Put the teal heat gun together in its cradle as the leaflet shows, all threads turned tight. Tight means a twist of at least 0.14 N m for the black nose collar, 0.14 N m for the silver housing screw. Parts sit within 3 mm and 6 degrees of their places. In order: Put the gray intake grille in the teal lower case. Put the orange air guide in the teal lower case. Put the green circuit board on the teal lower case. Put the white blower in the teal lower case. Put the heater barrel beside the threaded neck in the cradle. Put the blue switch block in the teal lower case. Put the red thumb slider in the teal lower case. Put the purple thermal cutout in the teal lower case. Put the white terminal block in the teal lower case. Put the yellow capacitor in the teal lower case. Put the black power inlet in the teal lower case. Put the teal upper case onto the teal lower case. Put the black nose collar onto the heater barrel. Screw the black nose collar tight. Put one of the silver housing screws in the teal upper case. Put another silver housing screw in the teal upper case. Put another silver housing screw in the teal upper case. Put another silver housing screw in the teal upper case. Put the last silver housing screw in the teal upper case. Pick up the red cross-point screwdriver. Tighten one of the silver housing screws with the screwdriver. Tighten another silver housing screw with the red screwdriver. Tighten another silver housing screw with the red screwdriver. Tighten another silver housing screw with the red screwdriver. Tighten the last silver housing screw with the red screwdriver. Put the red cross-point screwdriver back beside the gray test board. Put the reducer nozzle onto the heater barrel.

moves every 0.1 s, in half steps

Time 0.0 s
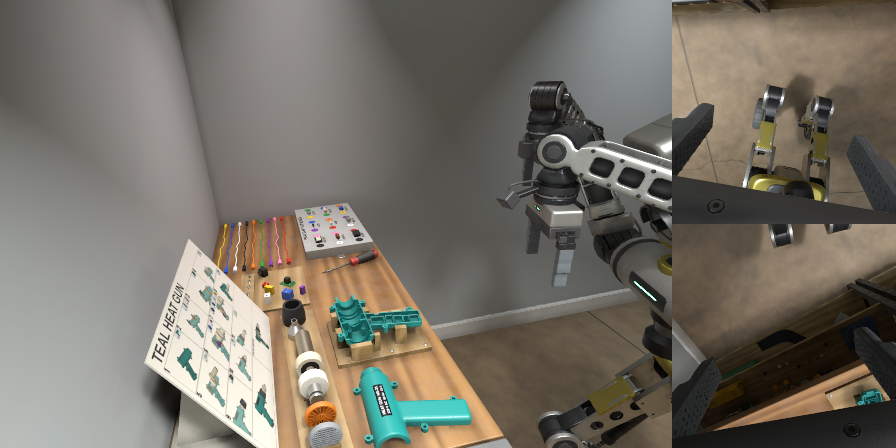C523 R613587471500600500490500400110e660566513 L588599406500600500509500600110e637567358

hold
R500496500 L500496500
R500488500e500488500 L500488500e500488500
R500478500e500476502 L500478500e500474500
R500468500e500464502 L500466500e500464498
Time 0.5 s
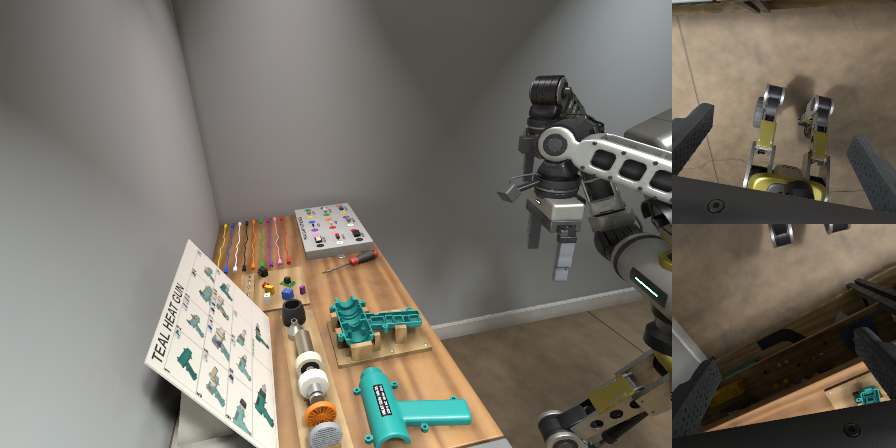C523 R613583471500600500490500400110e660564513 L588595406500600500509500600110e637564359

R500458500e500460500 L500458500e500460500
R500448500e499458494 L500450500e499458504
R500450500e500456494 L500450500e499460504
R500458500e501458498 L500456500e500460500
R500460500e500460500 L500460500e500460500
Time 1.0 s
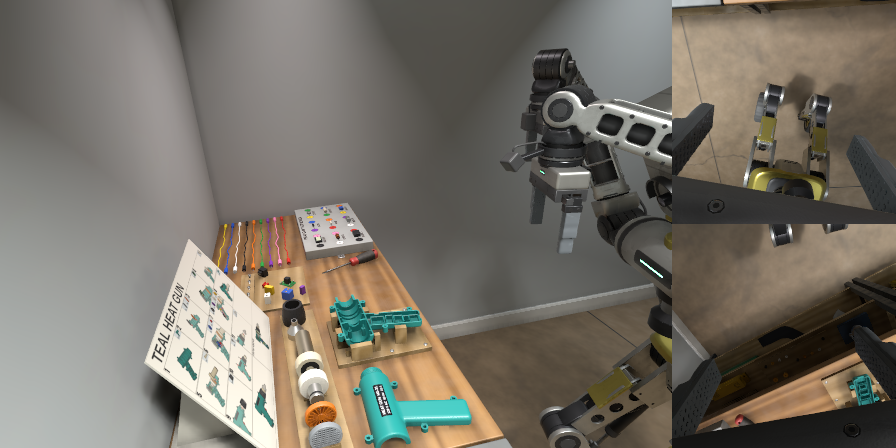C523 R613570471500600500490500400110e660552512 L588582406500600500509500600110e636553359

R500460500e500460500 L500460500e500460500
R500462500e499462502 L500462500e500460500
R500462500e500460500 L500462500e500460500
R500460500e501458498 L500460500e500460500
R500462500e499460502 L500462500e500460500
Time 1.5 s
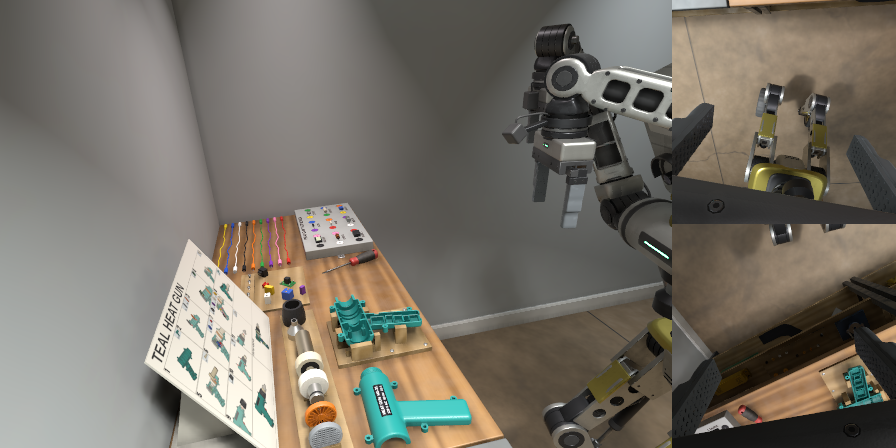C523 R613559471500600500490500400110e660541512 L588571406500600500509500600110e636542359

R500460500e500460500 L500460500e500460500
R500458500e501458498 L500460500e500460500
R500460500e499460502 L500462500e500460500
R500460500e500460500 L500460500e500460500
R500462500e499460502 L500460500e500460500
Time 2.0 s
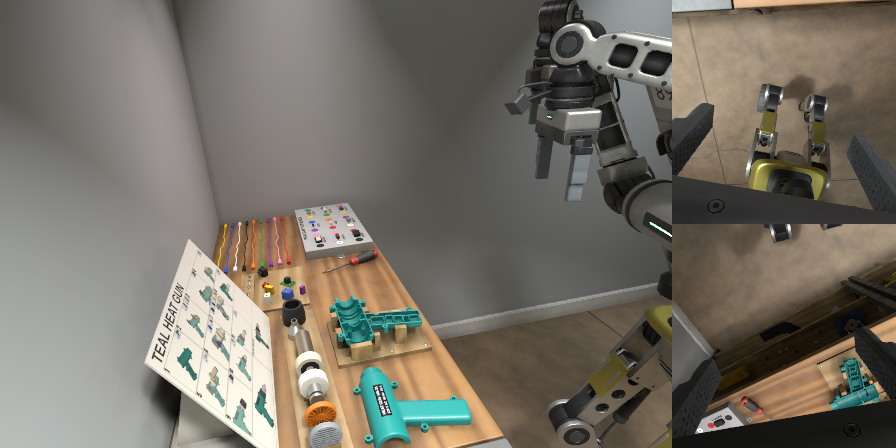C523 R613549471500600500490500400110e660530512 L588561406500600500509500600110e636530359

R500460500e499460502 L500460500e500460500
R500464500e499460502 L500464500e500460498
R500472500e501462506 L500472500e501460496
R500484500e501474506 L500484500e501474496
hold
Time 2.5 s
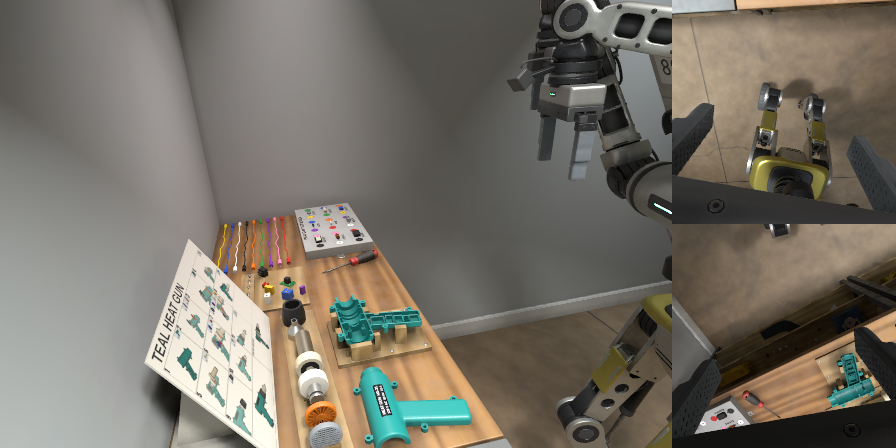C523 R613540471500600500490500400110e660520513 L588553406500600500509500600110e637520358

hold
hold
hold
hold
R500498500 L500502500
L498512499498502499500
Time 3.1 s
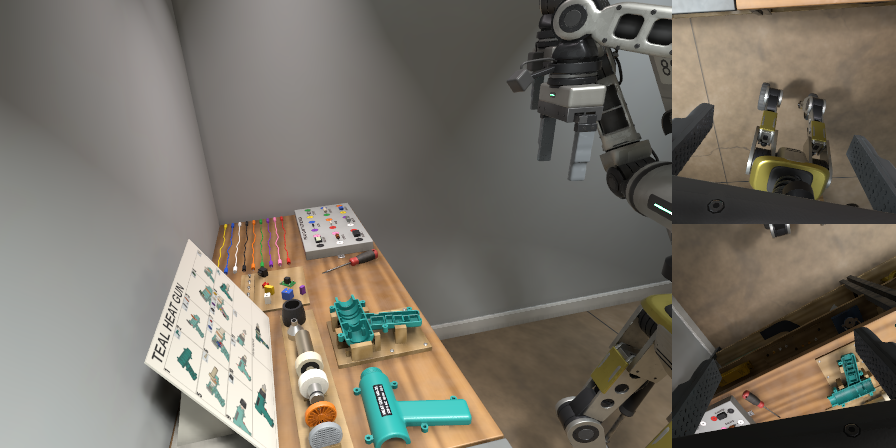C523 R613540471500600500490500400110e660520513 L588553406500600500510500600110e637520358

L497530497495502495500e480512493
L495548497494504491500e465522484
L495564495491506490500e458530480
L499576494492508492500e452538475
L503586495492510492500e447548470
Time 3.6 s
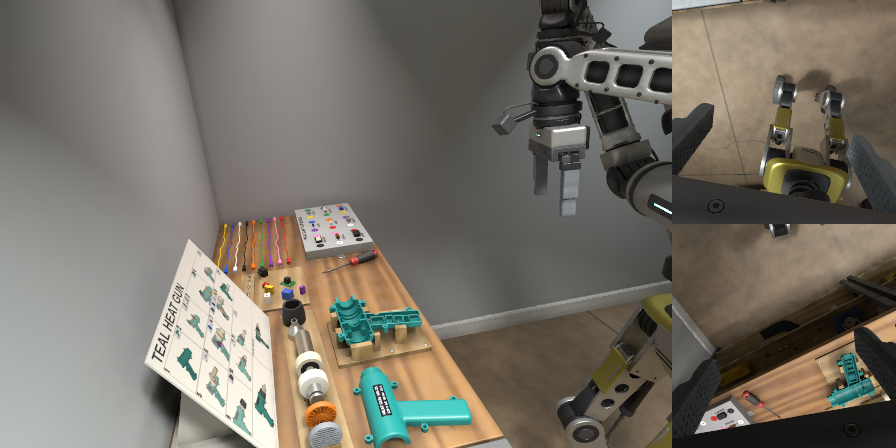C523 R613540471500600500490500400110e660520513 L587570405507599492516507599110e627527354

L504592493492512494500e445558469
L506594492493512498500e446568466
L509590494496512501500e449574463
L513584495501512506500e455578462
L513580495504510509500e465582457
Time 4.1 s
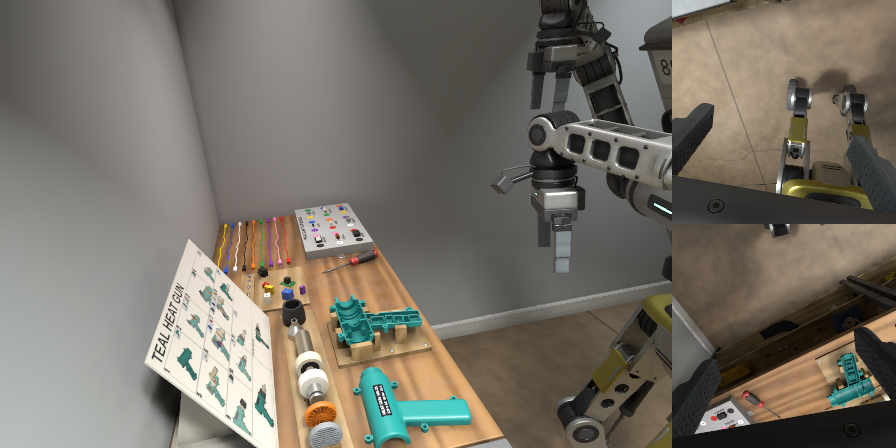C523 R613540471500600500490500400110e660520513 L590595404505599488527510596110e613546344

L513572495509508510500e473582459
L514560497512506514500e482578461
L512550497512502515500e489572466
L510542498512500514500e495566470
L509534496511498512500e501558471
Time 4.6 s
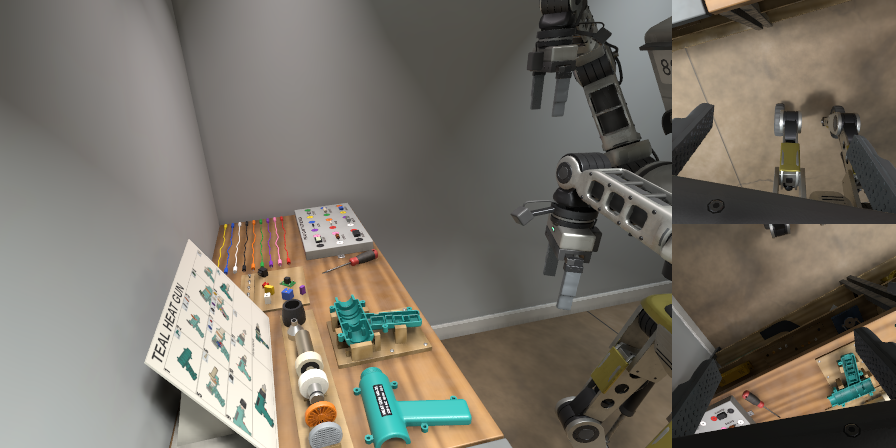C523 R613540471500600500490500400110e660520513 L592609403493600497529505596110e608567334

L507526496511498512500e504548476
L505518497509498510500e506534482
L504510499506498507500e505520486
L502504500e501510496
hold
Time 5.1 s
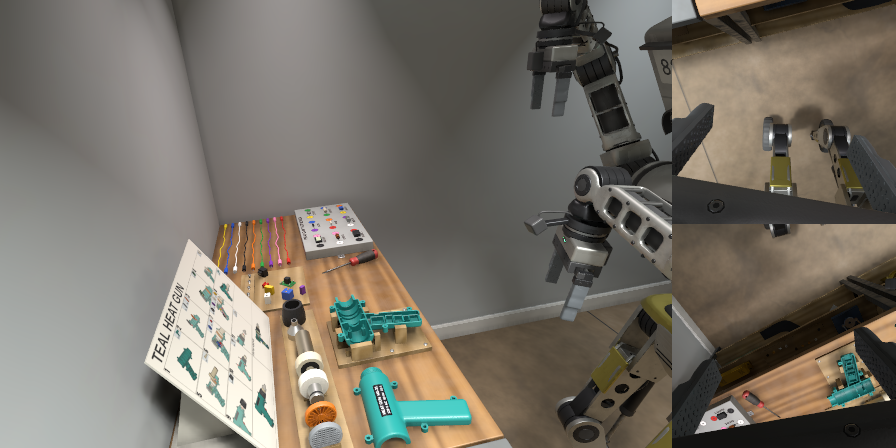C523 R613540471500600500490500400110e660520513 L594613402485599504527500596110e609575330

hold
L500500500500500500500
B500500495
B500500482
B500500466
B500500452
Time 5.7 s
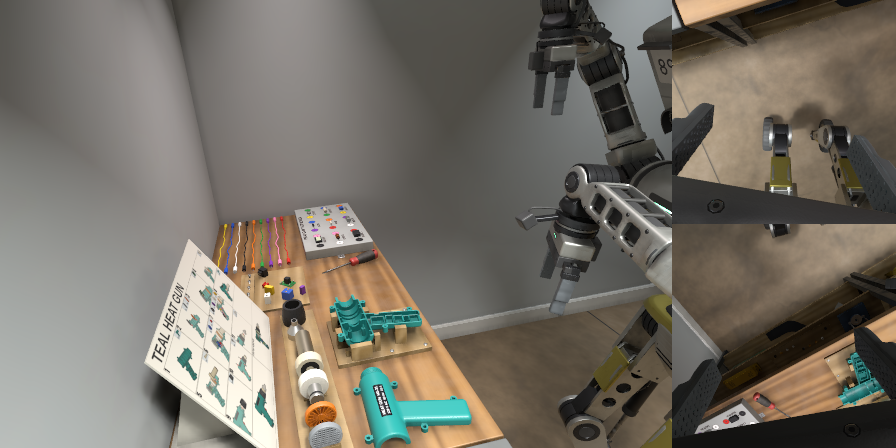C523 R615540475500600500485500401110e665520515 L592613407485599505532500595110e604575334

R500500502 L500500502 B500500441
R500500502 L500500502 B500500434
B500500432
B500500434
R502500500 L500500500 B500500441
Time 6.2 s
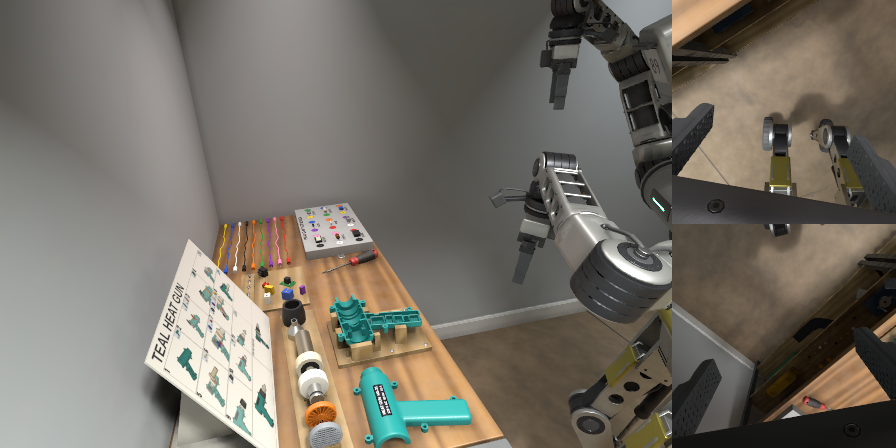C523 R630540493500600500459500409110e687520517 L590613433487599509556500583110e584575357

B500500451
R500500498 B500500463
B500500478
L500500498 B502500493
R498500499 L499500496 B508500501
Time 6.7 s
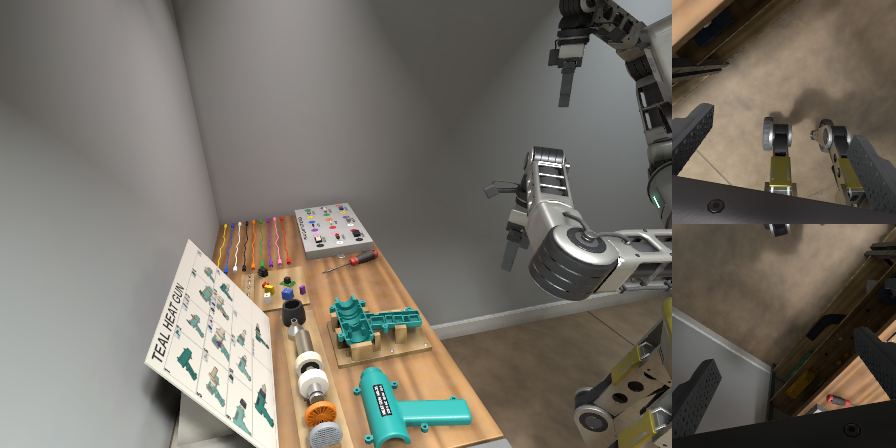C523 R637540498500600500451500413110e697520517 L591613442488599510564500577110e576575370

B517500502
B528500500
L497502503 B539500500
B547500500
B554500500
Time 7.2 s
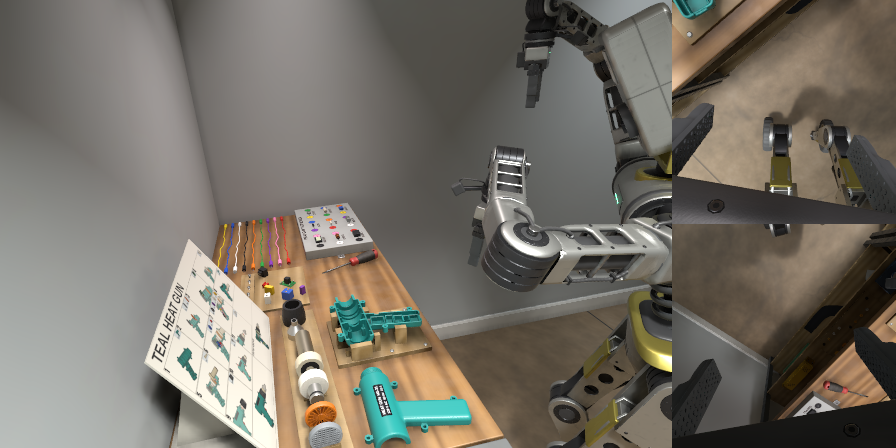C523 R622540506500600500451500413110e682520525 L576613450488599510563500577110e561575378

B559500500
B563500500
R498500500 B565500500
B566500500
B565500500
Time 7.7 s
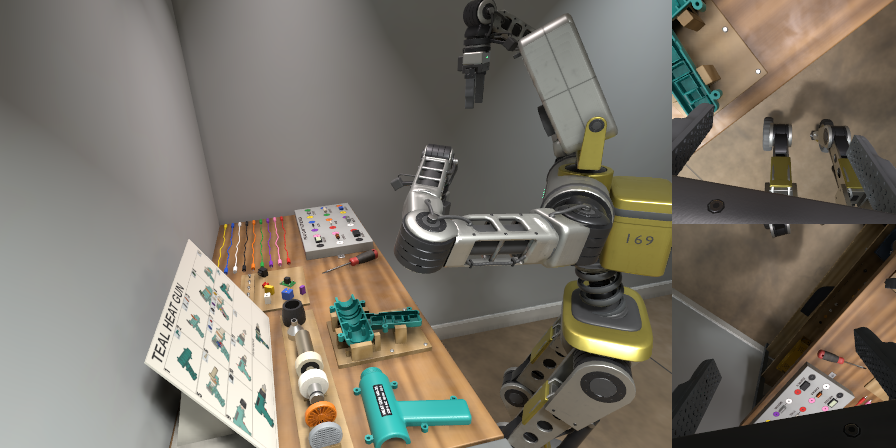C523 R591540523500600500451500413110e651520542 L545613467488599510563500577110e531575395

B562500500
B558500500
B552500501
B544500501
B536500500
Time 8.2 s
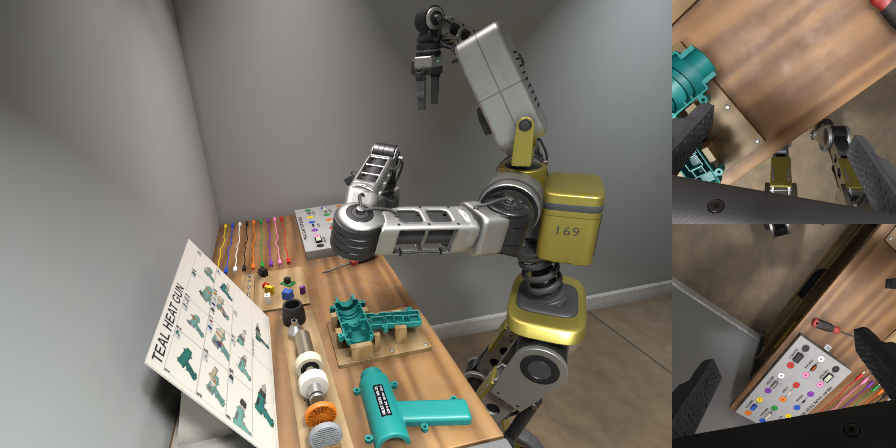C523 R562540539500600500451500413110e624520557 L517613483488599510563500577110e504575410

B527500500
B516500500
B506500501
B500500506
B499500517
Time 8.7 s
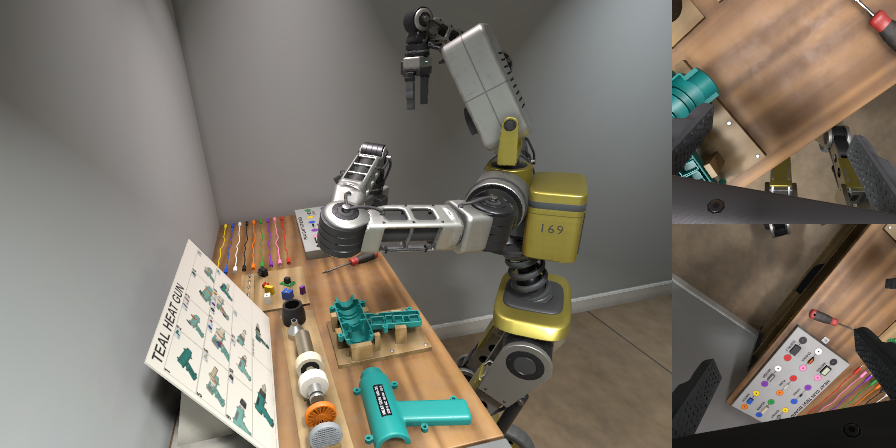C523 R557540541500600500452500412110e617520561 L512613485488599510562500578110e497575413

B500500530
B501500542
R498500499 L500500498 B501500552
B500500560
B500500567
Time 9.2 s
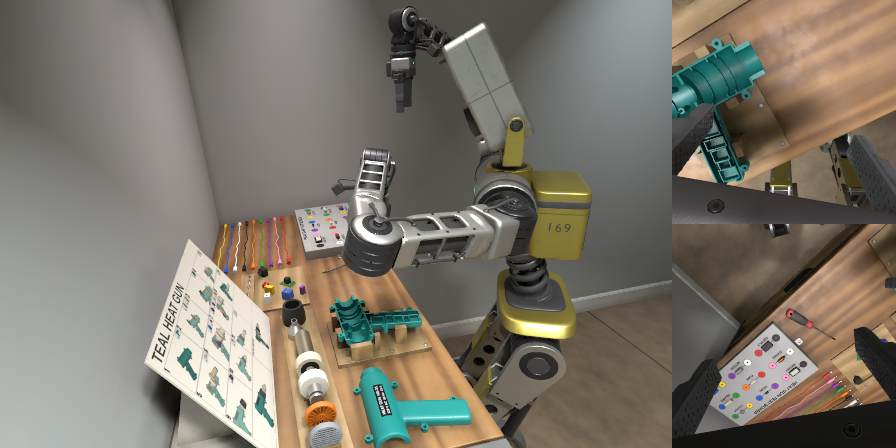C523 R544540530500600500470500405110e602520562 L511613466486599507546500589110e509575395

L500500498 B500500572
B500500575
B500500575
B500500573
B500500569
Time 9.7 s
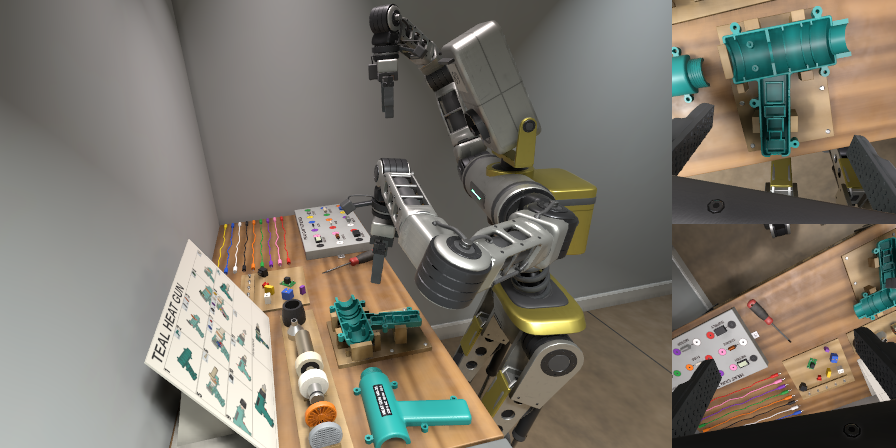C523 R530540510500600500498500400110e577519556 L517613439485599503520500598110e535575370

B500500563
B500500556
B500500547
L500500502 B500500535
B500500523
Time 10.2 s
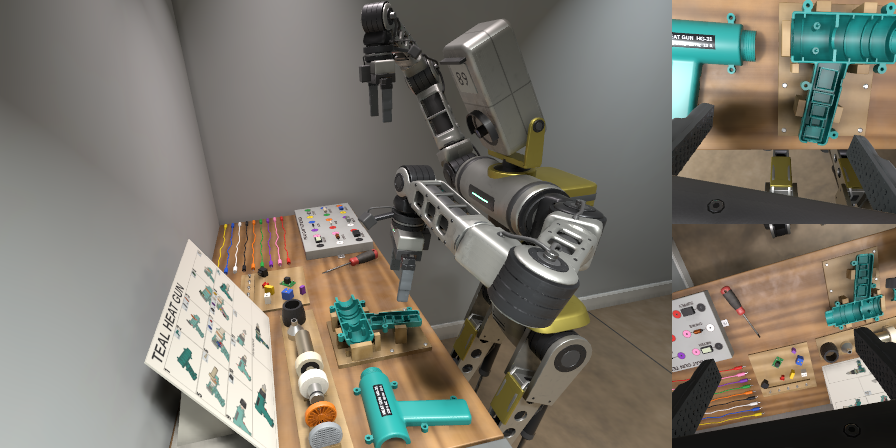C523 R525540495500600500516500401110e561519549 L524613424484599501501500600110e557575358

R500500502 L499500502 B500500511
hold
R500500502
hold
hold
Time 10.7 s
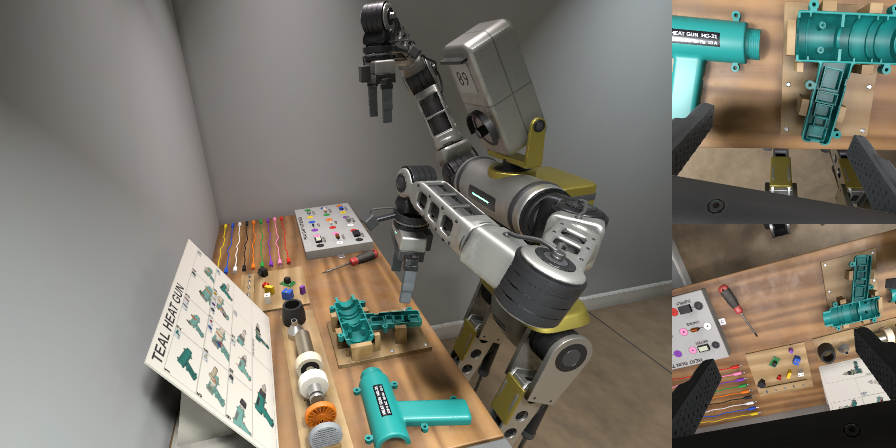C523 R525540495500600500517500401110e559520548 L525613423485599500500500600110e559575357

R490512502500510500460 L490506486500498498460
R476528504500520500460 L478514470501496498460
R458548506500536500460e475516515 L460526446501494496460
R445566510500550500462e468522519 L446534427500494494462
R435578512500558500500e460528520 L438540417500492494500
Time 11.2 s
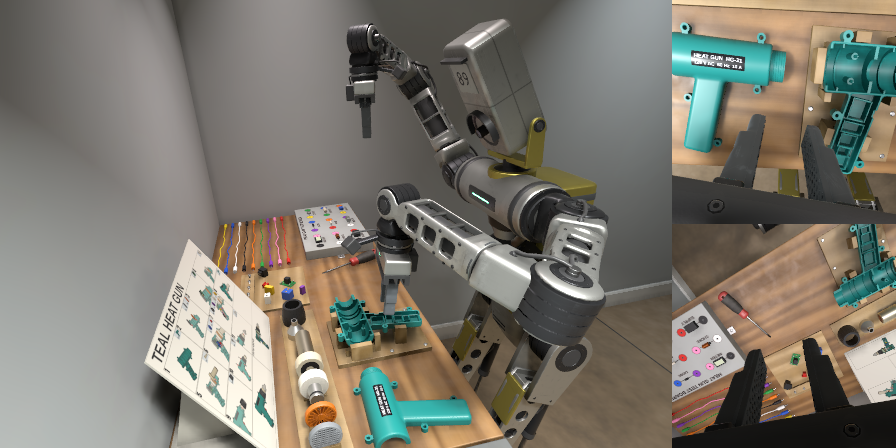C523 R516550496500600500491500400031e555523551 L517618412488599500497499600031e563579354

R433582513500560500500 L435542413500490494500
R433582513500562500500e464528511 L434542411500492494500
R431580513500562500500e461530508 L434542409500492494500
R431580511500562500500e458534506 L434542411500490494500
R431582511500562500500e458534504 L435540413499490494500
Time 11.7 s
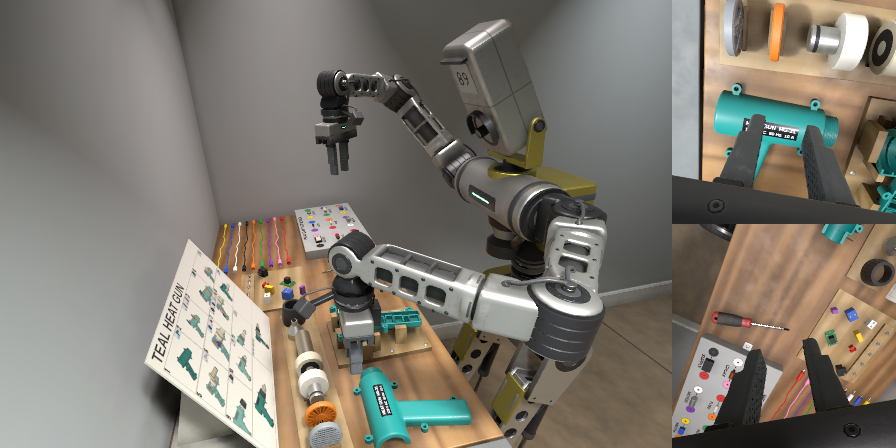C523 R498573500501600500437500423031e543531554 L498630387495600501488499599032e564585353

R431582513500562502500e461532500 L435540415499492494500
R431582513500562502500e460538498 L439536423499492496500
R433582513498562500500e454546497 L454526441499494496500
R433580513498562500500e454550497 L470518464500496498500
R433580513500562502500e455554493 L485508483
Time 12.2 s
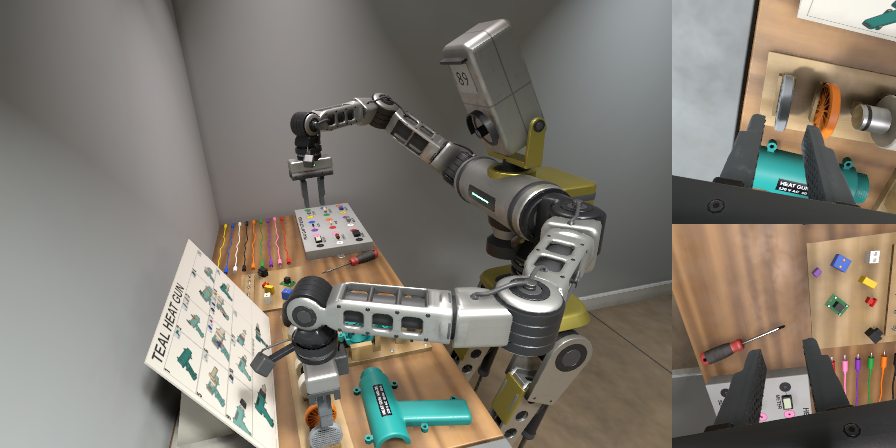C523 R477598504500600500403500478031e531543553 L485639369500600500481500598032e556587359

R433582511500562502500
R433582511500562500500e460550479
R433580513500562500500e459554477
R435578512500558502500
R441572511500554502500
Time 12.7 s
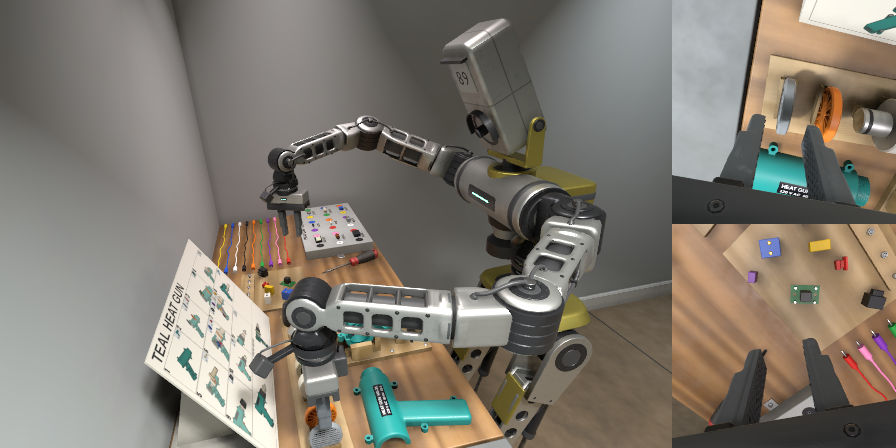C523 R460618507500600500405500530031e520557547 L484639369500600500481500598032e556587359

R454552507500542502500
R470534505500526500500
R486514501500512500500
hold
hold
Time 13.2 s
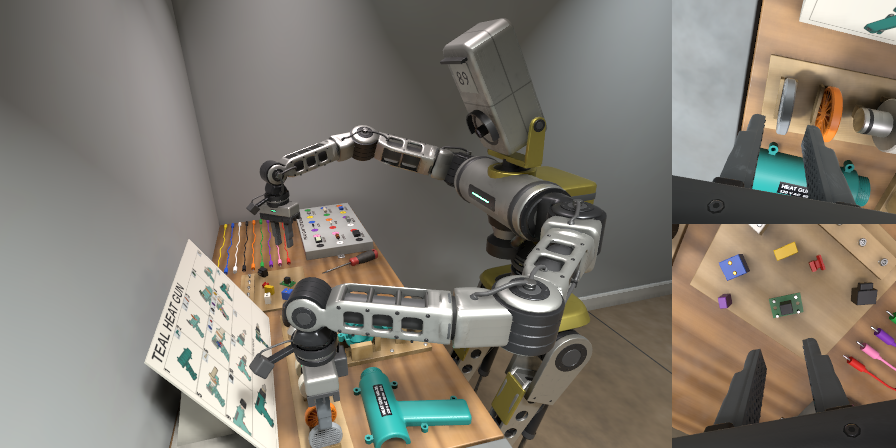C523 R453627508501600500414500551031e516563542 L485639368500600500481500598032e556587359

R500500500
R500500500
L498504500
L499510502500498498500
L500520502500496498500
L500530502500496500500
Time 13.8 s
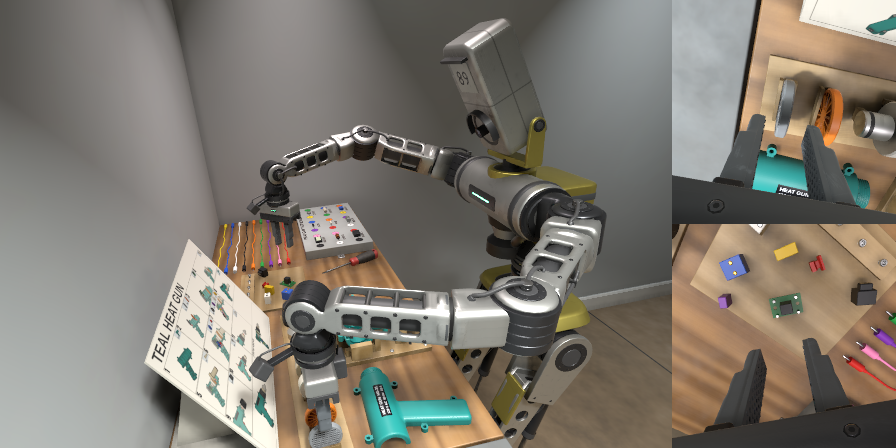C523 R453627508500600500414500551031e516563542 L484641369501600500480500598032e556588359

L500534502500496500500
L500532500
L500524500
L500514500
L500506500
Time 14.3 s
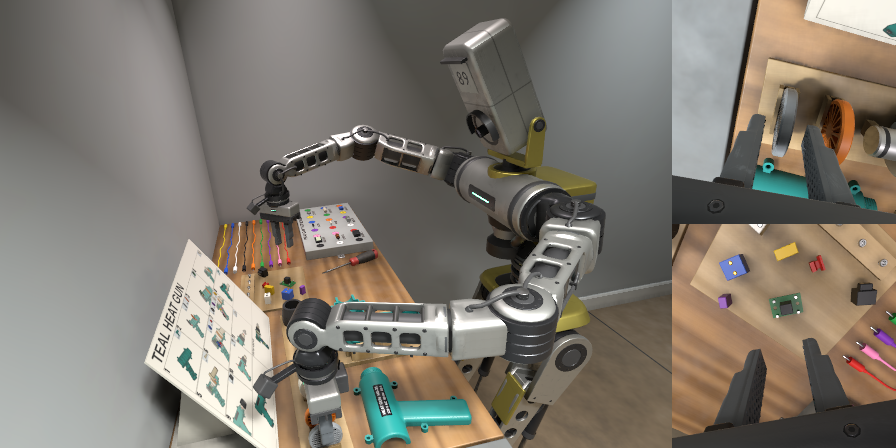C523 R453627508500600500414500551031e516563542 L484648369501600500478500598032e556591359

L500502500
hold
L500500500500498500468
hold
L500500500500500500500
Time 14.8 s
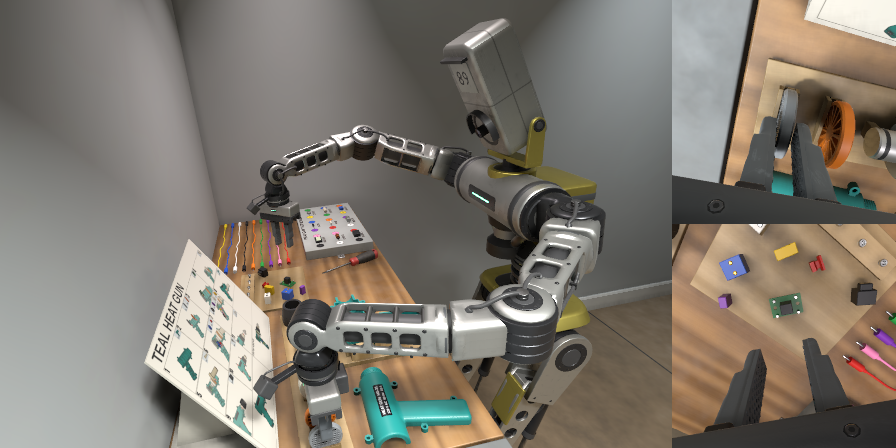C523 R453627508500600500414500551031e516563542 L484649369501600500477500597009e556591359

hold
hold
L500496500
L500492500
L500482500
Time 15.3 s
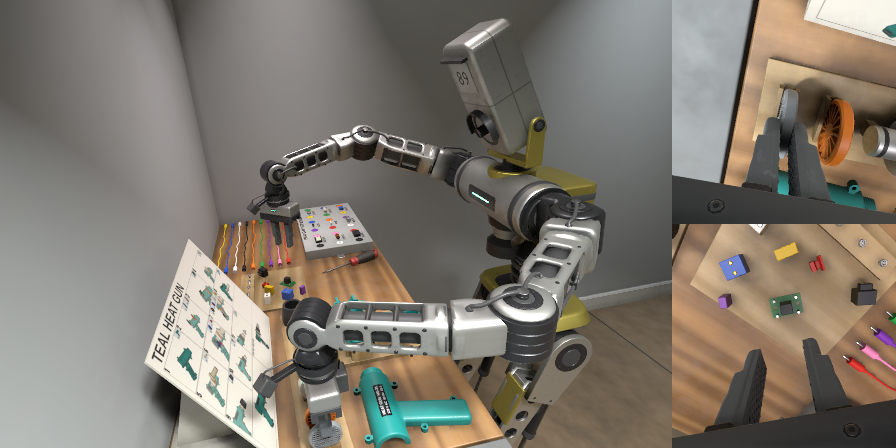C523 R453627508500600500414500550031e516563542 L484648369501600500478500597009e556591359

L500470502
L501456506
L503444512
L507438529
L515440550500502500500
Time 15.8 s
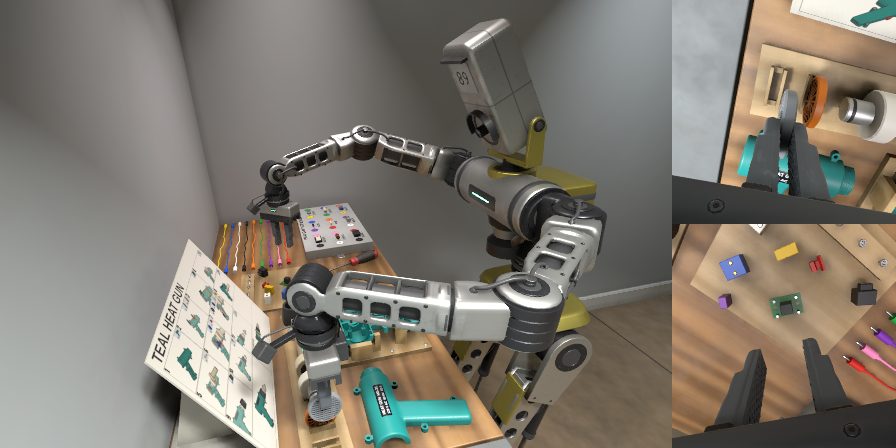C523 R453627508500600500414500550031e516563542 L486634374500600500478500597009e556586359

L521448569
L527458582
L529474592502502500500
L529488598
L530498602500502498500
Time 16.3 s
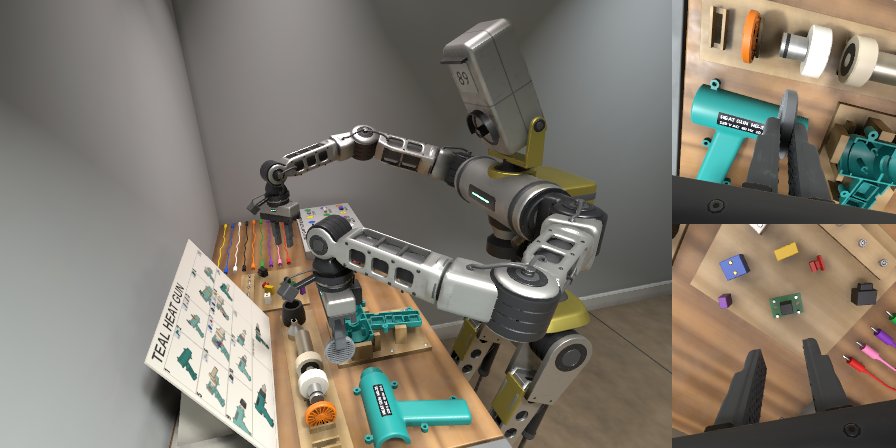C523 R453627508500600500414500550031e516563542 L493626398500600500479500598009e554583360

L532504601500502498500
L531510599502502500500e475498525
L528516594
L524524579502502500500
L519530559
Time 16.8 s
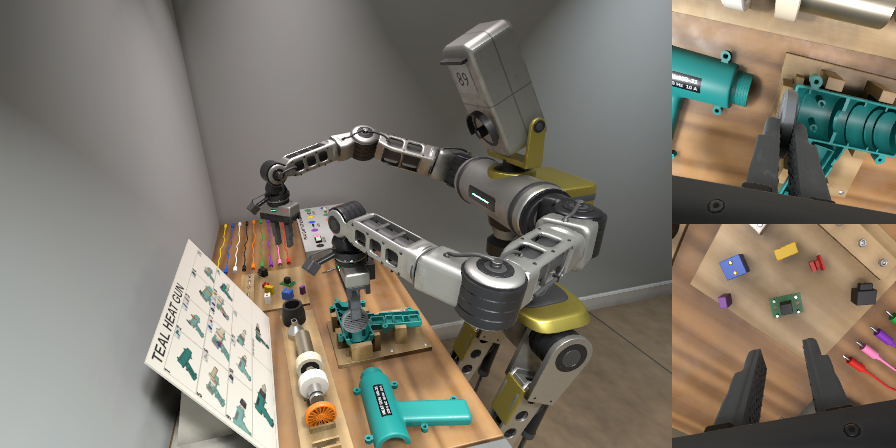C523 R453627508500600500414500550031e516563542 L501630423500600500481500598009e548583367

L511526534
L504518516
hold
L500502500
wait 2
L500502498498500500500
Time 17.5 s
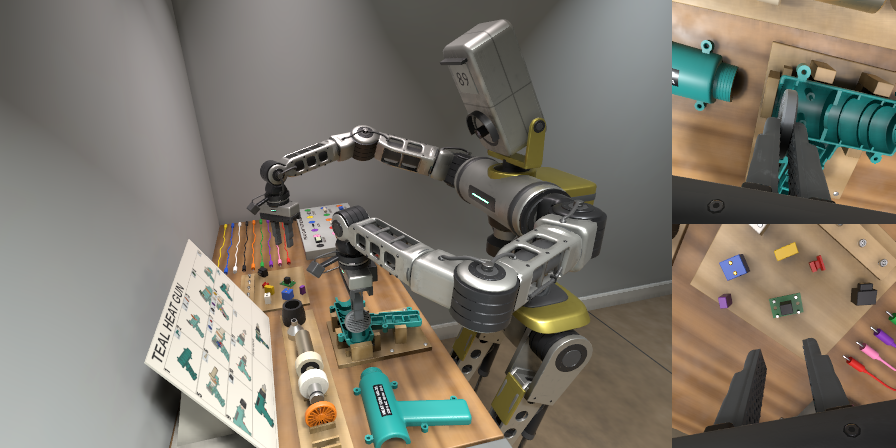C523 R453627508500600500414500550031e516563542 L502633426500600501481500598009e546585369

L500506500
L500512500
L500518500500502500500
L500522500
L500522500
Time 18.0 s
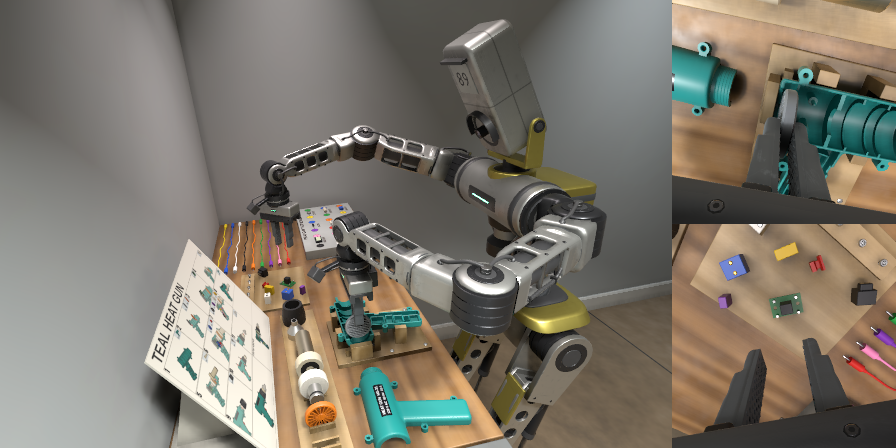C523 R453627508500600500414500550031e516563542 L502637426500600500482500598009e546587369

L500522500
L500520500
L500518500
L500516500
L500512500
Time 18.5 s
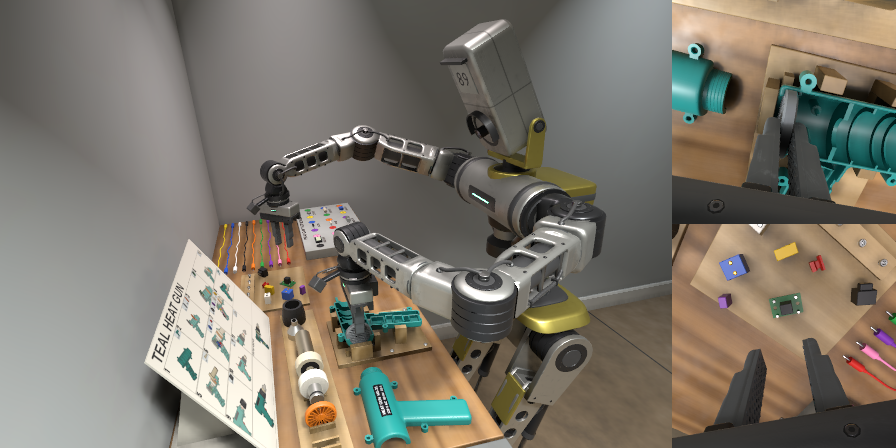C523 R453627508500600500414500551031e516563542 L502642426500600500482500598009e546590369

L500508500
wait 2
L500504500
hold
L500502500
L500500500500500500510
hold
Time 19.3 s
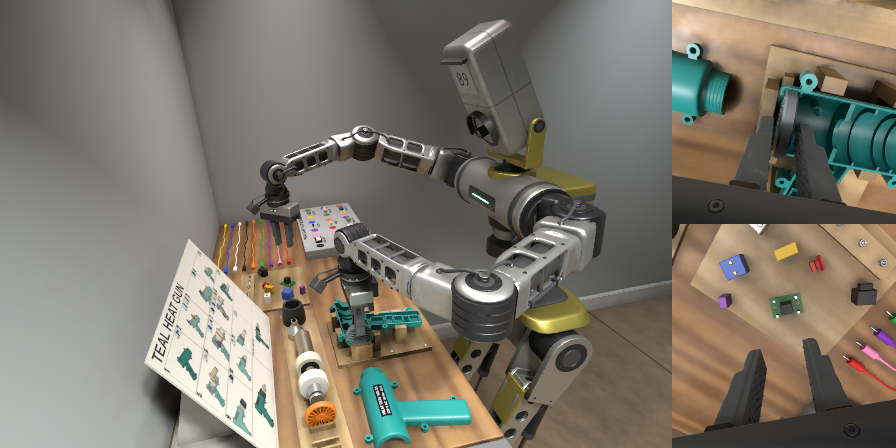C523 R453627508500600500414500550031e516563542 L502643426500600500482500598018e546590369

hold
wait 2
L500496500
L500490498
L500478498
L496470493500500500513
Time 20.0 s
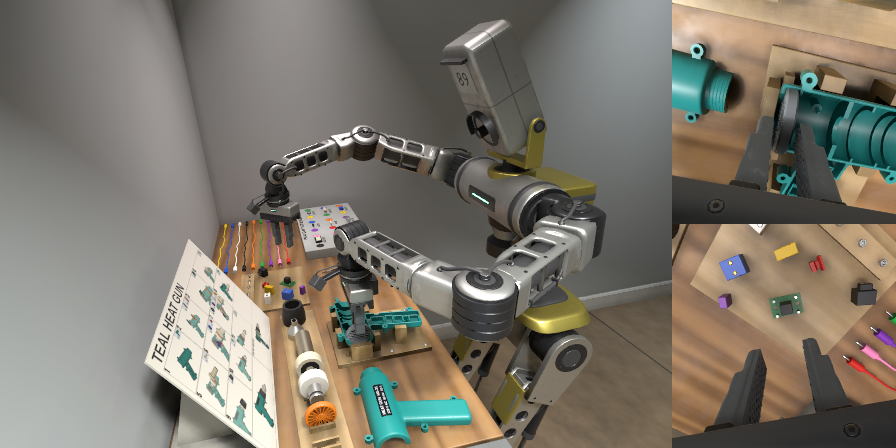C523 R453627508500600500414500550031e516563542 L502640426500600500482500598018e546589369

L487468472
L477472448
L465484420
L459494401
L454500392
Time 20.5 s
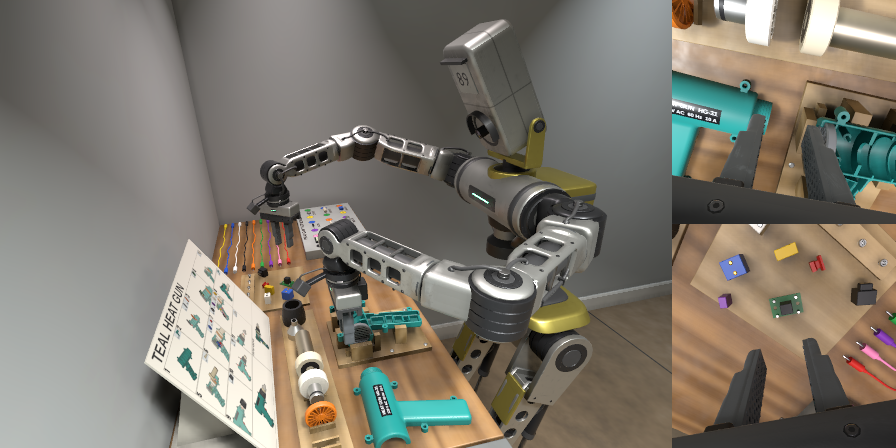C523 R453627508500600500414500550031e516563542 L495634409500600500482500598031e551586364

L454504390
L455512394
L457520404
L467520428
L480516453
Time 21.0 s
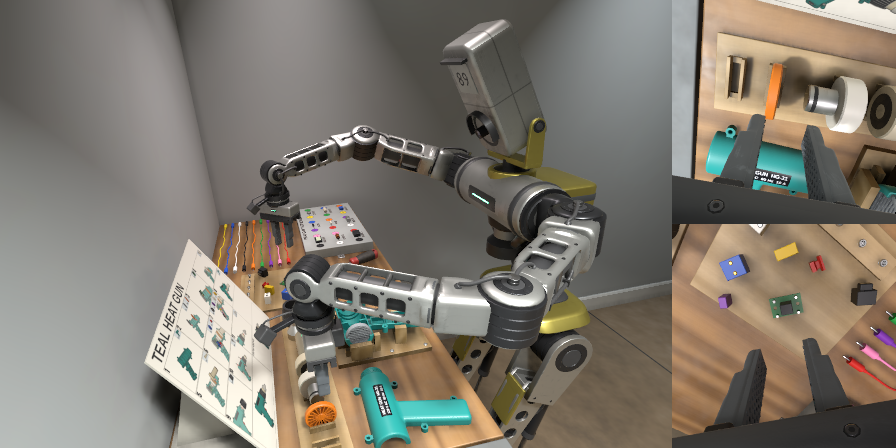C523 R453627508500600500414500550031e516563542 L484637384501600500482500598031e552587362

L491510480
L497504495
hold
hold
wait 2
L500506502500498500500
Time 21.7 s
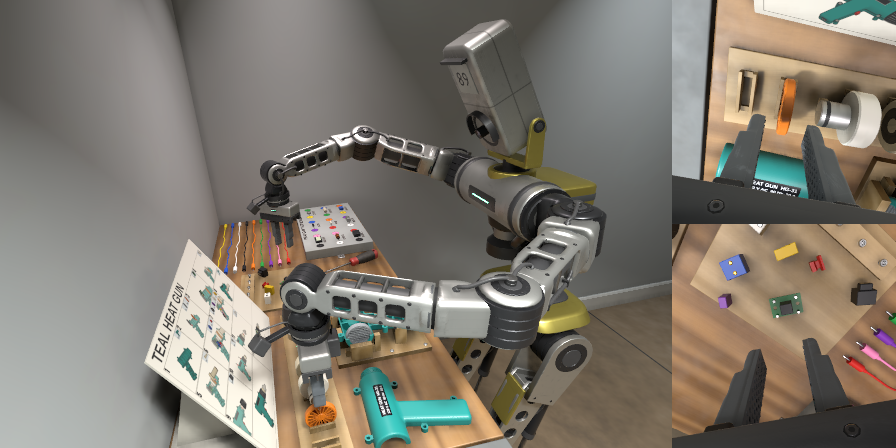C523 R453627508500600500414500551031e516563542 L482639379500600500482500598031e552588363

L500514502500496500500
L500526502502494500500
L500534502502494500500
L500534502500496500500
L500526502
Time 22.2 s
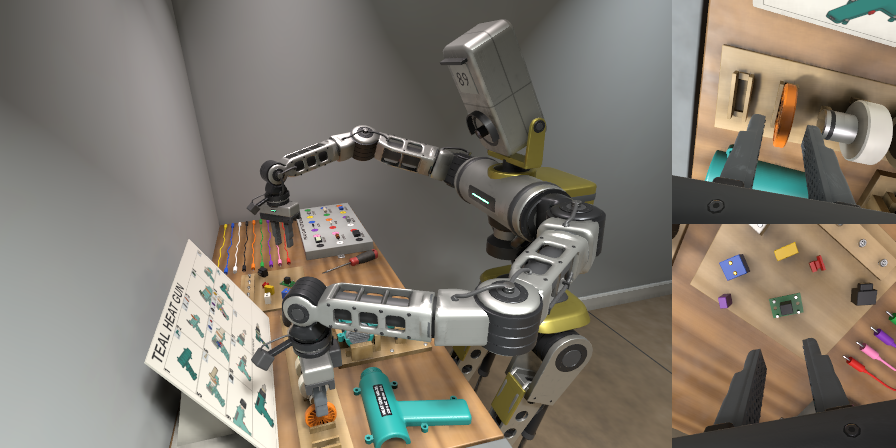C523 R453627508500600500414500550031e516563542 L482646380500600500477500597031e552591363

L500518500
L500510498
L500504500
hold
L500500500
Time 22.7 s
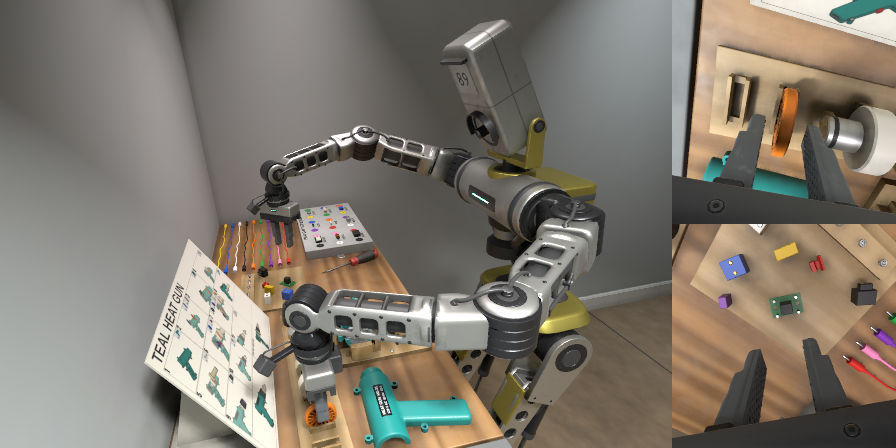C523 R453627508500600500414500550031e516563542 L482649380500600500477500597031e552592363

L500500500500500500468
hold
hold
hold
hold
L498496500
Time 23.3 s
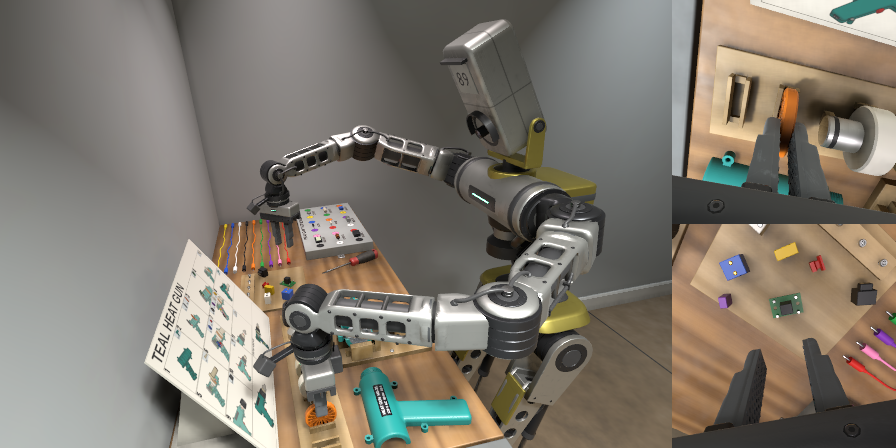C523 R453627508500600500414500550031e516563542 L482649380500600500477500597009e552592363

L498492500
L500480500
L500470502
L501456506
L503446514
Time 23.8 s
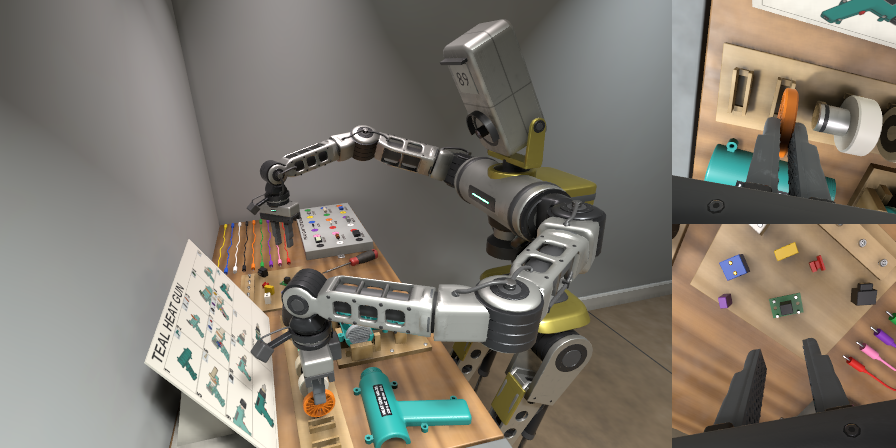C523 R453627508500600500414500550031e516563542 L482640381500600500477500597009e552589363

L509440535
L512442557
L515450575500502500500
L518458586e485478516
L520474596e483480521
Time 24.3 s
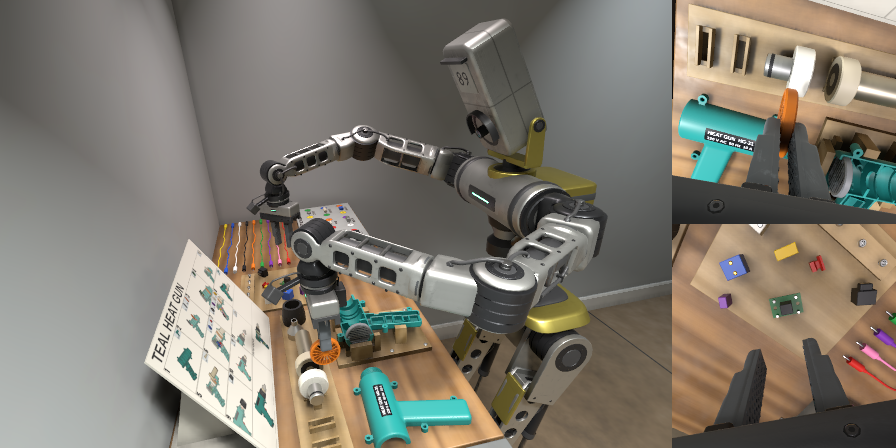C523 R453626508500600500414500550031e516563542 L486626400500600500478500598009e550583365

L521486600500502500500
L522496602
L522498602502502500500
L522502602
L522506602
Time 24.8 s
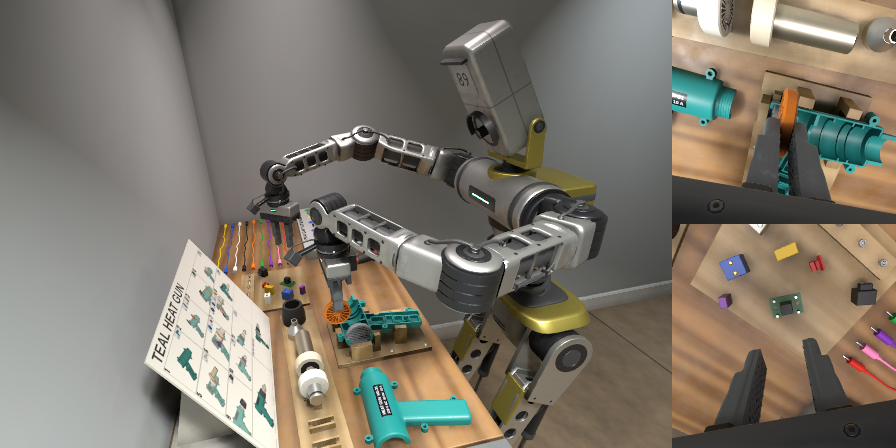C523 R453627508500600500414500550031e516563542 L492626428500600500480500598009e542581374

L522512602500502500500
L521518598
L517524584500502500500
L512526565
L507524537
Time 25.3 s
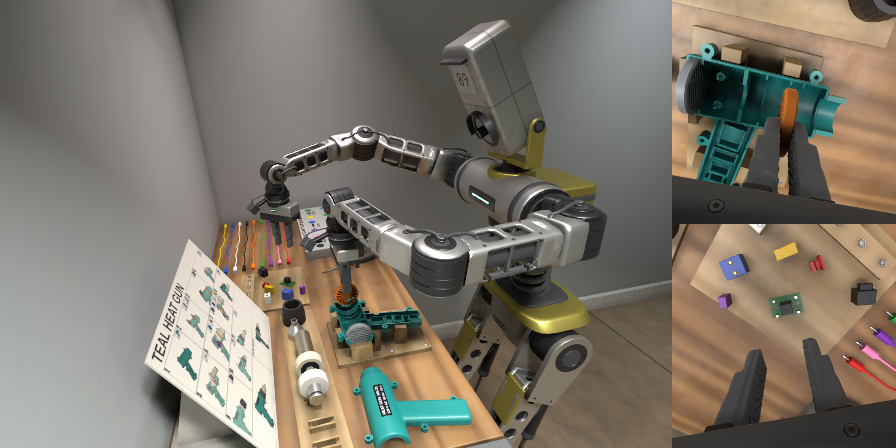C523 R453627508500600500414500550031e516563542 L497632450500600500481500598009e535583389

L504518516
L501508506
L500502502
hold
hold
L500502498
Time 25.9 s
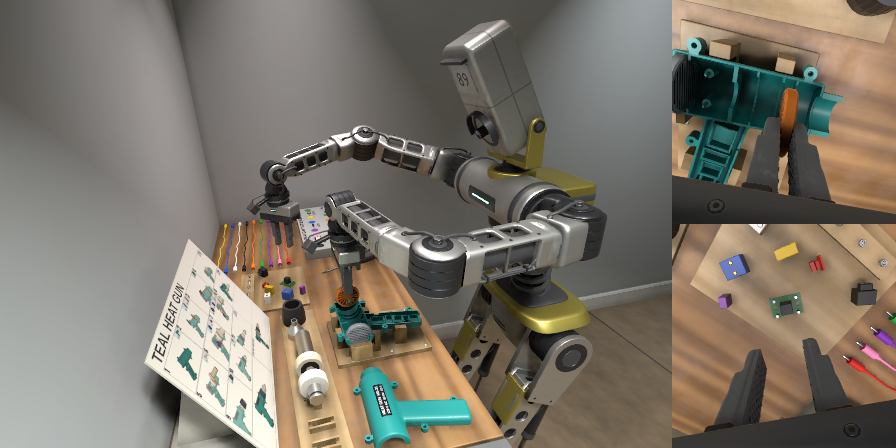C523 R453627508500600500414500550031e516563542 L497633452500600500481500598009e534584390

L500506500
L500512500500502500500
L500518500
L500520500
L500522500
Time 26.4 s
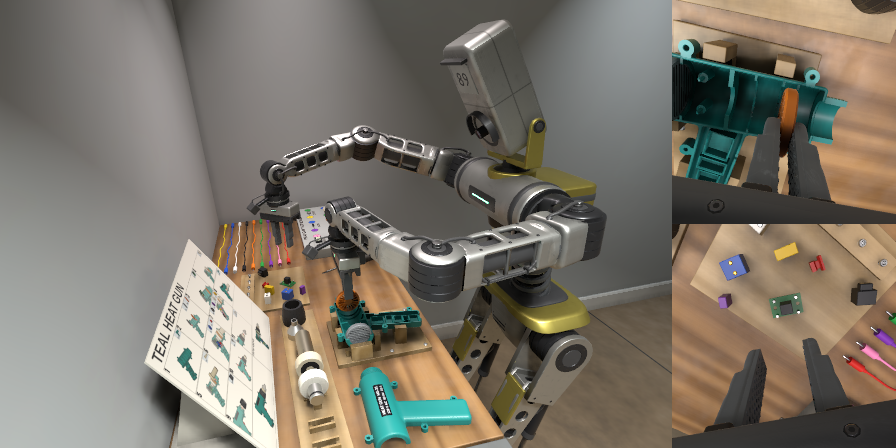C523 R453627508500600500414500551031e516563542 L497637452500600500482500598009e534586390

L500522500
L500522500
L500518500
L500516500
L500512498
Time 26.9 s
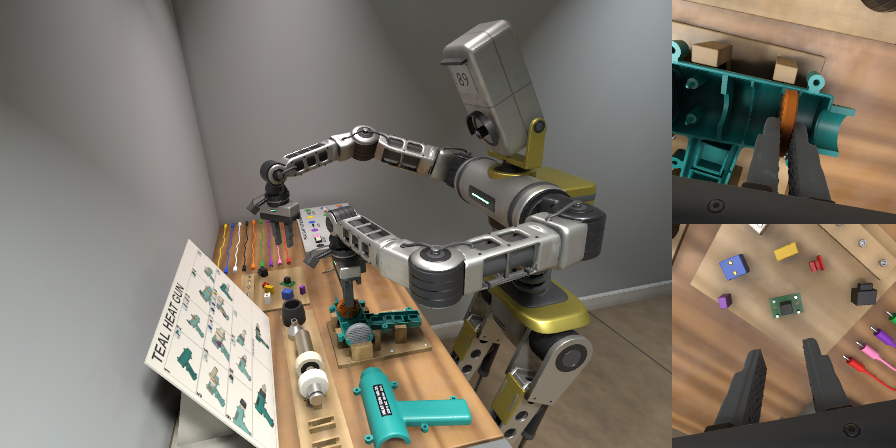C523 R453627508500600500414500550031e516563542 L497642452500600500482500598009e534589390

L500508498
hold
L500506498500500498500
hold
hold
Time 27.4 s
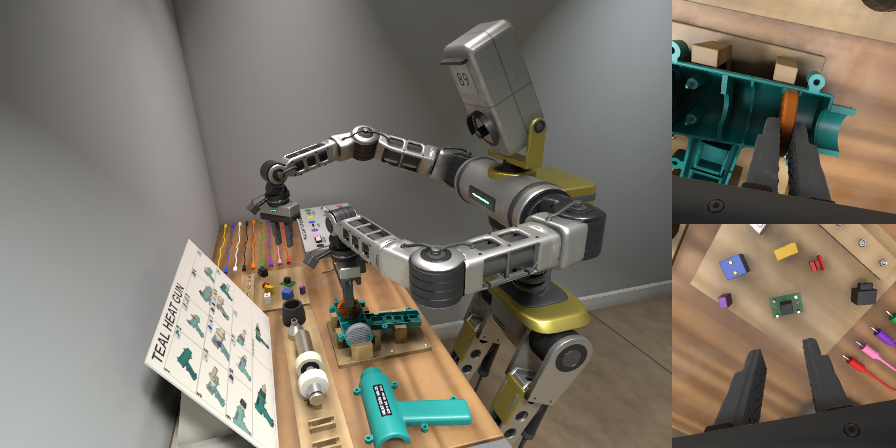C523 R453627508500600500414500550031e516563542 L497643452500600500482500598009e534589390

R498510499
R496524499 L500504500
R491544498e492530500 L500502500
R489560499 L500500498500500500510
R492568500
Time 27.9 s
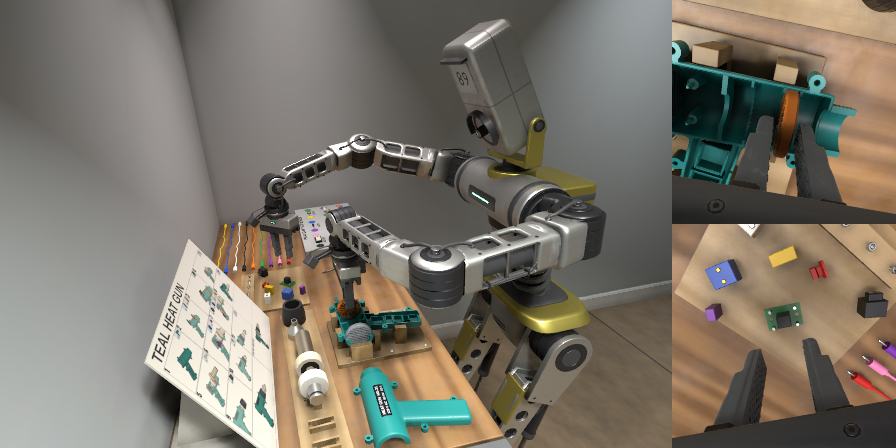C523 R451638508501600500414500551031e514569541 L497643451500600500482500598018e535589389

R493564498
R496550499 L500496502
R498532500 L500490500
R498514500 L500478498500498500500
R500504500 L498468492500494500540
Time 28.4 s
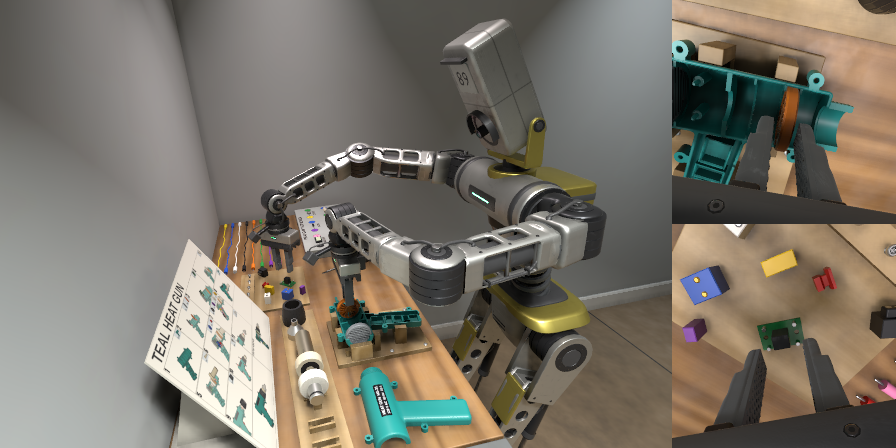C523 R451647508500600500414500550031e513575539 L497639451500600500481500598019e535588389

L497464472500482500540
L495468446500466500540
L489476416500448500519
L487484398500436500500
L487488390500430498500
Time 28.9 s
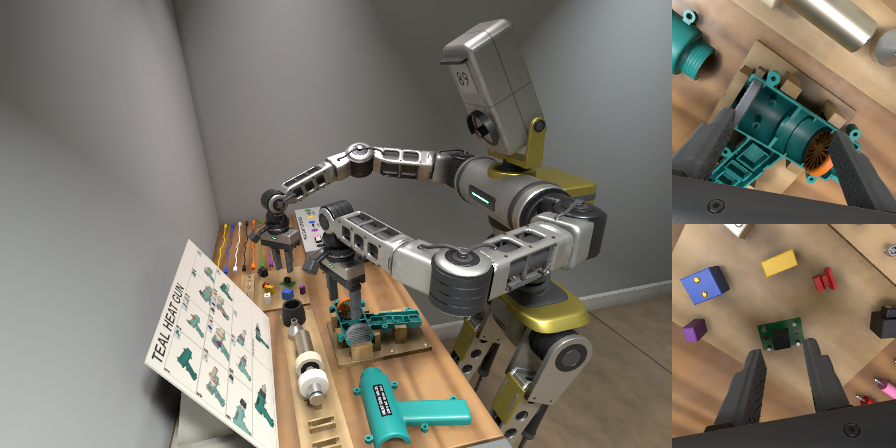C523 R451647508500600500414500550031e513575540 L495632431500600500440500580078e540584378

L486488388500430498500
L486488388500428500500
L486488388500428500500
L484488388498430500500
L484488388498430500500
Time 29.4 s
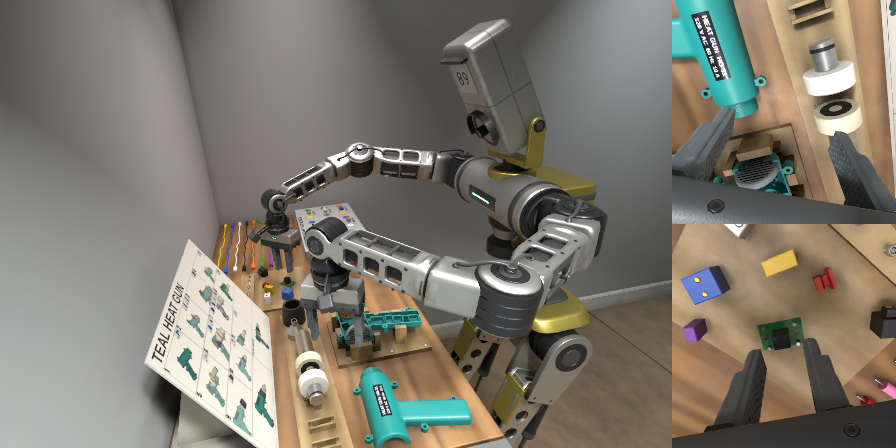C523 R451647508500600500414500550031e513575540 L491629400500600500403500524078e551583363

L487490392500432500500
L487490400500438500500
L490492426498452500500
L494494452498468500500
L498498478500486500500
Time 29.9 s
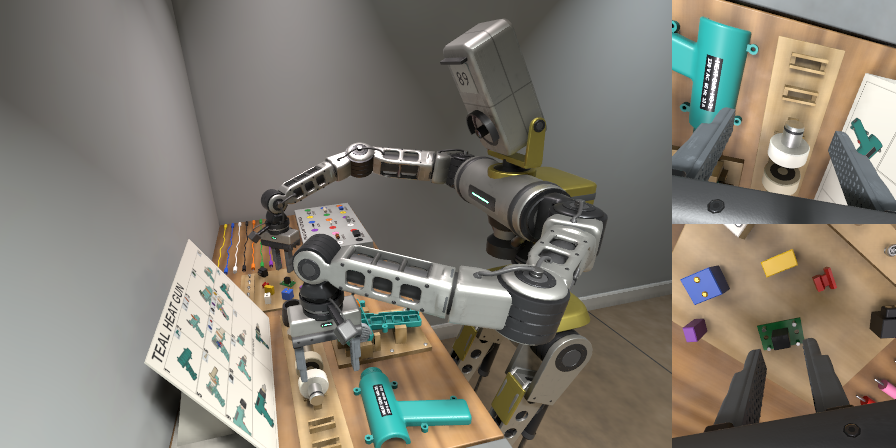C523 R451647508500600500414500550031e513575540 L488627380500600500402500480078e556582359

hold
hold
L498500500
hold
L500500500
R500502500
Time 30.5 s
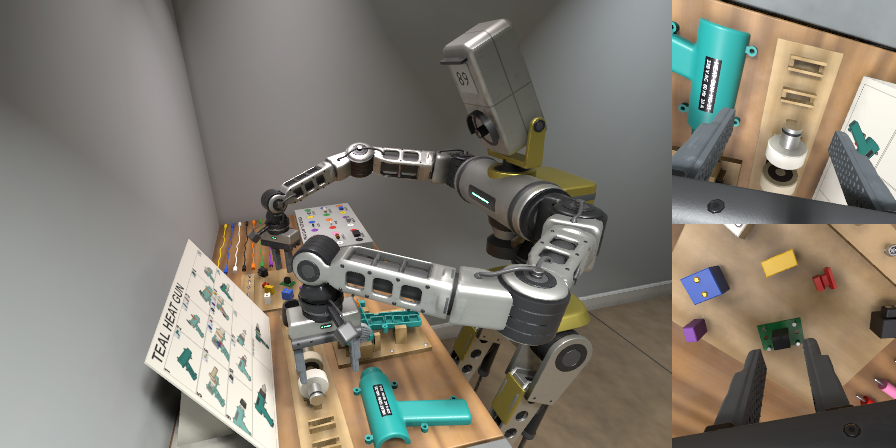C523 R451647508500600500414500550031e513575540 L488627379500600501402500479078e556582358

R502506500
R502514500500502500500
R502524501
R502532501499504502500
R502532500
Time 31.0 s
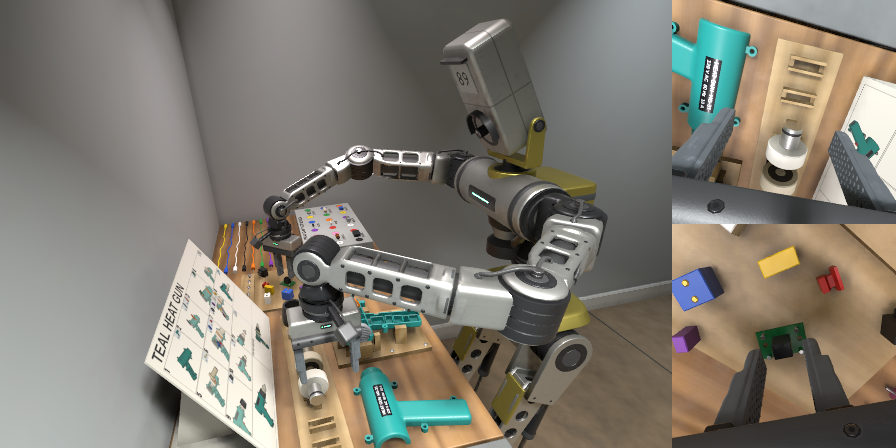C523 R451653508499600500415500553031e513577540 L488627379500600501402500479078e557582358

R502526500500502500500
R501516498
R500510500
R500504500
hold
hold
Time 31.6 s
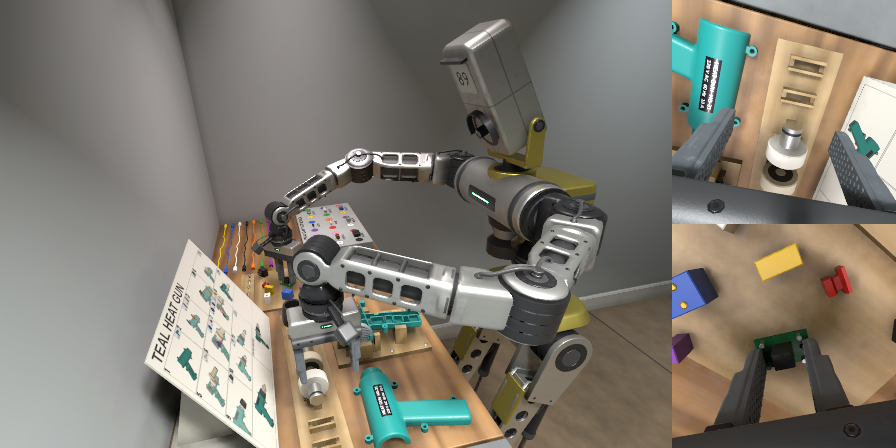C523 R451656508500600500415500553031e512580540 L488627379500600501402500479078e557582358

R500500500500500500468
hold
hold
hold
R500498500
R500494500
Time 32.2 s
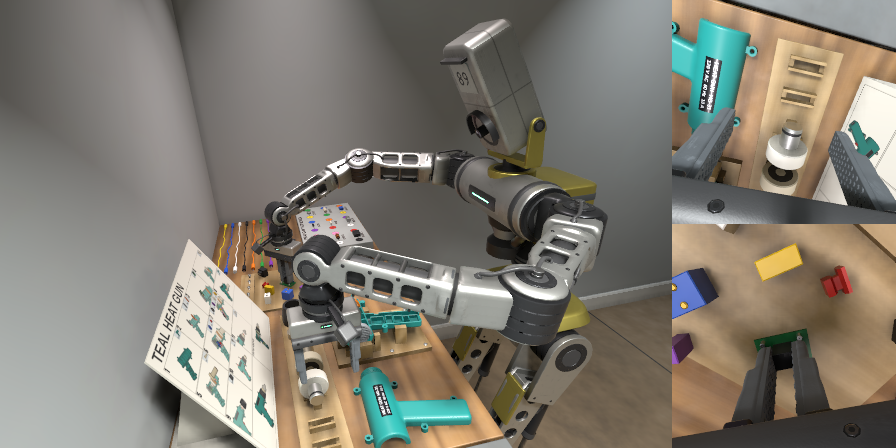C523 R451656508500600500415500553014e512580540 L488627379500600501402500479078e557582358

R500486500
R500476500
R501462498500498500500
R506446490
R516442475500494500500
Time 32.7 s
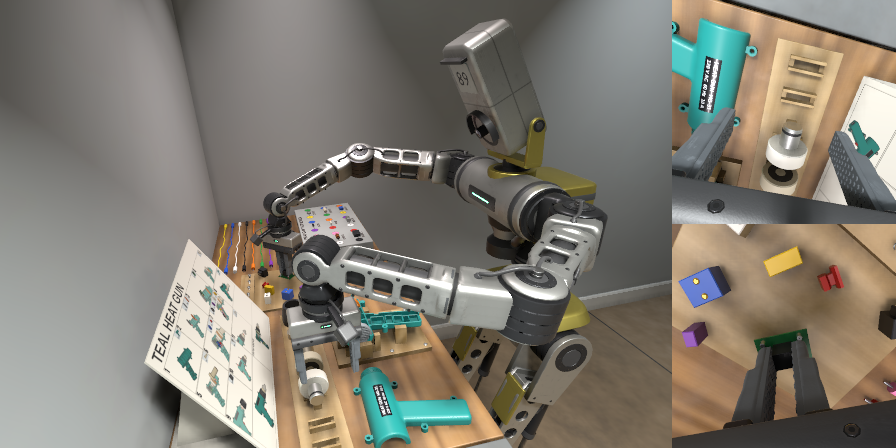C523 R452649507500600500415500552014e513575541 L488627379500600501402500479078e557582358

R530444455500486500500
R542450436500480500500
R551456423500478498500e505460480
R553466416500476498500
R557478414500474500500
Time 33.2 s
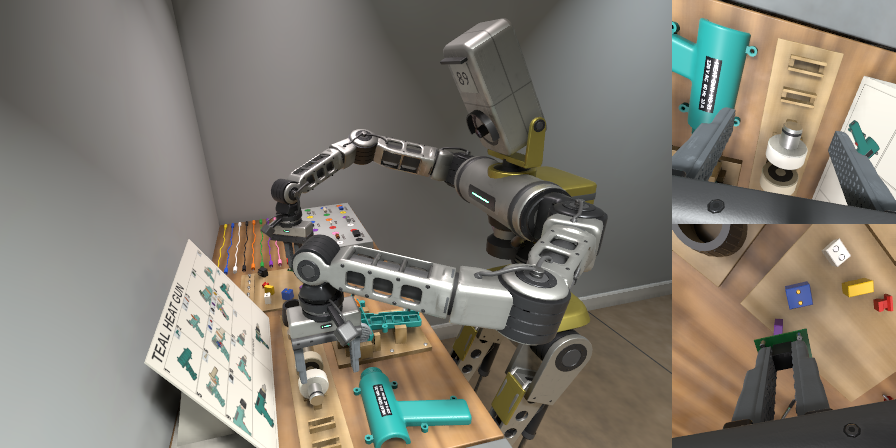C523 R463635489500600500407500536014e515565538 L488627379500600501402500479078e557582358

R558488411500474500500
R559496409500476500500
R559500407500476498500
R559500409500474498500
R561500408500474500500
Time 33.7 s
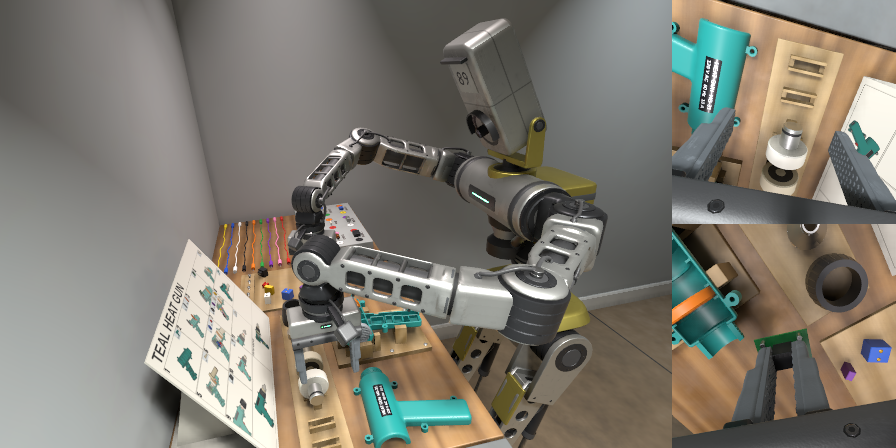C523 R480633464500600500401500512014e514562525 L488627379500600501402500479078e557582358

R561498408500474500500e508492434
R559494409500476500500
R558490411500476500500 L500500500
R554492418498478500500
R544498431498480500500
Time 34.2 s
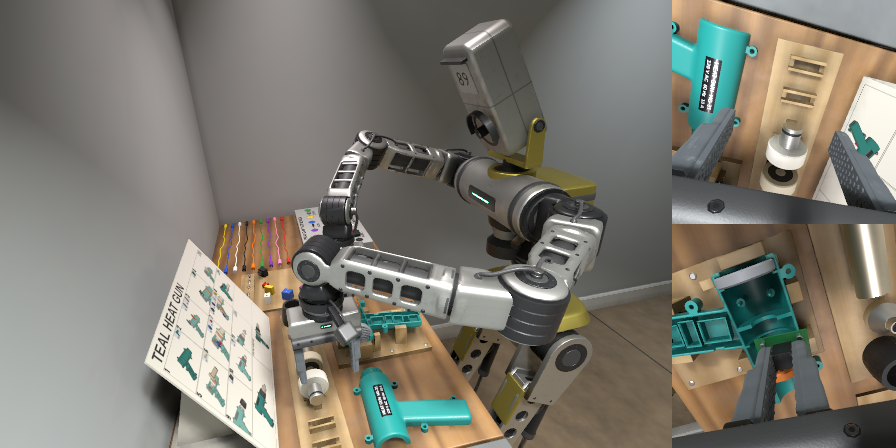C523 R495632441500600501400500490014e517561506 L488627379500600501402500479078e557583358

R531504451500486498500
R516510475500494498500
R506510490500498500500
hold
hold
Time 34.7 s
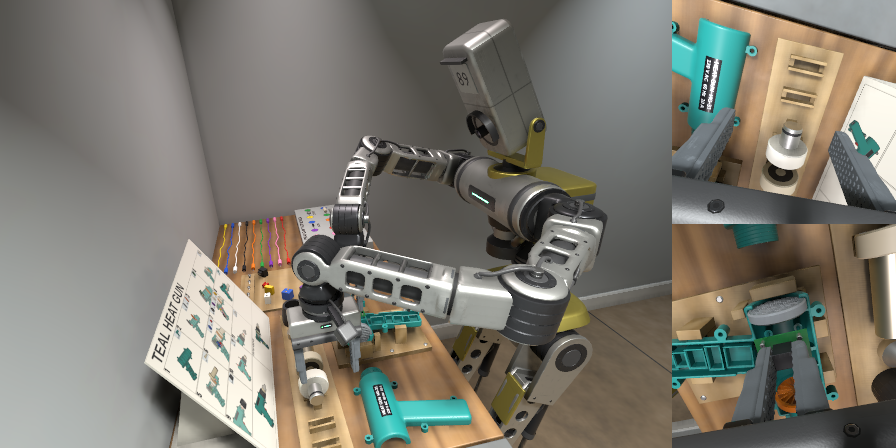C523 R501633432500600500402500482014e519563500 L488627379500600501402500479078e557583358

hold
R500502500498500500500
R500504502
R500510502
R500516502
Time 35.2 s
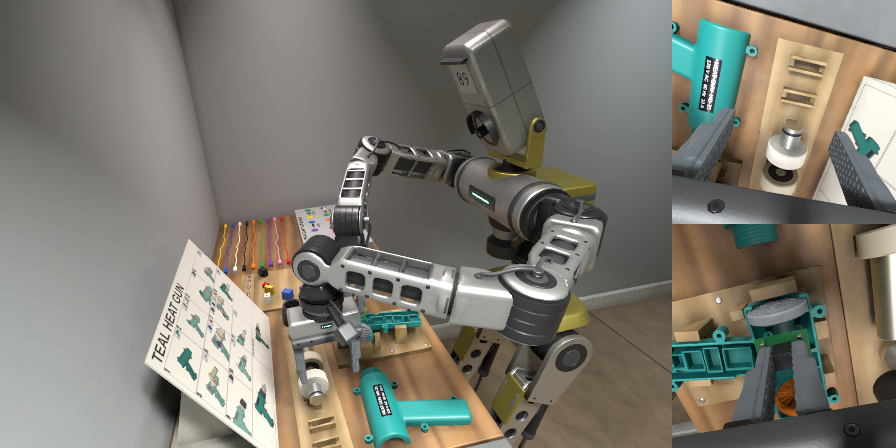C523 R501635432500600499402500482014e518564501 L488627379500600501402500479078e557583358

R500522500
R500522500
R500522500
R500520500
R500518500
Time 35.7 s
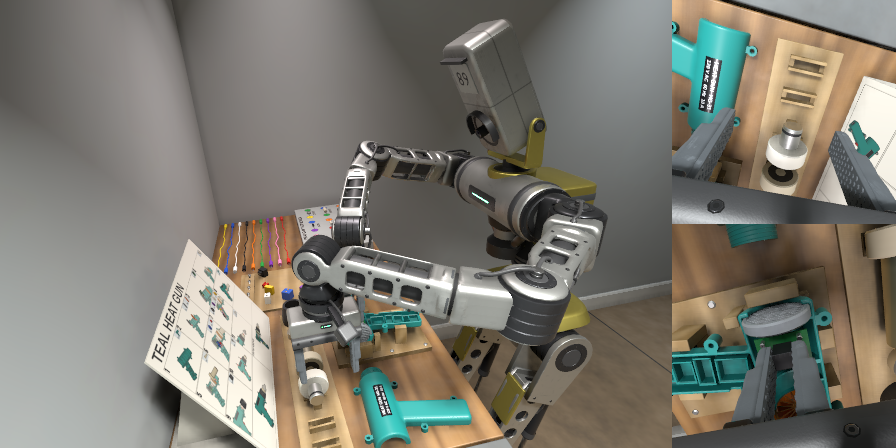C523 R501641432500600500402500482014e518567500 L488627379500600501402500479078e557583358

R500518500
R500516500
R500514500
R500510500
R500506500
hold
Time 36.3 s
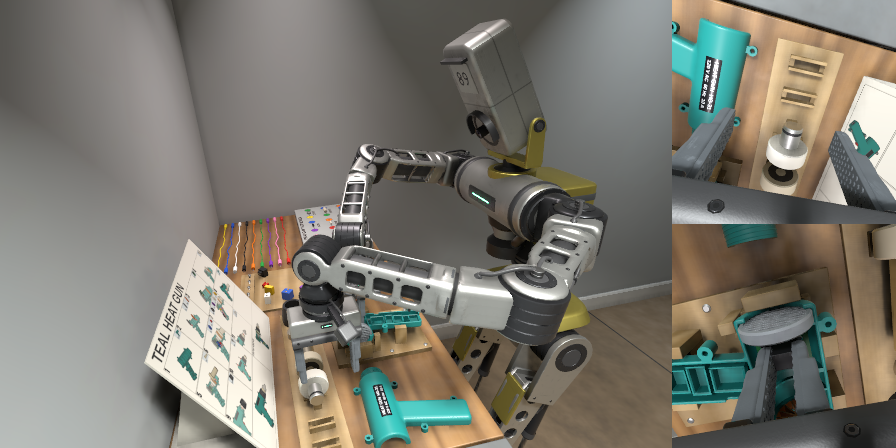C523 R501644432500600499402500482014e517569500 L488627379500600501402500479078e557583358

hold
R500504500
R500502500
hold
R500500500500500500510
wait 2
R500496500
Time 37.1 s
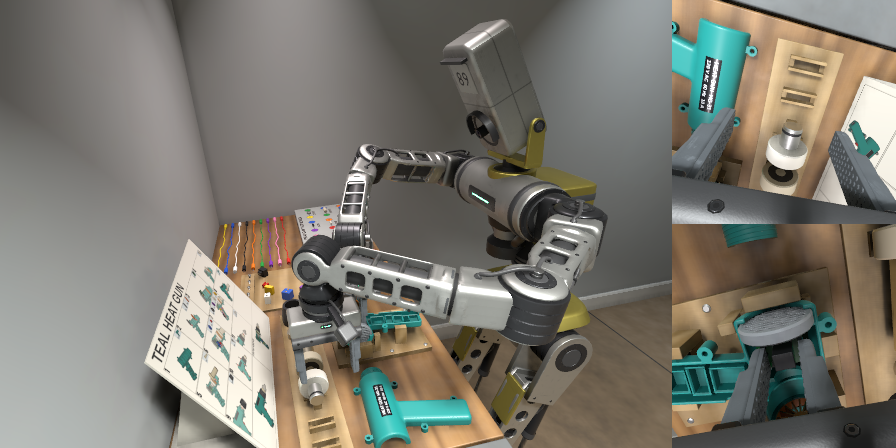C523 R501644432500600500402500482024e517569500 L488627379500600501402500479078e557583358

R500490500
R500482500
R499472502500498500513
R493464512500494500500
R485462524500490500500
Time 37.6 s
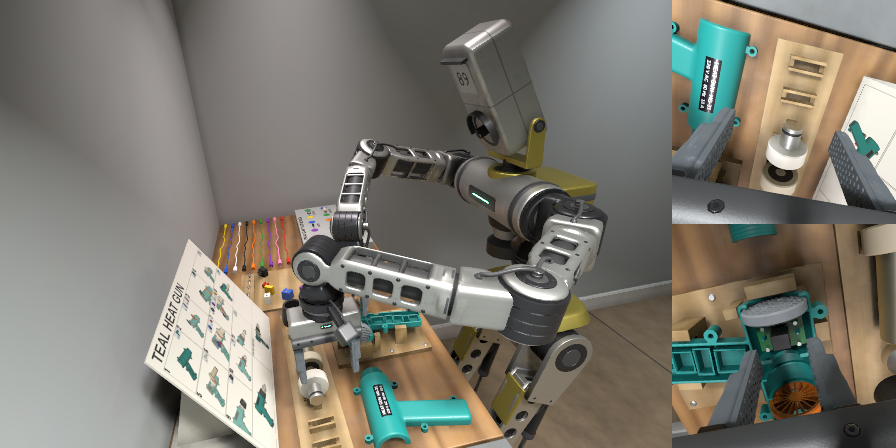C523 R500637434500600500402500479037e518566501 L488627379500600501402500479078e557583358

R469470547500482500500
R456478569500474500500e488484561
R448486581500468500500 L499502502
R443490586500464500500 L496506509
R442492589502464500500 L485516529
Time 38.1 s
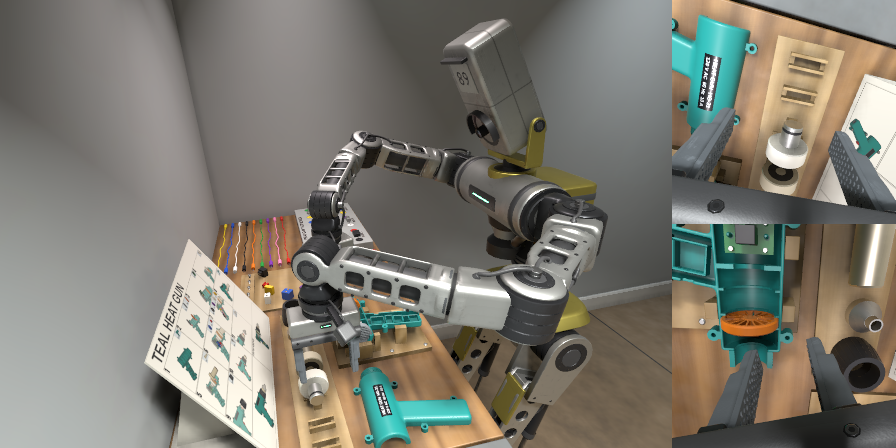C523 R486632454500600499412499452037e515563518 L487628380500600501402500478078e556583359

R442492589502466500500 L471528551
R443492586500464500500 L462542569
R443490586500464500500 L459548576
R444490588502464500500 L468540560
R442492589500464500500e504502542 L480528536
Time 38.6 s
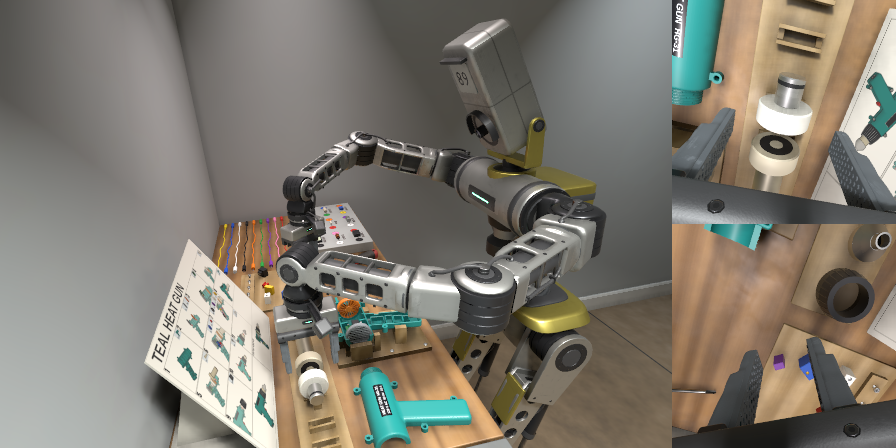C523 R471629479500600500433500426037e514566535 L478638397500600500402500479078e546587370

R443490586500464500500e505504538 L492516517
R443488585500466502500 L497504505
R447492584502466501500
R449492577502468500500
R463494557500476500500
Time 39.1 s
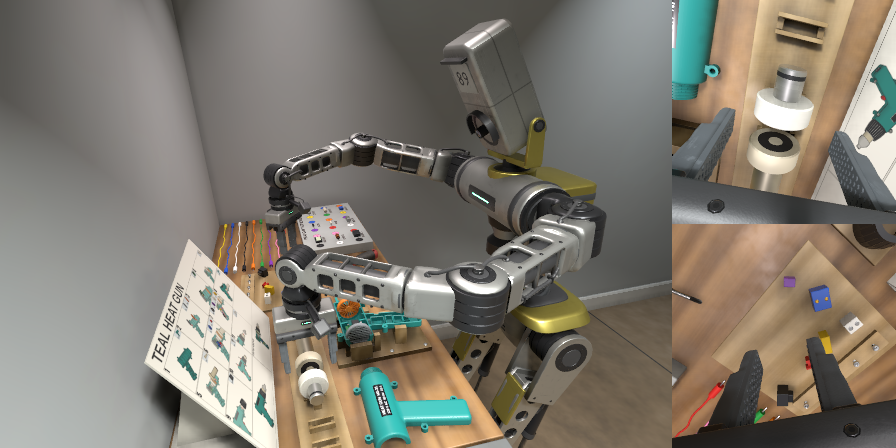C523 R456627501500600500459500409037e515568543 L477640398500600500402500479078e544588371

R476498537500484500500
R488498517
hold
hold
hold
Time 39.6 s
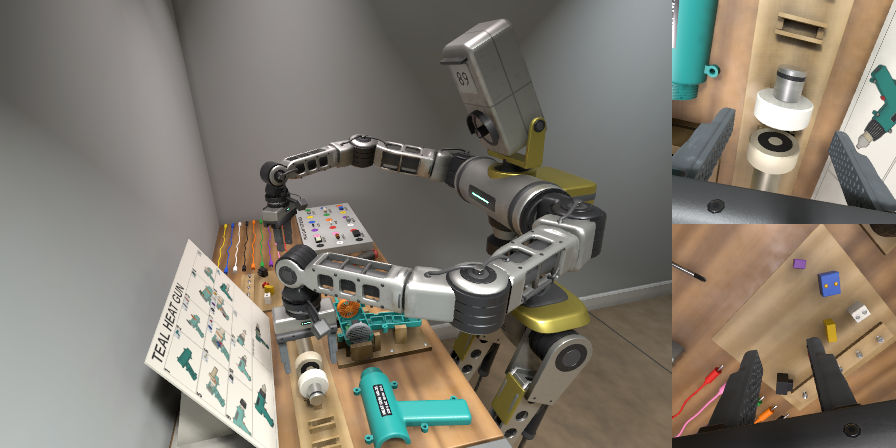C523 R454627505500600500463500407037e515569543 L477639398500600501402500479078e544588371

R500500500 L500508500
L500518500498498500500
L500532500
L500540502
L500538502
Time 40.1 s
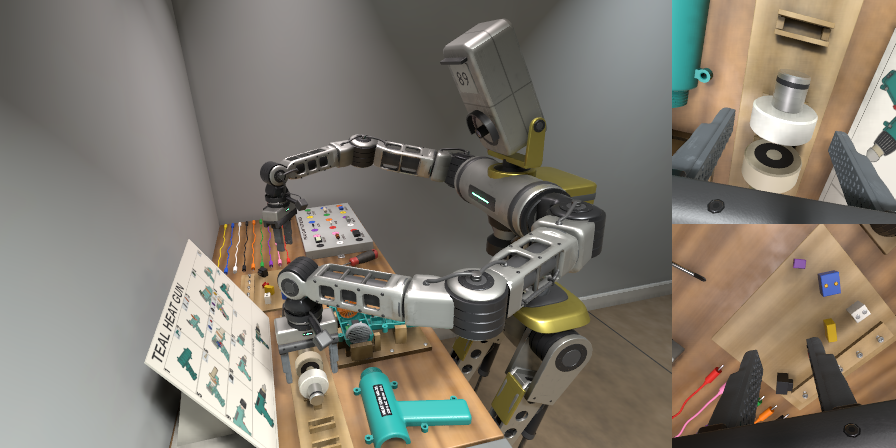C523 R454627505500600500463500407037e515569543 L477647399500600500402500478078e544590371

L500530500
L500522500
L500514500
hold
hold
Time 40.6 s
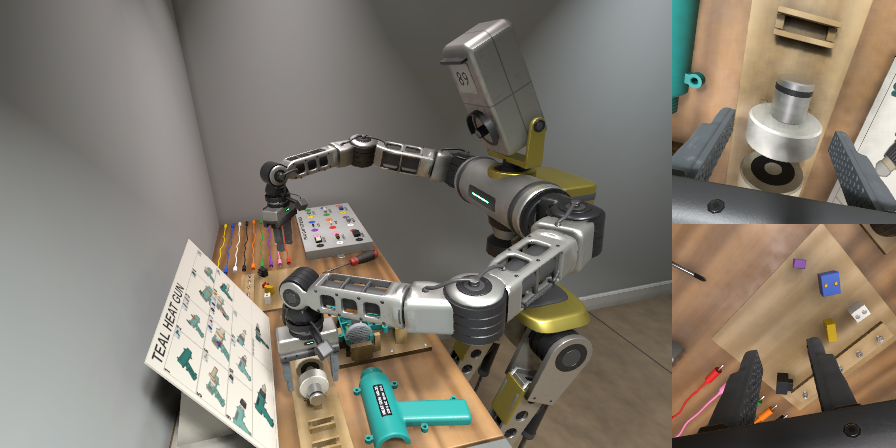C523 R454627505500600500463500407037e515569543 L477651399500600500403500478078e544593372

L500500500500500498460
L500500500500500498460
L500500500500500500460
L500500500500500500490
L500498500500500500490
L500496500500500500490
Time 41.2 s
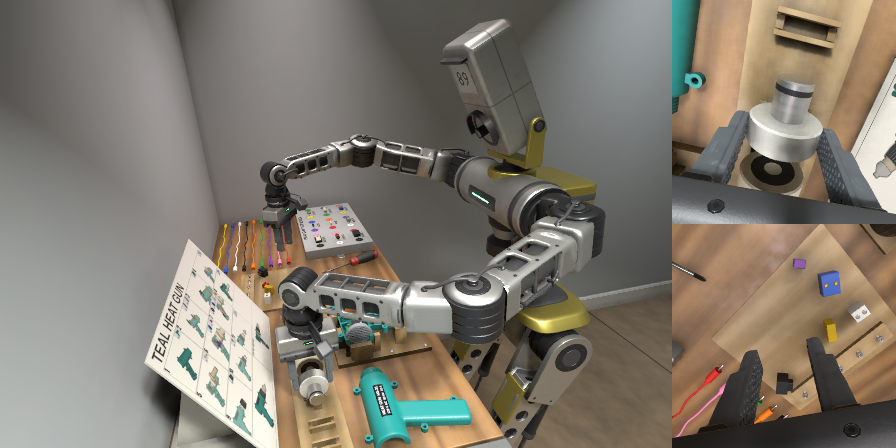C523 R454627505500600500463500407037e515569543 L477651399500600500403500478057e544593372

L500490500
L500478500
L500466500
L503450505
L508438515
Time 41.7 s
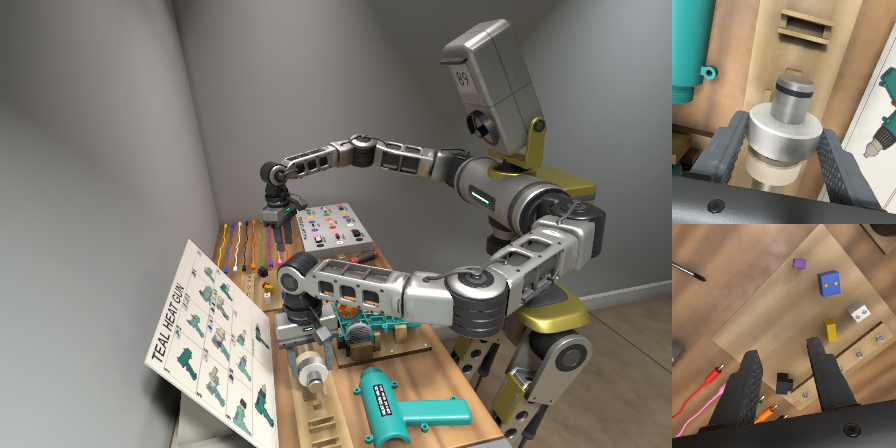C523 R454627505500600500463500407037e515569543 L478642399500600500403500478057e544590372

L515432535
Re500500500 L522434556500502500500e497464505
L531448573
L538464585500502500500
L540482595502502500500
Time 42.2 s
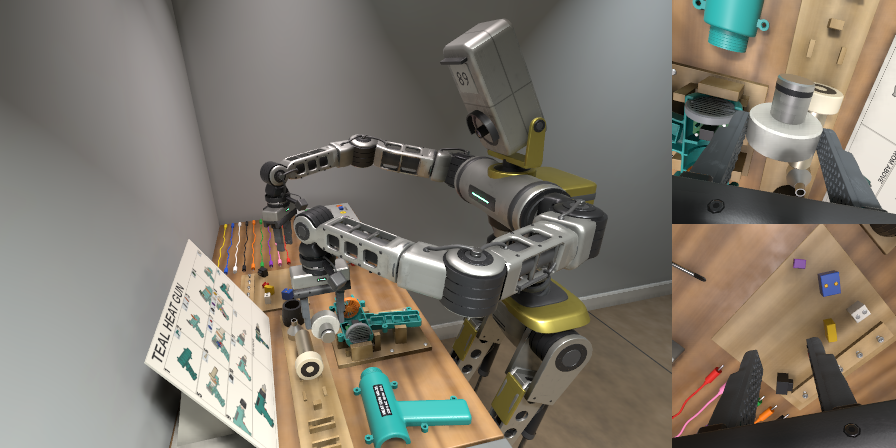C523 R454627505500600500463500407037e515569543 L486628418499600500402499479057e543582373

L541494599502502500500
L541496599500502500500
L540496595500502500500
L538498583
L529504567502502500500
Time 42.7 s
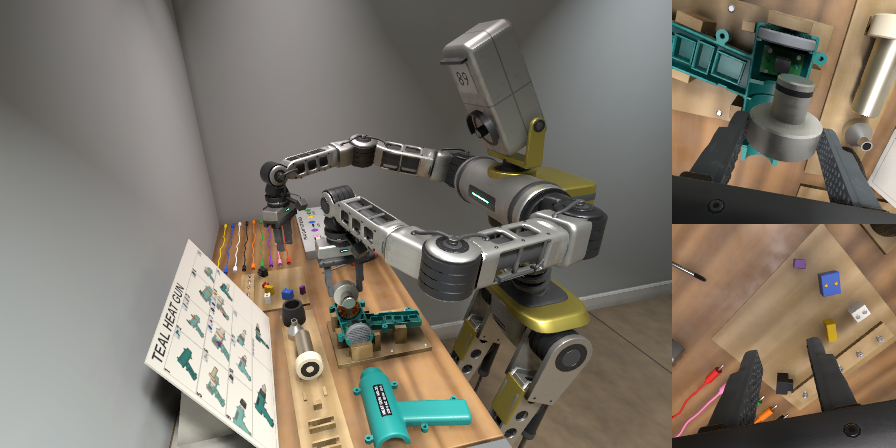C523 R454627505500600500463500407037e515569543 L496627441499600500402499480057e537581383

L516508539
L508510516
L503508505
hold
hold
hold
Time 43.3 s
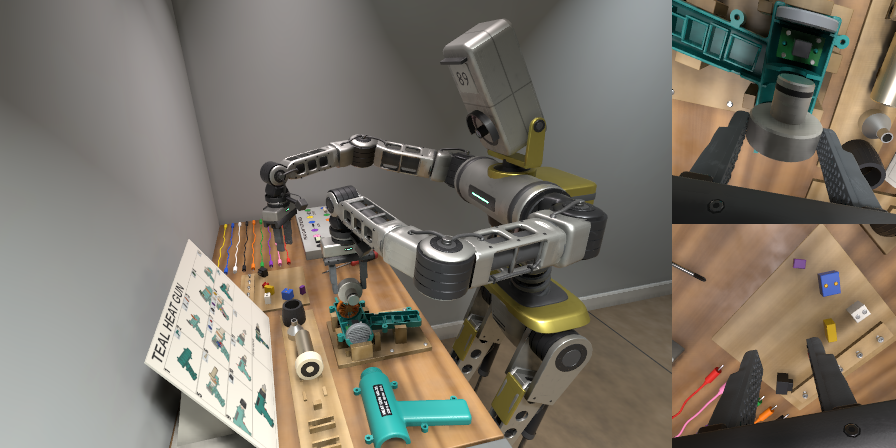C523 R454627505500600500463500407037e515569543 L499629447500600500402500481057e536582385

L498502500
L498504499498500499500
L498512499
L496520501
L498526500
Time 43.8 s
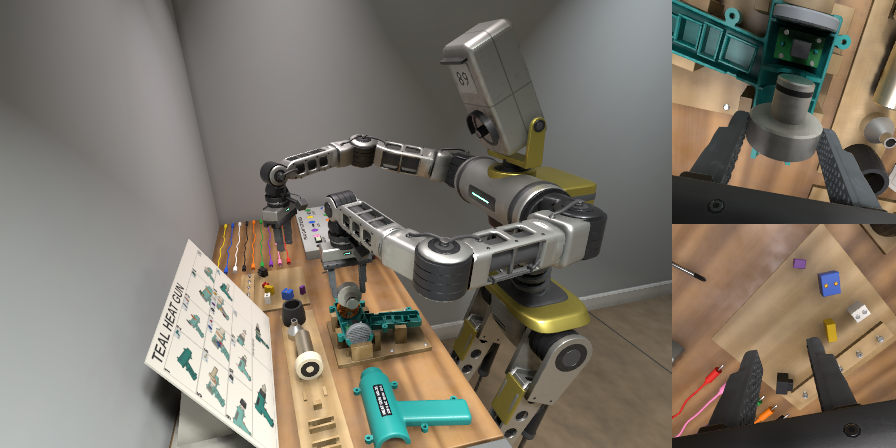C523 R454627505500600500463500407037e515569543 L498633447500600499402500481057e536584386

L500530498
L500530498
L500526500
L500524500
L500522500
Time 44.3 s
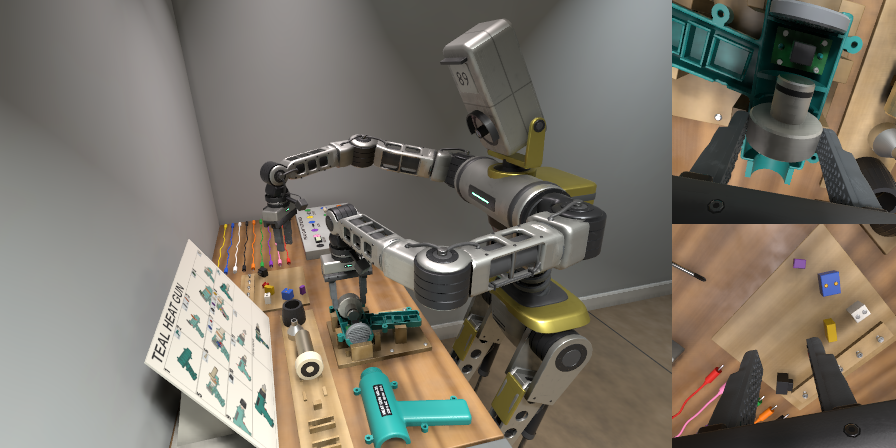C523 R454627505500600500463500407037e515569543 L498640447500600499402500481057e536588386

L500520500
L500518500
L500516500
L500514500
L500510500
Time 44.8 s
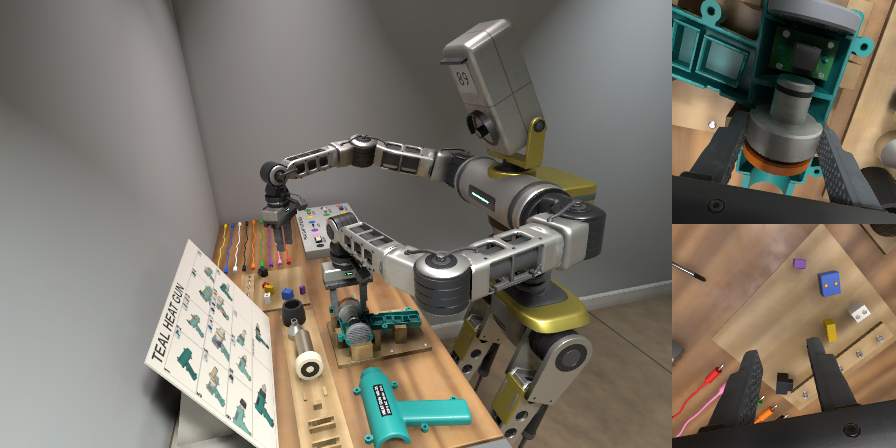C523 R454627505500600500463500407037e515569543 L498645447500600499402500481057e536590386

L500506500
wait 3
L500502500
hold
L500500500500502500510
hold
L500500500500500500500
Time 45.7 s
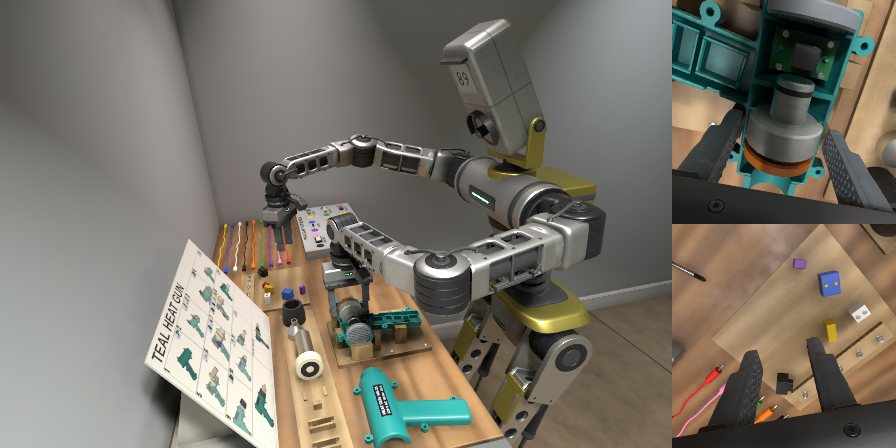C523 R454627505500600500463500407037e515569543 L498645447500600499402500482067e536590386

hold
hold
L500496500
L500492500
L500484500
L498476499
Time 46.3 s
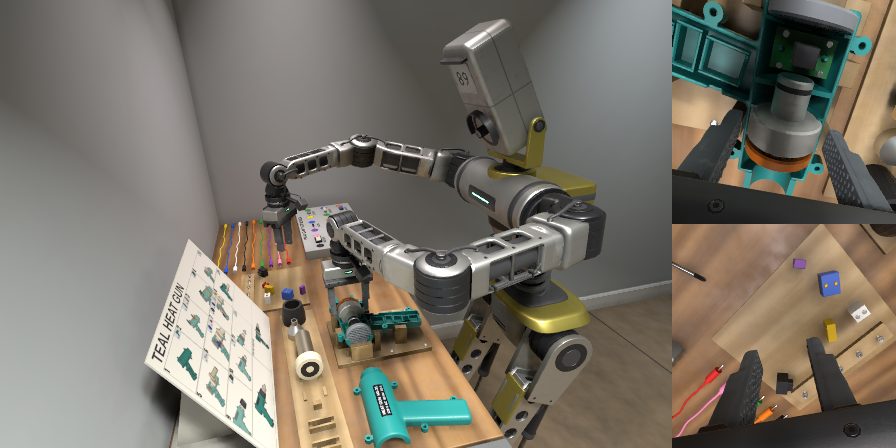C523 R454627505500600500463500407037e515569543 L498643447500600499402500482067e536589386

L494466493
L486462487500500500489
L466468471500498500500
L447482454
L433494440502498500500
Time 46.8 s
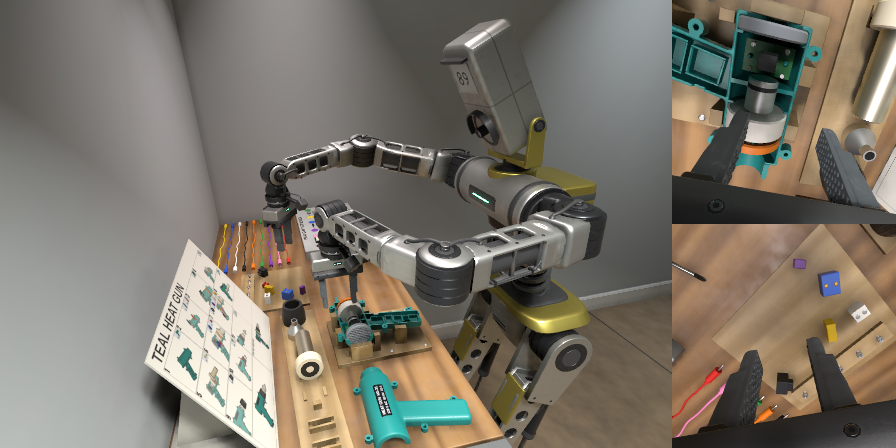C523 R454627505500600500463500407037e515569543 L492635442500600499402500481056e536585385

L428504434502496501500
L430518435
L438528443
L455528460498498500500
L471522474
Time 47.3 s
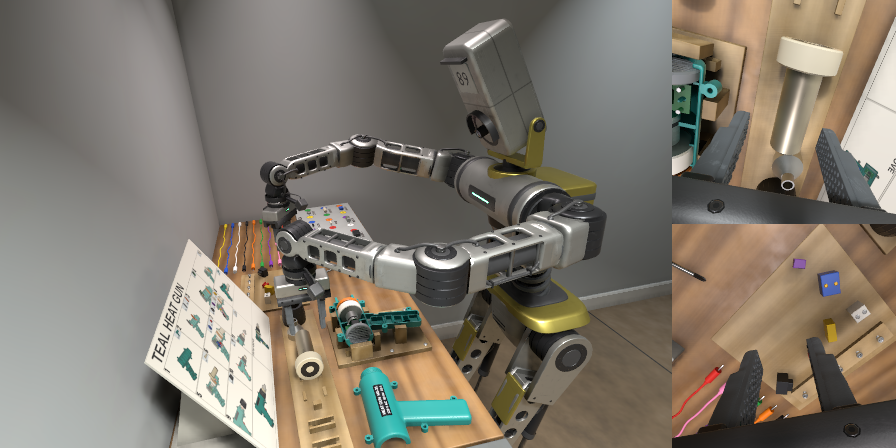C523 R454627505500600500463500407037e515569543 L474639425500600500402500479056e535587388

L487512489
hold
hold
L500506500
L500514500
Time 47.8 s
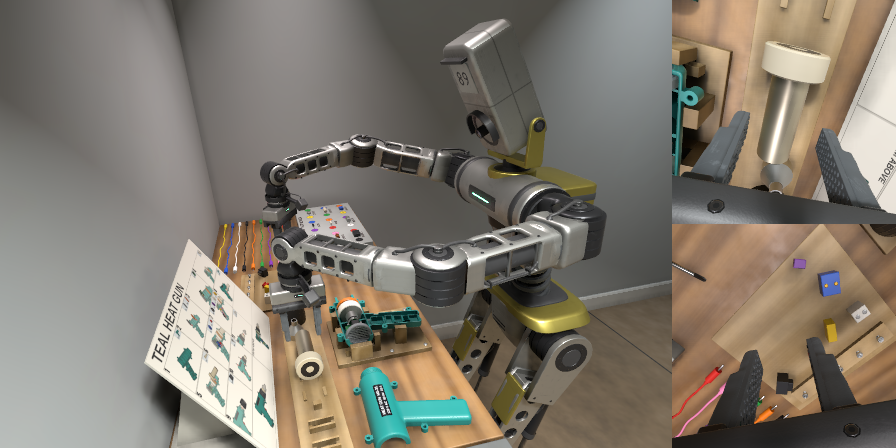C523 R454627505500600500463500407037e515569543 L472642423500600500402500478056e535588388

L500524502
L500532502
L500536502
L500536502
L500530500
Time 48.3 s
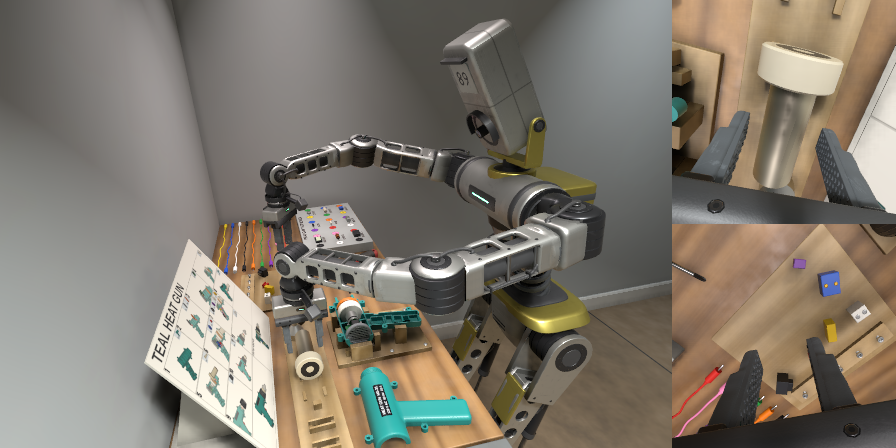C523 R454627505500600500463500407037e515569543 L472650424500600500402500478056e535592389

L500522500
L500514500
L500508500
L500504500
hold
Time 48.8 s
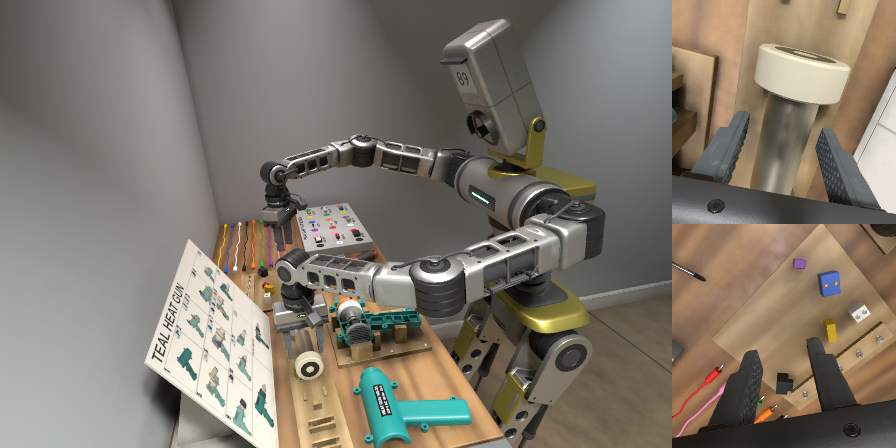C523 R454627505500600500463500407037e515569543 L472654424500600500402500478056e535594389

L500500500502498500460
L500500500502498500460
L500500500500500500460
L500500500500500500490
L500500500500500500490
L500496500500500500490
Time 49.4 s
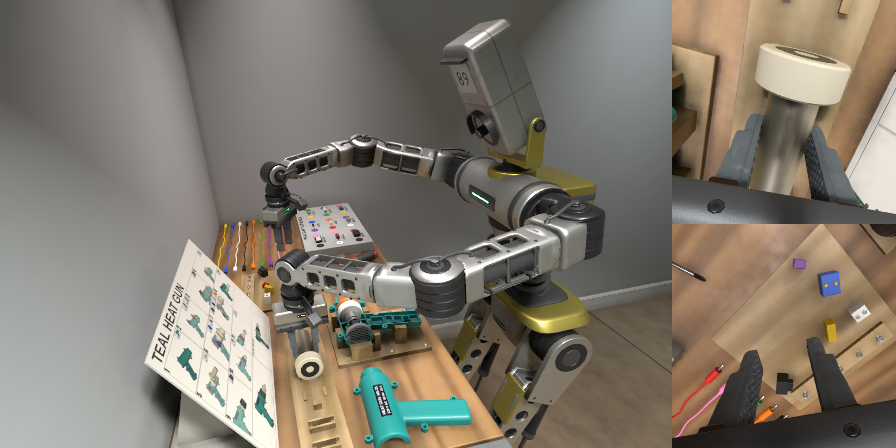C523 R454627505500600500463500407037e515569543 L472654424500600500403500477035e535594389

L500492500
L500480500
L500468500
L501450504
L505440513
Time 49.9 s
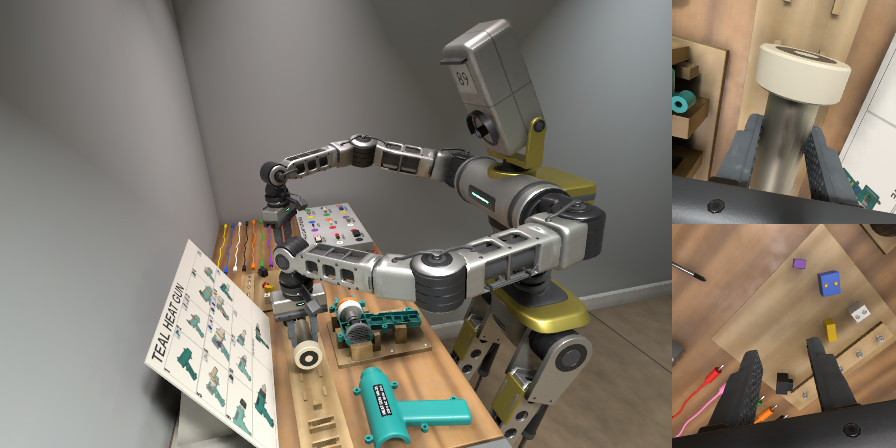C523 R454627505500600500463500407037e515569543 L472645424500600500403500477035e535590389

L516434531500502500500
L525434549
L531444566498502500500
L538460579
L543478588500502500500
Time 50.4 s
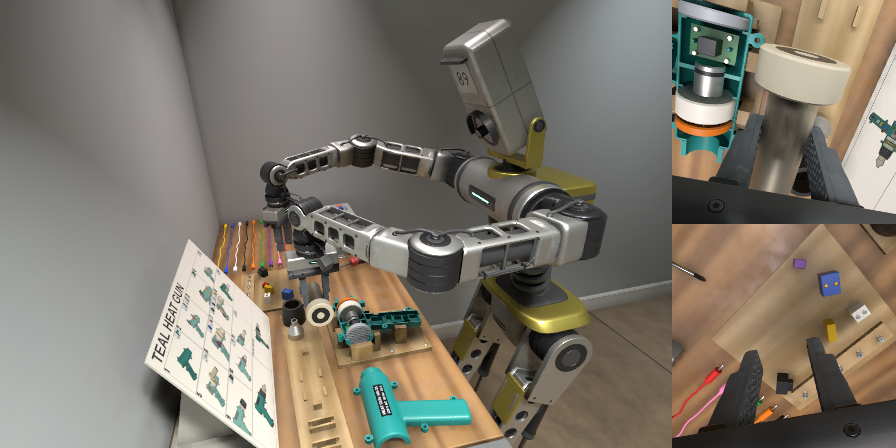C523 R454627505500600500463500407037e515569543 L480631441499600500402499479035e534583392

L544490592
L546496594500502498500
L546496592
L539500581500502500500
L530504563
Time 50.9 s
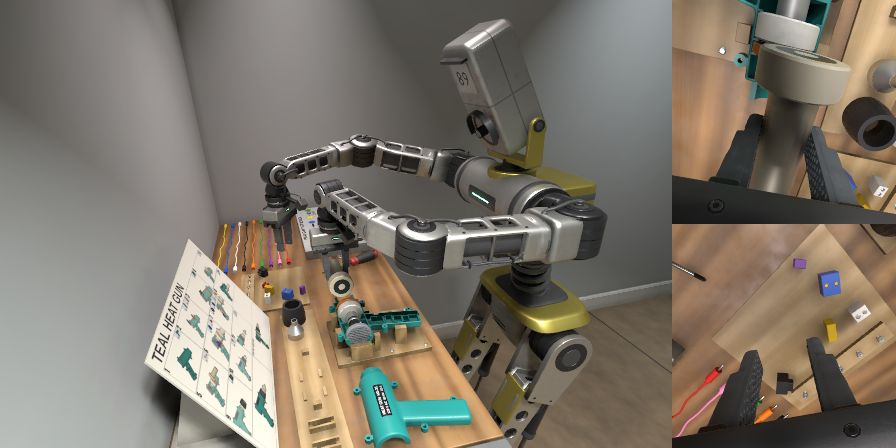C523 R454627505500600500463500407037e515569543 L492630465500600500402500481035e531582403

L518508537
L508510516
hold
L500502500
hold
hold
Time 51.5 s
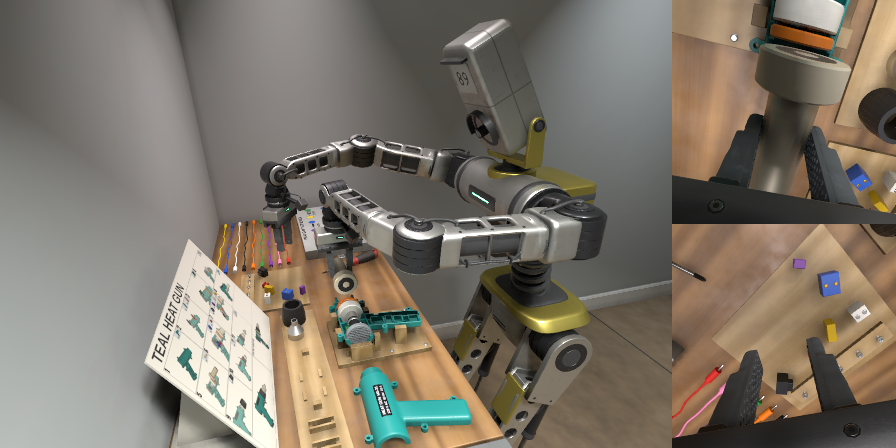C523 R454627505500600500463500407037e515569543 L494632469500600500402500481035e530583407

L500500500500502500500
L500504500
L500512500
L500520500
L500528500
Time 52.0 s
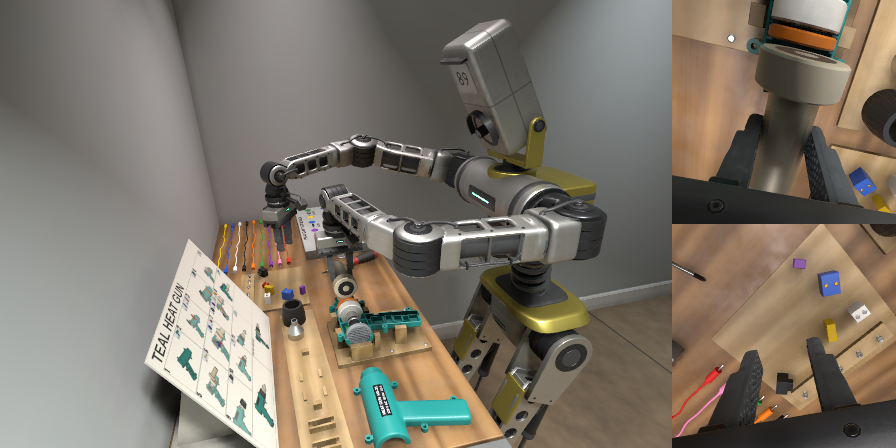C523 R454627505500600500463500407037e515569543 L494635469500600500402500482035e530585406

L500530500
L500528500
L500526500
L500524500
L500520500
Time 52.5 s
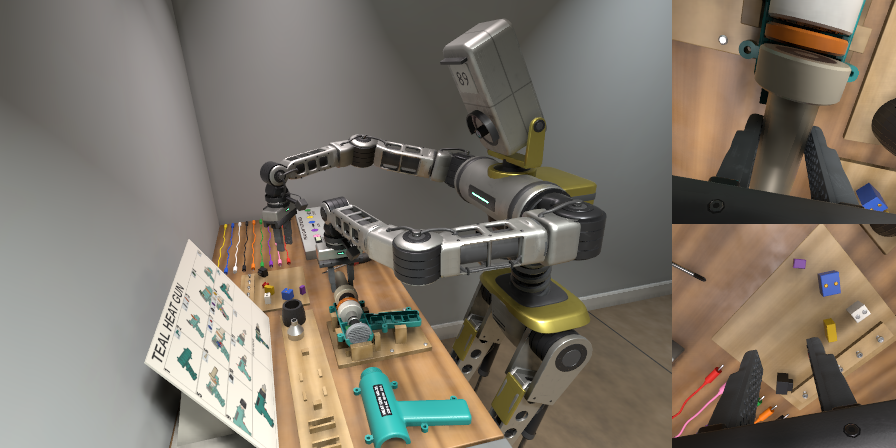C523 R454627505500600500463500407037e515569543 L494643469500600500402500482035e530589406

L500518500
L500518500
L500516500
L500512500
L500508500
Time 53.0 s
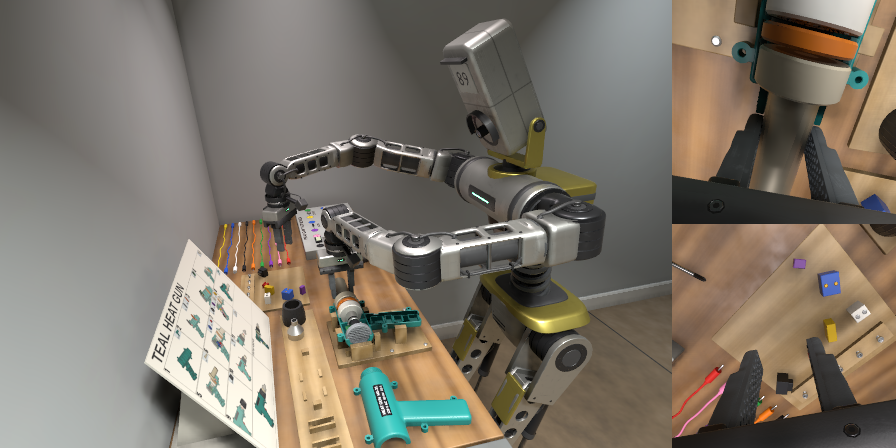C523 R454627505500600500463500407037e515569543 L494647469500600500402500482035e530591407

L500506500
hold
L500502500502500500500
hold
hold
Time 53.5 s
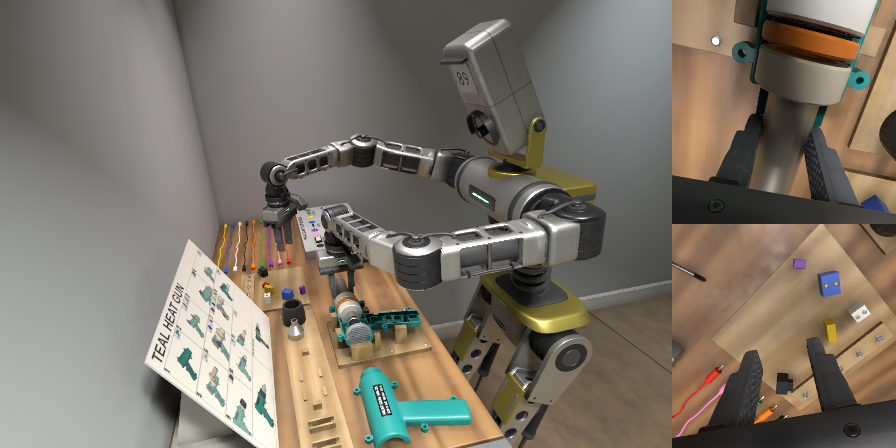C523 R454627505500600500463500407037e515569543 L494648469500600500402500481035e530591406

hold
hold
L500500500
L500500500500500500510
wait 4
L500496500
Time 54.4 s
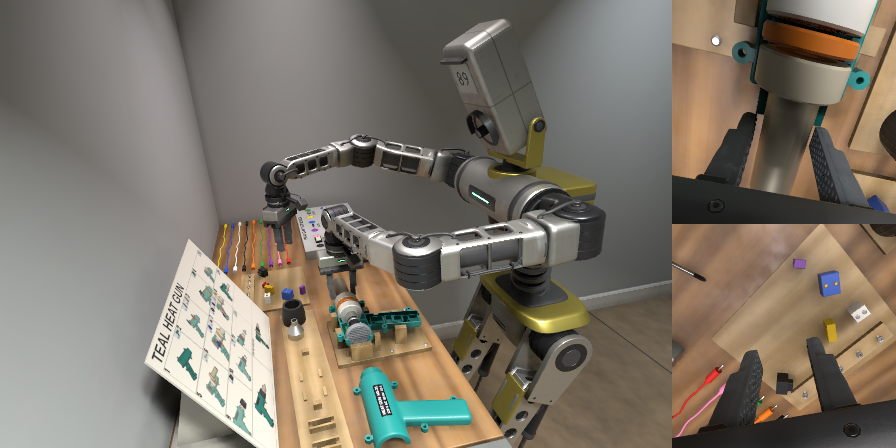C523 R454627505500600500463500407037e515569543 L494648469500600500402500481045e530591406

L500490500
L500478500
L500466500
L500450500
L500442500
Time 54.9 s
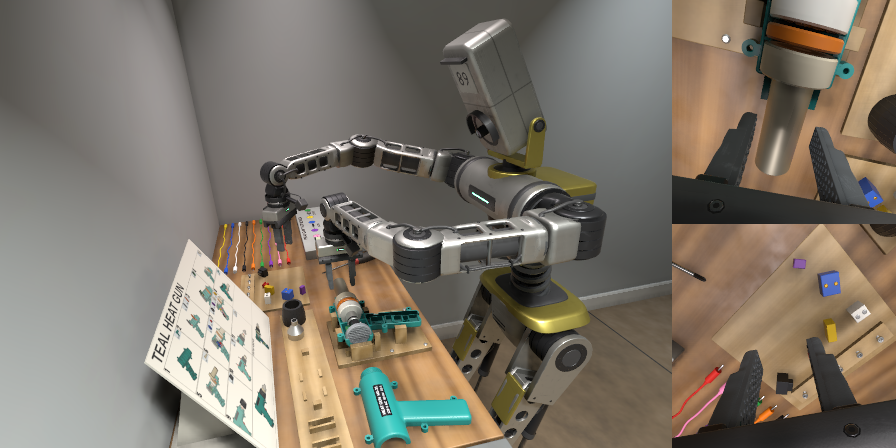C523 R454627505500600500463500407037e515569543 L494638469500600500402500481045e530587406

L500450500
L500468500
L500486500
hold
hold
L500500500 B500500501
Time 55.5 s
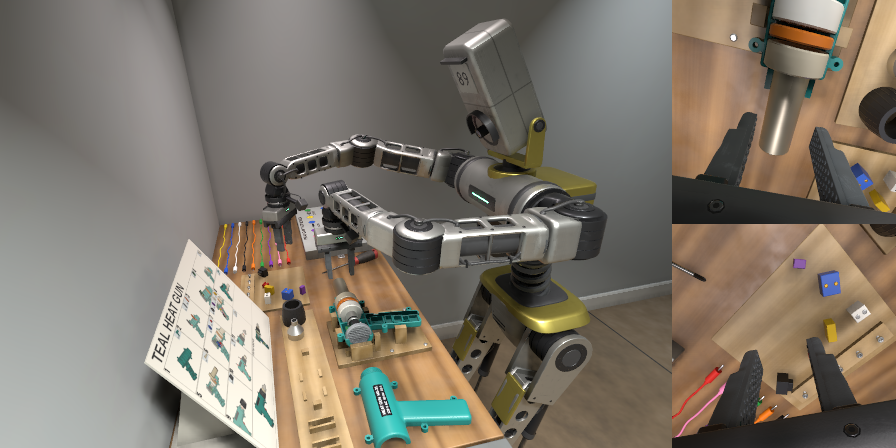C523 R454627505500600500463500407037e515569543 L494632469500600500402500481045e530583407

B500500509
B500500525
B500500542
R500500494 L501500496 B500500555
B500500563
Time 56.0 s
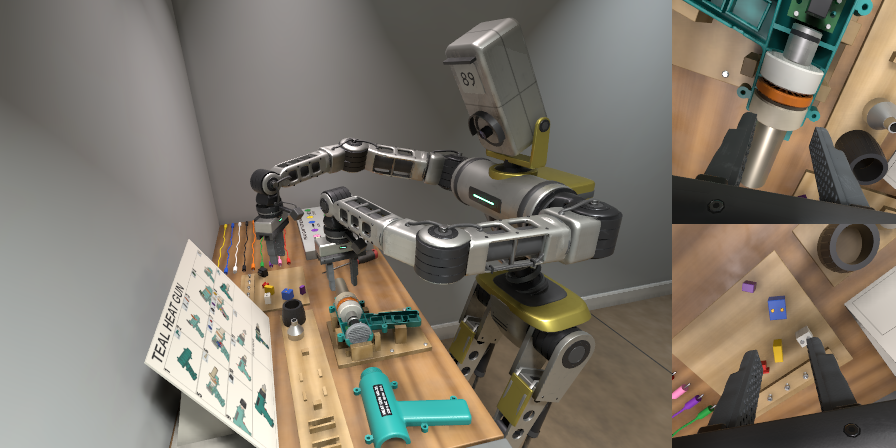C523 R451627482500600500477500403037e507569532 L495632452500600500405500468045e539583398

L500500498 B500500564
B500500560
B500500550
B500500536
R499500502 L500500502 B500500518
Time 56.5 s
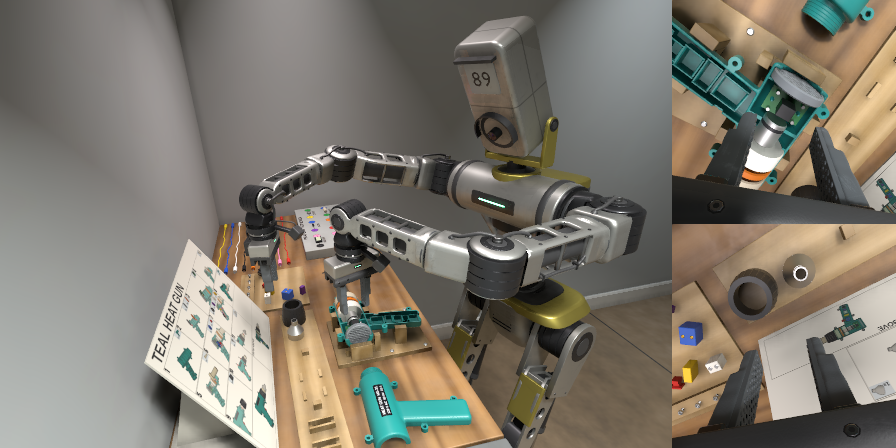C523 R452627452500600500495500400037e497569510 L501632431500600500413500450045e555583385

R499500504
L499500504
hold
hold
R500502502 L501500498500502500524
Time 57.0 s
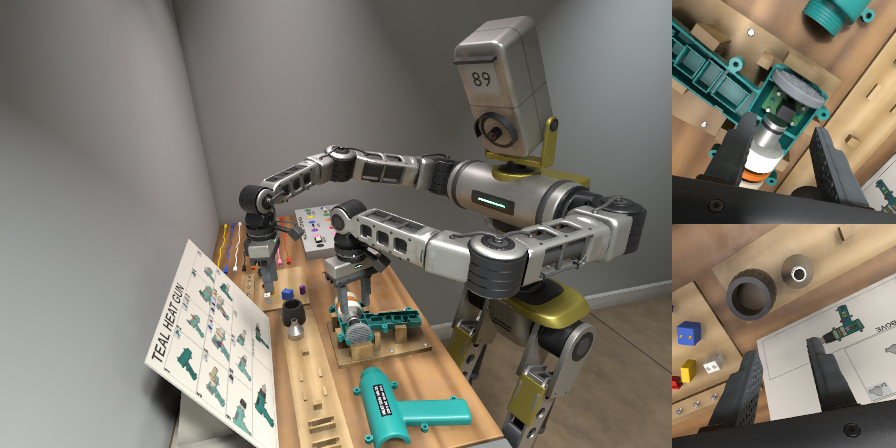C523 R452627453500600500495500400037e497569509 L501632432500600500413500451045e556583385

R501508514500504500500 L506500492500512500500
R502514531500508500500 L514498482500524500500
R502522555500514500500 L522496466500542500500
R501528578500520500500 L531494453500560500500
R503532592500524500500 L536494446500570500500
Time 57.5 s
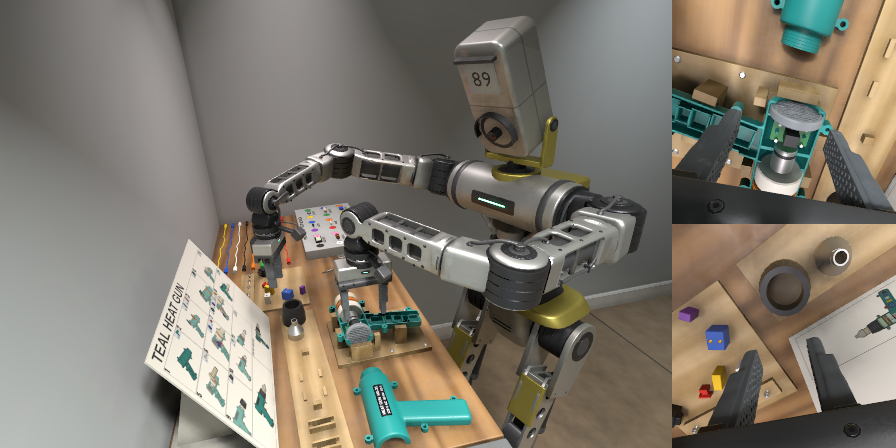C523 R452632467500600500483500401037e497570521 L507631423500600500401500487069e560583377

R504536596500524500500 L537494443500572500500
R505544585500524500500 L539494443500572500500
R503552569500522498500 L539494443500572500500
R502546549500516498500 L539494443500572500500
R501532529500510500500 L537494443500574498500
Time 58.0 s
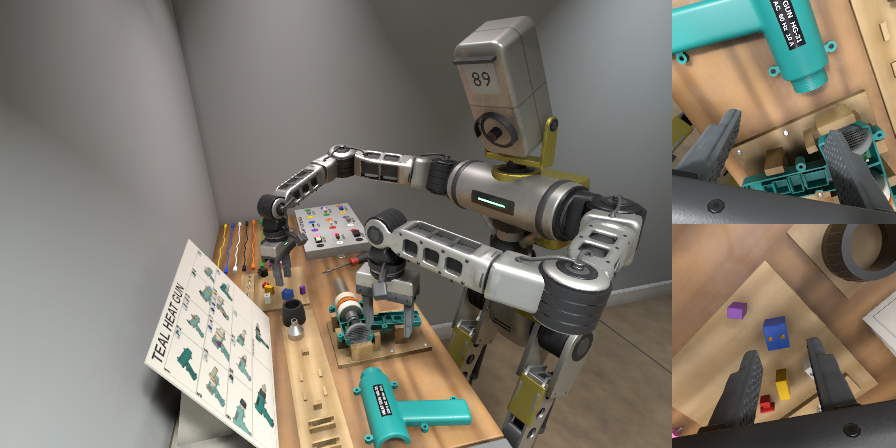C523 R453644486501600499464500407037e500575539 L518630407499600501415499553069e572584363

R501516512 L538494445500574498500
L540494445500572500500
L539494443500572500500
L537494443500572500500
R500500500 L536494446498572500500
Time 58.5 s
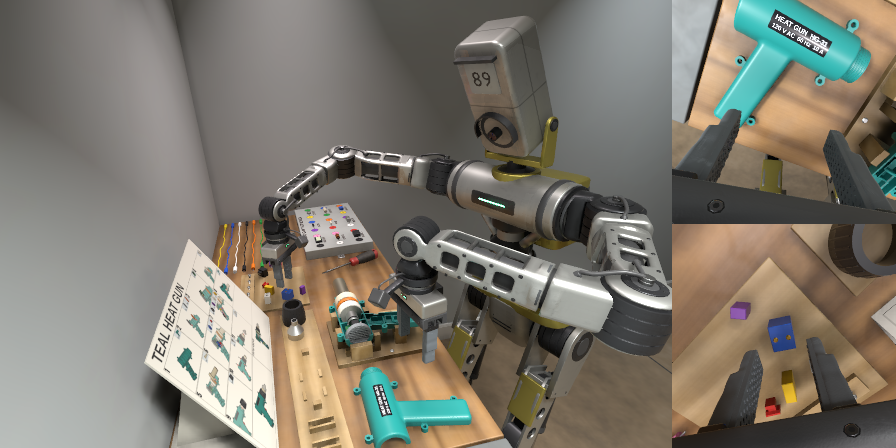C523 R453645487500600500463500407037e500576540 L528628392499600501469499595069e586584353

L534496448498566500500
L527496460500550498500
L516496475500534498500
L508498490500518500500
hold
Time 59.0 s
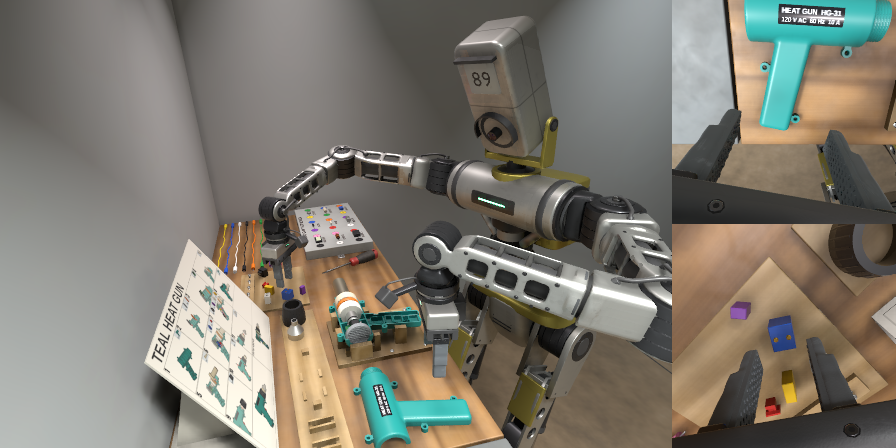C523 R453645487500600500463500407037e500576541 L533627384500600501504499600069e595584349

hold
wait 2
R500506500
R502514500502502500500
R502524501502504500500
R502532501e499502496
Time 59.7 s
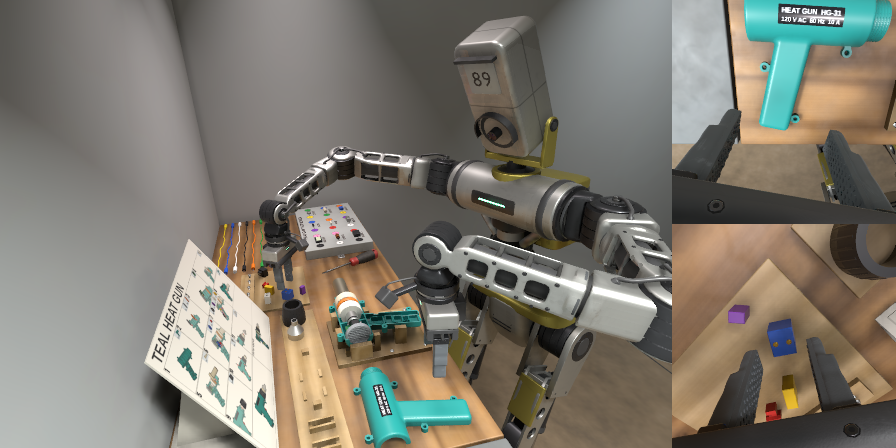C523 R454648487500600501462501407037e500577540 L533627384500600501503499600069e595585349

R502532501500502500500e500504498
R500524498
R500518500
R500510500
hold
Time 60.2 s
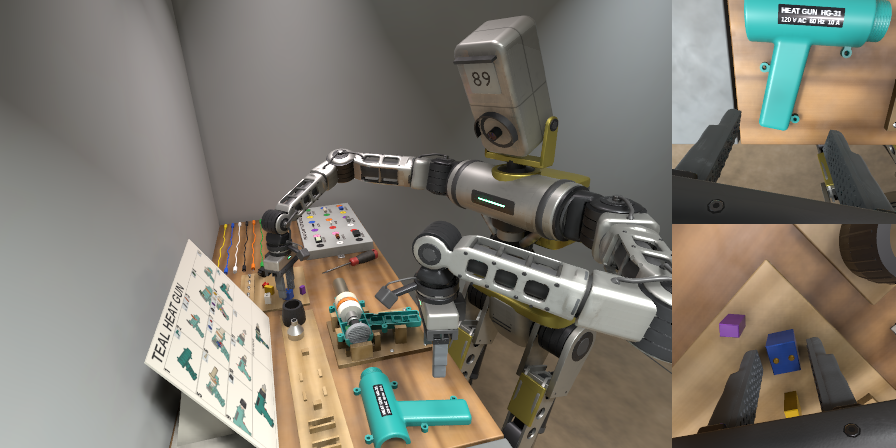C523 R454655487501600501461501408037e499579539 L533627384500600501503499600069e595584349

hold
hold
R500500500500500500462
hold
hold
hold
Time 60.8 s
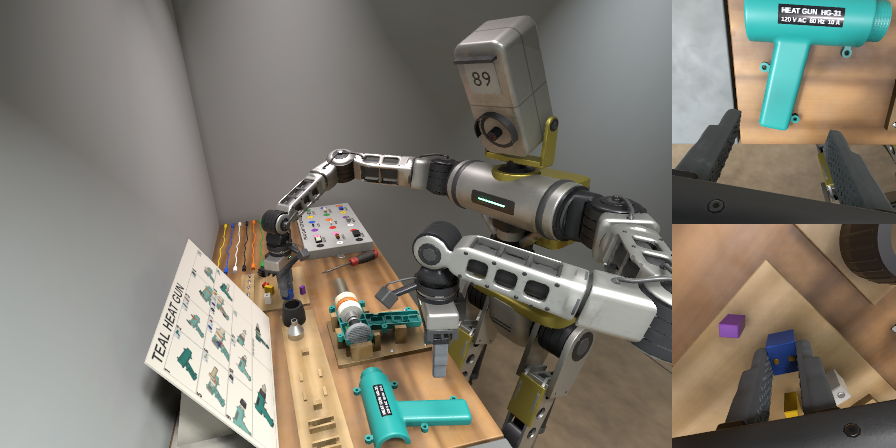C523 R454655487500600501461501408021e499579539 L533627384500600501503499600069e595584349

R500498500
R500496500
R500486500
R500476500
R503462497
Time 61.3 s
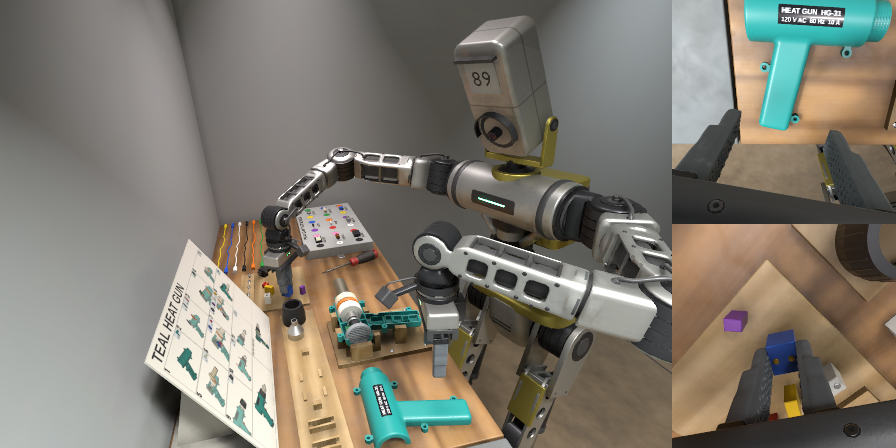C523 R454652487500600501461501408020e499577539 L533627384500600501503499600069e595584349

R509448494
R521442484500496500500
R539442467500490500500
R556448453500488500500
R568456444500486500500e501474487
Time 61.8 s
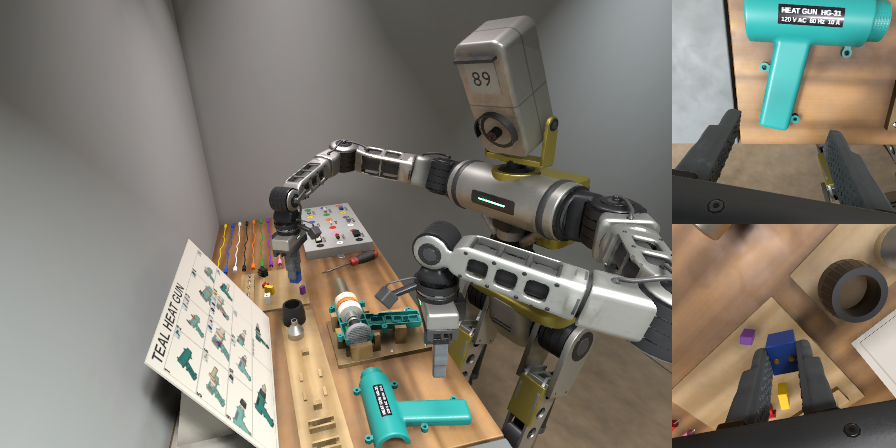C523 R462637480500600500467500406020e501572540 L533627384500600501503499600069e595584349

R576468440500484498500e499474480
R581482436500484498500e498476474
R582492434500484500500
R584498433500484500500
R584500431500484498500
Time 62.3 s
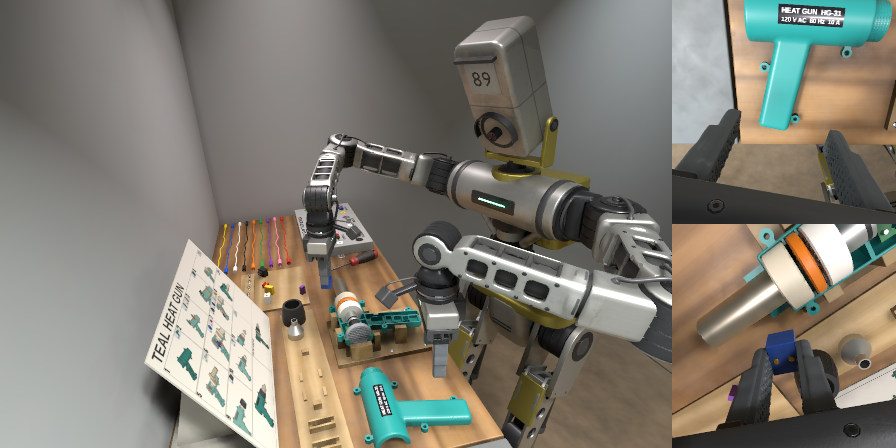C523 R487632461500600501483501401020e500566532 L533627384500600501503499600069e595585349

R584502431500484498500
R582504434500484498500
R582510434500484500500e497490433
R576516440498486500500e501492430
R563520449498488500500e501498440
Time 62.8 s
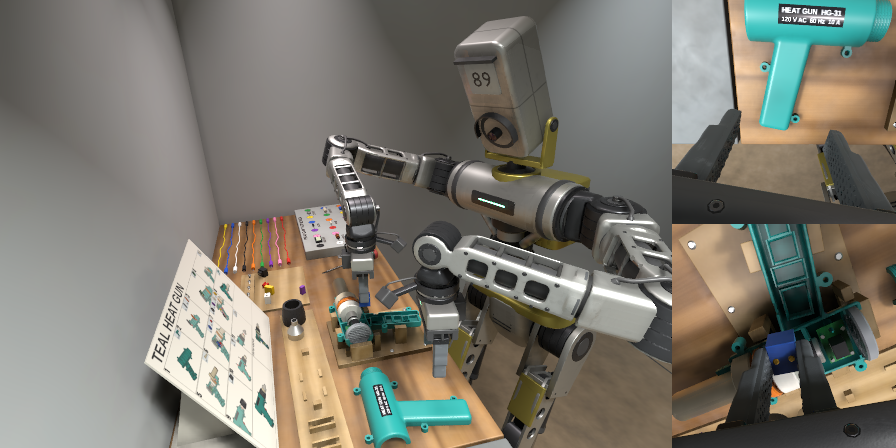C523 R507634444500600501497501400020e498563514 L533627384500600501503499600069e595585349

R545520464500490498500
R524518482
R509512494
L500500500
hold
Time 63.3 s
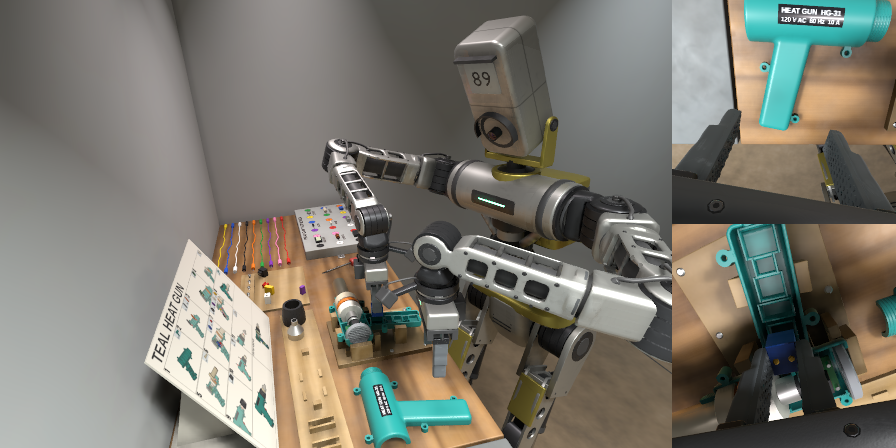C523 R513638439501600501501501400020e498565507 L533627384500600501503499600069e595584349

R498500499
hold
R500500500
R500502502
hold
R500506500498498500500
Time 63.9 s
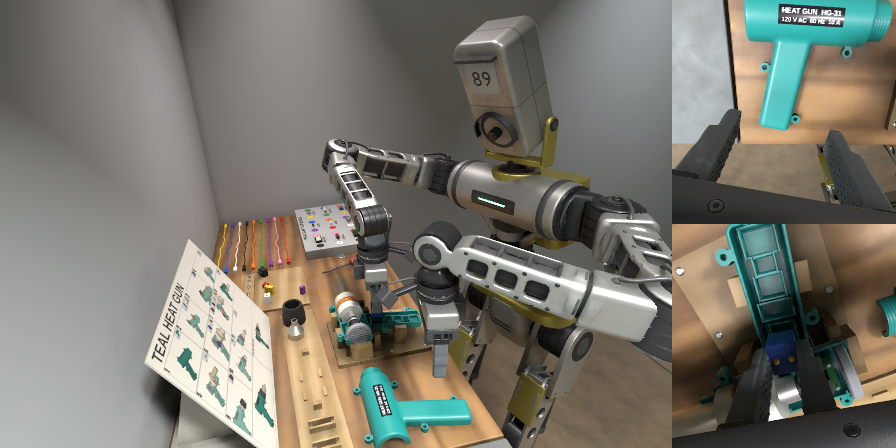C523 R513638439501600501501501400020e498565507 L533627384500600501503499600069e595584349

R500510500
R498514500
R499516502
R500518500
R500518500
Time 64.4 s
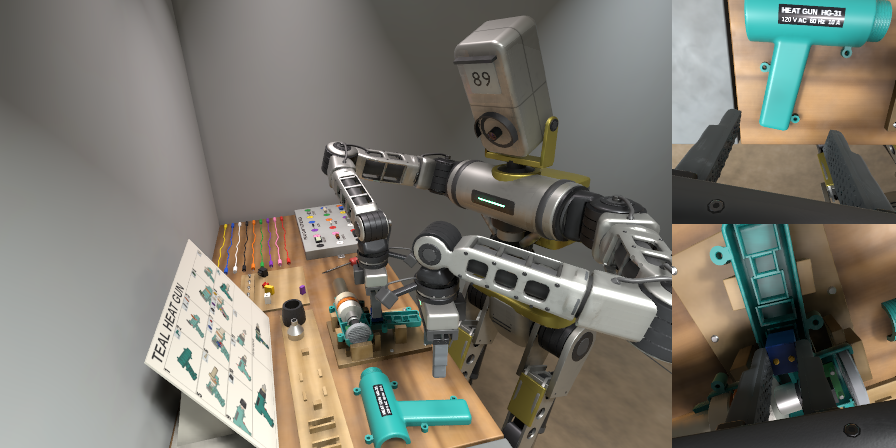C523 R513642440500600500502500400020e498567507 L533627384500600501503499600069e595584349

R500516500
R500514500
R500512500
R500508500
hold
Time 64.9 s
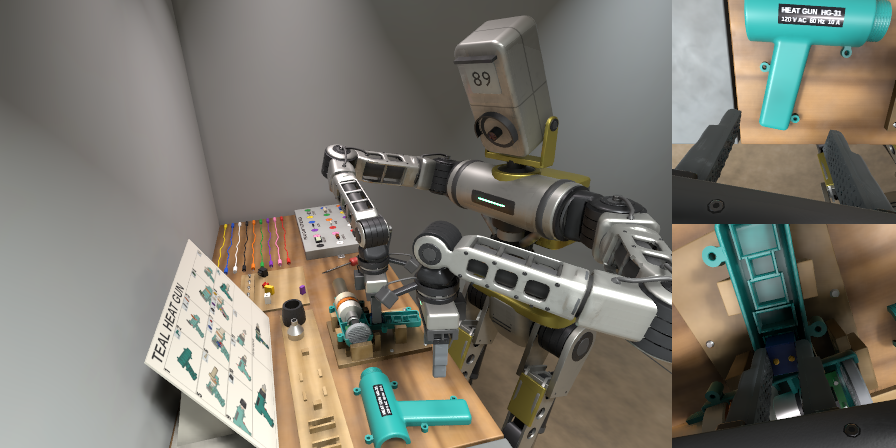C523 R513645439500600500502500400020e497568507 L533627384500600501503499600069e595584349

hold
R500504500
hold
R500502500
R500500500500500500510
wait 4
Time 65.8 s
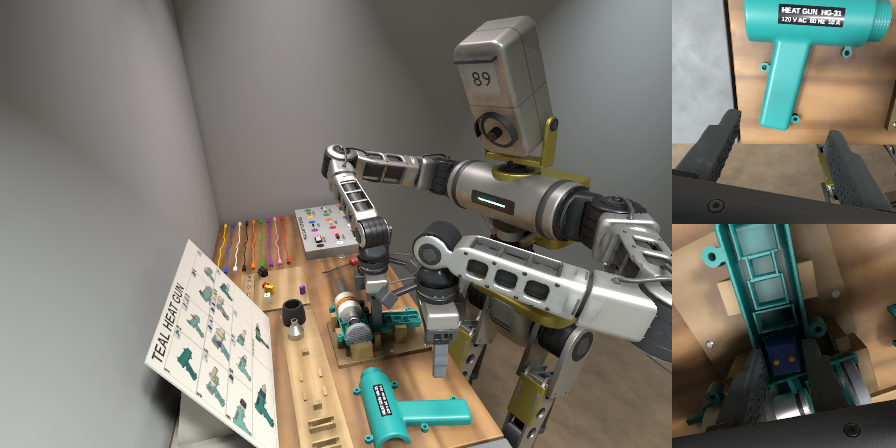C523 R513645439500600500502500400030e497569507 L533627384500600501503499600069e595584349

R500496500
R500492500
R500482500
R498470500500500500503
R491462506
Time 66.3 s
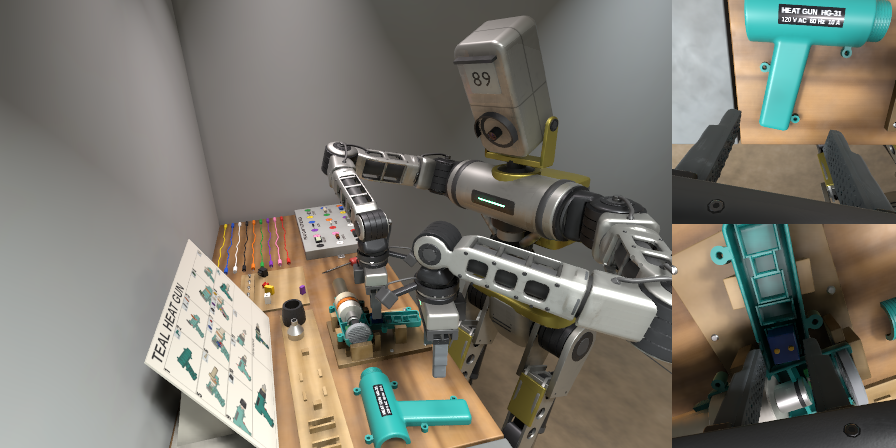C523 R513640440500600500502500400033e498567508 L533627384500600501503499600069e595584349

R480460518500504500500
R457468535500508500500
R437482553500508500500e501494562
R421494563500510500500e503500569
R414498569500512500500
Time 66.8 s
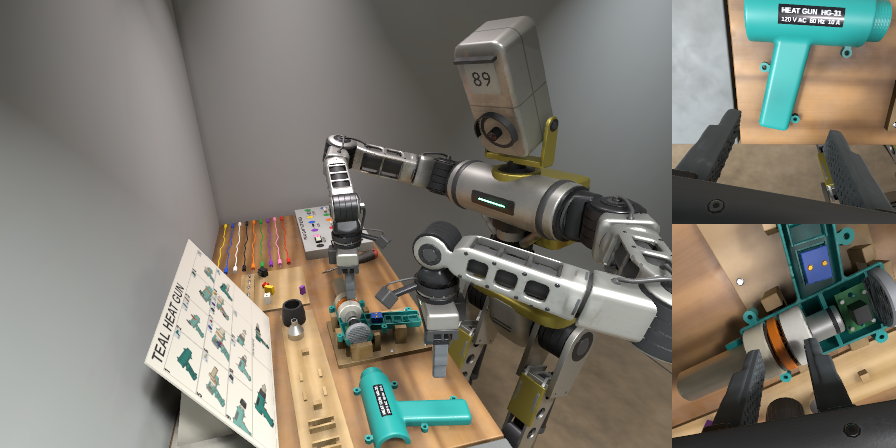C523 R497634453500600499494499400033e498565522 L533627384500600501503499600069e595585349

R413500571500514500500
R413502573502514500500
R413502571502512500500
R411500572500512502500e511506545
R411500572500514502500
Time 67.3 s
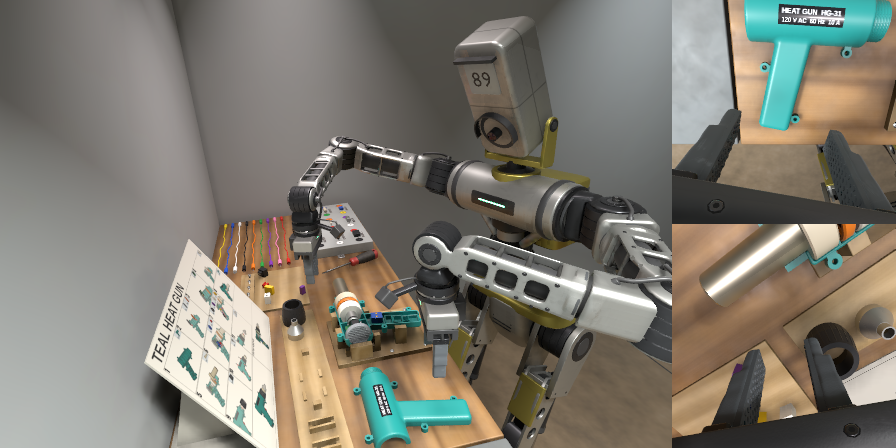C523 R473634473500600500481500402033e500569538 L533627384500600501503499600069e595585349

R413500571500514500500
R413506571502512500500
R412512570502512501500
R416526569500512502500
R420538566500514502500
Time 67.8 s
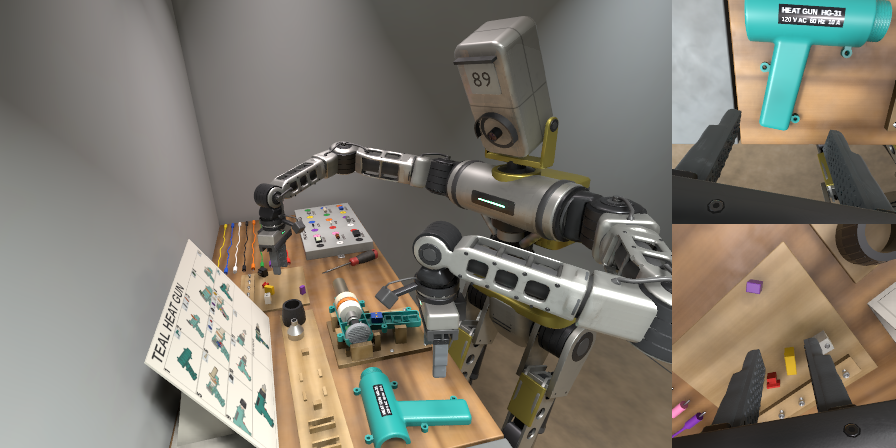C523 R449638493501600500469500405033e501573542 L533627384500600501503499600069e595585349

R424546560500514500500
R431546554500510500500
R448534540500508502500
R469522524500506502500
R484510510
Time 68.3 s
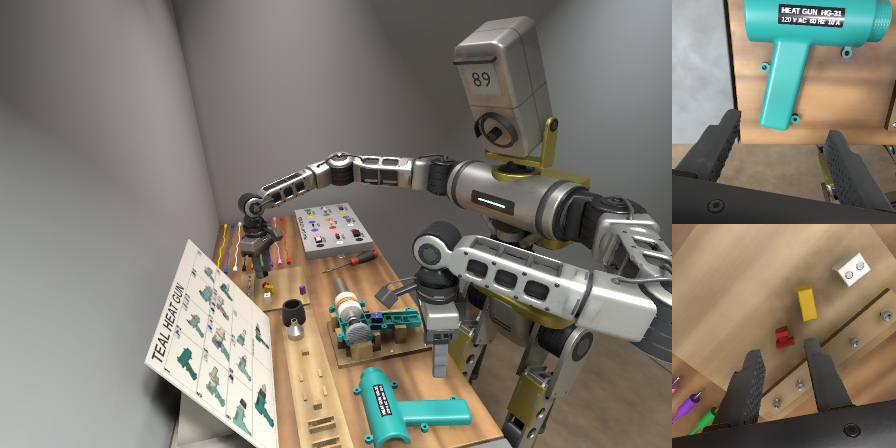C523 R435648504501600500461500408033e498580537 L533627384500600501503499600069e595585349

R494504501
hold
hold
R502506500500498500500
R502514500500496500500
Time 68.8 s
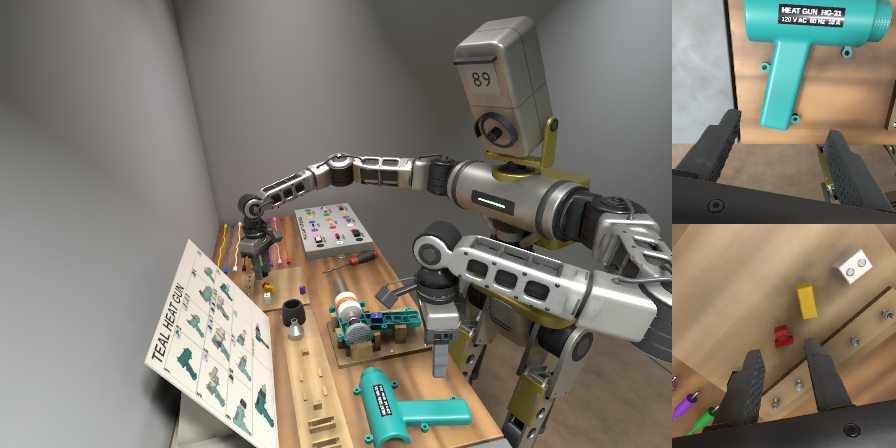C523 R435649504501600500462500407033e498581536 L533627384500600501503499600069e595585349

R504524499500494502500
R506530499500492502500e500502502
R504530499500494500500
R501524498
R500518500
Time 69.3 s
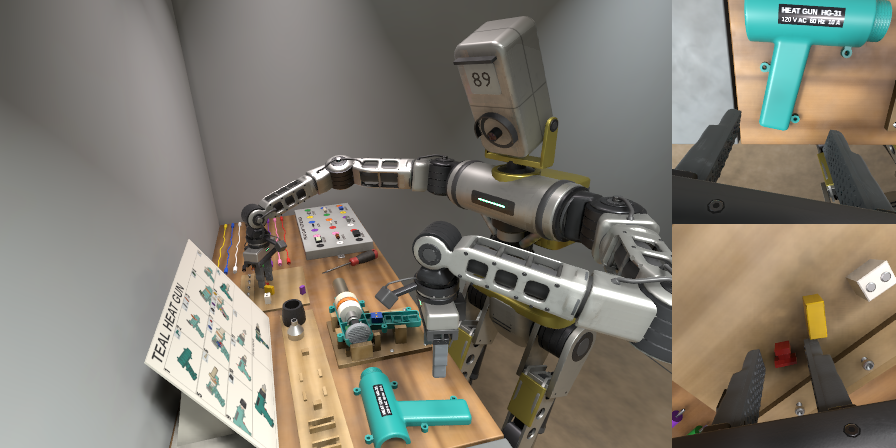C523 R436656504500600500467500406033e498583536 L533627384500600501503499600069e595585349

R500510500
hold
hold
hold
R500500500500500500466
hold
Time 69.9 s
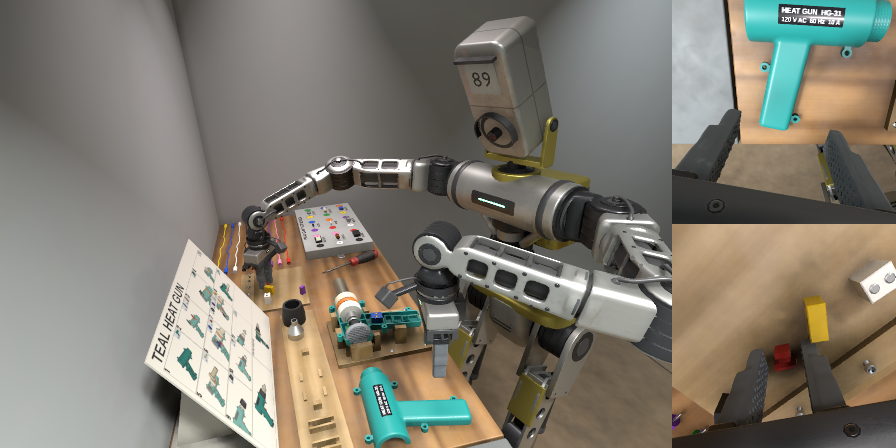C523 R436657504500600500467500406028e498583536 L533627384500600501503499600069e595585349

hold
hold
R500498500
R500494500
R500484500
R500472500
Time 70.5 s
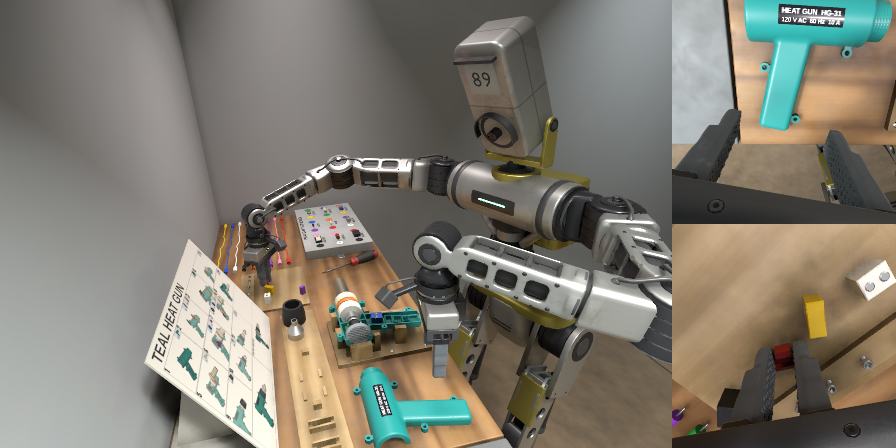C523 R436654504500600500467500406016e498583536 L533627384500600501503499600069e595585349

R503458497500496500500
R512446491500490500500
R530442478500478500500
R552444462502462500500
R570450449502448500500
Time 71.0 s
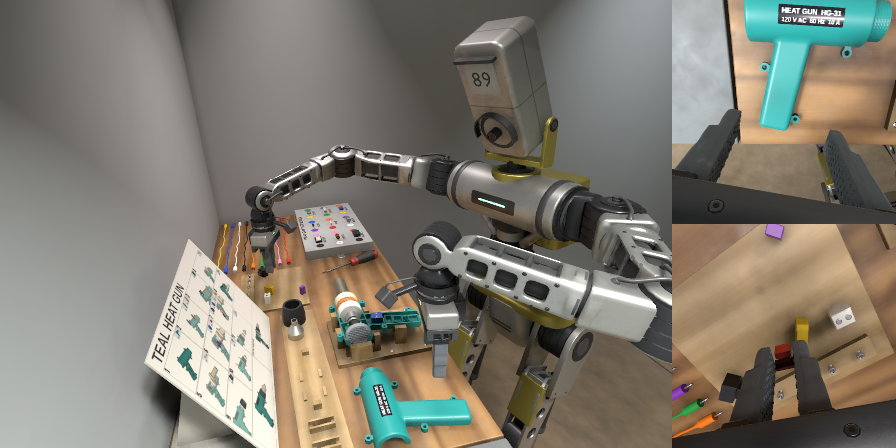C523 R442641499500600500484500401016e500576541 L533627384500600501503499600069e595585349

R580458441500440498500
R585468435500438498500
R587480435500438498500e505482503
R590492432500436498500e500484492
R592498429500436498500e496488483
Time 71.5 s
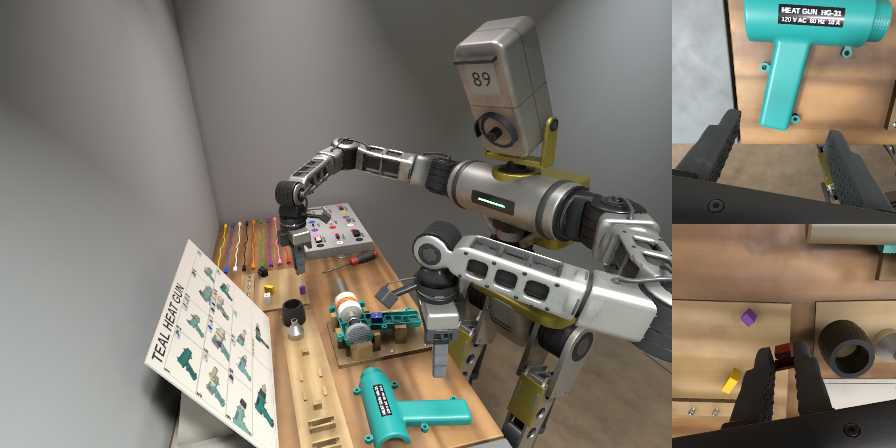C523 R468634479500600500548501412016e502571543 L533627384500600501503499600069e595585349

R592500431500436498500
R590500432500438498500
R590502432500438500500
R592502431500436500500
R592504431500436498500e489488439
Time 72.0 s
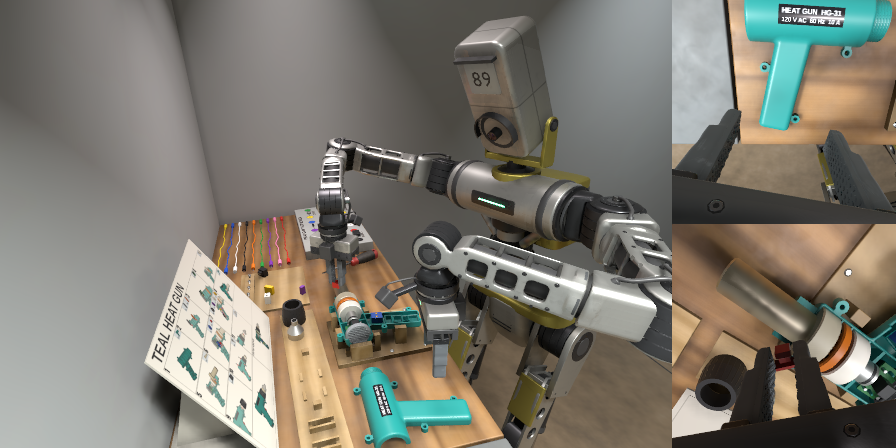C523 R494634460499600501590501456016e499569533 L533627384500600501503499600069e595585349

R592508431500438498500e491488430
R585512435500442500500
R573516445500450498500
R552518462500464498500
R528518481500480500500
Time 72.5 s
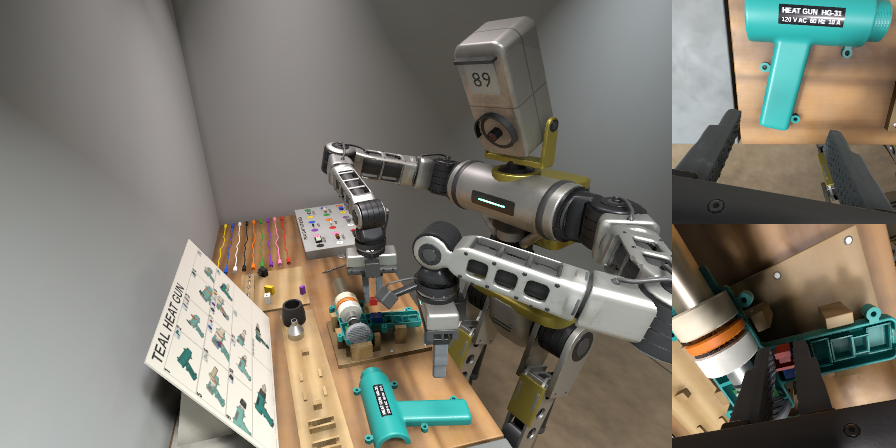C523 R513638446500600501600500500016e497568515 L533627384500600501503499600069e595585349

R510512491
hold
hold
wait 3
R498500500
hold
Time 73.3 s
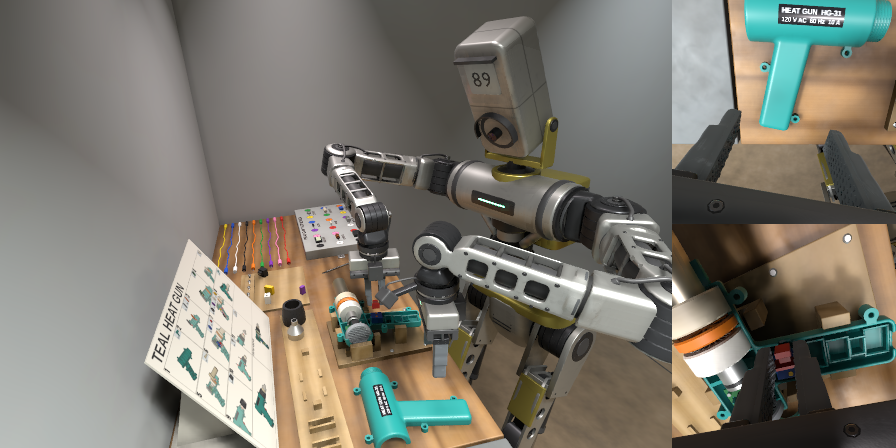C523 R513639445500600501600500501016e497569513 L533627384500600501503499600069e595585349

hold
hold
R500502502498498499500
R500506502
R500510502
R500514502
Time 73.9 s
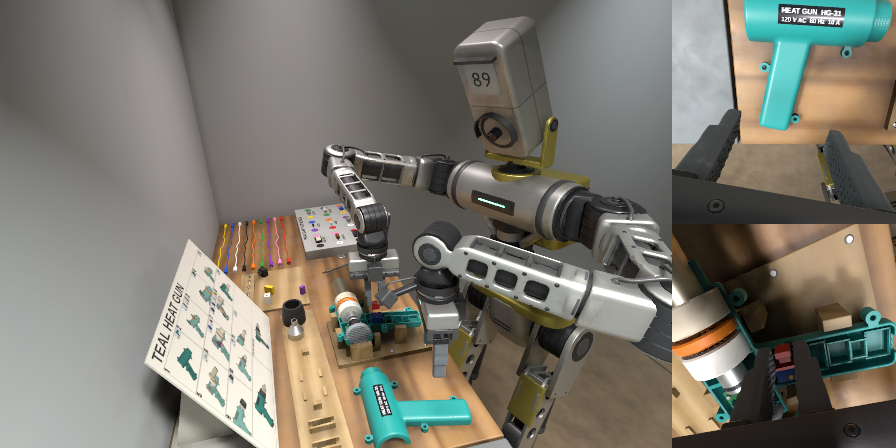C523 R513640446500600500600500502016e497570514 L533627384500600501503499600069e595585349

R500518502
R500520500
R500518500
R500516500
R500512500
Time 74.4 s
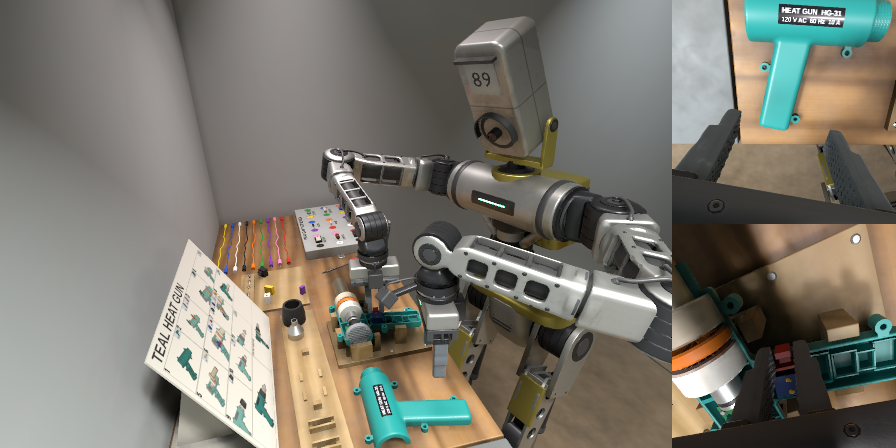C523 R513645446500600500600500502016e496572514 L533627384500600501503499600069e595585349

R500508500
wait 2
R500504500
R500502500
hold
R500500500500500500510
hold
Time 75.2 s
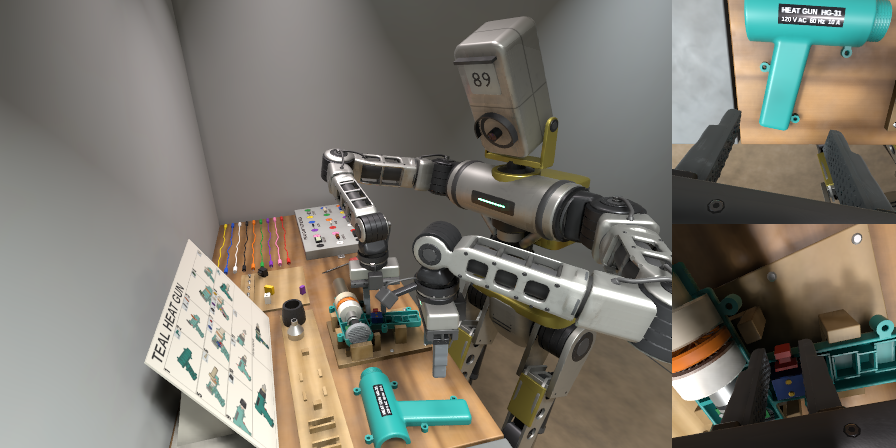C523 R513645446500600500600500502025e496572514 L533627384500600501503499600069e595585349

hold
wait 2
R500496500
R500490500
R500476500
R499464502500502500503e504474509
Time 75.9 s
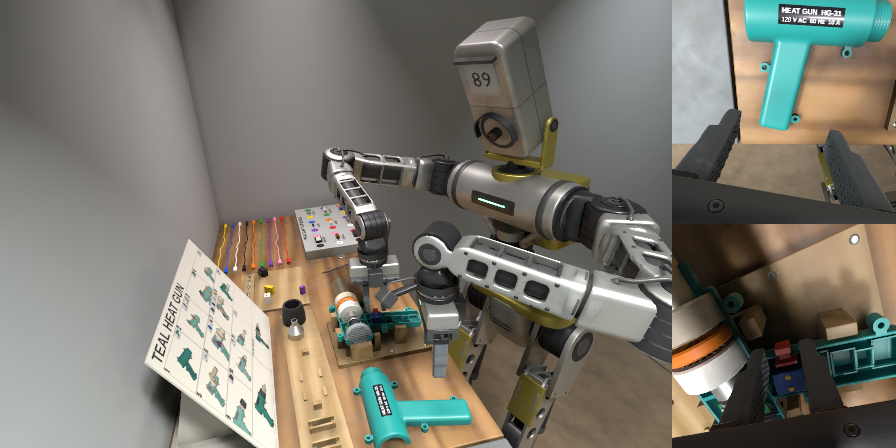C523 R513644446500600500600500502026e496571514 L533627384500600501503499600069e595585349

R488458509500514500500
R474460521500528500500
R456472540500550498500
R441486554501572498500
R433498562502584500500
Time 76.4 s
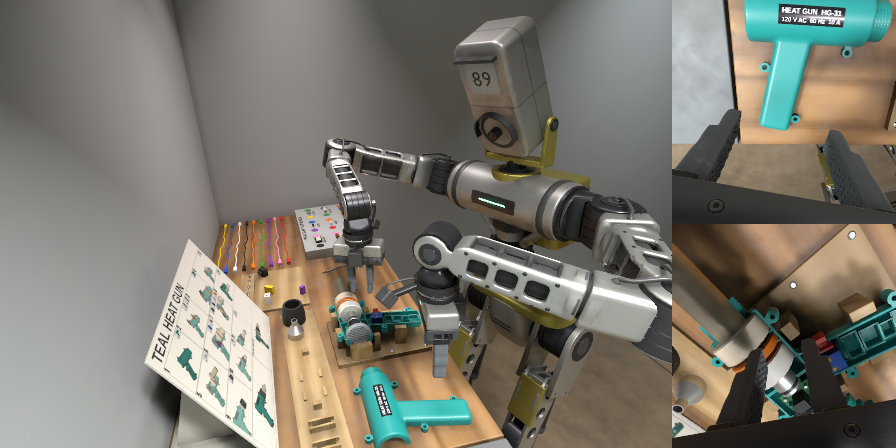C523 R506634452501600499596499472029e498567525 L533627384500600501503499600069e595585349

R430500565502586501500e512500565
R428500568502588500500e516500562
R428500566500588500500e516504556
R428502566500588502500
R428504566502588501500
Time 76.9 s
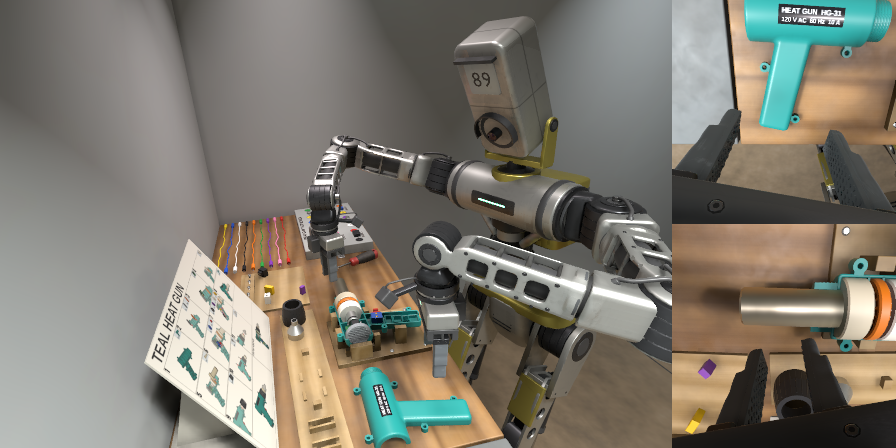C523 R485634472500600500535499406029e502569542 L533627384500600501503499600069e595585349

R429514563502588500500
R435526560500588500500
R440538556500584500500e507512521
R447544551502578500500
R459536535500560502500
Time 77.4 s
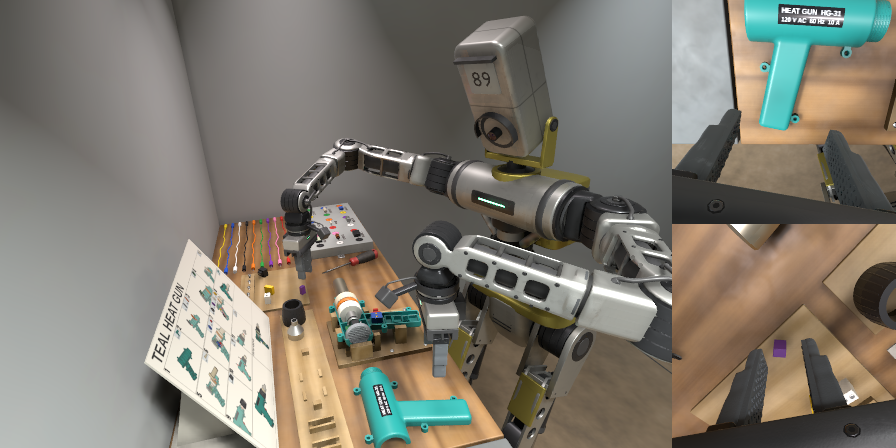C523 R468641487501600500463500407029e504573549 L533627384500600501503499600069e595584349

R473524523500538502500
R487512514500518502500
hold
R502500500500500500500
hold
R500500498
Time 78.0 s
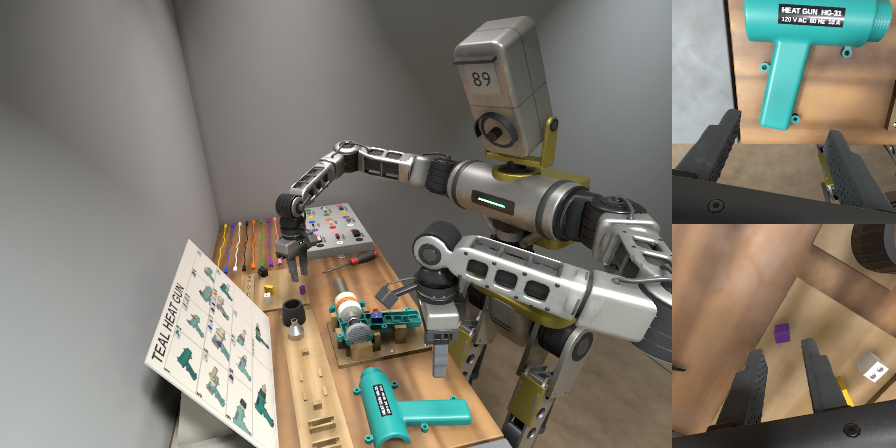C523 R464646492501600500440500420029e504574549 L533627384500600501503499600069e595585349

R500506498500502500500
R501514498500504500500
R504524499500506500500
R504530499500506500500
R504530499500506500500
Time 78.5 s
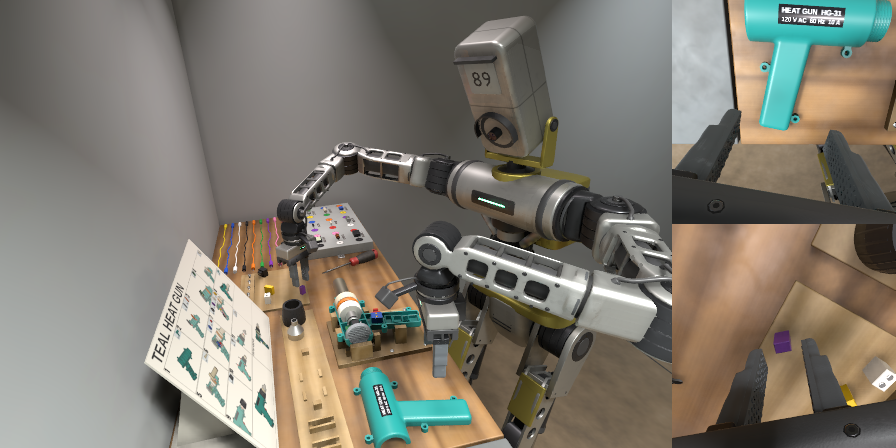C523 R464650492501600500437500422029e504576549 L533627384500600501503499600069e595585349

R502524500
R500516500
R500510500
hold
R500502500
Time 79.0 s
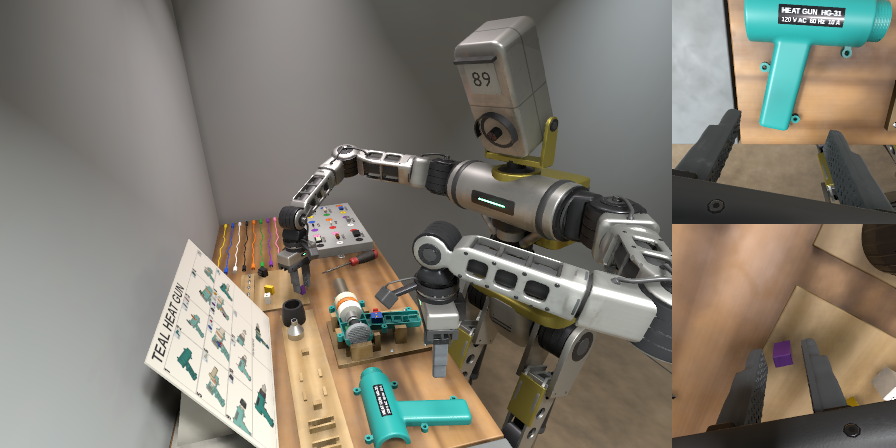C523 R464654492500600500436500423029e503577548 L533627384500600501503499600069e595585349

hold
hold
R500500500500500500470
hold
hold
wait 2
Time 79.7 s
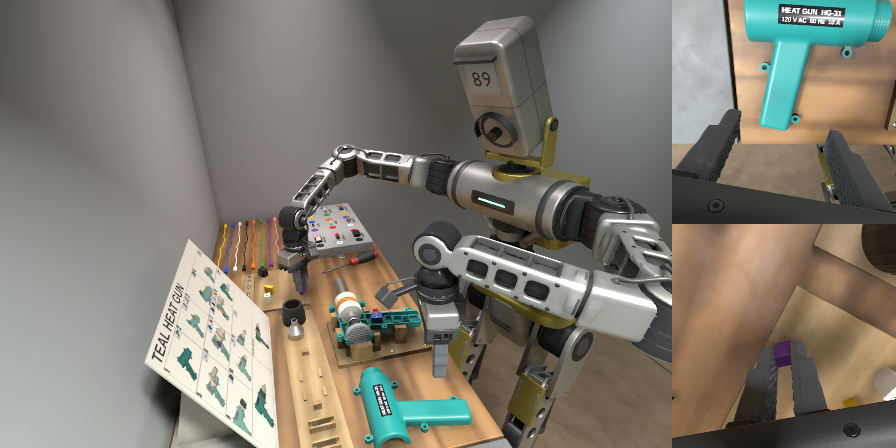C523 R464655492500600500436500423012e503577548 L533627384500600501503499600069e595585349

R500496500
R500490500
R500478500
R502466500
R509450494500498500500
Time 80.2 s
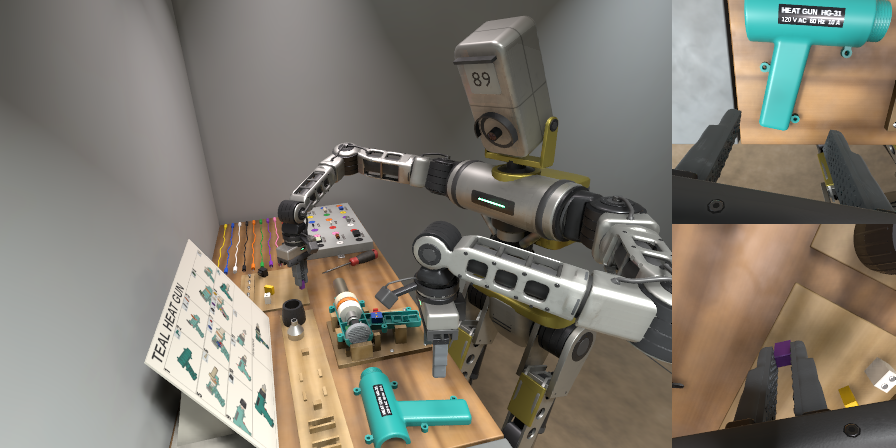C523 R465649491500600500436500423012e504576549 L533627384500600501503499600069e595585349

R519438485500494500500
R540438469500486500500e503470495
R560444452502480500500
R576454440502476500500
R583464436500474498500
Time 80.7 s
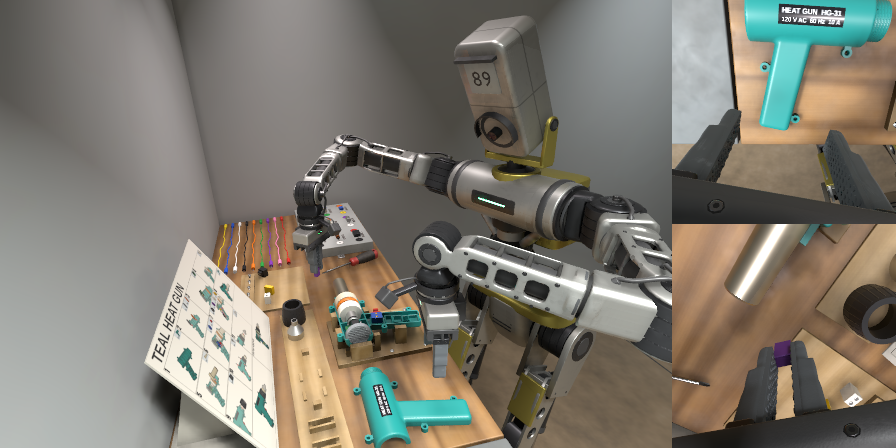C523 R480634479500600501450501413012e504569547 L533627384500600501503499600069e595584349

R586480433500474498500
R588492430500474500500e486480452
R588498430500472500500e486478444
R588498430498472499500e488480435
R590502430498474499500e488482429
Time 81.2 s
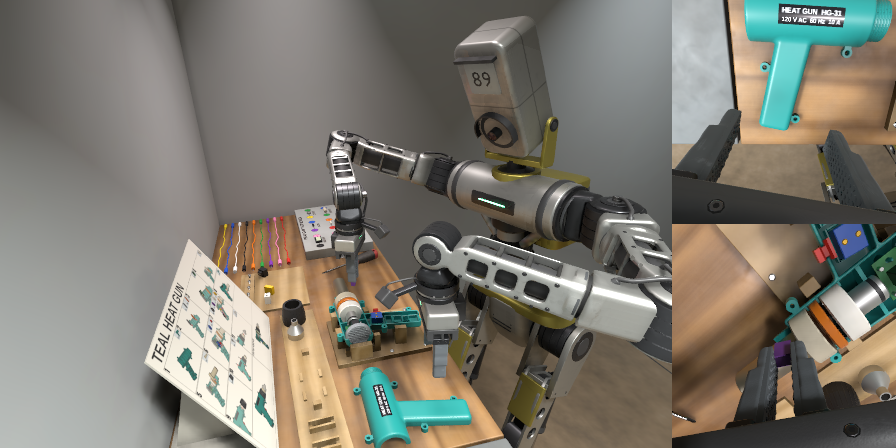C523 R501631462500600500472500404012e500563533 L533627384500600501503499600069e595585349

R588504430500474498500e490484420
R588508430500474498500
R586512433500474500500
R576518442500478500500
R560520452498482500500
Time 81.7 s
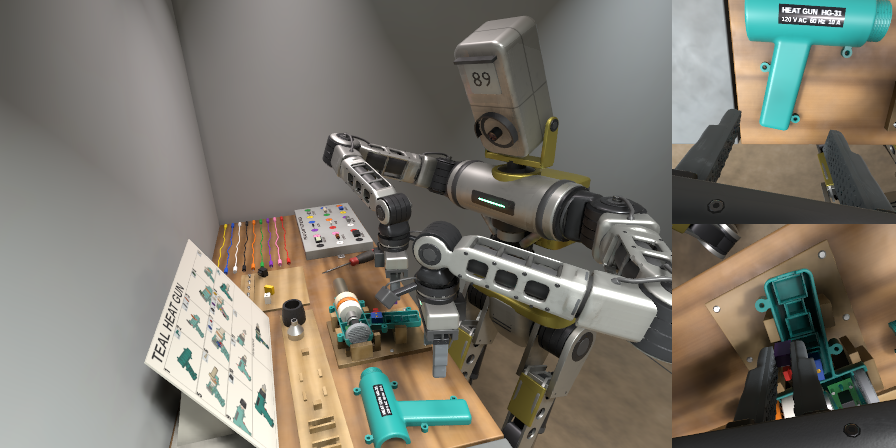C523 R525634444500600501496501400012e499561508 L533627384500600501503499600069e595585349

R536520470498488499500
R515516486
R503508497
hold
R500500500
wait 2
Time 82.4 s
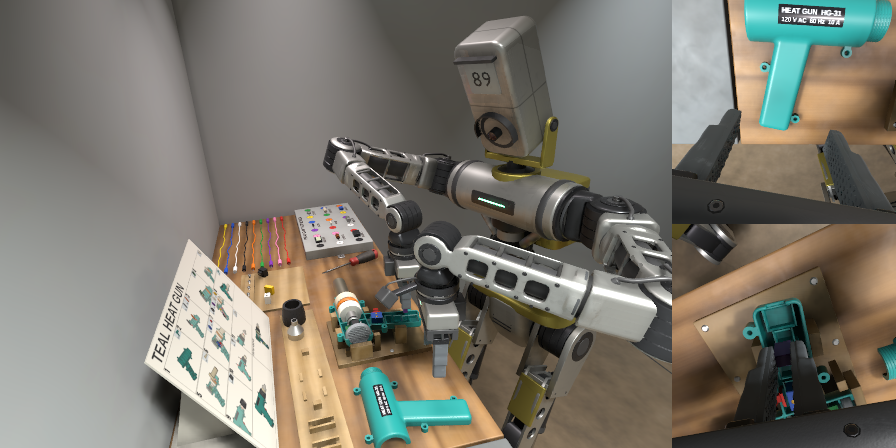C523 R530638440501600500501500400012e500563502 L533627384500600501503499600069e595585349

hold
R500502500
R502506500500498502500
R502512500
R502516500
R502518500
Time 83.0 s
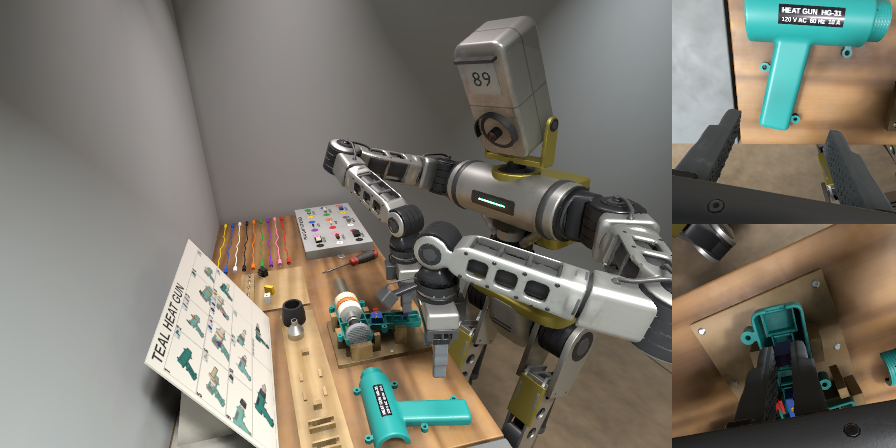C523 R530640440500600500502500400012e499564501 L533627384500600501503499600069e595585349

R500520500e502502491
R500520500
R500516500
R500512500
R500508500
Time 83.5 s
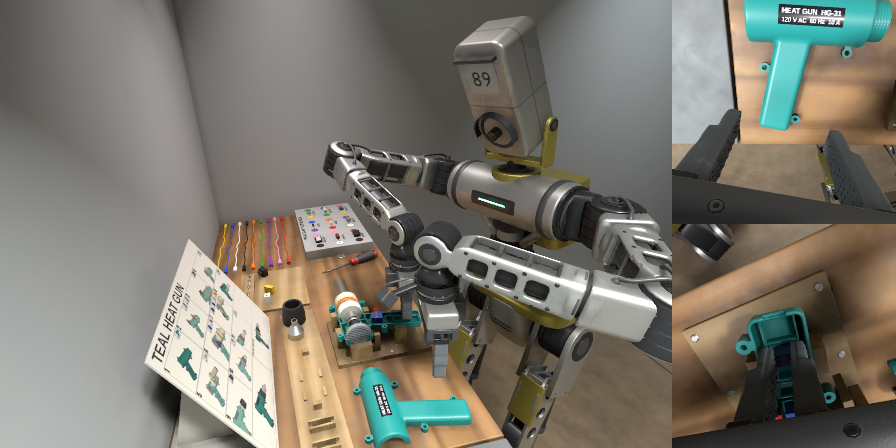C523 R530645440500600500502500400012e499565500 L533627384500600501503499600069e595585349

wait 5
R500500500500500500510
hold
hold
hold
R500498500
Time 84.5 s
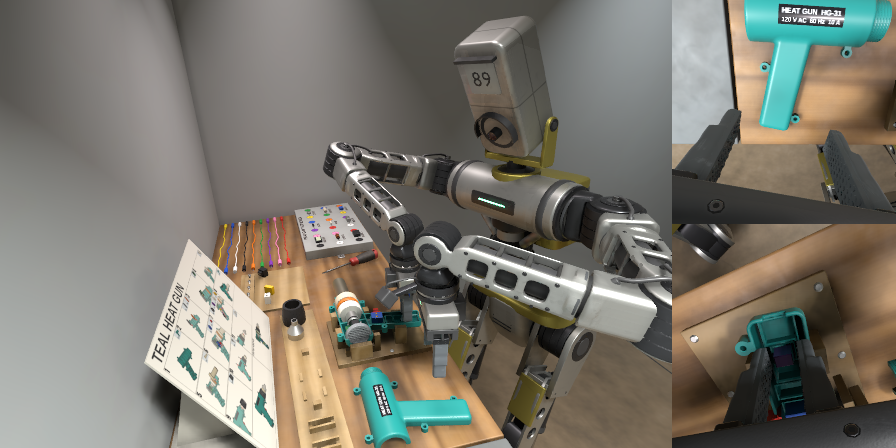C523 R530645440500600500502500400022e499565500 L533627384500600501503499600069e595585349

R500496500
R500490500
R500478500
R496466501500500500513
R484460508
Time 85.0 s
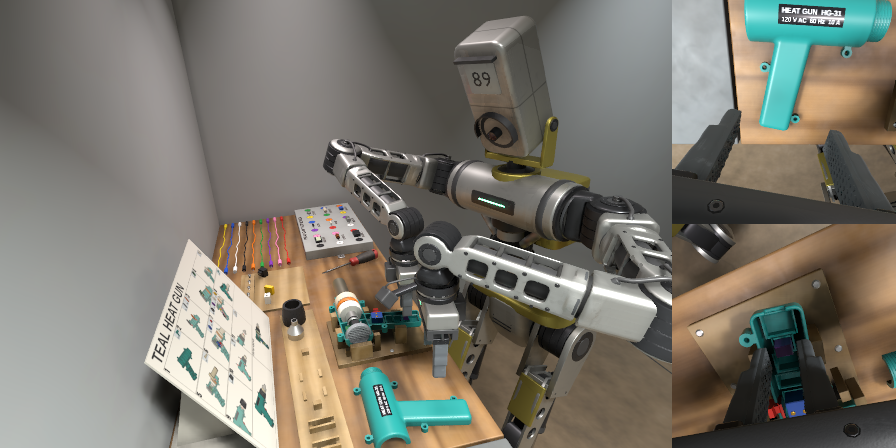C523 R530640440500600500502500400031e500563501 L533627384500600501503499600069e595585349

R463458518
R434472531500498500500
R410488543
R397498551500496500500
R392500554e500514572
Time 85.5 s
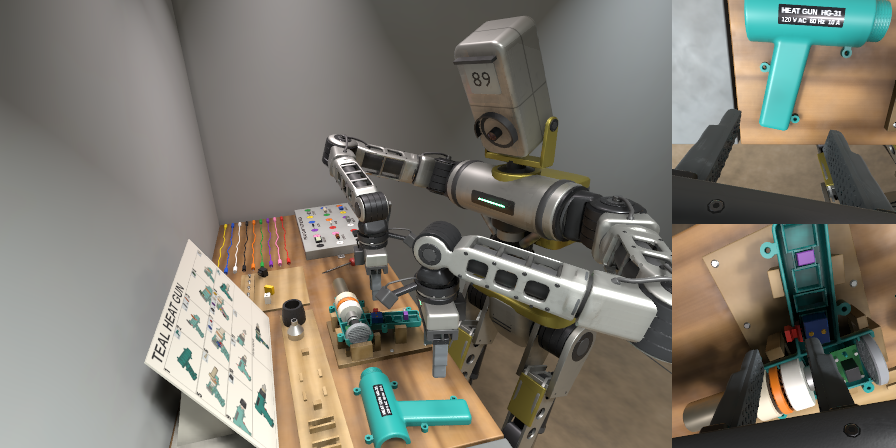C523 R511634449500600500504500400035e498564519 L533627384500600501503499600069e595585349

R390500553502496500500e503510561
R390500553
R390502553500496502500
R388502555500496502500
R388502553500496500500
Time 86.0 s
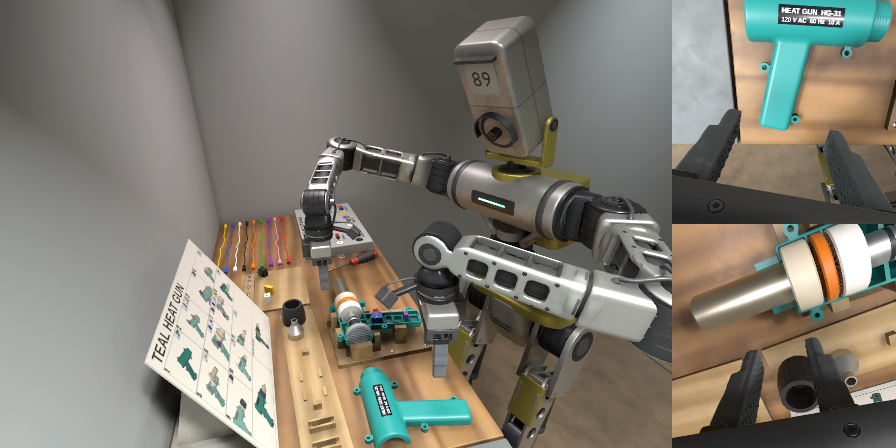C523 R480634464500600500507500400035e499568533 L533627384500600501503499600069e595585349

R390504553500496500500
R393516552500496502500
R395528549500496502500e493518487
R398538546500496500500e490524476
R405542542e490526468
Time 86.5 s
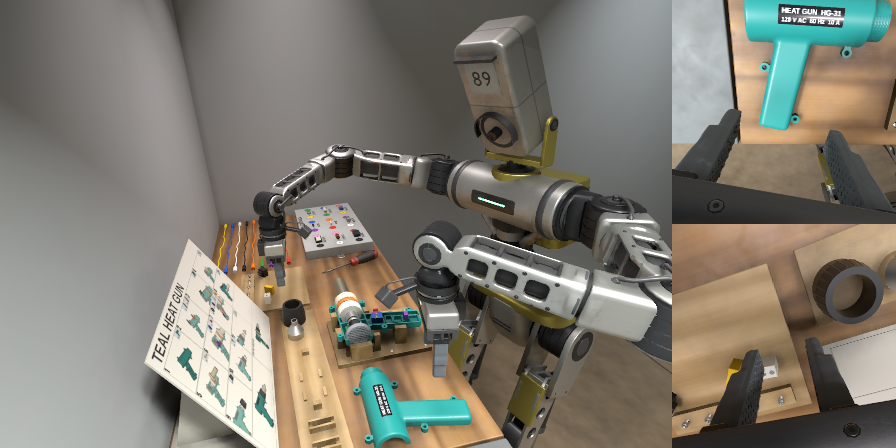C523 R451640479501600500510500401035e498574532 L533627384500600501503499600069e595584349

R430536532500498502500e490526469
R455522519
R479512507500498502500
R494504500
R499500496
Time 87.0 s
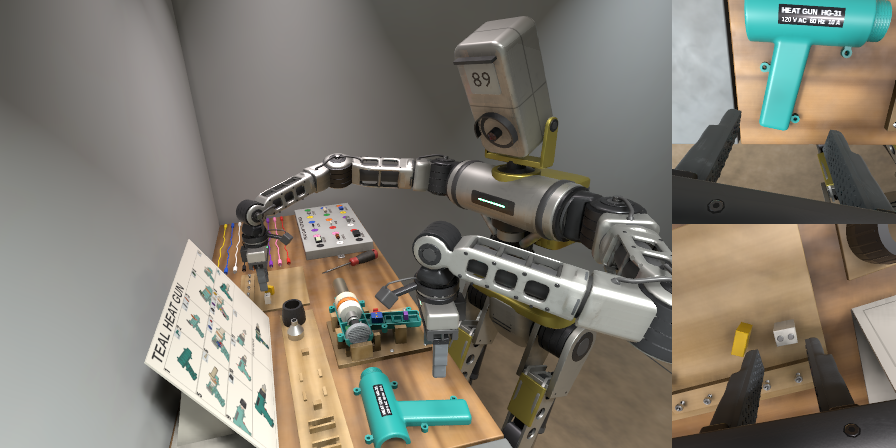C523 R440646484501600500512500401035e496579527 L533627384500600501503499600069e595585349

hold
R500500498
R500506498
R501514498
R504524499500502500500
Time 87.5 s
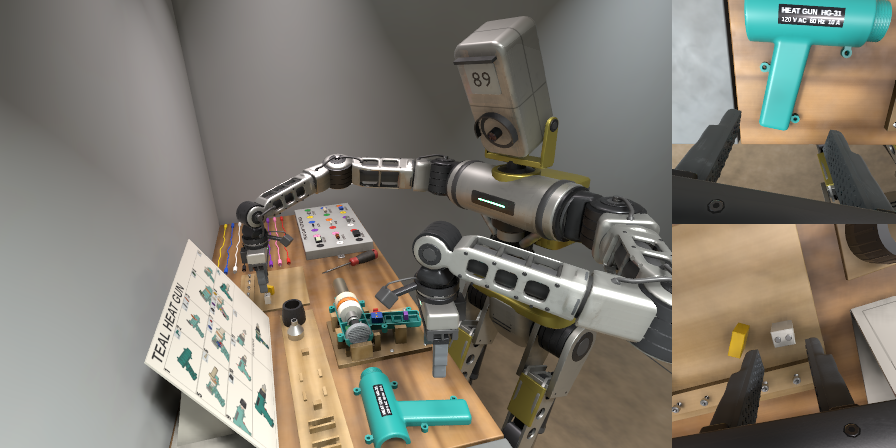C523 R439646484500600500512500401035e496580526 L533627384500600501503499600069e595585349

R504530499
R504530499498502500500
R501524498
R500516500
R500510500
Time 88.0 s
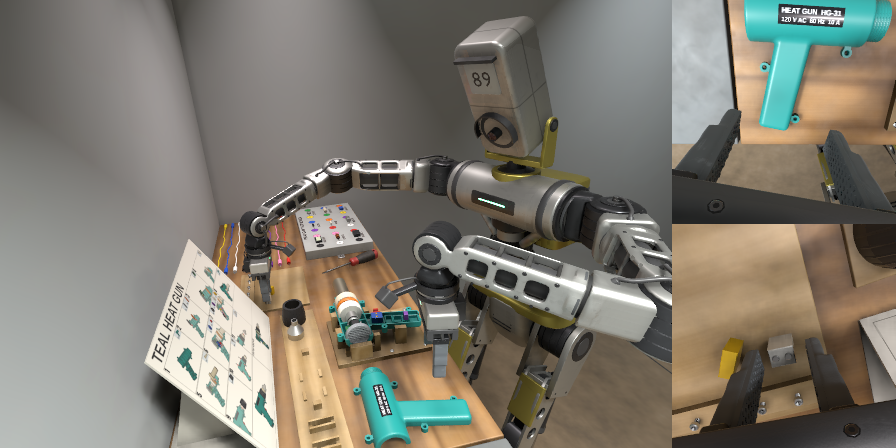C523 R440654484500600500510500401035e496583527 L533627384500600501503499600069e595585349

hold
R500502500
hold
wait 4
R502500500
hold
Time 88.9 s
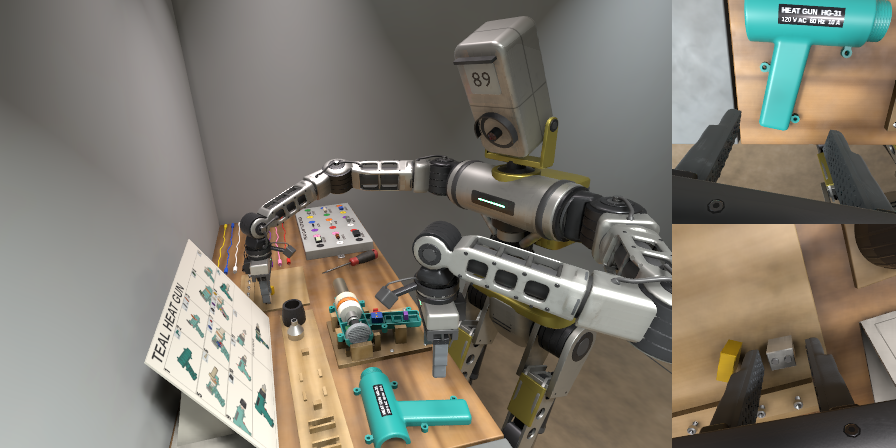C523 R440654483500600500510500401035e496583527 L533627384500600501503499600069e595585349

hold
hold
R500500500500500500464
hold
hold
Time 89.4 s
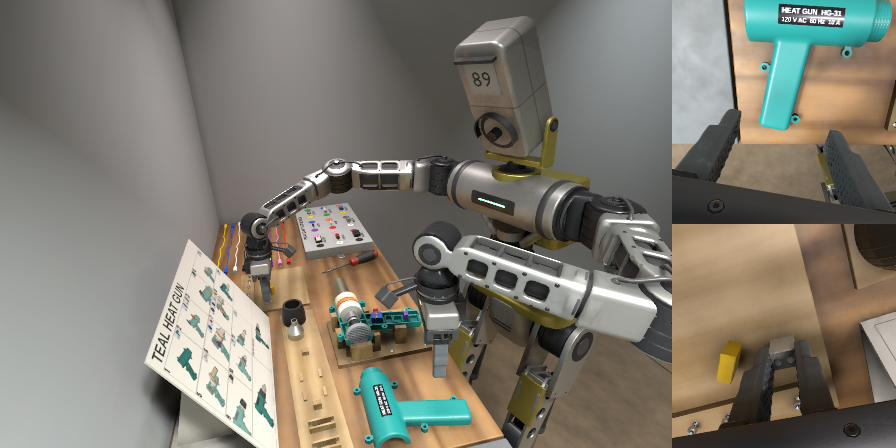C523 R440655483500600500510500401018e496583527 L533627384500600501503499600069e595585349

hold
R500498500
R500494500
R500484500
R500472500
R503458497
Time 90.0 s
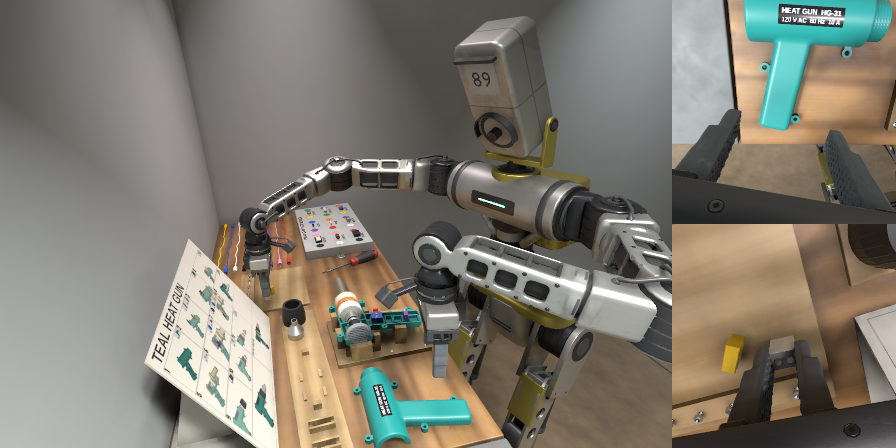C523 R440650483500600499510500401018e496581527 L533627384500600501503499600069e595585349

R513446495
R531442484
R555446472502502500500
R575452462502504500500
R586458458e511466520
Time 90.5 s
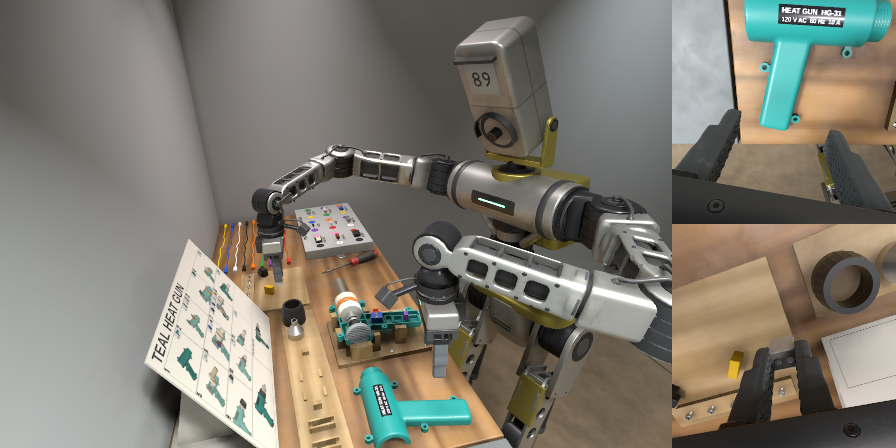C523 R454635476499600500508500400018e498573533 L533627384500600501503499600069e595585349

R594468454500502498500e509468510
R599482450500504498500
R600492448
R602496447500502498500
R602498447500504498500
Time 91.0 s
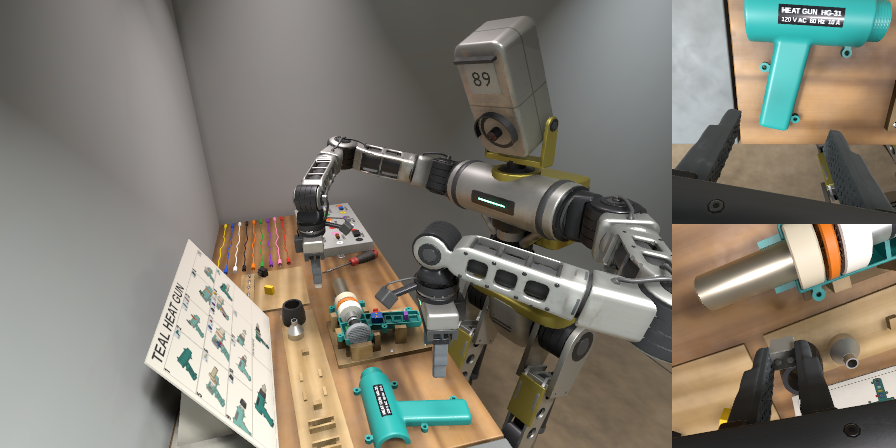C523 R479631464500600500506500400018e499567532 L533627384500600501503499600069e595585349

R602500447e497482464
R602502445500504498500e497482455
R602504447e499482447
R602506447500502500500
R601508450500504500500
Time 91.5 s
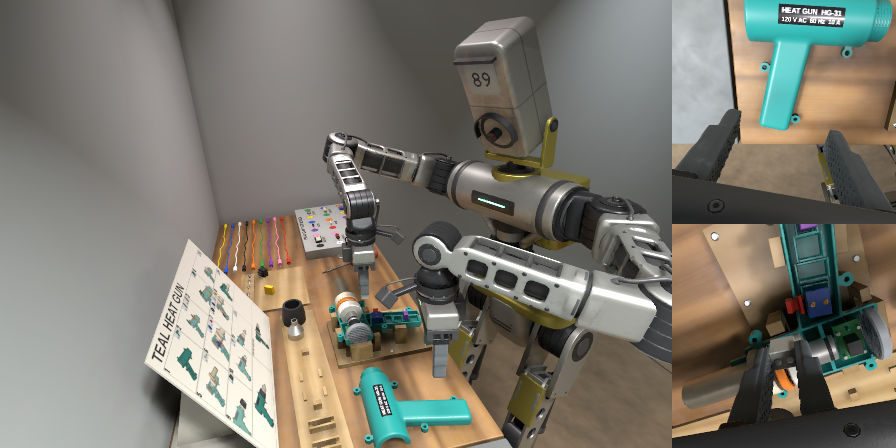C523 R507632449500600501503501400018e499562519 L533627384500600501503499600069e595585349

R592514454
R578520460500502498500
R557520471500502498500
R531518484
R511512493
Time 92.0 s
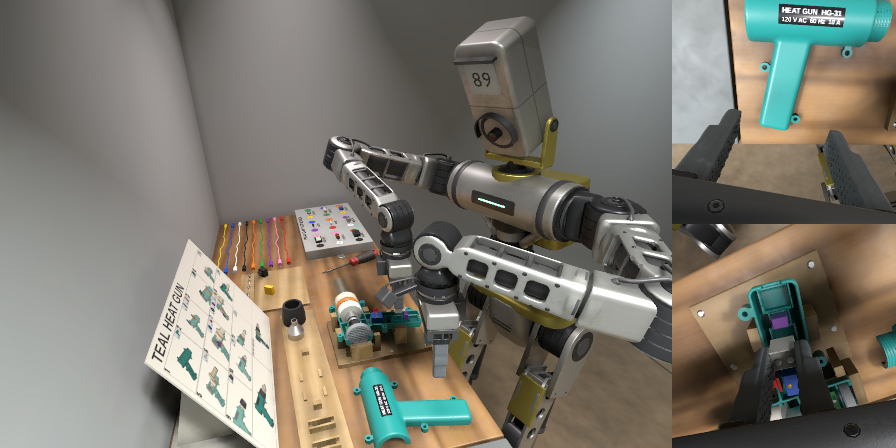C523 R526637440500600501501501400018e499562504 L533627384500600501503499600069e595585349

R502506500
hold
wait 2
R498502500
R498504500
R496508501499500502500
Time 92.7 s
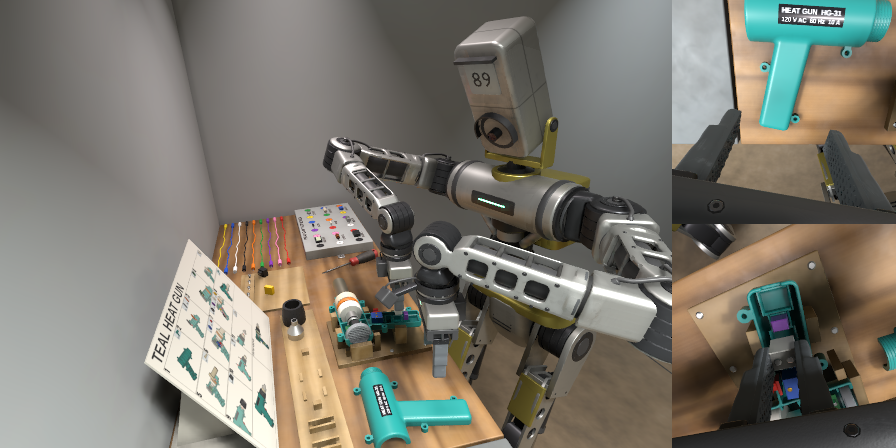C523 R526638440501600500501500400018e499563504 L533627384500600501503499600069e595585349

R496512501
R500516500
R500518500
R500518500
R500518500e500502494
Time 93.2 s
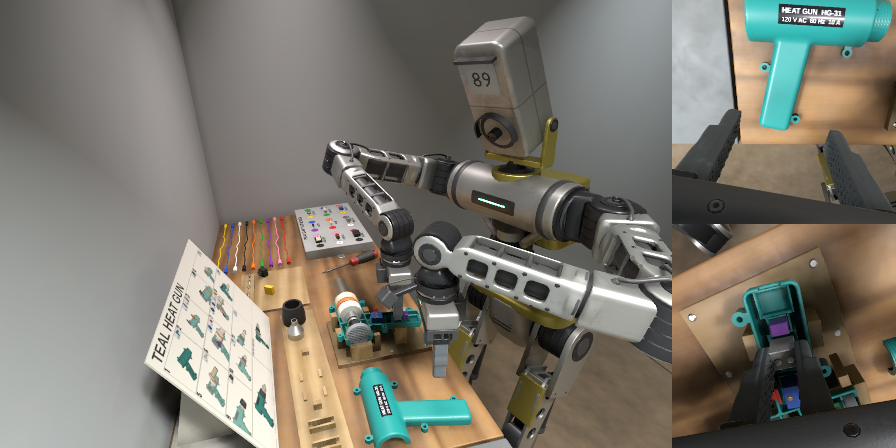C523 R525642440500600500501500400018e499565503 L533627384500600501503499600069e595585349

R500516500
R500514498
R500510500
R500506500
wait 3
R500502500
hold
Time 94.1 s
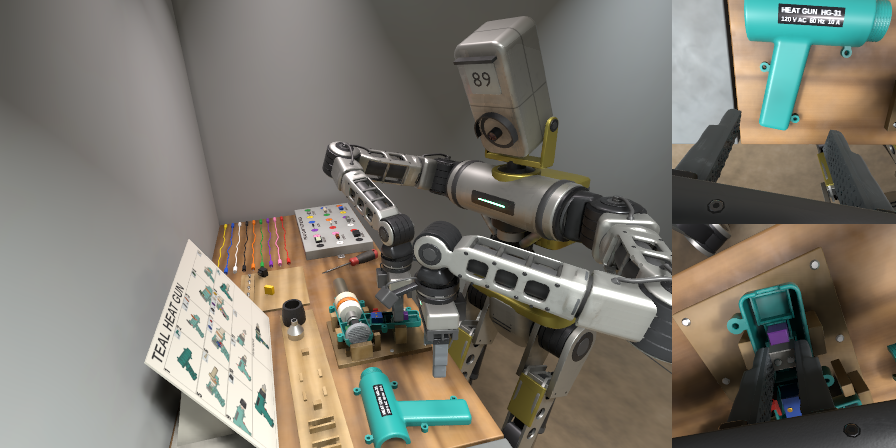C523 R525645440499600500501500400018e499566502 L533627384500600501503499600069e595585349

R500500500500500500510
hold
hold
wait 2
R500496500
R500490500
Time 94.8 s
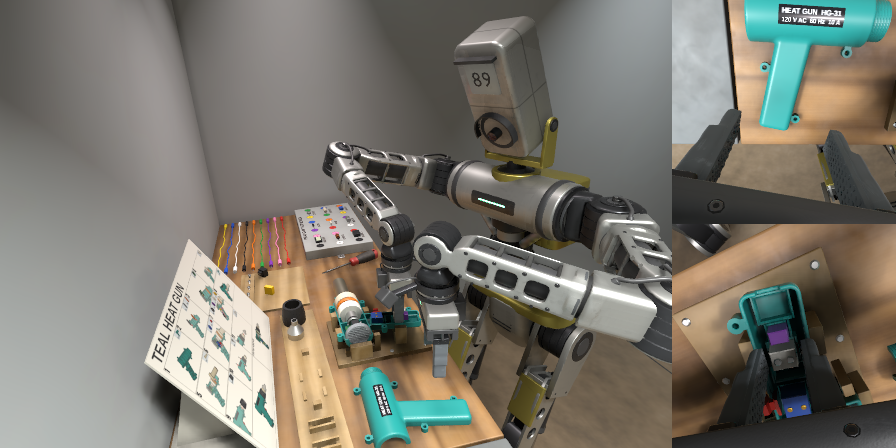C523 R525645440499600500501500400028e499566502 L533627384500600501503499600069e595585349

R500482500
R499472502500500500513
R489462507500506500500
R477458514500516500500
R452468531500530500500
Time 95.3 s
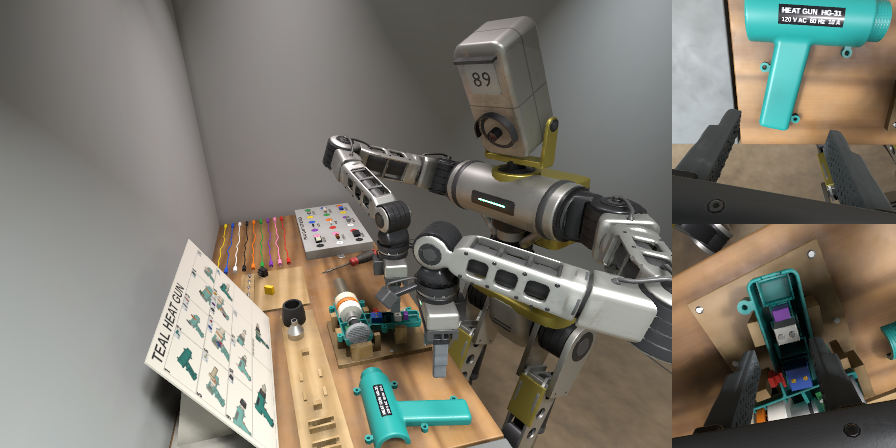C523 R524638441499600500498500400041e499562507 L533627384500600501503499600069e595585349

R429482545500544500500
R415494555500554498500e500500572
R407500558500560498500
R404500559500560500500
R402500562502560500500
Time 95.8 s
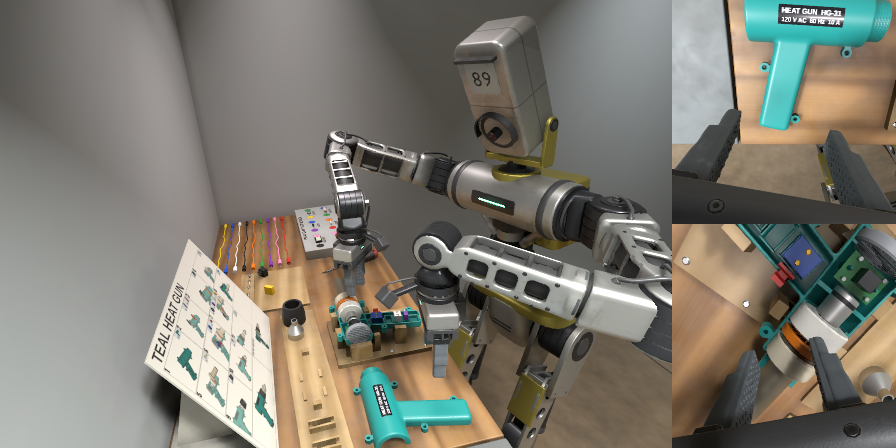C523 R500634456500600499447499415041e499563527 L533627384500600501503499600069e595585349

R402500562502562500500
R402500562500562502500
R402502562500562502500e509504535
R404502561500562500500
R404502559500560500500
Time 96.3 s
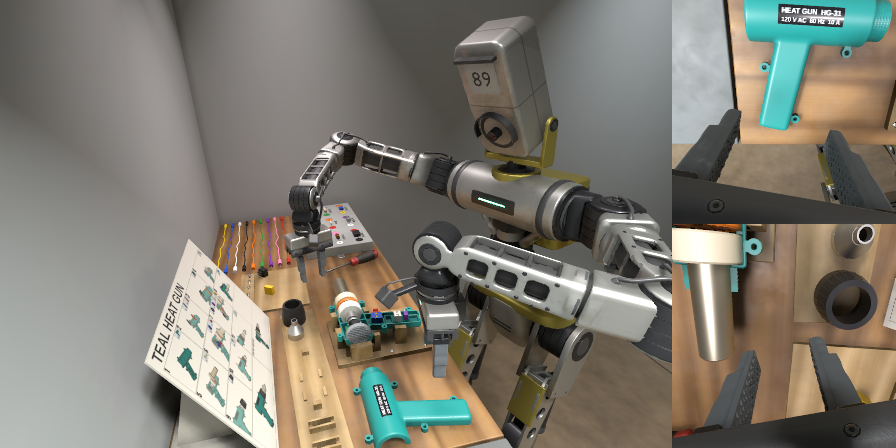C523 R473634473501600499408500460041e501566538 L533627384500600501503499600069e595585349

R406510559500560500500
R407522558500560502500
R411532557502560501500
R416538552502558500500
R425538546500552500500
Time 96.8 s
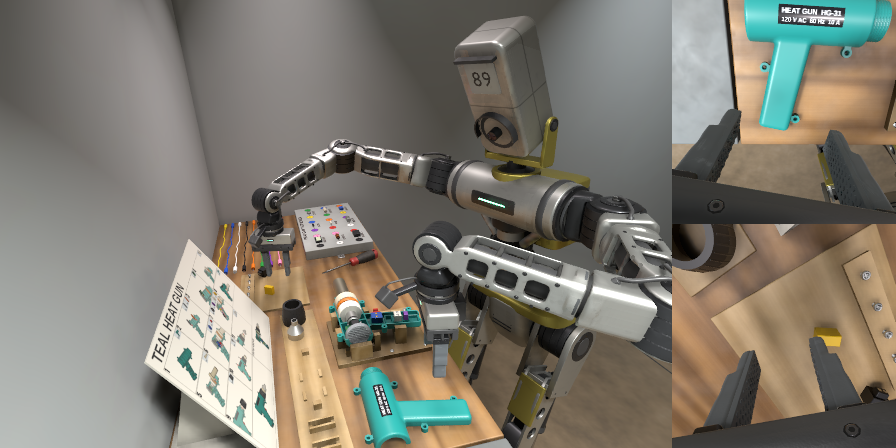C523 R448641489501600500401501516041e500572537 L533627384500600501503499600069e595585349

R444530533500538502500
R464520521500524502500
R484510508500512502500
R494502501
hold
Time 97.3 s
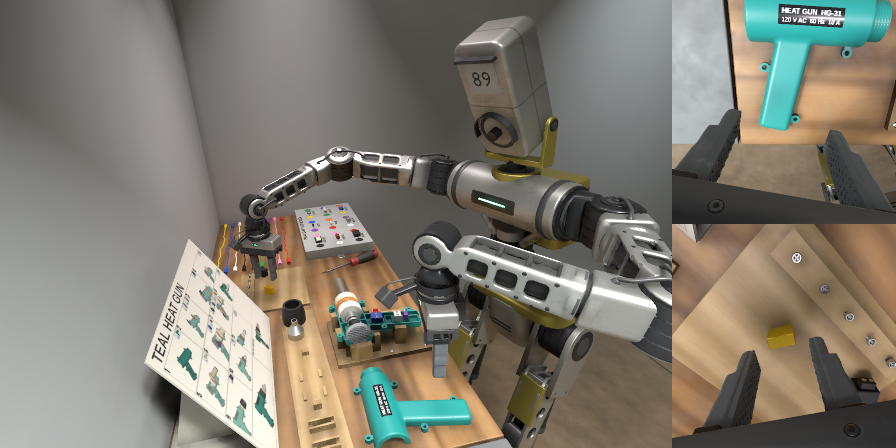C523 R439645495500600500407500537041e498576534 L533627384500600501503499600069e595585349

hold
R502506500
R504516499
R504526499
R504532499500502500500e499504496
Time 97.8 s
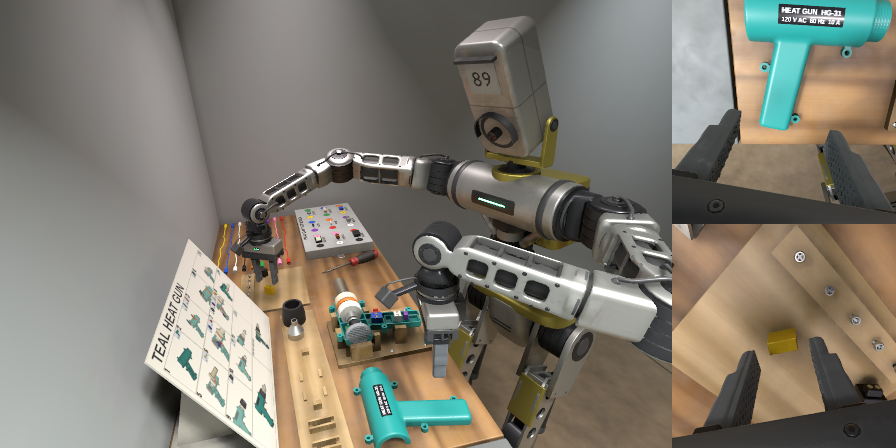C523 R439650495500600500407500537041e498577534 L533627384500600501503499600069e595585349

R502530500
R501524498
R500518500
R500510500
hold
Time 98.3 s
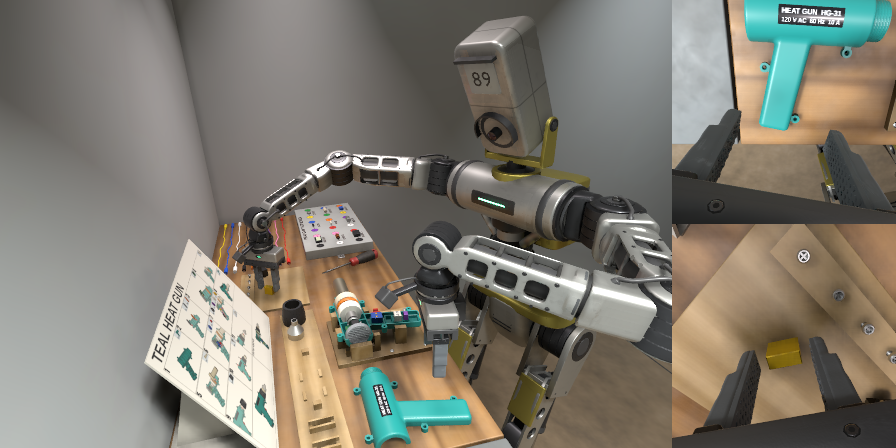C523 R440655495500600500407500538041e497579533 L533627384500600501503499600069e595585349

hold
R500500500502500500460
R500500500502500500460
R500500500500500500473
hold
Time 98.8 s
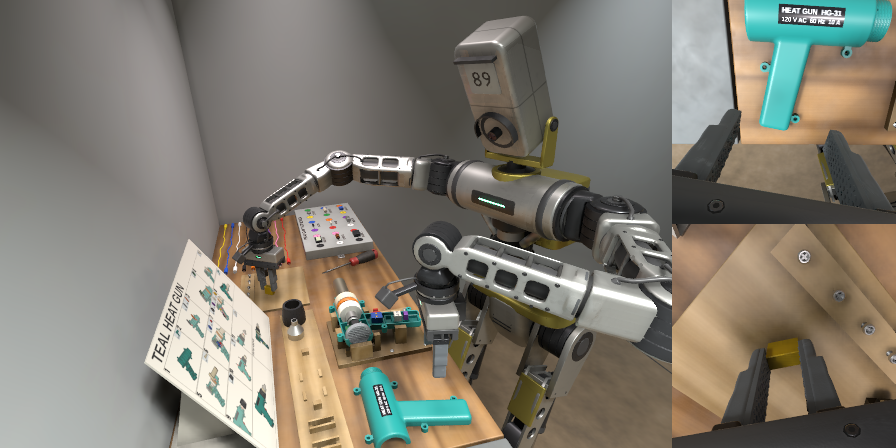C523 R440655495500600500407500538024e497579533 L533627384500600501503499600069e595585349

hold
R500496500
R500490500
R500478500
R502466500500502500500
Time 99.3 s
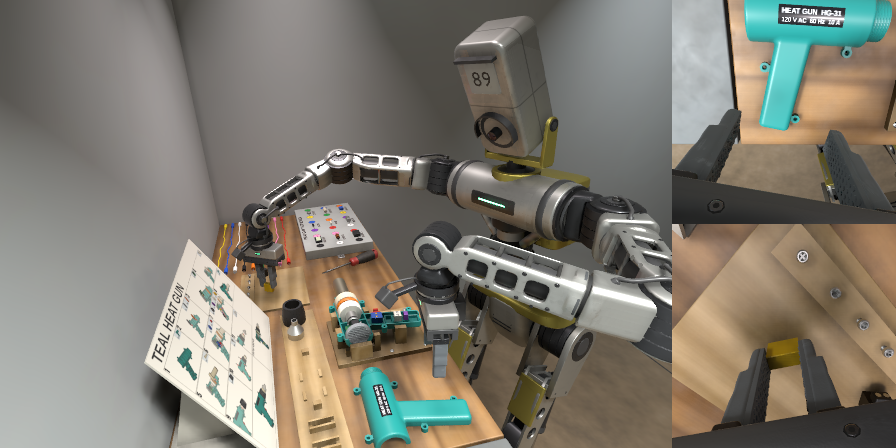C523 R440651495500600500407500538024e497577533 L533627384500600501503499600069e595585349

R509452494500504500500
R519442487500508500500
R542442471500518500500
R565448457500528500500
R579456447500534500500
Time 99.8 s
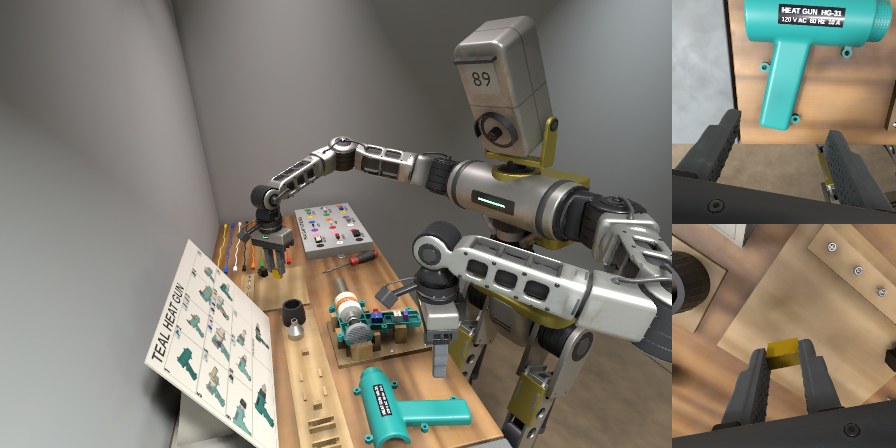C523 R449638489499600500413499550024e500569538 L533627384500600501503499600069e595585349

R586462441500538498500
R590474438500540498500e509466496
R593486435500540498500
R595496435500540498500
R595500435500540500500
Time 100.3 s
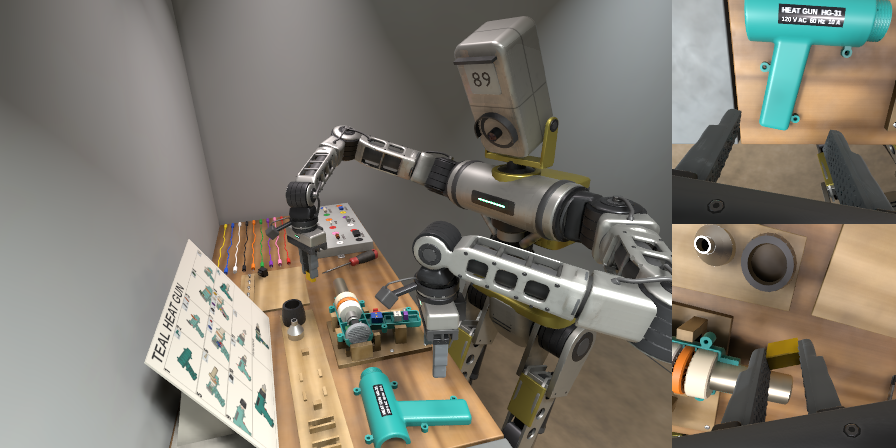C523 R476632470500600500440500580024e502561536 L533627384500600501503499600069e595585349

R593500435500540500500
R595500435500538498500e500470452
R595502435498538499500
R595504437500540500500
R595506437500540500500
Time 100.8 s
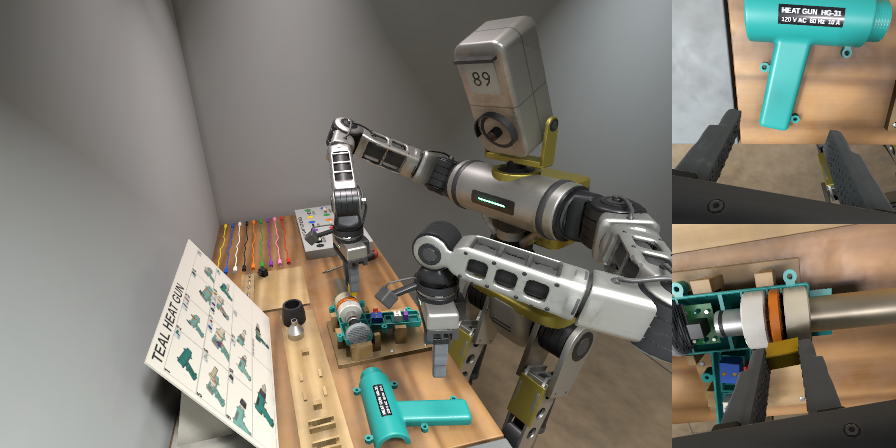C523 R503632452499600500473499596024e502554522 L533627384500600501503499600069e595584349

R593510437500540498500
R583516444498536499500
R567520454498528500500e514486433
R540520471500518500500e511492454
R517516487500508498500
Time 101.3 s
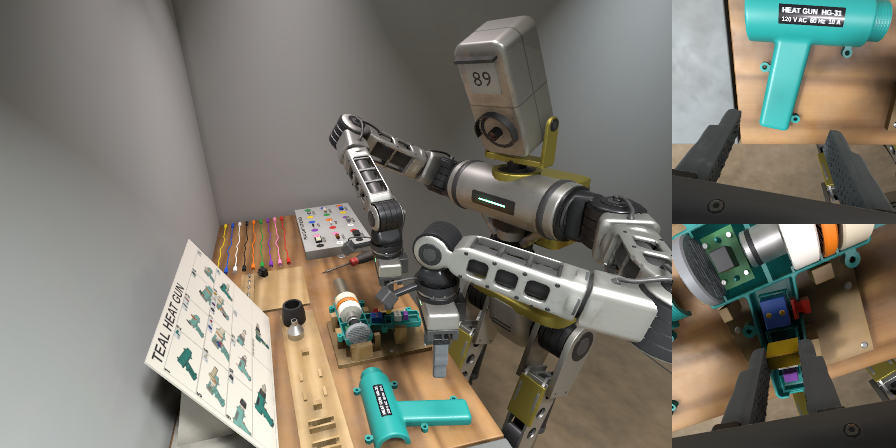C523 R520636440499600500498500600024e505549503 L533627384500600501503499600069e595584349

R505510497
hold
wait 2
R498500500
R498502500
R498508500500502500500
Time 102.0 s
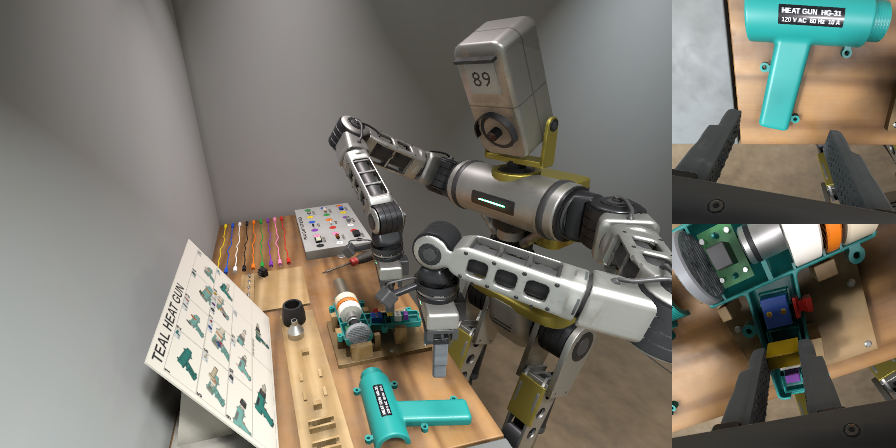C523 R520638440500600500499500600024e505550502 L533627384500600501503499600069e595585349

R498512500
R498516500
R498518500
R500518500
R500518500
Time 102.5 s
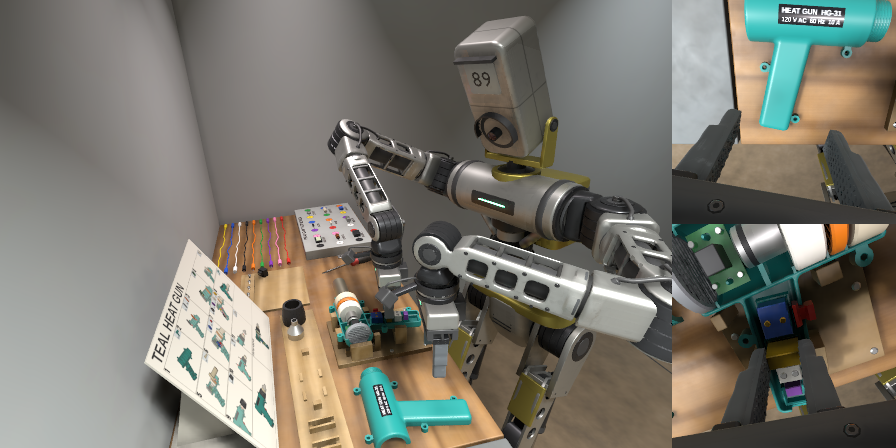C523 R520642440500600500500500600024e504552501 L533627384500600501503499600069e595585349

R500516500
R500514500
R500510500
R500506500
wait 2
R500502500
hold
R500500500
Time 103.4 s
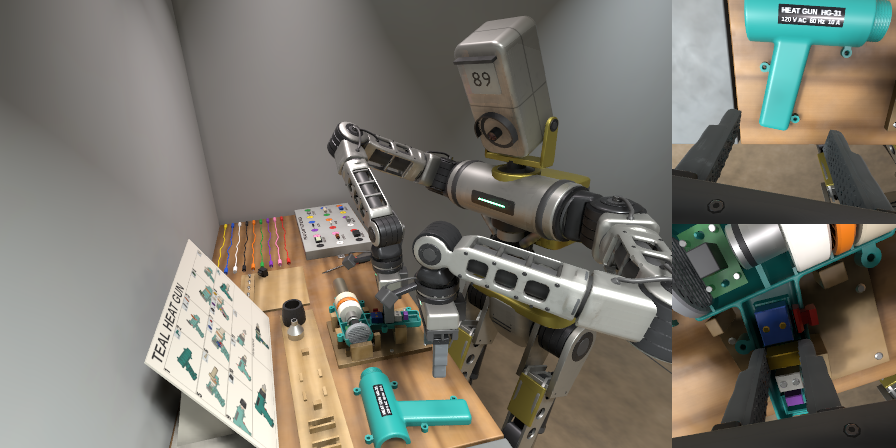C523 R520645440500600500499500600024e504554500 L533627384500600501503499600069e595585349

R500500500500500500510
hold
hold
hold
hold
R500496500
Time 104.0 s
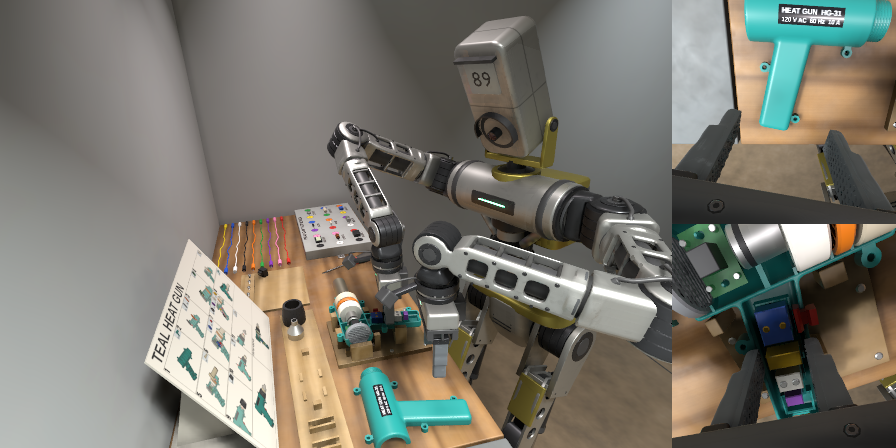C523 R520645440500600500499500600034e504554500 L533627384500600501503499600069e595585349

R500490500
R500480500
R498470500500500500505
R490460509500496500500
R475458523500492500500
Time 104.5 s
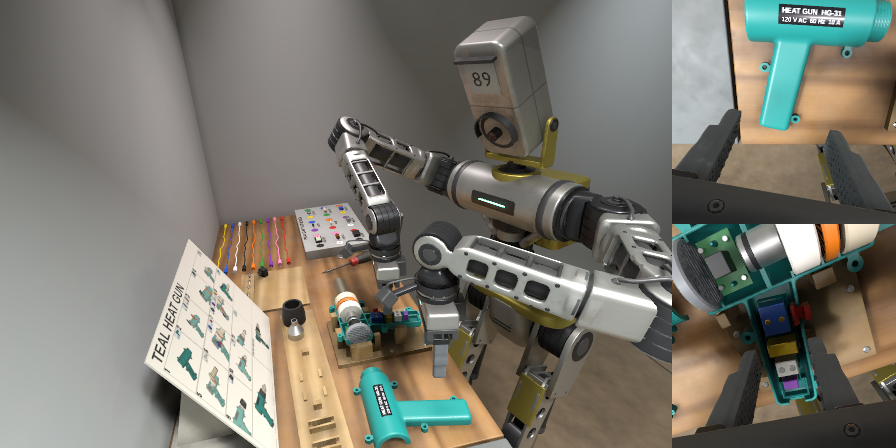C523 R519638440500600500498500600039e504551503 L533627384500600501503499600069e595585349

R452470545502488500500
R431486563500482500500
R418496574500478500500
R412500578500476500500e497520587
R410500578500476500500e497534587
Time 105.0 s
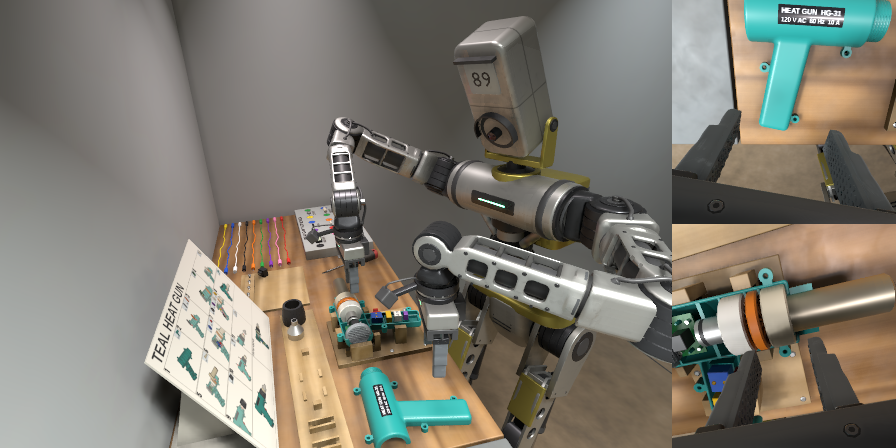C523 R498634460500600499479501598039e503554525 L533627384500600501503499600069e595585349

R411500580500476502500e499546587
R411502582500476502500e506538573
R413500580502474500500e511528559
R412500578502474500500e509536551
R413500580500476502500e507540544
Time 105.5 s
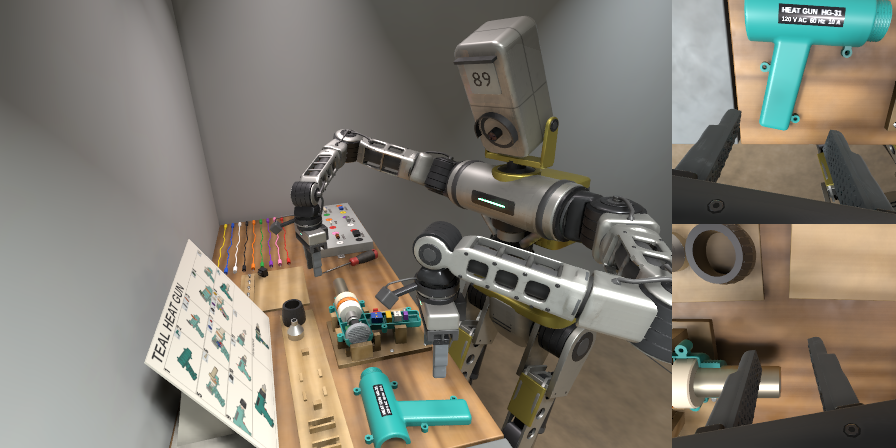C523 R473634482501600500457501590039e504565545 L533627384500600501503499600069e595585349

R411500580500476502500e508526533
R411500580500476500500e505518519
R412506578500476500500e502512510
R414514577500476502500
R416524575500474502500
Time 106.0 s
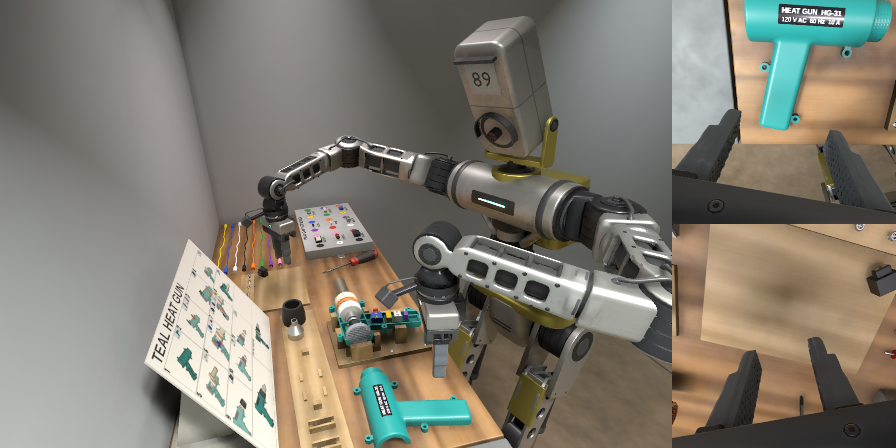C523 R449636504501600499438501578039e505571550 L533627384500600501503499600069e595585349

R417532572500474502500
R421536570500476502500
R427534562500478502500
R443526545500484502500
R464518528500490502500
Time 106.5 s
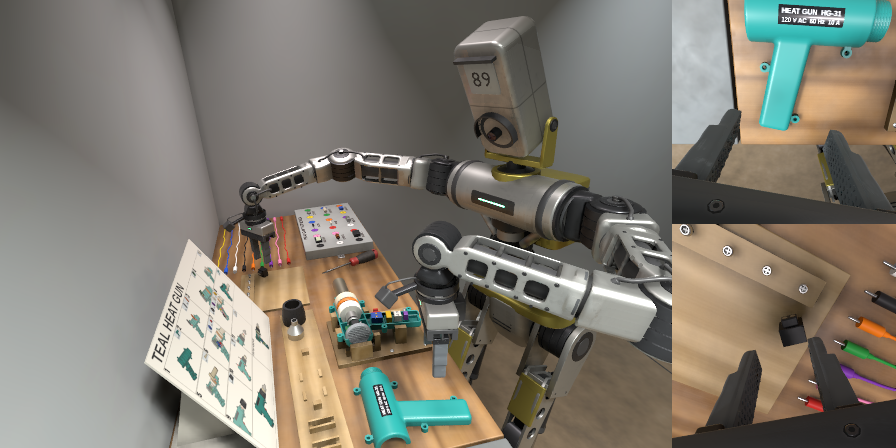C523 R431645521501600499424501565039e500578541 L533627384500600501503499600069e595585349

R482508511500494502500
R494502501
hold
hold
R500508498
R502516500
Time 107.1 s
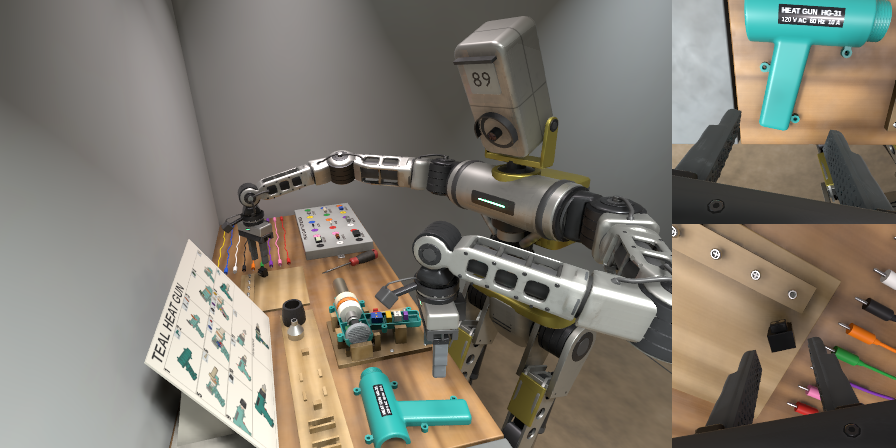C523 R430646522500600500423500564039e499580539 L533627384500600501503499600069e595585349

R502524500
R502530500
R501530498
R502526500
R502518500
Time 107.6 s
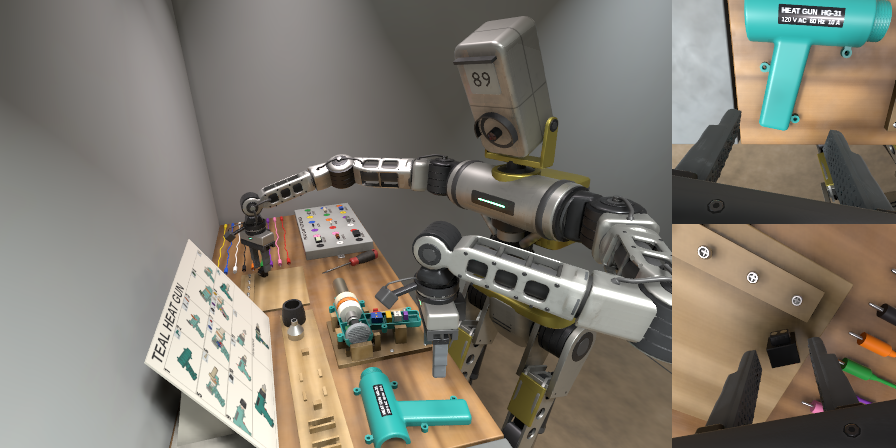C523 R430653522500600500423500564039e499583539 L533627384500600501503499600069e595585349

R500510500
R500504500
hold
R500500500502500500500
hold
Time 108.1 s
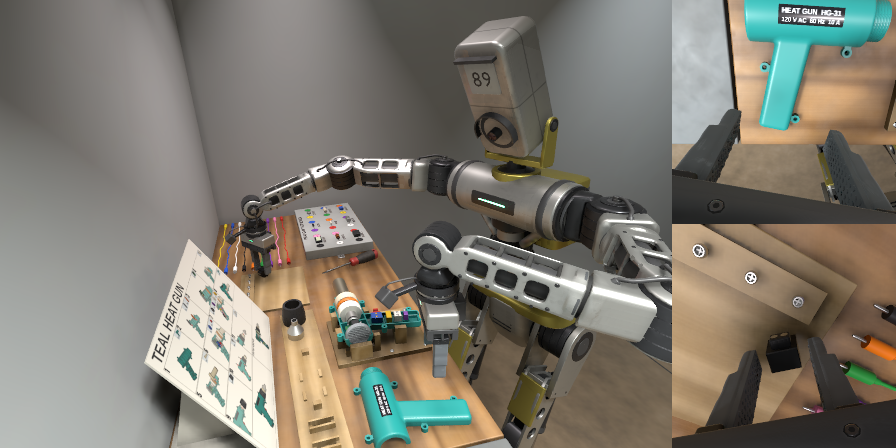C523 R430655522500600500423500564039e499584539 L533627384500600501503499600069e595585349

hold
R500500500500500500460
hold
hold
hold
hold
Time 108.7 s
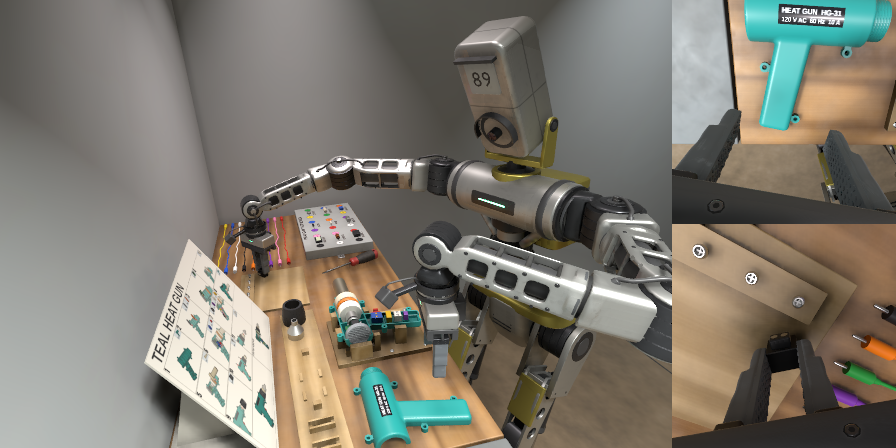C523 R430655522500600500423500564022e499584539 L533627384500600501503499600069e595585349

R500496500
R500490500
R500478500
R502468500
R507454494500494500500
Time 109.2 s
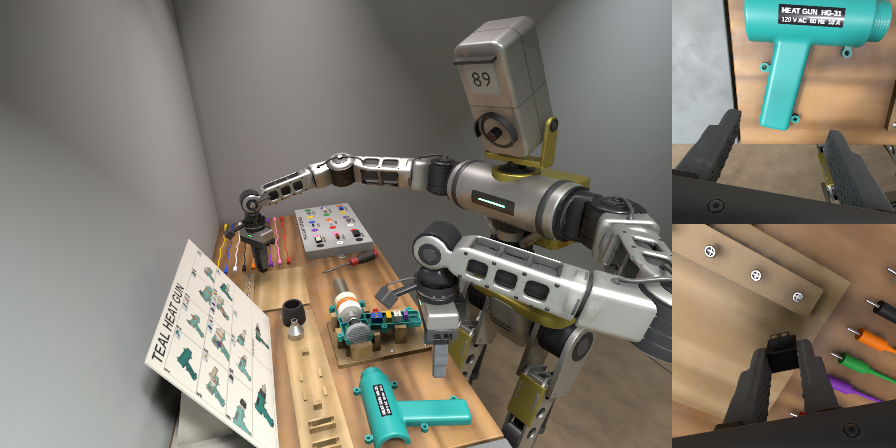C523 R431650522500600500423500564022e499582540 L533627384500600501503499600069e595585349

R517444487500488500500
R540446469500476500500e517462535
R562456453500462498500e523464542
R576462442500450498500e525472541
R583466436500446498500
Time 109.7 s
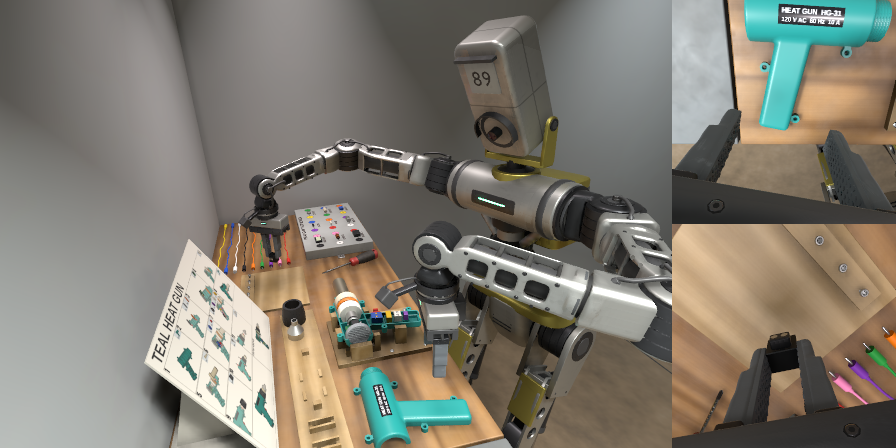C523 R445636510500600500406499534022e504573549 L533627384500600501503499600069e595584349

R586470433500446498500
R588478432500446498500
R588486430500444498500
R588494430500444498500
R590498430500446498500e497486488
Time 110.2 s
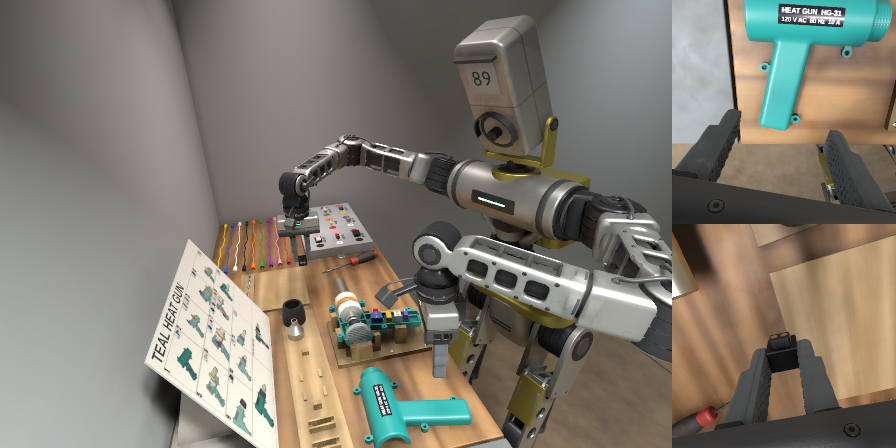C523 R469631491500600500402500483022e507570553 L533627384500600501503499600069e595584349

R590502430500446498500
R589500428500444498500
R589500428500446498500
R588502430500446498500
R588500432500446498500e484478444
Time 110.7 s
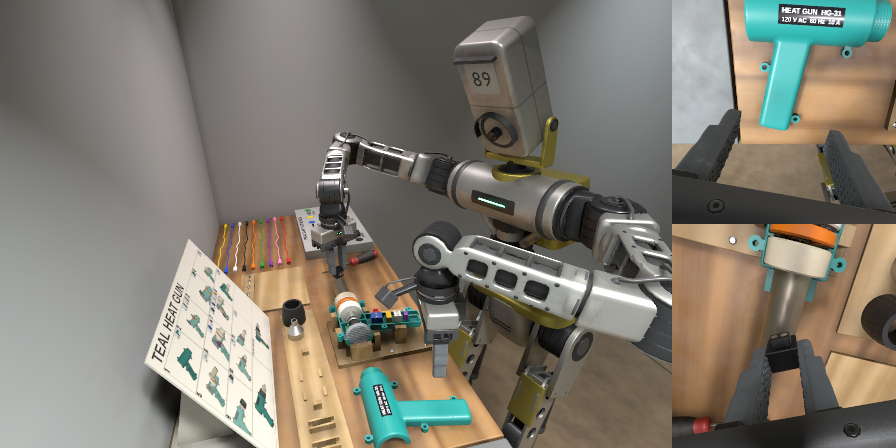C523 R494632472500600501424501435022e503567544 L533627384500600501503499600069e595585349

R590500432498446499500
R588502430498446499500
R588506430500446498500
R588508430500446500500
R588508430498446500500e495488406
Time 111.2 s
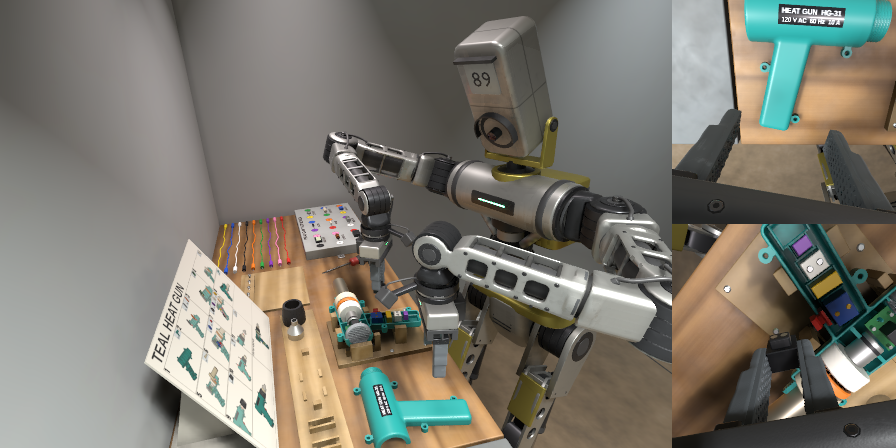C523 R519633452500600500466500406022e499563522 L533627384500600501503499600069e595585349

R586510433500448498500e502490401
R576514442500454498500
R560518452498462500500
R536518470498476500500
R517514487500490500500
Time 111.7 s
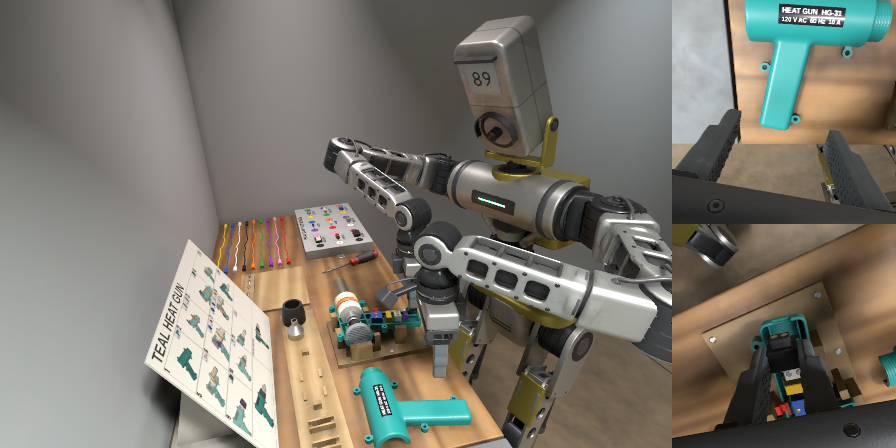C523 R535637440500600500501500400022e500563500 L533627384500600501503499600069e595584349

R505508497
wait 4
R498500500
hold
R498500500
hold
hold
R500502500
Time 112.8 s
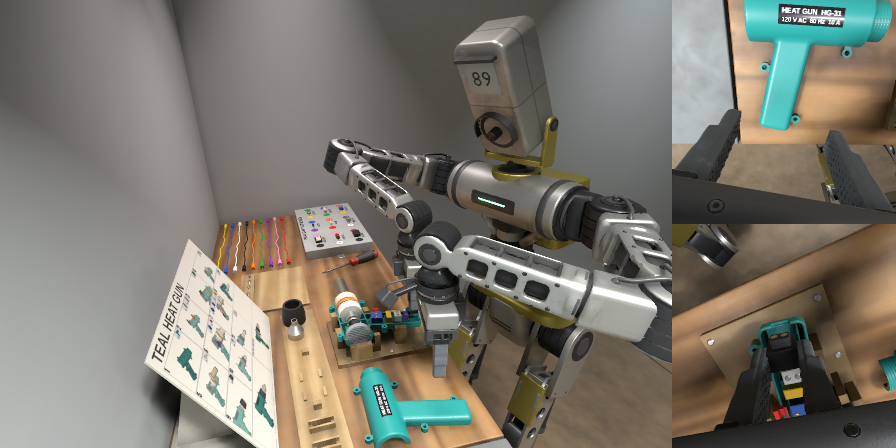C523 R535638440500600500501500400022e500563500 L533627384500600501503499600069e595584349

R500504502
R502508501500498498500
R502510501
R500514500
R500518500
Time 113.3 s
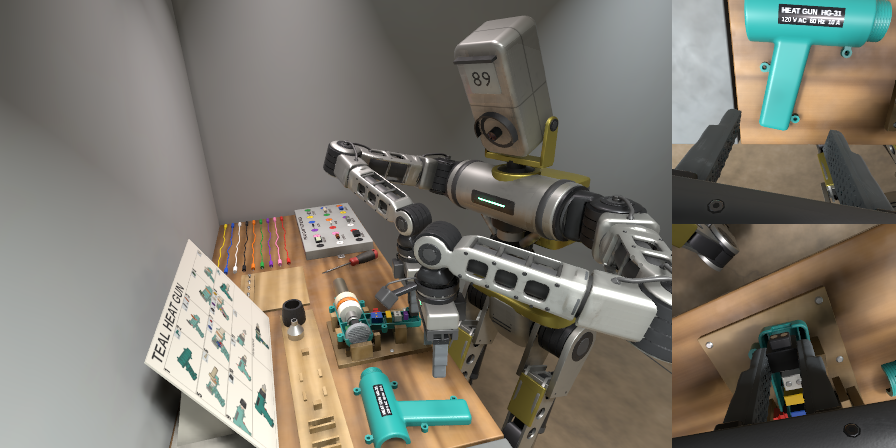C523 R535640440501600500502500400022e500565500 L533627384500600501503499600069e595584349

R500518500
R500518500498500500500
R500516500
R500512500
R500508500
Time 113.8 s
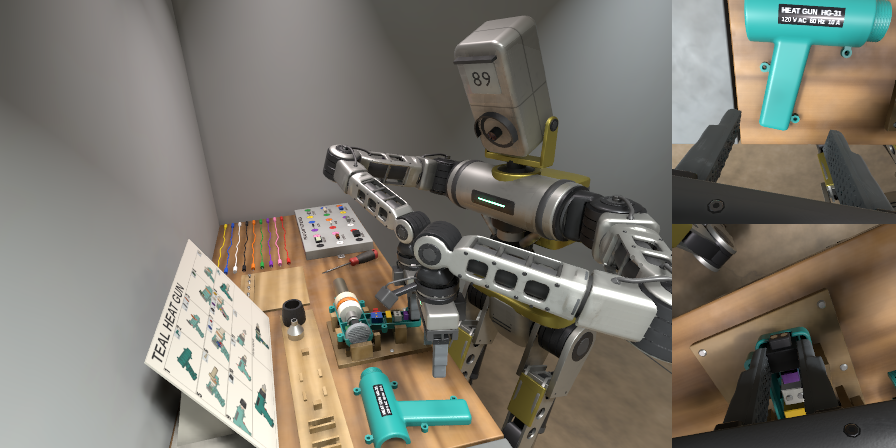C523 R535645440501600500501500400022e499567499 L533627384500600501503499600069e595584349

R500506500
hold
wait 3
R502500500
R502500500500500500510
R500500500
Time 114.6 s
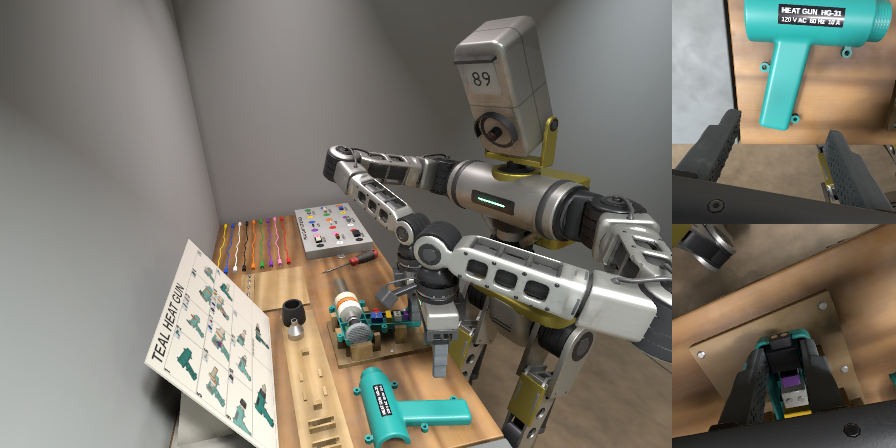C523 R535645440501600500501500400027e499567498 L533627384500600501503499600069e595584349

hold
hold
R500498500
R500496500
R500490500
R500480500
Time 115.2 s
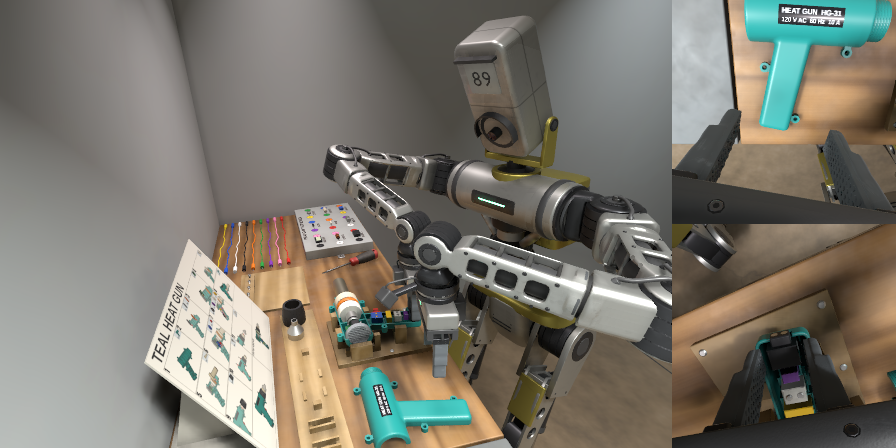C523 R535644440501600500501500400032e499567499 L533627384500600501503499600069e595584349

R499468502500502500540
R488458509502506500540
R472454521502512501540
R450466539504524501511e498478558
R429480555506534500500e498486575
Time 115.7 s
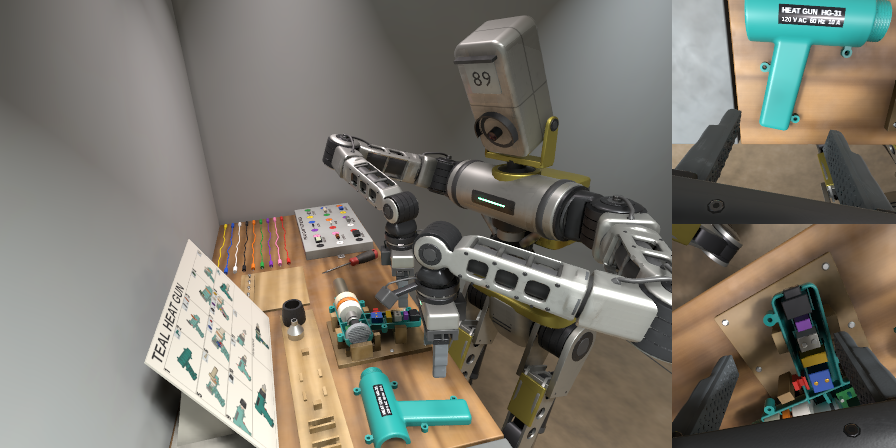C523 R529634445500600501491501400079e499562508 L533627384500600501503499600069e595584349

R417488564507540502500
R414492569507542504500
R412492570507542504500
R410492570507542504500 L500502500
R408492571508542506500e512502563 L500512500
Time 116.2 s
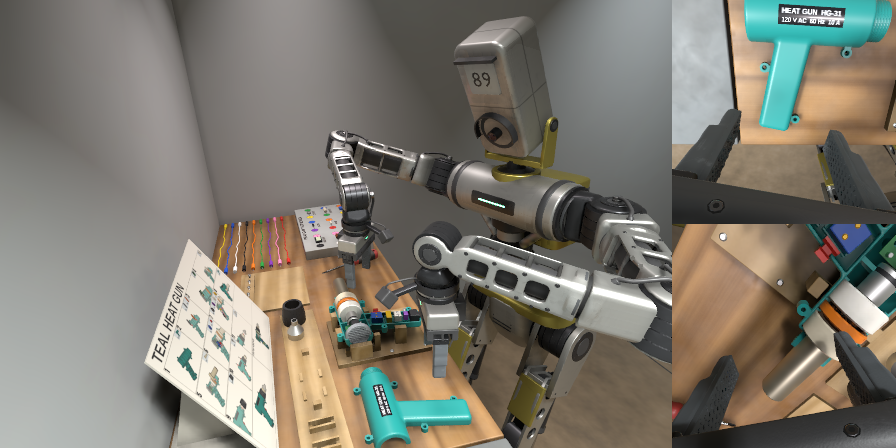C523 R503631466499600508449507414079e500563530 L533627384500600501503499600069e595585349

R410492570508542506500e514500554 L500528500
R412492570508542506500 L500552498
R410492570508544508500 L500568500
R410492570508544508500 L500560500
R412490570506542509500 L500540500
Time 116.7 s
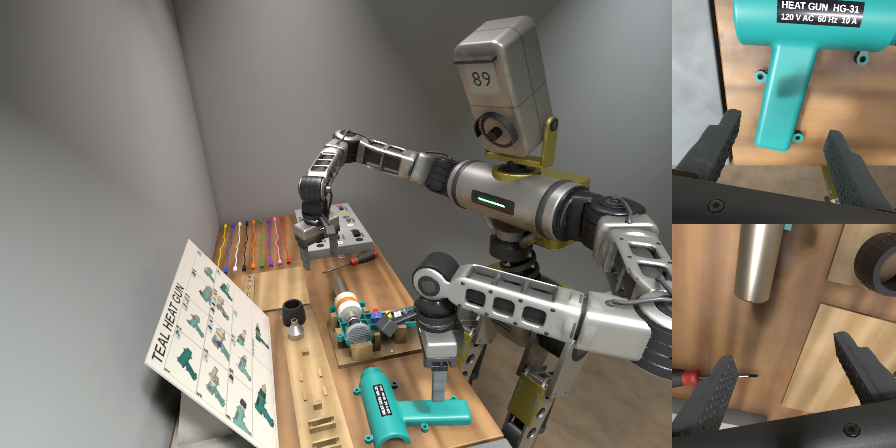C523 R480629483498599515421508439079e503565543 L533640384500600501503499600069e596590348

R412492570507540511500e509500518 L500520500
R412492570507540511500
R415490565507540511500
R423492561507536511500 L500500500
R439496546504528509500
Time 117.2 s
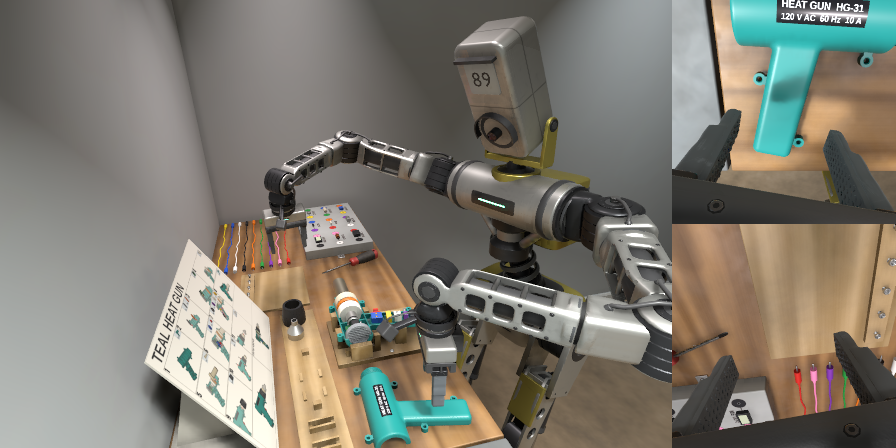C523 R455627503496597522403502476079e504566546 L533643384500600501503499600069e596592348

R460496529503518505500
R483498513
R497500503500502502500
R500500500
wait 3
R501500498
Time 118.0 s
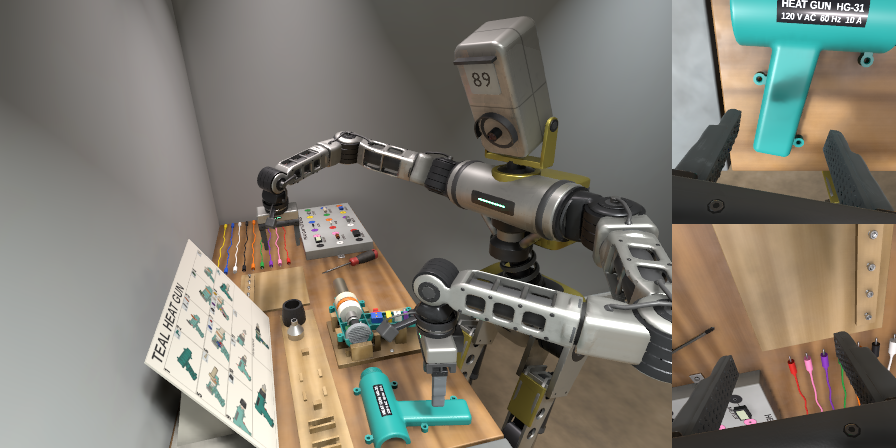C523 R452626506496597523402500482079e504566545 L533643384500600501503499600069e596592348

hold
hold
hold
L500508500
L500518500
L500532500
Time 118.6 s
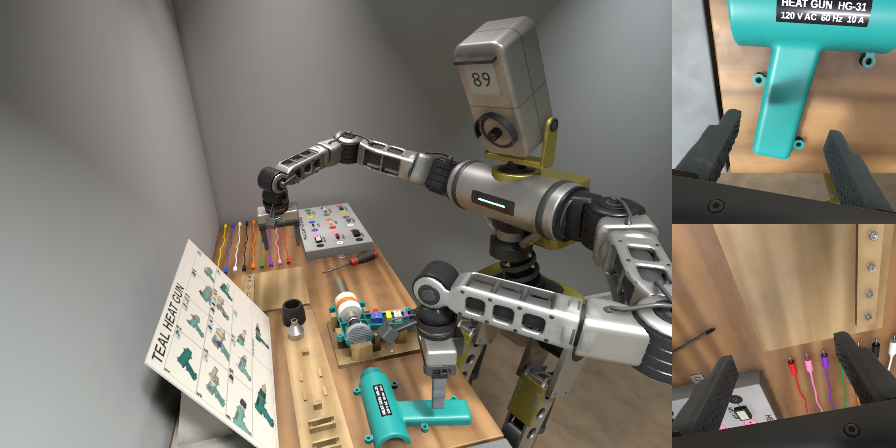C523 R452626506496597523402500482079e504566545 L533645384500600501503499600069e596593348

L500544498498500499500
L502548500
L500548500e499512502
L500540500
L500530500
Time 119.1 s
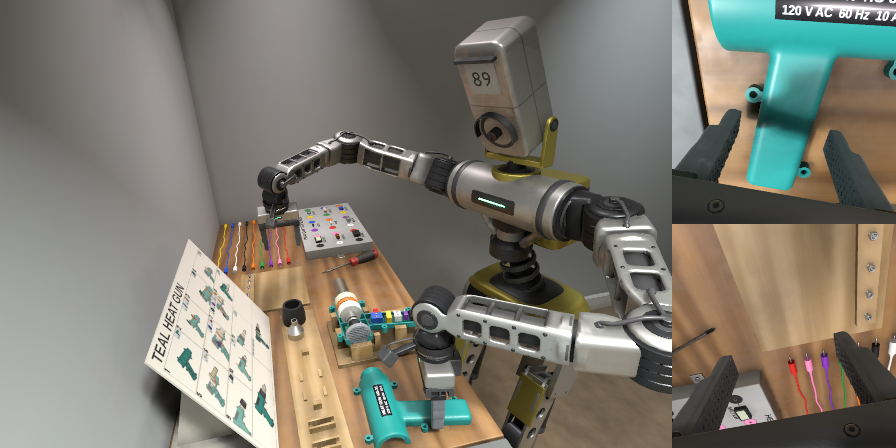C523 R452626506496597523402500482079e504566545 L533657384501600500503500600069e596597349

L500520500
L500512500
L500506500
hold
hold
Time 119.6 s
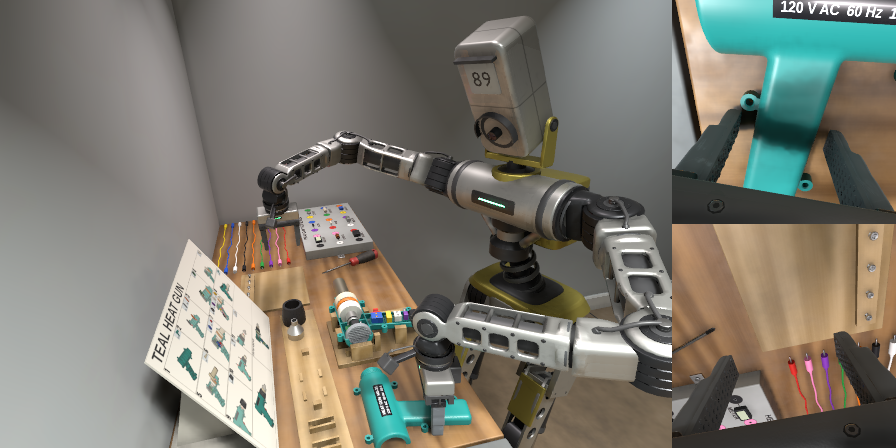C523 R452626506496597523402500482079e504566545 L533660384501600500503500600069e596598349

L500500500500500500460
L500500500500500500460
L500500500500500500460
L500500500500500500490
L500500500500500500490
L500496500500500500490
L500490500
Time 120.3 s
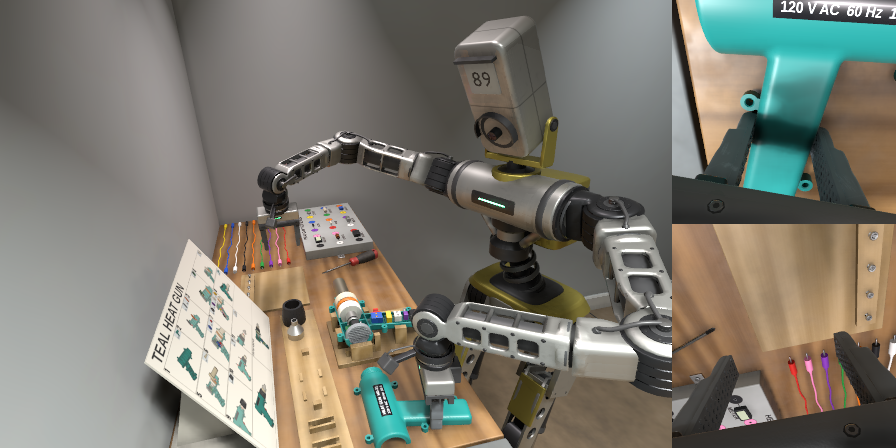C523 R452626506496597523402500482079e504566545 L533660384501600500503500600045e596598349

L500478500
L500464500
L500446500
L500434500
L499430502
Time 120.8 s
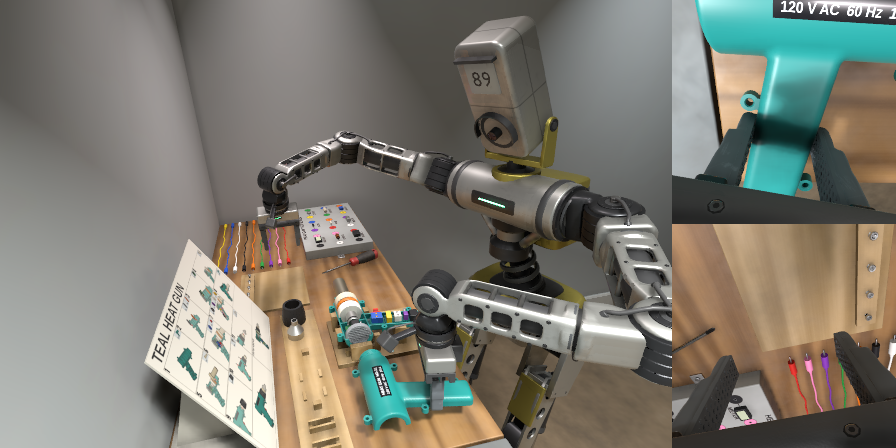C523 R452626506496597523402500482079e504566545 L533647384501600500503500600045e596593349

L497432511
L493444537
L487458563500498500500
L481474589
L479486606500498502500
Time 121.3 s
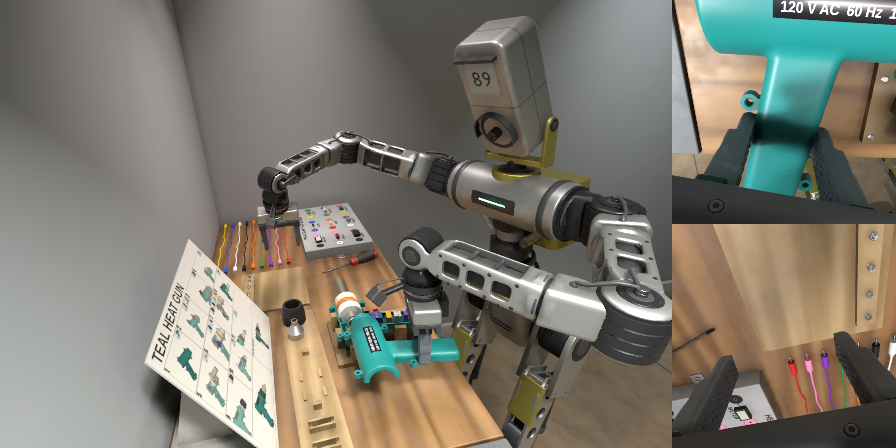C523 R452626506496597524402500482079e504566545 L530635400501600499502501600045e586588353

L478488611502498501500
L476488611502498501500
L477488613502496500500
L478490611
L481496596500498502500
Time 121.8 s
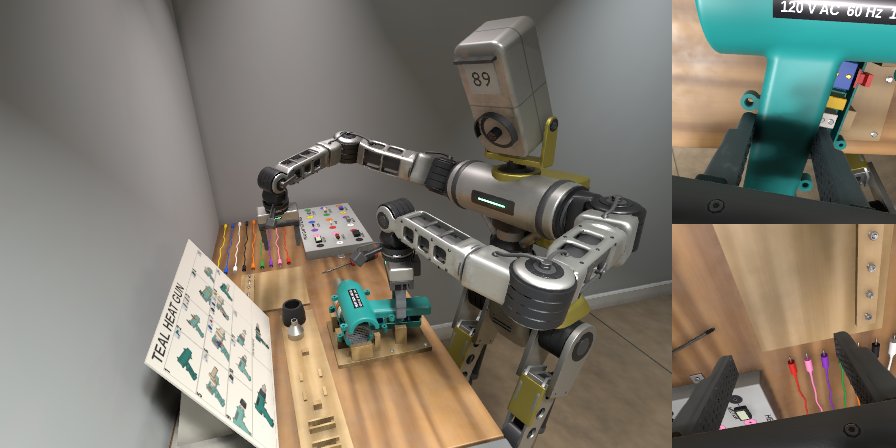C523 R452626506496597524402500482079e504566545 L525632428501600500500500600045e566586370

L485502578
L489508548
L495510520
L500508506
hold
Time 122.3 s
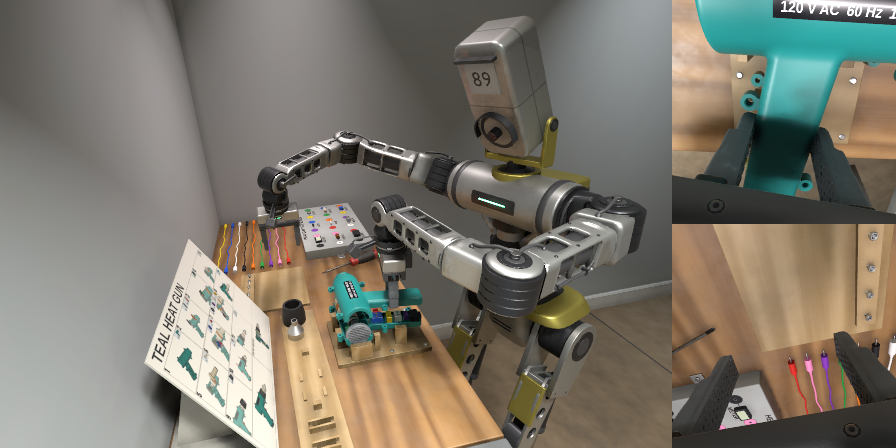C523 R452626506496597524402500482079e504566545 L522634440500600500499500600045e560587378

L500500500
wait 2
L500500498
L498504499500498500500
L498510499
L498514499
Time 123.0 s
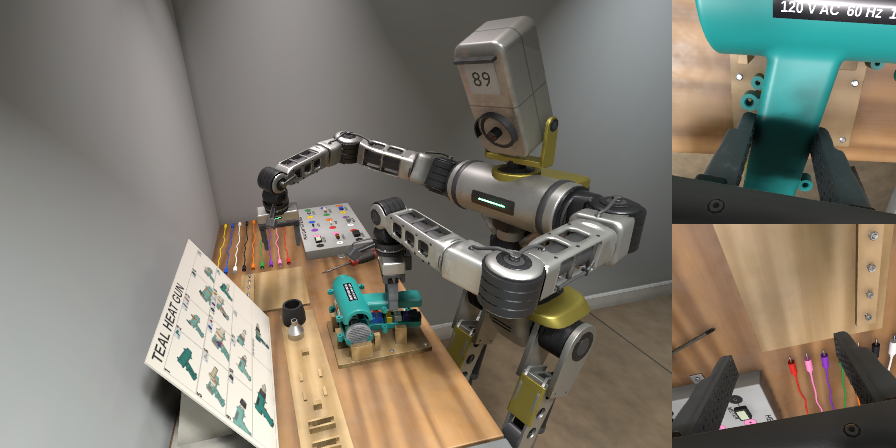C523 R452626506496597523402500482079e504566545 L522635440500600500498500600045e560587378

L498520499
L500522498
L500522498
L500522500500500502500
L500520500
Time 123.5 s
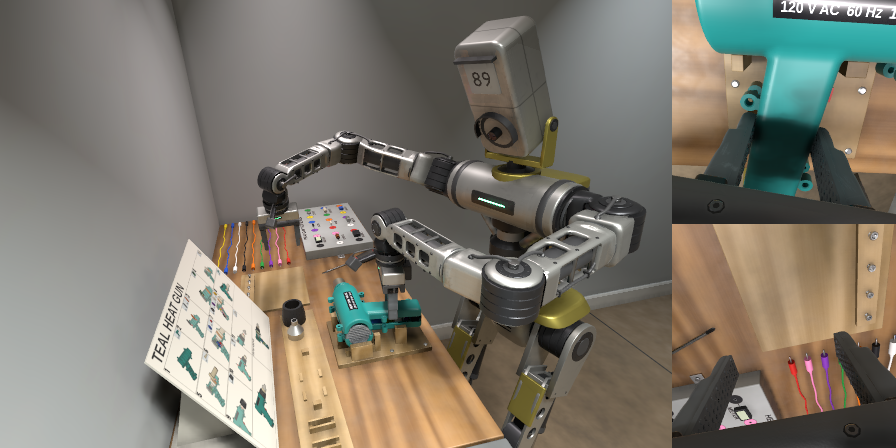C523 R452626506496597523402500482079e504566545 L522642439500600501499499600045e560591378

L500516500
L500512500
L500510500
L500508500
L500508500
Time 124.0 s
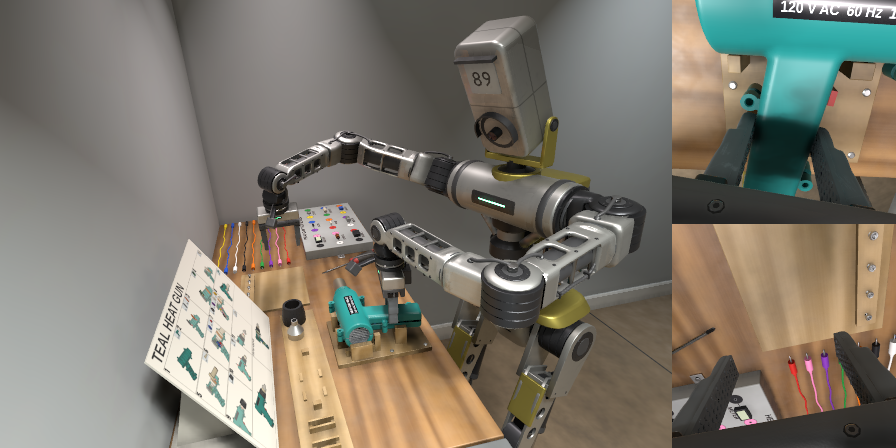C523 R452626506496597523402500482079e504566545 L522644439501600501498499600045e560592378

hold
hold
hold
hold
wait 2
L498504499
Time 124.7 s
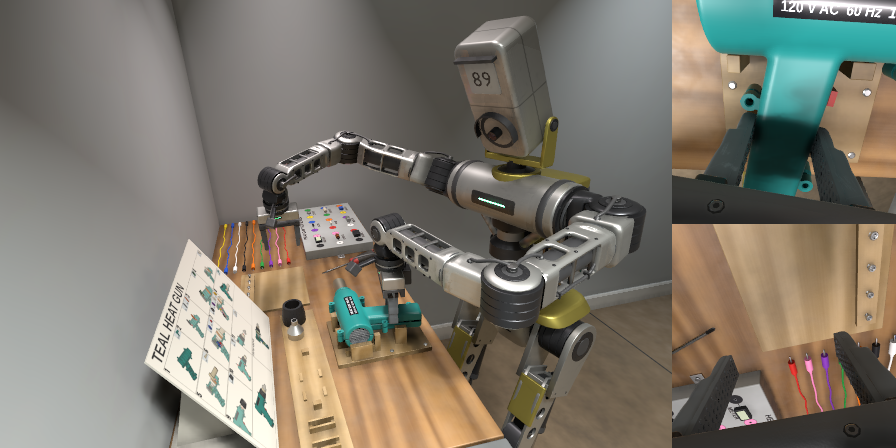C523 R452626506496597523402500482079e504566545 L522644439501600501499499600045e560592378

L498502499
L500502498499500502510
L500502500499500502505
hold
hold
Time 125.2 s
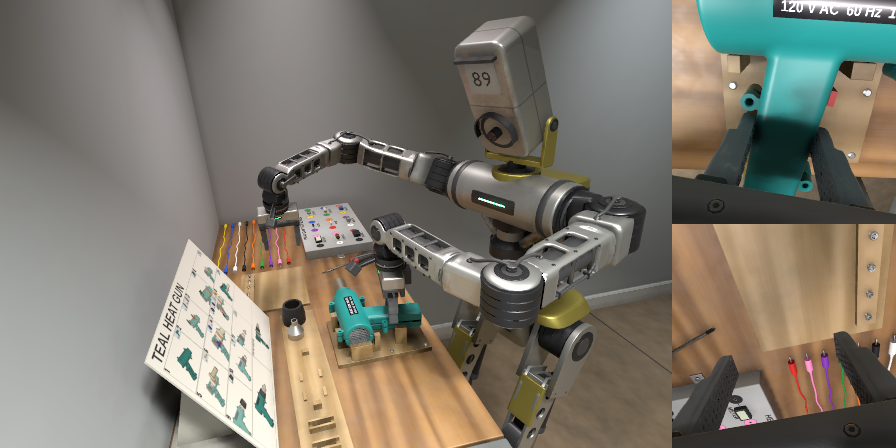C523 R452626506496597523402500482079e504566545 L522644439501600500499500600045e560592378

hold
hold
hold
hold
L499498504
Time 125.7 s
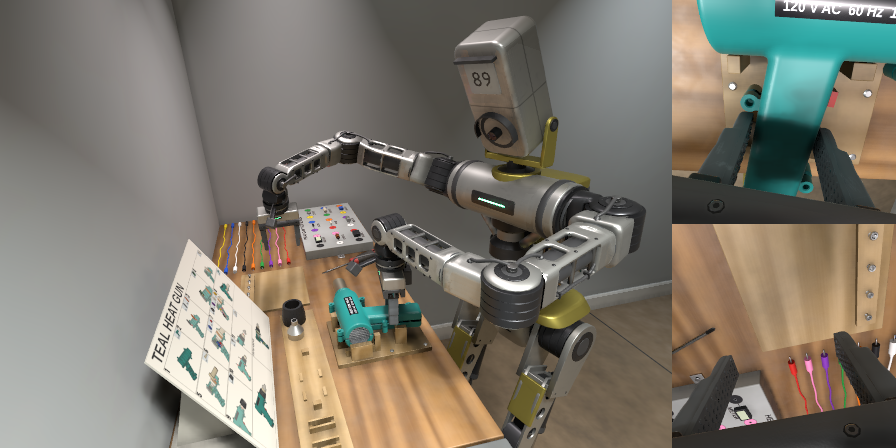C523 R452626506496597523402500482079e504566545 L522644439500600500498500600050e560592378

L500498506
L500500508
hold
hold
L499500496
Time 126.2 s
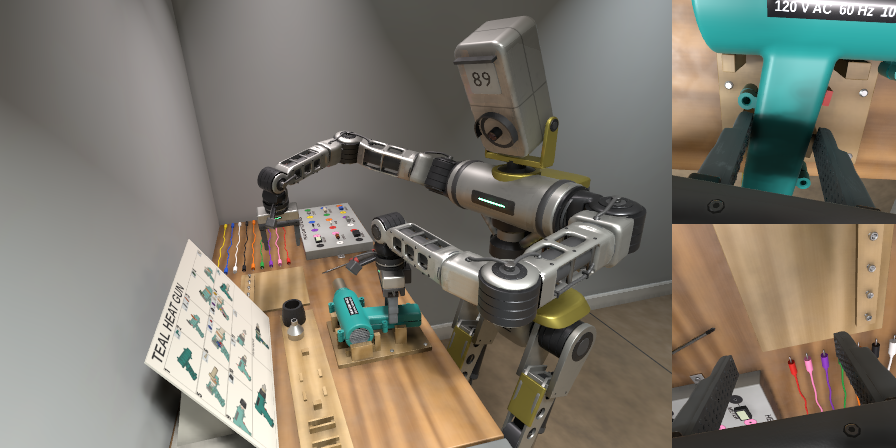C523 R452626506496597523402500482079e504566545 L522644440500600500498500600050e559592379

L500500492
L499500490
L499500490
L500500492
L500500494
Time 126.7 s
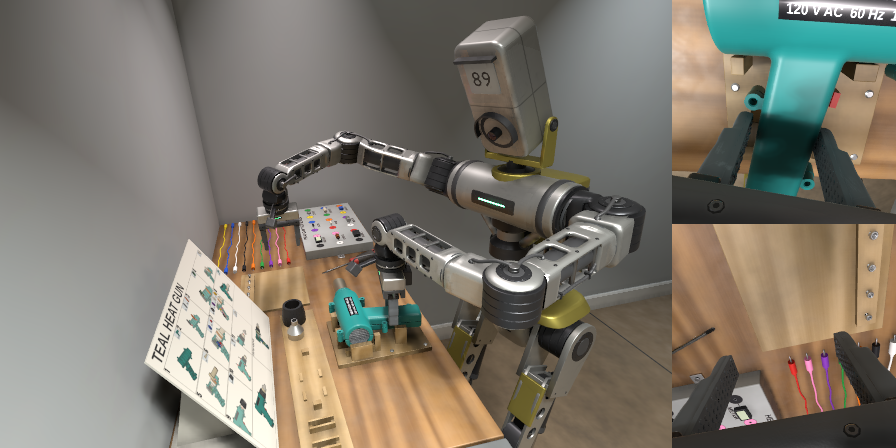C523 R452626506496597523402500482079e504566545 L522644439500600500499500600051e561592377

L499500496
L500500500
L499500504
L500500508
L500500508
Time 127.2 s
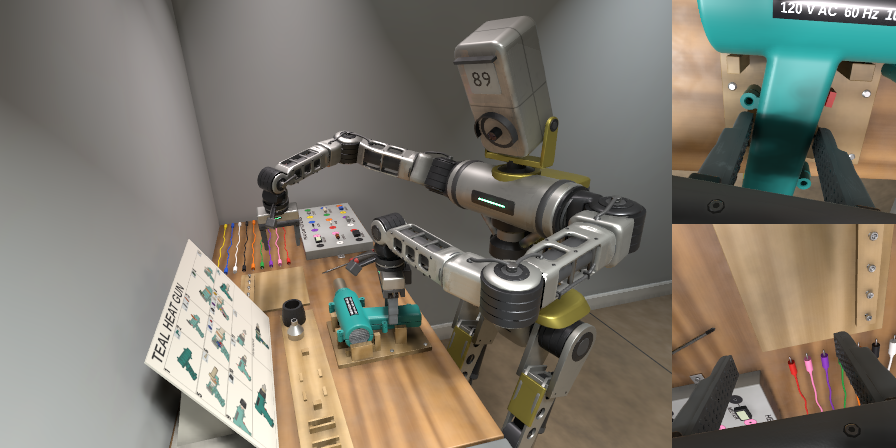C523 R452626506496597523402500482079e504566545 L522644439500600500498500600050e560592378

L500500506
hold
hold
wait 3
L500502500500500500507
hold
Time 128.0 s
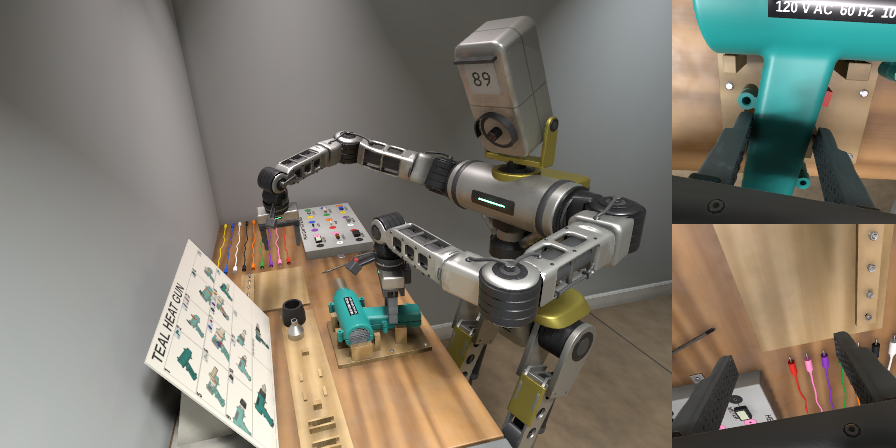C523 R452626506496597523402500482079e504566545 L522644440500600500498500600050e560592379

hold
hold
L500498500
L500494500
L500488500
L500476500
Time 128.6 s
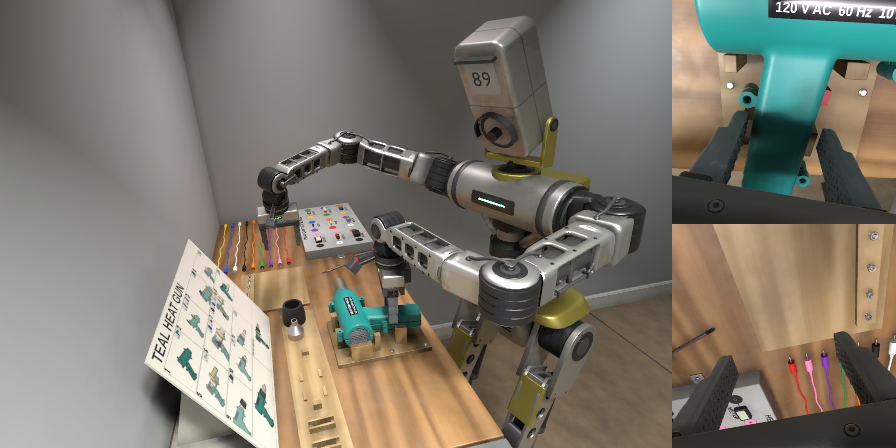C523 R452626506496597523402500482079e504566545 L522643440500600500498500600057e560591379

L498466500500500500460
L492462500500500500460
L482462501500500500460
L467474500500500500479
L452486500
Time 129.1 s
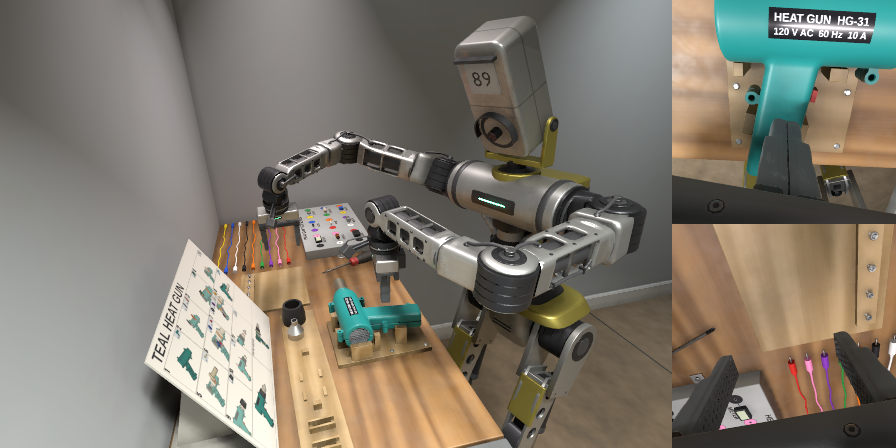C523 R452626506496597523402500482079e504566545 L519634440500600500498500600000e558586381

L446492499
L445496502
L445498502
L451502500
L463510499
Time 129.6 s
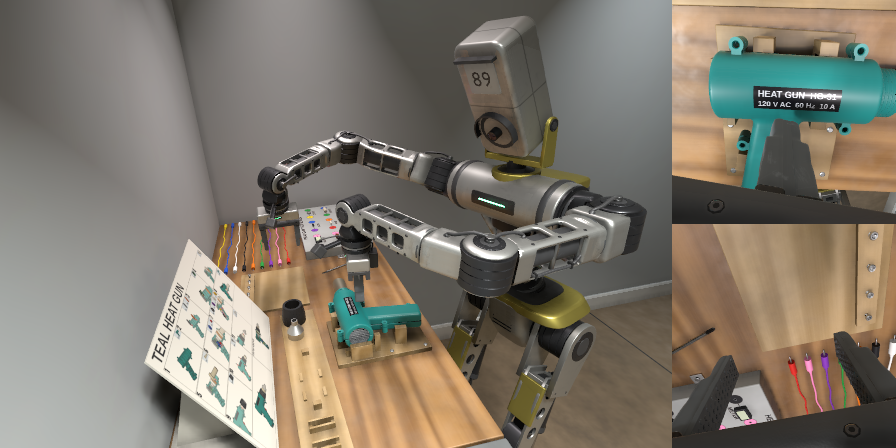C523 R452626506496597524402500482079e504566545 L503633441500600500498500600000e554585390

L477518500
L490524501
L498526500
L500526500
L500526500
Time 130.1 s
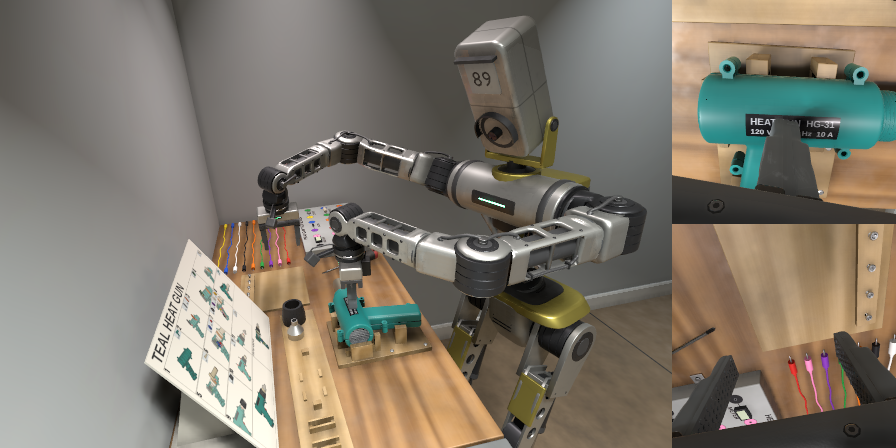C523 R452626506496597523402500482079e504566545 L500637441499600500498500600000e553587392

L500536500
L500546500
L502550500
L500552500
hold
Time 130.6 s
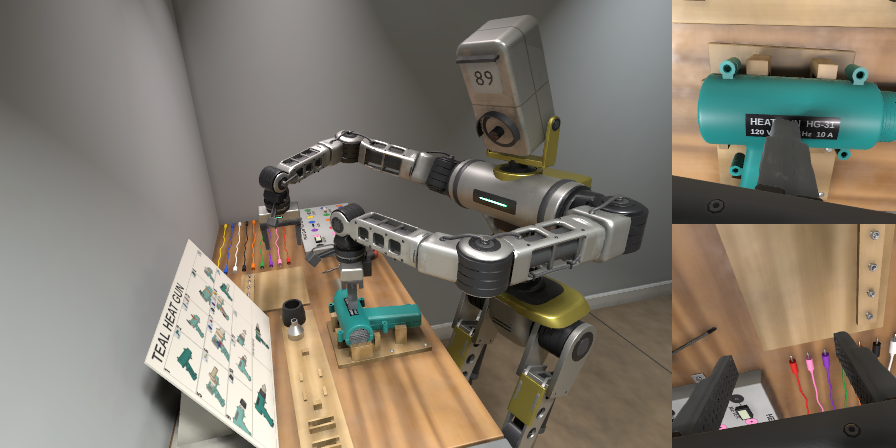C523 R453626506495597523402500482079e504566545 L500637441498600500498500600000e553587392

hold
R497510480 L500544500
R502516458 L500536500
R509522428 L500520500
R515526403e479494431 L502502500
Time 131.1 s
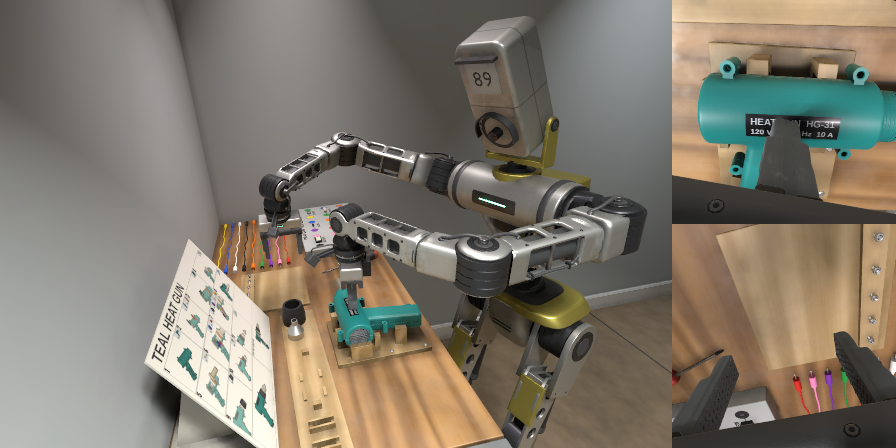C523 R454630494496597523402500482079e502567539 L500637440500600500498500600000e553587392

R517526388 L510490499
R521526385 L522480498
R524532391 L539484498
R520538400 L553496499
R512534427 L562502499
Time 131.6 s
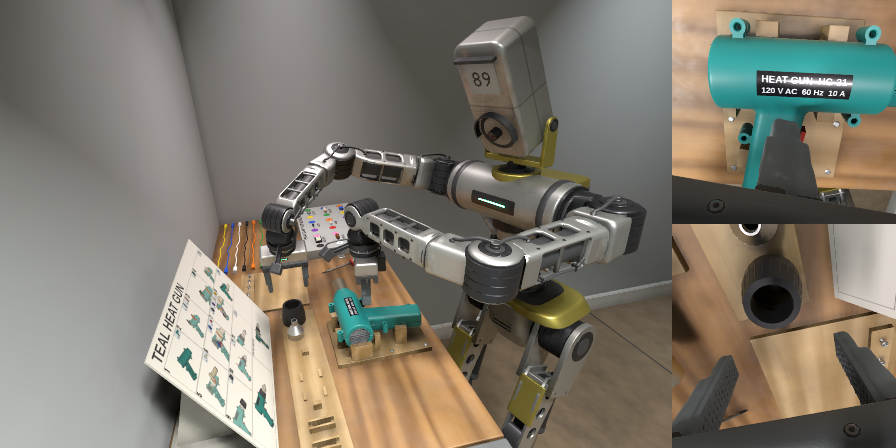C523 R459637467496597524402500482079e497569515 L508635440499600500498500600000e555586386

R509526454 L564504498
R505514480 L562506499
R500504494 L557510498
L543516497
L525520500
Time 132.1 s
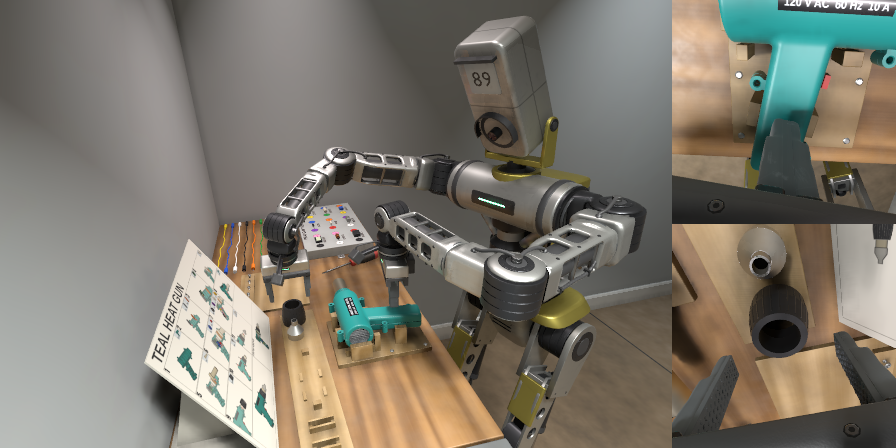C523 R460641461496597524402500482079e496571510 L524638440499600500498500600000e560588377

L511522501
L502522500
L500518500
L500516500
L500518500
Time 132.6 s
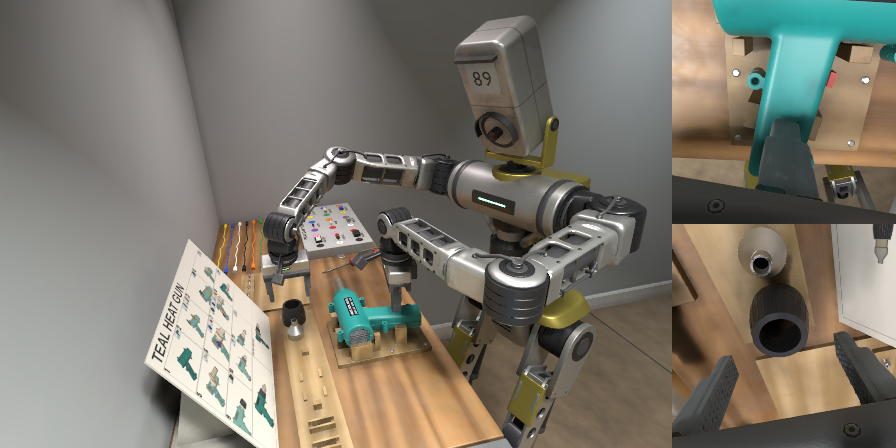C523 R461641461496597523402500482079e496571510 L525641440499600500498500600000e561590377

hold
L500520500
hold
R498502500
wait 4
R496502501
hold
hold
hold
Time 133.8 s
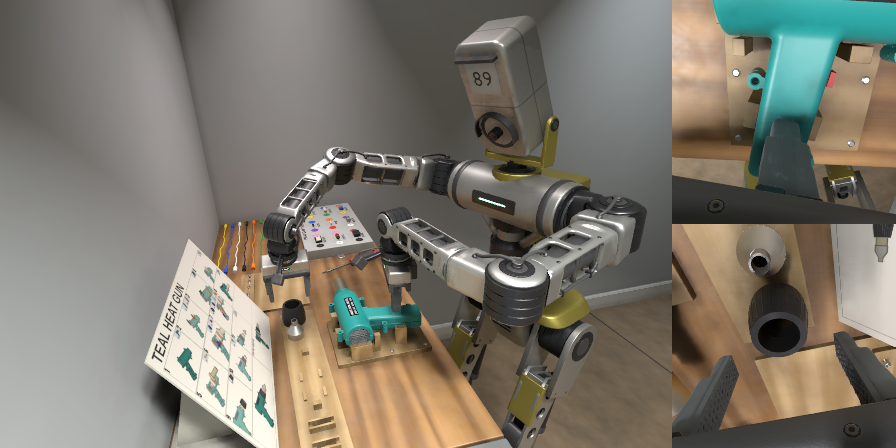C523 R460641461496597523402500482079e496571510 L525641440499600500498500600000e561590377

R498510499
R500520498
R500532500500498500500
R500544500
R500550500
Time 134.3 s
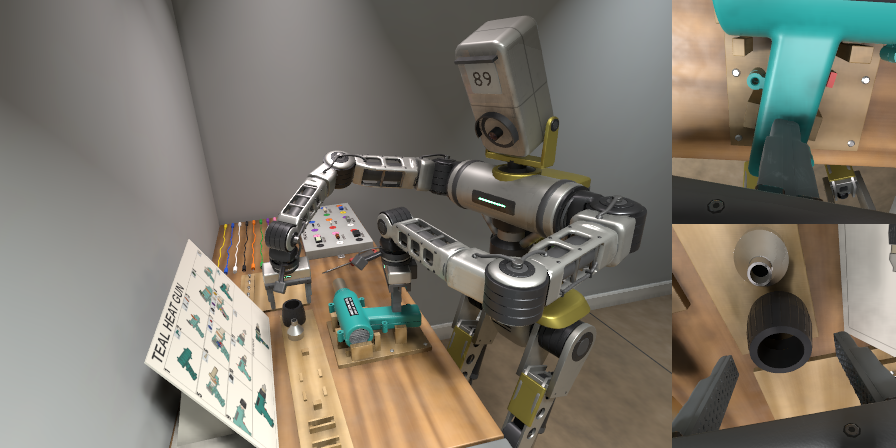C523 R461647461495597523402500481079e496574509 L525641440499600500498500600000e561590377

R500546500502500500500
R500538500
R500530500
R498520500
R498512499e501500496
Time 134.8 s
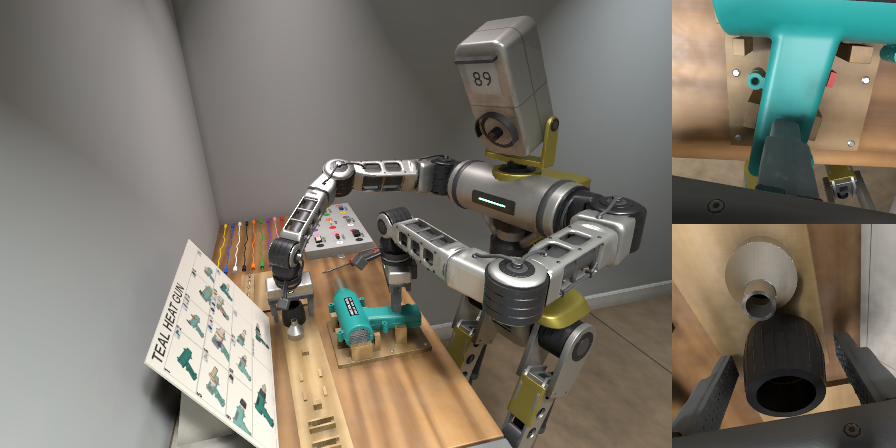C523 R461656461496597524402500481079e495579508 L525641440499600500498500600000e561590377

Re501496496
hold
hold
R498502500
R498502500500500500475
hold
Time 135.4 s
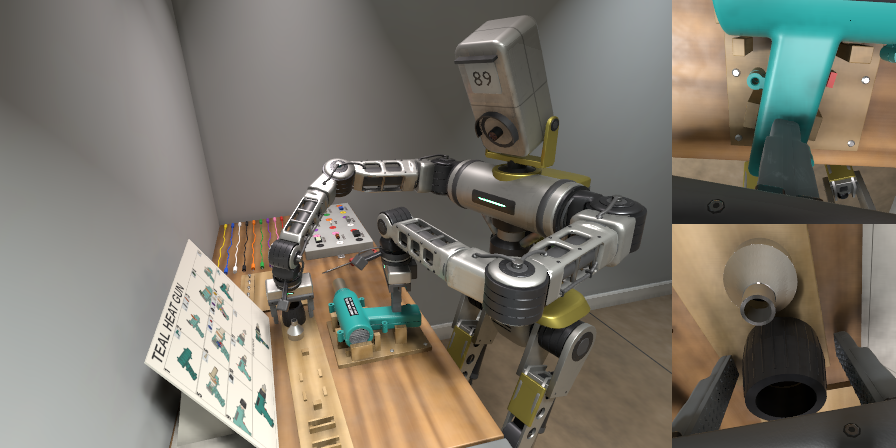C523 R461657461495597524402500481078e496579507 L525641440499600500498500600000e561590377

hold
hold
hold
R498498500
R498492500
R500480498
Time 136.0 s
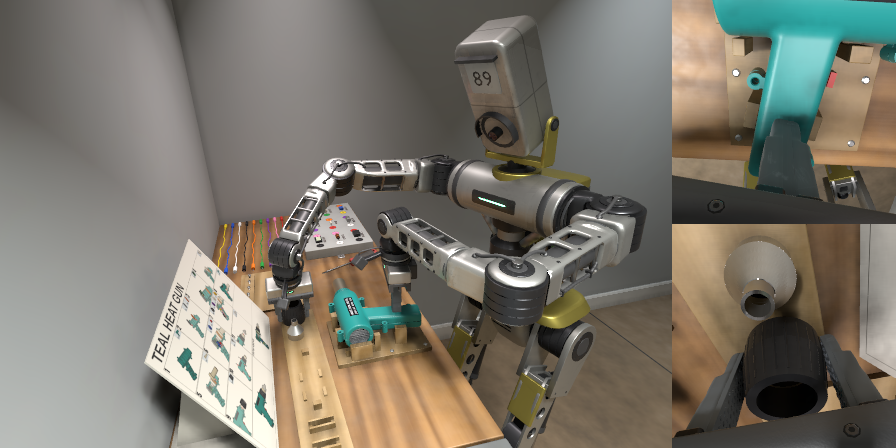C523 R461656461495597524402500481059e496578507 L525641440499600500498500600000e561590377

R500468498
R500454502498500499500
R502446508493500498500
R510450522480500495500
R520464540467500492500
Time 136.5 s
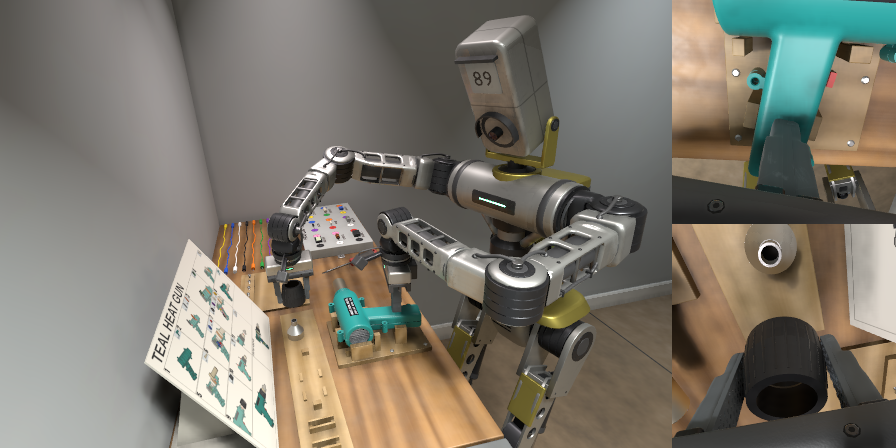C523 R462644464497599517402500481059e496572516 L525641440499600500498500600000e561590377

R529476559452500489500
R536484569441500488500
R539484575437500487500
R539484575436500485500
R539486573436500485500
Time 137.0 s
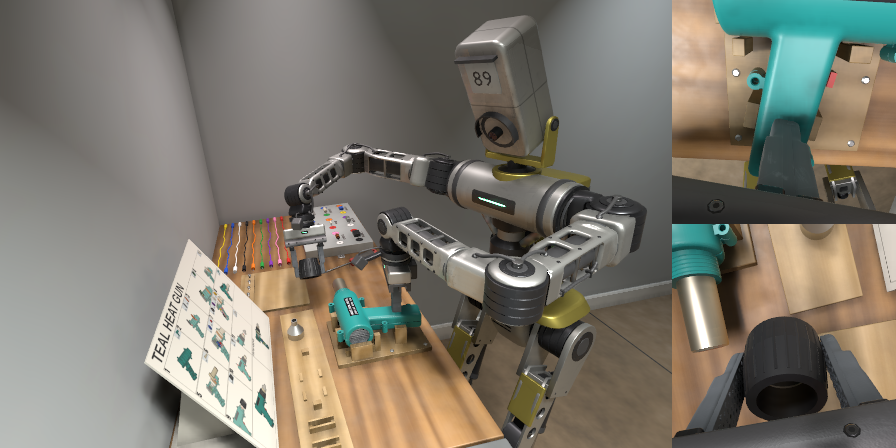C523 R472638482507593464402500481059e510579560 L525641440499600500498500600000e561590377

R537488567437500487500
R537500548439500487500
R534516527441500486500
R532528511443500488500
R531534500446500489500
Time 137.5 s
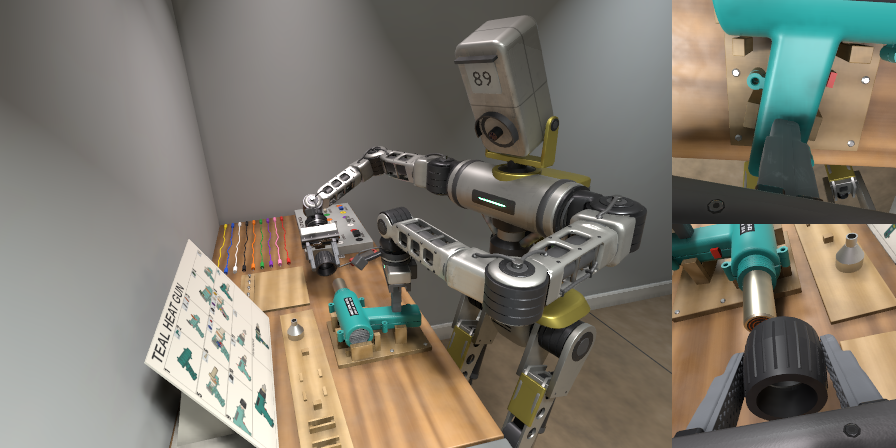C523 R484641493517552416402501481059e529587578 L525641440499600500498500600000e561590377

R530532495450500490500
R525528492455500493500
R515518488470500495500
R510510481485500498500
R506504482494500500500
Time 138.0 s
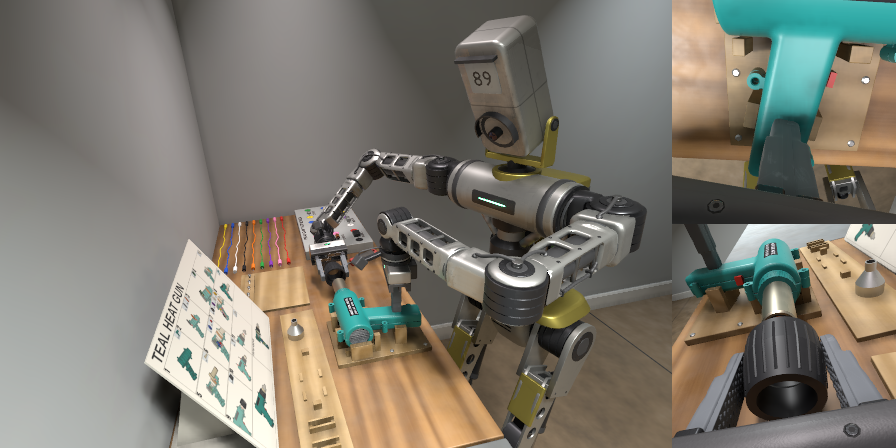C523 R489646490518525405402500481059e526589576 L525641440499600500498500600000e561590377

R503500487
R500500492
hold
hold
hold
R499500496
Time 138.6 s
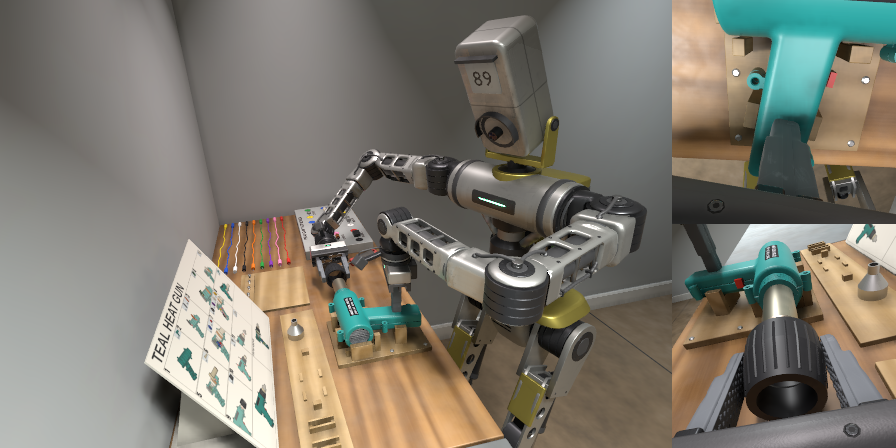C523 R490646488518524405402500481059e526589575 L525641440499600500498500600000e561590377

R500502492
R502502485
R504502476
R504502468
R505502462e481498488
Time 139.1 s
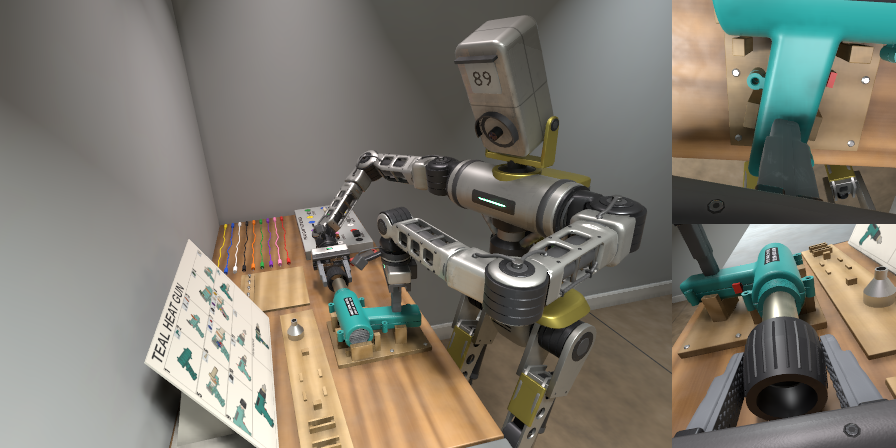C523 R491646482518524405402500481059e524590574 L525641440499600500498500600000e561590377

R506500459e480496485
R506500459
R506502466
R505502470
R504502474
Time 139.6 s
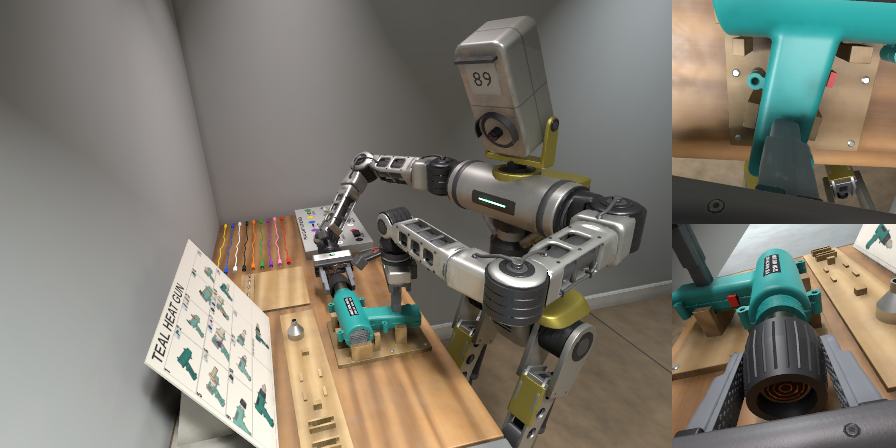C523 R493646472518524405402500481059e519590570 L525641440499600500498500600000e561590377

R503500479
R502500483
R500502485
R499502490
R499500494
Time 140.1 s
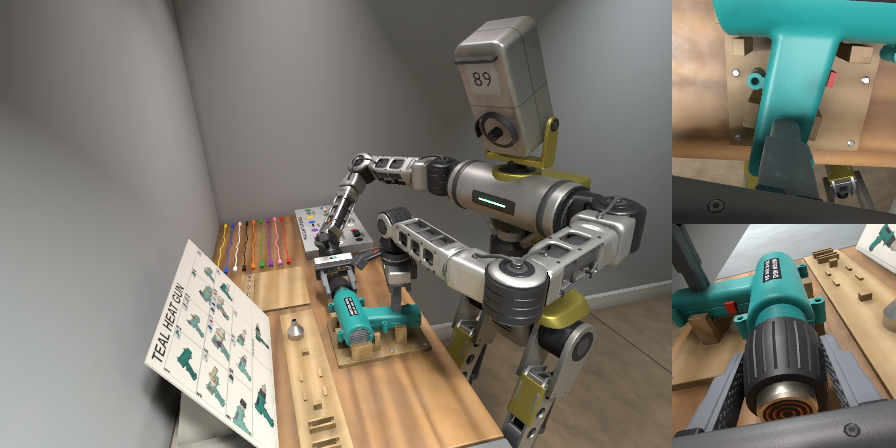C523 R494646469518524405402500481059e517590568 L525641440499600500498500600000e561590377

R499500496
hold
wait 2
R500502498
R500502494
R499502488496500509500
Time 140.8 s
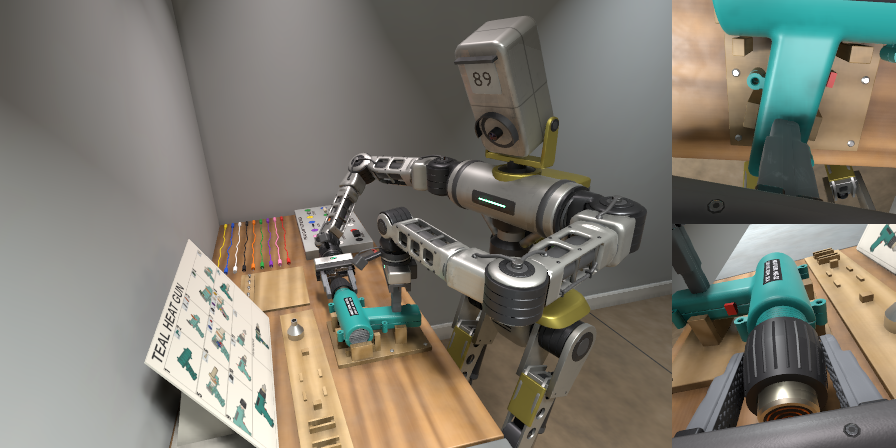C523 R494646468518524405402500481059e517590568 L525641440499600500498500600000e561590377

R499502488494500524500
R500500492491500546500
R499500496488500561500
R498502499491500548500
R498502499494500526500
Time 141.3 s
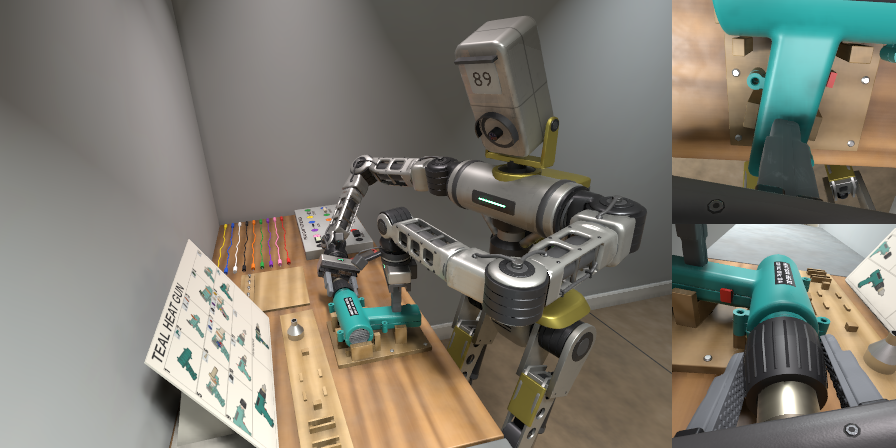C523 R494646466509522403410461483059e519592569 L525641440499600500498500600000e561590377

R498500499496500517500
R498500500498500515500
R498500500498500515500
R498502499498500515500
R500502498498500515500
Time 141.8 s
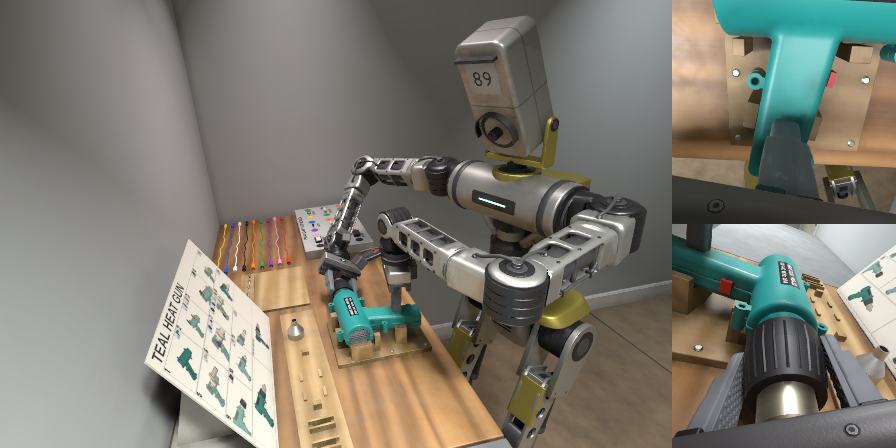C523 R494646465506520402417447484059e520593570 L525641440499600500498500600000e561590377

R500500498496500516500
R500502498496500516500
R498502500498500515500
R498500500498500515500
R498500500496500516500
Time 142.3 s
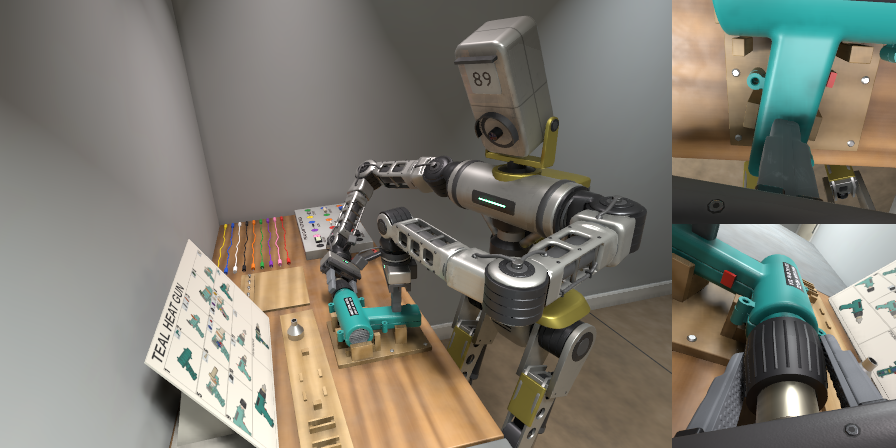C523 R494646465503518402426434486059e523598572 L525641440499600500498500600000e561590377

R498502499496500516500
R496502499496500517500
R498500499496500517500
R498500500498500517500
R498500500496500517500
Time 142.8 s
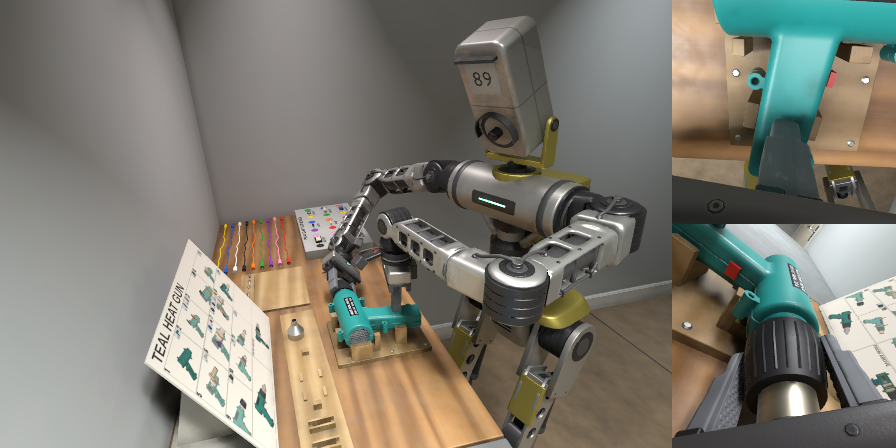C523 R494646465500515401438422488059e529606574 L525641440499600500498500600000e561590377

R498500499496500517500
R498500500496502516500
R499500496495500520500
R500500494495500528500
R498500492496502524500e535552491
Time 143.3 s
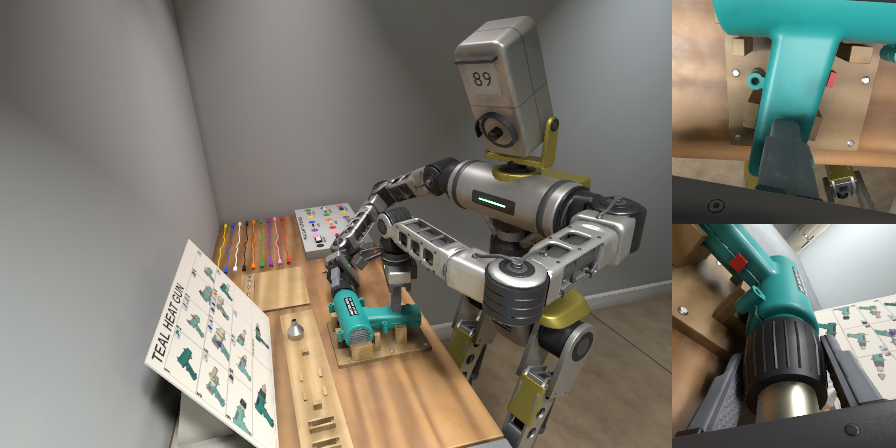C523 R494646465498511401452413491059e536617574 L525641440499600500498500600000e561590377

R499502490499502511500e518532491
R501502487e506518492
R499502490e502512493
R499502490504500476500e491498496
R499502490512500435500
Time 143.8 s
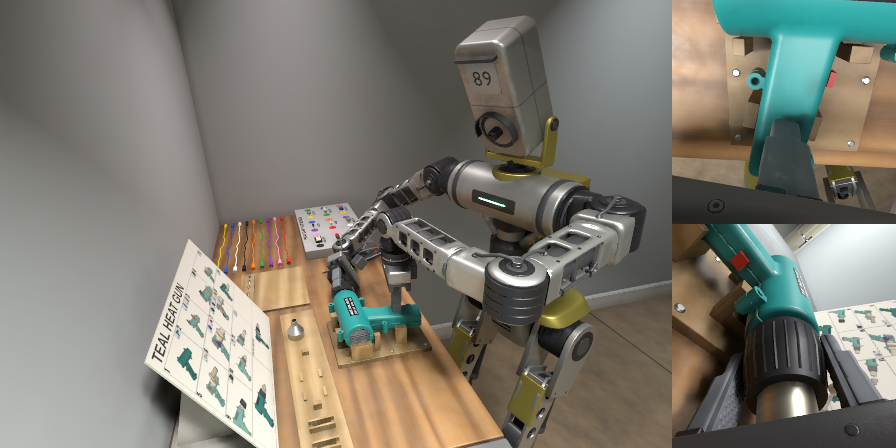C523 R494646464497512401454412491059e539622573 L525641440499600500498500600000e561590377

R501504489518500409500
R501504489518500401500
R502504491520500398500
R502502491519500396500
R502502491519500396500
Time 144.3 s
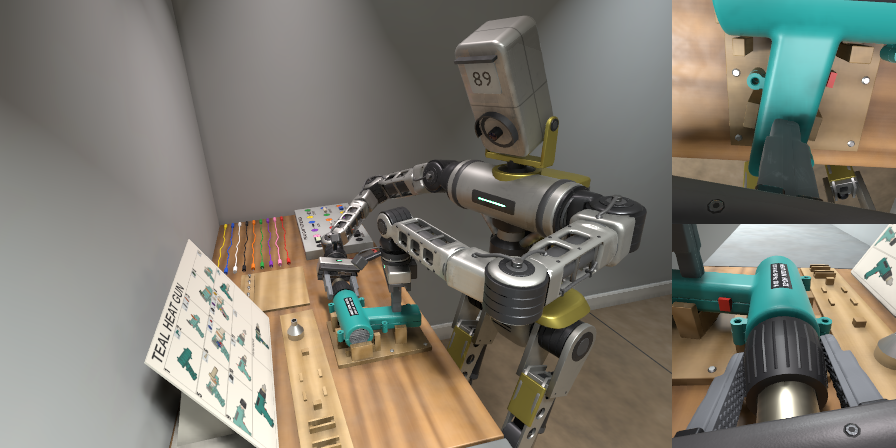C523 R494646464515524404403484481059e527610571 L525641440499600500498500600000e561590377

R502502491520500398500
R502502491520500398500
R502502491519500396500
R502502491520500398500
R502500491520500398500
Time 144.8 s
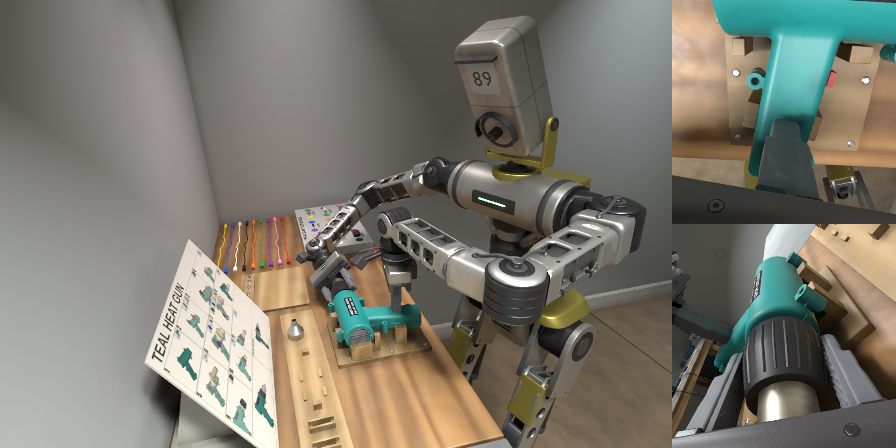C523 R495646464536516408433573487059e521613564 L525641440499600500498500600000e561590377

R502500491522500398500
R502500491520500398500
R500500492515500420500
R500500492509500461500
hold
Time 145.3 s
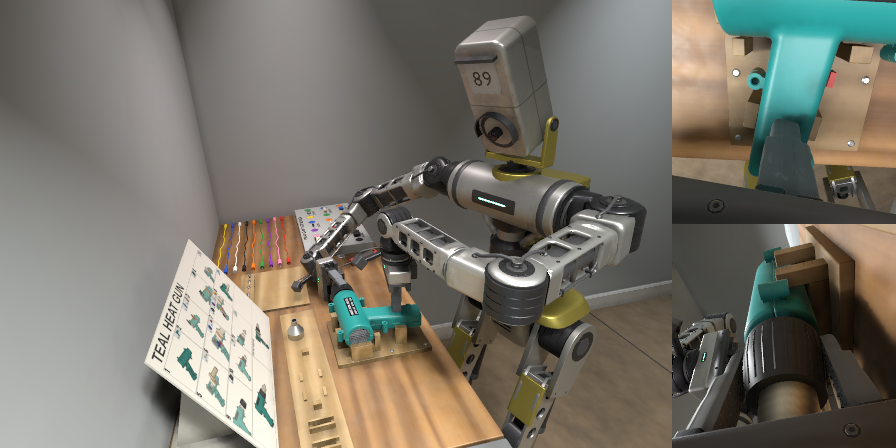C523 R495645463542500409499600500059e518617560 L525641440499600500498500600000e561590377

hold
R500502494501500498510
R500502494500500498509
Re496494499
hold
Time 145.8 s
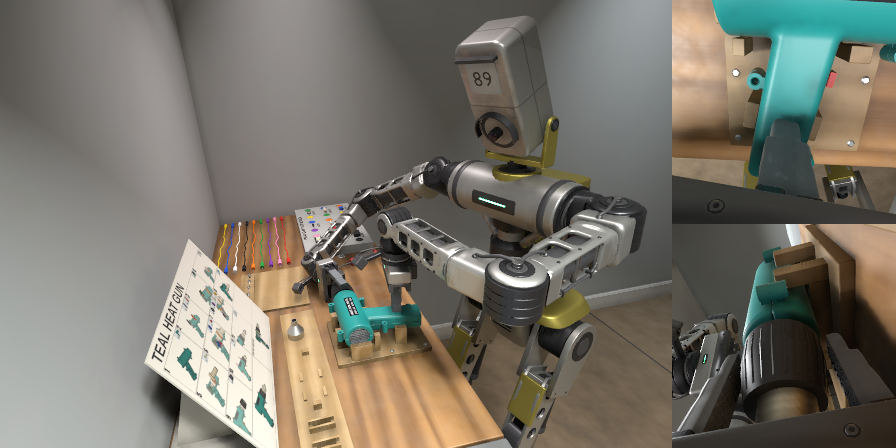C523 R496646462543499409500600499068e518617559 L525641440499600500498500600000e561590377

R496500501500502508500
R498502500491502548500
R498502500483500589500
R498504499480500608500
R496504499479500613500
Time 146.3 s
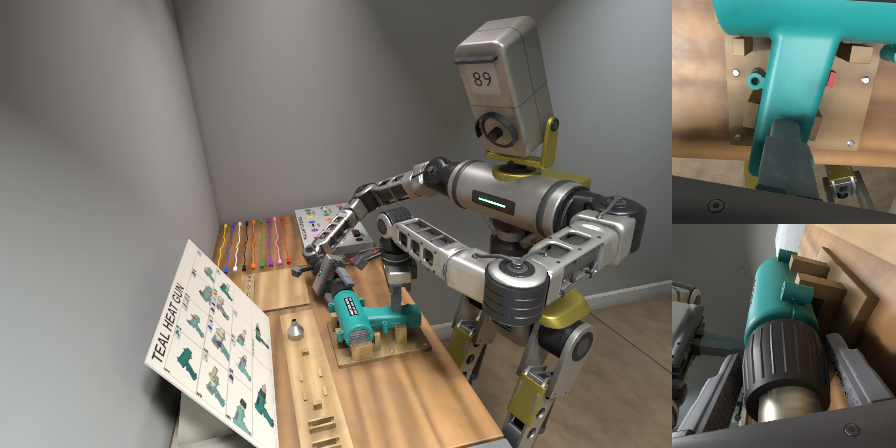C523 R495646462538513408446584490068e520614563 L525641440499600500498500600000e561590377

R496502501479500613500
R496502501478500611500
R496502499478500611500
R496502499478500611500
R496502499478498611500e528504520
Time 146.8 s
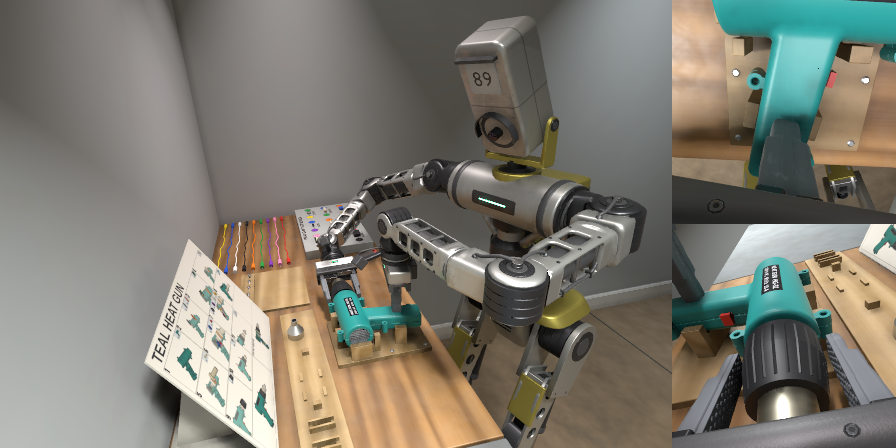C523 R495646462515524404402490482068e527611571 L525641440499600500498500600000e561590377

R496502499479498613500
R498500499477500613500
R498500499479500604500e562570499
R498500500488500565500
R496502501497500521487
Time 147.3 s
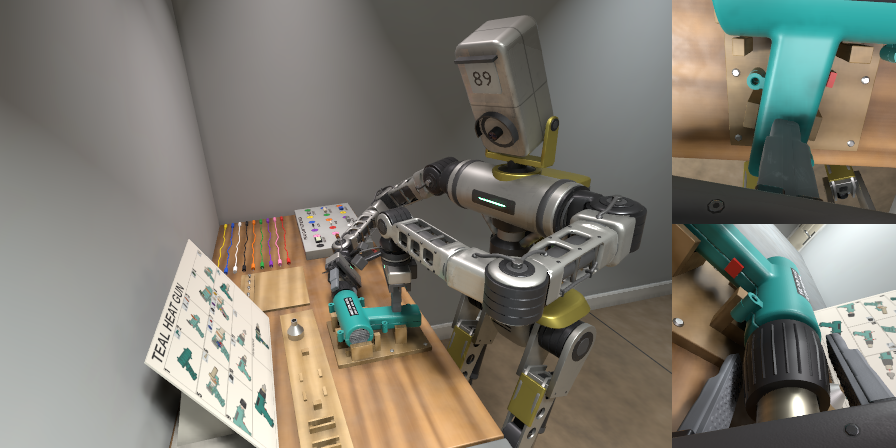C523 R494646462498512401450414491068e539622572 L525641440499600500498500600000e561590377

hold
hold
R498502500
R498502500502500491500
R500502498509500452500
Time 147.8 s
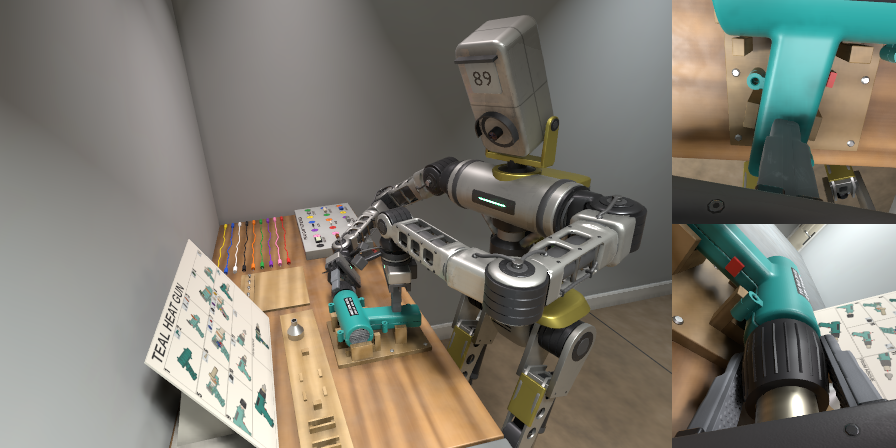C523 R494646462498513401449415490058e538622572 L525641440499600500498500600000e561590377

R500502498517500411500
R500502500520500392500
R500502500521500387500
R500502500523500385500
R500502500523500385500
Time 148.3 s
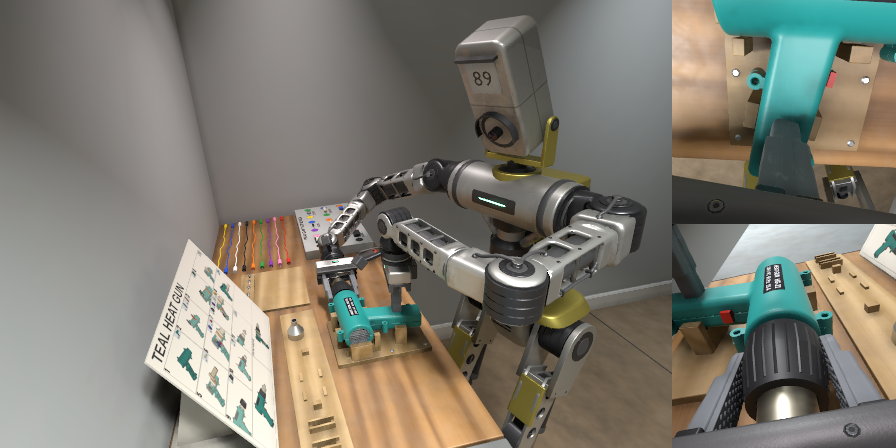C523 R495646462520524405402508481058e526611570 L525641440499600500498500600000e561590377

R500502500521500387500
R500500500522500389500
R500500500523500387500
R500500500523500387500
R498500500521500387500
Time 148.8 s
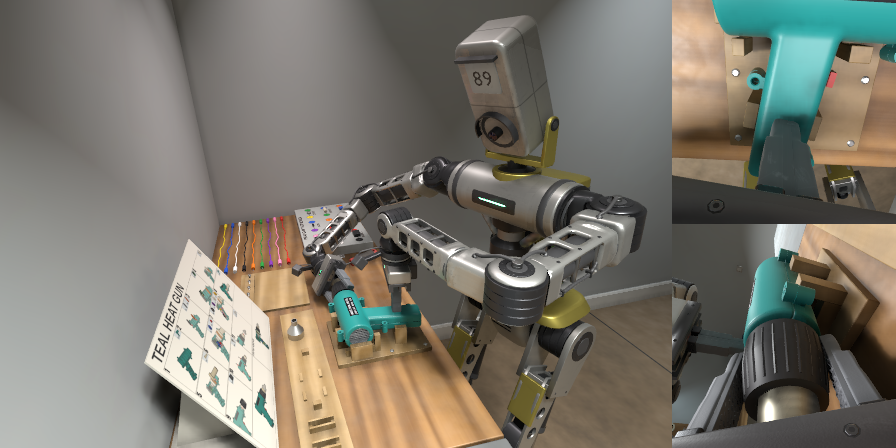C523 R495646462540509409462592492058e520615562 L525641440499600500498500600000e561590377

R498500500521500396500
R498500500513500437500
R498500500505500478500
hold
hold
R496502501500500500510
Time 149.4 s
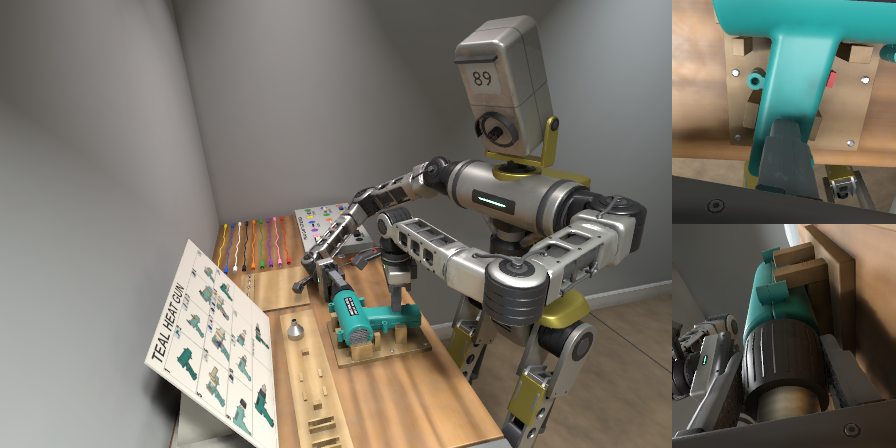C523 R495645462542500409501600500058e518617559 L525641440499600500498500600000e561590377

hold
hold
R500500500
R500502500498500509500
R500502500491500548500
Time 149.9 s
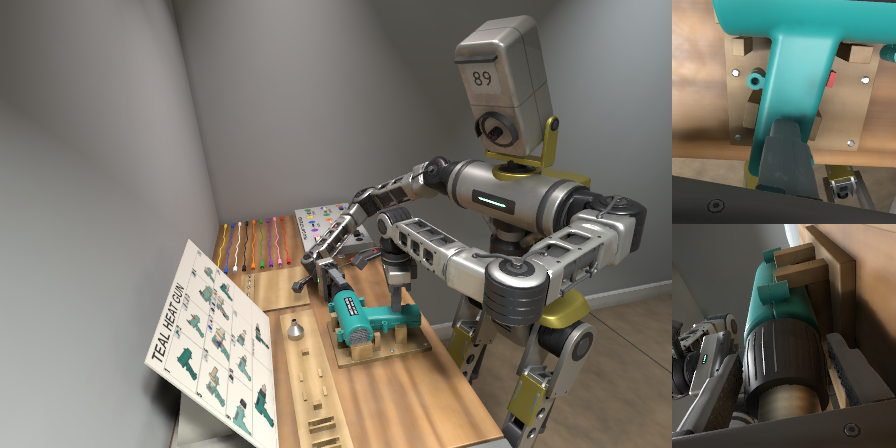C523 R495645463542500409498600499068e519617560 L525641440499600500498500600000e561590377

R498502499483500589500
R498504499478500609500e511478526
R498504500479500613500
R496504501479500613500
R496502499478500611500
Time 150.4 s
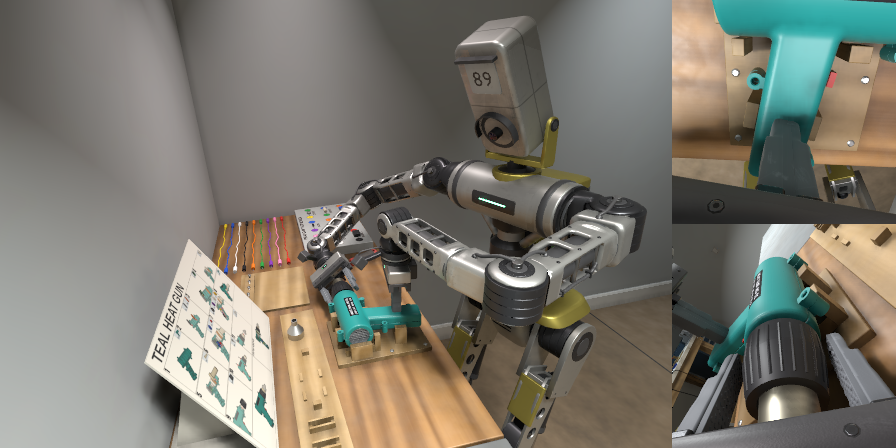C523 R495646463531521407416553484068e522612566 L525641440499600500498500600000e561590377

R496502499476500611500
R496502499476500611500
R496502499479500613500
R498500499479500613500
R498500499478498611500
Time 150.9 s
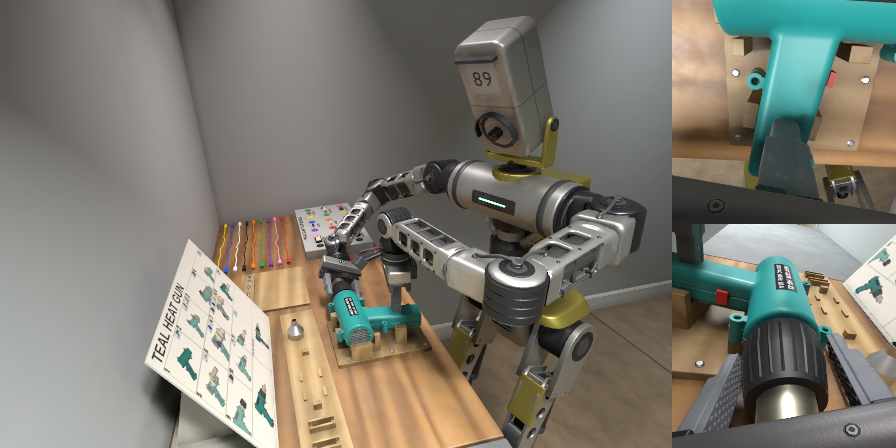C523 R495646462506521402416449484068e531614572 L525641440499600500498500600000e561590377

R498500499481498604500
R498502500488500565500e546554493
R496502501495502522487
hold
hold
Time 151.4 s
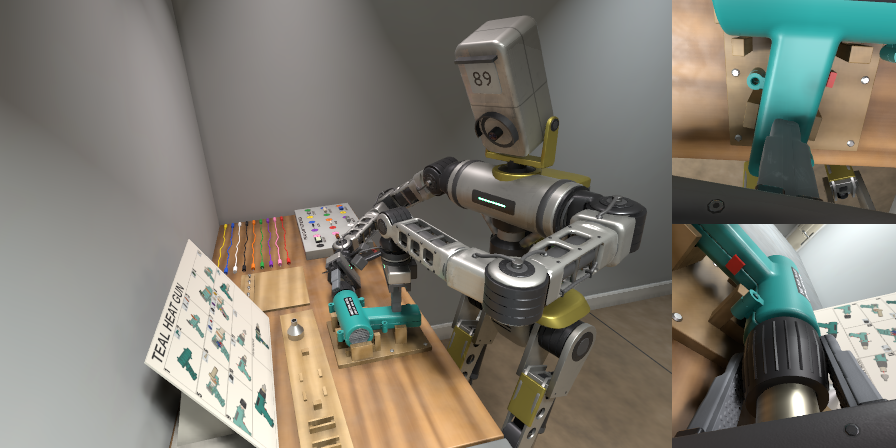C523 R494646462497512401451413491058e540624572 L525641440499600500498500600000e561590377

hold
R500502500502498491500
R500502498509498452500
R501502498518498409500
R502502500522500391500
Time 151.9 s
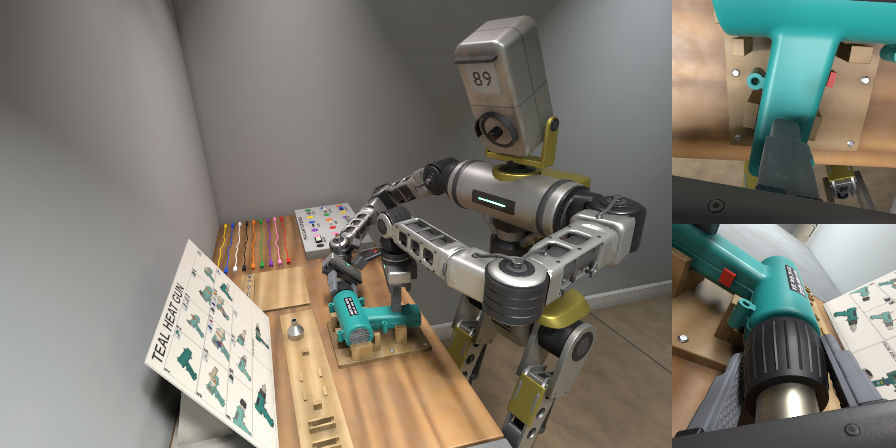C523 R494646462503519402424437486058e534617572 L525641440499600500498500600000e561590377

R502502500522500389500
R502500500521500387500
R500500500523500387500
R500500500521500387500
R500500500521500387500
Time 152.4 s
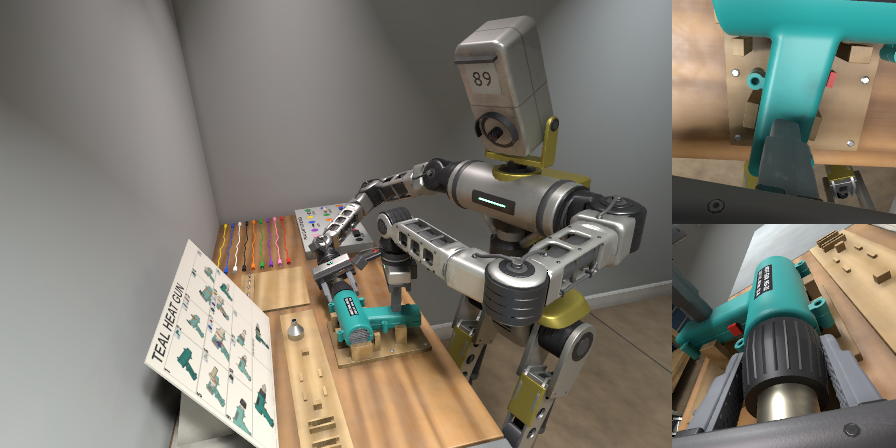C523 R495646462528522407410539483058e523613567 L525641440499600500498500600000e561590377

R500498500521500387500
R498498500521500387500
R498498500521500387500
R498498500521500394500
R496500501512500435500
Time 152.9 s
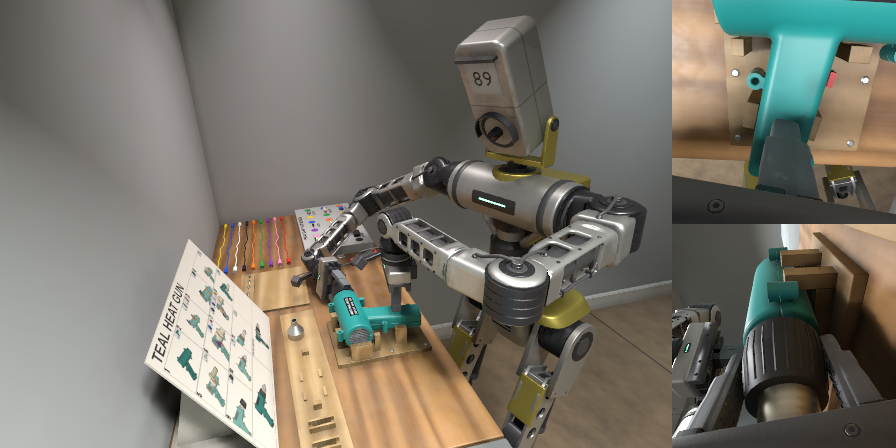C523 R496646462542502409491600498058e519617560 L525641440499600500498500600000e561590377

R496500501505500478500
hold
R496502501
R496502501500502502510
hold
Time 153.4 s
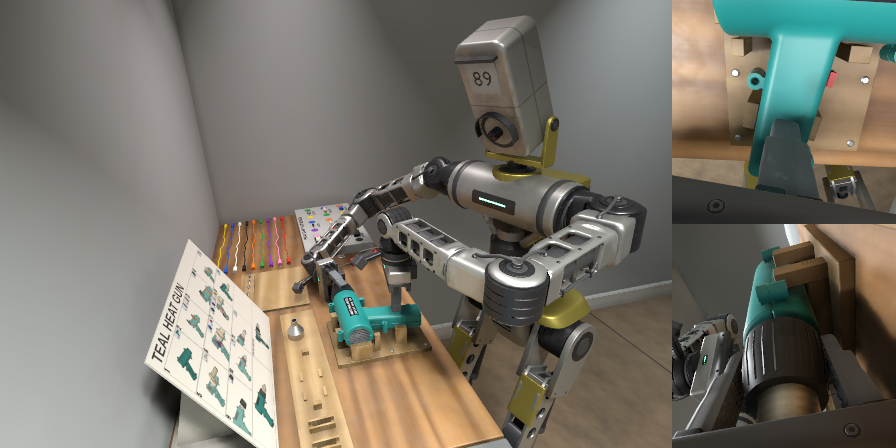C523 R495645462542500409501600500069e519618560 L525641440499600500498500600000e561590377

hold
hold
R500502498498500509500
R498502500489500548500
R498504500481500589500e504482517
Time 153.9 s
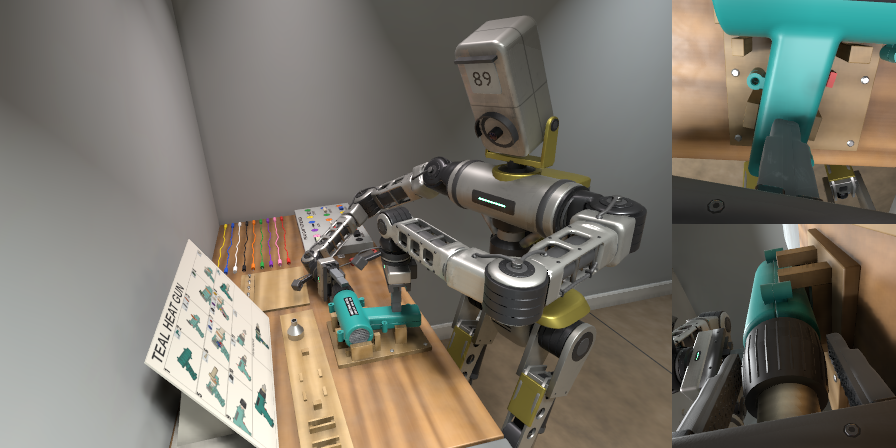C523 R495646462542502409493600499068e519617560 L525641440499600500498500600000e561590377

R498504500480500608500
R498502499479500613500
R498502499478500611500
R496502499478500611500
R496502499479500613500
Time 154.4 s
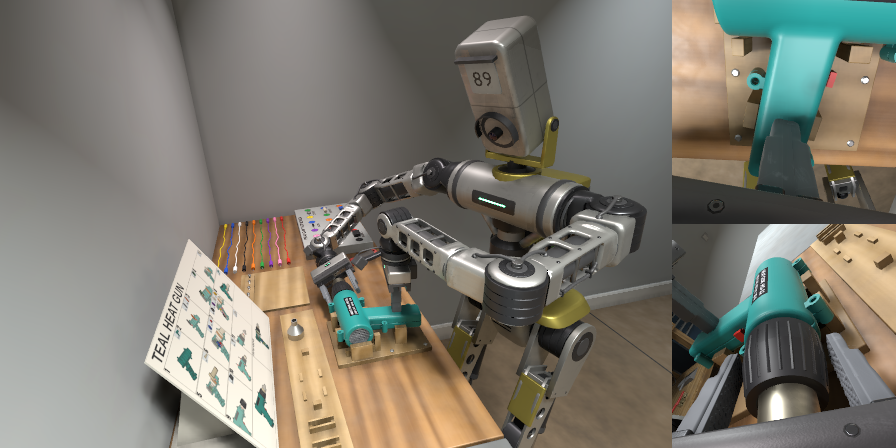C523 R495646462526523406407533483068e524613568 L525641440499600500498500600000e561590377

R496502499479500613500
R496502501478498611500
R498502499478498611500
R498500499476500611500
R498500499479500604500
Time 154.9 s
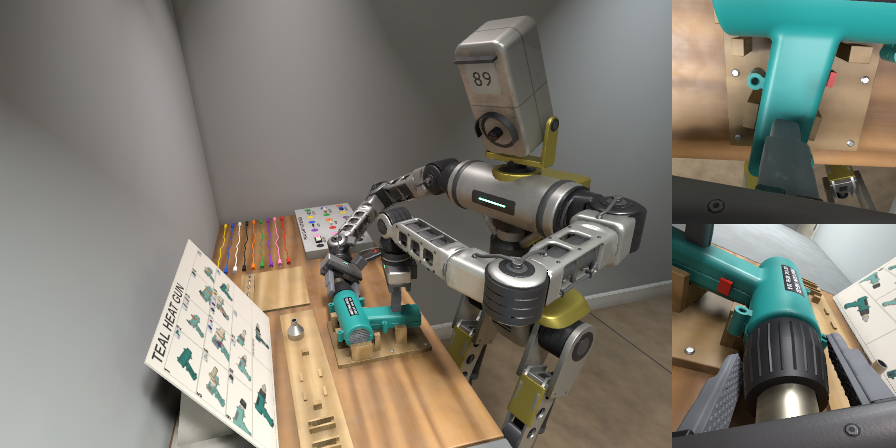C523 R495646462504519402421440485068e535618572 L525641440499600500498500600000e561590377

R498502500488500565500
R498502500498500523487
hold
hold
hold
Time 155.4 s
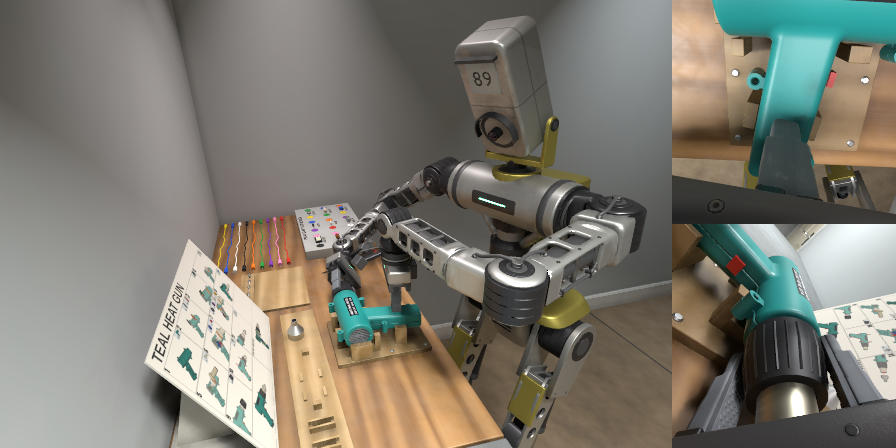C523 R494646462497512401451413491059e540624572 L525641440499600500498500600000e561590377

R498502499502500491500
R500502498508500451500
R500502498516498409500
R500502500520498390500
R500502500523500387500
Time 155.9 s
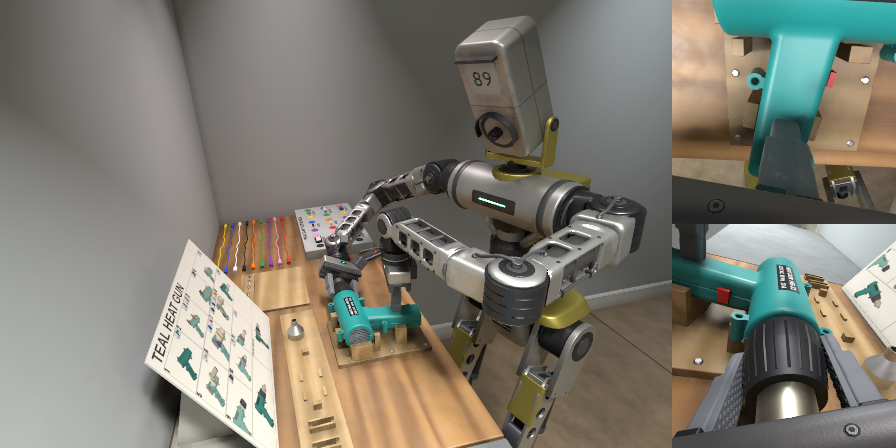C523 R495646462510522403408465482059e531615572 L525641440499600500498500600000e561590377

R500502500523500387500
R500502500523500387500
R500500500523500387500
R500500500522500389500
R500500500522500389500
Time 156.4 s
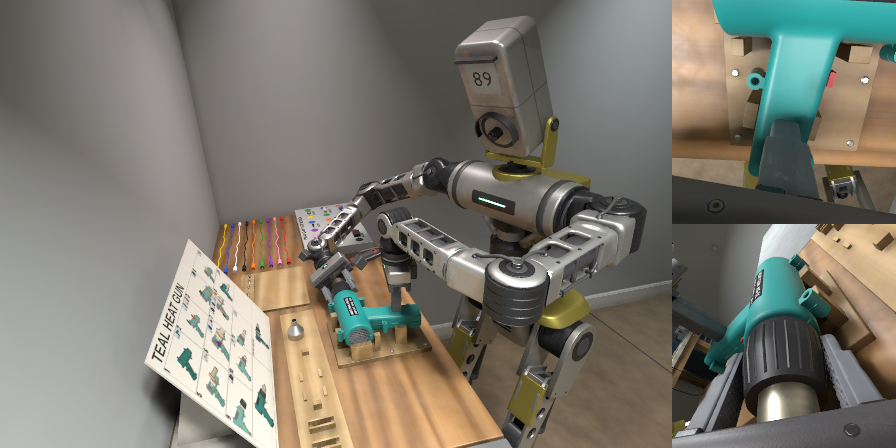C523 R495646462534518408427567486059e522614566 L525641440499600500498500600000e561590377

R500500500523500387500
R498500500523500387500
R498500500521500396500
R498500500512500435500
hold
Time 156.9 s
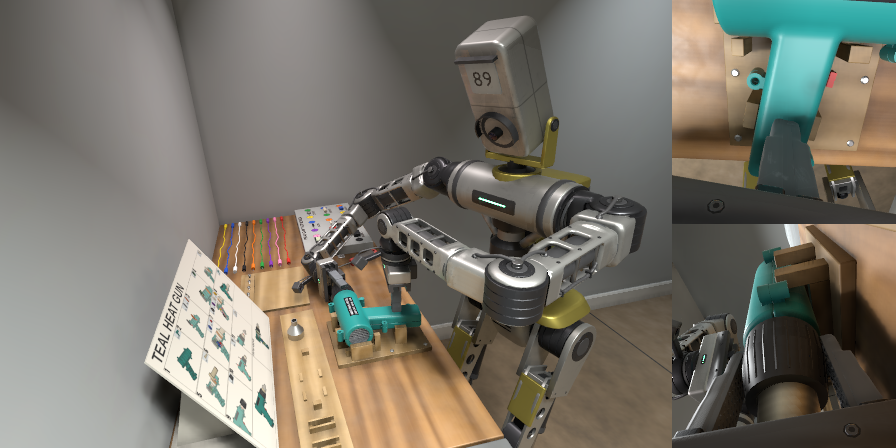C523 R495645462542500409500600500059e519618560 L525641440499600500498500600000e561590377

hold
hold
R496502501500500500510
R496502501500500500509
hold
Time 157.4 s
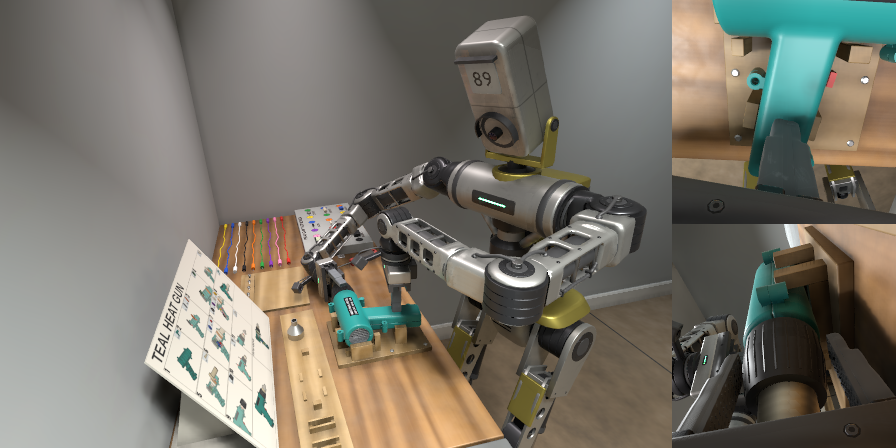C523 R495646463542500409500600500068e519618559 L525641440499600500498500600000e561590377

hold
R500502500496500526500
R500502500487500571500e504484516
R498502499480500602500
R496502499478500611500
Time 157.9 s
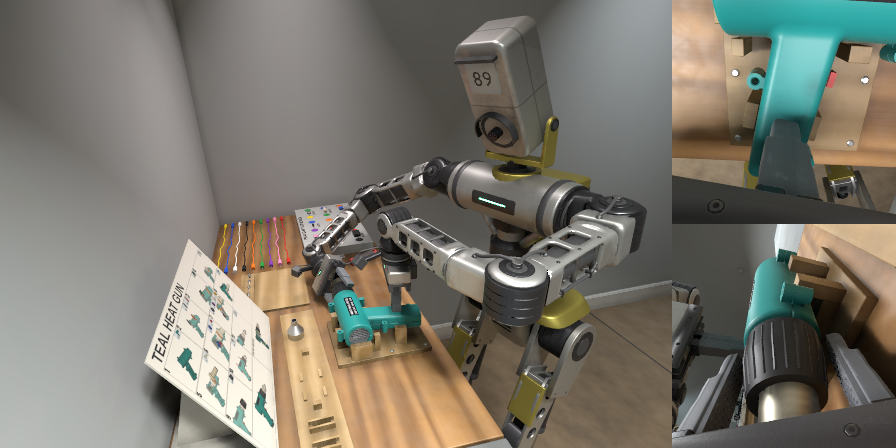C523 R495646462538513409446584490068e520616562 L525641440499600500498500600000e561590377

R498504500478500611500
R498504500476500611500
R496502499477500613500
R496502499479500613500e525488527
R496502499478500611500
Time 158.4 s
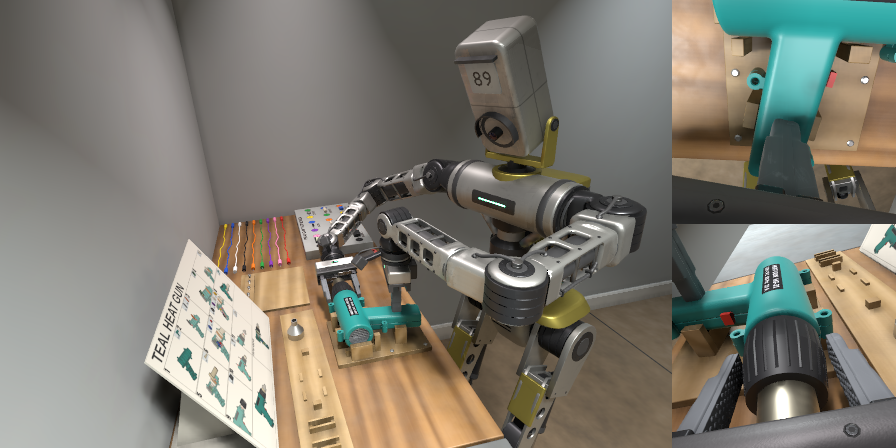C523 R495646462518524405402501481068e526612570 L525641440499600500498500600000e561590377

R496500499478500611500
R498500499479498613500
R498500499479498613500
R498500499483500587500
R498502500492500541500
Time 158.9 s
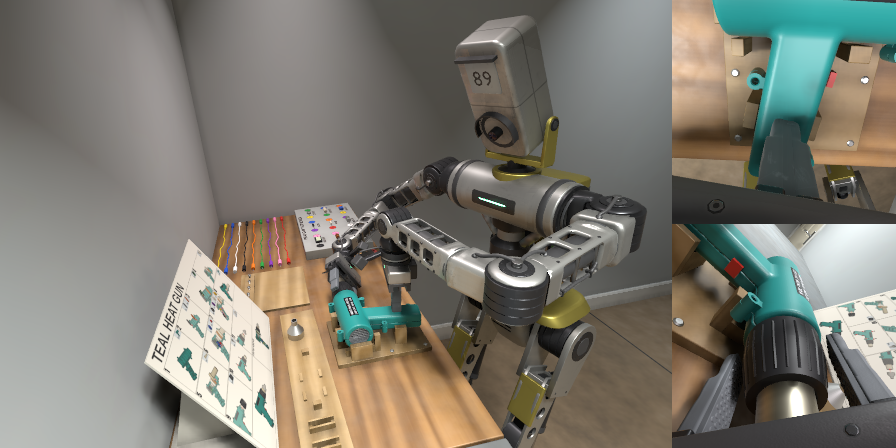C523 R494646462498512401450414491068e539623572 L525641440499600500498500600000e561590377

R498502500498500509487
hold
hold
hold
R500502498506500474500
R500502498513500429500
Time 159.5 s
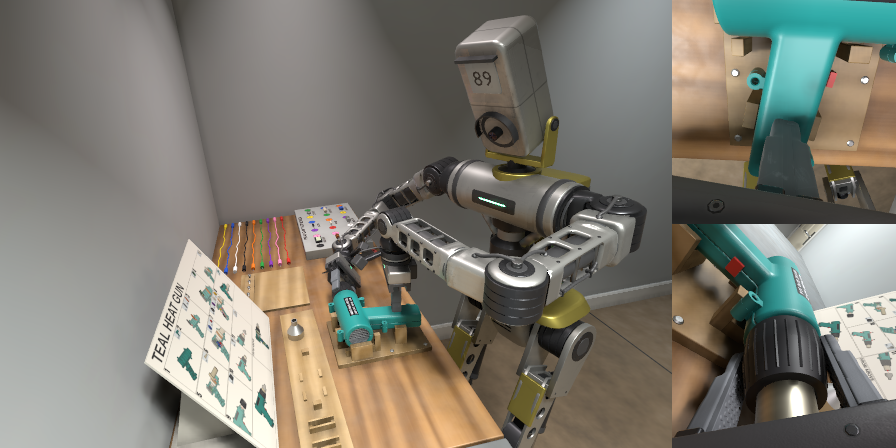C523 R494646462499514401445418489058e538622572 L525641440499600500498500600000e561590377

R500502498520500398500
R500502500521500387500
R500502500521500387500
R500502500523500387500
R500502500523500387500
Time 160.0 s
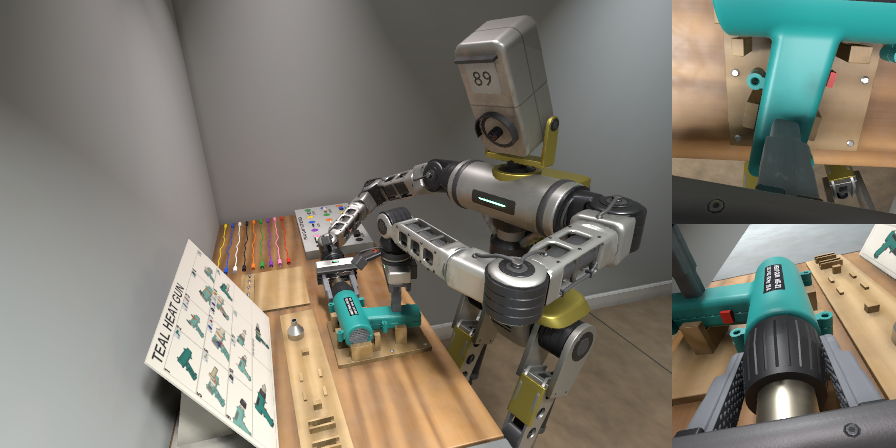C523 R495646462518524405402496481058e526612569 L525641440499600500498500600000e561590377

R500500500523500387500
R500500500521500387500
R500500500522500389500
R498500500524500389500
R498500500523500387500
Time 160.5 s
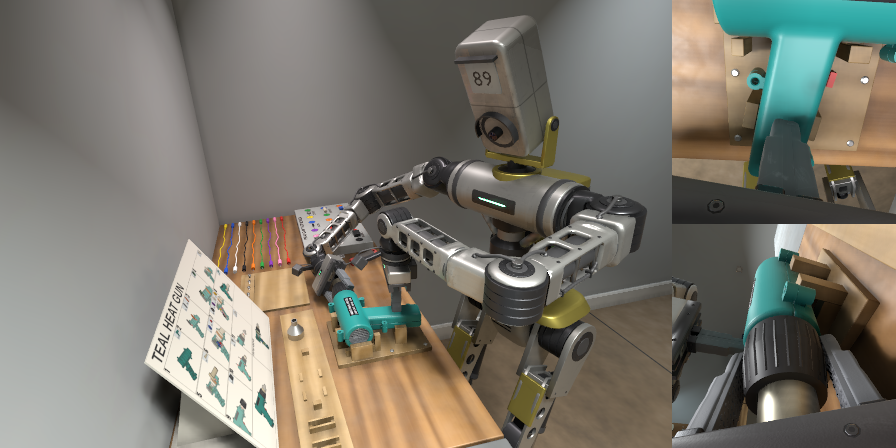C523 R495646462540509409462592492058e520616562 L525641440499600500498500600000e561590377

R498500500517500413500
R496500501508500459500
hold
hold
R496502501500500502510
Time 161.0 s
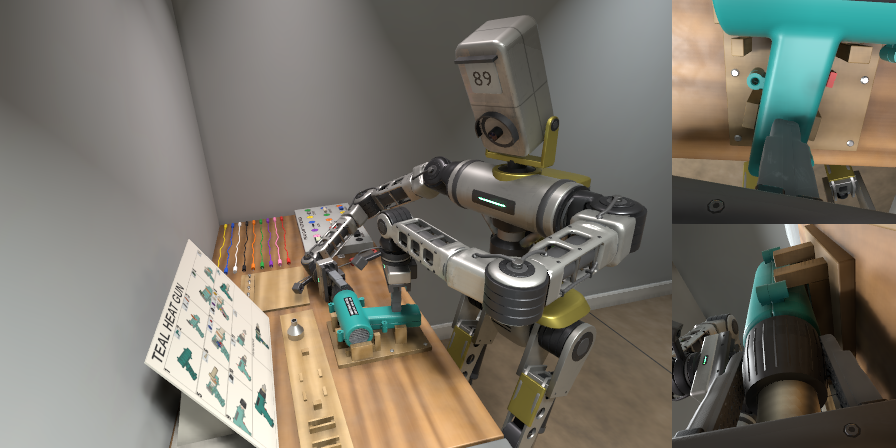C523 R495645462542500409501600500058e519618559 L525641440499600500498500600000e561590377

hold
hold
hold
R500500500498500509500
R500502500489500548500
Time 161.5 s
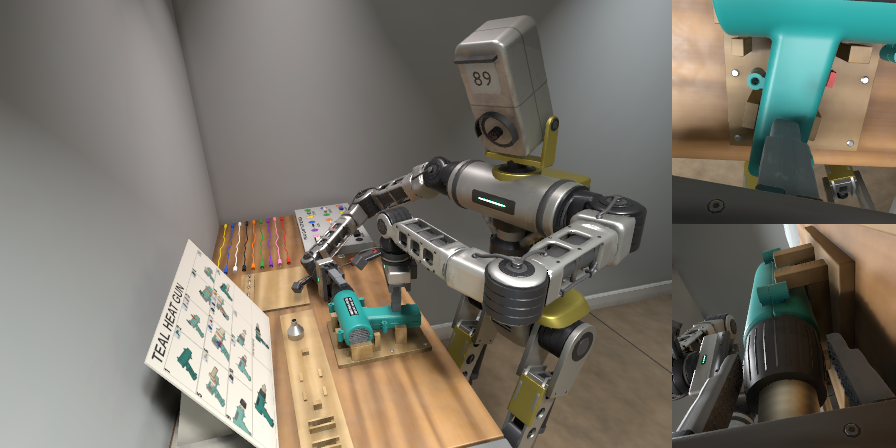C523 R495646463542500409500600500068e519618560 L525641440499600500498500600000e561590377

R500504498481500589500
R498504499480500608500
R496502501479502613500e514476530
R496502499478500611500
R498502499478500611500
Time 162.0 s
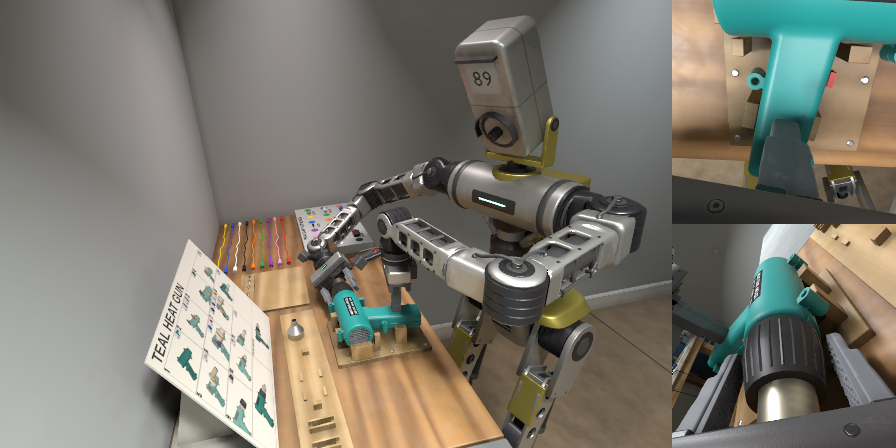C523 R495646463531521407417553484068e523613566 L525641440499600500498500600000e561590377

R498502499478500611500
R496502499479500613500
R496502499477498613500
R496500499476498611500
R496500499478500611500
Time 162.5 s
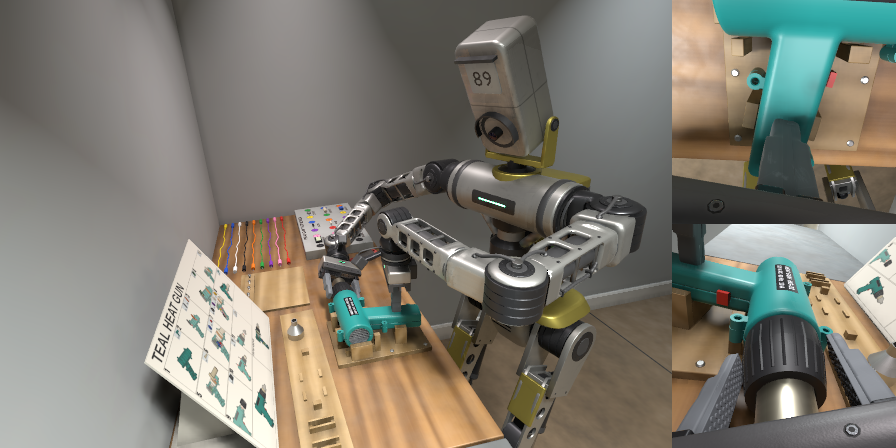C523 R494646462509522403411458483068e532616572 L525641440499600500498500600000e561590377

R498500499481500604500
R498502500488500565500
R498502500495500522487
hold
hold
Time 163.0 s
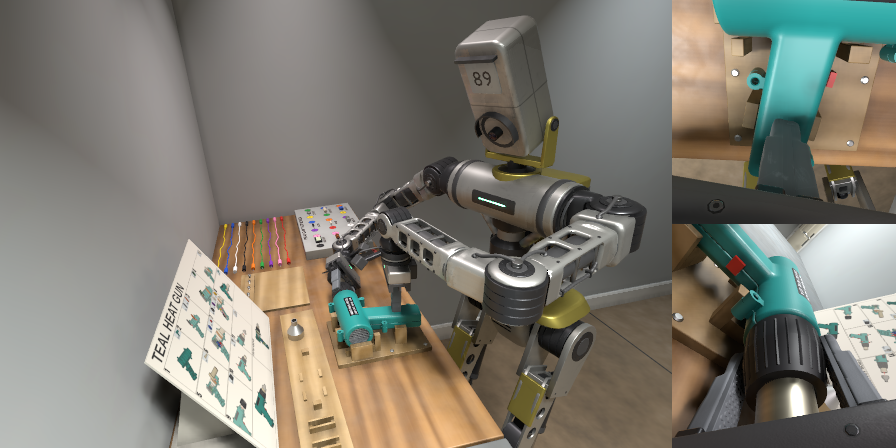C523 R494646462498512401451413491058e540625571 L525641440499600500498500600000e561590377

hold
R500502498502500491500
R500502498509500452500
R500502498516500409500
R502502500522500391500
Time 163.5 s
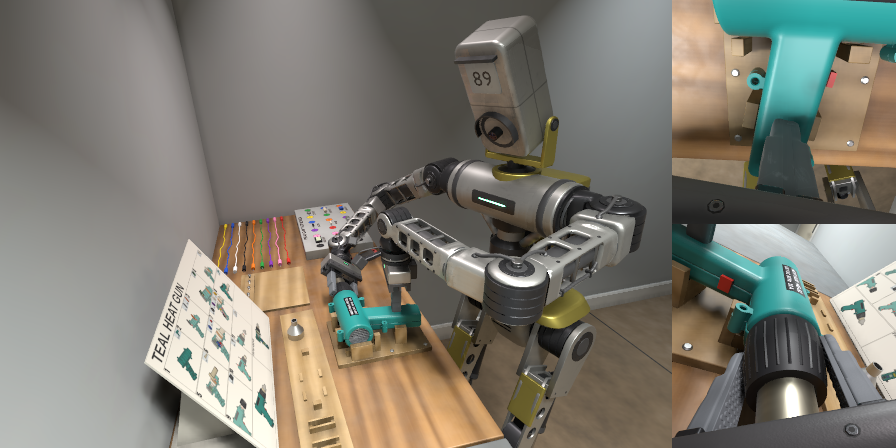C523 R494646462505520402418445484058e534618572 L525641440499600500498500600000e561590377

R500502500523500387500
R500502500521500385500
R500500500521500387500
R500500500523500387500
R500500500523500387500
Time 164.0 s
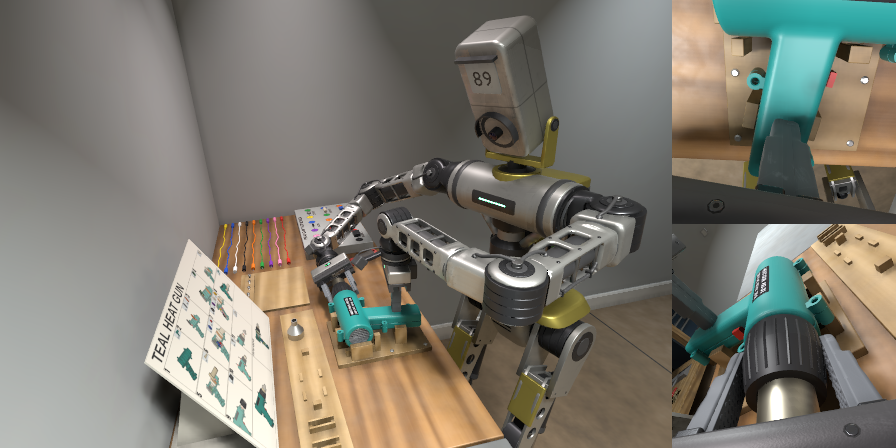C523 R495646462530521407415549483058e524613567 L525641440499600500498500600000e561590377

R500500500521500387500
R498500500521502387500
R498498500522500389500
R498500500521500396500
R496500501514500434500
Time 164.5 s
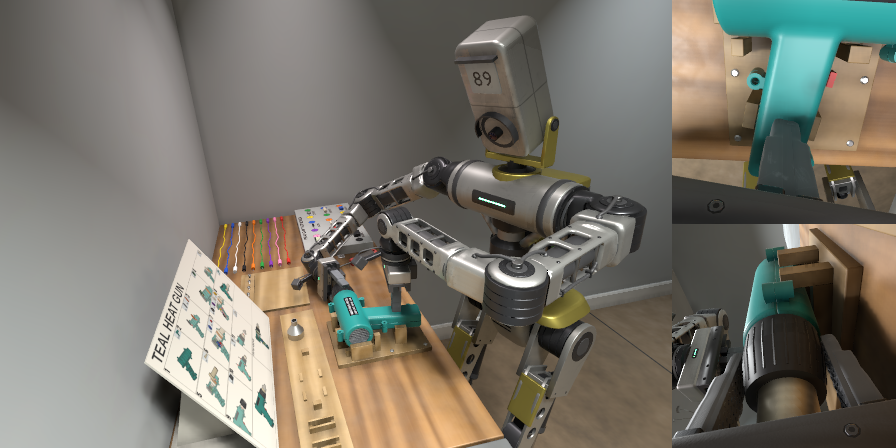C523 R495645463542501409496600499059e519618560 L525641440499600500498500600000e561590377

hold
R498502500501500496500
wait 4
R500502498
R500502498501502498511 L501518498
L501510498
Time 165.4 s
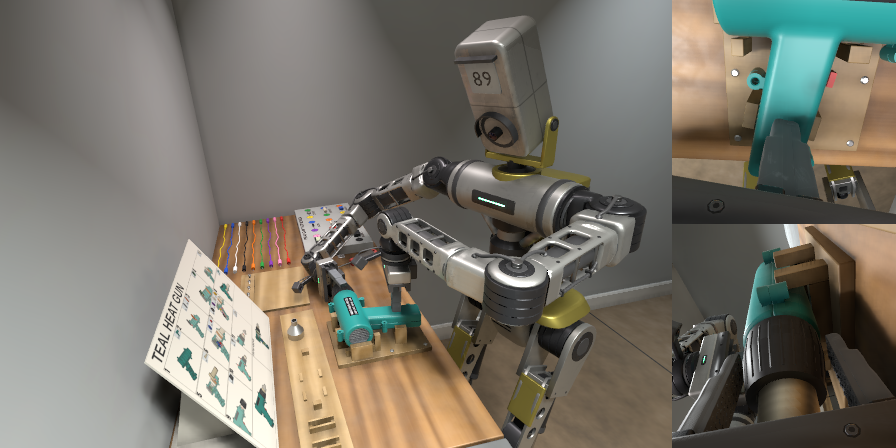C523 R495646462542500409500600500070e519618560 L525641440499600500498500600000e561590377

R500500498500500500500 L501502498
R498500499498500515500 L501488498
R500500500494500534500 L501474496
R500502502488500559500 L497468480
R500502500484500582500e506484517 L496470460
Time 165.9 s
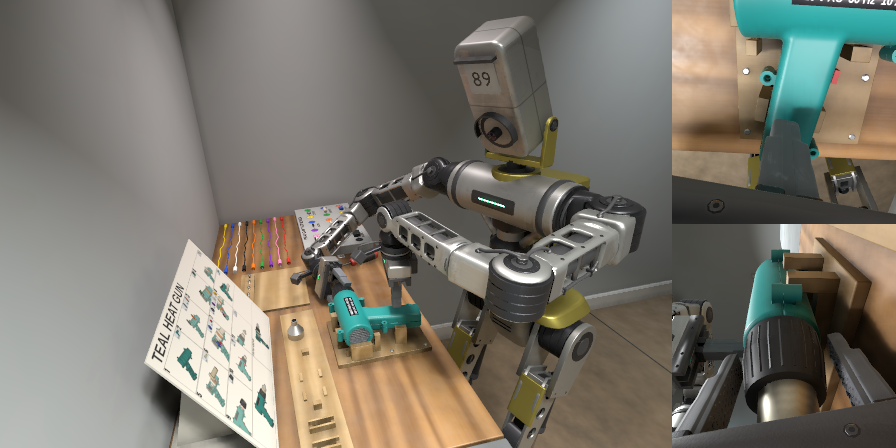C523 R495646462541506409474597495070e520617561 L525636438500600500498500600000e561588376

R500502498481500596500 L493476432
R500502500479500598500 L492482409
R498502500479500598500 L491484397
R498502500481500598500 L492484393
R498502507485500586500 L492486393
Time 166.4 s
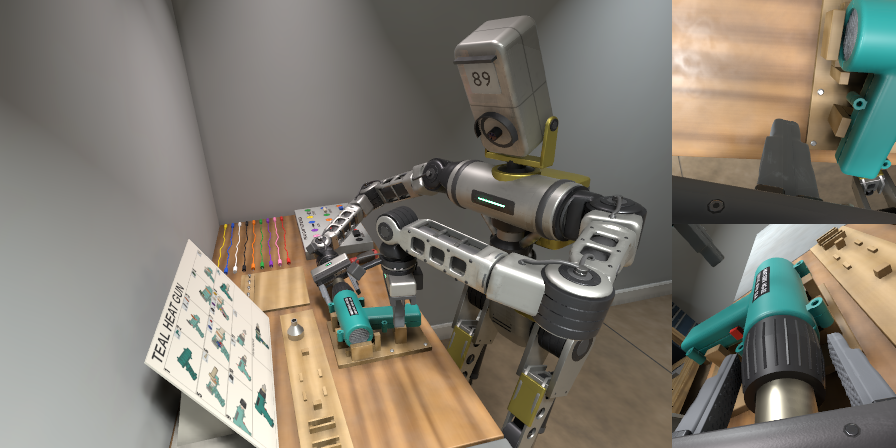C523 R495646462527522406408535482070e524614567 L522631413500600500498500600000e573585362

R495500514489500569500 L492486395
R492494527498498542500 L491486399
R493484537513498519500 L491488405
R492468541532498511500 L494492427
R490456544546500511500 L497494453
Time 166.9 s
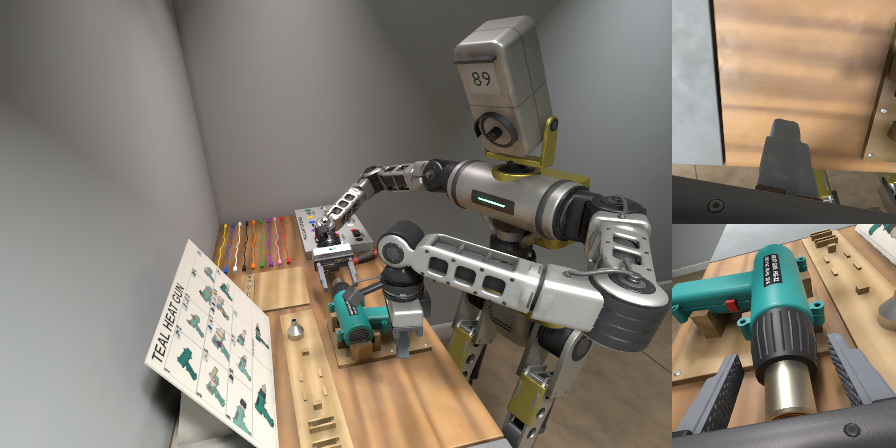C523 R493642470518538409402500481070e527602574 L520627387500600501498499600000e584584354

R489458546561500512500 L498496478
R485466547569498511500
R477474549578500513500
R473478550582502516500
R469478549581500517500
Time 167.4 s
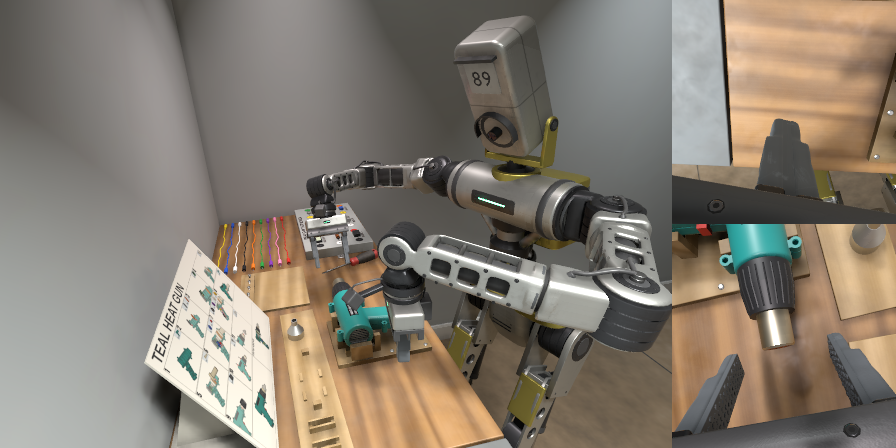C523 R487632485508591459402500481070e520597570 L520626385500600500498500600000e584584354

R464480546577496518460
R450492531560480518460e440502424
R431506513541458516460e454482441
R408516496522438515488e465480451
R391522484510424514500
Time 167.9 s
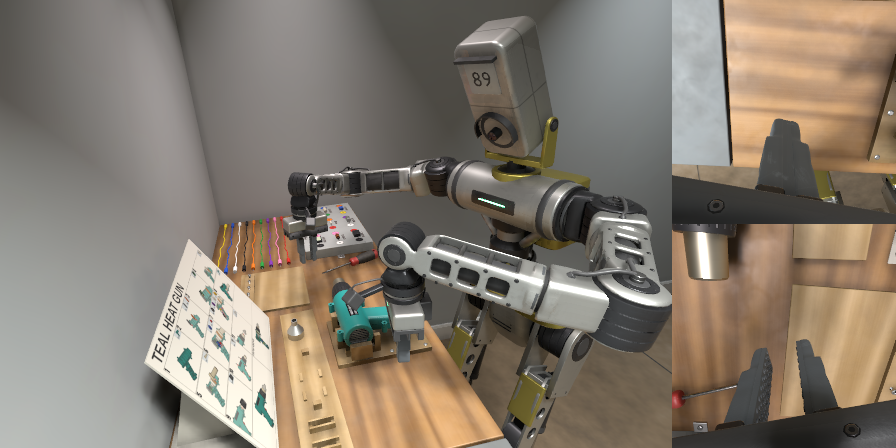C523 R468632490495600499415496447022e505597552 L520627385500600500498500600000e584584354

R379520477505416513500
R376516476503412512500
R381520476505412513500
R389534476508414515500
R402554479509418512500
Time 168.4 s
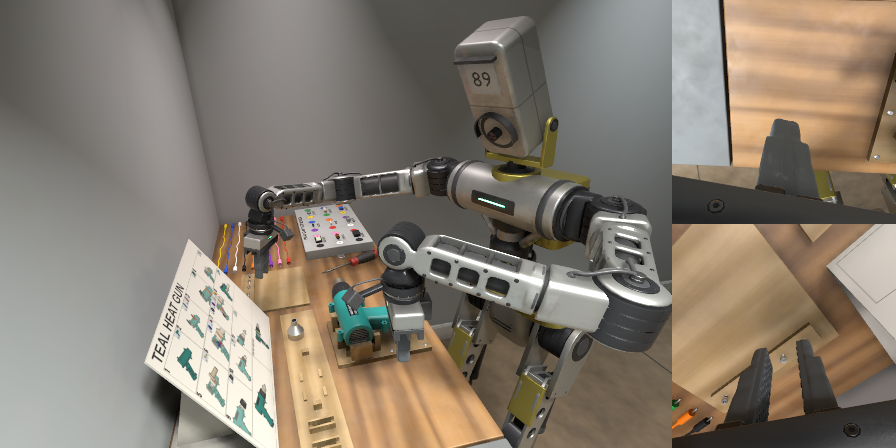C523 R436638484485599498480495402022e498596534 L520627385500600500498500600000e584584354

R417568482509424512500
R441560486507442511500
R463542491504462507500
R482524494501482506500
R495510497500494502500
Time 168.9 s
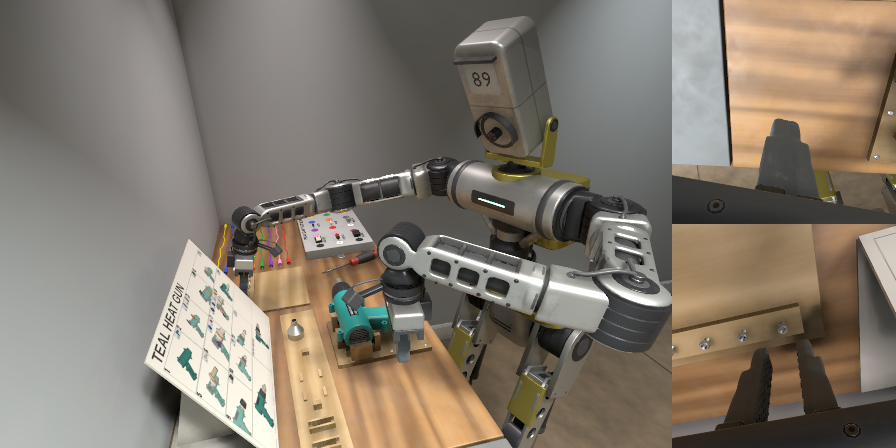C523 R424649482480598497518500402022e496598523 L520627385500600500498500600000e584584354

hold
hold
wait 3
R502500500
hold
hold
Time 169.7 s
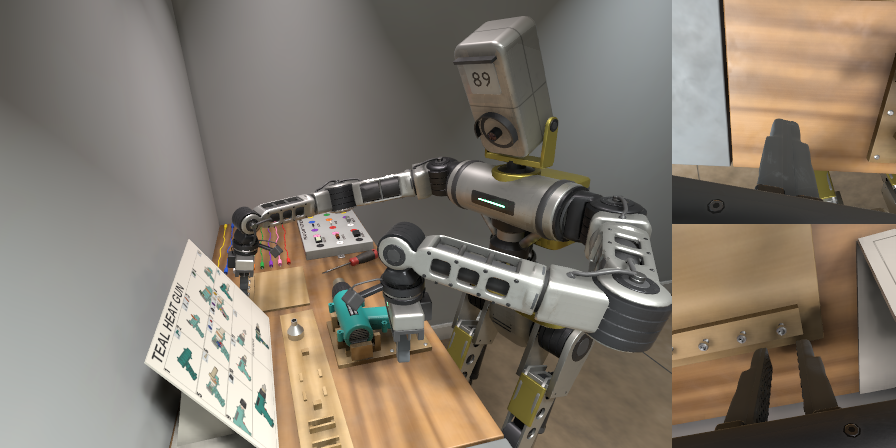C523 R425649482480598496519500402022e496598523 L520627385500600500498500600000e584584354

hold
R500504500
R502510500
R504516499
R502520501
R502522501
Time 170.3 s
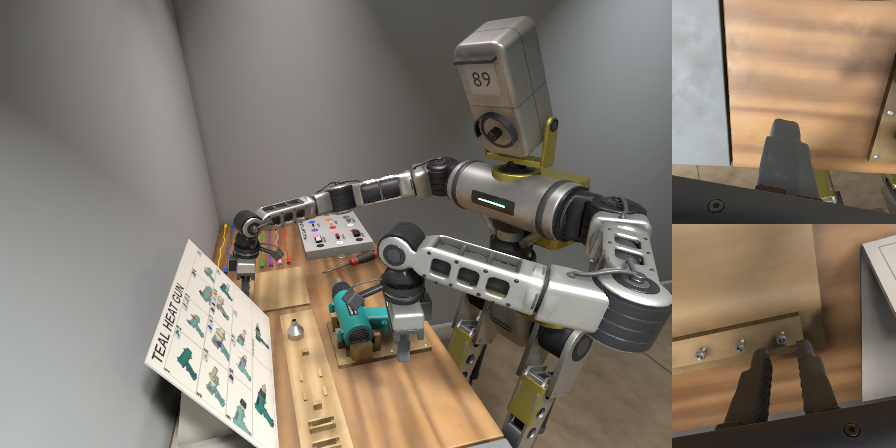C523 R425652482480598496519500402022e497599523 L520627385500600500498500600000e584584354

R502520500
R500514500
R500508500500500500485
hold
R500502498
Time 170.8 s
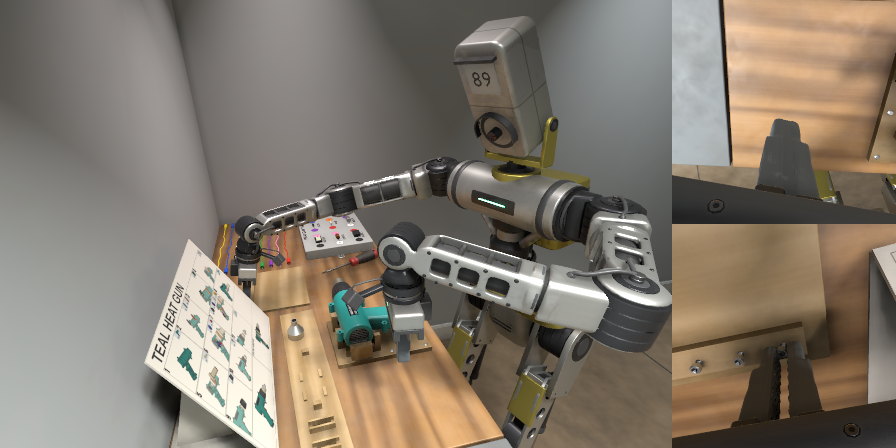C523 R425656482480598497518500402008e497601523 L520627385500600500498500600000e584584354

hold
hold
R500498500
R500492500
R500480500
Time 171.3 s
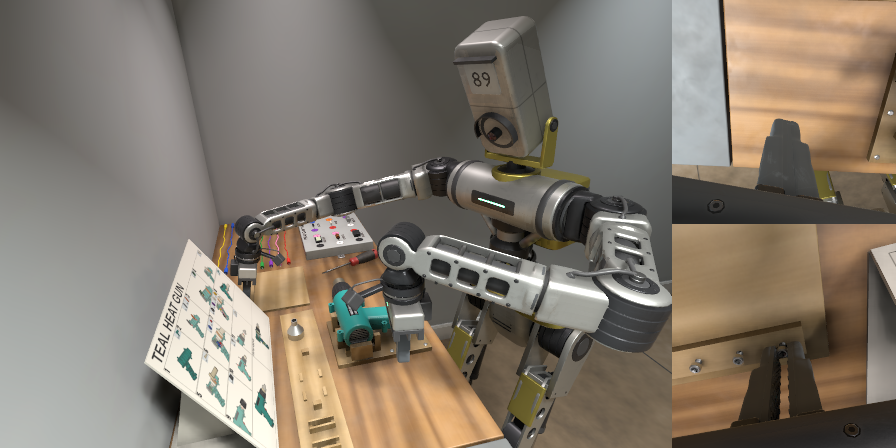C523 R425655482480598497519500402008e497601523 L520627385500600500498500600000e584584354

R504466499
R516448492
R531432484
R553422474
R574422465
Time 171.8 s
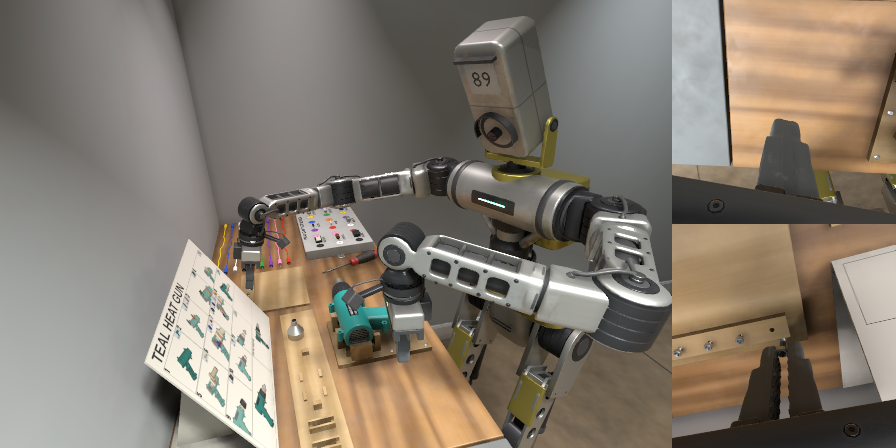C523 R432640478480598496518500402008e497596528 L520627385500600500498500600000e584584354

R591440459
R602462454
R609484448
R612498445
R614502444
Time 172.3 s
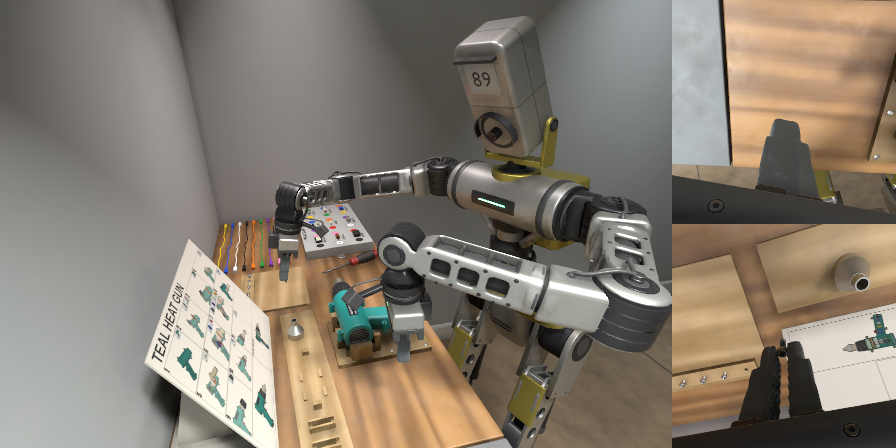C523 R457630467479598496518500402008e497595532 L520627385500600500498500600000e584584354

R612504447
R599510452e495500472
R583514461e495496472
R553514474
R526514487
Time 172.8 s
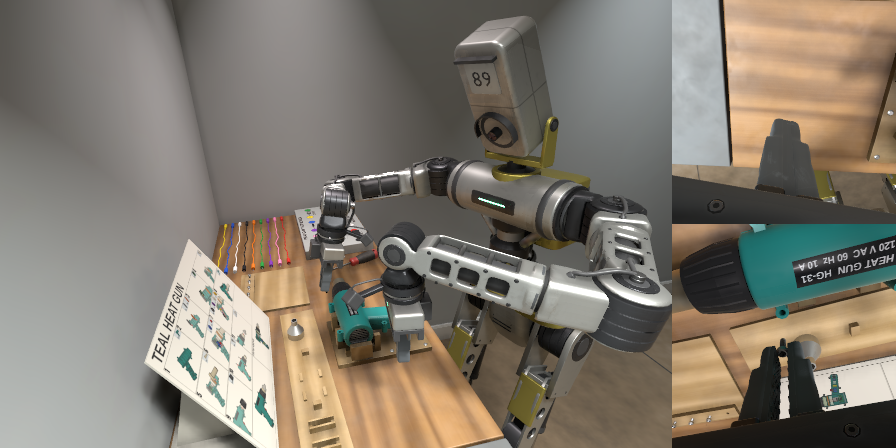C523 R484632454479598497518500402008e496596526 L520627385500600500498500600000e584584354

R509510496
hold
R500500500
hold
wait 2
R500504500502500501500
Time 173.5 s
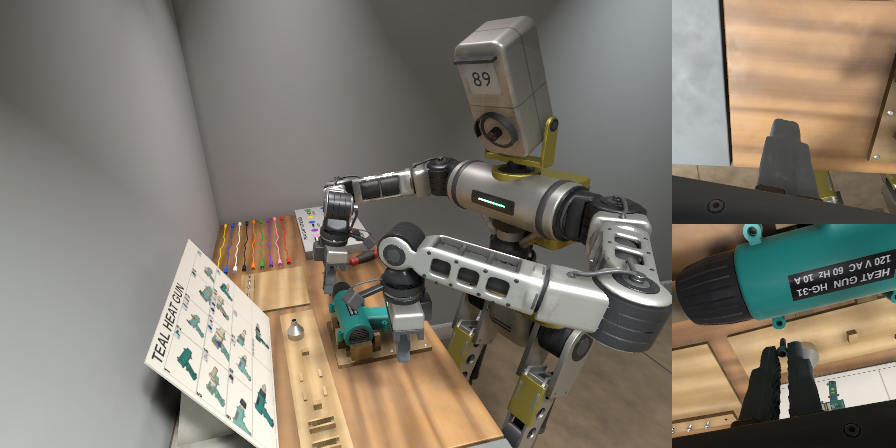C523 R485633453480598496518500402008e496596525 L520627385500600500498500600000e584584354

R499510502506500500500
R499516502508500500500
R500522502508500500500e498494492
R500522500506500500500e499492494
R500518500e500496498
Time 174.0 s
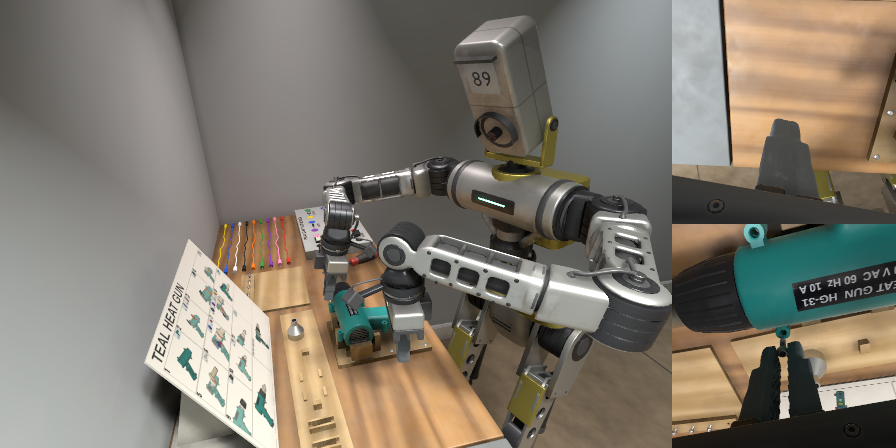C523 R485638454479598503518507402008e496596523 L520627385500600500498500600000e584584354

R500518500e500500500
R500516500e500502502 L500502500
R500514500
R500512502
R500508500
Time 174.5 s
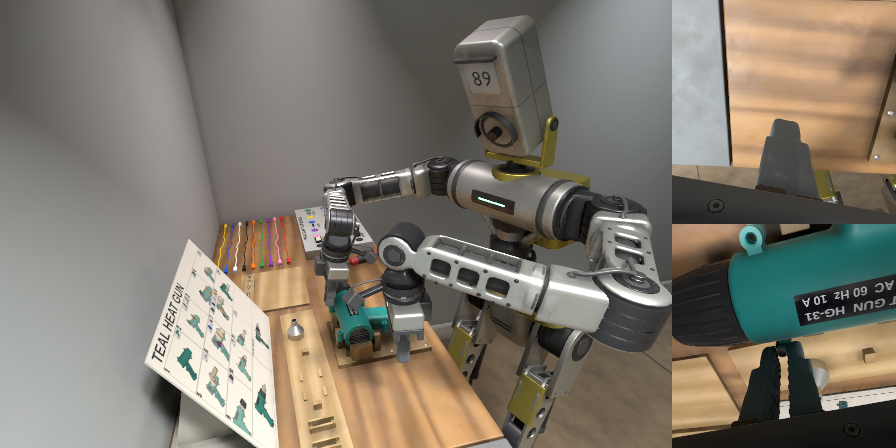C523 R485642454480598503518507402008e496596524 L520627385500600500498500600000e584584354

R500506500
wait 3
R500502500
hold
R500500500500500500508
hold
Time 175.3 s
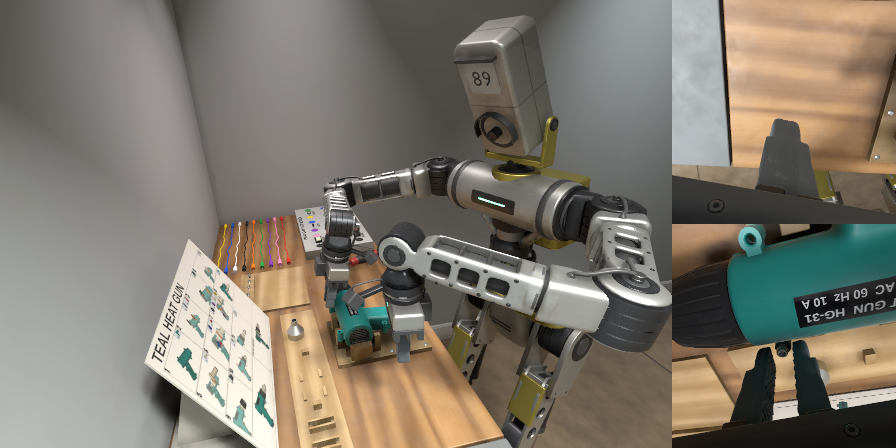C523 R485643454479598503518507402016e496596524 L520627385500600500498500600000e584584354

hold
R500496500
R498492500
R498480500
R495470503500500500506
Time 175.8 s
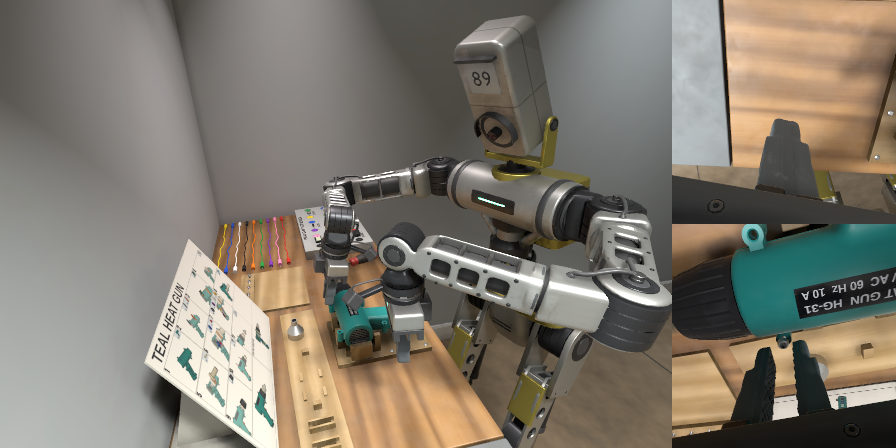C523 R485639454479598503518507402016e496596524 L520627385500600500498500600000e584584354

R477468514
R453470528
R426480543498500500500
R408494554496500499500
R400500560
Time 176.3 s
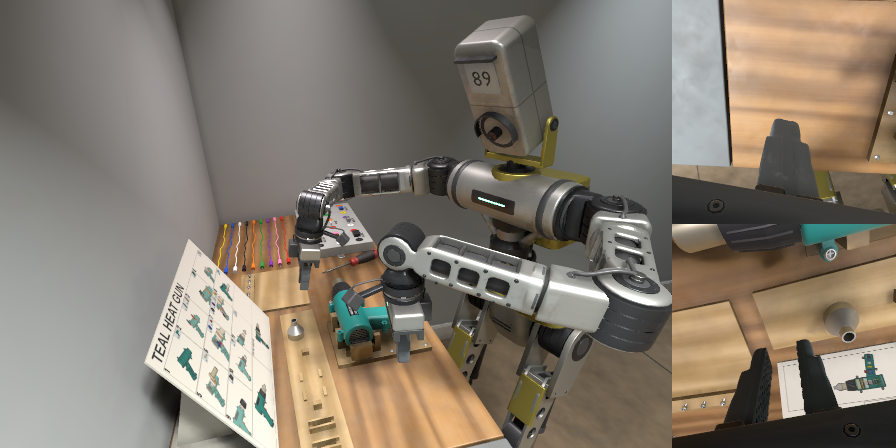C523 R469634463480598501518505402022e497592531 L520627385500600500498500600000e584584354

R398500561498500500500
R398500561496500501500 L500500500
R400504560
R403516557496500501500
R408532554
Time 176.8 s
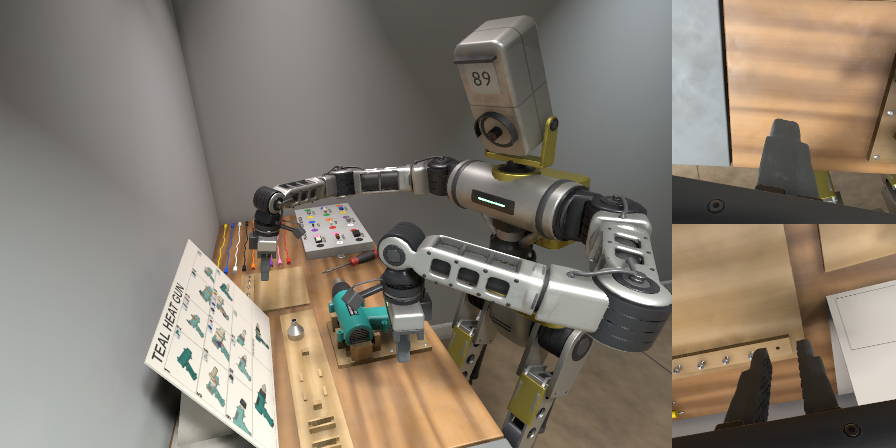C523 R439637481480598498518501402022e498591536 L520627385500600500498500600000e584584354

R417552548498500500500
R428564541
R446554530499500502500
R466534519
R485518508
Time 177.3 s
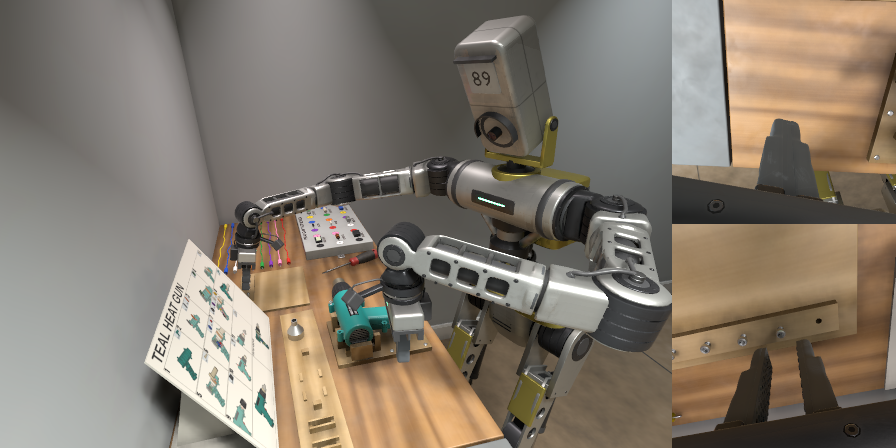C523 R424649491480598496518500402022e497595530 L520627385500600500498500600000e584584354

hold
hold
hold
R500504498
R500508498
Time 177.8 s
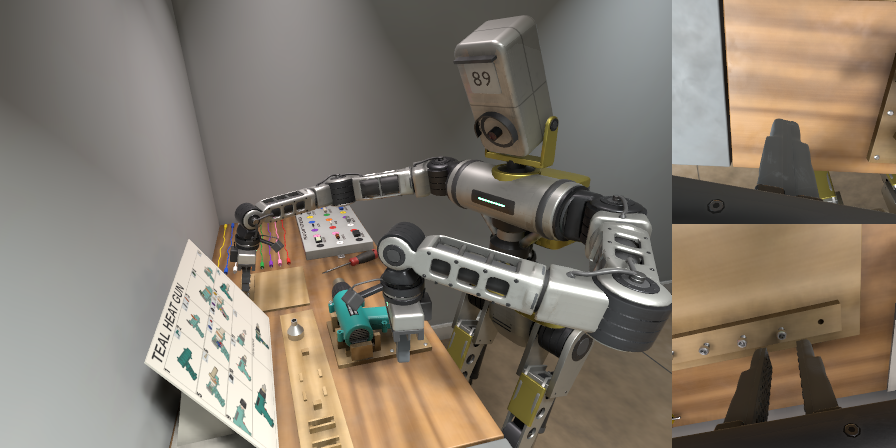C523 R424650490480598497518500402022e497595530 L520627385500600500498500600000e584584354

R500516498
R498520499
R500520500
R500518500
R500514500
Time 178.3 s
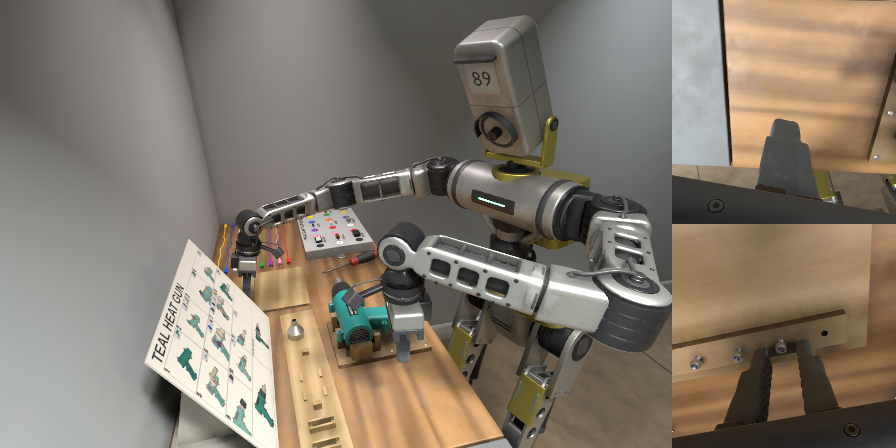C523 R424655490480598497518500402022e497597529 L520627385500600500498500600000e584584354

R500508500498500500485
hold
hold
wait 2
R500498500
R500492500
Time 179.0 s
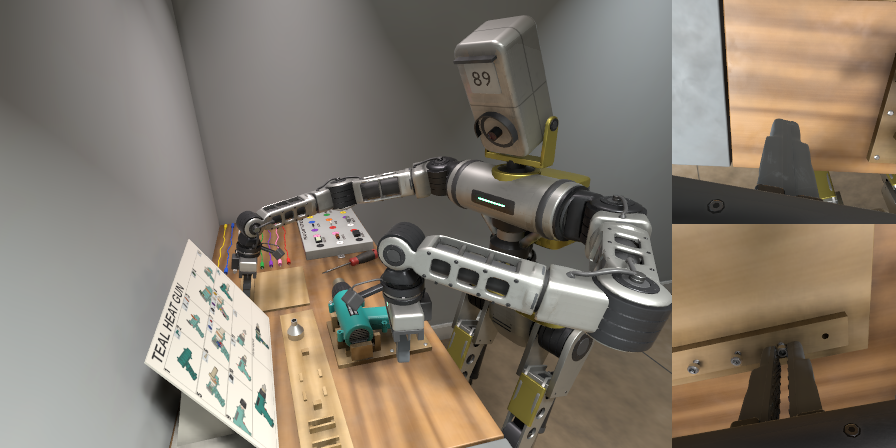C523 R424655490479598496518500402008e497598529 L520627385500600500498500600000e584584354

R500482500
R501470498
R512454489
R525442475
R545434458
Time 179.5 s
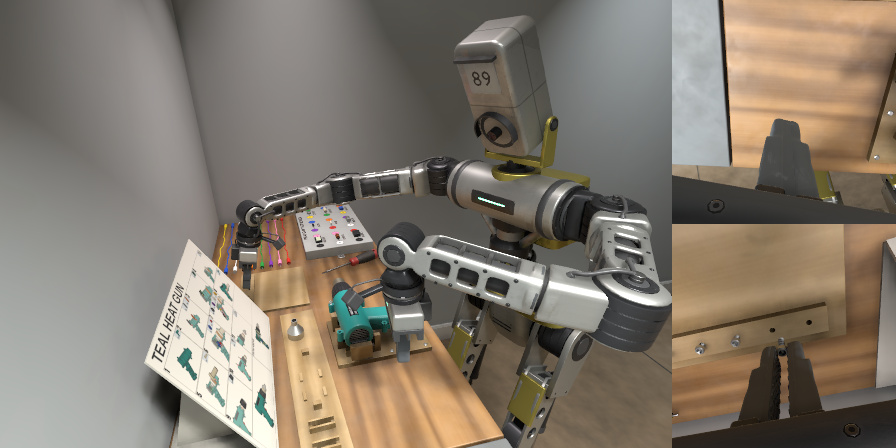C523 R425647488479598496518500402008e497594531 L520627385500600500498500600000e584584354

R561432441
R571438430
R578450427501500498500
R583470421
R588488416
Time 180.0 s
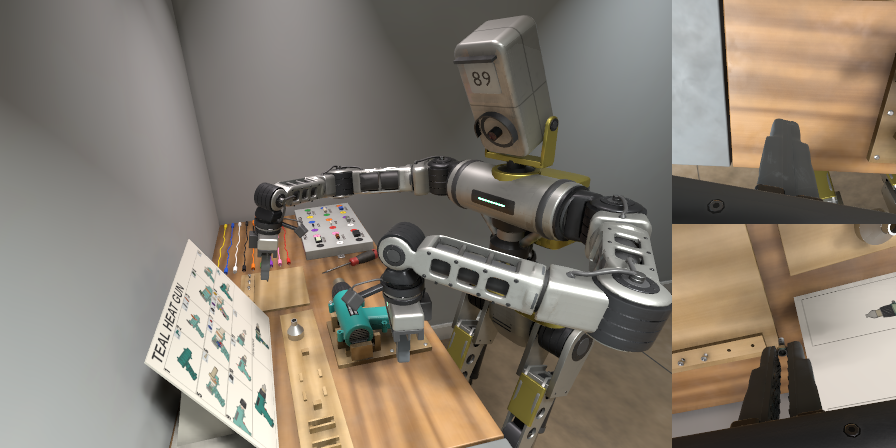C523 R444631471479598496518500402008e496590530 L520627385500600500498500600000e584584354

R590498413
R590500413
R590500415
R590500415
R588502416
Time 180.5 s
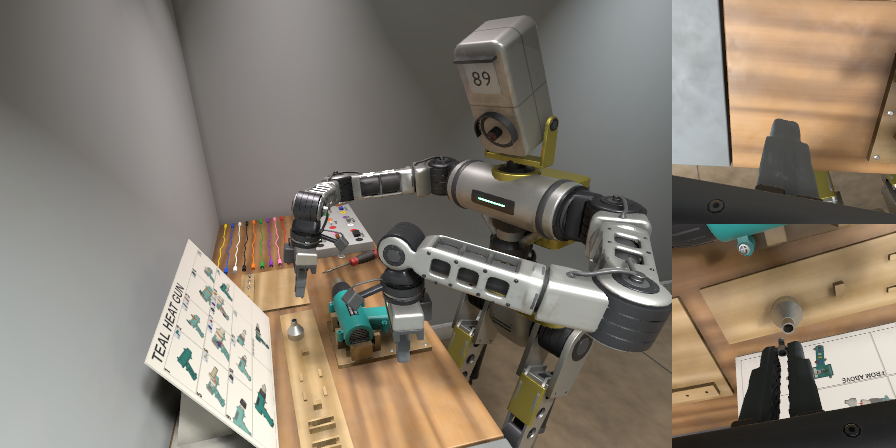C523 R469630447480598497518500402008e495590516 L520627385500600500498500600000e584584354

R584504417
R575508428
R561512441
R540512463
R518512483
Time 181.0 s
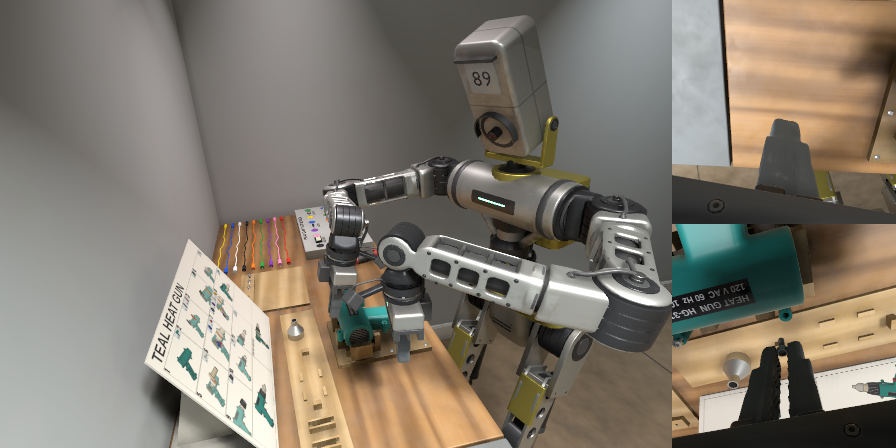C523 R489632428480598497518500402008e497591500 L520627385500600500498500600000e584584354

R505508495
hold
hold
R500504500
R500508500498500499500
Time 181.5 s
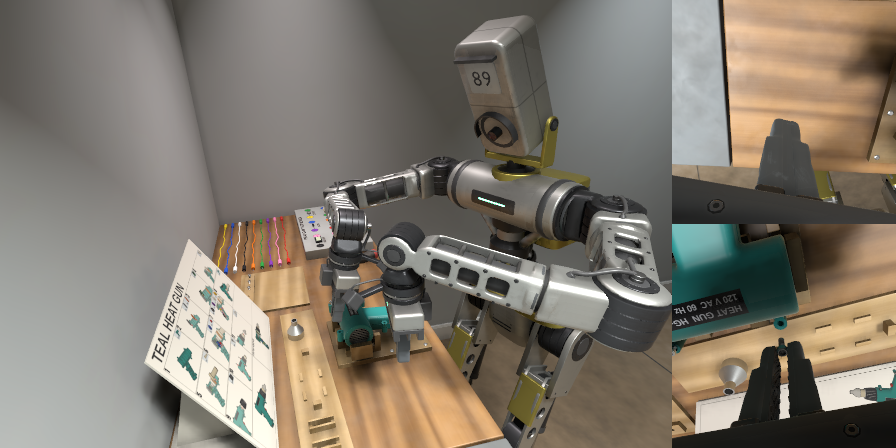C523 R490634426480598496518500402008e497592500 L520627385500600500498500600000e584584354

R500516500496500499500
R500522500496500499500
R500522500
R498520500
R498518500
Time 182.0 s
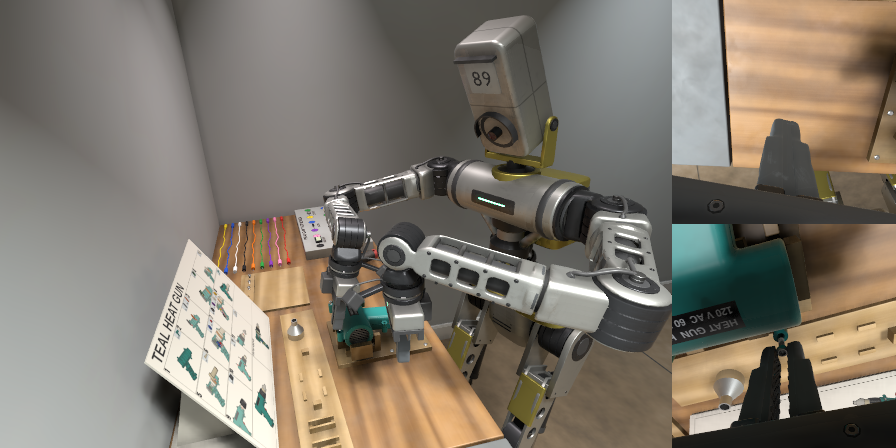C523 R490639426481598494518497402008e497595501 L520627385500600500498500600000e584584354

R500514500
R500512500
R500512500
R500510500
hold
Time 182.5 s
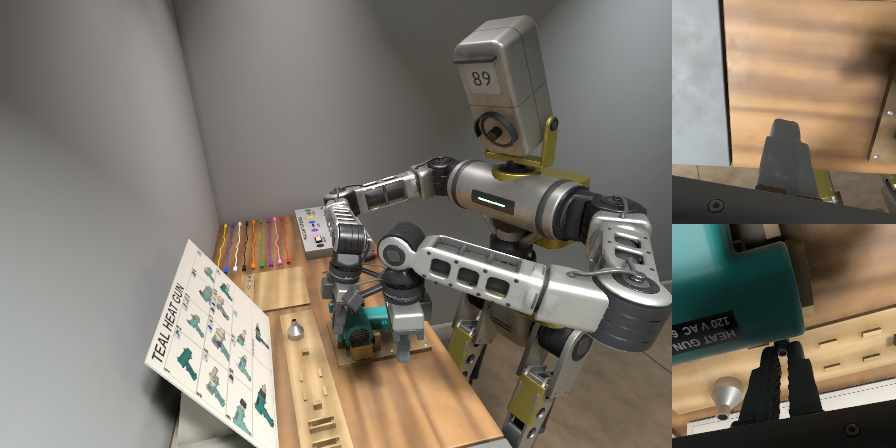C523 R490642426481598494518497402008e497597502 L520627385500600500498500600000e584584354

hold
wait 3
R500500498500500498508
hold
R500500500500500500500
R500496500
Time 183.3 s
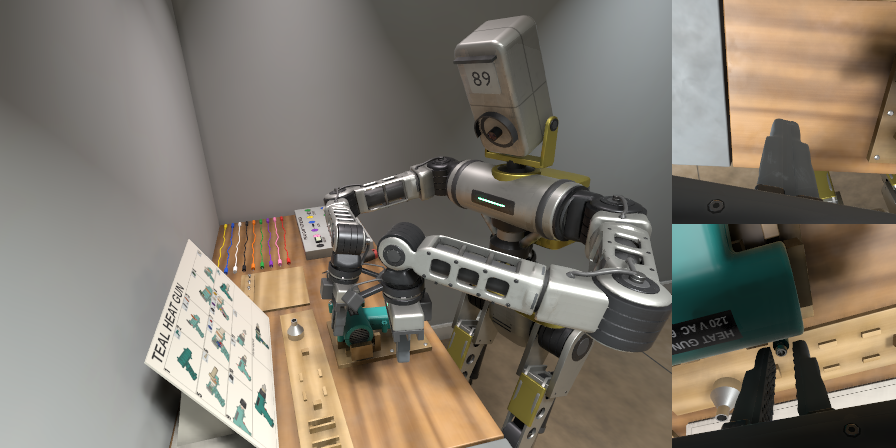C523 R490642426481598494518497402016e497597501 L520627385500600500498500600000e584584354

R500492500
R500480500
R497470505500500500506
R481468521
R463472540500502500500
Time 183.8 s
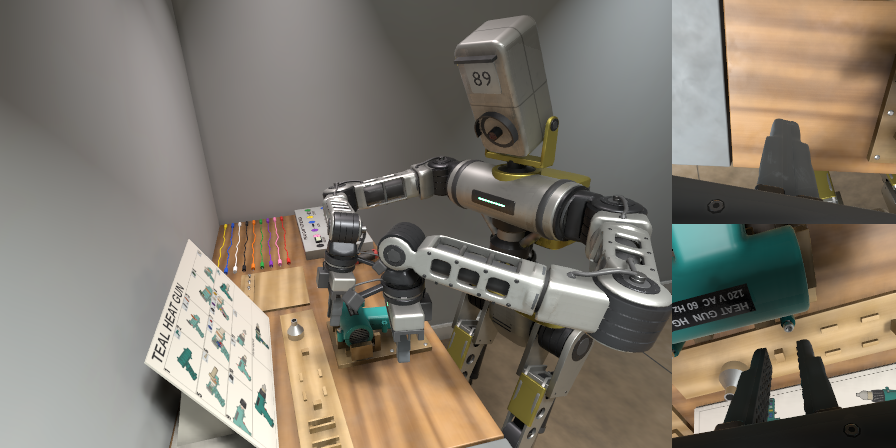C523 R488637428481598494518497402022e496594503 L520627385500600500498500600000e584584354

R441482562500506500500
R427494578502506500500
R419498587502506500500
R417500589500506502500
R419500588500506502500
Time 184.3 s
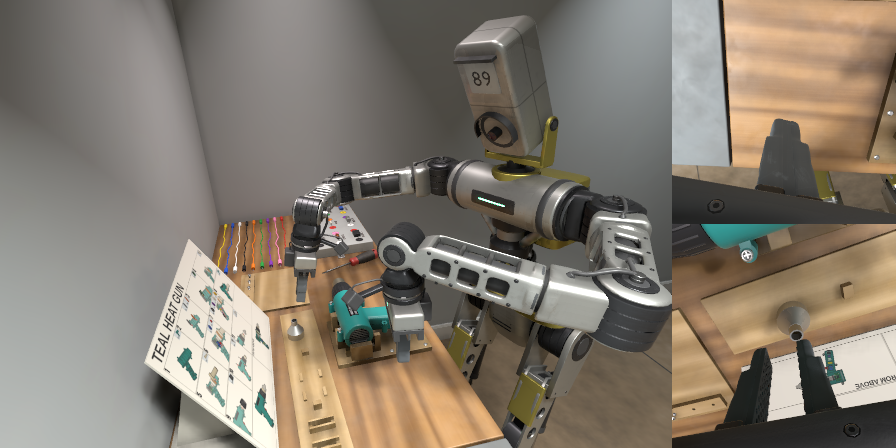C523 R466634452480598495513498401022e495592521 L520627385500600500498500600000e584584354

R419502588502506500500
R417500587502506500500
R419500587
R419504587500504502500
R420510584500506502500
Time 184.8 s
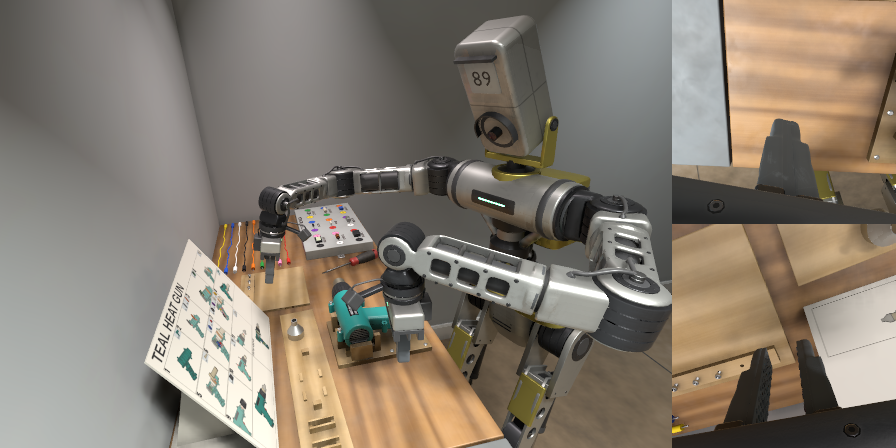C523 R444635476480598497508499400022e497591534 L520627385500600500498500600000e584584354

R424526581502506501500
R427540578502506501500
R430552575502506501500
R437554568500506502500
R453542549500504502500
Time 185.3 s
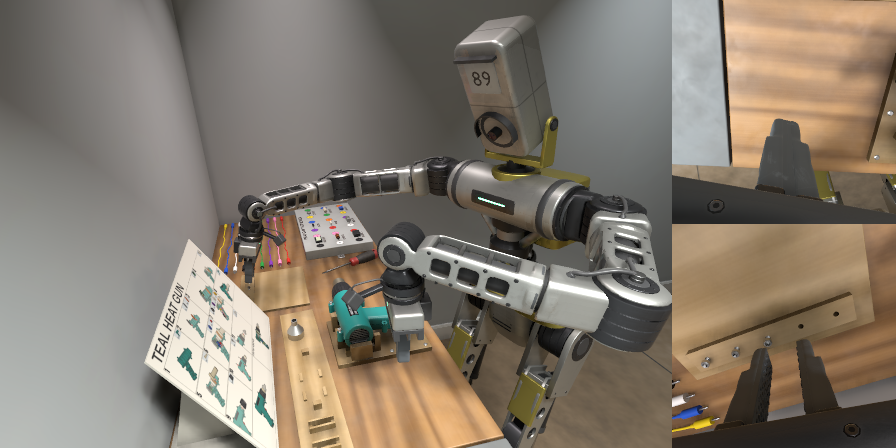C523 R426646495480598499503500400022e498594535 L520627385500600500498500600000e584584354

R470526530
R486514512
hold
hold
hold
hold
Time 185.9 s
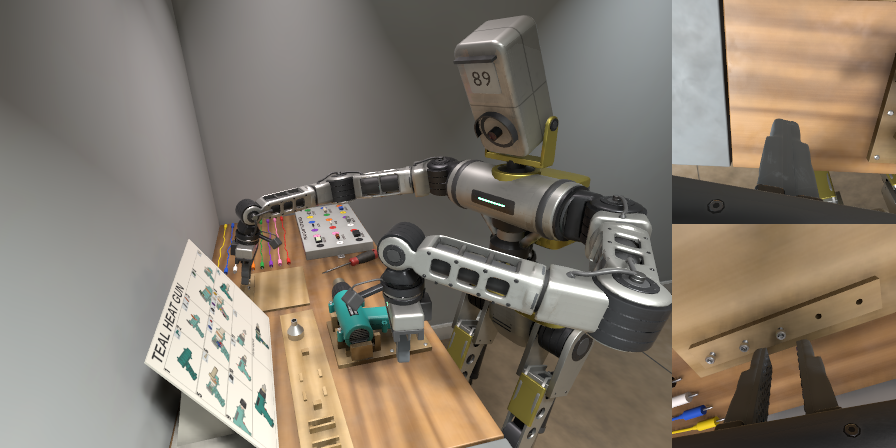C523 R422649499479598500502500400022e498595533 L520627385500600500498500600000e584584354

hold
R498504500
R498508500500502500500
R500516500
R500520500
R498520500
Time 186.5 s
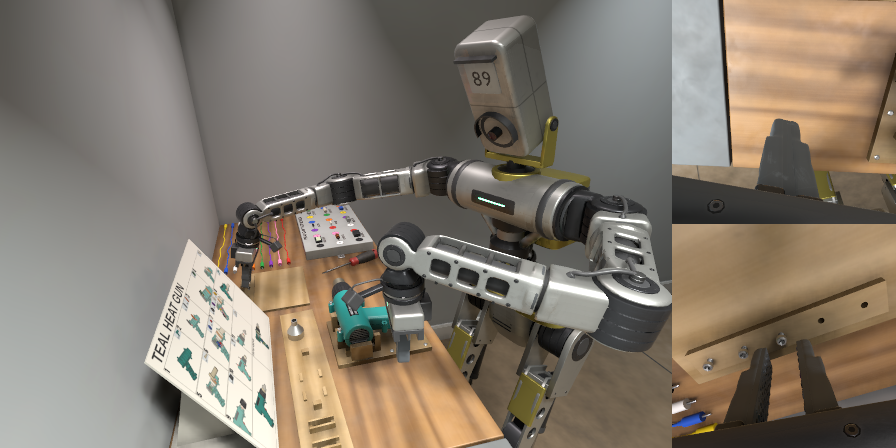C523 R422652500479598500501500400022e498596533 L520627385500600500498500600000e584584354

R500520500
R500514500
R500508500500500500485
hold
hold
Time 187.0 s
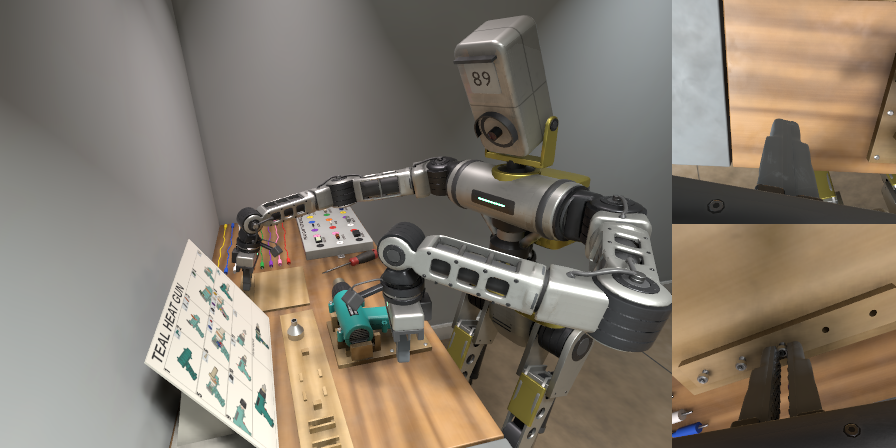C523 R422656500479598500501500400008e498597532 L520627385500600500498500600000e584584354

hold
hold
R500496500
R500490500
R500478500
R503466497500498500500
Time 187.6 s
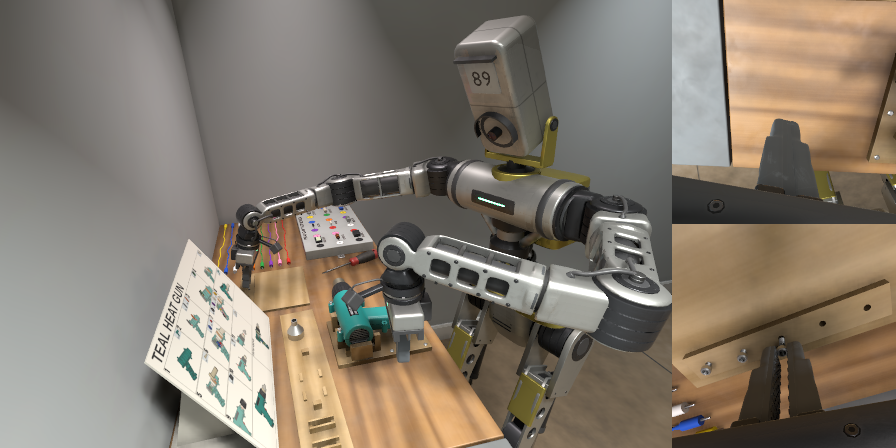C523 R422652499479598500501500400008e498596532 L520627385500600500498500600000e584584354

R519454487500490498500
R539442474501480498500
R563436455503466497500
R582438440503456495500
R591444434500454494500
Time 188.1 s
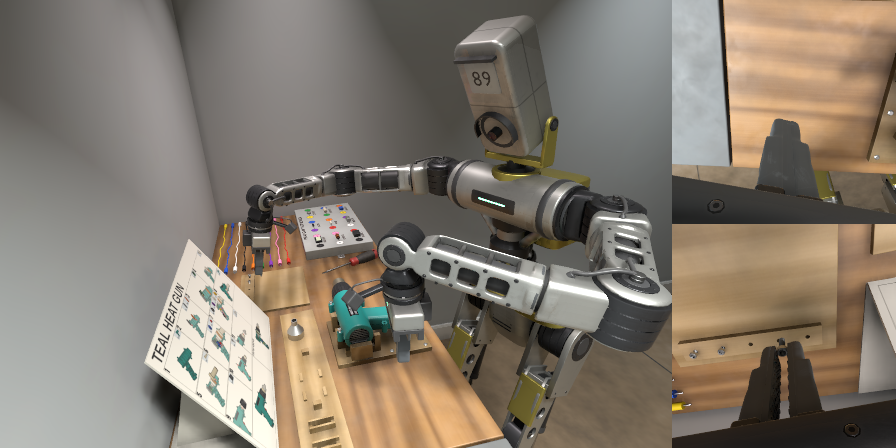C523 R438636488483598496530501405008e499591539 L520627385500600500498500600000e584584354

R596452430500452494500
R601468427501450496500
R605486424501450496500
R608496421501450496500
R609500419499450496500
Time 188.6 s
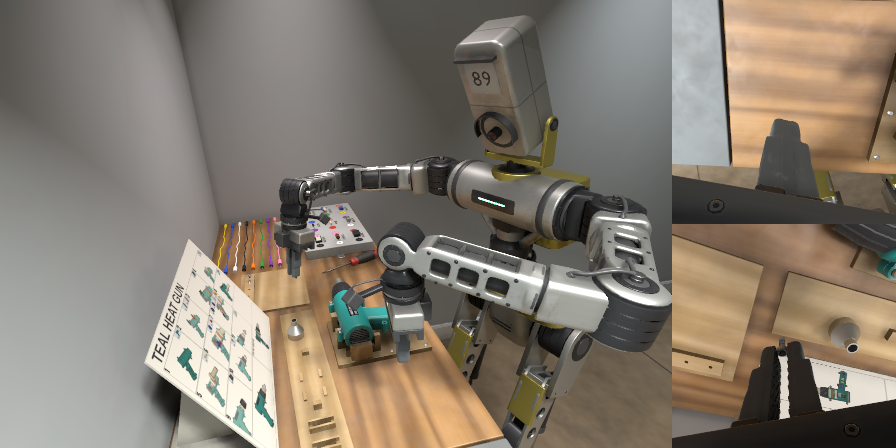C523 R463630470488599491566501425008e499590539 L520627385500600500498500600000e584584354

R609502419497450497500
R610502421498450499500
R608502421498450499500
R606502422496450499500
R607502424496452499500
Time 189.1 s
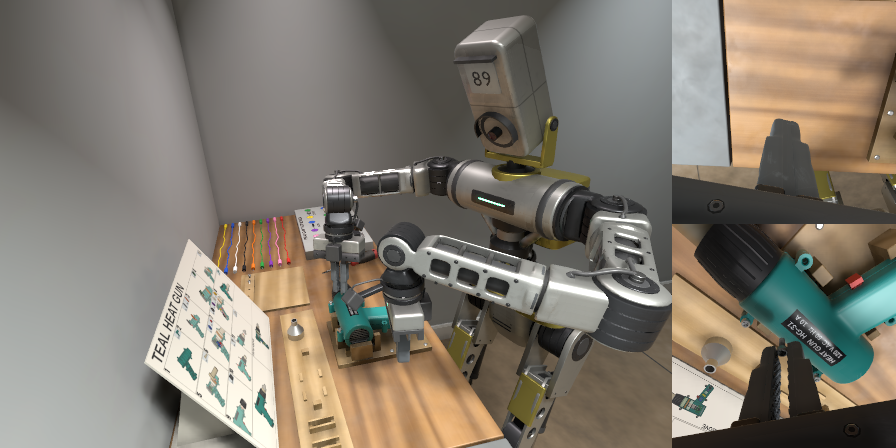C523 R493630448495599485594499465008e496592527 L520627385500600500498500600000e584584354

R605502426496454501500
R594506433494456501500
R578510443494464501500
R550512463496478501500
R524510482498488500500
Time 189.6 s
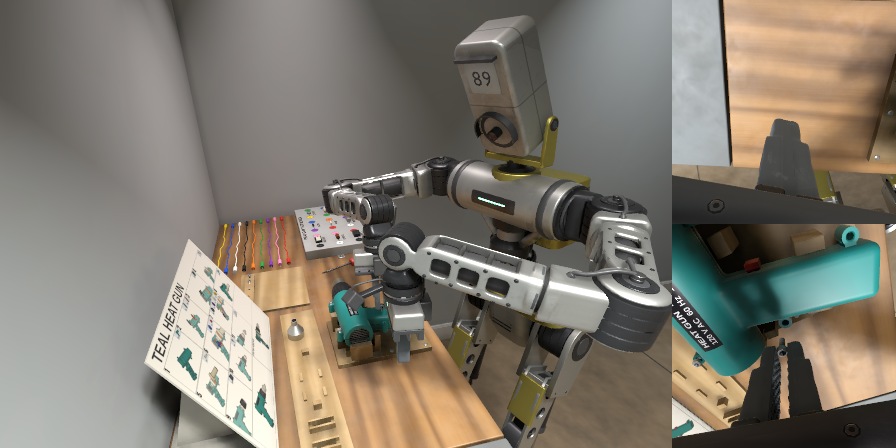C523 R517633431500598480600500500008e495594510 L520627385500600500498500600000e584584354

R509508494
hold
hold
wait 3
R498498500
hold
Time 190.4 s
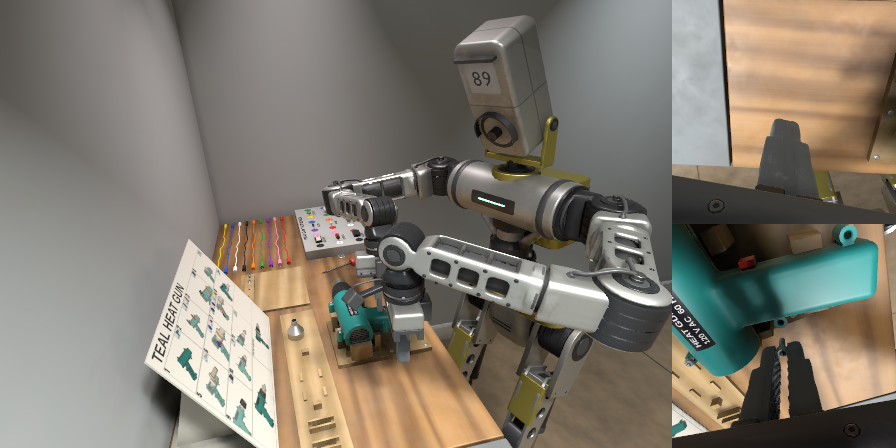C523 R517633431500598480600500501008e496594509 L520627385500600500498500600000e584584354

hold
hold
R500504502
R500510502
R500518500502500501500
R500522500
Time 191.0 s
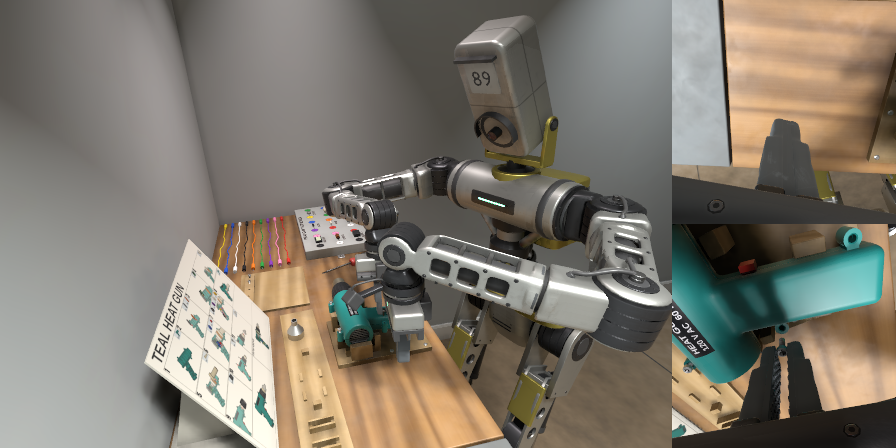C523 R517636431499598481600501501008e496595509 L520627385500600500498500600000e584584354

R500522500
R500520500
R500518500
R500516500
R500514500
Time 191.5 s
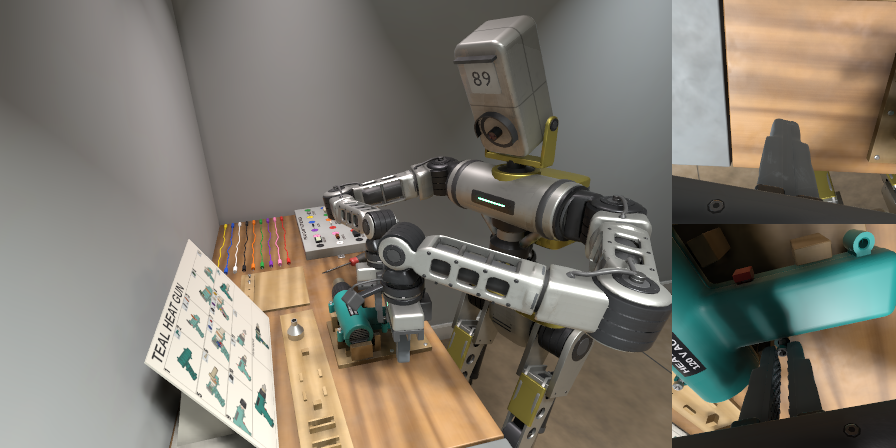C523 R517641431499598481600501501008e496598510 L520627385500600500498500600000e584584354

R500512500
R500508500
R500506500
hold
hold
R500502500
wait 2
R500500500500500500508
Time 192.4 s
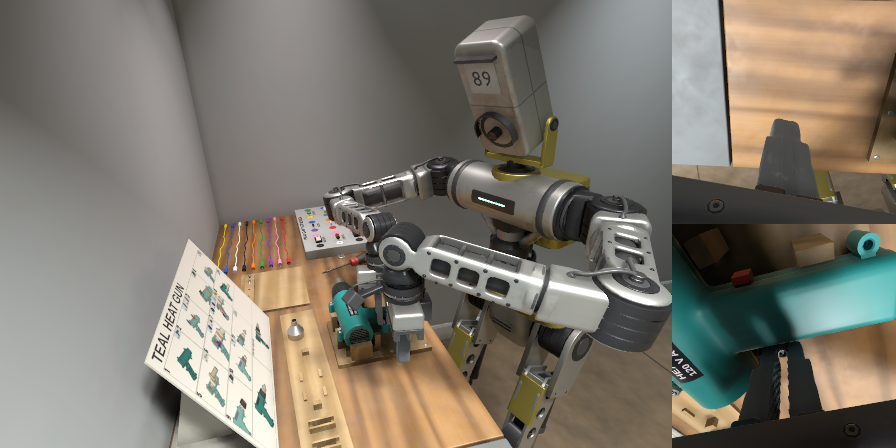C523 R517642431499598480600501501008e496599510 L520627385500600500498500600000e584584354

hold
hold
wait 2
R500496500
R500492500
R500482500
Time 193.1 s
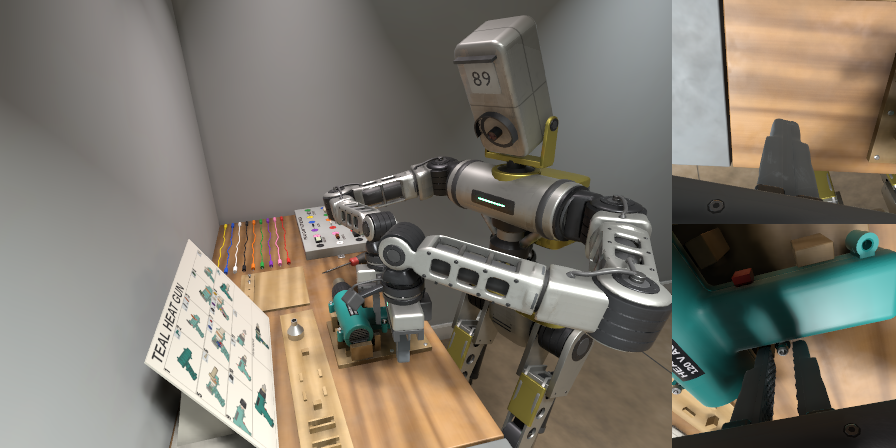C523 R517642431499598480600501501016e496598510 L520627385500600500498500600000e584584354

R497472503500502500506
R481466515502508500500
R460470531502518500500
R436482549502528500500
R420492566503536497500
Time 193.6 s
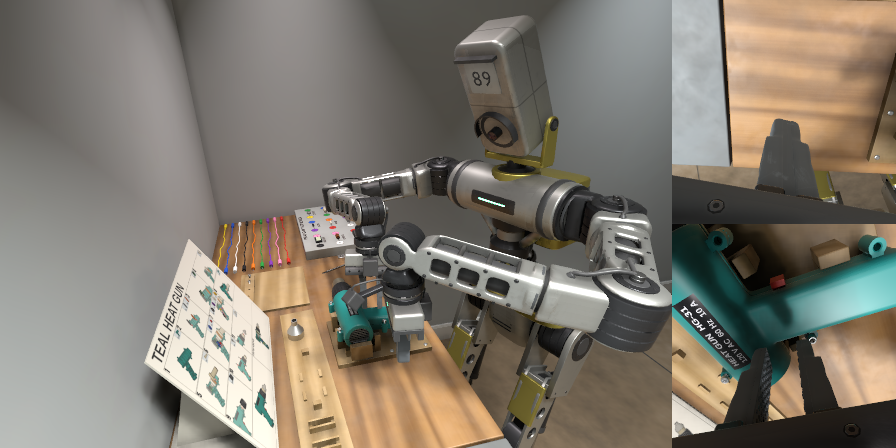C523 R509634437497598482599501488022e495594517 L520627385500600500498500600000e584584354

R409498572503540497500
R408500575504542499500
R408502575504544499500
R407502573504542499500
R407500573502542501500
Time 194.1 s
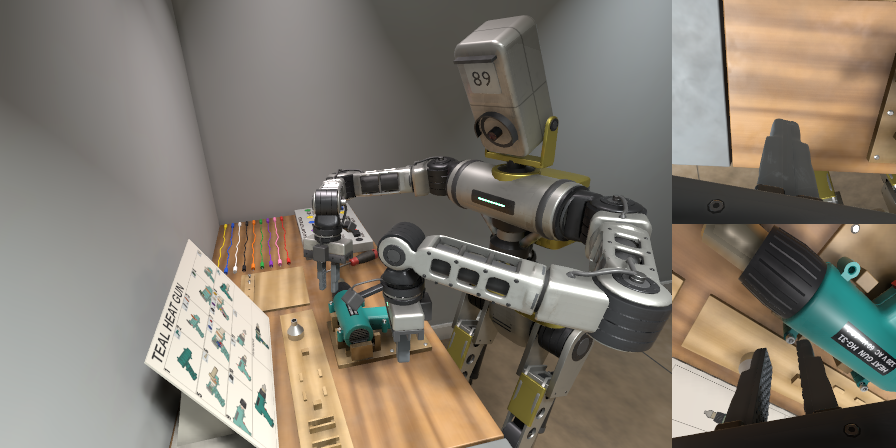C523 R483634458493599487587500451022e498593535 L520627385500600500498500600000e584584354

R408498575502542501500
R408500575502542501500
R407500573500542502500
R407500573500542502500
R409502572501542504500
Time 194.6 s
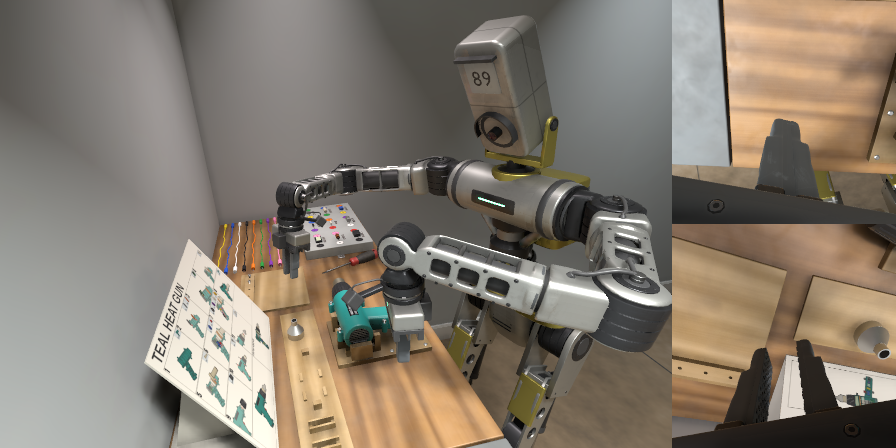C523 R457634479488599492560501420022e501592544 L520627385500600500498500600000e584584354

R411510572499542504500
R412520570499542504500
R414534567499542504500
R417544564499540504500
R421548563499538504500
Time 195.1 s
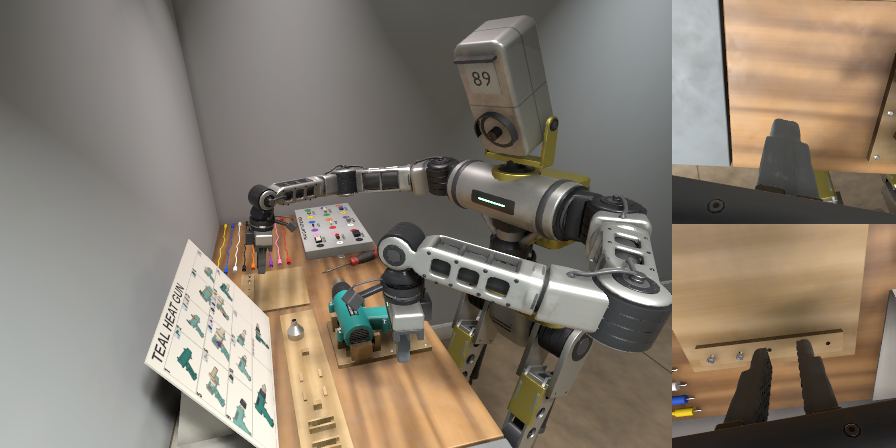C523 R433641498483598497524501403022e501593543 L520627385500600500498500600000e584584354

R428546557497536505500
R446536540499528504500
R465522525501518504500
R484510510
R496504501500502502500
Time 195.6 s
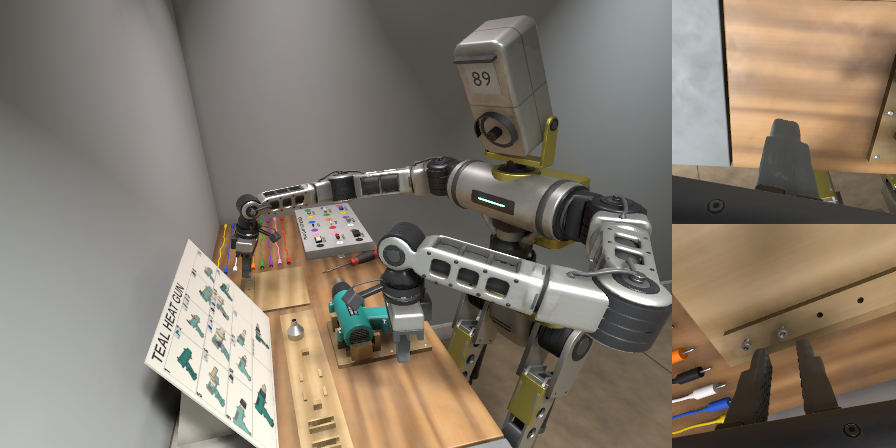C523 R421649509480598500502500400022e499595536 L520627385500600500498500600000e584584354

R500502498
hold
hold
R500504498
R500508498
R500516500498500500500
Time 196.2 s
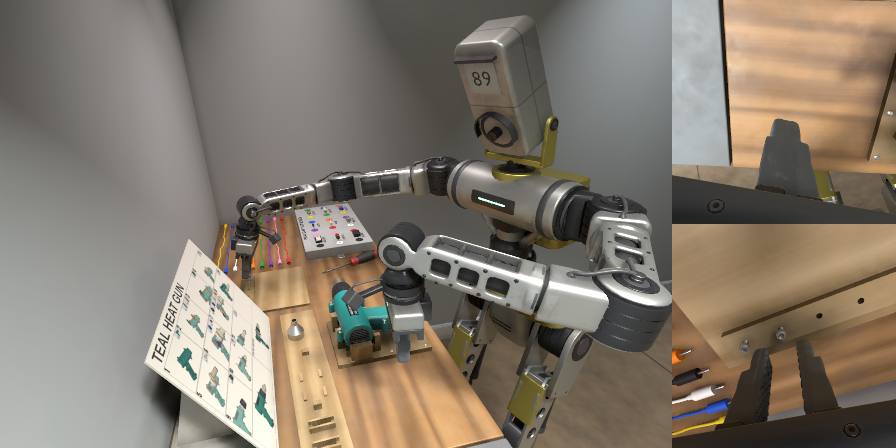C523 R421650508480598500501501400022e498595536 L520627385500600500498500600000e584584354

R500520500
R500520500
R500518498500498500500
R500514500
R500510500500500500485
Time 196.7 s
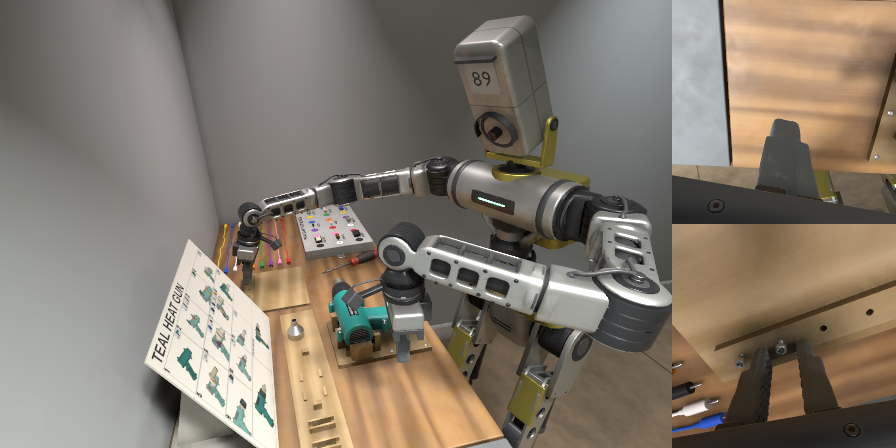C523 R421655508479598499502500400022e499598536 L520627385500600500498500600000e584584354

hold
hold
hold
hold
R500496500
R500490500
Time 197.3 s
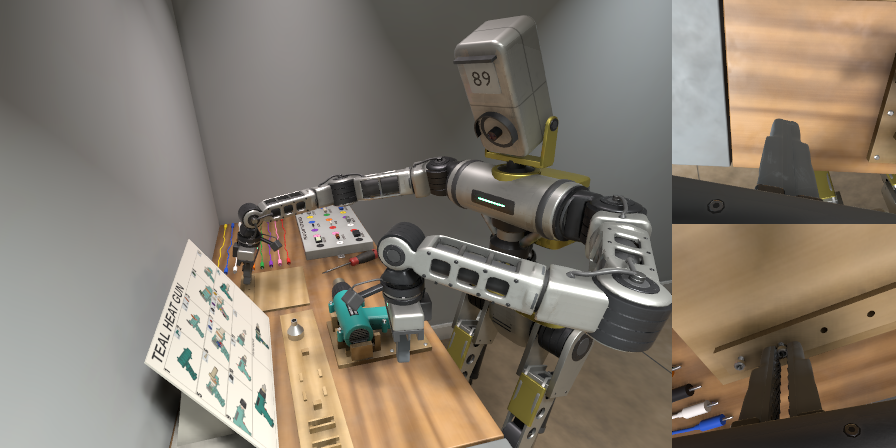C523 R421655508479598499502500400008e499598536 L520627385500600500498500600000e584584354

R500480500
R504468499500502500500
R520454491500508498500
R540444480500518498500
R565440465499530496500
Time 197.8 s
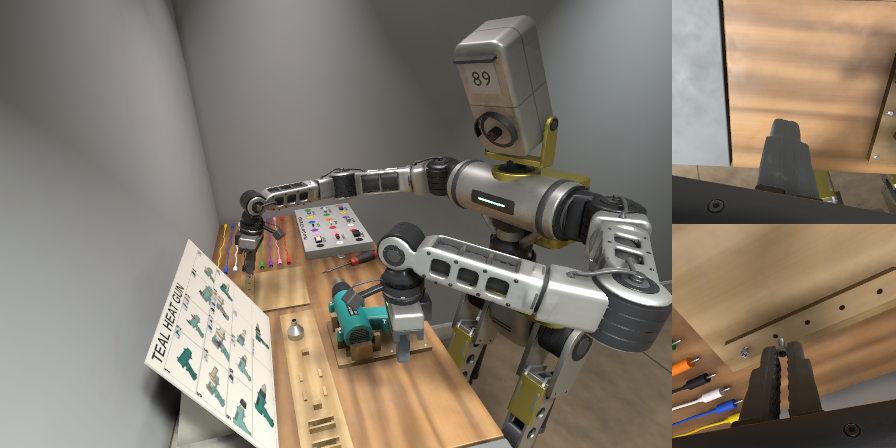C523 R427644505480598501492499400008e500594540 L520627385500600500498500600000e584584354

R587442453497538495500
R600444448497542495500
R606450446499544494500
R607464442499546494500
R609480442499546494500
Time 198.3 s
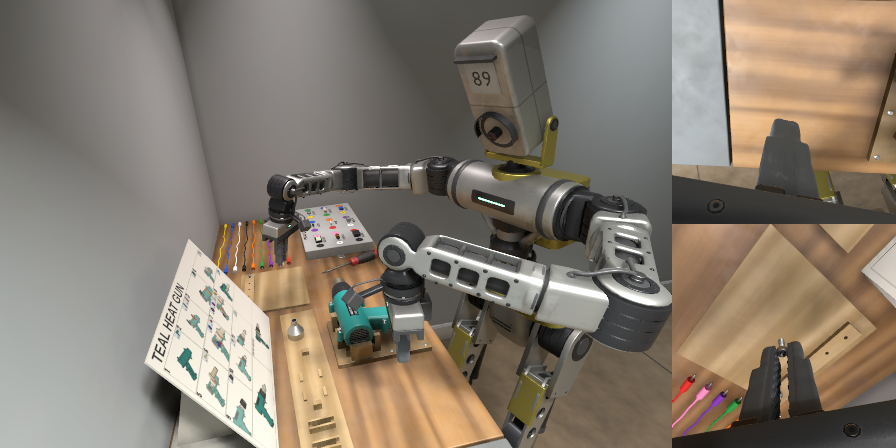C523 R455631490485599506453498412008e502591546 L520627385500600500498500600000e584584354

R613492441501546496500
R616498438501544496500e491492480
R616500436501544496500e487472472
R614502438501546498500
R616502438501546498500
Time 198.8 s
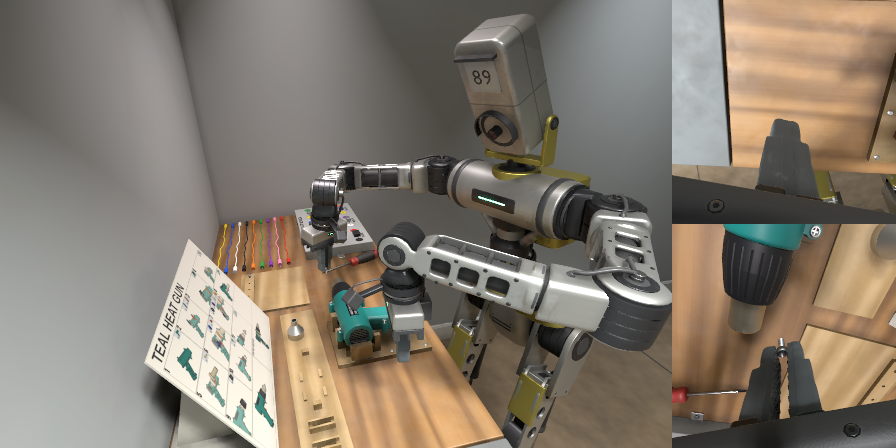C523 R486630474491599513420500439008e499588539 L520627385500600500498500600000e584583354

R616502438501544498500
R616502438501544498500e487428431 Le500500498
R615502440502546500500e490416426
R613498443504548501500e494458411
R611504441504544499500e499486399
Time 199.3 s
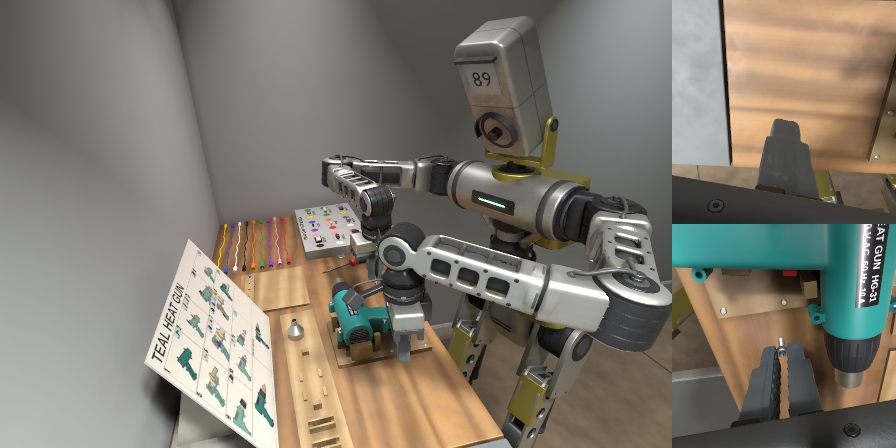C523 R515630459496598518404501473008e495578518 L520627385500600500498500600000e584584354

R598508446502538501500e505492406
R582510457502532501500
R553512472502522500500
R525512485502512500500
hold
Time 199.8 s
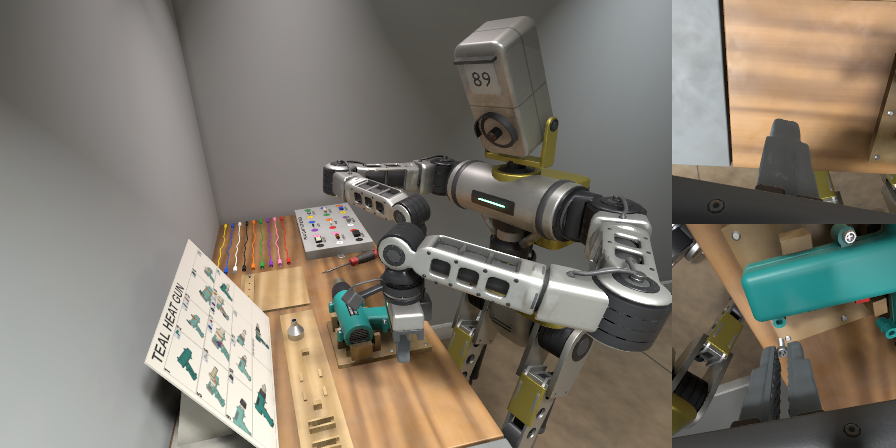C523 R533633449499598521400500498008e497577500 L520627385500600500498500600000e584583354

R502502500
R500500500
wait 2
R500504500498500500500
R500510500499500502500
R500518500
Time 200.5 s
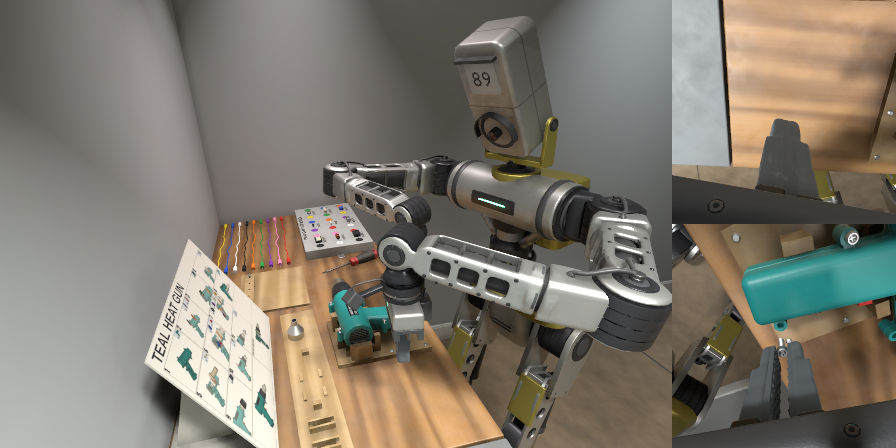C523 R533634449499598520400499499008e497578500 L520627385500600500498500600000e584584354

R500522500499500502500
R500522500
R498520500500500502500
R500518500
R500514500
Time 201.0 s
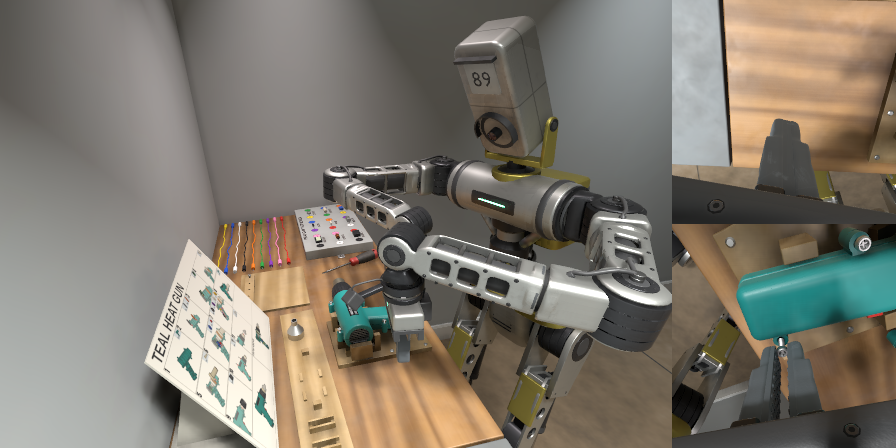C523 R533640449497598520400498499008e497581499 L520627385500600500498500600000e584584354

R500512500
R500512500
R500510500
R500506500
hold
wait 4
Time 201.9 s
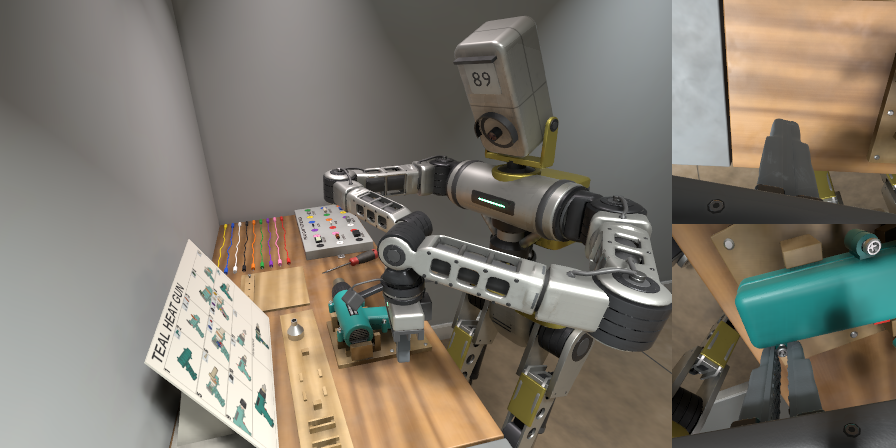C523 R533643449497598520400498499008e497582499 L520627385500600500498500600000e584584354

R498500500500500500508
hold
hold
hold
hold
R502496500
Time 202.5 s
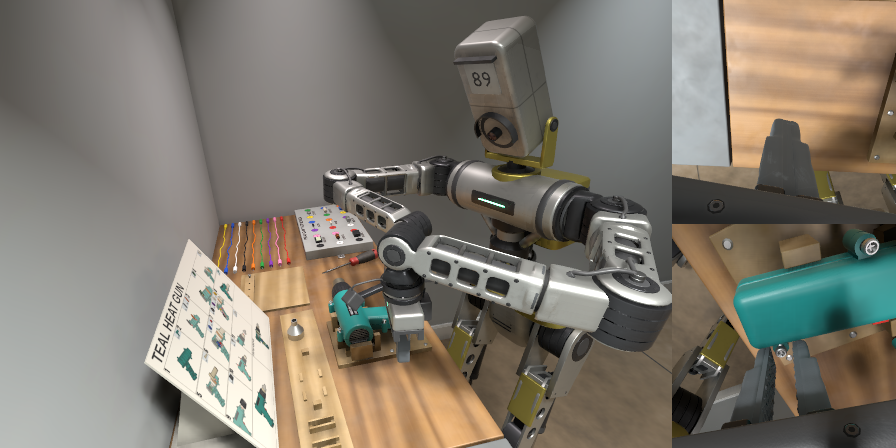C523 R533643449497598520400498499016e497582499 L520627385500600500498500600000e584584354

R500490500
R500480500
R495470503500498500506
R477466514500494500500
R452470529500488500500
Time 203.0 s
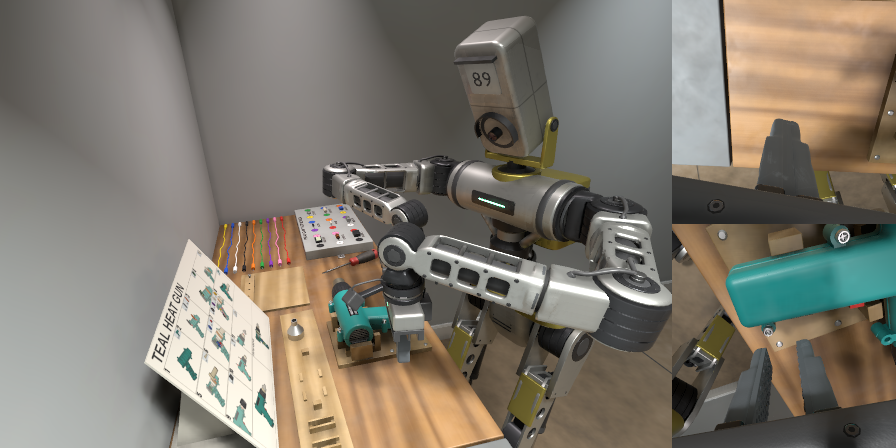C523 R529636451497598520400497495022e496579502 L520627385500600500498500600000e584583354

R425482546500480500500
R405494557500474500500
R394500564500474502500
R392502564500472502500
R392500564502472501500
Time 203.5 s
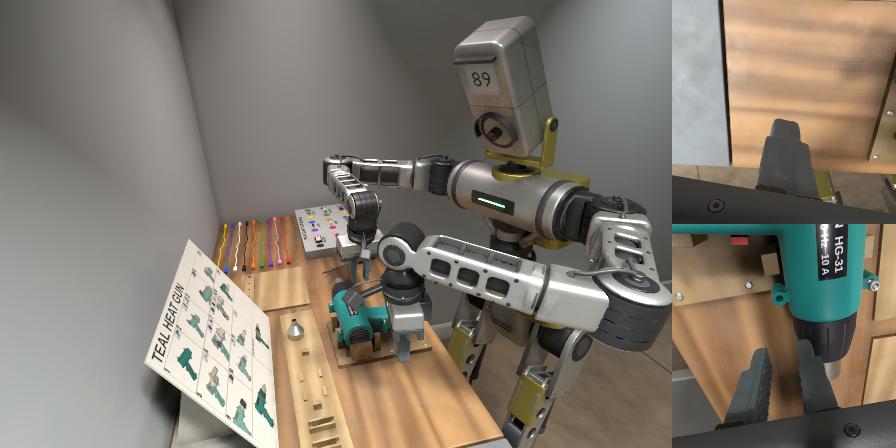C523 R502634467492598518404497471022e496579526 L520627385500600500498500600000e584584354

R395500566502472501500
R394500564502472501500e519496567
R392500564502472501500
R392498564502470501500
R392500564502470501500
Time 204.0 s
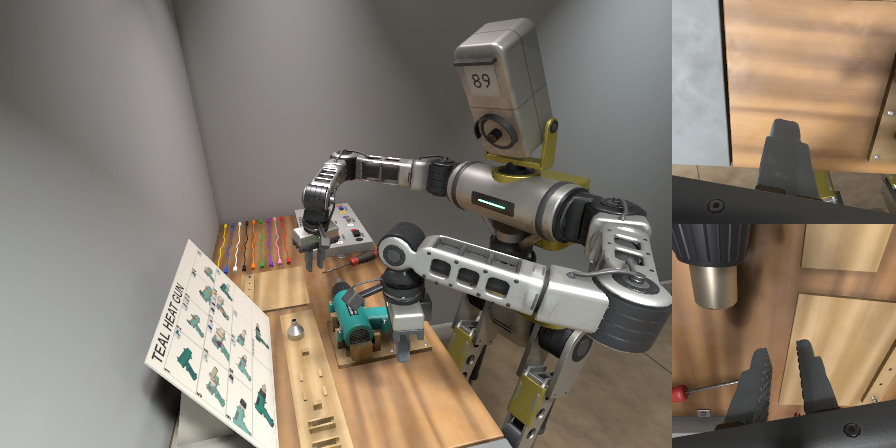C523 R473634486486598517415497447022e501580544 L520627385500600500498500600000e584584354

R394500564502472501500
R394500564503472503500
R394508562503472503500
R396518561505472503500e500500500
R397532559505470503500
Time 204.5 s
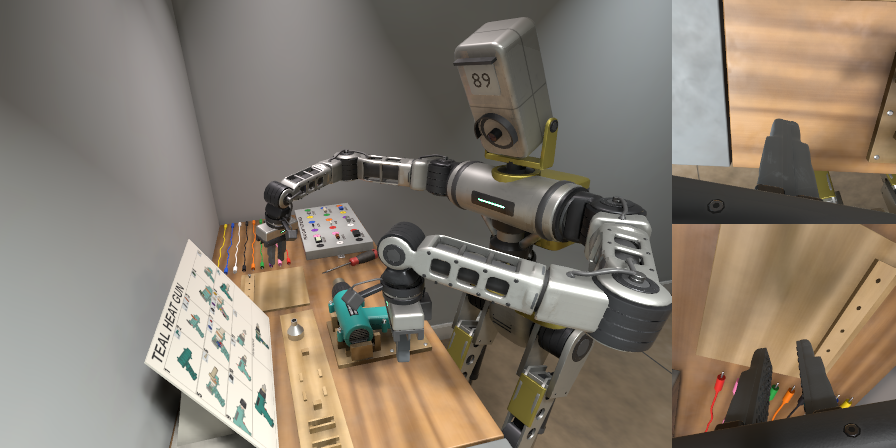C523 R443637504480597516432498427022e503581549 L520627385500600500498500600000e584584354

R399542556503470503500
R405550555505472503500
R411548549505474503500
R431538536503480503500
R456524521502486501500
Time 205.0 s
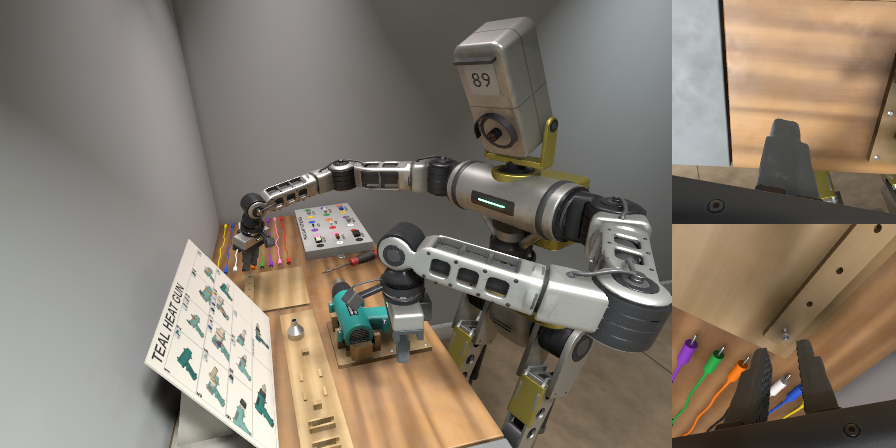C523 R421648518476596515449500414022e499587541 L520627385500600500498500600000e584584354

R479512507500492502500
R493504498
hold
R500500498
hold
R500504498
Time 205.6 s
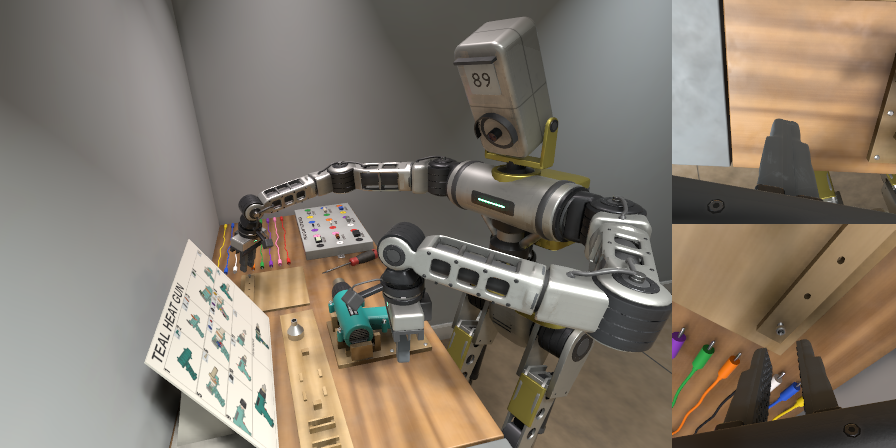C523 R419649518475596514451500413022e499588539 L520627385500600500498500600000e584584354

R500510498
R500516500
R500520500
R500522498
R500518498
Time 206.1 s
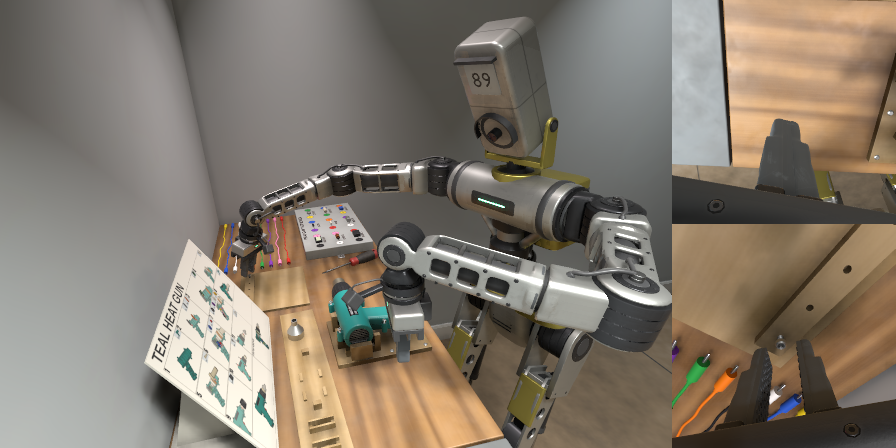C523 R419653518475596514451500413022e499589538 L520627385500600500498500600000e584584354

R502514500
R500508500500500500485
hold
R500500498
hold
hold
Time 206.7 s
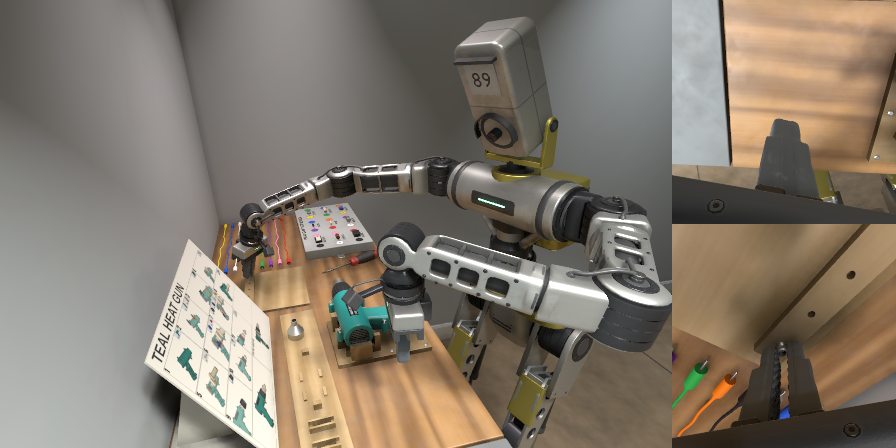C523 R419655518475596514451500413008e498590538 L520627385500600500498500600000e584584354

R500496500
R500490500
R500480500
R503468497500502500500
R516454490498514499500
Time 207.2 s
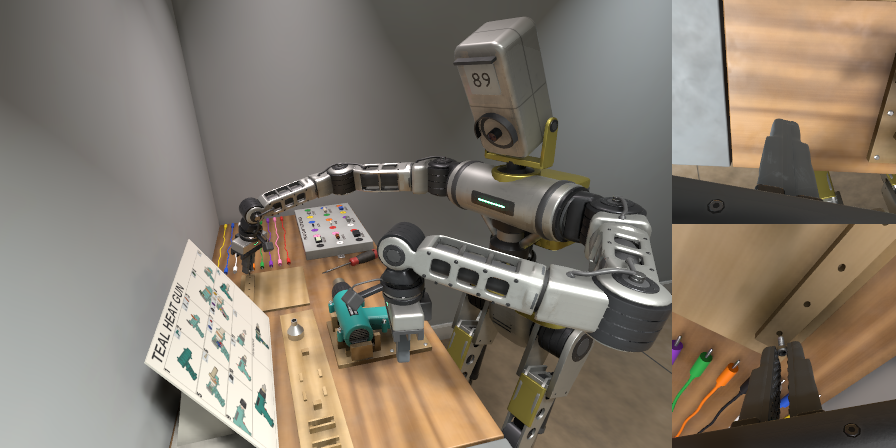C523 R420650517475596514450500414008e499588539 L520627385500600500498500600000e584584354

R530444480493528498500
R551444466489544497500
R567446456486558495500
R575446452486566493500
R576450448487568491500
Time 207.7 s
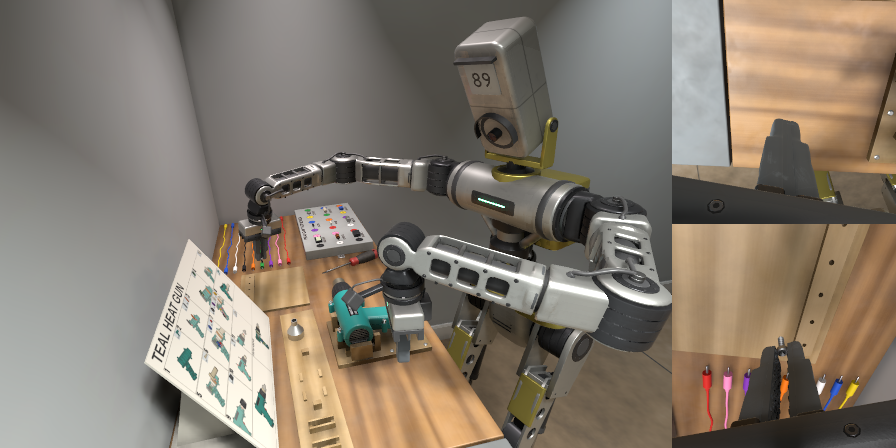C523 R436634506486598513414494448008e501582544 L520627385500600500498500600000e584584354

R581464445490568492500
R586480441490568492500
R588490441492570492500e500488498
R590498440496570491500e499490494
R592502438498570490500
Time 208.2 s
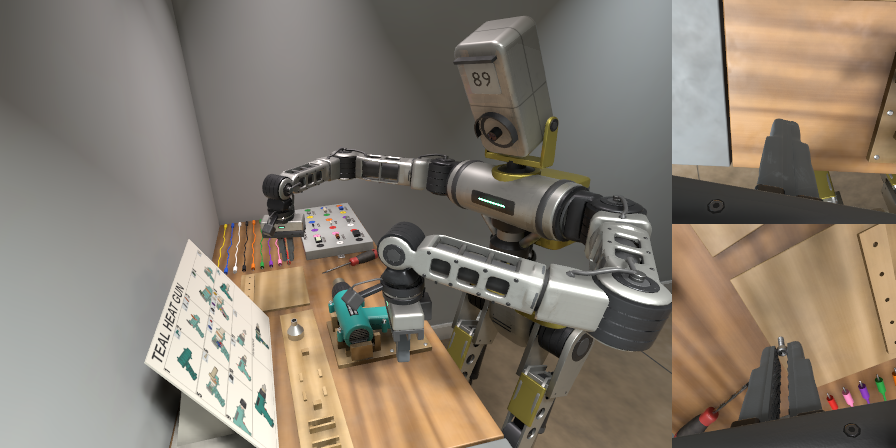C523 R457630492499599511400498505008e501579544 L520627385500600500498500600000e584583354

R590502438499572490500
R590500438501572489500
R592500438502570491500
R590500438504570491500
R588502439508570490500
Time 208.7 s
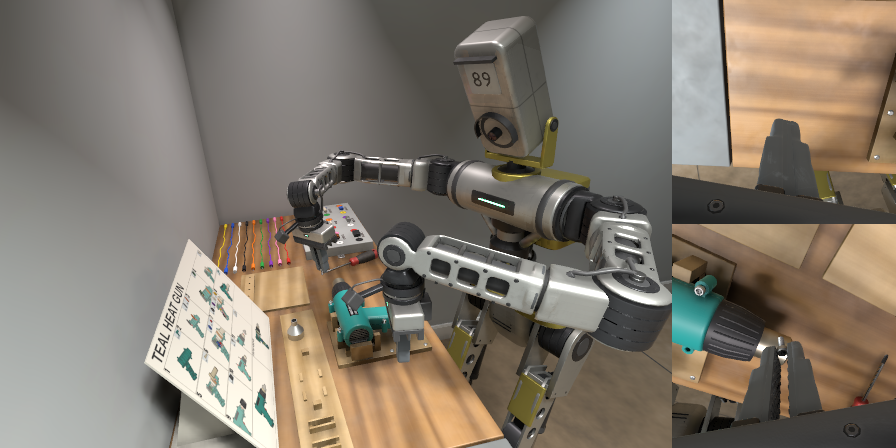C523 R482630475513599508425505566008e499580538 L520627385500600500498500600000e584584354

R588502439510568489500
R586502441510566489500
R578506447510560489500e493492463
R565510457510552491500e494494468
R542510471507534494500
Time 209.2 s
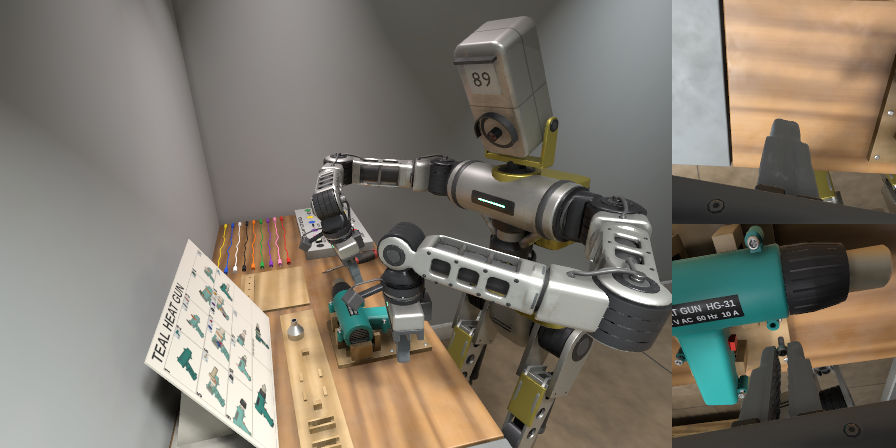C523 R504632460527596506474501596008e496579528 L520627385500600500498500600000e584584354

R521512486503516497500
R507508496
R501502498500502500500
hold
R498500500
hold
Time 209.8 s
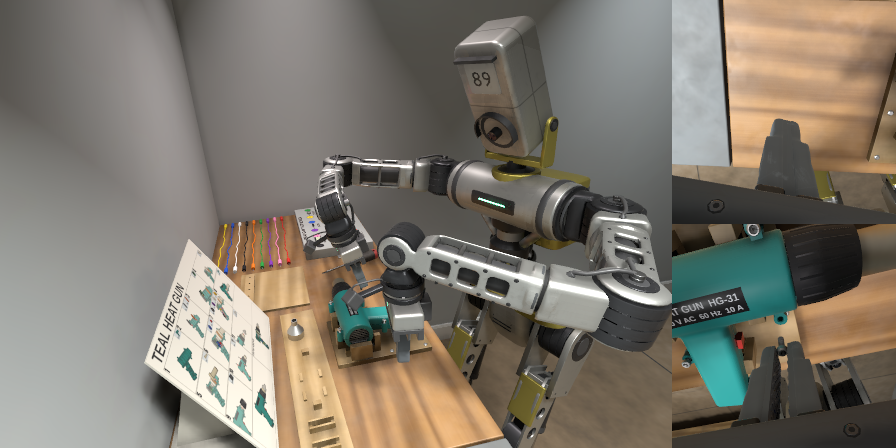C523 R507633458528596505481500598008e496580527 L520627385500600500498500600000e584583354

R498504500
R500510500502500500500
R500518502504500501500
R500522502504500501500
R500522500
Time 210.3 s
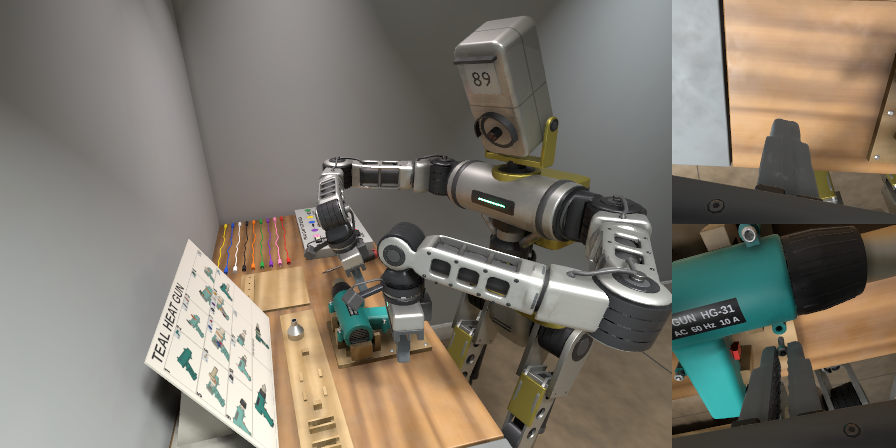C523 R507637458528596508481498598008e496581526 L520627385500600500498500600000e584583354

R498520500
R498518500
R500514500
R500512500
R500512500
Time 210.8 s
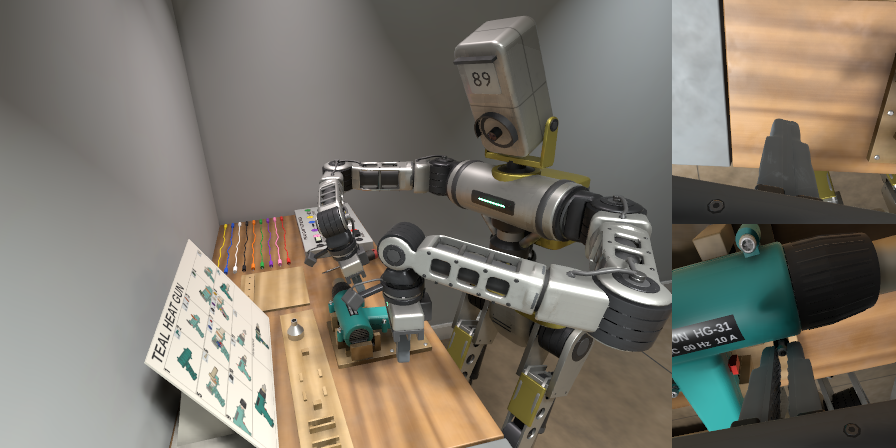C523 R507641458528596508481498598008e496583526 L520627385500600500498500600000e584583354

R500510500
R500506500502500501500
hold
hold
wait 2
R500500500
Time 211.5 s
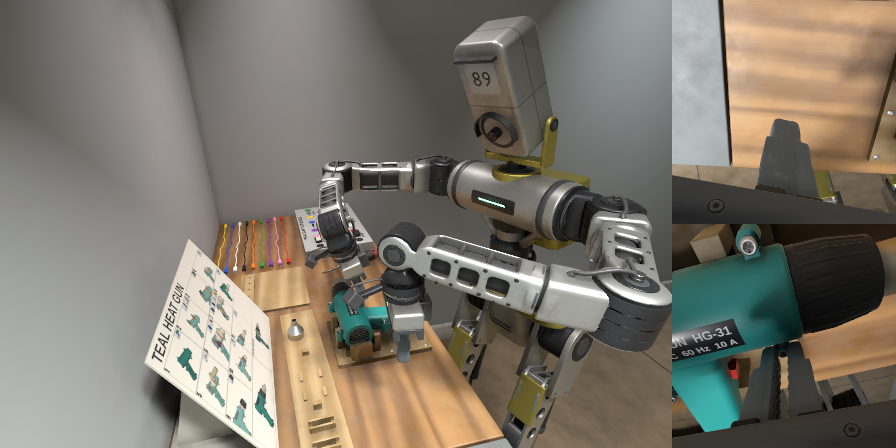C523 R507642458528596509481497598008e496583525 L520627385500600500498500600000e584583354

R500500500500500500508
hold
hold
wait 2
R500496500
R500492500
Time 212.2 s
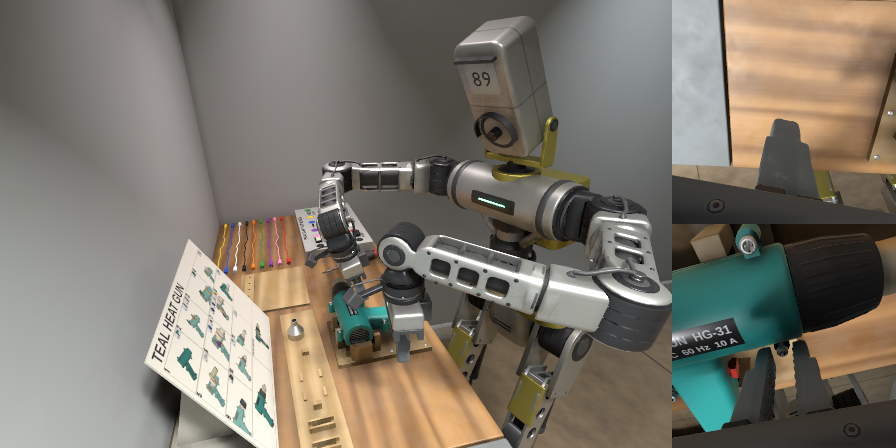C523 R507642458528596509481497598016e495583525 L520627385500600500498500600000e584583354

R500484500
R500476500
R500468500
R500462500
R500466500
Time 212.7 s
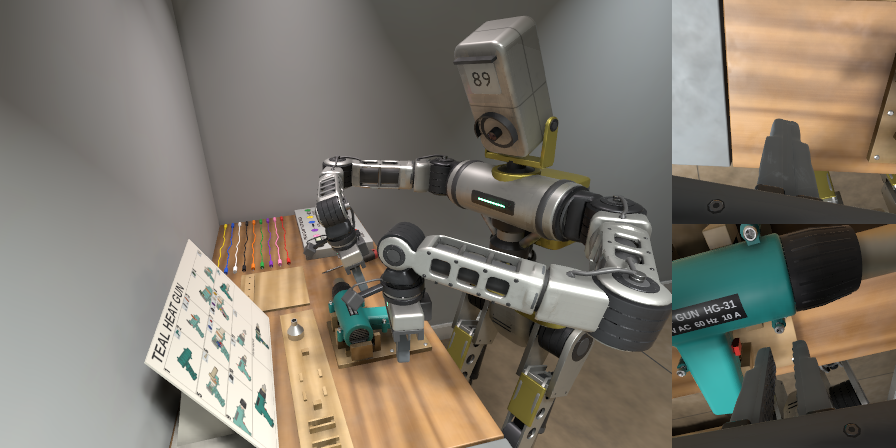C523 R507634458527596508481497598016e496580525 L520627385500600500498500600000e584583354

R500476500
R500488500
R500496500
hold
hold
B500500495
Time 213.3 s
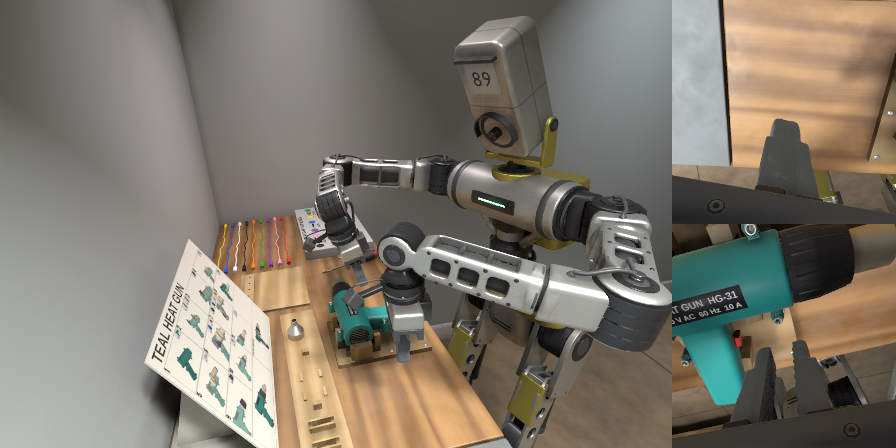C523 R507631458528596509481497598016e496579525 L520627385500600500498500600000e584583354

B500500481
B500500464
R499500502 L499500502 B500500454
L499500502 B500500456
B500500469
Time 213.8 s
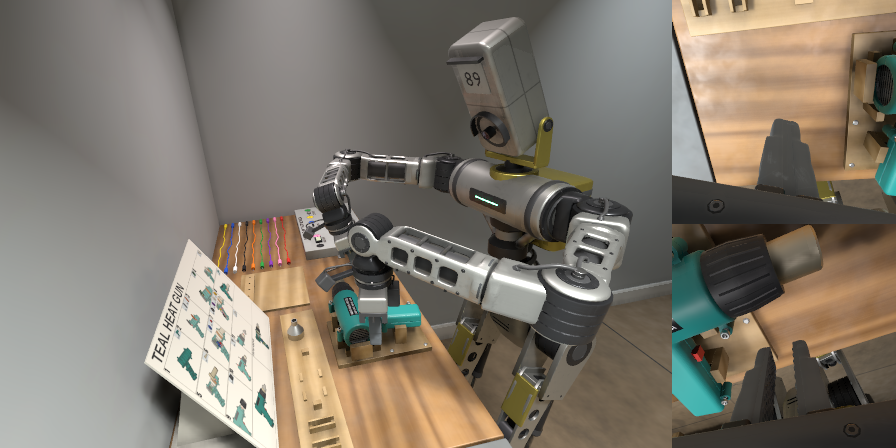C523 R506631472529596504495497600016e503579539 L508627398500600500512500599000e569583358

B500500487
L501500498
L501500498
hold
hold
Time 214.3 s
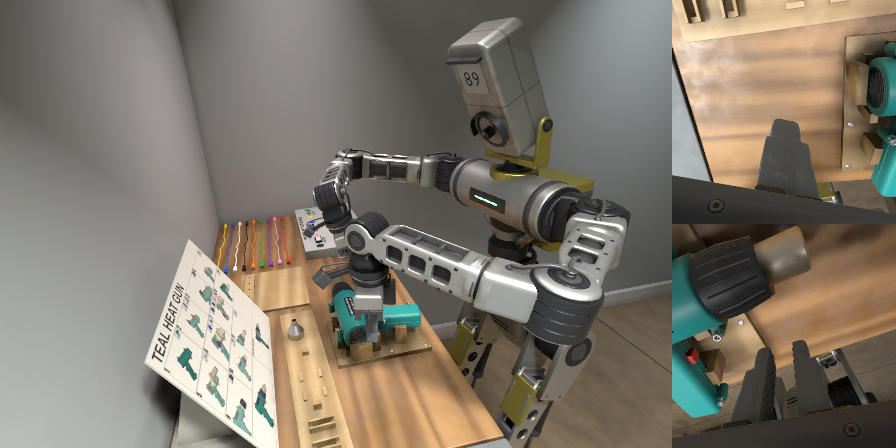C523 R506631473529596504496497600016e505579542 L508627399500600500513500599000e567583359

R500502508496488501532 L512500489500498500500
R499504519492472502500 L526500473500496500500
R498506532486450501500 L542500454500494500500
R499506544480432503500 L554500443500494500500
R499508552478422503500 L547500451500494500500
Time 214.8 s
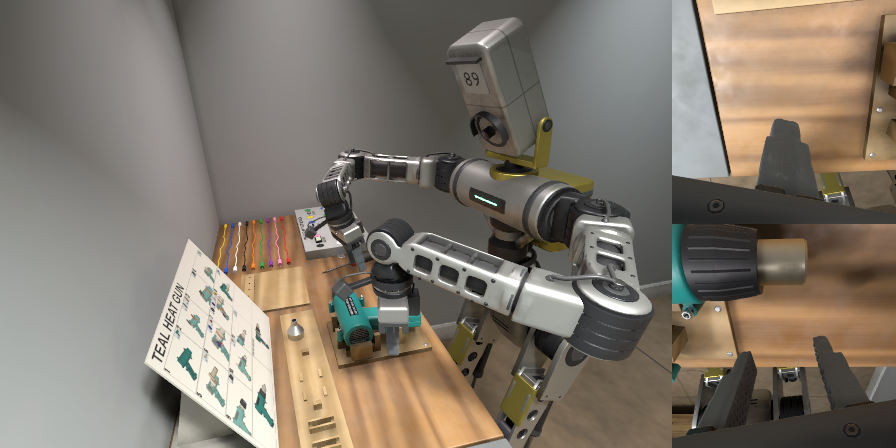C523 R506633481525597504455508589048e507581548 L518627388499600500509500600000e577584352

R497508554478418503500 L531500467
R495508555480416503500 L515500486
R495506555480414503500
R497502554481414505500e531504548 L500500500
R497500554483414504500e533500547
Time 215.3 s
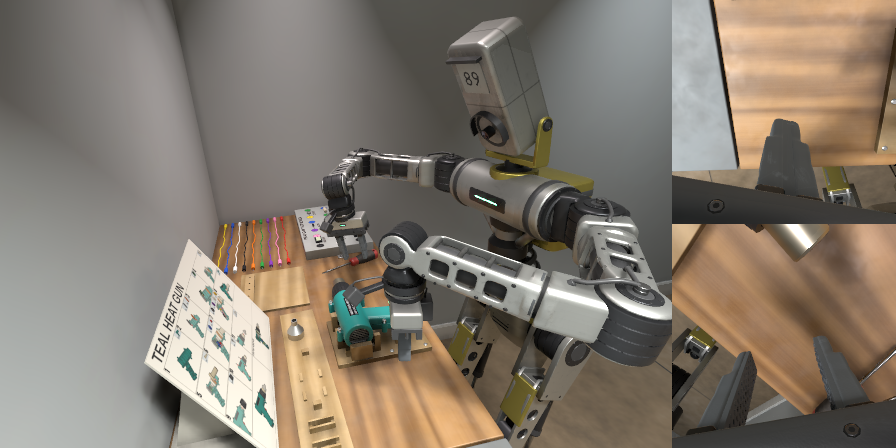C523 R505634497518598502405517526048e515584563 L521627385500600500508500600000e582584349

R497500554484412504500e534502545
R495500555484412504500e538502546
R495500555484412504500
R497500554487412505500
R497502554489412507500
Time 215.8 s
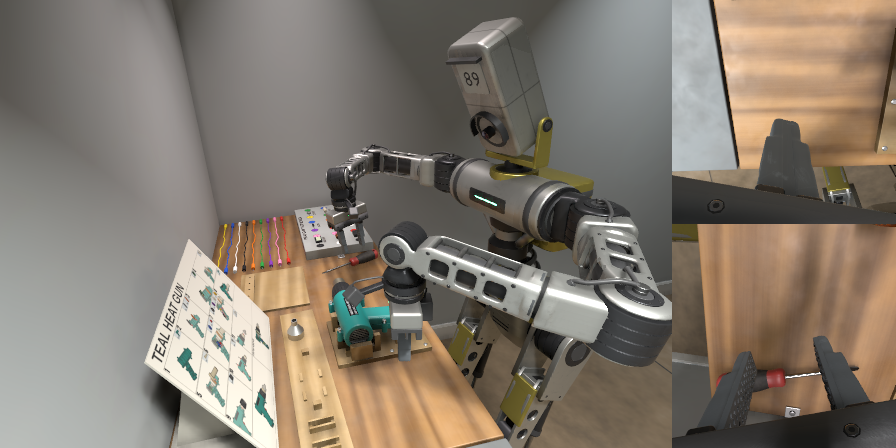C523 R504634512512599501417511445048e526585575 L521627385500600500508500600000e582584349

R497506554491412506500
R496514550491412504500
R497524546493410504500
R497530544493410506500
R497534544494412508500
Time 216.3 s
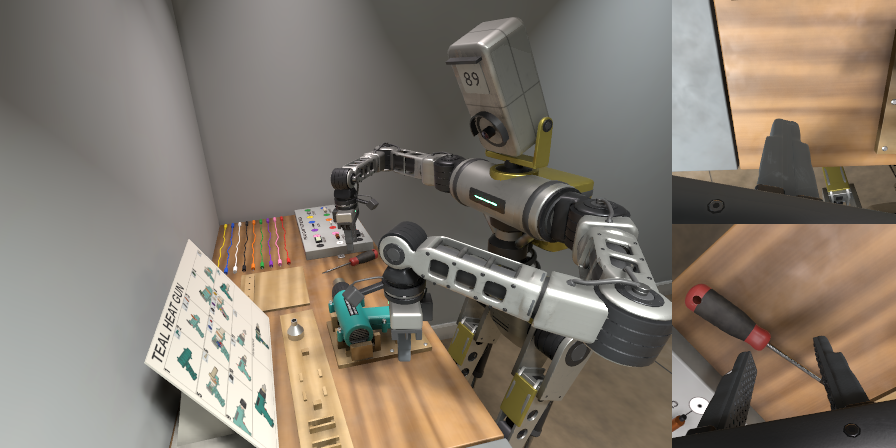C523 R503640525505600501486501401048e538586584 L521627385500600500508500600000e582584349

R498534542496414507500
R497532538497420505500
R497524530499438504500
R499516519499460504500
R500508508500480502500
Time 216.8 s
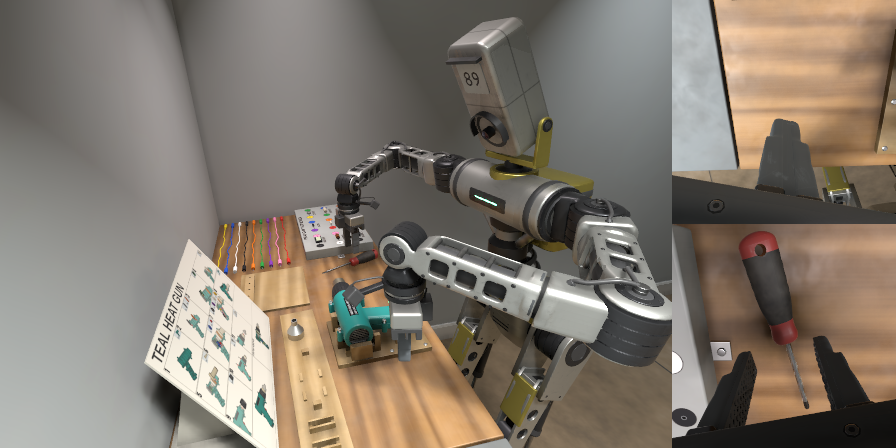C523 R502646533500600500540500408048e547586589 L521627385500600500508500600000e582584349

hold
hold
R500498500500500500500
hold
R500504500
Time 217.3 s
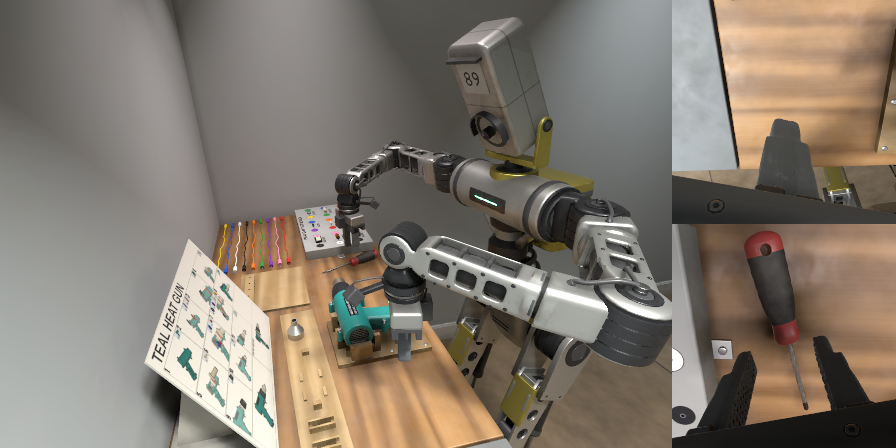C523 R502647533500600501543500410048e547586589 L521627385500600500508500600000e582584349

R500514498
R501528498
R504542499498500500500
R502546500
R500538500
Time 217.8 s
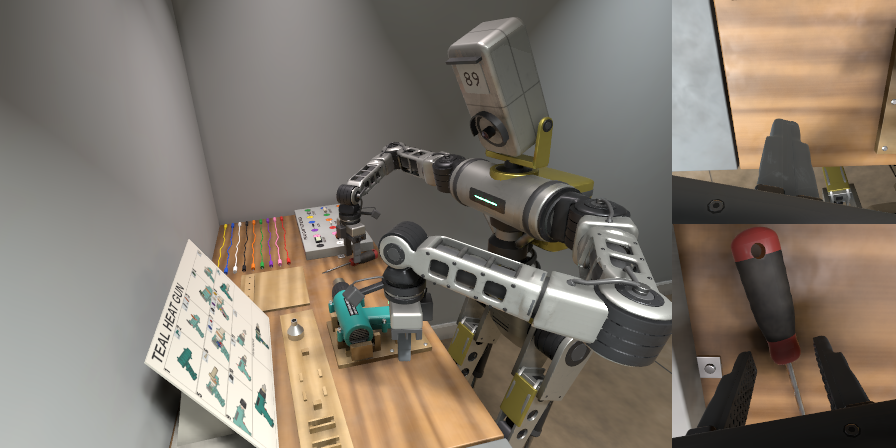C523 R503656533500600500543500410048e547586589 L521627385500600500508500600000e582584349

R500528500
R500518500500498500500
R502508500
R502504500
hold
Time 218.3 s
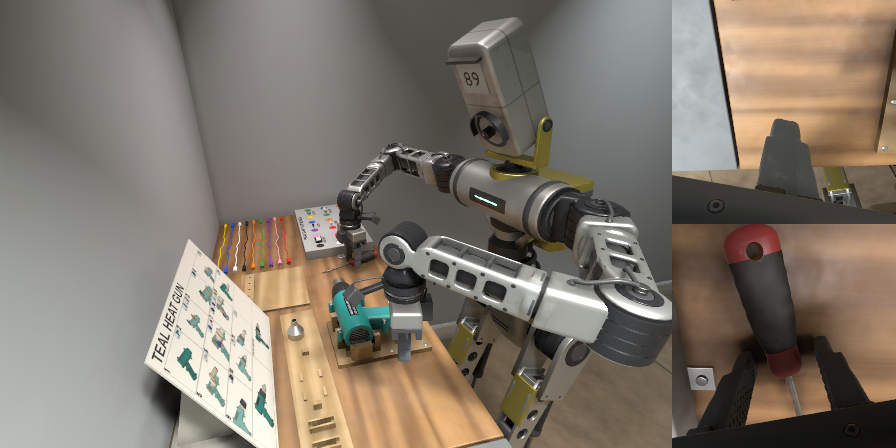C523 R503660533500600500544500410048e546587588 L521627385500600500508500600000e582584349

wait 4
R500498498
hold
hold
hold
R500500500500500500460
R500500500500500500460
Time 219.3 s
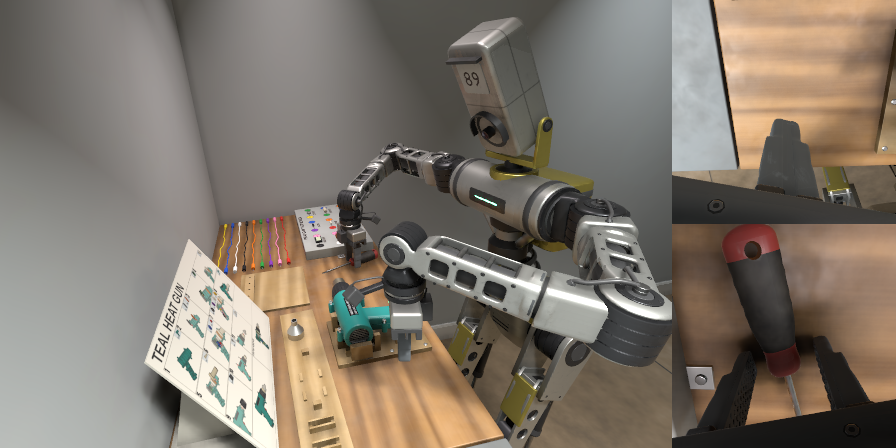C523 R503659533500600500544500410043e546587588 L521627385500600500508500600000e582584349

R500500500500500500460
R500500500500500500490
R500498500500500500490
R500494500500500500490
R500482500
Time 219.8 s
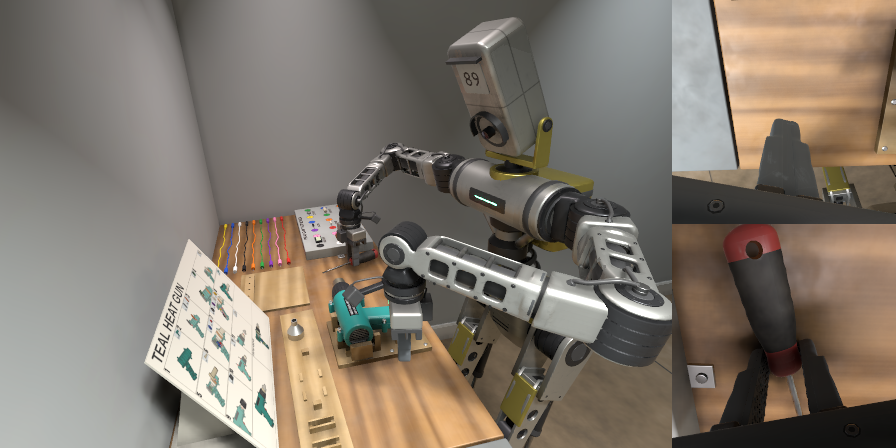C523 R503658533500600500544500410026e546587588 L521627385500600500508500600000e582584349

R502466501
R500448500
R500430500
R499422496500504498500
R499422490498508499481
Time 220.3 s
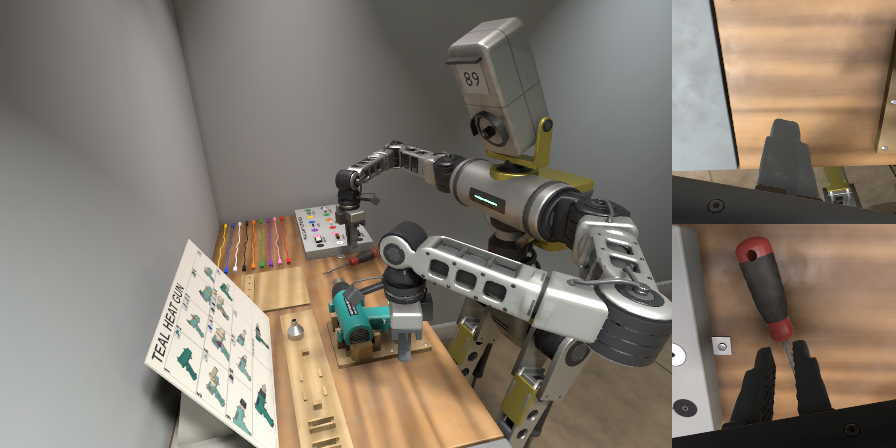C523 R503641532500600499542499409011e548585589 L521627385500600500508500600000e582584349

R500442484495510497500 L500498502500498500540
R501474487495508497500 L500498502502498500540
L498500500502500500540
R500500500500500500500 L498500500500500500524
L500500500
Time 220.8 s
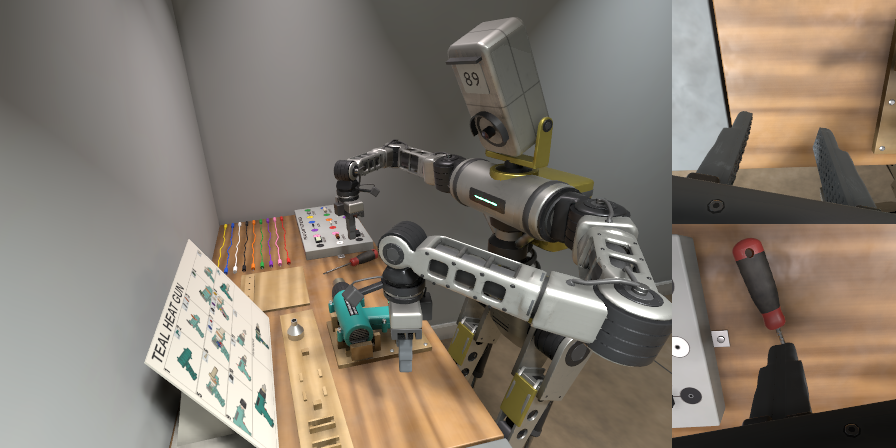C523 R503635530501600497538497408000e547585589 L520626386500600501507499600051e582584349

R500500500500500500540 L500500500
R500506502500498500540
R501516504502496500540
R500532506502492501514
R500546508502486501500
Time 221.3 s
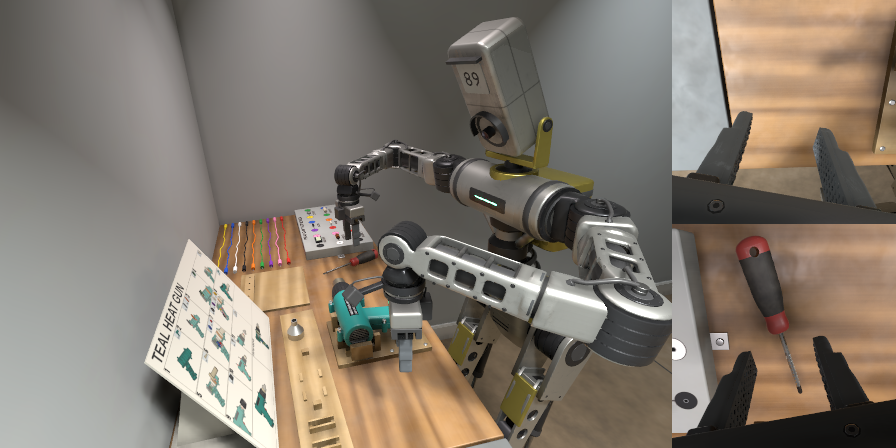C523 R503641531501600498542498409047e547585589 L520627386500600501507499600051e582584349

R501544510504488501500
R500532506502490501500
R500518502500494502500
R500508502
hold
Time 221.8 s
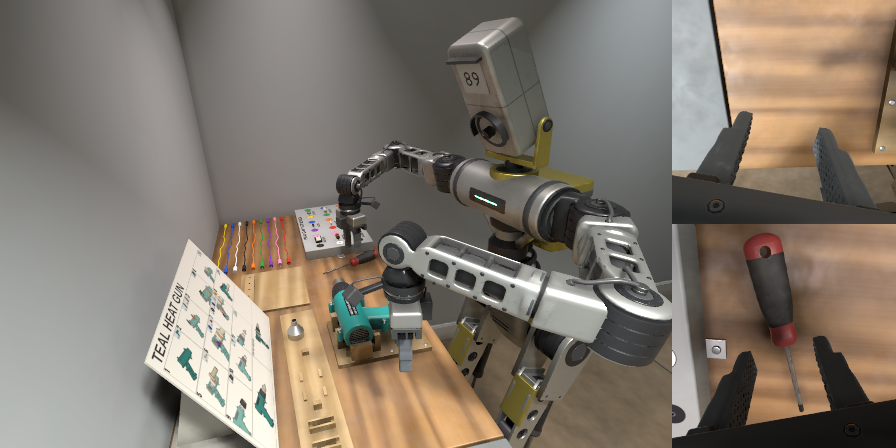C523 R503647532500600500548500412047e547586589 L520626386500600501507499600051e582584349

hold
R500500500
R500508500
R500520500502502500500
R500534500
R500544500500504500500
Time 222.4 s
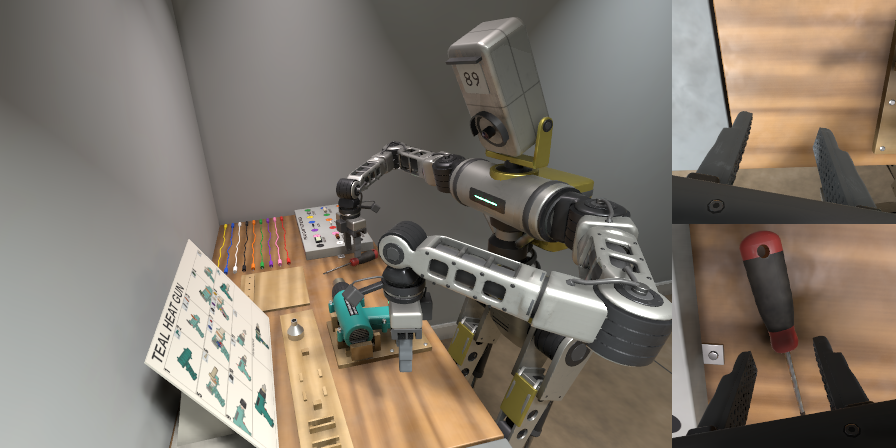C523 R503651533500600501547500412047e547586589 L520627386500600501507499600051e582584349

R500542500
R500534500
R500522500
R500512500
hold
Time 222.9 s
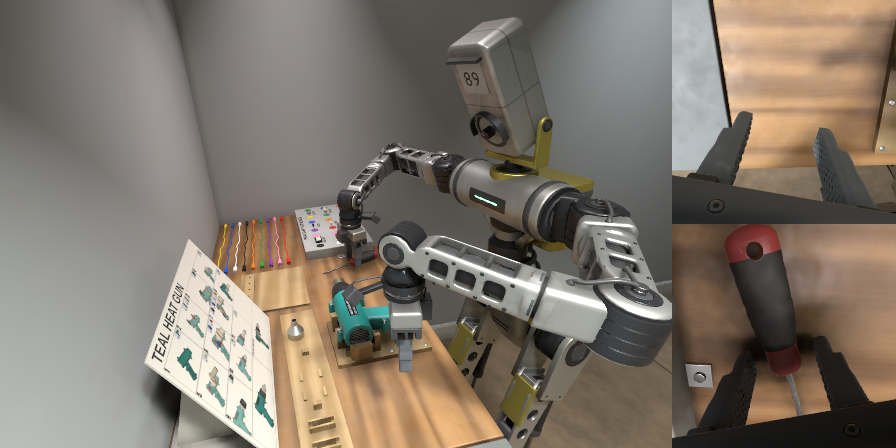C523 R503659532500600500546500411047e545587588 L520626386500600501507500600051e582584349

hold
hold
R500502500
hold
R500502500
R500502500500500500460
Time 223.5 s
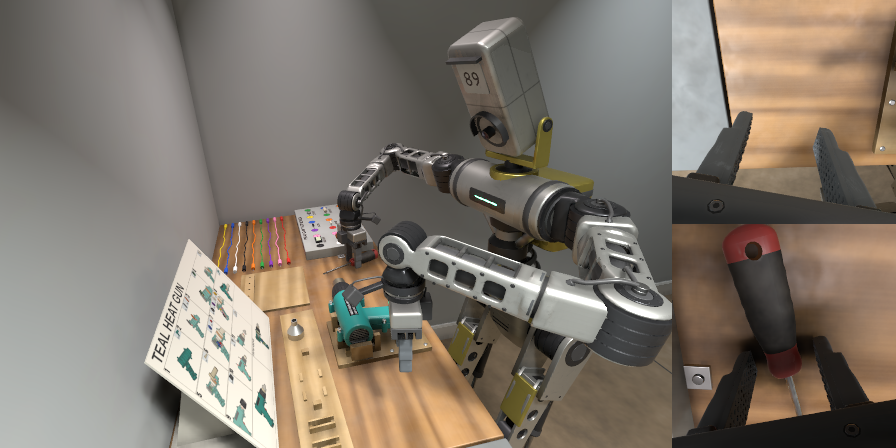C523 R503660532500600500546500411047e545587588 L520626386500600501507499600051e582584349

R500502500500500500460
R500502500500500500473
hold
R500500500
R500496500
R500492500
R500480500
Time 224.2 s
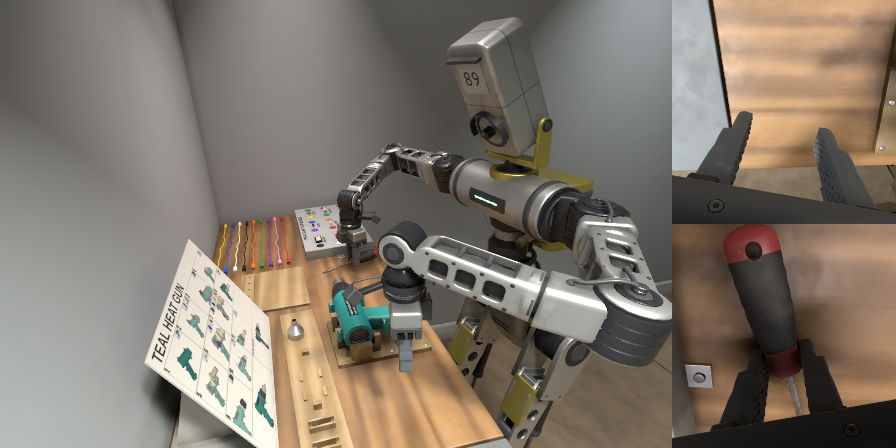C523 R503659532500600500546500411026e545587588 L520627386500600501507499600051e582584349

R500464500
R500446500
R500432500
R500424500
R500424500
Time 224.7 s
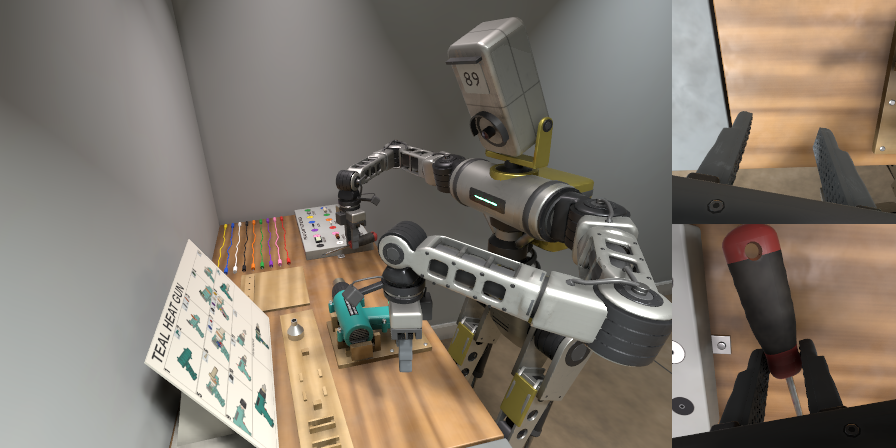C523 R503641533500600500546500411026e548585589 L520626386500600501507500600051e582584349

R500442500
R500464500
R498482500
hold
hold
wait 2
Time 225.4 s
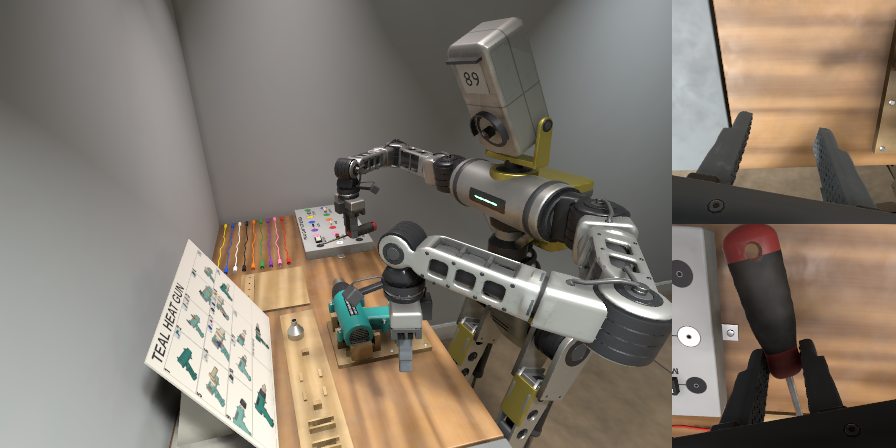C523 R503634533500600500546500411026e547585589 L520626386500600501507500600051e582584349

R500498485496510499500
R500494469491520496500 L500498502
R501488448485534491500 L497490513504496501500
R501482432478546487500 L495480528509492502500
R501480421477554483500 L490464552516484504500
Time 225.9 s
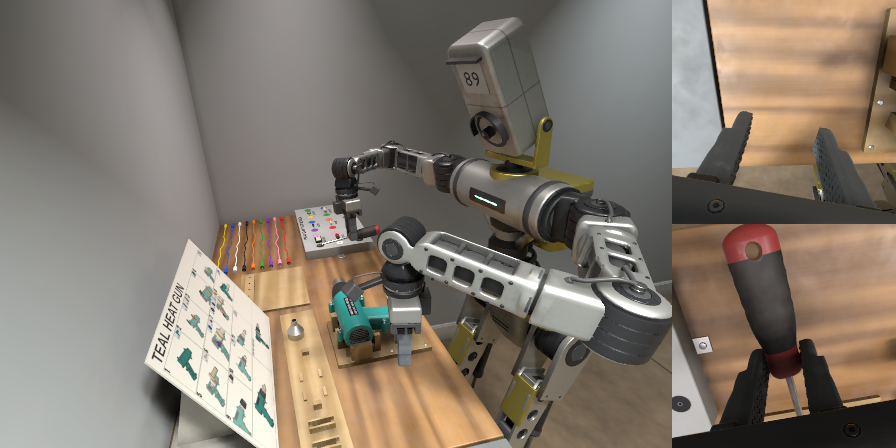C523 R503632522505599489522488403026e542586587 L520624389499600504504496600051e581584350

R500478418476556479500 L488448575522478507500
R499478416477556475500e464500478 L487438586527474508500e488494509
R501478415477556473500 L486434590530472505500e473480517
R501476415478554470500 L484432593530472503500
R502476417480552468500 L485430595530474503500
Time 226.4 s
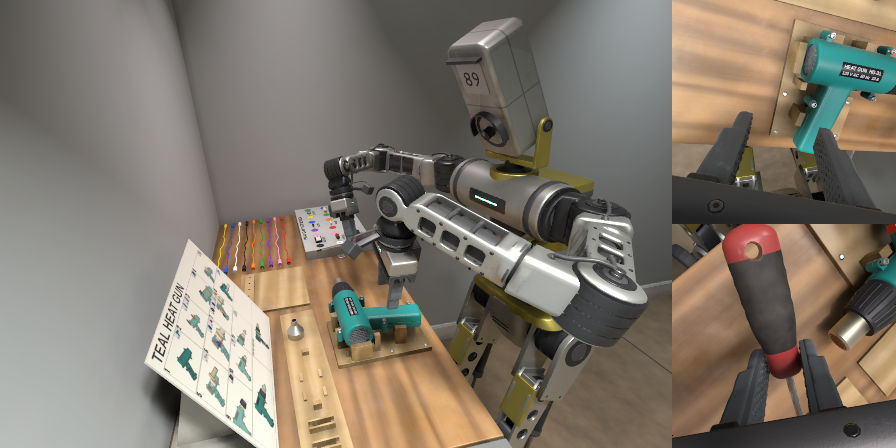C523 R503626499515591462466469411026e532586580 L516607412490596527481472594051e574579354

R500476418483552465500 L486432592532474502500
R500476418484550461500 L486432590533474500500
R500476418483548459500 L486434590532476498500
R500476419483546459500 L485440586531478498500
R501476421485542456500 L486460574524482498500
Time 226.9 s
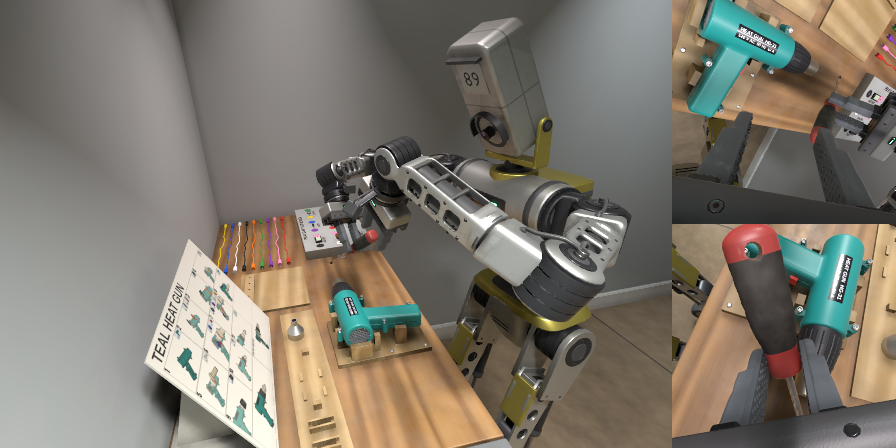C523 R503619476524576440420480443026e523588572 L512589437481584550460447575051e565575361

R500476426487538458500 L488486559518488498500
R498482445492528467500 L488512542510494499500
R499488465495518479500 L489528532
R500494484497510488500 L493526520
L495520512
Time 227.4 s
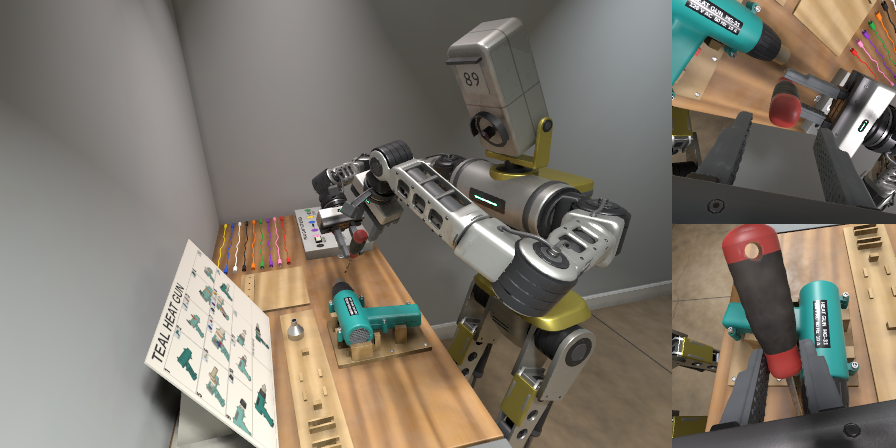C523 R503615462528564429407500464026e518590567 L509591448479580556455441568051e561577365

L497510505
hold
hold
L500502502500498500500
L497506505500496500500
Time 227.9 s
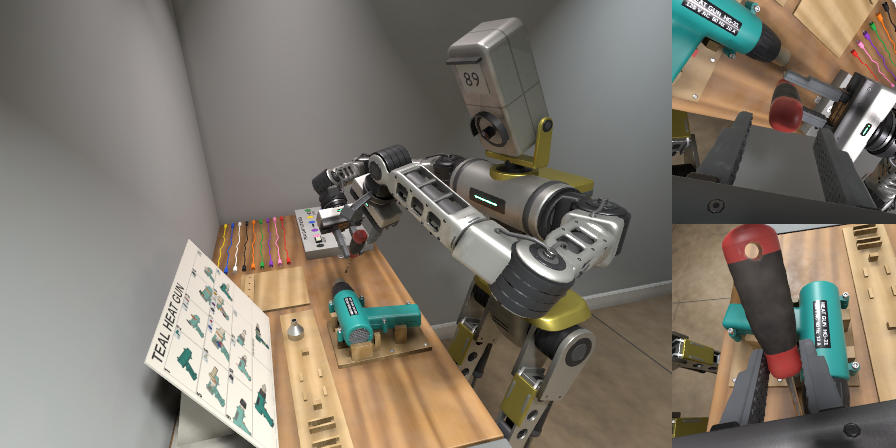C523 R503615463528564428407500464026e518590567 L509593449478580556455441567051e560578366

L494512508501496498500
L493520514501496498500
R500500500 L491528521500496498500e492504508
L490534525e487506514
L490538525e487512514
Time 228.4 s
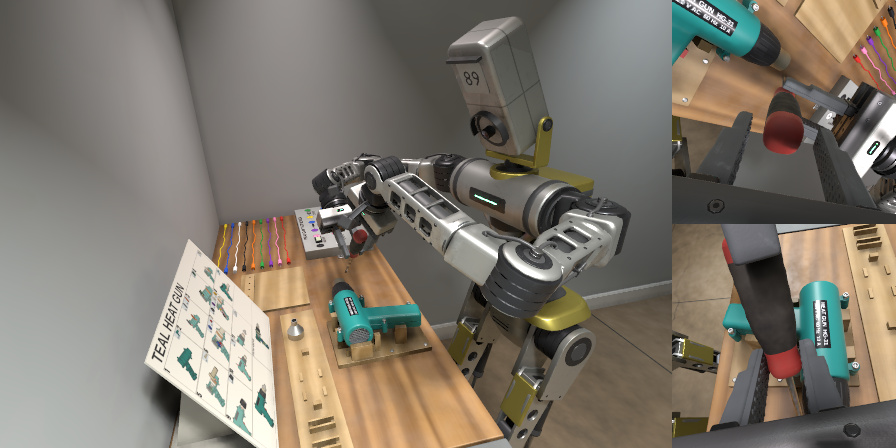C523 R503615463528564429407500464026e518590567 L507599454478580555452442566051e558579368

L490540525
L491534523
L492526518
L495518512
L498510507
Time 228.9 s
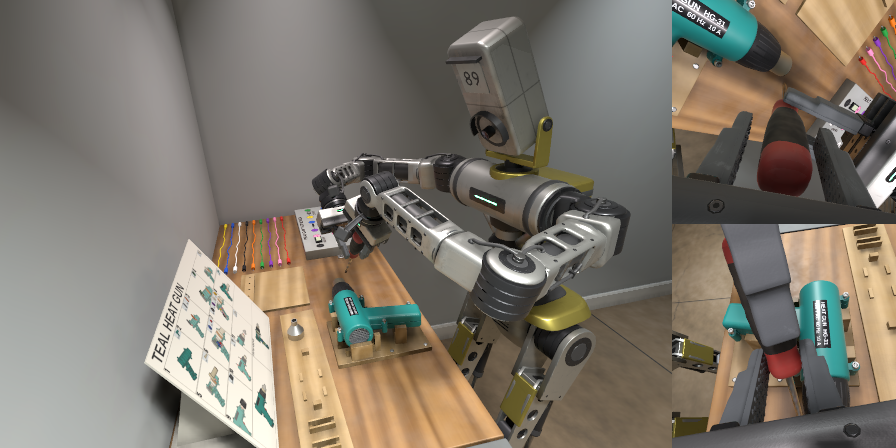C523 R503615463528564429407500464026e518590567 L504608459478581555452442566051e555583371

hold
hold
L498500500500500500460
L498500500500500500460
L500500500500500500460
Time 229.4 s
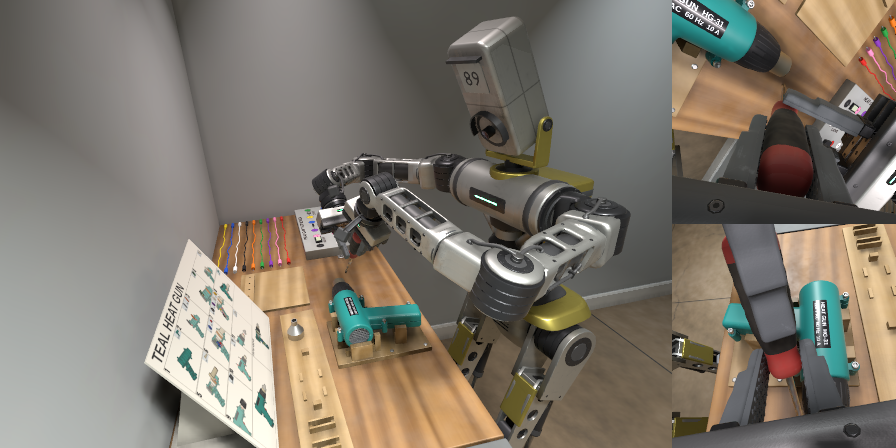C523 R503615463528564429407500464026e518590567 L504608460478581555452442566029e555583371

L502498500500500500490
L500498500500500500490
L500500500500500500490
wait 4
R500500500500500500518
hold
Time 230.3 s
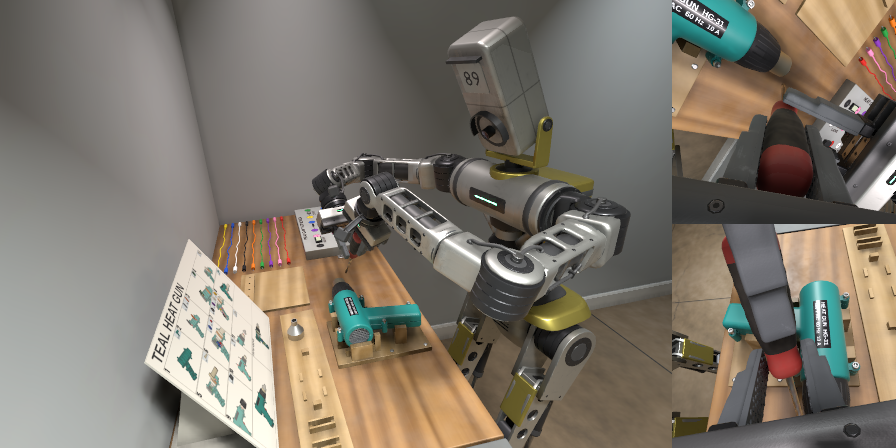C523 R503615463528564429407500464042e518590567 L504608460478581555452442566029e555583371

hold
hold
R499496504
R497490511 L500498500
R491480523
R486468534
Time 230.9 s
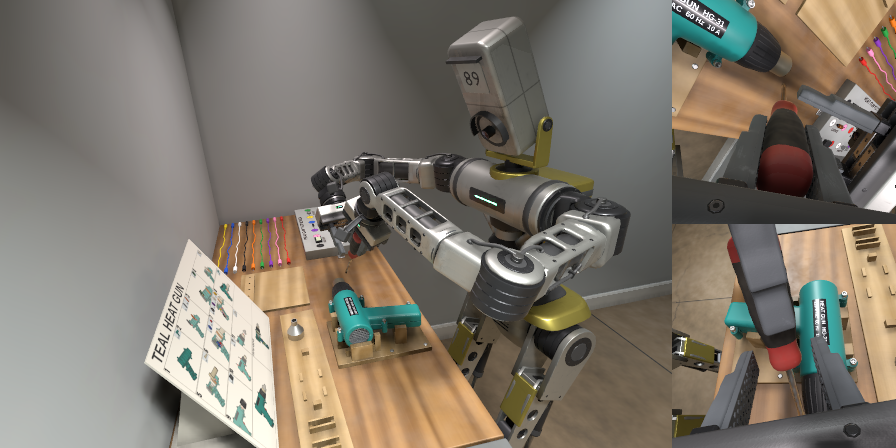C523 R503614464528564428407500464044e519589568 L504608460478581555452442566029e555583371

R484462541
R484462541 L500498500502498500500
R488470534 L499490502502486491500
R493482520 L497478505503470479500
R496492509 L497464505506450466500
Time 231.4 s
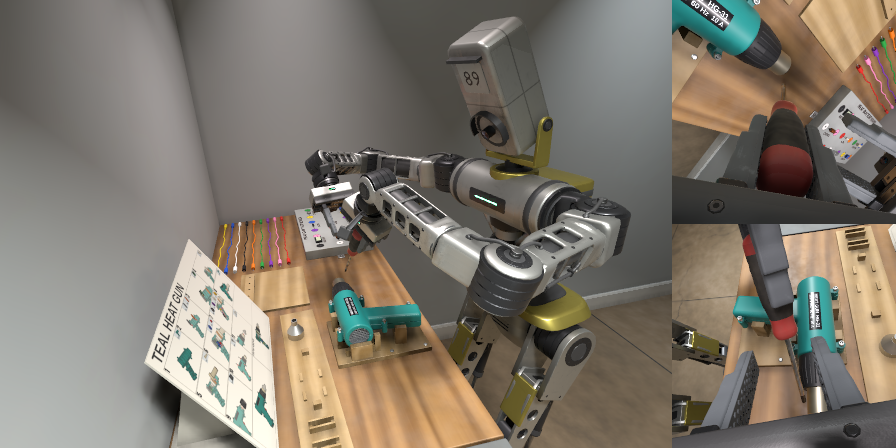C523 R499604475528564428407500464044e523587572 L504606460478582554440445559029e554581373

L495456503507432453500
L493460496508422449500
R500500500 L492472484508416449500
L491482473506414451500
R500500500 L492488467505414453500e507464504
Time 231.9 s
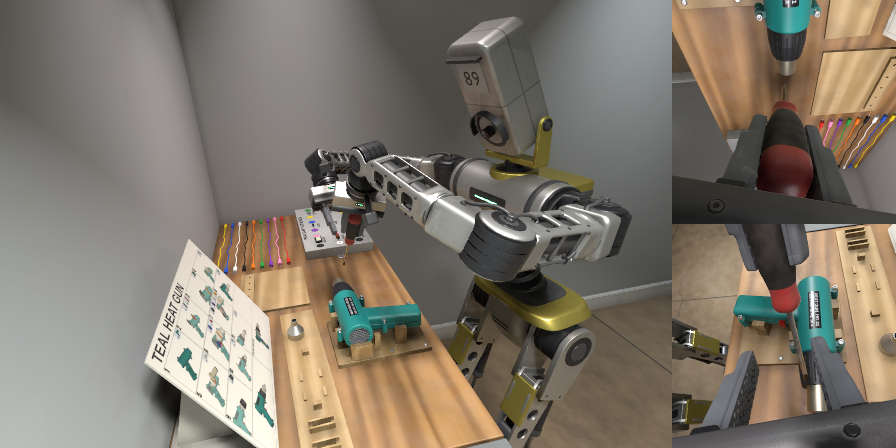C523 R499604475528564429407500464044e523587572 L502597457482588544402483494029e553569377

Re502494501 L491492465505412453500e511464501
L489494464503410456500
L489494464502410458500
R501504498 L491492463500408461500
R510510489498502500460 L491492465501408465500
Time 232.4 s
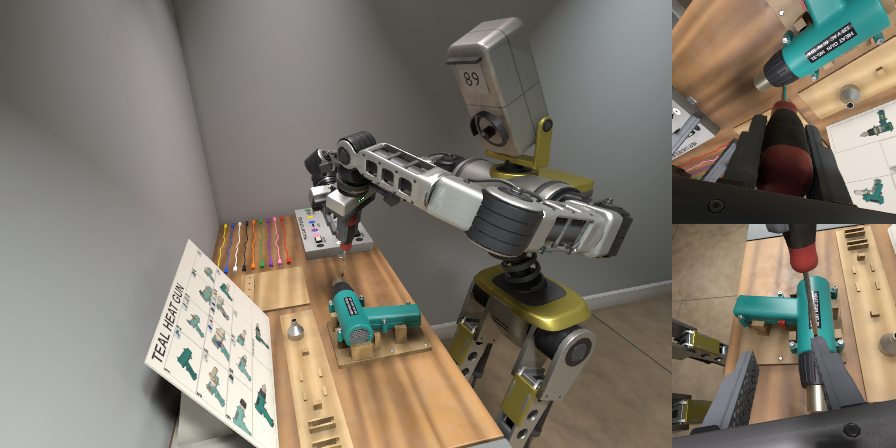C523 R499604475528564428407500464044e523586572 L499595447487594532442519421029e555561379

R521520476496508501460 L489494466500406467500
R532532465496512499470 L489496466498406468500
R541542457493514498500 L491496465497406470500
R545546451494516500500 L489496466497404472500
R547548449494516500500 L489494466496402474500
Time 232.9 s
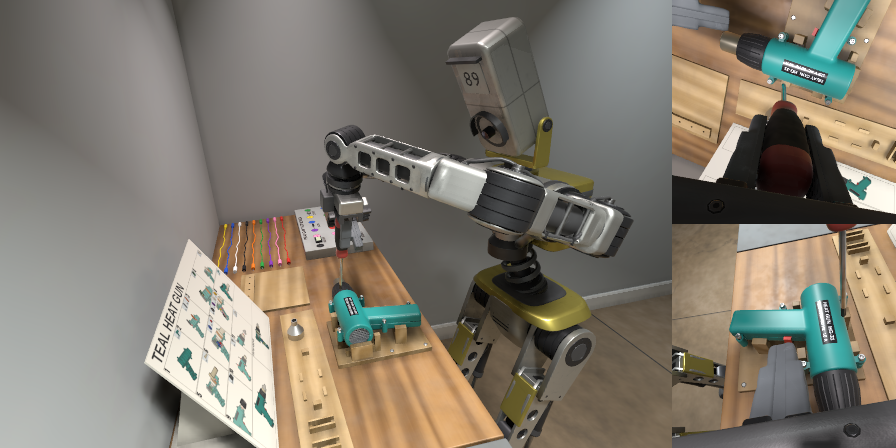C523 R506612466521561424404500473000e524589573 L497594439491597522523523405029e556554382

R547548449491516498500 L489494466494402477500
R545548449491516498500 L489496466493402481500
R545546449491514498500 L489498466492400484500e505476519
R545546449491514498500 L490500468492400485500e502478522
R542544454494514500500 L492506475491402488500e498486523
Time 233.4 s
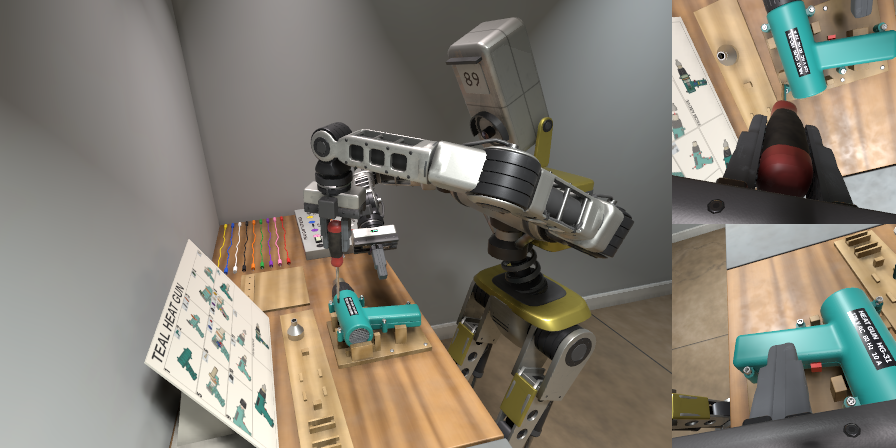C523 R521627450509554416401500489000e520594568 L493593428496600508596506473029e557549387

R533538459494510500500 L492516485491408490500e494492524
R520532466496508499500 L493520496492424492500e491496523
R508528473 L494518501495446495500e492498518
R501524479 L499514502496470499500
R500524484 L500506502498488500500
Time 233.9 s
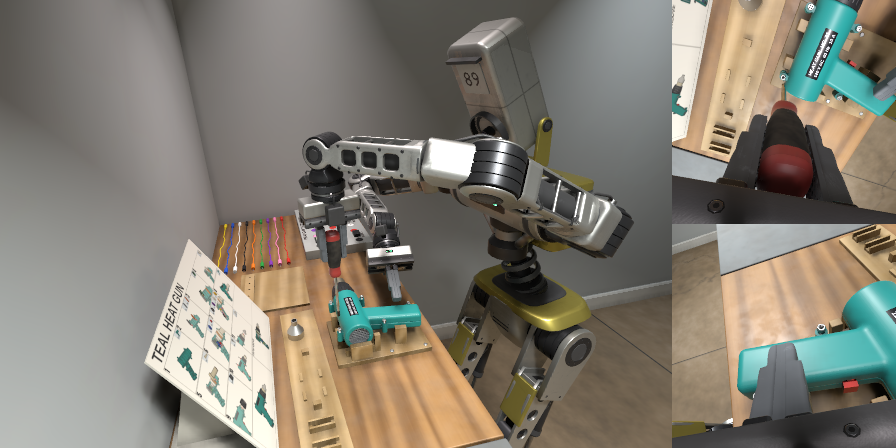C523 R526636441505551414400500495000e516603560 L492597427500600500594500534029e555547392

R501520489
R499518494e497504495
R500514498
R499514502
R499516502
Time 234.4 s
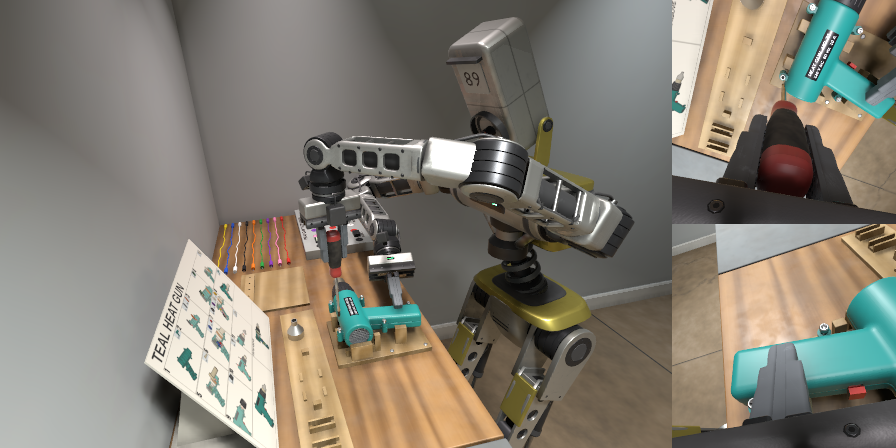C523 R526639439505550414400499494000e515605558 L492597427500600500594500535029e555547392

hold
hold
hold
hold
L498504500500494500500
L498508499502486500500
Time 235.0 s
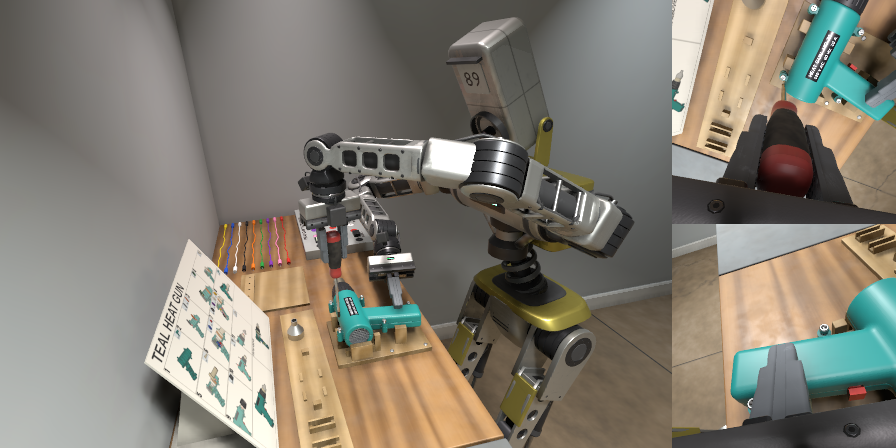C523 R526639439505549413400499494000e515605559 L492598427500600500593500538029e555547392

L496516499501476498500
L496522499501470498500
L496522501500472500500
L498520499500480500500
L498516499500490500500
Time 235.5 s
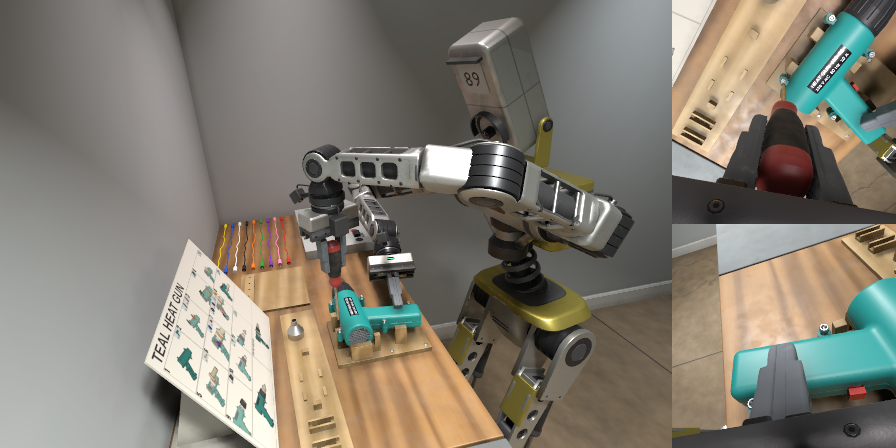C523 R526639439505549413400499494000e515605559 L491603427500600500582499557029e554549392

L498514499
L500512500
L500512500
L498508500
L498506500500506500500
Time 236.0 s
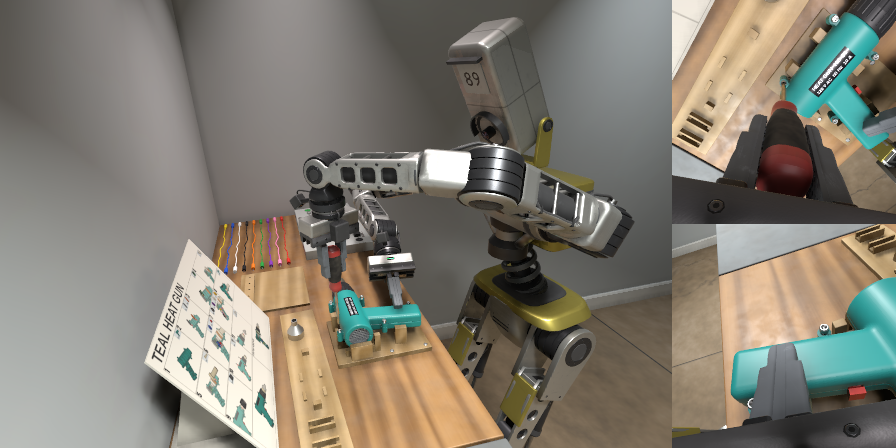C523 R526639439505549413400499494000e515605559 L491606427500600500582500557029e554550391

L500506500500544500500
L498506500500586500500
L498506500501606498500
L498504500501610498500
L500504500500610500500
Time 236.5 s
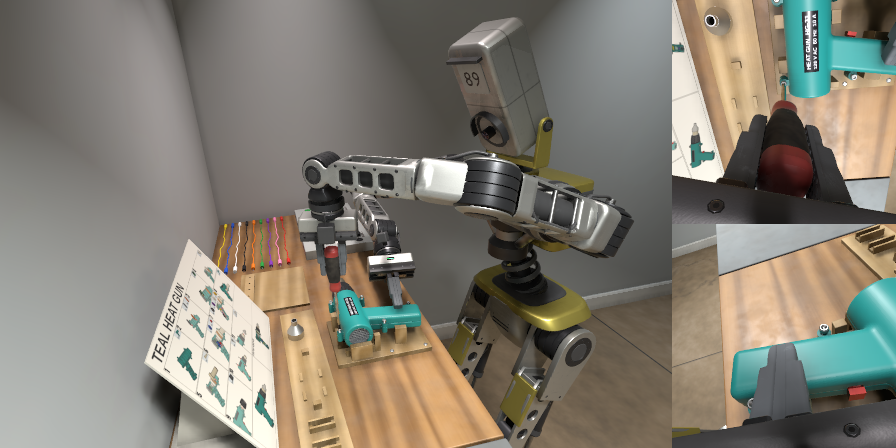C523 R526639439505549413400499494000e515605559 L491606427501600500597499478029e553553390

L500504500500608500500
L500504500502608500500
L500504500502608500500
L500504500500610500500
L500504500500610500500
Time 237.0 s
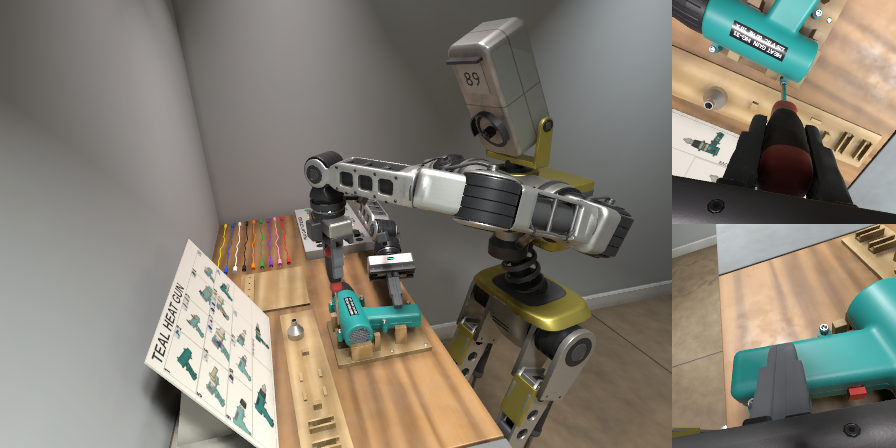C523 R526639439505549413400499494000e515605559 L492606427500600499531499405029e552557388

L500504500500608498500
L500504500500608498500
L500504500500610500500e497506497
L500504498502610500500
L500504498501608498500
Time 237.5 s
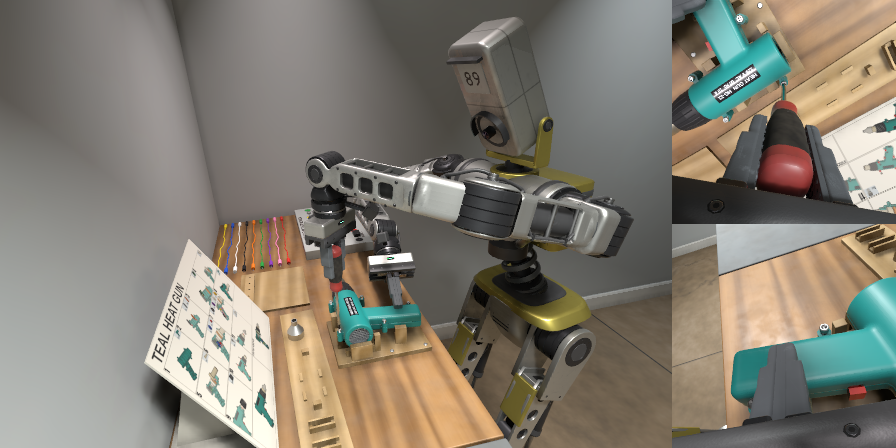C523 R526639439504549413400499494000e515605559 L492606427499600499435499424029e551560387

L500504498500608498500
L500504500500610500500
L500504498500610500500
L498504499501608498500
L498504499501608498500
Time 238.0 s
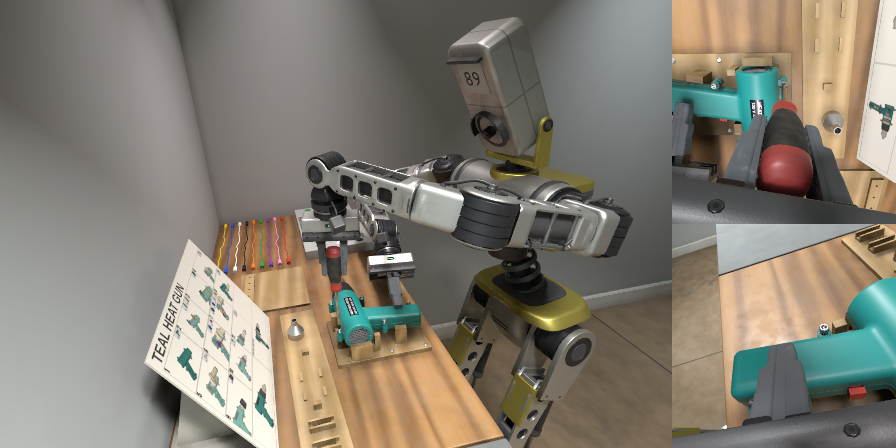C523 R526639439505549413400499494000e515605559 L492606427499600500400499506029e550563386

L500504500500610500500
L500504500500610500500
L498504499502608500500
L498504499501600498500
L498504500500564500500
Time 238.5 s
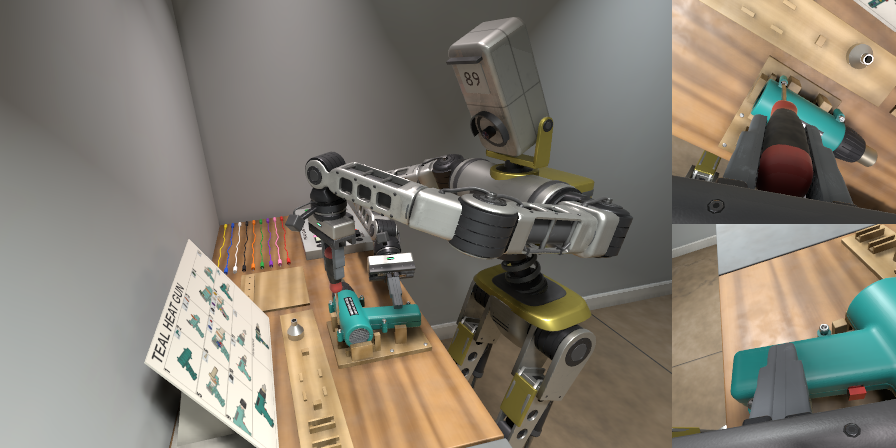C523 R526639439505549413400499494000e515605559 L492606427499600501451499587029e549566385

L500504500
hold
hold
L498494500500460498500e505488503
L498488500500418498500
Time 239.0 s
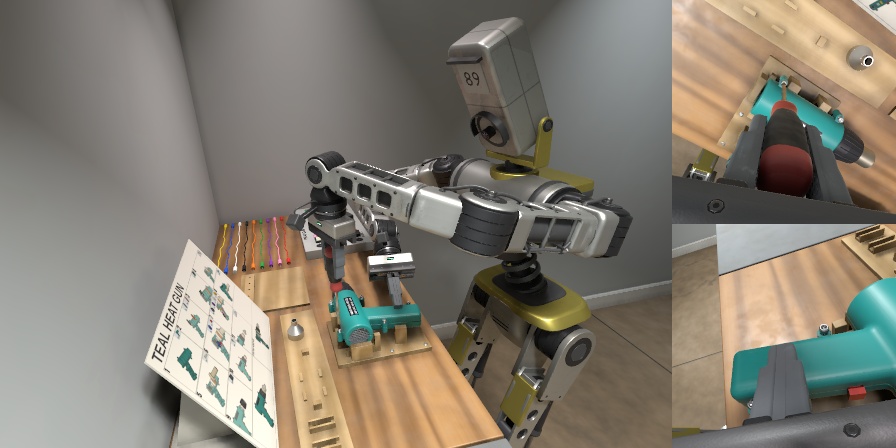C523 R526639439505549413400499494000e515605559 L492605427499600500441499581029e550565385

L500488500500396500500
L500496500500388500500
L500500500500384500500
L498500500500384500500
L498500500500384500500
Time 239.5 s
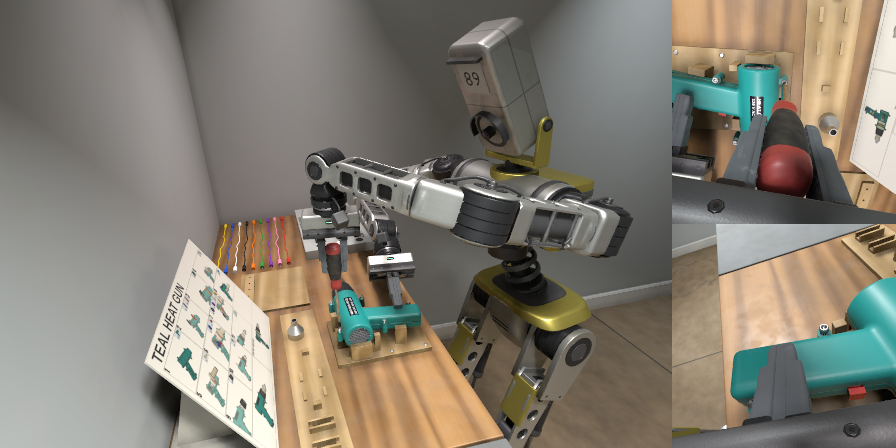C523 R526639439505549413400499494000e515605559 L492604427499600499400499498029e550562386

L498500500500382500500
L498500500500382500500e505482505
L498500500500382500500
L498500500500382500500
L498500500500384500500
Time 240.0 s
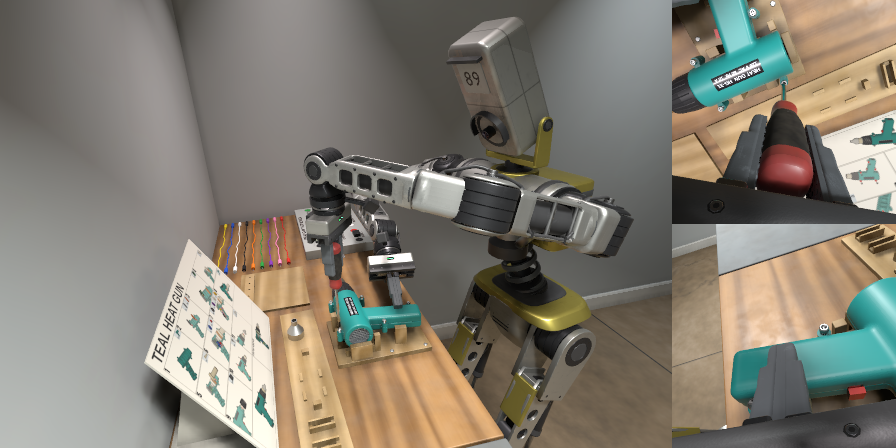C523 R526639439505549413400499494000e515605559 L492604427500600499458499409029e551559388

L498500500500384500500
L500500500500382500500
L498500499500382500500
L498500499500384500500
L498500499500384500500
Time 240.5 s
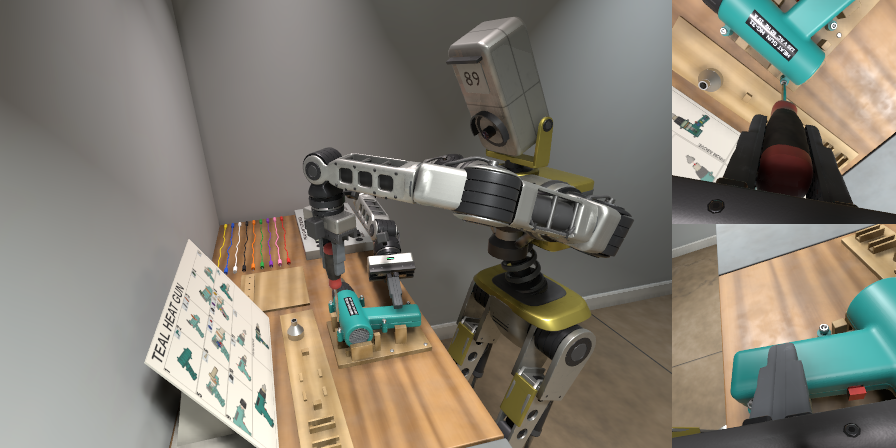C523 R526639439505549413400499494000e515605559 L491604427500600500571500430029e552556389

L500500498500382498500e506480509
L500500498500382500500
L498500499500382500500
L498500499500382500500
L500502498500392498500
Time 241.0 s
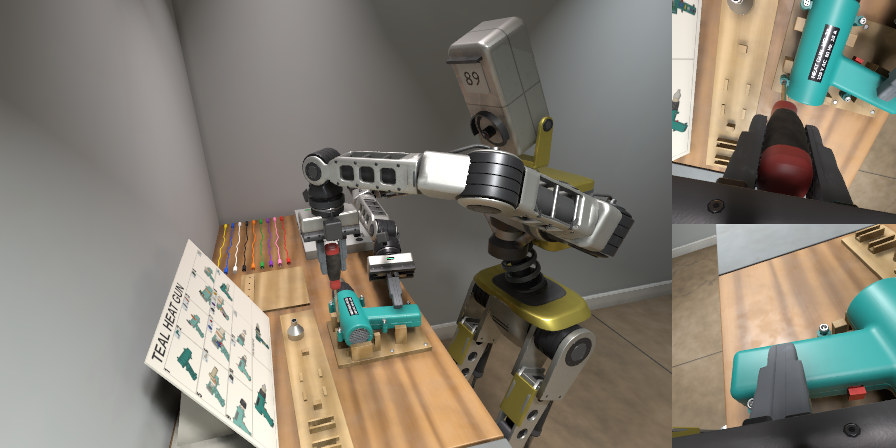C523 R526639439505549413400499494000e515605559 L491604427500600500595499533029e553551391

L500508500500434500500
L500516500500484500500
L498512499500544500500
L498506500500592500500
L498504500500612500500
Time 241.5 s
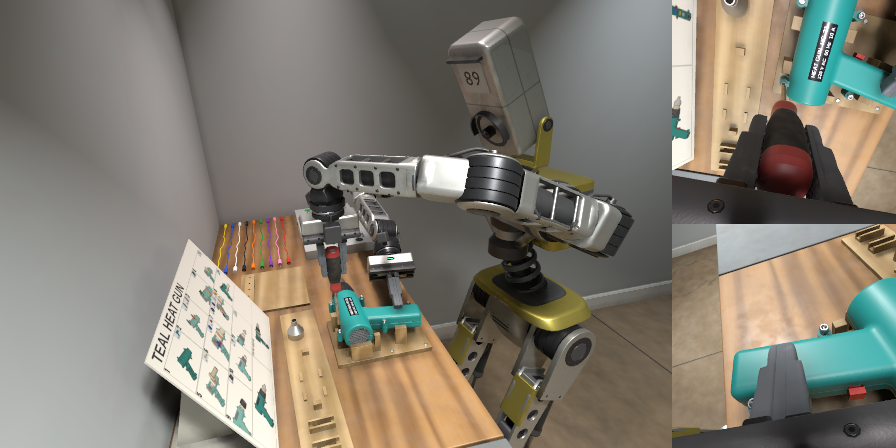C523 R526639439505549413400499494000e515605559 L491606427501600500600499507029e553552390

L500504500500616500500
L500504500500616500500
L500504500500616498500
L498504500501616498500
L500504500501618498500
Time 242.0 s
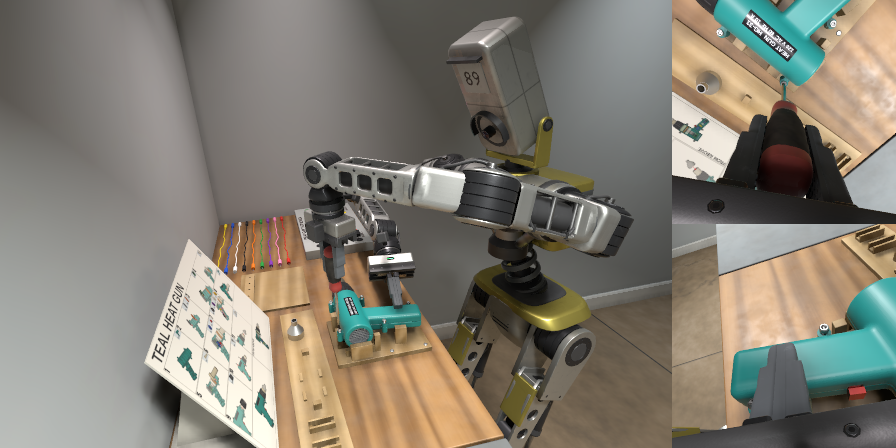C523 R526639439505549413400499494000e515605559 L491606427501600499561499420029e551556389

L500504500502618500500
L502504500500616500500e500508494
L500504500500616500500
L500504500500616498500
L500504498501616498500
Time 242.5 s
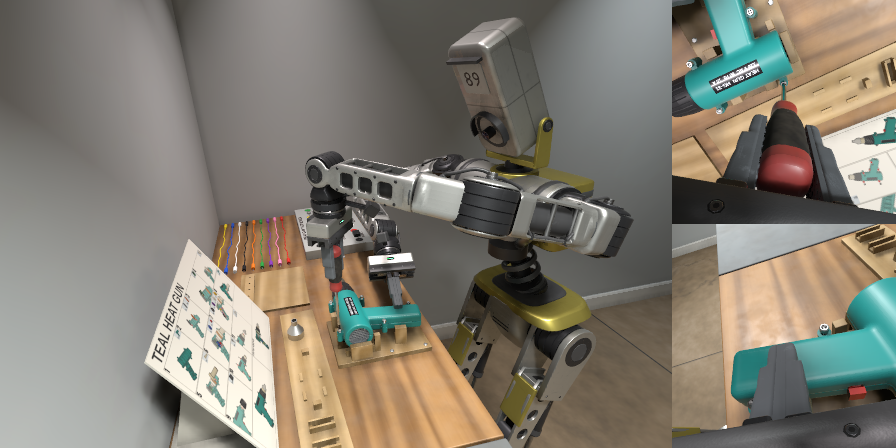C523 R526639439505549413400499494000e515605559 L492606427500600499456498410029e551559387

L500504498502616500500
L500504498500618500500
L500504500500618500500
L500504498500616498500
L500504498501616498500
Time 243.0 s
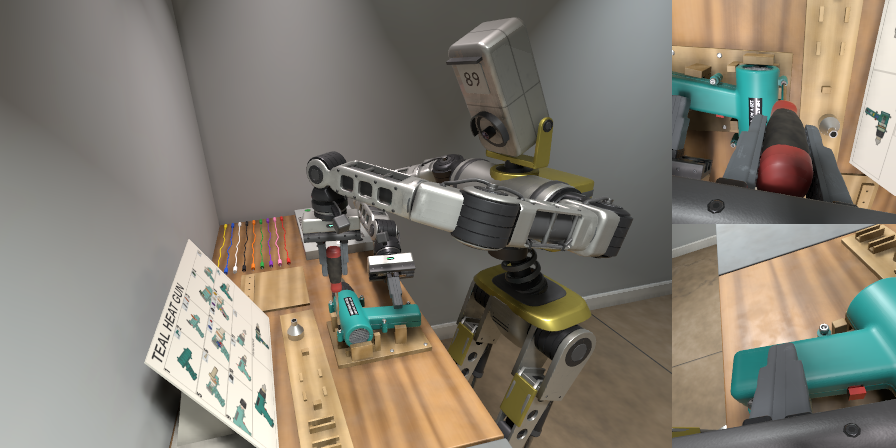C523 R526639439505549413400499494000e515605559 L492606427499600499400499509029e550563386

L500504498501616498500
L500504498500616500500e499506496
L500504498500616500500
L498504499500608498500
L498504500500568498500
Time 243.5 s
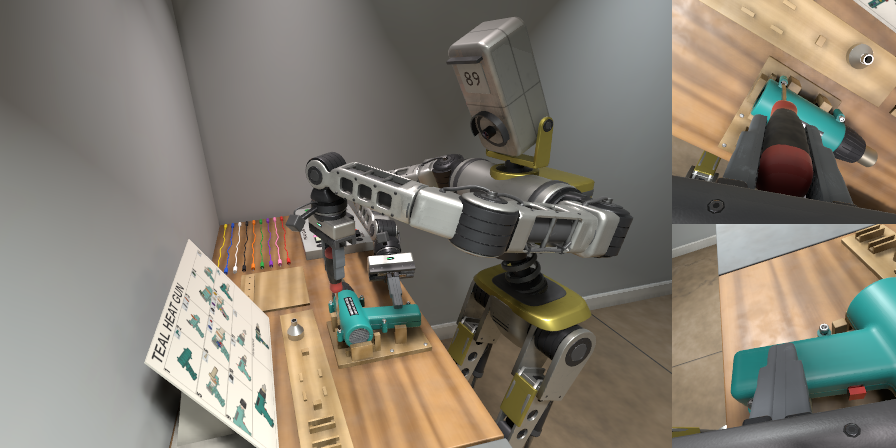C523 R526639439504549413400499494000e515605559 L492606427499600501456499590029e550565385

hold
hold
hold
L500494500501460498500
L500488500502418500500
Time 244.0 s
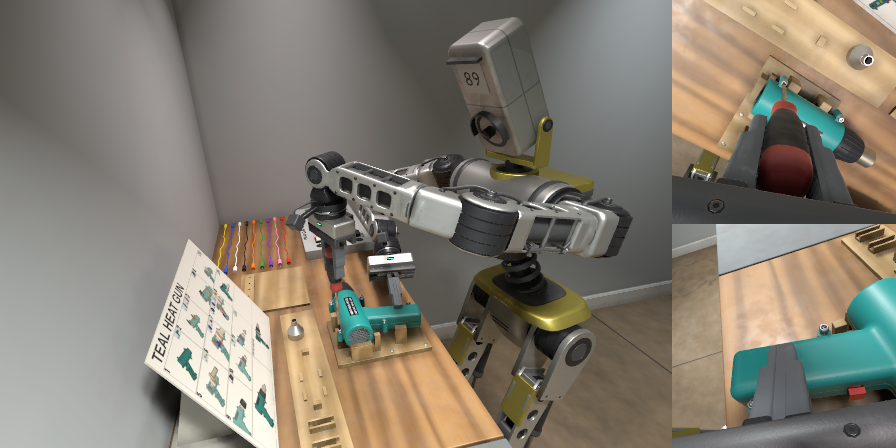C523 R526639439505549413400499494000e515605559 L492606427499600501442499581029e550565385

L500488500500396500500
L500496500500386500500
L498500500500382500500
L498500500500382500500e503484505
L498500500500384500500
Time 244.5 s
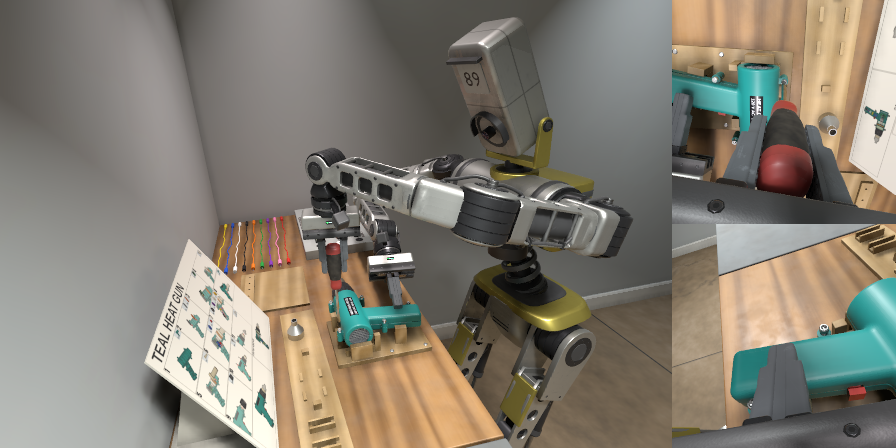C523 R526639439505549413400499494000e515605559 L492605427499600499401499487029e550562386

L498500500500384500500
L498500500500382500500
L498500500500382500500
L498500500500384500500
L498500499500384500500
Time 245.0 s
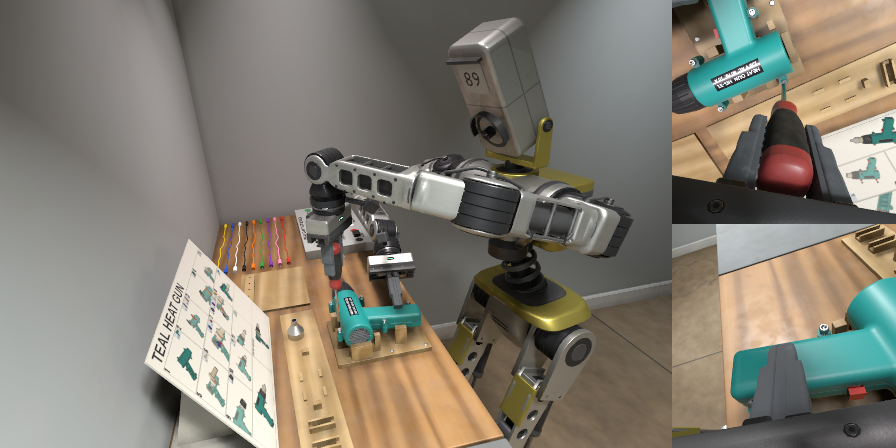C523 R526639439505549413400499494000e515605559 L492604427500600499458499409029e551559388

L498500500500382500500e505484505
L498500500500382500500
L500500498500382500500
L498500499500382500500
L498500499500384500500
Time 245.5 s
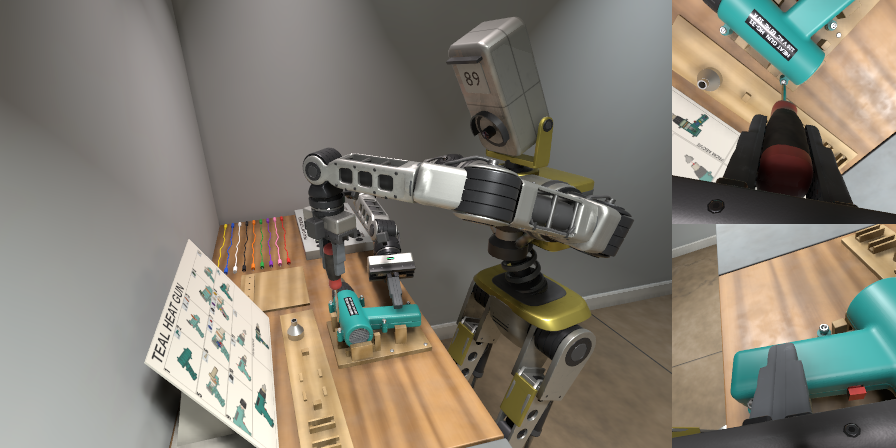C523 R526639439505549413400499494000e515605559 L491604427501600500571499430029e552555389

L498500500500384500500
L500500498500382500500e508480506
L500500498500382500500
L500500498500384500500
L500502498500392500500
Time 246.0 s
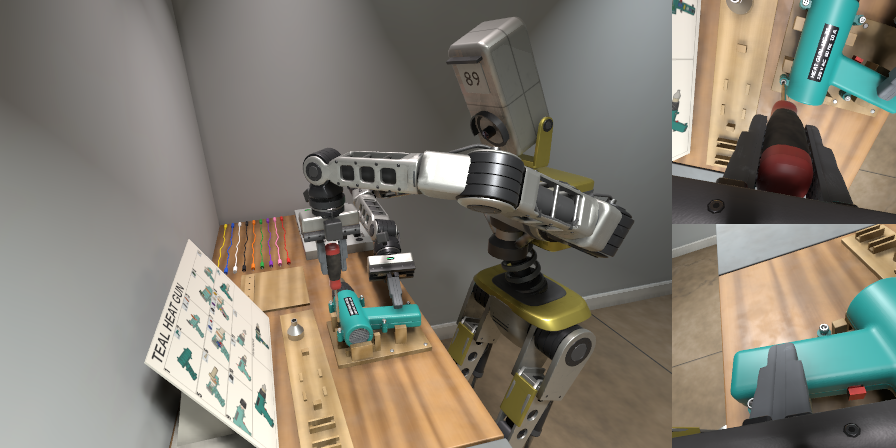C523 R526639439505549413400499494000e515605559 L491604427500600500597499522029e554551391

L498510500502432500500
L500516500502484500500
L500512498500544500500
L498506500500592500500
L498504500500612498500
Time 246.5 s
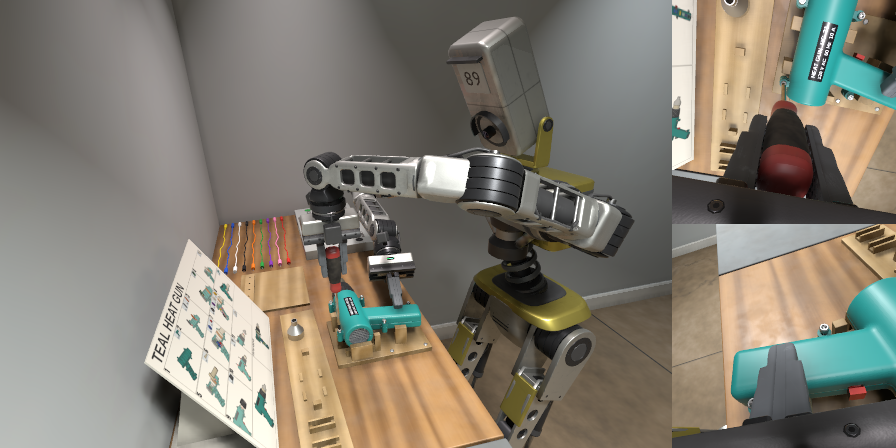C523 R526639439504549413400499494000e515605559 L491606427500600500600500507029e553552390

L498504500500616498500
L500504500500618500500
L500504500502618500500
L500504500502616500500
L500504500500616500500e497508497
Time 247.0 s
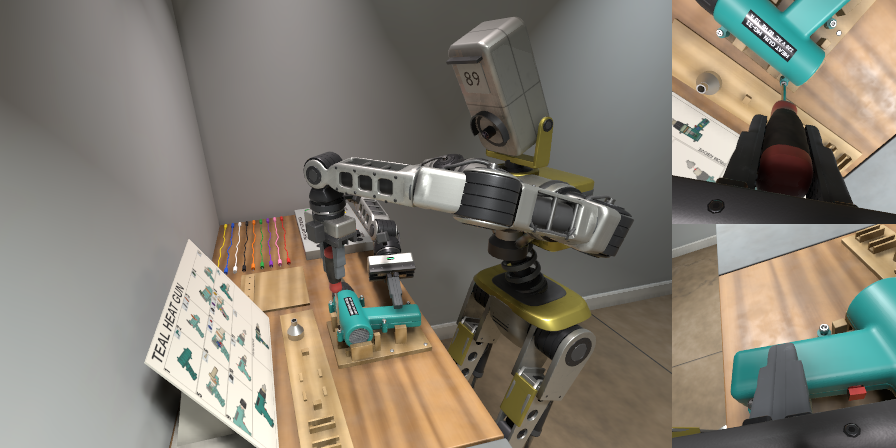C523 R526639439505549413400499494000e515605559 L492606427500600499551499414029e552557388

L500504500500616500500
L500504500500618498500
L500504500500618498500
L500504498502616500500
L500504498502616500500
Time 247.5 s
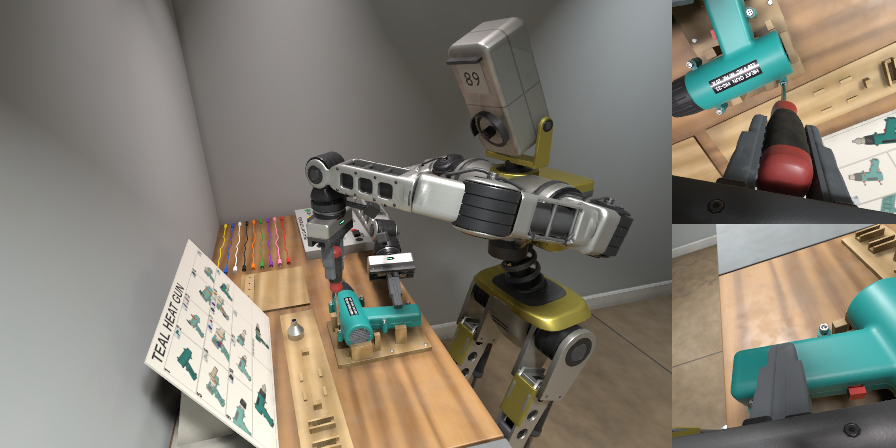C523 R526639439505549413400499494000e515605559 L492606427499600499456499410029e551559387

L500504498500616498500
L500504500500616498500
L500504498500616500500
L500504498502618500500
L498504499501616498500
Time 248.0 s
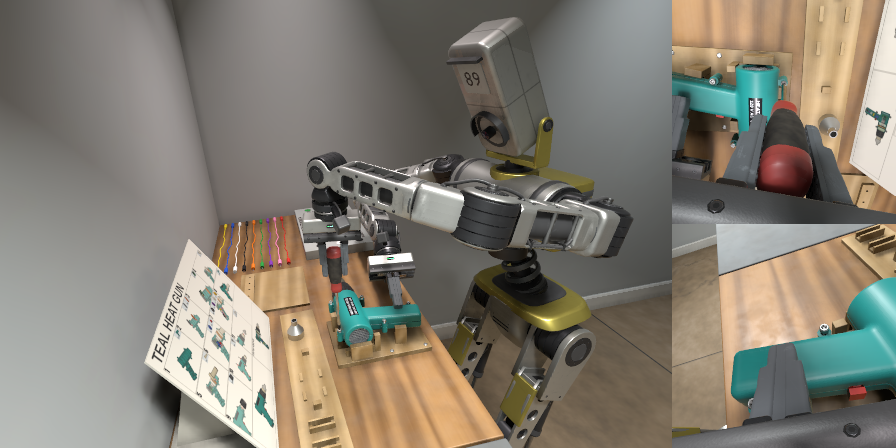C523 R526639439505549413400499494000e515605559 L492606427499600500400499509029e550563386

L498504499500616498500
L500504500500616500500e498504499
L500504498502616500500
L498504499502610500500
L498504500500568498500
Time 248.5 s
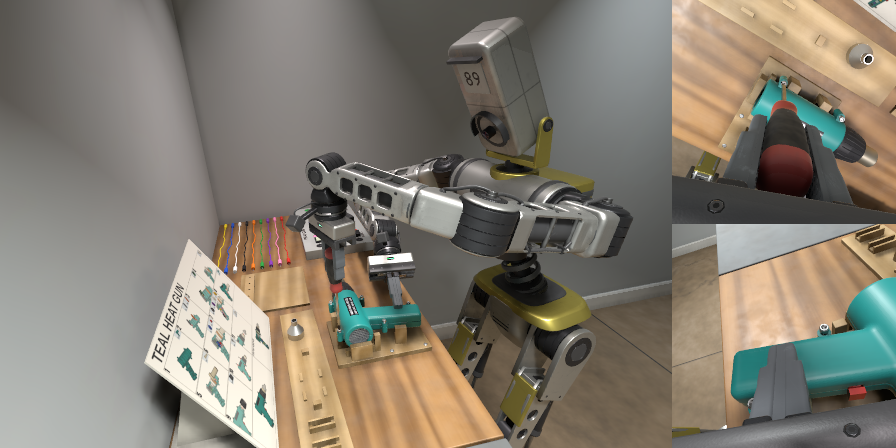C523 R526639439504549413400499494000e515605559 L492606427499600501456499590029e550565385

hold
L500504500500504500500
hold
hold
L498494500501458498500
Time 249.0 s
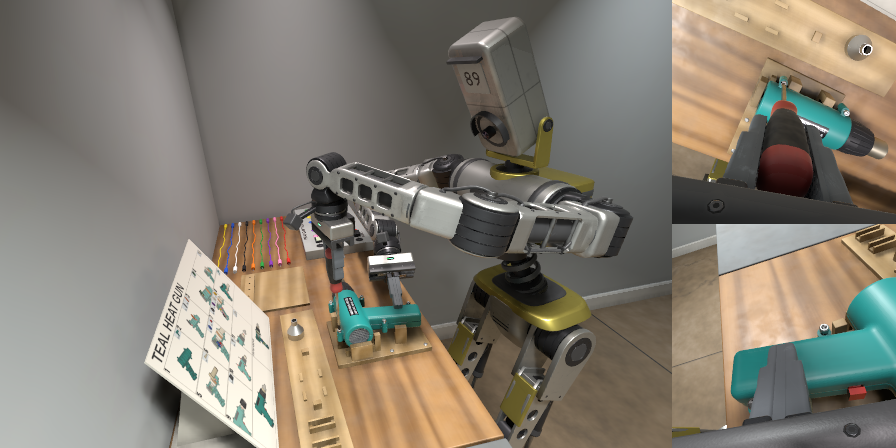C523 R526639439505549413400499494000e515605559 L492606427499600500457499590029e550565385

L498488500501416498500
L500488500500396500500
L500496500500386500500
L500500500500382500500
L498500500500382500500
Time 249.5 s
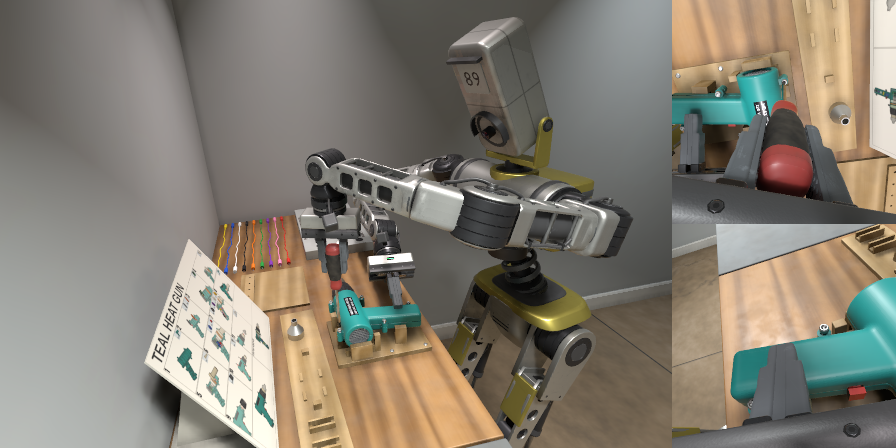C523 R526639439505549413400499494000e515605559 L492605427499600500400499509029e550563386

L498500500500384500500
L498500499500384500500e505482505
L498500500500382500500
L498498500500382500500
L498500500500384500500
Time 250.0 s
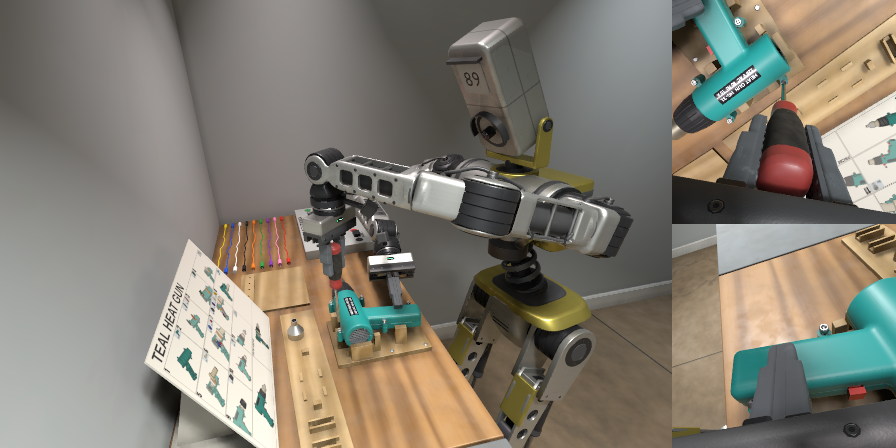C523 R526639439505549413400499494000e515605559 L492604427500600499448499415029e551559387

L498500500500384500500
L498500500500382500500
L500502498500382500500
L498500499500382500500
L498500499500382500500
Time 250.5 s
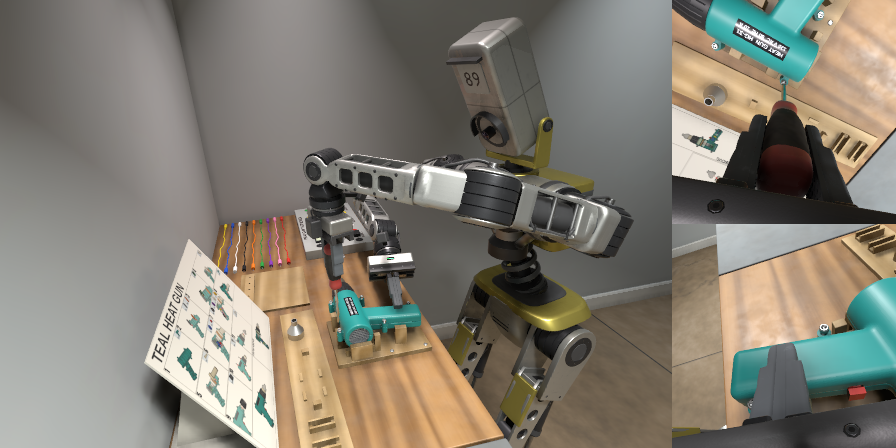C523 R526639439505549413400499494000e515605559 L492605427500600499544499410029e552556389

L498500499500384500500e506482507
L500500498500384500500
L500500500500382500500
L500500500502382500500
L498500499502382500500
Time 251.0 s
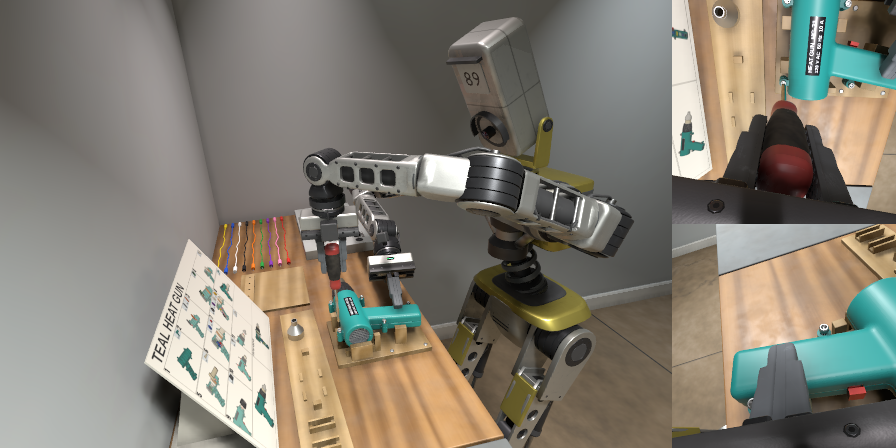C523 R526639439505549413400499494000e515605559 L491605427500600501599500512029e553552390

L499502496500392498500
L498510500500434498500
L498516500500484500500
L500512500500544500500
L500504500500592500500
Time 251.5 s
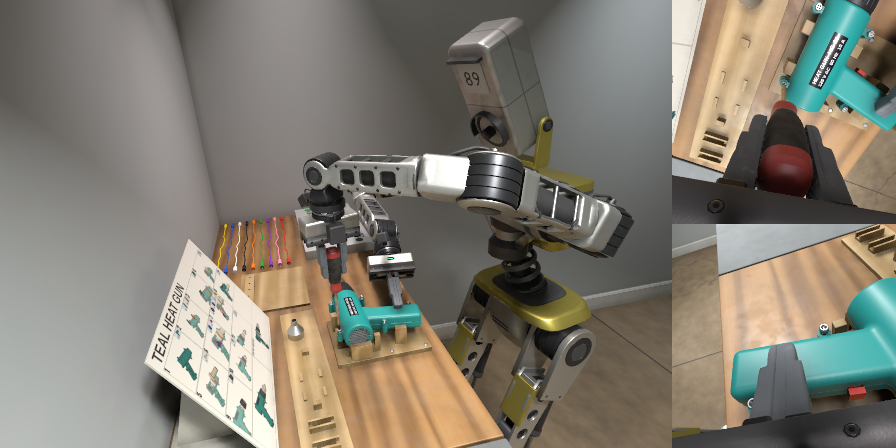C523 R526639439505549413400499494000e515605559 L491606427500600500596499528029e553551390

L498504500500612500500
L498504500500616500500
L500504500502616500500e497512495
L500504500502616500500
L500504500500614500500
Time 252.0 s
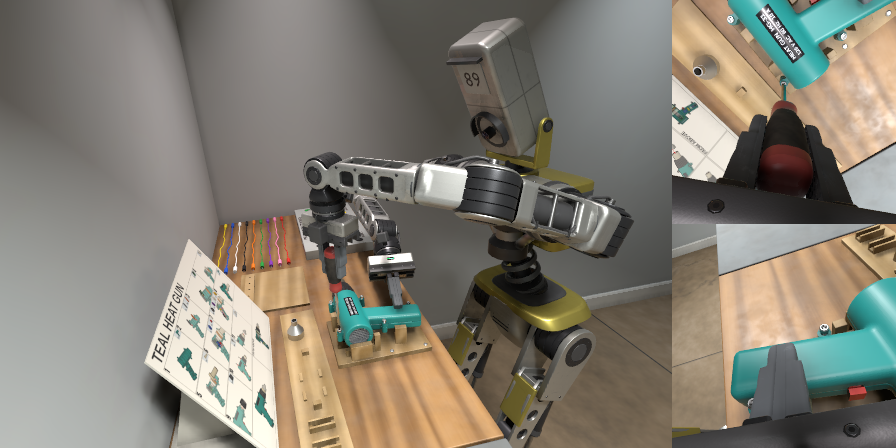C523 R526639439505549413400499494000e515605559 L492606427500600499568499427029e552555389

L500504500500614500500
L500504500500616498500
L498504500500616498500
L500504500502616500500
L500504498502616500500
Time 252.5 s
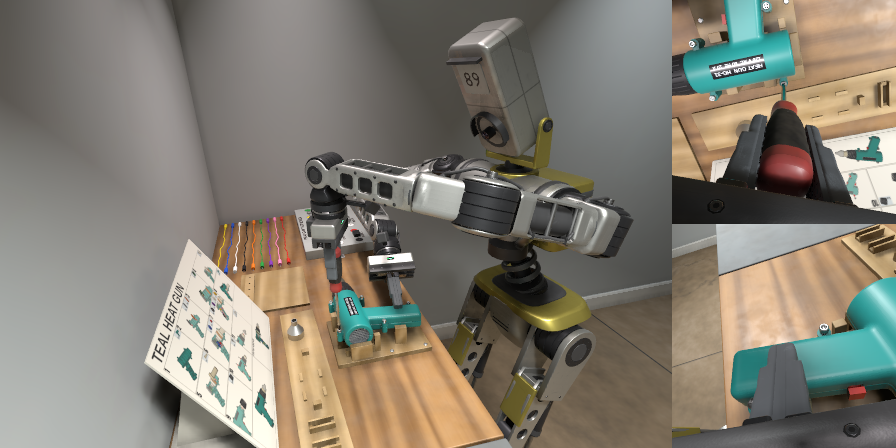C523 R526639439505549413400499494000e515605559 L492607427500600499466499406029e551559387

L500504500500616500500
L500504500500614500500
L500504498501614498500e500508494
L498504499501616498500
L500504498500616500500
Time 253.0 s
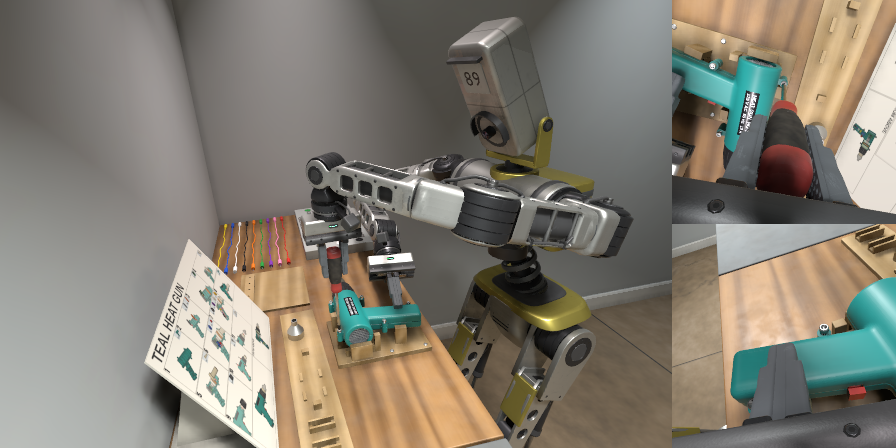C523 R526639439504549413400499494000e515605559 L492607427499600499401499487029e550562386

L500504500500616500500
L498504499500616498500
L498504499500616498500
L500504498502614500500
L500504498502606500500
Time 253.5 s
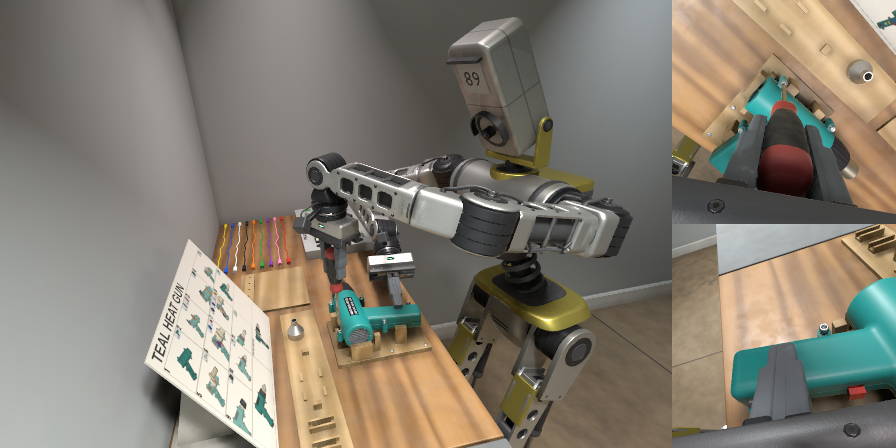C523 R526639439505549413400499494000e515605559 L492607427499600500435499576029e550565385

L498504500500568498500
L498504500500524498500
hold
hold
L500494500500458500500
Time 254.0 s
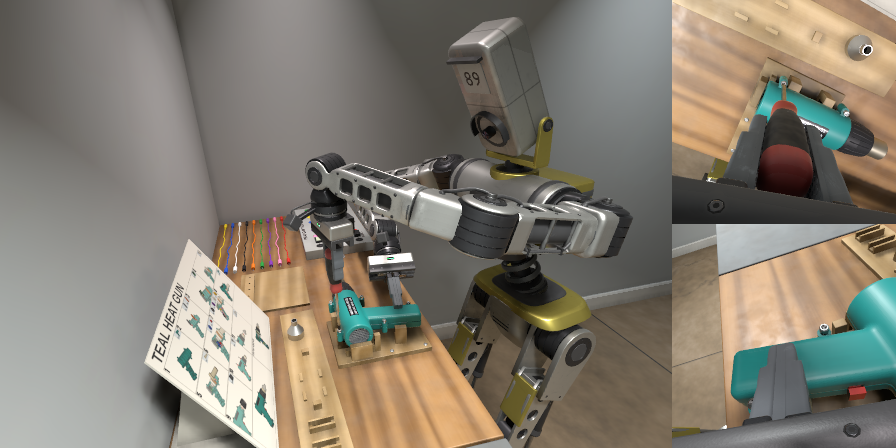C523 R526639439505549413400499494000e515605559 L492607427499600501461499592029e550566385

L500488500500416498500
L500488500500396500500
L499494502500388500500e507482502
L498500500500384500500
L498500500500382500500
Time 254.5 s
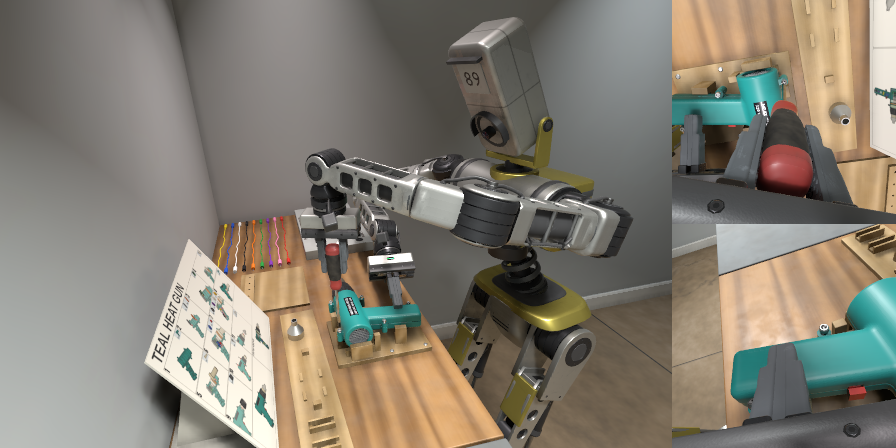C523 R526639439505549413400499494000e515605559 L492605427499600499400499509029e550562386

L500500500500382500500
L500500500500382500500
L498500500500384500500
L496500501500384500500
L498502500500382500500
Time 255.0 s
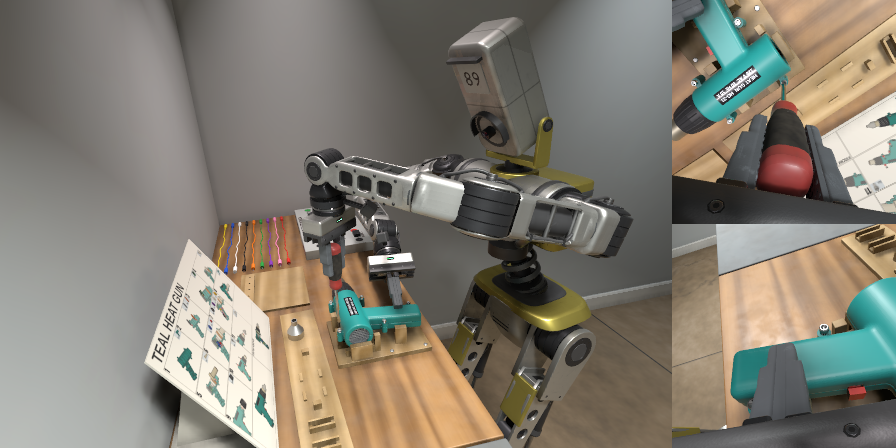C523 R526639439505549413400499494000e515605559 L492605427500600499448499415029e551560387

L498500500500382500500e507482504
L498500500500382500500
L498500499500382500500
L498500499500384500500
L498500499500384500500
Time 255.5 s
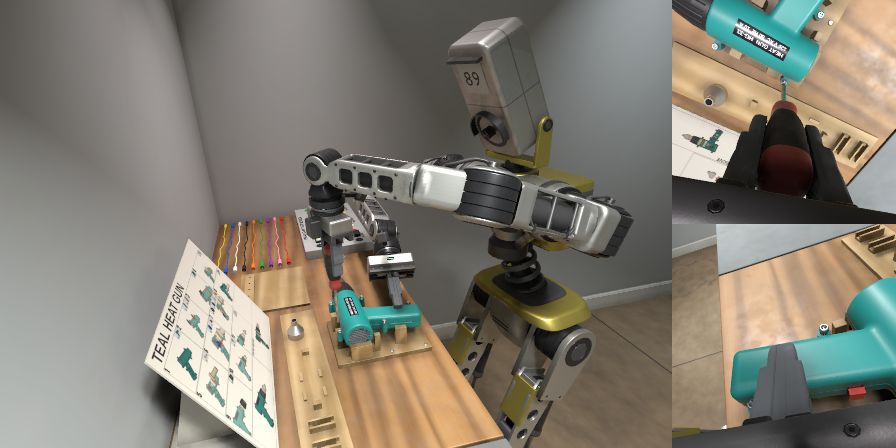C523 R526639439505549413400499494000e515605559 L491605427500600500544499410029e552556389

L500500498500382500500
L500500498500382500500
L500500498500384500500
L498500499500384498500e507480511
L498500500500382500500
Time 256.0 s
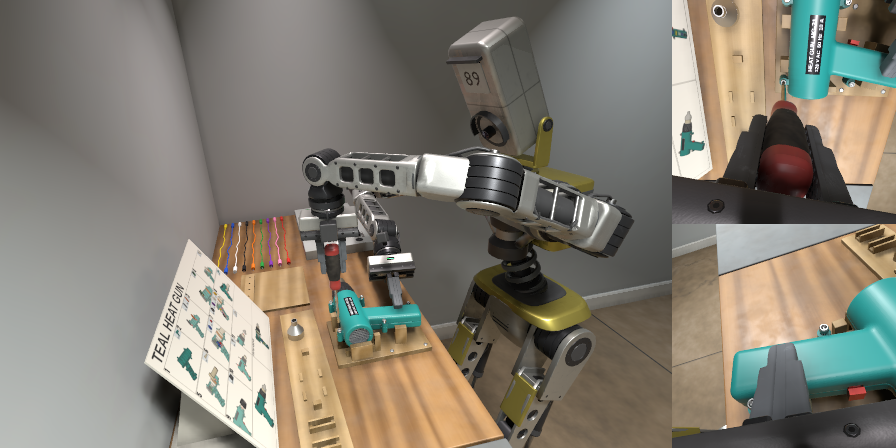C523 R526639439505549413400499494000e515605559 L491605427501600500599499511029e553552390

L500502500500390500500
L500510498500432500500
L500516498500484500500
L498512500500546500500
L498504500500592498500
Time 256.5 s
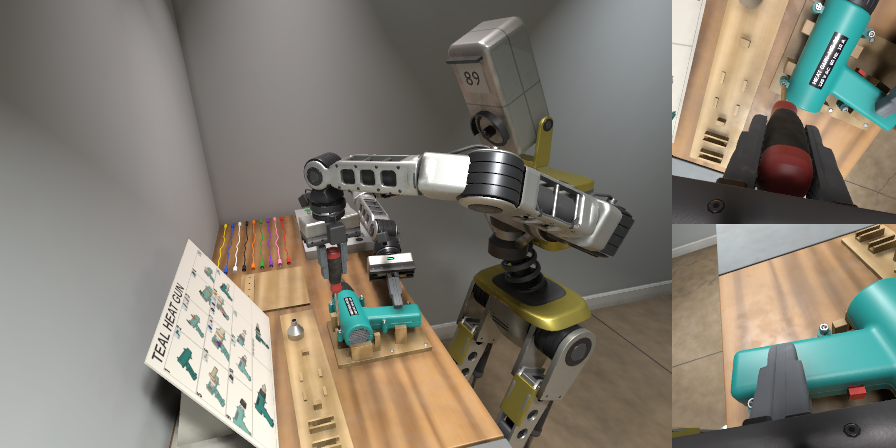C523 R526639439505549413400499494000e515605559 L491607427500600500596500527029e554551391

L498504500500612498500
L500504500500616500500
L500504500502616500500
L500504500502616500500
L500504500500616500500
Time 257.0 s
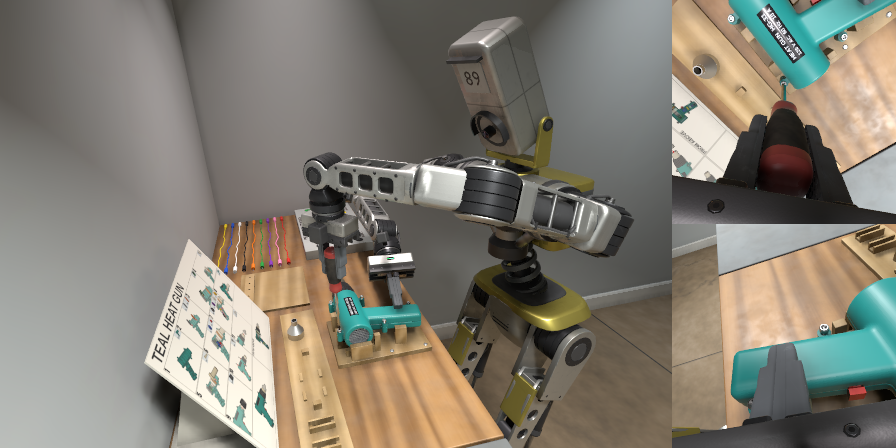C523 R526639439505549413400499494000e515605559 L492607427500600499569499428029e552555389

L500504500500618500500
L500504500500618498500
L500504500501616498500
L500504500501616498500e499510496
L500504500502616500500
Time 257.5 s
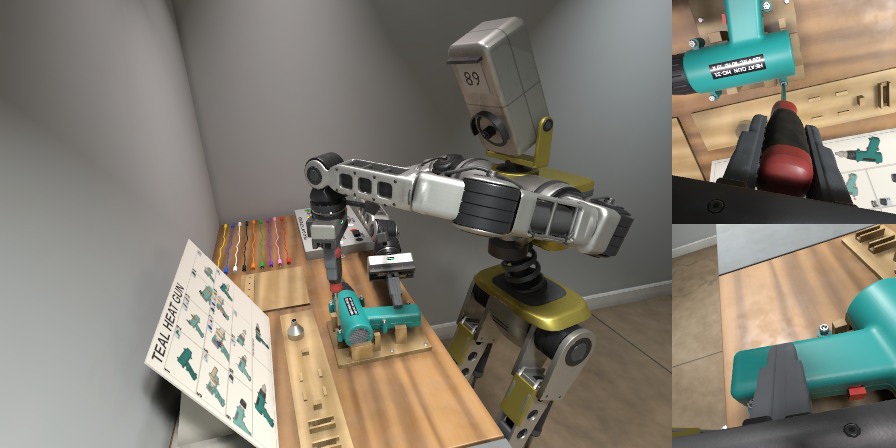C523 R526639439505549413400499494000e515605559 L492607427500600499467499406029e551559387

L500504500500616500500
L500504500500616500500
L500504498501616498500
L500504498501616498500
L500504498502616500500
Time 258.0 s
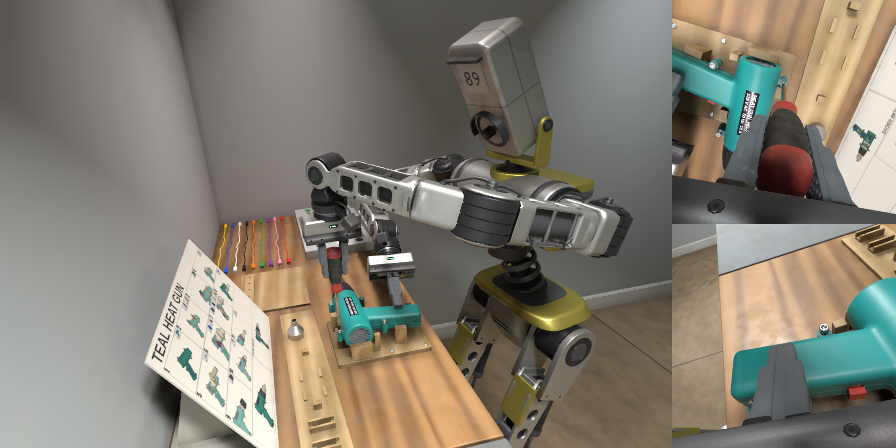C523 R526639439505549413400499494000e515605559 L492607427499600499401499487029e550562386

L500504498502618500500
L500504498500618498500
L498504500500616498500
L498504499500616498500
L500504498500608500500
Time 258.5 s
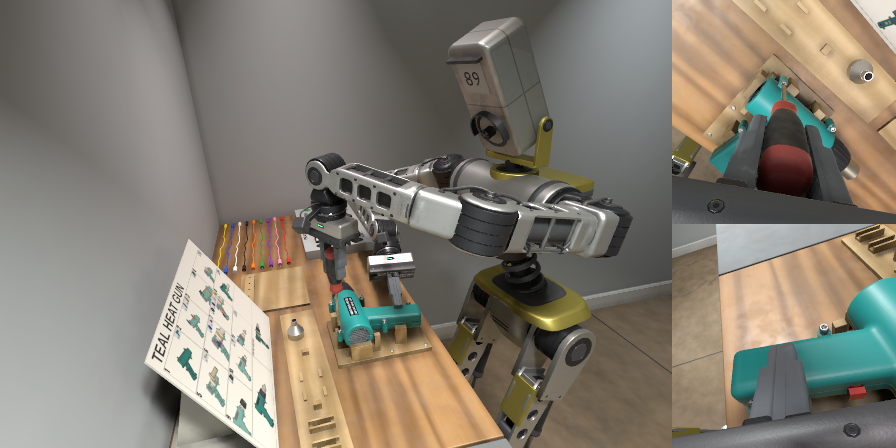C523 R526639439505549413400499494000e515605559 L492607427499600500443499582029e550566385

L500504498500566500500
L498504500500524498500
L498504500500504498500
hold
L500502498502492500500
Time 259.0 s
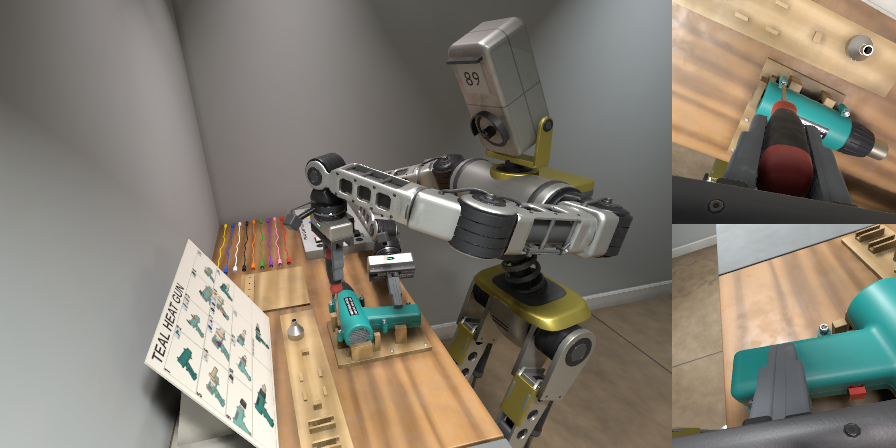C523 R526639439505549413400499494000e515605559 L492607427499600500460499592029e549566385

L500494498502458500500e504488499
L500488500500422500500
L500488502500398500500
L500496502500388500500
L498500500500384500500
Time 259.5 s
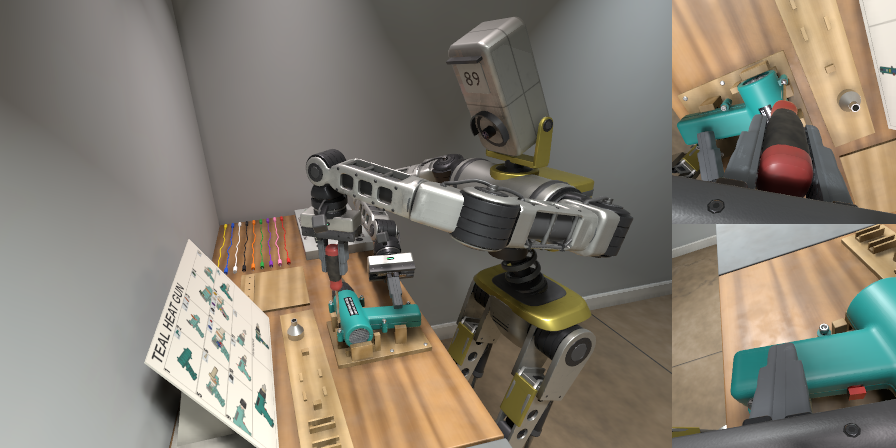C523 R526639439505549413400499494000e515605559 L492605427499600500405499531029e550563386

L498500500500382500500
L498500500500382500500
L498500500500382500500e505484505
L498500500500382500500
L498498499500384500500
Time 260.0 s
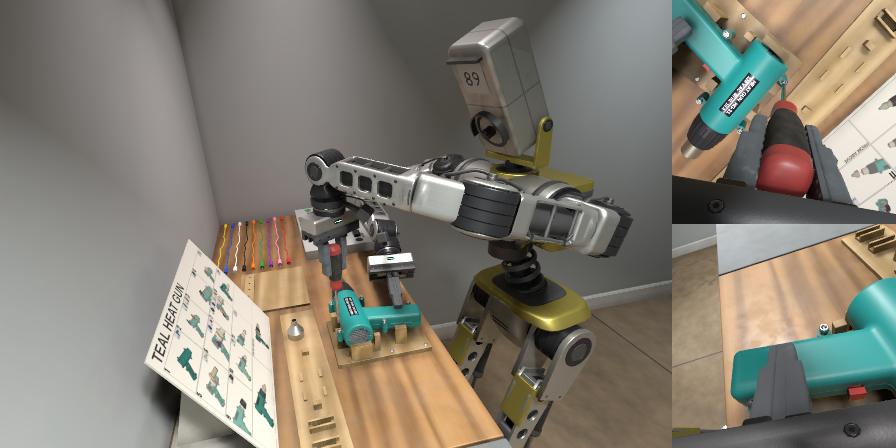C523 R526639439505549413400499494000e515605559 L492605427500600499423499436029e551560387

L498500499500384500500
L498500500500382500500
L498500500500382500500
L500500500500384500500
L500500500500384500500e505482505
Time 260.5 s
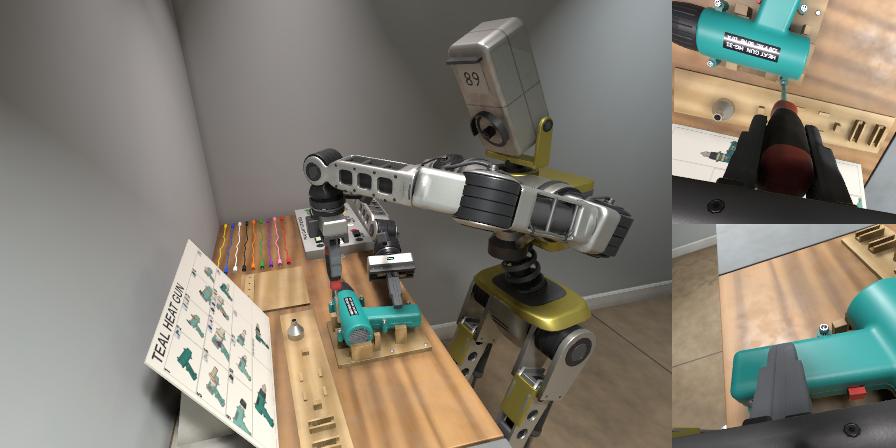C523 R526639439505549413400499494000e515605559 L492605427501600499534499406029e551557388

L498500499500382500500
L498500499500382500500
L498500499500382500500
L500500498500382500500
L500502498500384500500
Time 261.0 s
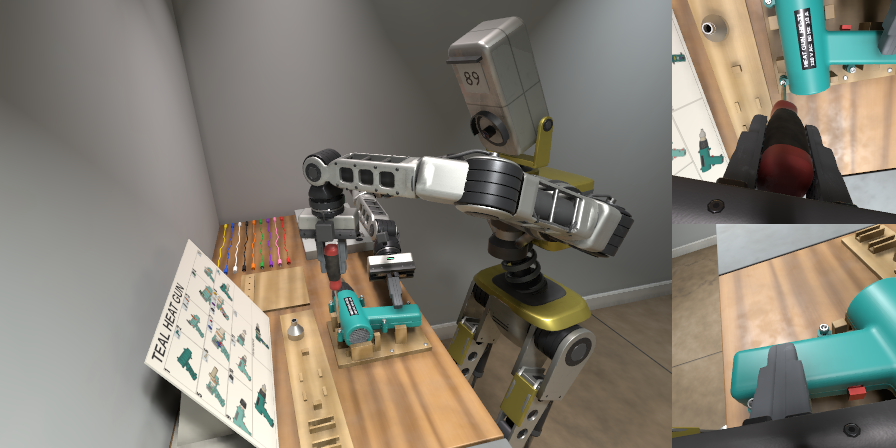C523 R526639439505549413400499494000e515605559 L491605427501600500599499489029e553553390

L498500499500384500500
L500502498500390500500e507482511
L500508500500432500500
L500516500502484500500
L498512500502546500500
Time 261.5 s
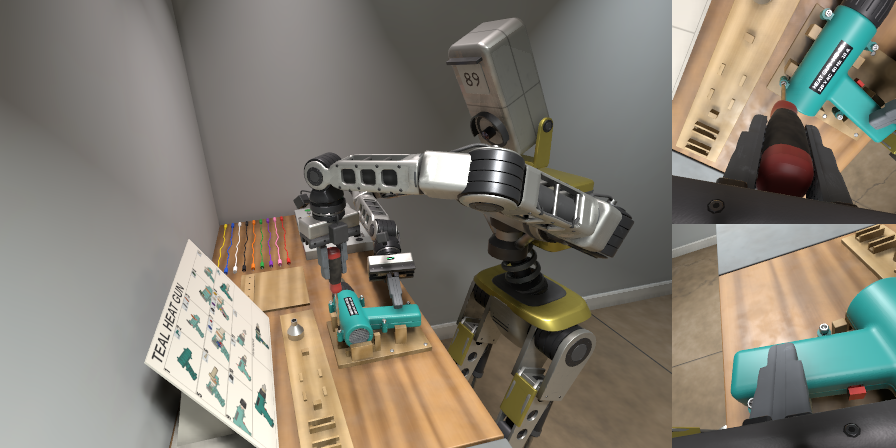C523 R526639439505549413400499494000e515605559 L491607427500600501589500545029e554550391

L498506500500592498500
L498504500500612498500
L500504500500616500500
L500504500500618500500
L500504500500618500500
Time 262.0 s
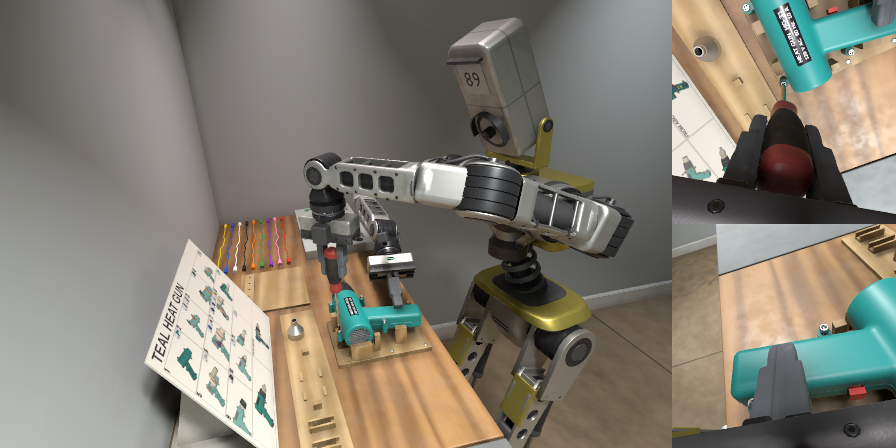C523 R526639439504549413400499494000e515605559 L492607427500600499583499444029e552555389

L500504500501616498500
L500504498501616498500
L500504500502618500500e498510492
L500504500500618500500
L500504500500616500500
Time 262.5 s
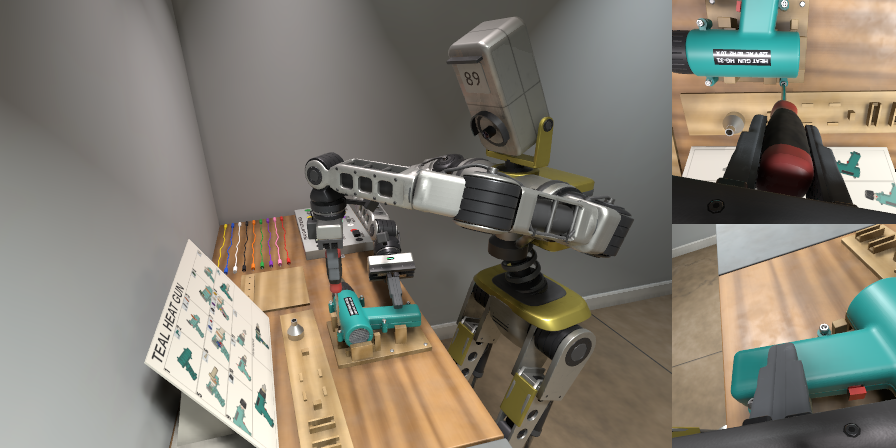C523 R526639439504549413400499494000e515605559 L492607427500600499488499401029e551558388

L500504500502616500500
L500504498502616500500
L500504500502616500500
L500504500500616498500
L498504500500616498500
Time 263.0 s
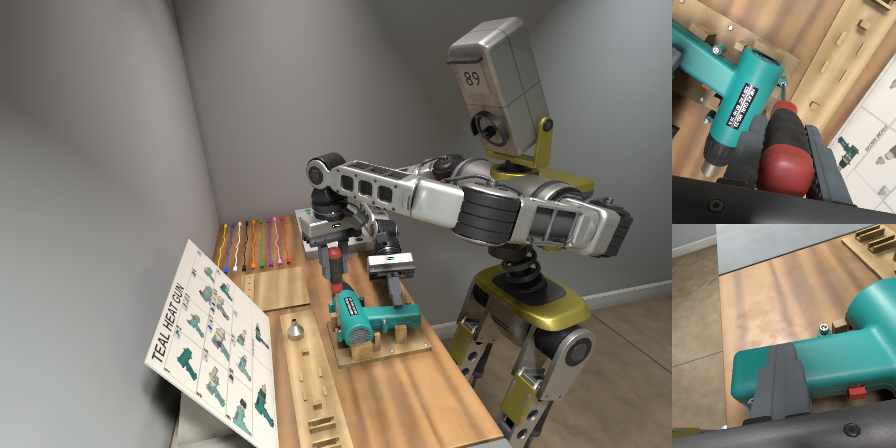C523 R526639439505549413400499494000e515605559 L492607427499600499406498466029e550562386

L500504498501616498500
L500504498502616500500
L500504498502616500500
L498504499501616498500e501506498
L498504499501616498500
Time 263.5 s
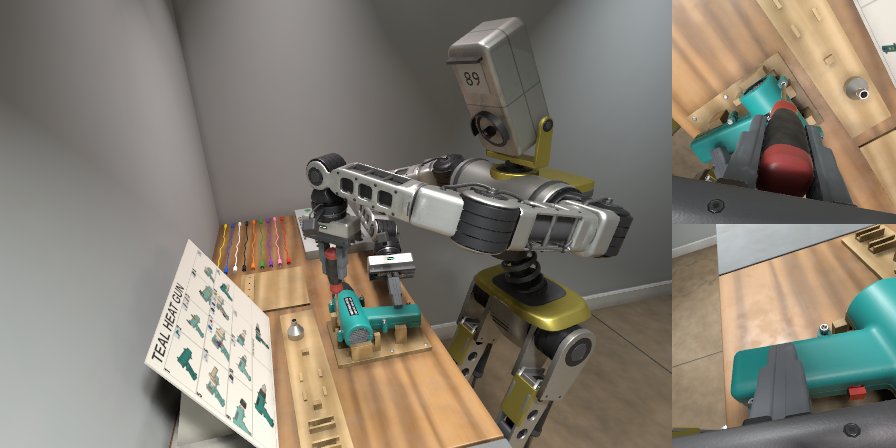C523 R526639439505549413400499494000e515605559 L492607427499600500427499568029e550564385

L498504500500608498500
L500504500500566500500
L500504500500524500500
hold
hold
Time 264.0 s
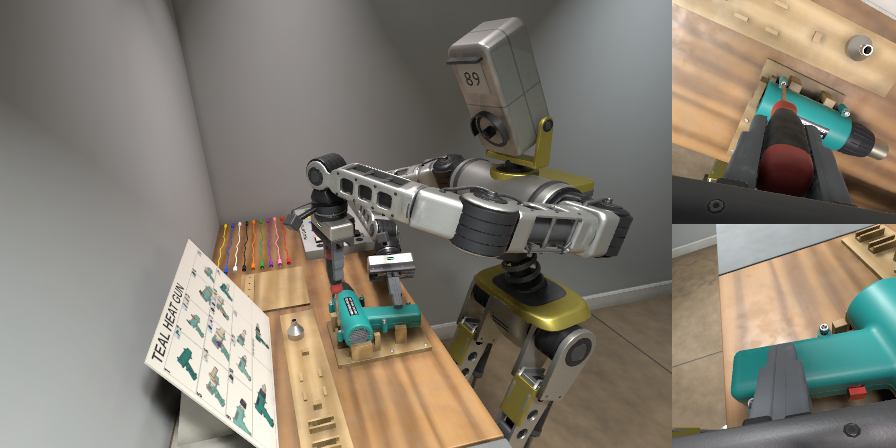C523 R526639439505549413400499494000e515605559 L492607427499600500461499592029e550565385

L500496500501458498500
L500488500501416498500
L500488500500398500500
L500494500500394500500
L498500500500392500500
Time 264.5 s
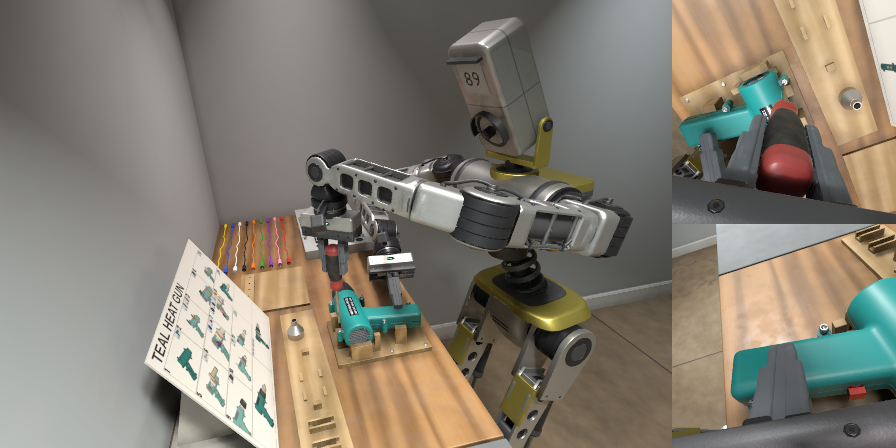C523 R526639439505549413400499494000e515605559 L492605427499600500406499534029e550563386

L498500499500392500500
L498500500500392500500
L498500500500390500500
L498500500500390500500e505482505
L498500500500392500500
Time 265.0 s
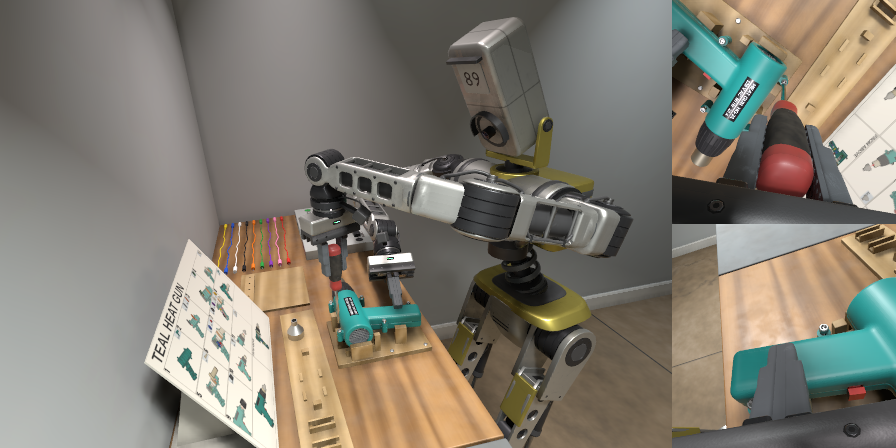C523 R526639439505549413400499494000e515605559 L492605427500600499417499445029e551560387

L500500500500392500500
L498502500500392500500
L498500500500392500500
L498500499500392500500
L498500499500392500500
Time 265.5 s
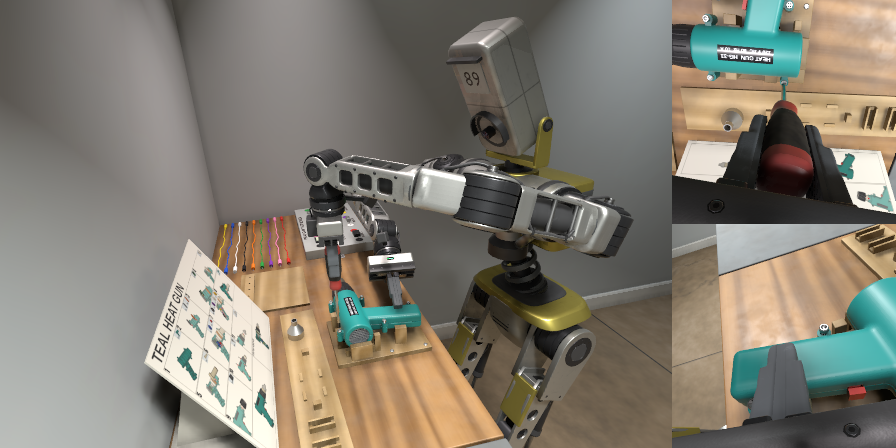C523 R526639439505549413400499494000e515605559 L492605427500600499514499401029e551557388

L498502499500398500500
L500508500500436500500
L500516500500486500500
L500512500500546500500
L498506500500592500500
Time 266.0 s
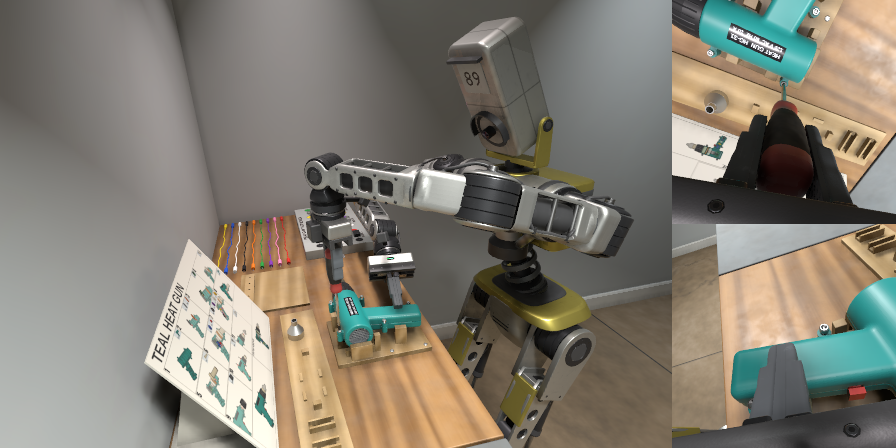C523 R526639439505549413400499494000e515605559 L492607427500600499528499404029e551557388

L498504500500612500500
L500504498500616500500e499508494
L500504498500616500500
L500504498500616500500
L500504498500616498500
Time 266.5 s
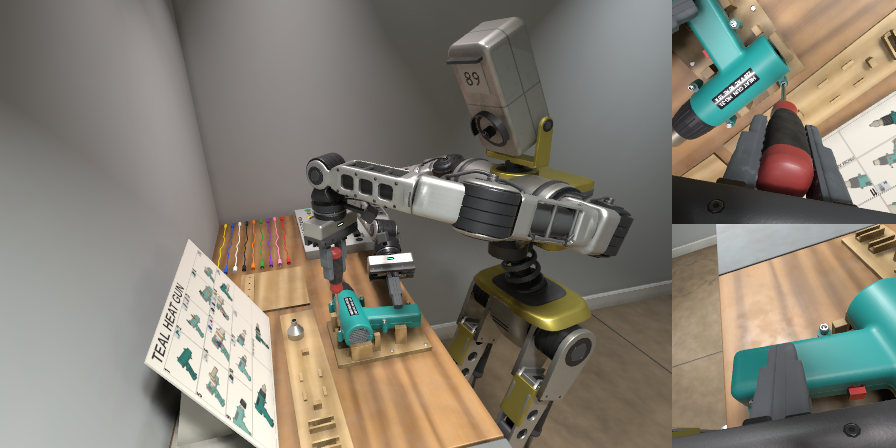C523 R526639439505549413400499494000e515605559 L492607427499600499436499423029e551560387

L498504499500616498500
L500504498502616500500
L500504498502616500500
L500504498500616500500
L498504500500616498500
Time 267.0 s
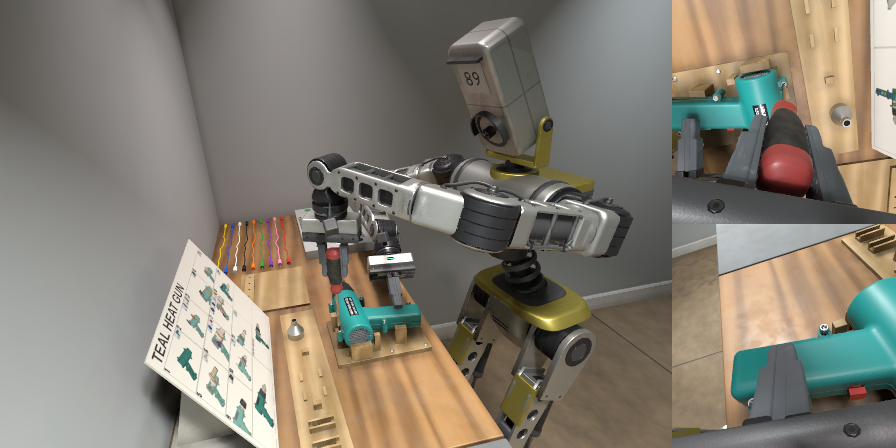C523 R526639439505549413400499494000e515605559 L492607427498600500405499532029e550564385

L498504499500616498500
L498504499501608498500
L500504498502568500500
L500504500500524500500
hold
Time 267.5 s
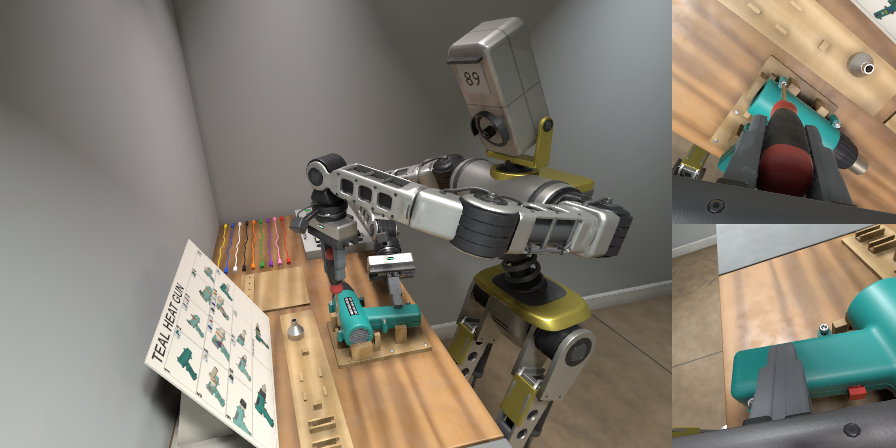C523 R526639439505549413400499494000e515605559 L492607427499600500442499582029e550566385

hold
L500504500500506498500
L500504500500510498500
hold
hold
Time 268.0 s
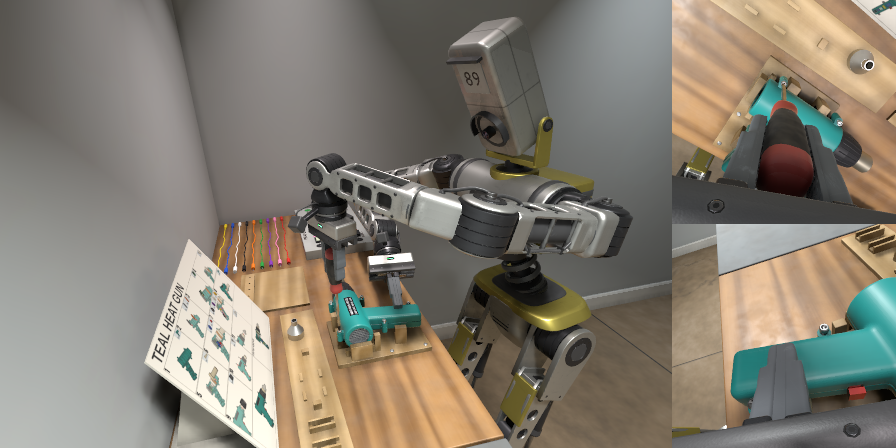C523 R526639439505549413400499494000e515605559 L492607427499600500446499584029e550566385

L500504500501506498500
L500504500501510498500
hold
L500504500500504500500
hold
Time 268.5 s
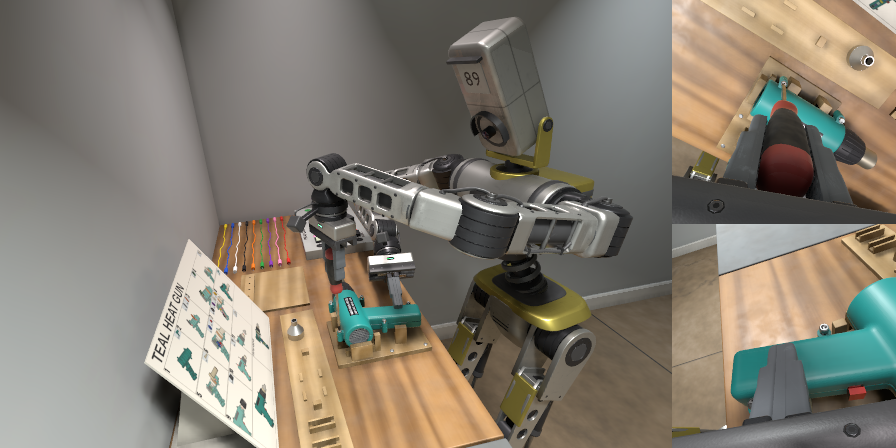C523 R526639439505549413400499494000e515605559 L492607427498600500450499587029e550566385

hold
L498504500501504498500
L498504500501508498500
L500504500500508498500
hold
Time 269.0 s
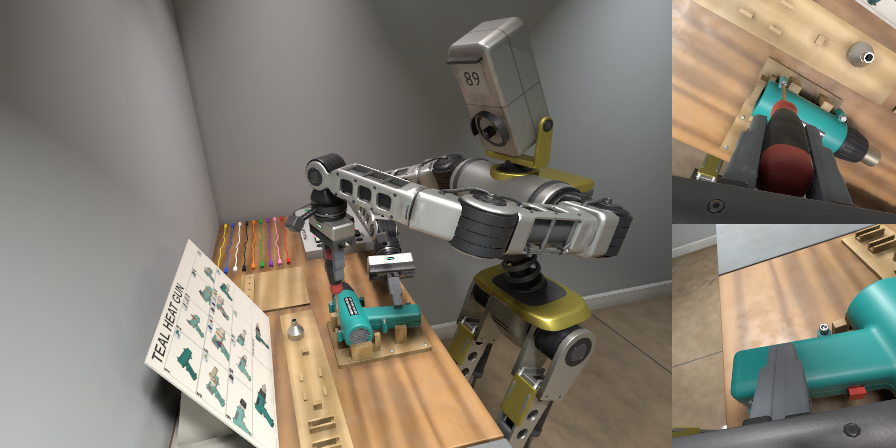C523 R526639439505549413400499494000e515605559 L492607427499600500454499589029e549566385

hold
hold
L500504500502508500500
L500504500502514500500
L498506500500512498500
hold
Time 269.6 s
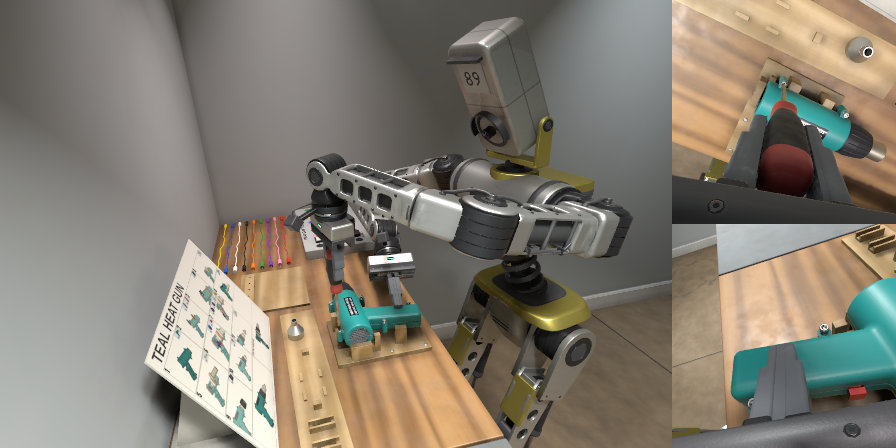C523 R526639439505549413400499494000e515605559 L492607427499600500459499591029e549566385

hold
hold
L500506500502504500500
L500506500502508500500
hold
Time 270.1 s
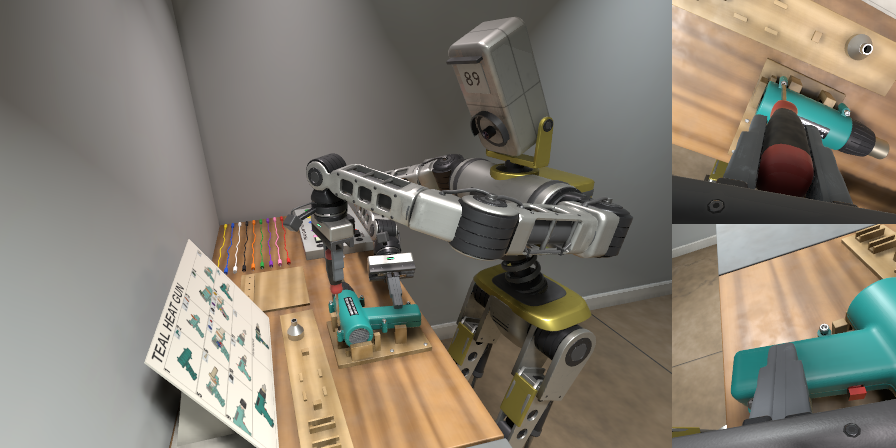C523 R526639439505549413400499494000e515605559 L492607427499600501462499593029e550566385

L500506500500504498500
hold
hold
L500504500501498498500
L500500500501494498500
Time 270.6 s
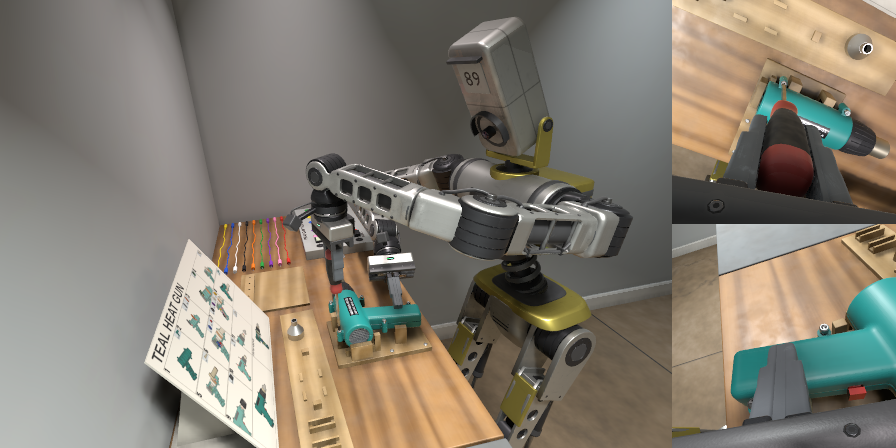C523 R526639439505549413400499494000e515605559 L492607427499600501462499592029e549566385

L500492500500490498500
L500484500500482500500e501482506
L500474500500464500500
L498468500502446500500
L496468501502426500500
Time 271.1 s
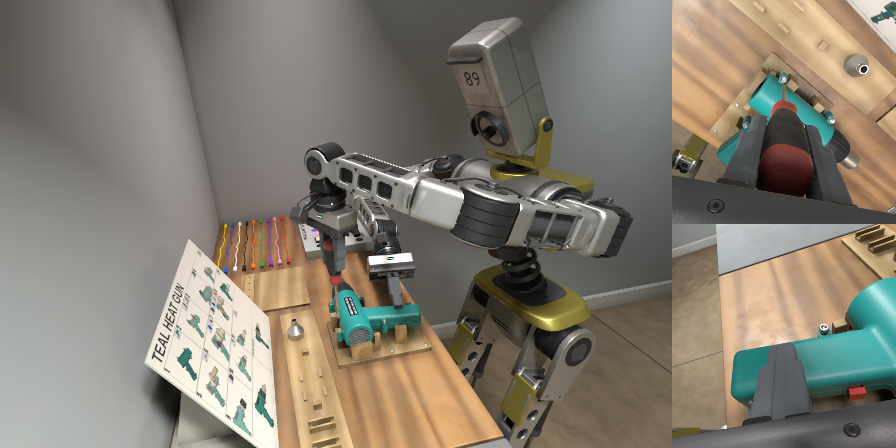C523 R526639439505549413400499494000e515605559 L492601427499600501433499574029e550562387

L497468505500412498500
L497476513500408498500
L496486524500406500500
L493494531500404500500
L490496535500402500500
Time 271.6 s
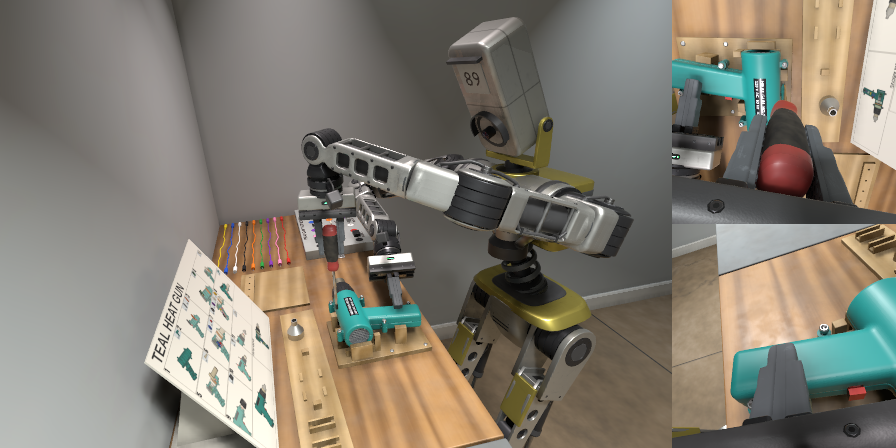C523 R526639439505549413400499494000e515605559 L491596433500600500400500494029e549558393

L491498537500402500500
L493498537500402500500
L493498537500400500500
L491498537500400500500
L491498539500400500500
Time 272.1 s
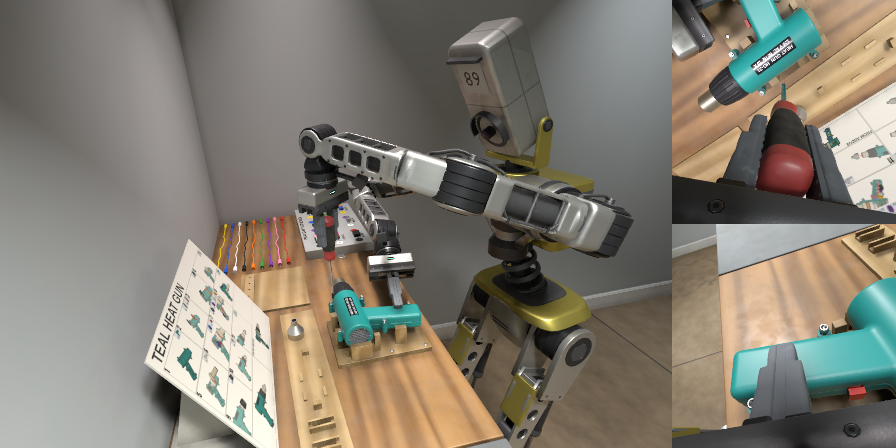C523 R526639439505549413400499494000e515605559 L489595443500600500447500415029e547556403

L493498539502402500500
L493498537500402500500
L492498535500404500500e499490546
L493504531500408500500
L493510522500416500500
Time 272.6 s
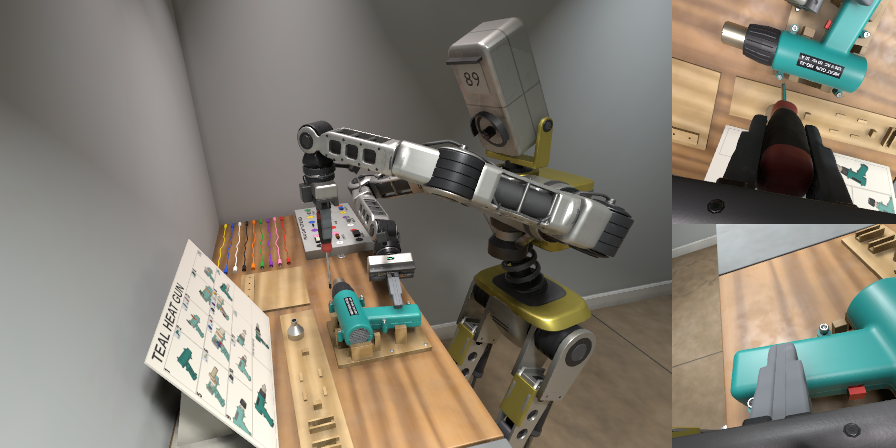C523 R526639439505549413400499494000e515605559 L487595452500600500526500403029e547554414

L495510512500438500500
L497510505500460500500
L500506502500480500500
hold
L498500499
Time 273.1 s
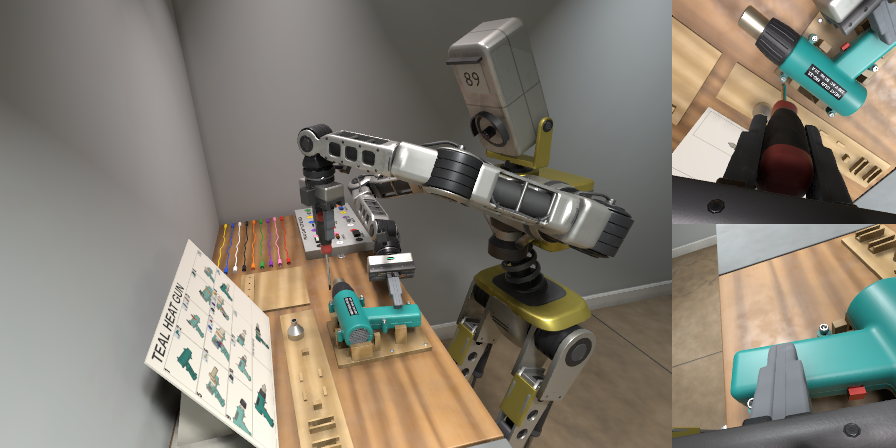C523 R526639439505549413400499494000e515605559 L487597454500600500557500418029e547555416

hold
hold
L500504498500500498500
L498510499
L496518499
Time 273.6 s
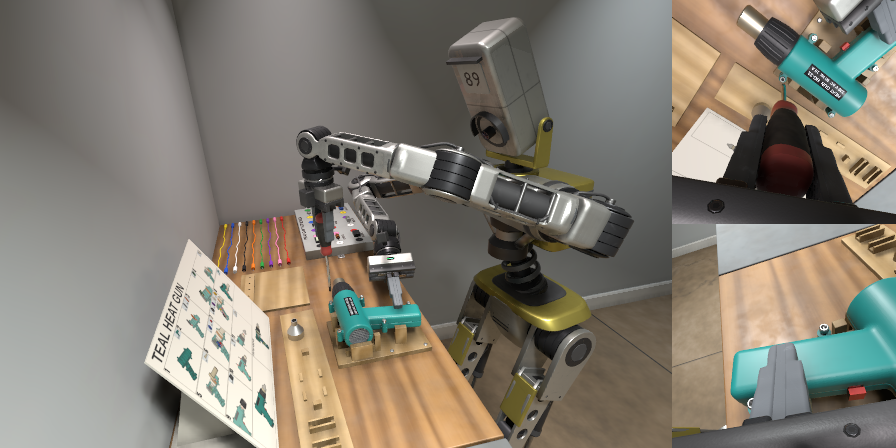C523 R526639439505549413400499494000e515605559 L487598454501600500557499418029e546555416

L496522499
L498522499
L498520499501500498500
L498518499
L498516500
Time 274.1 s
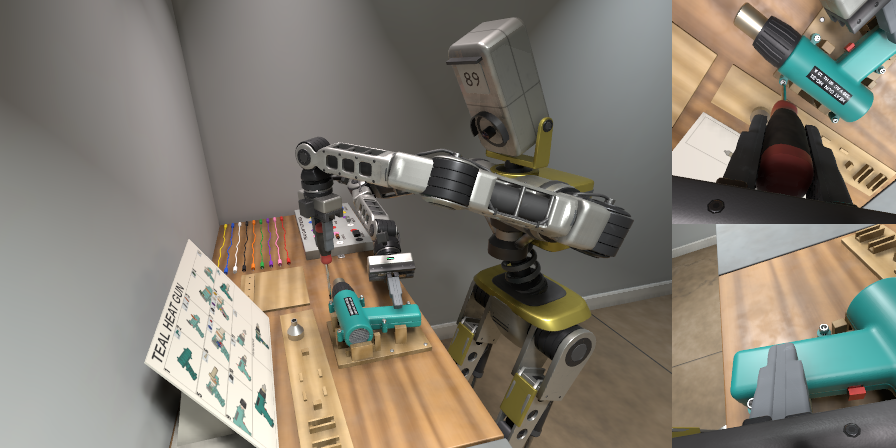C523 R526639439505549413400499494000e515605559 L486604454502600500557499418029e545558415

L500514500
L500512498
L498508499
L498506499500508500500
L500506500498546500500
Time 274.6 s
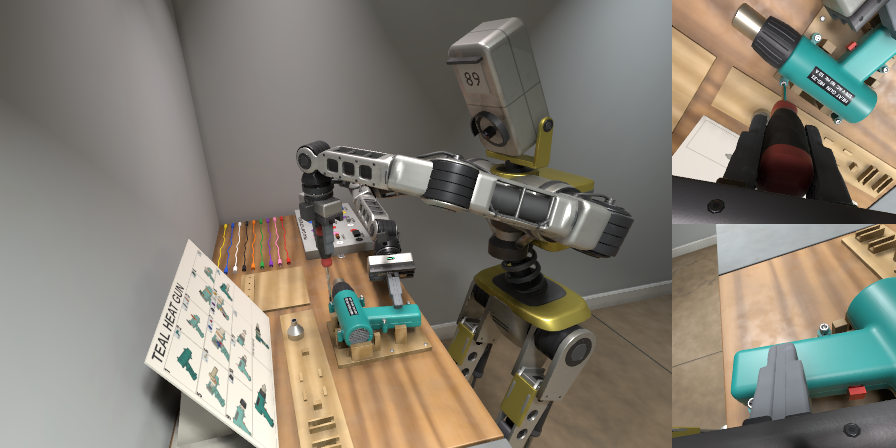C523 R526639439504549413400499494000e515605559 L486606454501600500551500414029e545559414

L498506500498586500500
L498506500500604500500
L498504500500608500500
L500504500500608500500
L500504500500608500500
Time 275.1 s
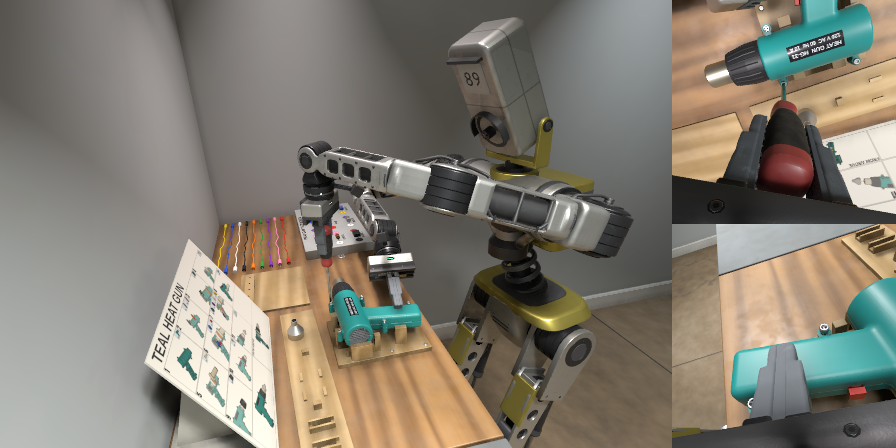C523 R526639439505549413400499494000e515605559 L486606454500600499457499410029e544560413

L500504500500608500500
L500504498500608498500
L500504498500608498500
L500504500500608500500
L500504500500608500500
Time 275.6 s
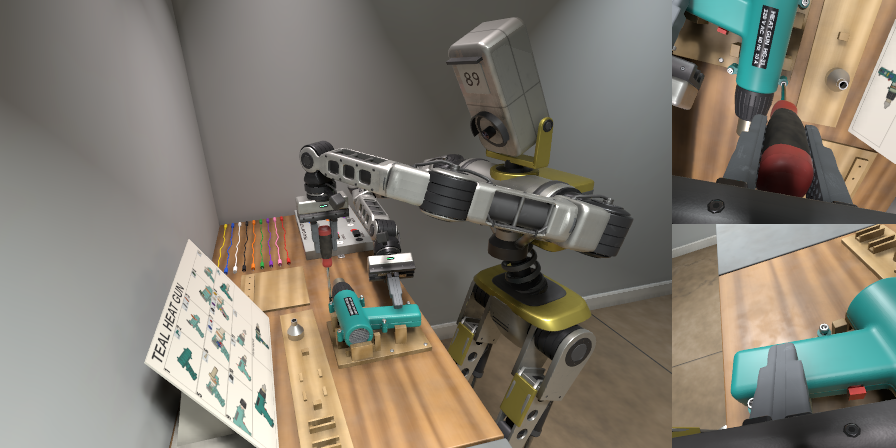C523 R526639439505549413400499494000e515605559 L487606454499600499401499489029e544562412

L500504498500608500500
L500504498500608500500
L500504498500608498500
L500504498500608498500
L500504498500608500500
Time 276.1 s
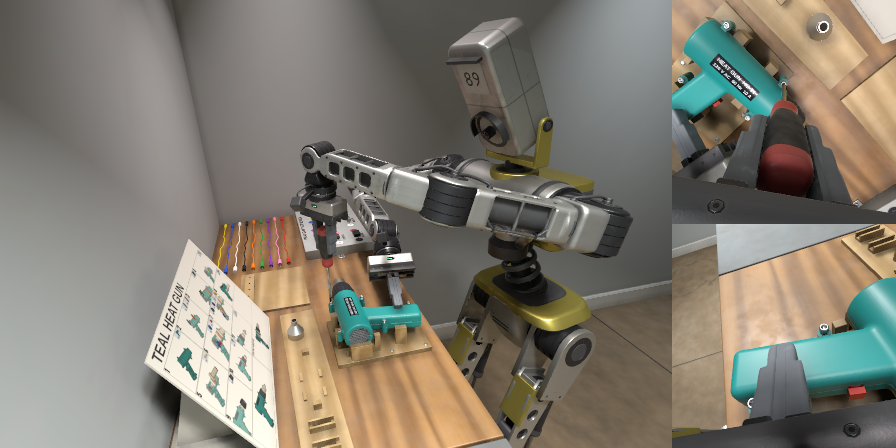C523 R526639439505549413400499494000e515605559 L487606454499600500431499572029e543564410

L500504498500610500500
L498504499500610498500
L498504499498608499500
L500504498498600500500
L500504498500562500500
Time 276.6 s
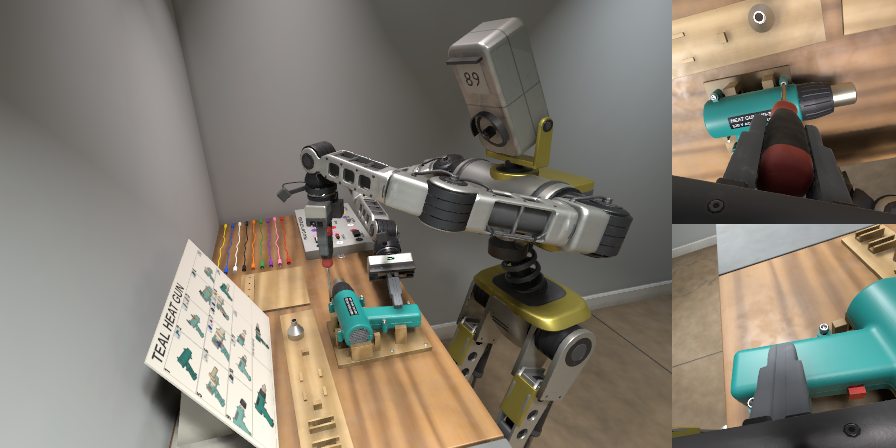C523 R526639439504549413400499494000e515605559 L487606454499600501524499597029e543566409

L498504499500522498500
hold
hold
L500496500500460500500
L500488500500418500500
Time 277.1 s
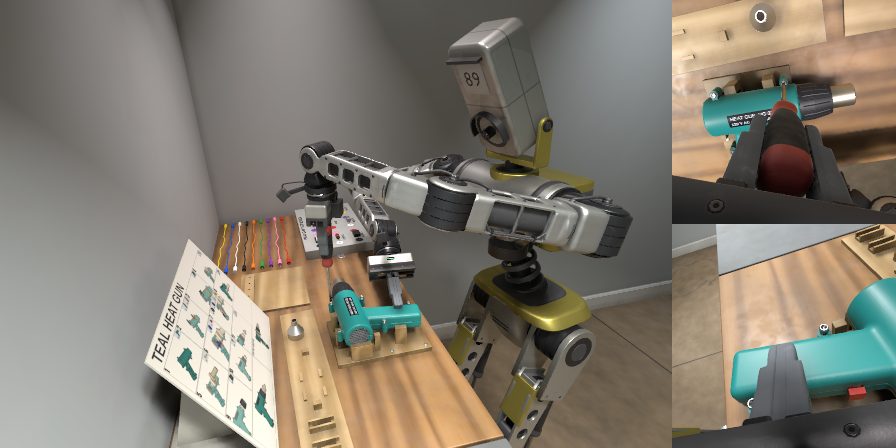C523 R526639439505549413400499494000e515605559 L487605454499600501512499599029e543566410

L500488500500396500500e503482505
L500496500500388500500e501484506
L498500500500384500500
L499500502500384500500
L499500502502382500500
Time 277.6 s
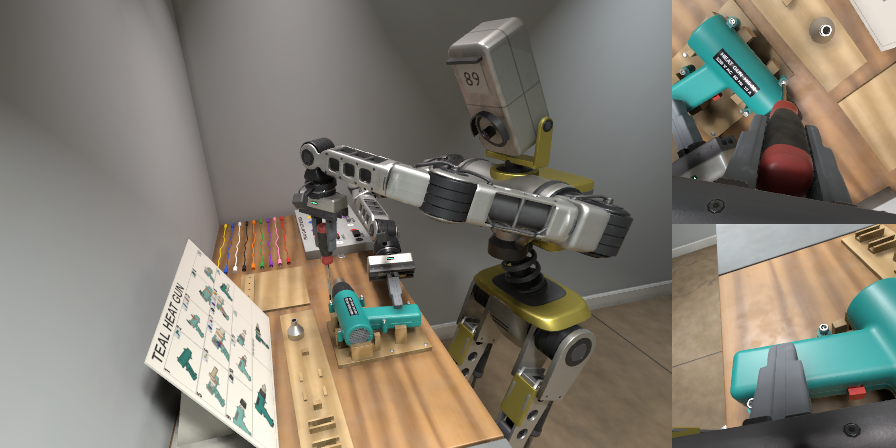C523 R526639439505549413400499494000e515605559 L487604454499600499419499558029e544562411

L498500500502382500500
L498500499500382500500
L498500499500384500500
L498500500500384500500
L498500500500382500500
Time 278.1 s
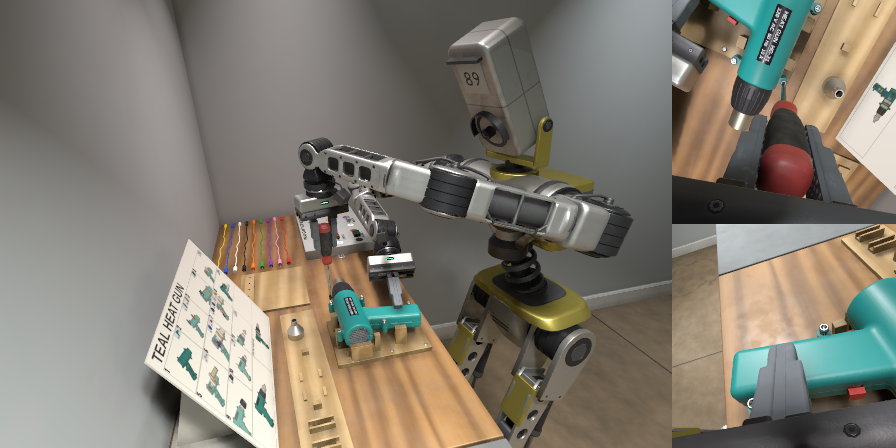C523 R526639439505549413400499494000e515605559 L487604454500600499412499452029e544561413

L498502500500382500500
L498502499500382500500
L498500499500384500500
L498500499500384500500
L498500499500382500500e505488505
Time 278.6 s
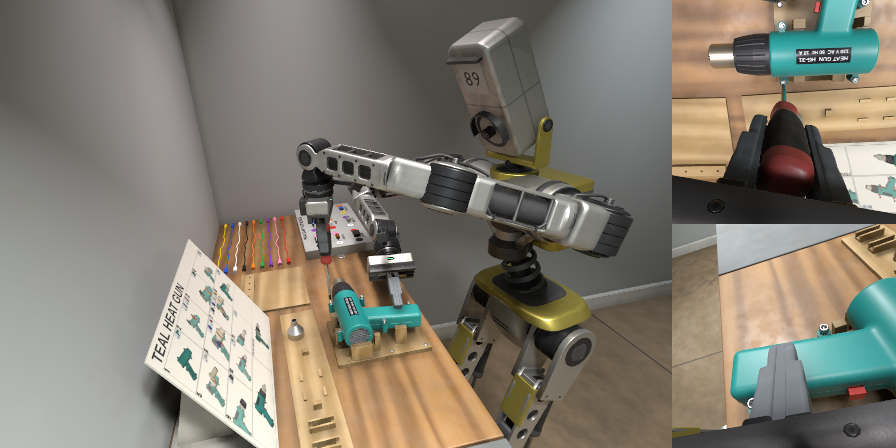C523 R526639439505549413400499494000e515605559 L486604454501600499493499400029e545560414

L500500498500382500500
L500500498500382500500
L500500498500382500500
L500500498500384500500
L500502498502392500500
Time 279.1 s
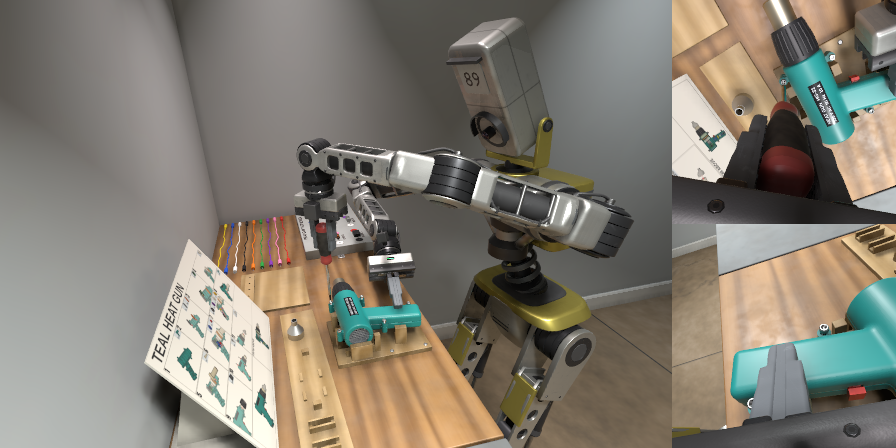C523 R526639439505549413400499494000e515605559 L486604454501600500591500459029e546557414

L500508498502432500500
L500514498500484498500
L498512500500544498500
L498506500500592500500
L498506500500614500500
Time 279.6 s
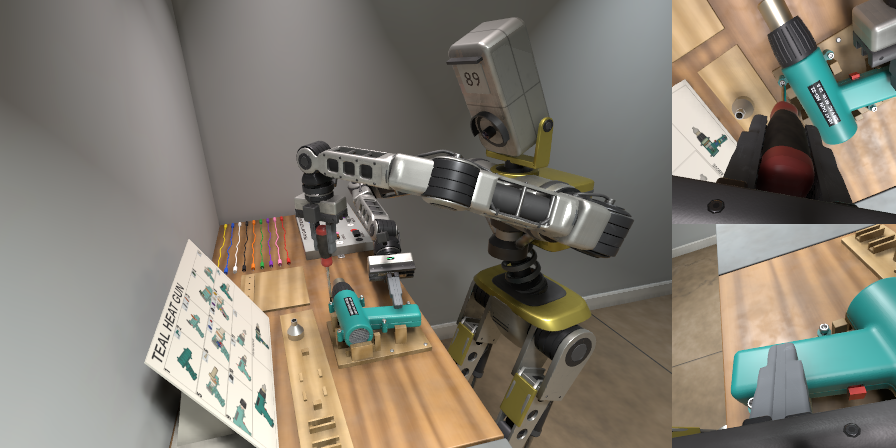C523 R526639439504549413400499494000e515605559 L486606454501600500578499437029e545558414

L496506501500618500500
L497506503500618500500
L497506503500618502500
L498506500502618501500
L498506500502616500500
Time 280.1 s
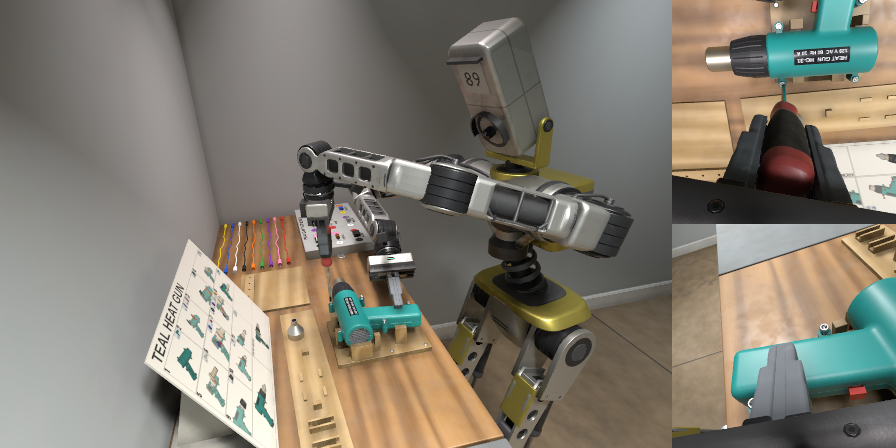C523 R526639439504549413400499494000e515605559 L486606454501600499479499402029e544560414

L499508502502616500500
L499508502502618500500
L500506502502620500500
L500506500501618498500
L500506500501618498500
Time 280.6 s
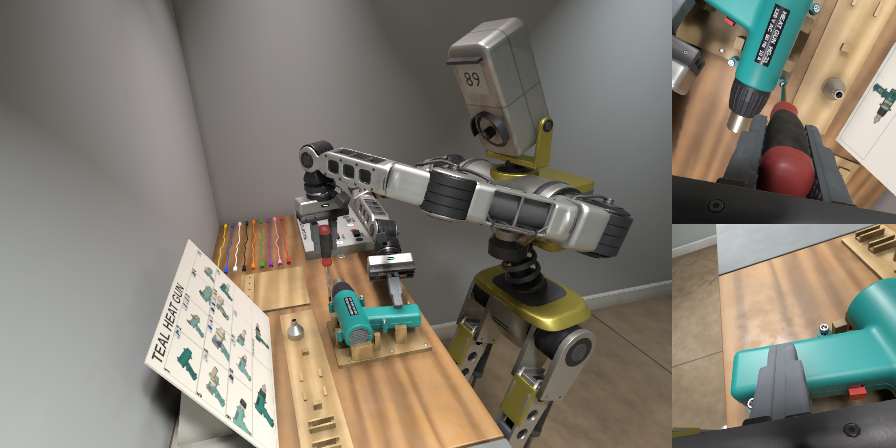C523 R526639439505549413400499494000e515605559 L486606454499600498407499463029e544562412

L500508502501618498500
L500508502500618498500
L502506500500618498500
L501506498501618498500
L500506498501618498500e499504494
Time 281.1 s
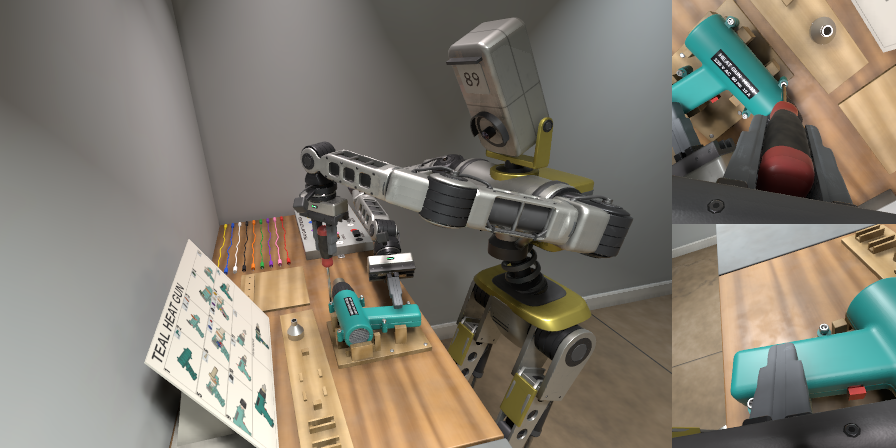C523 R526639439505549413400499494000e515605559 L487606454498600500425499567029e543564410

L500504498500616498500
L500504500500616500500
L500504498500616498500
L500504498500608498500
L500504498500566498500
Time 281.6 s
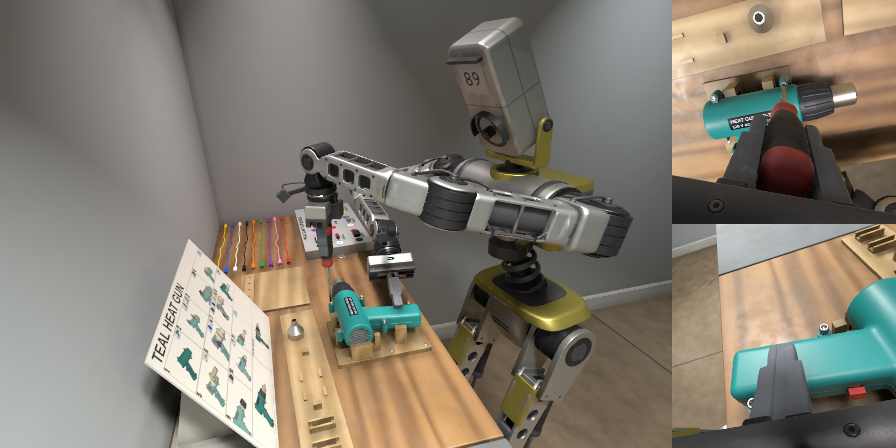C523 R526639439505549413400499494000e515605559 L487606454499600501529499596029e543565409

L500502500500522498500
hold
hold
L500494500500460498500
L500486500500418498500
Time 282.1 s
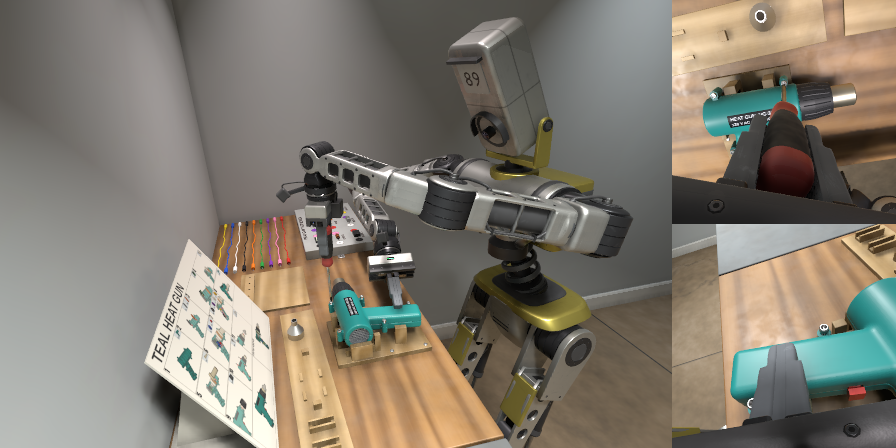C523 R526639439505549413400499494000e515605559 L487606454499600501513499599029e543565410

L500488500500396500500
L500496500500388500500
L498500500500384500500
L498500500500382500500
L498500500500382500500
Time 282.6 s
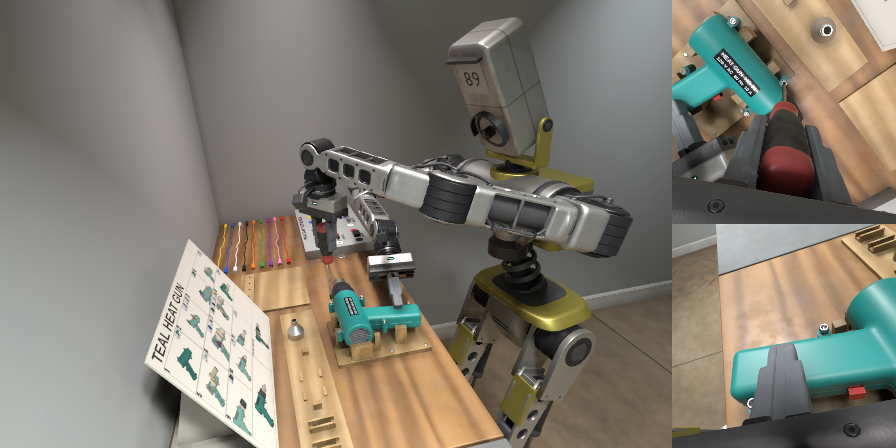C523 R526639439505549413400499494000e515605559 L487604454499600499419500558029e544563411

L498500500500382500500
L498502500500382500500
L498502500500384500500
L498500500500384500500e504488507
L498498500500382500500
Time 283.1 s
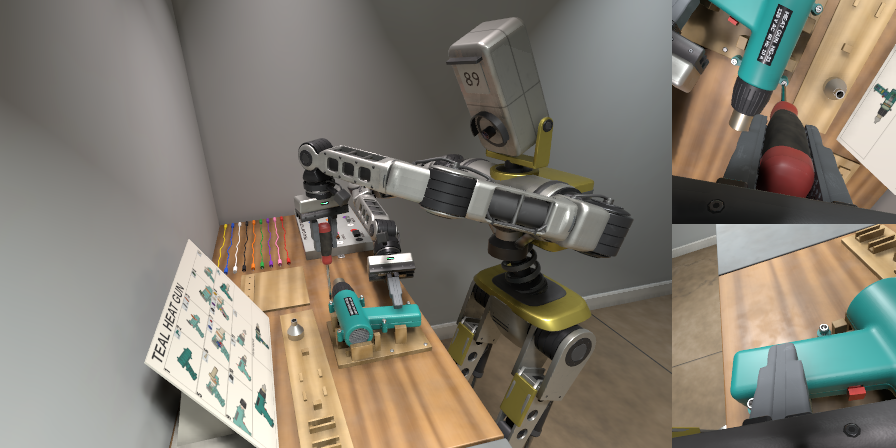C523 R526639439505549413400499494000e515605559 L487605454500600499412500452029e544561413

L498500499500382500500
L498500499500382500500
L498500499500382500500
L498500499500384500500
L498500499500384500500
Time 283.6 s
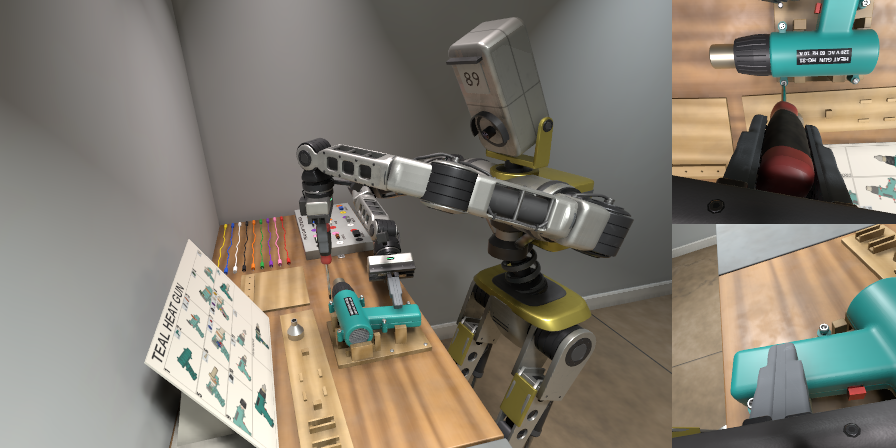C523 R526639439505549413400499494000e515605559 L486604454501600500493500400029e545559414

L498500499500382500500
L500500498500382500500
L499500496500382498500
L500500498500384498500
L500502500500392500500
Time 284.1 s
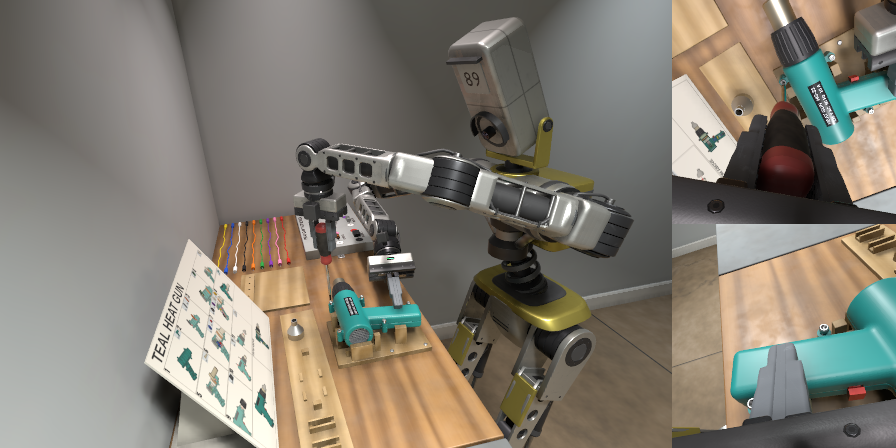C523 R526639439505549413400499494000e515605559 L486604454501600501591499459029e545558414

L500510500500432500500
L500516498500484500500
L498512500500544500500
L498506500500592500500
L498504500498612500500
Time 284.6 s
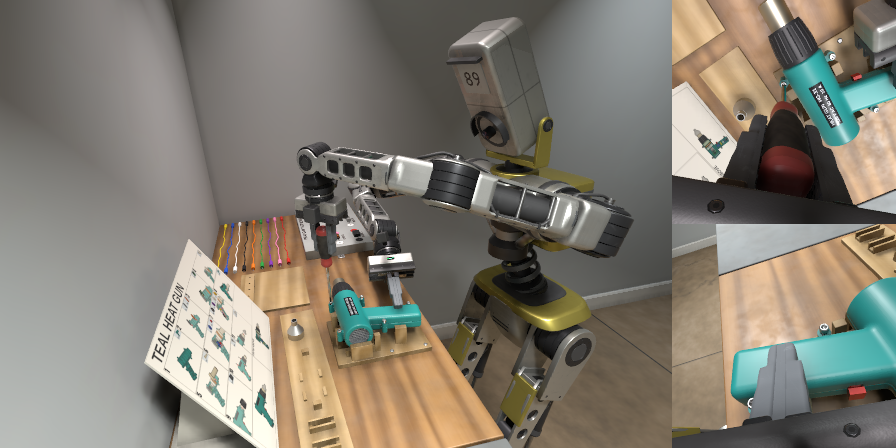C523 R526639439504549413400499494000e515605559 L486606454501600501584500445029e545559413

L498504499498616500500
L498504499500616500500
L498504499500616500500
L498502500498616500500
L498502500498614500500e500500502
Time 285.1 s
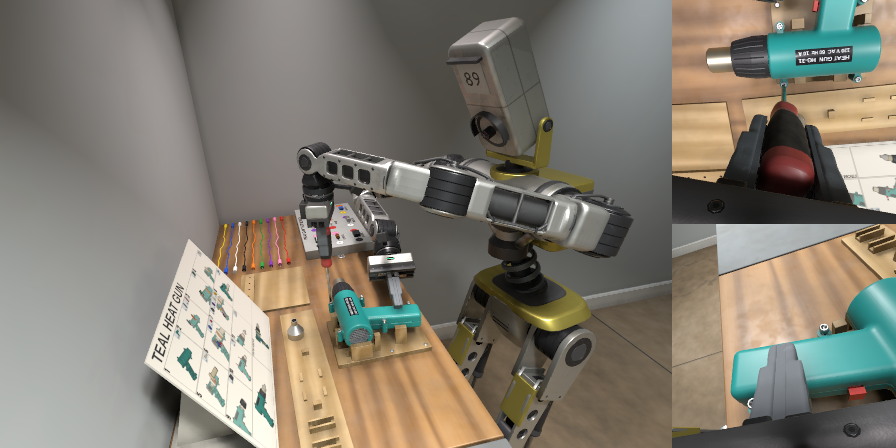C523 R526639439505549413400499494000e515605559 L486607454501600499478499402029e544561413

L500502500500614500500
L500502498500616500500
L500502498500616500500
L500502500500616500500
L500502500500616500500
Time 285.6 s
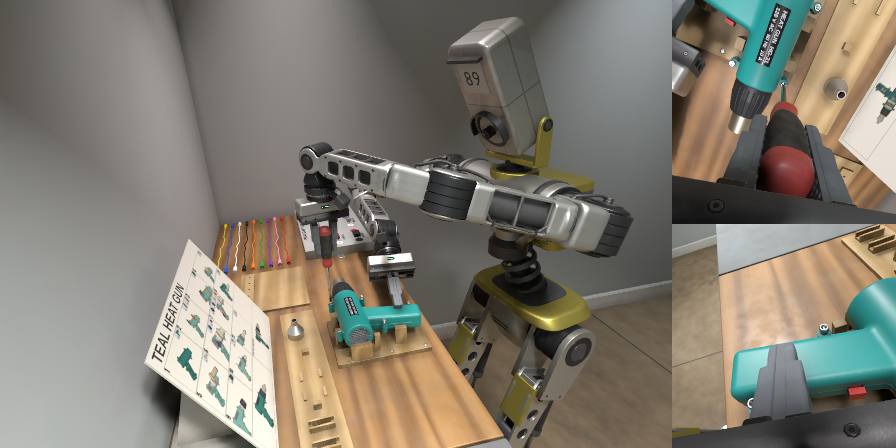C523 R526639439505549413400499494000e515605559 L487607454500600499403499475029e544562412

L500502500500616500500
L500502498500614500500
L500502498500614500500
L500502498500616498500
L500502498500616498500
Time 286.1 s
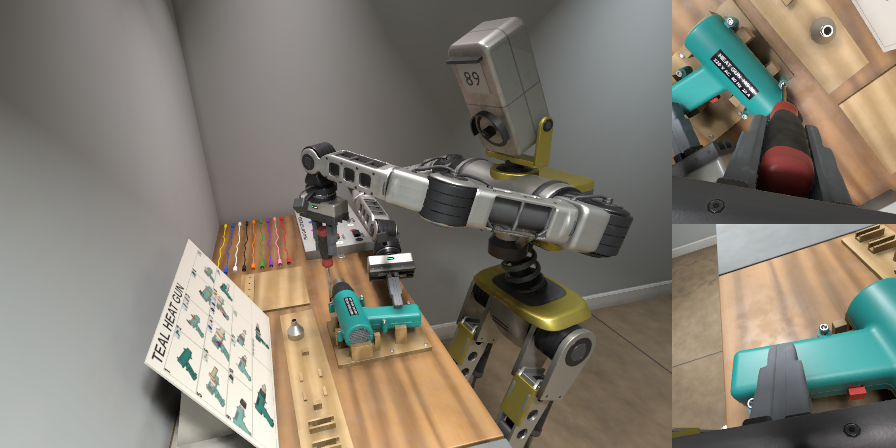C523 R526639439505549413400499494000e515605559 L487607454498600499426499567029e543564410

L500502498500616498500
L500502498500616498500
L500502498500614498500
L500502498500606498500
L500502498500566498500
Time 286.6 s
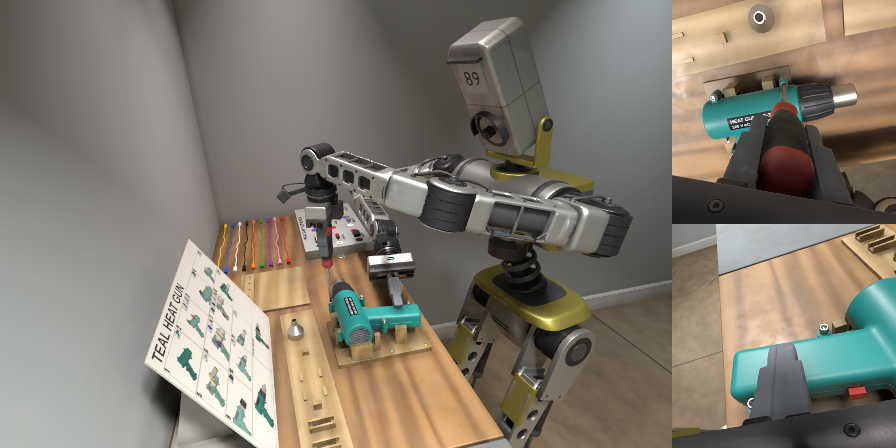C523 R526639439505549413400499494000e515605559 L487607454499600501523499597029e543566409

L500502498500524498500
hold
hold
L500492500500458498500
L500486500500416498500
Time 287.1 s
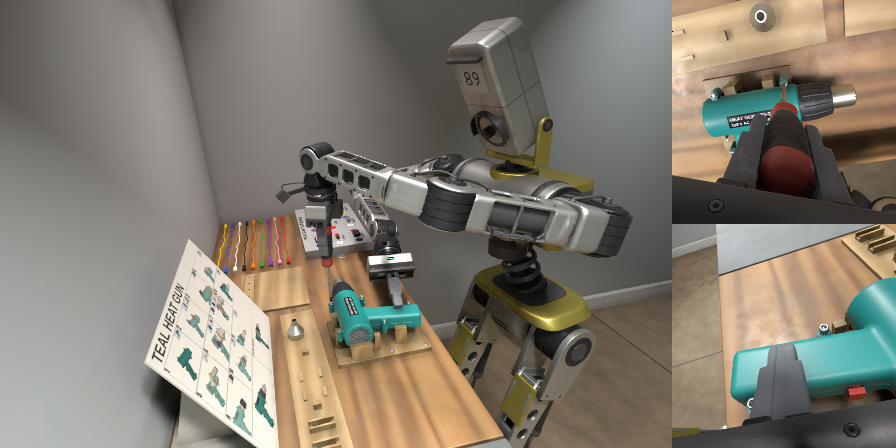C523 R526639439505549413400499494000e515605559 L487606453499600501512499599029e543566410

L500488502500396500500
L500496502500388500500
L498500500500384500500
L498500500500384500500
L498500500500384500500e505486505
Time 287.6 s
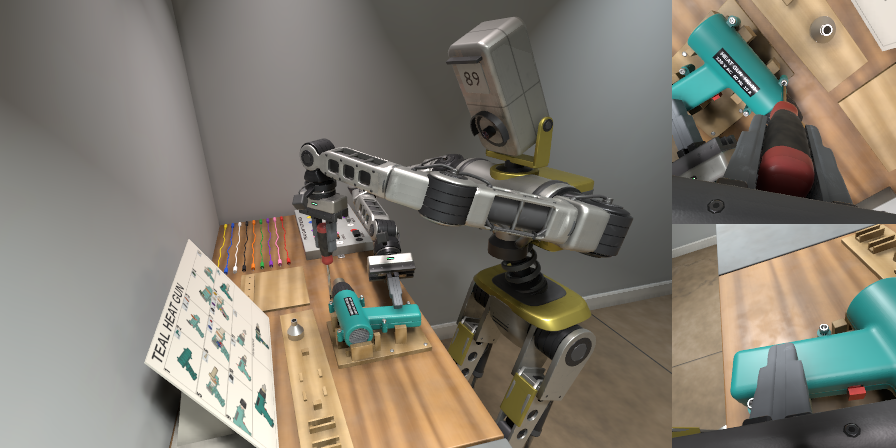C523 R526639439505549413400499494000e515605559 L487605454499600499419499558029e543564411

L498500500500382500500
L498500500500382500500
L498500499500382500500
L498500500500384500500
L498500500500384500500
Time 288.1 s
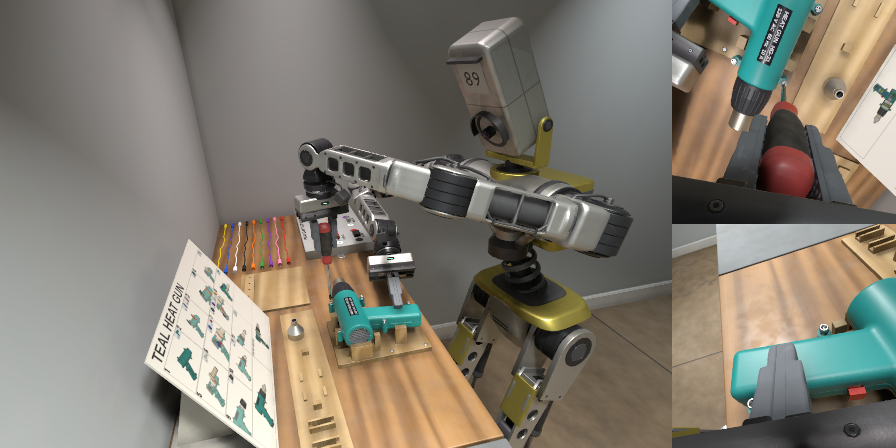C523 R526639439505549413400499494000e515605559 L487605454500600499412499452029e544561413

L498500499500382500500
L498500499500382500500
L498500499500382500500
L498500499500384500500
L498500499500384500500
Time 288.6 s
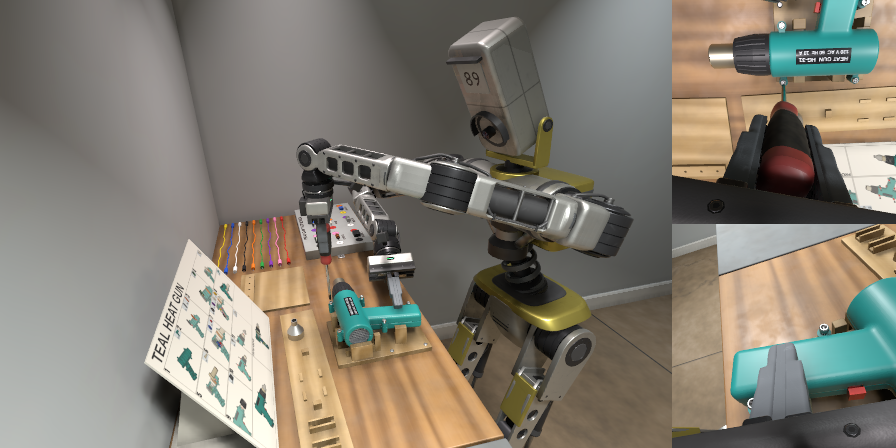C523 R526639439505549413400499494000e515605559 L486605454501600500504499400029e545560414

L498500499500382500500
L500500498500382500500
L500500498500382500500
L500500498500382500500
L500502498500392498500
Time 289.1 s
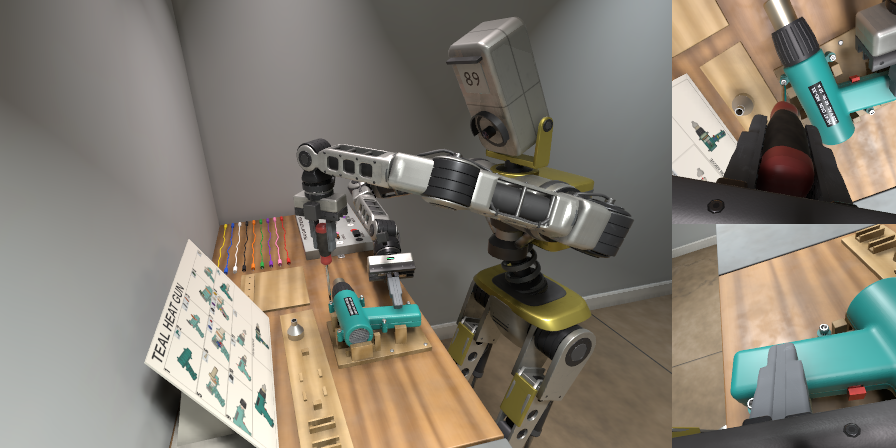C523 R526639439505549413400499494000e515605559 L486605454501600500587500451029e545558414

L500510498500432498500
L500516500500484500500
L498512500500546500500
L498508500500594500500
L496508501500612500500e498506500
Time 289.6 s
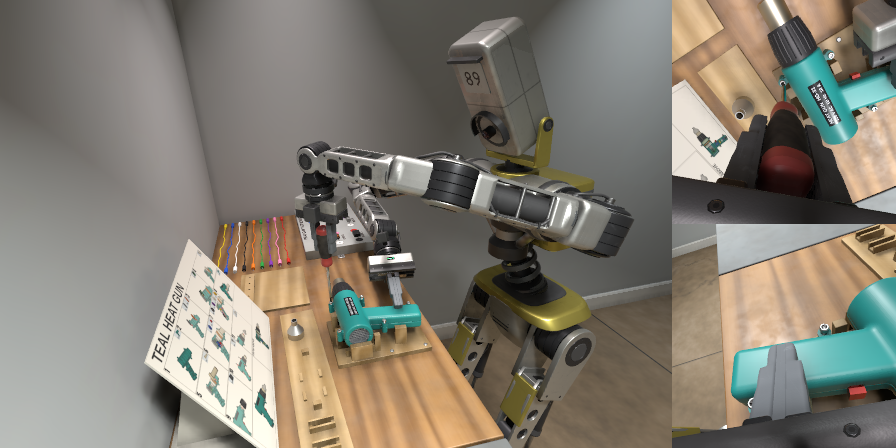C523 R526639439504549413400499494000e515605559 L486606454501600500578499437029e545559413

L496508501502616500500e498506500
L496508501500618500500
L497508503500618502500
L499508502502618501500
L496508501502618500500
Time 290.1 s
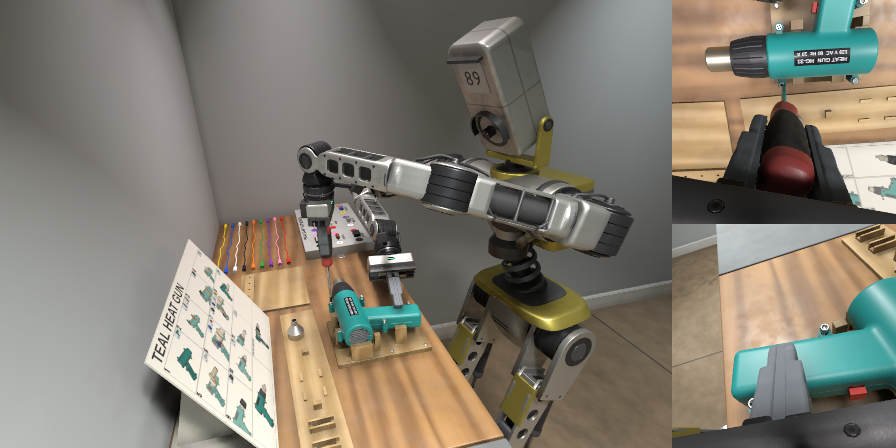C523 R526639439505549413400499494000e515605559 L487606454501600499491499400029e544560414

L497508503502618500500
L499508502502618500500
L499508502502618500500
L499508502502618500500
L500508502502618500500
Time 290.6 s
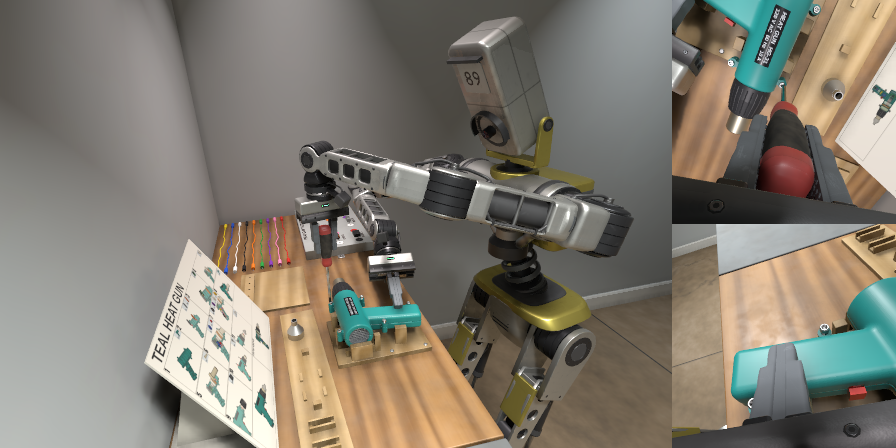C523 R526639439505549413400499494000e515605559 L486606454499600498404498473029e544562413

L500508500503618497500
L500508500501620498500
L500508500501618498500
L500508500501618498500
L500508500501618498500
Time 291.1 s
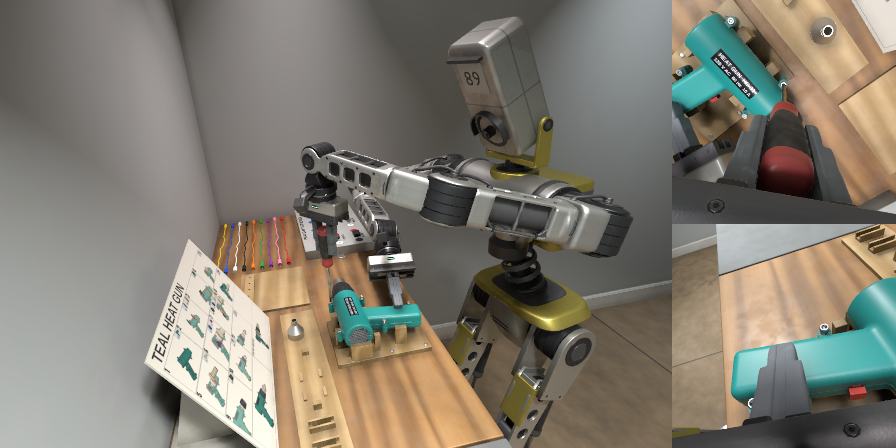C523 R526639439505549413400499494000e515605559 L487607454498600500433499574029e543564410

L500504498500618498500
L500504498500618498500
L500504498500616498500
L500504498500608498500
L500502498500566498500
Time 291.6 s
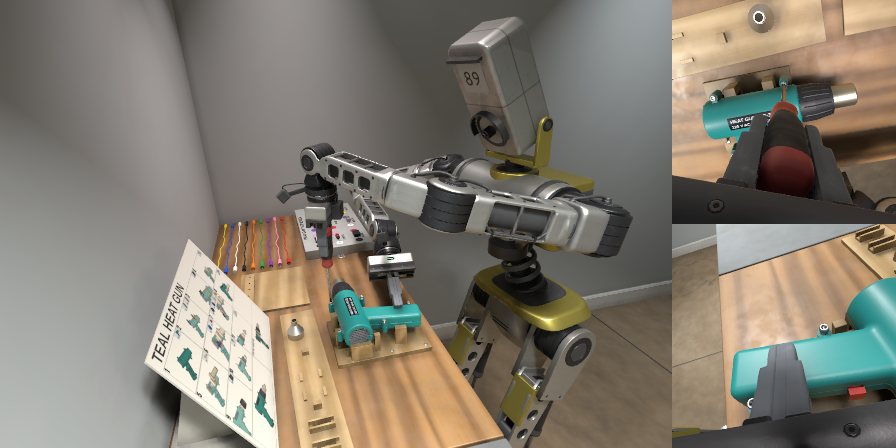C523 R526639439505549413400499494000e515605559 L487607454499600501529499596029e543566409

L500502498500524498500
hold
hold
L500494500500458498500
L500486500500416498500
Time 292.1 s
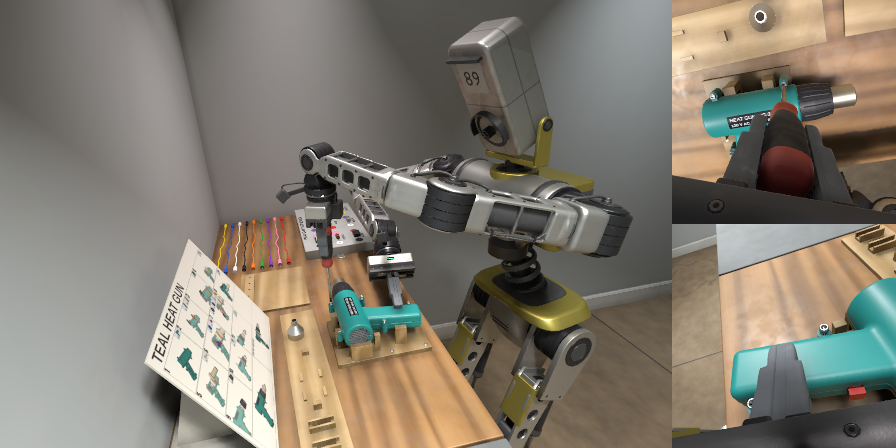C523 R526639439505549413400499494000e515605559 L487606453499600501512499599029e543566409

L500488502500396500500
L500496502498388500500
L500500500500384500500
L498500500500382500500e503488505
L498500500500382500500
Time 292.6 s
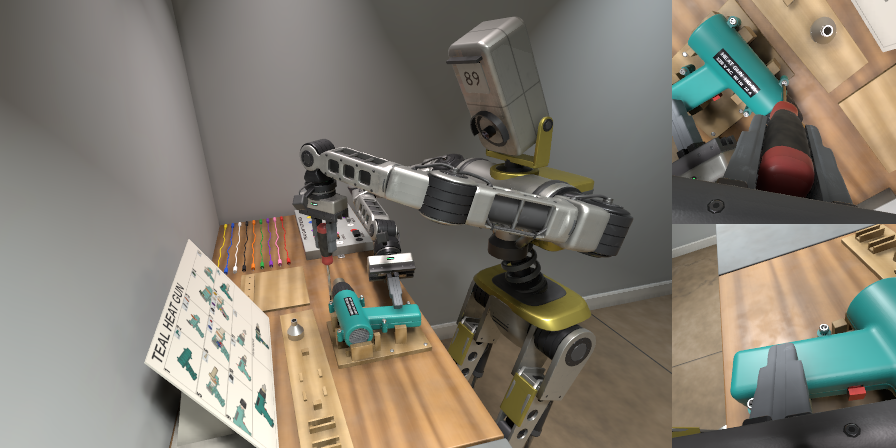C523 R526639439505549413400499494000e515605559 L487605454499600499418500558029e544563411

L498500500500384500500
L498500499500384500500
L498500500500382500500
L498500500500382500500
L496500501500382500500
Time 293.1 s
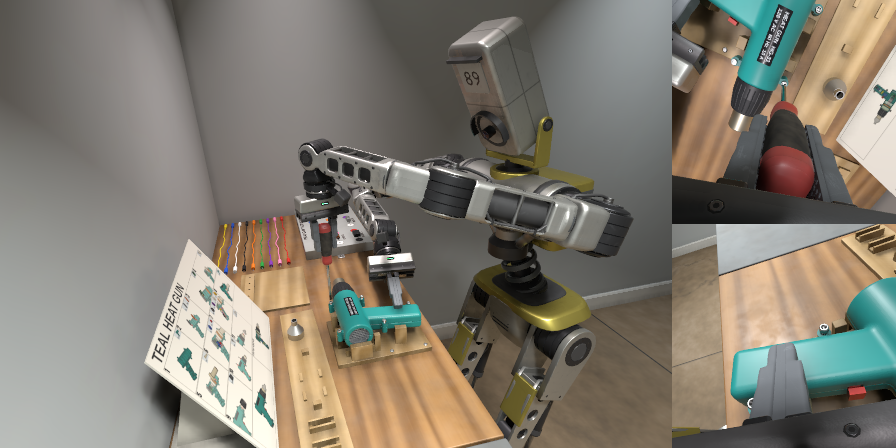C523 R526639439505549413400499494000e515605559 L487605454500600499412500452029e544562413

L496500499500382502500
L498500499500384500500
L500500498500384500500
L498500499500382500500
L498500499500382500500
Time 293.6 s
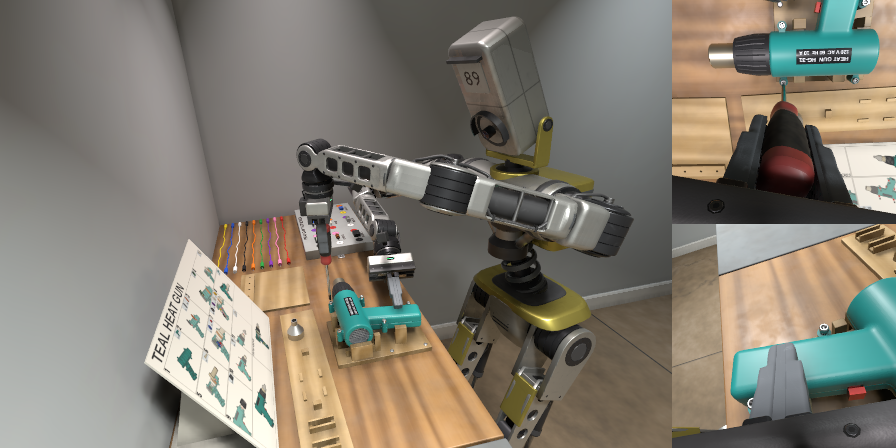C523 R526639439505549413400499494000e515605559 L486605454501600499493499400029e544560414

L500500498500382500500e505488503
L500500498500384500500
L500500498500384500500
L500500498500382500500
L500502498500390500500
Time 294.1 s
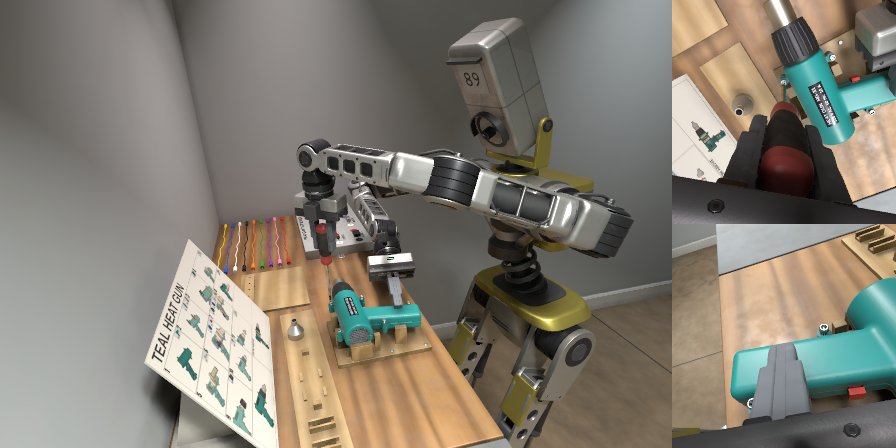C523 R526639439505549413400499494000e515605559 L486605454501600500591500460029e546557414

L500510498500432500500
L500516500501484498500
L498512500501546498500
L499508502500594500500
L499508502500612500500
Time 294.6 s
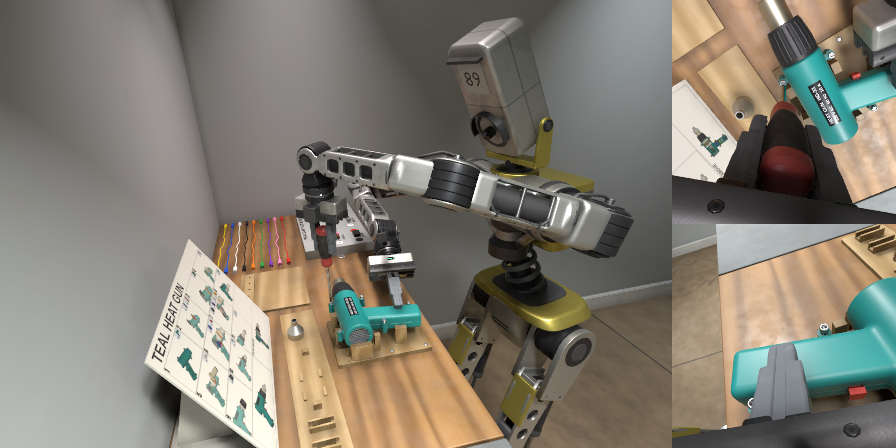C523 R526639439504549413400499494000e515605559 L486606454501600500578499437029e545558413

L497508503500616500500
L497508503502618500500
L497508503502618500500
L499508502502618500500
L499508502502618500500
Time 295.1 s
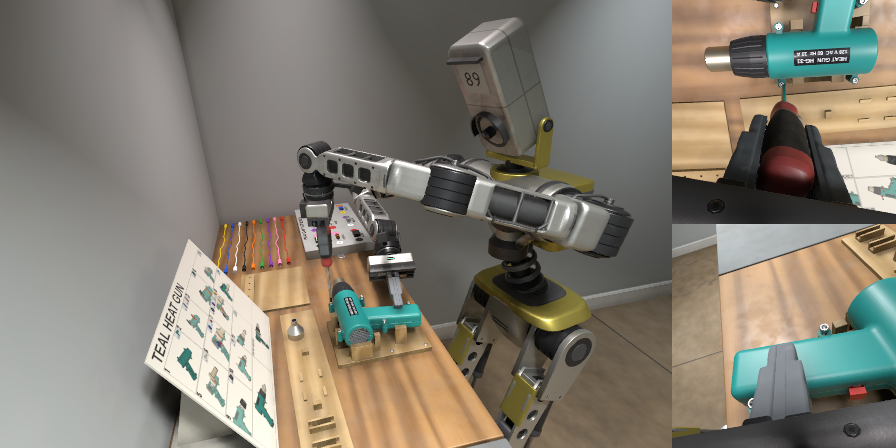C523 R526639439504549413400499494000e515605559 L486606454501600498480498402029e544561414

L499508502502618500500
L499508502502618500500
L499508502502618500500
L500508502503618497500
L500508500501618498500
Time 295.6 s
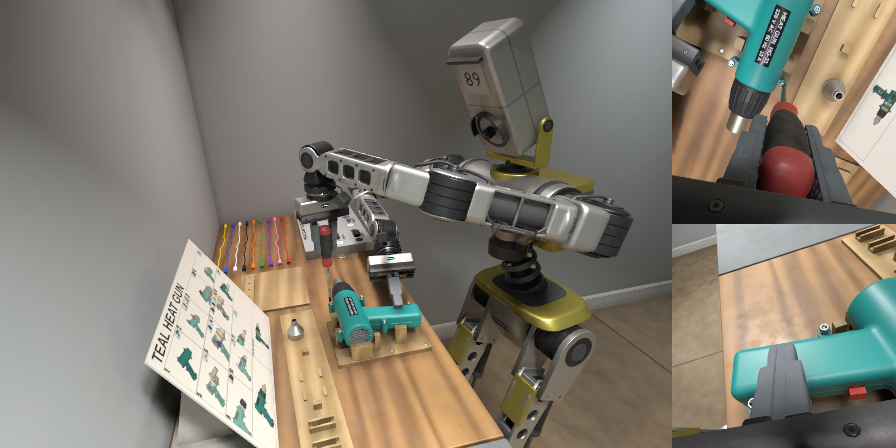C523 R526639439504549413400499494000e515605559 L487606454499600498404499473029e544562412

L500508502501620498500
L500508500501618498500
L500508500501618498500
L500504498502618500500
L500504498500616500500e500502492
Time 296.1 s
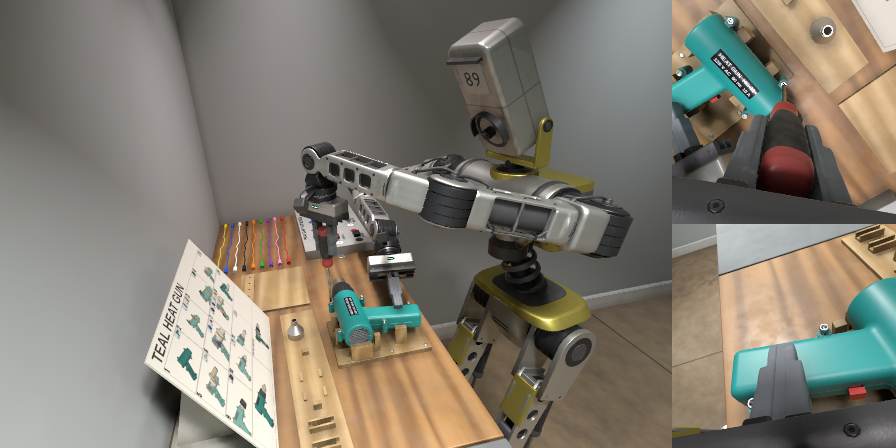C523 R526639439505549413400499494000e515605559 L487607454498600500433499574029e543564410

L500504498500616498500
L498504499500616498500
L500502498500616498500
L500502498500608500500
L500502498500568500500
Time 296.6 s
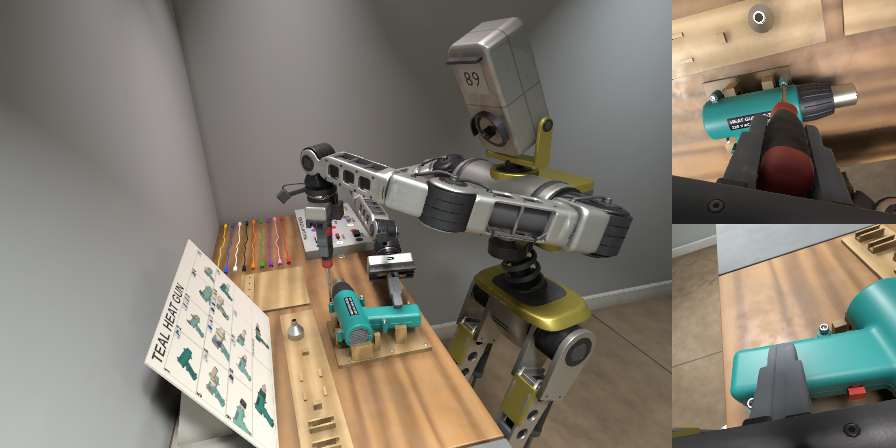C523 R526639439505549413400499494000e515605559 L487607454499600501529499596029e543566409

hold
hold
hold
L500494500500460498500
L500486500500418498500
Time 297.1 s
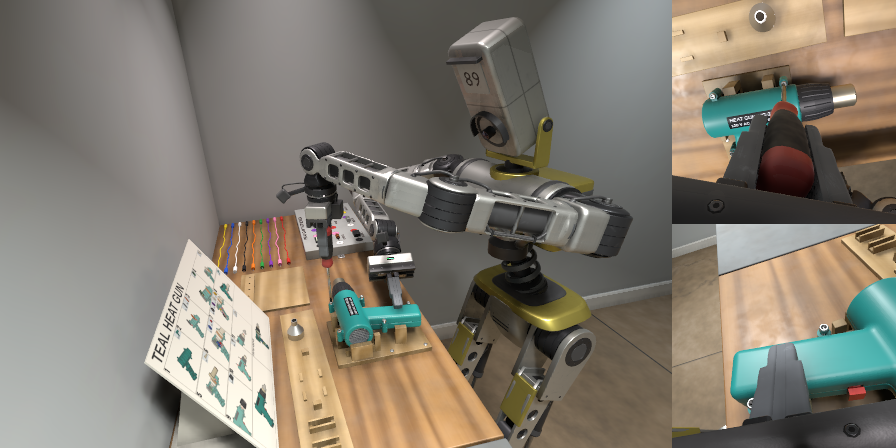C523 R526639439505549413400499494000e515605559 L487607453499600501522499598029e543566409

L500488500500396498500
L499496502500386500500
L499500502500384500500
L499500502500384500500
L498500500500382500500
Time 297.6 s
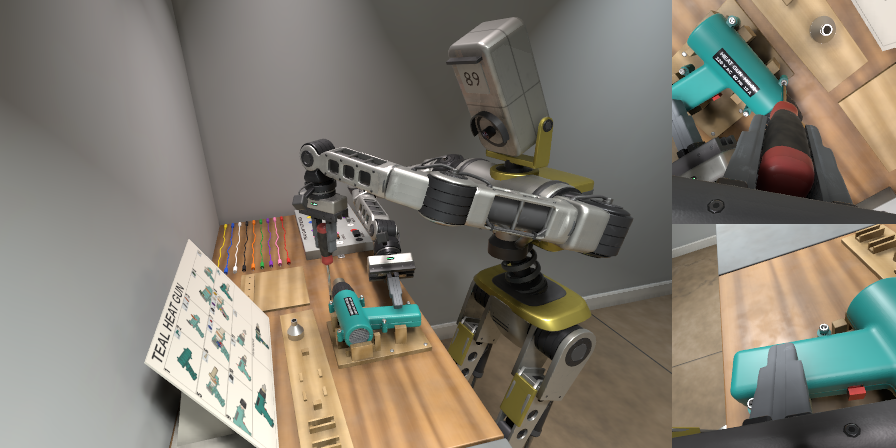C523 R526639439505549413400499494000e515605559 L487605454499600500426499567029e543563411

L498500500500382500500
L498500500500382500500
L498502499500384500500
L498502499500384500500e503488505
L498500500500382500500
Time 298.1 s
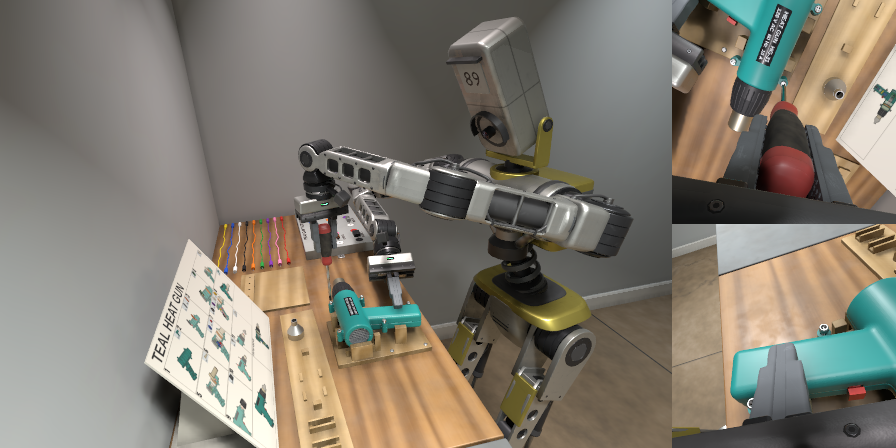C523 R526639439505549413400499494000e515605559 L486605454500600499412499452029e544562413

L498498500500382500500
L498500500500382500500
L498500499500382500500
L498500499500384500500
L497500497500384500500
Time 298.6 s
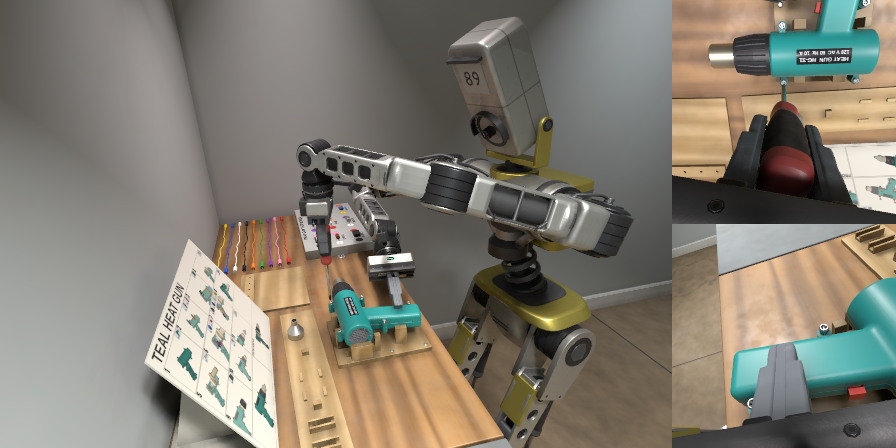C523 R526639439505549413400499494000e515605559 L486605454501600499504499400029e544560414

L500500498500382500500
L500500498500382500500
L500502498500382500500
L500500498500384500500
L500500498500392500500
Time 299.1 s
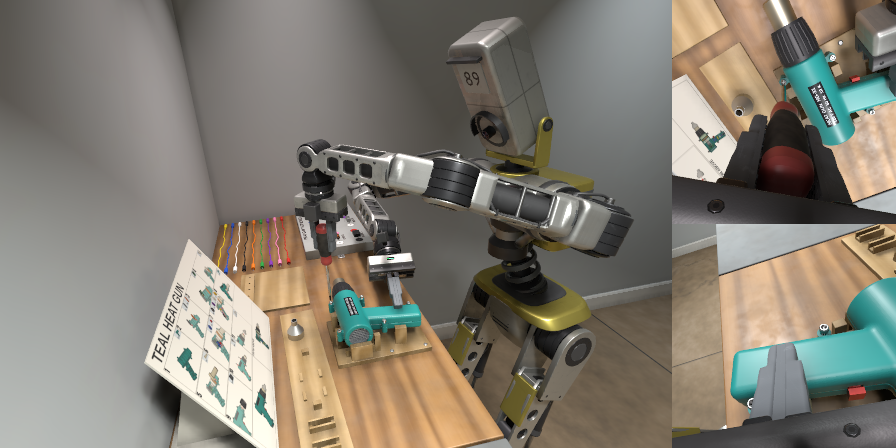C523 R526639439505549413400499494000e515605559 L486605454500600500591500459029e545558413

L500508498500432500500
L500516500500484498500
L498514500500544498500
L498508500500592500500
L498510500502614500500
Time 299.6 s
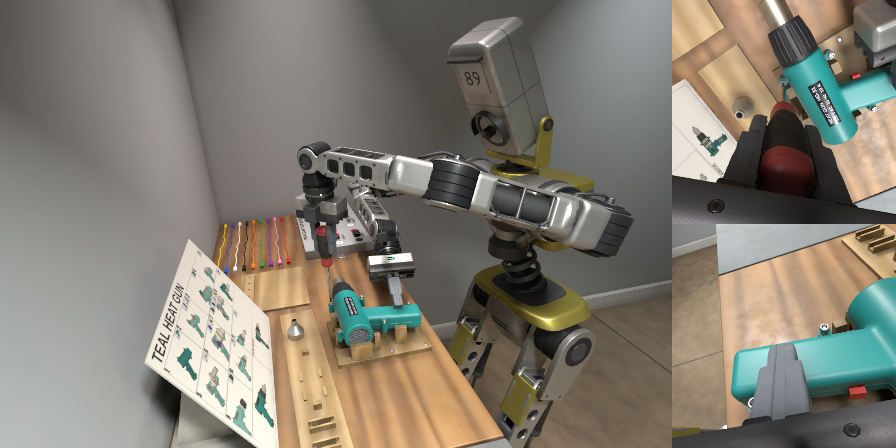C523 R526639439504549413400499494000e515605559 L486606454501600500578499437029e545559413

L496510501502618500500
L497510503500618500500
L497510503500618500500
L499510502502618500500
L499510502502618500500
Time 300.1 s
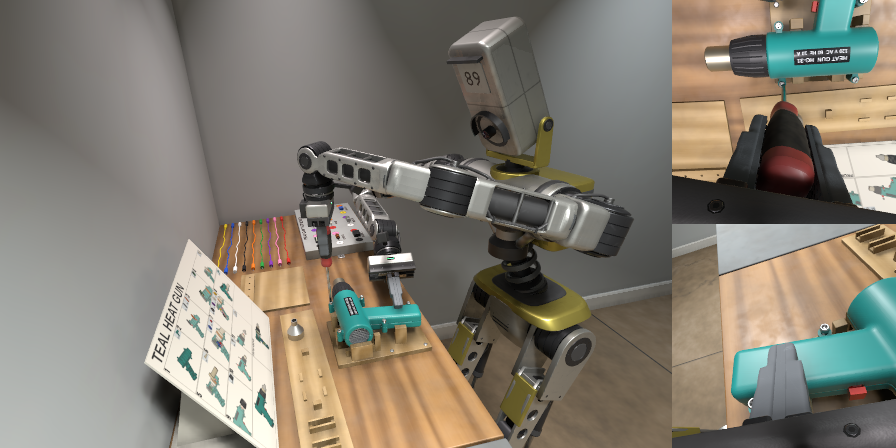C523 R526639439505549413400499494000e515605559 L486606454501600498480499402029e544561413

L499510502502618500500
L499510502502618500500
L500510502501618498500
L500510502501618498500
L500510502501618498500e500504494
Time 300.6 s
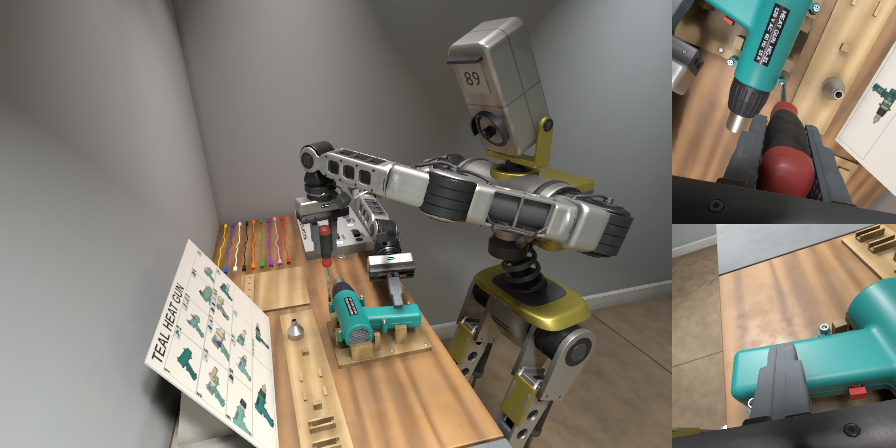C523 R526639439505549413400499494000e515605559 L486606454499600498407498463029e544563412

L500510500501618498500
L502510500500618498500
L502510500499618496500
L501510498499618496500
L501510498499618496500
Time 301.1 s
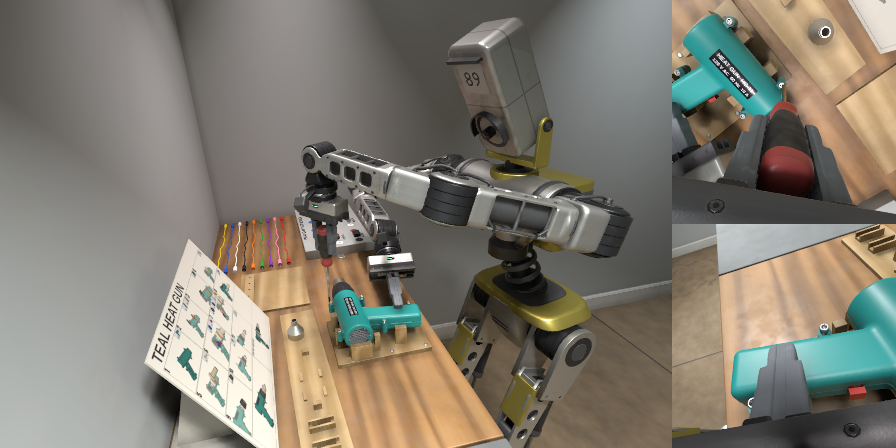C523 R526639439505549413400499494000e515605559 L487606454497600500432498574029e544564410

L501510498499618496500
L501510498497618497500
L501510498497618497500
L499510496497610497500
L499510496499570496500
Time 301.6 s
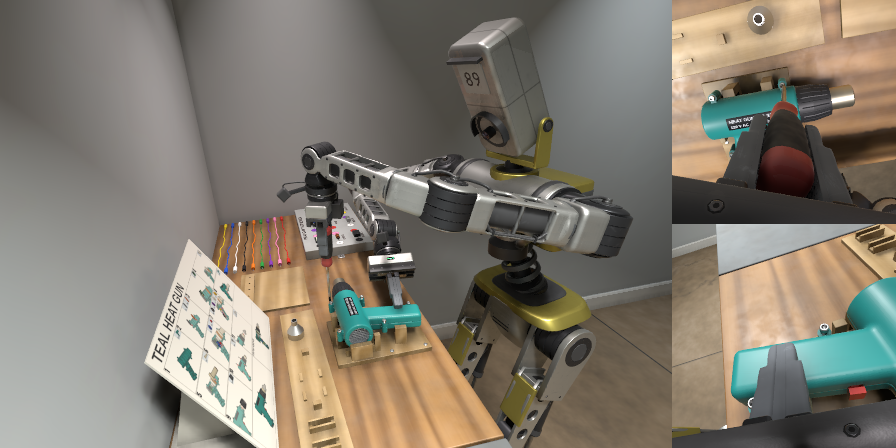C523 R526639439504549413400499494000e515605559 L486606454498600502522499597029e543566409

hold
L501510498497506497500
hold
hold
L501500498497460497500
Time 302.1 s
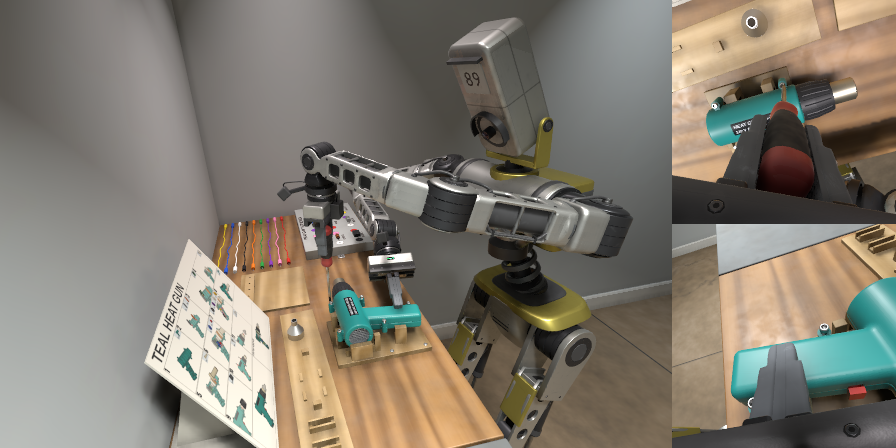C523 R526639439504549413400499494000e515605559 L486606454498600502533499594029e543566409

L501494498499418496500
L500492500500396498500
L500496500500388500500
L499498502500384500500
L498500500500382500500
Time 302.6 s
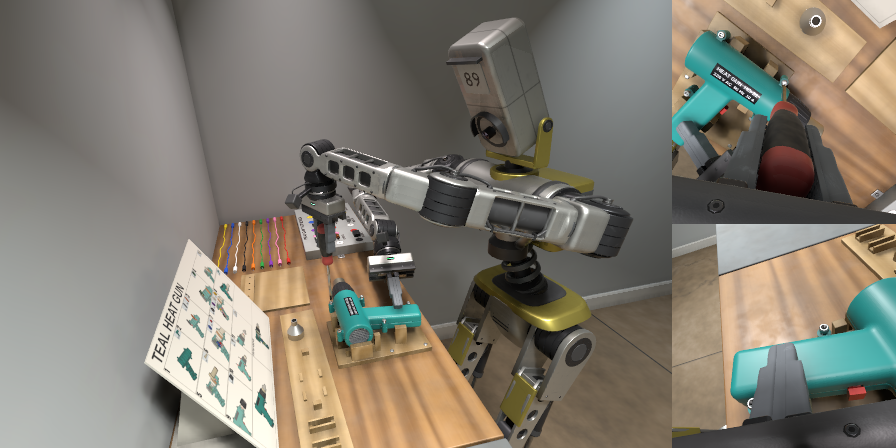C523 R526639439505549413400499494000e515605559 L487605454499600500442500581029e543564411

L498500500500382500500
L498500500500384500500
L498500500500384500500
L498502500500382500500
L498502500500382500500e503488505
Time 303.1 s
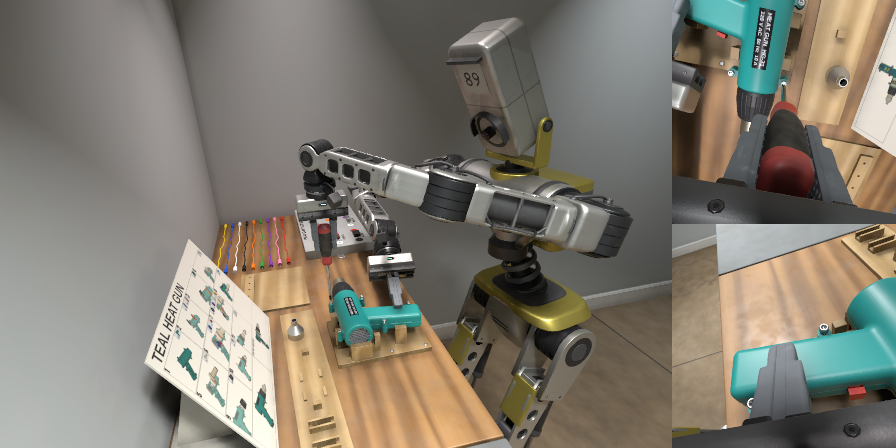C523 R526639439505549413400499494000e515605559 L487605454500600499404500473029e544563412

L498500500500382500500
L498498499500382500500
L498500499500384500500
L498500499500384500500
L498502499500382500500
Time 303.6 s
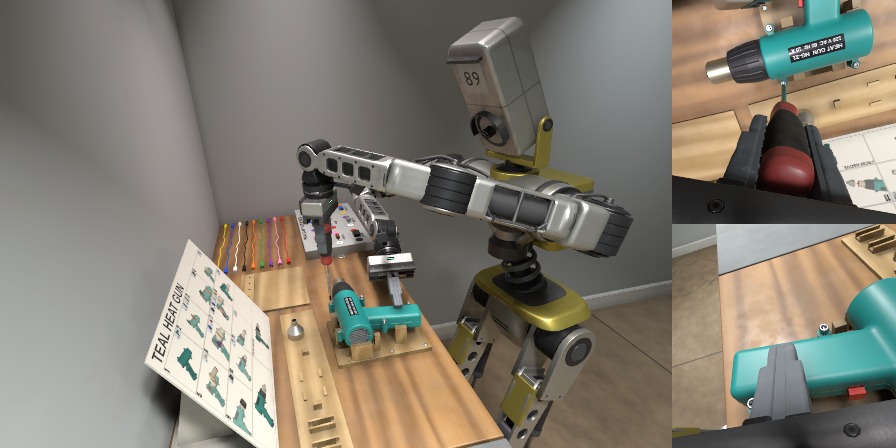C523 R526639439505549413400499494000e515605559 L486605454501600499482500402029e544560414

L498500499500382500500
L498500499500384500500
L500500498500384500500
L500500498500382500500
L500500498500382498500
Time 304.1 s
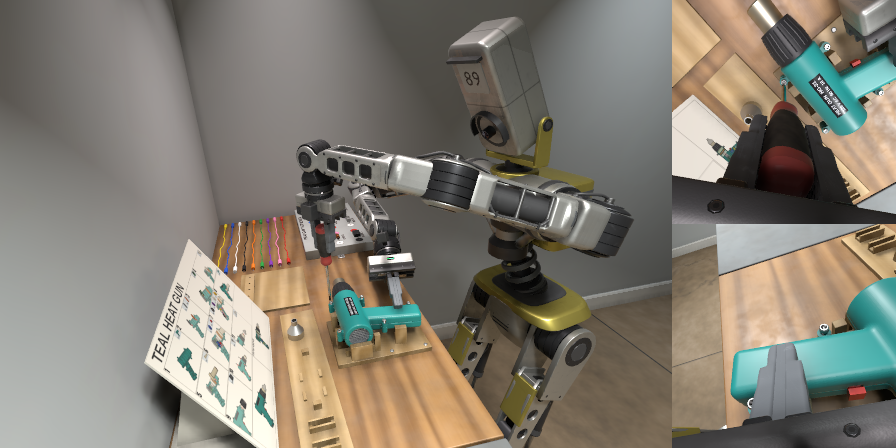C523 R526639439505549413400499494000e515605559 L486605454501600500574500432029e545559413

L500502498500390498500
L500510498500432500500
L500516500500484500500
L498512500500542500500
L498506500500586500500
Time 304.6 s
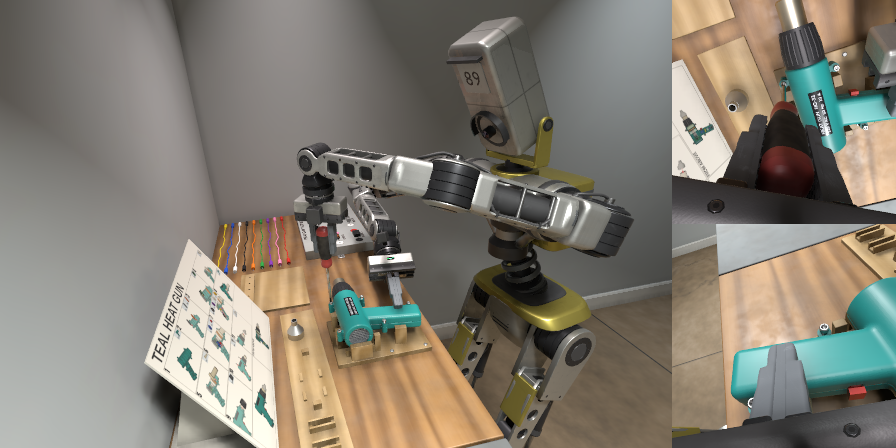C523 R526639439504549413400499494000e515605559 L486607454501600501594500465029e545558413

L498506499498604500500
L498506500498608500500
L498506499500608500500
L498506499500608500500
L498506500500610500500
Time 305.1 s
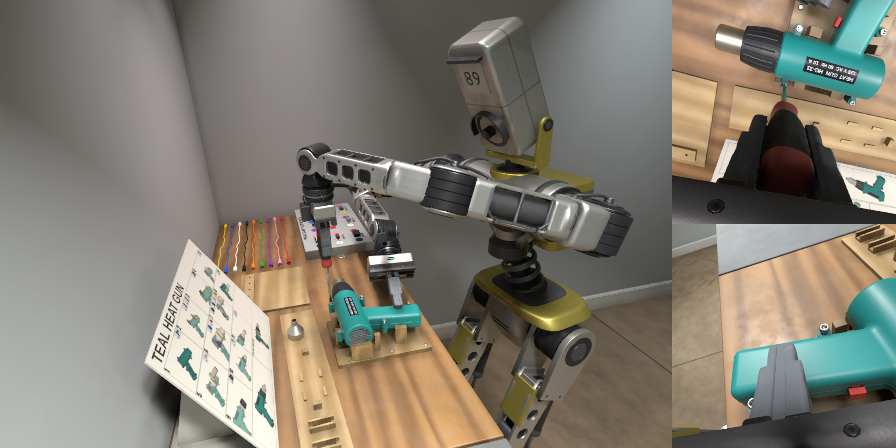C523 R526639439505549413400499494000e515605559 L486607454501600500512500401029e544561413

L498506500498610500500
L500504500498608500500
L500504500500608500500
L500504498500608500500
L500504498500608500500
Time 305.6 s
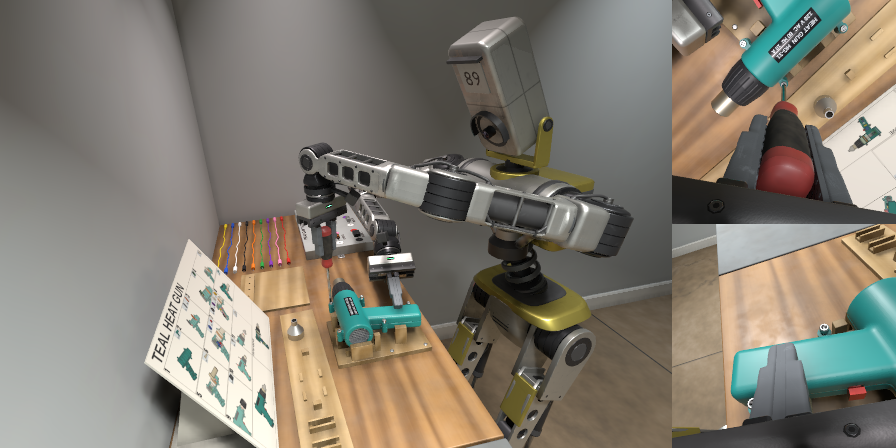C523 R526639439505549413400499494000e515605559 L487607454500600499428499431029e544563412

L500504498500608500500
L500504498500608500500e499500496
L498504499500606498500
L500504500500606500500
L500504500500608500500
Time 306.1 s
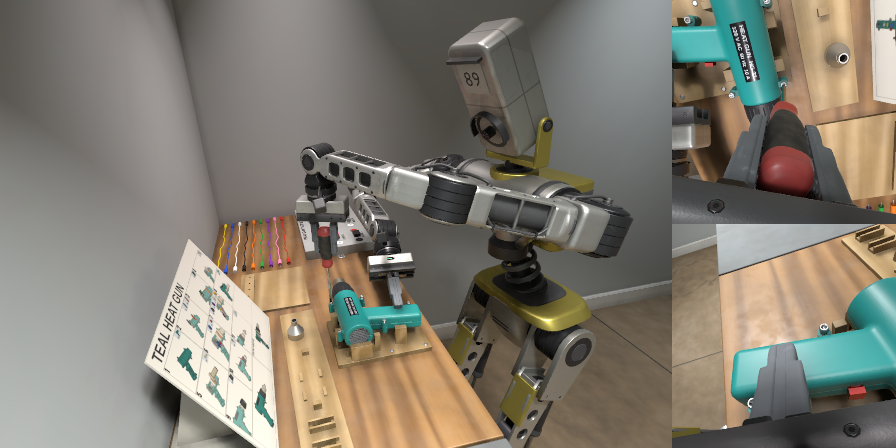C523 R526639439505549413400499494000e515605559 L487607454498600499406499534029e544563411

L500504498500608500500
L500504498500608498500
L500504498500602498500
L500504498500564498500
hold
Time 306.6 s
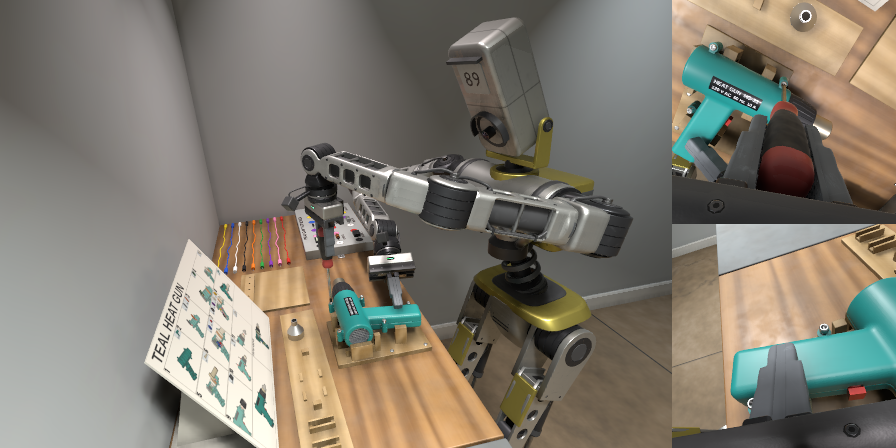C523 R526639439505549413400499494000e515605559 L487607454498600500457499590029e543565410

hold
hold
L500504500500506498500
L500504500500512498500
hold
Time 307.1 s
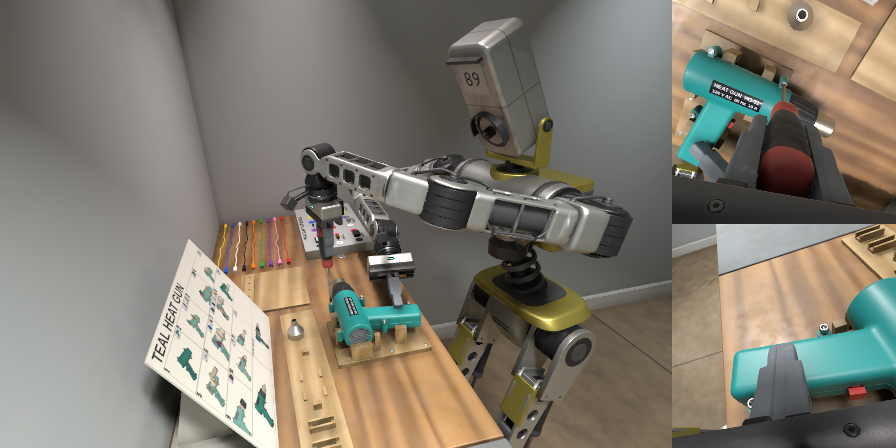C523 R526639439505549413400499494000e515605559 L487607454498600500462499592029e543565410

hold
L500504498500506500500
L500504498500512500500
hold
hold
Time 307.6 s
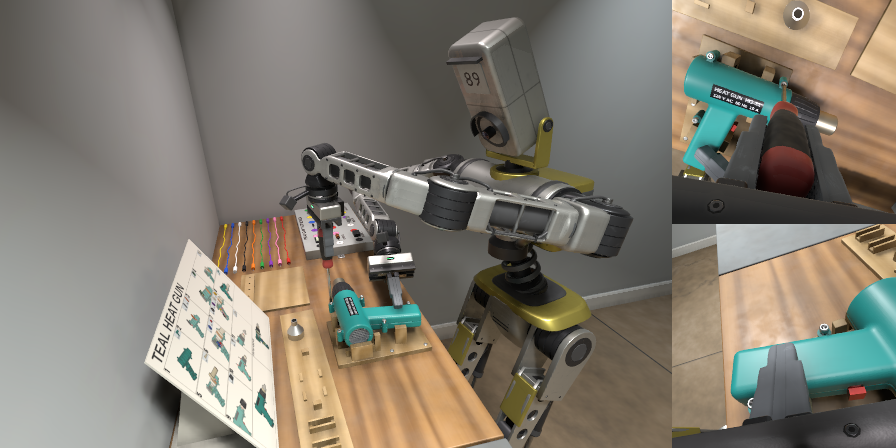C523 R526639439505549413400499494000e515605559 L487607454498600501467499594029e543565409

L498506500500506498500
L498506500500512498500
hold
hold
L500506500500508500500
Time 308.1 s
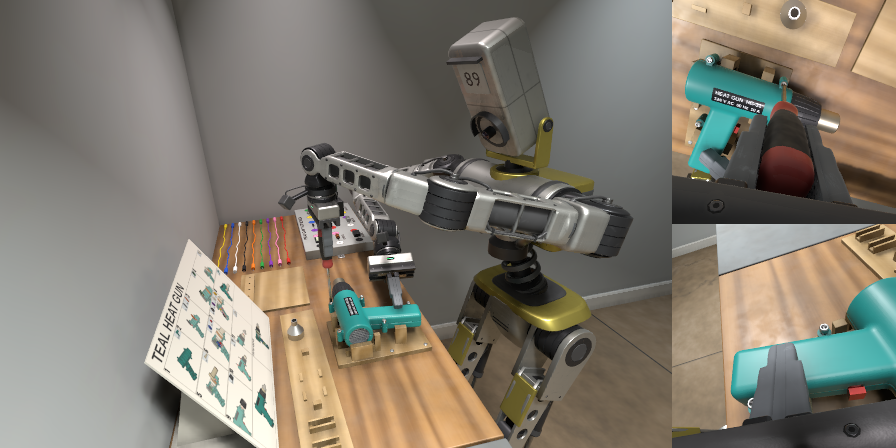C523 R526639439504549413400499494000e515605559 L487607454498600500473499596029e543565410

L500506500500512500500
L500506498500508498500
hold
hold
L500506500500506498500
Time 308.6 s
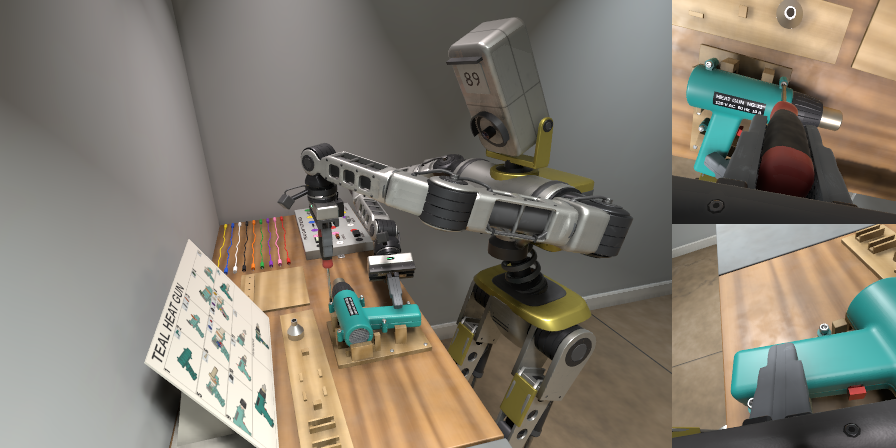C523 R526639439504549413400499494000e515605559 L487607454498600501478499598029e543565409

L500506500500510498500
L500506500500508498500
hold
hold
L500506498500524498500
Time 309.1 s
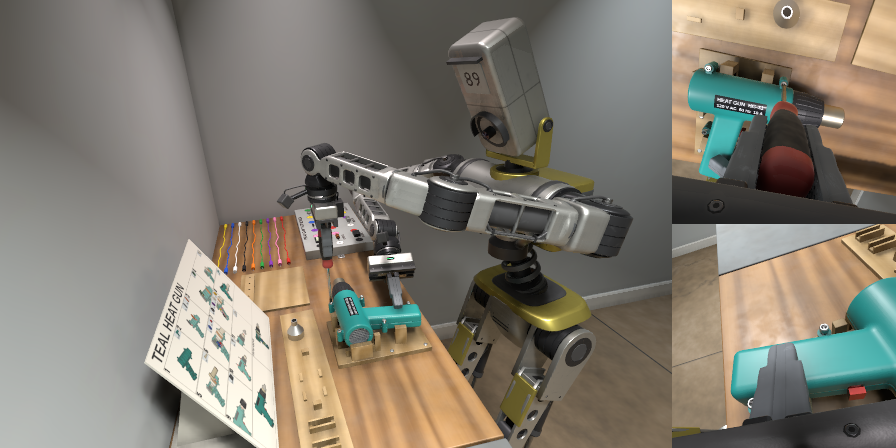C523 R526639439505549413400499494000e515605559 L487607454498600501485499599029e543565409

L500506498500544498500
L500506498500532498500
hold
hold
L500506498500524498500
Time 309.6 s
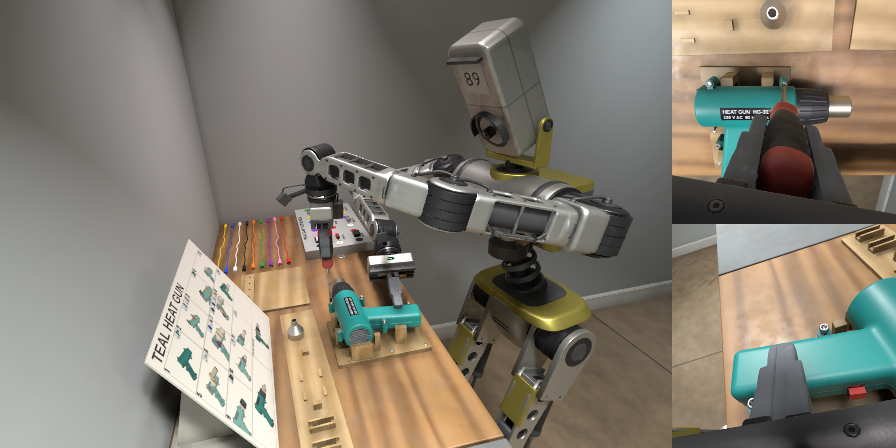C523 R526639439504549413400499494000e515605559 L487607454498600501506499600029e543566409

L500506498500542498500
L500506498500530498500
L500506500500512498500
hold
hold
hold
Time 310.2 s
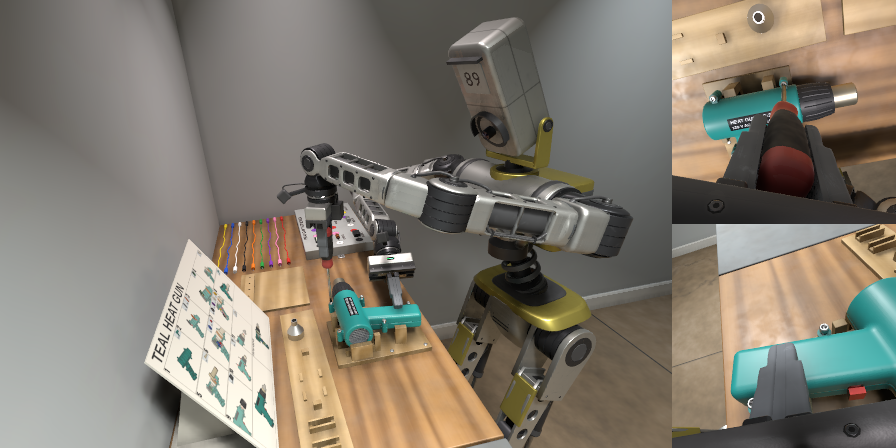C523 R526639439504549413400499494000e515605559 L487607454499600501524499597029e543566409

L500502498500494498500
L500496500500460498500
L500488500500422498500
L500488500500402500500
L500496500500394500500
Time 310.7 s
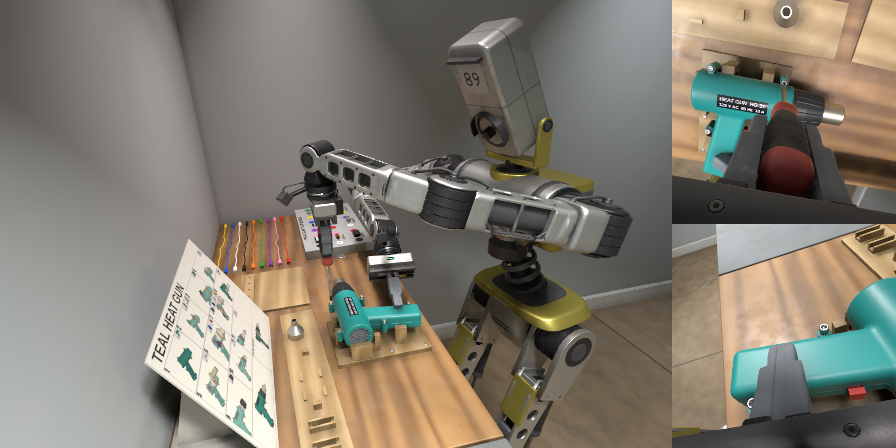C523 R526639439505549413400499494000e515605559 L487605454499600500475499597029e543565410

L498500500500392500500
L499500502500392500500
L499500502500392500500
L498500500500390500500
L498500499500390500500
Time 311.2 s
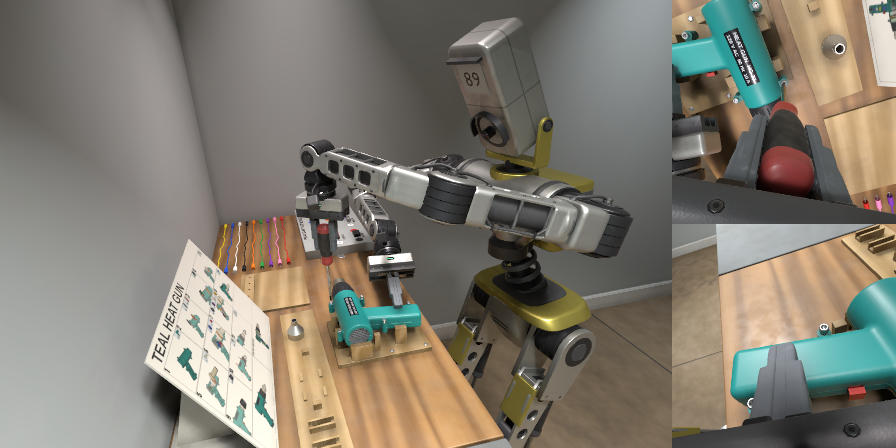C523 R526639439505549413400499494000e515605559 L487605454499600499407500538029e544563412

L498500499500392500500
L498500500500392500500e503488505
L498500500500392500500
L498500500500392500500
L498502499500392500500
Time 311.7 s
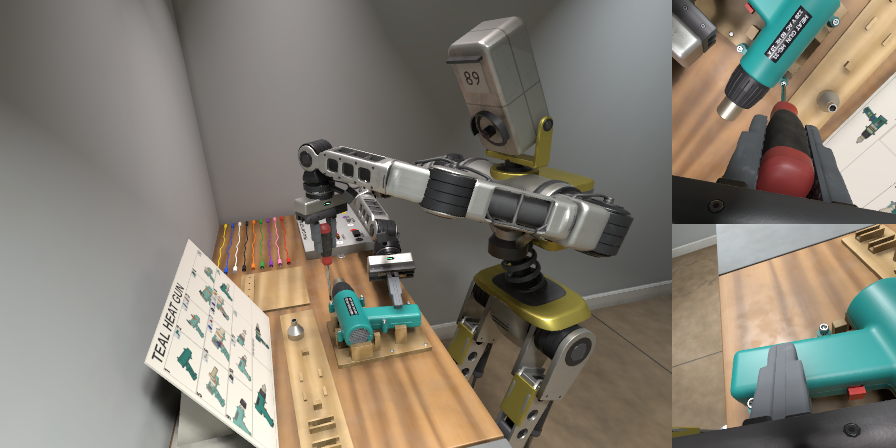C523 R526639439505549413400499494000e515605559 L486605454500600499427499432029e544561413

L498500499500392500500
L498502499500398500500
L498510499500436500500
L500516500500484500500
L500512500500534500500
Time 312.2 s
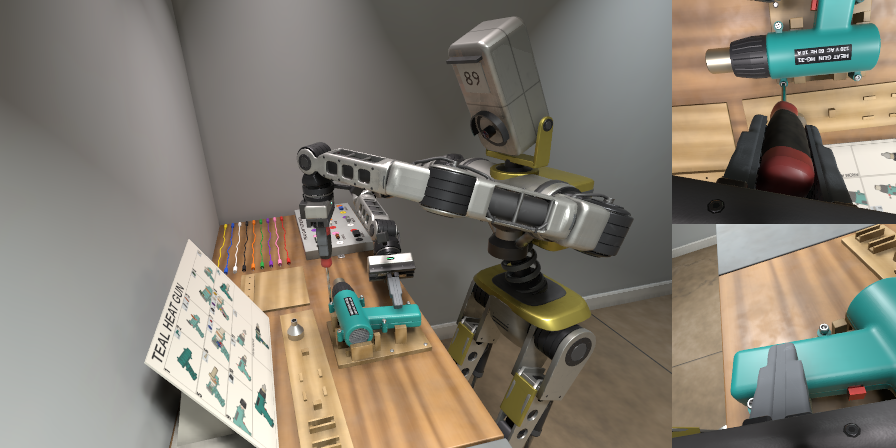C523 R526639439505549413400499494000e515605559 L486607454501600499486499401029e544561413

L498504499500564500500
L498504499500548500500
hold
L498504500500504500500
hold
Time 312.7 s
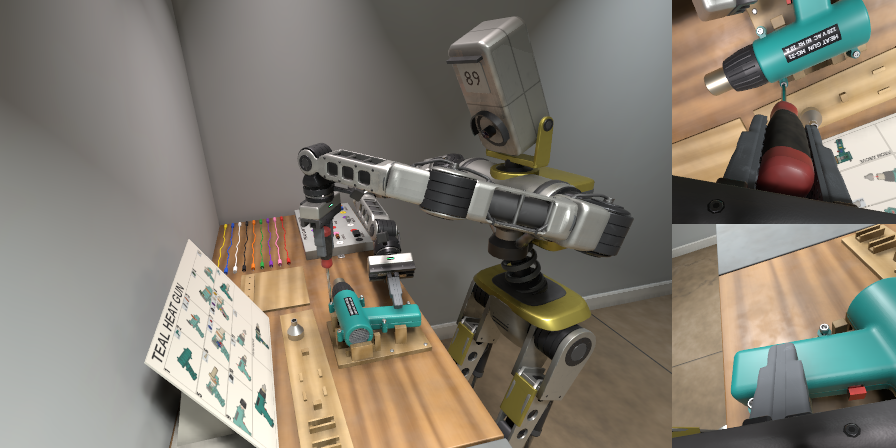C523 R526639439505549413400499494000e515605559 L486607454501600499457500410029e544562413

L498504500500506500500
L498504499500524500500
L500504498500542500500
L500504500500532500500
L498504500
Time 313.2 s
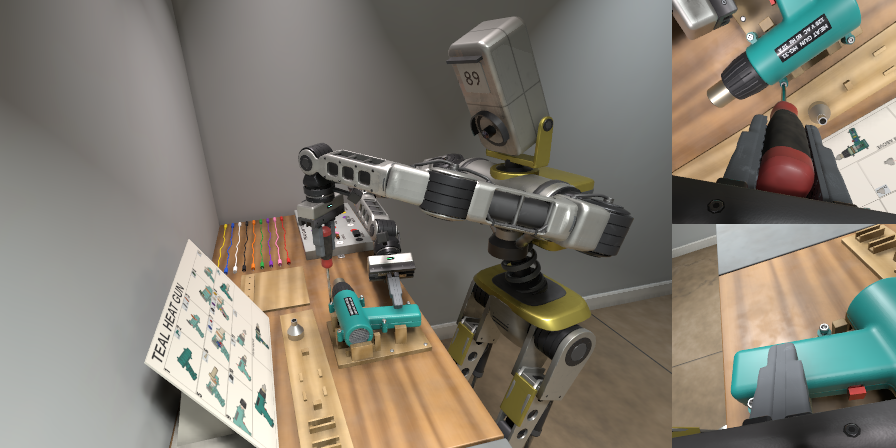C523 R526639439505549413400499494000e515605559 L486607454500600499439500420029e544562412

hold
hold
L500504500500524500500
L500504500500544500500
L498504500500532500500
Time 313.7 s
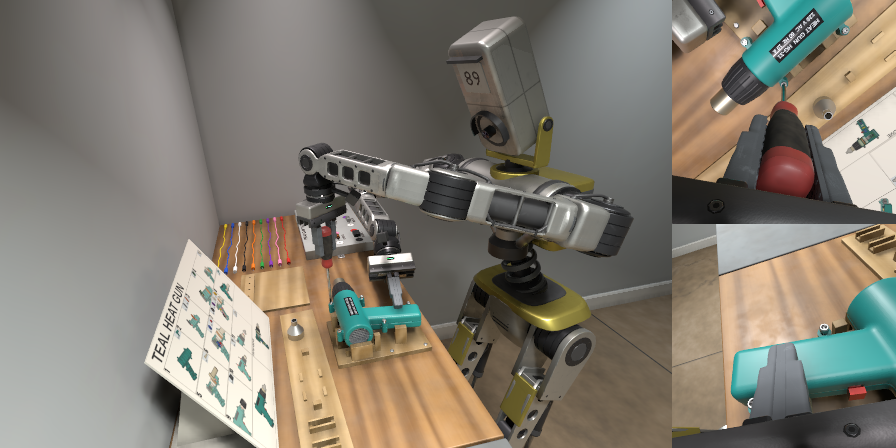C523 R526639439505549413400499494000e515605559 L487607454500600499427499432029e544562412

L498504499500512500500
hold
hold
L498504500500524500500
L498504500500544500500
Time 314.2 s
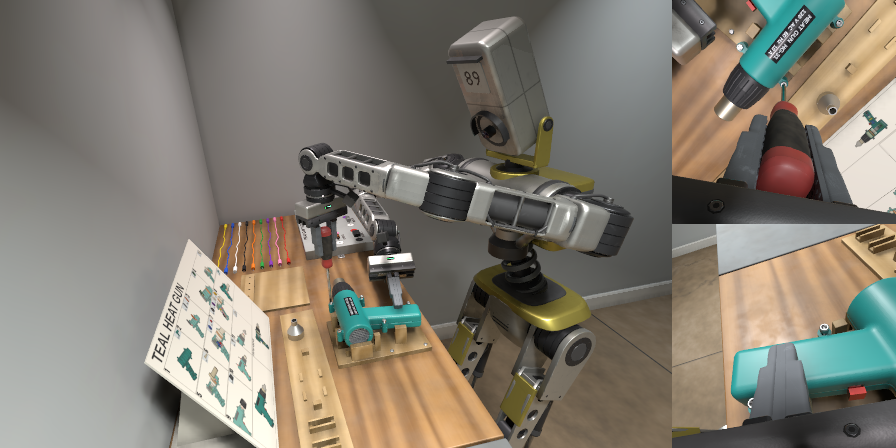C523 R526639439505549413400499494000e515605559 L486607454500600499420500441029e544562412

L498504500500532500500
L498504500500512500500
hold
hold
L500504500500524500500
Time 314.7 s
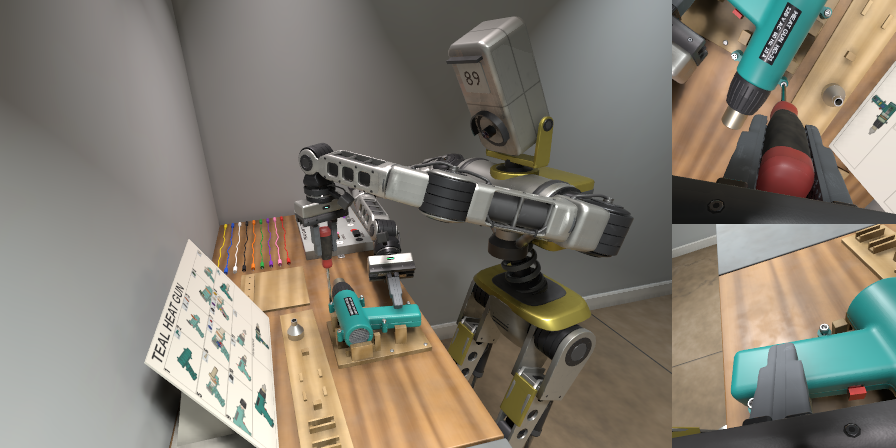C523 R526639439505549413400499494000e515605559 L486607454500600499412500452029e544563412

L500504500500544500500
L500504500500534500500
hold
L498504499
hold
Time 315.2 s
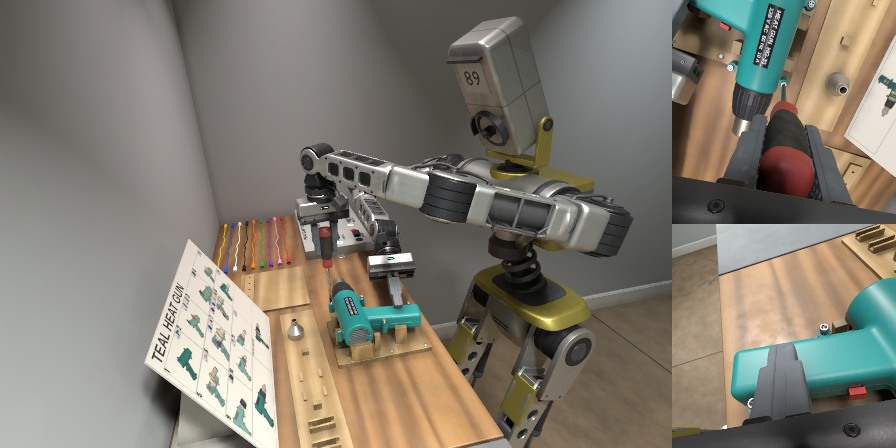C523 R526639439505549413400499494000e515605559 L487607454499600499404499472029e544563411

L498504500500504500500
L498504500500524500500
L498504500500542500500
L500504498500530500500
L500504498500512500500
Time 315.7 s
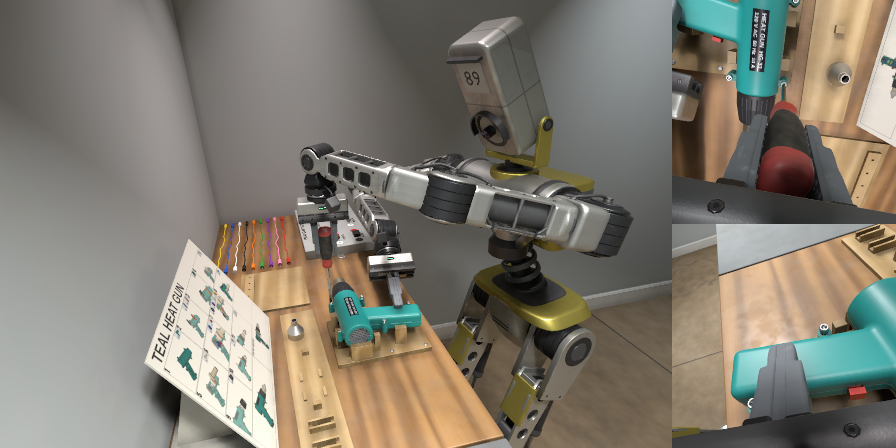C523 R526639439505549413400499494000e515605559 L487607454499600499400499492029e543563411

hold
L498504500
hold
L498504500500504500500
L498504499500524500500
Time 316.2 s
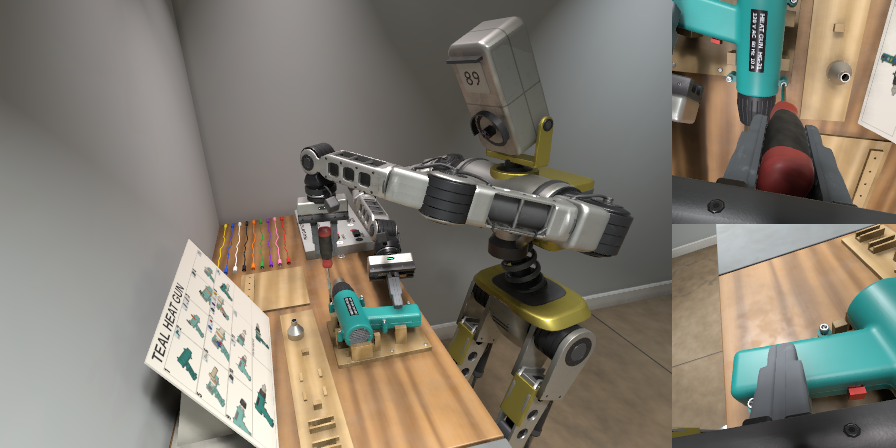C523 R526639439505549413400499494000e515605559 L487607454499600499400499494029e543563411

L498504499500542500500
L498504499500530500500
L498504499500512500500
hold
hold
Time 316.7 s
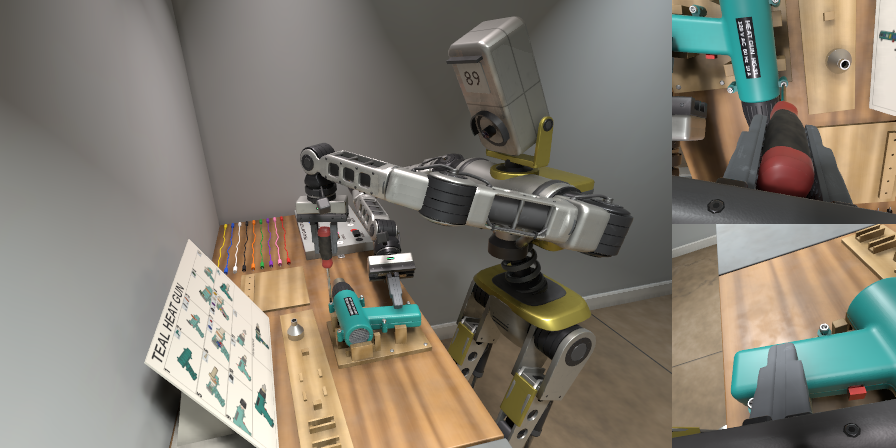C523 R526639439505549413400499494000e515605559 L487607454499600499401499514029e543564411

L500504498500536500500
L500504498500572500500
L500504498500586500500
L498504499500588498500
L498504499500588498500
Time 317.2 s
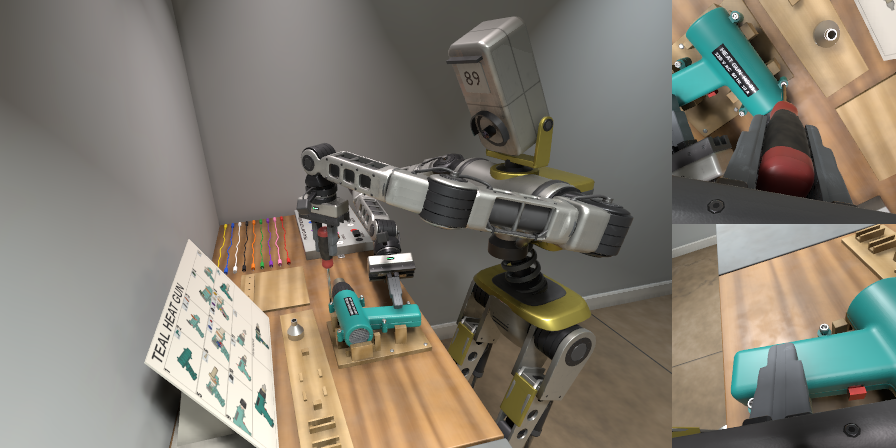C523 R526639439505549413400499494000e515605559 L487607454499600500425499567029e543565410

L500504500500582500500
L500504500500552500500
hold
hold
hold
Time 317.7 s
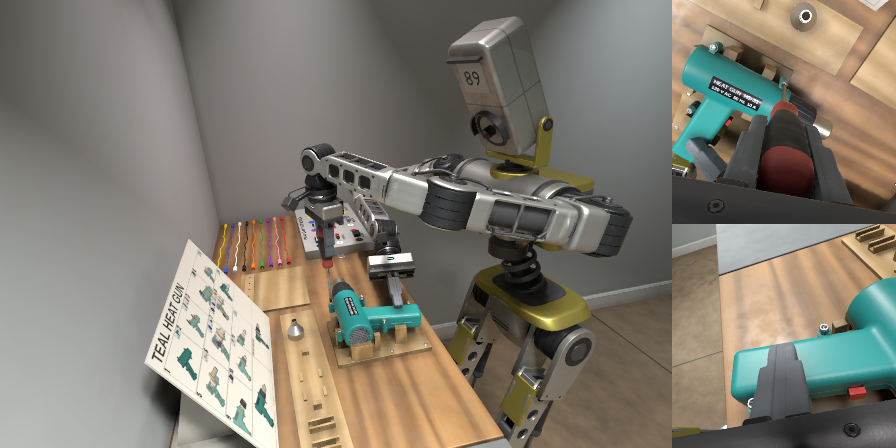C523 R526639439505549413400499494000e515605559 L487607454498600500456499590029e543565409

L500494500500460500500
L500488500500418500500
L498488500500398498500
L498496500500388498500
L498500500500384500500
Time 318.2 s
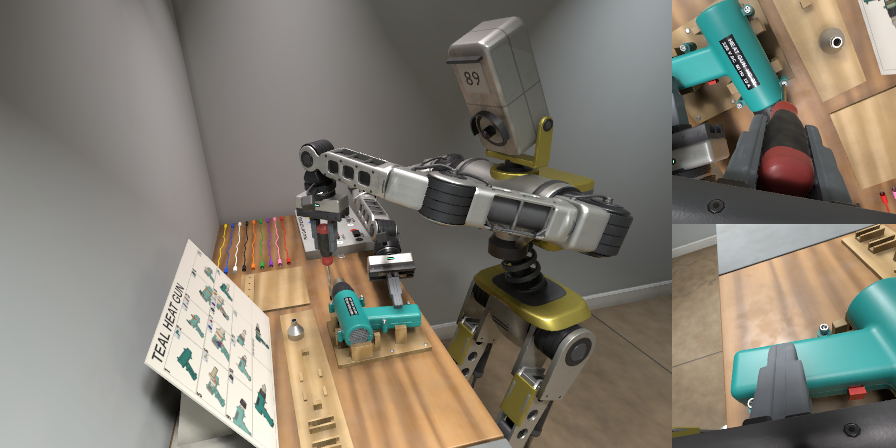C523 R526639439505549413400499494000e515605559 L487605454500600499408500538029e543564411

L498500500500384502500e503486505
L498500500500382500500
L498500500500382500500
L498500500500384500500
L498500499500384500500
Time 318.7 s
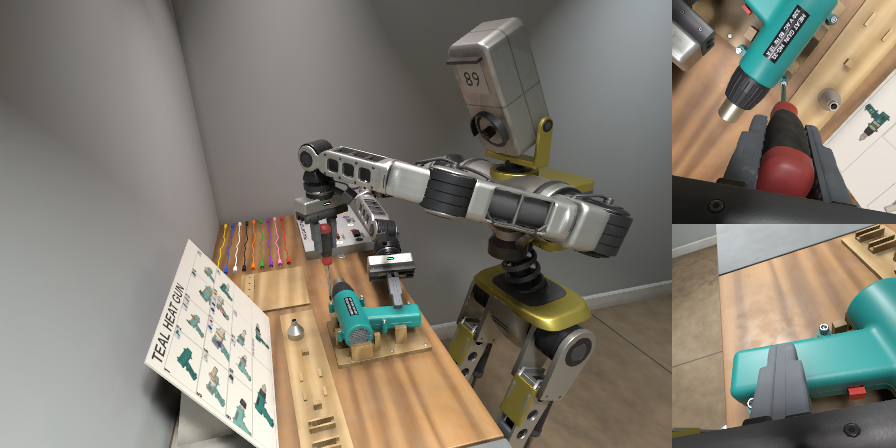C523 R526639439505549413400499494000e515605559 L487605454500600499425499434029e544561413

L498500499500382500500
L498500499500382500500
L498500499500382500500
L498500499500382500500
L500502498500384500500
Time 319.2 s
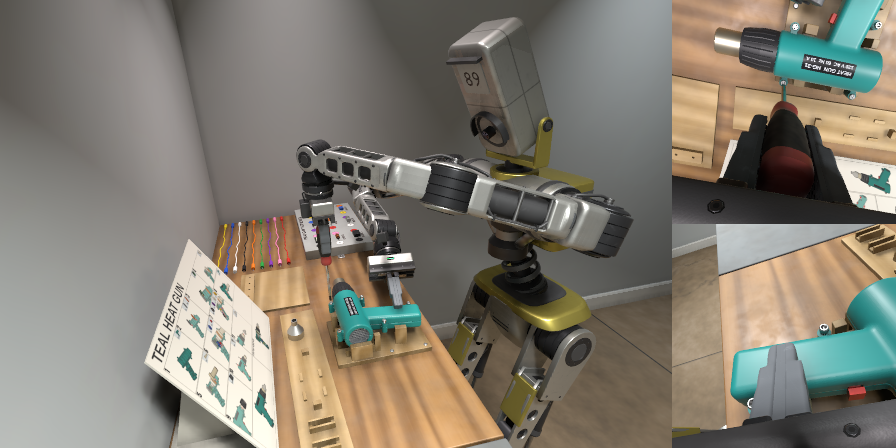C523 R526639439505549413400499494000e515605559 L486605454501600500527499404029e545560414

L500502498500384500500
L500500498500382500500
L500500498500382500500
L500500498500382500500
L500500498500382498500
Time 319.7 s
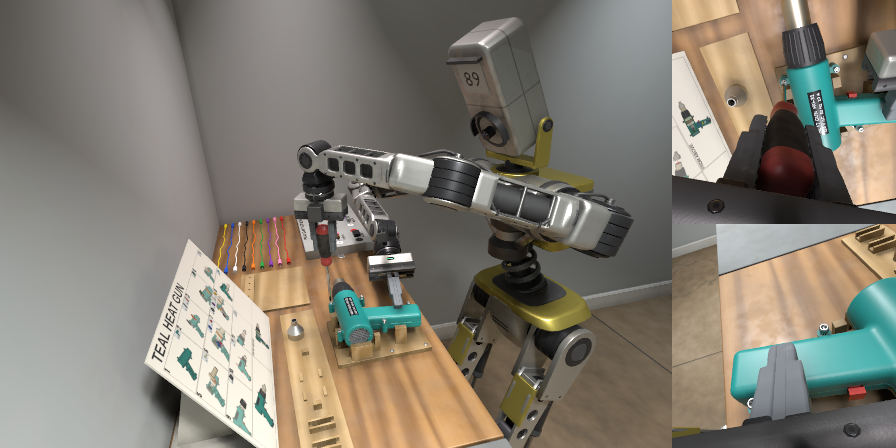C523 R526639439505549413400499494000e515605559 L486605454500600501596500471029e546557413

L500500498501384498500
L500502500500392500500e509482502
L500508500500432500500
L500516500500484500500
L498512499500544500500
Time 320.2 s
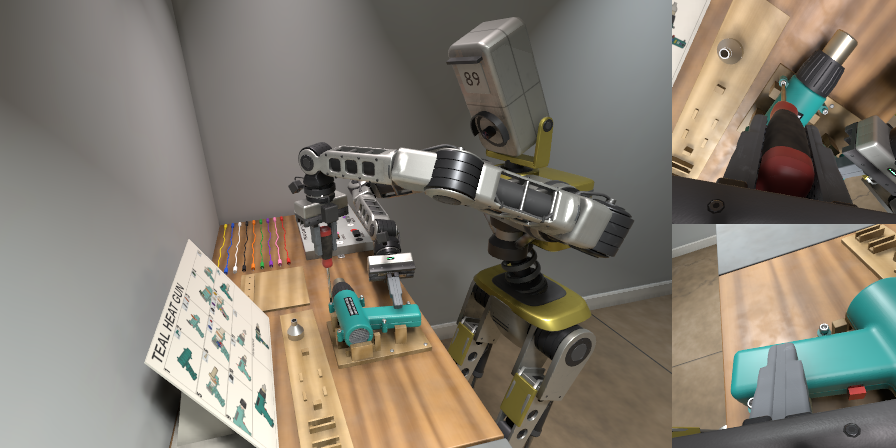C523 R526639439505549413400499494000e515605559 L486607454500600501586500552029e547555413

L498506499500588500500
L498504500500608500500
L498504500500612500500
L498504500500612500500
L498504500500612500500
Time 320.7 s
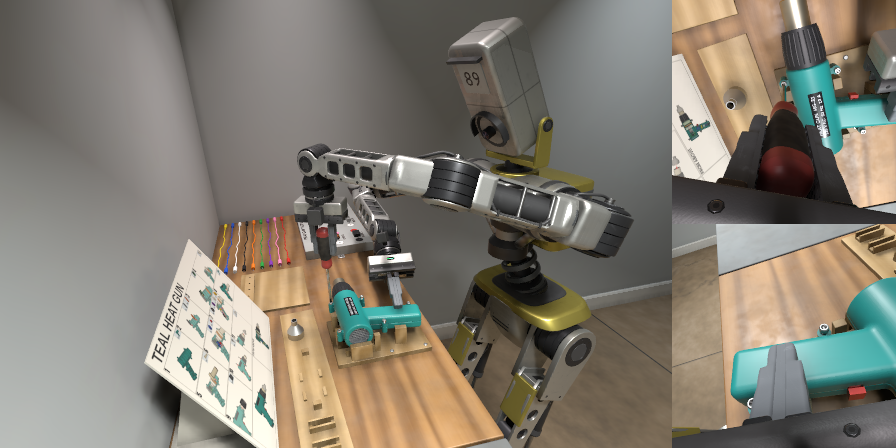C523 R526639439505549413400499494000e515605559 L486607454501600501595500470029e545558413

L498504500500612500500
L498504500498604500500
L500504500500564500500
L500504498500524500500
hold
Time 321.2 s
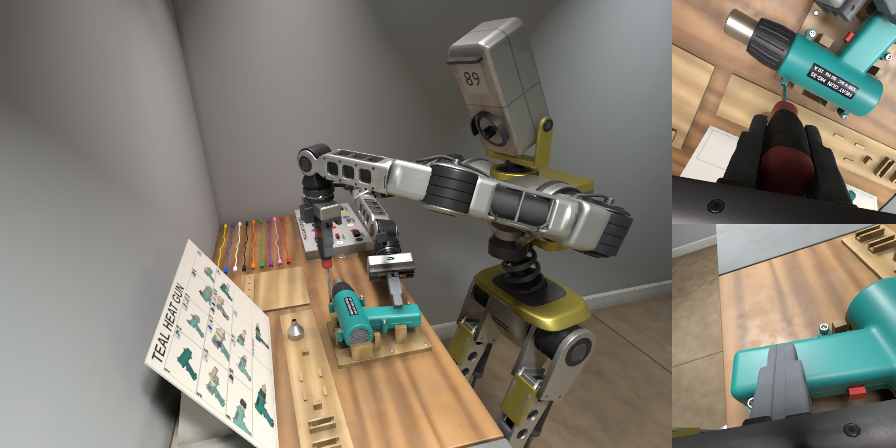C523 R526639439505549413400499494000e515605559 L486607454501600500544500410029e545560412

hold
L498504500498542499500
L498504500498586499500
L500504500500602500500
L500504498500604500500
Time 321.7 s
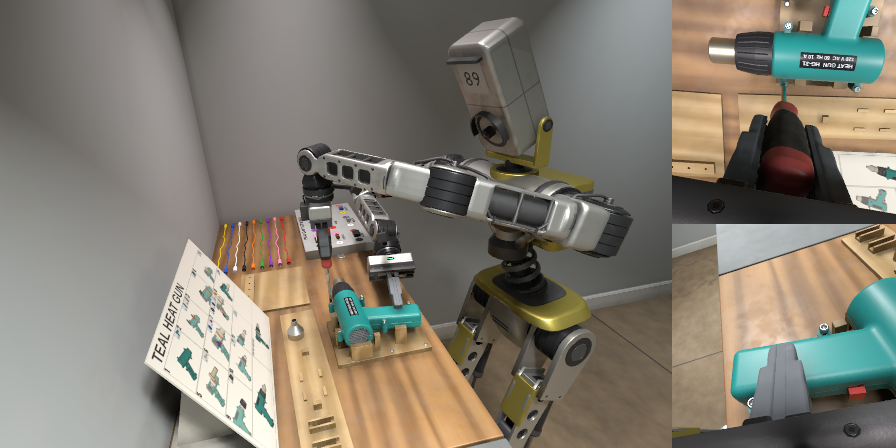C523 R526639439505549413400499494000e515605559 L486607454501600499503499400029e544561413

L500504498500604500500
L500504500500604500500
L500504500500604500500
L500504500500596500500
L498504499500560498500
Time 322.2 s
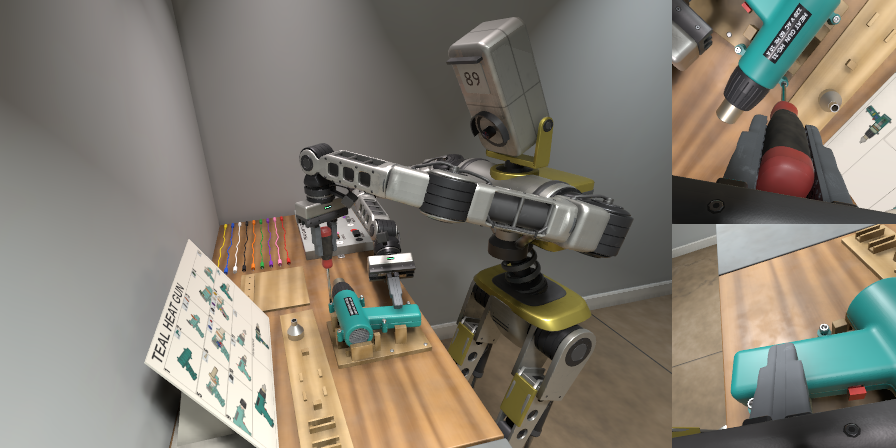C523 R526639439505549413400499494000e515605559 L487607454500600499414499448029e544563412

L498504499500522498500
hold
hold
L500504500500544500500
L500504500500586500500
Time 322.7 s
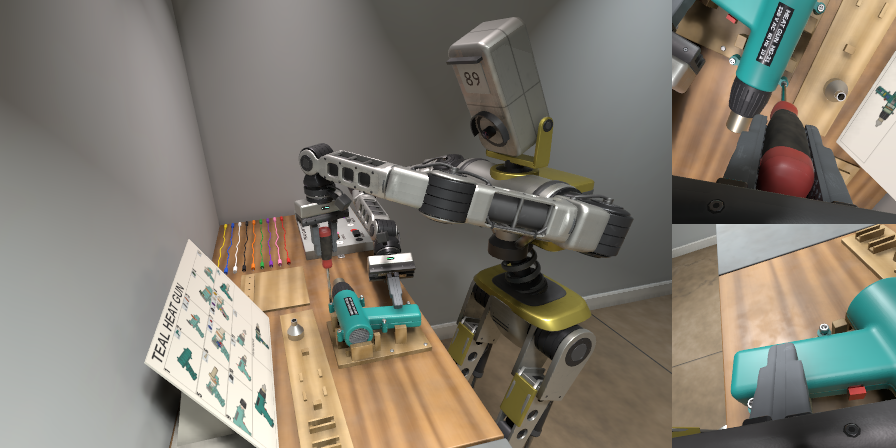C523 R526639439505549413400499494000e515605559 L487607454500600499405499469029e543563412

L500504498500602500500
L500504498500604500500
L500504498500604500500
L500504498500604500500
L500504498500604500500
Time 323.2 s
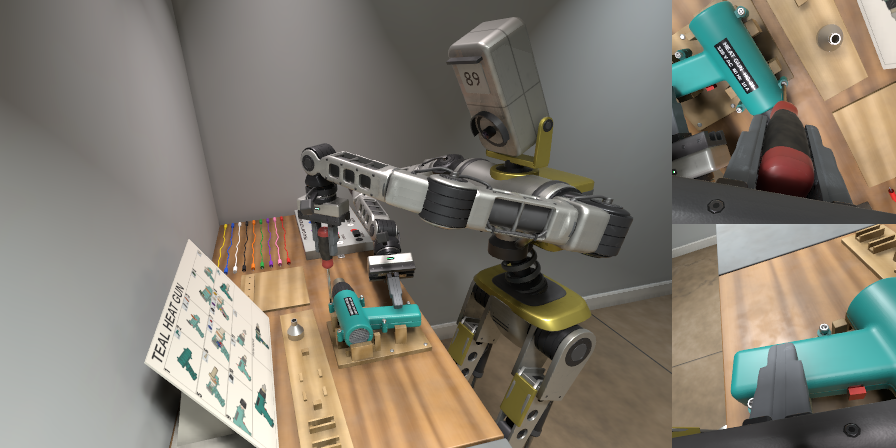C523 R526639439505549413400499494000e515605559 L487607454499600500415499553029e543565410

L498504499500596500500
L498504499500560498500
hold
L500504500500504500500
hold
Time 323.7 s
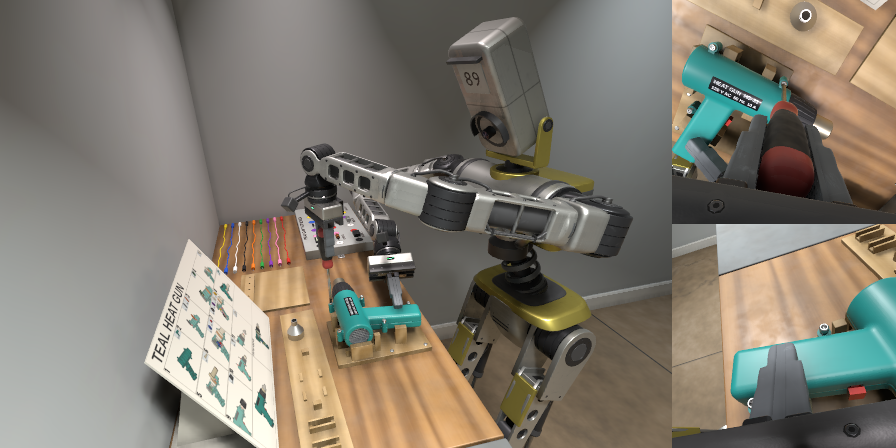C523 R526639439505549413400499494000e515605559 L487607454499600500457499590029e543566409

hold
L498494500500460498500
L498488500500416498500
L498488500500396500500
L498496500500388500500
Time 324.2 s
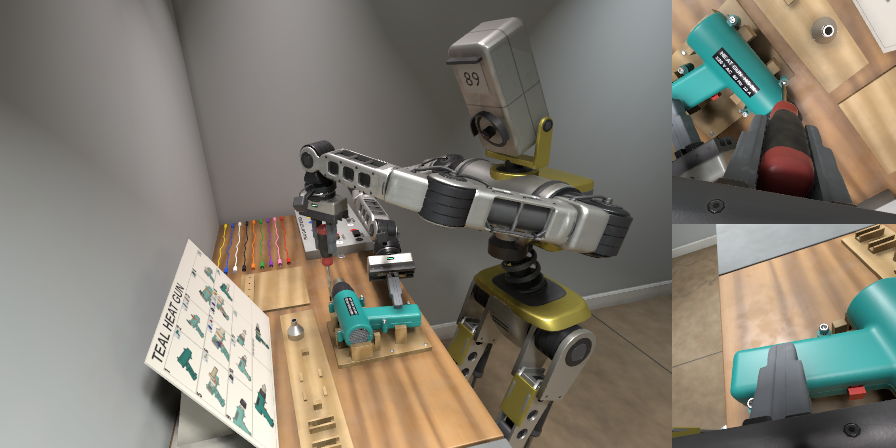C523 R526639439505549413400499494000e515605559 L487606454499600500418499558029e543564411

L498500500500384500500e504486507
L498500500500382500500
L498500499500382500500
L498500499500382500500
L498500500500384500500
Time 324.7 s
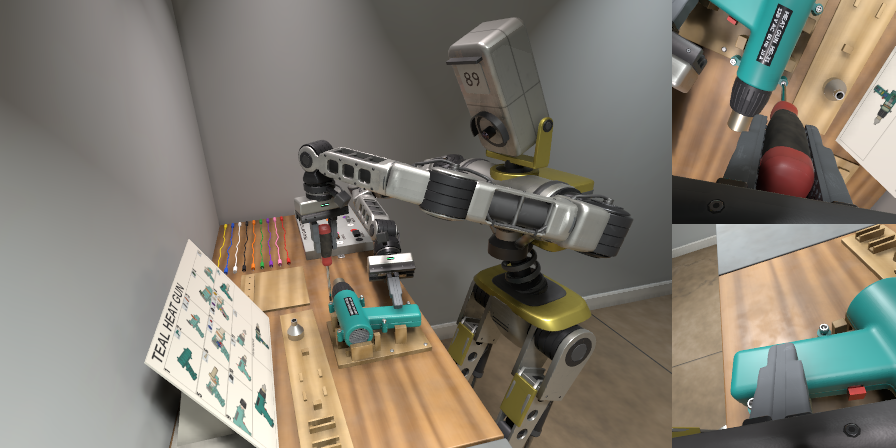C523 R526639439505549413400499494000e515605559 L486605454500600499412500452029e544562413

L498500500500384500500
L498500500500382500500
L498500499500382500500
L498502499500384500500
L497500497500384500500
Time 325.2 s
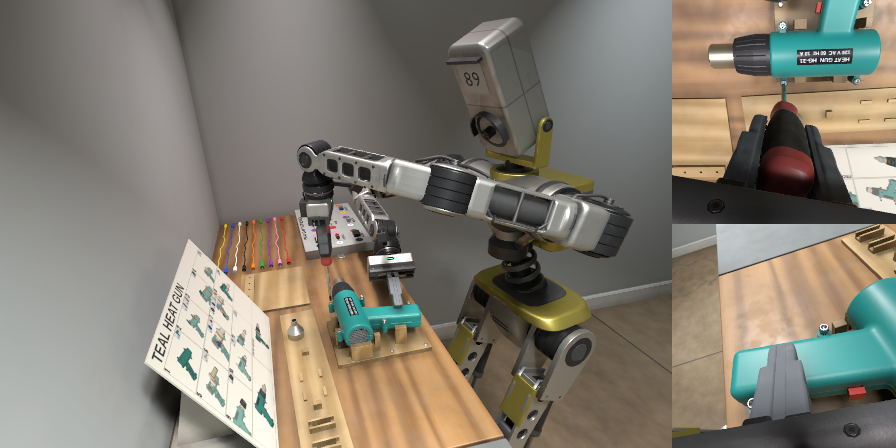C523 R526639439505549413400499494000e515605559 L486606454501600500504500400029e544560414

L500500498500382500500
L500500498500382500500
L500500498500382498500
L500500498500382498500
L500500500500384500500
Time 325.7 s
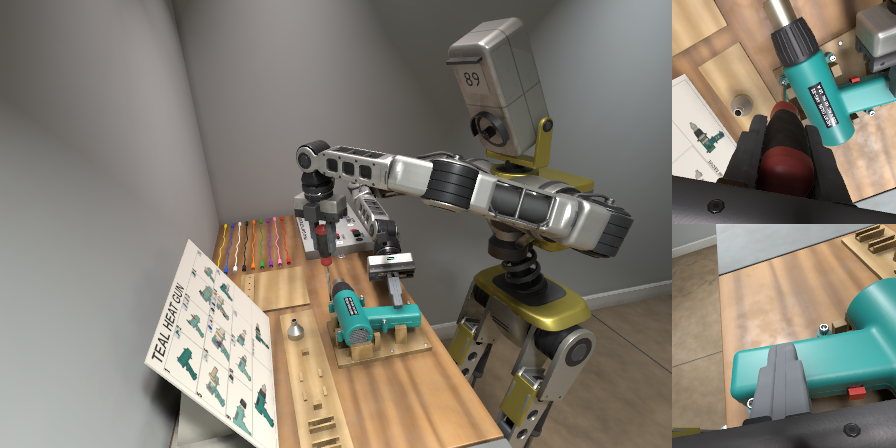C523 R526639439505549413400499494000e515605559 L486605454501600500592499461029e545558414

L500500498500384500500
L500500498500382500500
L500502498500390500500e508482500
L500510500500432500500
L500516500500484500500
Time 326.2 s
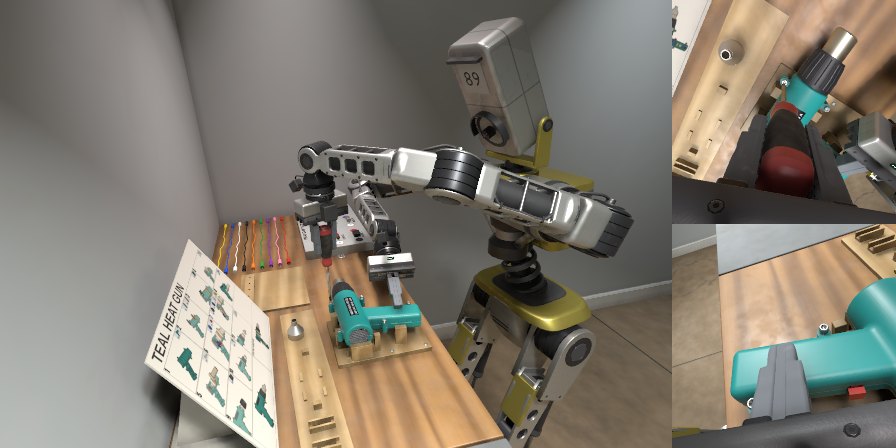C523 R526639439504549413400499494000e515605559 L487606453500600501585500552029e547555413

L498512499500544500500
L498504499500588500500
L498504500500608500500
L498504500500612500500
L498504500500612500500
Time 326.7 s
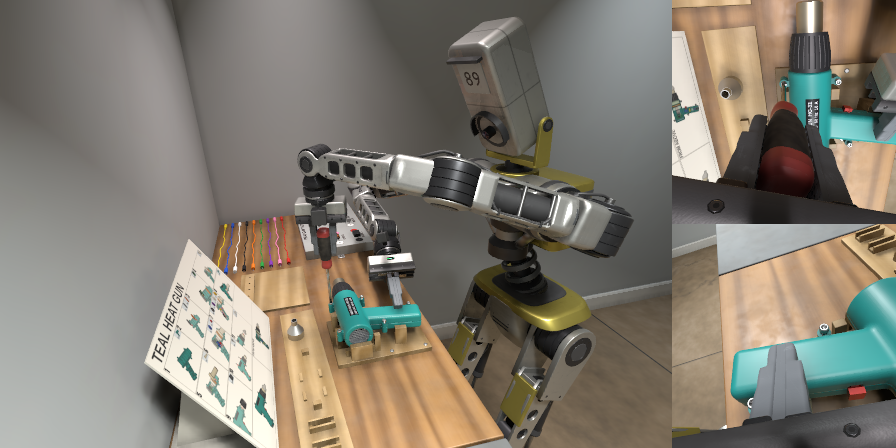C523 R526639439504549413400499494000e515605559 L486607454500600501600500490029e545558412

L498504500500612500500
L498504500500612500500
L498504500498604500500
L498504500498564500500
L498504499500522498500
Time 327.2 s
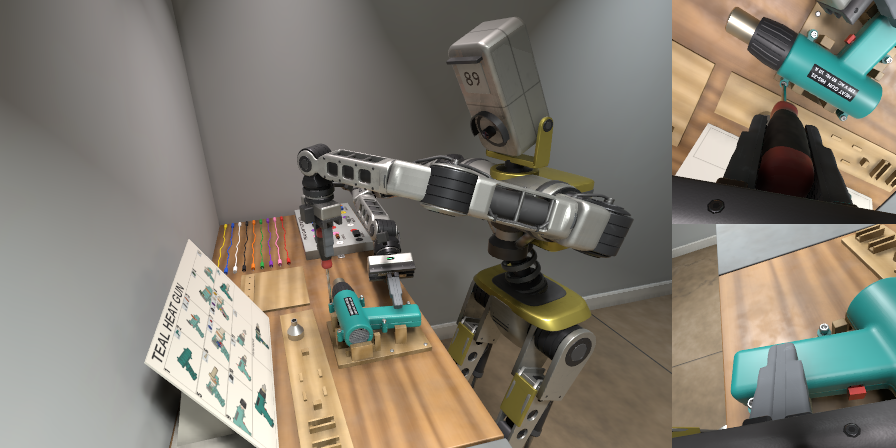C523 R526639439504549413400499494000e515605559 L486607454501600500547500412029e544560413

hold
hold
L500504500498544500500
L500504500498586500500
L500504500500600500500
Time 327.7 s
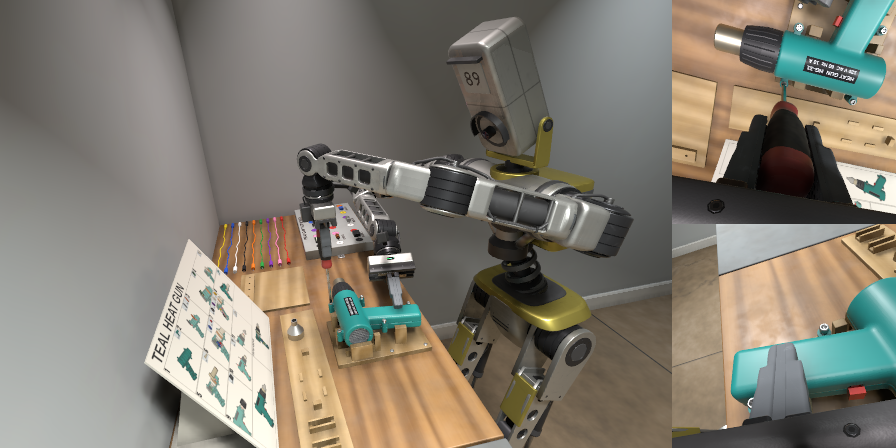C523 R526639439505549413400499494000e515605559 L486607454501600500521499402029e544561413

L500504498500604500500
L500504498500604500500
L500504500500604500500
L500504500498604500500
L500504500498596500500
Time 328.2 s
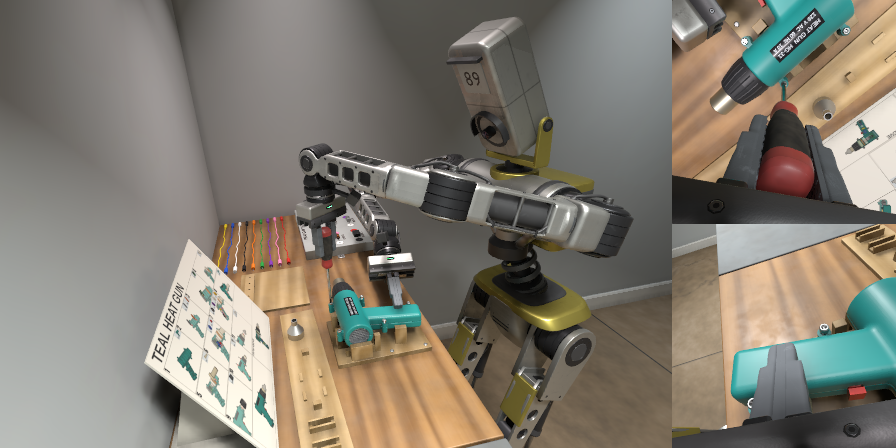C523 R526639439505549413400499494000e515605559 L487607454500600499424499435029e544563412

L498504499500558498500
L498504499500520498500
L500504498500504500500
hold
hold
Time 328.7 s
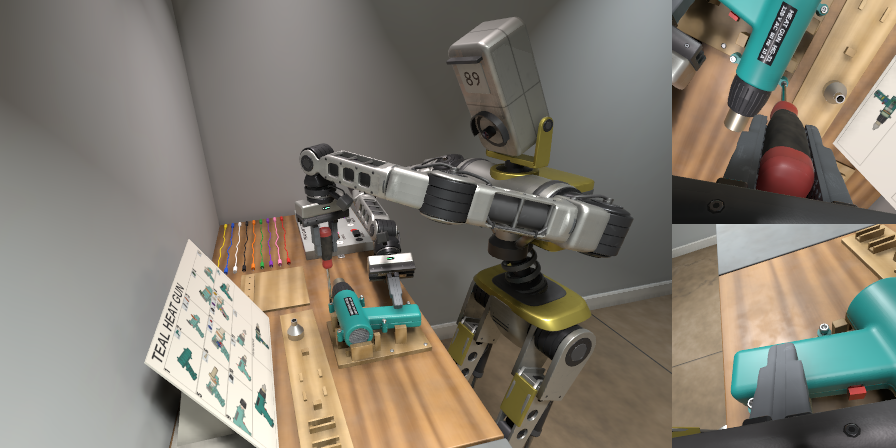C523 R526639439505549413400499494000e515605559 L487607454499600499410499457029e544563411

L498504499500542498500
L500504498498586499500
L500504498498602500500
L500504498500604500500
L500504498500604500500
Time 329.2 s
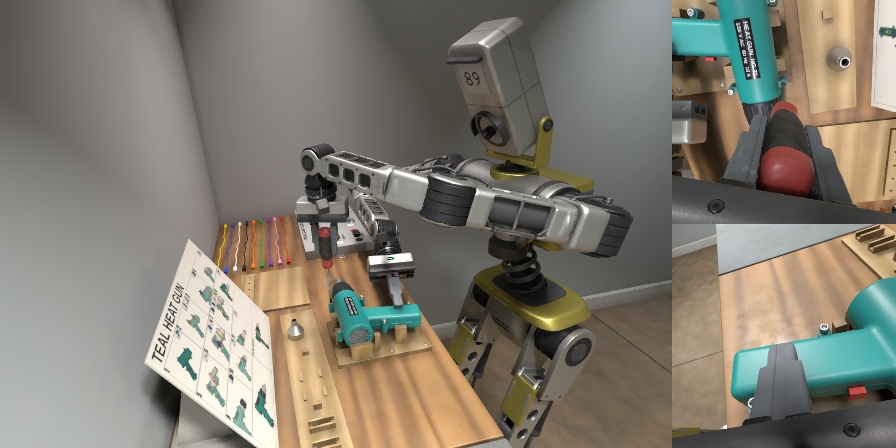C523 R526639439505549413400499494000e515605559 L487607454499600499404499527029e543564411

L500504498500602500500
L500504498500602500500
L498504499500598498500
L498504499500562498500
hold
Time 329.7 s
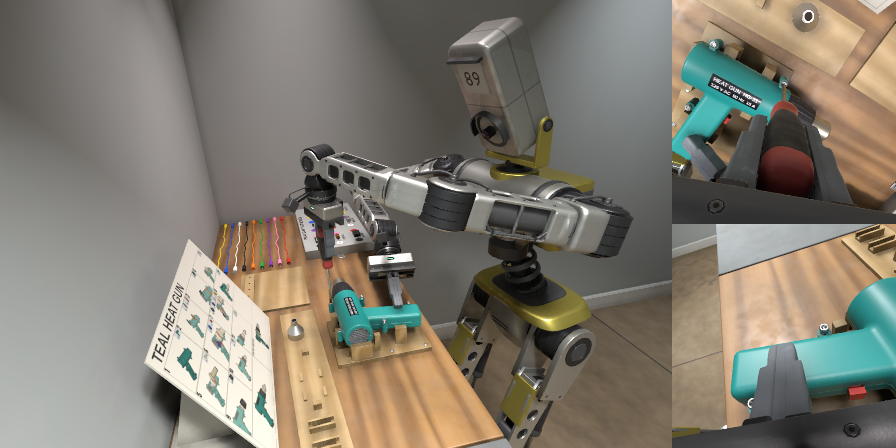C523 R526639439505549413400499494000e515605559 L487607454499600500455499589029e543566410

hold
hold
L500504500500506500500
L500504500500510500500
L500504500500508500500
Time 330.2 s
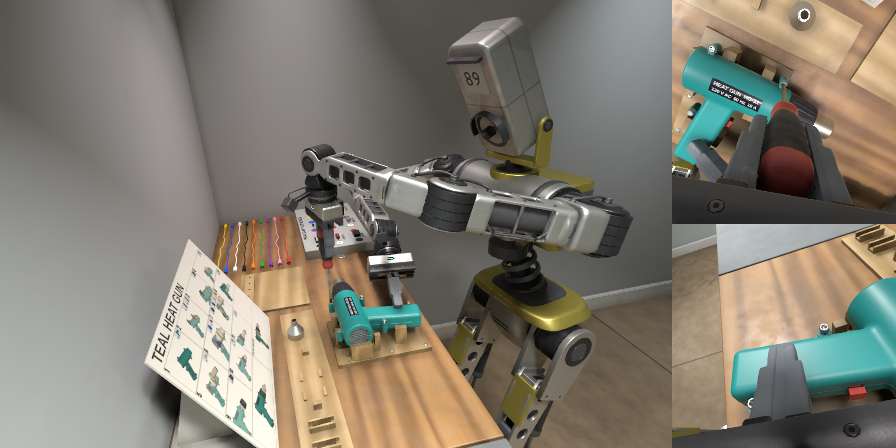C523 R526639439505549413400499494000e515605559 L487607454499600501459499591029e543566409

hold
hold
L498502500500498498500
L498498500500494498500
L500490500500488500500
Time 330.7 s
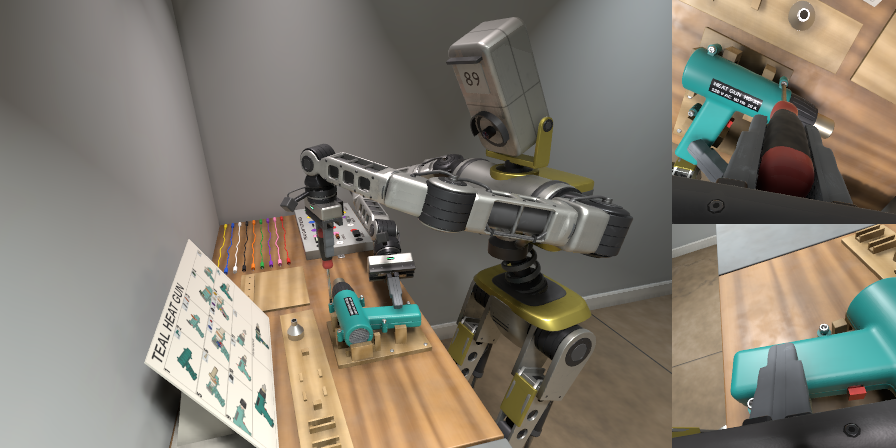C523 R526639439505549413400499494000e515605559 L487607454499600500459499591029e543566410

L500482498500478500500
L498476499500458500500
L498474500500438500500
L500472500502418500500
L500474498502402500500
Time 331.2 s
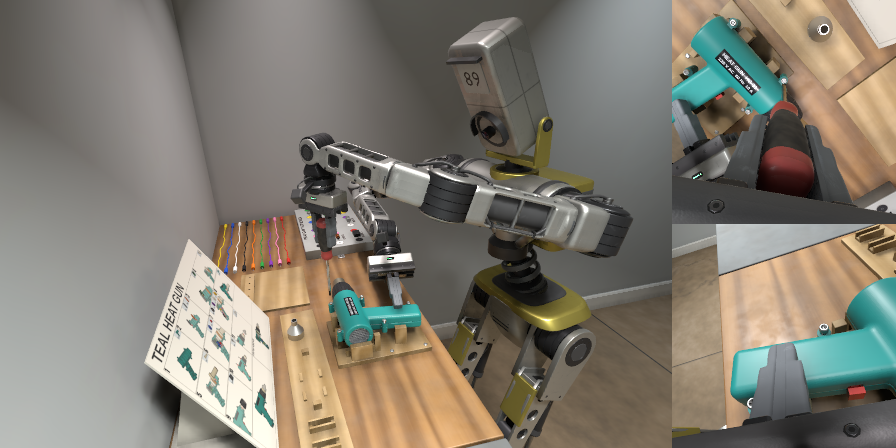C523 R526639439505549413400499494000e515605559 L487601454499600500421499561029e544562412

L502478500502398500500
L507482502502398500500e508478500
L515488502500398500500
L521494503500398500500
L524498504502396500500
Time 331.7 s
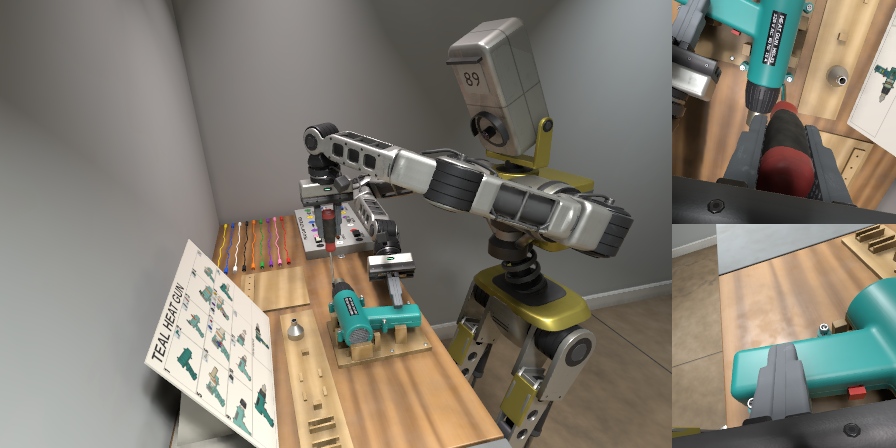C523 R526639439505549413400499494000e515605559 L490597454499600500405499469029e546557410

L524498504501396498500
L526498504501396498500
L526498506500396500500
L526496506500396500500
L524498506501396498500
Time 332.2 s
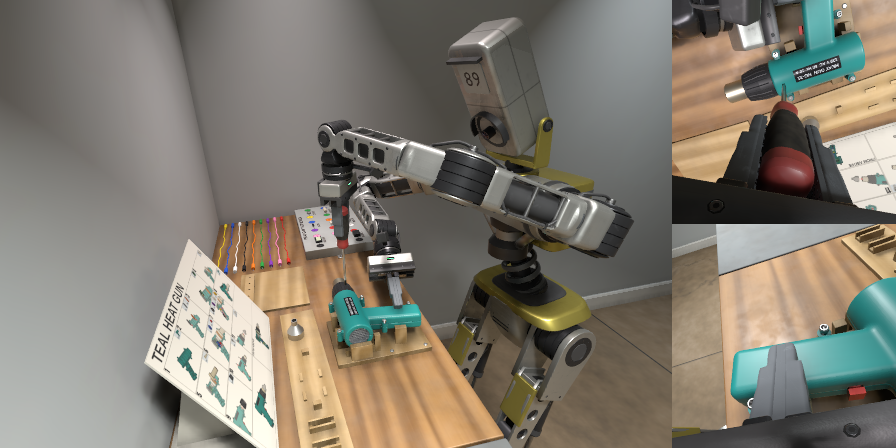C523 R526639439505549413400499494000e515605559 L498596456499600500473500404029e549552406

L524498504501396498500
L524498504500396500500
L524498506500396500500e517470496
L524500504500398498500e518470499
L517504504500400498500
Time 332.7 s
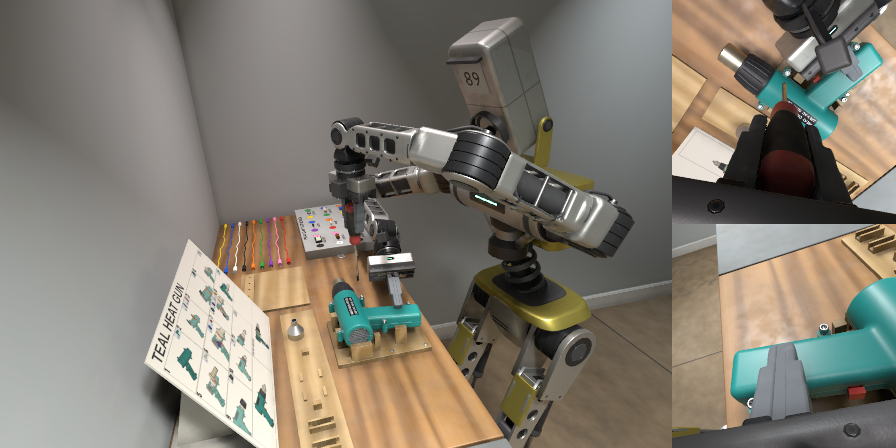C523 R526639439505549413400499494000e515605559 L504596457500600500565500424029e553546404

L511508503500406498500
L505510503502430500500
L502510500500454500500
L500506498500476500500
hold
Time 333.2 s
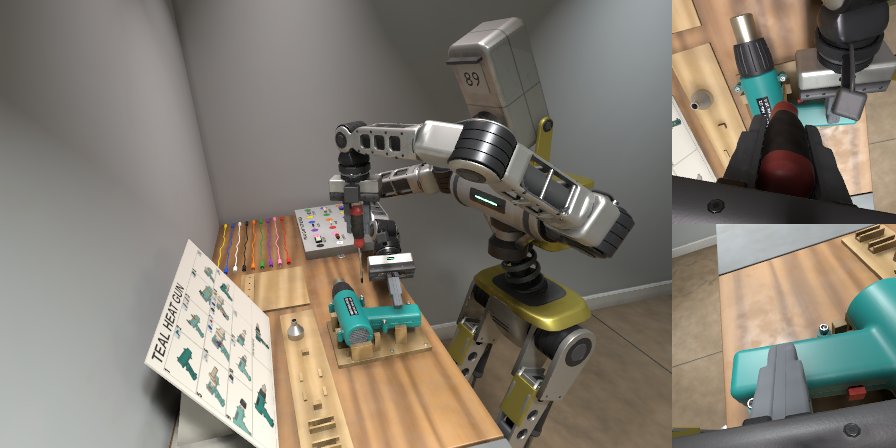C523 R526639439505549413400499494000e515605559 L506598458500600500596500472029e555543404

hold
hold
hold
L498500499
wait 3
L498506499500510500500
L498510499500522500500
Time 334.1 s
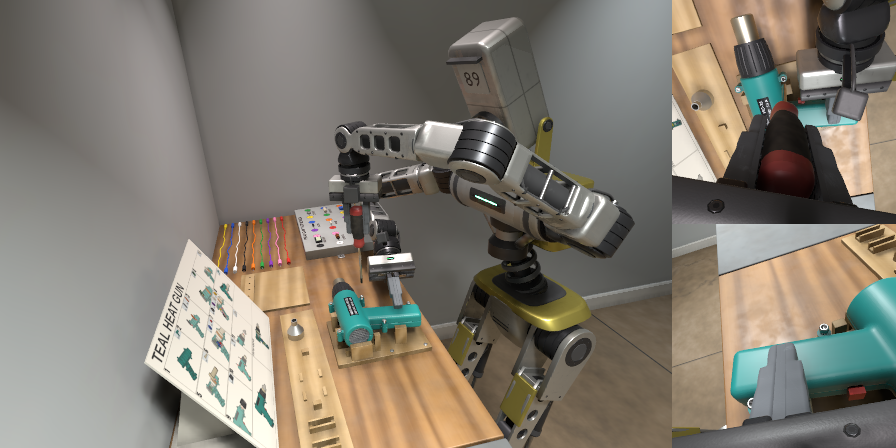C523 R526639439505549413400499494000e515605559 L506598458500600500596500471029e554543404

L498518499500538500500
L498524499498552500500
L498526499498550500500
L498524500500540500500
L498520500500524500500
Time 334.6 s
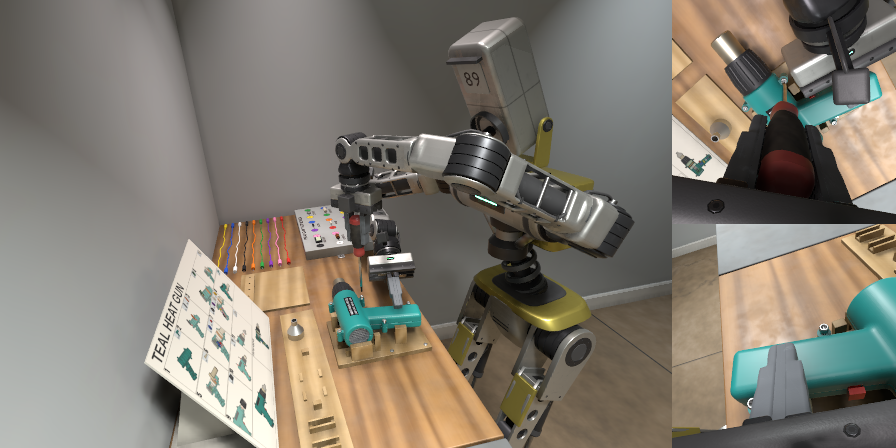C523 R526639439505549413400499494000e515605559 L506604458500600499575500434029e552548402

L498514499500510500500
L498514499
L500512498500500500500
L500508500
L498506500500508500500
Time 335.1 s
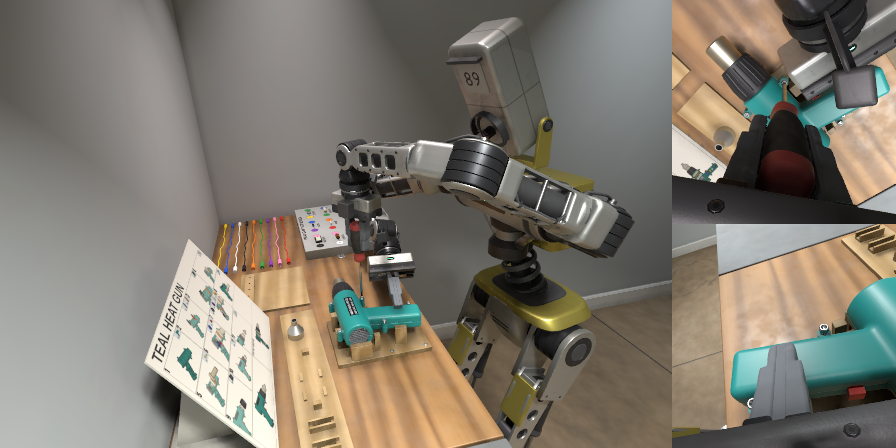C523 R526639439505549413400499494000e515605559 L506607457500600499572500431029e551549402

L498506500500546500500
L498506500500586500500
L498506500500604500500
L500506498500608500500
L500506498500610500500
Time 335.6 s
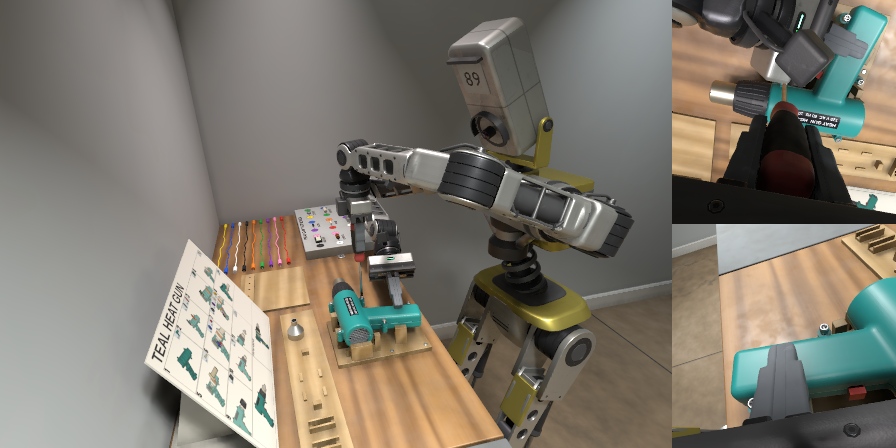C523 R526639439504549413400499494000e515605559 L506607458499600499506500400029e549553400

L498506499500610500500
L498506500500608498500
L498506500500608498500e495516495
L500506498500610500500
L500506498500610500500
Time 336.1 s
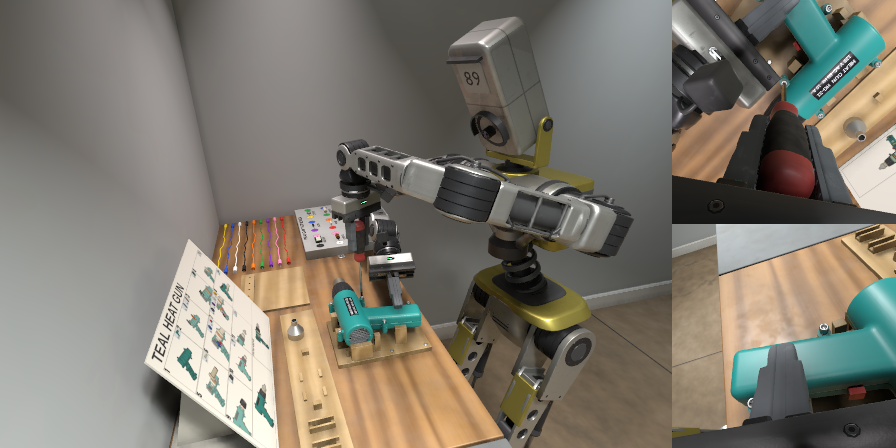C523 R526639439504549413400499494000e515605559 L506607458499600501417499443029e547558398

L500506498500608500500
L500506498500608500500
L500506498500610500500
L498506499500610498500
L498506499500608498500
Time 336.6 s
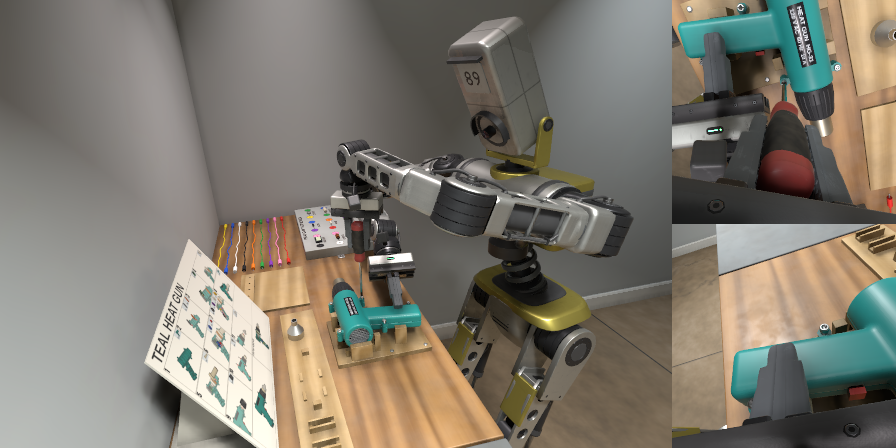C523 R526639439505549413400499494000e515605559 L506607458500600501409499542029e546563398

L500506498500608500500
L500506498500610500500
L498506499500610500500
L498506499498610500500
L498506499498608500500
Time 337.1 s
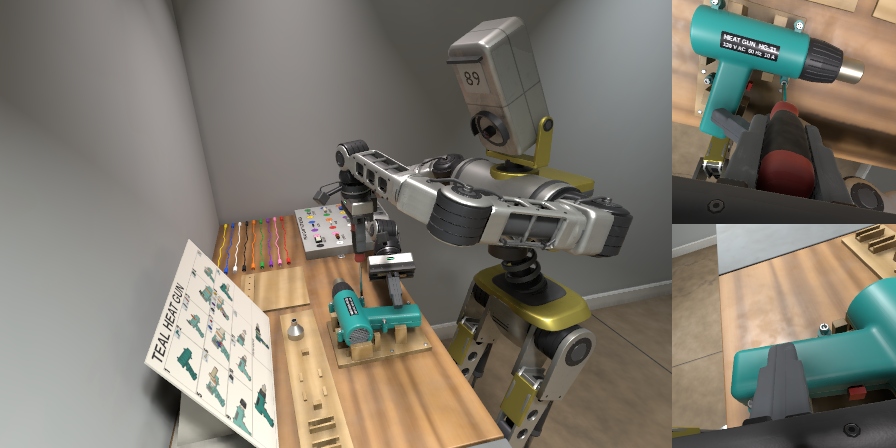C523 R526639439505549413400499494000e515605559 L506607457501600501489499599029e545567398

L498506499500608500500
L498506499500602500500
L498506499500564500500
hold
L498506500498504500500
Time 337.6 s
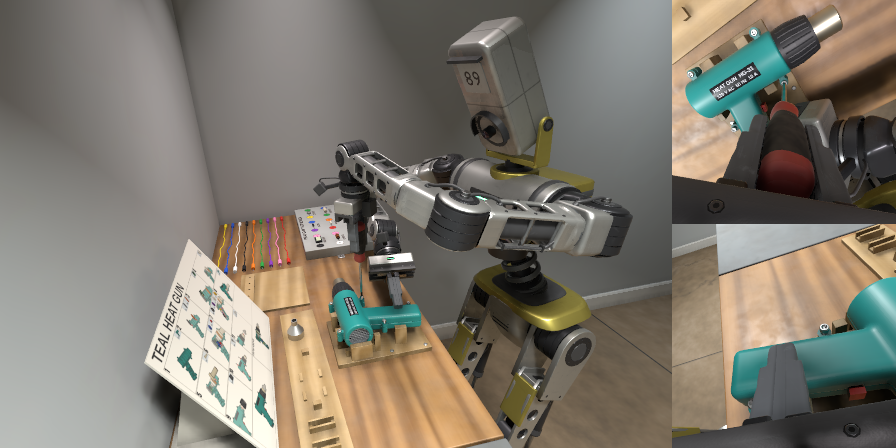C523 R526639439505549413400499494000e515605559 L506607457501600500554499584029e544569398

hold
L498506499500494500500
L498498499500460500500
L498490499500420500500e504482501
L498490500500398500500e506478500
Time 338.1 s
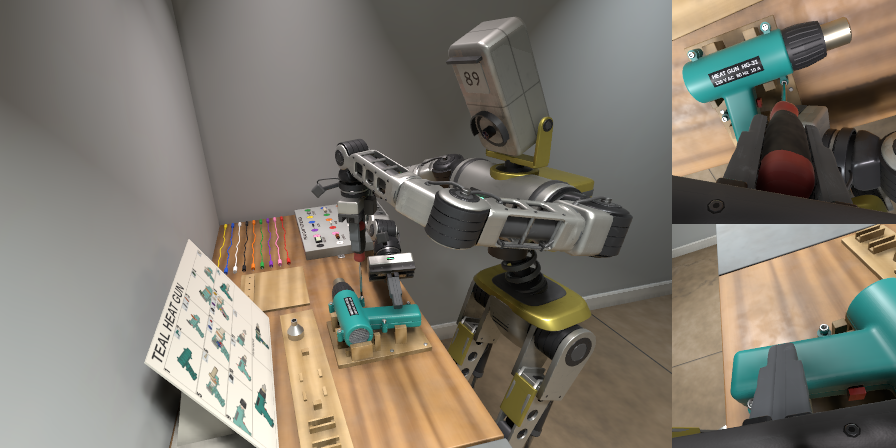C523 R526639439505549413400499494000e515605559 L506607457501600500527500596029e544567399

L500496500500388500500
L500500500500384500500
L498500500500384500500
L498500500502382500500
L500500500502382500500
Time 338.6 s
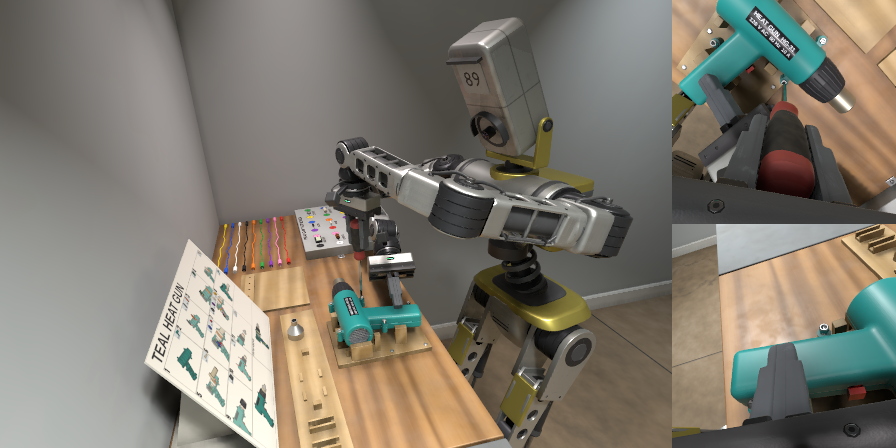C523 R526639439505549413400499494000e515605559 L506606458500600501435500576029e546563398

L500500500500384500500
L498500500500384500500
L498500500500382500500
L498500499500382500500e509476502
L498500499500382500500
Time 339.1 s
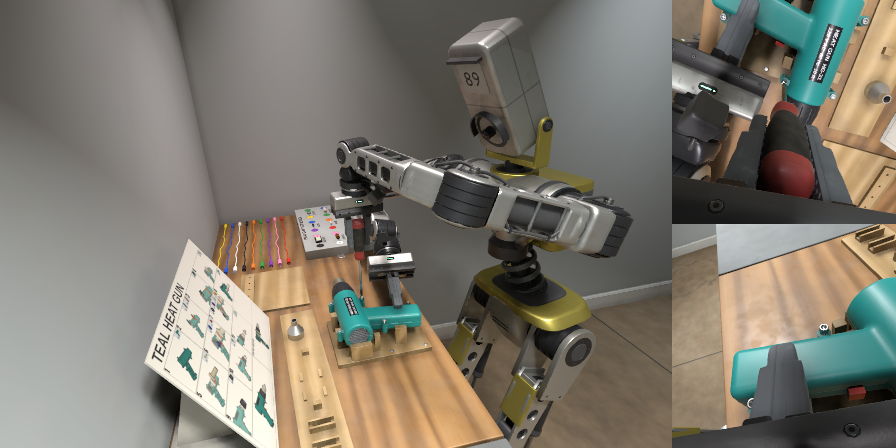C523 R526639439505549413400499494000e515605559 L506606458499600500407499464029e547559398

L498500500500382500500
L498500500502384500500
L498500499500384500500
L500500498500382500500
L500500500500382500500
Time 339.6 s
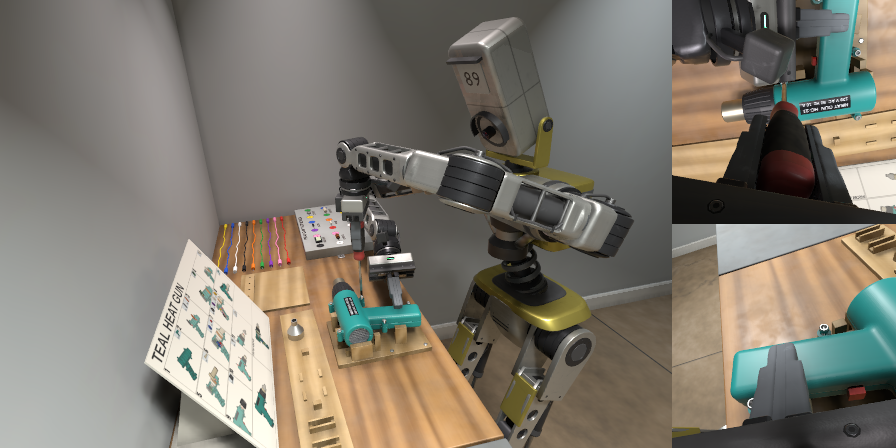C523 R526639439505549413400499494000e515605559 L506606457499600500480500402029e549553400

L500500500500382500500e511474512
L498500500500382500500
L498500499500384500500
L498502499500392500500
L500508498502432500500
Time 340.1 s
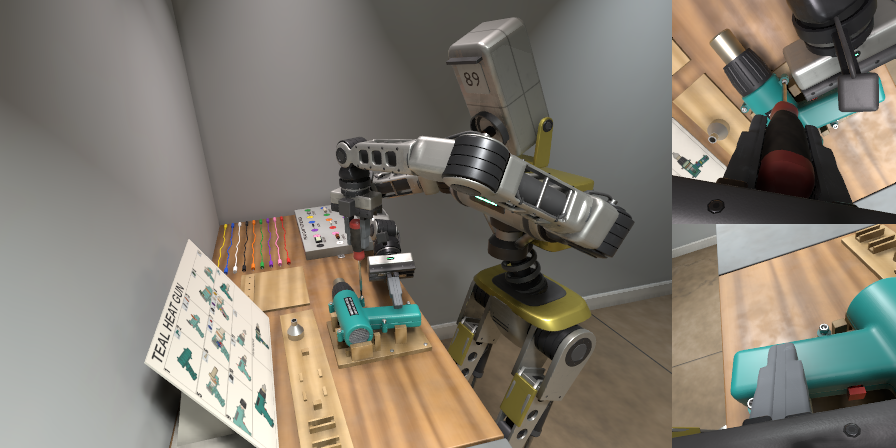C523 R526639439505549413400499494000e515605559 L506606457499600499584500446029e552547403

L500514500502484500500
L498512499500546500500
L498506500500594500500
L498506500500612500500
L498506500500616500500
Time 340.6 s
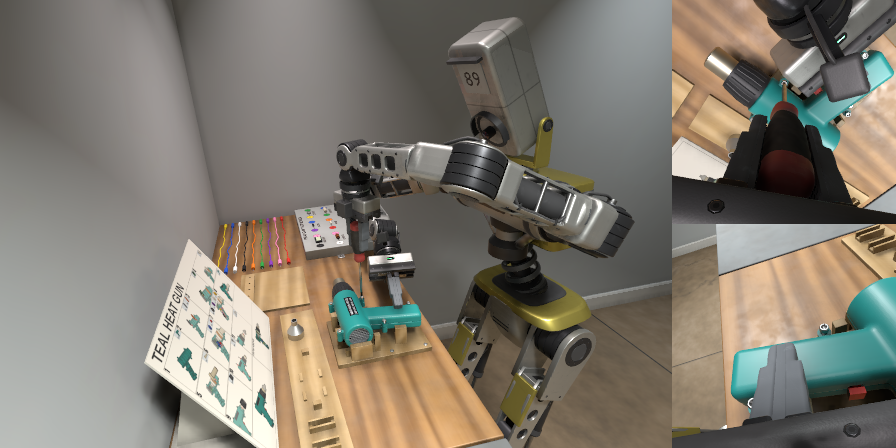C523 R526639439504549413400499494000e515605559 L506607458499600499551500414029e550550401

L498506500500618500500e491520490
L500506498500618500500
L500506498500618500500
L498506499500618498500
L498506499500618498500
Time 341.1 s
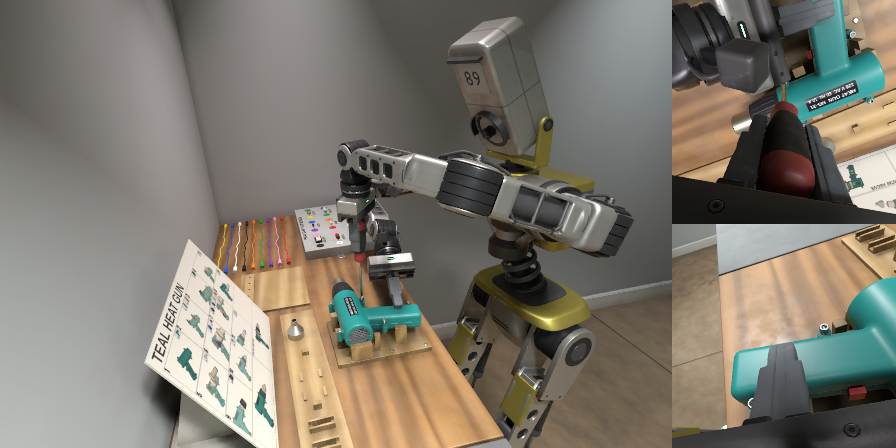C523 R526639439504549413400499494000e515605559 L506607458499600500456500410029e548556399

L500506498500618500500
L500506498500616500500
L500506498500616500500
L500506498500618498500
L500506498500618498500
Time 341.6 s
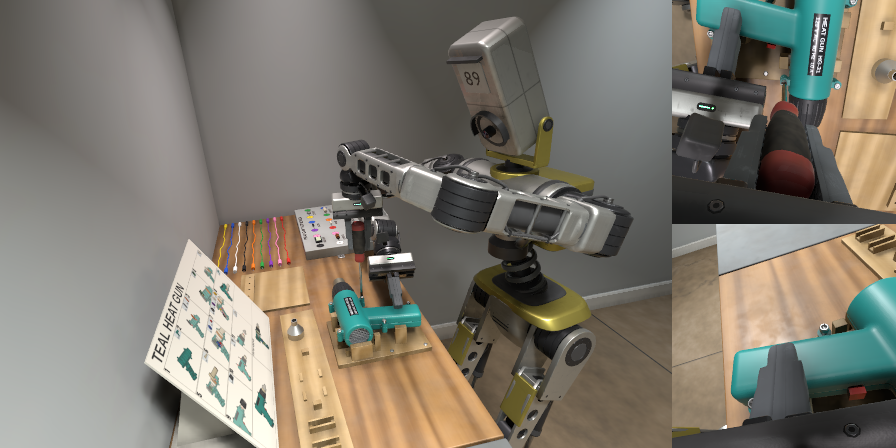C523 R526639439505549413400499494000e515605559 L506607458499600501400499498029e546562398

L500506498500618500500
L500506498500618500500
L498506499500618498500e498512500
L498506499500618498500
L498506499500618500500
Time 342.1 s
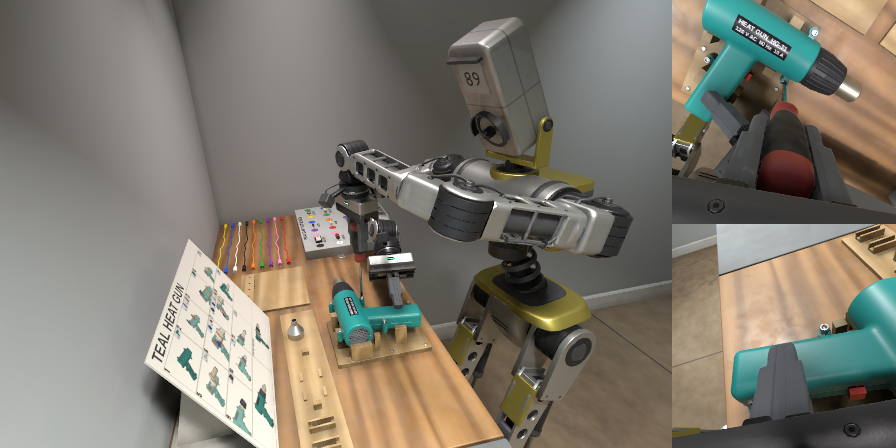C523 R526639439505549413400499494000e515605559 L506607457501600501463500593029e545565398

L498506499500618500500
L498506499500618500500
L498506499500608500500
L498506499500568500500
L498506499500526500500
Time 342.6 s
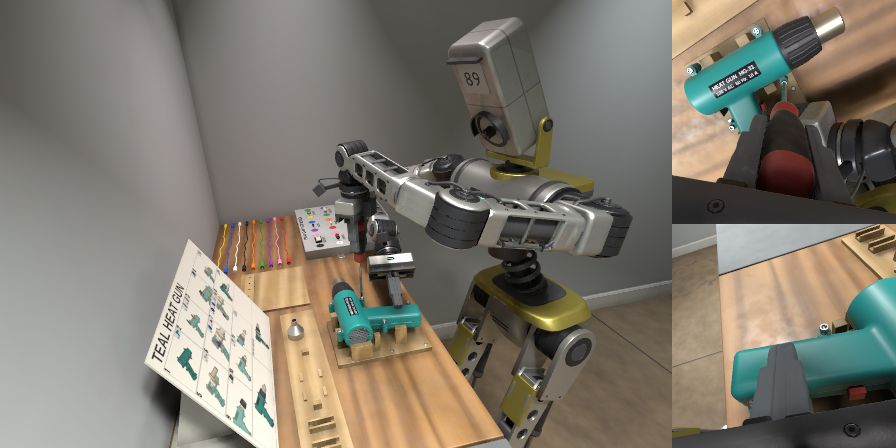C523 R526639439505549413400499494000e515605559 L506607457501600500551499586029e544568399

hold
hold
L498498500500460500500
L500490500500418500500
L500490500500398500500
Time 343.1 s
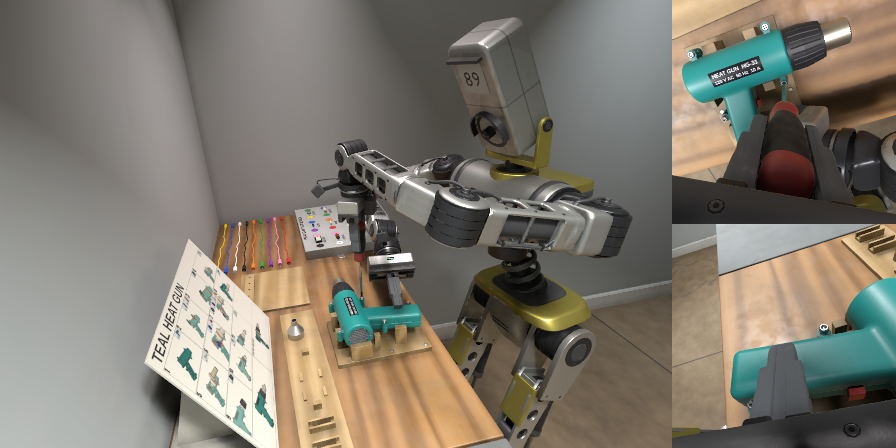C523 R526639439505549413400499494000e515605559 L506607457501600500527500596029e544567399

L500496498500388500500
L498500499500382500500
L498500500500382500500e506480499
L500500500500384500500
L500500500500384500500
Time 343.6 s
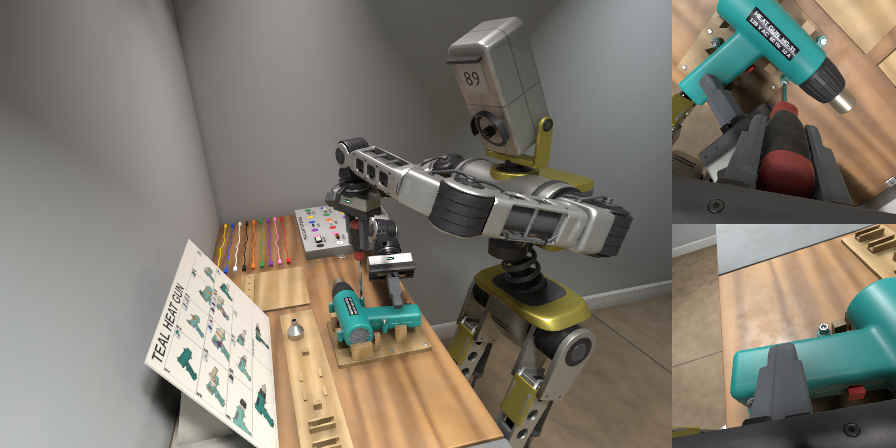C523 R526639439504549413400499494000e515605559 L506606457500600501435500576029e546563398

L498500500500382500500
L498500500500382500500
L498500500502382500500
L498500500502382500500
L498500499500384500500
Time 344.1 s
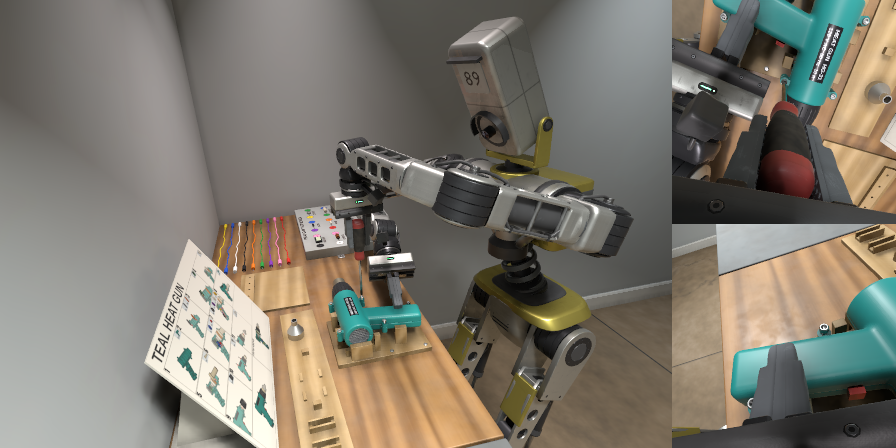C523 R526639439505549413400499494000e515605559 L506606458499600501403500475029e547559398

L498500500500384500500e510472508
L500500500500382500500
L498500499500382500500
L498500499500384500500
L498500499500382498500
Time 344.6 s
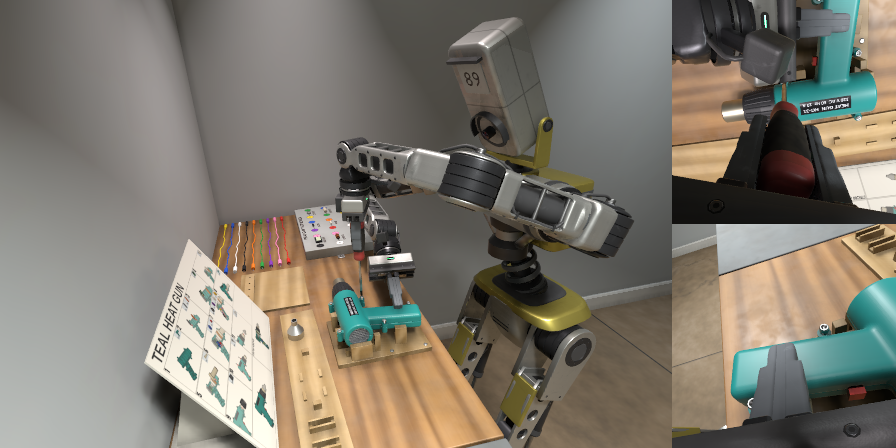C523 R526639439505549413400499494000e515605559 L506606457499600500491500400029e550552400

L500500500500382500500
L500500500500384500500
L500500498500384500500
L498500499500390500500
L498508499500432500500
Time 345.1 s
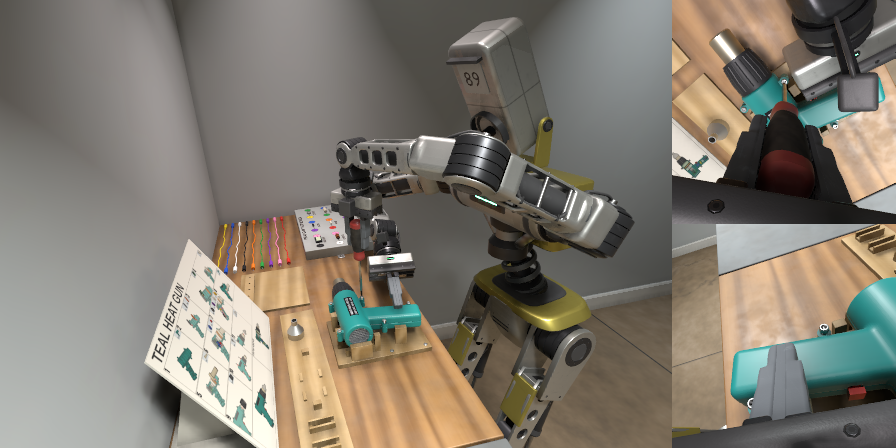C523 R526639439505549413400499494000e515605559 L506606457499600499584500446029e552547403

L500516498500484500500
L500514500500546500500
L498506500500592500500
L498506500500612498500
L498506500500618498500
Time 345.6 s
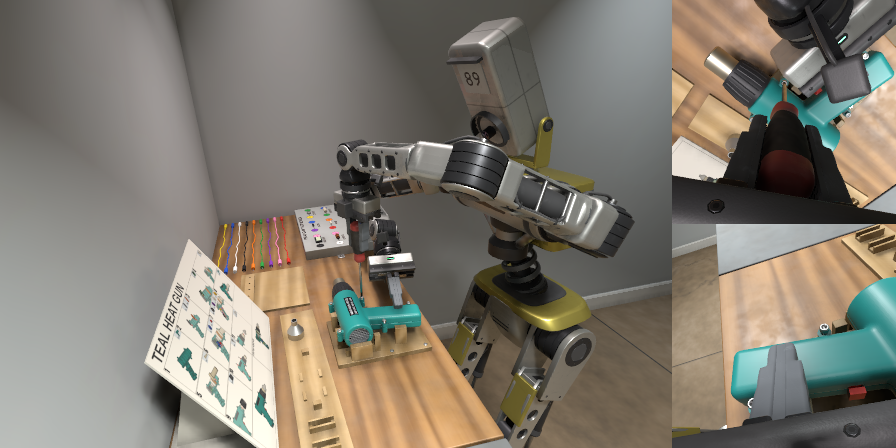C523 R526639439504549413400499494000e515605559 L506607458499600499560500420029e551550401

L500506498500618500500e489522490
L500506498502618500500
L500506498500618498500
L498506500500618498500
L500506498500618498500
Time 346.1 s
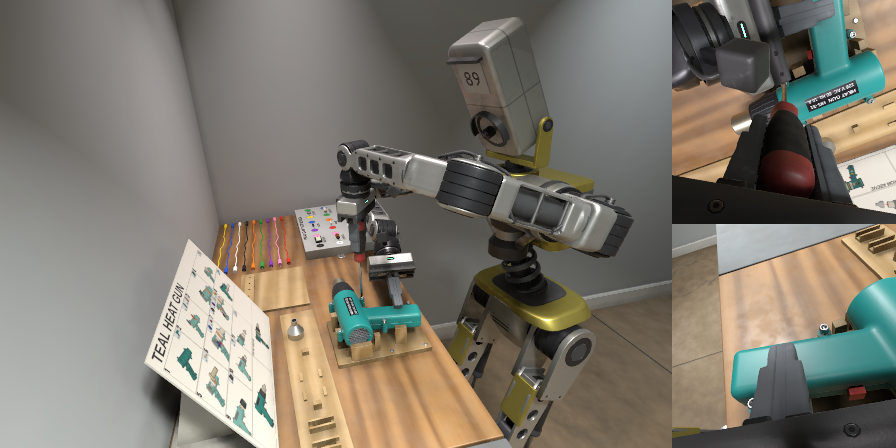C523 R526639439504549413400499494000e515605559 L506608458499600500447500415029e548556399

L500506498500618500500
L500506498500618500500
L500506498500616498500e495516497
L500506498500616498500
L500506498500618500500
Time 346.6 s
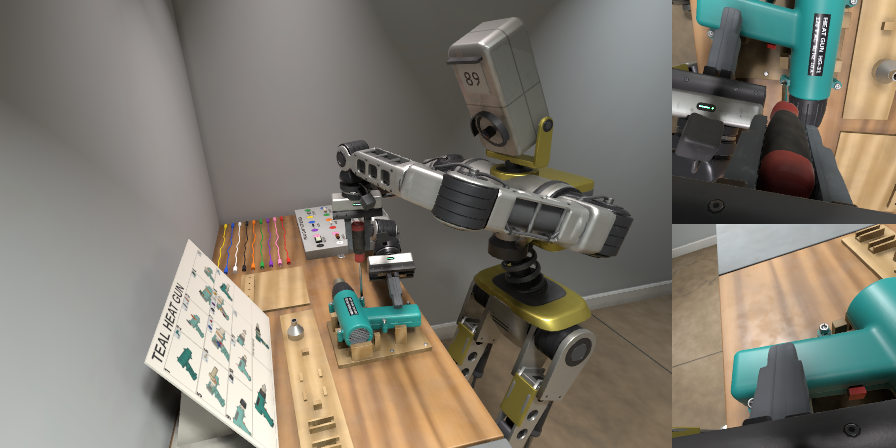C523 R526639439505549413400499494000e515605559 L506608458500600501400499509029e547561398

L500506498500618500500
L498506499500618498500
L498506499500618498500
L498506499500618500500
L500506498500618500500
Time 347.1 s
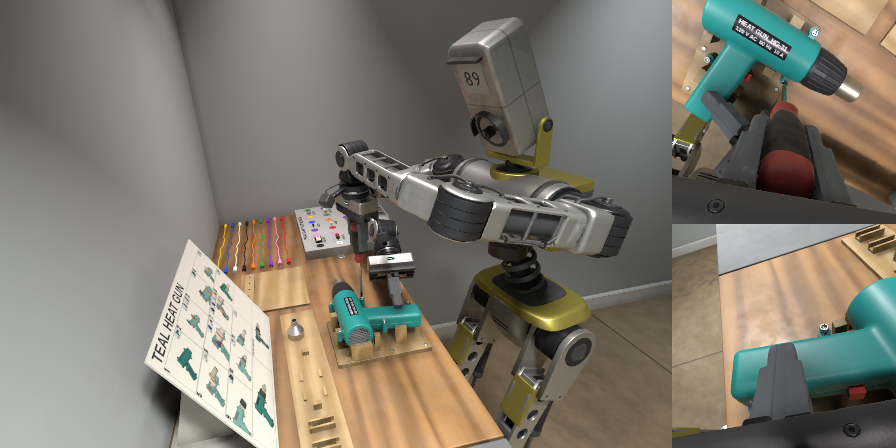C523 R526639439505549413400499494000e515605559 L506608458501600501463500593029e545565398

L498506499500618500500
L498506499500618500500
L498506499500610500500
L498506499500568500500
L498506499500524500500
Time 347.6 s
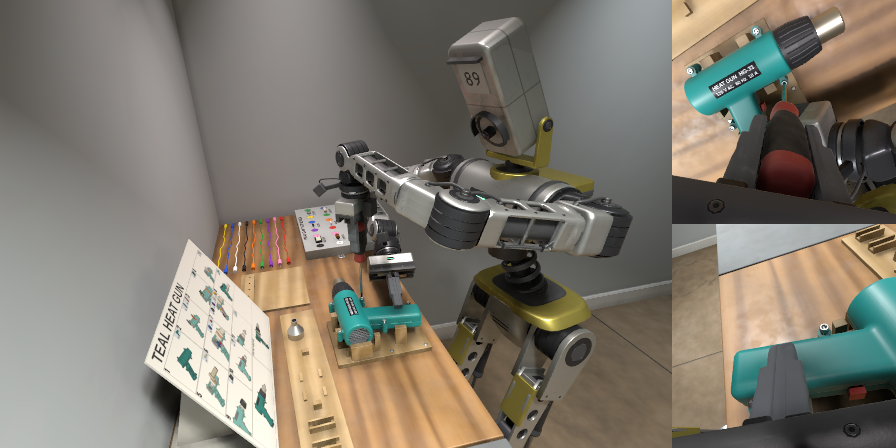C523 R526639439504549413400499494000e515605559 L506608457501600500553500585029e544568398

L498506499500506500500
hold
L498506499500494500500
L498498499500460500500
L498490499500422500500
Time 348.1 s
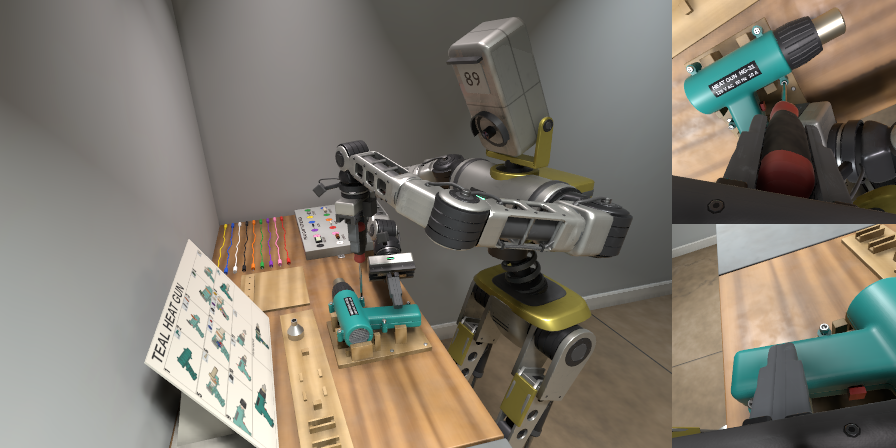C523 R526639439505549413400499494000e515605559 L506608457501600500543500590029e544568398

L498490500500398500500e506478500
L500496500500388500500
L500500500500384500500
L498500500500384500500
L498500500500384500500
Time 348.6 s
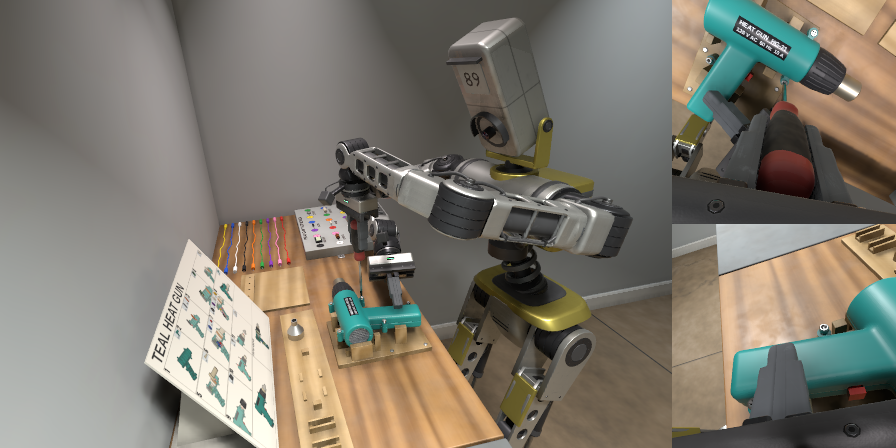C523 R526639439505549413400499494000e515605559 L506606457500600500444500583029e546564398

L500500500502382500500
L500500500502382500500
L498500499500382500500
L498500500500382500500
L498500500500384500500e507476504
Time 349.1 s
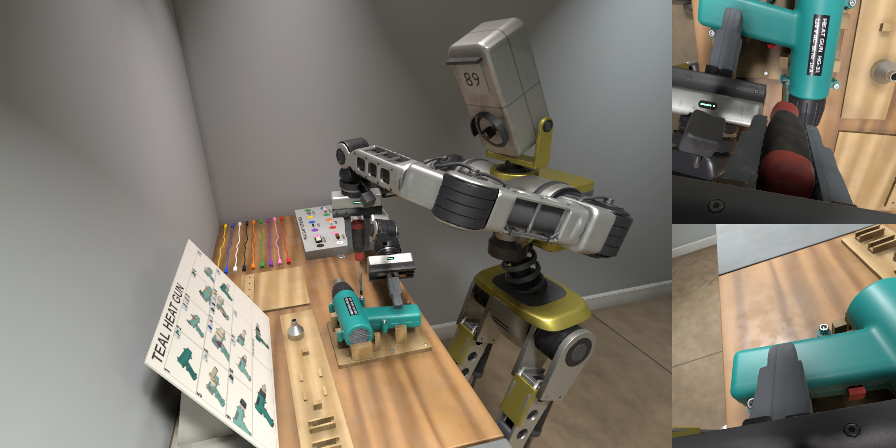C523 R526639439505549413400499494000e515605559 L506606458499600501401499486029e547560398

L498500500500384500500
L498500499500382500500
L498500499500382500500
L500500500500382500500
L498500500500382500500
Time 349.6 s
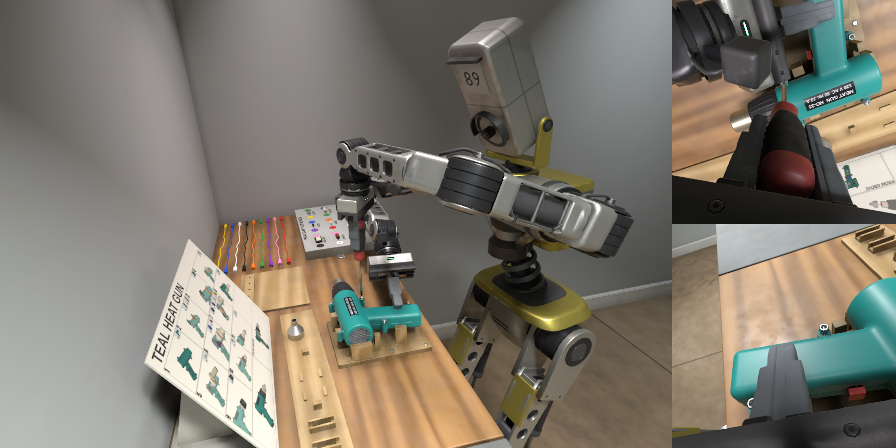C523 R526639439505549413400499494000e515605559 L506606457499600500459499409029e549554400

L498500499500384500500
L498500499500384500500e513472511
L500500498500382500500
L500500500500382500500
L500502500502392500500
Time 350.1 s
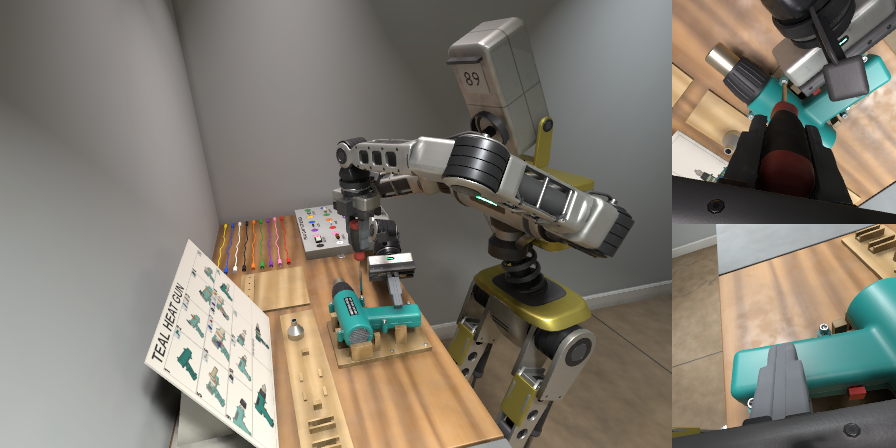C523 R526639439505549413400499494000e515605559 L506606457499600499572500431029e552547403

L498508499500432500500
L498514499500484500500
L500512500500546500500
L500506500500592500500
L498506500500612500500
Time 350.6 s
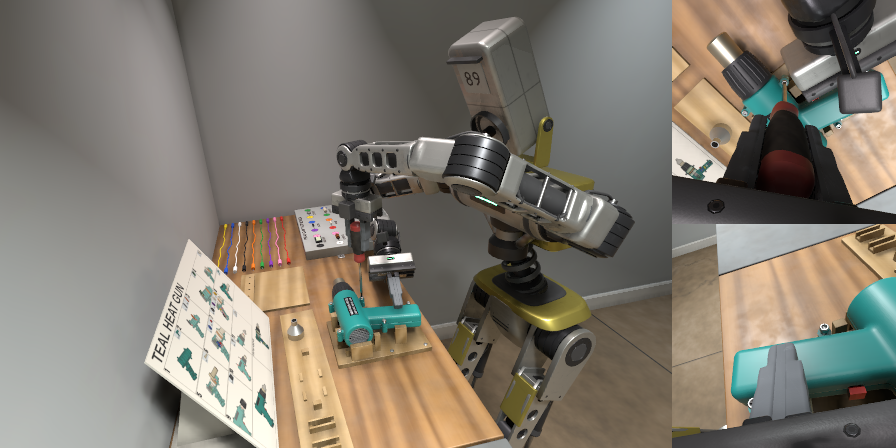C523 R526639439504549413400499494000e515605559 L506608458499600499569500427029e552548402

L498506500500618498500
L500506498500618498500
L500506498501618498500
L500506498500618498500
L500506500500618500500e492520494
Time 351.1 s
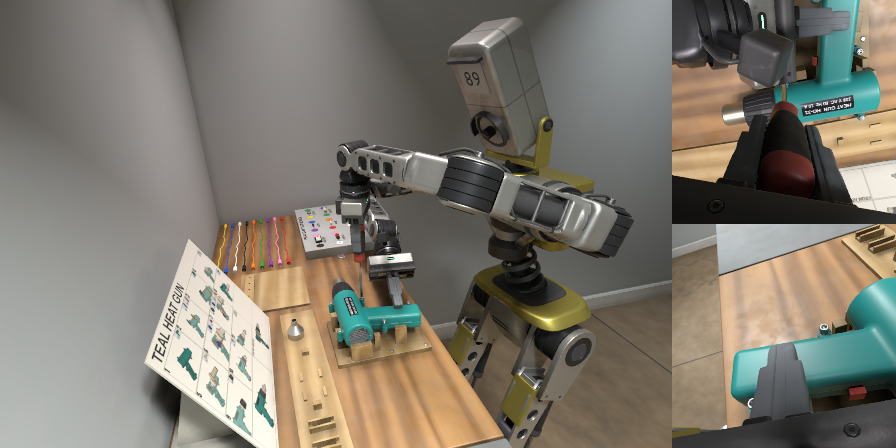C523 R526639439505549413400499494000e515605559 L506608458499600500466500406029e549555399

L500506498500618500500
L500506498500618498500
L500506498500618498500
L500506498500618500500
L500506498500618500500
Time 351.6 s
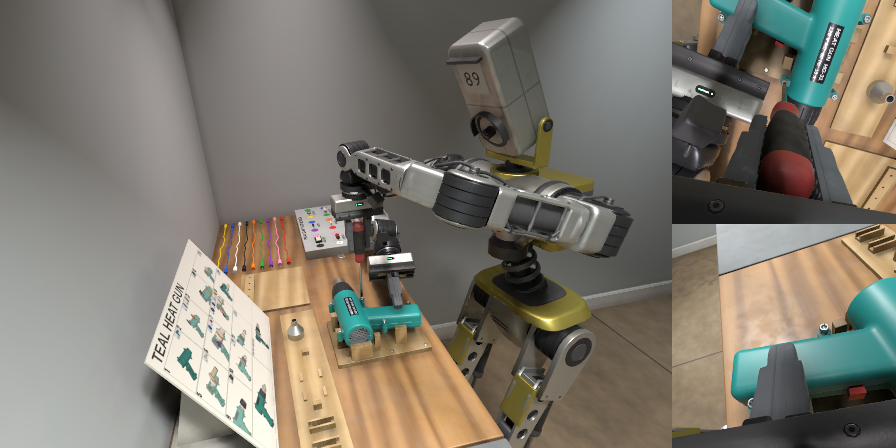C523 R526639439505549413400499494000e515605559 L506608458499600501401499487029e547560398

L500506498500616498500
L498506499500616498500
L500506498500618500500
L499506496500618500500e496512499
L497506497500618500500
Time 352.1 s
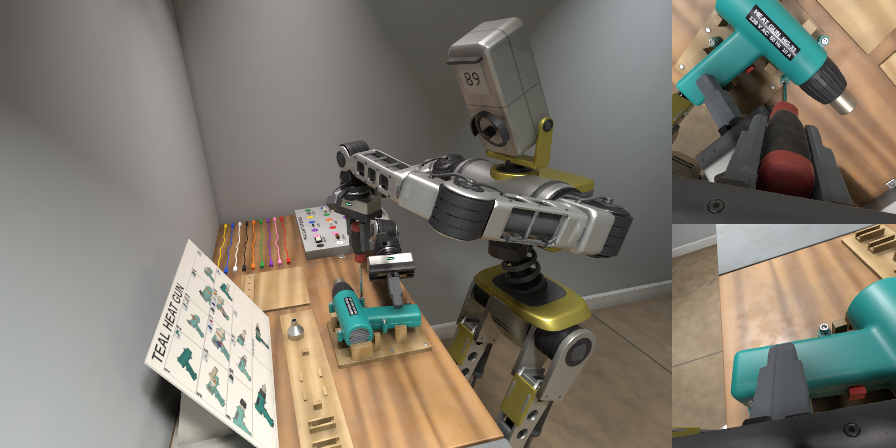C523 R526639439505549413400499494000e515605559 L506608458500600501435499576029e545564398

L498506499500618498500
L498506499500618500500
L498506499500618500500
L498506499500610500500
L498506499500568500500
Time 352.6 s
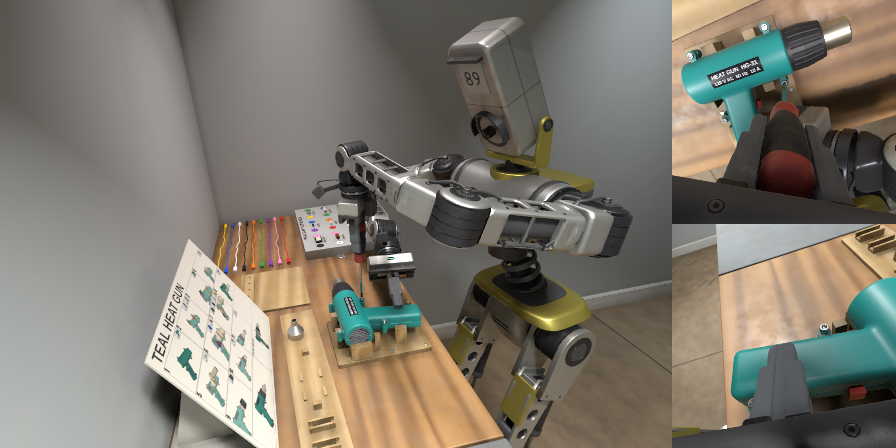C523 R526639439504549413400499494000e515605559 L506608457501600500546500589029e544568398

L498506499500526500500
hold
hold
L498498500500460500500
L498490500500418500500
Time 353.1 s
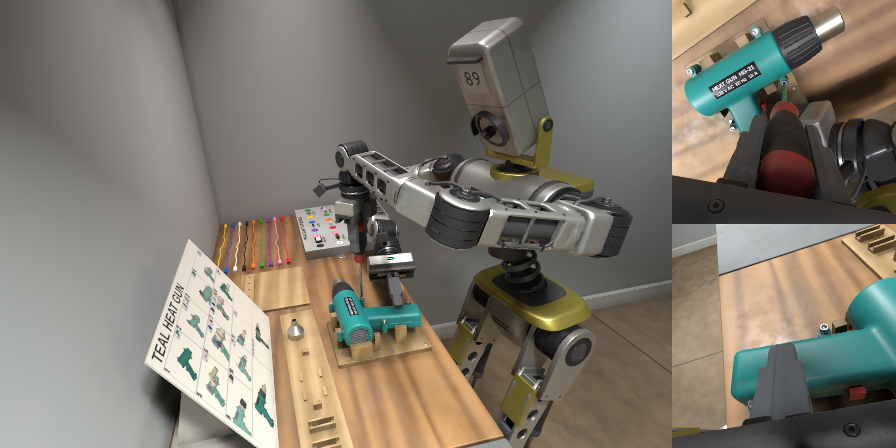C523 R526639439505549413400499494000e515605559 L506608457501600500544500590029e544568398

L498490500500396500500
L500496498500386500500
L500500498500384500500e507482496
L500500500500384500500
L498500500500382500500
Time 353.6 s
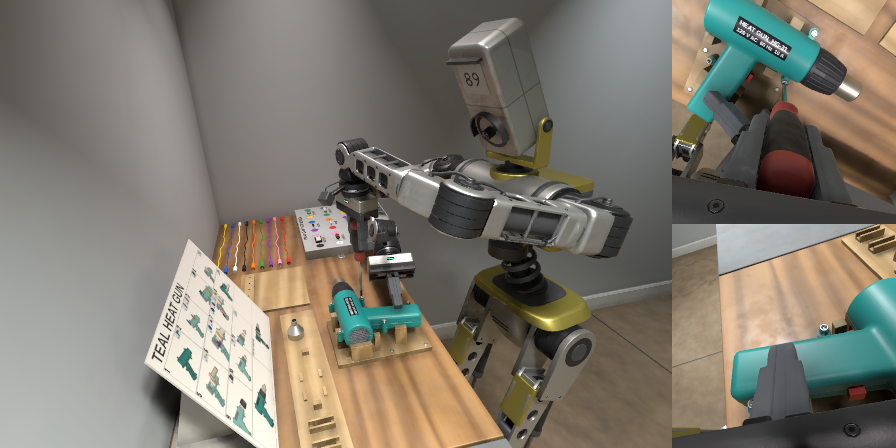C523 R526639439505549413400499494000e515605559 L506606457500600500444500583029e546563398

L498500500502382500500
L498500500502384500500
L500500500500384500500
L498500500500382500500
L498500499500382500500e507476504
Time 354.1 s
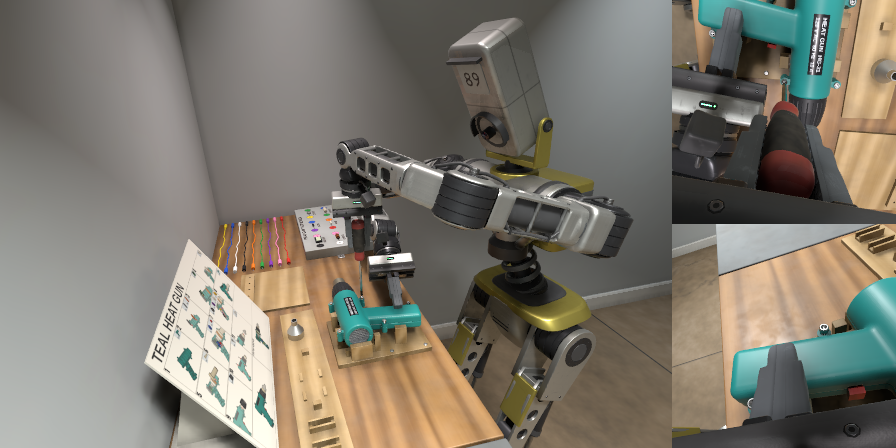C523 R526639439505549413400499494000e515605559 L506606458500600501400500497029e547559398

L498500499500382500500
L500500500500382500500
L498500500500384500500
L498500500500384500500
L498500500500382500500
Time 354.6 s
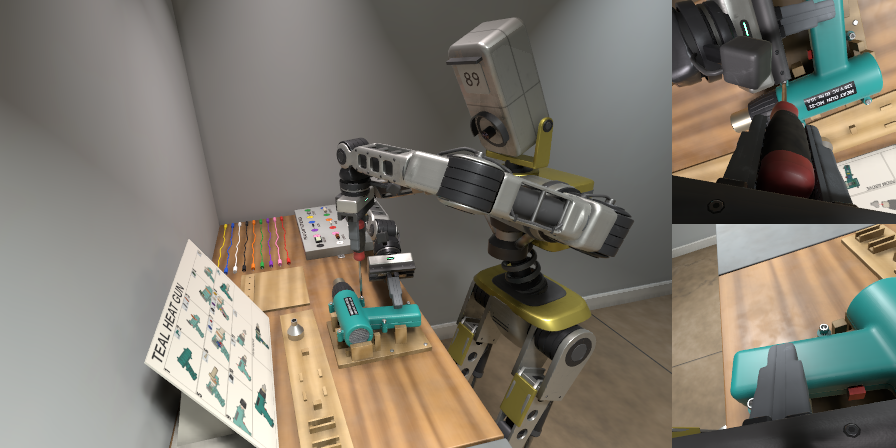C523 R526639439505549413400499494000e515605559 L506606458499600500469500405029e549554400

L500500498500382500500
L498500499500382500500e511472512
L498500499500384500500
L500500498500384500500
L500502500502390500500
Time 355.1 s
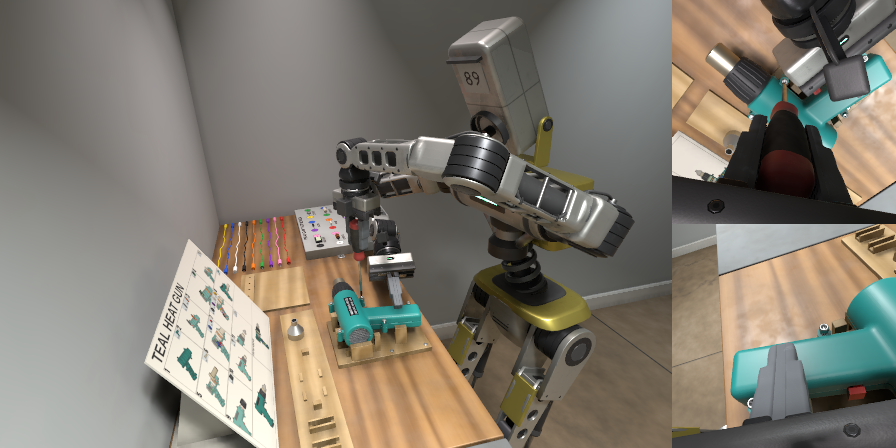C523 R526639439505549413400499494000e515605559 L506606457499600499572500431029e552547403

L500508500502432500500
L498514500500484500500
L498512499500546500500
L498506500500594500500
L498506500500612500500
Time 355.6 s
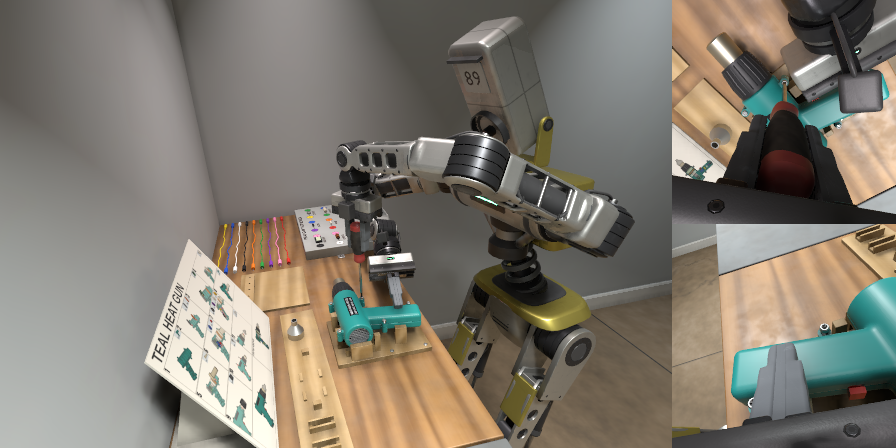C523 R526639439504549413400499494000e515605559 L506608458499600499568500427029e551548402

L498506500500616498500
L500506498500618498500
L500506498502618500500
L500506498502618500500e493520489
L500506500500618498500
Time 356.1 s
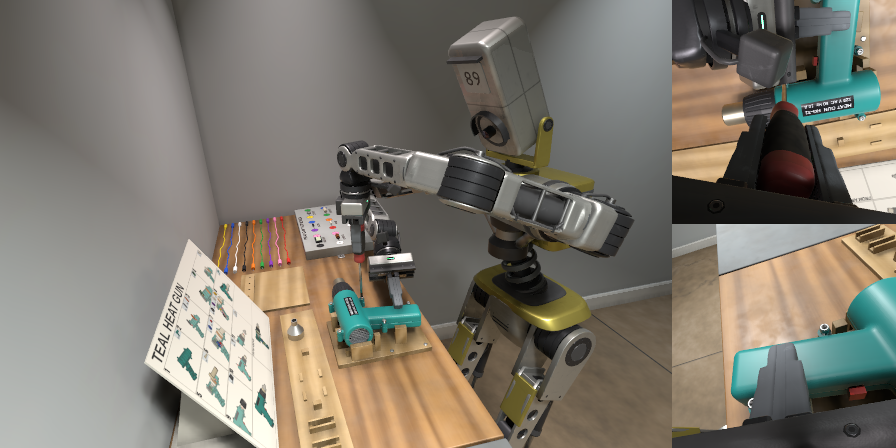C523 R526639439505549413400499494000e515605559 L506608458499600500466500406029e549554399

L500506500500618500500
L500506498500618500500
L500506498500616498500
L500506498500616498500
L500506498500618500500
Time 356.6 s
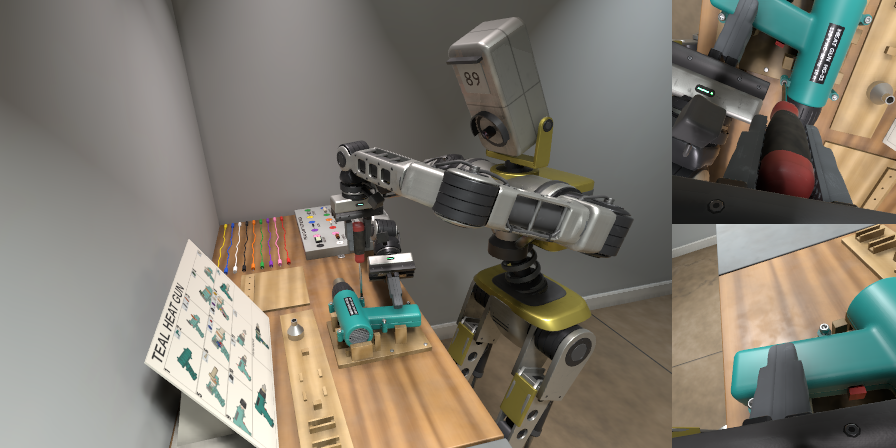C523 R526639439505549413400499494000e515605559 L506608458499600501403500476029e547560398

L500506498500618500500
L498506499500618500500
L497506497500618498500
L497506497500618500500
L498506499500618500500
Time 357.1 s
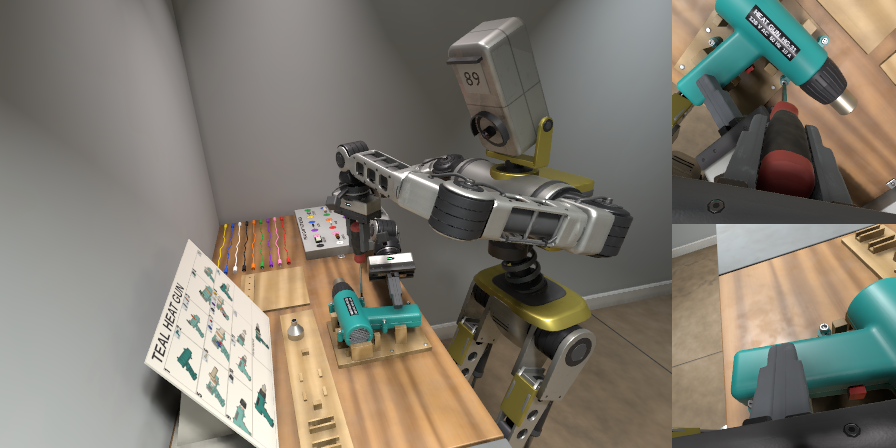C523 R526639439505549413400499494000e515605559 L506608458500600501435500576029e545565398

L498506499500618500500
L498506499500618500500e498508500
L498506499500616500500
L498506499500608500500
L498506499500570500500
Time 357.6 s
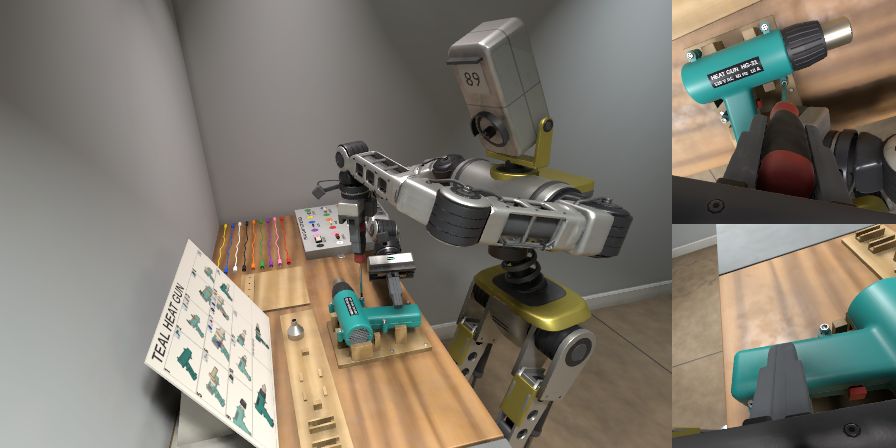C523 R526639439505549413400499494000e515605559 L506608457501600500545500589029e544567398

hold
hold
L498506499500502500500
hold
L498506499500494500500
L498498499500460500500
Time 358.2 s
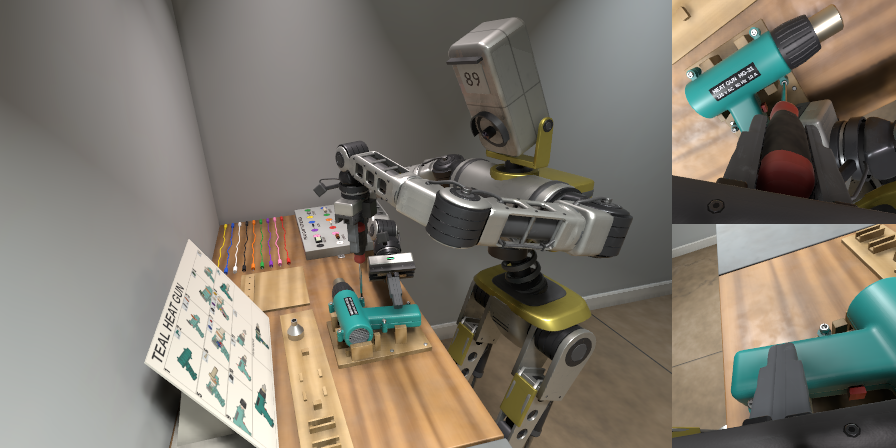C523 R526639439505549413400499494000e515605559 L506608457501600500554500584029e544568398

L498490500500422500500
L498490500500398500500
L500496500500388500500
L500500498500384500500
L500500498500384500500
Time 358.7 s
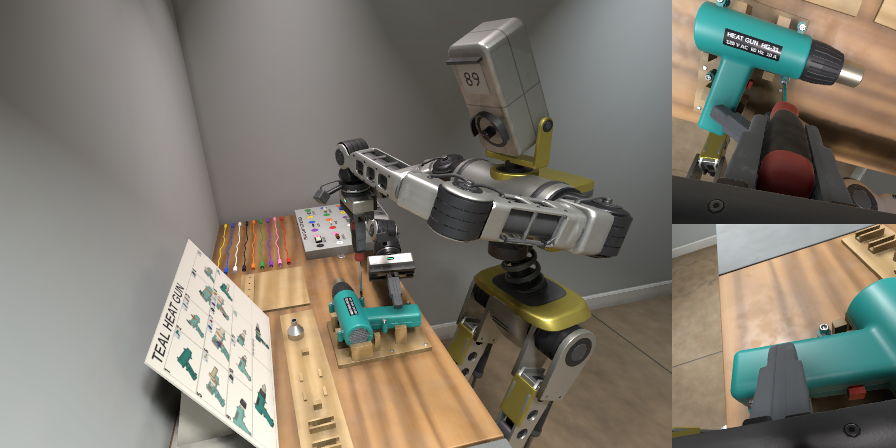C523 R526639439505549413400499494000e515605559 L506607457501600500474500597029e545564398

L500500500500384500500
L498500500500382500500e506480500
L498500500502382500500
L498500500502382500500
L498500500500382500500
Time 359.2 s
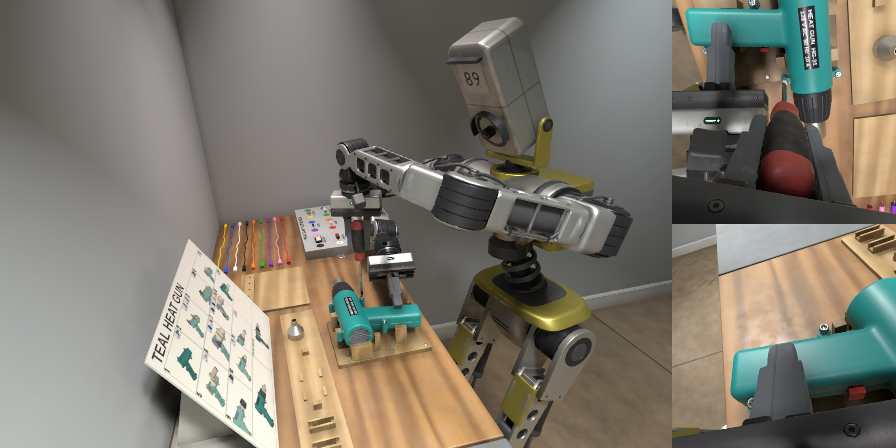C523 R526639439505549413400499494000e515605559 L506607458500600501400500508029e547560398

L498500500500382500500
L498500500500384500500
L498500499500384500500e510474506
L498500499500382500500
L500500500500382500500
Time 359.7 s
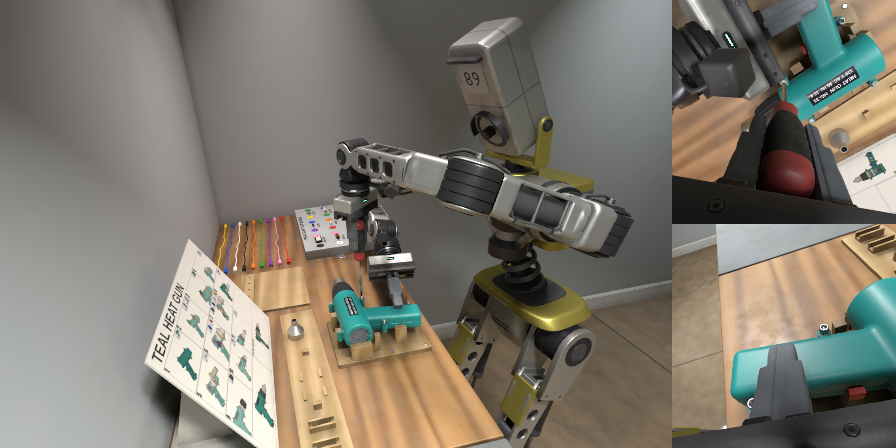C523 R526639439505549413400499494000e515605559 L506607458499600500449500414029e549554399

L500500500500384500500
L498500500500384500500
L498500499500382500500
L498500499500382500500
L500500498500382498500
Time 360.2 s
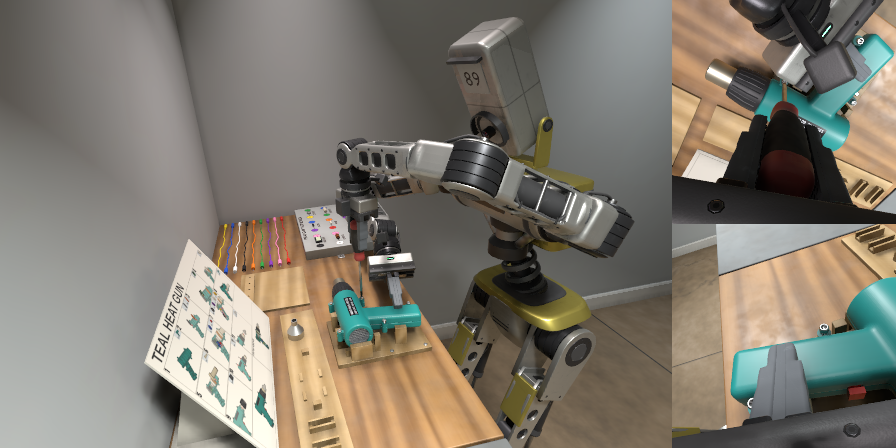C523 R526639439505549413400499494000e515605559 L506607457499600499555500416029e551548402

L500500498502390500500e512474515
L500508500500432500500
L500516500500486500500
L498514500500546500500
L498506499500592500500
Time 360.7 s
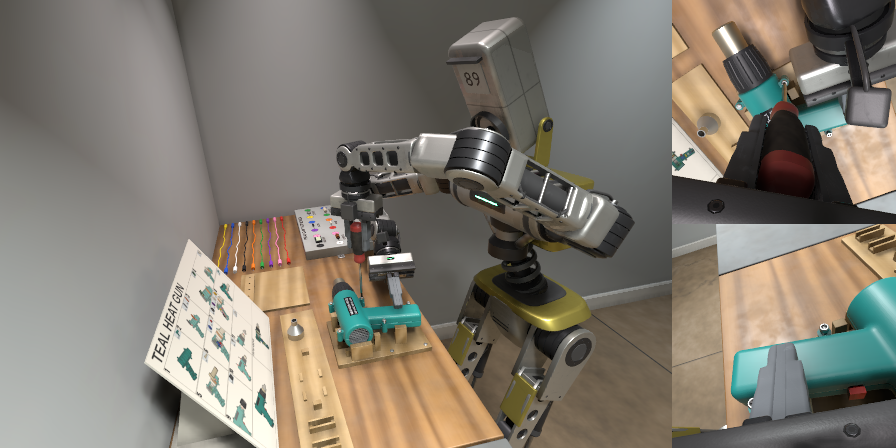C523 R526639439505549413400499494000e515605559 L506608458499600499582500442029e553546403

L498506500500614498500
L498506500500618498500
L500506498500618500500
L500506498502618500500
L500506498500616498500
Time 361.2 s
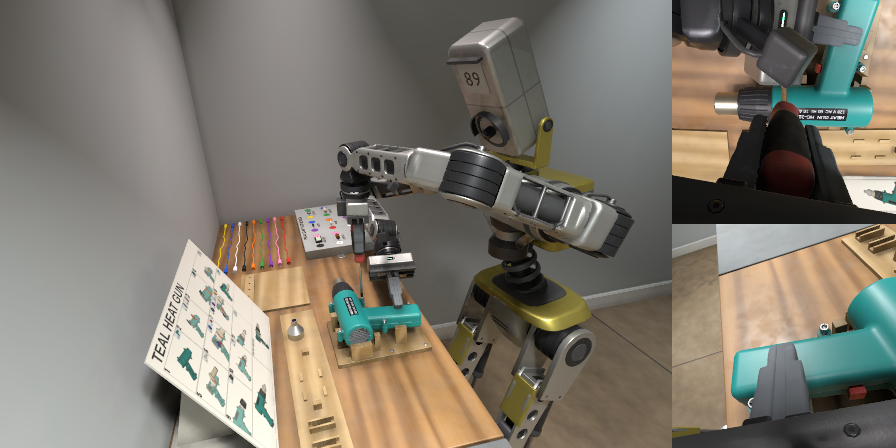C523 R526639439504549413400499494000e515605559 L506608458499600500488500401029e549553400

L500506500500616498500
L500506498500618500500
L500506498500618500500e492520494
L500506498500618498500
L498506499500618498500
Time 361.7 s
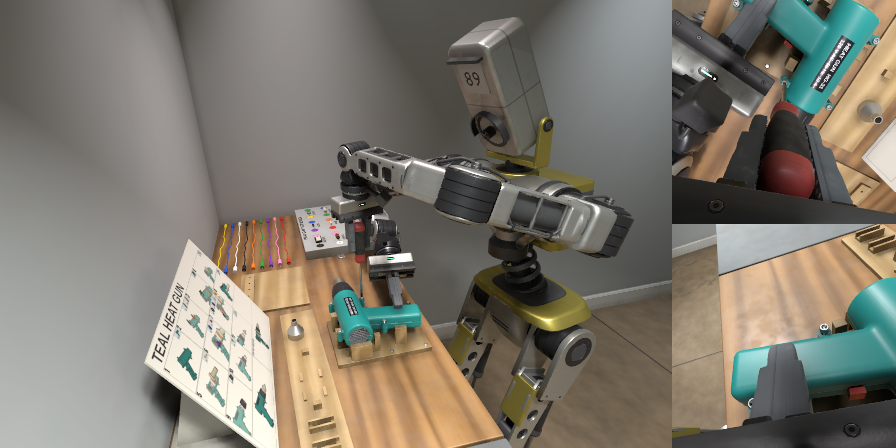C523 R526639439504549413400499494000e515605559 L506608458499600501406499465029e547558398

L500506498500618498500
L500506498500618500500
L500506498500618500500
L497506497500618498500
L497506497500618498500
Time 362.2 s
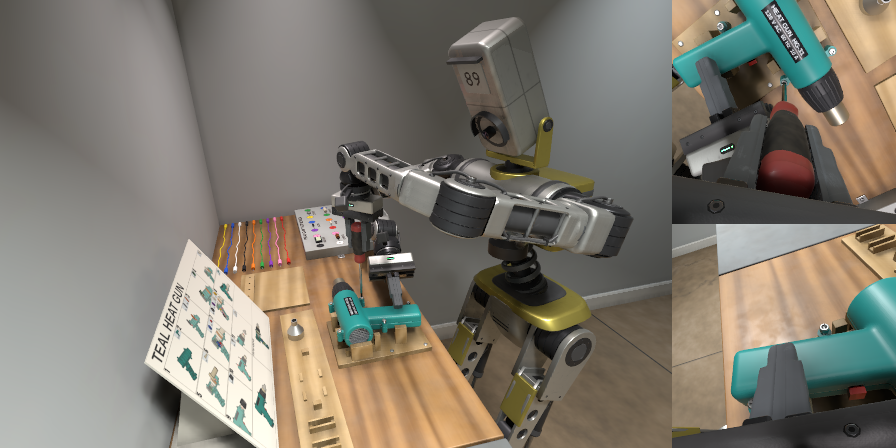C523 R526639439504549413400499494000e515605559 L506608458500600501427500568029e546564398

L498506499500618500500e496510501
L498506499500618500500
L498506499500616500500
L498506499500616500500
L498506499500610500500
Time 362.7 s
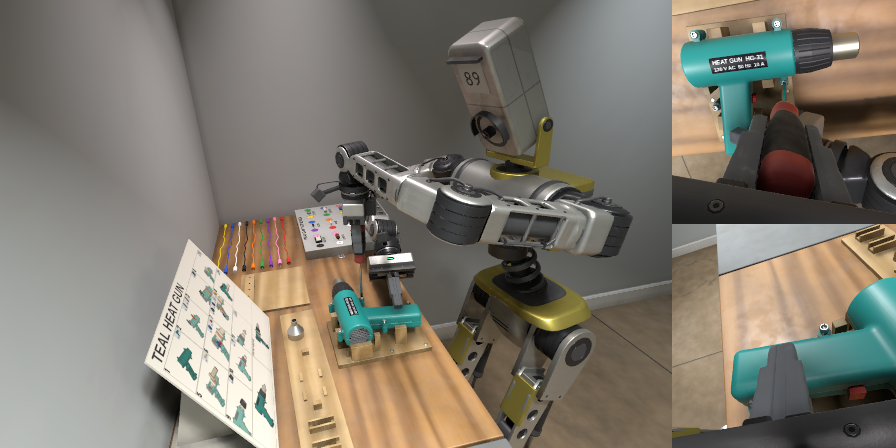C523 R526639439504549413400499494000e515605559 L506608457501600500516500599029e545567398

L498506499500570500500
L498506499500526500500
hold
hold
L498498499500460500500
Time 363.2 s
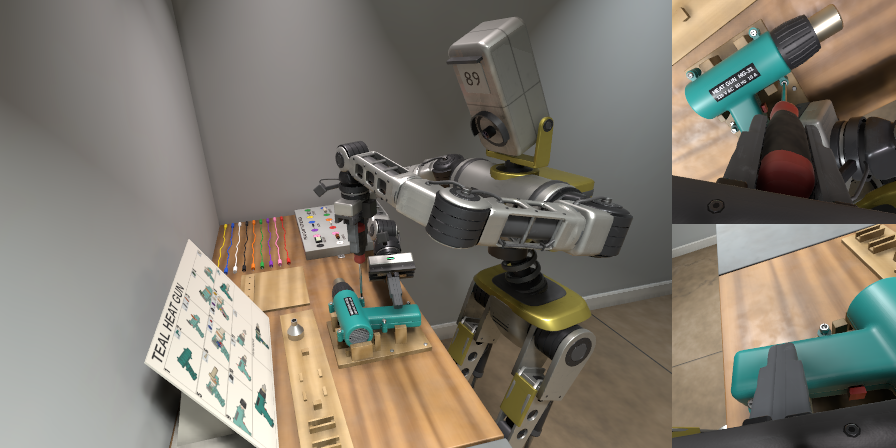C523 R526639439505549413400499494000e515605559 L506608457501600500555500584029e544568398

L498490499500418500500
L498490500500396500500
L500496500500388500500
L500500500500384500500
L500500500500382500500
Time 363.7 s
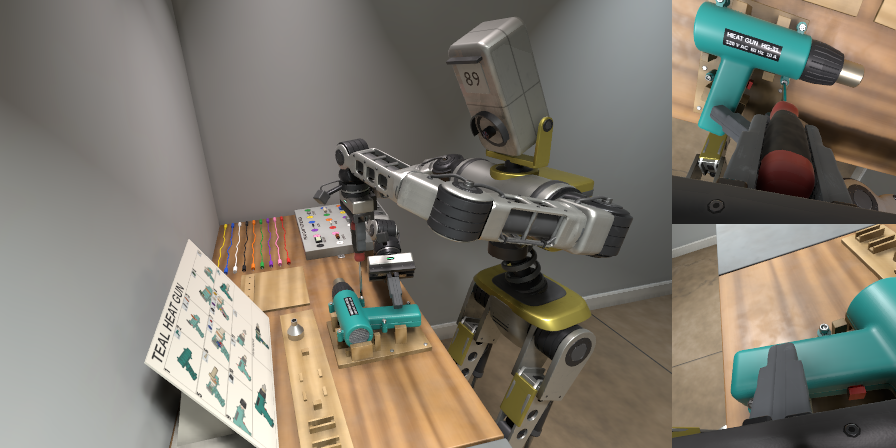C523 R526639439505549413400499494000e515605559 L506607457501600500474500597029e545565398

L500500500502382500500e506480499
L498500500500384500500
L498500500500384500500
L498500500500382500500
L498500499500382500500
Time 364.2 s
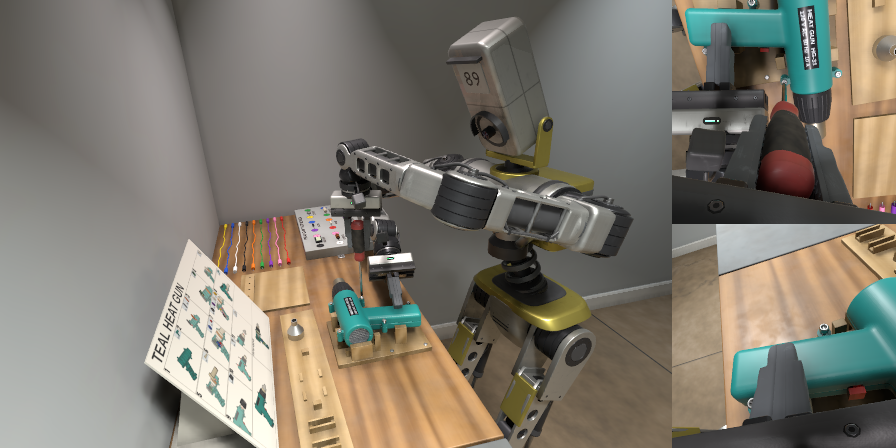C523 R526639439505549413400499494000e515605559 L506607458500600500400500508029e547560398

L498500499500382500500
L498500500500382500500
L498500500500384500500e510474506
L498500500500384500500
L500500500500382500500
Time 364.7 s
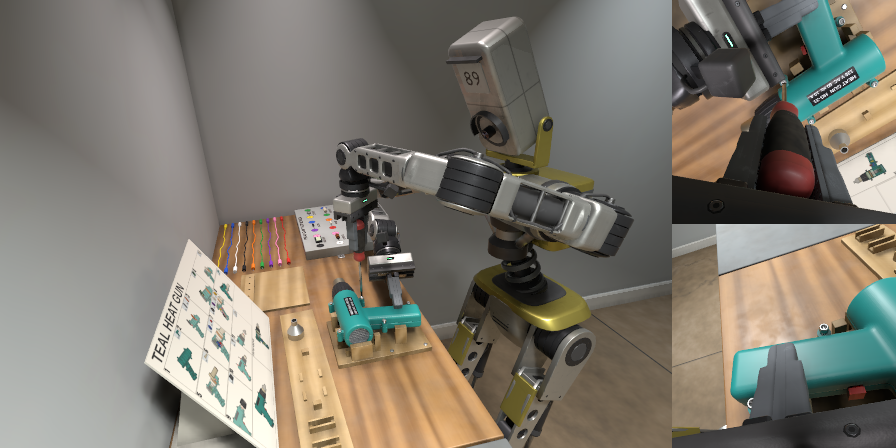C523 R526639439505549413400499494000e515605559 L506607458499600500449500414029e549554400

L500500498500382500500
L498500499500384500500
L498500499500384500500
L498500499500382500500
L500500498500382500500e514472515
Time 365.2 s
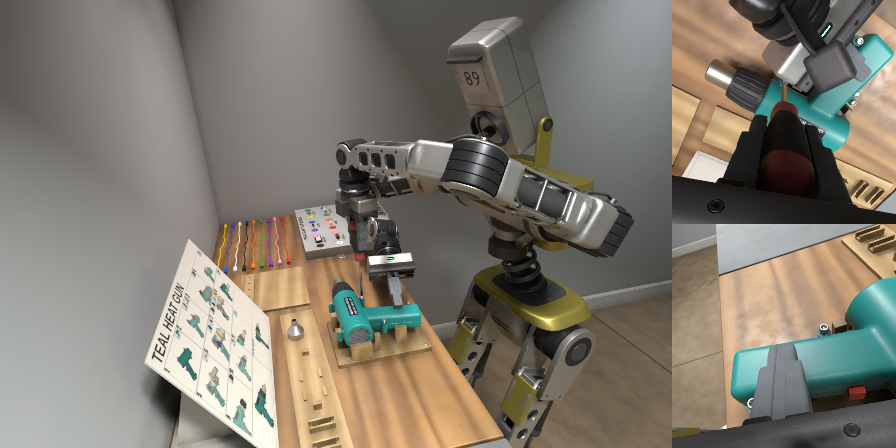C523 R526639439505549413400499494000e515605559 L506607457499600499555500416029e551548402

L500500500500390500500
L500508500500432500500
L498516499500486500500
L498514499500544500500
L498506500500588500500
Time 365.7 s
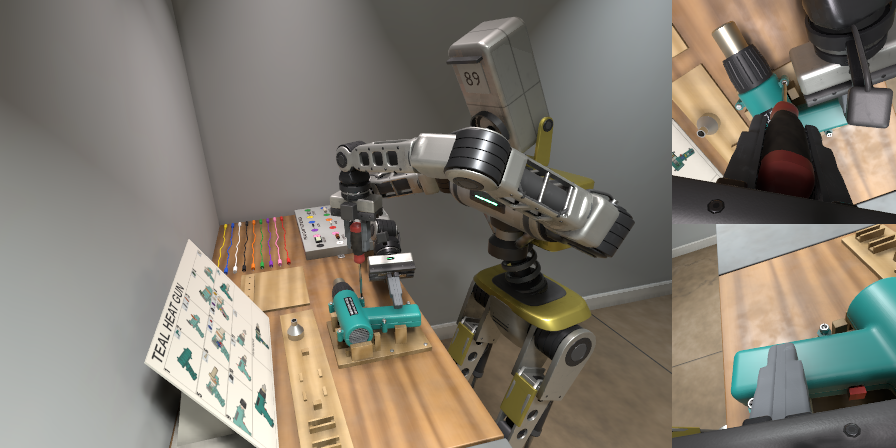C523 R526639439505549413400499494000e515605559 L506608457499600499582500443029e553546403

L498506500500610500500
L498506500500614498500
L500506498500614500500
L500506498502614500500
L500506498500614498500
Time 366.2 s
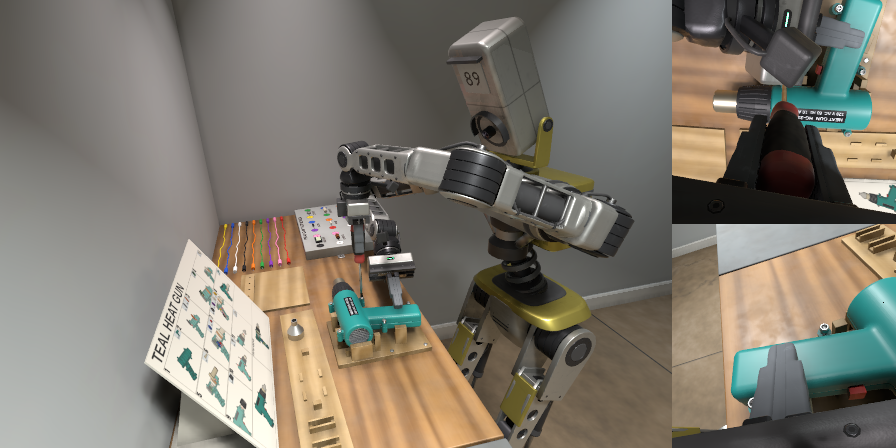C523 R526639439505549413400499494000e515605559 L506608458499600500503500400029e550553400

L500506500500614498500
L500506500500614500500e492520494
L500506498500614500500
L500506498500614498500
L500506498500614498500
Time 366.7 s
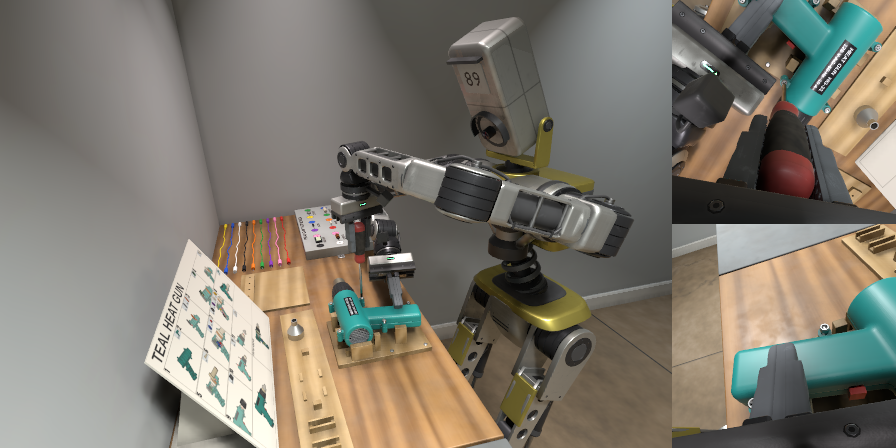C523 R526639439505549413400499494000e515605559 L506608458499600501409499459029e548558398

L500506498500614500500
L500506498500614500500
L498506499500614498500
L498506499500606498500
L500506498500566500500
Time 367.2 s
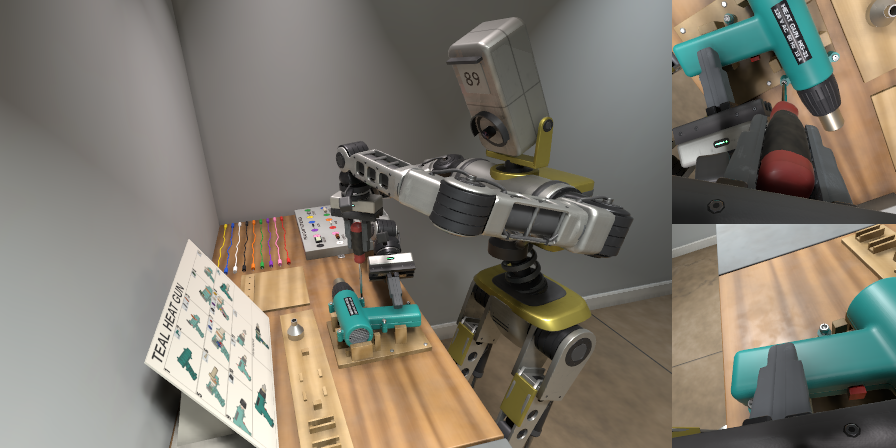C523 R526639439505549413400499494000e515605559 L506608458500600501418500557029e546563398

L500506498500526500500
hold
hold
L498504499500500500500
L498502499500496500500
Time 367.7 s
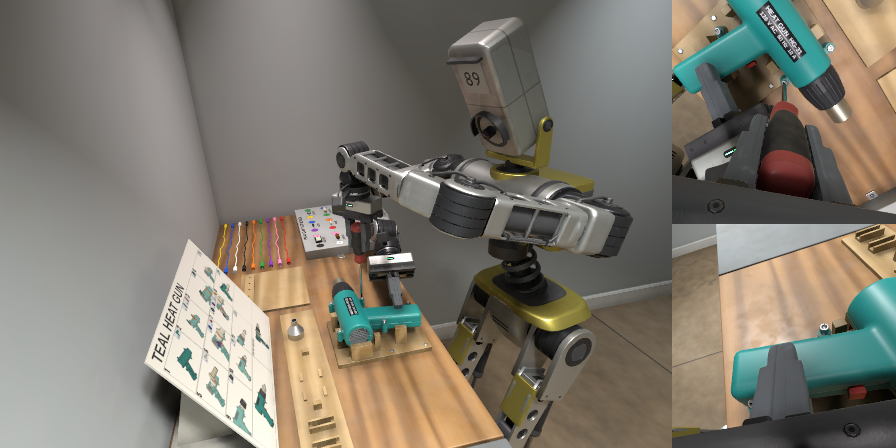C523 R526639439505549413400499494000e515605559 L506608458500600501424500565029e546564398

L498492499500490500500
L498482499500480500500
L500468498500464500500e508472506
L501458498500446500500
L505456488500426500500
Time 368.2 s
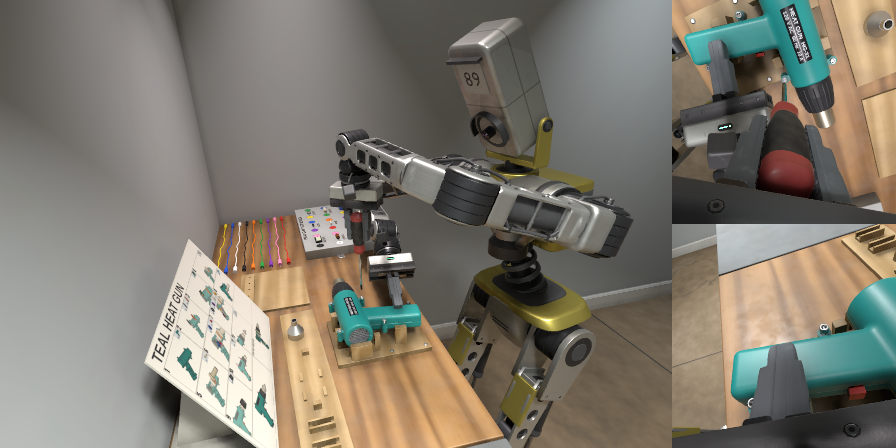C523 R526639439505549413400499494000e515605559 L506601457500600501406500534029e547558399

L511458477500412500500
L518464466500406500500
L526470463500404498500
L536478470500402498500
L545488482500402500500e534464471
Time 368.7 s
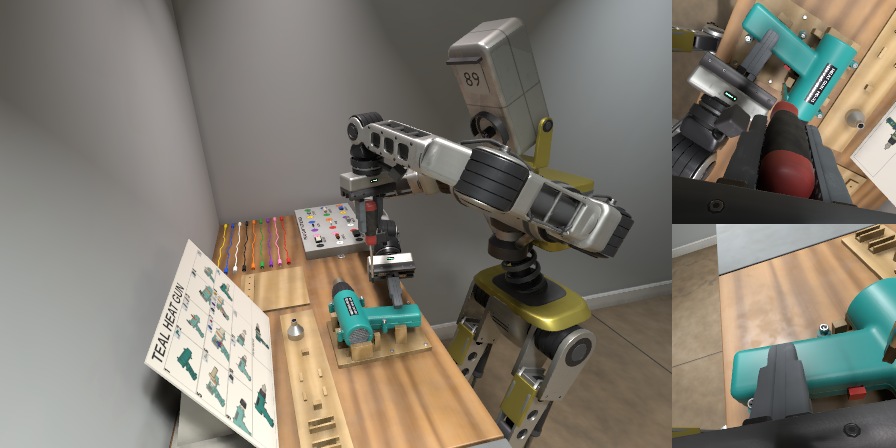C523 R526639439505549413400499494000e515605559 L513593449500600500411500455029e554550391

L554496493500402500500e535462475
L558500500500402500500e536464479
L558504500500402500500e537464482
L553512497500404500500e538466486
L545522497502408500500
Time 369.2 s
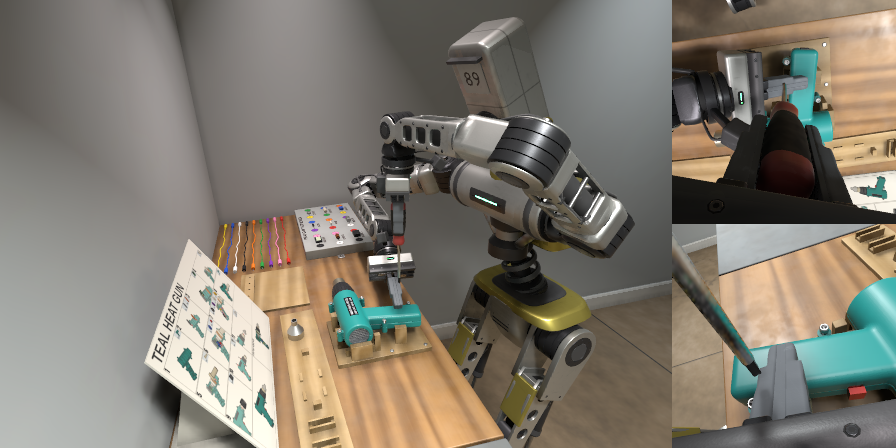C523 R526639439505549413400499494000e515605559 L529594448498600500491500400029e564540386

L534528496502416500500
L519526495500438500500
L510520498500460500500
L504510499500480498500
hold
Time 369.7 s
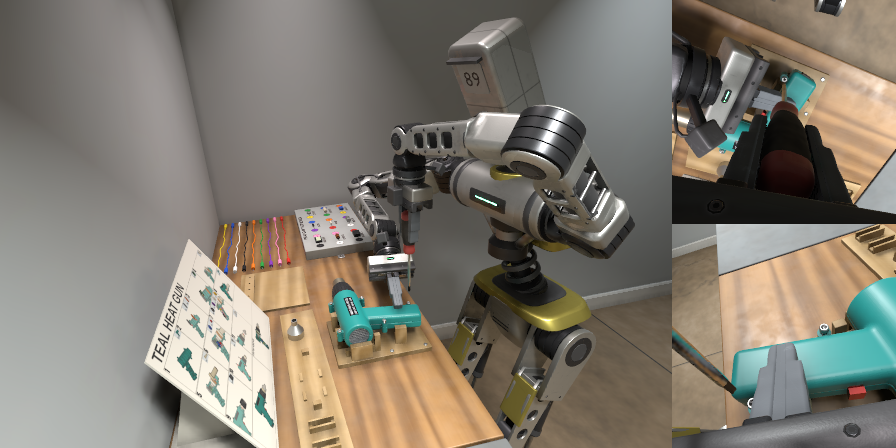C523 R526639439505549413400499494000e515605559 L534599448499600500533500405029e568537385

hold
L498506499
L496512499502498500500
L496520499
L497526497500496500500
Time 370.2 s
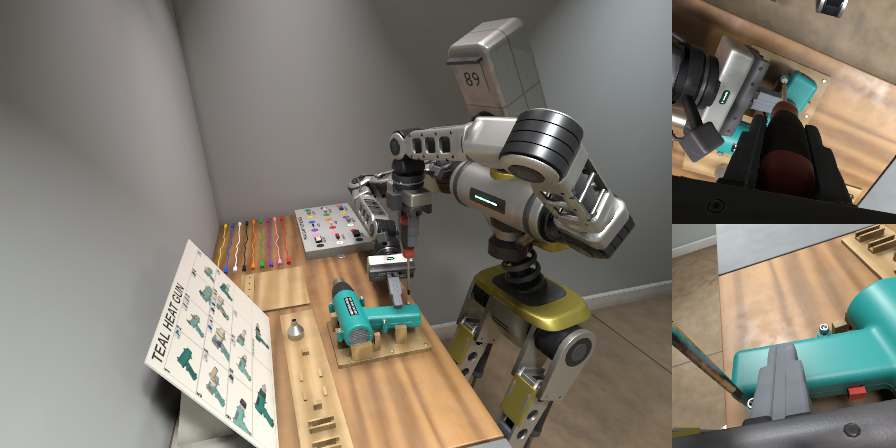C523 R526639439505549413400499494000e515605559 L533602447499600500534500406029e567537384

L497524497
L498520499
L498518500
L498514500
L500510498
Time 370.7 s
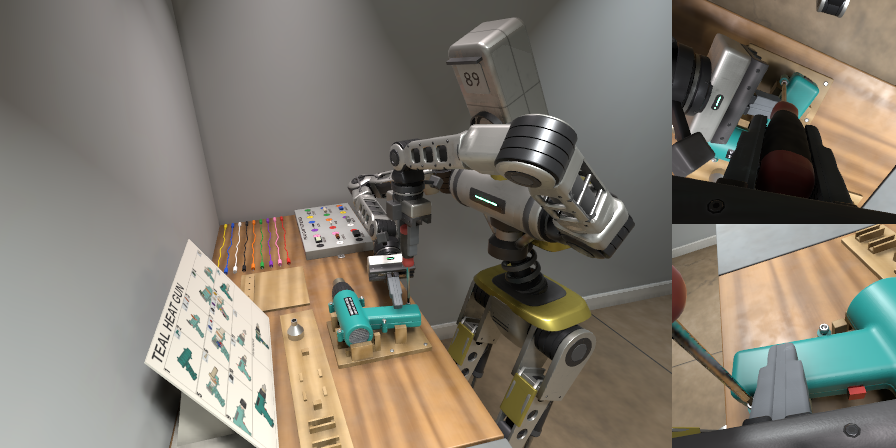C523 R526639439505549413400499494000e515605559 L533607447499600500535500406029e566539384

L498508499500508500500
L498506499500548500500
L498506499500590500500e484528485
L498506499502610500500
L498506499500616500500
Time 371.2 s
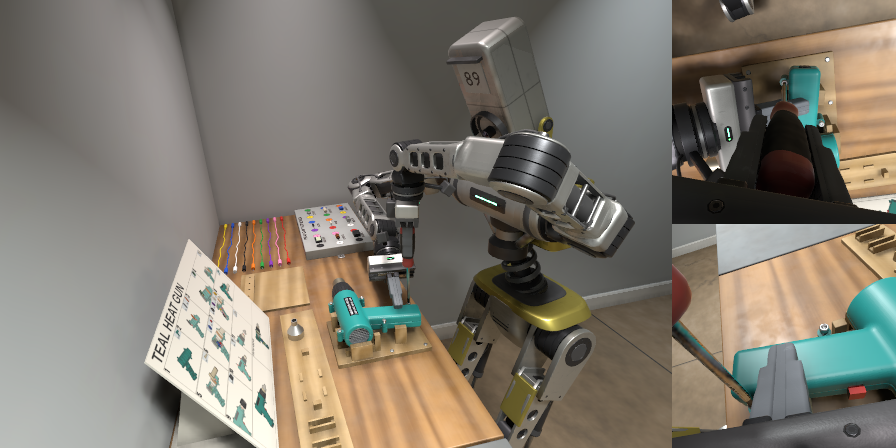C523 R526639439504549413400499494000e515605559 L533607447499600501469500405029e563544382

L498506500500616500500e483534488
L498506499500614500500
L498506499500614500500
L498506499500616500500
L498506499500616500500e484532496
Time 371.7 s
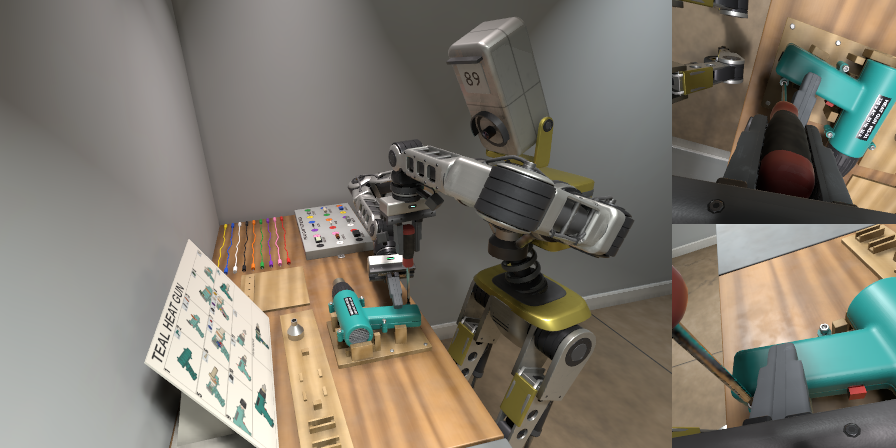C523 R526639439504549413400499494000e515605559 L533607447500600501401500483029e558554379

L498506499500616500500
L498506499500616500500
L498506499500614500500
L498506499500614500500e490524501
L498506499500616500500
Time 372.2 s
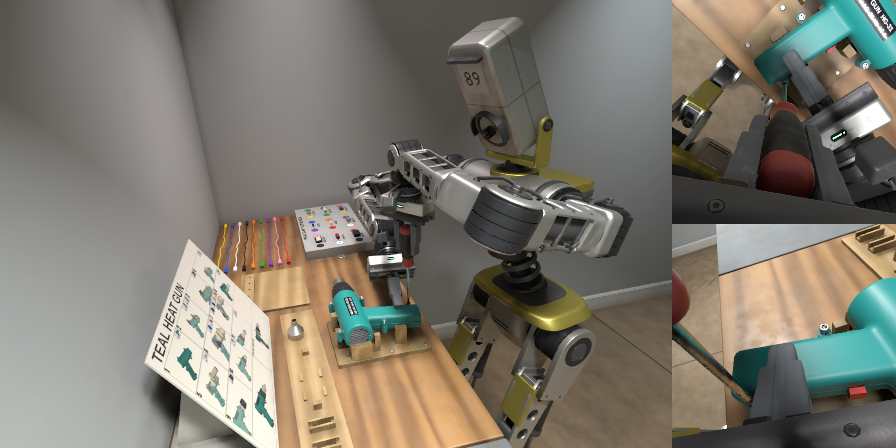C523 R526639439505549413400499494000e515605559 L533607447501600500439501579029e554561379

L498506499500616500500
L498506499500616500500
L498506499500616502500e494514501
L498506499500614502500e502496500
L498506499500614500500
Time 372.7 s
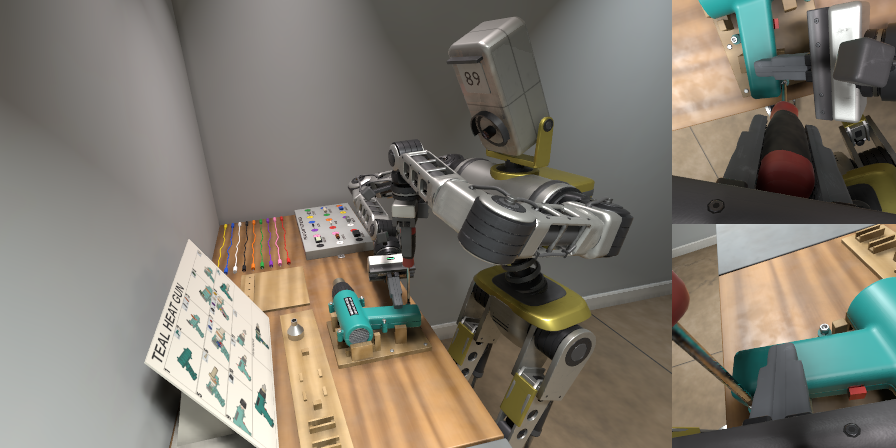C523 R526639439505549413400499494000e515605559 L533607447501600499541501591029e553565380

L498506499500608500500
L498506499500568500500
L498506499500524502500
hold
hold
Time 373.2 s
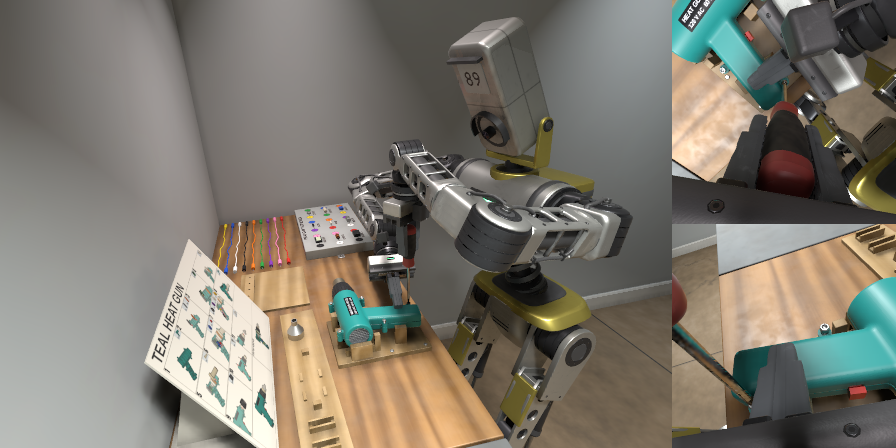C523 R526639439504549413400499494000e515605559 L533607447500600499574501567029e552568380

L496498501500460500500
L496490501500418500500e508472500
L498490500500396502500e514464497
L500494498500388502500e514470497
L500498498500384500500
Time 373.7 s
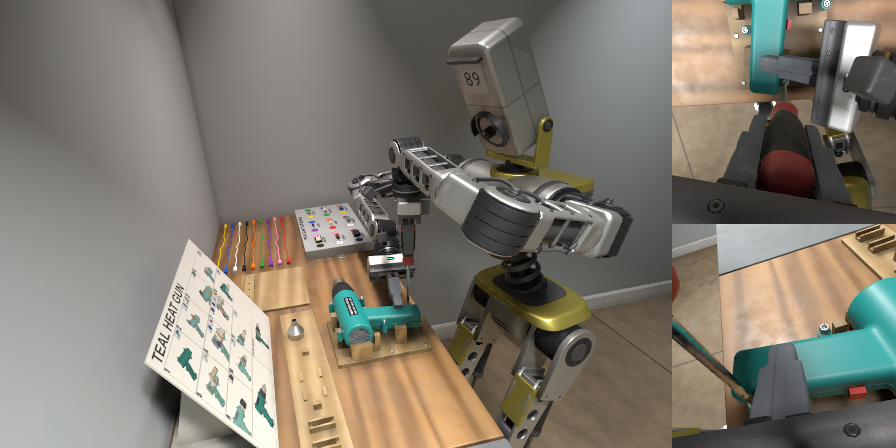C523 R526639439505549413400499494000e515605559 L533606447500600499510501599029e554562380

L498500499502382500500
L498500500502382500500e514470499
L498500500500384498500
L498500499500384498500
L498500499500382500500e517468502
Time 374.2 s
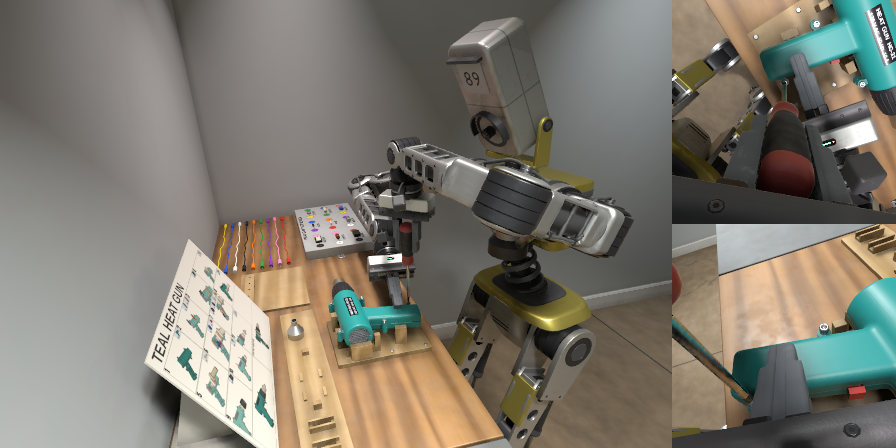C523 R526639439505549413400499494000e515605559 L533606447501600500415501553029e557555380

L500500498500382500500
L500500500500384500500
L498500500500384500500e520464507
L498500499500382500500
L500500498500382500500
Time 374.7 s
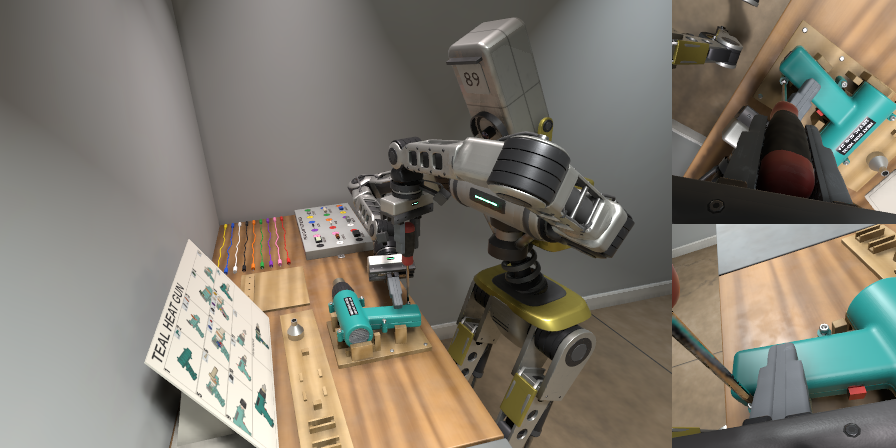C523 R526639439505549413400499494000e515605559 L533606447500600501422501438029e563545381

L500500500500384500500
L500500500500384500500e523458519
L500500500500382500500
L500500498500382500500
L500500498500384498500
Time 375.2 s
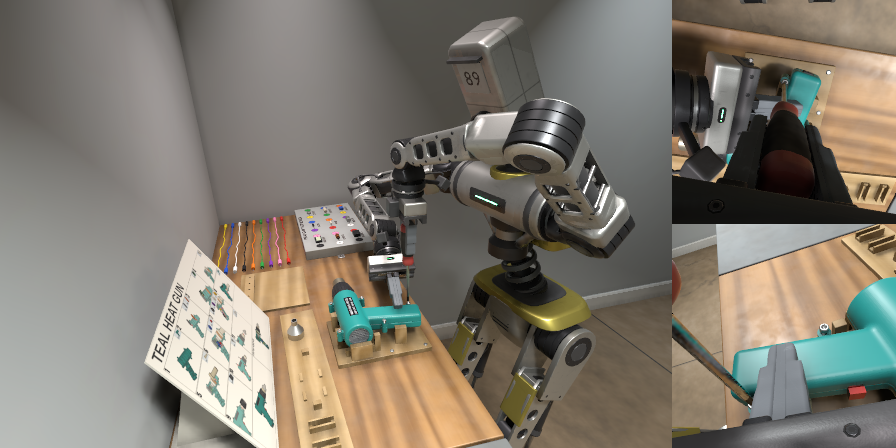C523 R526639439505549413400499494000e515605559 L533606447499600501522501402029e569535386

L500498500500384498500e527460534
L498500500500392500500
L498508500500432500500
L500516498500484500500
L498512499500546500500
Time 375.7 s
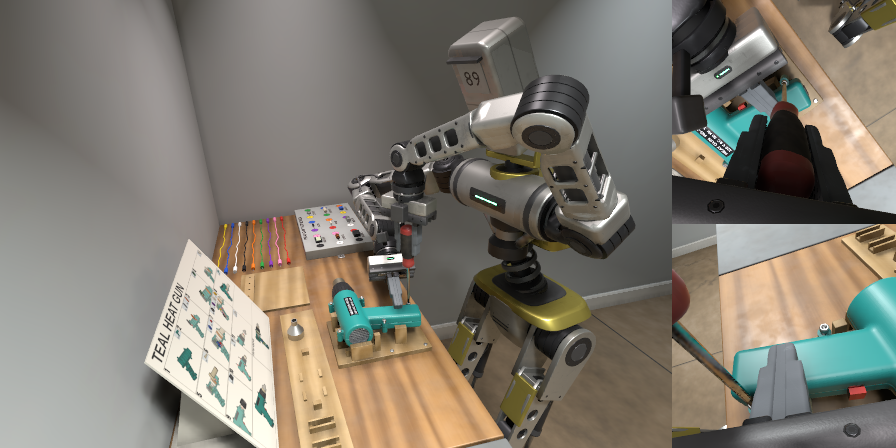C523 R526639439505549413400499494000e515605559 L533607447499600499574500433029e573528392

L498506500500594500500
L498506499500612500500
L498506499502616500500e476540469
L498506499502618500500
L498506500500618500500
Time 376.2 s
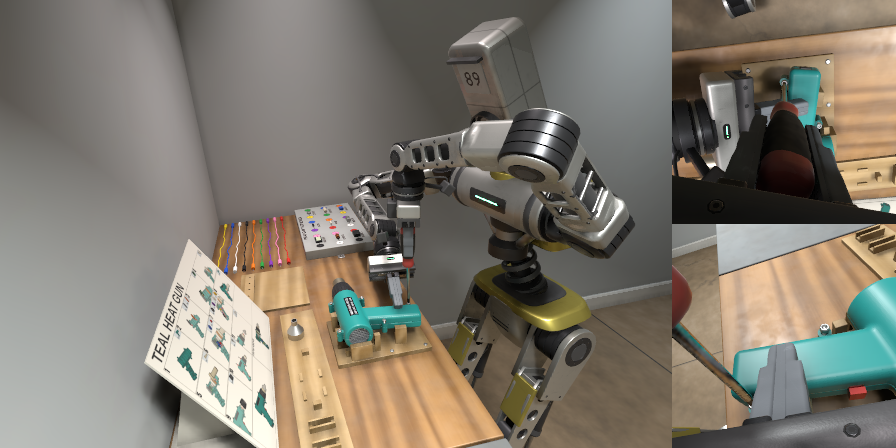C523 R526639439505549413400499494000e515605559 L533607447499600500485500401029e567538385

L498506499500618500500
L498506499502618500500e479540481
L498506499502618500500
L498506499500618500500
L498506499500618500500
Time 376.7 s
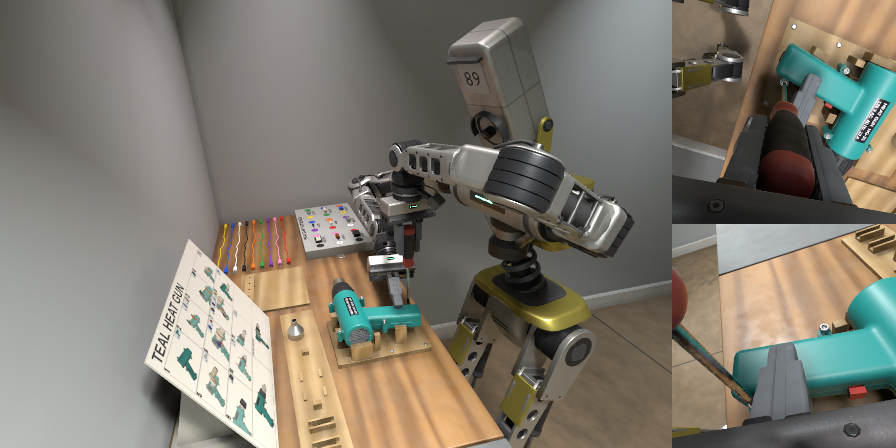C523 R526639439504549413400499494000e515605559 L533607447500600501402500480029e561548381

L498506499500618500500e482534494
L498506499500618500500
L498506499500618500500
L498506499500616500500e485532498
L498506499500616500500
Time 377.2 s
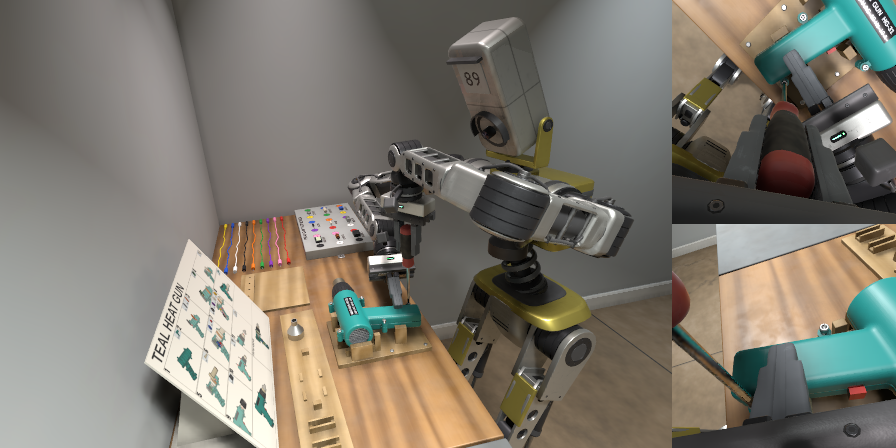C523 R526639439505549413400499494000e515605559 L533607448501600500437501578029e556556379

L498506499500618500500
L498506499500618500500e487528499
L498506499500618500500
L498506499500618500500
L498506499500618500500
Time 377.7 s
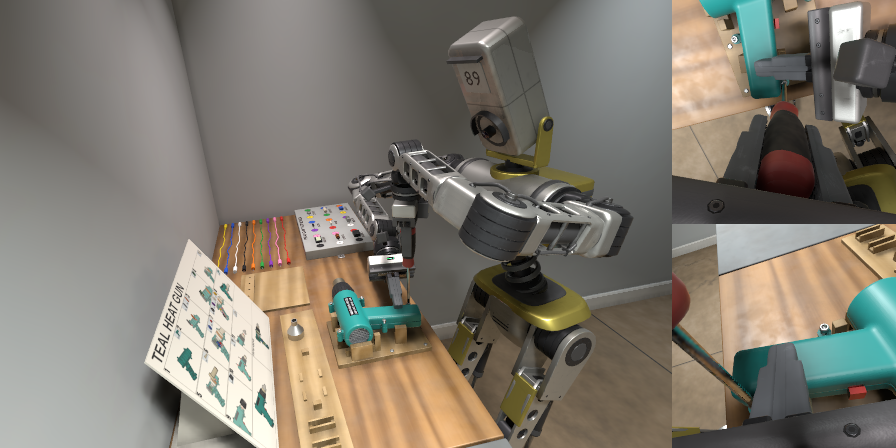C523 R526639439504549413400499494000e515605559 L533607447501600499541501591029e553564380

L498506499500610500500e494522500
L498506499500568500500
L498506499500526500500
hold
hold
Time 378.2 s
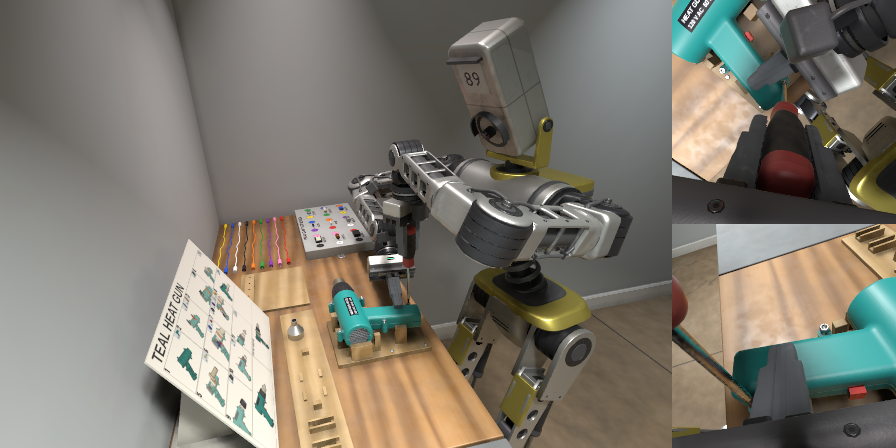C523 R526639439505549413400499494000e515605559 L533607447501600498574501567029e552567380

L498498499500460502500
L498490499500418502500
L498490499500396500500
L498494500500386500500
L498498499500384500500e514470497
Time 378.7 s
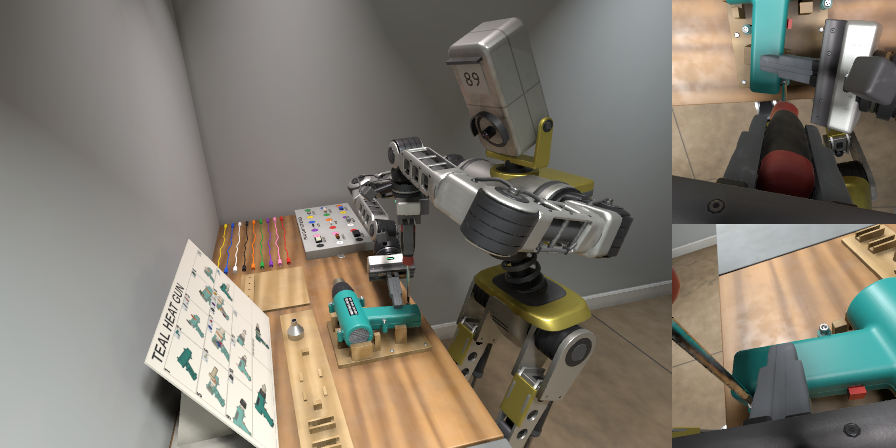C523 R526639439505549413400499494000e515605559 L533606448501600499510501599029e554562380

L498500499502384500500
L498500499502382500500
L498500500500382500500e515468500
L498500500500384500500
L500500500500384500500
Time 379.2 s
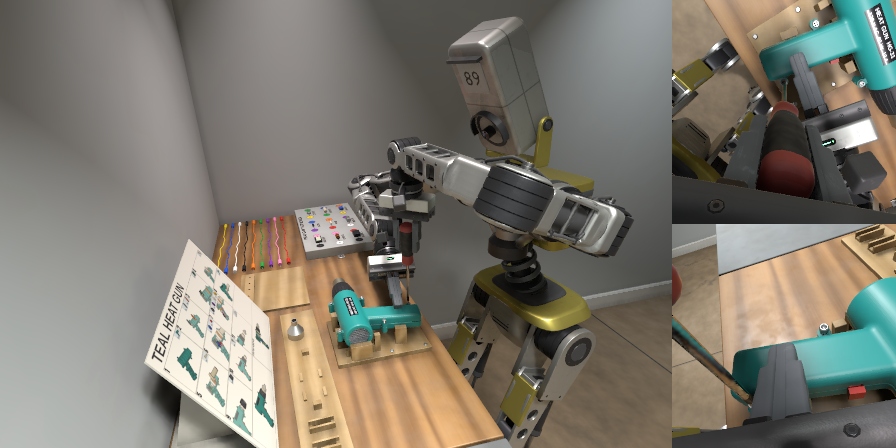C523 R526639439505549413400499494000e515605559 L533606448501600501410500543029e558554380

L500500498500382500500e520464505
L498500499500382500500
L498500499500384500500
L498500500500384500500
L500500500500382500500e522460515
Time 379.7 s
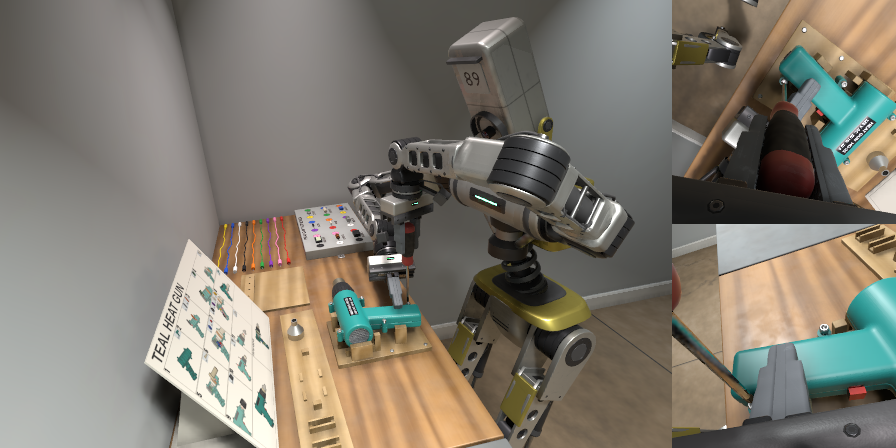C523 R526639439505549413400499494000e515605559 L533606447500600501422501438029e563545381

L500500500500382500500
L500500498500384500500
L500500498500384500500
L500500500500382500500e527458526
L500500500500382500500
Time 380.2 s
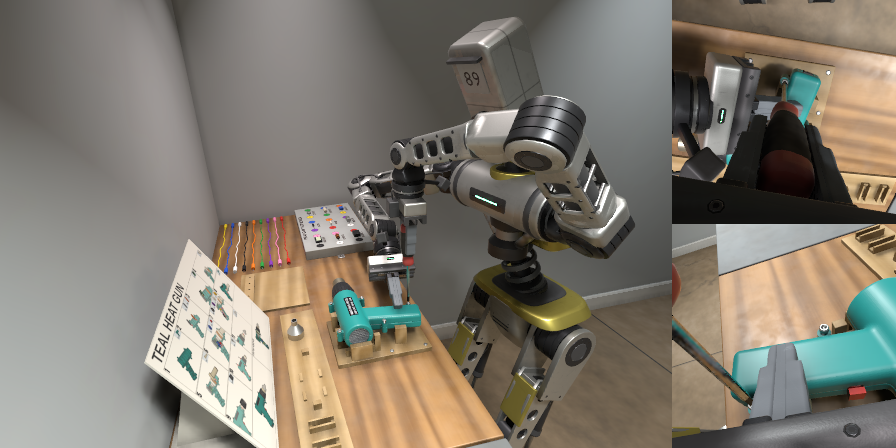C523 R526639439505549413400499494000e515605559 L533606447499600500522501402029e569534387

L498500500500384500500
L498500499500392500500
L498508499500432500500
L500514500500484500500
L500512500500546498500e487514489
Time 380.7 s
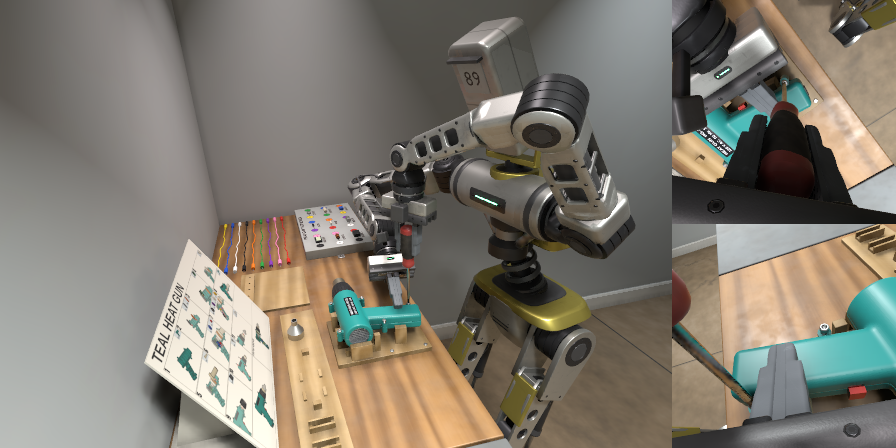C523 R526639439505549413400499494000e515605559 L533607447499600499571500429029e573528393

L498506499500594500500e479528474
L498506499502612500500
L498506499502616500500
L498506499500618500500
L498506499500618500500e476540477
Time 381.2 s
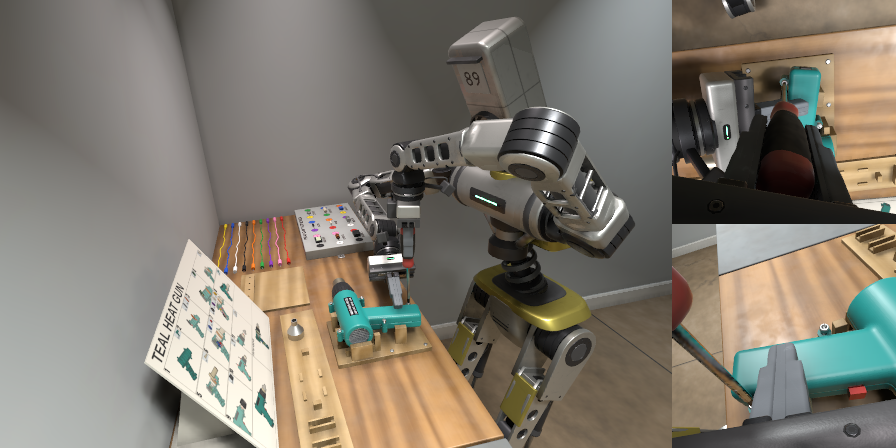C523 R526639439505549413400499494000e515605559 L533608447499600500474500404029e567537385

L498506499500618500500
L498506499500618500500
L498506499500618500500e478538485
L498506499500618500500
L498506499500618500500
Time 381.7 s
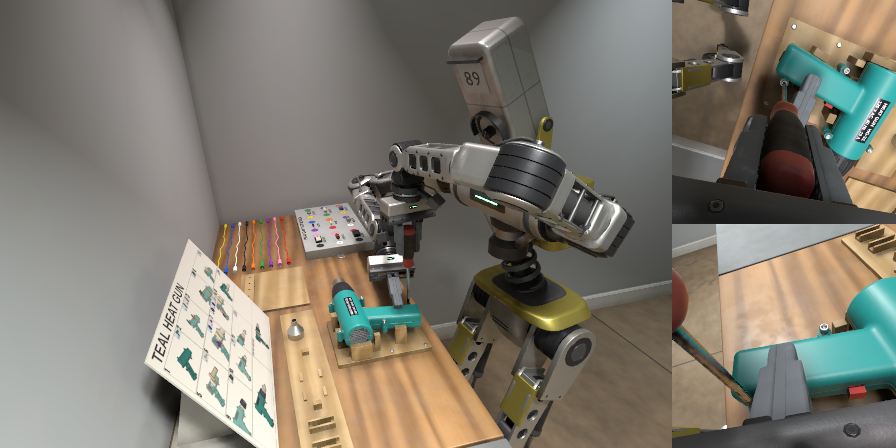C523 R526639439504549413400499494000e515605559 L533608448500600501402500480029e561547381

L498506499500618500500e482536492
L498506499500616500500
L498506499500616500500
L498506499500618500500e485532498
L498506499500618500500
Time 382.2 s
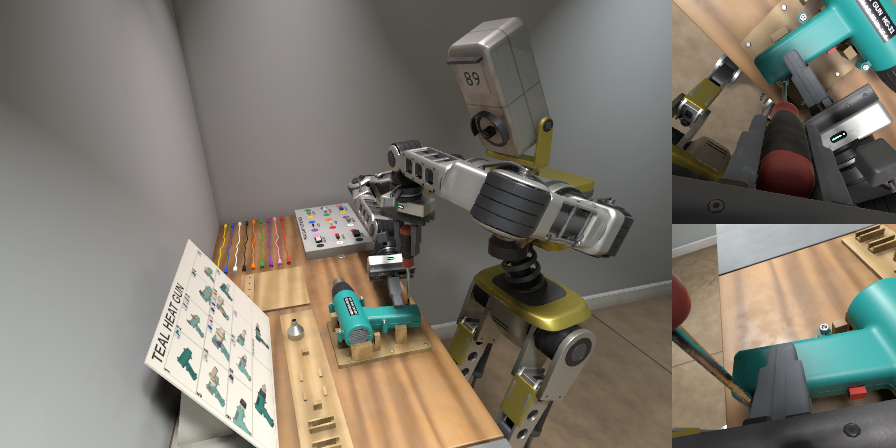C523 R526639439505549413400499494000e515605559 L533608448501600500437501578029e557556380

L498506499500618500500
L498506499500618500500
L498506499500618500500e489526499
L498506499500618500500
L498506499500618500500
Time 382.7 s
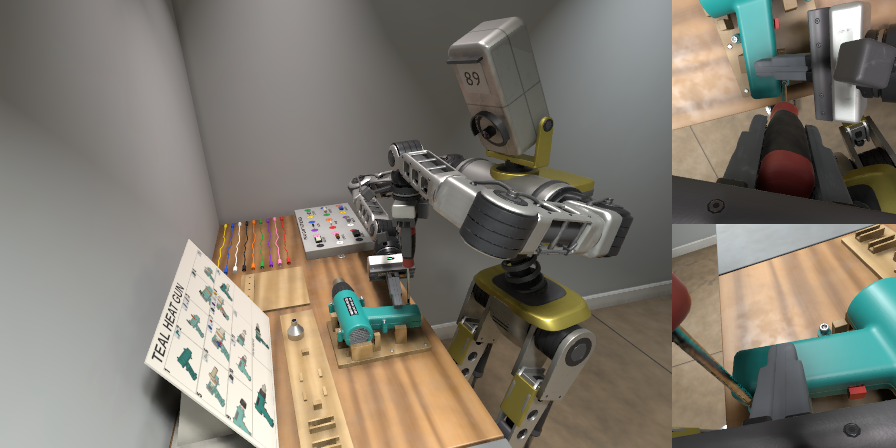C523 R526639439504549413400499494000e515605559 L533608448501600499541501591029e553563380

L498506499500610500500
L498506499500568500500
L498506499500524502500
hold
L498506499502502500500
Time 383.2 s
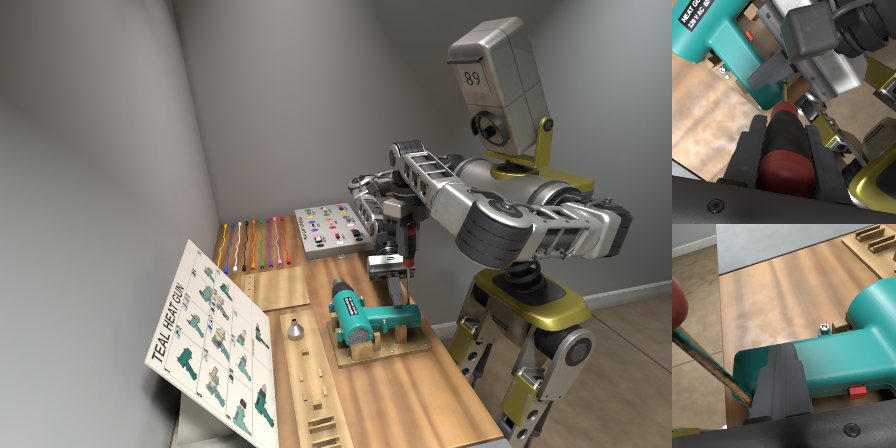C523 R526639439504549413400499494000e515605559 L533608447500600498574501567029e552567380

hold
hold
L498498500500460500500e506484499
L498490500500418500500
L498488499500396502500
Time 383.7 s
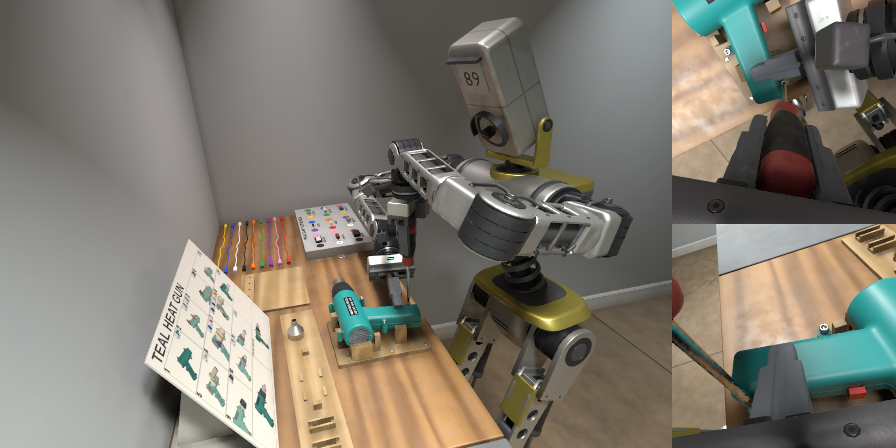C523 R526639439505549413400499494000e515605559 L533606448501600499542501591029e553564380

L498494499500388502500
L498500499500384500500e514470499
L498500499501382498500
L498500500502382500500
L498500500500384500500
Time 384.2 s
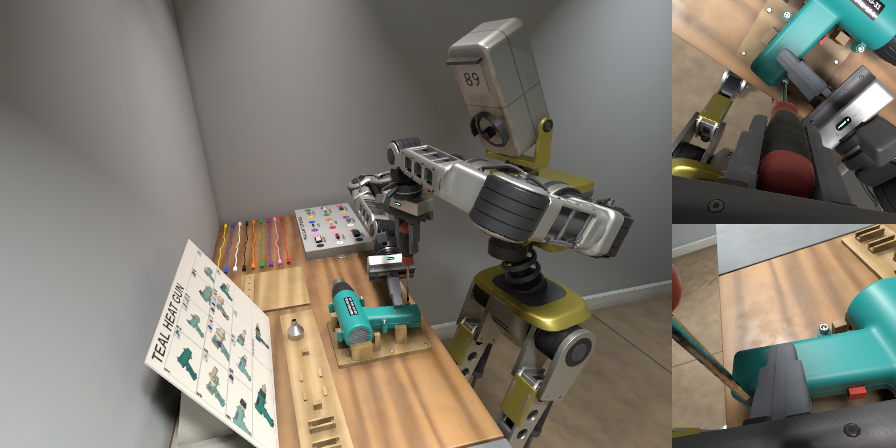C523 R526639439505549413400499494000e515605559 L533606447501600500446500584029e556557379

L498500500500384500500e517464502
L498500499500382500500
L500500498500382500500
L500500498500384500500
L500500498500384500500e521462509
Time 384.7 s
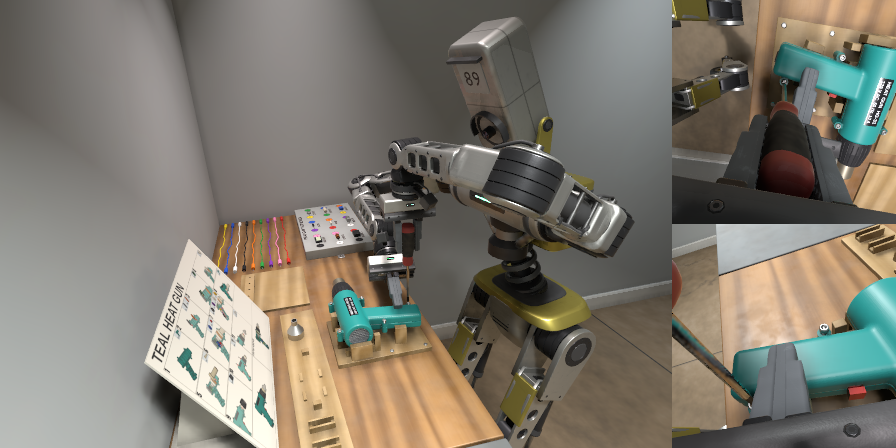C523 R526639439505549413400499494000e515605559 L533606447500600501401500489029e561548380

L498500500500382500500
L500500500500382500500
L500500498500384500500e523462517
L500500498500384500500
L500500500500382500500
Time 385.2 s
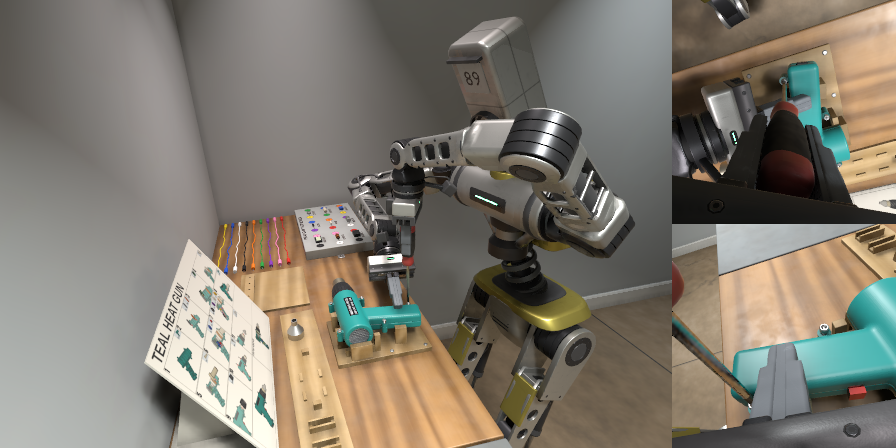C523 R526639439505549413400499494000e515605559 L533606447499600501477500403029e567537384

L500500500500382500500e526462529
L498500500500384500500
L498500500500384500500
L498500499502392500500e527464534
L500508498500432500500
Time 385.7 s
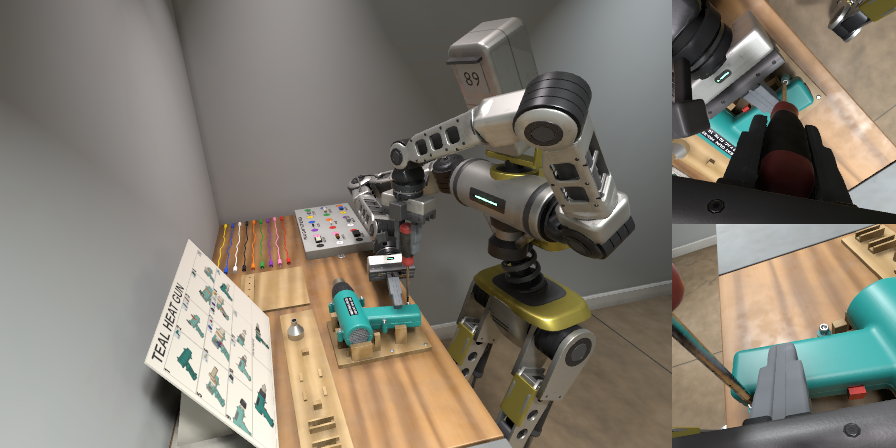C523 R526639439505549413400499494000e515605559 L533606447499600500568501427029e574527393

L500514500500484500500
L498512500500546500500
L498506499500594500500
L498506499502612500500
L498506499502616500500
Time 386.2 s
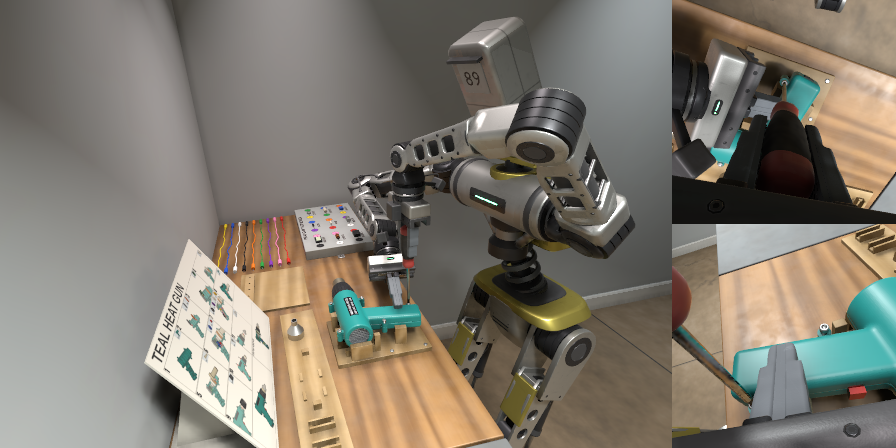C523 R526639439504549413400499494000e515605559 L533608447499600500518500402029e570532389

L498506499500618500500
L498506500500618500500e476538477
L498506499500618500500
L498506499500618500500
L498506499502618500500
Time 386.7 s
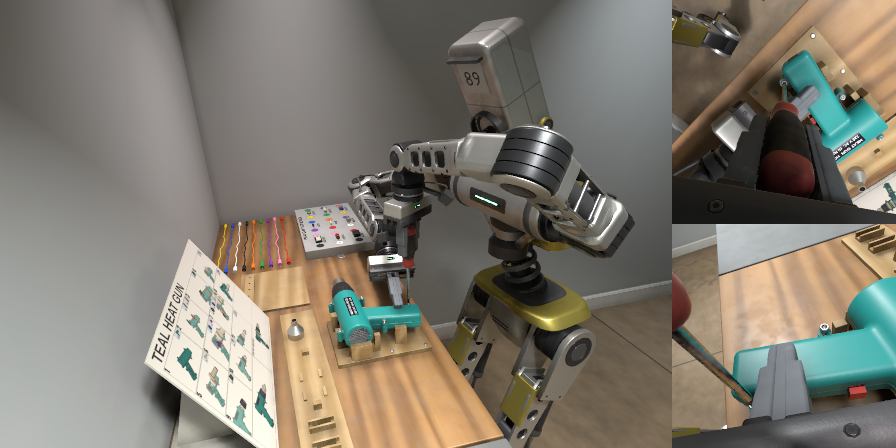C523 R526639439504549413400499494000e515605559 L533608447499600501427500431029e564542382

L498506499500618498500e480538486
L498506499500618500500
L498506499500618500500
L498506499500618500500e482534494
L498506499500618500500
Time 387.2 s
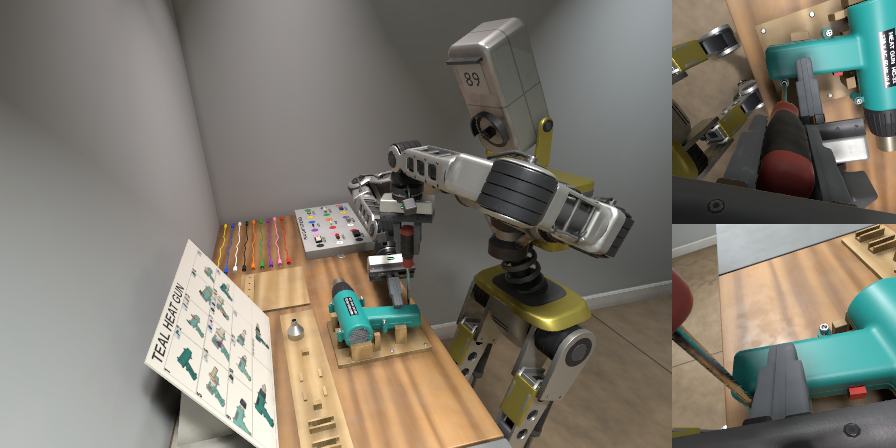C523 R526639439505549413400499494000e515605559 L533608448501600501406501534029e559552380

L498506499500618500500
L498506499500618500500e485530498
L498506499500618500500
L498506499500618500500
L498506499500618500500
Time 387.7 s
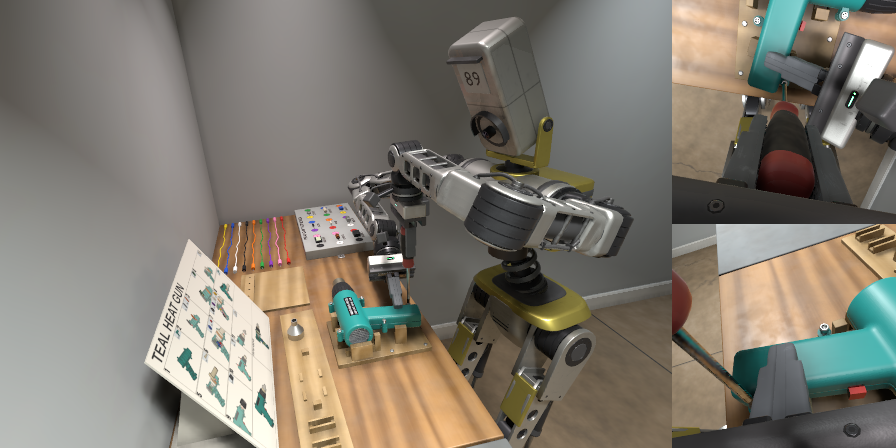C523 R526639439504549413400499494000e515605559 L533608448501600499498501600029e555560380

L498506499500616500500e491524498
L498506499500616500500
L498506499500610500500
L498506499500570500500
hold
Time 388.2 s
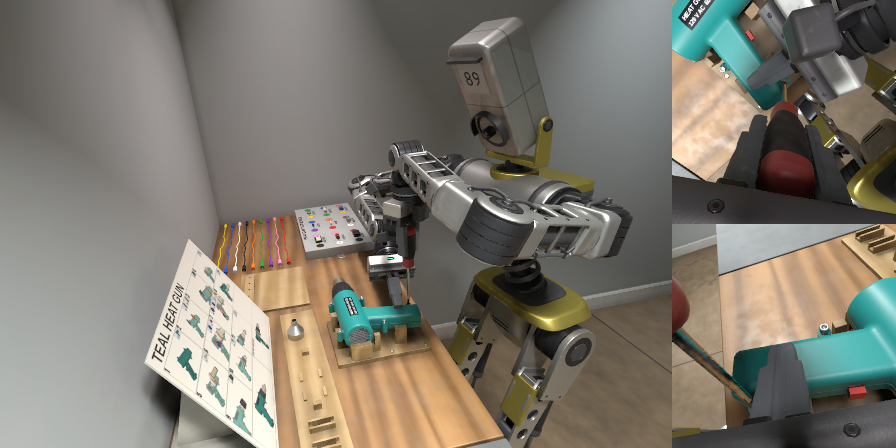C523 R526639439505549413400499494000e515605559 L533608448501600498573501568029e552566380

hold
hold
L498498499500462502500
L498490499500420502500
L496490499502396500500e512470499
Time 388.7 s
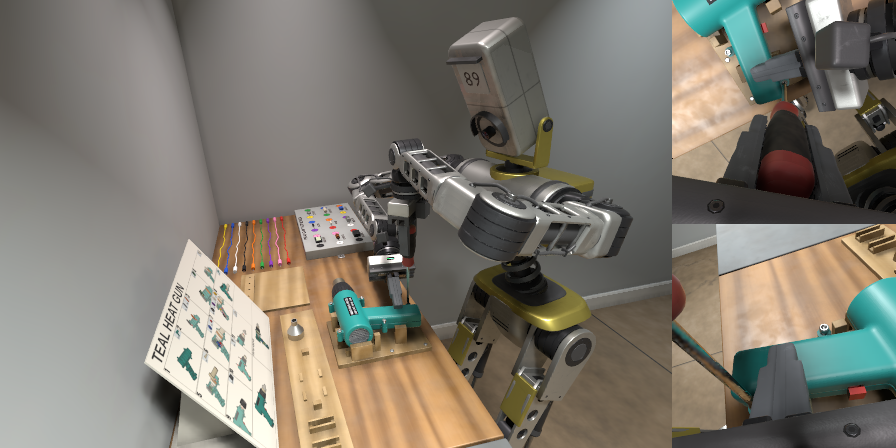C523 R526639439505549413400499494000e515605559 L533607448500600499542501591029e553564380

L498494499502388500500e514468499
L498498499500384500500
L498500500500382500500
L498500500500382500500e515470500
L498500499500384500500
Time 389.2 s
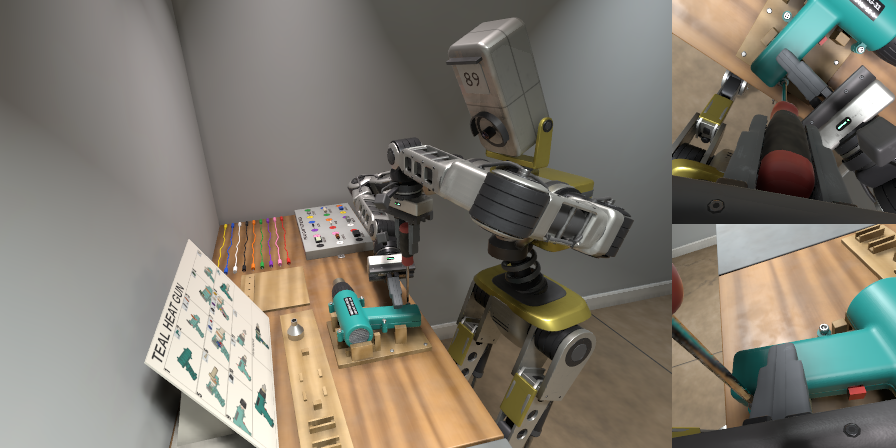C523 R526639439505549413400499494000e515605559 L533606448501600500437501578029e557556380

L500500498500384500500
L498500499500382500500e517466504
L498500500500382500500
L500500500500382500500
L500500498500384500500e521464509
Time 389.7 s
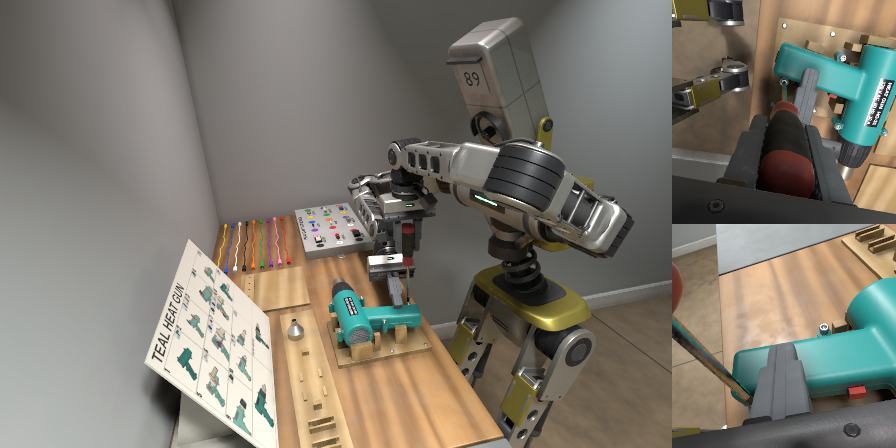C523 R526639439505549413400499494000e515605559 L533606447501600501403501477029e561547381

L500500498500384500500
L500500500500384500500
L500500500500382500500e523460517
L498500499500382500500
L500500498500384500500
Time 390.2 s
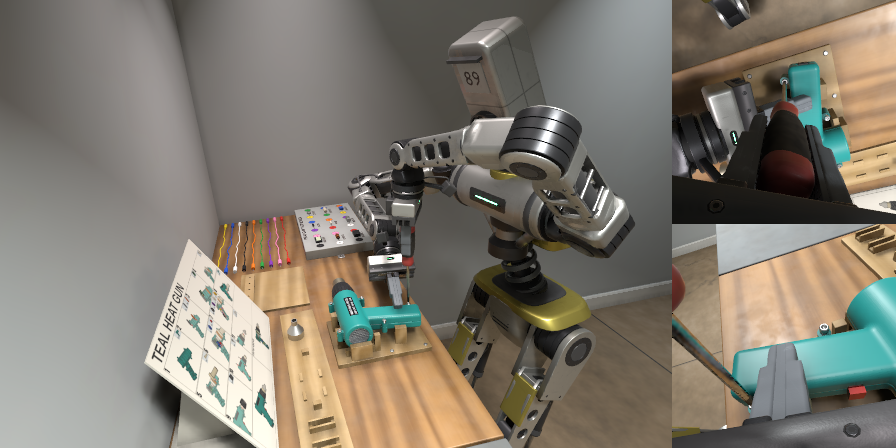C523 R526639439505549413400499494000e515605559 L533606447499600501477501403029e567537385

L500500500500384500500e528460528
L500498500500382500500
L498498500500382500500
L498502499500392500500
L500510498500434498500
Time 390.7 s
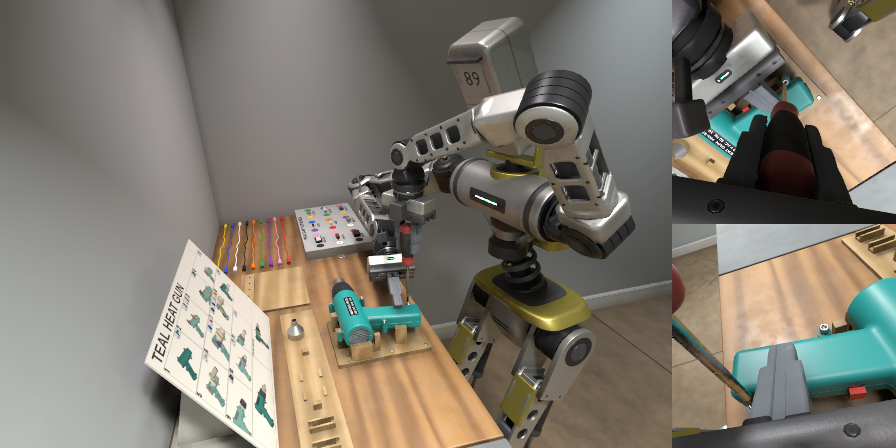C523 R526639439505549413400499494000e515605559 L533606447498600500568501427029e575527393

L500514500500484498500
L498512500500544500500
L498506499500594500500e481528472
L498506499502614500500
L498506499502616500500
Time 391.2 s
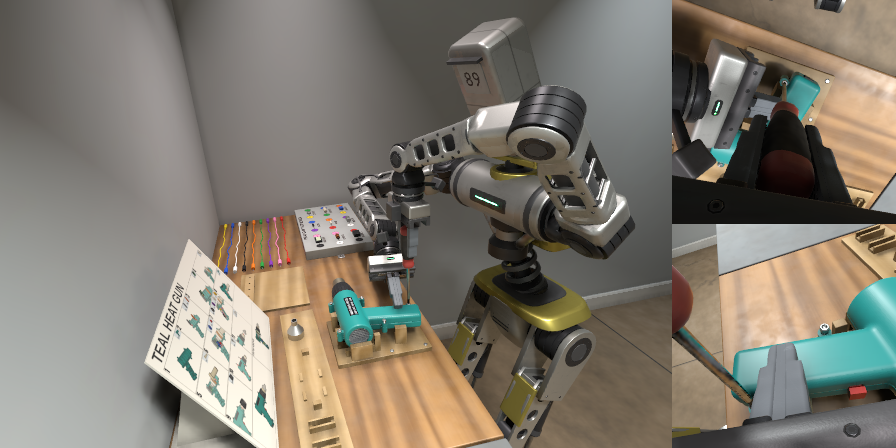C523 R526639439505549413400499494000e515605559 L533608447499600500528500404029e571531390

L498506499500618500500
L498506499500618500500e475540473
L498506499500618500500
L498506499502618500500
L498506499502618500500e479538481
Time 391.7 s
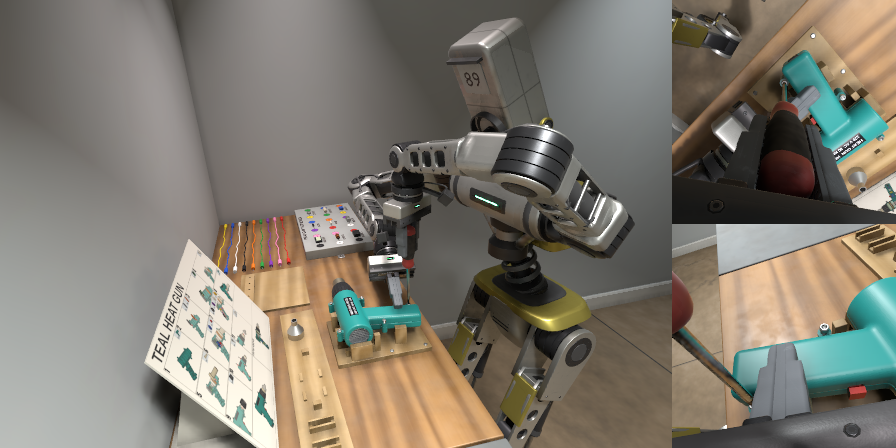C523 R526639439504549413400499494000e515605559 L533608447500600501420500440029e564542383

L498506499500618500500
L498506500500618500500
L498506499500618500500
L498506499500618500500e483534492
L498506499500616500500
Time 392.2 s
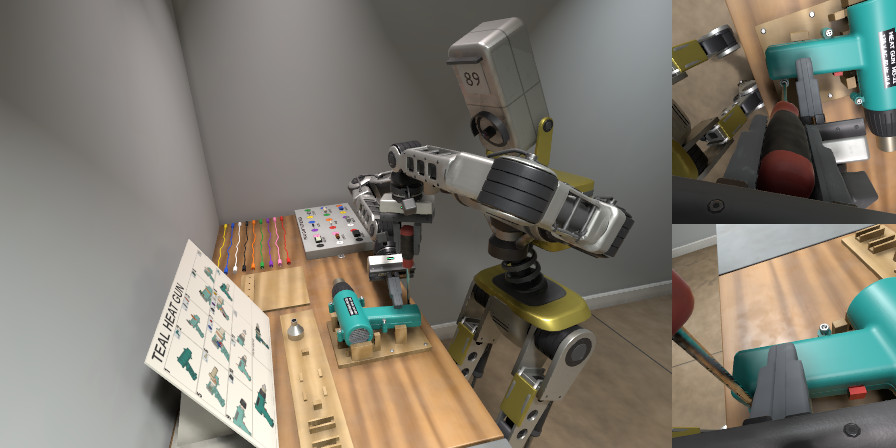C523 R526639439505549413400499494000e515605559 L533608448501600500410501544029e559551380

L498506499500616500500
L498506499500618500500e484532496
L498506499500618500500
L498506499500618500500
L498506499500618500500e489530497
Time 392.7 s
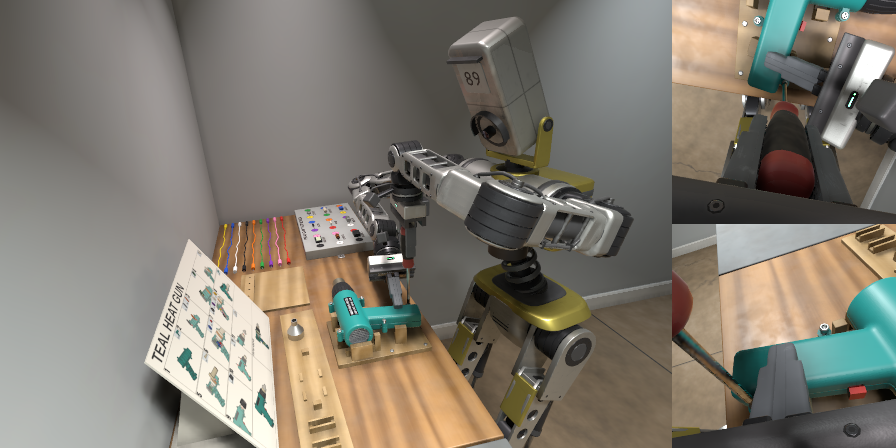C523 R526639439504549413400499494000e515605559 L533608448501600499498501600029e555560380

L498506499500618500500
L498506499500618500500
L498506499500610500500
L498506499502568500500e497514497
L498506499502526500500
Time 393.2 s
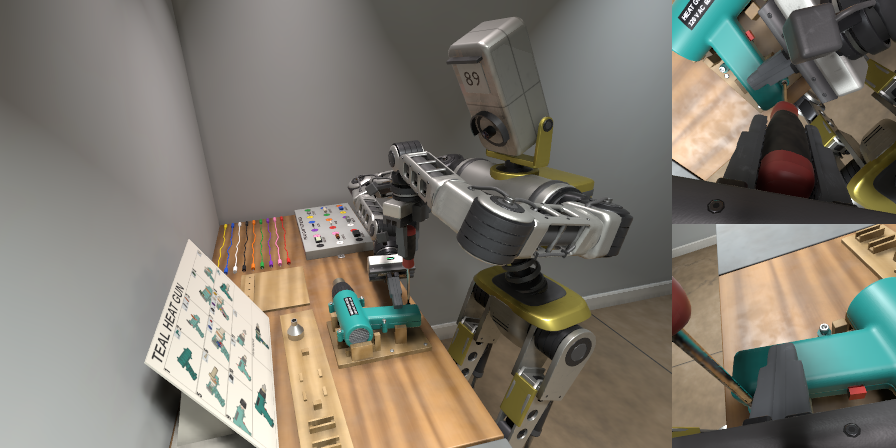C523 R526639439505549413400499494000e515605559 L533608447501600498573501569029e552565380

L498506499
hold
L498504499500494502500
L498498499500460502500
L498490499500422500500
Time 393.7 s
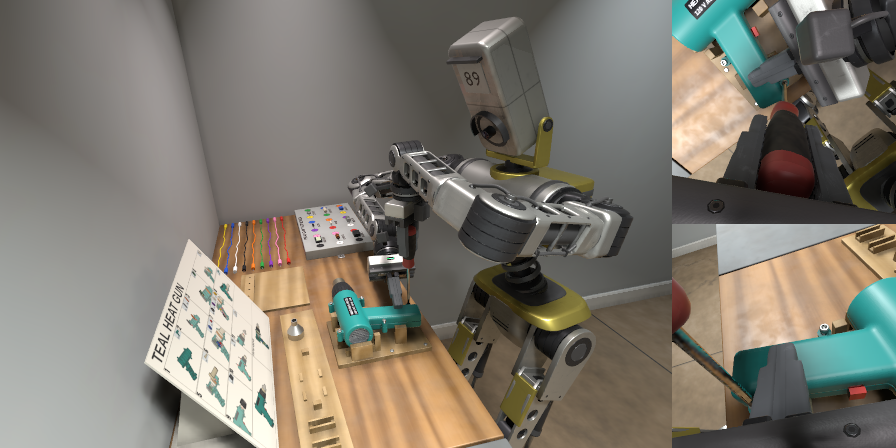C523 R526639439505549413400499494000e515605559 L533608447500600498565501576029e553564380

L496488499500398500500
L498494500500388502500e514468499
L498500500500384502500
L498500499502382500500
L498500499502382500500e516470498
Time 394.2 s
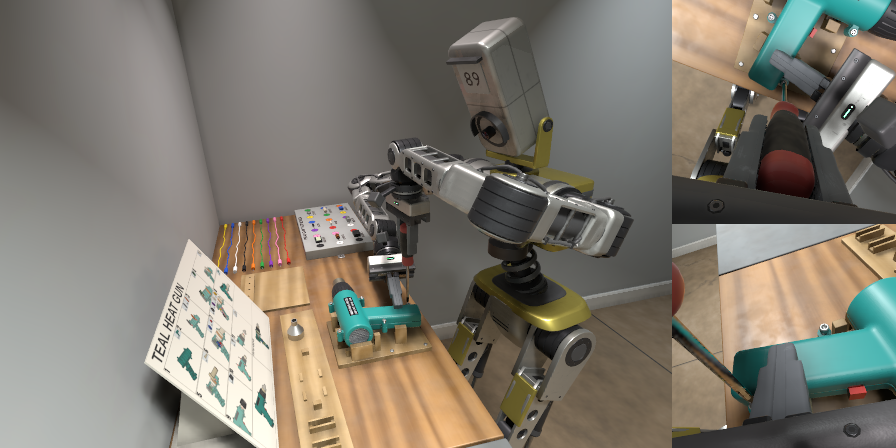C523 R526639439505549413400499494000e515605559 L533606447501600500456500590029e556557380

L500500498500382500500
L500500500500384500500
L498500500500384500500e516468504
L498500499500382500500
L500500500500382500500
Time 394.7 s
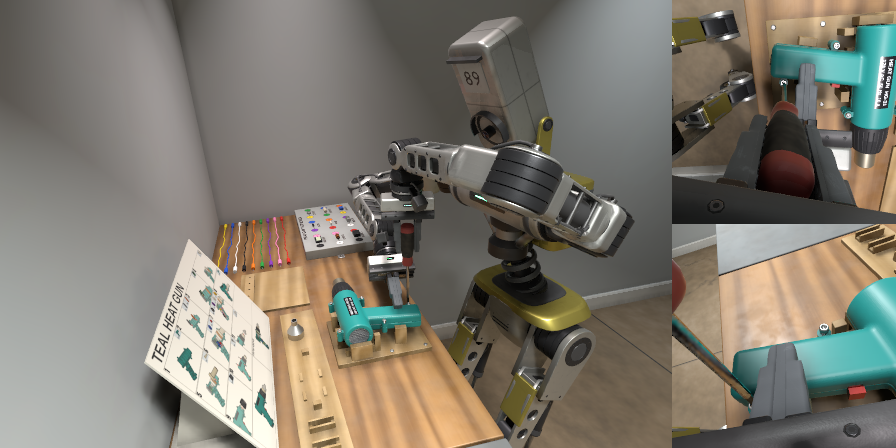C523 R526639439505549413400499494000e515605559 L533606447500600501401500511029e560548381

L500500500502384500500e523464511
L498500499502384500500
L498500499500382500500
L500500500500382500500
L500500500500384500500e524458523
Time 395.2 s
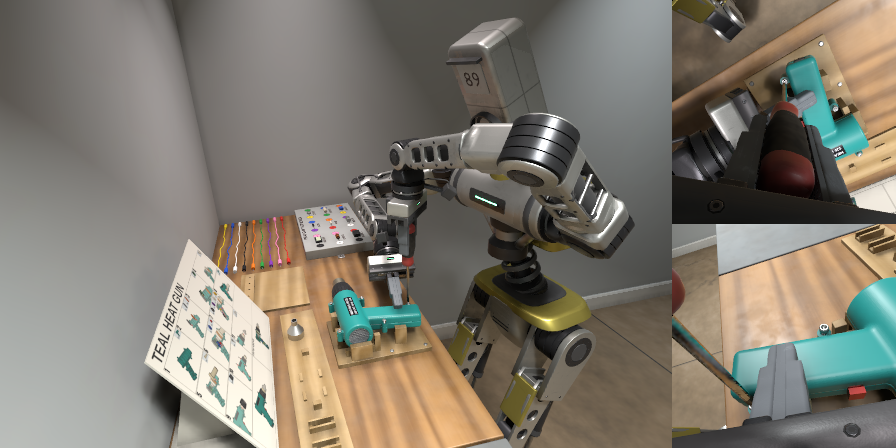C523 R526639439505549413400499494000e515605559 L533606447499600501447501415029e566539384

L500500498500384500500
L500500498500384500500
L500500500500382498500e527462534
L498500500500382498500
L498500500500392500500
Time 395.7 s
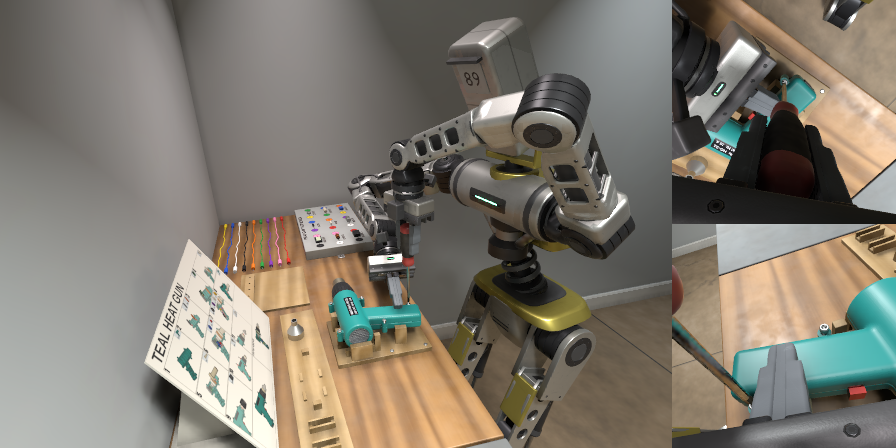C523 R526639439505549413400499494000e515605559 L533607447499600500561500421029e574528392

L498508500500434500500
L500516498500484500500
L500512498500544500500
L498506499500594500500
L498506499500614500500e473536466
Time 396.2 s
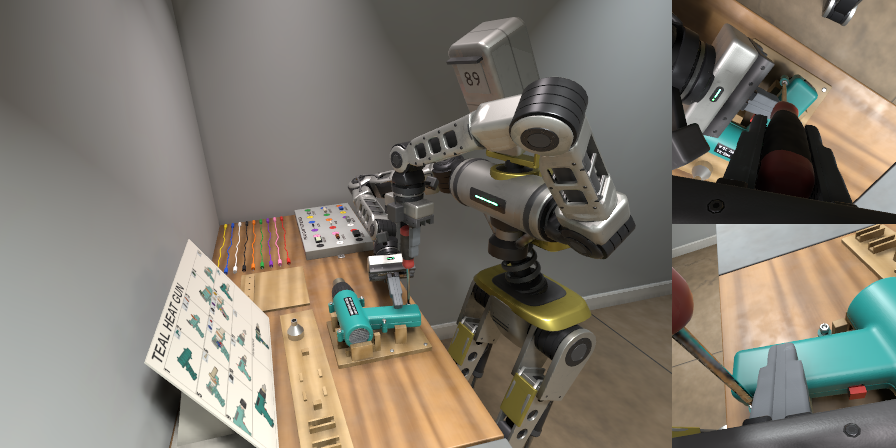C523 R526639439504549413400499494000e515605559 L533608447499600500548500412029e573529392

L498506499500616500500
L498506499500618500500
L498506499502618500500
L498506499502618500500e475540475
L498506499500618500500
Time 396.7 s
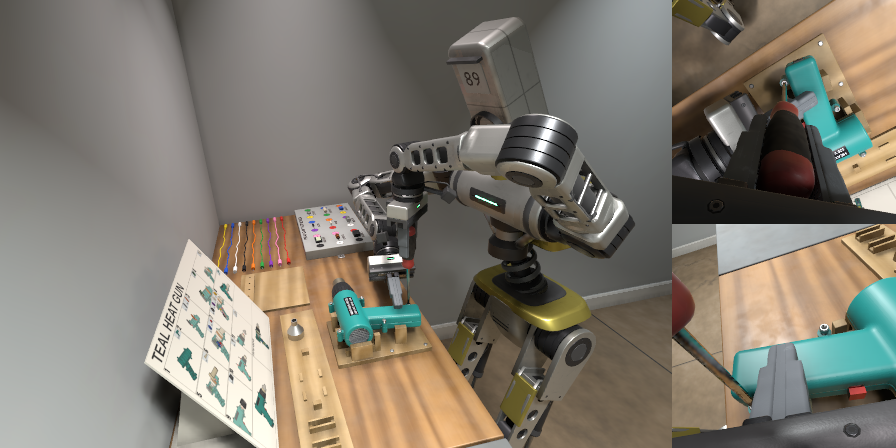C523 R526639439504549413400499494000e515605559 L533608447499600501435500424029e566539384

L498506500500618500500
L498506499500618500500e478540485
L498506499500618500500
L498506499500618500500
L498506499500618500500e482534492
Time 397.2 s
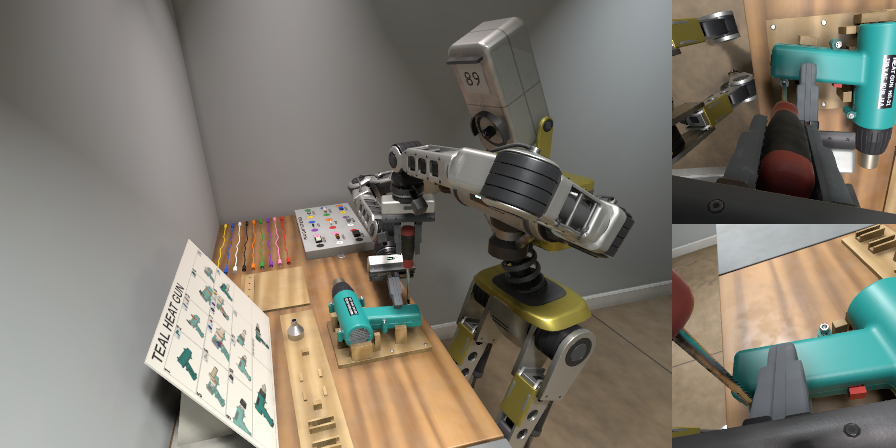C523 R526639439504549413400499494000e515605559 L533608448500600501401500512029e560549381

L498506499500618500500
L498506499500618500500
L498506499500618500500e484534496
L498506499500618500500
L498506499500616500500
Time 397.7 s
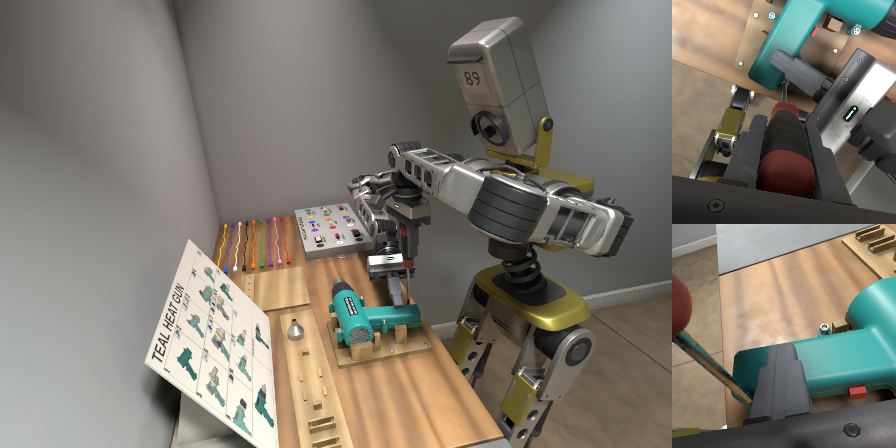C523 R526639439505549413400499494000e515605559 L533608448501600499476501597029e556557380

L498506499500616500500e489528499
L498506499500618500500
L498506499500618500500
L498506499500610500500
L498506499500570500500
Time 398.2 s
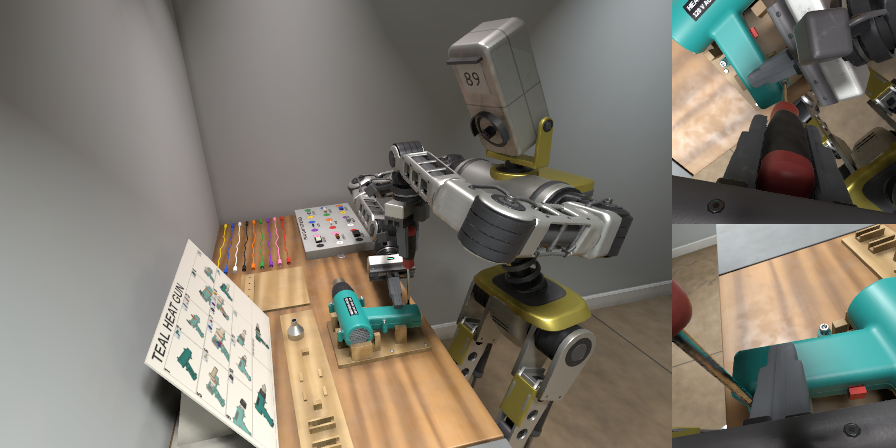C523 R526639439505549413400499494000e515605559 L533608448500600498571501571029e553565380

hold
L498506499502506500500
hold
hold
L498498499500460500500e506484499
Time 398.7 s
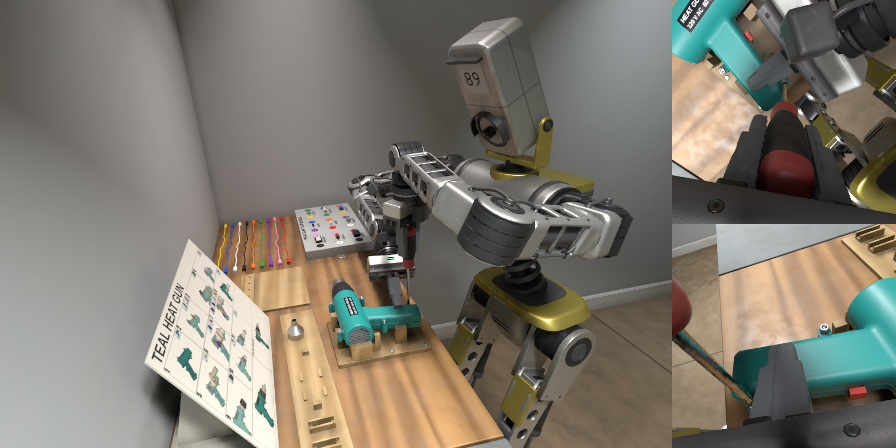C523 R526639439505549413400499494000e515605559 L533608447500600499574501567029e552566380

L498490499500418500500
L498490499500396500500
L498496500500388500500e512470499
L498498500500384500500
L498498499500382502500
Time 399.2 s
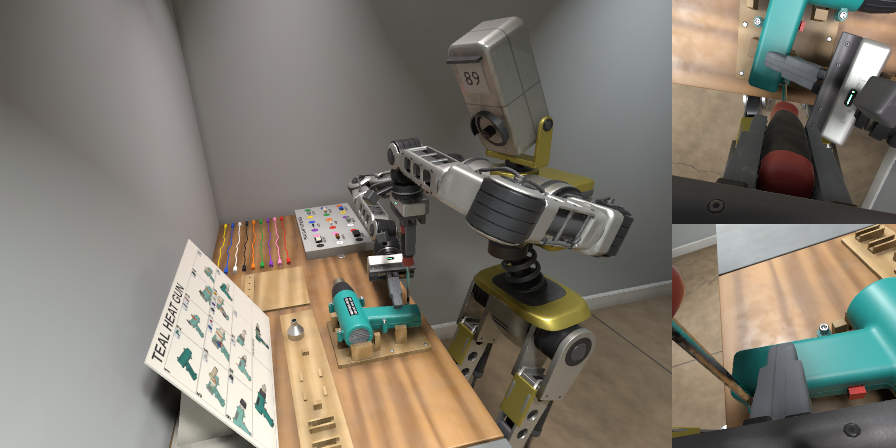C523 R526639439505549413400499494000e515605559 L533607447501600499488501599029e555558380

L498500499500382500500e516470500
L498500500500384500500
L498500500500384500500
L500500498500382500500e517468504
L500500498500382500500
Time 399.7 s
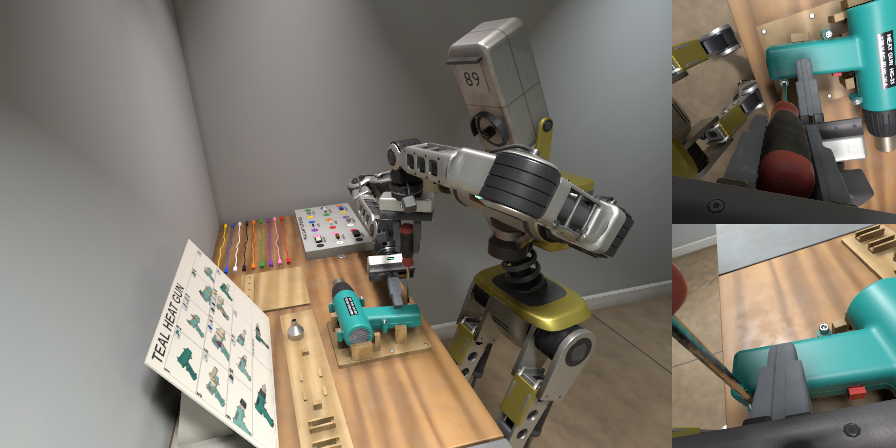C523 R526639439505549413400499494000e515605559 L533607447501600500402501522029e560550380

L498500500500384500500
L498500500500384500500e521462511
L498500499500382500500
L500500498500382500500
L500500500500384500500e525460518
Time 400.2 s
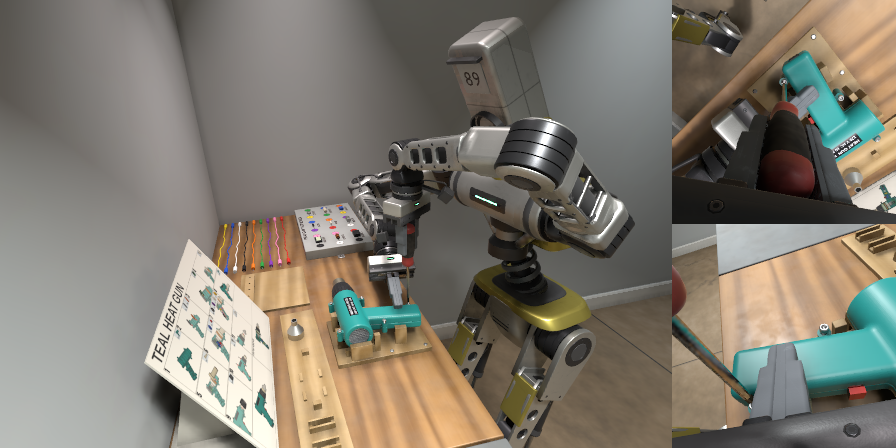C523 R526639439505549413400499494000e515605559 L533607447500600501438501422029e565540383

L500500500500384500500
L500500500500382500500
L500500498500382500500
L500500498500384500500e530460536
L500500500500384500500
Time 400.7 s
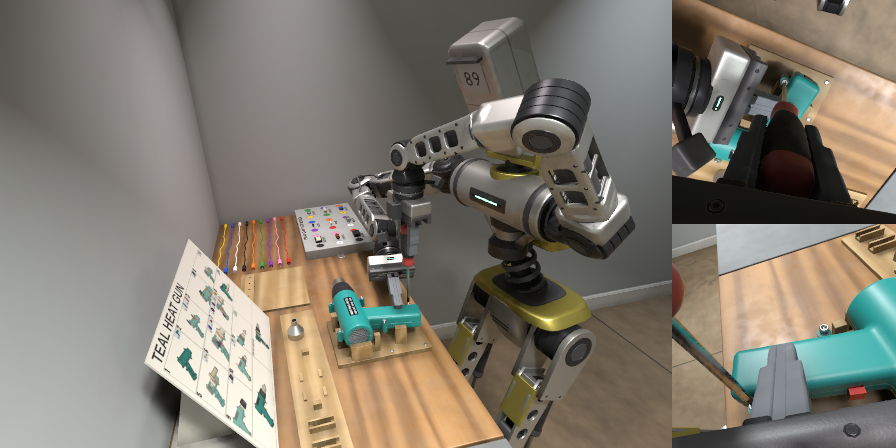C523 R526639439505549413400499494000e515605559 L533607447499600500543501410029e573529391

L498500500500392500500
L498508499500432500500
L498516499500484500500
L500512500500540498500
L498506500500584500500
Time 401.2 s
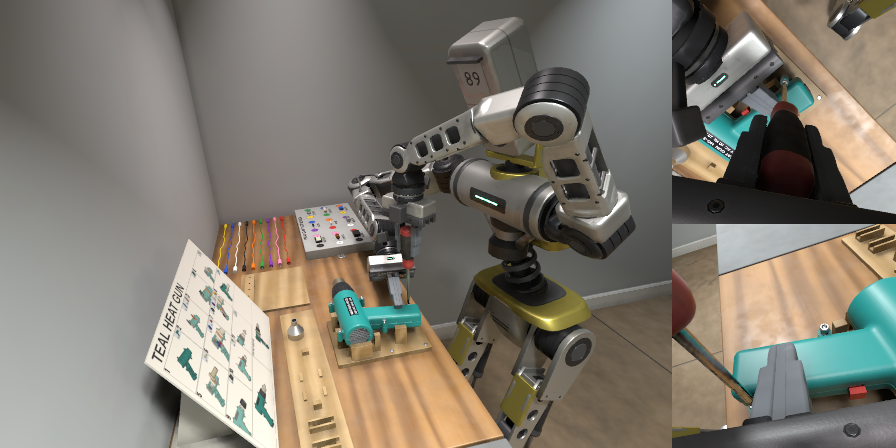C523 R526639439504549413400499494000e515605559 L533608447499600499559500419029e575526395

L498506499500604500500
L498506499502608500500e475534467
L498506499502608500500
L498506499500606500500
L498506499500606500500
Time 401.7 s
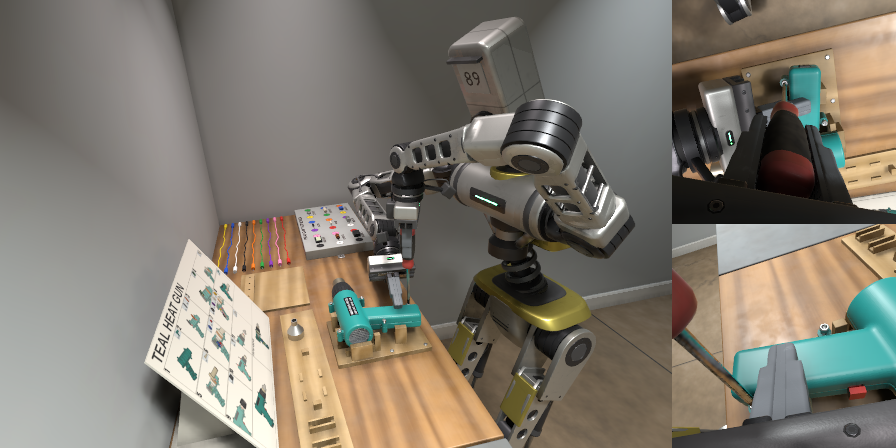C523 R526639439504549413400499494000e515605559 L533608447499600501465500406029e568535387

L498506499500608500500
L498506499500608500500e479536481
L498506499500608500500
L498506499500608500500
L498506499500606500500e483534488
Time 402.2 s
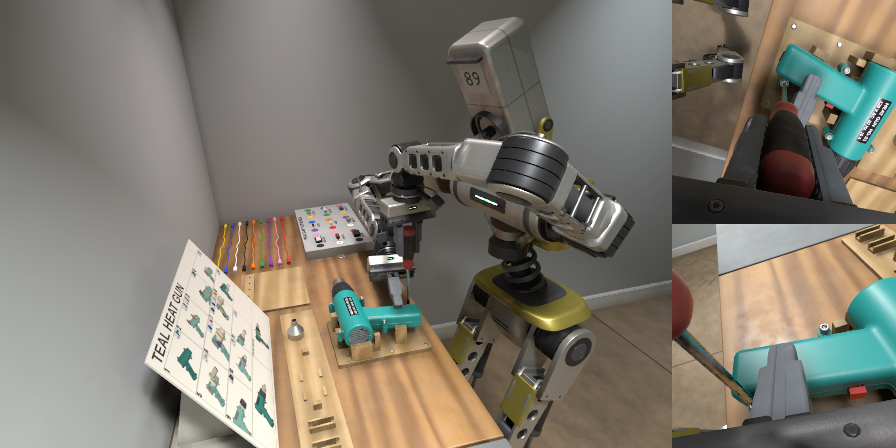C523 R526639439504549413400499494000e515605559 L533608448500600501402501479029e562545382

L498506499500606500500
L498506499500608500500
L498506499500608500500e483532492
L498506499500606500500
L498506499500606500500
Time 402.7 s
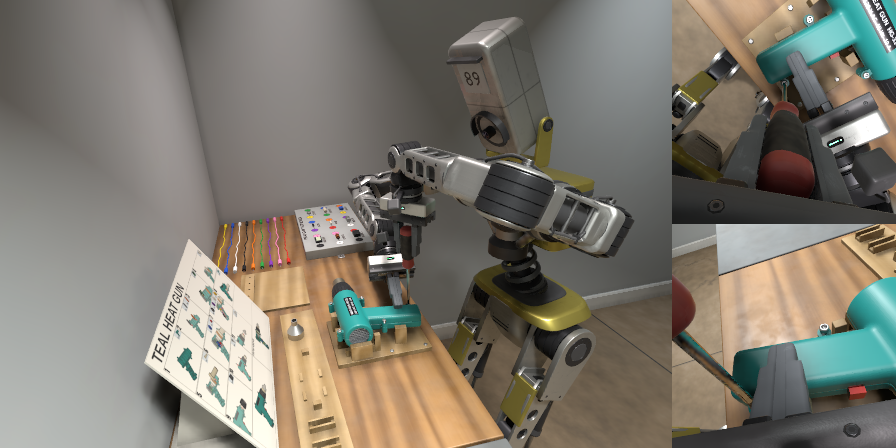C523 R526639439504549413400499494000e515605559 L533608448501600500429501571029e558553380

L498506499500600500500e489526497
L498506499500564500500
hold
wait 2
L498504499500502502500
L498500499500498502500
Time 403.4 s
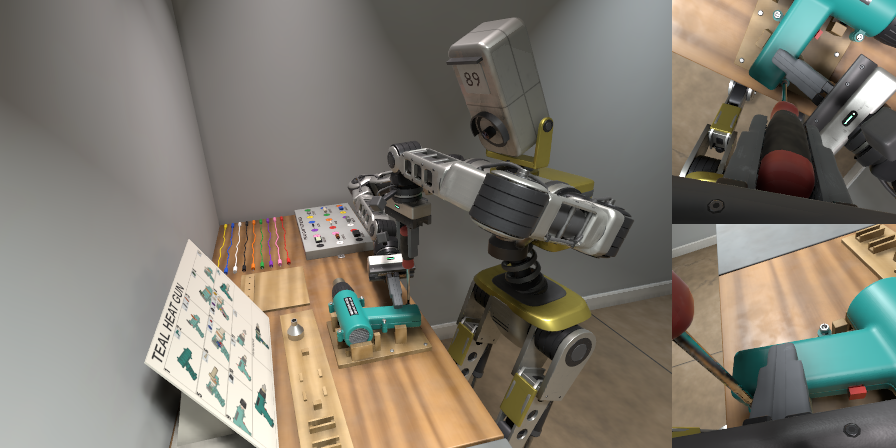C523 R526639439505549413400499494000e515605559 L533608448501600500459501591029e556556380

L498494499500490500500
L498484499500482500500
L498474500500464502500
L498468500500442502500
L498468499500422500500
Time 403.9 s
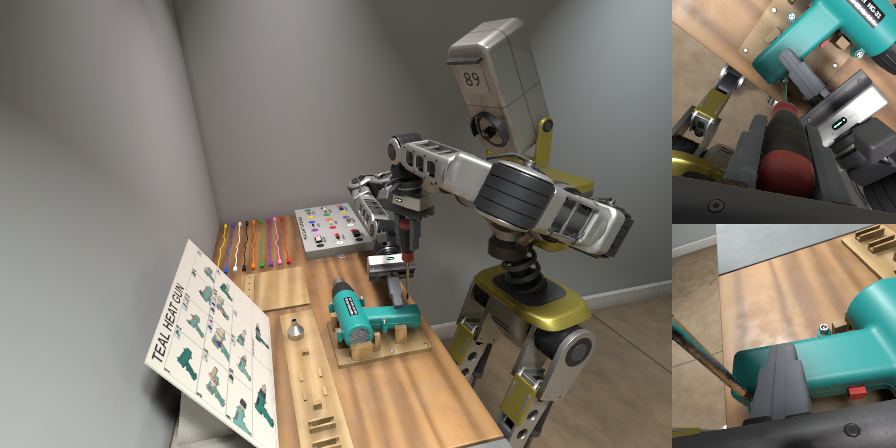C523 R526639439505549413400499494000e515605559 L533603448501600500435500576029e558552380

L495470495500410500500e522460507
L487478491500406500500e524460504
L482486484500404500500
L478494479500402500500
L473496476499400502500
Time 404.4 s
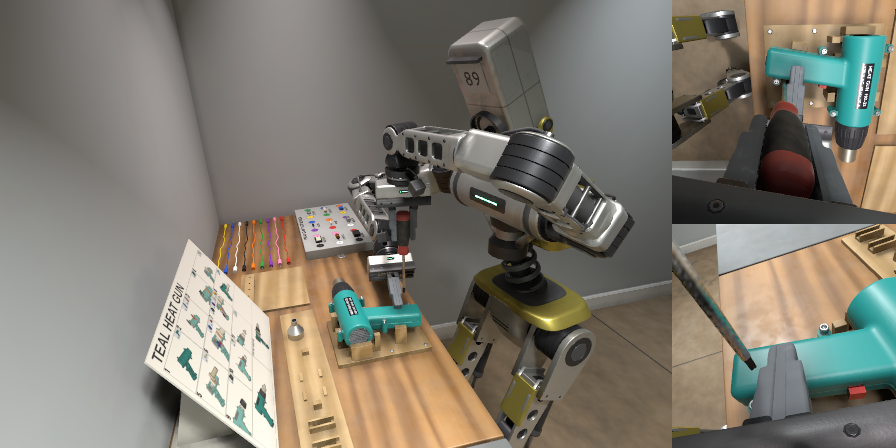C523 R526639439505549413400499494000e515605559 L530598444500600501400500496029e564544381

L473498474499398502500e519476503
L473498474500398500500e520476505
L473498474500400500500e516478506
L471496474500400502500e515480509
L473496476500400502500e515480509
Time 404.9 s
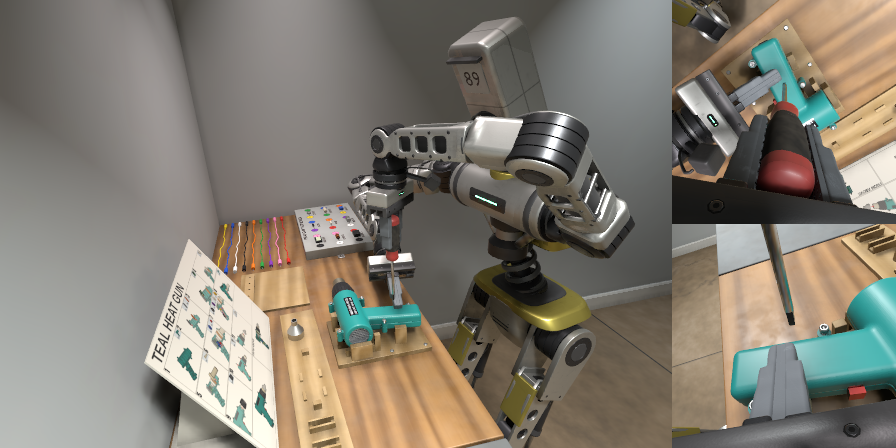C523 R526639439505549413400499494000e515605559 L522597437499600500447500415029e569537382

L475498475500402502500e513482511
L478504479500408500500e511482512
L484510485500416500500e507484513
L491510490500434500500e507488511
L497508495500458500500e506492507
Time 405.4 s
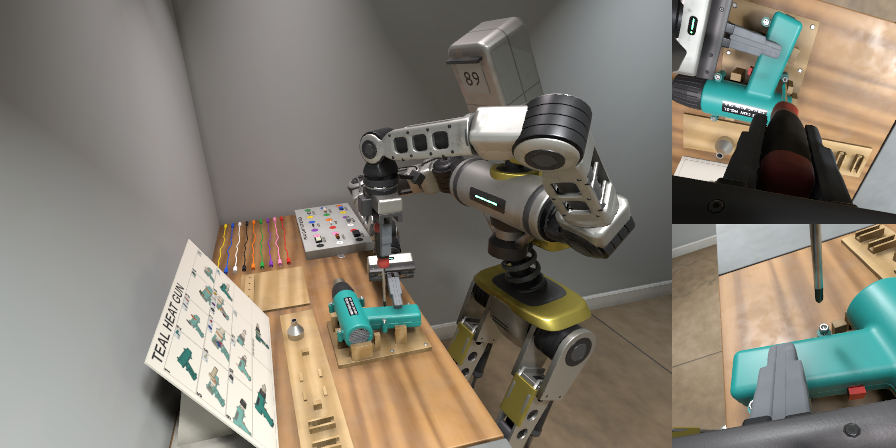C523 R526639439505549413400499494000e515605559 L517598433499600500520500402029e571533385

L500506498500480500500
hold
hold
L498500500500500500500
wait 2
L498506499
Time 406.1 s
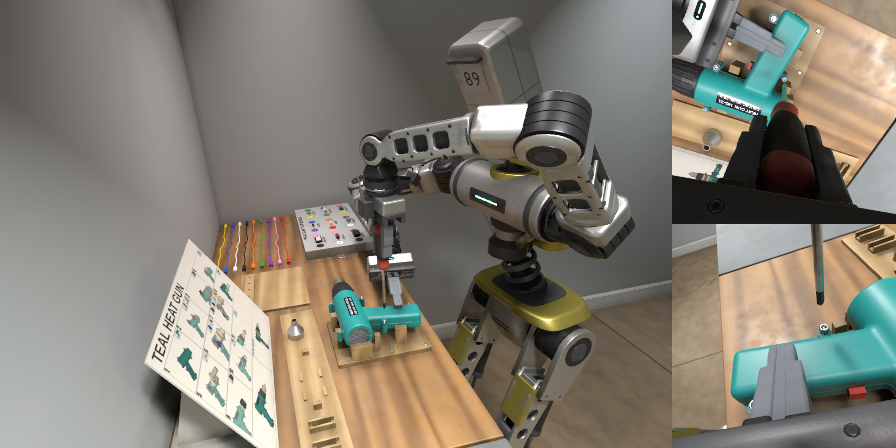C523 R526639439505549413400499494000e515605559 L517599432499600499534500406029e572533386

L498512499
L498520499502498500500
L496526499
L496524499
L498520499500498500500
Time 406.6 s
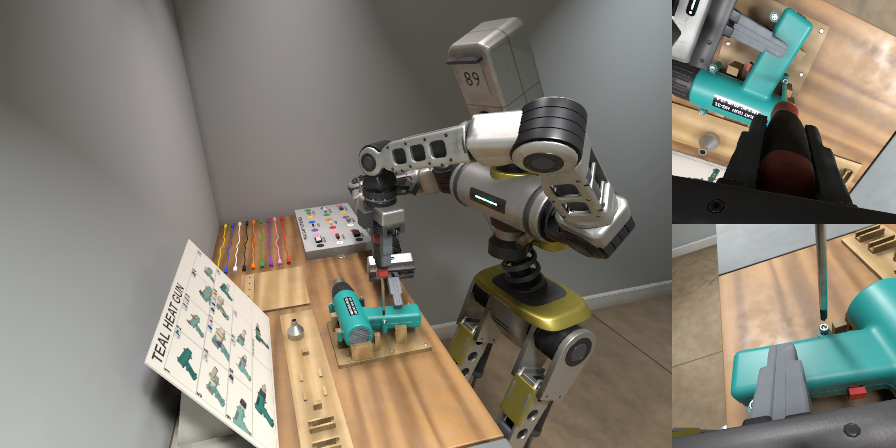C523 R526639439505549413400499494000e515605559 L517604432499600500535501406029e570534385

L498518499
L500516500
L500510500
L498506500500508500500
L498506500500550500500
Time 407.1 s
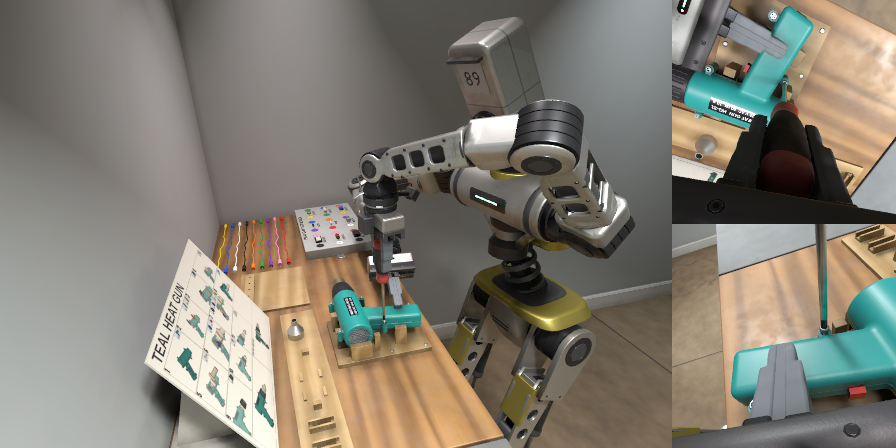C523 R526639439504549413400499494000e515605559 L517607432499600500534500406029e569535385

L498506500502594500500
L498506499502612500500e486532477
L498506500502616500500
L498506500500618500500
L498506500500618500500
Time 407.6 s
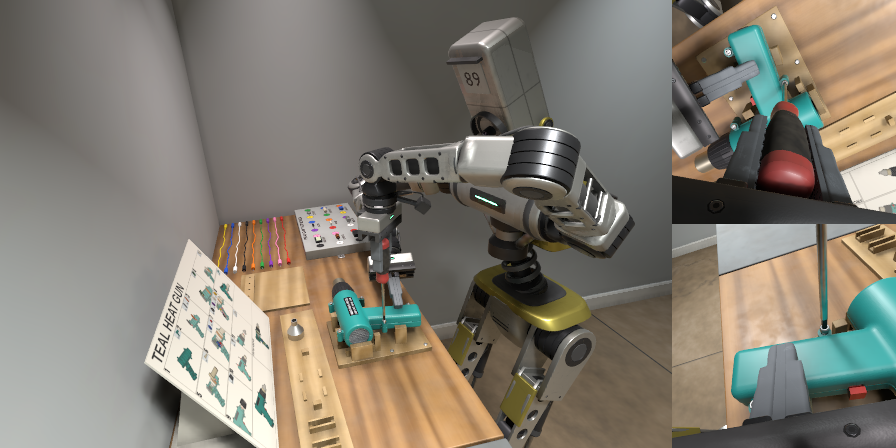C523 R526639439505549413400499494000e515605559 L517607432499600500439500421029e565543380

L498506499502616500500e488530485
L498506499502618500500
L500506498502618500500
L498506499500618500500e487530489
L498506500500618500500
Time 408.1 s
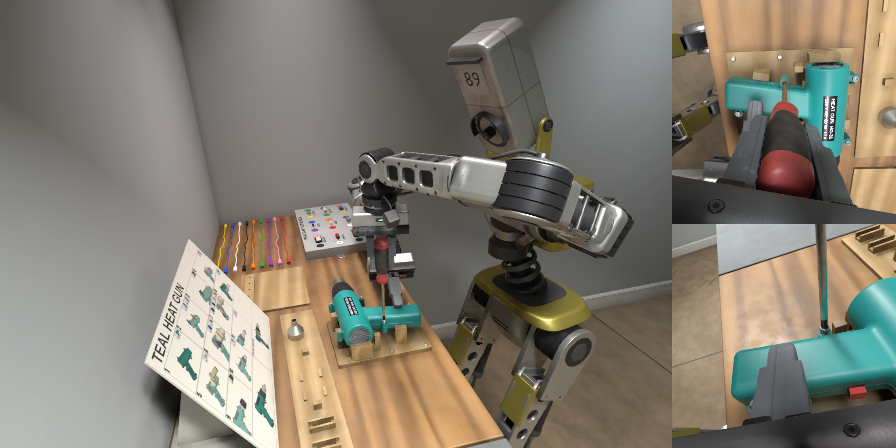C523 R526639439504549413400499494000e515605559 L517607432501600500402500519029e562551376

L498506499500616500500e490524492
L498506499502616500500
L498506499502618500500
L500506498500618500500e492524494
L500506498500618500500
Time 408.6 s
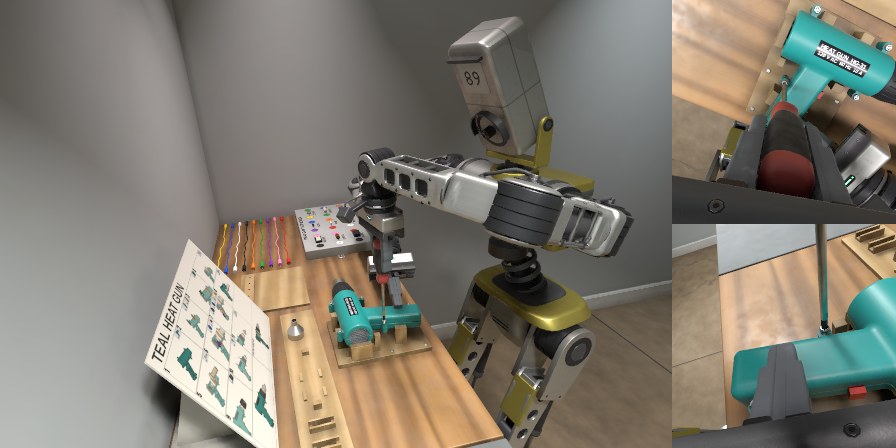C523 R526639439505549413400499494000e515605559 L517607432501600499473501596029e559558375

L498506499500618500500
L498506499502608500500e495520495
L498506499502568500500
hold
hold
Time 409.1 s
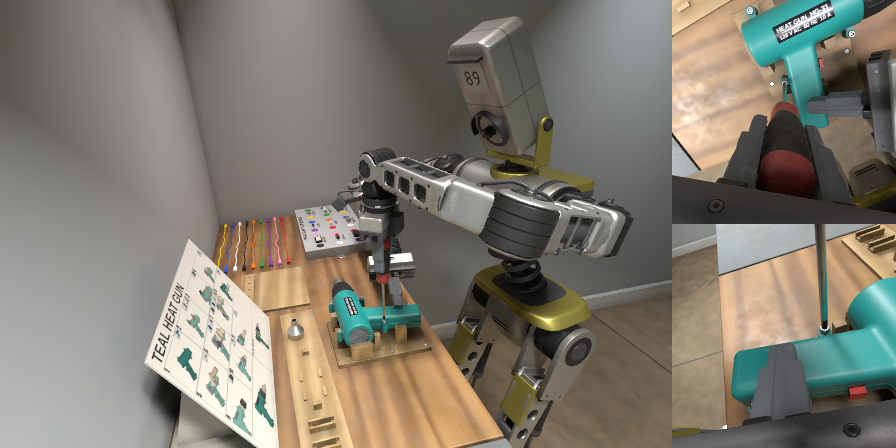C523 R526639439505549413400499494000e515605559 L517607432501600499545501589029e558561374

hold
L498498500500460500500
L498490500500418500500
L498488500500396500500
L498494500500388502500e511474503
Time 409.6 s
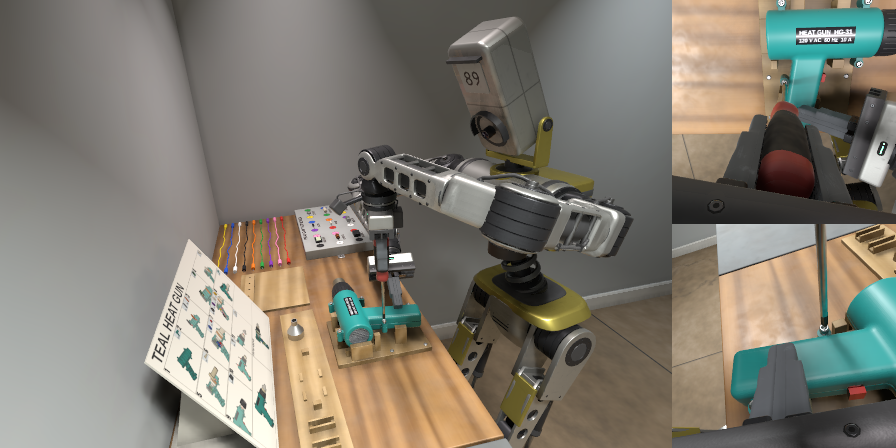C523 R526639439505549413400499494000e515605559 L517606432501600499506501600029e558559375

L498500499500384500500
L498500499502384500500
L498500500502384500500e512474505
L500500500500382500500
L500500500498382500500
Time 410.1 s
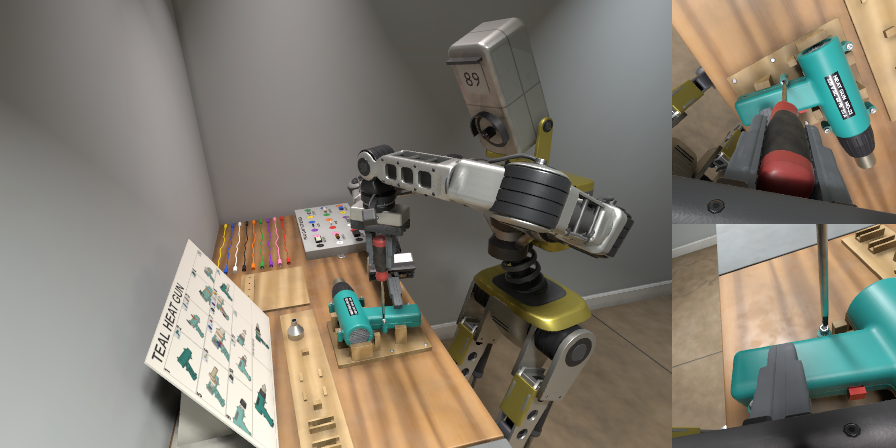C523 R526639439505549413400499494000e515605559 L517606432501600501408501540029e562552376

L498500500500384500500e513472509
L498500499500384500500
L498500499500382500500
L498500500500382500500e514470513
L500500500500384500500
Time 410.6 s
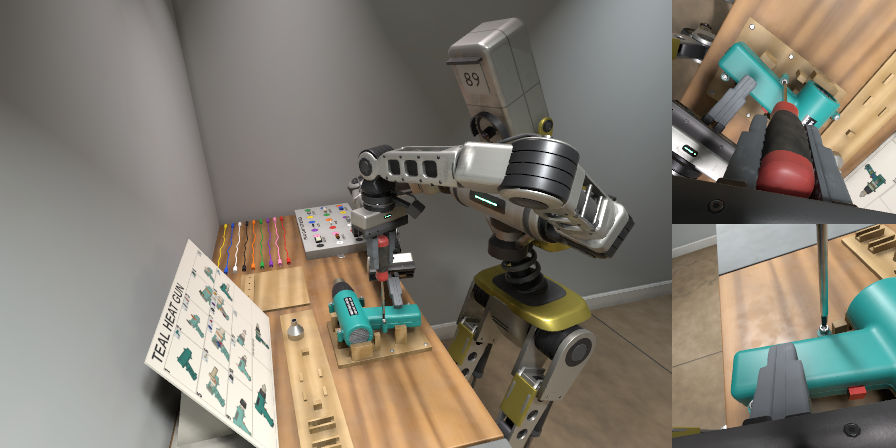C523 R526639439505549413400499494000e515605559 L517606432500600501424501435029e565544379

L500500498500384500500
L498500499500382500500e516466521
L498500499500382500500
L500500500500384500500
L500500498500384500500e518468531
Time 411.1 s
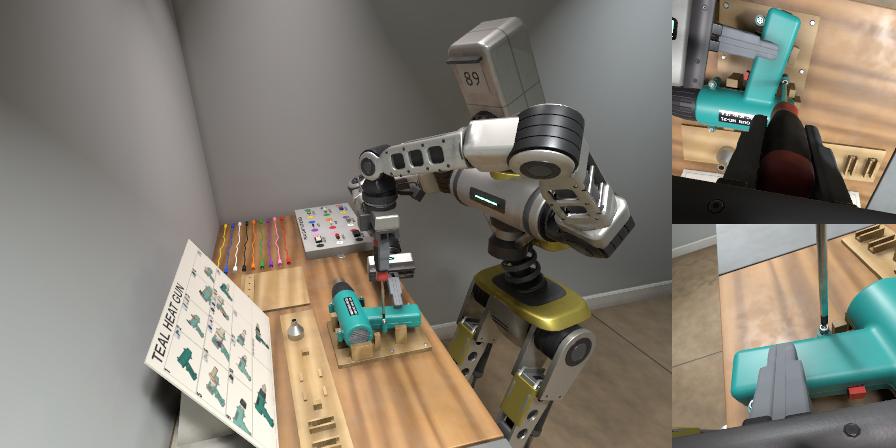C523 R526639439505549413400499494000e515605559 L517606432499600500524501403029e569535384

L498500499500384500500
L498498500500382500500
L500500500500390500500
L500508498500432500500
L500516498500486500500
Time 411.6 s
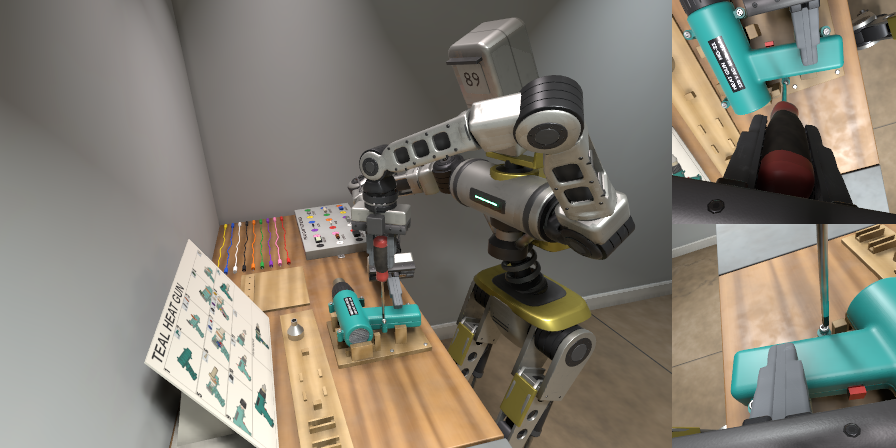C523 R526639439505549413400499494000e515605559 L517606432499600499594501465029e573528393

L498514500500546498500
L498506500500592500500e486522470
L498506500502614500500
L498506499502618500500
L498506500502618500500
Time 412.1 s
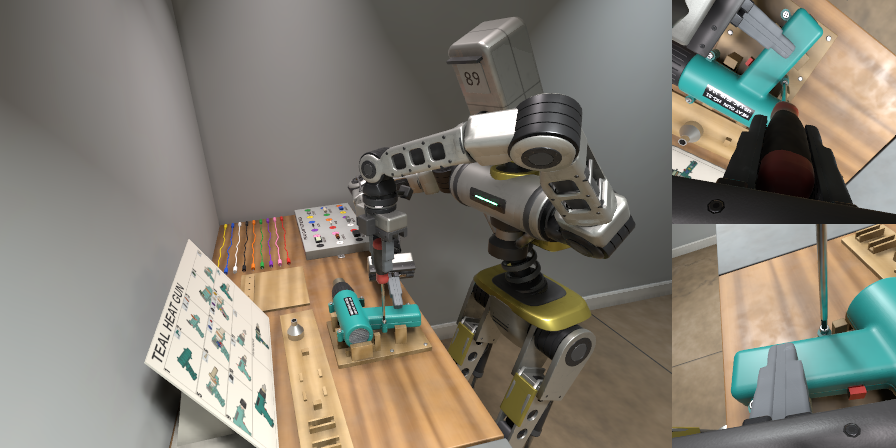C523 R526639439504549413400499494000e515605559 L517607432499600499551500414029e569534386

L498506500502618500500e486532470
L498506500502618500500
L500506500502618500500
L500506500502618500500
L498506500502618500500e487532483
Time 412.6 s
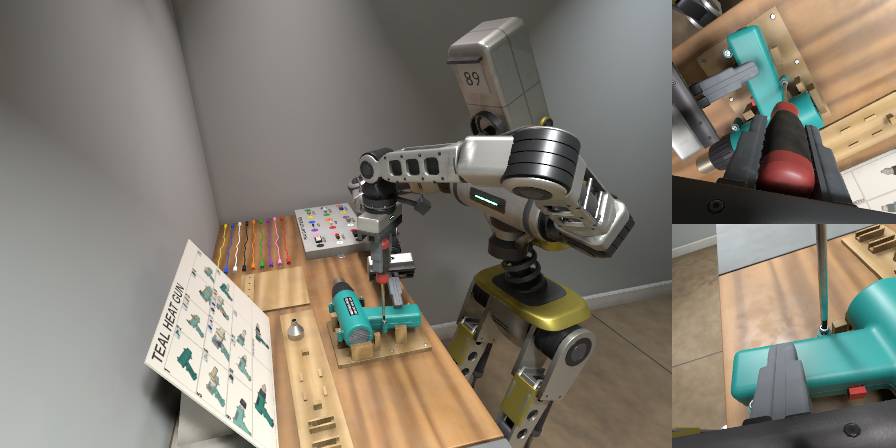C523 R526639439504549413400499494000e515605559 L517607432499600500447500415029e565543379

L498506499502616500500
L498506499500616500500
L500506498500618500500
L498506499500618500500e489528488
L498506499500618500500
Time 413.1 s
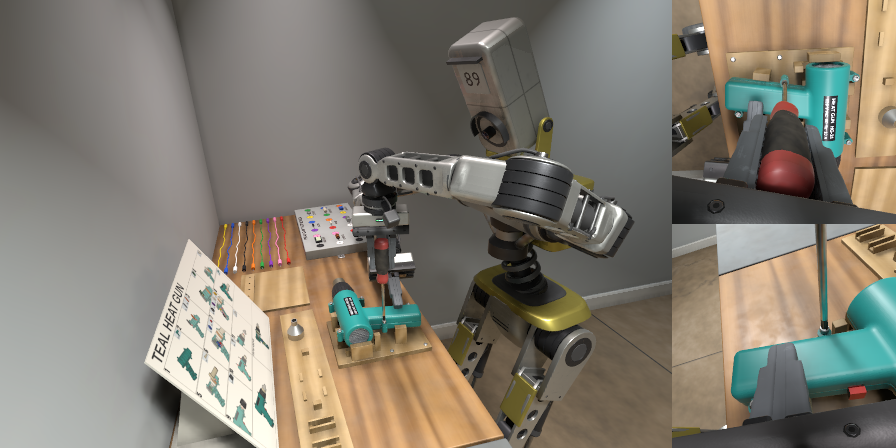C523 R526639439504549413400499494000e515605559 L517607432500600500400500509029e562551376

L498506499500618500500
L498506499502618500500e490526492
L498506499502618500500
L498506499500616500500
L498506499500616500500
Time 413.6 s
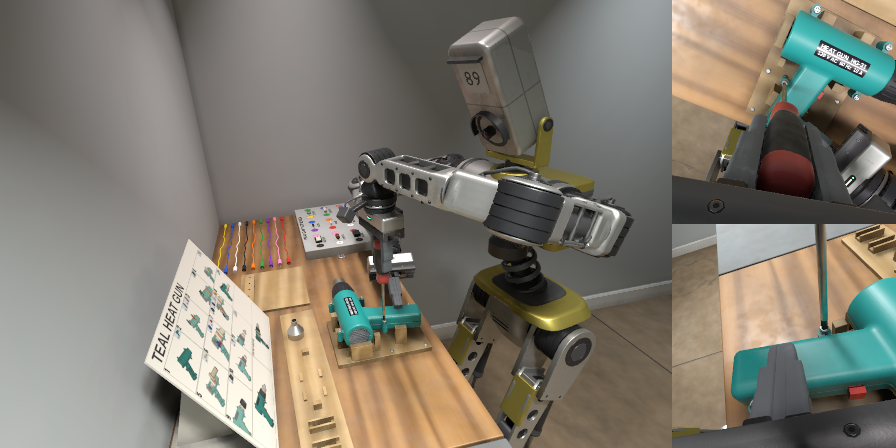C523 R526639439504549413400499494000e515605559 L517607432501600499463501593029e559557375

L498506499502618500500e494524493
L498506499502610500500
L498506499502570500500
hold
hold
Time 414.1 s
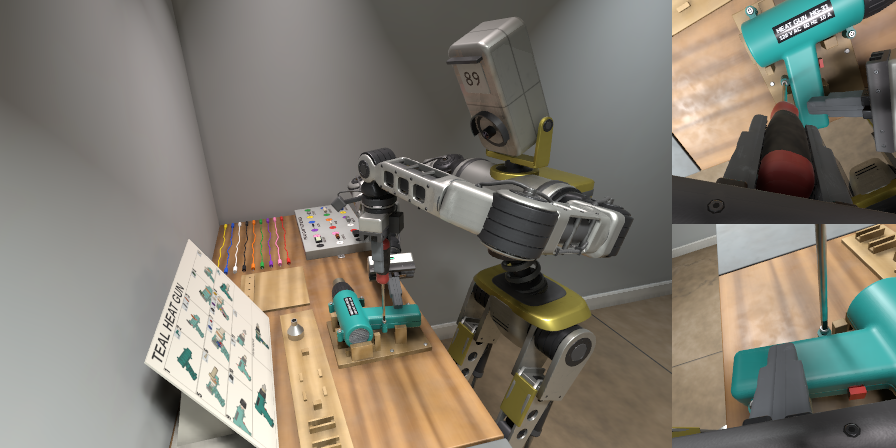C523 R526639439505549413400499494000e515605559 L517607432501600499545501589029e558561374

hold
L498498500500460500500
L498490500500418502500e509478502
L498490500500398502500e513472501
L500494498500388500500e511476501
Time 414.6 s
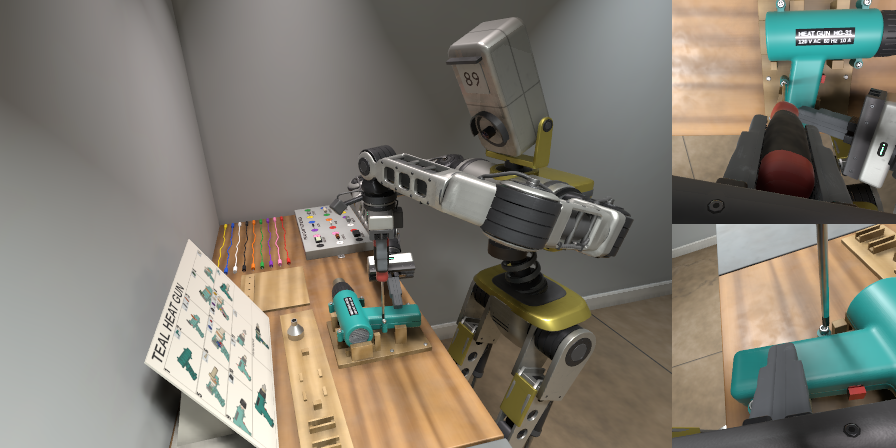C523 R526639439505549413400499494000e515605559 L517606432500600499496501600029e559558375

L500498498502384500500
L498500500502382500500e511476503
L498500500500382500500
L498500500500384500500
L498500499500384500500
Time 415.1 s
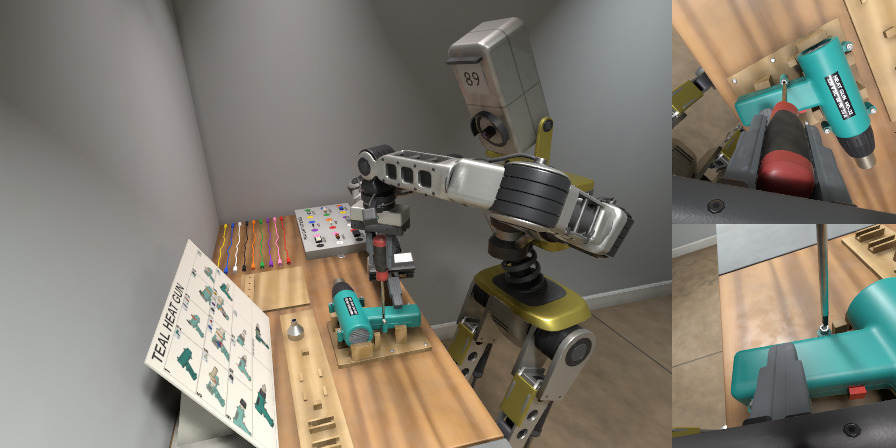C523 R526639439505549413400499494000e515605559 L517606432501600500409500540029e562552376

L498500499500382500500e513470509
L500500500500382500500
L500500500500384500500
L498500499500384500500e514470515
L498500499500382500500
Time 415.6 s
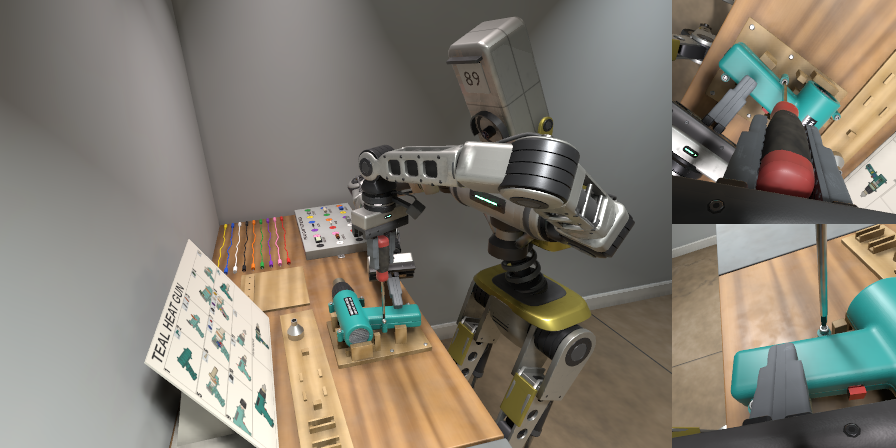C523 R526639439505549413400499494000e515605559 L517606432500600501423500436029e565544379

L498500500500382500500
L500500500500384500500e516468521
L500500498500384500500
L500500498500382500500
L498500499500382500500e517466533
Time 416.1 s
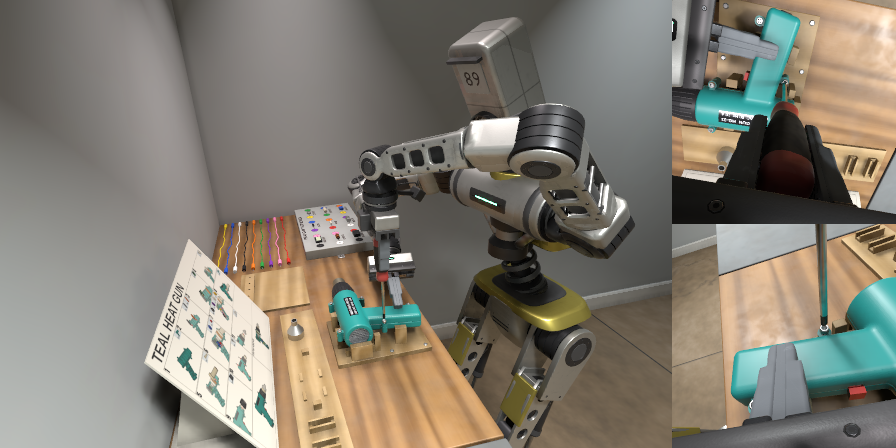C523 R526639439505549413400499494000e515605559 L517606432499600500525501403029e569535384

L498500500500384500500
L500500500500384500500
L500502498500392500500
L500508498500432500500
L498514500500484500500
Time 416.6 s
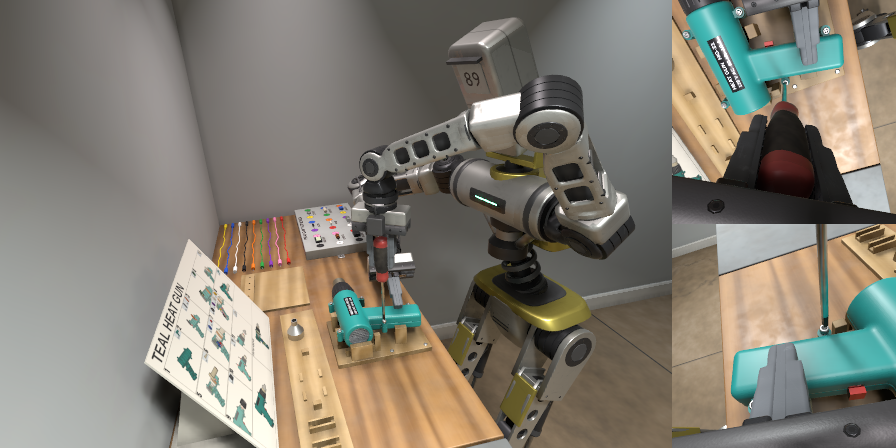C523 R526639439505549413400499494000e515605559 L517607432499600499593501464029e573528393

L498512500500546500500
L498506500500592500500e486522470
L498506499502612500500
L498506499502618500500
L498506500502618500500
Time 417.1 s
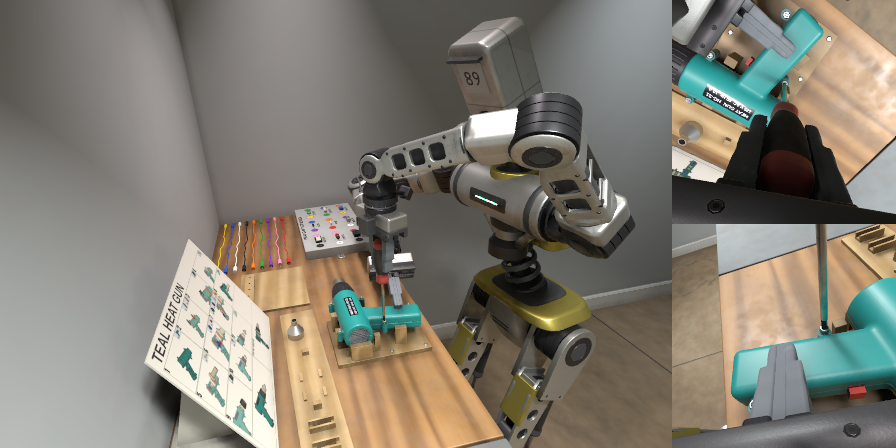C523 R526639439504549413400499494000e515605559 L517607432499600500552500414029e569534386

L498506500500618500500e485532473
L498506500502618500500
L498506499502618500500
L500506498502618500500e486534479
L500506500500618500500
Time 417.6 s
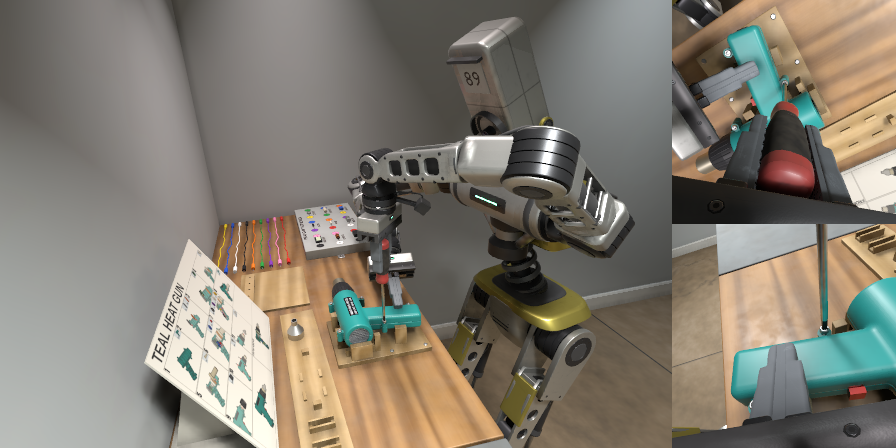C523 R526639439505549413400499494000e515605559 L517608432500600501438500422029e565543380

L498506500500618500500
L498506499501618498500
L498506499502616500500e488528486
L500506498502616500500
L500506498500618500500
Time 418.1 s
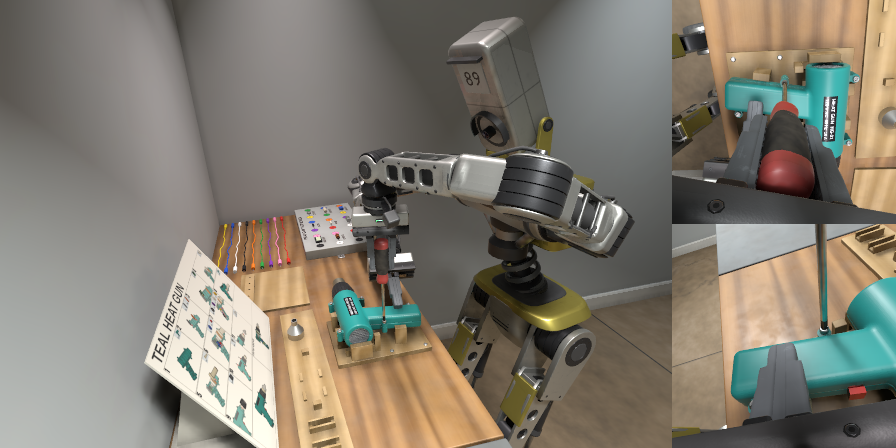C523 R526639439504549413400499494000e515605559 L517608432501600500402501519029e562550376

L498506499500618500500e490528492
L498506499502618500500
L498506499502618500500
L498506499502618500500e492522494
L498506499500618500500
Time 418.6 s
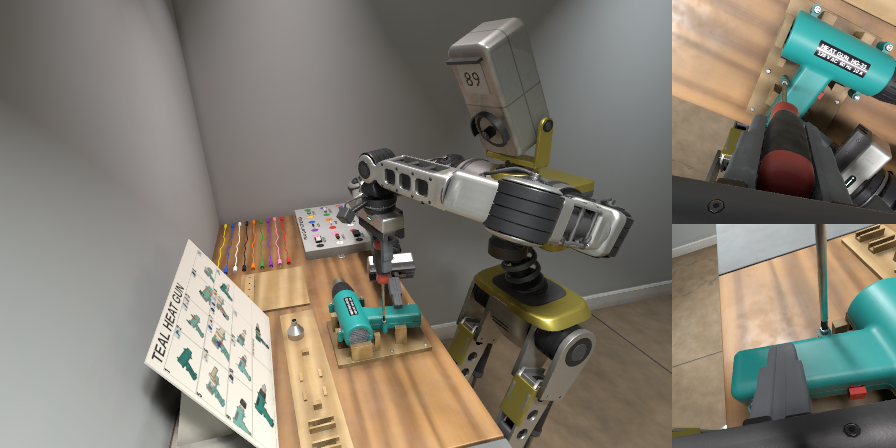C523 R526639439504549413400499494000e515605559 L517608432501600499473501596029e559557375

L498506499500618500500
L498506499502610500500
L498506499502568500500
hold
hold
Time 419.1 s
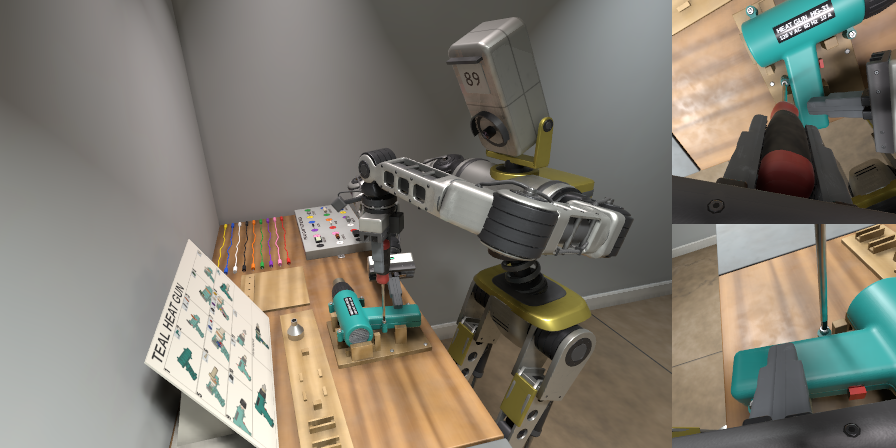C523 R526639439504549413400499494000e515605559 L517608432501600499544501590029e558561374

L498506499502502500500
hold
hold
L498498500500460500500e506486500
L498490500500418500500
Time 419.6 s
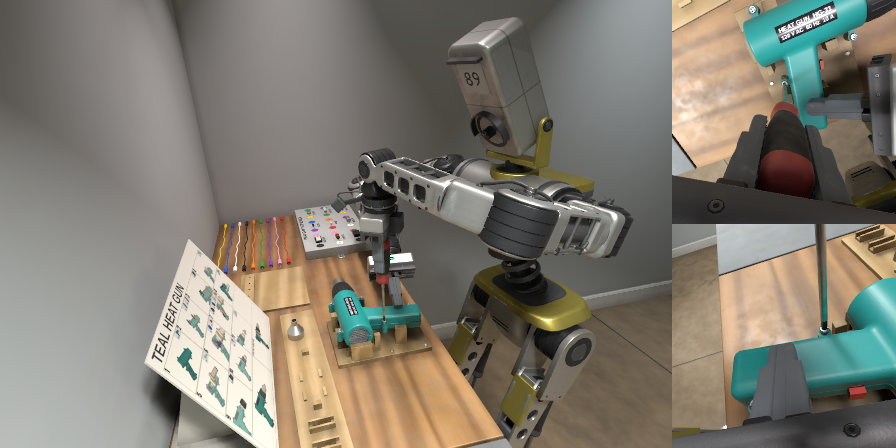C523 R526639439505549413400499494000e515605559 L517608432501600499541501591029e558560375

L498488500500398502500
L500496500500388502500
L500500498502384500500e509476504
L498500499502382500500
L498498499500382500500
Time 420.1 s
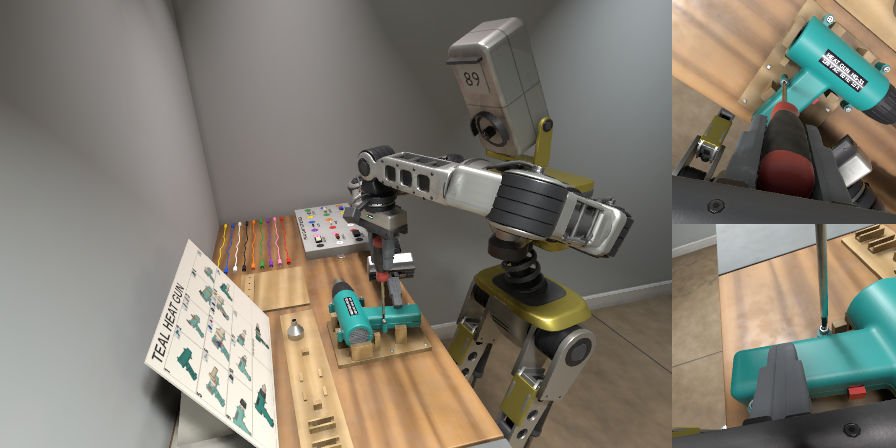C523 R526639439505549413400499494000e515605559 L517606432501600500435500576029e561554375

L500500500500384500500e510474508
L498500500500384500500
L498500500500382500500
L498500499500382500500e513470511
L498500499500384500500
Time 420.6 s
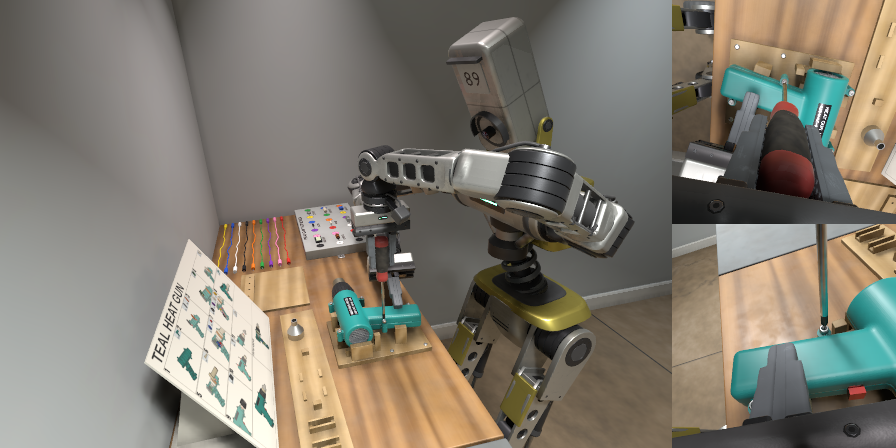C523 R526639439505549413400499494000e515605559 L517606432500600501403500475029e564547378

L500500500500384500500
L500500500500382500500e515468517
L498500499500382500500
L498500499500382500500
L498500499500384500500e517466527
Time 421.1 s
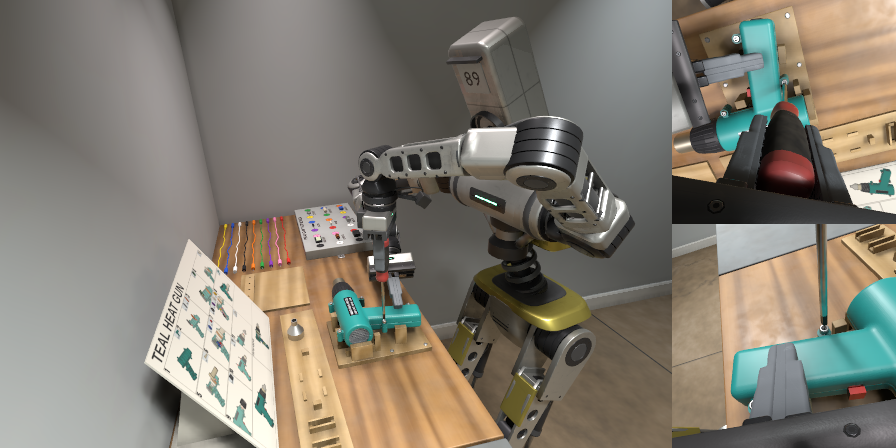C523 R526639439505549413400499494000e515605559 L517606432499600501470500405029e567539382

L500500498500384500500
L500500500500382500500
L500500500500382500500
L500500500500384500500e516466539
L500502500500392500500
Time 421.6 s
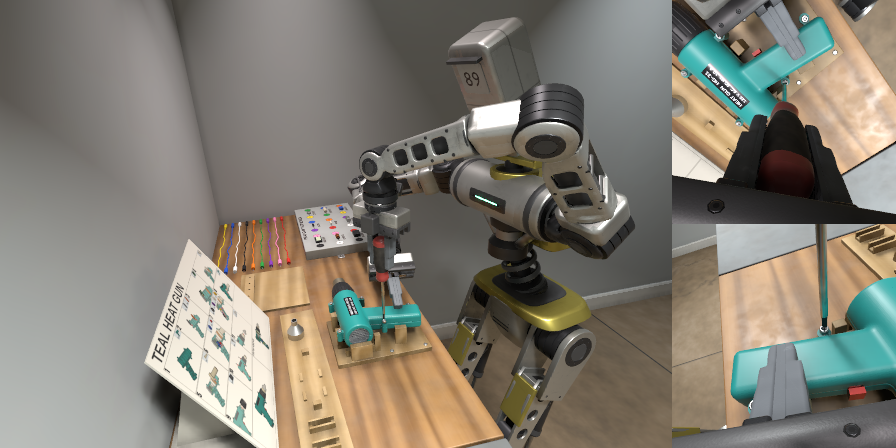C523 R526639439505549413400499494000e515605559 L517606432499600500579501439029e572530391

L498508499500432500500
L498516499500484500500e492510494
L500512498500546498500e483528467
L498506500500594500500
L498506500502614500500
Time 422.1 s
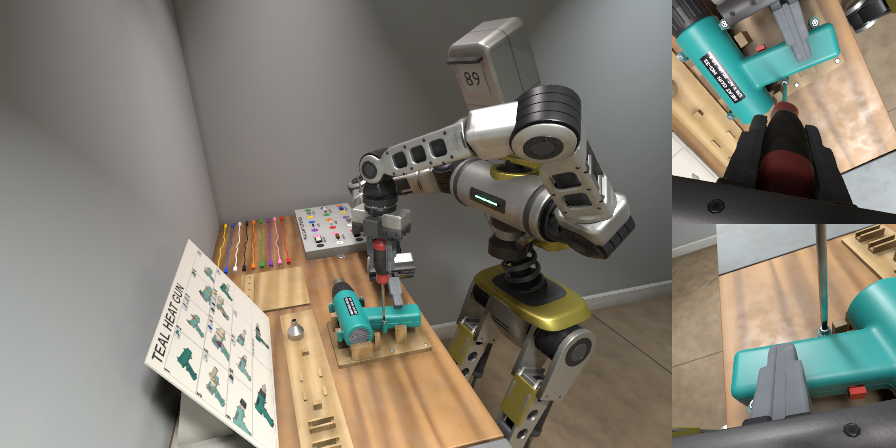C523 R526639439505549413400499494000e515605559 L517608432499600499576500435029e570532389

L498506499502616500500
L498506499502618500500
L498506500502618500500e485534473
L498506500500618500500
L500506500500618500500
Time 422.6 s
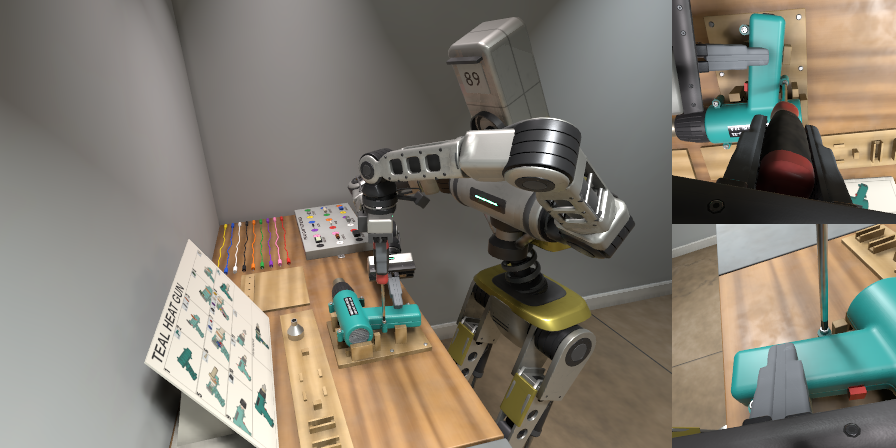C523 R526639439505549413400499494000e515605559 L517608432499600500477500403029e566541381

L498506499502618500500
L498506499502618500500e487532483
L498506499502618500500
L498506500500618500500
L498506500500618500500e489528488
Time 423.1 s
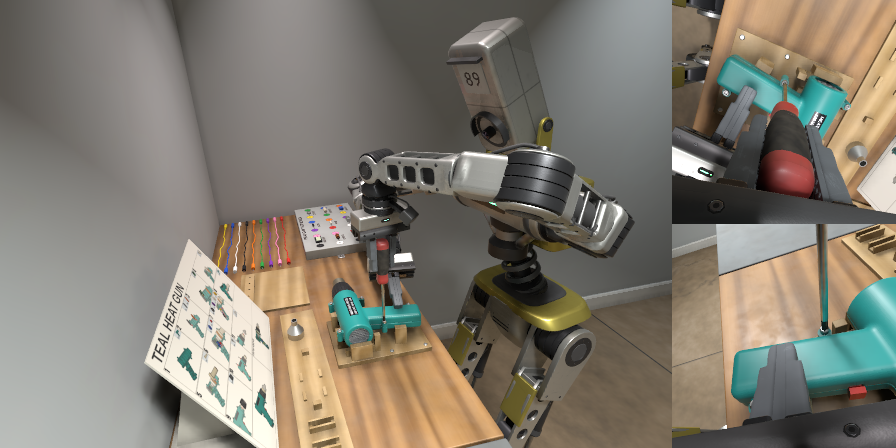C523 R526639439505549413400499494000e515605559 L517608433500600500403500476029e563549377

L498506499502618500500
L498506499502618500500
L498506499500618500500e492520494
L500506498500618500500e497512495
L500506498500618500500
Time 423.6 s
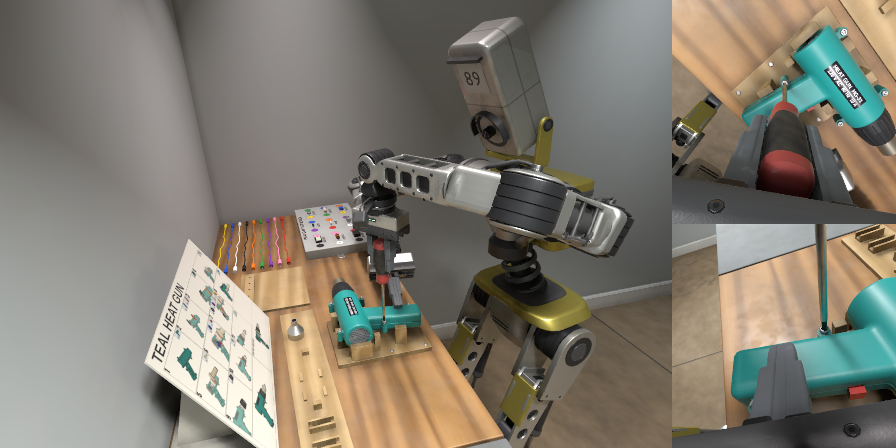C523 R526639439504549413400499494000e515605559 L517608432501600500427501568029e560555375

L498506499502618500500
L498506499502616500500e493522496
L498506499502616500500
L498506499500610500500
L498506499502570500500
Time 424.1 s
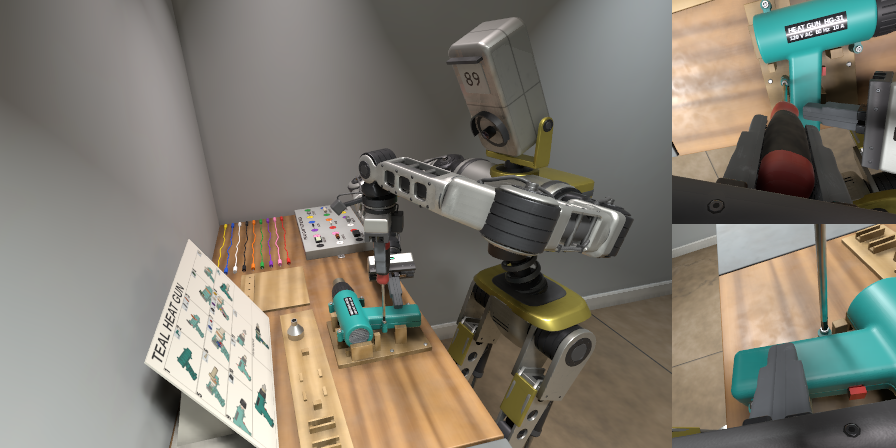C523 R526639439505549413400499494000e515605559 L517608432501600499526501597029e558560374

L498506499502526500500
hold
hold
L498498500500460500500
L498490500500418500500e509478502
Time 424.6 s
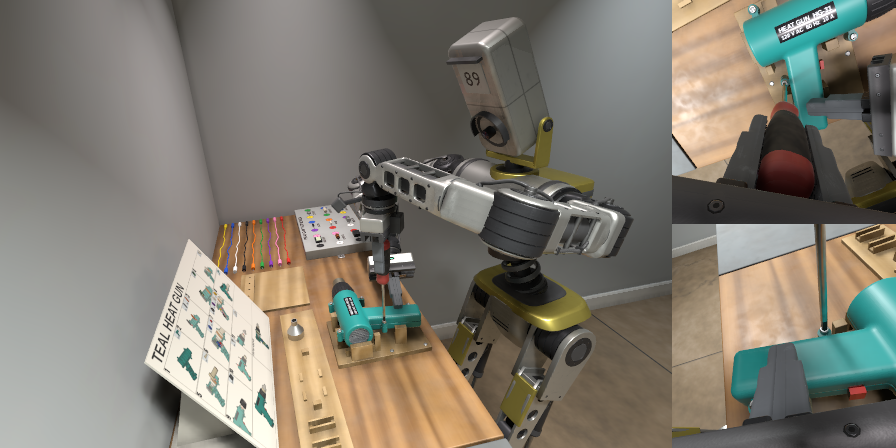C523 R526639439505549413400499494000e515605559 L517608432501600499534501594029e558561374

L498488500500398500500e511472503
L498494499500388500500e511474503
L498500499500384500500
L498500500500382500500
L498500500500382502500e511474503
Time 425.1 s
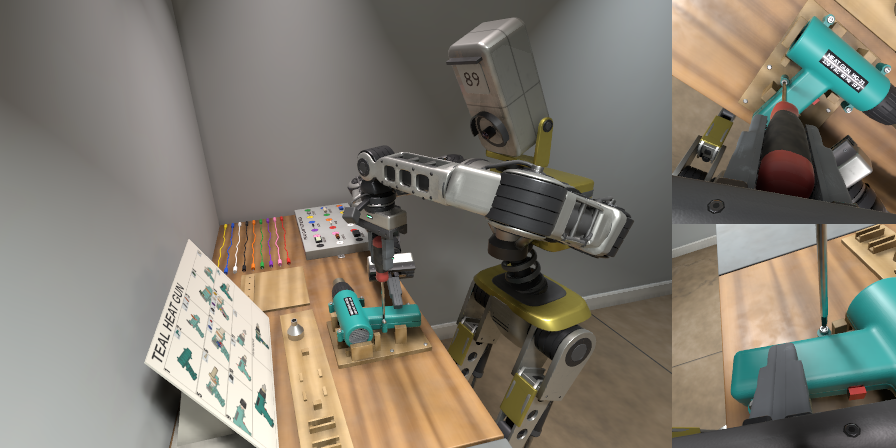C523 R526639439505549413400499494000e515605559 L517606432501600500435501576029e560554376

L500500500500382502500
L500500498500384500500
L498500499500384500500e513474509
L498500500500382500500
L498500500500382500500e514470513
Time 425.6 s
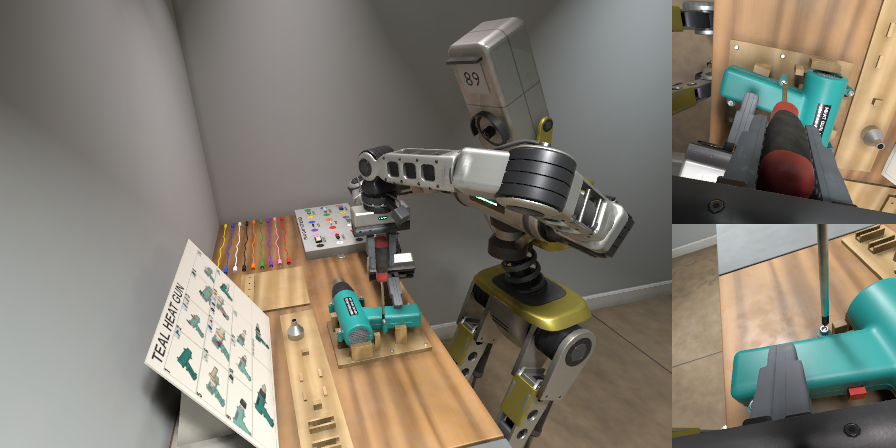C523 R526639439505549413400499494000e515605559 L517606432500600500401500486029e564547378

L498500499500384500500
L500500498500384500500e517468516
L500500500500382500500
L498500500500382500500
L498500499500384500500e517468525
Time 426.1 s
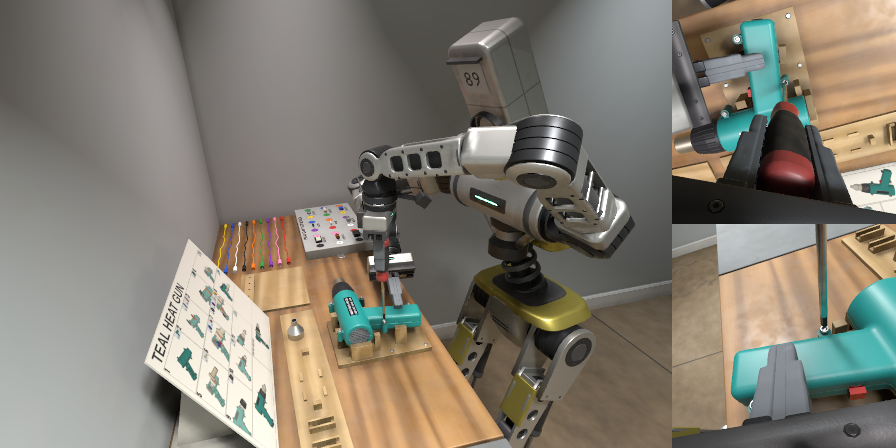C523 R526639439505549413400499494000e515605559 L517606432499600501470500405029e568538383

L500500498500384500500
L500500500500382500500
L500500500500382500500
L500500498500384500500e516466539
L500502498500392500500
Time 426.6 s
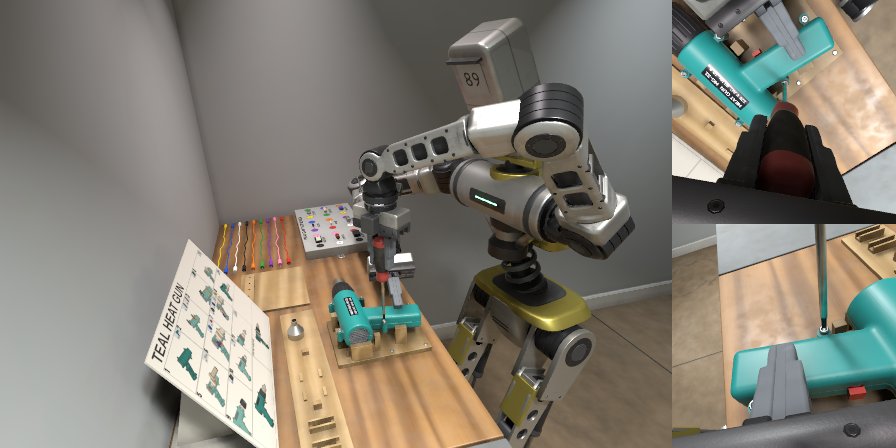C523 R526639439505549413400499494000e515605559 L517606432499600500579501439029e572529391

L498508500500432500500
L498516500500484500500e492508494
L500512498500546500500e483528467
L498506499502594500500
L498506500502614500500
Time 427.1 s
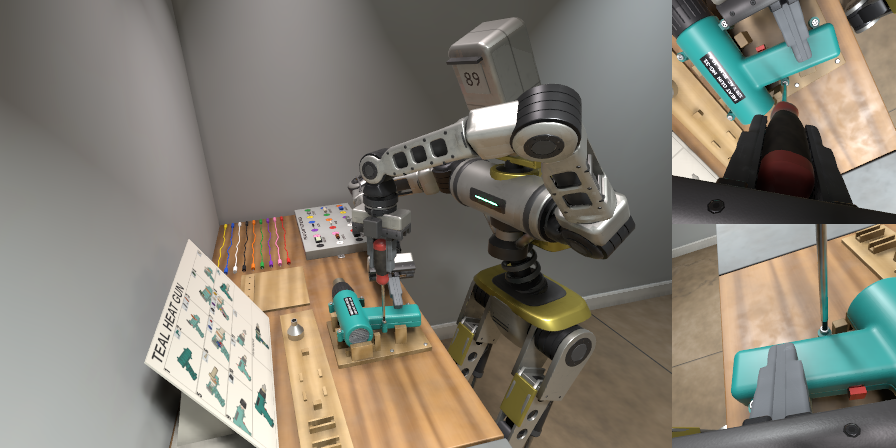C523 R526639439505549413400499494000e515605559 L517608432499600499576500435029e571532389

L498506500500616500500
L498506500500618500500
L498506499502618500500e484534471
L498506499502618500500
L498506500502618500500
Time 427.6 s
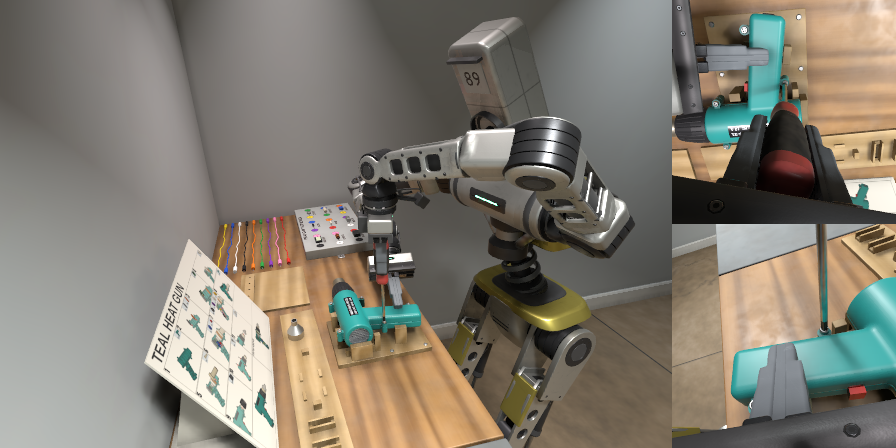C523 R526639439504549413400499494000e515605559 L517608432499600500488500401029e566541381

L498506500500618500500
L498506499502618500500e487530483
L500506498502618500500
L500506498500618500500
L498506500500618500500
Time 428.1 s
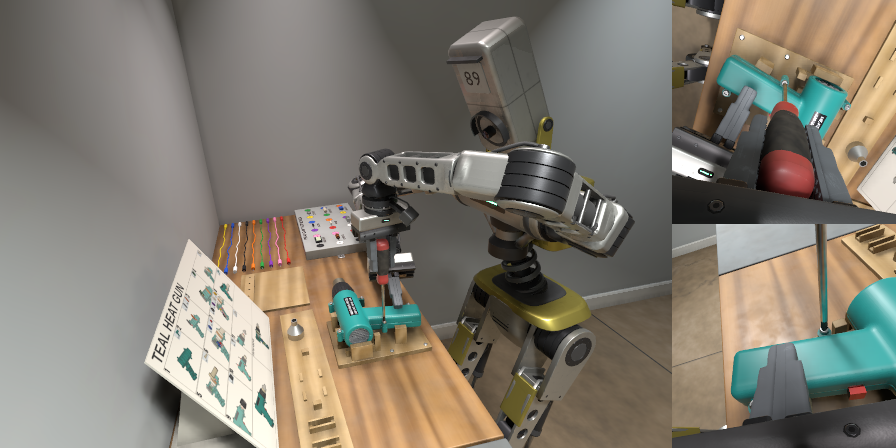C523 R526639439504549413400499494000e515605559 L517608432500600501406500466029e563549377

L498506499500616500500e489528490
L498506499502616500500
L498506499502618500500e492526492
L498506499500618500500e495516495
L498506499500618500500
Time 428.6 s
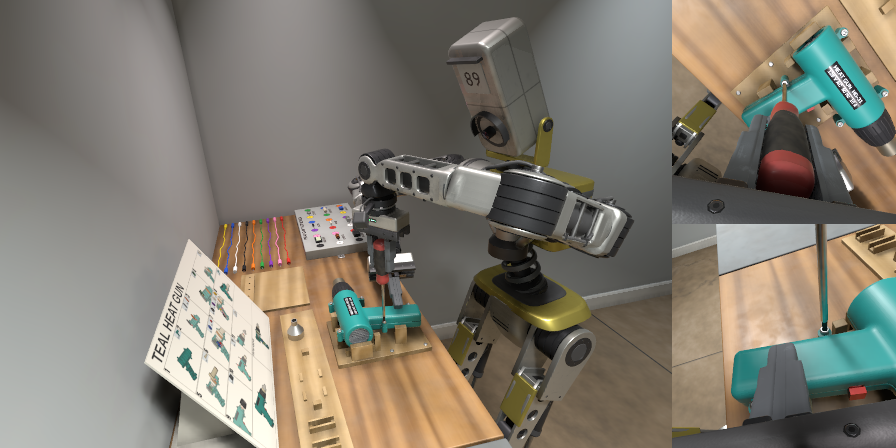C523 R526639439505549413400499494000e515605559 L517608432501600500434501575029e560555375

L498506499500618500500e494520493
L498506499502618500500
L498506499502618500500
L498506499502610500500
L498506499502568500500e497512497
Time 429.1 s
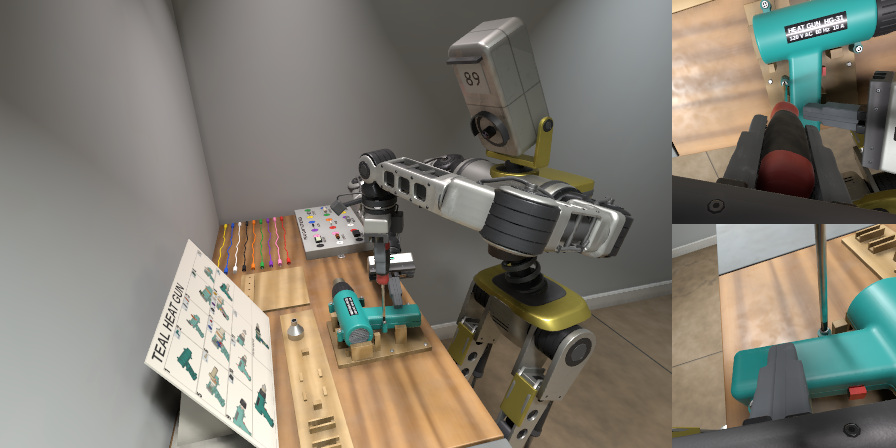C523 R526639439505549413400499494000e515605559 L517608432501600499535501594029e558561374

L498506499502526500500
hold
hold
L498498500500460500500
L498490500500418500500
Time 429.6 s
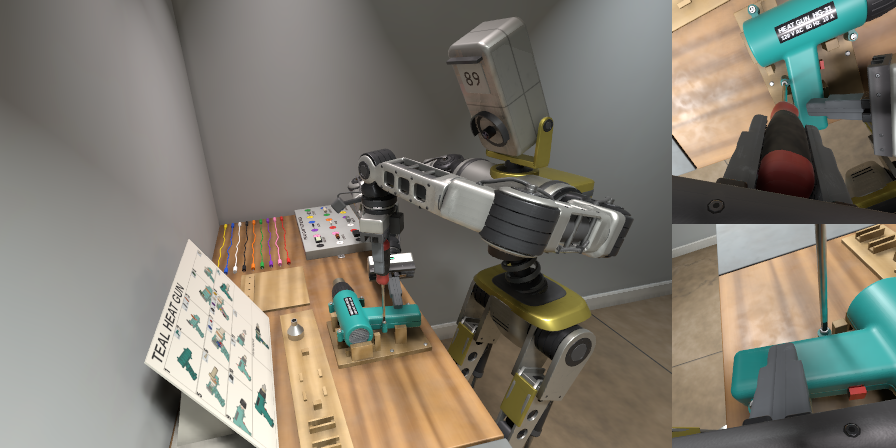C523 R526639439505549413400499494000e515605559 L517608432501600499534501594029e558560375

L498488500500396502500e511476501
L500494500500388502500e511474503
L500500498502384500500
L498500499502382500500e509476504
L498500499500382500500
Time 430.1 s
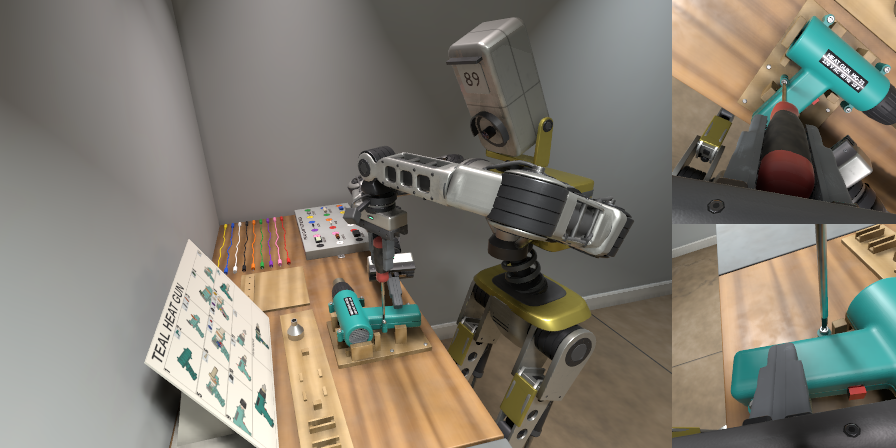C523 R526639439505549413400499494000e515605559 L517606432501600500435500576029e561554375

L498500500500384500500
L498500500500384500500e513472509
L498500500500382500500
L500500500500382500500
L500500498500384500500e514470513
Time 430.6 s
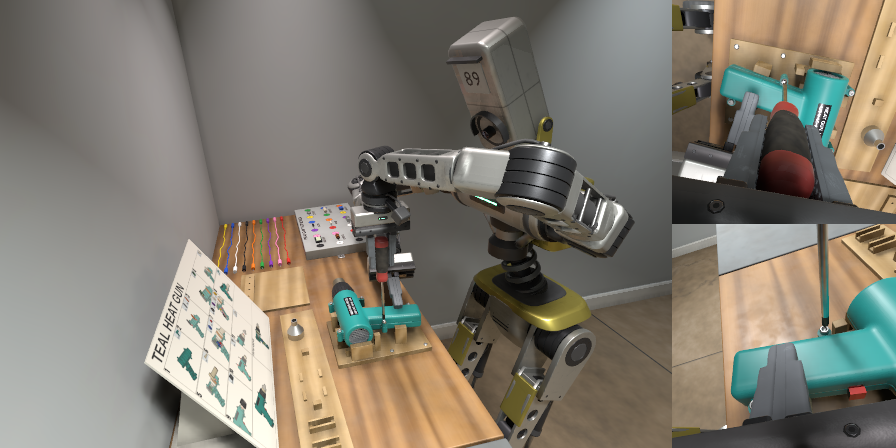C523 R526639439505549413400499494000e515605559 L517606432500600501403500475029e564547378

L498500499500384500500
L498500500500382500500
L498500499500382500500e516468521
L500500498500382500500
L500500500500384500500
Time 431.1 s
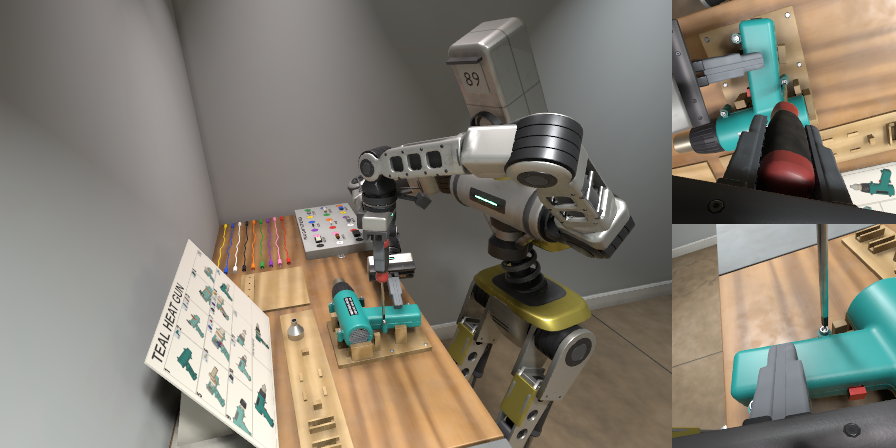C523 R526639439505549413400499494000e515605559 L517606432499600500481500402029e568538383

L500500500500384500500e516466529
L498500499500382500500
L500500498500382500500
L500500500500384500500e518468539
L500502500500392500500
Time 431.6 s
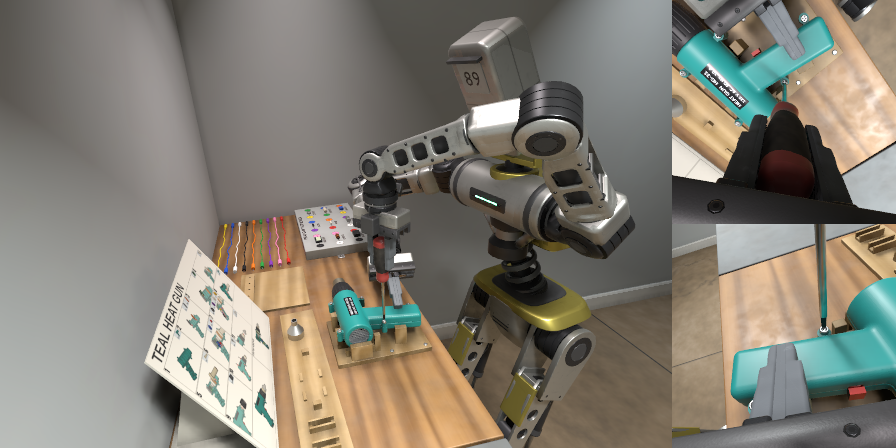C523 R526639439505549413400499494000e515605559 L517606432499600500572501431029e572529392

L498508500500432500500
L498516499500484500500e492508494
L500512498500546500500e483528465
L498506500502594500500e483534457
L498506500502614500500
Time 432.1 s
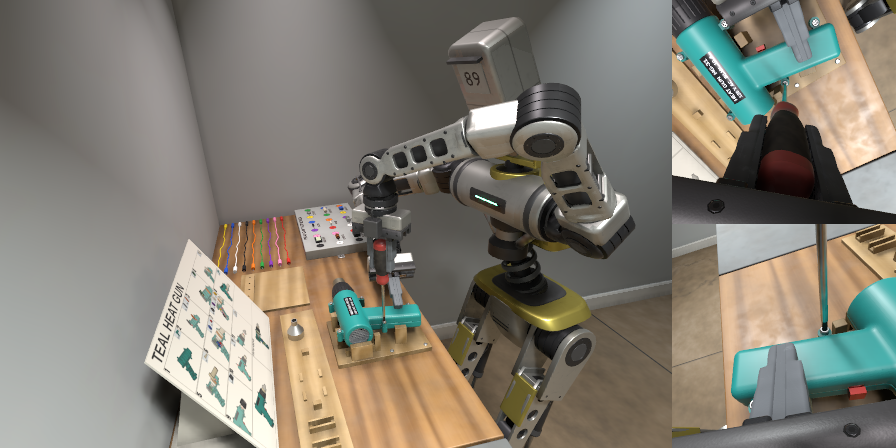C523 R526639439505549413400499494000e515605559 L517608432499600499576500435029e571531389

L498506500502616500500
L498506500502618500500
L498506499502618500500
L500506498502618500500e487532474
L500506500500618500500
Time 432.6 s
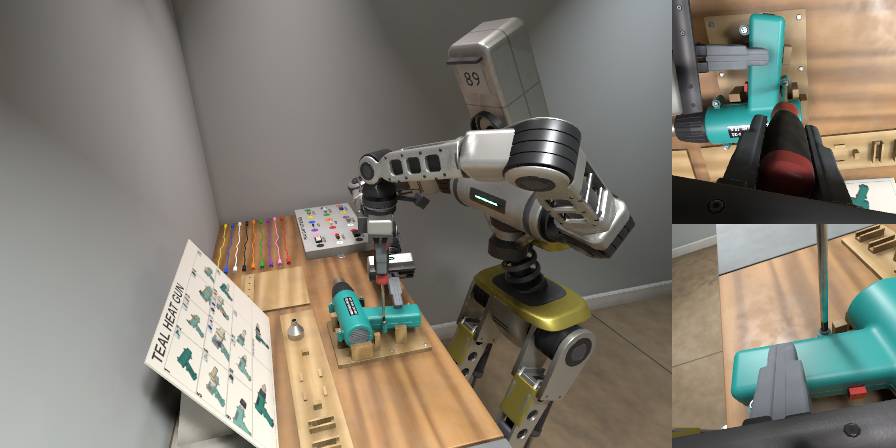C523 R526639439505549413400499494000e515605559 L517608432499600501477500403029e567540381

L498506500500618500500
L498506499502618500500
L498506499502618500500e487532483
L498506499500618500500
L498506500500618500500
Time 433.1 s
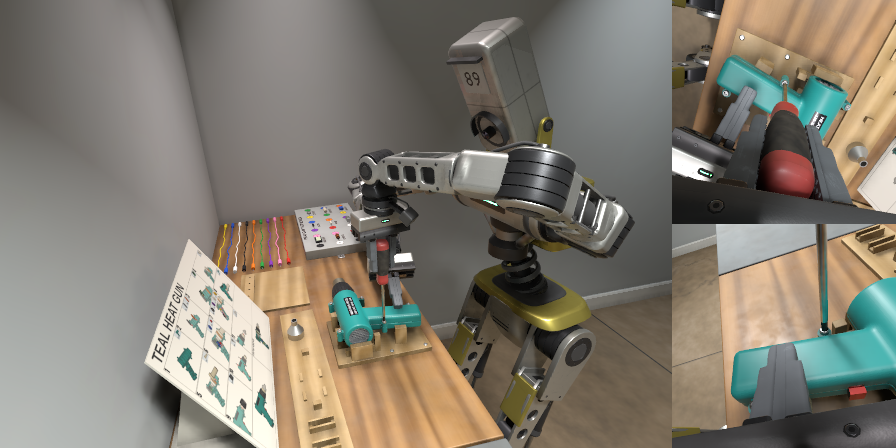C523 R526639439504549413400499494000e515605559 L517608433500600500403500476029e563549377

L498506499502616500500e489528488
L500506498502616500500
L500506498500618500500
L498506499500618500500e495518495
L498506499502618500500
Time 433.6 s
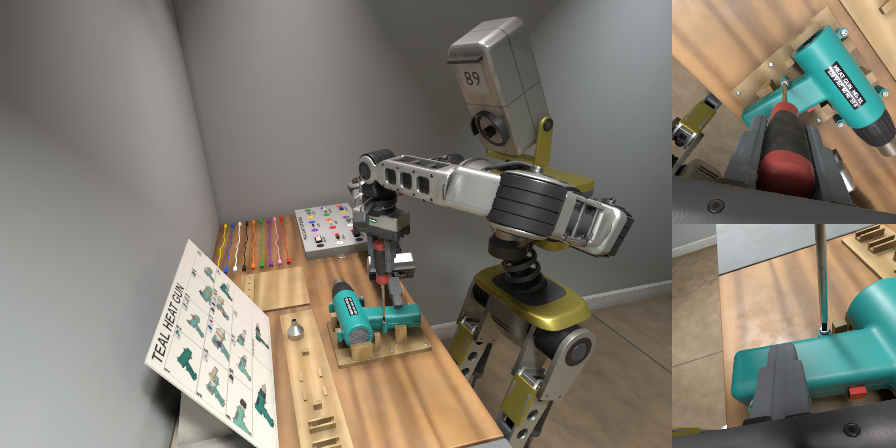C523 R526639439505549413400499494000e515605559 L517608432501600500434501575029e560555375

L498506499502618500500e495518495
L498506499500618500500
L498506499500618500500
L498506499502610500500
L498506499502568500500
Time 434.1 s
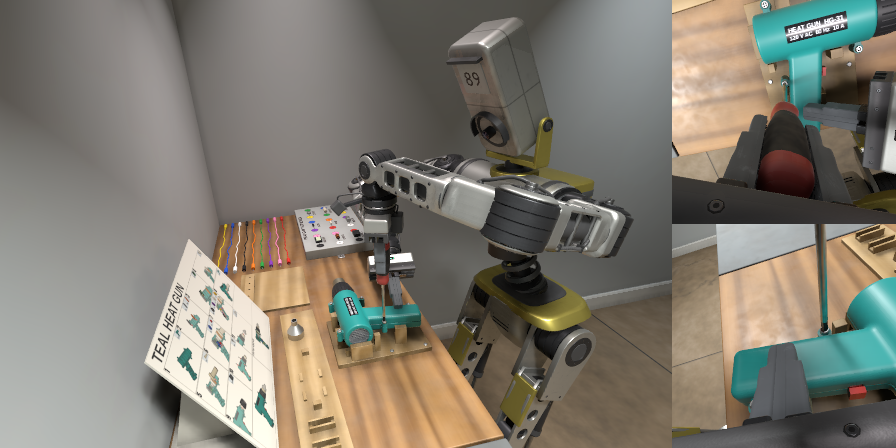C523 R526639439505549413400499494000e515605559 L517608432501600499535501594029e558560374

hold
L498506500500506500500
hold
hold
L498498499502460500500e508486498
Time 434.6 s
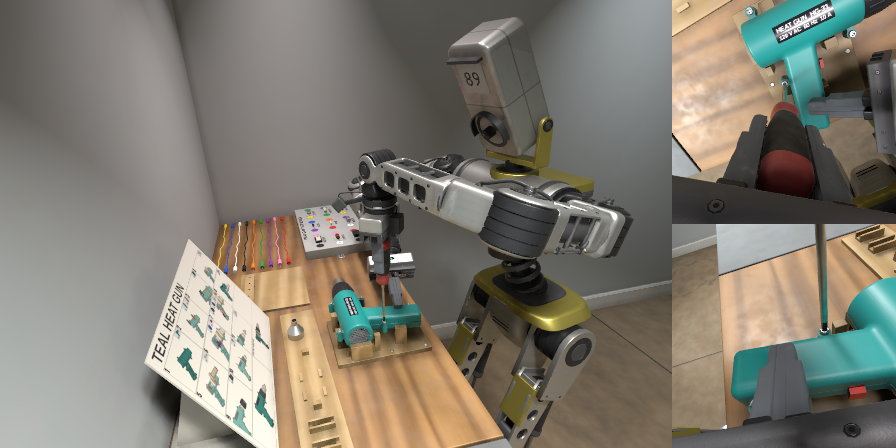C523 R526639439505549413400499494000e515605559 L517608432500600498545501589029e558561374

L498490499502418500500
L498488500500396500500
L500496500500388500500
L500500500500384500500e511476503
L500500500500382500500
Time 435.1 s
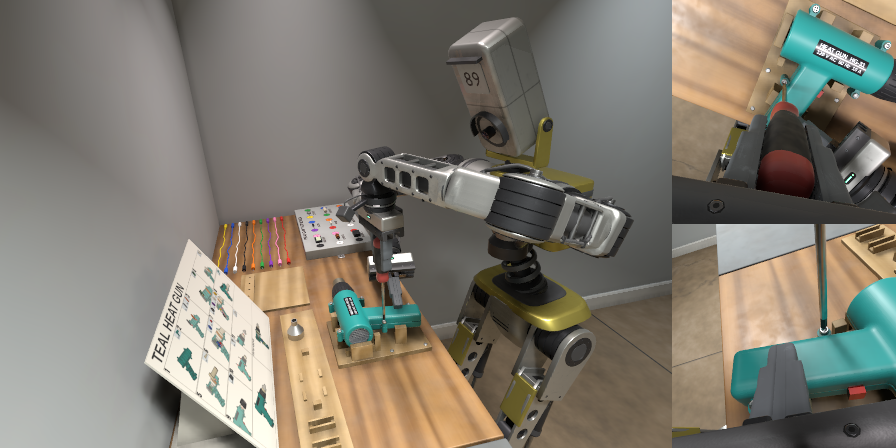C523 R526639439505549413400499494000e515605559 L517607432501600500463501593029e560555375

L498498500500382500500
L498500499500384500500e512472507
L498500499500384500500
L498500500500384500500
L498500500500382500500
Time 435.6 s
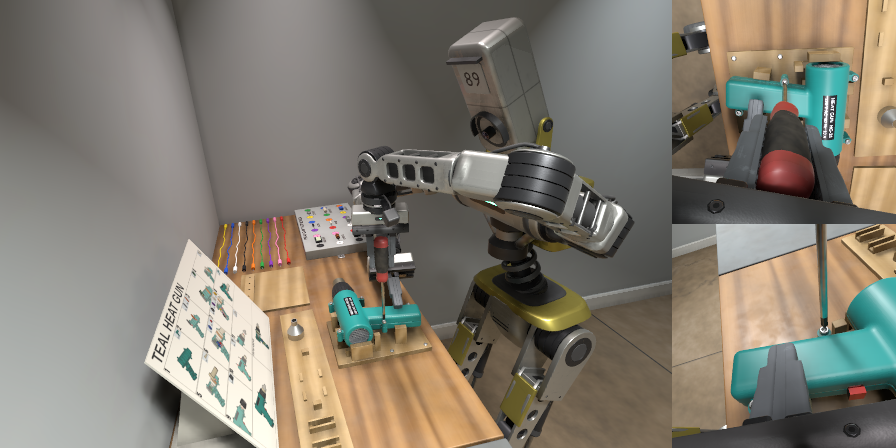C523 R526639439505549413400499494000e515605559 L517607432501600501400501497029e563548377

L498500499500382500500e514468515
L500500498500384500500
L500500500500384500500
L498500499500382500500e514466521
L498500499500382500500
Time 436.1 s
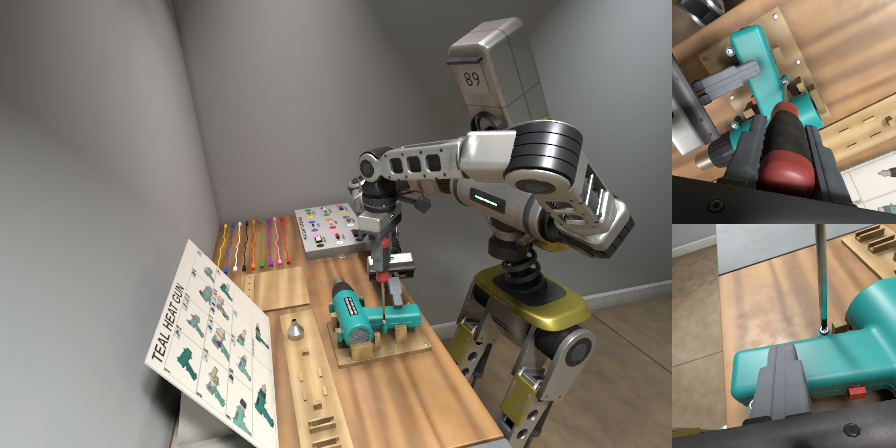C523 R526639439505550413400499494000e515605559 L517607432500600501459501409029e567539382

L500500500500384500500
L500500498500384500500
L500500498500382498500e518466537
L500500500500382498500
L498500500500384500500
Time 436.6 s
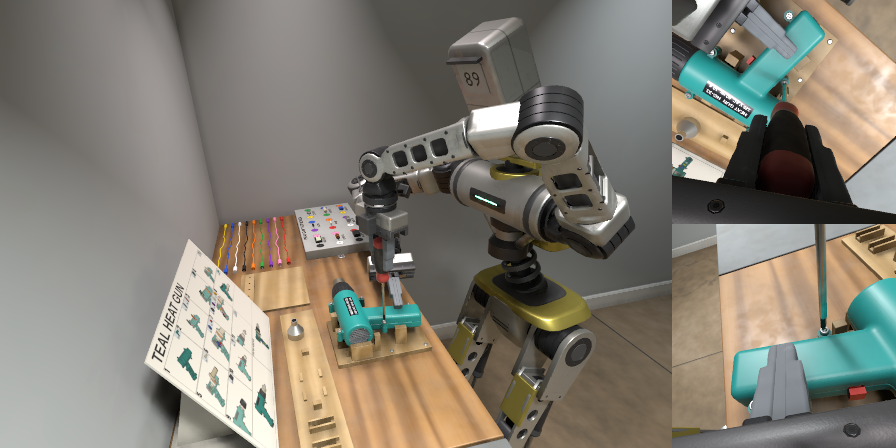C523 R526639439505549413400499494000e515605559 L517607432499600500564500423029e572530390

L498502499500392500500
L500508498500432500500
L500514500500484500500e493506498
L500512500500546500500e482524469
L498506500500594500500
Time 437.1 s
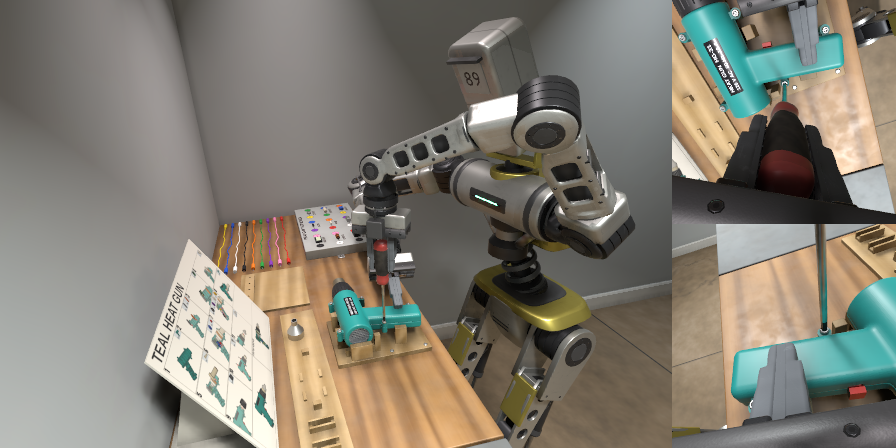C523 R526639439505549413400499494000e515605559 L517608432499600499591501459029e572529392

L498506499502614500500
L498506499502616500500
L498506500502618500500
L498506500500618500500
L498506500502618500500e486532477
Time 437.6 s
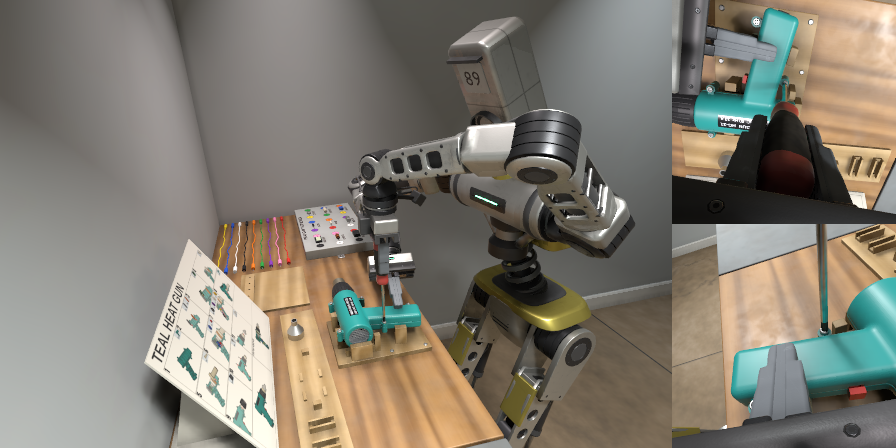C523 R526639439505549413400499494000e515605559 L517608432499600500510500401029e567539383

L498506499502618500500
L498506500502618500500
L498506500502618500500
L500506498502618500500e488530485
L500506498502618500500
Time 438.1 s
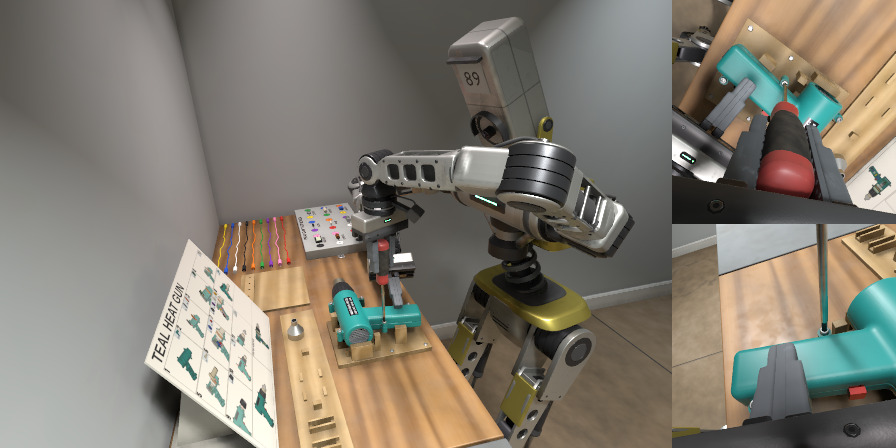C523 R526639439505549413400499494000e515605559 L517608432500600501411501455029e564547378

L498506500502618500500
L498506500500618500500
L498506499502618500500e491526490
L498506499502618500500
L498506499502618500500e494520493
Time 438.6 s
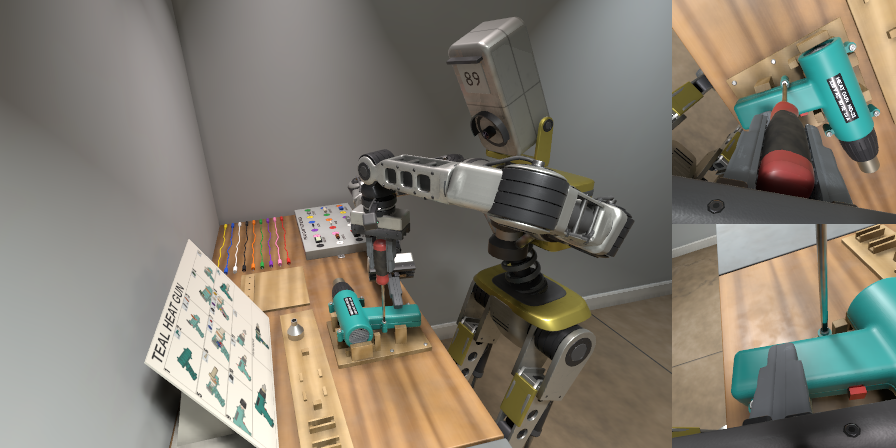C523 R526639439505549413400499494000e515605559 L517608432501600500414501550029e560554376

L498506499502610500500
L498506499502568500500
L498506500502526500500
hold
hold
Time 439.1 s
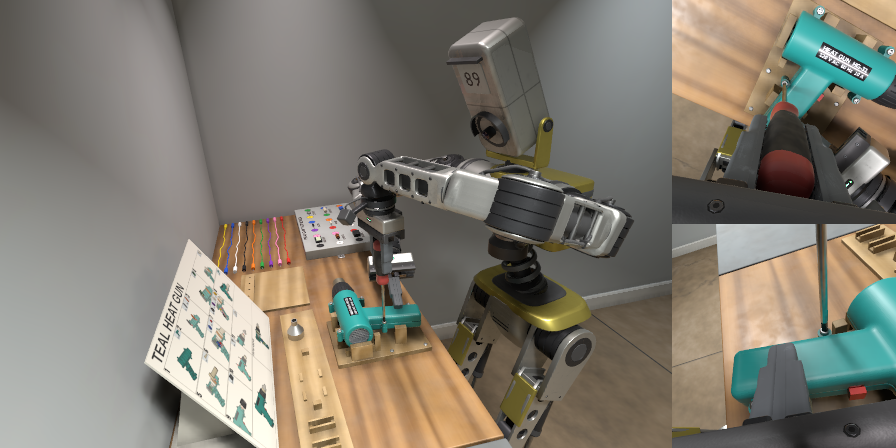C523 R526639439505549413400499494000e515605559 L517608432501600499459501591029e559556375

R497512505 L500504500500500502500
R496506509 L500500500502496501500
R497494513 L498492499502492500500
R498482515 L498482500502490500500e505484503
R495470520502498500500 L500470500500492500500
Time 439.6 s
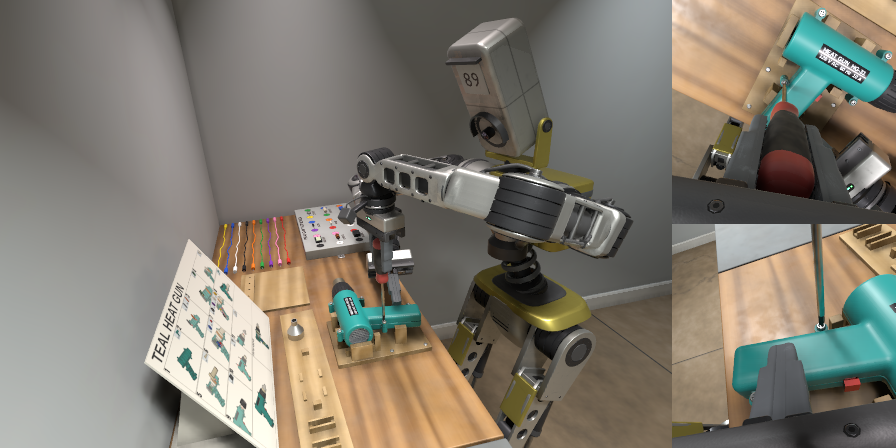C523 R526638441505551414400500495000e516603561 L517607432501600500455501590029e560555375

R490466525502496501540 L500464500500496500500
R478462534504492501540 L497462503502498501500
R467458541506490500540 L495464512505498503500
R458454548507488502500 L487476532514500507500
R455452551509486502500 L476488553527498510500
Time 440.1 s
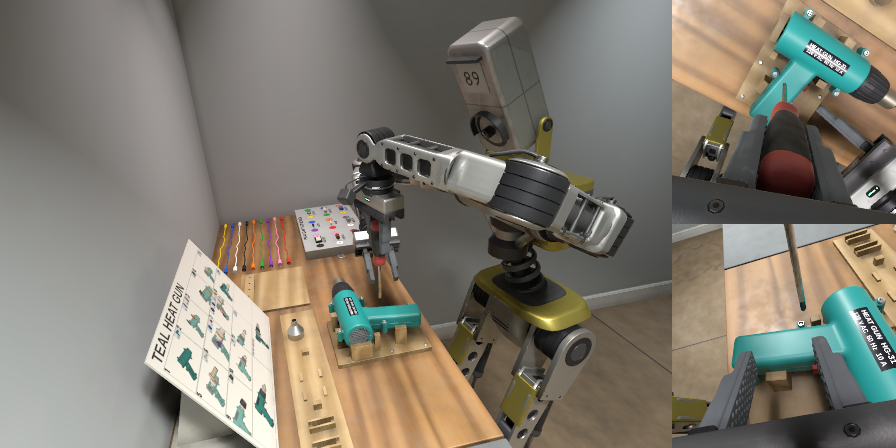C523 R518626452510555417401499488046e520591569 L515597436498600506452494588029e561552377

R453450551508484500500 L469500572538498513500
R455450551506482500500 L463510584543498516500
R455452552507482502500 L461518584543496516500e484538496
R455452552507484502500 L466526579543496514500e484542496
R457454550506486500500 L477538555536498514500
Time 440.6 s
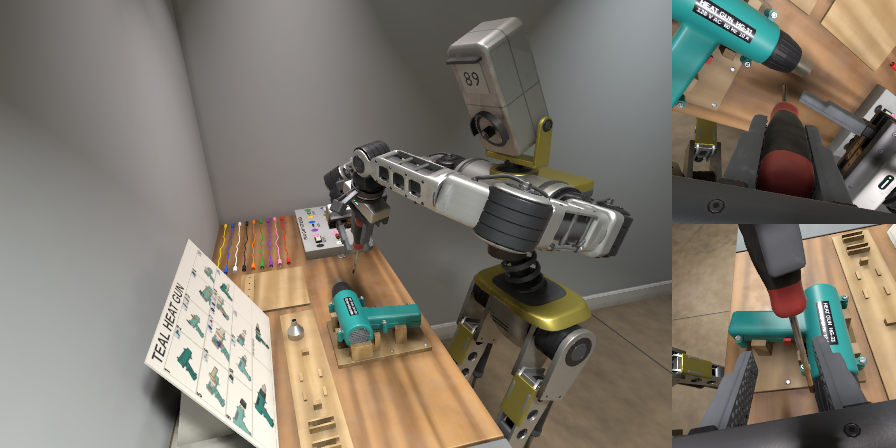C523 R507613465520561423404499474046e524587574 L507600455486591539453460578029e556561376

R460458545506486500500 L485546531530498511500
R471468532506488500500 L494542510520498507500
R480480519 L501532498511500503500
R492492510502498500500 L503516495
R499500502500498500500
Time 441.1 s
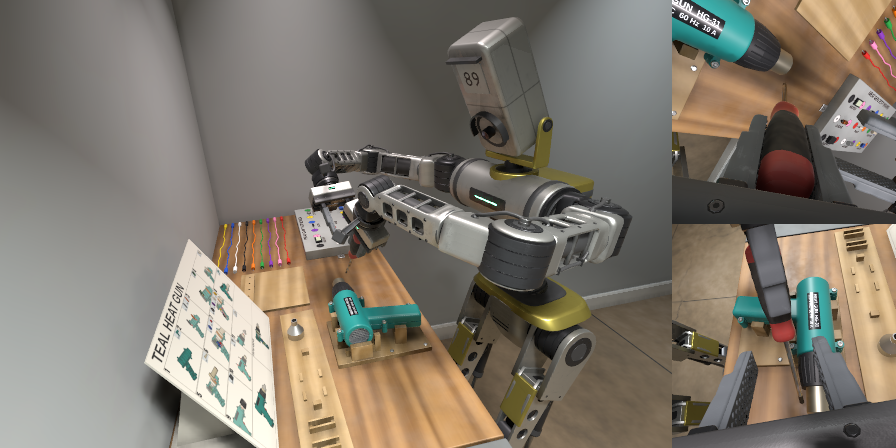C523 R499604475528564428407500464046e523585573 L504610461480580556455441568029e557571371

hold
L500500500
R500500500
hold
hold
L502500501
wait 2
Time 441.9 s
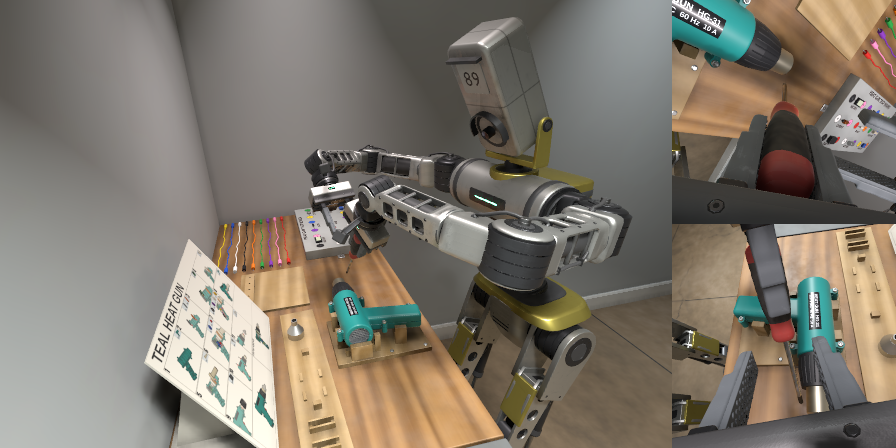C523 R499604475528564428407500464046e523585572 L505610461480580556456442568029e557571371

hold
R501504498
R503506495
R506512490502502501500
R509518485
R512524481
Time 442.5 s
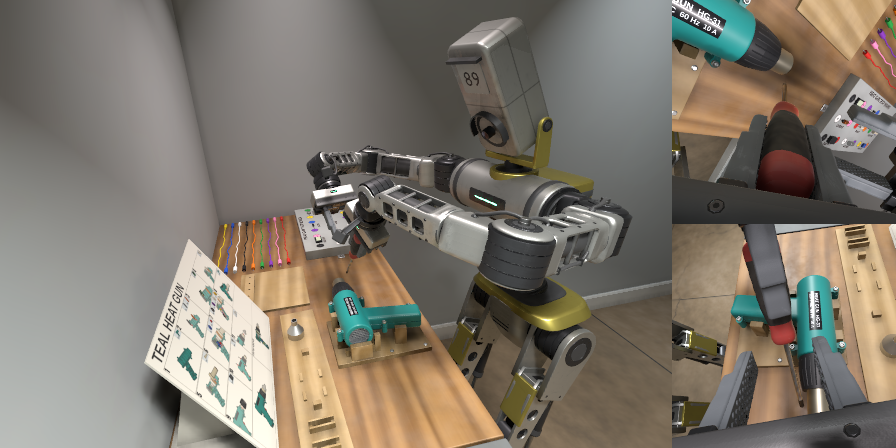C523 R499606473527565429406500465046e522586572 L505610461480580556456442568029e557571371

R512526474502500500500
R513528470
R513528468
R510526473
R509520479
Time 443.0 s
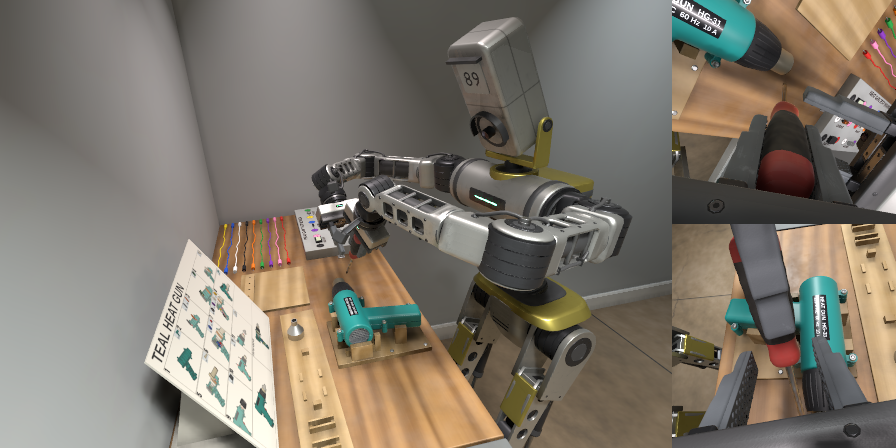C523 R503614465527565429406500465046e519588568 L505610461480580556456442568029e557571371

R505514486e494498493
R502508491e498494499
hold
hold
hold
R500500500500500500460
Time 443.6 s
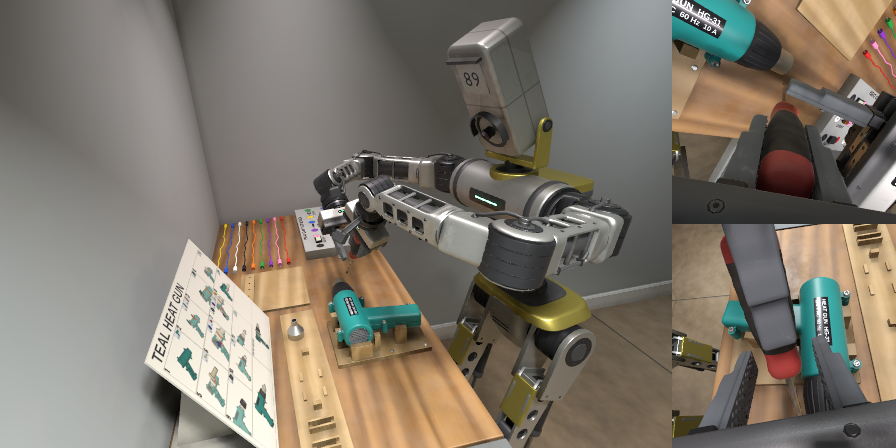C523 R504616463527565429406500465046e518587567 L505610461480580556456442568029e557571371

R500500500500500500460
R500500500500500500462
hold
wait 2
L500500500500500500521
hold
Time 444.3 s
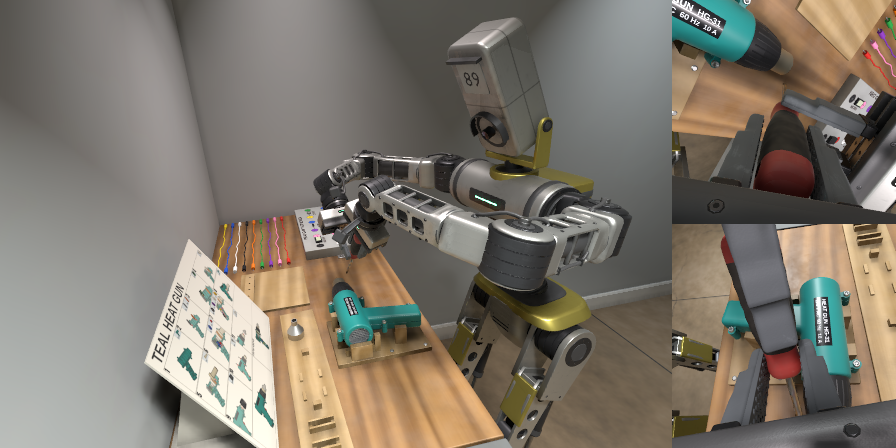C523 R504616463527565429406500465025e518587567 L505610461480580556456442568048e557571371

hold
hold
L501496496
L504488491
L508472482
L511458470
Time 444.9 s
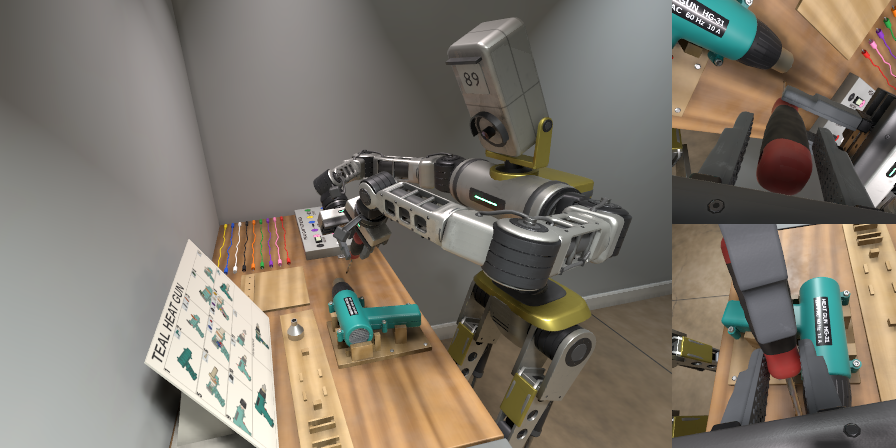C523 R504616463527565429406500465025e518587567 L505607459480580556456442568050e558570370

L513450462
L514448459
R500500502 L514460451
R501502504500498502500 L515486438e540500463
R500506515502492510500 L514512426
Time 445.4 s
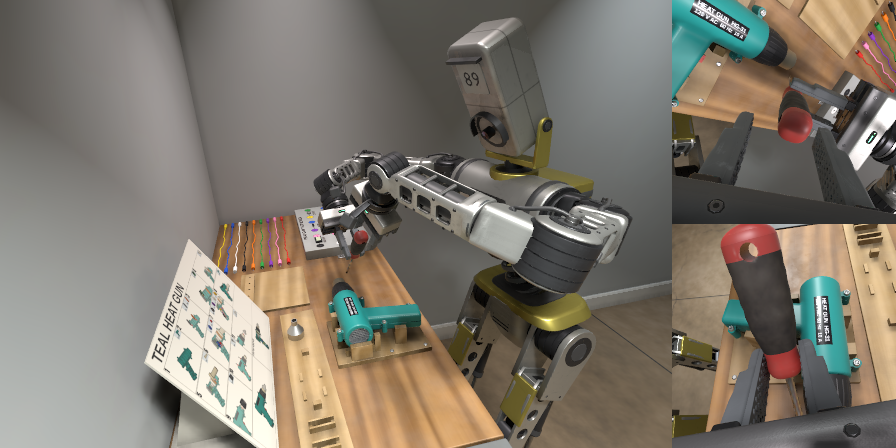C523 R504616463527565429406500465025e518587568 L509596447480580556456441568050e567567362

R499510535505484521500 L516534418
R500514556508472533500 L517546413
R500520574512462540500 L516550409
R498524583515456544500 L516550407
R499524585515454544500 L516550407e560528468
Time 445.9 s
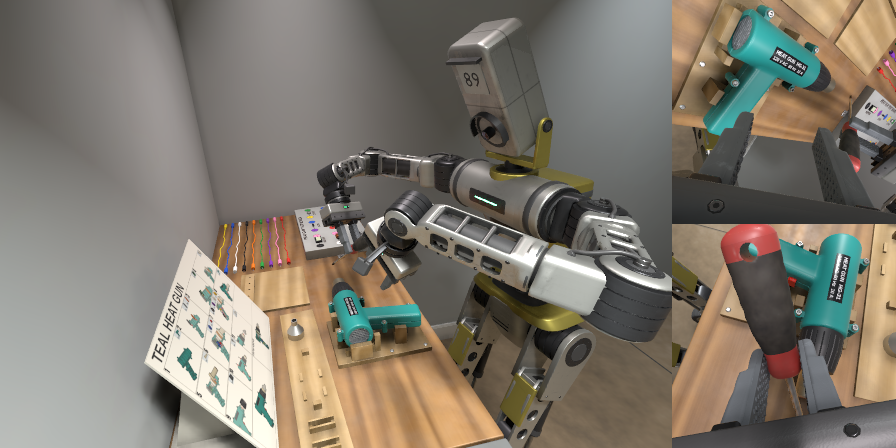C523 R504621479522579443425477438025e525587574 L514608421480580556456441568050e583578349

R499522585517452541500 L514550410e561524472
R499522587518448539500 L514550410e556526478
R497524587519446536500 L515550412e549524483
R497524585520446532500 L516546416e544522487
R497520585521446528500 L511538431e535516491
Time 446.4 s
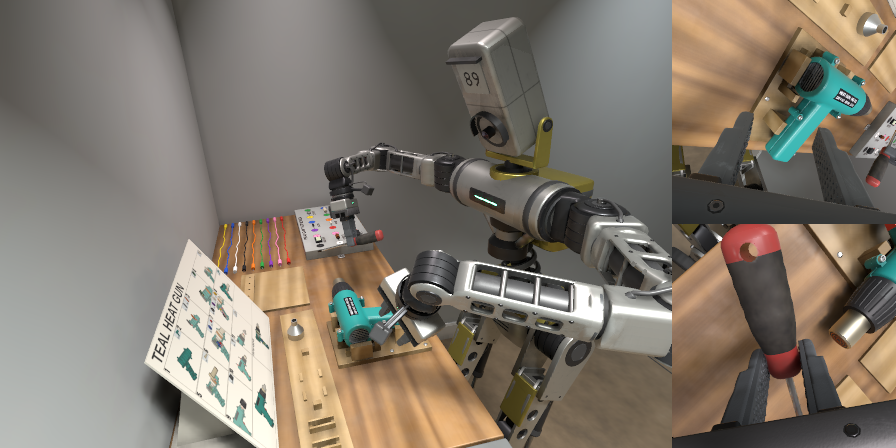C523 R503628503513593467474471408025e534585582 L518621396480580556456441568050e597584344

R499520587523444525500 L507526453e521506495
R499522587524444523500 L506516474
R499520587524442521500
R497524579523446517500 L500500498
R498534565519456512500
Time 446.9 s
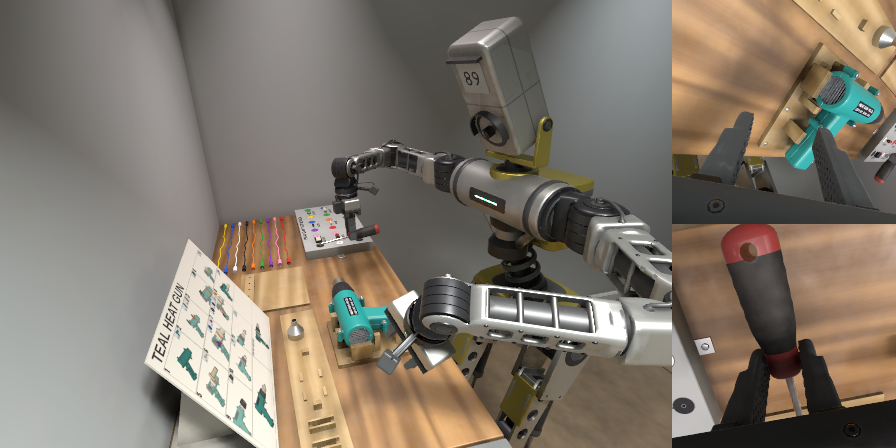C523 R503633525504599490525489404025e545585588 L519625389480580556456441568050e600585343

R499546544514470507500
R500560523507484504500
R500570508
R500572500
R500562498500500500500
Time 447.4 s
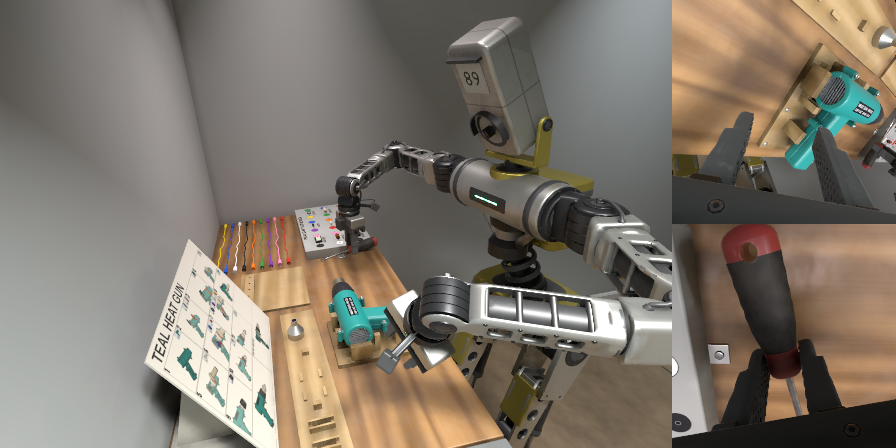C523 R503649533500600500543500410025e547586589 L519625389480580556456442568050e600585343

R500548500
R500534500
R500522500
R500514500
R500508500
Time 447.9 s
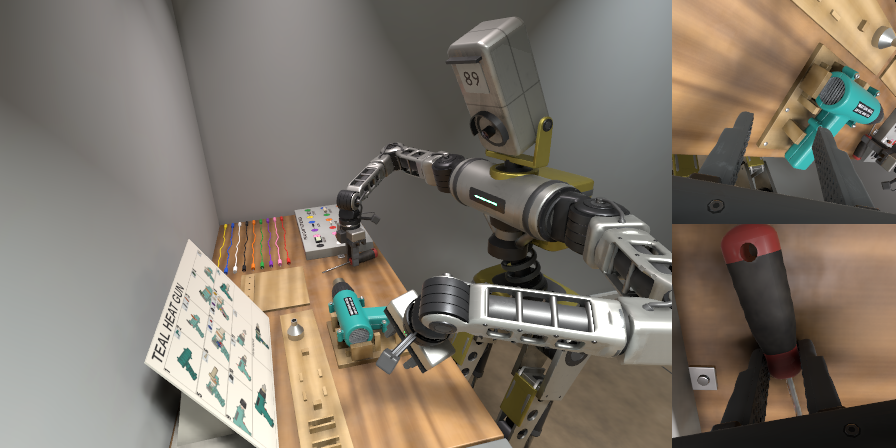C523 R503660533500600500543500410025e546587588 L519625389480580556456442568050e600585343

hold
R500502500
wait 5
R500502500500500500519
hold
hold
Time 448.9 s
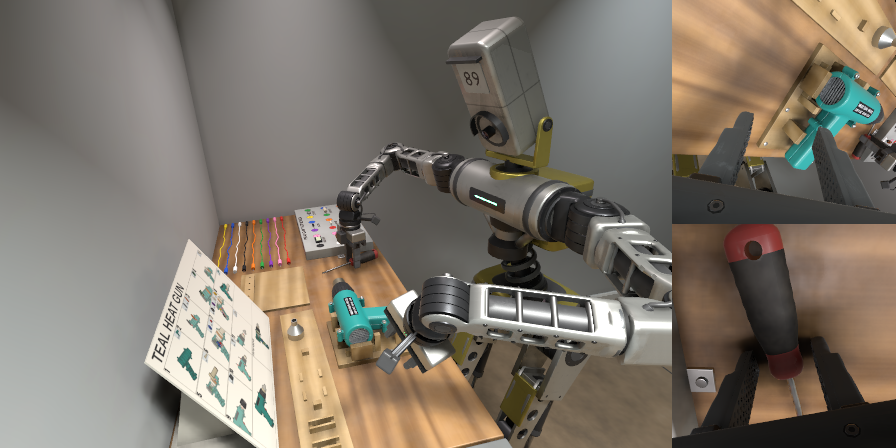C523 R503660533500600500543500410044e546587588 L519625389480580556456442568050e600585343

hold
hold
R500496500
R500490500
R500480500
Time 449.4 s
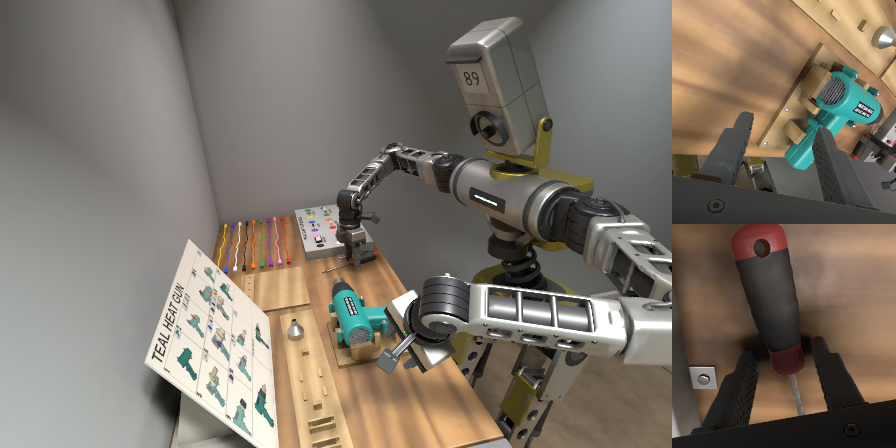C523 R503659533500600500543500410044e546587588 L519625389480580556456442568050e600585343

R500468498
R500452500
R500438500
R500432500
R499430496502502500516
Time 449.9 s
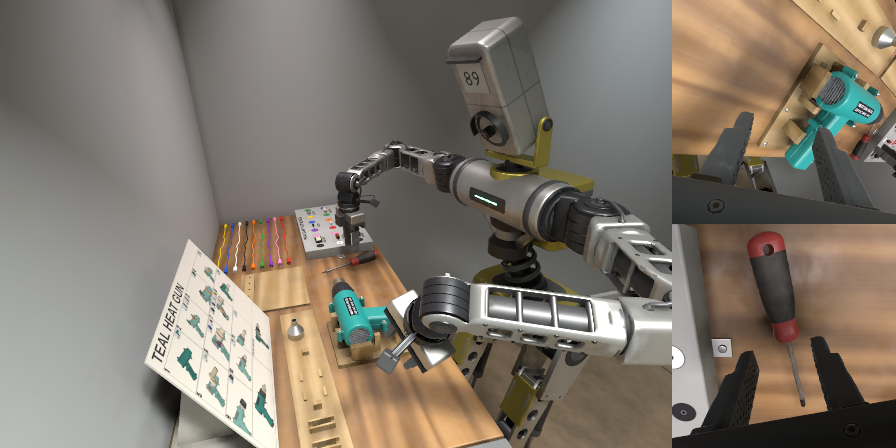C523 R502643533500600500543500410044e548585589 L519625389480580556456442568050e600585343

R491440482502510500500
R482454461502522500500
R469474436502538501500
R459490411504552501500
R456498400504560501500e398500423 Le500500498
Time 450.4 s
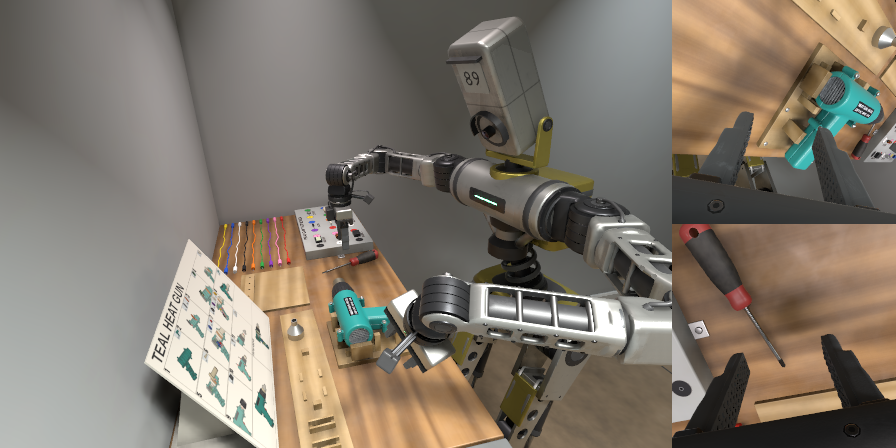C523 R495635516500600503511503401060e532587580 L519625389480580556456442568050e600585343

R453500396505562503500e406494414
R451500395503564505500e414494406
R452502392503564505500e425498397
R452500392503564505500e436498392
R452500392501564506500e447500390
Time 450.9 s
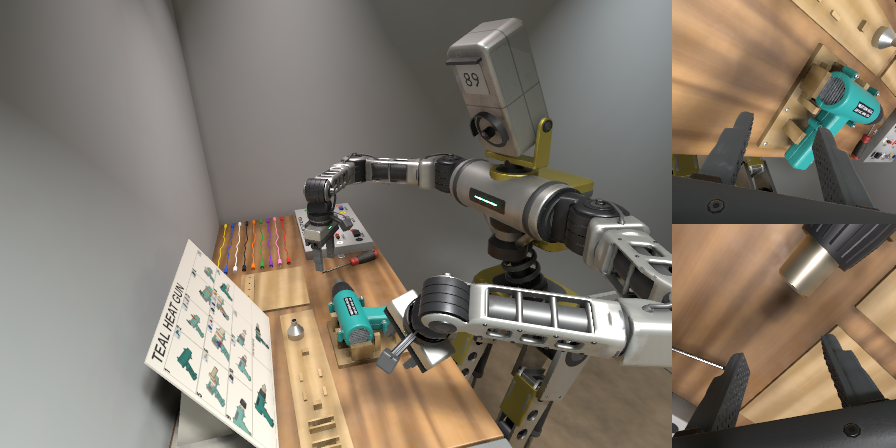C523 R483634490500600507458506410060e509586553 L519625389480580556455442568050e600586343

R453502394502562508500
R453504394504562507500
R451512397504564507500
R452520399502562510500
R455526404501558510500
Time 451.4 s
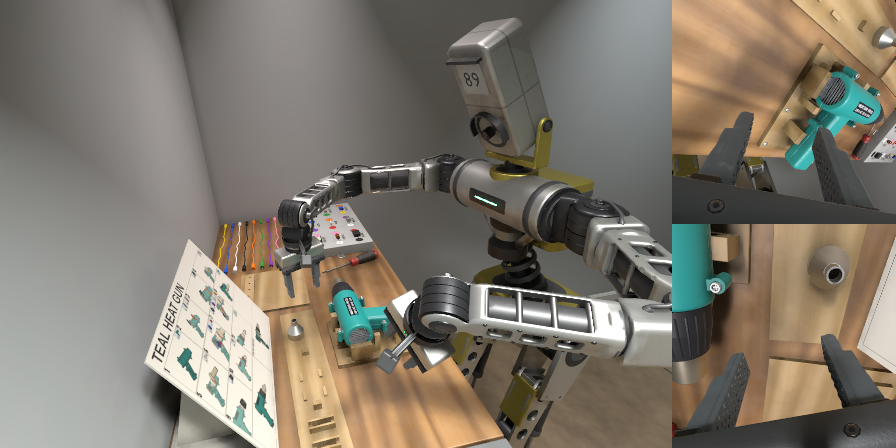C523 R469637458498599512411504454060e502586520 L519625389480580556455442568050e600586343

R459528411501554510500
R469524436502542508500
R480518460501526506500
R489510482499512502500
hold
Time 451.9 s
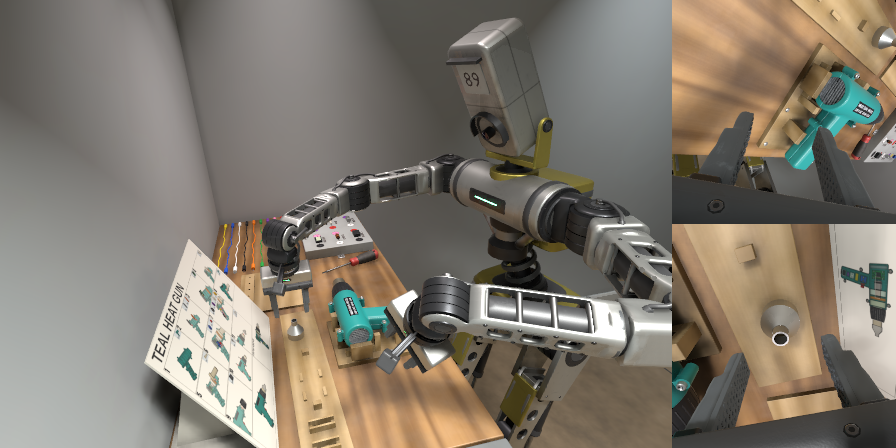C523 R463642446498599514402500481060e505588498 L519625389480580556456442568050e600586343

hold
hold
R500508500
R500518500
R500532500
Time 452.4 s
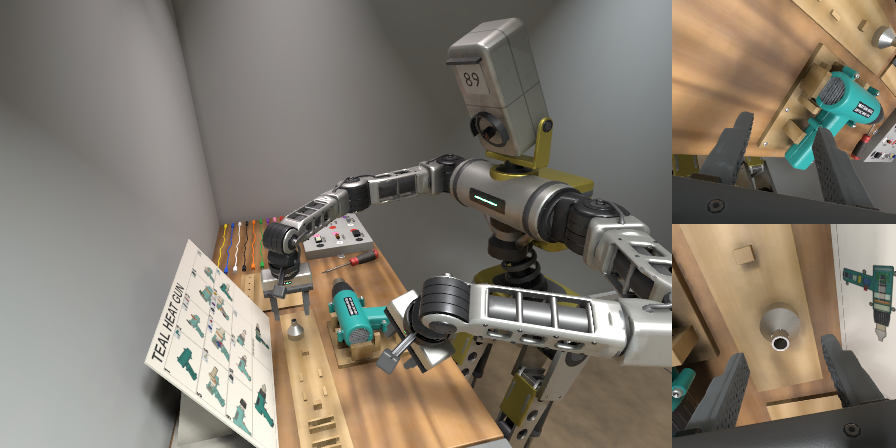C523 R463644446498599513402500480060e505589498 L519625389480580556456442568050e600586343

R500542500
R502548500
R502546500502500501500
R502536500
R502528500500500500500
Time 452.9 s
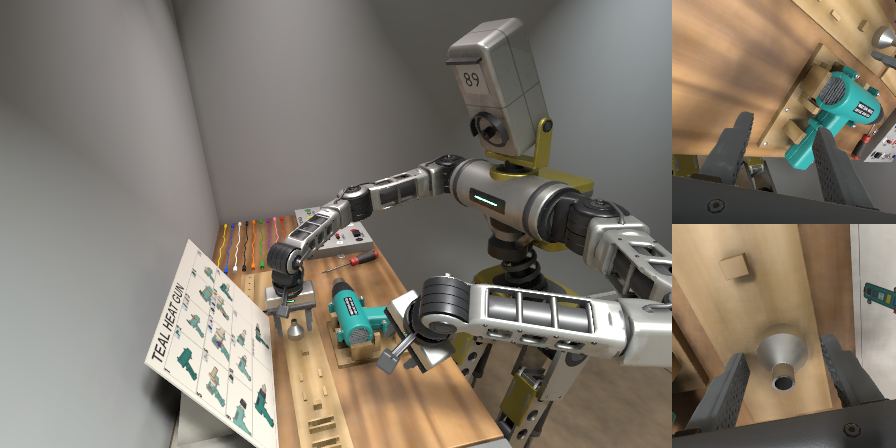C523 R463656446497599514402500481060e506594497 L519625389480580556456442568050e600586343

R500518500
R500510500
R500504500
hold
hold
R500500500500500500460
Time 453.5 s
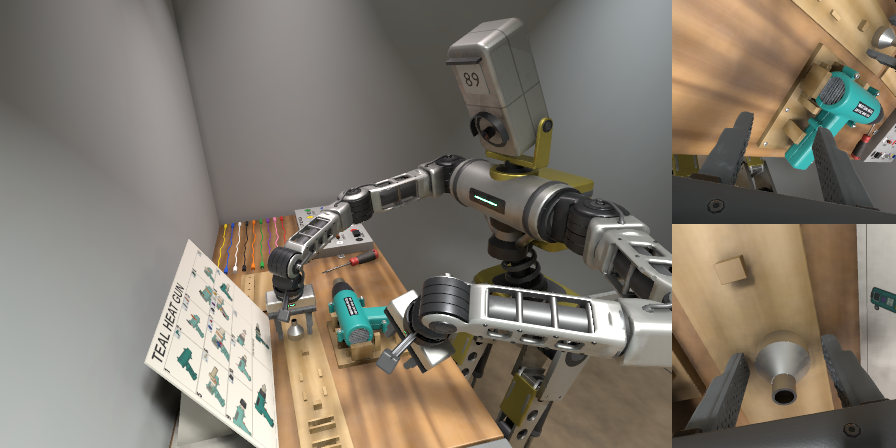C523 R463658446497599514402500481060e506596497 L519625389480580556456442568050e600586343

R500500500500500500460
R500500500500500500460
R500500500500500500490
R500498500500500500490
R500496500500500500490
R500490500
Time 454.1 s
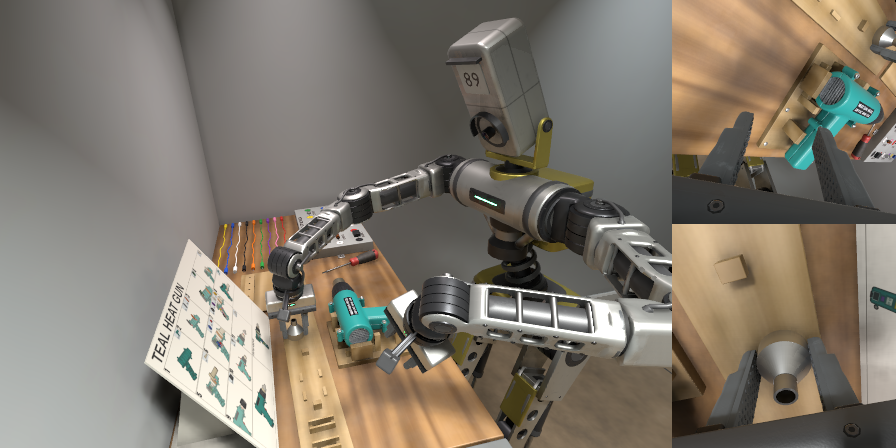C523 R463658446497599514402500481039e506596497 L519625389480580556456442568050e600586343

R500480500
R500468500
R500452502
R502444508496500499500
R509450527484500496500
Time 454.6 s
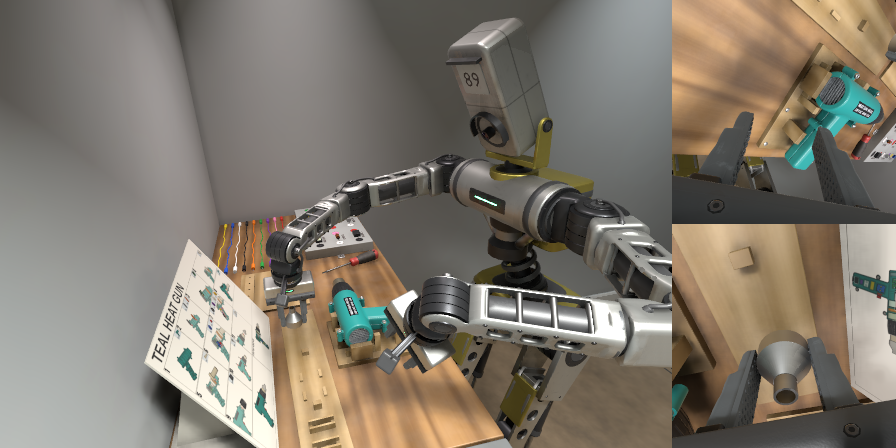C523 R463649446497599513402500480039e505591500 L519625389480580556456442568050e600586343

R514462548473500492500
R521474569461500491500
R527484582452502489500
R528486588450500488500
R528484588450500488500
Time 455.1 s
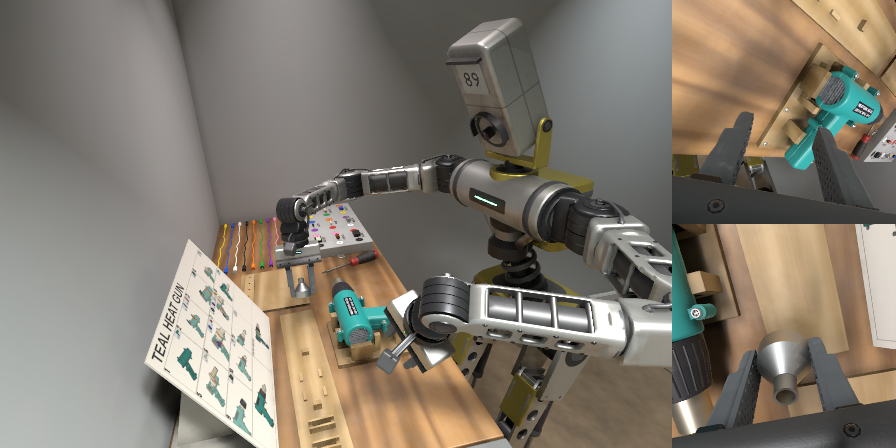C523 R469641463503598480402500481039e505594540 L519625389480580556456442568050e600586343

R528484588450500488500
R529484590450500488500
R528486586448500490500
R528488578448500490500
R529500557448498488500
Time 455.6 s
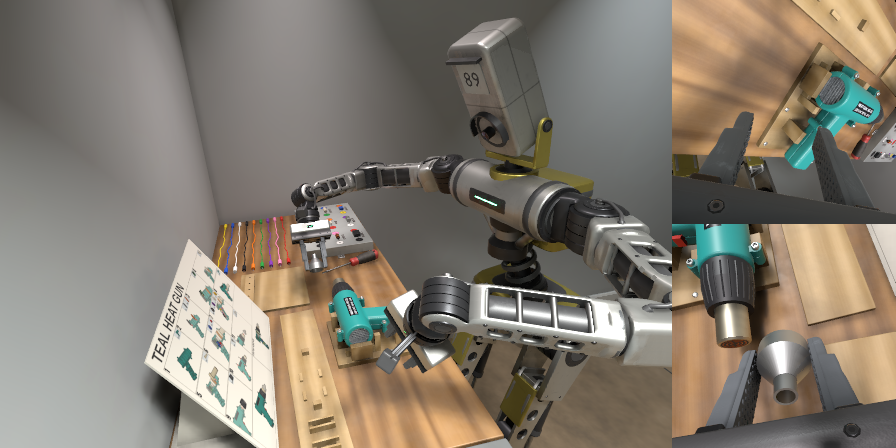C523 R478636488513573433402500481039e525598573 L519625389480580556456442568050e600586343

R531514533448498488500
R533526514446500489500
R532532502446500489500
R530534497448500490500
R527528493454500491500
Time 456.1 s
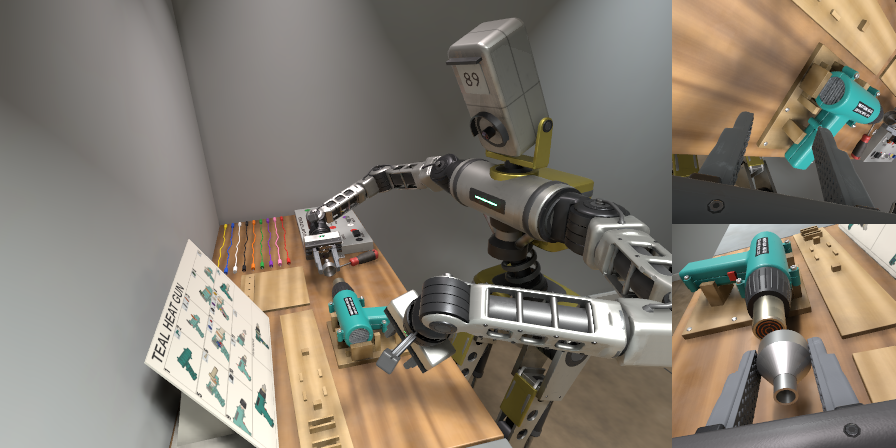C523 R485642493518535408402500481039e535604580 L519625389480580556456442568050e600586343

R519518487467500494500
R514510480483500496500
R508504482
R505500486498500500500
R502500493
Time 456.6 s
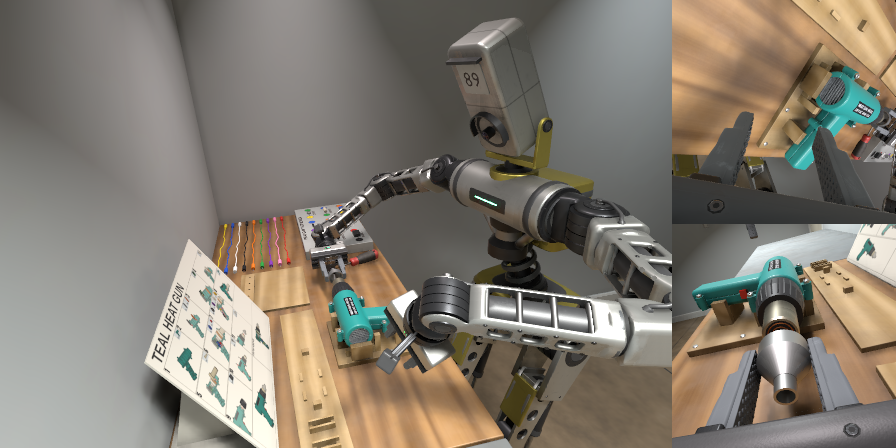C523 R489646489519514403402500481039e535610578 L519625389480580556456442568050e600586343

hold
hold
R501500498
R500500494
R503500487
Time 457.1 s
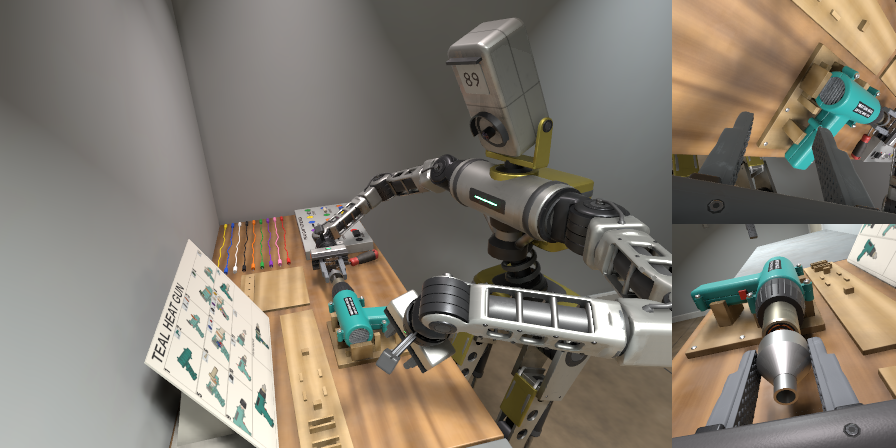C523 R490646488519514403402500481039e535610578 L519625389480580556456442568050e600586343

R506498482
R506500482
R504500483502500500500
R504500484
R502500485
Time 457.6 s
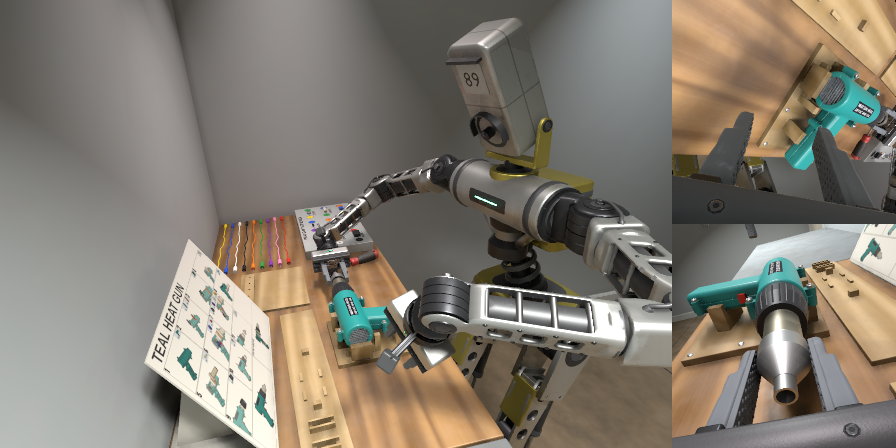C523 R491646483519515403402500481039e535611577 L519625389480580556456442568050e600586343

R503500487
R501500489e495496497
R502500491
hold
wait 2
R501500496
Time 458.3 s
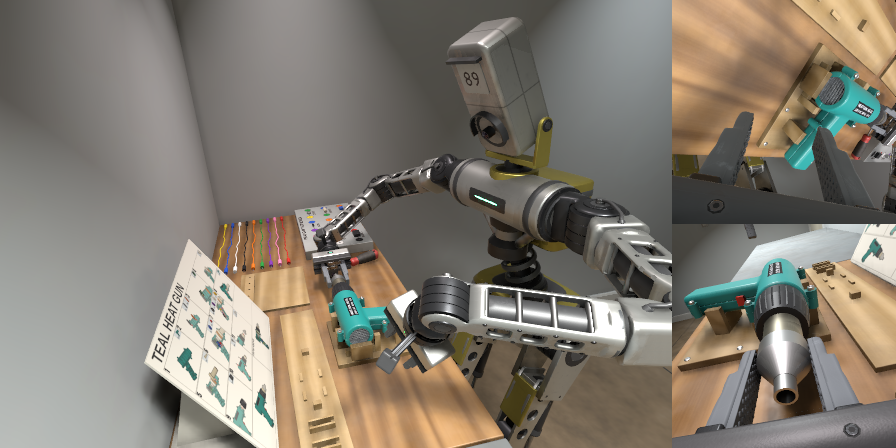C523 R491646481519515403402500481039e534611576 L519625389480580556456442568050e600586343

R502500493
R501500489
R504500484
R505500480
R505500478
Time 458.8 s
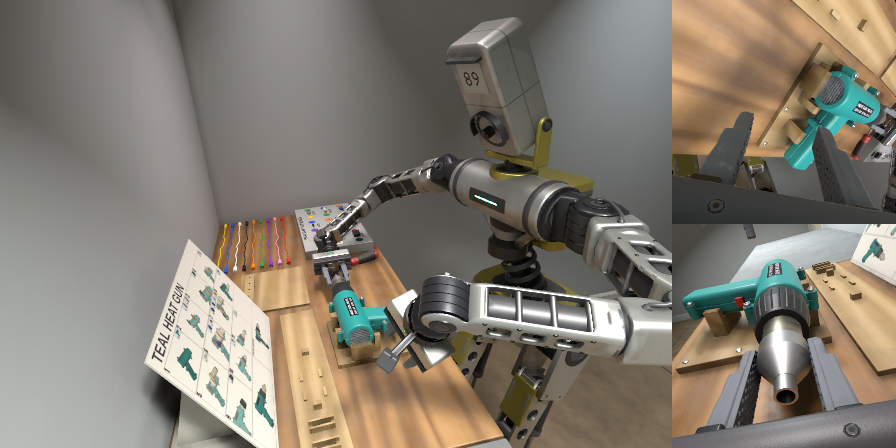C523 R492646479518515403402500481039e533612576 L519625390480580556456442568050e600586343

R506500476
R507500471
R507500469
R507500469
hold
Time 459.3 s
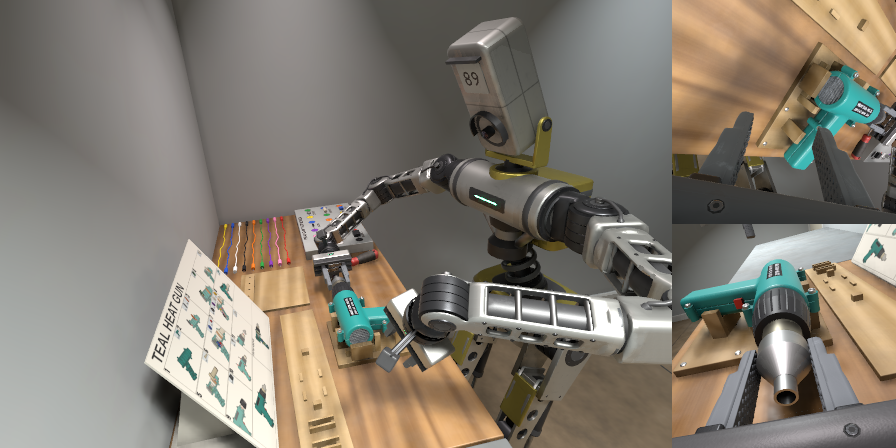C523 R492646478518515403402500481039e533612575 L519625390480581556456442568050e600586343

hold
R505500480
R504500483
R503500487
R502500493
R503500495
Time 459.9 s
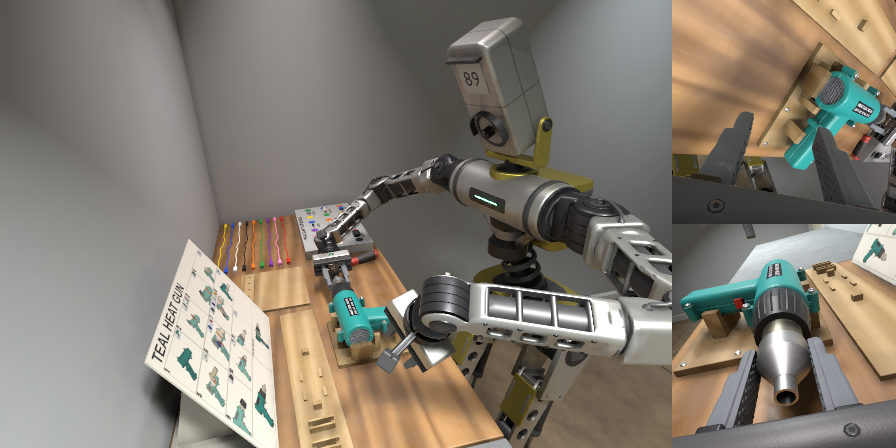C523 R492646478519515403402500481039e533612575 L519625389480580556455442568050e600586343

R501500498500500500517
hold
hold
hold
R499500502
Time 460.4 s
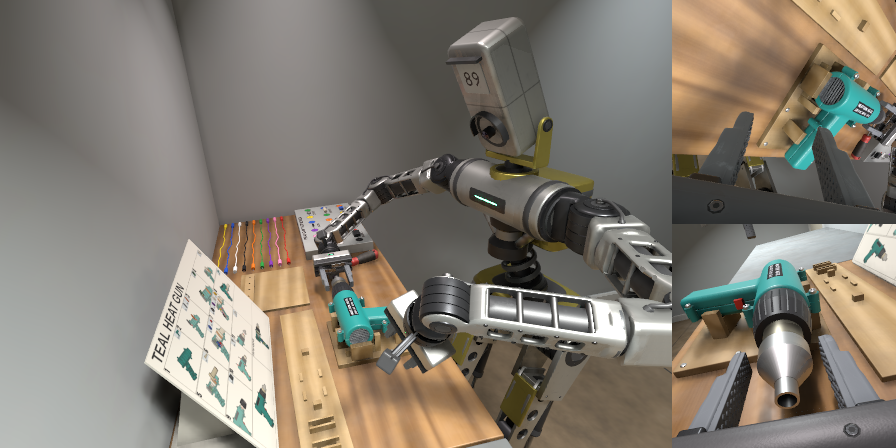C523 R492646478519515403402500481056e533612575 L519625389480580556455442568050e600586343

R498500507
R497500513
R497496521
R495486528
R494470533
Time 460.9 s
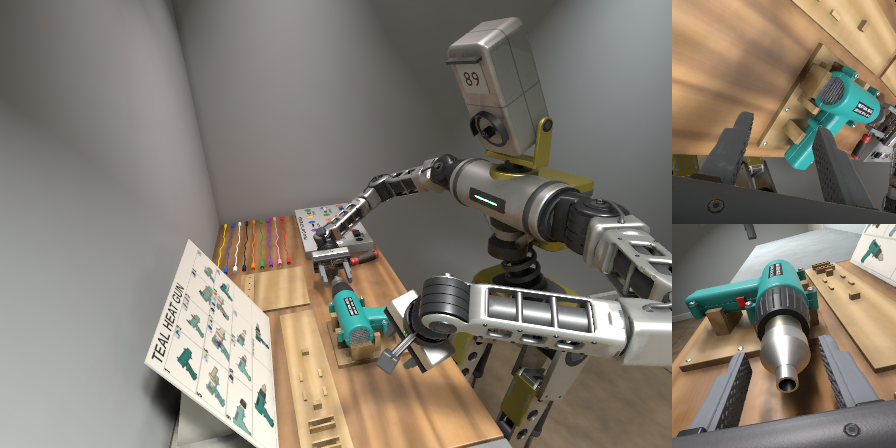C523 R491644482519515403402500481056e534610577 L519625389480580556456442568050e600586343

R492454535
R494438534
R494430534
R494430533
R493438529
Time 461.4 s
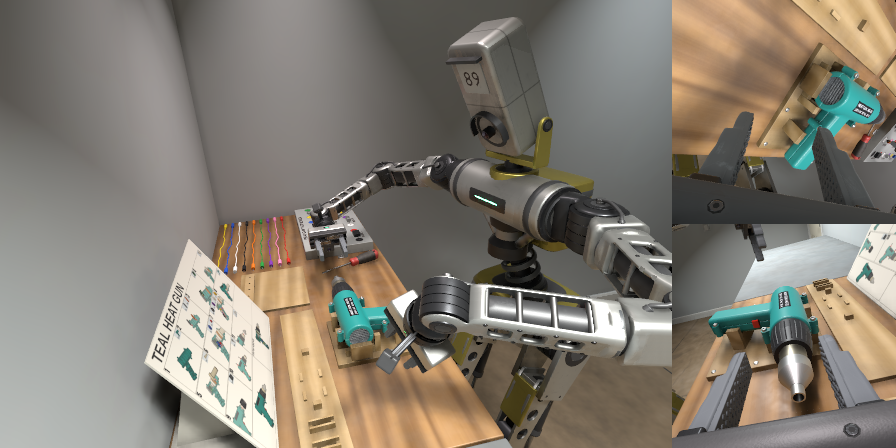C523 R489628492518515403402500482056e538600583 L519625389480580556456442568050e600586343

R495454522498498500500
R497472513
R499486504
hold
R500500500
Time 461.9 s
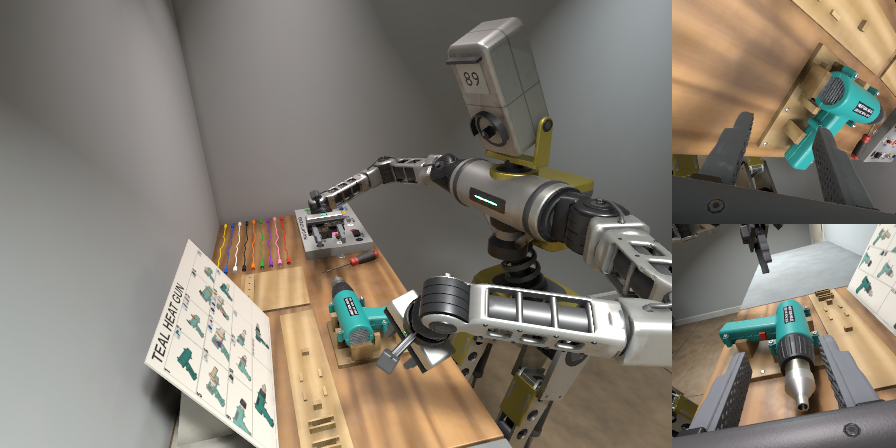C523 R489621495519514403402500481056e539597584 L519625389480580556456442568050e600586343

hold
hold
hold
hold
hold
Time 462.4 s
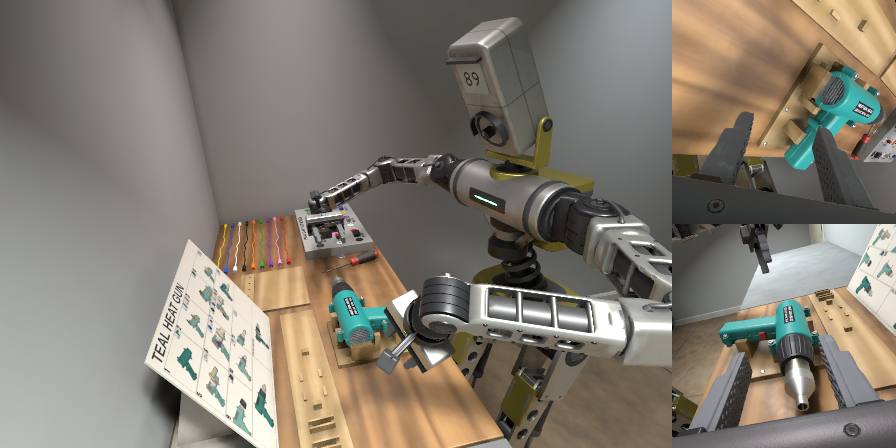C523 R489621495519514403402500481056e539597584 L519625389480580556456442568050e600586343

hold
hold
hold
hold
hold
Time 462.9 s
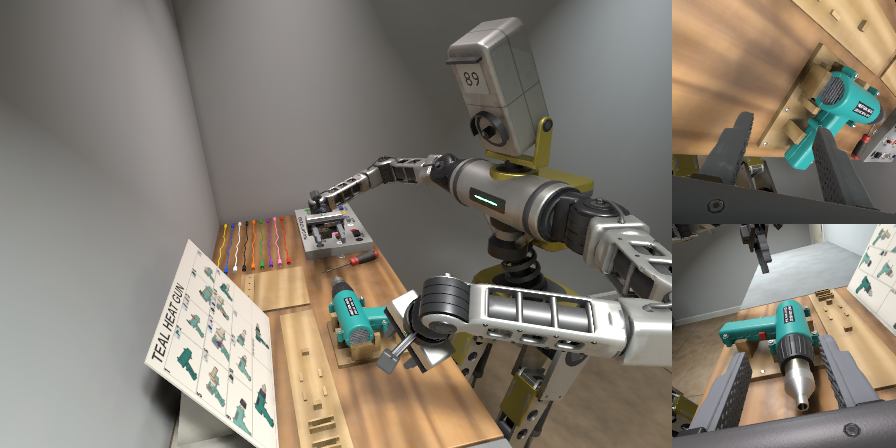C523 R489621495519514403402500481056e539597584 L519625389480580556456442568050e600586343

done
